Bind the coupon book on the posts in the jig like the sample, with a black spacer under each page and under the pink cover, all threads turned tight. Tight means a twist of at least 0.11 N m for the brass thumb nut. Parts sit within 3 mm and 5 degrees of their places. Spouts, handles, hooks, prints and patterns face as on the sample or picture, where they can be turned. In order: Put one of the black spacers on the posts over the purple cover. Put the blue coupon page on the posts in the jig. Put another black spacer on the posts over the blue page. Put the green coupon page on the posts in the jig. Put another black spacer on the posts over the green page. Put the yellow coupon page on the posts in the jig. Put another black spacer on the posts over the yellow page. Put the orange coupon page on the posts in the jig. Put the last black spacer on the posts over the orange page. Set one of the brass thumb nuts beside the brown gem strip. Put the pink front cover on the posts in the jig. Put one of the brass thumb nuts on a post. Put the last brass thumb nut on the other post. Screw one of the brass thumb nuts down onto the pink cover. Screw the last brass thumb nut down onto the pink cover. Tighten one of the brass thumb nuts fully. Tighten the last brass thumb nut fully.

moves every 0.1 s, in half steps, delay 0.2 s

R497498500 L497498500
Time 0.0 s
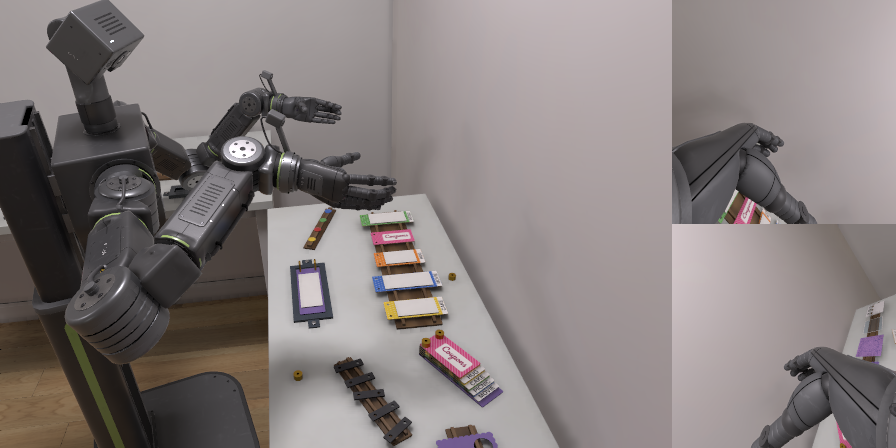C533 R509597440585513551550511414081t513490603i518589604m503590605r489590602l476588586e426611375 L485619569555492417417478448081t513510603i518411604m503411605r489410602l476412586e387670597

hold
Li501500500r500509501l500502501
Lm501500500r500536496l502520506
Li502500500m502500500r502554473l505545497
Lr502546457l506553474
Lr502523461l504535460
Lr501504478l502513467
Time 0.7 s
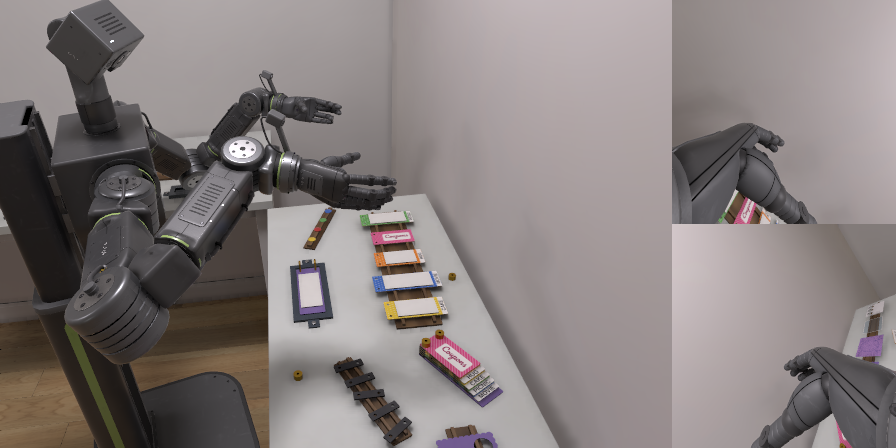C533 R509597439585513551550511414081t513490603i518589604m503590605r489590602l476588586e426611375 L485618568555492417417478448081t513510603i519411604m504411605r489444598l478432591e387670597

Ll500499485
Lr500500498l500499496
Rm500499500 Lr500500498l500500498
Ri498500500m500484499r500491501l500498501 Lr500500497
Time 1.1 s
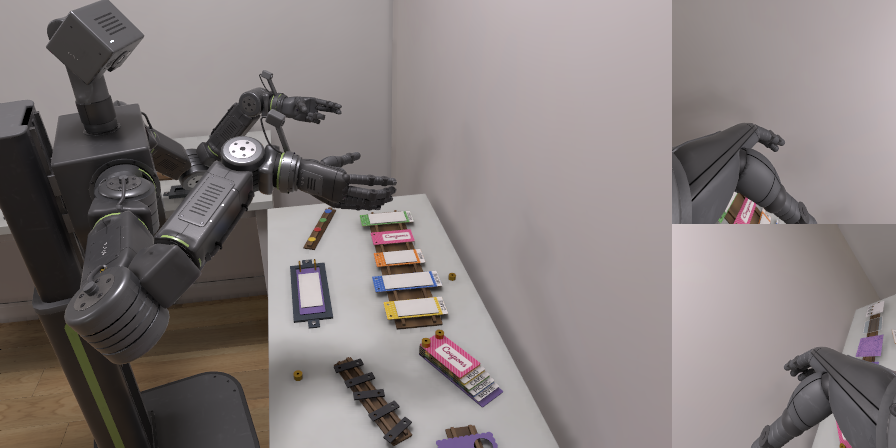C533 R509597439585513551550511414081t513490603i518589604m503590605r489590602l476588586e426611375 L485619568555492417417478448081t513511603i520411604m505411605r492467559l482468552e387670597

Ri496500500m500463488r500464495l502480506 Lr500500498
Ri496500500m501452468r502446473l505455497
Ri497500500m502463463r502455456l506447474
Rm502482471l504465460
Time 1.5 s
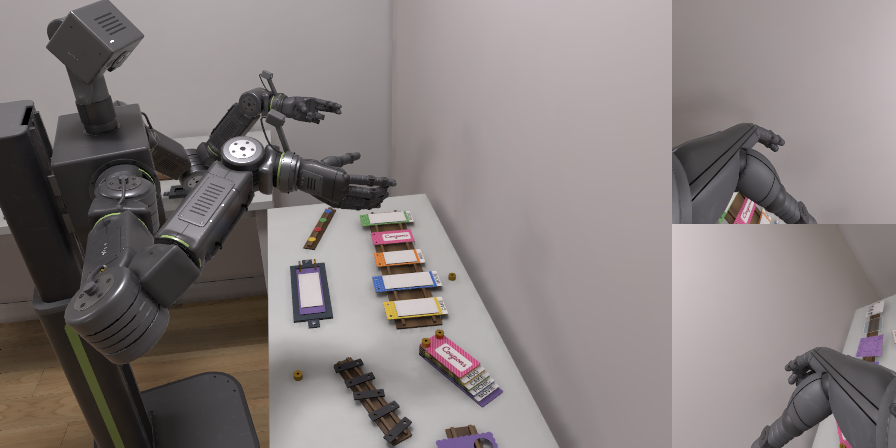C533 R509597439585513551550511414074t513490603i515589604m503564600r489568602l477577590e426611375 L485619568555492417417478448081t513511603i520411604m505411605r492467556l482468550e387670597

Rm501495487l502487467
Rm500498494l500501485
Rm500500496r500500498l500501496
Rr500500498l500501498 B500497494
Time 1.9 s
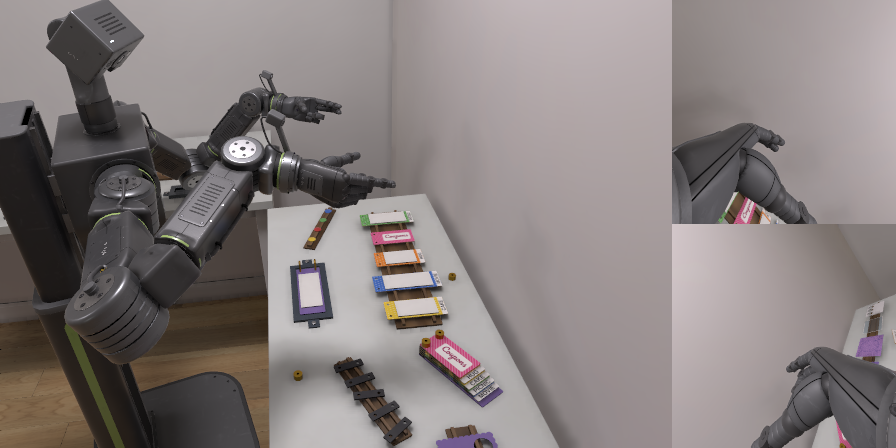C533 R509597439585513551550511414061t513490603i513589604m505537566r491533560l482532553e426611375 L485619568555492417417478448081t513511603i520411604m505411605r492467556l482468550e387670597

Rr500500496 B500488480
Rr500500498 B499477461
Rr500500498 L501498492 B498468446
B498464440
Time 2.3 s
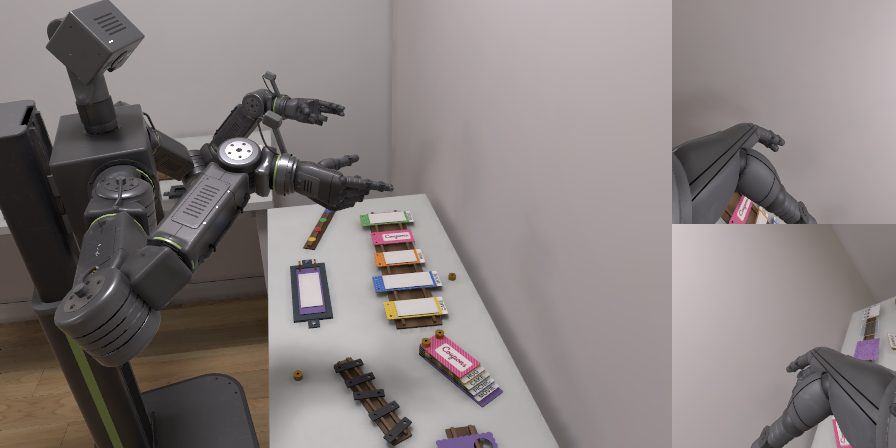C533 R508596434587513548547510412061t513489603i513589604m505537563r491533557l482533550e424611373 L489619563552491415416478451081t513511603i520411604m505411605r492467556l482468550e390670595

B499466443
B499473455
R496496511 B499485473
hold
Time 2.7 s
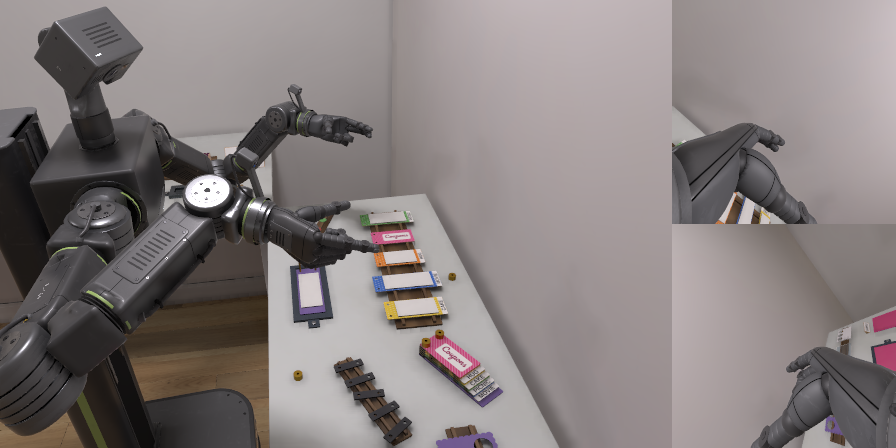C533 R501598395593513534532511406061t513489603i513589604m505537563r491533556l482533550e408611352 L503618527537492408409478465081t513511603i520411604m505411605r492467556l482468550e410670578

hold
hold
hold
hold
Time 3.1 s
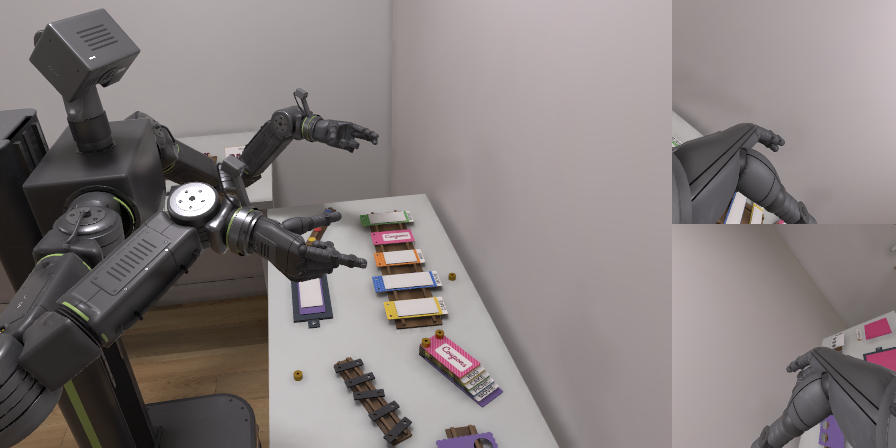C533 R498597392594513531530510405061t513489603i513589604m505537563r491533556l482533550e404611347 L504619523535491407408478468081t513511603i520411604m505411605r492467556l482468550e415670572

hold
hold
hold
hold
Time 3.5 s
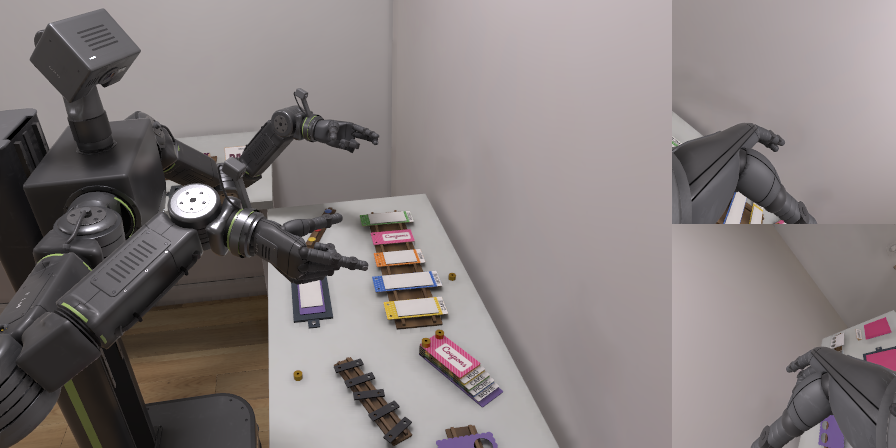C533 R499597390594513531530511405061t513489603i513589604m505537563r491533556l482533550e403611347 L504619522535492407408478468081t513511603i520411604m505411605r492467556l482468550e415670572

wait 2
R497500503
R501504510504496502500
R504514523511490507500
R506526539523480512500
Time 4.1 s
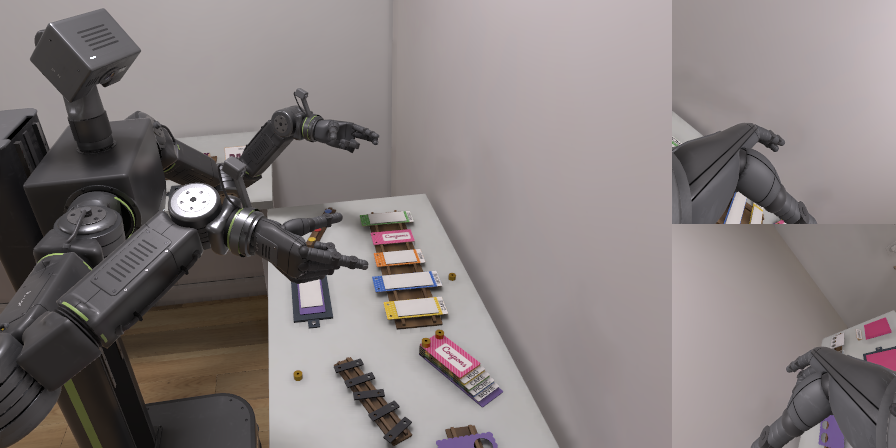C533 R499597391594513531530511405061t513489603i513589604m505537563r491533556l482533550e403611347 L504619522535492407408478468081t513511603i520411604m505411605r492467556l482468550e415670572

R508538559534470519500
R506548579546462524500
R501554598558456529500
R493554616574452535500
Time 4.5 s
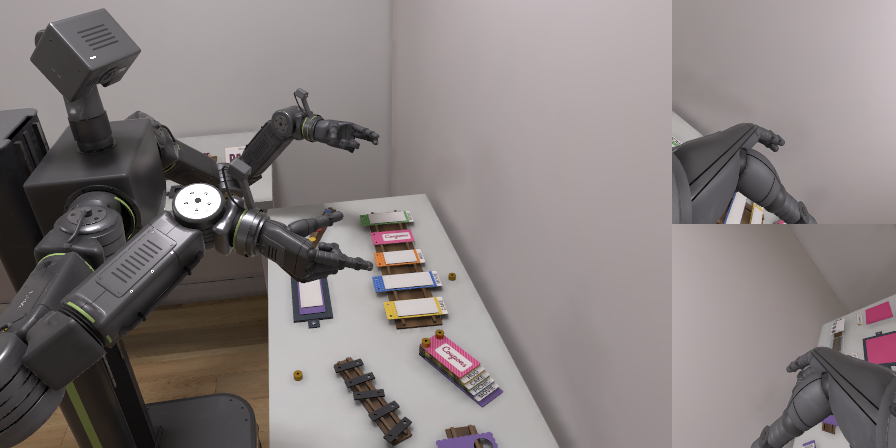C533 R500601397590515541537523410061t513489603i513589604m505537563r491533556l482533550e404611347 L504619522535492407408478468081t513511603i520411604m505411605r492467556l482468550e415670572

R481546630587450542500
R469530641601450549500
R458510642614452556500
R452484636628456562500
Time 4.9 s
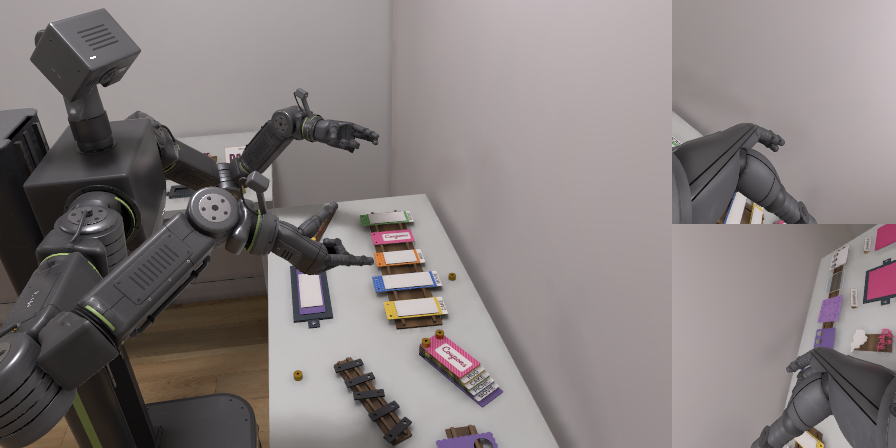C533 R499610416573509567549561438061t513489603i513589604m505537563r491533556l482533550e408612348 L504619522535492407408478468081t513511603i520411604m505411605r492467556l482468550e415670572

R455458621640464571500
R467434598648472580500
R485418570651482587500
R511412538653494596500
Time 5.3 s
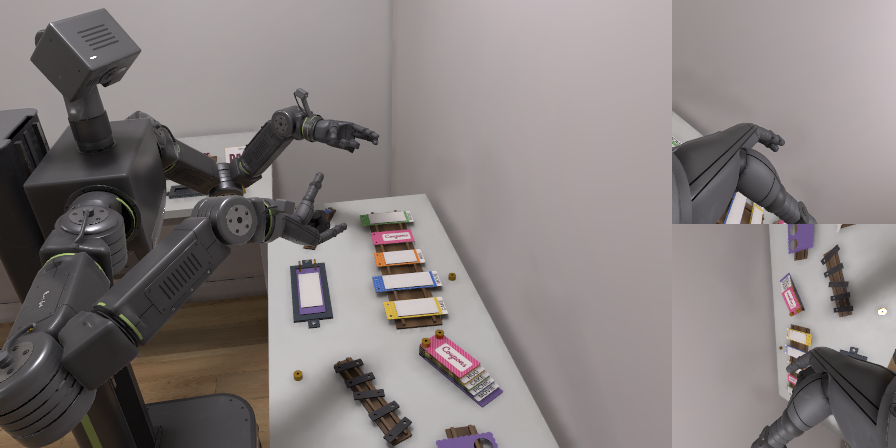C533 R491609439556477579528596508061t513489603i513589604m505537563r491533556l482533550e413613348 L504619522535492407408478468081t513511603i520411604m505411605r492467556l482468550e415670572

R540420508653504604500
R567444480649514610500
R587476458643524615500
R597516445633532618500
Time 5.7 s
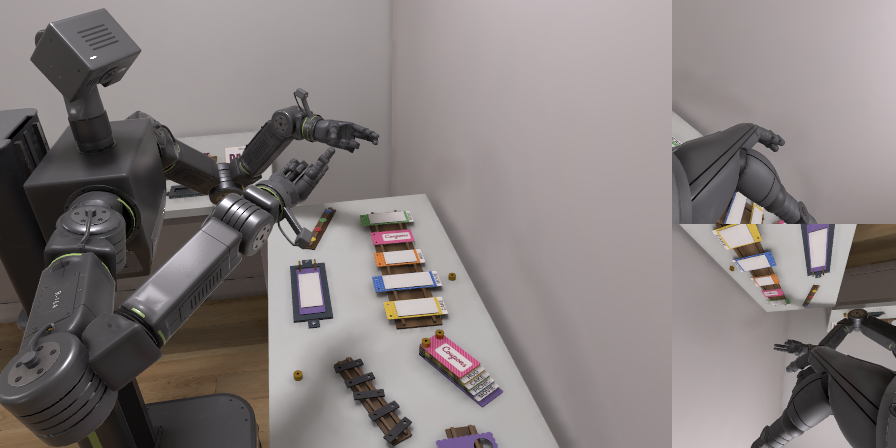C533 R492594446573453549481555581061t513489603i513589604m505537563r491533556l482533550e418614350 L504619522535492407408478468081t513511603i520411604m505411605r492467556l482468550e415670572

R596558438621540620500
R586596438609544620500
R566624445595546619500
R542642454580548618500
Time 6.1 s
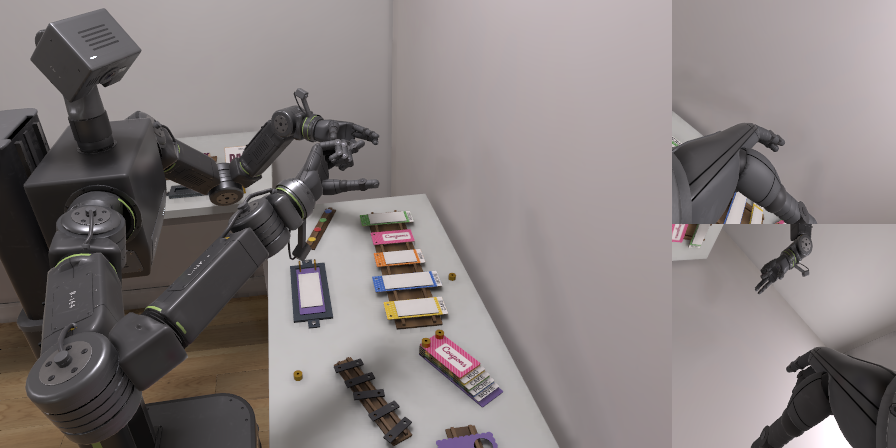C533 R509595437599492509489467594061t513489603i513589604m505537563r491533556l482533550e424616352 L504619522535492407408478468081t513511603i520411604m505411605r492467556l482468550e415670572

R516648466567546611500e527522514
R492644475553544604500e526520512
R474634485541538593500
R463614490531534581500
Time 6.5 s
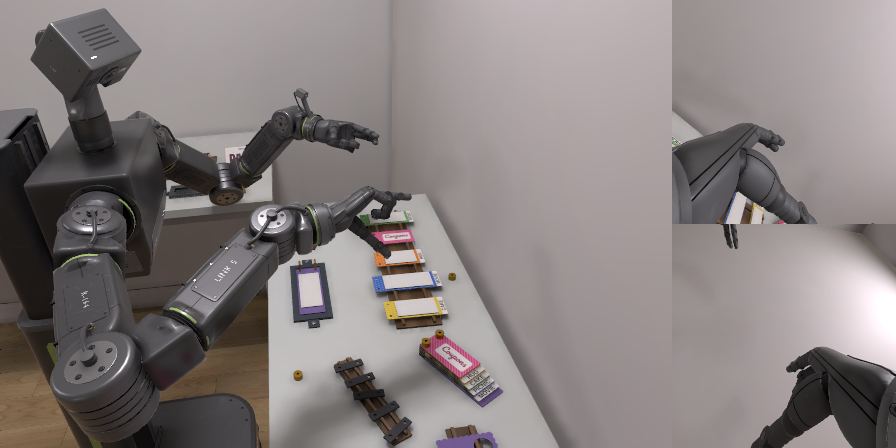C533 R518619428583556496546437563061t513489603i513589604m505537563r491533556l482533550e429618354 L504619522535492407408478468081t513511603i520411604m505411605r492467556l482468550e415670572

R458594496524528569500
R460570499515522555500
R467550501511516541500
R477530501506510526500
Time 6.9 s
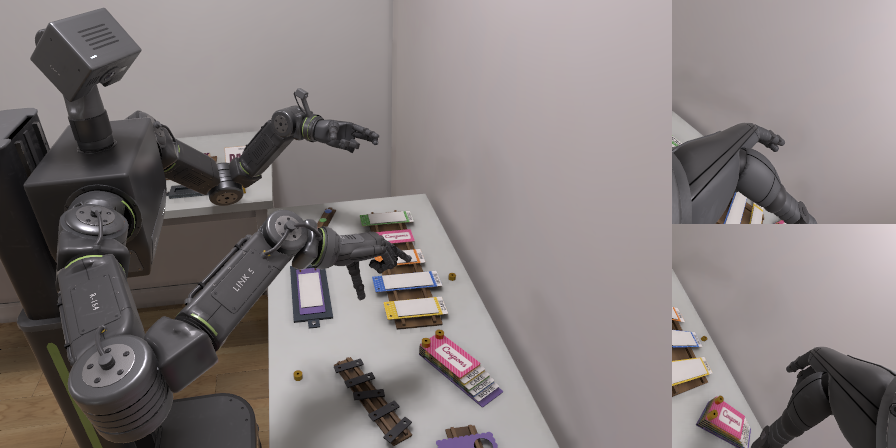C533 R512642426544590499583459537061t513489603i513589604m505537563r491533556l482533550e432621355 L504619522535492407408478468081t513511603i520411604m505411605r492467556l482468550e415670572

hold
hold
hold
hold
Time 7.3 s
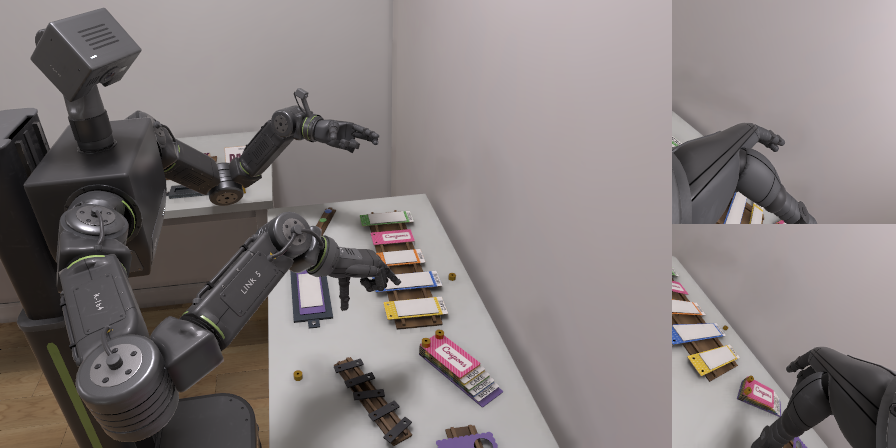C533 R507649426526596501592474529061t513489603i513589604m505537563r491533556l482533550e433622356 L504619522535492407408478468081t513511603i520411604m505411605r492467556l482468550e415670572

hold
hold
R496496501
hold
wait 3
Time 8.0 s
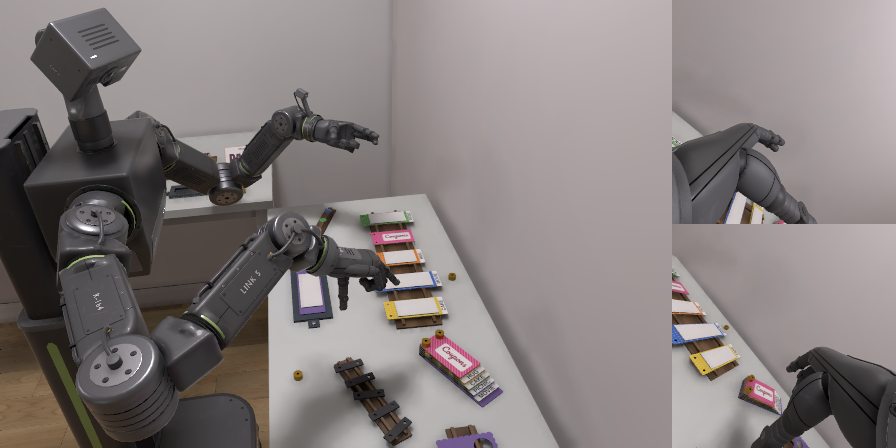C533 R507648426526597501592475529061t513489603i513589604m505537563r491533556l482533550e433622356 L504619522535492407408478468081t513511603i520411604m505411605r492467556l482468550e415670572

R496504501500500503500t500505501i500495501 L498504504506500498500t500495501i500508501m500506500
R493510501t500511501i500490501 L498510510515498496500t500489501m500511500
R490520501500500506500t500508502i500493502 L497518518528496493500t500490501m500505500
R487526500500500506500t500503500i500497500 L496524524536496490500t500494500i500504500m500505500
R484532500499500508500t500501500i500498500 L496528527544496487500t500497500r500500499
R482538500499498511500t500505500i500493500m500500499r500500499l501500499 L498532528547496487500t500493501i500505501m500506500r500500498l501499498
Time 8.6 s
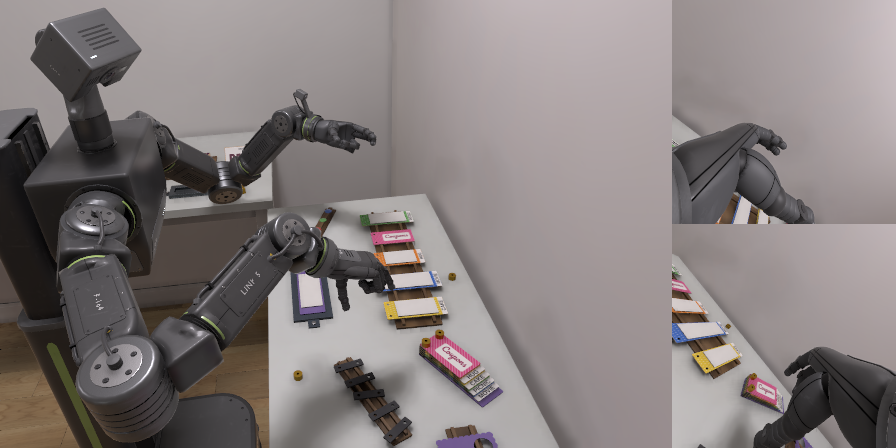C533 R506650426525597501593476529048t513498605i513581605m505537563r491533556l482533550e433622356 L504620523535498406408482466070t513502605i520419605m505419605r492467556l482468550e414669574

R482542500499498511500t500501500i500499500m500499500r500501500l500499500 L498532528547496487500t500499500i500501500m500501500r500499500l501500500
R480544498500500513500t500502500i500498500m500499500 L499532530547496487500t500502500m500501500
R479544500500500513500t500499500i500502500m500500501 L497532531548496489500m500499500r500500501l500500501
R479544500500500513500 L497532531548498489500
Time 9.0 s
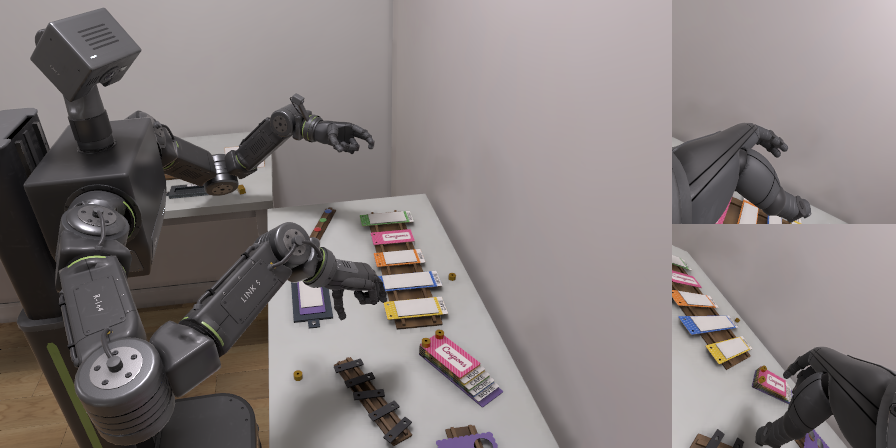C533 R504656426519598500594482530043t513501605i513576606m505537562r491534555l482533550e432623355 L504626528538519410408498461061t513496605i520423606m505422605r492466555l482467549e411665579

R479546500499500511500m500501500 L494532531549498490500t500501500
R482546500499500511500 L496530532549500490500
R480546498500500513500 L496530532550500492500
R482542500500500513500 L496532532549500493500
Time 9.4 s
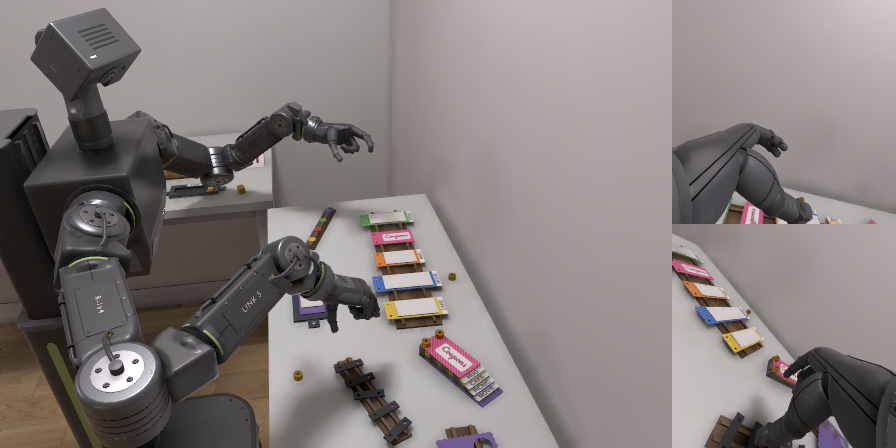C533 R500664426512599500595489530045t513500605i513578606m505537563r491534556l482532550e431624355 L504633533541541419409516462066t513500605i520422605m505422605r492466556l482467550e407662585

R482538500499500511500 L496532532549502493500
R483534501499500508500 L494530534549502493500
R487526500498500507500 L494530534549502493500
R490520501500500506500 L494530534549502493500
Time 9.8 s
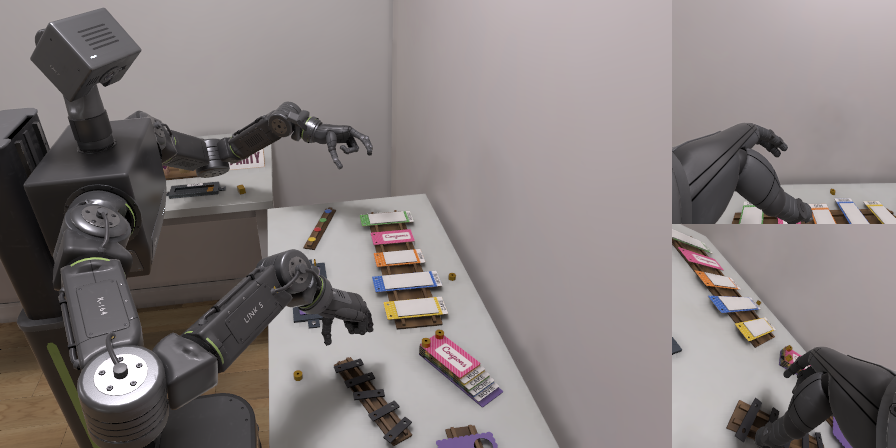C533 R497672426505600500595495530046t513499605i513578606m505537562r491534556l482532550e431626355 L504639539544560433410530468066t513500605i520422605m505422605r492466556l482467550e404657589

R493510501 L494530534549504496500
L495528535549504496500
R497500500 L494528536549506496500
L493528535549506496500
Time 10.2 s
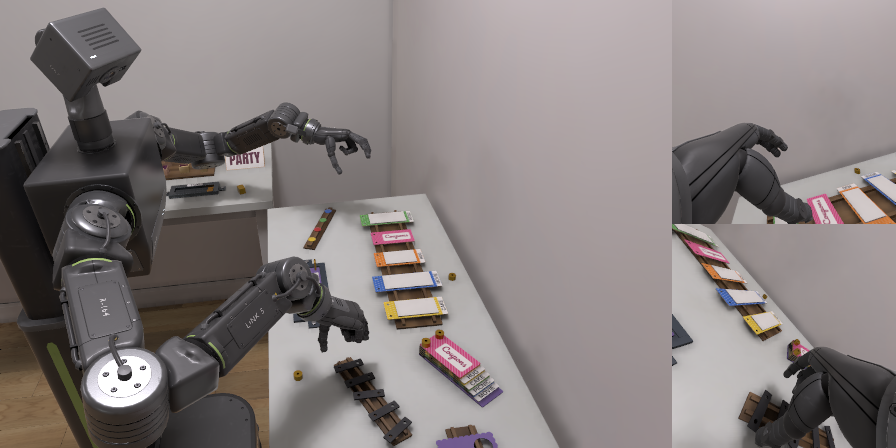C533 R495676426501600500596499530046t513499605i513578606m505537562r491534556l482532550e431627355 L503645545545575452411541480066t513500605i520422605m505422605r492466556l482467550e401653593

L493528535550506497500
L494526536550506500500
L494526536550506500500
L492526538550506500500
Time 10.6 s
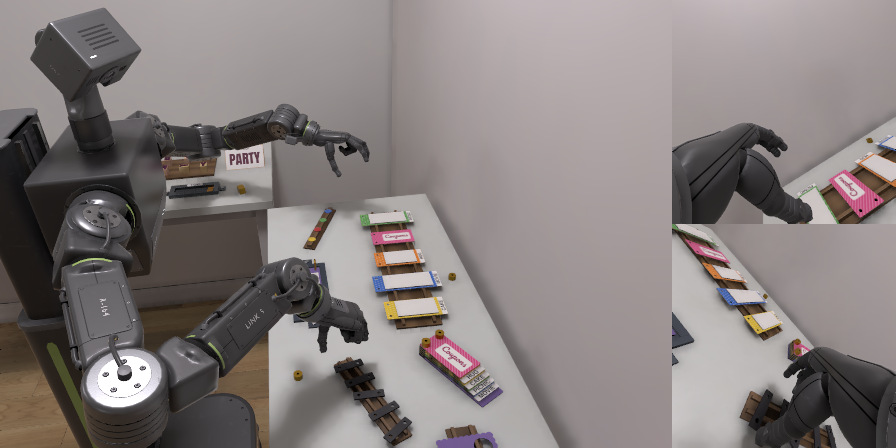C533 R495676426501600500596499530046t513499605i513578606m505537562r491534556l482532550e431627355 L503650552546585474411546496066t513500605i520422605m505422605r492466556l482467550e399649596

L491526536547506500500
L493522535545506501500
L493518529537506500500
L495514522530506501500
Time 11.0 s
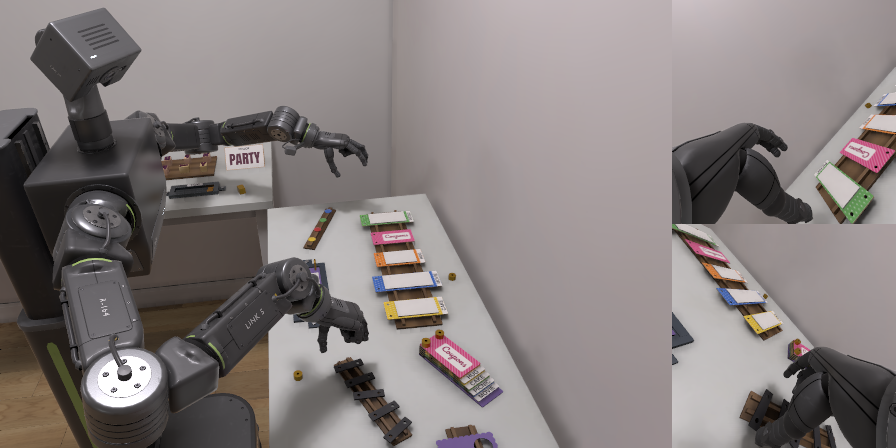C533 R495676426501600500596499530046t513499605i513578606m505537562r491534556l482532550e431627355 L502655559545589498412545512066t513500605i520422605m505422605r492466556l482467550e397645598

L495508512518504500500
L497504505
hold
hold
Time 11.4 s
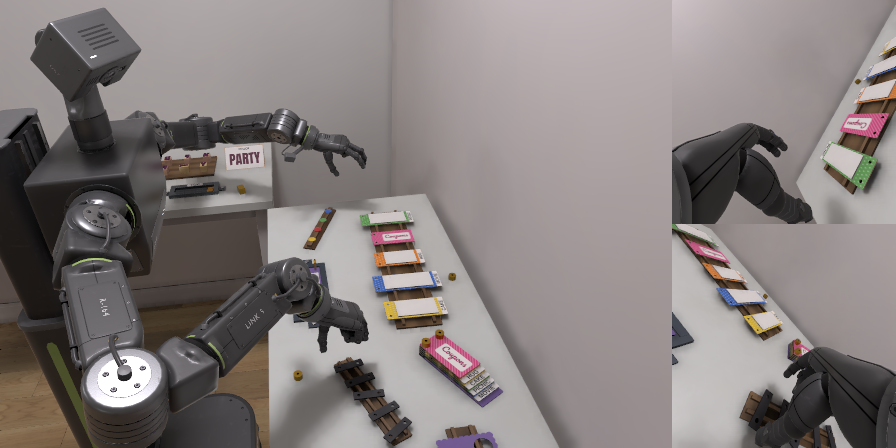C533 R495676426501600500596499530046t513499605i513578606m505537562r491534556l482532550e431627355 L501658564545589513412541524066t513500605i520422605m505422605r492466556l482467550e396643599

hold
hold
L497498500
hold
L496498498
hold
L497498500
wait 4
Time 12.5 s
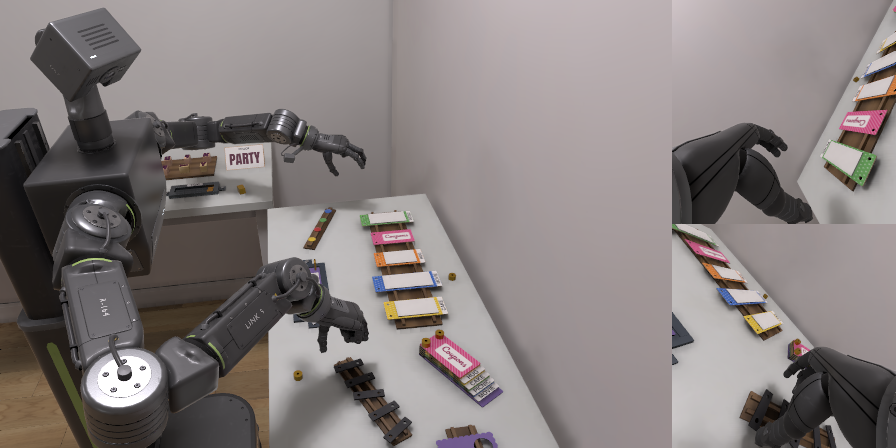C533 R495676426501600500596499530046t513499605i513578606m505537562r491534556l482532550e431627355 L501658564545588514412541524066t513500605i520422605m505422605r492466556l482467550e396643599

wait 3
R500516497
R502534496500498500500
R504552492
R504560492502496499500
R502554493
R500544494
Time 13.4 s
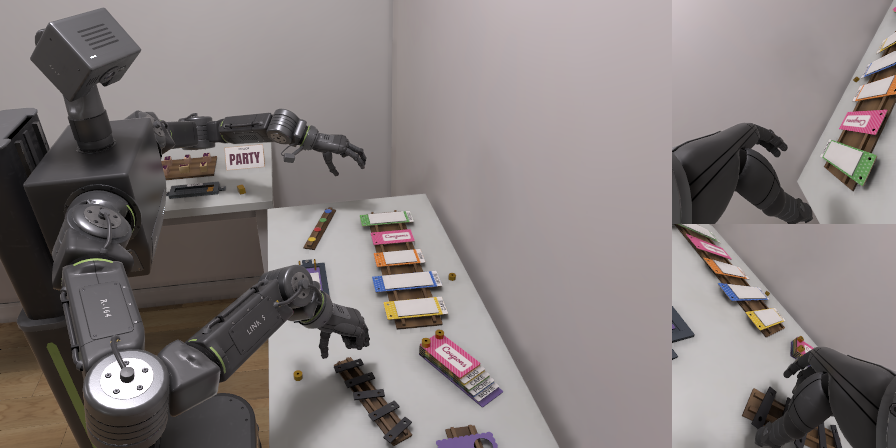C533 R496681425501600500595499530046t513499605i513578606m505537562r491534556l482532550e431628356 L501658564545588514412541524066t513500605i520422605m505422605r492466556l482467550e396643599

R497526497
R499512498500500500500
hold
Rt500501500i500498500
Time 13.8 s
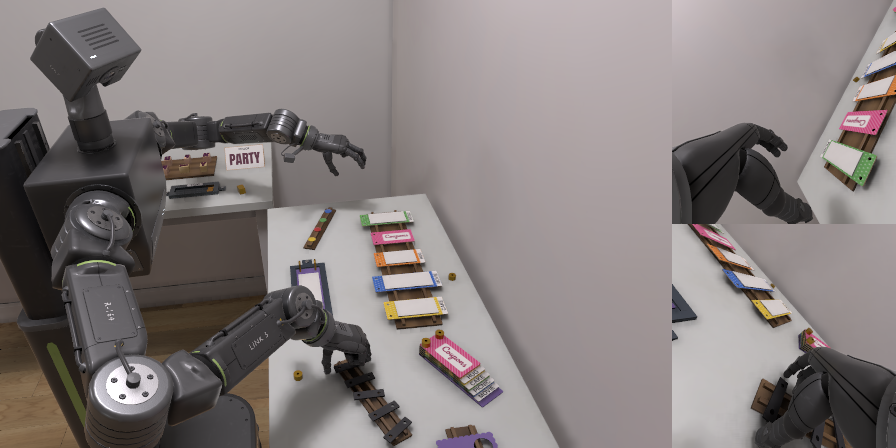C533 R496689424501600501595499532046t513499605i513578606m505537562r491534556l482532550e431630356 L501658564545588514412541524066t513500605i520422605m505422605r492466556l482467550e396643599

Rt500503500i500496500
hold
Rt500503500i500496500
Rt500503500i500496500
hold
Rt500503500i500496500
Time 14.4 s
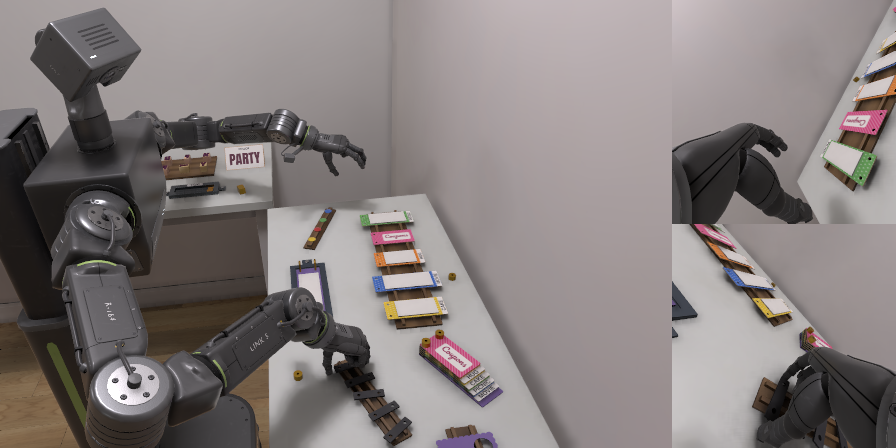C533 R496689424501600500595499532040t513503605i513574606m505537562r491534556l482532550e431631356 L501658564545588514412541524066t513500605i520422605m505422605r492466556l482467550e396643599

Ri500496500
Rt500503500
Rt499500500i500499500
R497494500t500501500i500499500m500500498r500500499l501501498
R497478500t500502500i500498500r500500498
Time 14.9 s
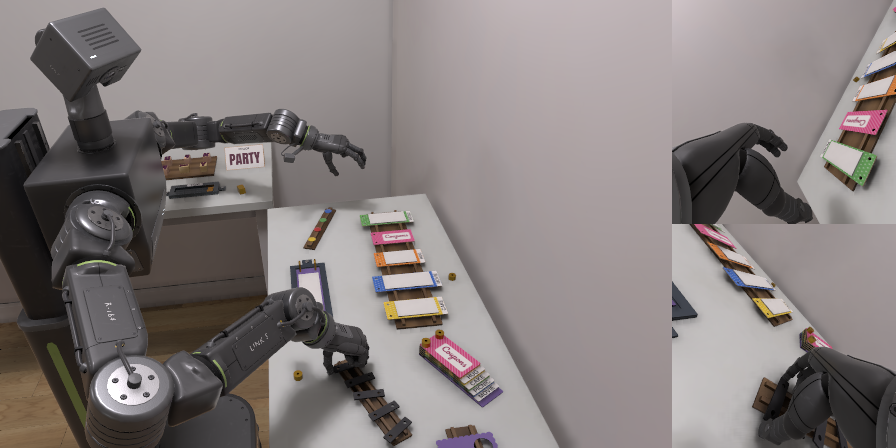C533 R496689424501600500595499532036t513505605i513570606m505537562r491534556l482532550e431631356 L501658564545588514412541524066t513500605i520422605m505422605r492466556l482467550e396643599

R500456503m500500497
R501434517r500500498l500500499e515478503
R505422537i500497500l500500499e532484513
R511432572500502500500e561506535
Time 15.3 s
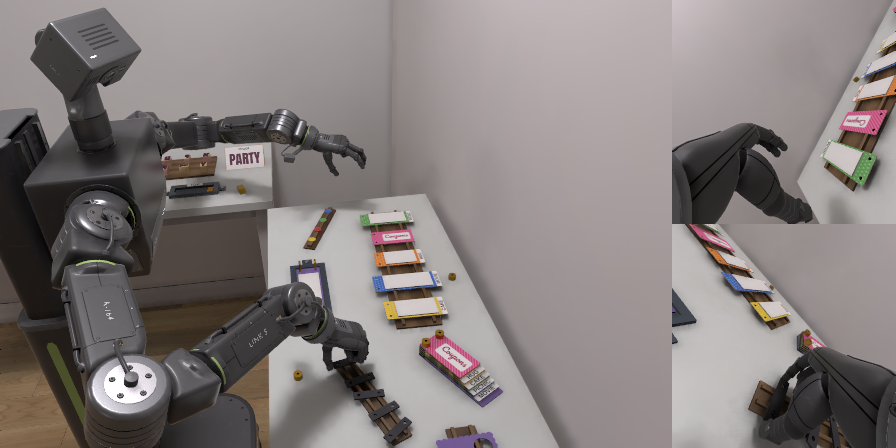C533 R496685424501600500595499532036t513505605i513570606m505537560r491534554l482533549e430630356 L501658564545588514412541524066t513500605i520422605m505422605r492466556l482467550e396643599

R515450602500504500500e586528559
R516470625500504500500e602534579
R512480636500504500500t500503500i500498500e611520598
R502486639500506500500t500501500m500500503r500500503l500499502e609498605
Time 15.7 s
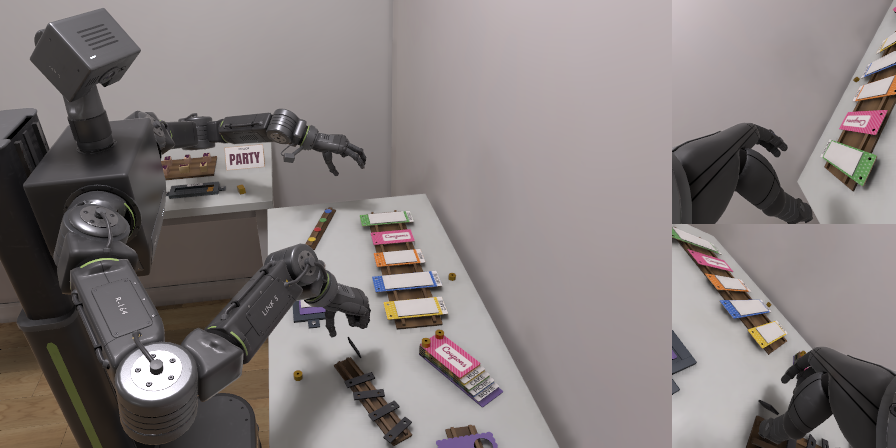C533 R498675437501600500595499530033t513507605i513568606m505537559r492534553l482533548e439629360 L501658564545588514412541524066t513500605i520422605m505422605r492466556l482467550e396643599

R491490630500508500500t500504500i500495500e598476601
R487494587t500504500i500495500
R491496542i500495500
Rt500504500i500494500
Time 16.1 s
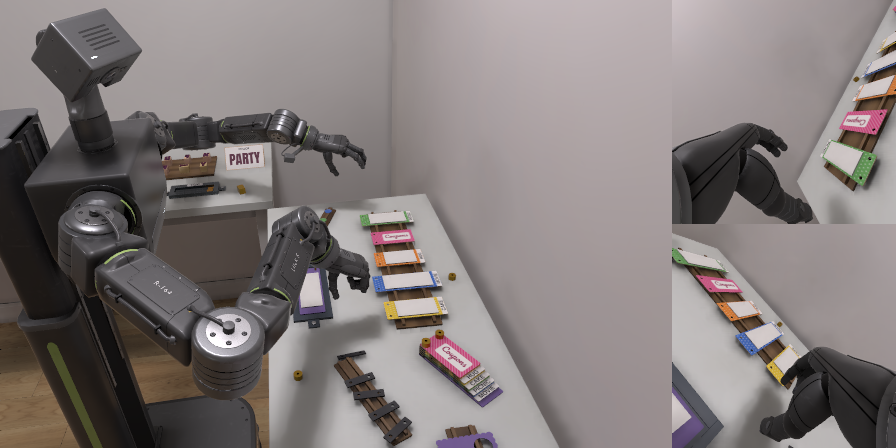C533 R499673460500600500596500527029t513509605i513564606m505537562r492534555l482532549e457631377 L501658564545588514412541524066t513500605i520422605m505422605r492466556l482467550e396643599

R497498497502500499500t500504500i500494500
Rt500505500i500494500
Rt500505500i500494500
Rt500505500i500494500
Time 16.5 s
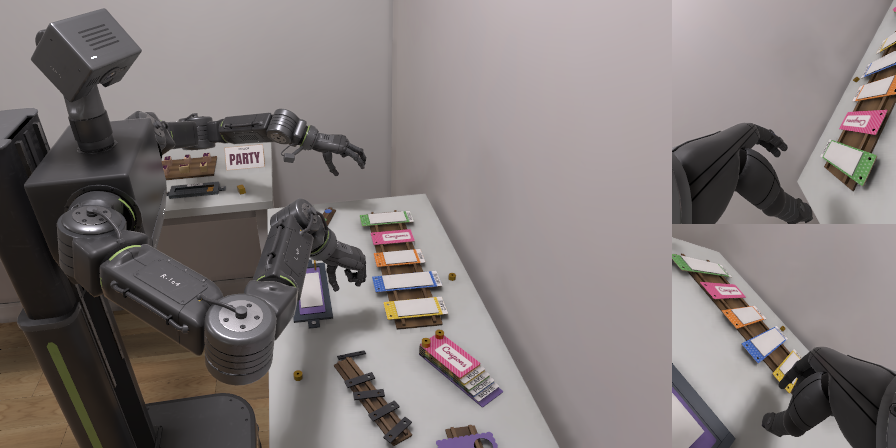C533 R498672462501600500597499526021t513514605i513558606m505537562r492534556l482532550e460629381 L501658564545588514412541524066t513500605i520422605m505422605r492466556l482467550e396643599

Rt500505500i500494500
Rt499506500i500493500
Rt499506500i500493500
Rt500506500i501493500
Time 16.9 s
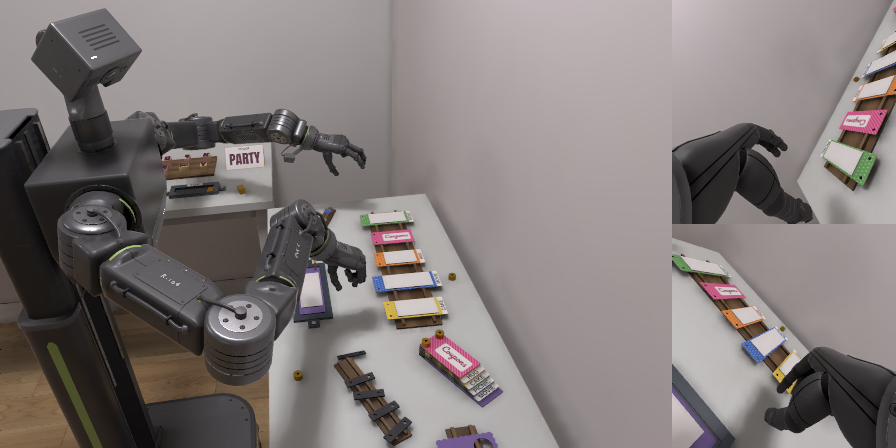C533 R498672463501600501597499526012t513519605i513551606m505537562r492534556l482532550e460629381 L501658564545588514412541524066t513500605i520422605m505422605r492466556l482467550e396643599

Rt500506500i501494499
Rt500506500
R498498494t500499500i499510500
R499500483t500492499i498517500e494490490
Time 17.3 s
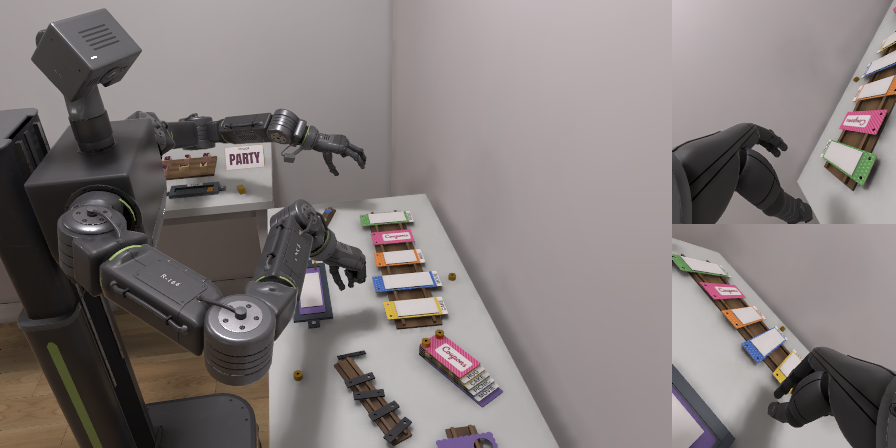C533 R498672462501600501597499526001t513526605i514543605m505537562r492534556l482532550e460629381 L501658564545588514412541524066t513500605i520422605m505422605r492466556l482467550e396643599

R498500470t500486500i498522500e485480473
R500502453t500483500i499521500e476474462
R501500442t500481500i500520500
R500502432t500484500i500516500
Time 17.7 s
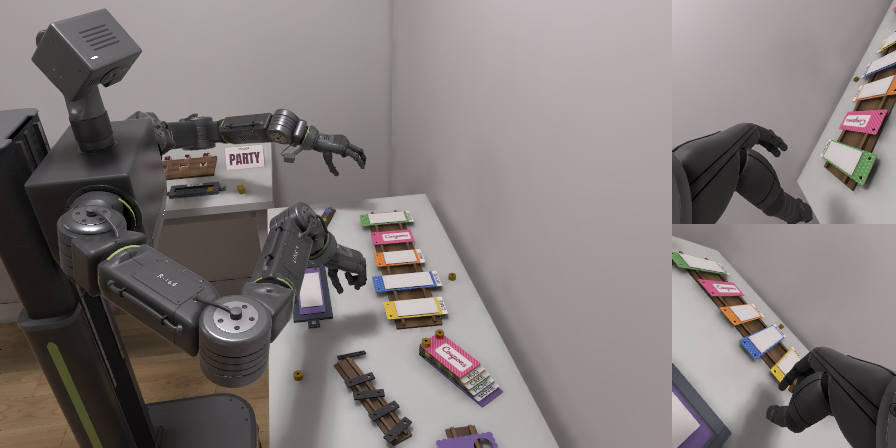C533 R498672460501600501597499526017t513519605i512560606m505537562r492534556l482532550e459628379 L501658564545588514412541524066t513500605i520422605m505422605r492466556l482467550e396643599

R501502429
R498506429500502500500
R498510432500504500500
R497514437500506500500
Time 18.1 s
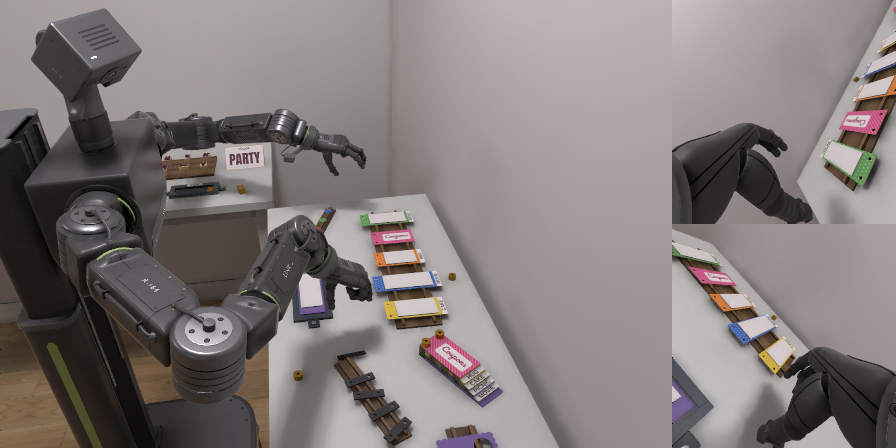C533 R499673449501600501597499526044t512501605i512578606m505537562r492534556l482532550e453625371 L501658564545588514412541524066t513500605i520422605m505422605r492466556l482467550e396643599

R498520444500510500500
R497524453500512500500
R496526461497512500500
R497524469497512500500
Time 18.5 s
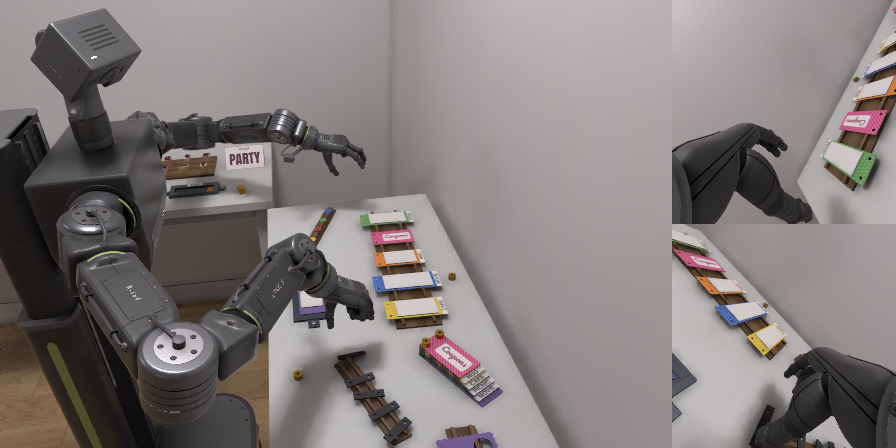C533 R499676438501600501598499522045t513500605i512579606m505537562r492534556l482532550e445625364 L501658564545588514412541524066t513500605i520422605m505422605r492466556l482467550e396643599

R498518478
R497510487500506500500
hold
hold
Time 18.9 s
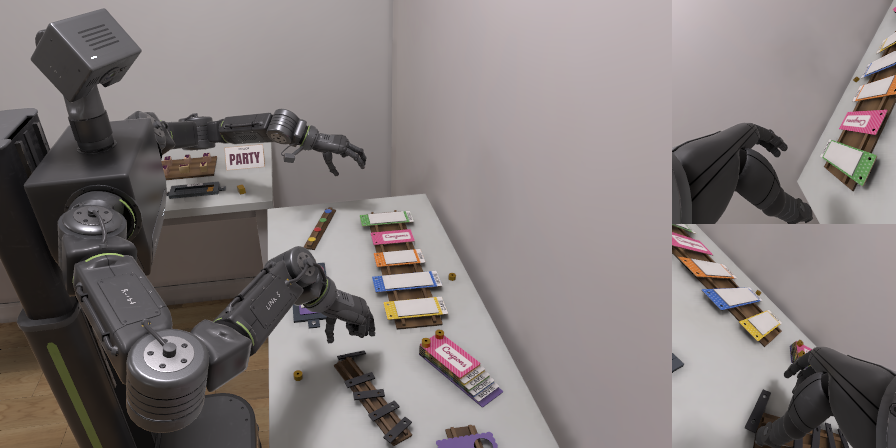C533 R498680433501600500599499516045t513500605i512579606m505537562r492534556l482532550e442625361 L501658564545588514412541524066t513500605i520422605m505422605r492466556l482467550e396643599

hold
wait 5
R498502501494498500500
R498508501487496497500
R497516503478494495500
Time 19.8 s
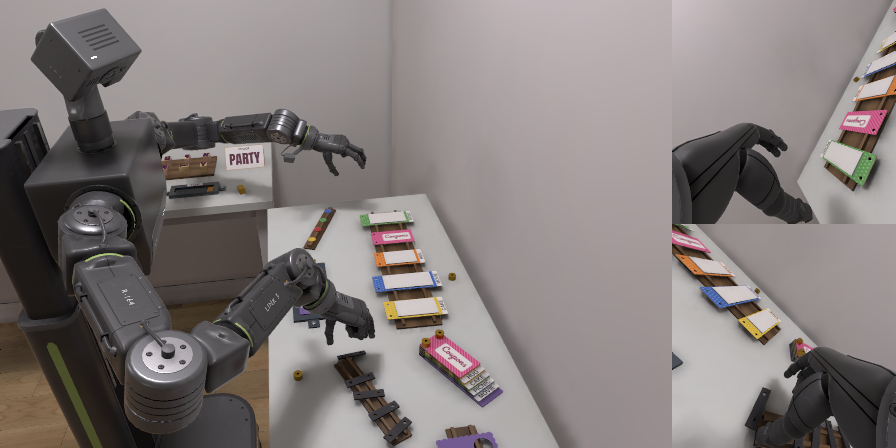C533 R498680433501600500599499515045t513500605i512579606m505537562r492534556l482532550e441626361 L501658564545588514412541524066t513500605i520422605m505422605r492466556l482467550e396643599

R497524503471494493500
R495528504464492491500e538512533
R495530504462492492500
R497528505465492493500
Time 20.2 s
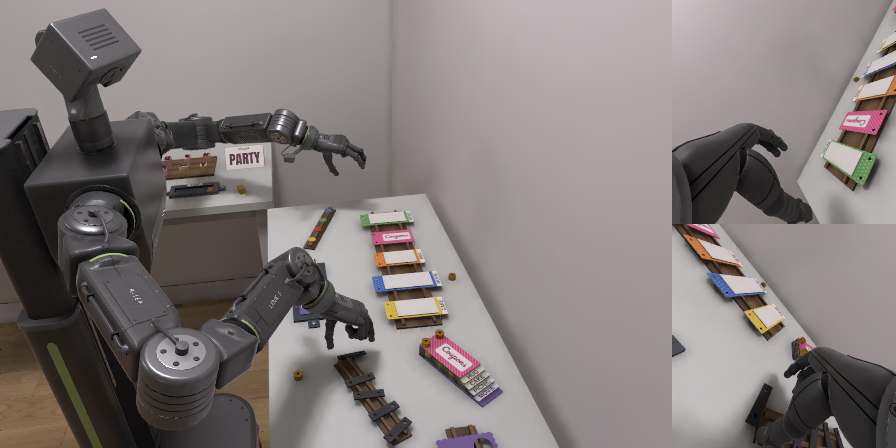C533 R498683433504599487598499518045t513500605i512579606m505537562r492534556l482532550e444627363 L501658564545588514412541524066t513500605i520422605m505422605r492466556l482467550e396643599

R495526504472494495500e538494536
R497524503481496495500e530488527
R497522500e520488517
hold
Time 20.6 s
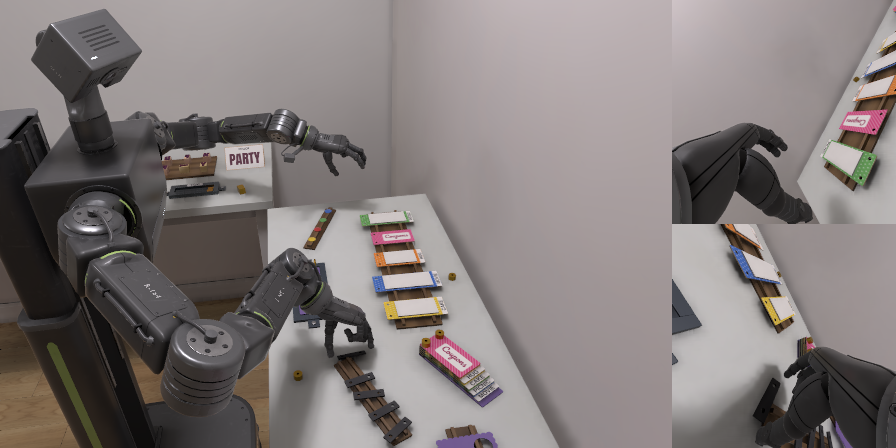C533 R498688433509595469597499523045t513500605i512579606m505537562r492534556l482532550e450629369 L501658564545588514412541524066t513500605i520422605m505422605r492466556l482467550e396643599

hold
R499502498
Rt500501500i500499500
Rt500503500i500497500
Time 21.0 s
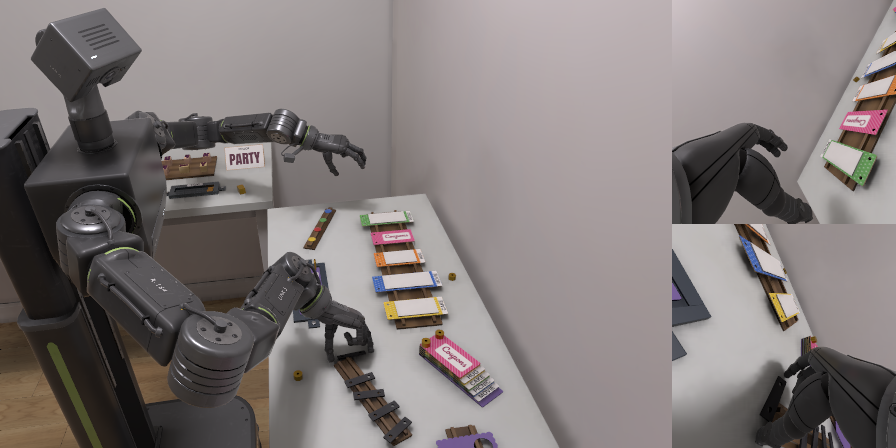C533 R498690433510594466597498524045t513500605i512579606m505537562r492534556l482532550e453627371 L501658564545588514412541524066t513500605i520422605m505422605r492466556l482467550e396643599

hold
Rt500503500i500497500
Rt500503500i500497500
Ri500497500
Rt500503500i500497500
Ri500497500
Rt500503500i500497500
Ri500497500
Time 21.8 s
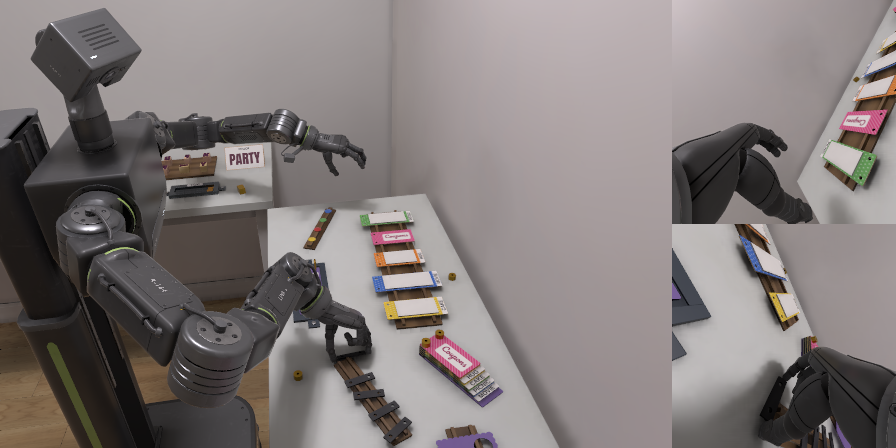C533 R498690433510594466597499524037t512505605i512573606m505537562r492534556l482532550e453627371 L501658564545588514412541524066t513500605i520422605m505422605r492466556l482467550e396643599

Rt500503500i500496500
Rt501501500i501498500r500500499
R497498500m500500498r500500498l501501499
R497492500t501502500
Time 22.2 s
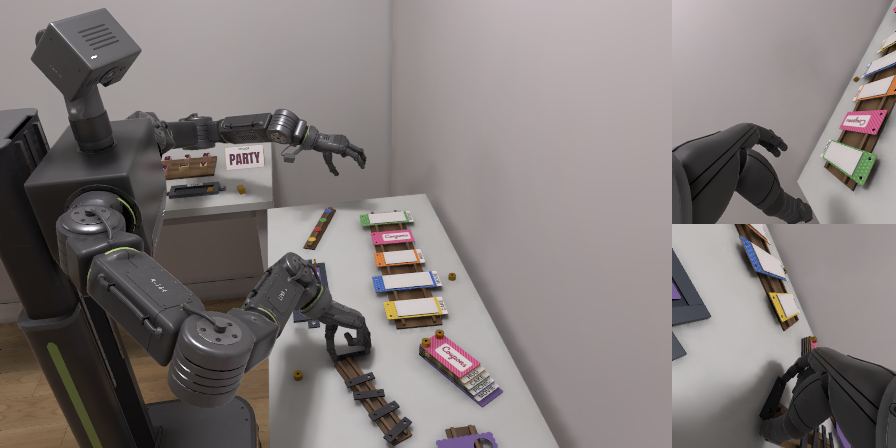C533 R498690433510594466597499524035t512506605i512571606m505537562r492534556l482532550e453627371 L501658564545588514412541524066t513500605i520422605m505422605r492466556l482467550e396643599

R497486500m500500498r500500498l501501498
R499480498t500502500m500500498l500500499e504482502
R499480498i500497500l500500499e504476499
R499484498r500500499e504482502
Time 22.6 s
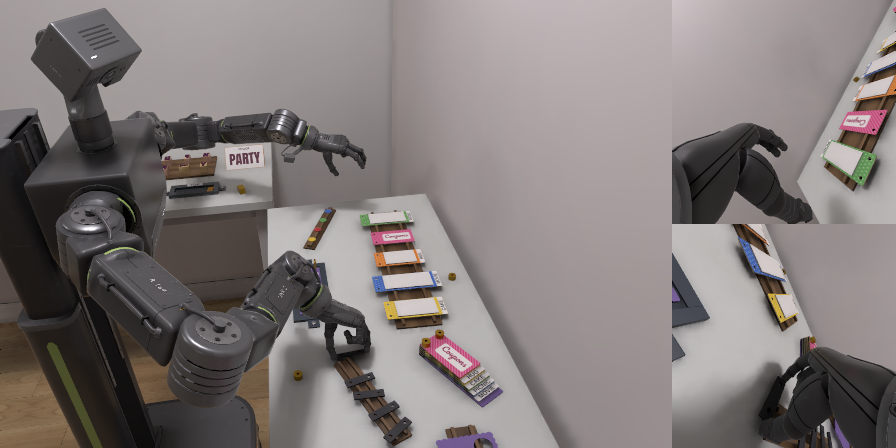C533 R498689433510594466597499524035t513506605i513571606m505537560r492534554l482533548e453627371 L501658564545588514412541524066t513500605i520422605m505422605r492466556l482467550e396643599

Rt500502500
Rt500503500
hold
hold
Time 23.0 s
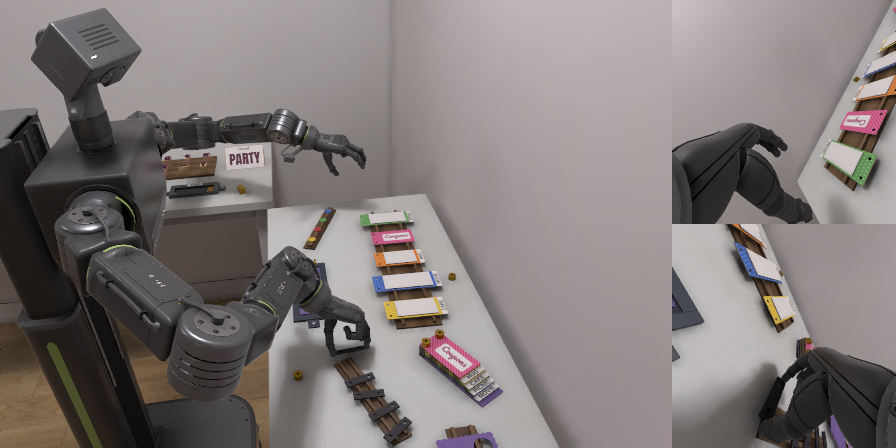C533 R498687433510594466597499524035t513506605i513571606m505537559r492534553l482533548e453624371 L501658564545588514412541524066t513500605i520422605m505422605r492466556l482467550e396643599

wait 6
R498498494504498502500
R498496488511496504500
R496494480521494506500
R495494473528494508500
R492494465533492509500
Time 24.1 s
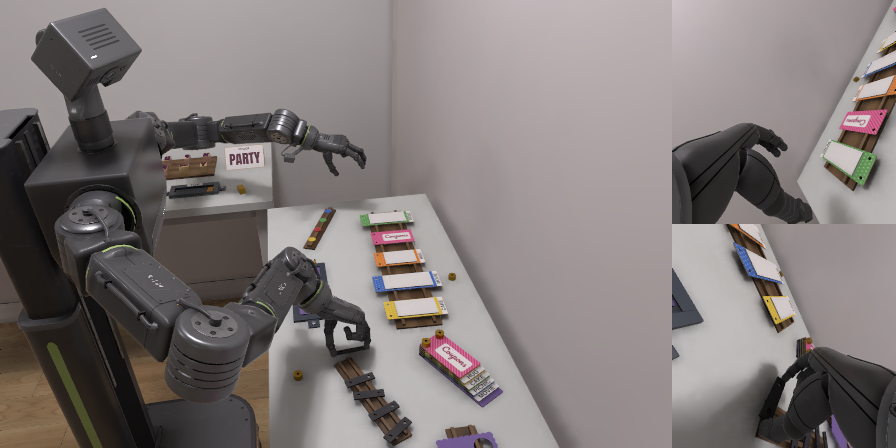C533 R498687432509594468597499524035t513506605i513571606m505537559r492534553l482533548e452624370 L501658564545588514412541524066t513500605i520422605m505422605r492466556l482467550e396643599

R492494462536490509500
R495494465533490509500
R496496470529492507500
R496504480521496506500
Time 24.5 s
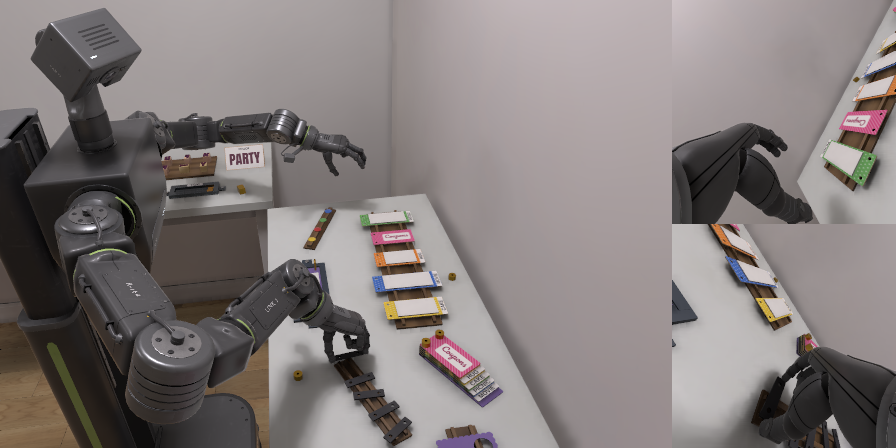C533 R497686428505599485596499529035t513506605i513571606m505537559r492534553l482533548e441622361 L501658564545588514412541524066t513500605i520422605m505422605r492466556l482467550e396643599

R497512487514498504500t500502500i499498500
Rt500501500i500499500
Rt500499500i500501500
Rt500498500i501501500
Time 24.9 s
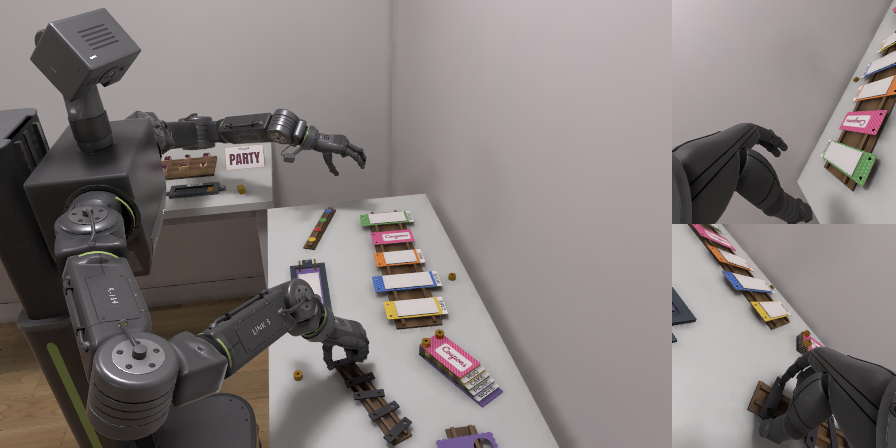C533 R496687424502600499595499532035t513506605i513571606m505537559r492534553l482533548e434621356 L501658564545588514412541524066t513500605i520422605m505422605r492466556l482467550e396643599

R497500500t500498500i500502500
Rt500497500i500503500
Rt500496500i500505500m500500501r500500501l500500501
Rt500497500m500500502r500500502
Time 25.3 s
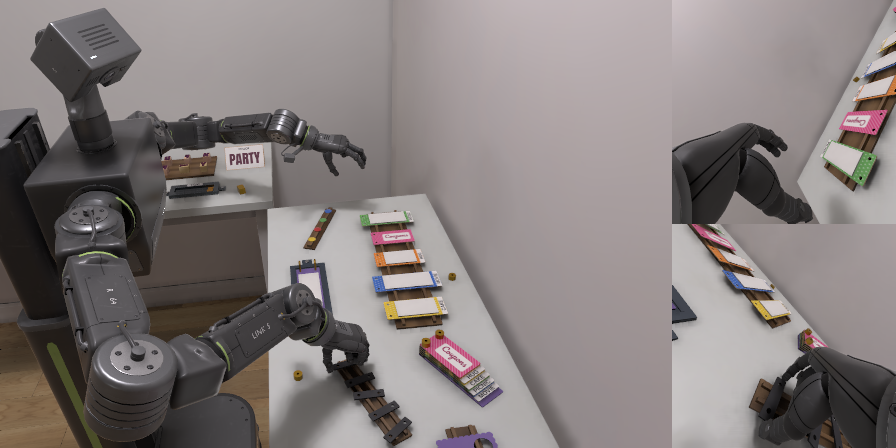C533 R496687424501600500595499532037t513505605i513572606m505537559r492534553l482533548e433621356 L501658564545588514412541524066t513500605i520422605m505422605r492466556l482467550e396643599

Ri500503500m500500503
Rl500500501
Rr500500501l500500501
R498502501
R498506504
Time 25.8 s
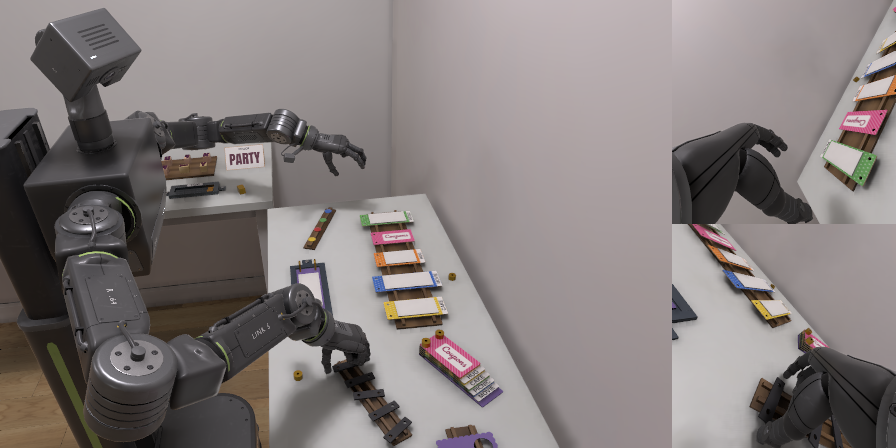C533 R496688424501600500595499532043t513501605i513577606m505537562r492534555l482533549e433621356 L501658564545588514412541524066t513500605i520422605m505422605r492466556l482467550e396643599

R497508505l501500501
R495508504
hold
hold
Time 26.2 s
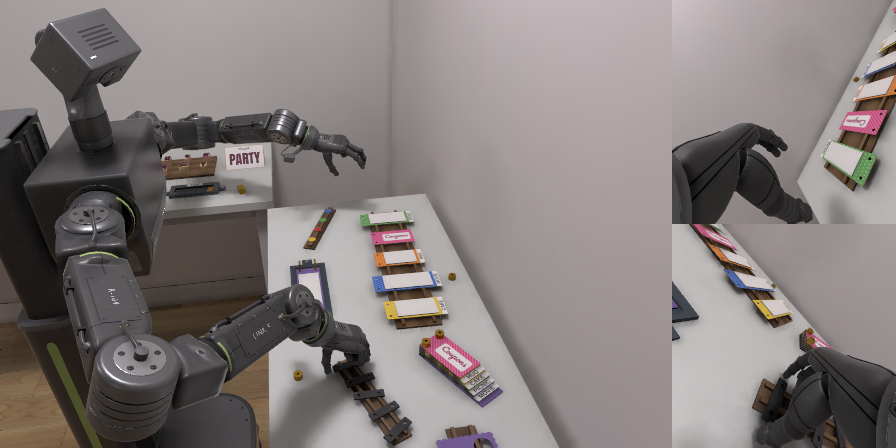C533 R496689425501600500595499532044t513501605i513577606m505537562r492534555l482533550e434622356 L501658564545588514412541524066t513500605i520422605m505422605r492466556l482467550e396643599

hold
Rt500502500i500499500
Rt500504500i500496500
hold
Rt500504500i499496500
Rt500503500i499497500
Rt500503500i500496500
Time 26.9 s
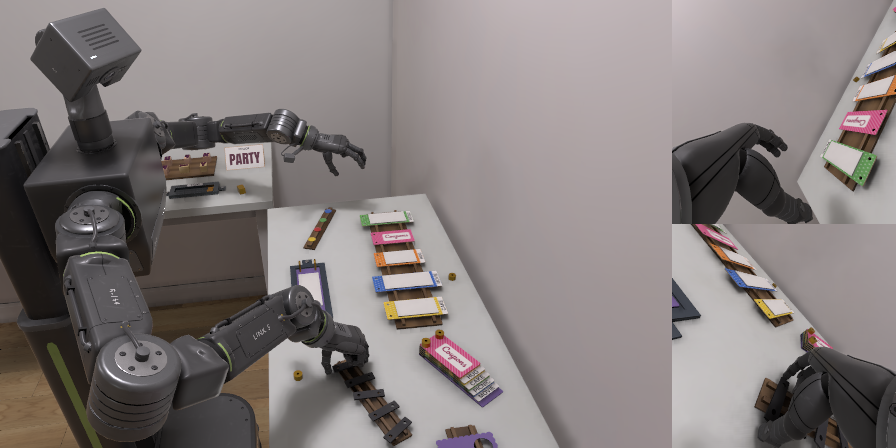C533 R496689425501600500595499532039t513504605i513574606m505537562r492534555l482533550e434622356 L501658564545588514412541524066t513500605i520422605m505422605r492466556l482467550e396643599

Rt500503500
Rt500499500i500501500
R500498500t500502500i500499500m500500499r500500499l500500499
R500492500m500500498r500500498l500500498
R498486501i500497500
R497480500r500500498
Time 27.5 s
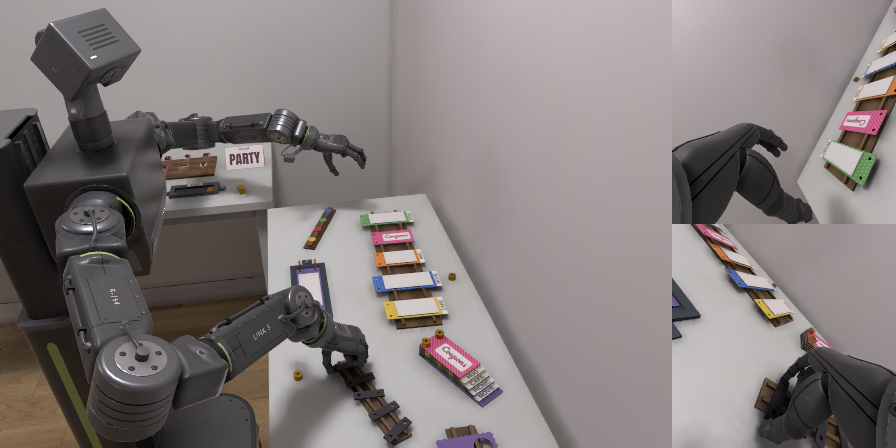C533 R496689425501600500595499532036t513506605i513572606m505537562r492534555l482533550e434622356 L501658564545588514412541524066t513500605i520422605m505422605r492466556l482467550e396643599

R497480500t500502500m500500499l500500499
R499484498
hold
hold
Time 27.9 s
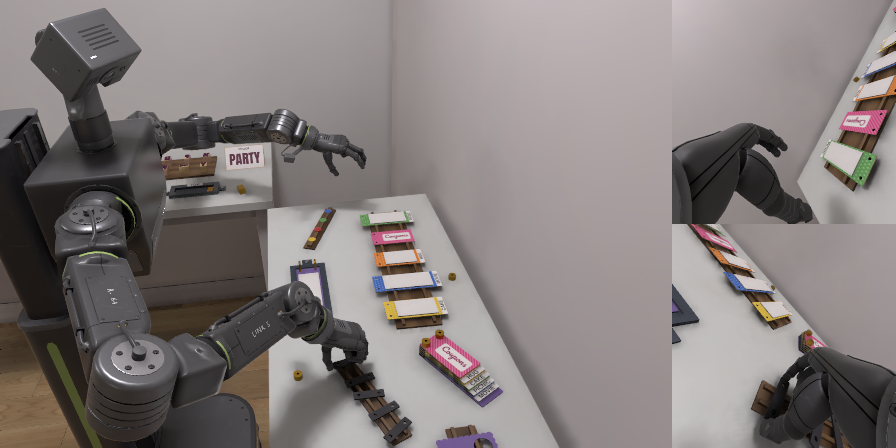C533 R496687425501600500595499532035t513507605i512571606m505537560r492534553l482533548e434621356 L501658564545588514412541524066t513500605i520422605m505422605r492466556l482467550e396643599

hold
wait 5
R497478503
R496458511
R488438536500504500500
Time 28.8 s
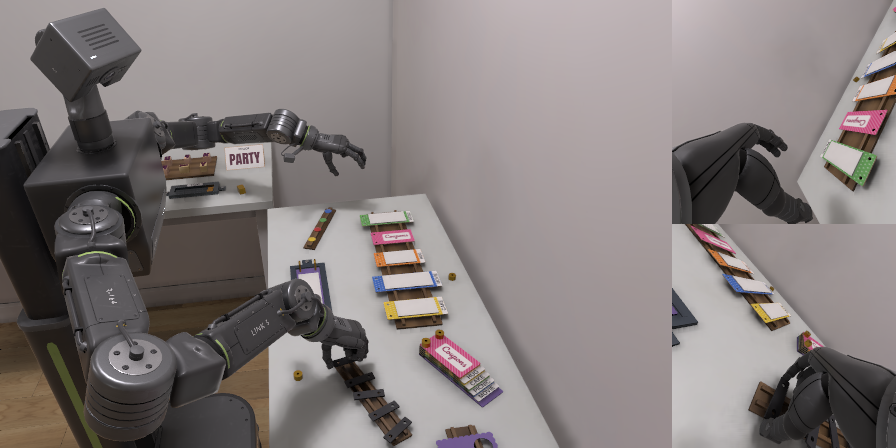C533 R496686425501600500595499532035t513507605i512571606m505537559r492534553l482533548e433621356 L501658564545588514412541524066t513500605i520422605m505422605r492466556l482467550e396643599

R480434564500506500500
R469446597500510500500e572486542
R463464617498514501500e598492567
R459478631498516501500e614498590
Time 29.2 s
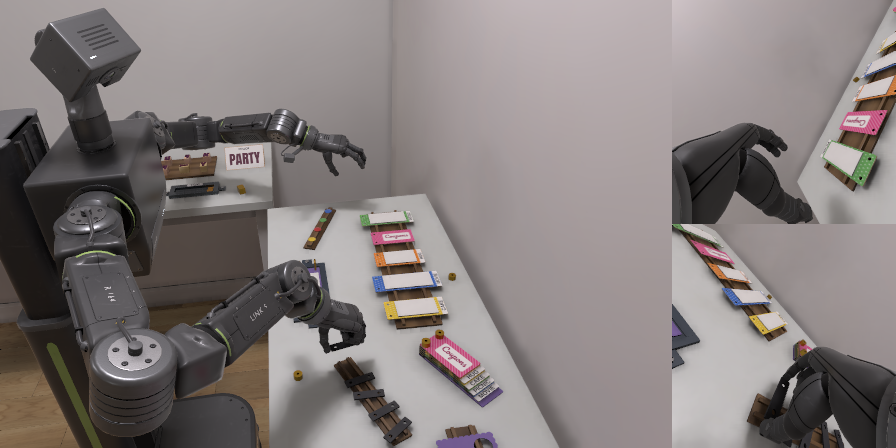C533 R495677429501600500595499530035t513507605i512571606m505537559r492534553l482533548e435620357 L501658564545588514412541524066t513500605i520422605m505422605r492466556l482467550e396643599

R458486637501516502500e619486611
R457494638501514502500e617468634 Le503502497
R457500638501514502500e610440656
R455504637500514500500e595420679
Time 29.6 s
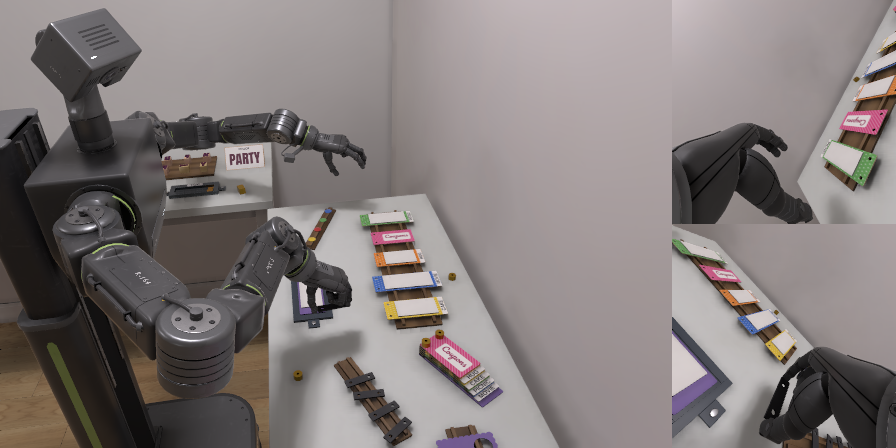C533 R488673450500600500598500522035t513507605i512571606m505537559r492534553l482533548e453618370 L501658564545588514412541524066t513500605i520422605m505422605r492466556l482467550e396643599

R456510634500516500500e574414688
R457514630500516500500e550428690
R461520621501514502500e525440683
R467526595501510502500e508456647
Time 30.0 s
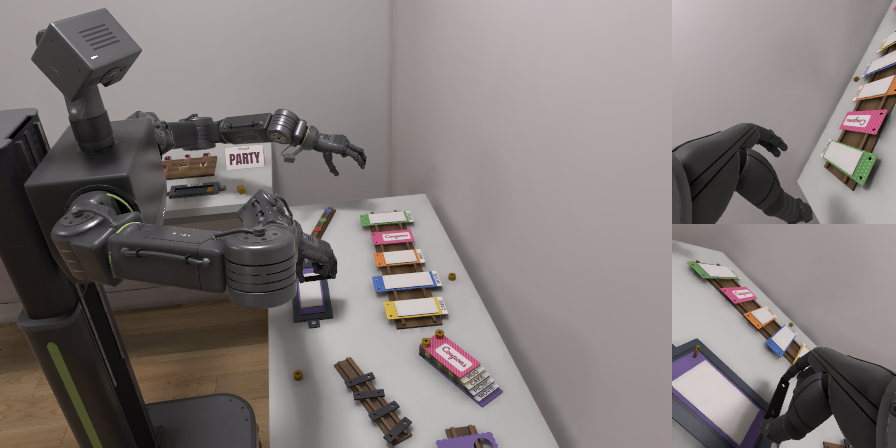C533 R481673474500600500599500514035t513507605i512571606m505537559r492534553l482533548e470607398 L501658564545588514412541524066t513500605i520422605m505422605r492466556l482467550e396643599

R477528563501506502500e498470606
R488522529e495480562
R495514509e494484534
R497508500e494486521
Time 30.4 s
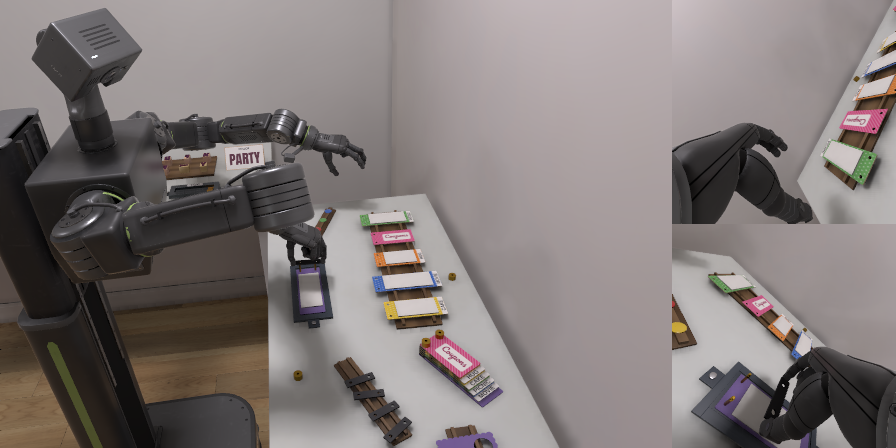C533 R476678491499600500600501507035t513507605i512571606m505537559r492534553l482533548e473598425 L501658565545588514412541524066t513500605i520422605m505422605r492466556l482467550e396643599

R499506498e494486515
R499504498
hold
hold
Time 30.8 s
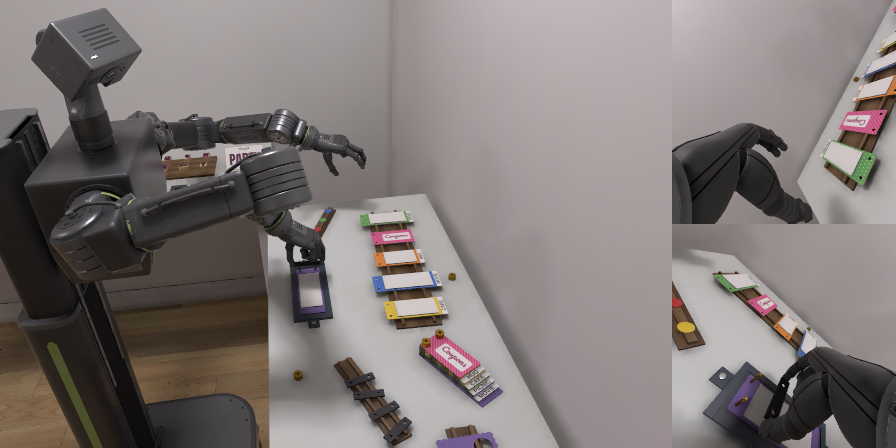C533 R475680493499600500600501506035t513507605i512571606m505537559r492534553l482533548e472595430 L501658564545588514412541524066t513500605i520422605m505422605r492466556l482467550e396643599

hold
hold
hold
R499500496
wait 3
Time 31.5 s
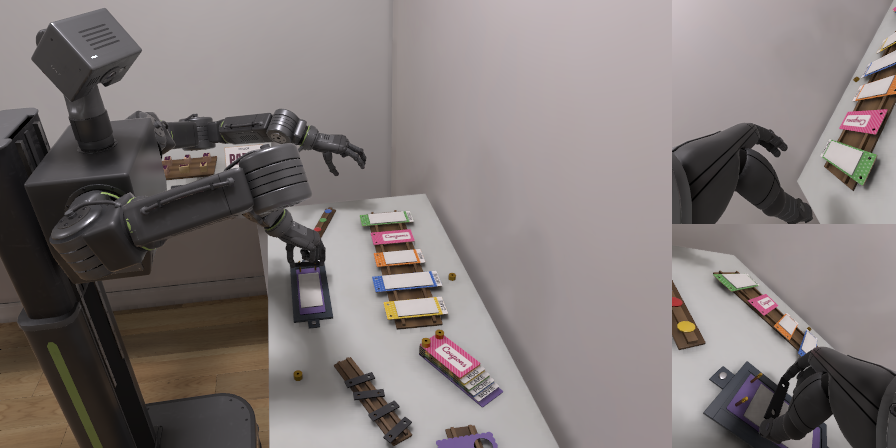C533 R475680493499600500600501506035t513507605i512571606m505537559r492534553l482533548e471595430 L501658564545588514412541524066t513500605i520422605m505422605r492466556l482467550e396643599

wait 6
R495498509
R492496522499498498500
R491496536499496498500
R492498540497494497500e490490547
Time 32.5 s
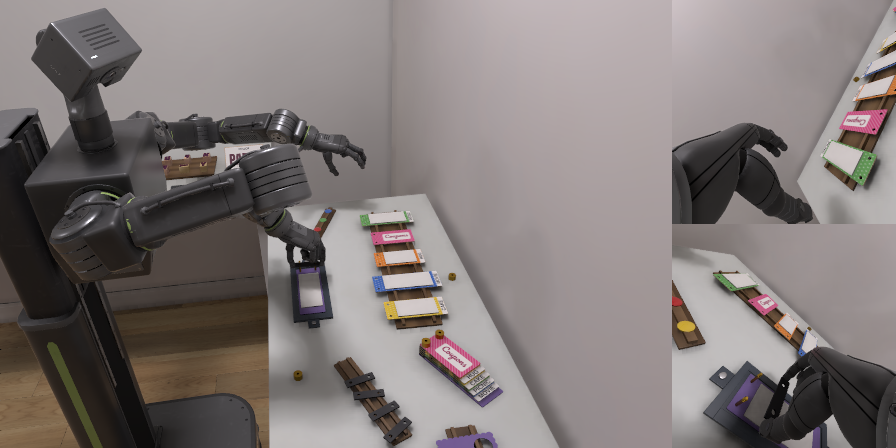C533 R475680493499600500600501506035t513507605i512571606m505537559r492534553l482533548e471595430 L501658564545588514412541524066t513500605i520422605m505422605r492466556l482467550e396643599

R493504535e489484546
R494508524500496497500e488484542
R495508512e494494524
R497510503e497502513
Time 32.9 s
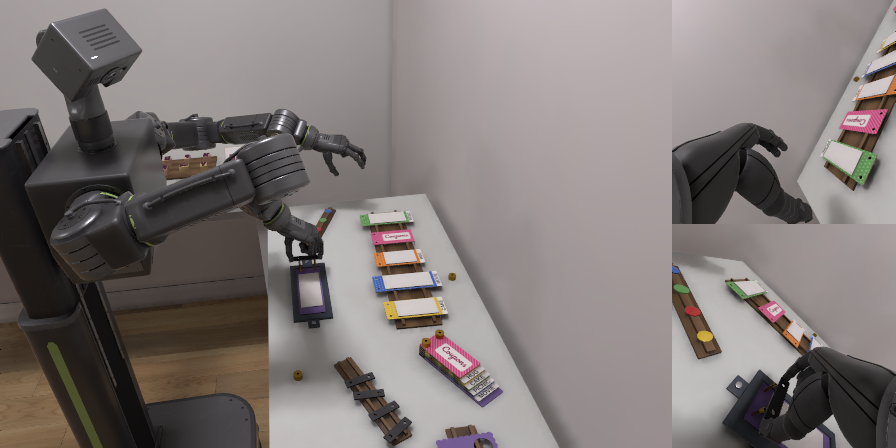C533 R474681500500600499600500509035t513507605i512571606m505537559r492534553l482533548e470594438 L501658565545588514412541524066t513500605i520422605m505422605r492466556l482467550e396643599

hold
R499504496
R497502497
R496502498
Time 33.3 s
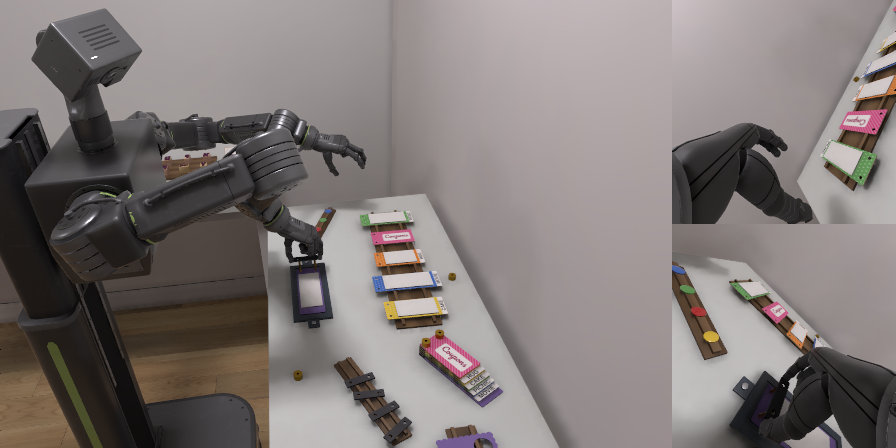C533 R474682501501600499600499510035t513507605i512571606m505537559r492534553l482533548e469593441 L501658564545588514412541524066t513500605i520422605m505422605r492466556l482467550e396643599

R498502501
R500502503
R503502500
R500502497
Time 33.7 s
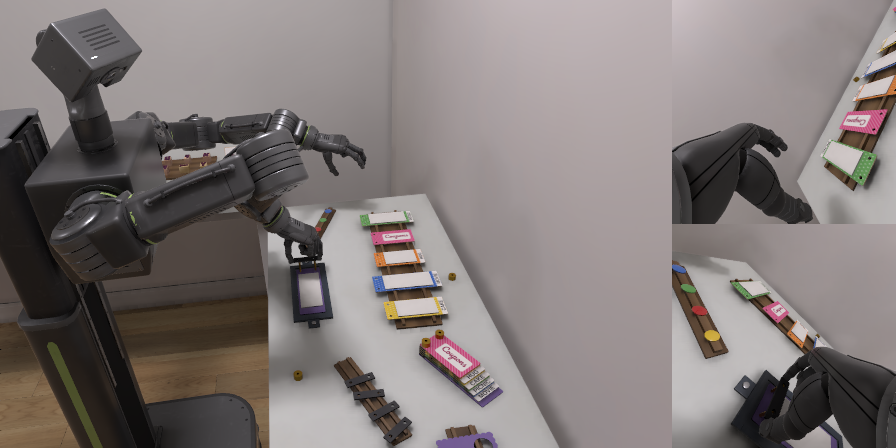C533 R474683501501600499600499510035t513507605i512571606m505537559r492534553l482533548e469594441 L501658564545588514412541524066t513500605i520422605m505422605r492466556l482467550e396643599

R499502496
R497502497
R497502497
hold
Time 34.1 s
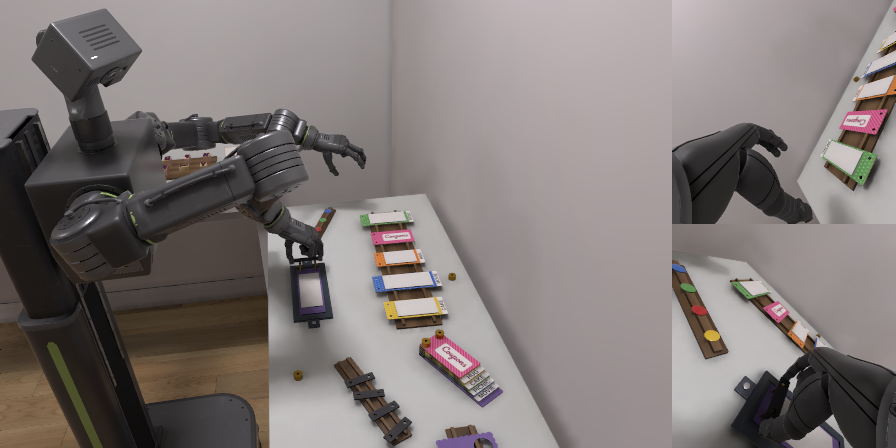C533 R474683501501600499600499510035t513507605i512571606m505537559r492534553l482533548e470594441 L501658564545588514412541524066t513500605i520422605m505422605r492466556l482467550e396643599

hold
hold
R499500496500494500500
R498500494500490500500
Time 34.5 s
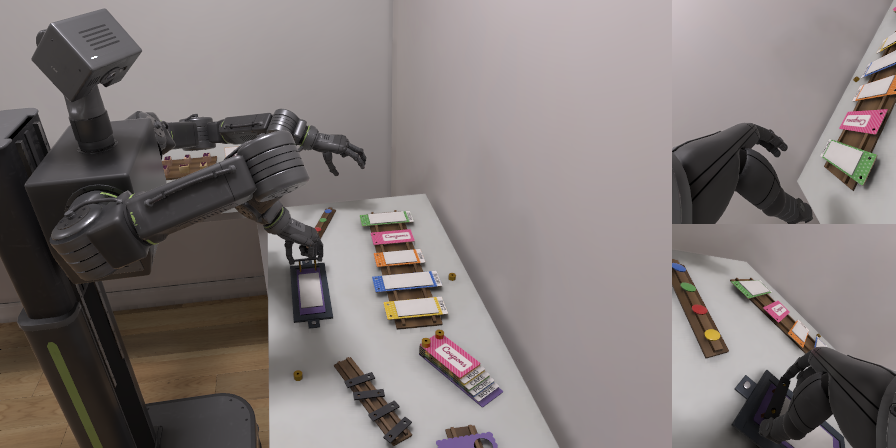C533 R474683501501600499600499510035t513507605i512571606m505537559r492534553l482533548e470595441 L501658564545588514412541524066t513500605i520422605m505422605r492466556l482467550e396643599

R500502494500490500500
R500502497500496500500t499503500
R500502500500510500500
R500500503500520500500
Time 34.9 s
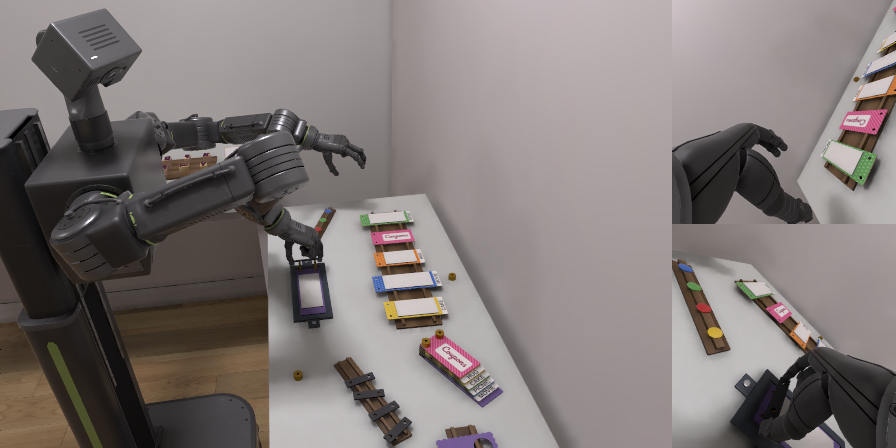C533 R474684500501600499599499514035t513507605i512571606m505537559r492534553l482533548e470594440 L501658564545588514412541524066t513500605i520422605m505422605r492466556l482467550e396643599

R498500504500520500500t500502500i500497500
R497500503500510500500e502512506
R494500500500492500500t501502500e503508495
R495500497500480500500t501503500i501498500e506504482
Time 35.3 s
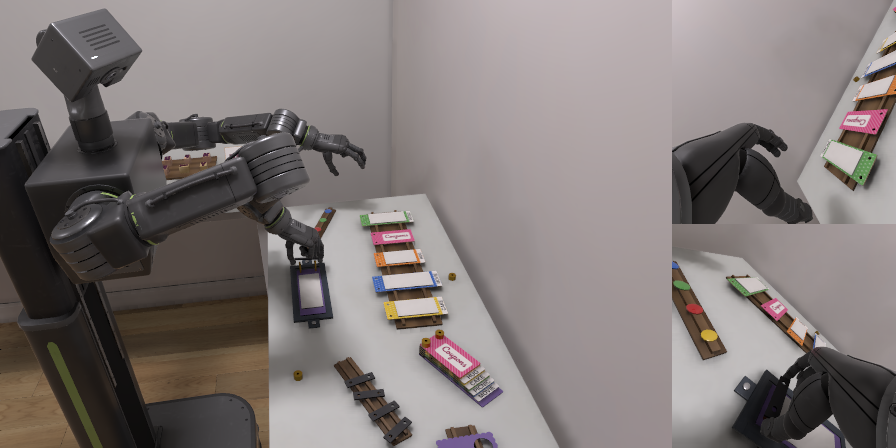C533 R474684501501600499600500505033t512508605i512570606m505537559r492534553l482533548e470596442 L501658565545588514412541524066t513500605i520422605m505422605r492466556l482467550e396643599

R495500497502480499500
R496500495502490499500i500497500
R496500495500508500500
R498500494500520500500
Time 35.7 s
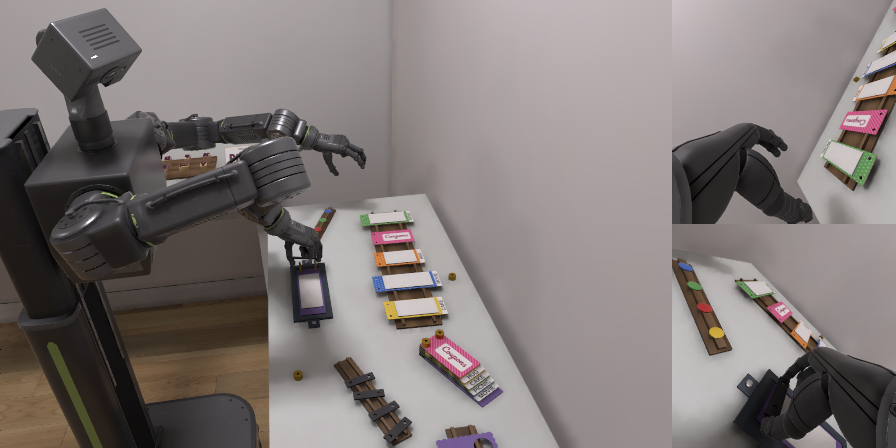C533 R473684501501600499599499514031t512509605i513569606m505537559r492534553l482533548e470596440 L501658564545588514412541524066t513500605i520422605m505422605r492466556l482467550e396643599

R500500494500520500500t500503500
R502500496
R502500499500498500500
R500500500500490500500
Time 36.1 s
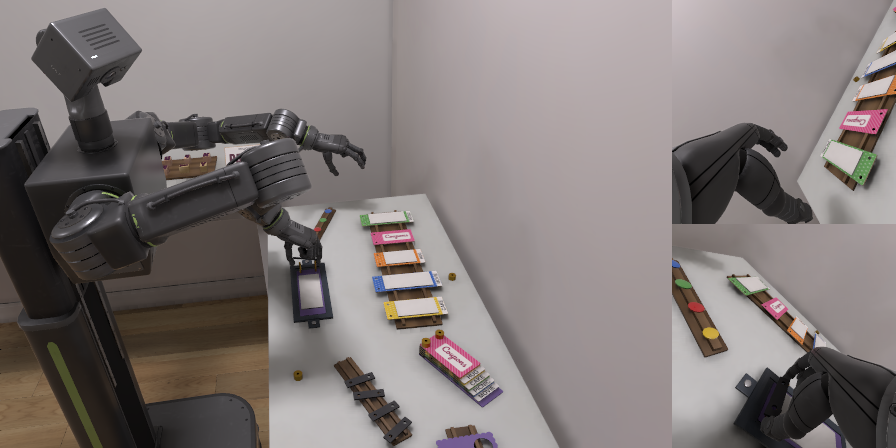C533 R473684501501600499600499505031t512510605i512569606m505537559r492534553l482533548e471597441 L501658565545588514412541524066t513500605i520422605m505422605r492466556l482467550e396643599

R498500501500490500500
hold
hold
hold
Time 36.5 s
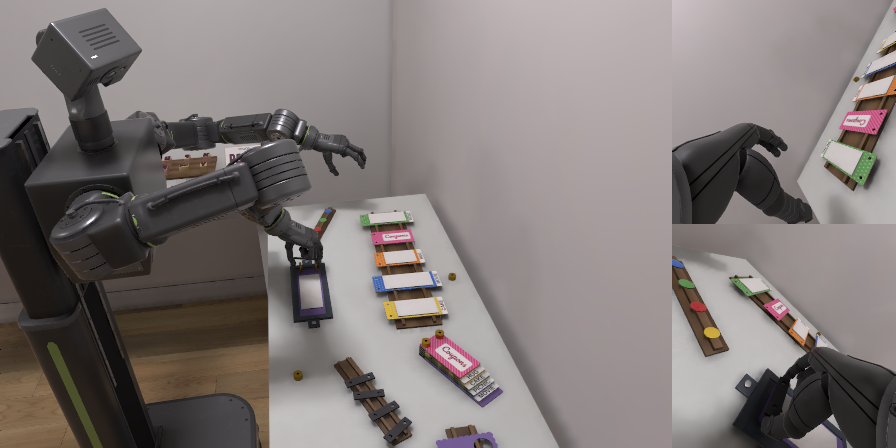C533 R474685501501600499600499509031t512510605i512569606m505537559r492534553l482533548e471598440 L501658564545588514412541524066t513500605i520422605m505422605r492466556l482467550e396643599

hold
R499492498
R499484498
R499478498
R497478497503500500500
R499482493509500498500e498484486
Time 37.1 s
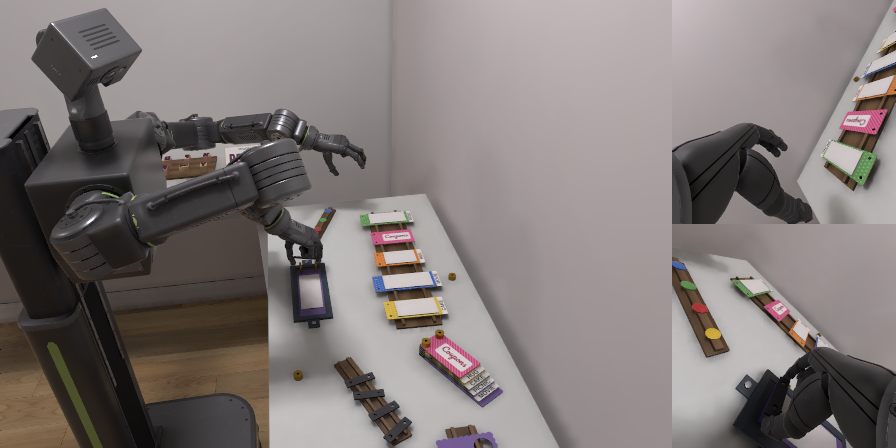C533 R474684501501600499600499510031t512510605i512569606m505537559r492534553l482533548e471597440 L501658564545588514412541524066t513500605i520422605m505422605r492466556l482467550e396643599

R501488489516498497500e502492475
R503496485523498496500
R502500480527498495500
R502504477533498496500
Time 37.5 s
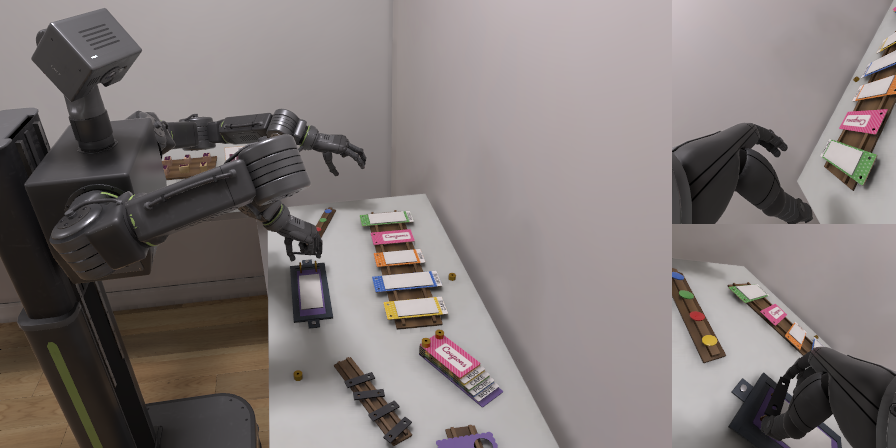C533 R474681501501600503600498510031t512510605i512569606m505537559r492534553l482533548e470595438 L501658565545588514412541524066t513500605i520422605m505422605r492466556l482467550e396643599

R501504476535498495500
R501504476537498495500
R501504476535498495500e508534431
R502504477533498496500e503538438
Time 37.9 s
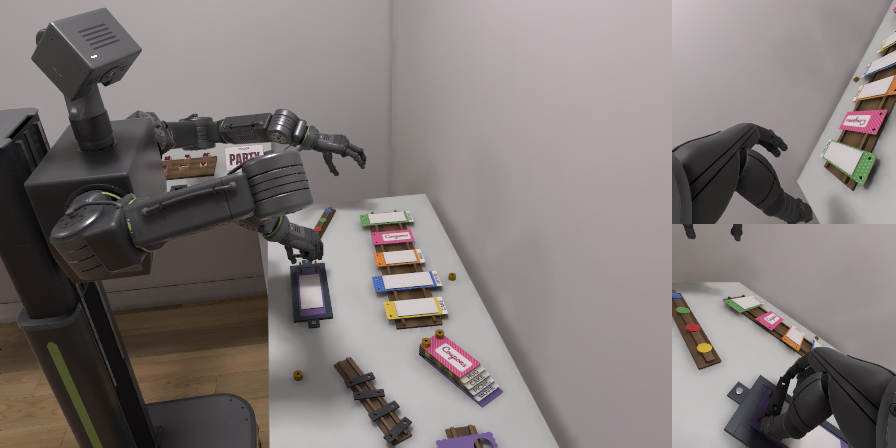C533 R475681498504598521599494510031t512510605i512569606m505537559r492534553l482533548e472598428 L501658564545588514412541524066t513500605i520422605m505422605r492466556l482467550e396643599

R502504480530498496500e501546436
R501504483526500497500e500552440
R500502487519500497500e499548449
R499502490512500498500
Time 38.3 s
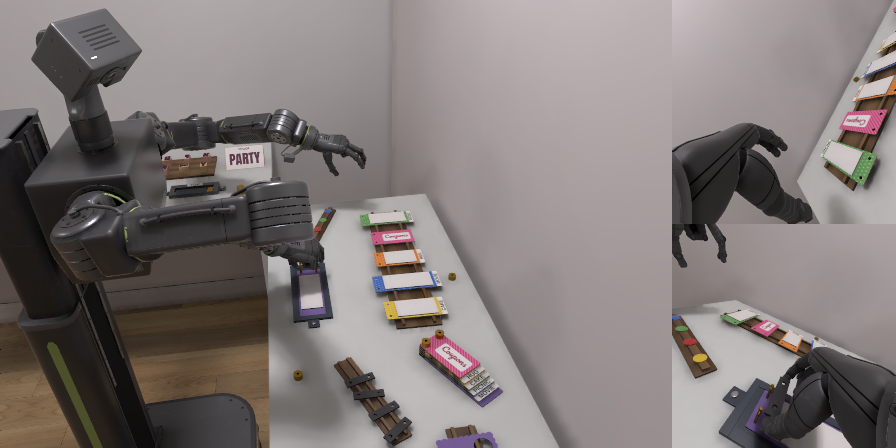C533 R475682495506592539599489510031t512510605i512569606m505537559r492534553l482533548e473604417 L501658564545588514412541524066t513500605i520422605m505422605r492466556l482467550e396643599

hold
hold
hold
hold
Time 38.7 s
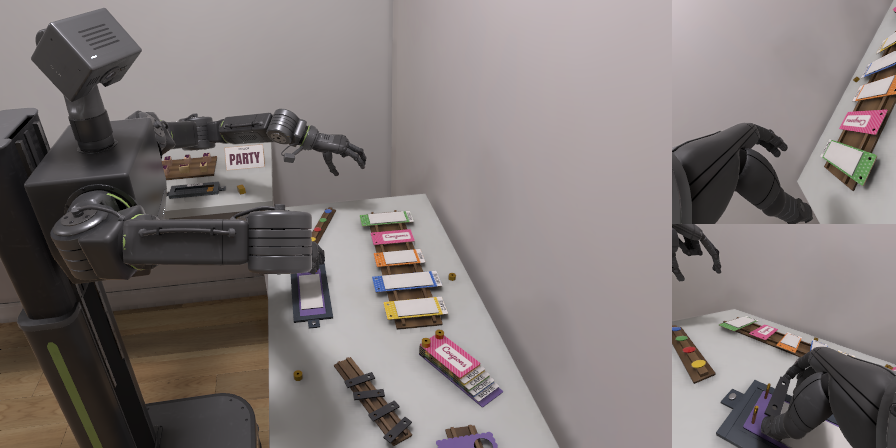C533 R475682494507588547599487509031t512510605i512569606m505537559r492534553l482533548e473610410 L501658564545588514412541524066t513500605i520422605m505422605r492466556l482467550e396643599

R499498498
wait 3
R495500509
R493504519
R491508526
R494510524502502499500
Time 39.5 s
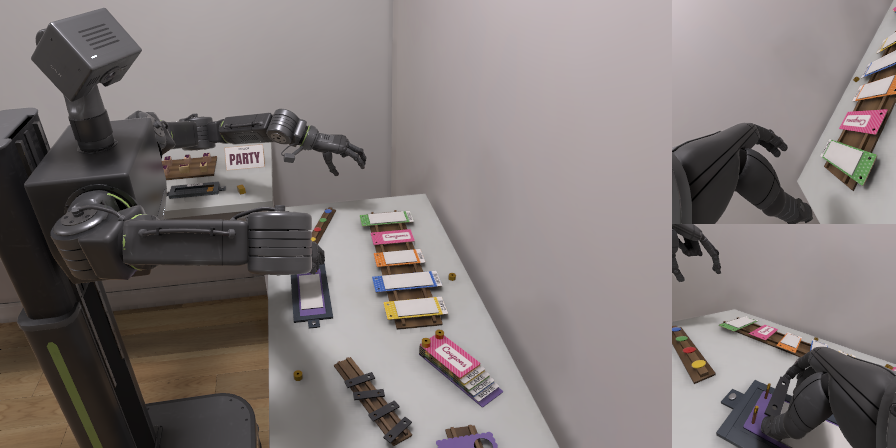C533 R475682494507588547599487509031t512510605i512569606m505537559r492534553l482533548e473610410 L501658564545588514412541524066t513500605i520422605m505422605r492466556l482467550e396643599

R497508515
R500506506
R500504500
R500504497
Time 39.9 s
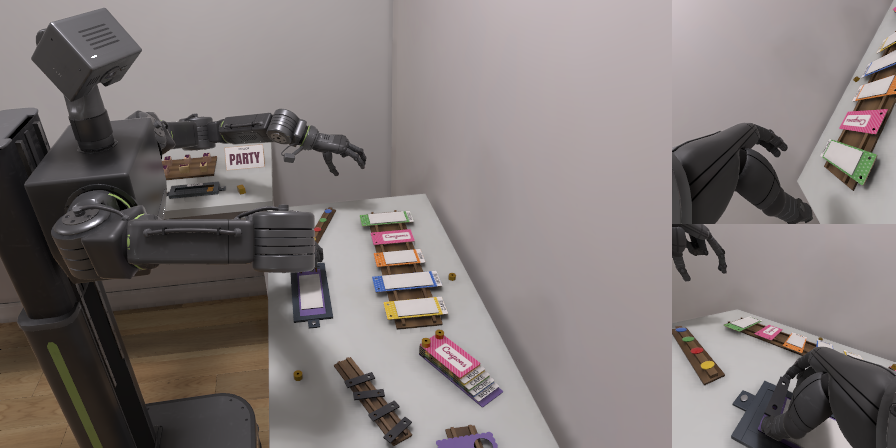C533 R474684498507588547599487508031t512510605i512569606m505537559r492534553l482533548e474613415 L501658565545588514412541524066t513500605i520422605m505422605r492466556l482467550e396643599

R502502499
R502502499
R502502499
R500502497e499510496
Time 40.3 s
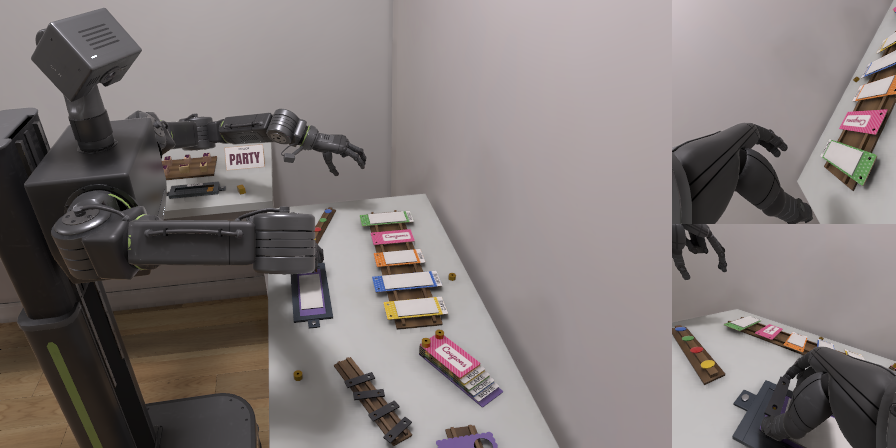C533 R475684499508588547599487508031t512510605i512569606m505537559r492534553l482533548e474614415 L501658564545588514412541524066t513500605i520422605m505422605r492466556l482467550e396643599

R500502497e498518488
R499502498e498522488
R499504498
R496504498
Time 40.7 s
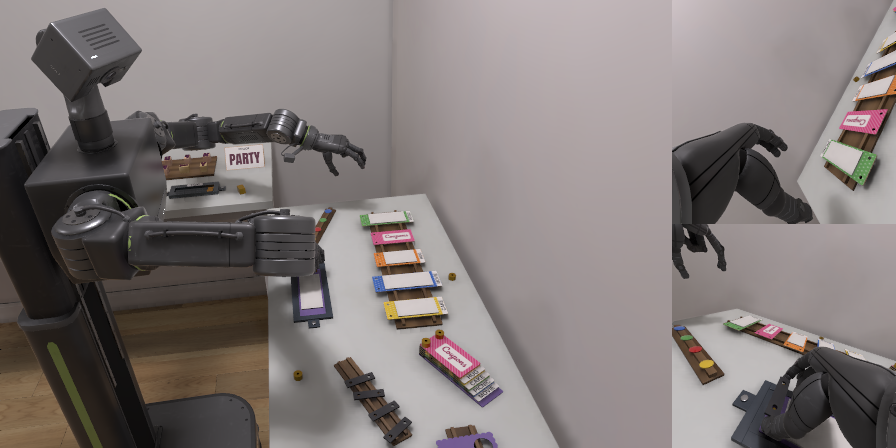C533 R475685499508588547599487508031t512510605i512569606m505537559r492534553l482533548e474615415 L501658564545588514412541524066t513500605i520422605m505422605r492466556l482467550e396643599

R496506498
R496504498
hold
hold
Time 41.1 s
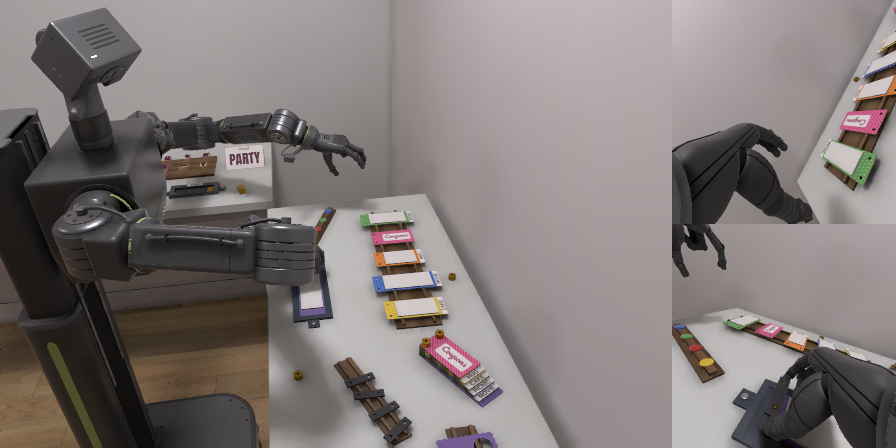C533 R475686499508588547599487508031t512510605i512569606m505537559r492534553l482533548e474618414 L501658564545588514412541524066t513500605i520422605m505422605r492466556l482467550e396643599

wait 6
Re498516488
Re493546472
Re484580456
Re475602451
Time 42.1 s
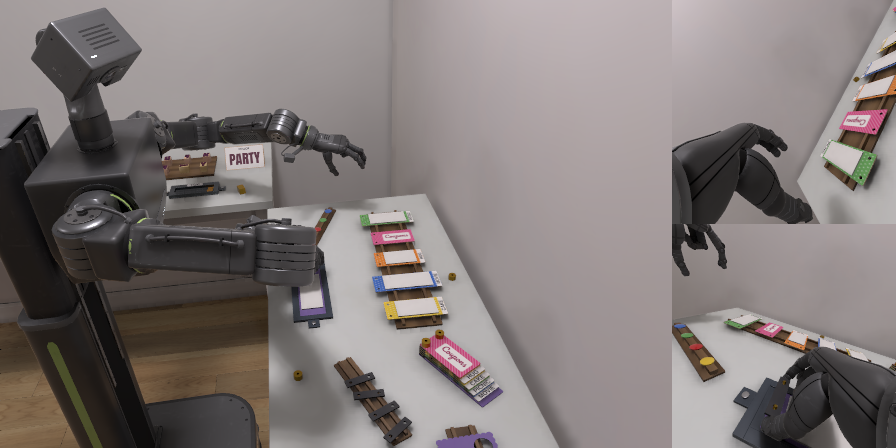C533 R475686499508588547599487508031t512510605i512569606m505537559r492534553l482533548e474618414 L501658564545588514412541524066t513500605i520422605m505422605r492466556l482467550e396643599

Re466610453
Re459608461
Re453606466
Re458588478
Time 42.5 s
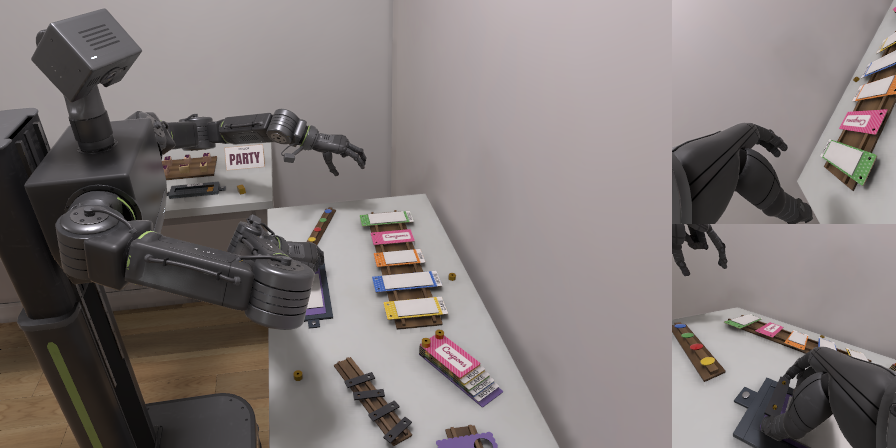C533 R475686499507588547599487508031t512510605i512569606m505537559r492534553l482533548e471633406 L501658564545588514412541524066t513500605i520422605m505422605r492466556l482467550e396643599

hold
hold
R499500498
hold
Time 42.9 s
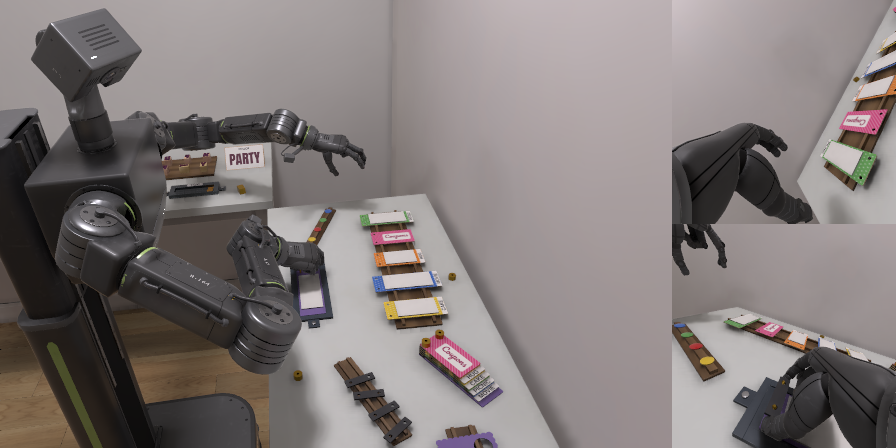C533 R475686499507588547599487508031t512510605i512569606m505537559r492534553l482533548e464648402 L501658564545588514412541524066t513500605i520422605m505422605r492466556l482467550e396643599

hold
R499502498
R499506498t500502500
Rt500501500i500499500
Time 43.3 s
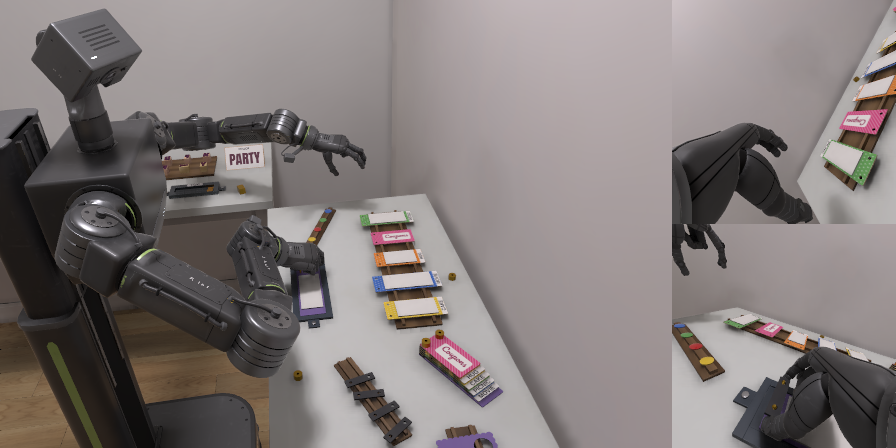C533 R475686499508588547599487508031t512510605i512569606m505537559r492534553l482533548e464649402 L501658564545588514412541524066t513500605i520422605m505422605r492466556l482467550e396643599

Rt500499500i500501500
Rt500498500i500502500
R497500497t500498500i500502500
Rt500497500i500503500
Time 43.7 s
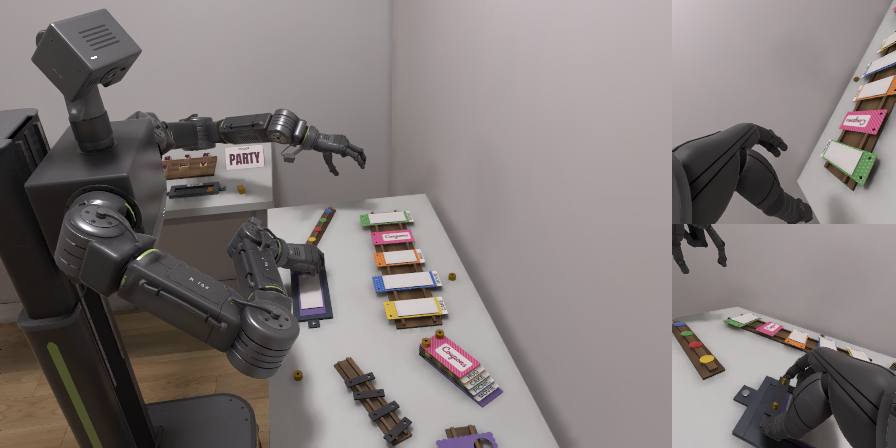C533 R475687499508588547599487508031t512509605i512570606m505537559r492534553l482533548e463649402 L501658564545588514412541524066t513500605i520422605m505422605r492466556l482467550e396643599

Rt500494500i500505500
Rt500492500i500507500m500500502r500500502l500500501
hold
hold
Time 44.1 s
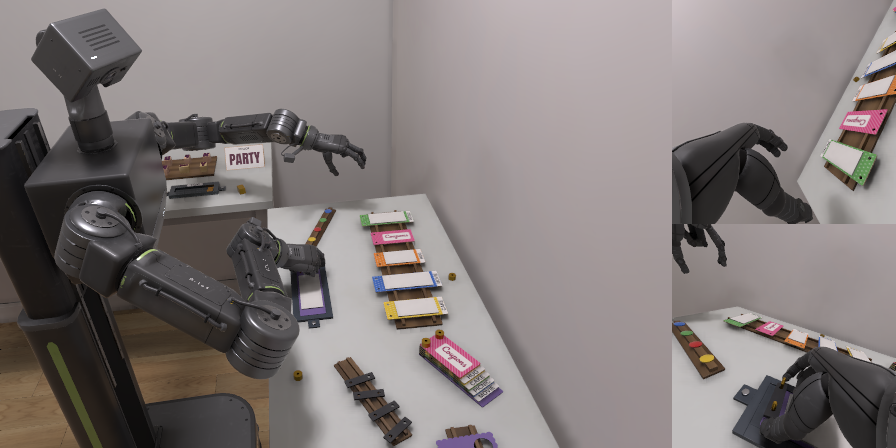C533 R475687499508588547599487508036t512506605i512573606m505537559r492534553l482533548e463649401 L501658564545588514412541524066t513500605i520422605m505422605r492466556l482467550e396643599

R499496498m500500501r500500501l500500501
R502478499499498498500r500500501l500500501
R503458497499496498500
R516438494495486497500m500500501
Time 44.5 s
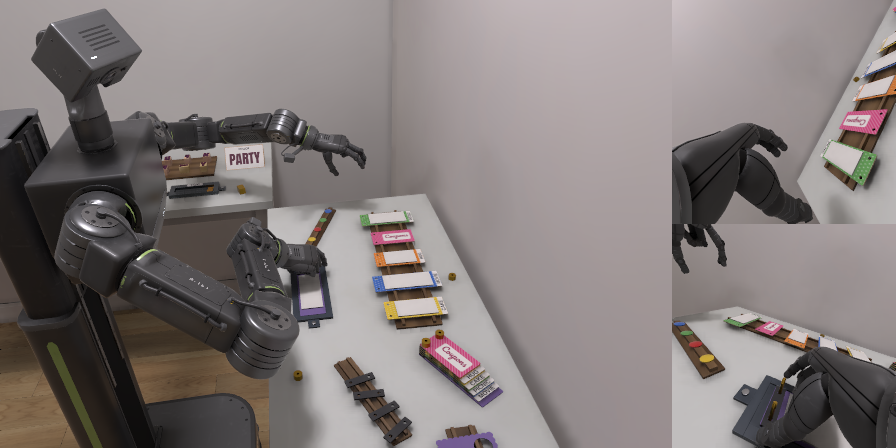C533 R475687499508588547599487508045t512500605i512578606m505537561r492534555l482533549e463649401 L501658564545588514412541524066t513500605i520422605m505422605r492466556l482467550e396643599

R532432491493474495500l501500501
R548444489489464493500
R555460485488458492500e507430458
R557476484487454490500e503432461
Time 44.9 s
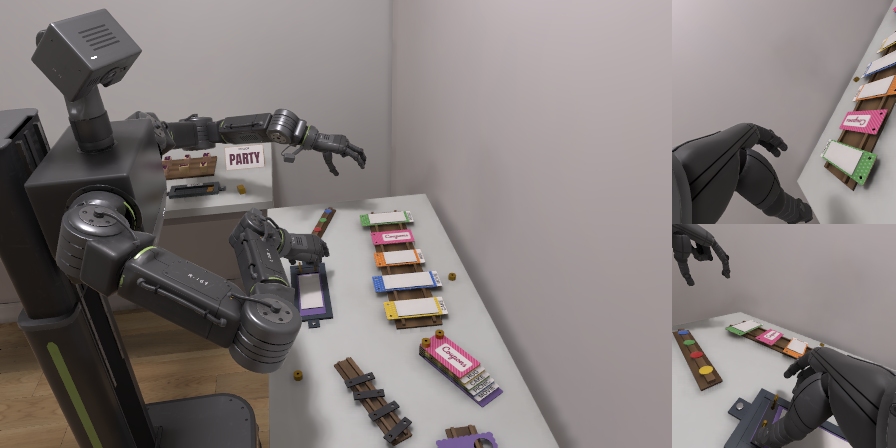C533 R477679498506589546598486515045t512500605i512578606m505537562r492534555l482533550e465643400 L501658564545588514412541524066t513500605i520422605m505422605r492466556l482467550e396643599

R557484484487454490500e503436469
R558490485487454490500e504440476
R558490485487454490500e505440488
R558492485488454489500e506440495
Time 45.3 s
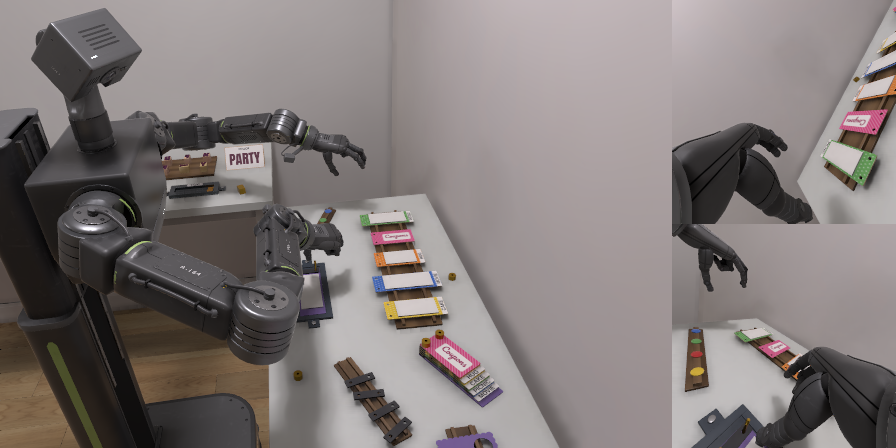C533 R487674496499592539590483541045t512500605i512578606m505537563r492534555l482533550e466632393 L501658564545588514412541524066t513500605i520422605m505422605r492466556l482467550e396643599

R558492485488454489500
R558494485487454490500
R558496485487454490500
R558496485487456490500
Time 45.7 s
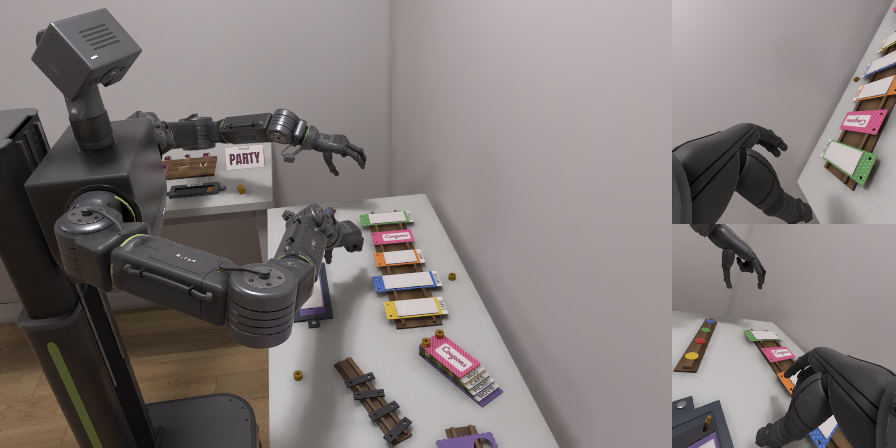C533 R496673494495595531574483565045t512500605i512578606m505537563r492534555l482533550e467622392 L501658564545588514412541524066t513500605i520422605m505422605r492466556l482467550e396643599

R560496484488456489500
R558498485488456489500
R557500487488454489500
R554504486487452490500
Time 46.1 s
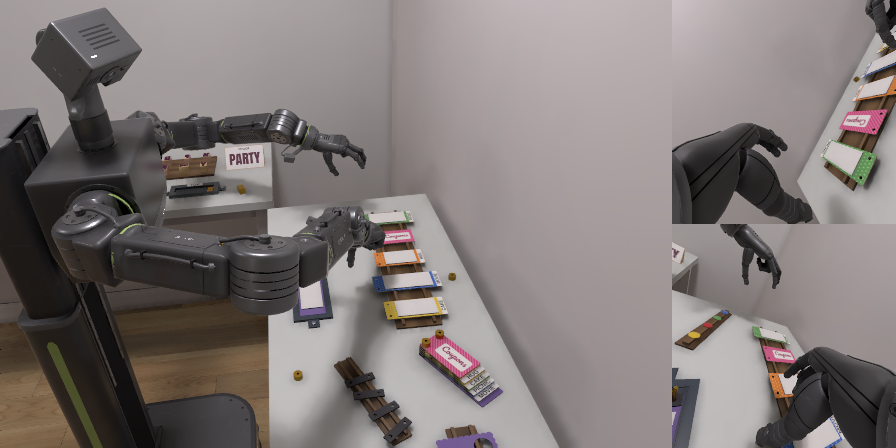C533 R507673491493597522554485583045t512500605i512578606m505537563r492534555l482533550e469612396 L501658564545588514412541524066t513500605i520422605m505422605r492466556l482467550e396643599

R554504486487452490500
R554506486487452490500
R554506486487454490500
R554510486488454489500
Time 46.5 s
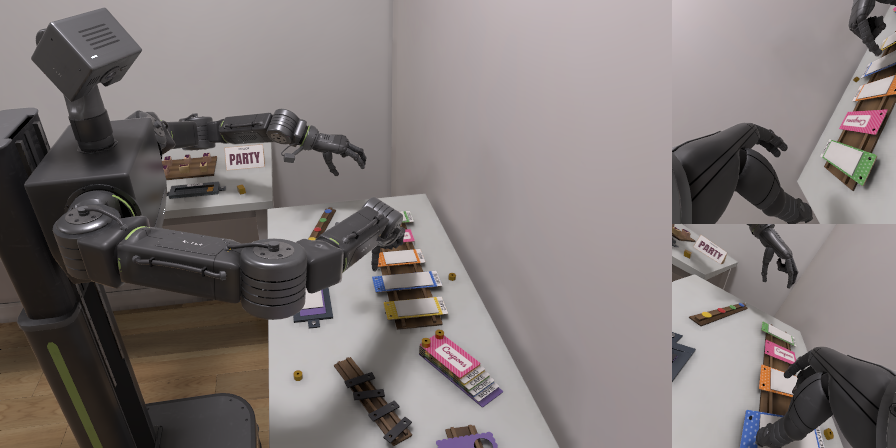C533 R517674488494599513529490595045t512500605i512578606m505537563r492534555l482533550e471619401 L501658564545588514412541524066t513500605i520422605m505422605r492466556l482467550e396643599

R549514487488458489500
R539520488489464491500
R529522491491474492500
R515518493
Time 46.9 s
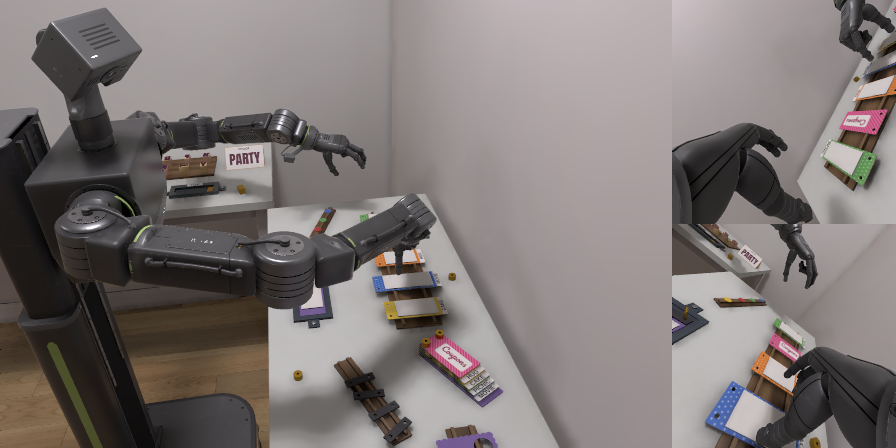C533 R526675486497600505502496600045t512500605i512578606m505537563r492534555l482533550e473624413 L501658564545588514412541524066t513500605i520422605m505422605r492466556l482467550e396643599

R506508495497494497500
hold
hold
hold
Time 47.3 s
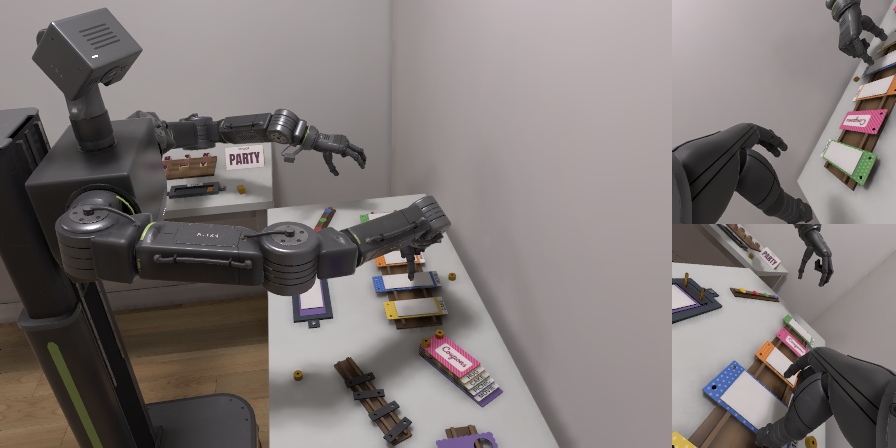C533 R531679485500600501491499600045t512500605i512578606m505537563r492534555l482533550e474626422 L501658565545588514412541524066t513500605i520422605m505422605r492466556l482467550e395643599

hold
Rt500499500i501502500m500500503
Rt500496500i503506500m499504519
Rt500492499i505509499m499519535
Rt500491499i506508499m500546538
Ri505505499m501545525
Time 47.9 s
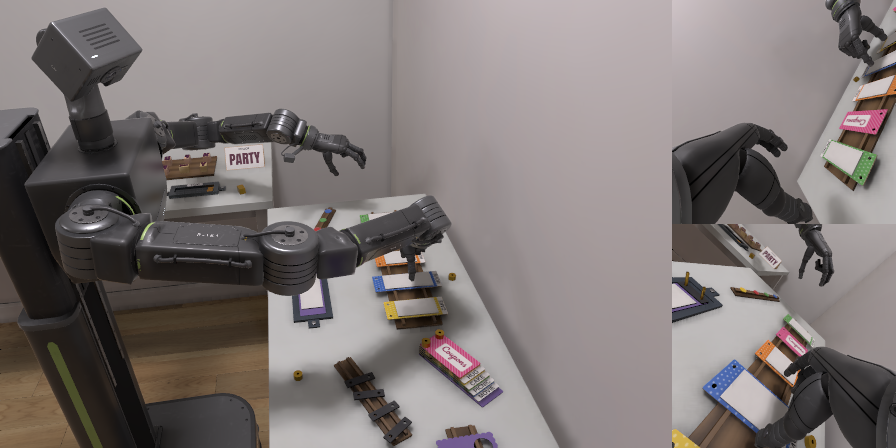C533 R531679485500600500491500600050t512497605i514583606m505537573r492534555l482533550e474626422 L501658564545588514412541524066t513500605i520422605m505422605r492466556l482467550e395643599

Rm501536508
Rm501517500
hold
hold
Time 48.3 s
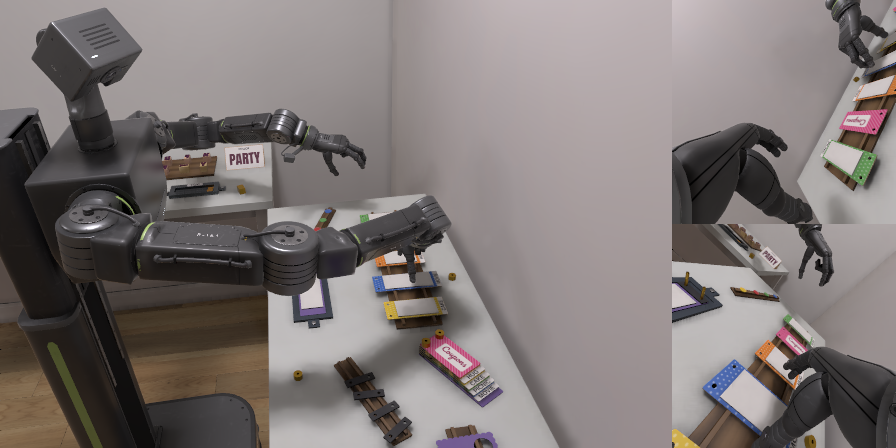C533 R531679485500600500491500600081t512490603i520589604m505585605r492534555l482533550e474626422 L501658564545588514412541524066t513500605i520422605m505422605r492466556l482467550e395643599

R497508497t500507501i500497501m500495500
R497518497t500509501i500491501m500489500
R496530495i500490501m500494500
R496536495t500505500i500495500m500495500
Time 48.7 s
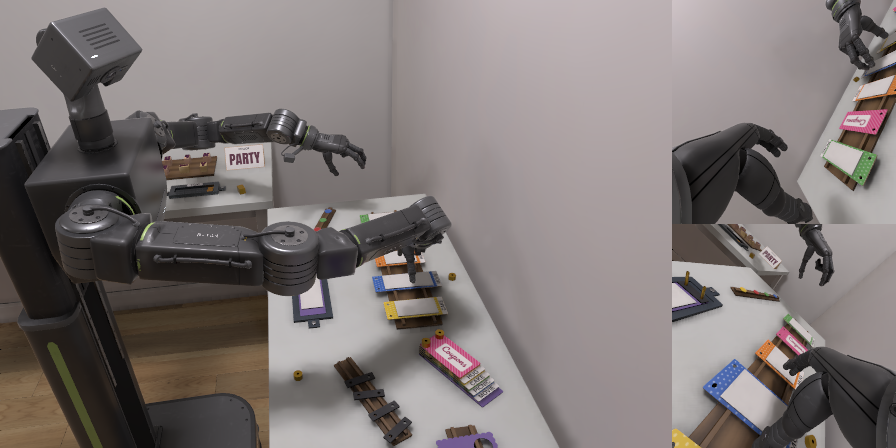C533 R531679485500600500491500600081t512493604i520588605m505587605r492534555l482533550e474626422 L501658564545588514412541524066t513500605i520422605m505422605r492466556l482467550e395643599

R493538495t500502500i500501500m500499500
R495534497502502499500t500503500i500501500m500497500l500500499
R496528495t500501500i500498500l500499500
R497522497
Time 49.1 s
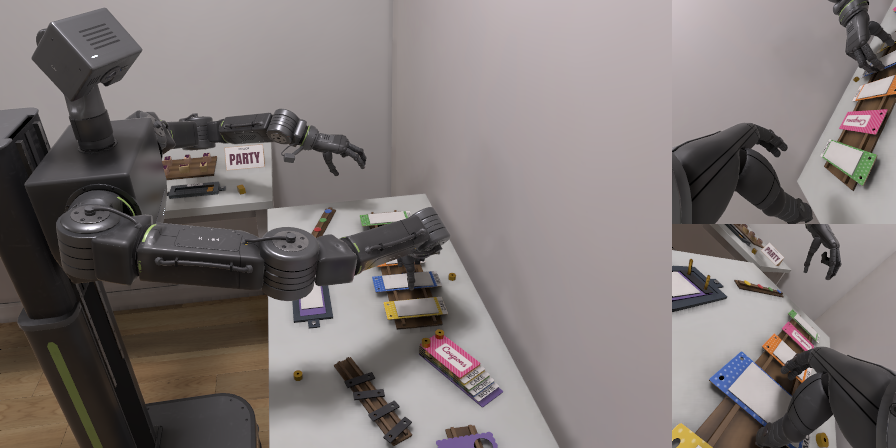C533 R530685485500600501491499600069t512500604i520581606m505581605r492534555l482533550e473629423 L501658564545588514412541524066t513500605i520422605m505422605r492466556l482467550e395643599

R497512497
hold
hold
Rt500504500i500498500m500497500l500501500
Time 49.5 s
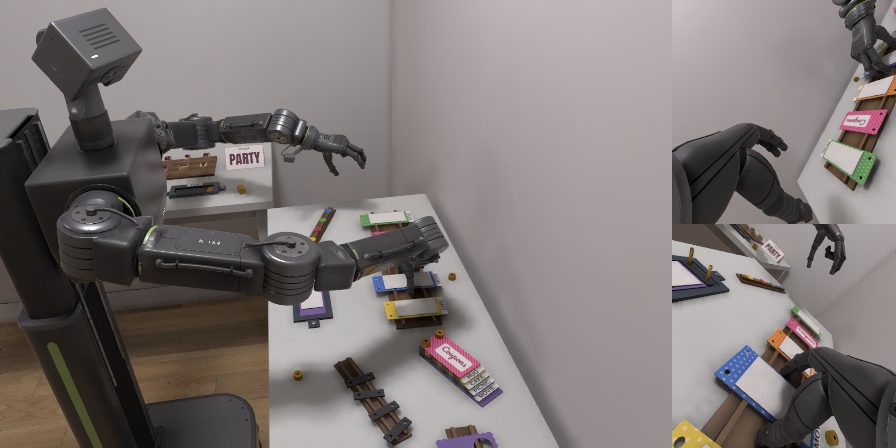C533 R530689484500600501491499600066t512500604i520578606m505579605r492534555l482532550e473631423 L501658564545588514412541524066t513500605i520422605m505422605r492466556l482467550e395643599

Rt500506500i500496500m500495500
Rt500506500i500496500m500495500
Rt500506500i500496500m500495500
Rt500505500i500496500m500495500
Rt500505500i500496500m500495500
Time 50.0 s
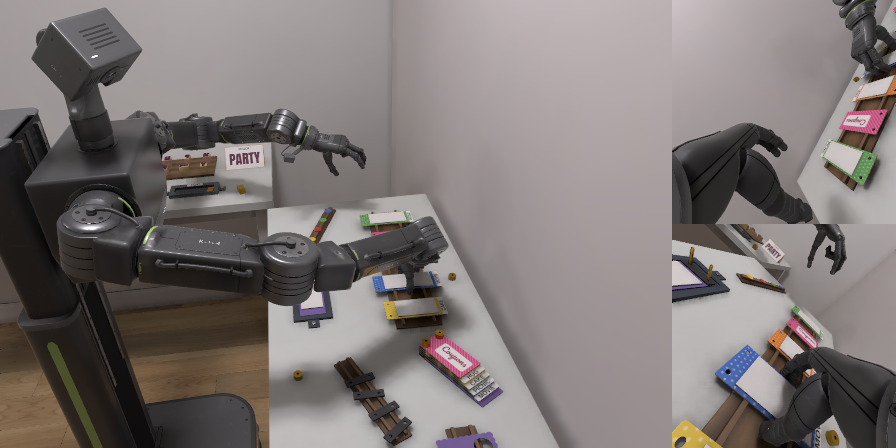C533 R530689484500600501491499600056t513506604i520575606m505574605r492534555l482533550e473631423 L501658564545588514412541524066t513500605i520422605m505422605r492466556l482467550e395643599

Rt500500501i500496500m500501500
Rt500502500i500501500m500499500
R497496497r500500499l500500499
R497478497i500501500m500499500
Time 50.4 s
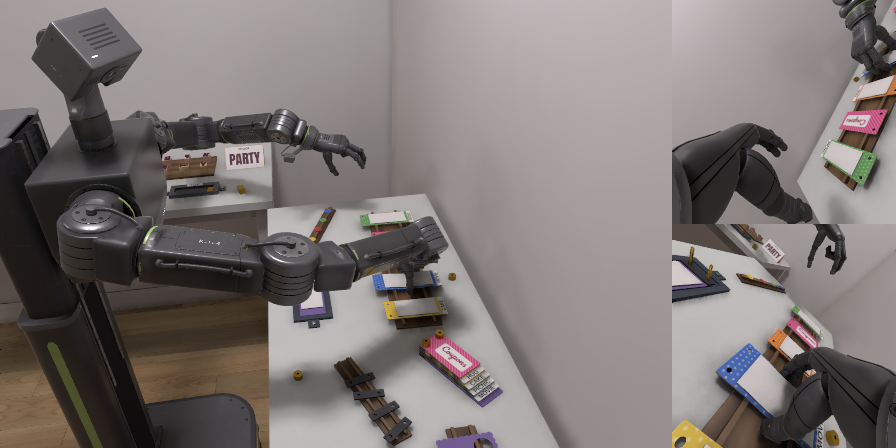C533 R530689484500600501491499600052t512507605i520571605m505572605r492534555l482533550e473631423 L501658564545588514412541524066t513500605i520422605m505422605r492466556l482467550e395643599

R496458498500502500500e505474488
R485436497500510500500t500501500e508456460
R472426495500522500500e502448431
R457434492500534500500
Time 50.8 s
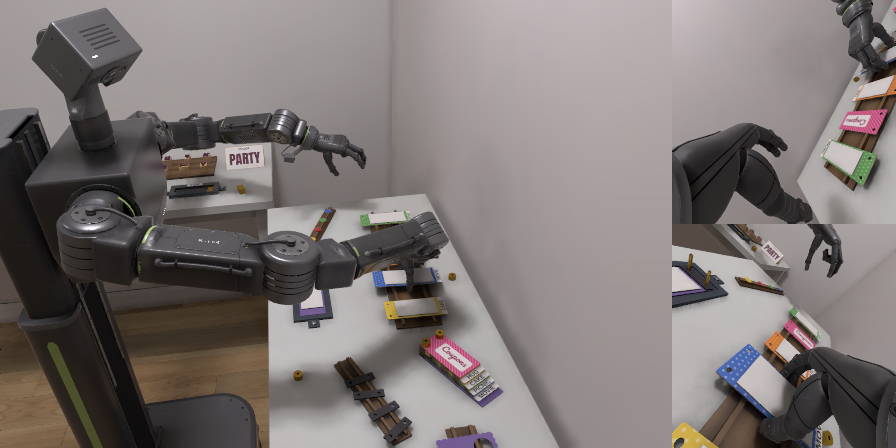C533 R530685485500600501492499600052t513508604i520573605m505572605r492534555l482533549e473630422 L501658564545588514412541524066t513500605i520422605m505422605r492466556l482467550e395643599

R447452490501542502500
R440472490501546502500
R440482490501548502500
R438488492501548502500
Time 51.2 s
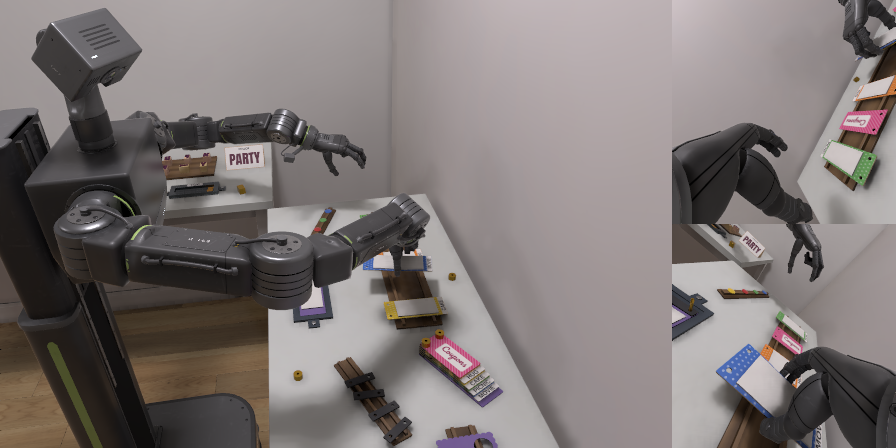C533 R524675483501600500512500599052t513508604i520573605m505572605r492534554l482533549e473621408 L501658564545588514412541524066t513500605i520422605m505422605r492466556l482467550e395643599

R438492492501548502500e485442460
R438494492503546500500e486440470
R438494492501548502500e486446477
R438496492501548502500
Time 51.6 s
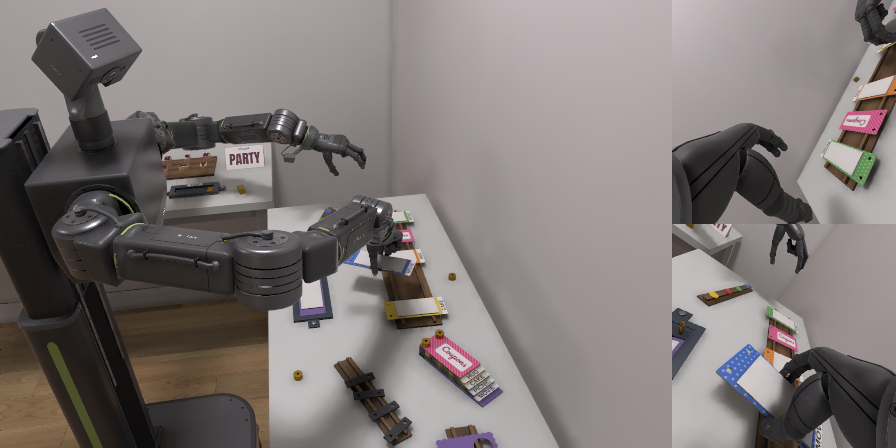C533 R514673482501600500539499592052t513508604i520573605m505572605r492534554l482533549e470612398 L501658564545588514412541524066t513500605i520422605m505422605r492466556l482467550e396643599

R438498492501548502500
R441500492501548502500
R441500492500548500500
R444500492500550500500
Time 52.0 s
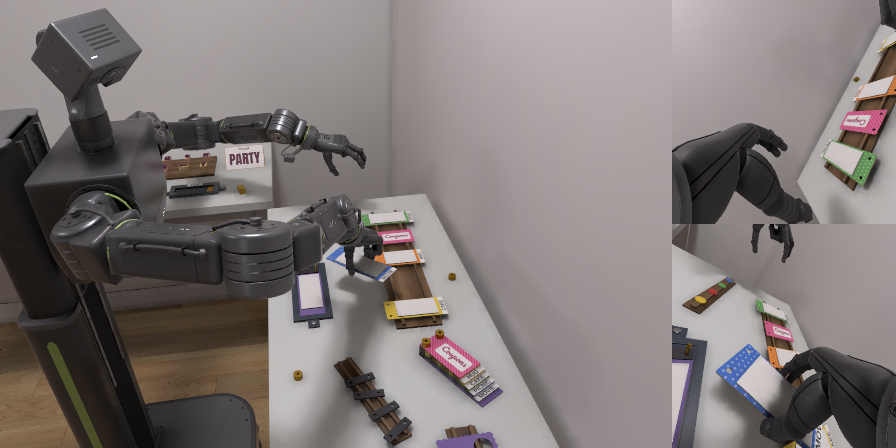C533 R504673481501600501562499578052t513508604i520573605m505572605r492534554l482533549e468605394 L501658564545588514412541524066t513500605i520422605m505422605r492466556l482467550e396643599

R443502491500550500500
R443502491500550500500
R441504492500548500500e510508518
R440506493500548500500e513500528
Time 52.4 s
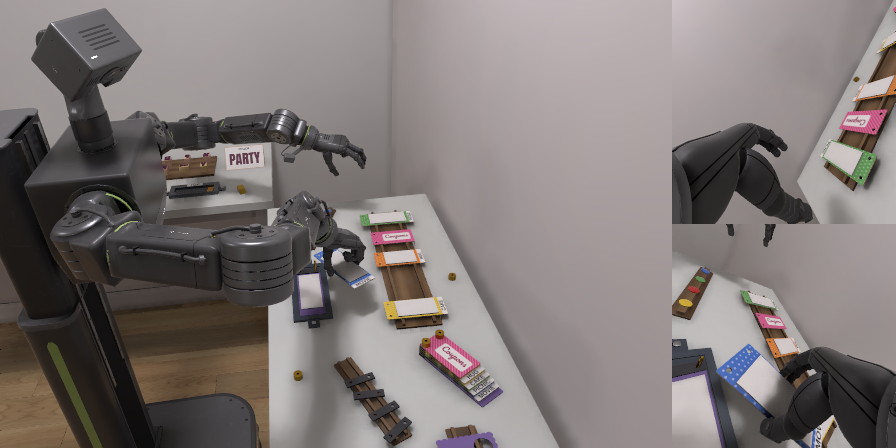C533 R494673479501600500582499557052t513508604i520573605m505572605r492534554l482533549e468607393 L501658564545588514412541524066t513500605i520422605m505422605r492466556l482467550e396643599

R440508493500546500500e515484540
R441514492500546500500e517476554
R445520491500544500500e516474560
R457524492500536500500e513484557
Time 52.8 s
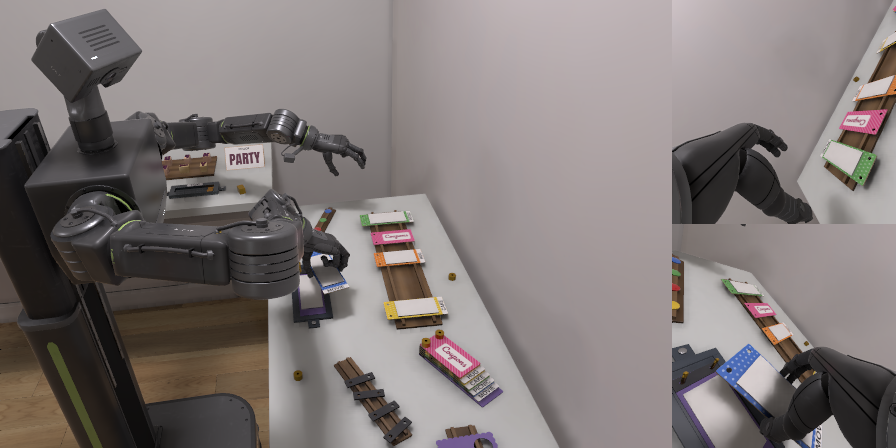C533 R484675478502600500595498532052t513508604i520573605m505572605r492534554l482533549e469607397 L501658564545588514412541524066t513500605i520422605m505422605r492466556l482467550e396643599

R469524494500526500500e510494544
R483520496e506496532
R490514498498506501500e504492520
R496508498e502486514
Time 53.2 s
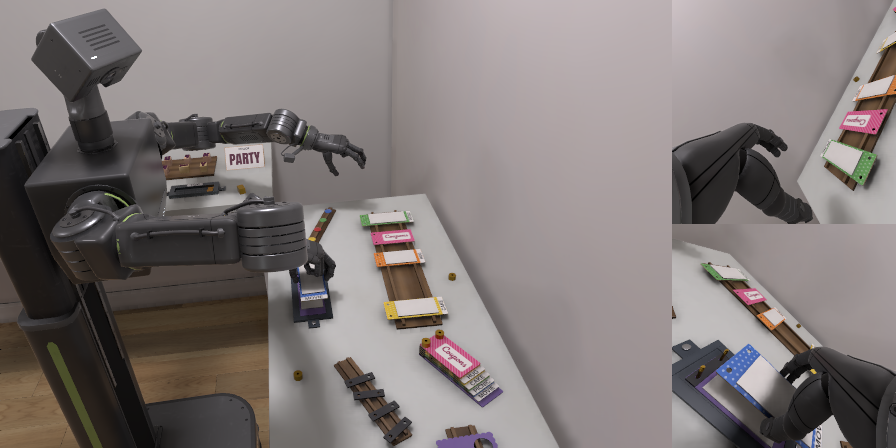C533 R477679477502600500599498513052t513508604i520573605m505572605r492534554l482533549e472604406 L501658565545588514412541524066t513500605i520422605m505422605r492466556l482467550e396643599

R499506498e500486513
R499504498e501488507
hold
hold
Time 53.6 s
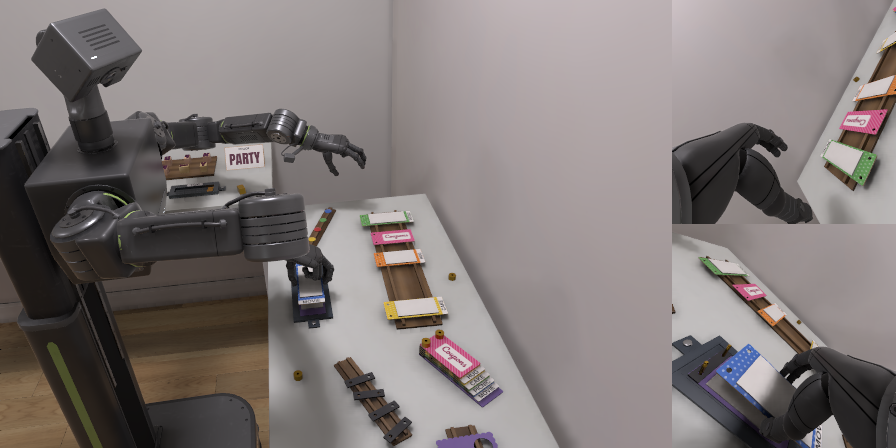C533 R477680477501600500599499511052t513508604i520573605m505572605r492534554l482533549e472603409 L501658564545588514412541524066t513500605i520422605m505422605r492466556l482467550e396643599

hold
hold
R496500511e501488520
R494504524498498501500e502478543
R491508533e504476554
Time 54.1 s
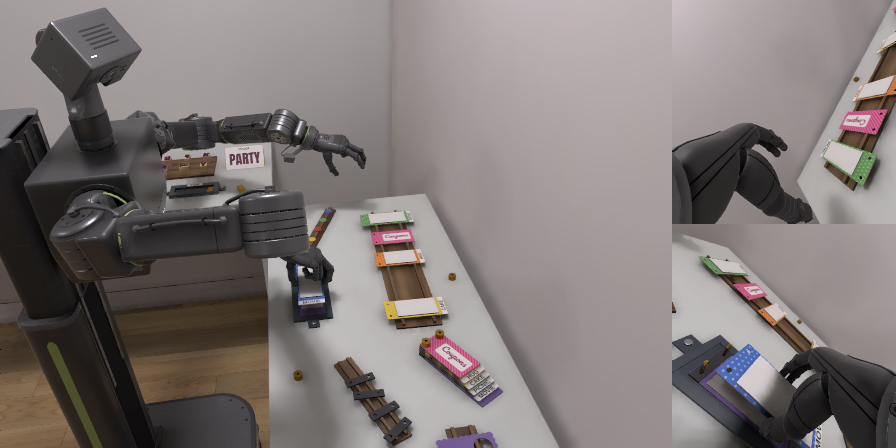C533 R477681477501600500599499511052t513508604i520573605m505572605r492534554l482533549e472602410 L501658564545588514412541524066t513500605i520422605m505422605r492466556l482467550e396643599

R492512530500498503500e501482551
R495510519e500486537
R499508508e498486525
R501506502
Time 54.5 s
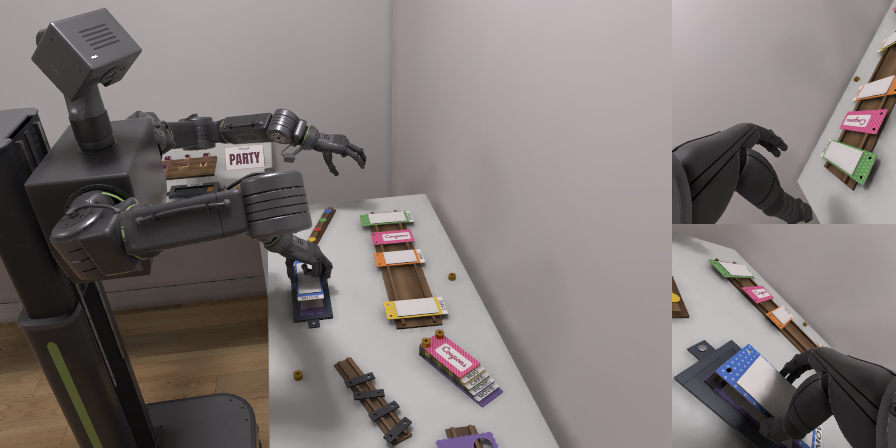C533 R476682482500600499599500512052t513508604i520573605m505572605r492534554l482533549e472599418 L501658565545588514412541524066t513500605i520422605m505422605r492466556l482467550e396643599

R502504499500500500500
R502504499
hold
R499504498
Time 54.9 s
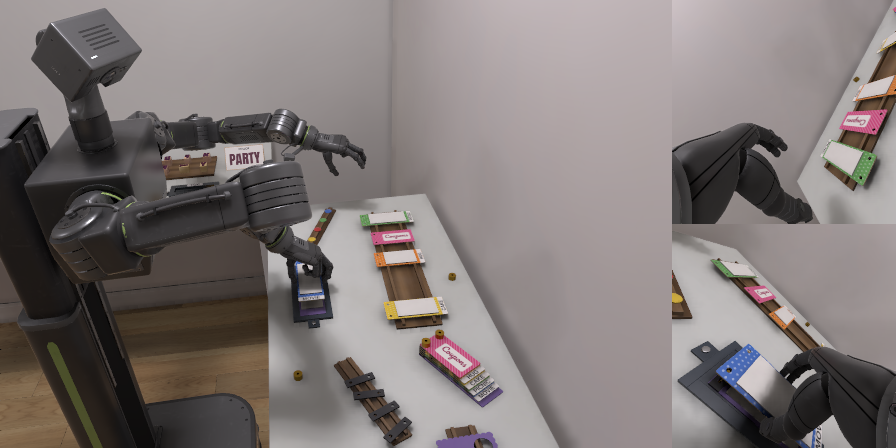C533 R476683483500600499599500513052t513508604i520573605m505572605r492534554l482533549e472597421 L501658564545588514412541524066t513500605i520422605m505422605r492466556l482467550e396643599

R497502500
R496504498
R495502497
R496502495
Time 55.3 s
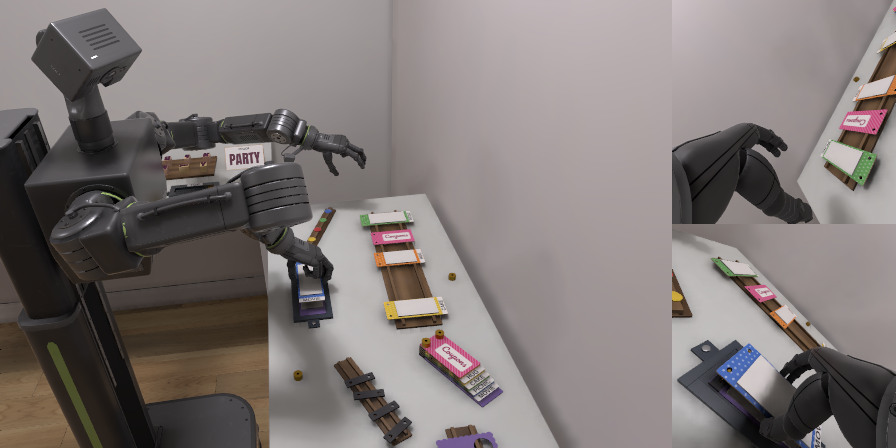C533 R476684483500600499599500513052t513508604i520573605m505572605r492534554l482533549e472597421 L501658564545588514412541524066t513500605i520422605m505422605r492466556l482467550e396643599

R499502496
R500504497
R499506498
R499504498
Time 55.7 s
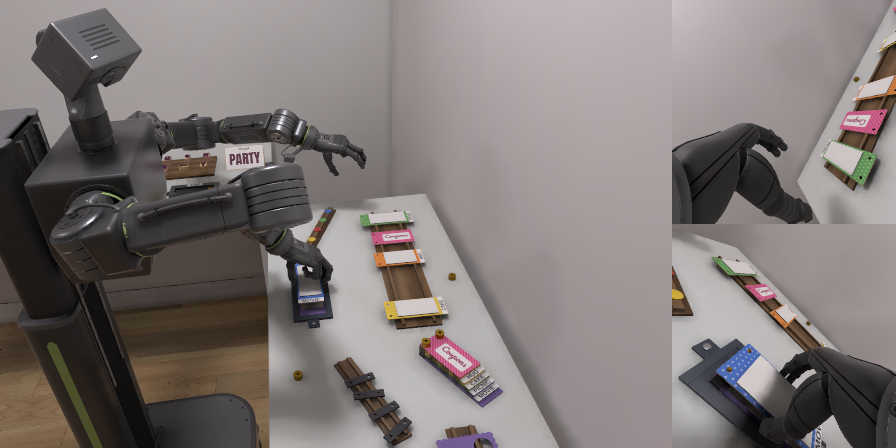C533 R476685483500600499599500513052t513508604i520573605m505572605r492534554l482533549e473598421 L501658564545588514412541524066t513500605i520422605m505422605r492466556l482467550e396643599

hold
hold
R499504498
R497508500
R498512501
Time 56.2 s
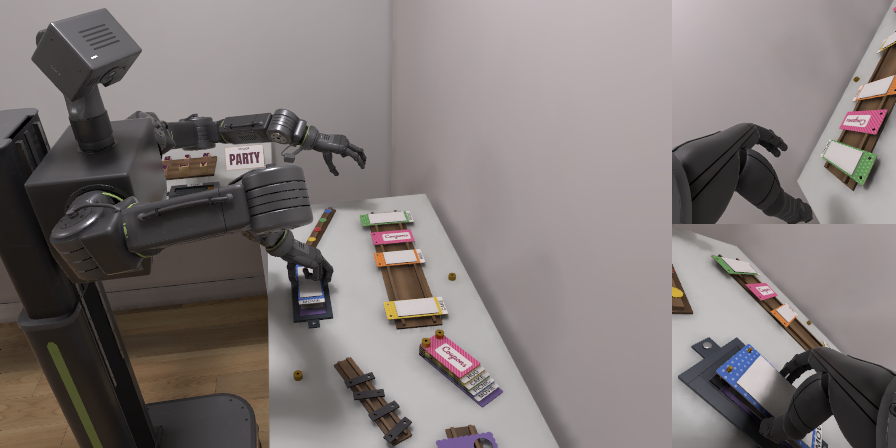C533 R476685483500600499599500513052t513508604i520573605m505572605r492534554l482533549e473599421 L501658564545588514412541524066t513500605i520422605m505422605r492466556l482467550e396643599

R497512503t499502500
R498508504
R498506504t500501500
Rm500499500
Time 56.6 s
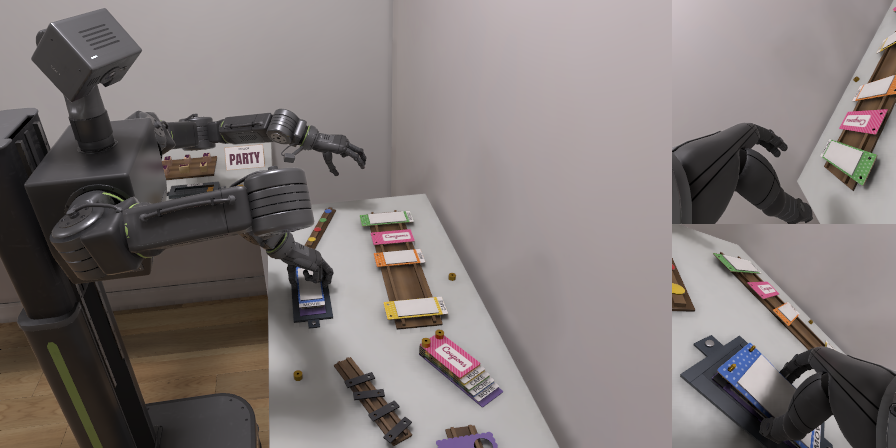C533 R476688483500600499599500513052t512508604i520573605m505572605r492534554l482533549e473600422 L501658564545588514412541524066t513500605i520422605m505422605r492466556l482467550e396643599

Rt501499500i500501500m500501500
Rt500498500i500502500m500502500
Rt500497500i500503500m500503500
Rt500497500i500503500m500503500
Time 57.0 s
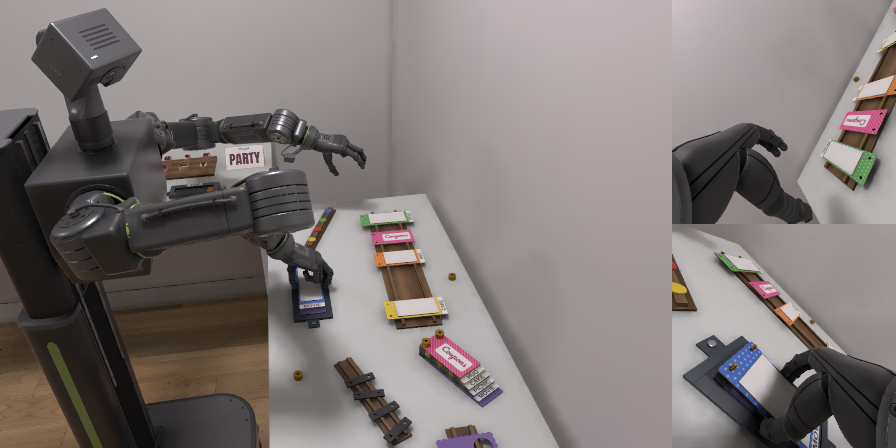C533 R476688484500600499599500513053t513507604i520573605m505573605r492534554l482533549e473601423 L501658564545588514412541524066t513500605i520422605m505422605r492466556l482467550e396643599

Rt500494500i500505500m500505500
Ri500503500r500500501l500500501
hold
hold
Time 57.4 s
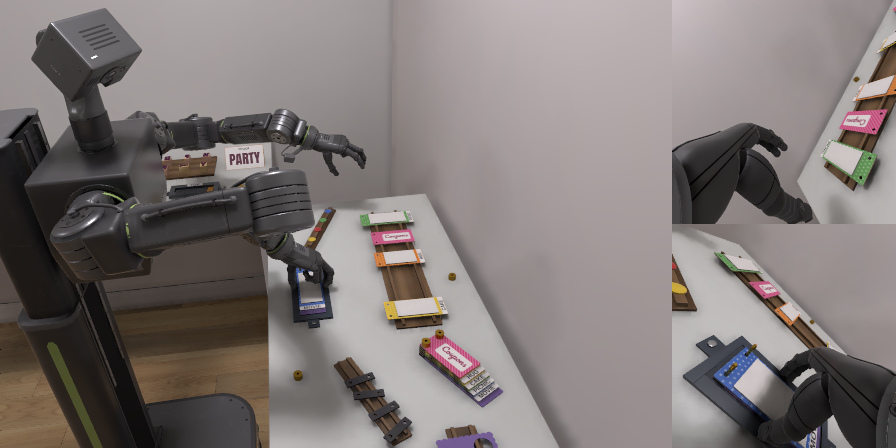C533 R476688484500600499599500513062t512503604i520578606m505577605r492534554l482533549e473601423 L501658564545588514412541524066t513500605i520422605m505422605r492466556l482467550e396643599

R499496498
R497478497e496480498
R500456494e489454496
R511434483500498494500e482436476
R527422467502494490500e476432450
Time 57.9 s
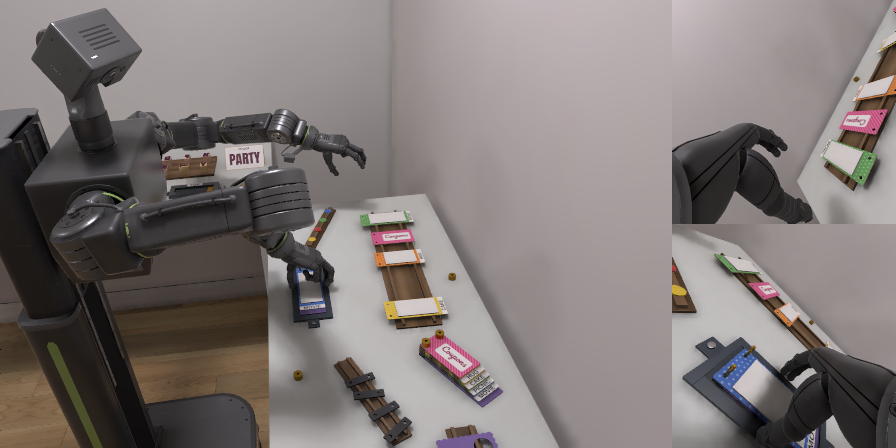C533 R476686484500600499599500513066t512500604i520578606m505579605r492534555l482533550e473600423 L501658564545588514412541524066t513500605i520422605m505422605r492466556l482467550e396643599

R551432442503490482500e475450414
R571448420505486475500e471468394
R584466404505484472500e468502368
R587474396505484472500e460536343
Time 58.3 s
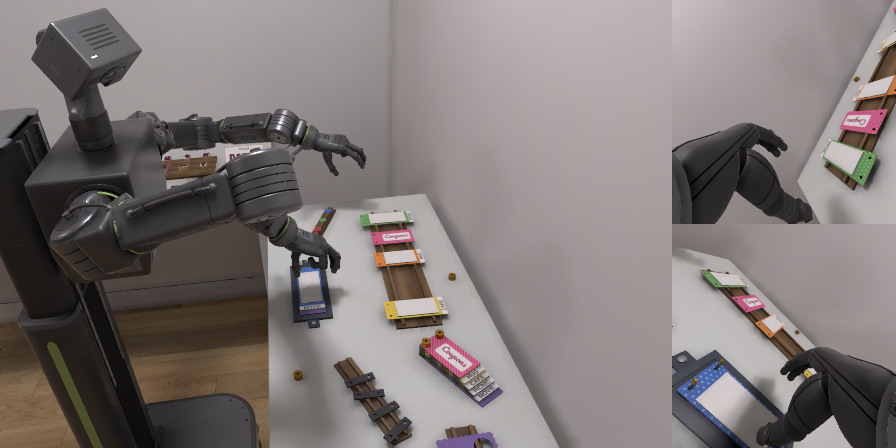C533 R482675478507600501598493516066t512500604i520578606m505579605r492534555l482533550e470590416 L501658565545588514412541524066t513500605i520422605m505422605r492466556l482467550e396643599

R580482386504484476500e446568329
R569488377503486482500e426582327
R554496369501488492500e408582340
R539502363498490501500e393574357
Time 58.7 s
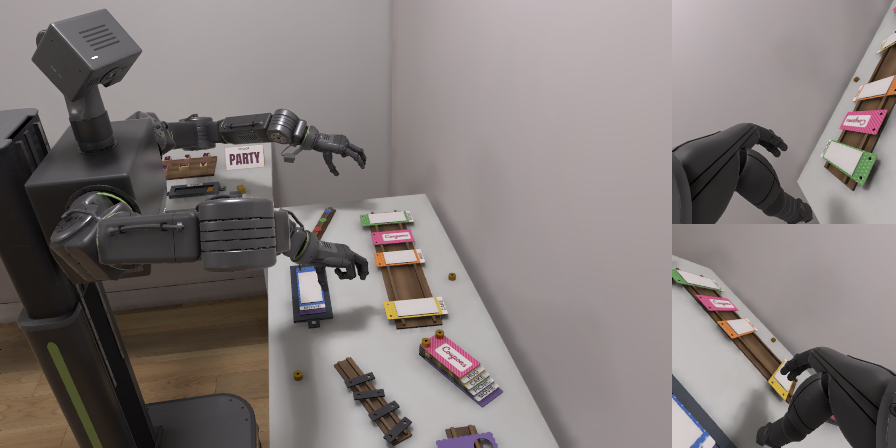C533 R497671461521598505594479525066t512500604i520578606m505579605r492534555l482533550e463593391 L501658564545588514412541524066t513500605i520422605m505422605r492466556l482467550e396643599

R521510360496492514500e388566382
R505516360494494521500e390552407
R495522363493494526500e401544429
R490524373492496528500e414532447
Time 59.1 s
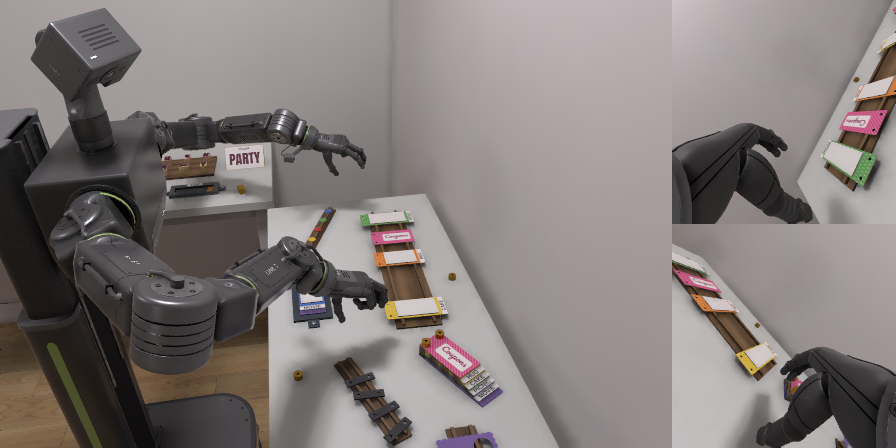C533 R503671438518598505593481531066t512500604i520578606m505579605r492534555l482533550e447606365 L501658564545588514412541524066t513500605i520422605m505422605r492466556l482467550e396643599

R491530398492496522500
R492534431494498515500
R496526464496498508500
hold
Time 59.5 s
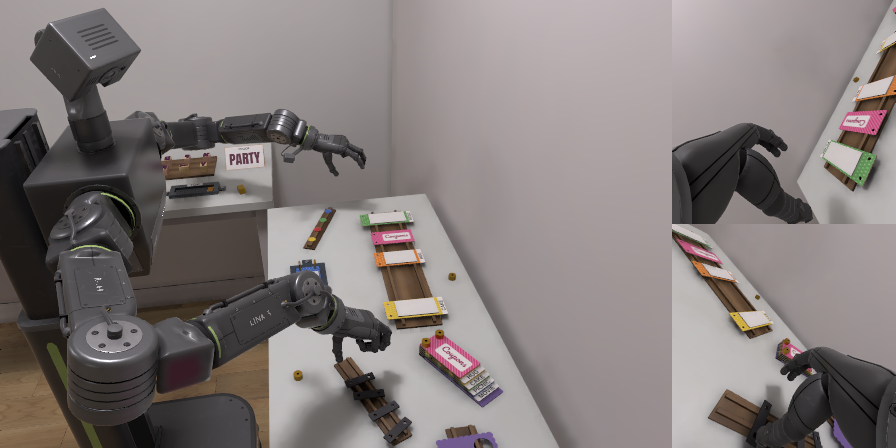C533 R502676418504600502594496534066t512500604i520578606m505579605r492534555l482533550e431612355 L501658564545588514412541524066t513500605i520422605m505422605r492466556l482467550e396643599

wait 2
R497498500
hold
Ri500501500m500499500
Rt500497500i498503500m499488498
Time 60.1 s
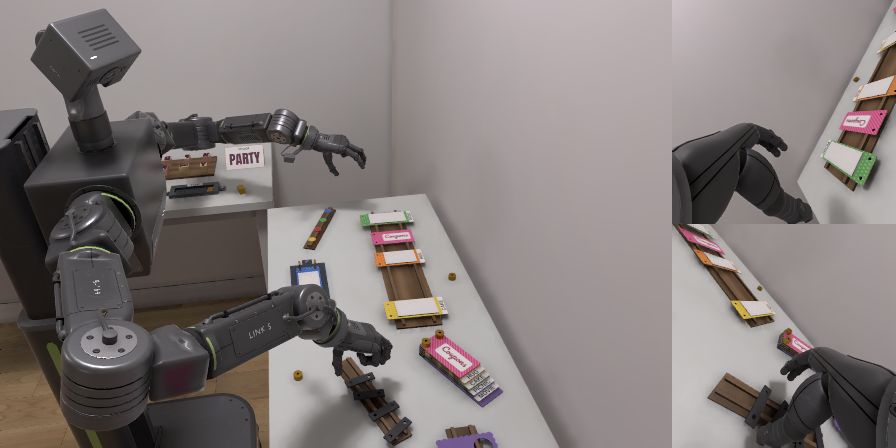C533 R502679415501600501594499535066t512500604i520578606m505579605r492534555l482533550e429613354 L501658564545588514412541524066t513500605i520422605m505422605r492466556l482467550e396643599

Rt500493500i495507500m499468484
Rt500491499i494509498m499462468
Rt501492499i495507498m500472463
Rt500495499m501487475
Rm501496489
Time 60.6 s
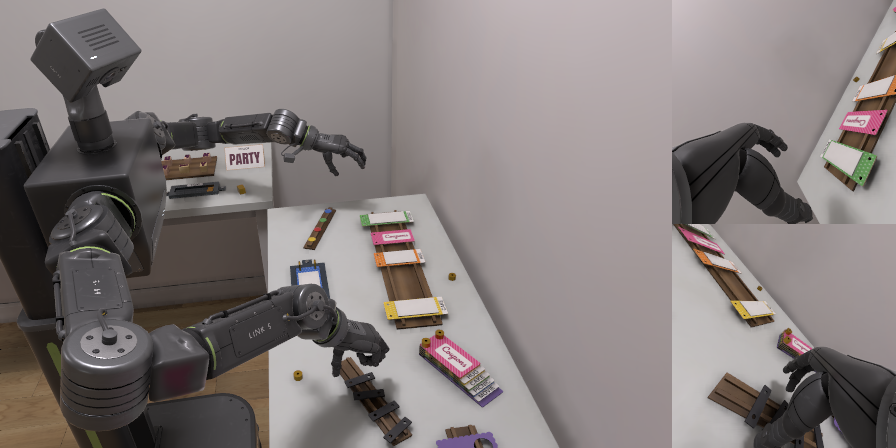C533 R502679415501600501594499535061t512494604i516586605m504549591r492534555l482533550e429613354 L501658564545588514412541524066t513500605i520422605m505422605r492466556l482467550e396643599

Rm501499494
hold
R498504501t500505502i499495501m500500497
R497512503t500509502
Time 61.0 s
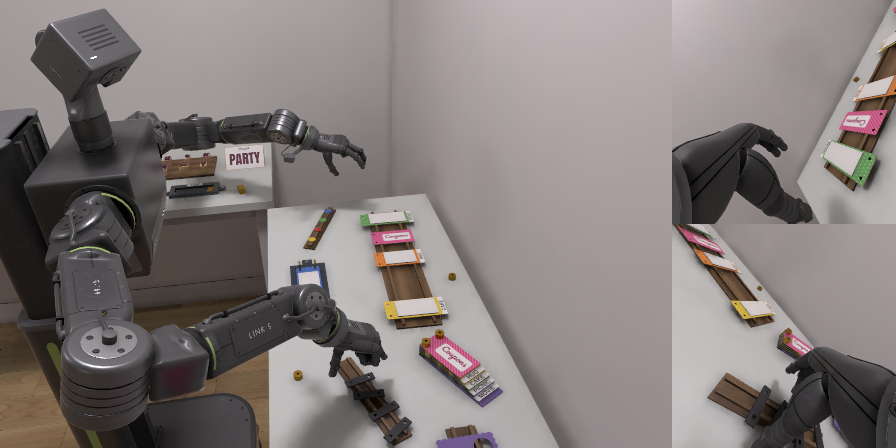C533 R502679415501600501594499535060t512489603i513587605m505537566r492534555l482533550e429613354 L501658564545588514412541524066t513500605i520422605m505422605r492466556l482467550e396643599

R497524503t500510501i500495500
R495534504498498501500t500503500i500500499
R495538504t500502499
R495538504t500501499i500503498
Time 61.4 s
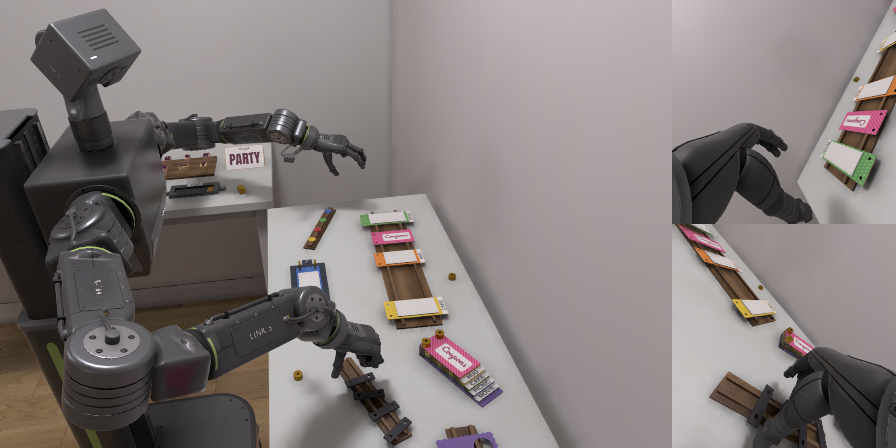C533 R501681415501600501594499535049t512496605i512579607m505537563r492534555l482533550e430614354 L501658564545588514412541524066t513500605i520422605m505422605r492466556l482467550e396643599

R497532503
R497524500i500503498
R497516500t500502501i500505499
Rt500503500i500504499m500500498r500500499l501500499
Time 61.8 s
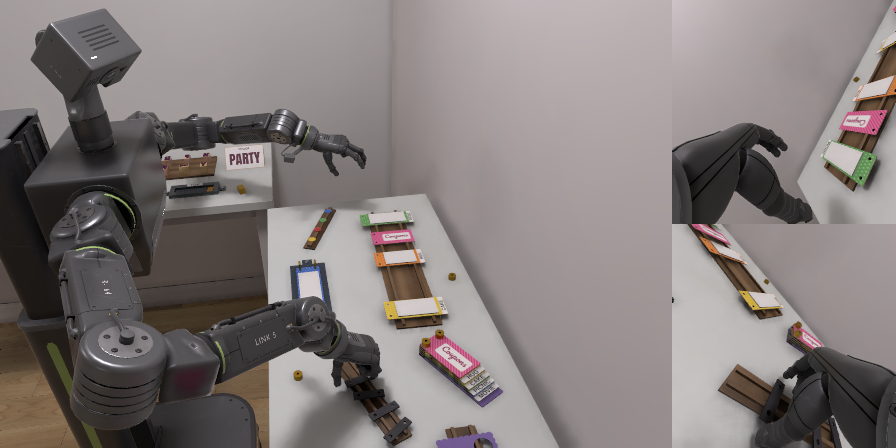C533 R501687416501600500593500536045t513499604i513577607m505537563r492534555l482533550e432615355 L501658564545588514412541524066t513500605i520422605m505422605r492466556l482467550e396643599

Rt500501500i500503498m500499500r499500500l501500500
R498500501t500499500m500499500r500500501
Rt500503500i500499499m500500501r500500501
Ri500496500
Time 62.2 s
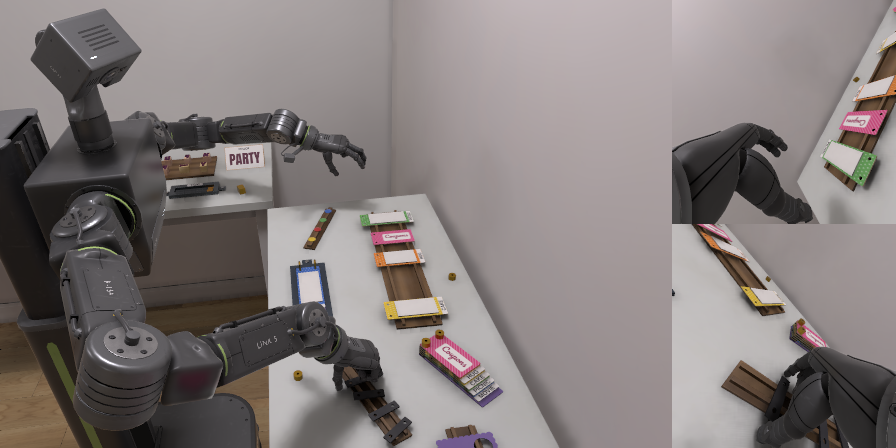C533 R501689416501600500593499535044t513502605i513580606m505537561r492534555l482533550e433616355 L501658564545588514412541524066t513500605i520422605m505422605r492466556l482467550e396643599

Rt500503500i500494500
Rt500503500
Rt500503500i500495500
Ri500495500
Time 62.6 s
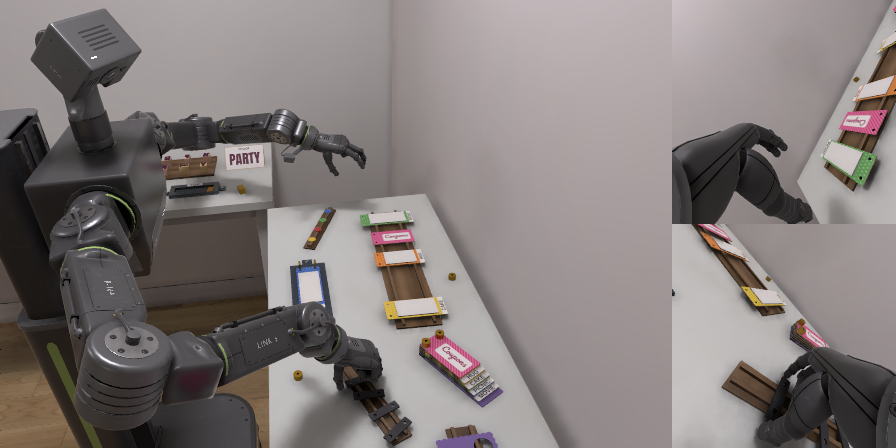C533 R501689416501600500593499535040t513504605i513577605m505537562r492534556l483533550e433616355 L501658564545588514412541524066t513500605i520422605m505422605r492466556l482467550e396643599

Rt500502500i500495500
Rt500502500i500495500
Rt500501500i500497500r500500499
Rt500502500i500498500m500500498r500500498l500500499
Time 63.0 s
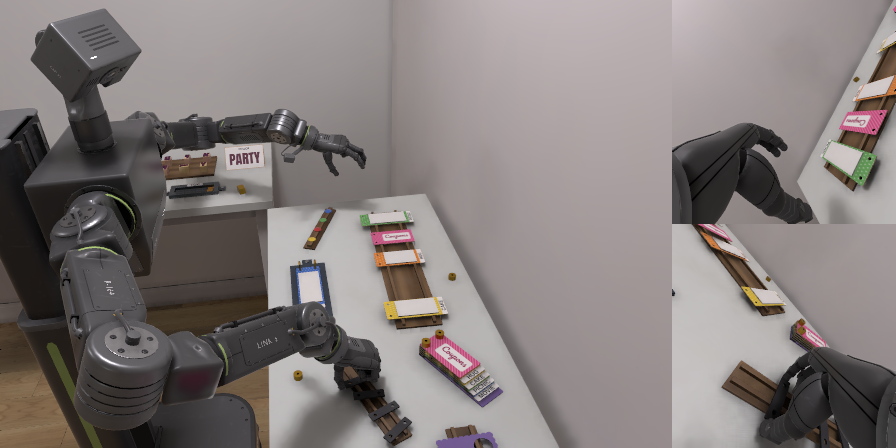C533 R501689416501600500593499536035t513506605i513571605m505537562r492534556l483533550e433616355 L501658564545588514412541524066t513500605i520422605m505422605r492466556l482467550e396643599

R497488500t500503500i500498500l500500498
R497470500m500500497r500500498
R496446508
R493426519
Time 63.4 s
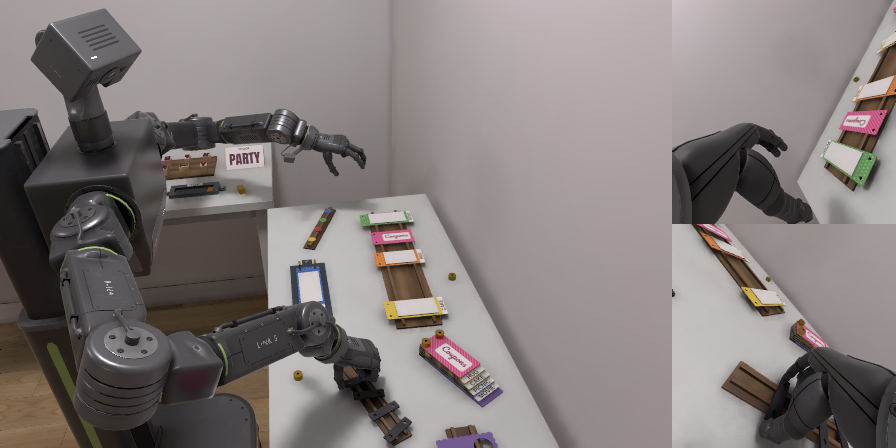C533 R501688416501600500593499536035t513506605i513571605m505537561r492534554l482533549e433616355 L501658564545588514412541524066t513500605i520422605m505422605r492466556l482467550e396643599

R484424547500504500500
R473436577500506500500
R464456606500510500500
R459472623500510500500
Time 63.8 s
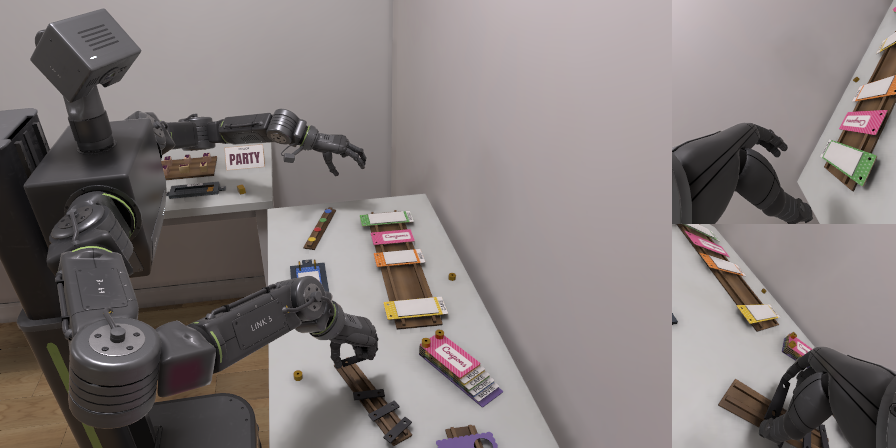C533 R500677420501600500594499535035t513506605i513571605m505537559r492534553l482533548e431614355 L501658564545588514412541524066t513500605i520422605m505422605r492466556l482467550e396643599

R457482630500512500500e600478573
R456488631500512500500e605478585
R456492631502512499500e606480602
R456496631502510499500e603484620
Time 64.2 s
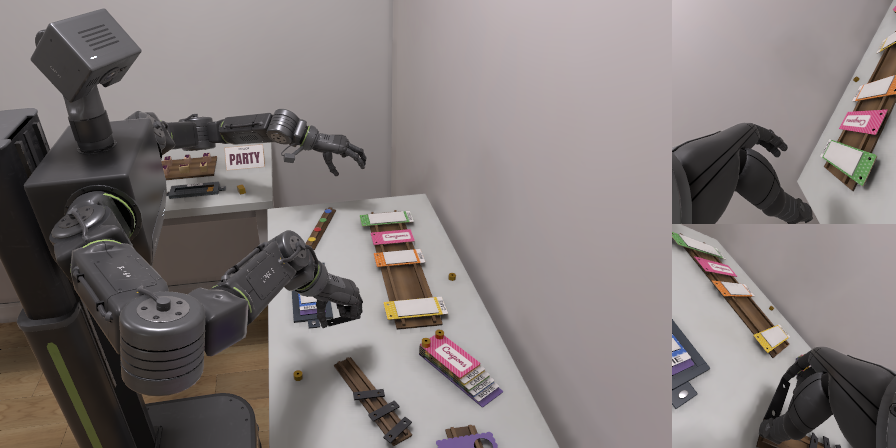C533 R493672440501600499596500528035t513506605i513571605m505537559r492534553l482533548e444611362 L501658564545588514412541524066t513500605i520422605m505422605r492466556l482467550e396643599

R454500632503510500500e597470638
R454504632501510502500e587452657
R456508631500512500500e571434678
R456510631500512500500e551434689
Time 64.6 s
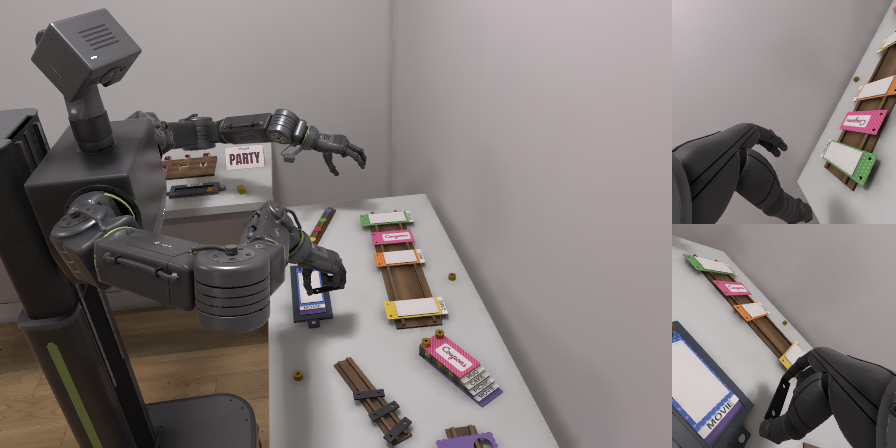C533 R486672463501600500598499522035t513506605i513571605m505537559r492534553l482533548e461607381 L501658564545588514412541524066t513500605i520422605m505422605r492466556l482467550e396643599

R458516627500512500500e528436693
R458522621500510500500e508448687
R464530598502508499500e498474650
R474534569502506499500
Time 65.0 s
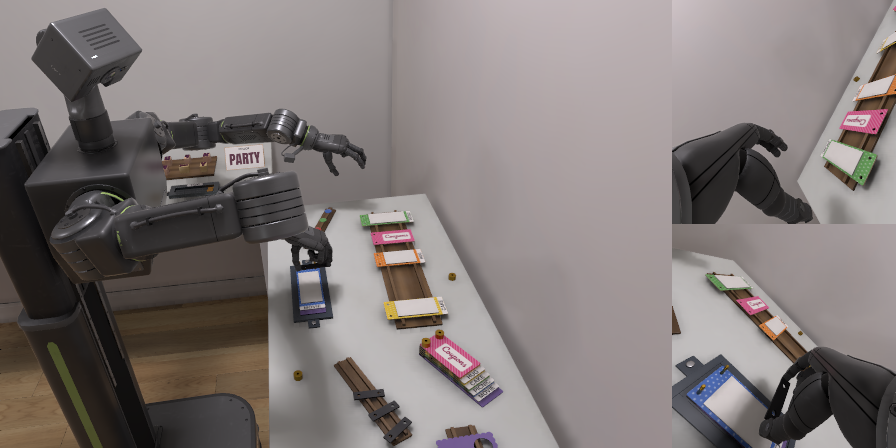C533 R479674485501600499599500515035t513506605i513571605m505537559r492534553l482533548e471596412 L501658565545588514412541524066t513500605i520422605m505422605r492466556l482467550e396643599

R485532536
R493524514
R497514503
hold
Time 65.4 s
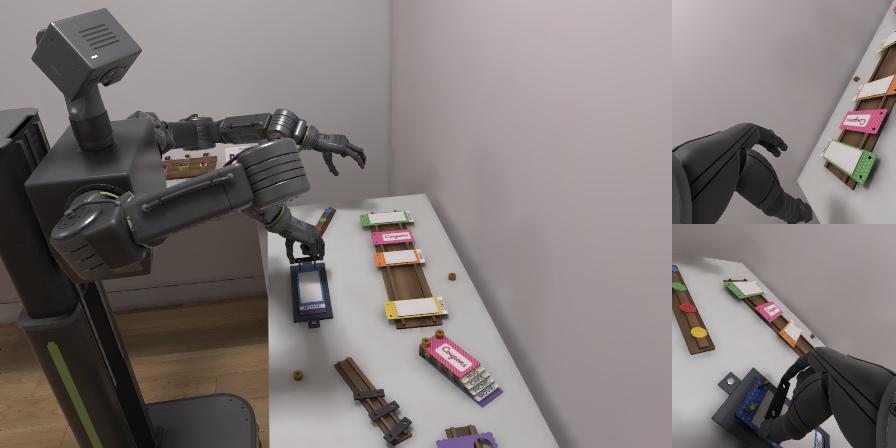C533 R475680496501600499599499512035t513506605i513571605m505537559r492534553l482533548e471594433 L501658565545588514412541524066t513500605i520422605m505422605r492466556l482467550e396643599

hold
hold
hold
hold
hold
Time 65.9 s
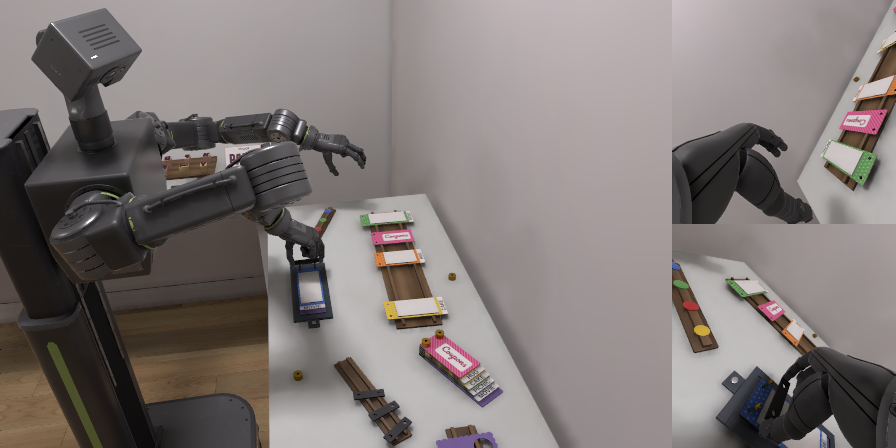C533 R475681497501600500599499512035t513506605i513571605m505537559r492534553l482533548e471596434 L501658564545588514412541524066t513500605i520422605m505422605r492466556l482467550e396643599

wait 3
R496498508498500501500
R494498518497502503500
R492502522
R492504522497502503500
R496506511
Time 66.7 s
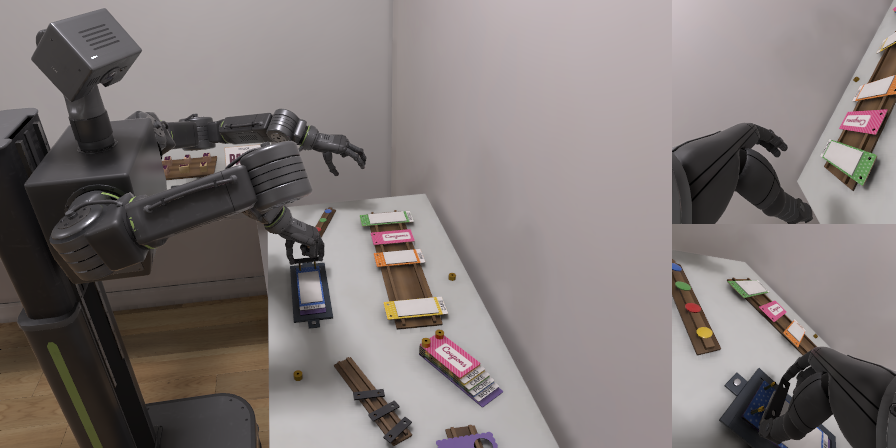C533 R474681499500600499599500511035t513506605i513571605m505537559r492534553l482533548e471596435 L501658564545588514412541524066t513500605i520422605m505422605r492466556l482467550e396643599

R498504504
R500504497
hold
R502502496
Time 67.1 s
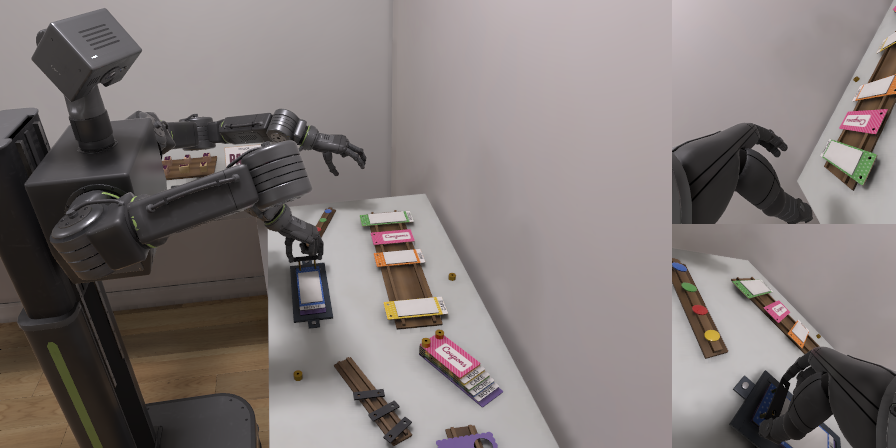C533 R474682501499600497599501510035t513506605i513571605m505537559r492534553l482533548e471597439 L501658565545588514412541524066t513500605i520422605m505422605r492466556l482467550e396643599

R502502499
R502502496
R499502496
R499502496
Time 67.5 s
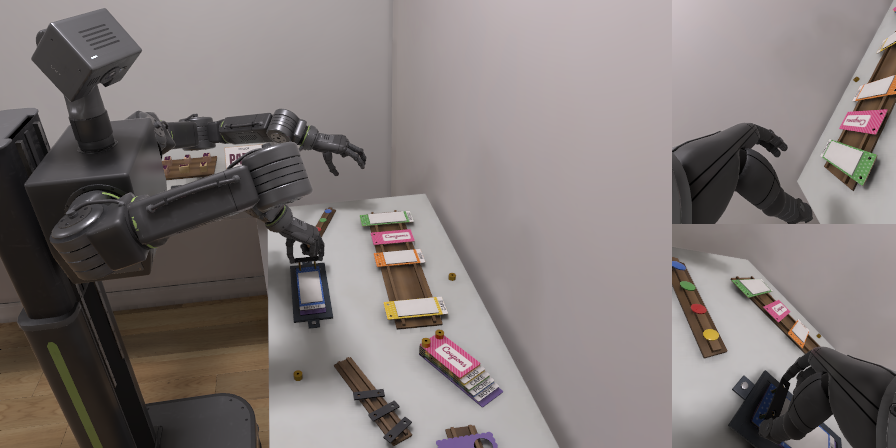C533 R474683501499600497599501511035t513506605i513571605m505537559r492534553l482533548e471598438 L501658564545588514412541524066t513500605i520422605m505422605r492466556l482467550e396643599

R499504498
hold
R497504500
R497504500
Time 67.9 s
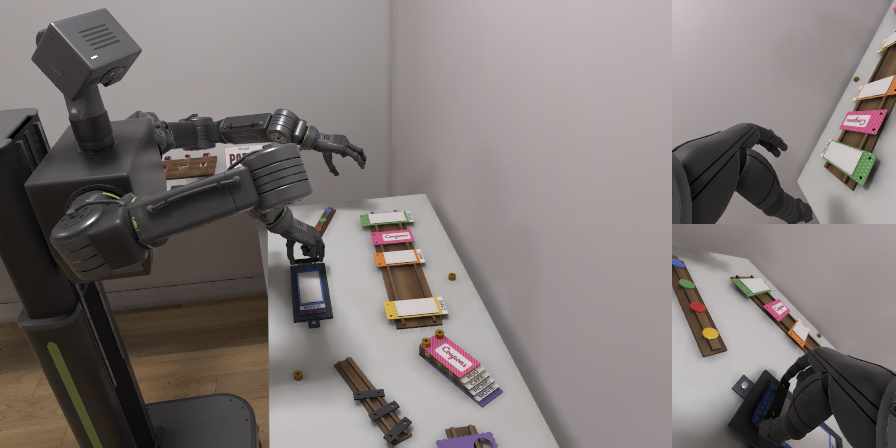C533 R474683501499600497599501511035t513506605i513571605m505537559r492534553l482533548e471598438 L501658564545588514412541524066t513500605i520422605m505422605r492466556l482467550e396643599

R496504498
hold
hold
R499500498
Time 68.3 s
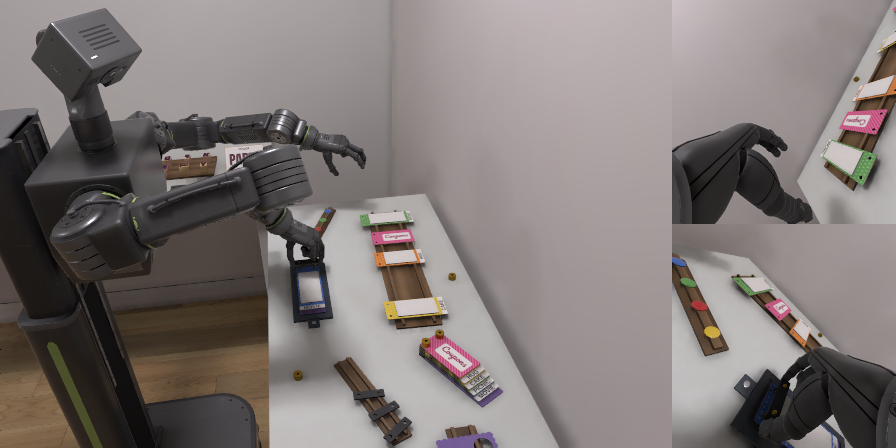C533 R474684501499600497599501511035t512506605i513571605m505537559r492534553l482533548e471599439 L501658564545588514412541524066t513500605i520422605m505422605r492466556l482467550e396643599

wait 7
R499506498e498500507
R499512498
R499518498
R499518498t500502500r500500499l500500499
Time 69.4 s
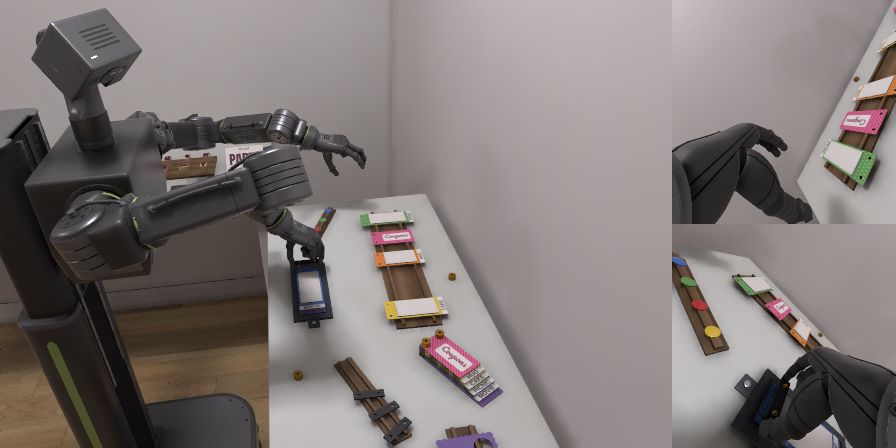C533 R474685501499600497599501511035t512506605i513571605m505537559r492534553l482533548e471599439 L501658564545588514412541524066t513500605i520422605m505422605r492466556l482467550e396643599

R497514497t500501500i500499500l500500499
Rt500499500i500501500r500500501l500500501
Rt500499500i500502500r500500501l500500501
Rt500498500i500502500
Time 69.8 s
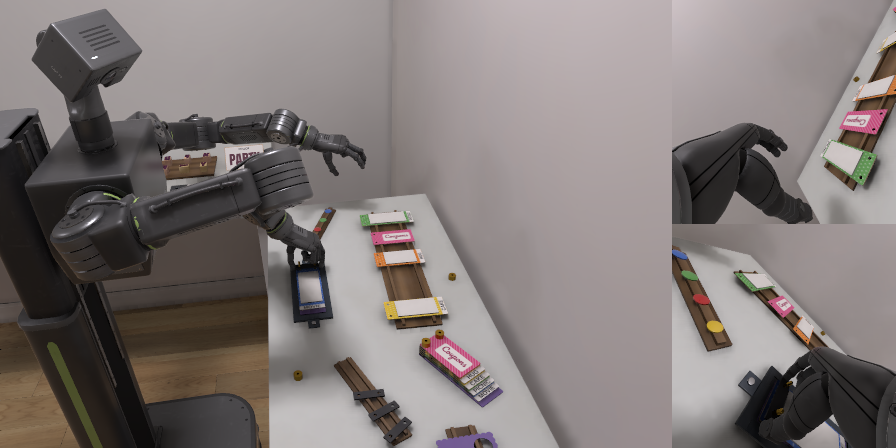C533 R474688501499600497599501511035t512506605i513571605m505537559r492534553l482533548e471601440 L501658564545588514412541524066t513500605i520422605m505422605r492466556l482467550e396643599

R499498498t500497500i500503500
Rt500494500i500506500m500500501
Rt500496500m500500502r500500501l500500501
hold
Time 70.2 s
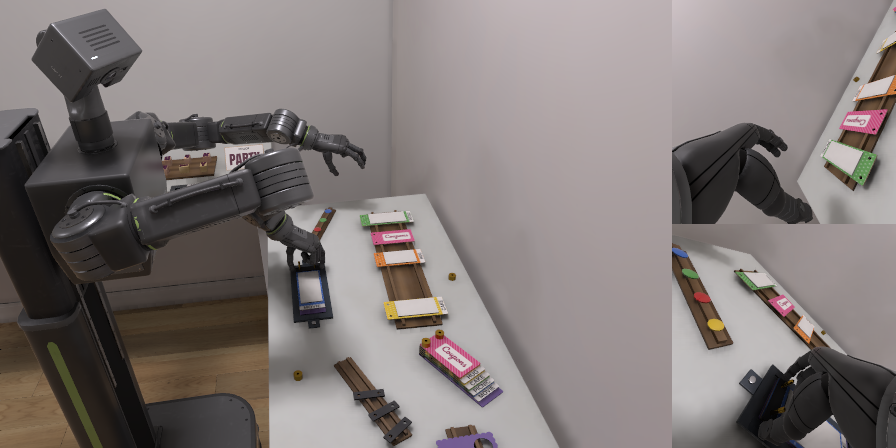C533 R474688501499600497599501511038t512504605i512573605m505537559r492534554l482533549e471601440 L501658564545588514412541524066t513500605i520422605m505422605r492466556l482467550e396643599

Rm500500502
R499496498r500500501
R499480498
R503460497500498500500
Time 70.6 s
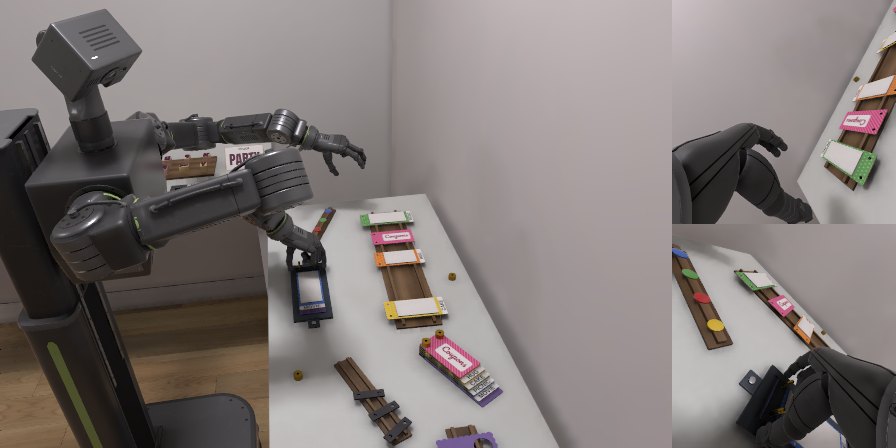C533 R474688501499600497599501511045t512500605i512578605m505537562r492534555l482533549e471601440 L501658564545588514412541524066t513500605i520422605m505422605r492466556l482467550e396643599

R515438496500490500500
R529428494500478500500e494446455
R545436491500468500500
R559452490502460499500e500478432
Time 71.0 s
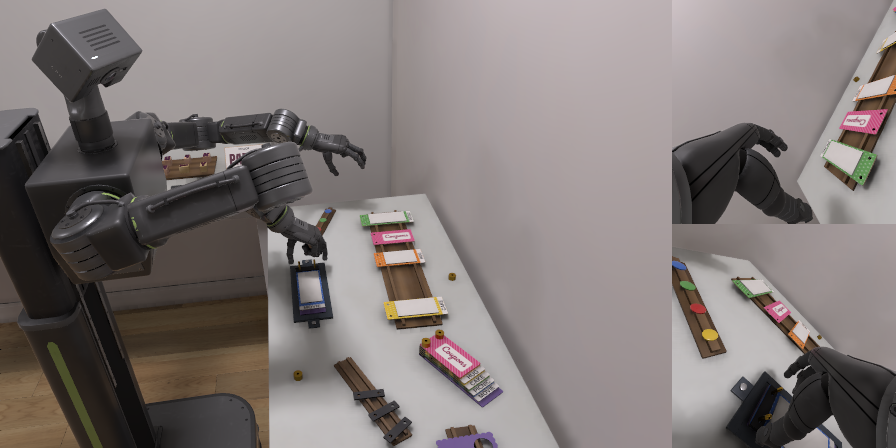C533 R476681501499600497599501513045t512500605i512578605m505537562r492534555l482533549e471598438 L501658565545588514412541524066t513500605i520422605m505422605r492466556l482467550e396643599

R566470489502456499500e507508424
R569480489502454499500e506518427
R569488489501452502500e503512438
R569490489501452502500
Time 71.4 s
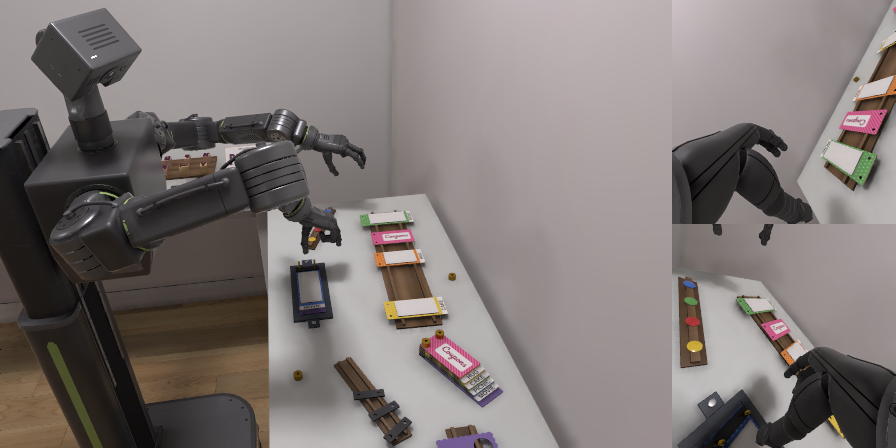C533 R485674499500600497593501536045t512500605i512578605m505537562r492534555l482533549e471592427 L501658564545588514412541524066t513500605i520422605m505422605r492466556l482467550e396643599

R569492489503452500500
R568492488502454499500
R568496488502454499500
R568496488502454499500
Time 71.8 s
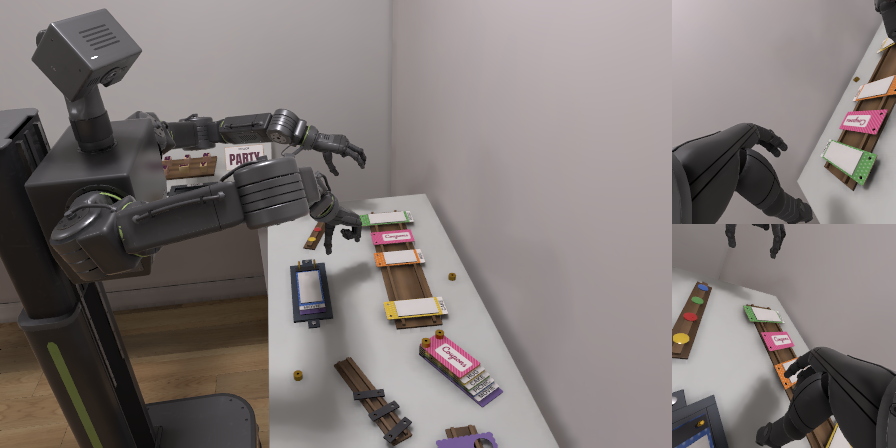C533 R497672498500600498580502560045t512500605i512578605m505537562r492534555l482533549e471594418 L501658564545588514412541524066t513500605i520422605m505422605r492466556l482467550e396643599

R569498489502452499500
R571498488503452497500e509534495
R570498491503454497500
R570500491503454497500
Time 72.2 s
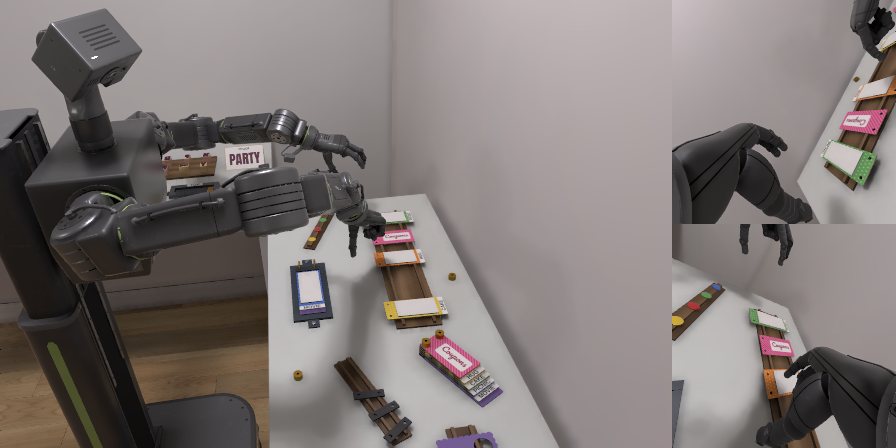C533 R509672497500600498561502579045t512500605i512578605m505537562r492534555l482533549e471595415 L501658564545588514412541524066t513500605i520422605m505422605r492466556l482467550e396643599

R569502489502452499500
R568504488502452499500
R565504487502454499500
R559504490502456499500
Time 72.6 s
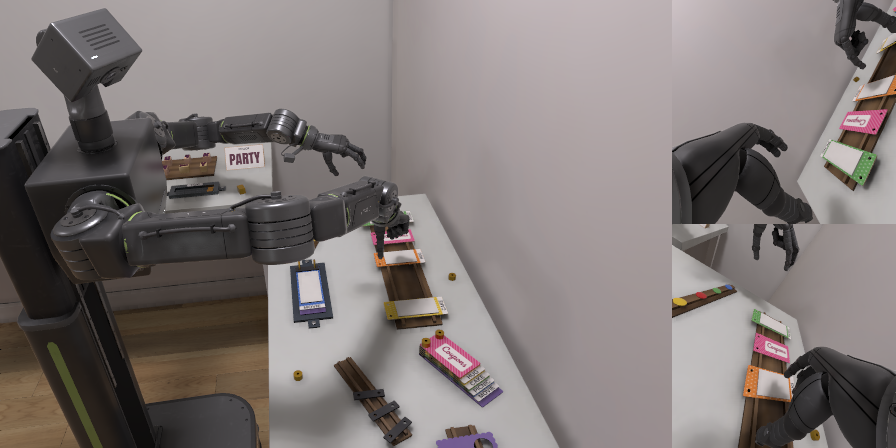C533 R522672495501600499537501593045t512500605i512578605m505537562r492534555l482533549e473606414 L501658564545588514412541524066t513500605i520422605m505422605r492466556l482467550e396643599

R549504490502464499500
R536502493502472499500
R520500493502482499500
R509500495
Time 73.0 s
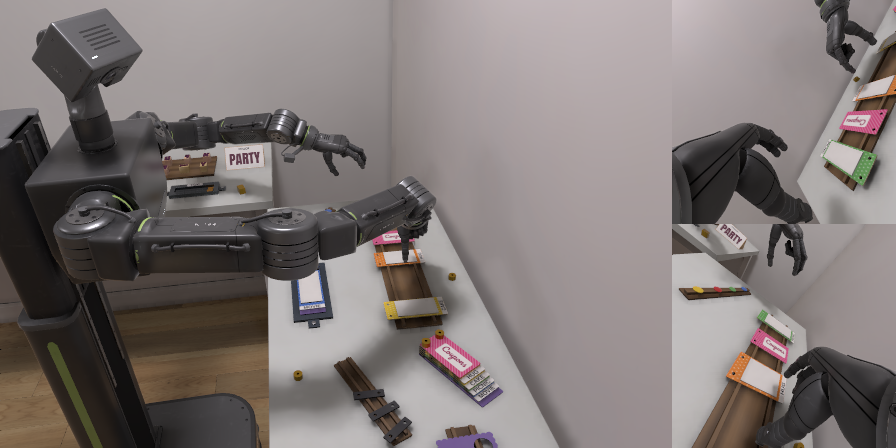C533 R532673494500600500514500599045t512500605i512578605m505537562r492534555l482533549e475618422 L501658564545588514412541524066t513500605i520422605m505422605r492466556l482467550e396643599

hold
hold
hold
hold
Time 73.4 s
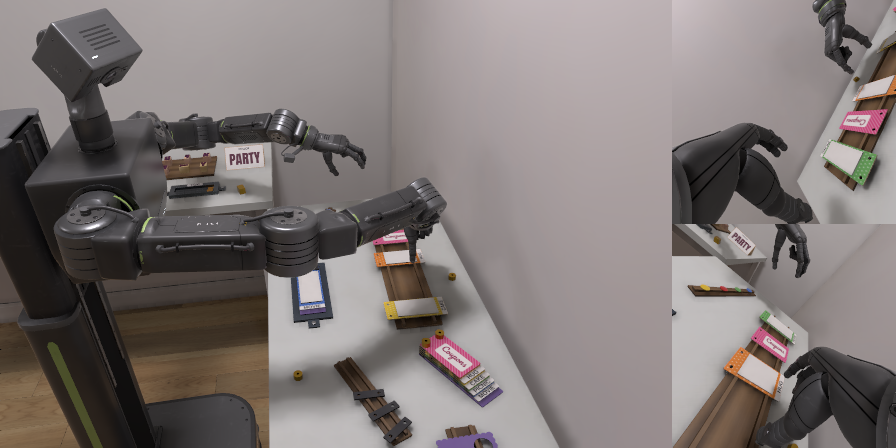C533 R534673494500600501508499600045t512500605i512578605m505537562r492534555l482533549e474621427 L501658564545588514412541524066t513500605i520422605m505422605r492466556l482467550e396643599

Rt500499500i501502500m500500504
Rt500495500i503506500m499503519
Rt500492499i505509499m499522536
Rt500491498i506508499m500544538
Ri505505499m501546525
Rt500496499m501535508
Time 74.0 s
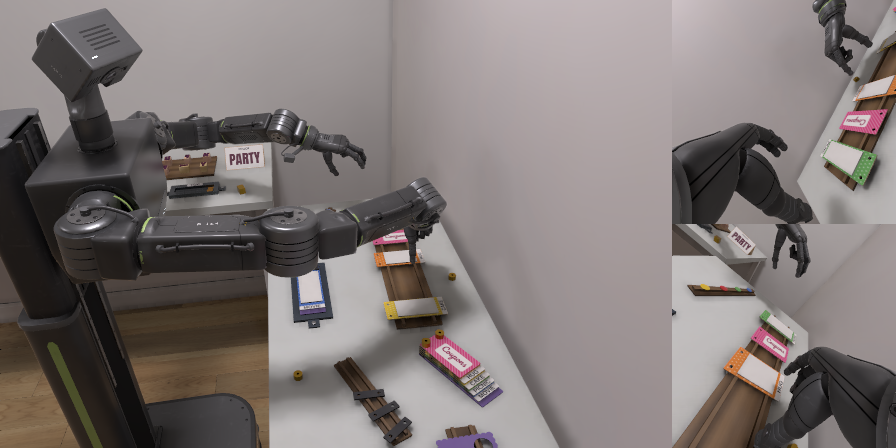C533 R534673494501600501508499600053t512496605i515584605m504539580r492534555l482533549e474621427 L501658564545588514412541524066t513500605i520422605m505422605r492466556l482467550e396643599

Ri501501500m501517501
hold
Rm500503500
B500501501
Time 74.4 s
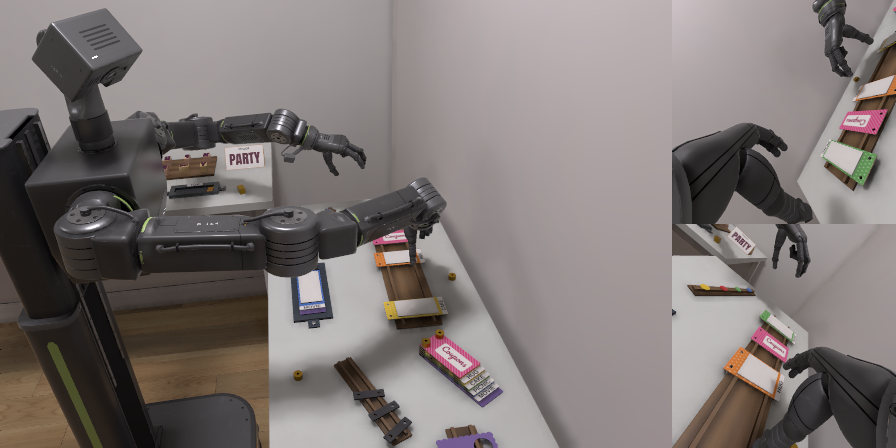C533 R534673494501600501508499600081t512490603i520589604m505587605r492534555l482533549e474621427 L501658564545588514412541524066t513500605i520422605m505422605r492466556l482467550e396643599

B501510507
B503524518
B506539530
B507549538
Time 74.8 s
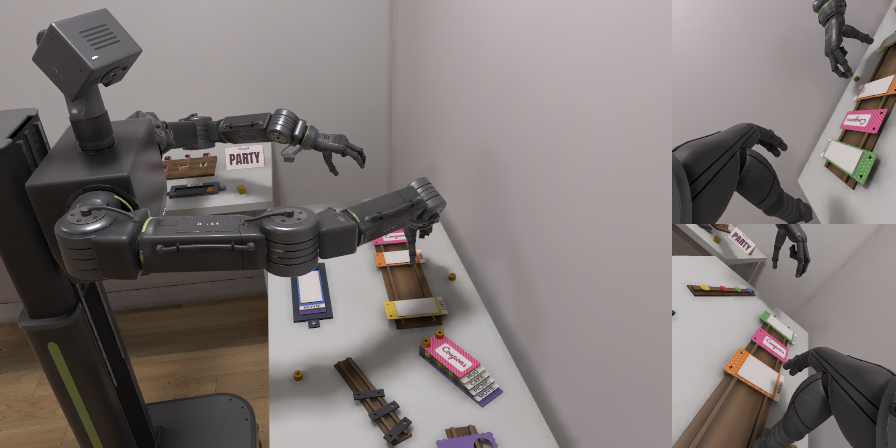C533 R534673495501600501508499600081t512489603i520589604m505590605r492534555l482533549e475621429 L500658566545588515412541524066t513500605i520422605m505422605r492466556l482467550e395643600

B507553541
B506550538
B505541531
B503528521
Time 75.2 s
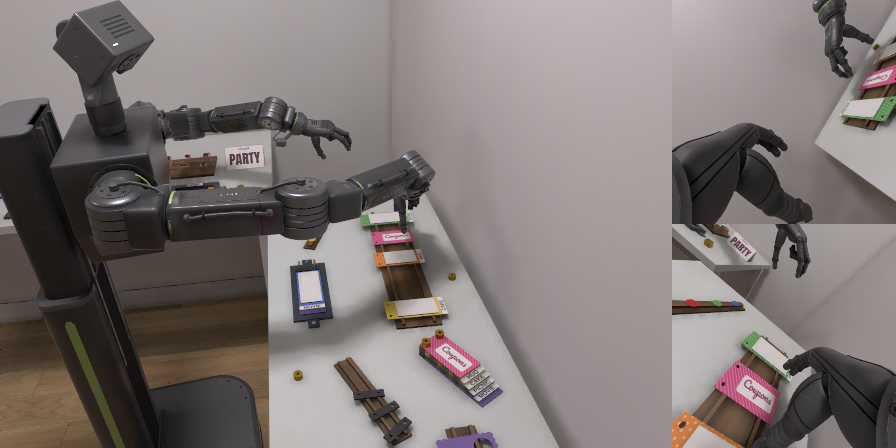C533 R531673530500600501498499600081t512490603i520589604m505590605r492534555l482533549e478621457 L490658597543588518410541515066t513500605i520422605m505422605r492466556l482467550e382643620

hold
R499498490
hold
hold
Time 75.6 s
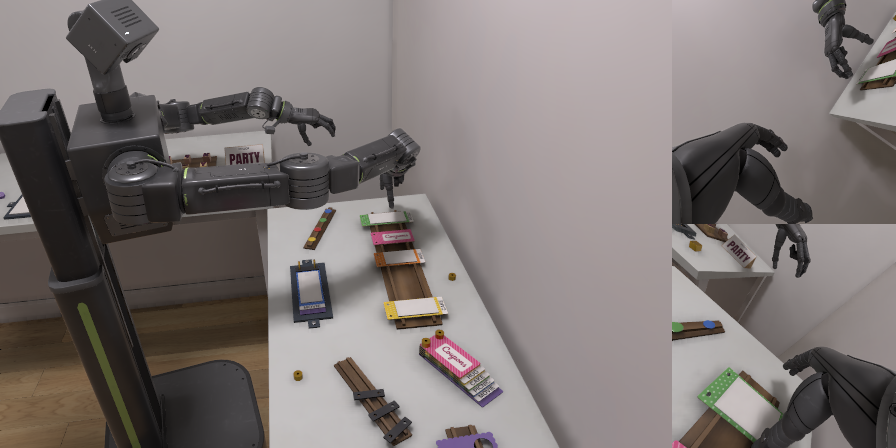C533 R526673553501600500491500600081t512490603i520589604m505590605r492534555l482533549e479621476 L481658618542588521409541509066t513500605i520422605m505422605r492466556l482467550e372643633

hold
hold
hold
hold
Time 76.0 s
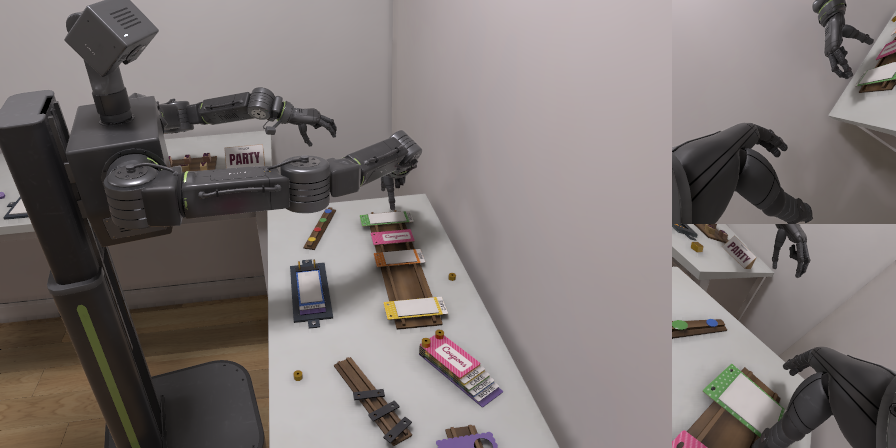C533 R526673551500600501492499600081t512490603i520589604m505590605r492534555l482533549e478621476 L482658616542588521409541509066t513500605i520422605m505422605r492466556l482467550e372643632

R498500494t500502501
R496512498t500510502i500494501m500494500
R494528500t500510501i500490501m500489500
R493542501t500507501i500494501
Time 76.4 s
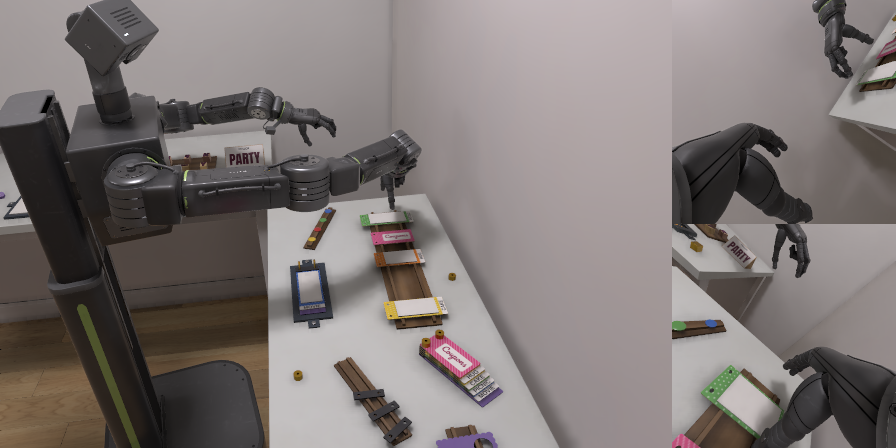C533 R526673552500600501492499600081t512490603i520589604m505590605r492534555l482533549e479621476 L482658616542588521409541509066t513500605i520422605m505422605r492466556l482467550e372643632

R492552499t500503500i500496500m500495500
R489554499i500499500m501500500
R492554499501500502500i500499500m500501500r500500499
R493544498i500501500m500499500r500500501
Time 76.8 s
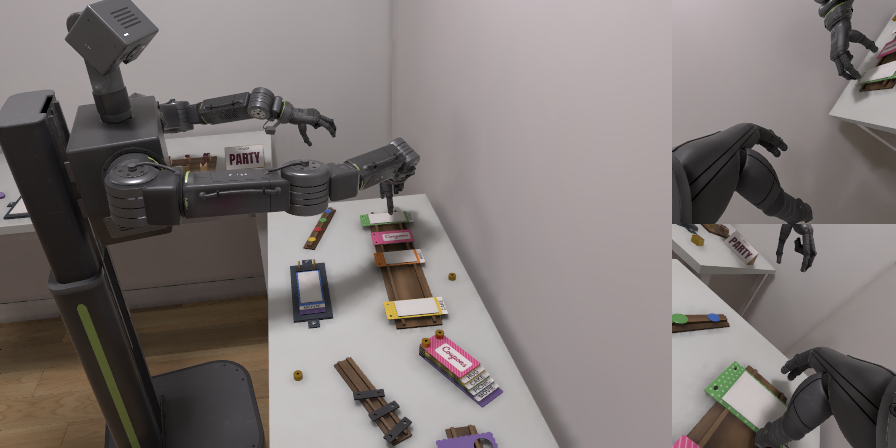C533 R525679552500600501492499600069t512499605i520581606m505579605r492534555l482533549e478624477 L482658616542588521409541509066t513500605i520422605m505422605r492466556l482467550e372643632

R496534498r500501500
R496520498
Rr500500499
Rl501500499
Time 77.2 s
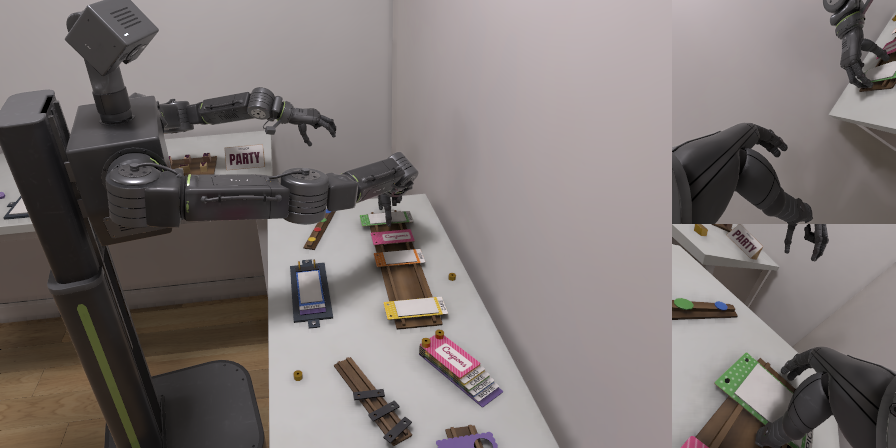C533 R524687552499600501492499600068t512500605i520581606m505579605r492534555l482533549e477629478 L482658616542588521409541509066t513500605i520422605m505422605r492466556l482467550e372643632

Rt500501500i500499500m500498500r500499500l501500501
Rt500504500i500496500m500495500r500500501
Rl500500501
Rt500504500i500496500m500495500
Rt500503500i500496500m500495500
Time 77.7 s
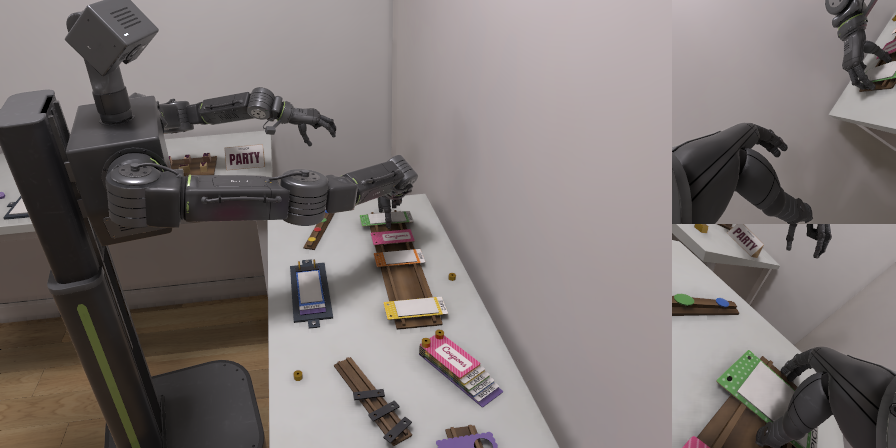C533 R524689553500600501492499600065t512501605i520579606m505577605r492534555l483533550e477630479 L482658616542588521409541509066t513500605i520422605m505422605r492466556l482467550e372643632

Rt500504500m500495500
Ri500496500m500495500
Rt500500499i500496500m500498500
Rt500498500i500496500m500500499
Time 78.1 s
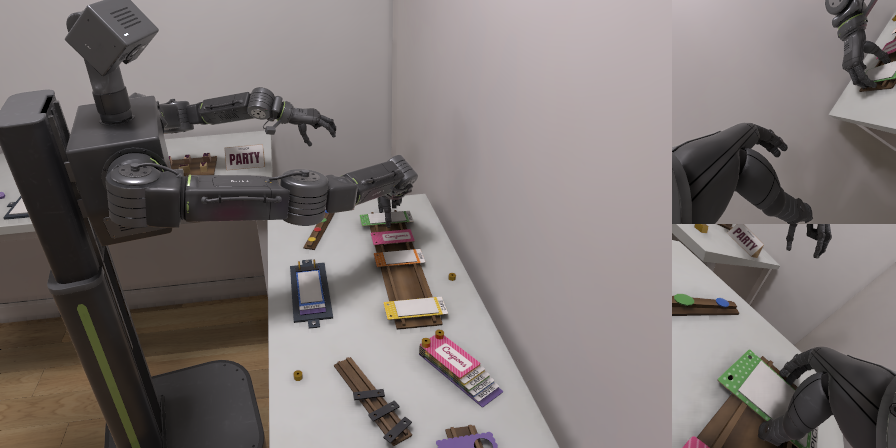C533 R524689553500600501491499600055t512505605i520574606m505571605r492534556l482533550e477630479 L482658616542588521409541509066t513500605i520422605m505422605r492466556l482467550e372643632

Ri500496500m500501500
Ri500496500
Ri500496500
Ri500499500
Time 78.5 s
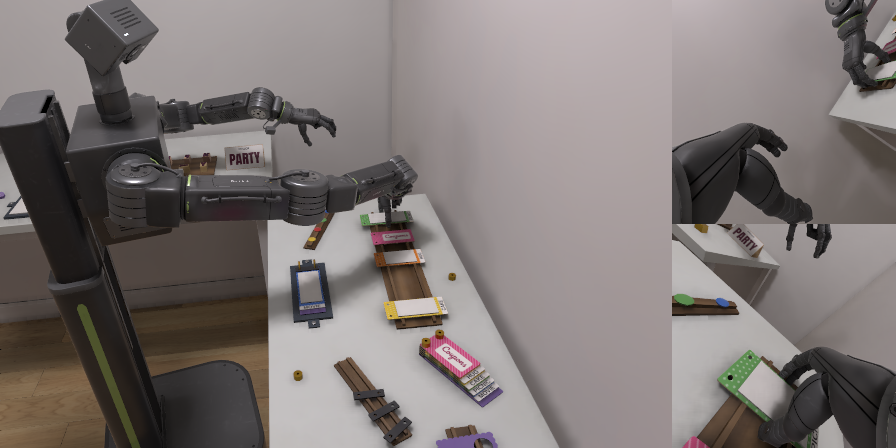C533 R524689553500600501492499600054t513503604i520570606m505570605r492534556l482533550e477630479 L482658616542588521409541509066t513500605i520422605m505422605r492466556l482467550e372643632

Rt500502500m500499500r500500499
R497496497i500501500l500500499
R497480497
R496458495i500499500r500500499
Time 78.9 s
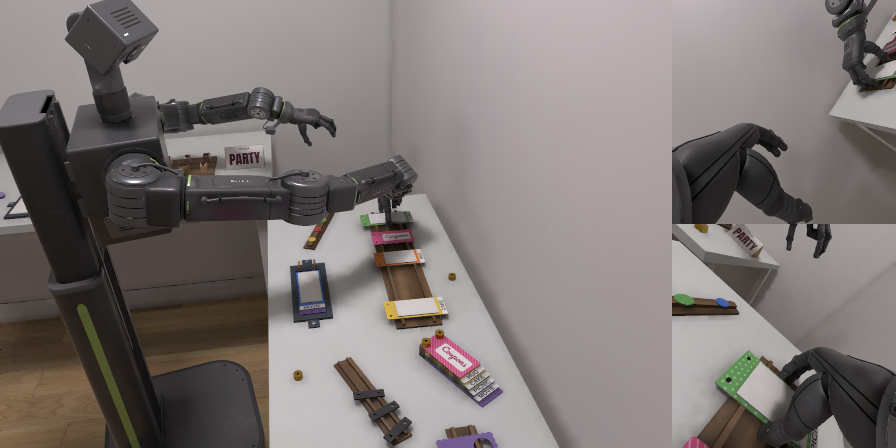C533 R524689553500600501492499600054t512503605i520568606m505571606r492534556l482533550e477630479 L482658616542588521409541509066t513500605i520422605m505422605r492466556l482467550e372643632

R487434490500508500500m500499500e515454459
R475420482500518500500e519438429
R457426473500530500500e519428411
R443440467500538500500e511422404 Le504502499
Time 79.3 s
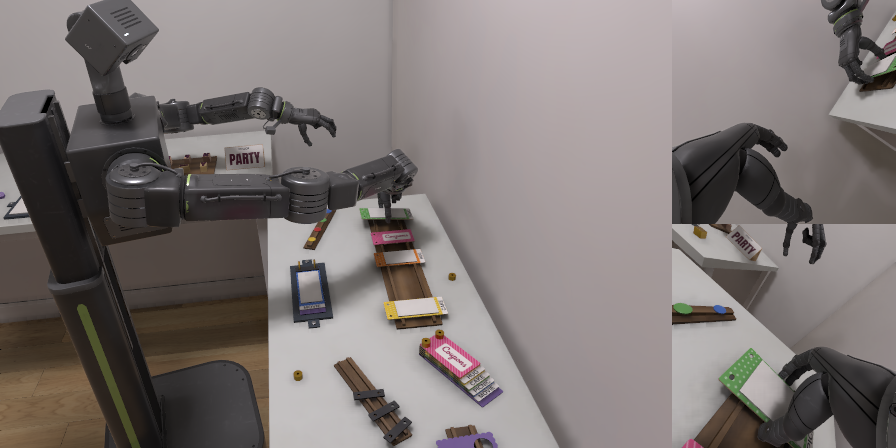C533 R524683552500600501492499600053t512504605i520569606m505570606r492534554l482533549e478627476 L482658616542588521409541509066t513500605i520422605m505422605r492466556l482467550e372643632

R434460461500544500500e502416415
R430472460501546502500
R430480460501546502500
R429484463503546503500
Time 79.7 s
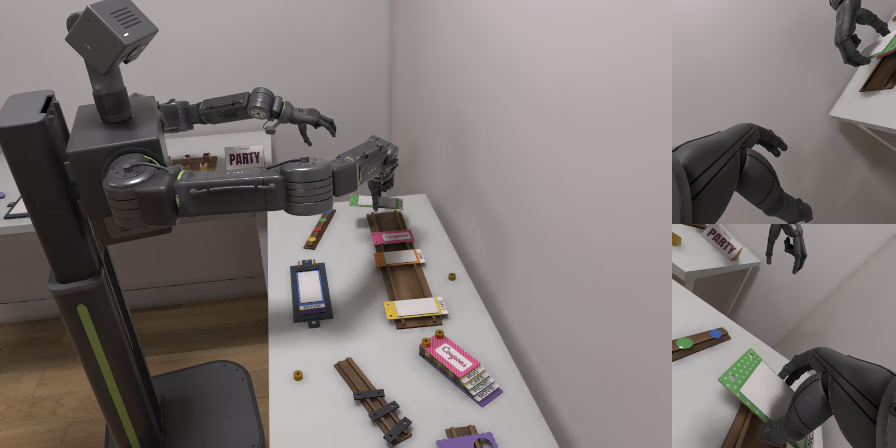C533 R516673548501600501512499599053t512504605i520569606m505570606r492534554l482533549e480613460 L482658616542588521409541509066t513500605i520422605m505422605r492466556l482467550e372643632

R429488463501546502500
R429490463500546503500
R431492461500548503500t501501500
R431492461500548503500
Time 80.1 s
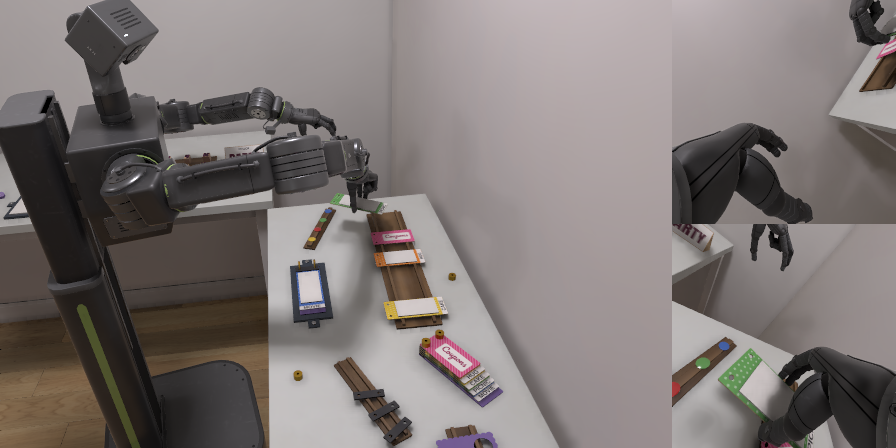C533 R505670541501600501538498592053t512504605i520569606m505570606r492534554l482533549e478598452 L482658616542588521409541509066t513500605i520422605m505422605r492466556l482467550e372643632

R435494463500546500500
R439494465500544500500i500498500
R450494471500536500500t500502500
R461496478501528502500
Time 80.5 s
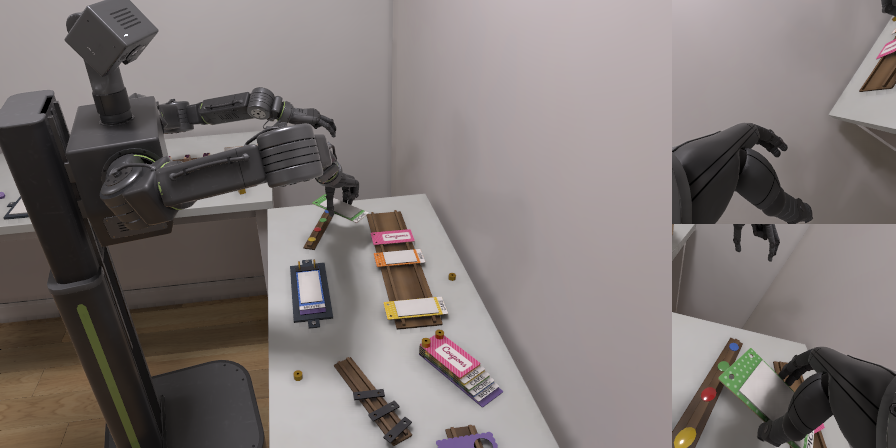C533 R493669535501600501562499579053t513503605i520569606m505570606r492534554l482533549e476593447 L482658616542588521409541509066t513500605i520422605m505422605r492466556l482467550e372643632

R476498486500516500500
R488500492500508500500
hold
hold
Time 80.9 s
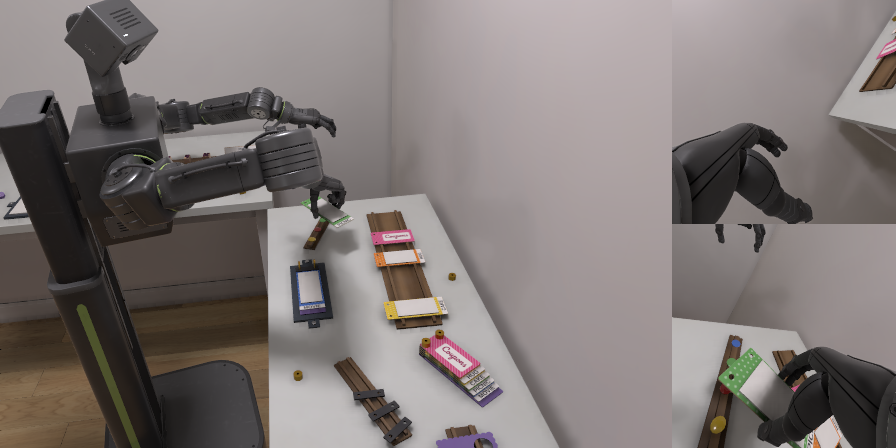C533 R486668531501600501575498566053t513504604i520569606m505569606r492534554l482533549e476594445 L482658616542588521409541509066t513500605i520422605m505422605r492466556l482467550e372643632

hold
B500496497
B501485489
B502470478
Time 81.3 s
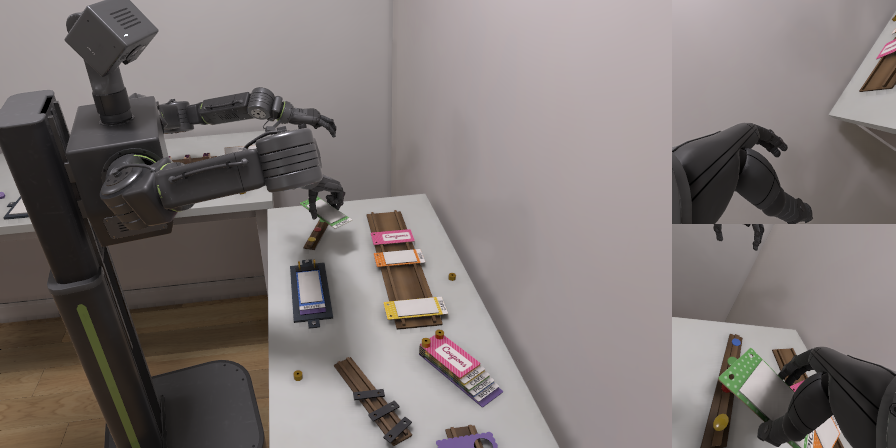C533 R486668531501600501576498565053t513504604i520569606m505569606r492534554l482533549e476594445 L482658616542588521409541509066t513500605i520422605m505422605r492466556l482467550e372643632

R502500490 B503455468
B503445461
B503440457
B502442458
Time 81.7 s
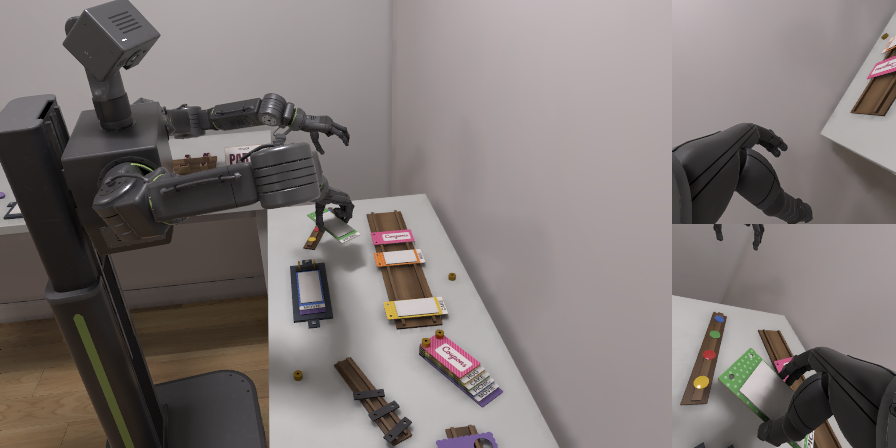C533 R492668510501600501580499560053t513504604i520569606m505569606r492534554l482533549e476594429 L494658596543588518410541515066t513500605i520422605m505422605r492466556l482467550e383643622

B502450464
B502462473
B502478483
hold
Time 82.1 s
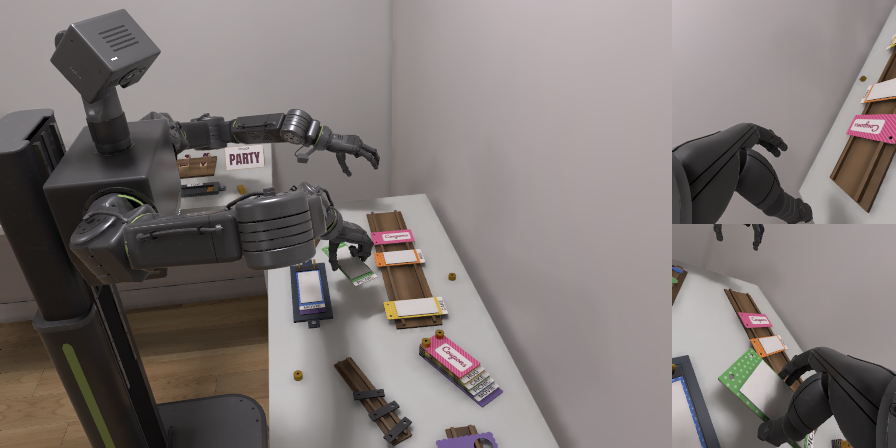C533 R499668474501600501586498551053t513504604i520569606m505569606r492534554l482533549e474594396 L511657559545588514412541526066t513500605i520422605m505422605r492466556l482467550e404643598

hold
hold
hold
hold
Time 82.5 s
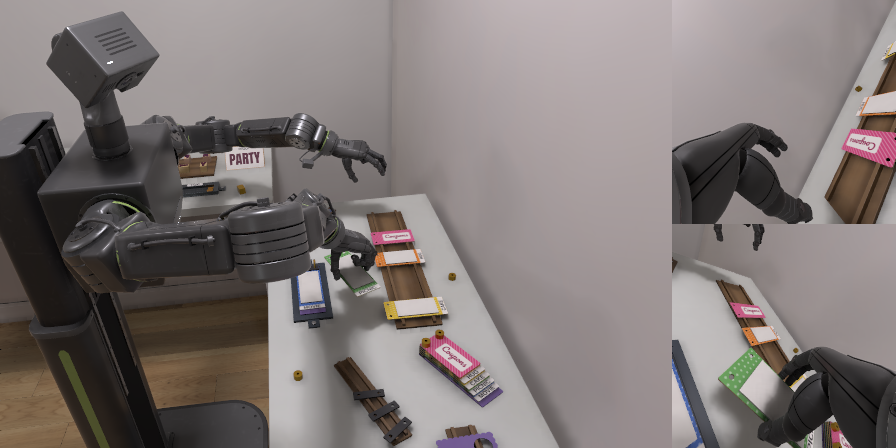C533 R500668470501600501587499549053t513504604i520569606m505569606r492534554l482533549e473594388 L513658555545588512413541527066t513500605i520422605m505422605r492466556l482467550e409643592

hold
hold
hold
R487500506499506498500
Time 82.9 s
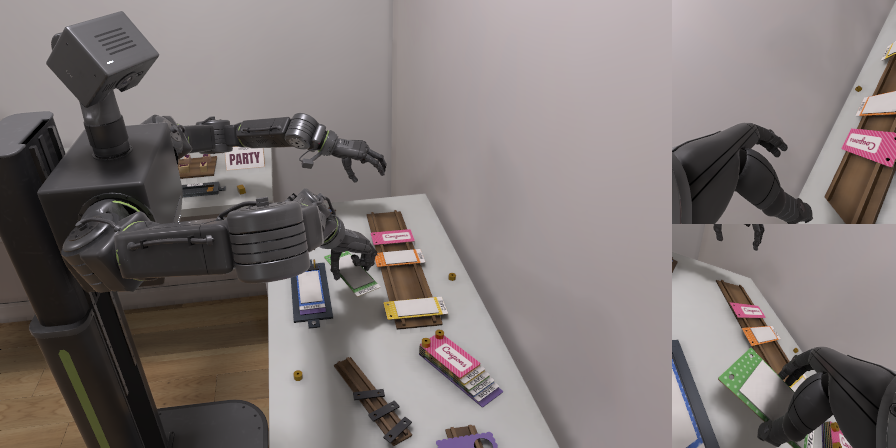C533 R500668469501600501587498549053t513504604i520569606m505569606r492534554l482533549e473594388 L513658554545588513413541527066t513500605i520422605m505422605r492466556l482467550e409643592

R474502509497512500500
R454508520494522500500
R439512527494528500500
R426516536492534499500e526496593
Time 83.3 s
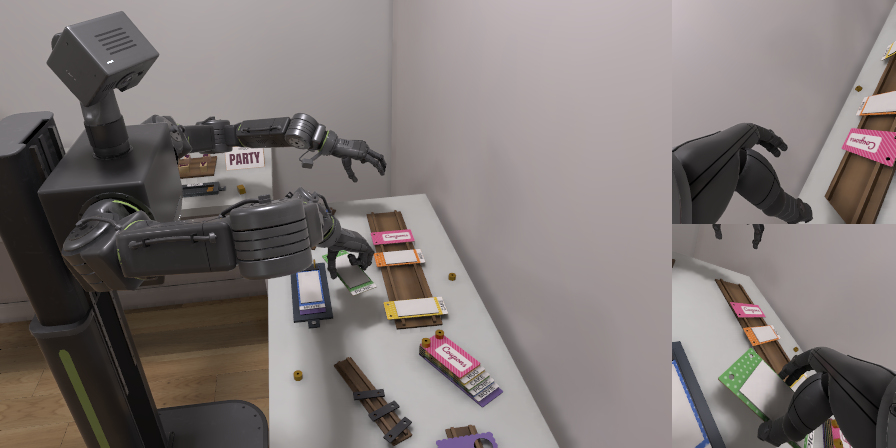C533 R498669471502600500589499545053t513504604i520569606m505569606r492534554l482533549e474594390 L513658554545588513413541527066t513500605i520422605m505422605r492466556l482467550e409643592

R420520538492538499500e519478620
R420528538492538499500e509466641
R426536533492536499500e497466646
R446540522492528499500e491474623
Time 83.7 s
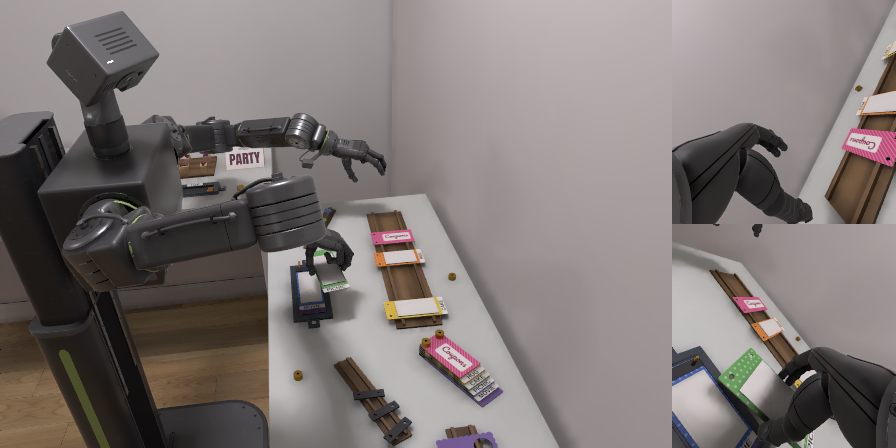C533 R486672476501600495596500527053t513504604i520569606m505569606r492534554l482533549e478593403 L513658554545588513413541527066t513500605i520422605m505422605r492466556l482467550e409643592

R466538513494518500500e488482591
R484528506e489486556
R493518501e491488533
Re494490515
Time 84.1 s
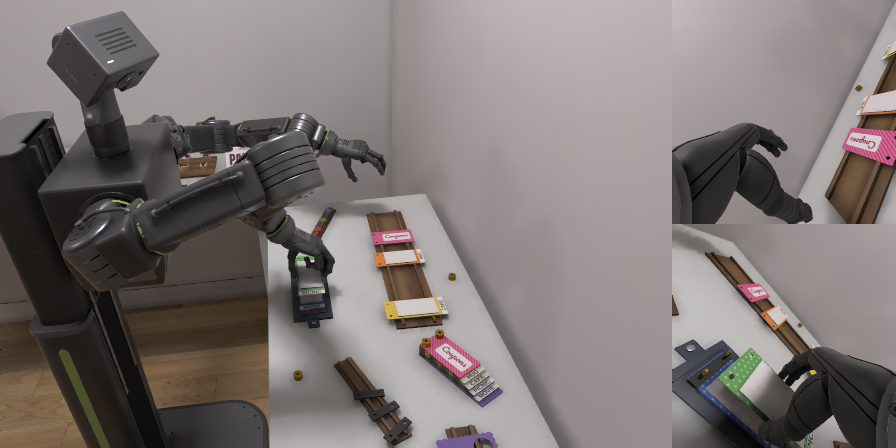C533 R477678480501600490599500512053t513504604i520569606m505569606r492534554l482533549e477588425 L513658554545588512413541527066t513500605i520422605m505422605r492466556l482467550e409643592

hold
hold
hold
hold
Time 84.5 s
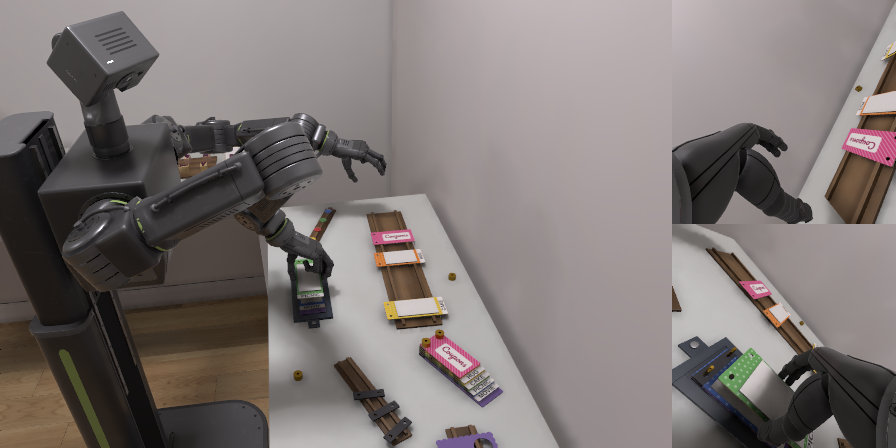C533 R477680481500600490599501511053t513504604i520569606m505569606r492534554l482533549e475587429 L513658554545588512413541527066t513500605i520422605m505422605r492466556l482467550e409643592

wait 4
R495500509
R494502521499500498500
R492508528
R493510526e505526525
R496510517499500498500e509530511
R498508507e512530498
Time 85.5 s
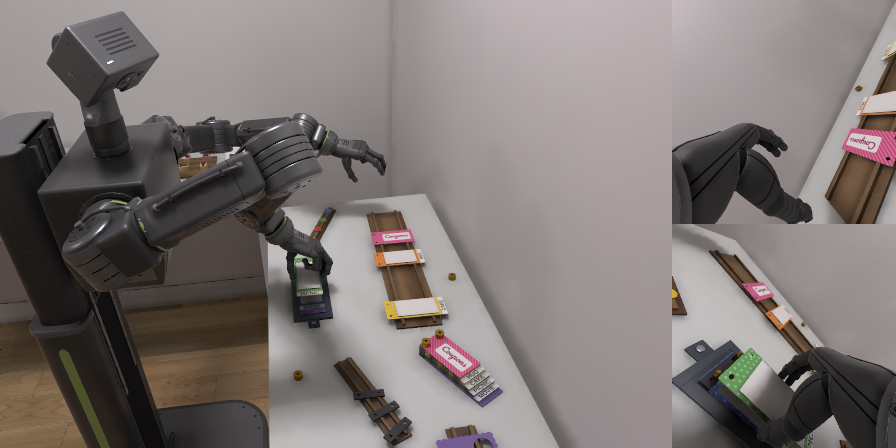C533 R476680483501599490599500511053t513504604i520569606m505569606r492534554l482533549e475588432 L513658554545588512413541527066t513500605i520422605m505422605r492466556l482467550e409643592

R501506502
R502506499
R502504499
R500504497
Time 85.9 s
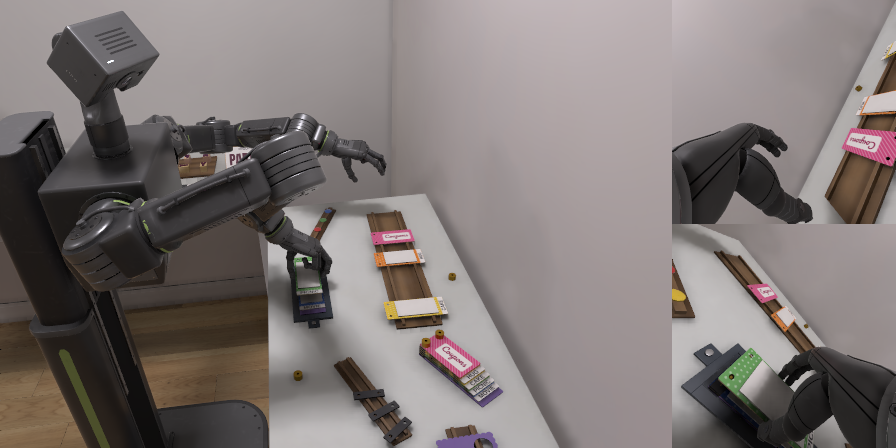C533 R476682486501599489599500511053t513504604i520569606m505569606r492534554l482533549e477592433 L513658554545588512413541527066t513500605i520422605m505422605r492466556l482467550e409643592

R499502498
R497502500
R496502498
R496502498
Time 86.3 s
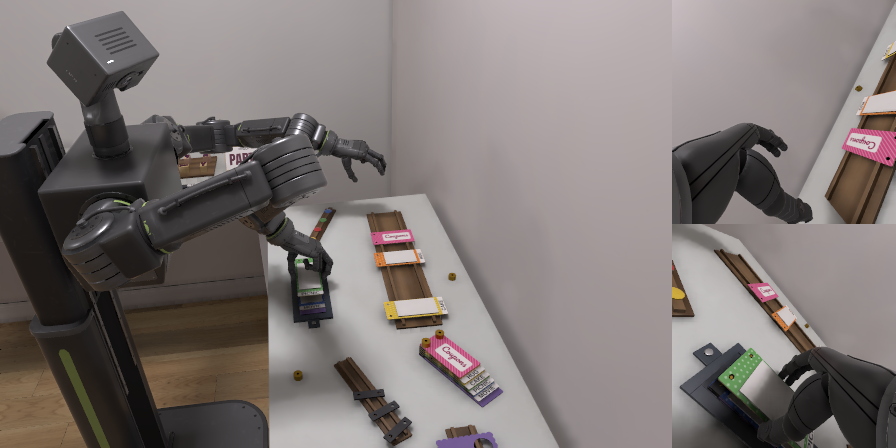C533 R477683486501599489599500511053t513504604i520569606m505569606r492534554l482533549e477593433 L513658554545588512413541527066t513500605i520422605m505422605r492466556l482467550e409643592

R496502495
R499504496
R500504497
R499504498t499501500e508518491
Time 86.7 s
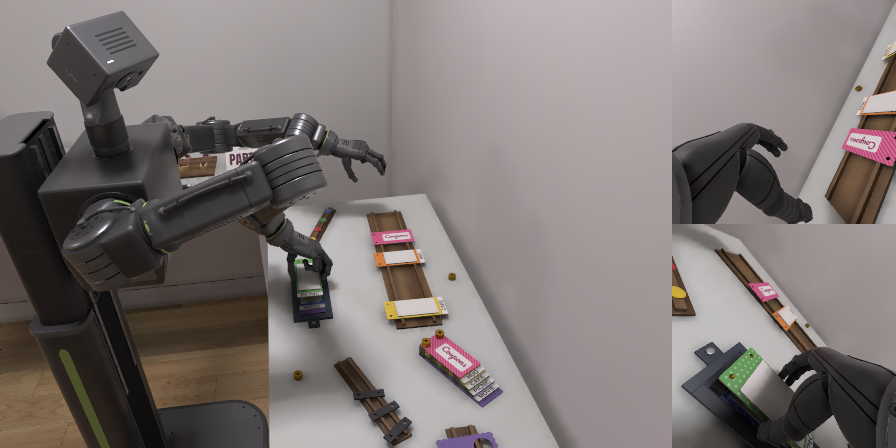C533 R476684486501599489599500511053t513504604i520569606m505569606r492534554l482533549e477594434 L513658554545588512413541527066t513500605i520422605m505422605r492466556l482467550e409643592

R499504498e508520491
R499502498e506516492
Re502504499
hold
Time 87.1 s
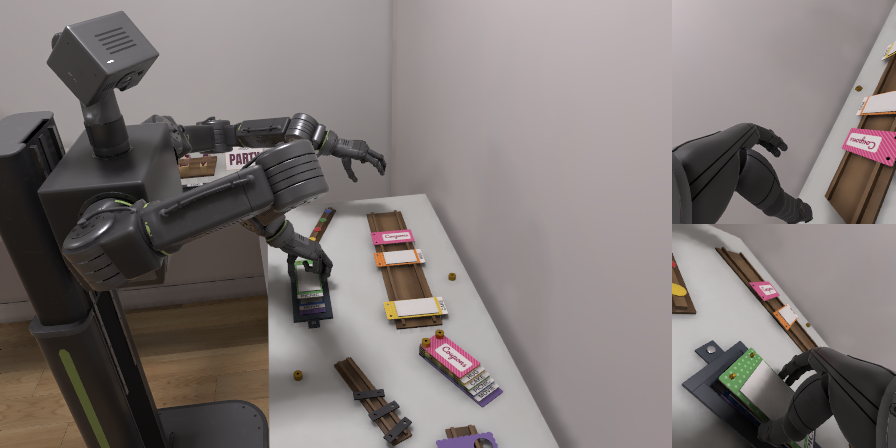C533 R476684486501599489599500511053t512504604i520569606m505570606r492534554l482533549e478596433 L513658554545588512413541527066t513500605i520422605m505422605r492466556l482467550e409643592

Rt500502500
hold
R499502498
R499508498
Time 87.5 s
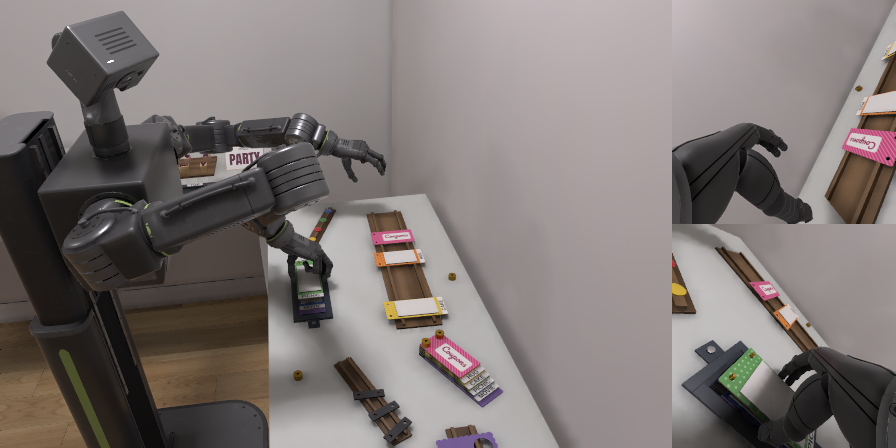C533 R476685486501599489599500511053t512504604i520568606m505570606r492534554l482533549e478596433 L513658554545588512413541527066t513500605i520422605m505422605r492466556l482467550e409643592

R499514498
R499516498
R499514498t500501500i500499500
Rt500500501i500499500
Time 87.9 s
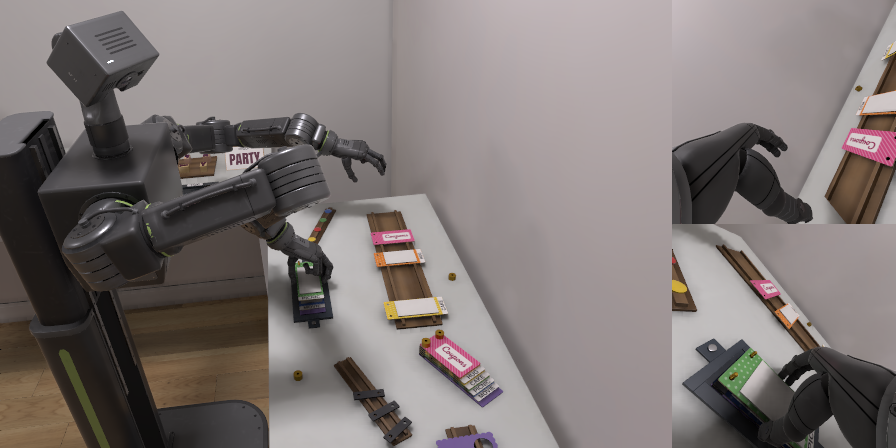C533 R477686486501599489599500511053t512504604i520568606m505570606r492534554l482533549e478597433 L513658554545588512413541527066t513500605i520422605m505422605r492466556l482467550e409643592

Rt500499500i500501500m500501500
Rt500498500i500502500m500502500
Rt500498500i500503500m500503500
Rt500497500i500504500m500504500
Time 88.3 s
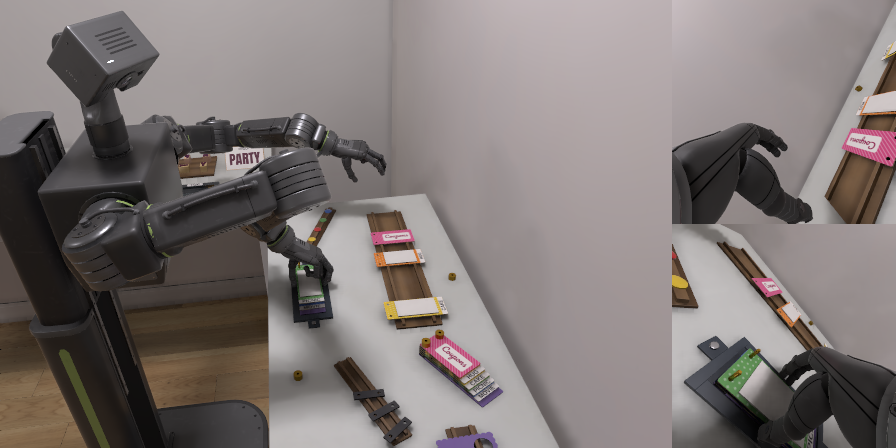C533 R477688486501599489599500511054t512503605i520569606m505570606r492534554l482533549e478598433 L513658554545588512413541527066t513500605i520422605m505422605r492466556l482467550e409643592

Rt500496500i500508500m500508500r500500501
Rt501499500l500500501
hold
hold
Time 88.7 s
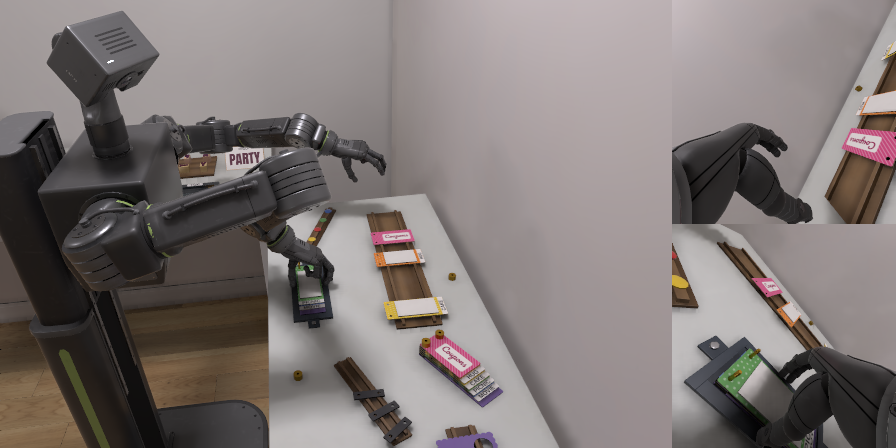C533 R477688486501599489599500511064t512499605i520575606m505576606r492534555l482533549e478598433 L513658554545588512413541527066t513500605i520422605m505422605r492466556l482467550e409643592

R497488497
R497472497e495472494
R501450489e484440493
R507432474e473410481
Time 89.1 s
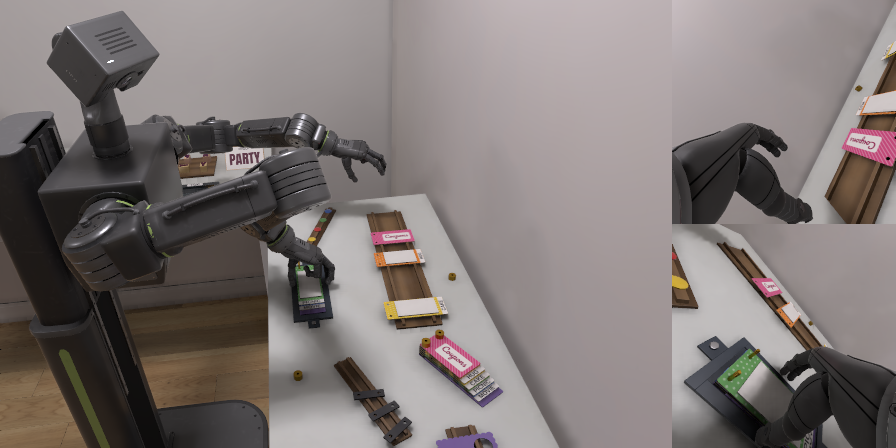C533 R476687486501599489599500511066t513500605i520578606m505579606r492534555l482533550e478598433 L513658554545588512413541527066t513500605i520422605m505422605r492466556l482467550e409643592

R516430447503500500500e475410448
R526442419e482430410
R534460394506502500500e488456380
R539476379e486472365
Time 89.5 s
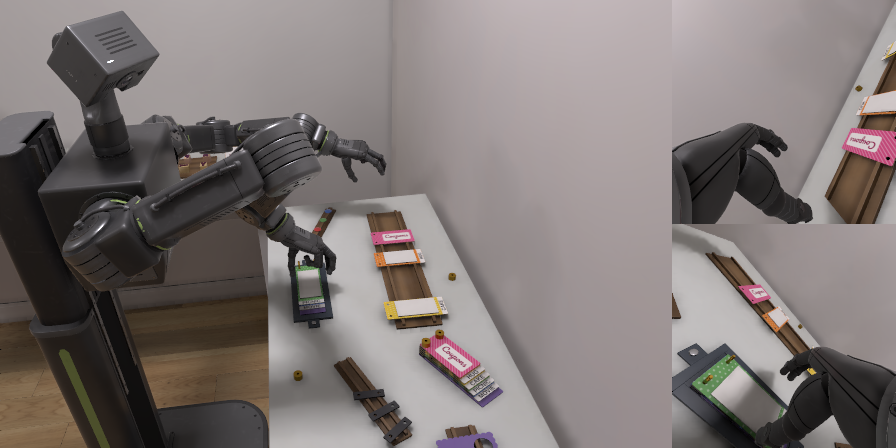C533 R478677481502599490599500511066t513500605i520578606m505579606r492534555l482533550e475586430 L513658554545588512413541527066t513500605i520422605m505422605r492466556l482467550e409643592

R541484374506502500500e478482359
R541488374e469494354
R539490376504502499500e463522338
R541494374504502499500e452556321
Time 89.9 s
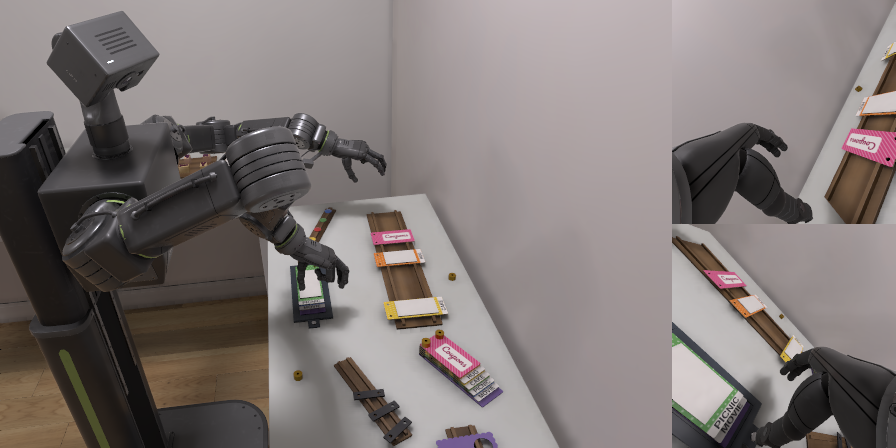C533 R485672461501600493599500511066t513500605i520578606m505579606r492534555l482533550e473580408 L513658554545588512413541527066t513500605i520422605m505422605r492466556l482467550e409643592

R540500373e438584314
R541506372504500499500e419600325
R541510372504502499500e403606344
R540512373504502499500e391604367
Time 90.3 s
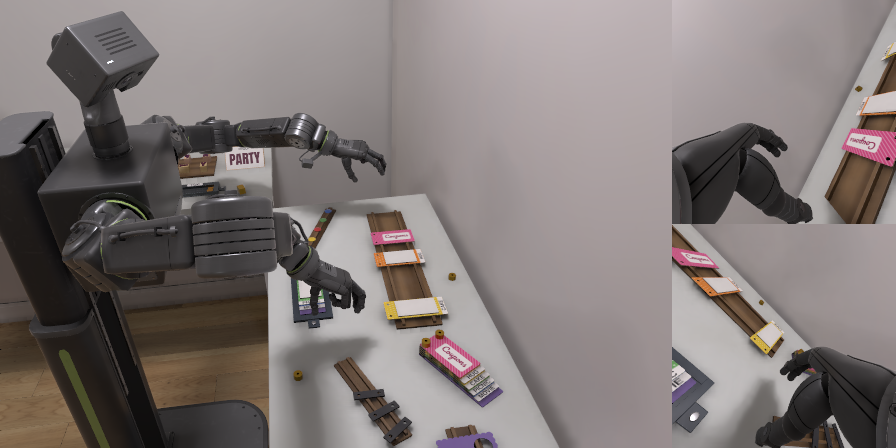C533 R493671441501600496599499510066t513500605i520578606m505579606r492534555l482533550e465586379 L513658554545588512413541527066t513500605i520422605m505422605r492466556l482467550e409643592

R539516376503502500500e389600389
R538518380503502500500e396586420
R533522396503502500500e416566443
R524528423
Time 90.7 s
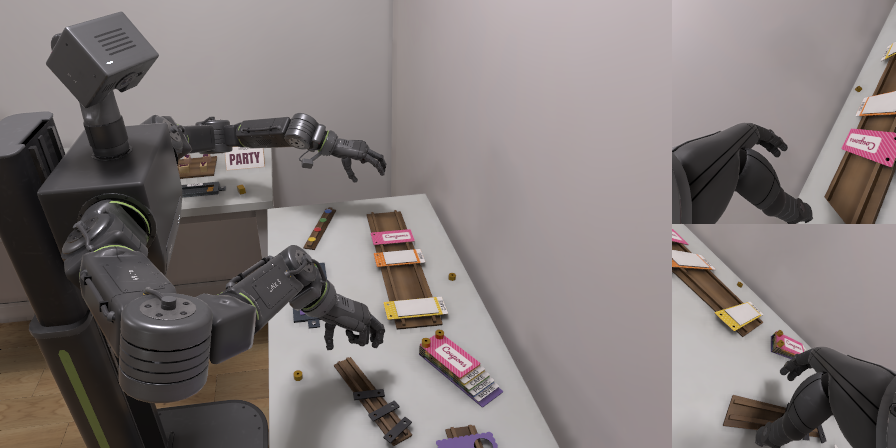C533 R500674420501600499600499510066t513500605i520578606m505579606r492534555l482533550e448604354 L513658554545588512413541527066t513500605i520422605m505422605r492466556l482467550e409643592

R514526454
R505518478
hold
hold
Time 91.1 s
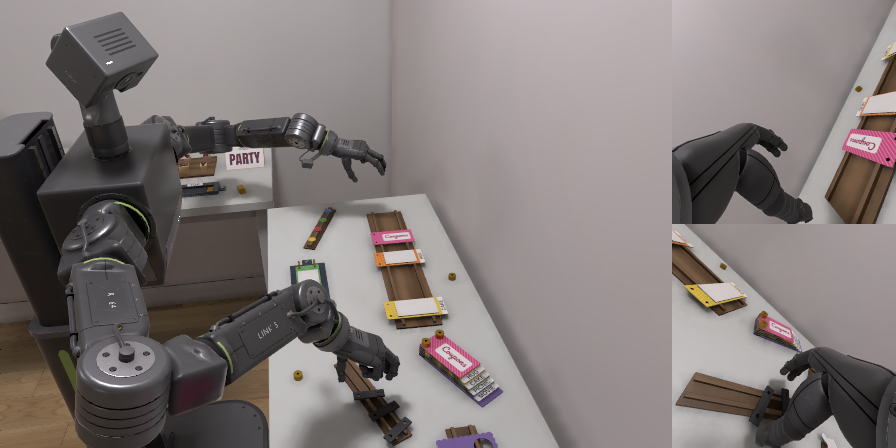C533 R504678407500600500600500509066t513500605i520578606m505579606r492534555l482533550e437613347 L513658554545588513413541527066t513500605i520422605m505422605r492466556l482467550e409643592

hold
hold
hold
R500498503
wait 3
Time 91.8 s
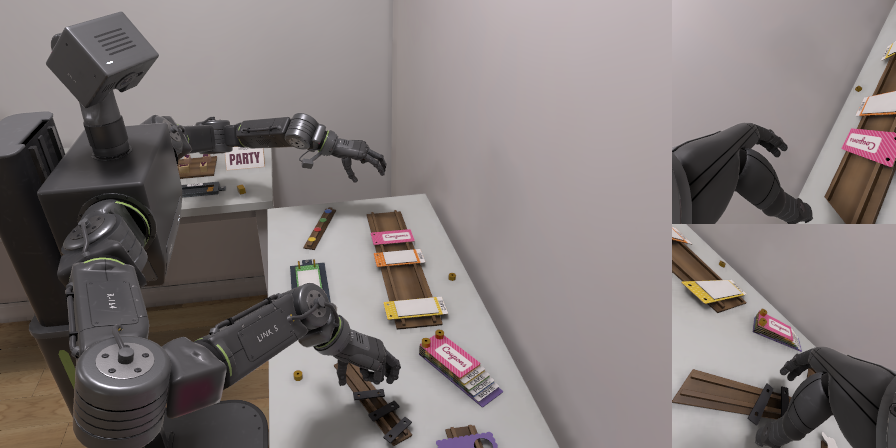C533 R504679407501600500600499509066t513500605i520578606m505579606r492534555l482533550e436613346 L513658554545588513413541527066t513500605i520422605m505422605r492466556l482467550e409643592

hold
Rt500499500i499502500m500495499
Rt500496500i497506500m499477492
Rt500492500i494509499m499464477
Rt500491499i494508498m500466464
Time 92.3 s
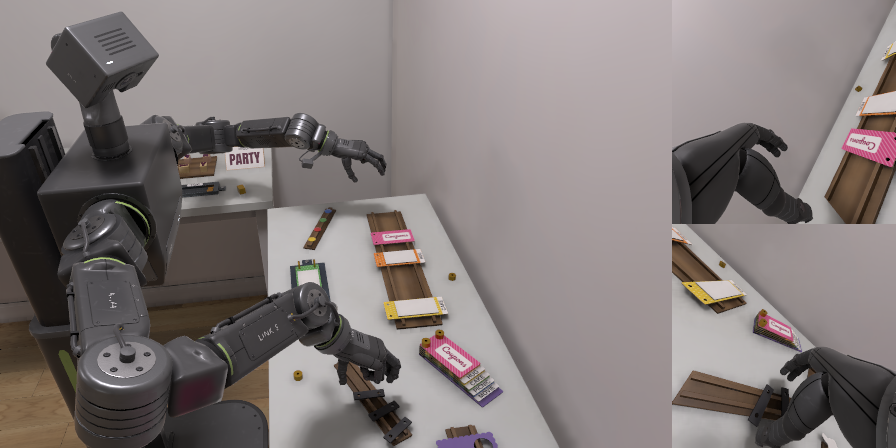C533 R504679407501600500600499509066t513499605i520579606m505576605r492534555l482533550e437613347 L513658554545588513413541527066t513500605i520422605m505422605r492466556l482467550e409643592

Rm500479465
Ri498502499m500492482
Ri499503499m501498492
Rm500499497
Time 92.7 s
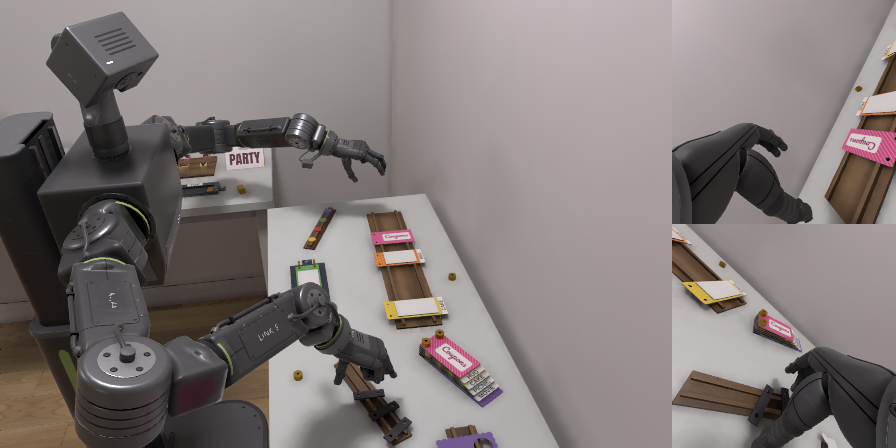C533 R504679407501600500600499509059t513490604i514586605m505538568r492534555l482533550e437613347 L513658554545588513413541527066t513500605i520422605m505422605r492466556l482467550e409643592

hold
Rm500500498
R498502501t500507501i500497501
R498514501502498499500t500509501i500491501
R500528503i500490501
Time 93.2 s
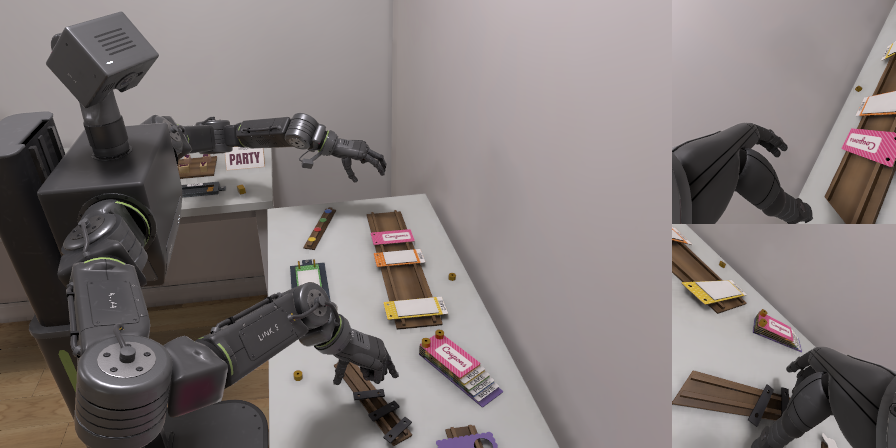C533 R504679407501600500600499509060t513490603i513589604m505536563r492534555l482533550e437613347 L513658554545588513413541527066t513500605i520422605m505422605r492466556l482467550e409643592

R500542503t500505500
R501548502499498498500t500504501i500497501
R500544500t500501500i499500500
R500534500
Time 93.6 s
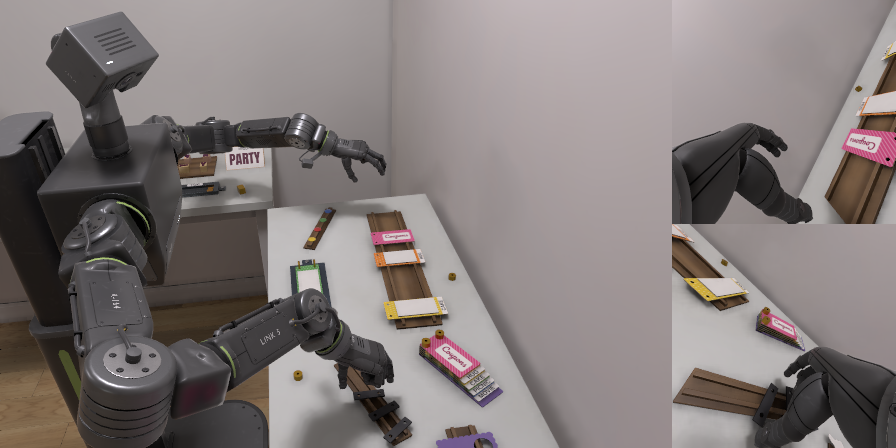C533 R504683408501600500600499510047t513499604i513579605m505537562r492534555l482533550e438614347 L513658554545588513413541527066t513500605i520422605m505422605r492466556l482467550e409643592

R498518501
hold
hold
Rt500503500i501496500
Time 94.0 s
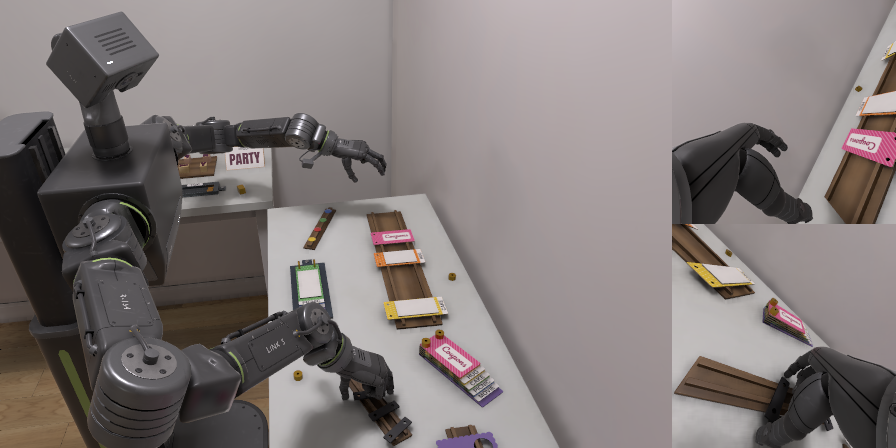C533 R505689408501600500599499510045t513500605i512579605m505537562r492534555l482533550e440616348 L513658554545588513413541527066t513500605i520422605m505422605r492466556l482467550e409643592

Rt500505500i501494500
Ri500494500
Rt500504500i500494500
Rt500504500i500494500
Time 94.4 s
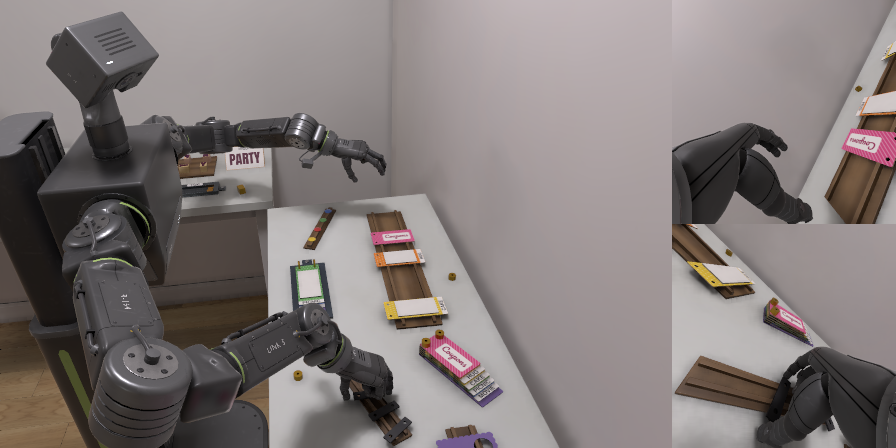C533 R505689408502600500599498510040t513503604i513575605m505537562r492534555l482533550e440616348 L513658554545588513413541527066t513500605i520422605m505422605r492466556l482467550e409643592

Ri500494500
Rt499500500i500499500
Rt500502500i500497500m500500499r500500499l500500499
R497494500m500500498r500500498l500500498
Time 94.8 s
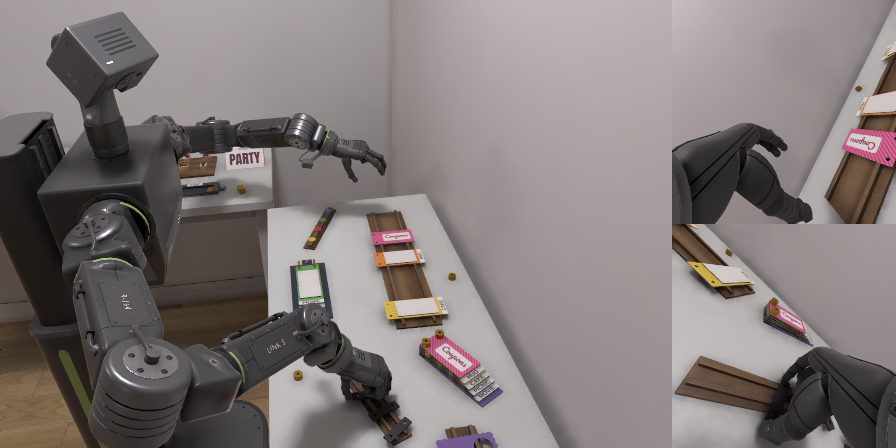C533 R505689408502600500599498510035t513505604i513570605m505537562r492534555l482533550e440616348 L513658554545588513413541527066t513500605i520422605m505422605r492466556l482467550e409643592

R497478500t501504500m500500497
R497458503i500496500
R495434512
R487424532t500503500r500501499
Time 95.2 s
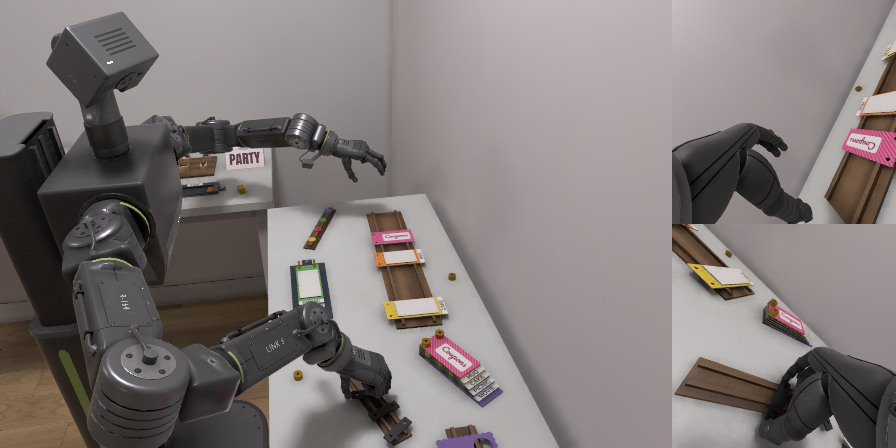C533 R505688408502600500599499510035t513506604i513570605m505537560r492534553l482533548e440616348 L513658554545588513413541527066t513500605i520422605m505422605r492466556l482467550e409643592

R479430562
R466448591
R460466611
R456476623
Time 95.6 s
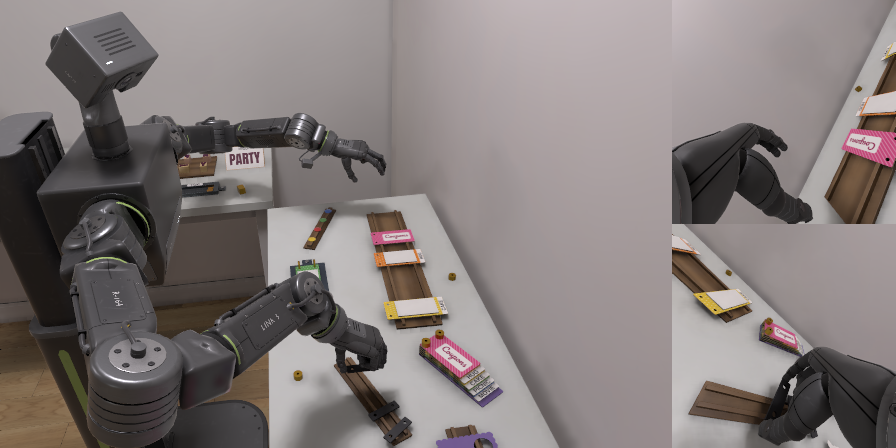C533 R502676414502600500599498510035t513505604i512569605m505537559r492535553l482533548e439613348 L513658554545588513413541527066t513500605i520422605m505422605r492466556l482467550e409643592

R456484628
R454488629503498500500e606468599
R454492629e606446623
R455492627e597424643
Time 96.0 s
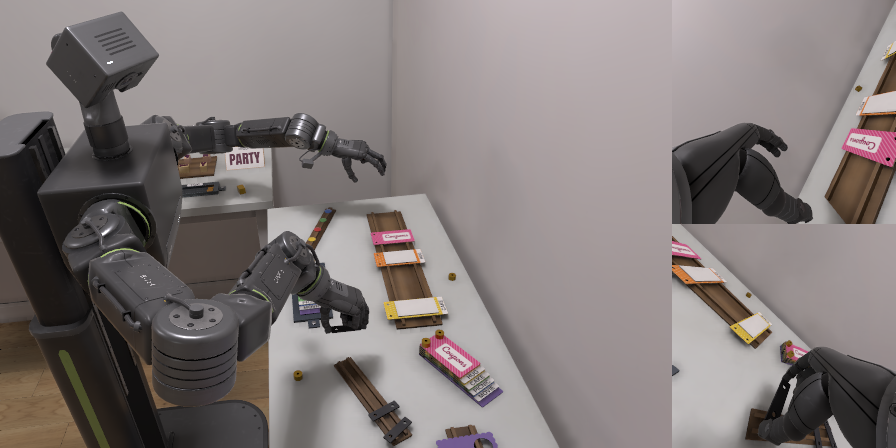C533 R496672434502600499599498510035t513505604i512569605m505537559r492535553l482533548e454610358 L513658554545588513413541527066t513500605i520422605m505422605r492466556l482467550e409643592

R455496627500498500500e584416662
R455500627e565416678
R455506627e546422689
R453510625e523428692
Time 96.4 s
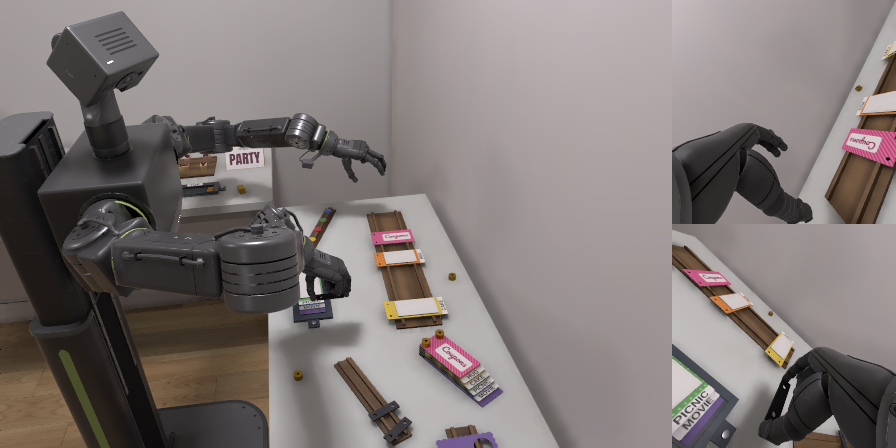C533 R488671456502600500599498511035t513505604i512569605m505537559r492535553l482533548e471599380 L513658554545588513413541527066t513500605i520422605m505422605r492466556l482467550e409643592

R453512625e507452682
R455514624e500484662
R457520620e504526632
R459526607e506550607
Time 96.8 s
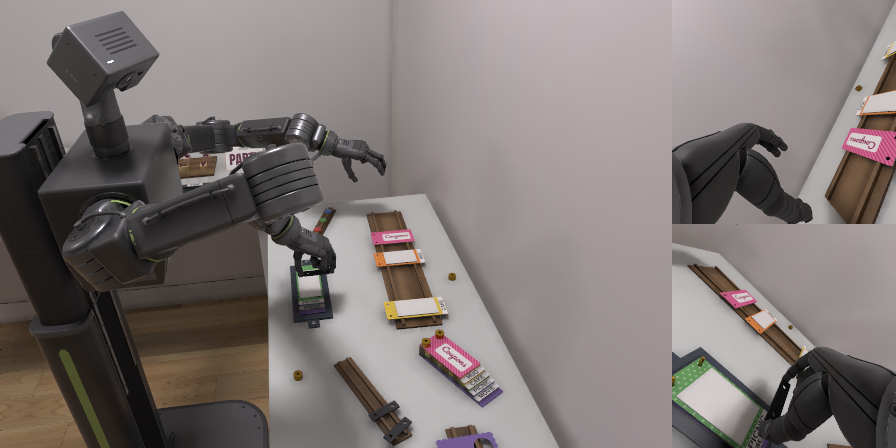C533 R481673478502600500599498511035t513505604i512569605m505537559r492535553l482533548e477587412 L513658554545588513413541527066t513500605i520422605m505422605r492466556l482467550e409643592

R470532577e509566573
R480534548e512566539
R491526521e513554510
R495518507e510536499
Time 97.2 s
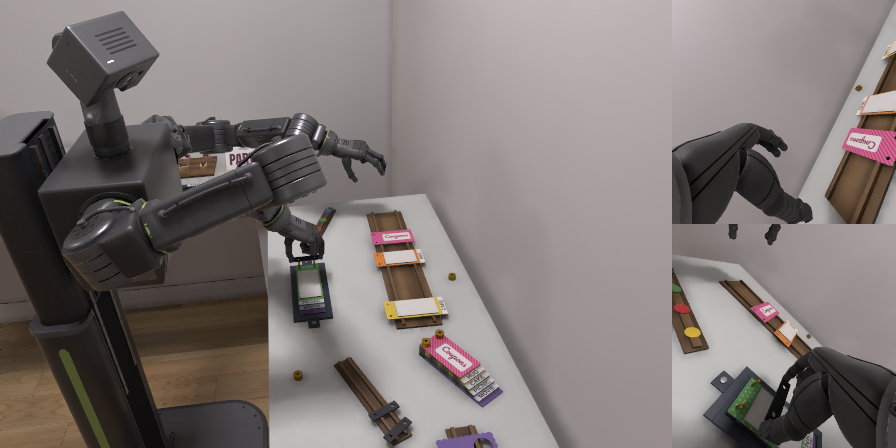C533 R475678495502600500599498511035t513505604i512569605m505537559r492535553l482533548e477593433 L513658554545588513413541527066t513500605i520422605m505422605r492466556l482467550e409643592

hold
R499502498500498500500
hold
Rt499503500i501497500l501500499
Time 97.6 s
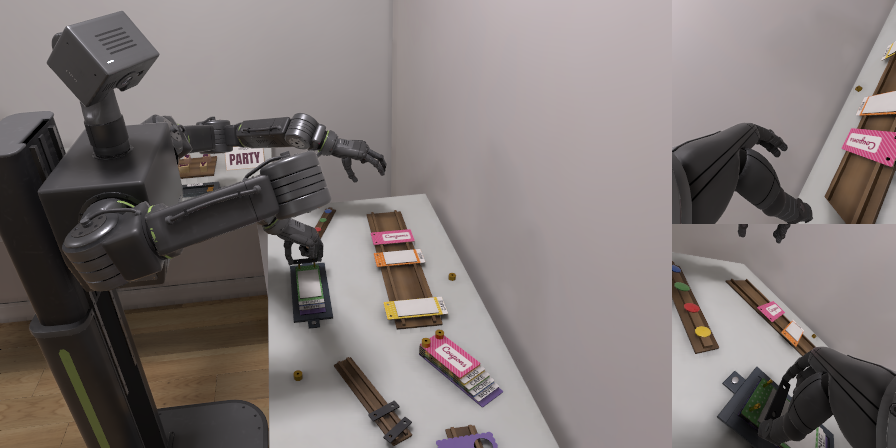C533 R474681497502600500599498512035t513505604i512569605m505537559r492535553l482533548e479600435 L513658554545588512413541527066t513500605i520422605m505422605r492466556l482467550e409643592

hold
hold
hold
hold
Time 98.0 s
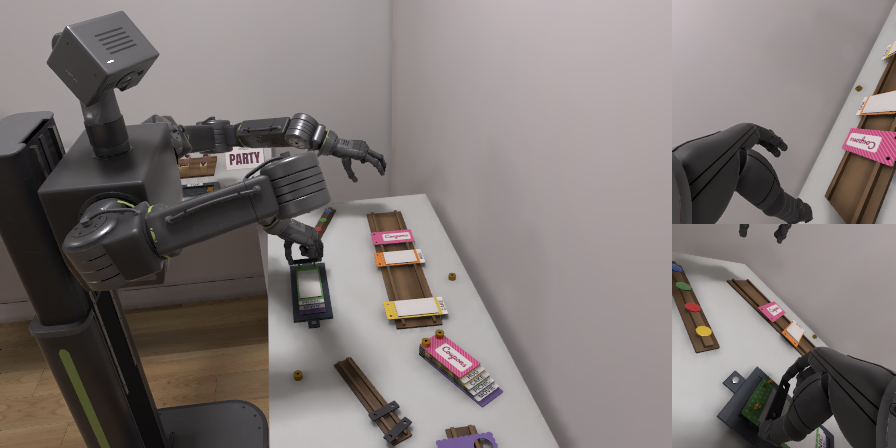C533 R474681497501600500599499512035t512505604i513569605m505537559r492535552l482533547e479600434 L513658554545588512413541527066t513500605i520422605m505422605r492466556l482467550e409643592

R499500496
hold
hold
hold
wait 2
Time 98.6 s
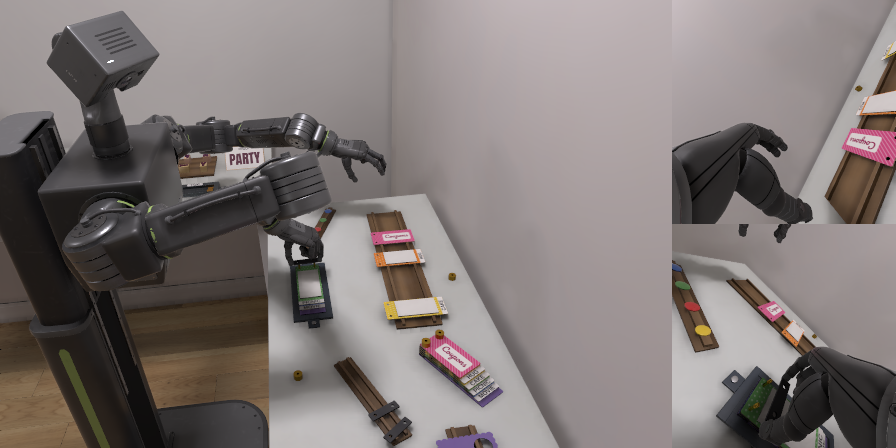C533 R474681497501600500599499512035t512505604i513569605m505537559r492535552l483533547e479600434 L513658554545588512413541527066t513500605i520422605m505422605r492466556l482467550e409643592

hold
Rt501503500
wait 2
R495498509500502500500
R493500519499504498500e492496530
R492504528e488498542
R495506525497504500500e488498539
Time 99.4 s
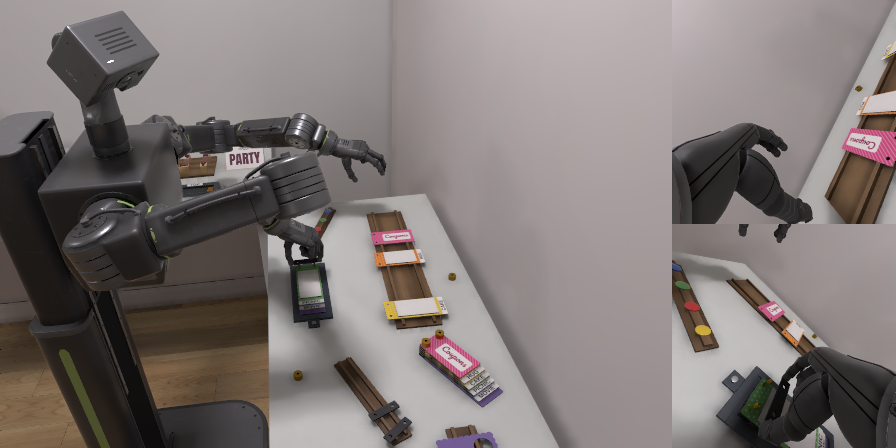C533 R474681497501600500599499512035t513505604i513569605m505537559r492535552l483533547e479600434 L513658554545588512413541527066t513500605i520422605m505422605r492466556l482467550e409643592

R497508515
hold
R500504497
R502502496
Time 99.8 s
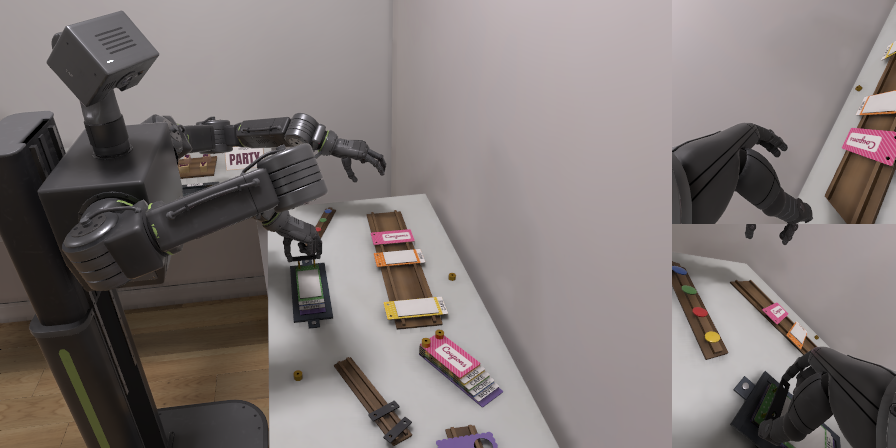C533 R473682501502600498599499510035t513505604i513569605m505537559r492535552l483533547e477600440 L513658554545588512413541527066t513500605i520422605m505422605r492466556l482467550e409643592

R502502496
R503502497
R502502496
R499502496
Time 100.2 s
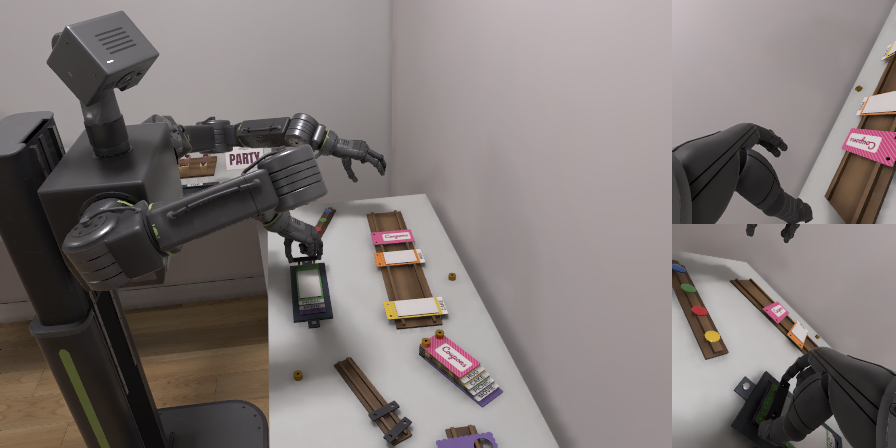C533 R474683501501600498600499510035t513505604i513569605m505537559r492535552l483533547e477600441 L513658554545588512413541527066t513500605i520422605m505422605r492466556l482467550e409643592

R499502496
R499502498
R499504498
R497504500
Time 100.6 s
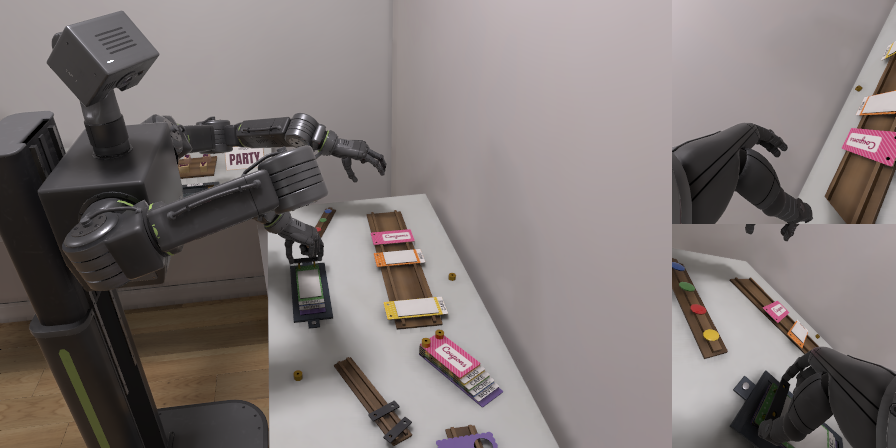C533 R474683501501600498600499510035t513505604i513569605m505537559r492535552l483533547e477601440 L513658554545588512413541527066t513500605i520422605m505422605r492466556l482467550e409643592

R497504500
R497504500
hold
hold
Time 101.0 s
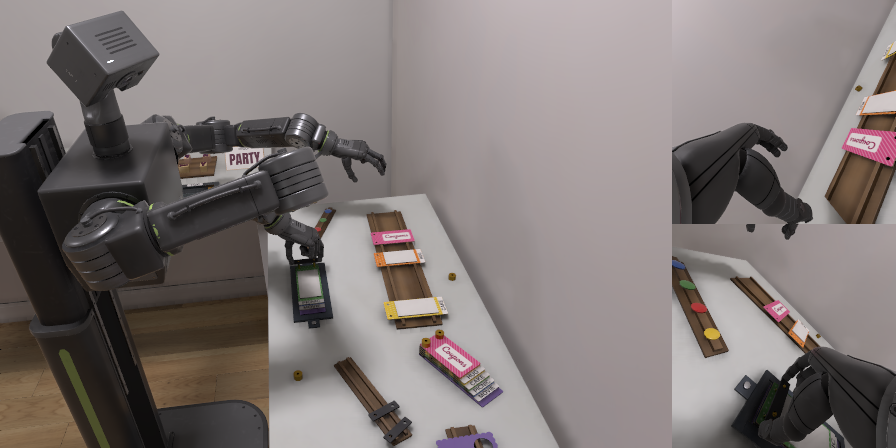C533 R474684501501600498600499510035t513505604i513569605m505537559r492535552l483533547e477601441 L513658554545588512413541527066t513500605i520422605m505422605r492466556l482467550e409643592

Rt501504500i499497500
hold
hold
hold
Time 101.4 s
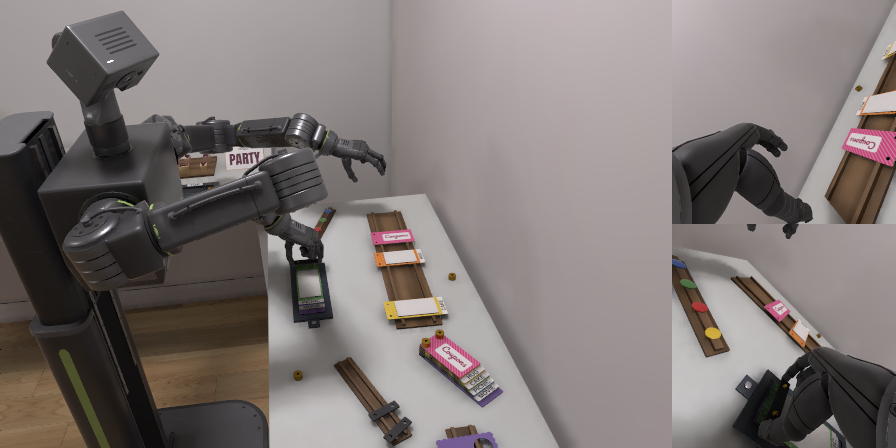C533 R474685501501600498600499510035t513505604i513570605m505537559r492535552l483533547e477602441 L513658554545588512413541527066t513500605i520422605m505422605r492466556l482467550e409643592

hold
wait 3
R499504498
R499510498
R497516497
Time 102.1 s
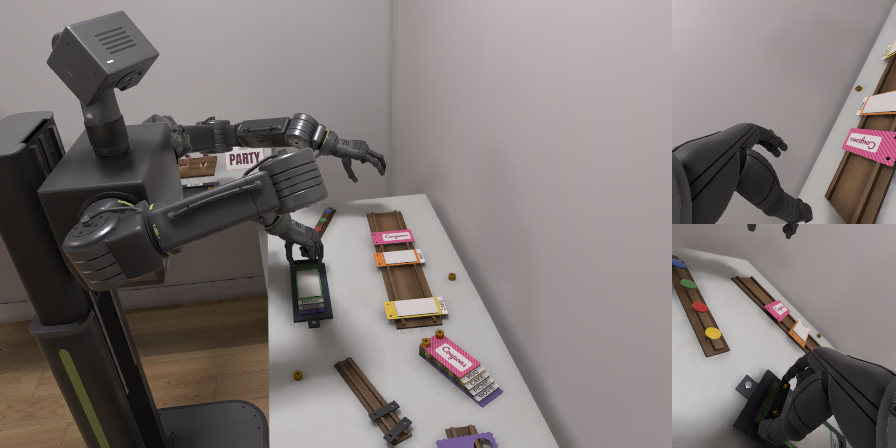C533 R474684501501600498600499510035t514506604i512570605m505537559r492535552l483533547e477602441 L513658554545588512413541527066t513500605i520422605m505422605r492466556l482467550e409643592

R497518497t500502500i501497500e501520504
Rt500501500i500499500e503518500
Rt500499500i500502500
Rt500498500i500503500
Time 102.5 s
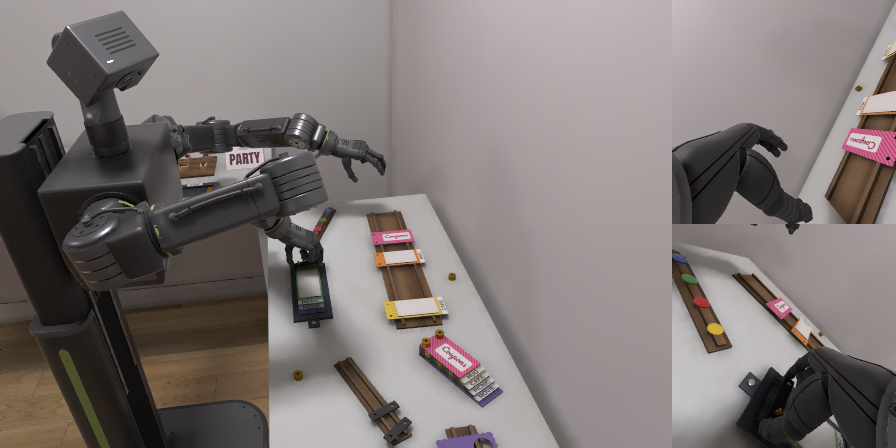C533 R474687501501600498600499510033t514507604i512568605m505537559r492535552l483533547e477603441 L513658554545588512413541527066t513500605i520422605m505422605r492466556l482467550e409643592

Rt500497500i500504500
Rt500496500i500504500
R499500498t500494500i500508500
Rm500500502r500500501l500500501
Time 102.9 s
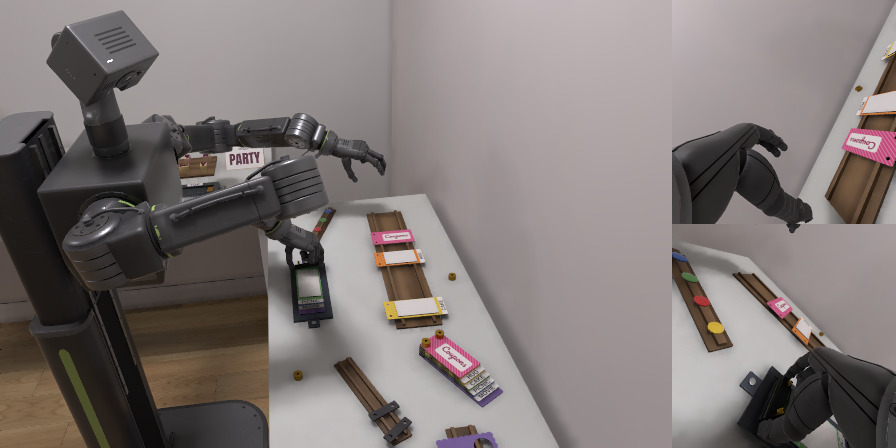C533 R474688501502600498600499510037t514504604i512572605m505537559r492535552l483533547e478605441 L513658554545588512413541527066t513500605i520422605m505422605r492466556l482467550e409643592

Rt499497500r500500502
Rm500500502r500499502
R499496498t499501500r499500502l500500502
R499478498t500501500m500500501
R503458497502498499500r500500501
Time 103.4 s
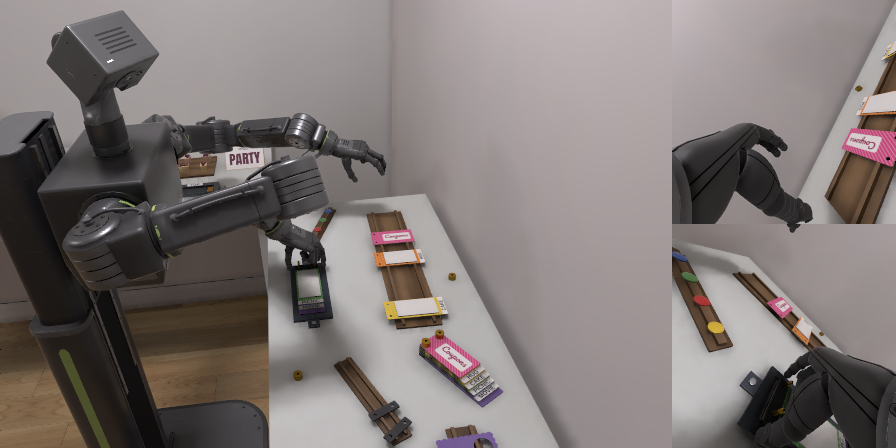C533 R474688501501600498600499510046t513499604i512578605m505537561r492534554l482533548e478605441 L513658554545588512413541527066t513500605i520422605m505422605r492466556l482467550e409643592

R522436498502492499500
R546426498500482500500
R578438497500470500500e501446439
R604458496500460500500e502456433
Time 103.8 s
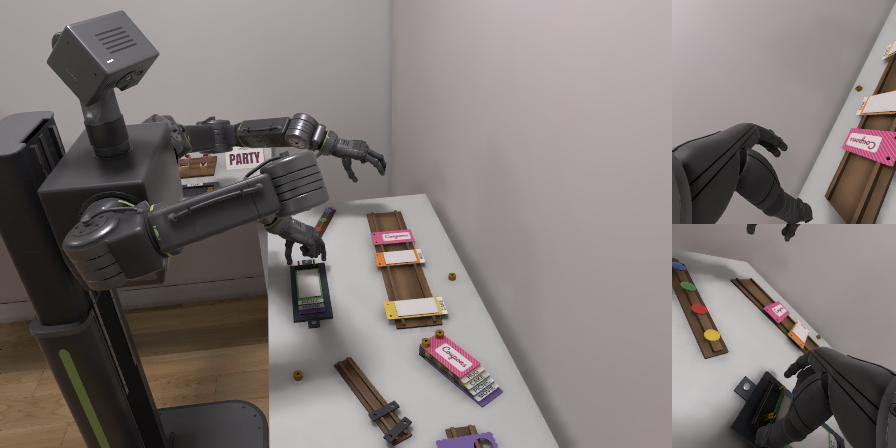C533 R475682501502600499599498511045t513500604i512578605m505537562r492534555l482533550e478601439 L513658554545588512413541527066t513500605i520422605m505422605r492466556l482467550e409643592

R618476495500454500500e509492427
R624484495500452500500e515522425
R623490494502450499500e514532433
R620492491502450499500e509524448
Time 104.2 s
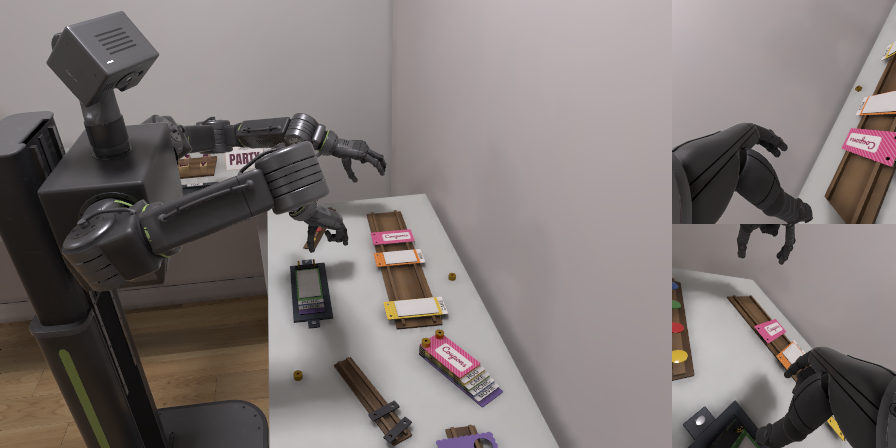C533 R490674501501600498595499531045t513500604i512579605m505537562r492534555l482533550e478594428 L513658554545588512413541527066t513500605i520422605m505422605r492466556l482467550e409643592

R611492486502450499500e507524455
R600492479502452499500e508538457
R588494471502452499500e508542460
R579498463503452500500
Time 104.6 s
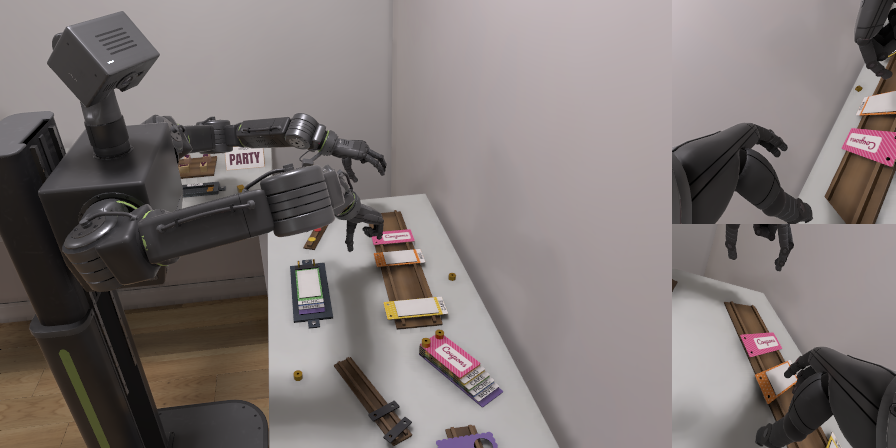C533 R511672500501600498582500557045t513500604i512579605m505537562r492534555l482533550e480598418 L513658554545588512413541527066t513500605i520422605m505422605r492466556l482467550e409643592

R568498456503452500500
R555498451502450499500
R541502443502450499500
R529504434502450499500
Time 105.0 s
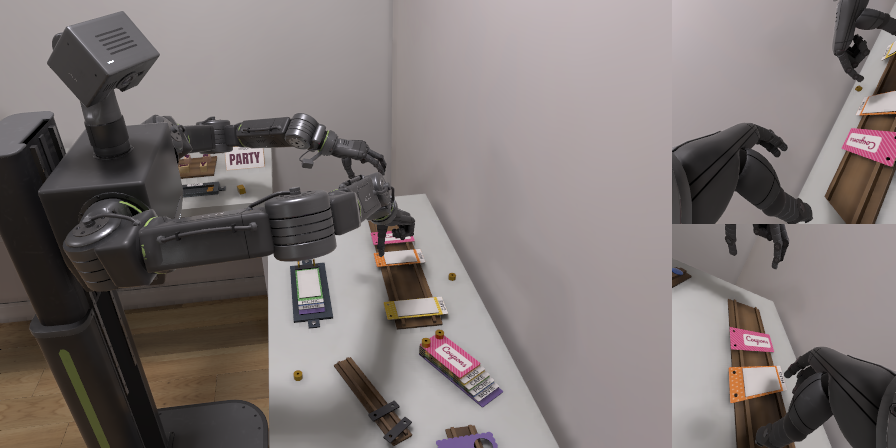C533 R525672495501600500563500577045t513500604i512579605m505537562r492534555l482533550e481605411 L513658554545588512413541527066t513500605i520422605m505422605r492466556l482467550e409643592

R518506425502450499500
R509506420502450499500
R502508418500450500500
R497508416500450500500
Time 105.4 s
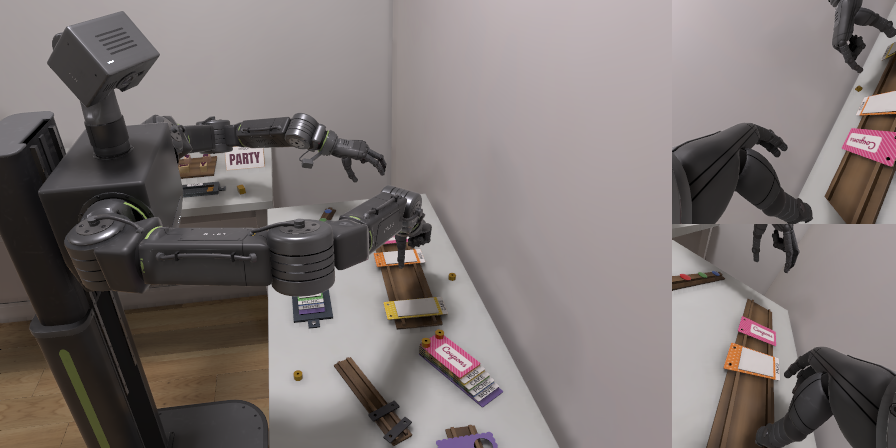C533 R531672485501600501539499592045t513500604i512579605m505537562r492534555l482533550e481614403 L513658554545588512413541527066t513500605i520422605m505422605r492466556l482467550e409643592

R496510417500452500500e489530468
R497514419500454500500e489524475
R497520434500462500500e497518490
R499526452500472500500e499520498
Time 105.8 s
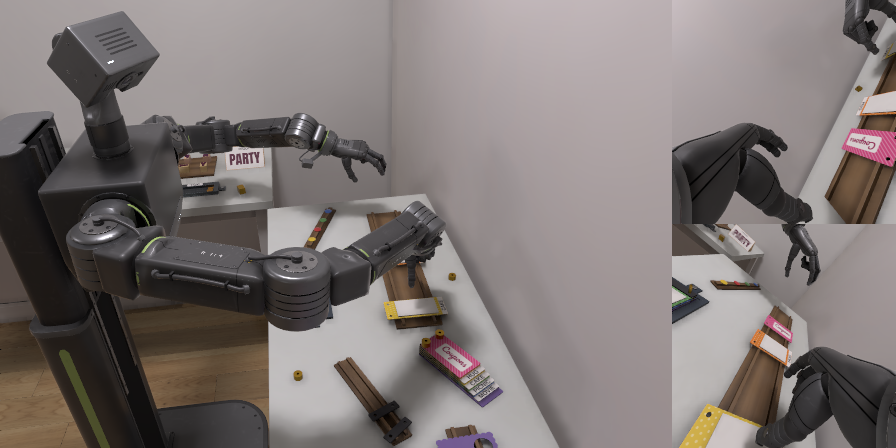C533 R532674471501600501511499599045t513500604i512579605m505537562r492534555l482533550e479621395 L513658554545588512413541527066t513500605i520422605m505422605r492466556l482467550e409643592

R498520473e498516501
hold
hold
hold
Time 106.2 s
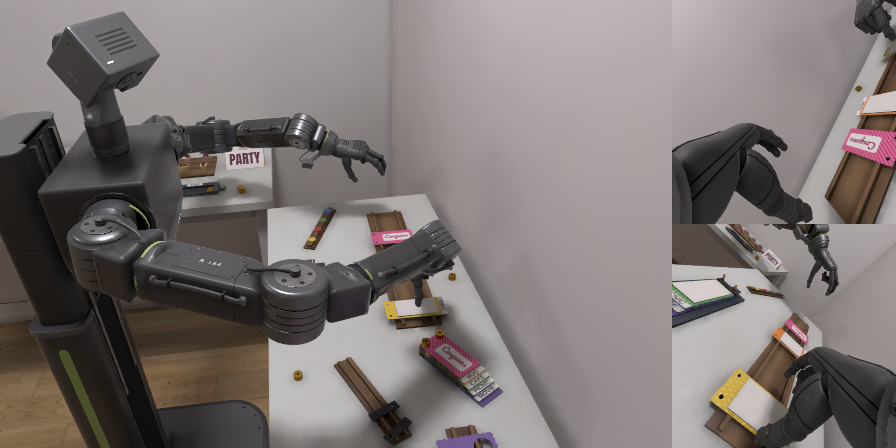C533 R532678462500600502493498600045t513500604i512579605m505537562r492534555l482533550e478624393 L513658554545588512413541527066t513500605i520422605m505422605r492466556l482467550e409643592

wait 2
Rt500499500i501502500m500500504
Rt500496500i504505500m499503519
R497498497500498500500t500492500i505509500m499522537
Rt500491499i506508499m500544538
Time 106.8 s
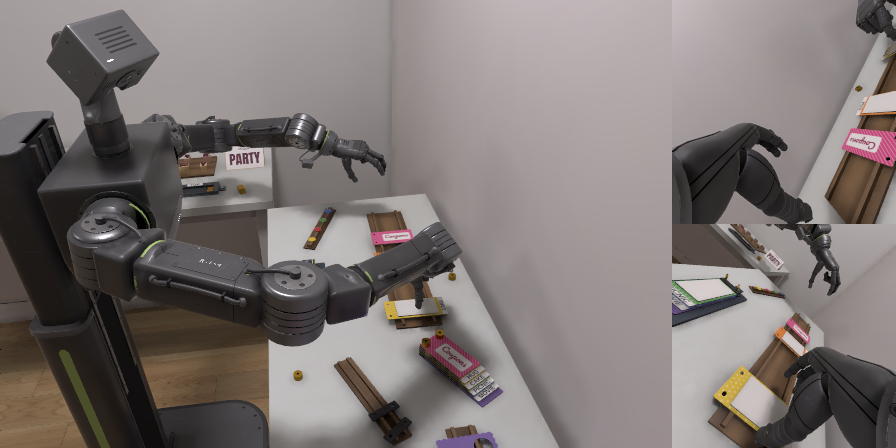C533 R532678462500600502492498600045t513500604i512579605m505537563r492534555l482533550e478624393 L513658554545588512413541527066t513500605i520422605m505422605r492466556l482467550e409643592

Ri505506499m501548525
Rt500497499m501535508
Ri501501500m501517500
hold
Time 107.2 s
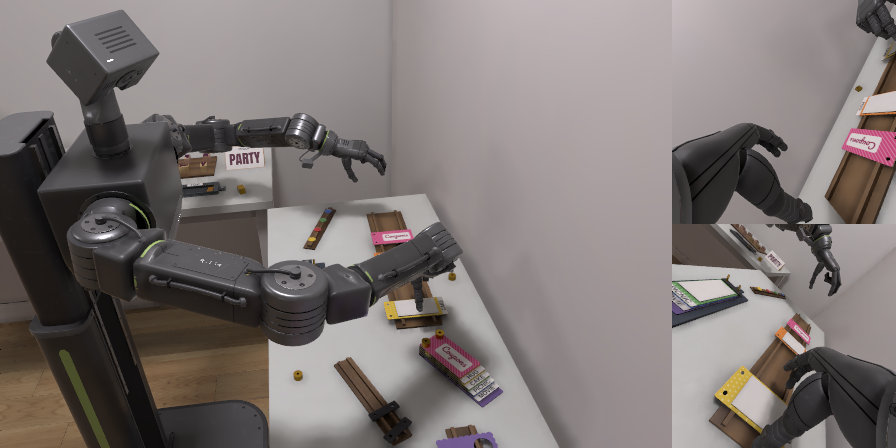C533 R531678462500600501491499600077t513491604i519588604m505573605r492534555l482533550e478624393 L513658554545588512413541527066t513500605i520422605m505422605r492466556l482467550e409643592

R497500500t500507501i500497501m500498499
R499508498t500509501i500492501m500491500
R500518500t500509501i500490501m500495500
R502530499i500495500m500494500
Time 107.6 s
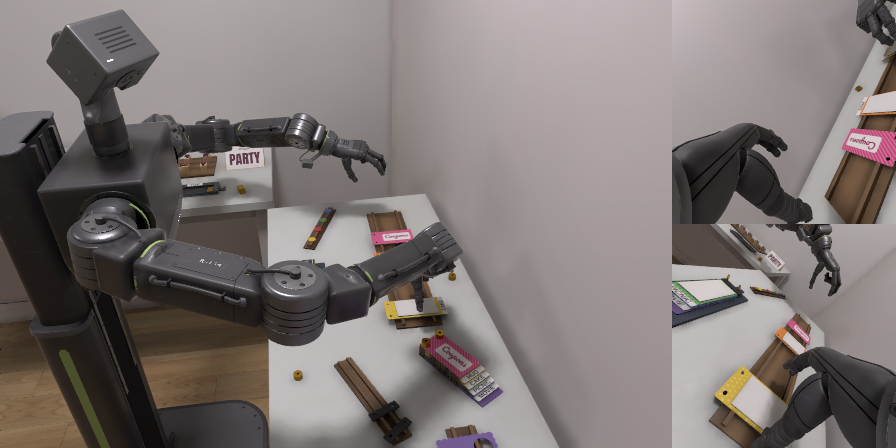C533 R531678462500600502491499600081t513491603i520589604m505589605r492534555l482533550e478624393 L513658554545588512413541527066t513500605i520422605m505422605r492466556l482467550e409643592

R501538502498500501500t500501500i500499500m500499500
R500540500t500502500m500498500
R500536500t500501500i500498500m500498500
R500528497t500502500i500499500m500499500
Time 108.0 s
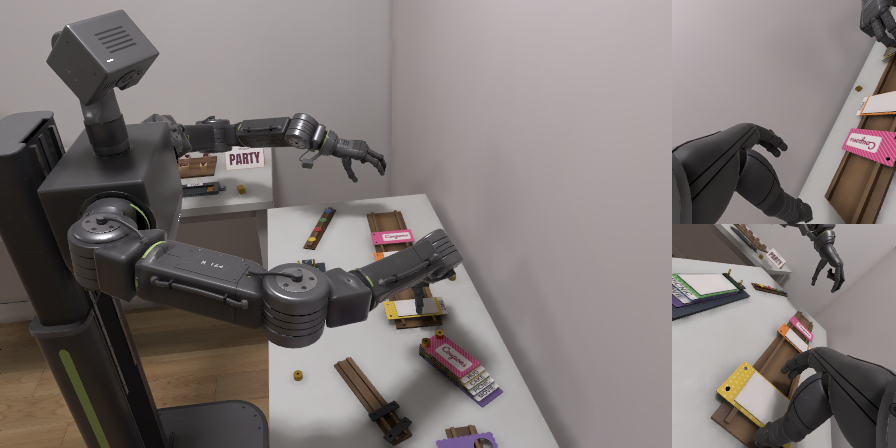C533 R532682462500600501492499600069t513499604i520580605m505581605r492534555l482533550e478627395 L513658554545588512413541527066t513500605i520422605m505422605r492466556l482467550e409643592

R499522498t500499500i500498500m500498500
Rt500499500
hold
hold
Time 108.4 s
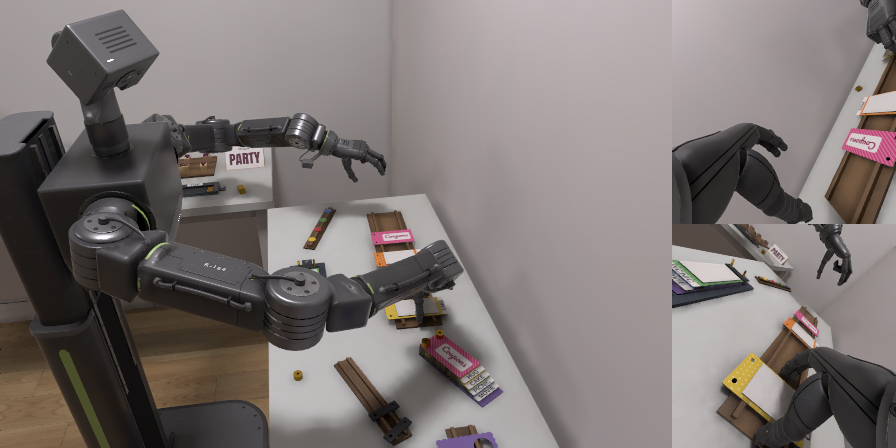C533 R532688462499600501491499600066t513501604i520579605m505580605r492534555l482533550e478630396 L513658554545588512413541527066t513500605i520422605m505422605r492466556l482467550e409643592

Rt500503500i500498500m500497500
Rt500506500i500496500m500495500
Ri500496500m500495500
Rt500505500i500496500m500495500
Rt500505500i500496500m500495500
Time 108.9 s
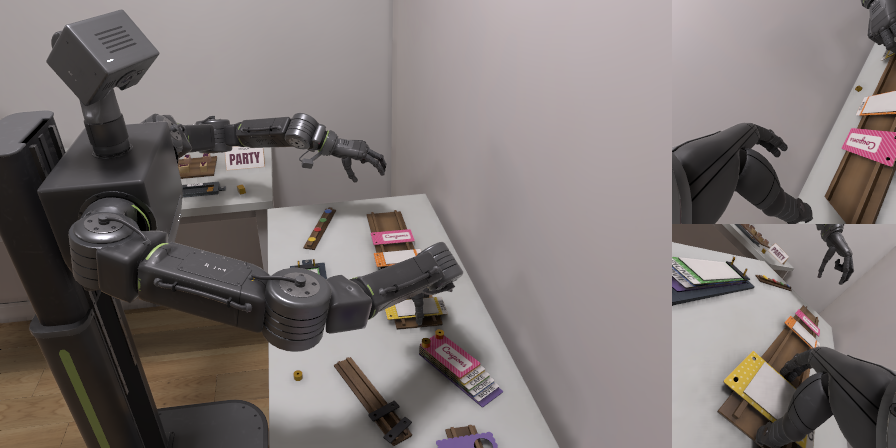C533 R532689462500600501491499600062t513502604i520577605m505577605r492534555l482533550e478630397 L513658554545588512413541527066t513500605i520422605m505422605r492466556l482467550e409643592

Rt500505500i500496500m500495500
R499500498t500501500i500496500m500498500
Ri500495500m500501500
R497496500t500502500i500501500m500499500
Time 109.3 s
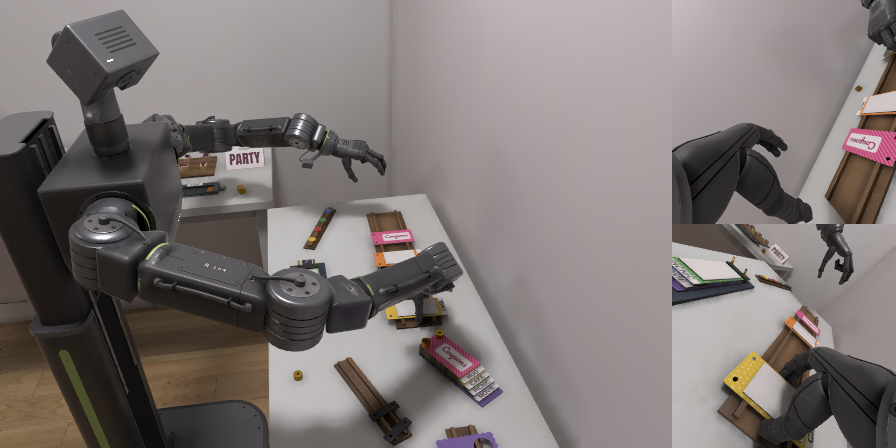C533 R532689462500600501491499600053t513507604i520572605m505571605r492534555l482533550e478630397 L513658554545588512413541527066t513500605i520422605m505422605r492466556l482467550e409643592

R497478500i500501500r500500499l500500499
R494458500499502498500
R484436503499510498500m500499500e497462471
R471426509500520500500e495448460
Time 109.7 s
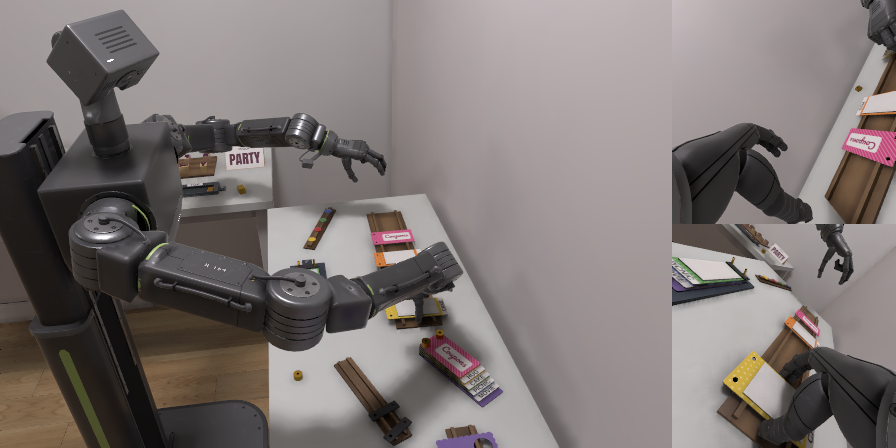C533 R532688462500600501492499600053t513506604i520572605m505571605r492534555l482533550e478630396 L513658554545588512413541527066t513500605i520422605m505422605r492466556l482467550e409643592

R456434513500532500500
R446452517500542500500
R439472520500546500500
R437484521503548500500
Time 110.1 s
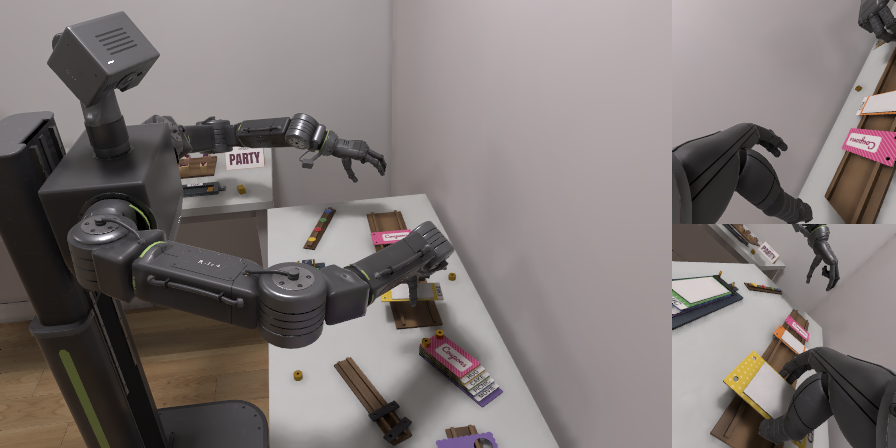C533 R529677463500600500501500600053t513507604i520572605m505572605r492534555l482533549e477622390 L513658554545588512413541527066t513500605i520422605m505422605r492466556l482467550e409643592

R436490523503548500500
R436492523503548500500
R436492523501548502500
R436494523501548502500
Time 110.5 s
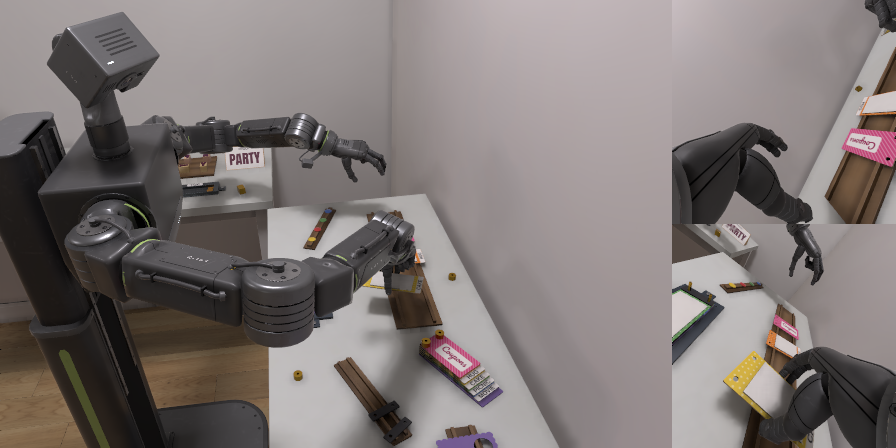C533 R519674467501600500528500596053t513507604i520572605m505572605r492534555l482533549e474614383 L513658554545588512413541527066t513500605i520422605m505422605r492466556l482467550e409643592

R437496521501548502500
R437498521501548502500
R437498521500548500500
R438500523500548500500
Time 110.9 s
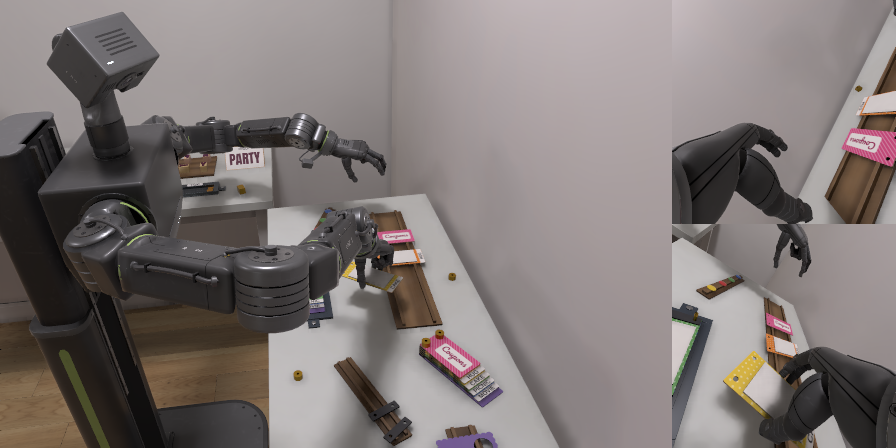C533 R508673471501600500553500584053t513507604i520572605m505572605r492534555l482533549e474608382 L513658554545588512413541527066t513500605i520422605m505422605r492466556l482467550e409643592

R438502523502550499500
R440502522502550499500e520510543
R437504521502548499500
R437504521500548500500e524496566
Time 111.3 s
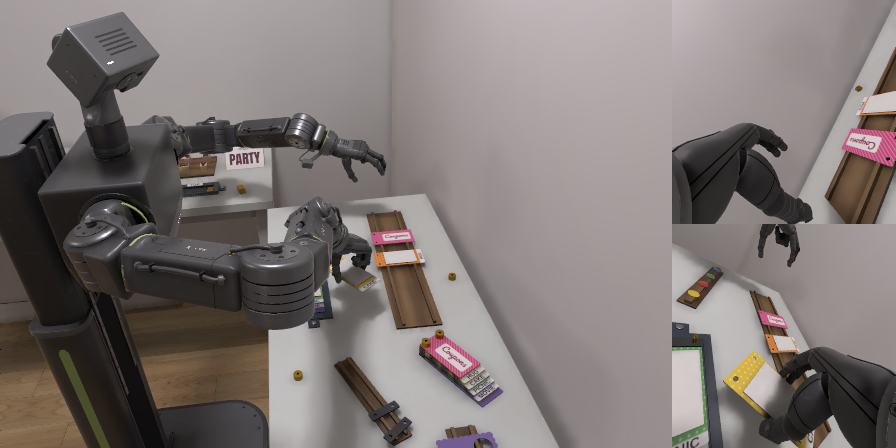C533 R498673475501600500575500566053t513507604i520572605m505572605r492534555l482533549e475610386 L513658554545588512413541527066t513500605i520422605m505422605r492466556l482467550e409643592

R436506523500548500500e524480582
R438508523500548500500e521462597
R438514523500546500500e514446613
R443520519500544500500e505434618
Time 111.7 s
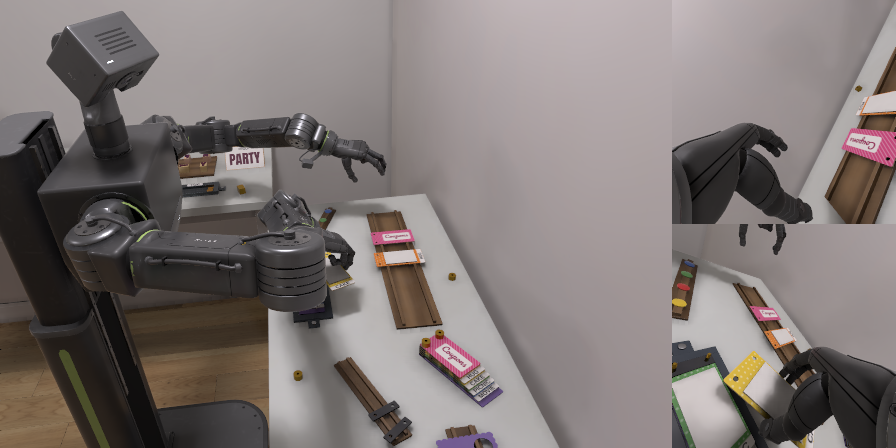C533 R487674478501600500591499543053t513507604i520572605m505572605r492534555l482533549e479610396 L513658554545588513413541527066t513500605i520422605m505422605r492466556l482467550e409643592

R453526513500536500500e498444606
R467528507500526500500e494462583
R481524503500516500500e495478554
R492516499e496486532
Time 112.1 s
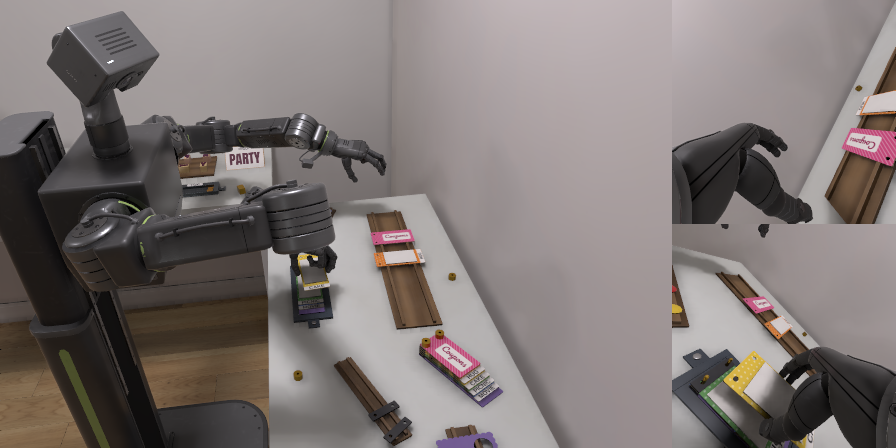C533 R478677482501600500598499518053t513507604i520572605m505572605r492534555l482533549e481600415 L513658554545588512413541527066t513500605i520422605m505422605r492466556l482467550e409643592

Re497490515
R499502498
hold
hold
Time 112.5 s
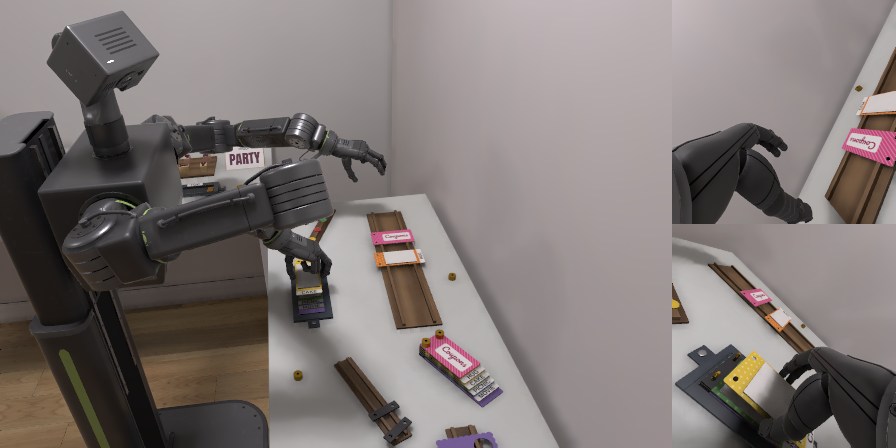C533 R476681483502600500599499511053t513507604i520572605m505572605r492534555l482533549e480597422 L513658554545588512413541527066t513500605i520422605m505422605r492466556l482467550e409643592

hold
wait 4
R495500509498498501500e497492513
R493500519e495490528
R492504525497498503500e492488538
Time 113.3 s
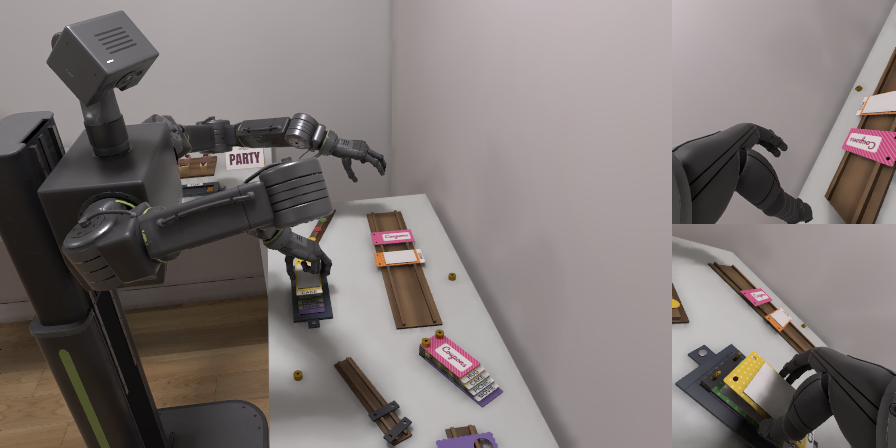C533 R476681483501600499599499511053t513507604i520572605m505572605r492534555l482533549e480597423 L513658554545588512413541527066t513500605i520422605m505422605r492466556l482467550e409643592

R494508524e492488538
R497510515e493488529
Re492486522
R501504502e493484516
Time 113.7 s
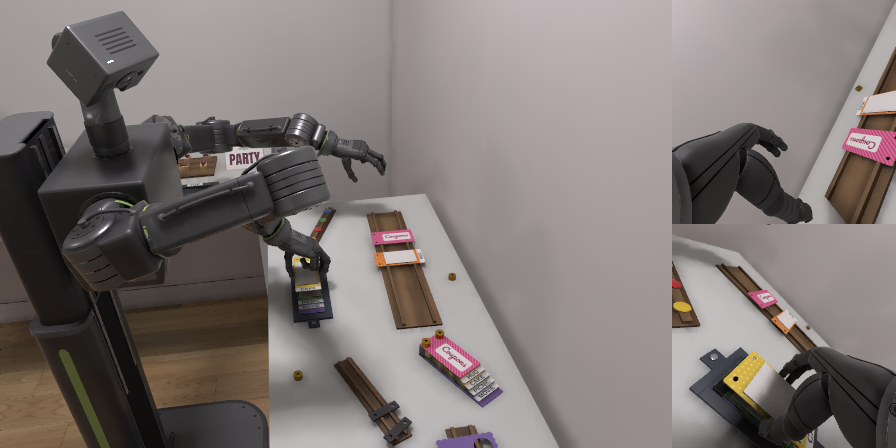C533 R475682487500600498599500512053t513507604i520572605m505572605r492534555l482533549e479595428 L513658554545588512413541527066t513500605i520422605m505422605r492466556l482467550e409643592

R502504499e493484514
R503504497e495490509
R500504497
R499504498
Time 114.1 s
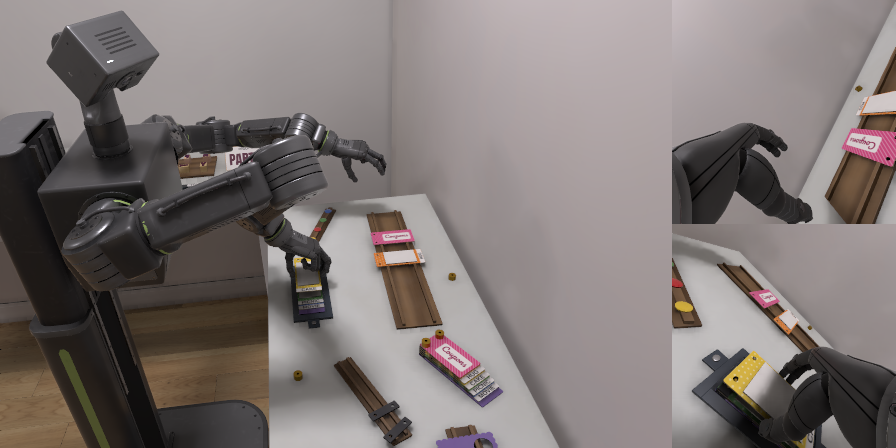C533 R475683487500600498599500512053t513507604i520572605m505572605r492534555l482533549e477593431 L513658554545588512413541527066t513500605i520422605m505422605r492466556l482467550e409643592

hold
R496502498
R496502498
R496502495
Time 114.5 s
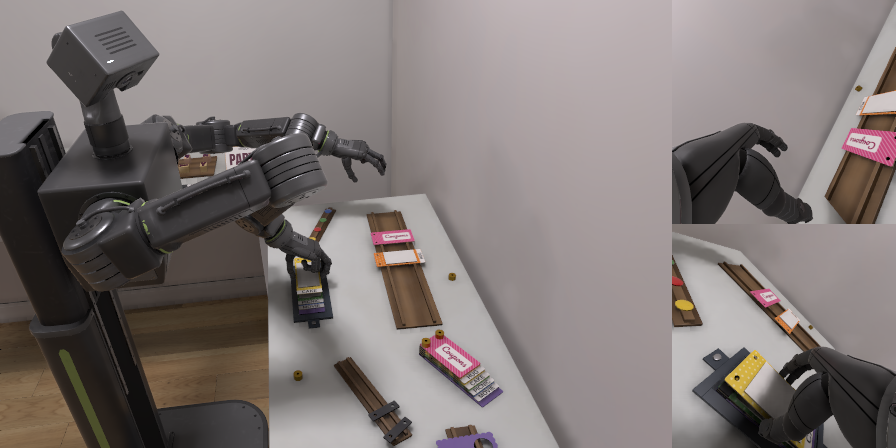C533 R475684488500600498599500512053t513507604i520572605m505572605r492534555l482533549e477592432 L513658554545588512413541527066t513500605i520422605m505422605r492466556l482467550e409643592

R499502496
R499504496
R499504498
hold
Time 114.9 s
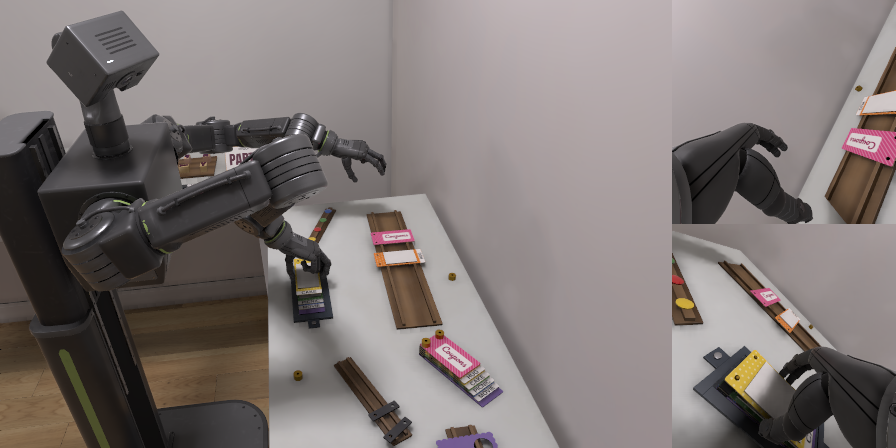C533 R475684487500600498599500512053t513507604i520572605m505572605r492534555l482533549e477593432 L513658554545588512413541527066t513500605i520422605m505422605r492466556l482467550e409643592

hold
R499500498
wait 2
R499508498
R499516498t500501500e506524500
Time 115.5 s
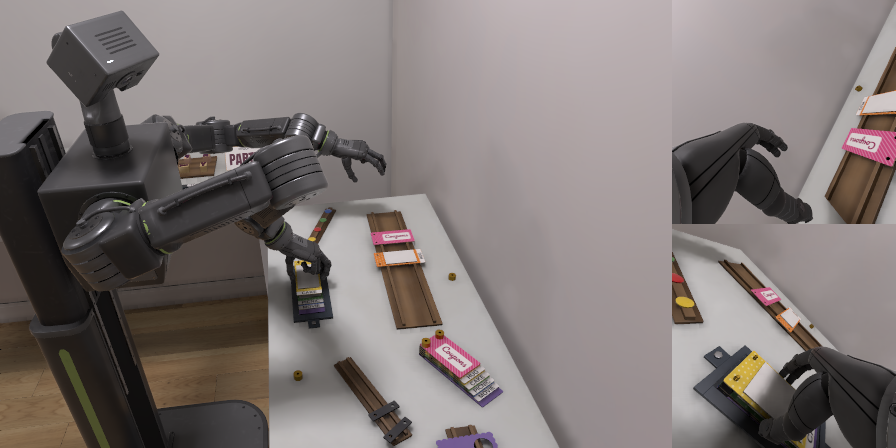C533 R475685487500600498599500512053t513507604i520572605m505572605r492534555l482533549e477593432 L513658554545588512413541527066t513500605i520422605m505422605r492466556l482467550e409643592

Rm500499500e507524496
R499508498t500499500i500501500m500501500
Rt500498500i500502500m500502500
Rt500498500i500503500m500503500
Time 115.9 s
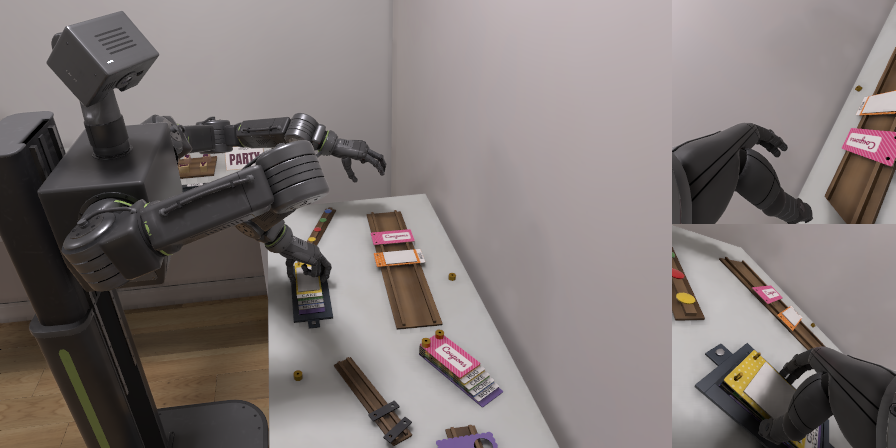C533 R475687487500600498599500512053t513506604i520572605m505572605r492534555l482533549e478596432 L513658554545588512413541527066t513500605i520422605m505422605r492466556l482467550e409643592

Rt500497500i500503500m500503500
Rt500495500i500505500m500506500
Rr500500501l500500501
Rm500503500
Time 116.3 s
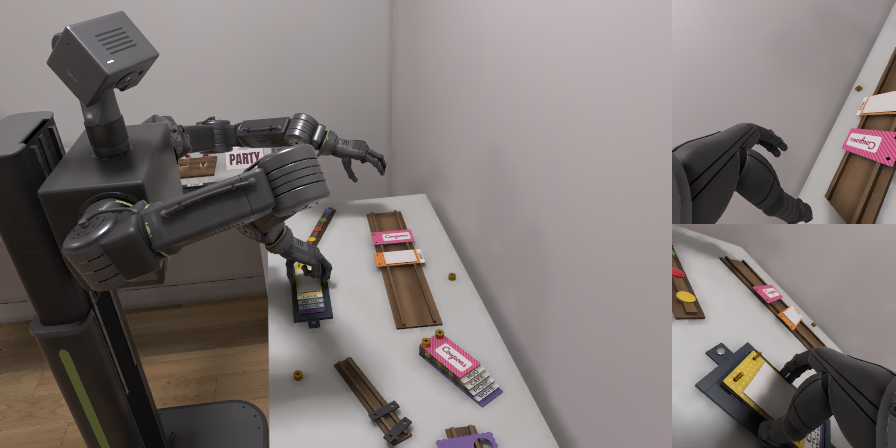C533 R475687487500600498599500512057t513505604i520575605m505574605r492534555l482533549e478597432 L513658554545588512413541527066t513500605i520422605m505422605r492466556l482467550e409643592

hold
R499496498
R500480497
R502458493500498500500
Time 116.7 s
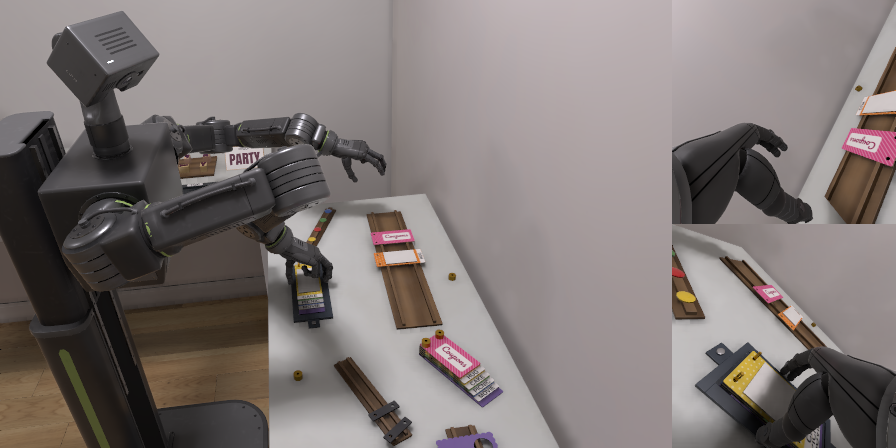C533 R475687487500600498599500512066t513500604i520579606m505579605r492534555l482533550e478597432 L513658554545588512413541527066t513500605i520422605m505422605r492466556l482467550e409643592

R513438478499494496500
R528428461501490492500
R548436436503486485500e487442409
R566454416505480481500e486456389
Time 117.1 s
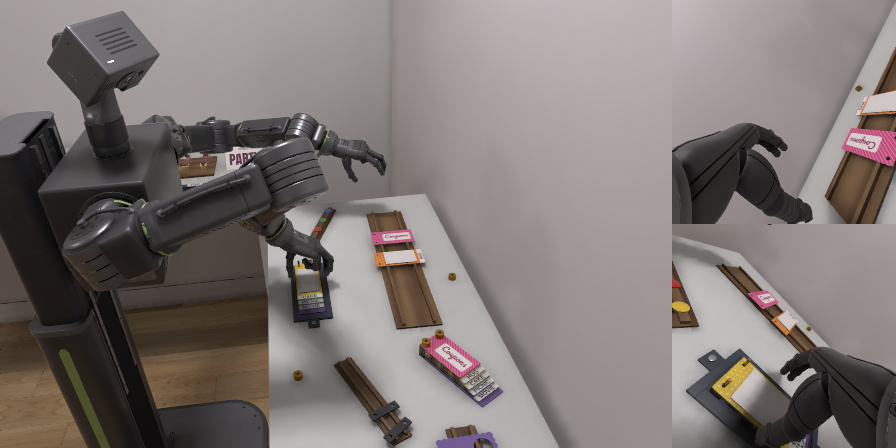C533 R477680486501600498599499514066t513500604i520579606m505579605r492534555l482533550e478593429 L513658554545588512413541527066t513500605i520422605m505422605r492466556l482467550e409643592

R577468402504478476500e481470375
R580476396504476476500e479498353
R579480392504476476500e472532330
R575484387503476479500e459562310
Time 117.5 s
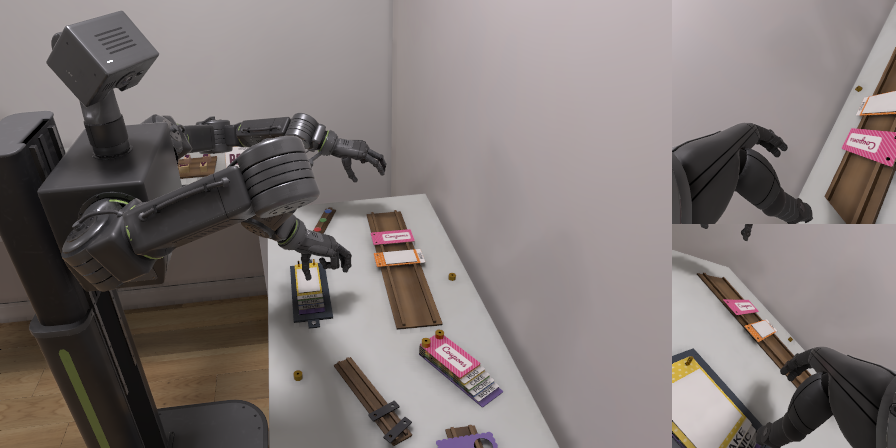C533 R488672472512599501596488525066t513500604i520579606m505579605r492534555l482533550e475584412 L513658554545588512413541527066t513500605i520422605m505422605r492466556l482467550e409643592

R569488383503478485500e438578307
R561492376501482489500e417584319
R551498371500484494500e399580342
R543502368498486501500e390572365
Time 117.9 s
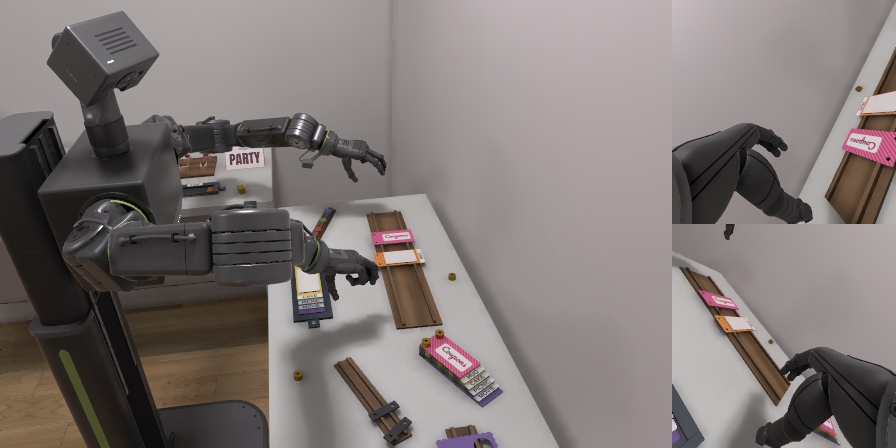C533 R502670454522597505590477538066t513500604i520579606m505579605r492534555l482533550e469592381 L513658554545588512413541527066t513500605i520422605m505422605r492466556l482467550e409643592

R532508364496488508500e389562392
R522510364496490514500e393554412
R514514363494492518500e404548435
R508516366492492522500e412542448
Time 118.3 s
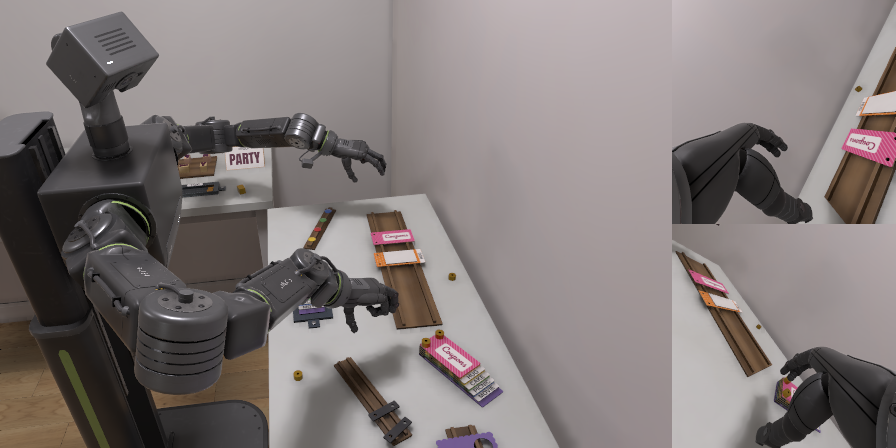C533 R509670432520598506587479545066t513500604i520579606m505579605r492534555l482533550e452604357 L513658554545588512413541527066t513500605i520422605m505422605r492466556l482467550e409643592

R505522368491492523500e428532464
R504524380492492522500e445522475
R503528407493494516500e469518484
R500530435495496512500e485512494
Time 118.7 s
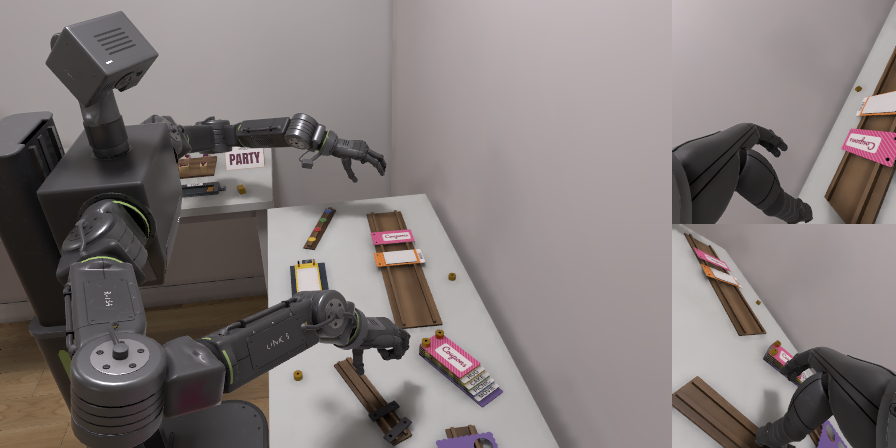C533 R510674409508600503586492550066t513500604i520579606m505579605r492534555l482533550e436612346 L513658554545588512413541527066t513500605i520422605m505422605r492466556l482467550e409643592

R497524466e497510497
hold
hold
hold
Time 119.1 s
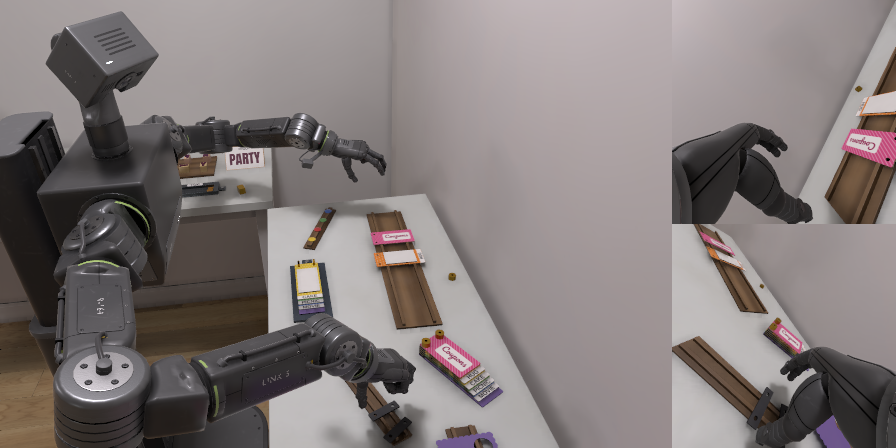C533 R510678398501600501586499552066t513500604i520579606m505579605r492534555l482533550e431614345 L513658554545588513413541527066t513500605i520422605m505422605r492466556l482467550e409643592

hold
hold
hold
R500498503
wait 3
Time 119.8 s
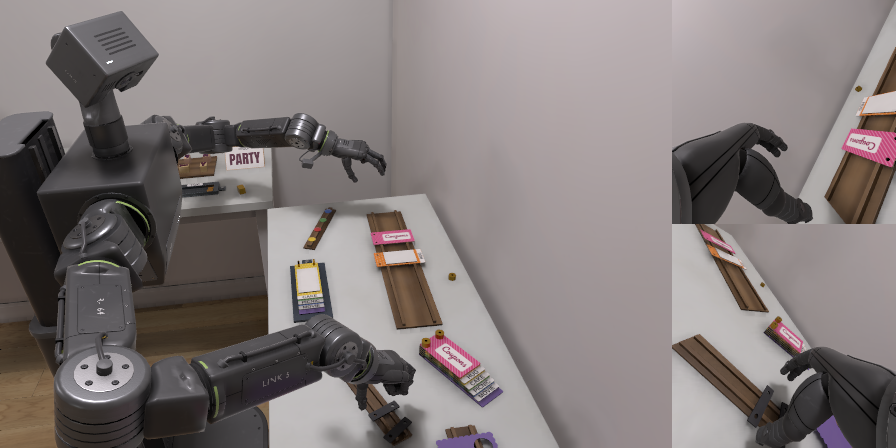C533 R510679398501600500586499552066t513500604i520579606m505579605r492534555l482533550e431615345 L513658554545588513413541527066t513500605i520422605m505422605r492466556l482467550e409643592

hold
Rt500498500i499502500m500495499
Rt500495500i497505500m499480493
Rt500492500i495508499m499463475
Rt500491499i494508498m500464462
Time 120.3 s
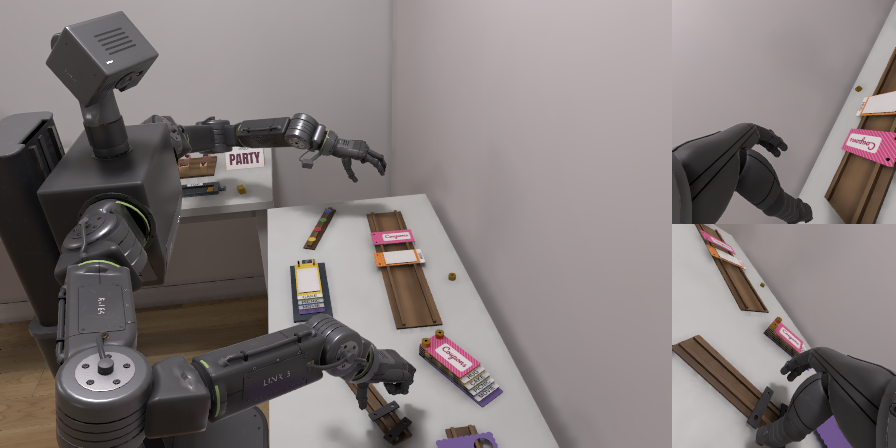C533 R511679398501600500586499552066t513499604i520580606m505576605r492534555l482533550e432615345 L513658554545588513413541527066t513500605i520422605m505422605r492466556l482467550e409643592

Rm501478465
hold
hold
Rm500500498
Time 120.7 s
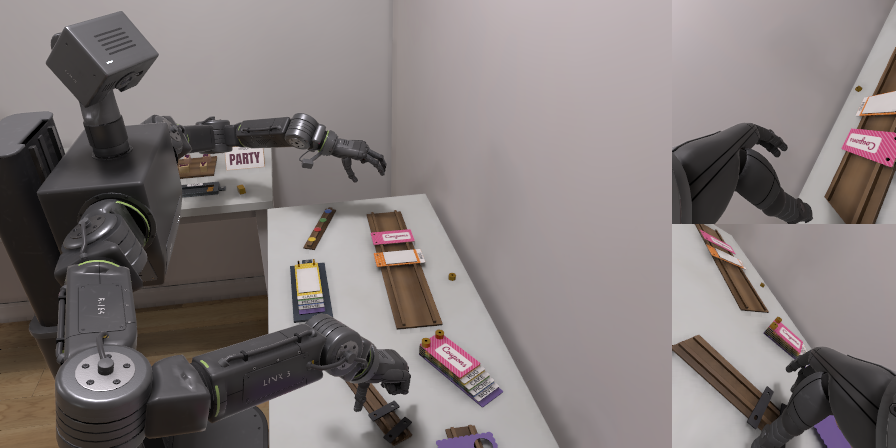C533 R511679398501600500586499552060t513490604i513588604m505537567r492534555l482533550e432615345 L513658554545588513413541527066t513500605i520422605m505422605r492466556l482467550e409643592

Rm500500499
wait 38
R497508500t500505501i500490502
R496518501t500511501
R496530501500502500500t500505501i500490502m500500499r500500499
R498538501t500503500i500497500m500500499r499500500
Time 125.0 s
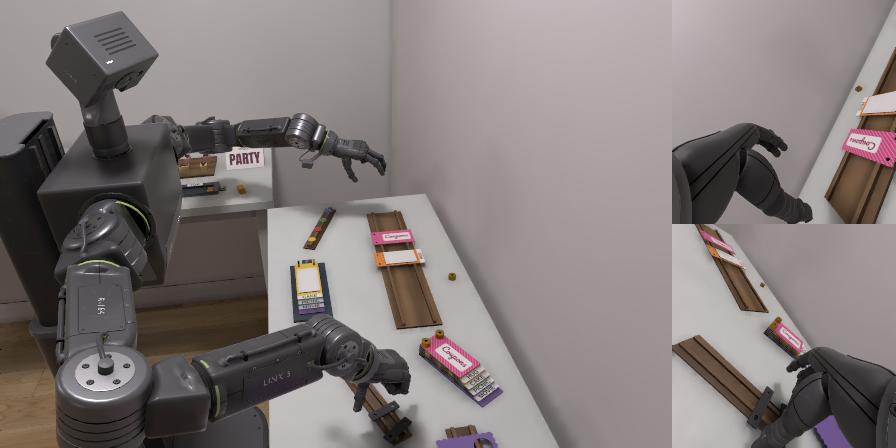C533 R511679398501600500586499552059t513490603i513587604m505537563r492534555l482533550e432615345 L513658554545588513413541527066t513500605i520422605m505422605r492466556l482467550e409643592

R498538501t500501500m500499500
R497536500t500504500i500498500m500500499r500500499l500500499
R497528500t500502500i499500500m500500501r500500501l501500500
R497522500t500502500
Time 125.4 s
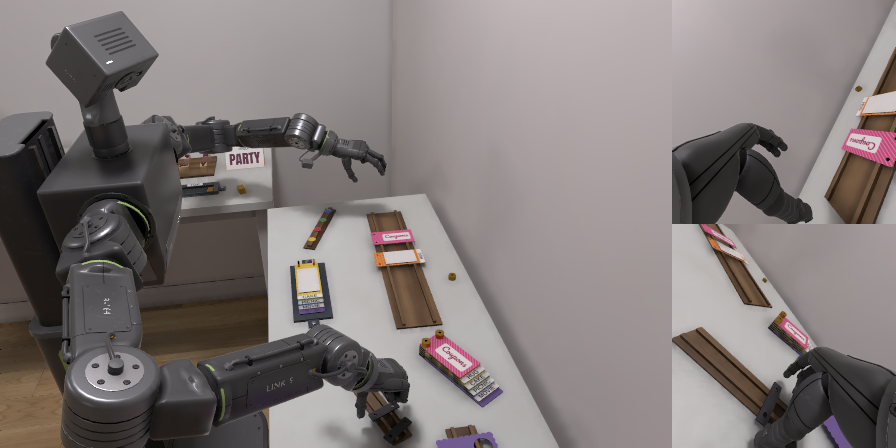C533 R510685399501600500586499551048t513497604i513578605m505537562r491534555l482533550e433615345 L513658554545588513413541527066t513500605i520422605m505422605r492466556l482467550e409643592

Rm500500501r500500501l500500501
R500506500i500501500
hold
Rt500503500i501498500
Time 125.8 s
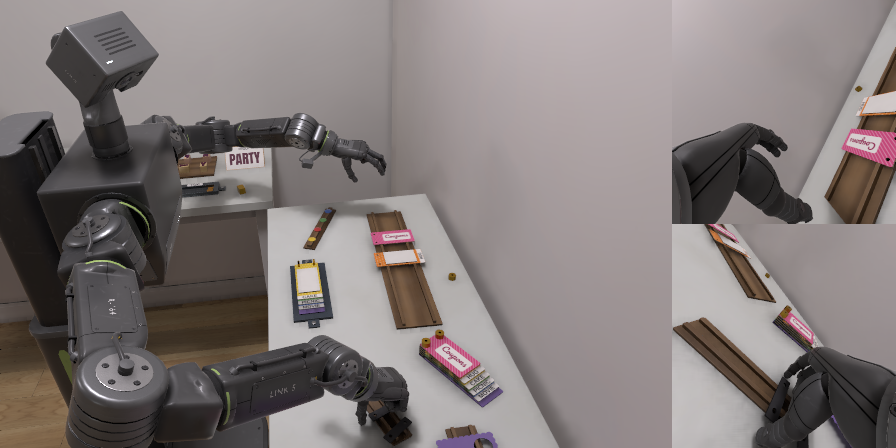C533 R510689399501600500586499551045t513500604i512578605m505536563r491534556l482533550e435616346 L513658554545588513413541527066t513500605i520422605m505422605r492466556l482467550e409643592

R497498500t500505500i500496500
Rt500505500i500496500
Rt500505500i500496500
Rt500504500i500496500
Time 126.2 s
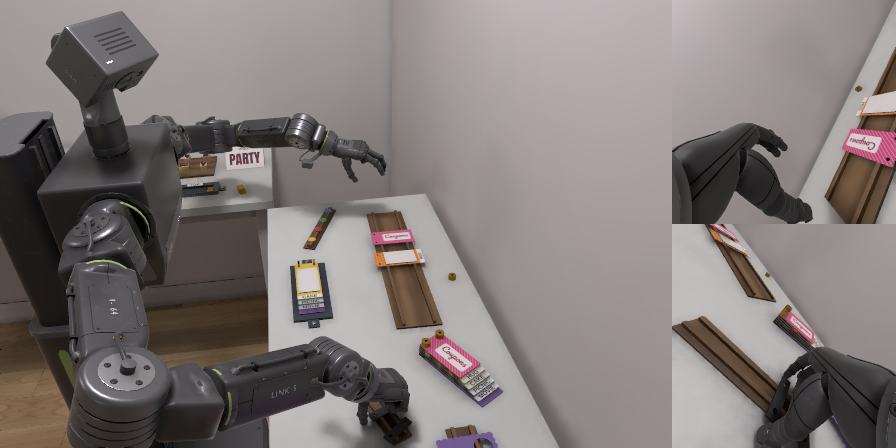C533 R511689399501600500586499551042t513502604i513577605m505536563r492534556l482533550e435616346 L513658554545588513413541527066t513500605i520422605m505422605r492466556l482467550e409643592

Rt500504500i500496500
Rt500504500i500496500
Rt500499500i500499500
R498496501t500501500i500497500m500500499r500500498l501500499
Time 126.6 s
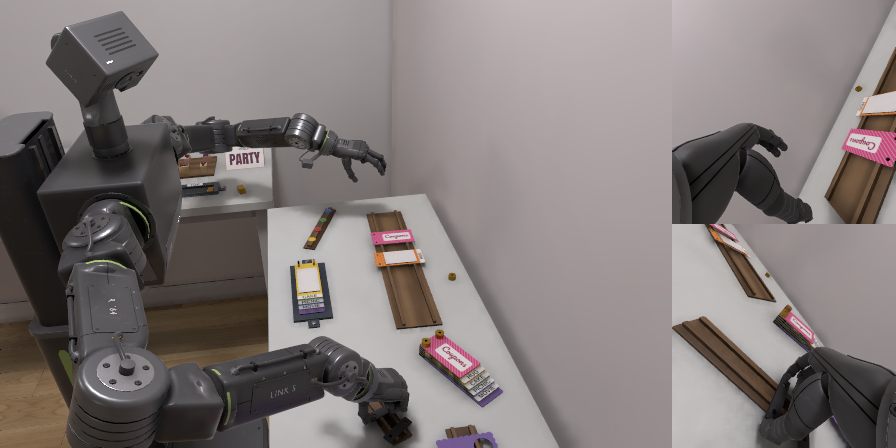C533 R510689398501600500586499551035t513507604i513572605m505536563r492534556l482533550e435616346 L513658554545588513413541527066t513500605i520422605m505422605r492466556l482467550e409643592

R498480501t500502500m500500498l501500498
R497460503r500500497
R493436511499502498500t500504500m500500498l500500498
R489424527499504498500i500497500m500500498
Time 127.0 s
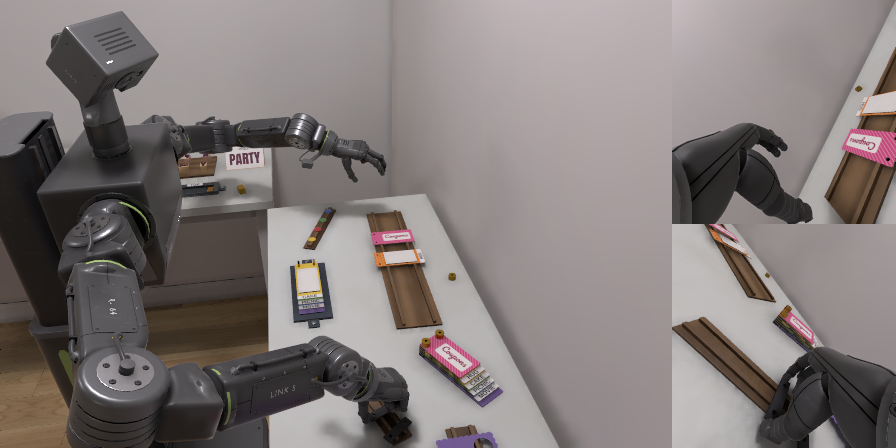C533 R510689399501600500586499551035t513507604i513571605m505537562r492534555l482533550e434616346 L513658554545588513413541527066t513500605i520422605m505422605r492466556l482467550e409643592

R478430558500508500500
R467446588500510500500
R457466611500514500500e544482518
R455478621500514500500e565478531
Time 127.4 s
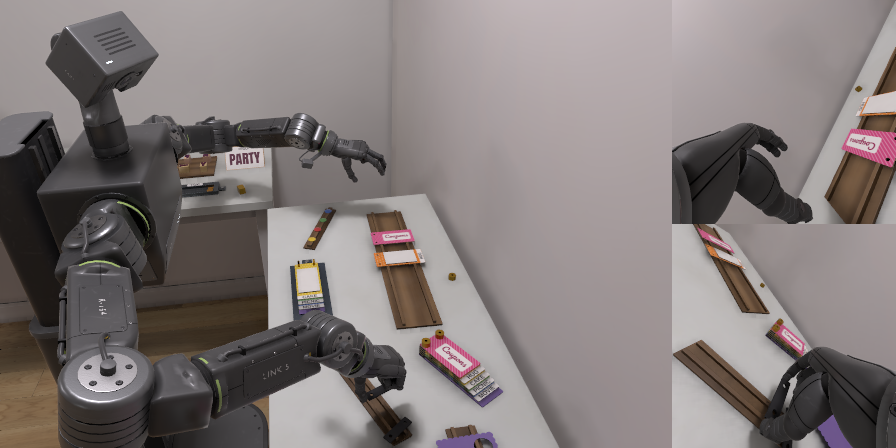C533 R509677402501600500587499549034t513507604i512571605m505537559r492534553l482533548e432615345 L513658554545588513413541527066t513500605i520422605m505422605r492466556l482467550e409643592

R453484625502516499500
R452486626503516500500
R452488626503516500500
R452492626501514502500
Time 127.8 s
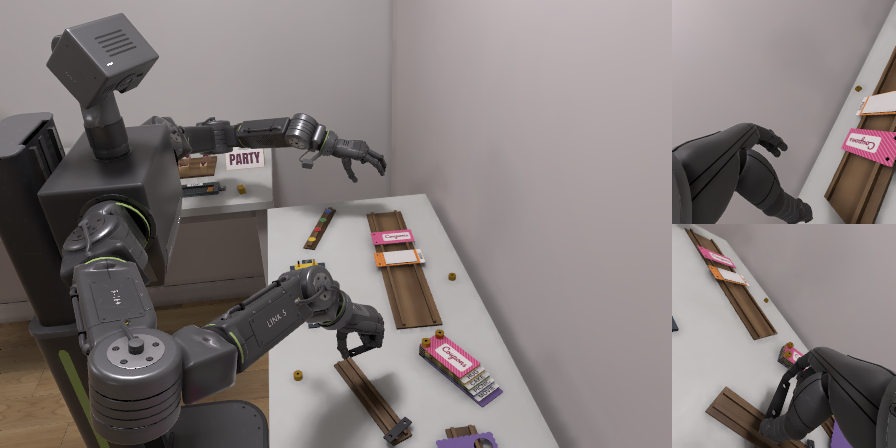C533 R502673422501600499591499542034t513507604i512571605m505537559r492534553l482533548e442612349 L513658554545588513413541527066t513500605i520422605m505422605r492466556l482467550e409644592

R452496626500514500500
R450498628500514500500e611486621
R450502628503516500500e605470644
R450504628503516500500e593448664
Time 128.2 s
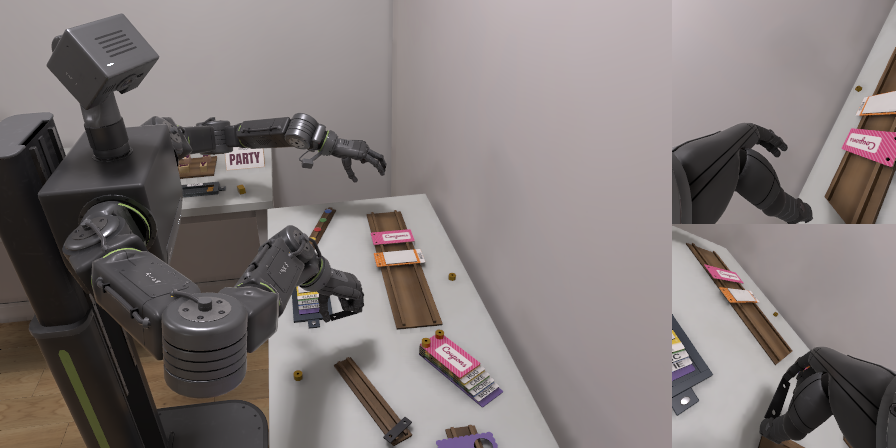C533 R494671443501600500594499534034t513507604i512571605m505537559r492534553l482533548e459609362 L513658554545588513413541527066t513500605i520422605m505422605r492466556l482467550e409644592

R451508625502516499500e576436681
R451508625500516500500e554432692
R451510625500516500500e529430700
R452512624500514500500e504434700
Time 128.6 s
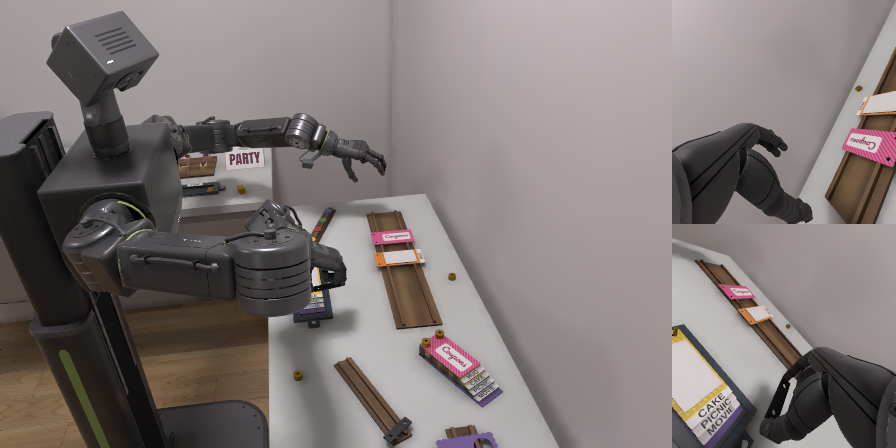C533 R486672465501600500597499525034t513507604i512571605m505537559r492534553l482533548e475602388 L513658554545588513413541527066t513500605i520422605m505422605r492466556l482467550e409643592

R455518618500514500500e488456685
R458524608502512499500e490504647
R467532579502510499500e498546598
R479534549e507560552
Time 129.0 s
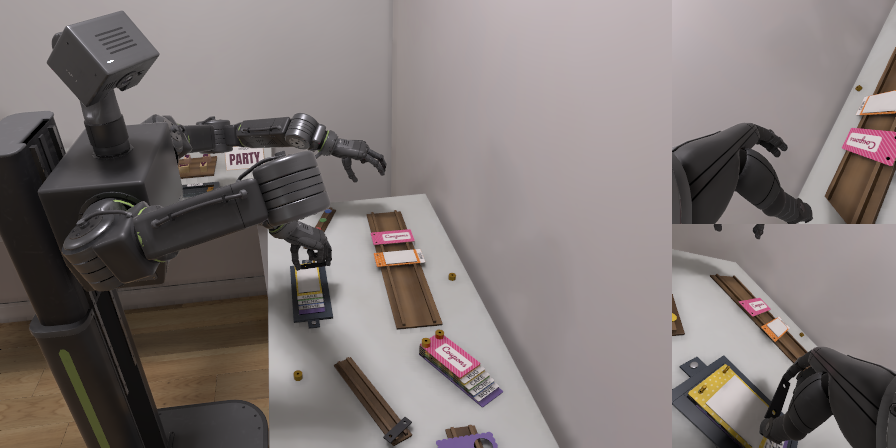C533 R478674486501600499599499516034t513507604i512571605m505537559r492534553l482533548e478591422 L513658554545588513413541527066t513500605i520422605m505422605r492466556l482467550e409643592

R490528522
R495518507
hold
hold
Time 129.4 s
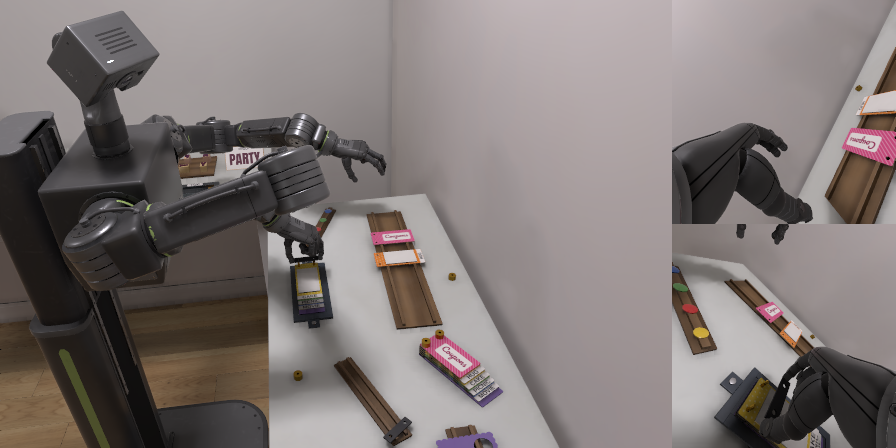C533 R474680497502600499599498511034t513507604i512571605m505537559r492534553l482533548e478599435 L513658554545588513413541527066t513500605i520422605m505422605r492466556l482467550e409643592

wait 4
R497498497
hold
R499500496
R499500496
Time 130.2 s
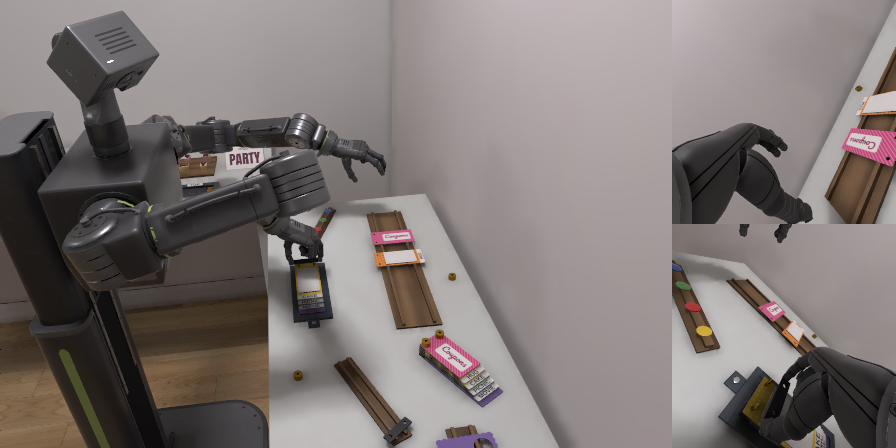C533 R474681497502600500599498512034t513507604i512571605m505537559r492534553l482533548e478600435 L513658554545588512413541527066t513500605i520422605m505422605r492466556l482467550e409643592

hold
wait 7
R495498509
R493498519498500501500
R491502526
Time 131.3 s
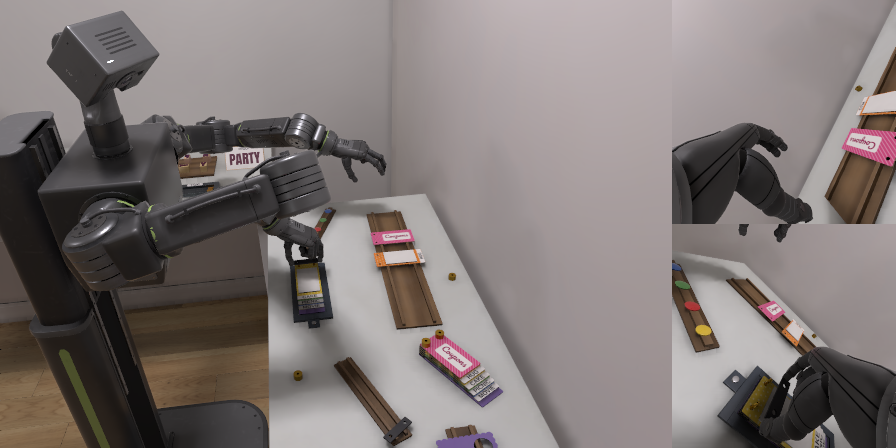C533 R474681497502600500599498512034t513507604i512571605m505537559r492534553l482533548e478600435 L513658554545588512413541527066t513500605i520422605m505422605r492466556l482467550e409643592

R494506524498500501500
R497506515
R500504506
R502504499
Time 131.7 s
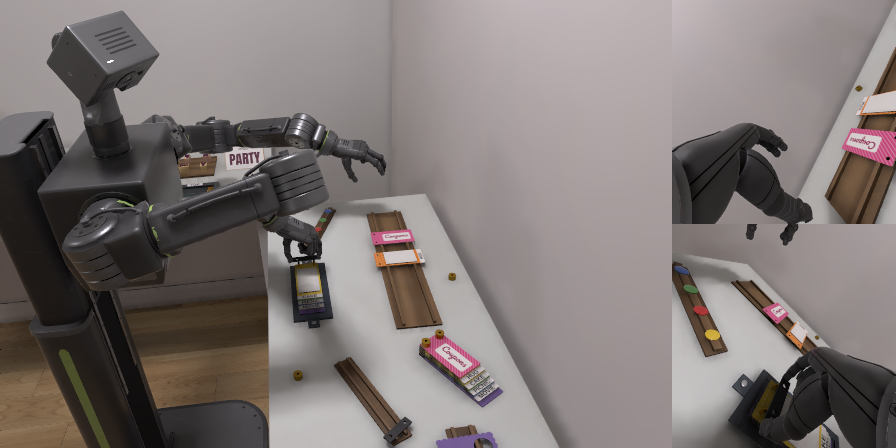C533 R473682501501600499599499512034t513507604i512571605m505537559r492534553l482533548e478601439 L513658554545588512413541527066t513500605i520422605m505422605r492466556l482467550e409643592

hold
R502502496
R502502499
R500502497
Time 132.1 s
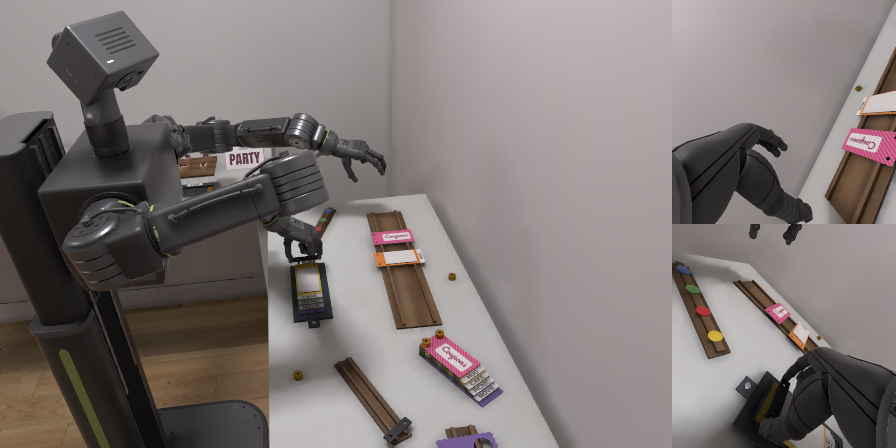C533 R473683501501600499599499512034t513507604i512571605m505537559r492534553l482533548e478602439 L513658554545588512413541527066t513500605i520422605m505422605r492466556l482467550e409643592

R499502496
R499502496
R499502498
R499504498
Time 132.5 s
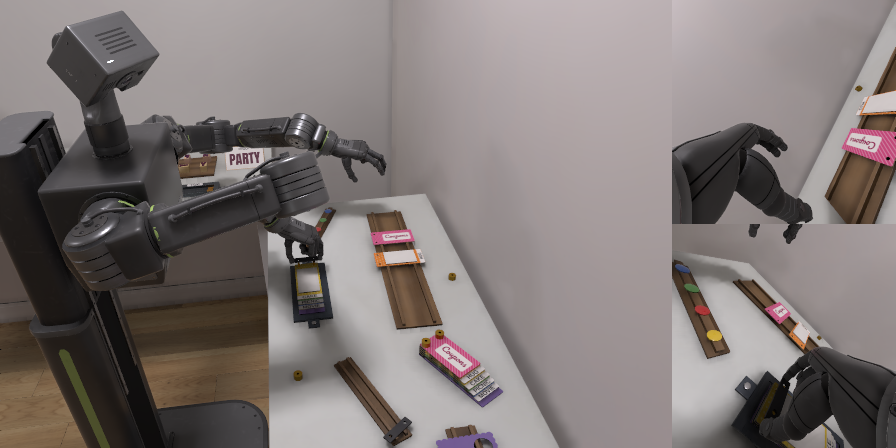C533 R474683501501600499599499512034t513507604i512571605m505537559r492534553l482533548e478602439 L513658554545588512413541527066t513500605i520422605m505422605r492466556l482467550e409643592

R497504500t499503500i501497500
R496504498
R496504498
hold
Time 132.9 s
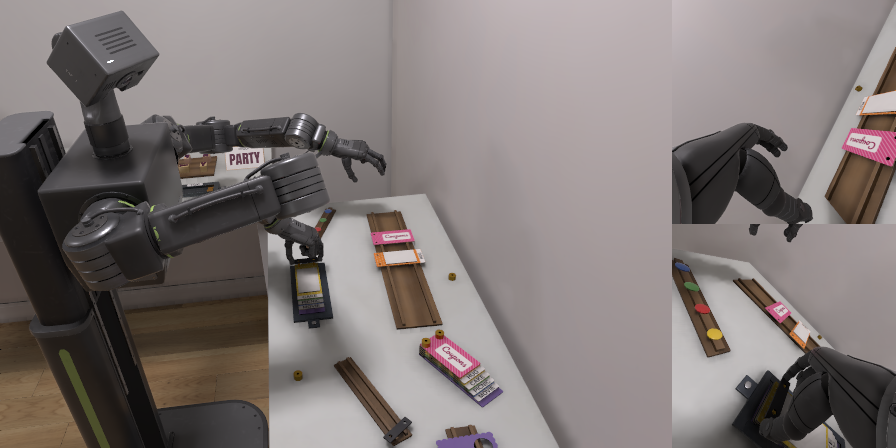C533 R474684501501600499599499512034t513507604i512571605m505537559r492534553l482533548e478603439 L513658554545588512413541527066t513500605i520422605m505422605r492466556l482467550e409643592

hold
R499500498
hold
hold
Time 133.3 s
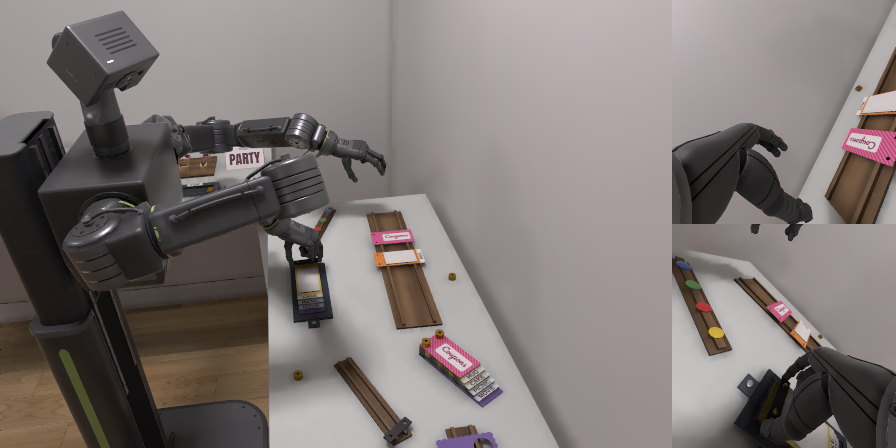C533 R473684501501600499599499512034t512507604i513571605m505537559r492534553l482533548e478603439 L513658554545588512413541527066t513500605i520422605m505422605r492466556l482467550e409643592

hold
hold
Rt502503500i500497500
hold
hold
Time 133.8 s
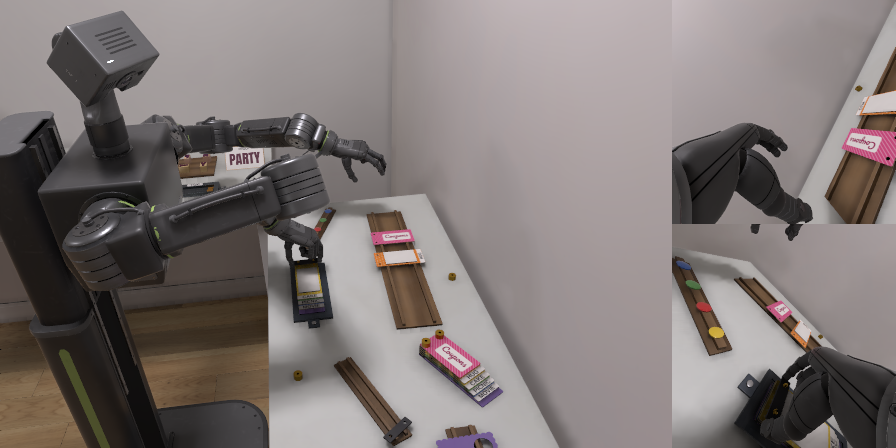C533 R473685501501600499599499512034t512507604i513571605m505537559r492534553l482533548e478603440 L513658554545588512413541527066t513500605i520422605m505422605r492466556l482467550e409643592

R499506498
R499512498t500502500
R499512498t500501500i500499500
Rt500499500i500501500
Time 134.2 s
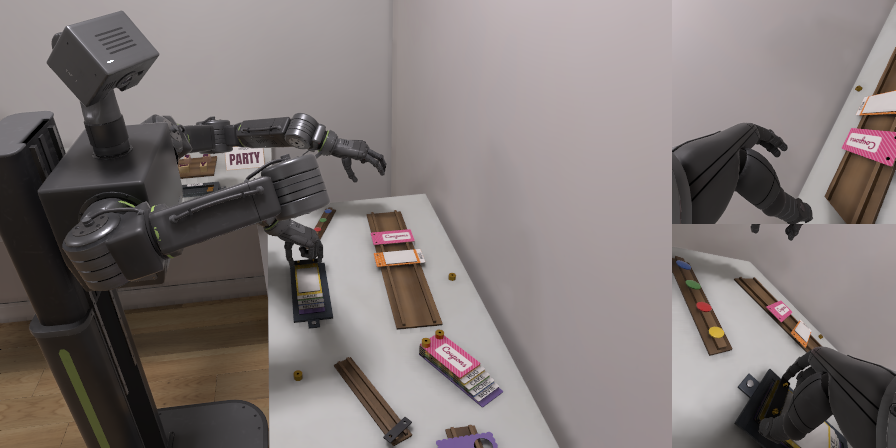C533 R473685501501600499599499512034t513507604i513571605m505537559r492534553l482533548e478603440 L513658554545588512413541527066t513500605i520422605m505422605r492466556l482467550e409643592

R497502497t500499500i500502500
Rt500498500i500502500
Rt500497500i500503500
Rt500494500i500505500m500500501r500500501
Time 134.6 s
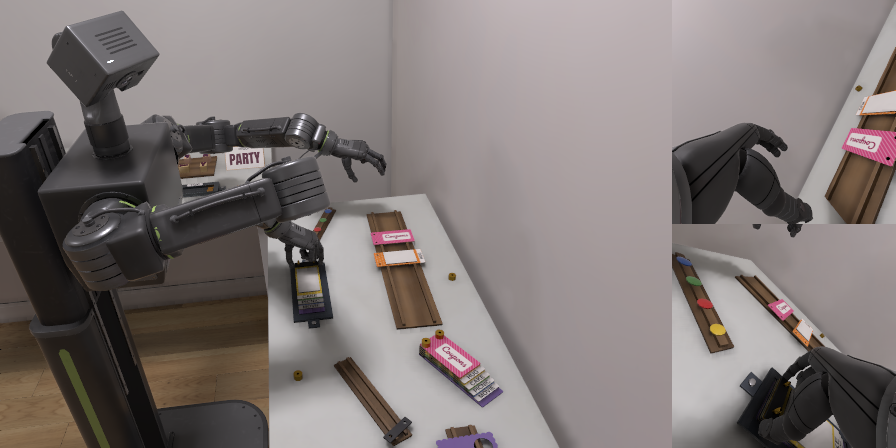C533 R474686501501600499599499512036t513506604i513573605m505537559r492534553l482533548e478605440 L513658554545588512413541527066t513500605i520422605m505422605r492466556l482467550e409643592

Rm500500502r500500502l500500501
Ri500503500
Rm500500502r500500502
R499496498l500500501
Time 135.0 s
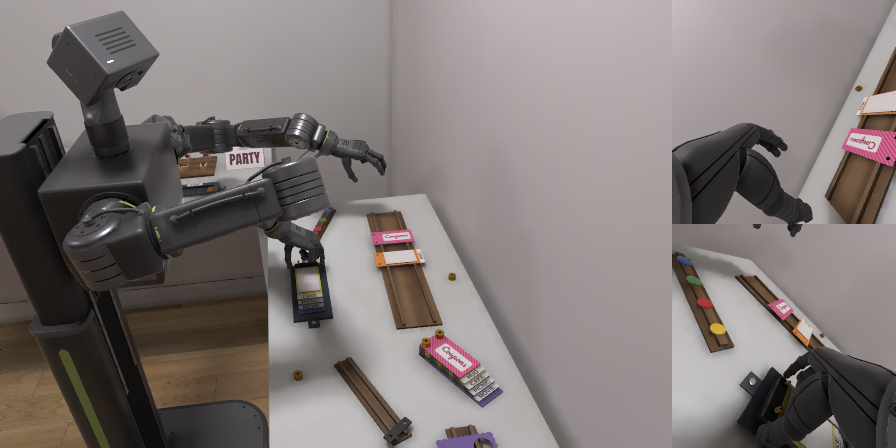C533 R473687501501600499599499512044t513501604i513578605m505536561r492534554l482533548e478605440 L513658554545588512413541527066t513500605i520422605m505422605r492466556l482467550e409643592

R499480498m500500501
R504460499500496500500m500500501
R516442500500486500500l501500501e505472465
R533436501500472500500e508474447
R545448501500462500500
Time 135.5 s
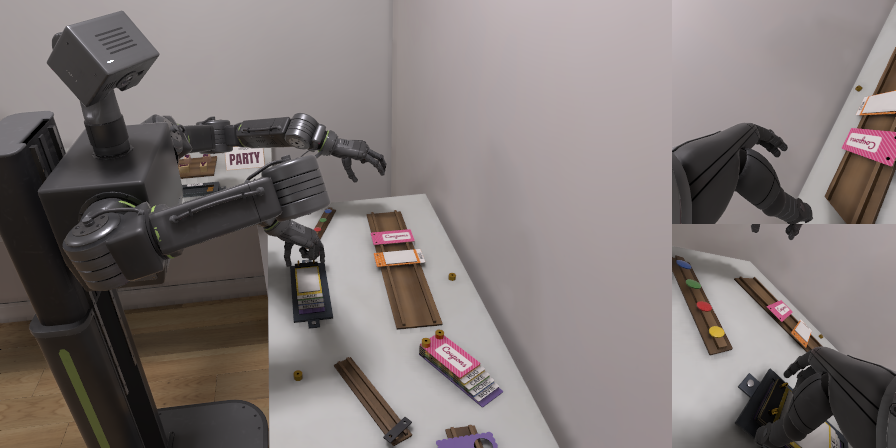C533 R474684501501600499599499512045t513500604i513578605m505536562r492534555l482533549e478603439 L513658554545588512413541527066t513500605i520422605m505422605r492466556l482467550e409643592

R554462502500456500500
R555478503502454499500
R556486505502452499500
R556492505501454502500
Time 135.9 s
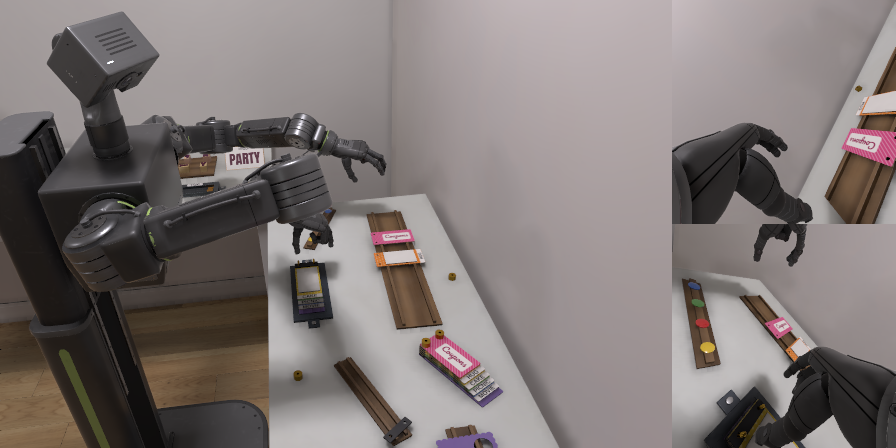C533 R480675502501600498595500530045t513500604i513578605m505536562r492534555l482533550e479599430 L513658554545588512413541527066t513500605i520422605m505422605r492466556l482467550e409643592

R558492504501454502500e502496459
R557494502501454502500e502498465
R555494503502452499500e501498473
R555496503502452499500
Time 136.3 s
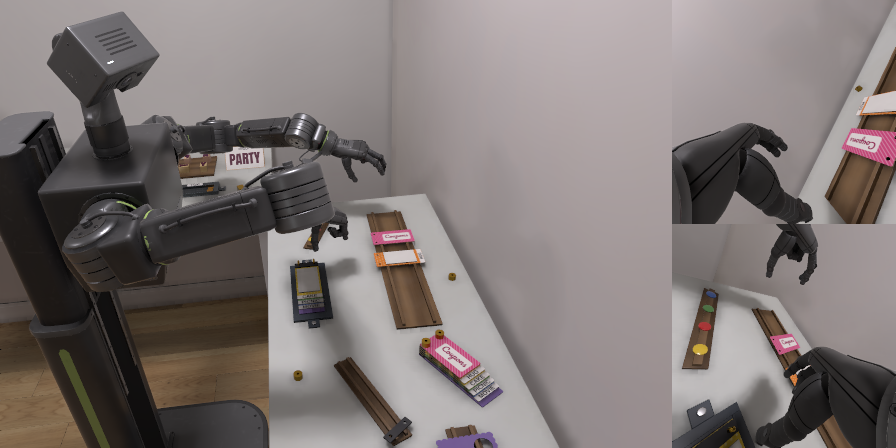C533 R490673503500600499583500555045t513500604i513578605m505536562r492534555l482533550e480598422 L513658554545588512413541527066t513500605i520422605m505422605r492466556l482467550e409643592

R557498502502452499500e503514479
R557498502503454500500e506526482
R557500502503454500500e507532489
R558500504502454499500e506536495
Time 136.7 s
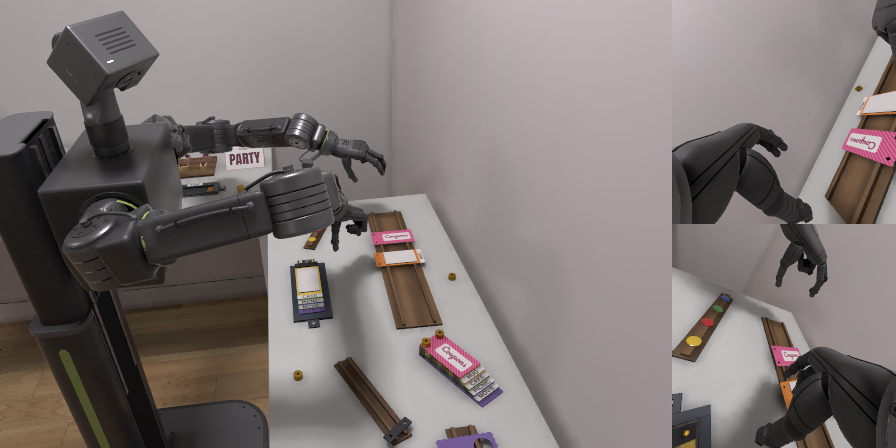C533 R500673504501600499565500576045t513500604i513578605m505536562r492534555l482533550e480598417 L513658554545588512413541527066t513500605i520422605m505422605r492466556l482467550e409643592

R558502504502452499500e507546502
R556502505502452499500
R556504505502452499500
R555504503502452499500
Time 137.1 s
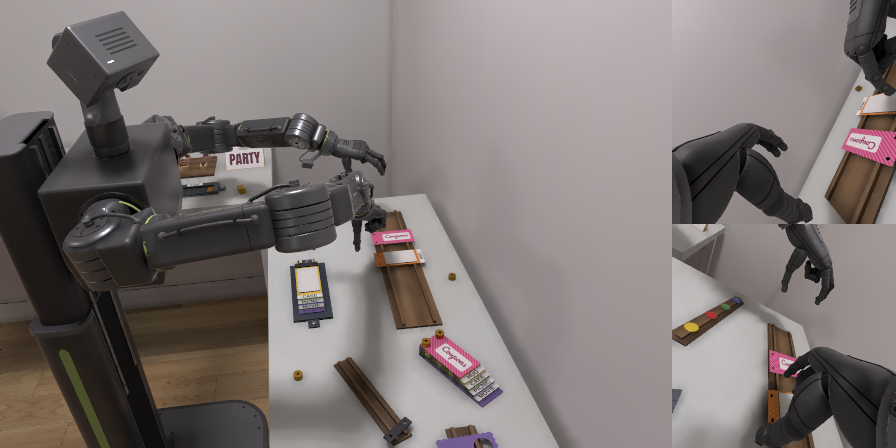C533 R510673505500600500542500591045t513500604i513578605m505536562r492534555l482533550e481604416 L513658554545588512413541527066t513500605i520422605m505422605r492466556l482467550e409643592

R554508502502452499500
R552510503502454499500
R549514503502456499500
R541518502502464499500
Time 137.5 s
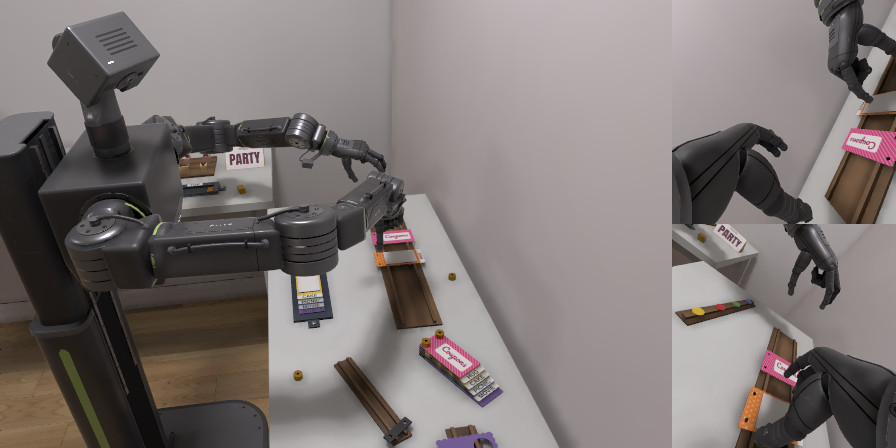C533 R520674506500600500516500599045t513500604i513578605m505536562r492534555l482533550e482616419 L513658554545588512413541527066t513500605i520422605m505422605r492466556l482467550e409643592

R528520500502472499500
R514516498
hold
R500502497499498498500
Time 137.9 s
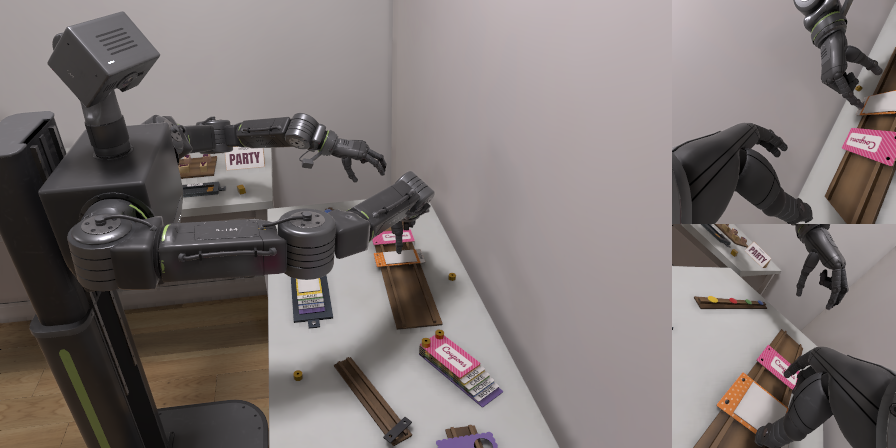C533 R527677507499600501493499600045t513500604i513578605m505536562r492534555l482533550e481624430 L513658554545588512413541527066t513500605i520422605m505422605r492466556l482467550e409643592

hold
hold
hold
Ri500501500
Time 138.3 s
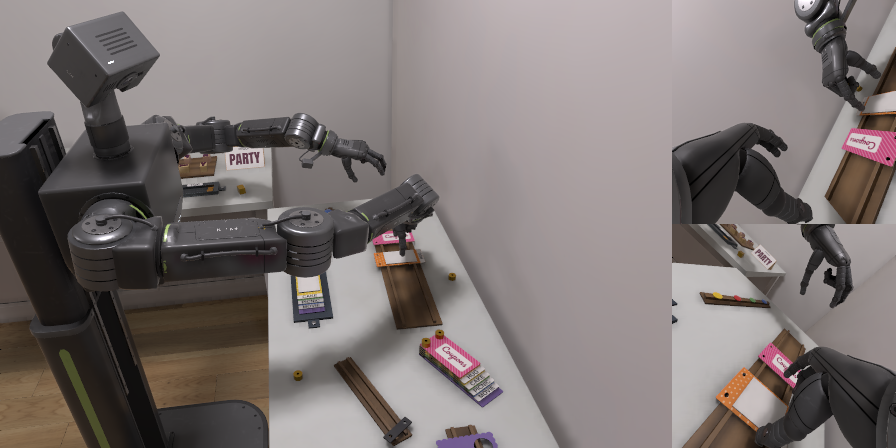C533 R528678507500600501490499599045t513500604i513578605m505536562r492534555l482533550e480626433 L513658554545588512413541527066t513500605i520422605m505422605r492466556l482467550e409643592

Rt499497500i502504500m499501510
Rt499494500i504507500m499511529
Rt500491499i506509499m499537540
Rt500492499i505507499m501549533
Rm501542516
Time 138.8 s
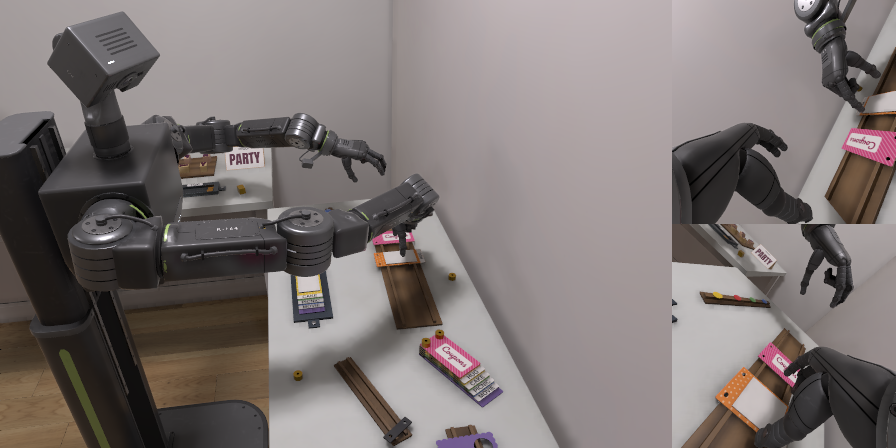C533 R528678507500600501490499600050t512497604i515582605m504537573r492534555l482533550e480625433 L513658554545588512413541527066t513500605i520422605m505422605r492466556l482467550e409643592

Rm501524502
Ri501500500
Rm500504499
R497502497t500505501i500495501m500495500
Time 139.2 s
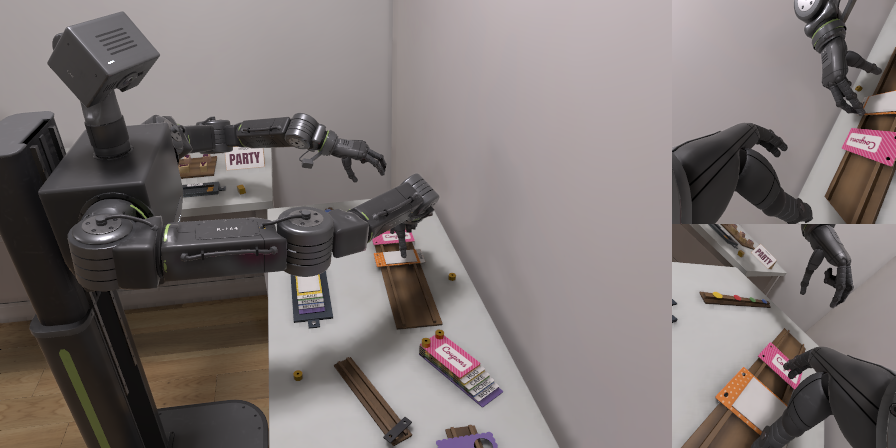C533 R528678507500600501490499600081t512490603i519589604m505586606r492534555l482533550e480625433 L513658554545588512413541527066t513500605i520422605m505422605r492466556l482467550e409643592

R497508497t500509501i500495501
R497516497i500496500
R497524497t500506500i500500499m500495500
R496528495500502500500t500503500i500502499m500495500
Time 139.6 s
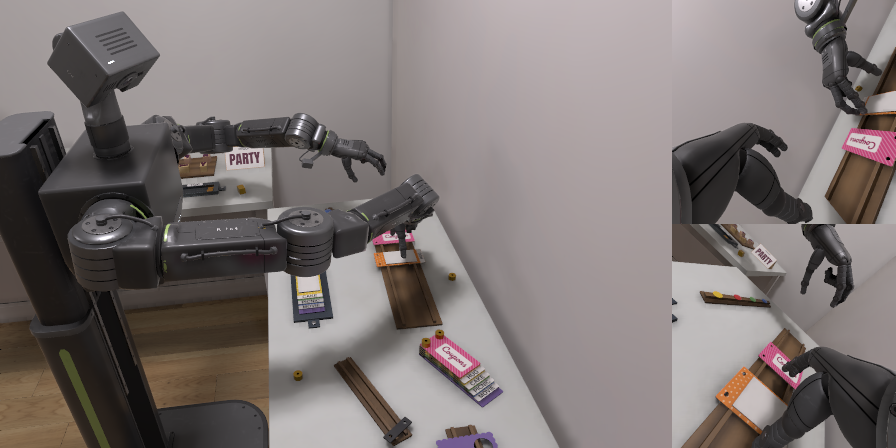C533 R528679507500600501490499599078t513494604i520583606m505585605r492534555l482533550e480626433 L513658554545588512413541527066t513500605i520422605m505422605r492466556l482467550e409643592

R496530495i500503498
R496530495i501503498
R497526497i501503498
R497520497t500502500i501507498
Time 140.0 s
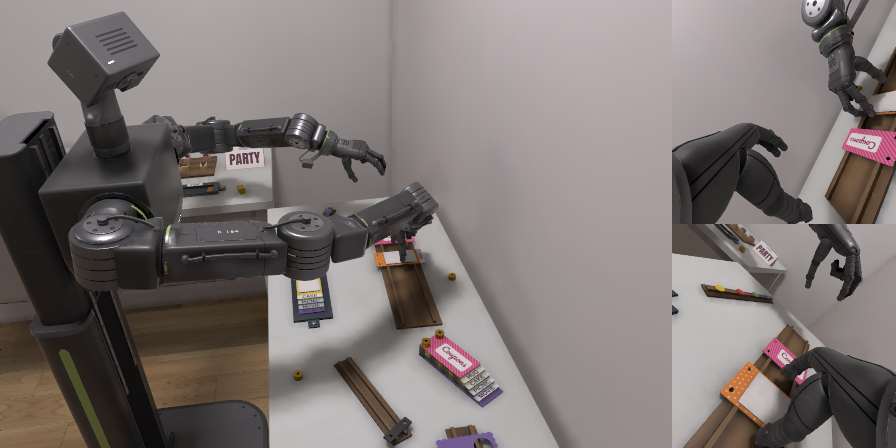C533 R528683507500600501491499600067t513500604i519579607m505579605r492534555l482533550e479628434 L513658554545588512413541527066t513500605i520422605m505422605r492466556l482467550e409643592

R496516498r500500499l500500499
R496512498t500500501i500503498r499500500l499500500
Rt500499500i500501499r500500501l500500501
Ri500500499r500500501l500500501
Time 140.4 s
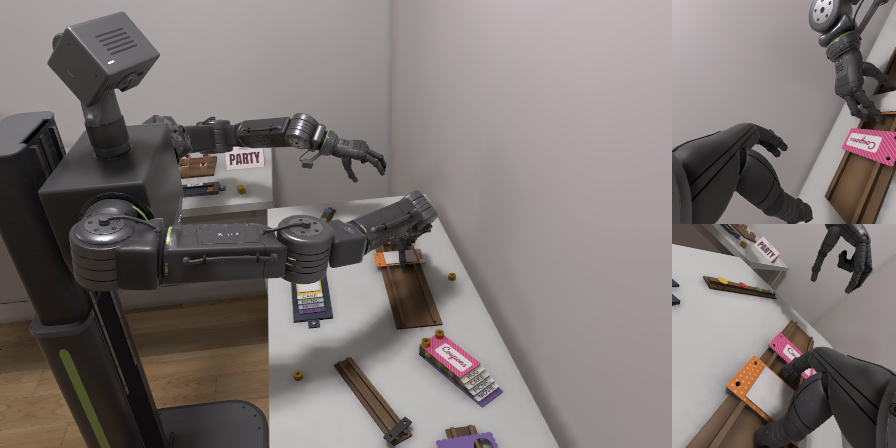C533 R528688507500600501491499600067t513501604i520582607m505579605r492534555l482533550e479631435 L513658554545588512413541527066t513500605i520422605m505422605r492466556l482467550e409643592

Ri500502499
Rt500504500i500503498m500495500
Rt500505500i500504498
Rt500505500i500508498m500495500
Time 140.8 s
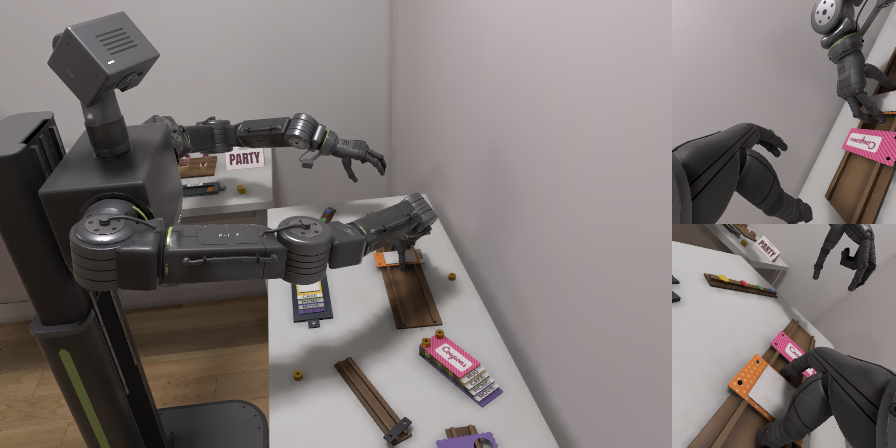C533 R528689507500600501491499600066t513500604i520579607m505579605r492534556l482533550e478631436 L513658554545588512413541527066t513500605i520422605m505422605r492466556l482467550e409643592

Rt500505500m500495500
Rt500505500m500495500
Rt500505500m500495500
Rt500501500m500499500r500500499
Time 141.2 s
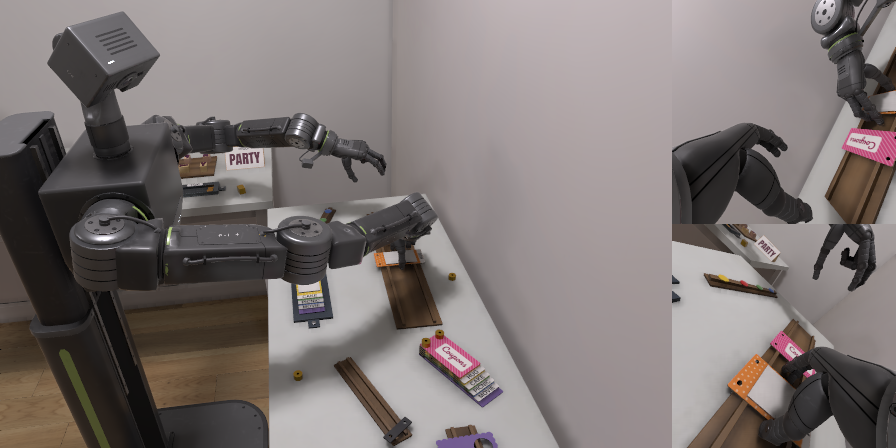C533 R528689507500600501491499600060t513506604i520585606m505572605r492534556l482533550e478631436 L513658554545588512413541527066t513500605i520422605m505422605r492466556l482467550e409643592

Rl500500499
R497488497r500500498
R497468497e502480490
R491444495502506499500e514466467
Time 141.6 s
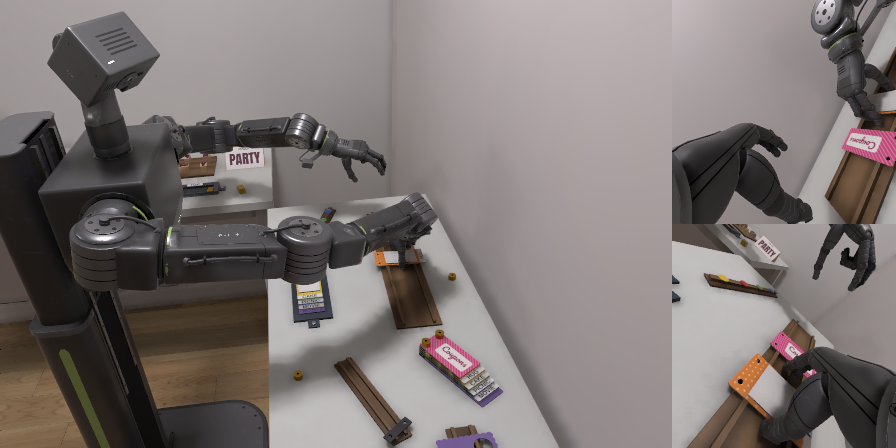C533 R528689507500600501491499600060t513507604i520587605m505572605r492534555l482533550e478631436 L513658554545588512413541527066t513500605i520422605m505422605r492466556l482467550e409643592

R478428490502516499500e519448432
R465428483500528500500l501500499e518440412
R451444476501538502500e515432409
R443462475501544502500e507434415
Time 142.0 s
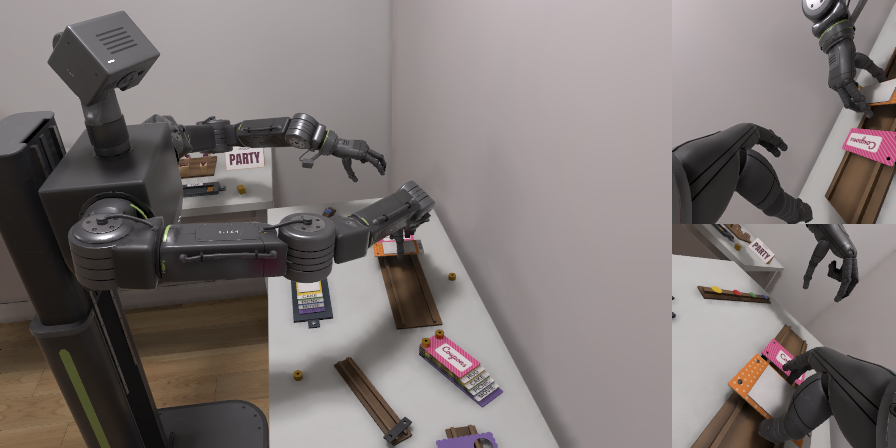C533 R527680506501600501496499600060t513507604i520587605m505572605r492534554l482533549e480626430 L513658554545588512413541527066t513500605i520422605m505422605r492466556l482467550e409643592

R438478473501548502500e502428433
R438488473501548502500e496422451
R438492473501548502500e491418468
R438492473501548502500e487416482
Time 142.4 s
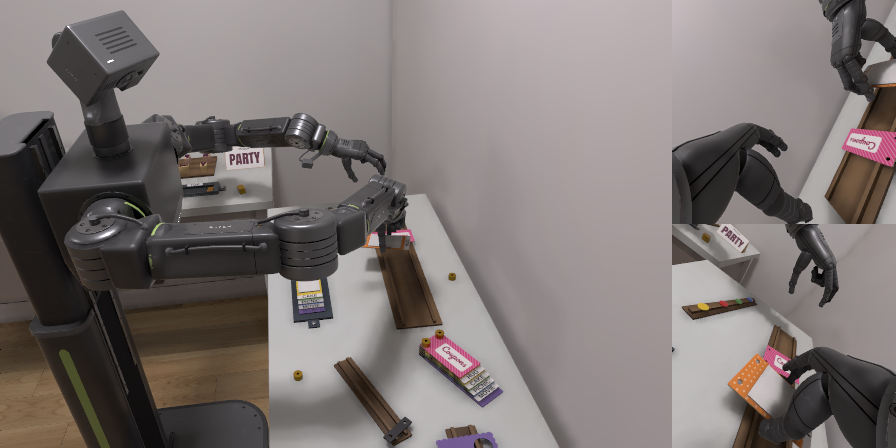C533 R518674502501600501522499598060t513507604i520587605m505572605r492534554l482533549e482614415 L513658554545588512413541527066t513500605i520422605m505422605r492466556l482467550e409643592

R438494473500548503500
R438496473500548503500
R438498473500548503500
R440498475501548502500
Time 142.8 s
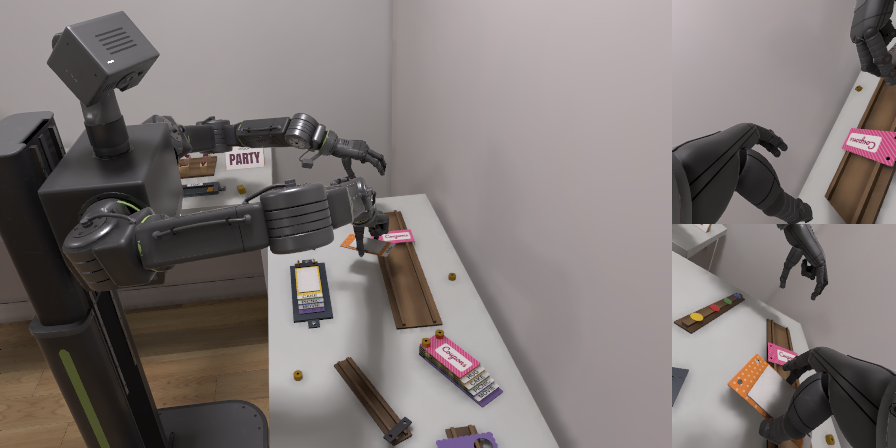C533 R508673498501600501547499588060t513507604i520587605m505572605r492534554l482533549e480600410 L513658554545588512413541527066t513500605i520422605m505422605r492466556l482467550e409643592

R441498476503550500500
R443498475502550499500
R441500476500548500500
R441502476500548500500e503504513
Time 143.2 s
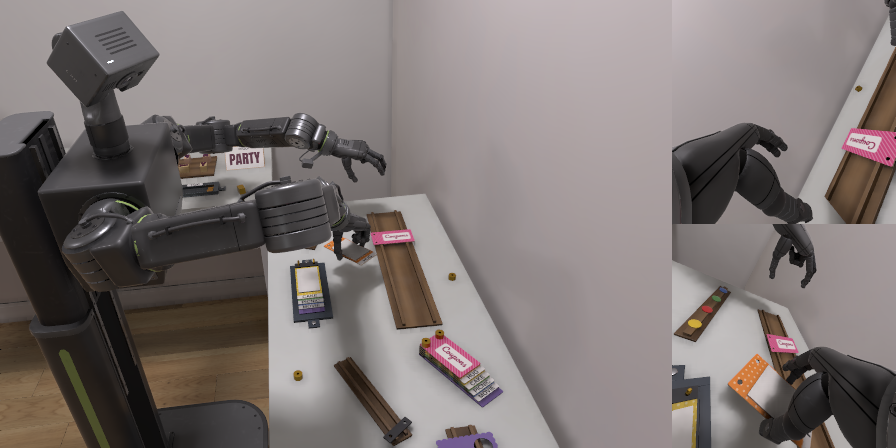C533 R498673494501600501570499571060t513507604i520587605m505572605r492534554l482533549e479597408 L513658554545588512413541527066t513500605i520422605m505422605r492466556l482467550e409643592

R441504476500548500500e504504520
R441506474500548500500e503502529
R441508474498548501500e501488541
R441512474498548501500e497474555
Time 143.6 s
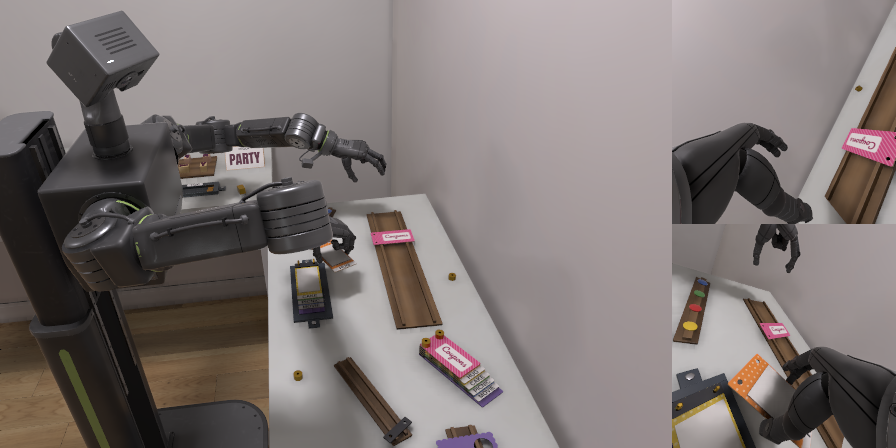C533 R489673490502600501587498549060t513507604i520587605m505572605r492534554l482533549e480598409 L513658554545588512413541527066t513500605i520422605m505422605r492466556l482467550e409643592

R443516475498546501500e493470566
R451522479500540500500e491474565
R462528482500530500500e490478560
R477528488498520501500e491480549
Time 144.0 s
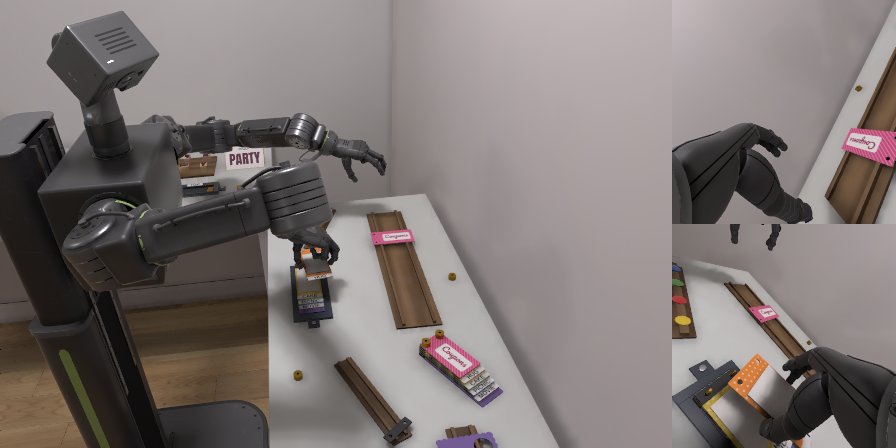C533 R479675486501600501597498523060t513507604i520587605m505572605r492534554l482533549e480596417 L513658554545588512413541527066t513500605i520422605m505422605r492466556l482467550e409643592

R488522492e491484539
Re494488524
R497504497
hold
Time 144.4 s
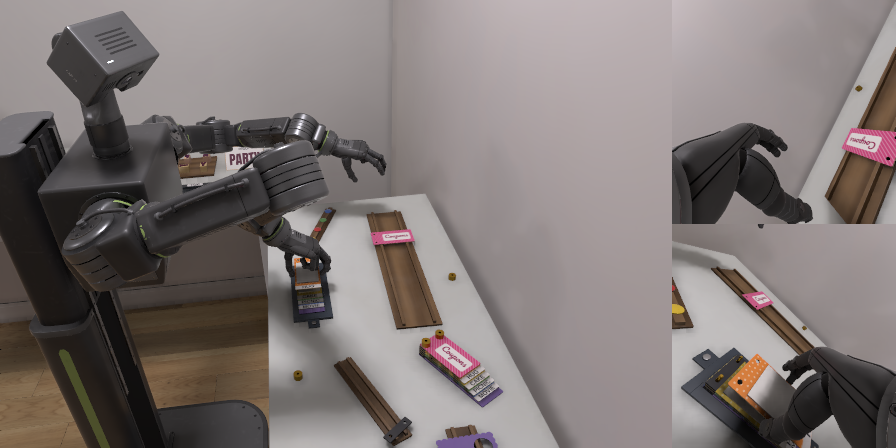C533 R475680484501600500599499512060t513507604i520587605m505572605r492534554l482533549e478592425 L513658554545588512413541527066t513500605i520422605m505422605r492466556l482467550e409643592

hold
hold
hold
hold
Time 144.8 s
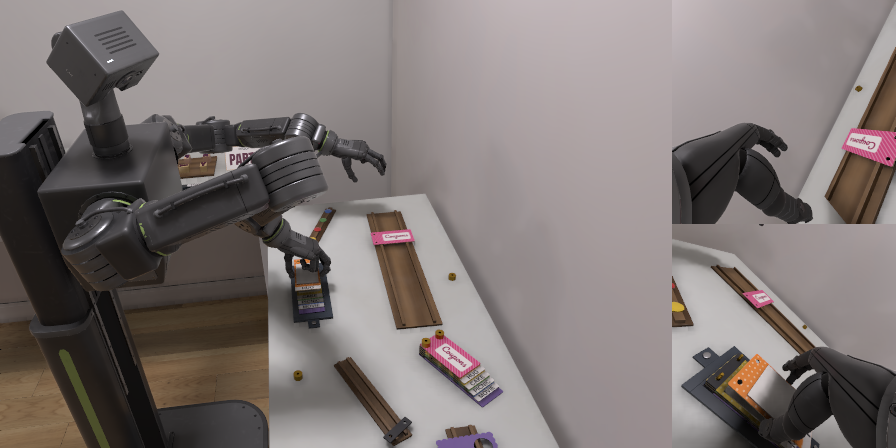C533 R475680484501600500599499512060t513507604i520587605m505572605r492534554l482533549e478591427 L513658554545588512413541527066t513500605i520422605m505422605r492466556l482467550e409643592

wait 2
R496502511
R494504521501498502500
R493508529500498503500
R495510525
R497510515498498501500
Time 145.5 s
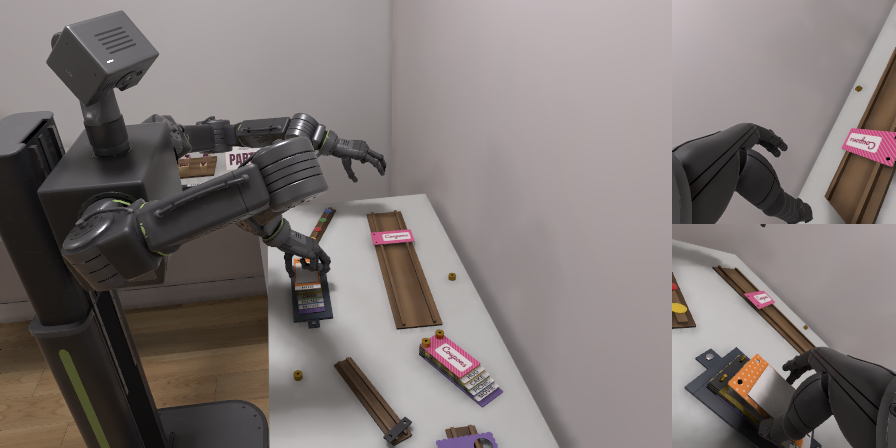C533 R475680485501600500599499512060t513507604i520587605m505572605r492534554l482533549e478592428 L513658554545588512413541527066t513500605i520422605m505422605r492466556l482467550e409643592

R501508507
R501506502
R502504499
R502504499
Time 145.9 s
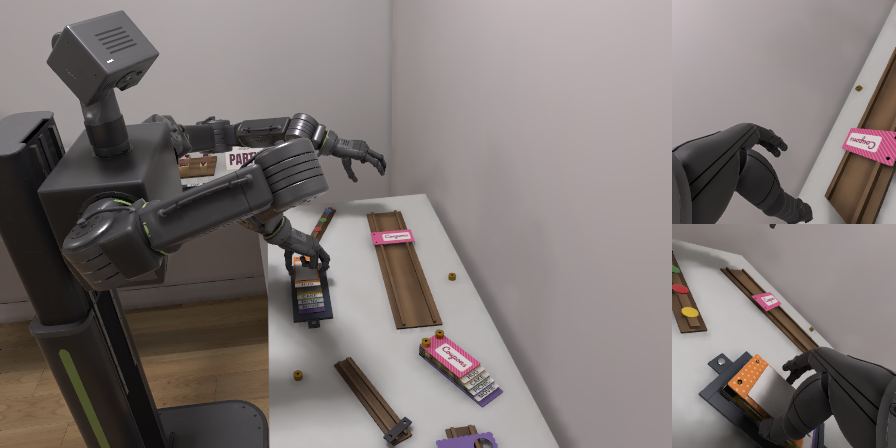C533 R475682489499600499599501513060t513507604i520587605m505572605r492534554l482533549e478594431 L513658554545588512413541527066t513500605i520422605m505422605r492466556l482467550e409643592

R500504497t499501500
R499504498
R497502500
R494502500t500501500
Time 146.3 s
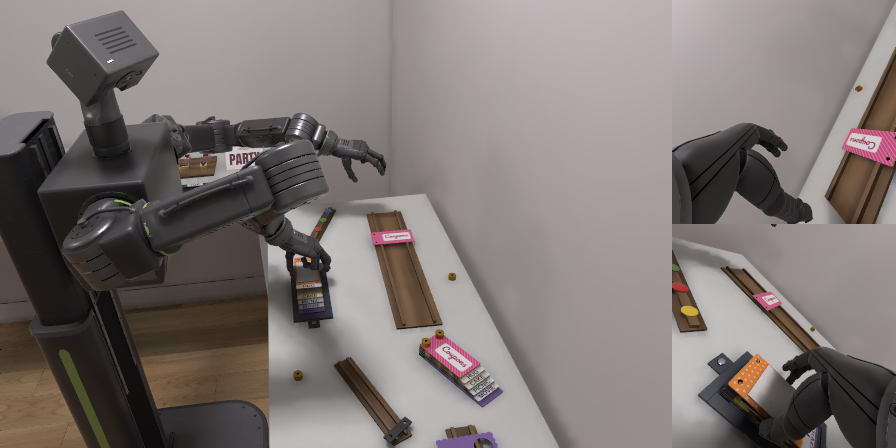C533 R475683489499600499599501513060t513507604i520587605m505572605r492534554l482533549e478594431 L513658554545588512413541527066t513500605i520422605m505422605r492466556l482467550e409643592

R496502498
R496502495
R499502496
R500504497
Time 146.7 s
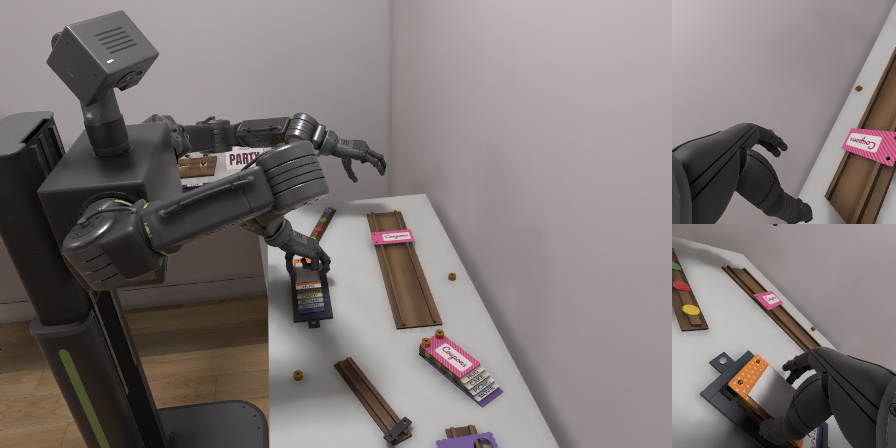C533 R475684489499600499599501513060t512507604i520587605m505572605r492534554l482533549e478595432 L513658554545588512413541527066t513500605i520422605m505422605r492466556l482467550e409643592

hold
R499504498
hold
hold
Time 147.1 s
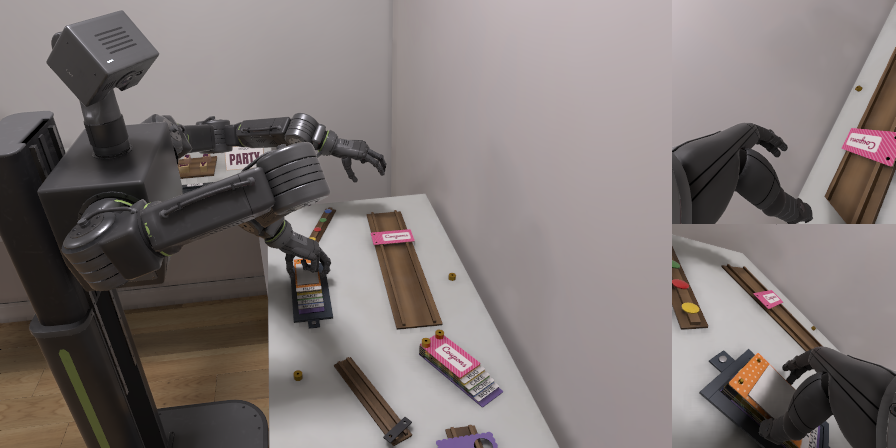C533 R475684489499600499599501513060t512506604i520587605m505572605r492534554l482533549e478596432 L513658554545588512413541527066t513500605i520422605m505422605r492466556l482467550e409643592

hold
R499500498 L509498482498498501500t500498500i500503500m500503500
R499502496 L520500465495498504500t500492500i500508500m500508500
R499504496 L538500439492496506500t500489500i500512500m500512500
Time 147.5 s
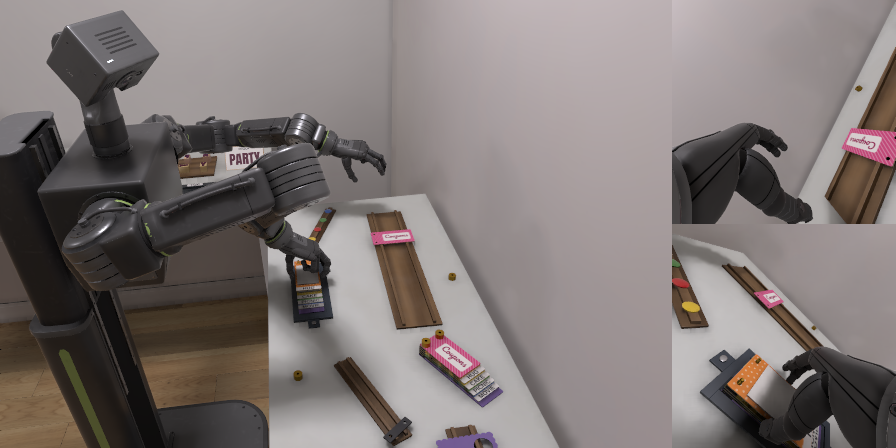C533 R475685489500600499599501513060t512507604i520587605m505572605r492534554l482533549e478596432 L513658554545588512413541527066t513500605i520422605m505422605r492466556l482467550e409643592

R500504494 L553502419489494509500t500489500i500512500m500512500
R499502496 L563504403488492510500t500490500i500511500m500511500
Rt500499500m500501500 L568506394486492512500t500491500i500505500m500505500
Rt500498500i500501499m500502500 L569510390486490514500t500497500i500504500m500504500
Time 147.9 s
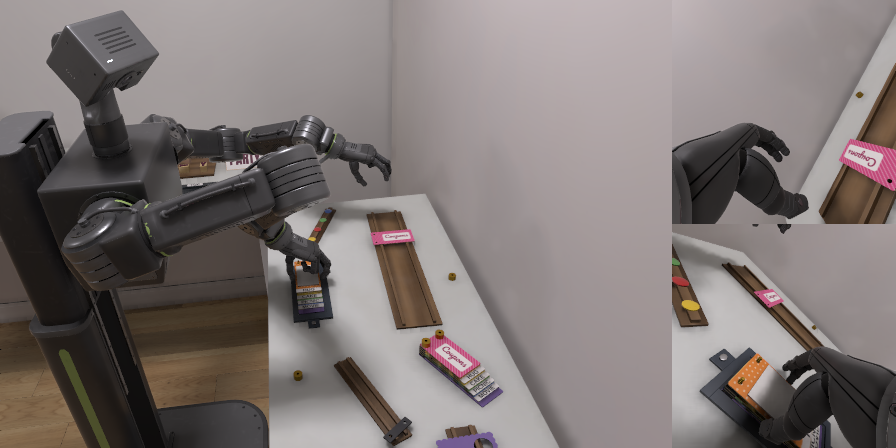C533 R475686489500600499599501513060t512506604i520587605m505572605r492534554l482533549e478596432 L518658547542590510411539524046t513491605i520433605m505432605r492466556l482467550e418649586

Rt500497500i500502499m500503500 L568512388487490516500t500497500
Rt500497500m500503500 L569516390489490517500i500503500m500502500
R499496498t500492500m500508500r500500501l500500501 L569520390490490519500t500493499i500504499m500504499r500500498l500500498
R499478496e495480494 L569526393491490521500t500498500i500499500m501500500r500500499l500500499
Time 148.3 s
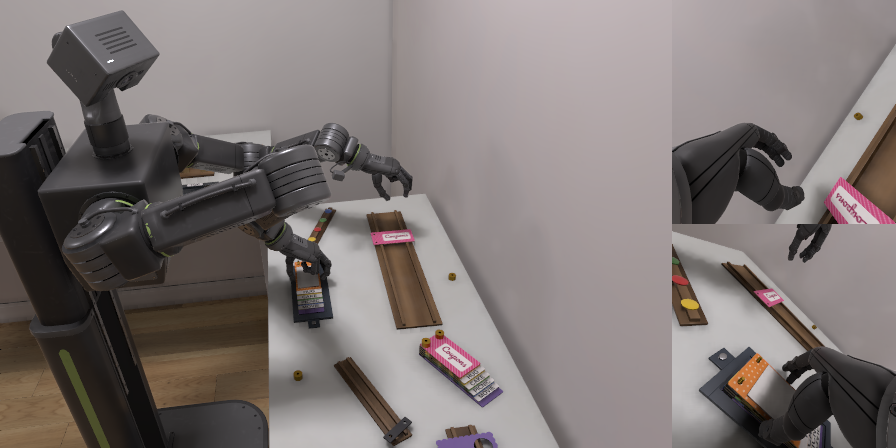C533 R475686489500600499599501513062t512505604i519586605m505573605r492534554l482533549e478596432 L530661529534594504407533516033t513484605i520439605m505439605r492466556l482467550e437655571

R501458489502498499500t500498500i500501500m500503500e494464477 L568532394494488524500i500498500m500499500r500499500l500500501
R510440465502494499500i501500500e491448445 L567538397496488527500t500502500r500500501l500500501e578466385
R521436438500490500500i501499500e488442408 L567542397498488528500e575442387
R535448405500484500500i500497500e486448371 L564546402499488527500e568426394
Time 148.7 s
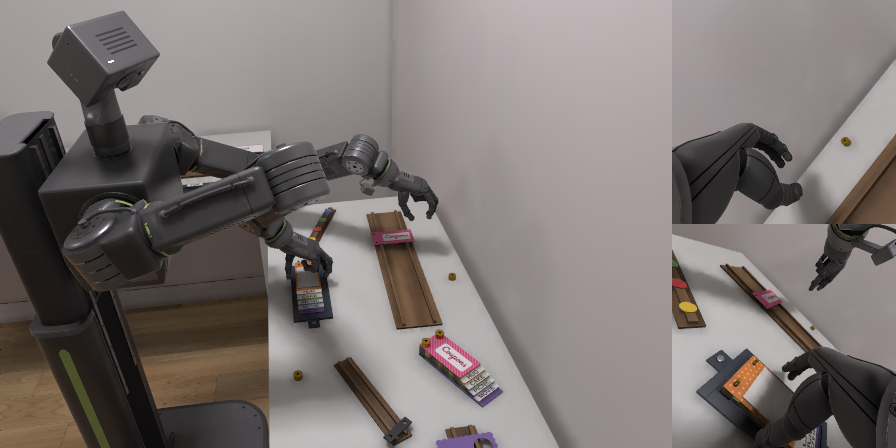C533 R475683488500600499599500513072t512498605i519585606m505580606r492534555l482533550e478594431 L542665511521598501403521508028t513481605i520440605m506440605r492466555l482467549e452655553

R543464383500480500500i500496500e479462348 L560548413499488524500e555426388
R548478371500478500500i500496500e472490323 L544548437499492517500e534448404
R549484368500478500500i500496500e459524302 L526544460498494510500
R549486368500478500500e442556290 L510532484
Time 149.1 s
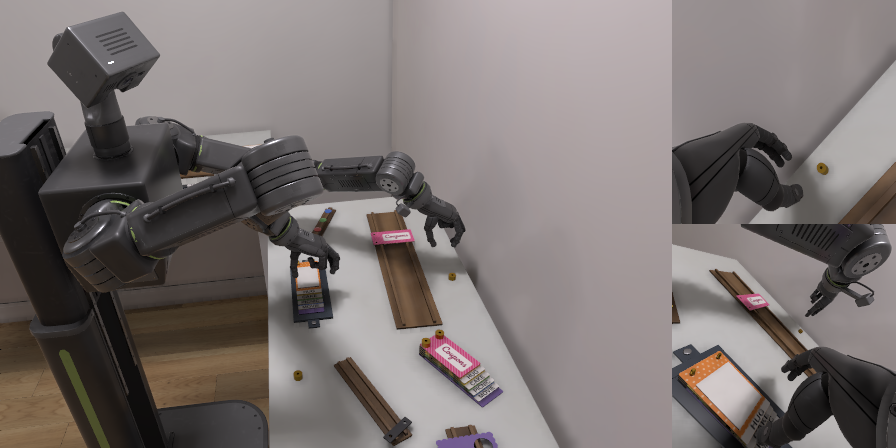C533 R481674475500600500598500521068t512501605i520582606m505579606r492534555l482533550e476585412 L553673494505600501400505502030t513482604i520439605m505439605r492466556l482467550e464644534

R547490369500478500500e420576296 L502516496500498500500
R549494368500478500500t500499500e400584315
R550496367500478497500e385586341
R552500365500478497500e380584369
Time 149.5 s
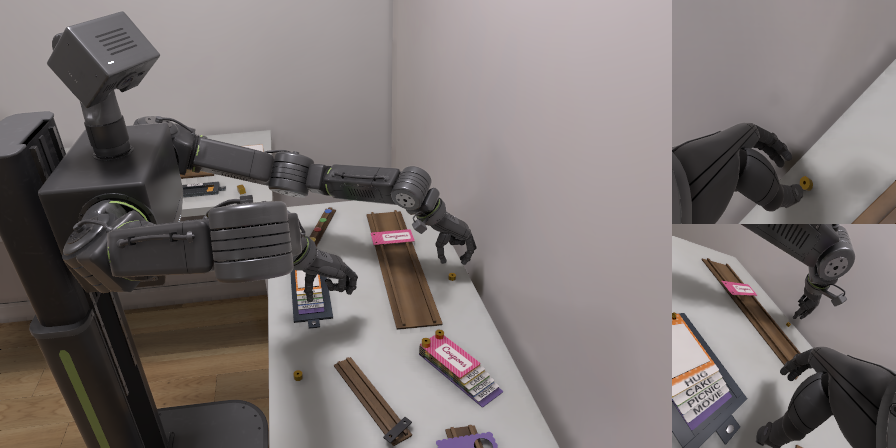C533 R489671453500600500594500534066t512501605i520578606m505579606r492534555l482533550e467591378 L556679489500600500400500499030t513482604i520439605m505439605r492466556l482467550e467641525

R551502368500478497500e384578399
R550506367499478498500e396564425
R550508367499476498500
R550510367499476498500
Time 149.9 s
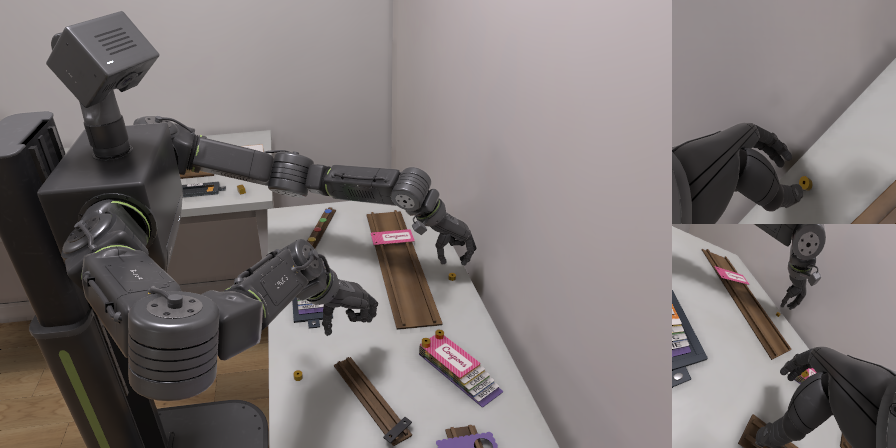C533 R498671430500600501589499546066t512500605i520578606m505579606r492534555l482533550e447605353 L556679488500600500400500499030t513482604i520439605m505439605r492466556l482467550e467641525

R550512370499476498500
R550514372499478498500
R546516381499478498500
R535524405499482498500
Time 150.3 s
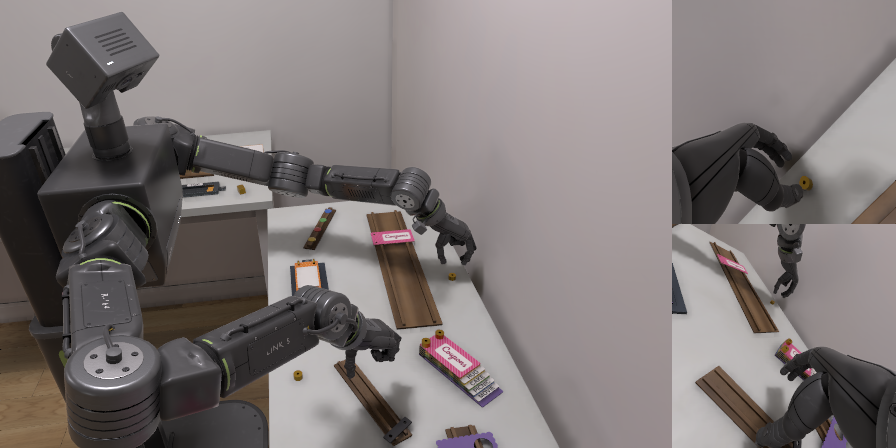C533 R507673408500600501582499558067t512500605i520578606m505579606r492534555l482533550e434612345 L556679489500600500400500499030t513482604i520439605m505439605r492466556l482467550e467641525

R524528435499488498500
R513522466
R504510486499498498500
hold
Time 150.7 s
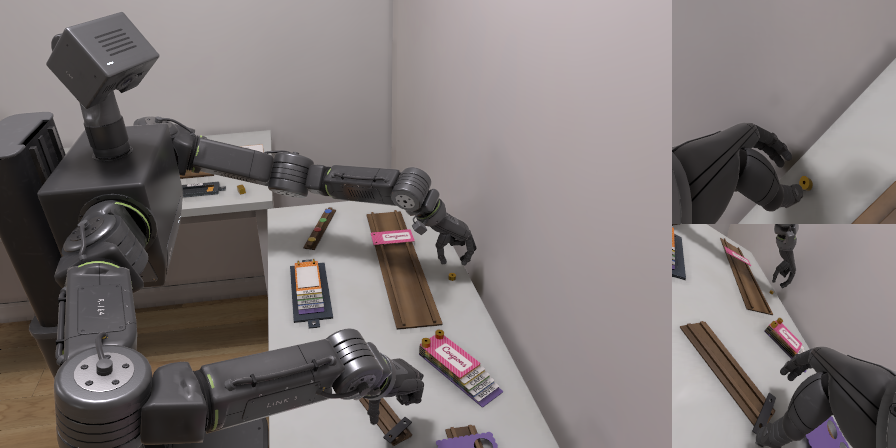C533 R514677390500600502575499566067t512500605i520578606m505579606r492534555l482533550e432614345 L556679489500600500400500499030t513482604i520439605m505439605r492466556l482467550e467641525

hold
hold
hold
R498498504
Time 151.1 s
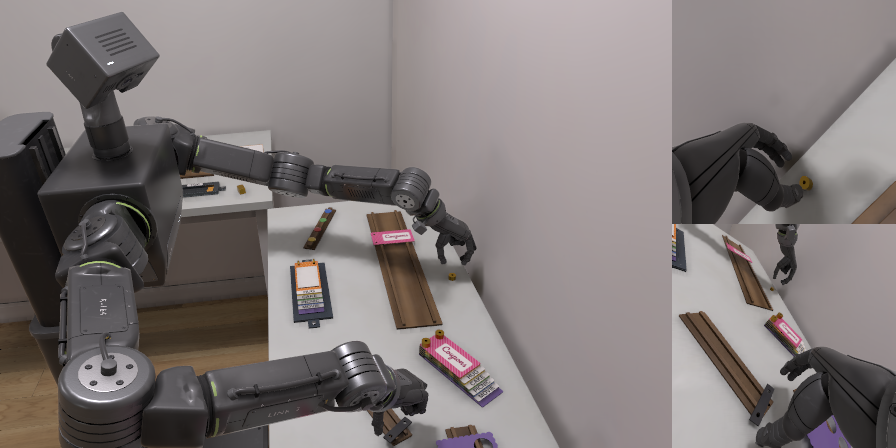C533 R515679388501600501574499567067t512500605i520578606m505579606r492534555l482533550e432615345 L556679489500600500400500499030t513482604i520439605m505439605r492466556l482467550e467641525

R498498507 L497498503
L498498504
hold
hold
hold
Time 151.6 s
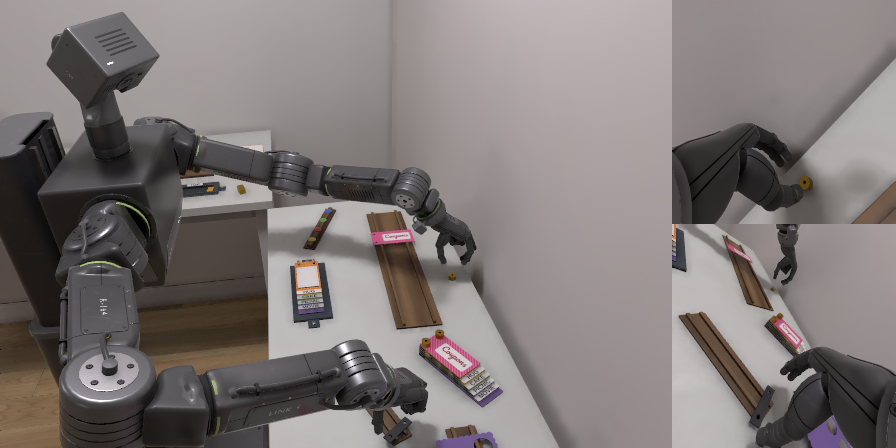C533 R515679389501600501574499567067t512500605i520578606m505579606r492534555l482533550e432614345 L556679489500600500400500499030t513482604i520439605m505439605r492466556l482467550e467641525

hold
Ri499502500m500497499
Rt500497500i497505500m499484495
Rt500493500i495508499m499464479
Rt500491499i494508498m500463465
Rt501493498i496506498m502474464
hold
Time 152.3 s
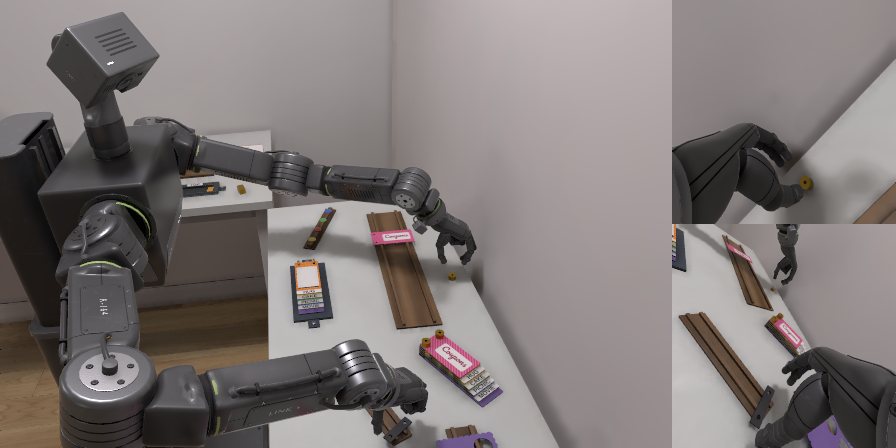C533 R515679389501600501574499567064t512497605i517583606m504562600r492534555l482533550e432614345 L557679489500600500400500499030t513482604i520439605m505439605r492466556l482467550e467641525

Rt500498499
Rm500500496
Rm500500498
hold
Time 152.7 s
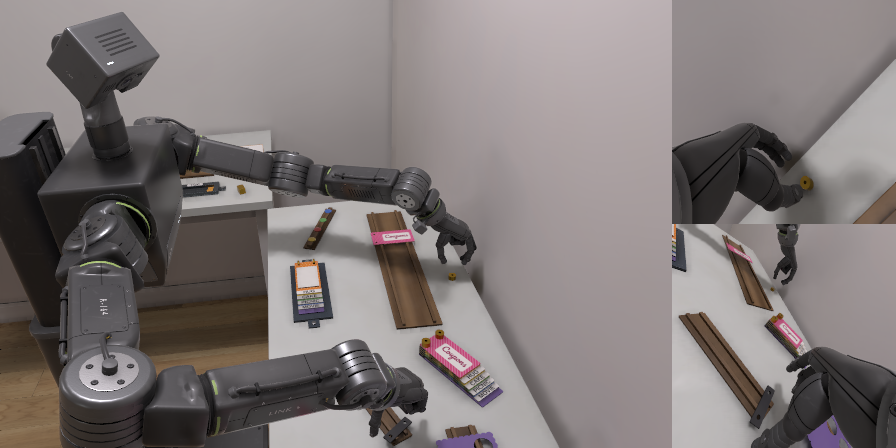C533 R515679389501600501574499567060t513490603i513589604m506537564r492534555l482533550e432614345 L557679489500600500400500499030t513482604i520439605m505439605r492466556l482467550e467641525

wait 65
R498510504499498498500t500510502i499490502
R500526503499496498500
R500540503499494498500t500508501
R501546502t500504501m500500499
R500540503500496500500t500501500m499500500
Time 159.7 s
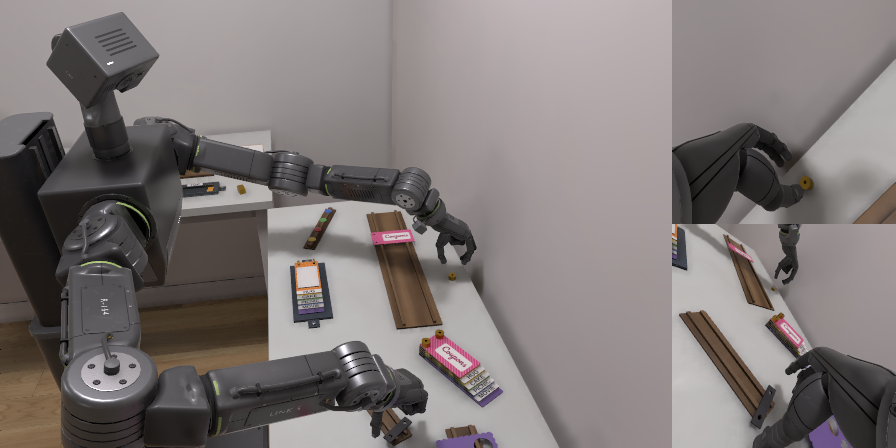C533 R515681389501600501574499567051t512496604i513582605m505537563r492534555l482533550e433615345 L557679489500600500400500499030t513482604i520439605m505439605r492466556l482467550e467641525

R498532501t500503500i500498500
R497518503m500500499r500500499l500500499
Rt500500499i500500499m501500500r500500501l500500501
Rt500502500i500498500m501500499r500501500l501500500
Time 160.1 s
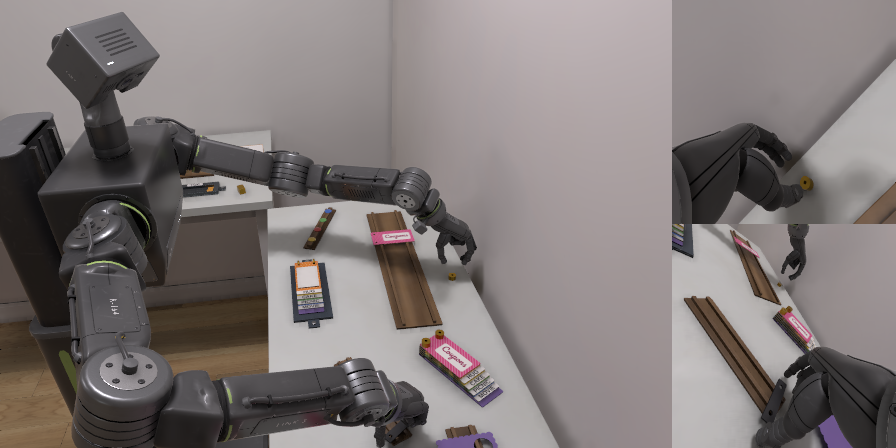C533 R516688389501600501572499569045t512500605i512579606m505537562r492534555l482533550e436616346 L557679489500600500400500499030t513482604i520439605m505439605r492466556l482467550e467641525

Ri500499500m500500501r500500501l500500501
Rt500505500i500495500
hold
Rt500504500i500496500
Rt500504500i500495500
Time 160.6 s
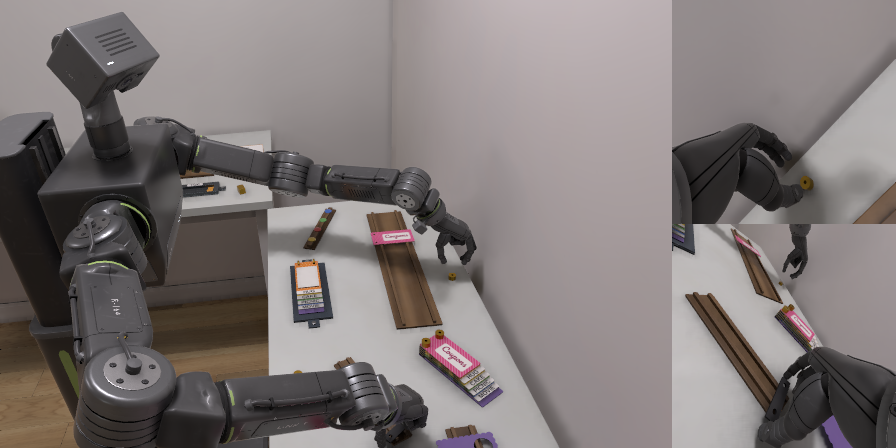C533 R516689389501600501572499569039t513504604i512575605m505537562r492534555l482533550e436616346 L557679489500600500400500499030t513482604i520439605m505439605r492466556l482467550e467641525

Rt500504500i500495500
Rt500499500i500499500
Rt500502500i500498500m500500499r500500499l500500499
Rm500500498r500500498l500500498
Rt500504500i500497500m500500497
Rr500501498
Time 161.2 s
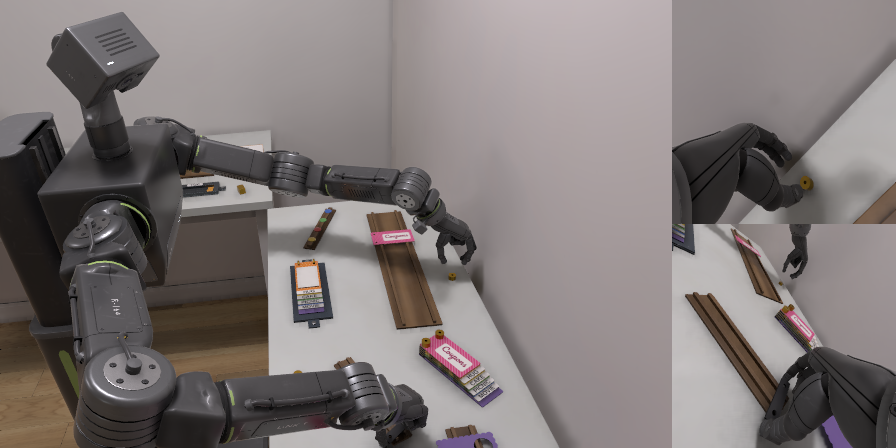C533 R516689389501600501572499569035t512506604i512571605m505537562r492534555l482533549e436616346 L557679489500600500400500499030t513482604i520439605m505439605r492466556l482467550e467641525

Rl501500499
Rm500500499
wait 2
L496512501
L494526502
L494542502
R498496501 L495548504
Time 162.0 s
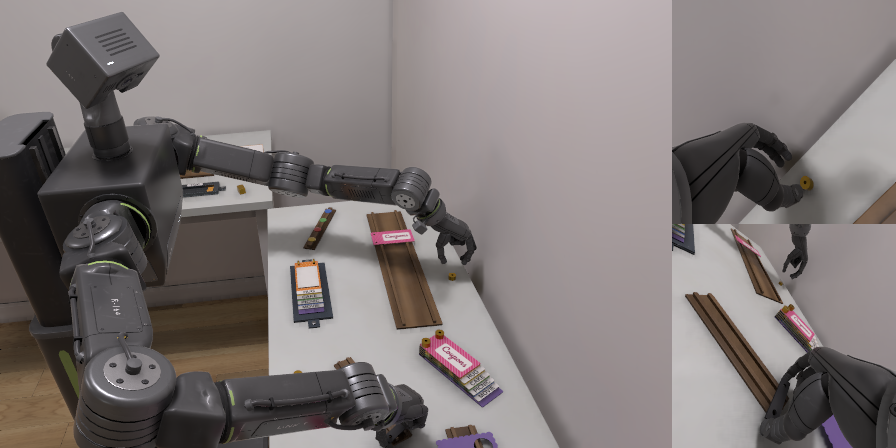C533 R515689389501600501572499569035t512507604i512571605m505537559r492535553l482533548e436616346 L557679489500600500400500499030t513482604i520439605m505439605r492466556l482467550e467641525

R498480501 L495544504498500501500
R497460503 L495534504t500497500i500503500m500503500
R493436514499502498500 Lt500495500i500505500m500505500
R486422530499504498500 L496508501t500495500m500505500
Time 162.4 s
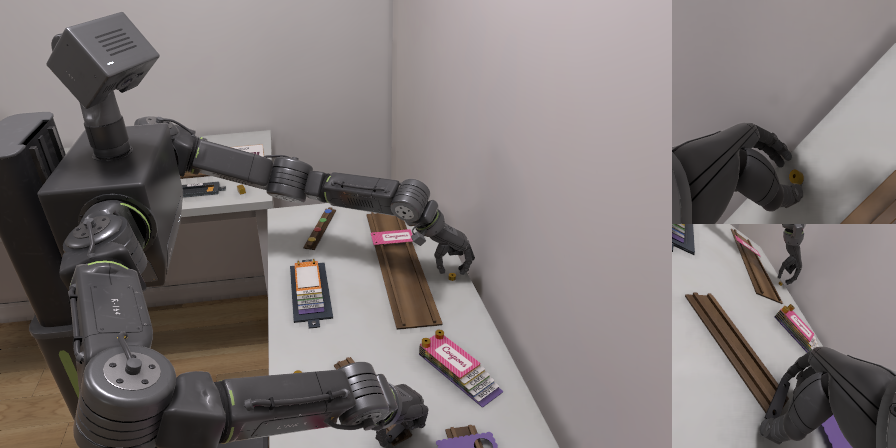C533 R516689389501600501572499569035t512507604i512571605m505537559r492535553l482533548e436616346 L556687489500600500400500499030t513482604i520439605m505439605r492466556l482467550e465644524

R475430560500510500500 Lt500496500i500505500m500505500
R465446586500514500500 Lt500496500i500505500m500505500
R456466610500518500500 Li500505500m500505500
R452478621500520500500 Lt500496500i500505500m500505500
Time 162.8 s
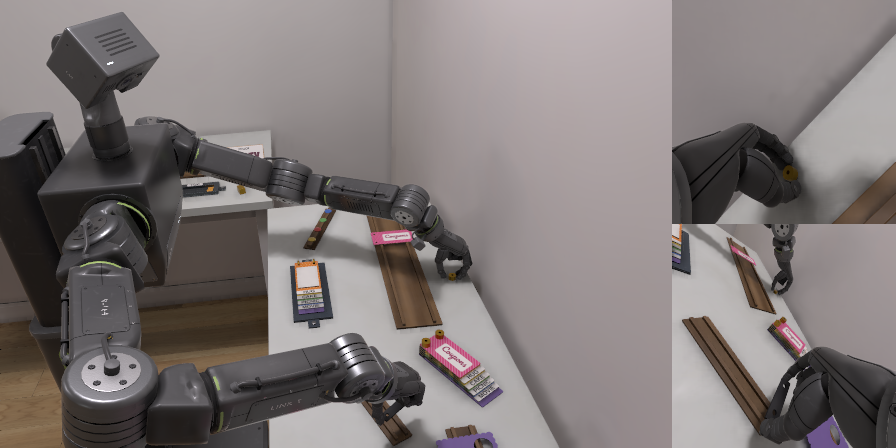C533 R514678393501600500574499568035t512507604i512571605m505537559r492535553l482533548e433615345 L556690489499600500400499499020t513477604i520444605m505444605r492466556l482467550e465645524

R449484626501522502500e546482521 L497498503t500496500i500505500m500505500
R450486628501522502500e560478528 Lt500498500i500505500m500503500
R450488628502522499500e572474536 Lt500501500i500506500m500500499
R450492628502522499500 Lt500498500i500503500m500502499
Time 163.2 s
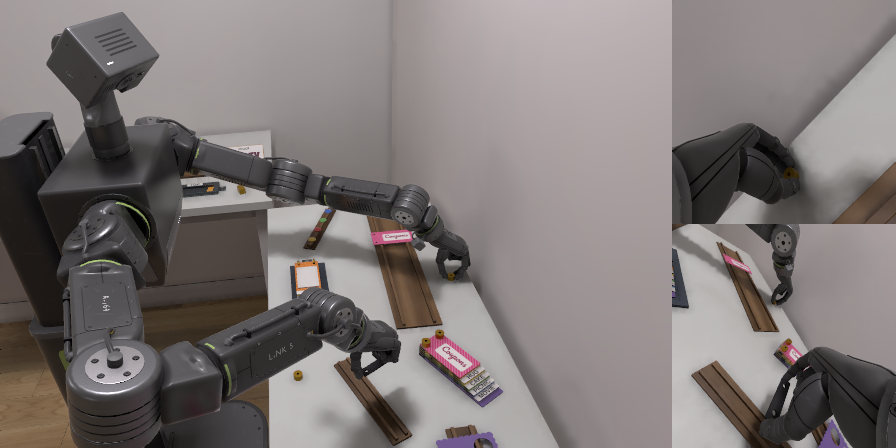C533 R506673412501600500581499559035t512507604i512571605m505537559r492535553l482533548e436613346 L556690489499600500400499499012t513474605i520450606m505449606r492466556l482467550e465645524

R450492628502522499500 Lt500492498i500502499m500504498r500500499
R450496628503522500500 L498496501t501487496i499502498m500506498r500500497l501500498
R452498626503522500500 L498482501t501490497m500504498
R452500626503522500500e608492613 L496462501t501490497m500505498
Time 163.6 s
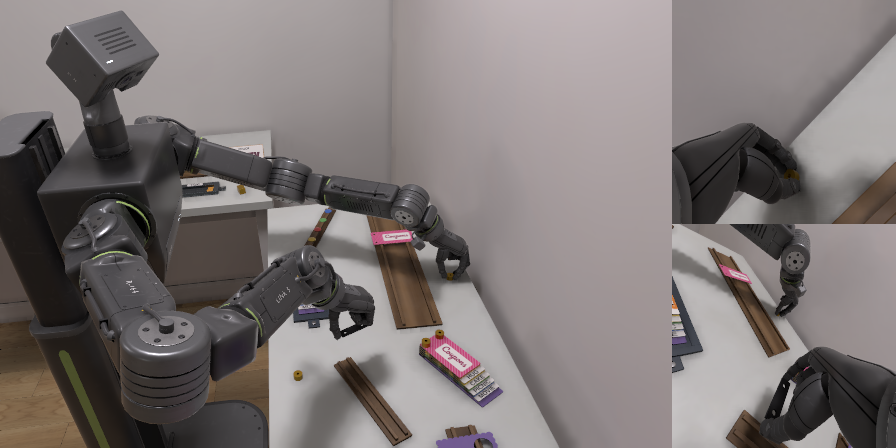C533 R498672433502600499587499548035t512507604i512571605m505537559r492535553l482533548e449609354 L556690489499600500400499499011t513475605i520453606m505450605r492466555l482467550e465645524

R449502626503522500500e604482637 L490440501499496498500i499504499m500506498r500500498l500500498
R448504627500522500500e598462661 L483426499499492498500r500500498
R448508627500522500500e582446682 L468426493499480498500r500500498l500500498e506480526
R449510626500520500500e561434697 L452434486500470500500t500490497m499506497r500500498l501499498e506474529
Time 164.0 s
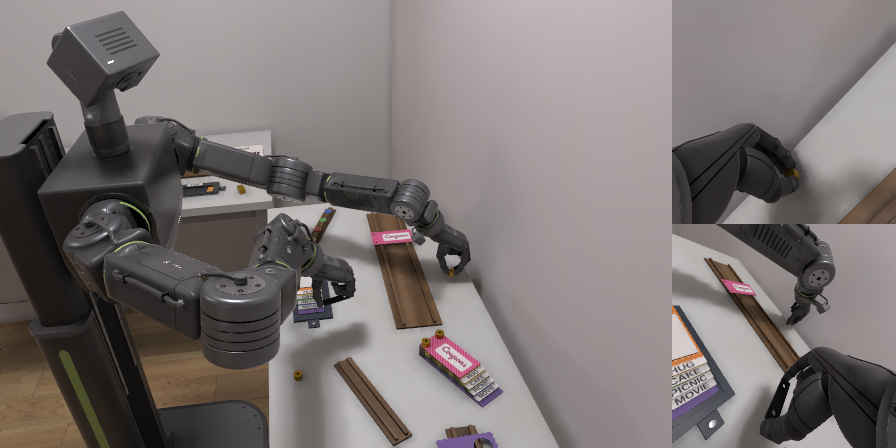C533 R490672454501600500593499537034t512507604i512571605m505537559r492535553l482533548e467608372 L556685489500600500400500499009t513472604i520453605m506450605r492466553l482467548e466644525

R449512626500520500500e535432703 L436454480500462500500t500491497i499504498m499504498r500500498e508464535
R451512625500520500500e509434704 L426470474500460500500m500502499r500500498l500499498e516428541
R451516619500522500500e488448695 L412484469500458500500t499503502i501502501m500501502r500500505l500501505e522382542
R455522608502520499500e484490662 L400492471500458500500i501501501e522350526
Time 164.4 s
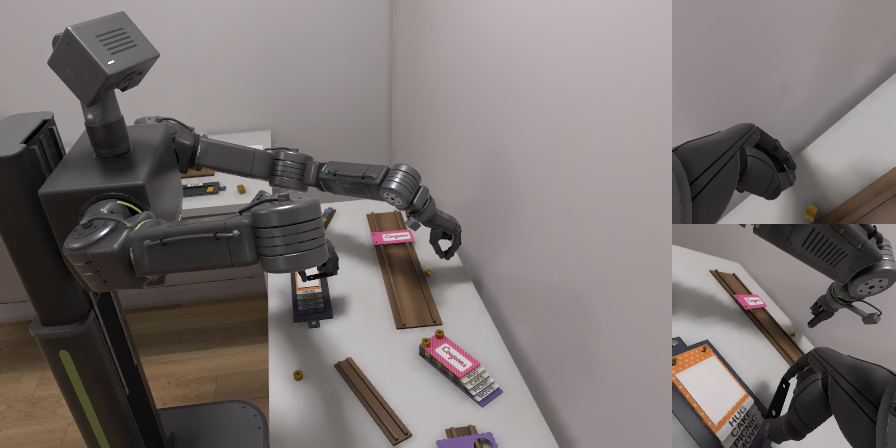C533 R482673475501600500597499525034t512507604i512571605m505537559r492535553l482533548e479598404 L549674487501600499401501484000t513464602i519456604m505456603r492466550l483466546e466640531

R466530581502514499500e495534603 L393500475501462502500t500502502i501502501m500502502e514350504
R477534551502508499500e507558555 L394504476500466503500t500498501i500502500e506370482
R490528522 L411504478501476504500e501404476
R495516507 L442502483e501444476
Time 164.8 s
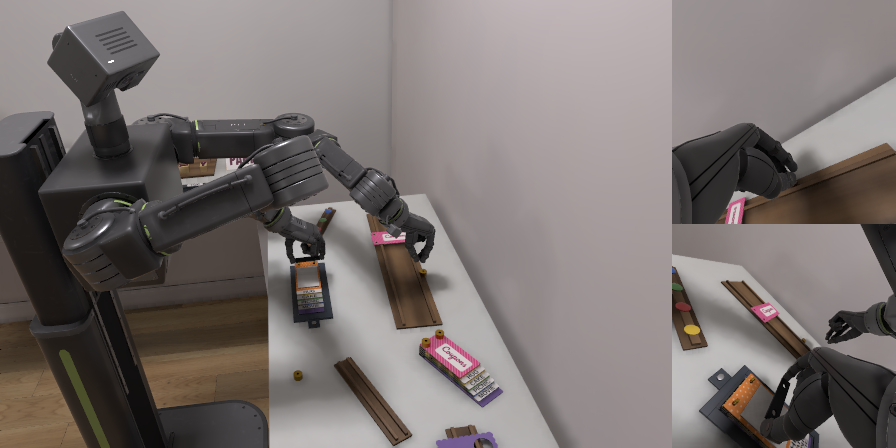C533 R475677494502600499599498513034t512507604i512571605m505537559r492535553l482533548e477593433 L534672481503600499407502462000t512467604i520457605m505457605r492467555l482467550e469619536

Lt501495499i499503499m500503499l500500499e500476487
Lt501491496i498505498m500505497r500500498l500500498
Lt501494498i499504499m500504498
L497498500500500500500t500496499i499502499m500502499r500500497l501500498
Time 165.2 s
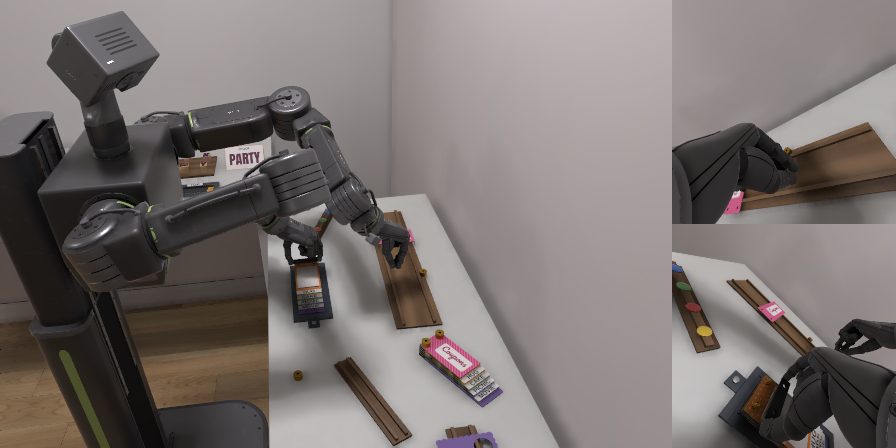C533 R474681497502600500599498512034t512507604i512571605m505537559r492535553l482533548e478599436 L523672478501600500412501453000t513466605i520458606m505458606r492466555l482467550e469607533

Ll500500498
hold
Lr500499499l500499499
Ll500499499
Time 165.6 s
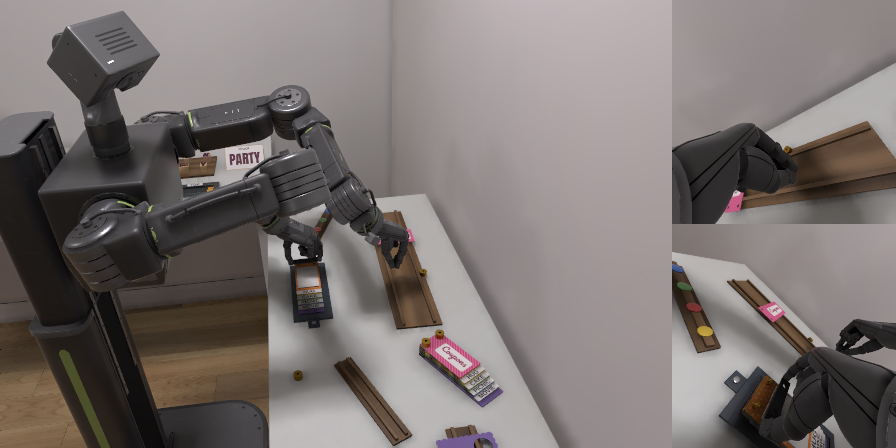C533 R474681497502600500599498512034t512507604i512571605m505537559r492535553l482533548e478599436 L522672478501600500412501453000t513465605i519458605m506458605r492467552l482467547e469606533

hold
Lt500497499
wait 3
Lt501496498
hold
hold
R496500511500502500500 L501500502500508500500t500497499i500501500m499501499l500500501
R494500521 L504500505500516500500t500504500i501494501m500494500r500500502e496488511
R493504526 L506498508500526500500t500511501i502487501m501487500r500501503e494478515
R495508522500502500500 L509498511500534500500t500514500i500489499m500485500l500500501e494480521
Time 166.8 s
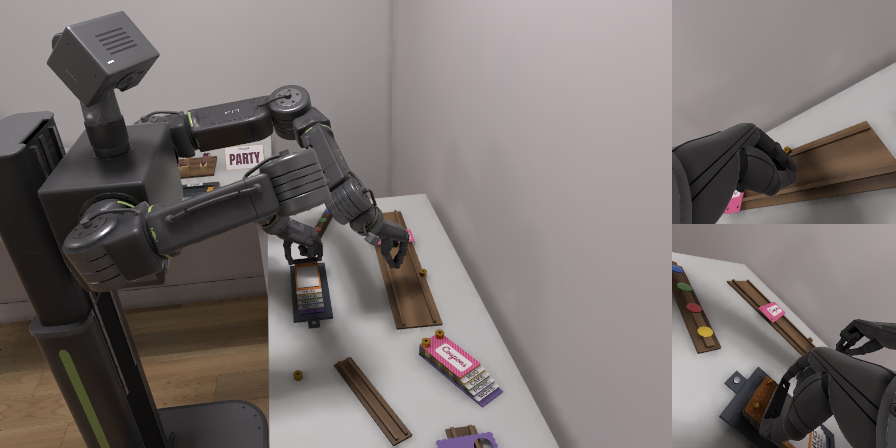C533 R474681498502600500599498512034t512507604i512571605m505537559r492535553l482533548e478599436 L523672478501600500411501454000t513465604i520457606m505458605r492466551l482466547e469606533

R497508513 L512498511500542500500t500511500i500487499l500500501e493488529
R500506506 L513498510500546500500i499493499r499500502l500501503e493498535
R501504502 L515498511500548500500t500502500e490508545
R502502499 L515498511500548500500l500500501e492514540
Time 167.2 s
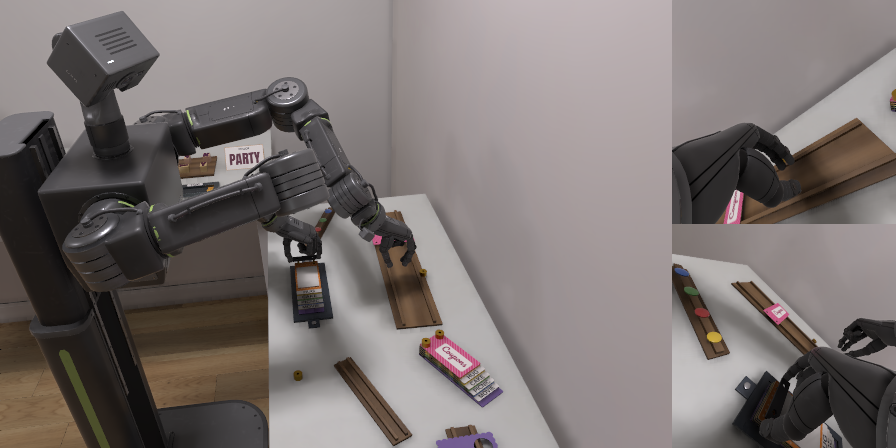C533 R473682501502600500599498511034t512507604i512571605m505537559r492535553l482533548e477601440 L525672480501600500404501473021t513478604i520445605m505443605r492467554l482466548e468603537

R502502499 L513498513500546500500l501500500
R502502499 L513500513500546500500
R500502497 L513500513499546498500
R499502496 L515500511499548498500
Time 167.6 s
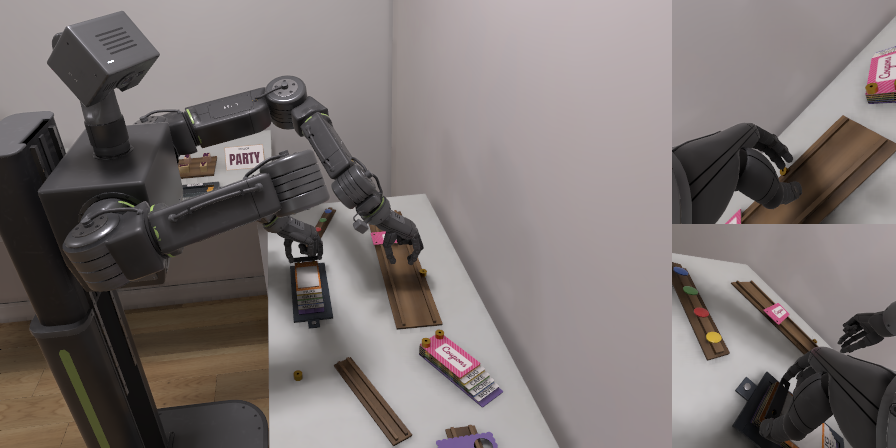C533 R474683501502600500599498511034t512507604i512571605m505537559r492535553l482533548e477602440 L527672482500600500400500501024t513479604i520443605m505443605r491467556l482467550e467604544

R499502496 L515500511500548500500
R499504498 L515500511500548500500
L513500510500548500500
R497504500 L512500511500548500500
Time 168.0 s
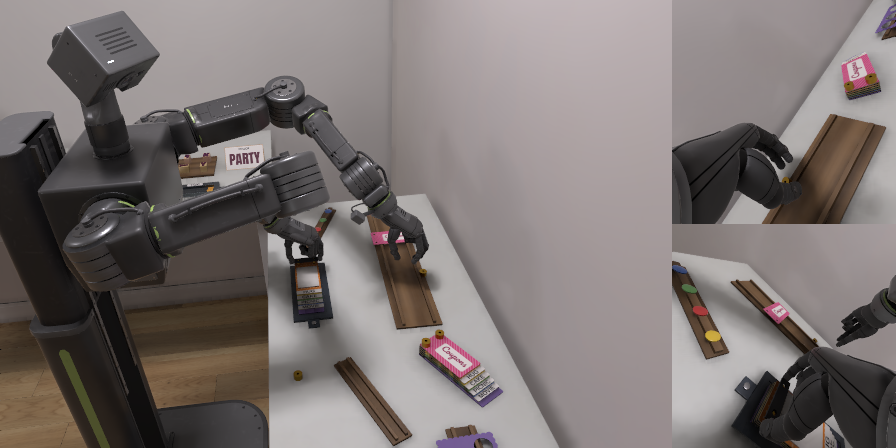C533 R474683501502600500599498511034t512507604i512571605m505537559r492535553l482533548e478602440 L530673484500600500404500529024t513479604i520443605m505442605r491467556l482467550e465606549

R497504500 L513500513502548499500e498516510
R497506500 L515500511502546499500e498520507
L515500511502546499500e503526500
L515502511500548500500
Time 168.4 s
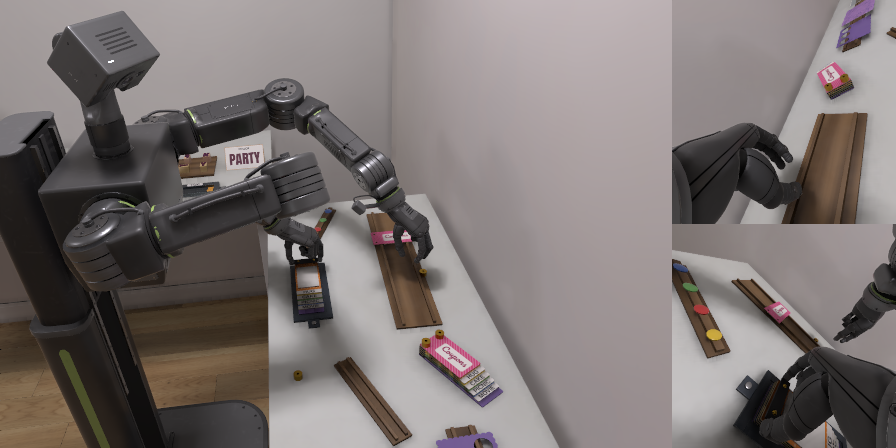C533 R474684501502600500599498511034t512507604i512571605m505537559r492535553l482533548e478603440 L532673486500600500416500554024t513479604i520443605m505442605r491467556l482467550e464608552

L515502511500548500500
L515506511500548500500
L513508510500548500500
L512510511502548499500
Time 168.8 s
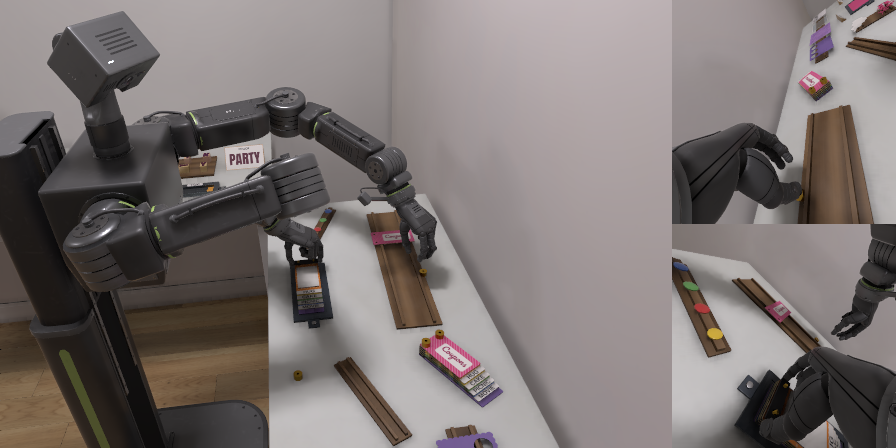C533 R474685501502600500599498511034t512507604i512571605m505537559r492535553l482533548e478603440 L535673488500600500433500575024t513479604i520443605m505442605r491467556l482467550e464613553

L512514511502548499500
L511518509502544499500
L508526506500536500500
L505532503500526500500
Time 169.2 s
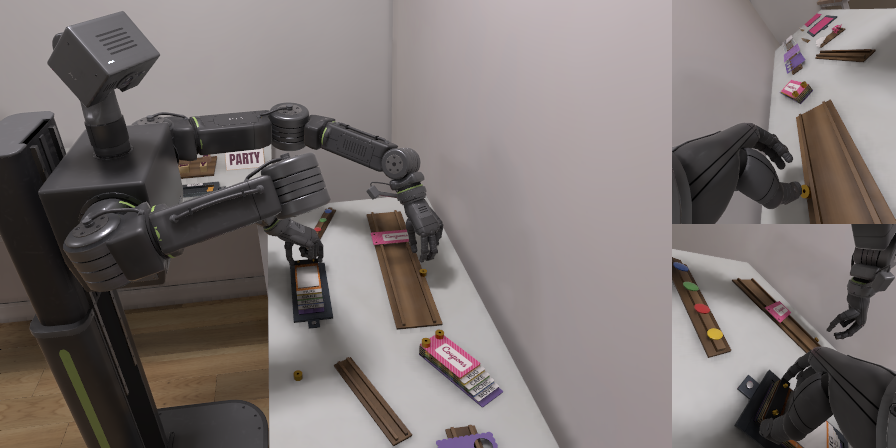C533 R474685501502600500599498511034t512507604i512571605m505537559r492535553l482533548e478603440 L538675491500600500457500590024t513479604i520443605m505442605r491467556l482467550e465621549

L501524502
hold
L497502500
hold
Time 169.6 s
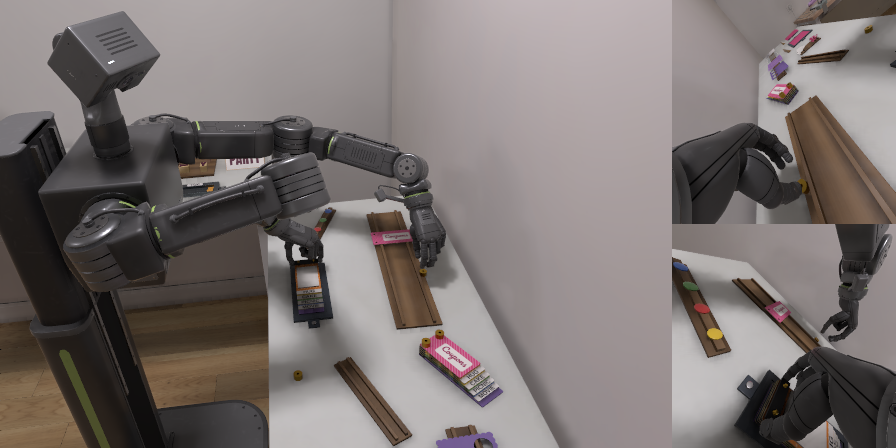C533 R474685501502600500599498511034t512507604i512571605m505537559r492535553l482533548e478603440 L539680491500600500470500595024t513479604i520443605m505442605r491467556l482467550e467626543

hold
Rt499503500i501496500
hold
R499500496 L497498497
R498500494
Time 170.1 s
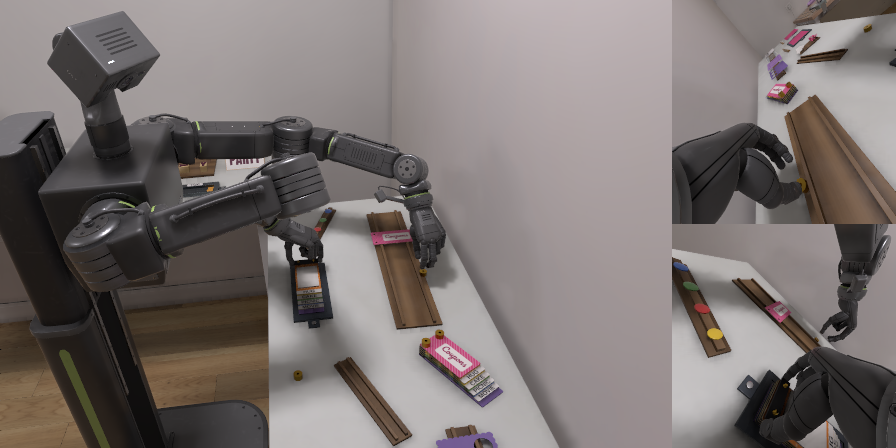C533 R474685501502600500599498511034t512507604i513571605m505537559r492535553l482533548e478603440 L539680491500600500470500595024t513479604i520443605m505442605r491467556l482467550e467626543

hold
hold
R499498498
hold
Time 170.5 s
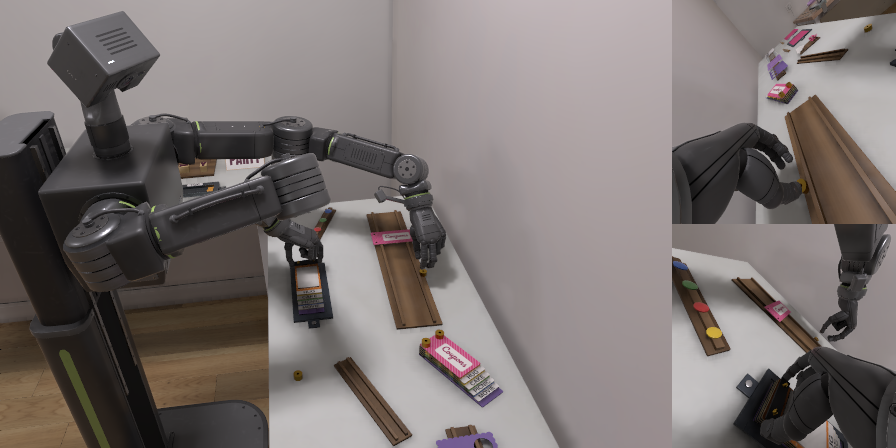C533 R474685501502600500599498511034t511507604i513571605m505537559r492535553l482533548e478603440 L539680491500600500470500595024t513479604i520443605m505442605r491467556l482467550e467626543

hold
R499502498t501503500i500497500 L500510503500502500500
Rt501502500i500498500 L504522507
R499504498t500501500i500499500 L503532510
Rt499500500i500501500 L504532507
Rt499499500 L501528504
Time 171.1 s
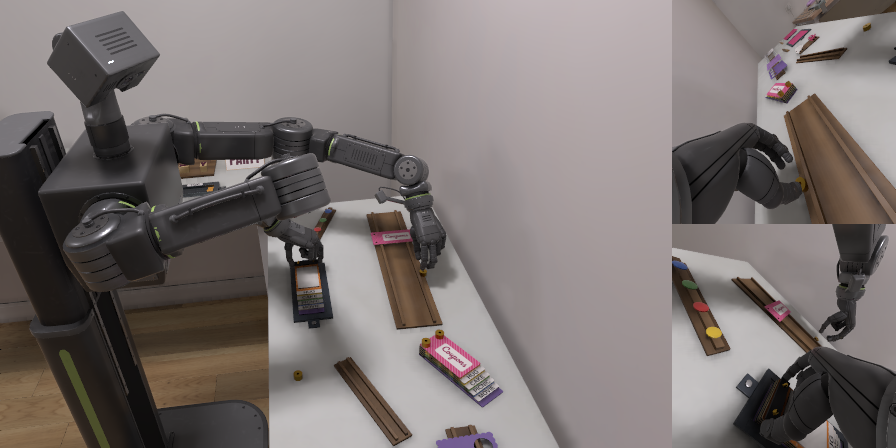C533 R474685501502600500599498511034t512507604i513571605m505537559r492535553l482533548e478603440 L540682492500600500471500596024t513479604i520443605m505442605r491467556l482467550e467627542

Rt500498500i500502500 L498522501
Rt500497500i500503500
R497496500t500494500i500506500m500500501
R497486500t501495500m500500502r500500501l500500501
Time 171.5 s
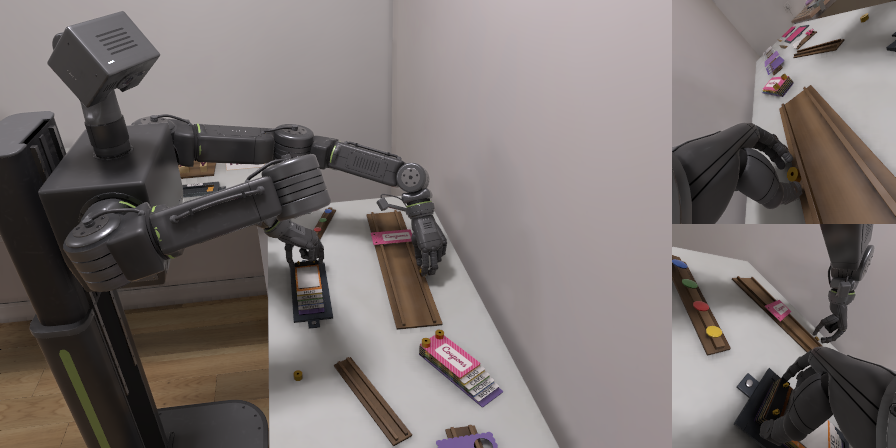C533 R474685501502600500599498511036t511506604i513572605m505537559r492535553l482533548e478604440 L540687493500600500471500596024t513479604i520443605m505442605r491467556l482467550e467631540

R497474500r500500502
R499458498m500500502e495468494
R497450497l500500501e494458490
R497448497m500500501r500499501l500500501e492456491
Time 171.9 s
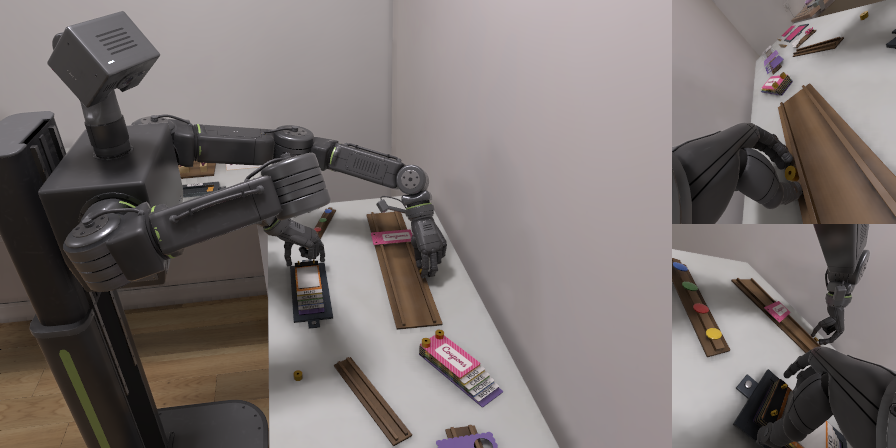C533 R474684501502600500599498511044t512501604i513578605m505537561r492534554l482533548e478602440 L540688493500600500471500596024t513479604i520443605m505442605r491467556l482467550e467631539

R499458498l500500501e494466490
R497472500
hold
hold
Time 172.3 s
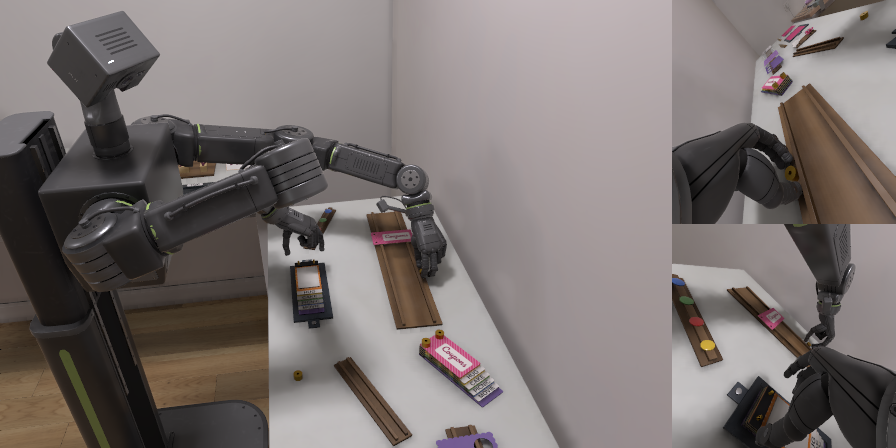C533 R474676501502600500599498511045t512500604i513578605m505537562r492534555l482533550e477596438 L540688493500600500471500596024t513479604i520443605m505442605r491467556l482467550e467631539

R499498498
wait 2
L497500500
L499502498t500497500i500503500m500503500
Lt500495500i500506500m500505500
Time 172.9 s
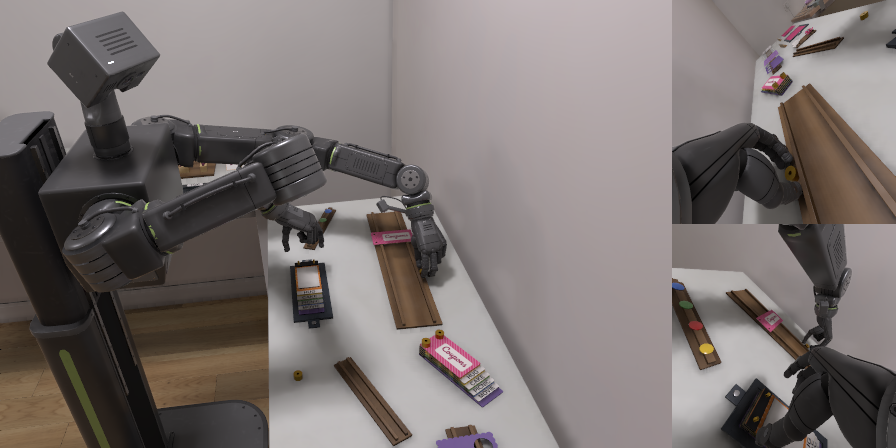C533 R474674501502600500599498511045t512500604i513578605m505537562r492534555l482533550e476594438 L540688493500600500471500596024t513479604i520443605m505442605r491467556l482467550e467631540

Lm500505500
Lt500496500i500506500m500505500
Lt500496500i500506500m500505500
Lt500496500i500506500m500505500
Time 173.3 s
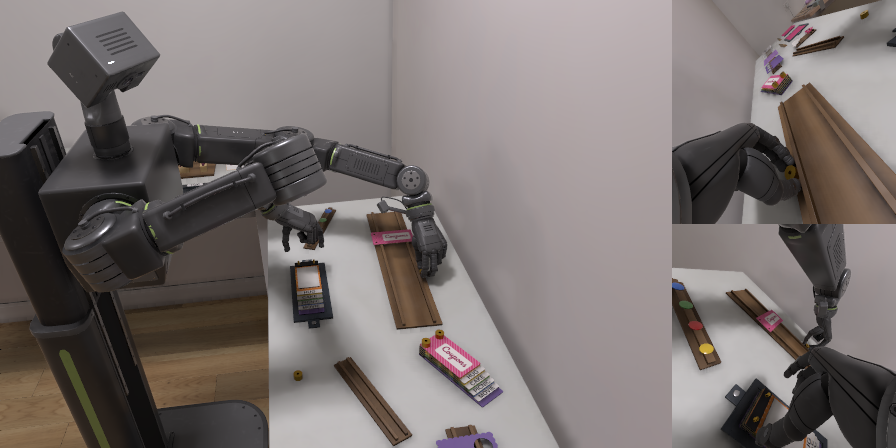C533 R474674501502600500599498511045t512500604i513578605m505537562r492534555l482533550e476594438 L541688493500600500471500596015t513475604i520448606m505447605r491467556l482467550e467631539

Lt500501500i500501499m500505500
Lt500495499i499504499m500502499r500500499
Lt501490497i499505498m500503498r500500498l500500499
Lt501487496i499506498l500500498
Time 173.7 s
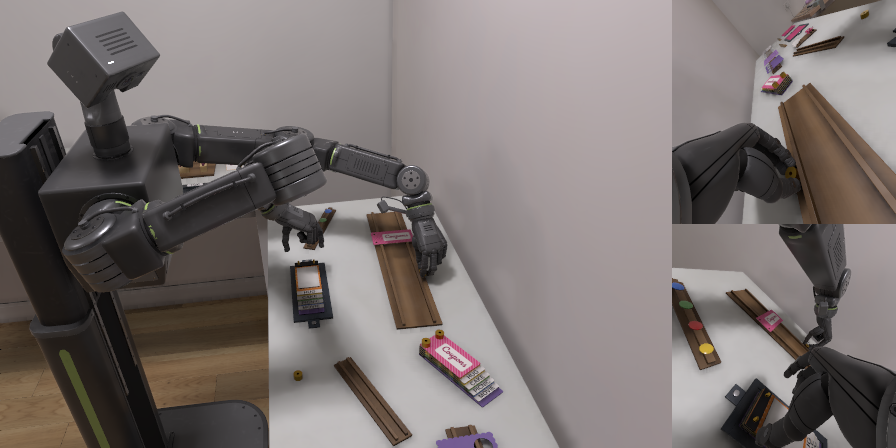C533 R474674501502600500599498511045t512500604i513578605m505537562r492534555l482533550e476594438 L541688493500600500471500596012t513475605i520450606m505451606r491467556l482467550e467631539

Lm500504498r500500497
L497490500i499508498m500506498l501500498
L497478500r500500498l501500498e503484500
L497458500r500500498
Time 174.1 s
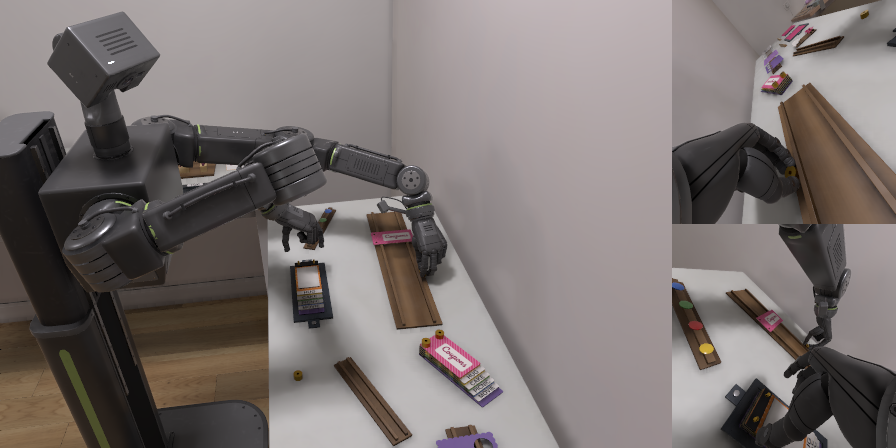C533 R474674501502600500599498511045t512500604i513578605m505537562r492534555l482533550e476594438 L541688493500600500471500596010t513473604i520450606m505450606r491467553l482467548e467631539

L496444498
L494440500t500497499r500500498l500500498
L494444500t500497499r500500498
L496462498t499503503i501502501m500502502r500499504l500500504
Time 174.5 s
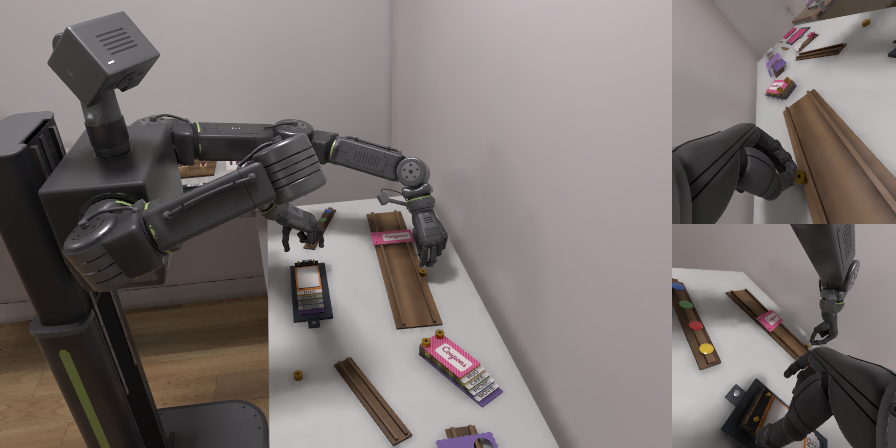C533 R474674501502600500599498511045t512500604i513578605m505537562r492534555l482533550e476594438 L541682493500600500471500596000t513465602i519457605m505456604r492467551l482467546e467628541

hold
Lt500501502m500502501
Lt500497501l500500502
L497498500t501496499i499502499m500503499
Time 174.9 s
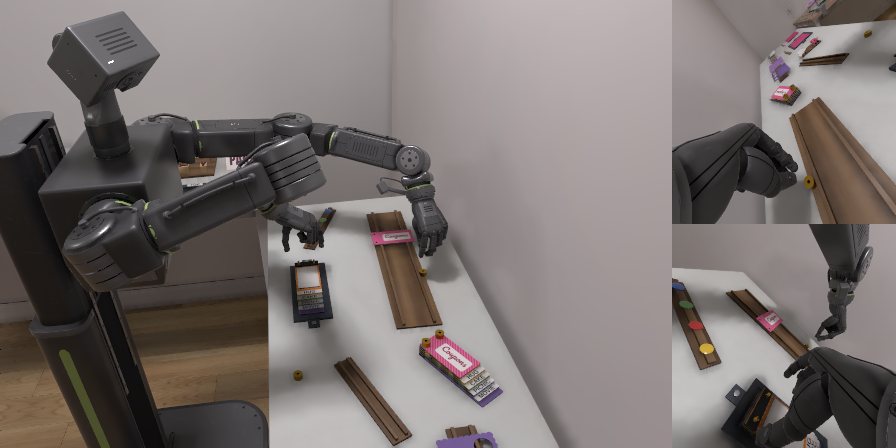C533 R474674501502600500599498511045t512500604i513578605m505537562r492534555l482533550e476594438 L540676493500600500471500596000t512467604i520458606m505457606r492466554l482467549e467624543

Lt501492497i498504498m499505498r500500499l500500499
Lt501495498i499502499m500503499r500500497l500500498
hold
Lm500502499
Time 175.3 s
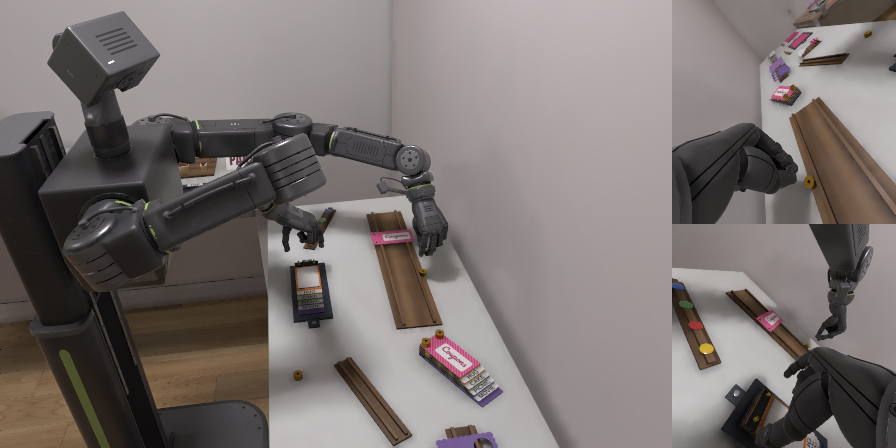C533 R474674501502600500599498511045t512500604i513578605m505537562r492534555l482533550e476594438 L540676493500600500471500596000t513465604i520459605m505459605r492466555l482467549e467624542

Lt500502501i501494502m499503497l501500499
Lt499517503i501479504m498510485r500500501
Lt500527502i496462501m499510470l501500501
Lt499533500i493464498m500503463r500500502
Lt501532497i495474497
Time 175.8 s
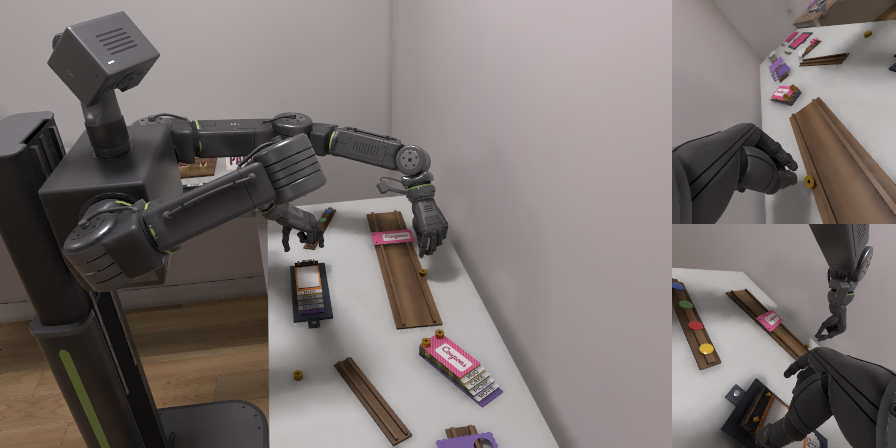C533 R474674501502600500599498511045t512500604i513578605m505537562r492534555l482533550e476594438 L540676493500600500471500596000t513469606i521452607m505462602r492466553l482467548e467624542

Lt500522496i495483495r500500502l500500501
Li497490497l500500501
Lm501498497
hold
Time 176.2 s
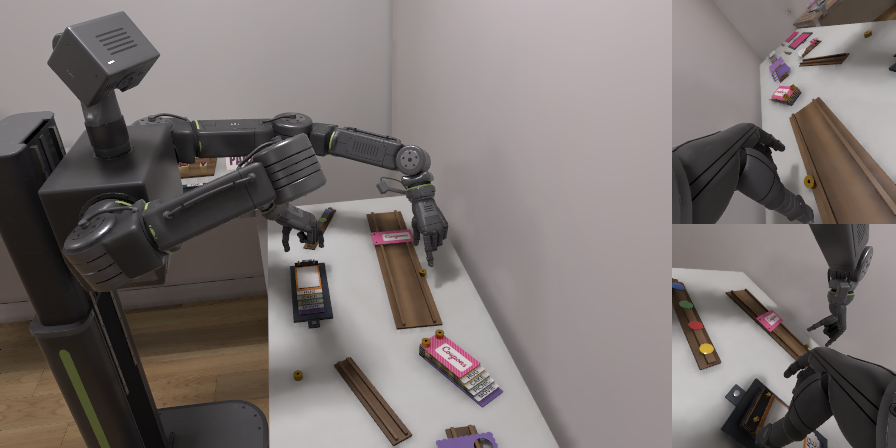C533 R474674501502600500599498511045t512500604i513578605m505537562r492534555l482533550e476594438 L540676493500600500471500596052t513505605i515416606m505465565r492466554l483467549e467624542

Lt500501500
Lt500493501i500502501
L496500498t500487501i500507501
L496502498500502500500t500485501i500511501
L496506498500504500500t500488500i500511501
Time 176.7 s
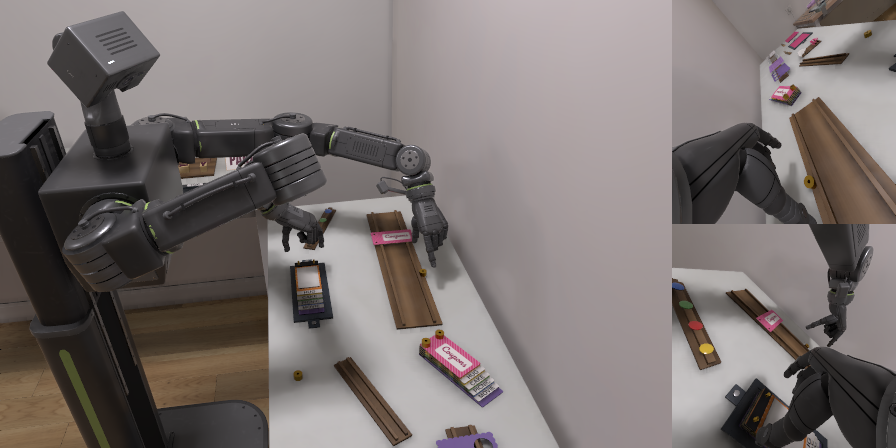C533 R474674501502600500599498511045t512500604i513578605m505537562r492534555l482533550e476594438 L540676493500600500471500596060t512510603i512411604m506463562r492466555l482467550e467624542

L496510498500506500500t500488500i500512500
L497512497500508500500t500486500i500513500
L496514498500510500500t500491500i500512500
L496516498500512500500i500512500
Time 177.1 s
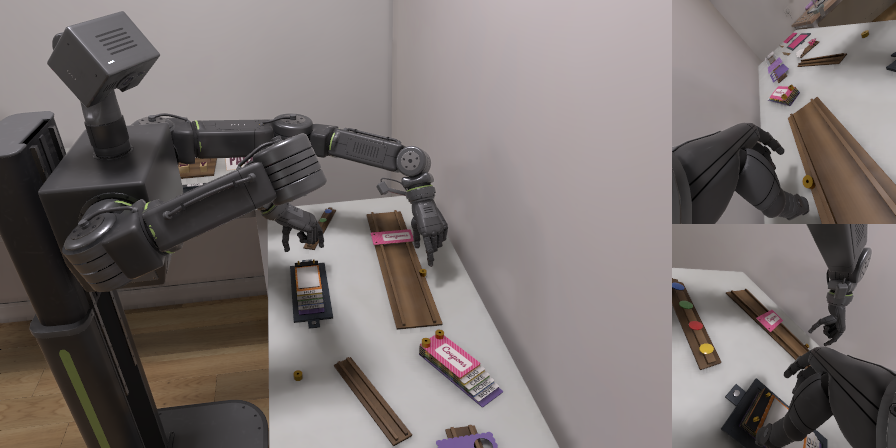C533 R474674501502600500599498511045t512500604i513578605m505537562r492534555l482533550e476594438 L540677493500600500473500596037t512493604i513424605m506463562r492466555l482467550e468625542

L497518500500512500500i500505500
L496518498502512499500t500499500i500505500
L496518498502510499500t500497500i500503500
L496518498502510499500t500496500
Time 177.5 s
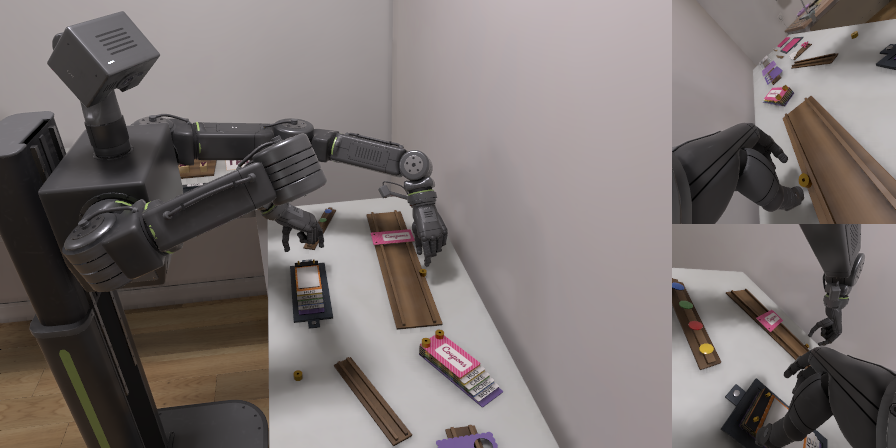C533 R474674501502600500599498511045t512500604i513578605m505537562r492534555l482533550e476594438 L540680493500600500479500598021t512484604i513439605m506463562r492466555l482467550e468627539

L496516498500510500500t500496499i500505499r500500499
L497514500500508500500t500499500i500501500r500500501
L496514498500508500500t500499500r500500501
L494514500r500500501
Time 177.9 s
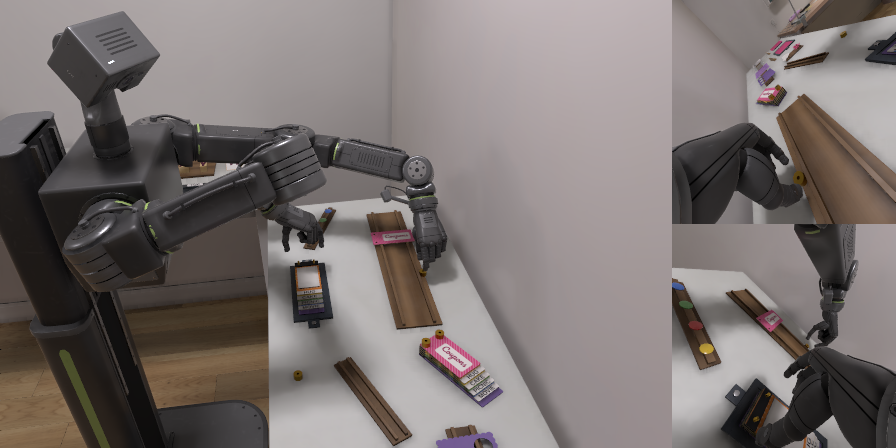C533 R474674501502600500599498511045t512500604i513578605m505537562r492534555l482533550e476594438 L540683493500600500485500599016t512481604i513442605m506463562r492466555l482467550e469629535

L494512500500504500500i500499500
L496510501r500500499
L497508500
L496506498
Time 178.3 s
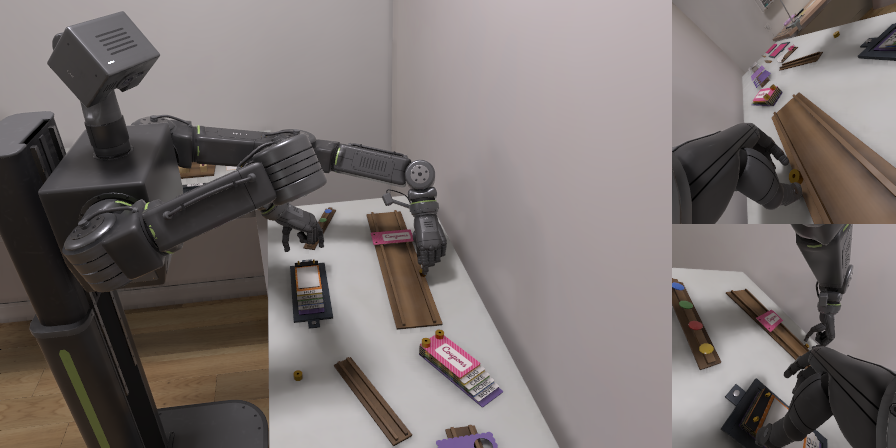C533 R474674501502600500599498511045t512500604i513578605m505537562r492534555l482533550e476594438 L540686493500600500489500599015t513480604i513442605m506463562r492466556l482467550e469630531

L495506497
L496506498
L496506501
hold
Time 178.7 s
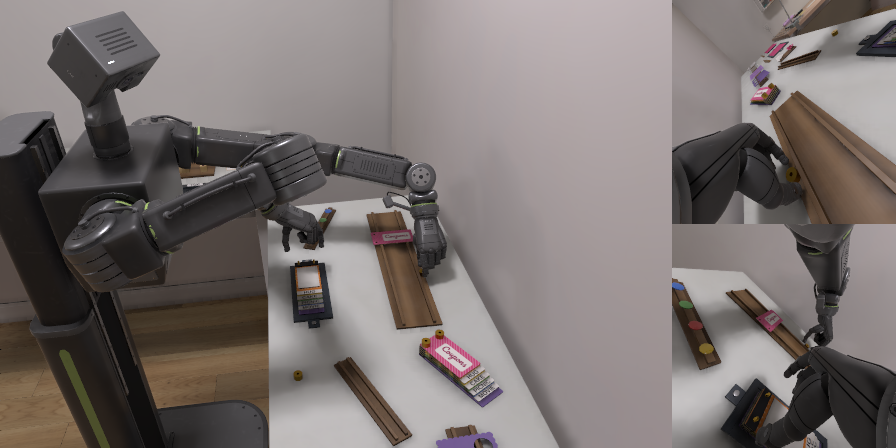C533 R474674501502600500599498511045t512500604i513578605m505537562r492534555l482533550e476594438 L540688493500600500489500599015t513480604i513441605m506463562r492466555l482467550e469631529

L494500500
hold
Lt500495500i500505500
hold
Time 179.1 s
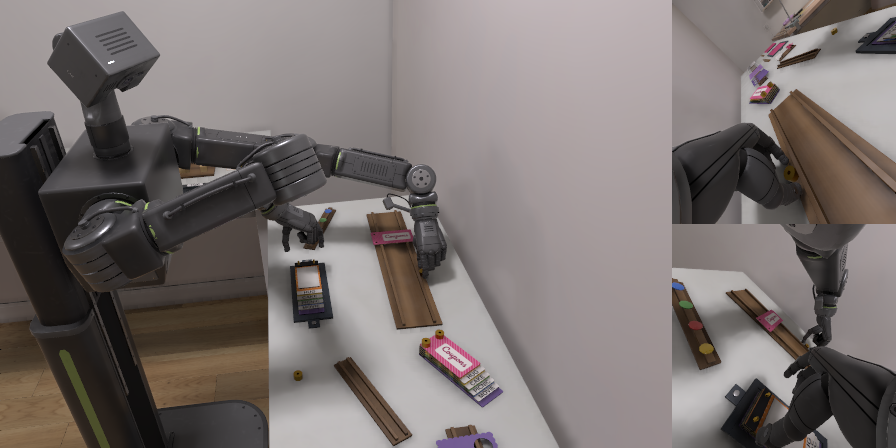C533 R474674501502600500599498511045t512500604i513578605m505537562r492534555l482533550e476594438 L540689493500600500489500599015t513480604i513441605m506463562r492466555l482467550e469631528

hold
Lt500496500i500505500
Lt500496500i500505500
Lt500496500
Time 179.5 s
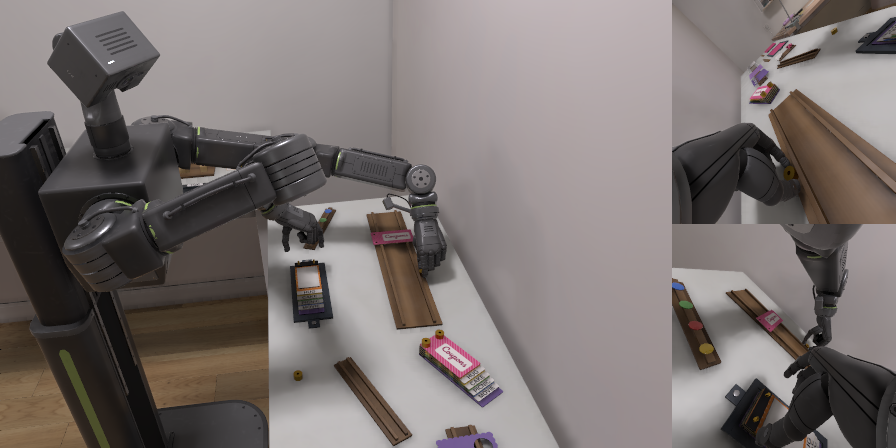C533 R474674501502600500599498511045t512500604i513578605m505537562r492534555l482533550e476594438 L540689493500600500489500599009t513476604i513446605m506463562r492466555l482467550e469631528

Lt500498499
Lt500493497i501507497m500500498r500500498l500500499
L496494498m500500497l500500498
L494488500t500491498i501509497r500500497
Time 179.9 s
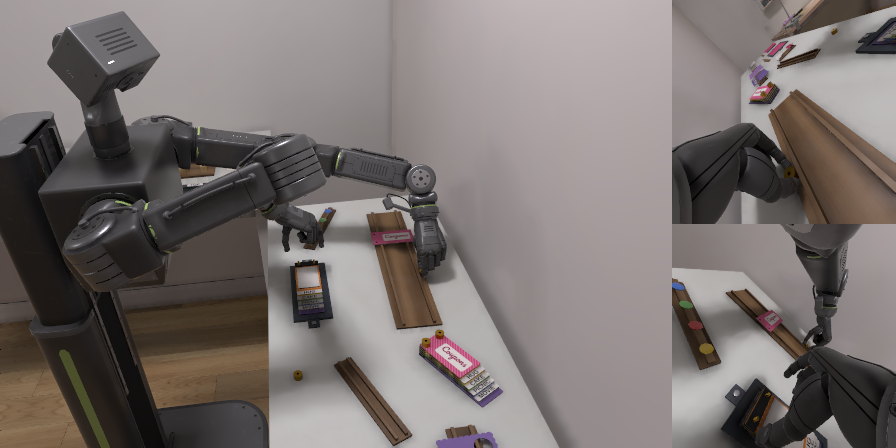C533 R474674501502600500599498511045t512500604i513578605m505537562r492534555l482533550e476594438 L540689493500600500489500599006t513474605i513448606m506463562r492466555l482467550e469631528

L494476500t501491498i501508498m500500497l501500498
L494464500m500500497r500500498l501500498
L494454500r500500498
L496450498
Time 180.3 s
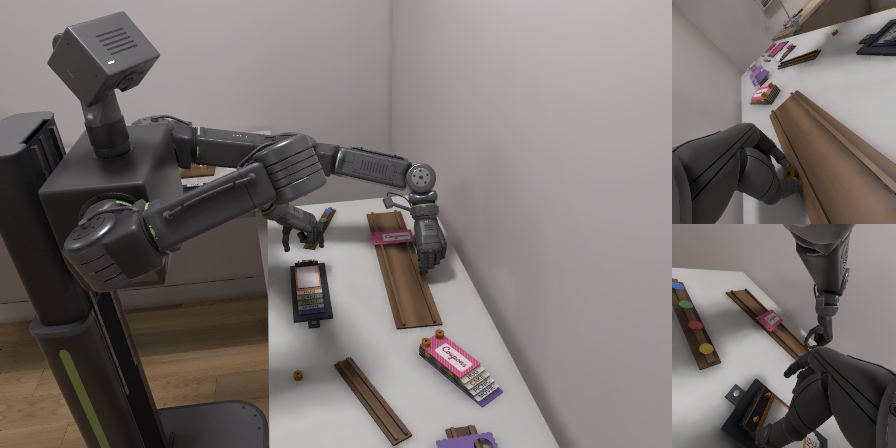C533 R474674501502600500599498511045t512500604i513578605m505537562r492534555l482533550e476594438 L540687493500600500489500599005t513473604i513449605m506463559r492466553l482467548e469631530

L494458500m500500497r500500498l500500498
L496474498
L496488498500502500500t500493499i501507498r500499498l500499499
Lt500495499i501506499
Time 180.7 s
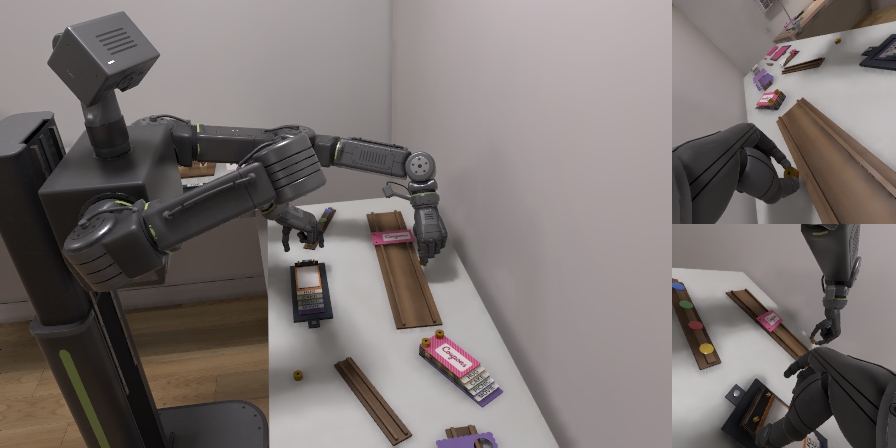C533 R474674501502600500599498511045t512500604i513578605m505537562r492534555l482533550e476594438 L540680493500600500489500599005t513473604i513449605m506463557r492466551l483467546e469627533

Lm500500501r500499500
Lm500500502l500500501
Li501506498r500500501
hold
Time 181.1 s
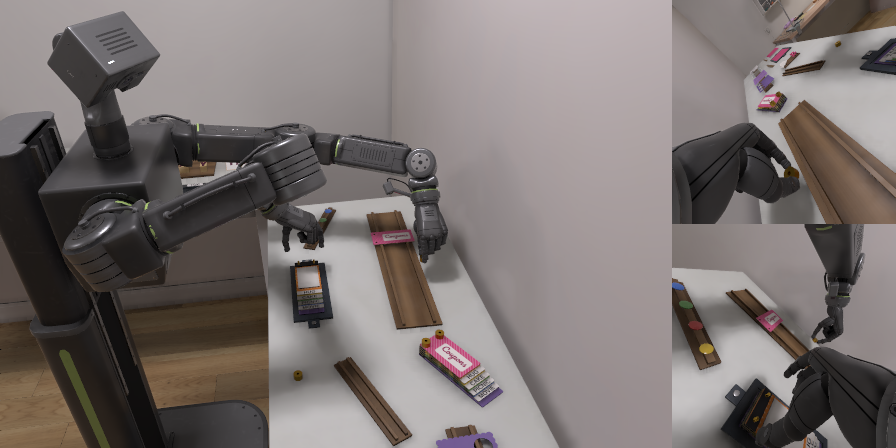C533 R474674501502600500599498511045t512500604i513578605m505537562r492534555l482533550e476594438 L540679493500600500490500599005t513473605i513448606m506463555r492466549l482466545e469627533

L494498500
L493498501
hold
hold
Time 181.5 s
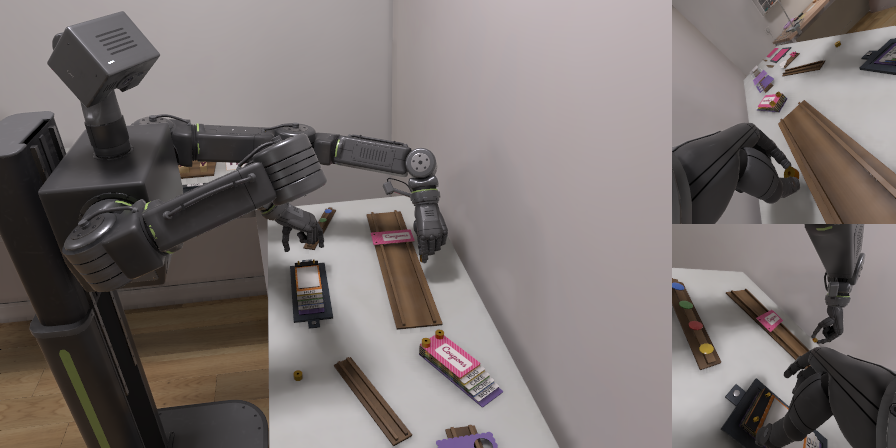C533 R474674501502600500599498511045t512500604i513578605m505537562r492534555l482533550e476594438 L540679493500600500490500599005t513474605i513449606m506463556r492466550l482466546e469627533

hold
hold
L481502505502494499500
L462504514502486499500e479498588
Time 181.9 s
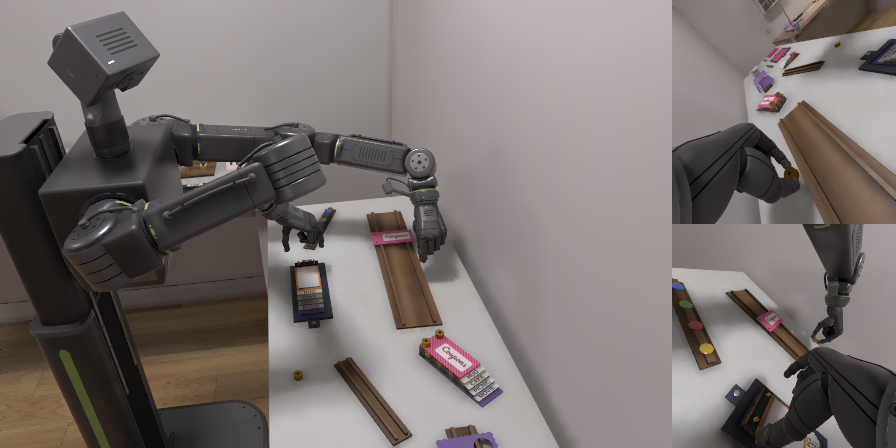C533 R474674501502600500599498511045t512500604i513578605m505537562r492534555l482533550e476594438 L540679493500600500490500599005t513474605i513449606m506463556r492466550l482466546e469627534

L434510527500478500500e459496631
L413512536499472498500e446494641
L401514544497468500500e435492638
L399514545497466500500t501493498i501507498e431486623
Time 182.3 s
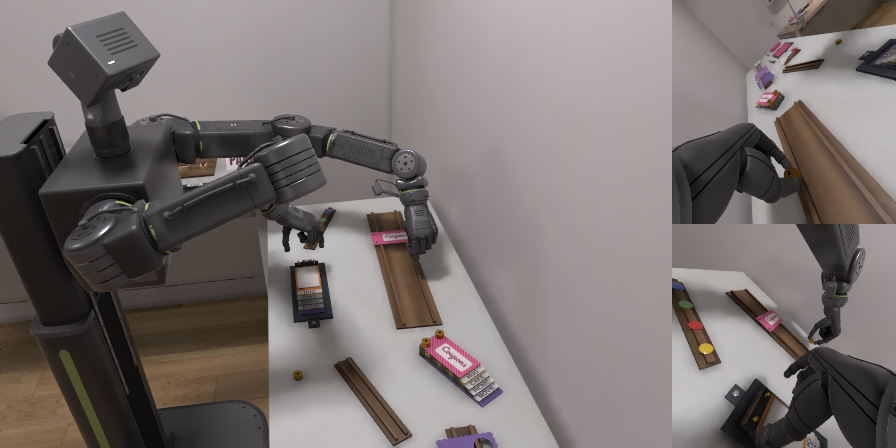C533 R474674501502600500599498511045t512500604i513578605m505537562r492534555l482533550e476594438 L534680496500600501482499598005t513474605i513449606m506463556r492466550l482466546e466626546

L403514552498464501500
L411514562498464501500t501492498i501508498m500500499r499499499l500500499
L420512572498464501500l500499499
L430510582498464501500m500500498
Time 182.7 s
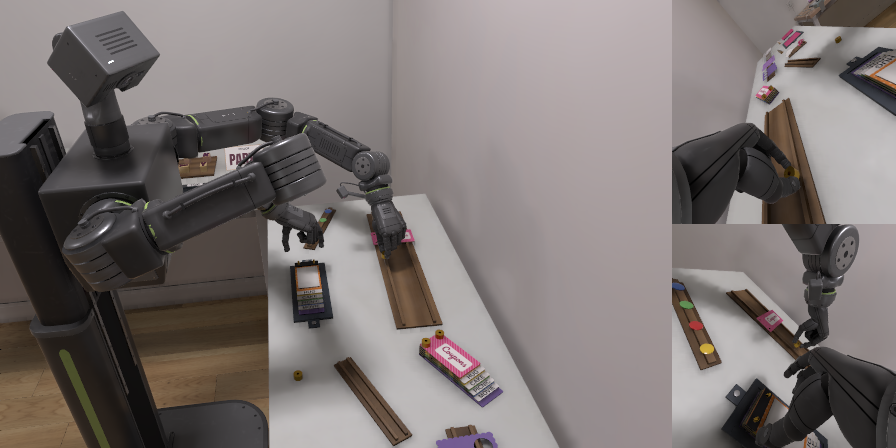C533 R474674501502600500599498511045t512500604i513578605m505537562r492534555l482533550e476594438 L518683504501600500462500593005t513473605i513449606m506463556r492466550l482466546e454624568

L441510588498464501500i501509497r500499499l500499499
L449508595500466503500e422486560
L456508597501466502500
L459506597501466502500
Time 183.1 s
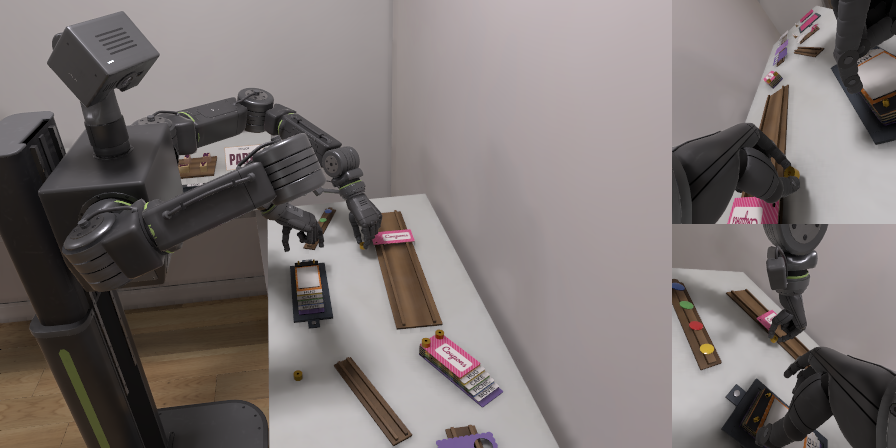C533 R474674501502600500599498511045t512500604i513578605m505537562r492534555l482533550e476594438 L506685518501600500443501582005t513473605i513449606m506463555r491464549l482465544e440622582

L459508594500466500500
L462510589500470500500t500493498i501506498
L471518566500478500500t500494498
L482522541501486502500i501505499m499500501r500501501l501501501
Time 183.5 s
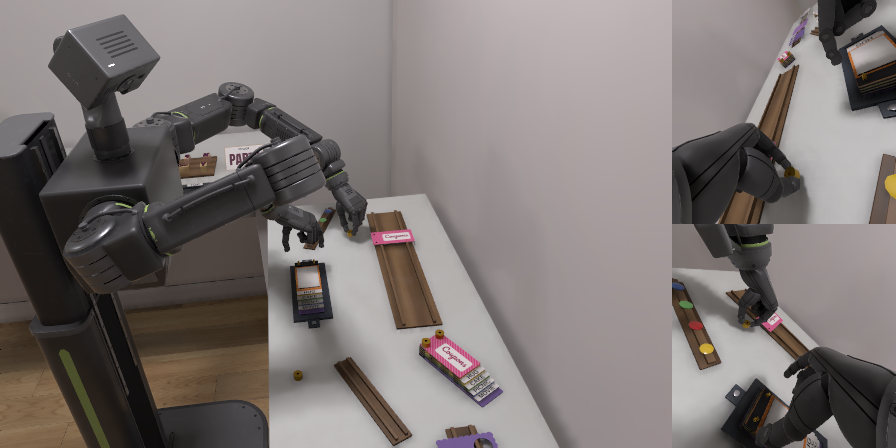C533 R474674501502600500599498511045t512500604i513578605m505537562r492534555l482533550e476595437 L499686535501600500428501570005t513473605i513449605m506463555r492464549l482465544e426620591

L490518516m499500502
L495510504
Lt499496499r500500501l500500501
hold
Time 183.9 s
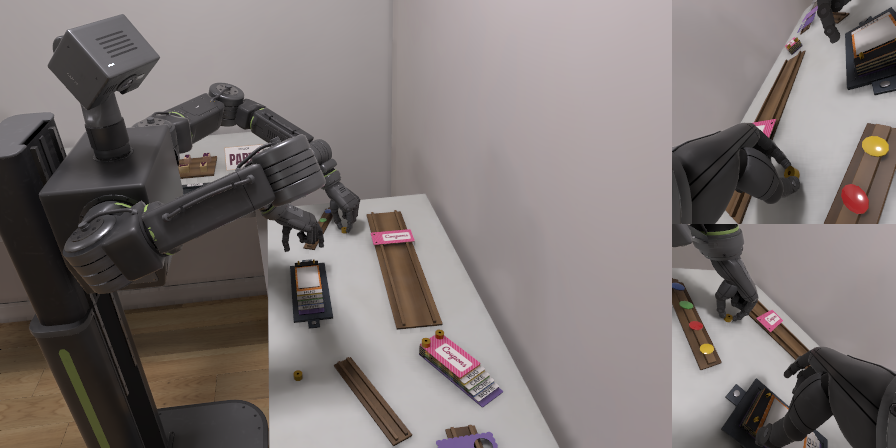C533 R474674501502600500599498511045t512500604i513578605m505537562r492534555l482533550e476595437 L496690542500600500423500563005t513473604i513448606m505463556r492465550l482466545e419621594

hold
hold
hold
L502498496
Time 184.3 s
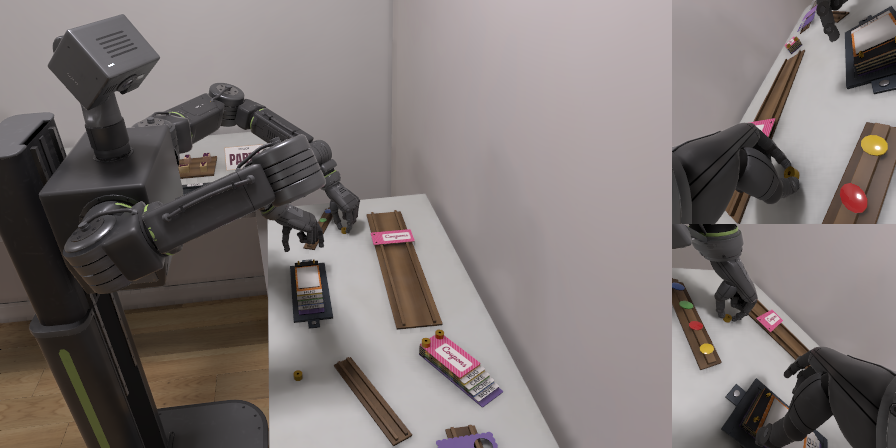C533 R474674501502600500599498511045t512500604i513578605m505537562r492534555l482533550e476595437 L496690542500600500423500563005t513473604i513448606m505463556r492465550l482466546e419621594

hold
hold
hold
L499498498
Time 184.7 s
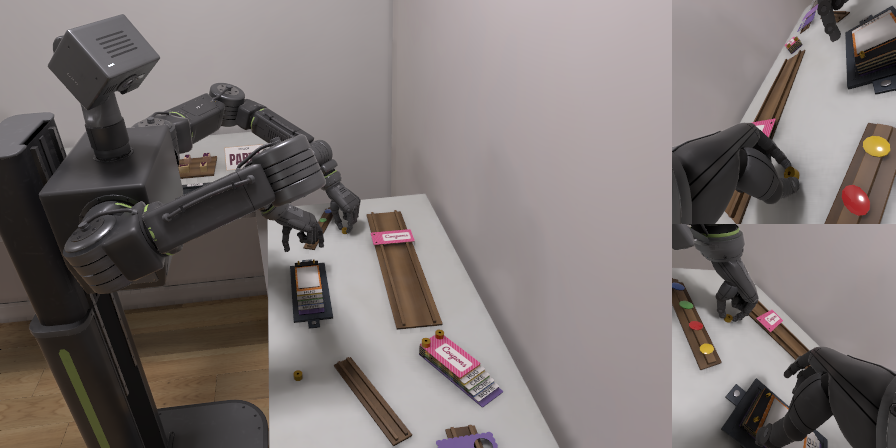C533 R474674501502600500599498511045t512500604i513578605m505537562r492534555l482533550e476595437 L497690542500600500423500563005t513473604i513449606m505463556r492465550l482466546e419621594

hold
hold
R507498496500492500500 L499500498e506490498
R519496495500484500500 Lt500496499i500504498e506490498
R533494493500472500500 Lt500499500i500501500
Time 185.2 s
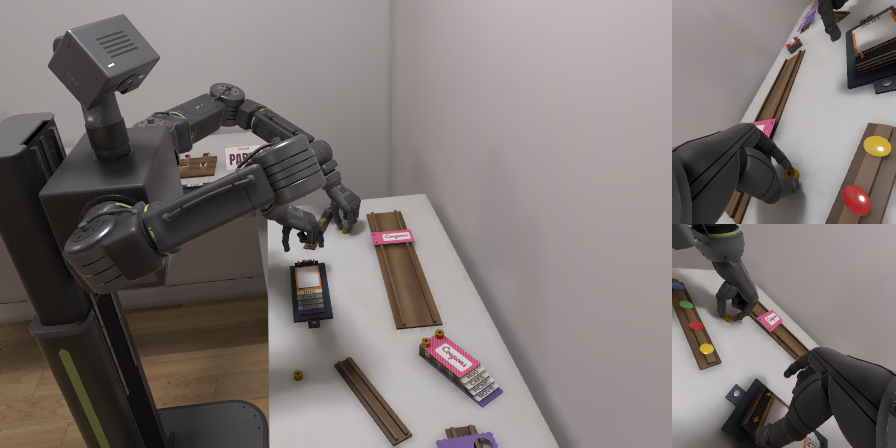C533 R474674501502600500599498511045t512500604i513578605m505537562r492534555l482533550e476595437 L497690542500600500423500563005t513473604i513449606m505463556r492465550l482466546e419621594

R546494493500464500500 Lt500501500i500499500
R553492492500456500500e507488442 Lt500501500i500499500
R559492492502452499500e507492437 L499496498t500502500i500498500
R559492492502450499500e511512429 L499480498t500503500i500497500
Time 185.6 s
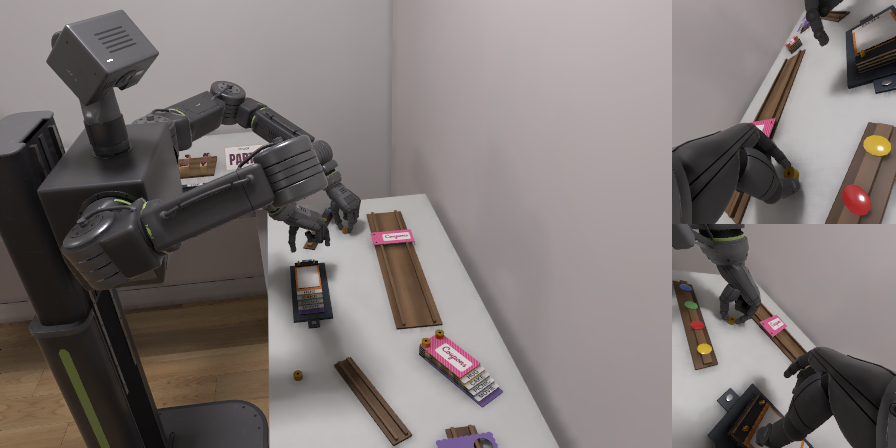C533 R478674501501600500597499524045t512500604i513578605m505537562r492534555l482533550e477593432 L497690542500600500423500563006t513474605i513448606m505463556r492465550l482466546e420620594

R560492491502452499500e515534422 L497460497
R562494490500452500500e512534427 L499434496500498497500t500507500i500492500m500500502r500500502l500500501
R562494490500452500500e507522442 L502420493501494492500t500505500m500501503l500501502
R560496491500450500500e501506457 L511418488501488483500i499495500m500501504r500500503l500501503
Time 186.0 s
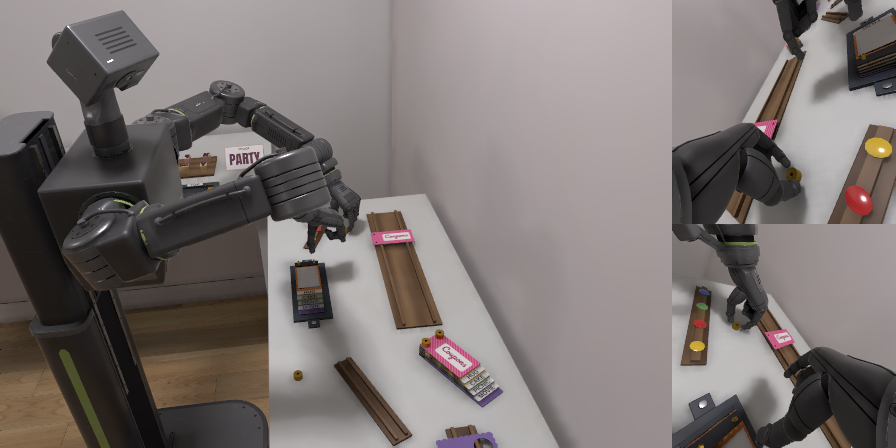C533 R488672500502600500587499550045t512500604i513578605m505537562r492534555l482533550e479594421 L497687542500600500423500563011t513477605i513445606m505463556r492465550l482466546e419619594

R559496492500450500500e497494469 L517428483502480475500
R559498492501450502500e497494481 L523448481500476469500l501501502
R560498491501452502500e498498488 L523468478499474464500i500501499m500500502r500500501l501500501
R562498490502452499500e502510493 L523482478498476463500l501500501
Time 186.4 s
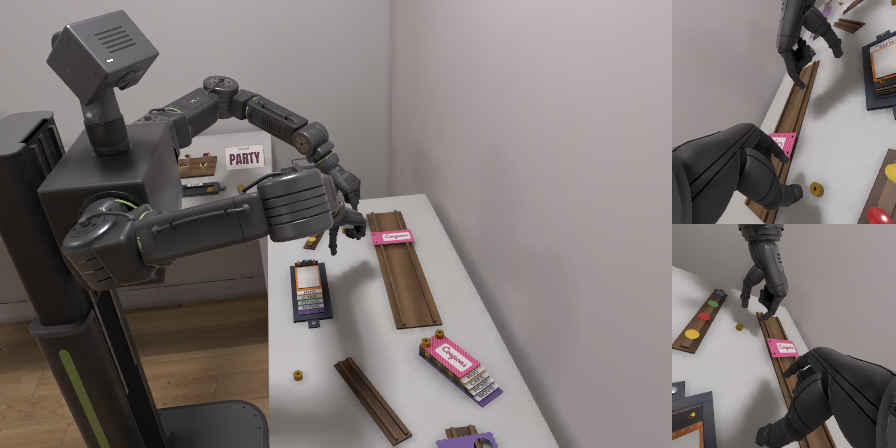C533 R499672499501600500569500573045t512500604i513578605m505537562r492534555l482533550e480596413 L499675541508600501419506559018t512482605i513439606m505464560r492465553l482467548e416616595

R563498491503450497500 L522490476496476461500r500501501l500500501
R562498493502450499500 L522496479495476463500m500499501
R562500493502450499500 L520498480495478465500
R559502492500450500500 L516500484496482470500r500500501
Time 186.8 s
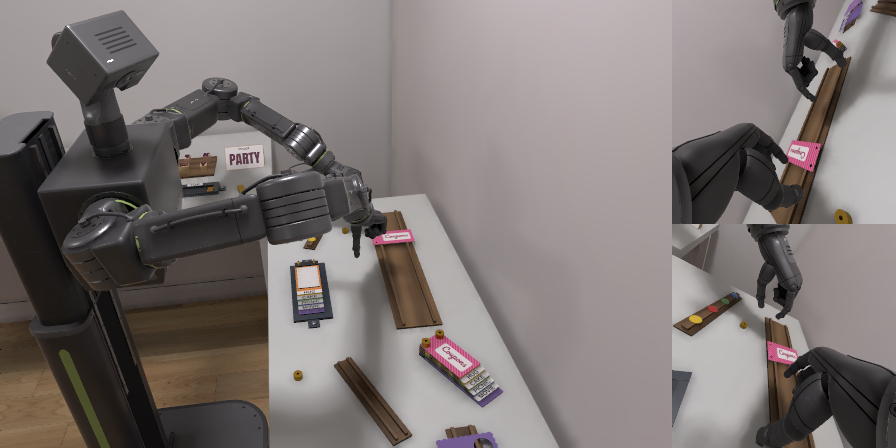C533 R510672497500600500546500589045t512500604i513578605m505537562r492534555l482533550e480597411 L504670538528596503414523546018t512482605i513439605m505464562r492465554l482467550e416618595

R558504491502450499500 L511500488496486477500r500500501
R556504489502450499500 L505500493498492486500
R553504492502454499500 L502498496499496493500
R545504491502460499500
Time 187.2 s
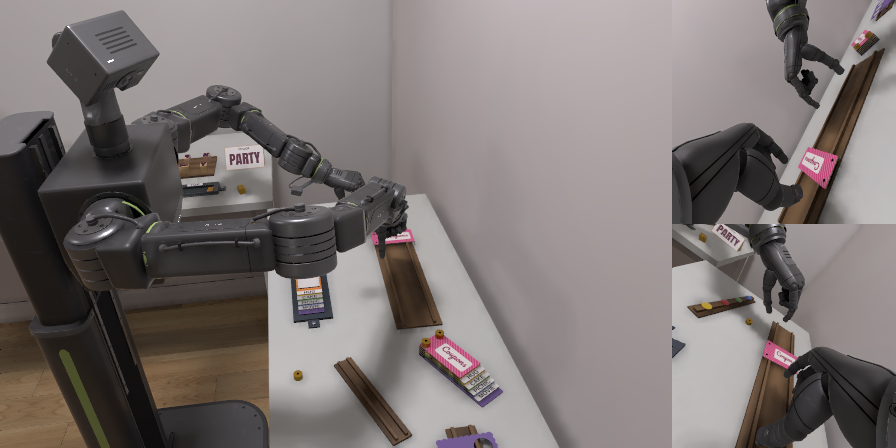C533 R520672497500600500519500598045t512500604i513578605m505537562r492534555l482533550e482611410 L507670535544590505415540535018t512482605i513439605m505463562r492466555l482467550e417623595

R532502494500470500500
R517500496500482497500
hold
hold
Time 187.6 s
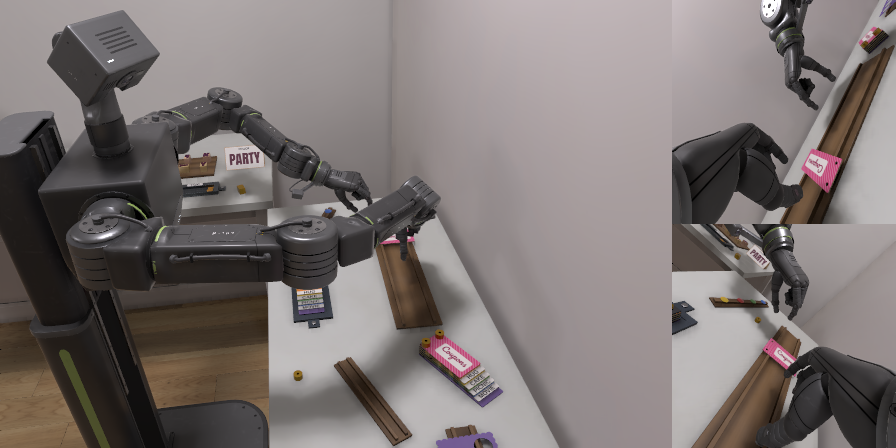C533 R529673496499600501494499600045t512500604i513578605m505537562r492534555l482533550e482620419 L508670535547588505416542533018t512482605i513439605m505463562r492466556l482467550e417624594

R499500498500500500500
hold
hold
R497498497
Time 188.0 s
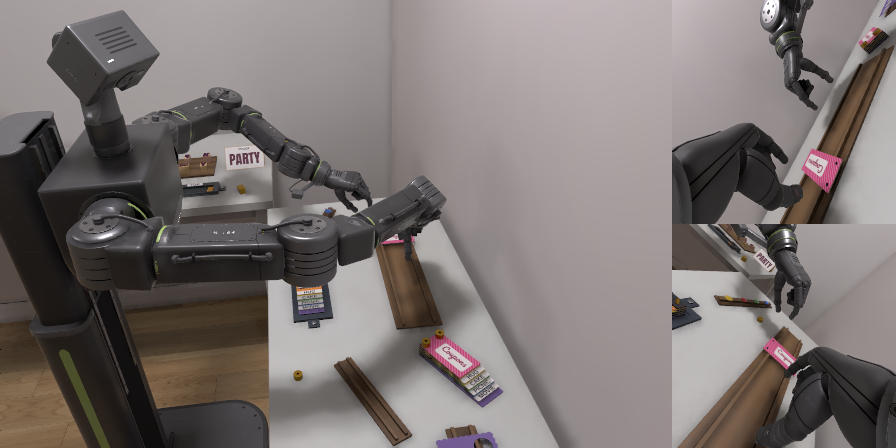C533 R530673495500600501491499600045t512500604i513578605m505537562r492534555l482533550e482621420 L508670535547588505416542534018t512482605i513439605m505463562r492466556l482467550e417624594

hold
hold
Lt500503500i500496501m500500503
Lt500512501i501488501m499497517
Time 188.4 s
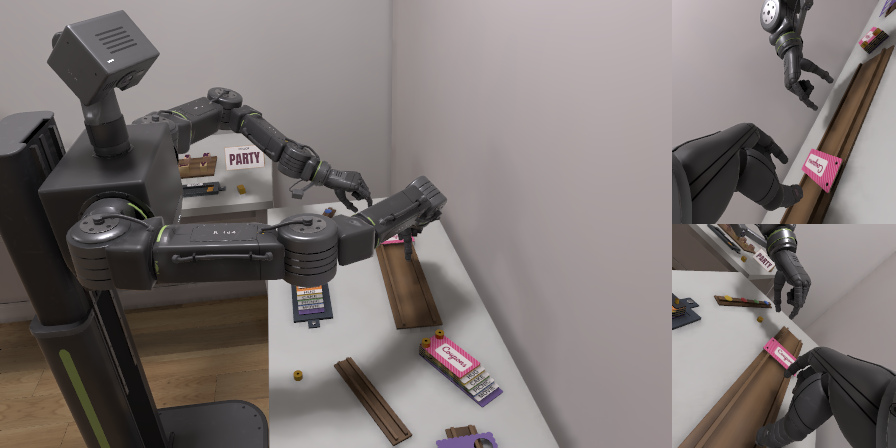C533 R530673496500600501491499600045t512500604i513578605m505537562r492534555l482533550e482621421 L508670535547588505416542534018t512482605i513439605m505463562r492466556l482467550e417624594

Lt500521500i503481501m499479536
Lt500525499i505477499m499459538
Lt500519498i503485499m501451526
Li505490498m501467509
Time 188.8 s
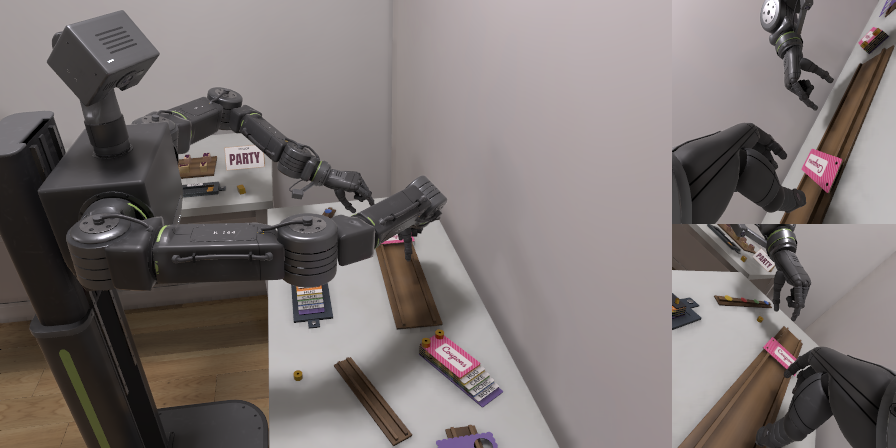C533 R530673495500600501491499600045t512500604i513578605m505537562r492534555l482533550e482621421 L508670535547588505416542534034t512492605i514428606m504461579r492466556l482467550e417624594

Li503496499m501481501
hold
hold
Rt500499500i501502500m500500504
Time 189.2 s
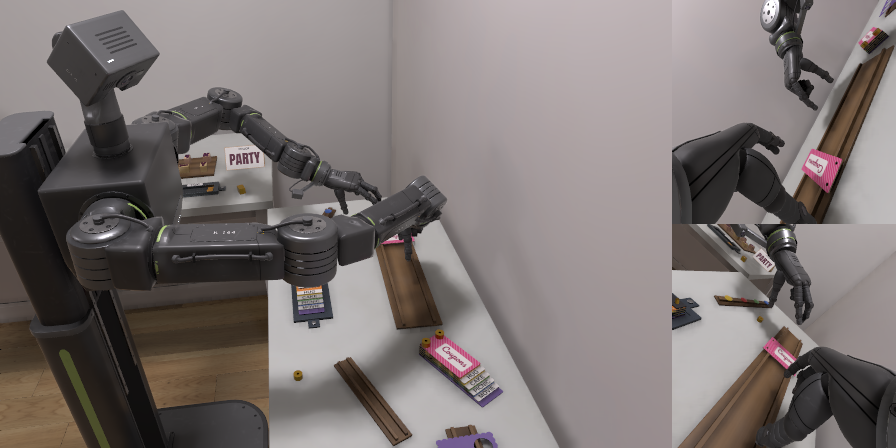C533 R530673495500600501491499600045t512500604i513578605m505537562r492534555l482533550e482621421 L508670535547588505416542534081t512510603i519412605m505415605r492466556l482467550e417624594

Rt500496500i503506500m499503519
Rt500492499i505509499m499521536
Rt500491499i506508499m500541538
Ri505505499m501549525
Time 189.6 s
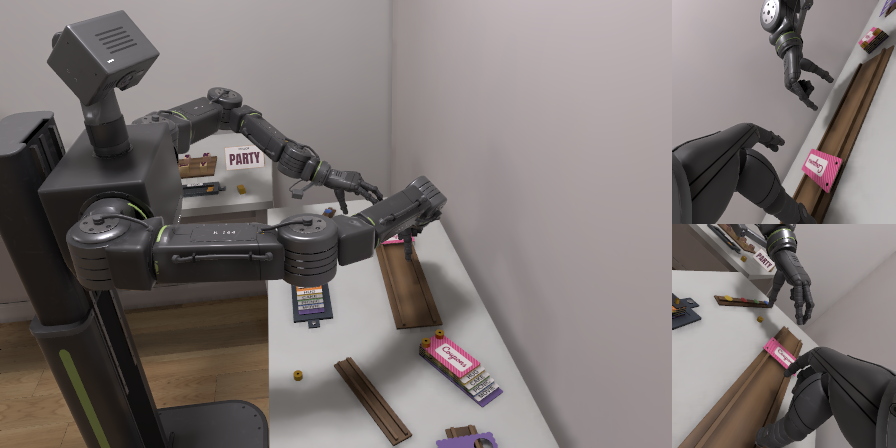C533 R530673495500600501491499600047t512499604i514580605m505536567r492534555l482533550e482621421 L508670535547588505416542534081t512511603i520411604m505410605r492466556l482467550e417624594

Rm501533508
Ri501501500m501519501
hold
Rm500504500
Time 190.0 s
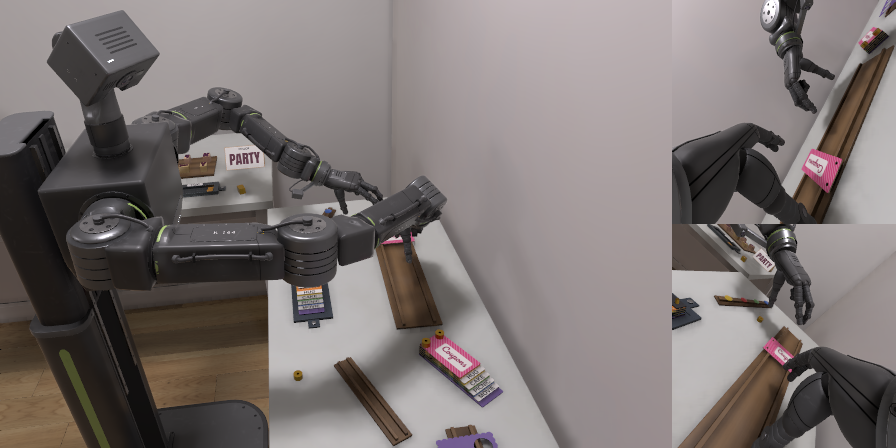C533 R530673495500600501491499600081t512490603i520588604m505582606r492534555l482533550e482621421 L508670535547588505416542534081t512511603i520411604m505410605r492466556l482467550e417624594

B500501500
B500509500
B500523499
L497500503 B500538499
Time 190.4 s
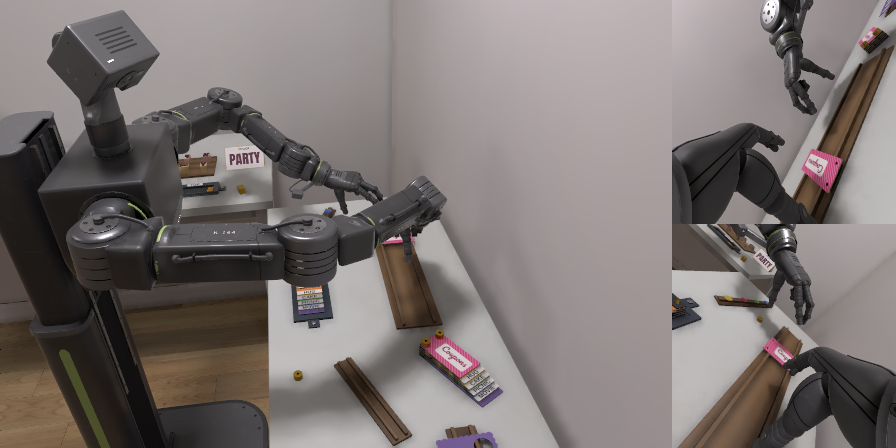C533 R530673496500600501491499600081t512490603i520589604m505589605r492534555l482533550e482621421 L508670535547588505416542534081t512511603i520411604m505410605r492466556l482467550e417624594

B501549499
B501554499
B501553498
B500546498
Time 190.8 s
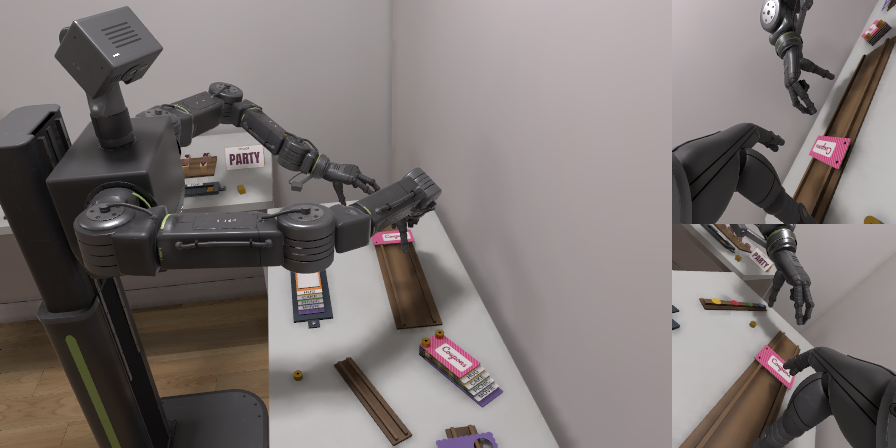C533 R529673508500600501491499600081t512490603i520589604m505590605r492534555l482533550e481621434 L507670547547588505416542534081t512511603i520411604m505410605r492466556l482467550e416624608

B500534499
B500519500
hold
hold
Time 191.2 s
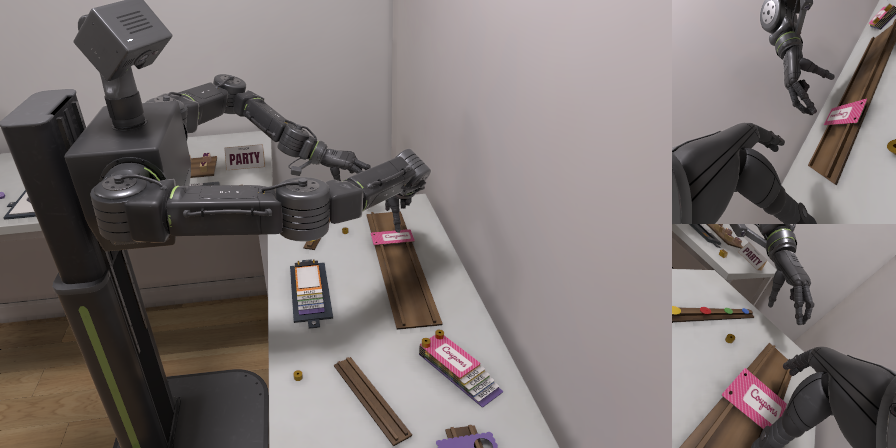C533 R527673528500600501492499600081t512490603i520589604m505590605r492534555l482533550e478621452 L505671567547588505416543534081t512511603i520411604m505410605r492466556l482467550e415624626

hold
hold
hold
hold
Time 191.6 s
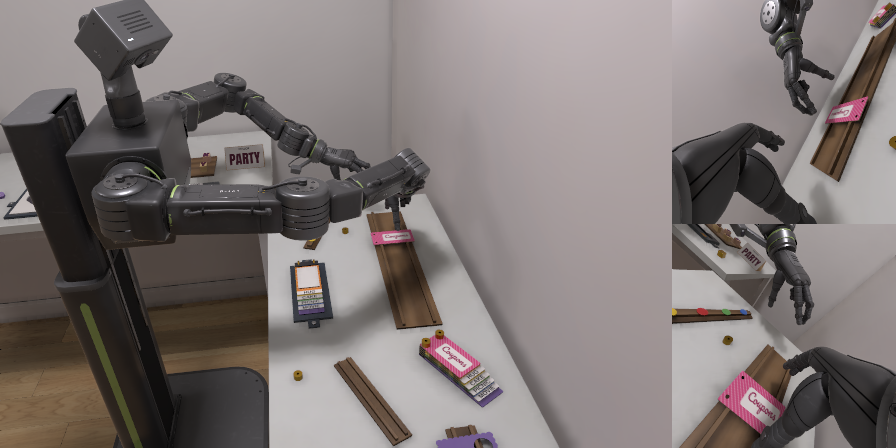C533 R527673527500600501492498600081t512490603i520589604m505590605r492534555l482533550e478621453 L505670567547588505416542534081t512511603i520411604m505410605r492466556l482467550e415624628

hold
hold
R497506497t500502501i500497501m500497500 Lt500493501i500502501m500503500
R496514501t500508501i500492501m500492500 Lt500491501i500508501m500508500
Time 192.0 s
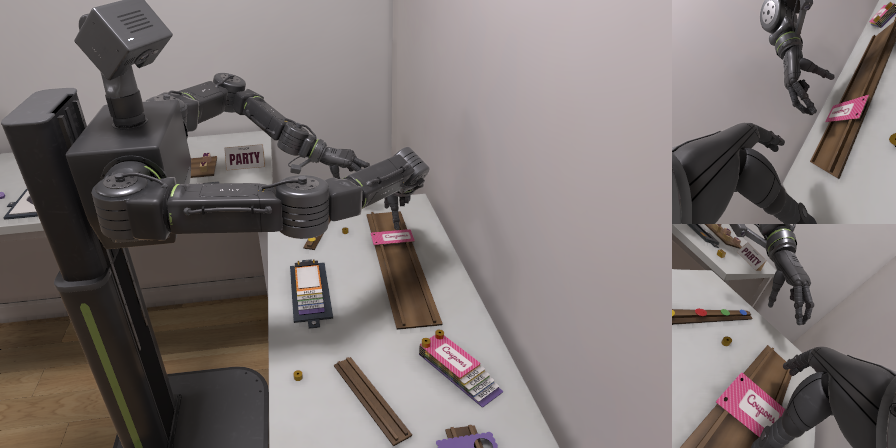C533 R527673529500600501492499600081t512490603i520589604m505590605r492534555l482533550e478621454 L505670568547588505416542534081t512511603i520411604m505410605r492466556l482467550e415624628

R497524503t500504501i500495501m500499500 Lt500491501i500510501m500511500
R497530503t500502501i499500500m500499500r500500499 Li500505500m500505500
R496536501t500502501i500498500m500496500r499500500 Lt500499500i500501500m501500500
R496538501t500501500i500496500m500495500 Lt500497500m501500500r500500499l500500499
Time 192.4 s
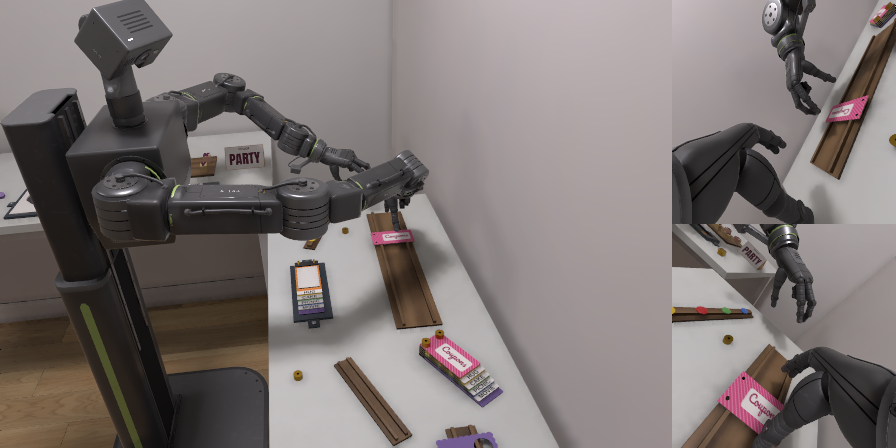C533 R527675529500600501492499600077t512494604i520582606m505584605r492534555l482533550e478622454 L505670568547588505416542534072t512502604i520418606m505417605r492466556l482467550e415624628

R496538501t500503500m500495500r500500501 Lt500499500i500502500m500502500r500501500l501500500
R497536503500498500500t500503500i500497500m500497500 Lt500498500i500501500m500501500r500500499
R496534501t500503500 Lt500499500i500501500m500501500l500500499
R496528501t500499500i500500499m500499500 Lt500501500i500501500m500501500r500500501l500499500
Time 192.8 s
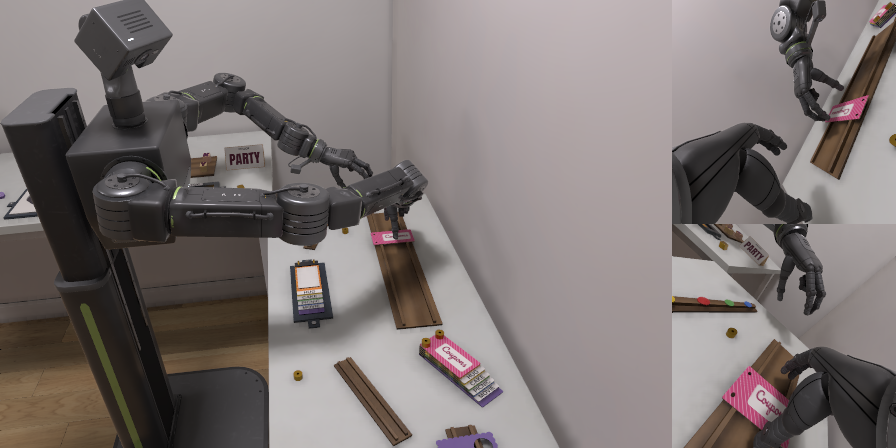C533 R527682529500600501492499600072t513496605i520580606m505581605r491533555l482533550e478626456 L505670568547588505416542534068t513500604i520420606m506419605r492466555l482467550e415624628

R496522498t500499500i500500499r500500499 Lt500501500r500500501l499500500
R499516498t500500499i500501500r500501500 Ll500500501
R499510498t500501500m500499500r500500499
Ri500500501l500500499
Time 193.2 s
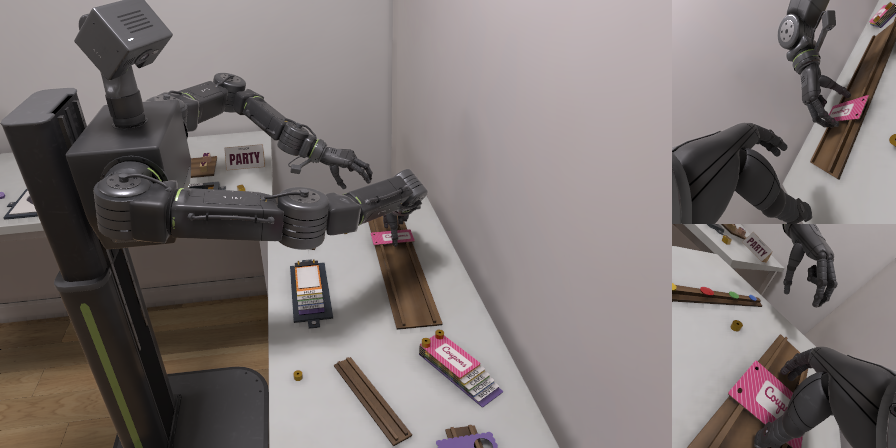C533 R526687530499600501491499600069t512497605i520579605m505580605r492533556l482533550e477629458 L505670568547588505416542534067t512500604i520421605m506421605r492466556l482467550e415624628

Rr499500500l501500500
Rt500501500i500499500r500501500
Rm500498500r500500501l500500501
R497498497t500503500i500497500m500495500
Rt500503500i500497500
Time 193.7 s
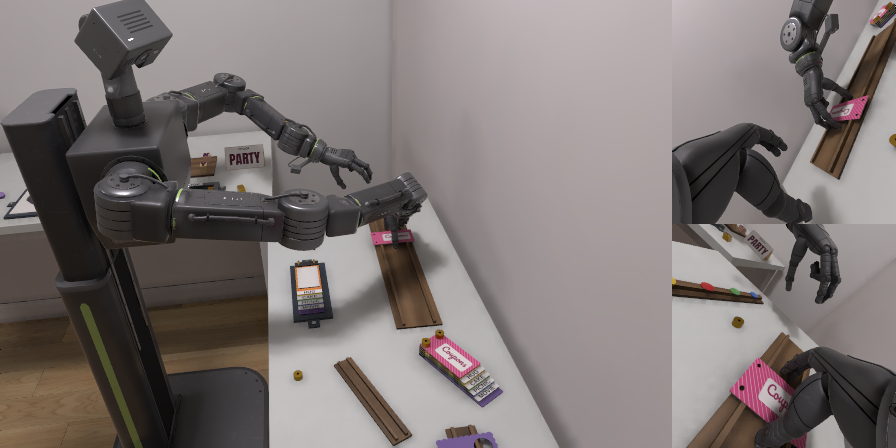C533 R526689530500600501491499600067t513499605i520579606m505579605r492534555l483533550e477630459 L505670568547588505416542534066t512500604i520422605m506421605r492466556l482467550e415624628

Rt500503500i500496500m500495500
Rt500503500i500497500m500495500
Rt500503500i500497500m500495500
Rt500503500i500497500m500495500
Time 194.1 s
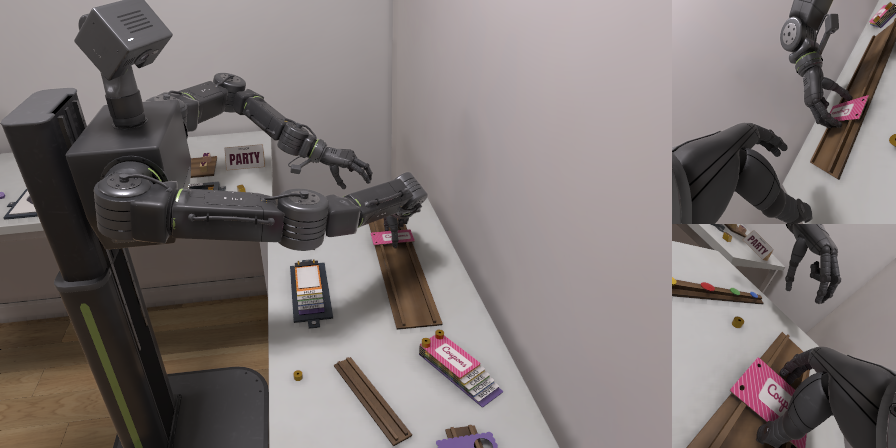C533 R526689530499600501491499600060t513502605i520575606m505573605r492534556l482533550e477630459 L505670568547588505416542534066t512500604i520422605m506421605r492466556l482467550e415624628

Rt500503500i500497500m500495500
Rt500498500i500496500m501500500
Ri500496500m500501500
Ri500496500m500501500
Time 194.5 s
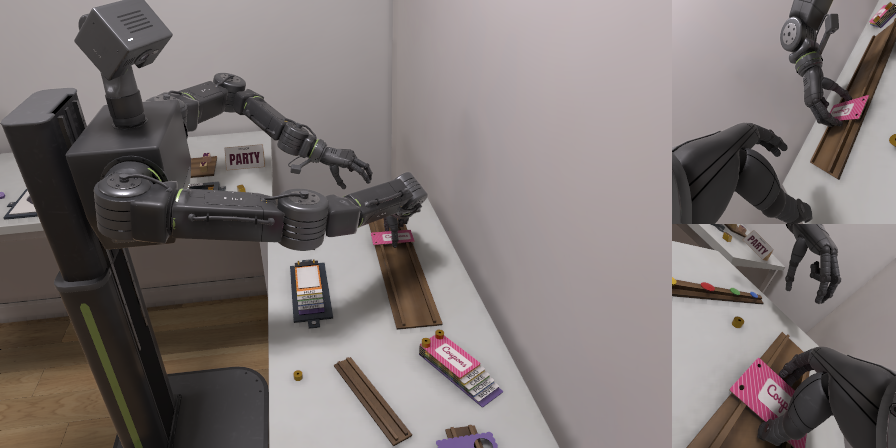C533 R526689530499600501491499600054t513504605i520572606m505569605r492534556l482533550e477630459 L505670568547588505416542534066t512500604i520422605m506421605r492466556l482467550e415624628

Rt500498500i500496500
Ri500495500
Ri500495500
Ri500499500m500499500r500500499
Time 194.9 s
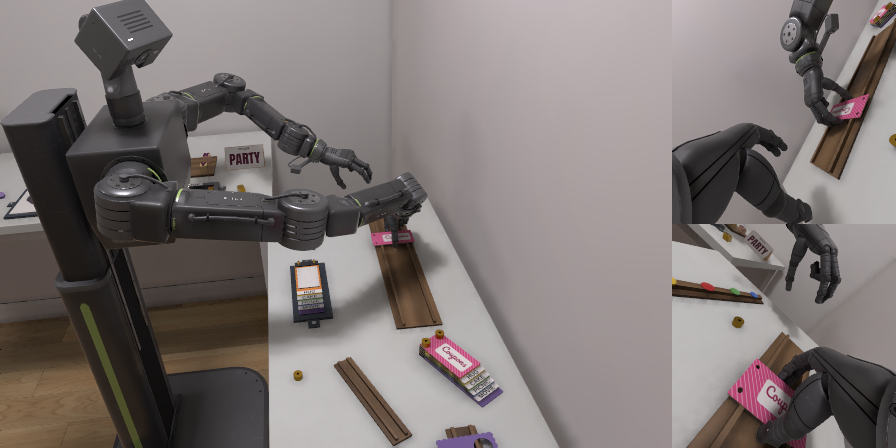C533 R526689530499600501491499600055t513501605i520567606m505570605r492534556l482533550e477630459 L505670568547588505416542534066t512500604i520422605m506421605r492466556l482467550e415624628

R497494497t500501500i500501500l500500499
R497478497t500502500
R496458495502502499500r500500499
R494438487502512499500i500499500e509456458
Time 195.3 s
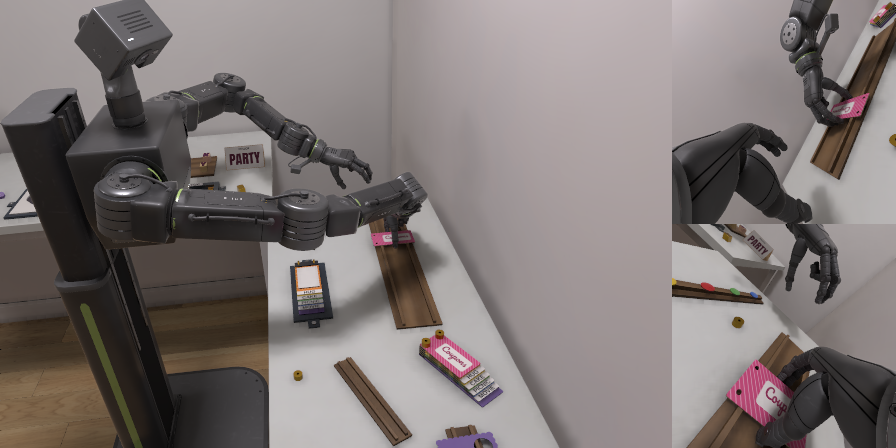C533 R526688530499600501491499600055t512500605i520566606m505569605r492534555l482533550e477630459 L505670568547588505416542534066t512500604i520422605m506421605r492466556l482467550e415624628

R492428475500524500500m500499500
R489438465500536500500
R488452458500542500500l501500499
R487470456500546500500
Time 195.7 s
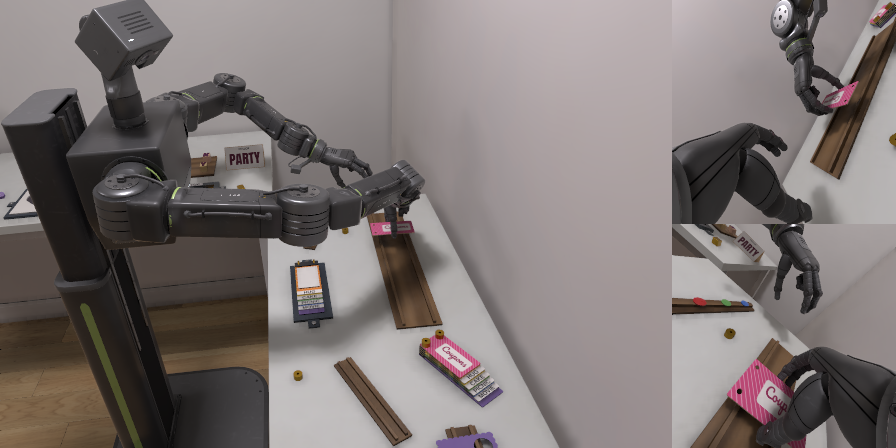C533 R526679528500600501499499600054t512501605i520567606m505568605r492534554l482533549e478624452 L505670568547588505416542534066t512500604i520422605m506421605r492466556l482467550e415624628

R487480456501548502500
R487486456501548502500t500502500
R488490455501548502500
R487492453501546502500e488442463
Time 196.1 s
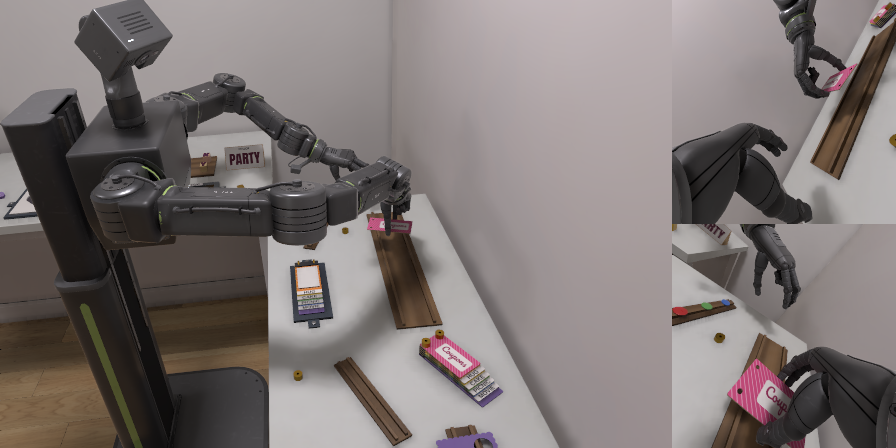C533 R524674521501600501526499597054t512501605i520566606m505568605r492533554l482533549e478615440 L505670568547588505416542534066t512500604i520422605m506421605r492466556l482467550e415624628

R487494453500546500500
R486494455500548500500i500498499
R487496456500548500500
R487496456500548500500
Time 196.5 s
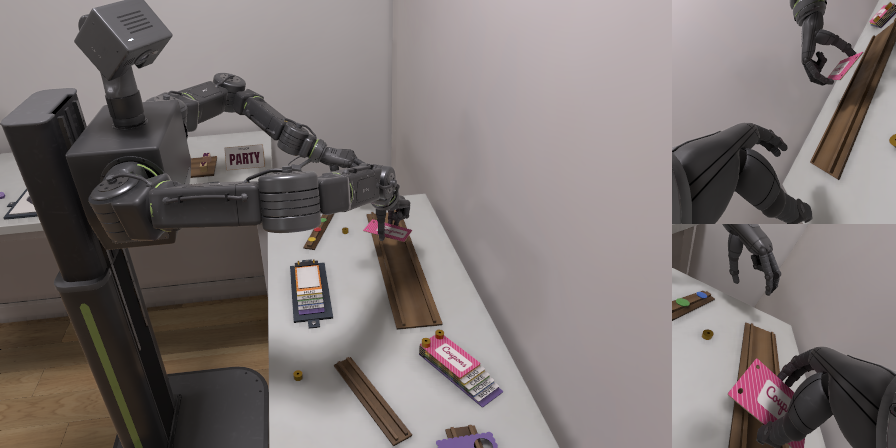C533 R523673513501600501551499586053t512502605i520567606m505568605r492533554l482533549e476605432 L505670568547588505416542534066t512500604i520422605m506421605r492466556l482467550e415624628

R487498456500548500500t501501500
R488498455500550500500
R488500455501550502500
R488500455501550502500
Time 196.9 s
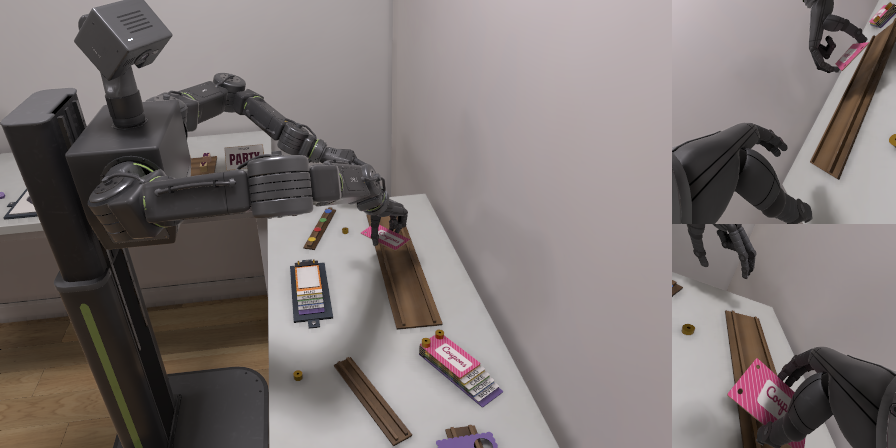C533 R521672506501600501573498569053t512501604i520566605m505568605r492533554l482533549e473597429 L505670568547588505416542534066t512500604i520422605m506421605r492466556l482467550e415624628

R487500456500548500500
R487500456500548500500t500502500i500499500e494498487
R488500458500548500500
R488500458500546500500
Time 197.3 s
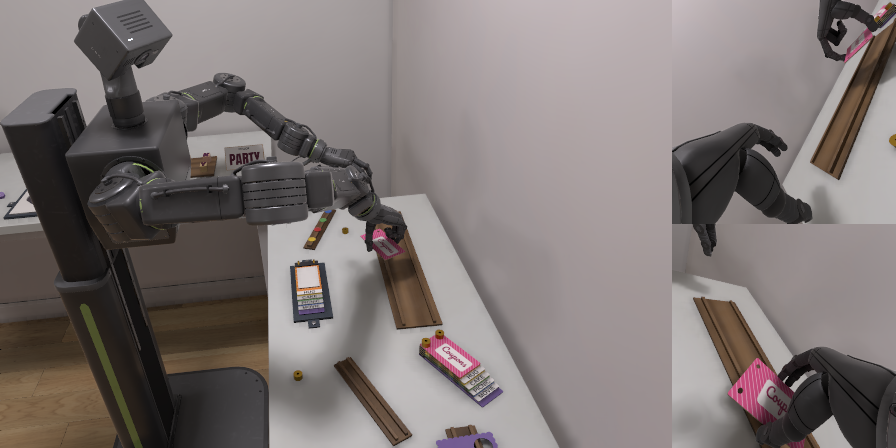C533 R519672498501600501589499545053t513501604i520566605m505568605r492533554l482533549e471597424 L505670568547588505416542534066t512500604i520422605m506421605r492466556l482467550e415624628

R489502459500544500500
R490502466498536501500
R493502472498528501500
hold
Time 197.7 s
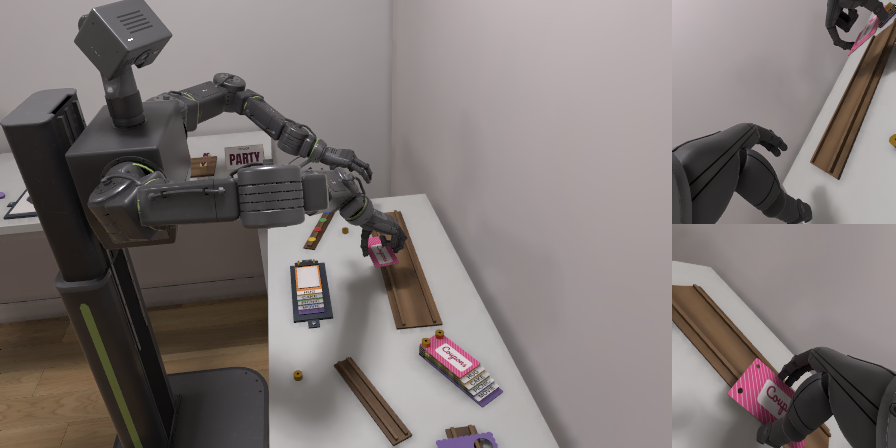C533 R517673492501600501598498520053t513501604i520566605m505568605r492533554l482533549e470597421 L505670568547588505416542534066t512500604i520422605m506421605r492466556l482467550e415624628

R496500493500508500500
hold
R499498498
hold
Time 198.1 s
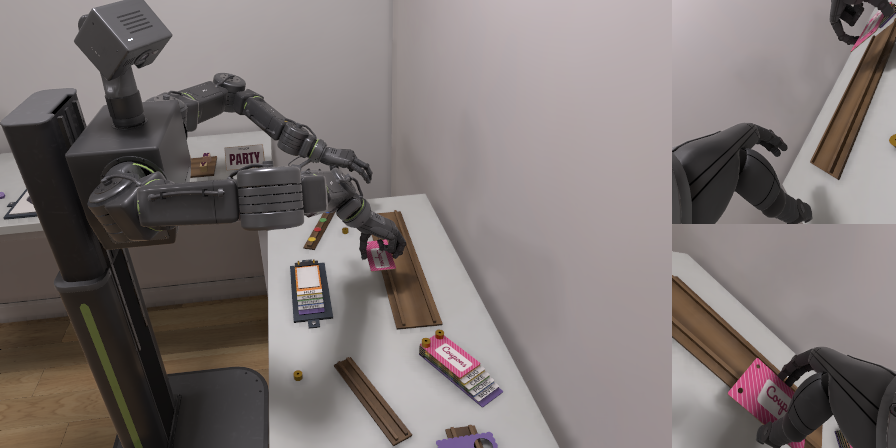C533 R517673489501600500599499510053t513501604i520566605m505568605r492533554l482533549e470597421 L505670568547588505416542534066t512500604i520422605m506421605r492466556l482467550e415624628

hold
B496500500
B485500500
B470500501
Rt500501500 B455500501
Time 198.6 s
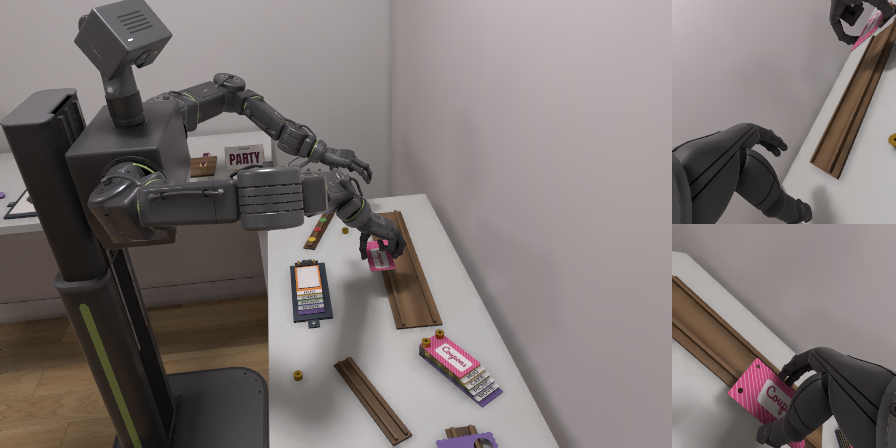C533 R516673489501600500600499510053t513501604i520566605m505568605r492533554l482533549e470597421 L504671568546588505416542534066t512500604i520422605m506421605r492466556l482467550e414624628

B445500501
B440500501
L500500500 B441500501
B446500501
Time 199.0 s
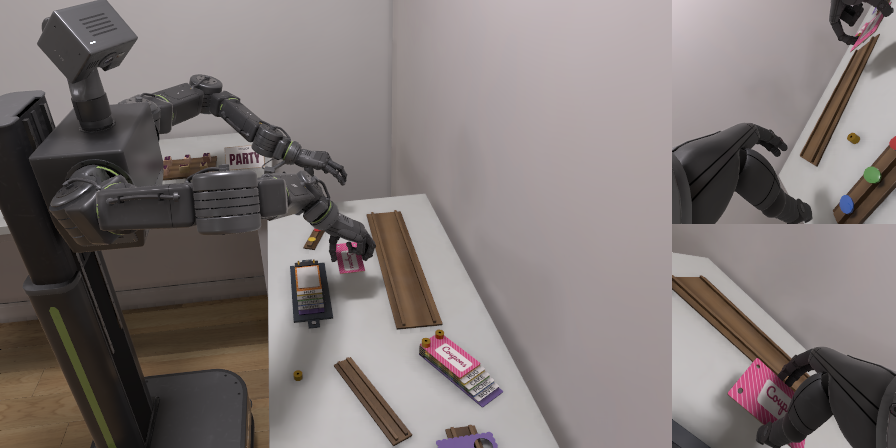C533 R497673487501600500599499510053t513501604i520566605m505568605r492533554l482533549e454597419 L485670566547588505416543534066t512500604i520422605m506421605r492466556l482467550e398624626

B457500501
B471500501
hold
hold
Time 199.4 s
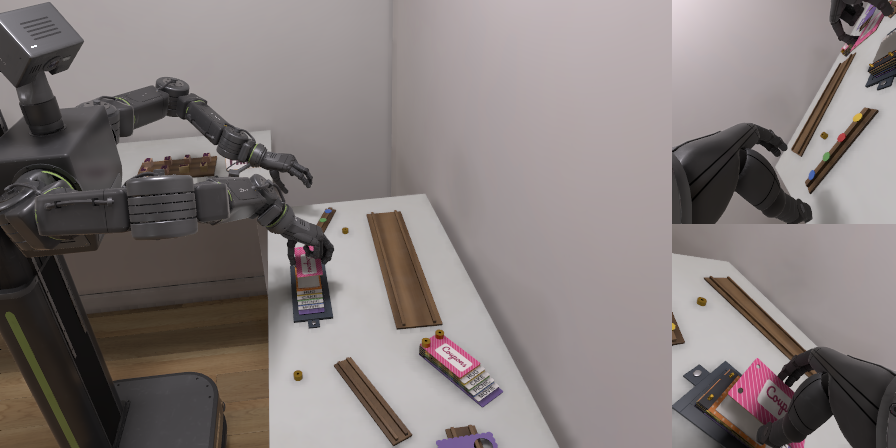C533 R476673485501600500599499511053t513501604i520566605m505568605r492533554l482533549e432597417 L464670564547588505416543534066t512500604i520422605m506421605r492466556l482467550e376624624

hold
hold
hold
hold
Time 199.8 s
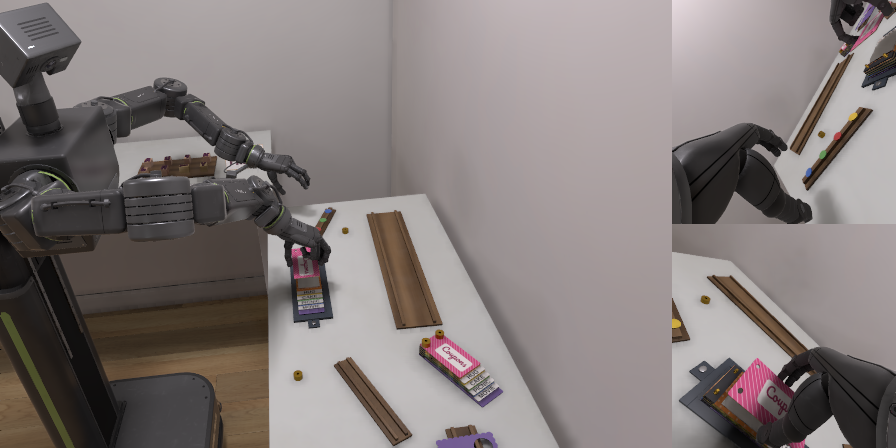C533 R476674486501600500599499511053t513501604i520566605m505568605r492533554l482533549e429597417 L464671564546589505416542534066t512500604i520422605m506421605r492466556l482467550e373624624

hold
hold
hold
hold
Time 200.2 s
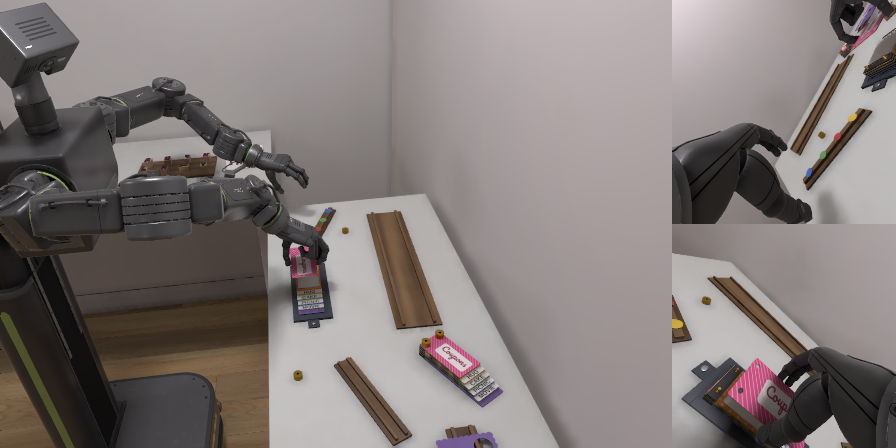C533 R475673485501600500599499511053t513501604i520566605m505568605r492533554l482533549e429597417 L463670564547588505416542534066t512500604i520422605m506421605r492466556l482467550e372624624

hold
R500512497497500500500 L511496488498500504500t500497500i500502500m500503500
R504526499493502501500 L529494478496498508500t500491500i500508500m500508500
R507536499490502503500 L556492461494498515500t500487500i500511500m500512500
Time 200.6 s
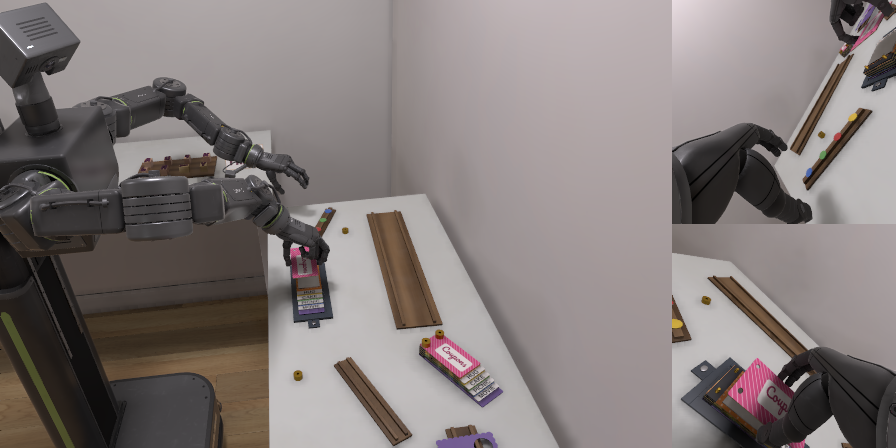C533 R475673485501600500599499511053t513501604i520566605m505568605r492533554l482533549e429597417 L463670564547588505416542534066t512500604i520422605m506421605r492466556l482467550e373624624

R507534499490502503500 L575492450494496521500t500488500i500511500m500512500
R503524497 L589494438492496528500t500489500i500511500m500512500
R500516497 L595498433493494532500t500499500i501500500m500501500r500500499l500500499
L594506434494494536500t500501500i500501500m500502500l501500500e618474414
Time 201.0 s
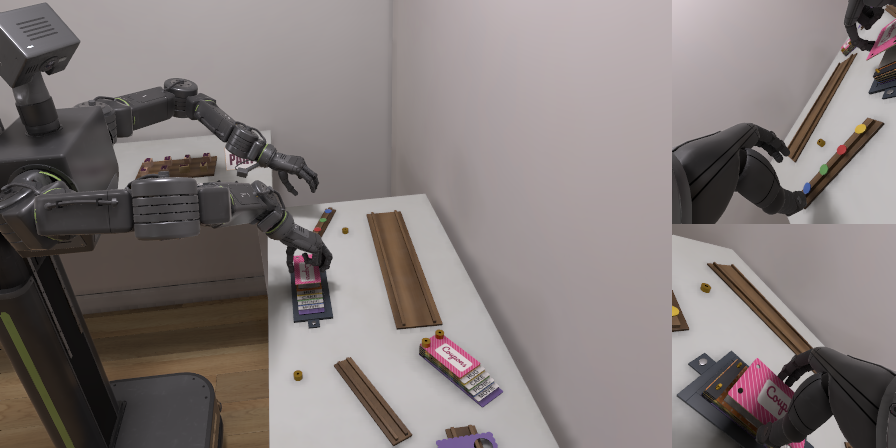C533 R477678485499600495600501510053t513501604i520566605m505568605r492533554l482533549e431600420 L473670558538592503412535531042t513488604i520433606m506433605r492466556l482467550e382624620

L588514437497492539500t500497500i500503500m500502500
L579526445497492539500t500499500i500503500m500503500
L570534452500494537500
L551540465499496527500t500499500i500502500m500501500
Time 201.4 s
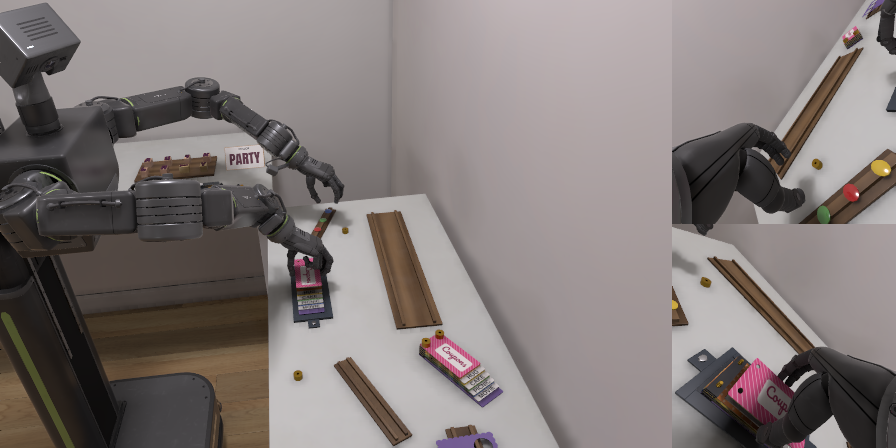C533 R477680485499600494600501509053t513501604i520566605m505568605r492533554l482533549e432601421 L488672547517599500405516527036t513485605i520437606m506437605r492466555l483467550e402620607

L532540476500498518500t500498500l500500499
L514528488m500501500l499500500
L503516497i500501500m500502500
Lt500499500m500501500
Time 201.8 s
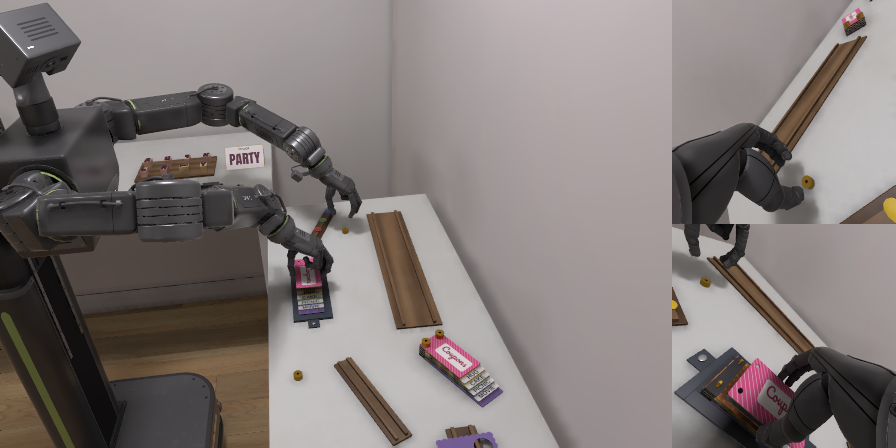C533 R477680485499600494600501509053t513501604i520566605m505568605r492533554l482533549e432601421 L496679541500600500403500525032t513484605i520439606m505439605r492466555l483467550e413621593

Lt500499500r500500501l501500500
L497498500l501500500
hold
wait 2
L497498503
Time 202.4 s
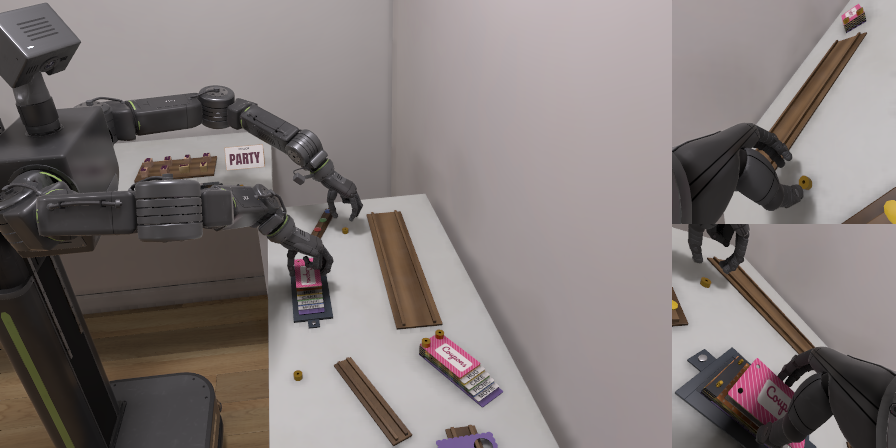C533 R477680485499600494600501509053t513501604i520566605m505568605r492533554l482533549e432601421 L496680541500600500403500524030t513482605i520440606m505440605r492466556l482467550e414622592

hold
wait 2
R493500511499500498500
R491502521
R490506529496500498500
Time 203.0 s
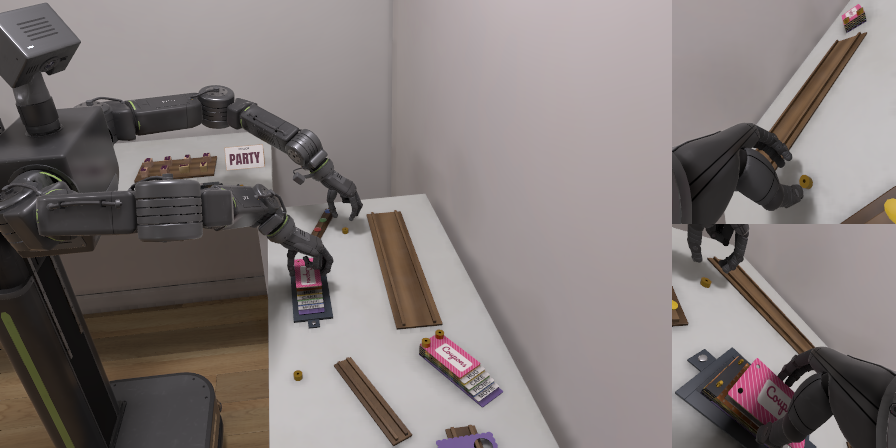C533 R477680485499600494600501509053t513501604i520566605m505568605r492533554l482533549e432601421 L496680542500600500403500524030t513482605i520440606m505440605r492466556l482467550e414622592

R492510528
R494510518
R496508508
R501506502
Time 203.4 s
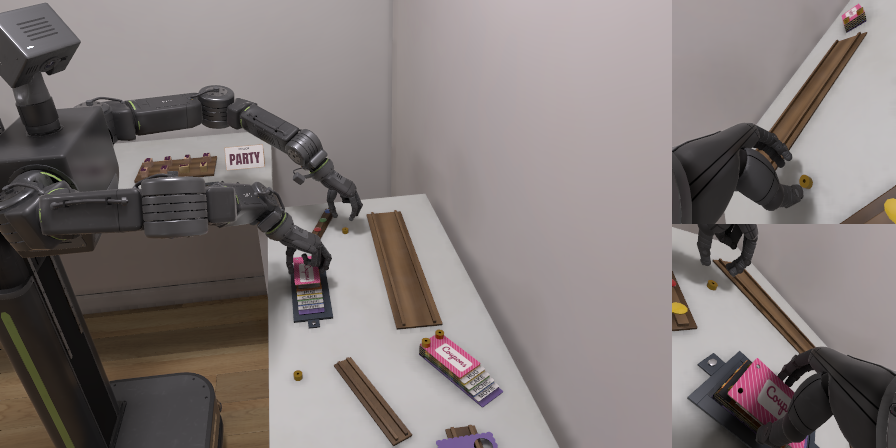C533 R476681489500600493600500509053t513501604i520566605m505568605r492533554l482533549e433601425 L496680542500600500403500524030t513482605i520440606m505440605r492466556l482467550e414622592

R502504499e501498504
R502504499
R502502499
R500504500
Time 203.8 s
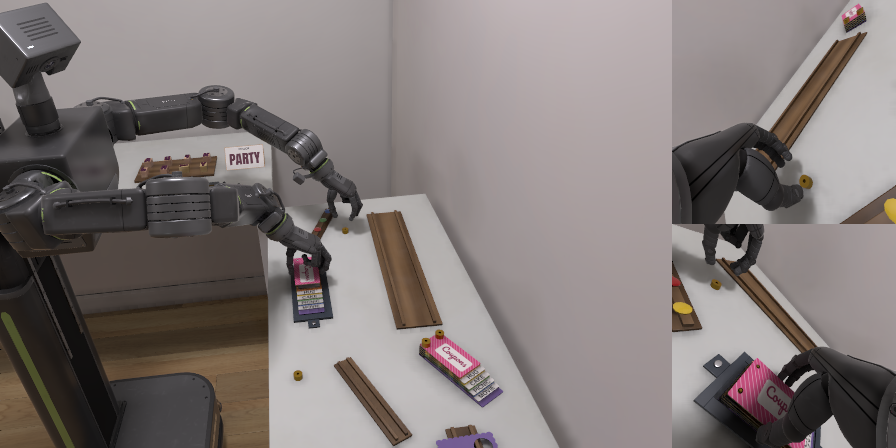C533 R476683490500600492600500509053t513501604i520566605m505568605r492533554l482533549e434602426 L496680542500600500403500524030t513482605i520440606m505440605r492466556l482467550e414622592

R496502501
R494502500
R494502500
R497502497
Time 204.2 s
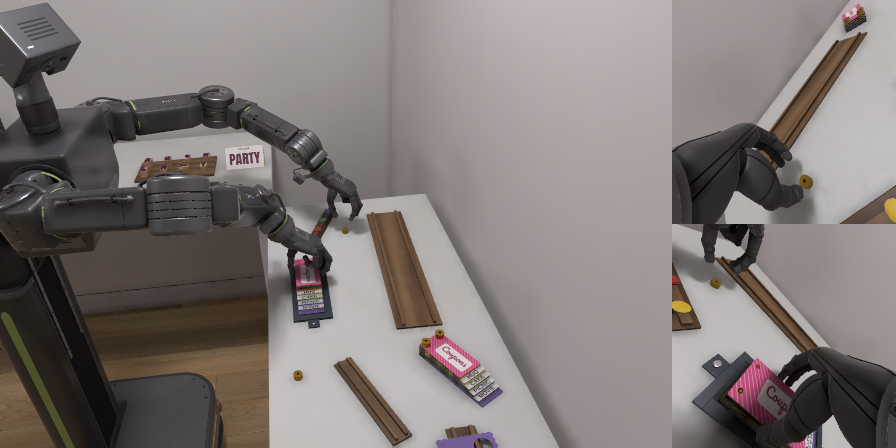C533 R476683490500600492600500509053t513501604i520566605m505568605r492533554l482533549e434602427 L496680542500600500403500524030t513482605i520440606m505440605r492466556l482467550e414622592

R497502497
R499504498
hold
hold
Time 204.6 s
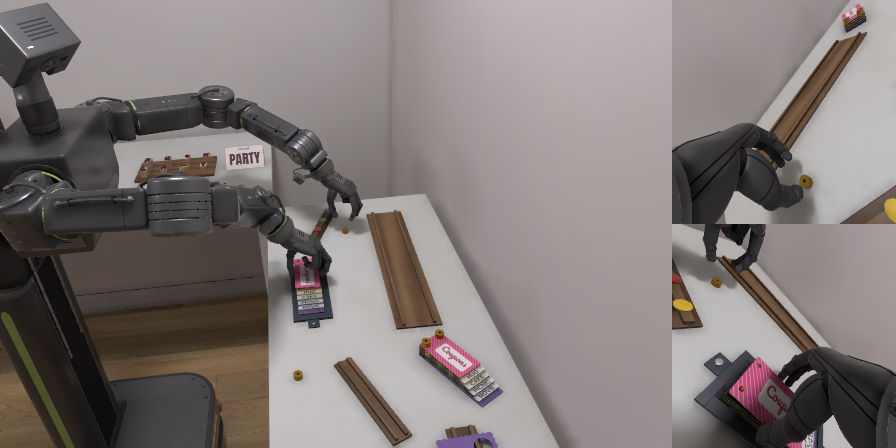C533 R476684490500600492600500509053t513501604i520566605m505568605r492533554l482533549e434603427 L496680542500600500403500524030t513482605i520440606m505440605r492466556l482467550e414622592

hold
hold
R500500500
R500502500
R497502500
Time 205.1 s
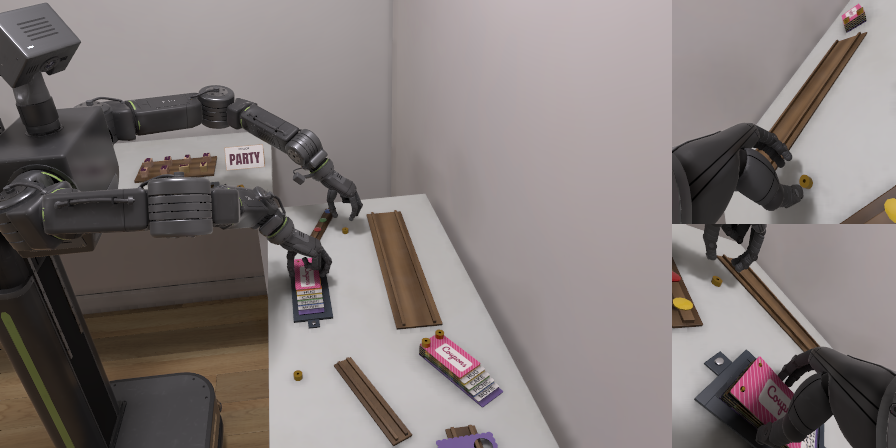C533 R476684490500600492600500509053t513501604i520566605m505568605r492533554l482533549e434603427 L496680542500600500403500524030t513482605i520440606m505440605r492466556l482467550e414622592

R496502498
R496502498
R497502500
hold
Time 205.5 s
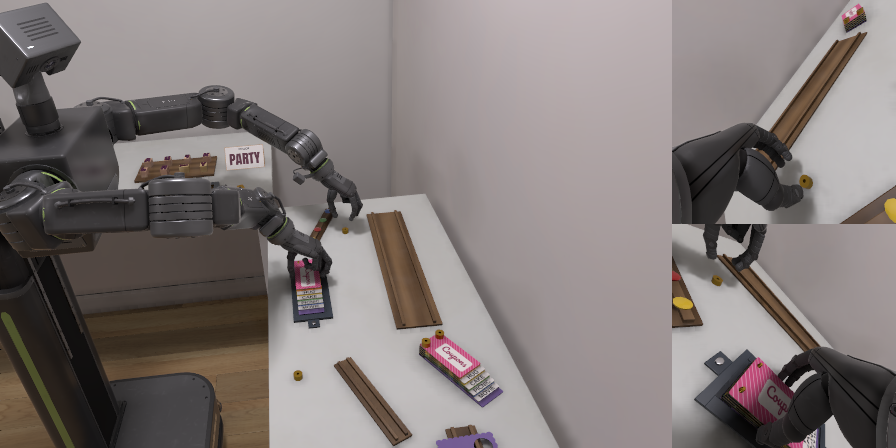C533 R476685490500600492600500509053t513501604i520566605m505568605r492533554l482533549e434603427 L496680542500600500403500524030t513482605i520440606m505440605r492466556l482467550e414622592

hold
hold
hold
R499500498
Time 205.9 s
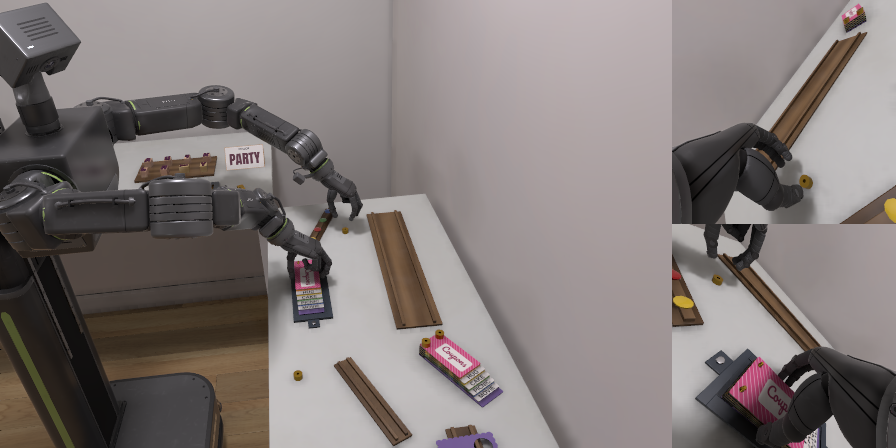C533 R476685490500600492600500509053t513501604i520566605m505568605r492533554l482533549e434604427 L496680542500600500403500524030t513482605i520440606m505440605r492466556l482467550e414622592

hold
hold
Ri500499500 L497508500500498500500
Rt500499500i500501500 L498524501
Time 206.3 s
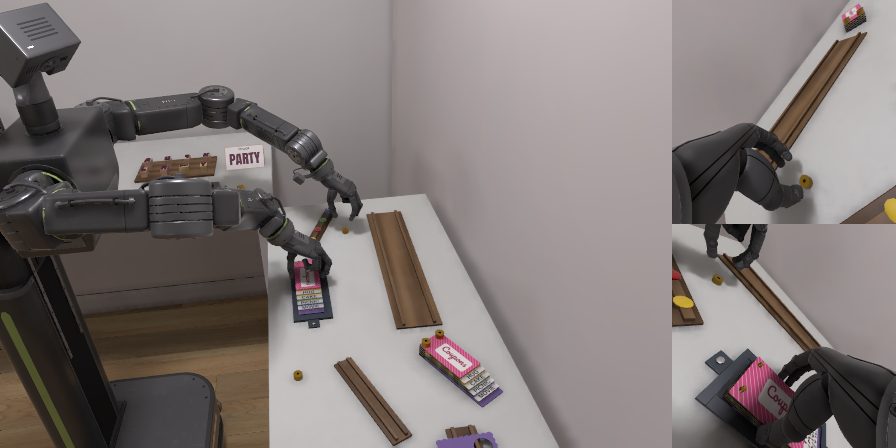C533 R476685490500600492600500509053t513501604i520566605m505568605r492533554l482533549e434604427 L496680542500600500403500524030t513482605i520440606m505440605r492466556l482467550e414622592

Rm500501500 L498538501
Rt500498500i500502500m500502500 L500548500
Rt500497500i500503500m500504500 L500544500
Rt500495500i500507500m500508500 L498538501
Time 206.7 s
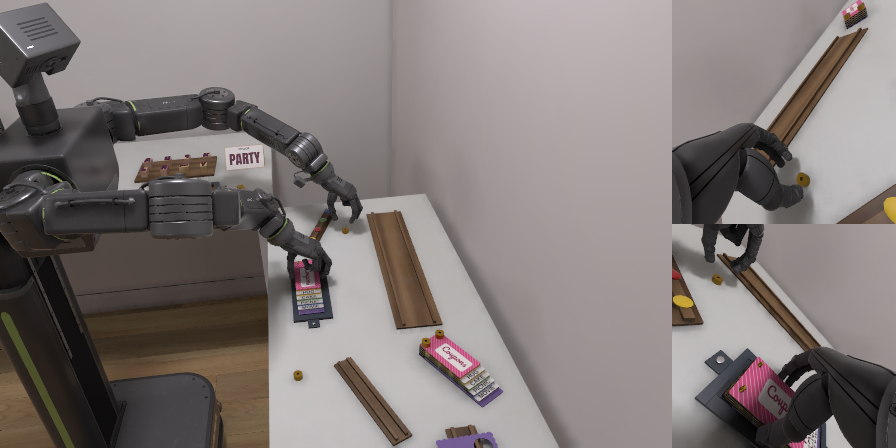C533 R476685490500600492600500509054t513501604i520567605m505568605r492533554l482533549e434604427 L496683542500600500403500524030t513482605i520440606m505440605r492466556l482467550e414623592

R497484497t500491499i500515500m500514500r500500501l500500501 L498522501
R498464494502500499500t500495500i500510501m500506500
R495442473504502492500t500511500i500488500m500489499 L497502500
R493430445506504485500t500515501i500489500m500489500l500500501e470464436
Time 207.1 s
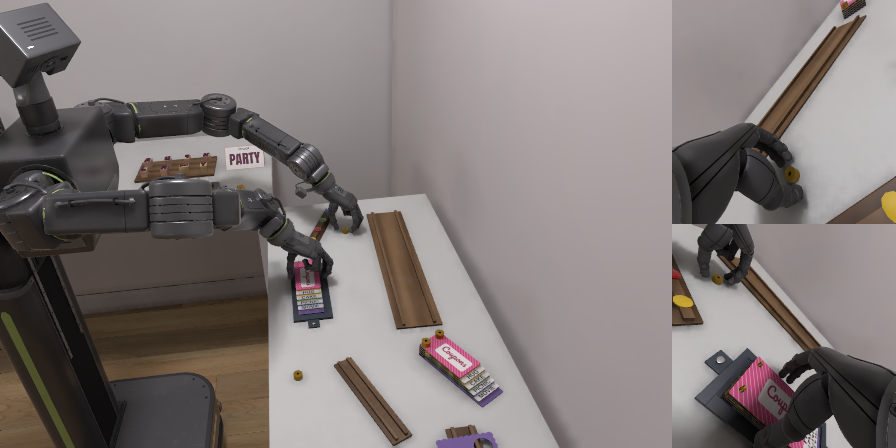C533 R476685490500600492600500509067t513495604i520574605m505576606r492533554l482533549e434603427 L497690542500600500403500524030t513482605i520440606m505440605r492466556l482467550e414627590

R490438410508504478500t500513500m500489500e455478402
R489452384510506471500t500510500i500496499m500495500e439510374
R486470365510508471500t500511500i500495500m500495500
R487480360509508474500t500511500m500495500e407550358
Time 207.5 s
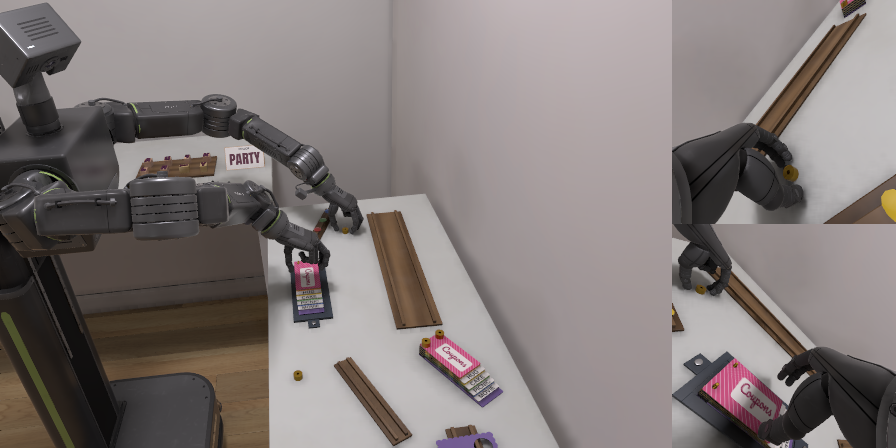C533 R476675482507600495599493508050t513506605i520568606m505569605r492533555l482533550e429598417 L497690542500600500403500524030t513482605i520440606m505440605r492466556l482467550e414627590

R488488358507508484500t500504500i500495500m500495500e396548370
R488496358506510495500t500504500e392552390
R491506359502510509500t500500499m500499500e396538410
R493514360501510520500t500500499e403528430
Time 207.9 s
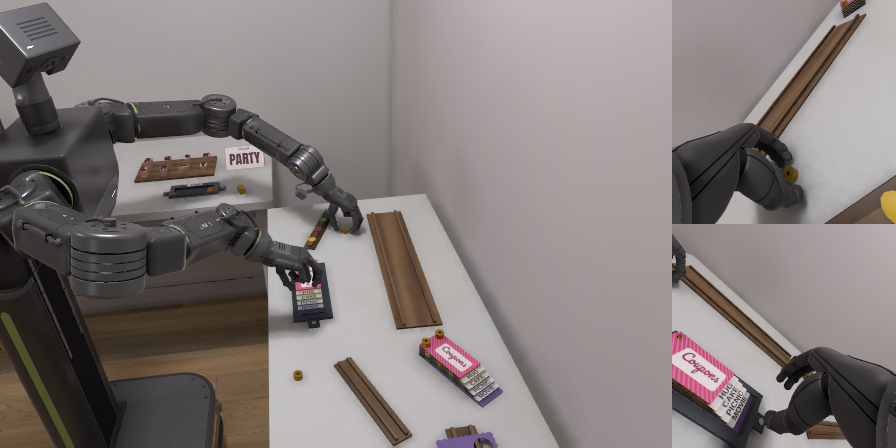C533 R475671460522598500597478503034t513516605i520563606m505562605r492533555l482533550e415605393 L497690542500600500403500524030t513482605i520440606m505440605r492466556l482467550e414627590

R495520363499508527500t500501500e422516451 Le503496497
R496526370500508531500e436520465
R496532396499508527500m500499500e462518480
R497540427498506520500
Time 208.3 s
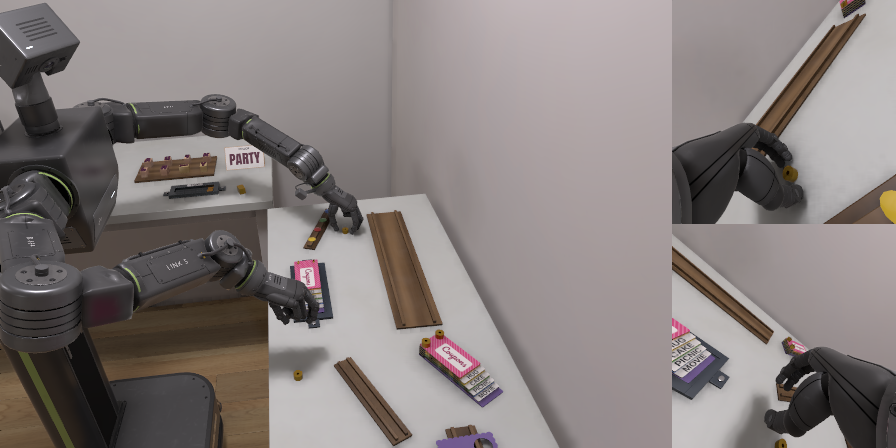C533 R473673436514599501599486497032t513517604i520561605m505561605r492533555l482533550e398610379 L496690542500600500403500524030t513482605i520440606m505440605r492466556l482467550e414628590

R496534461
R499520483500502506500
hold
hold
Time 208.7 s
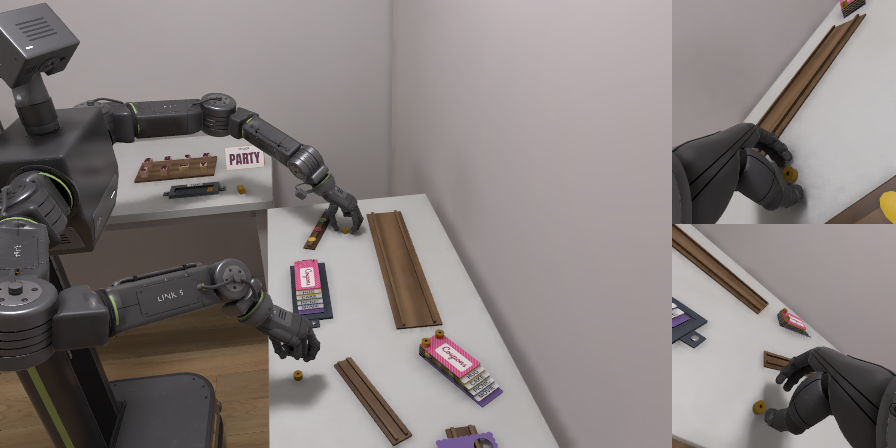C533 R473679421501600500600499494030t513518605i520561605m505560605r492533555l482533550e392613376 L497690542500600500403500524030t513482605i520440606m505440605r492466556l482467550e414627590

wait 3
R497496503
R497496505 L498500501
hold
hold
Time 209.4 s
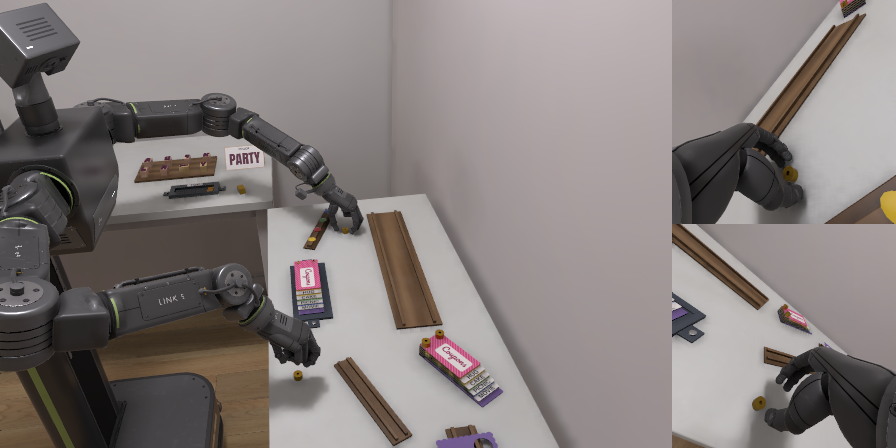C533 R473680420500600500600500493030t513518605i520561605m505560605r492533555l482533550e392613376 L497690542500600500403500524030t513482605i520440606m505440605r492466556l482467550e414627590

hold
R500512503 Lt500499500i500502500m500502500
R500528503499498498500 Lt500495500i500506500m500506500
R500544506
R500548506 Lt500495500i500506500m500506500
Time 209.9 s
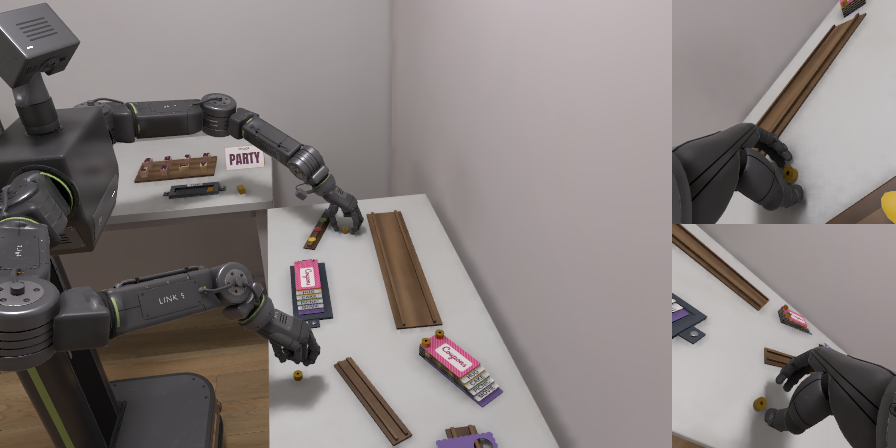C533 R473680421500600500600500493030t513518605i520561605m505560605r492533555l482533550e393613376 L497690542500600500403500524030t513482605i520440606m505440605r492466556l482467550e414627590

R500544506500498500500 Lt500495500i500506500m500506500
R500532503 L497498503t500496500i500506500m500506500
R498518501 Lt500496500i500506500m500506500
R497508503 Li500506500
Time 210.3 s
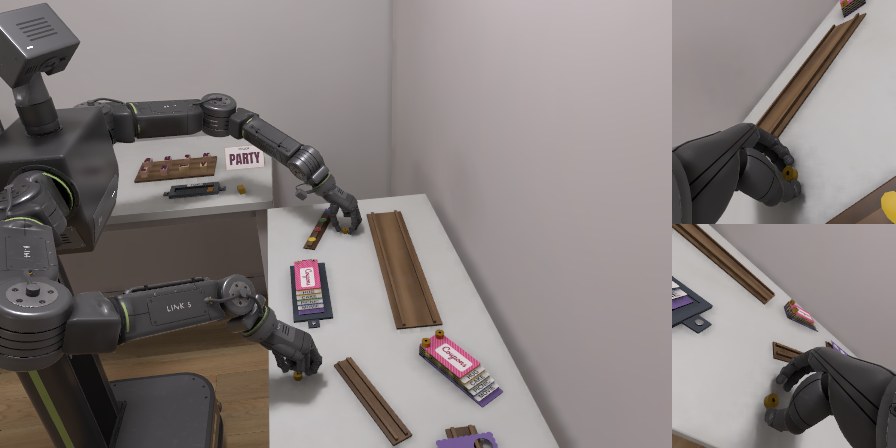C533 R473688421500600500600500494030t513518605i520561605m505560605r492533555l482533550e395615378 L497690542500600500403500524017t513477605i520447606m505447606r492466556l482467550e414627590

Lt500500499i500506499m500500499
Lt500497499i500504499m500503498
Lt500491498m500505498r500500499l500500499
Lt501486497i499503499m499507498r500500497l500500498
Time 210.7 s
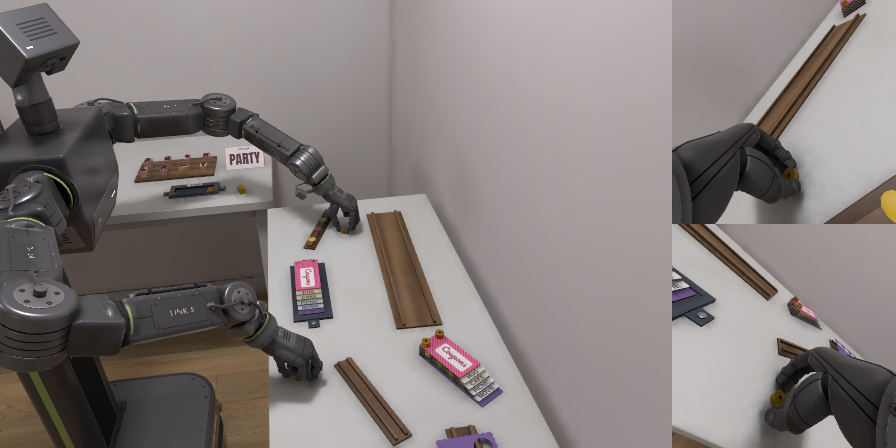C533 R473690421500600500600500495030t513518605i520561605m505560605r492533555l482533550e396616378 L497690542500600500403500524011t513476605i520453606m506451606r492466556l482467550e414627590

Rt500505500i500495500m500495500 Lt501489498i499502499m499504499
Lt501490497i499504498m499505498l501500498
Rt500505500i500495500m500495500 Lm500506497r500500498l501500498
Rt500505500i499495500m500495500 Lt501490497r500500498
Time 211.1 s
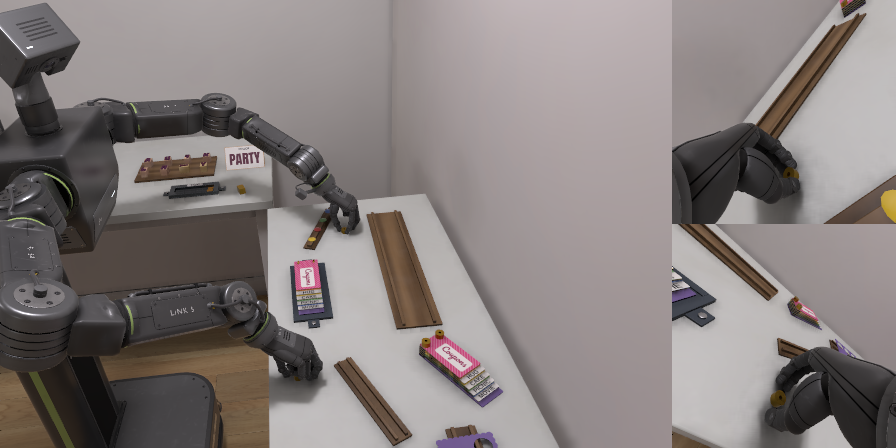C533 R473690421500600500600500495029t513518605i520560605m505560605r492533555l482533550e396616378 L497690542500600500403500524009t513474605i520453606m505451606r492466554l482467549e414627590

Rt500505500i500495500m500495500 Li498505498r500500498l500500498
Ri500495500m500495500 Lr500500498l500500498
Rt500505500i500495500m500494500 Lt501489497r500500498
Rt500505500i500495500m500494500 Lr500500498l500500498
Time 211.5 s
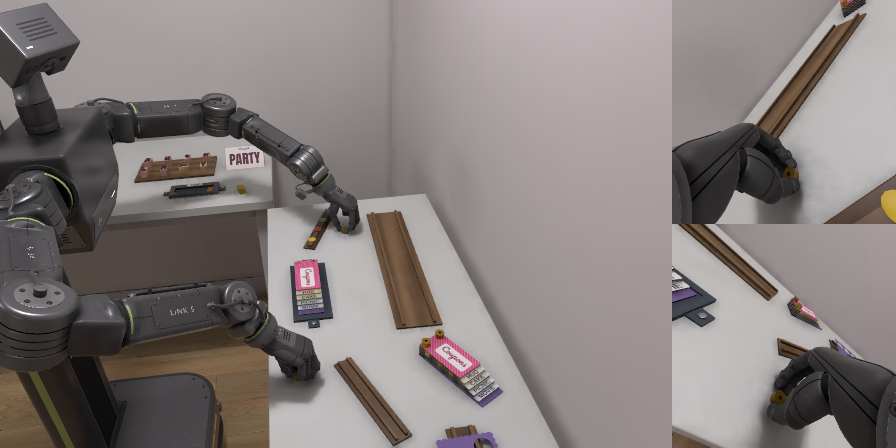C533 R473690422500600500600500495016t513524605i520553605m505553606r492533555l482533550e396616378 L497690542500600500403500524009t513474605i521454605m505452606r492466552l483467546e414627590

Rt500501500i500494500m500500499 Lr500500498l500499498
Ri500494500 Lr500499498
Rt500506498i499499499m500496498
Rt501511497i499498498m500493498r500500499l500500499 Lt501488496l500499499
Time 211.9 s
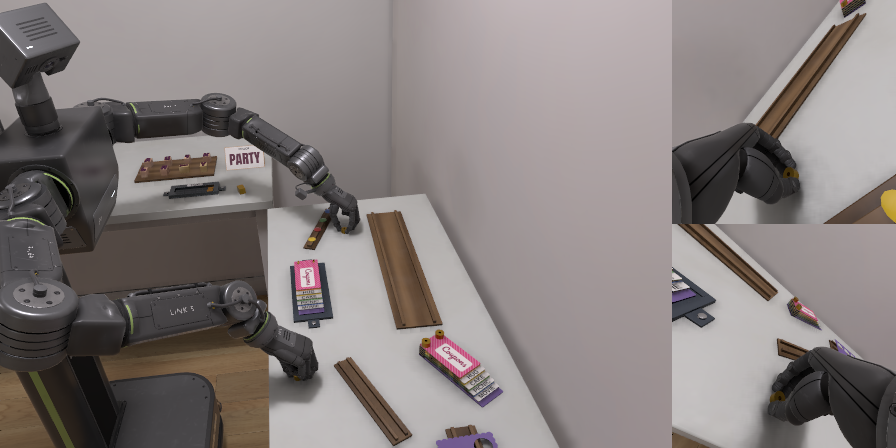C533 R473690422500600500600500495011t513526606i520548606m505550606r492533555l482533550e396616378 L497690542500600500403500524009t513474605i520453605m505452606r492467549l482467544e414627590

Rt501514496i498497498m500492498r500500497l500500498 Lr499499499
Rm500494498l501500498 Li499506498
R498488501t501512497i499496499l501500498
R498468501r500500498l501500498 L498496501t501488497m500507497r500499499
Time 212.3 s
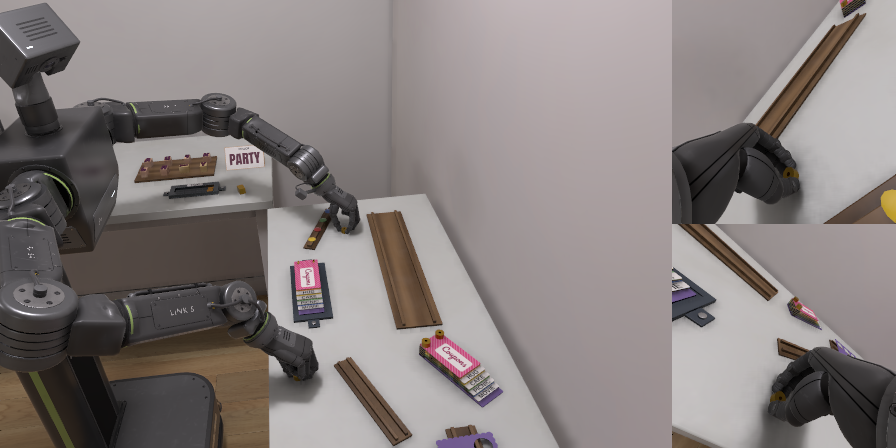C533 R473690421500600500600500495009t513527605i520547605m506549606r492533554l482533549e396616378 L497690542500600500403500524009t513474604i520453605m505452606r492466548l482466543e414627590

R498444507500498500500 L498492501
R497422518500496500500 L497488500
R498420544500490500500t500511497i499495498m499493497r500500498l500500498 L496486501t501487496m499507497r500499500
R497432578500480500500e531474518 L497482503
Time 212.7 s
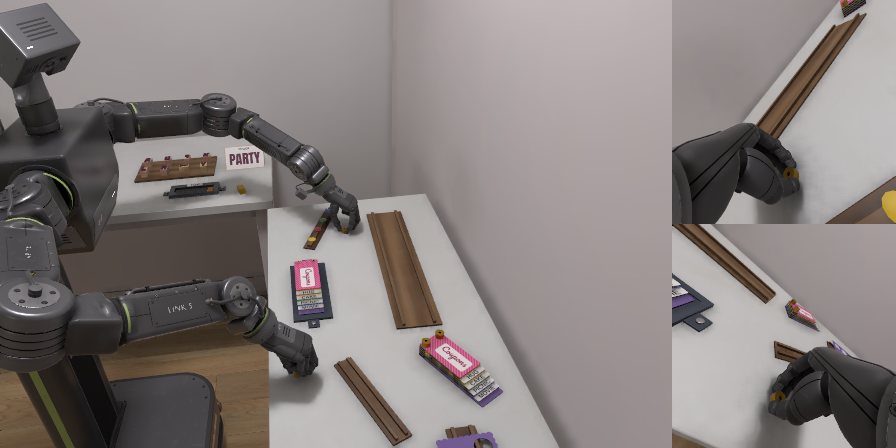C533 R473686422500600500600500495009t513527605i520548606m506550606r492533552l483533547e395615377 L497690542500600500403500524009t513474605i520453605m506452606r492465547l482465543e414627590

R497452609498472501500e554470530 L498478501
R497468628498466501500i499496499r500501498l500501498e565468540 L500472503
R496480636500464500500 L498472501
R496488639500464500500 L497476503
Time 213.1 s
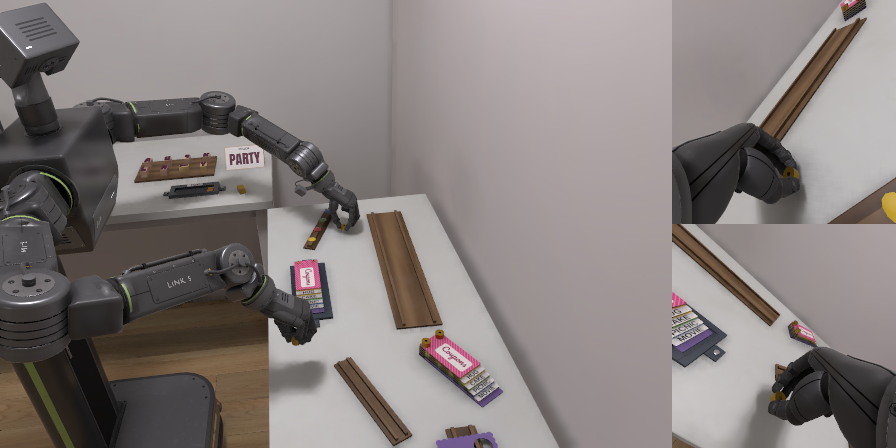C533 R473675432500600500600500505009t513527605i520547605m505550606r492533550l482533545e398611379 L497687542500600500403500524009t513474604i520453605m505452606r492464547l482465543e414625591

R495492640500464500500t501513496i499495498m500492496r499501499l500501499 L497480500
R495498640500462500500t500512496i499496498 L497488500
R495504640502462499500t501513496i499495498e578486581
R498508640502462499500t501514495m499491496r500501499e576490588
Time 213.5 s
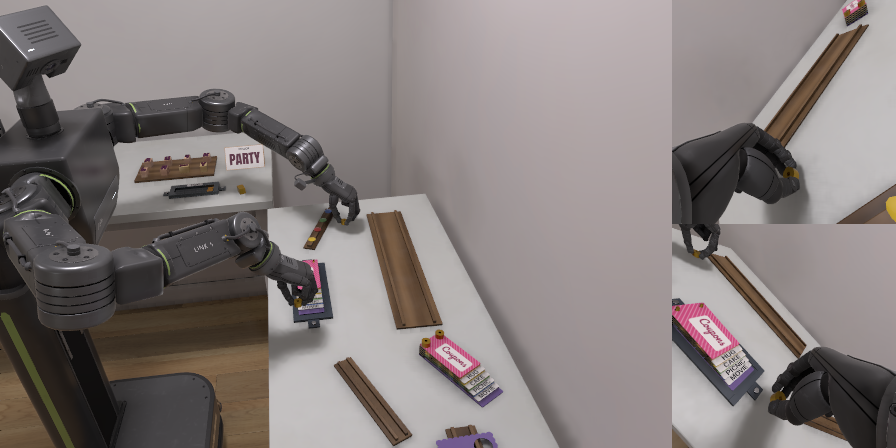C533 R473672455500600499597500525009t513527605i520547606m505550606r492534548l482534544e410607388 L497683542500600500403500524009t513474604i520453605m505452606r492464547l482465543e414624592

R498512638502464499500t501515495
R497518633501466502500r500501499
R497520615503470500500t500514496
R497524586502478499500
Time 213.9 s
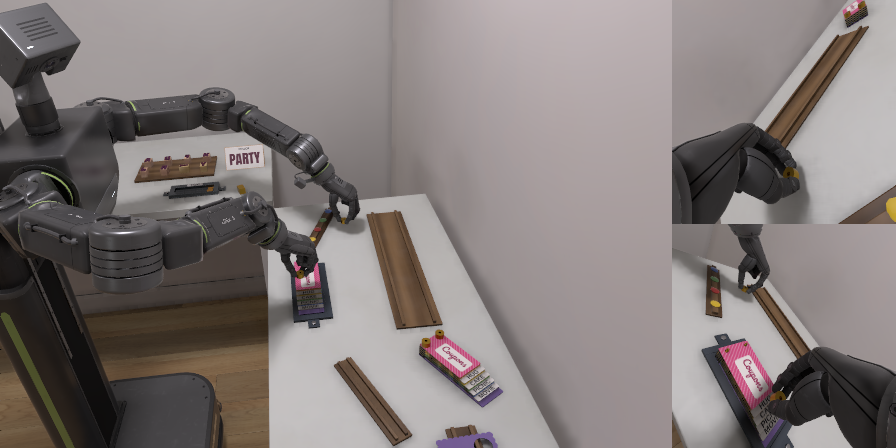C533 R472674479500600499589500546008t513528605i520547605m505549606r491535547l482535543e423605402 L497683542500600500403500524009t513474604i520453605m505452606r492464547l482465543e414623591

R497522552502486499500
R496518524
Rt499510497i499496499m500492497
hold
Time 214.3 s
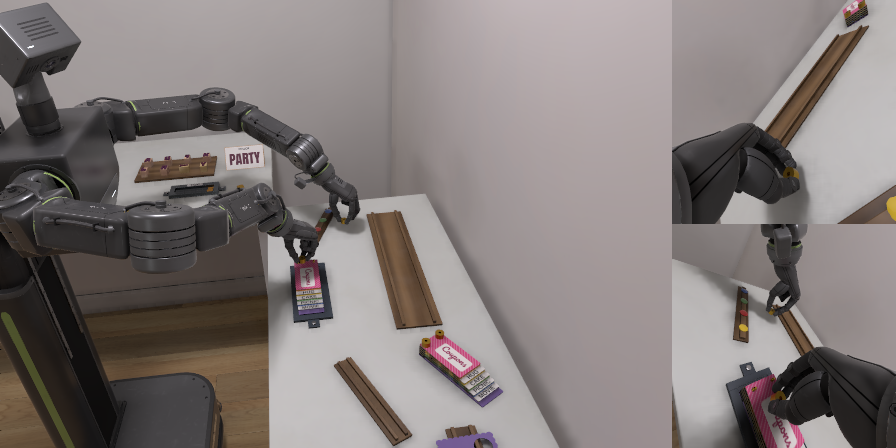C533 R472677495500600499581501558008t513528605i520547605m505549606r491536547l482535543e430608414 L497683542500600500403500524009t513474604i520453605m505452606r492464547l482465543e414623592

R500500500
hold
hold
hold
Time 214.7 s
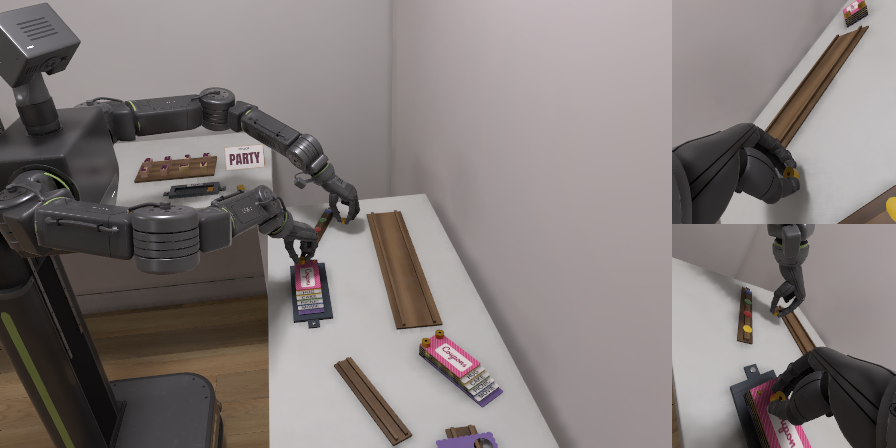C533 R472679496500600499581500559009t513527605i520547606m505549606r491536547l482535543e430609415 L497683542500600500403500524009t513474604i520453605m505452606r492464547l482465543e414623592

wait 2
R497500497
hold
R497500497
L496498498
hold
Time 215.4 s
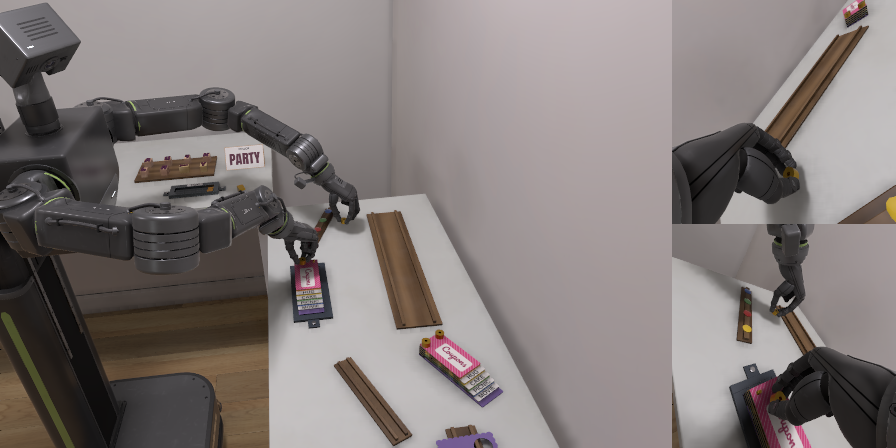C533 R472679496500600499581500559009t513527605i520547606m505549606r491536547l482535543e430609415 L497683542500600500403500524009t513474604i520453605m505452606r492464547l482465543e414623592

hold
hold
Ri500497499m499492496
hold
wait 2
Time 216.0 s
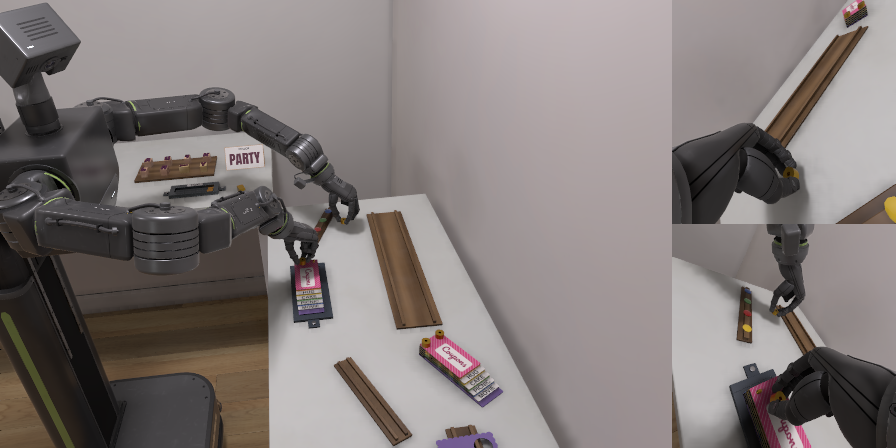C533 R472679496500600499581500559009t513527605i520547606m505549606r491536547l482535543e430609415 L496683542500600500403500524009t513474604i520453605m505452606r492464547l482465543e414623592

hold
R489500509
R483502520e506496513
R478504526
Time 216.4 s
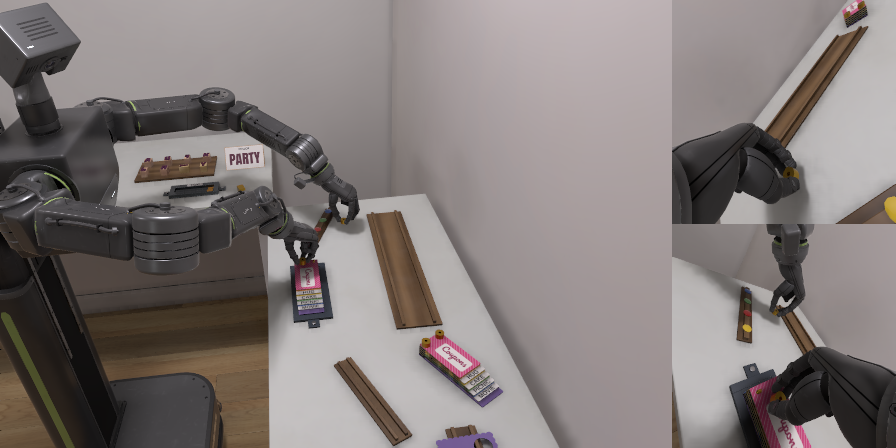C533 R472679496500600499581500559008t513527605i520547605m504549606r491536547l482535543e430609415 L496683542500600500403500524009t513474604i520453605m505452606r492464547l482465543e414623592

R481508524 Lt502487496i498507497m500506497
R487508516
hold
R498504501 L499498498
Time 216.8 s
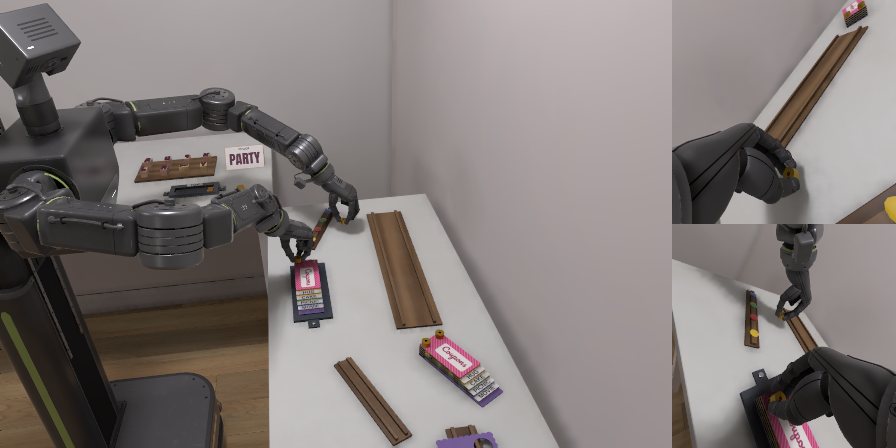C533 R469680500500600499581500559008t513527605i520547605m504549606r491536547l482535543e431609417 L496683542500600500403500524009t513474605i520454605m505452606r492464547l482465543e414623592

R500502500
R501504502
hold
R500502500
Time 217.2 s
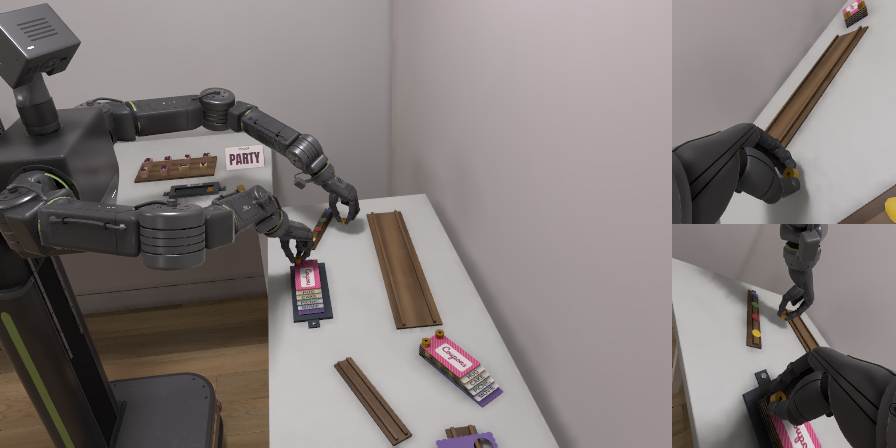C533 R469681500500600499581500559008t513527605i520547605m504549606r491536547l482535543e432610418 L497683542500600500403500524009t513474605i520453605m506452606r492464547l482465543e414623592

R500502497
hold
R497502500
hold
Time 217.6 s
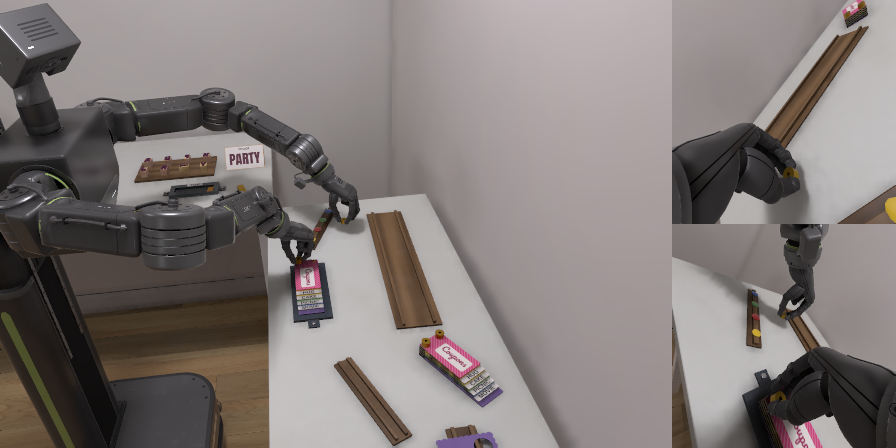C533 R469682500500600499581500559008t513527605i520547605m504549606r491536547l482535543e432610418 L497683542500600500403500524009t513474605i520453605m506452606r492464547l482465543e414623591

R496502501
R497502500
hold
hold
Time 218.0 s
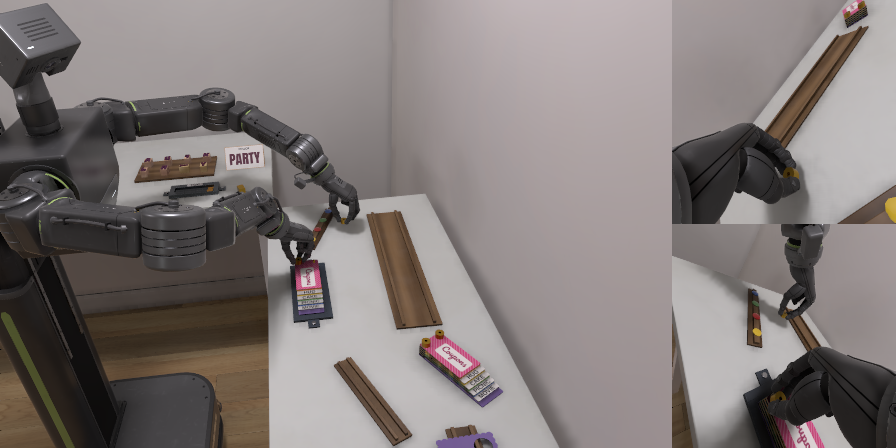C533 R469682500500600499581500559008t513527605i520547605m504549606r491536547l482535543e432611418 L497683542500600500403500524009t513474605i520453605m506452606r492464547l482465543e414623591

R497504500t499508498i499498499m500494497
Rt500503499i500499499m500498499
Rt500499500i500501500m500501500
R499504498t500499500i500502500m500501500
Rt500498500i500502500m500502500
R499500498t500497500i500503500m500503500 L497496500500498500500
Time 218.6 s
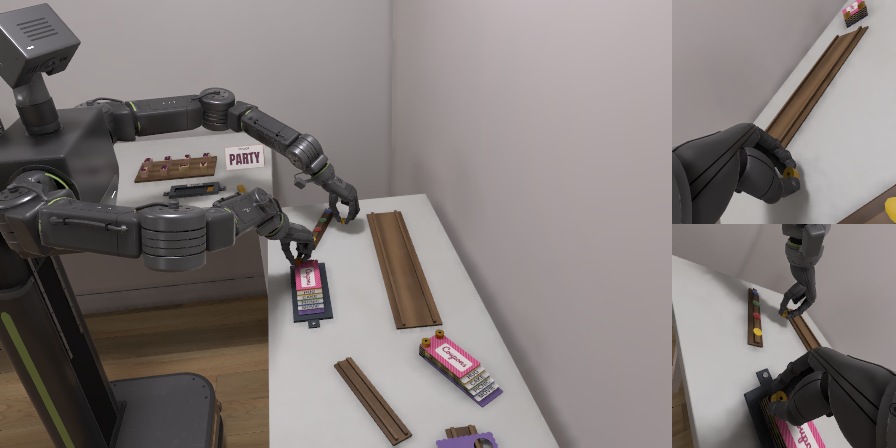C533 R469683500500600499581500559010t513526605i520547605m504550606r491536547l482535543e432611418 L496683542500600500403500524009t513474605i520453605m506452606r492464547l482465543e414623591

R499484496502498499500t500495499i500507500m500506500r500499501l500500501 L496480495500496500500
R502464490502496496500t500505499i500499500m501498500r500498509l500498507 L491462489502492499500
R514444476504490492500t500508499i500495500m501495500 L479452468500482497500
R525434455504484486500t500506500i500495500m501495500 L466452447500470500500
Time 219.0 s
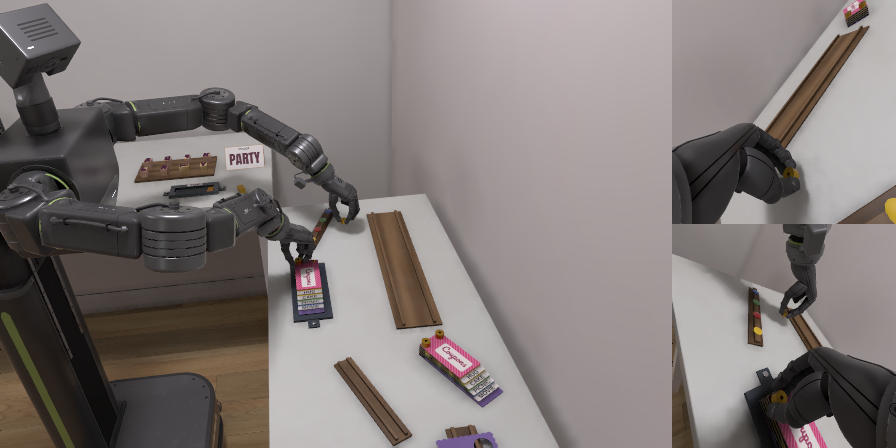C533 R469683500500600499581500559016t513523605i520551605m504553605r491536547l482535543e432611418 L496682542500600500403500523009t513474605i520453605m506452606r492464547l482465543e414623592

R541436434503478479500t500505500i499495500m500494500e466466440 L458464428500460500500e520476468
R550446419502474475500t500504500i499495500m500494500 L454476421500456500500
R555460413501472470500i500495500 L455488418500454500500
R555470413499472467500t500504500i500496500m500495500 L453496419500454500500e531488435
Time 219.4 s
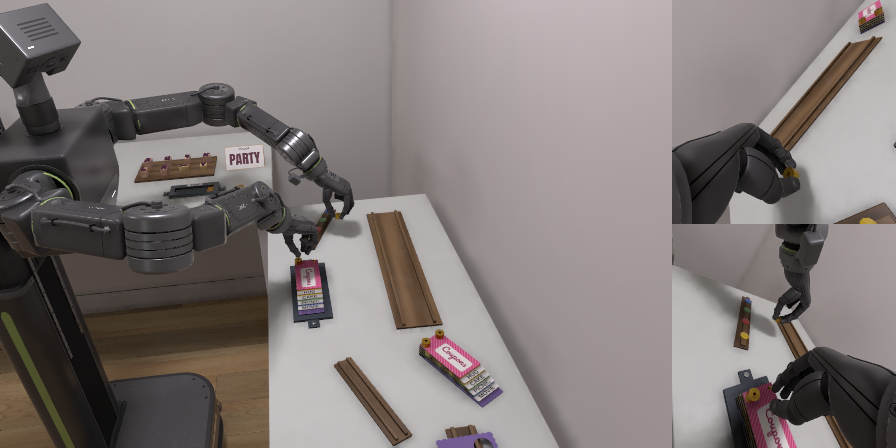C533 R473673494507600502575494565006t513529604i520547605m505548606r491534556l482533550e428606411 L492675535500600500400500508009t513474605i520453605m506452606r492464547l482465543e415619590

R553480417497472466500t500504500e473498465 L453500419500454500500t500487496i499506498m499506498e532472423
R550486419496474464500t500504500 L452504420500454500500e530456415
R548492423495476465500t500504498i499497498m500497498r500500499l501500500 L453508422500454500500e528454403
R543494430495480465500t500507497i499495498m499496497r500500498l501500499 L457512427500456500500e523460400
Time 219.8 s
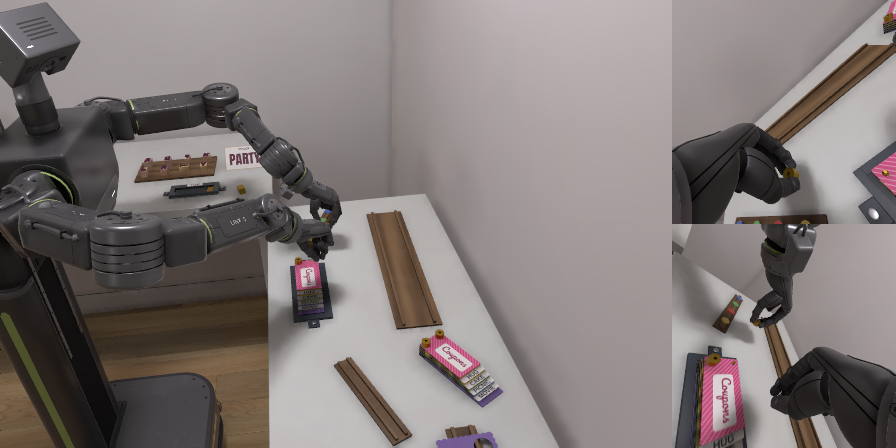C533 R484667480524597504561481577000t513533605i520543606m505542606r491534556l482533550e421604400 L485674521500600500402500482009t513474605i520453605m506451606r492464547l482465543e420616580

R536496444495484473500t500504498i499497499m500498498l501500498e486502483 L466516440500464500500e515470412
R527500457496488480500t500505499m500498499r500500497e490508488 L475520458500474500500e509478433
R515500477497492487500l500500498e496506495 L485518479e505484456
L492512494e502490475
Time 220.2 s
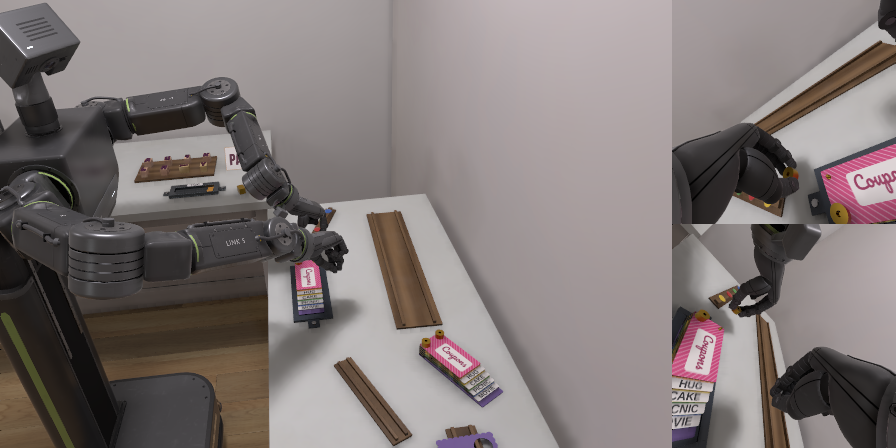C533 R492666468542590506546472584000t513535604i520542605m505541605r492534554l482533549e416603395 L478676508500600500410500457009t512473604i520453605m505451606r492464547l482465543e425609564

Rr500501498l500501499 Le499490490
Rt500504499m499498499l500501499 L497500503
Rr500501499
L497500500
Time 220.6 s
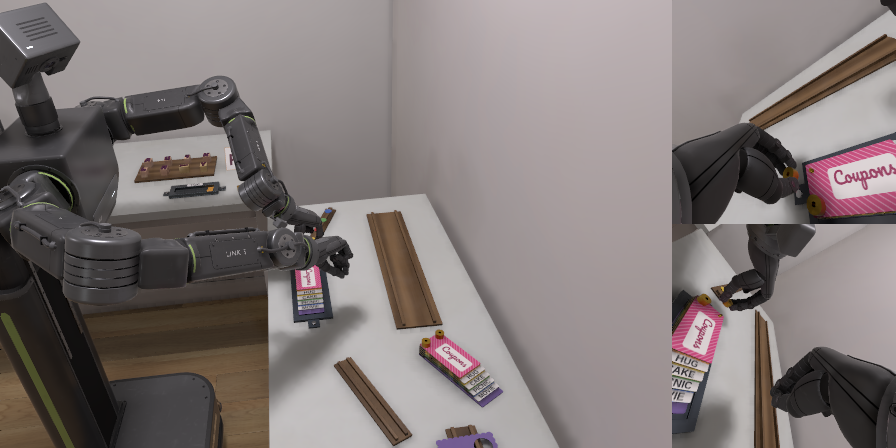C533 R495666464547588507542471586000t513535605i520542606m506542605r492534552l482533547e416604394 L476679505500600500412500452009t512473604i520453605m505451606r492464547l482465543e425607559

Rm500498499r500500501l500500501 Lt503487496i498507497m500507496
hold
Rt500503499
Ri500498499
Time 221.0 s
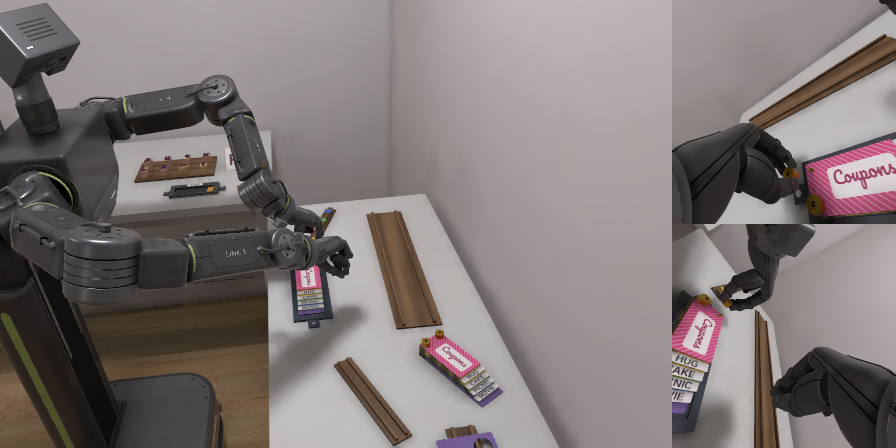C533 R495666464547588507542471586000t513535605i520542606m505542605r492535551l482534546e416604394 L476679505500600500412500452008t512473604i520453605m505451606r492464547l482465543e425606558

R495498504 L498498504
Lt501487496m500506498
Rt500504498i499498499
R495500504l501500499
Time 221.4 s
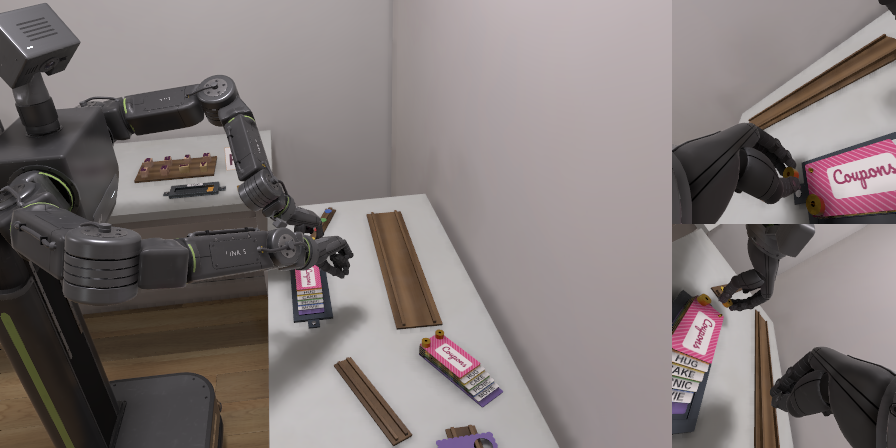C533 R495666464547588507542471586000t513535605i520542605m505542605r492534552l482534547e416604394 L476679505500600500412500452008t513474605i520453605m505452605r492464547l482465543e425606558

Rr500500499
hold
hold
hold
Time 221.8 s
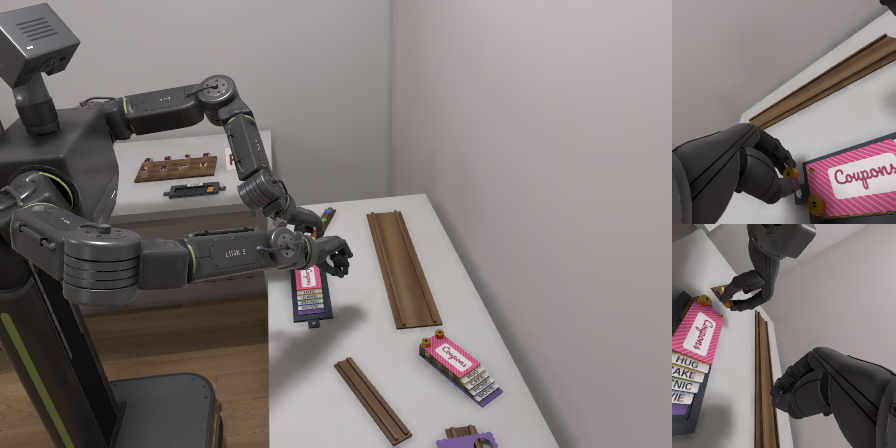C533 R494666465547588507542471586000t513535604i520542605m505542605r492534552l482534547e416605394 L476679505500600500412500452009t513474604i520453605m505451606r492464547l482465543e425606559

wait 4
L501502489e500496484
L505504478497500500500e501492467
L507506471e502496459
L508508472
L504508483
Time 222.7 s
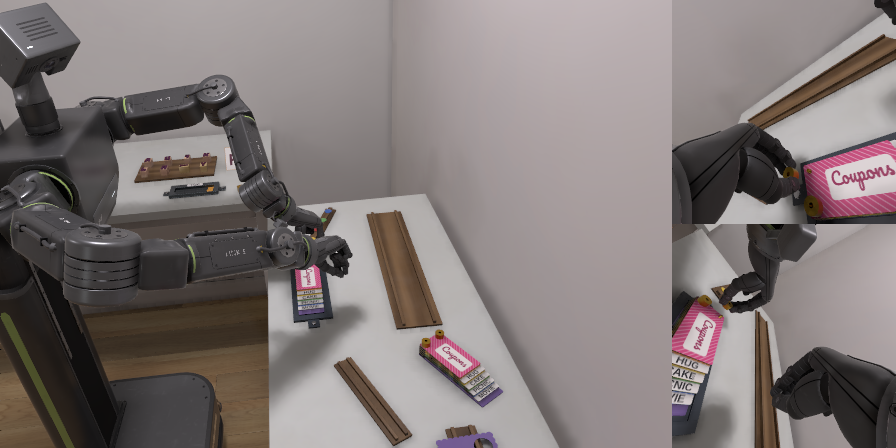C533 R494666465547588507542471586000t513535604i520542605m505542605r492534551l482534546e416605394 L477679504500600500412500452009t513474604i520453605m505451606r492464547l482465543e425606556

L502506493
L500504503
hold
R497498503 L498502504
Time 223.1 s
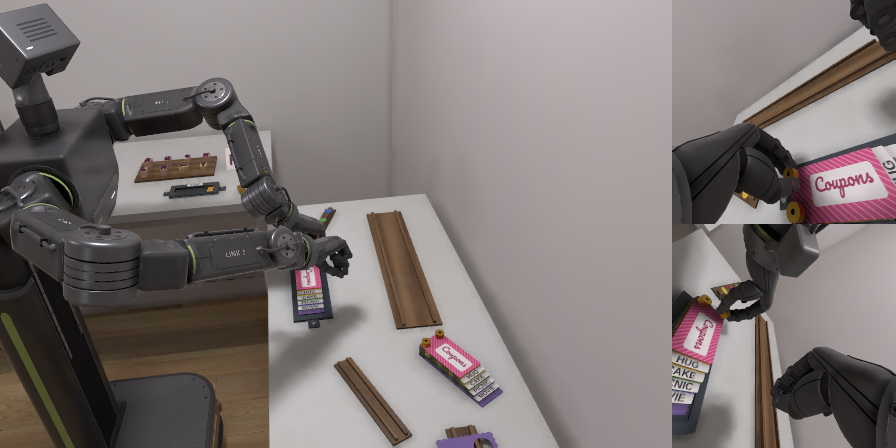C533 R494666465547588507542471586000t513535604i520542605m505542605r492534551l482534546e415605394 L478681500500600499412500452009t513474604i520453605m505451606r492464547l482465543e425606552

L498502504
hold
L500502503
hold
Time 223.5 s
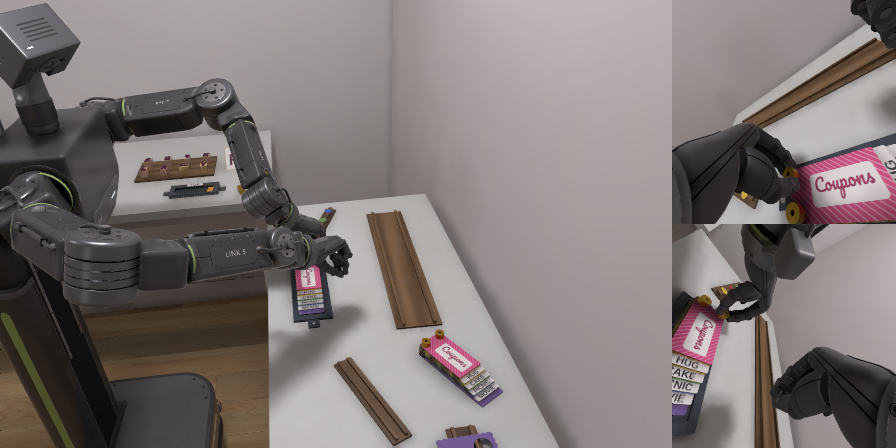C533 R494666465547588507542471586000t513535604i520542605m505542605r492534551l482534546e415605394 L478681500500600499412500452009t513473604i520453605m505451606r492464547l482465543e425607552

L497502500
hold
L496502501
L498502501
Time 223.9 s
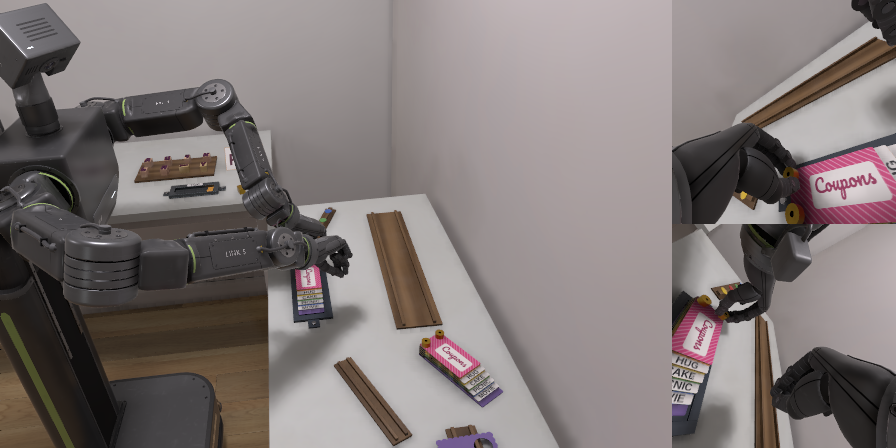C533 R494666465547588507542471586000t513535604i520542605m505542605r492534551l482534546e415605394 L478682501500600499412500452009t513474604i520453605m505451606r492464547l482465543e426607552

L498502501
hold
hold
hold
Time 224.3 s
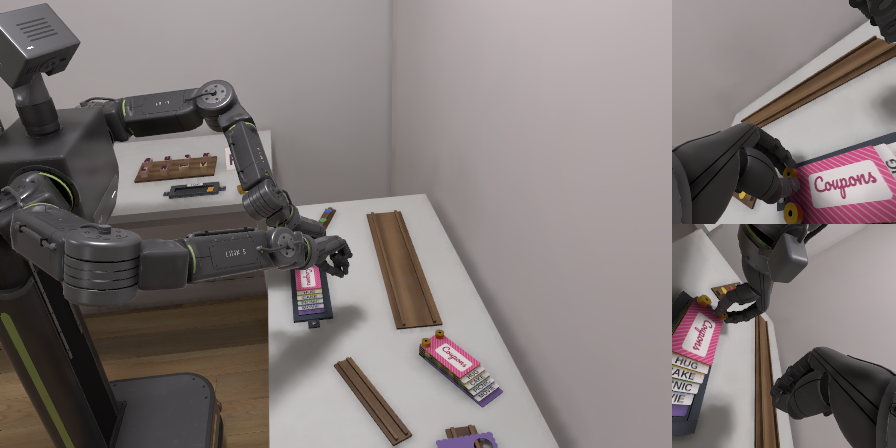C533 R494666465547588507542471586000t513535604i520542605m505542605r492534551l482534546e415605394 L478682500500600499412500452009t513474604i520453605m505451606r492464547l482465543e426607552

Re502514499
Re499536493
Re495550488
Re494558487
Re494556490
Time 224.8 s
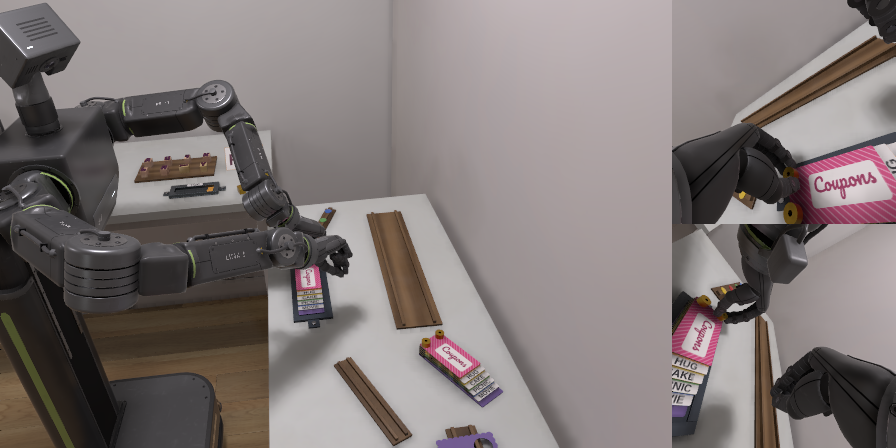C533 R494666465547588507542471586000t513535604i520542605m505542605r492534551l482534546e415607393 L478682500500600499412500452009t513474604i520453605m505452606r492464547l482465543e426607552

Re494554492 Le500504500
L497500503
hold
hold
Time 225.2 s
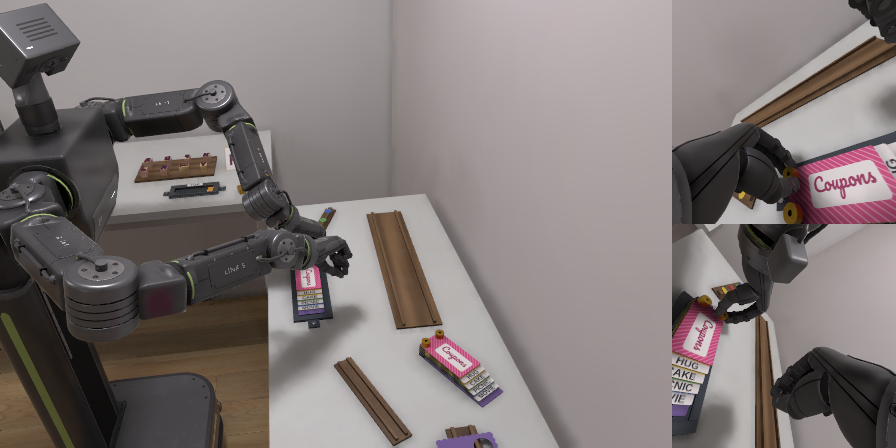C533 R494666465547588507542471586000t513535604i520542605m505542605r492534551l482534546e414616391 L478683500500600499412500452009t513473604i520453605m505452606r492464547l482465543e426607552

hold
L497502503
R495500504501500502500 L497502503500502500500t502486496m500507497
R489502509505498503500 L497502503500514500500t502486495
R479506515511494507500 L498502501500528500500
R464512525520490512500 L497502500500550500500
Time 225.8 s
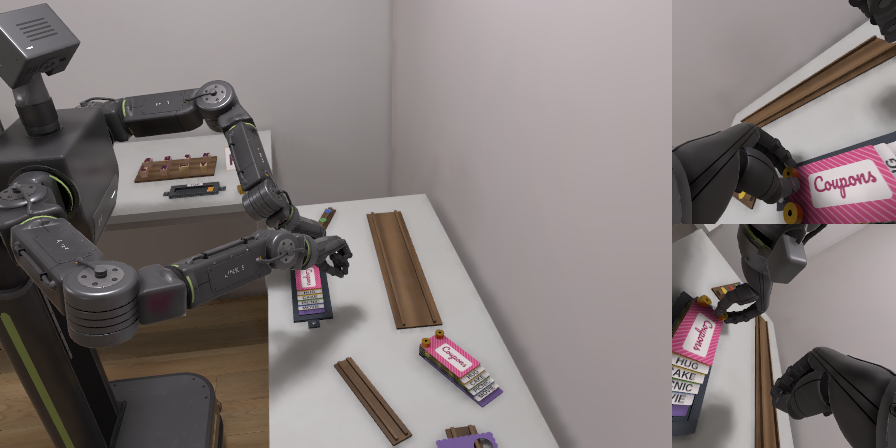C533 R494666465547588507542471586000t513535604i520542605m505542605r492534551l482534546e413618390 L478683500500600499412500452009t513473604i520453605m505452606r492464547l482465543e426608552

R452518533527486517500 L497502500500566500500e497506555
R442524540532484520500 L497502500500578500500
R441528544534482521500 L498502501500582500500
R439538546536482522500 L496502501500584500500e492518562
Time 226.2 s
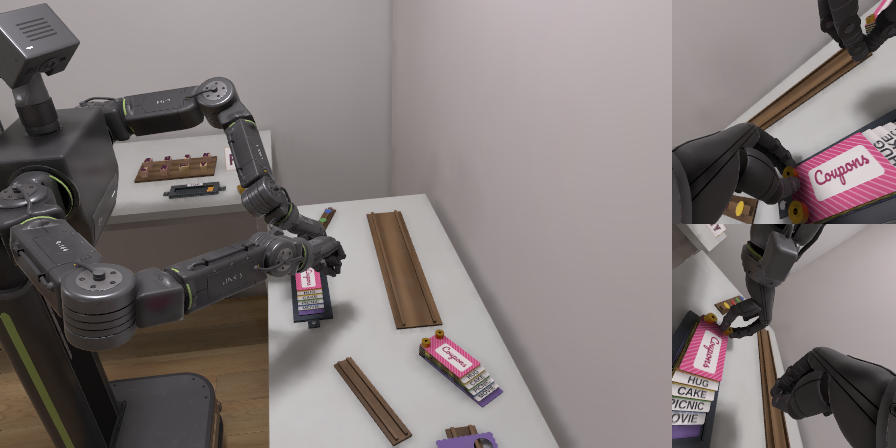C533 R489668468541590518540465585000t513535604i520542605m505542605r492534551l482534546e412619389 L478683500500600499403500474008t513473604i520453605m506452606r492464547l482465543e425607557

R442546540535482520500 L496502501499584498500
R455552530527486517500 L496502501499582498500
R470550520519490510500 L496502501499582498500
R483540511 L496502501500582500500
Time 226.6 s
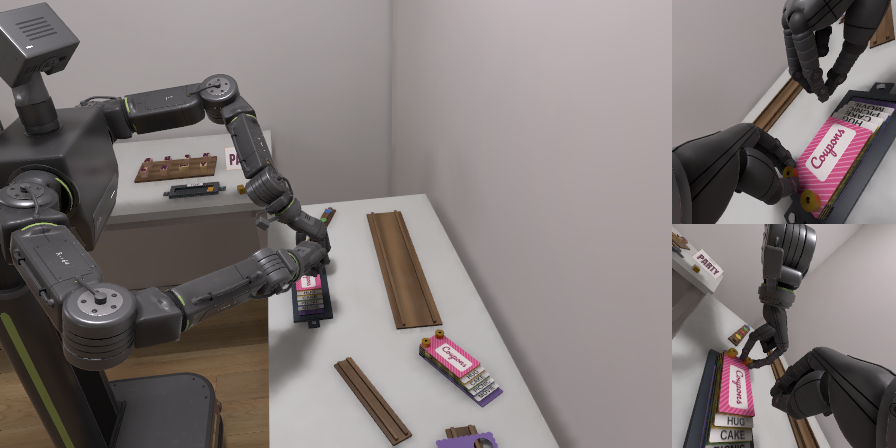C533 R479674476527588539536454581000t513535604i520542605m505542605r492534551l482534546e410629389 L478683500500600500402500521008t513473604i520453605m506452606r492464547l482465543e424609568

R492530506 L497502503500584500500
R497520503 L497502503499584498500
R497516503 L497502503499582498500
R497510503 L496502501499582498500
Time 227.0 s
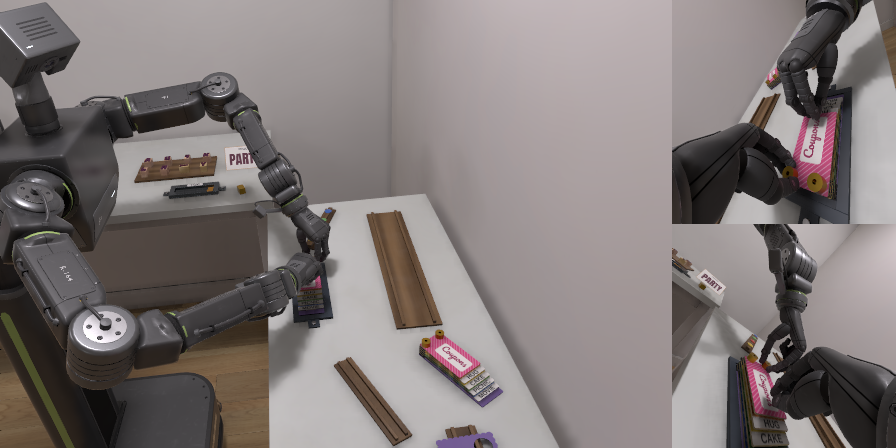C533 R475682479521586547535449578000t513535604i520542605m505542605r492534551l482534546e407639390 L478683500500600500423500564008t513473604i520453605m506451606r492464547l482465543e422609573

Rt501505499i499496499m500497498 L496502501500584500500
Rt501510497i498494498m499494497r500500499l500500499 L497502500498584501500
Rt502511496i498492497m499493496r500500498l500500498 L496502501498584501500
L496502501497584500500
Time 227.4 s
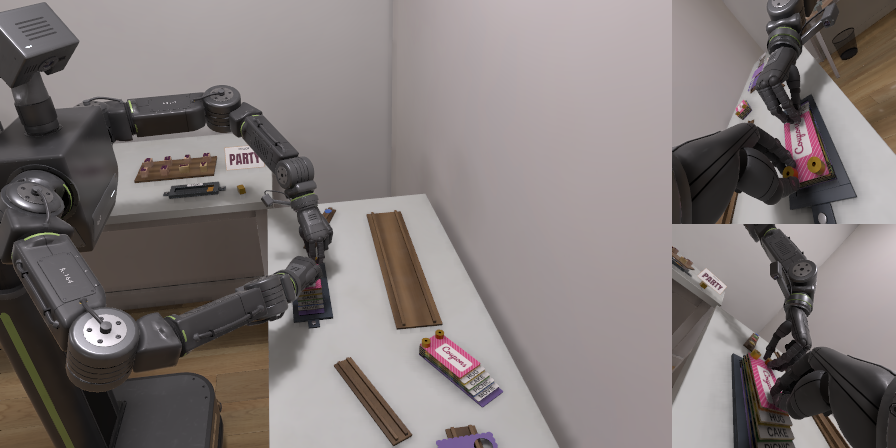C533 R475683479521586547535448578000t512537603i520543605m506542605r492534551l482534546e407640390 L478683500500600500461500592008t513473604i520453605m506451606r492464547l482465543e422619575

Ri498493497r500500498l500500498 L496502501499582498500e514520426
Rt501509496m499494497r500501498l500501498 L496502501500570500500
L496500501500556500500
R500502503t501508496i498494498 L496500501500534500500
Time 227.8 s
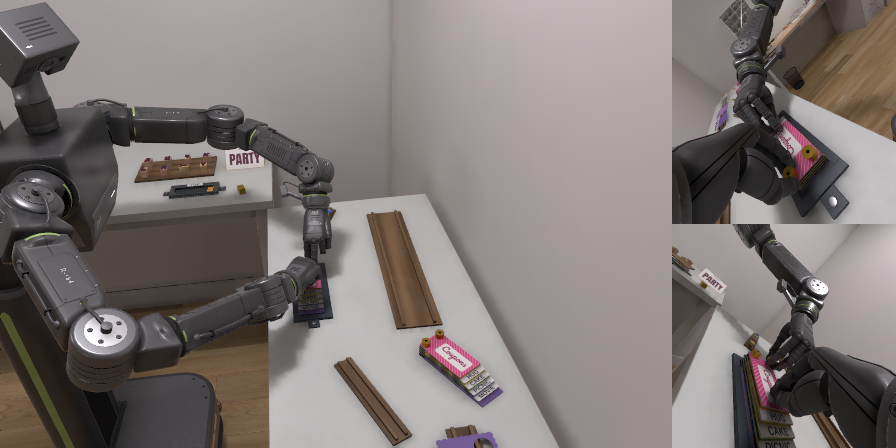C533 R475683479521586547535448578000t513539603i520542605m505542605r492534549l482534544e407640390 L478683500500600499508501600009t513474604i520453605m506452606r492464547l482465543e424627567

Rt500499499i500498499m500498499r500501498l500501499
Rt500498500m501499500r500501500l500500501
Rt500502499i499496499m501497499r500500501
Rt501505499i499496499m500496498l501499502
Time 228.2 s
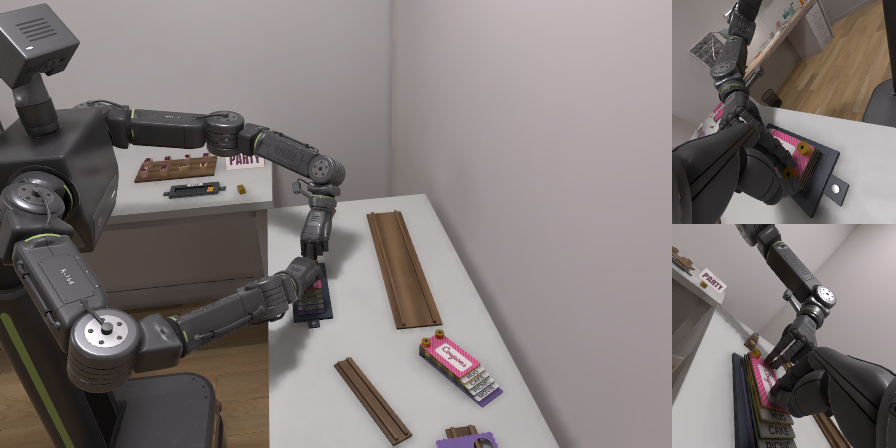C533 R475684479521586547535448578000t512539602i520543606m504541605r492535548l482535543e407640390 L478683500500600499532501595009t513474604i520454605m506452606r492464547l482465543e425627558

Rt501506498
Rt501507498i498495498m500495497 Lt500493498i499503499m500504498
Rt501508497i497494497m501494496l500500499 Lt500499500i500499500m500500501
Rt502509497r499501499l500501499 L498502501t500501500m500499500
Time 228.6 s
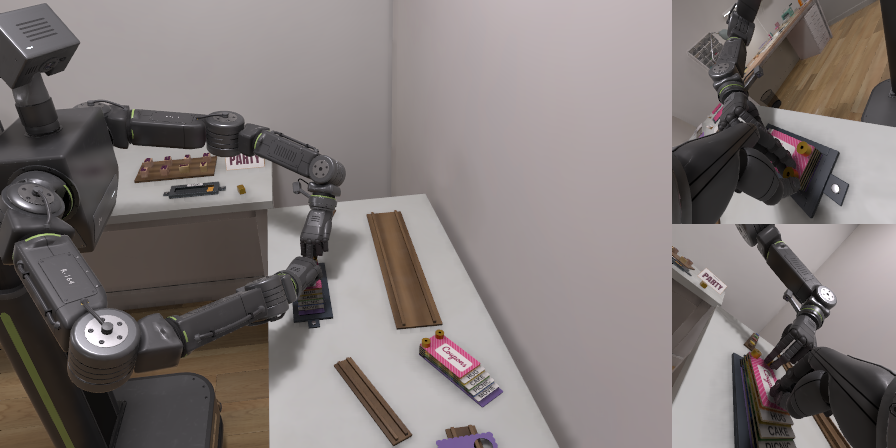C533 R475684479521586547535448578000t512539602i521541605m504542605r492535549l482534544e407640390 L478683500500600499533501595009t513474604i520454605m506452606r492464547l482465543e425627558

Rt501505498i499497498m500496498r499501498l500500498 L498502501500498500500t500501500i500498500m500498500
Rt500499500i501500500m499499500l500501499 L498502501500474500500t500502500i500498500m500497500
Rm498499500r500499501l500500501 L500498503500432500500t500502500i500497500m500497500
Rr500499502 L498496504500392500500t500506500i500491500m500491500r500501503l500500502e485462604
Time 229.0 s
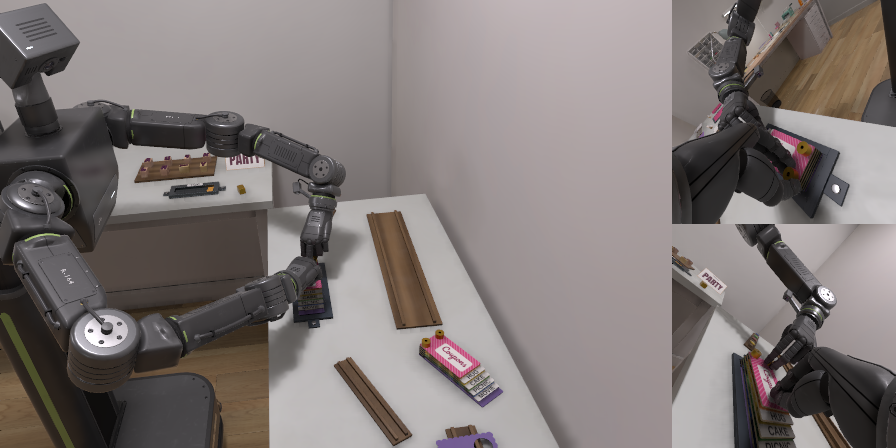C533 R475684479521586547535448578000t513539603i520541605m506542605r491536548l482535543e407640390 L478683500500600499532501595012t513476604i520452605m506451606r492464547l482465543e425627558

Rt500499500m499499499r500499503l500499502 L498494504500368500500t500505500i500491500m499491500l500501503
Rt501503498i499498499m500497498l501499502 L496492501497370500500t500502500i500492500m499492499r500502506l500502505e492384546
Rt501508496i499496498m500495497r501500500l501500500 L494492500496386498500t500498500i500497500m500498500r500500503l500501503e497374503
Rr500501498 L493494501494400500500m500501500r500500503l500500503e499392477
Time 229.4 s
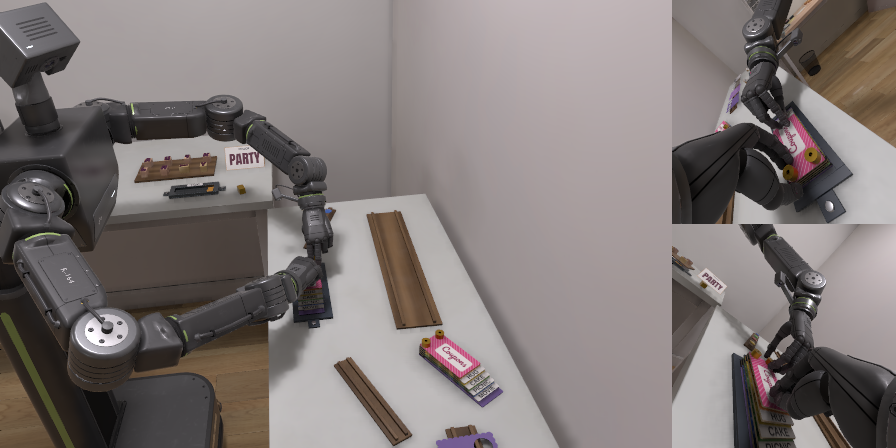C533 R475684479521586547535448578000t512538602i521541605m504542605r491535550l482534545e407640390 L478683500500600502473498596026t513481604i520444605m505442606r492465549l482466545e423622572

Rt501502499i500498499m500496499l500500498 L494498502496402501500r500500502l500500502e500448479
Rt501502500l500500499 L496498501496392501500e506502482
Ri499499500m500496499r500500501l500500501 L501498502499376498500r500500502e510540478
Ri499498500 L504496502499366496500r500500501l501500501
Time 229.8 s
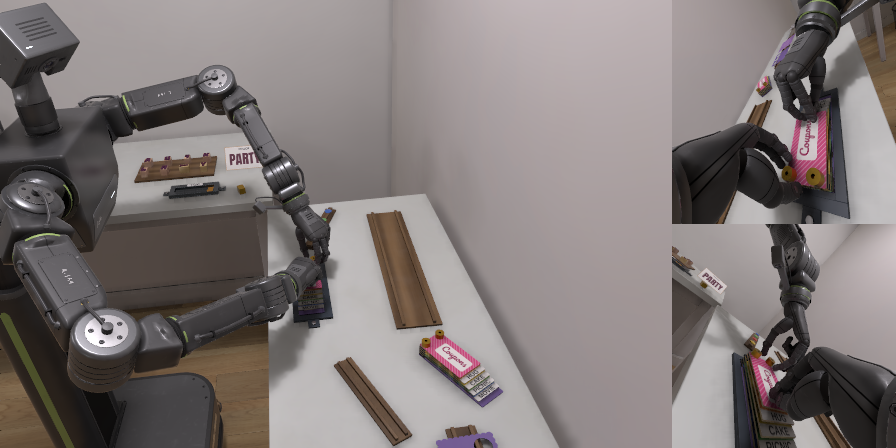C533 R475684479521586547535448578000t512538602i521539604m504541605r492536548l482534544e407640391 L477683500499600501423499564024t513479604i520442605m505442605r492465553l482467548e422604571

Rt501503499m501496498r500499502 L503498500499360496500t499497500i500503500m500503500r500501502e518536425
Ri498497499 L500500500500360497500t500496499i500501500m500502499r500501501e516514395
Rt501504500m501495498 L498500501502376499500t500499500m500501500e510494390
L498498501502418499500t500499500m500501500
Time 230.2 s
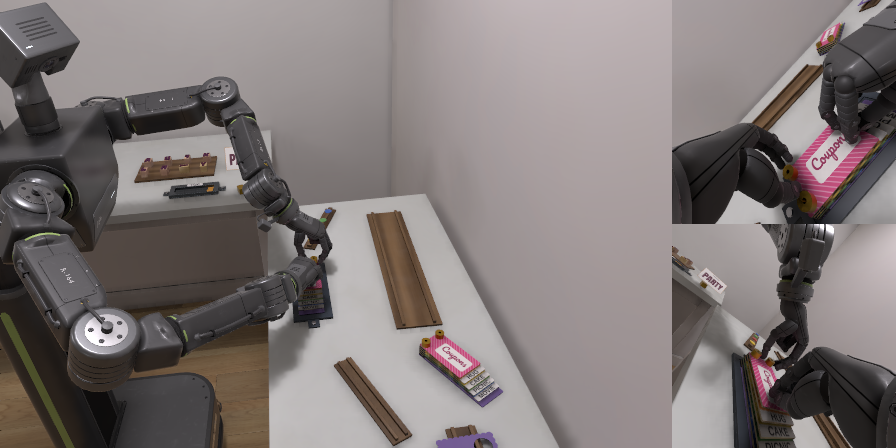C533 R475684479521586547535448578000t512539602i521540605m504541605r492535550l482534545e407640390 L478683500500600500400500493022t513478604i520443605m505443605r492466555l482467550e424609566

Ri498495498 Lt500495499i500503500m500503500r500500499
L497498503500486500500t500499500i500502500m500501500r499500500
Rl500499501 Lt500497499m500502499r500500499
Lt500502501m500501500r500500501
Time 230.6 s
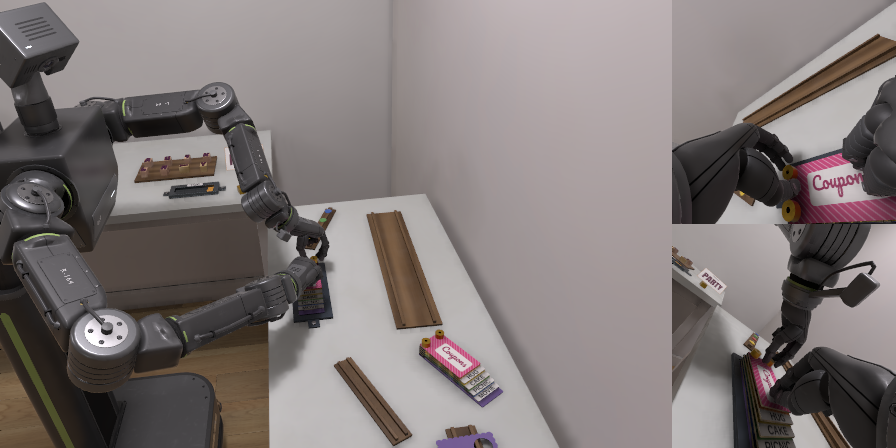C533 R475683479521586547535448578000t513540603i521541605m505541606r492535550l482534545e407640391 L478683500500600500414500450017t513474604i520444605m505446605r492466555l482467550e426609552

L498500501t500498500i500504500m500504500
Lt500498501
Lt500496500i500504500m500499500
Lt500496500i500504500
Lt499500500i500501500m500501500
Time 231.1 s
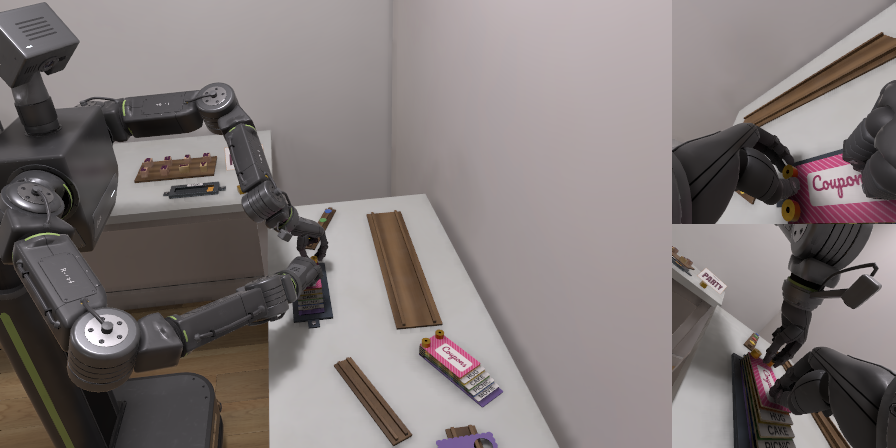C533 R475683479521586547535448578000t513540603i521541605m505541606r492535550l482533546e407640391 L478683500500600500414500449013t513473604i520448605m505448605r492466556l482467550e426609551

Lt500495498i499502499m500504499r500500499
Lt501490497i499504498m500506498r500500497l500500498
Lt501488496i499506498m500506498
L498498501500508500500t501492498i499504499m500504499
L498498501500530500500r500500498l501500498e499486517
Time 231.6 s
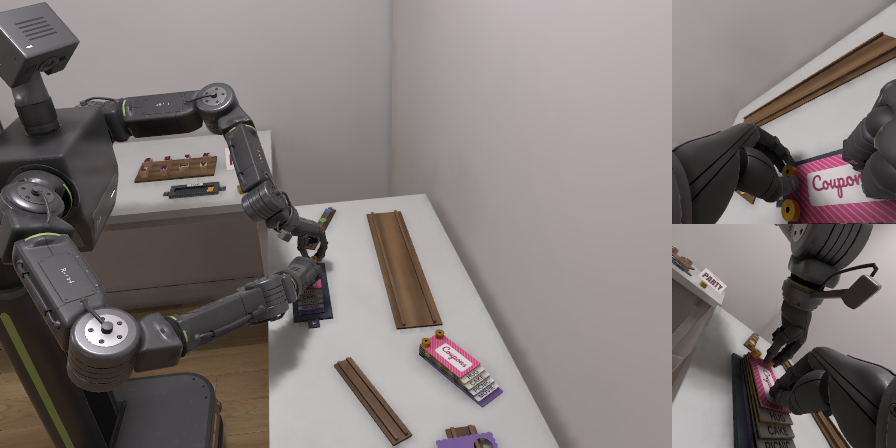C533 R475683479521586547535448578000t513540603i521541605m505541606r492535550l482533546e407640391 L478683500500600500414500449010t513471604i520449605m505448605r492466554l482467549e426609551

L498500501500560500500r500500498
L498500501500594500500r500500498l501500498e493498579
L498500501500618500500
L497500503500632500500t501491497m500504498r500500498l500500498
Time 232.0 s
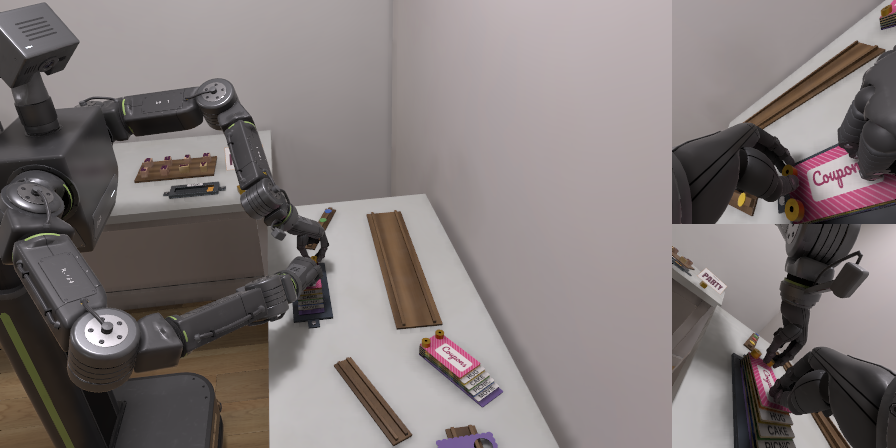C533 R475683479521586547535448578000t513540603i521541605m505541606r492535550l482533546e407640391 L478683500500600500405500467010t513471604i519449605m505448605r492466552l483467547e426607554

L497500503500634500500t501490497i500505499m500505498r500500498
L497500503498624501500t501489496i500506498r500500498l500500498
L498498501498610501500t501489496m500506498r500499498l500499499
L501498502497602500500l500499499
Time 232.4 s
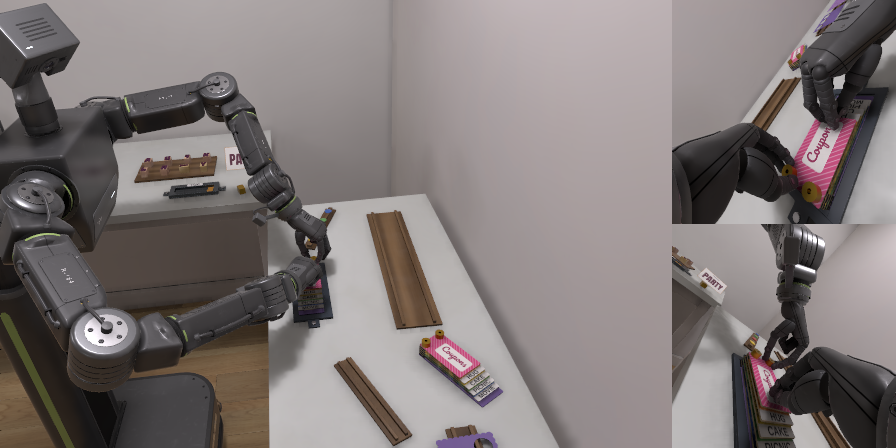C533 R475683479521586547535448578000t513540603i521541605m505541606r492535550l482533546e407640390 L477683501499600501409499541009t513471604i520449605m505448605r492467550l482467545e423608569

L502498499499600498500
L500500500499604498500t502488496r499499499l500499499
L500500500499614498500
L498500501497626500500t501489497i499503499m500504498r500499499
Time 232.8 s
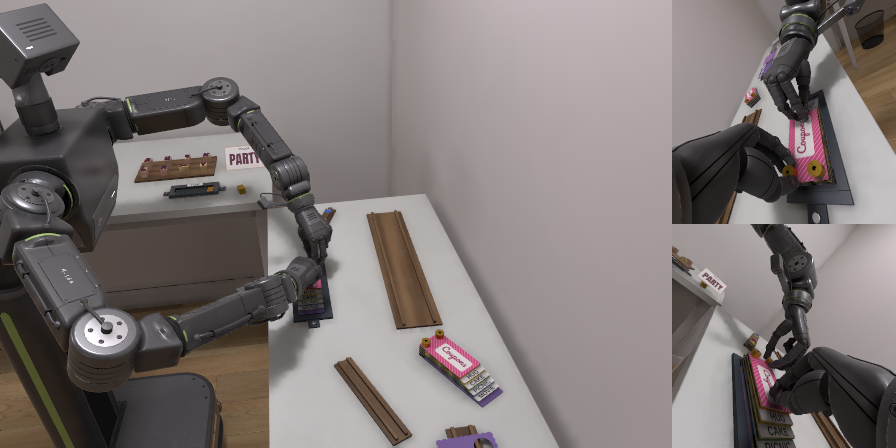C533 R475683479521586547535448578000t513540603i521541605m505541606r492535550l482533546e407640390 L478683501499600502448498585009t513471604i520450605m505449605r492466548l482466544e422612575

L497500500497618500500t500496499i499502500m500502500
L494500500498598501500t499501500i500500499m500499500r501501501l500501501
L494498500498564501500t499501500i500499500r500501501
Lt500502500i500498500m500498500
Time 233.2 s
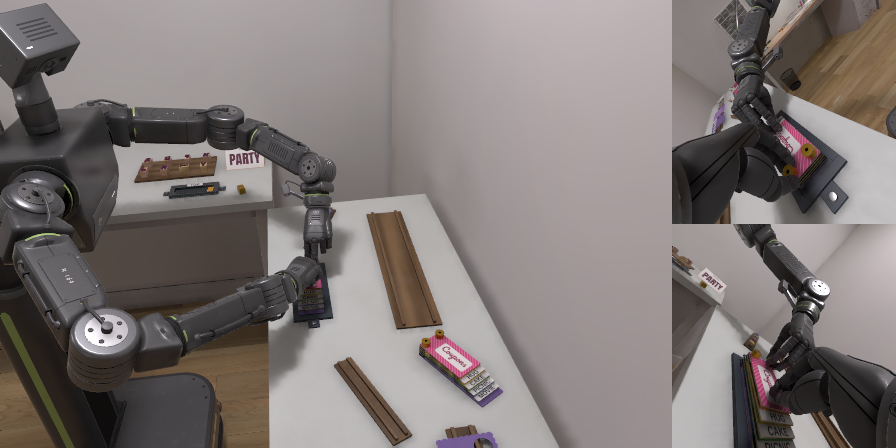C533 R475683479521586547535448578000t513540603i521541605m505541606r492535550l482533546e407640390 L478683501500600500513500599010t513472604i520450605m506449605r492465547l482465543e424627567

L496498501t500502500i500497500m500497500
Lt500504500i500495500m500495500
Lt500505499i500495500r500500503l500500501
Lt500504500m500497500l501501504
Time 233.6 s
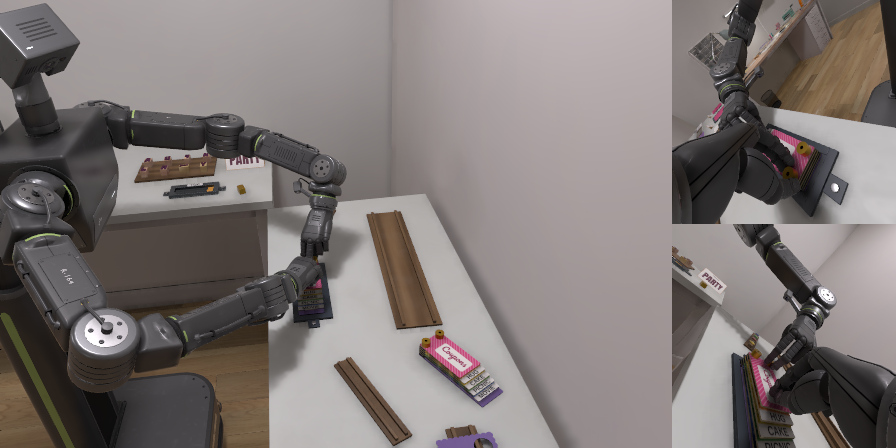C533 R475683479521586547535448578000t513540603i521541605m505541606r492535550l482533546e407640390 L478683500500600499533501595015t513475605i520448605m505447605r492466548l482466544e425628558

Lt500502500r500501503
Li500499500m500499500r500500504
hold
Lr500499503l500500502
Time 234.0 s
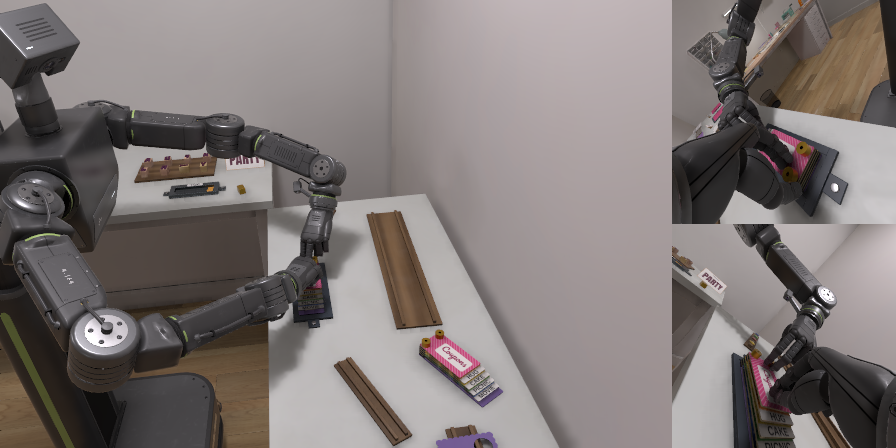C533 R475683479521586547535448578000t513540603i521541605m505541606r492535550l482533546e407640390 L478683500500600500533500595024t512479604i520443605m505443605r492466552l482467547e425628558

Lr500500502
L498498501502476499500
L498498501502434499500l500500501e490488576
L500496503502394499500
L497494503499372498500
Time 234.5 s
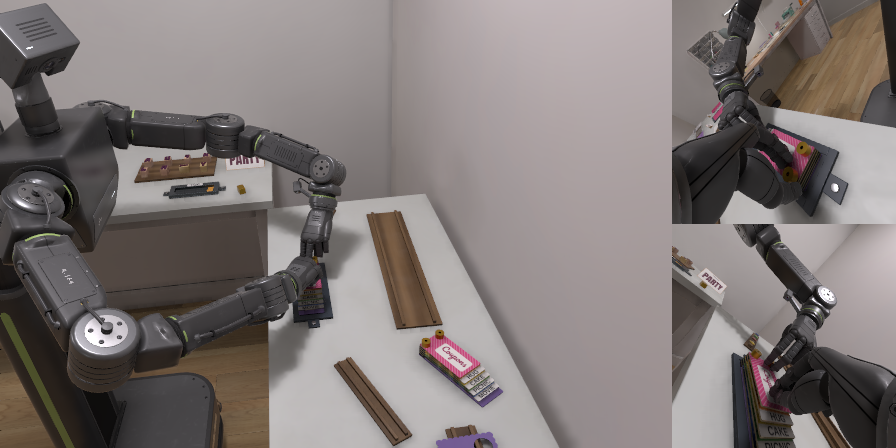C533 R475683479521586547535448578000t513540603i521541605m506541606r492535550l482533546e407640390 L478683500500600500530500595024t512479604i520443605m505442605r492466555l482467549e425628559

L496494501496370498500e488416567
L494494500495380497500
L493496498494392500500e500422500
L493498501496388501500e502476493
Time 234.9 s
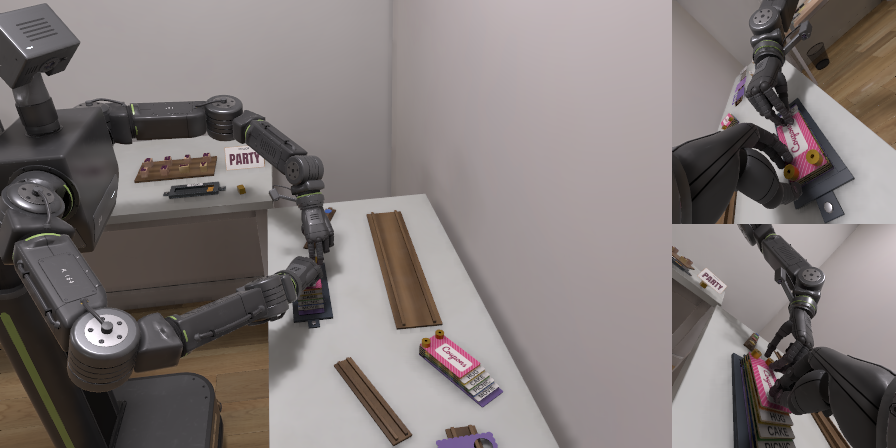C533 R475683479521586547535448578000t513540603i521541605m505541606r492535550l482533546e407640390 L478682501500600503465497594024t512479604i520443605m505442605r492466555l482467550e422621574

L497500500497376500500
L503498500497364497500
L504498499499360496500t500499500m500501500e518516431
L502500499499358496500t500498500e518502404
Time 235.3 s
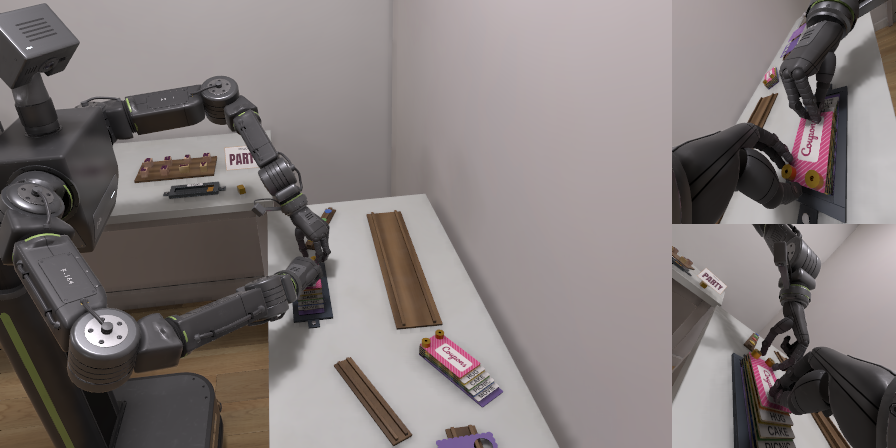C533 R475683479521586547535448578000t513540603i521541605m505541606r492535550l482533546e407640390 L477683501498600501415498553024t512479604i520443605m505442605r492466555l482467550e422612574

L500502500500360497500t501493499i499502500m500503499r500500499l500500499e517482377
L498500501500390497500t501489497i499504499m500505498r500500497l500500498e510472390
L498498501502434499500t501487496i499506499m500506498l501500498
Li500505499l501500498
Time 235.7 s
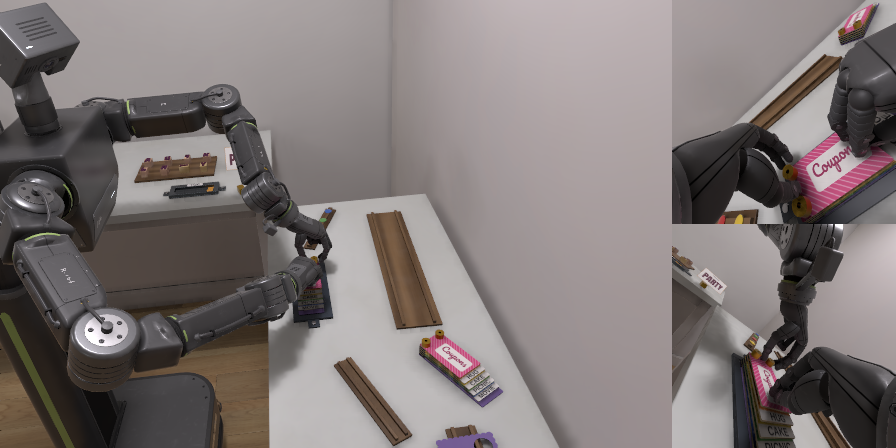C533 R475683479521586547535448578000t513540603i521541605m505541606r492535550l482533546e407640390 L478683500499600499403499475021t512477604i520443605m505443605r492466555l482467550e425613560

Lm500504499r500500498l501500498
Lt501493498i500503499r500500498
L497498503r500500498l500500498
L497498503500516500500t501492498i499504499m499504499r500500498l500500498
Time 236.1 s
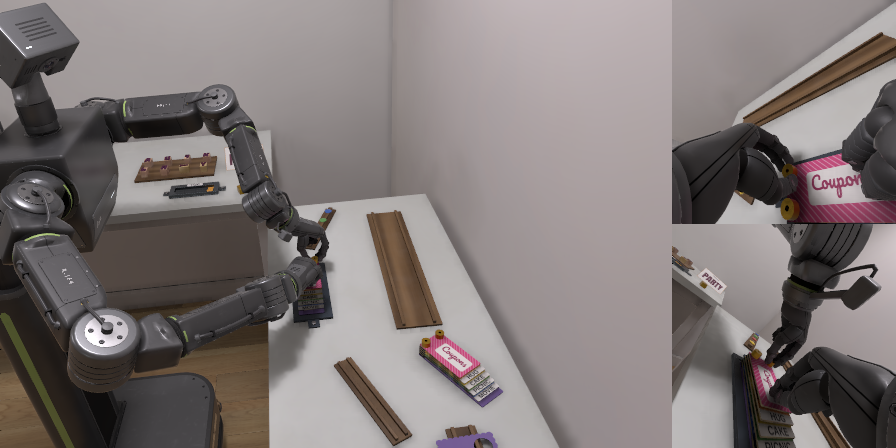C533 R475683479521586547535448578000t513540603i521541605m506541606r492535550l482533546e407640391 L478683500500600500414500449011t513470603i520447604m506447604r492466552l483467547e426610552

L498498501500540500500r500500498
L498498501500574500500r500500498l500499498
L498500501500606500500t500491497m500504499
L497500503500626500500r499499498
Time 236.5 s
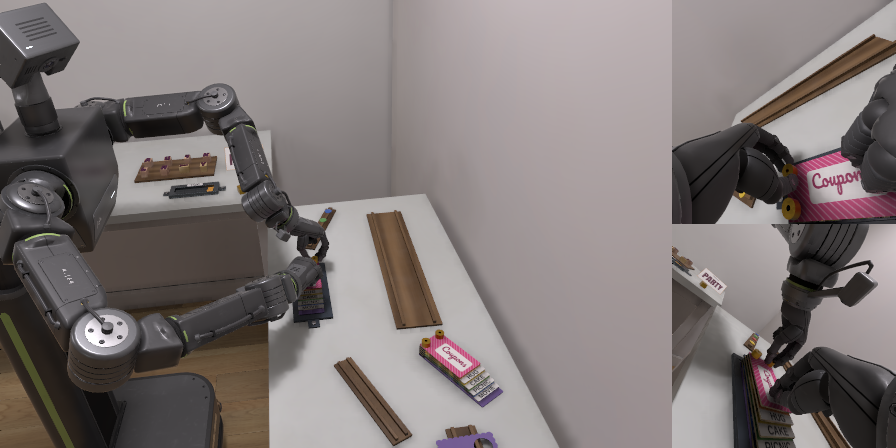C533 R475683479521586547535448578000t513540603i521541605m506541606r492535550l482533546e407640390 L478683500500600500410500456010t514470603i519448604m505448604r492467550l483467545e426609554

L497500503500636500500i500504499l500499499
L496500501500630500500
L496500501498620501500m500505498r500499499
L498498501498610501500
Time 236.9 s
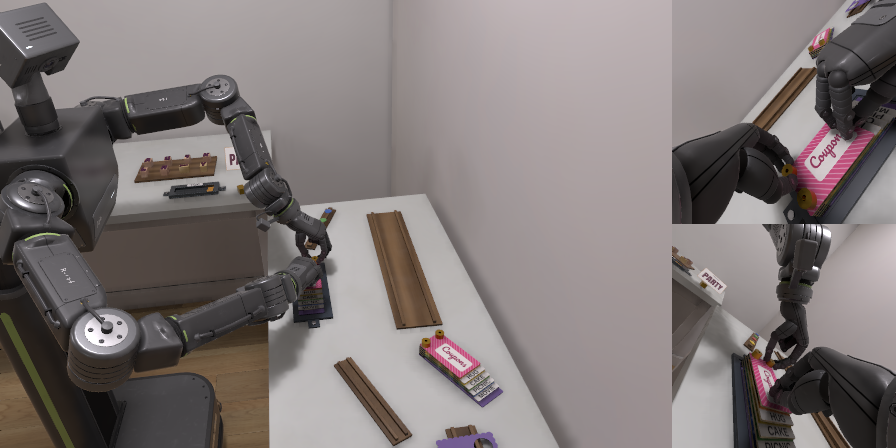C533 R475683479521586547535448578000t513540603i521541605m505541606r492535550l482533546e407640390 L478683500500600501402499520010t513470603i519448604m505448604r492466548l482466544e424608568

L503498500499606498500
L503498500499606498500e494596515
L501500502499612498500
L498500501498624501500r500499500l500499500
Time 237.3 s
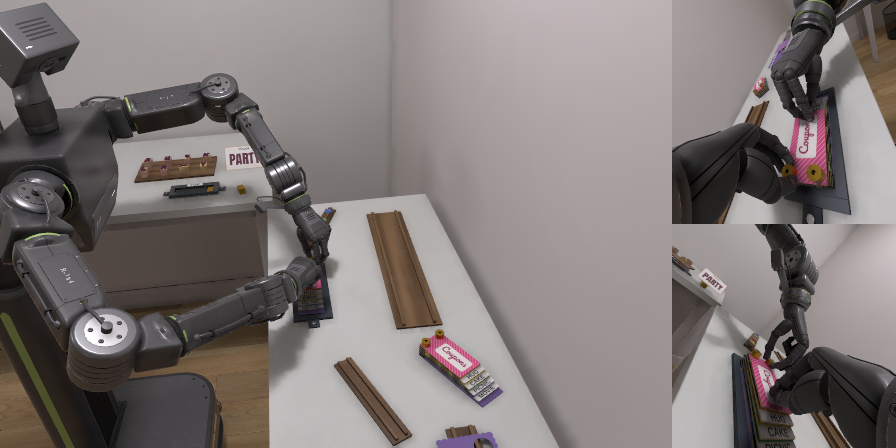C533 R475683479521586547535448578000t513540603i521541605m505541606r492535550l482533546e407640390 L478683501499600501436498577009t513470603i520448604m505448604r492465547l482465543e422611574

L496500501498624501500t500495499i500502500m500502500
L494498500497608500500t499500500i500501500m500501500r500501500l500501500
L493498498497578500500t500501500i500499500m500499500r500501500l500501500
L494498500498544501500t500501500i500498500m500498500
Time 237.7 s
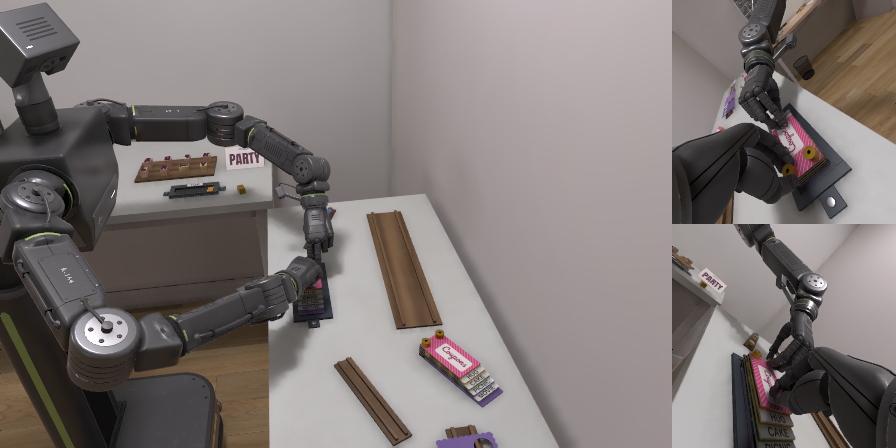C533 R475683479521586547535448578000t513540603i521541605m505541606r492535550l482533546e407640390 L478683501500600501498499600010t513470603i520448604m505448604r492465547l482465543e423627568

Lt500501500i500497500m500497500
L496500501t500501500m500497500
L496500501502502499500i500499500
Lt500501499
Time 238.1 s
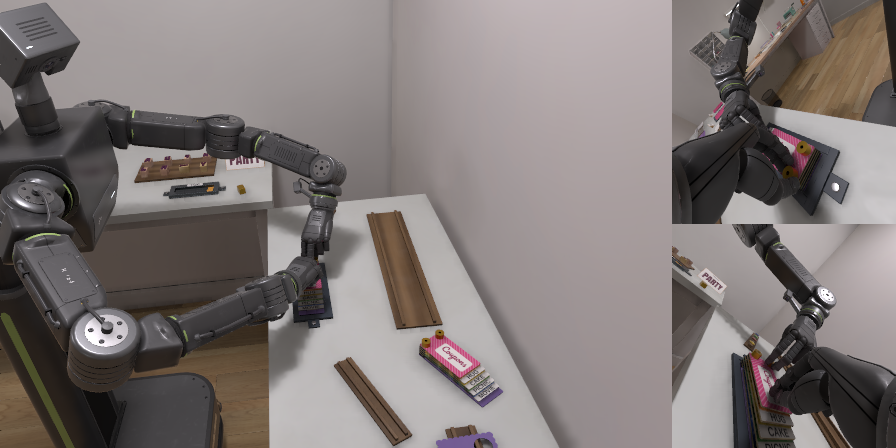C533 R475683479521586547535448578000t513540603i521541605m505541606r492535550l482533546e407640390 L478683500500600499532501595014t513474604i520447604m505447604r492466547l482466543e425629558

hold
hold
L500498503502454499500e495494554
L500496503502410499500
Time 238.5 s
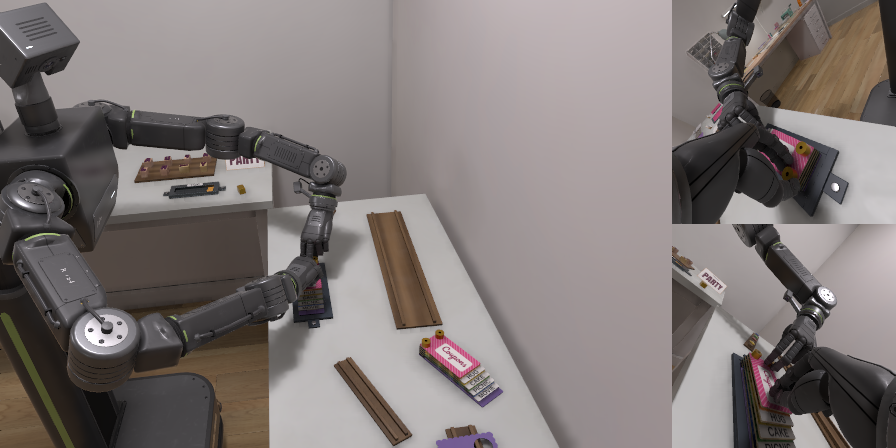C533 R475683479521586547535448578000t513540603i521541605m505541606r492535550l482533546e407640390 L478683500500600500533500594017t513475603i520446604m505445604r492466547l482466543e425629557

L498494504500374500500e483458616
L495492504497368500500t500502501i500499500m500499500r500500503l500500501
L493494501496374498500t500503501i500498500r500501503l501501504
L493496501496384498500i500497501m500498501r500501506l500500504
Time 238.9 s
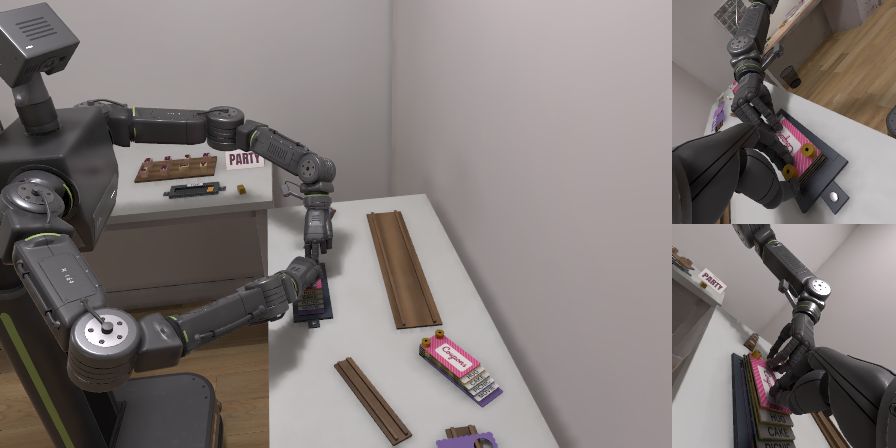C533 R475683479521586547535448578000t513540603i521541605m505541606r492535550l482533546e407640390 L478683501500600502494498600017t513475603i520446604m505445604r492466547l482466543e423626569

L492498499494388500500t500502501l500501503e502444496
L496498498494382500500
L499496498496372498500r500499503l501501503
L503496500499364496500t500501500
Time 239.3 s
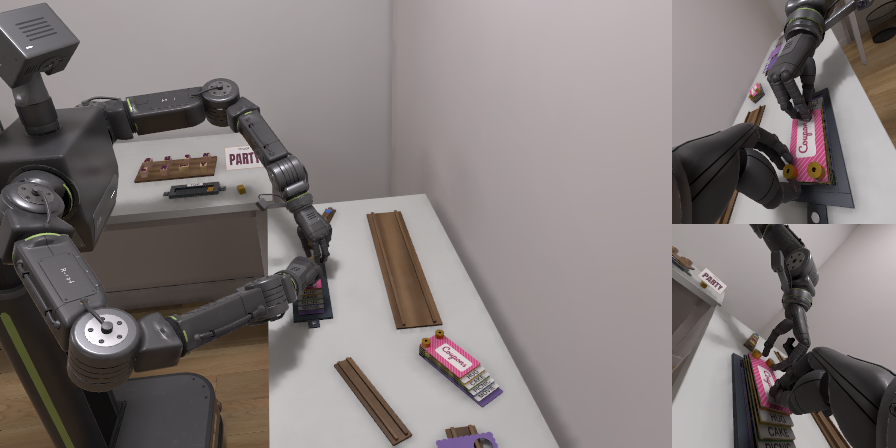C533 R475683479521586547535448578000t513540603i521541605m505541606r492535550l482533546e407640390 L478682501499600502431498572022t513478604i520443605m505443605r492467553l482466547e422612575

L503498500499360496500t500499500i500501500e519514419
L500502500500360497500t500494499i500503499m500502499e518500394
L498502501500372497500t501490498i499505499m500504499r500500498l500500498e513480382
L497500500502412499500t501487496i499507498m500506498
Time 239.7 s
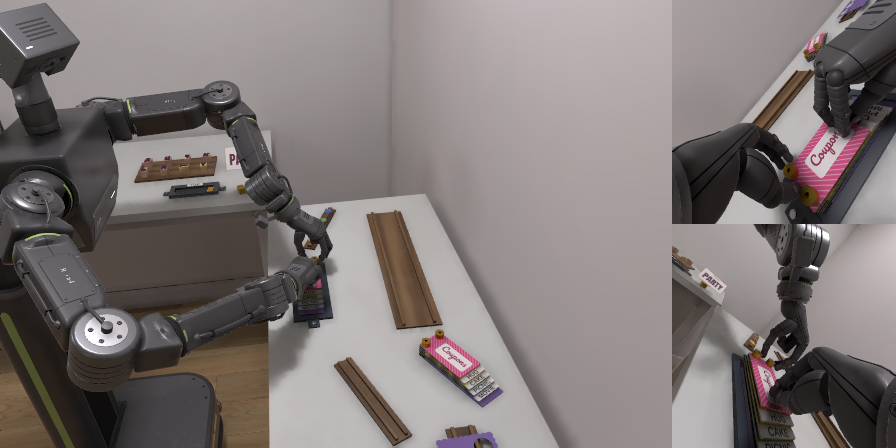C533 R475683479521586547535448578000t513540603i521541605m505541606r492535550l482533546e407640390 L478682501499600500400499505023t512478604i520443605m505443605r492466555l482467550e424613568

Lt501489497m500505499r500500497
Li500505499m500504499l501500498
Lr500500498
Lt501492498i499506499m500503499r500500498l501500498
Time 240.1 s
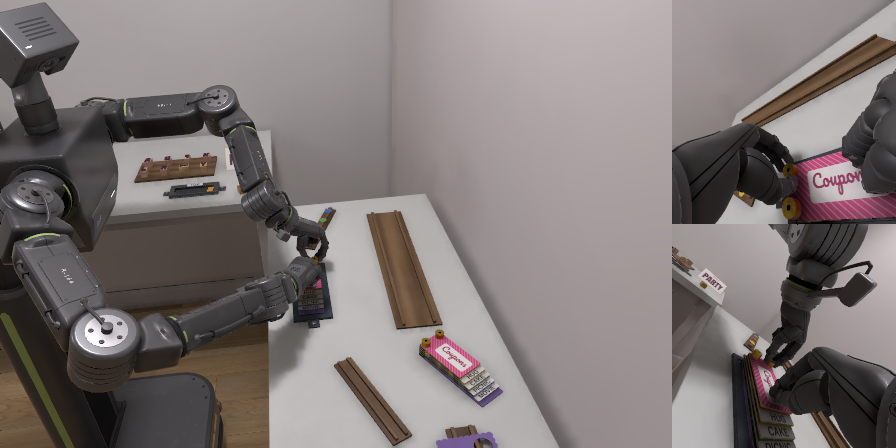C533 R475683479521586547535448578000t513540603i521541605m506541606r492535550l482533546e407640391 L478683500500600500413500450011t513471603i520447605m505448604r492466553l482467548e426611553

L498498501500506500500m500503499r500500498l500500498e499488498
L498498501500526500500t502491497i499506498r500500498e497480513
L500498503500556500500r499500498l500500498
L500498503500590500500t501495499i499505499m500501500r499500498
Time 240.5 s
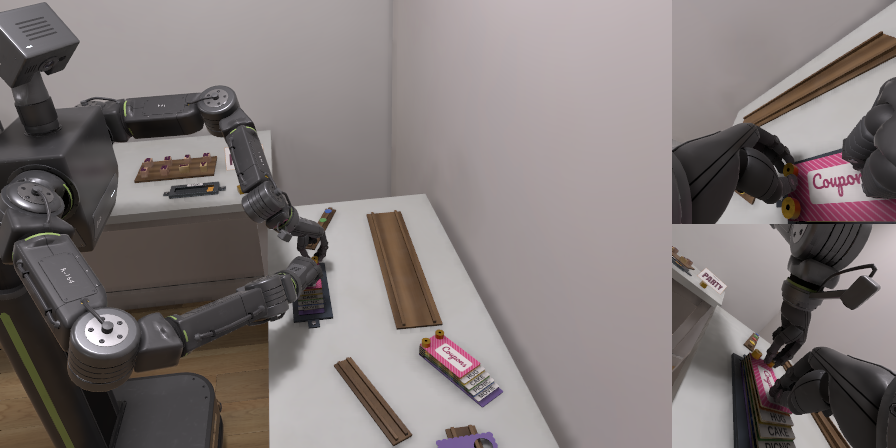C533 R475683479521586547535448578000t513540603i521541605m506541606r492535550l482533546e407640391 L478683500500600500414500449010t512470603i520447605m505449604r492466551l483467546e426610552

L498498504500616500500r500500498l500499499
L497498503500632500500t501493498m500502500r500499498e484512602
L496500501500636500500t501492497i499506498m500503499
L496500501498626501500t502491497i499507498m500504499l500499499
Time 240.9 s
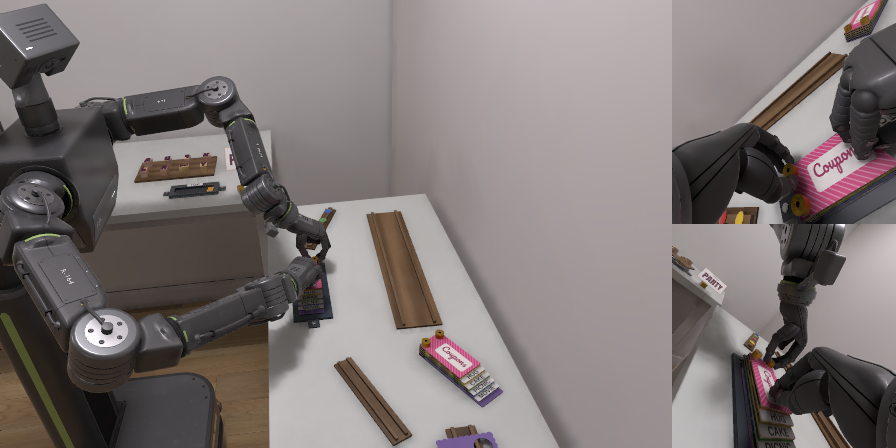C533 R475683479521586547535448578000t513540603i521541605m505541606r492535550l482533546e407640390 L478683501500600500400500490010t513471604i520447605m505449604r492466549l482467544e425607561

L498500501498616501500r500499499
L501498502497606500500t502490497i499507498
L500498500499604498500m500505498r500499499l500499500
L500498500499608498500e497602503
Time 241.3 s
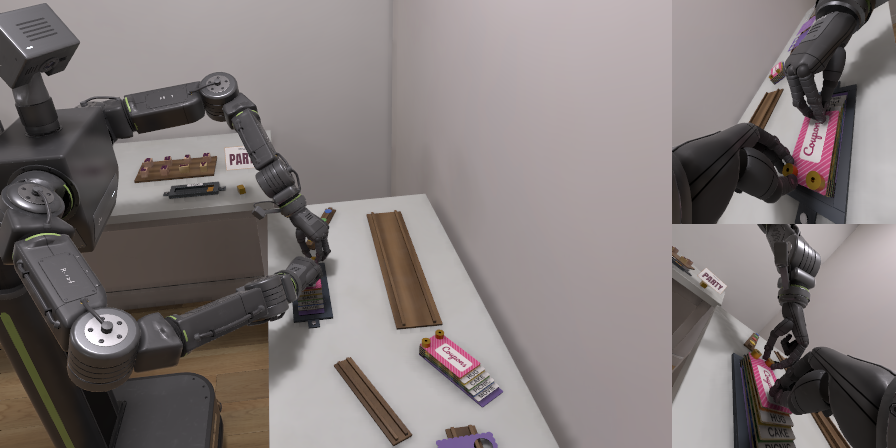C533 R475683479521586547535448578000t513540603i521541605m505541606r492535550l482533546e407640390 L477683501499600501421498561009t513470603i520447605m505449604r492465548l482466543e422609573

L498500501499618498500
L498500501497626500500t501491497i499505498m500502499
L497500500497618500500t500497499i500502500m500501500
L494498500497596500500t500501500i499500500m500499500
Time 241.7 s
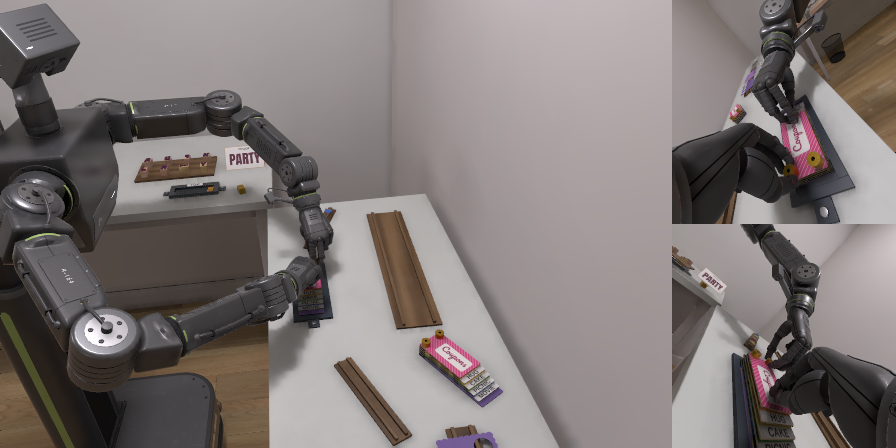C533 R475683479521586547535448578000t513540603i521541605m505541606r492535550l482533546e407640390 L478683501500600502471498596009t513470604i520448605m505450604r492464547l482465543e422622574

L494498500498560501500t500502500i500499500m500499500
L496498501500530500500t500502500i500498500m500498500
Lt500502500i500497500m500497500
L497500503t501503500i500496500m500495500
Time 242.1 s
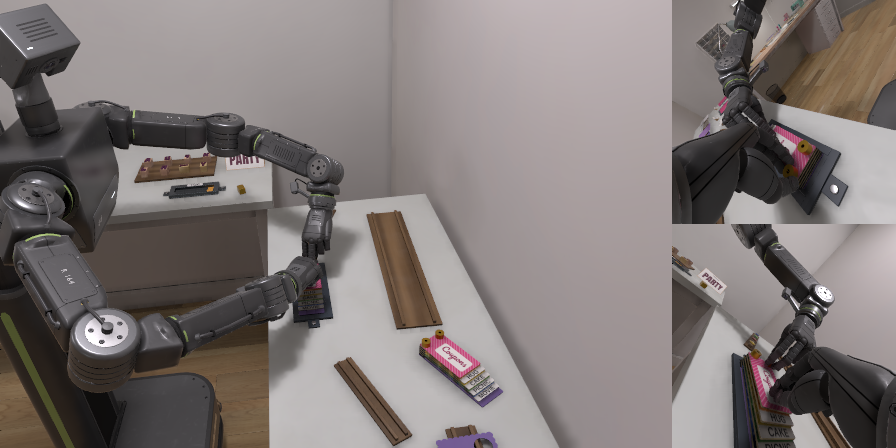C533 R475683479521586547535448578000t513540603i521541605m505541606r492535550l482533546e407640390 L478683501500600499529501596012t512473604i519447605m505449604r492464547l482465543e424629560

hold
L498500501502500499500t500503500r500500501l500501502
L498498501502480499500m500498501r500502505l500501503
L500496503502438499500t500502500r500501504l500502504e491486573
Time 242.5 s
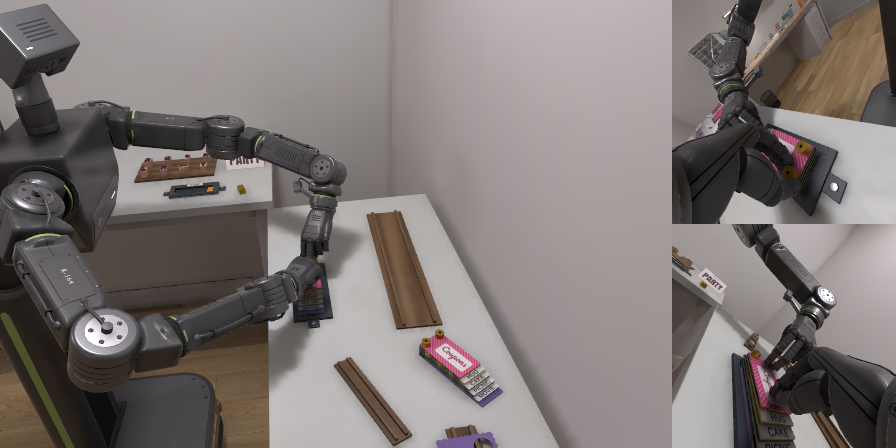C533 R475683479521586547535448578000t513540603i521541605m505541606r492535550l482533546e407640390 L478683501500600500533501594019t513476604i519443605m505445604r492464547l482465543e425629558

L498496504502396499500l500501502
L498494504499372498500t500502500r500502503l501502503
L496494501496370498500r500502503e486424574
L494494500496378498500l501501502
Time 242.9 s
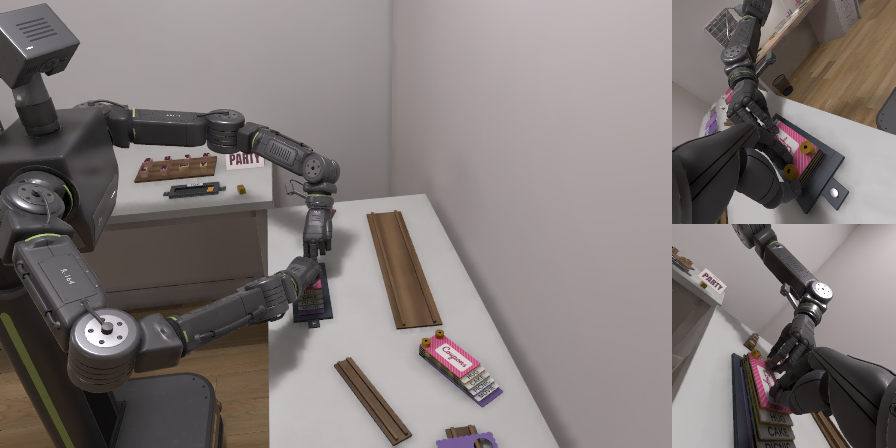C533 R475683479521586547535448578000t513540603i521541605m505541606r492535550l482533546e407640390 L478683501500600502505498600022t513478604i520443605m505443605r492466551l482467546e423627567

L493496498494388500500l500500501e501424504
L493498498496386501500r500499501l500500501e504464489
L496498498496378498500
L500498500497368497500
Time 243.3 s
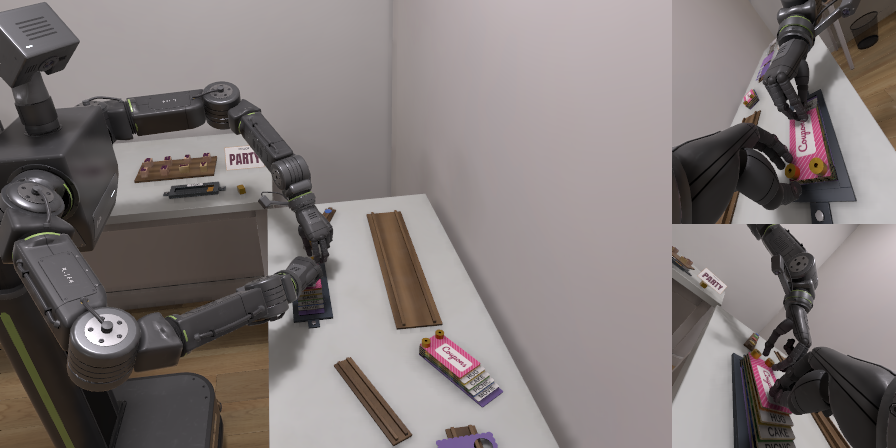C533 R475683479521586547535448578000t513540603i521541605m505541606r492535550l482533546e407640390 L478682501500600502438498578024t513479604i520443605m505443605r492468554l482468549e422614576

L503498500499362496500t500501500r500499501l500499501e518508431
L503500500500360497500e520500402
L500502500500360497500t500496500i500502500m500502500l500499500e516478379
L498502501502388499500t500499500e510472387
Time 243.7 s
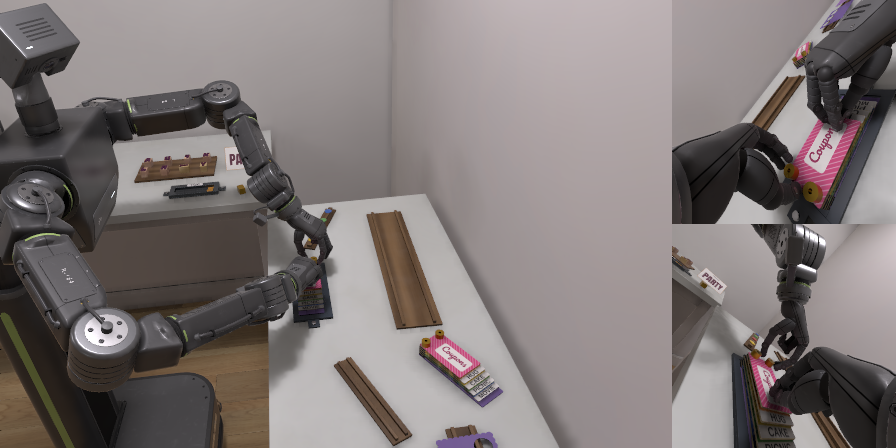C533 R475683479521586547535448578000t513540603i521541605m505541606r492535550l482533546e407640390 L477683501499600500401499517024t513479604i520443605m505443605r492467555l482468549e424614570

L497500500502430499500i500501500m501501500
Lt501494499i500504499m500503499r500500499
Lt500499500i500502500m500501500r499500500l500500501
L498498504t500497500i500504500m500504500
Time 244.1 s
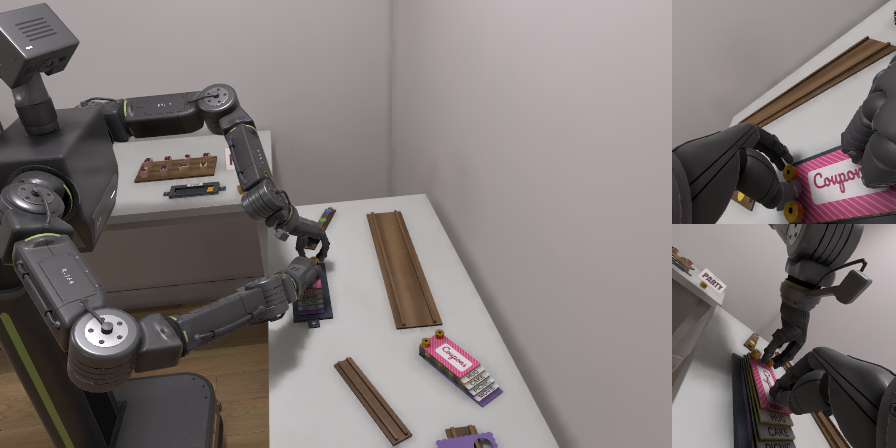C533 R475683479521586547535448578000t513540603i521541605m506541606r492535550l482533546e407640390 L478683500500600500412500452021t513478604i519444605m505444605r492466555l482467550e426610553

Lt500499501i500503501m500504501r500500501
Lt500498501i500504500
Lt500497501i500505500m500505500
Lt500496500i500501500m500506500
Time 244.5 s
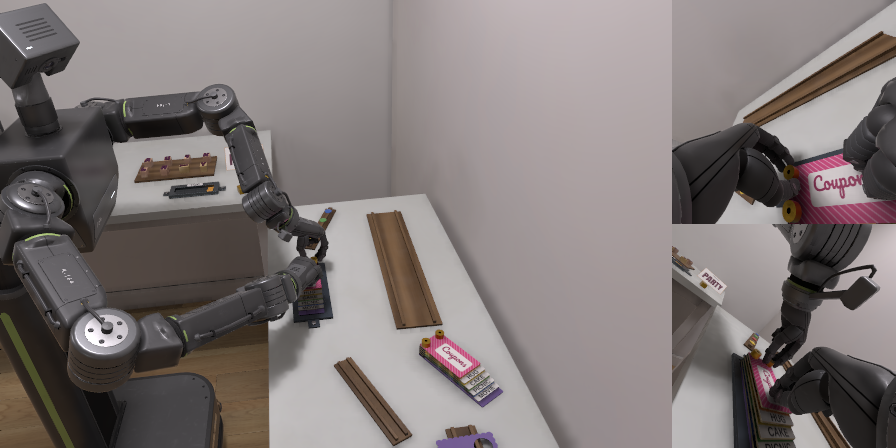C533 R475683479521586547535448578000t513540603i521541605m506541606r492535550l482533546e407640390 L478683501500600500414500449015t513475604i520448605m505448605r491466555l482467550e426610552

Lt499500500
Lt500496499i500504499m500501499
Lt501491497i499507498m500503497r500500498l501500498
Lt501487496i499508498m500504497
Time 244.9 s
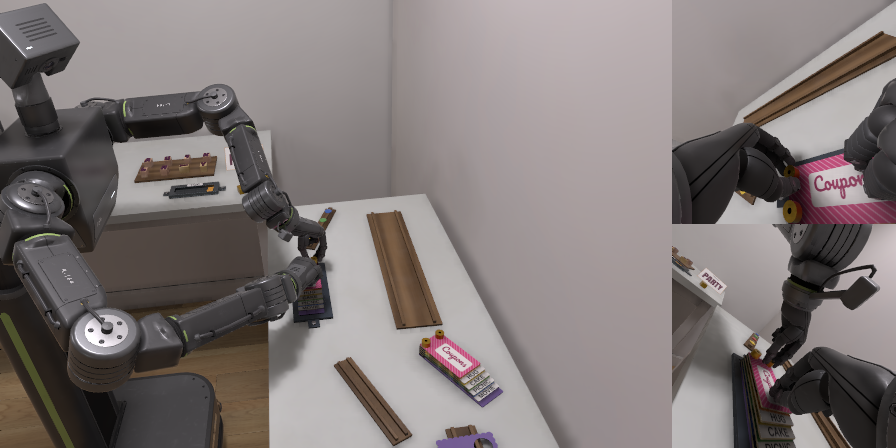C533 R475683479521586547535448578000t513540603i521541605m506541606r492535550l482533546e407640390 L478683501500600500414500449011t513474605i520449606m505452606r492466556l482467550e426610552

Lt501489497i499506498r500500497
L498498501500514500500i499506498l500500498
L498498501500536500500r500500498
L498500501500570500500r500500498l500500498e495484554
L498500501500602500500e491496583
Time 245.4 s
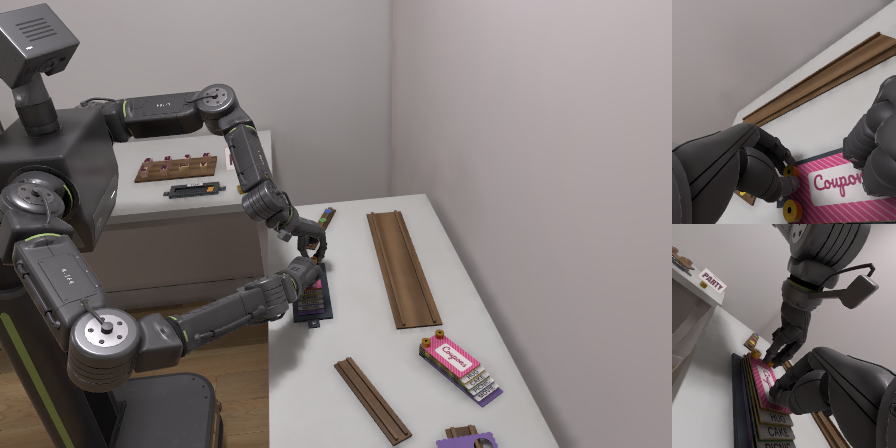C533 R475683479521586547535448578000t513540603i521541605m506541606r492535550l482533546e407640390 L478683501500600500412500452009t513472605i520450606m505452605r492466553l482467548e426610552

L498500501500624500500r500500498l501500498
L497500503500636500500t501489497i498507498m500505498r500500498
L497500503498632501500t501487496m500506497r500500498l500500498
L497500503498622501500t502486495i498508497r500500498l500500498
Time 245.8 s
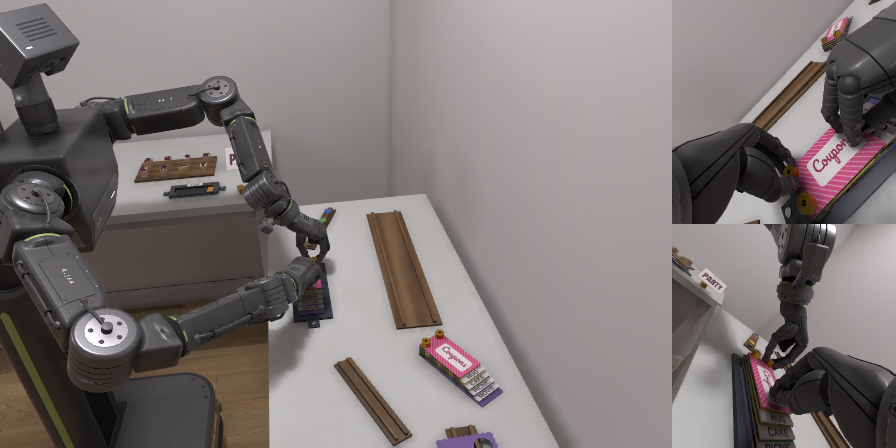C533 R475683479521586547535448578000t513540603i521541605m505541606r492535550l482533546e407640390 L478683500500600501400499508009t513472605i521450606m505452605r492466551l483467546e425608564

L497500503497610500500i498510497m499508497
L498500501499604498500t502488496i498510496m499508496r500499498l500499499
L498500501499602498500m499509496e496590517
L498500501500606500500
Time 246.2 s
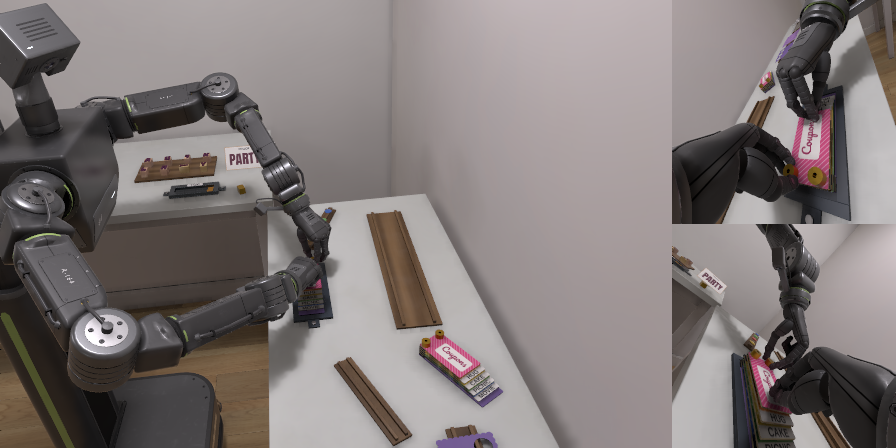C533 R475683479521586547535448578000t513540603i521541605m505541606r492535550l482533546e407640390 L478683501499600501430499571008t513471604i520449606m505451606r492466549l482467544e422609573

L497500503498618501500m500507497r499499499l500499499
L497500503498624501500t500492497i499506498m500504498
L497500500496612501500t500498500i500502500m500501500r500500501l500501500
L496498498497586500500t500501500i500499500m500499500r501501501l500501501
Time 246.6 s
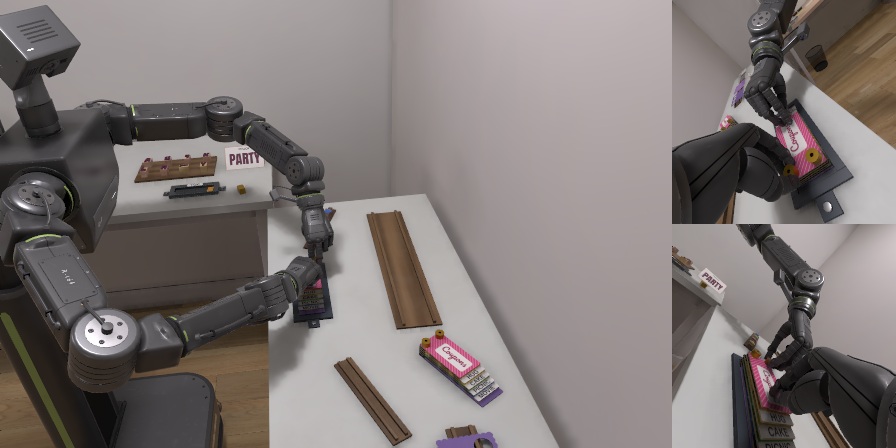C533 R475683479521586547535448578000t513540603i521541605m506541606r492535550l482533546e407640390 L478683501500600502485498599008t514472604i520450606m505452605r492465547l482465543e422623573

L494498500497550500500t500501500i500499500m500498500e509502433
Lt500501500i500498500m500497500
Lt500502500i500497500m500496500
Lt500506500i500493500m500492500r500500501l500500501
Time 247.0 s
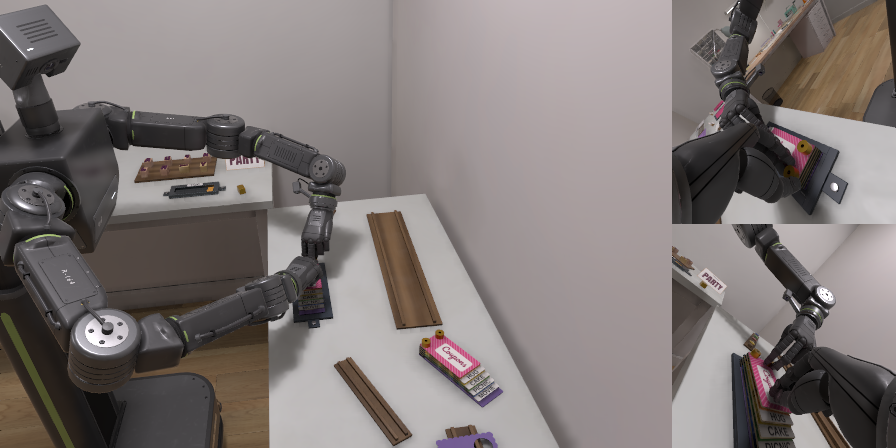C533 R475683479521586547535448578000t513540603i521541605m506541606r492535550l482533546e407640390 L478683501500600499532501595012t514474605i520449606m505451605r492466548l482466544e425629559

L498500501502500499500t499506499r499500503
Lt499503499l501501504
Li500499500r499500505
L498498501500468500500m501499500
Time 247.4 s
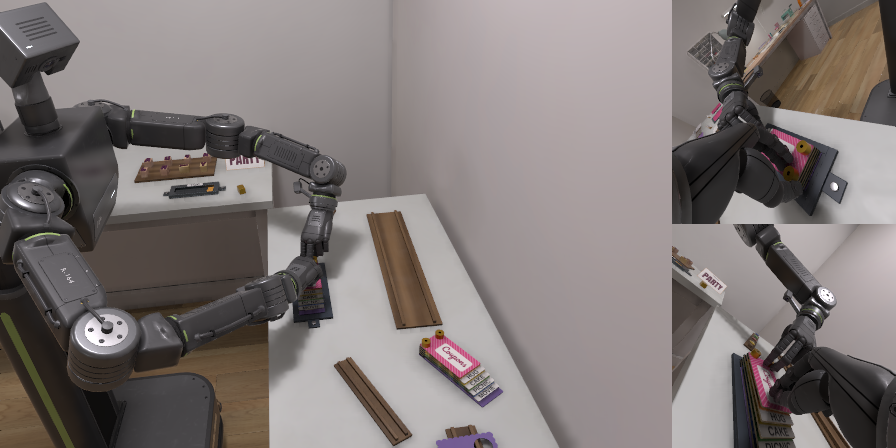C533 R475683479521586547535448578000t513540603i521541605m506541606r492535550l482533546e407640390 L478683500500600500533500594024t513479604i520442606m505443605r492466550l482466545e425628558

L497496503500424500500r500500504
L498494504500386500500r500500502l500500501e483468613
L497492503499370498500l500500502
L496494501496370498500
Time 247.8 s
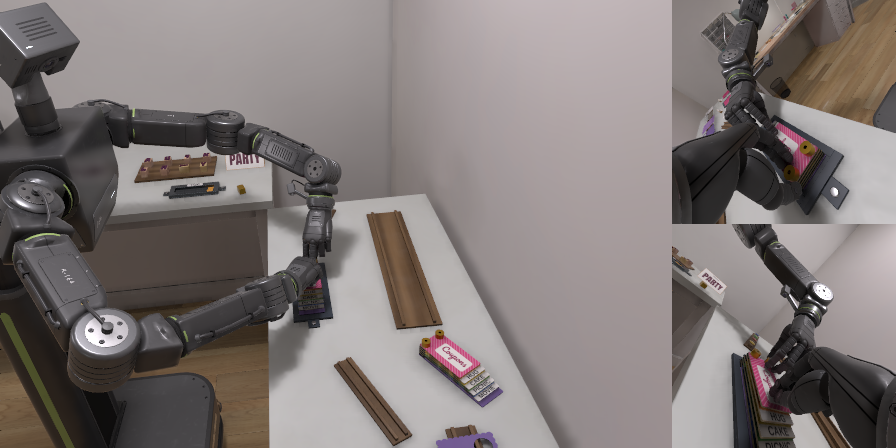C533 R475683479521586547535448578000t513540603i521541605m506541606r492535550l482533546e407640390 L478683501500600501509499600025t513479604i520442606m505442605r492466554l482467548e424628563

L493496498496380498500
L492498499494388500500e500438503
L494498500496382501500e504474486
L497498500497372500500
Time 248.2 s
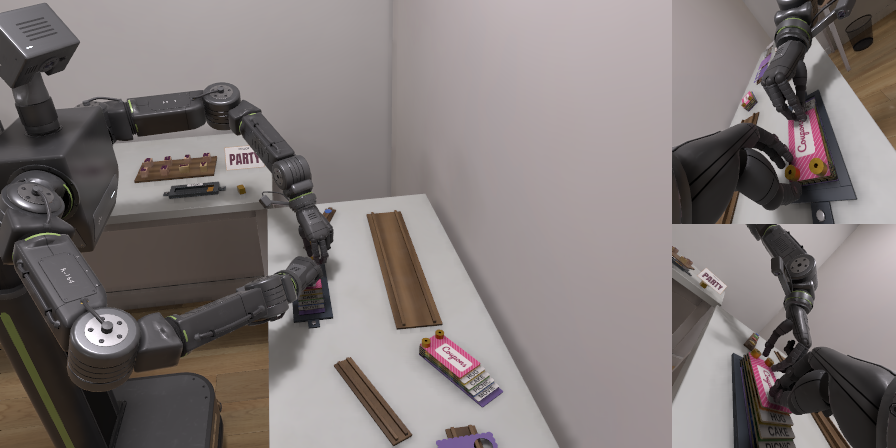C533 R475683479521586547535448578000t513540603i521541605m505541606r492535550l482533546e407640390 L478682501500600502440498580025t513479604i520442606m506442605r492466555l482467550e422616575

L503496500497362497500
L502498499499360496500t500499500i500503499m500502500
L502500499500358497500m500501500e517508399
L500502500500366497500t500495499i499505499m500503499r500500499l500500499e515482381
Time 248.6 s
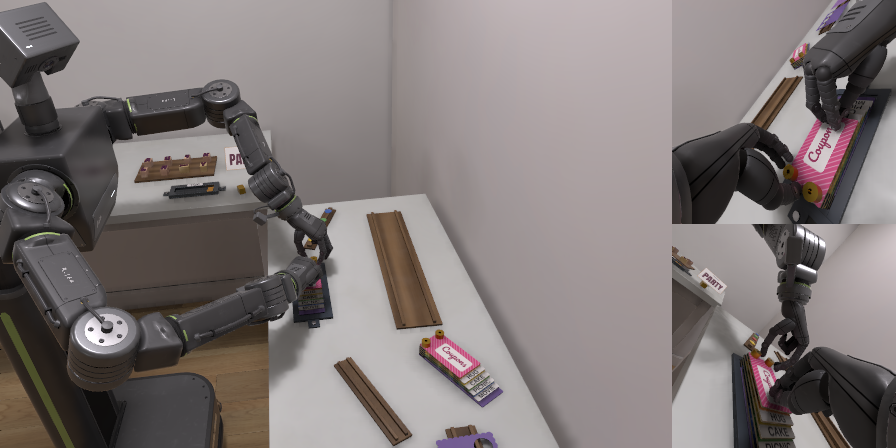C533 R475683479521586547535448578000t513540603i521541605m505541606r492535550l482533546e407640390 L478683501499600500402499520025t513479604i520442606m506442605r492466555l482467550e423613572

L498500501502404499500t500497500i500501500m500502500r500500501l500500501
L498498501502446499500r500501500l501500500
L497498503t500501501r500500501l500500501
Lt500500501i500501500e499494490
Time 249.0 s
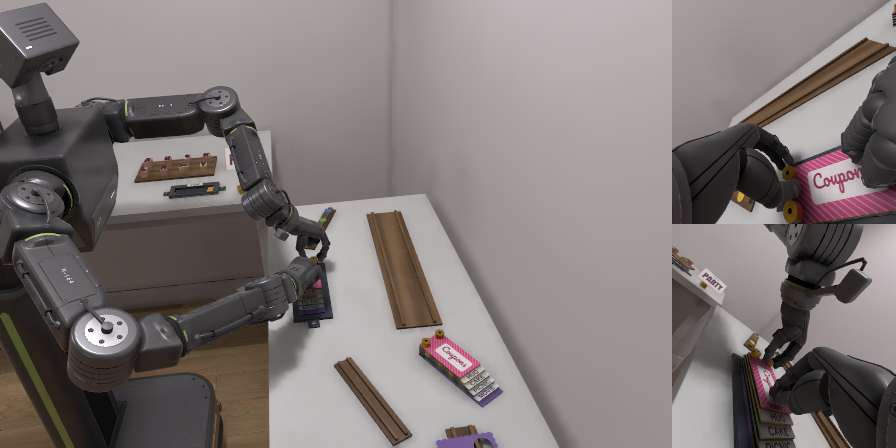C533 R475683479521586547535448578000t513540603i521541605m506541606r492535550l482533546e407640390 L478683500500600499412500453018t513476604i520446605m506445605r492466555l482467550e426612555

Lt500495499i499503499m500503499r500500499l500500499
Lt500496500i500504500m500505500r500500499l501500500
Lt500496500r500500499l501500500
Lt500502501i500502501m500504501r500500501
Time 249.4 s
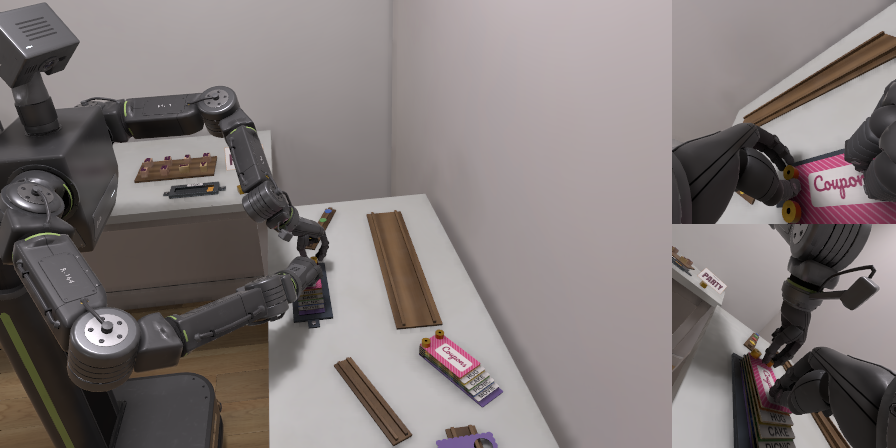C533 R475683479521586547535448578000t513540603i521541605m505541606r492535550l482533546e407640390 L478683501500600500414500449015t513474604i520447605m506446605r492466555l482467550e426611553

Li500504500m500499500
Li500505500
Lt500497499i500501499m500502499
Lt500491498i499503499m500505499r500500499l500500499
Lt501486496i498505498m499508498r500500497l500500498
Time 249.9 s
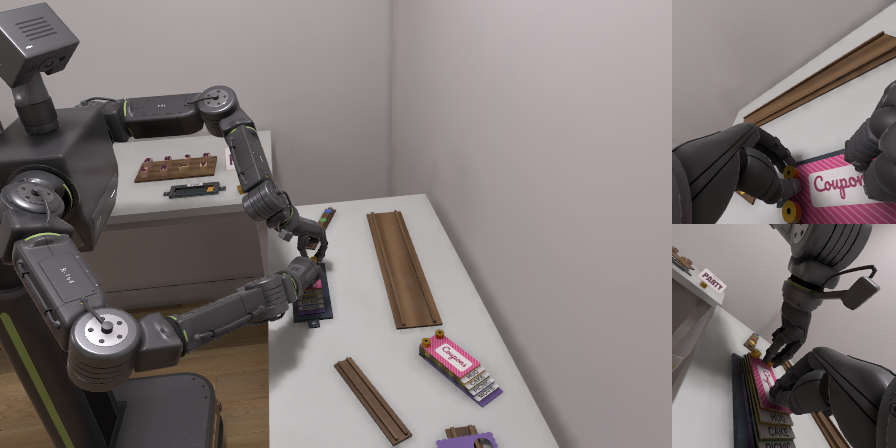C533 R475683479521586547535448578000t513540603i521541605m505541606r492535550l482533546e407640390 L478683501500600500414500449013t513475605i520450606m506448605r492466556l483467550e426611553

L498498501500504500500t501490497i499504498m499505498
L498498501500524500500i499505498m499505498l500500498e499486511
L498500501500548500500m500505498r500500498l501500498
L498500501500584500500r500500498
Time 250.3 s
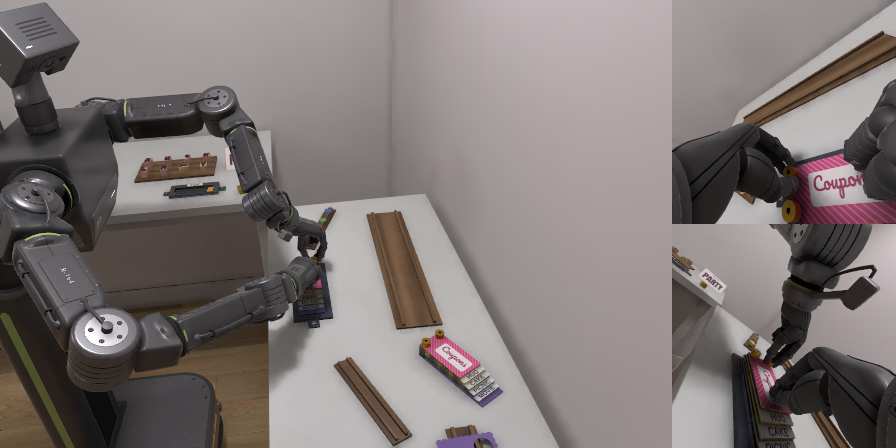C533 R475683479521586547535448578000t513540603i521541605m505541606r492535550l482533546e407640390 L478683500500600500414500449009t513472604i520450605m505450605r492466554l482467548e426611553

L498498501500612500500r500500498l501500498
L497498503500630500500t500490497m500506498r500500498l500500498
L497500503500636500500t500489496i499506498r500500498l500500498
L497500503500626500500t501488496m500507497r500500498l500500498e487494556
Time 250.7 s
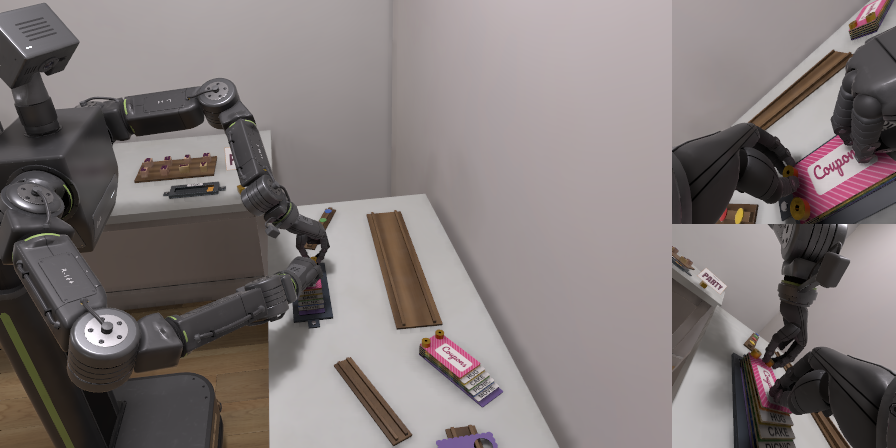C533 R475683479521586547535448578000t513540603i521541605m505541606r492535550l482533546e407640390 L478683500499600500401499487009t513472604i520451605m505450605r492467552l483467546e425608561

L497500503497614500500r500499498
L500498503497604500500l500499499
L500498500499600498500
L501498502499602498500e497600513
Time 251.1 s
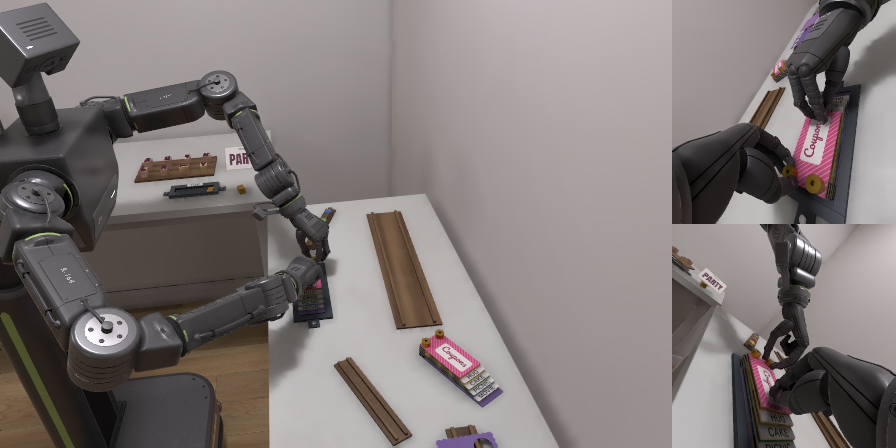C533 R475683479521586547535448578000t513540603i521541605m505541606r492535550l482533546e407640390 L478683501499600501418499558009t512471604i520450605m505450606r492467549l483467544e423607572

L498498501500610500500r500499499l500499499
L500500503498622501500
L497500503498622501500t500494498i499503499m500504498
L496500501496606501500t499500500i500501500m500501500r500501501l500501501
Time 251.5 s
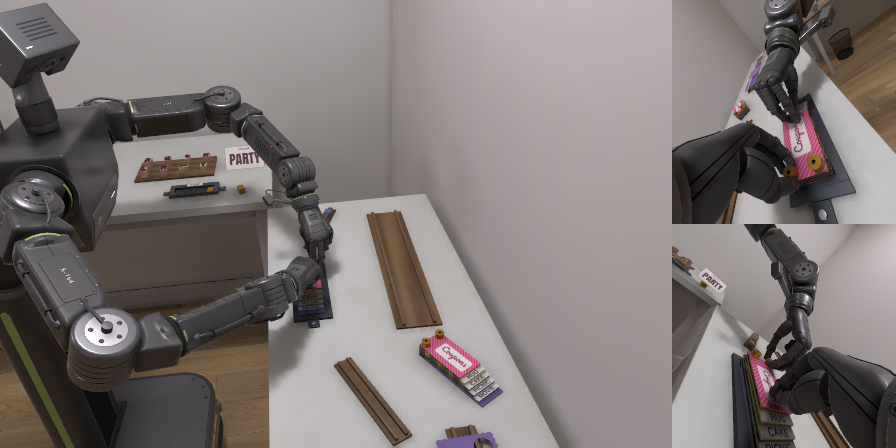C533 R475683479521586547535448578000t513540603i521541605m505541606r492535550l482533546e407640390 L478683501500600502465498594009t513472604i520451605m505451605r492466548l482466544e422620574

L494498500497574500500t500501500i500499500m500499500r500501501
L496498501499540498500t500501500i500498500m500498500
Lt500501500i500497500m500497500
Lt500502500i500497500m500496500
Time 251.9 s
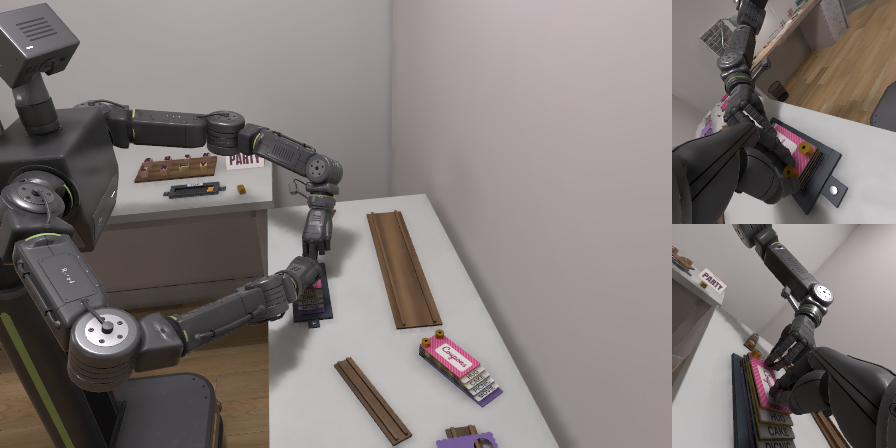C533 R475683479521586547535448578000t513540603i521541605m506541606r492535550l482533546e407640390 L478683501499600500526501597011t513474604i520450605m505450605r492466548l482466544e424628560

Lt500505500i500495500m500492500r500500502l500500501
Li500495500m500494500l500500503
Lt500503500r499500504
L498500501500490500500m500499500
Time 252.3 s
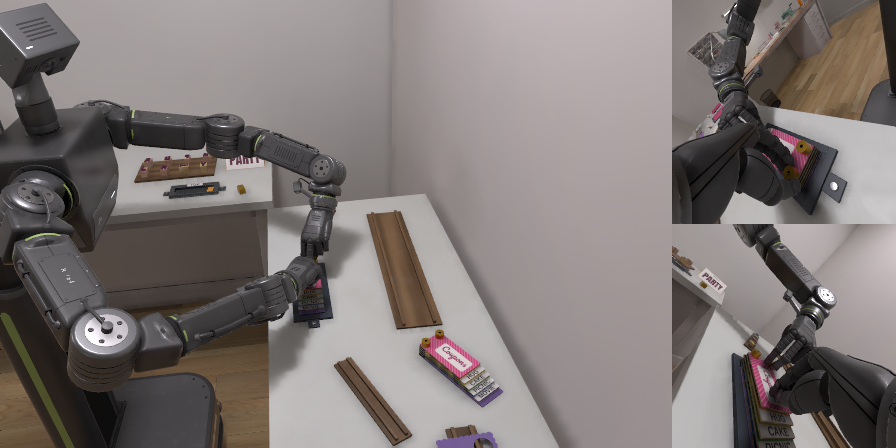C533 R475683479521586547535448578000t513540603i521541605m505541606r492535550l482533546e407640390 L478683501500600500533500595017t513476604i520447605m505446605r492466549l482467544e425629558

L498498501500452500500r500500502l501500503e495488556
L498496501500408500500r500500502l501501502
L497494503500378500500l501501502
L496494501497368500500r500500502
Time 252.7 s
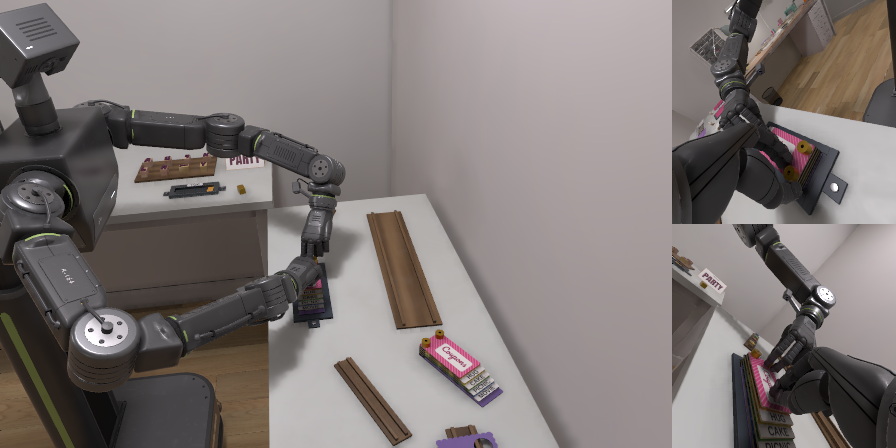C533 R475683479521586547535448578000t513540603i521541605m506541606r492535550l482533546e407640390 L478683500500600500526500597024t513479604i520443605m505442605r491466553l482467547e424628560

L494494500496376498500l500500501
L493496498496388498500
L492498499496392501500r500500501e500452497
L494500500497382500500e504496486
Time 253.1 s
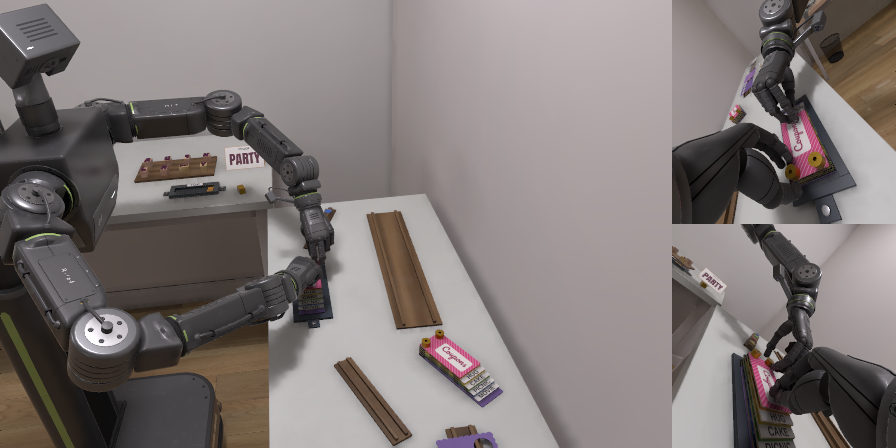C533 R475683479521586547535448578000t513540603i521541605m505541606r492535550l482533546e407640390 L478682501500600502455498590024t513479604i520443605m505442605r492466555l482468549e422618575

L500498500496368498500
L504498499499360496500
L503498497499358496500t500497500i500503500m500503500e519510414
L499502498500358497500t500496499i499501500m500502499r500500499e519486382
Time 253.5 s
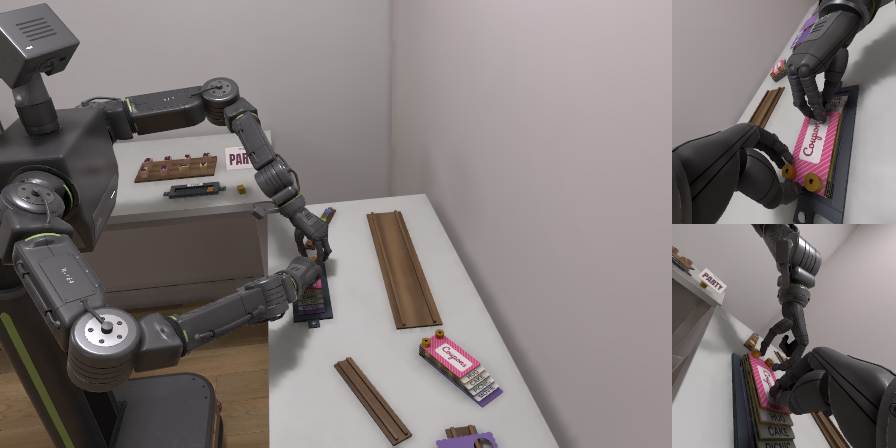C533 R475683479521586547535448578000t513540603i521541605m505541606r492535550l482533546e407640390 L477683501498600501410498543024t513479604i520443605m505442605r492466556l482467550e423613573

L498502501500376497500t500499500m500501500r499500500e512466380
L498500501502418499500t500499500i499500500m500501500r499500500
L498496501502460499500t500495499i500503499m500503499r500500499l500500499
Lt500501500i501499500m500499500r501500500l500500501
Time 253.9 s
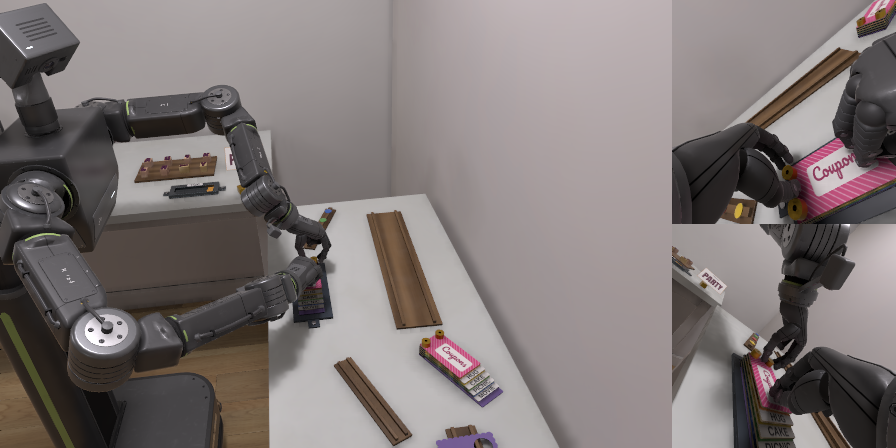C533 R475683479521586547535448578000t513540603i521541605m505541606r492535550l482533546e407640390 L478683500500600499406499465020t513476604i520444605m505444605r492466555l482467550e426612558

Lt500497500i500501500m500502500l500500499
Lt500502501i500498501m500499501r500500501l500500501
Lt500497501i500503501m500504501
Lt500497500i500504500m500505500
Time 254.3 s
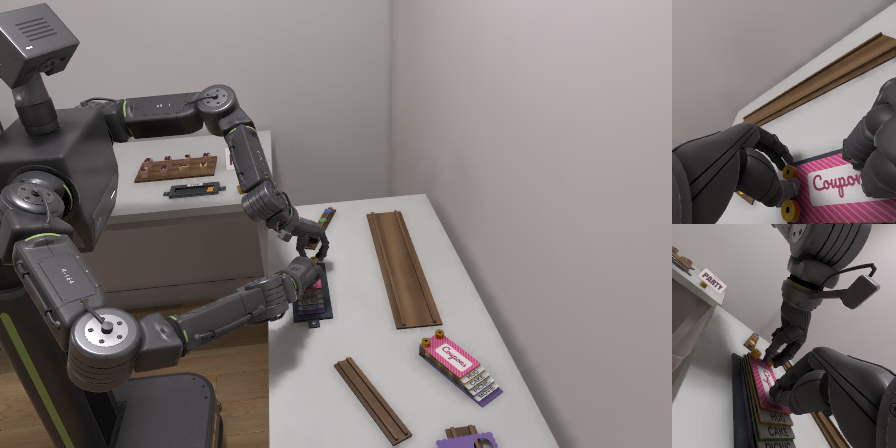C533 R475683479521586547535448578000t513540603i521541605m505541606r492535550l482533546e407640390 L478683500500600500414500449018t513475604i520445605m505445605r492466555l482467550e426610552

Lt500495500i500505500
Lt500495500i500506500
Lt499500500i500505500m500500499
Lt500498499i500501499m500502499
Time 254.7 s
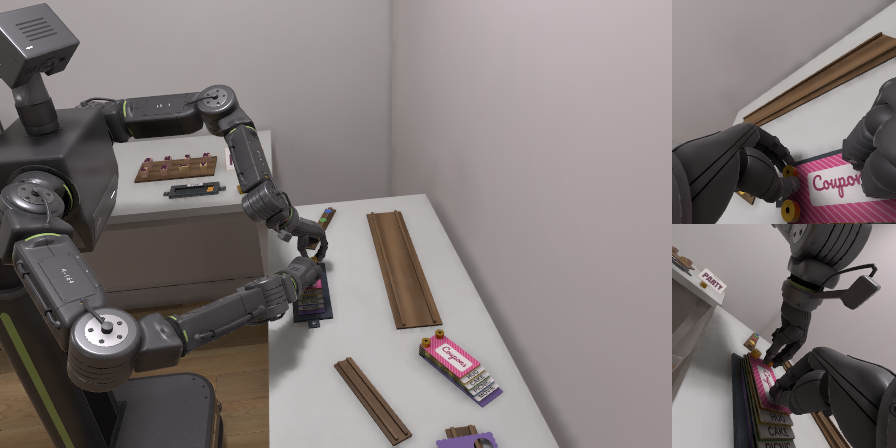C533 R475683479521586547535448578000t513540603i521541605m505541606r492535550l482533546e407640390 L478683500500600500414500449012t513473605i520448605m505448606r492466556l482467550e426610552

Lt500493497i499503498m500505498r500500499l501500499
Lt501489496i499504498m500506498r500500497l501500498
L498500501500508500500t501490497
L498500501500528500500l501500498
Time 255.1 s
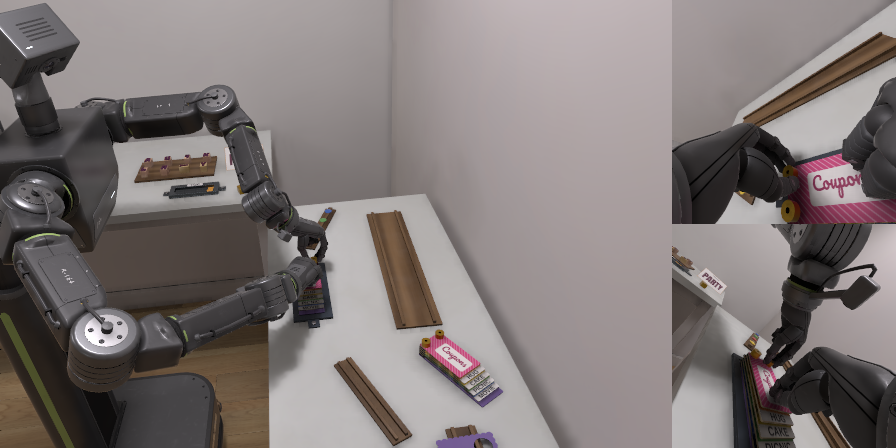C533 R475683479521586547535448578000t513540603i521541605m505541606r492535550l482533546e407640390 L478683500500600500414500449010t513472604i520449605m505449605r492466555l482467550e426610552

L500498503500558500500r500500498l501500498e498486541
L498498501500592500500r500500498
L497500503500618500500r500500498l500500498e489502593
L497500503500634500500t501489497i499505499m499505498r500500498l500500498
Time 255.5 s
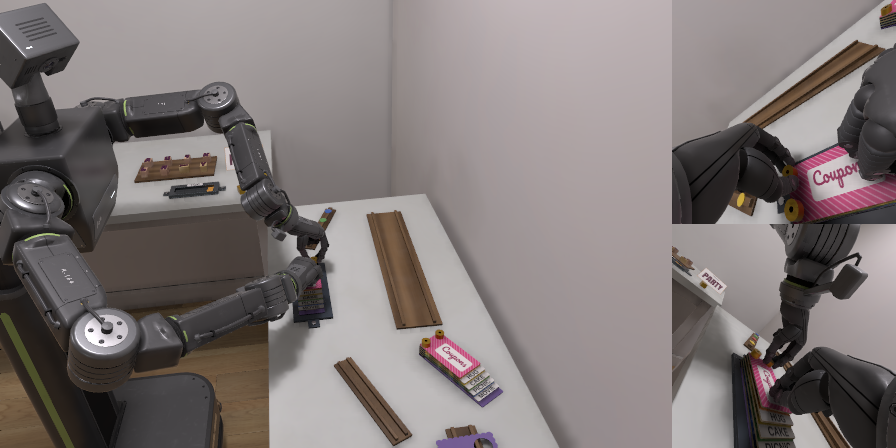C533 R475683479521586547535448578000t513540603i521541605m505541606r492535550l482533546e407640390 L478683500500600500406500467010t513471604i520450605m506449605r492467552l483467547e426609555

L497500503500636500500t501488496i499505498m499506497r500500498
L497500503498626501500t501487496i499506498m499507497r500500498l500500498
L498500501498614501500r500499498
L501498502497604500500l500499499
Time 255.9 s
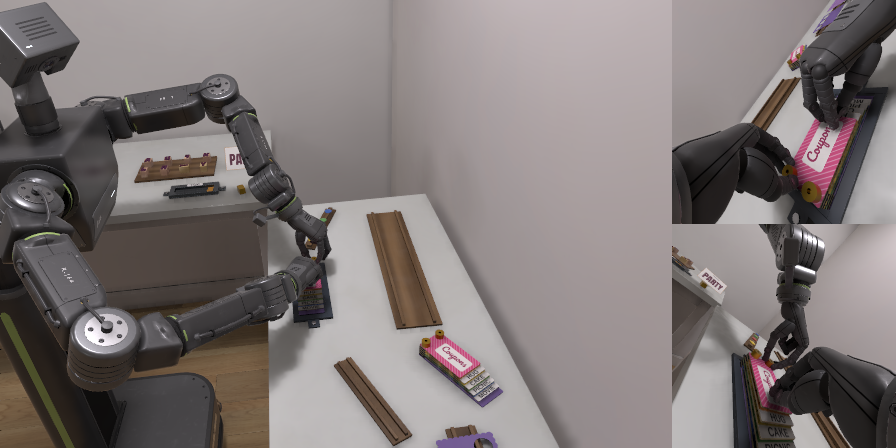C533 R475683479521586547535448578000t513540603i521541605m505541606r492535550l482533546e407640390 L478683500499600501409499541009t513471604i520450605m505449605r492467550l482467545e423609570

L501498502499602498500t501488496l500499499e499560511
L501498502499604498500
L500500500497614500500i499506498m501506498r500499499l500499499
L497500500497624500500
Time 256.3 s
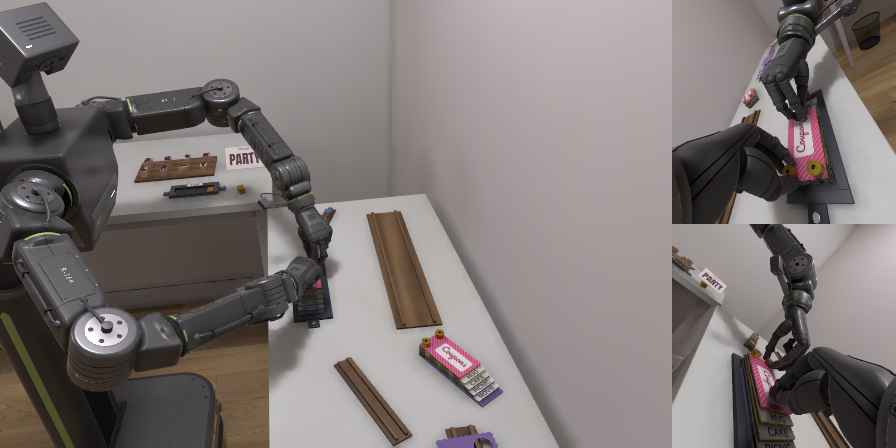C533 R475683479521586547535448578000t513540603i521541605m505541606r492535550l482533546e407640390 L478683501500600502449498586009t513471604i520450605m504450605r492466549l482466544e422613575

L496500501497616500500
L494500500497596500500
L494498500498560501500t500487496r499499499l500499500
L496498498500532500500
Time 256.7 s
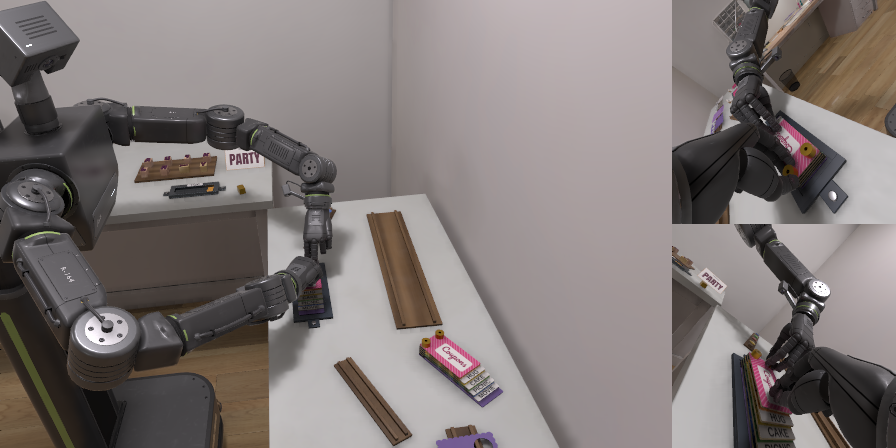C533 R475683479521586547535448578000t513540603i521541605m505541606r492535550l482533546e407640391 L478683501500600500514500599009t514471604i520450605m505449605r492465548l482466543e424626567

hold
hold
hold
Lt500491497i499503499m500504499
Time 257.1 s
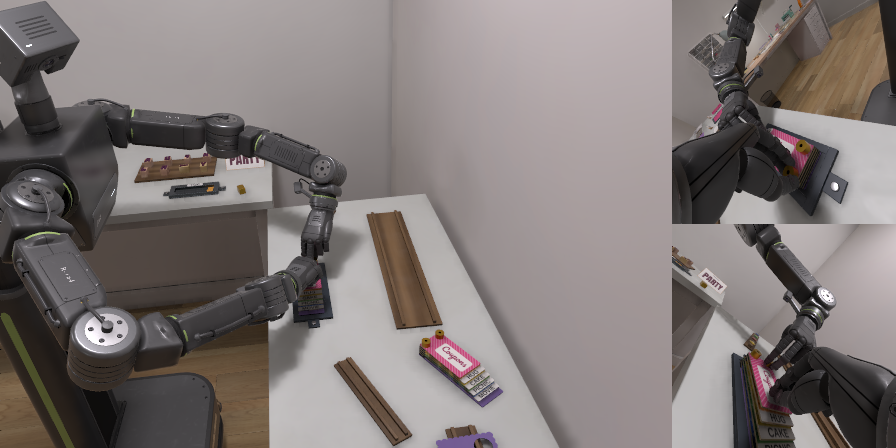C533 R475683479521586547535448578000t513540603i521541605m505541606r492535550l482533546e407640391 L478683500500600499533501594009t513471605i520451605m506450605r491464547l482465543e425628557

L497500503502498499500t500496499i500501500m500501500
Lt500501500i500499500m500499500
L497500503500490500500t500501500i500499500
L498498501500454500500t500502500i500498500m500498500e495486556
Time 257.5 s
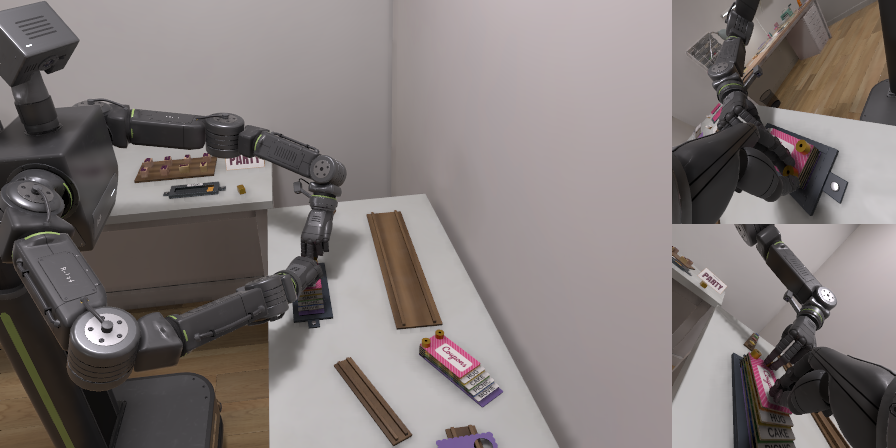C533 R475683479521586547535448578000t513540603i521541605m505541606r492535550l482533546e407640391 L478683500500600500533500594010t513472605i520450605m506449606r491464547l482465543e425628557

L498496501500410500500t500502500i500497500m500498500
L498494504500380500500t500505500i500494500m500495500r500500501l500500501
L497492503497370500500t500505500i500493500m500495500r500500503l500502502
L496494501496378498500i500495500r500501503l501503503e491396536
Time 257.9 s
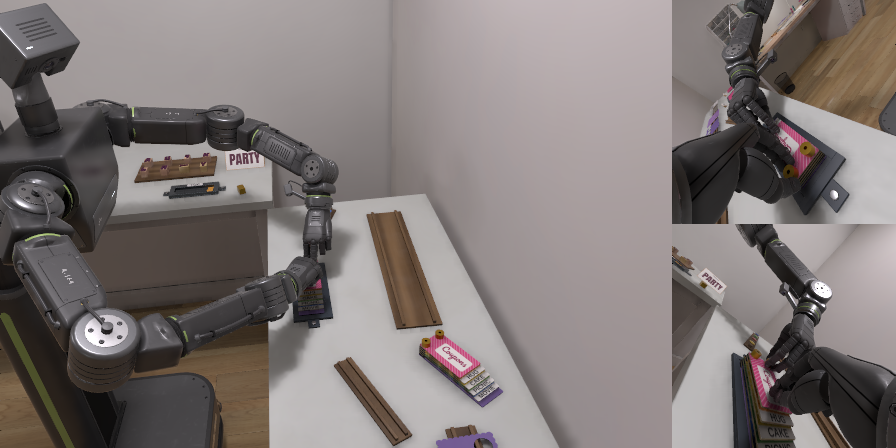C533 R475683479521586547535448578000t513540603i521541605m505541606r492535550l482533546e407640390 L478683500500600502503498600015t513475605i520447605m506447606r491464547l482465543e424626565

L493496498496390498500i500498500r500502505l500501503
L492498499496398501500r500501503l501500502e500420482
L494498500496390501500r500500503l500500502e505480481
L500498500497376500500r500500502
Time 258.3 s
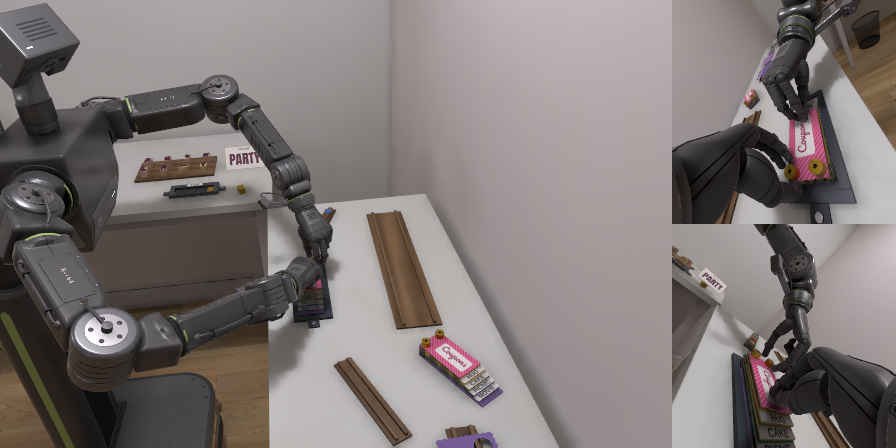C533 R475683479521586547535448578000t513540603i521541605m505541606r492535550l482533546e407640390 L478682500500600502438499578024t513479605i520442605m506442606r491466551l482467546e422611574

L503496500497364497500
L504498499499360496500t500497500i500502500m500503500r500501502l501500503e516518426
L502500499499358496500t500496499i500501500m500502499l501500502e517514399
L500502500500366497500t500491498i499503499m499504498r501500500l501500501e512496383
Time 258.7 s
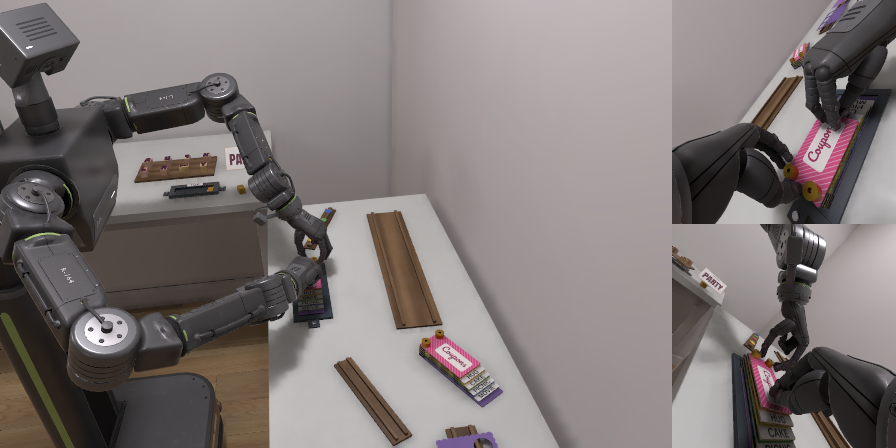C533 R475683479521586547535448578000t513540603i521541605m505541606r492535550l482533546e407640390 L477683501498600500402498519025t513479605i520442605m506442606r491466554l482467548e423608569

L498500501502404499500t500499500i499500500m500501500r500500501l500500501
L497498503502448499500t500496499i500502500m500503500r500499500l500500499
Lt501493498i500504499m500504499r500500498l500500498
Ll501500498
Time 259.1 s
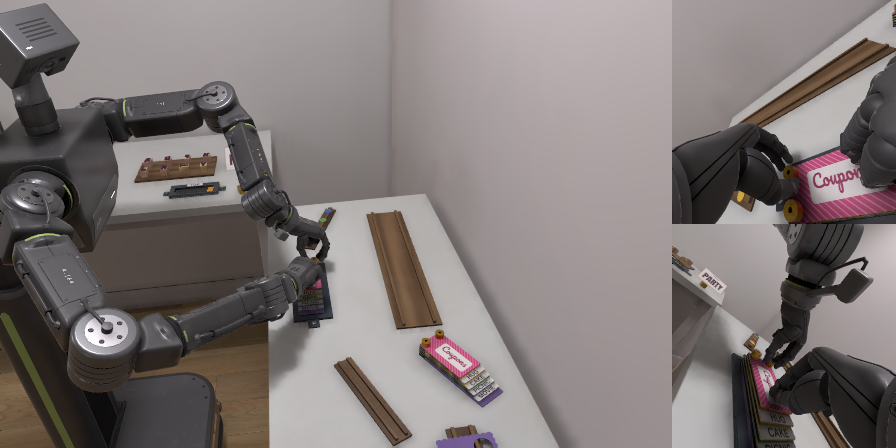C533 R475683479521586547535448578000t513540603i521541605m505541606r492535550l482533546e407640390 L478683500500600499412500453017t513474604i519444605m505446605r492466555l482467550e426609554

Lt501491497i499505499m500504498l501500498
Lt500491497m500503499r500500498l501500498
Lr500500498
L498498501500504500500i500504499r500500498l500500498
L498498501500522500500i500505499m500504499r500500498l500500498e499488511
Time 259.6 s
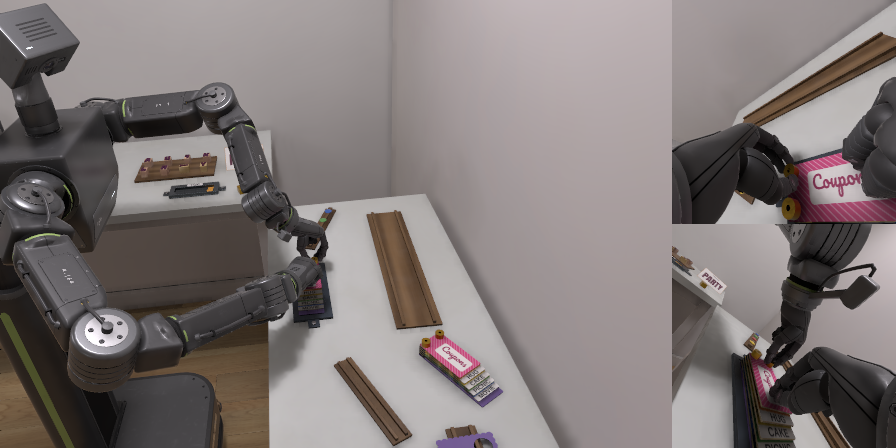C533 R475683479521586547535448578000t513540603i521541605m505541606r492535550l482533546e407640390 L478683500500600500414500449010t513471603i519447605m505449604r492466552l483467547e426609551

L498498501500548500500r500500498
L498500501501584502500t501491498r500500498l500499498e496494566
L498500501501612502500r500499498
L497500503500630500500
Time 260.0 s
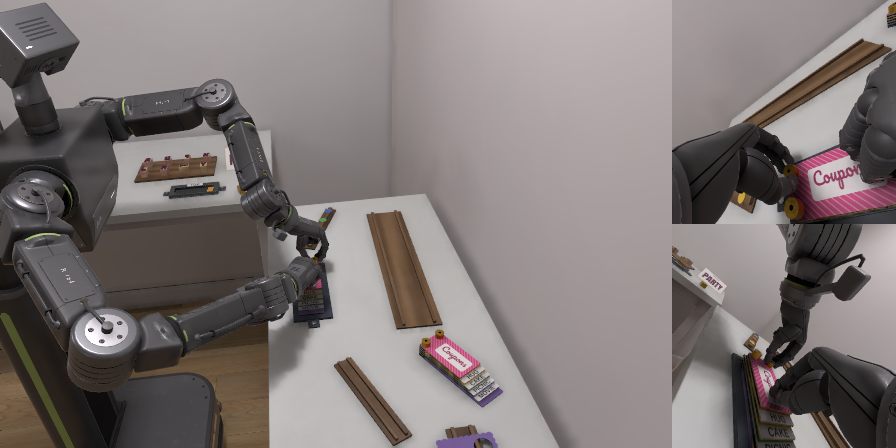C533 R475683479521586547535448578000t513540603i521541605m505541606r492535550l482533546e407640390 L478683500500600500407500463010t513471603i520447605m505449604r492466550l482467545e426607553

L497500503498636501500t501490497i499505499m499505499l500499499
L497500503498626501500
L498500501497614500500i499506498m500506498r499499499
L500500500499604498500
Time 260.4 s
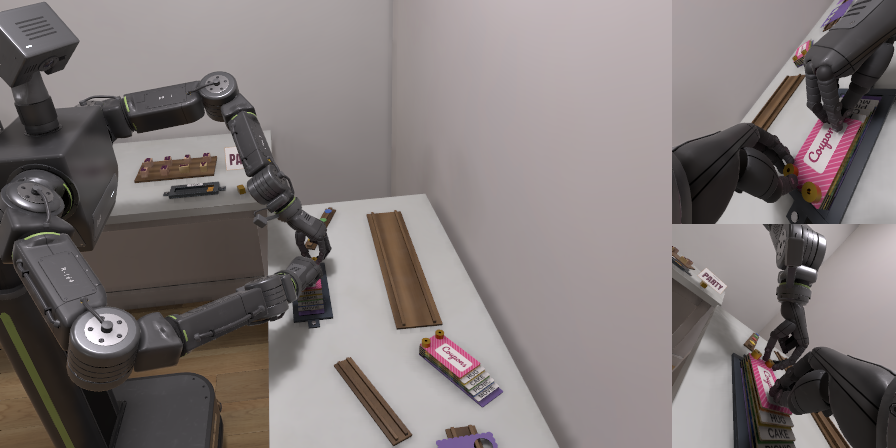C533 R475683479521586547535448578000t513540603i521541605m505540606r492535550l482533546e407640390 L478683500499600501407499536009t513470603i520447605m505449604r492466548l482466543e424607568

L500500500499600498500
L500500500499602498500e501582507
L498500501498610501500
L498500501498622501500
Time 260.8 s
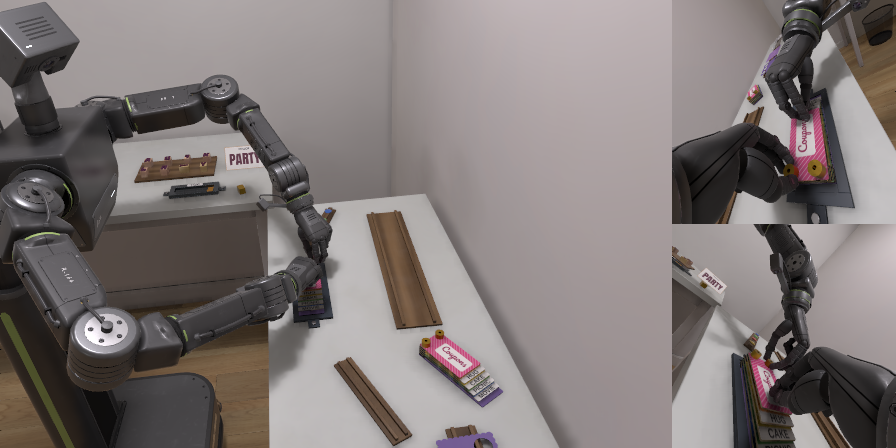C533 R475683479521586547535448578000t513540603i521541605m505540606r492535550l482533546e407640390 L478683501500600502444499583009t513470604i520448605m505450605r491465547l482465543e422611574

L497500500497622503500
L494500500497606503500
L494500500497574500500
L493500501500542500500
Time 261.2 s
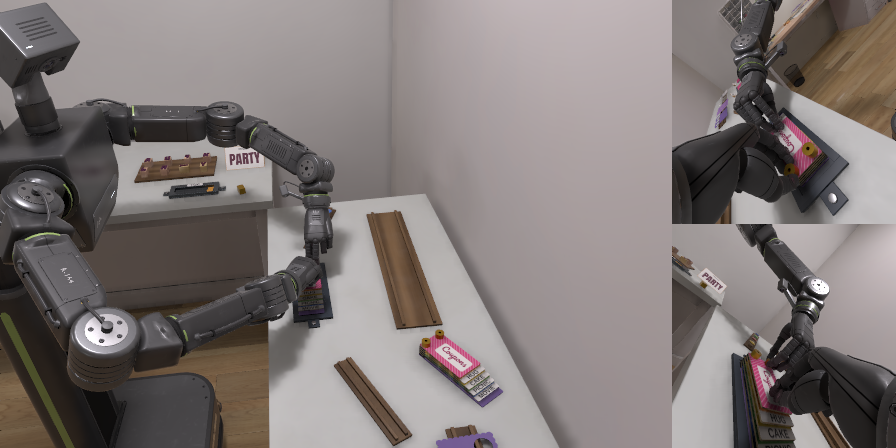C533 R475683479521586547535448578000t513540603i521541605m505541606r492535550l482533546e407640390 L478683501500600501508499600009t514470604i520447605m505450604r491465547l482465543e424625568

hold
Lt500488496i499505499r500499499
hold
hold
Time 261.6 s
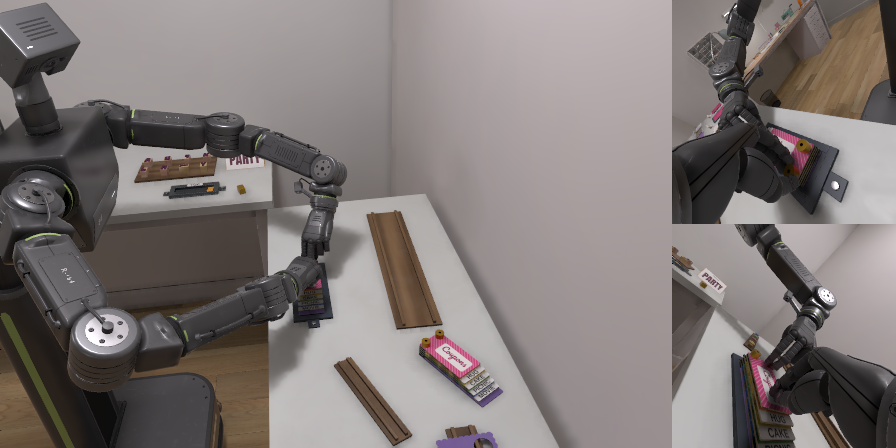C533 R475683479521586547535448578000t513540603i521541605m505541606r492535550l482533546e407640390 L478683500500600500533500594009t513471604i520448605m505450604r491465547l482465543e425628557

Lt501489496
Lt501495498i500502499m500502499
L496500501500498500500t501500500i500499500m500499500
Lt500501500
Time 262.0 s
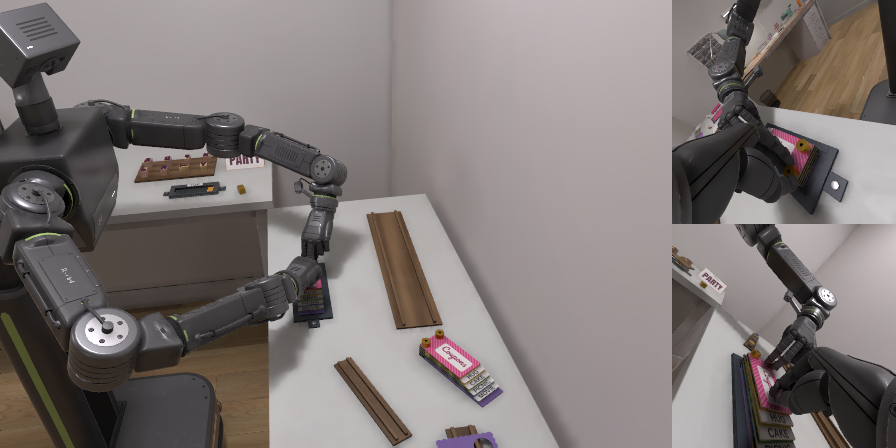C533 R475683479521586547535448578000t513540603i521541605m505541606r492535550l482533546e407640390 L478683500500600500533500594009t513471604i520448605m505450604r491464547l482465543e425628557

L496500501502490499500t500501500i500498500m500498500
L497498503502454499500t500502500i500497500m500497500e497488555
L497496503502410499500t501503500i500496500m500496500
L497494503500380500500t501503500i500498500m500496500e485444604
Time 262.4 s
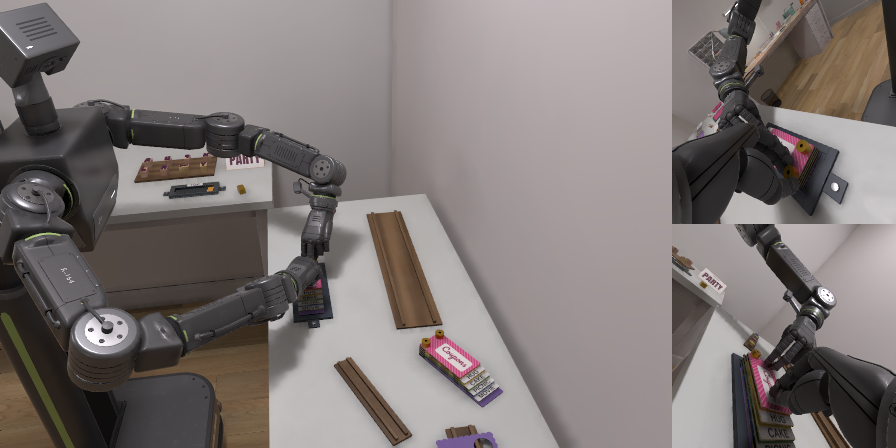C533 R475683479521586547535448578000t513540603i521541605m505541606r492535550l482533546e407640390 L478683500500600500530500595013t512473604i520447605m505449604r491464547l482465543e425628558

L496492501499370498500t500503500i500499500m500497500r500501502l500500501
L496494498496380498500t500503500i500499500m500497500r500501503l500501503e493380526
L494496500496394498500m500498501r500503504l501502504e498378486
L493498501494404500500r500501505l500501505e500408472
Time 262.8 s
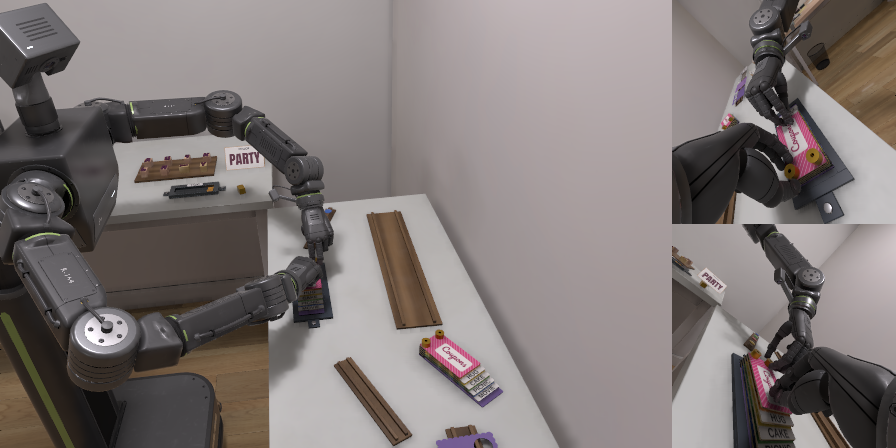C533 R475683479521586547535448578000t513540603i521541605m505541606r492535550l482533546e407640390 L478683501500600503465497594020t513476604i520444605m505444604r491465548l482465543e423620573

L494498502496400501500l500500503e502464477
L497498500497390500500r500500503l500500502e505518488
L503496500497376497500t500501500l500500501
L503496500499366496500i500499501r500500502l501501502
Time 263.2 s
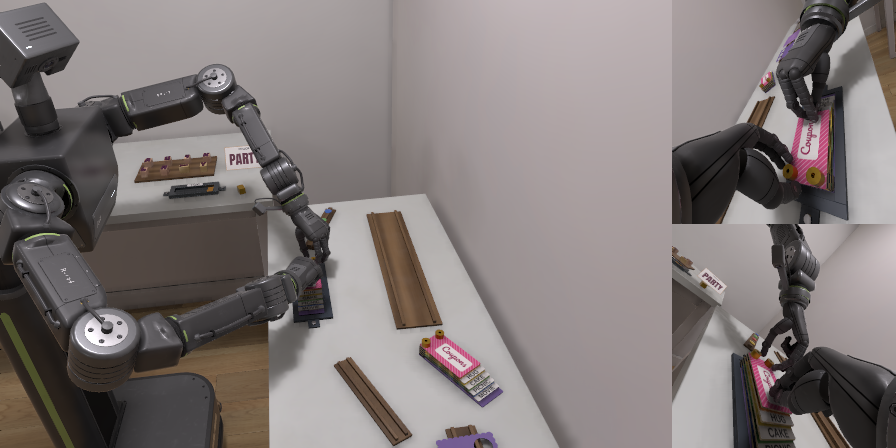C533 R475683479521586547535448578000t513540603i521541605m505541606r492535550l482533546e407640390 L477683501499600501419498559023t513478604i520443605m505443605r492466553l482467548e423603570

L503498500499360496500t500500501i500499500
L500502500500360497500t500495499i500502499m500503499l501500500e515518391
L497502500502388499500t500499500i500503500m500503500l500499500e509504399
L496500501502432499500t500498499i500502500m500502499
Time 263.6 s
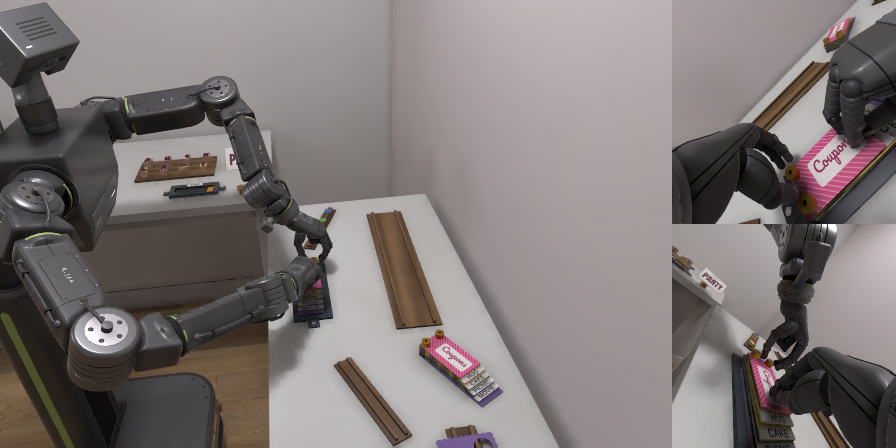C533 R475683479521586547535448578000t513540603i521541605m505541606r492535550l482533546e407640390 L478682500500600499401500487024t513479604i520442605m505443605r492466555l482468550e425609564

L496498501500470500500t501494499i500503500m500502499r500500499l500500499
Lt500501500i500499500m500500501r500500501l500501500
Lt500497500i500501500m500502500r500500499
Lt500494498i499504499m500504499r500500498l500500498
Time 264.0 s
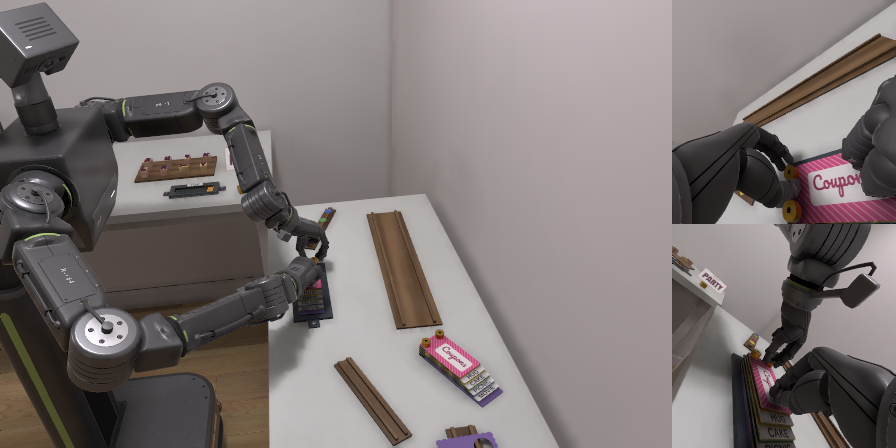C533 R475683479521586547535448578000t513540603i521541605m505541606r492535550l482533546e407640391 L478683500500600500414500449016t513474603i520446605m505446604r492466555l482467549e426609552

Lt501489497i499506498m500506497l501500498
Lm500505498r500500498
Li500504499r500500498l501499498
Lr500500498
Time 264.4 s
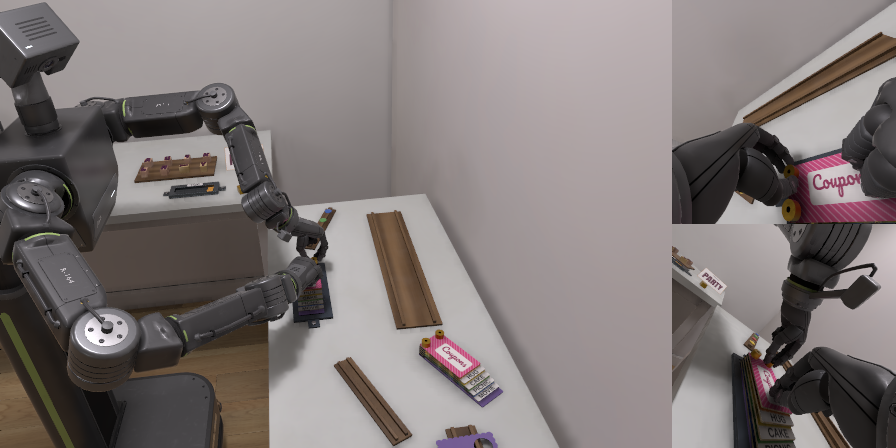C533 R475683479521586547535448578000t513540603i521541605m505541606r492535550l482533546e407640390 L478683500500600500414500449010t513471603i519448604m505449603r492466553l482467548e426609552

L500498503500514500500t501492498r500500498l500500498
L500498503500536500500i499505499r500500498l500500498
L500500503500570500500t501491497m500503499r500500498
L498500501500602500500r500500498l500499498
L498500501500626500500m500503499r500499498
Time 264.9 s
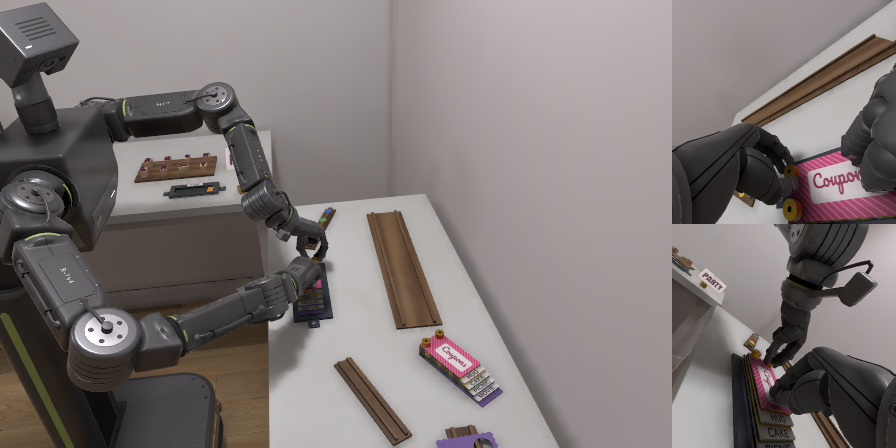C533 R475683479521586547535448578000t513540603i521541605m505541606r492535550l482533546e407640391 L478683500500600500411500455010t513471603i520448604m505450603r492466551l482467546e426609553

L497500503500636500500i499506499
L496500501500632500500t498491498l500499499
L496500501500620500500r500499499
L498498501499608498500
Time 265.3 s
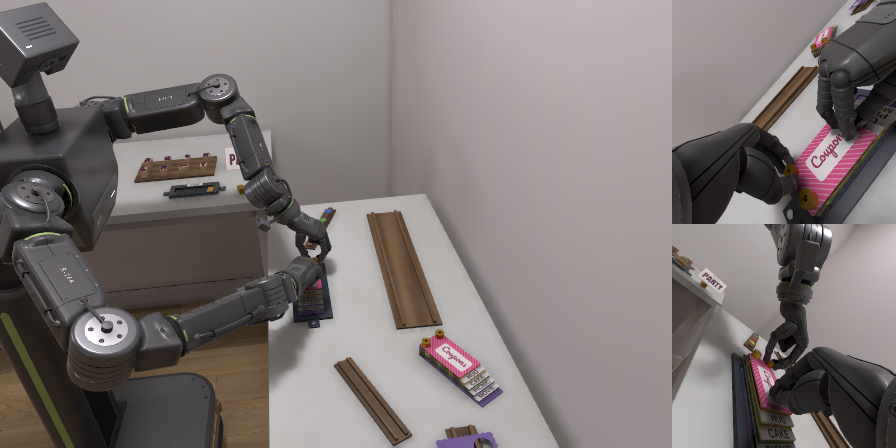C533 R475683479521586547535448578000t513540603i521541605m505540606r492535550l482533546e407640390 L478683501499600501402499518009t515471603i519448605m505450603r492466548l482466544e424608567

L500498500497604500500
L500500500497602500500
L500500500497606500500t497493497i500507497m500504499r499499499e500592497
L497500500497618500500
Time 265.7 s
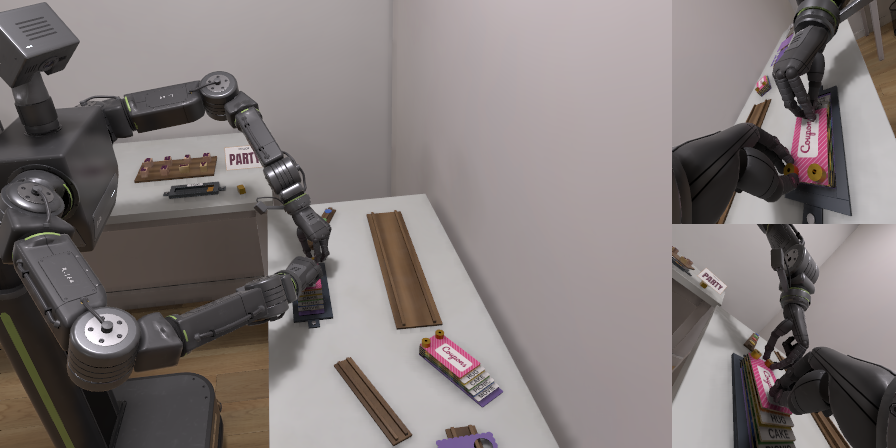C533 R475683479521586547535448578000t513540603i521541605m505540606r492535550l482533546e407640390 L478683501500600502434498575009t515470604i519447606m505450604r492465548l482465543e422610574

L496500498498624501500
L496500498498614501500t495492497
L494500500497590500500
L493500501497554500500
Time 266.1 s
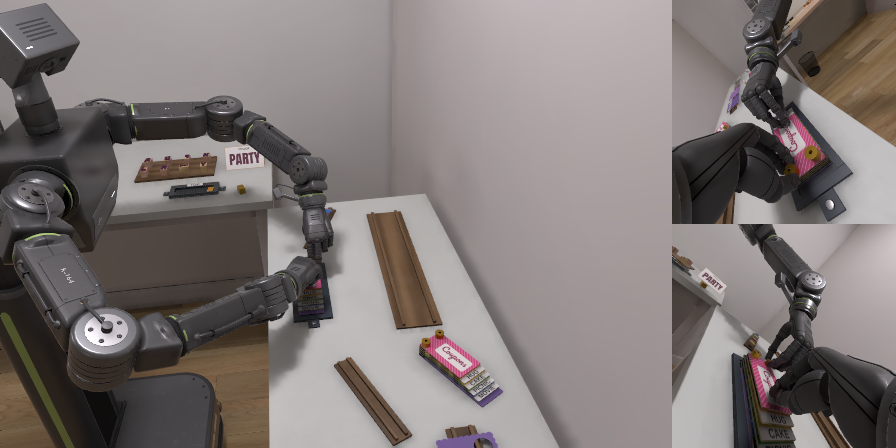C533 R475683479521586547535448578000t513540603i521541605m505541606r492535550l482533546e407640390 L478683501500600501493499600009t515470603i520448605m505451604r491464547l482465543e423624570

L493500501500526500500
Lt497490497i499505499
hold
hold
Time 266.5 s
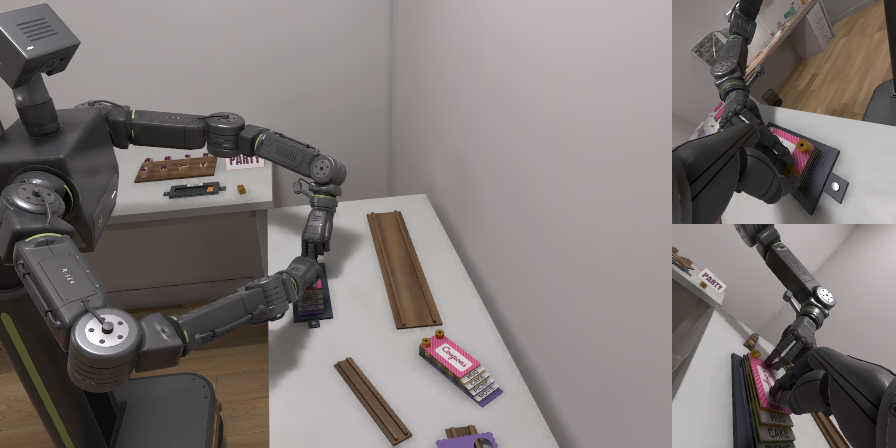C533 R475683479521586547535448578000t513540603i521541605m505541606r492535550l482533546e407640390 L478683500500600499532501595009t513471603i520449604m505451604r491464547l482465543e425628558

hold
Lt500490497i499503499
Lt500495499i500501500m500502500
L497500503502498499500t500501500i500499500m500499500
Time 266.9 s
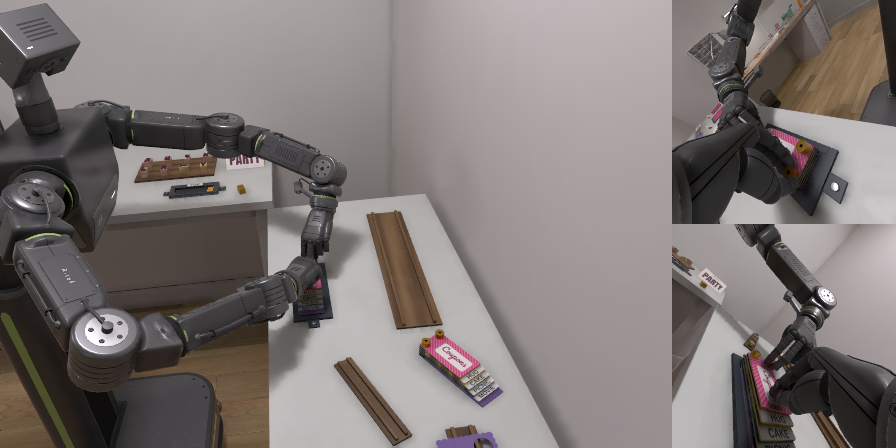C533 R475683479521586547535448578000t513540603i521541605m505541606r492535550l482533546e407640390 L478683500500600500533501594009t511472604i520450605m505450604r491464547l482465543e425628557

L497498503502492499500
L498498501502458499500t500502500i500498500m500498500e494484552
L500496503502420499500t500502500i500497500m500497500
L498496504499392498500t500504500i500496500m500495500
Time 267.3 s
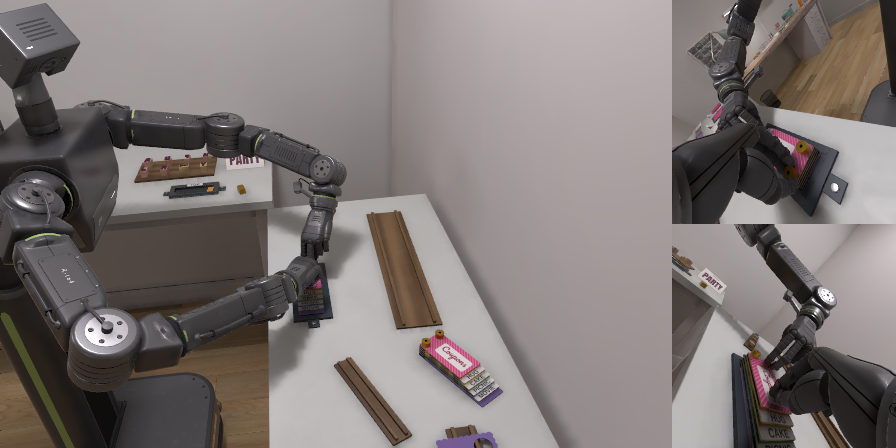C533 R475683479521586547535448578000t513540603i521541605m505541606r492535550l482533546e407640390 L478683500500600500532500595011t511473604i520449605m505450604r491464547l482465543e425628558

L497494503499382498500t500503500i500496500
Re504502505 L496494501496386498500i500498500r500500501l500500501e490414547
L496494498496394498500t501502500i500499500l500500502
L494496500496402498500i500499500m500499500r500502505l500501503e500400482
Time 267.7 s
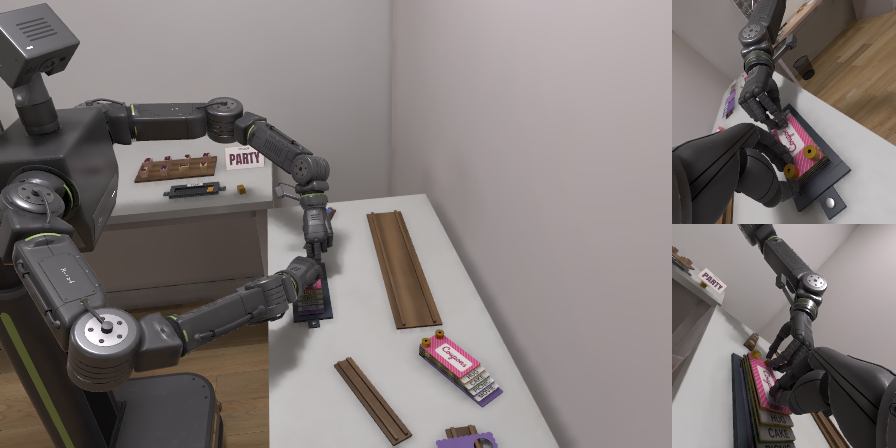C533 R475683479521586547535448578000t513540603i521541605m505541606r492535550l482533546e407640390 L478683501500600502480498598019t511476604i520445605m505445604r491464547l482465543e423622572

L494500500497406500500m501498501r500501503l501503503e502448480
L496500501497404500500r501503504l501502504
L498500501497396500500i500499501r501502503l500500503
L503498500499386498500t501499500i500500501m500502500r500500504l500500503
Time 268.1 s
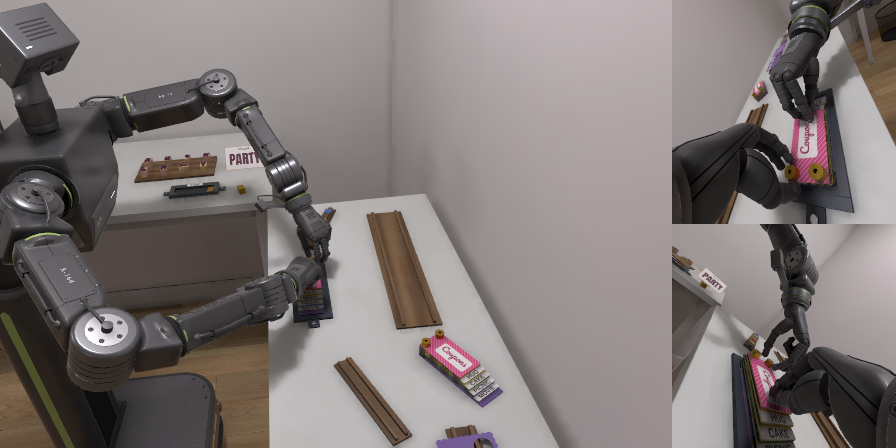C533 R475683479521586547535448578000t513540603i521541605m505541606r492535550l482533546e407640390 L478682501500600501429499570022t512478604i520443605m505444604r491465551l482466546e422606572

L503500500499380498500t501498500m500501500
L500502500500382497500t501493499i499503499m500503499r500499501l501500500e515520425
L498502501500412497500t500501500i500502499m500499500r500500501l501500501
Lt500497499i500504499m500502499l501500500
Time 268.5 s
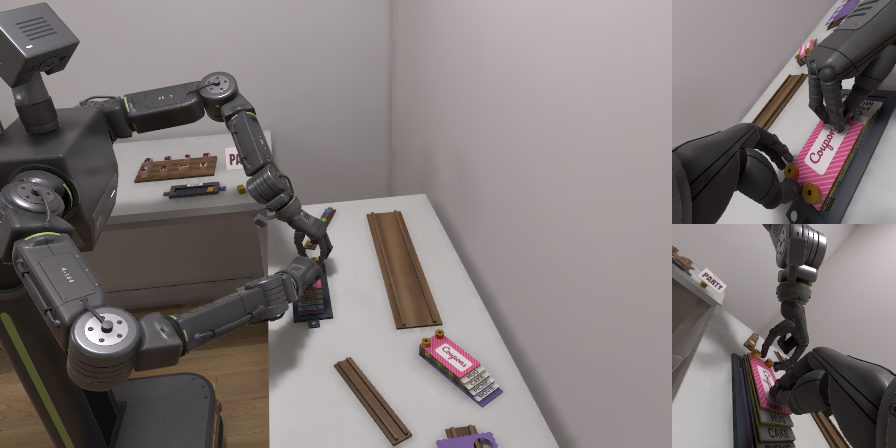C533 R475683479521586547535448578000t513540603i521541605m505541606r492535550l482533546e407640390 L478683501499600500401499515022t512477604i520443606m505444605r492466554l482467549e424608567

Lt501494498i500505499m500504499r500500498l500500499
Lt501492498l500500498
Lt501492498i499504499m500504499
L498498501500502500500t501492498m500503499r500500498l501500498
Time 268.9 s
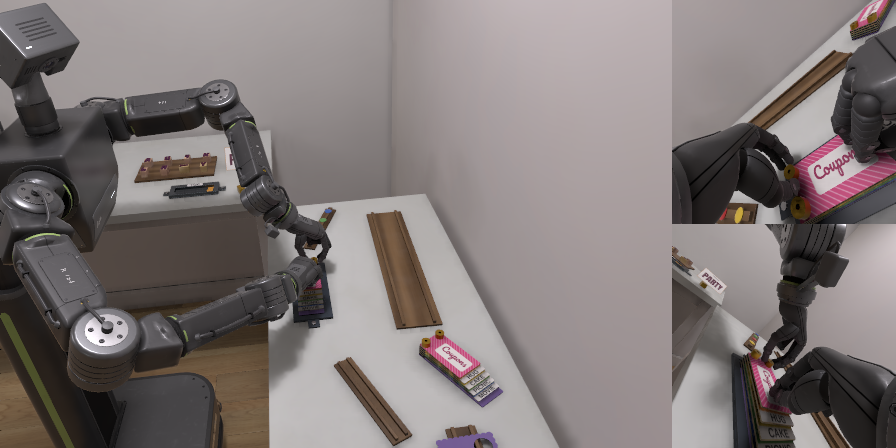C533 R475683479521586547535448578000t513540603i521541605m505541606r492535550l482533546e407640390 L478683500500600500403500477015t513474603i520447605m505446604r492466555l482467549e425609560

L498498501500520500500t501492498i499505499m500503499r500500498
L500498503500544500500r500500498l501500498
L500498503500578500500t500494499r500500498l500500498e491490552
L498498501500606500500t500496499i500504499m500501500r500500498
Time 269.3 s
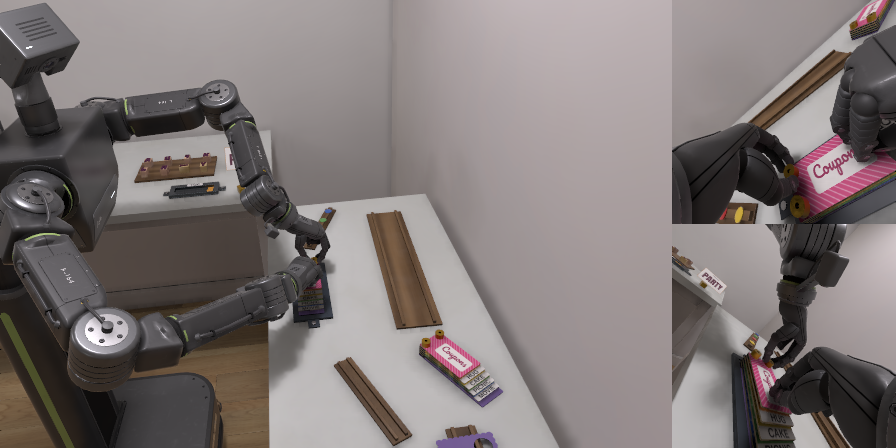C533 R475683479521586547535448578000t513540603i521541605m505541606r492535550l482533546e407640390 L478683500500600500402500479011t513472603i519448604m505449604r492466552l483467547e425609560

L497500503500620500500t499494498r500500498l500500498
L496500501498620501500t499495499r500500498
L498500501498612501500t497494498i499505498r500499498l500499499
L500498500499604498500i499507498m500501500l500499499
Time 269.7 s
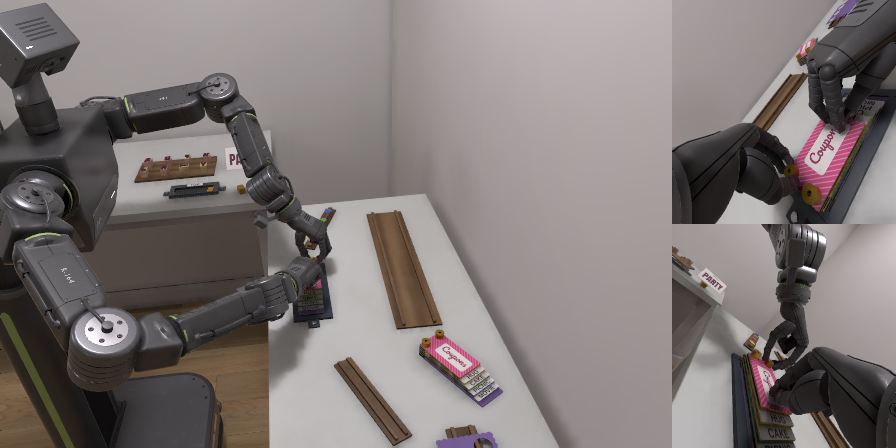C533 R475683479521586547535448578000t513540603i521541605m505540606r492535550l482533546e407640390 L478683501500600501405499532010t515472603i520447605m505450603r492466550l482467545e423608569

L499498498499600498500t496494498i499508498m500502500
L500498500499606498500r499499499l500499499
L498498501500620500500t495497499i499505499m500499501
L496500501497620500500
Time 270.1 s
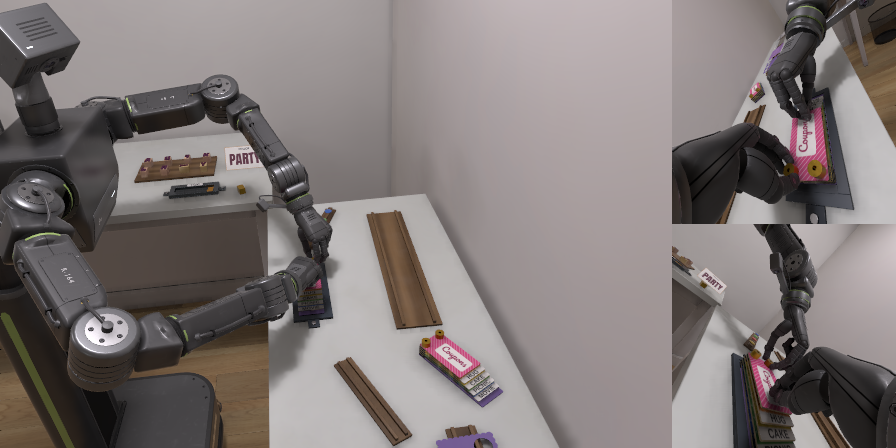C533 R475683479521586547535448578000t513540603i521541605m505540606r492535550l482533546e407640390 L478683501500600501441499581009t516471603i520448605m505450604r492466548l482466544e422612575

L493500501496604501500t494497499r500499499
L492500499497572500500t493495499i500508498m501499501
Lt497494498i500509497m501499500
L490498501502516499500t499492498i500510497m501499500r500499500
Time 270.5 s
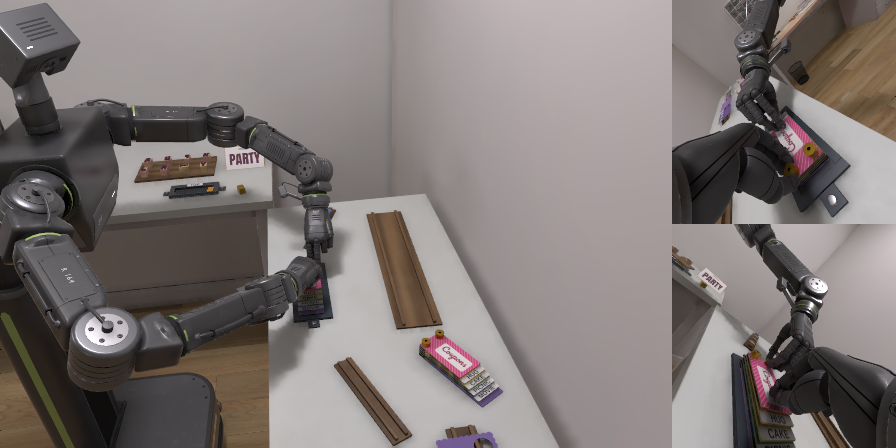C533 R475683479521586547535448578000t513540603i521541605m505540606r492535550l482533546e407640390 L479683501500600500502500600009t513471603i519447606m504452604r491465547l482465543e423627568

Lt499490497i499509497
Lm501500500
Li498509497m500501500
Lt501493498i499506498
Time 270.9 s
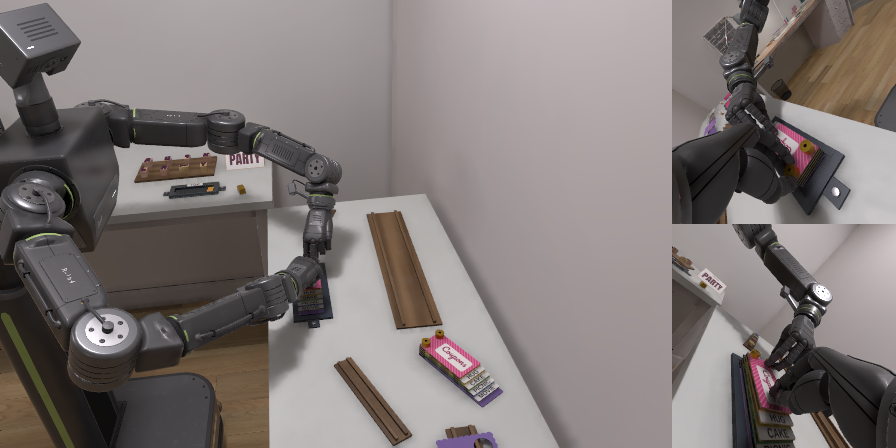C533 R475683479521586547535448578000t513540603i521541605m505541606r492535550l482533546e407640390 L478683500500600499519501598008t511471603i520448605m505452603r492464547l482465543e424628563

L494500502t501498500i500502500m500501500
Lt501501500i500499500m500499500
Lt501501500i500498500m500498500
L494500502502498499500t501502500i500498500m500497500e503494497
L494494502502492499500t501502500i500497500m500496500
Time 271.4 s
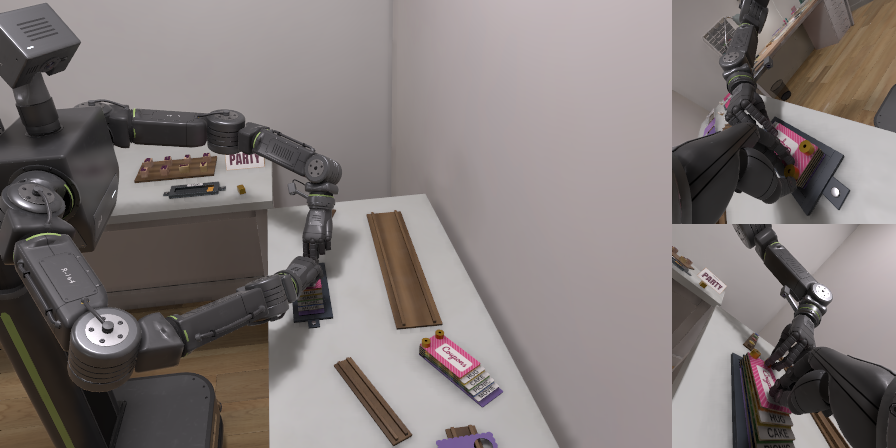C533 R476683479521586547535448578000t513540603i521541605m505541606r492535550l482533546e407640390 L478683500500600499519501598010t510472604i520448605m504451604r492464547l482465543e424628563

L494488502502484499500t501504500i500496500m501494500
L494480502500472500500m501494501
L494476502502464499500t500502500m501496500
L486482502502456499500t501502500m500498501r500502502l500500502
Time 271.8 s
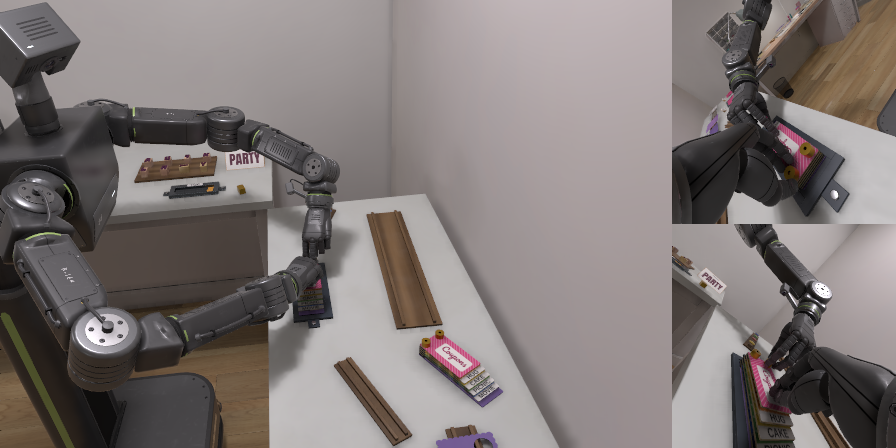C533 R475683479521586547535448578000t513540603i521541605m505541606r492535550l482533546e407640390 L478682500500600500514500599017t511475604i520444605m505447604r492464547l482465543e424627565

L473488499502454499500t501502501m500498501r500501503l500501503e488466554
L462494498500454500500t502503501r500502506l500502505e487462553
L459498498498454501500r500501504l500501503e488456544
L462500498498454501500l500500503
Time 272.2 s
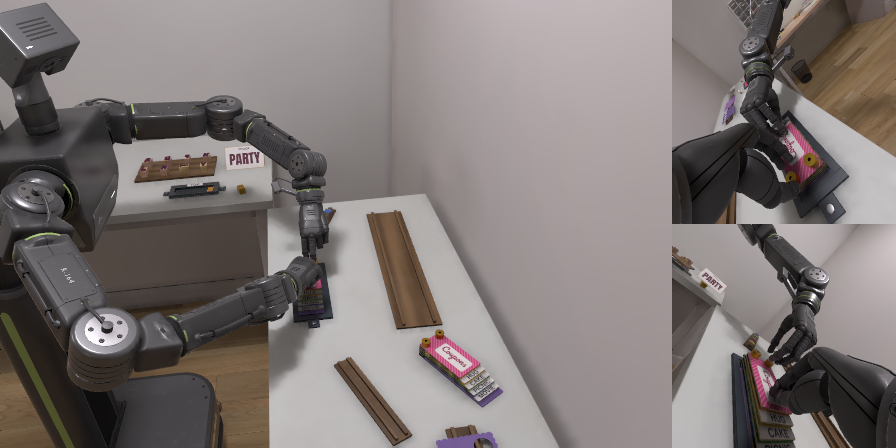C533 R475683479521586547535448578000t513540603i521541605m505541606r492535550l482533546e407640390 L475679500501600501489499599022t511477604i520443605m505444605r492465549l482466545e423622573

L467504499498454501500m500499500r500500502l501500501
L477508498498454501500l500500501
L487512500497458500500r500500502l500500501
L494512500500466500500r500500502l500500501
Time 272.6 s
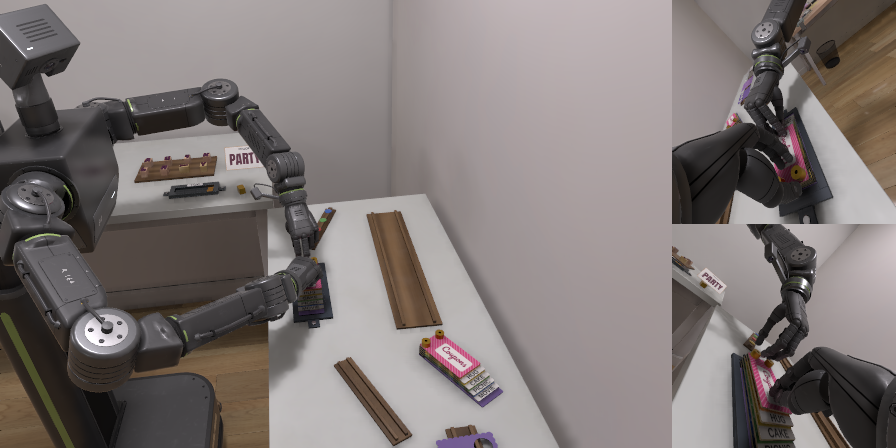C533 R475683479521586547535448578000t513540603i521541605m505541606r492535550l482533546e407640390 L469680500500600501463499593024t513479605i520443605m505443605r492466553l482467548e421614579

L496510501500466500500
L496504501501450502500e502484490
L497500503500426500500l501500501
L498498501499404498500
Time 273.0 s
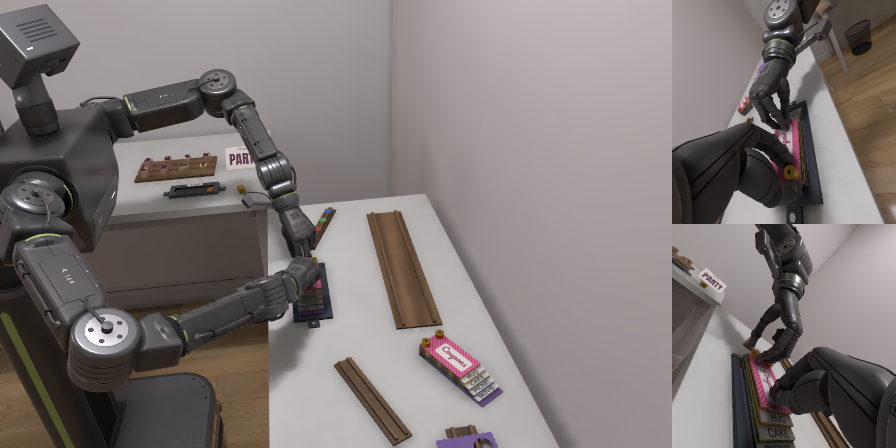C533 R475683479521586547535448578000t513540603i521541605m505541606r492535550l482533546e407640390 L469682500500600501443500582024t513479605i520443605m505442605r492466555l482467549e421608578

L500496500497392497500
L502496499497386497500
L502498499499384498500t500498500i500502500m500501500e520522436
L500502500499384498500t500497499i500501500e520510421
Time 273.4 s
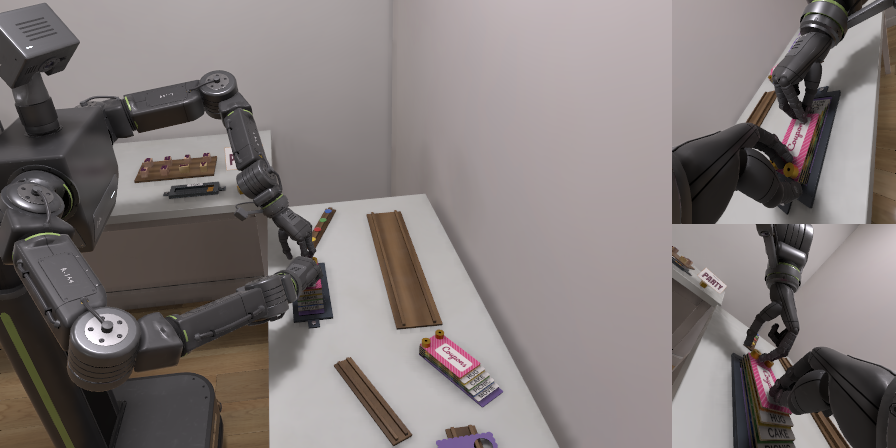C533 R475683479521586547535448578000t513540603i521541605m505541606r492535550l482533546e407640390 L468682500499600500409499542024t513479605i520443605m505442605r492466556l482467550e421609576

L498504501500386500500t501492498i500503499m500503499r500500499l500500499e519490401
L498504501502414499500t500498500i500502500m500503500r500501500l500501500e512480417
L498500501502450499500t500497500i500502500m500501500r500500499
Lt500494498i499504499m500502499r500500498l500500498
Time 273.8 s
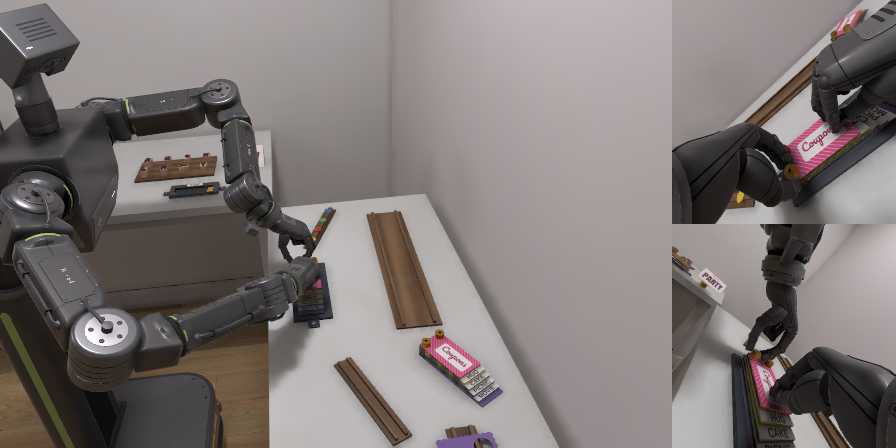C533 R475683479521586547535448578000t513540603i521541605m505541606r492535550l482533546e407640390 L469682500500600499403499477017t513474604i520445605m505444604r492466555l482467550e425611565

Lt500501500i499500500m500500501r500499500l500499500
Lt500497500i500502500m500502500
Lt500493498i500504499m500504499r500500498l500500499
Lt501489497i500506499m500506498l500500498
Li499505498
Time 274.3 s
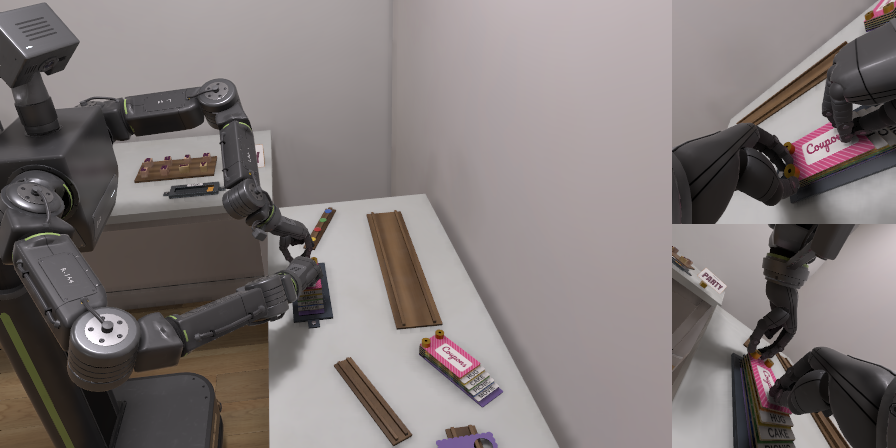C533 R475683479521586547535448578000t513540603i521541605m505541606r492535550l482533546e407640390 L469682500500600500407500464015t513473604i519446605m505446605r492466555l482467549e425608558

L498498501500518500500t501490497i499506498m500503499r500500498l501500498
L498498501500542500500i499507498r500500498l501499498
L498498501500578500500r500500498e491486555
L497500503500608500500r500500498l500500498
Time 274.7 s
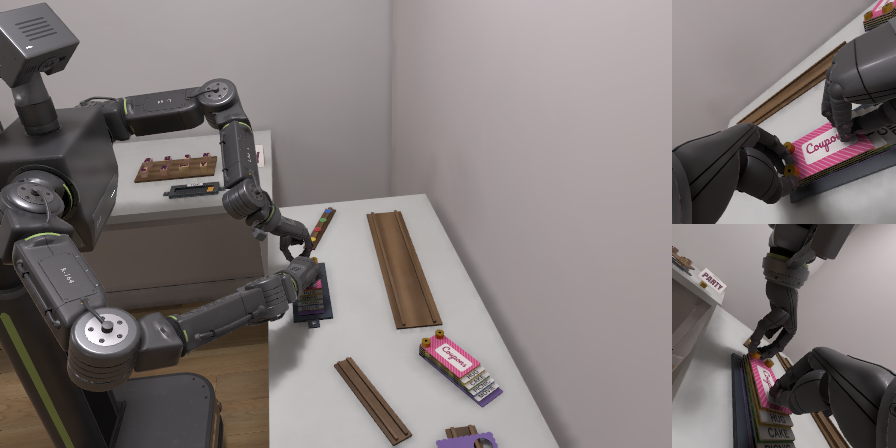C533 R475683479521586547535448578000t513540603i521541605m505541606r492535550l482533546e407640390 L469682499500600500406500465010t513471603i520447605m505450604r492466552l482467547e425608559

L497500503500628500500t502490497m500503499r500500498l500500498e480480579
L497500503501636502500r500500498
L497500503498626501500
L496498501498610501500
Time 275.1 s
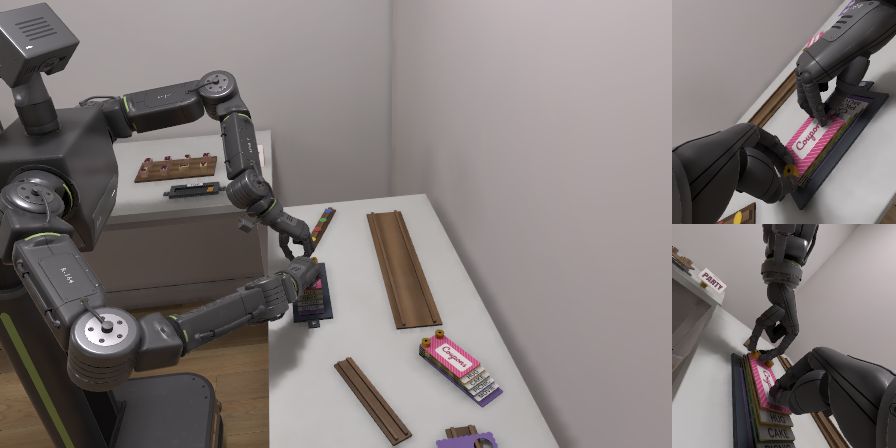C533 R475683479521586547535448578000t513540603i521541605m505541606r492535550l482533546e407640390 L469682500500600501402500519009t512470603i520448605m505450604r492466550l482466545e423606569

L497498500497594500500m500505498r499499499l500499499e497516518
L499498498499592498500e499576530
L499500498499598498500e499628530
L496500501498608501500
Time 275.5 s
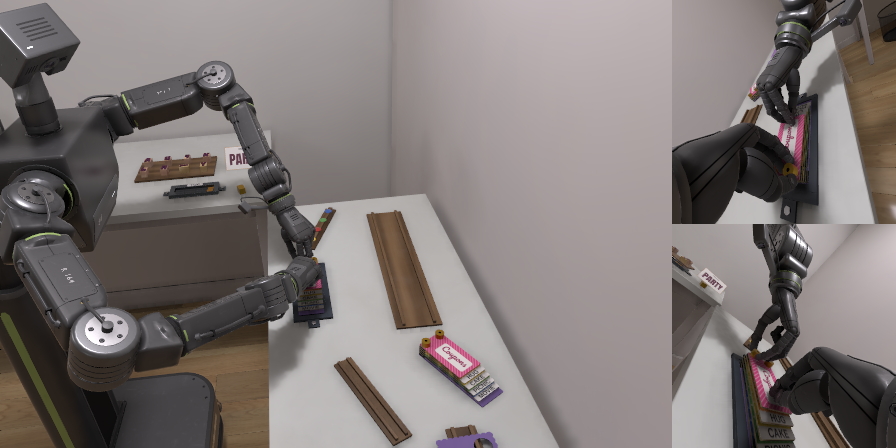C533 R475683479521586547535448578000t513540603i521541605m505541606r492535550l482533546e407640390 L469682500499600501435499576009t512469603i520447605m505449604r492466548l482466544e421603575

L496500501498622501500m500504499r500499499
L496500501497628503500t502493498i499505499m500503499
L494498500497614503500t500498500i500501500m500501500r500499500
L493498501497590503500t500501500i500499500m500499500r500501501e516518413
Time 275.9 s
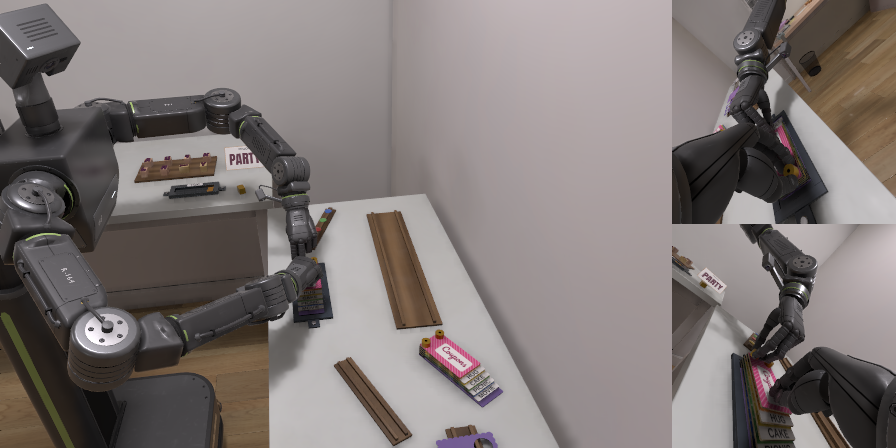C533 R475683479521586547535448578000t513540603i521541605m505540606r492535550l482533546e407640390 L469682500500600502490498599009t513470604i520448605m505450604r491465548l482465543e421622577

L493498501500554500500t500501500
Lt501502500i500497500m500498500
L496500501502508499500t501502500i500497500m500497500
Lt502503500i500497500m500495500
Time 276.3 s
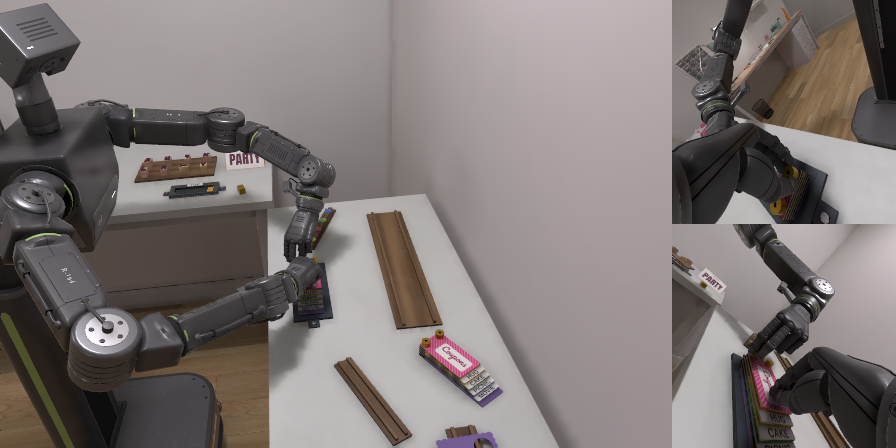C533 R475683479521586547535448578000t513540603i521541605m505541606r492535550l482533546e407640390 L469682500500600499545501589012t511473604i520448605m505449604r492465548l482465543e424627564

Li500498500
Lt501502500m500498500l500500501
Lt500502500i500499500m500499501r500501502l500500502
L498498501500490500500t500502500i500499500r500500505l500501503
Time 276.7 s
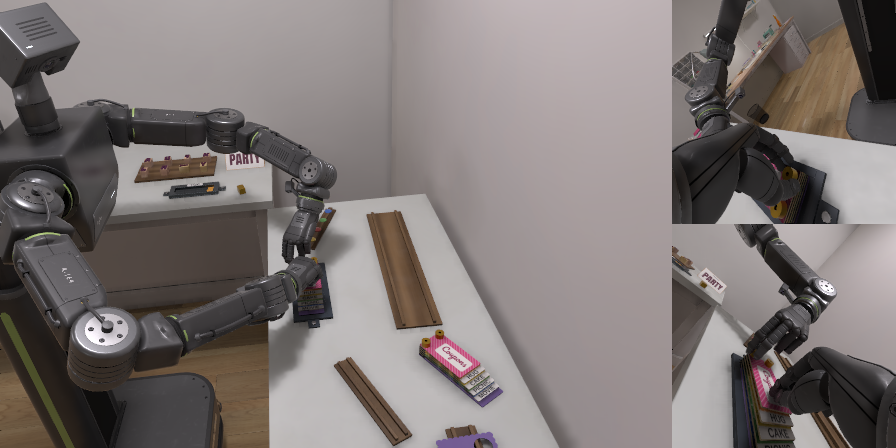C533 R475683479521586547535448578000t513540603i521541605m505541606r492535550l482533546e407640390 L469682500500600500548500588019t513476604i520444605m505445604r492466548l482465543e424627563

L498498501500450500500t500502500m501499501r500500504l501502505
L500496503502406499500i500499500r500500503e482480588
L498496504500374497500r500500502l500501503
L498494504499366498500t500501500m500499500r500500502e480430582
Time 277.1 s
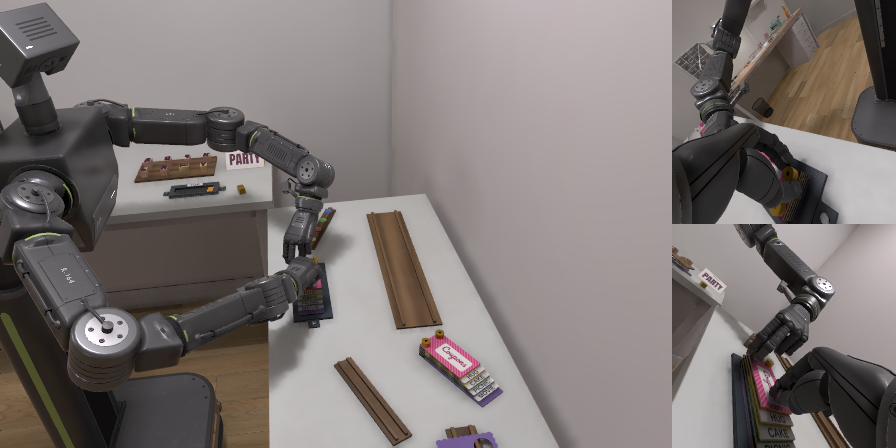C533 R475683479521586547535448578000t513540603i521541605m505541606r492535550l482533546e407640390 L469682499500600501535499594022t513478604i520443605m505443605r492466552l482467547e424627565

L496494501496374498500l500500501
L494494500494386500500r500500502
L494498500496390501500e500450497
L494498500496384501500
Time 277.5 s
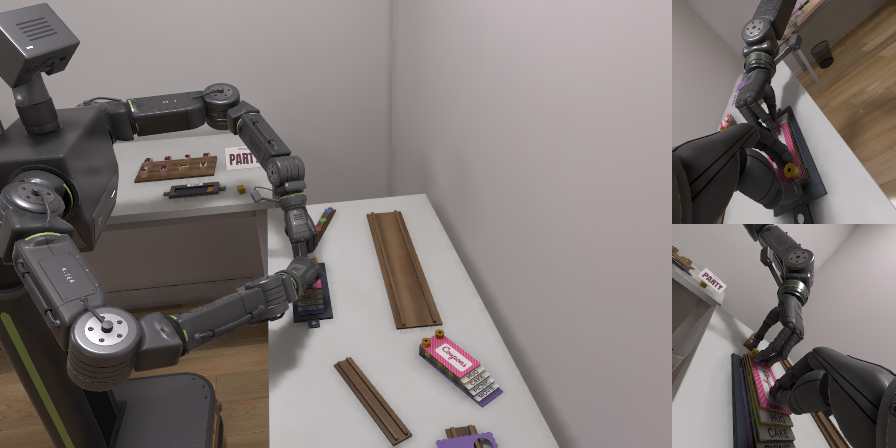C533 R475683479521586547535448578000t513540603i521541605m505541606r492535550l482533546e407640390 L469682500500600502462498592024t513479604i520442605m505443605r492466554l482467549e421617579

L500498500496374498500
L503498500498364494500
L504500499499360496500t500497500i500503500m500503500e522524430
L502502499500358497500t500496500i499502500m500502500e524500401
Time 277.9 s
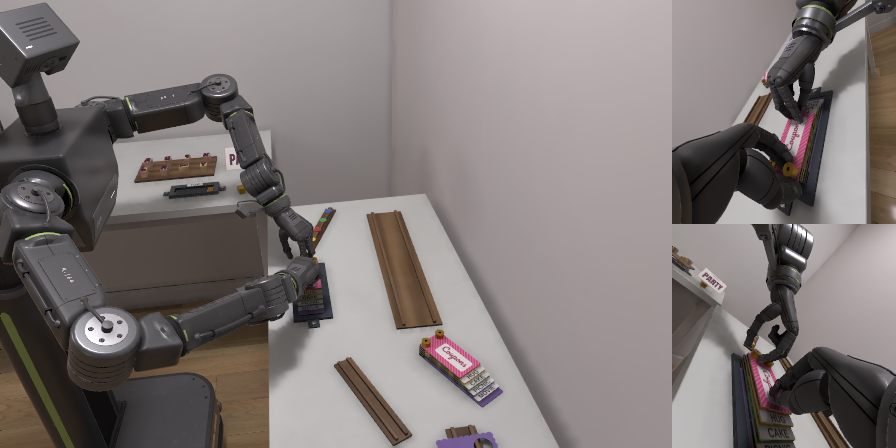C533 R475683479521586547535448578000t513540603i521541605m505541606r492535550l482533546e407640390 L468682500498600501412498548024t513479604i520442605m505442605r492466555l482467550e421611578

L500502500500376497500t500500501i500501500m500501500e521474388
L500500503502418499500t500499500i500501500m500501500
L498498504502460499500t501494498i500504499m500504499r500500499
L498498504t500498500i500501500m500501500r500499500
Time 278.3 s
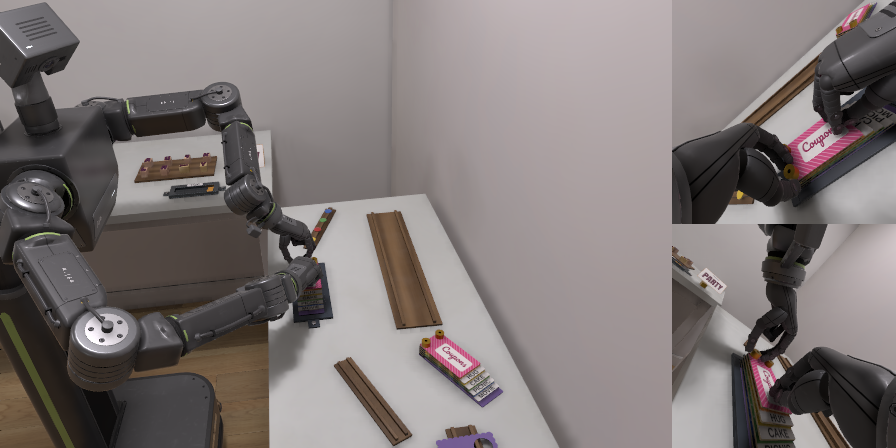C533 R475683479521586547535448578000t513540603i521541605m505541606r492535550l482533546e407640390 L469683500500600499404500474020t513477605i520444605m505444605r492466555l482467550e425612564

Lt500495499i500502500m500502499r500500499
Lt500492498i499503499m500503499r500500498l500500498
Lt501488496i499505498m500505498l501500498
Li499504499r500500497
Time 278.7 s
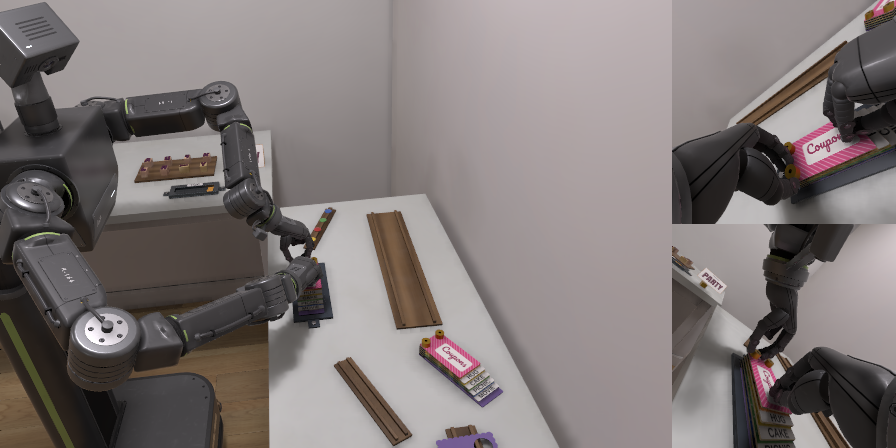C533 R475683479521586547535448578000t513540603i521541605m505541606r492535550l482533546e407640391 L469682500500600500407500464015t513474604i520446605m505447605r492466555l482467550e425610559

Lt501490497i500504499m500503499l501499498
Li500505499r500500498
L500498503500508500500r500500498l500500498e498488501
L500498503500528500500i499506498r500500498l500500498e498480510
L500498503500558500500m500503499r500500498
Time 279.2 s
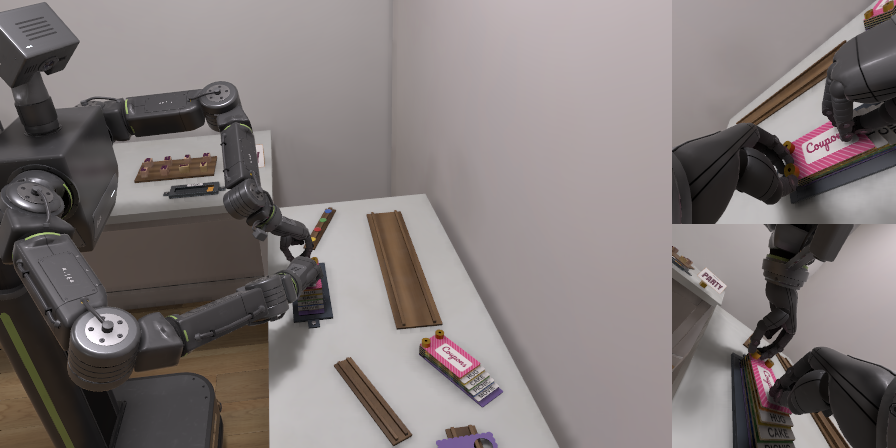C533 R476683479521586547535448578000t513540603i521541605m505541606r492535550l482533546e407640391 L469683500500600500407500464009t513471603i520447605m505450603r492466552l483466547e425610559

L498498501500592500500t501490497r500500498l500500498
L498500501500620500500r500499498l500499498e483486577
L497500503500634500500t502490497
L496500501500634500500e481470552
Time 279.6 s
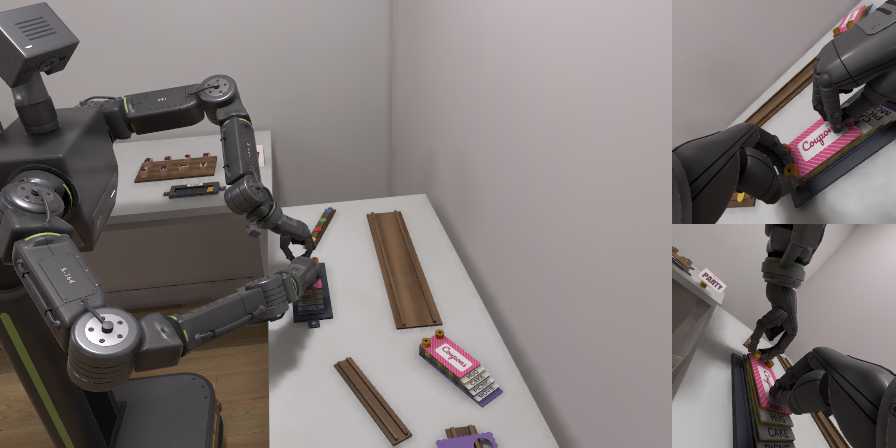C533 R475683479521586547535448578000t513540603i521541605m505541606r492535550l482533546e407640391 L469683500500600500400500490009t512471603i520448604m505450603r492466550l482466545e424607564

L496498501498618501500
L498498501497602500500t501492497i499507498r500499499l500499500e493490516
L500498500497592500500e498552528
L499498498499596498500e498612538
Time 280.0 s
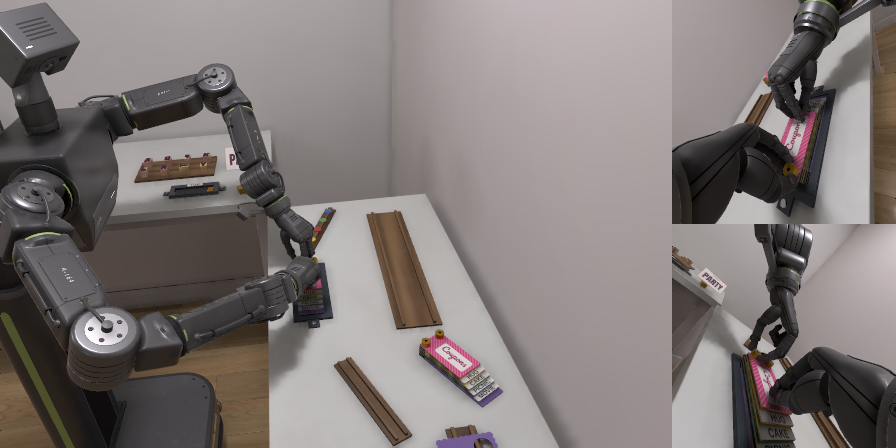C533 R475683479521586547535448578000t513540603i521541605m505540606r492535550l482533546e407640390 L469683500499600502421498561009t513469603i520446605m505449604r492465548l482466543e422603574

L498498501497604500500
L497500503498616501500
L497500503498628501500t503491498r499499499
L494498500497622500500t501496499i500503499m500502499
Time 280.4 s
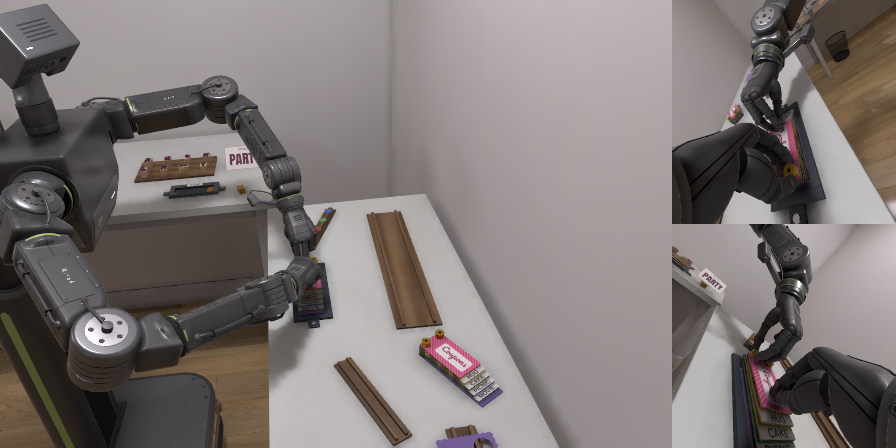C533 R475683479521586547535448578000t513540603i521541605m505540606r492535550l482533546e407640390 L469683500500600502465498594009t512470603i520447605m505450604r492465547l482465543e421615578

L494498500497604500500t500501500i500501500m500501500r500501500
L493498501497570500500t500501500i500499500m500499500r501501500
L494498502500538500500t500501500i500498500m500498500
Lt501501500i500497500m500497500
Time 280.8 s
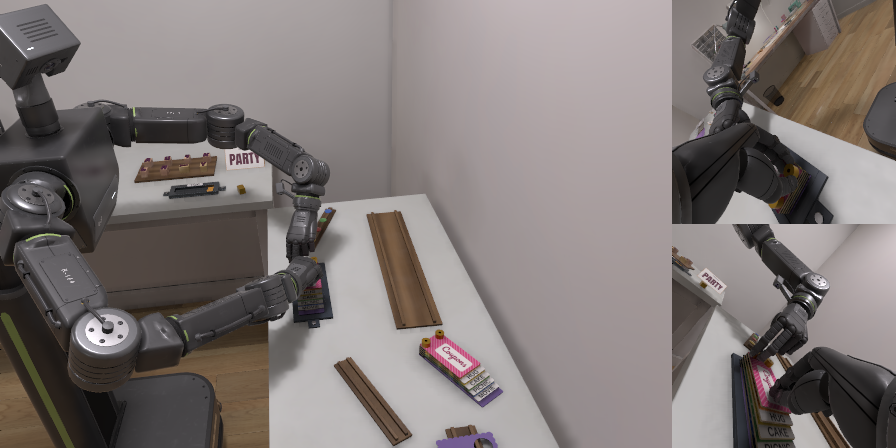C533 R475683479521586547535448578000t513540603i521541605m505541606r492535550l482533546e407640390 L469682500500600500532500595010t511471604i520447605m505449604r491464547l482465543e423627568

Lt501502499i500497500m500497500
Li500499500m500497500
L498500501
Lt500502500m500498500r499500502l500501502
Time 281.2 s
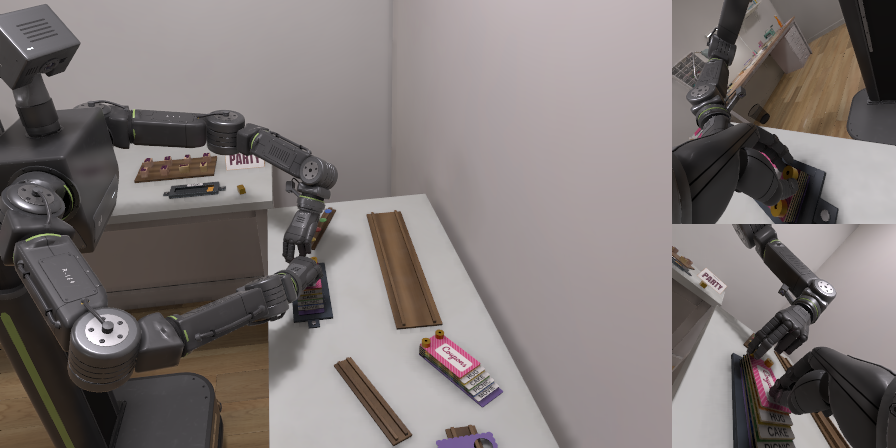C533 R475683479521586547535448578000t513540603i521541605m505541606r492535550l482533546e407640390 L469682500499600499548501588016t511474604i520445605m505447604r492465547l482465543e424628563

Lt501503501i500499500m500498501r499501503
L498500501t501503501m500498501r500501506l500502504
L500500503t501503501i500498501r500501505l500501503
Ll500500503
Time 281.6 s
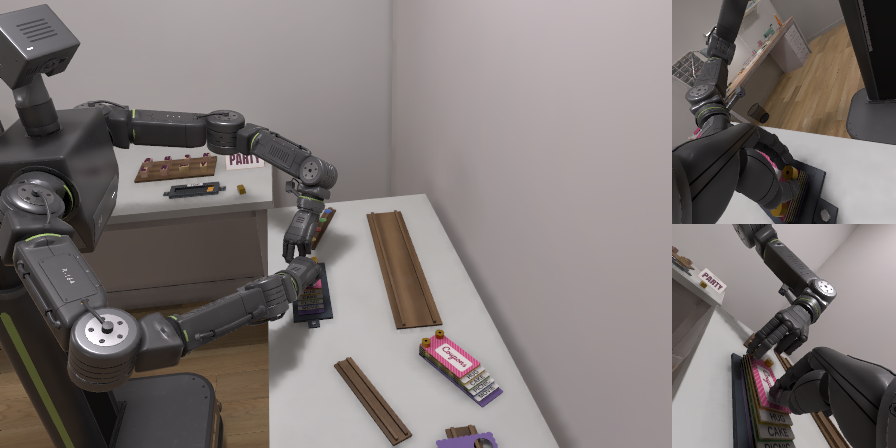C533 R475683479521586547535448578000t513540603i521541605m505541606r492535550l482533546e407640390 L469682500500600500548500588020t512476603i520444605m505444604r492465549l482466545e424628563

L498500501l500500502
Lr500500502l501501503
Ll500500501
Ll500500501
Ll500500501
L498498501500488500500e498494510
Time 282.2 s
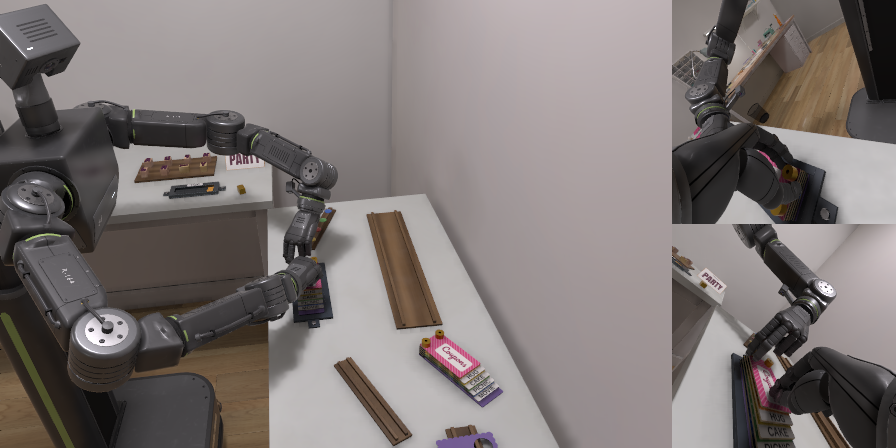C533 R475683479521586547535448578000t513540603i521541605m505541606r492535550l482533546e407640390 L469683500500600500548500588023t513479604i520442606m505443605r492466555l482467549e424628562

L498498501502446499500
L500496503502404499500e484472587
L498494504499374498500
Re501502502 L497492503496366498500e482426578
L494494500496374498500e491406539
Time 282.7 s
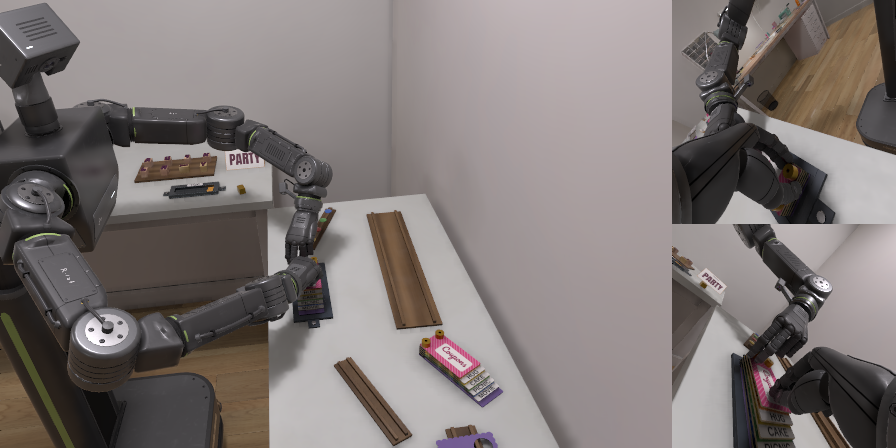C533 R475683479521586547535448578000t513540603i521541605m505541606r492535550l482533546e407640390 L469683500500600502525498597023t513479604i520442606m505443605r492466555l482467550e423626569

L493496498494386500500e496410511
L492498499496390501500e500454497
L494498500496384501500
L499496498497372497500
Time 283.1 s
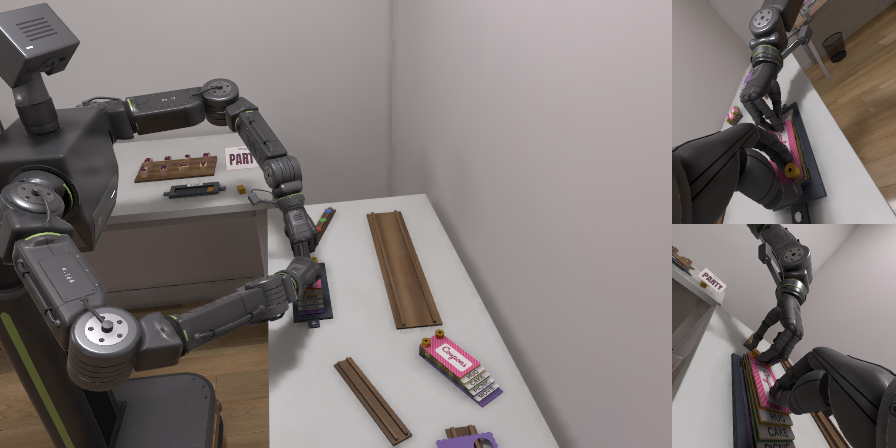C533 R475683479521586547535448578000t513540603i521541605m505541606r492535550l482533546e407640390 L469682500500600502453498588023t513479604i520442606m505443605r492466555l482467550e421612579

L504496499499364496500
L504498499499360496500i500501499e522522427
L500502500499358498500t500496499i500504499m500502499l500500499e525496396
L498502501500378497500t501491498i499506499m500504499r500500498l500500498e519472392
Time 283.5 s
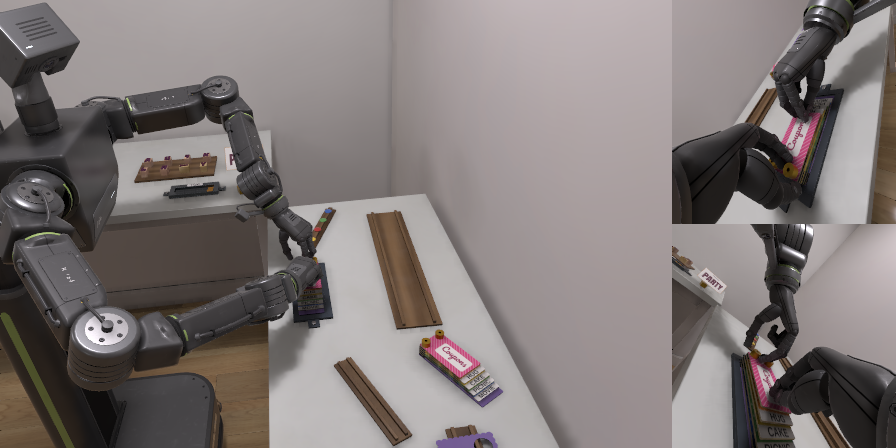C533 R475683479521586547535448578000t513540603i521541605m505541606r492535550l482533546e407640390 L469682500499600501407499537023t513479604i520442606m505443605r492466555l482467550e422613576

L498498501502422496500t501487497i499507499m500506498l501500498
L498498501503464497500r500500497l501500498
Lt500504501i501498500m500498501r500500502l500500501
Lt501501501i500501500m500498501r500500501l500500501
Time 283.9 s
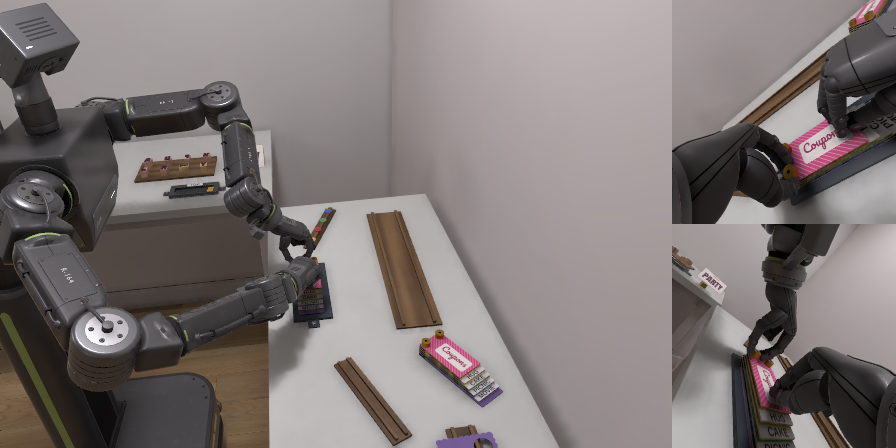C533 R475683479521586547535448578000t513540603i521541605m505541606r492535550l482533546e408640390 L469683500500600499405500468013t513473603i519448605m505447604r492466554l482467549e425610560

Lt501495499i500503499m500501500r500499499l500500499
L498498501500510500500t501490497i499506499m499505499r500500497e498488504
L498498501500530500500t501490497e497484515
L500498503500562500500i499506498m500504499r500500498l501500498
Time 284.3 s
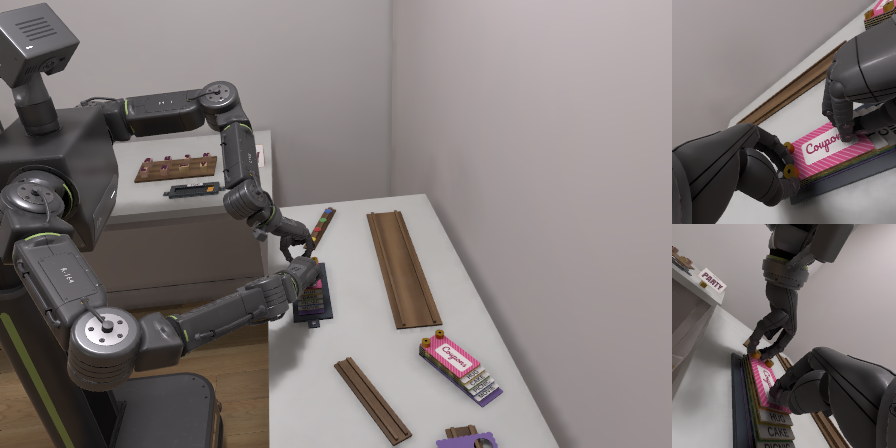C533 R475683479521586547535448578000t513540603i521541605m505541606r492535550l482533546e407640390 L469683500500600500407500464014t513473604i520448605m505446604r492466554l482467549e425610559

L498500504498596501500r500500498e487478566
L498500504498622501500t501491497i499507498r500500498l501499498
L497500503500634503500r500500498l500500498
L497500503500632500500r500500498e484478547
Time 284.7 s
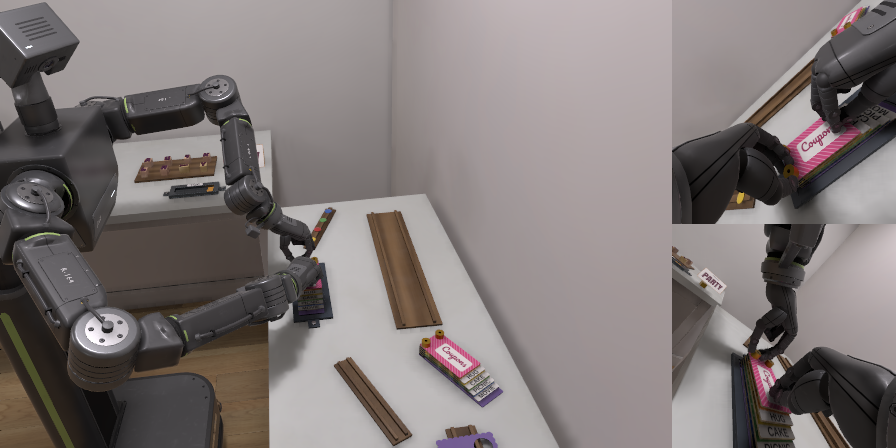C533 R476683479521586547535448578000t513540603i521541605m505541606r492535550l482533546e407640391 L469683500500600500400500492010t513472603i519449605m505450604r492466551l483467546e424607564

L497498503500616500500l500500498
L498498501499600498500e494496515
L500498500499592498500t501492498m499504499r499499499l500499499e497558531
Re503502503 L500498500497596500500e497618539
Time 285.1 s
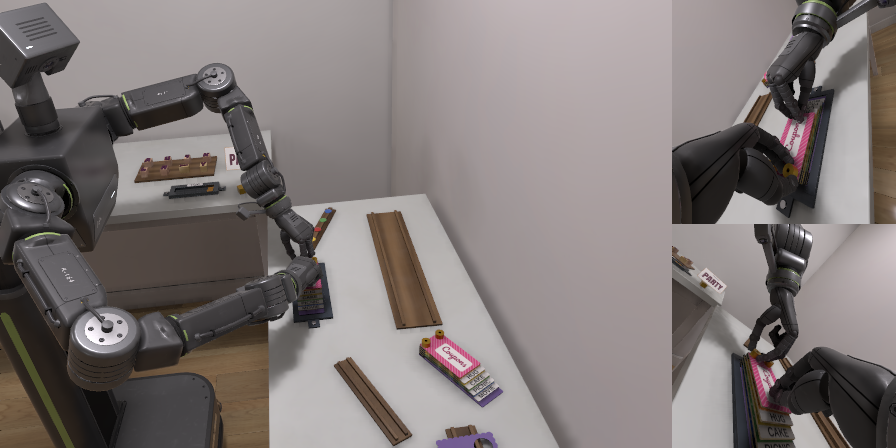C533 R475683479521586547535448578000t513540603i521541605m505541606r492535550l482533546e407640390 L469683500499600501422498563010t513471603i520448605m505449604r492466549l482467544e422603574

L500498503498604501500
L498500504498618501500t502490497m500503499r500499499l500499499
L497500503497628500500t502491497
L496500501496622501500t501496499i500503499m500501499
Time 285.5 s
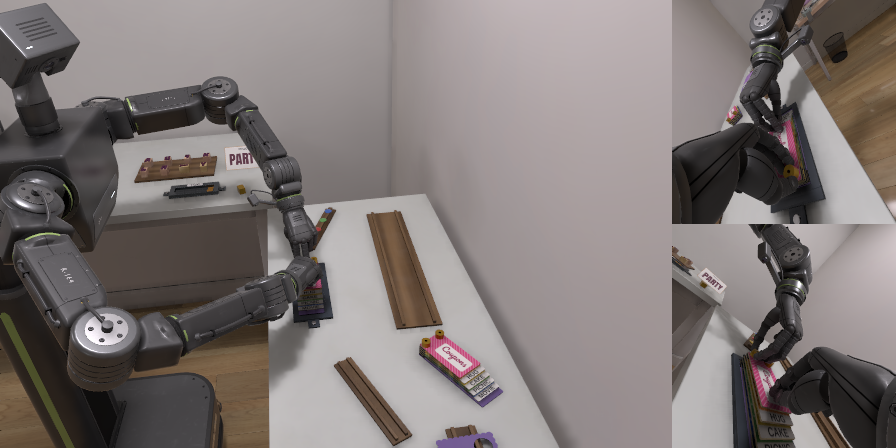C533 R475683479521586547535448578000t513540603i521541605m505541606r492535550l482533546e407640390 L469683500500600502466498594010t512472603i519449605m505450604r491465548l482466543e421616578

L494498500496602501500t500501500i500501500m500500499r500501501l500501501
L494498500497568500500t499502500i500499500m500499500
Lt500502500i500498500m500498500
Lt500502500i500497500m500497501
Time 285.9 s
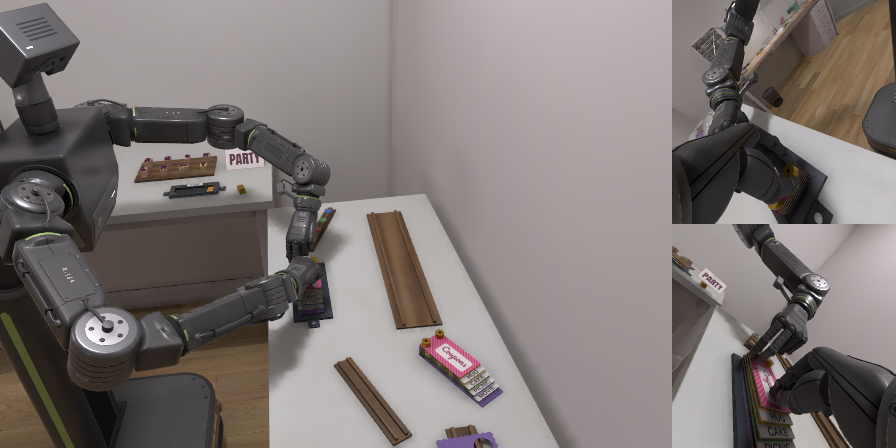C533 R475683479521586547535448578000t513540603i521541605m505541606r492535550l482533546e408640390 L469683500500600500534500594011t513472604i520448605m505450604r492465547l482465543e423627567

Lt500502500i500497500m500496500
L500500503502500499500t500502500
Li500498500m500498500r500500501l501500501
Lt500502500m500498501r500501502l501501503
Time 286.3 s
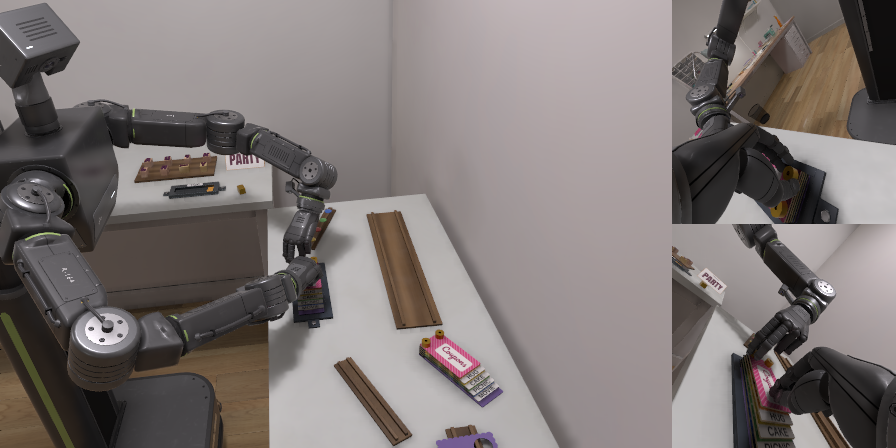C533 R475683479521586547535448578000t513540603i521541605m505541606r492535550l482533546e407640390 L469682500500600499548501588017t512475604i520445605m505446604r492466548l482466544e424628563

L498498501500486500500t500502500i500498500m500497501r500500505
L498498501502446499500t500502501r500500503e491484555
L500496503502404499500m501498501r500500503l500500503
L498494504500374500500
L497494503497366500500t501501500r500500502e482424578
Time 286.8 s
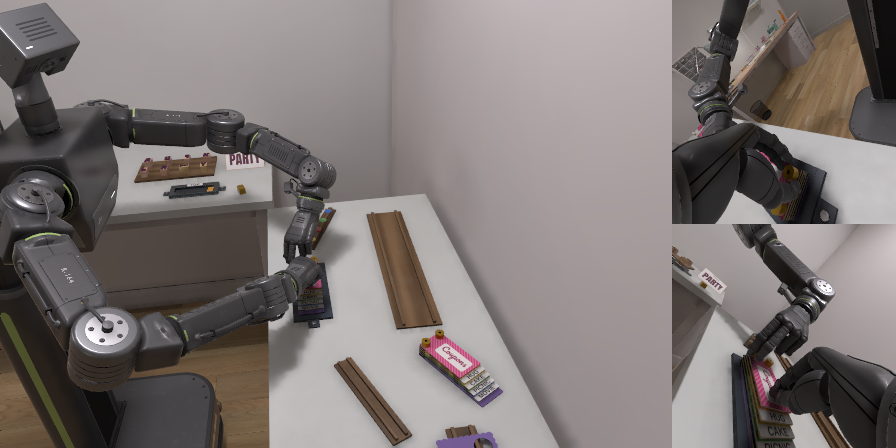C533 R475683479521586547535448578000t513540603i521541605m505541606r492535550l482533546e407640390 L469683500500600500540500592022t512478604i520443605m505443605r492466552l482467547e424628565

L494494500496374498500r500500502l500500502
L494496500496386498500e495408512
L492496499496390501500e498456501
L494498500496384501500
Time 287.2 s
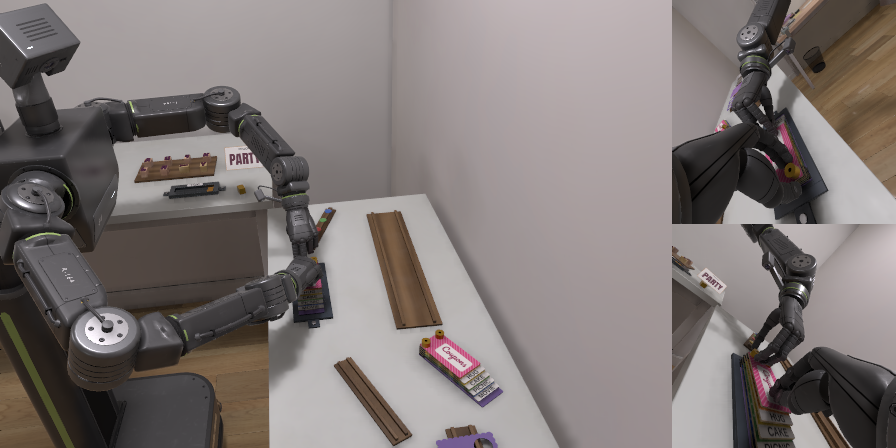C533 R475683479521586547535448578000t513540603i521541605m505541606r492535550l482533546e407640390 L470682500500600502468498595024t513479604i520442605m506442606r492466554l482467549e421616578

L499498498496372498500
L504498499498364494500
L504498499499360496500t500499500i500501500m500501500e522522427
L502500499500358497500t500495499i500502500m500503499e525496396
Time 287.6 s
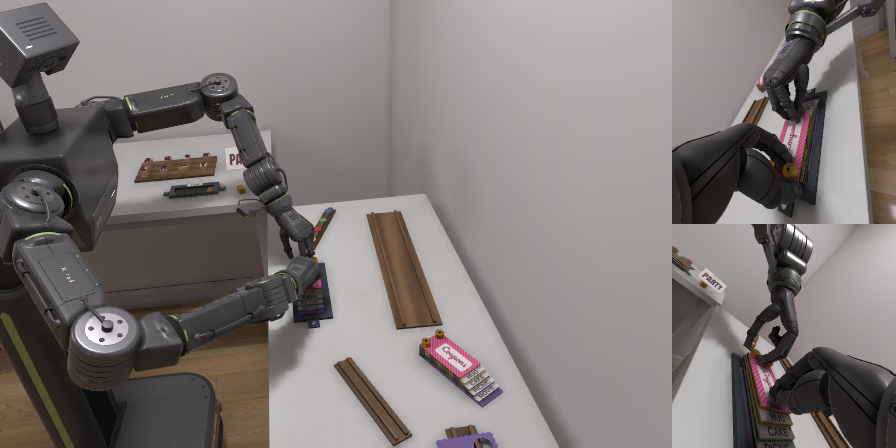C533 R475683479521586547535448578000t513540603i521541605m505540606r492535550l482533546e407640390 L468682500498600501416498555024t513479604i520442605m506442606r492467555l482467550e421611578

L498502501500378497500t501490498i500504499m499505498r500499498l500500498e519470392
L498500501502422499500t501486497i499506499m499507498r500500497l501500498
L498498504502464499500t501489497
Li500504499m500504499r500500498l501499498
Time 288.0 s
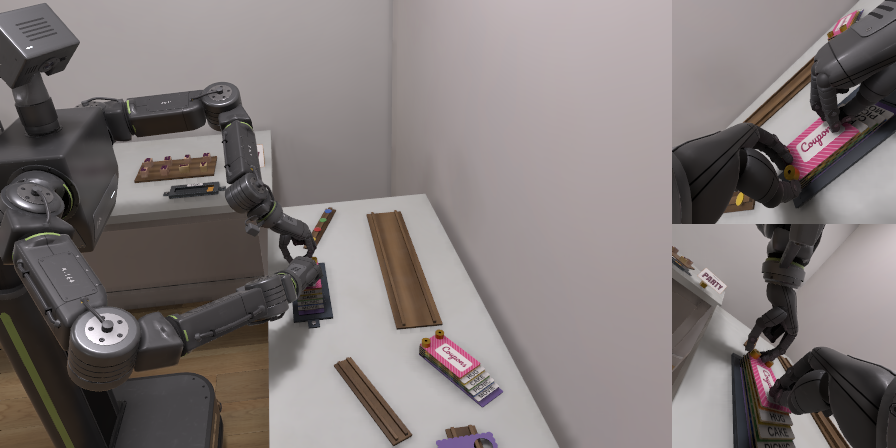C533 R475683479521586547535448578000t513540603i521541605m505540606r492535550l482533546e408640390 L469683500499600499402499479018t513475604i520444605m505445605r492466555l482467550e425612564

Lt501492498i500505499m500503499r500500498
Lt500494499r500500498l500500498
L498498501500510500500t500496499i499504499m500501500r500500498l500500498e498488501
L498500501500530500500t500495498m500502500r500500498e497484513
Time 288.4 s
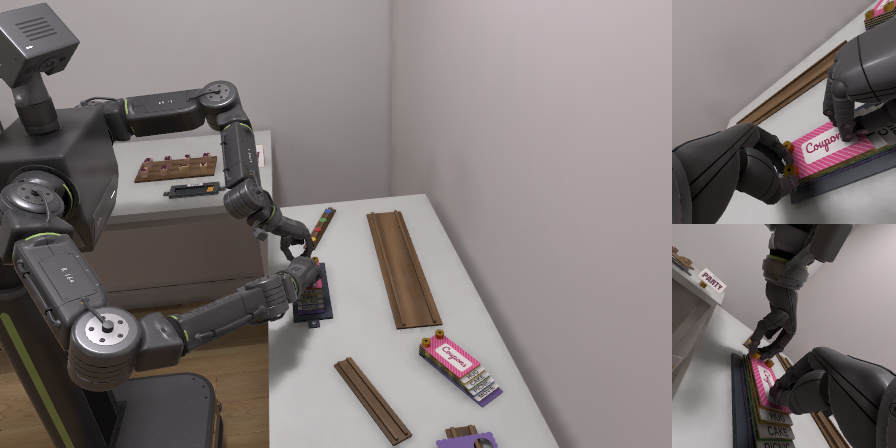C533 R476683479521586547535448578000t513540603i521541605m505541606r492535550l482533546e408640390 L469683500500600500407500464010t513471603i520447605m505449604r492466552l483466547e425610559

L498500501500562500500t501494498r500500498l500500498
L498500501500596500500r500499498e487482566
L498498501500622500500
L497500503500634500500t501492498i500505499m500503499l500499499e481478568
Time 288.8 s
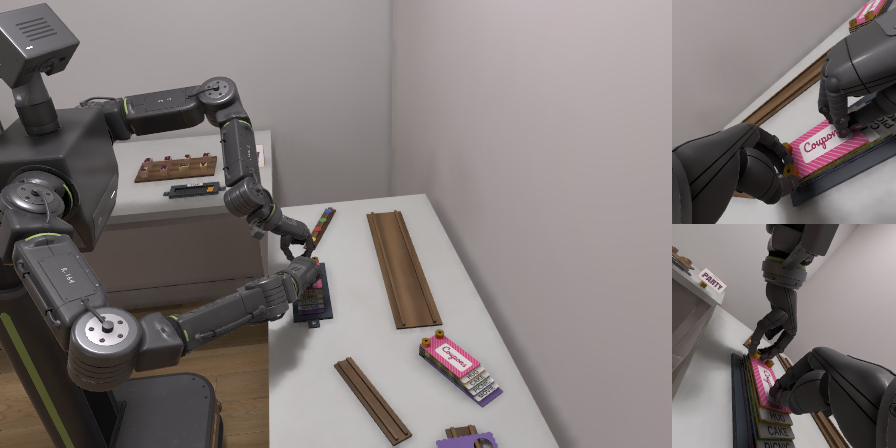C533 R475683479521586547535448578000t513540603i521541605m505541606r492535550l482533546e408640390 L469683500500600500402500478010t513471603i519447605m505450604r492466549l482466545e425608562

L497500503500632500500t501490497i500506499r499499499
L497500503498616501500m500504499
L500498500497600500500i499507498l500499499e494500518
L502498499499592498500m500505498r500499499e497558531
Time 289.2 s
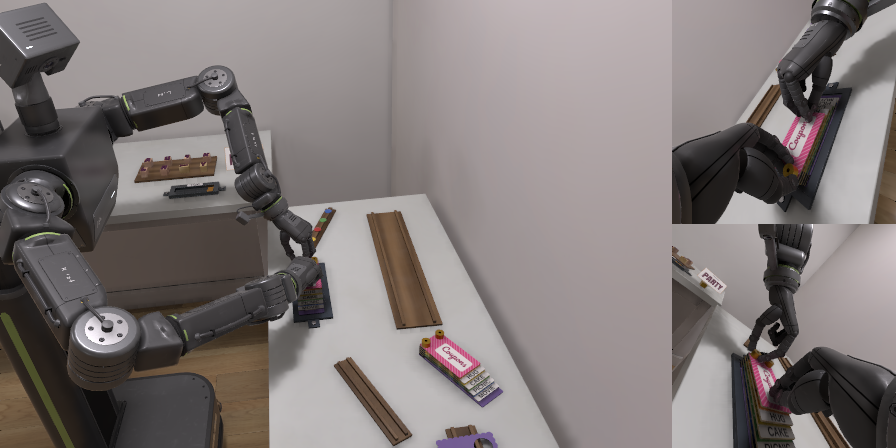C533 R475683479521586547535448578000t513540603i521541605m505540606r492535550l482533546e407640390 L469683500499600501413499548009t513470603i520447605m505450604r492465548l482466544e422604573

Re503502503 L502498499499596498500e497620539
L500500503500604500500
L498500504498618501500
L497500503497628500500i499505499m500502499
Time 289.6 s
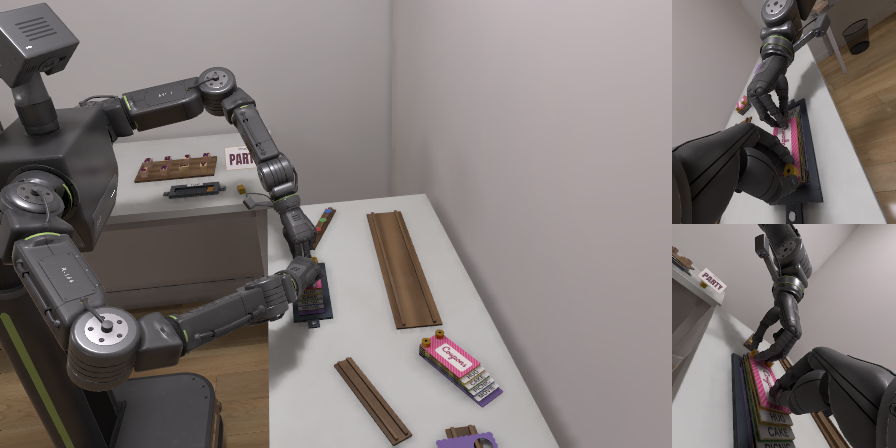C533 R475683479521586547535448578000t513540603i521541605m505540606r492535550l482533546e407640390 L469683500500600502453499588009t513471604i520448605m505451604r491464547l482465543e421610577

L496500501496620501500t500496499i499503500m500501500
L496500498497602500500t500501500i500501500m500501500
L494498500498568501500t500502500i500499500m500499500
L496498501500536500500t500502500i500499499
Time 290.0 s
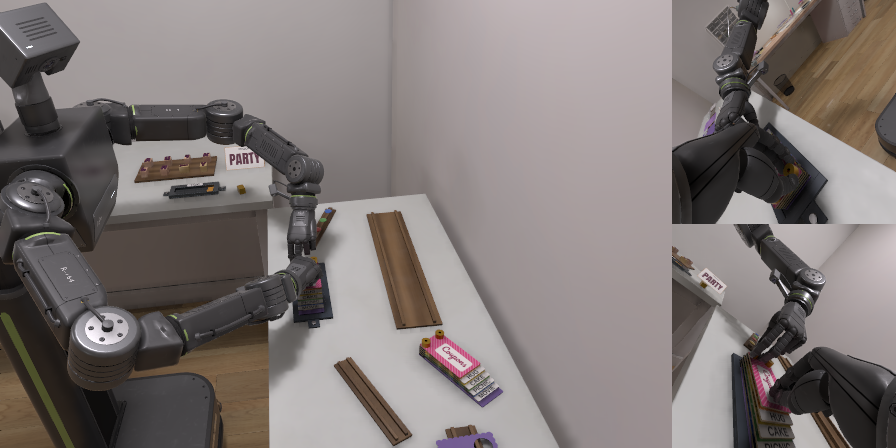C533 R475683479521586547535448578000t513540603i521541605m505540606r492535550l482533546e408640390 L469683500500600501520499598009t514470603i520447605m505450604r491464547l482465543e423626571

Lt500502500i500497500m500497500
Lt500503500i500496500m500496500
Li500498500m500496500
L498500501i500499500m500497500
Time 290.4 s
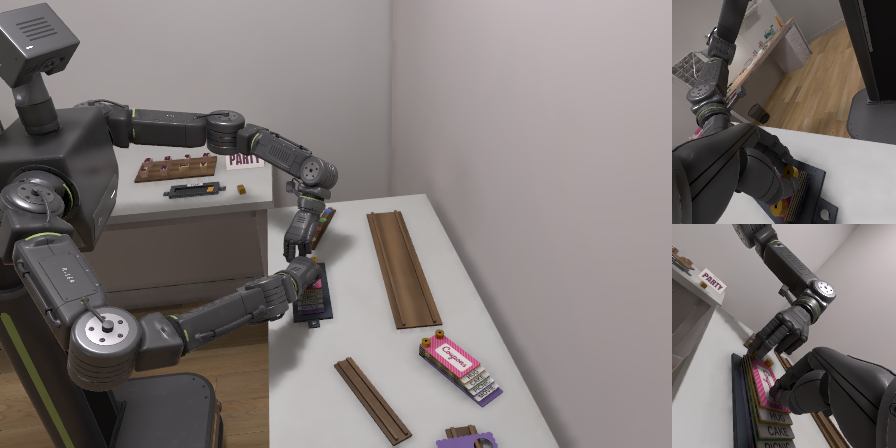C533 R475683479521586547535448578000t513540603i521541605m505540606r492535550l482533546e408640390 L469683500499600499548501588013t513474604i520446605m505449604r491464547l482465543e424628562

L498500501502486499500t500502500i500499500m500497500r500501503l500501503e501494510
L498498501502446499500t500502500
L500496503502404499500m501498501r500501506l501502505e484472589
L497496503499374498500t500502501i500499500r500501504l500500503
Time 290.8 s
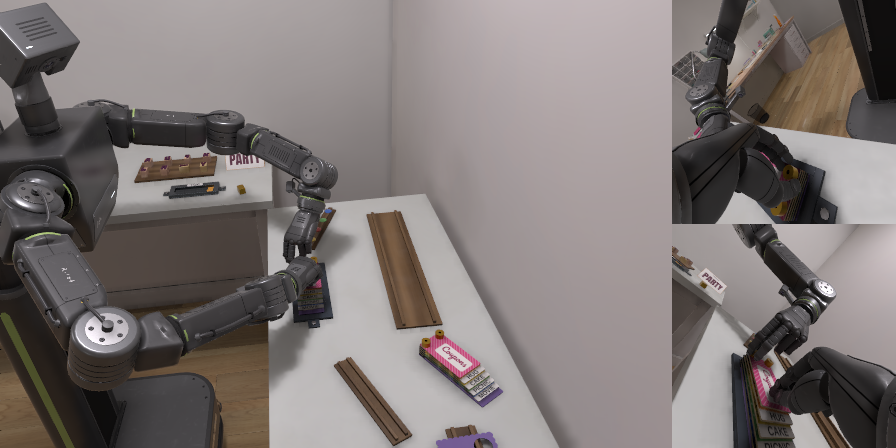C533 R475683479521586547535448578000t513540603i521541605m505541606r492535550l482533546e408640390 L469683500500600500547500588019t513476604i520444605m505445604r492464547l482465543e424628563

L497494503497366497500r500500503
L496494498496374498500r500500502l500500501e489406540
L494494500494386500500l500500501e498410507
L493498498496390501500r500500502e499448498
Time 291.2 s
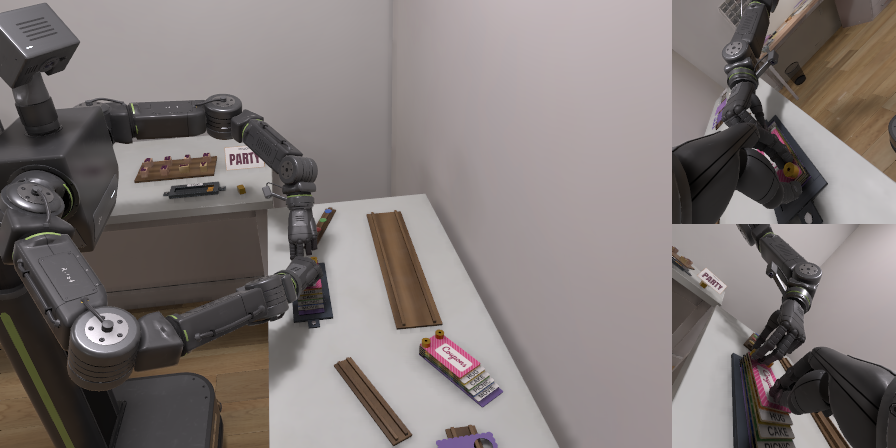C533 R475683479521586547535448578000t513540603i521541605m505540606r492535550l482533546e407640390 L470683500500600503486497599023t513479604i520443605m506443605r492466553l481466548e421621577

L494500500496384501500l500500501
L499498498497372497500
L503496497499364496500r500501501
L503498497499360496500t500498500l501501501e522526430
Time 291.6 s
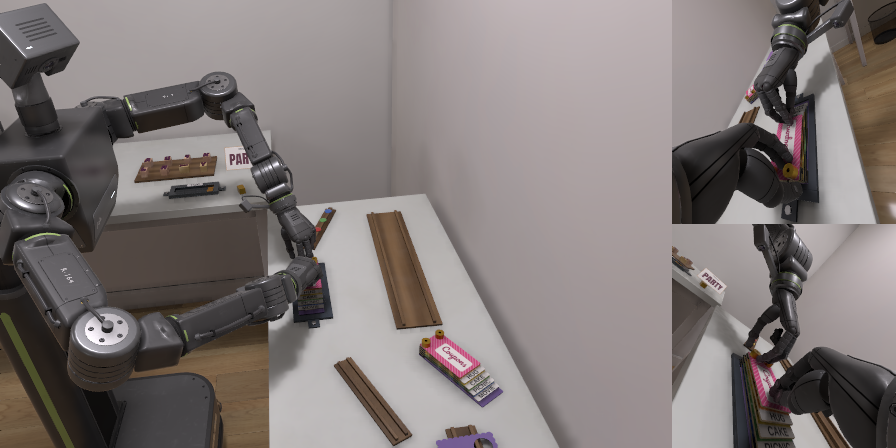C533 R475683479521586547535448578000t513540603i521541605m505540606r492535550l482533546e408640390 L468683500498600502428498569024t513479605i520442605m506443605r492466555l481466549e421610578

L502500499499358496500t500493498i500502499m500503499r500501500l501501500e525498396
L498502501500378497500t500489497i499505499m499505498r500500498l501500498e519474392
L498500501500422497500t501486496i499506499m499506498
L497500503502464499500t501490497r500500497
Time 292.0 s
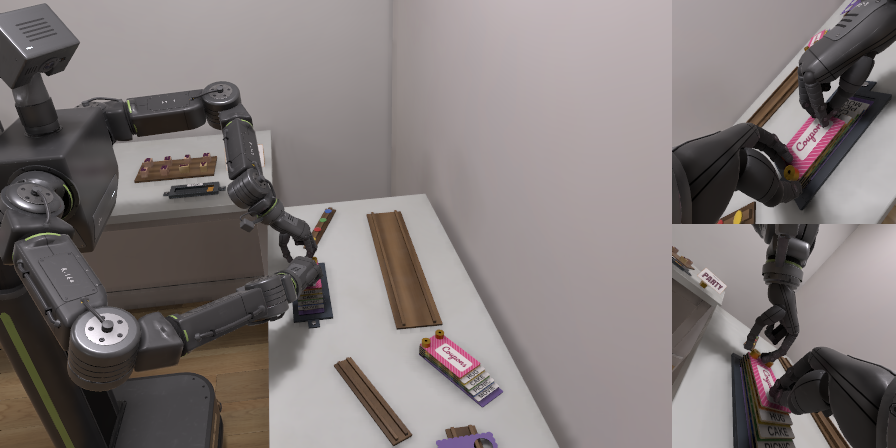C533 R475683479521586547535448578000t513540603i521541605m505540606r492535550l482533546e408640390 L469683500499600499400499497021t513477605i520443605m506443605r492466556l482467550e424614569

Lt501492498i500504500l500500498
Li500504499m500503499r500500498
L500498503t501492498i500505499r500500498l500500498
L500498503500508500500i499505498m500504499r500500498e498486501
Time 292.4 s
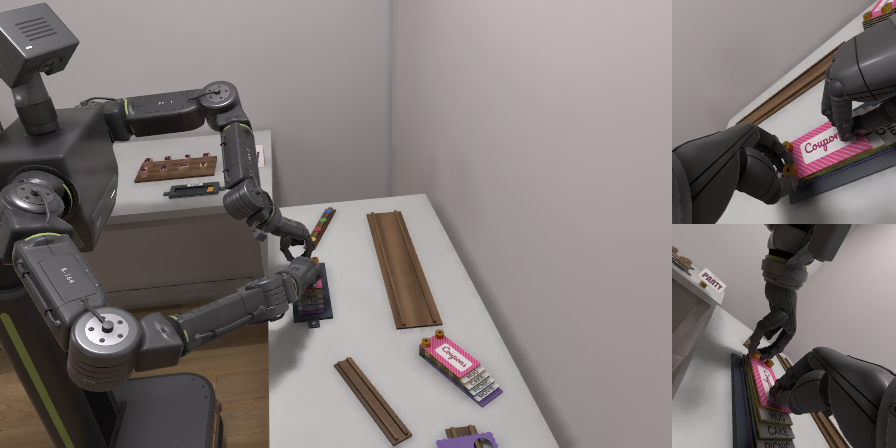C533 R476683479521586547535448578000t513540603i521541605m505540606r492535550l482533546e408640390 L469683500500600500407500464011t513470603i519446605m505448604r492467553l482467547e425610559

L500498503500530500500r500500498l501499498e497482513
L500500503500562500500t501491497r500500498
L498500501501596502500t501490497r500500498l500499498e487482566
L498500501500622500500m500503500r500499498
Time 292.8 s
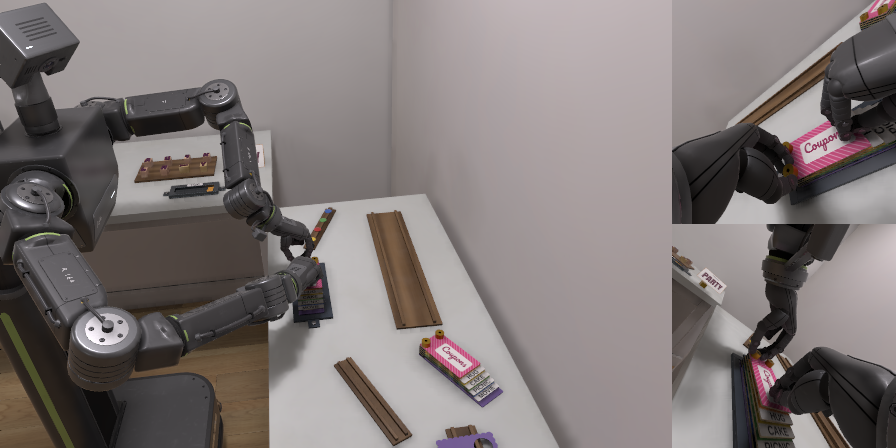C533 R475683479521586547535448578000t513540603i521541605m505541606r492535550l482533546e408640390 L469683500500600500405500469010t513470603i520447604m505449603r492467550l482466545e425608560

L497500503500636500500e481480571
L497500503498632501500
L497500503498616501500
L500498500497600500500i499506499m500504498r500499499
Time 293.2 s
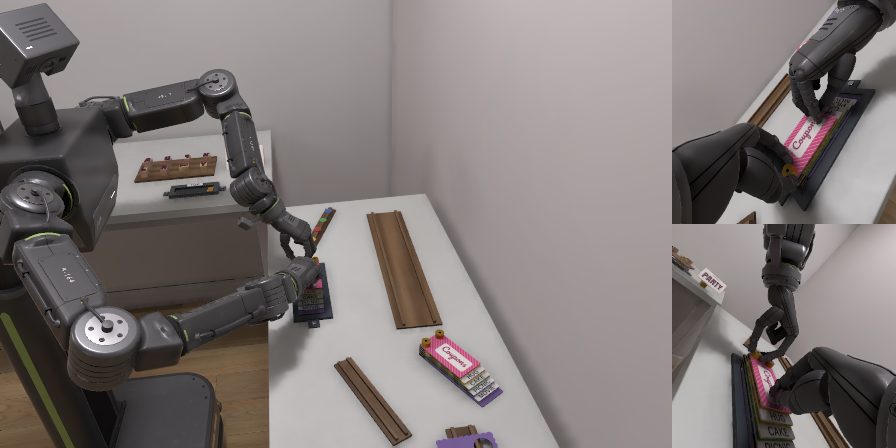C533 R475683479521586547535448578000t513540603i521541605m505540605r492535550l482533546e408640390 L469683500500600501405499530009t513470603i519447604m505449604r492466548l482465543e423606571

L502498499499592498500e498554528
Re501502502 L502498499499596498500e497618537
L501500502499604498500
L498500504497618500500
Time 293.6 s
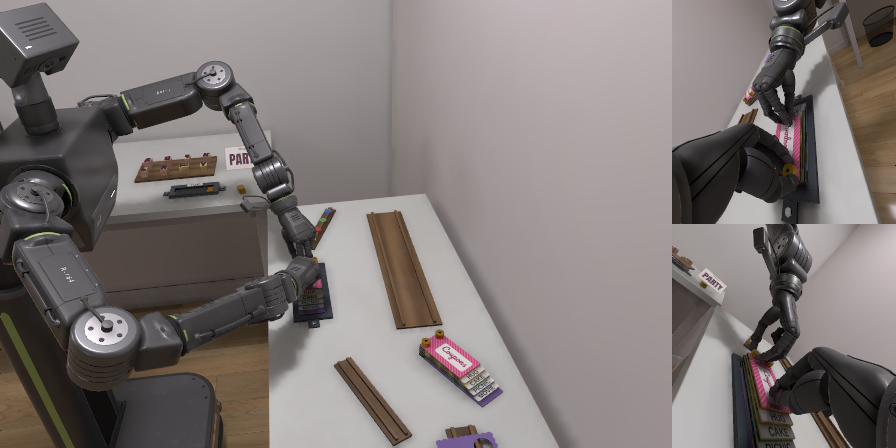C533 R475683479521586547535448578000t513540603i521541605m505540605r492535550l482533546e408640390 L469683500499600501441499581009t513470603i519447605m505449604r492465547l482465543e421604575

L497500503498628501500i500504499m500502499r499499500
L494500500497620503500t500496499i500502500m500501500
L496500498498602501500t500501500i500501500m500501500r500501500
L496500498497568500500t500502500i499499500m500499500r501501500
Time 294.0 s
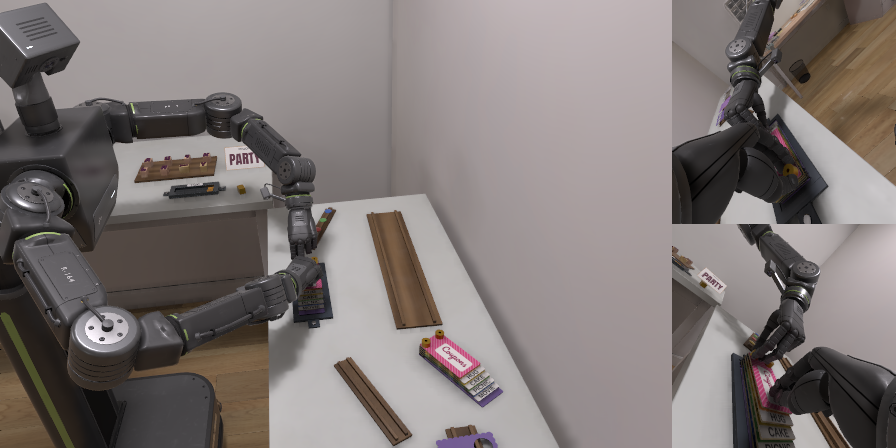C533 R475683479521586547535448578000t513540603i521541605m505540605r492535550l482533546e408640390 L469683500500600501502499600009t513470603i519447605m505449604r492465547l482465543e422624575

L496500501500536500500t500502500i500498500m500498500
Lt500502500i500497500m500497500
Lt500503500i500497500m500496500
Li500499500
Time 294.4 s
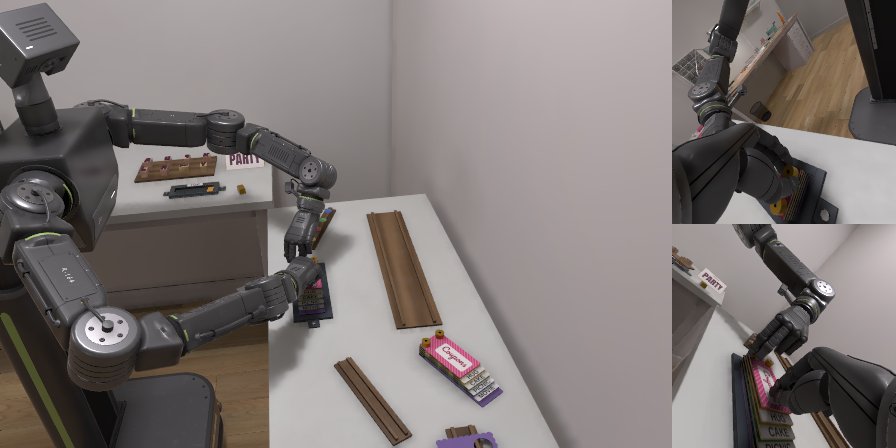C533 R475683479521586547535448578000t513540603i521541605m505540605r492535550l482533546e408640390 L469683500500600499547501588013t513473604i519447605m504449604r492465547l482465543e424628563

hold
L498498501500486500500t500503500i500499500m500499501r499501502l500502502e501494510
L498498501502446499500m501498501r499501505l500501504
L500496503502404499500t500503501r499500504e482472591
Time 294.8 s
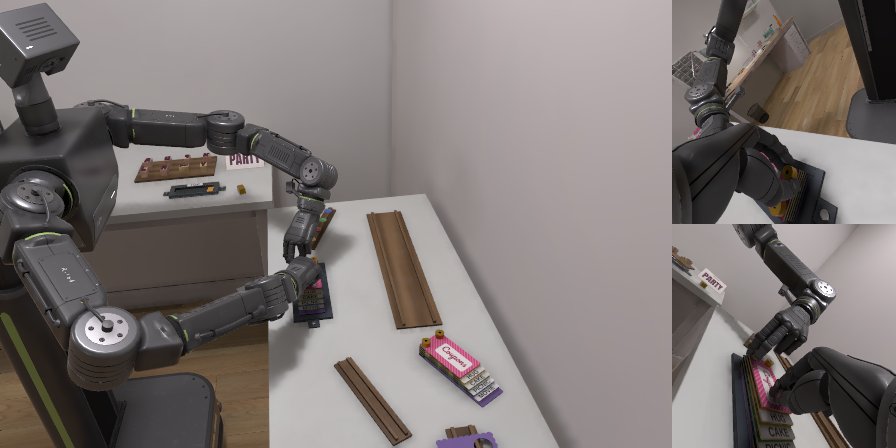C533 R475683479521586547535448578000t513540603i521541605m505540605r492535550l482533546e408640390 L469683500500600500548500588018t513475604i519444605m504445604r492465547l482465543e424628562

L500494503500374497500i501499500r500500503l500500502
L497492503497366497500r500500502l500500501
L496494498496374498500l500500501e489408540
L493496498494386500500r500500502e496406508
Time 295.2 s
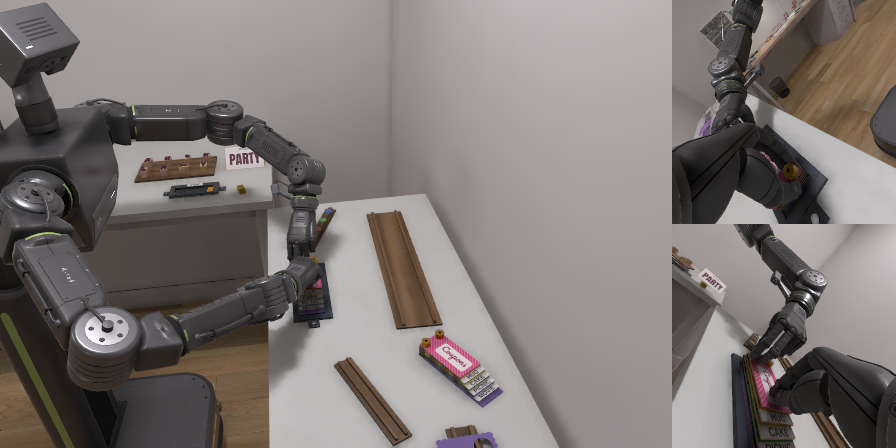C533 R475683479521586547535448578000t513540603i521541605m505540605r492535550l482533546e407640390 L470683500500600502506498600023t513479604i519443605m505443605r491466552l482467547e422624574

L493498498496390501500r500500502l500500501e499446498
L494498500496384501500l500500501
L500498500496372498500r500500502l501500501
L503496500496364495500r500500501l501500501
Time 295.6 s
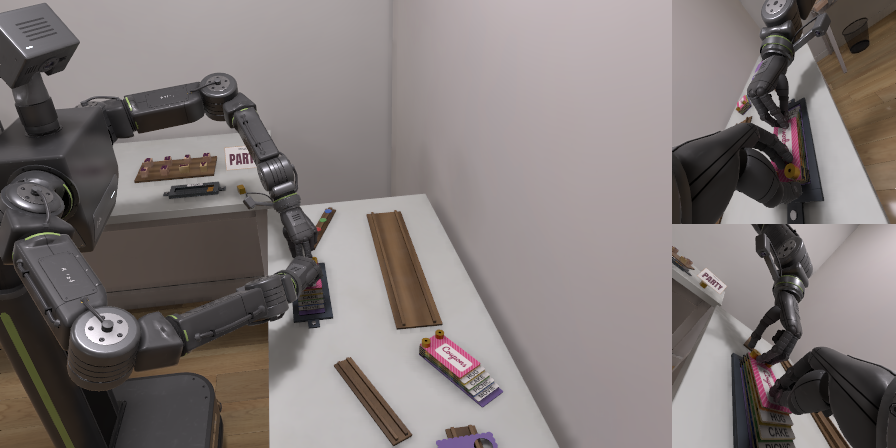C533 R475683479521586547535448578000t513540603i521541605m505540605r492535550l482533546e408640390 L469682500499600502440498580024t513479605i520443605m505443605r492466554l481467548e421610578

L503498500499360496500t500498499l501501502e522528430
L502500499500358497500t500493499i499502500m500502500r500500499l500500501e523496400
L500502500500378497500t501489497i499505499m500504499r500500498l500500498e520470390
L498500501503422497500t501487496i499506498m500506498r500500497
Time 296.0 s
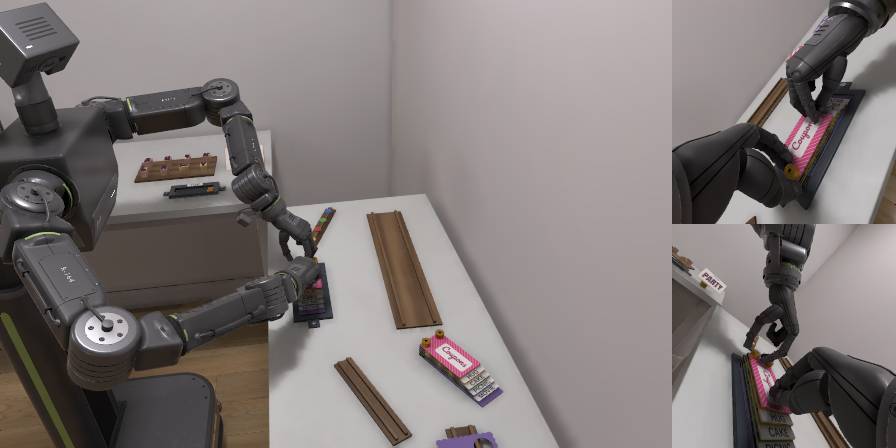C533 R475683479521586547535448578000t513540603i521541605m505540605r492535550l482533546e408639390 L469682500499600500402499518023t513479605i520443605m505443605r492466555l482467549e423613573

Lt501489496i500506498
Lt501494498i500503499r500500498l501499498
L498498504500496500500t501495499i499504500r500500498
Lr500500498l501499498
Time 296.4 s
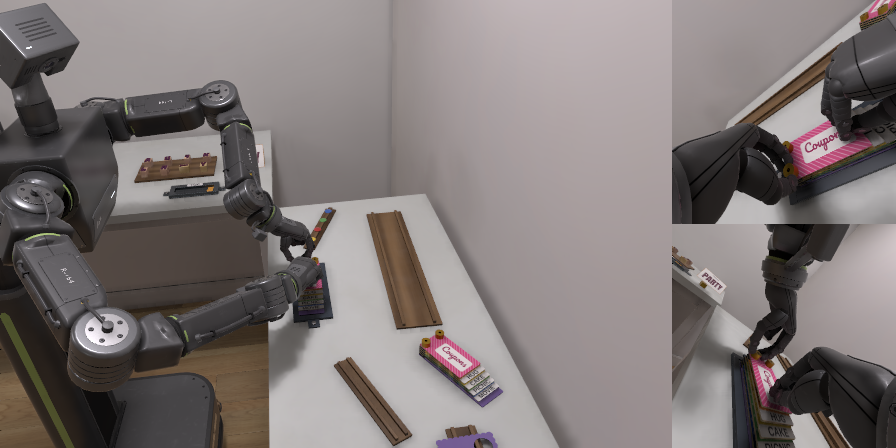C533 R476683479521586547535448578000t513540603i521541605m505540605r492535550l482533546e408640390 L469683500500600500406500465011t513470602i520446604m505448603r492466553l482467547e425610559

L498498501500510500500t501494499i499505499r500500498l500500498e498490504
L498498501500532500500t501493498m500502500r500500498l500500498e497484515
L500498503500562500500t501492498i500506498m500503500r500500498
L498500501500596500500r500499498l500500498
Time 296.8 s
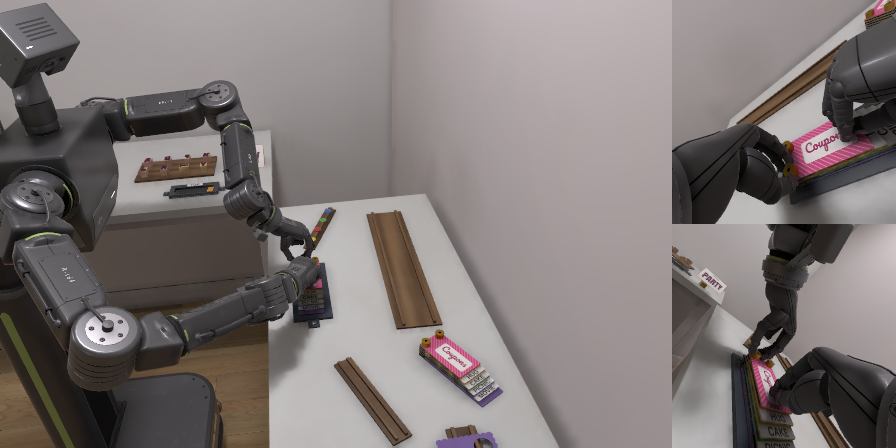C533 R475683479521586547535448578000t513540603i521541605m505540605r492535550l482533546e408640390 L469683500500600500406500465011t513470603i519446605m506448603r492466551l482466545e425609559

L498500501500620500500t501491497l500499499
L497500503501634502500m499503499
L497500503498632501500t502490497i499506499r500499499l500499499
L497498503498616501500m500504499
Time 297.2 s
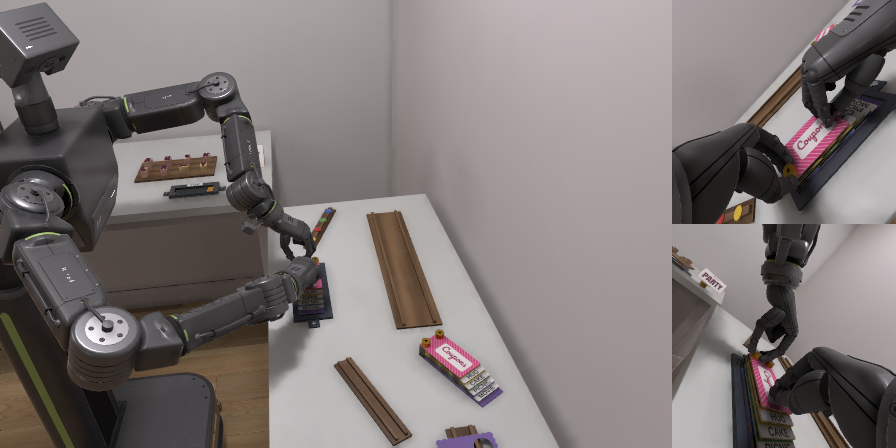C533 R475683479521586547535448578000t513540603i521541605m505540605r492535550l482533546e408640390 L469683500500600500401500511010t512470603i520447605m506449604r492466548l482466543e424607568

L500498503497600500500
L503498500499592498500e498544520
Re504504505 L502498499499596498500i498508498m500505498r499499499e498602528
L500500500499604498500
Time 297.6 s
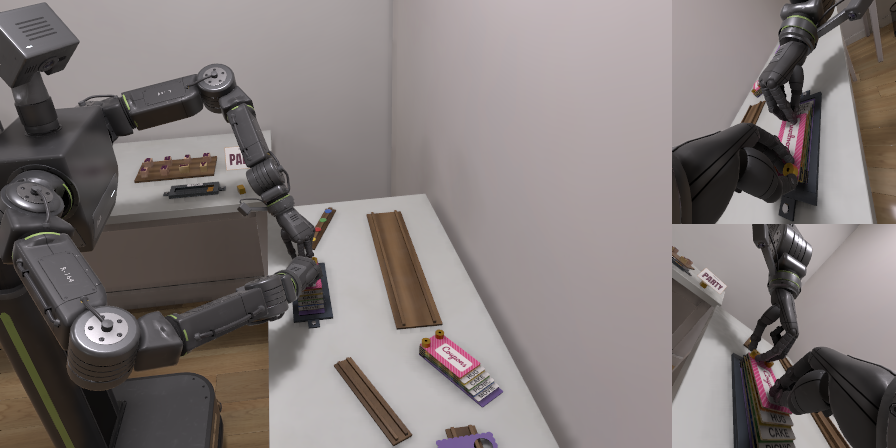C533 R475683479521586547535448578000t513540603i521541605m505540605r492535550l482533546e408640390 L469683500499600501432498573009t513469603i520447605m505448604r492465547l482465543e421604575

L497500503498616501500
L497500503498628501500i499505498m500503499
L496500501498622501500t500495499i500503499m500501500
L494500500497602500500t500501500i500501500m501500500
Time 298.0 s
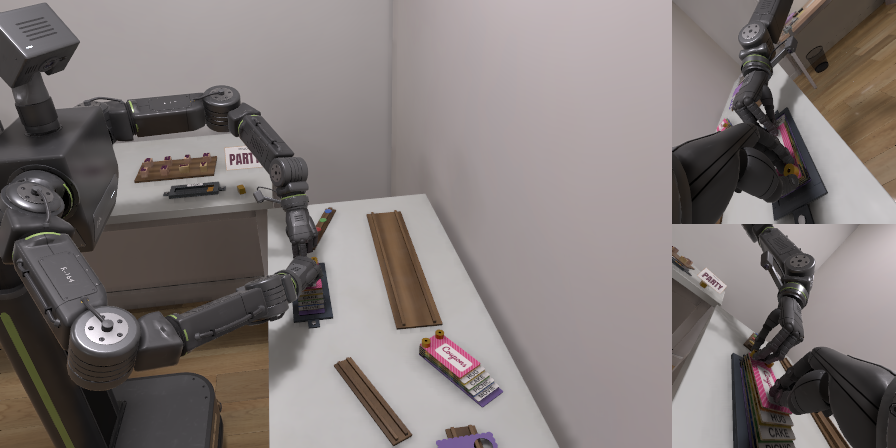C533 R475683479521586547535448578000t513540603i521541605m505540605r492535550l482533546e407640390 L469683500500600502483498598009t513470604i520448605m505450604r491464547l482465542e421620577

L494500500497568500500t500502500i500499500m500499500
Lt500502500i500498500m500498500
Lt501502500i500497500m500497500
Lt501503500i500496500m500495500
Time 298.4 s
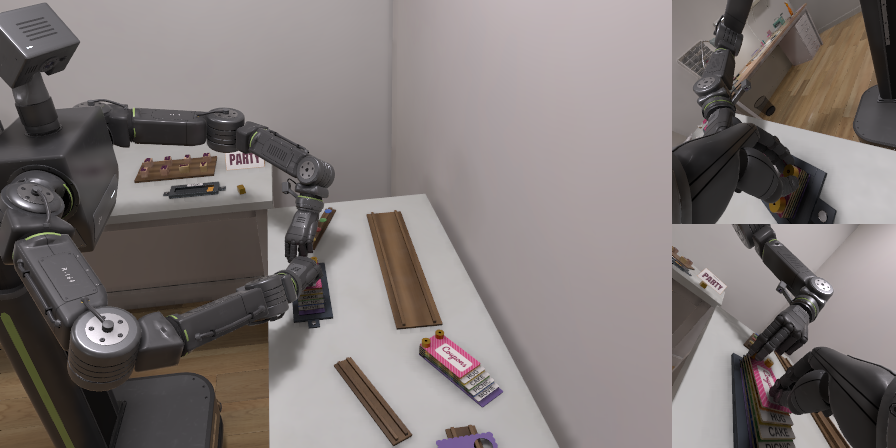C533 R475683479521586547535448578000t513540603i521541605m505540606r492535550l482533546e408640390 L469683500500600499543501590012t512472604i520447605m506449604r491464547l482465542e424628564

Lt501503500m500495500
Lt500503500m500497500r500500501l500500501
L500498503502488499500t500503500i500499500r500501503l500501503
L500496503502446499500m500499501r500502506l501502505e492486553
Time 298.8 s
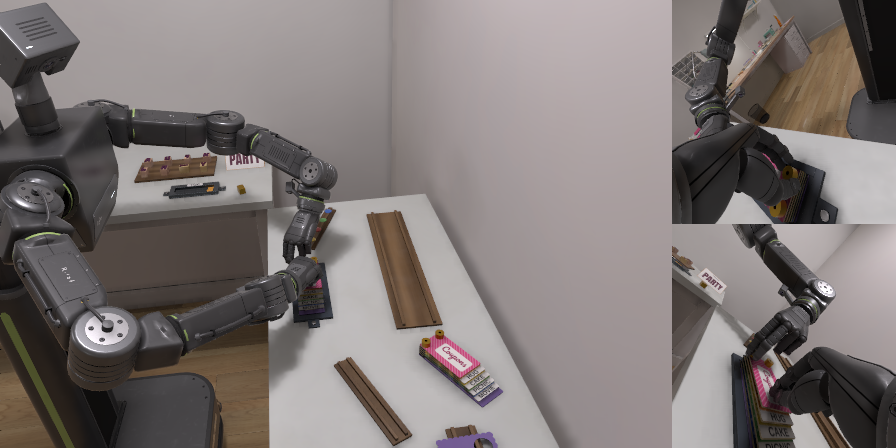C533 R475683479521586547535448578000t513540603i521541605m505540606r492535550l482533546e408640390 L469683500500600499548501588019t513475604i520444605m505445604r491464547l482465542e424628563

L500496503502404499500r500501504l500501503
L500494503500374500500l501502503e478450599
L497494503497366500500r500500502l501501502
L497494500496374498500l501501502
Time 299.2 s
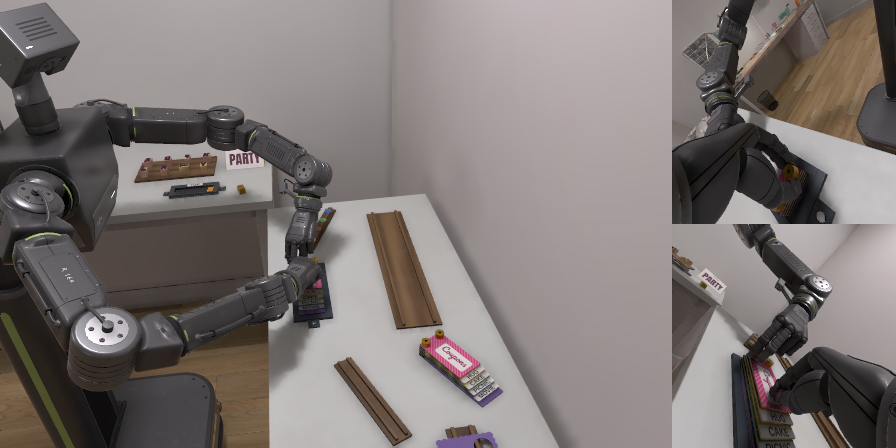C533 R475683479521586547535448578000t513540603i521541605m505540606r492535550l482533546e408640390 L469683500500600502525498597023t513478604i520443605m505443605r491466552l482466546e423626569

L493496498496386498500e495408512
L492498499497390500500t500501500r500500502l500500501e500454497
L493498498496384501500l500500501
L500498500496372498500l500500501
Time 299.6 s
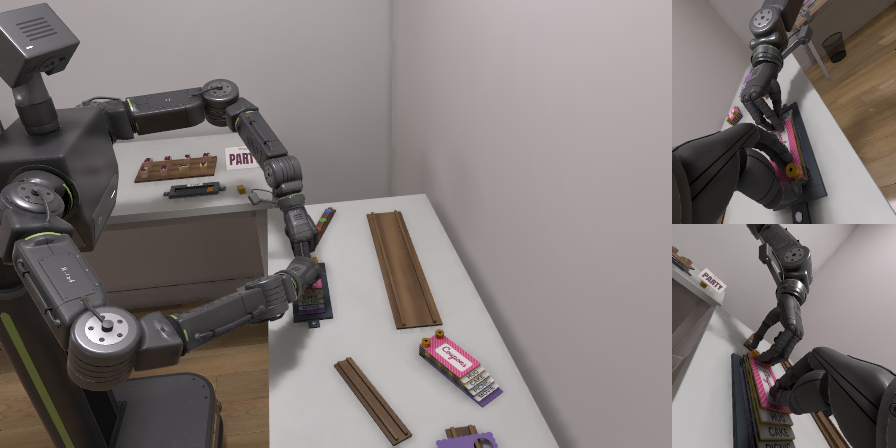C533 R475683479521586547535448578000t513540603i521541605m505540605r492535550l482533546e407640390 L470682500500600502453498588023t513478604i520443605m505442605r491466553l482468548e421613579

L504498499496364495500
L504498499499360496500t500499500i500501500m500501500e522520427
L502500499500358497500t500496499i500503499m500502499e525494396
L501502502500378497500t500491499i500505499m500504499r500500498l500499498e519468392
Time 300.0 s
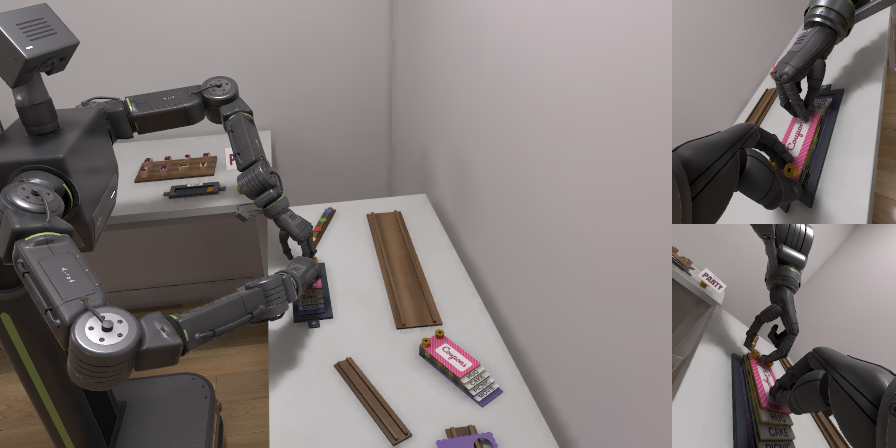C533 R475683479521586547535448578000t513540603i521541605m505540605r492535550l482533546e408640390 L469682500498600500407498537024t513479604i520443605m505442605r491466555l482468550e422613576

L500500503503422497500t501488497i499506498m500506498l501500498
Lt501490498i499505499r500500498l501500498
Lt501491498i499505499m500504499r500500498l501499498
L498498504500496500500r500500498l501500498
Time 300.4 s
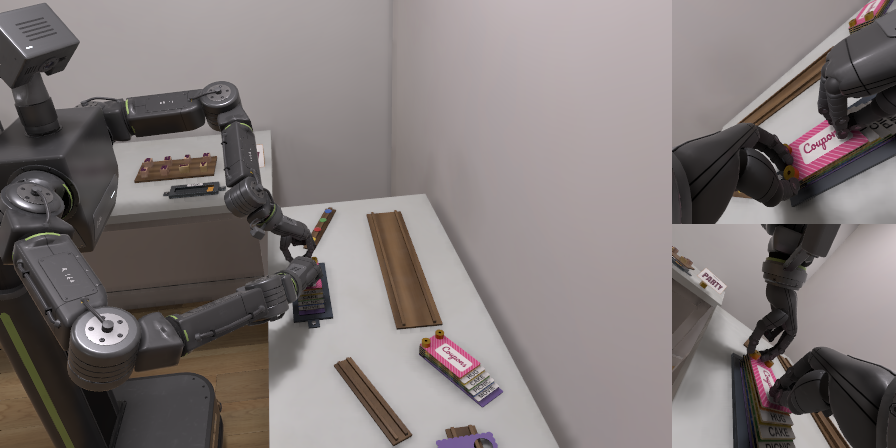C533 R475683479521586547535448578000t513540603i521541605m505540605r492535550l482533546e408640390 L469683500500600499405500468014t513473603i520447604m505447604r491466554l482467548e425610560

Li500506499m500503500r500500498
L498500501500510500500t501491497m499504499r500500498l500500498e498490504
L498500501500532500500i499507498r500500498e497484515
L498500501500562500500r500500498l500500498
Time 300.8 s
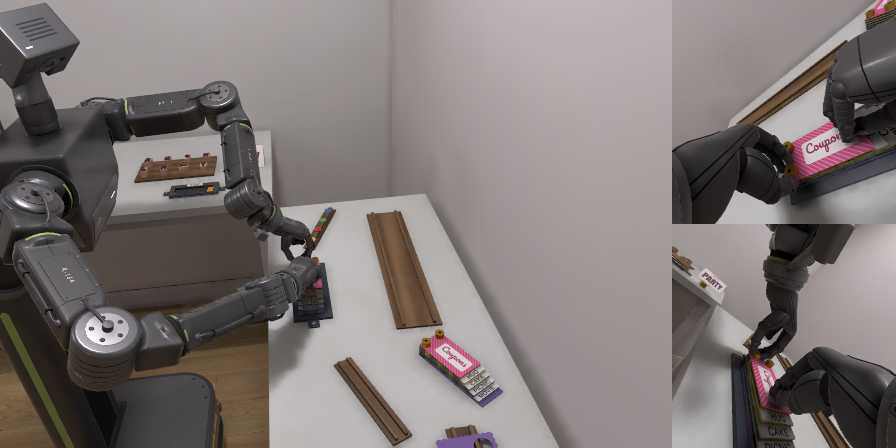C533 R476683479521586547535448578000t513540603i521541605m505540605r492535550l482533546e408640390 L469683500500600500407500464010t513471603i519447605m506449604r492466551l483467546e425610559

L498500501500596500500t501491497m500503499r500499498l500499498e487482568
L497500503500622500500r500499498
L497500503501636502500e479476572
L497500503501632502500
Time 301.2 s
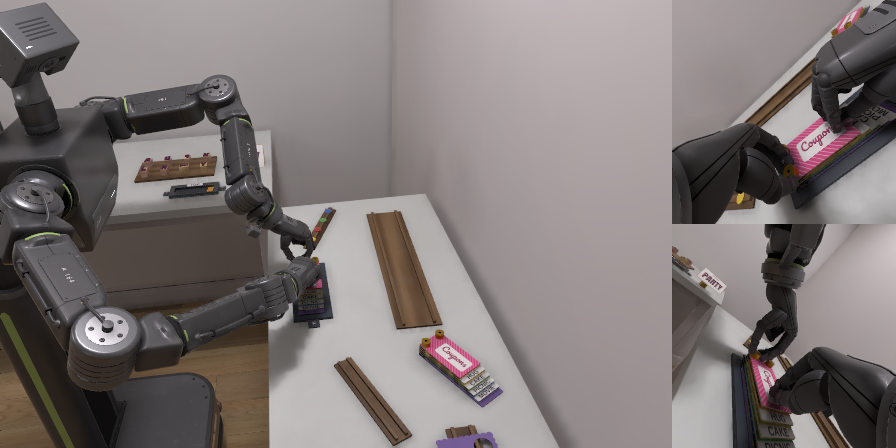C533 R475683479521586547535448578000t513540603i521541605m505540606r492535550l482533546e408640391 L469683500500600500400500492009t513471603i519448605m504450604r492466549l482467544e424607564

L497500503498616501500
L501498502497600500500t500491497r500499499l500499500
L503498500496592498500e497558531
Re503502503 L503498500499596498500e497618537
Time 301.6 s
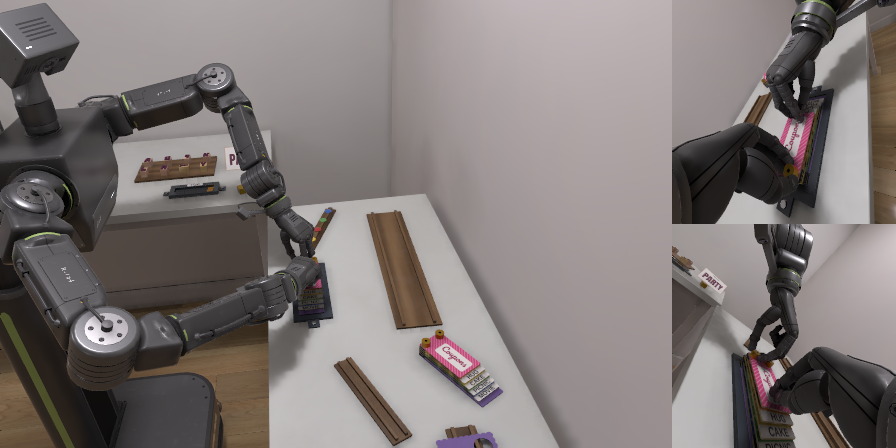C533 R475683479521586547535448578000t513540603i521541605m505540605r492535550l482533546e408640390 L469683500499600502422498563009t513471603i519448605m505450604r492465548l482466543e422603574

L500500503497604500500
L498500504498616501500
L497500503498628501500t500491497
L494500500497620500500t500496499i500503499m500502499
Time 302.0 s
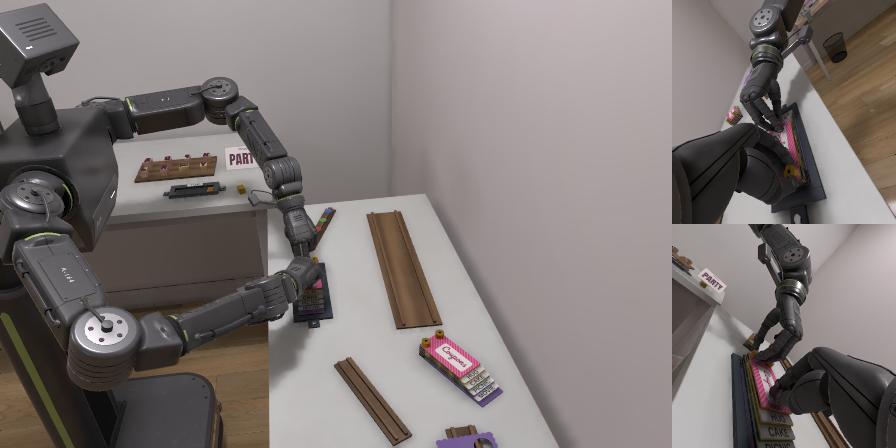C533 R475683479521586547535448578000t513540603i521541605m505540605r492535550l482533546e408640390 L470683500500600502467498594009t513471603i519448605m505450604r492464547l482465543e421616578

L496500498497602500500t500501500i500501500m500501500
L494498500497568500500t500502500i500499500m500499500
L496498501500536500500t500502500i500498500m500498500
Lt500502500i500497500m500497500
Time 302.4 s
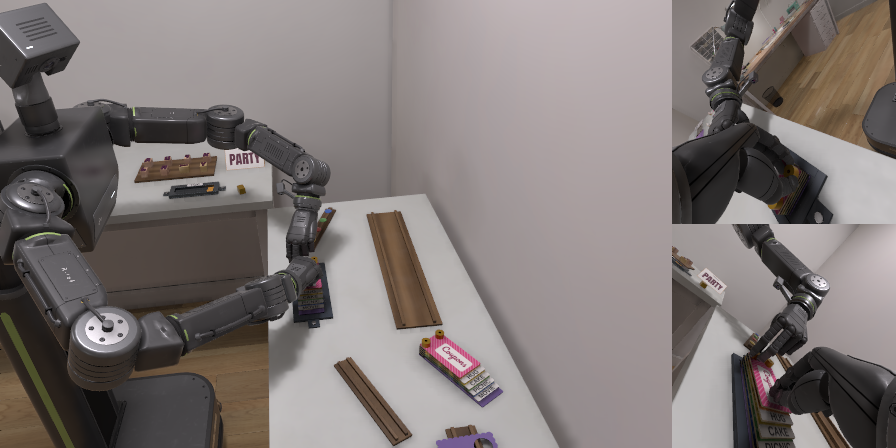C533 R475683479521586547535448578000t513540603i521541605m505540606r492535550l482533546e408640390 L469683500500600500534500594010t513472603i520448605m505450604r492464547l482465543e423628567

Lt500502500i500497500m500496500
Li500498500
hold
L498500501500486500500t500502500i500499500m500498500r500501503l500500502e501494510
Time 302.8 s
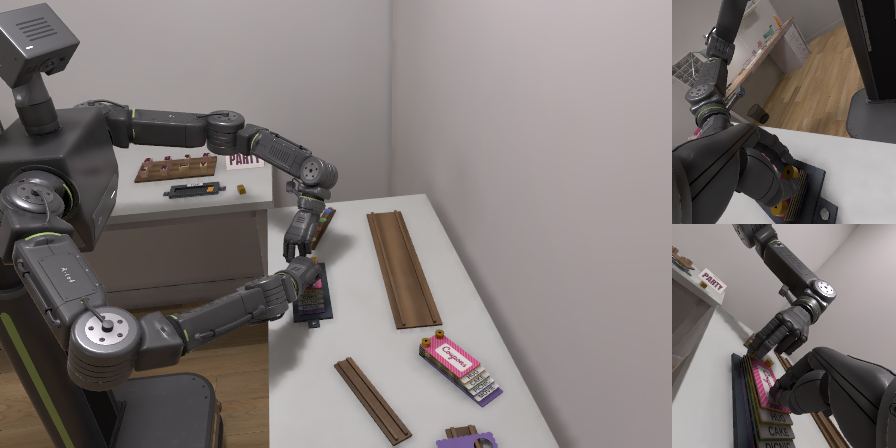C533 R475683479521586547535448578000t513540603i521541605m505540606r492535550l482533546e408640390 L469683500500600500548500588016t512475604i520445605m505447604r492464547l482465543e424628562

L501498502502446499500t500503501m500497501l500502504
L500498503502402499500i500498500r500503504l500501503e485474588
L498496504500374497500t500502501m501498501r500501505l501502504
L497494503497366497500l501501503
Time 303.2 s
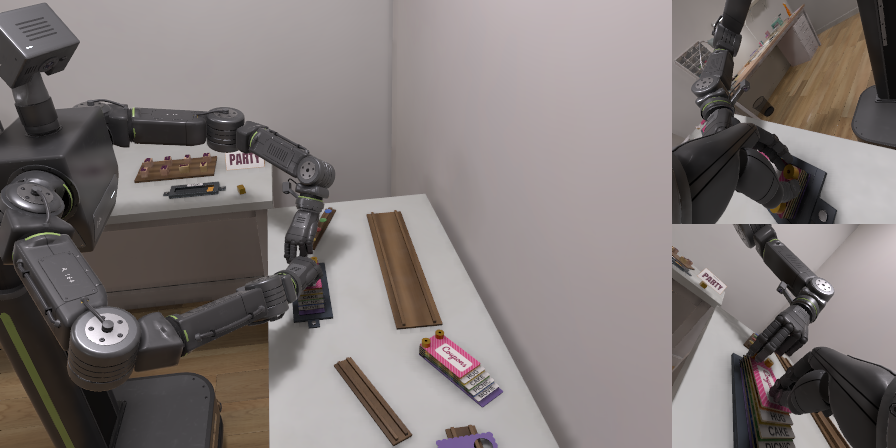C533 R475683479521586547535448578000t513540603i521541605m505540606r492535550l482533546e408640390 L470683500500600501533499594021t512477604i520444605m505444604r492465550l482466546e424627565

L494494500496374498500e489404540
L493496498494386500500i500500501r500500502e495406512
L492498499496390501500l500500501e500452497
L494498500496384501500t500501500
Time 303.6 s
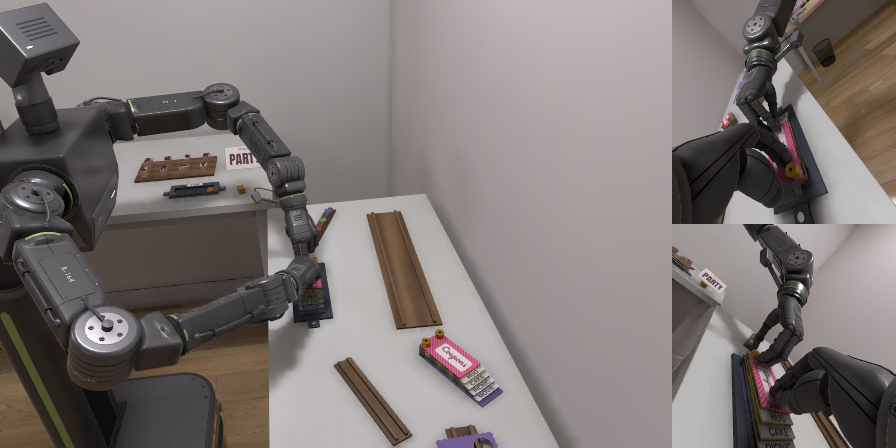C533 R475683479521586547535448578000t513540603i521541605m505540605r492535550l482533546e407640390 L470682500501600502460498592023t512478605i520442605m506443605r492466554l482467549e421617579

L500498500496372498500
L504498499496364495500
L503500497499360496500t501498499i500502499e522522427
L502502499500358497500t501493499i500504499m500502500e525496396
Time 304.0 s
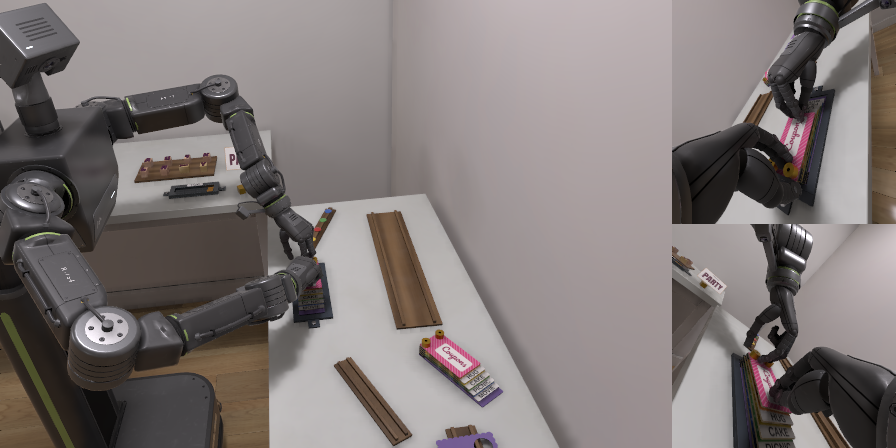C533 R475683479521586547535448578000t513540603i521541605m505540605r492535550l482533546e408640390 L469683500498600501411498546024t512479605i520443606m506443605r492466555l482467550e421612578

L500502500502378499500t501489498i500506499m499504499r500500498l500500498e519470392
L500500503502422499500t501487497i499506499m499505499l501500498
L497498503502464499500t501490497i499505499m499505498r500500497
Lt500505501i500498500m500499501r500500502l500500502
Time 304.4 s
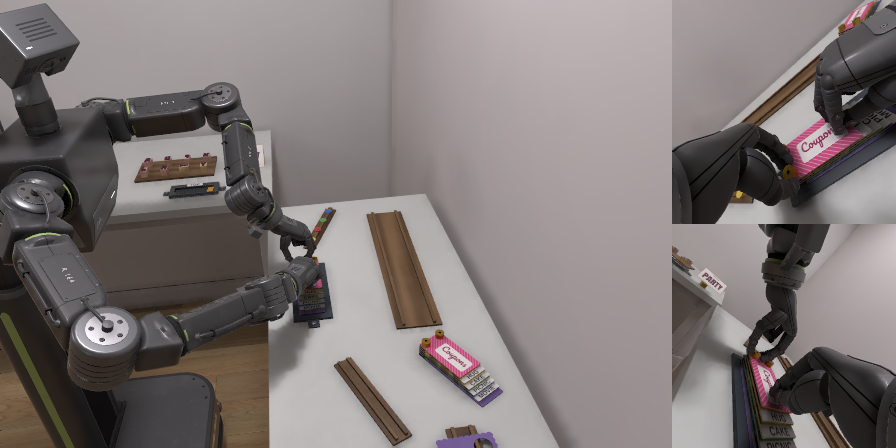C533 R475683479521586547535448578000t513540603i521541605m505540605r492535550l482533546e408640390 L469683500499600499404499473014t513472603i520447605m505445604r492466554l482467549e425612564

Lt500504501i500499500
Lt500498500i500502500m500500501r500500501l500500501
Lt501491498i500505499m500504499r500500498l500500498
Lt501488497i499506499m500505498l501500498
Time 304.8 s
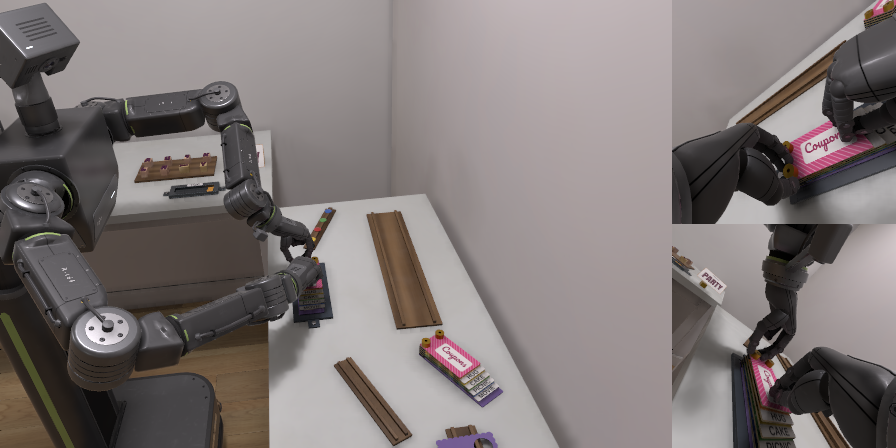C533 R475683479521586547535448578000t513540603i521541605m505540605r492535550l482533546e408640390 L469683500500600500407500464015t513474604i520446605m505446605r492467555l482467550e425610559

Lt501493498m500503499r500500497l501500498
Lt501492498i499506499m500503499l501499498
L500500503500510500500r500500498e500490497
L500500503500530500500i499507498m500504499r500500498l500500498e497482513
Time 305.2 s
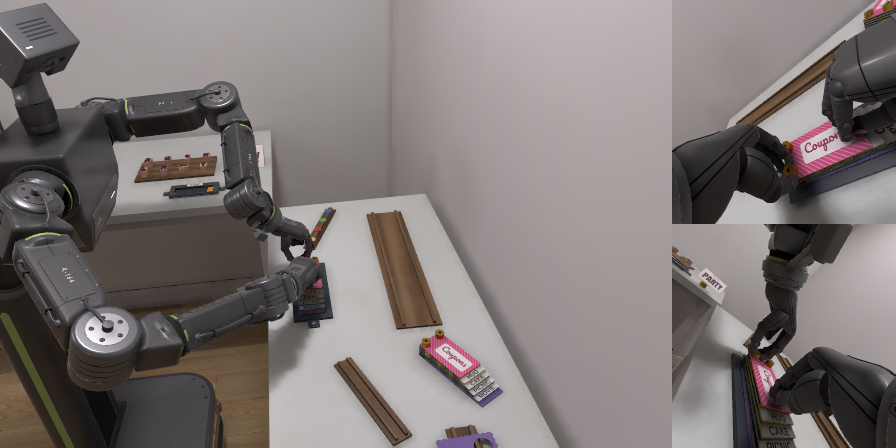C533 R475683479521586547535448578000t513540603i521541605m505540605r492535550l482533546e408640390 L469683500500600500407500464010t513470603i520447605m505448604r492467552l483467548e425610559

L500500503500562500500t501491497r500500498l500500498
L498500501500596500500e487482566
L498500501500622500500t501489496m500504499r500500498l500500498
L497500503500634500500t501488496i499506498l500499498e479476572
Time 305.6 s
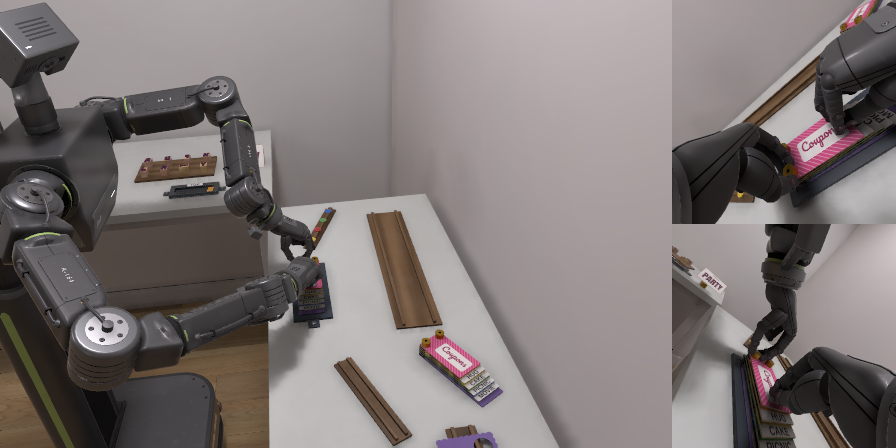C533 R475683479521586547535448578000t513540603i521541605m505540605r492535550l482533546e408640391 L469683500500600500401500485009t513471604i520449605m505450604r492467550l482467545e425608561

L497500503500632500500r499499498
L497500503498616501500t501489496i499507498
L500498500497600500500e496498514
L502498499499590498500e497558531
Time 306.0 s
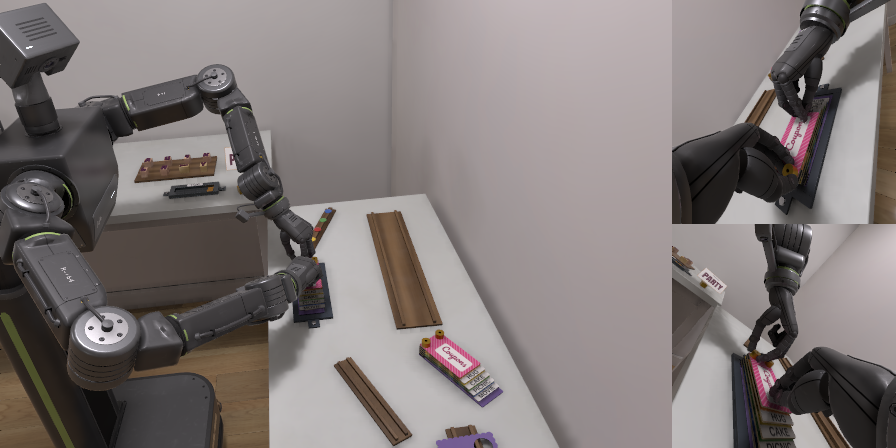C533 R475683479521586547535448578000t513540603i521541605m505540605r492535550l482533546e408640390 L469683500499600501417499556009t513470604i520448605m505449605r492466548l482466543e422604573

L502498499499596498500e498620535
L501500502499604498500r500499499l500499500
L500500503498618501500
L497500503498628501500i499505498r500499500
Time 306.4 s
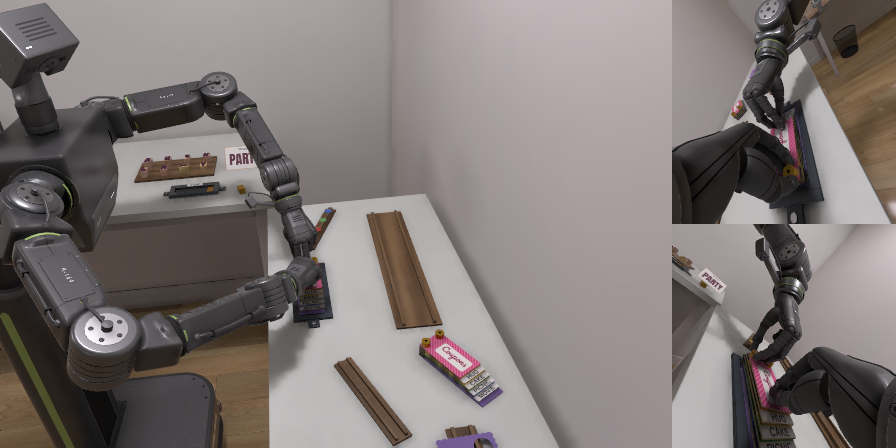C533 R475683479521586547535448578000t513540603i521541605m505539605r492535550l482533546e408640390 L469683500500600502459498591009t513471604i520449605m505450605r491466548l482466543e421610577

L496500501497620503500t500495499i500503499m500501499
L494500500496602501500t500501500i500501500m500501500r500501500l500501500e520528405
L494498500497568500500t500502500i500499500m500499500r500501500
L496498501500536500500t500502500i500498500m500498500
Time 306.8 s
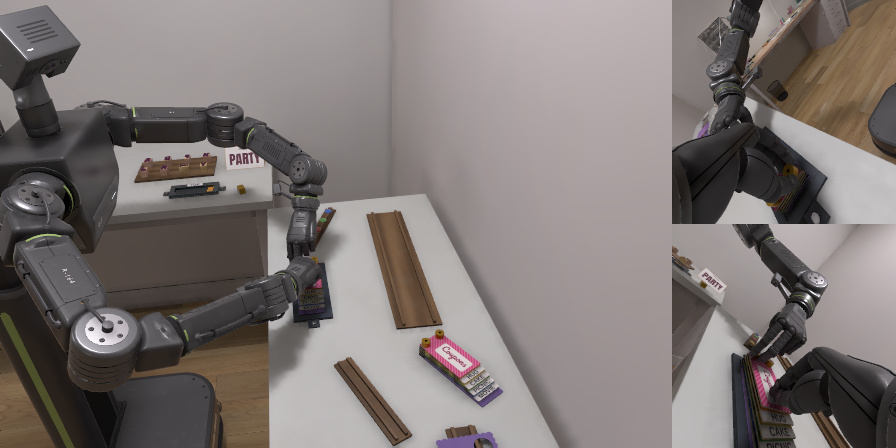C533 R475683479521586547535448578000t513540603i521541605m505540605r492535550l482533546e408640390 L469683500500600500527500596010t513471604i520448605m505449605r491465547l482465543e423626571

Lt500502500i500497500m500497500
L498500501t500503500i500496500m500495500
Lt500505500i500496500m500494500r500500502l500500502
Lr500500505l501501503
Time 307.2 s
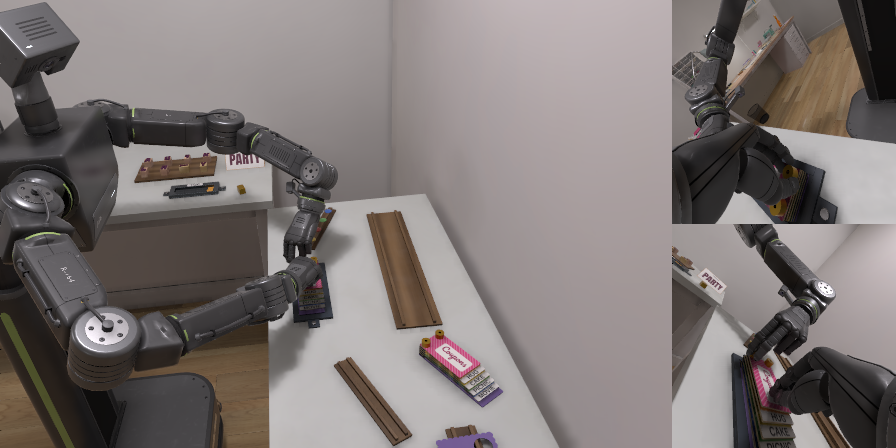C533 R475683479521586547535448578000t513540603i521541605m505540605r492535550l482533546e408639390 L469683500500600500548501588014t513474604i520446605m505447605r492466548l481466543e424627562

L498498501500486500500l501501505
L498496501502446499500r500500503
L500496503502404499500r500500502l500501503e484478589
L498494504500374497500t500501501m501500501r500500502
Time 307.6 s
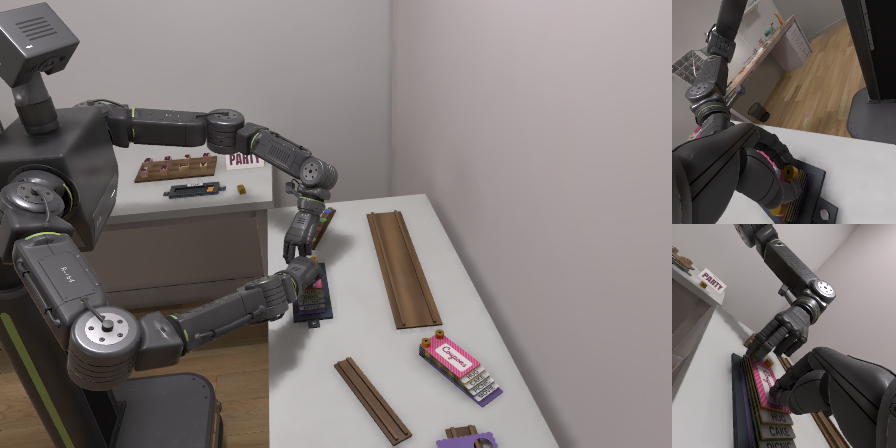C533 R475683479521586547535448578000t513540603i521541605m505540605r492535550l482533546e408639390 L469683500500600500545500590023t512478604i520443605m505442605r492466552l482467547e424627562

L497494503497366497500
L494494500496374498500r500500502l500500501e488406544
L494496500494386500500e495406512
L493498501496390501500e500450497
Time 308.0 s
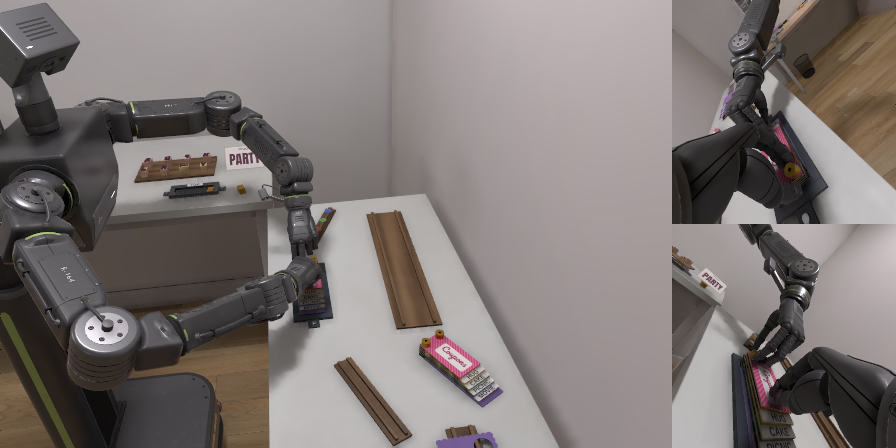C533 R475683479521586547535448578000t513540603i521541605m505540605r492535550l482533546e407640390 L470683500500600503477497597024t512479605i520443605m506442606r492466554l482468549e421621577

L494498500496384501500
L499498498496372498500
L503496497498364494500
L503498500499360496500t500497499i500501500m500502499e522524427
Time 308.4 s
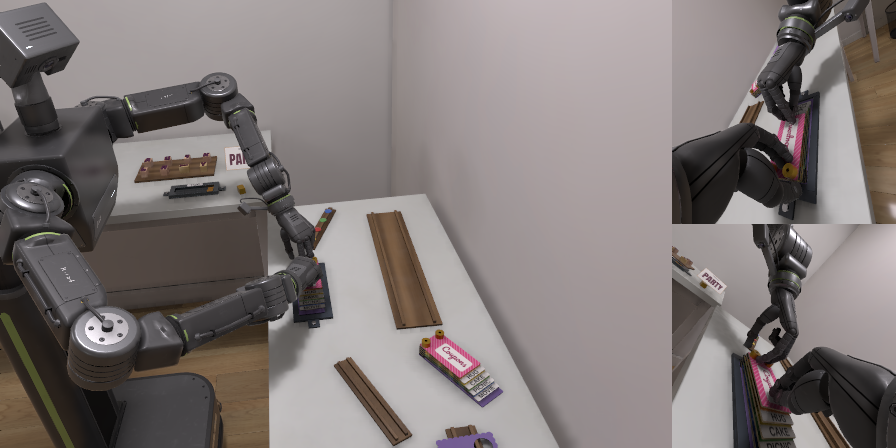C533 R475683479521586547535448578000t513540603i521541605m505540605r492535550l482533546e408640390 L468683500498600501422498563024t512479605i520443605m506442606r492466555l482467550e421611578

L500502500500358497500t501493499i500503500m499504499e525498396
L500502503500378497500t501488497i499505499m499505498r500500498l501499498e519474395
L498500501502422499500t501487496i499506498m499506498
L498498501502462499500t501489497i499506499r500500497
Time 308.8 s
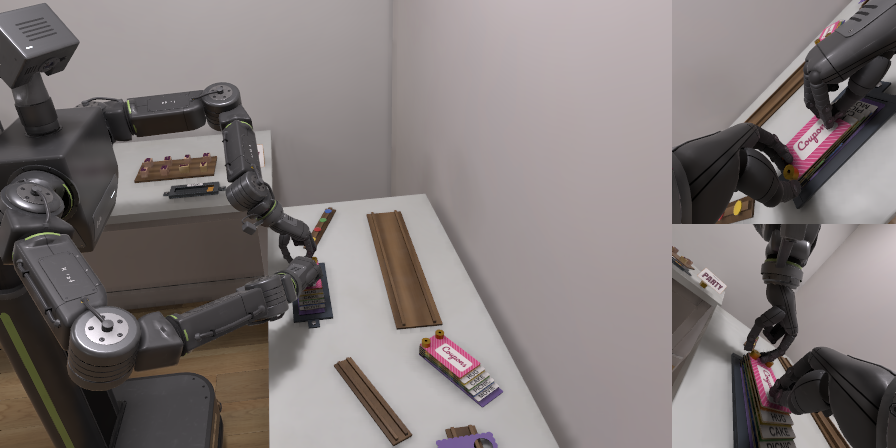C533 R475683479521586547535448578000t513540603i521541605m505540605r492535550l482533546e408640390 L469683500499600499401499488018t513475604i520444605m505445605r492466555l482467550e424614569

Lt500506502i500499501m500498502r500500502l500500502
Lt500503501i500499500m501498501r500500502
Lt501497499i500502499m500501500r500500501l500500501
Lt501488496i499507498m500506498r500500497l500500498
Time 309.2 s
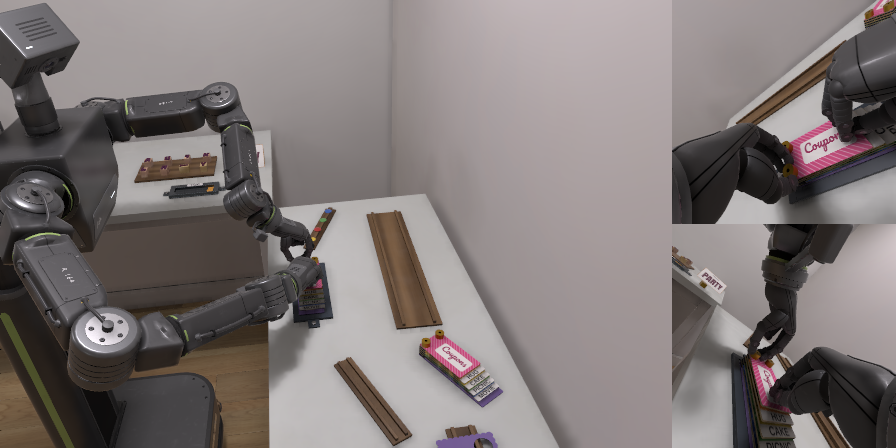C533 R475683479521586547535448578000t513540603i521541605m505540605r492535550l482533546e408639390 L469683500500600500407500463013t513472604i520446605m505447604r492466554l482467549e425611559

Lr500500497
hold
Lr500500498l501500498
L500500503500512500500r500500498e498484501
L500500503500532500500r500500498l501499498
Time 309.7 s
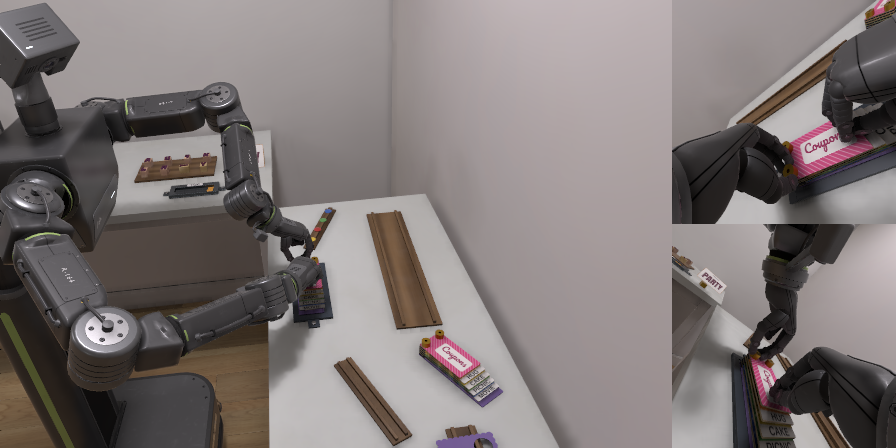C533 R475683479521586547535448578000t513540603i521541605m505540605r492535550l482533546e408639390 L469683500500600500407500463010t513470603i519448605m505449604r492466552l482467548e425611559

L500498503500562500500r500500498l500500498e492474540
L498498504500596500500
L497500503500622500500t501490497r500499498l500500498e484480574
L497500503500636500500
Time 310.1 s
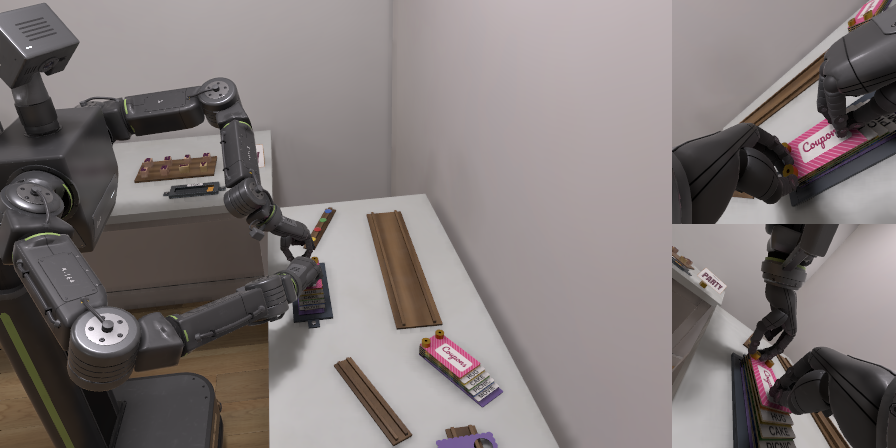C533 R475683479521586547535448578000t513540603i521541605m505540605r492535550l482533546e408640390 L469683500500600500402500478009t513470603i519448605m505449604r492466550l483466545e425608561

L496500501500632500500
L497500503498616501500
L500498500499600498500t500491497r500499499l500499499
L502498499499592498500e498554528
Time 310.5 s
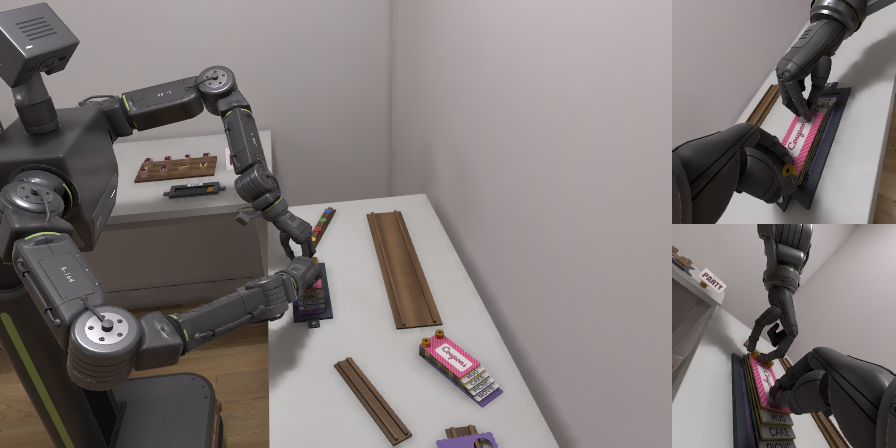C533 R475683479521586547535448578000t513540603i521541605m505540605r492535550l482533546e408639390 L469683500499600501413499548009t513470603i519448605m505449604r492465548l482466544e422604573

Re501502502 L502498499499596498500e497618537
L501500502498604501500
L498500504498618501500
L497500503497628500500t499491497r499499499
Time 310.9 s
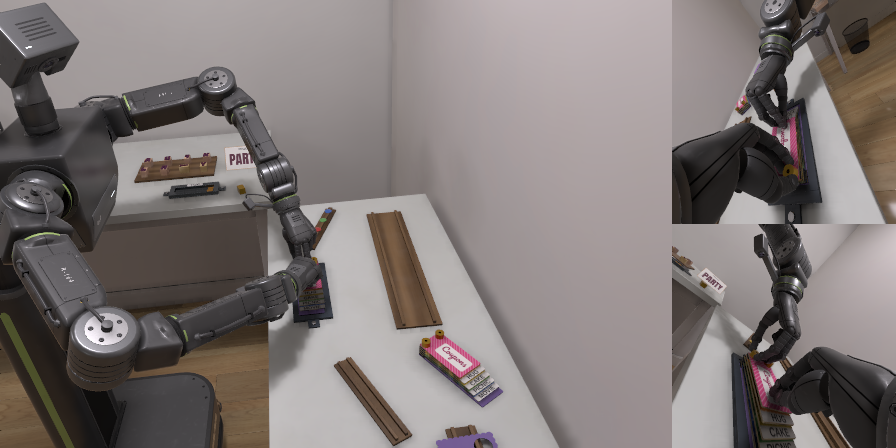C533 R475683479521586547535448578000t513540603i521541605m505539605r492535550l482533546e408639390 L469683500500600502452498588009t513471603i519448605m505449604r492465547l482465543e421609577

L494500500496622501500t499496499i500502500m500501500
L496500498496602501500t499501500i500501500m500499500r500501500
L494498500498568501500t499502500i500499500r501501501
L496498501500536500500t499502500i500498500m500498500
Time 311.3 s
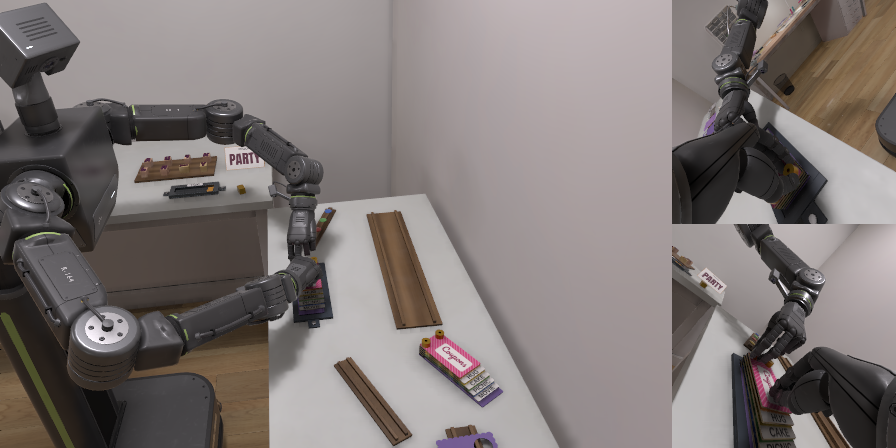C533 R475683479521586547535448578000t513540603i521541605m505539605r492535550l482533546e408639390 L469683500500600501520499598009t515470603i519447605m505449604r491464547l482465543e423626571

Lt499502500i500497500m500497500
L498500501t499503500i500497500m500497500
hold
Lt499503500m500498500r500500501l500500501
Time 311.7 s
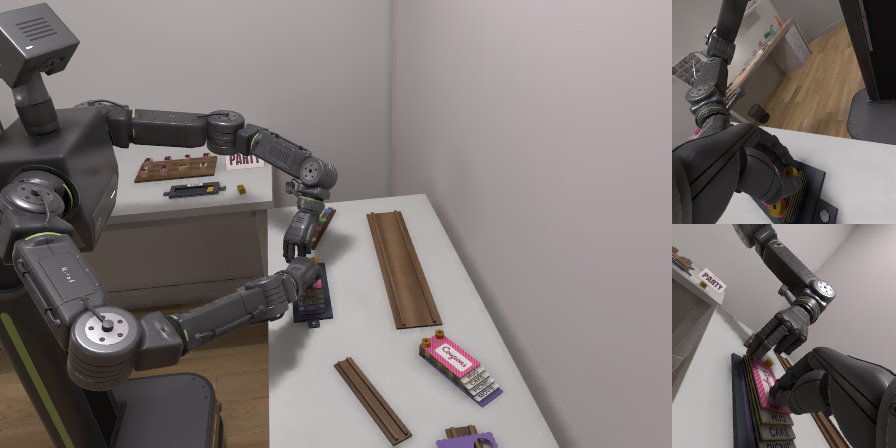C533 R475683479521586547535448578000t513540603i521541605m505540605r492535550l482533546e408639390 L469683500499600499548501588014t515473604i519446605m505447604r492465548l482465543e424628563

L498498501502486499500t499503500i500499500m501498500r500502502l500501503e501494510
L500498503502446499500m501498501r499501505l500502505
L500496503502402499500t499502501i500499500r499501504e485474588
L498496504499374498500m500499501l500500503
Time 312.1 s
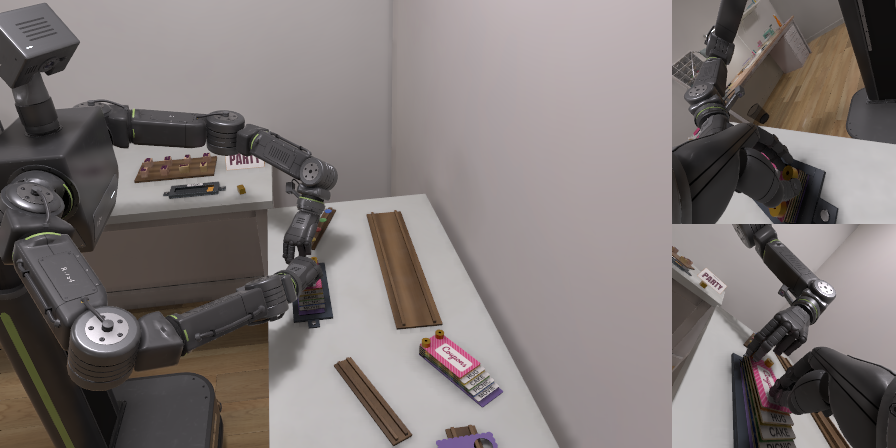C533 R475683479521586547535448578000t513540603i521541605m505540605r492535550l482533546e408639390 L469683500500600500547500588020t514476604i519444605m505445604r492465548l482465544e424628563

L497494503497366500500m500499500r500500502l500500502e483420577
L496494501496374498500
L494496500496386498500r500500502e496404508
L492498499496390501500t500501500r500500502l501500501e498458501
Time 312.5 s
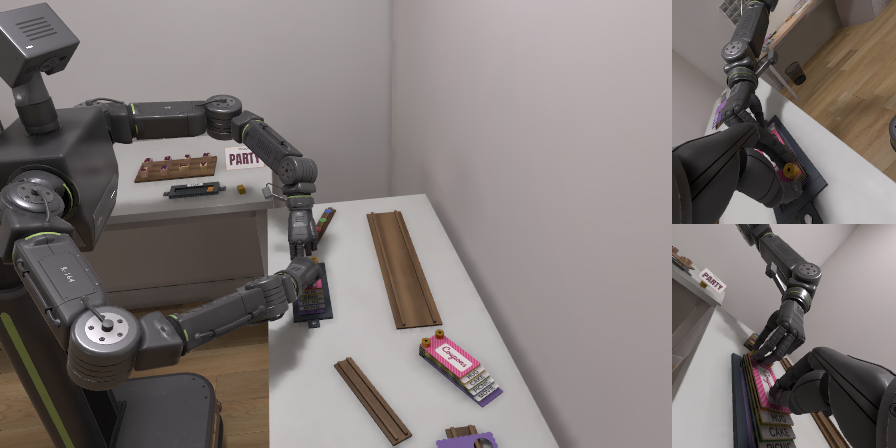C533 R475683479521586547535448578000t513540603i521541605m505539605r492535550l482533546e408639390 L470683500500600502486498599023t513478605i519443605m505443605r492466553l482467548e421621577

L494498500496384501500
L500498500496372498500
L504496499498364494500l500500501
L504498499499360496500t500498499e522524427
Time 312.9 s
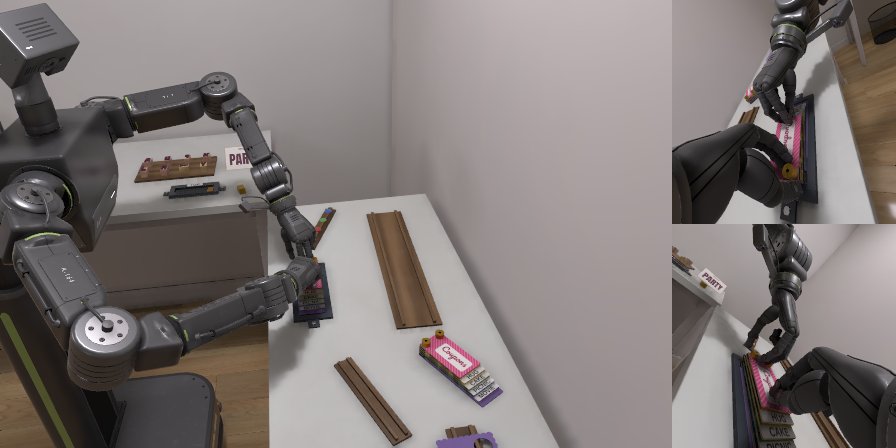C533 R475683479521586547535448578000t513540603i521541605m505540605r492535550l482533546e408639390 L468683500498600502428498569024t513479605i519443605m505442605r492466555l482467549e421611578

L502500499500358497500t500493499i500502500m500502500l500500499e525494393
L500502503500378497500t500489497i500504499m499504499r500500498l500500498e519470392
L500502503502422499500t501487497i500506499m499505499
L498500504502464499500t501489497i500505499m500505498r500500497l501500498
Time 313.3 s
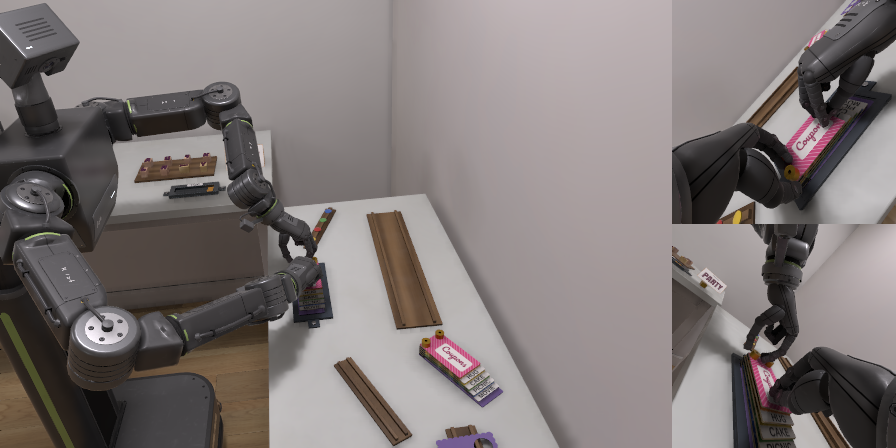C533 R475683479521586547535448578000t513540603i521541605m505540605r492535550l482533546e408640390 L469683500499600499400499497022t513477604i519443605m506443605r492466555l482467550e424614569

Lt501493498m500503499l501500498
Li499504499r500500498
Lt501493498m500502500r500500498l500500498
L498498501500510500500i499505499r500500498l500500498e500490497
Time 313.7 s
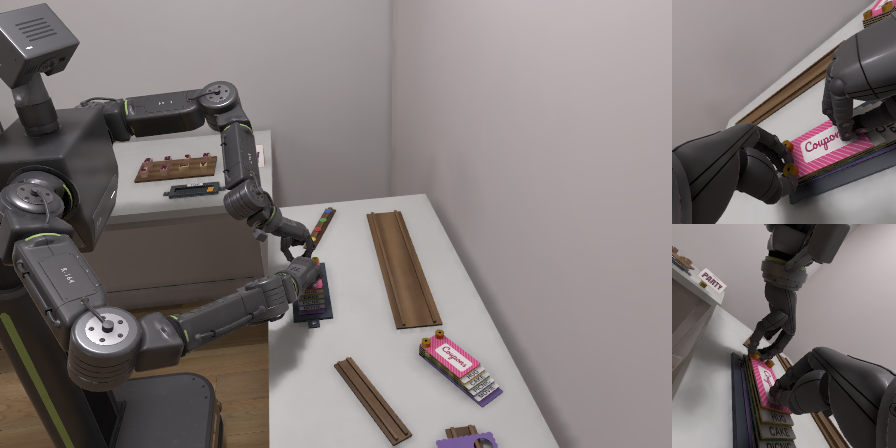C533 R476683479521586547535448578000t513540603i521541605m505540605r492535550l482533546e408639390 L469683500500600500407500464011t513470603i520446605m505448604r492466553l483467547e425610559

L498498501500530500500t501492498m500503500r500500498e497482513
L498498501500562500500m500503499r500500498l500500498
L498500501500596500500t502491498i500506499r500499498l500499498
L498500501500620500500m500503499
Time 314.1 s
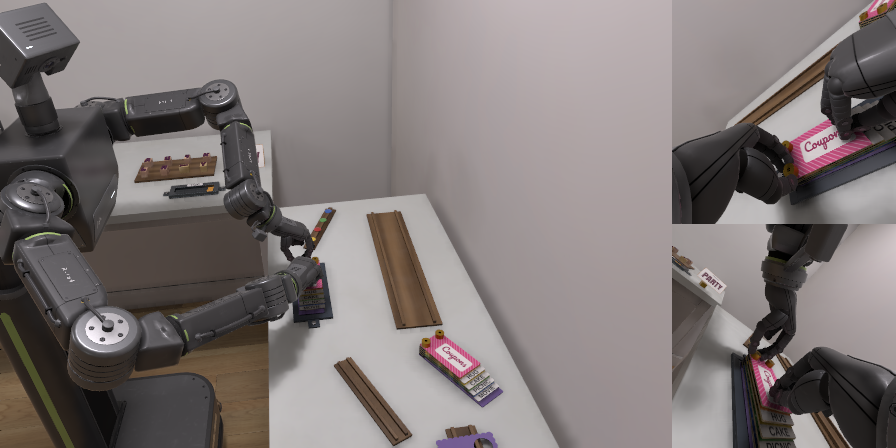C533 R476683479521586547535448578000t513540603i521541605m505540605r492535550l482533546e408639390 L469683500500600500405500469010t512470603i519447605m505448604r492467550l482467545e425609560

L497500503501634502500t500491497i499507498
L497500503500632500500e483478551
L497500503498618501500t499492497i499506498m500503499r499499499l500499499
L501498502497602500500e493496519
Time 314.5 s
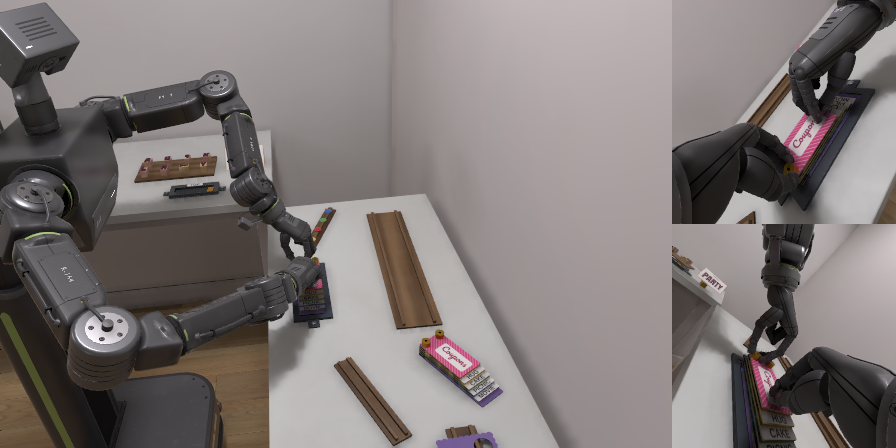C533 R475683479521586547535448578000t513540603i521540605m505539605r492535550l482533546e408639390 L469683500499600501405499530006t515468603i520448605m505450604r492466548l482466543e423607571

L502498499499594498500i499507498
L502498499499596498500t498493498r500499499
L498498501499602498500t497494498m500501500
L497498503498614501500t495495498i500506498m501499500
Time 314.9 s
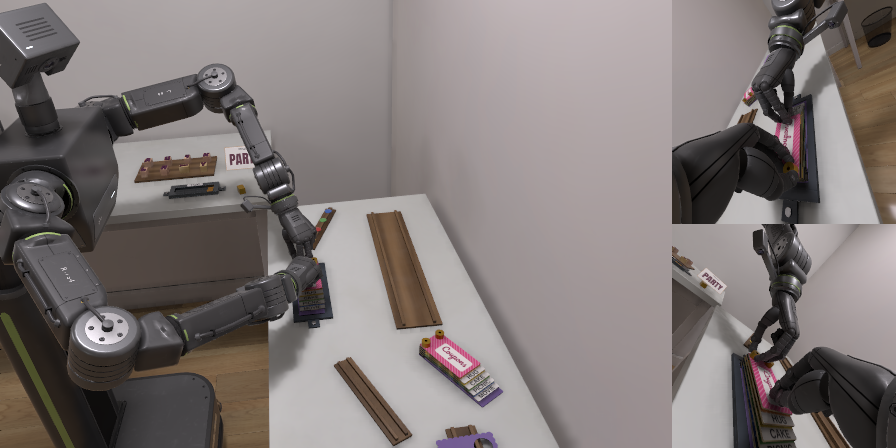C533 R475683479521586547535448578000t513540603i520539605m505539605r492535550l482533546e408639390 L469683500499600501442499582006t516468603i520447605m505451604r491465548l482465543e421606576

Rt500502499 L496500501498626501500m501498501
Rt499499500i499498500m499499500 L494500500498622501500t495493498i499509498e519554411
Ri500499500 L492500499497602500500t496492497m500501500
Rt499499499 L490498501497568500500t496491497i498511497
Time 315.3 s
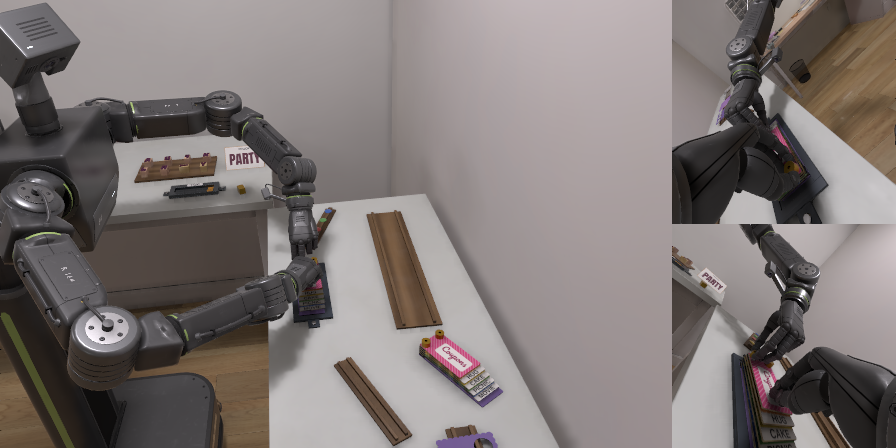C533 R475683479521586547535448578000t513540603i520539605m505539605r492535550l482533546e408639390 L470683500500600501501499600008t516468603i520445606m505451604r491464547l482465542e422623575

L490498501500536500500t498490496i499509497
Rt500503499i499498499m500497499 L491498502t500490497i499508498m501500500
Rt500503499
Lt500489496
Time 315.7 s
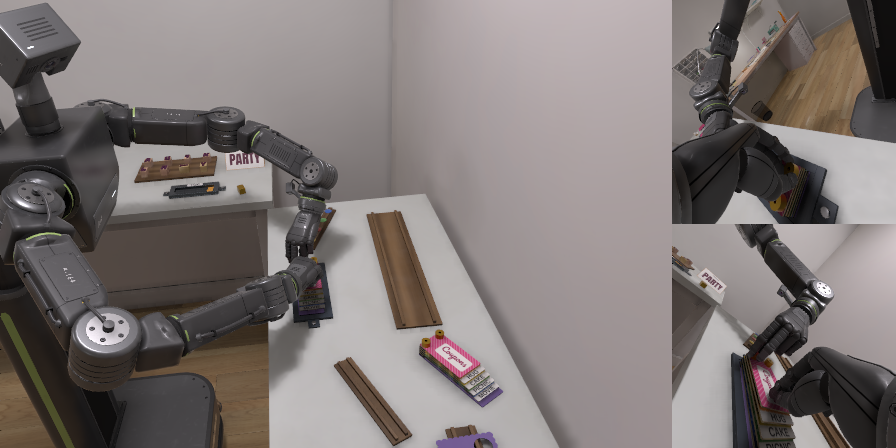C533 R476683479521586547535448578000t512539603i521539605m504539605r491535550l482533546e408639390 L470683500500600499546501589006t513469603i519447605m504453603r491464547l482465542e424627563

Rt501503499i498497499
Rm501496498 L491498502502502499500
Lt500493498i499506498
Lt500499500i500501500m500499500
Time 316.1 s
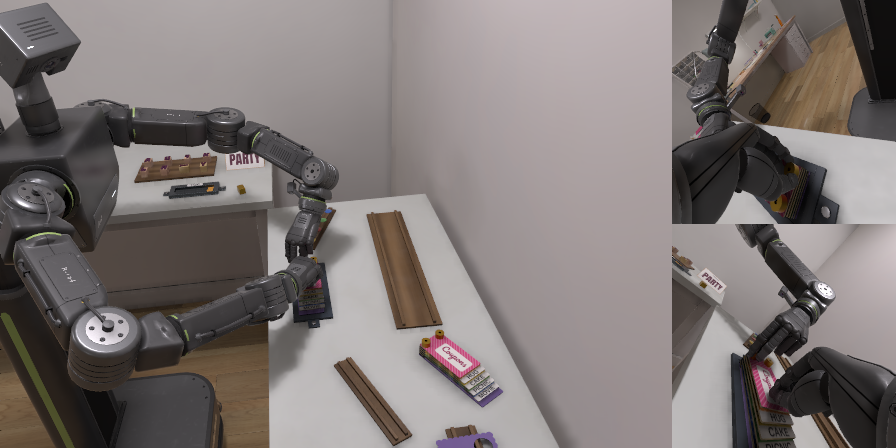C533 R475683479521586547535448578000t513540603i521540605m504539605r491535550l482533546e408639390 L470683500500600499547501588007t513469604i520446606m504453604r491464547l482465542e424626562

Rt499500500i500498499m499499500 L493500504503500500500t500501500i500499500
Rt499501500i499497499m499498500 Lt500501500i500498500m500498500
Rt499503499i498496499m499497499 L494500502503482500500t500501500i500497500m500497501
Rt500504499i498496499 L494498502502442499500t500502500i500497500m500496501
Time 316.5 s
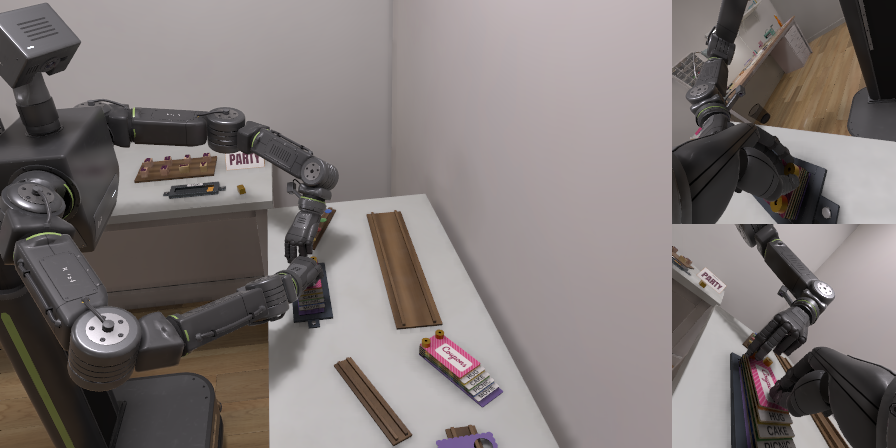C533 R476683479521586547535448578000t513539603i521540605m506539605r491535550l482533546e408639390 L470683500500600499548501588009t514471604i520446606m504453603r491464547l482465542e424626563

Rm500496498 L495496504502400499500t500506500i500496500m501491501r500500501l500501502e482468594
L495494504502372499500t500507499i500498499m501489501r500501503l500502504
L497494503499370498500t500506500i500500499m501490501r500503504l500501503
L496494498499384498500t499503500m501496501r500502505l500501505e493386519
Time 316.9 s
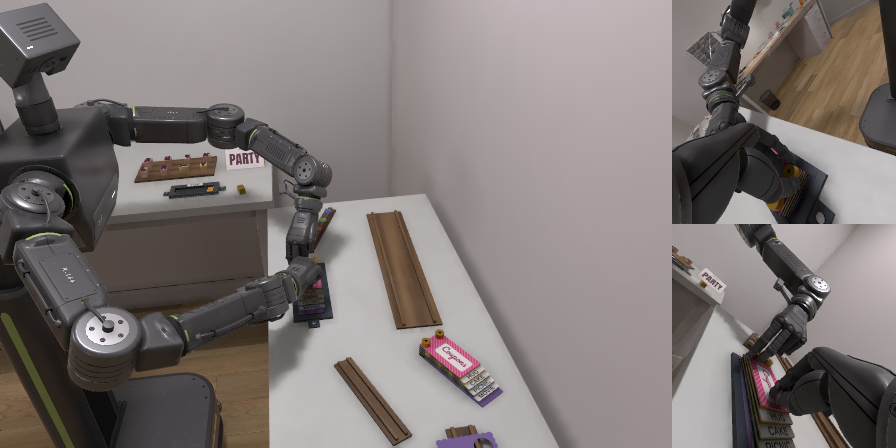C533 R476683479521586547535448578000t513539603i521540605m505539605r491535550l482533546e408639390 L469683500500600500523500597016t513474604i520442606m504449604r491464547l482465543e423625570

L496496498496402498500m500500501r500500504
L494500502497412500500t500497500i500502500m500502500r500500505l501501504e499394467
L493502504498412501500t500499500i500499500m500501500e500458482
L494502502498406501500t500494499i500502500m500502499r500500501l501500500
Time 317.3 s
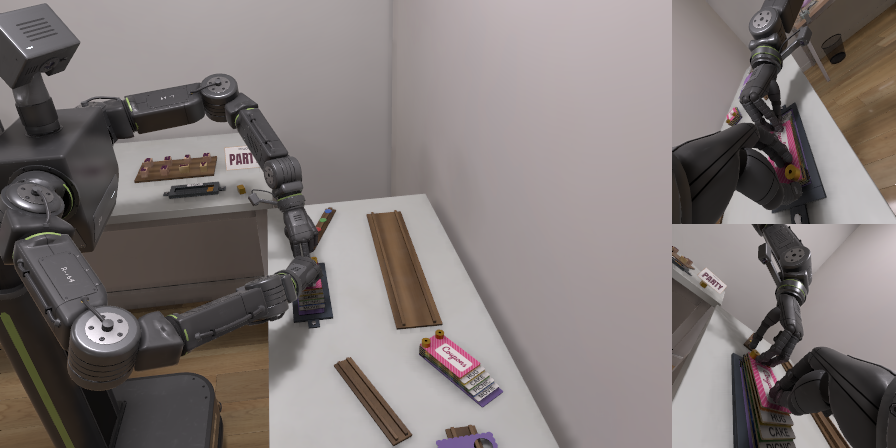C533 R475683479521586547535448578000t513539603i521539605m506539605r491535550l482533546e408639390 L469682500500600501455499589026t513479604i520442605m505441605r492466552l482467548e421608576

L502498499497410497500t500498500i500502500m500504500r500500501l500500501
L504498499496438495500t500496499m500502499r500499500l500499500
Lt500502500i500500501m500500501r500500501
Lt500499500i500501500m500501500
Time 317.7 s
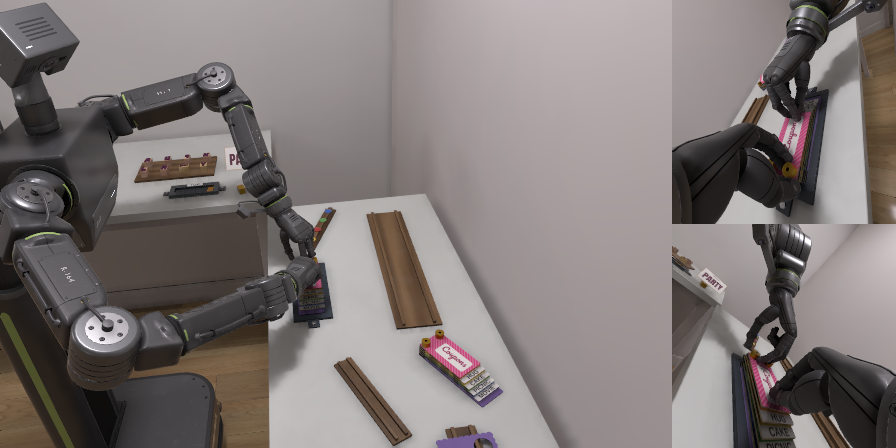C533 R475683479521586547535448578000t513539603i521539605m506539605r491535550l482533546e408639390 L469683500499600501416498555020t513475604i520444605m505443605r492466555l482467550e422604574

Lt500495499i500503499m500503499r500500498l500500499
Lt501488497i499506498m500506498l500500498
Lt501486496i499507498m500507498
Lt501490497i499505499m500504499r500500498l501500498
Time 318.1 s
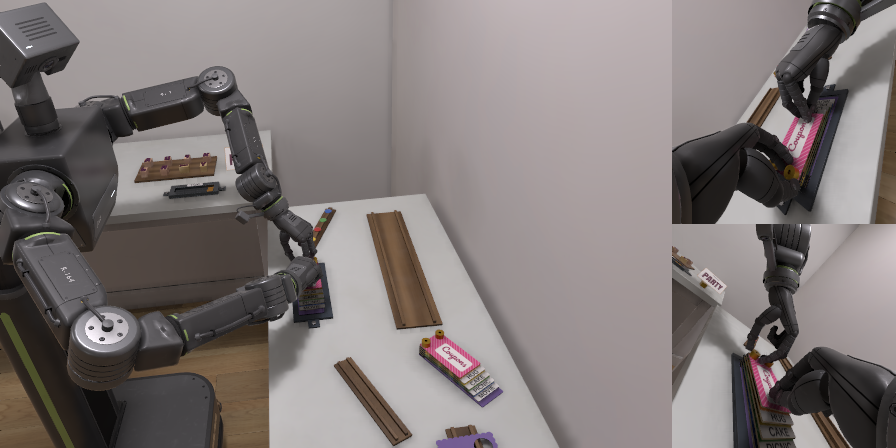C533 R475683479521586547535448578000t513539603i521539605m506539605r491535550l482533546e408639390 L469683500500600500410500543017t513475604i520445605m505445605r492466555l482467550e422605573

L498498501500504500500t501493498i500504499m500501500r500500498l501500498
L498498501500518500500m500501500r500500498
L498500501501536502500t501492498i500505499m500502500r500500498l500500498
L497500503501558502500m500503499r500500498l500500498
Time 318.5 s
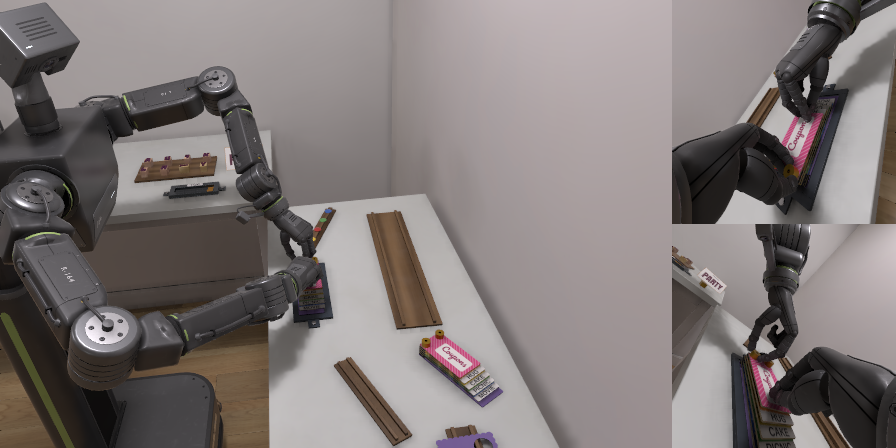C533 R476683479521586547535448578000t513539603i521539605m506539605r491535550l482533546e408639390 L469683500500600500410500544010t512471603i519448605m505449604r492466553l483467547e422605573

L497500503501572502500r500500498
L498500501500580500500r500500498l500500498e497518515
L500500500499582498500t499492498i499507498m500503499r500500498
L499500498499584498500t497493498i499506498r500499498l500499498
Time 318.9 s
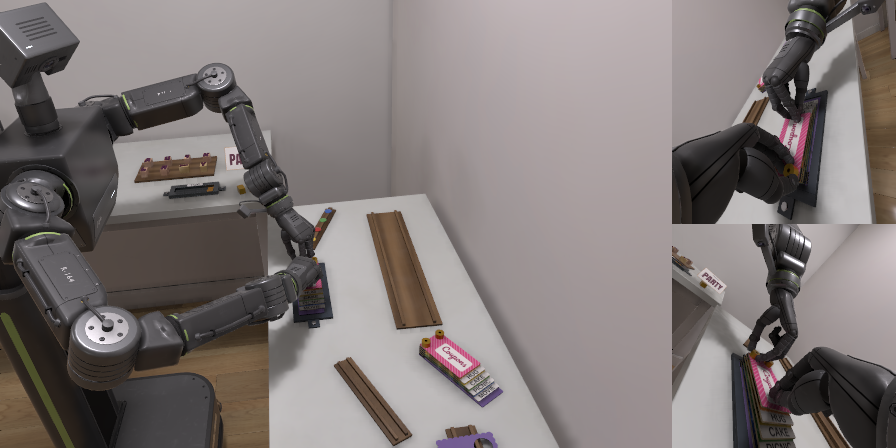C533 R475683479521586547535448578000t513539603i521539605m506539605r491535550l482533546e408639390 L469683500499600501426499567009t514470603i520448605m505450604r492466550l482467545e421603574

L497498500499586498500t496490497i499507498
L496500501497588500500t495488496i499508498
L494500500498588501500t495487495i499509497r500499499l500499500
L494500500498588501500t494488495e511554451
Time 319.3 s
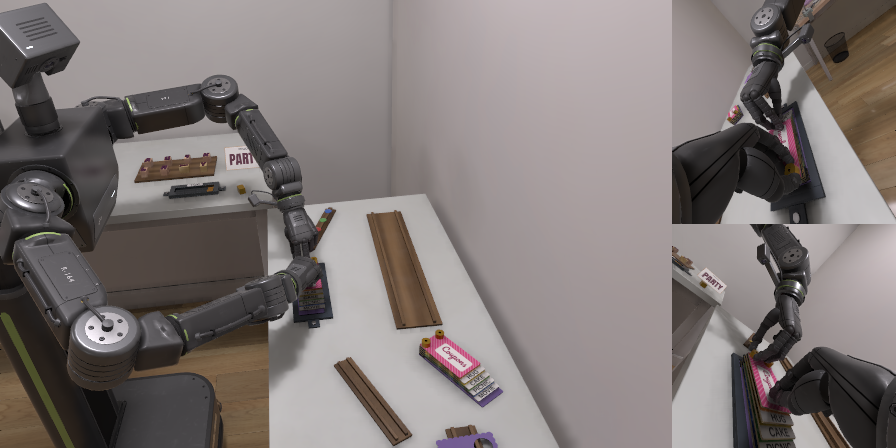C533 R475683479521586547535448578000t513539603i521539605m506539605r491535550l482533546e408639390 L470683500500600501464499593009t517471604i520447605m505452603r492466548l482466543e421614578

L492500499500582500500t493487495i498512496m500501500
L492498499500570500500i498513496r499499499
L492498499500552500500t491489496e510506453
hold
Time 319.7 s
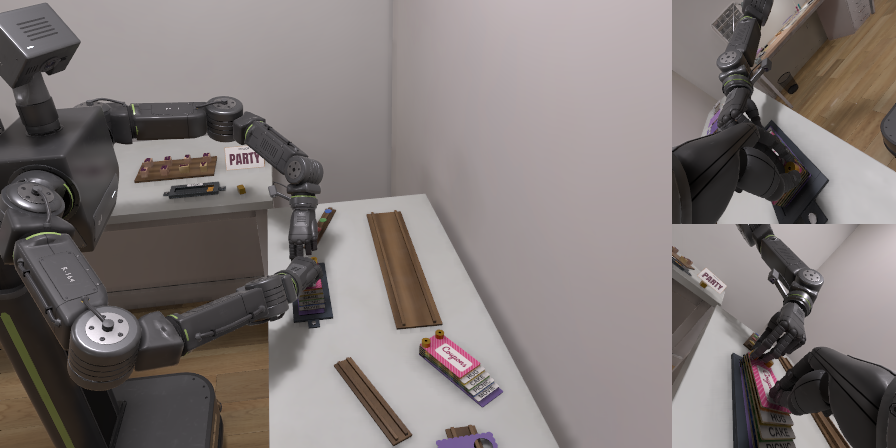C533 R475683479521586547535448578000t513539603i521539605m506539605r491535550l482533546e408639390 L470683500500600500513500599006t518469603i520446605m504454603r492465547l482465543e422624572

Lt489489495m501498501
hold
hold
Lt491490496i499511497m501497501
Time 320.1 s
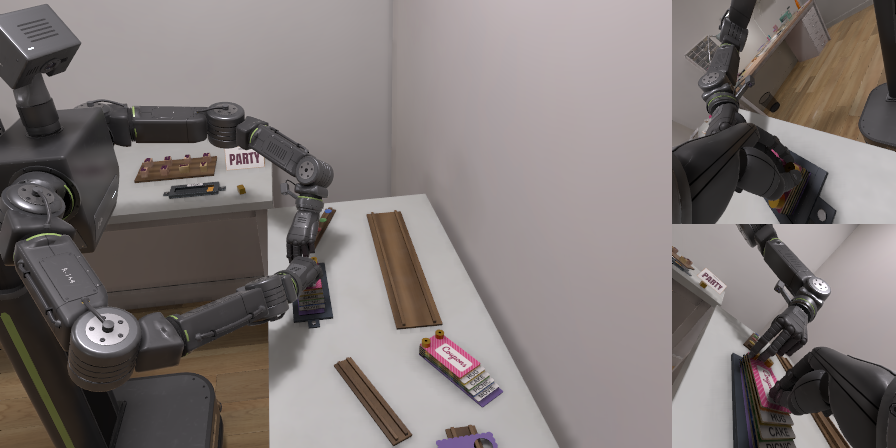C533 R475683479521586547535448578000t513539603i521539605m506539605r491535550l482533546e408639390 L470683500500600499534501594005t519469603i520447605m504456603r491464547l482465543e424625567

Lt496496499i499504499m500499501
Lt500501500i500499500m500499500
L491498502503494500500
L491498502503460500500t499502500i500498500m500497500
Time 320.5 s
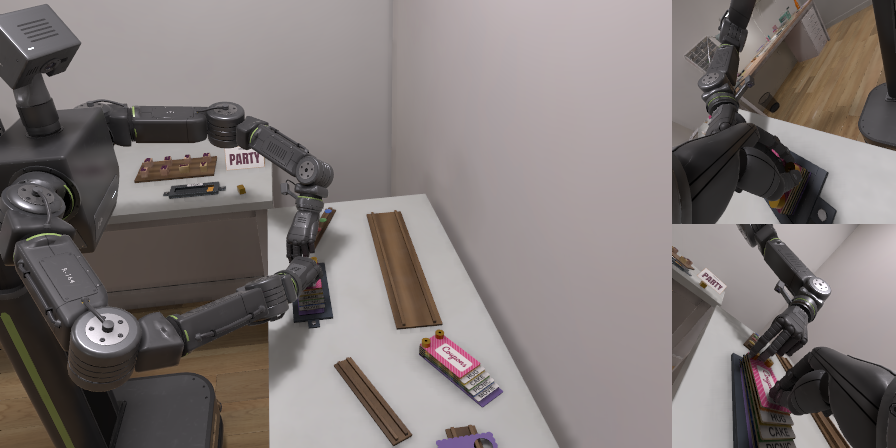C533 R475683479521586547535448578000t513539603i521539605m506539605r491535550l482533546e408639390 L470683500500600499534501594005t519469603i520447606m504456603r491464547l482465543e424625567

L493496504503420500500t498502500i500498500m500496500e488468560
L493494504500390500500t498505500i500495500m500493501r500500501e484436571
Rt500496501i500503501m500502500 L493494501499380498500t496506501i500496500m501489502r500501504l500501503
Rt500503499i499498500m499496499 L493496501497394500500t495506501i500499500m501489502r500502506l500501502e494384505
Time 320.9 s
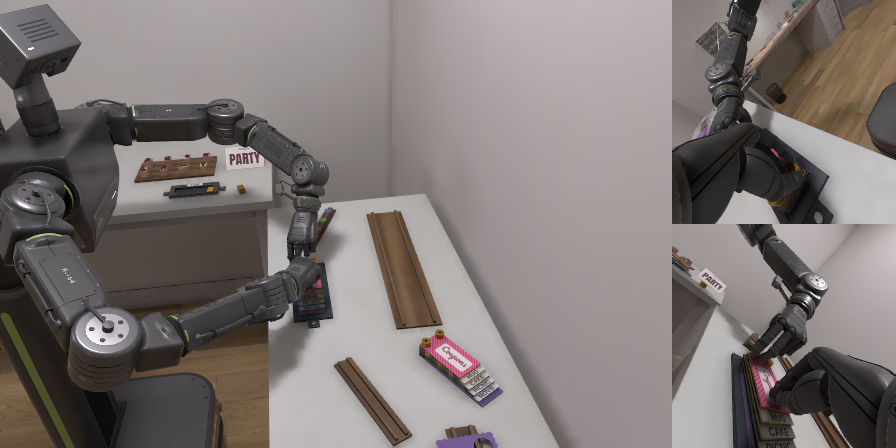C533 R475683479521586547535448578000t513540603i520538604m506539605r491535550l482533546e408639390 L470683500500600501516499599009t520471603i520445606m504454603r491464547l482465543e423623572

Ri499498499 L494496500497412500500t495504501m501493502r500501503l500502505
L496498501497428500500r501502503l500501503e499380433
L495502504498430501500t498499500i500504499m501503500r500501504l501501504e498418444
L494504502498422501500t499495499m500502499e503494487
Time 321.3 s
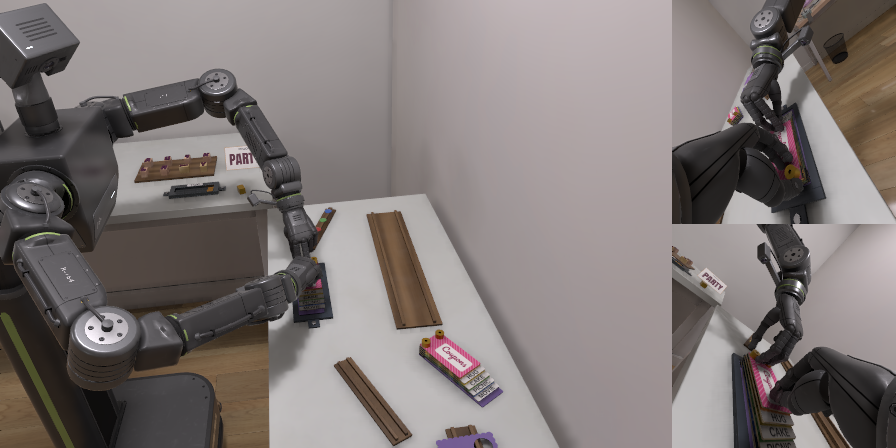C533 R475683479521586547535448578000t513540603i520538604m505539605r491535550l482533546e408639390 L469683500500600501454499589022t515477604i520442606m505443605r491466551l482466546e421605575

L497502500498410501500t499499500i500502500m500501500e507546515
L503498500497424497500t499498500i500501500m500501500
L506496500497452497500t500494498i499503499m500504499r500499499l500500499
Rm500497498 Lt501486496i499507498m500507498r500500497l500500498
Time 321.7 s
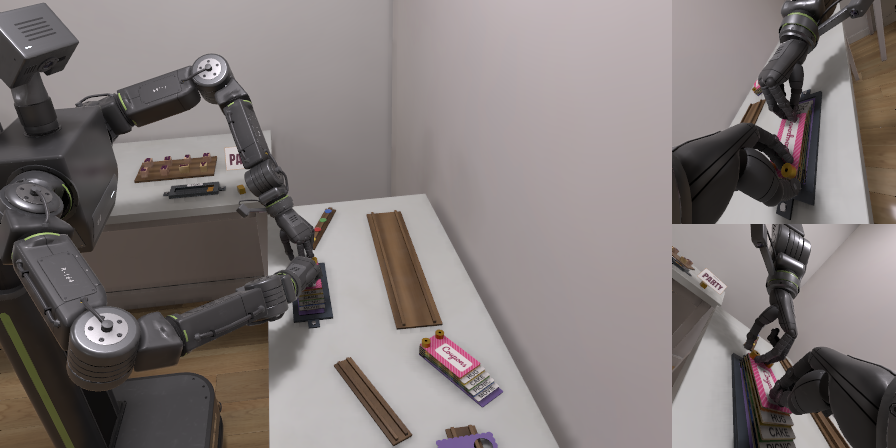C533 R475683479521586547535448578000t513540603i520538604m505538605r491535550l482533546e408639390 L468683500499600501421498561018t513475604i520446605m505444605r491467555l482467550e421598570

Rt499500499i500499500m499499499 Lt500501500i500500501m500500501r500500501l500500501
Ri501499500 Lt500505501i500497501m500503501r500500501l500500501
Rt498499499i500499500m499499500 Lt500501500i500499500m500499500
Ri500499500 Lt501492498i499504498m500504498r500499499l500500499
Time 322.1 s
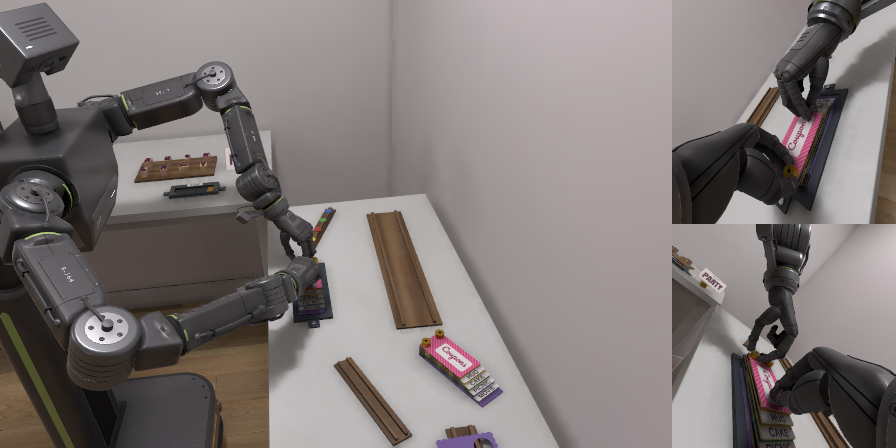C533 R475683479521586547535448578000t513540603i520539604m505539605r491535550l482533546e408639390 L469683500500600500410500543011t513472603i520447605m505448604r491467554l482467548e422602571

Rm499499501 Lt501485496i499508498m500506497r500500497l500500498
Rm499500501 Lt501486496l501500498
Rt498499500i501500500 Lr500500498l501500498
L498500501500510500500i499507498m499506498r500500498l501499498
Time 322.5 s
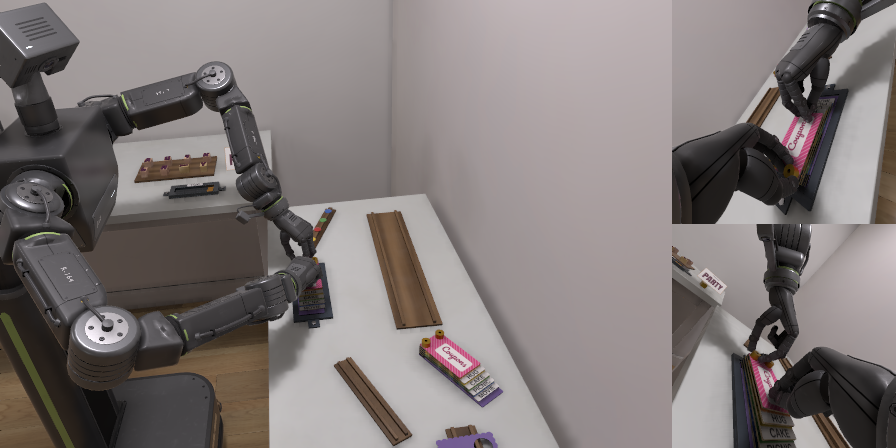C533 R475683479521586547535448578000t513539602i521539604m504538605r491535550l482533546e408639390 L469683500500600500410500543010t513471603i519447604m505449604r491466554l482467549e422602571

L498500501500524500500t502488496i499508498r500500498
L497500503500544500500r500500498l500500498
L497500503500564500500e495506519
L497500503500576500500r500500498l500500498e496526527
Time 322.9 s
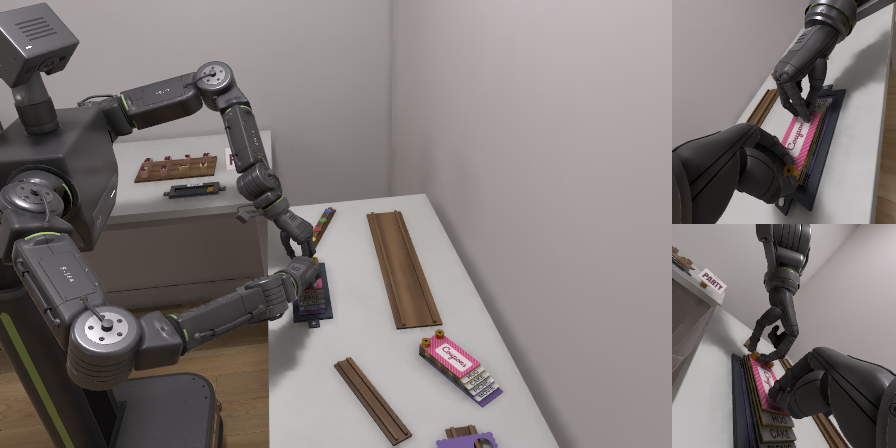C533 R475683479521586547535448578000t512539602i522539604m503538605r491535550l482533546e408639390 L469683500500600500412500548009t513470603i519448605m505450604r492466551l483466546e422602571

L500500503500582500500
Rt498499499 L501500502500584500500t498489496i499509497r500499498l500499498
L500500500499586498500
Ri501501500 L497500500499586498500
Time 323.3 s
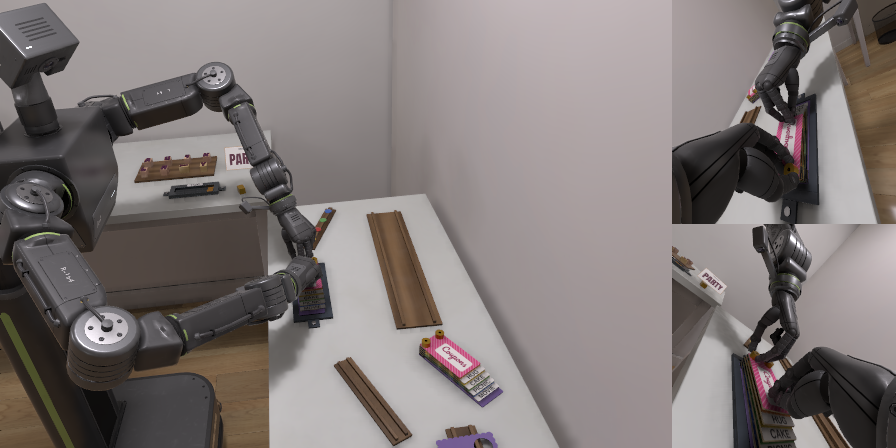C533 R475683479521586547535448578000t512539602i522539604m503538605r491535550l482533546e408639390 L469683500499600501437499578008t516469603i520447606m504451604r492466549l482466545e421604575

Rt497499500 L496500501497586500500t494490496m501501499r500499499l500499499
L496500501500588500500t492490497i499510497m501500500
L494500500500588500500t491490496i499511496m501500500r500499499e513546444
L492500499500578500500t491490496i499513496r500499499
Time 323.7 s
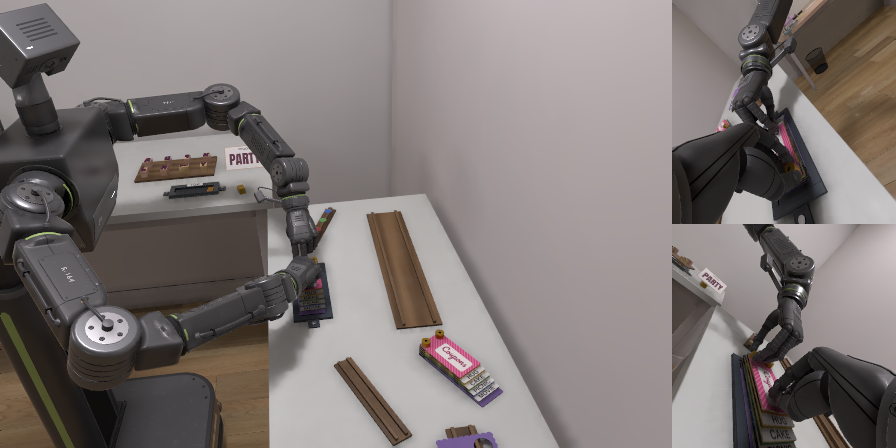C533 R475683479521586547535448578000t512539601i522539604m503537605r491535550l482533546e408639390 L470683500500600500481500598007t519469603i520446606m504453603r492465548l482466543e421619578

L492500499500564500500t491489496i499515496m501500501e514512442
Rm499501501 L490500501500542500500t490489496
hold
Rt498499500
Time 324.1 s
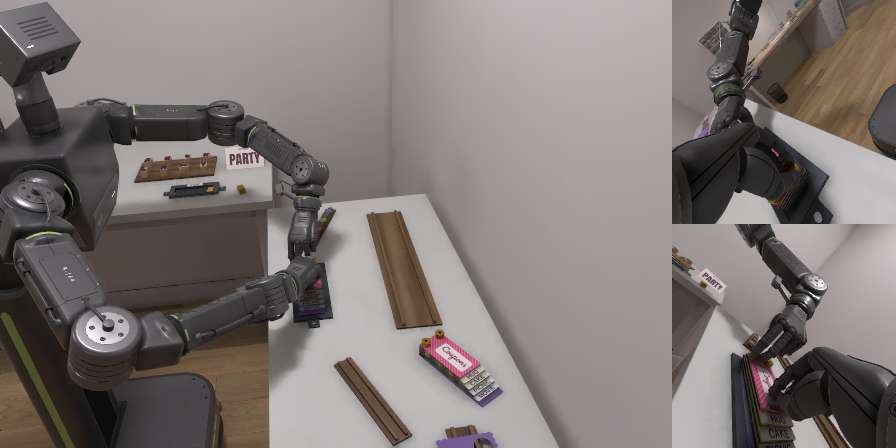C533 R476683479521586547535448578000t512539602i522540604m503538605r491535550l482533546e408639390 L470683500500600499526501597005t518468603i520446606m504455603r492464547l482465543e423625569

Ri500499500 Lt490487494i497512495m501497501
hold
Rt498499500
Lt495492497i499508498
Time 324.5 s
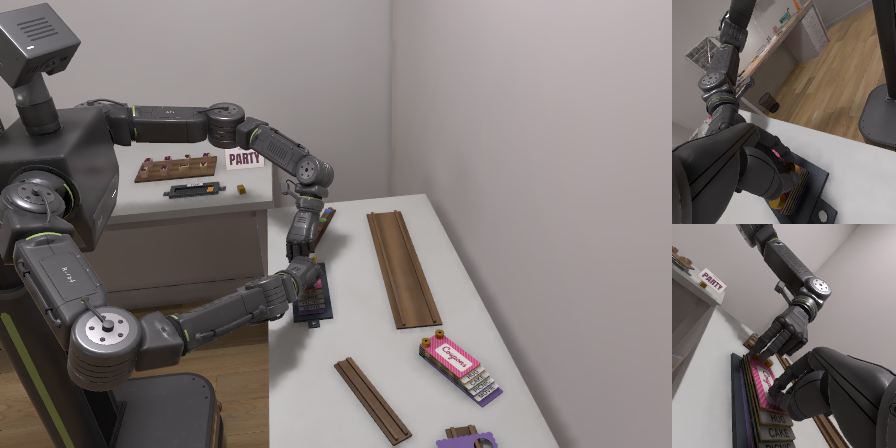C533 R476683479521586547535448578000t512539601i522540605m503538605r491535550l482533546e408639390 L470683500500600499534501594005t516469604i521447606m504456603r492464547l482465543e424625567

Lt500498500i500502500m500501500
Lt501501500i501500500m501500500
Rm500500501 Lt501501500i500499500m500499500
L493500504503488500500t500502500i500498500m500497500
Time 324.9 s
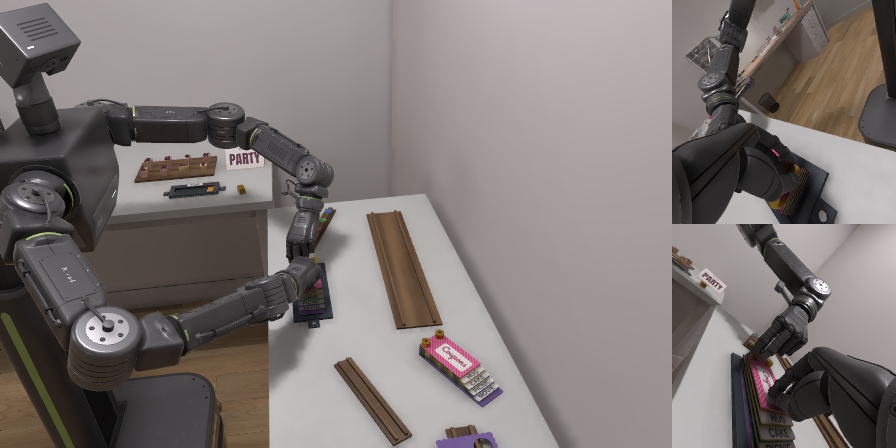C533 R476683479521586547535448578000t512539601i522539605m503538605r491535550l482533546e408639390 L470683500500600499534501594007t515470604i521446606m504455603r492464547l482465543e424625567

Ri499499500 L493498504503450500500t499502500i500497500m500496500e494480539
L493496504503412500500t498506500i500495500m500489501r500500501l500500501e486458567
L493494504502386499500t497506500i499497499m501487502r500503503l501503503e486428567
Rt499501500i500499500m500499500 L494494502499382498500i499499499m501487502r500501505l500501504e490400537
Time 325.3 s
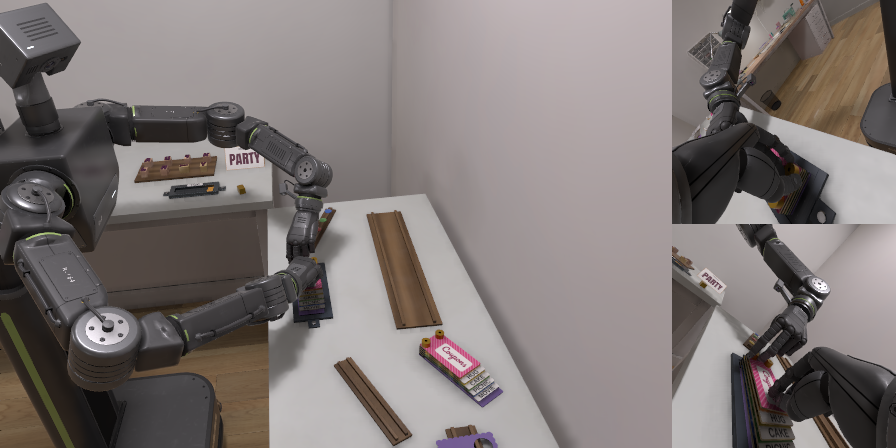C533 R476683479521586547535448578000t512539601i522539605m503538605r491535550l482533546e408639390 L470683500500600500527500596011t517472604i521444606m504454603r492464547l482465543e423624569

Rt499500500m501500500 L497496500496398498500t498503500m501495501r500501506l500501505e496382495
L496498498496418498500i500501500m501500500r500500504l500500504
L497500500497430500500m500502500r500500504l500501503e498382429
Rm500499500 L495500504500432503500t499498500i500503500m500503500l501501502e498422444
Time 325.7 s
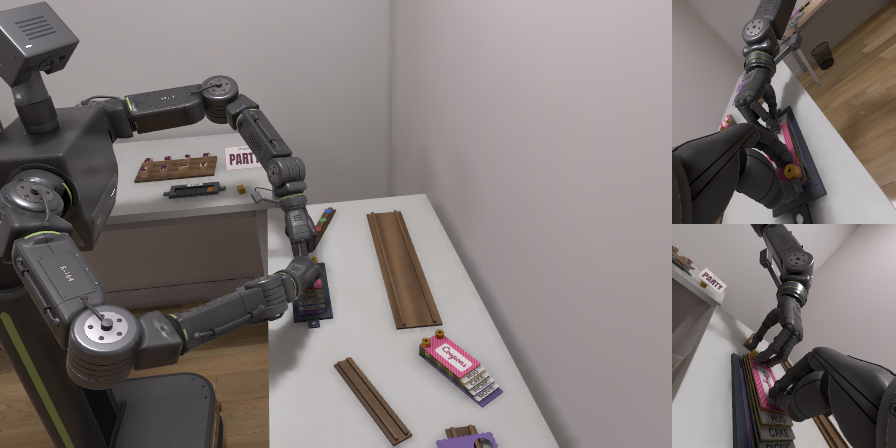C533 R475683479521586547535448578000t511538602i522539604m502539606r491535550l482533546e407639390 L469683500500600501463499593025t514478604i520442605m505440605r492466551l482466546e421609577

L494502502500422503500i499500500m500500501r500500502e502498490
L497502503498412501500t499501500i499500500
L504500502497426497500t499500500i500501500m500501500e507552520
Rt499502499i498497499m501496498r500500501 L505498503498454494500t500494499i500504500m500504499r500500499l500499499
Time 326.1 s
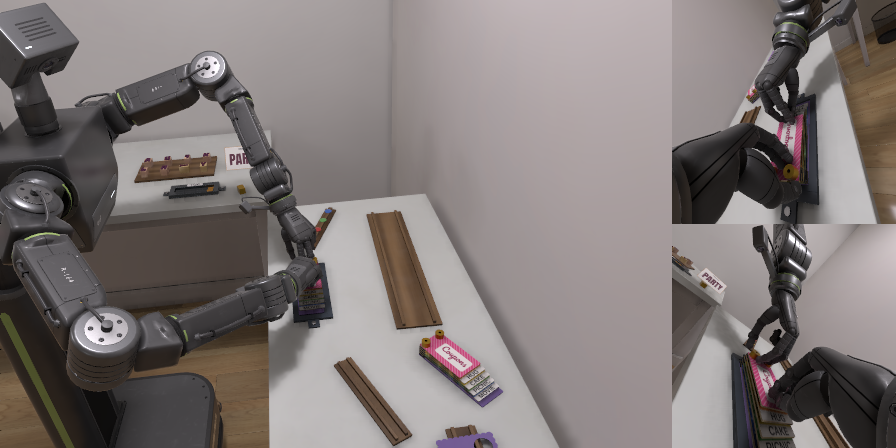C533 R475683479521586547535448578000t512538601i522539604m503540606r491535550l482533546e408639390 L468683500499600501429498570022t513477604i520444605m505443605r492466555l482468550e421595568

Rt499502499i498498499m501497498 Lt501487497i500507499m500507498r500500497l500500498
Rm501496498r500501500 Lt502485496i499507498m500507497l501500498
Rt499499501m501497499r500500499 L498498501t501490497m500505498l501500498
Lt501490497i499504499m500505499r500500498l501500498
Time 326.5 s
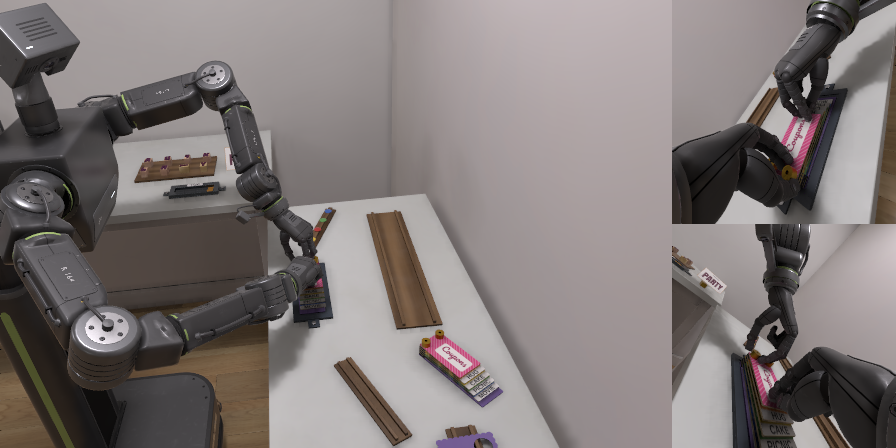C533 R475683479521586547535448578000t511539601i521538604m503541606r492535551l482533546e408639390 L469683500500600500410500544014t513473603i520447605m505446604r492466555l482467549e422602571

Rt499500500i501501500 L498498501500510500500m500505499r500500498l500500498
Rm500497499 L498498501500524500500t501489496i500504499r500500498l500500498
Rt500504499i500499500m500495498r500500501 L498500501501546502500t501488496i500505499m500506498r500500498l500500498
Rm500495497 L498500501501564502500m500507498r500500498e496500514
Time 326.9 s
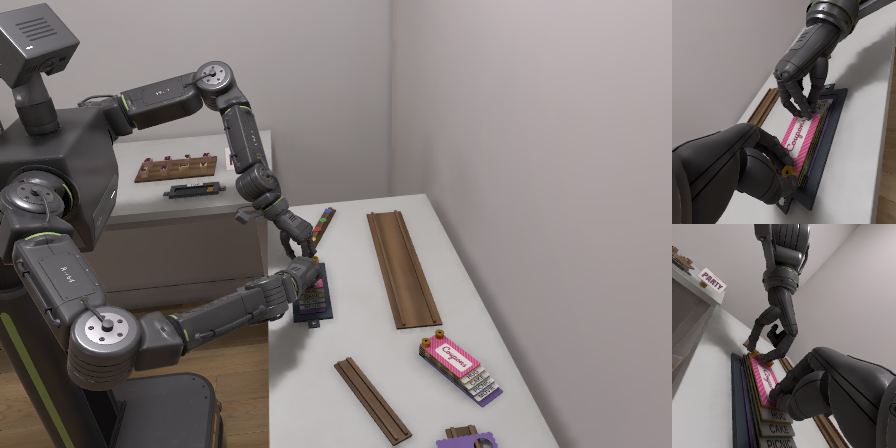C533 R475683479521586547535448578000t511538602i520537604m503541607r492535550l482533546e408639390 L469683500501600500411501546010t513471603i519449604m505447604r492466551l483467546e422602571

Rt501504499m501495497 L498500501501576502500t500489497r500500498l500499498e498524523
Rt501504499 L500500500500582500500t499493498i500503499m500504499r500500498
Ri498498499 L500500500499584498500t497493498i499504499
Rt501504499r500500499 L498500501497586500500t496491497i499505499r499499499l500499499
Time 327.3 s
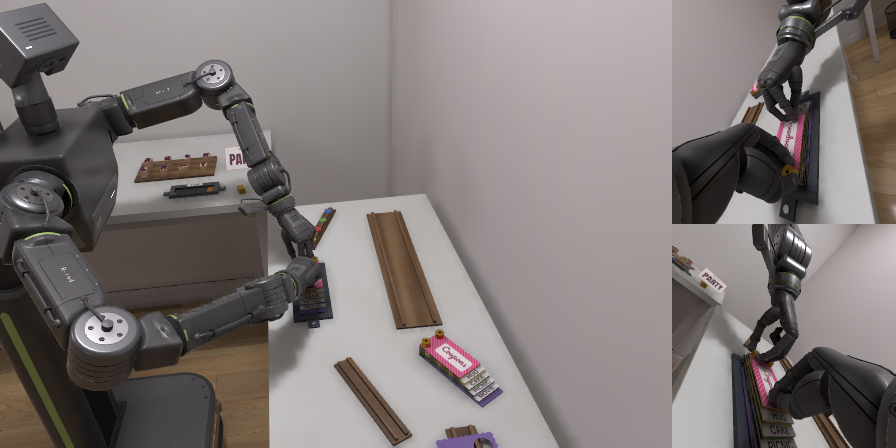C533 R475683479521586547535448578000t511539602i521537604m503541606r492535551l482533546e408639390 L469683500499600501433499574009t516470603i520449605m505449604r492466549l482467544e421601573

Rt501501500i499499499m501496498 L498500501497586500500t495489496m500503499
Rt501500500i500499499 L496500501498588501500t494488495i499506498m500503498
Ri500499500 L496500501498588501500t492489495r500499499l500499499
L494500500500586500500t490489495e513546447
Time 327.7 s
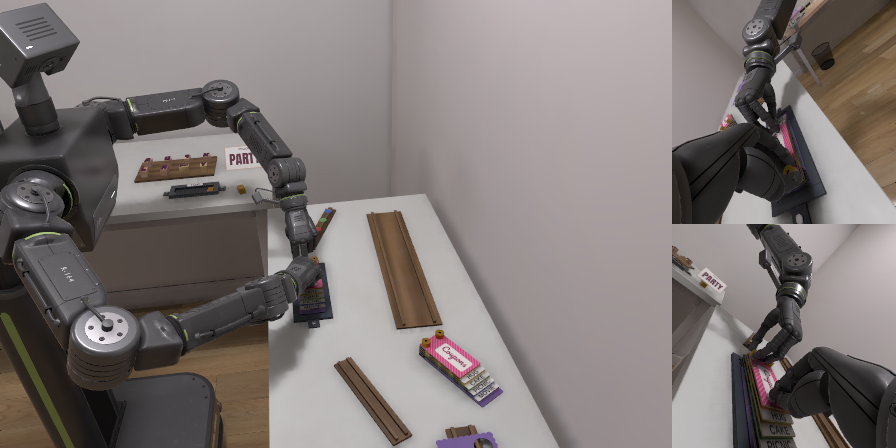C533 R475683479521586547535448578000t512539602i520538604m503541606r492535550l482533546e408639390 L469683500500600501475499597008t519470603i519449605m505450604r491466548l482466543e421615578

Ri499499500 L496498498500576500500i499508497r500499499
Rm500497499 L496498498500562500500
L494498500500542500500t488490496m501502499r500499500e509504458
L494498500500524500500
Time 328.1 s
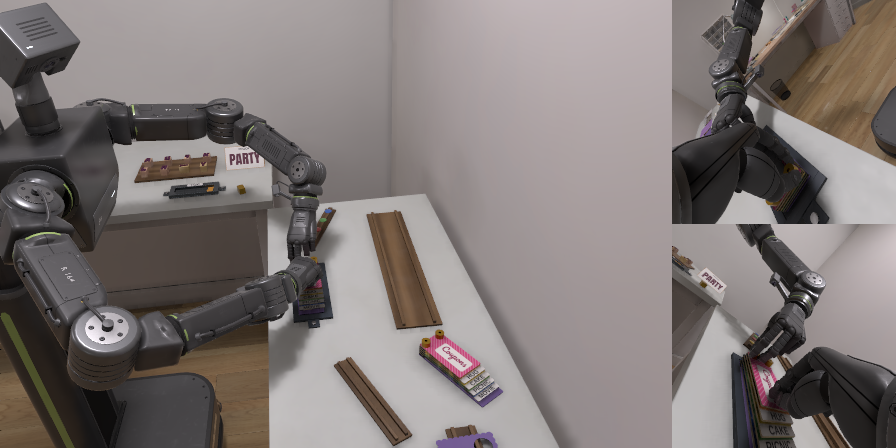C533 R475683479521586547535448578000t512539602i521539604m504541606r492535550l482533546e408639390 L469683500500600500522500598007t519469603i519448605m504451604r492465547l482465542e423624572

hold
Ri500499500
Rt499500500
hold
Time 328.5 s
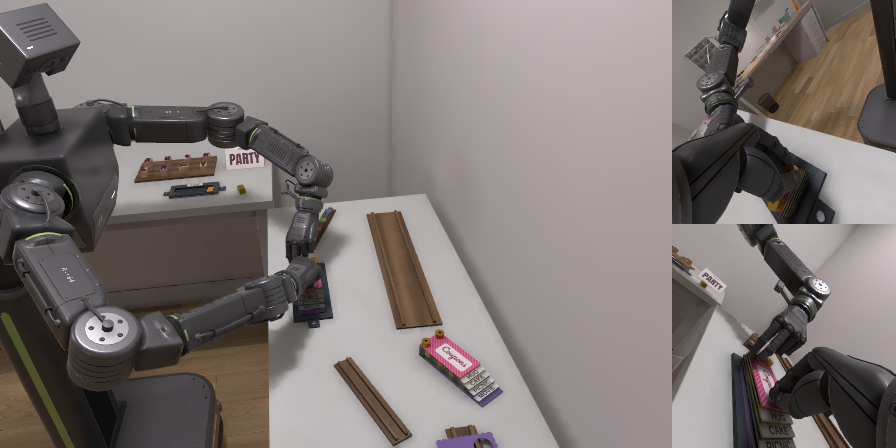C533 R475683479521586547535448578000t512539602i521539604m504541606r492535550l482533546e408639390 L469683500500600499535501594007t519469603i519449605m504452603r492464547l482465542e424625567

hold
hold
Rt500500499
Li500507498m501501500
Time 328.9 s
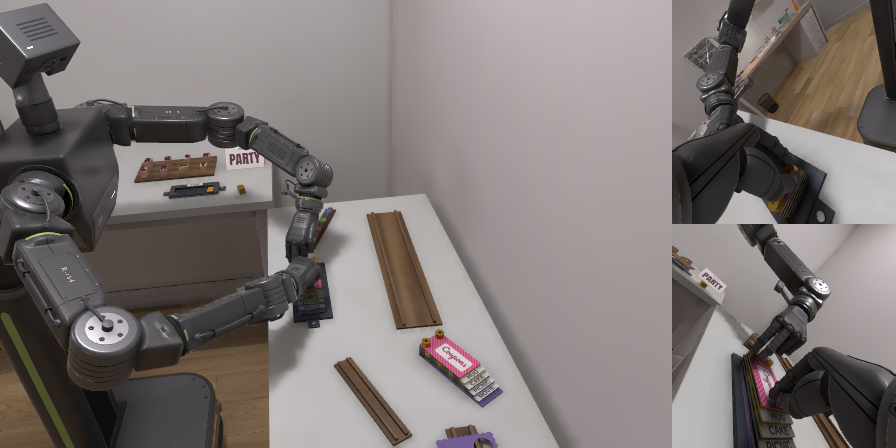C533 R475683479521586547535448578000t512539603i521538604m504541606r492535550l482533546e408639390 L469683500500600499535501594007t518470603i519449605m504451604r492464547l482465542e424625567

Rm500498499 Lt492490496i500506498
Lt495495498i500503499
Lt500501500i499500500m500500499
L496500501502500499500i499499500m500499500
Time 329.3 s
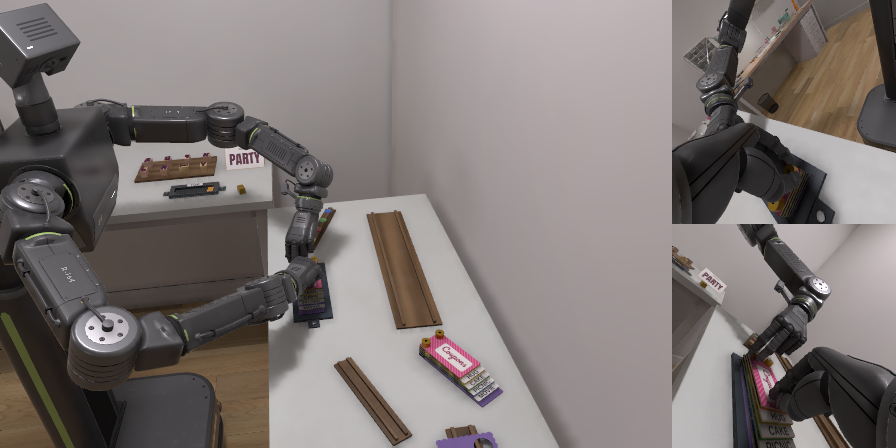C533 R475683479521586547535448578000t512538602i521538604m503541606r492535550l482533546e408639390 L469683500500600499535501594008t518470603i520449605m505451604r492464547l482465542e424625567

Ri501501500 L496498501502498499500t499501500i499498500m500498500
L497498503503472500500t498502500i500497500m500496500
L497496503503434500500t498503500i500496500m500495500e490474550
Re501506504 L497494503502398499500t498503500i500497500m500494500
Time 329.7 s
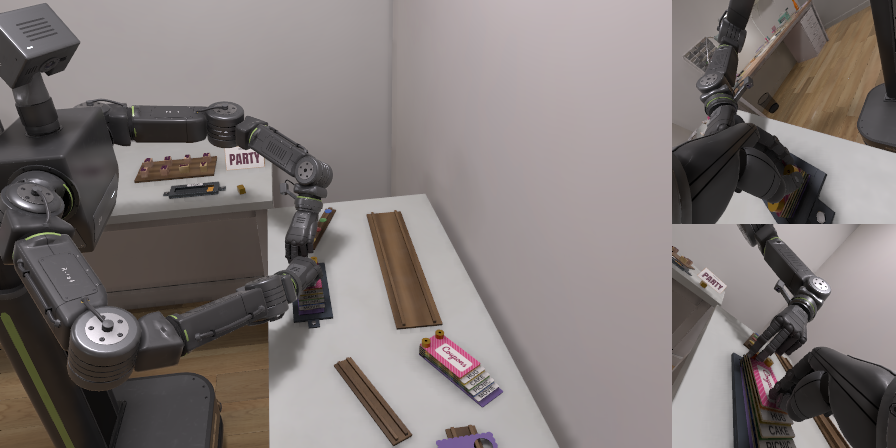C533 R475683479521586547535448578000t511538602i521538604m503541606r492535550l482533546e408639390 L469683500500600499534501594010t520472603i519447605m504451604r492464547l482465542e424625567

L497494503499382498500m500496501r500500501l500500501
L496494501496390498500t497503501m500497501r500502503l500501503e491392523
Rt499500500 L496496498496410498500t496503501i501499500m501498501r500502505l501503503
L497498500497428500500t496503501r500501504l500501503
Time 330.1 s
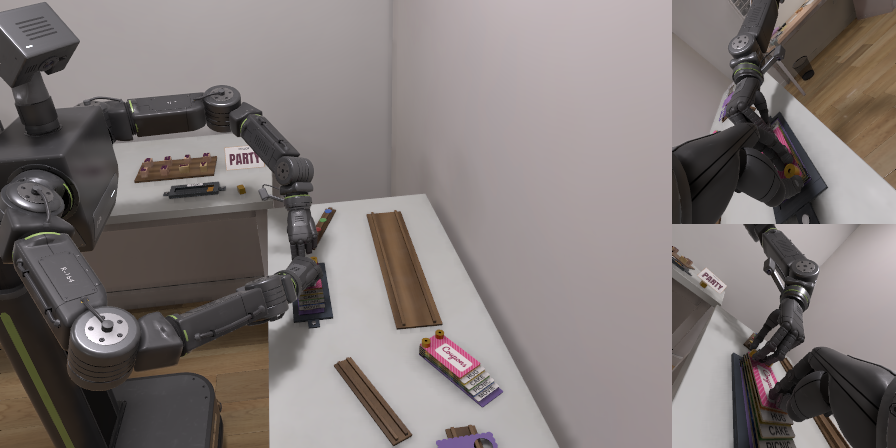C533 R475683479521586547535448578000t511538602i521537604m503541606r492535550l482533546e407640390 L469683500500600502479498598018t518475603i519444605m504445604r492464548l482465543e422618576

L497500500498436501500r500500502
L494500502500434503500t498500500r500500504l500500505e498430442
L494502502498426501500t499494499i499502500m500501500l501501503e502500490
L497502503497414500500t499498500i500501500l501501503e506550526
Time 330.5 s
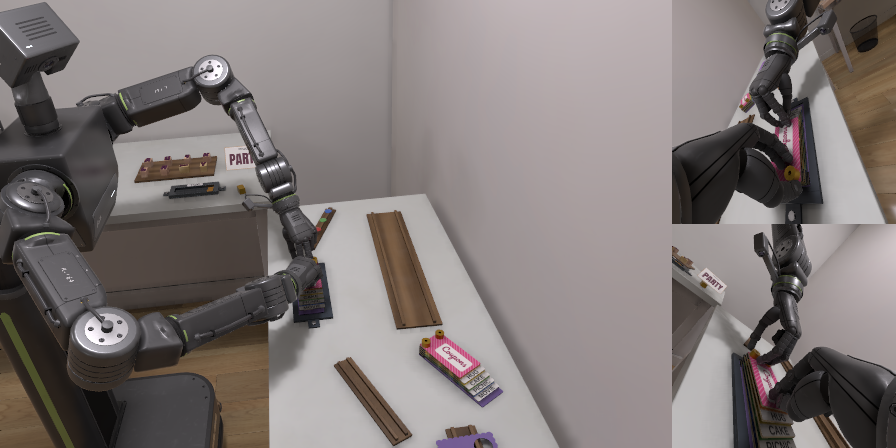C533 R475683479521586547535448578000t511538602i521537604m503541606r492535550l482533546e407640390 L469683500500600501440500580022t514478604i520443605m505443605r492466552l482466546e421598570

Rm500497499 L505498503496428495500t500497499
L505496503497456497500t501492498i500504499m500504499r500500499l500500499
L502498499t501485495i499507498m500507498r500500497l500500498
hold
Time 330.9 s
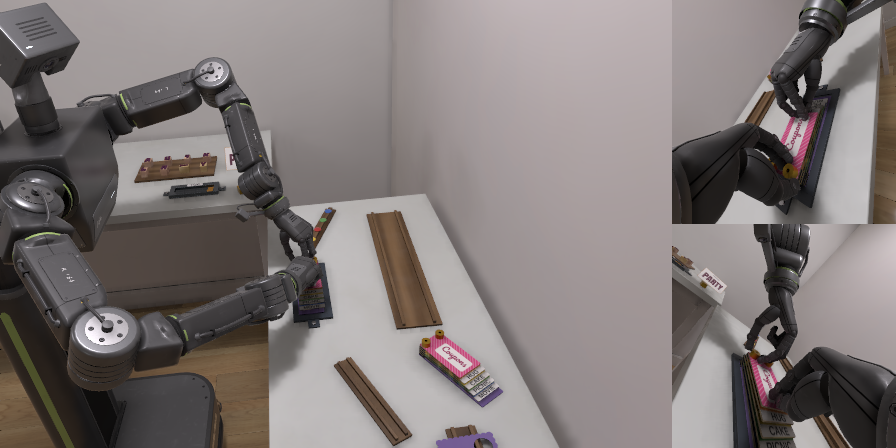C533 R475683479521586547535448578000t511538602i521537604m503541606r492535550l482533546e407640390 L469683500500600500412500547018t513474604i520444605m505444605r492466555l482467550e422599570

Lt501490497i499504499m500503499l501500498
Lt502488496i499504499m499504498r500500498l501499498
L498498501500510500500t503487496i499505499m499505498r500500498
L498498501500524500500m500506498r500500498l500500498
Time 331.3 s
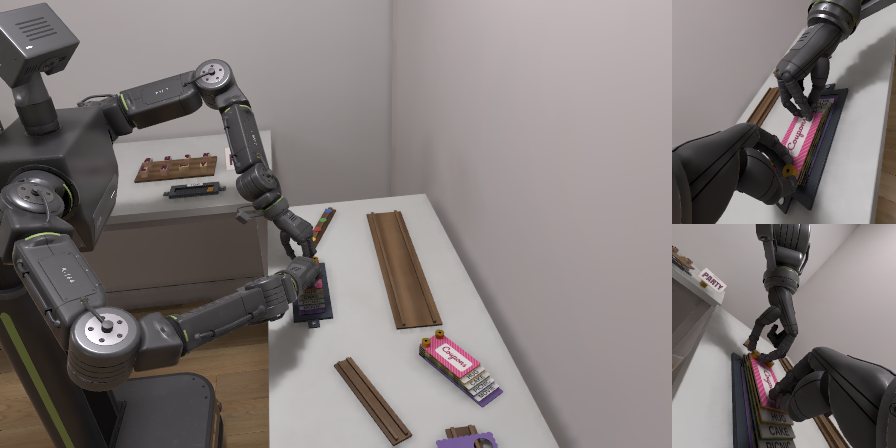C533 R475683479521586547535448578000t511538602i521537604m503541606r492535550l482533546e407640390 L469683500500600500410500544011t512471603i519448604m505448604r492466552l483467547e422600570

L498500501500544500500i500506498r500500498l500500498e497504513
L498500501500564500500t502486495i500507498r500500498e496516524
L498500501500576500500r500500498l500499498e498526525
L498500501500582500500t500490497i499506499m500503500r500499498
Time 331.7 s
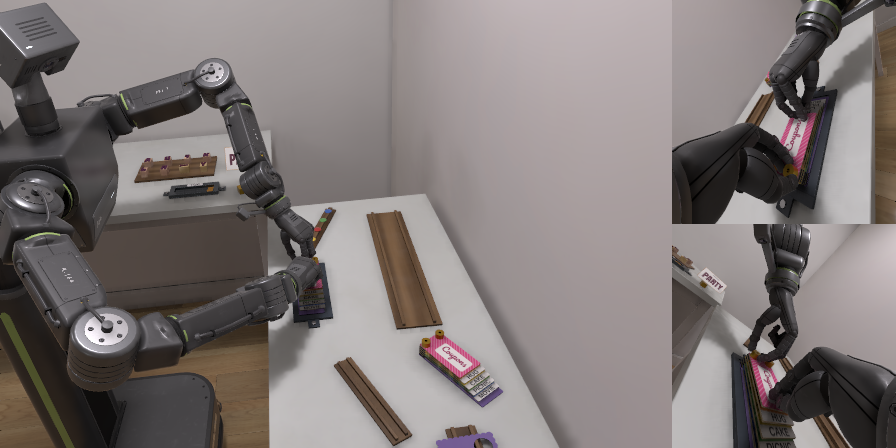C533 R475683479521586547535448578000t511538602i521537604m503541606r492535550l482533546e407640390 L469683500500600500418500557010t513470603i520447604m505449604r492466550l482467545e422600571

L500500500499584498500
L500500500499586498500t497489496i498507498m500503499l500499499
L497500500499586498500t496486495i499508497r499499499
L496500501500586500500
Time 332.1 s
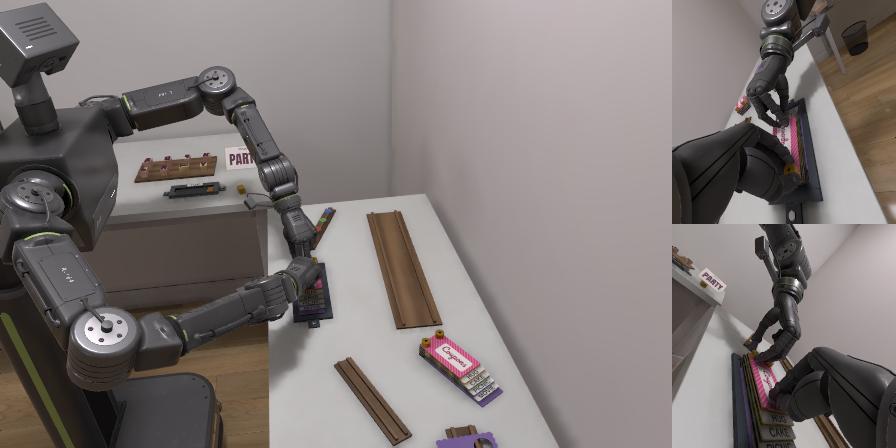C533 R475683479521586547535448578000t511537602i521537604m503540606r492535550l482533546e407640390 L469683500500600501453499588009t517470604i520447605m505451604r492465548l482466543e421606576

Rm500499500 L496500501500586500500t494487494i499509497
Rt500500499 L494500500500586500500t492488495r500499499e513548447
L493500498498578501500t490489495i499511497
L492498499500564500500t488490495m501499500e512514446
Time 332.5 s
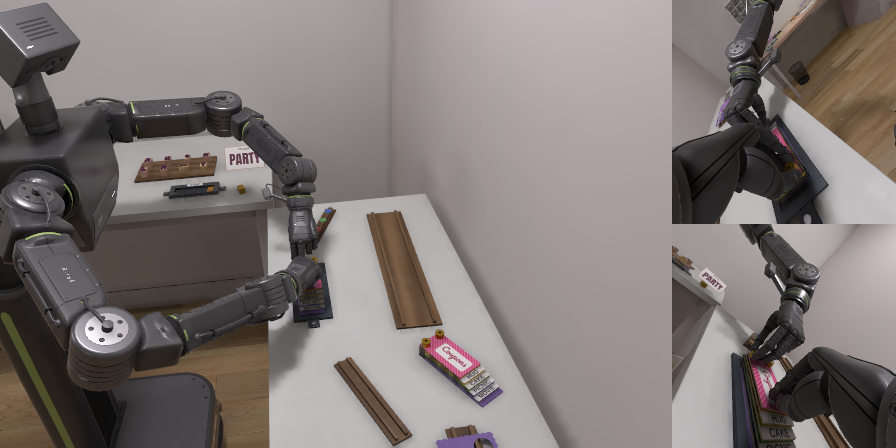C533 R475683479521586547535448578000t511537602i521537604m503540606r492535550l482533546e407640390 L470683500500600500500500600006t520468603i519446605m505452603r491464547l482465543e422621576

L490498501500544500500
L490498501t489488495m501497501
hold
hold
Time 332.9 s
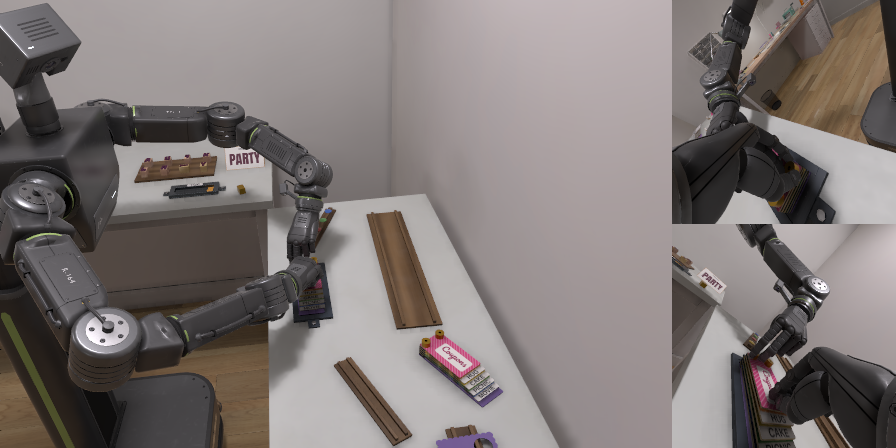C533 R476683479521586547535448578000t511537601i521537604m503540606r492535550l482533546e407640390 L470683500500600499533501594006t518468603i520445605m504454602r492464547l482465543e424625568

hold
Lt494493497i499508498m501497501
Lt498498499i500502499m500499500
L491498502503500500500t500501500i500499500
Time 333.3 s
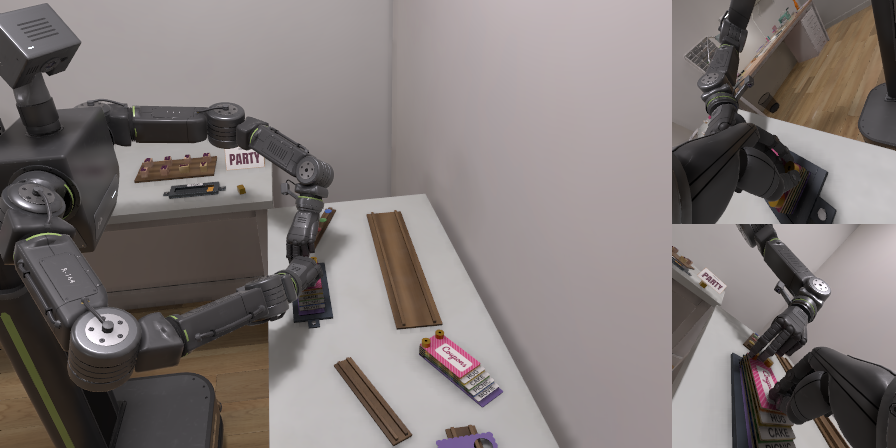C533 R476683479521586547535448578000t511537601i521537604m503540606r492535550l482533546e407640390 L470683500500600499534501594006t518468603i520445605m504454602r492464547l482465543e424625567

Lt500501500i500498500m500498500
L491494502503494500500t499502500i500498500m500497500
L491490502501486502500t499502500i500497500m500496500
Rm501498499 L491482502500474500500t499504500i500497500m500494501e496480527
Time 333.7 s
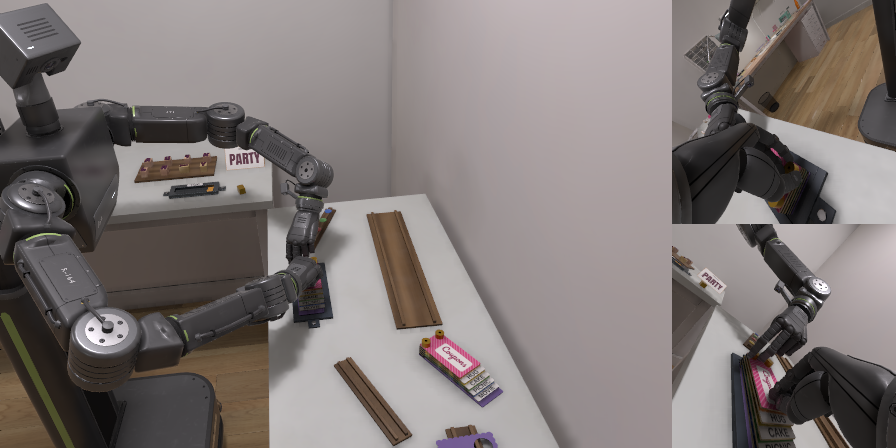C533 R476683479521586547535448578000t511537601i521537604m503540606r492535550l482533546e407640390 L470683500500600499534501594009t519470603i520444605m504454602r492464547l482465543e424625567

L494476502500466500500i500499500m501494501
L508478504502458499500t500502500
L524488506500456500500t498503501i500501500m501496501r500501503l500501503
L534494506500454500500t496504501m501496501
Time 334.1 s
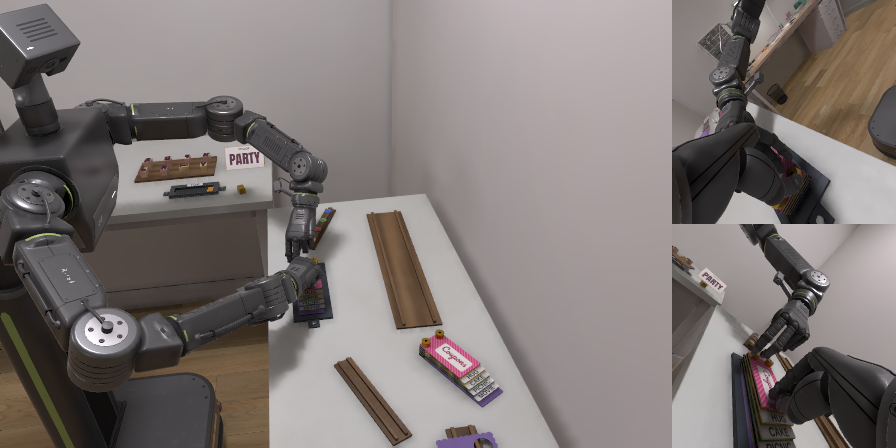C533 R475683479521586547535448578000t511537601i521538604m503541606r492535550l482533546e407640390 L469680500500600500520500598017t518474603i520441605m504448603r492464547l482465543e423622571

L536498506500454500500t496504501m500496502r500502506l500502505
L534500506500452500500t497503501r500500504l500501502
L527504504500454500500m500498501r500500503e498482504
L517510504499454498500t499501500r500500502l500500501e500474506
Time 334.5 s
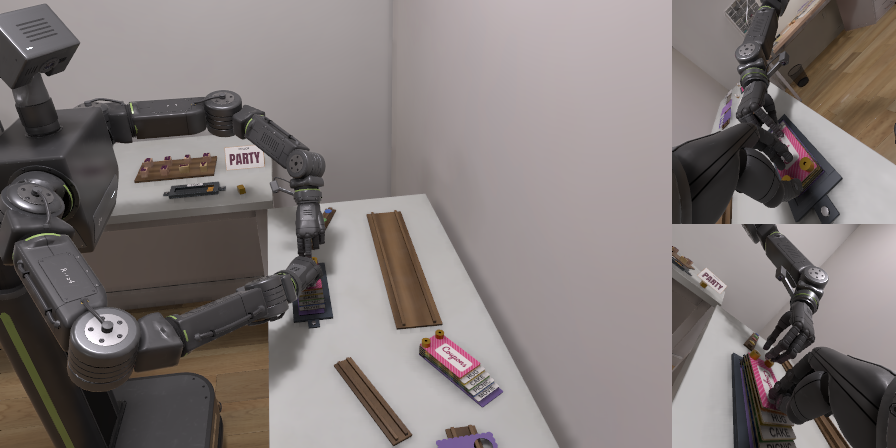C533 R475683479521586547535448578000t511537601i521538604m504541606r492535550l482533546e407640390 L475679501500600500493500600022t514477604i520442605m505444605r492466551l482467546e423620573

L507514502499458498500
L501514502499464498500r500500502
L498512501500468500500l501500501
L498506501502452499500r500500501l501500501
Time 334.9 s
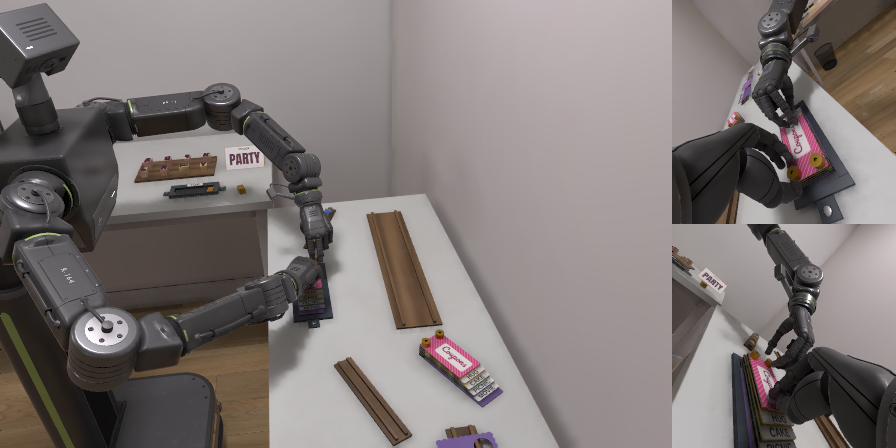C533 R475683479521586547535448578000t511537601i521538604m504541606r492535550l482533546e407640390 L478681501500600500467500594024t513479604i520442605m505442605r492466554l482467548e422616574

L497502500502432499500r500501501l500500501
L497498500500420500500t499500500l500500502e499384436
L496498501498418501500e498418444
L496500501498418501500i500501500m500501500e502484477
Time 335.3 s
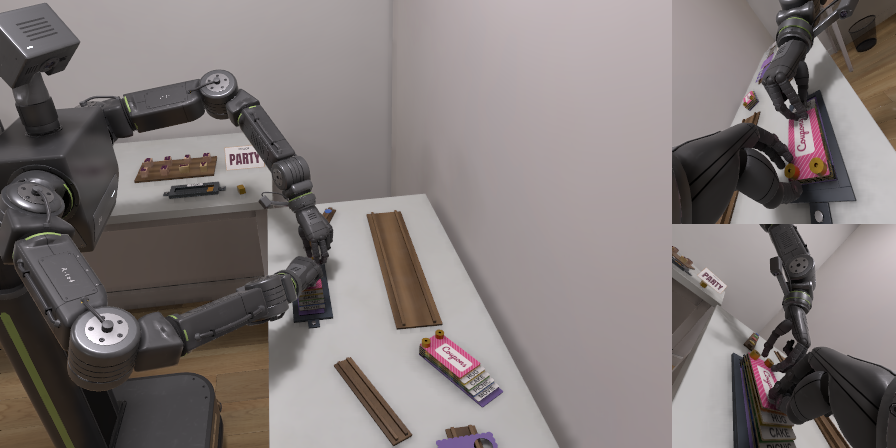C533 R475683479521586547535448578000t511537601i521538604m504541606r492535550l482533546e407640390 L478683501500600501440500580024t513479604i520442605m505442605r492466555l482467549e423607572

L498502501499412498500t500495499i499503499m500503499r500500499l500500499e508544506
Rm500497499 L501500502497422497500t500499500i500503500m500502500r499500500l501500500e508562516
L503498503497448497500t500497500i500502500r500500499
L501498502t501492498i500504499m500504499r500500498l500500499
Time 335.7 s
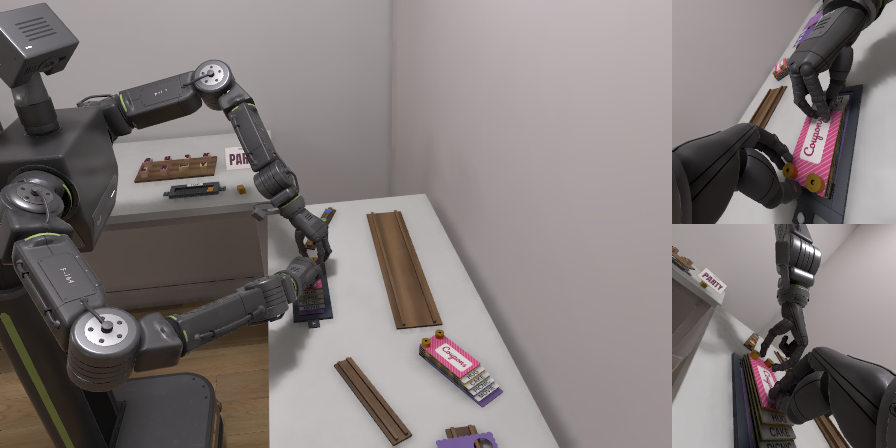C533 R475683479521586547535448578000t511537601i521538604m504541606r492535550l482533546e407640390 L477683501499600501410499543021t513477604i520444605m505444605r492466555l482467550e423600567

Lt500500501i500501500m500501500r501500500l500500501
Ri500501500 Lt500496499i500503499m500503499l500500499
Rt500501500 Lt501492498i499504499m500504499r500499498l500500498
Lt501486495i499508498m500507497r500500497l501500498
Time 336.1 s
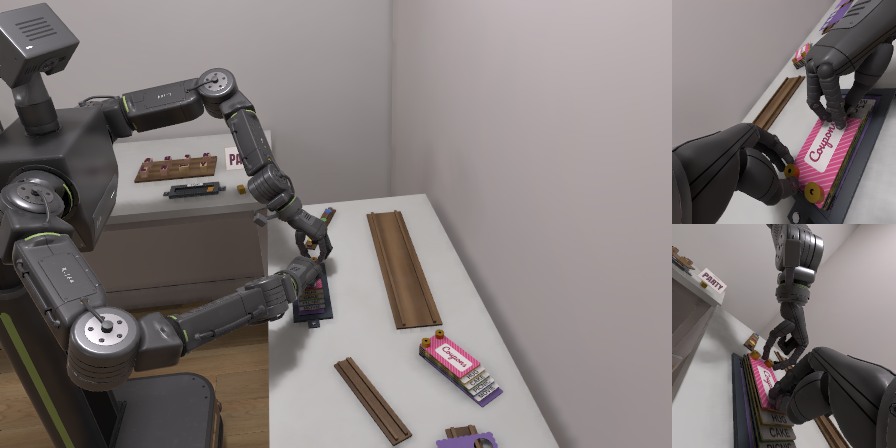C533 R475683479521586547535448578000t511537601i521538604m503541606r492535550l482533546e407640390 L478683501500600500404500528015t513474604i520446605m505446605r492466554l482467550e423605568

Lm500506498l501500498
L498498501500508500500i499507498r500500498l501500498e499510508
L498498501500520500500i499508498r500500498e499518517
L498500501500540500500t502489497m500504499r500500498l500500498
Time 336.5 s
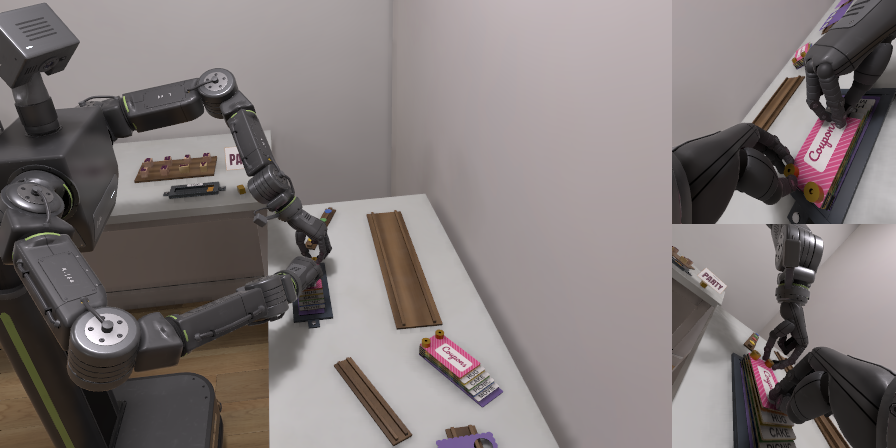C533 R475683479521586547535448578000t511537601i520537604m503541606r492535550l482533546e407640390 L478683501500600500404500528009t512471603i520448605m505450603r492466552l483467547e423605568

L497500503500560500500r500500498l500500498
L497500503500576500500t501488496i499509497m500504499r500500498
L498500501500582500500
Rt500501500 L498500501499584498500
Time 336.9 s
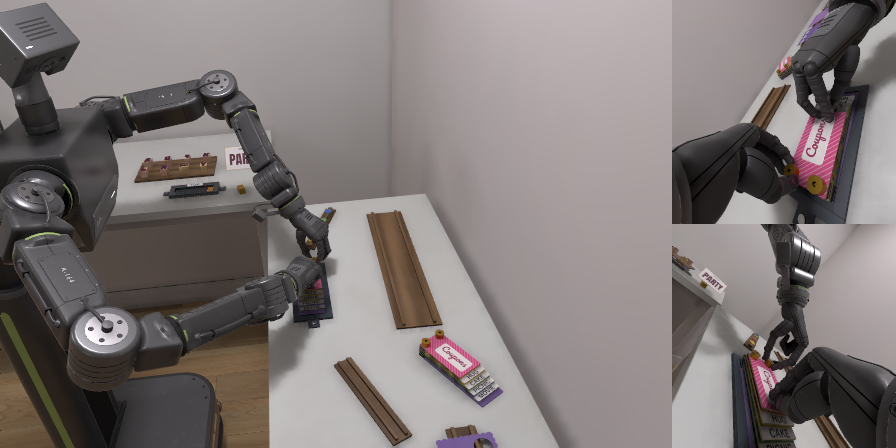C533 R475683479521586547535448578000t511537602i520537604m503540606r492535550l482533546e407640390 L478683501500600500414500551009t514470603i520448605m505451604r492466550l483467545e423607571

L497500500499584498500t498489496i498510497r499499499l500499499
L497500500499584498500
Rt501504499i501500500m500496498r500500501 L497500500500586500500t494489496
Ri500499500m501496498 L494500500500586500500
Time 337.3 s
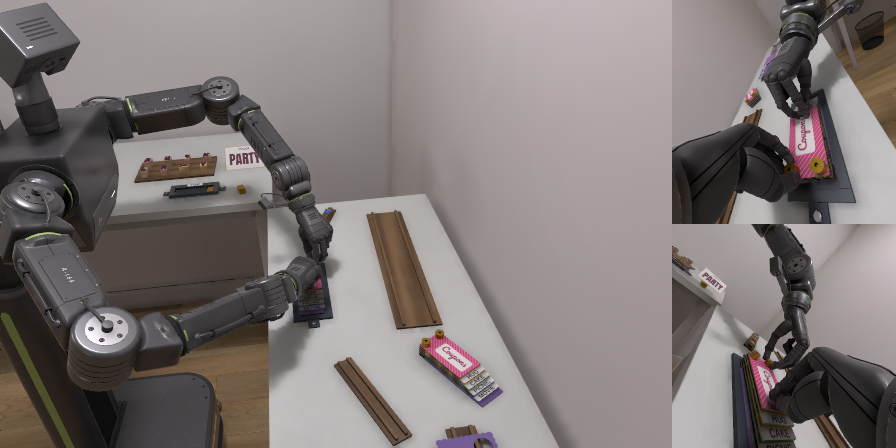C533 R475683479521586547535448578000t511537602i520537604m503540606r492535550l482533546e407640390 L478683501500600500447500585007t518470603i520447605m505453603r492466548l482467544e422612575

Rt501505499 L494500500500588500500t492489496i499512496m500499500r500499499l500499499
L493500501500580500500
Rt501504500i499499500m501495498r500500499 L490500501500568500500t491488496i499514496m500497502e514518436
L490498501501548502500e507502450
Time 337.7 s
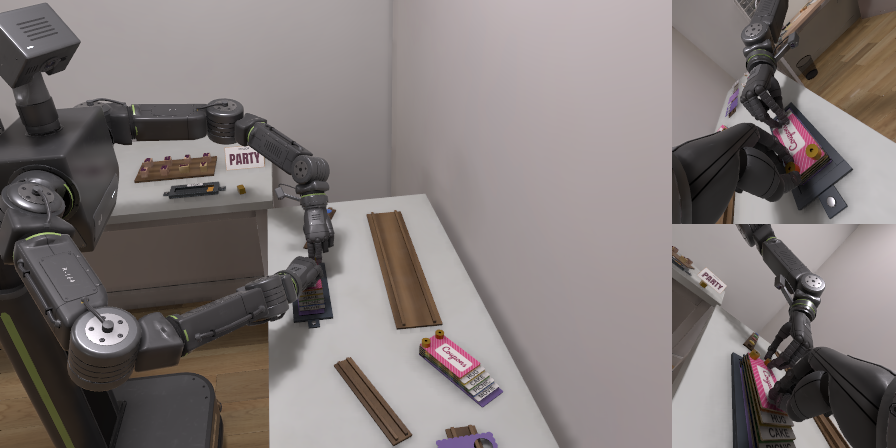C533 R476683479521586547535448578000t512538602i521538604m504541606r492535551l482533546e407640390 L479683501500600500493500600006t518469603i520446606m505456602r491465548l482466543e423624572

Rt501504499i498498499
L491500502501512502500
Rt501505499i498497499 L491500502t490489495m501496502r500499499
hold
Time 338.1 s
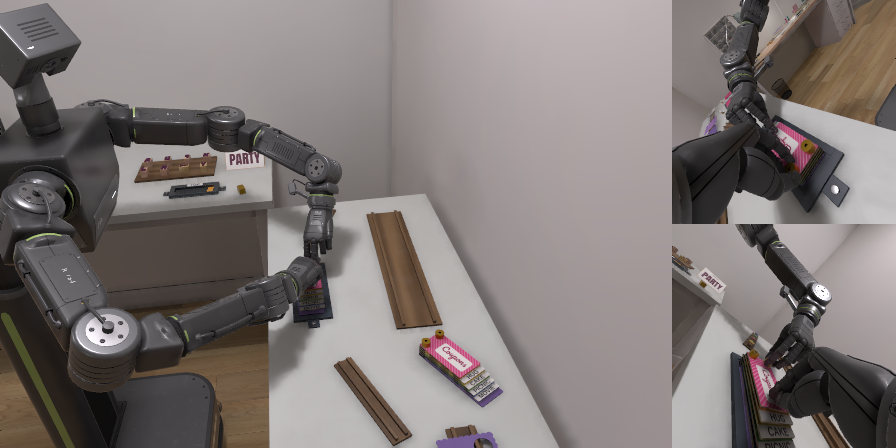C533 R476683478521586547535448578000t512539603i521538604m505541606r492535550l482533546e407640390 L479683501500600499518501598005t518469604i521447606m504456602r492465547l482465543e424626564

hold
Lt494492497i498510497
L491500502503500500500t497497499i499503499m500499500
Lt500501500i500499500
L491500502503492500500i500499500m500498500
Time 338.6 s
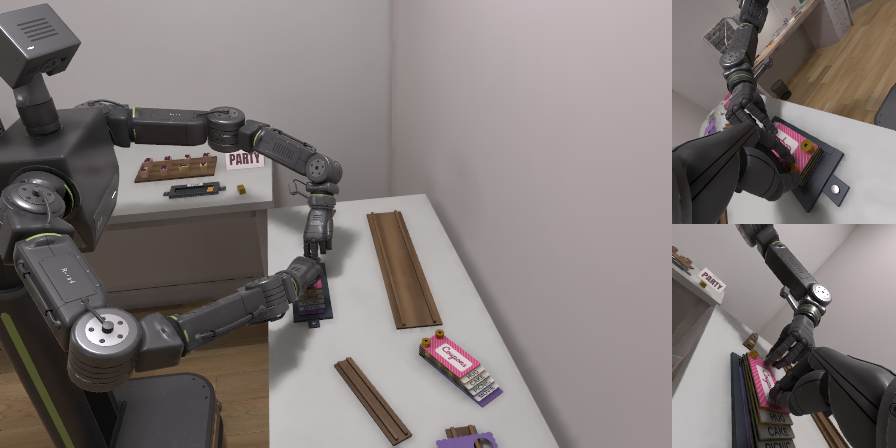C533 R476683478521586547535448578000t512539603i520539604m505541606r492535550l482533546e407640390 L479683501500600499519501598005t517469604i521447606m504456602r492464547l482465543e424626563

L493500504503458500500t499502500i500498500m500497501
Rt501497501i499501500m500499499 L493498504503420500500t499502500i500498500m500495501r500501501e490468566
Rt501502499i499499499m499495497 L494494505500392500500t498506501i500495500m500490502r500501502l500501502e489442571
Rm500496498 L494494502497382500500t497506500i500497499m501488502r500502505l500501504e492404543
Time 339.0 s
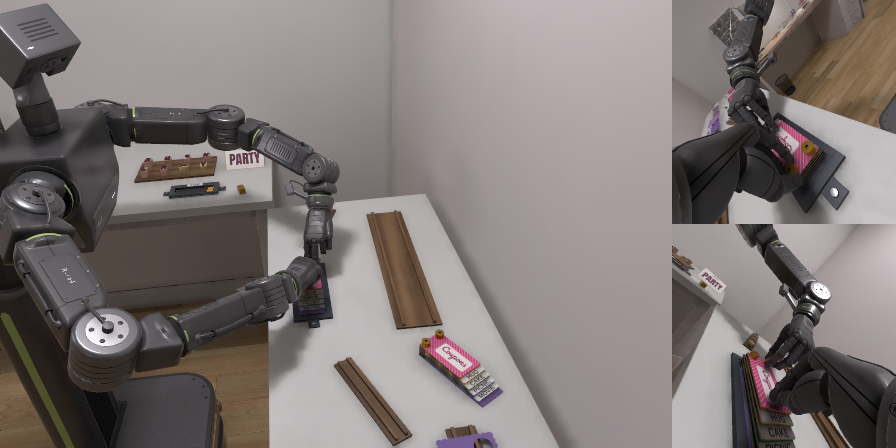C533 R476683479521586547535448578000t513541603i520537604m505539605r492535550l482533546e407640390 L479683501500600500507500600009t518471604i521445606m504455602r492464546l482465543e424626565

L496496501496388498500t496506500m501489502r500502505l500501504
L496498501497400500500m501495501r500501503l500501504e499392477
L493500501498406501500t498499501i499503500m501501501r500500505l500501504e501440476
Rt500503499i500499500m499497499 L494502502498398501500t499494500i499502500m500502500r500500503e504494483
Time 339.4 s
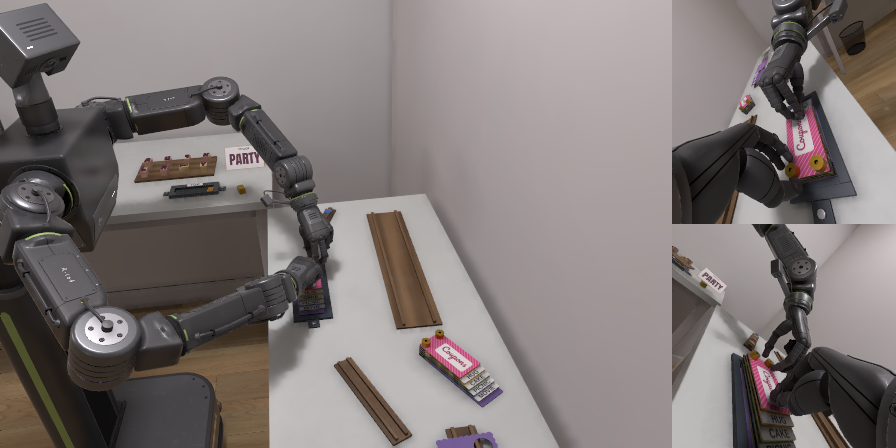C533 R475683479521586547535448578000t513540603i519537604m506539605r492535550l482533546e407640390 L478683501500600501444499583023t514477604i521442605m505443605r492466551l482466546e422612574

Rt499500500i501500500m499498500 L498502501499394498500t499498500m500501500r500500503
Rm498499500 L503498500496420495500t500497500i500501500m500501500
Rt499499499i502501500r500500501 Lt500492498i500505499m500505499r500500499l501500499
Rt498499499 L500498500499484498500t501486496i499508498m500507498r500500497l501500498
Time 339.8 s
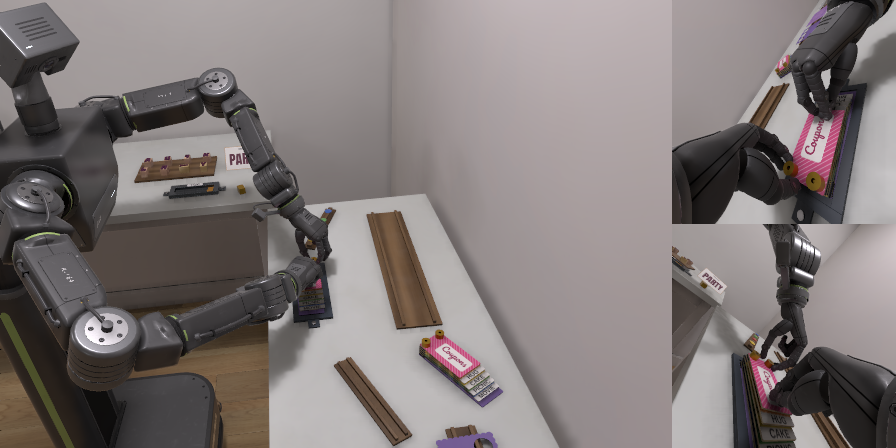C533 R475683479521586547535448578000t512540603i520536604m505538605r492535550l482533546e407640390 L477683501499600501408499540018t513475604i520444605m505444605r492466555l482467550e423606571

Ri502502501m499500501 Lt501490497i499506499
Lt501489496i499507498m500505498l501500498
Ri502502501 L498500501500504500500i499508498r500500498l500500498
Rt498499500m500501501 L498500501500516500500t502489496i499509497m500504499r500500498
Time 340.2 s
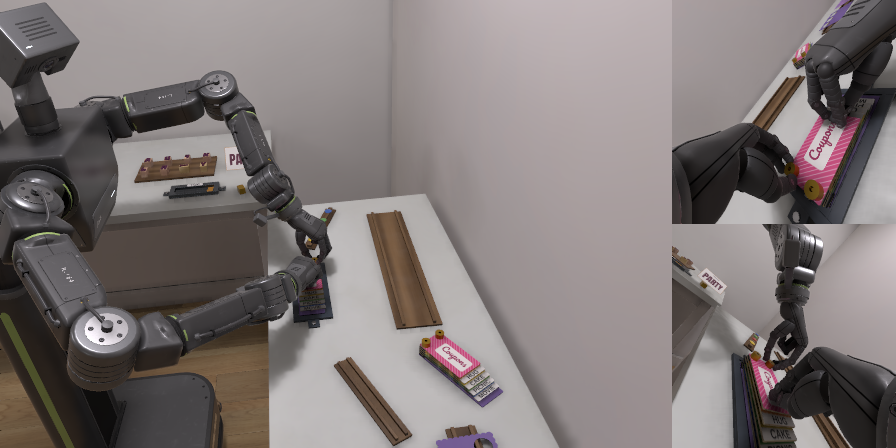C533 R475683479521586547535448578000t512540602i521537604m503538605r492535551l482533546e407640390 L478683501500600500404500528010t513470603i520446605m505449604r492466553l483467548e423607569

L498500501500532500500r500500498l500500498
L498500501500552500500t502494498i499507498m500501500r500500498
L497500503501570502500r500500498l500499498
Ri502501500 L498500501500580500500r500499498
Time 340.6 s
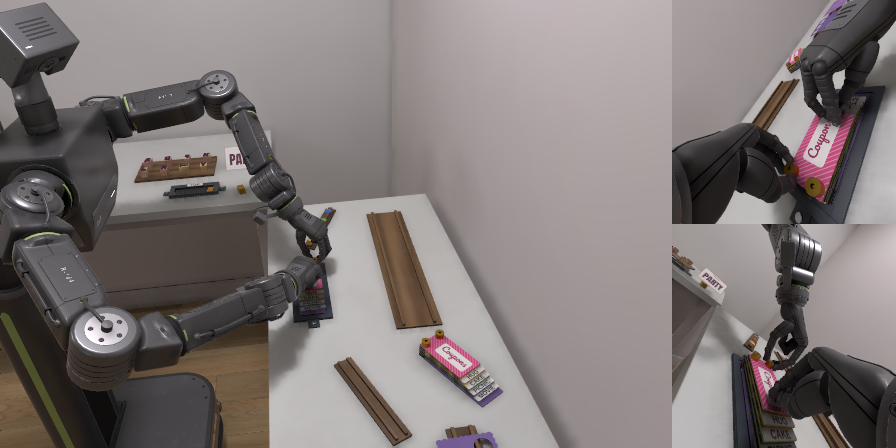C533 R475683479521586547535448578000t512540602i521538604m503538605r492535551l482533546e407640390 L478683501500600500408500538008t513469603i520446605m505451603r492466551l482467546e423607570

Rm499501501 L498498501500584500500l500499498
L498500501499584498500t499492498i499509498m500501500r500499499
Rt498499500 L497500500497584500500t498491497i499510497r500499499l500499499
L496500501498586501500t497489496i499512496m500501499
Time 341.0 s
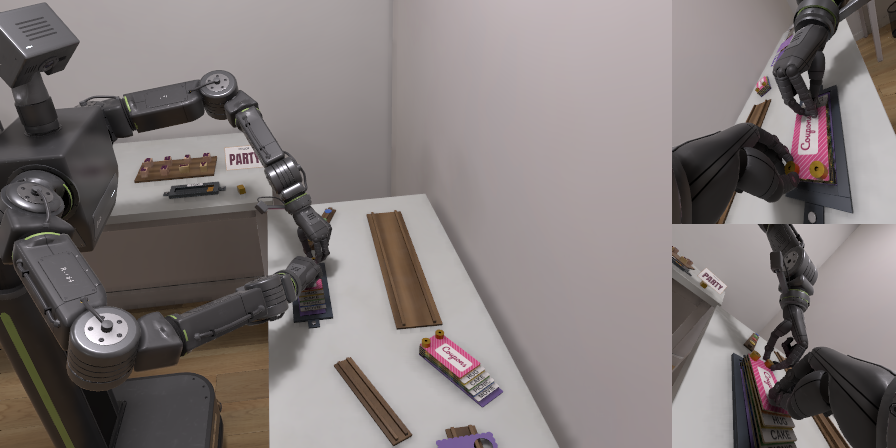C533 R475683479521586547535448578000t512539602i521538604m503538605r492535551l482533546e407640390 L478683501500600501434499575008t516469603i520445605m505452603r492466548l482466544e422608573

L496500501498586501500t495490496m500501500
Rt498499500 L494500500500588500500t494490496i499513496r499499499
L494500500500584500500
L492500499500572500500e513526437
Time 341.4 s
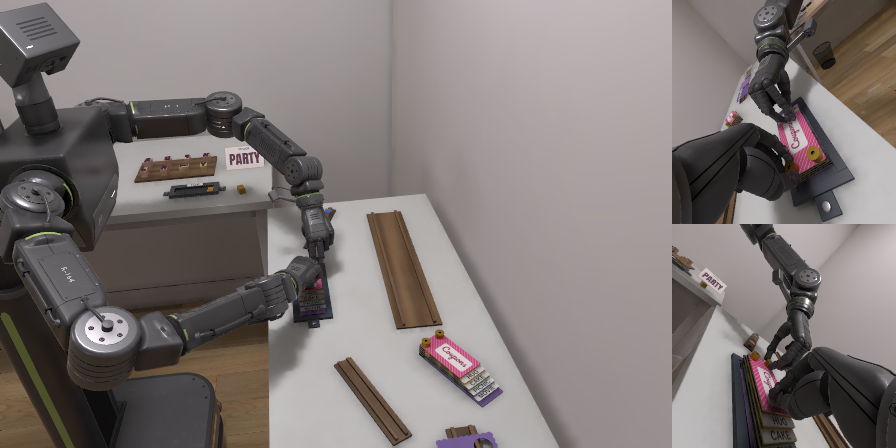C533 R475683479521586547535448578000t512539602i521537604m503538605r492535551l482533546e407640390 L479683501500600500476500597006t517468603i520445605m505453603r492465548l482465543e422621574

Rt497498500i503502501 L490500501498556501500
L490498501500534503500t493490496i498514496m501495502
L488498502501518502500
L488500502
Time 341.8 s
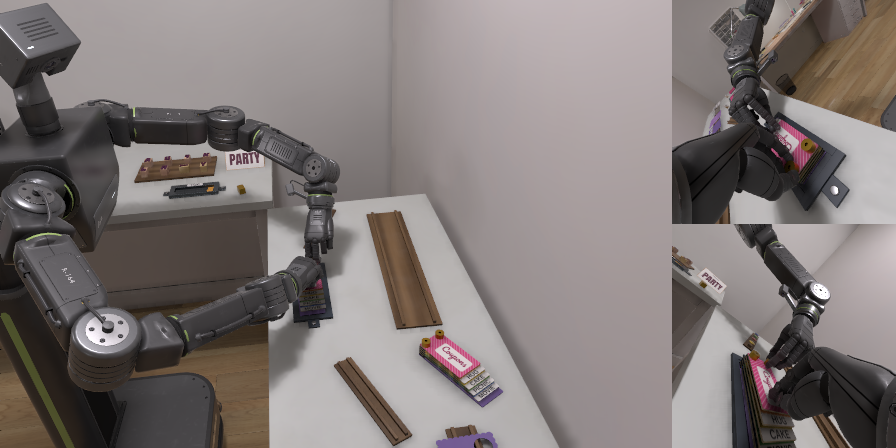C533 R476683479521586547535448578000t512539601i521538604m502539605r492535551l482533546e407640390 L479683501501600499515501599005t517468603i520444605m504457601r491464547l482465543e424626565

hold
hold
Lt494493497i500510497m501496502
Ri501499500 L490502503501500502500t498498499i500503499m500499500
Lt500501500i500499500
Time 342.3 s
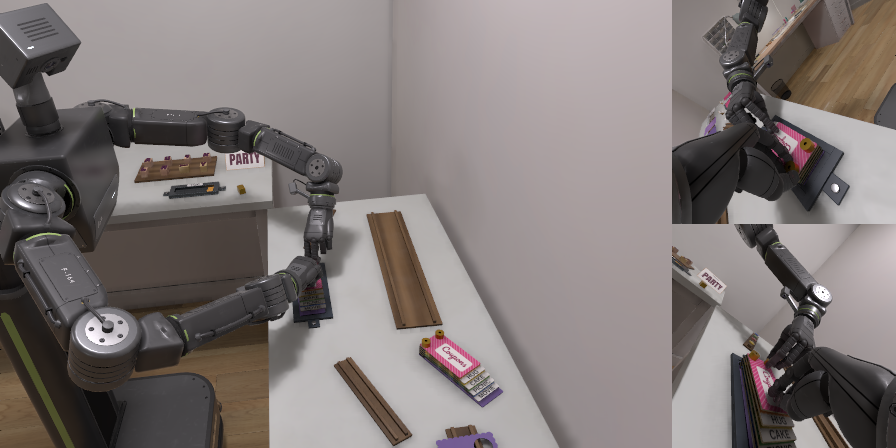C533 R476683479521586547535448578000t512539601i522540605m502539605r492535551l482533546e407639390 L479683501501600499519501598005t516468603i519444606m504457601r491464547l482465543e424627563

L490500503501494502500t500501500i500499500m500498500
L491498502503460500500t500502500i500498500m500497501
Ri501499500 L491496502503420500500t499502500i500498500m500496501e487468571
L491496502500392500500t499504500i500496500m500493502e486442577
L491496502497382500500i500498500
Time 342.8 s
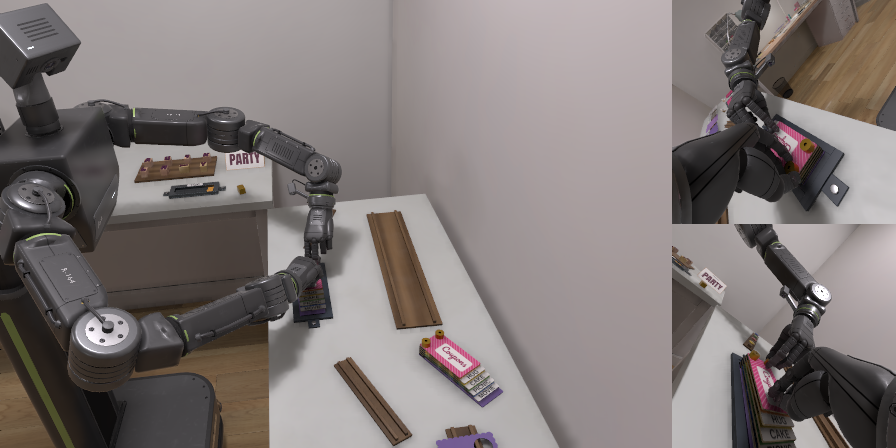C533 R476683479521586547535448578000t512539601i522539605m502539605r492535551l482533546e407640390 L479683501500600500513500599008t517470603i519442606m504457601r491464547l482465543e424627565

Ri500499500 L493496501497388500500t500502500i500501500m500495501
L494498500497396500500i500502500m500496501e500400484
L494500500497402500500t496503501i501505499m502493503r500502508l501502507e504442476
L496502501497394500500t497500500i501502499m501497502
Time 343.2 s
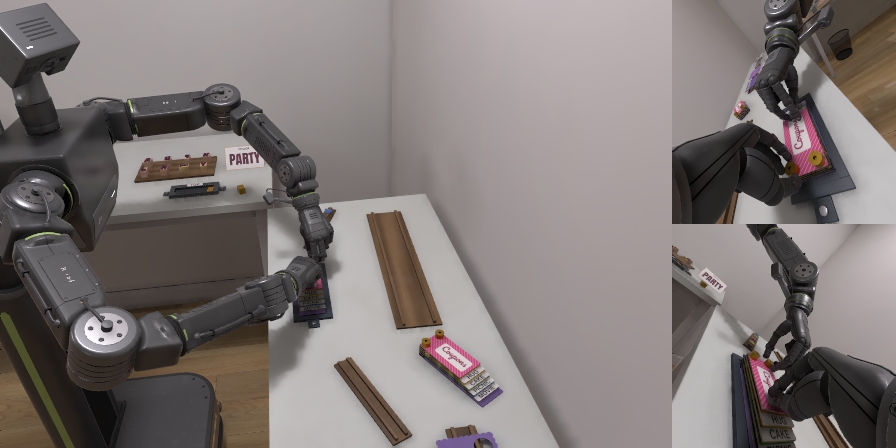C533 R475683479521586547535448578000t512539601i522540605m502539605r492535551l482533546e407640390 L478683501500600501451499587016t516473603i519440606m504450602r491464547l482465543e422614575

Ri500499500 L498502501496396498500t497503501m501496502
Rm501500500 L503500500497424497500t499499500i500501500m500499500r500500503l500500502
Lt500494498i499504499m500503499r500500499l500500499
L500498500t501487496i499507499m500506498r500500497l500500498
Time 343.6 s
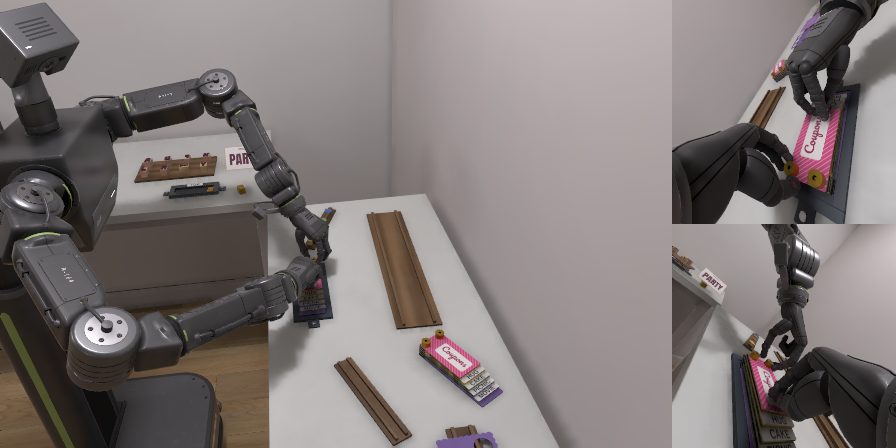C533 R475683479521586547535448578000t512539601i522539604m502539605r492535551l482533546e407640390 L477683501499600501411499545018t513474604i520443605m505445605r491466554l482467550e423607571

Rt497499500 Lt500503501i500499501m500499501r501500500l500500499
Lm500502502r500500502l500500501
Lm500502502
Li500499500
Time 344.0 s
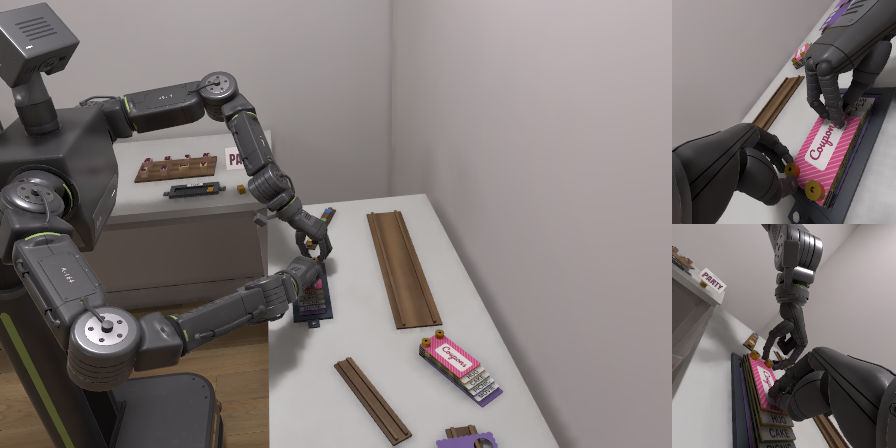C533 R476683479521586547535448578000t512539601i522539605m503539605r492535551l482533546e407640390 L478683501500600500404500529012t513471603i520446605m505448604r492466553l482467548e423607569

Lm500506499
Lm500506500
Lm500506500
Lt500496499i500503499m500501499
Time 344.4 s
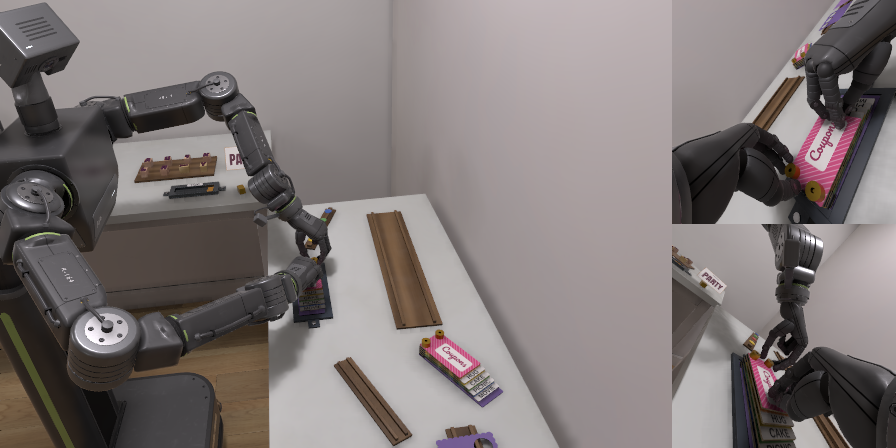C533 R475683479521586547535448578000t512539601i522539605m503539605r492535551l482533546e407640390 L478683501500600500404500529017t513476605i520443606m505451606r491466556l482467550e423607569

Ri499498500 Lt501489498i499506499m500503497r500500498l501500499
Lt501484495i499508498m500506495l501500498
Lr500500497
Rm499500501 Lt501491497m499505498l501500498
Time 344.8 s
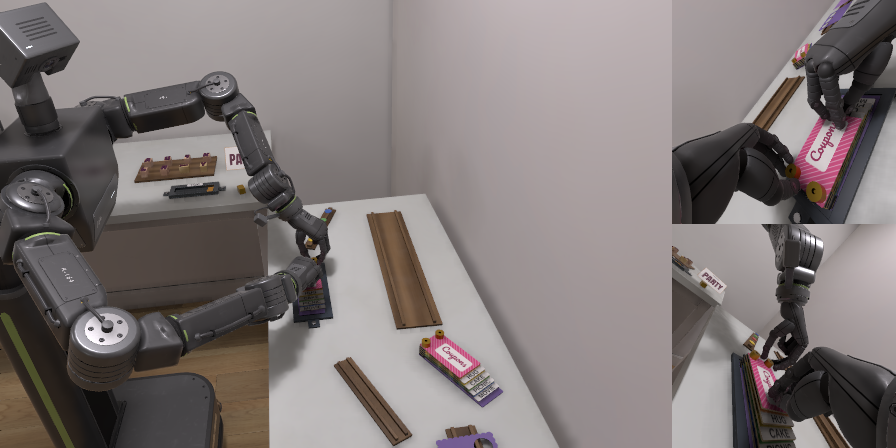C533 R475683479521586547535448578000t512539601i522539605m503539605r492535551l482533546e407640390 L478683501500600500404500529012t513474604i520446605m505453605r491466555l482467550e423607569

L498498501500502500500r500500498l501500498
L498498501500516500500t502492498m499505498r500500498
L498500501500532500500r500500498l500500498
Rt498499500 L497500503500554500500
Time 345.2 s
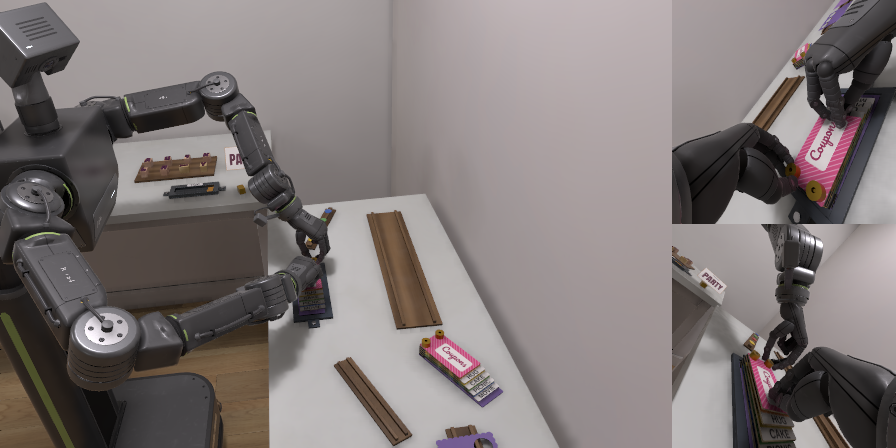C533 R475683479521586547535448578000t512539601i521538604m503539605r492535551l482533546e407640390 L478683501500600500404500529008t512471603i519447605m505454605r492466553l483467547e423607569

L497500503500570500500t501490497i500506498m500505498r500500498l500500498
L497500503500580500500r500500498
L497498500500584500500t500490497i499509498m500506498l500499498
L497498500499586498500t500489496i498510497m500506497r500499498
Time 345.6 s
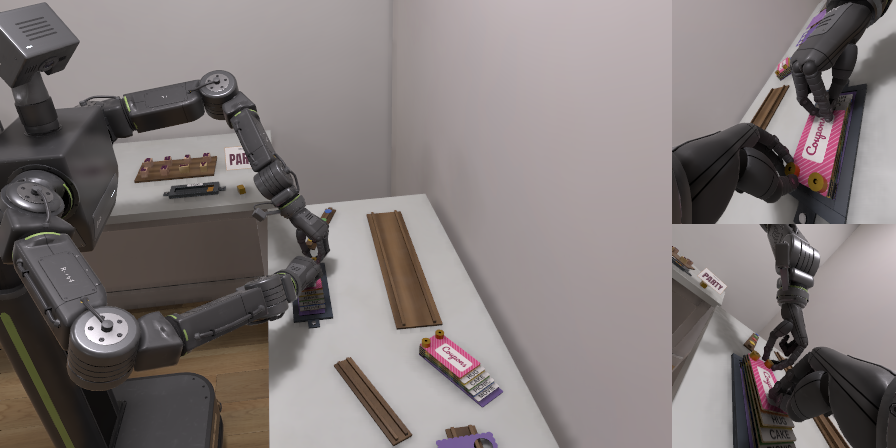C533 R475683479521586547535448578000t511538601i521538604m502539606r492535551l482533546e407640390 L478683501500600500415499552007t514470604i520446605m505454605r492467551l482467545e423607572

L497498500497586500500t499489496i498511497
L494500500498586501500t497489496i499512496m500504498l500499499
L494500500498586501500m500502500r500499499
L492500499498586501500t495489496m500500501
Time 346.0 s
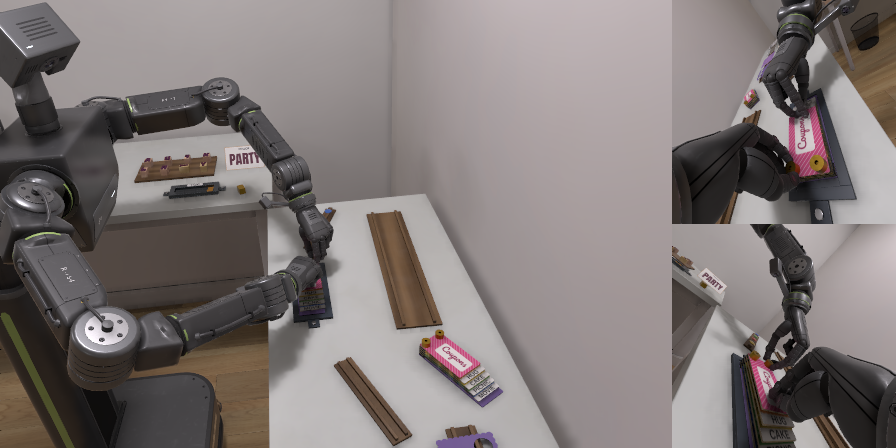C533 R475683479521586547535448578000t511538601i521538604m502539605r492535551l482533546e407640390 L478683501500600501449499586005t516469603i519445605m505458603r492466548l482466544e422615575

L492500499498584501500t494488495i499514496m500497502l500499500e513540437
L493502501498570501500t493488495m501494503r500499499
Rm501500500 L493502501498554501500
L493502501501532502500t492488495i499515495m501492505
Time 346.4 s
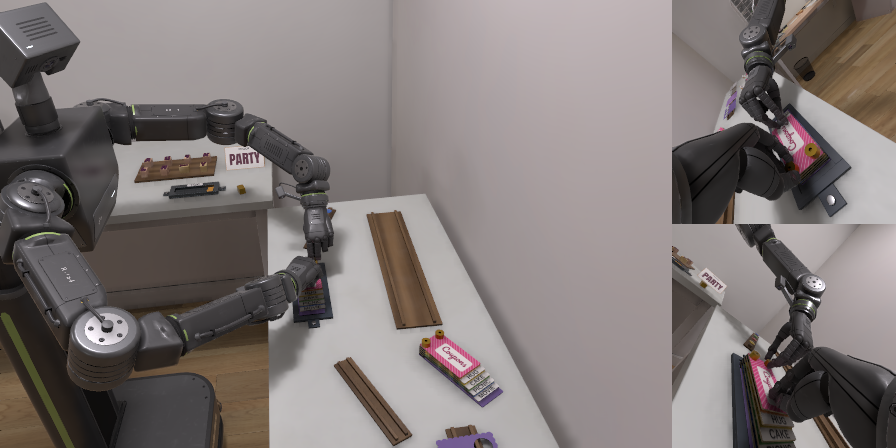C533 R475683479521586547535448578000t511538601i521538604m502539606r492535551l482533546e407640390 L479683501501600500496500600002t518468603i519445605m504463601r492465547l482465543e423625570

L493500501501516502500m501491506
hold
L493502501
L493502501
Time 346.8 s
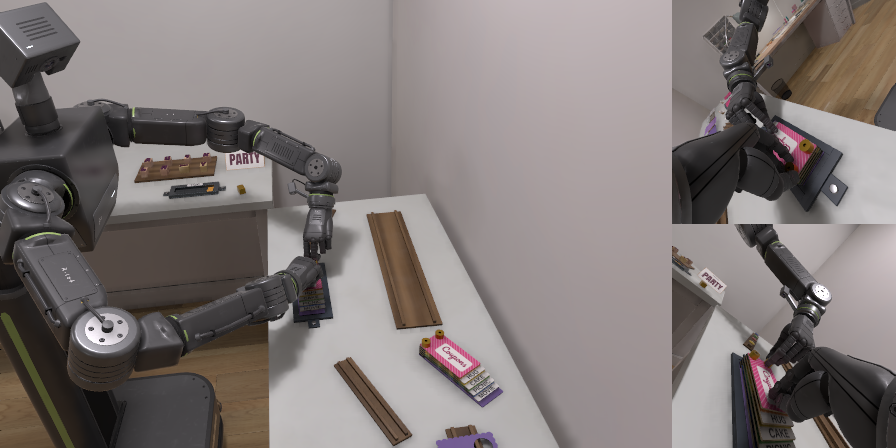C533 R476683479521586547535448578000t512538601i521538604m503539605r492535551l482533546e407640390 L479683501500600499519500598000t516468603i520446606m504464600r492464547l482465543e424627563

Lt494489496m501491505
Lt497495498i499506498m500496502
L493502501501500502500t500501500i500499500m500499500
Li500498500m500498500
L494502502501498502500t499501500i500498500m500497501
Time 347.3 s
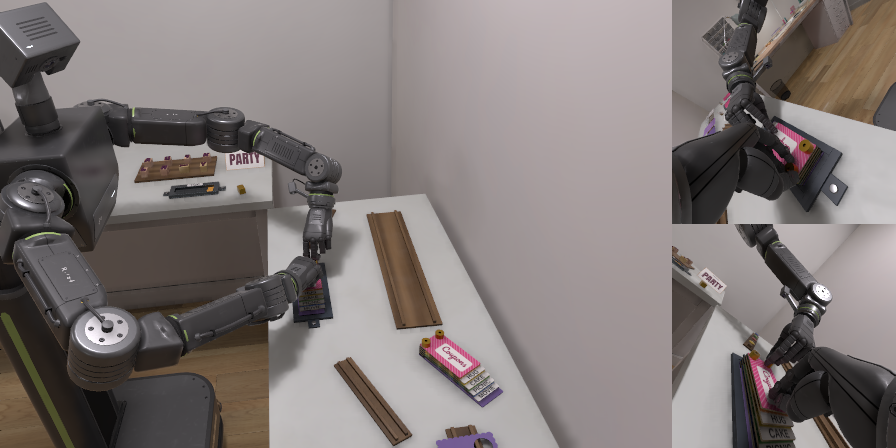C533 R476683479521586547535448578000t512538601i521538604m503539605r492535551l482533546e407640390 L478683501501600499520500598000t516468603i521446606m504465600r492464547l482465543e424627563

Rm499500501 L496500501500470500500t499502500i500497500m500496502
L496498501500430500500t499504500i500496500m500493502
L496496501500396500500t498509500i500495500m501480505r500500503l501502502e486452580
Rt498499499 L494494500498382501500t497508501i499498500m501474506r500501503l500501502
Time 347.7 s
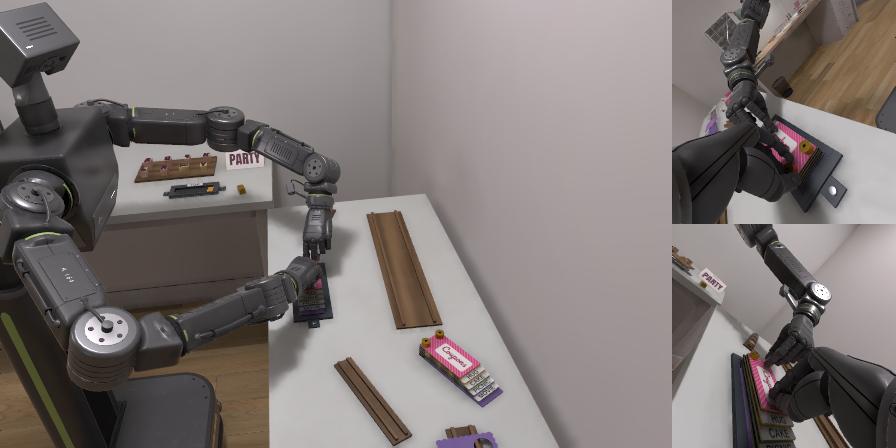C533 R475683479521586547535448578000t512538601i521538604m503539606r492535551l482533546e407640390 L478683501500600500511500599004t516470604i521443606m504465599r492464547l482465543e424627564

L495496497497384500500i499501500m502472506r500502506l500501504
Rm500501501 L492498494496394501500m502474505r500501504l500501502
L493502495497402500500i500502500m501492502l501502503e502432480
Ri501500500 L494502500497398500500t499500500m500505500r500500503l501501503e505480481
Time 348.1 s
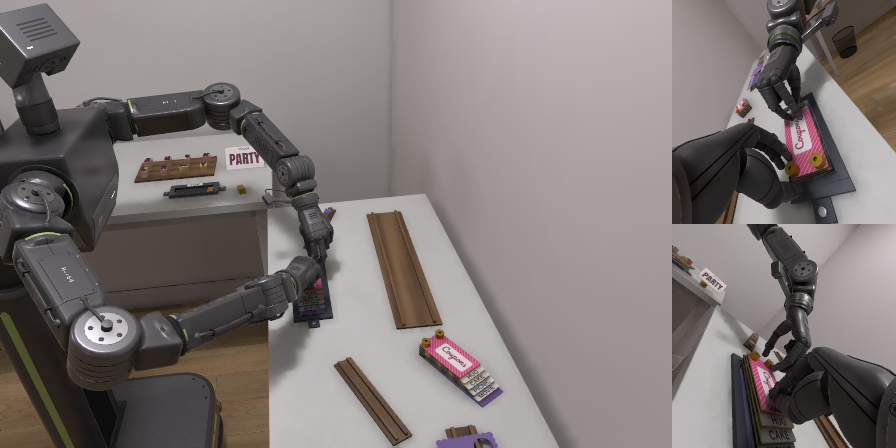C533 R475683479521586547535448578000t511538601i521538604m502539606r492535551l482533546e407640390 L478683501500600501448499585026t514479604i520441606m505439605r492466551l482466546e422616575

Rt498499500 L498502501499390498500m499510500r500500502
L502498499497412497500
Rm501500500 L502498499r500500501l500500501
Rt499503499i500499499m500498499
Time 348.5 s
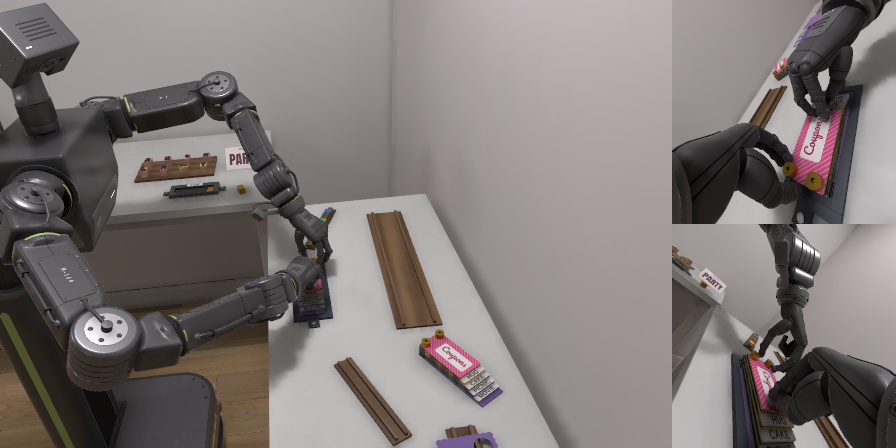C533 R475683479521586547535448578000t511537601i521537604m502539606r492535551l482533546e407640390 L477683501499600501409499542025t513479604i520442606m506440605r492466554l482467549e423608572

Rt499500500i501500500m500499500
Rm500499500
hold
hold
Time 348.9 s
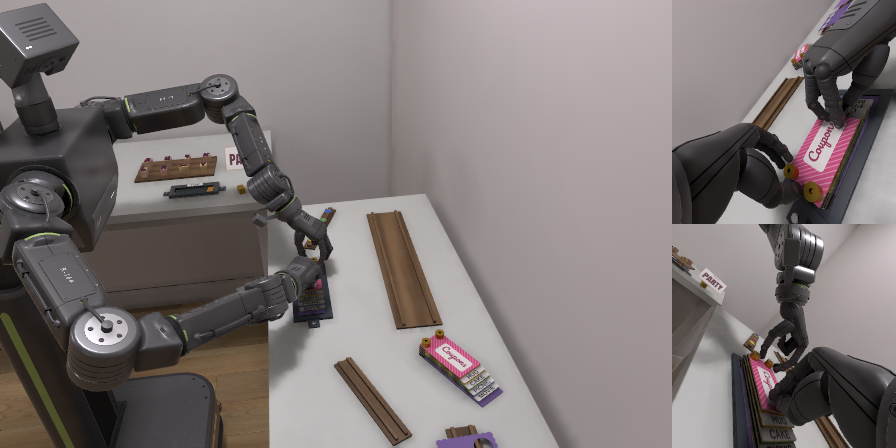C533 R475683479521586547535448578000t511537601i520537604m502539606r492535551l482533546e407640390 L478683500500600500404500528024t513479604i520442606m505442606r492466555l482467550e423609570

L500498500
Ri501500500 Lt500499500i500501500m500501500
Rt498501500i500499500 L499498498t500494499i500504499m500503499
L497500500t500499500i500503500m500502500
Lt500496500i500505500m500505500
Rm501498499 Lt500497500i500504500
Li500505500m500505500
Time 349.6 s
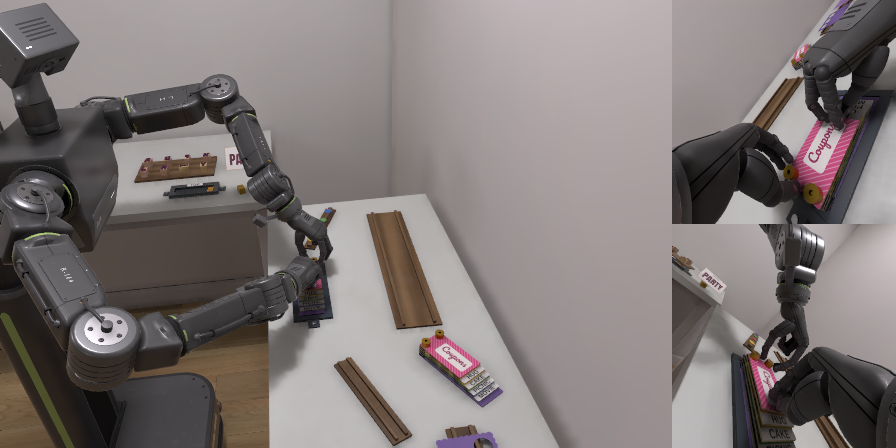C533 R475683479521586547535448578000t511537601i521537604m503540606r492535551l482533546e407640390 L478683500500600500404500529019t513476604i520445605m505444605r492466555l482467550e424609569

Lt500496500i500505500m500505500
Lt500496500i500505500m500501500
Ri499499500 Li500500499
Lt500496498i499504498m500504498
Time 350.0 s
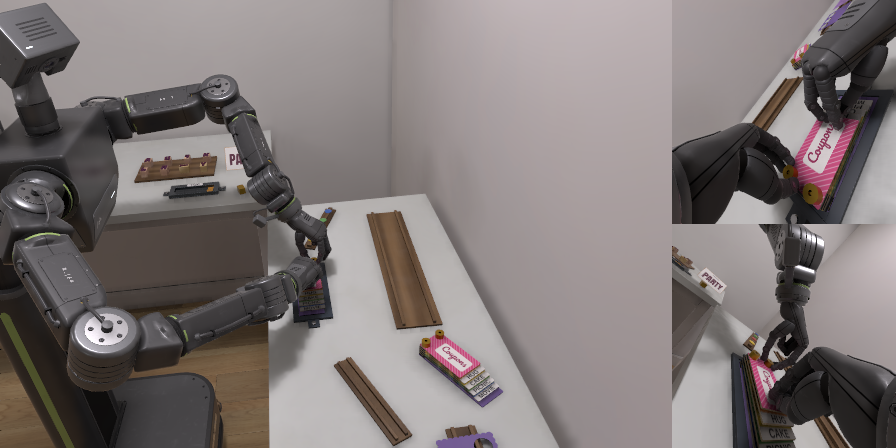C533 R475683479521586547535448578000t511537601i521537604m503540606r492535551l482533546e407640390 L478683500500600500404500529012t513473604i520449606m505448606r492466555l482467550e424609569

L498500501t501490497i498506498m500508497r500500498l500500498
Lt501490496i498507498
Li499507498r500500497l501500498
L498498501500506500500l501500498
L498498501500518500500t501490497r500500498
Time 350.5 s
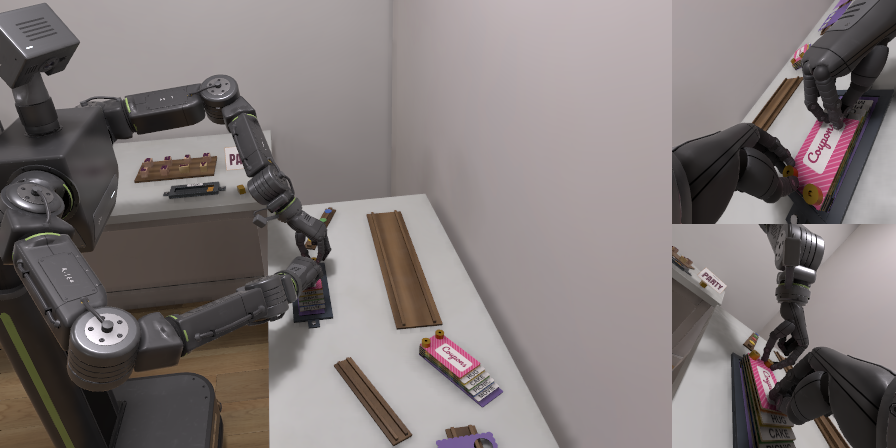C533 R475683479521586547535448578000t511537601i520537604m503540606r492535551l482533546e407640390 L478683500500600500404500529009t513472604i520451605m506450605r492466554l482467548e424609569

L498498501500538500500t501489497r500500498l500500498
L497500503500558500500r500500498l500500498
L497500503500574500500r500500498
L497498503500580500500t499490497r499500498l500499498
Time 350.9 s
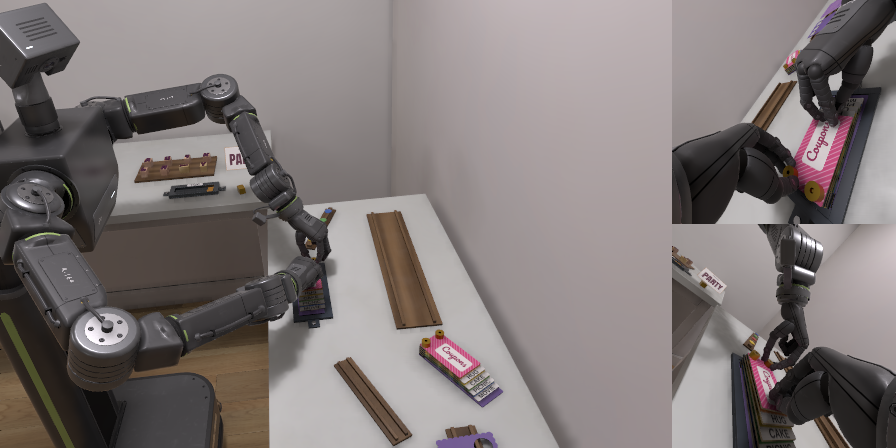C533 R475683479521586547535448578000t511537601i520537604m503540606r492535551l482533546e407640390 L478683500500600500409500541009t514472604i520451605m506450605r492466551l483467546e423609570

Rt499502499i500499500 L498498501499584498500t498491497i498506498r499500498
Rt499500499m500498499 L498498501499584498500t498489496i498507498m499507497r500499498
L498498501499586498500t496491497i499506498m500506497l500499499
Rm500498500 L498498501500586500500t493492497m500504498r500499499
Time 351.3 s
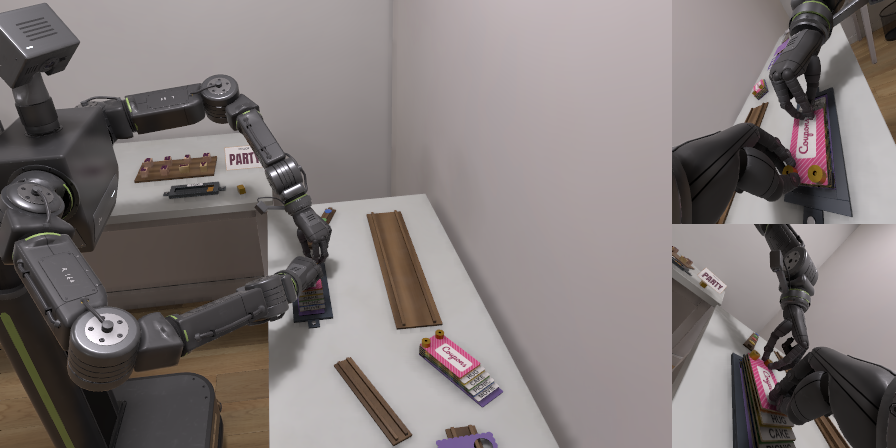C533 R475683479521586547535448578000t510536601i520536603m503540606r492535551l482533546e407640390 L478683500500600501436499577007t517470604i520451605m505450605r491466549l482466544e422611574

Rt500502499m500498499 L496498501498586501500r500499499
Rt500503499i499499500m500498499 L496498501498586501500t494492497m500505498l500499499
L494498500498580501500t496492497i498507498r500499499e511534436
Rt501500500i499500500m500499500r500500499 L493498498499568498500t497490496i498509497
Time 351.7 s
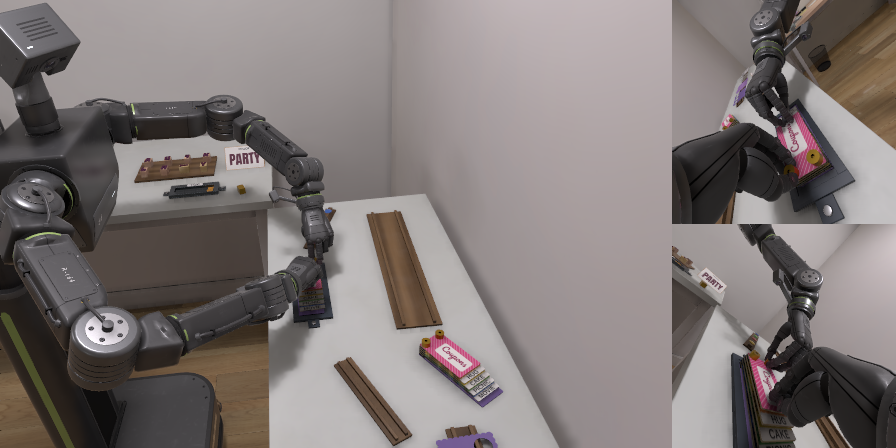C533 R475683479521586547535448578000t509536600i520536603m503540606r492535551l482533546e407640390 L478683500500600501480499598005t514469603i521452605m504452605r492465547l482466543e422623573

Rt500500499 L492498499499550498500t502488496m501506497
Ri501501500 L492498499
Rt500499500m500500501 Lt503487495i498508497
L490498501503504500500t502486495m500504498
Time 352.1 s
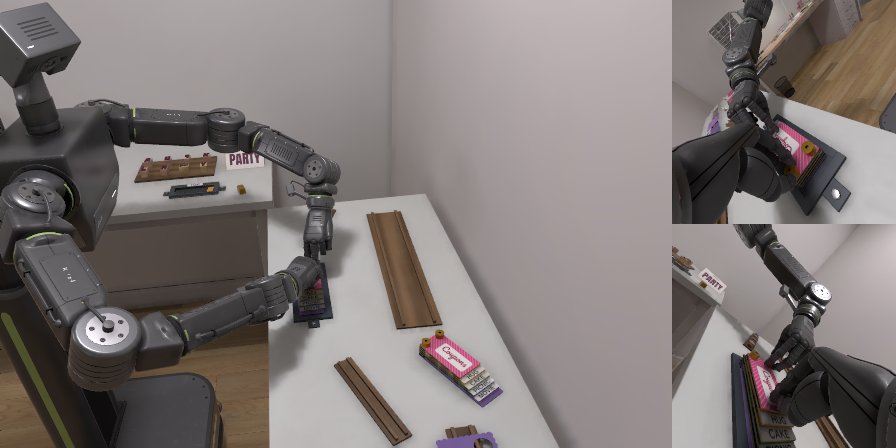C533 R476683479521586547535448578000t510537600i519535603m503540606r492535550l482533546e407639390 L479683500500600499517501599003t512469603i521452605m504454604r492464547l482465542e424627564

Rt501500500m500498500r500500501 Lm500505498
Rt500502499
Rt500499500i502503502m500499500r499500500
hold
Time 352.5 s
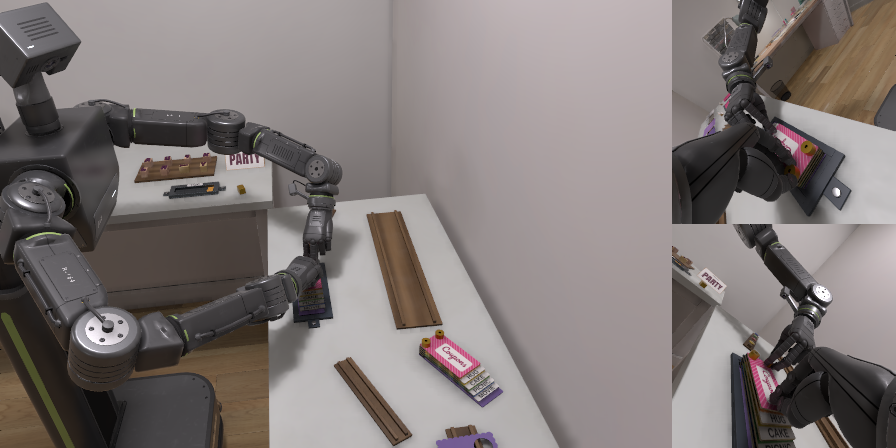C533 R476683479521586547535448578000t509536600i518533602m503541606r492535551l482533546e407639390 L478683500500600499520501598003t512469604i521453605m505455604r492464547l482465542e424628563

Lm500504498
Rm500498499 Lt501493498i499504499m500502499
Rt500503499i500499499m500496498r501500500 L493500501t500501500i500499500m500499500
L493500501503498500500t500501500i500498500
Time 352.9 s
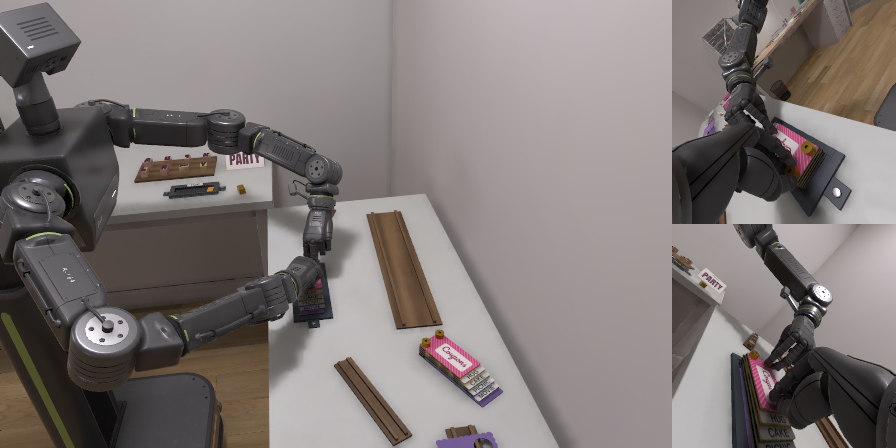C533 R476683479521586547535448578000t509536600i520536603m503541606r491535551l482533546e407639390 L478683500500600499520501598003t512470604i521453605m504456604r492464547l482465542e424628563

Rt500500501i500500501m501498499 Lt500501500i500498500m500497500
Rt500503500i500500501m501496499 L494498502503472500500t500502500i500497500m500496500
Ri500499500 L494496502502434499500t500503500i500496500m500495501e492478562
L495494504502400499500t501508500i500492500m501489501r500501503l500501503
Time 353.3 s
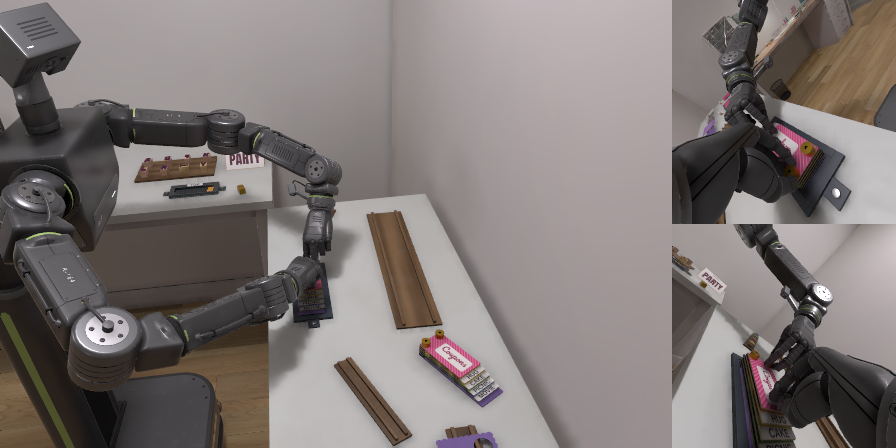C533 R476683479521586547535448578000t509537600i520536603m502541606r492535551l482533546e407640390 L478683500500600499519501598007t512472604i521451605m504454604r492464547l482465542e424628563

Rm501496498 L497494503499384498500i500493500r500502505l500502504e488424567
Rt500499500i500501500m502498499 L496496501496382498500i499495500m501492501r500501504l500502505
L496498501496390498500t500501500m500497500r500502503l500501503e498398501
L494500500497396500500t500496500i499502500m500502500r500501505l500501504e501440489
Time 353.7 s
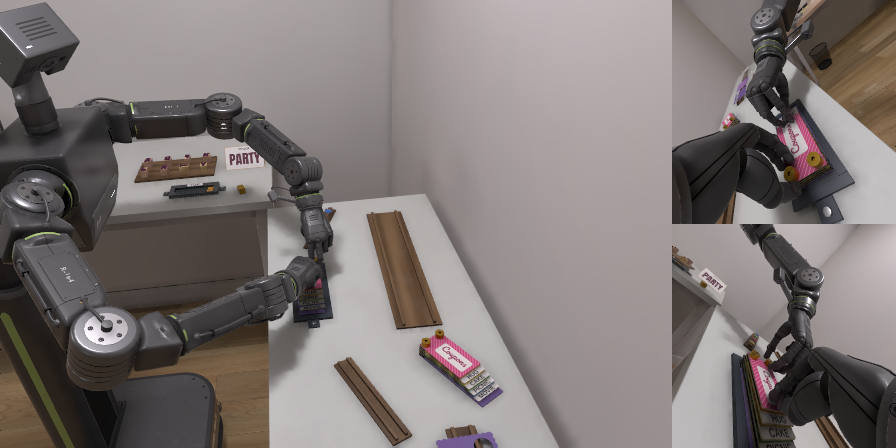C533 R475683479521586547535448578000t509537601i520536603m502541606r492535551l482533546e407640390 L478683500500600502464498593023t512479604i521444605m505444605r492465550l482466545e423621573

Rt500501500m501497499 L496500501498390501500t501493499m500502499l500500503
Ri501501500 L500500500497388500500t500497500i500502500m500501500
L501498502497416497500t500497500i500501500m500501500
L502498499497452497500t501492498i500504499m500503499r500499498l500500499
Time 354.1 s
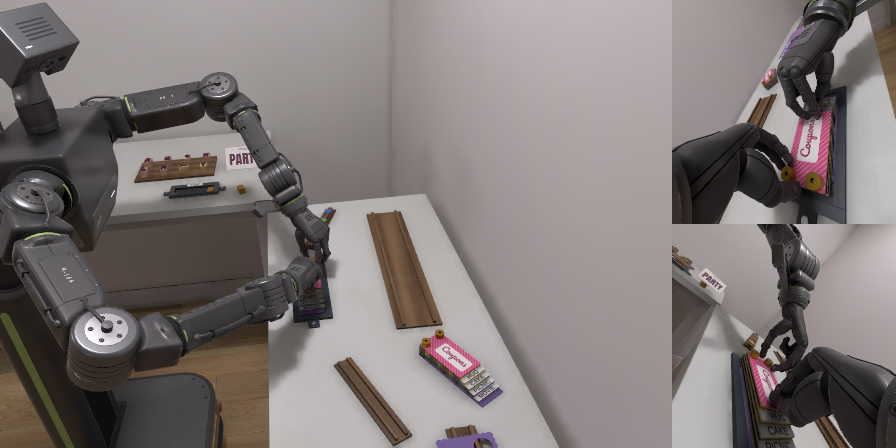C533 R475683479521586547535448578000t509536601i519535603m504541607r492535551l482533546e407640390 L477683500499600501416498555019t513476604i520445605m505444605r492467555l482467550e423609573

L501498502t500499500i500501500m501500500r500499500l501500500
Rm500496498 Lt500495498i500504499m500502499r500500499l500500499
Lt501491497i499505499m500504499r500500498l500500498
Lt501487496i499507498m499506498l500500498
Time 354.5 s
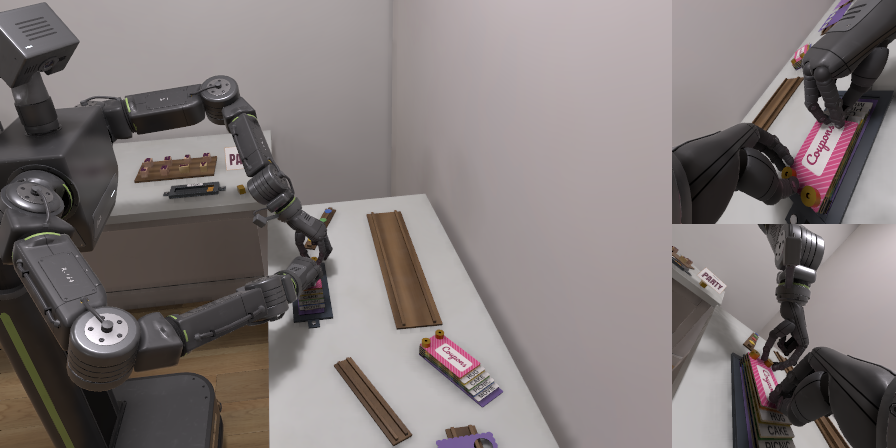C533 R475683479521586547535448578000t509536601i519534603m504541607r492535551l482533546e407640390 L478683500500600500404500528015t513473604i520447605m505445604r492466555l482467550e423610570

Ll501500498
L498498501500504500500t501488496m500506498r500500498l501499498
L498498501500514500500i500504499r500500498
L498500501500530500500m500507498r500500498l500500498
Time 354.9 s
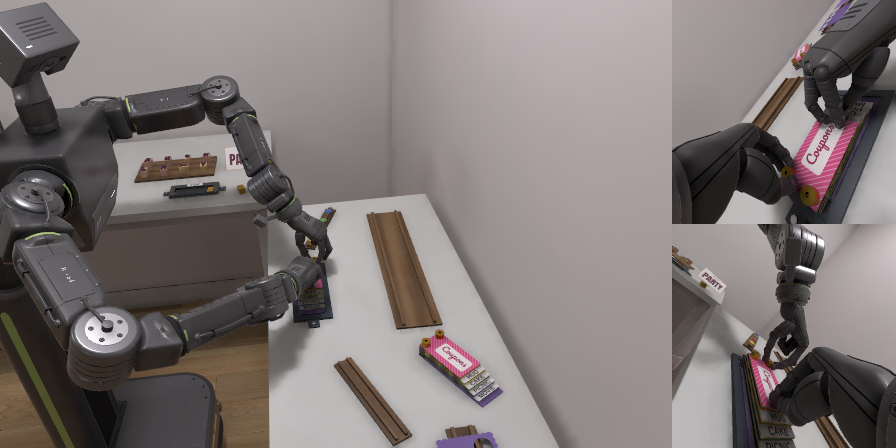C533 R475683479521586547535448578000t509536601i519534603m503541607r492535551l482533546e407640390 L478683500500600500404500528009t513471603i519451604m505447604r492466553l482467547e424610570

L498500501500550500500r500500498l500500498
L497500503500568500500t501488496i499504499r500500498e494492518
L497500503500578500500t500493499i499502500m500504499r500500498l500500498
L498498501499584498500t499493498i499503499m500504499r500499498l500499498
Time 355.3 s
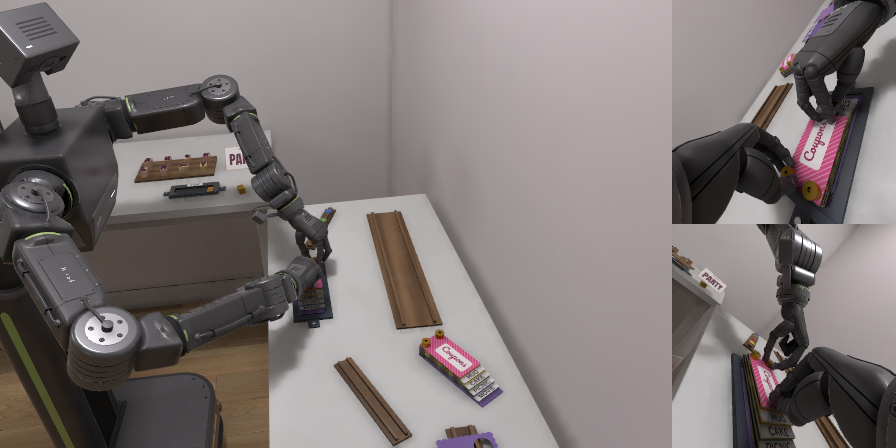C533 R475683479521586547535448578000t509536601i519534603m503541607r492535551l482533546e407640390 L478683500500600500411499546008t514470603i520451604m505448604r492466550l482466545e423610571

L501498502499584498500t498494498
L500500500499584498500
L498500501500586500500t495491497i500504499r499499499
L497500500500586500500t494490496i500505498m501503498l500499500
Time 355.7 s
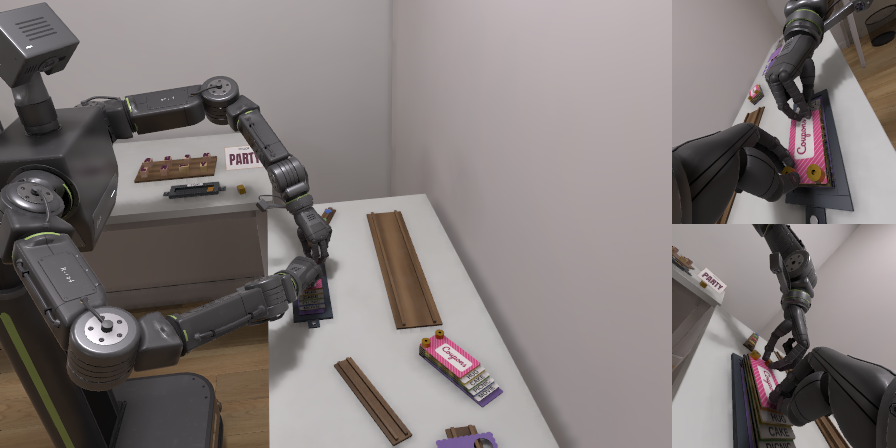C533 R475683479521586547535448578000t509536601i519534603m503541607r492535551l482533546e407640390 L478683500500600501442499582007t517470603i519451604m504449604r492465548l482466543e422612574

L497500500500588500500t492489496
L497500500499584498500t491491496i499505498m501504498r500499499
L496498501499572498500t497490496m500506498
L497498500499556498500
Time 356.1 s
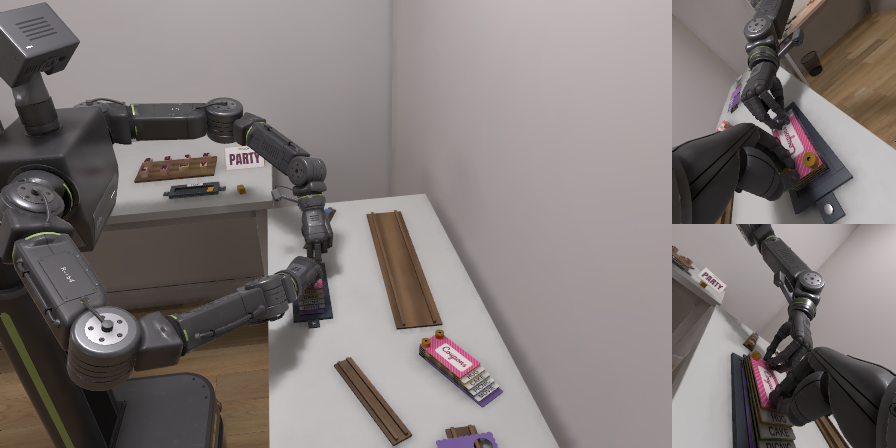C533 R476683479521586547535448578000t509536601i519534603m503541607r492535551l482533546e407640390 L478683500500600501488499599003t518467603i519454603m505449603r491465547l482465543e423624572

L497498500500536500500m500505499
hold
Lt494494498i500503500
hold
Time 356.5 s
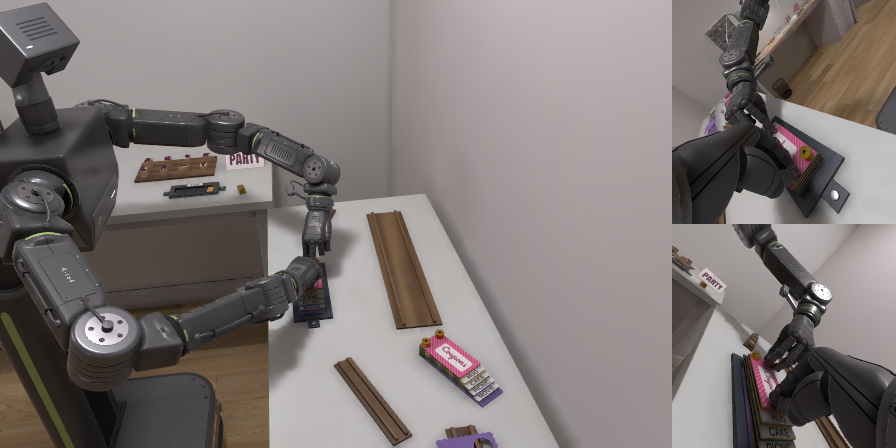C533 R475683479521586547535448578000t509536601i519535603m503541607r492535551l482533546e407640390 L478683500500600500519500598000t520463601i519454603m505452603r492464547l482465543e424628564

hold
Lt494492497i499505498m500505498
hold
hold
L497498503
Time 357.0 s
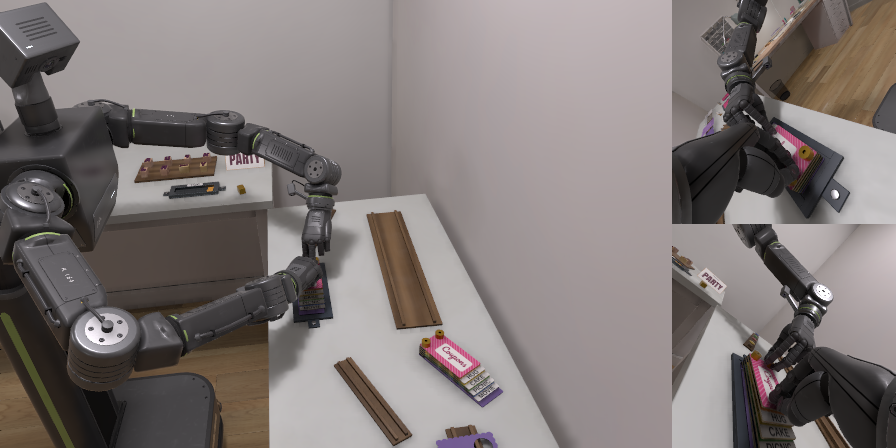C533 R475683479521586547535448578000t509536601i519535603m503541607r492535551l482533546e407640390 L478683500500600500520500598000t521463601i519454604m505452604r492464547l482465543e424628562

hold
hold
hold
hold
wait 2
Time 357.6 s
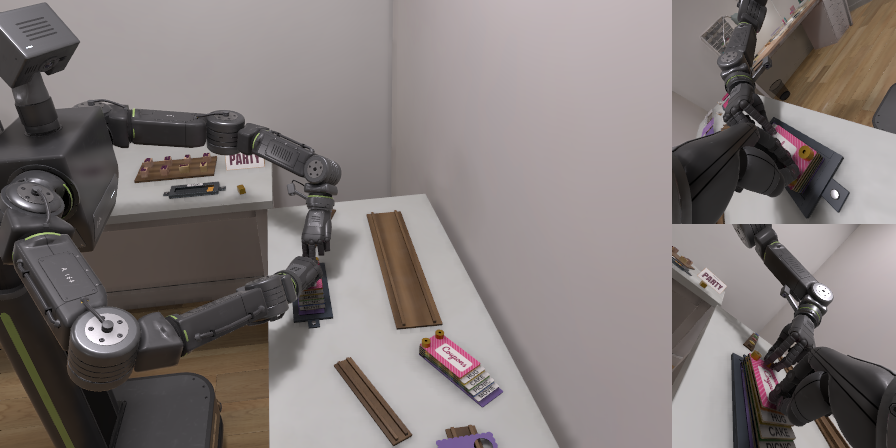C533 R475683479521586547535448578000t509536601i519535603m503541607r492535551l482533546e407640390 L478683500500600500520500598000t521463602i519454604m504452604r492464547l482465543e424628563

hold
hold
L497498503
hold
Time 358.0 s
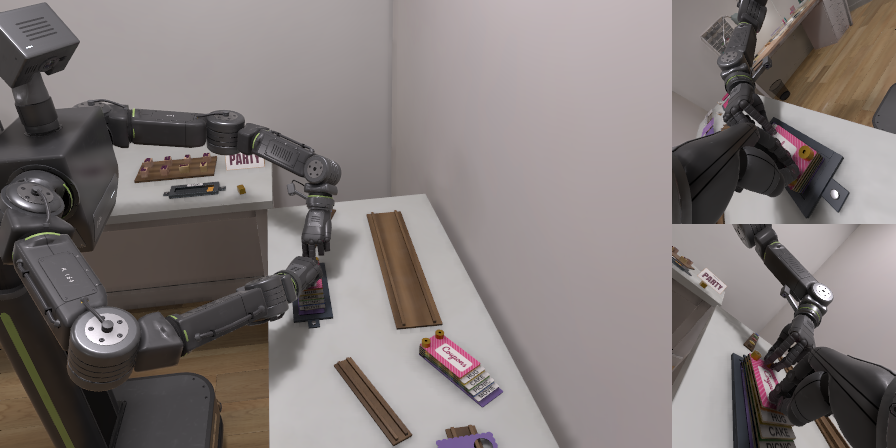C533 R475683479521586547535448578000t509536601i519535603m503541607r492535551l482533546e407640390 L478683500500600500520500598000t521463602i519454604m504452604r492464547l482465543e424628563

hold
Lt495493497
Lt494497499i500501499m500502499r500501501l500501501
Lt493507502i500494501m501496501r500501503l500502503
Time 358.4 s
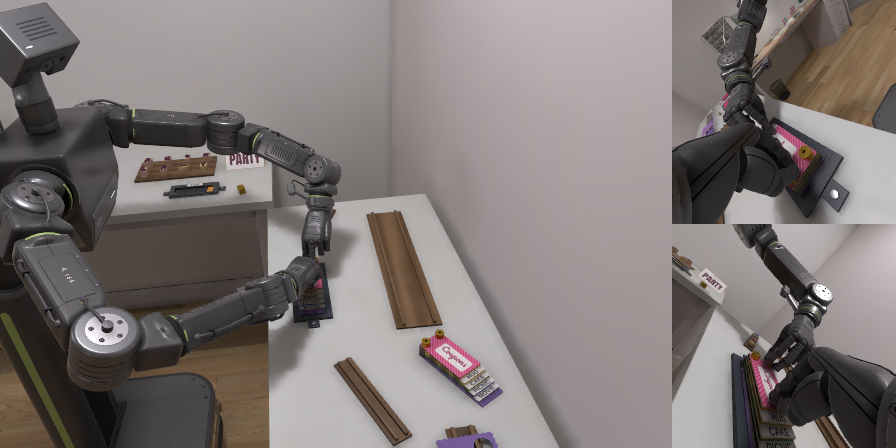C533 R475683479521586547535448578000t509536601i519535603m503541607r492535551l482533546e407640390 L478683500500600500520500598000t521463602i519454604m504452604r492464547l482465543e424628563

Lt492515502i501489501m501491501r500502507l500501504
Rt500502500 Lt491517503i501490501m501490501l500501503
Lt492518503
Rm501494497 Lt491518503r500501502l500500501
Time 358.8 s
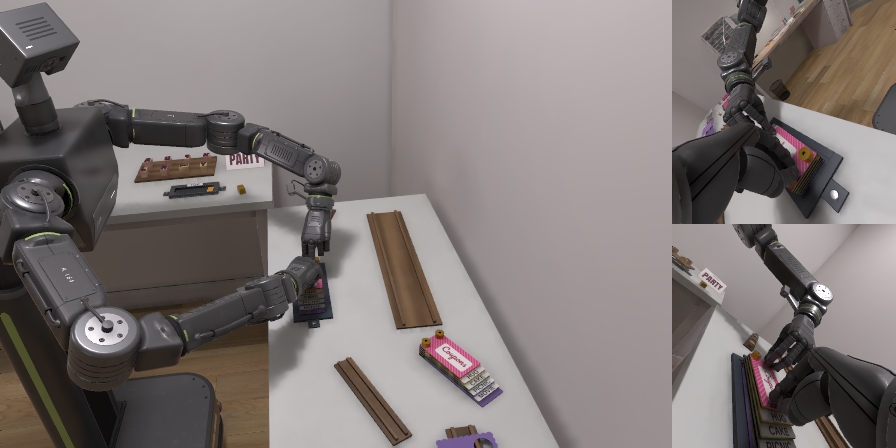C533 R475683479521586547535448578000t509536601i520535603m503542607r492535551l482533546e407640390 L477683500500600500520500598003t519465602i519449605m505449604r492465550l482466545e424628563

Lt491519502i500499500r500500502l500500501
Lt490520501
Lt489521501l500500501
Rt501503500m500492496 Lt488521501m500501500l501501503
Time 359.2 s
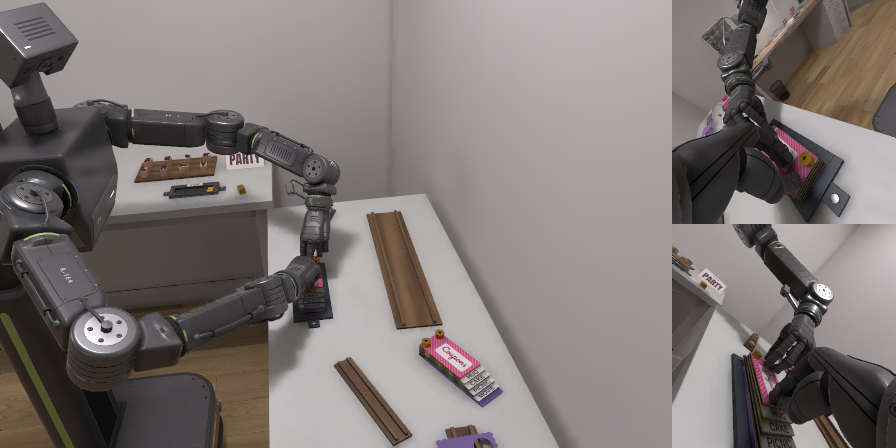C533 R475683479521585547535448578000t509537601i520536603m504543608r492535551l482533546e408640391 L477683499500600500520500598016t517471603i520443605m505442605r492467554l481466547e424628563

Rt501504500i499499500m500491496 Lt488518501l501501502
Rt502505500 Lt499499500
Lt505490500
Lt507488500
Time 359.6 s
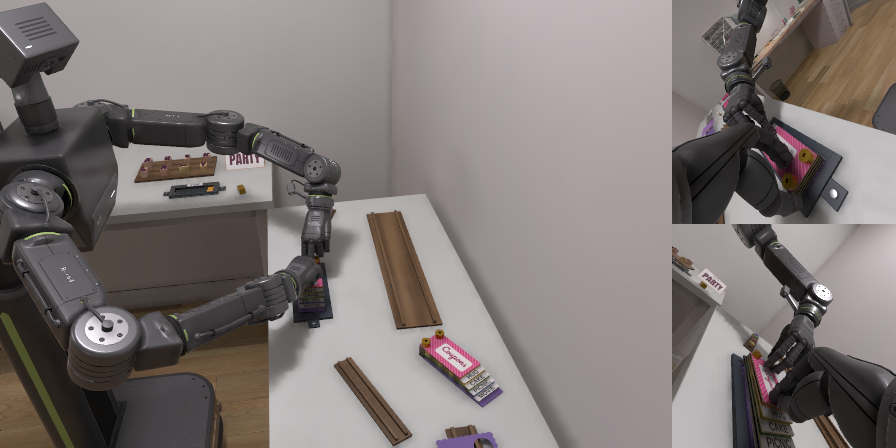C533 R475683479521586547535448578000t510538602i520535603m504542607r492535551l482533546e408640391 L478683500500600500520500598036t506491604i520443605m505442605r492466555l482467550e424628563

Rt502504499m501494497 Lt505492500
Rt502502500i500501500m501497497
Rt502504499i499499499m501494496 Lt501497500
Ri499498499
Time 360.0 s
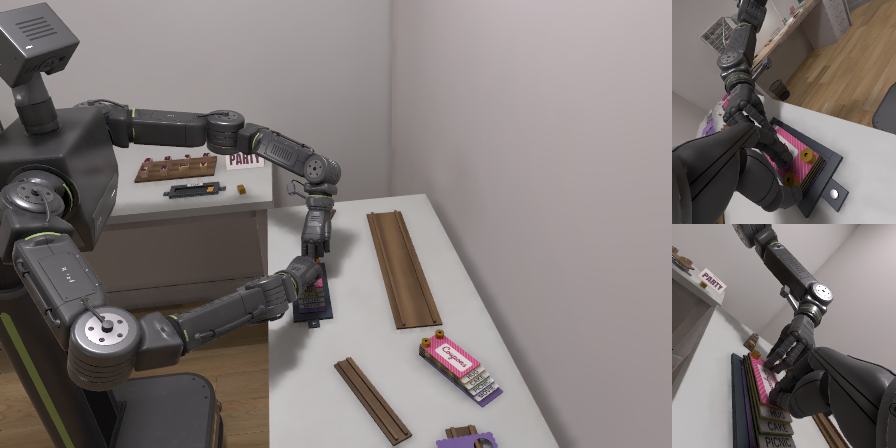C533 R475683479521586547535448578000t511539602i520536604m504541607r492535551l482533546e408640390 L478683500500600500520500598026t511482604i520443605m505443605r492466555l482467550e424628563

Rt501500501i499499500m500494498 Lt501497500
Rt501500500i500499500m499495498 L497498503500484500500e500494513
Rt501499500i500499500 L500498503500458500500t501497500
Rt501502498i499497499m499494497 L500496506500436500500t501496500
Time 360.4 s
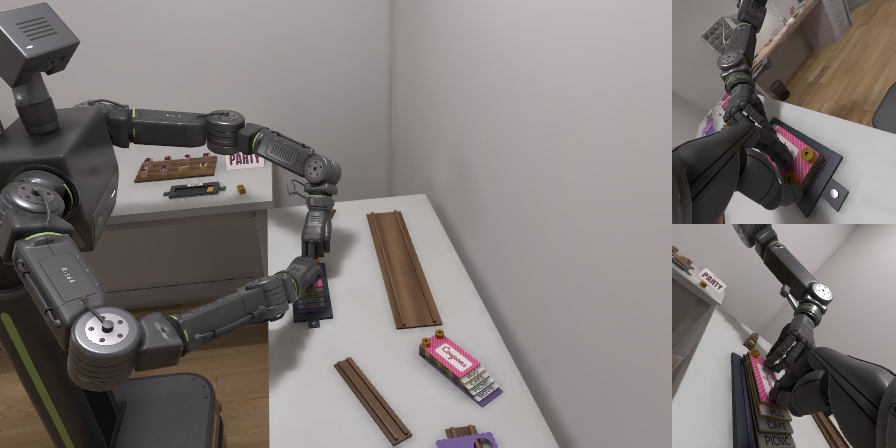C533 R476683479521586547535448578000t512540603i520538604m506542606r492535551l482533546e407640390 L478683500500600500520500598026t512481605i520443605m505443605r492466555l482467550e424628563

Rt501503499m500493497 L500496506499424498500e489468564
L500496506499422498500
Rt501504499i498498499m500493497 L498496504497422500500t500500499
Rt501504499e504502505 L498496504497422500500t499502500e497432518
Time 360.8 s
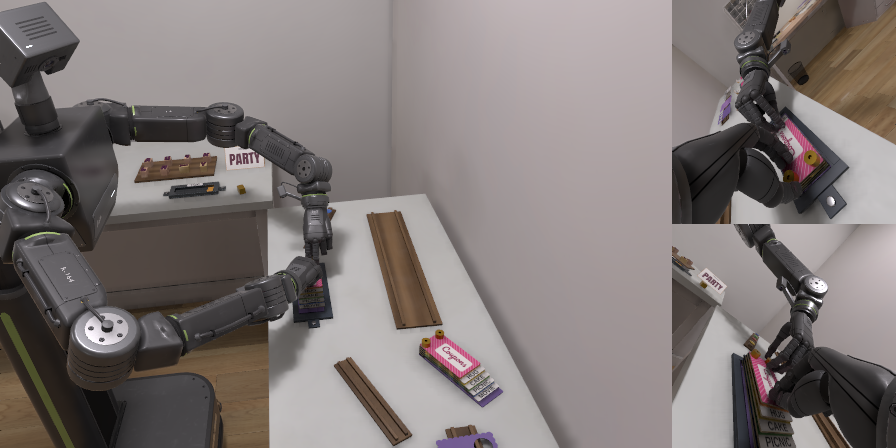C533 R475683479521586547535448578000t512539602i520537604m505542606r492535551l482533546e407640390 L478683501500600501490499599023t513478605i520443605m505443605r492466555l482467550e423625571

L498498504497420500500
L501500504497420500500
Rt501501500i500499499m500495497 L500502503498420501500t500499500
Rt500500499i500499500m499495498 L500502503498420501500
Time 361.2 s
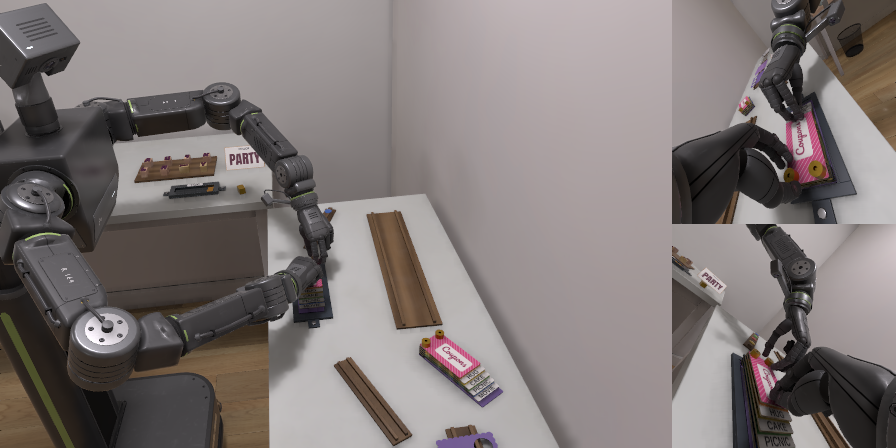C533 R475683479521586547535448578000t512540603i520538604m505542607r492535551l482533546e407640390 L478682501500600501447500585023t513479604i520443605m505443605r492466555l482467550e422614576

Rm499496498 L501500504500420500500t501493499i499502500m500502500r500500499
Rt500503499i499498500m499494497 L501500504499436498500t500498500i500502500r500500501
Ri499497499 L503498503499460498500t500496499m500501500r499500500
Rt501502500i499499500m500496498 Lt500492498i500504499m500504499r500500498l500500499
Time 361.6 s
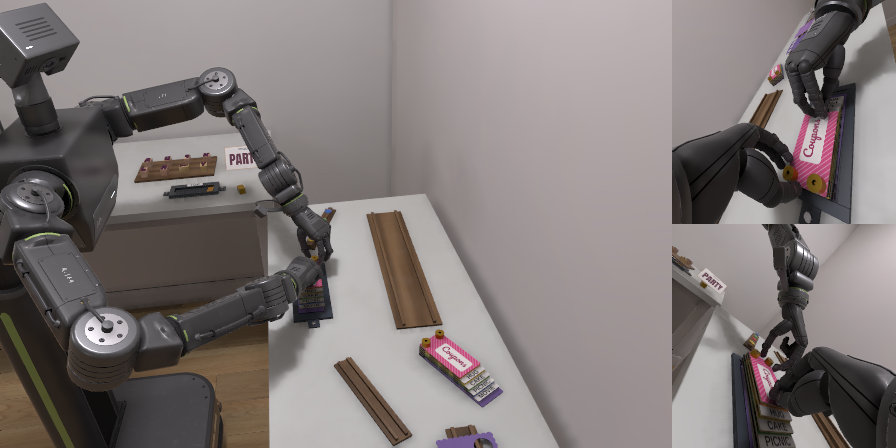C533 R475683479521586547535448578000t512539603i520538604m505542607r492535551l482533546e407640390 L478683502499600500415499552022t513477604i520443605m505443605r492466555l482467550e423605571

Rt502504499i499497499m500493497 Lt500499500i499500500m500501500r500500499l500500501
Lt500495499i499502500m500502500l500500499
Lt501491497i499503499m500503499r500500498l500500498
Lt501487496i500506499m500505498l501500498
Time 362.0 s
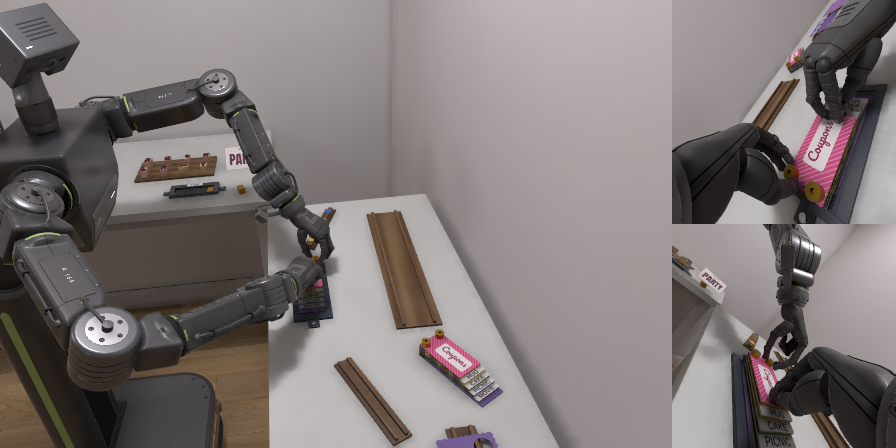C533 R475683479521586547535448578000t512540603i520538604m505542607r492535551l482533546e408640390 L479683502500600500407500536014t513473604i520446605m505446604r491466554l482467549e423606570

Rm499493496 Ll501499498
L498498501t501487496i500505499m500504499r500500498l501499498
Lt501487496i499506499m499504499r500500498
L498498501500508500500i499506498r500500498l500500498
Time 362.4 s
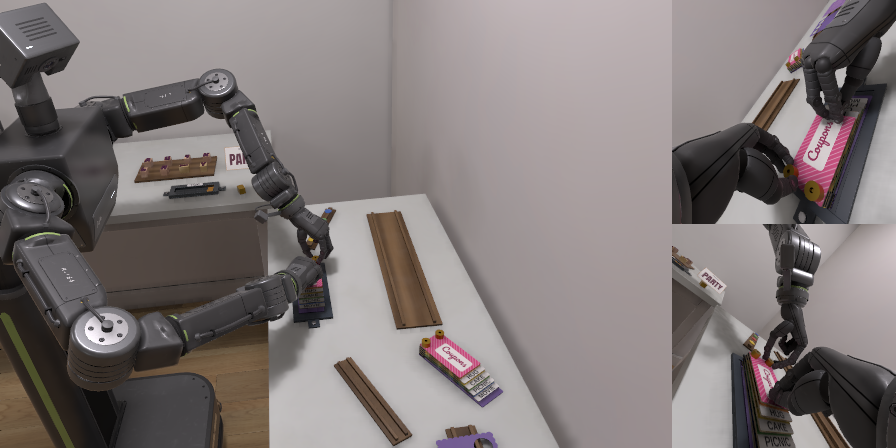C533 R475683479521586547535448578000t513539603i521538604m506542607r492535551l482533546e408640390 L479683502500600500407500536010t513471603i520448605m505449604r492466552l482467547e423606570

L498498501500520500500t502486495m500505498r500500498l500500498
L498500501500540500500i499507498r500500498e498496507
L498500501500560500500r500499498l500500498
L498498501500572500500t500486495r500499498l500499498
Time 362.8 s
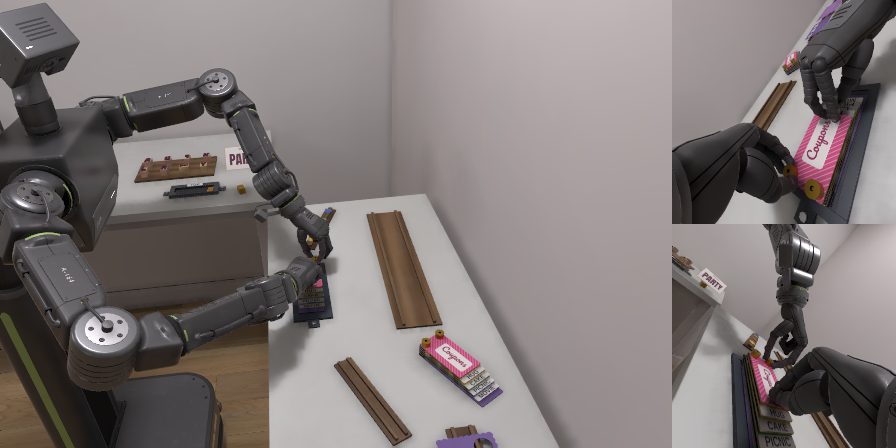C533 R475683479521586547535448578000t513540603i521538604m506542607r492535551l482533546e408640390 L479683502500600500409500542009t513471604i520449605m505449604r492466550l482466545e423606571

L500498500499578498500m500504499
L500498500499578498500t497486495r500499499
L498500501499580498500t496489496i499507497m500502500
L496500501500580500500t496490497i499507498m500500501
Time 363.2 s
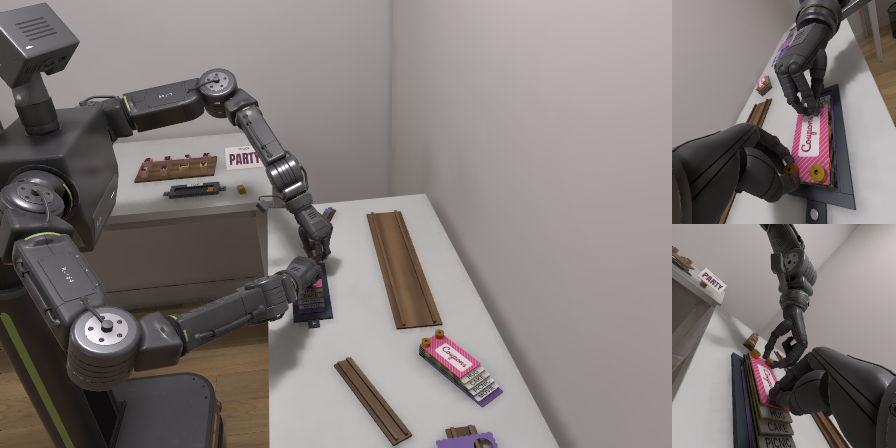C533 R475683479521586547535448578000t513540603i521538604m506541606r492535551l482533546e407640390 L479683502500600500433499575009t516471604i520447605m505451604r492465548l482466543e422607573

L496500501500582500500t495491497m500499500r500499499
L497500500500582500500t493492497m500498501
L498500501499582498500t493491497i499509497m501500500
L497500500499574498500t491493497m501499500
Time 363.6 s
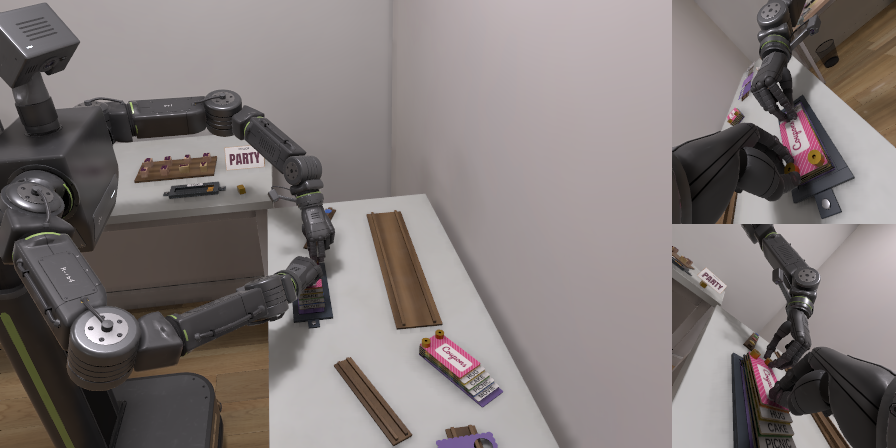C533 R475683479521586547535448578000t513540603i521538604m506541606r492535551l482533546e407640390 L479683502500600501473499596008t518469604i520446606m505452604r492464547l482465543e422620575

L496500501499560498500t491492497e512518440
L496498501500542500500t489490496i499510496m500499500
L496498501t488489495i499511496
Li499512496
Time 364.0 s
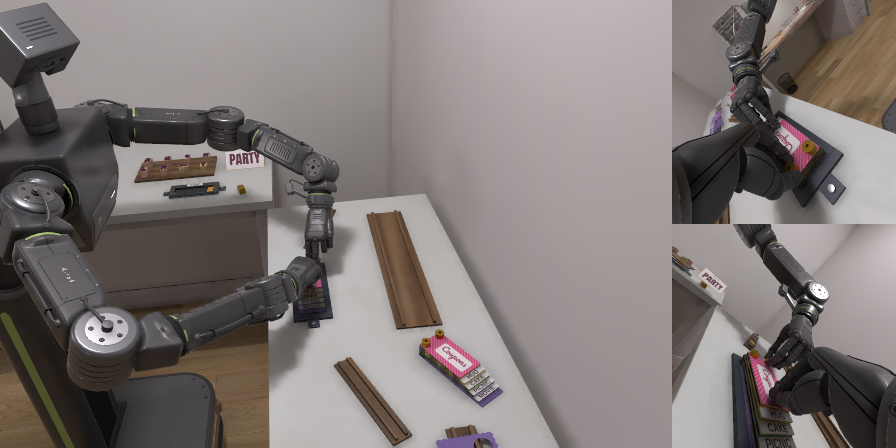C533 R475683479521586547535448578000t513540603i521538604m506541606r492535551l482533546e407639390 L479683502500600499513501599006t520469603i519446605m505454603r492464547l482465543e424627566

hold
Lm501497501
hold
Lt494492497i499508498m501498501
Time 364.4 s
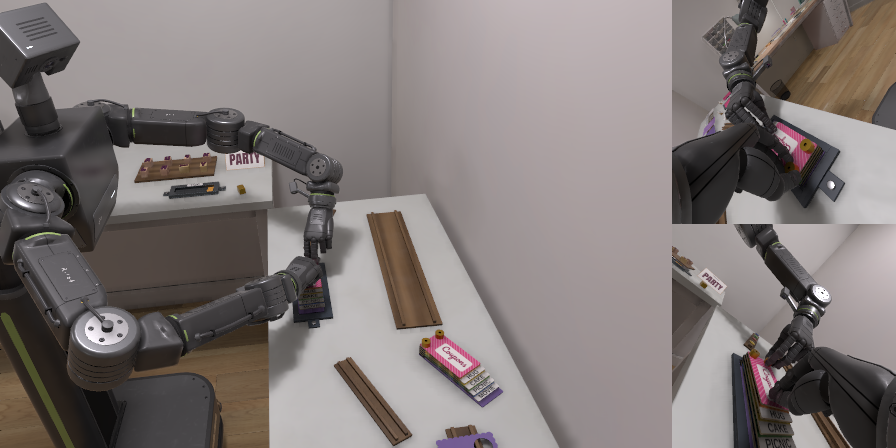C533 R475683479521586547535448578000t513540603i521538604m506541606r492535551l482533546e407640390 L479683502500600499520501598007t518469603i520446605m504454603r492464547l482465543e424627563

Lt501498499i500502499m500499500
L496498501502500499500t503501500i500499500
Lt503501500i500499500m500498500
L497498503502490499500t501502500i500498500m500497500
L498498501500456500500t501502500i500497500m500496501
L498496501502418499500t500504500i500496500m500494501e490468569
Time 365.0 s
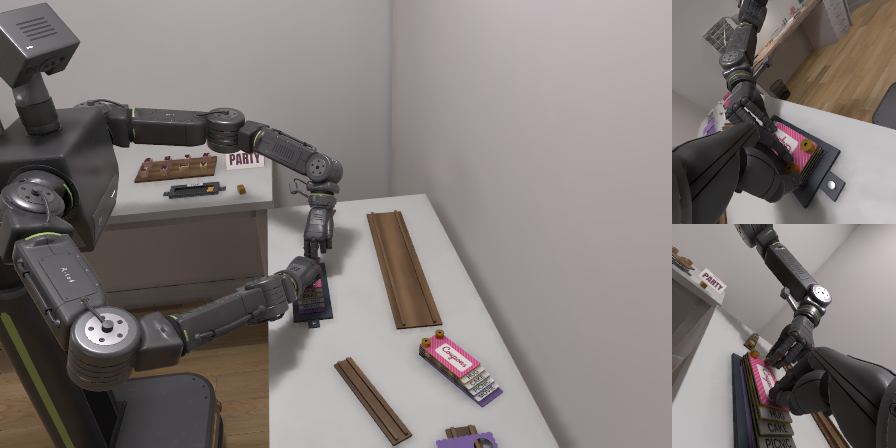C533 R475683479521586547535448578000t513540603i521538604m506541606r492535551l482533546e407640390 L479683502500600500520500598009t518471603i520444605m505454602r492464547l482465543e424627563

L497494500502392499500t500503500i500498500m499494501
Rt500503499e503502503 L494494500499384498500t499503500i500501500m500495501r500501501l500500501e491410552
L493496498496390498500t497503501m500496501l500502502
L493498498496400498500t495502501i501500500m501497502r500503506l500501504e500400487
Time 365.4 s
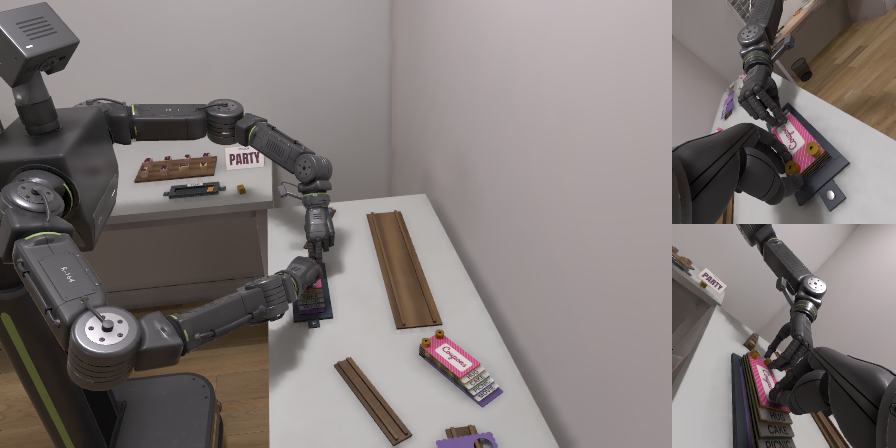C533 R475683479521586547535448578000t513541603i520537604m506539605r492535551l482533546e407639390 L479683502500600502483498599017t518474603i519441605m504449603r492464547l482465543e423622572

Ri498498499 L493500498497400500500i501500500m501497501r500501508l500501506e502444480
L494502500497394500500t498495499i500502499m501501500r500501506
L499500498496408498500t499499500i500503500m500501500r500500504
Rt499500500i500499500m499498500 L502498499497442497500t500496499i499502500
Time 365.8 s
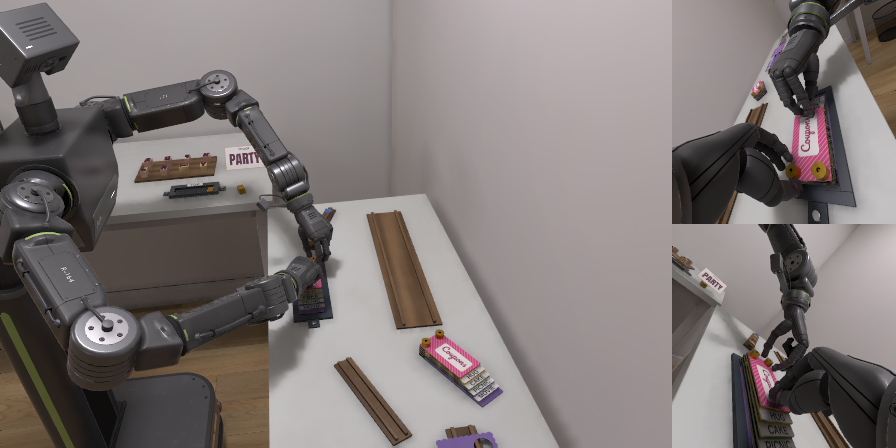C533 R475683479521586547535448578000t513540603i521538604m506539605r492535551l482533546e408639390 L478683502499600501429499571021t514477604i520442605m505444605r492467552l482467547e422607573

Lt500492498i499504500m500504499r500499499l501500499
Rt499499499i502501500m499499500 Lt501485495i499507498m500507497r500500497l501500498
Rm499500500 Lt501489497i500505499m500505498
Rt498499499i501501500 Lt501489496i500505498m500504498r500500498l500500498
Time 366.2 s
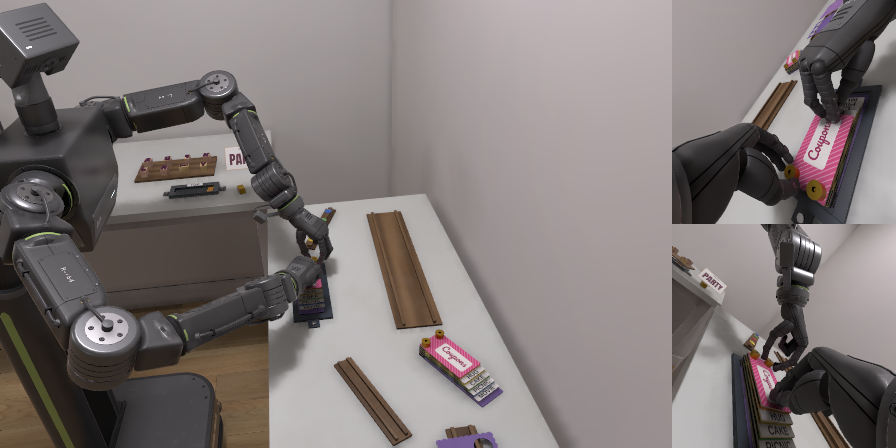C533 R475683479521586547535448578000t512541603i520537604m505538605r492535551l482533546e408639390 L478683501500600500407500537016t513473604i520445605m505446605r492466555l482467549e423607570

Rm499500501 L498498501500508500500r500500498l500500498
Ri501501501 L498498501500520500500t501493498i499504499m500503500r500500498
Rt497498500 L498498501500540500500r500500498l500500498
L498498501500558500500r500500498
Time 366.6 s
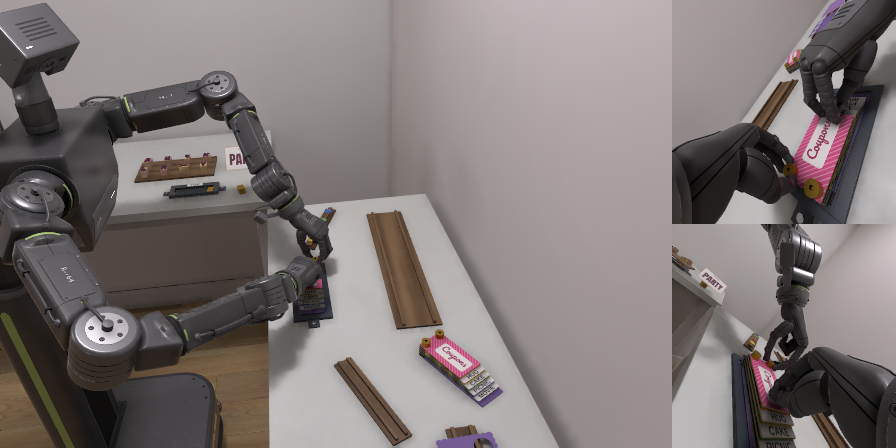C533 R475683479521586547535448578000t513541602i521538604m504538605r492535551l482533546e408639390 L478683501500600500407500538009t513469603i520447604m505449603r492466552l482467547e423607570

Ri501500500 L498498501500572500500i499505499r500500498l500499498
L498498501499576498500
L500498500499578498500t498493498i500506498r499499498l500499498
Ri502501500 L498500501499580498500
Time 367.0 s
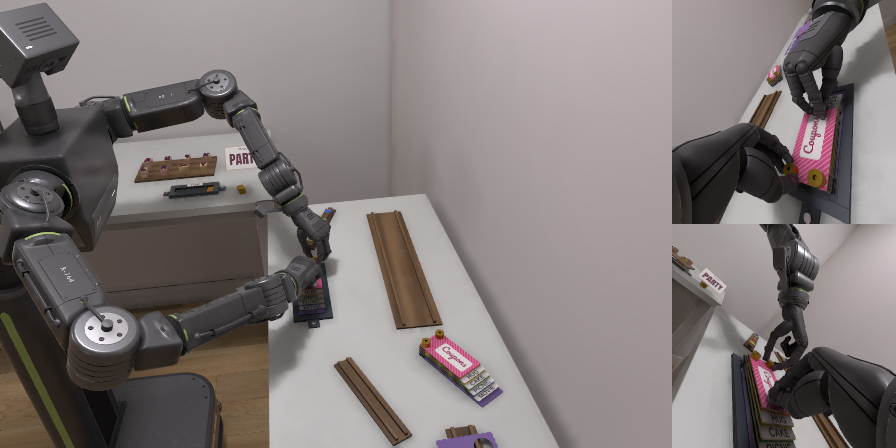C533 R475683479521586547535448578000t513540602i521538604m503537605r492535551l482533546e408639390 L478683501500600501422499562010t515470603i519446605m505449604r492467550l482467545e422607573

Rm499502501 L498500501500582500500
Rt497498500 L496500501498582501500t496492498r500499499l500499499
Rt496498500 L497500500500582500500
L497500500500580500500t494493498i499508498r500499499
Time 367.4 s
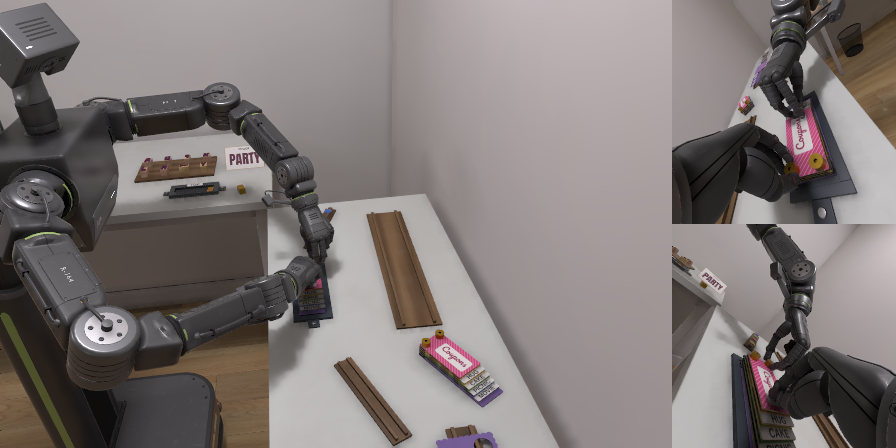C533 R475683479521586547535448578000t512540602i521538604m503537604r492535551l482533546e408639390 L479683501500600501457499590009t516469603i520445605m505451604r491466548l482466543e422618575

Rm500501502 L497498500500574500500t493493497r500499500
L494498500500560500500t492492497i499509498e511516439
L494498500500542500500t491490496i499511497m501500500r500499500
hold
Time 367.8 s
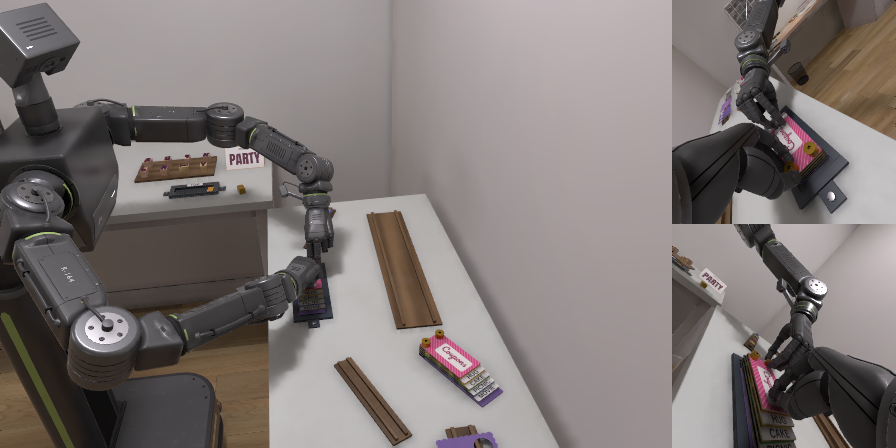C533 R475683479521586547535448578000t512540601i521538604m503537604r492535551l482533546e408639390 L479683501500600500501500600007t518468603i520445605m505452603r492465547l482465542e423627568

Ri502501501 Lt492489495i499513496m501500500
Lt493488495
Rt497498500 L491498502502502499500
hold
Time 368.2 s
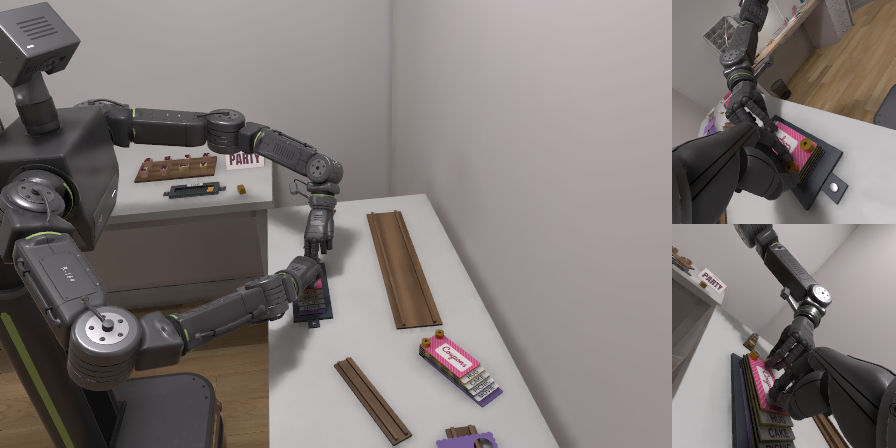C533 R475683479521586547535448578000t512540601i521539604m503537605r492535551l482533546e407639390 L479683501500600499519501598006t516468603i520445605m505454603r492464547l482465542e424627563

Rm499502501
hold
Lt494491497i499509498
L494500502t498498499i500502499
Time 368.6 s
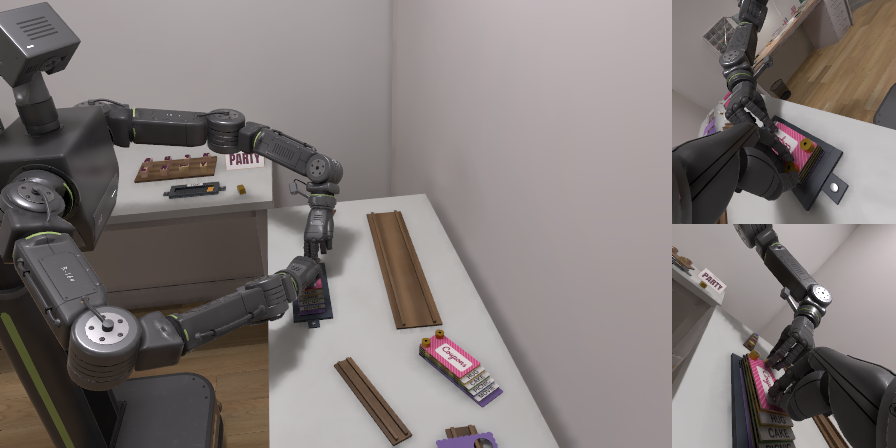C533 R475683479521586547535448578000t512540601i522539605m503538605r492535551l482533546e407639390 L479683501500600499519501598006t516468603i520445605m505454603r492464547l482465542e424627563

Lt500501500i500499500m500499500
L494500502502500499500t500501500i500499500m500498500
L494498502502498499500t500502500i500498500m500497500
L494494502502492499500t499502500i500498500m500496500
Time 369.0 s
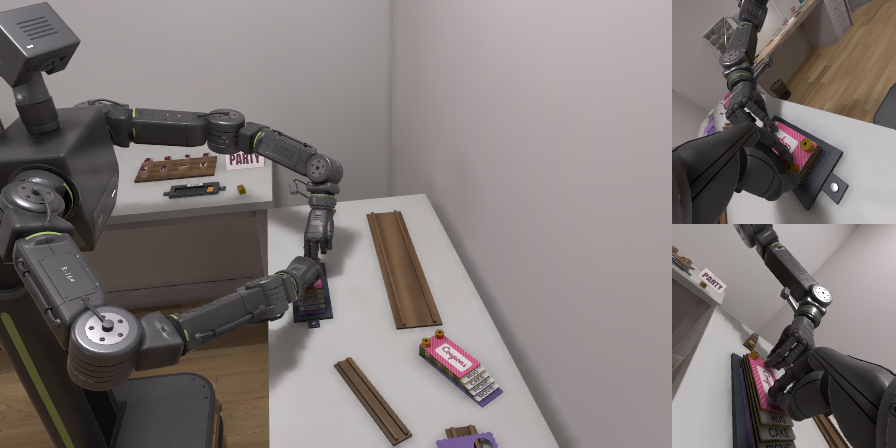C533 R475683479521586547535448578000t512540601i522539605m503538604r492535551l482533546e407639390 L479683501500600499519501598008t516469604i520444605m505454603r492464547l482465542e424627563

Ri501502501m500504502 L493488501500484500500t499506500i500495500m500491501r500500501l500500501
L493480501500474500500t498507500i500496500m501488502r500501502l500502503
L490476501500464500500t498506501i500499500m501486503r500502506l501502505e495474544
Ri499497499m500500501 L483482501502458499500t498504501i500502500r500501503l500501503
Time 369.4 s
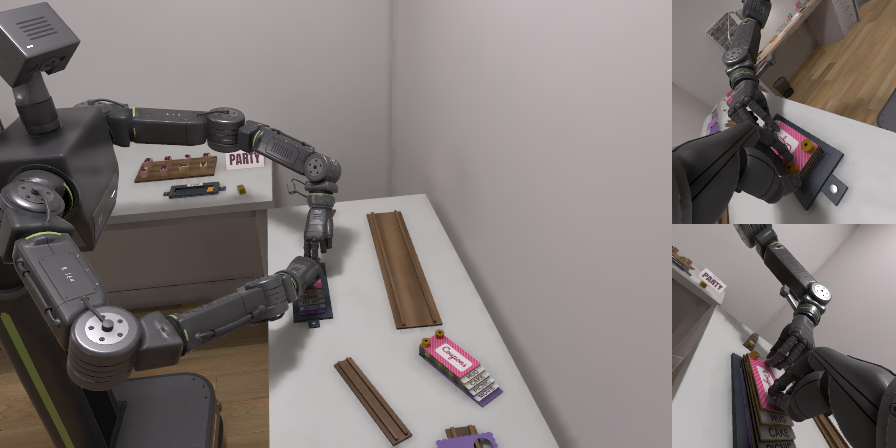C533 R475683479521586547535448578000t512539601i523541605m503539605r492535551l482533546e407639390 L479682501500600499514501599015t515473604i520440605m504451602r492464547l482465543e424627564

L473488499502454499500i500503500m500498501l500501504
L463494497500452500500t499501500m500502500r500501503l500501503
L459498495500452500500m500503500
L461502497498454501500
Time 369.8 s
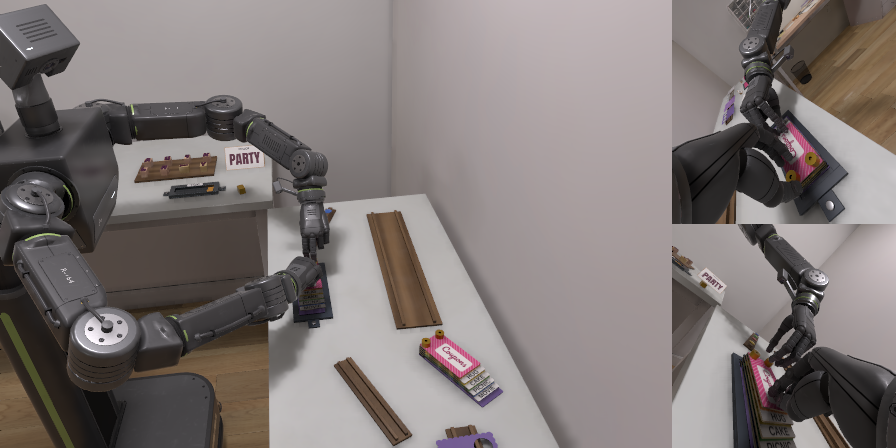C533 R475683479521586547535448578000t512539601i522540605m503539605r492535551l482533546e408640390 L476679501500600501490499599025t513478605i520441605m505440605r492465551l482467547e423622573

Ri499498499 L468506496498454501500r500500502l500500501
L479510500498456501500e497452505
L489514499500458500500
L494514500500466500500
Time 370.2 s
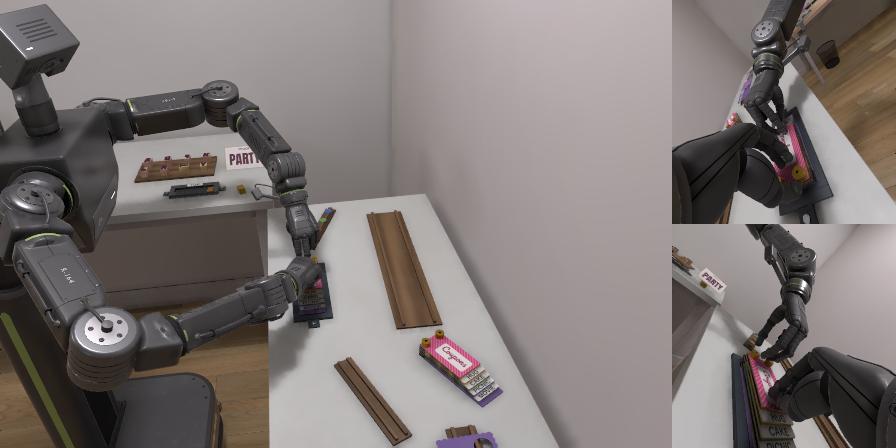C533 R475683479521586547535448578000t512539601i521539604m503539605r492535551l482533546e408640390 L470680500500600500463500593024t513479604i520442605m505442605r492466555l482468550e421615579

L497512500499468498500
L498506501500458500500
L497502503500442500500t500498500i500503500m500503500
L496502501498430501500t500496499m500502499
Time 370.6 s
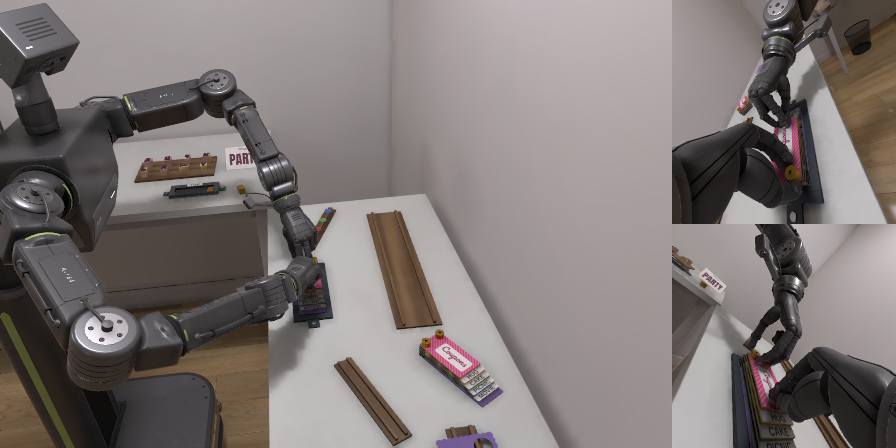C533 R475683479521586547535448578000t512538601i521538604m503539605r492535551l482533546e408639390 L469683500500600500444500583024t513478604i520442605m505442605r492466555l482467550e421608578

Rm500500501 L498502501497432500500t500490498i499505499m500505499r500500498l501499498
Rt497499500 L500500500499452498500t500498500i499502500m500501500r500500501l501500500
L503498500499474498500t500494499i499504499m500504499r500500499l500500499
L500498500t501489496i499506498m500506498r500500498l500500498
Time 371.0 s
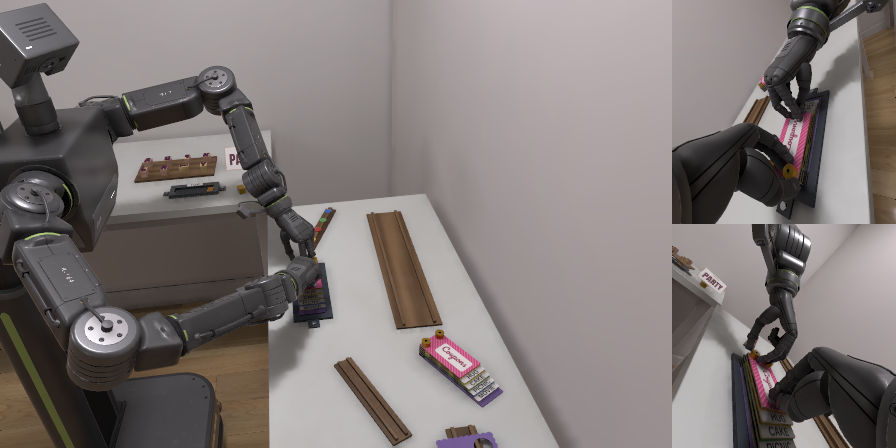C533 R475683479521586547535448578000t511538601i521538604m503539606r492535551l482533546e408639390 L469683500500600500418500557015t513473603i520446605m505445604r492466554l482467549e421606575

Ri501501500 Lt500503500i501502500m500502500r500500501l500500501
Lt500504501i501498501m500502501
Lt500499500i500499500m500499501r500500502l500500502
Lt501490498i499503499m500502499r500499498l500500499
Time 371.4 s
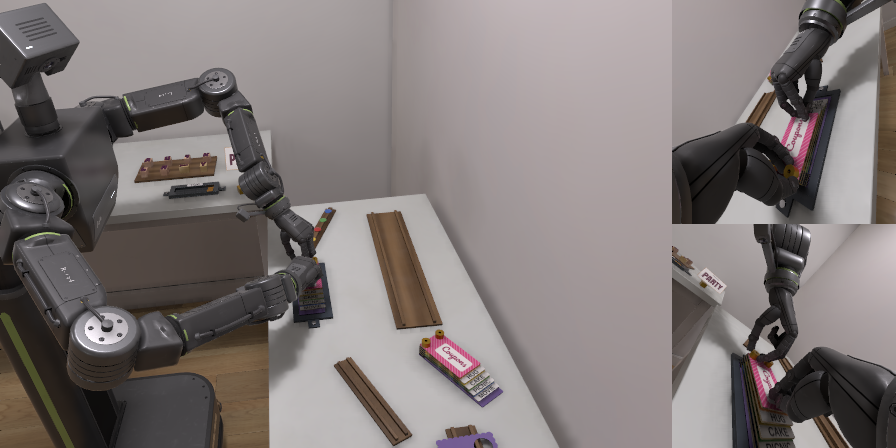C533 R475683479521586547535448578000t511538601i521537604m503539606r492535551l482533546e408639390 L469683500500600500414500551013t513474603i520448605m505448604r492467554l482467549e422607575

Lt502483494i499507497m500505497r500500497
Lt501487496i499505499m500504498l501500498
L498500501500504500500t501490497r500500498l501500498
L498500501500514500500t501490497m499504499r500500498
L498500501500530500500t501489496i499505498r500500498l500500498
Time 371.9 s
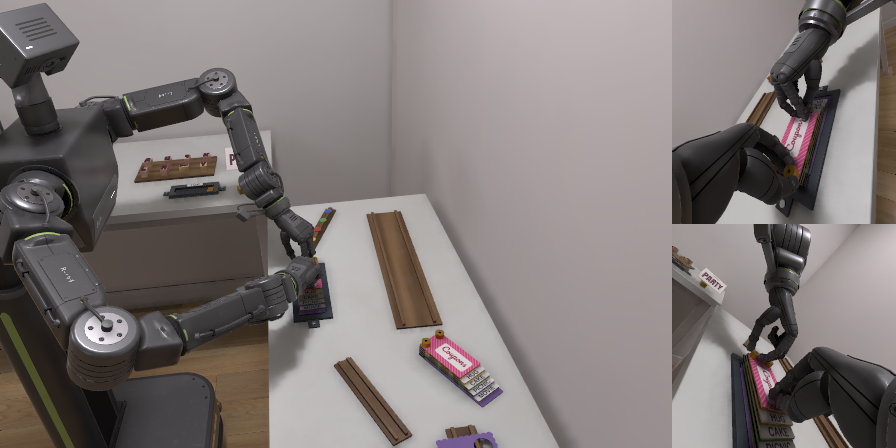C533 R475683479521586547535448578000t511538601i521538604m503539606r492535551l482533546e408639390 L469683500500600500414500551010t513472603i520449604m506449604r492466553l482467549e422607575

L498500501500550500500t501488496i500506498m500505498r500500498l500500498
L498500501500566500500r500500498
L500500500500574500500
L500500500499578498500t500491497m500503499r500500498l500499498
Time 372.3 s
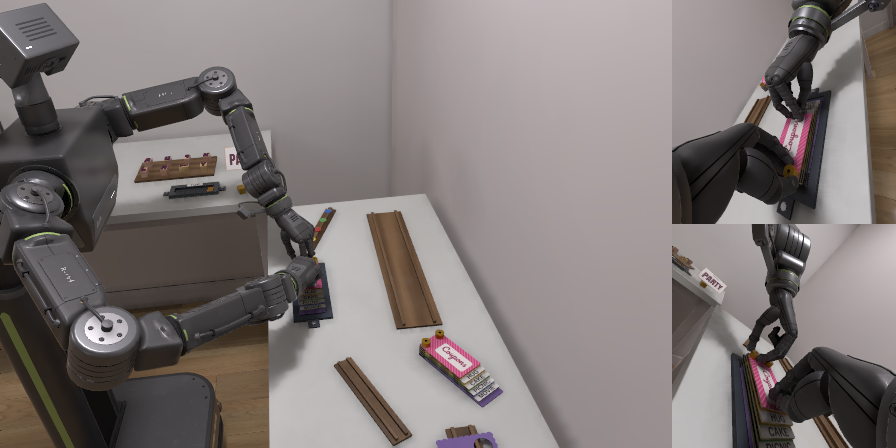C533 R475683479521586547535448578000t511538601i521538604m503539606r492535551l482533546e408639390 L469683500500600500422500563010t513471603i519448605m505450604r492466551l482467546e421606576

L498498501499580498500
L497498500499580498500t497488496i498507498r500499498
L496500501500582500500t496487495i498508497m500503499l500499499
L496500498500582500500e507562471
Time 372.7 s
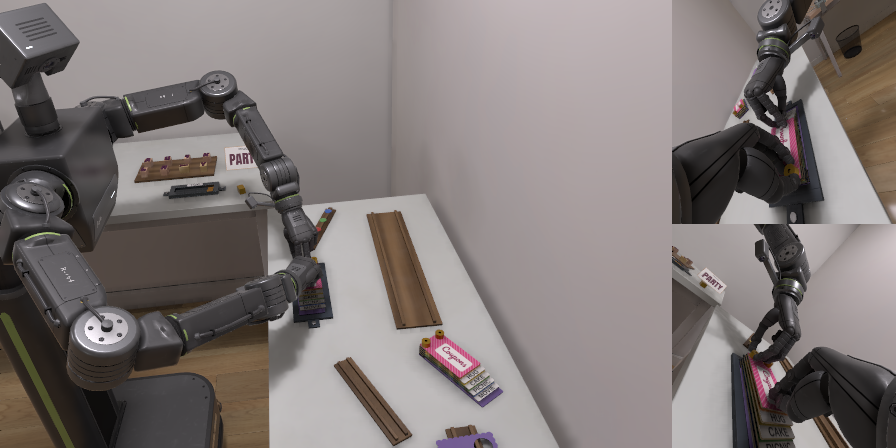C533 R475683479521586547535448578000t511538601i521538604m503539606r492535551l482533546e408639390 L469683500500600500456500590009t516471603i520448605m505451603r492466549l482466544e421611578

Rt497499499 L494500500500582500500t494487495i499510497r499499499
L494500500500578500500t492488496l500499499
L494498500500568500500
Rm499501501 L492498499500552500500t489489496i499512496m501499500r500499500
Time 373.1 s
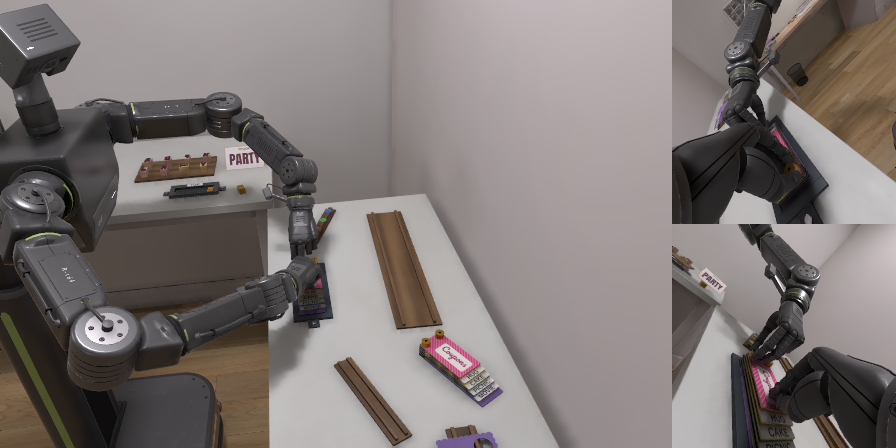C533 R475683479521586547535448578000t511538601i521538604m503538606r492535551l482533546e408639390 L470683500500600500501500600007t519469603i519447605m504453603r492465548l482465543e422622575

L492498499500532500500t488488495
Lt488486495i499514496m501499501r500499500
hold
hold
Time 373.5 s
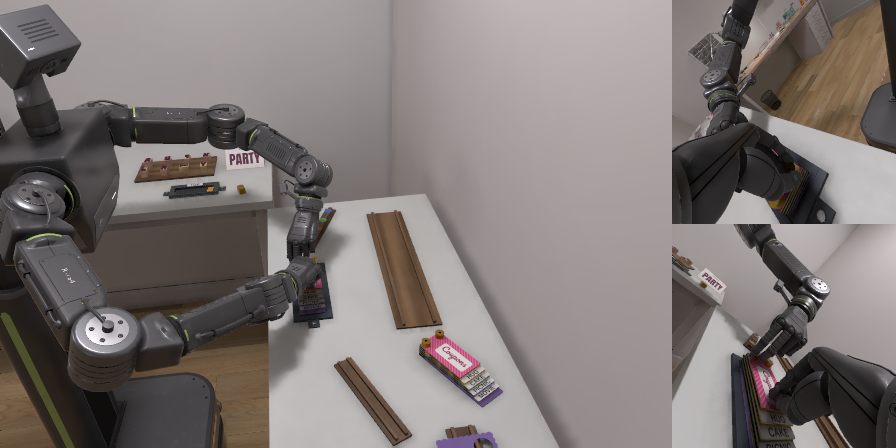C533 R475683479521586547535448578000t511537601i521537604m502539605r492535551l482533546e408639390 L470683500500600499533501595006t519470603i519447605m504455603r492464547l482465543e424626567

L491500502
hold
L493500504t491485493i498512495m501497501
R498504504 L495500504
Rm500500501 L498500504503502500500
R500504506 L500500503
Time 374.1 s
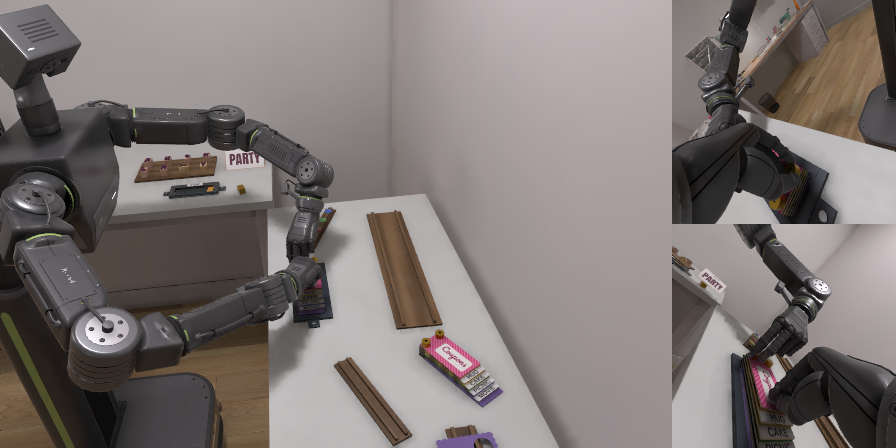C533 R475683479521586547535448578000t511537600i521537604m502539605r492535551l482533546e408639390 L470683500500600499534501594006t516470604i520447606m504456603r492464547l482465543e424627567

L500500503
L500500503
Rt497500500m500501500
hold
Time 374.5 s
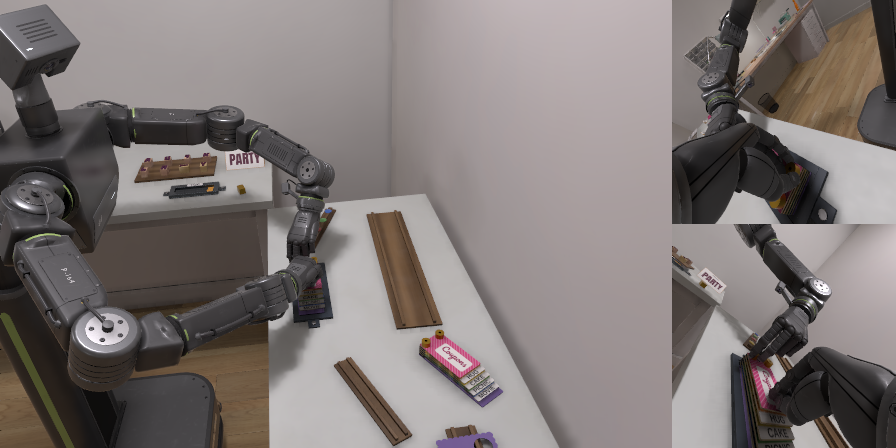C533 R476683479521586547535448578000t511537601i521537604m502538605r492535551l482533546e408640390 L470683500499600499535501594006t516469604i520446605m505455603r492464547l482465543e424627566

hold
hold
R497488503
R499470498i501501500
R501452483t497493501i503506502m501507502r500500501l501500501
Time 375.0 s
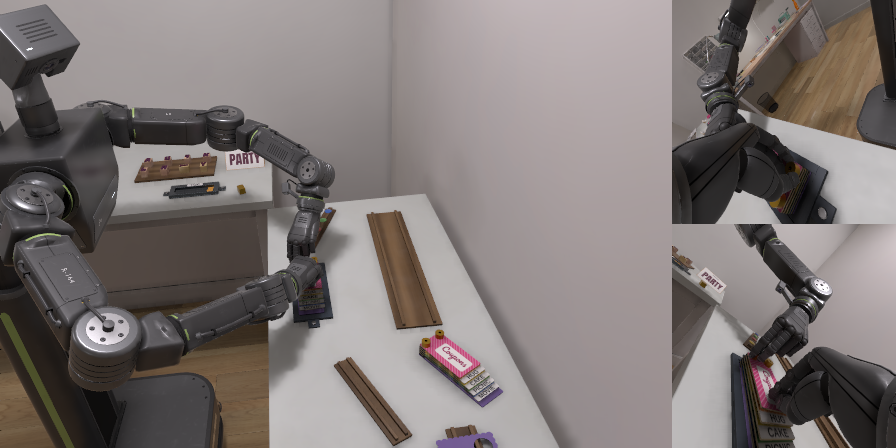C533 R476683479521586547535448578000t511538601i521538604m502539605r492535551l482533546e408640390 L470683500500600500535500594006t515469603i520446605m505454603r492464547l482465543e424627566

R502440462t497481502i504518504m501517503r500500503l501499502 L498498504t493487495i498514496
R504438442t497474502i502527503m500526502 L500498506
R503442435t499478501i500523501m501522500r499500503l500499502
R502452441t501488500i499516499
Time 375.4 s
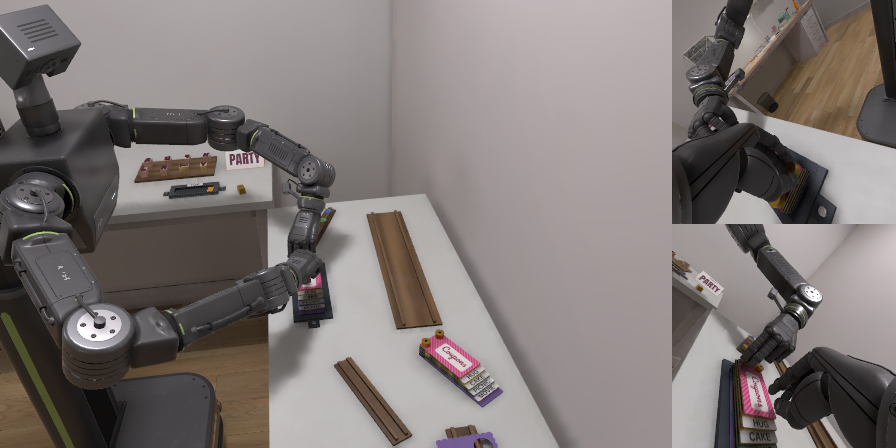C533 R476676475521586547535449578007t509528602i524546607m503549607r492534552l483533547e407636388 L471683500500600500535500594006t514469603i520446606m505454604r492464547l482465543e424627566

R503462453t502496501i498507498m501505499r500500502l500500501
R502476472i498502499m501501499l500500501
R500488487t502500501i498500499
Rm501500499r500499501
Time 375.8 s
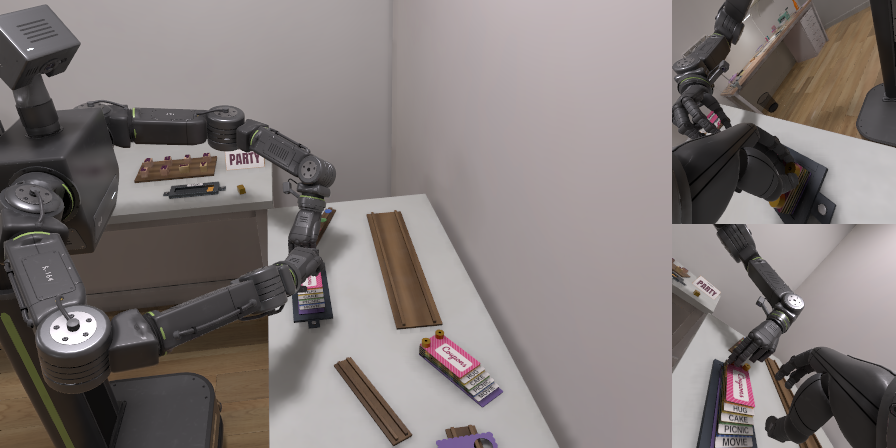C533 R477668465521586547535449578042t510512603i522566606m504566607r492534555l482532549e402633384 L471683500500600500535500594007t514469604i520447606m505454604r492464547l482465543e424627566

Rt501501500
Ri499500500
hold
Rt501501501 Lt496493498i499507498
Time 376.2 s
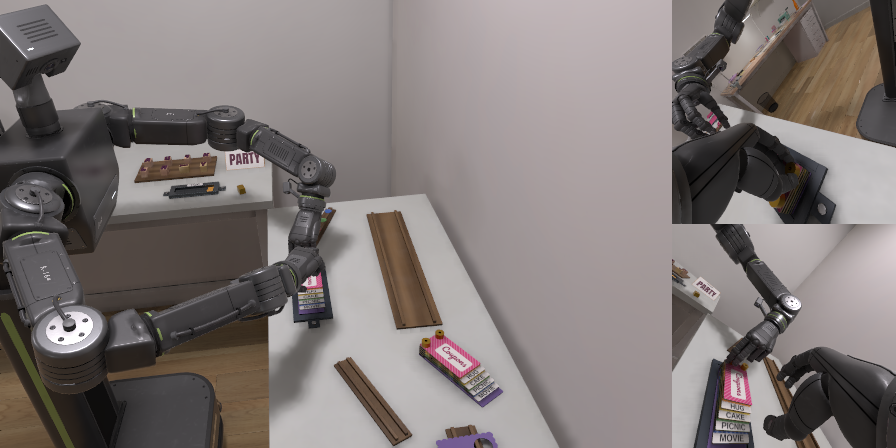C533 R477667464521586547535448578041t511512604i521566606m505566606r492534556l482532550e402632383 L471683500500600500535500594007t514469604i520447606m505454604r492464547l482465543e424627566

Lt501500500i500500501m500499500
L496500501t500501500i500499500
Rt501500500 L496500501500500500500t500501500i500498500m500498500
Lt499502499i500498499m500497500
L497500500t499503500i500497500m500496501
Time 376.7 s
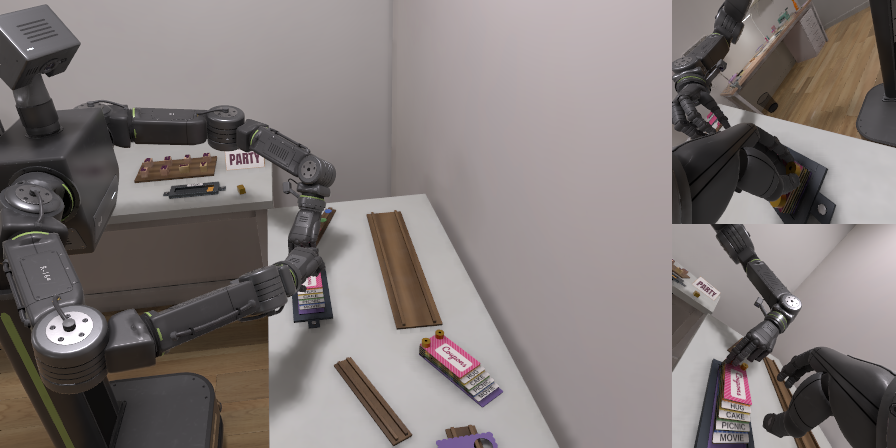C533 R477667464521586547535449578040t512513605i520566606m505566606r492533556l482532550e401632383 L471683500500600500535500594009t515471604i520445606m505453604r492464547l482465543e424626566

Lt499506500i500495499m500490501r500501503l500501503
Lt499506500i500496499
Lm500494501r500502506l501502505
L497498503t499503501i500501500l500501503
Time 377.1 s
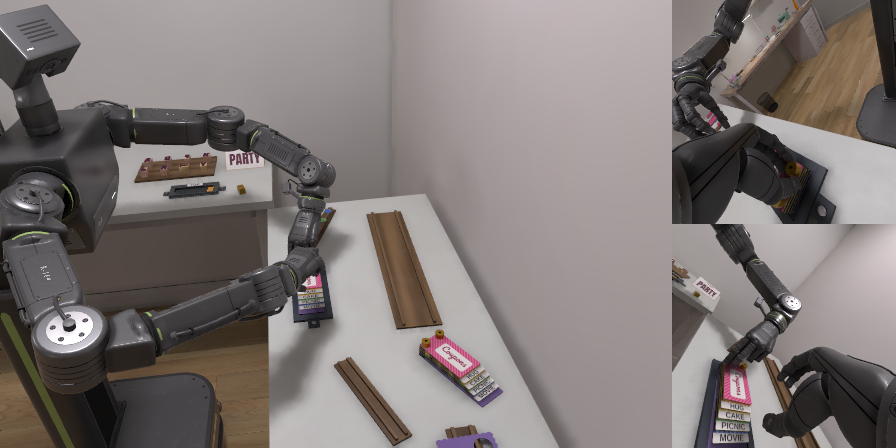C533 R477668464521586547535449578041t512513604i520566606m505566606r492533556l482532550e402632383 L471683500500600500535500594018t514475604i520442606m505447604r492465548l482465544e424627566

L497496503r500500503l500500502e499492498
L497482503499498498500i500502500r500500502l500500501
L497466505t500503500i500499500m500497500r500500502l500500501
L492456515493490501500t500509500i500492500m500491500l500500501
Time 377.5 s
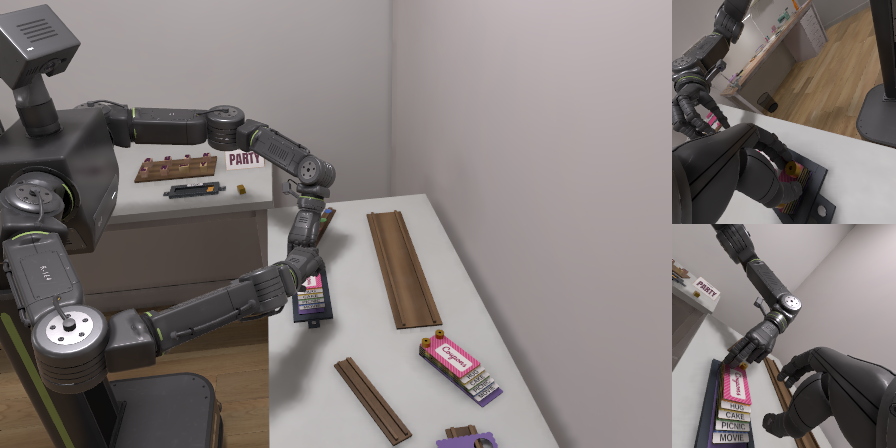C533 R477667464521586547535449578041t512513604i520566606m505566606r492533556l482532550e402632383 L471683500500600500535500594024t513479605i520441605m505443605r492466553l482466548e424626566

L488454529484484503500t500513499i500488500m500487500l500500501
L485458541477476504500t500511500r500500501
L483460548473472505500
L480464551471470506500l501500501
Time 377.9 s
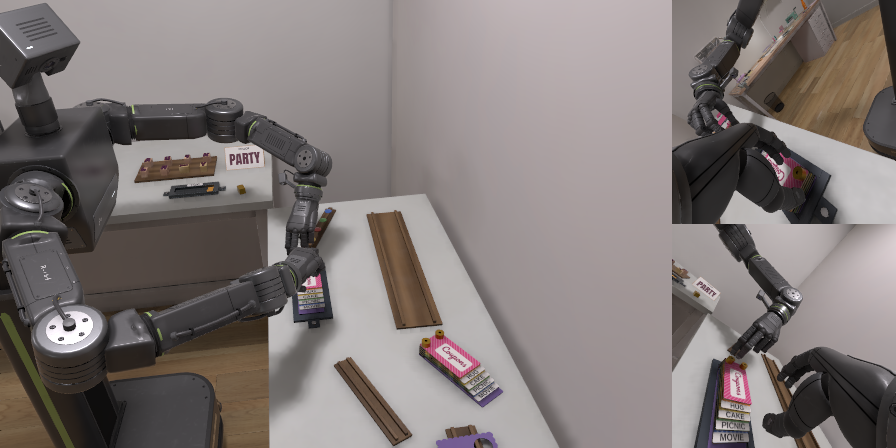C533 R477668464521586547535448578041t512513604i520566606m505566606r492533556l482532550e402632383 L470676503499600495529505596042t513488605i520433605m505433605r492466555l481466549e423623571

L479464549471470506500e455506590
L480468548473470505500
L482470544474472503500l500501501
L485476536478478505500
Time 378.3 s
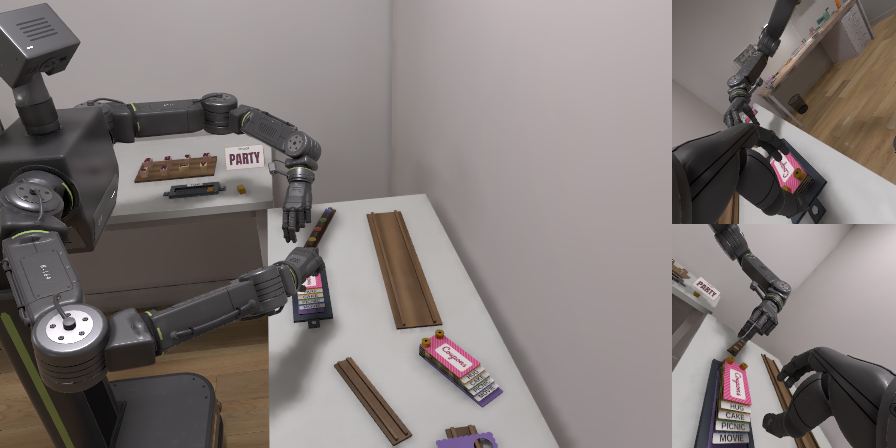C533 R477668464521586547535448578041t512513604i520566606m505566606r492533556l482532550e402632383 L467670510499598479512521597050t512492605i520430605m505430605r492466556l482467550e417625587

L489482527483484504500
L493488516490490503500
hold
hold
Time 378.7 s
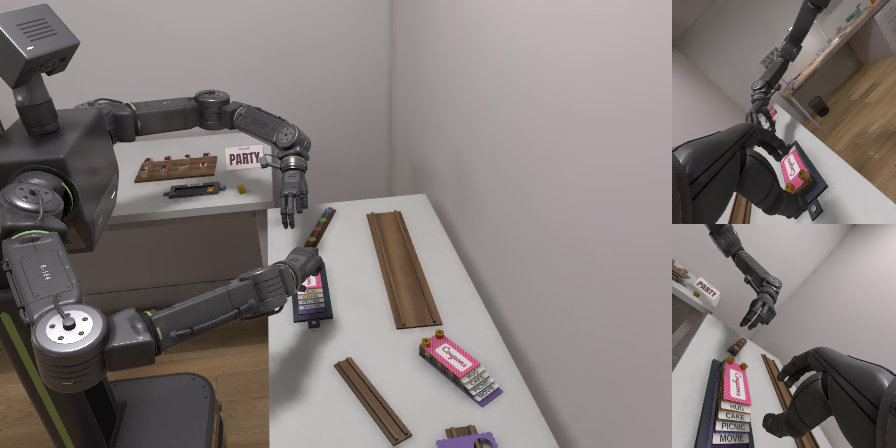C533 R477667464521586547535449578041t512513604i520566606m505566606r492533556l482532550e402632383 L465666516501594467499533594050t512492605i520430605m505430605r492466556l482467551e410626598

hold
hold
hold
hold
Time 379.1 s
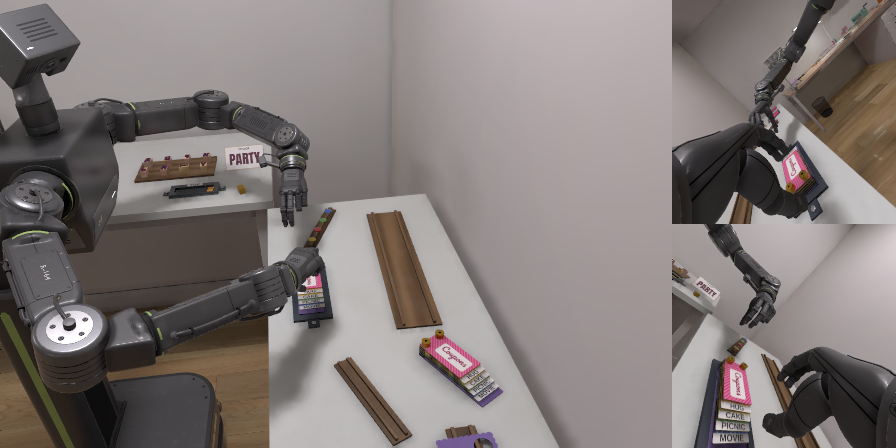C533 R477668464521586547535449578041t512513604i520566606m505566606r492533556l482532550e402632383 L465666516501594466497534594050t512492605i520430605m505430605r492466556l482467551e408626599

L497500500
hold
hold
hold
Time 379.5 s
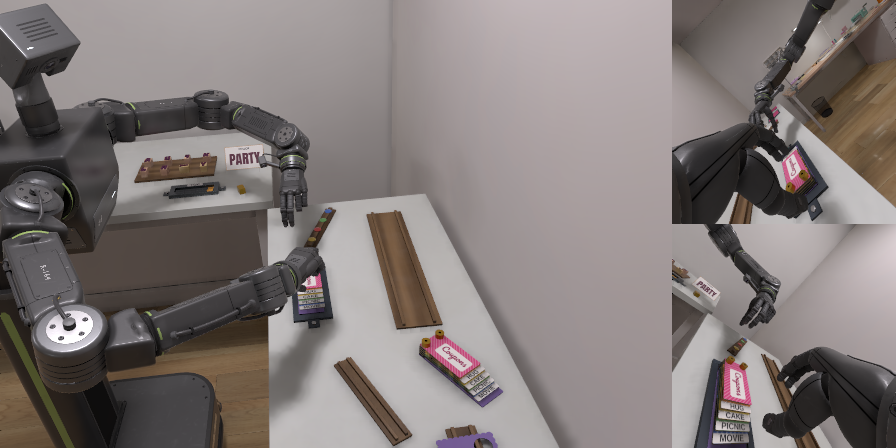C533 R477668464521586547535449578041t512513604i520566606m505566606r492533556l482532550e402632383 L465666516501594466497534594050t512492605i520430605m505430605r492466556l482467551e408626599

done
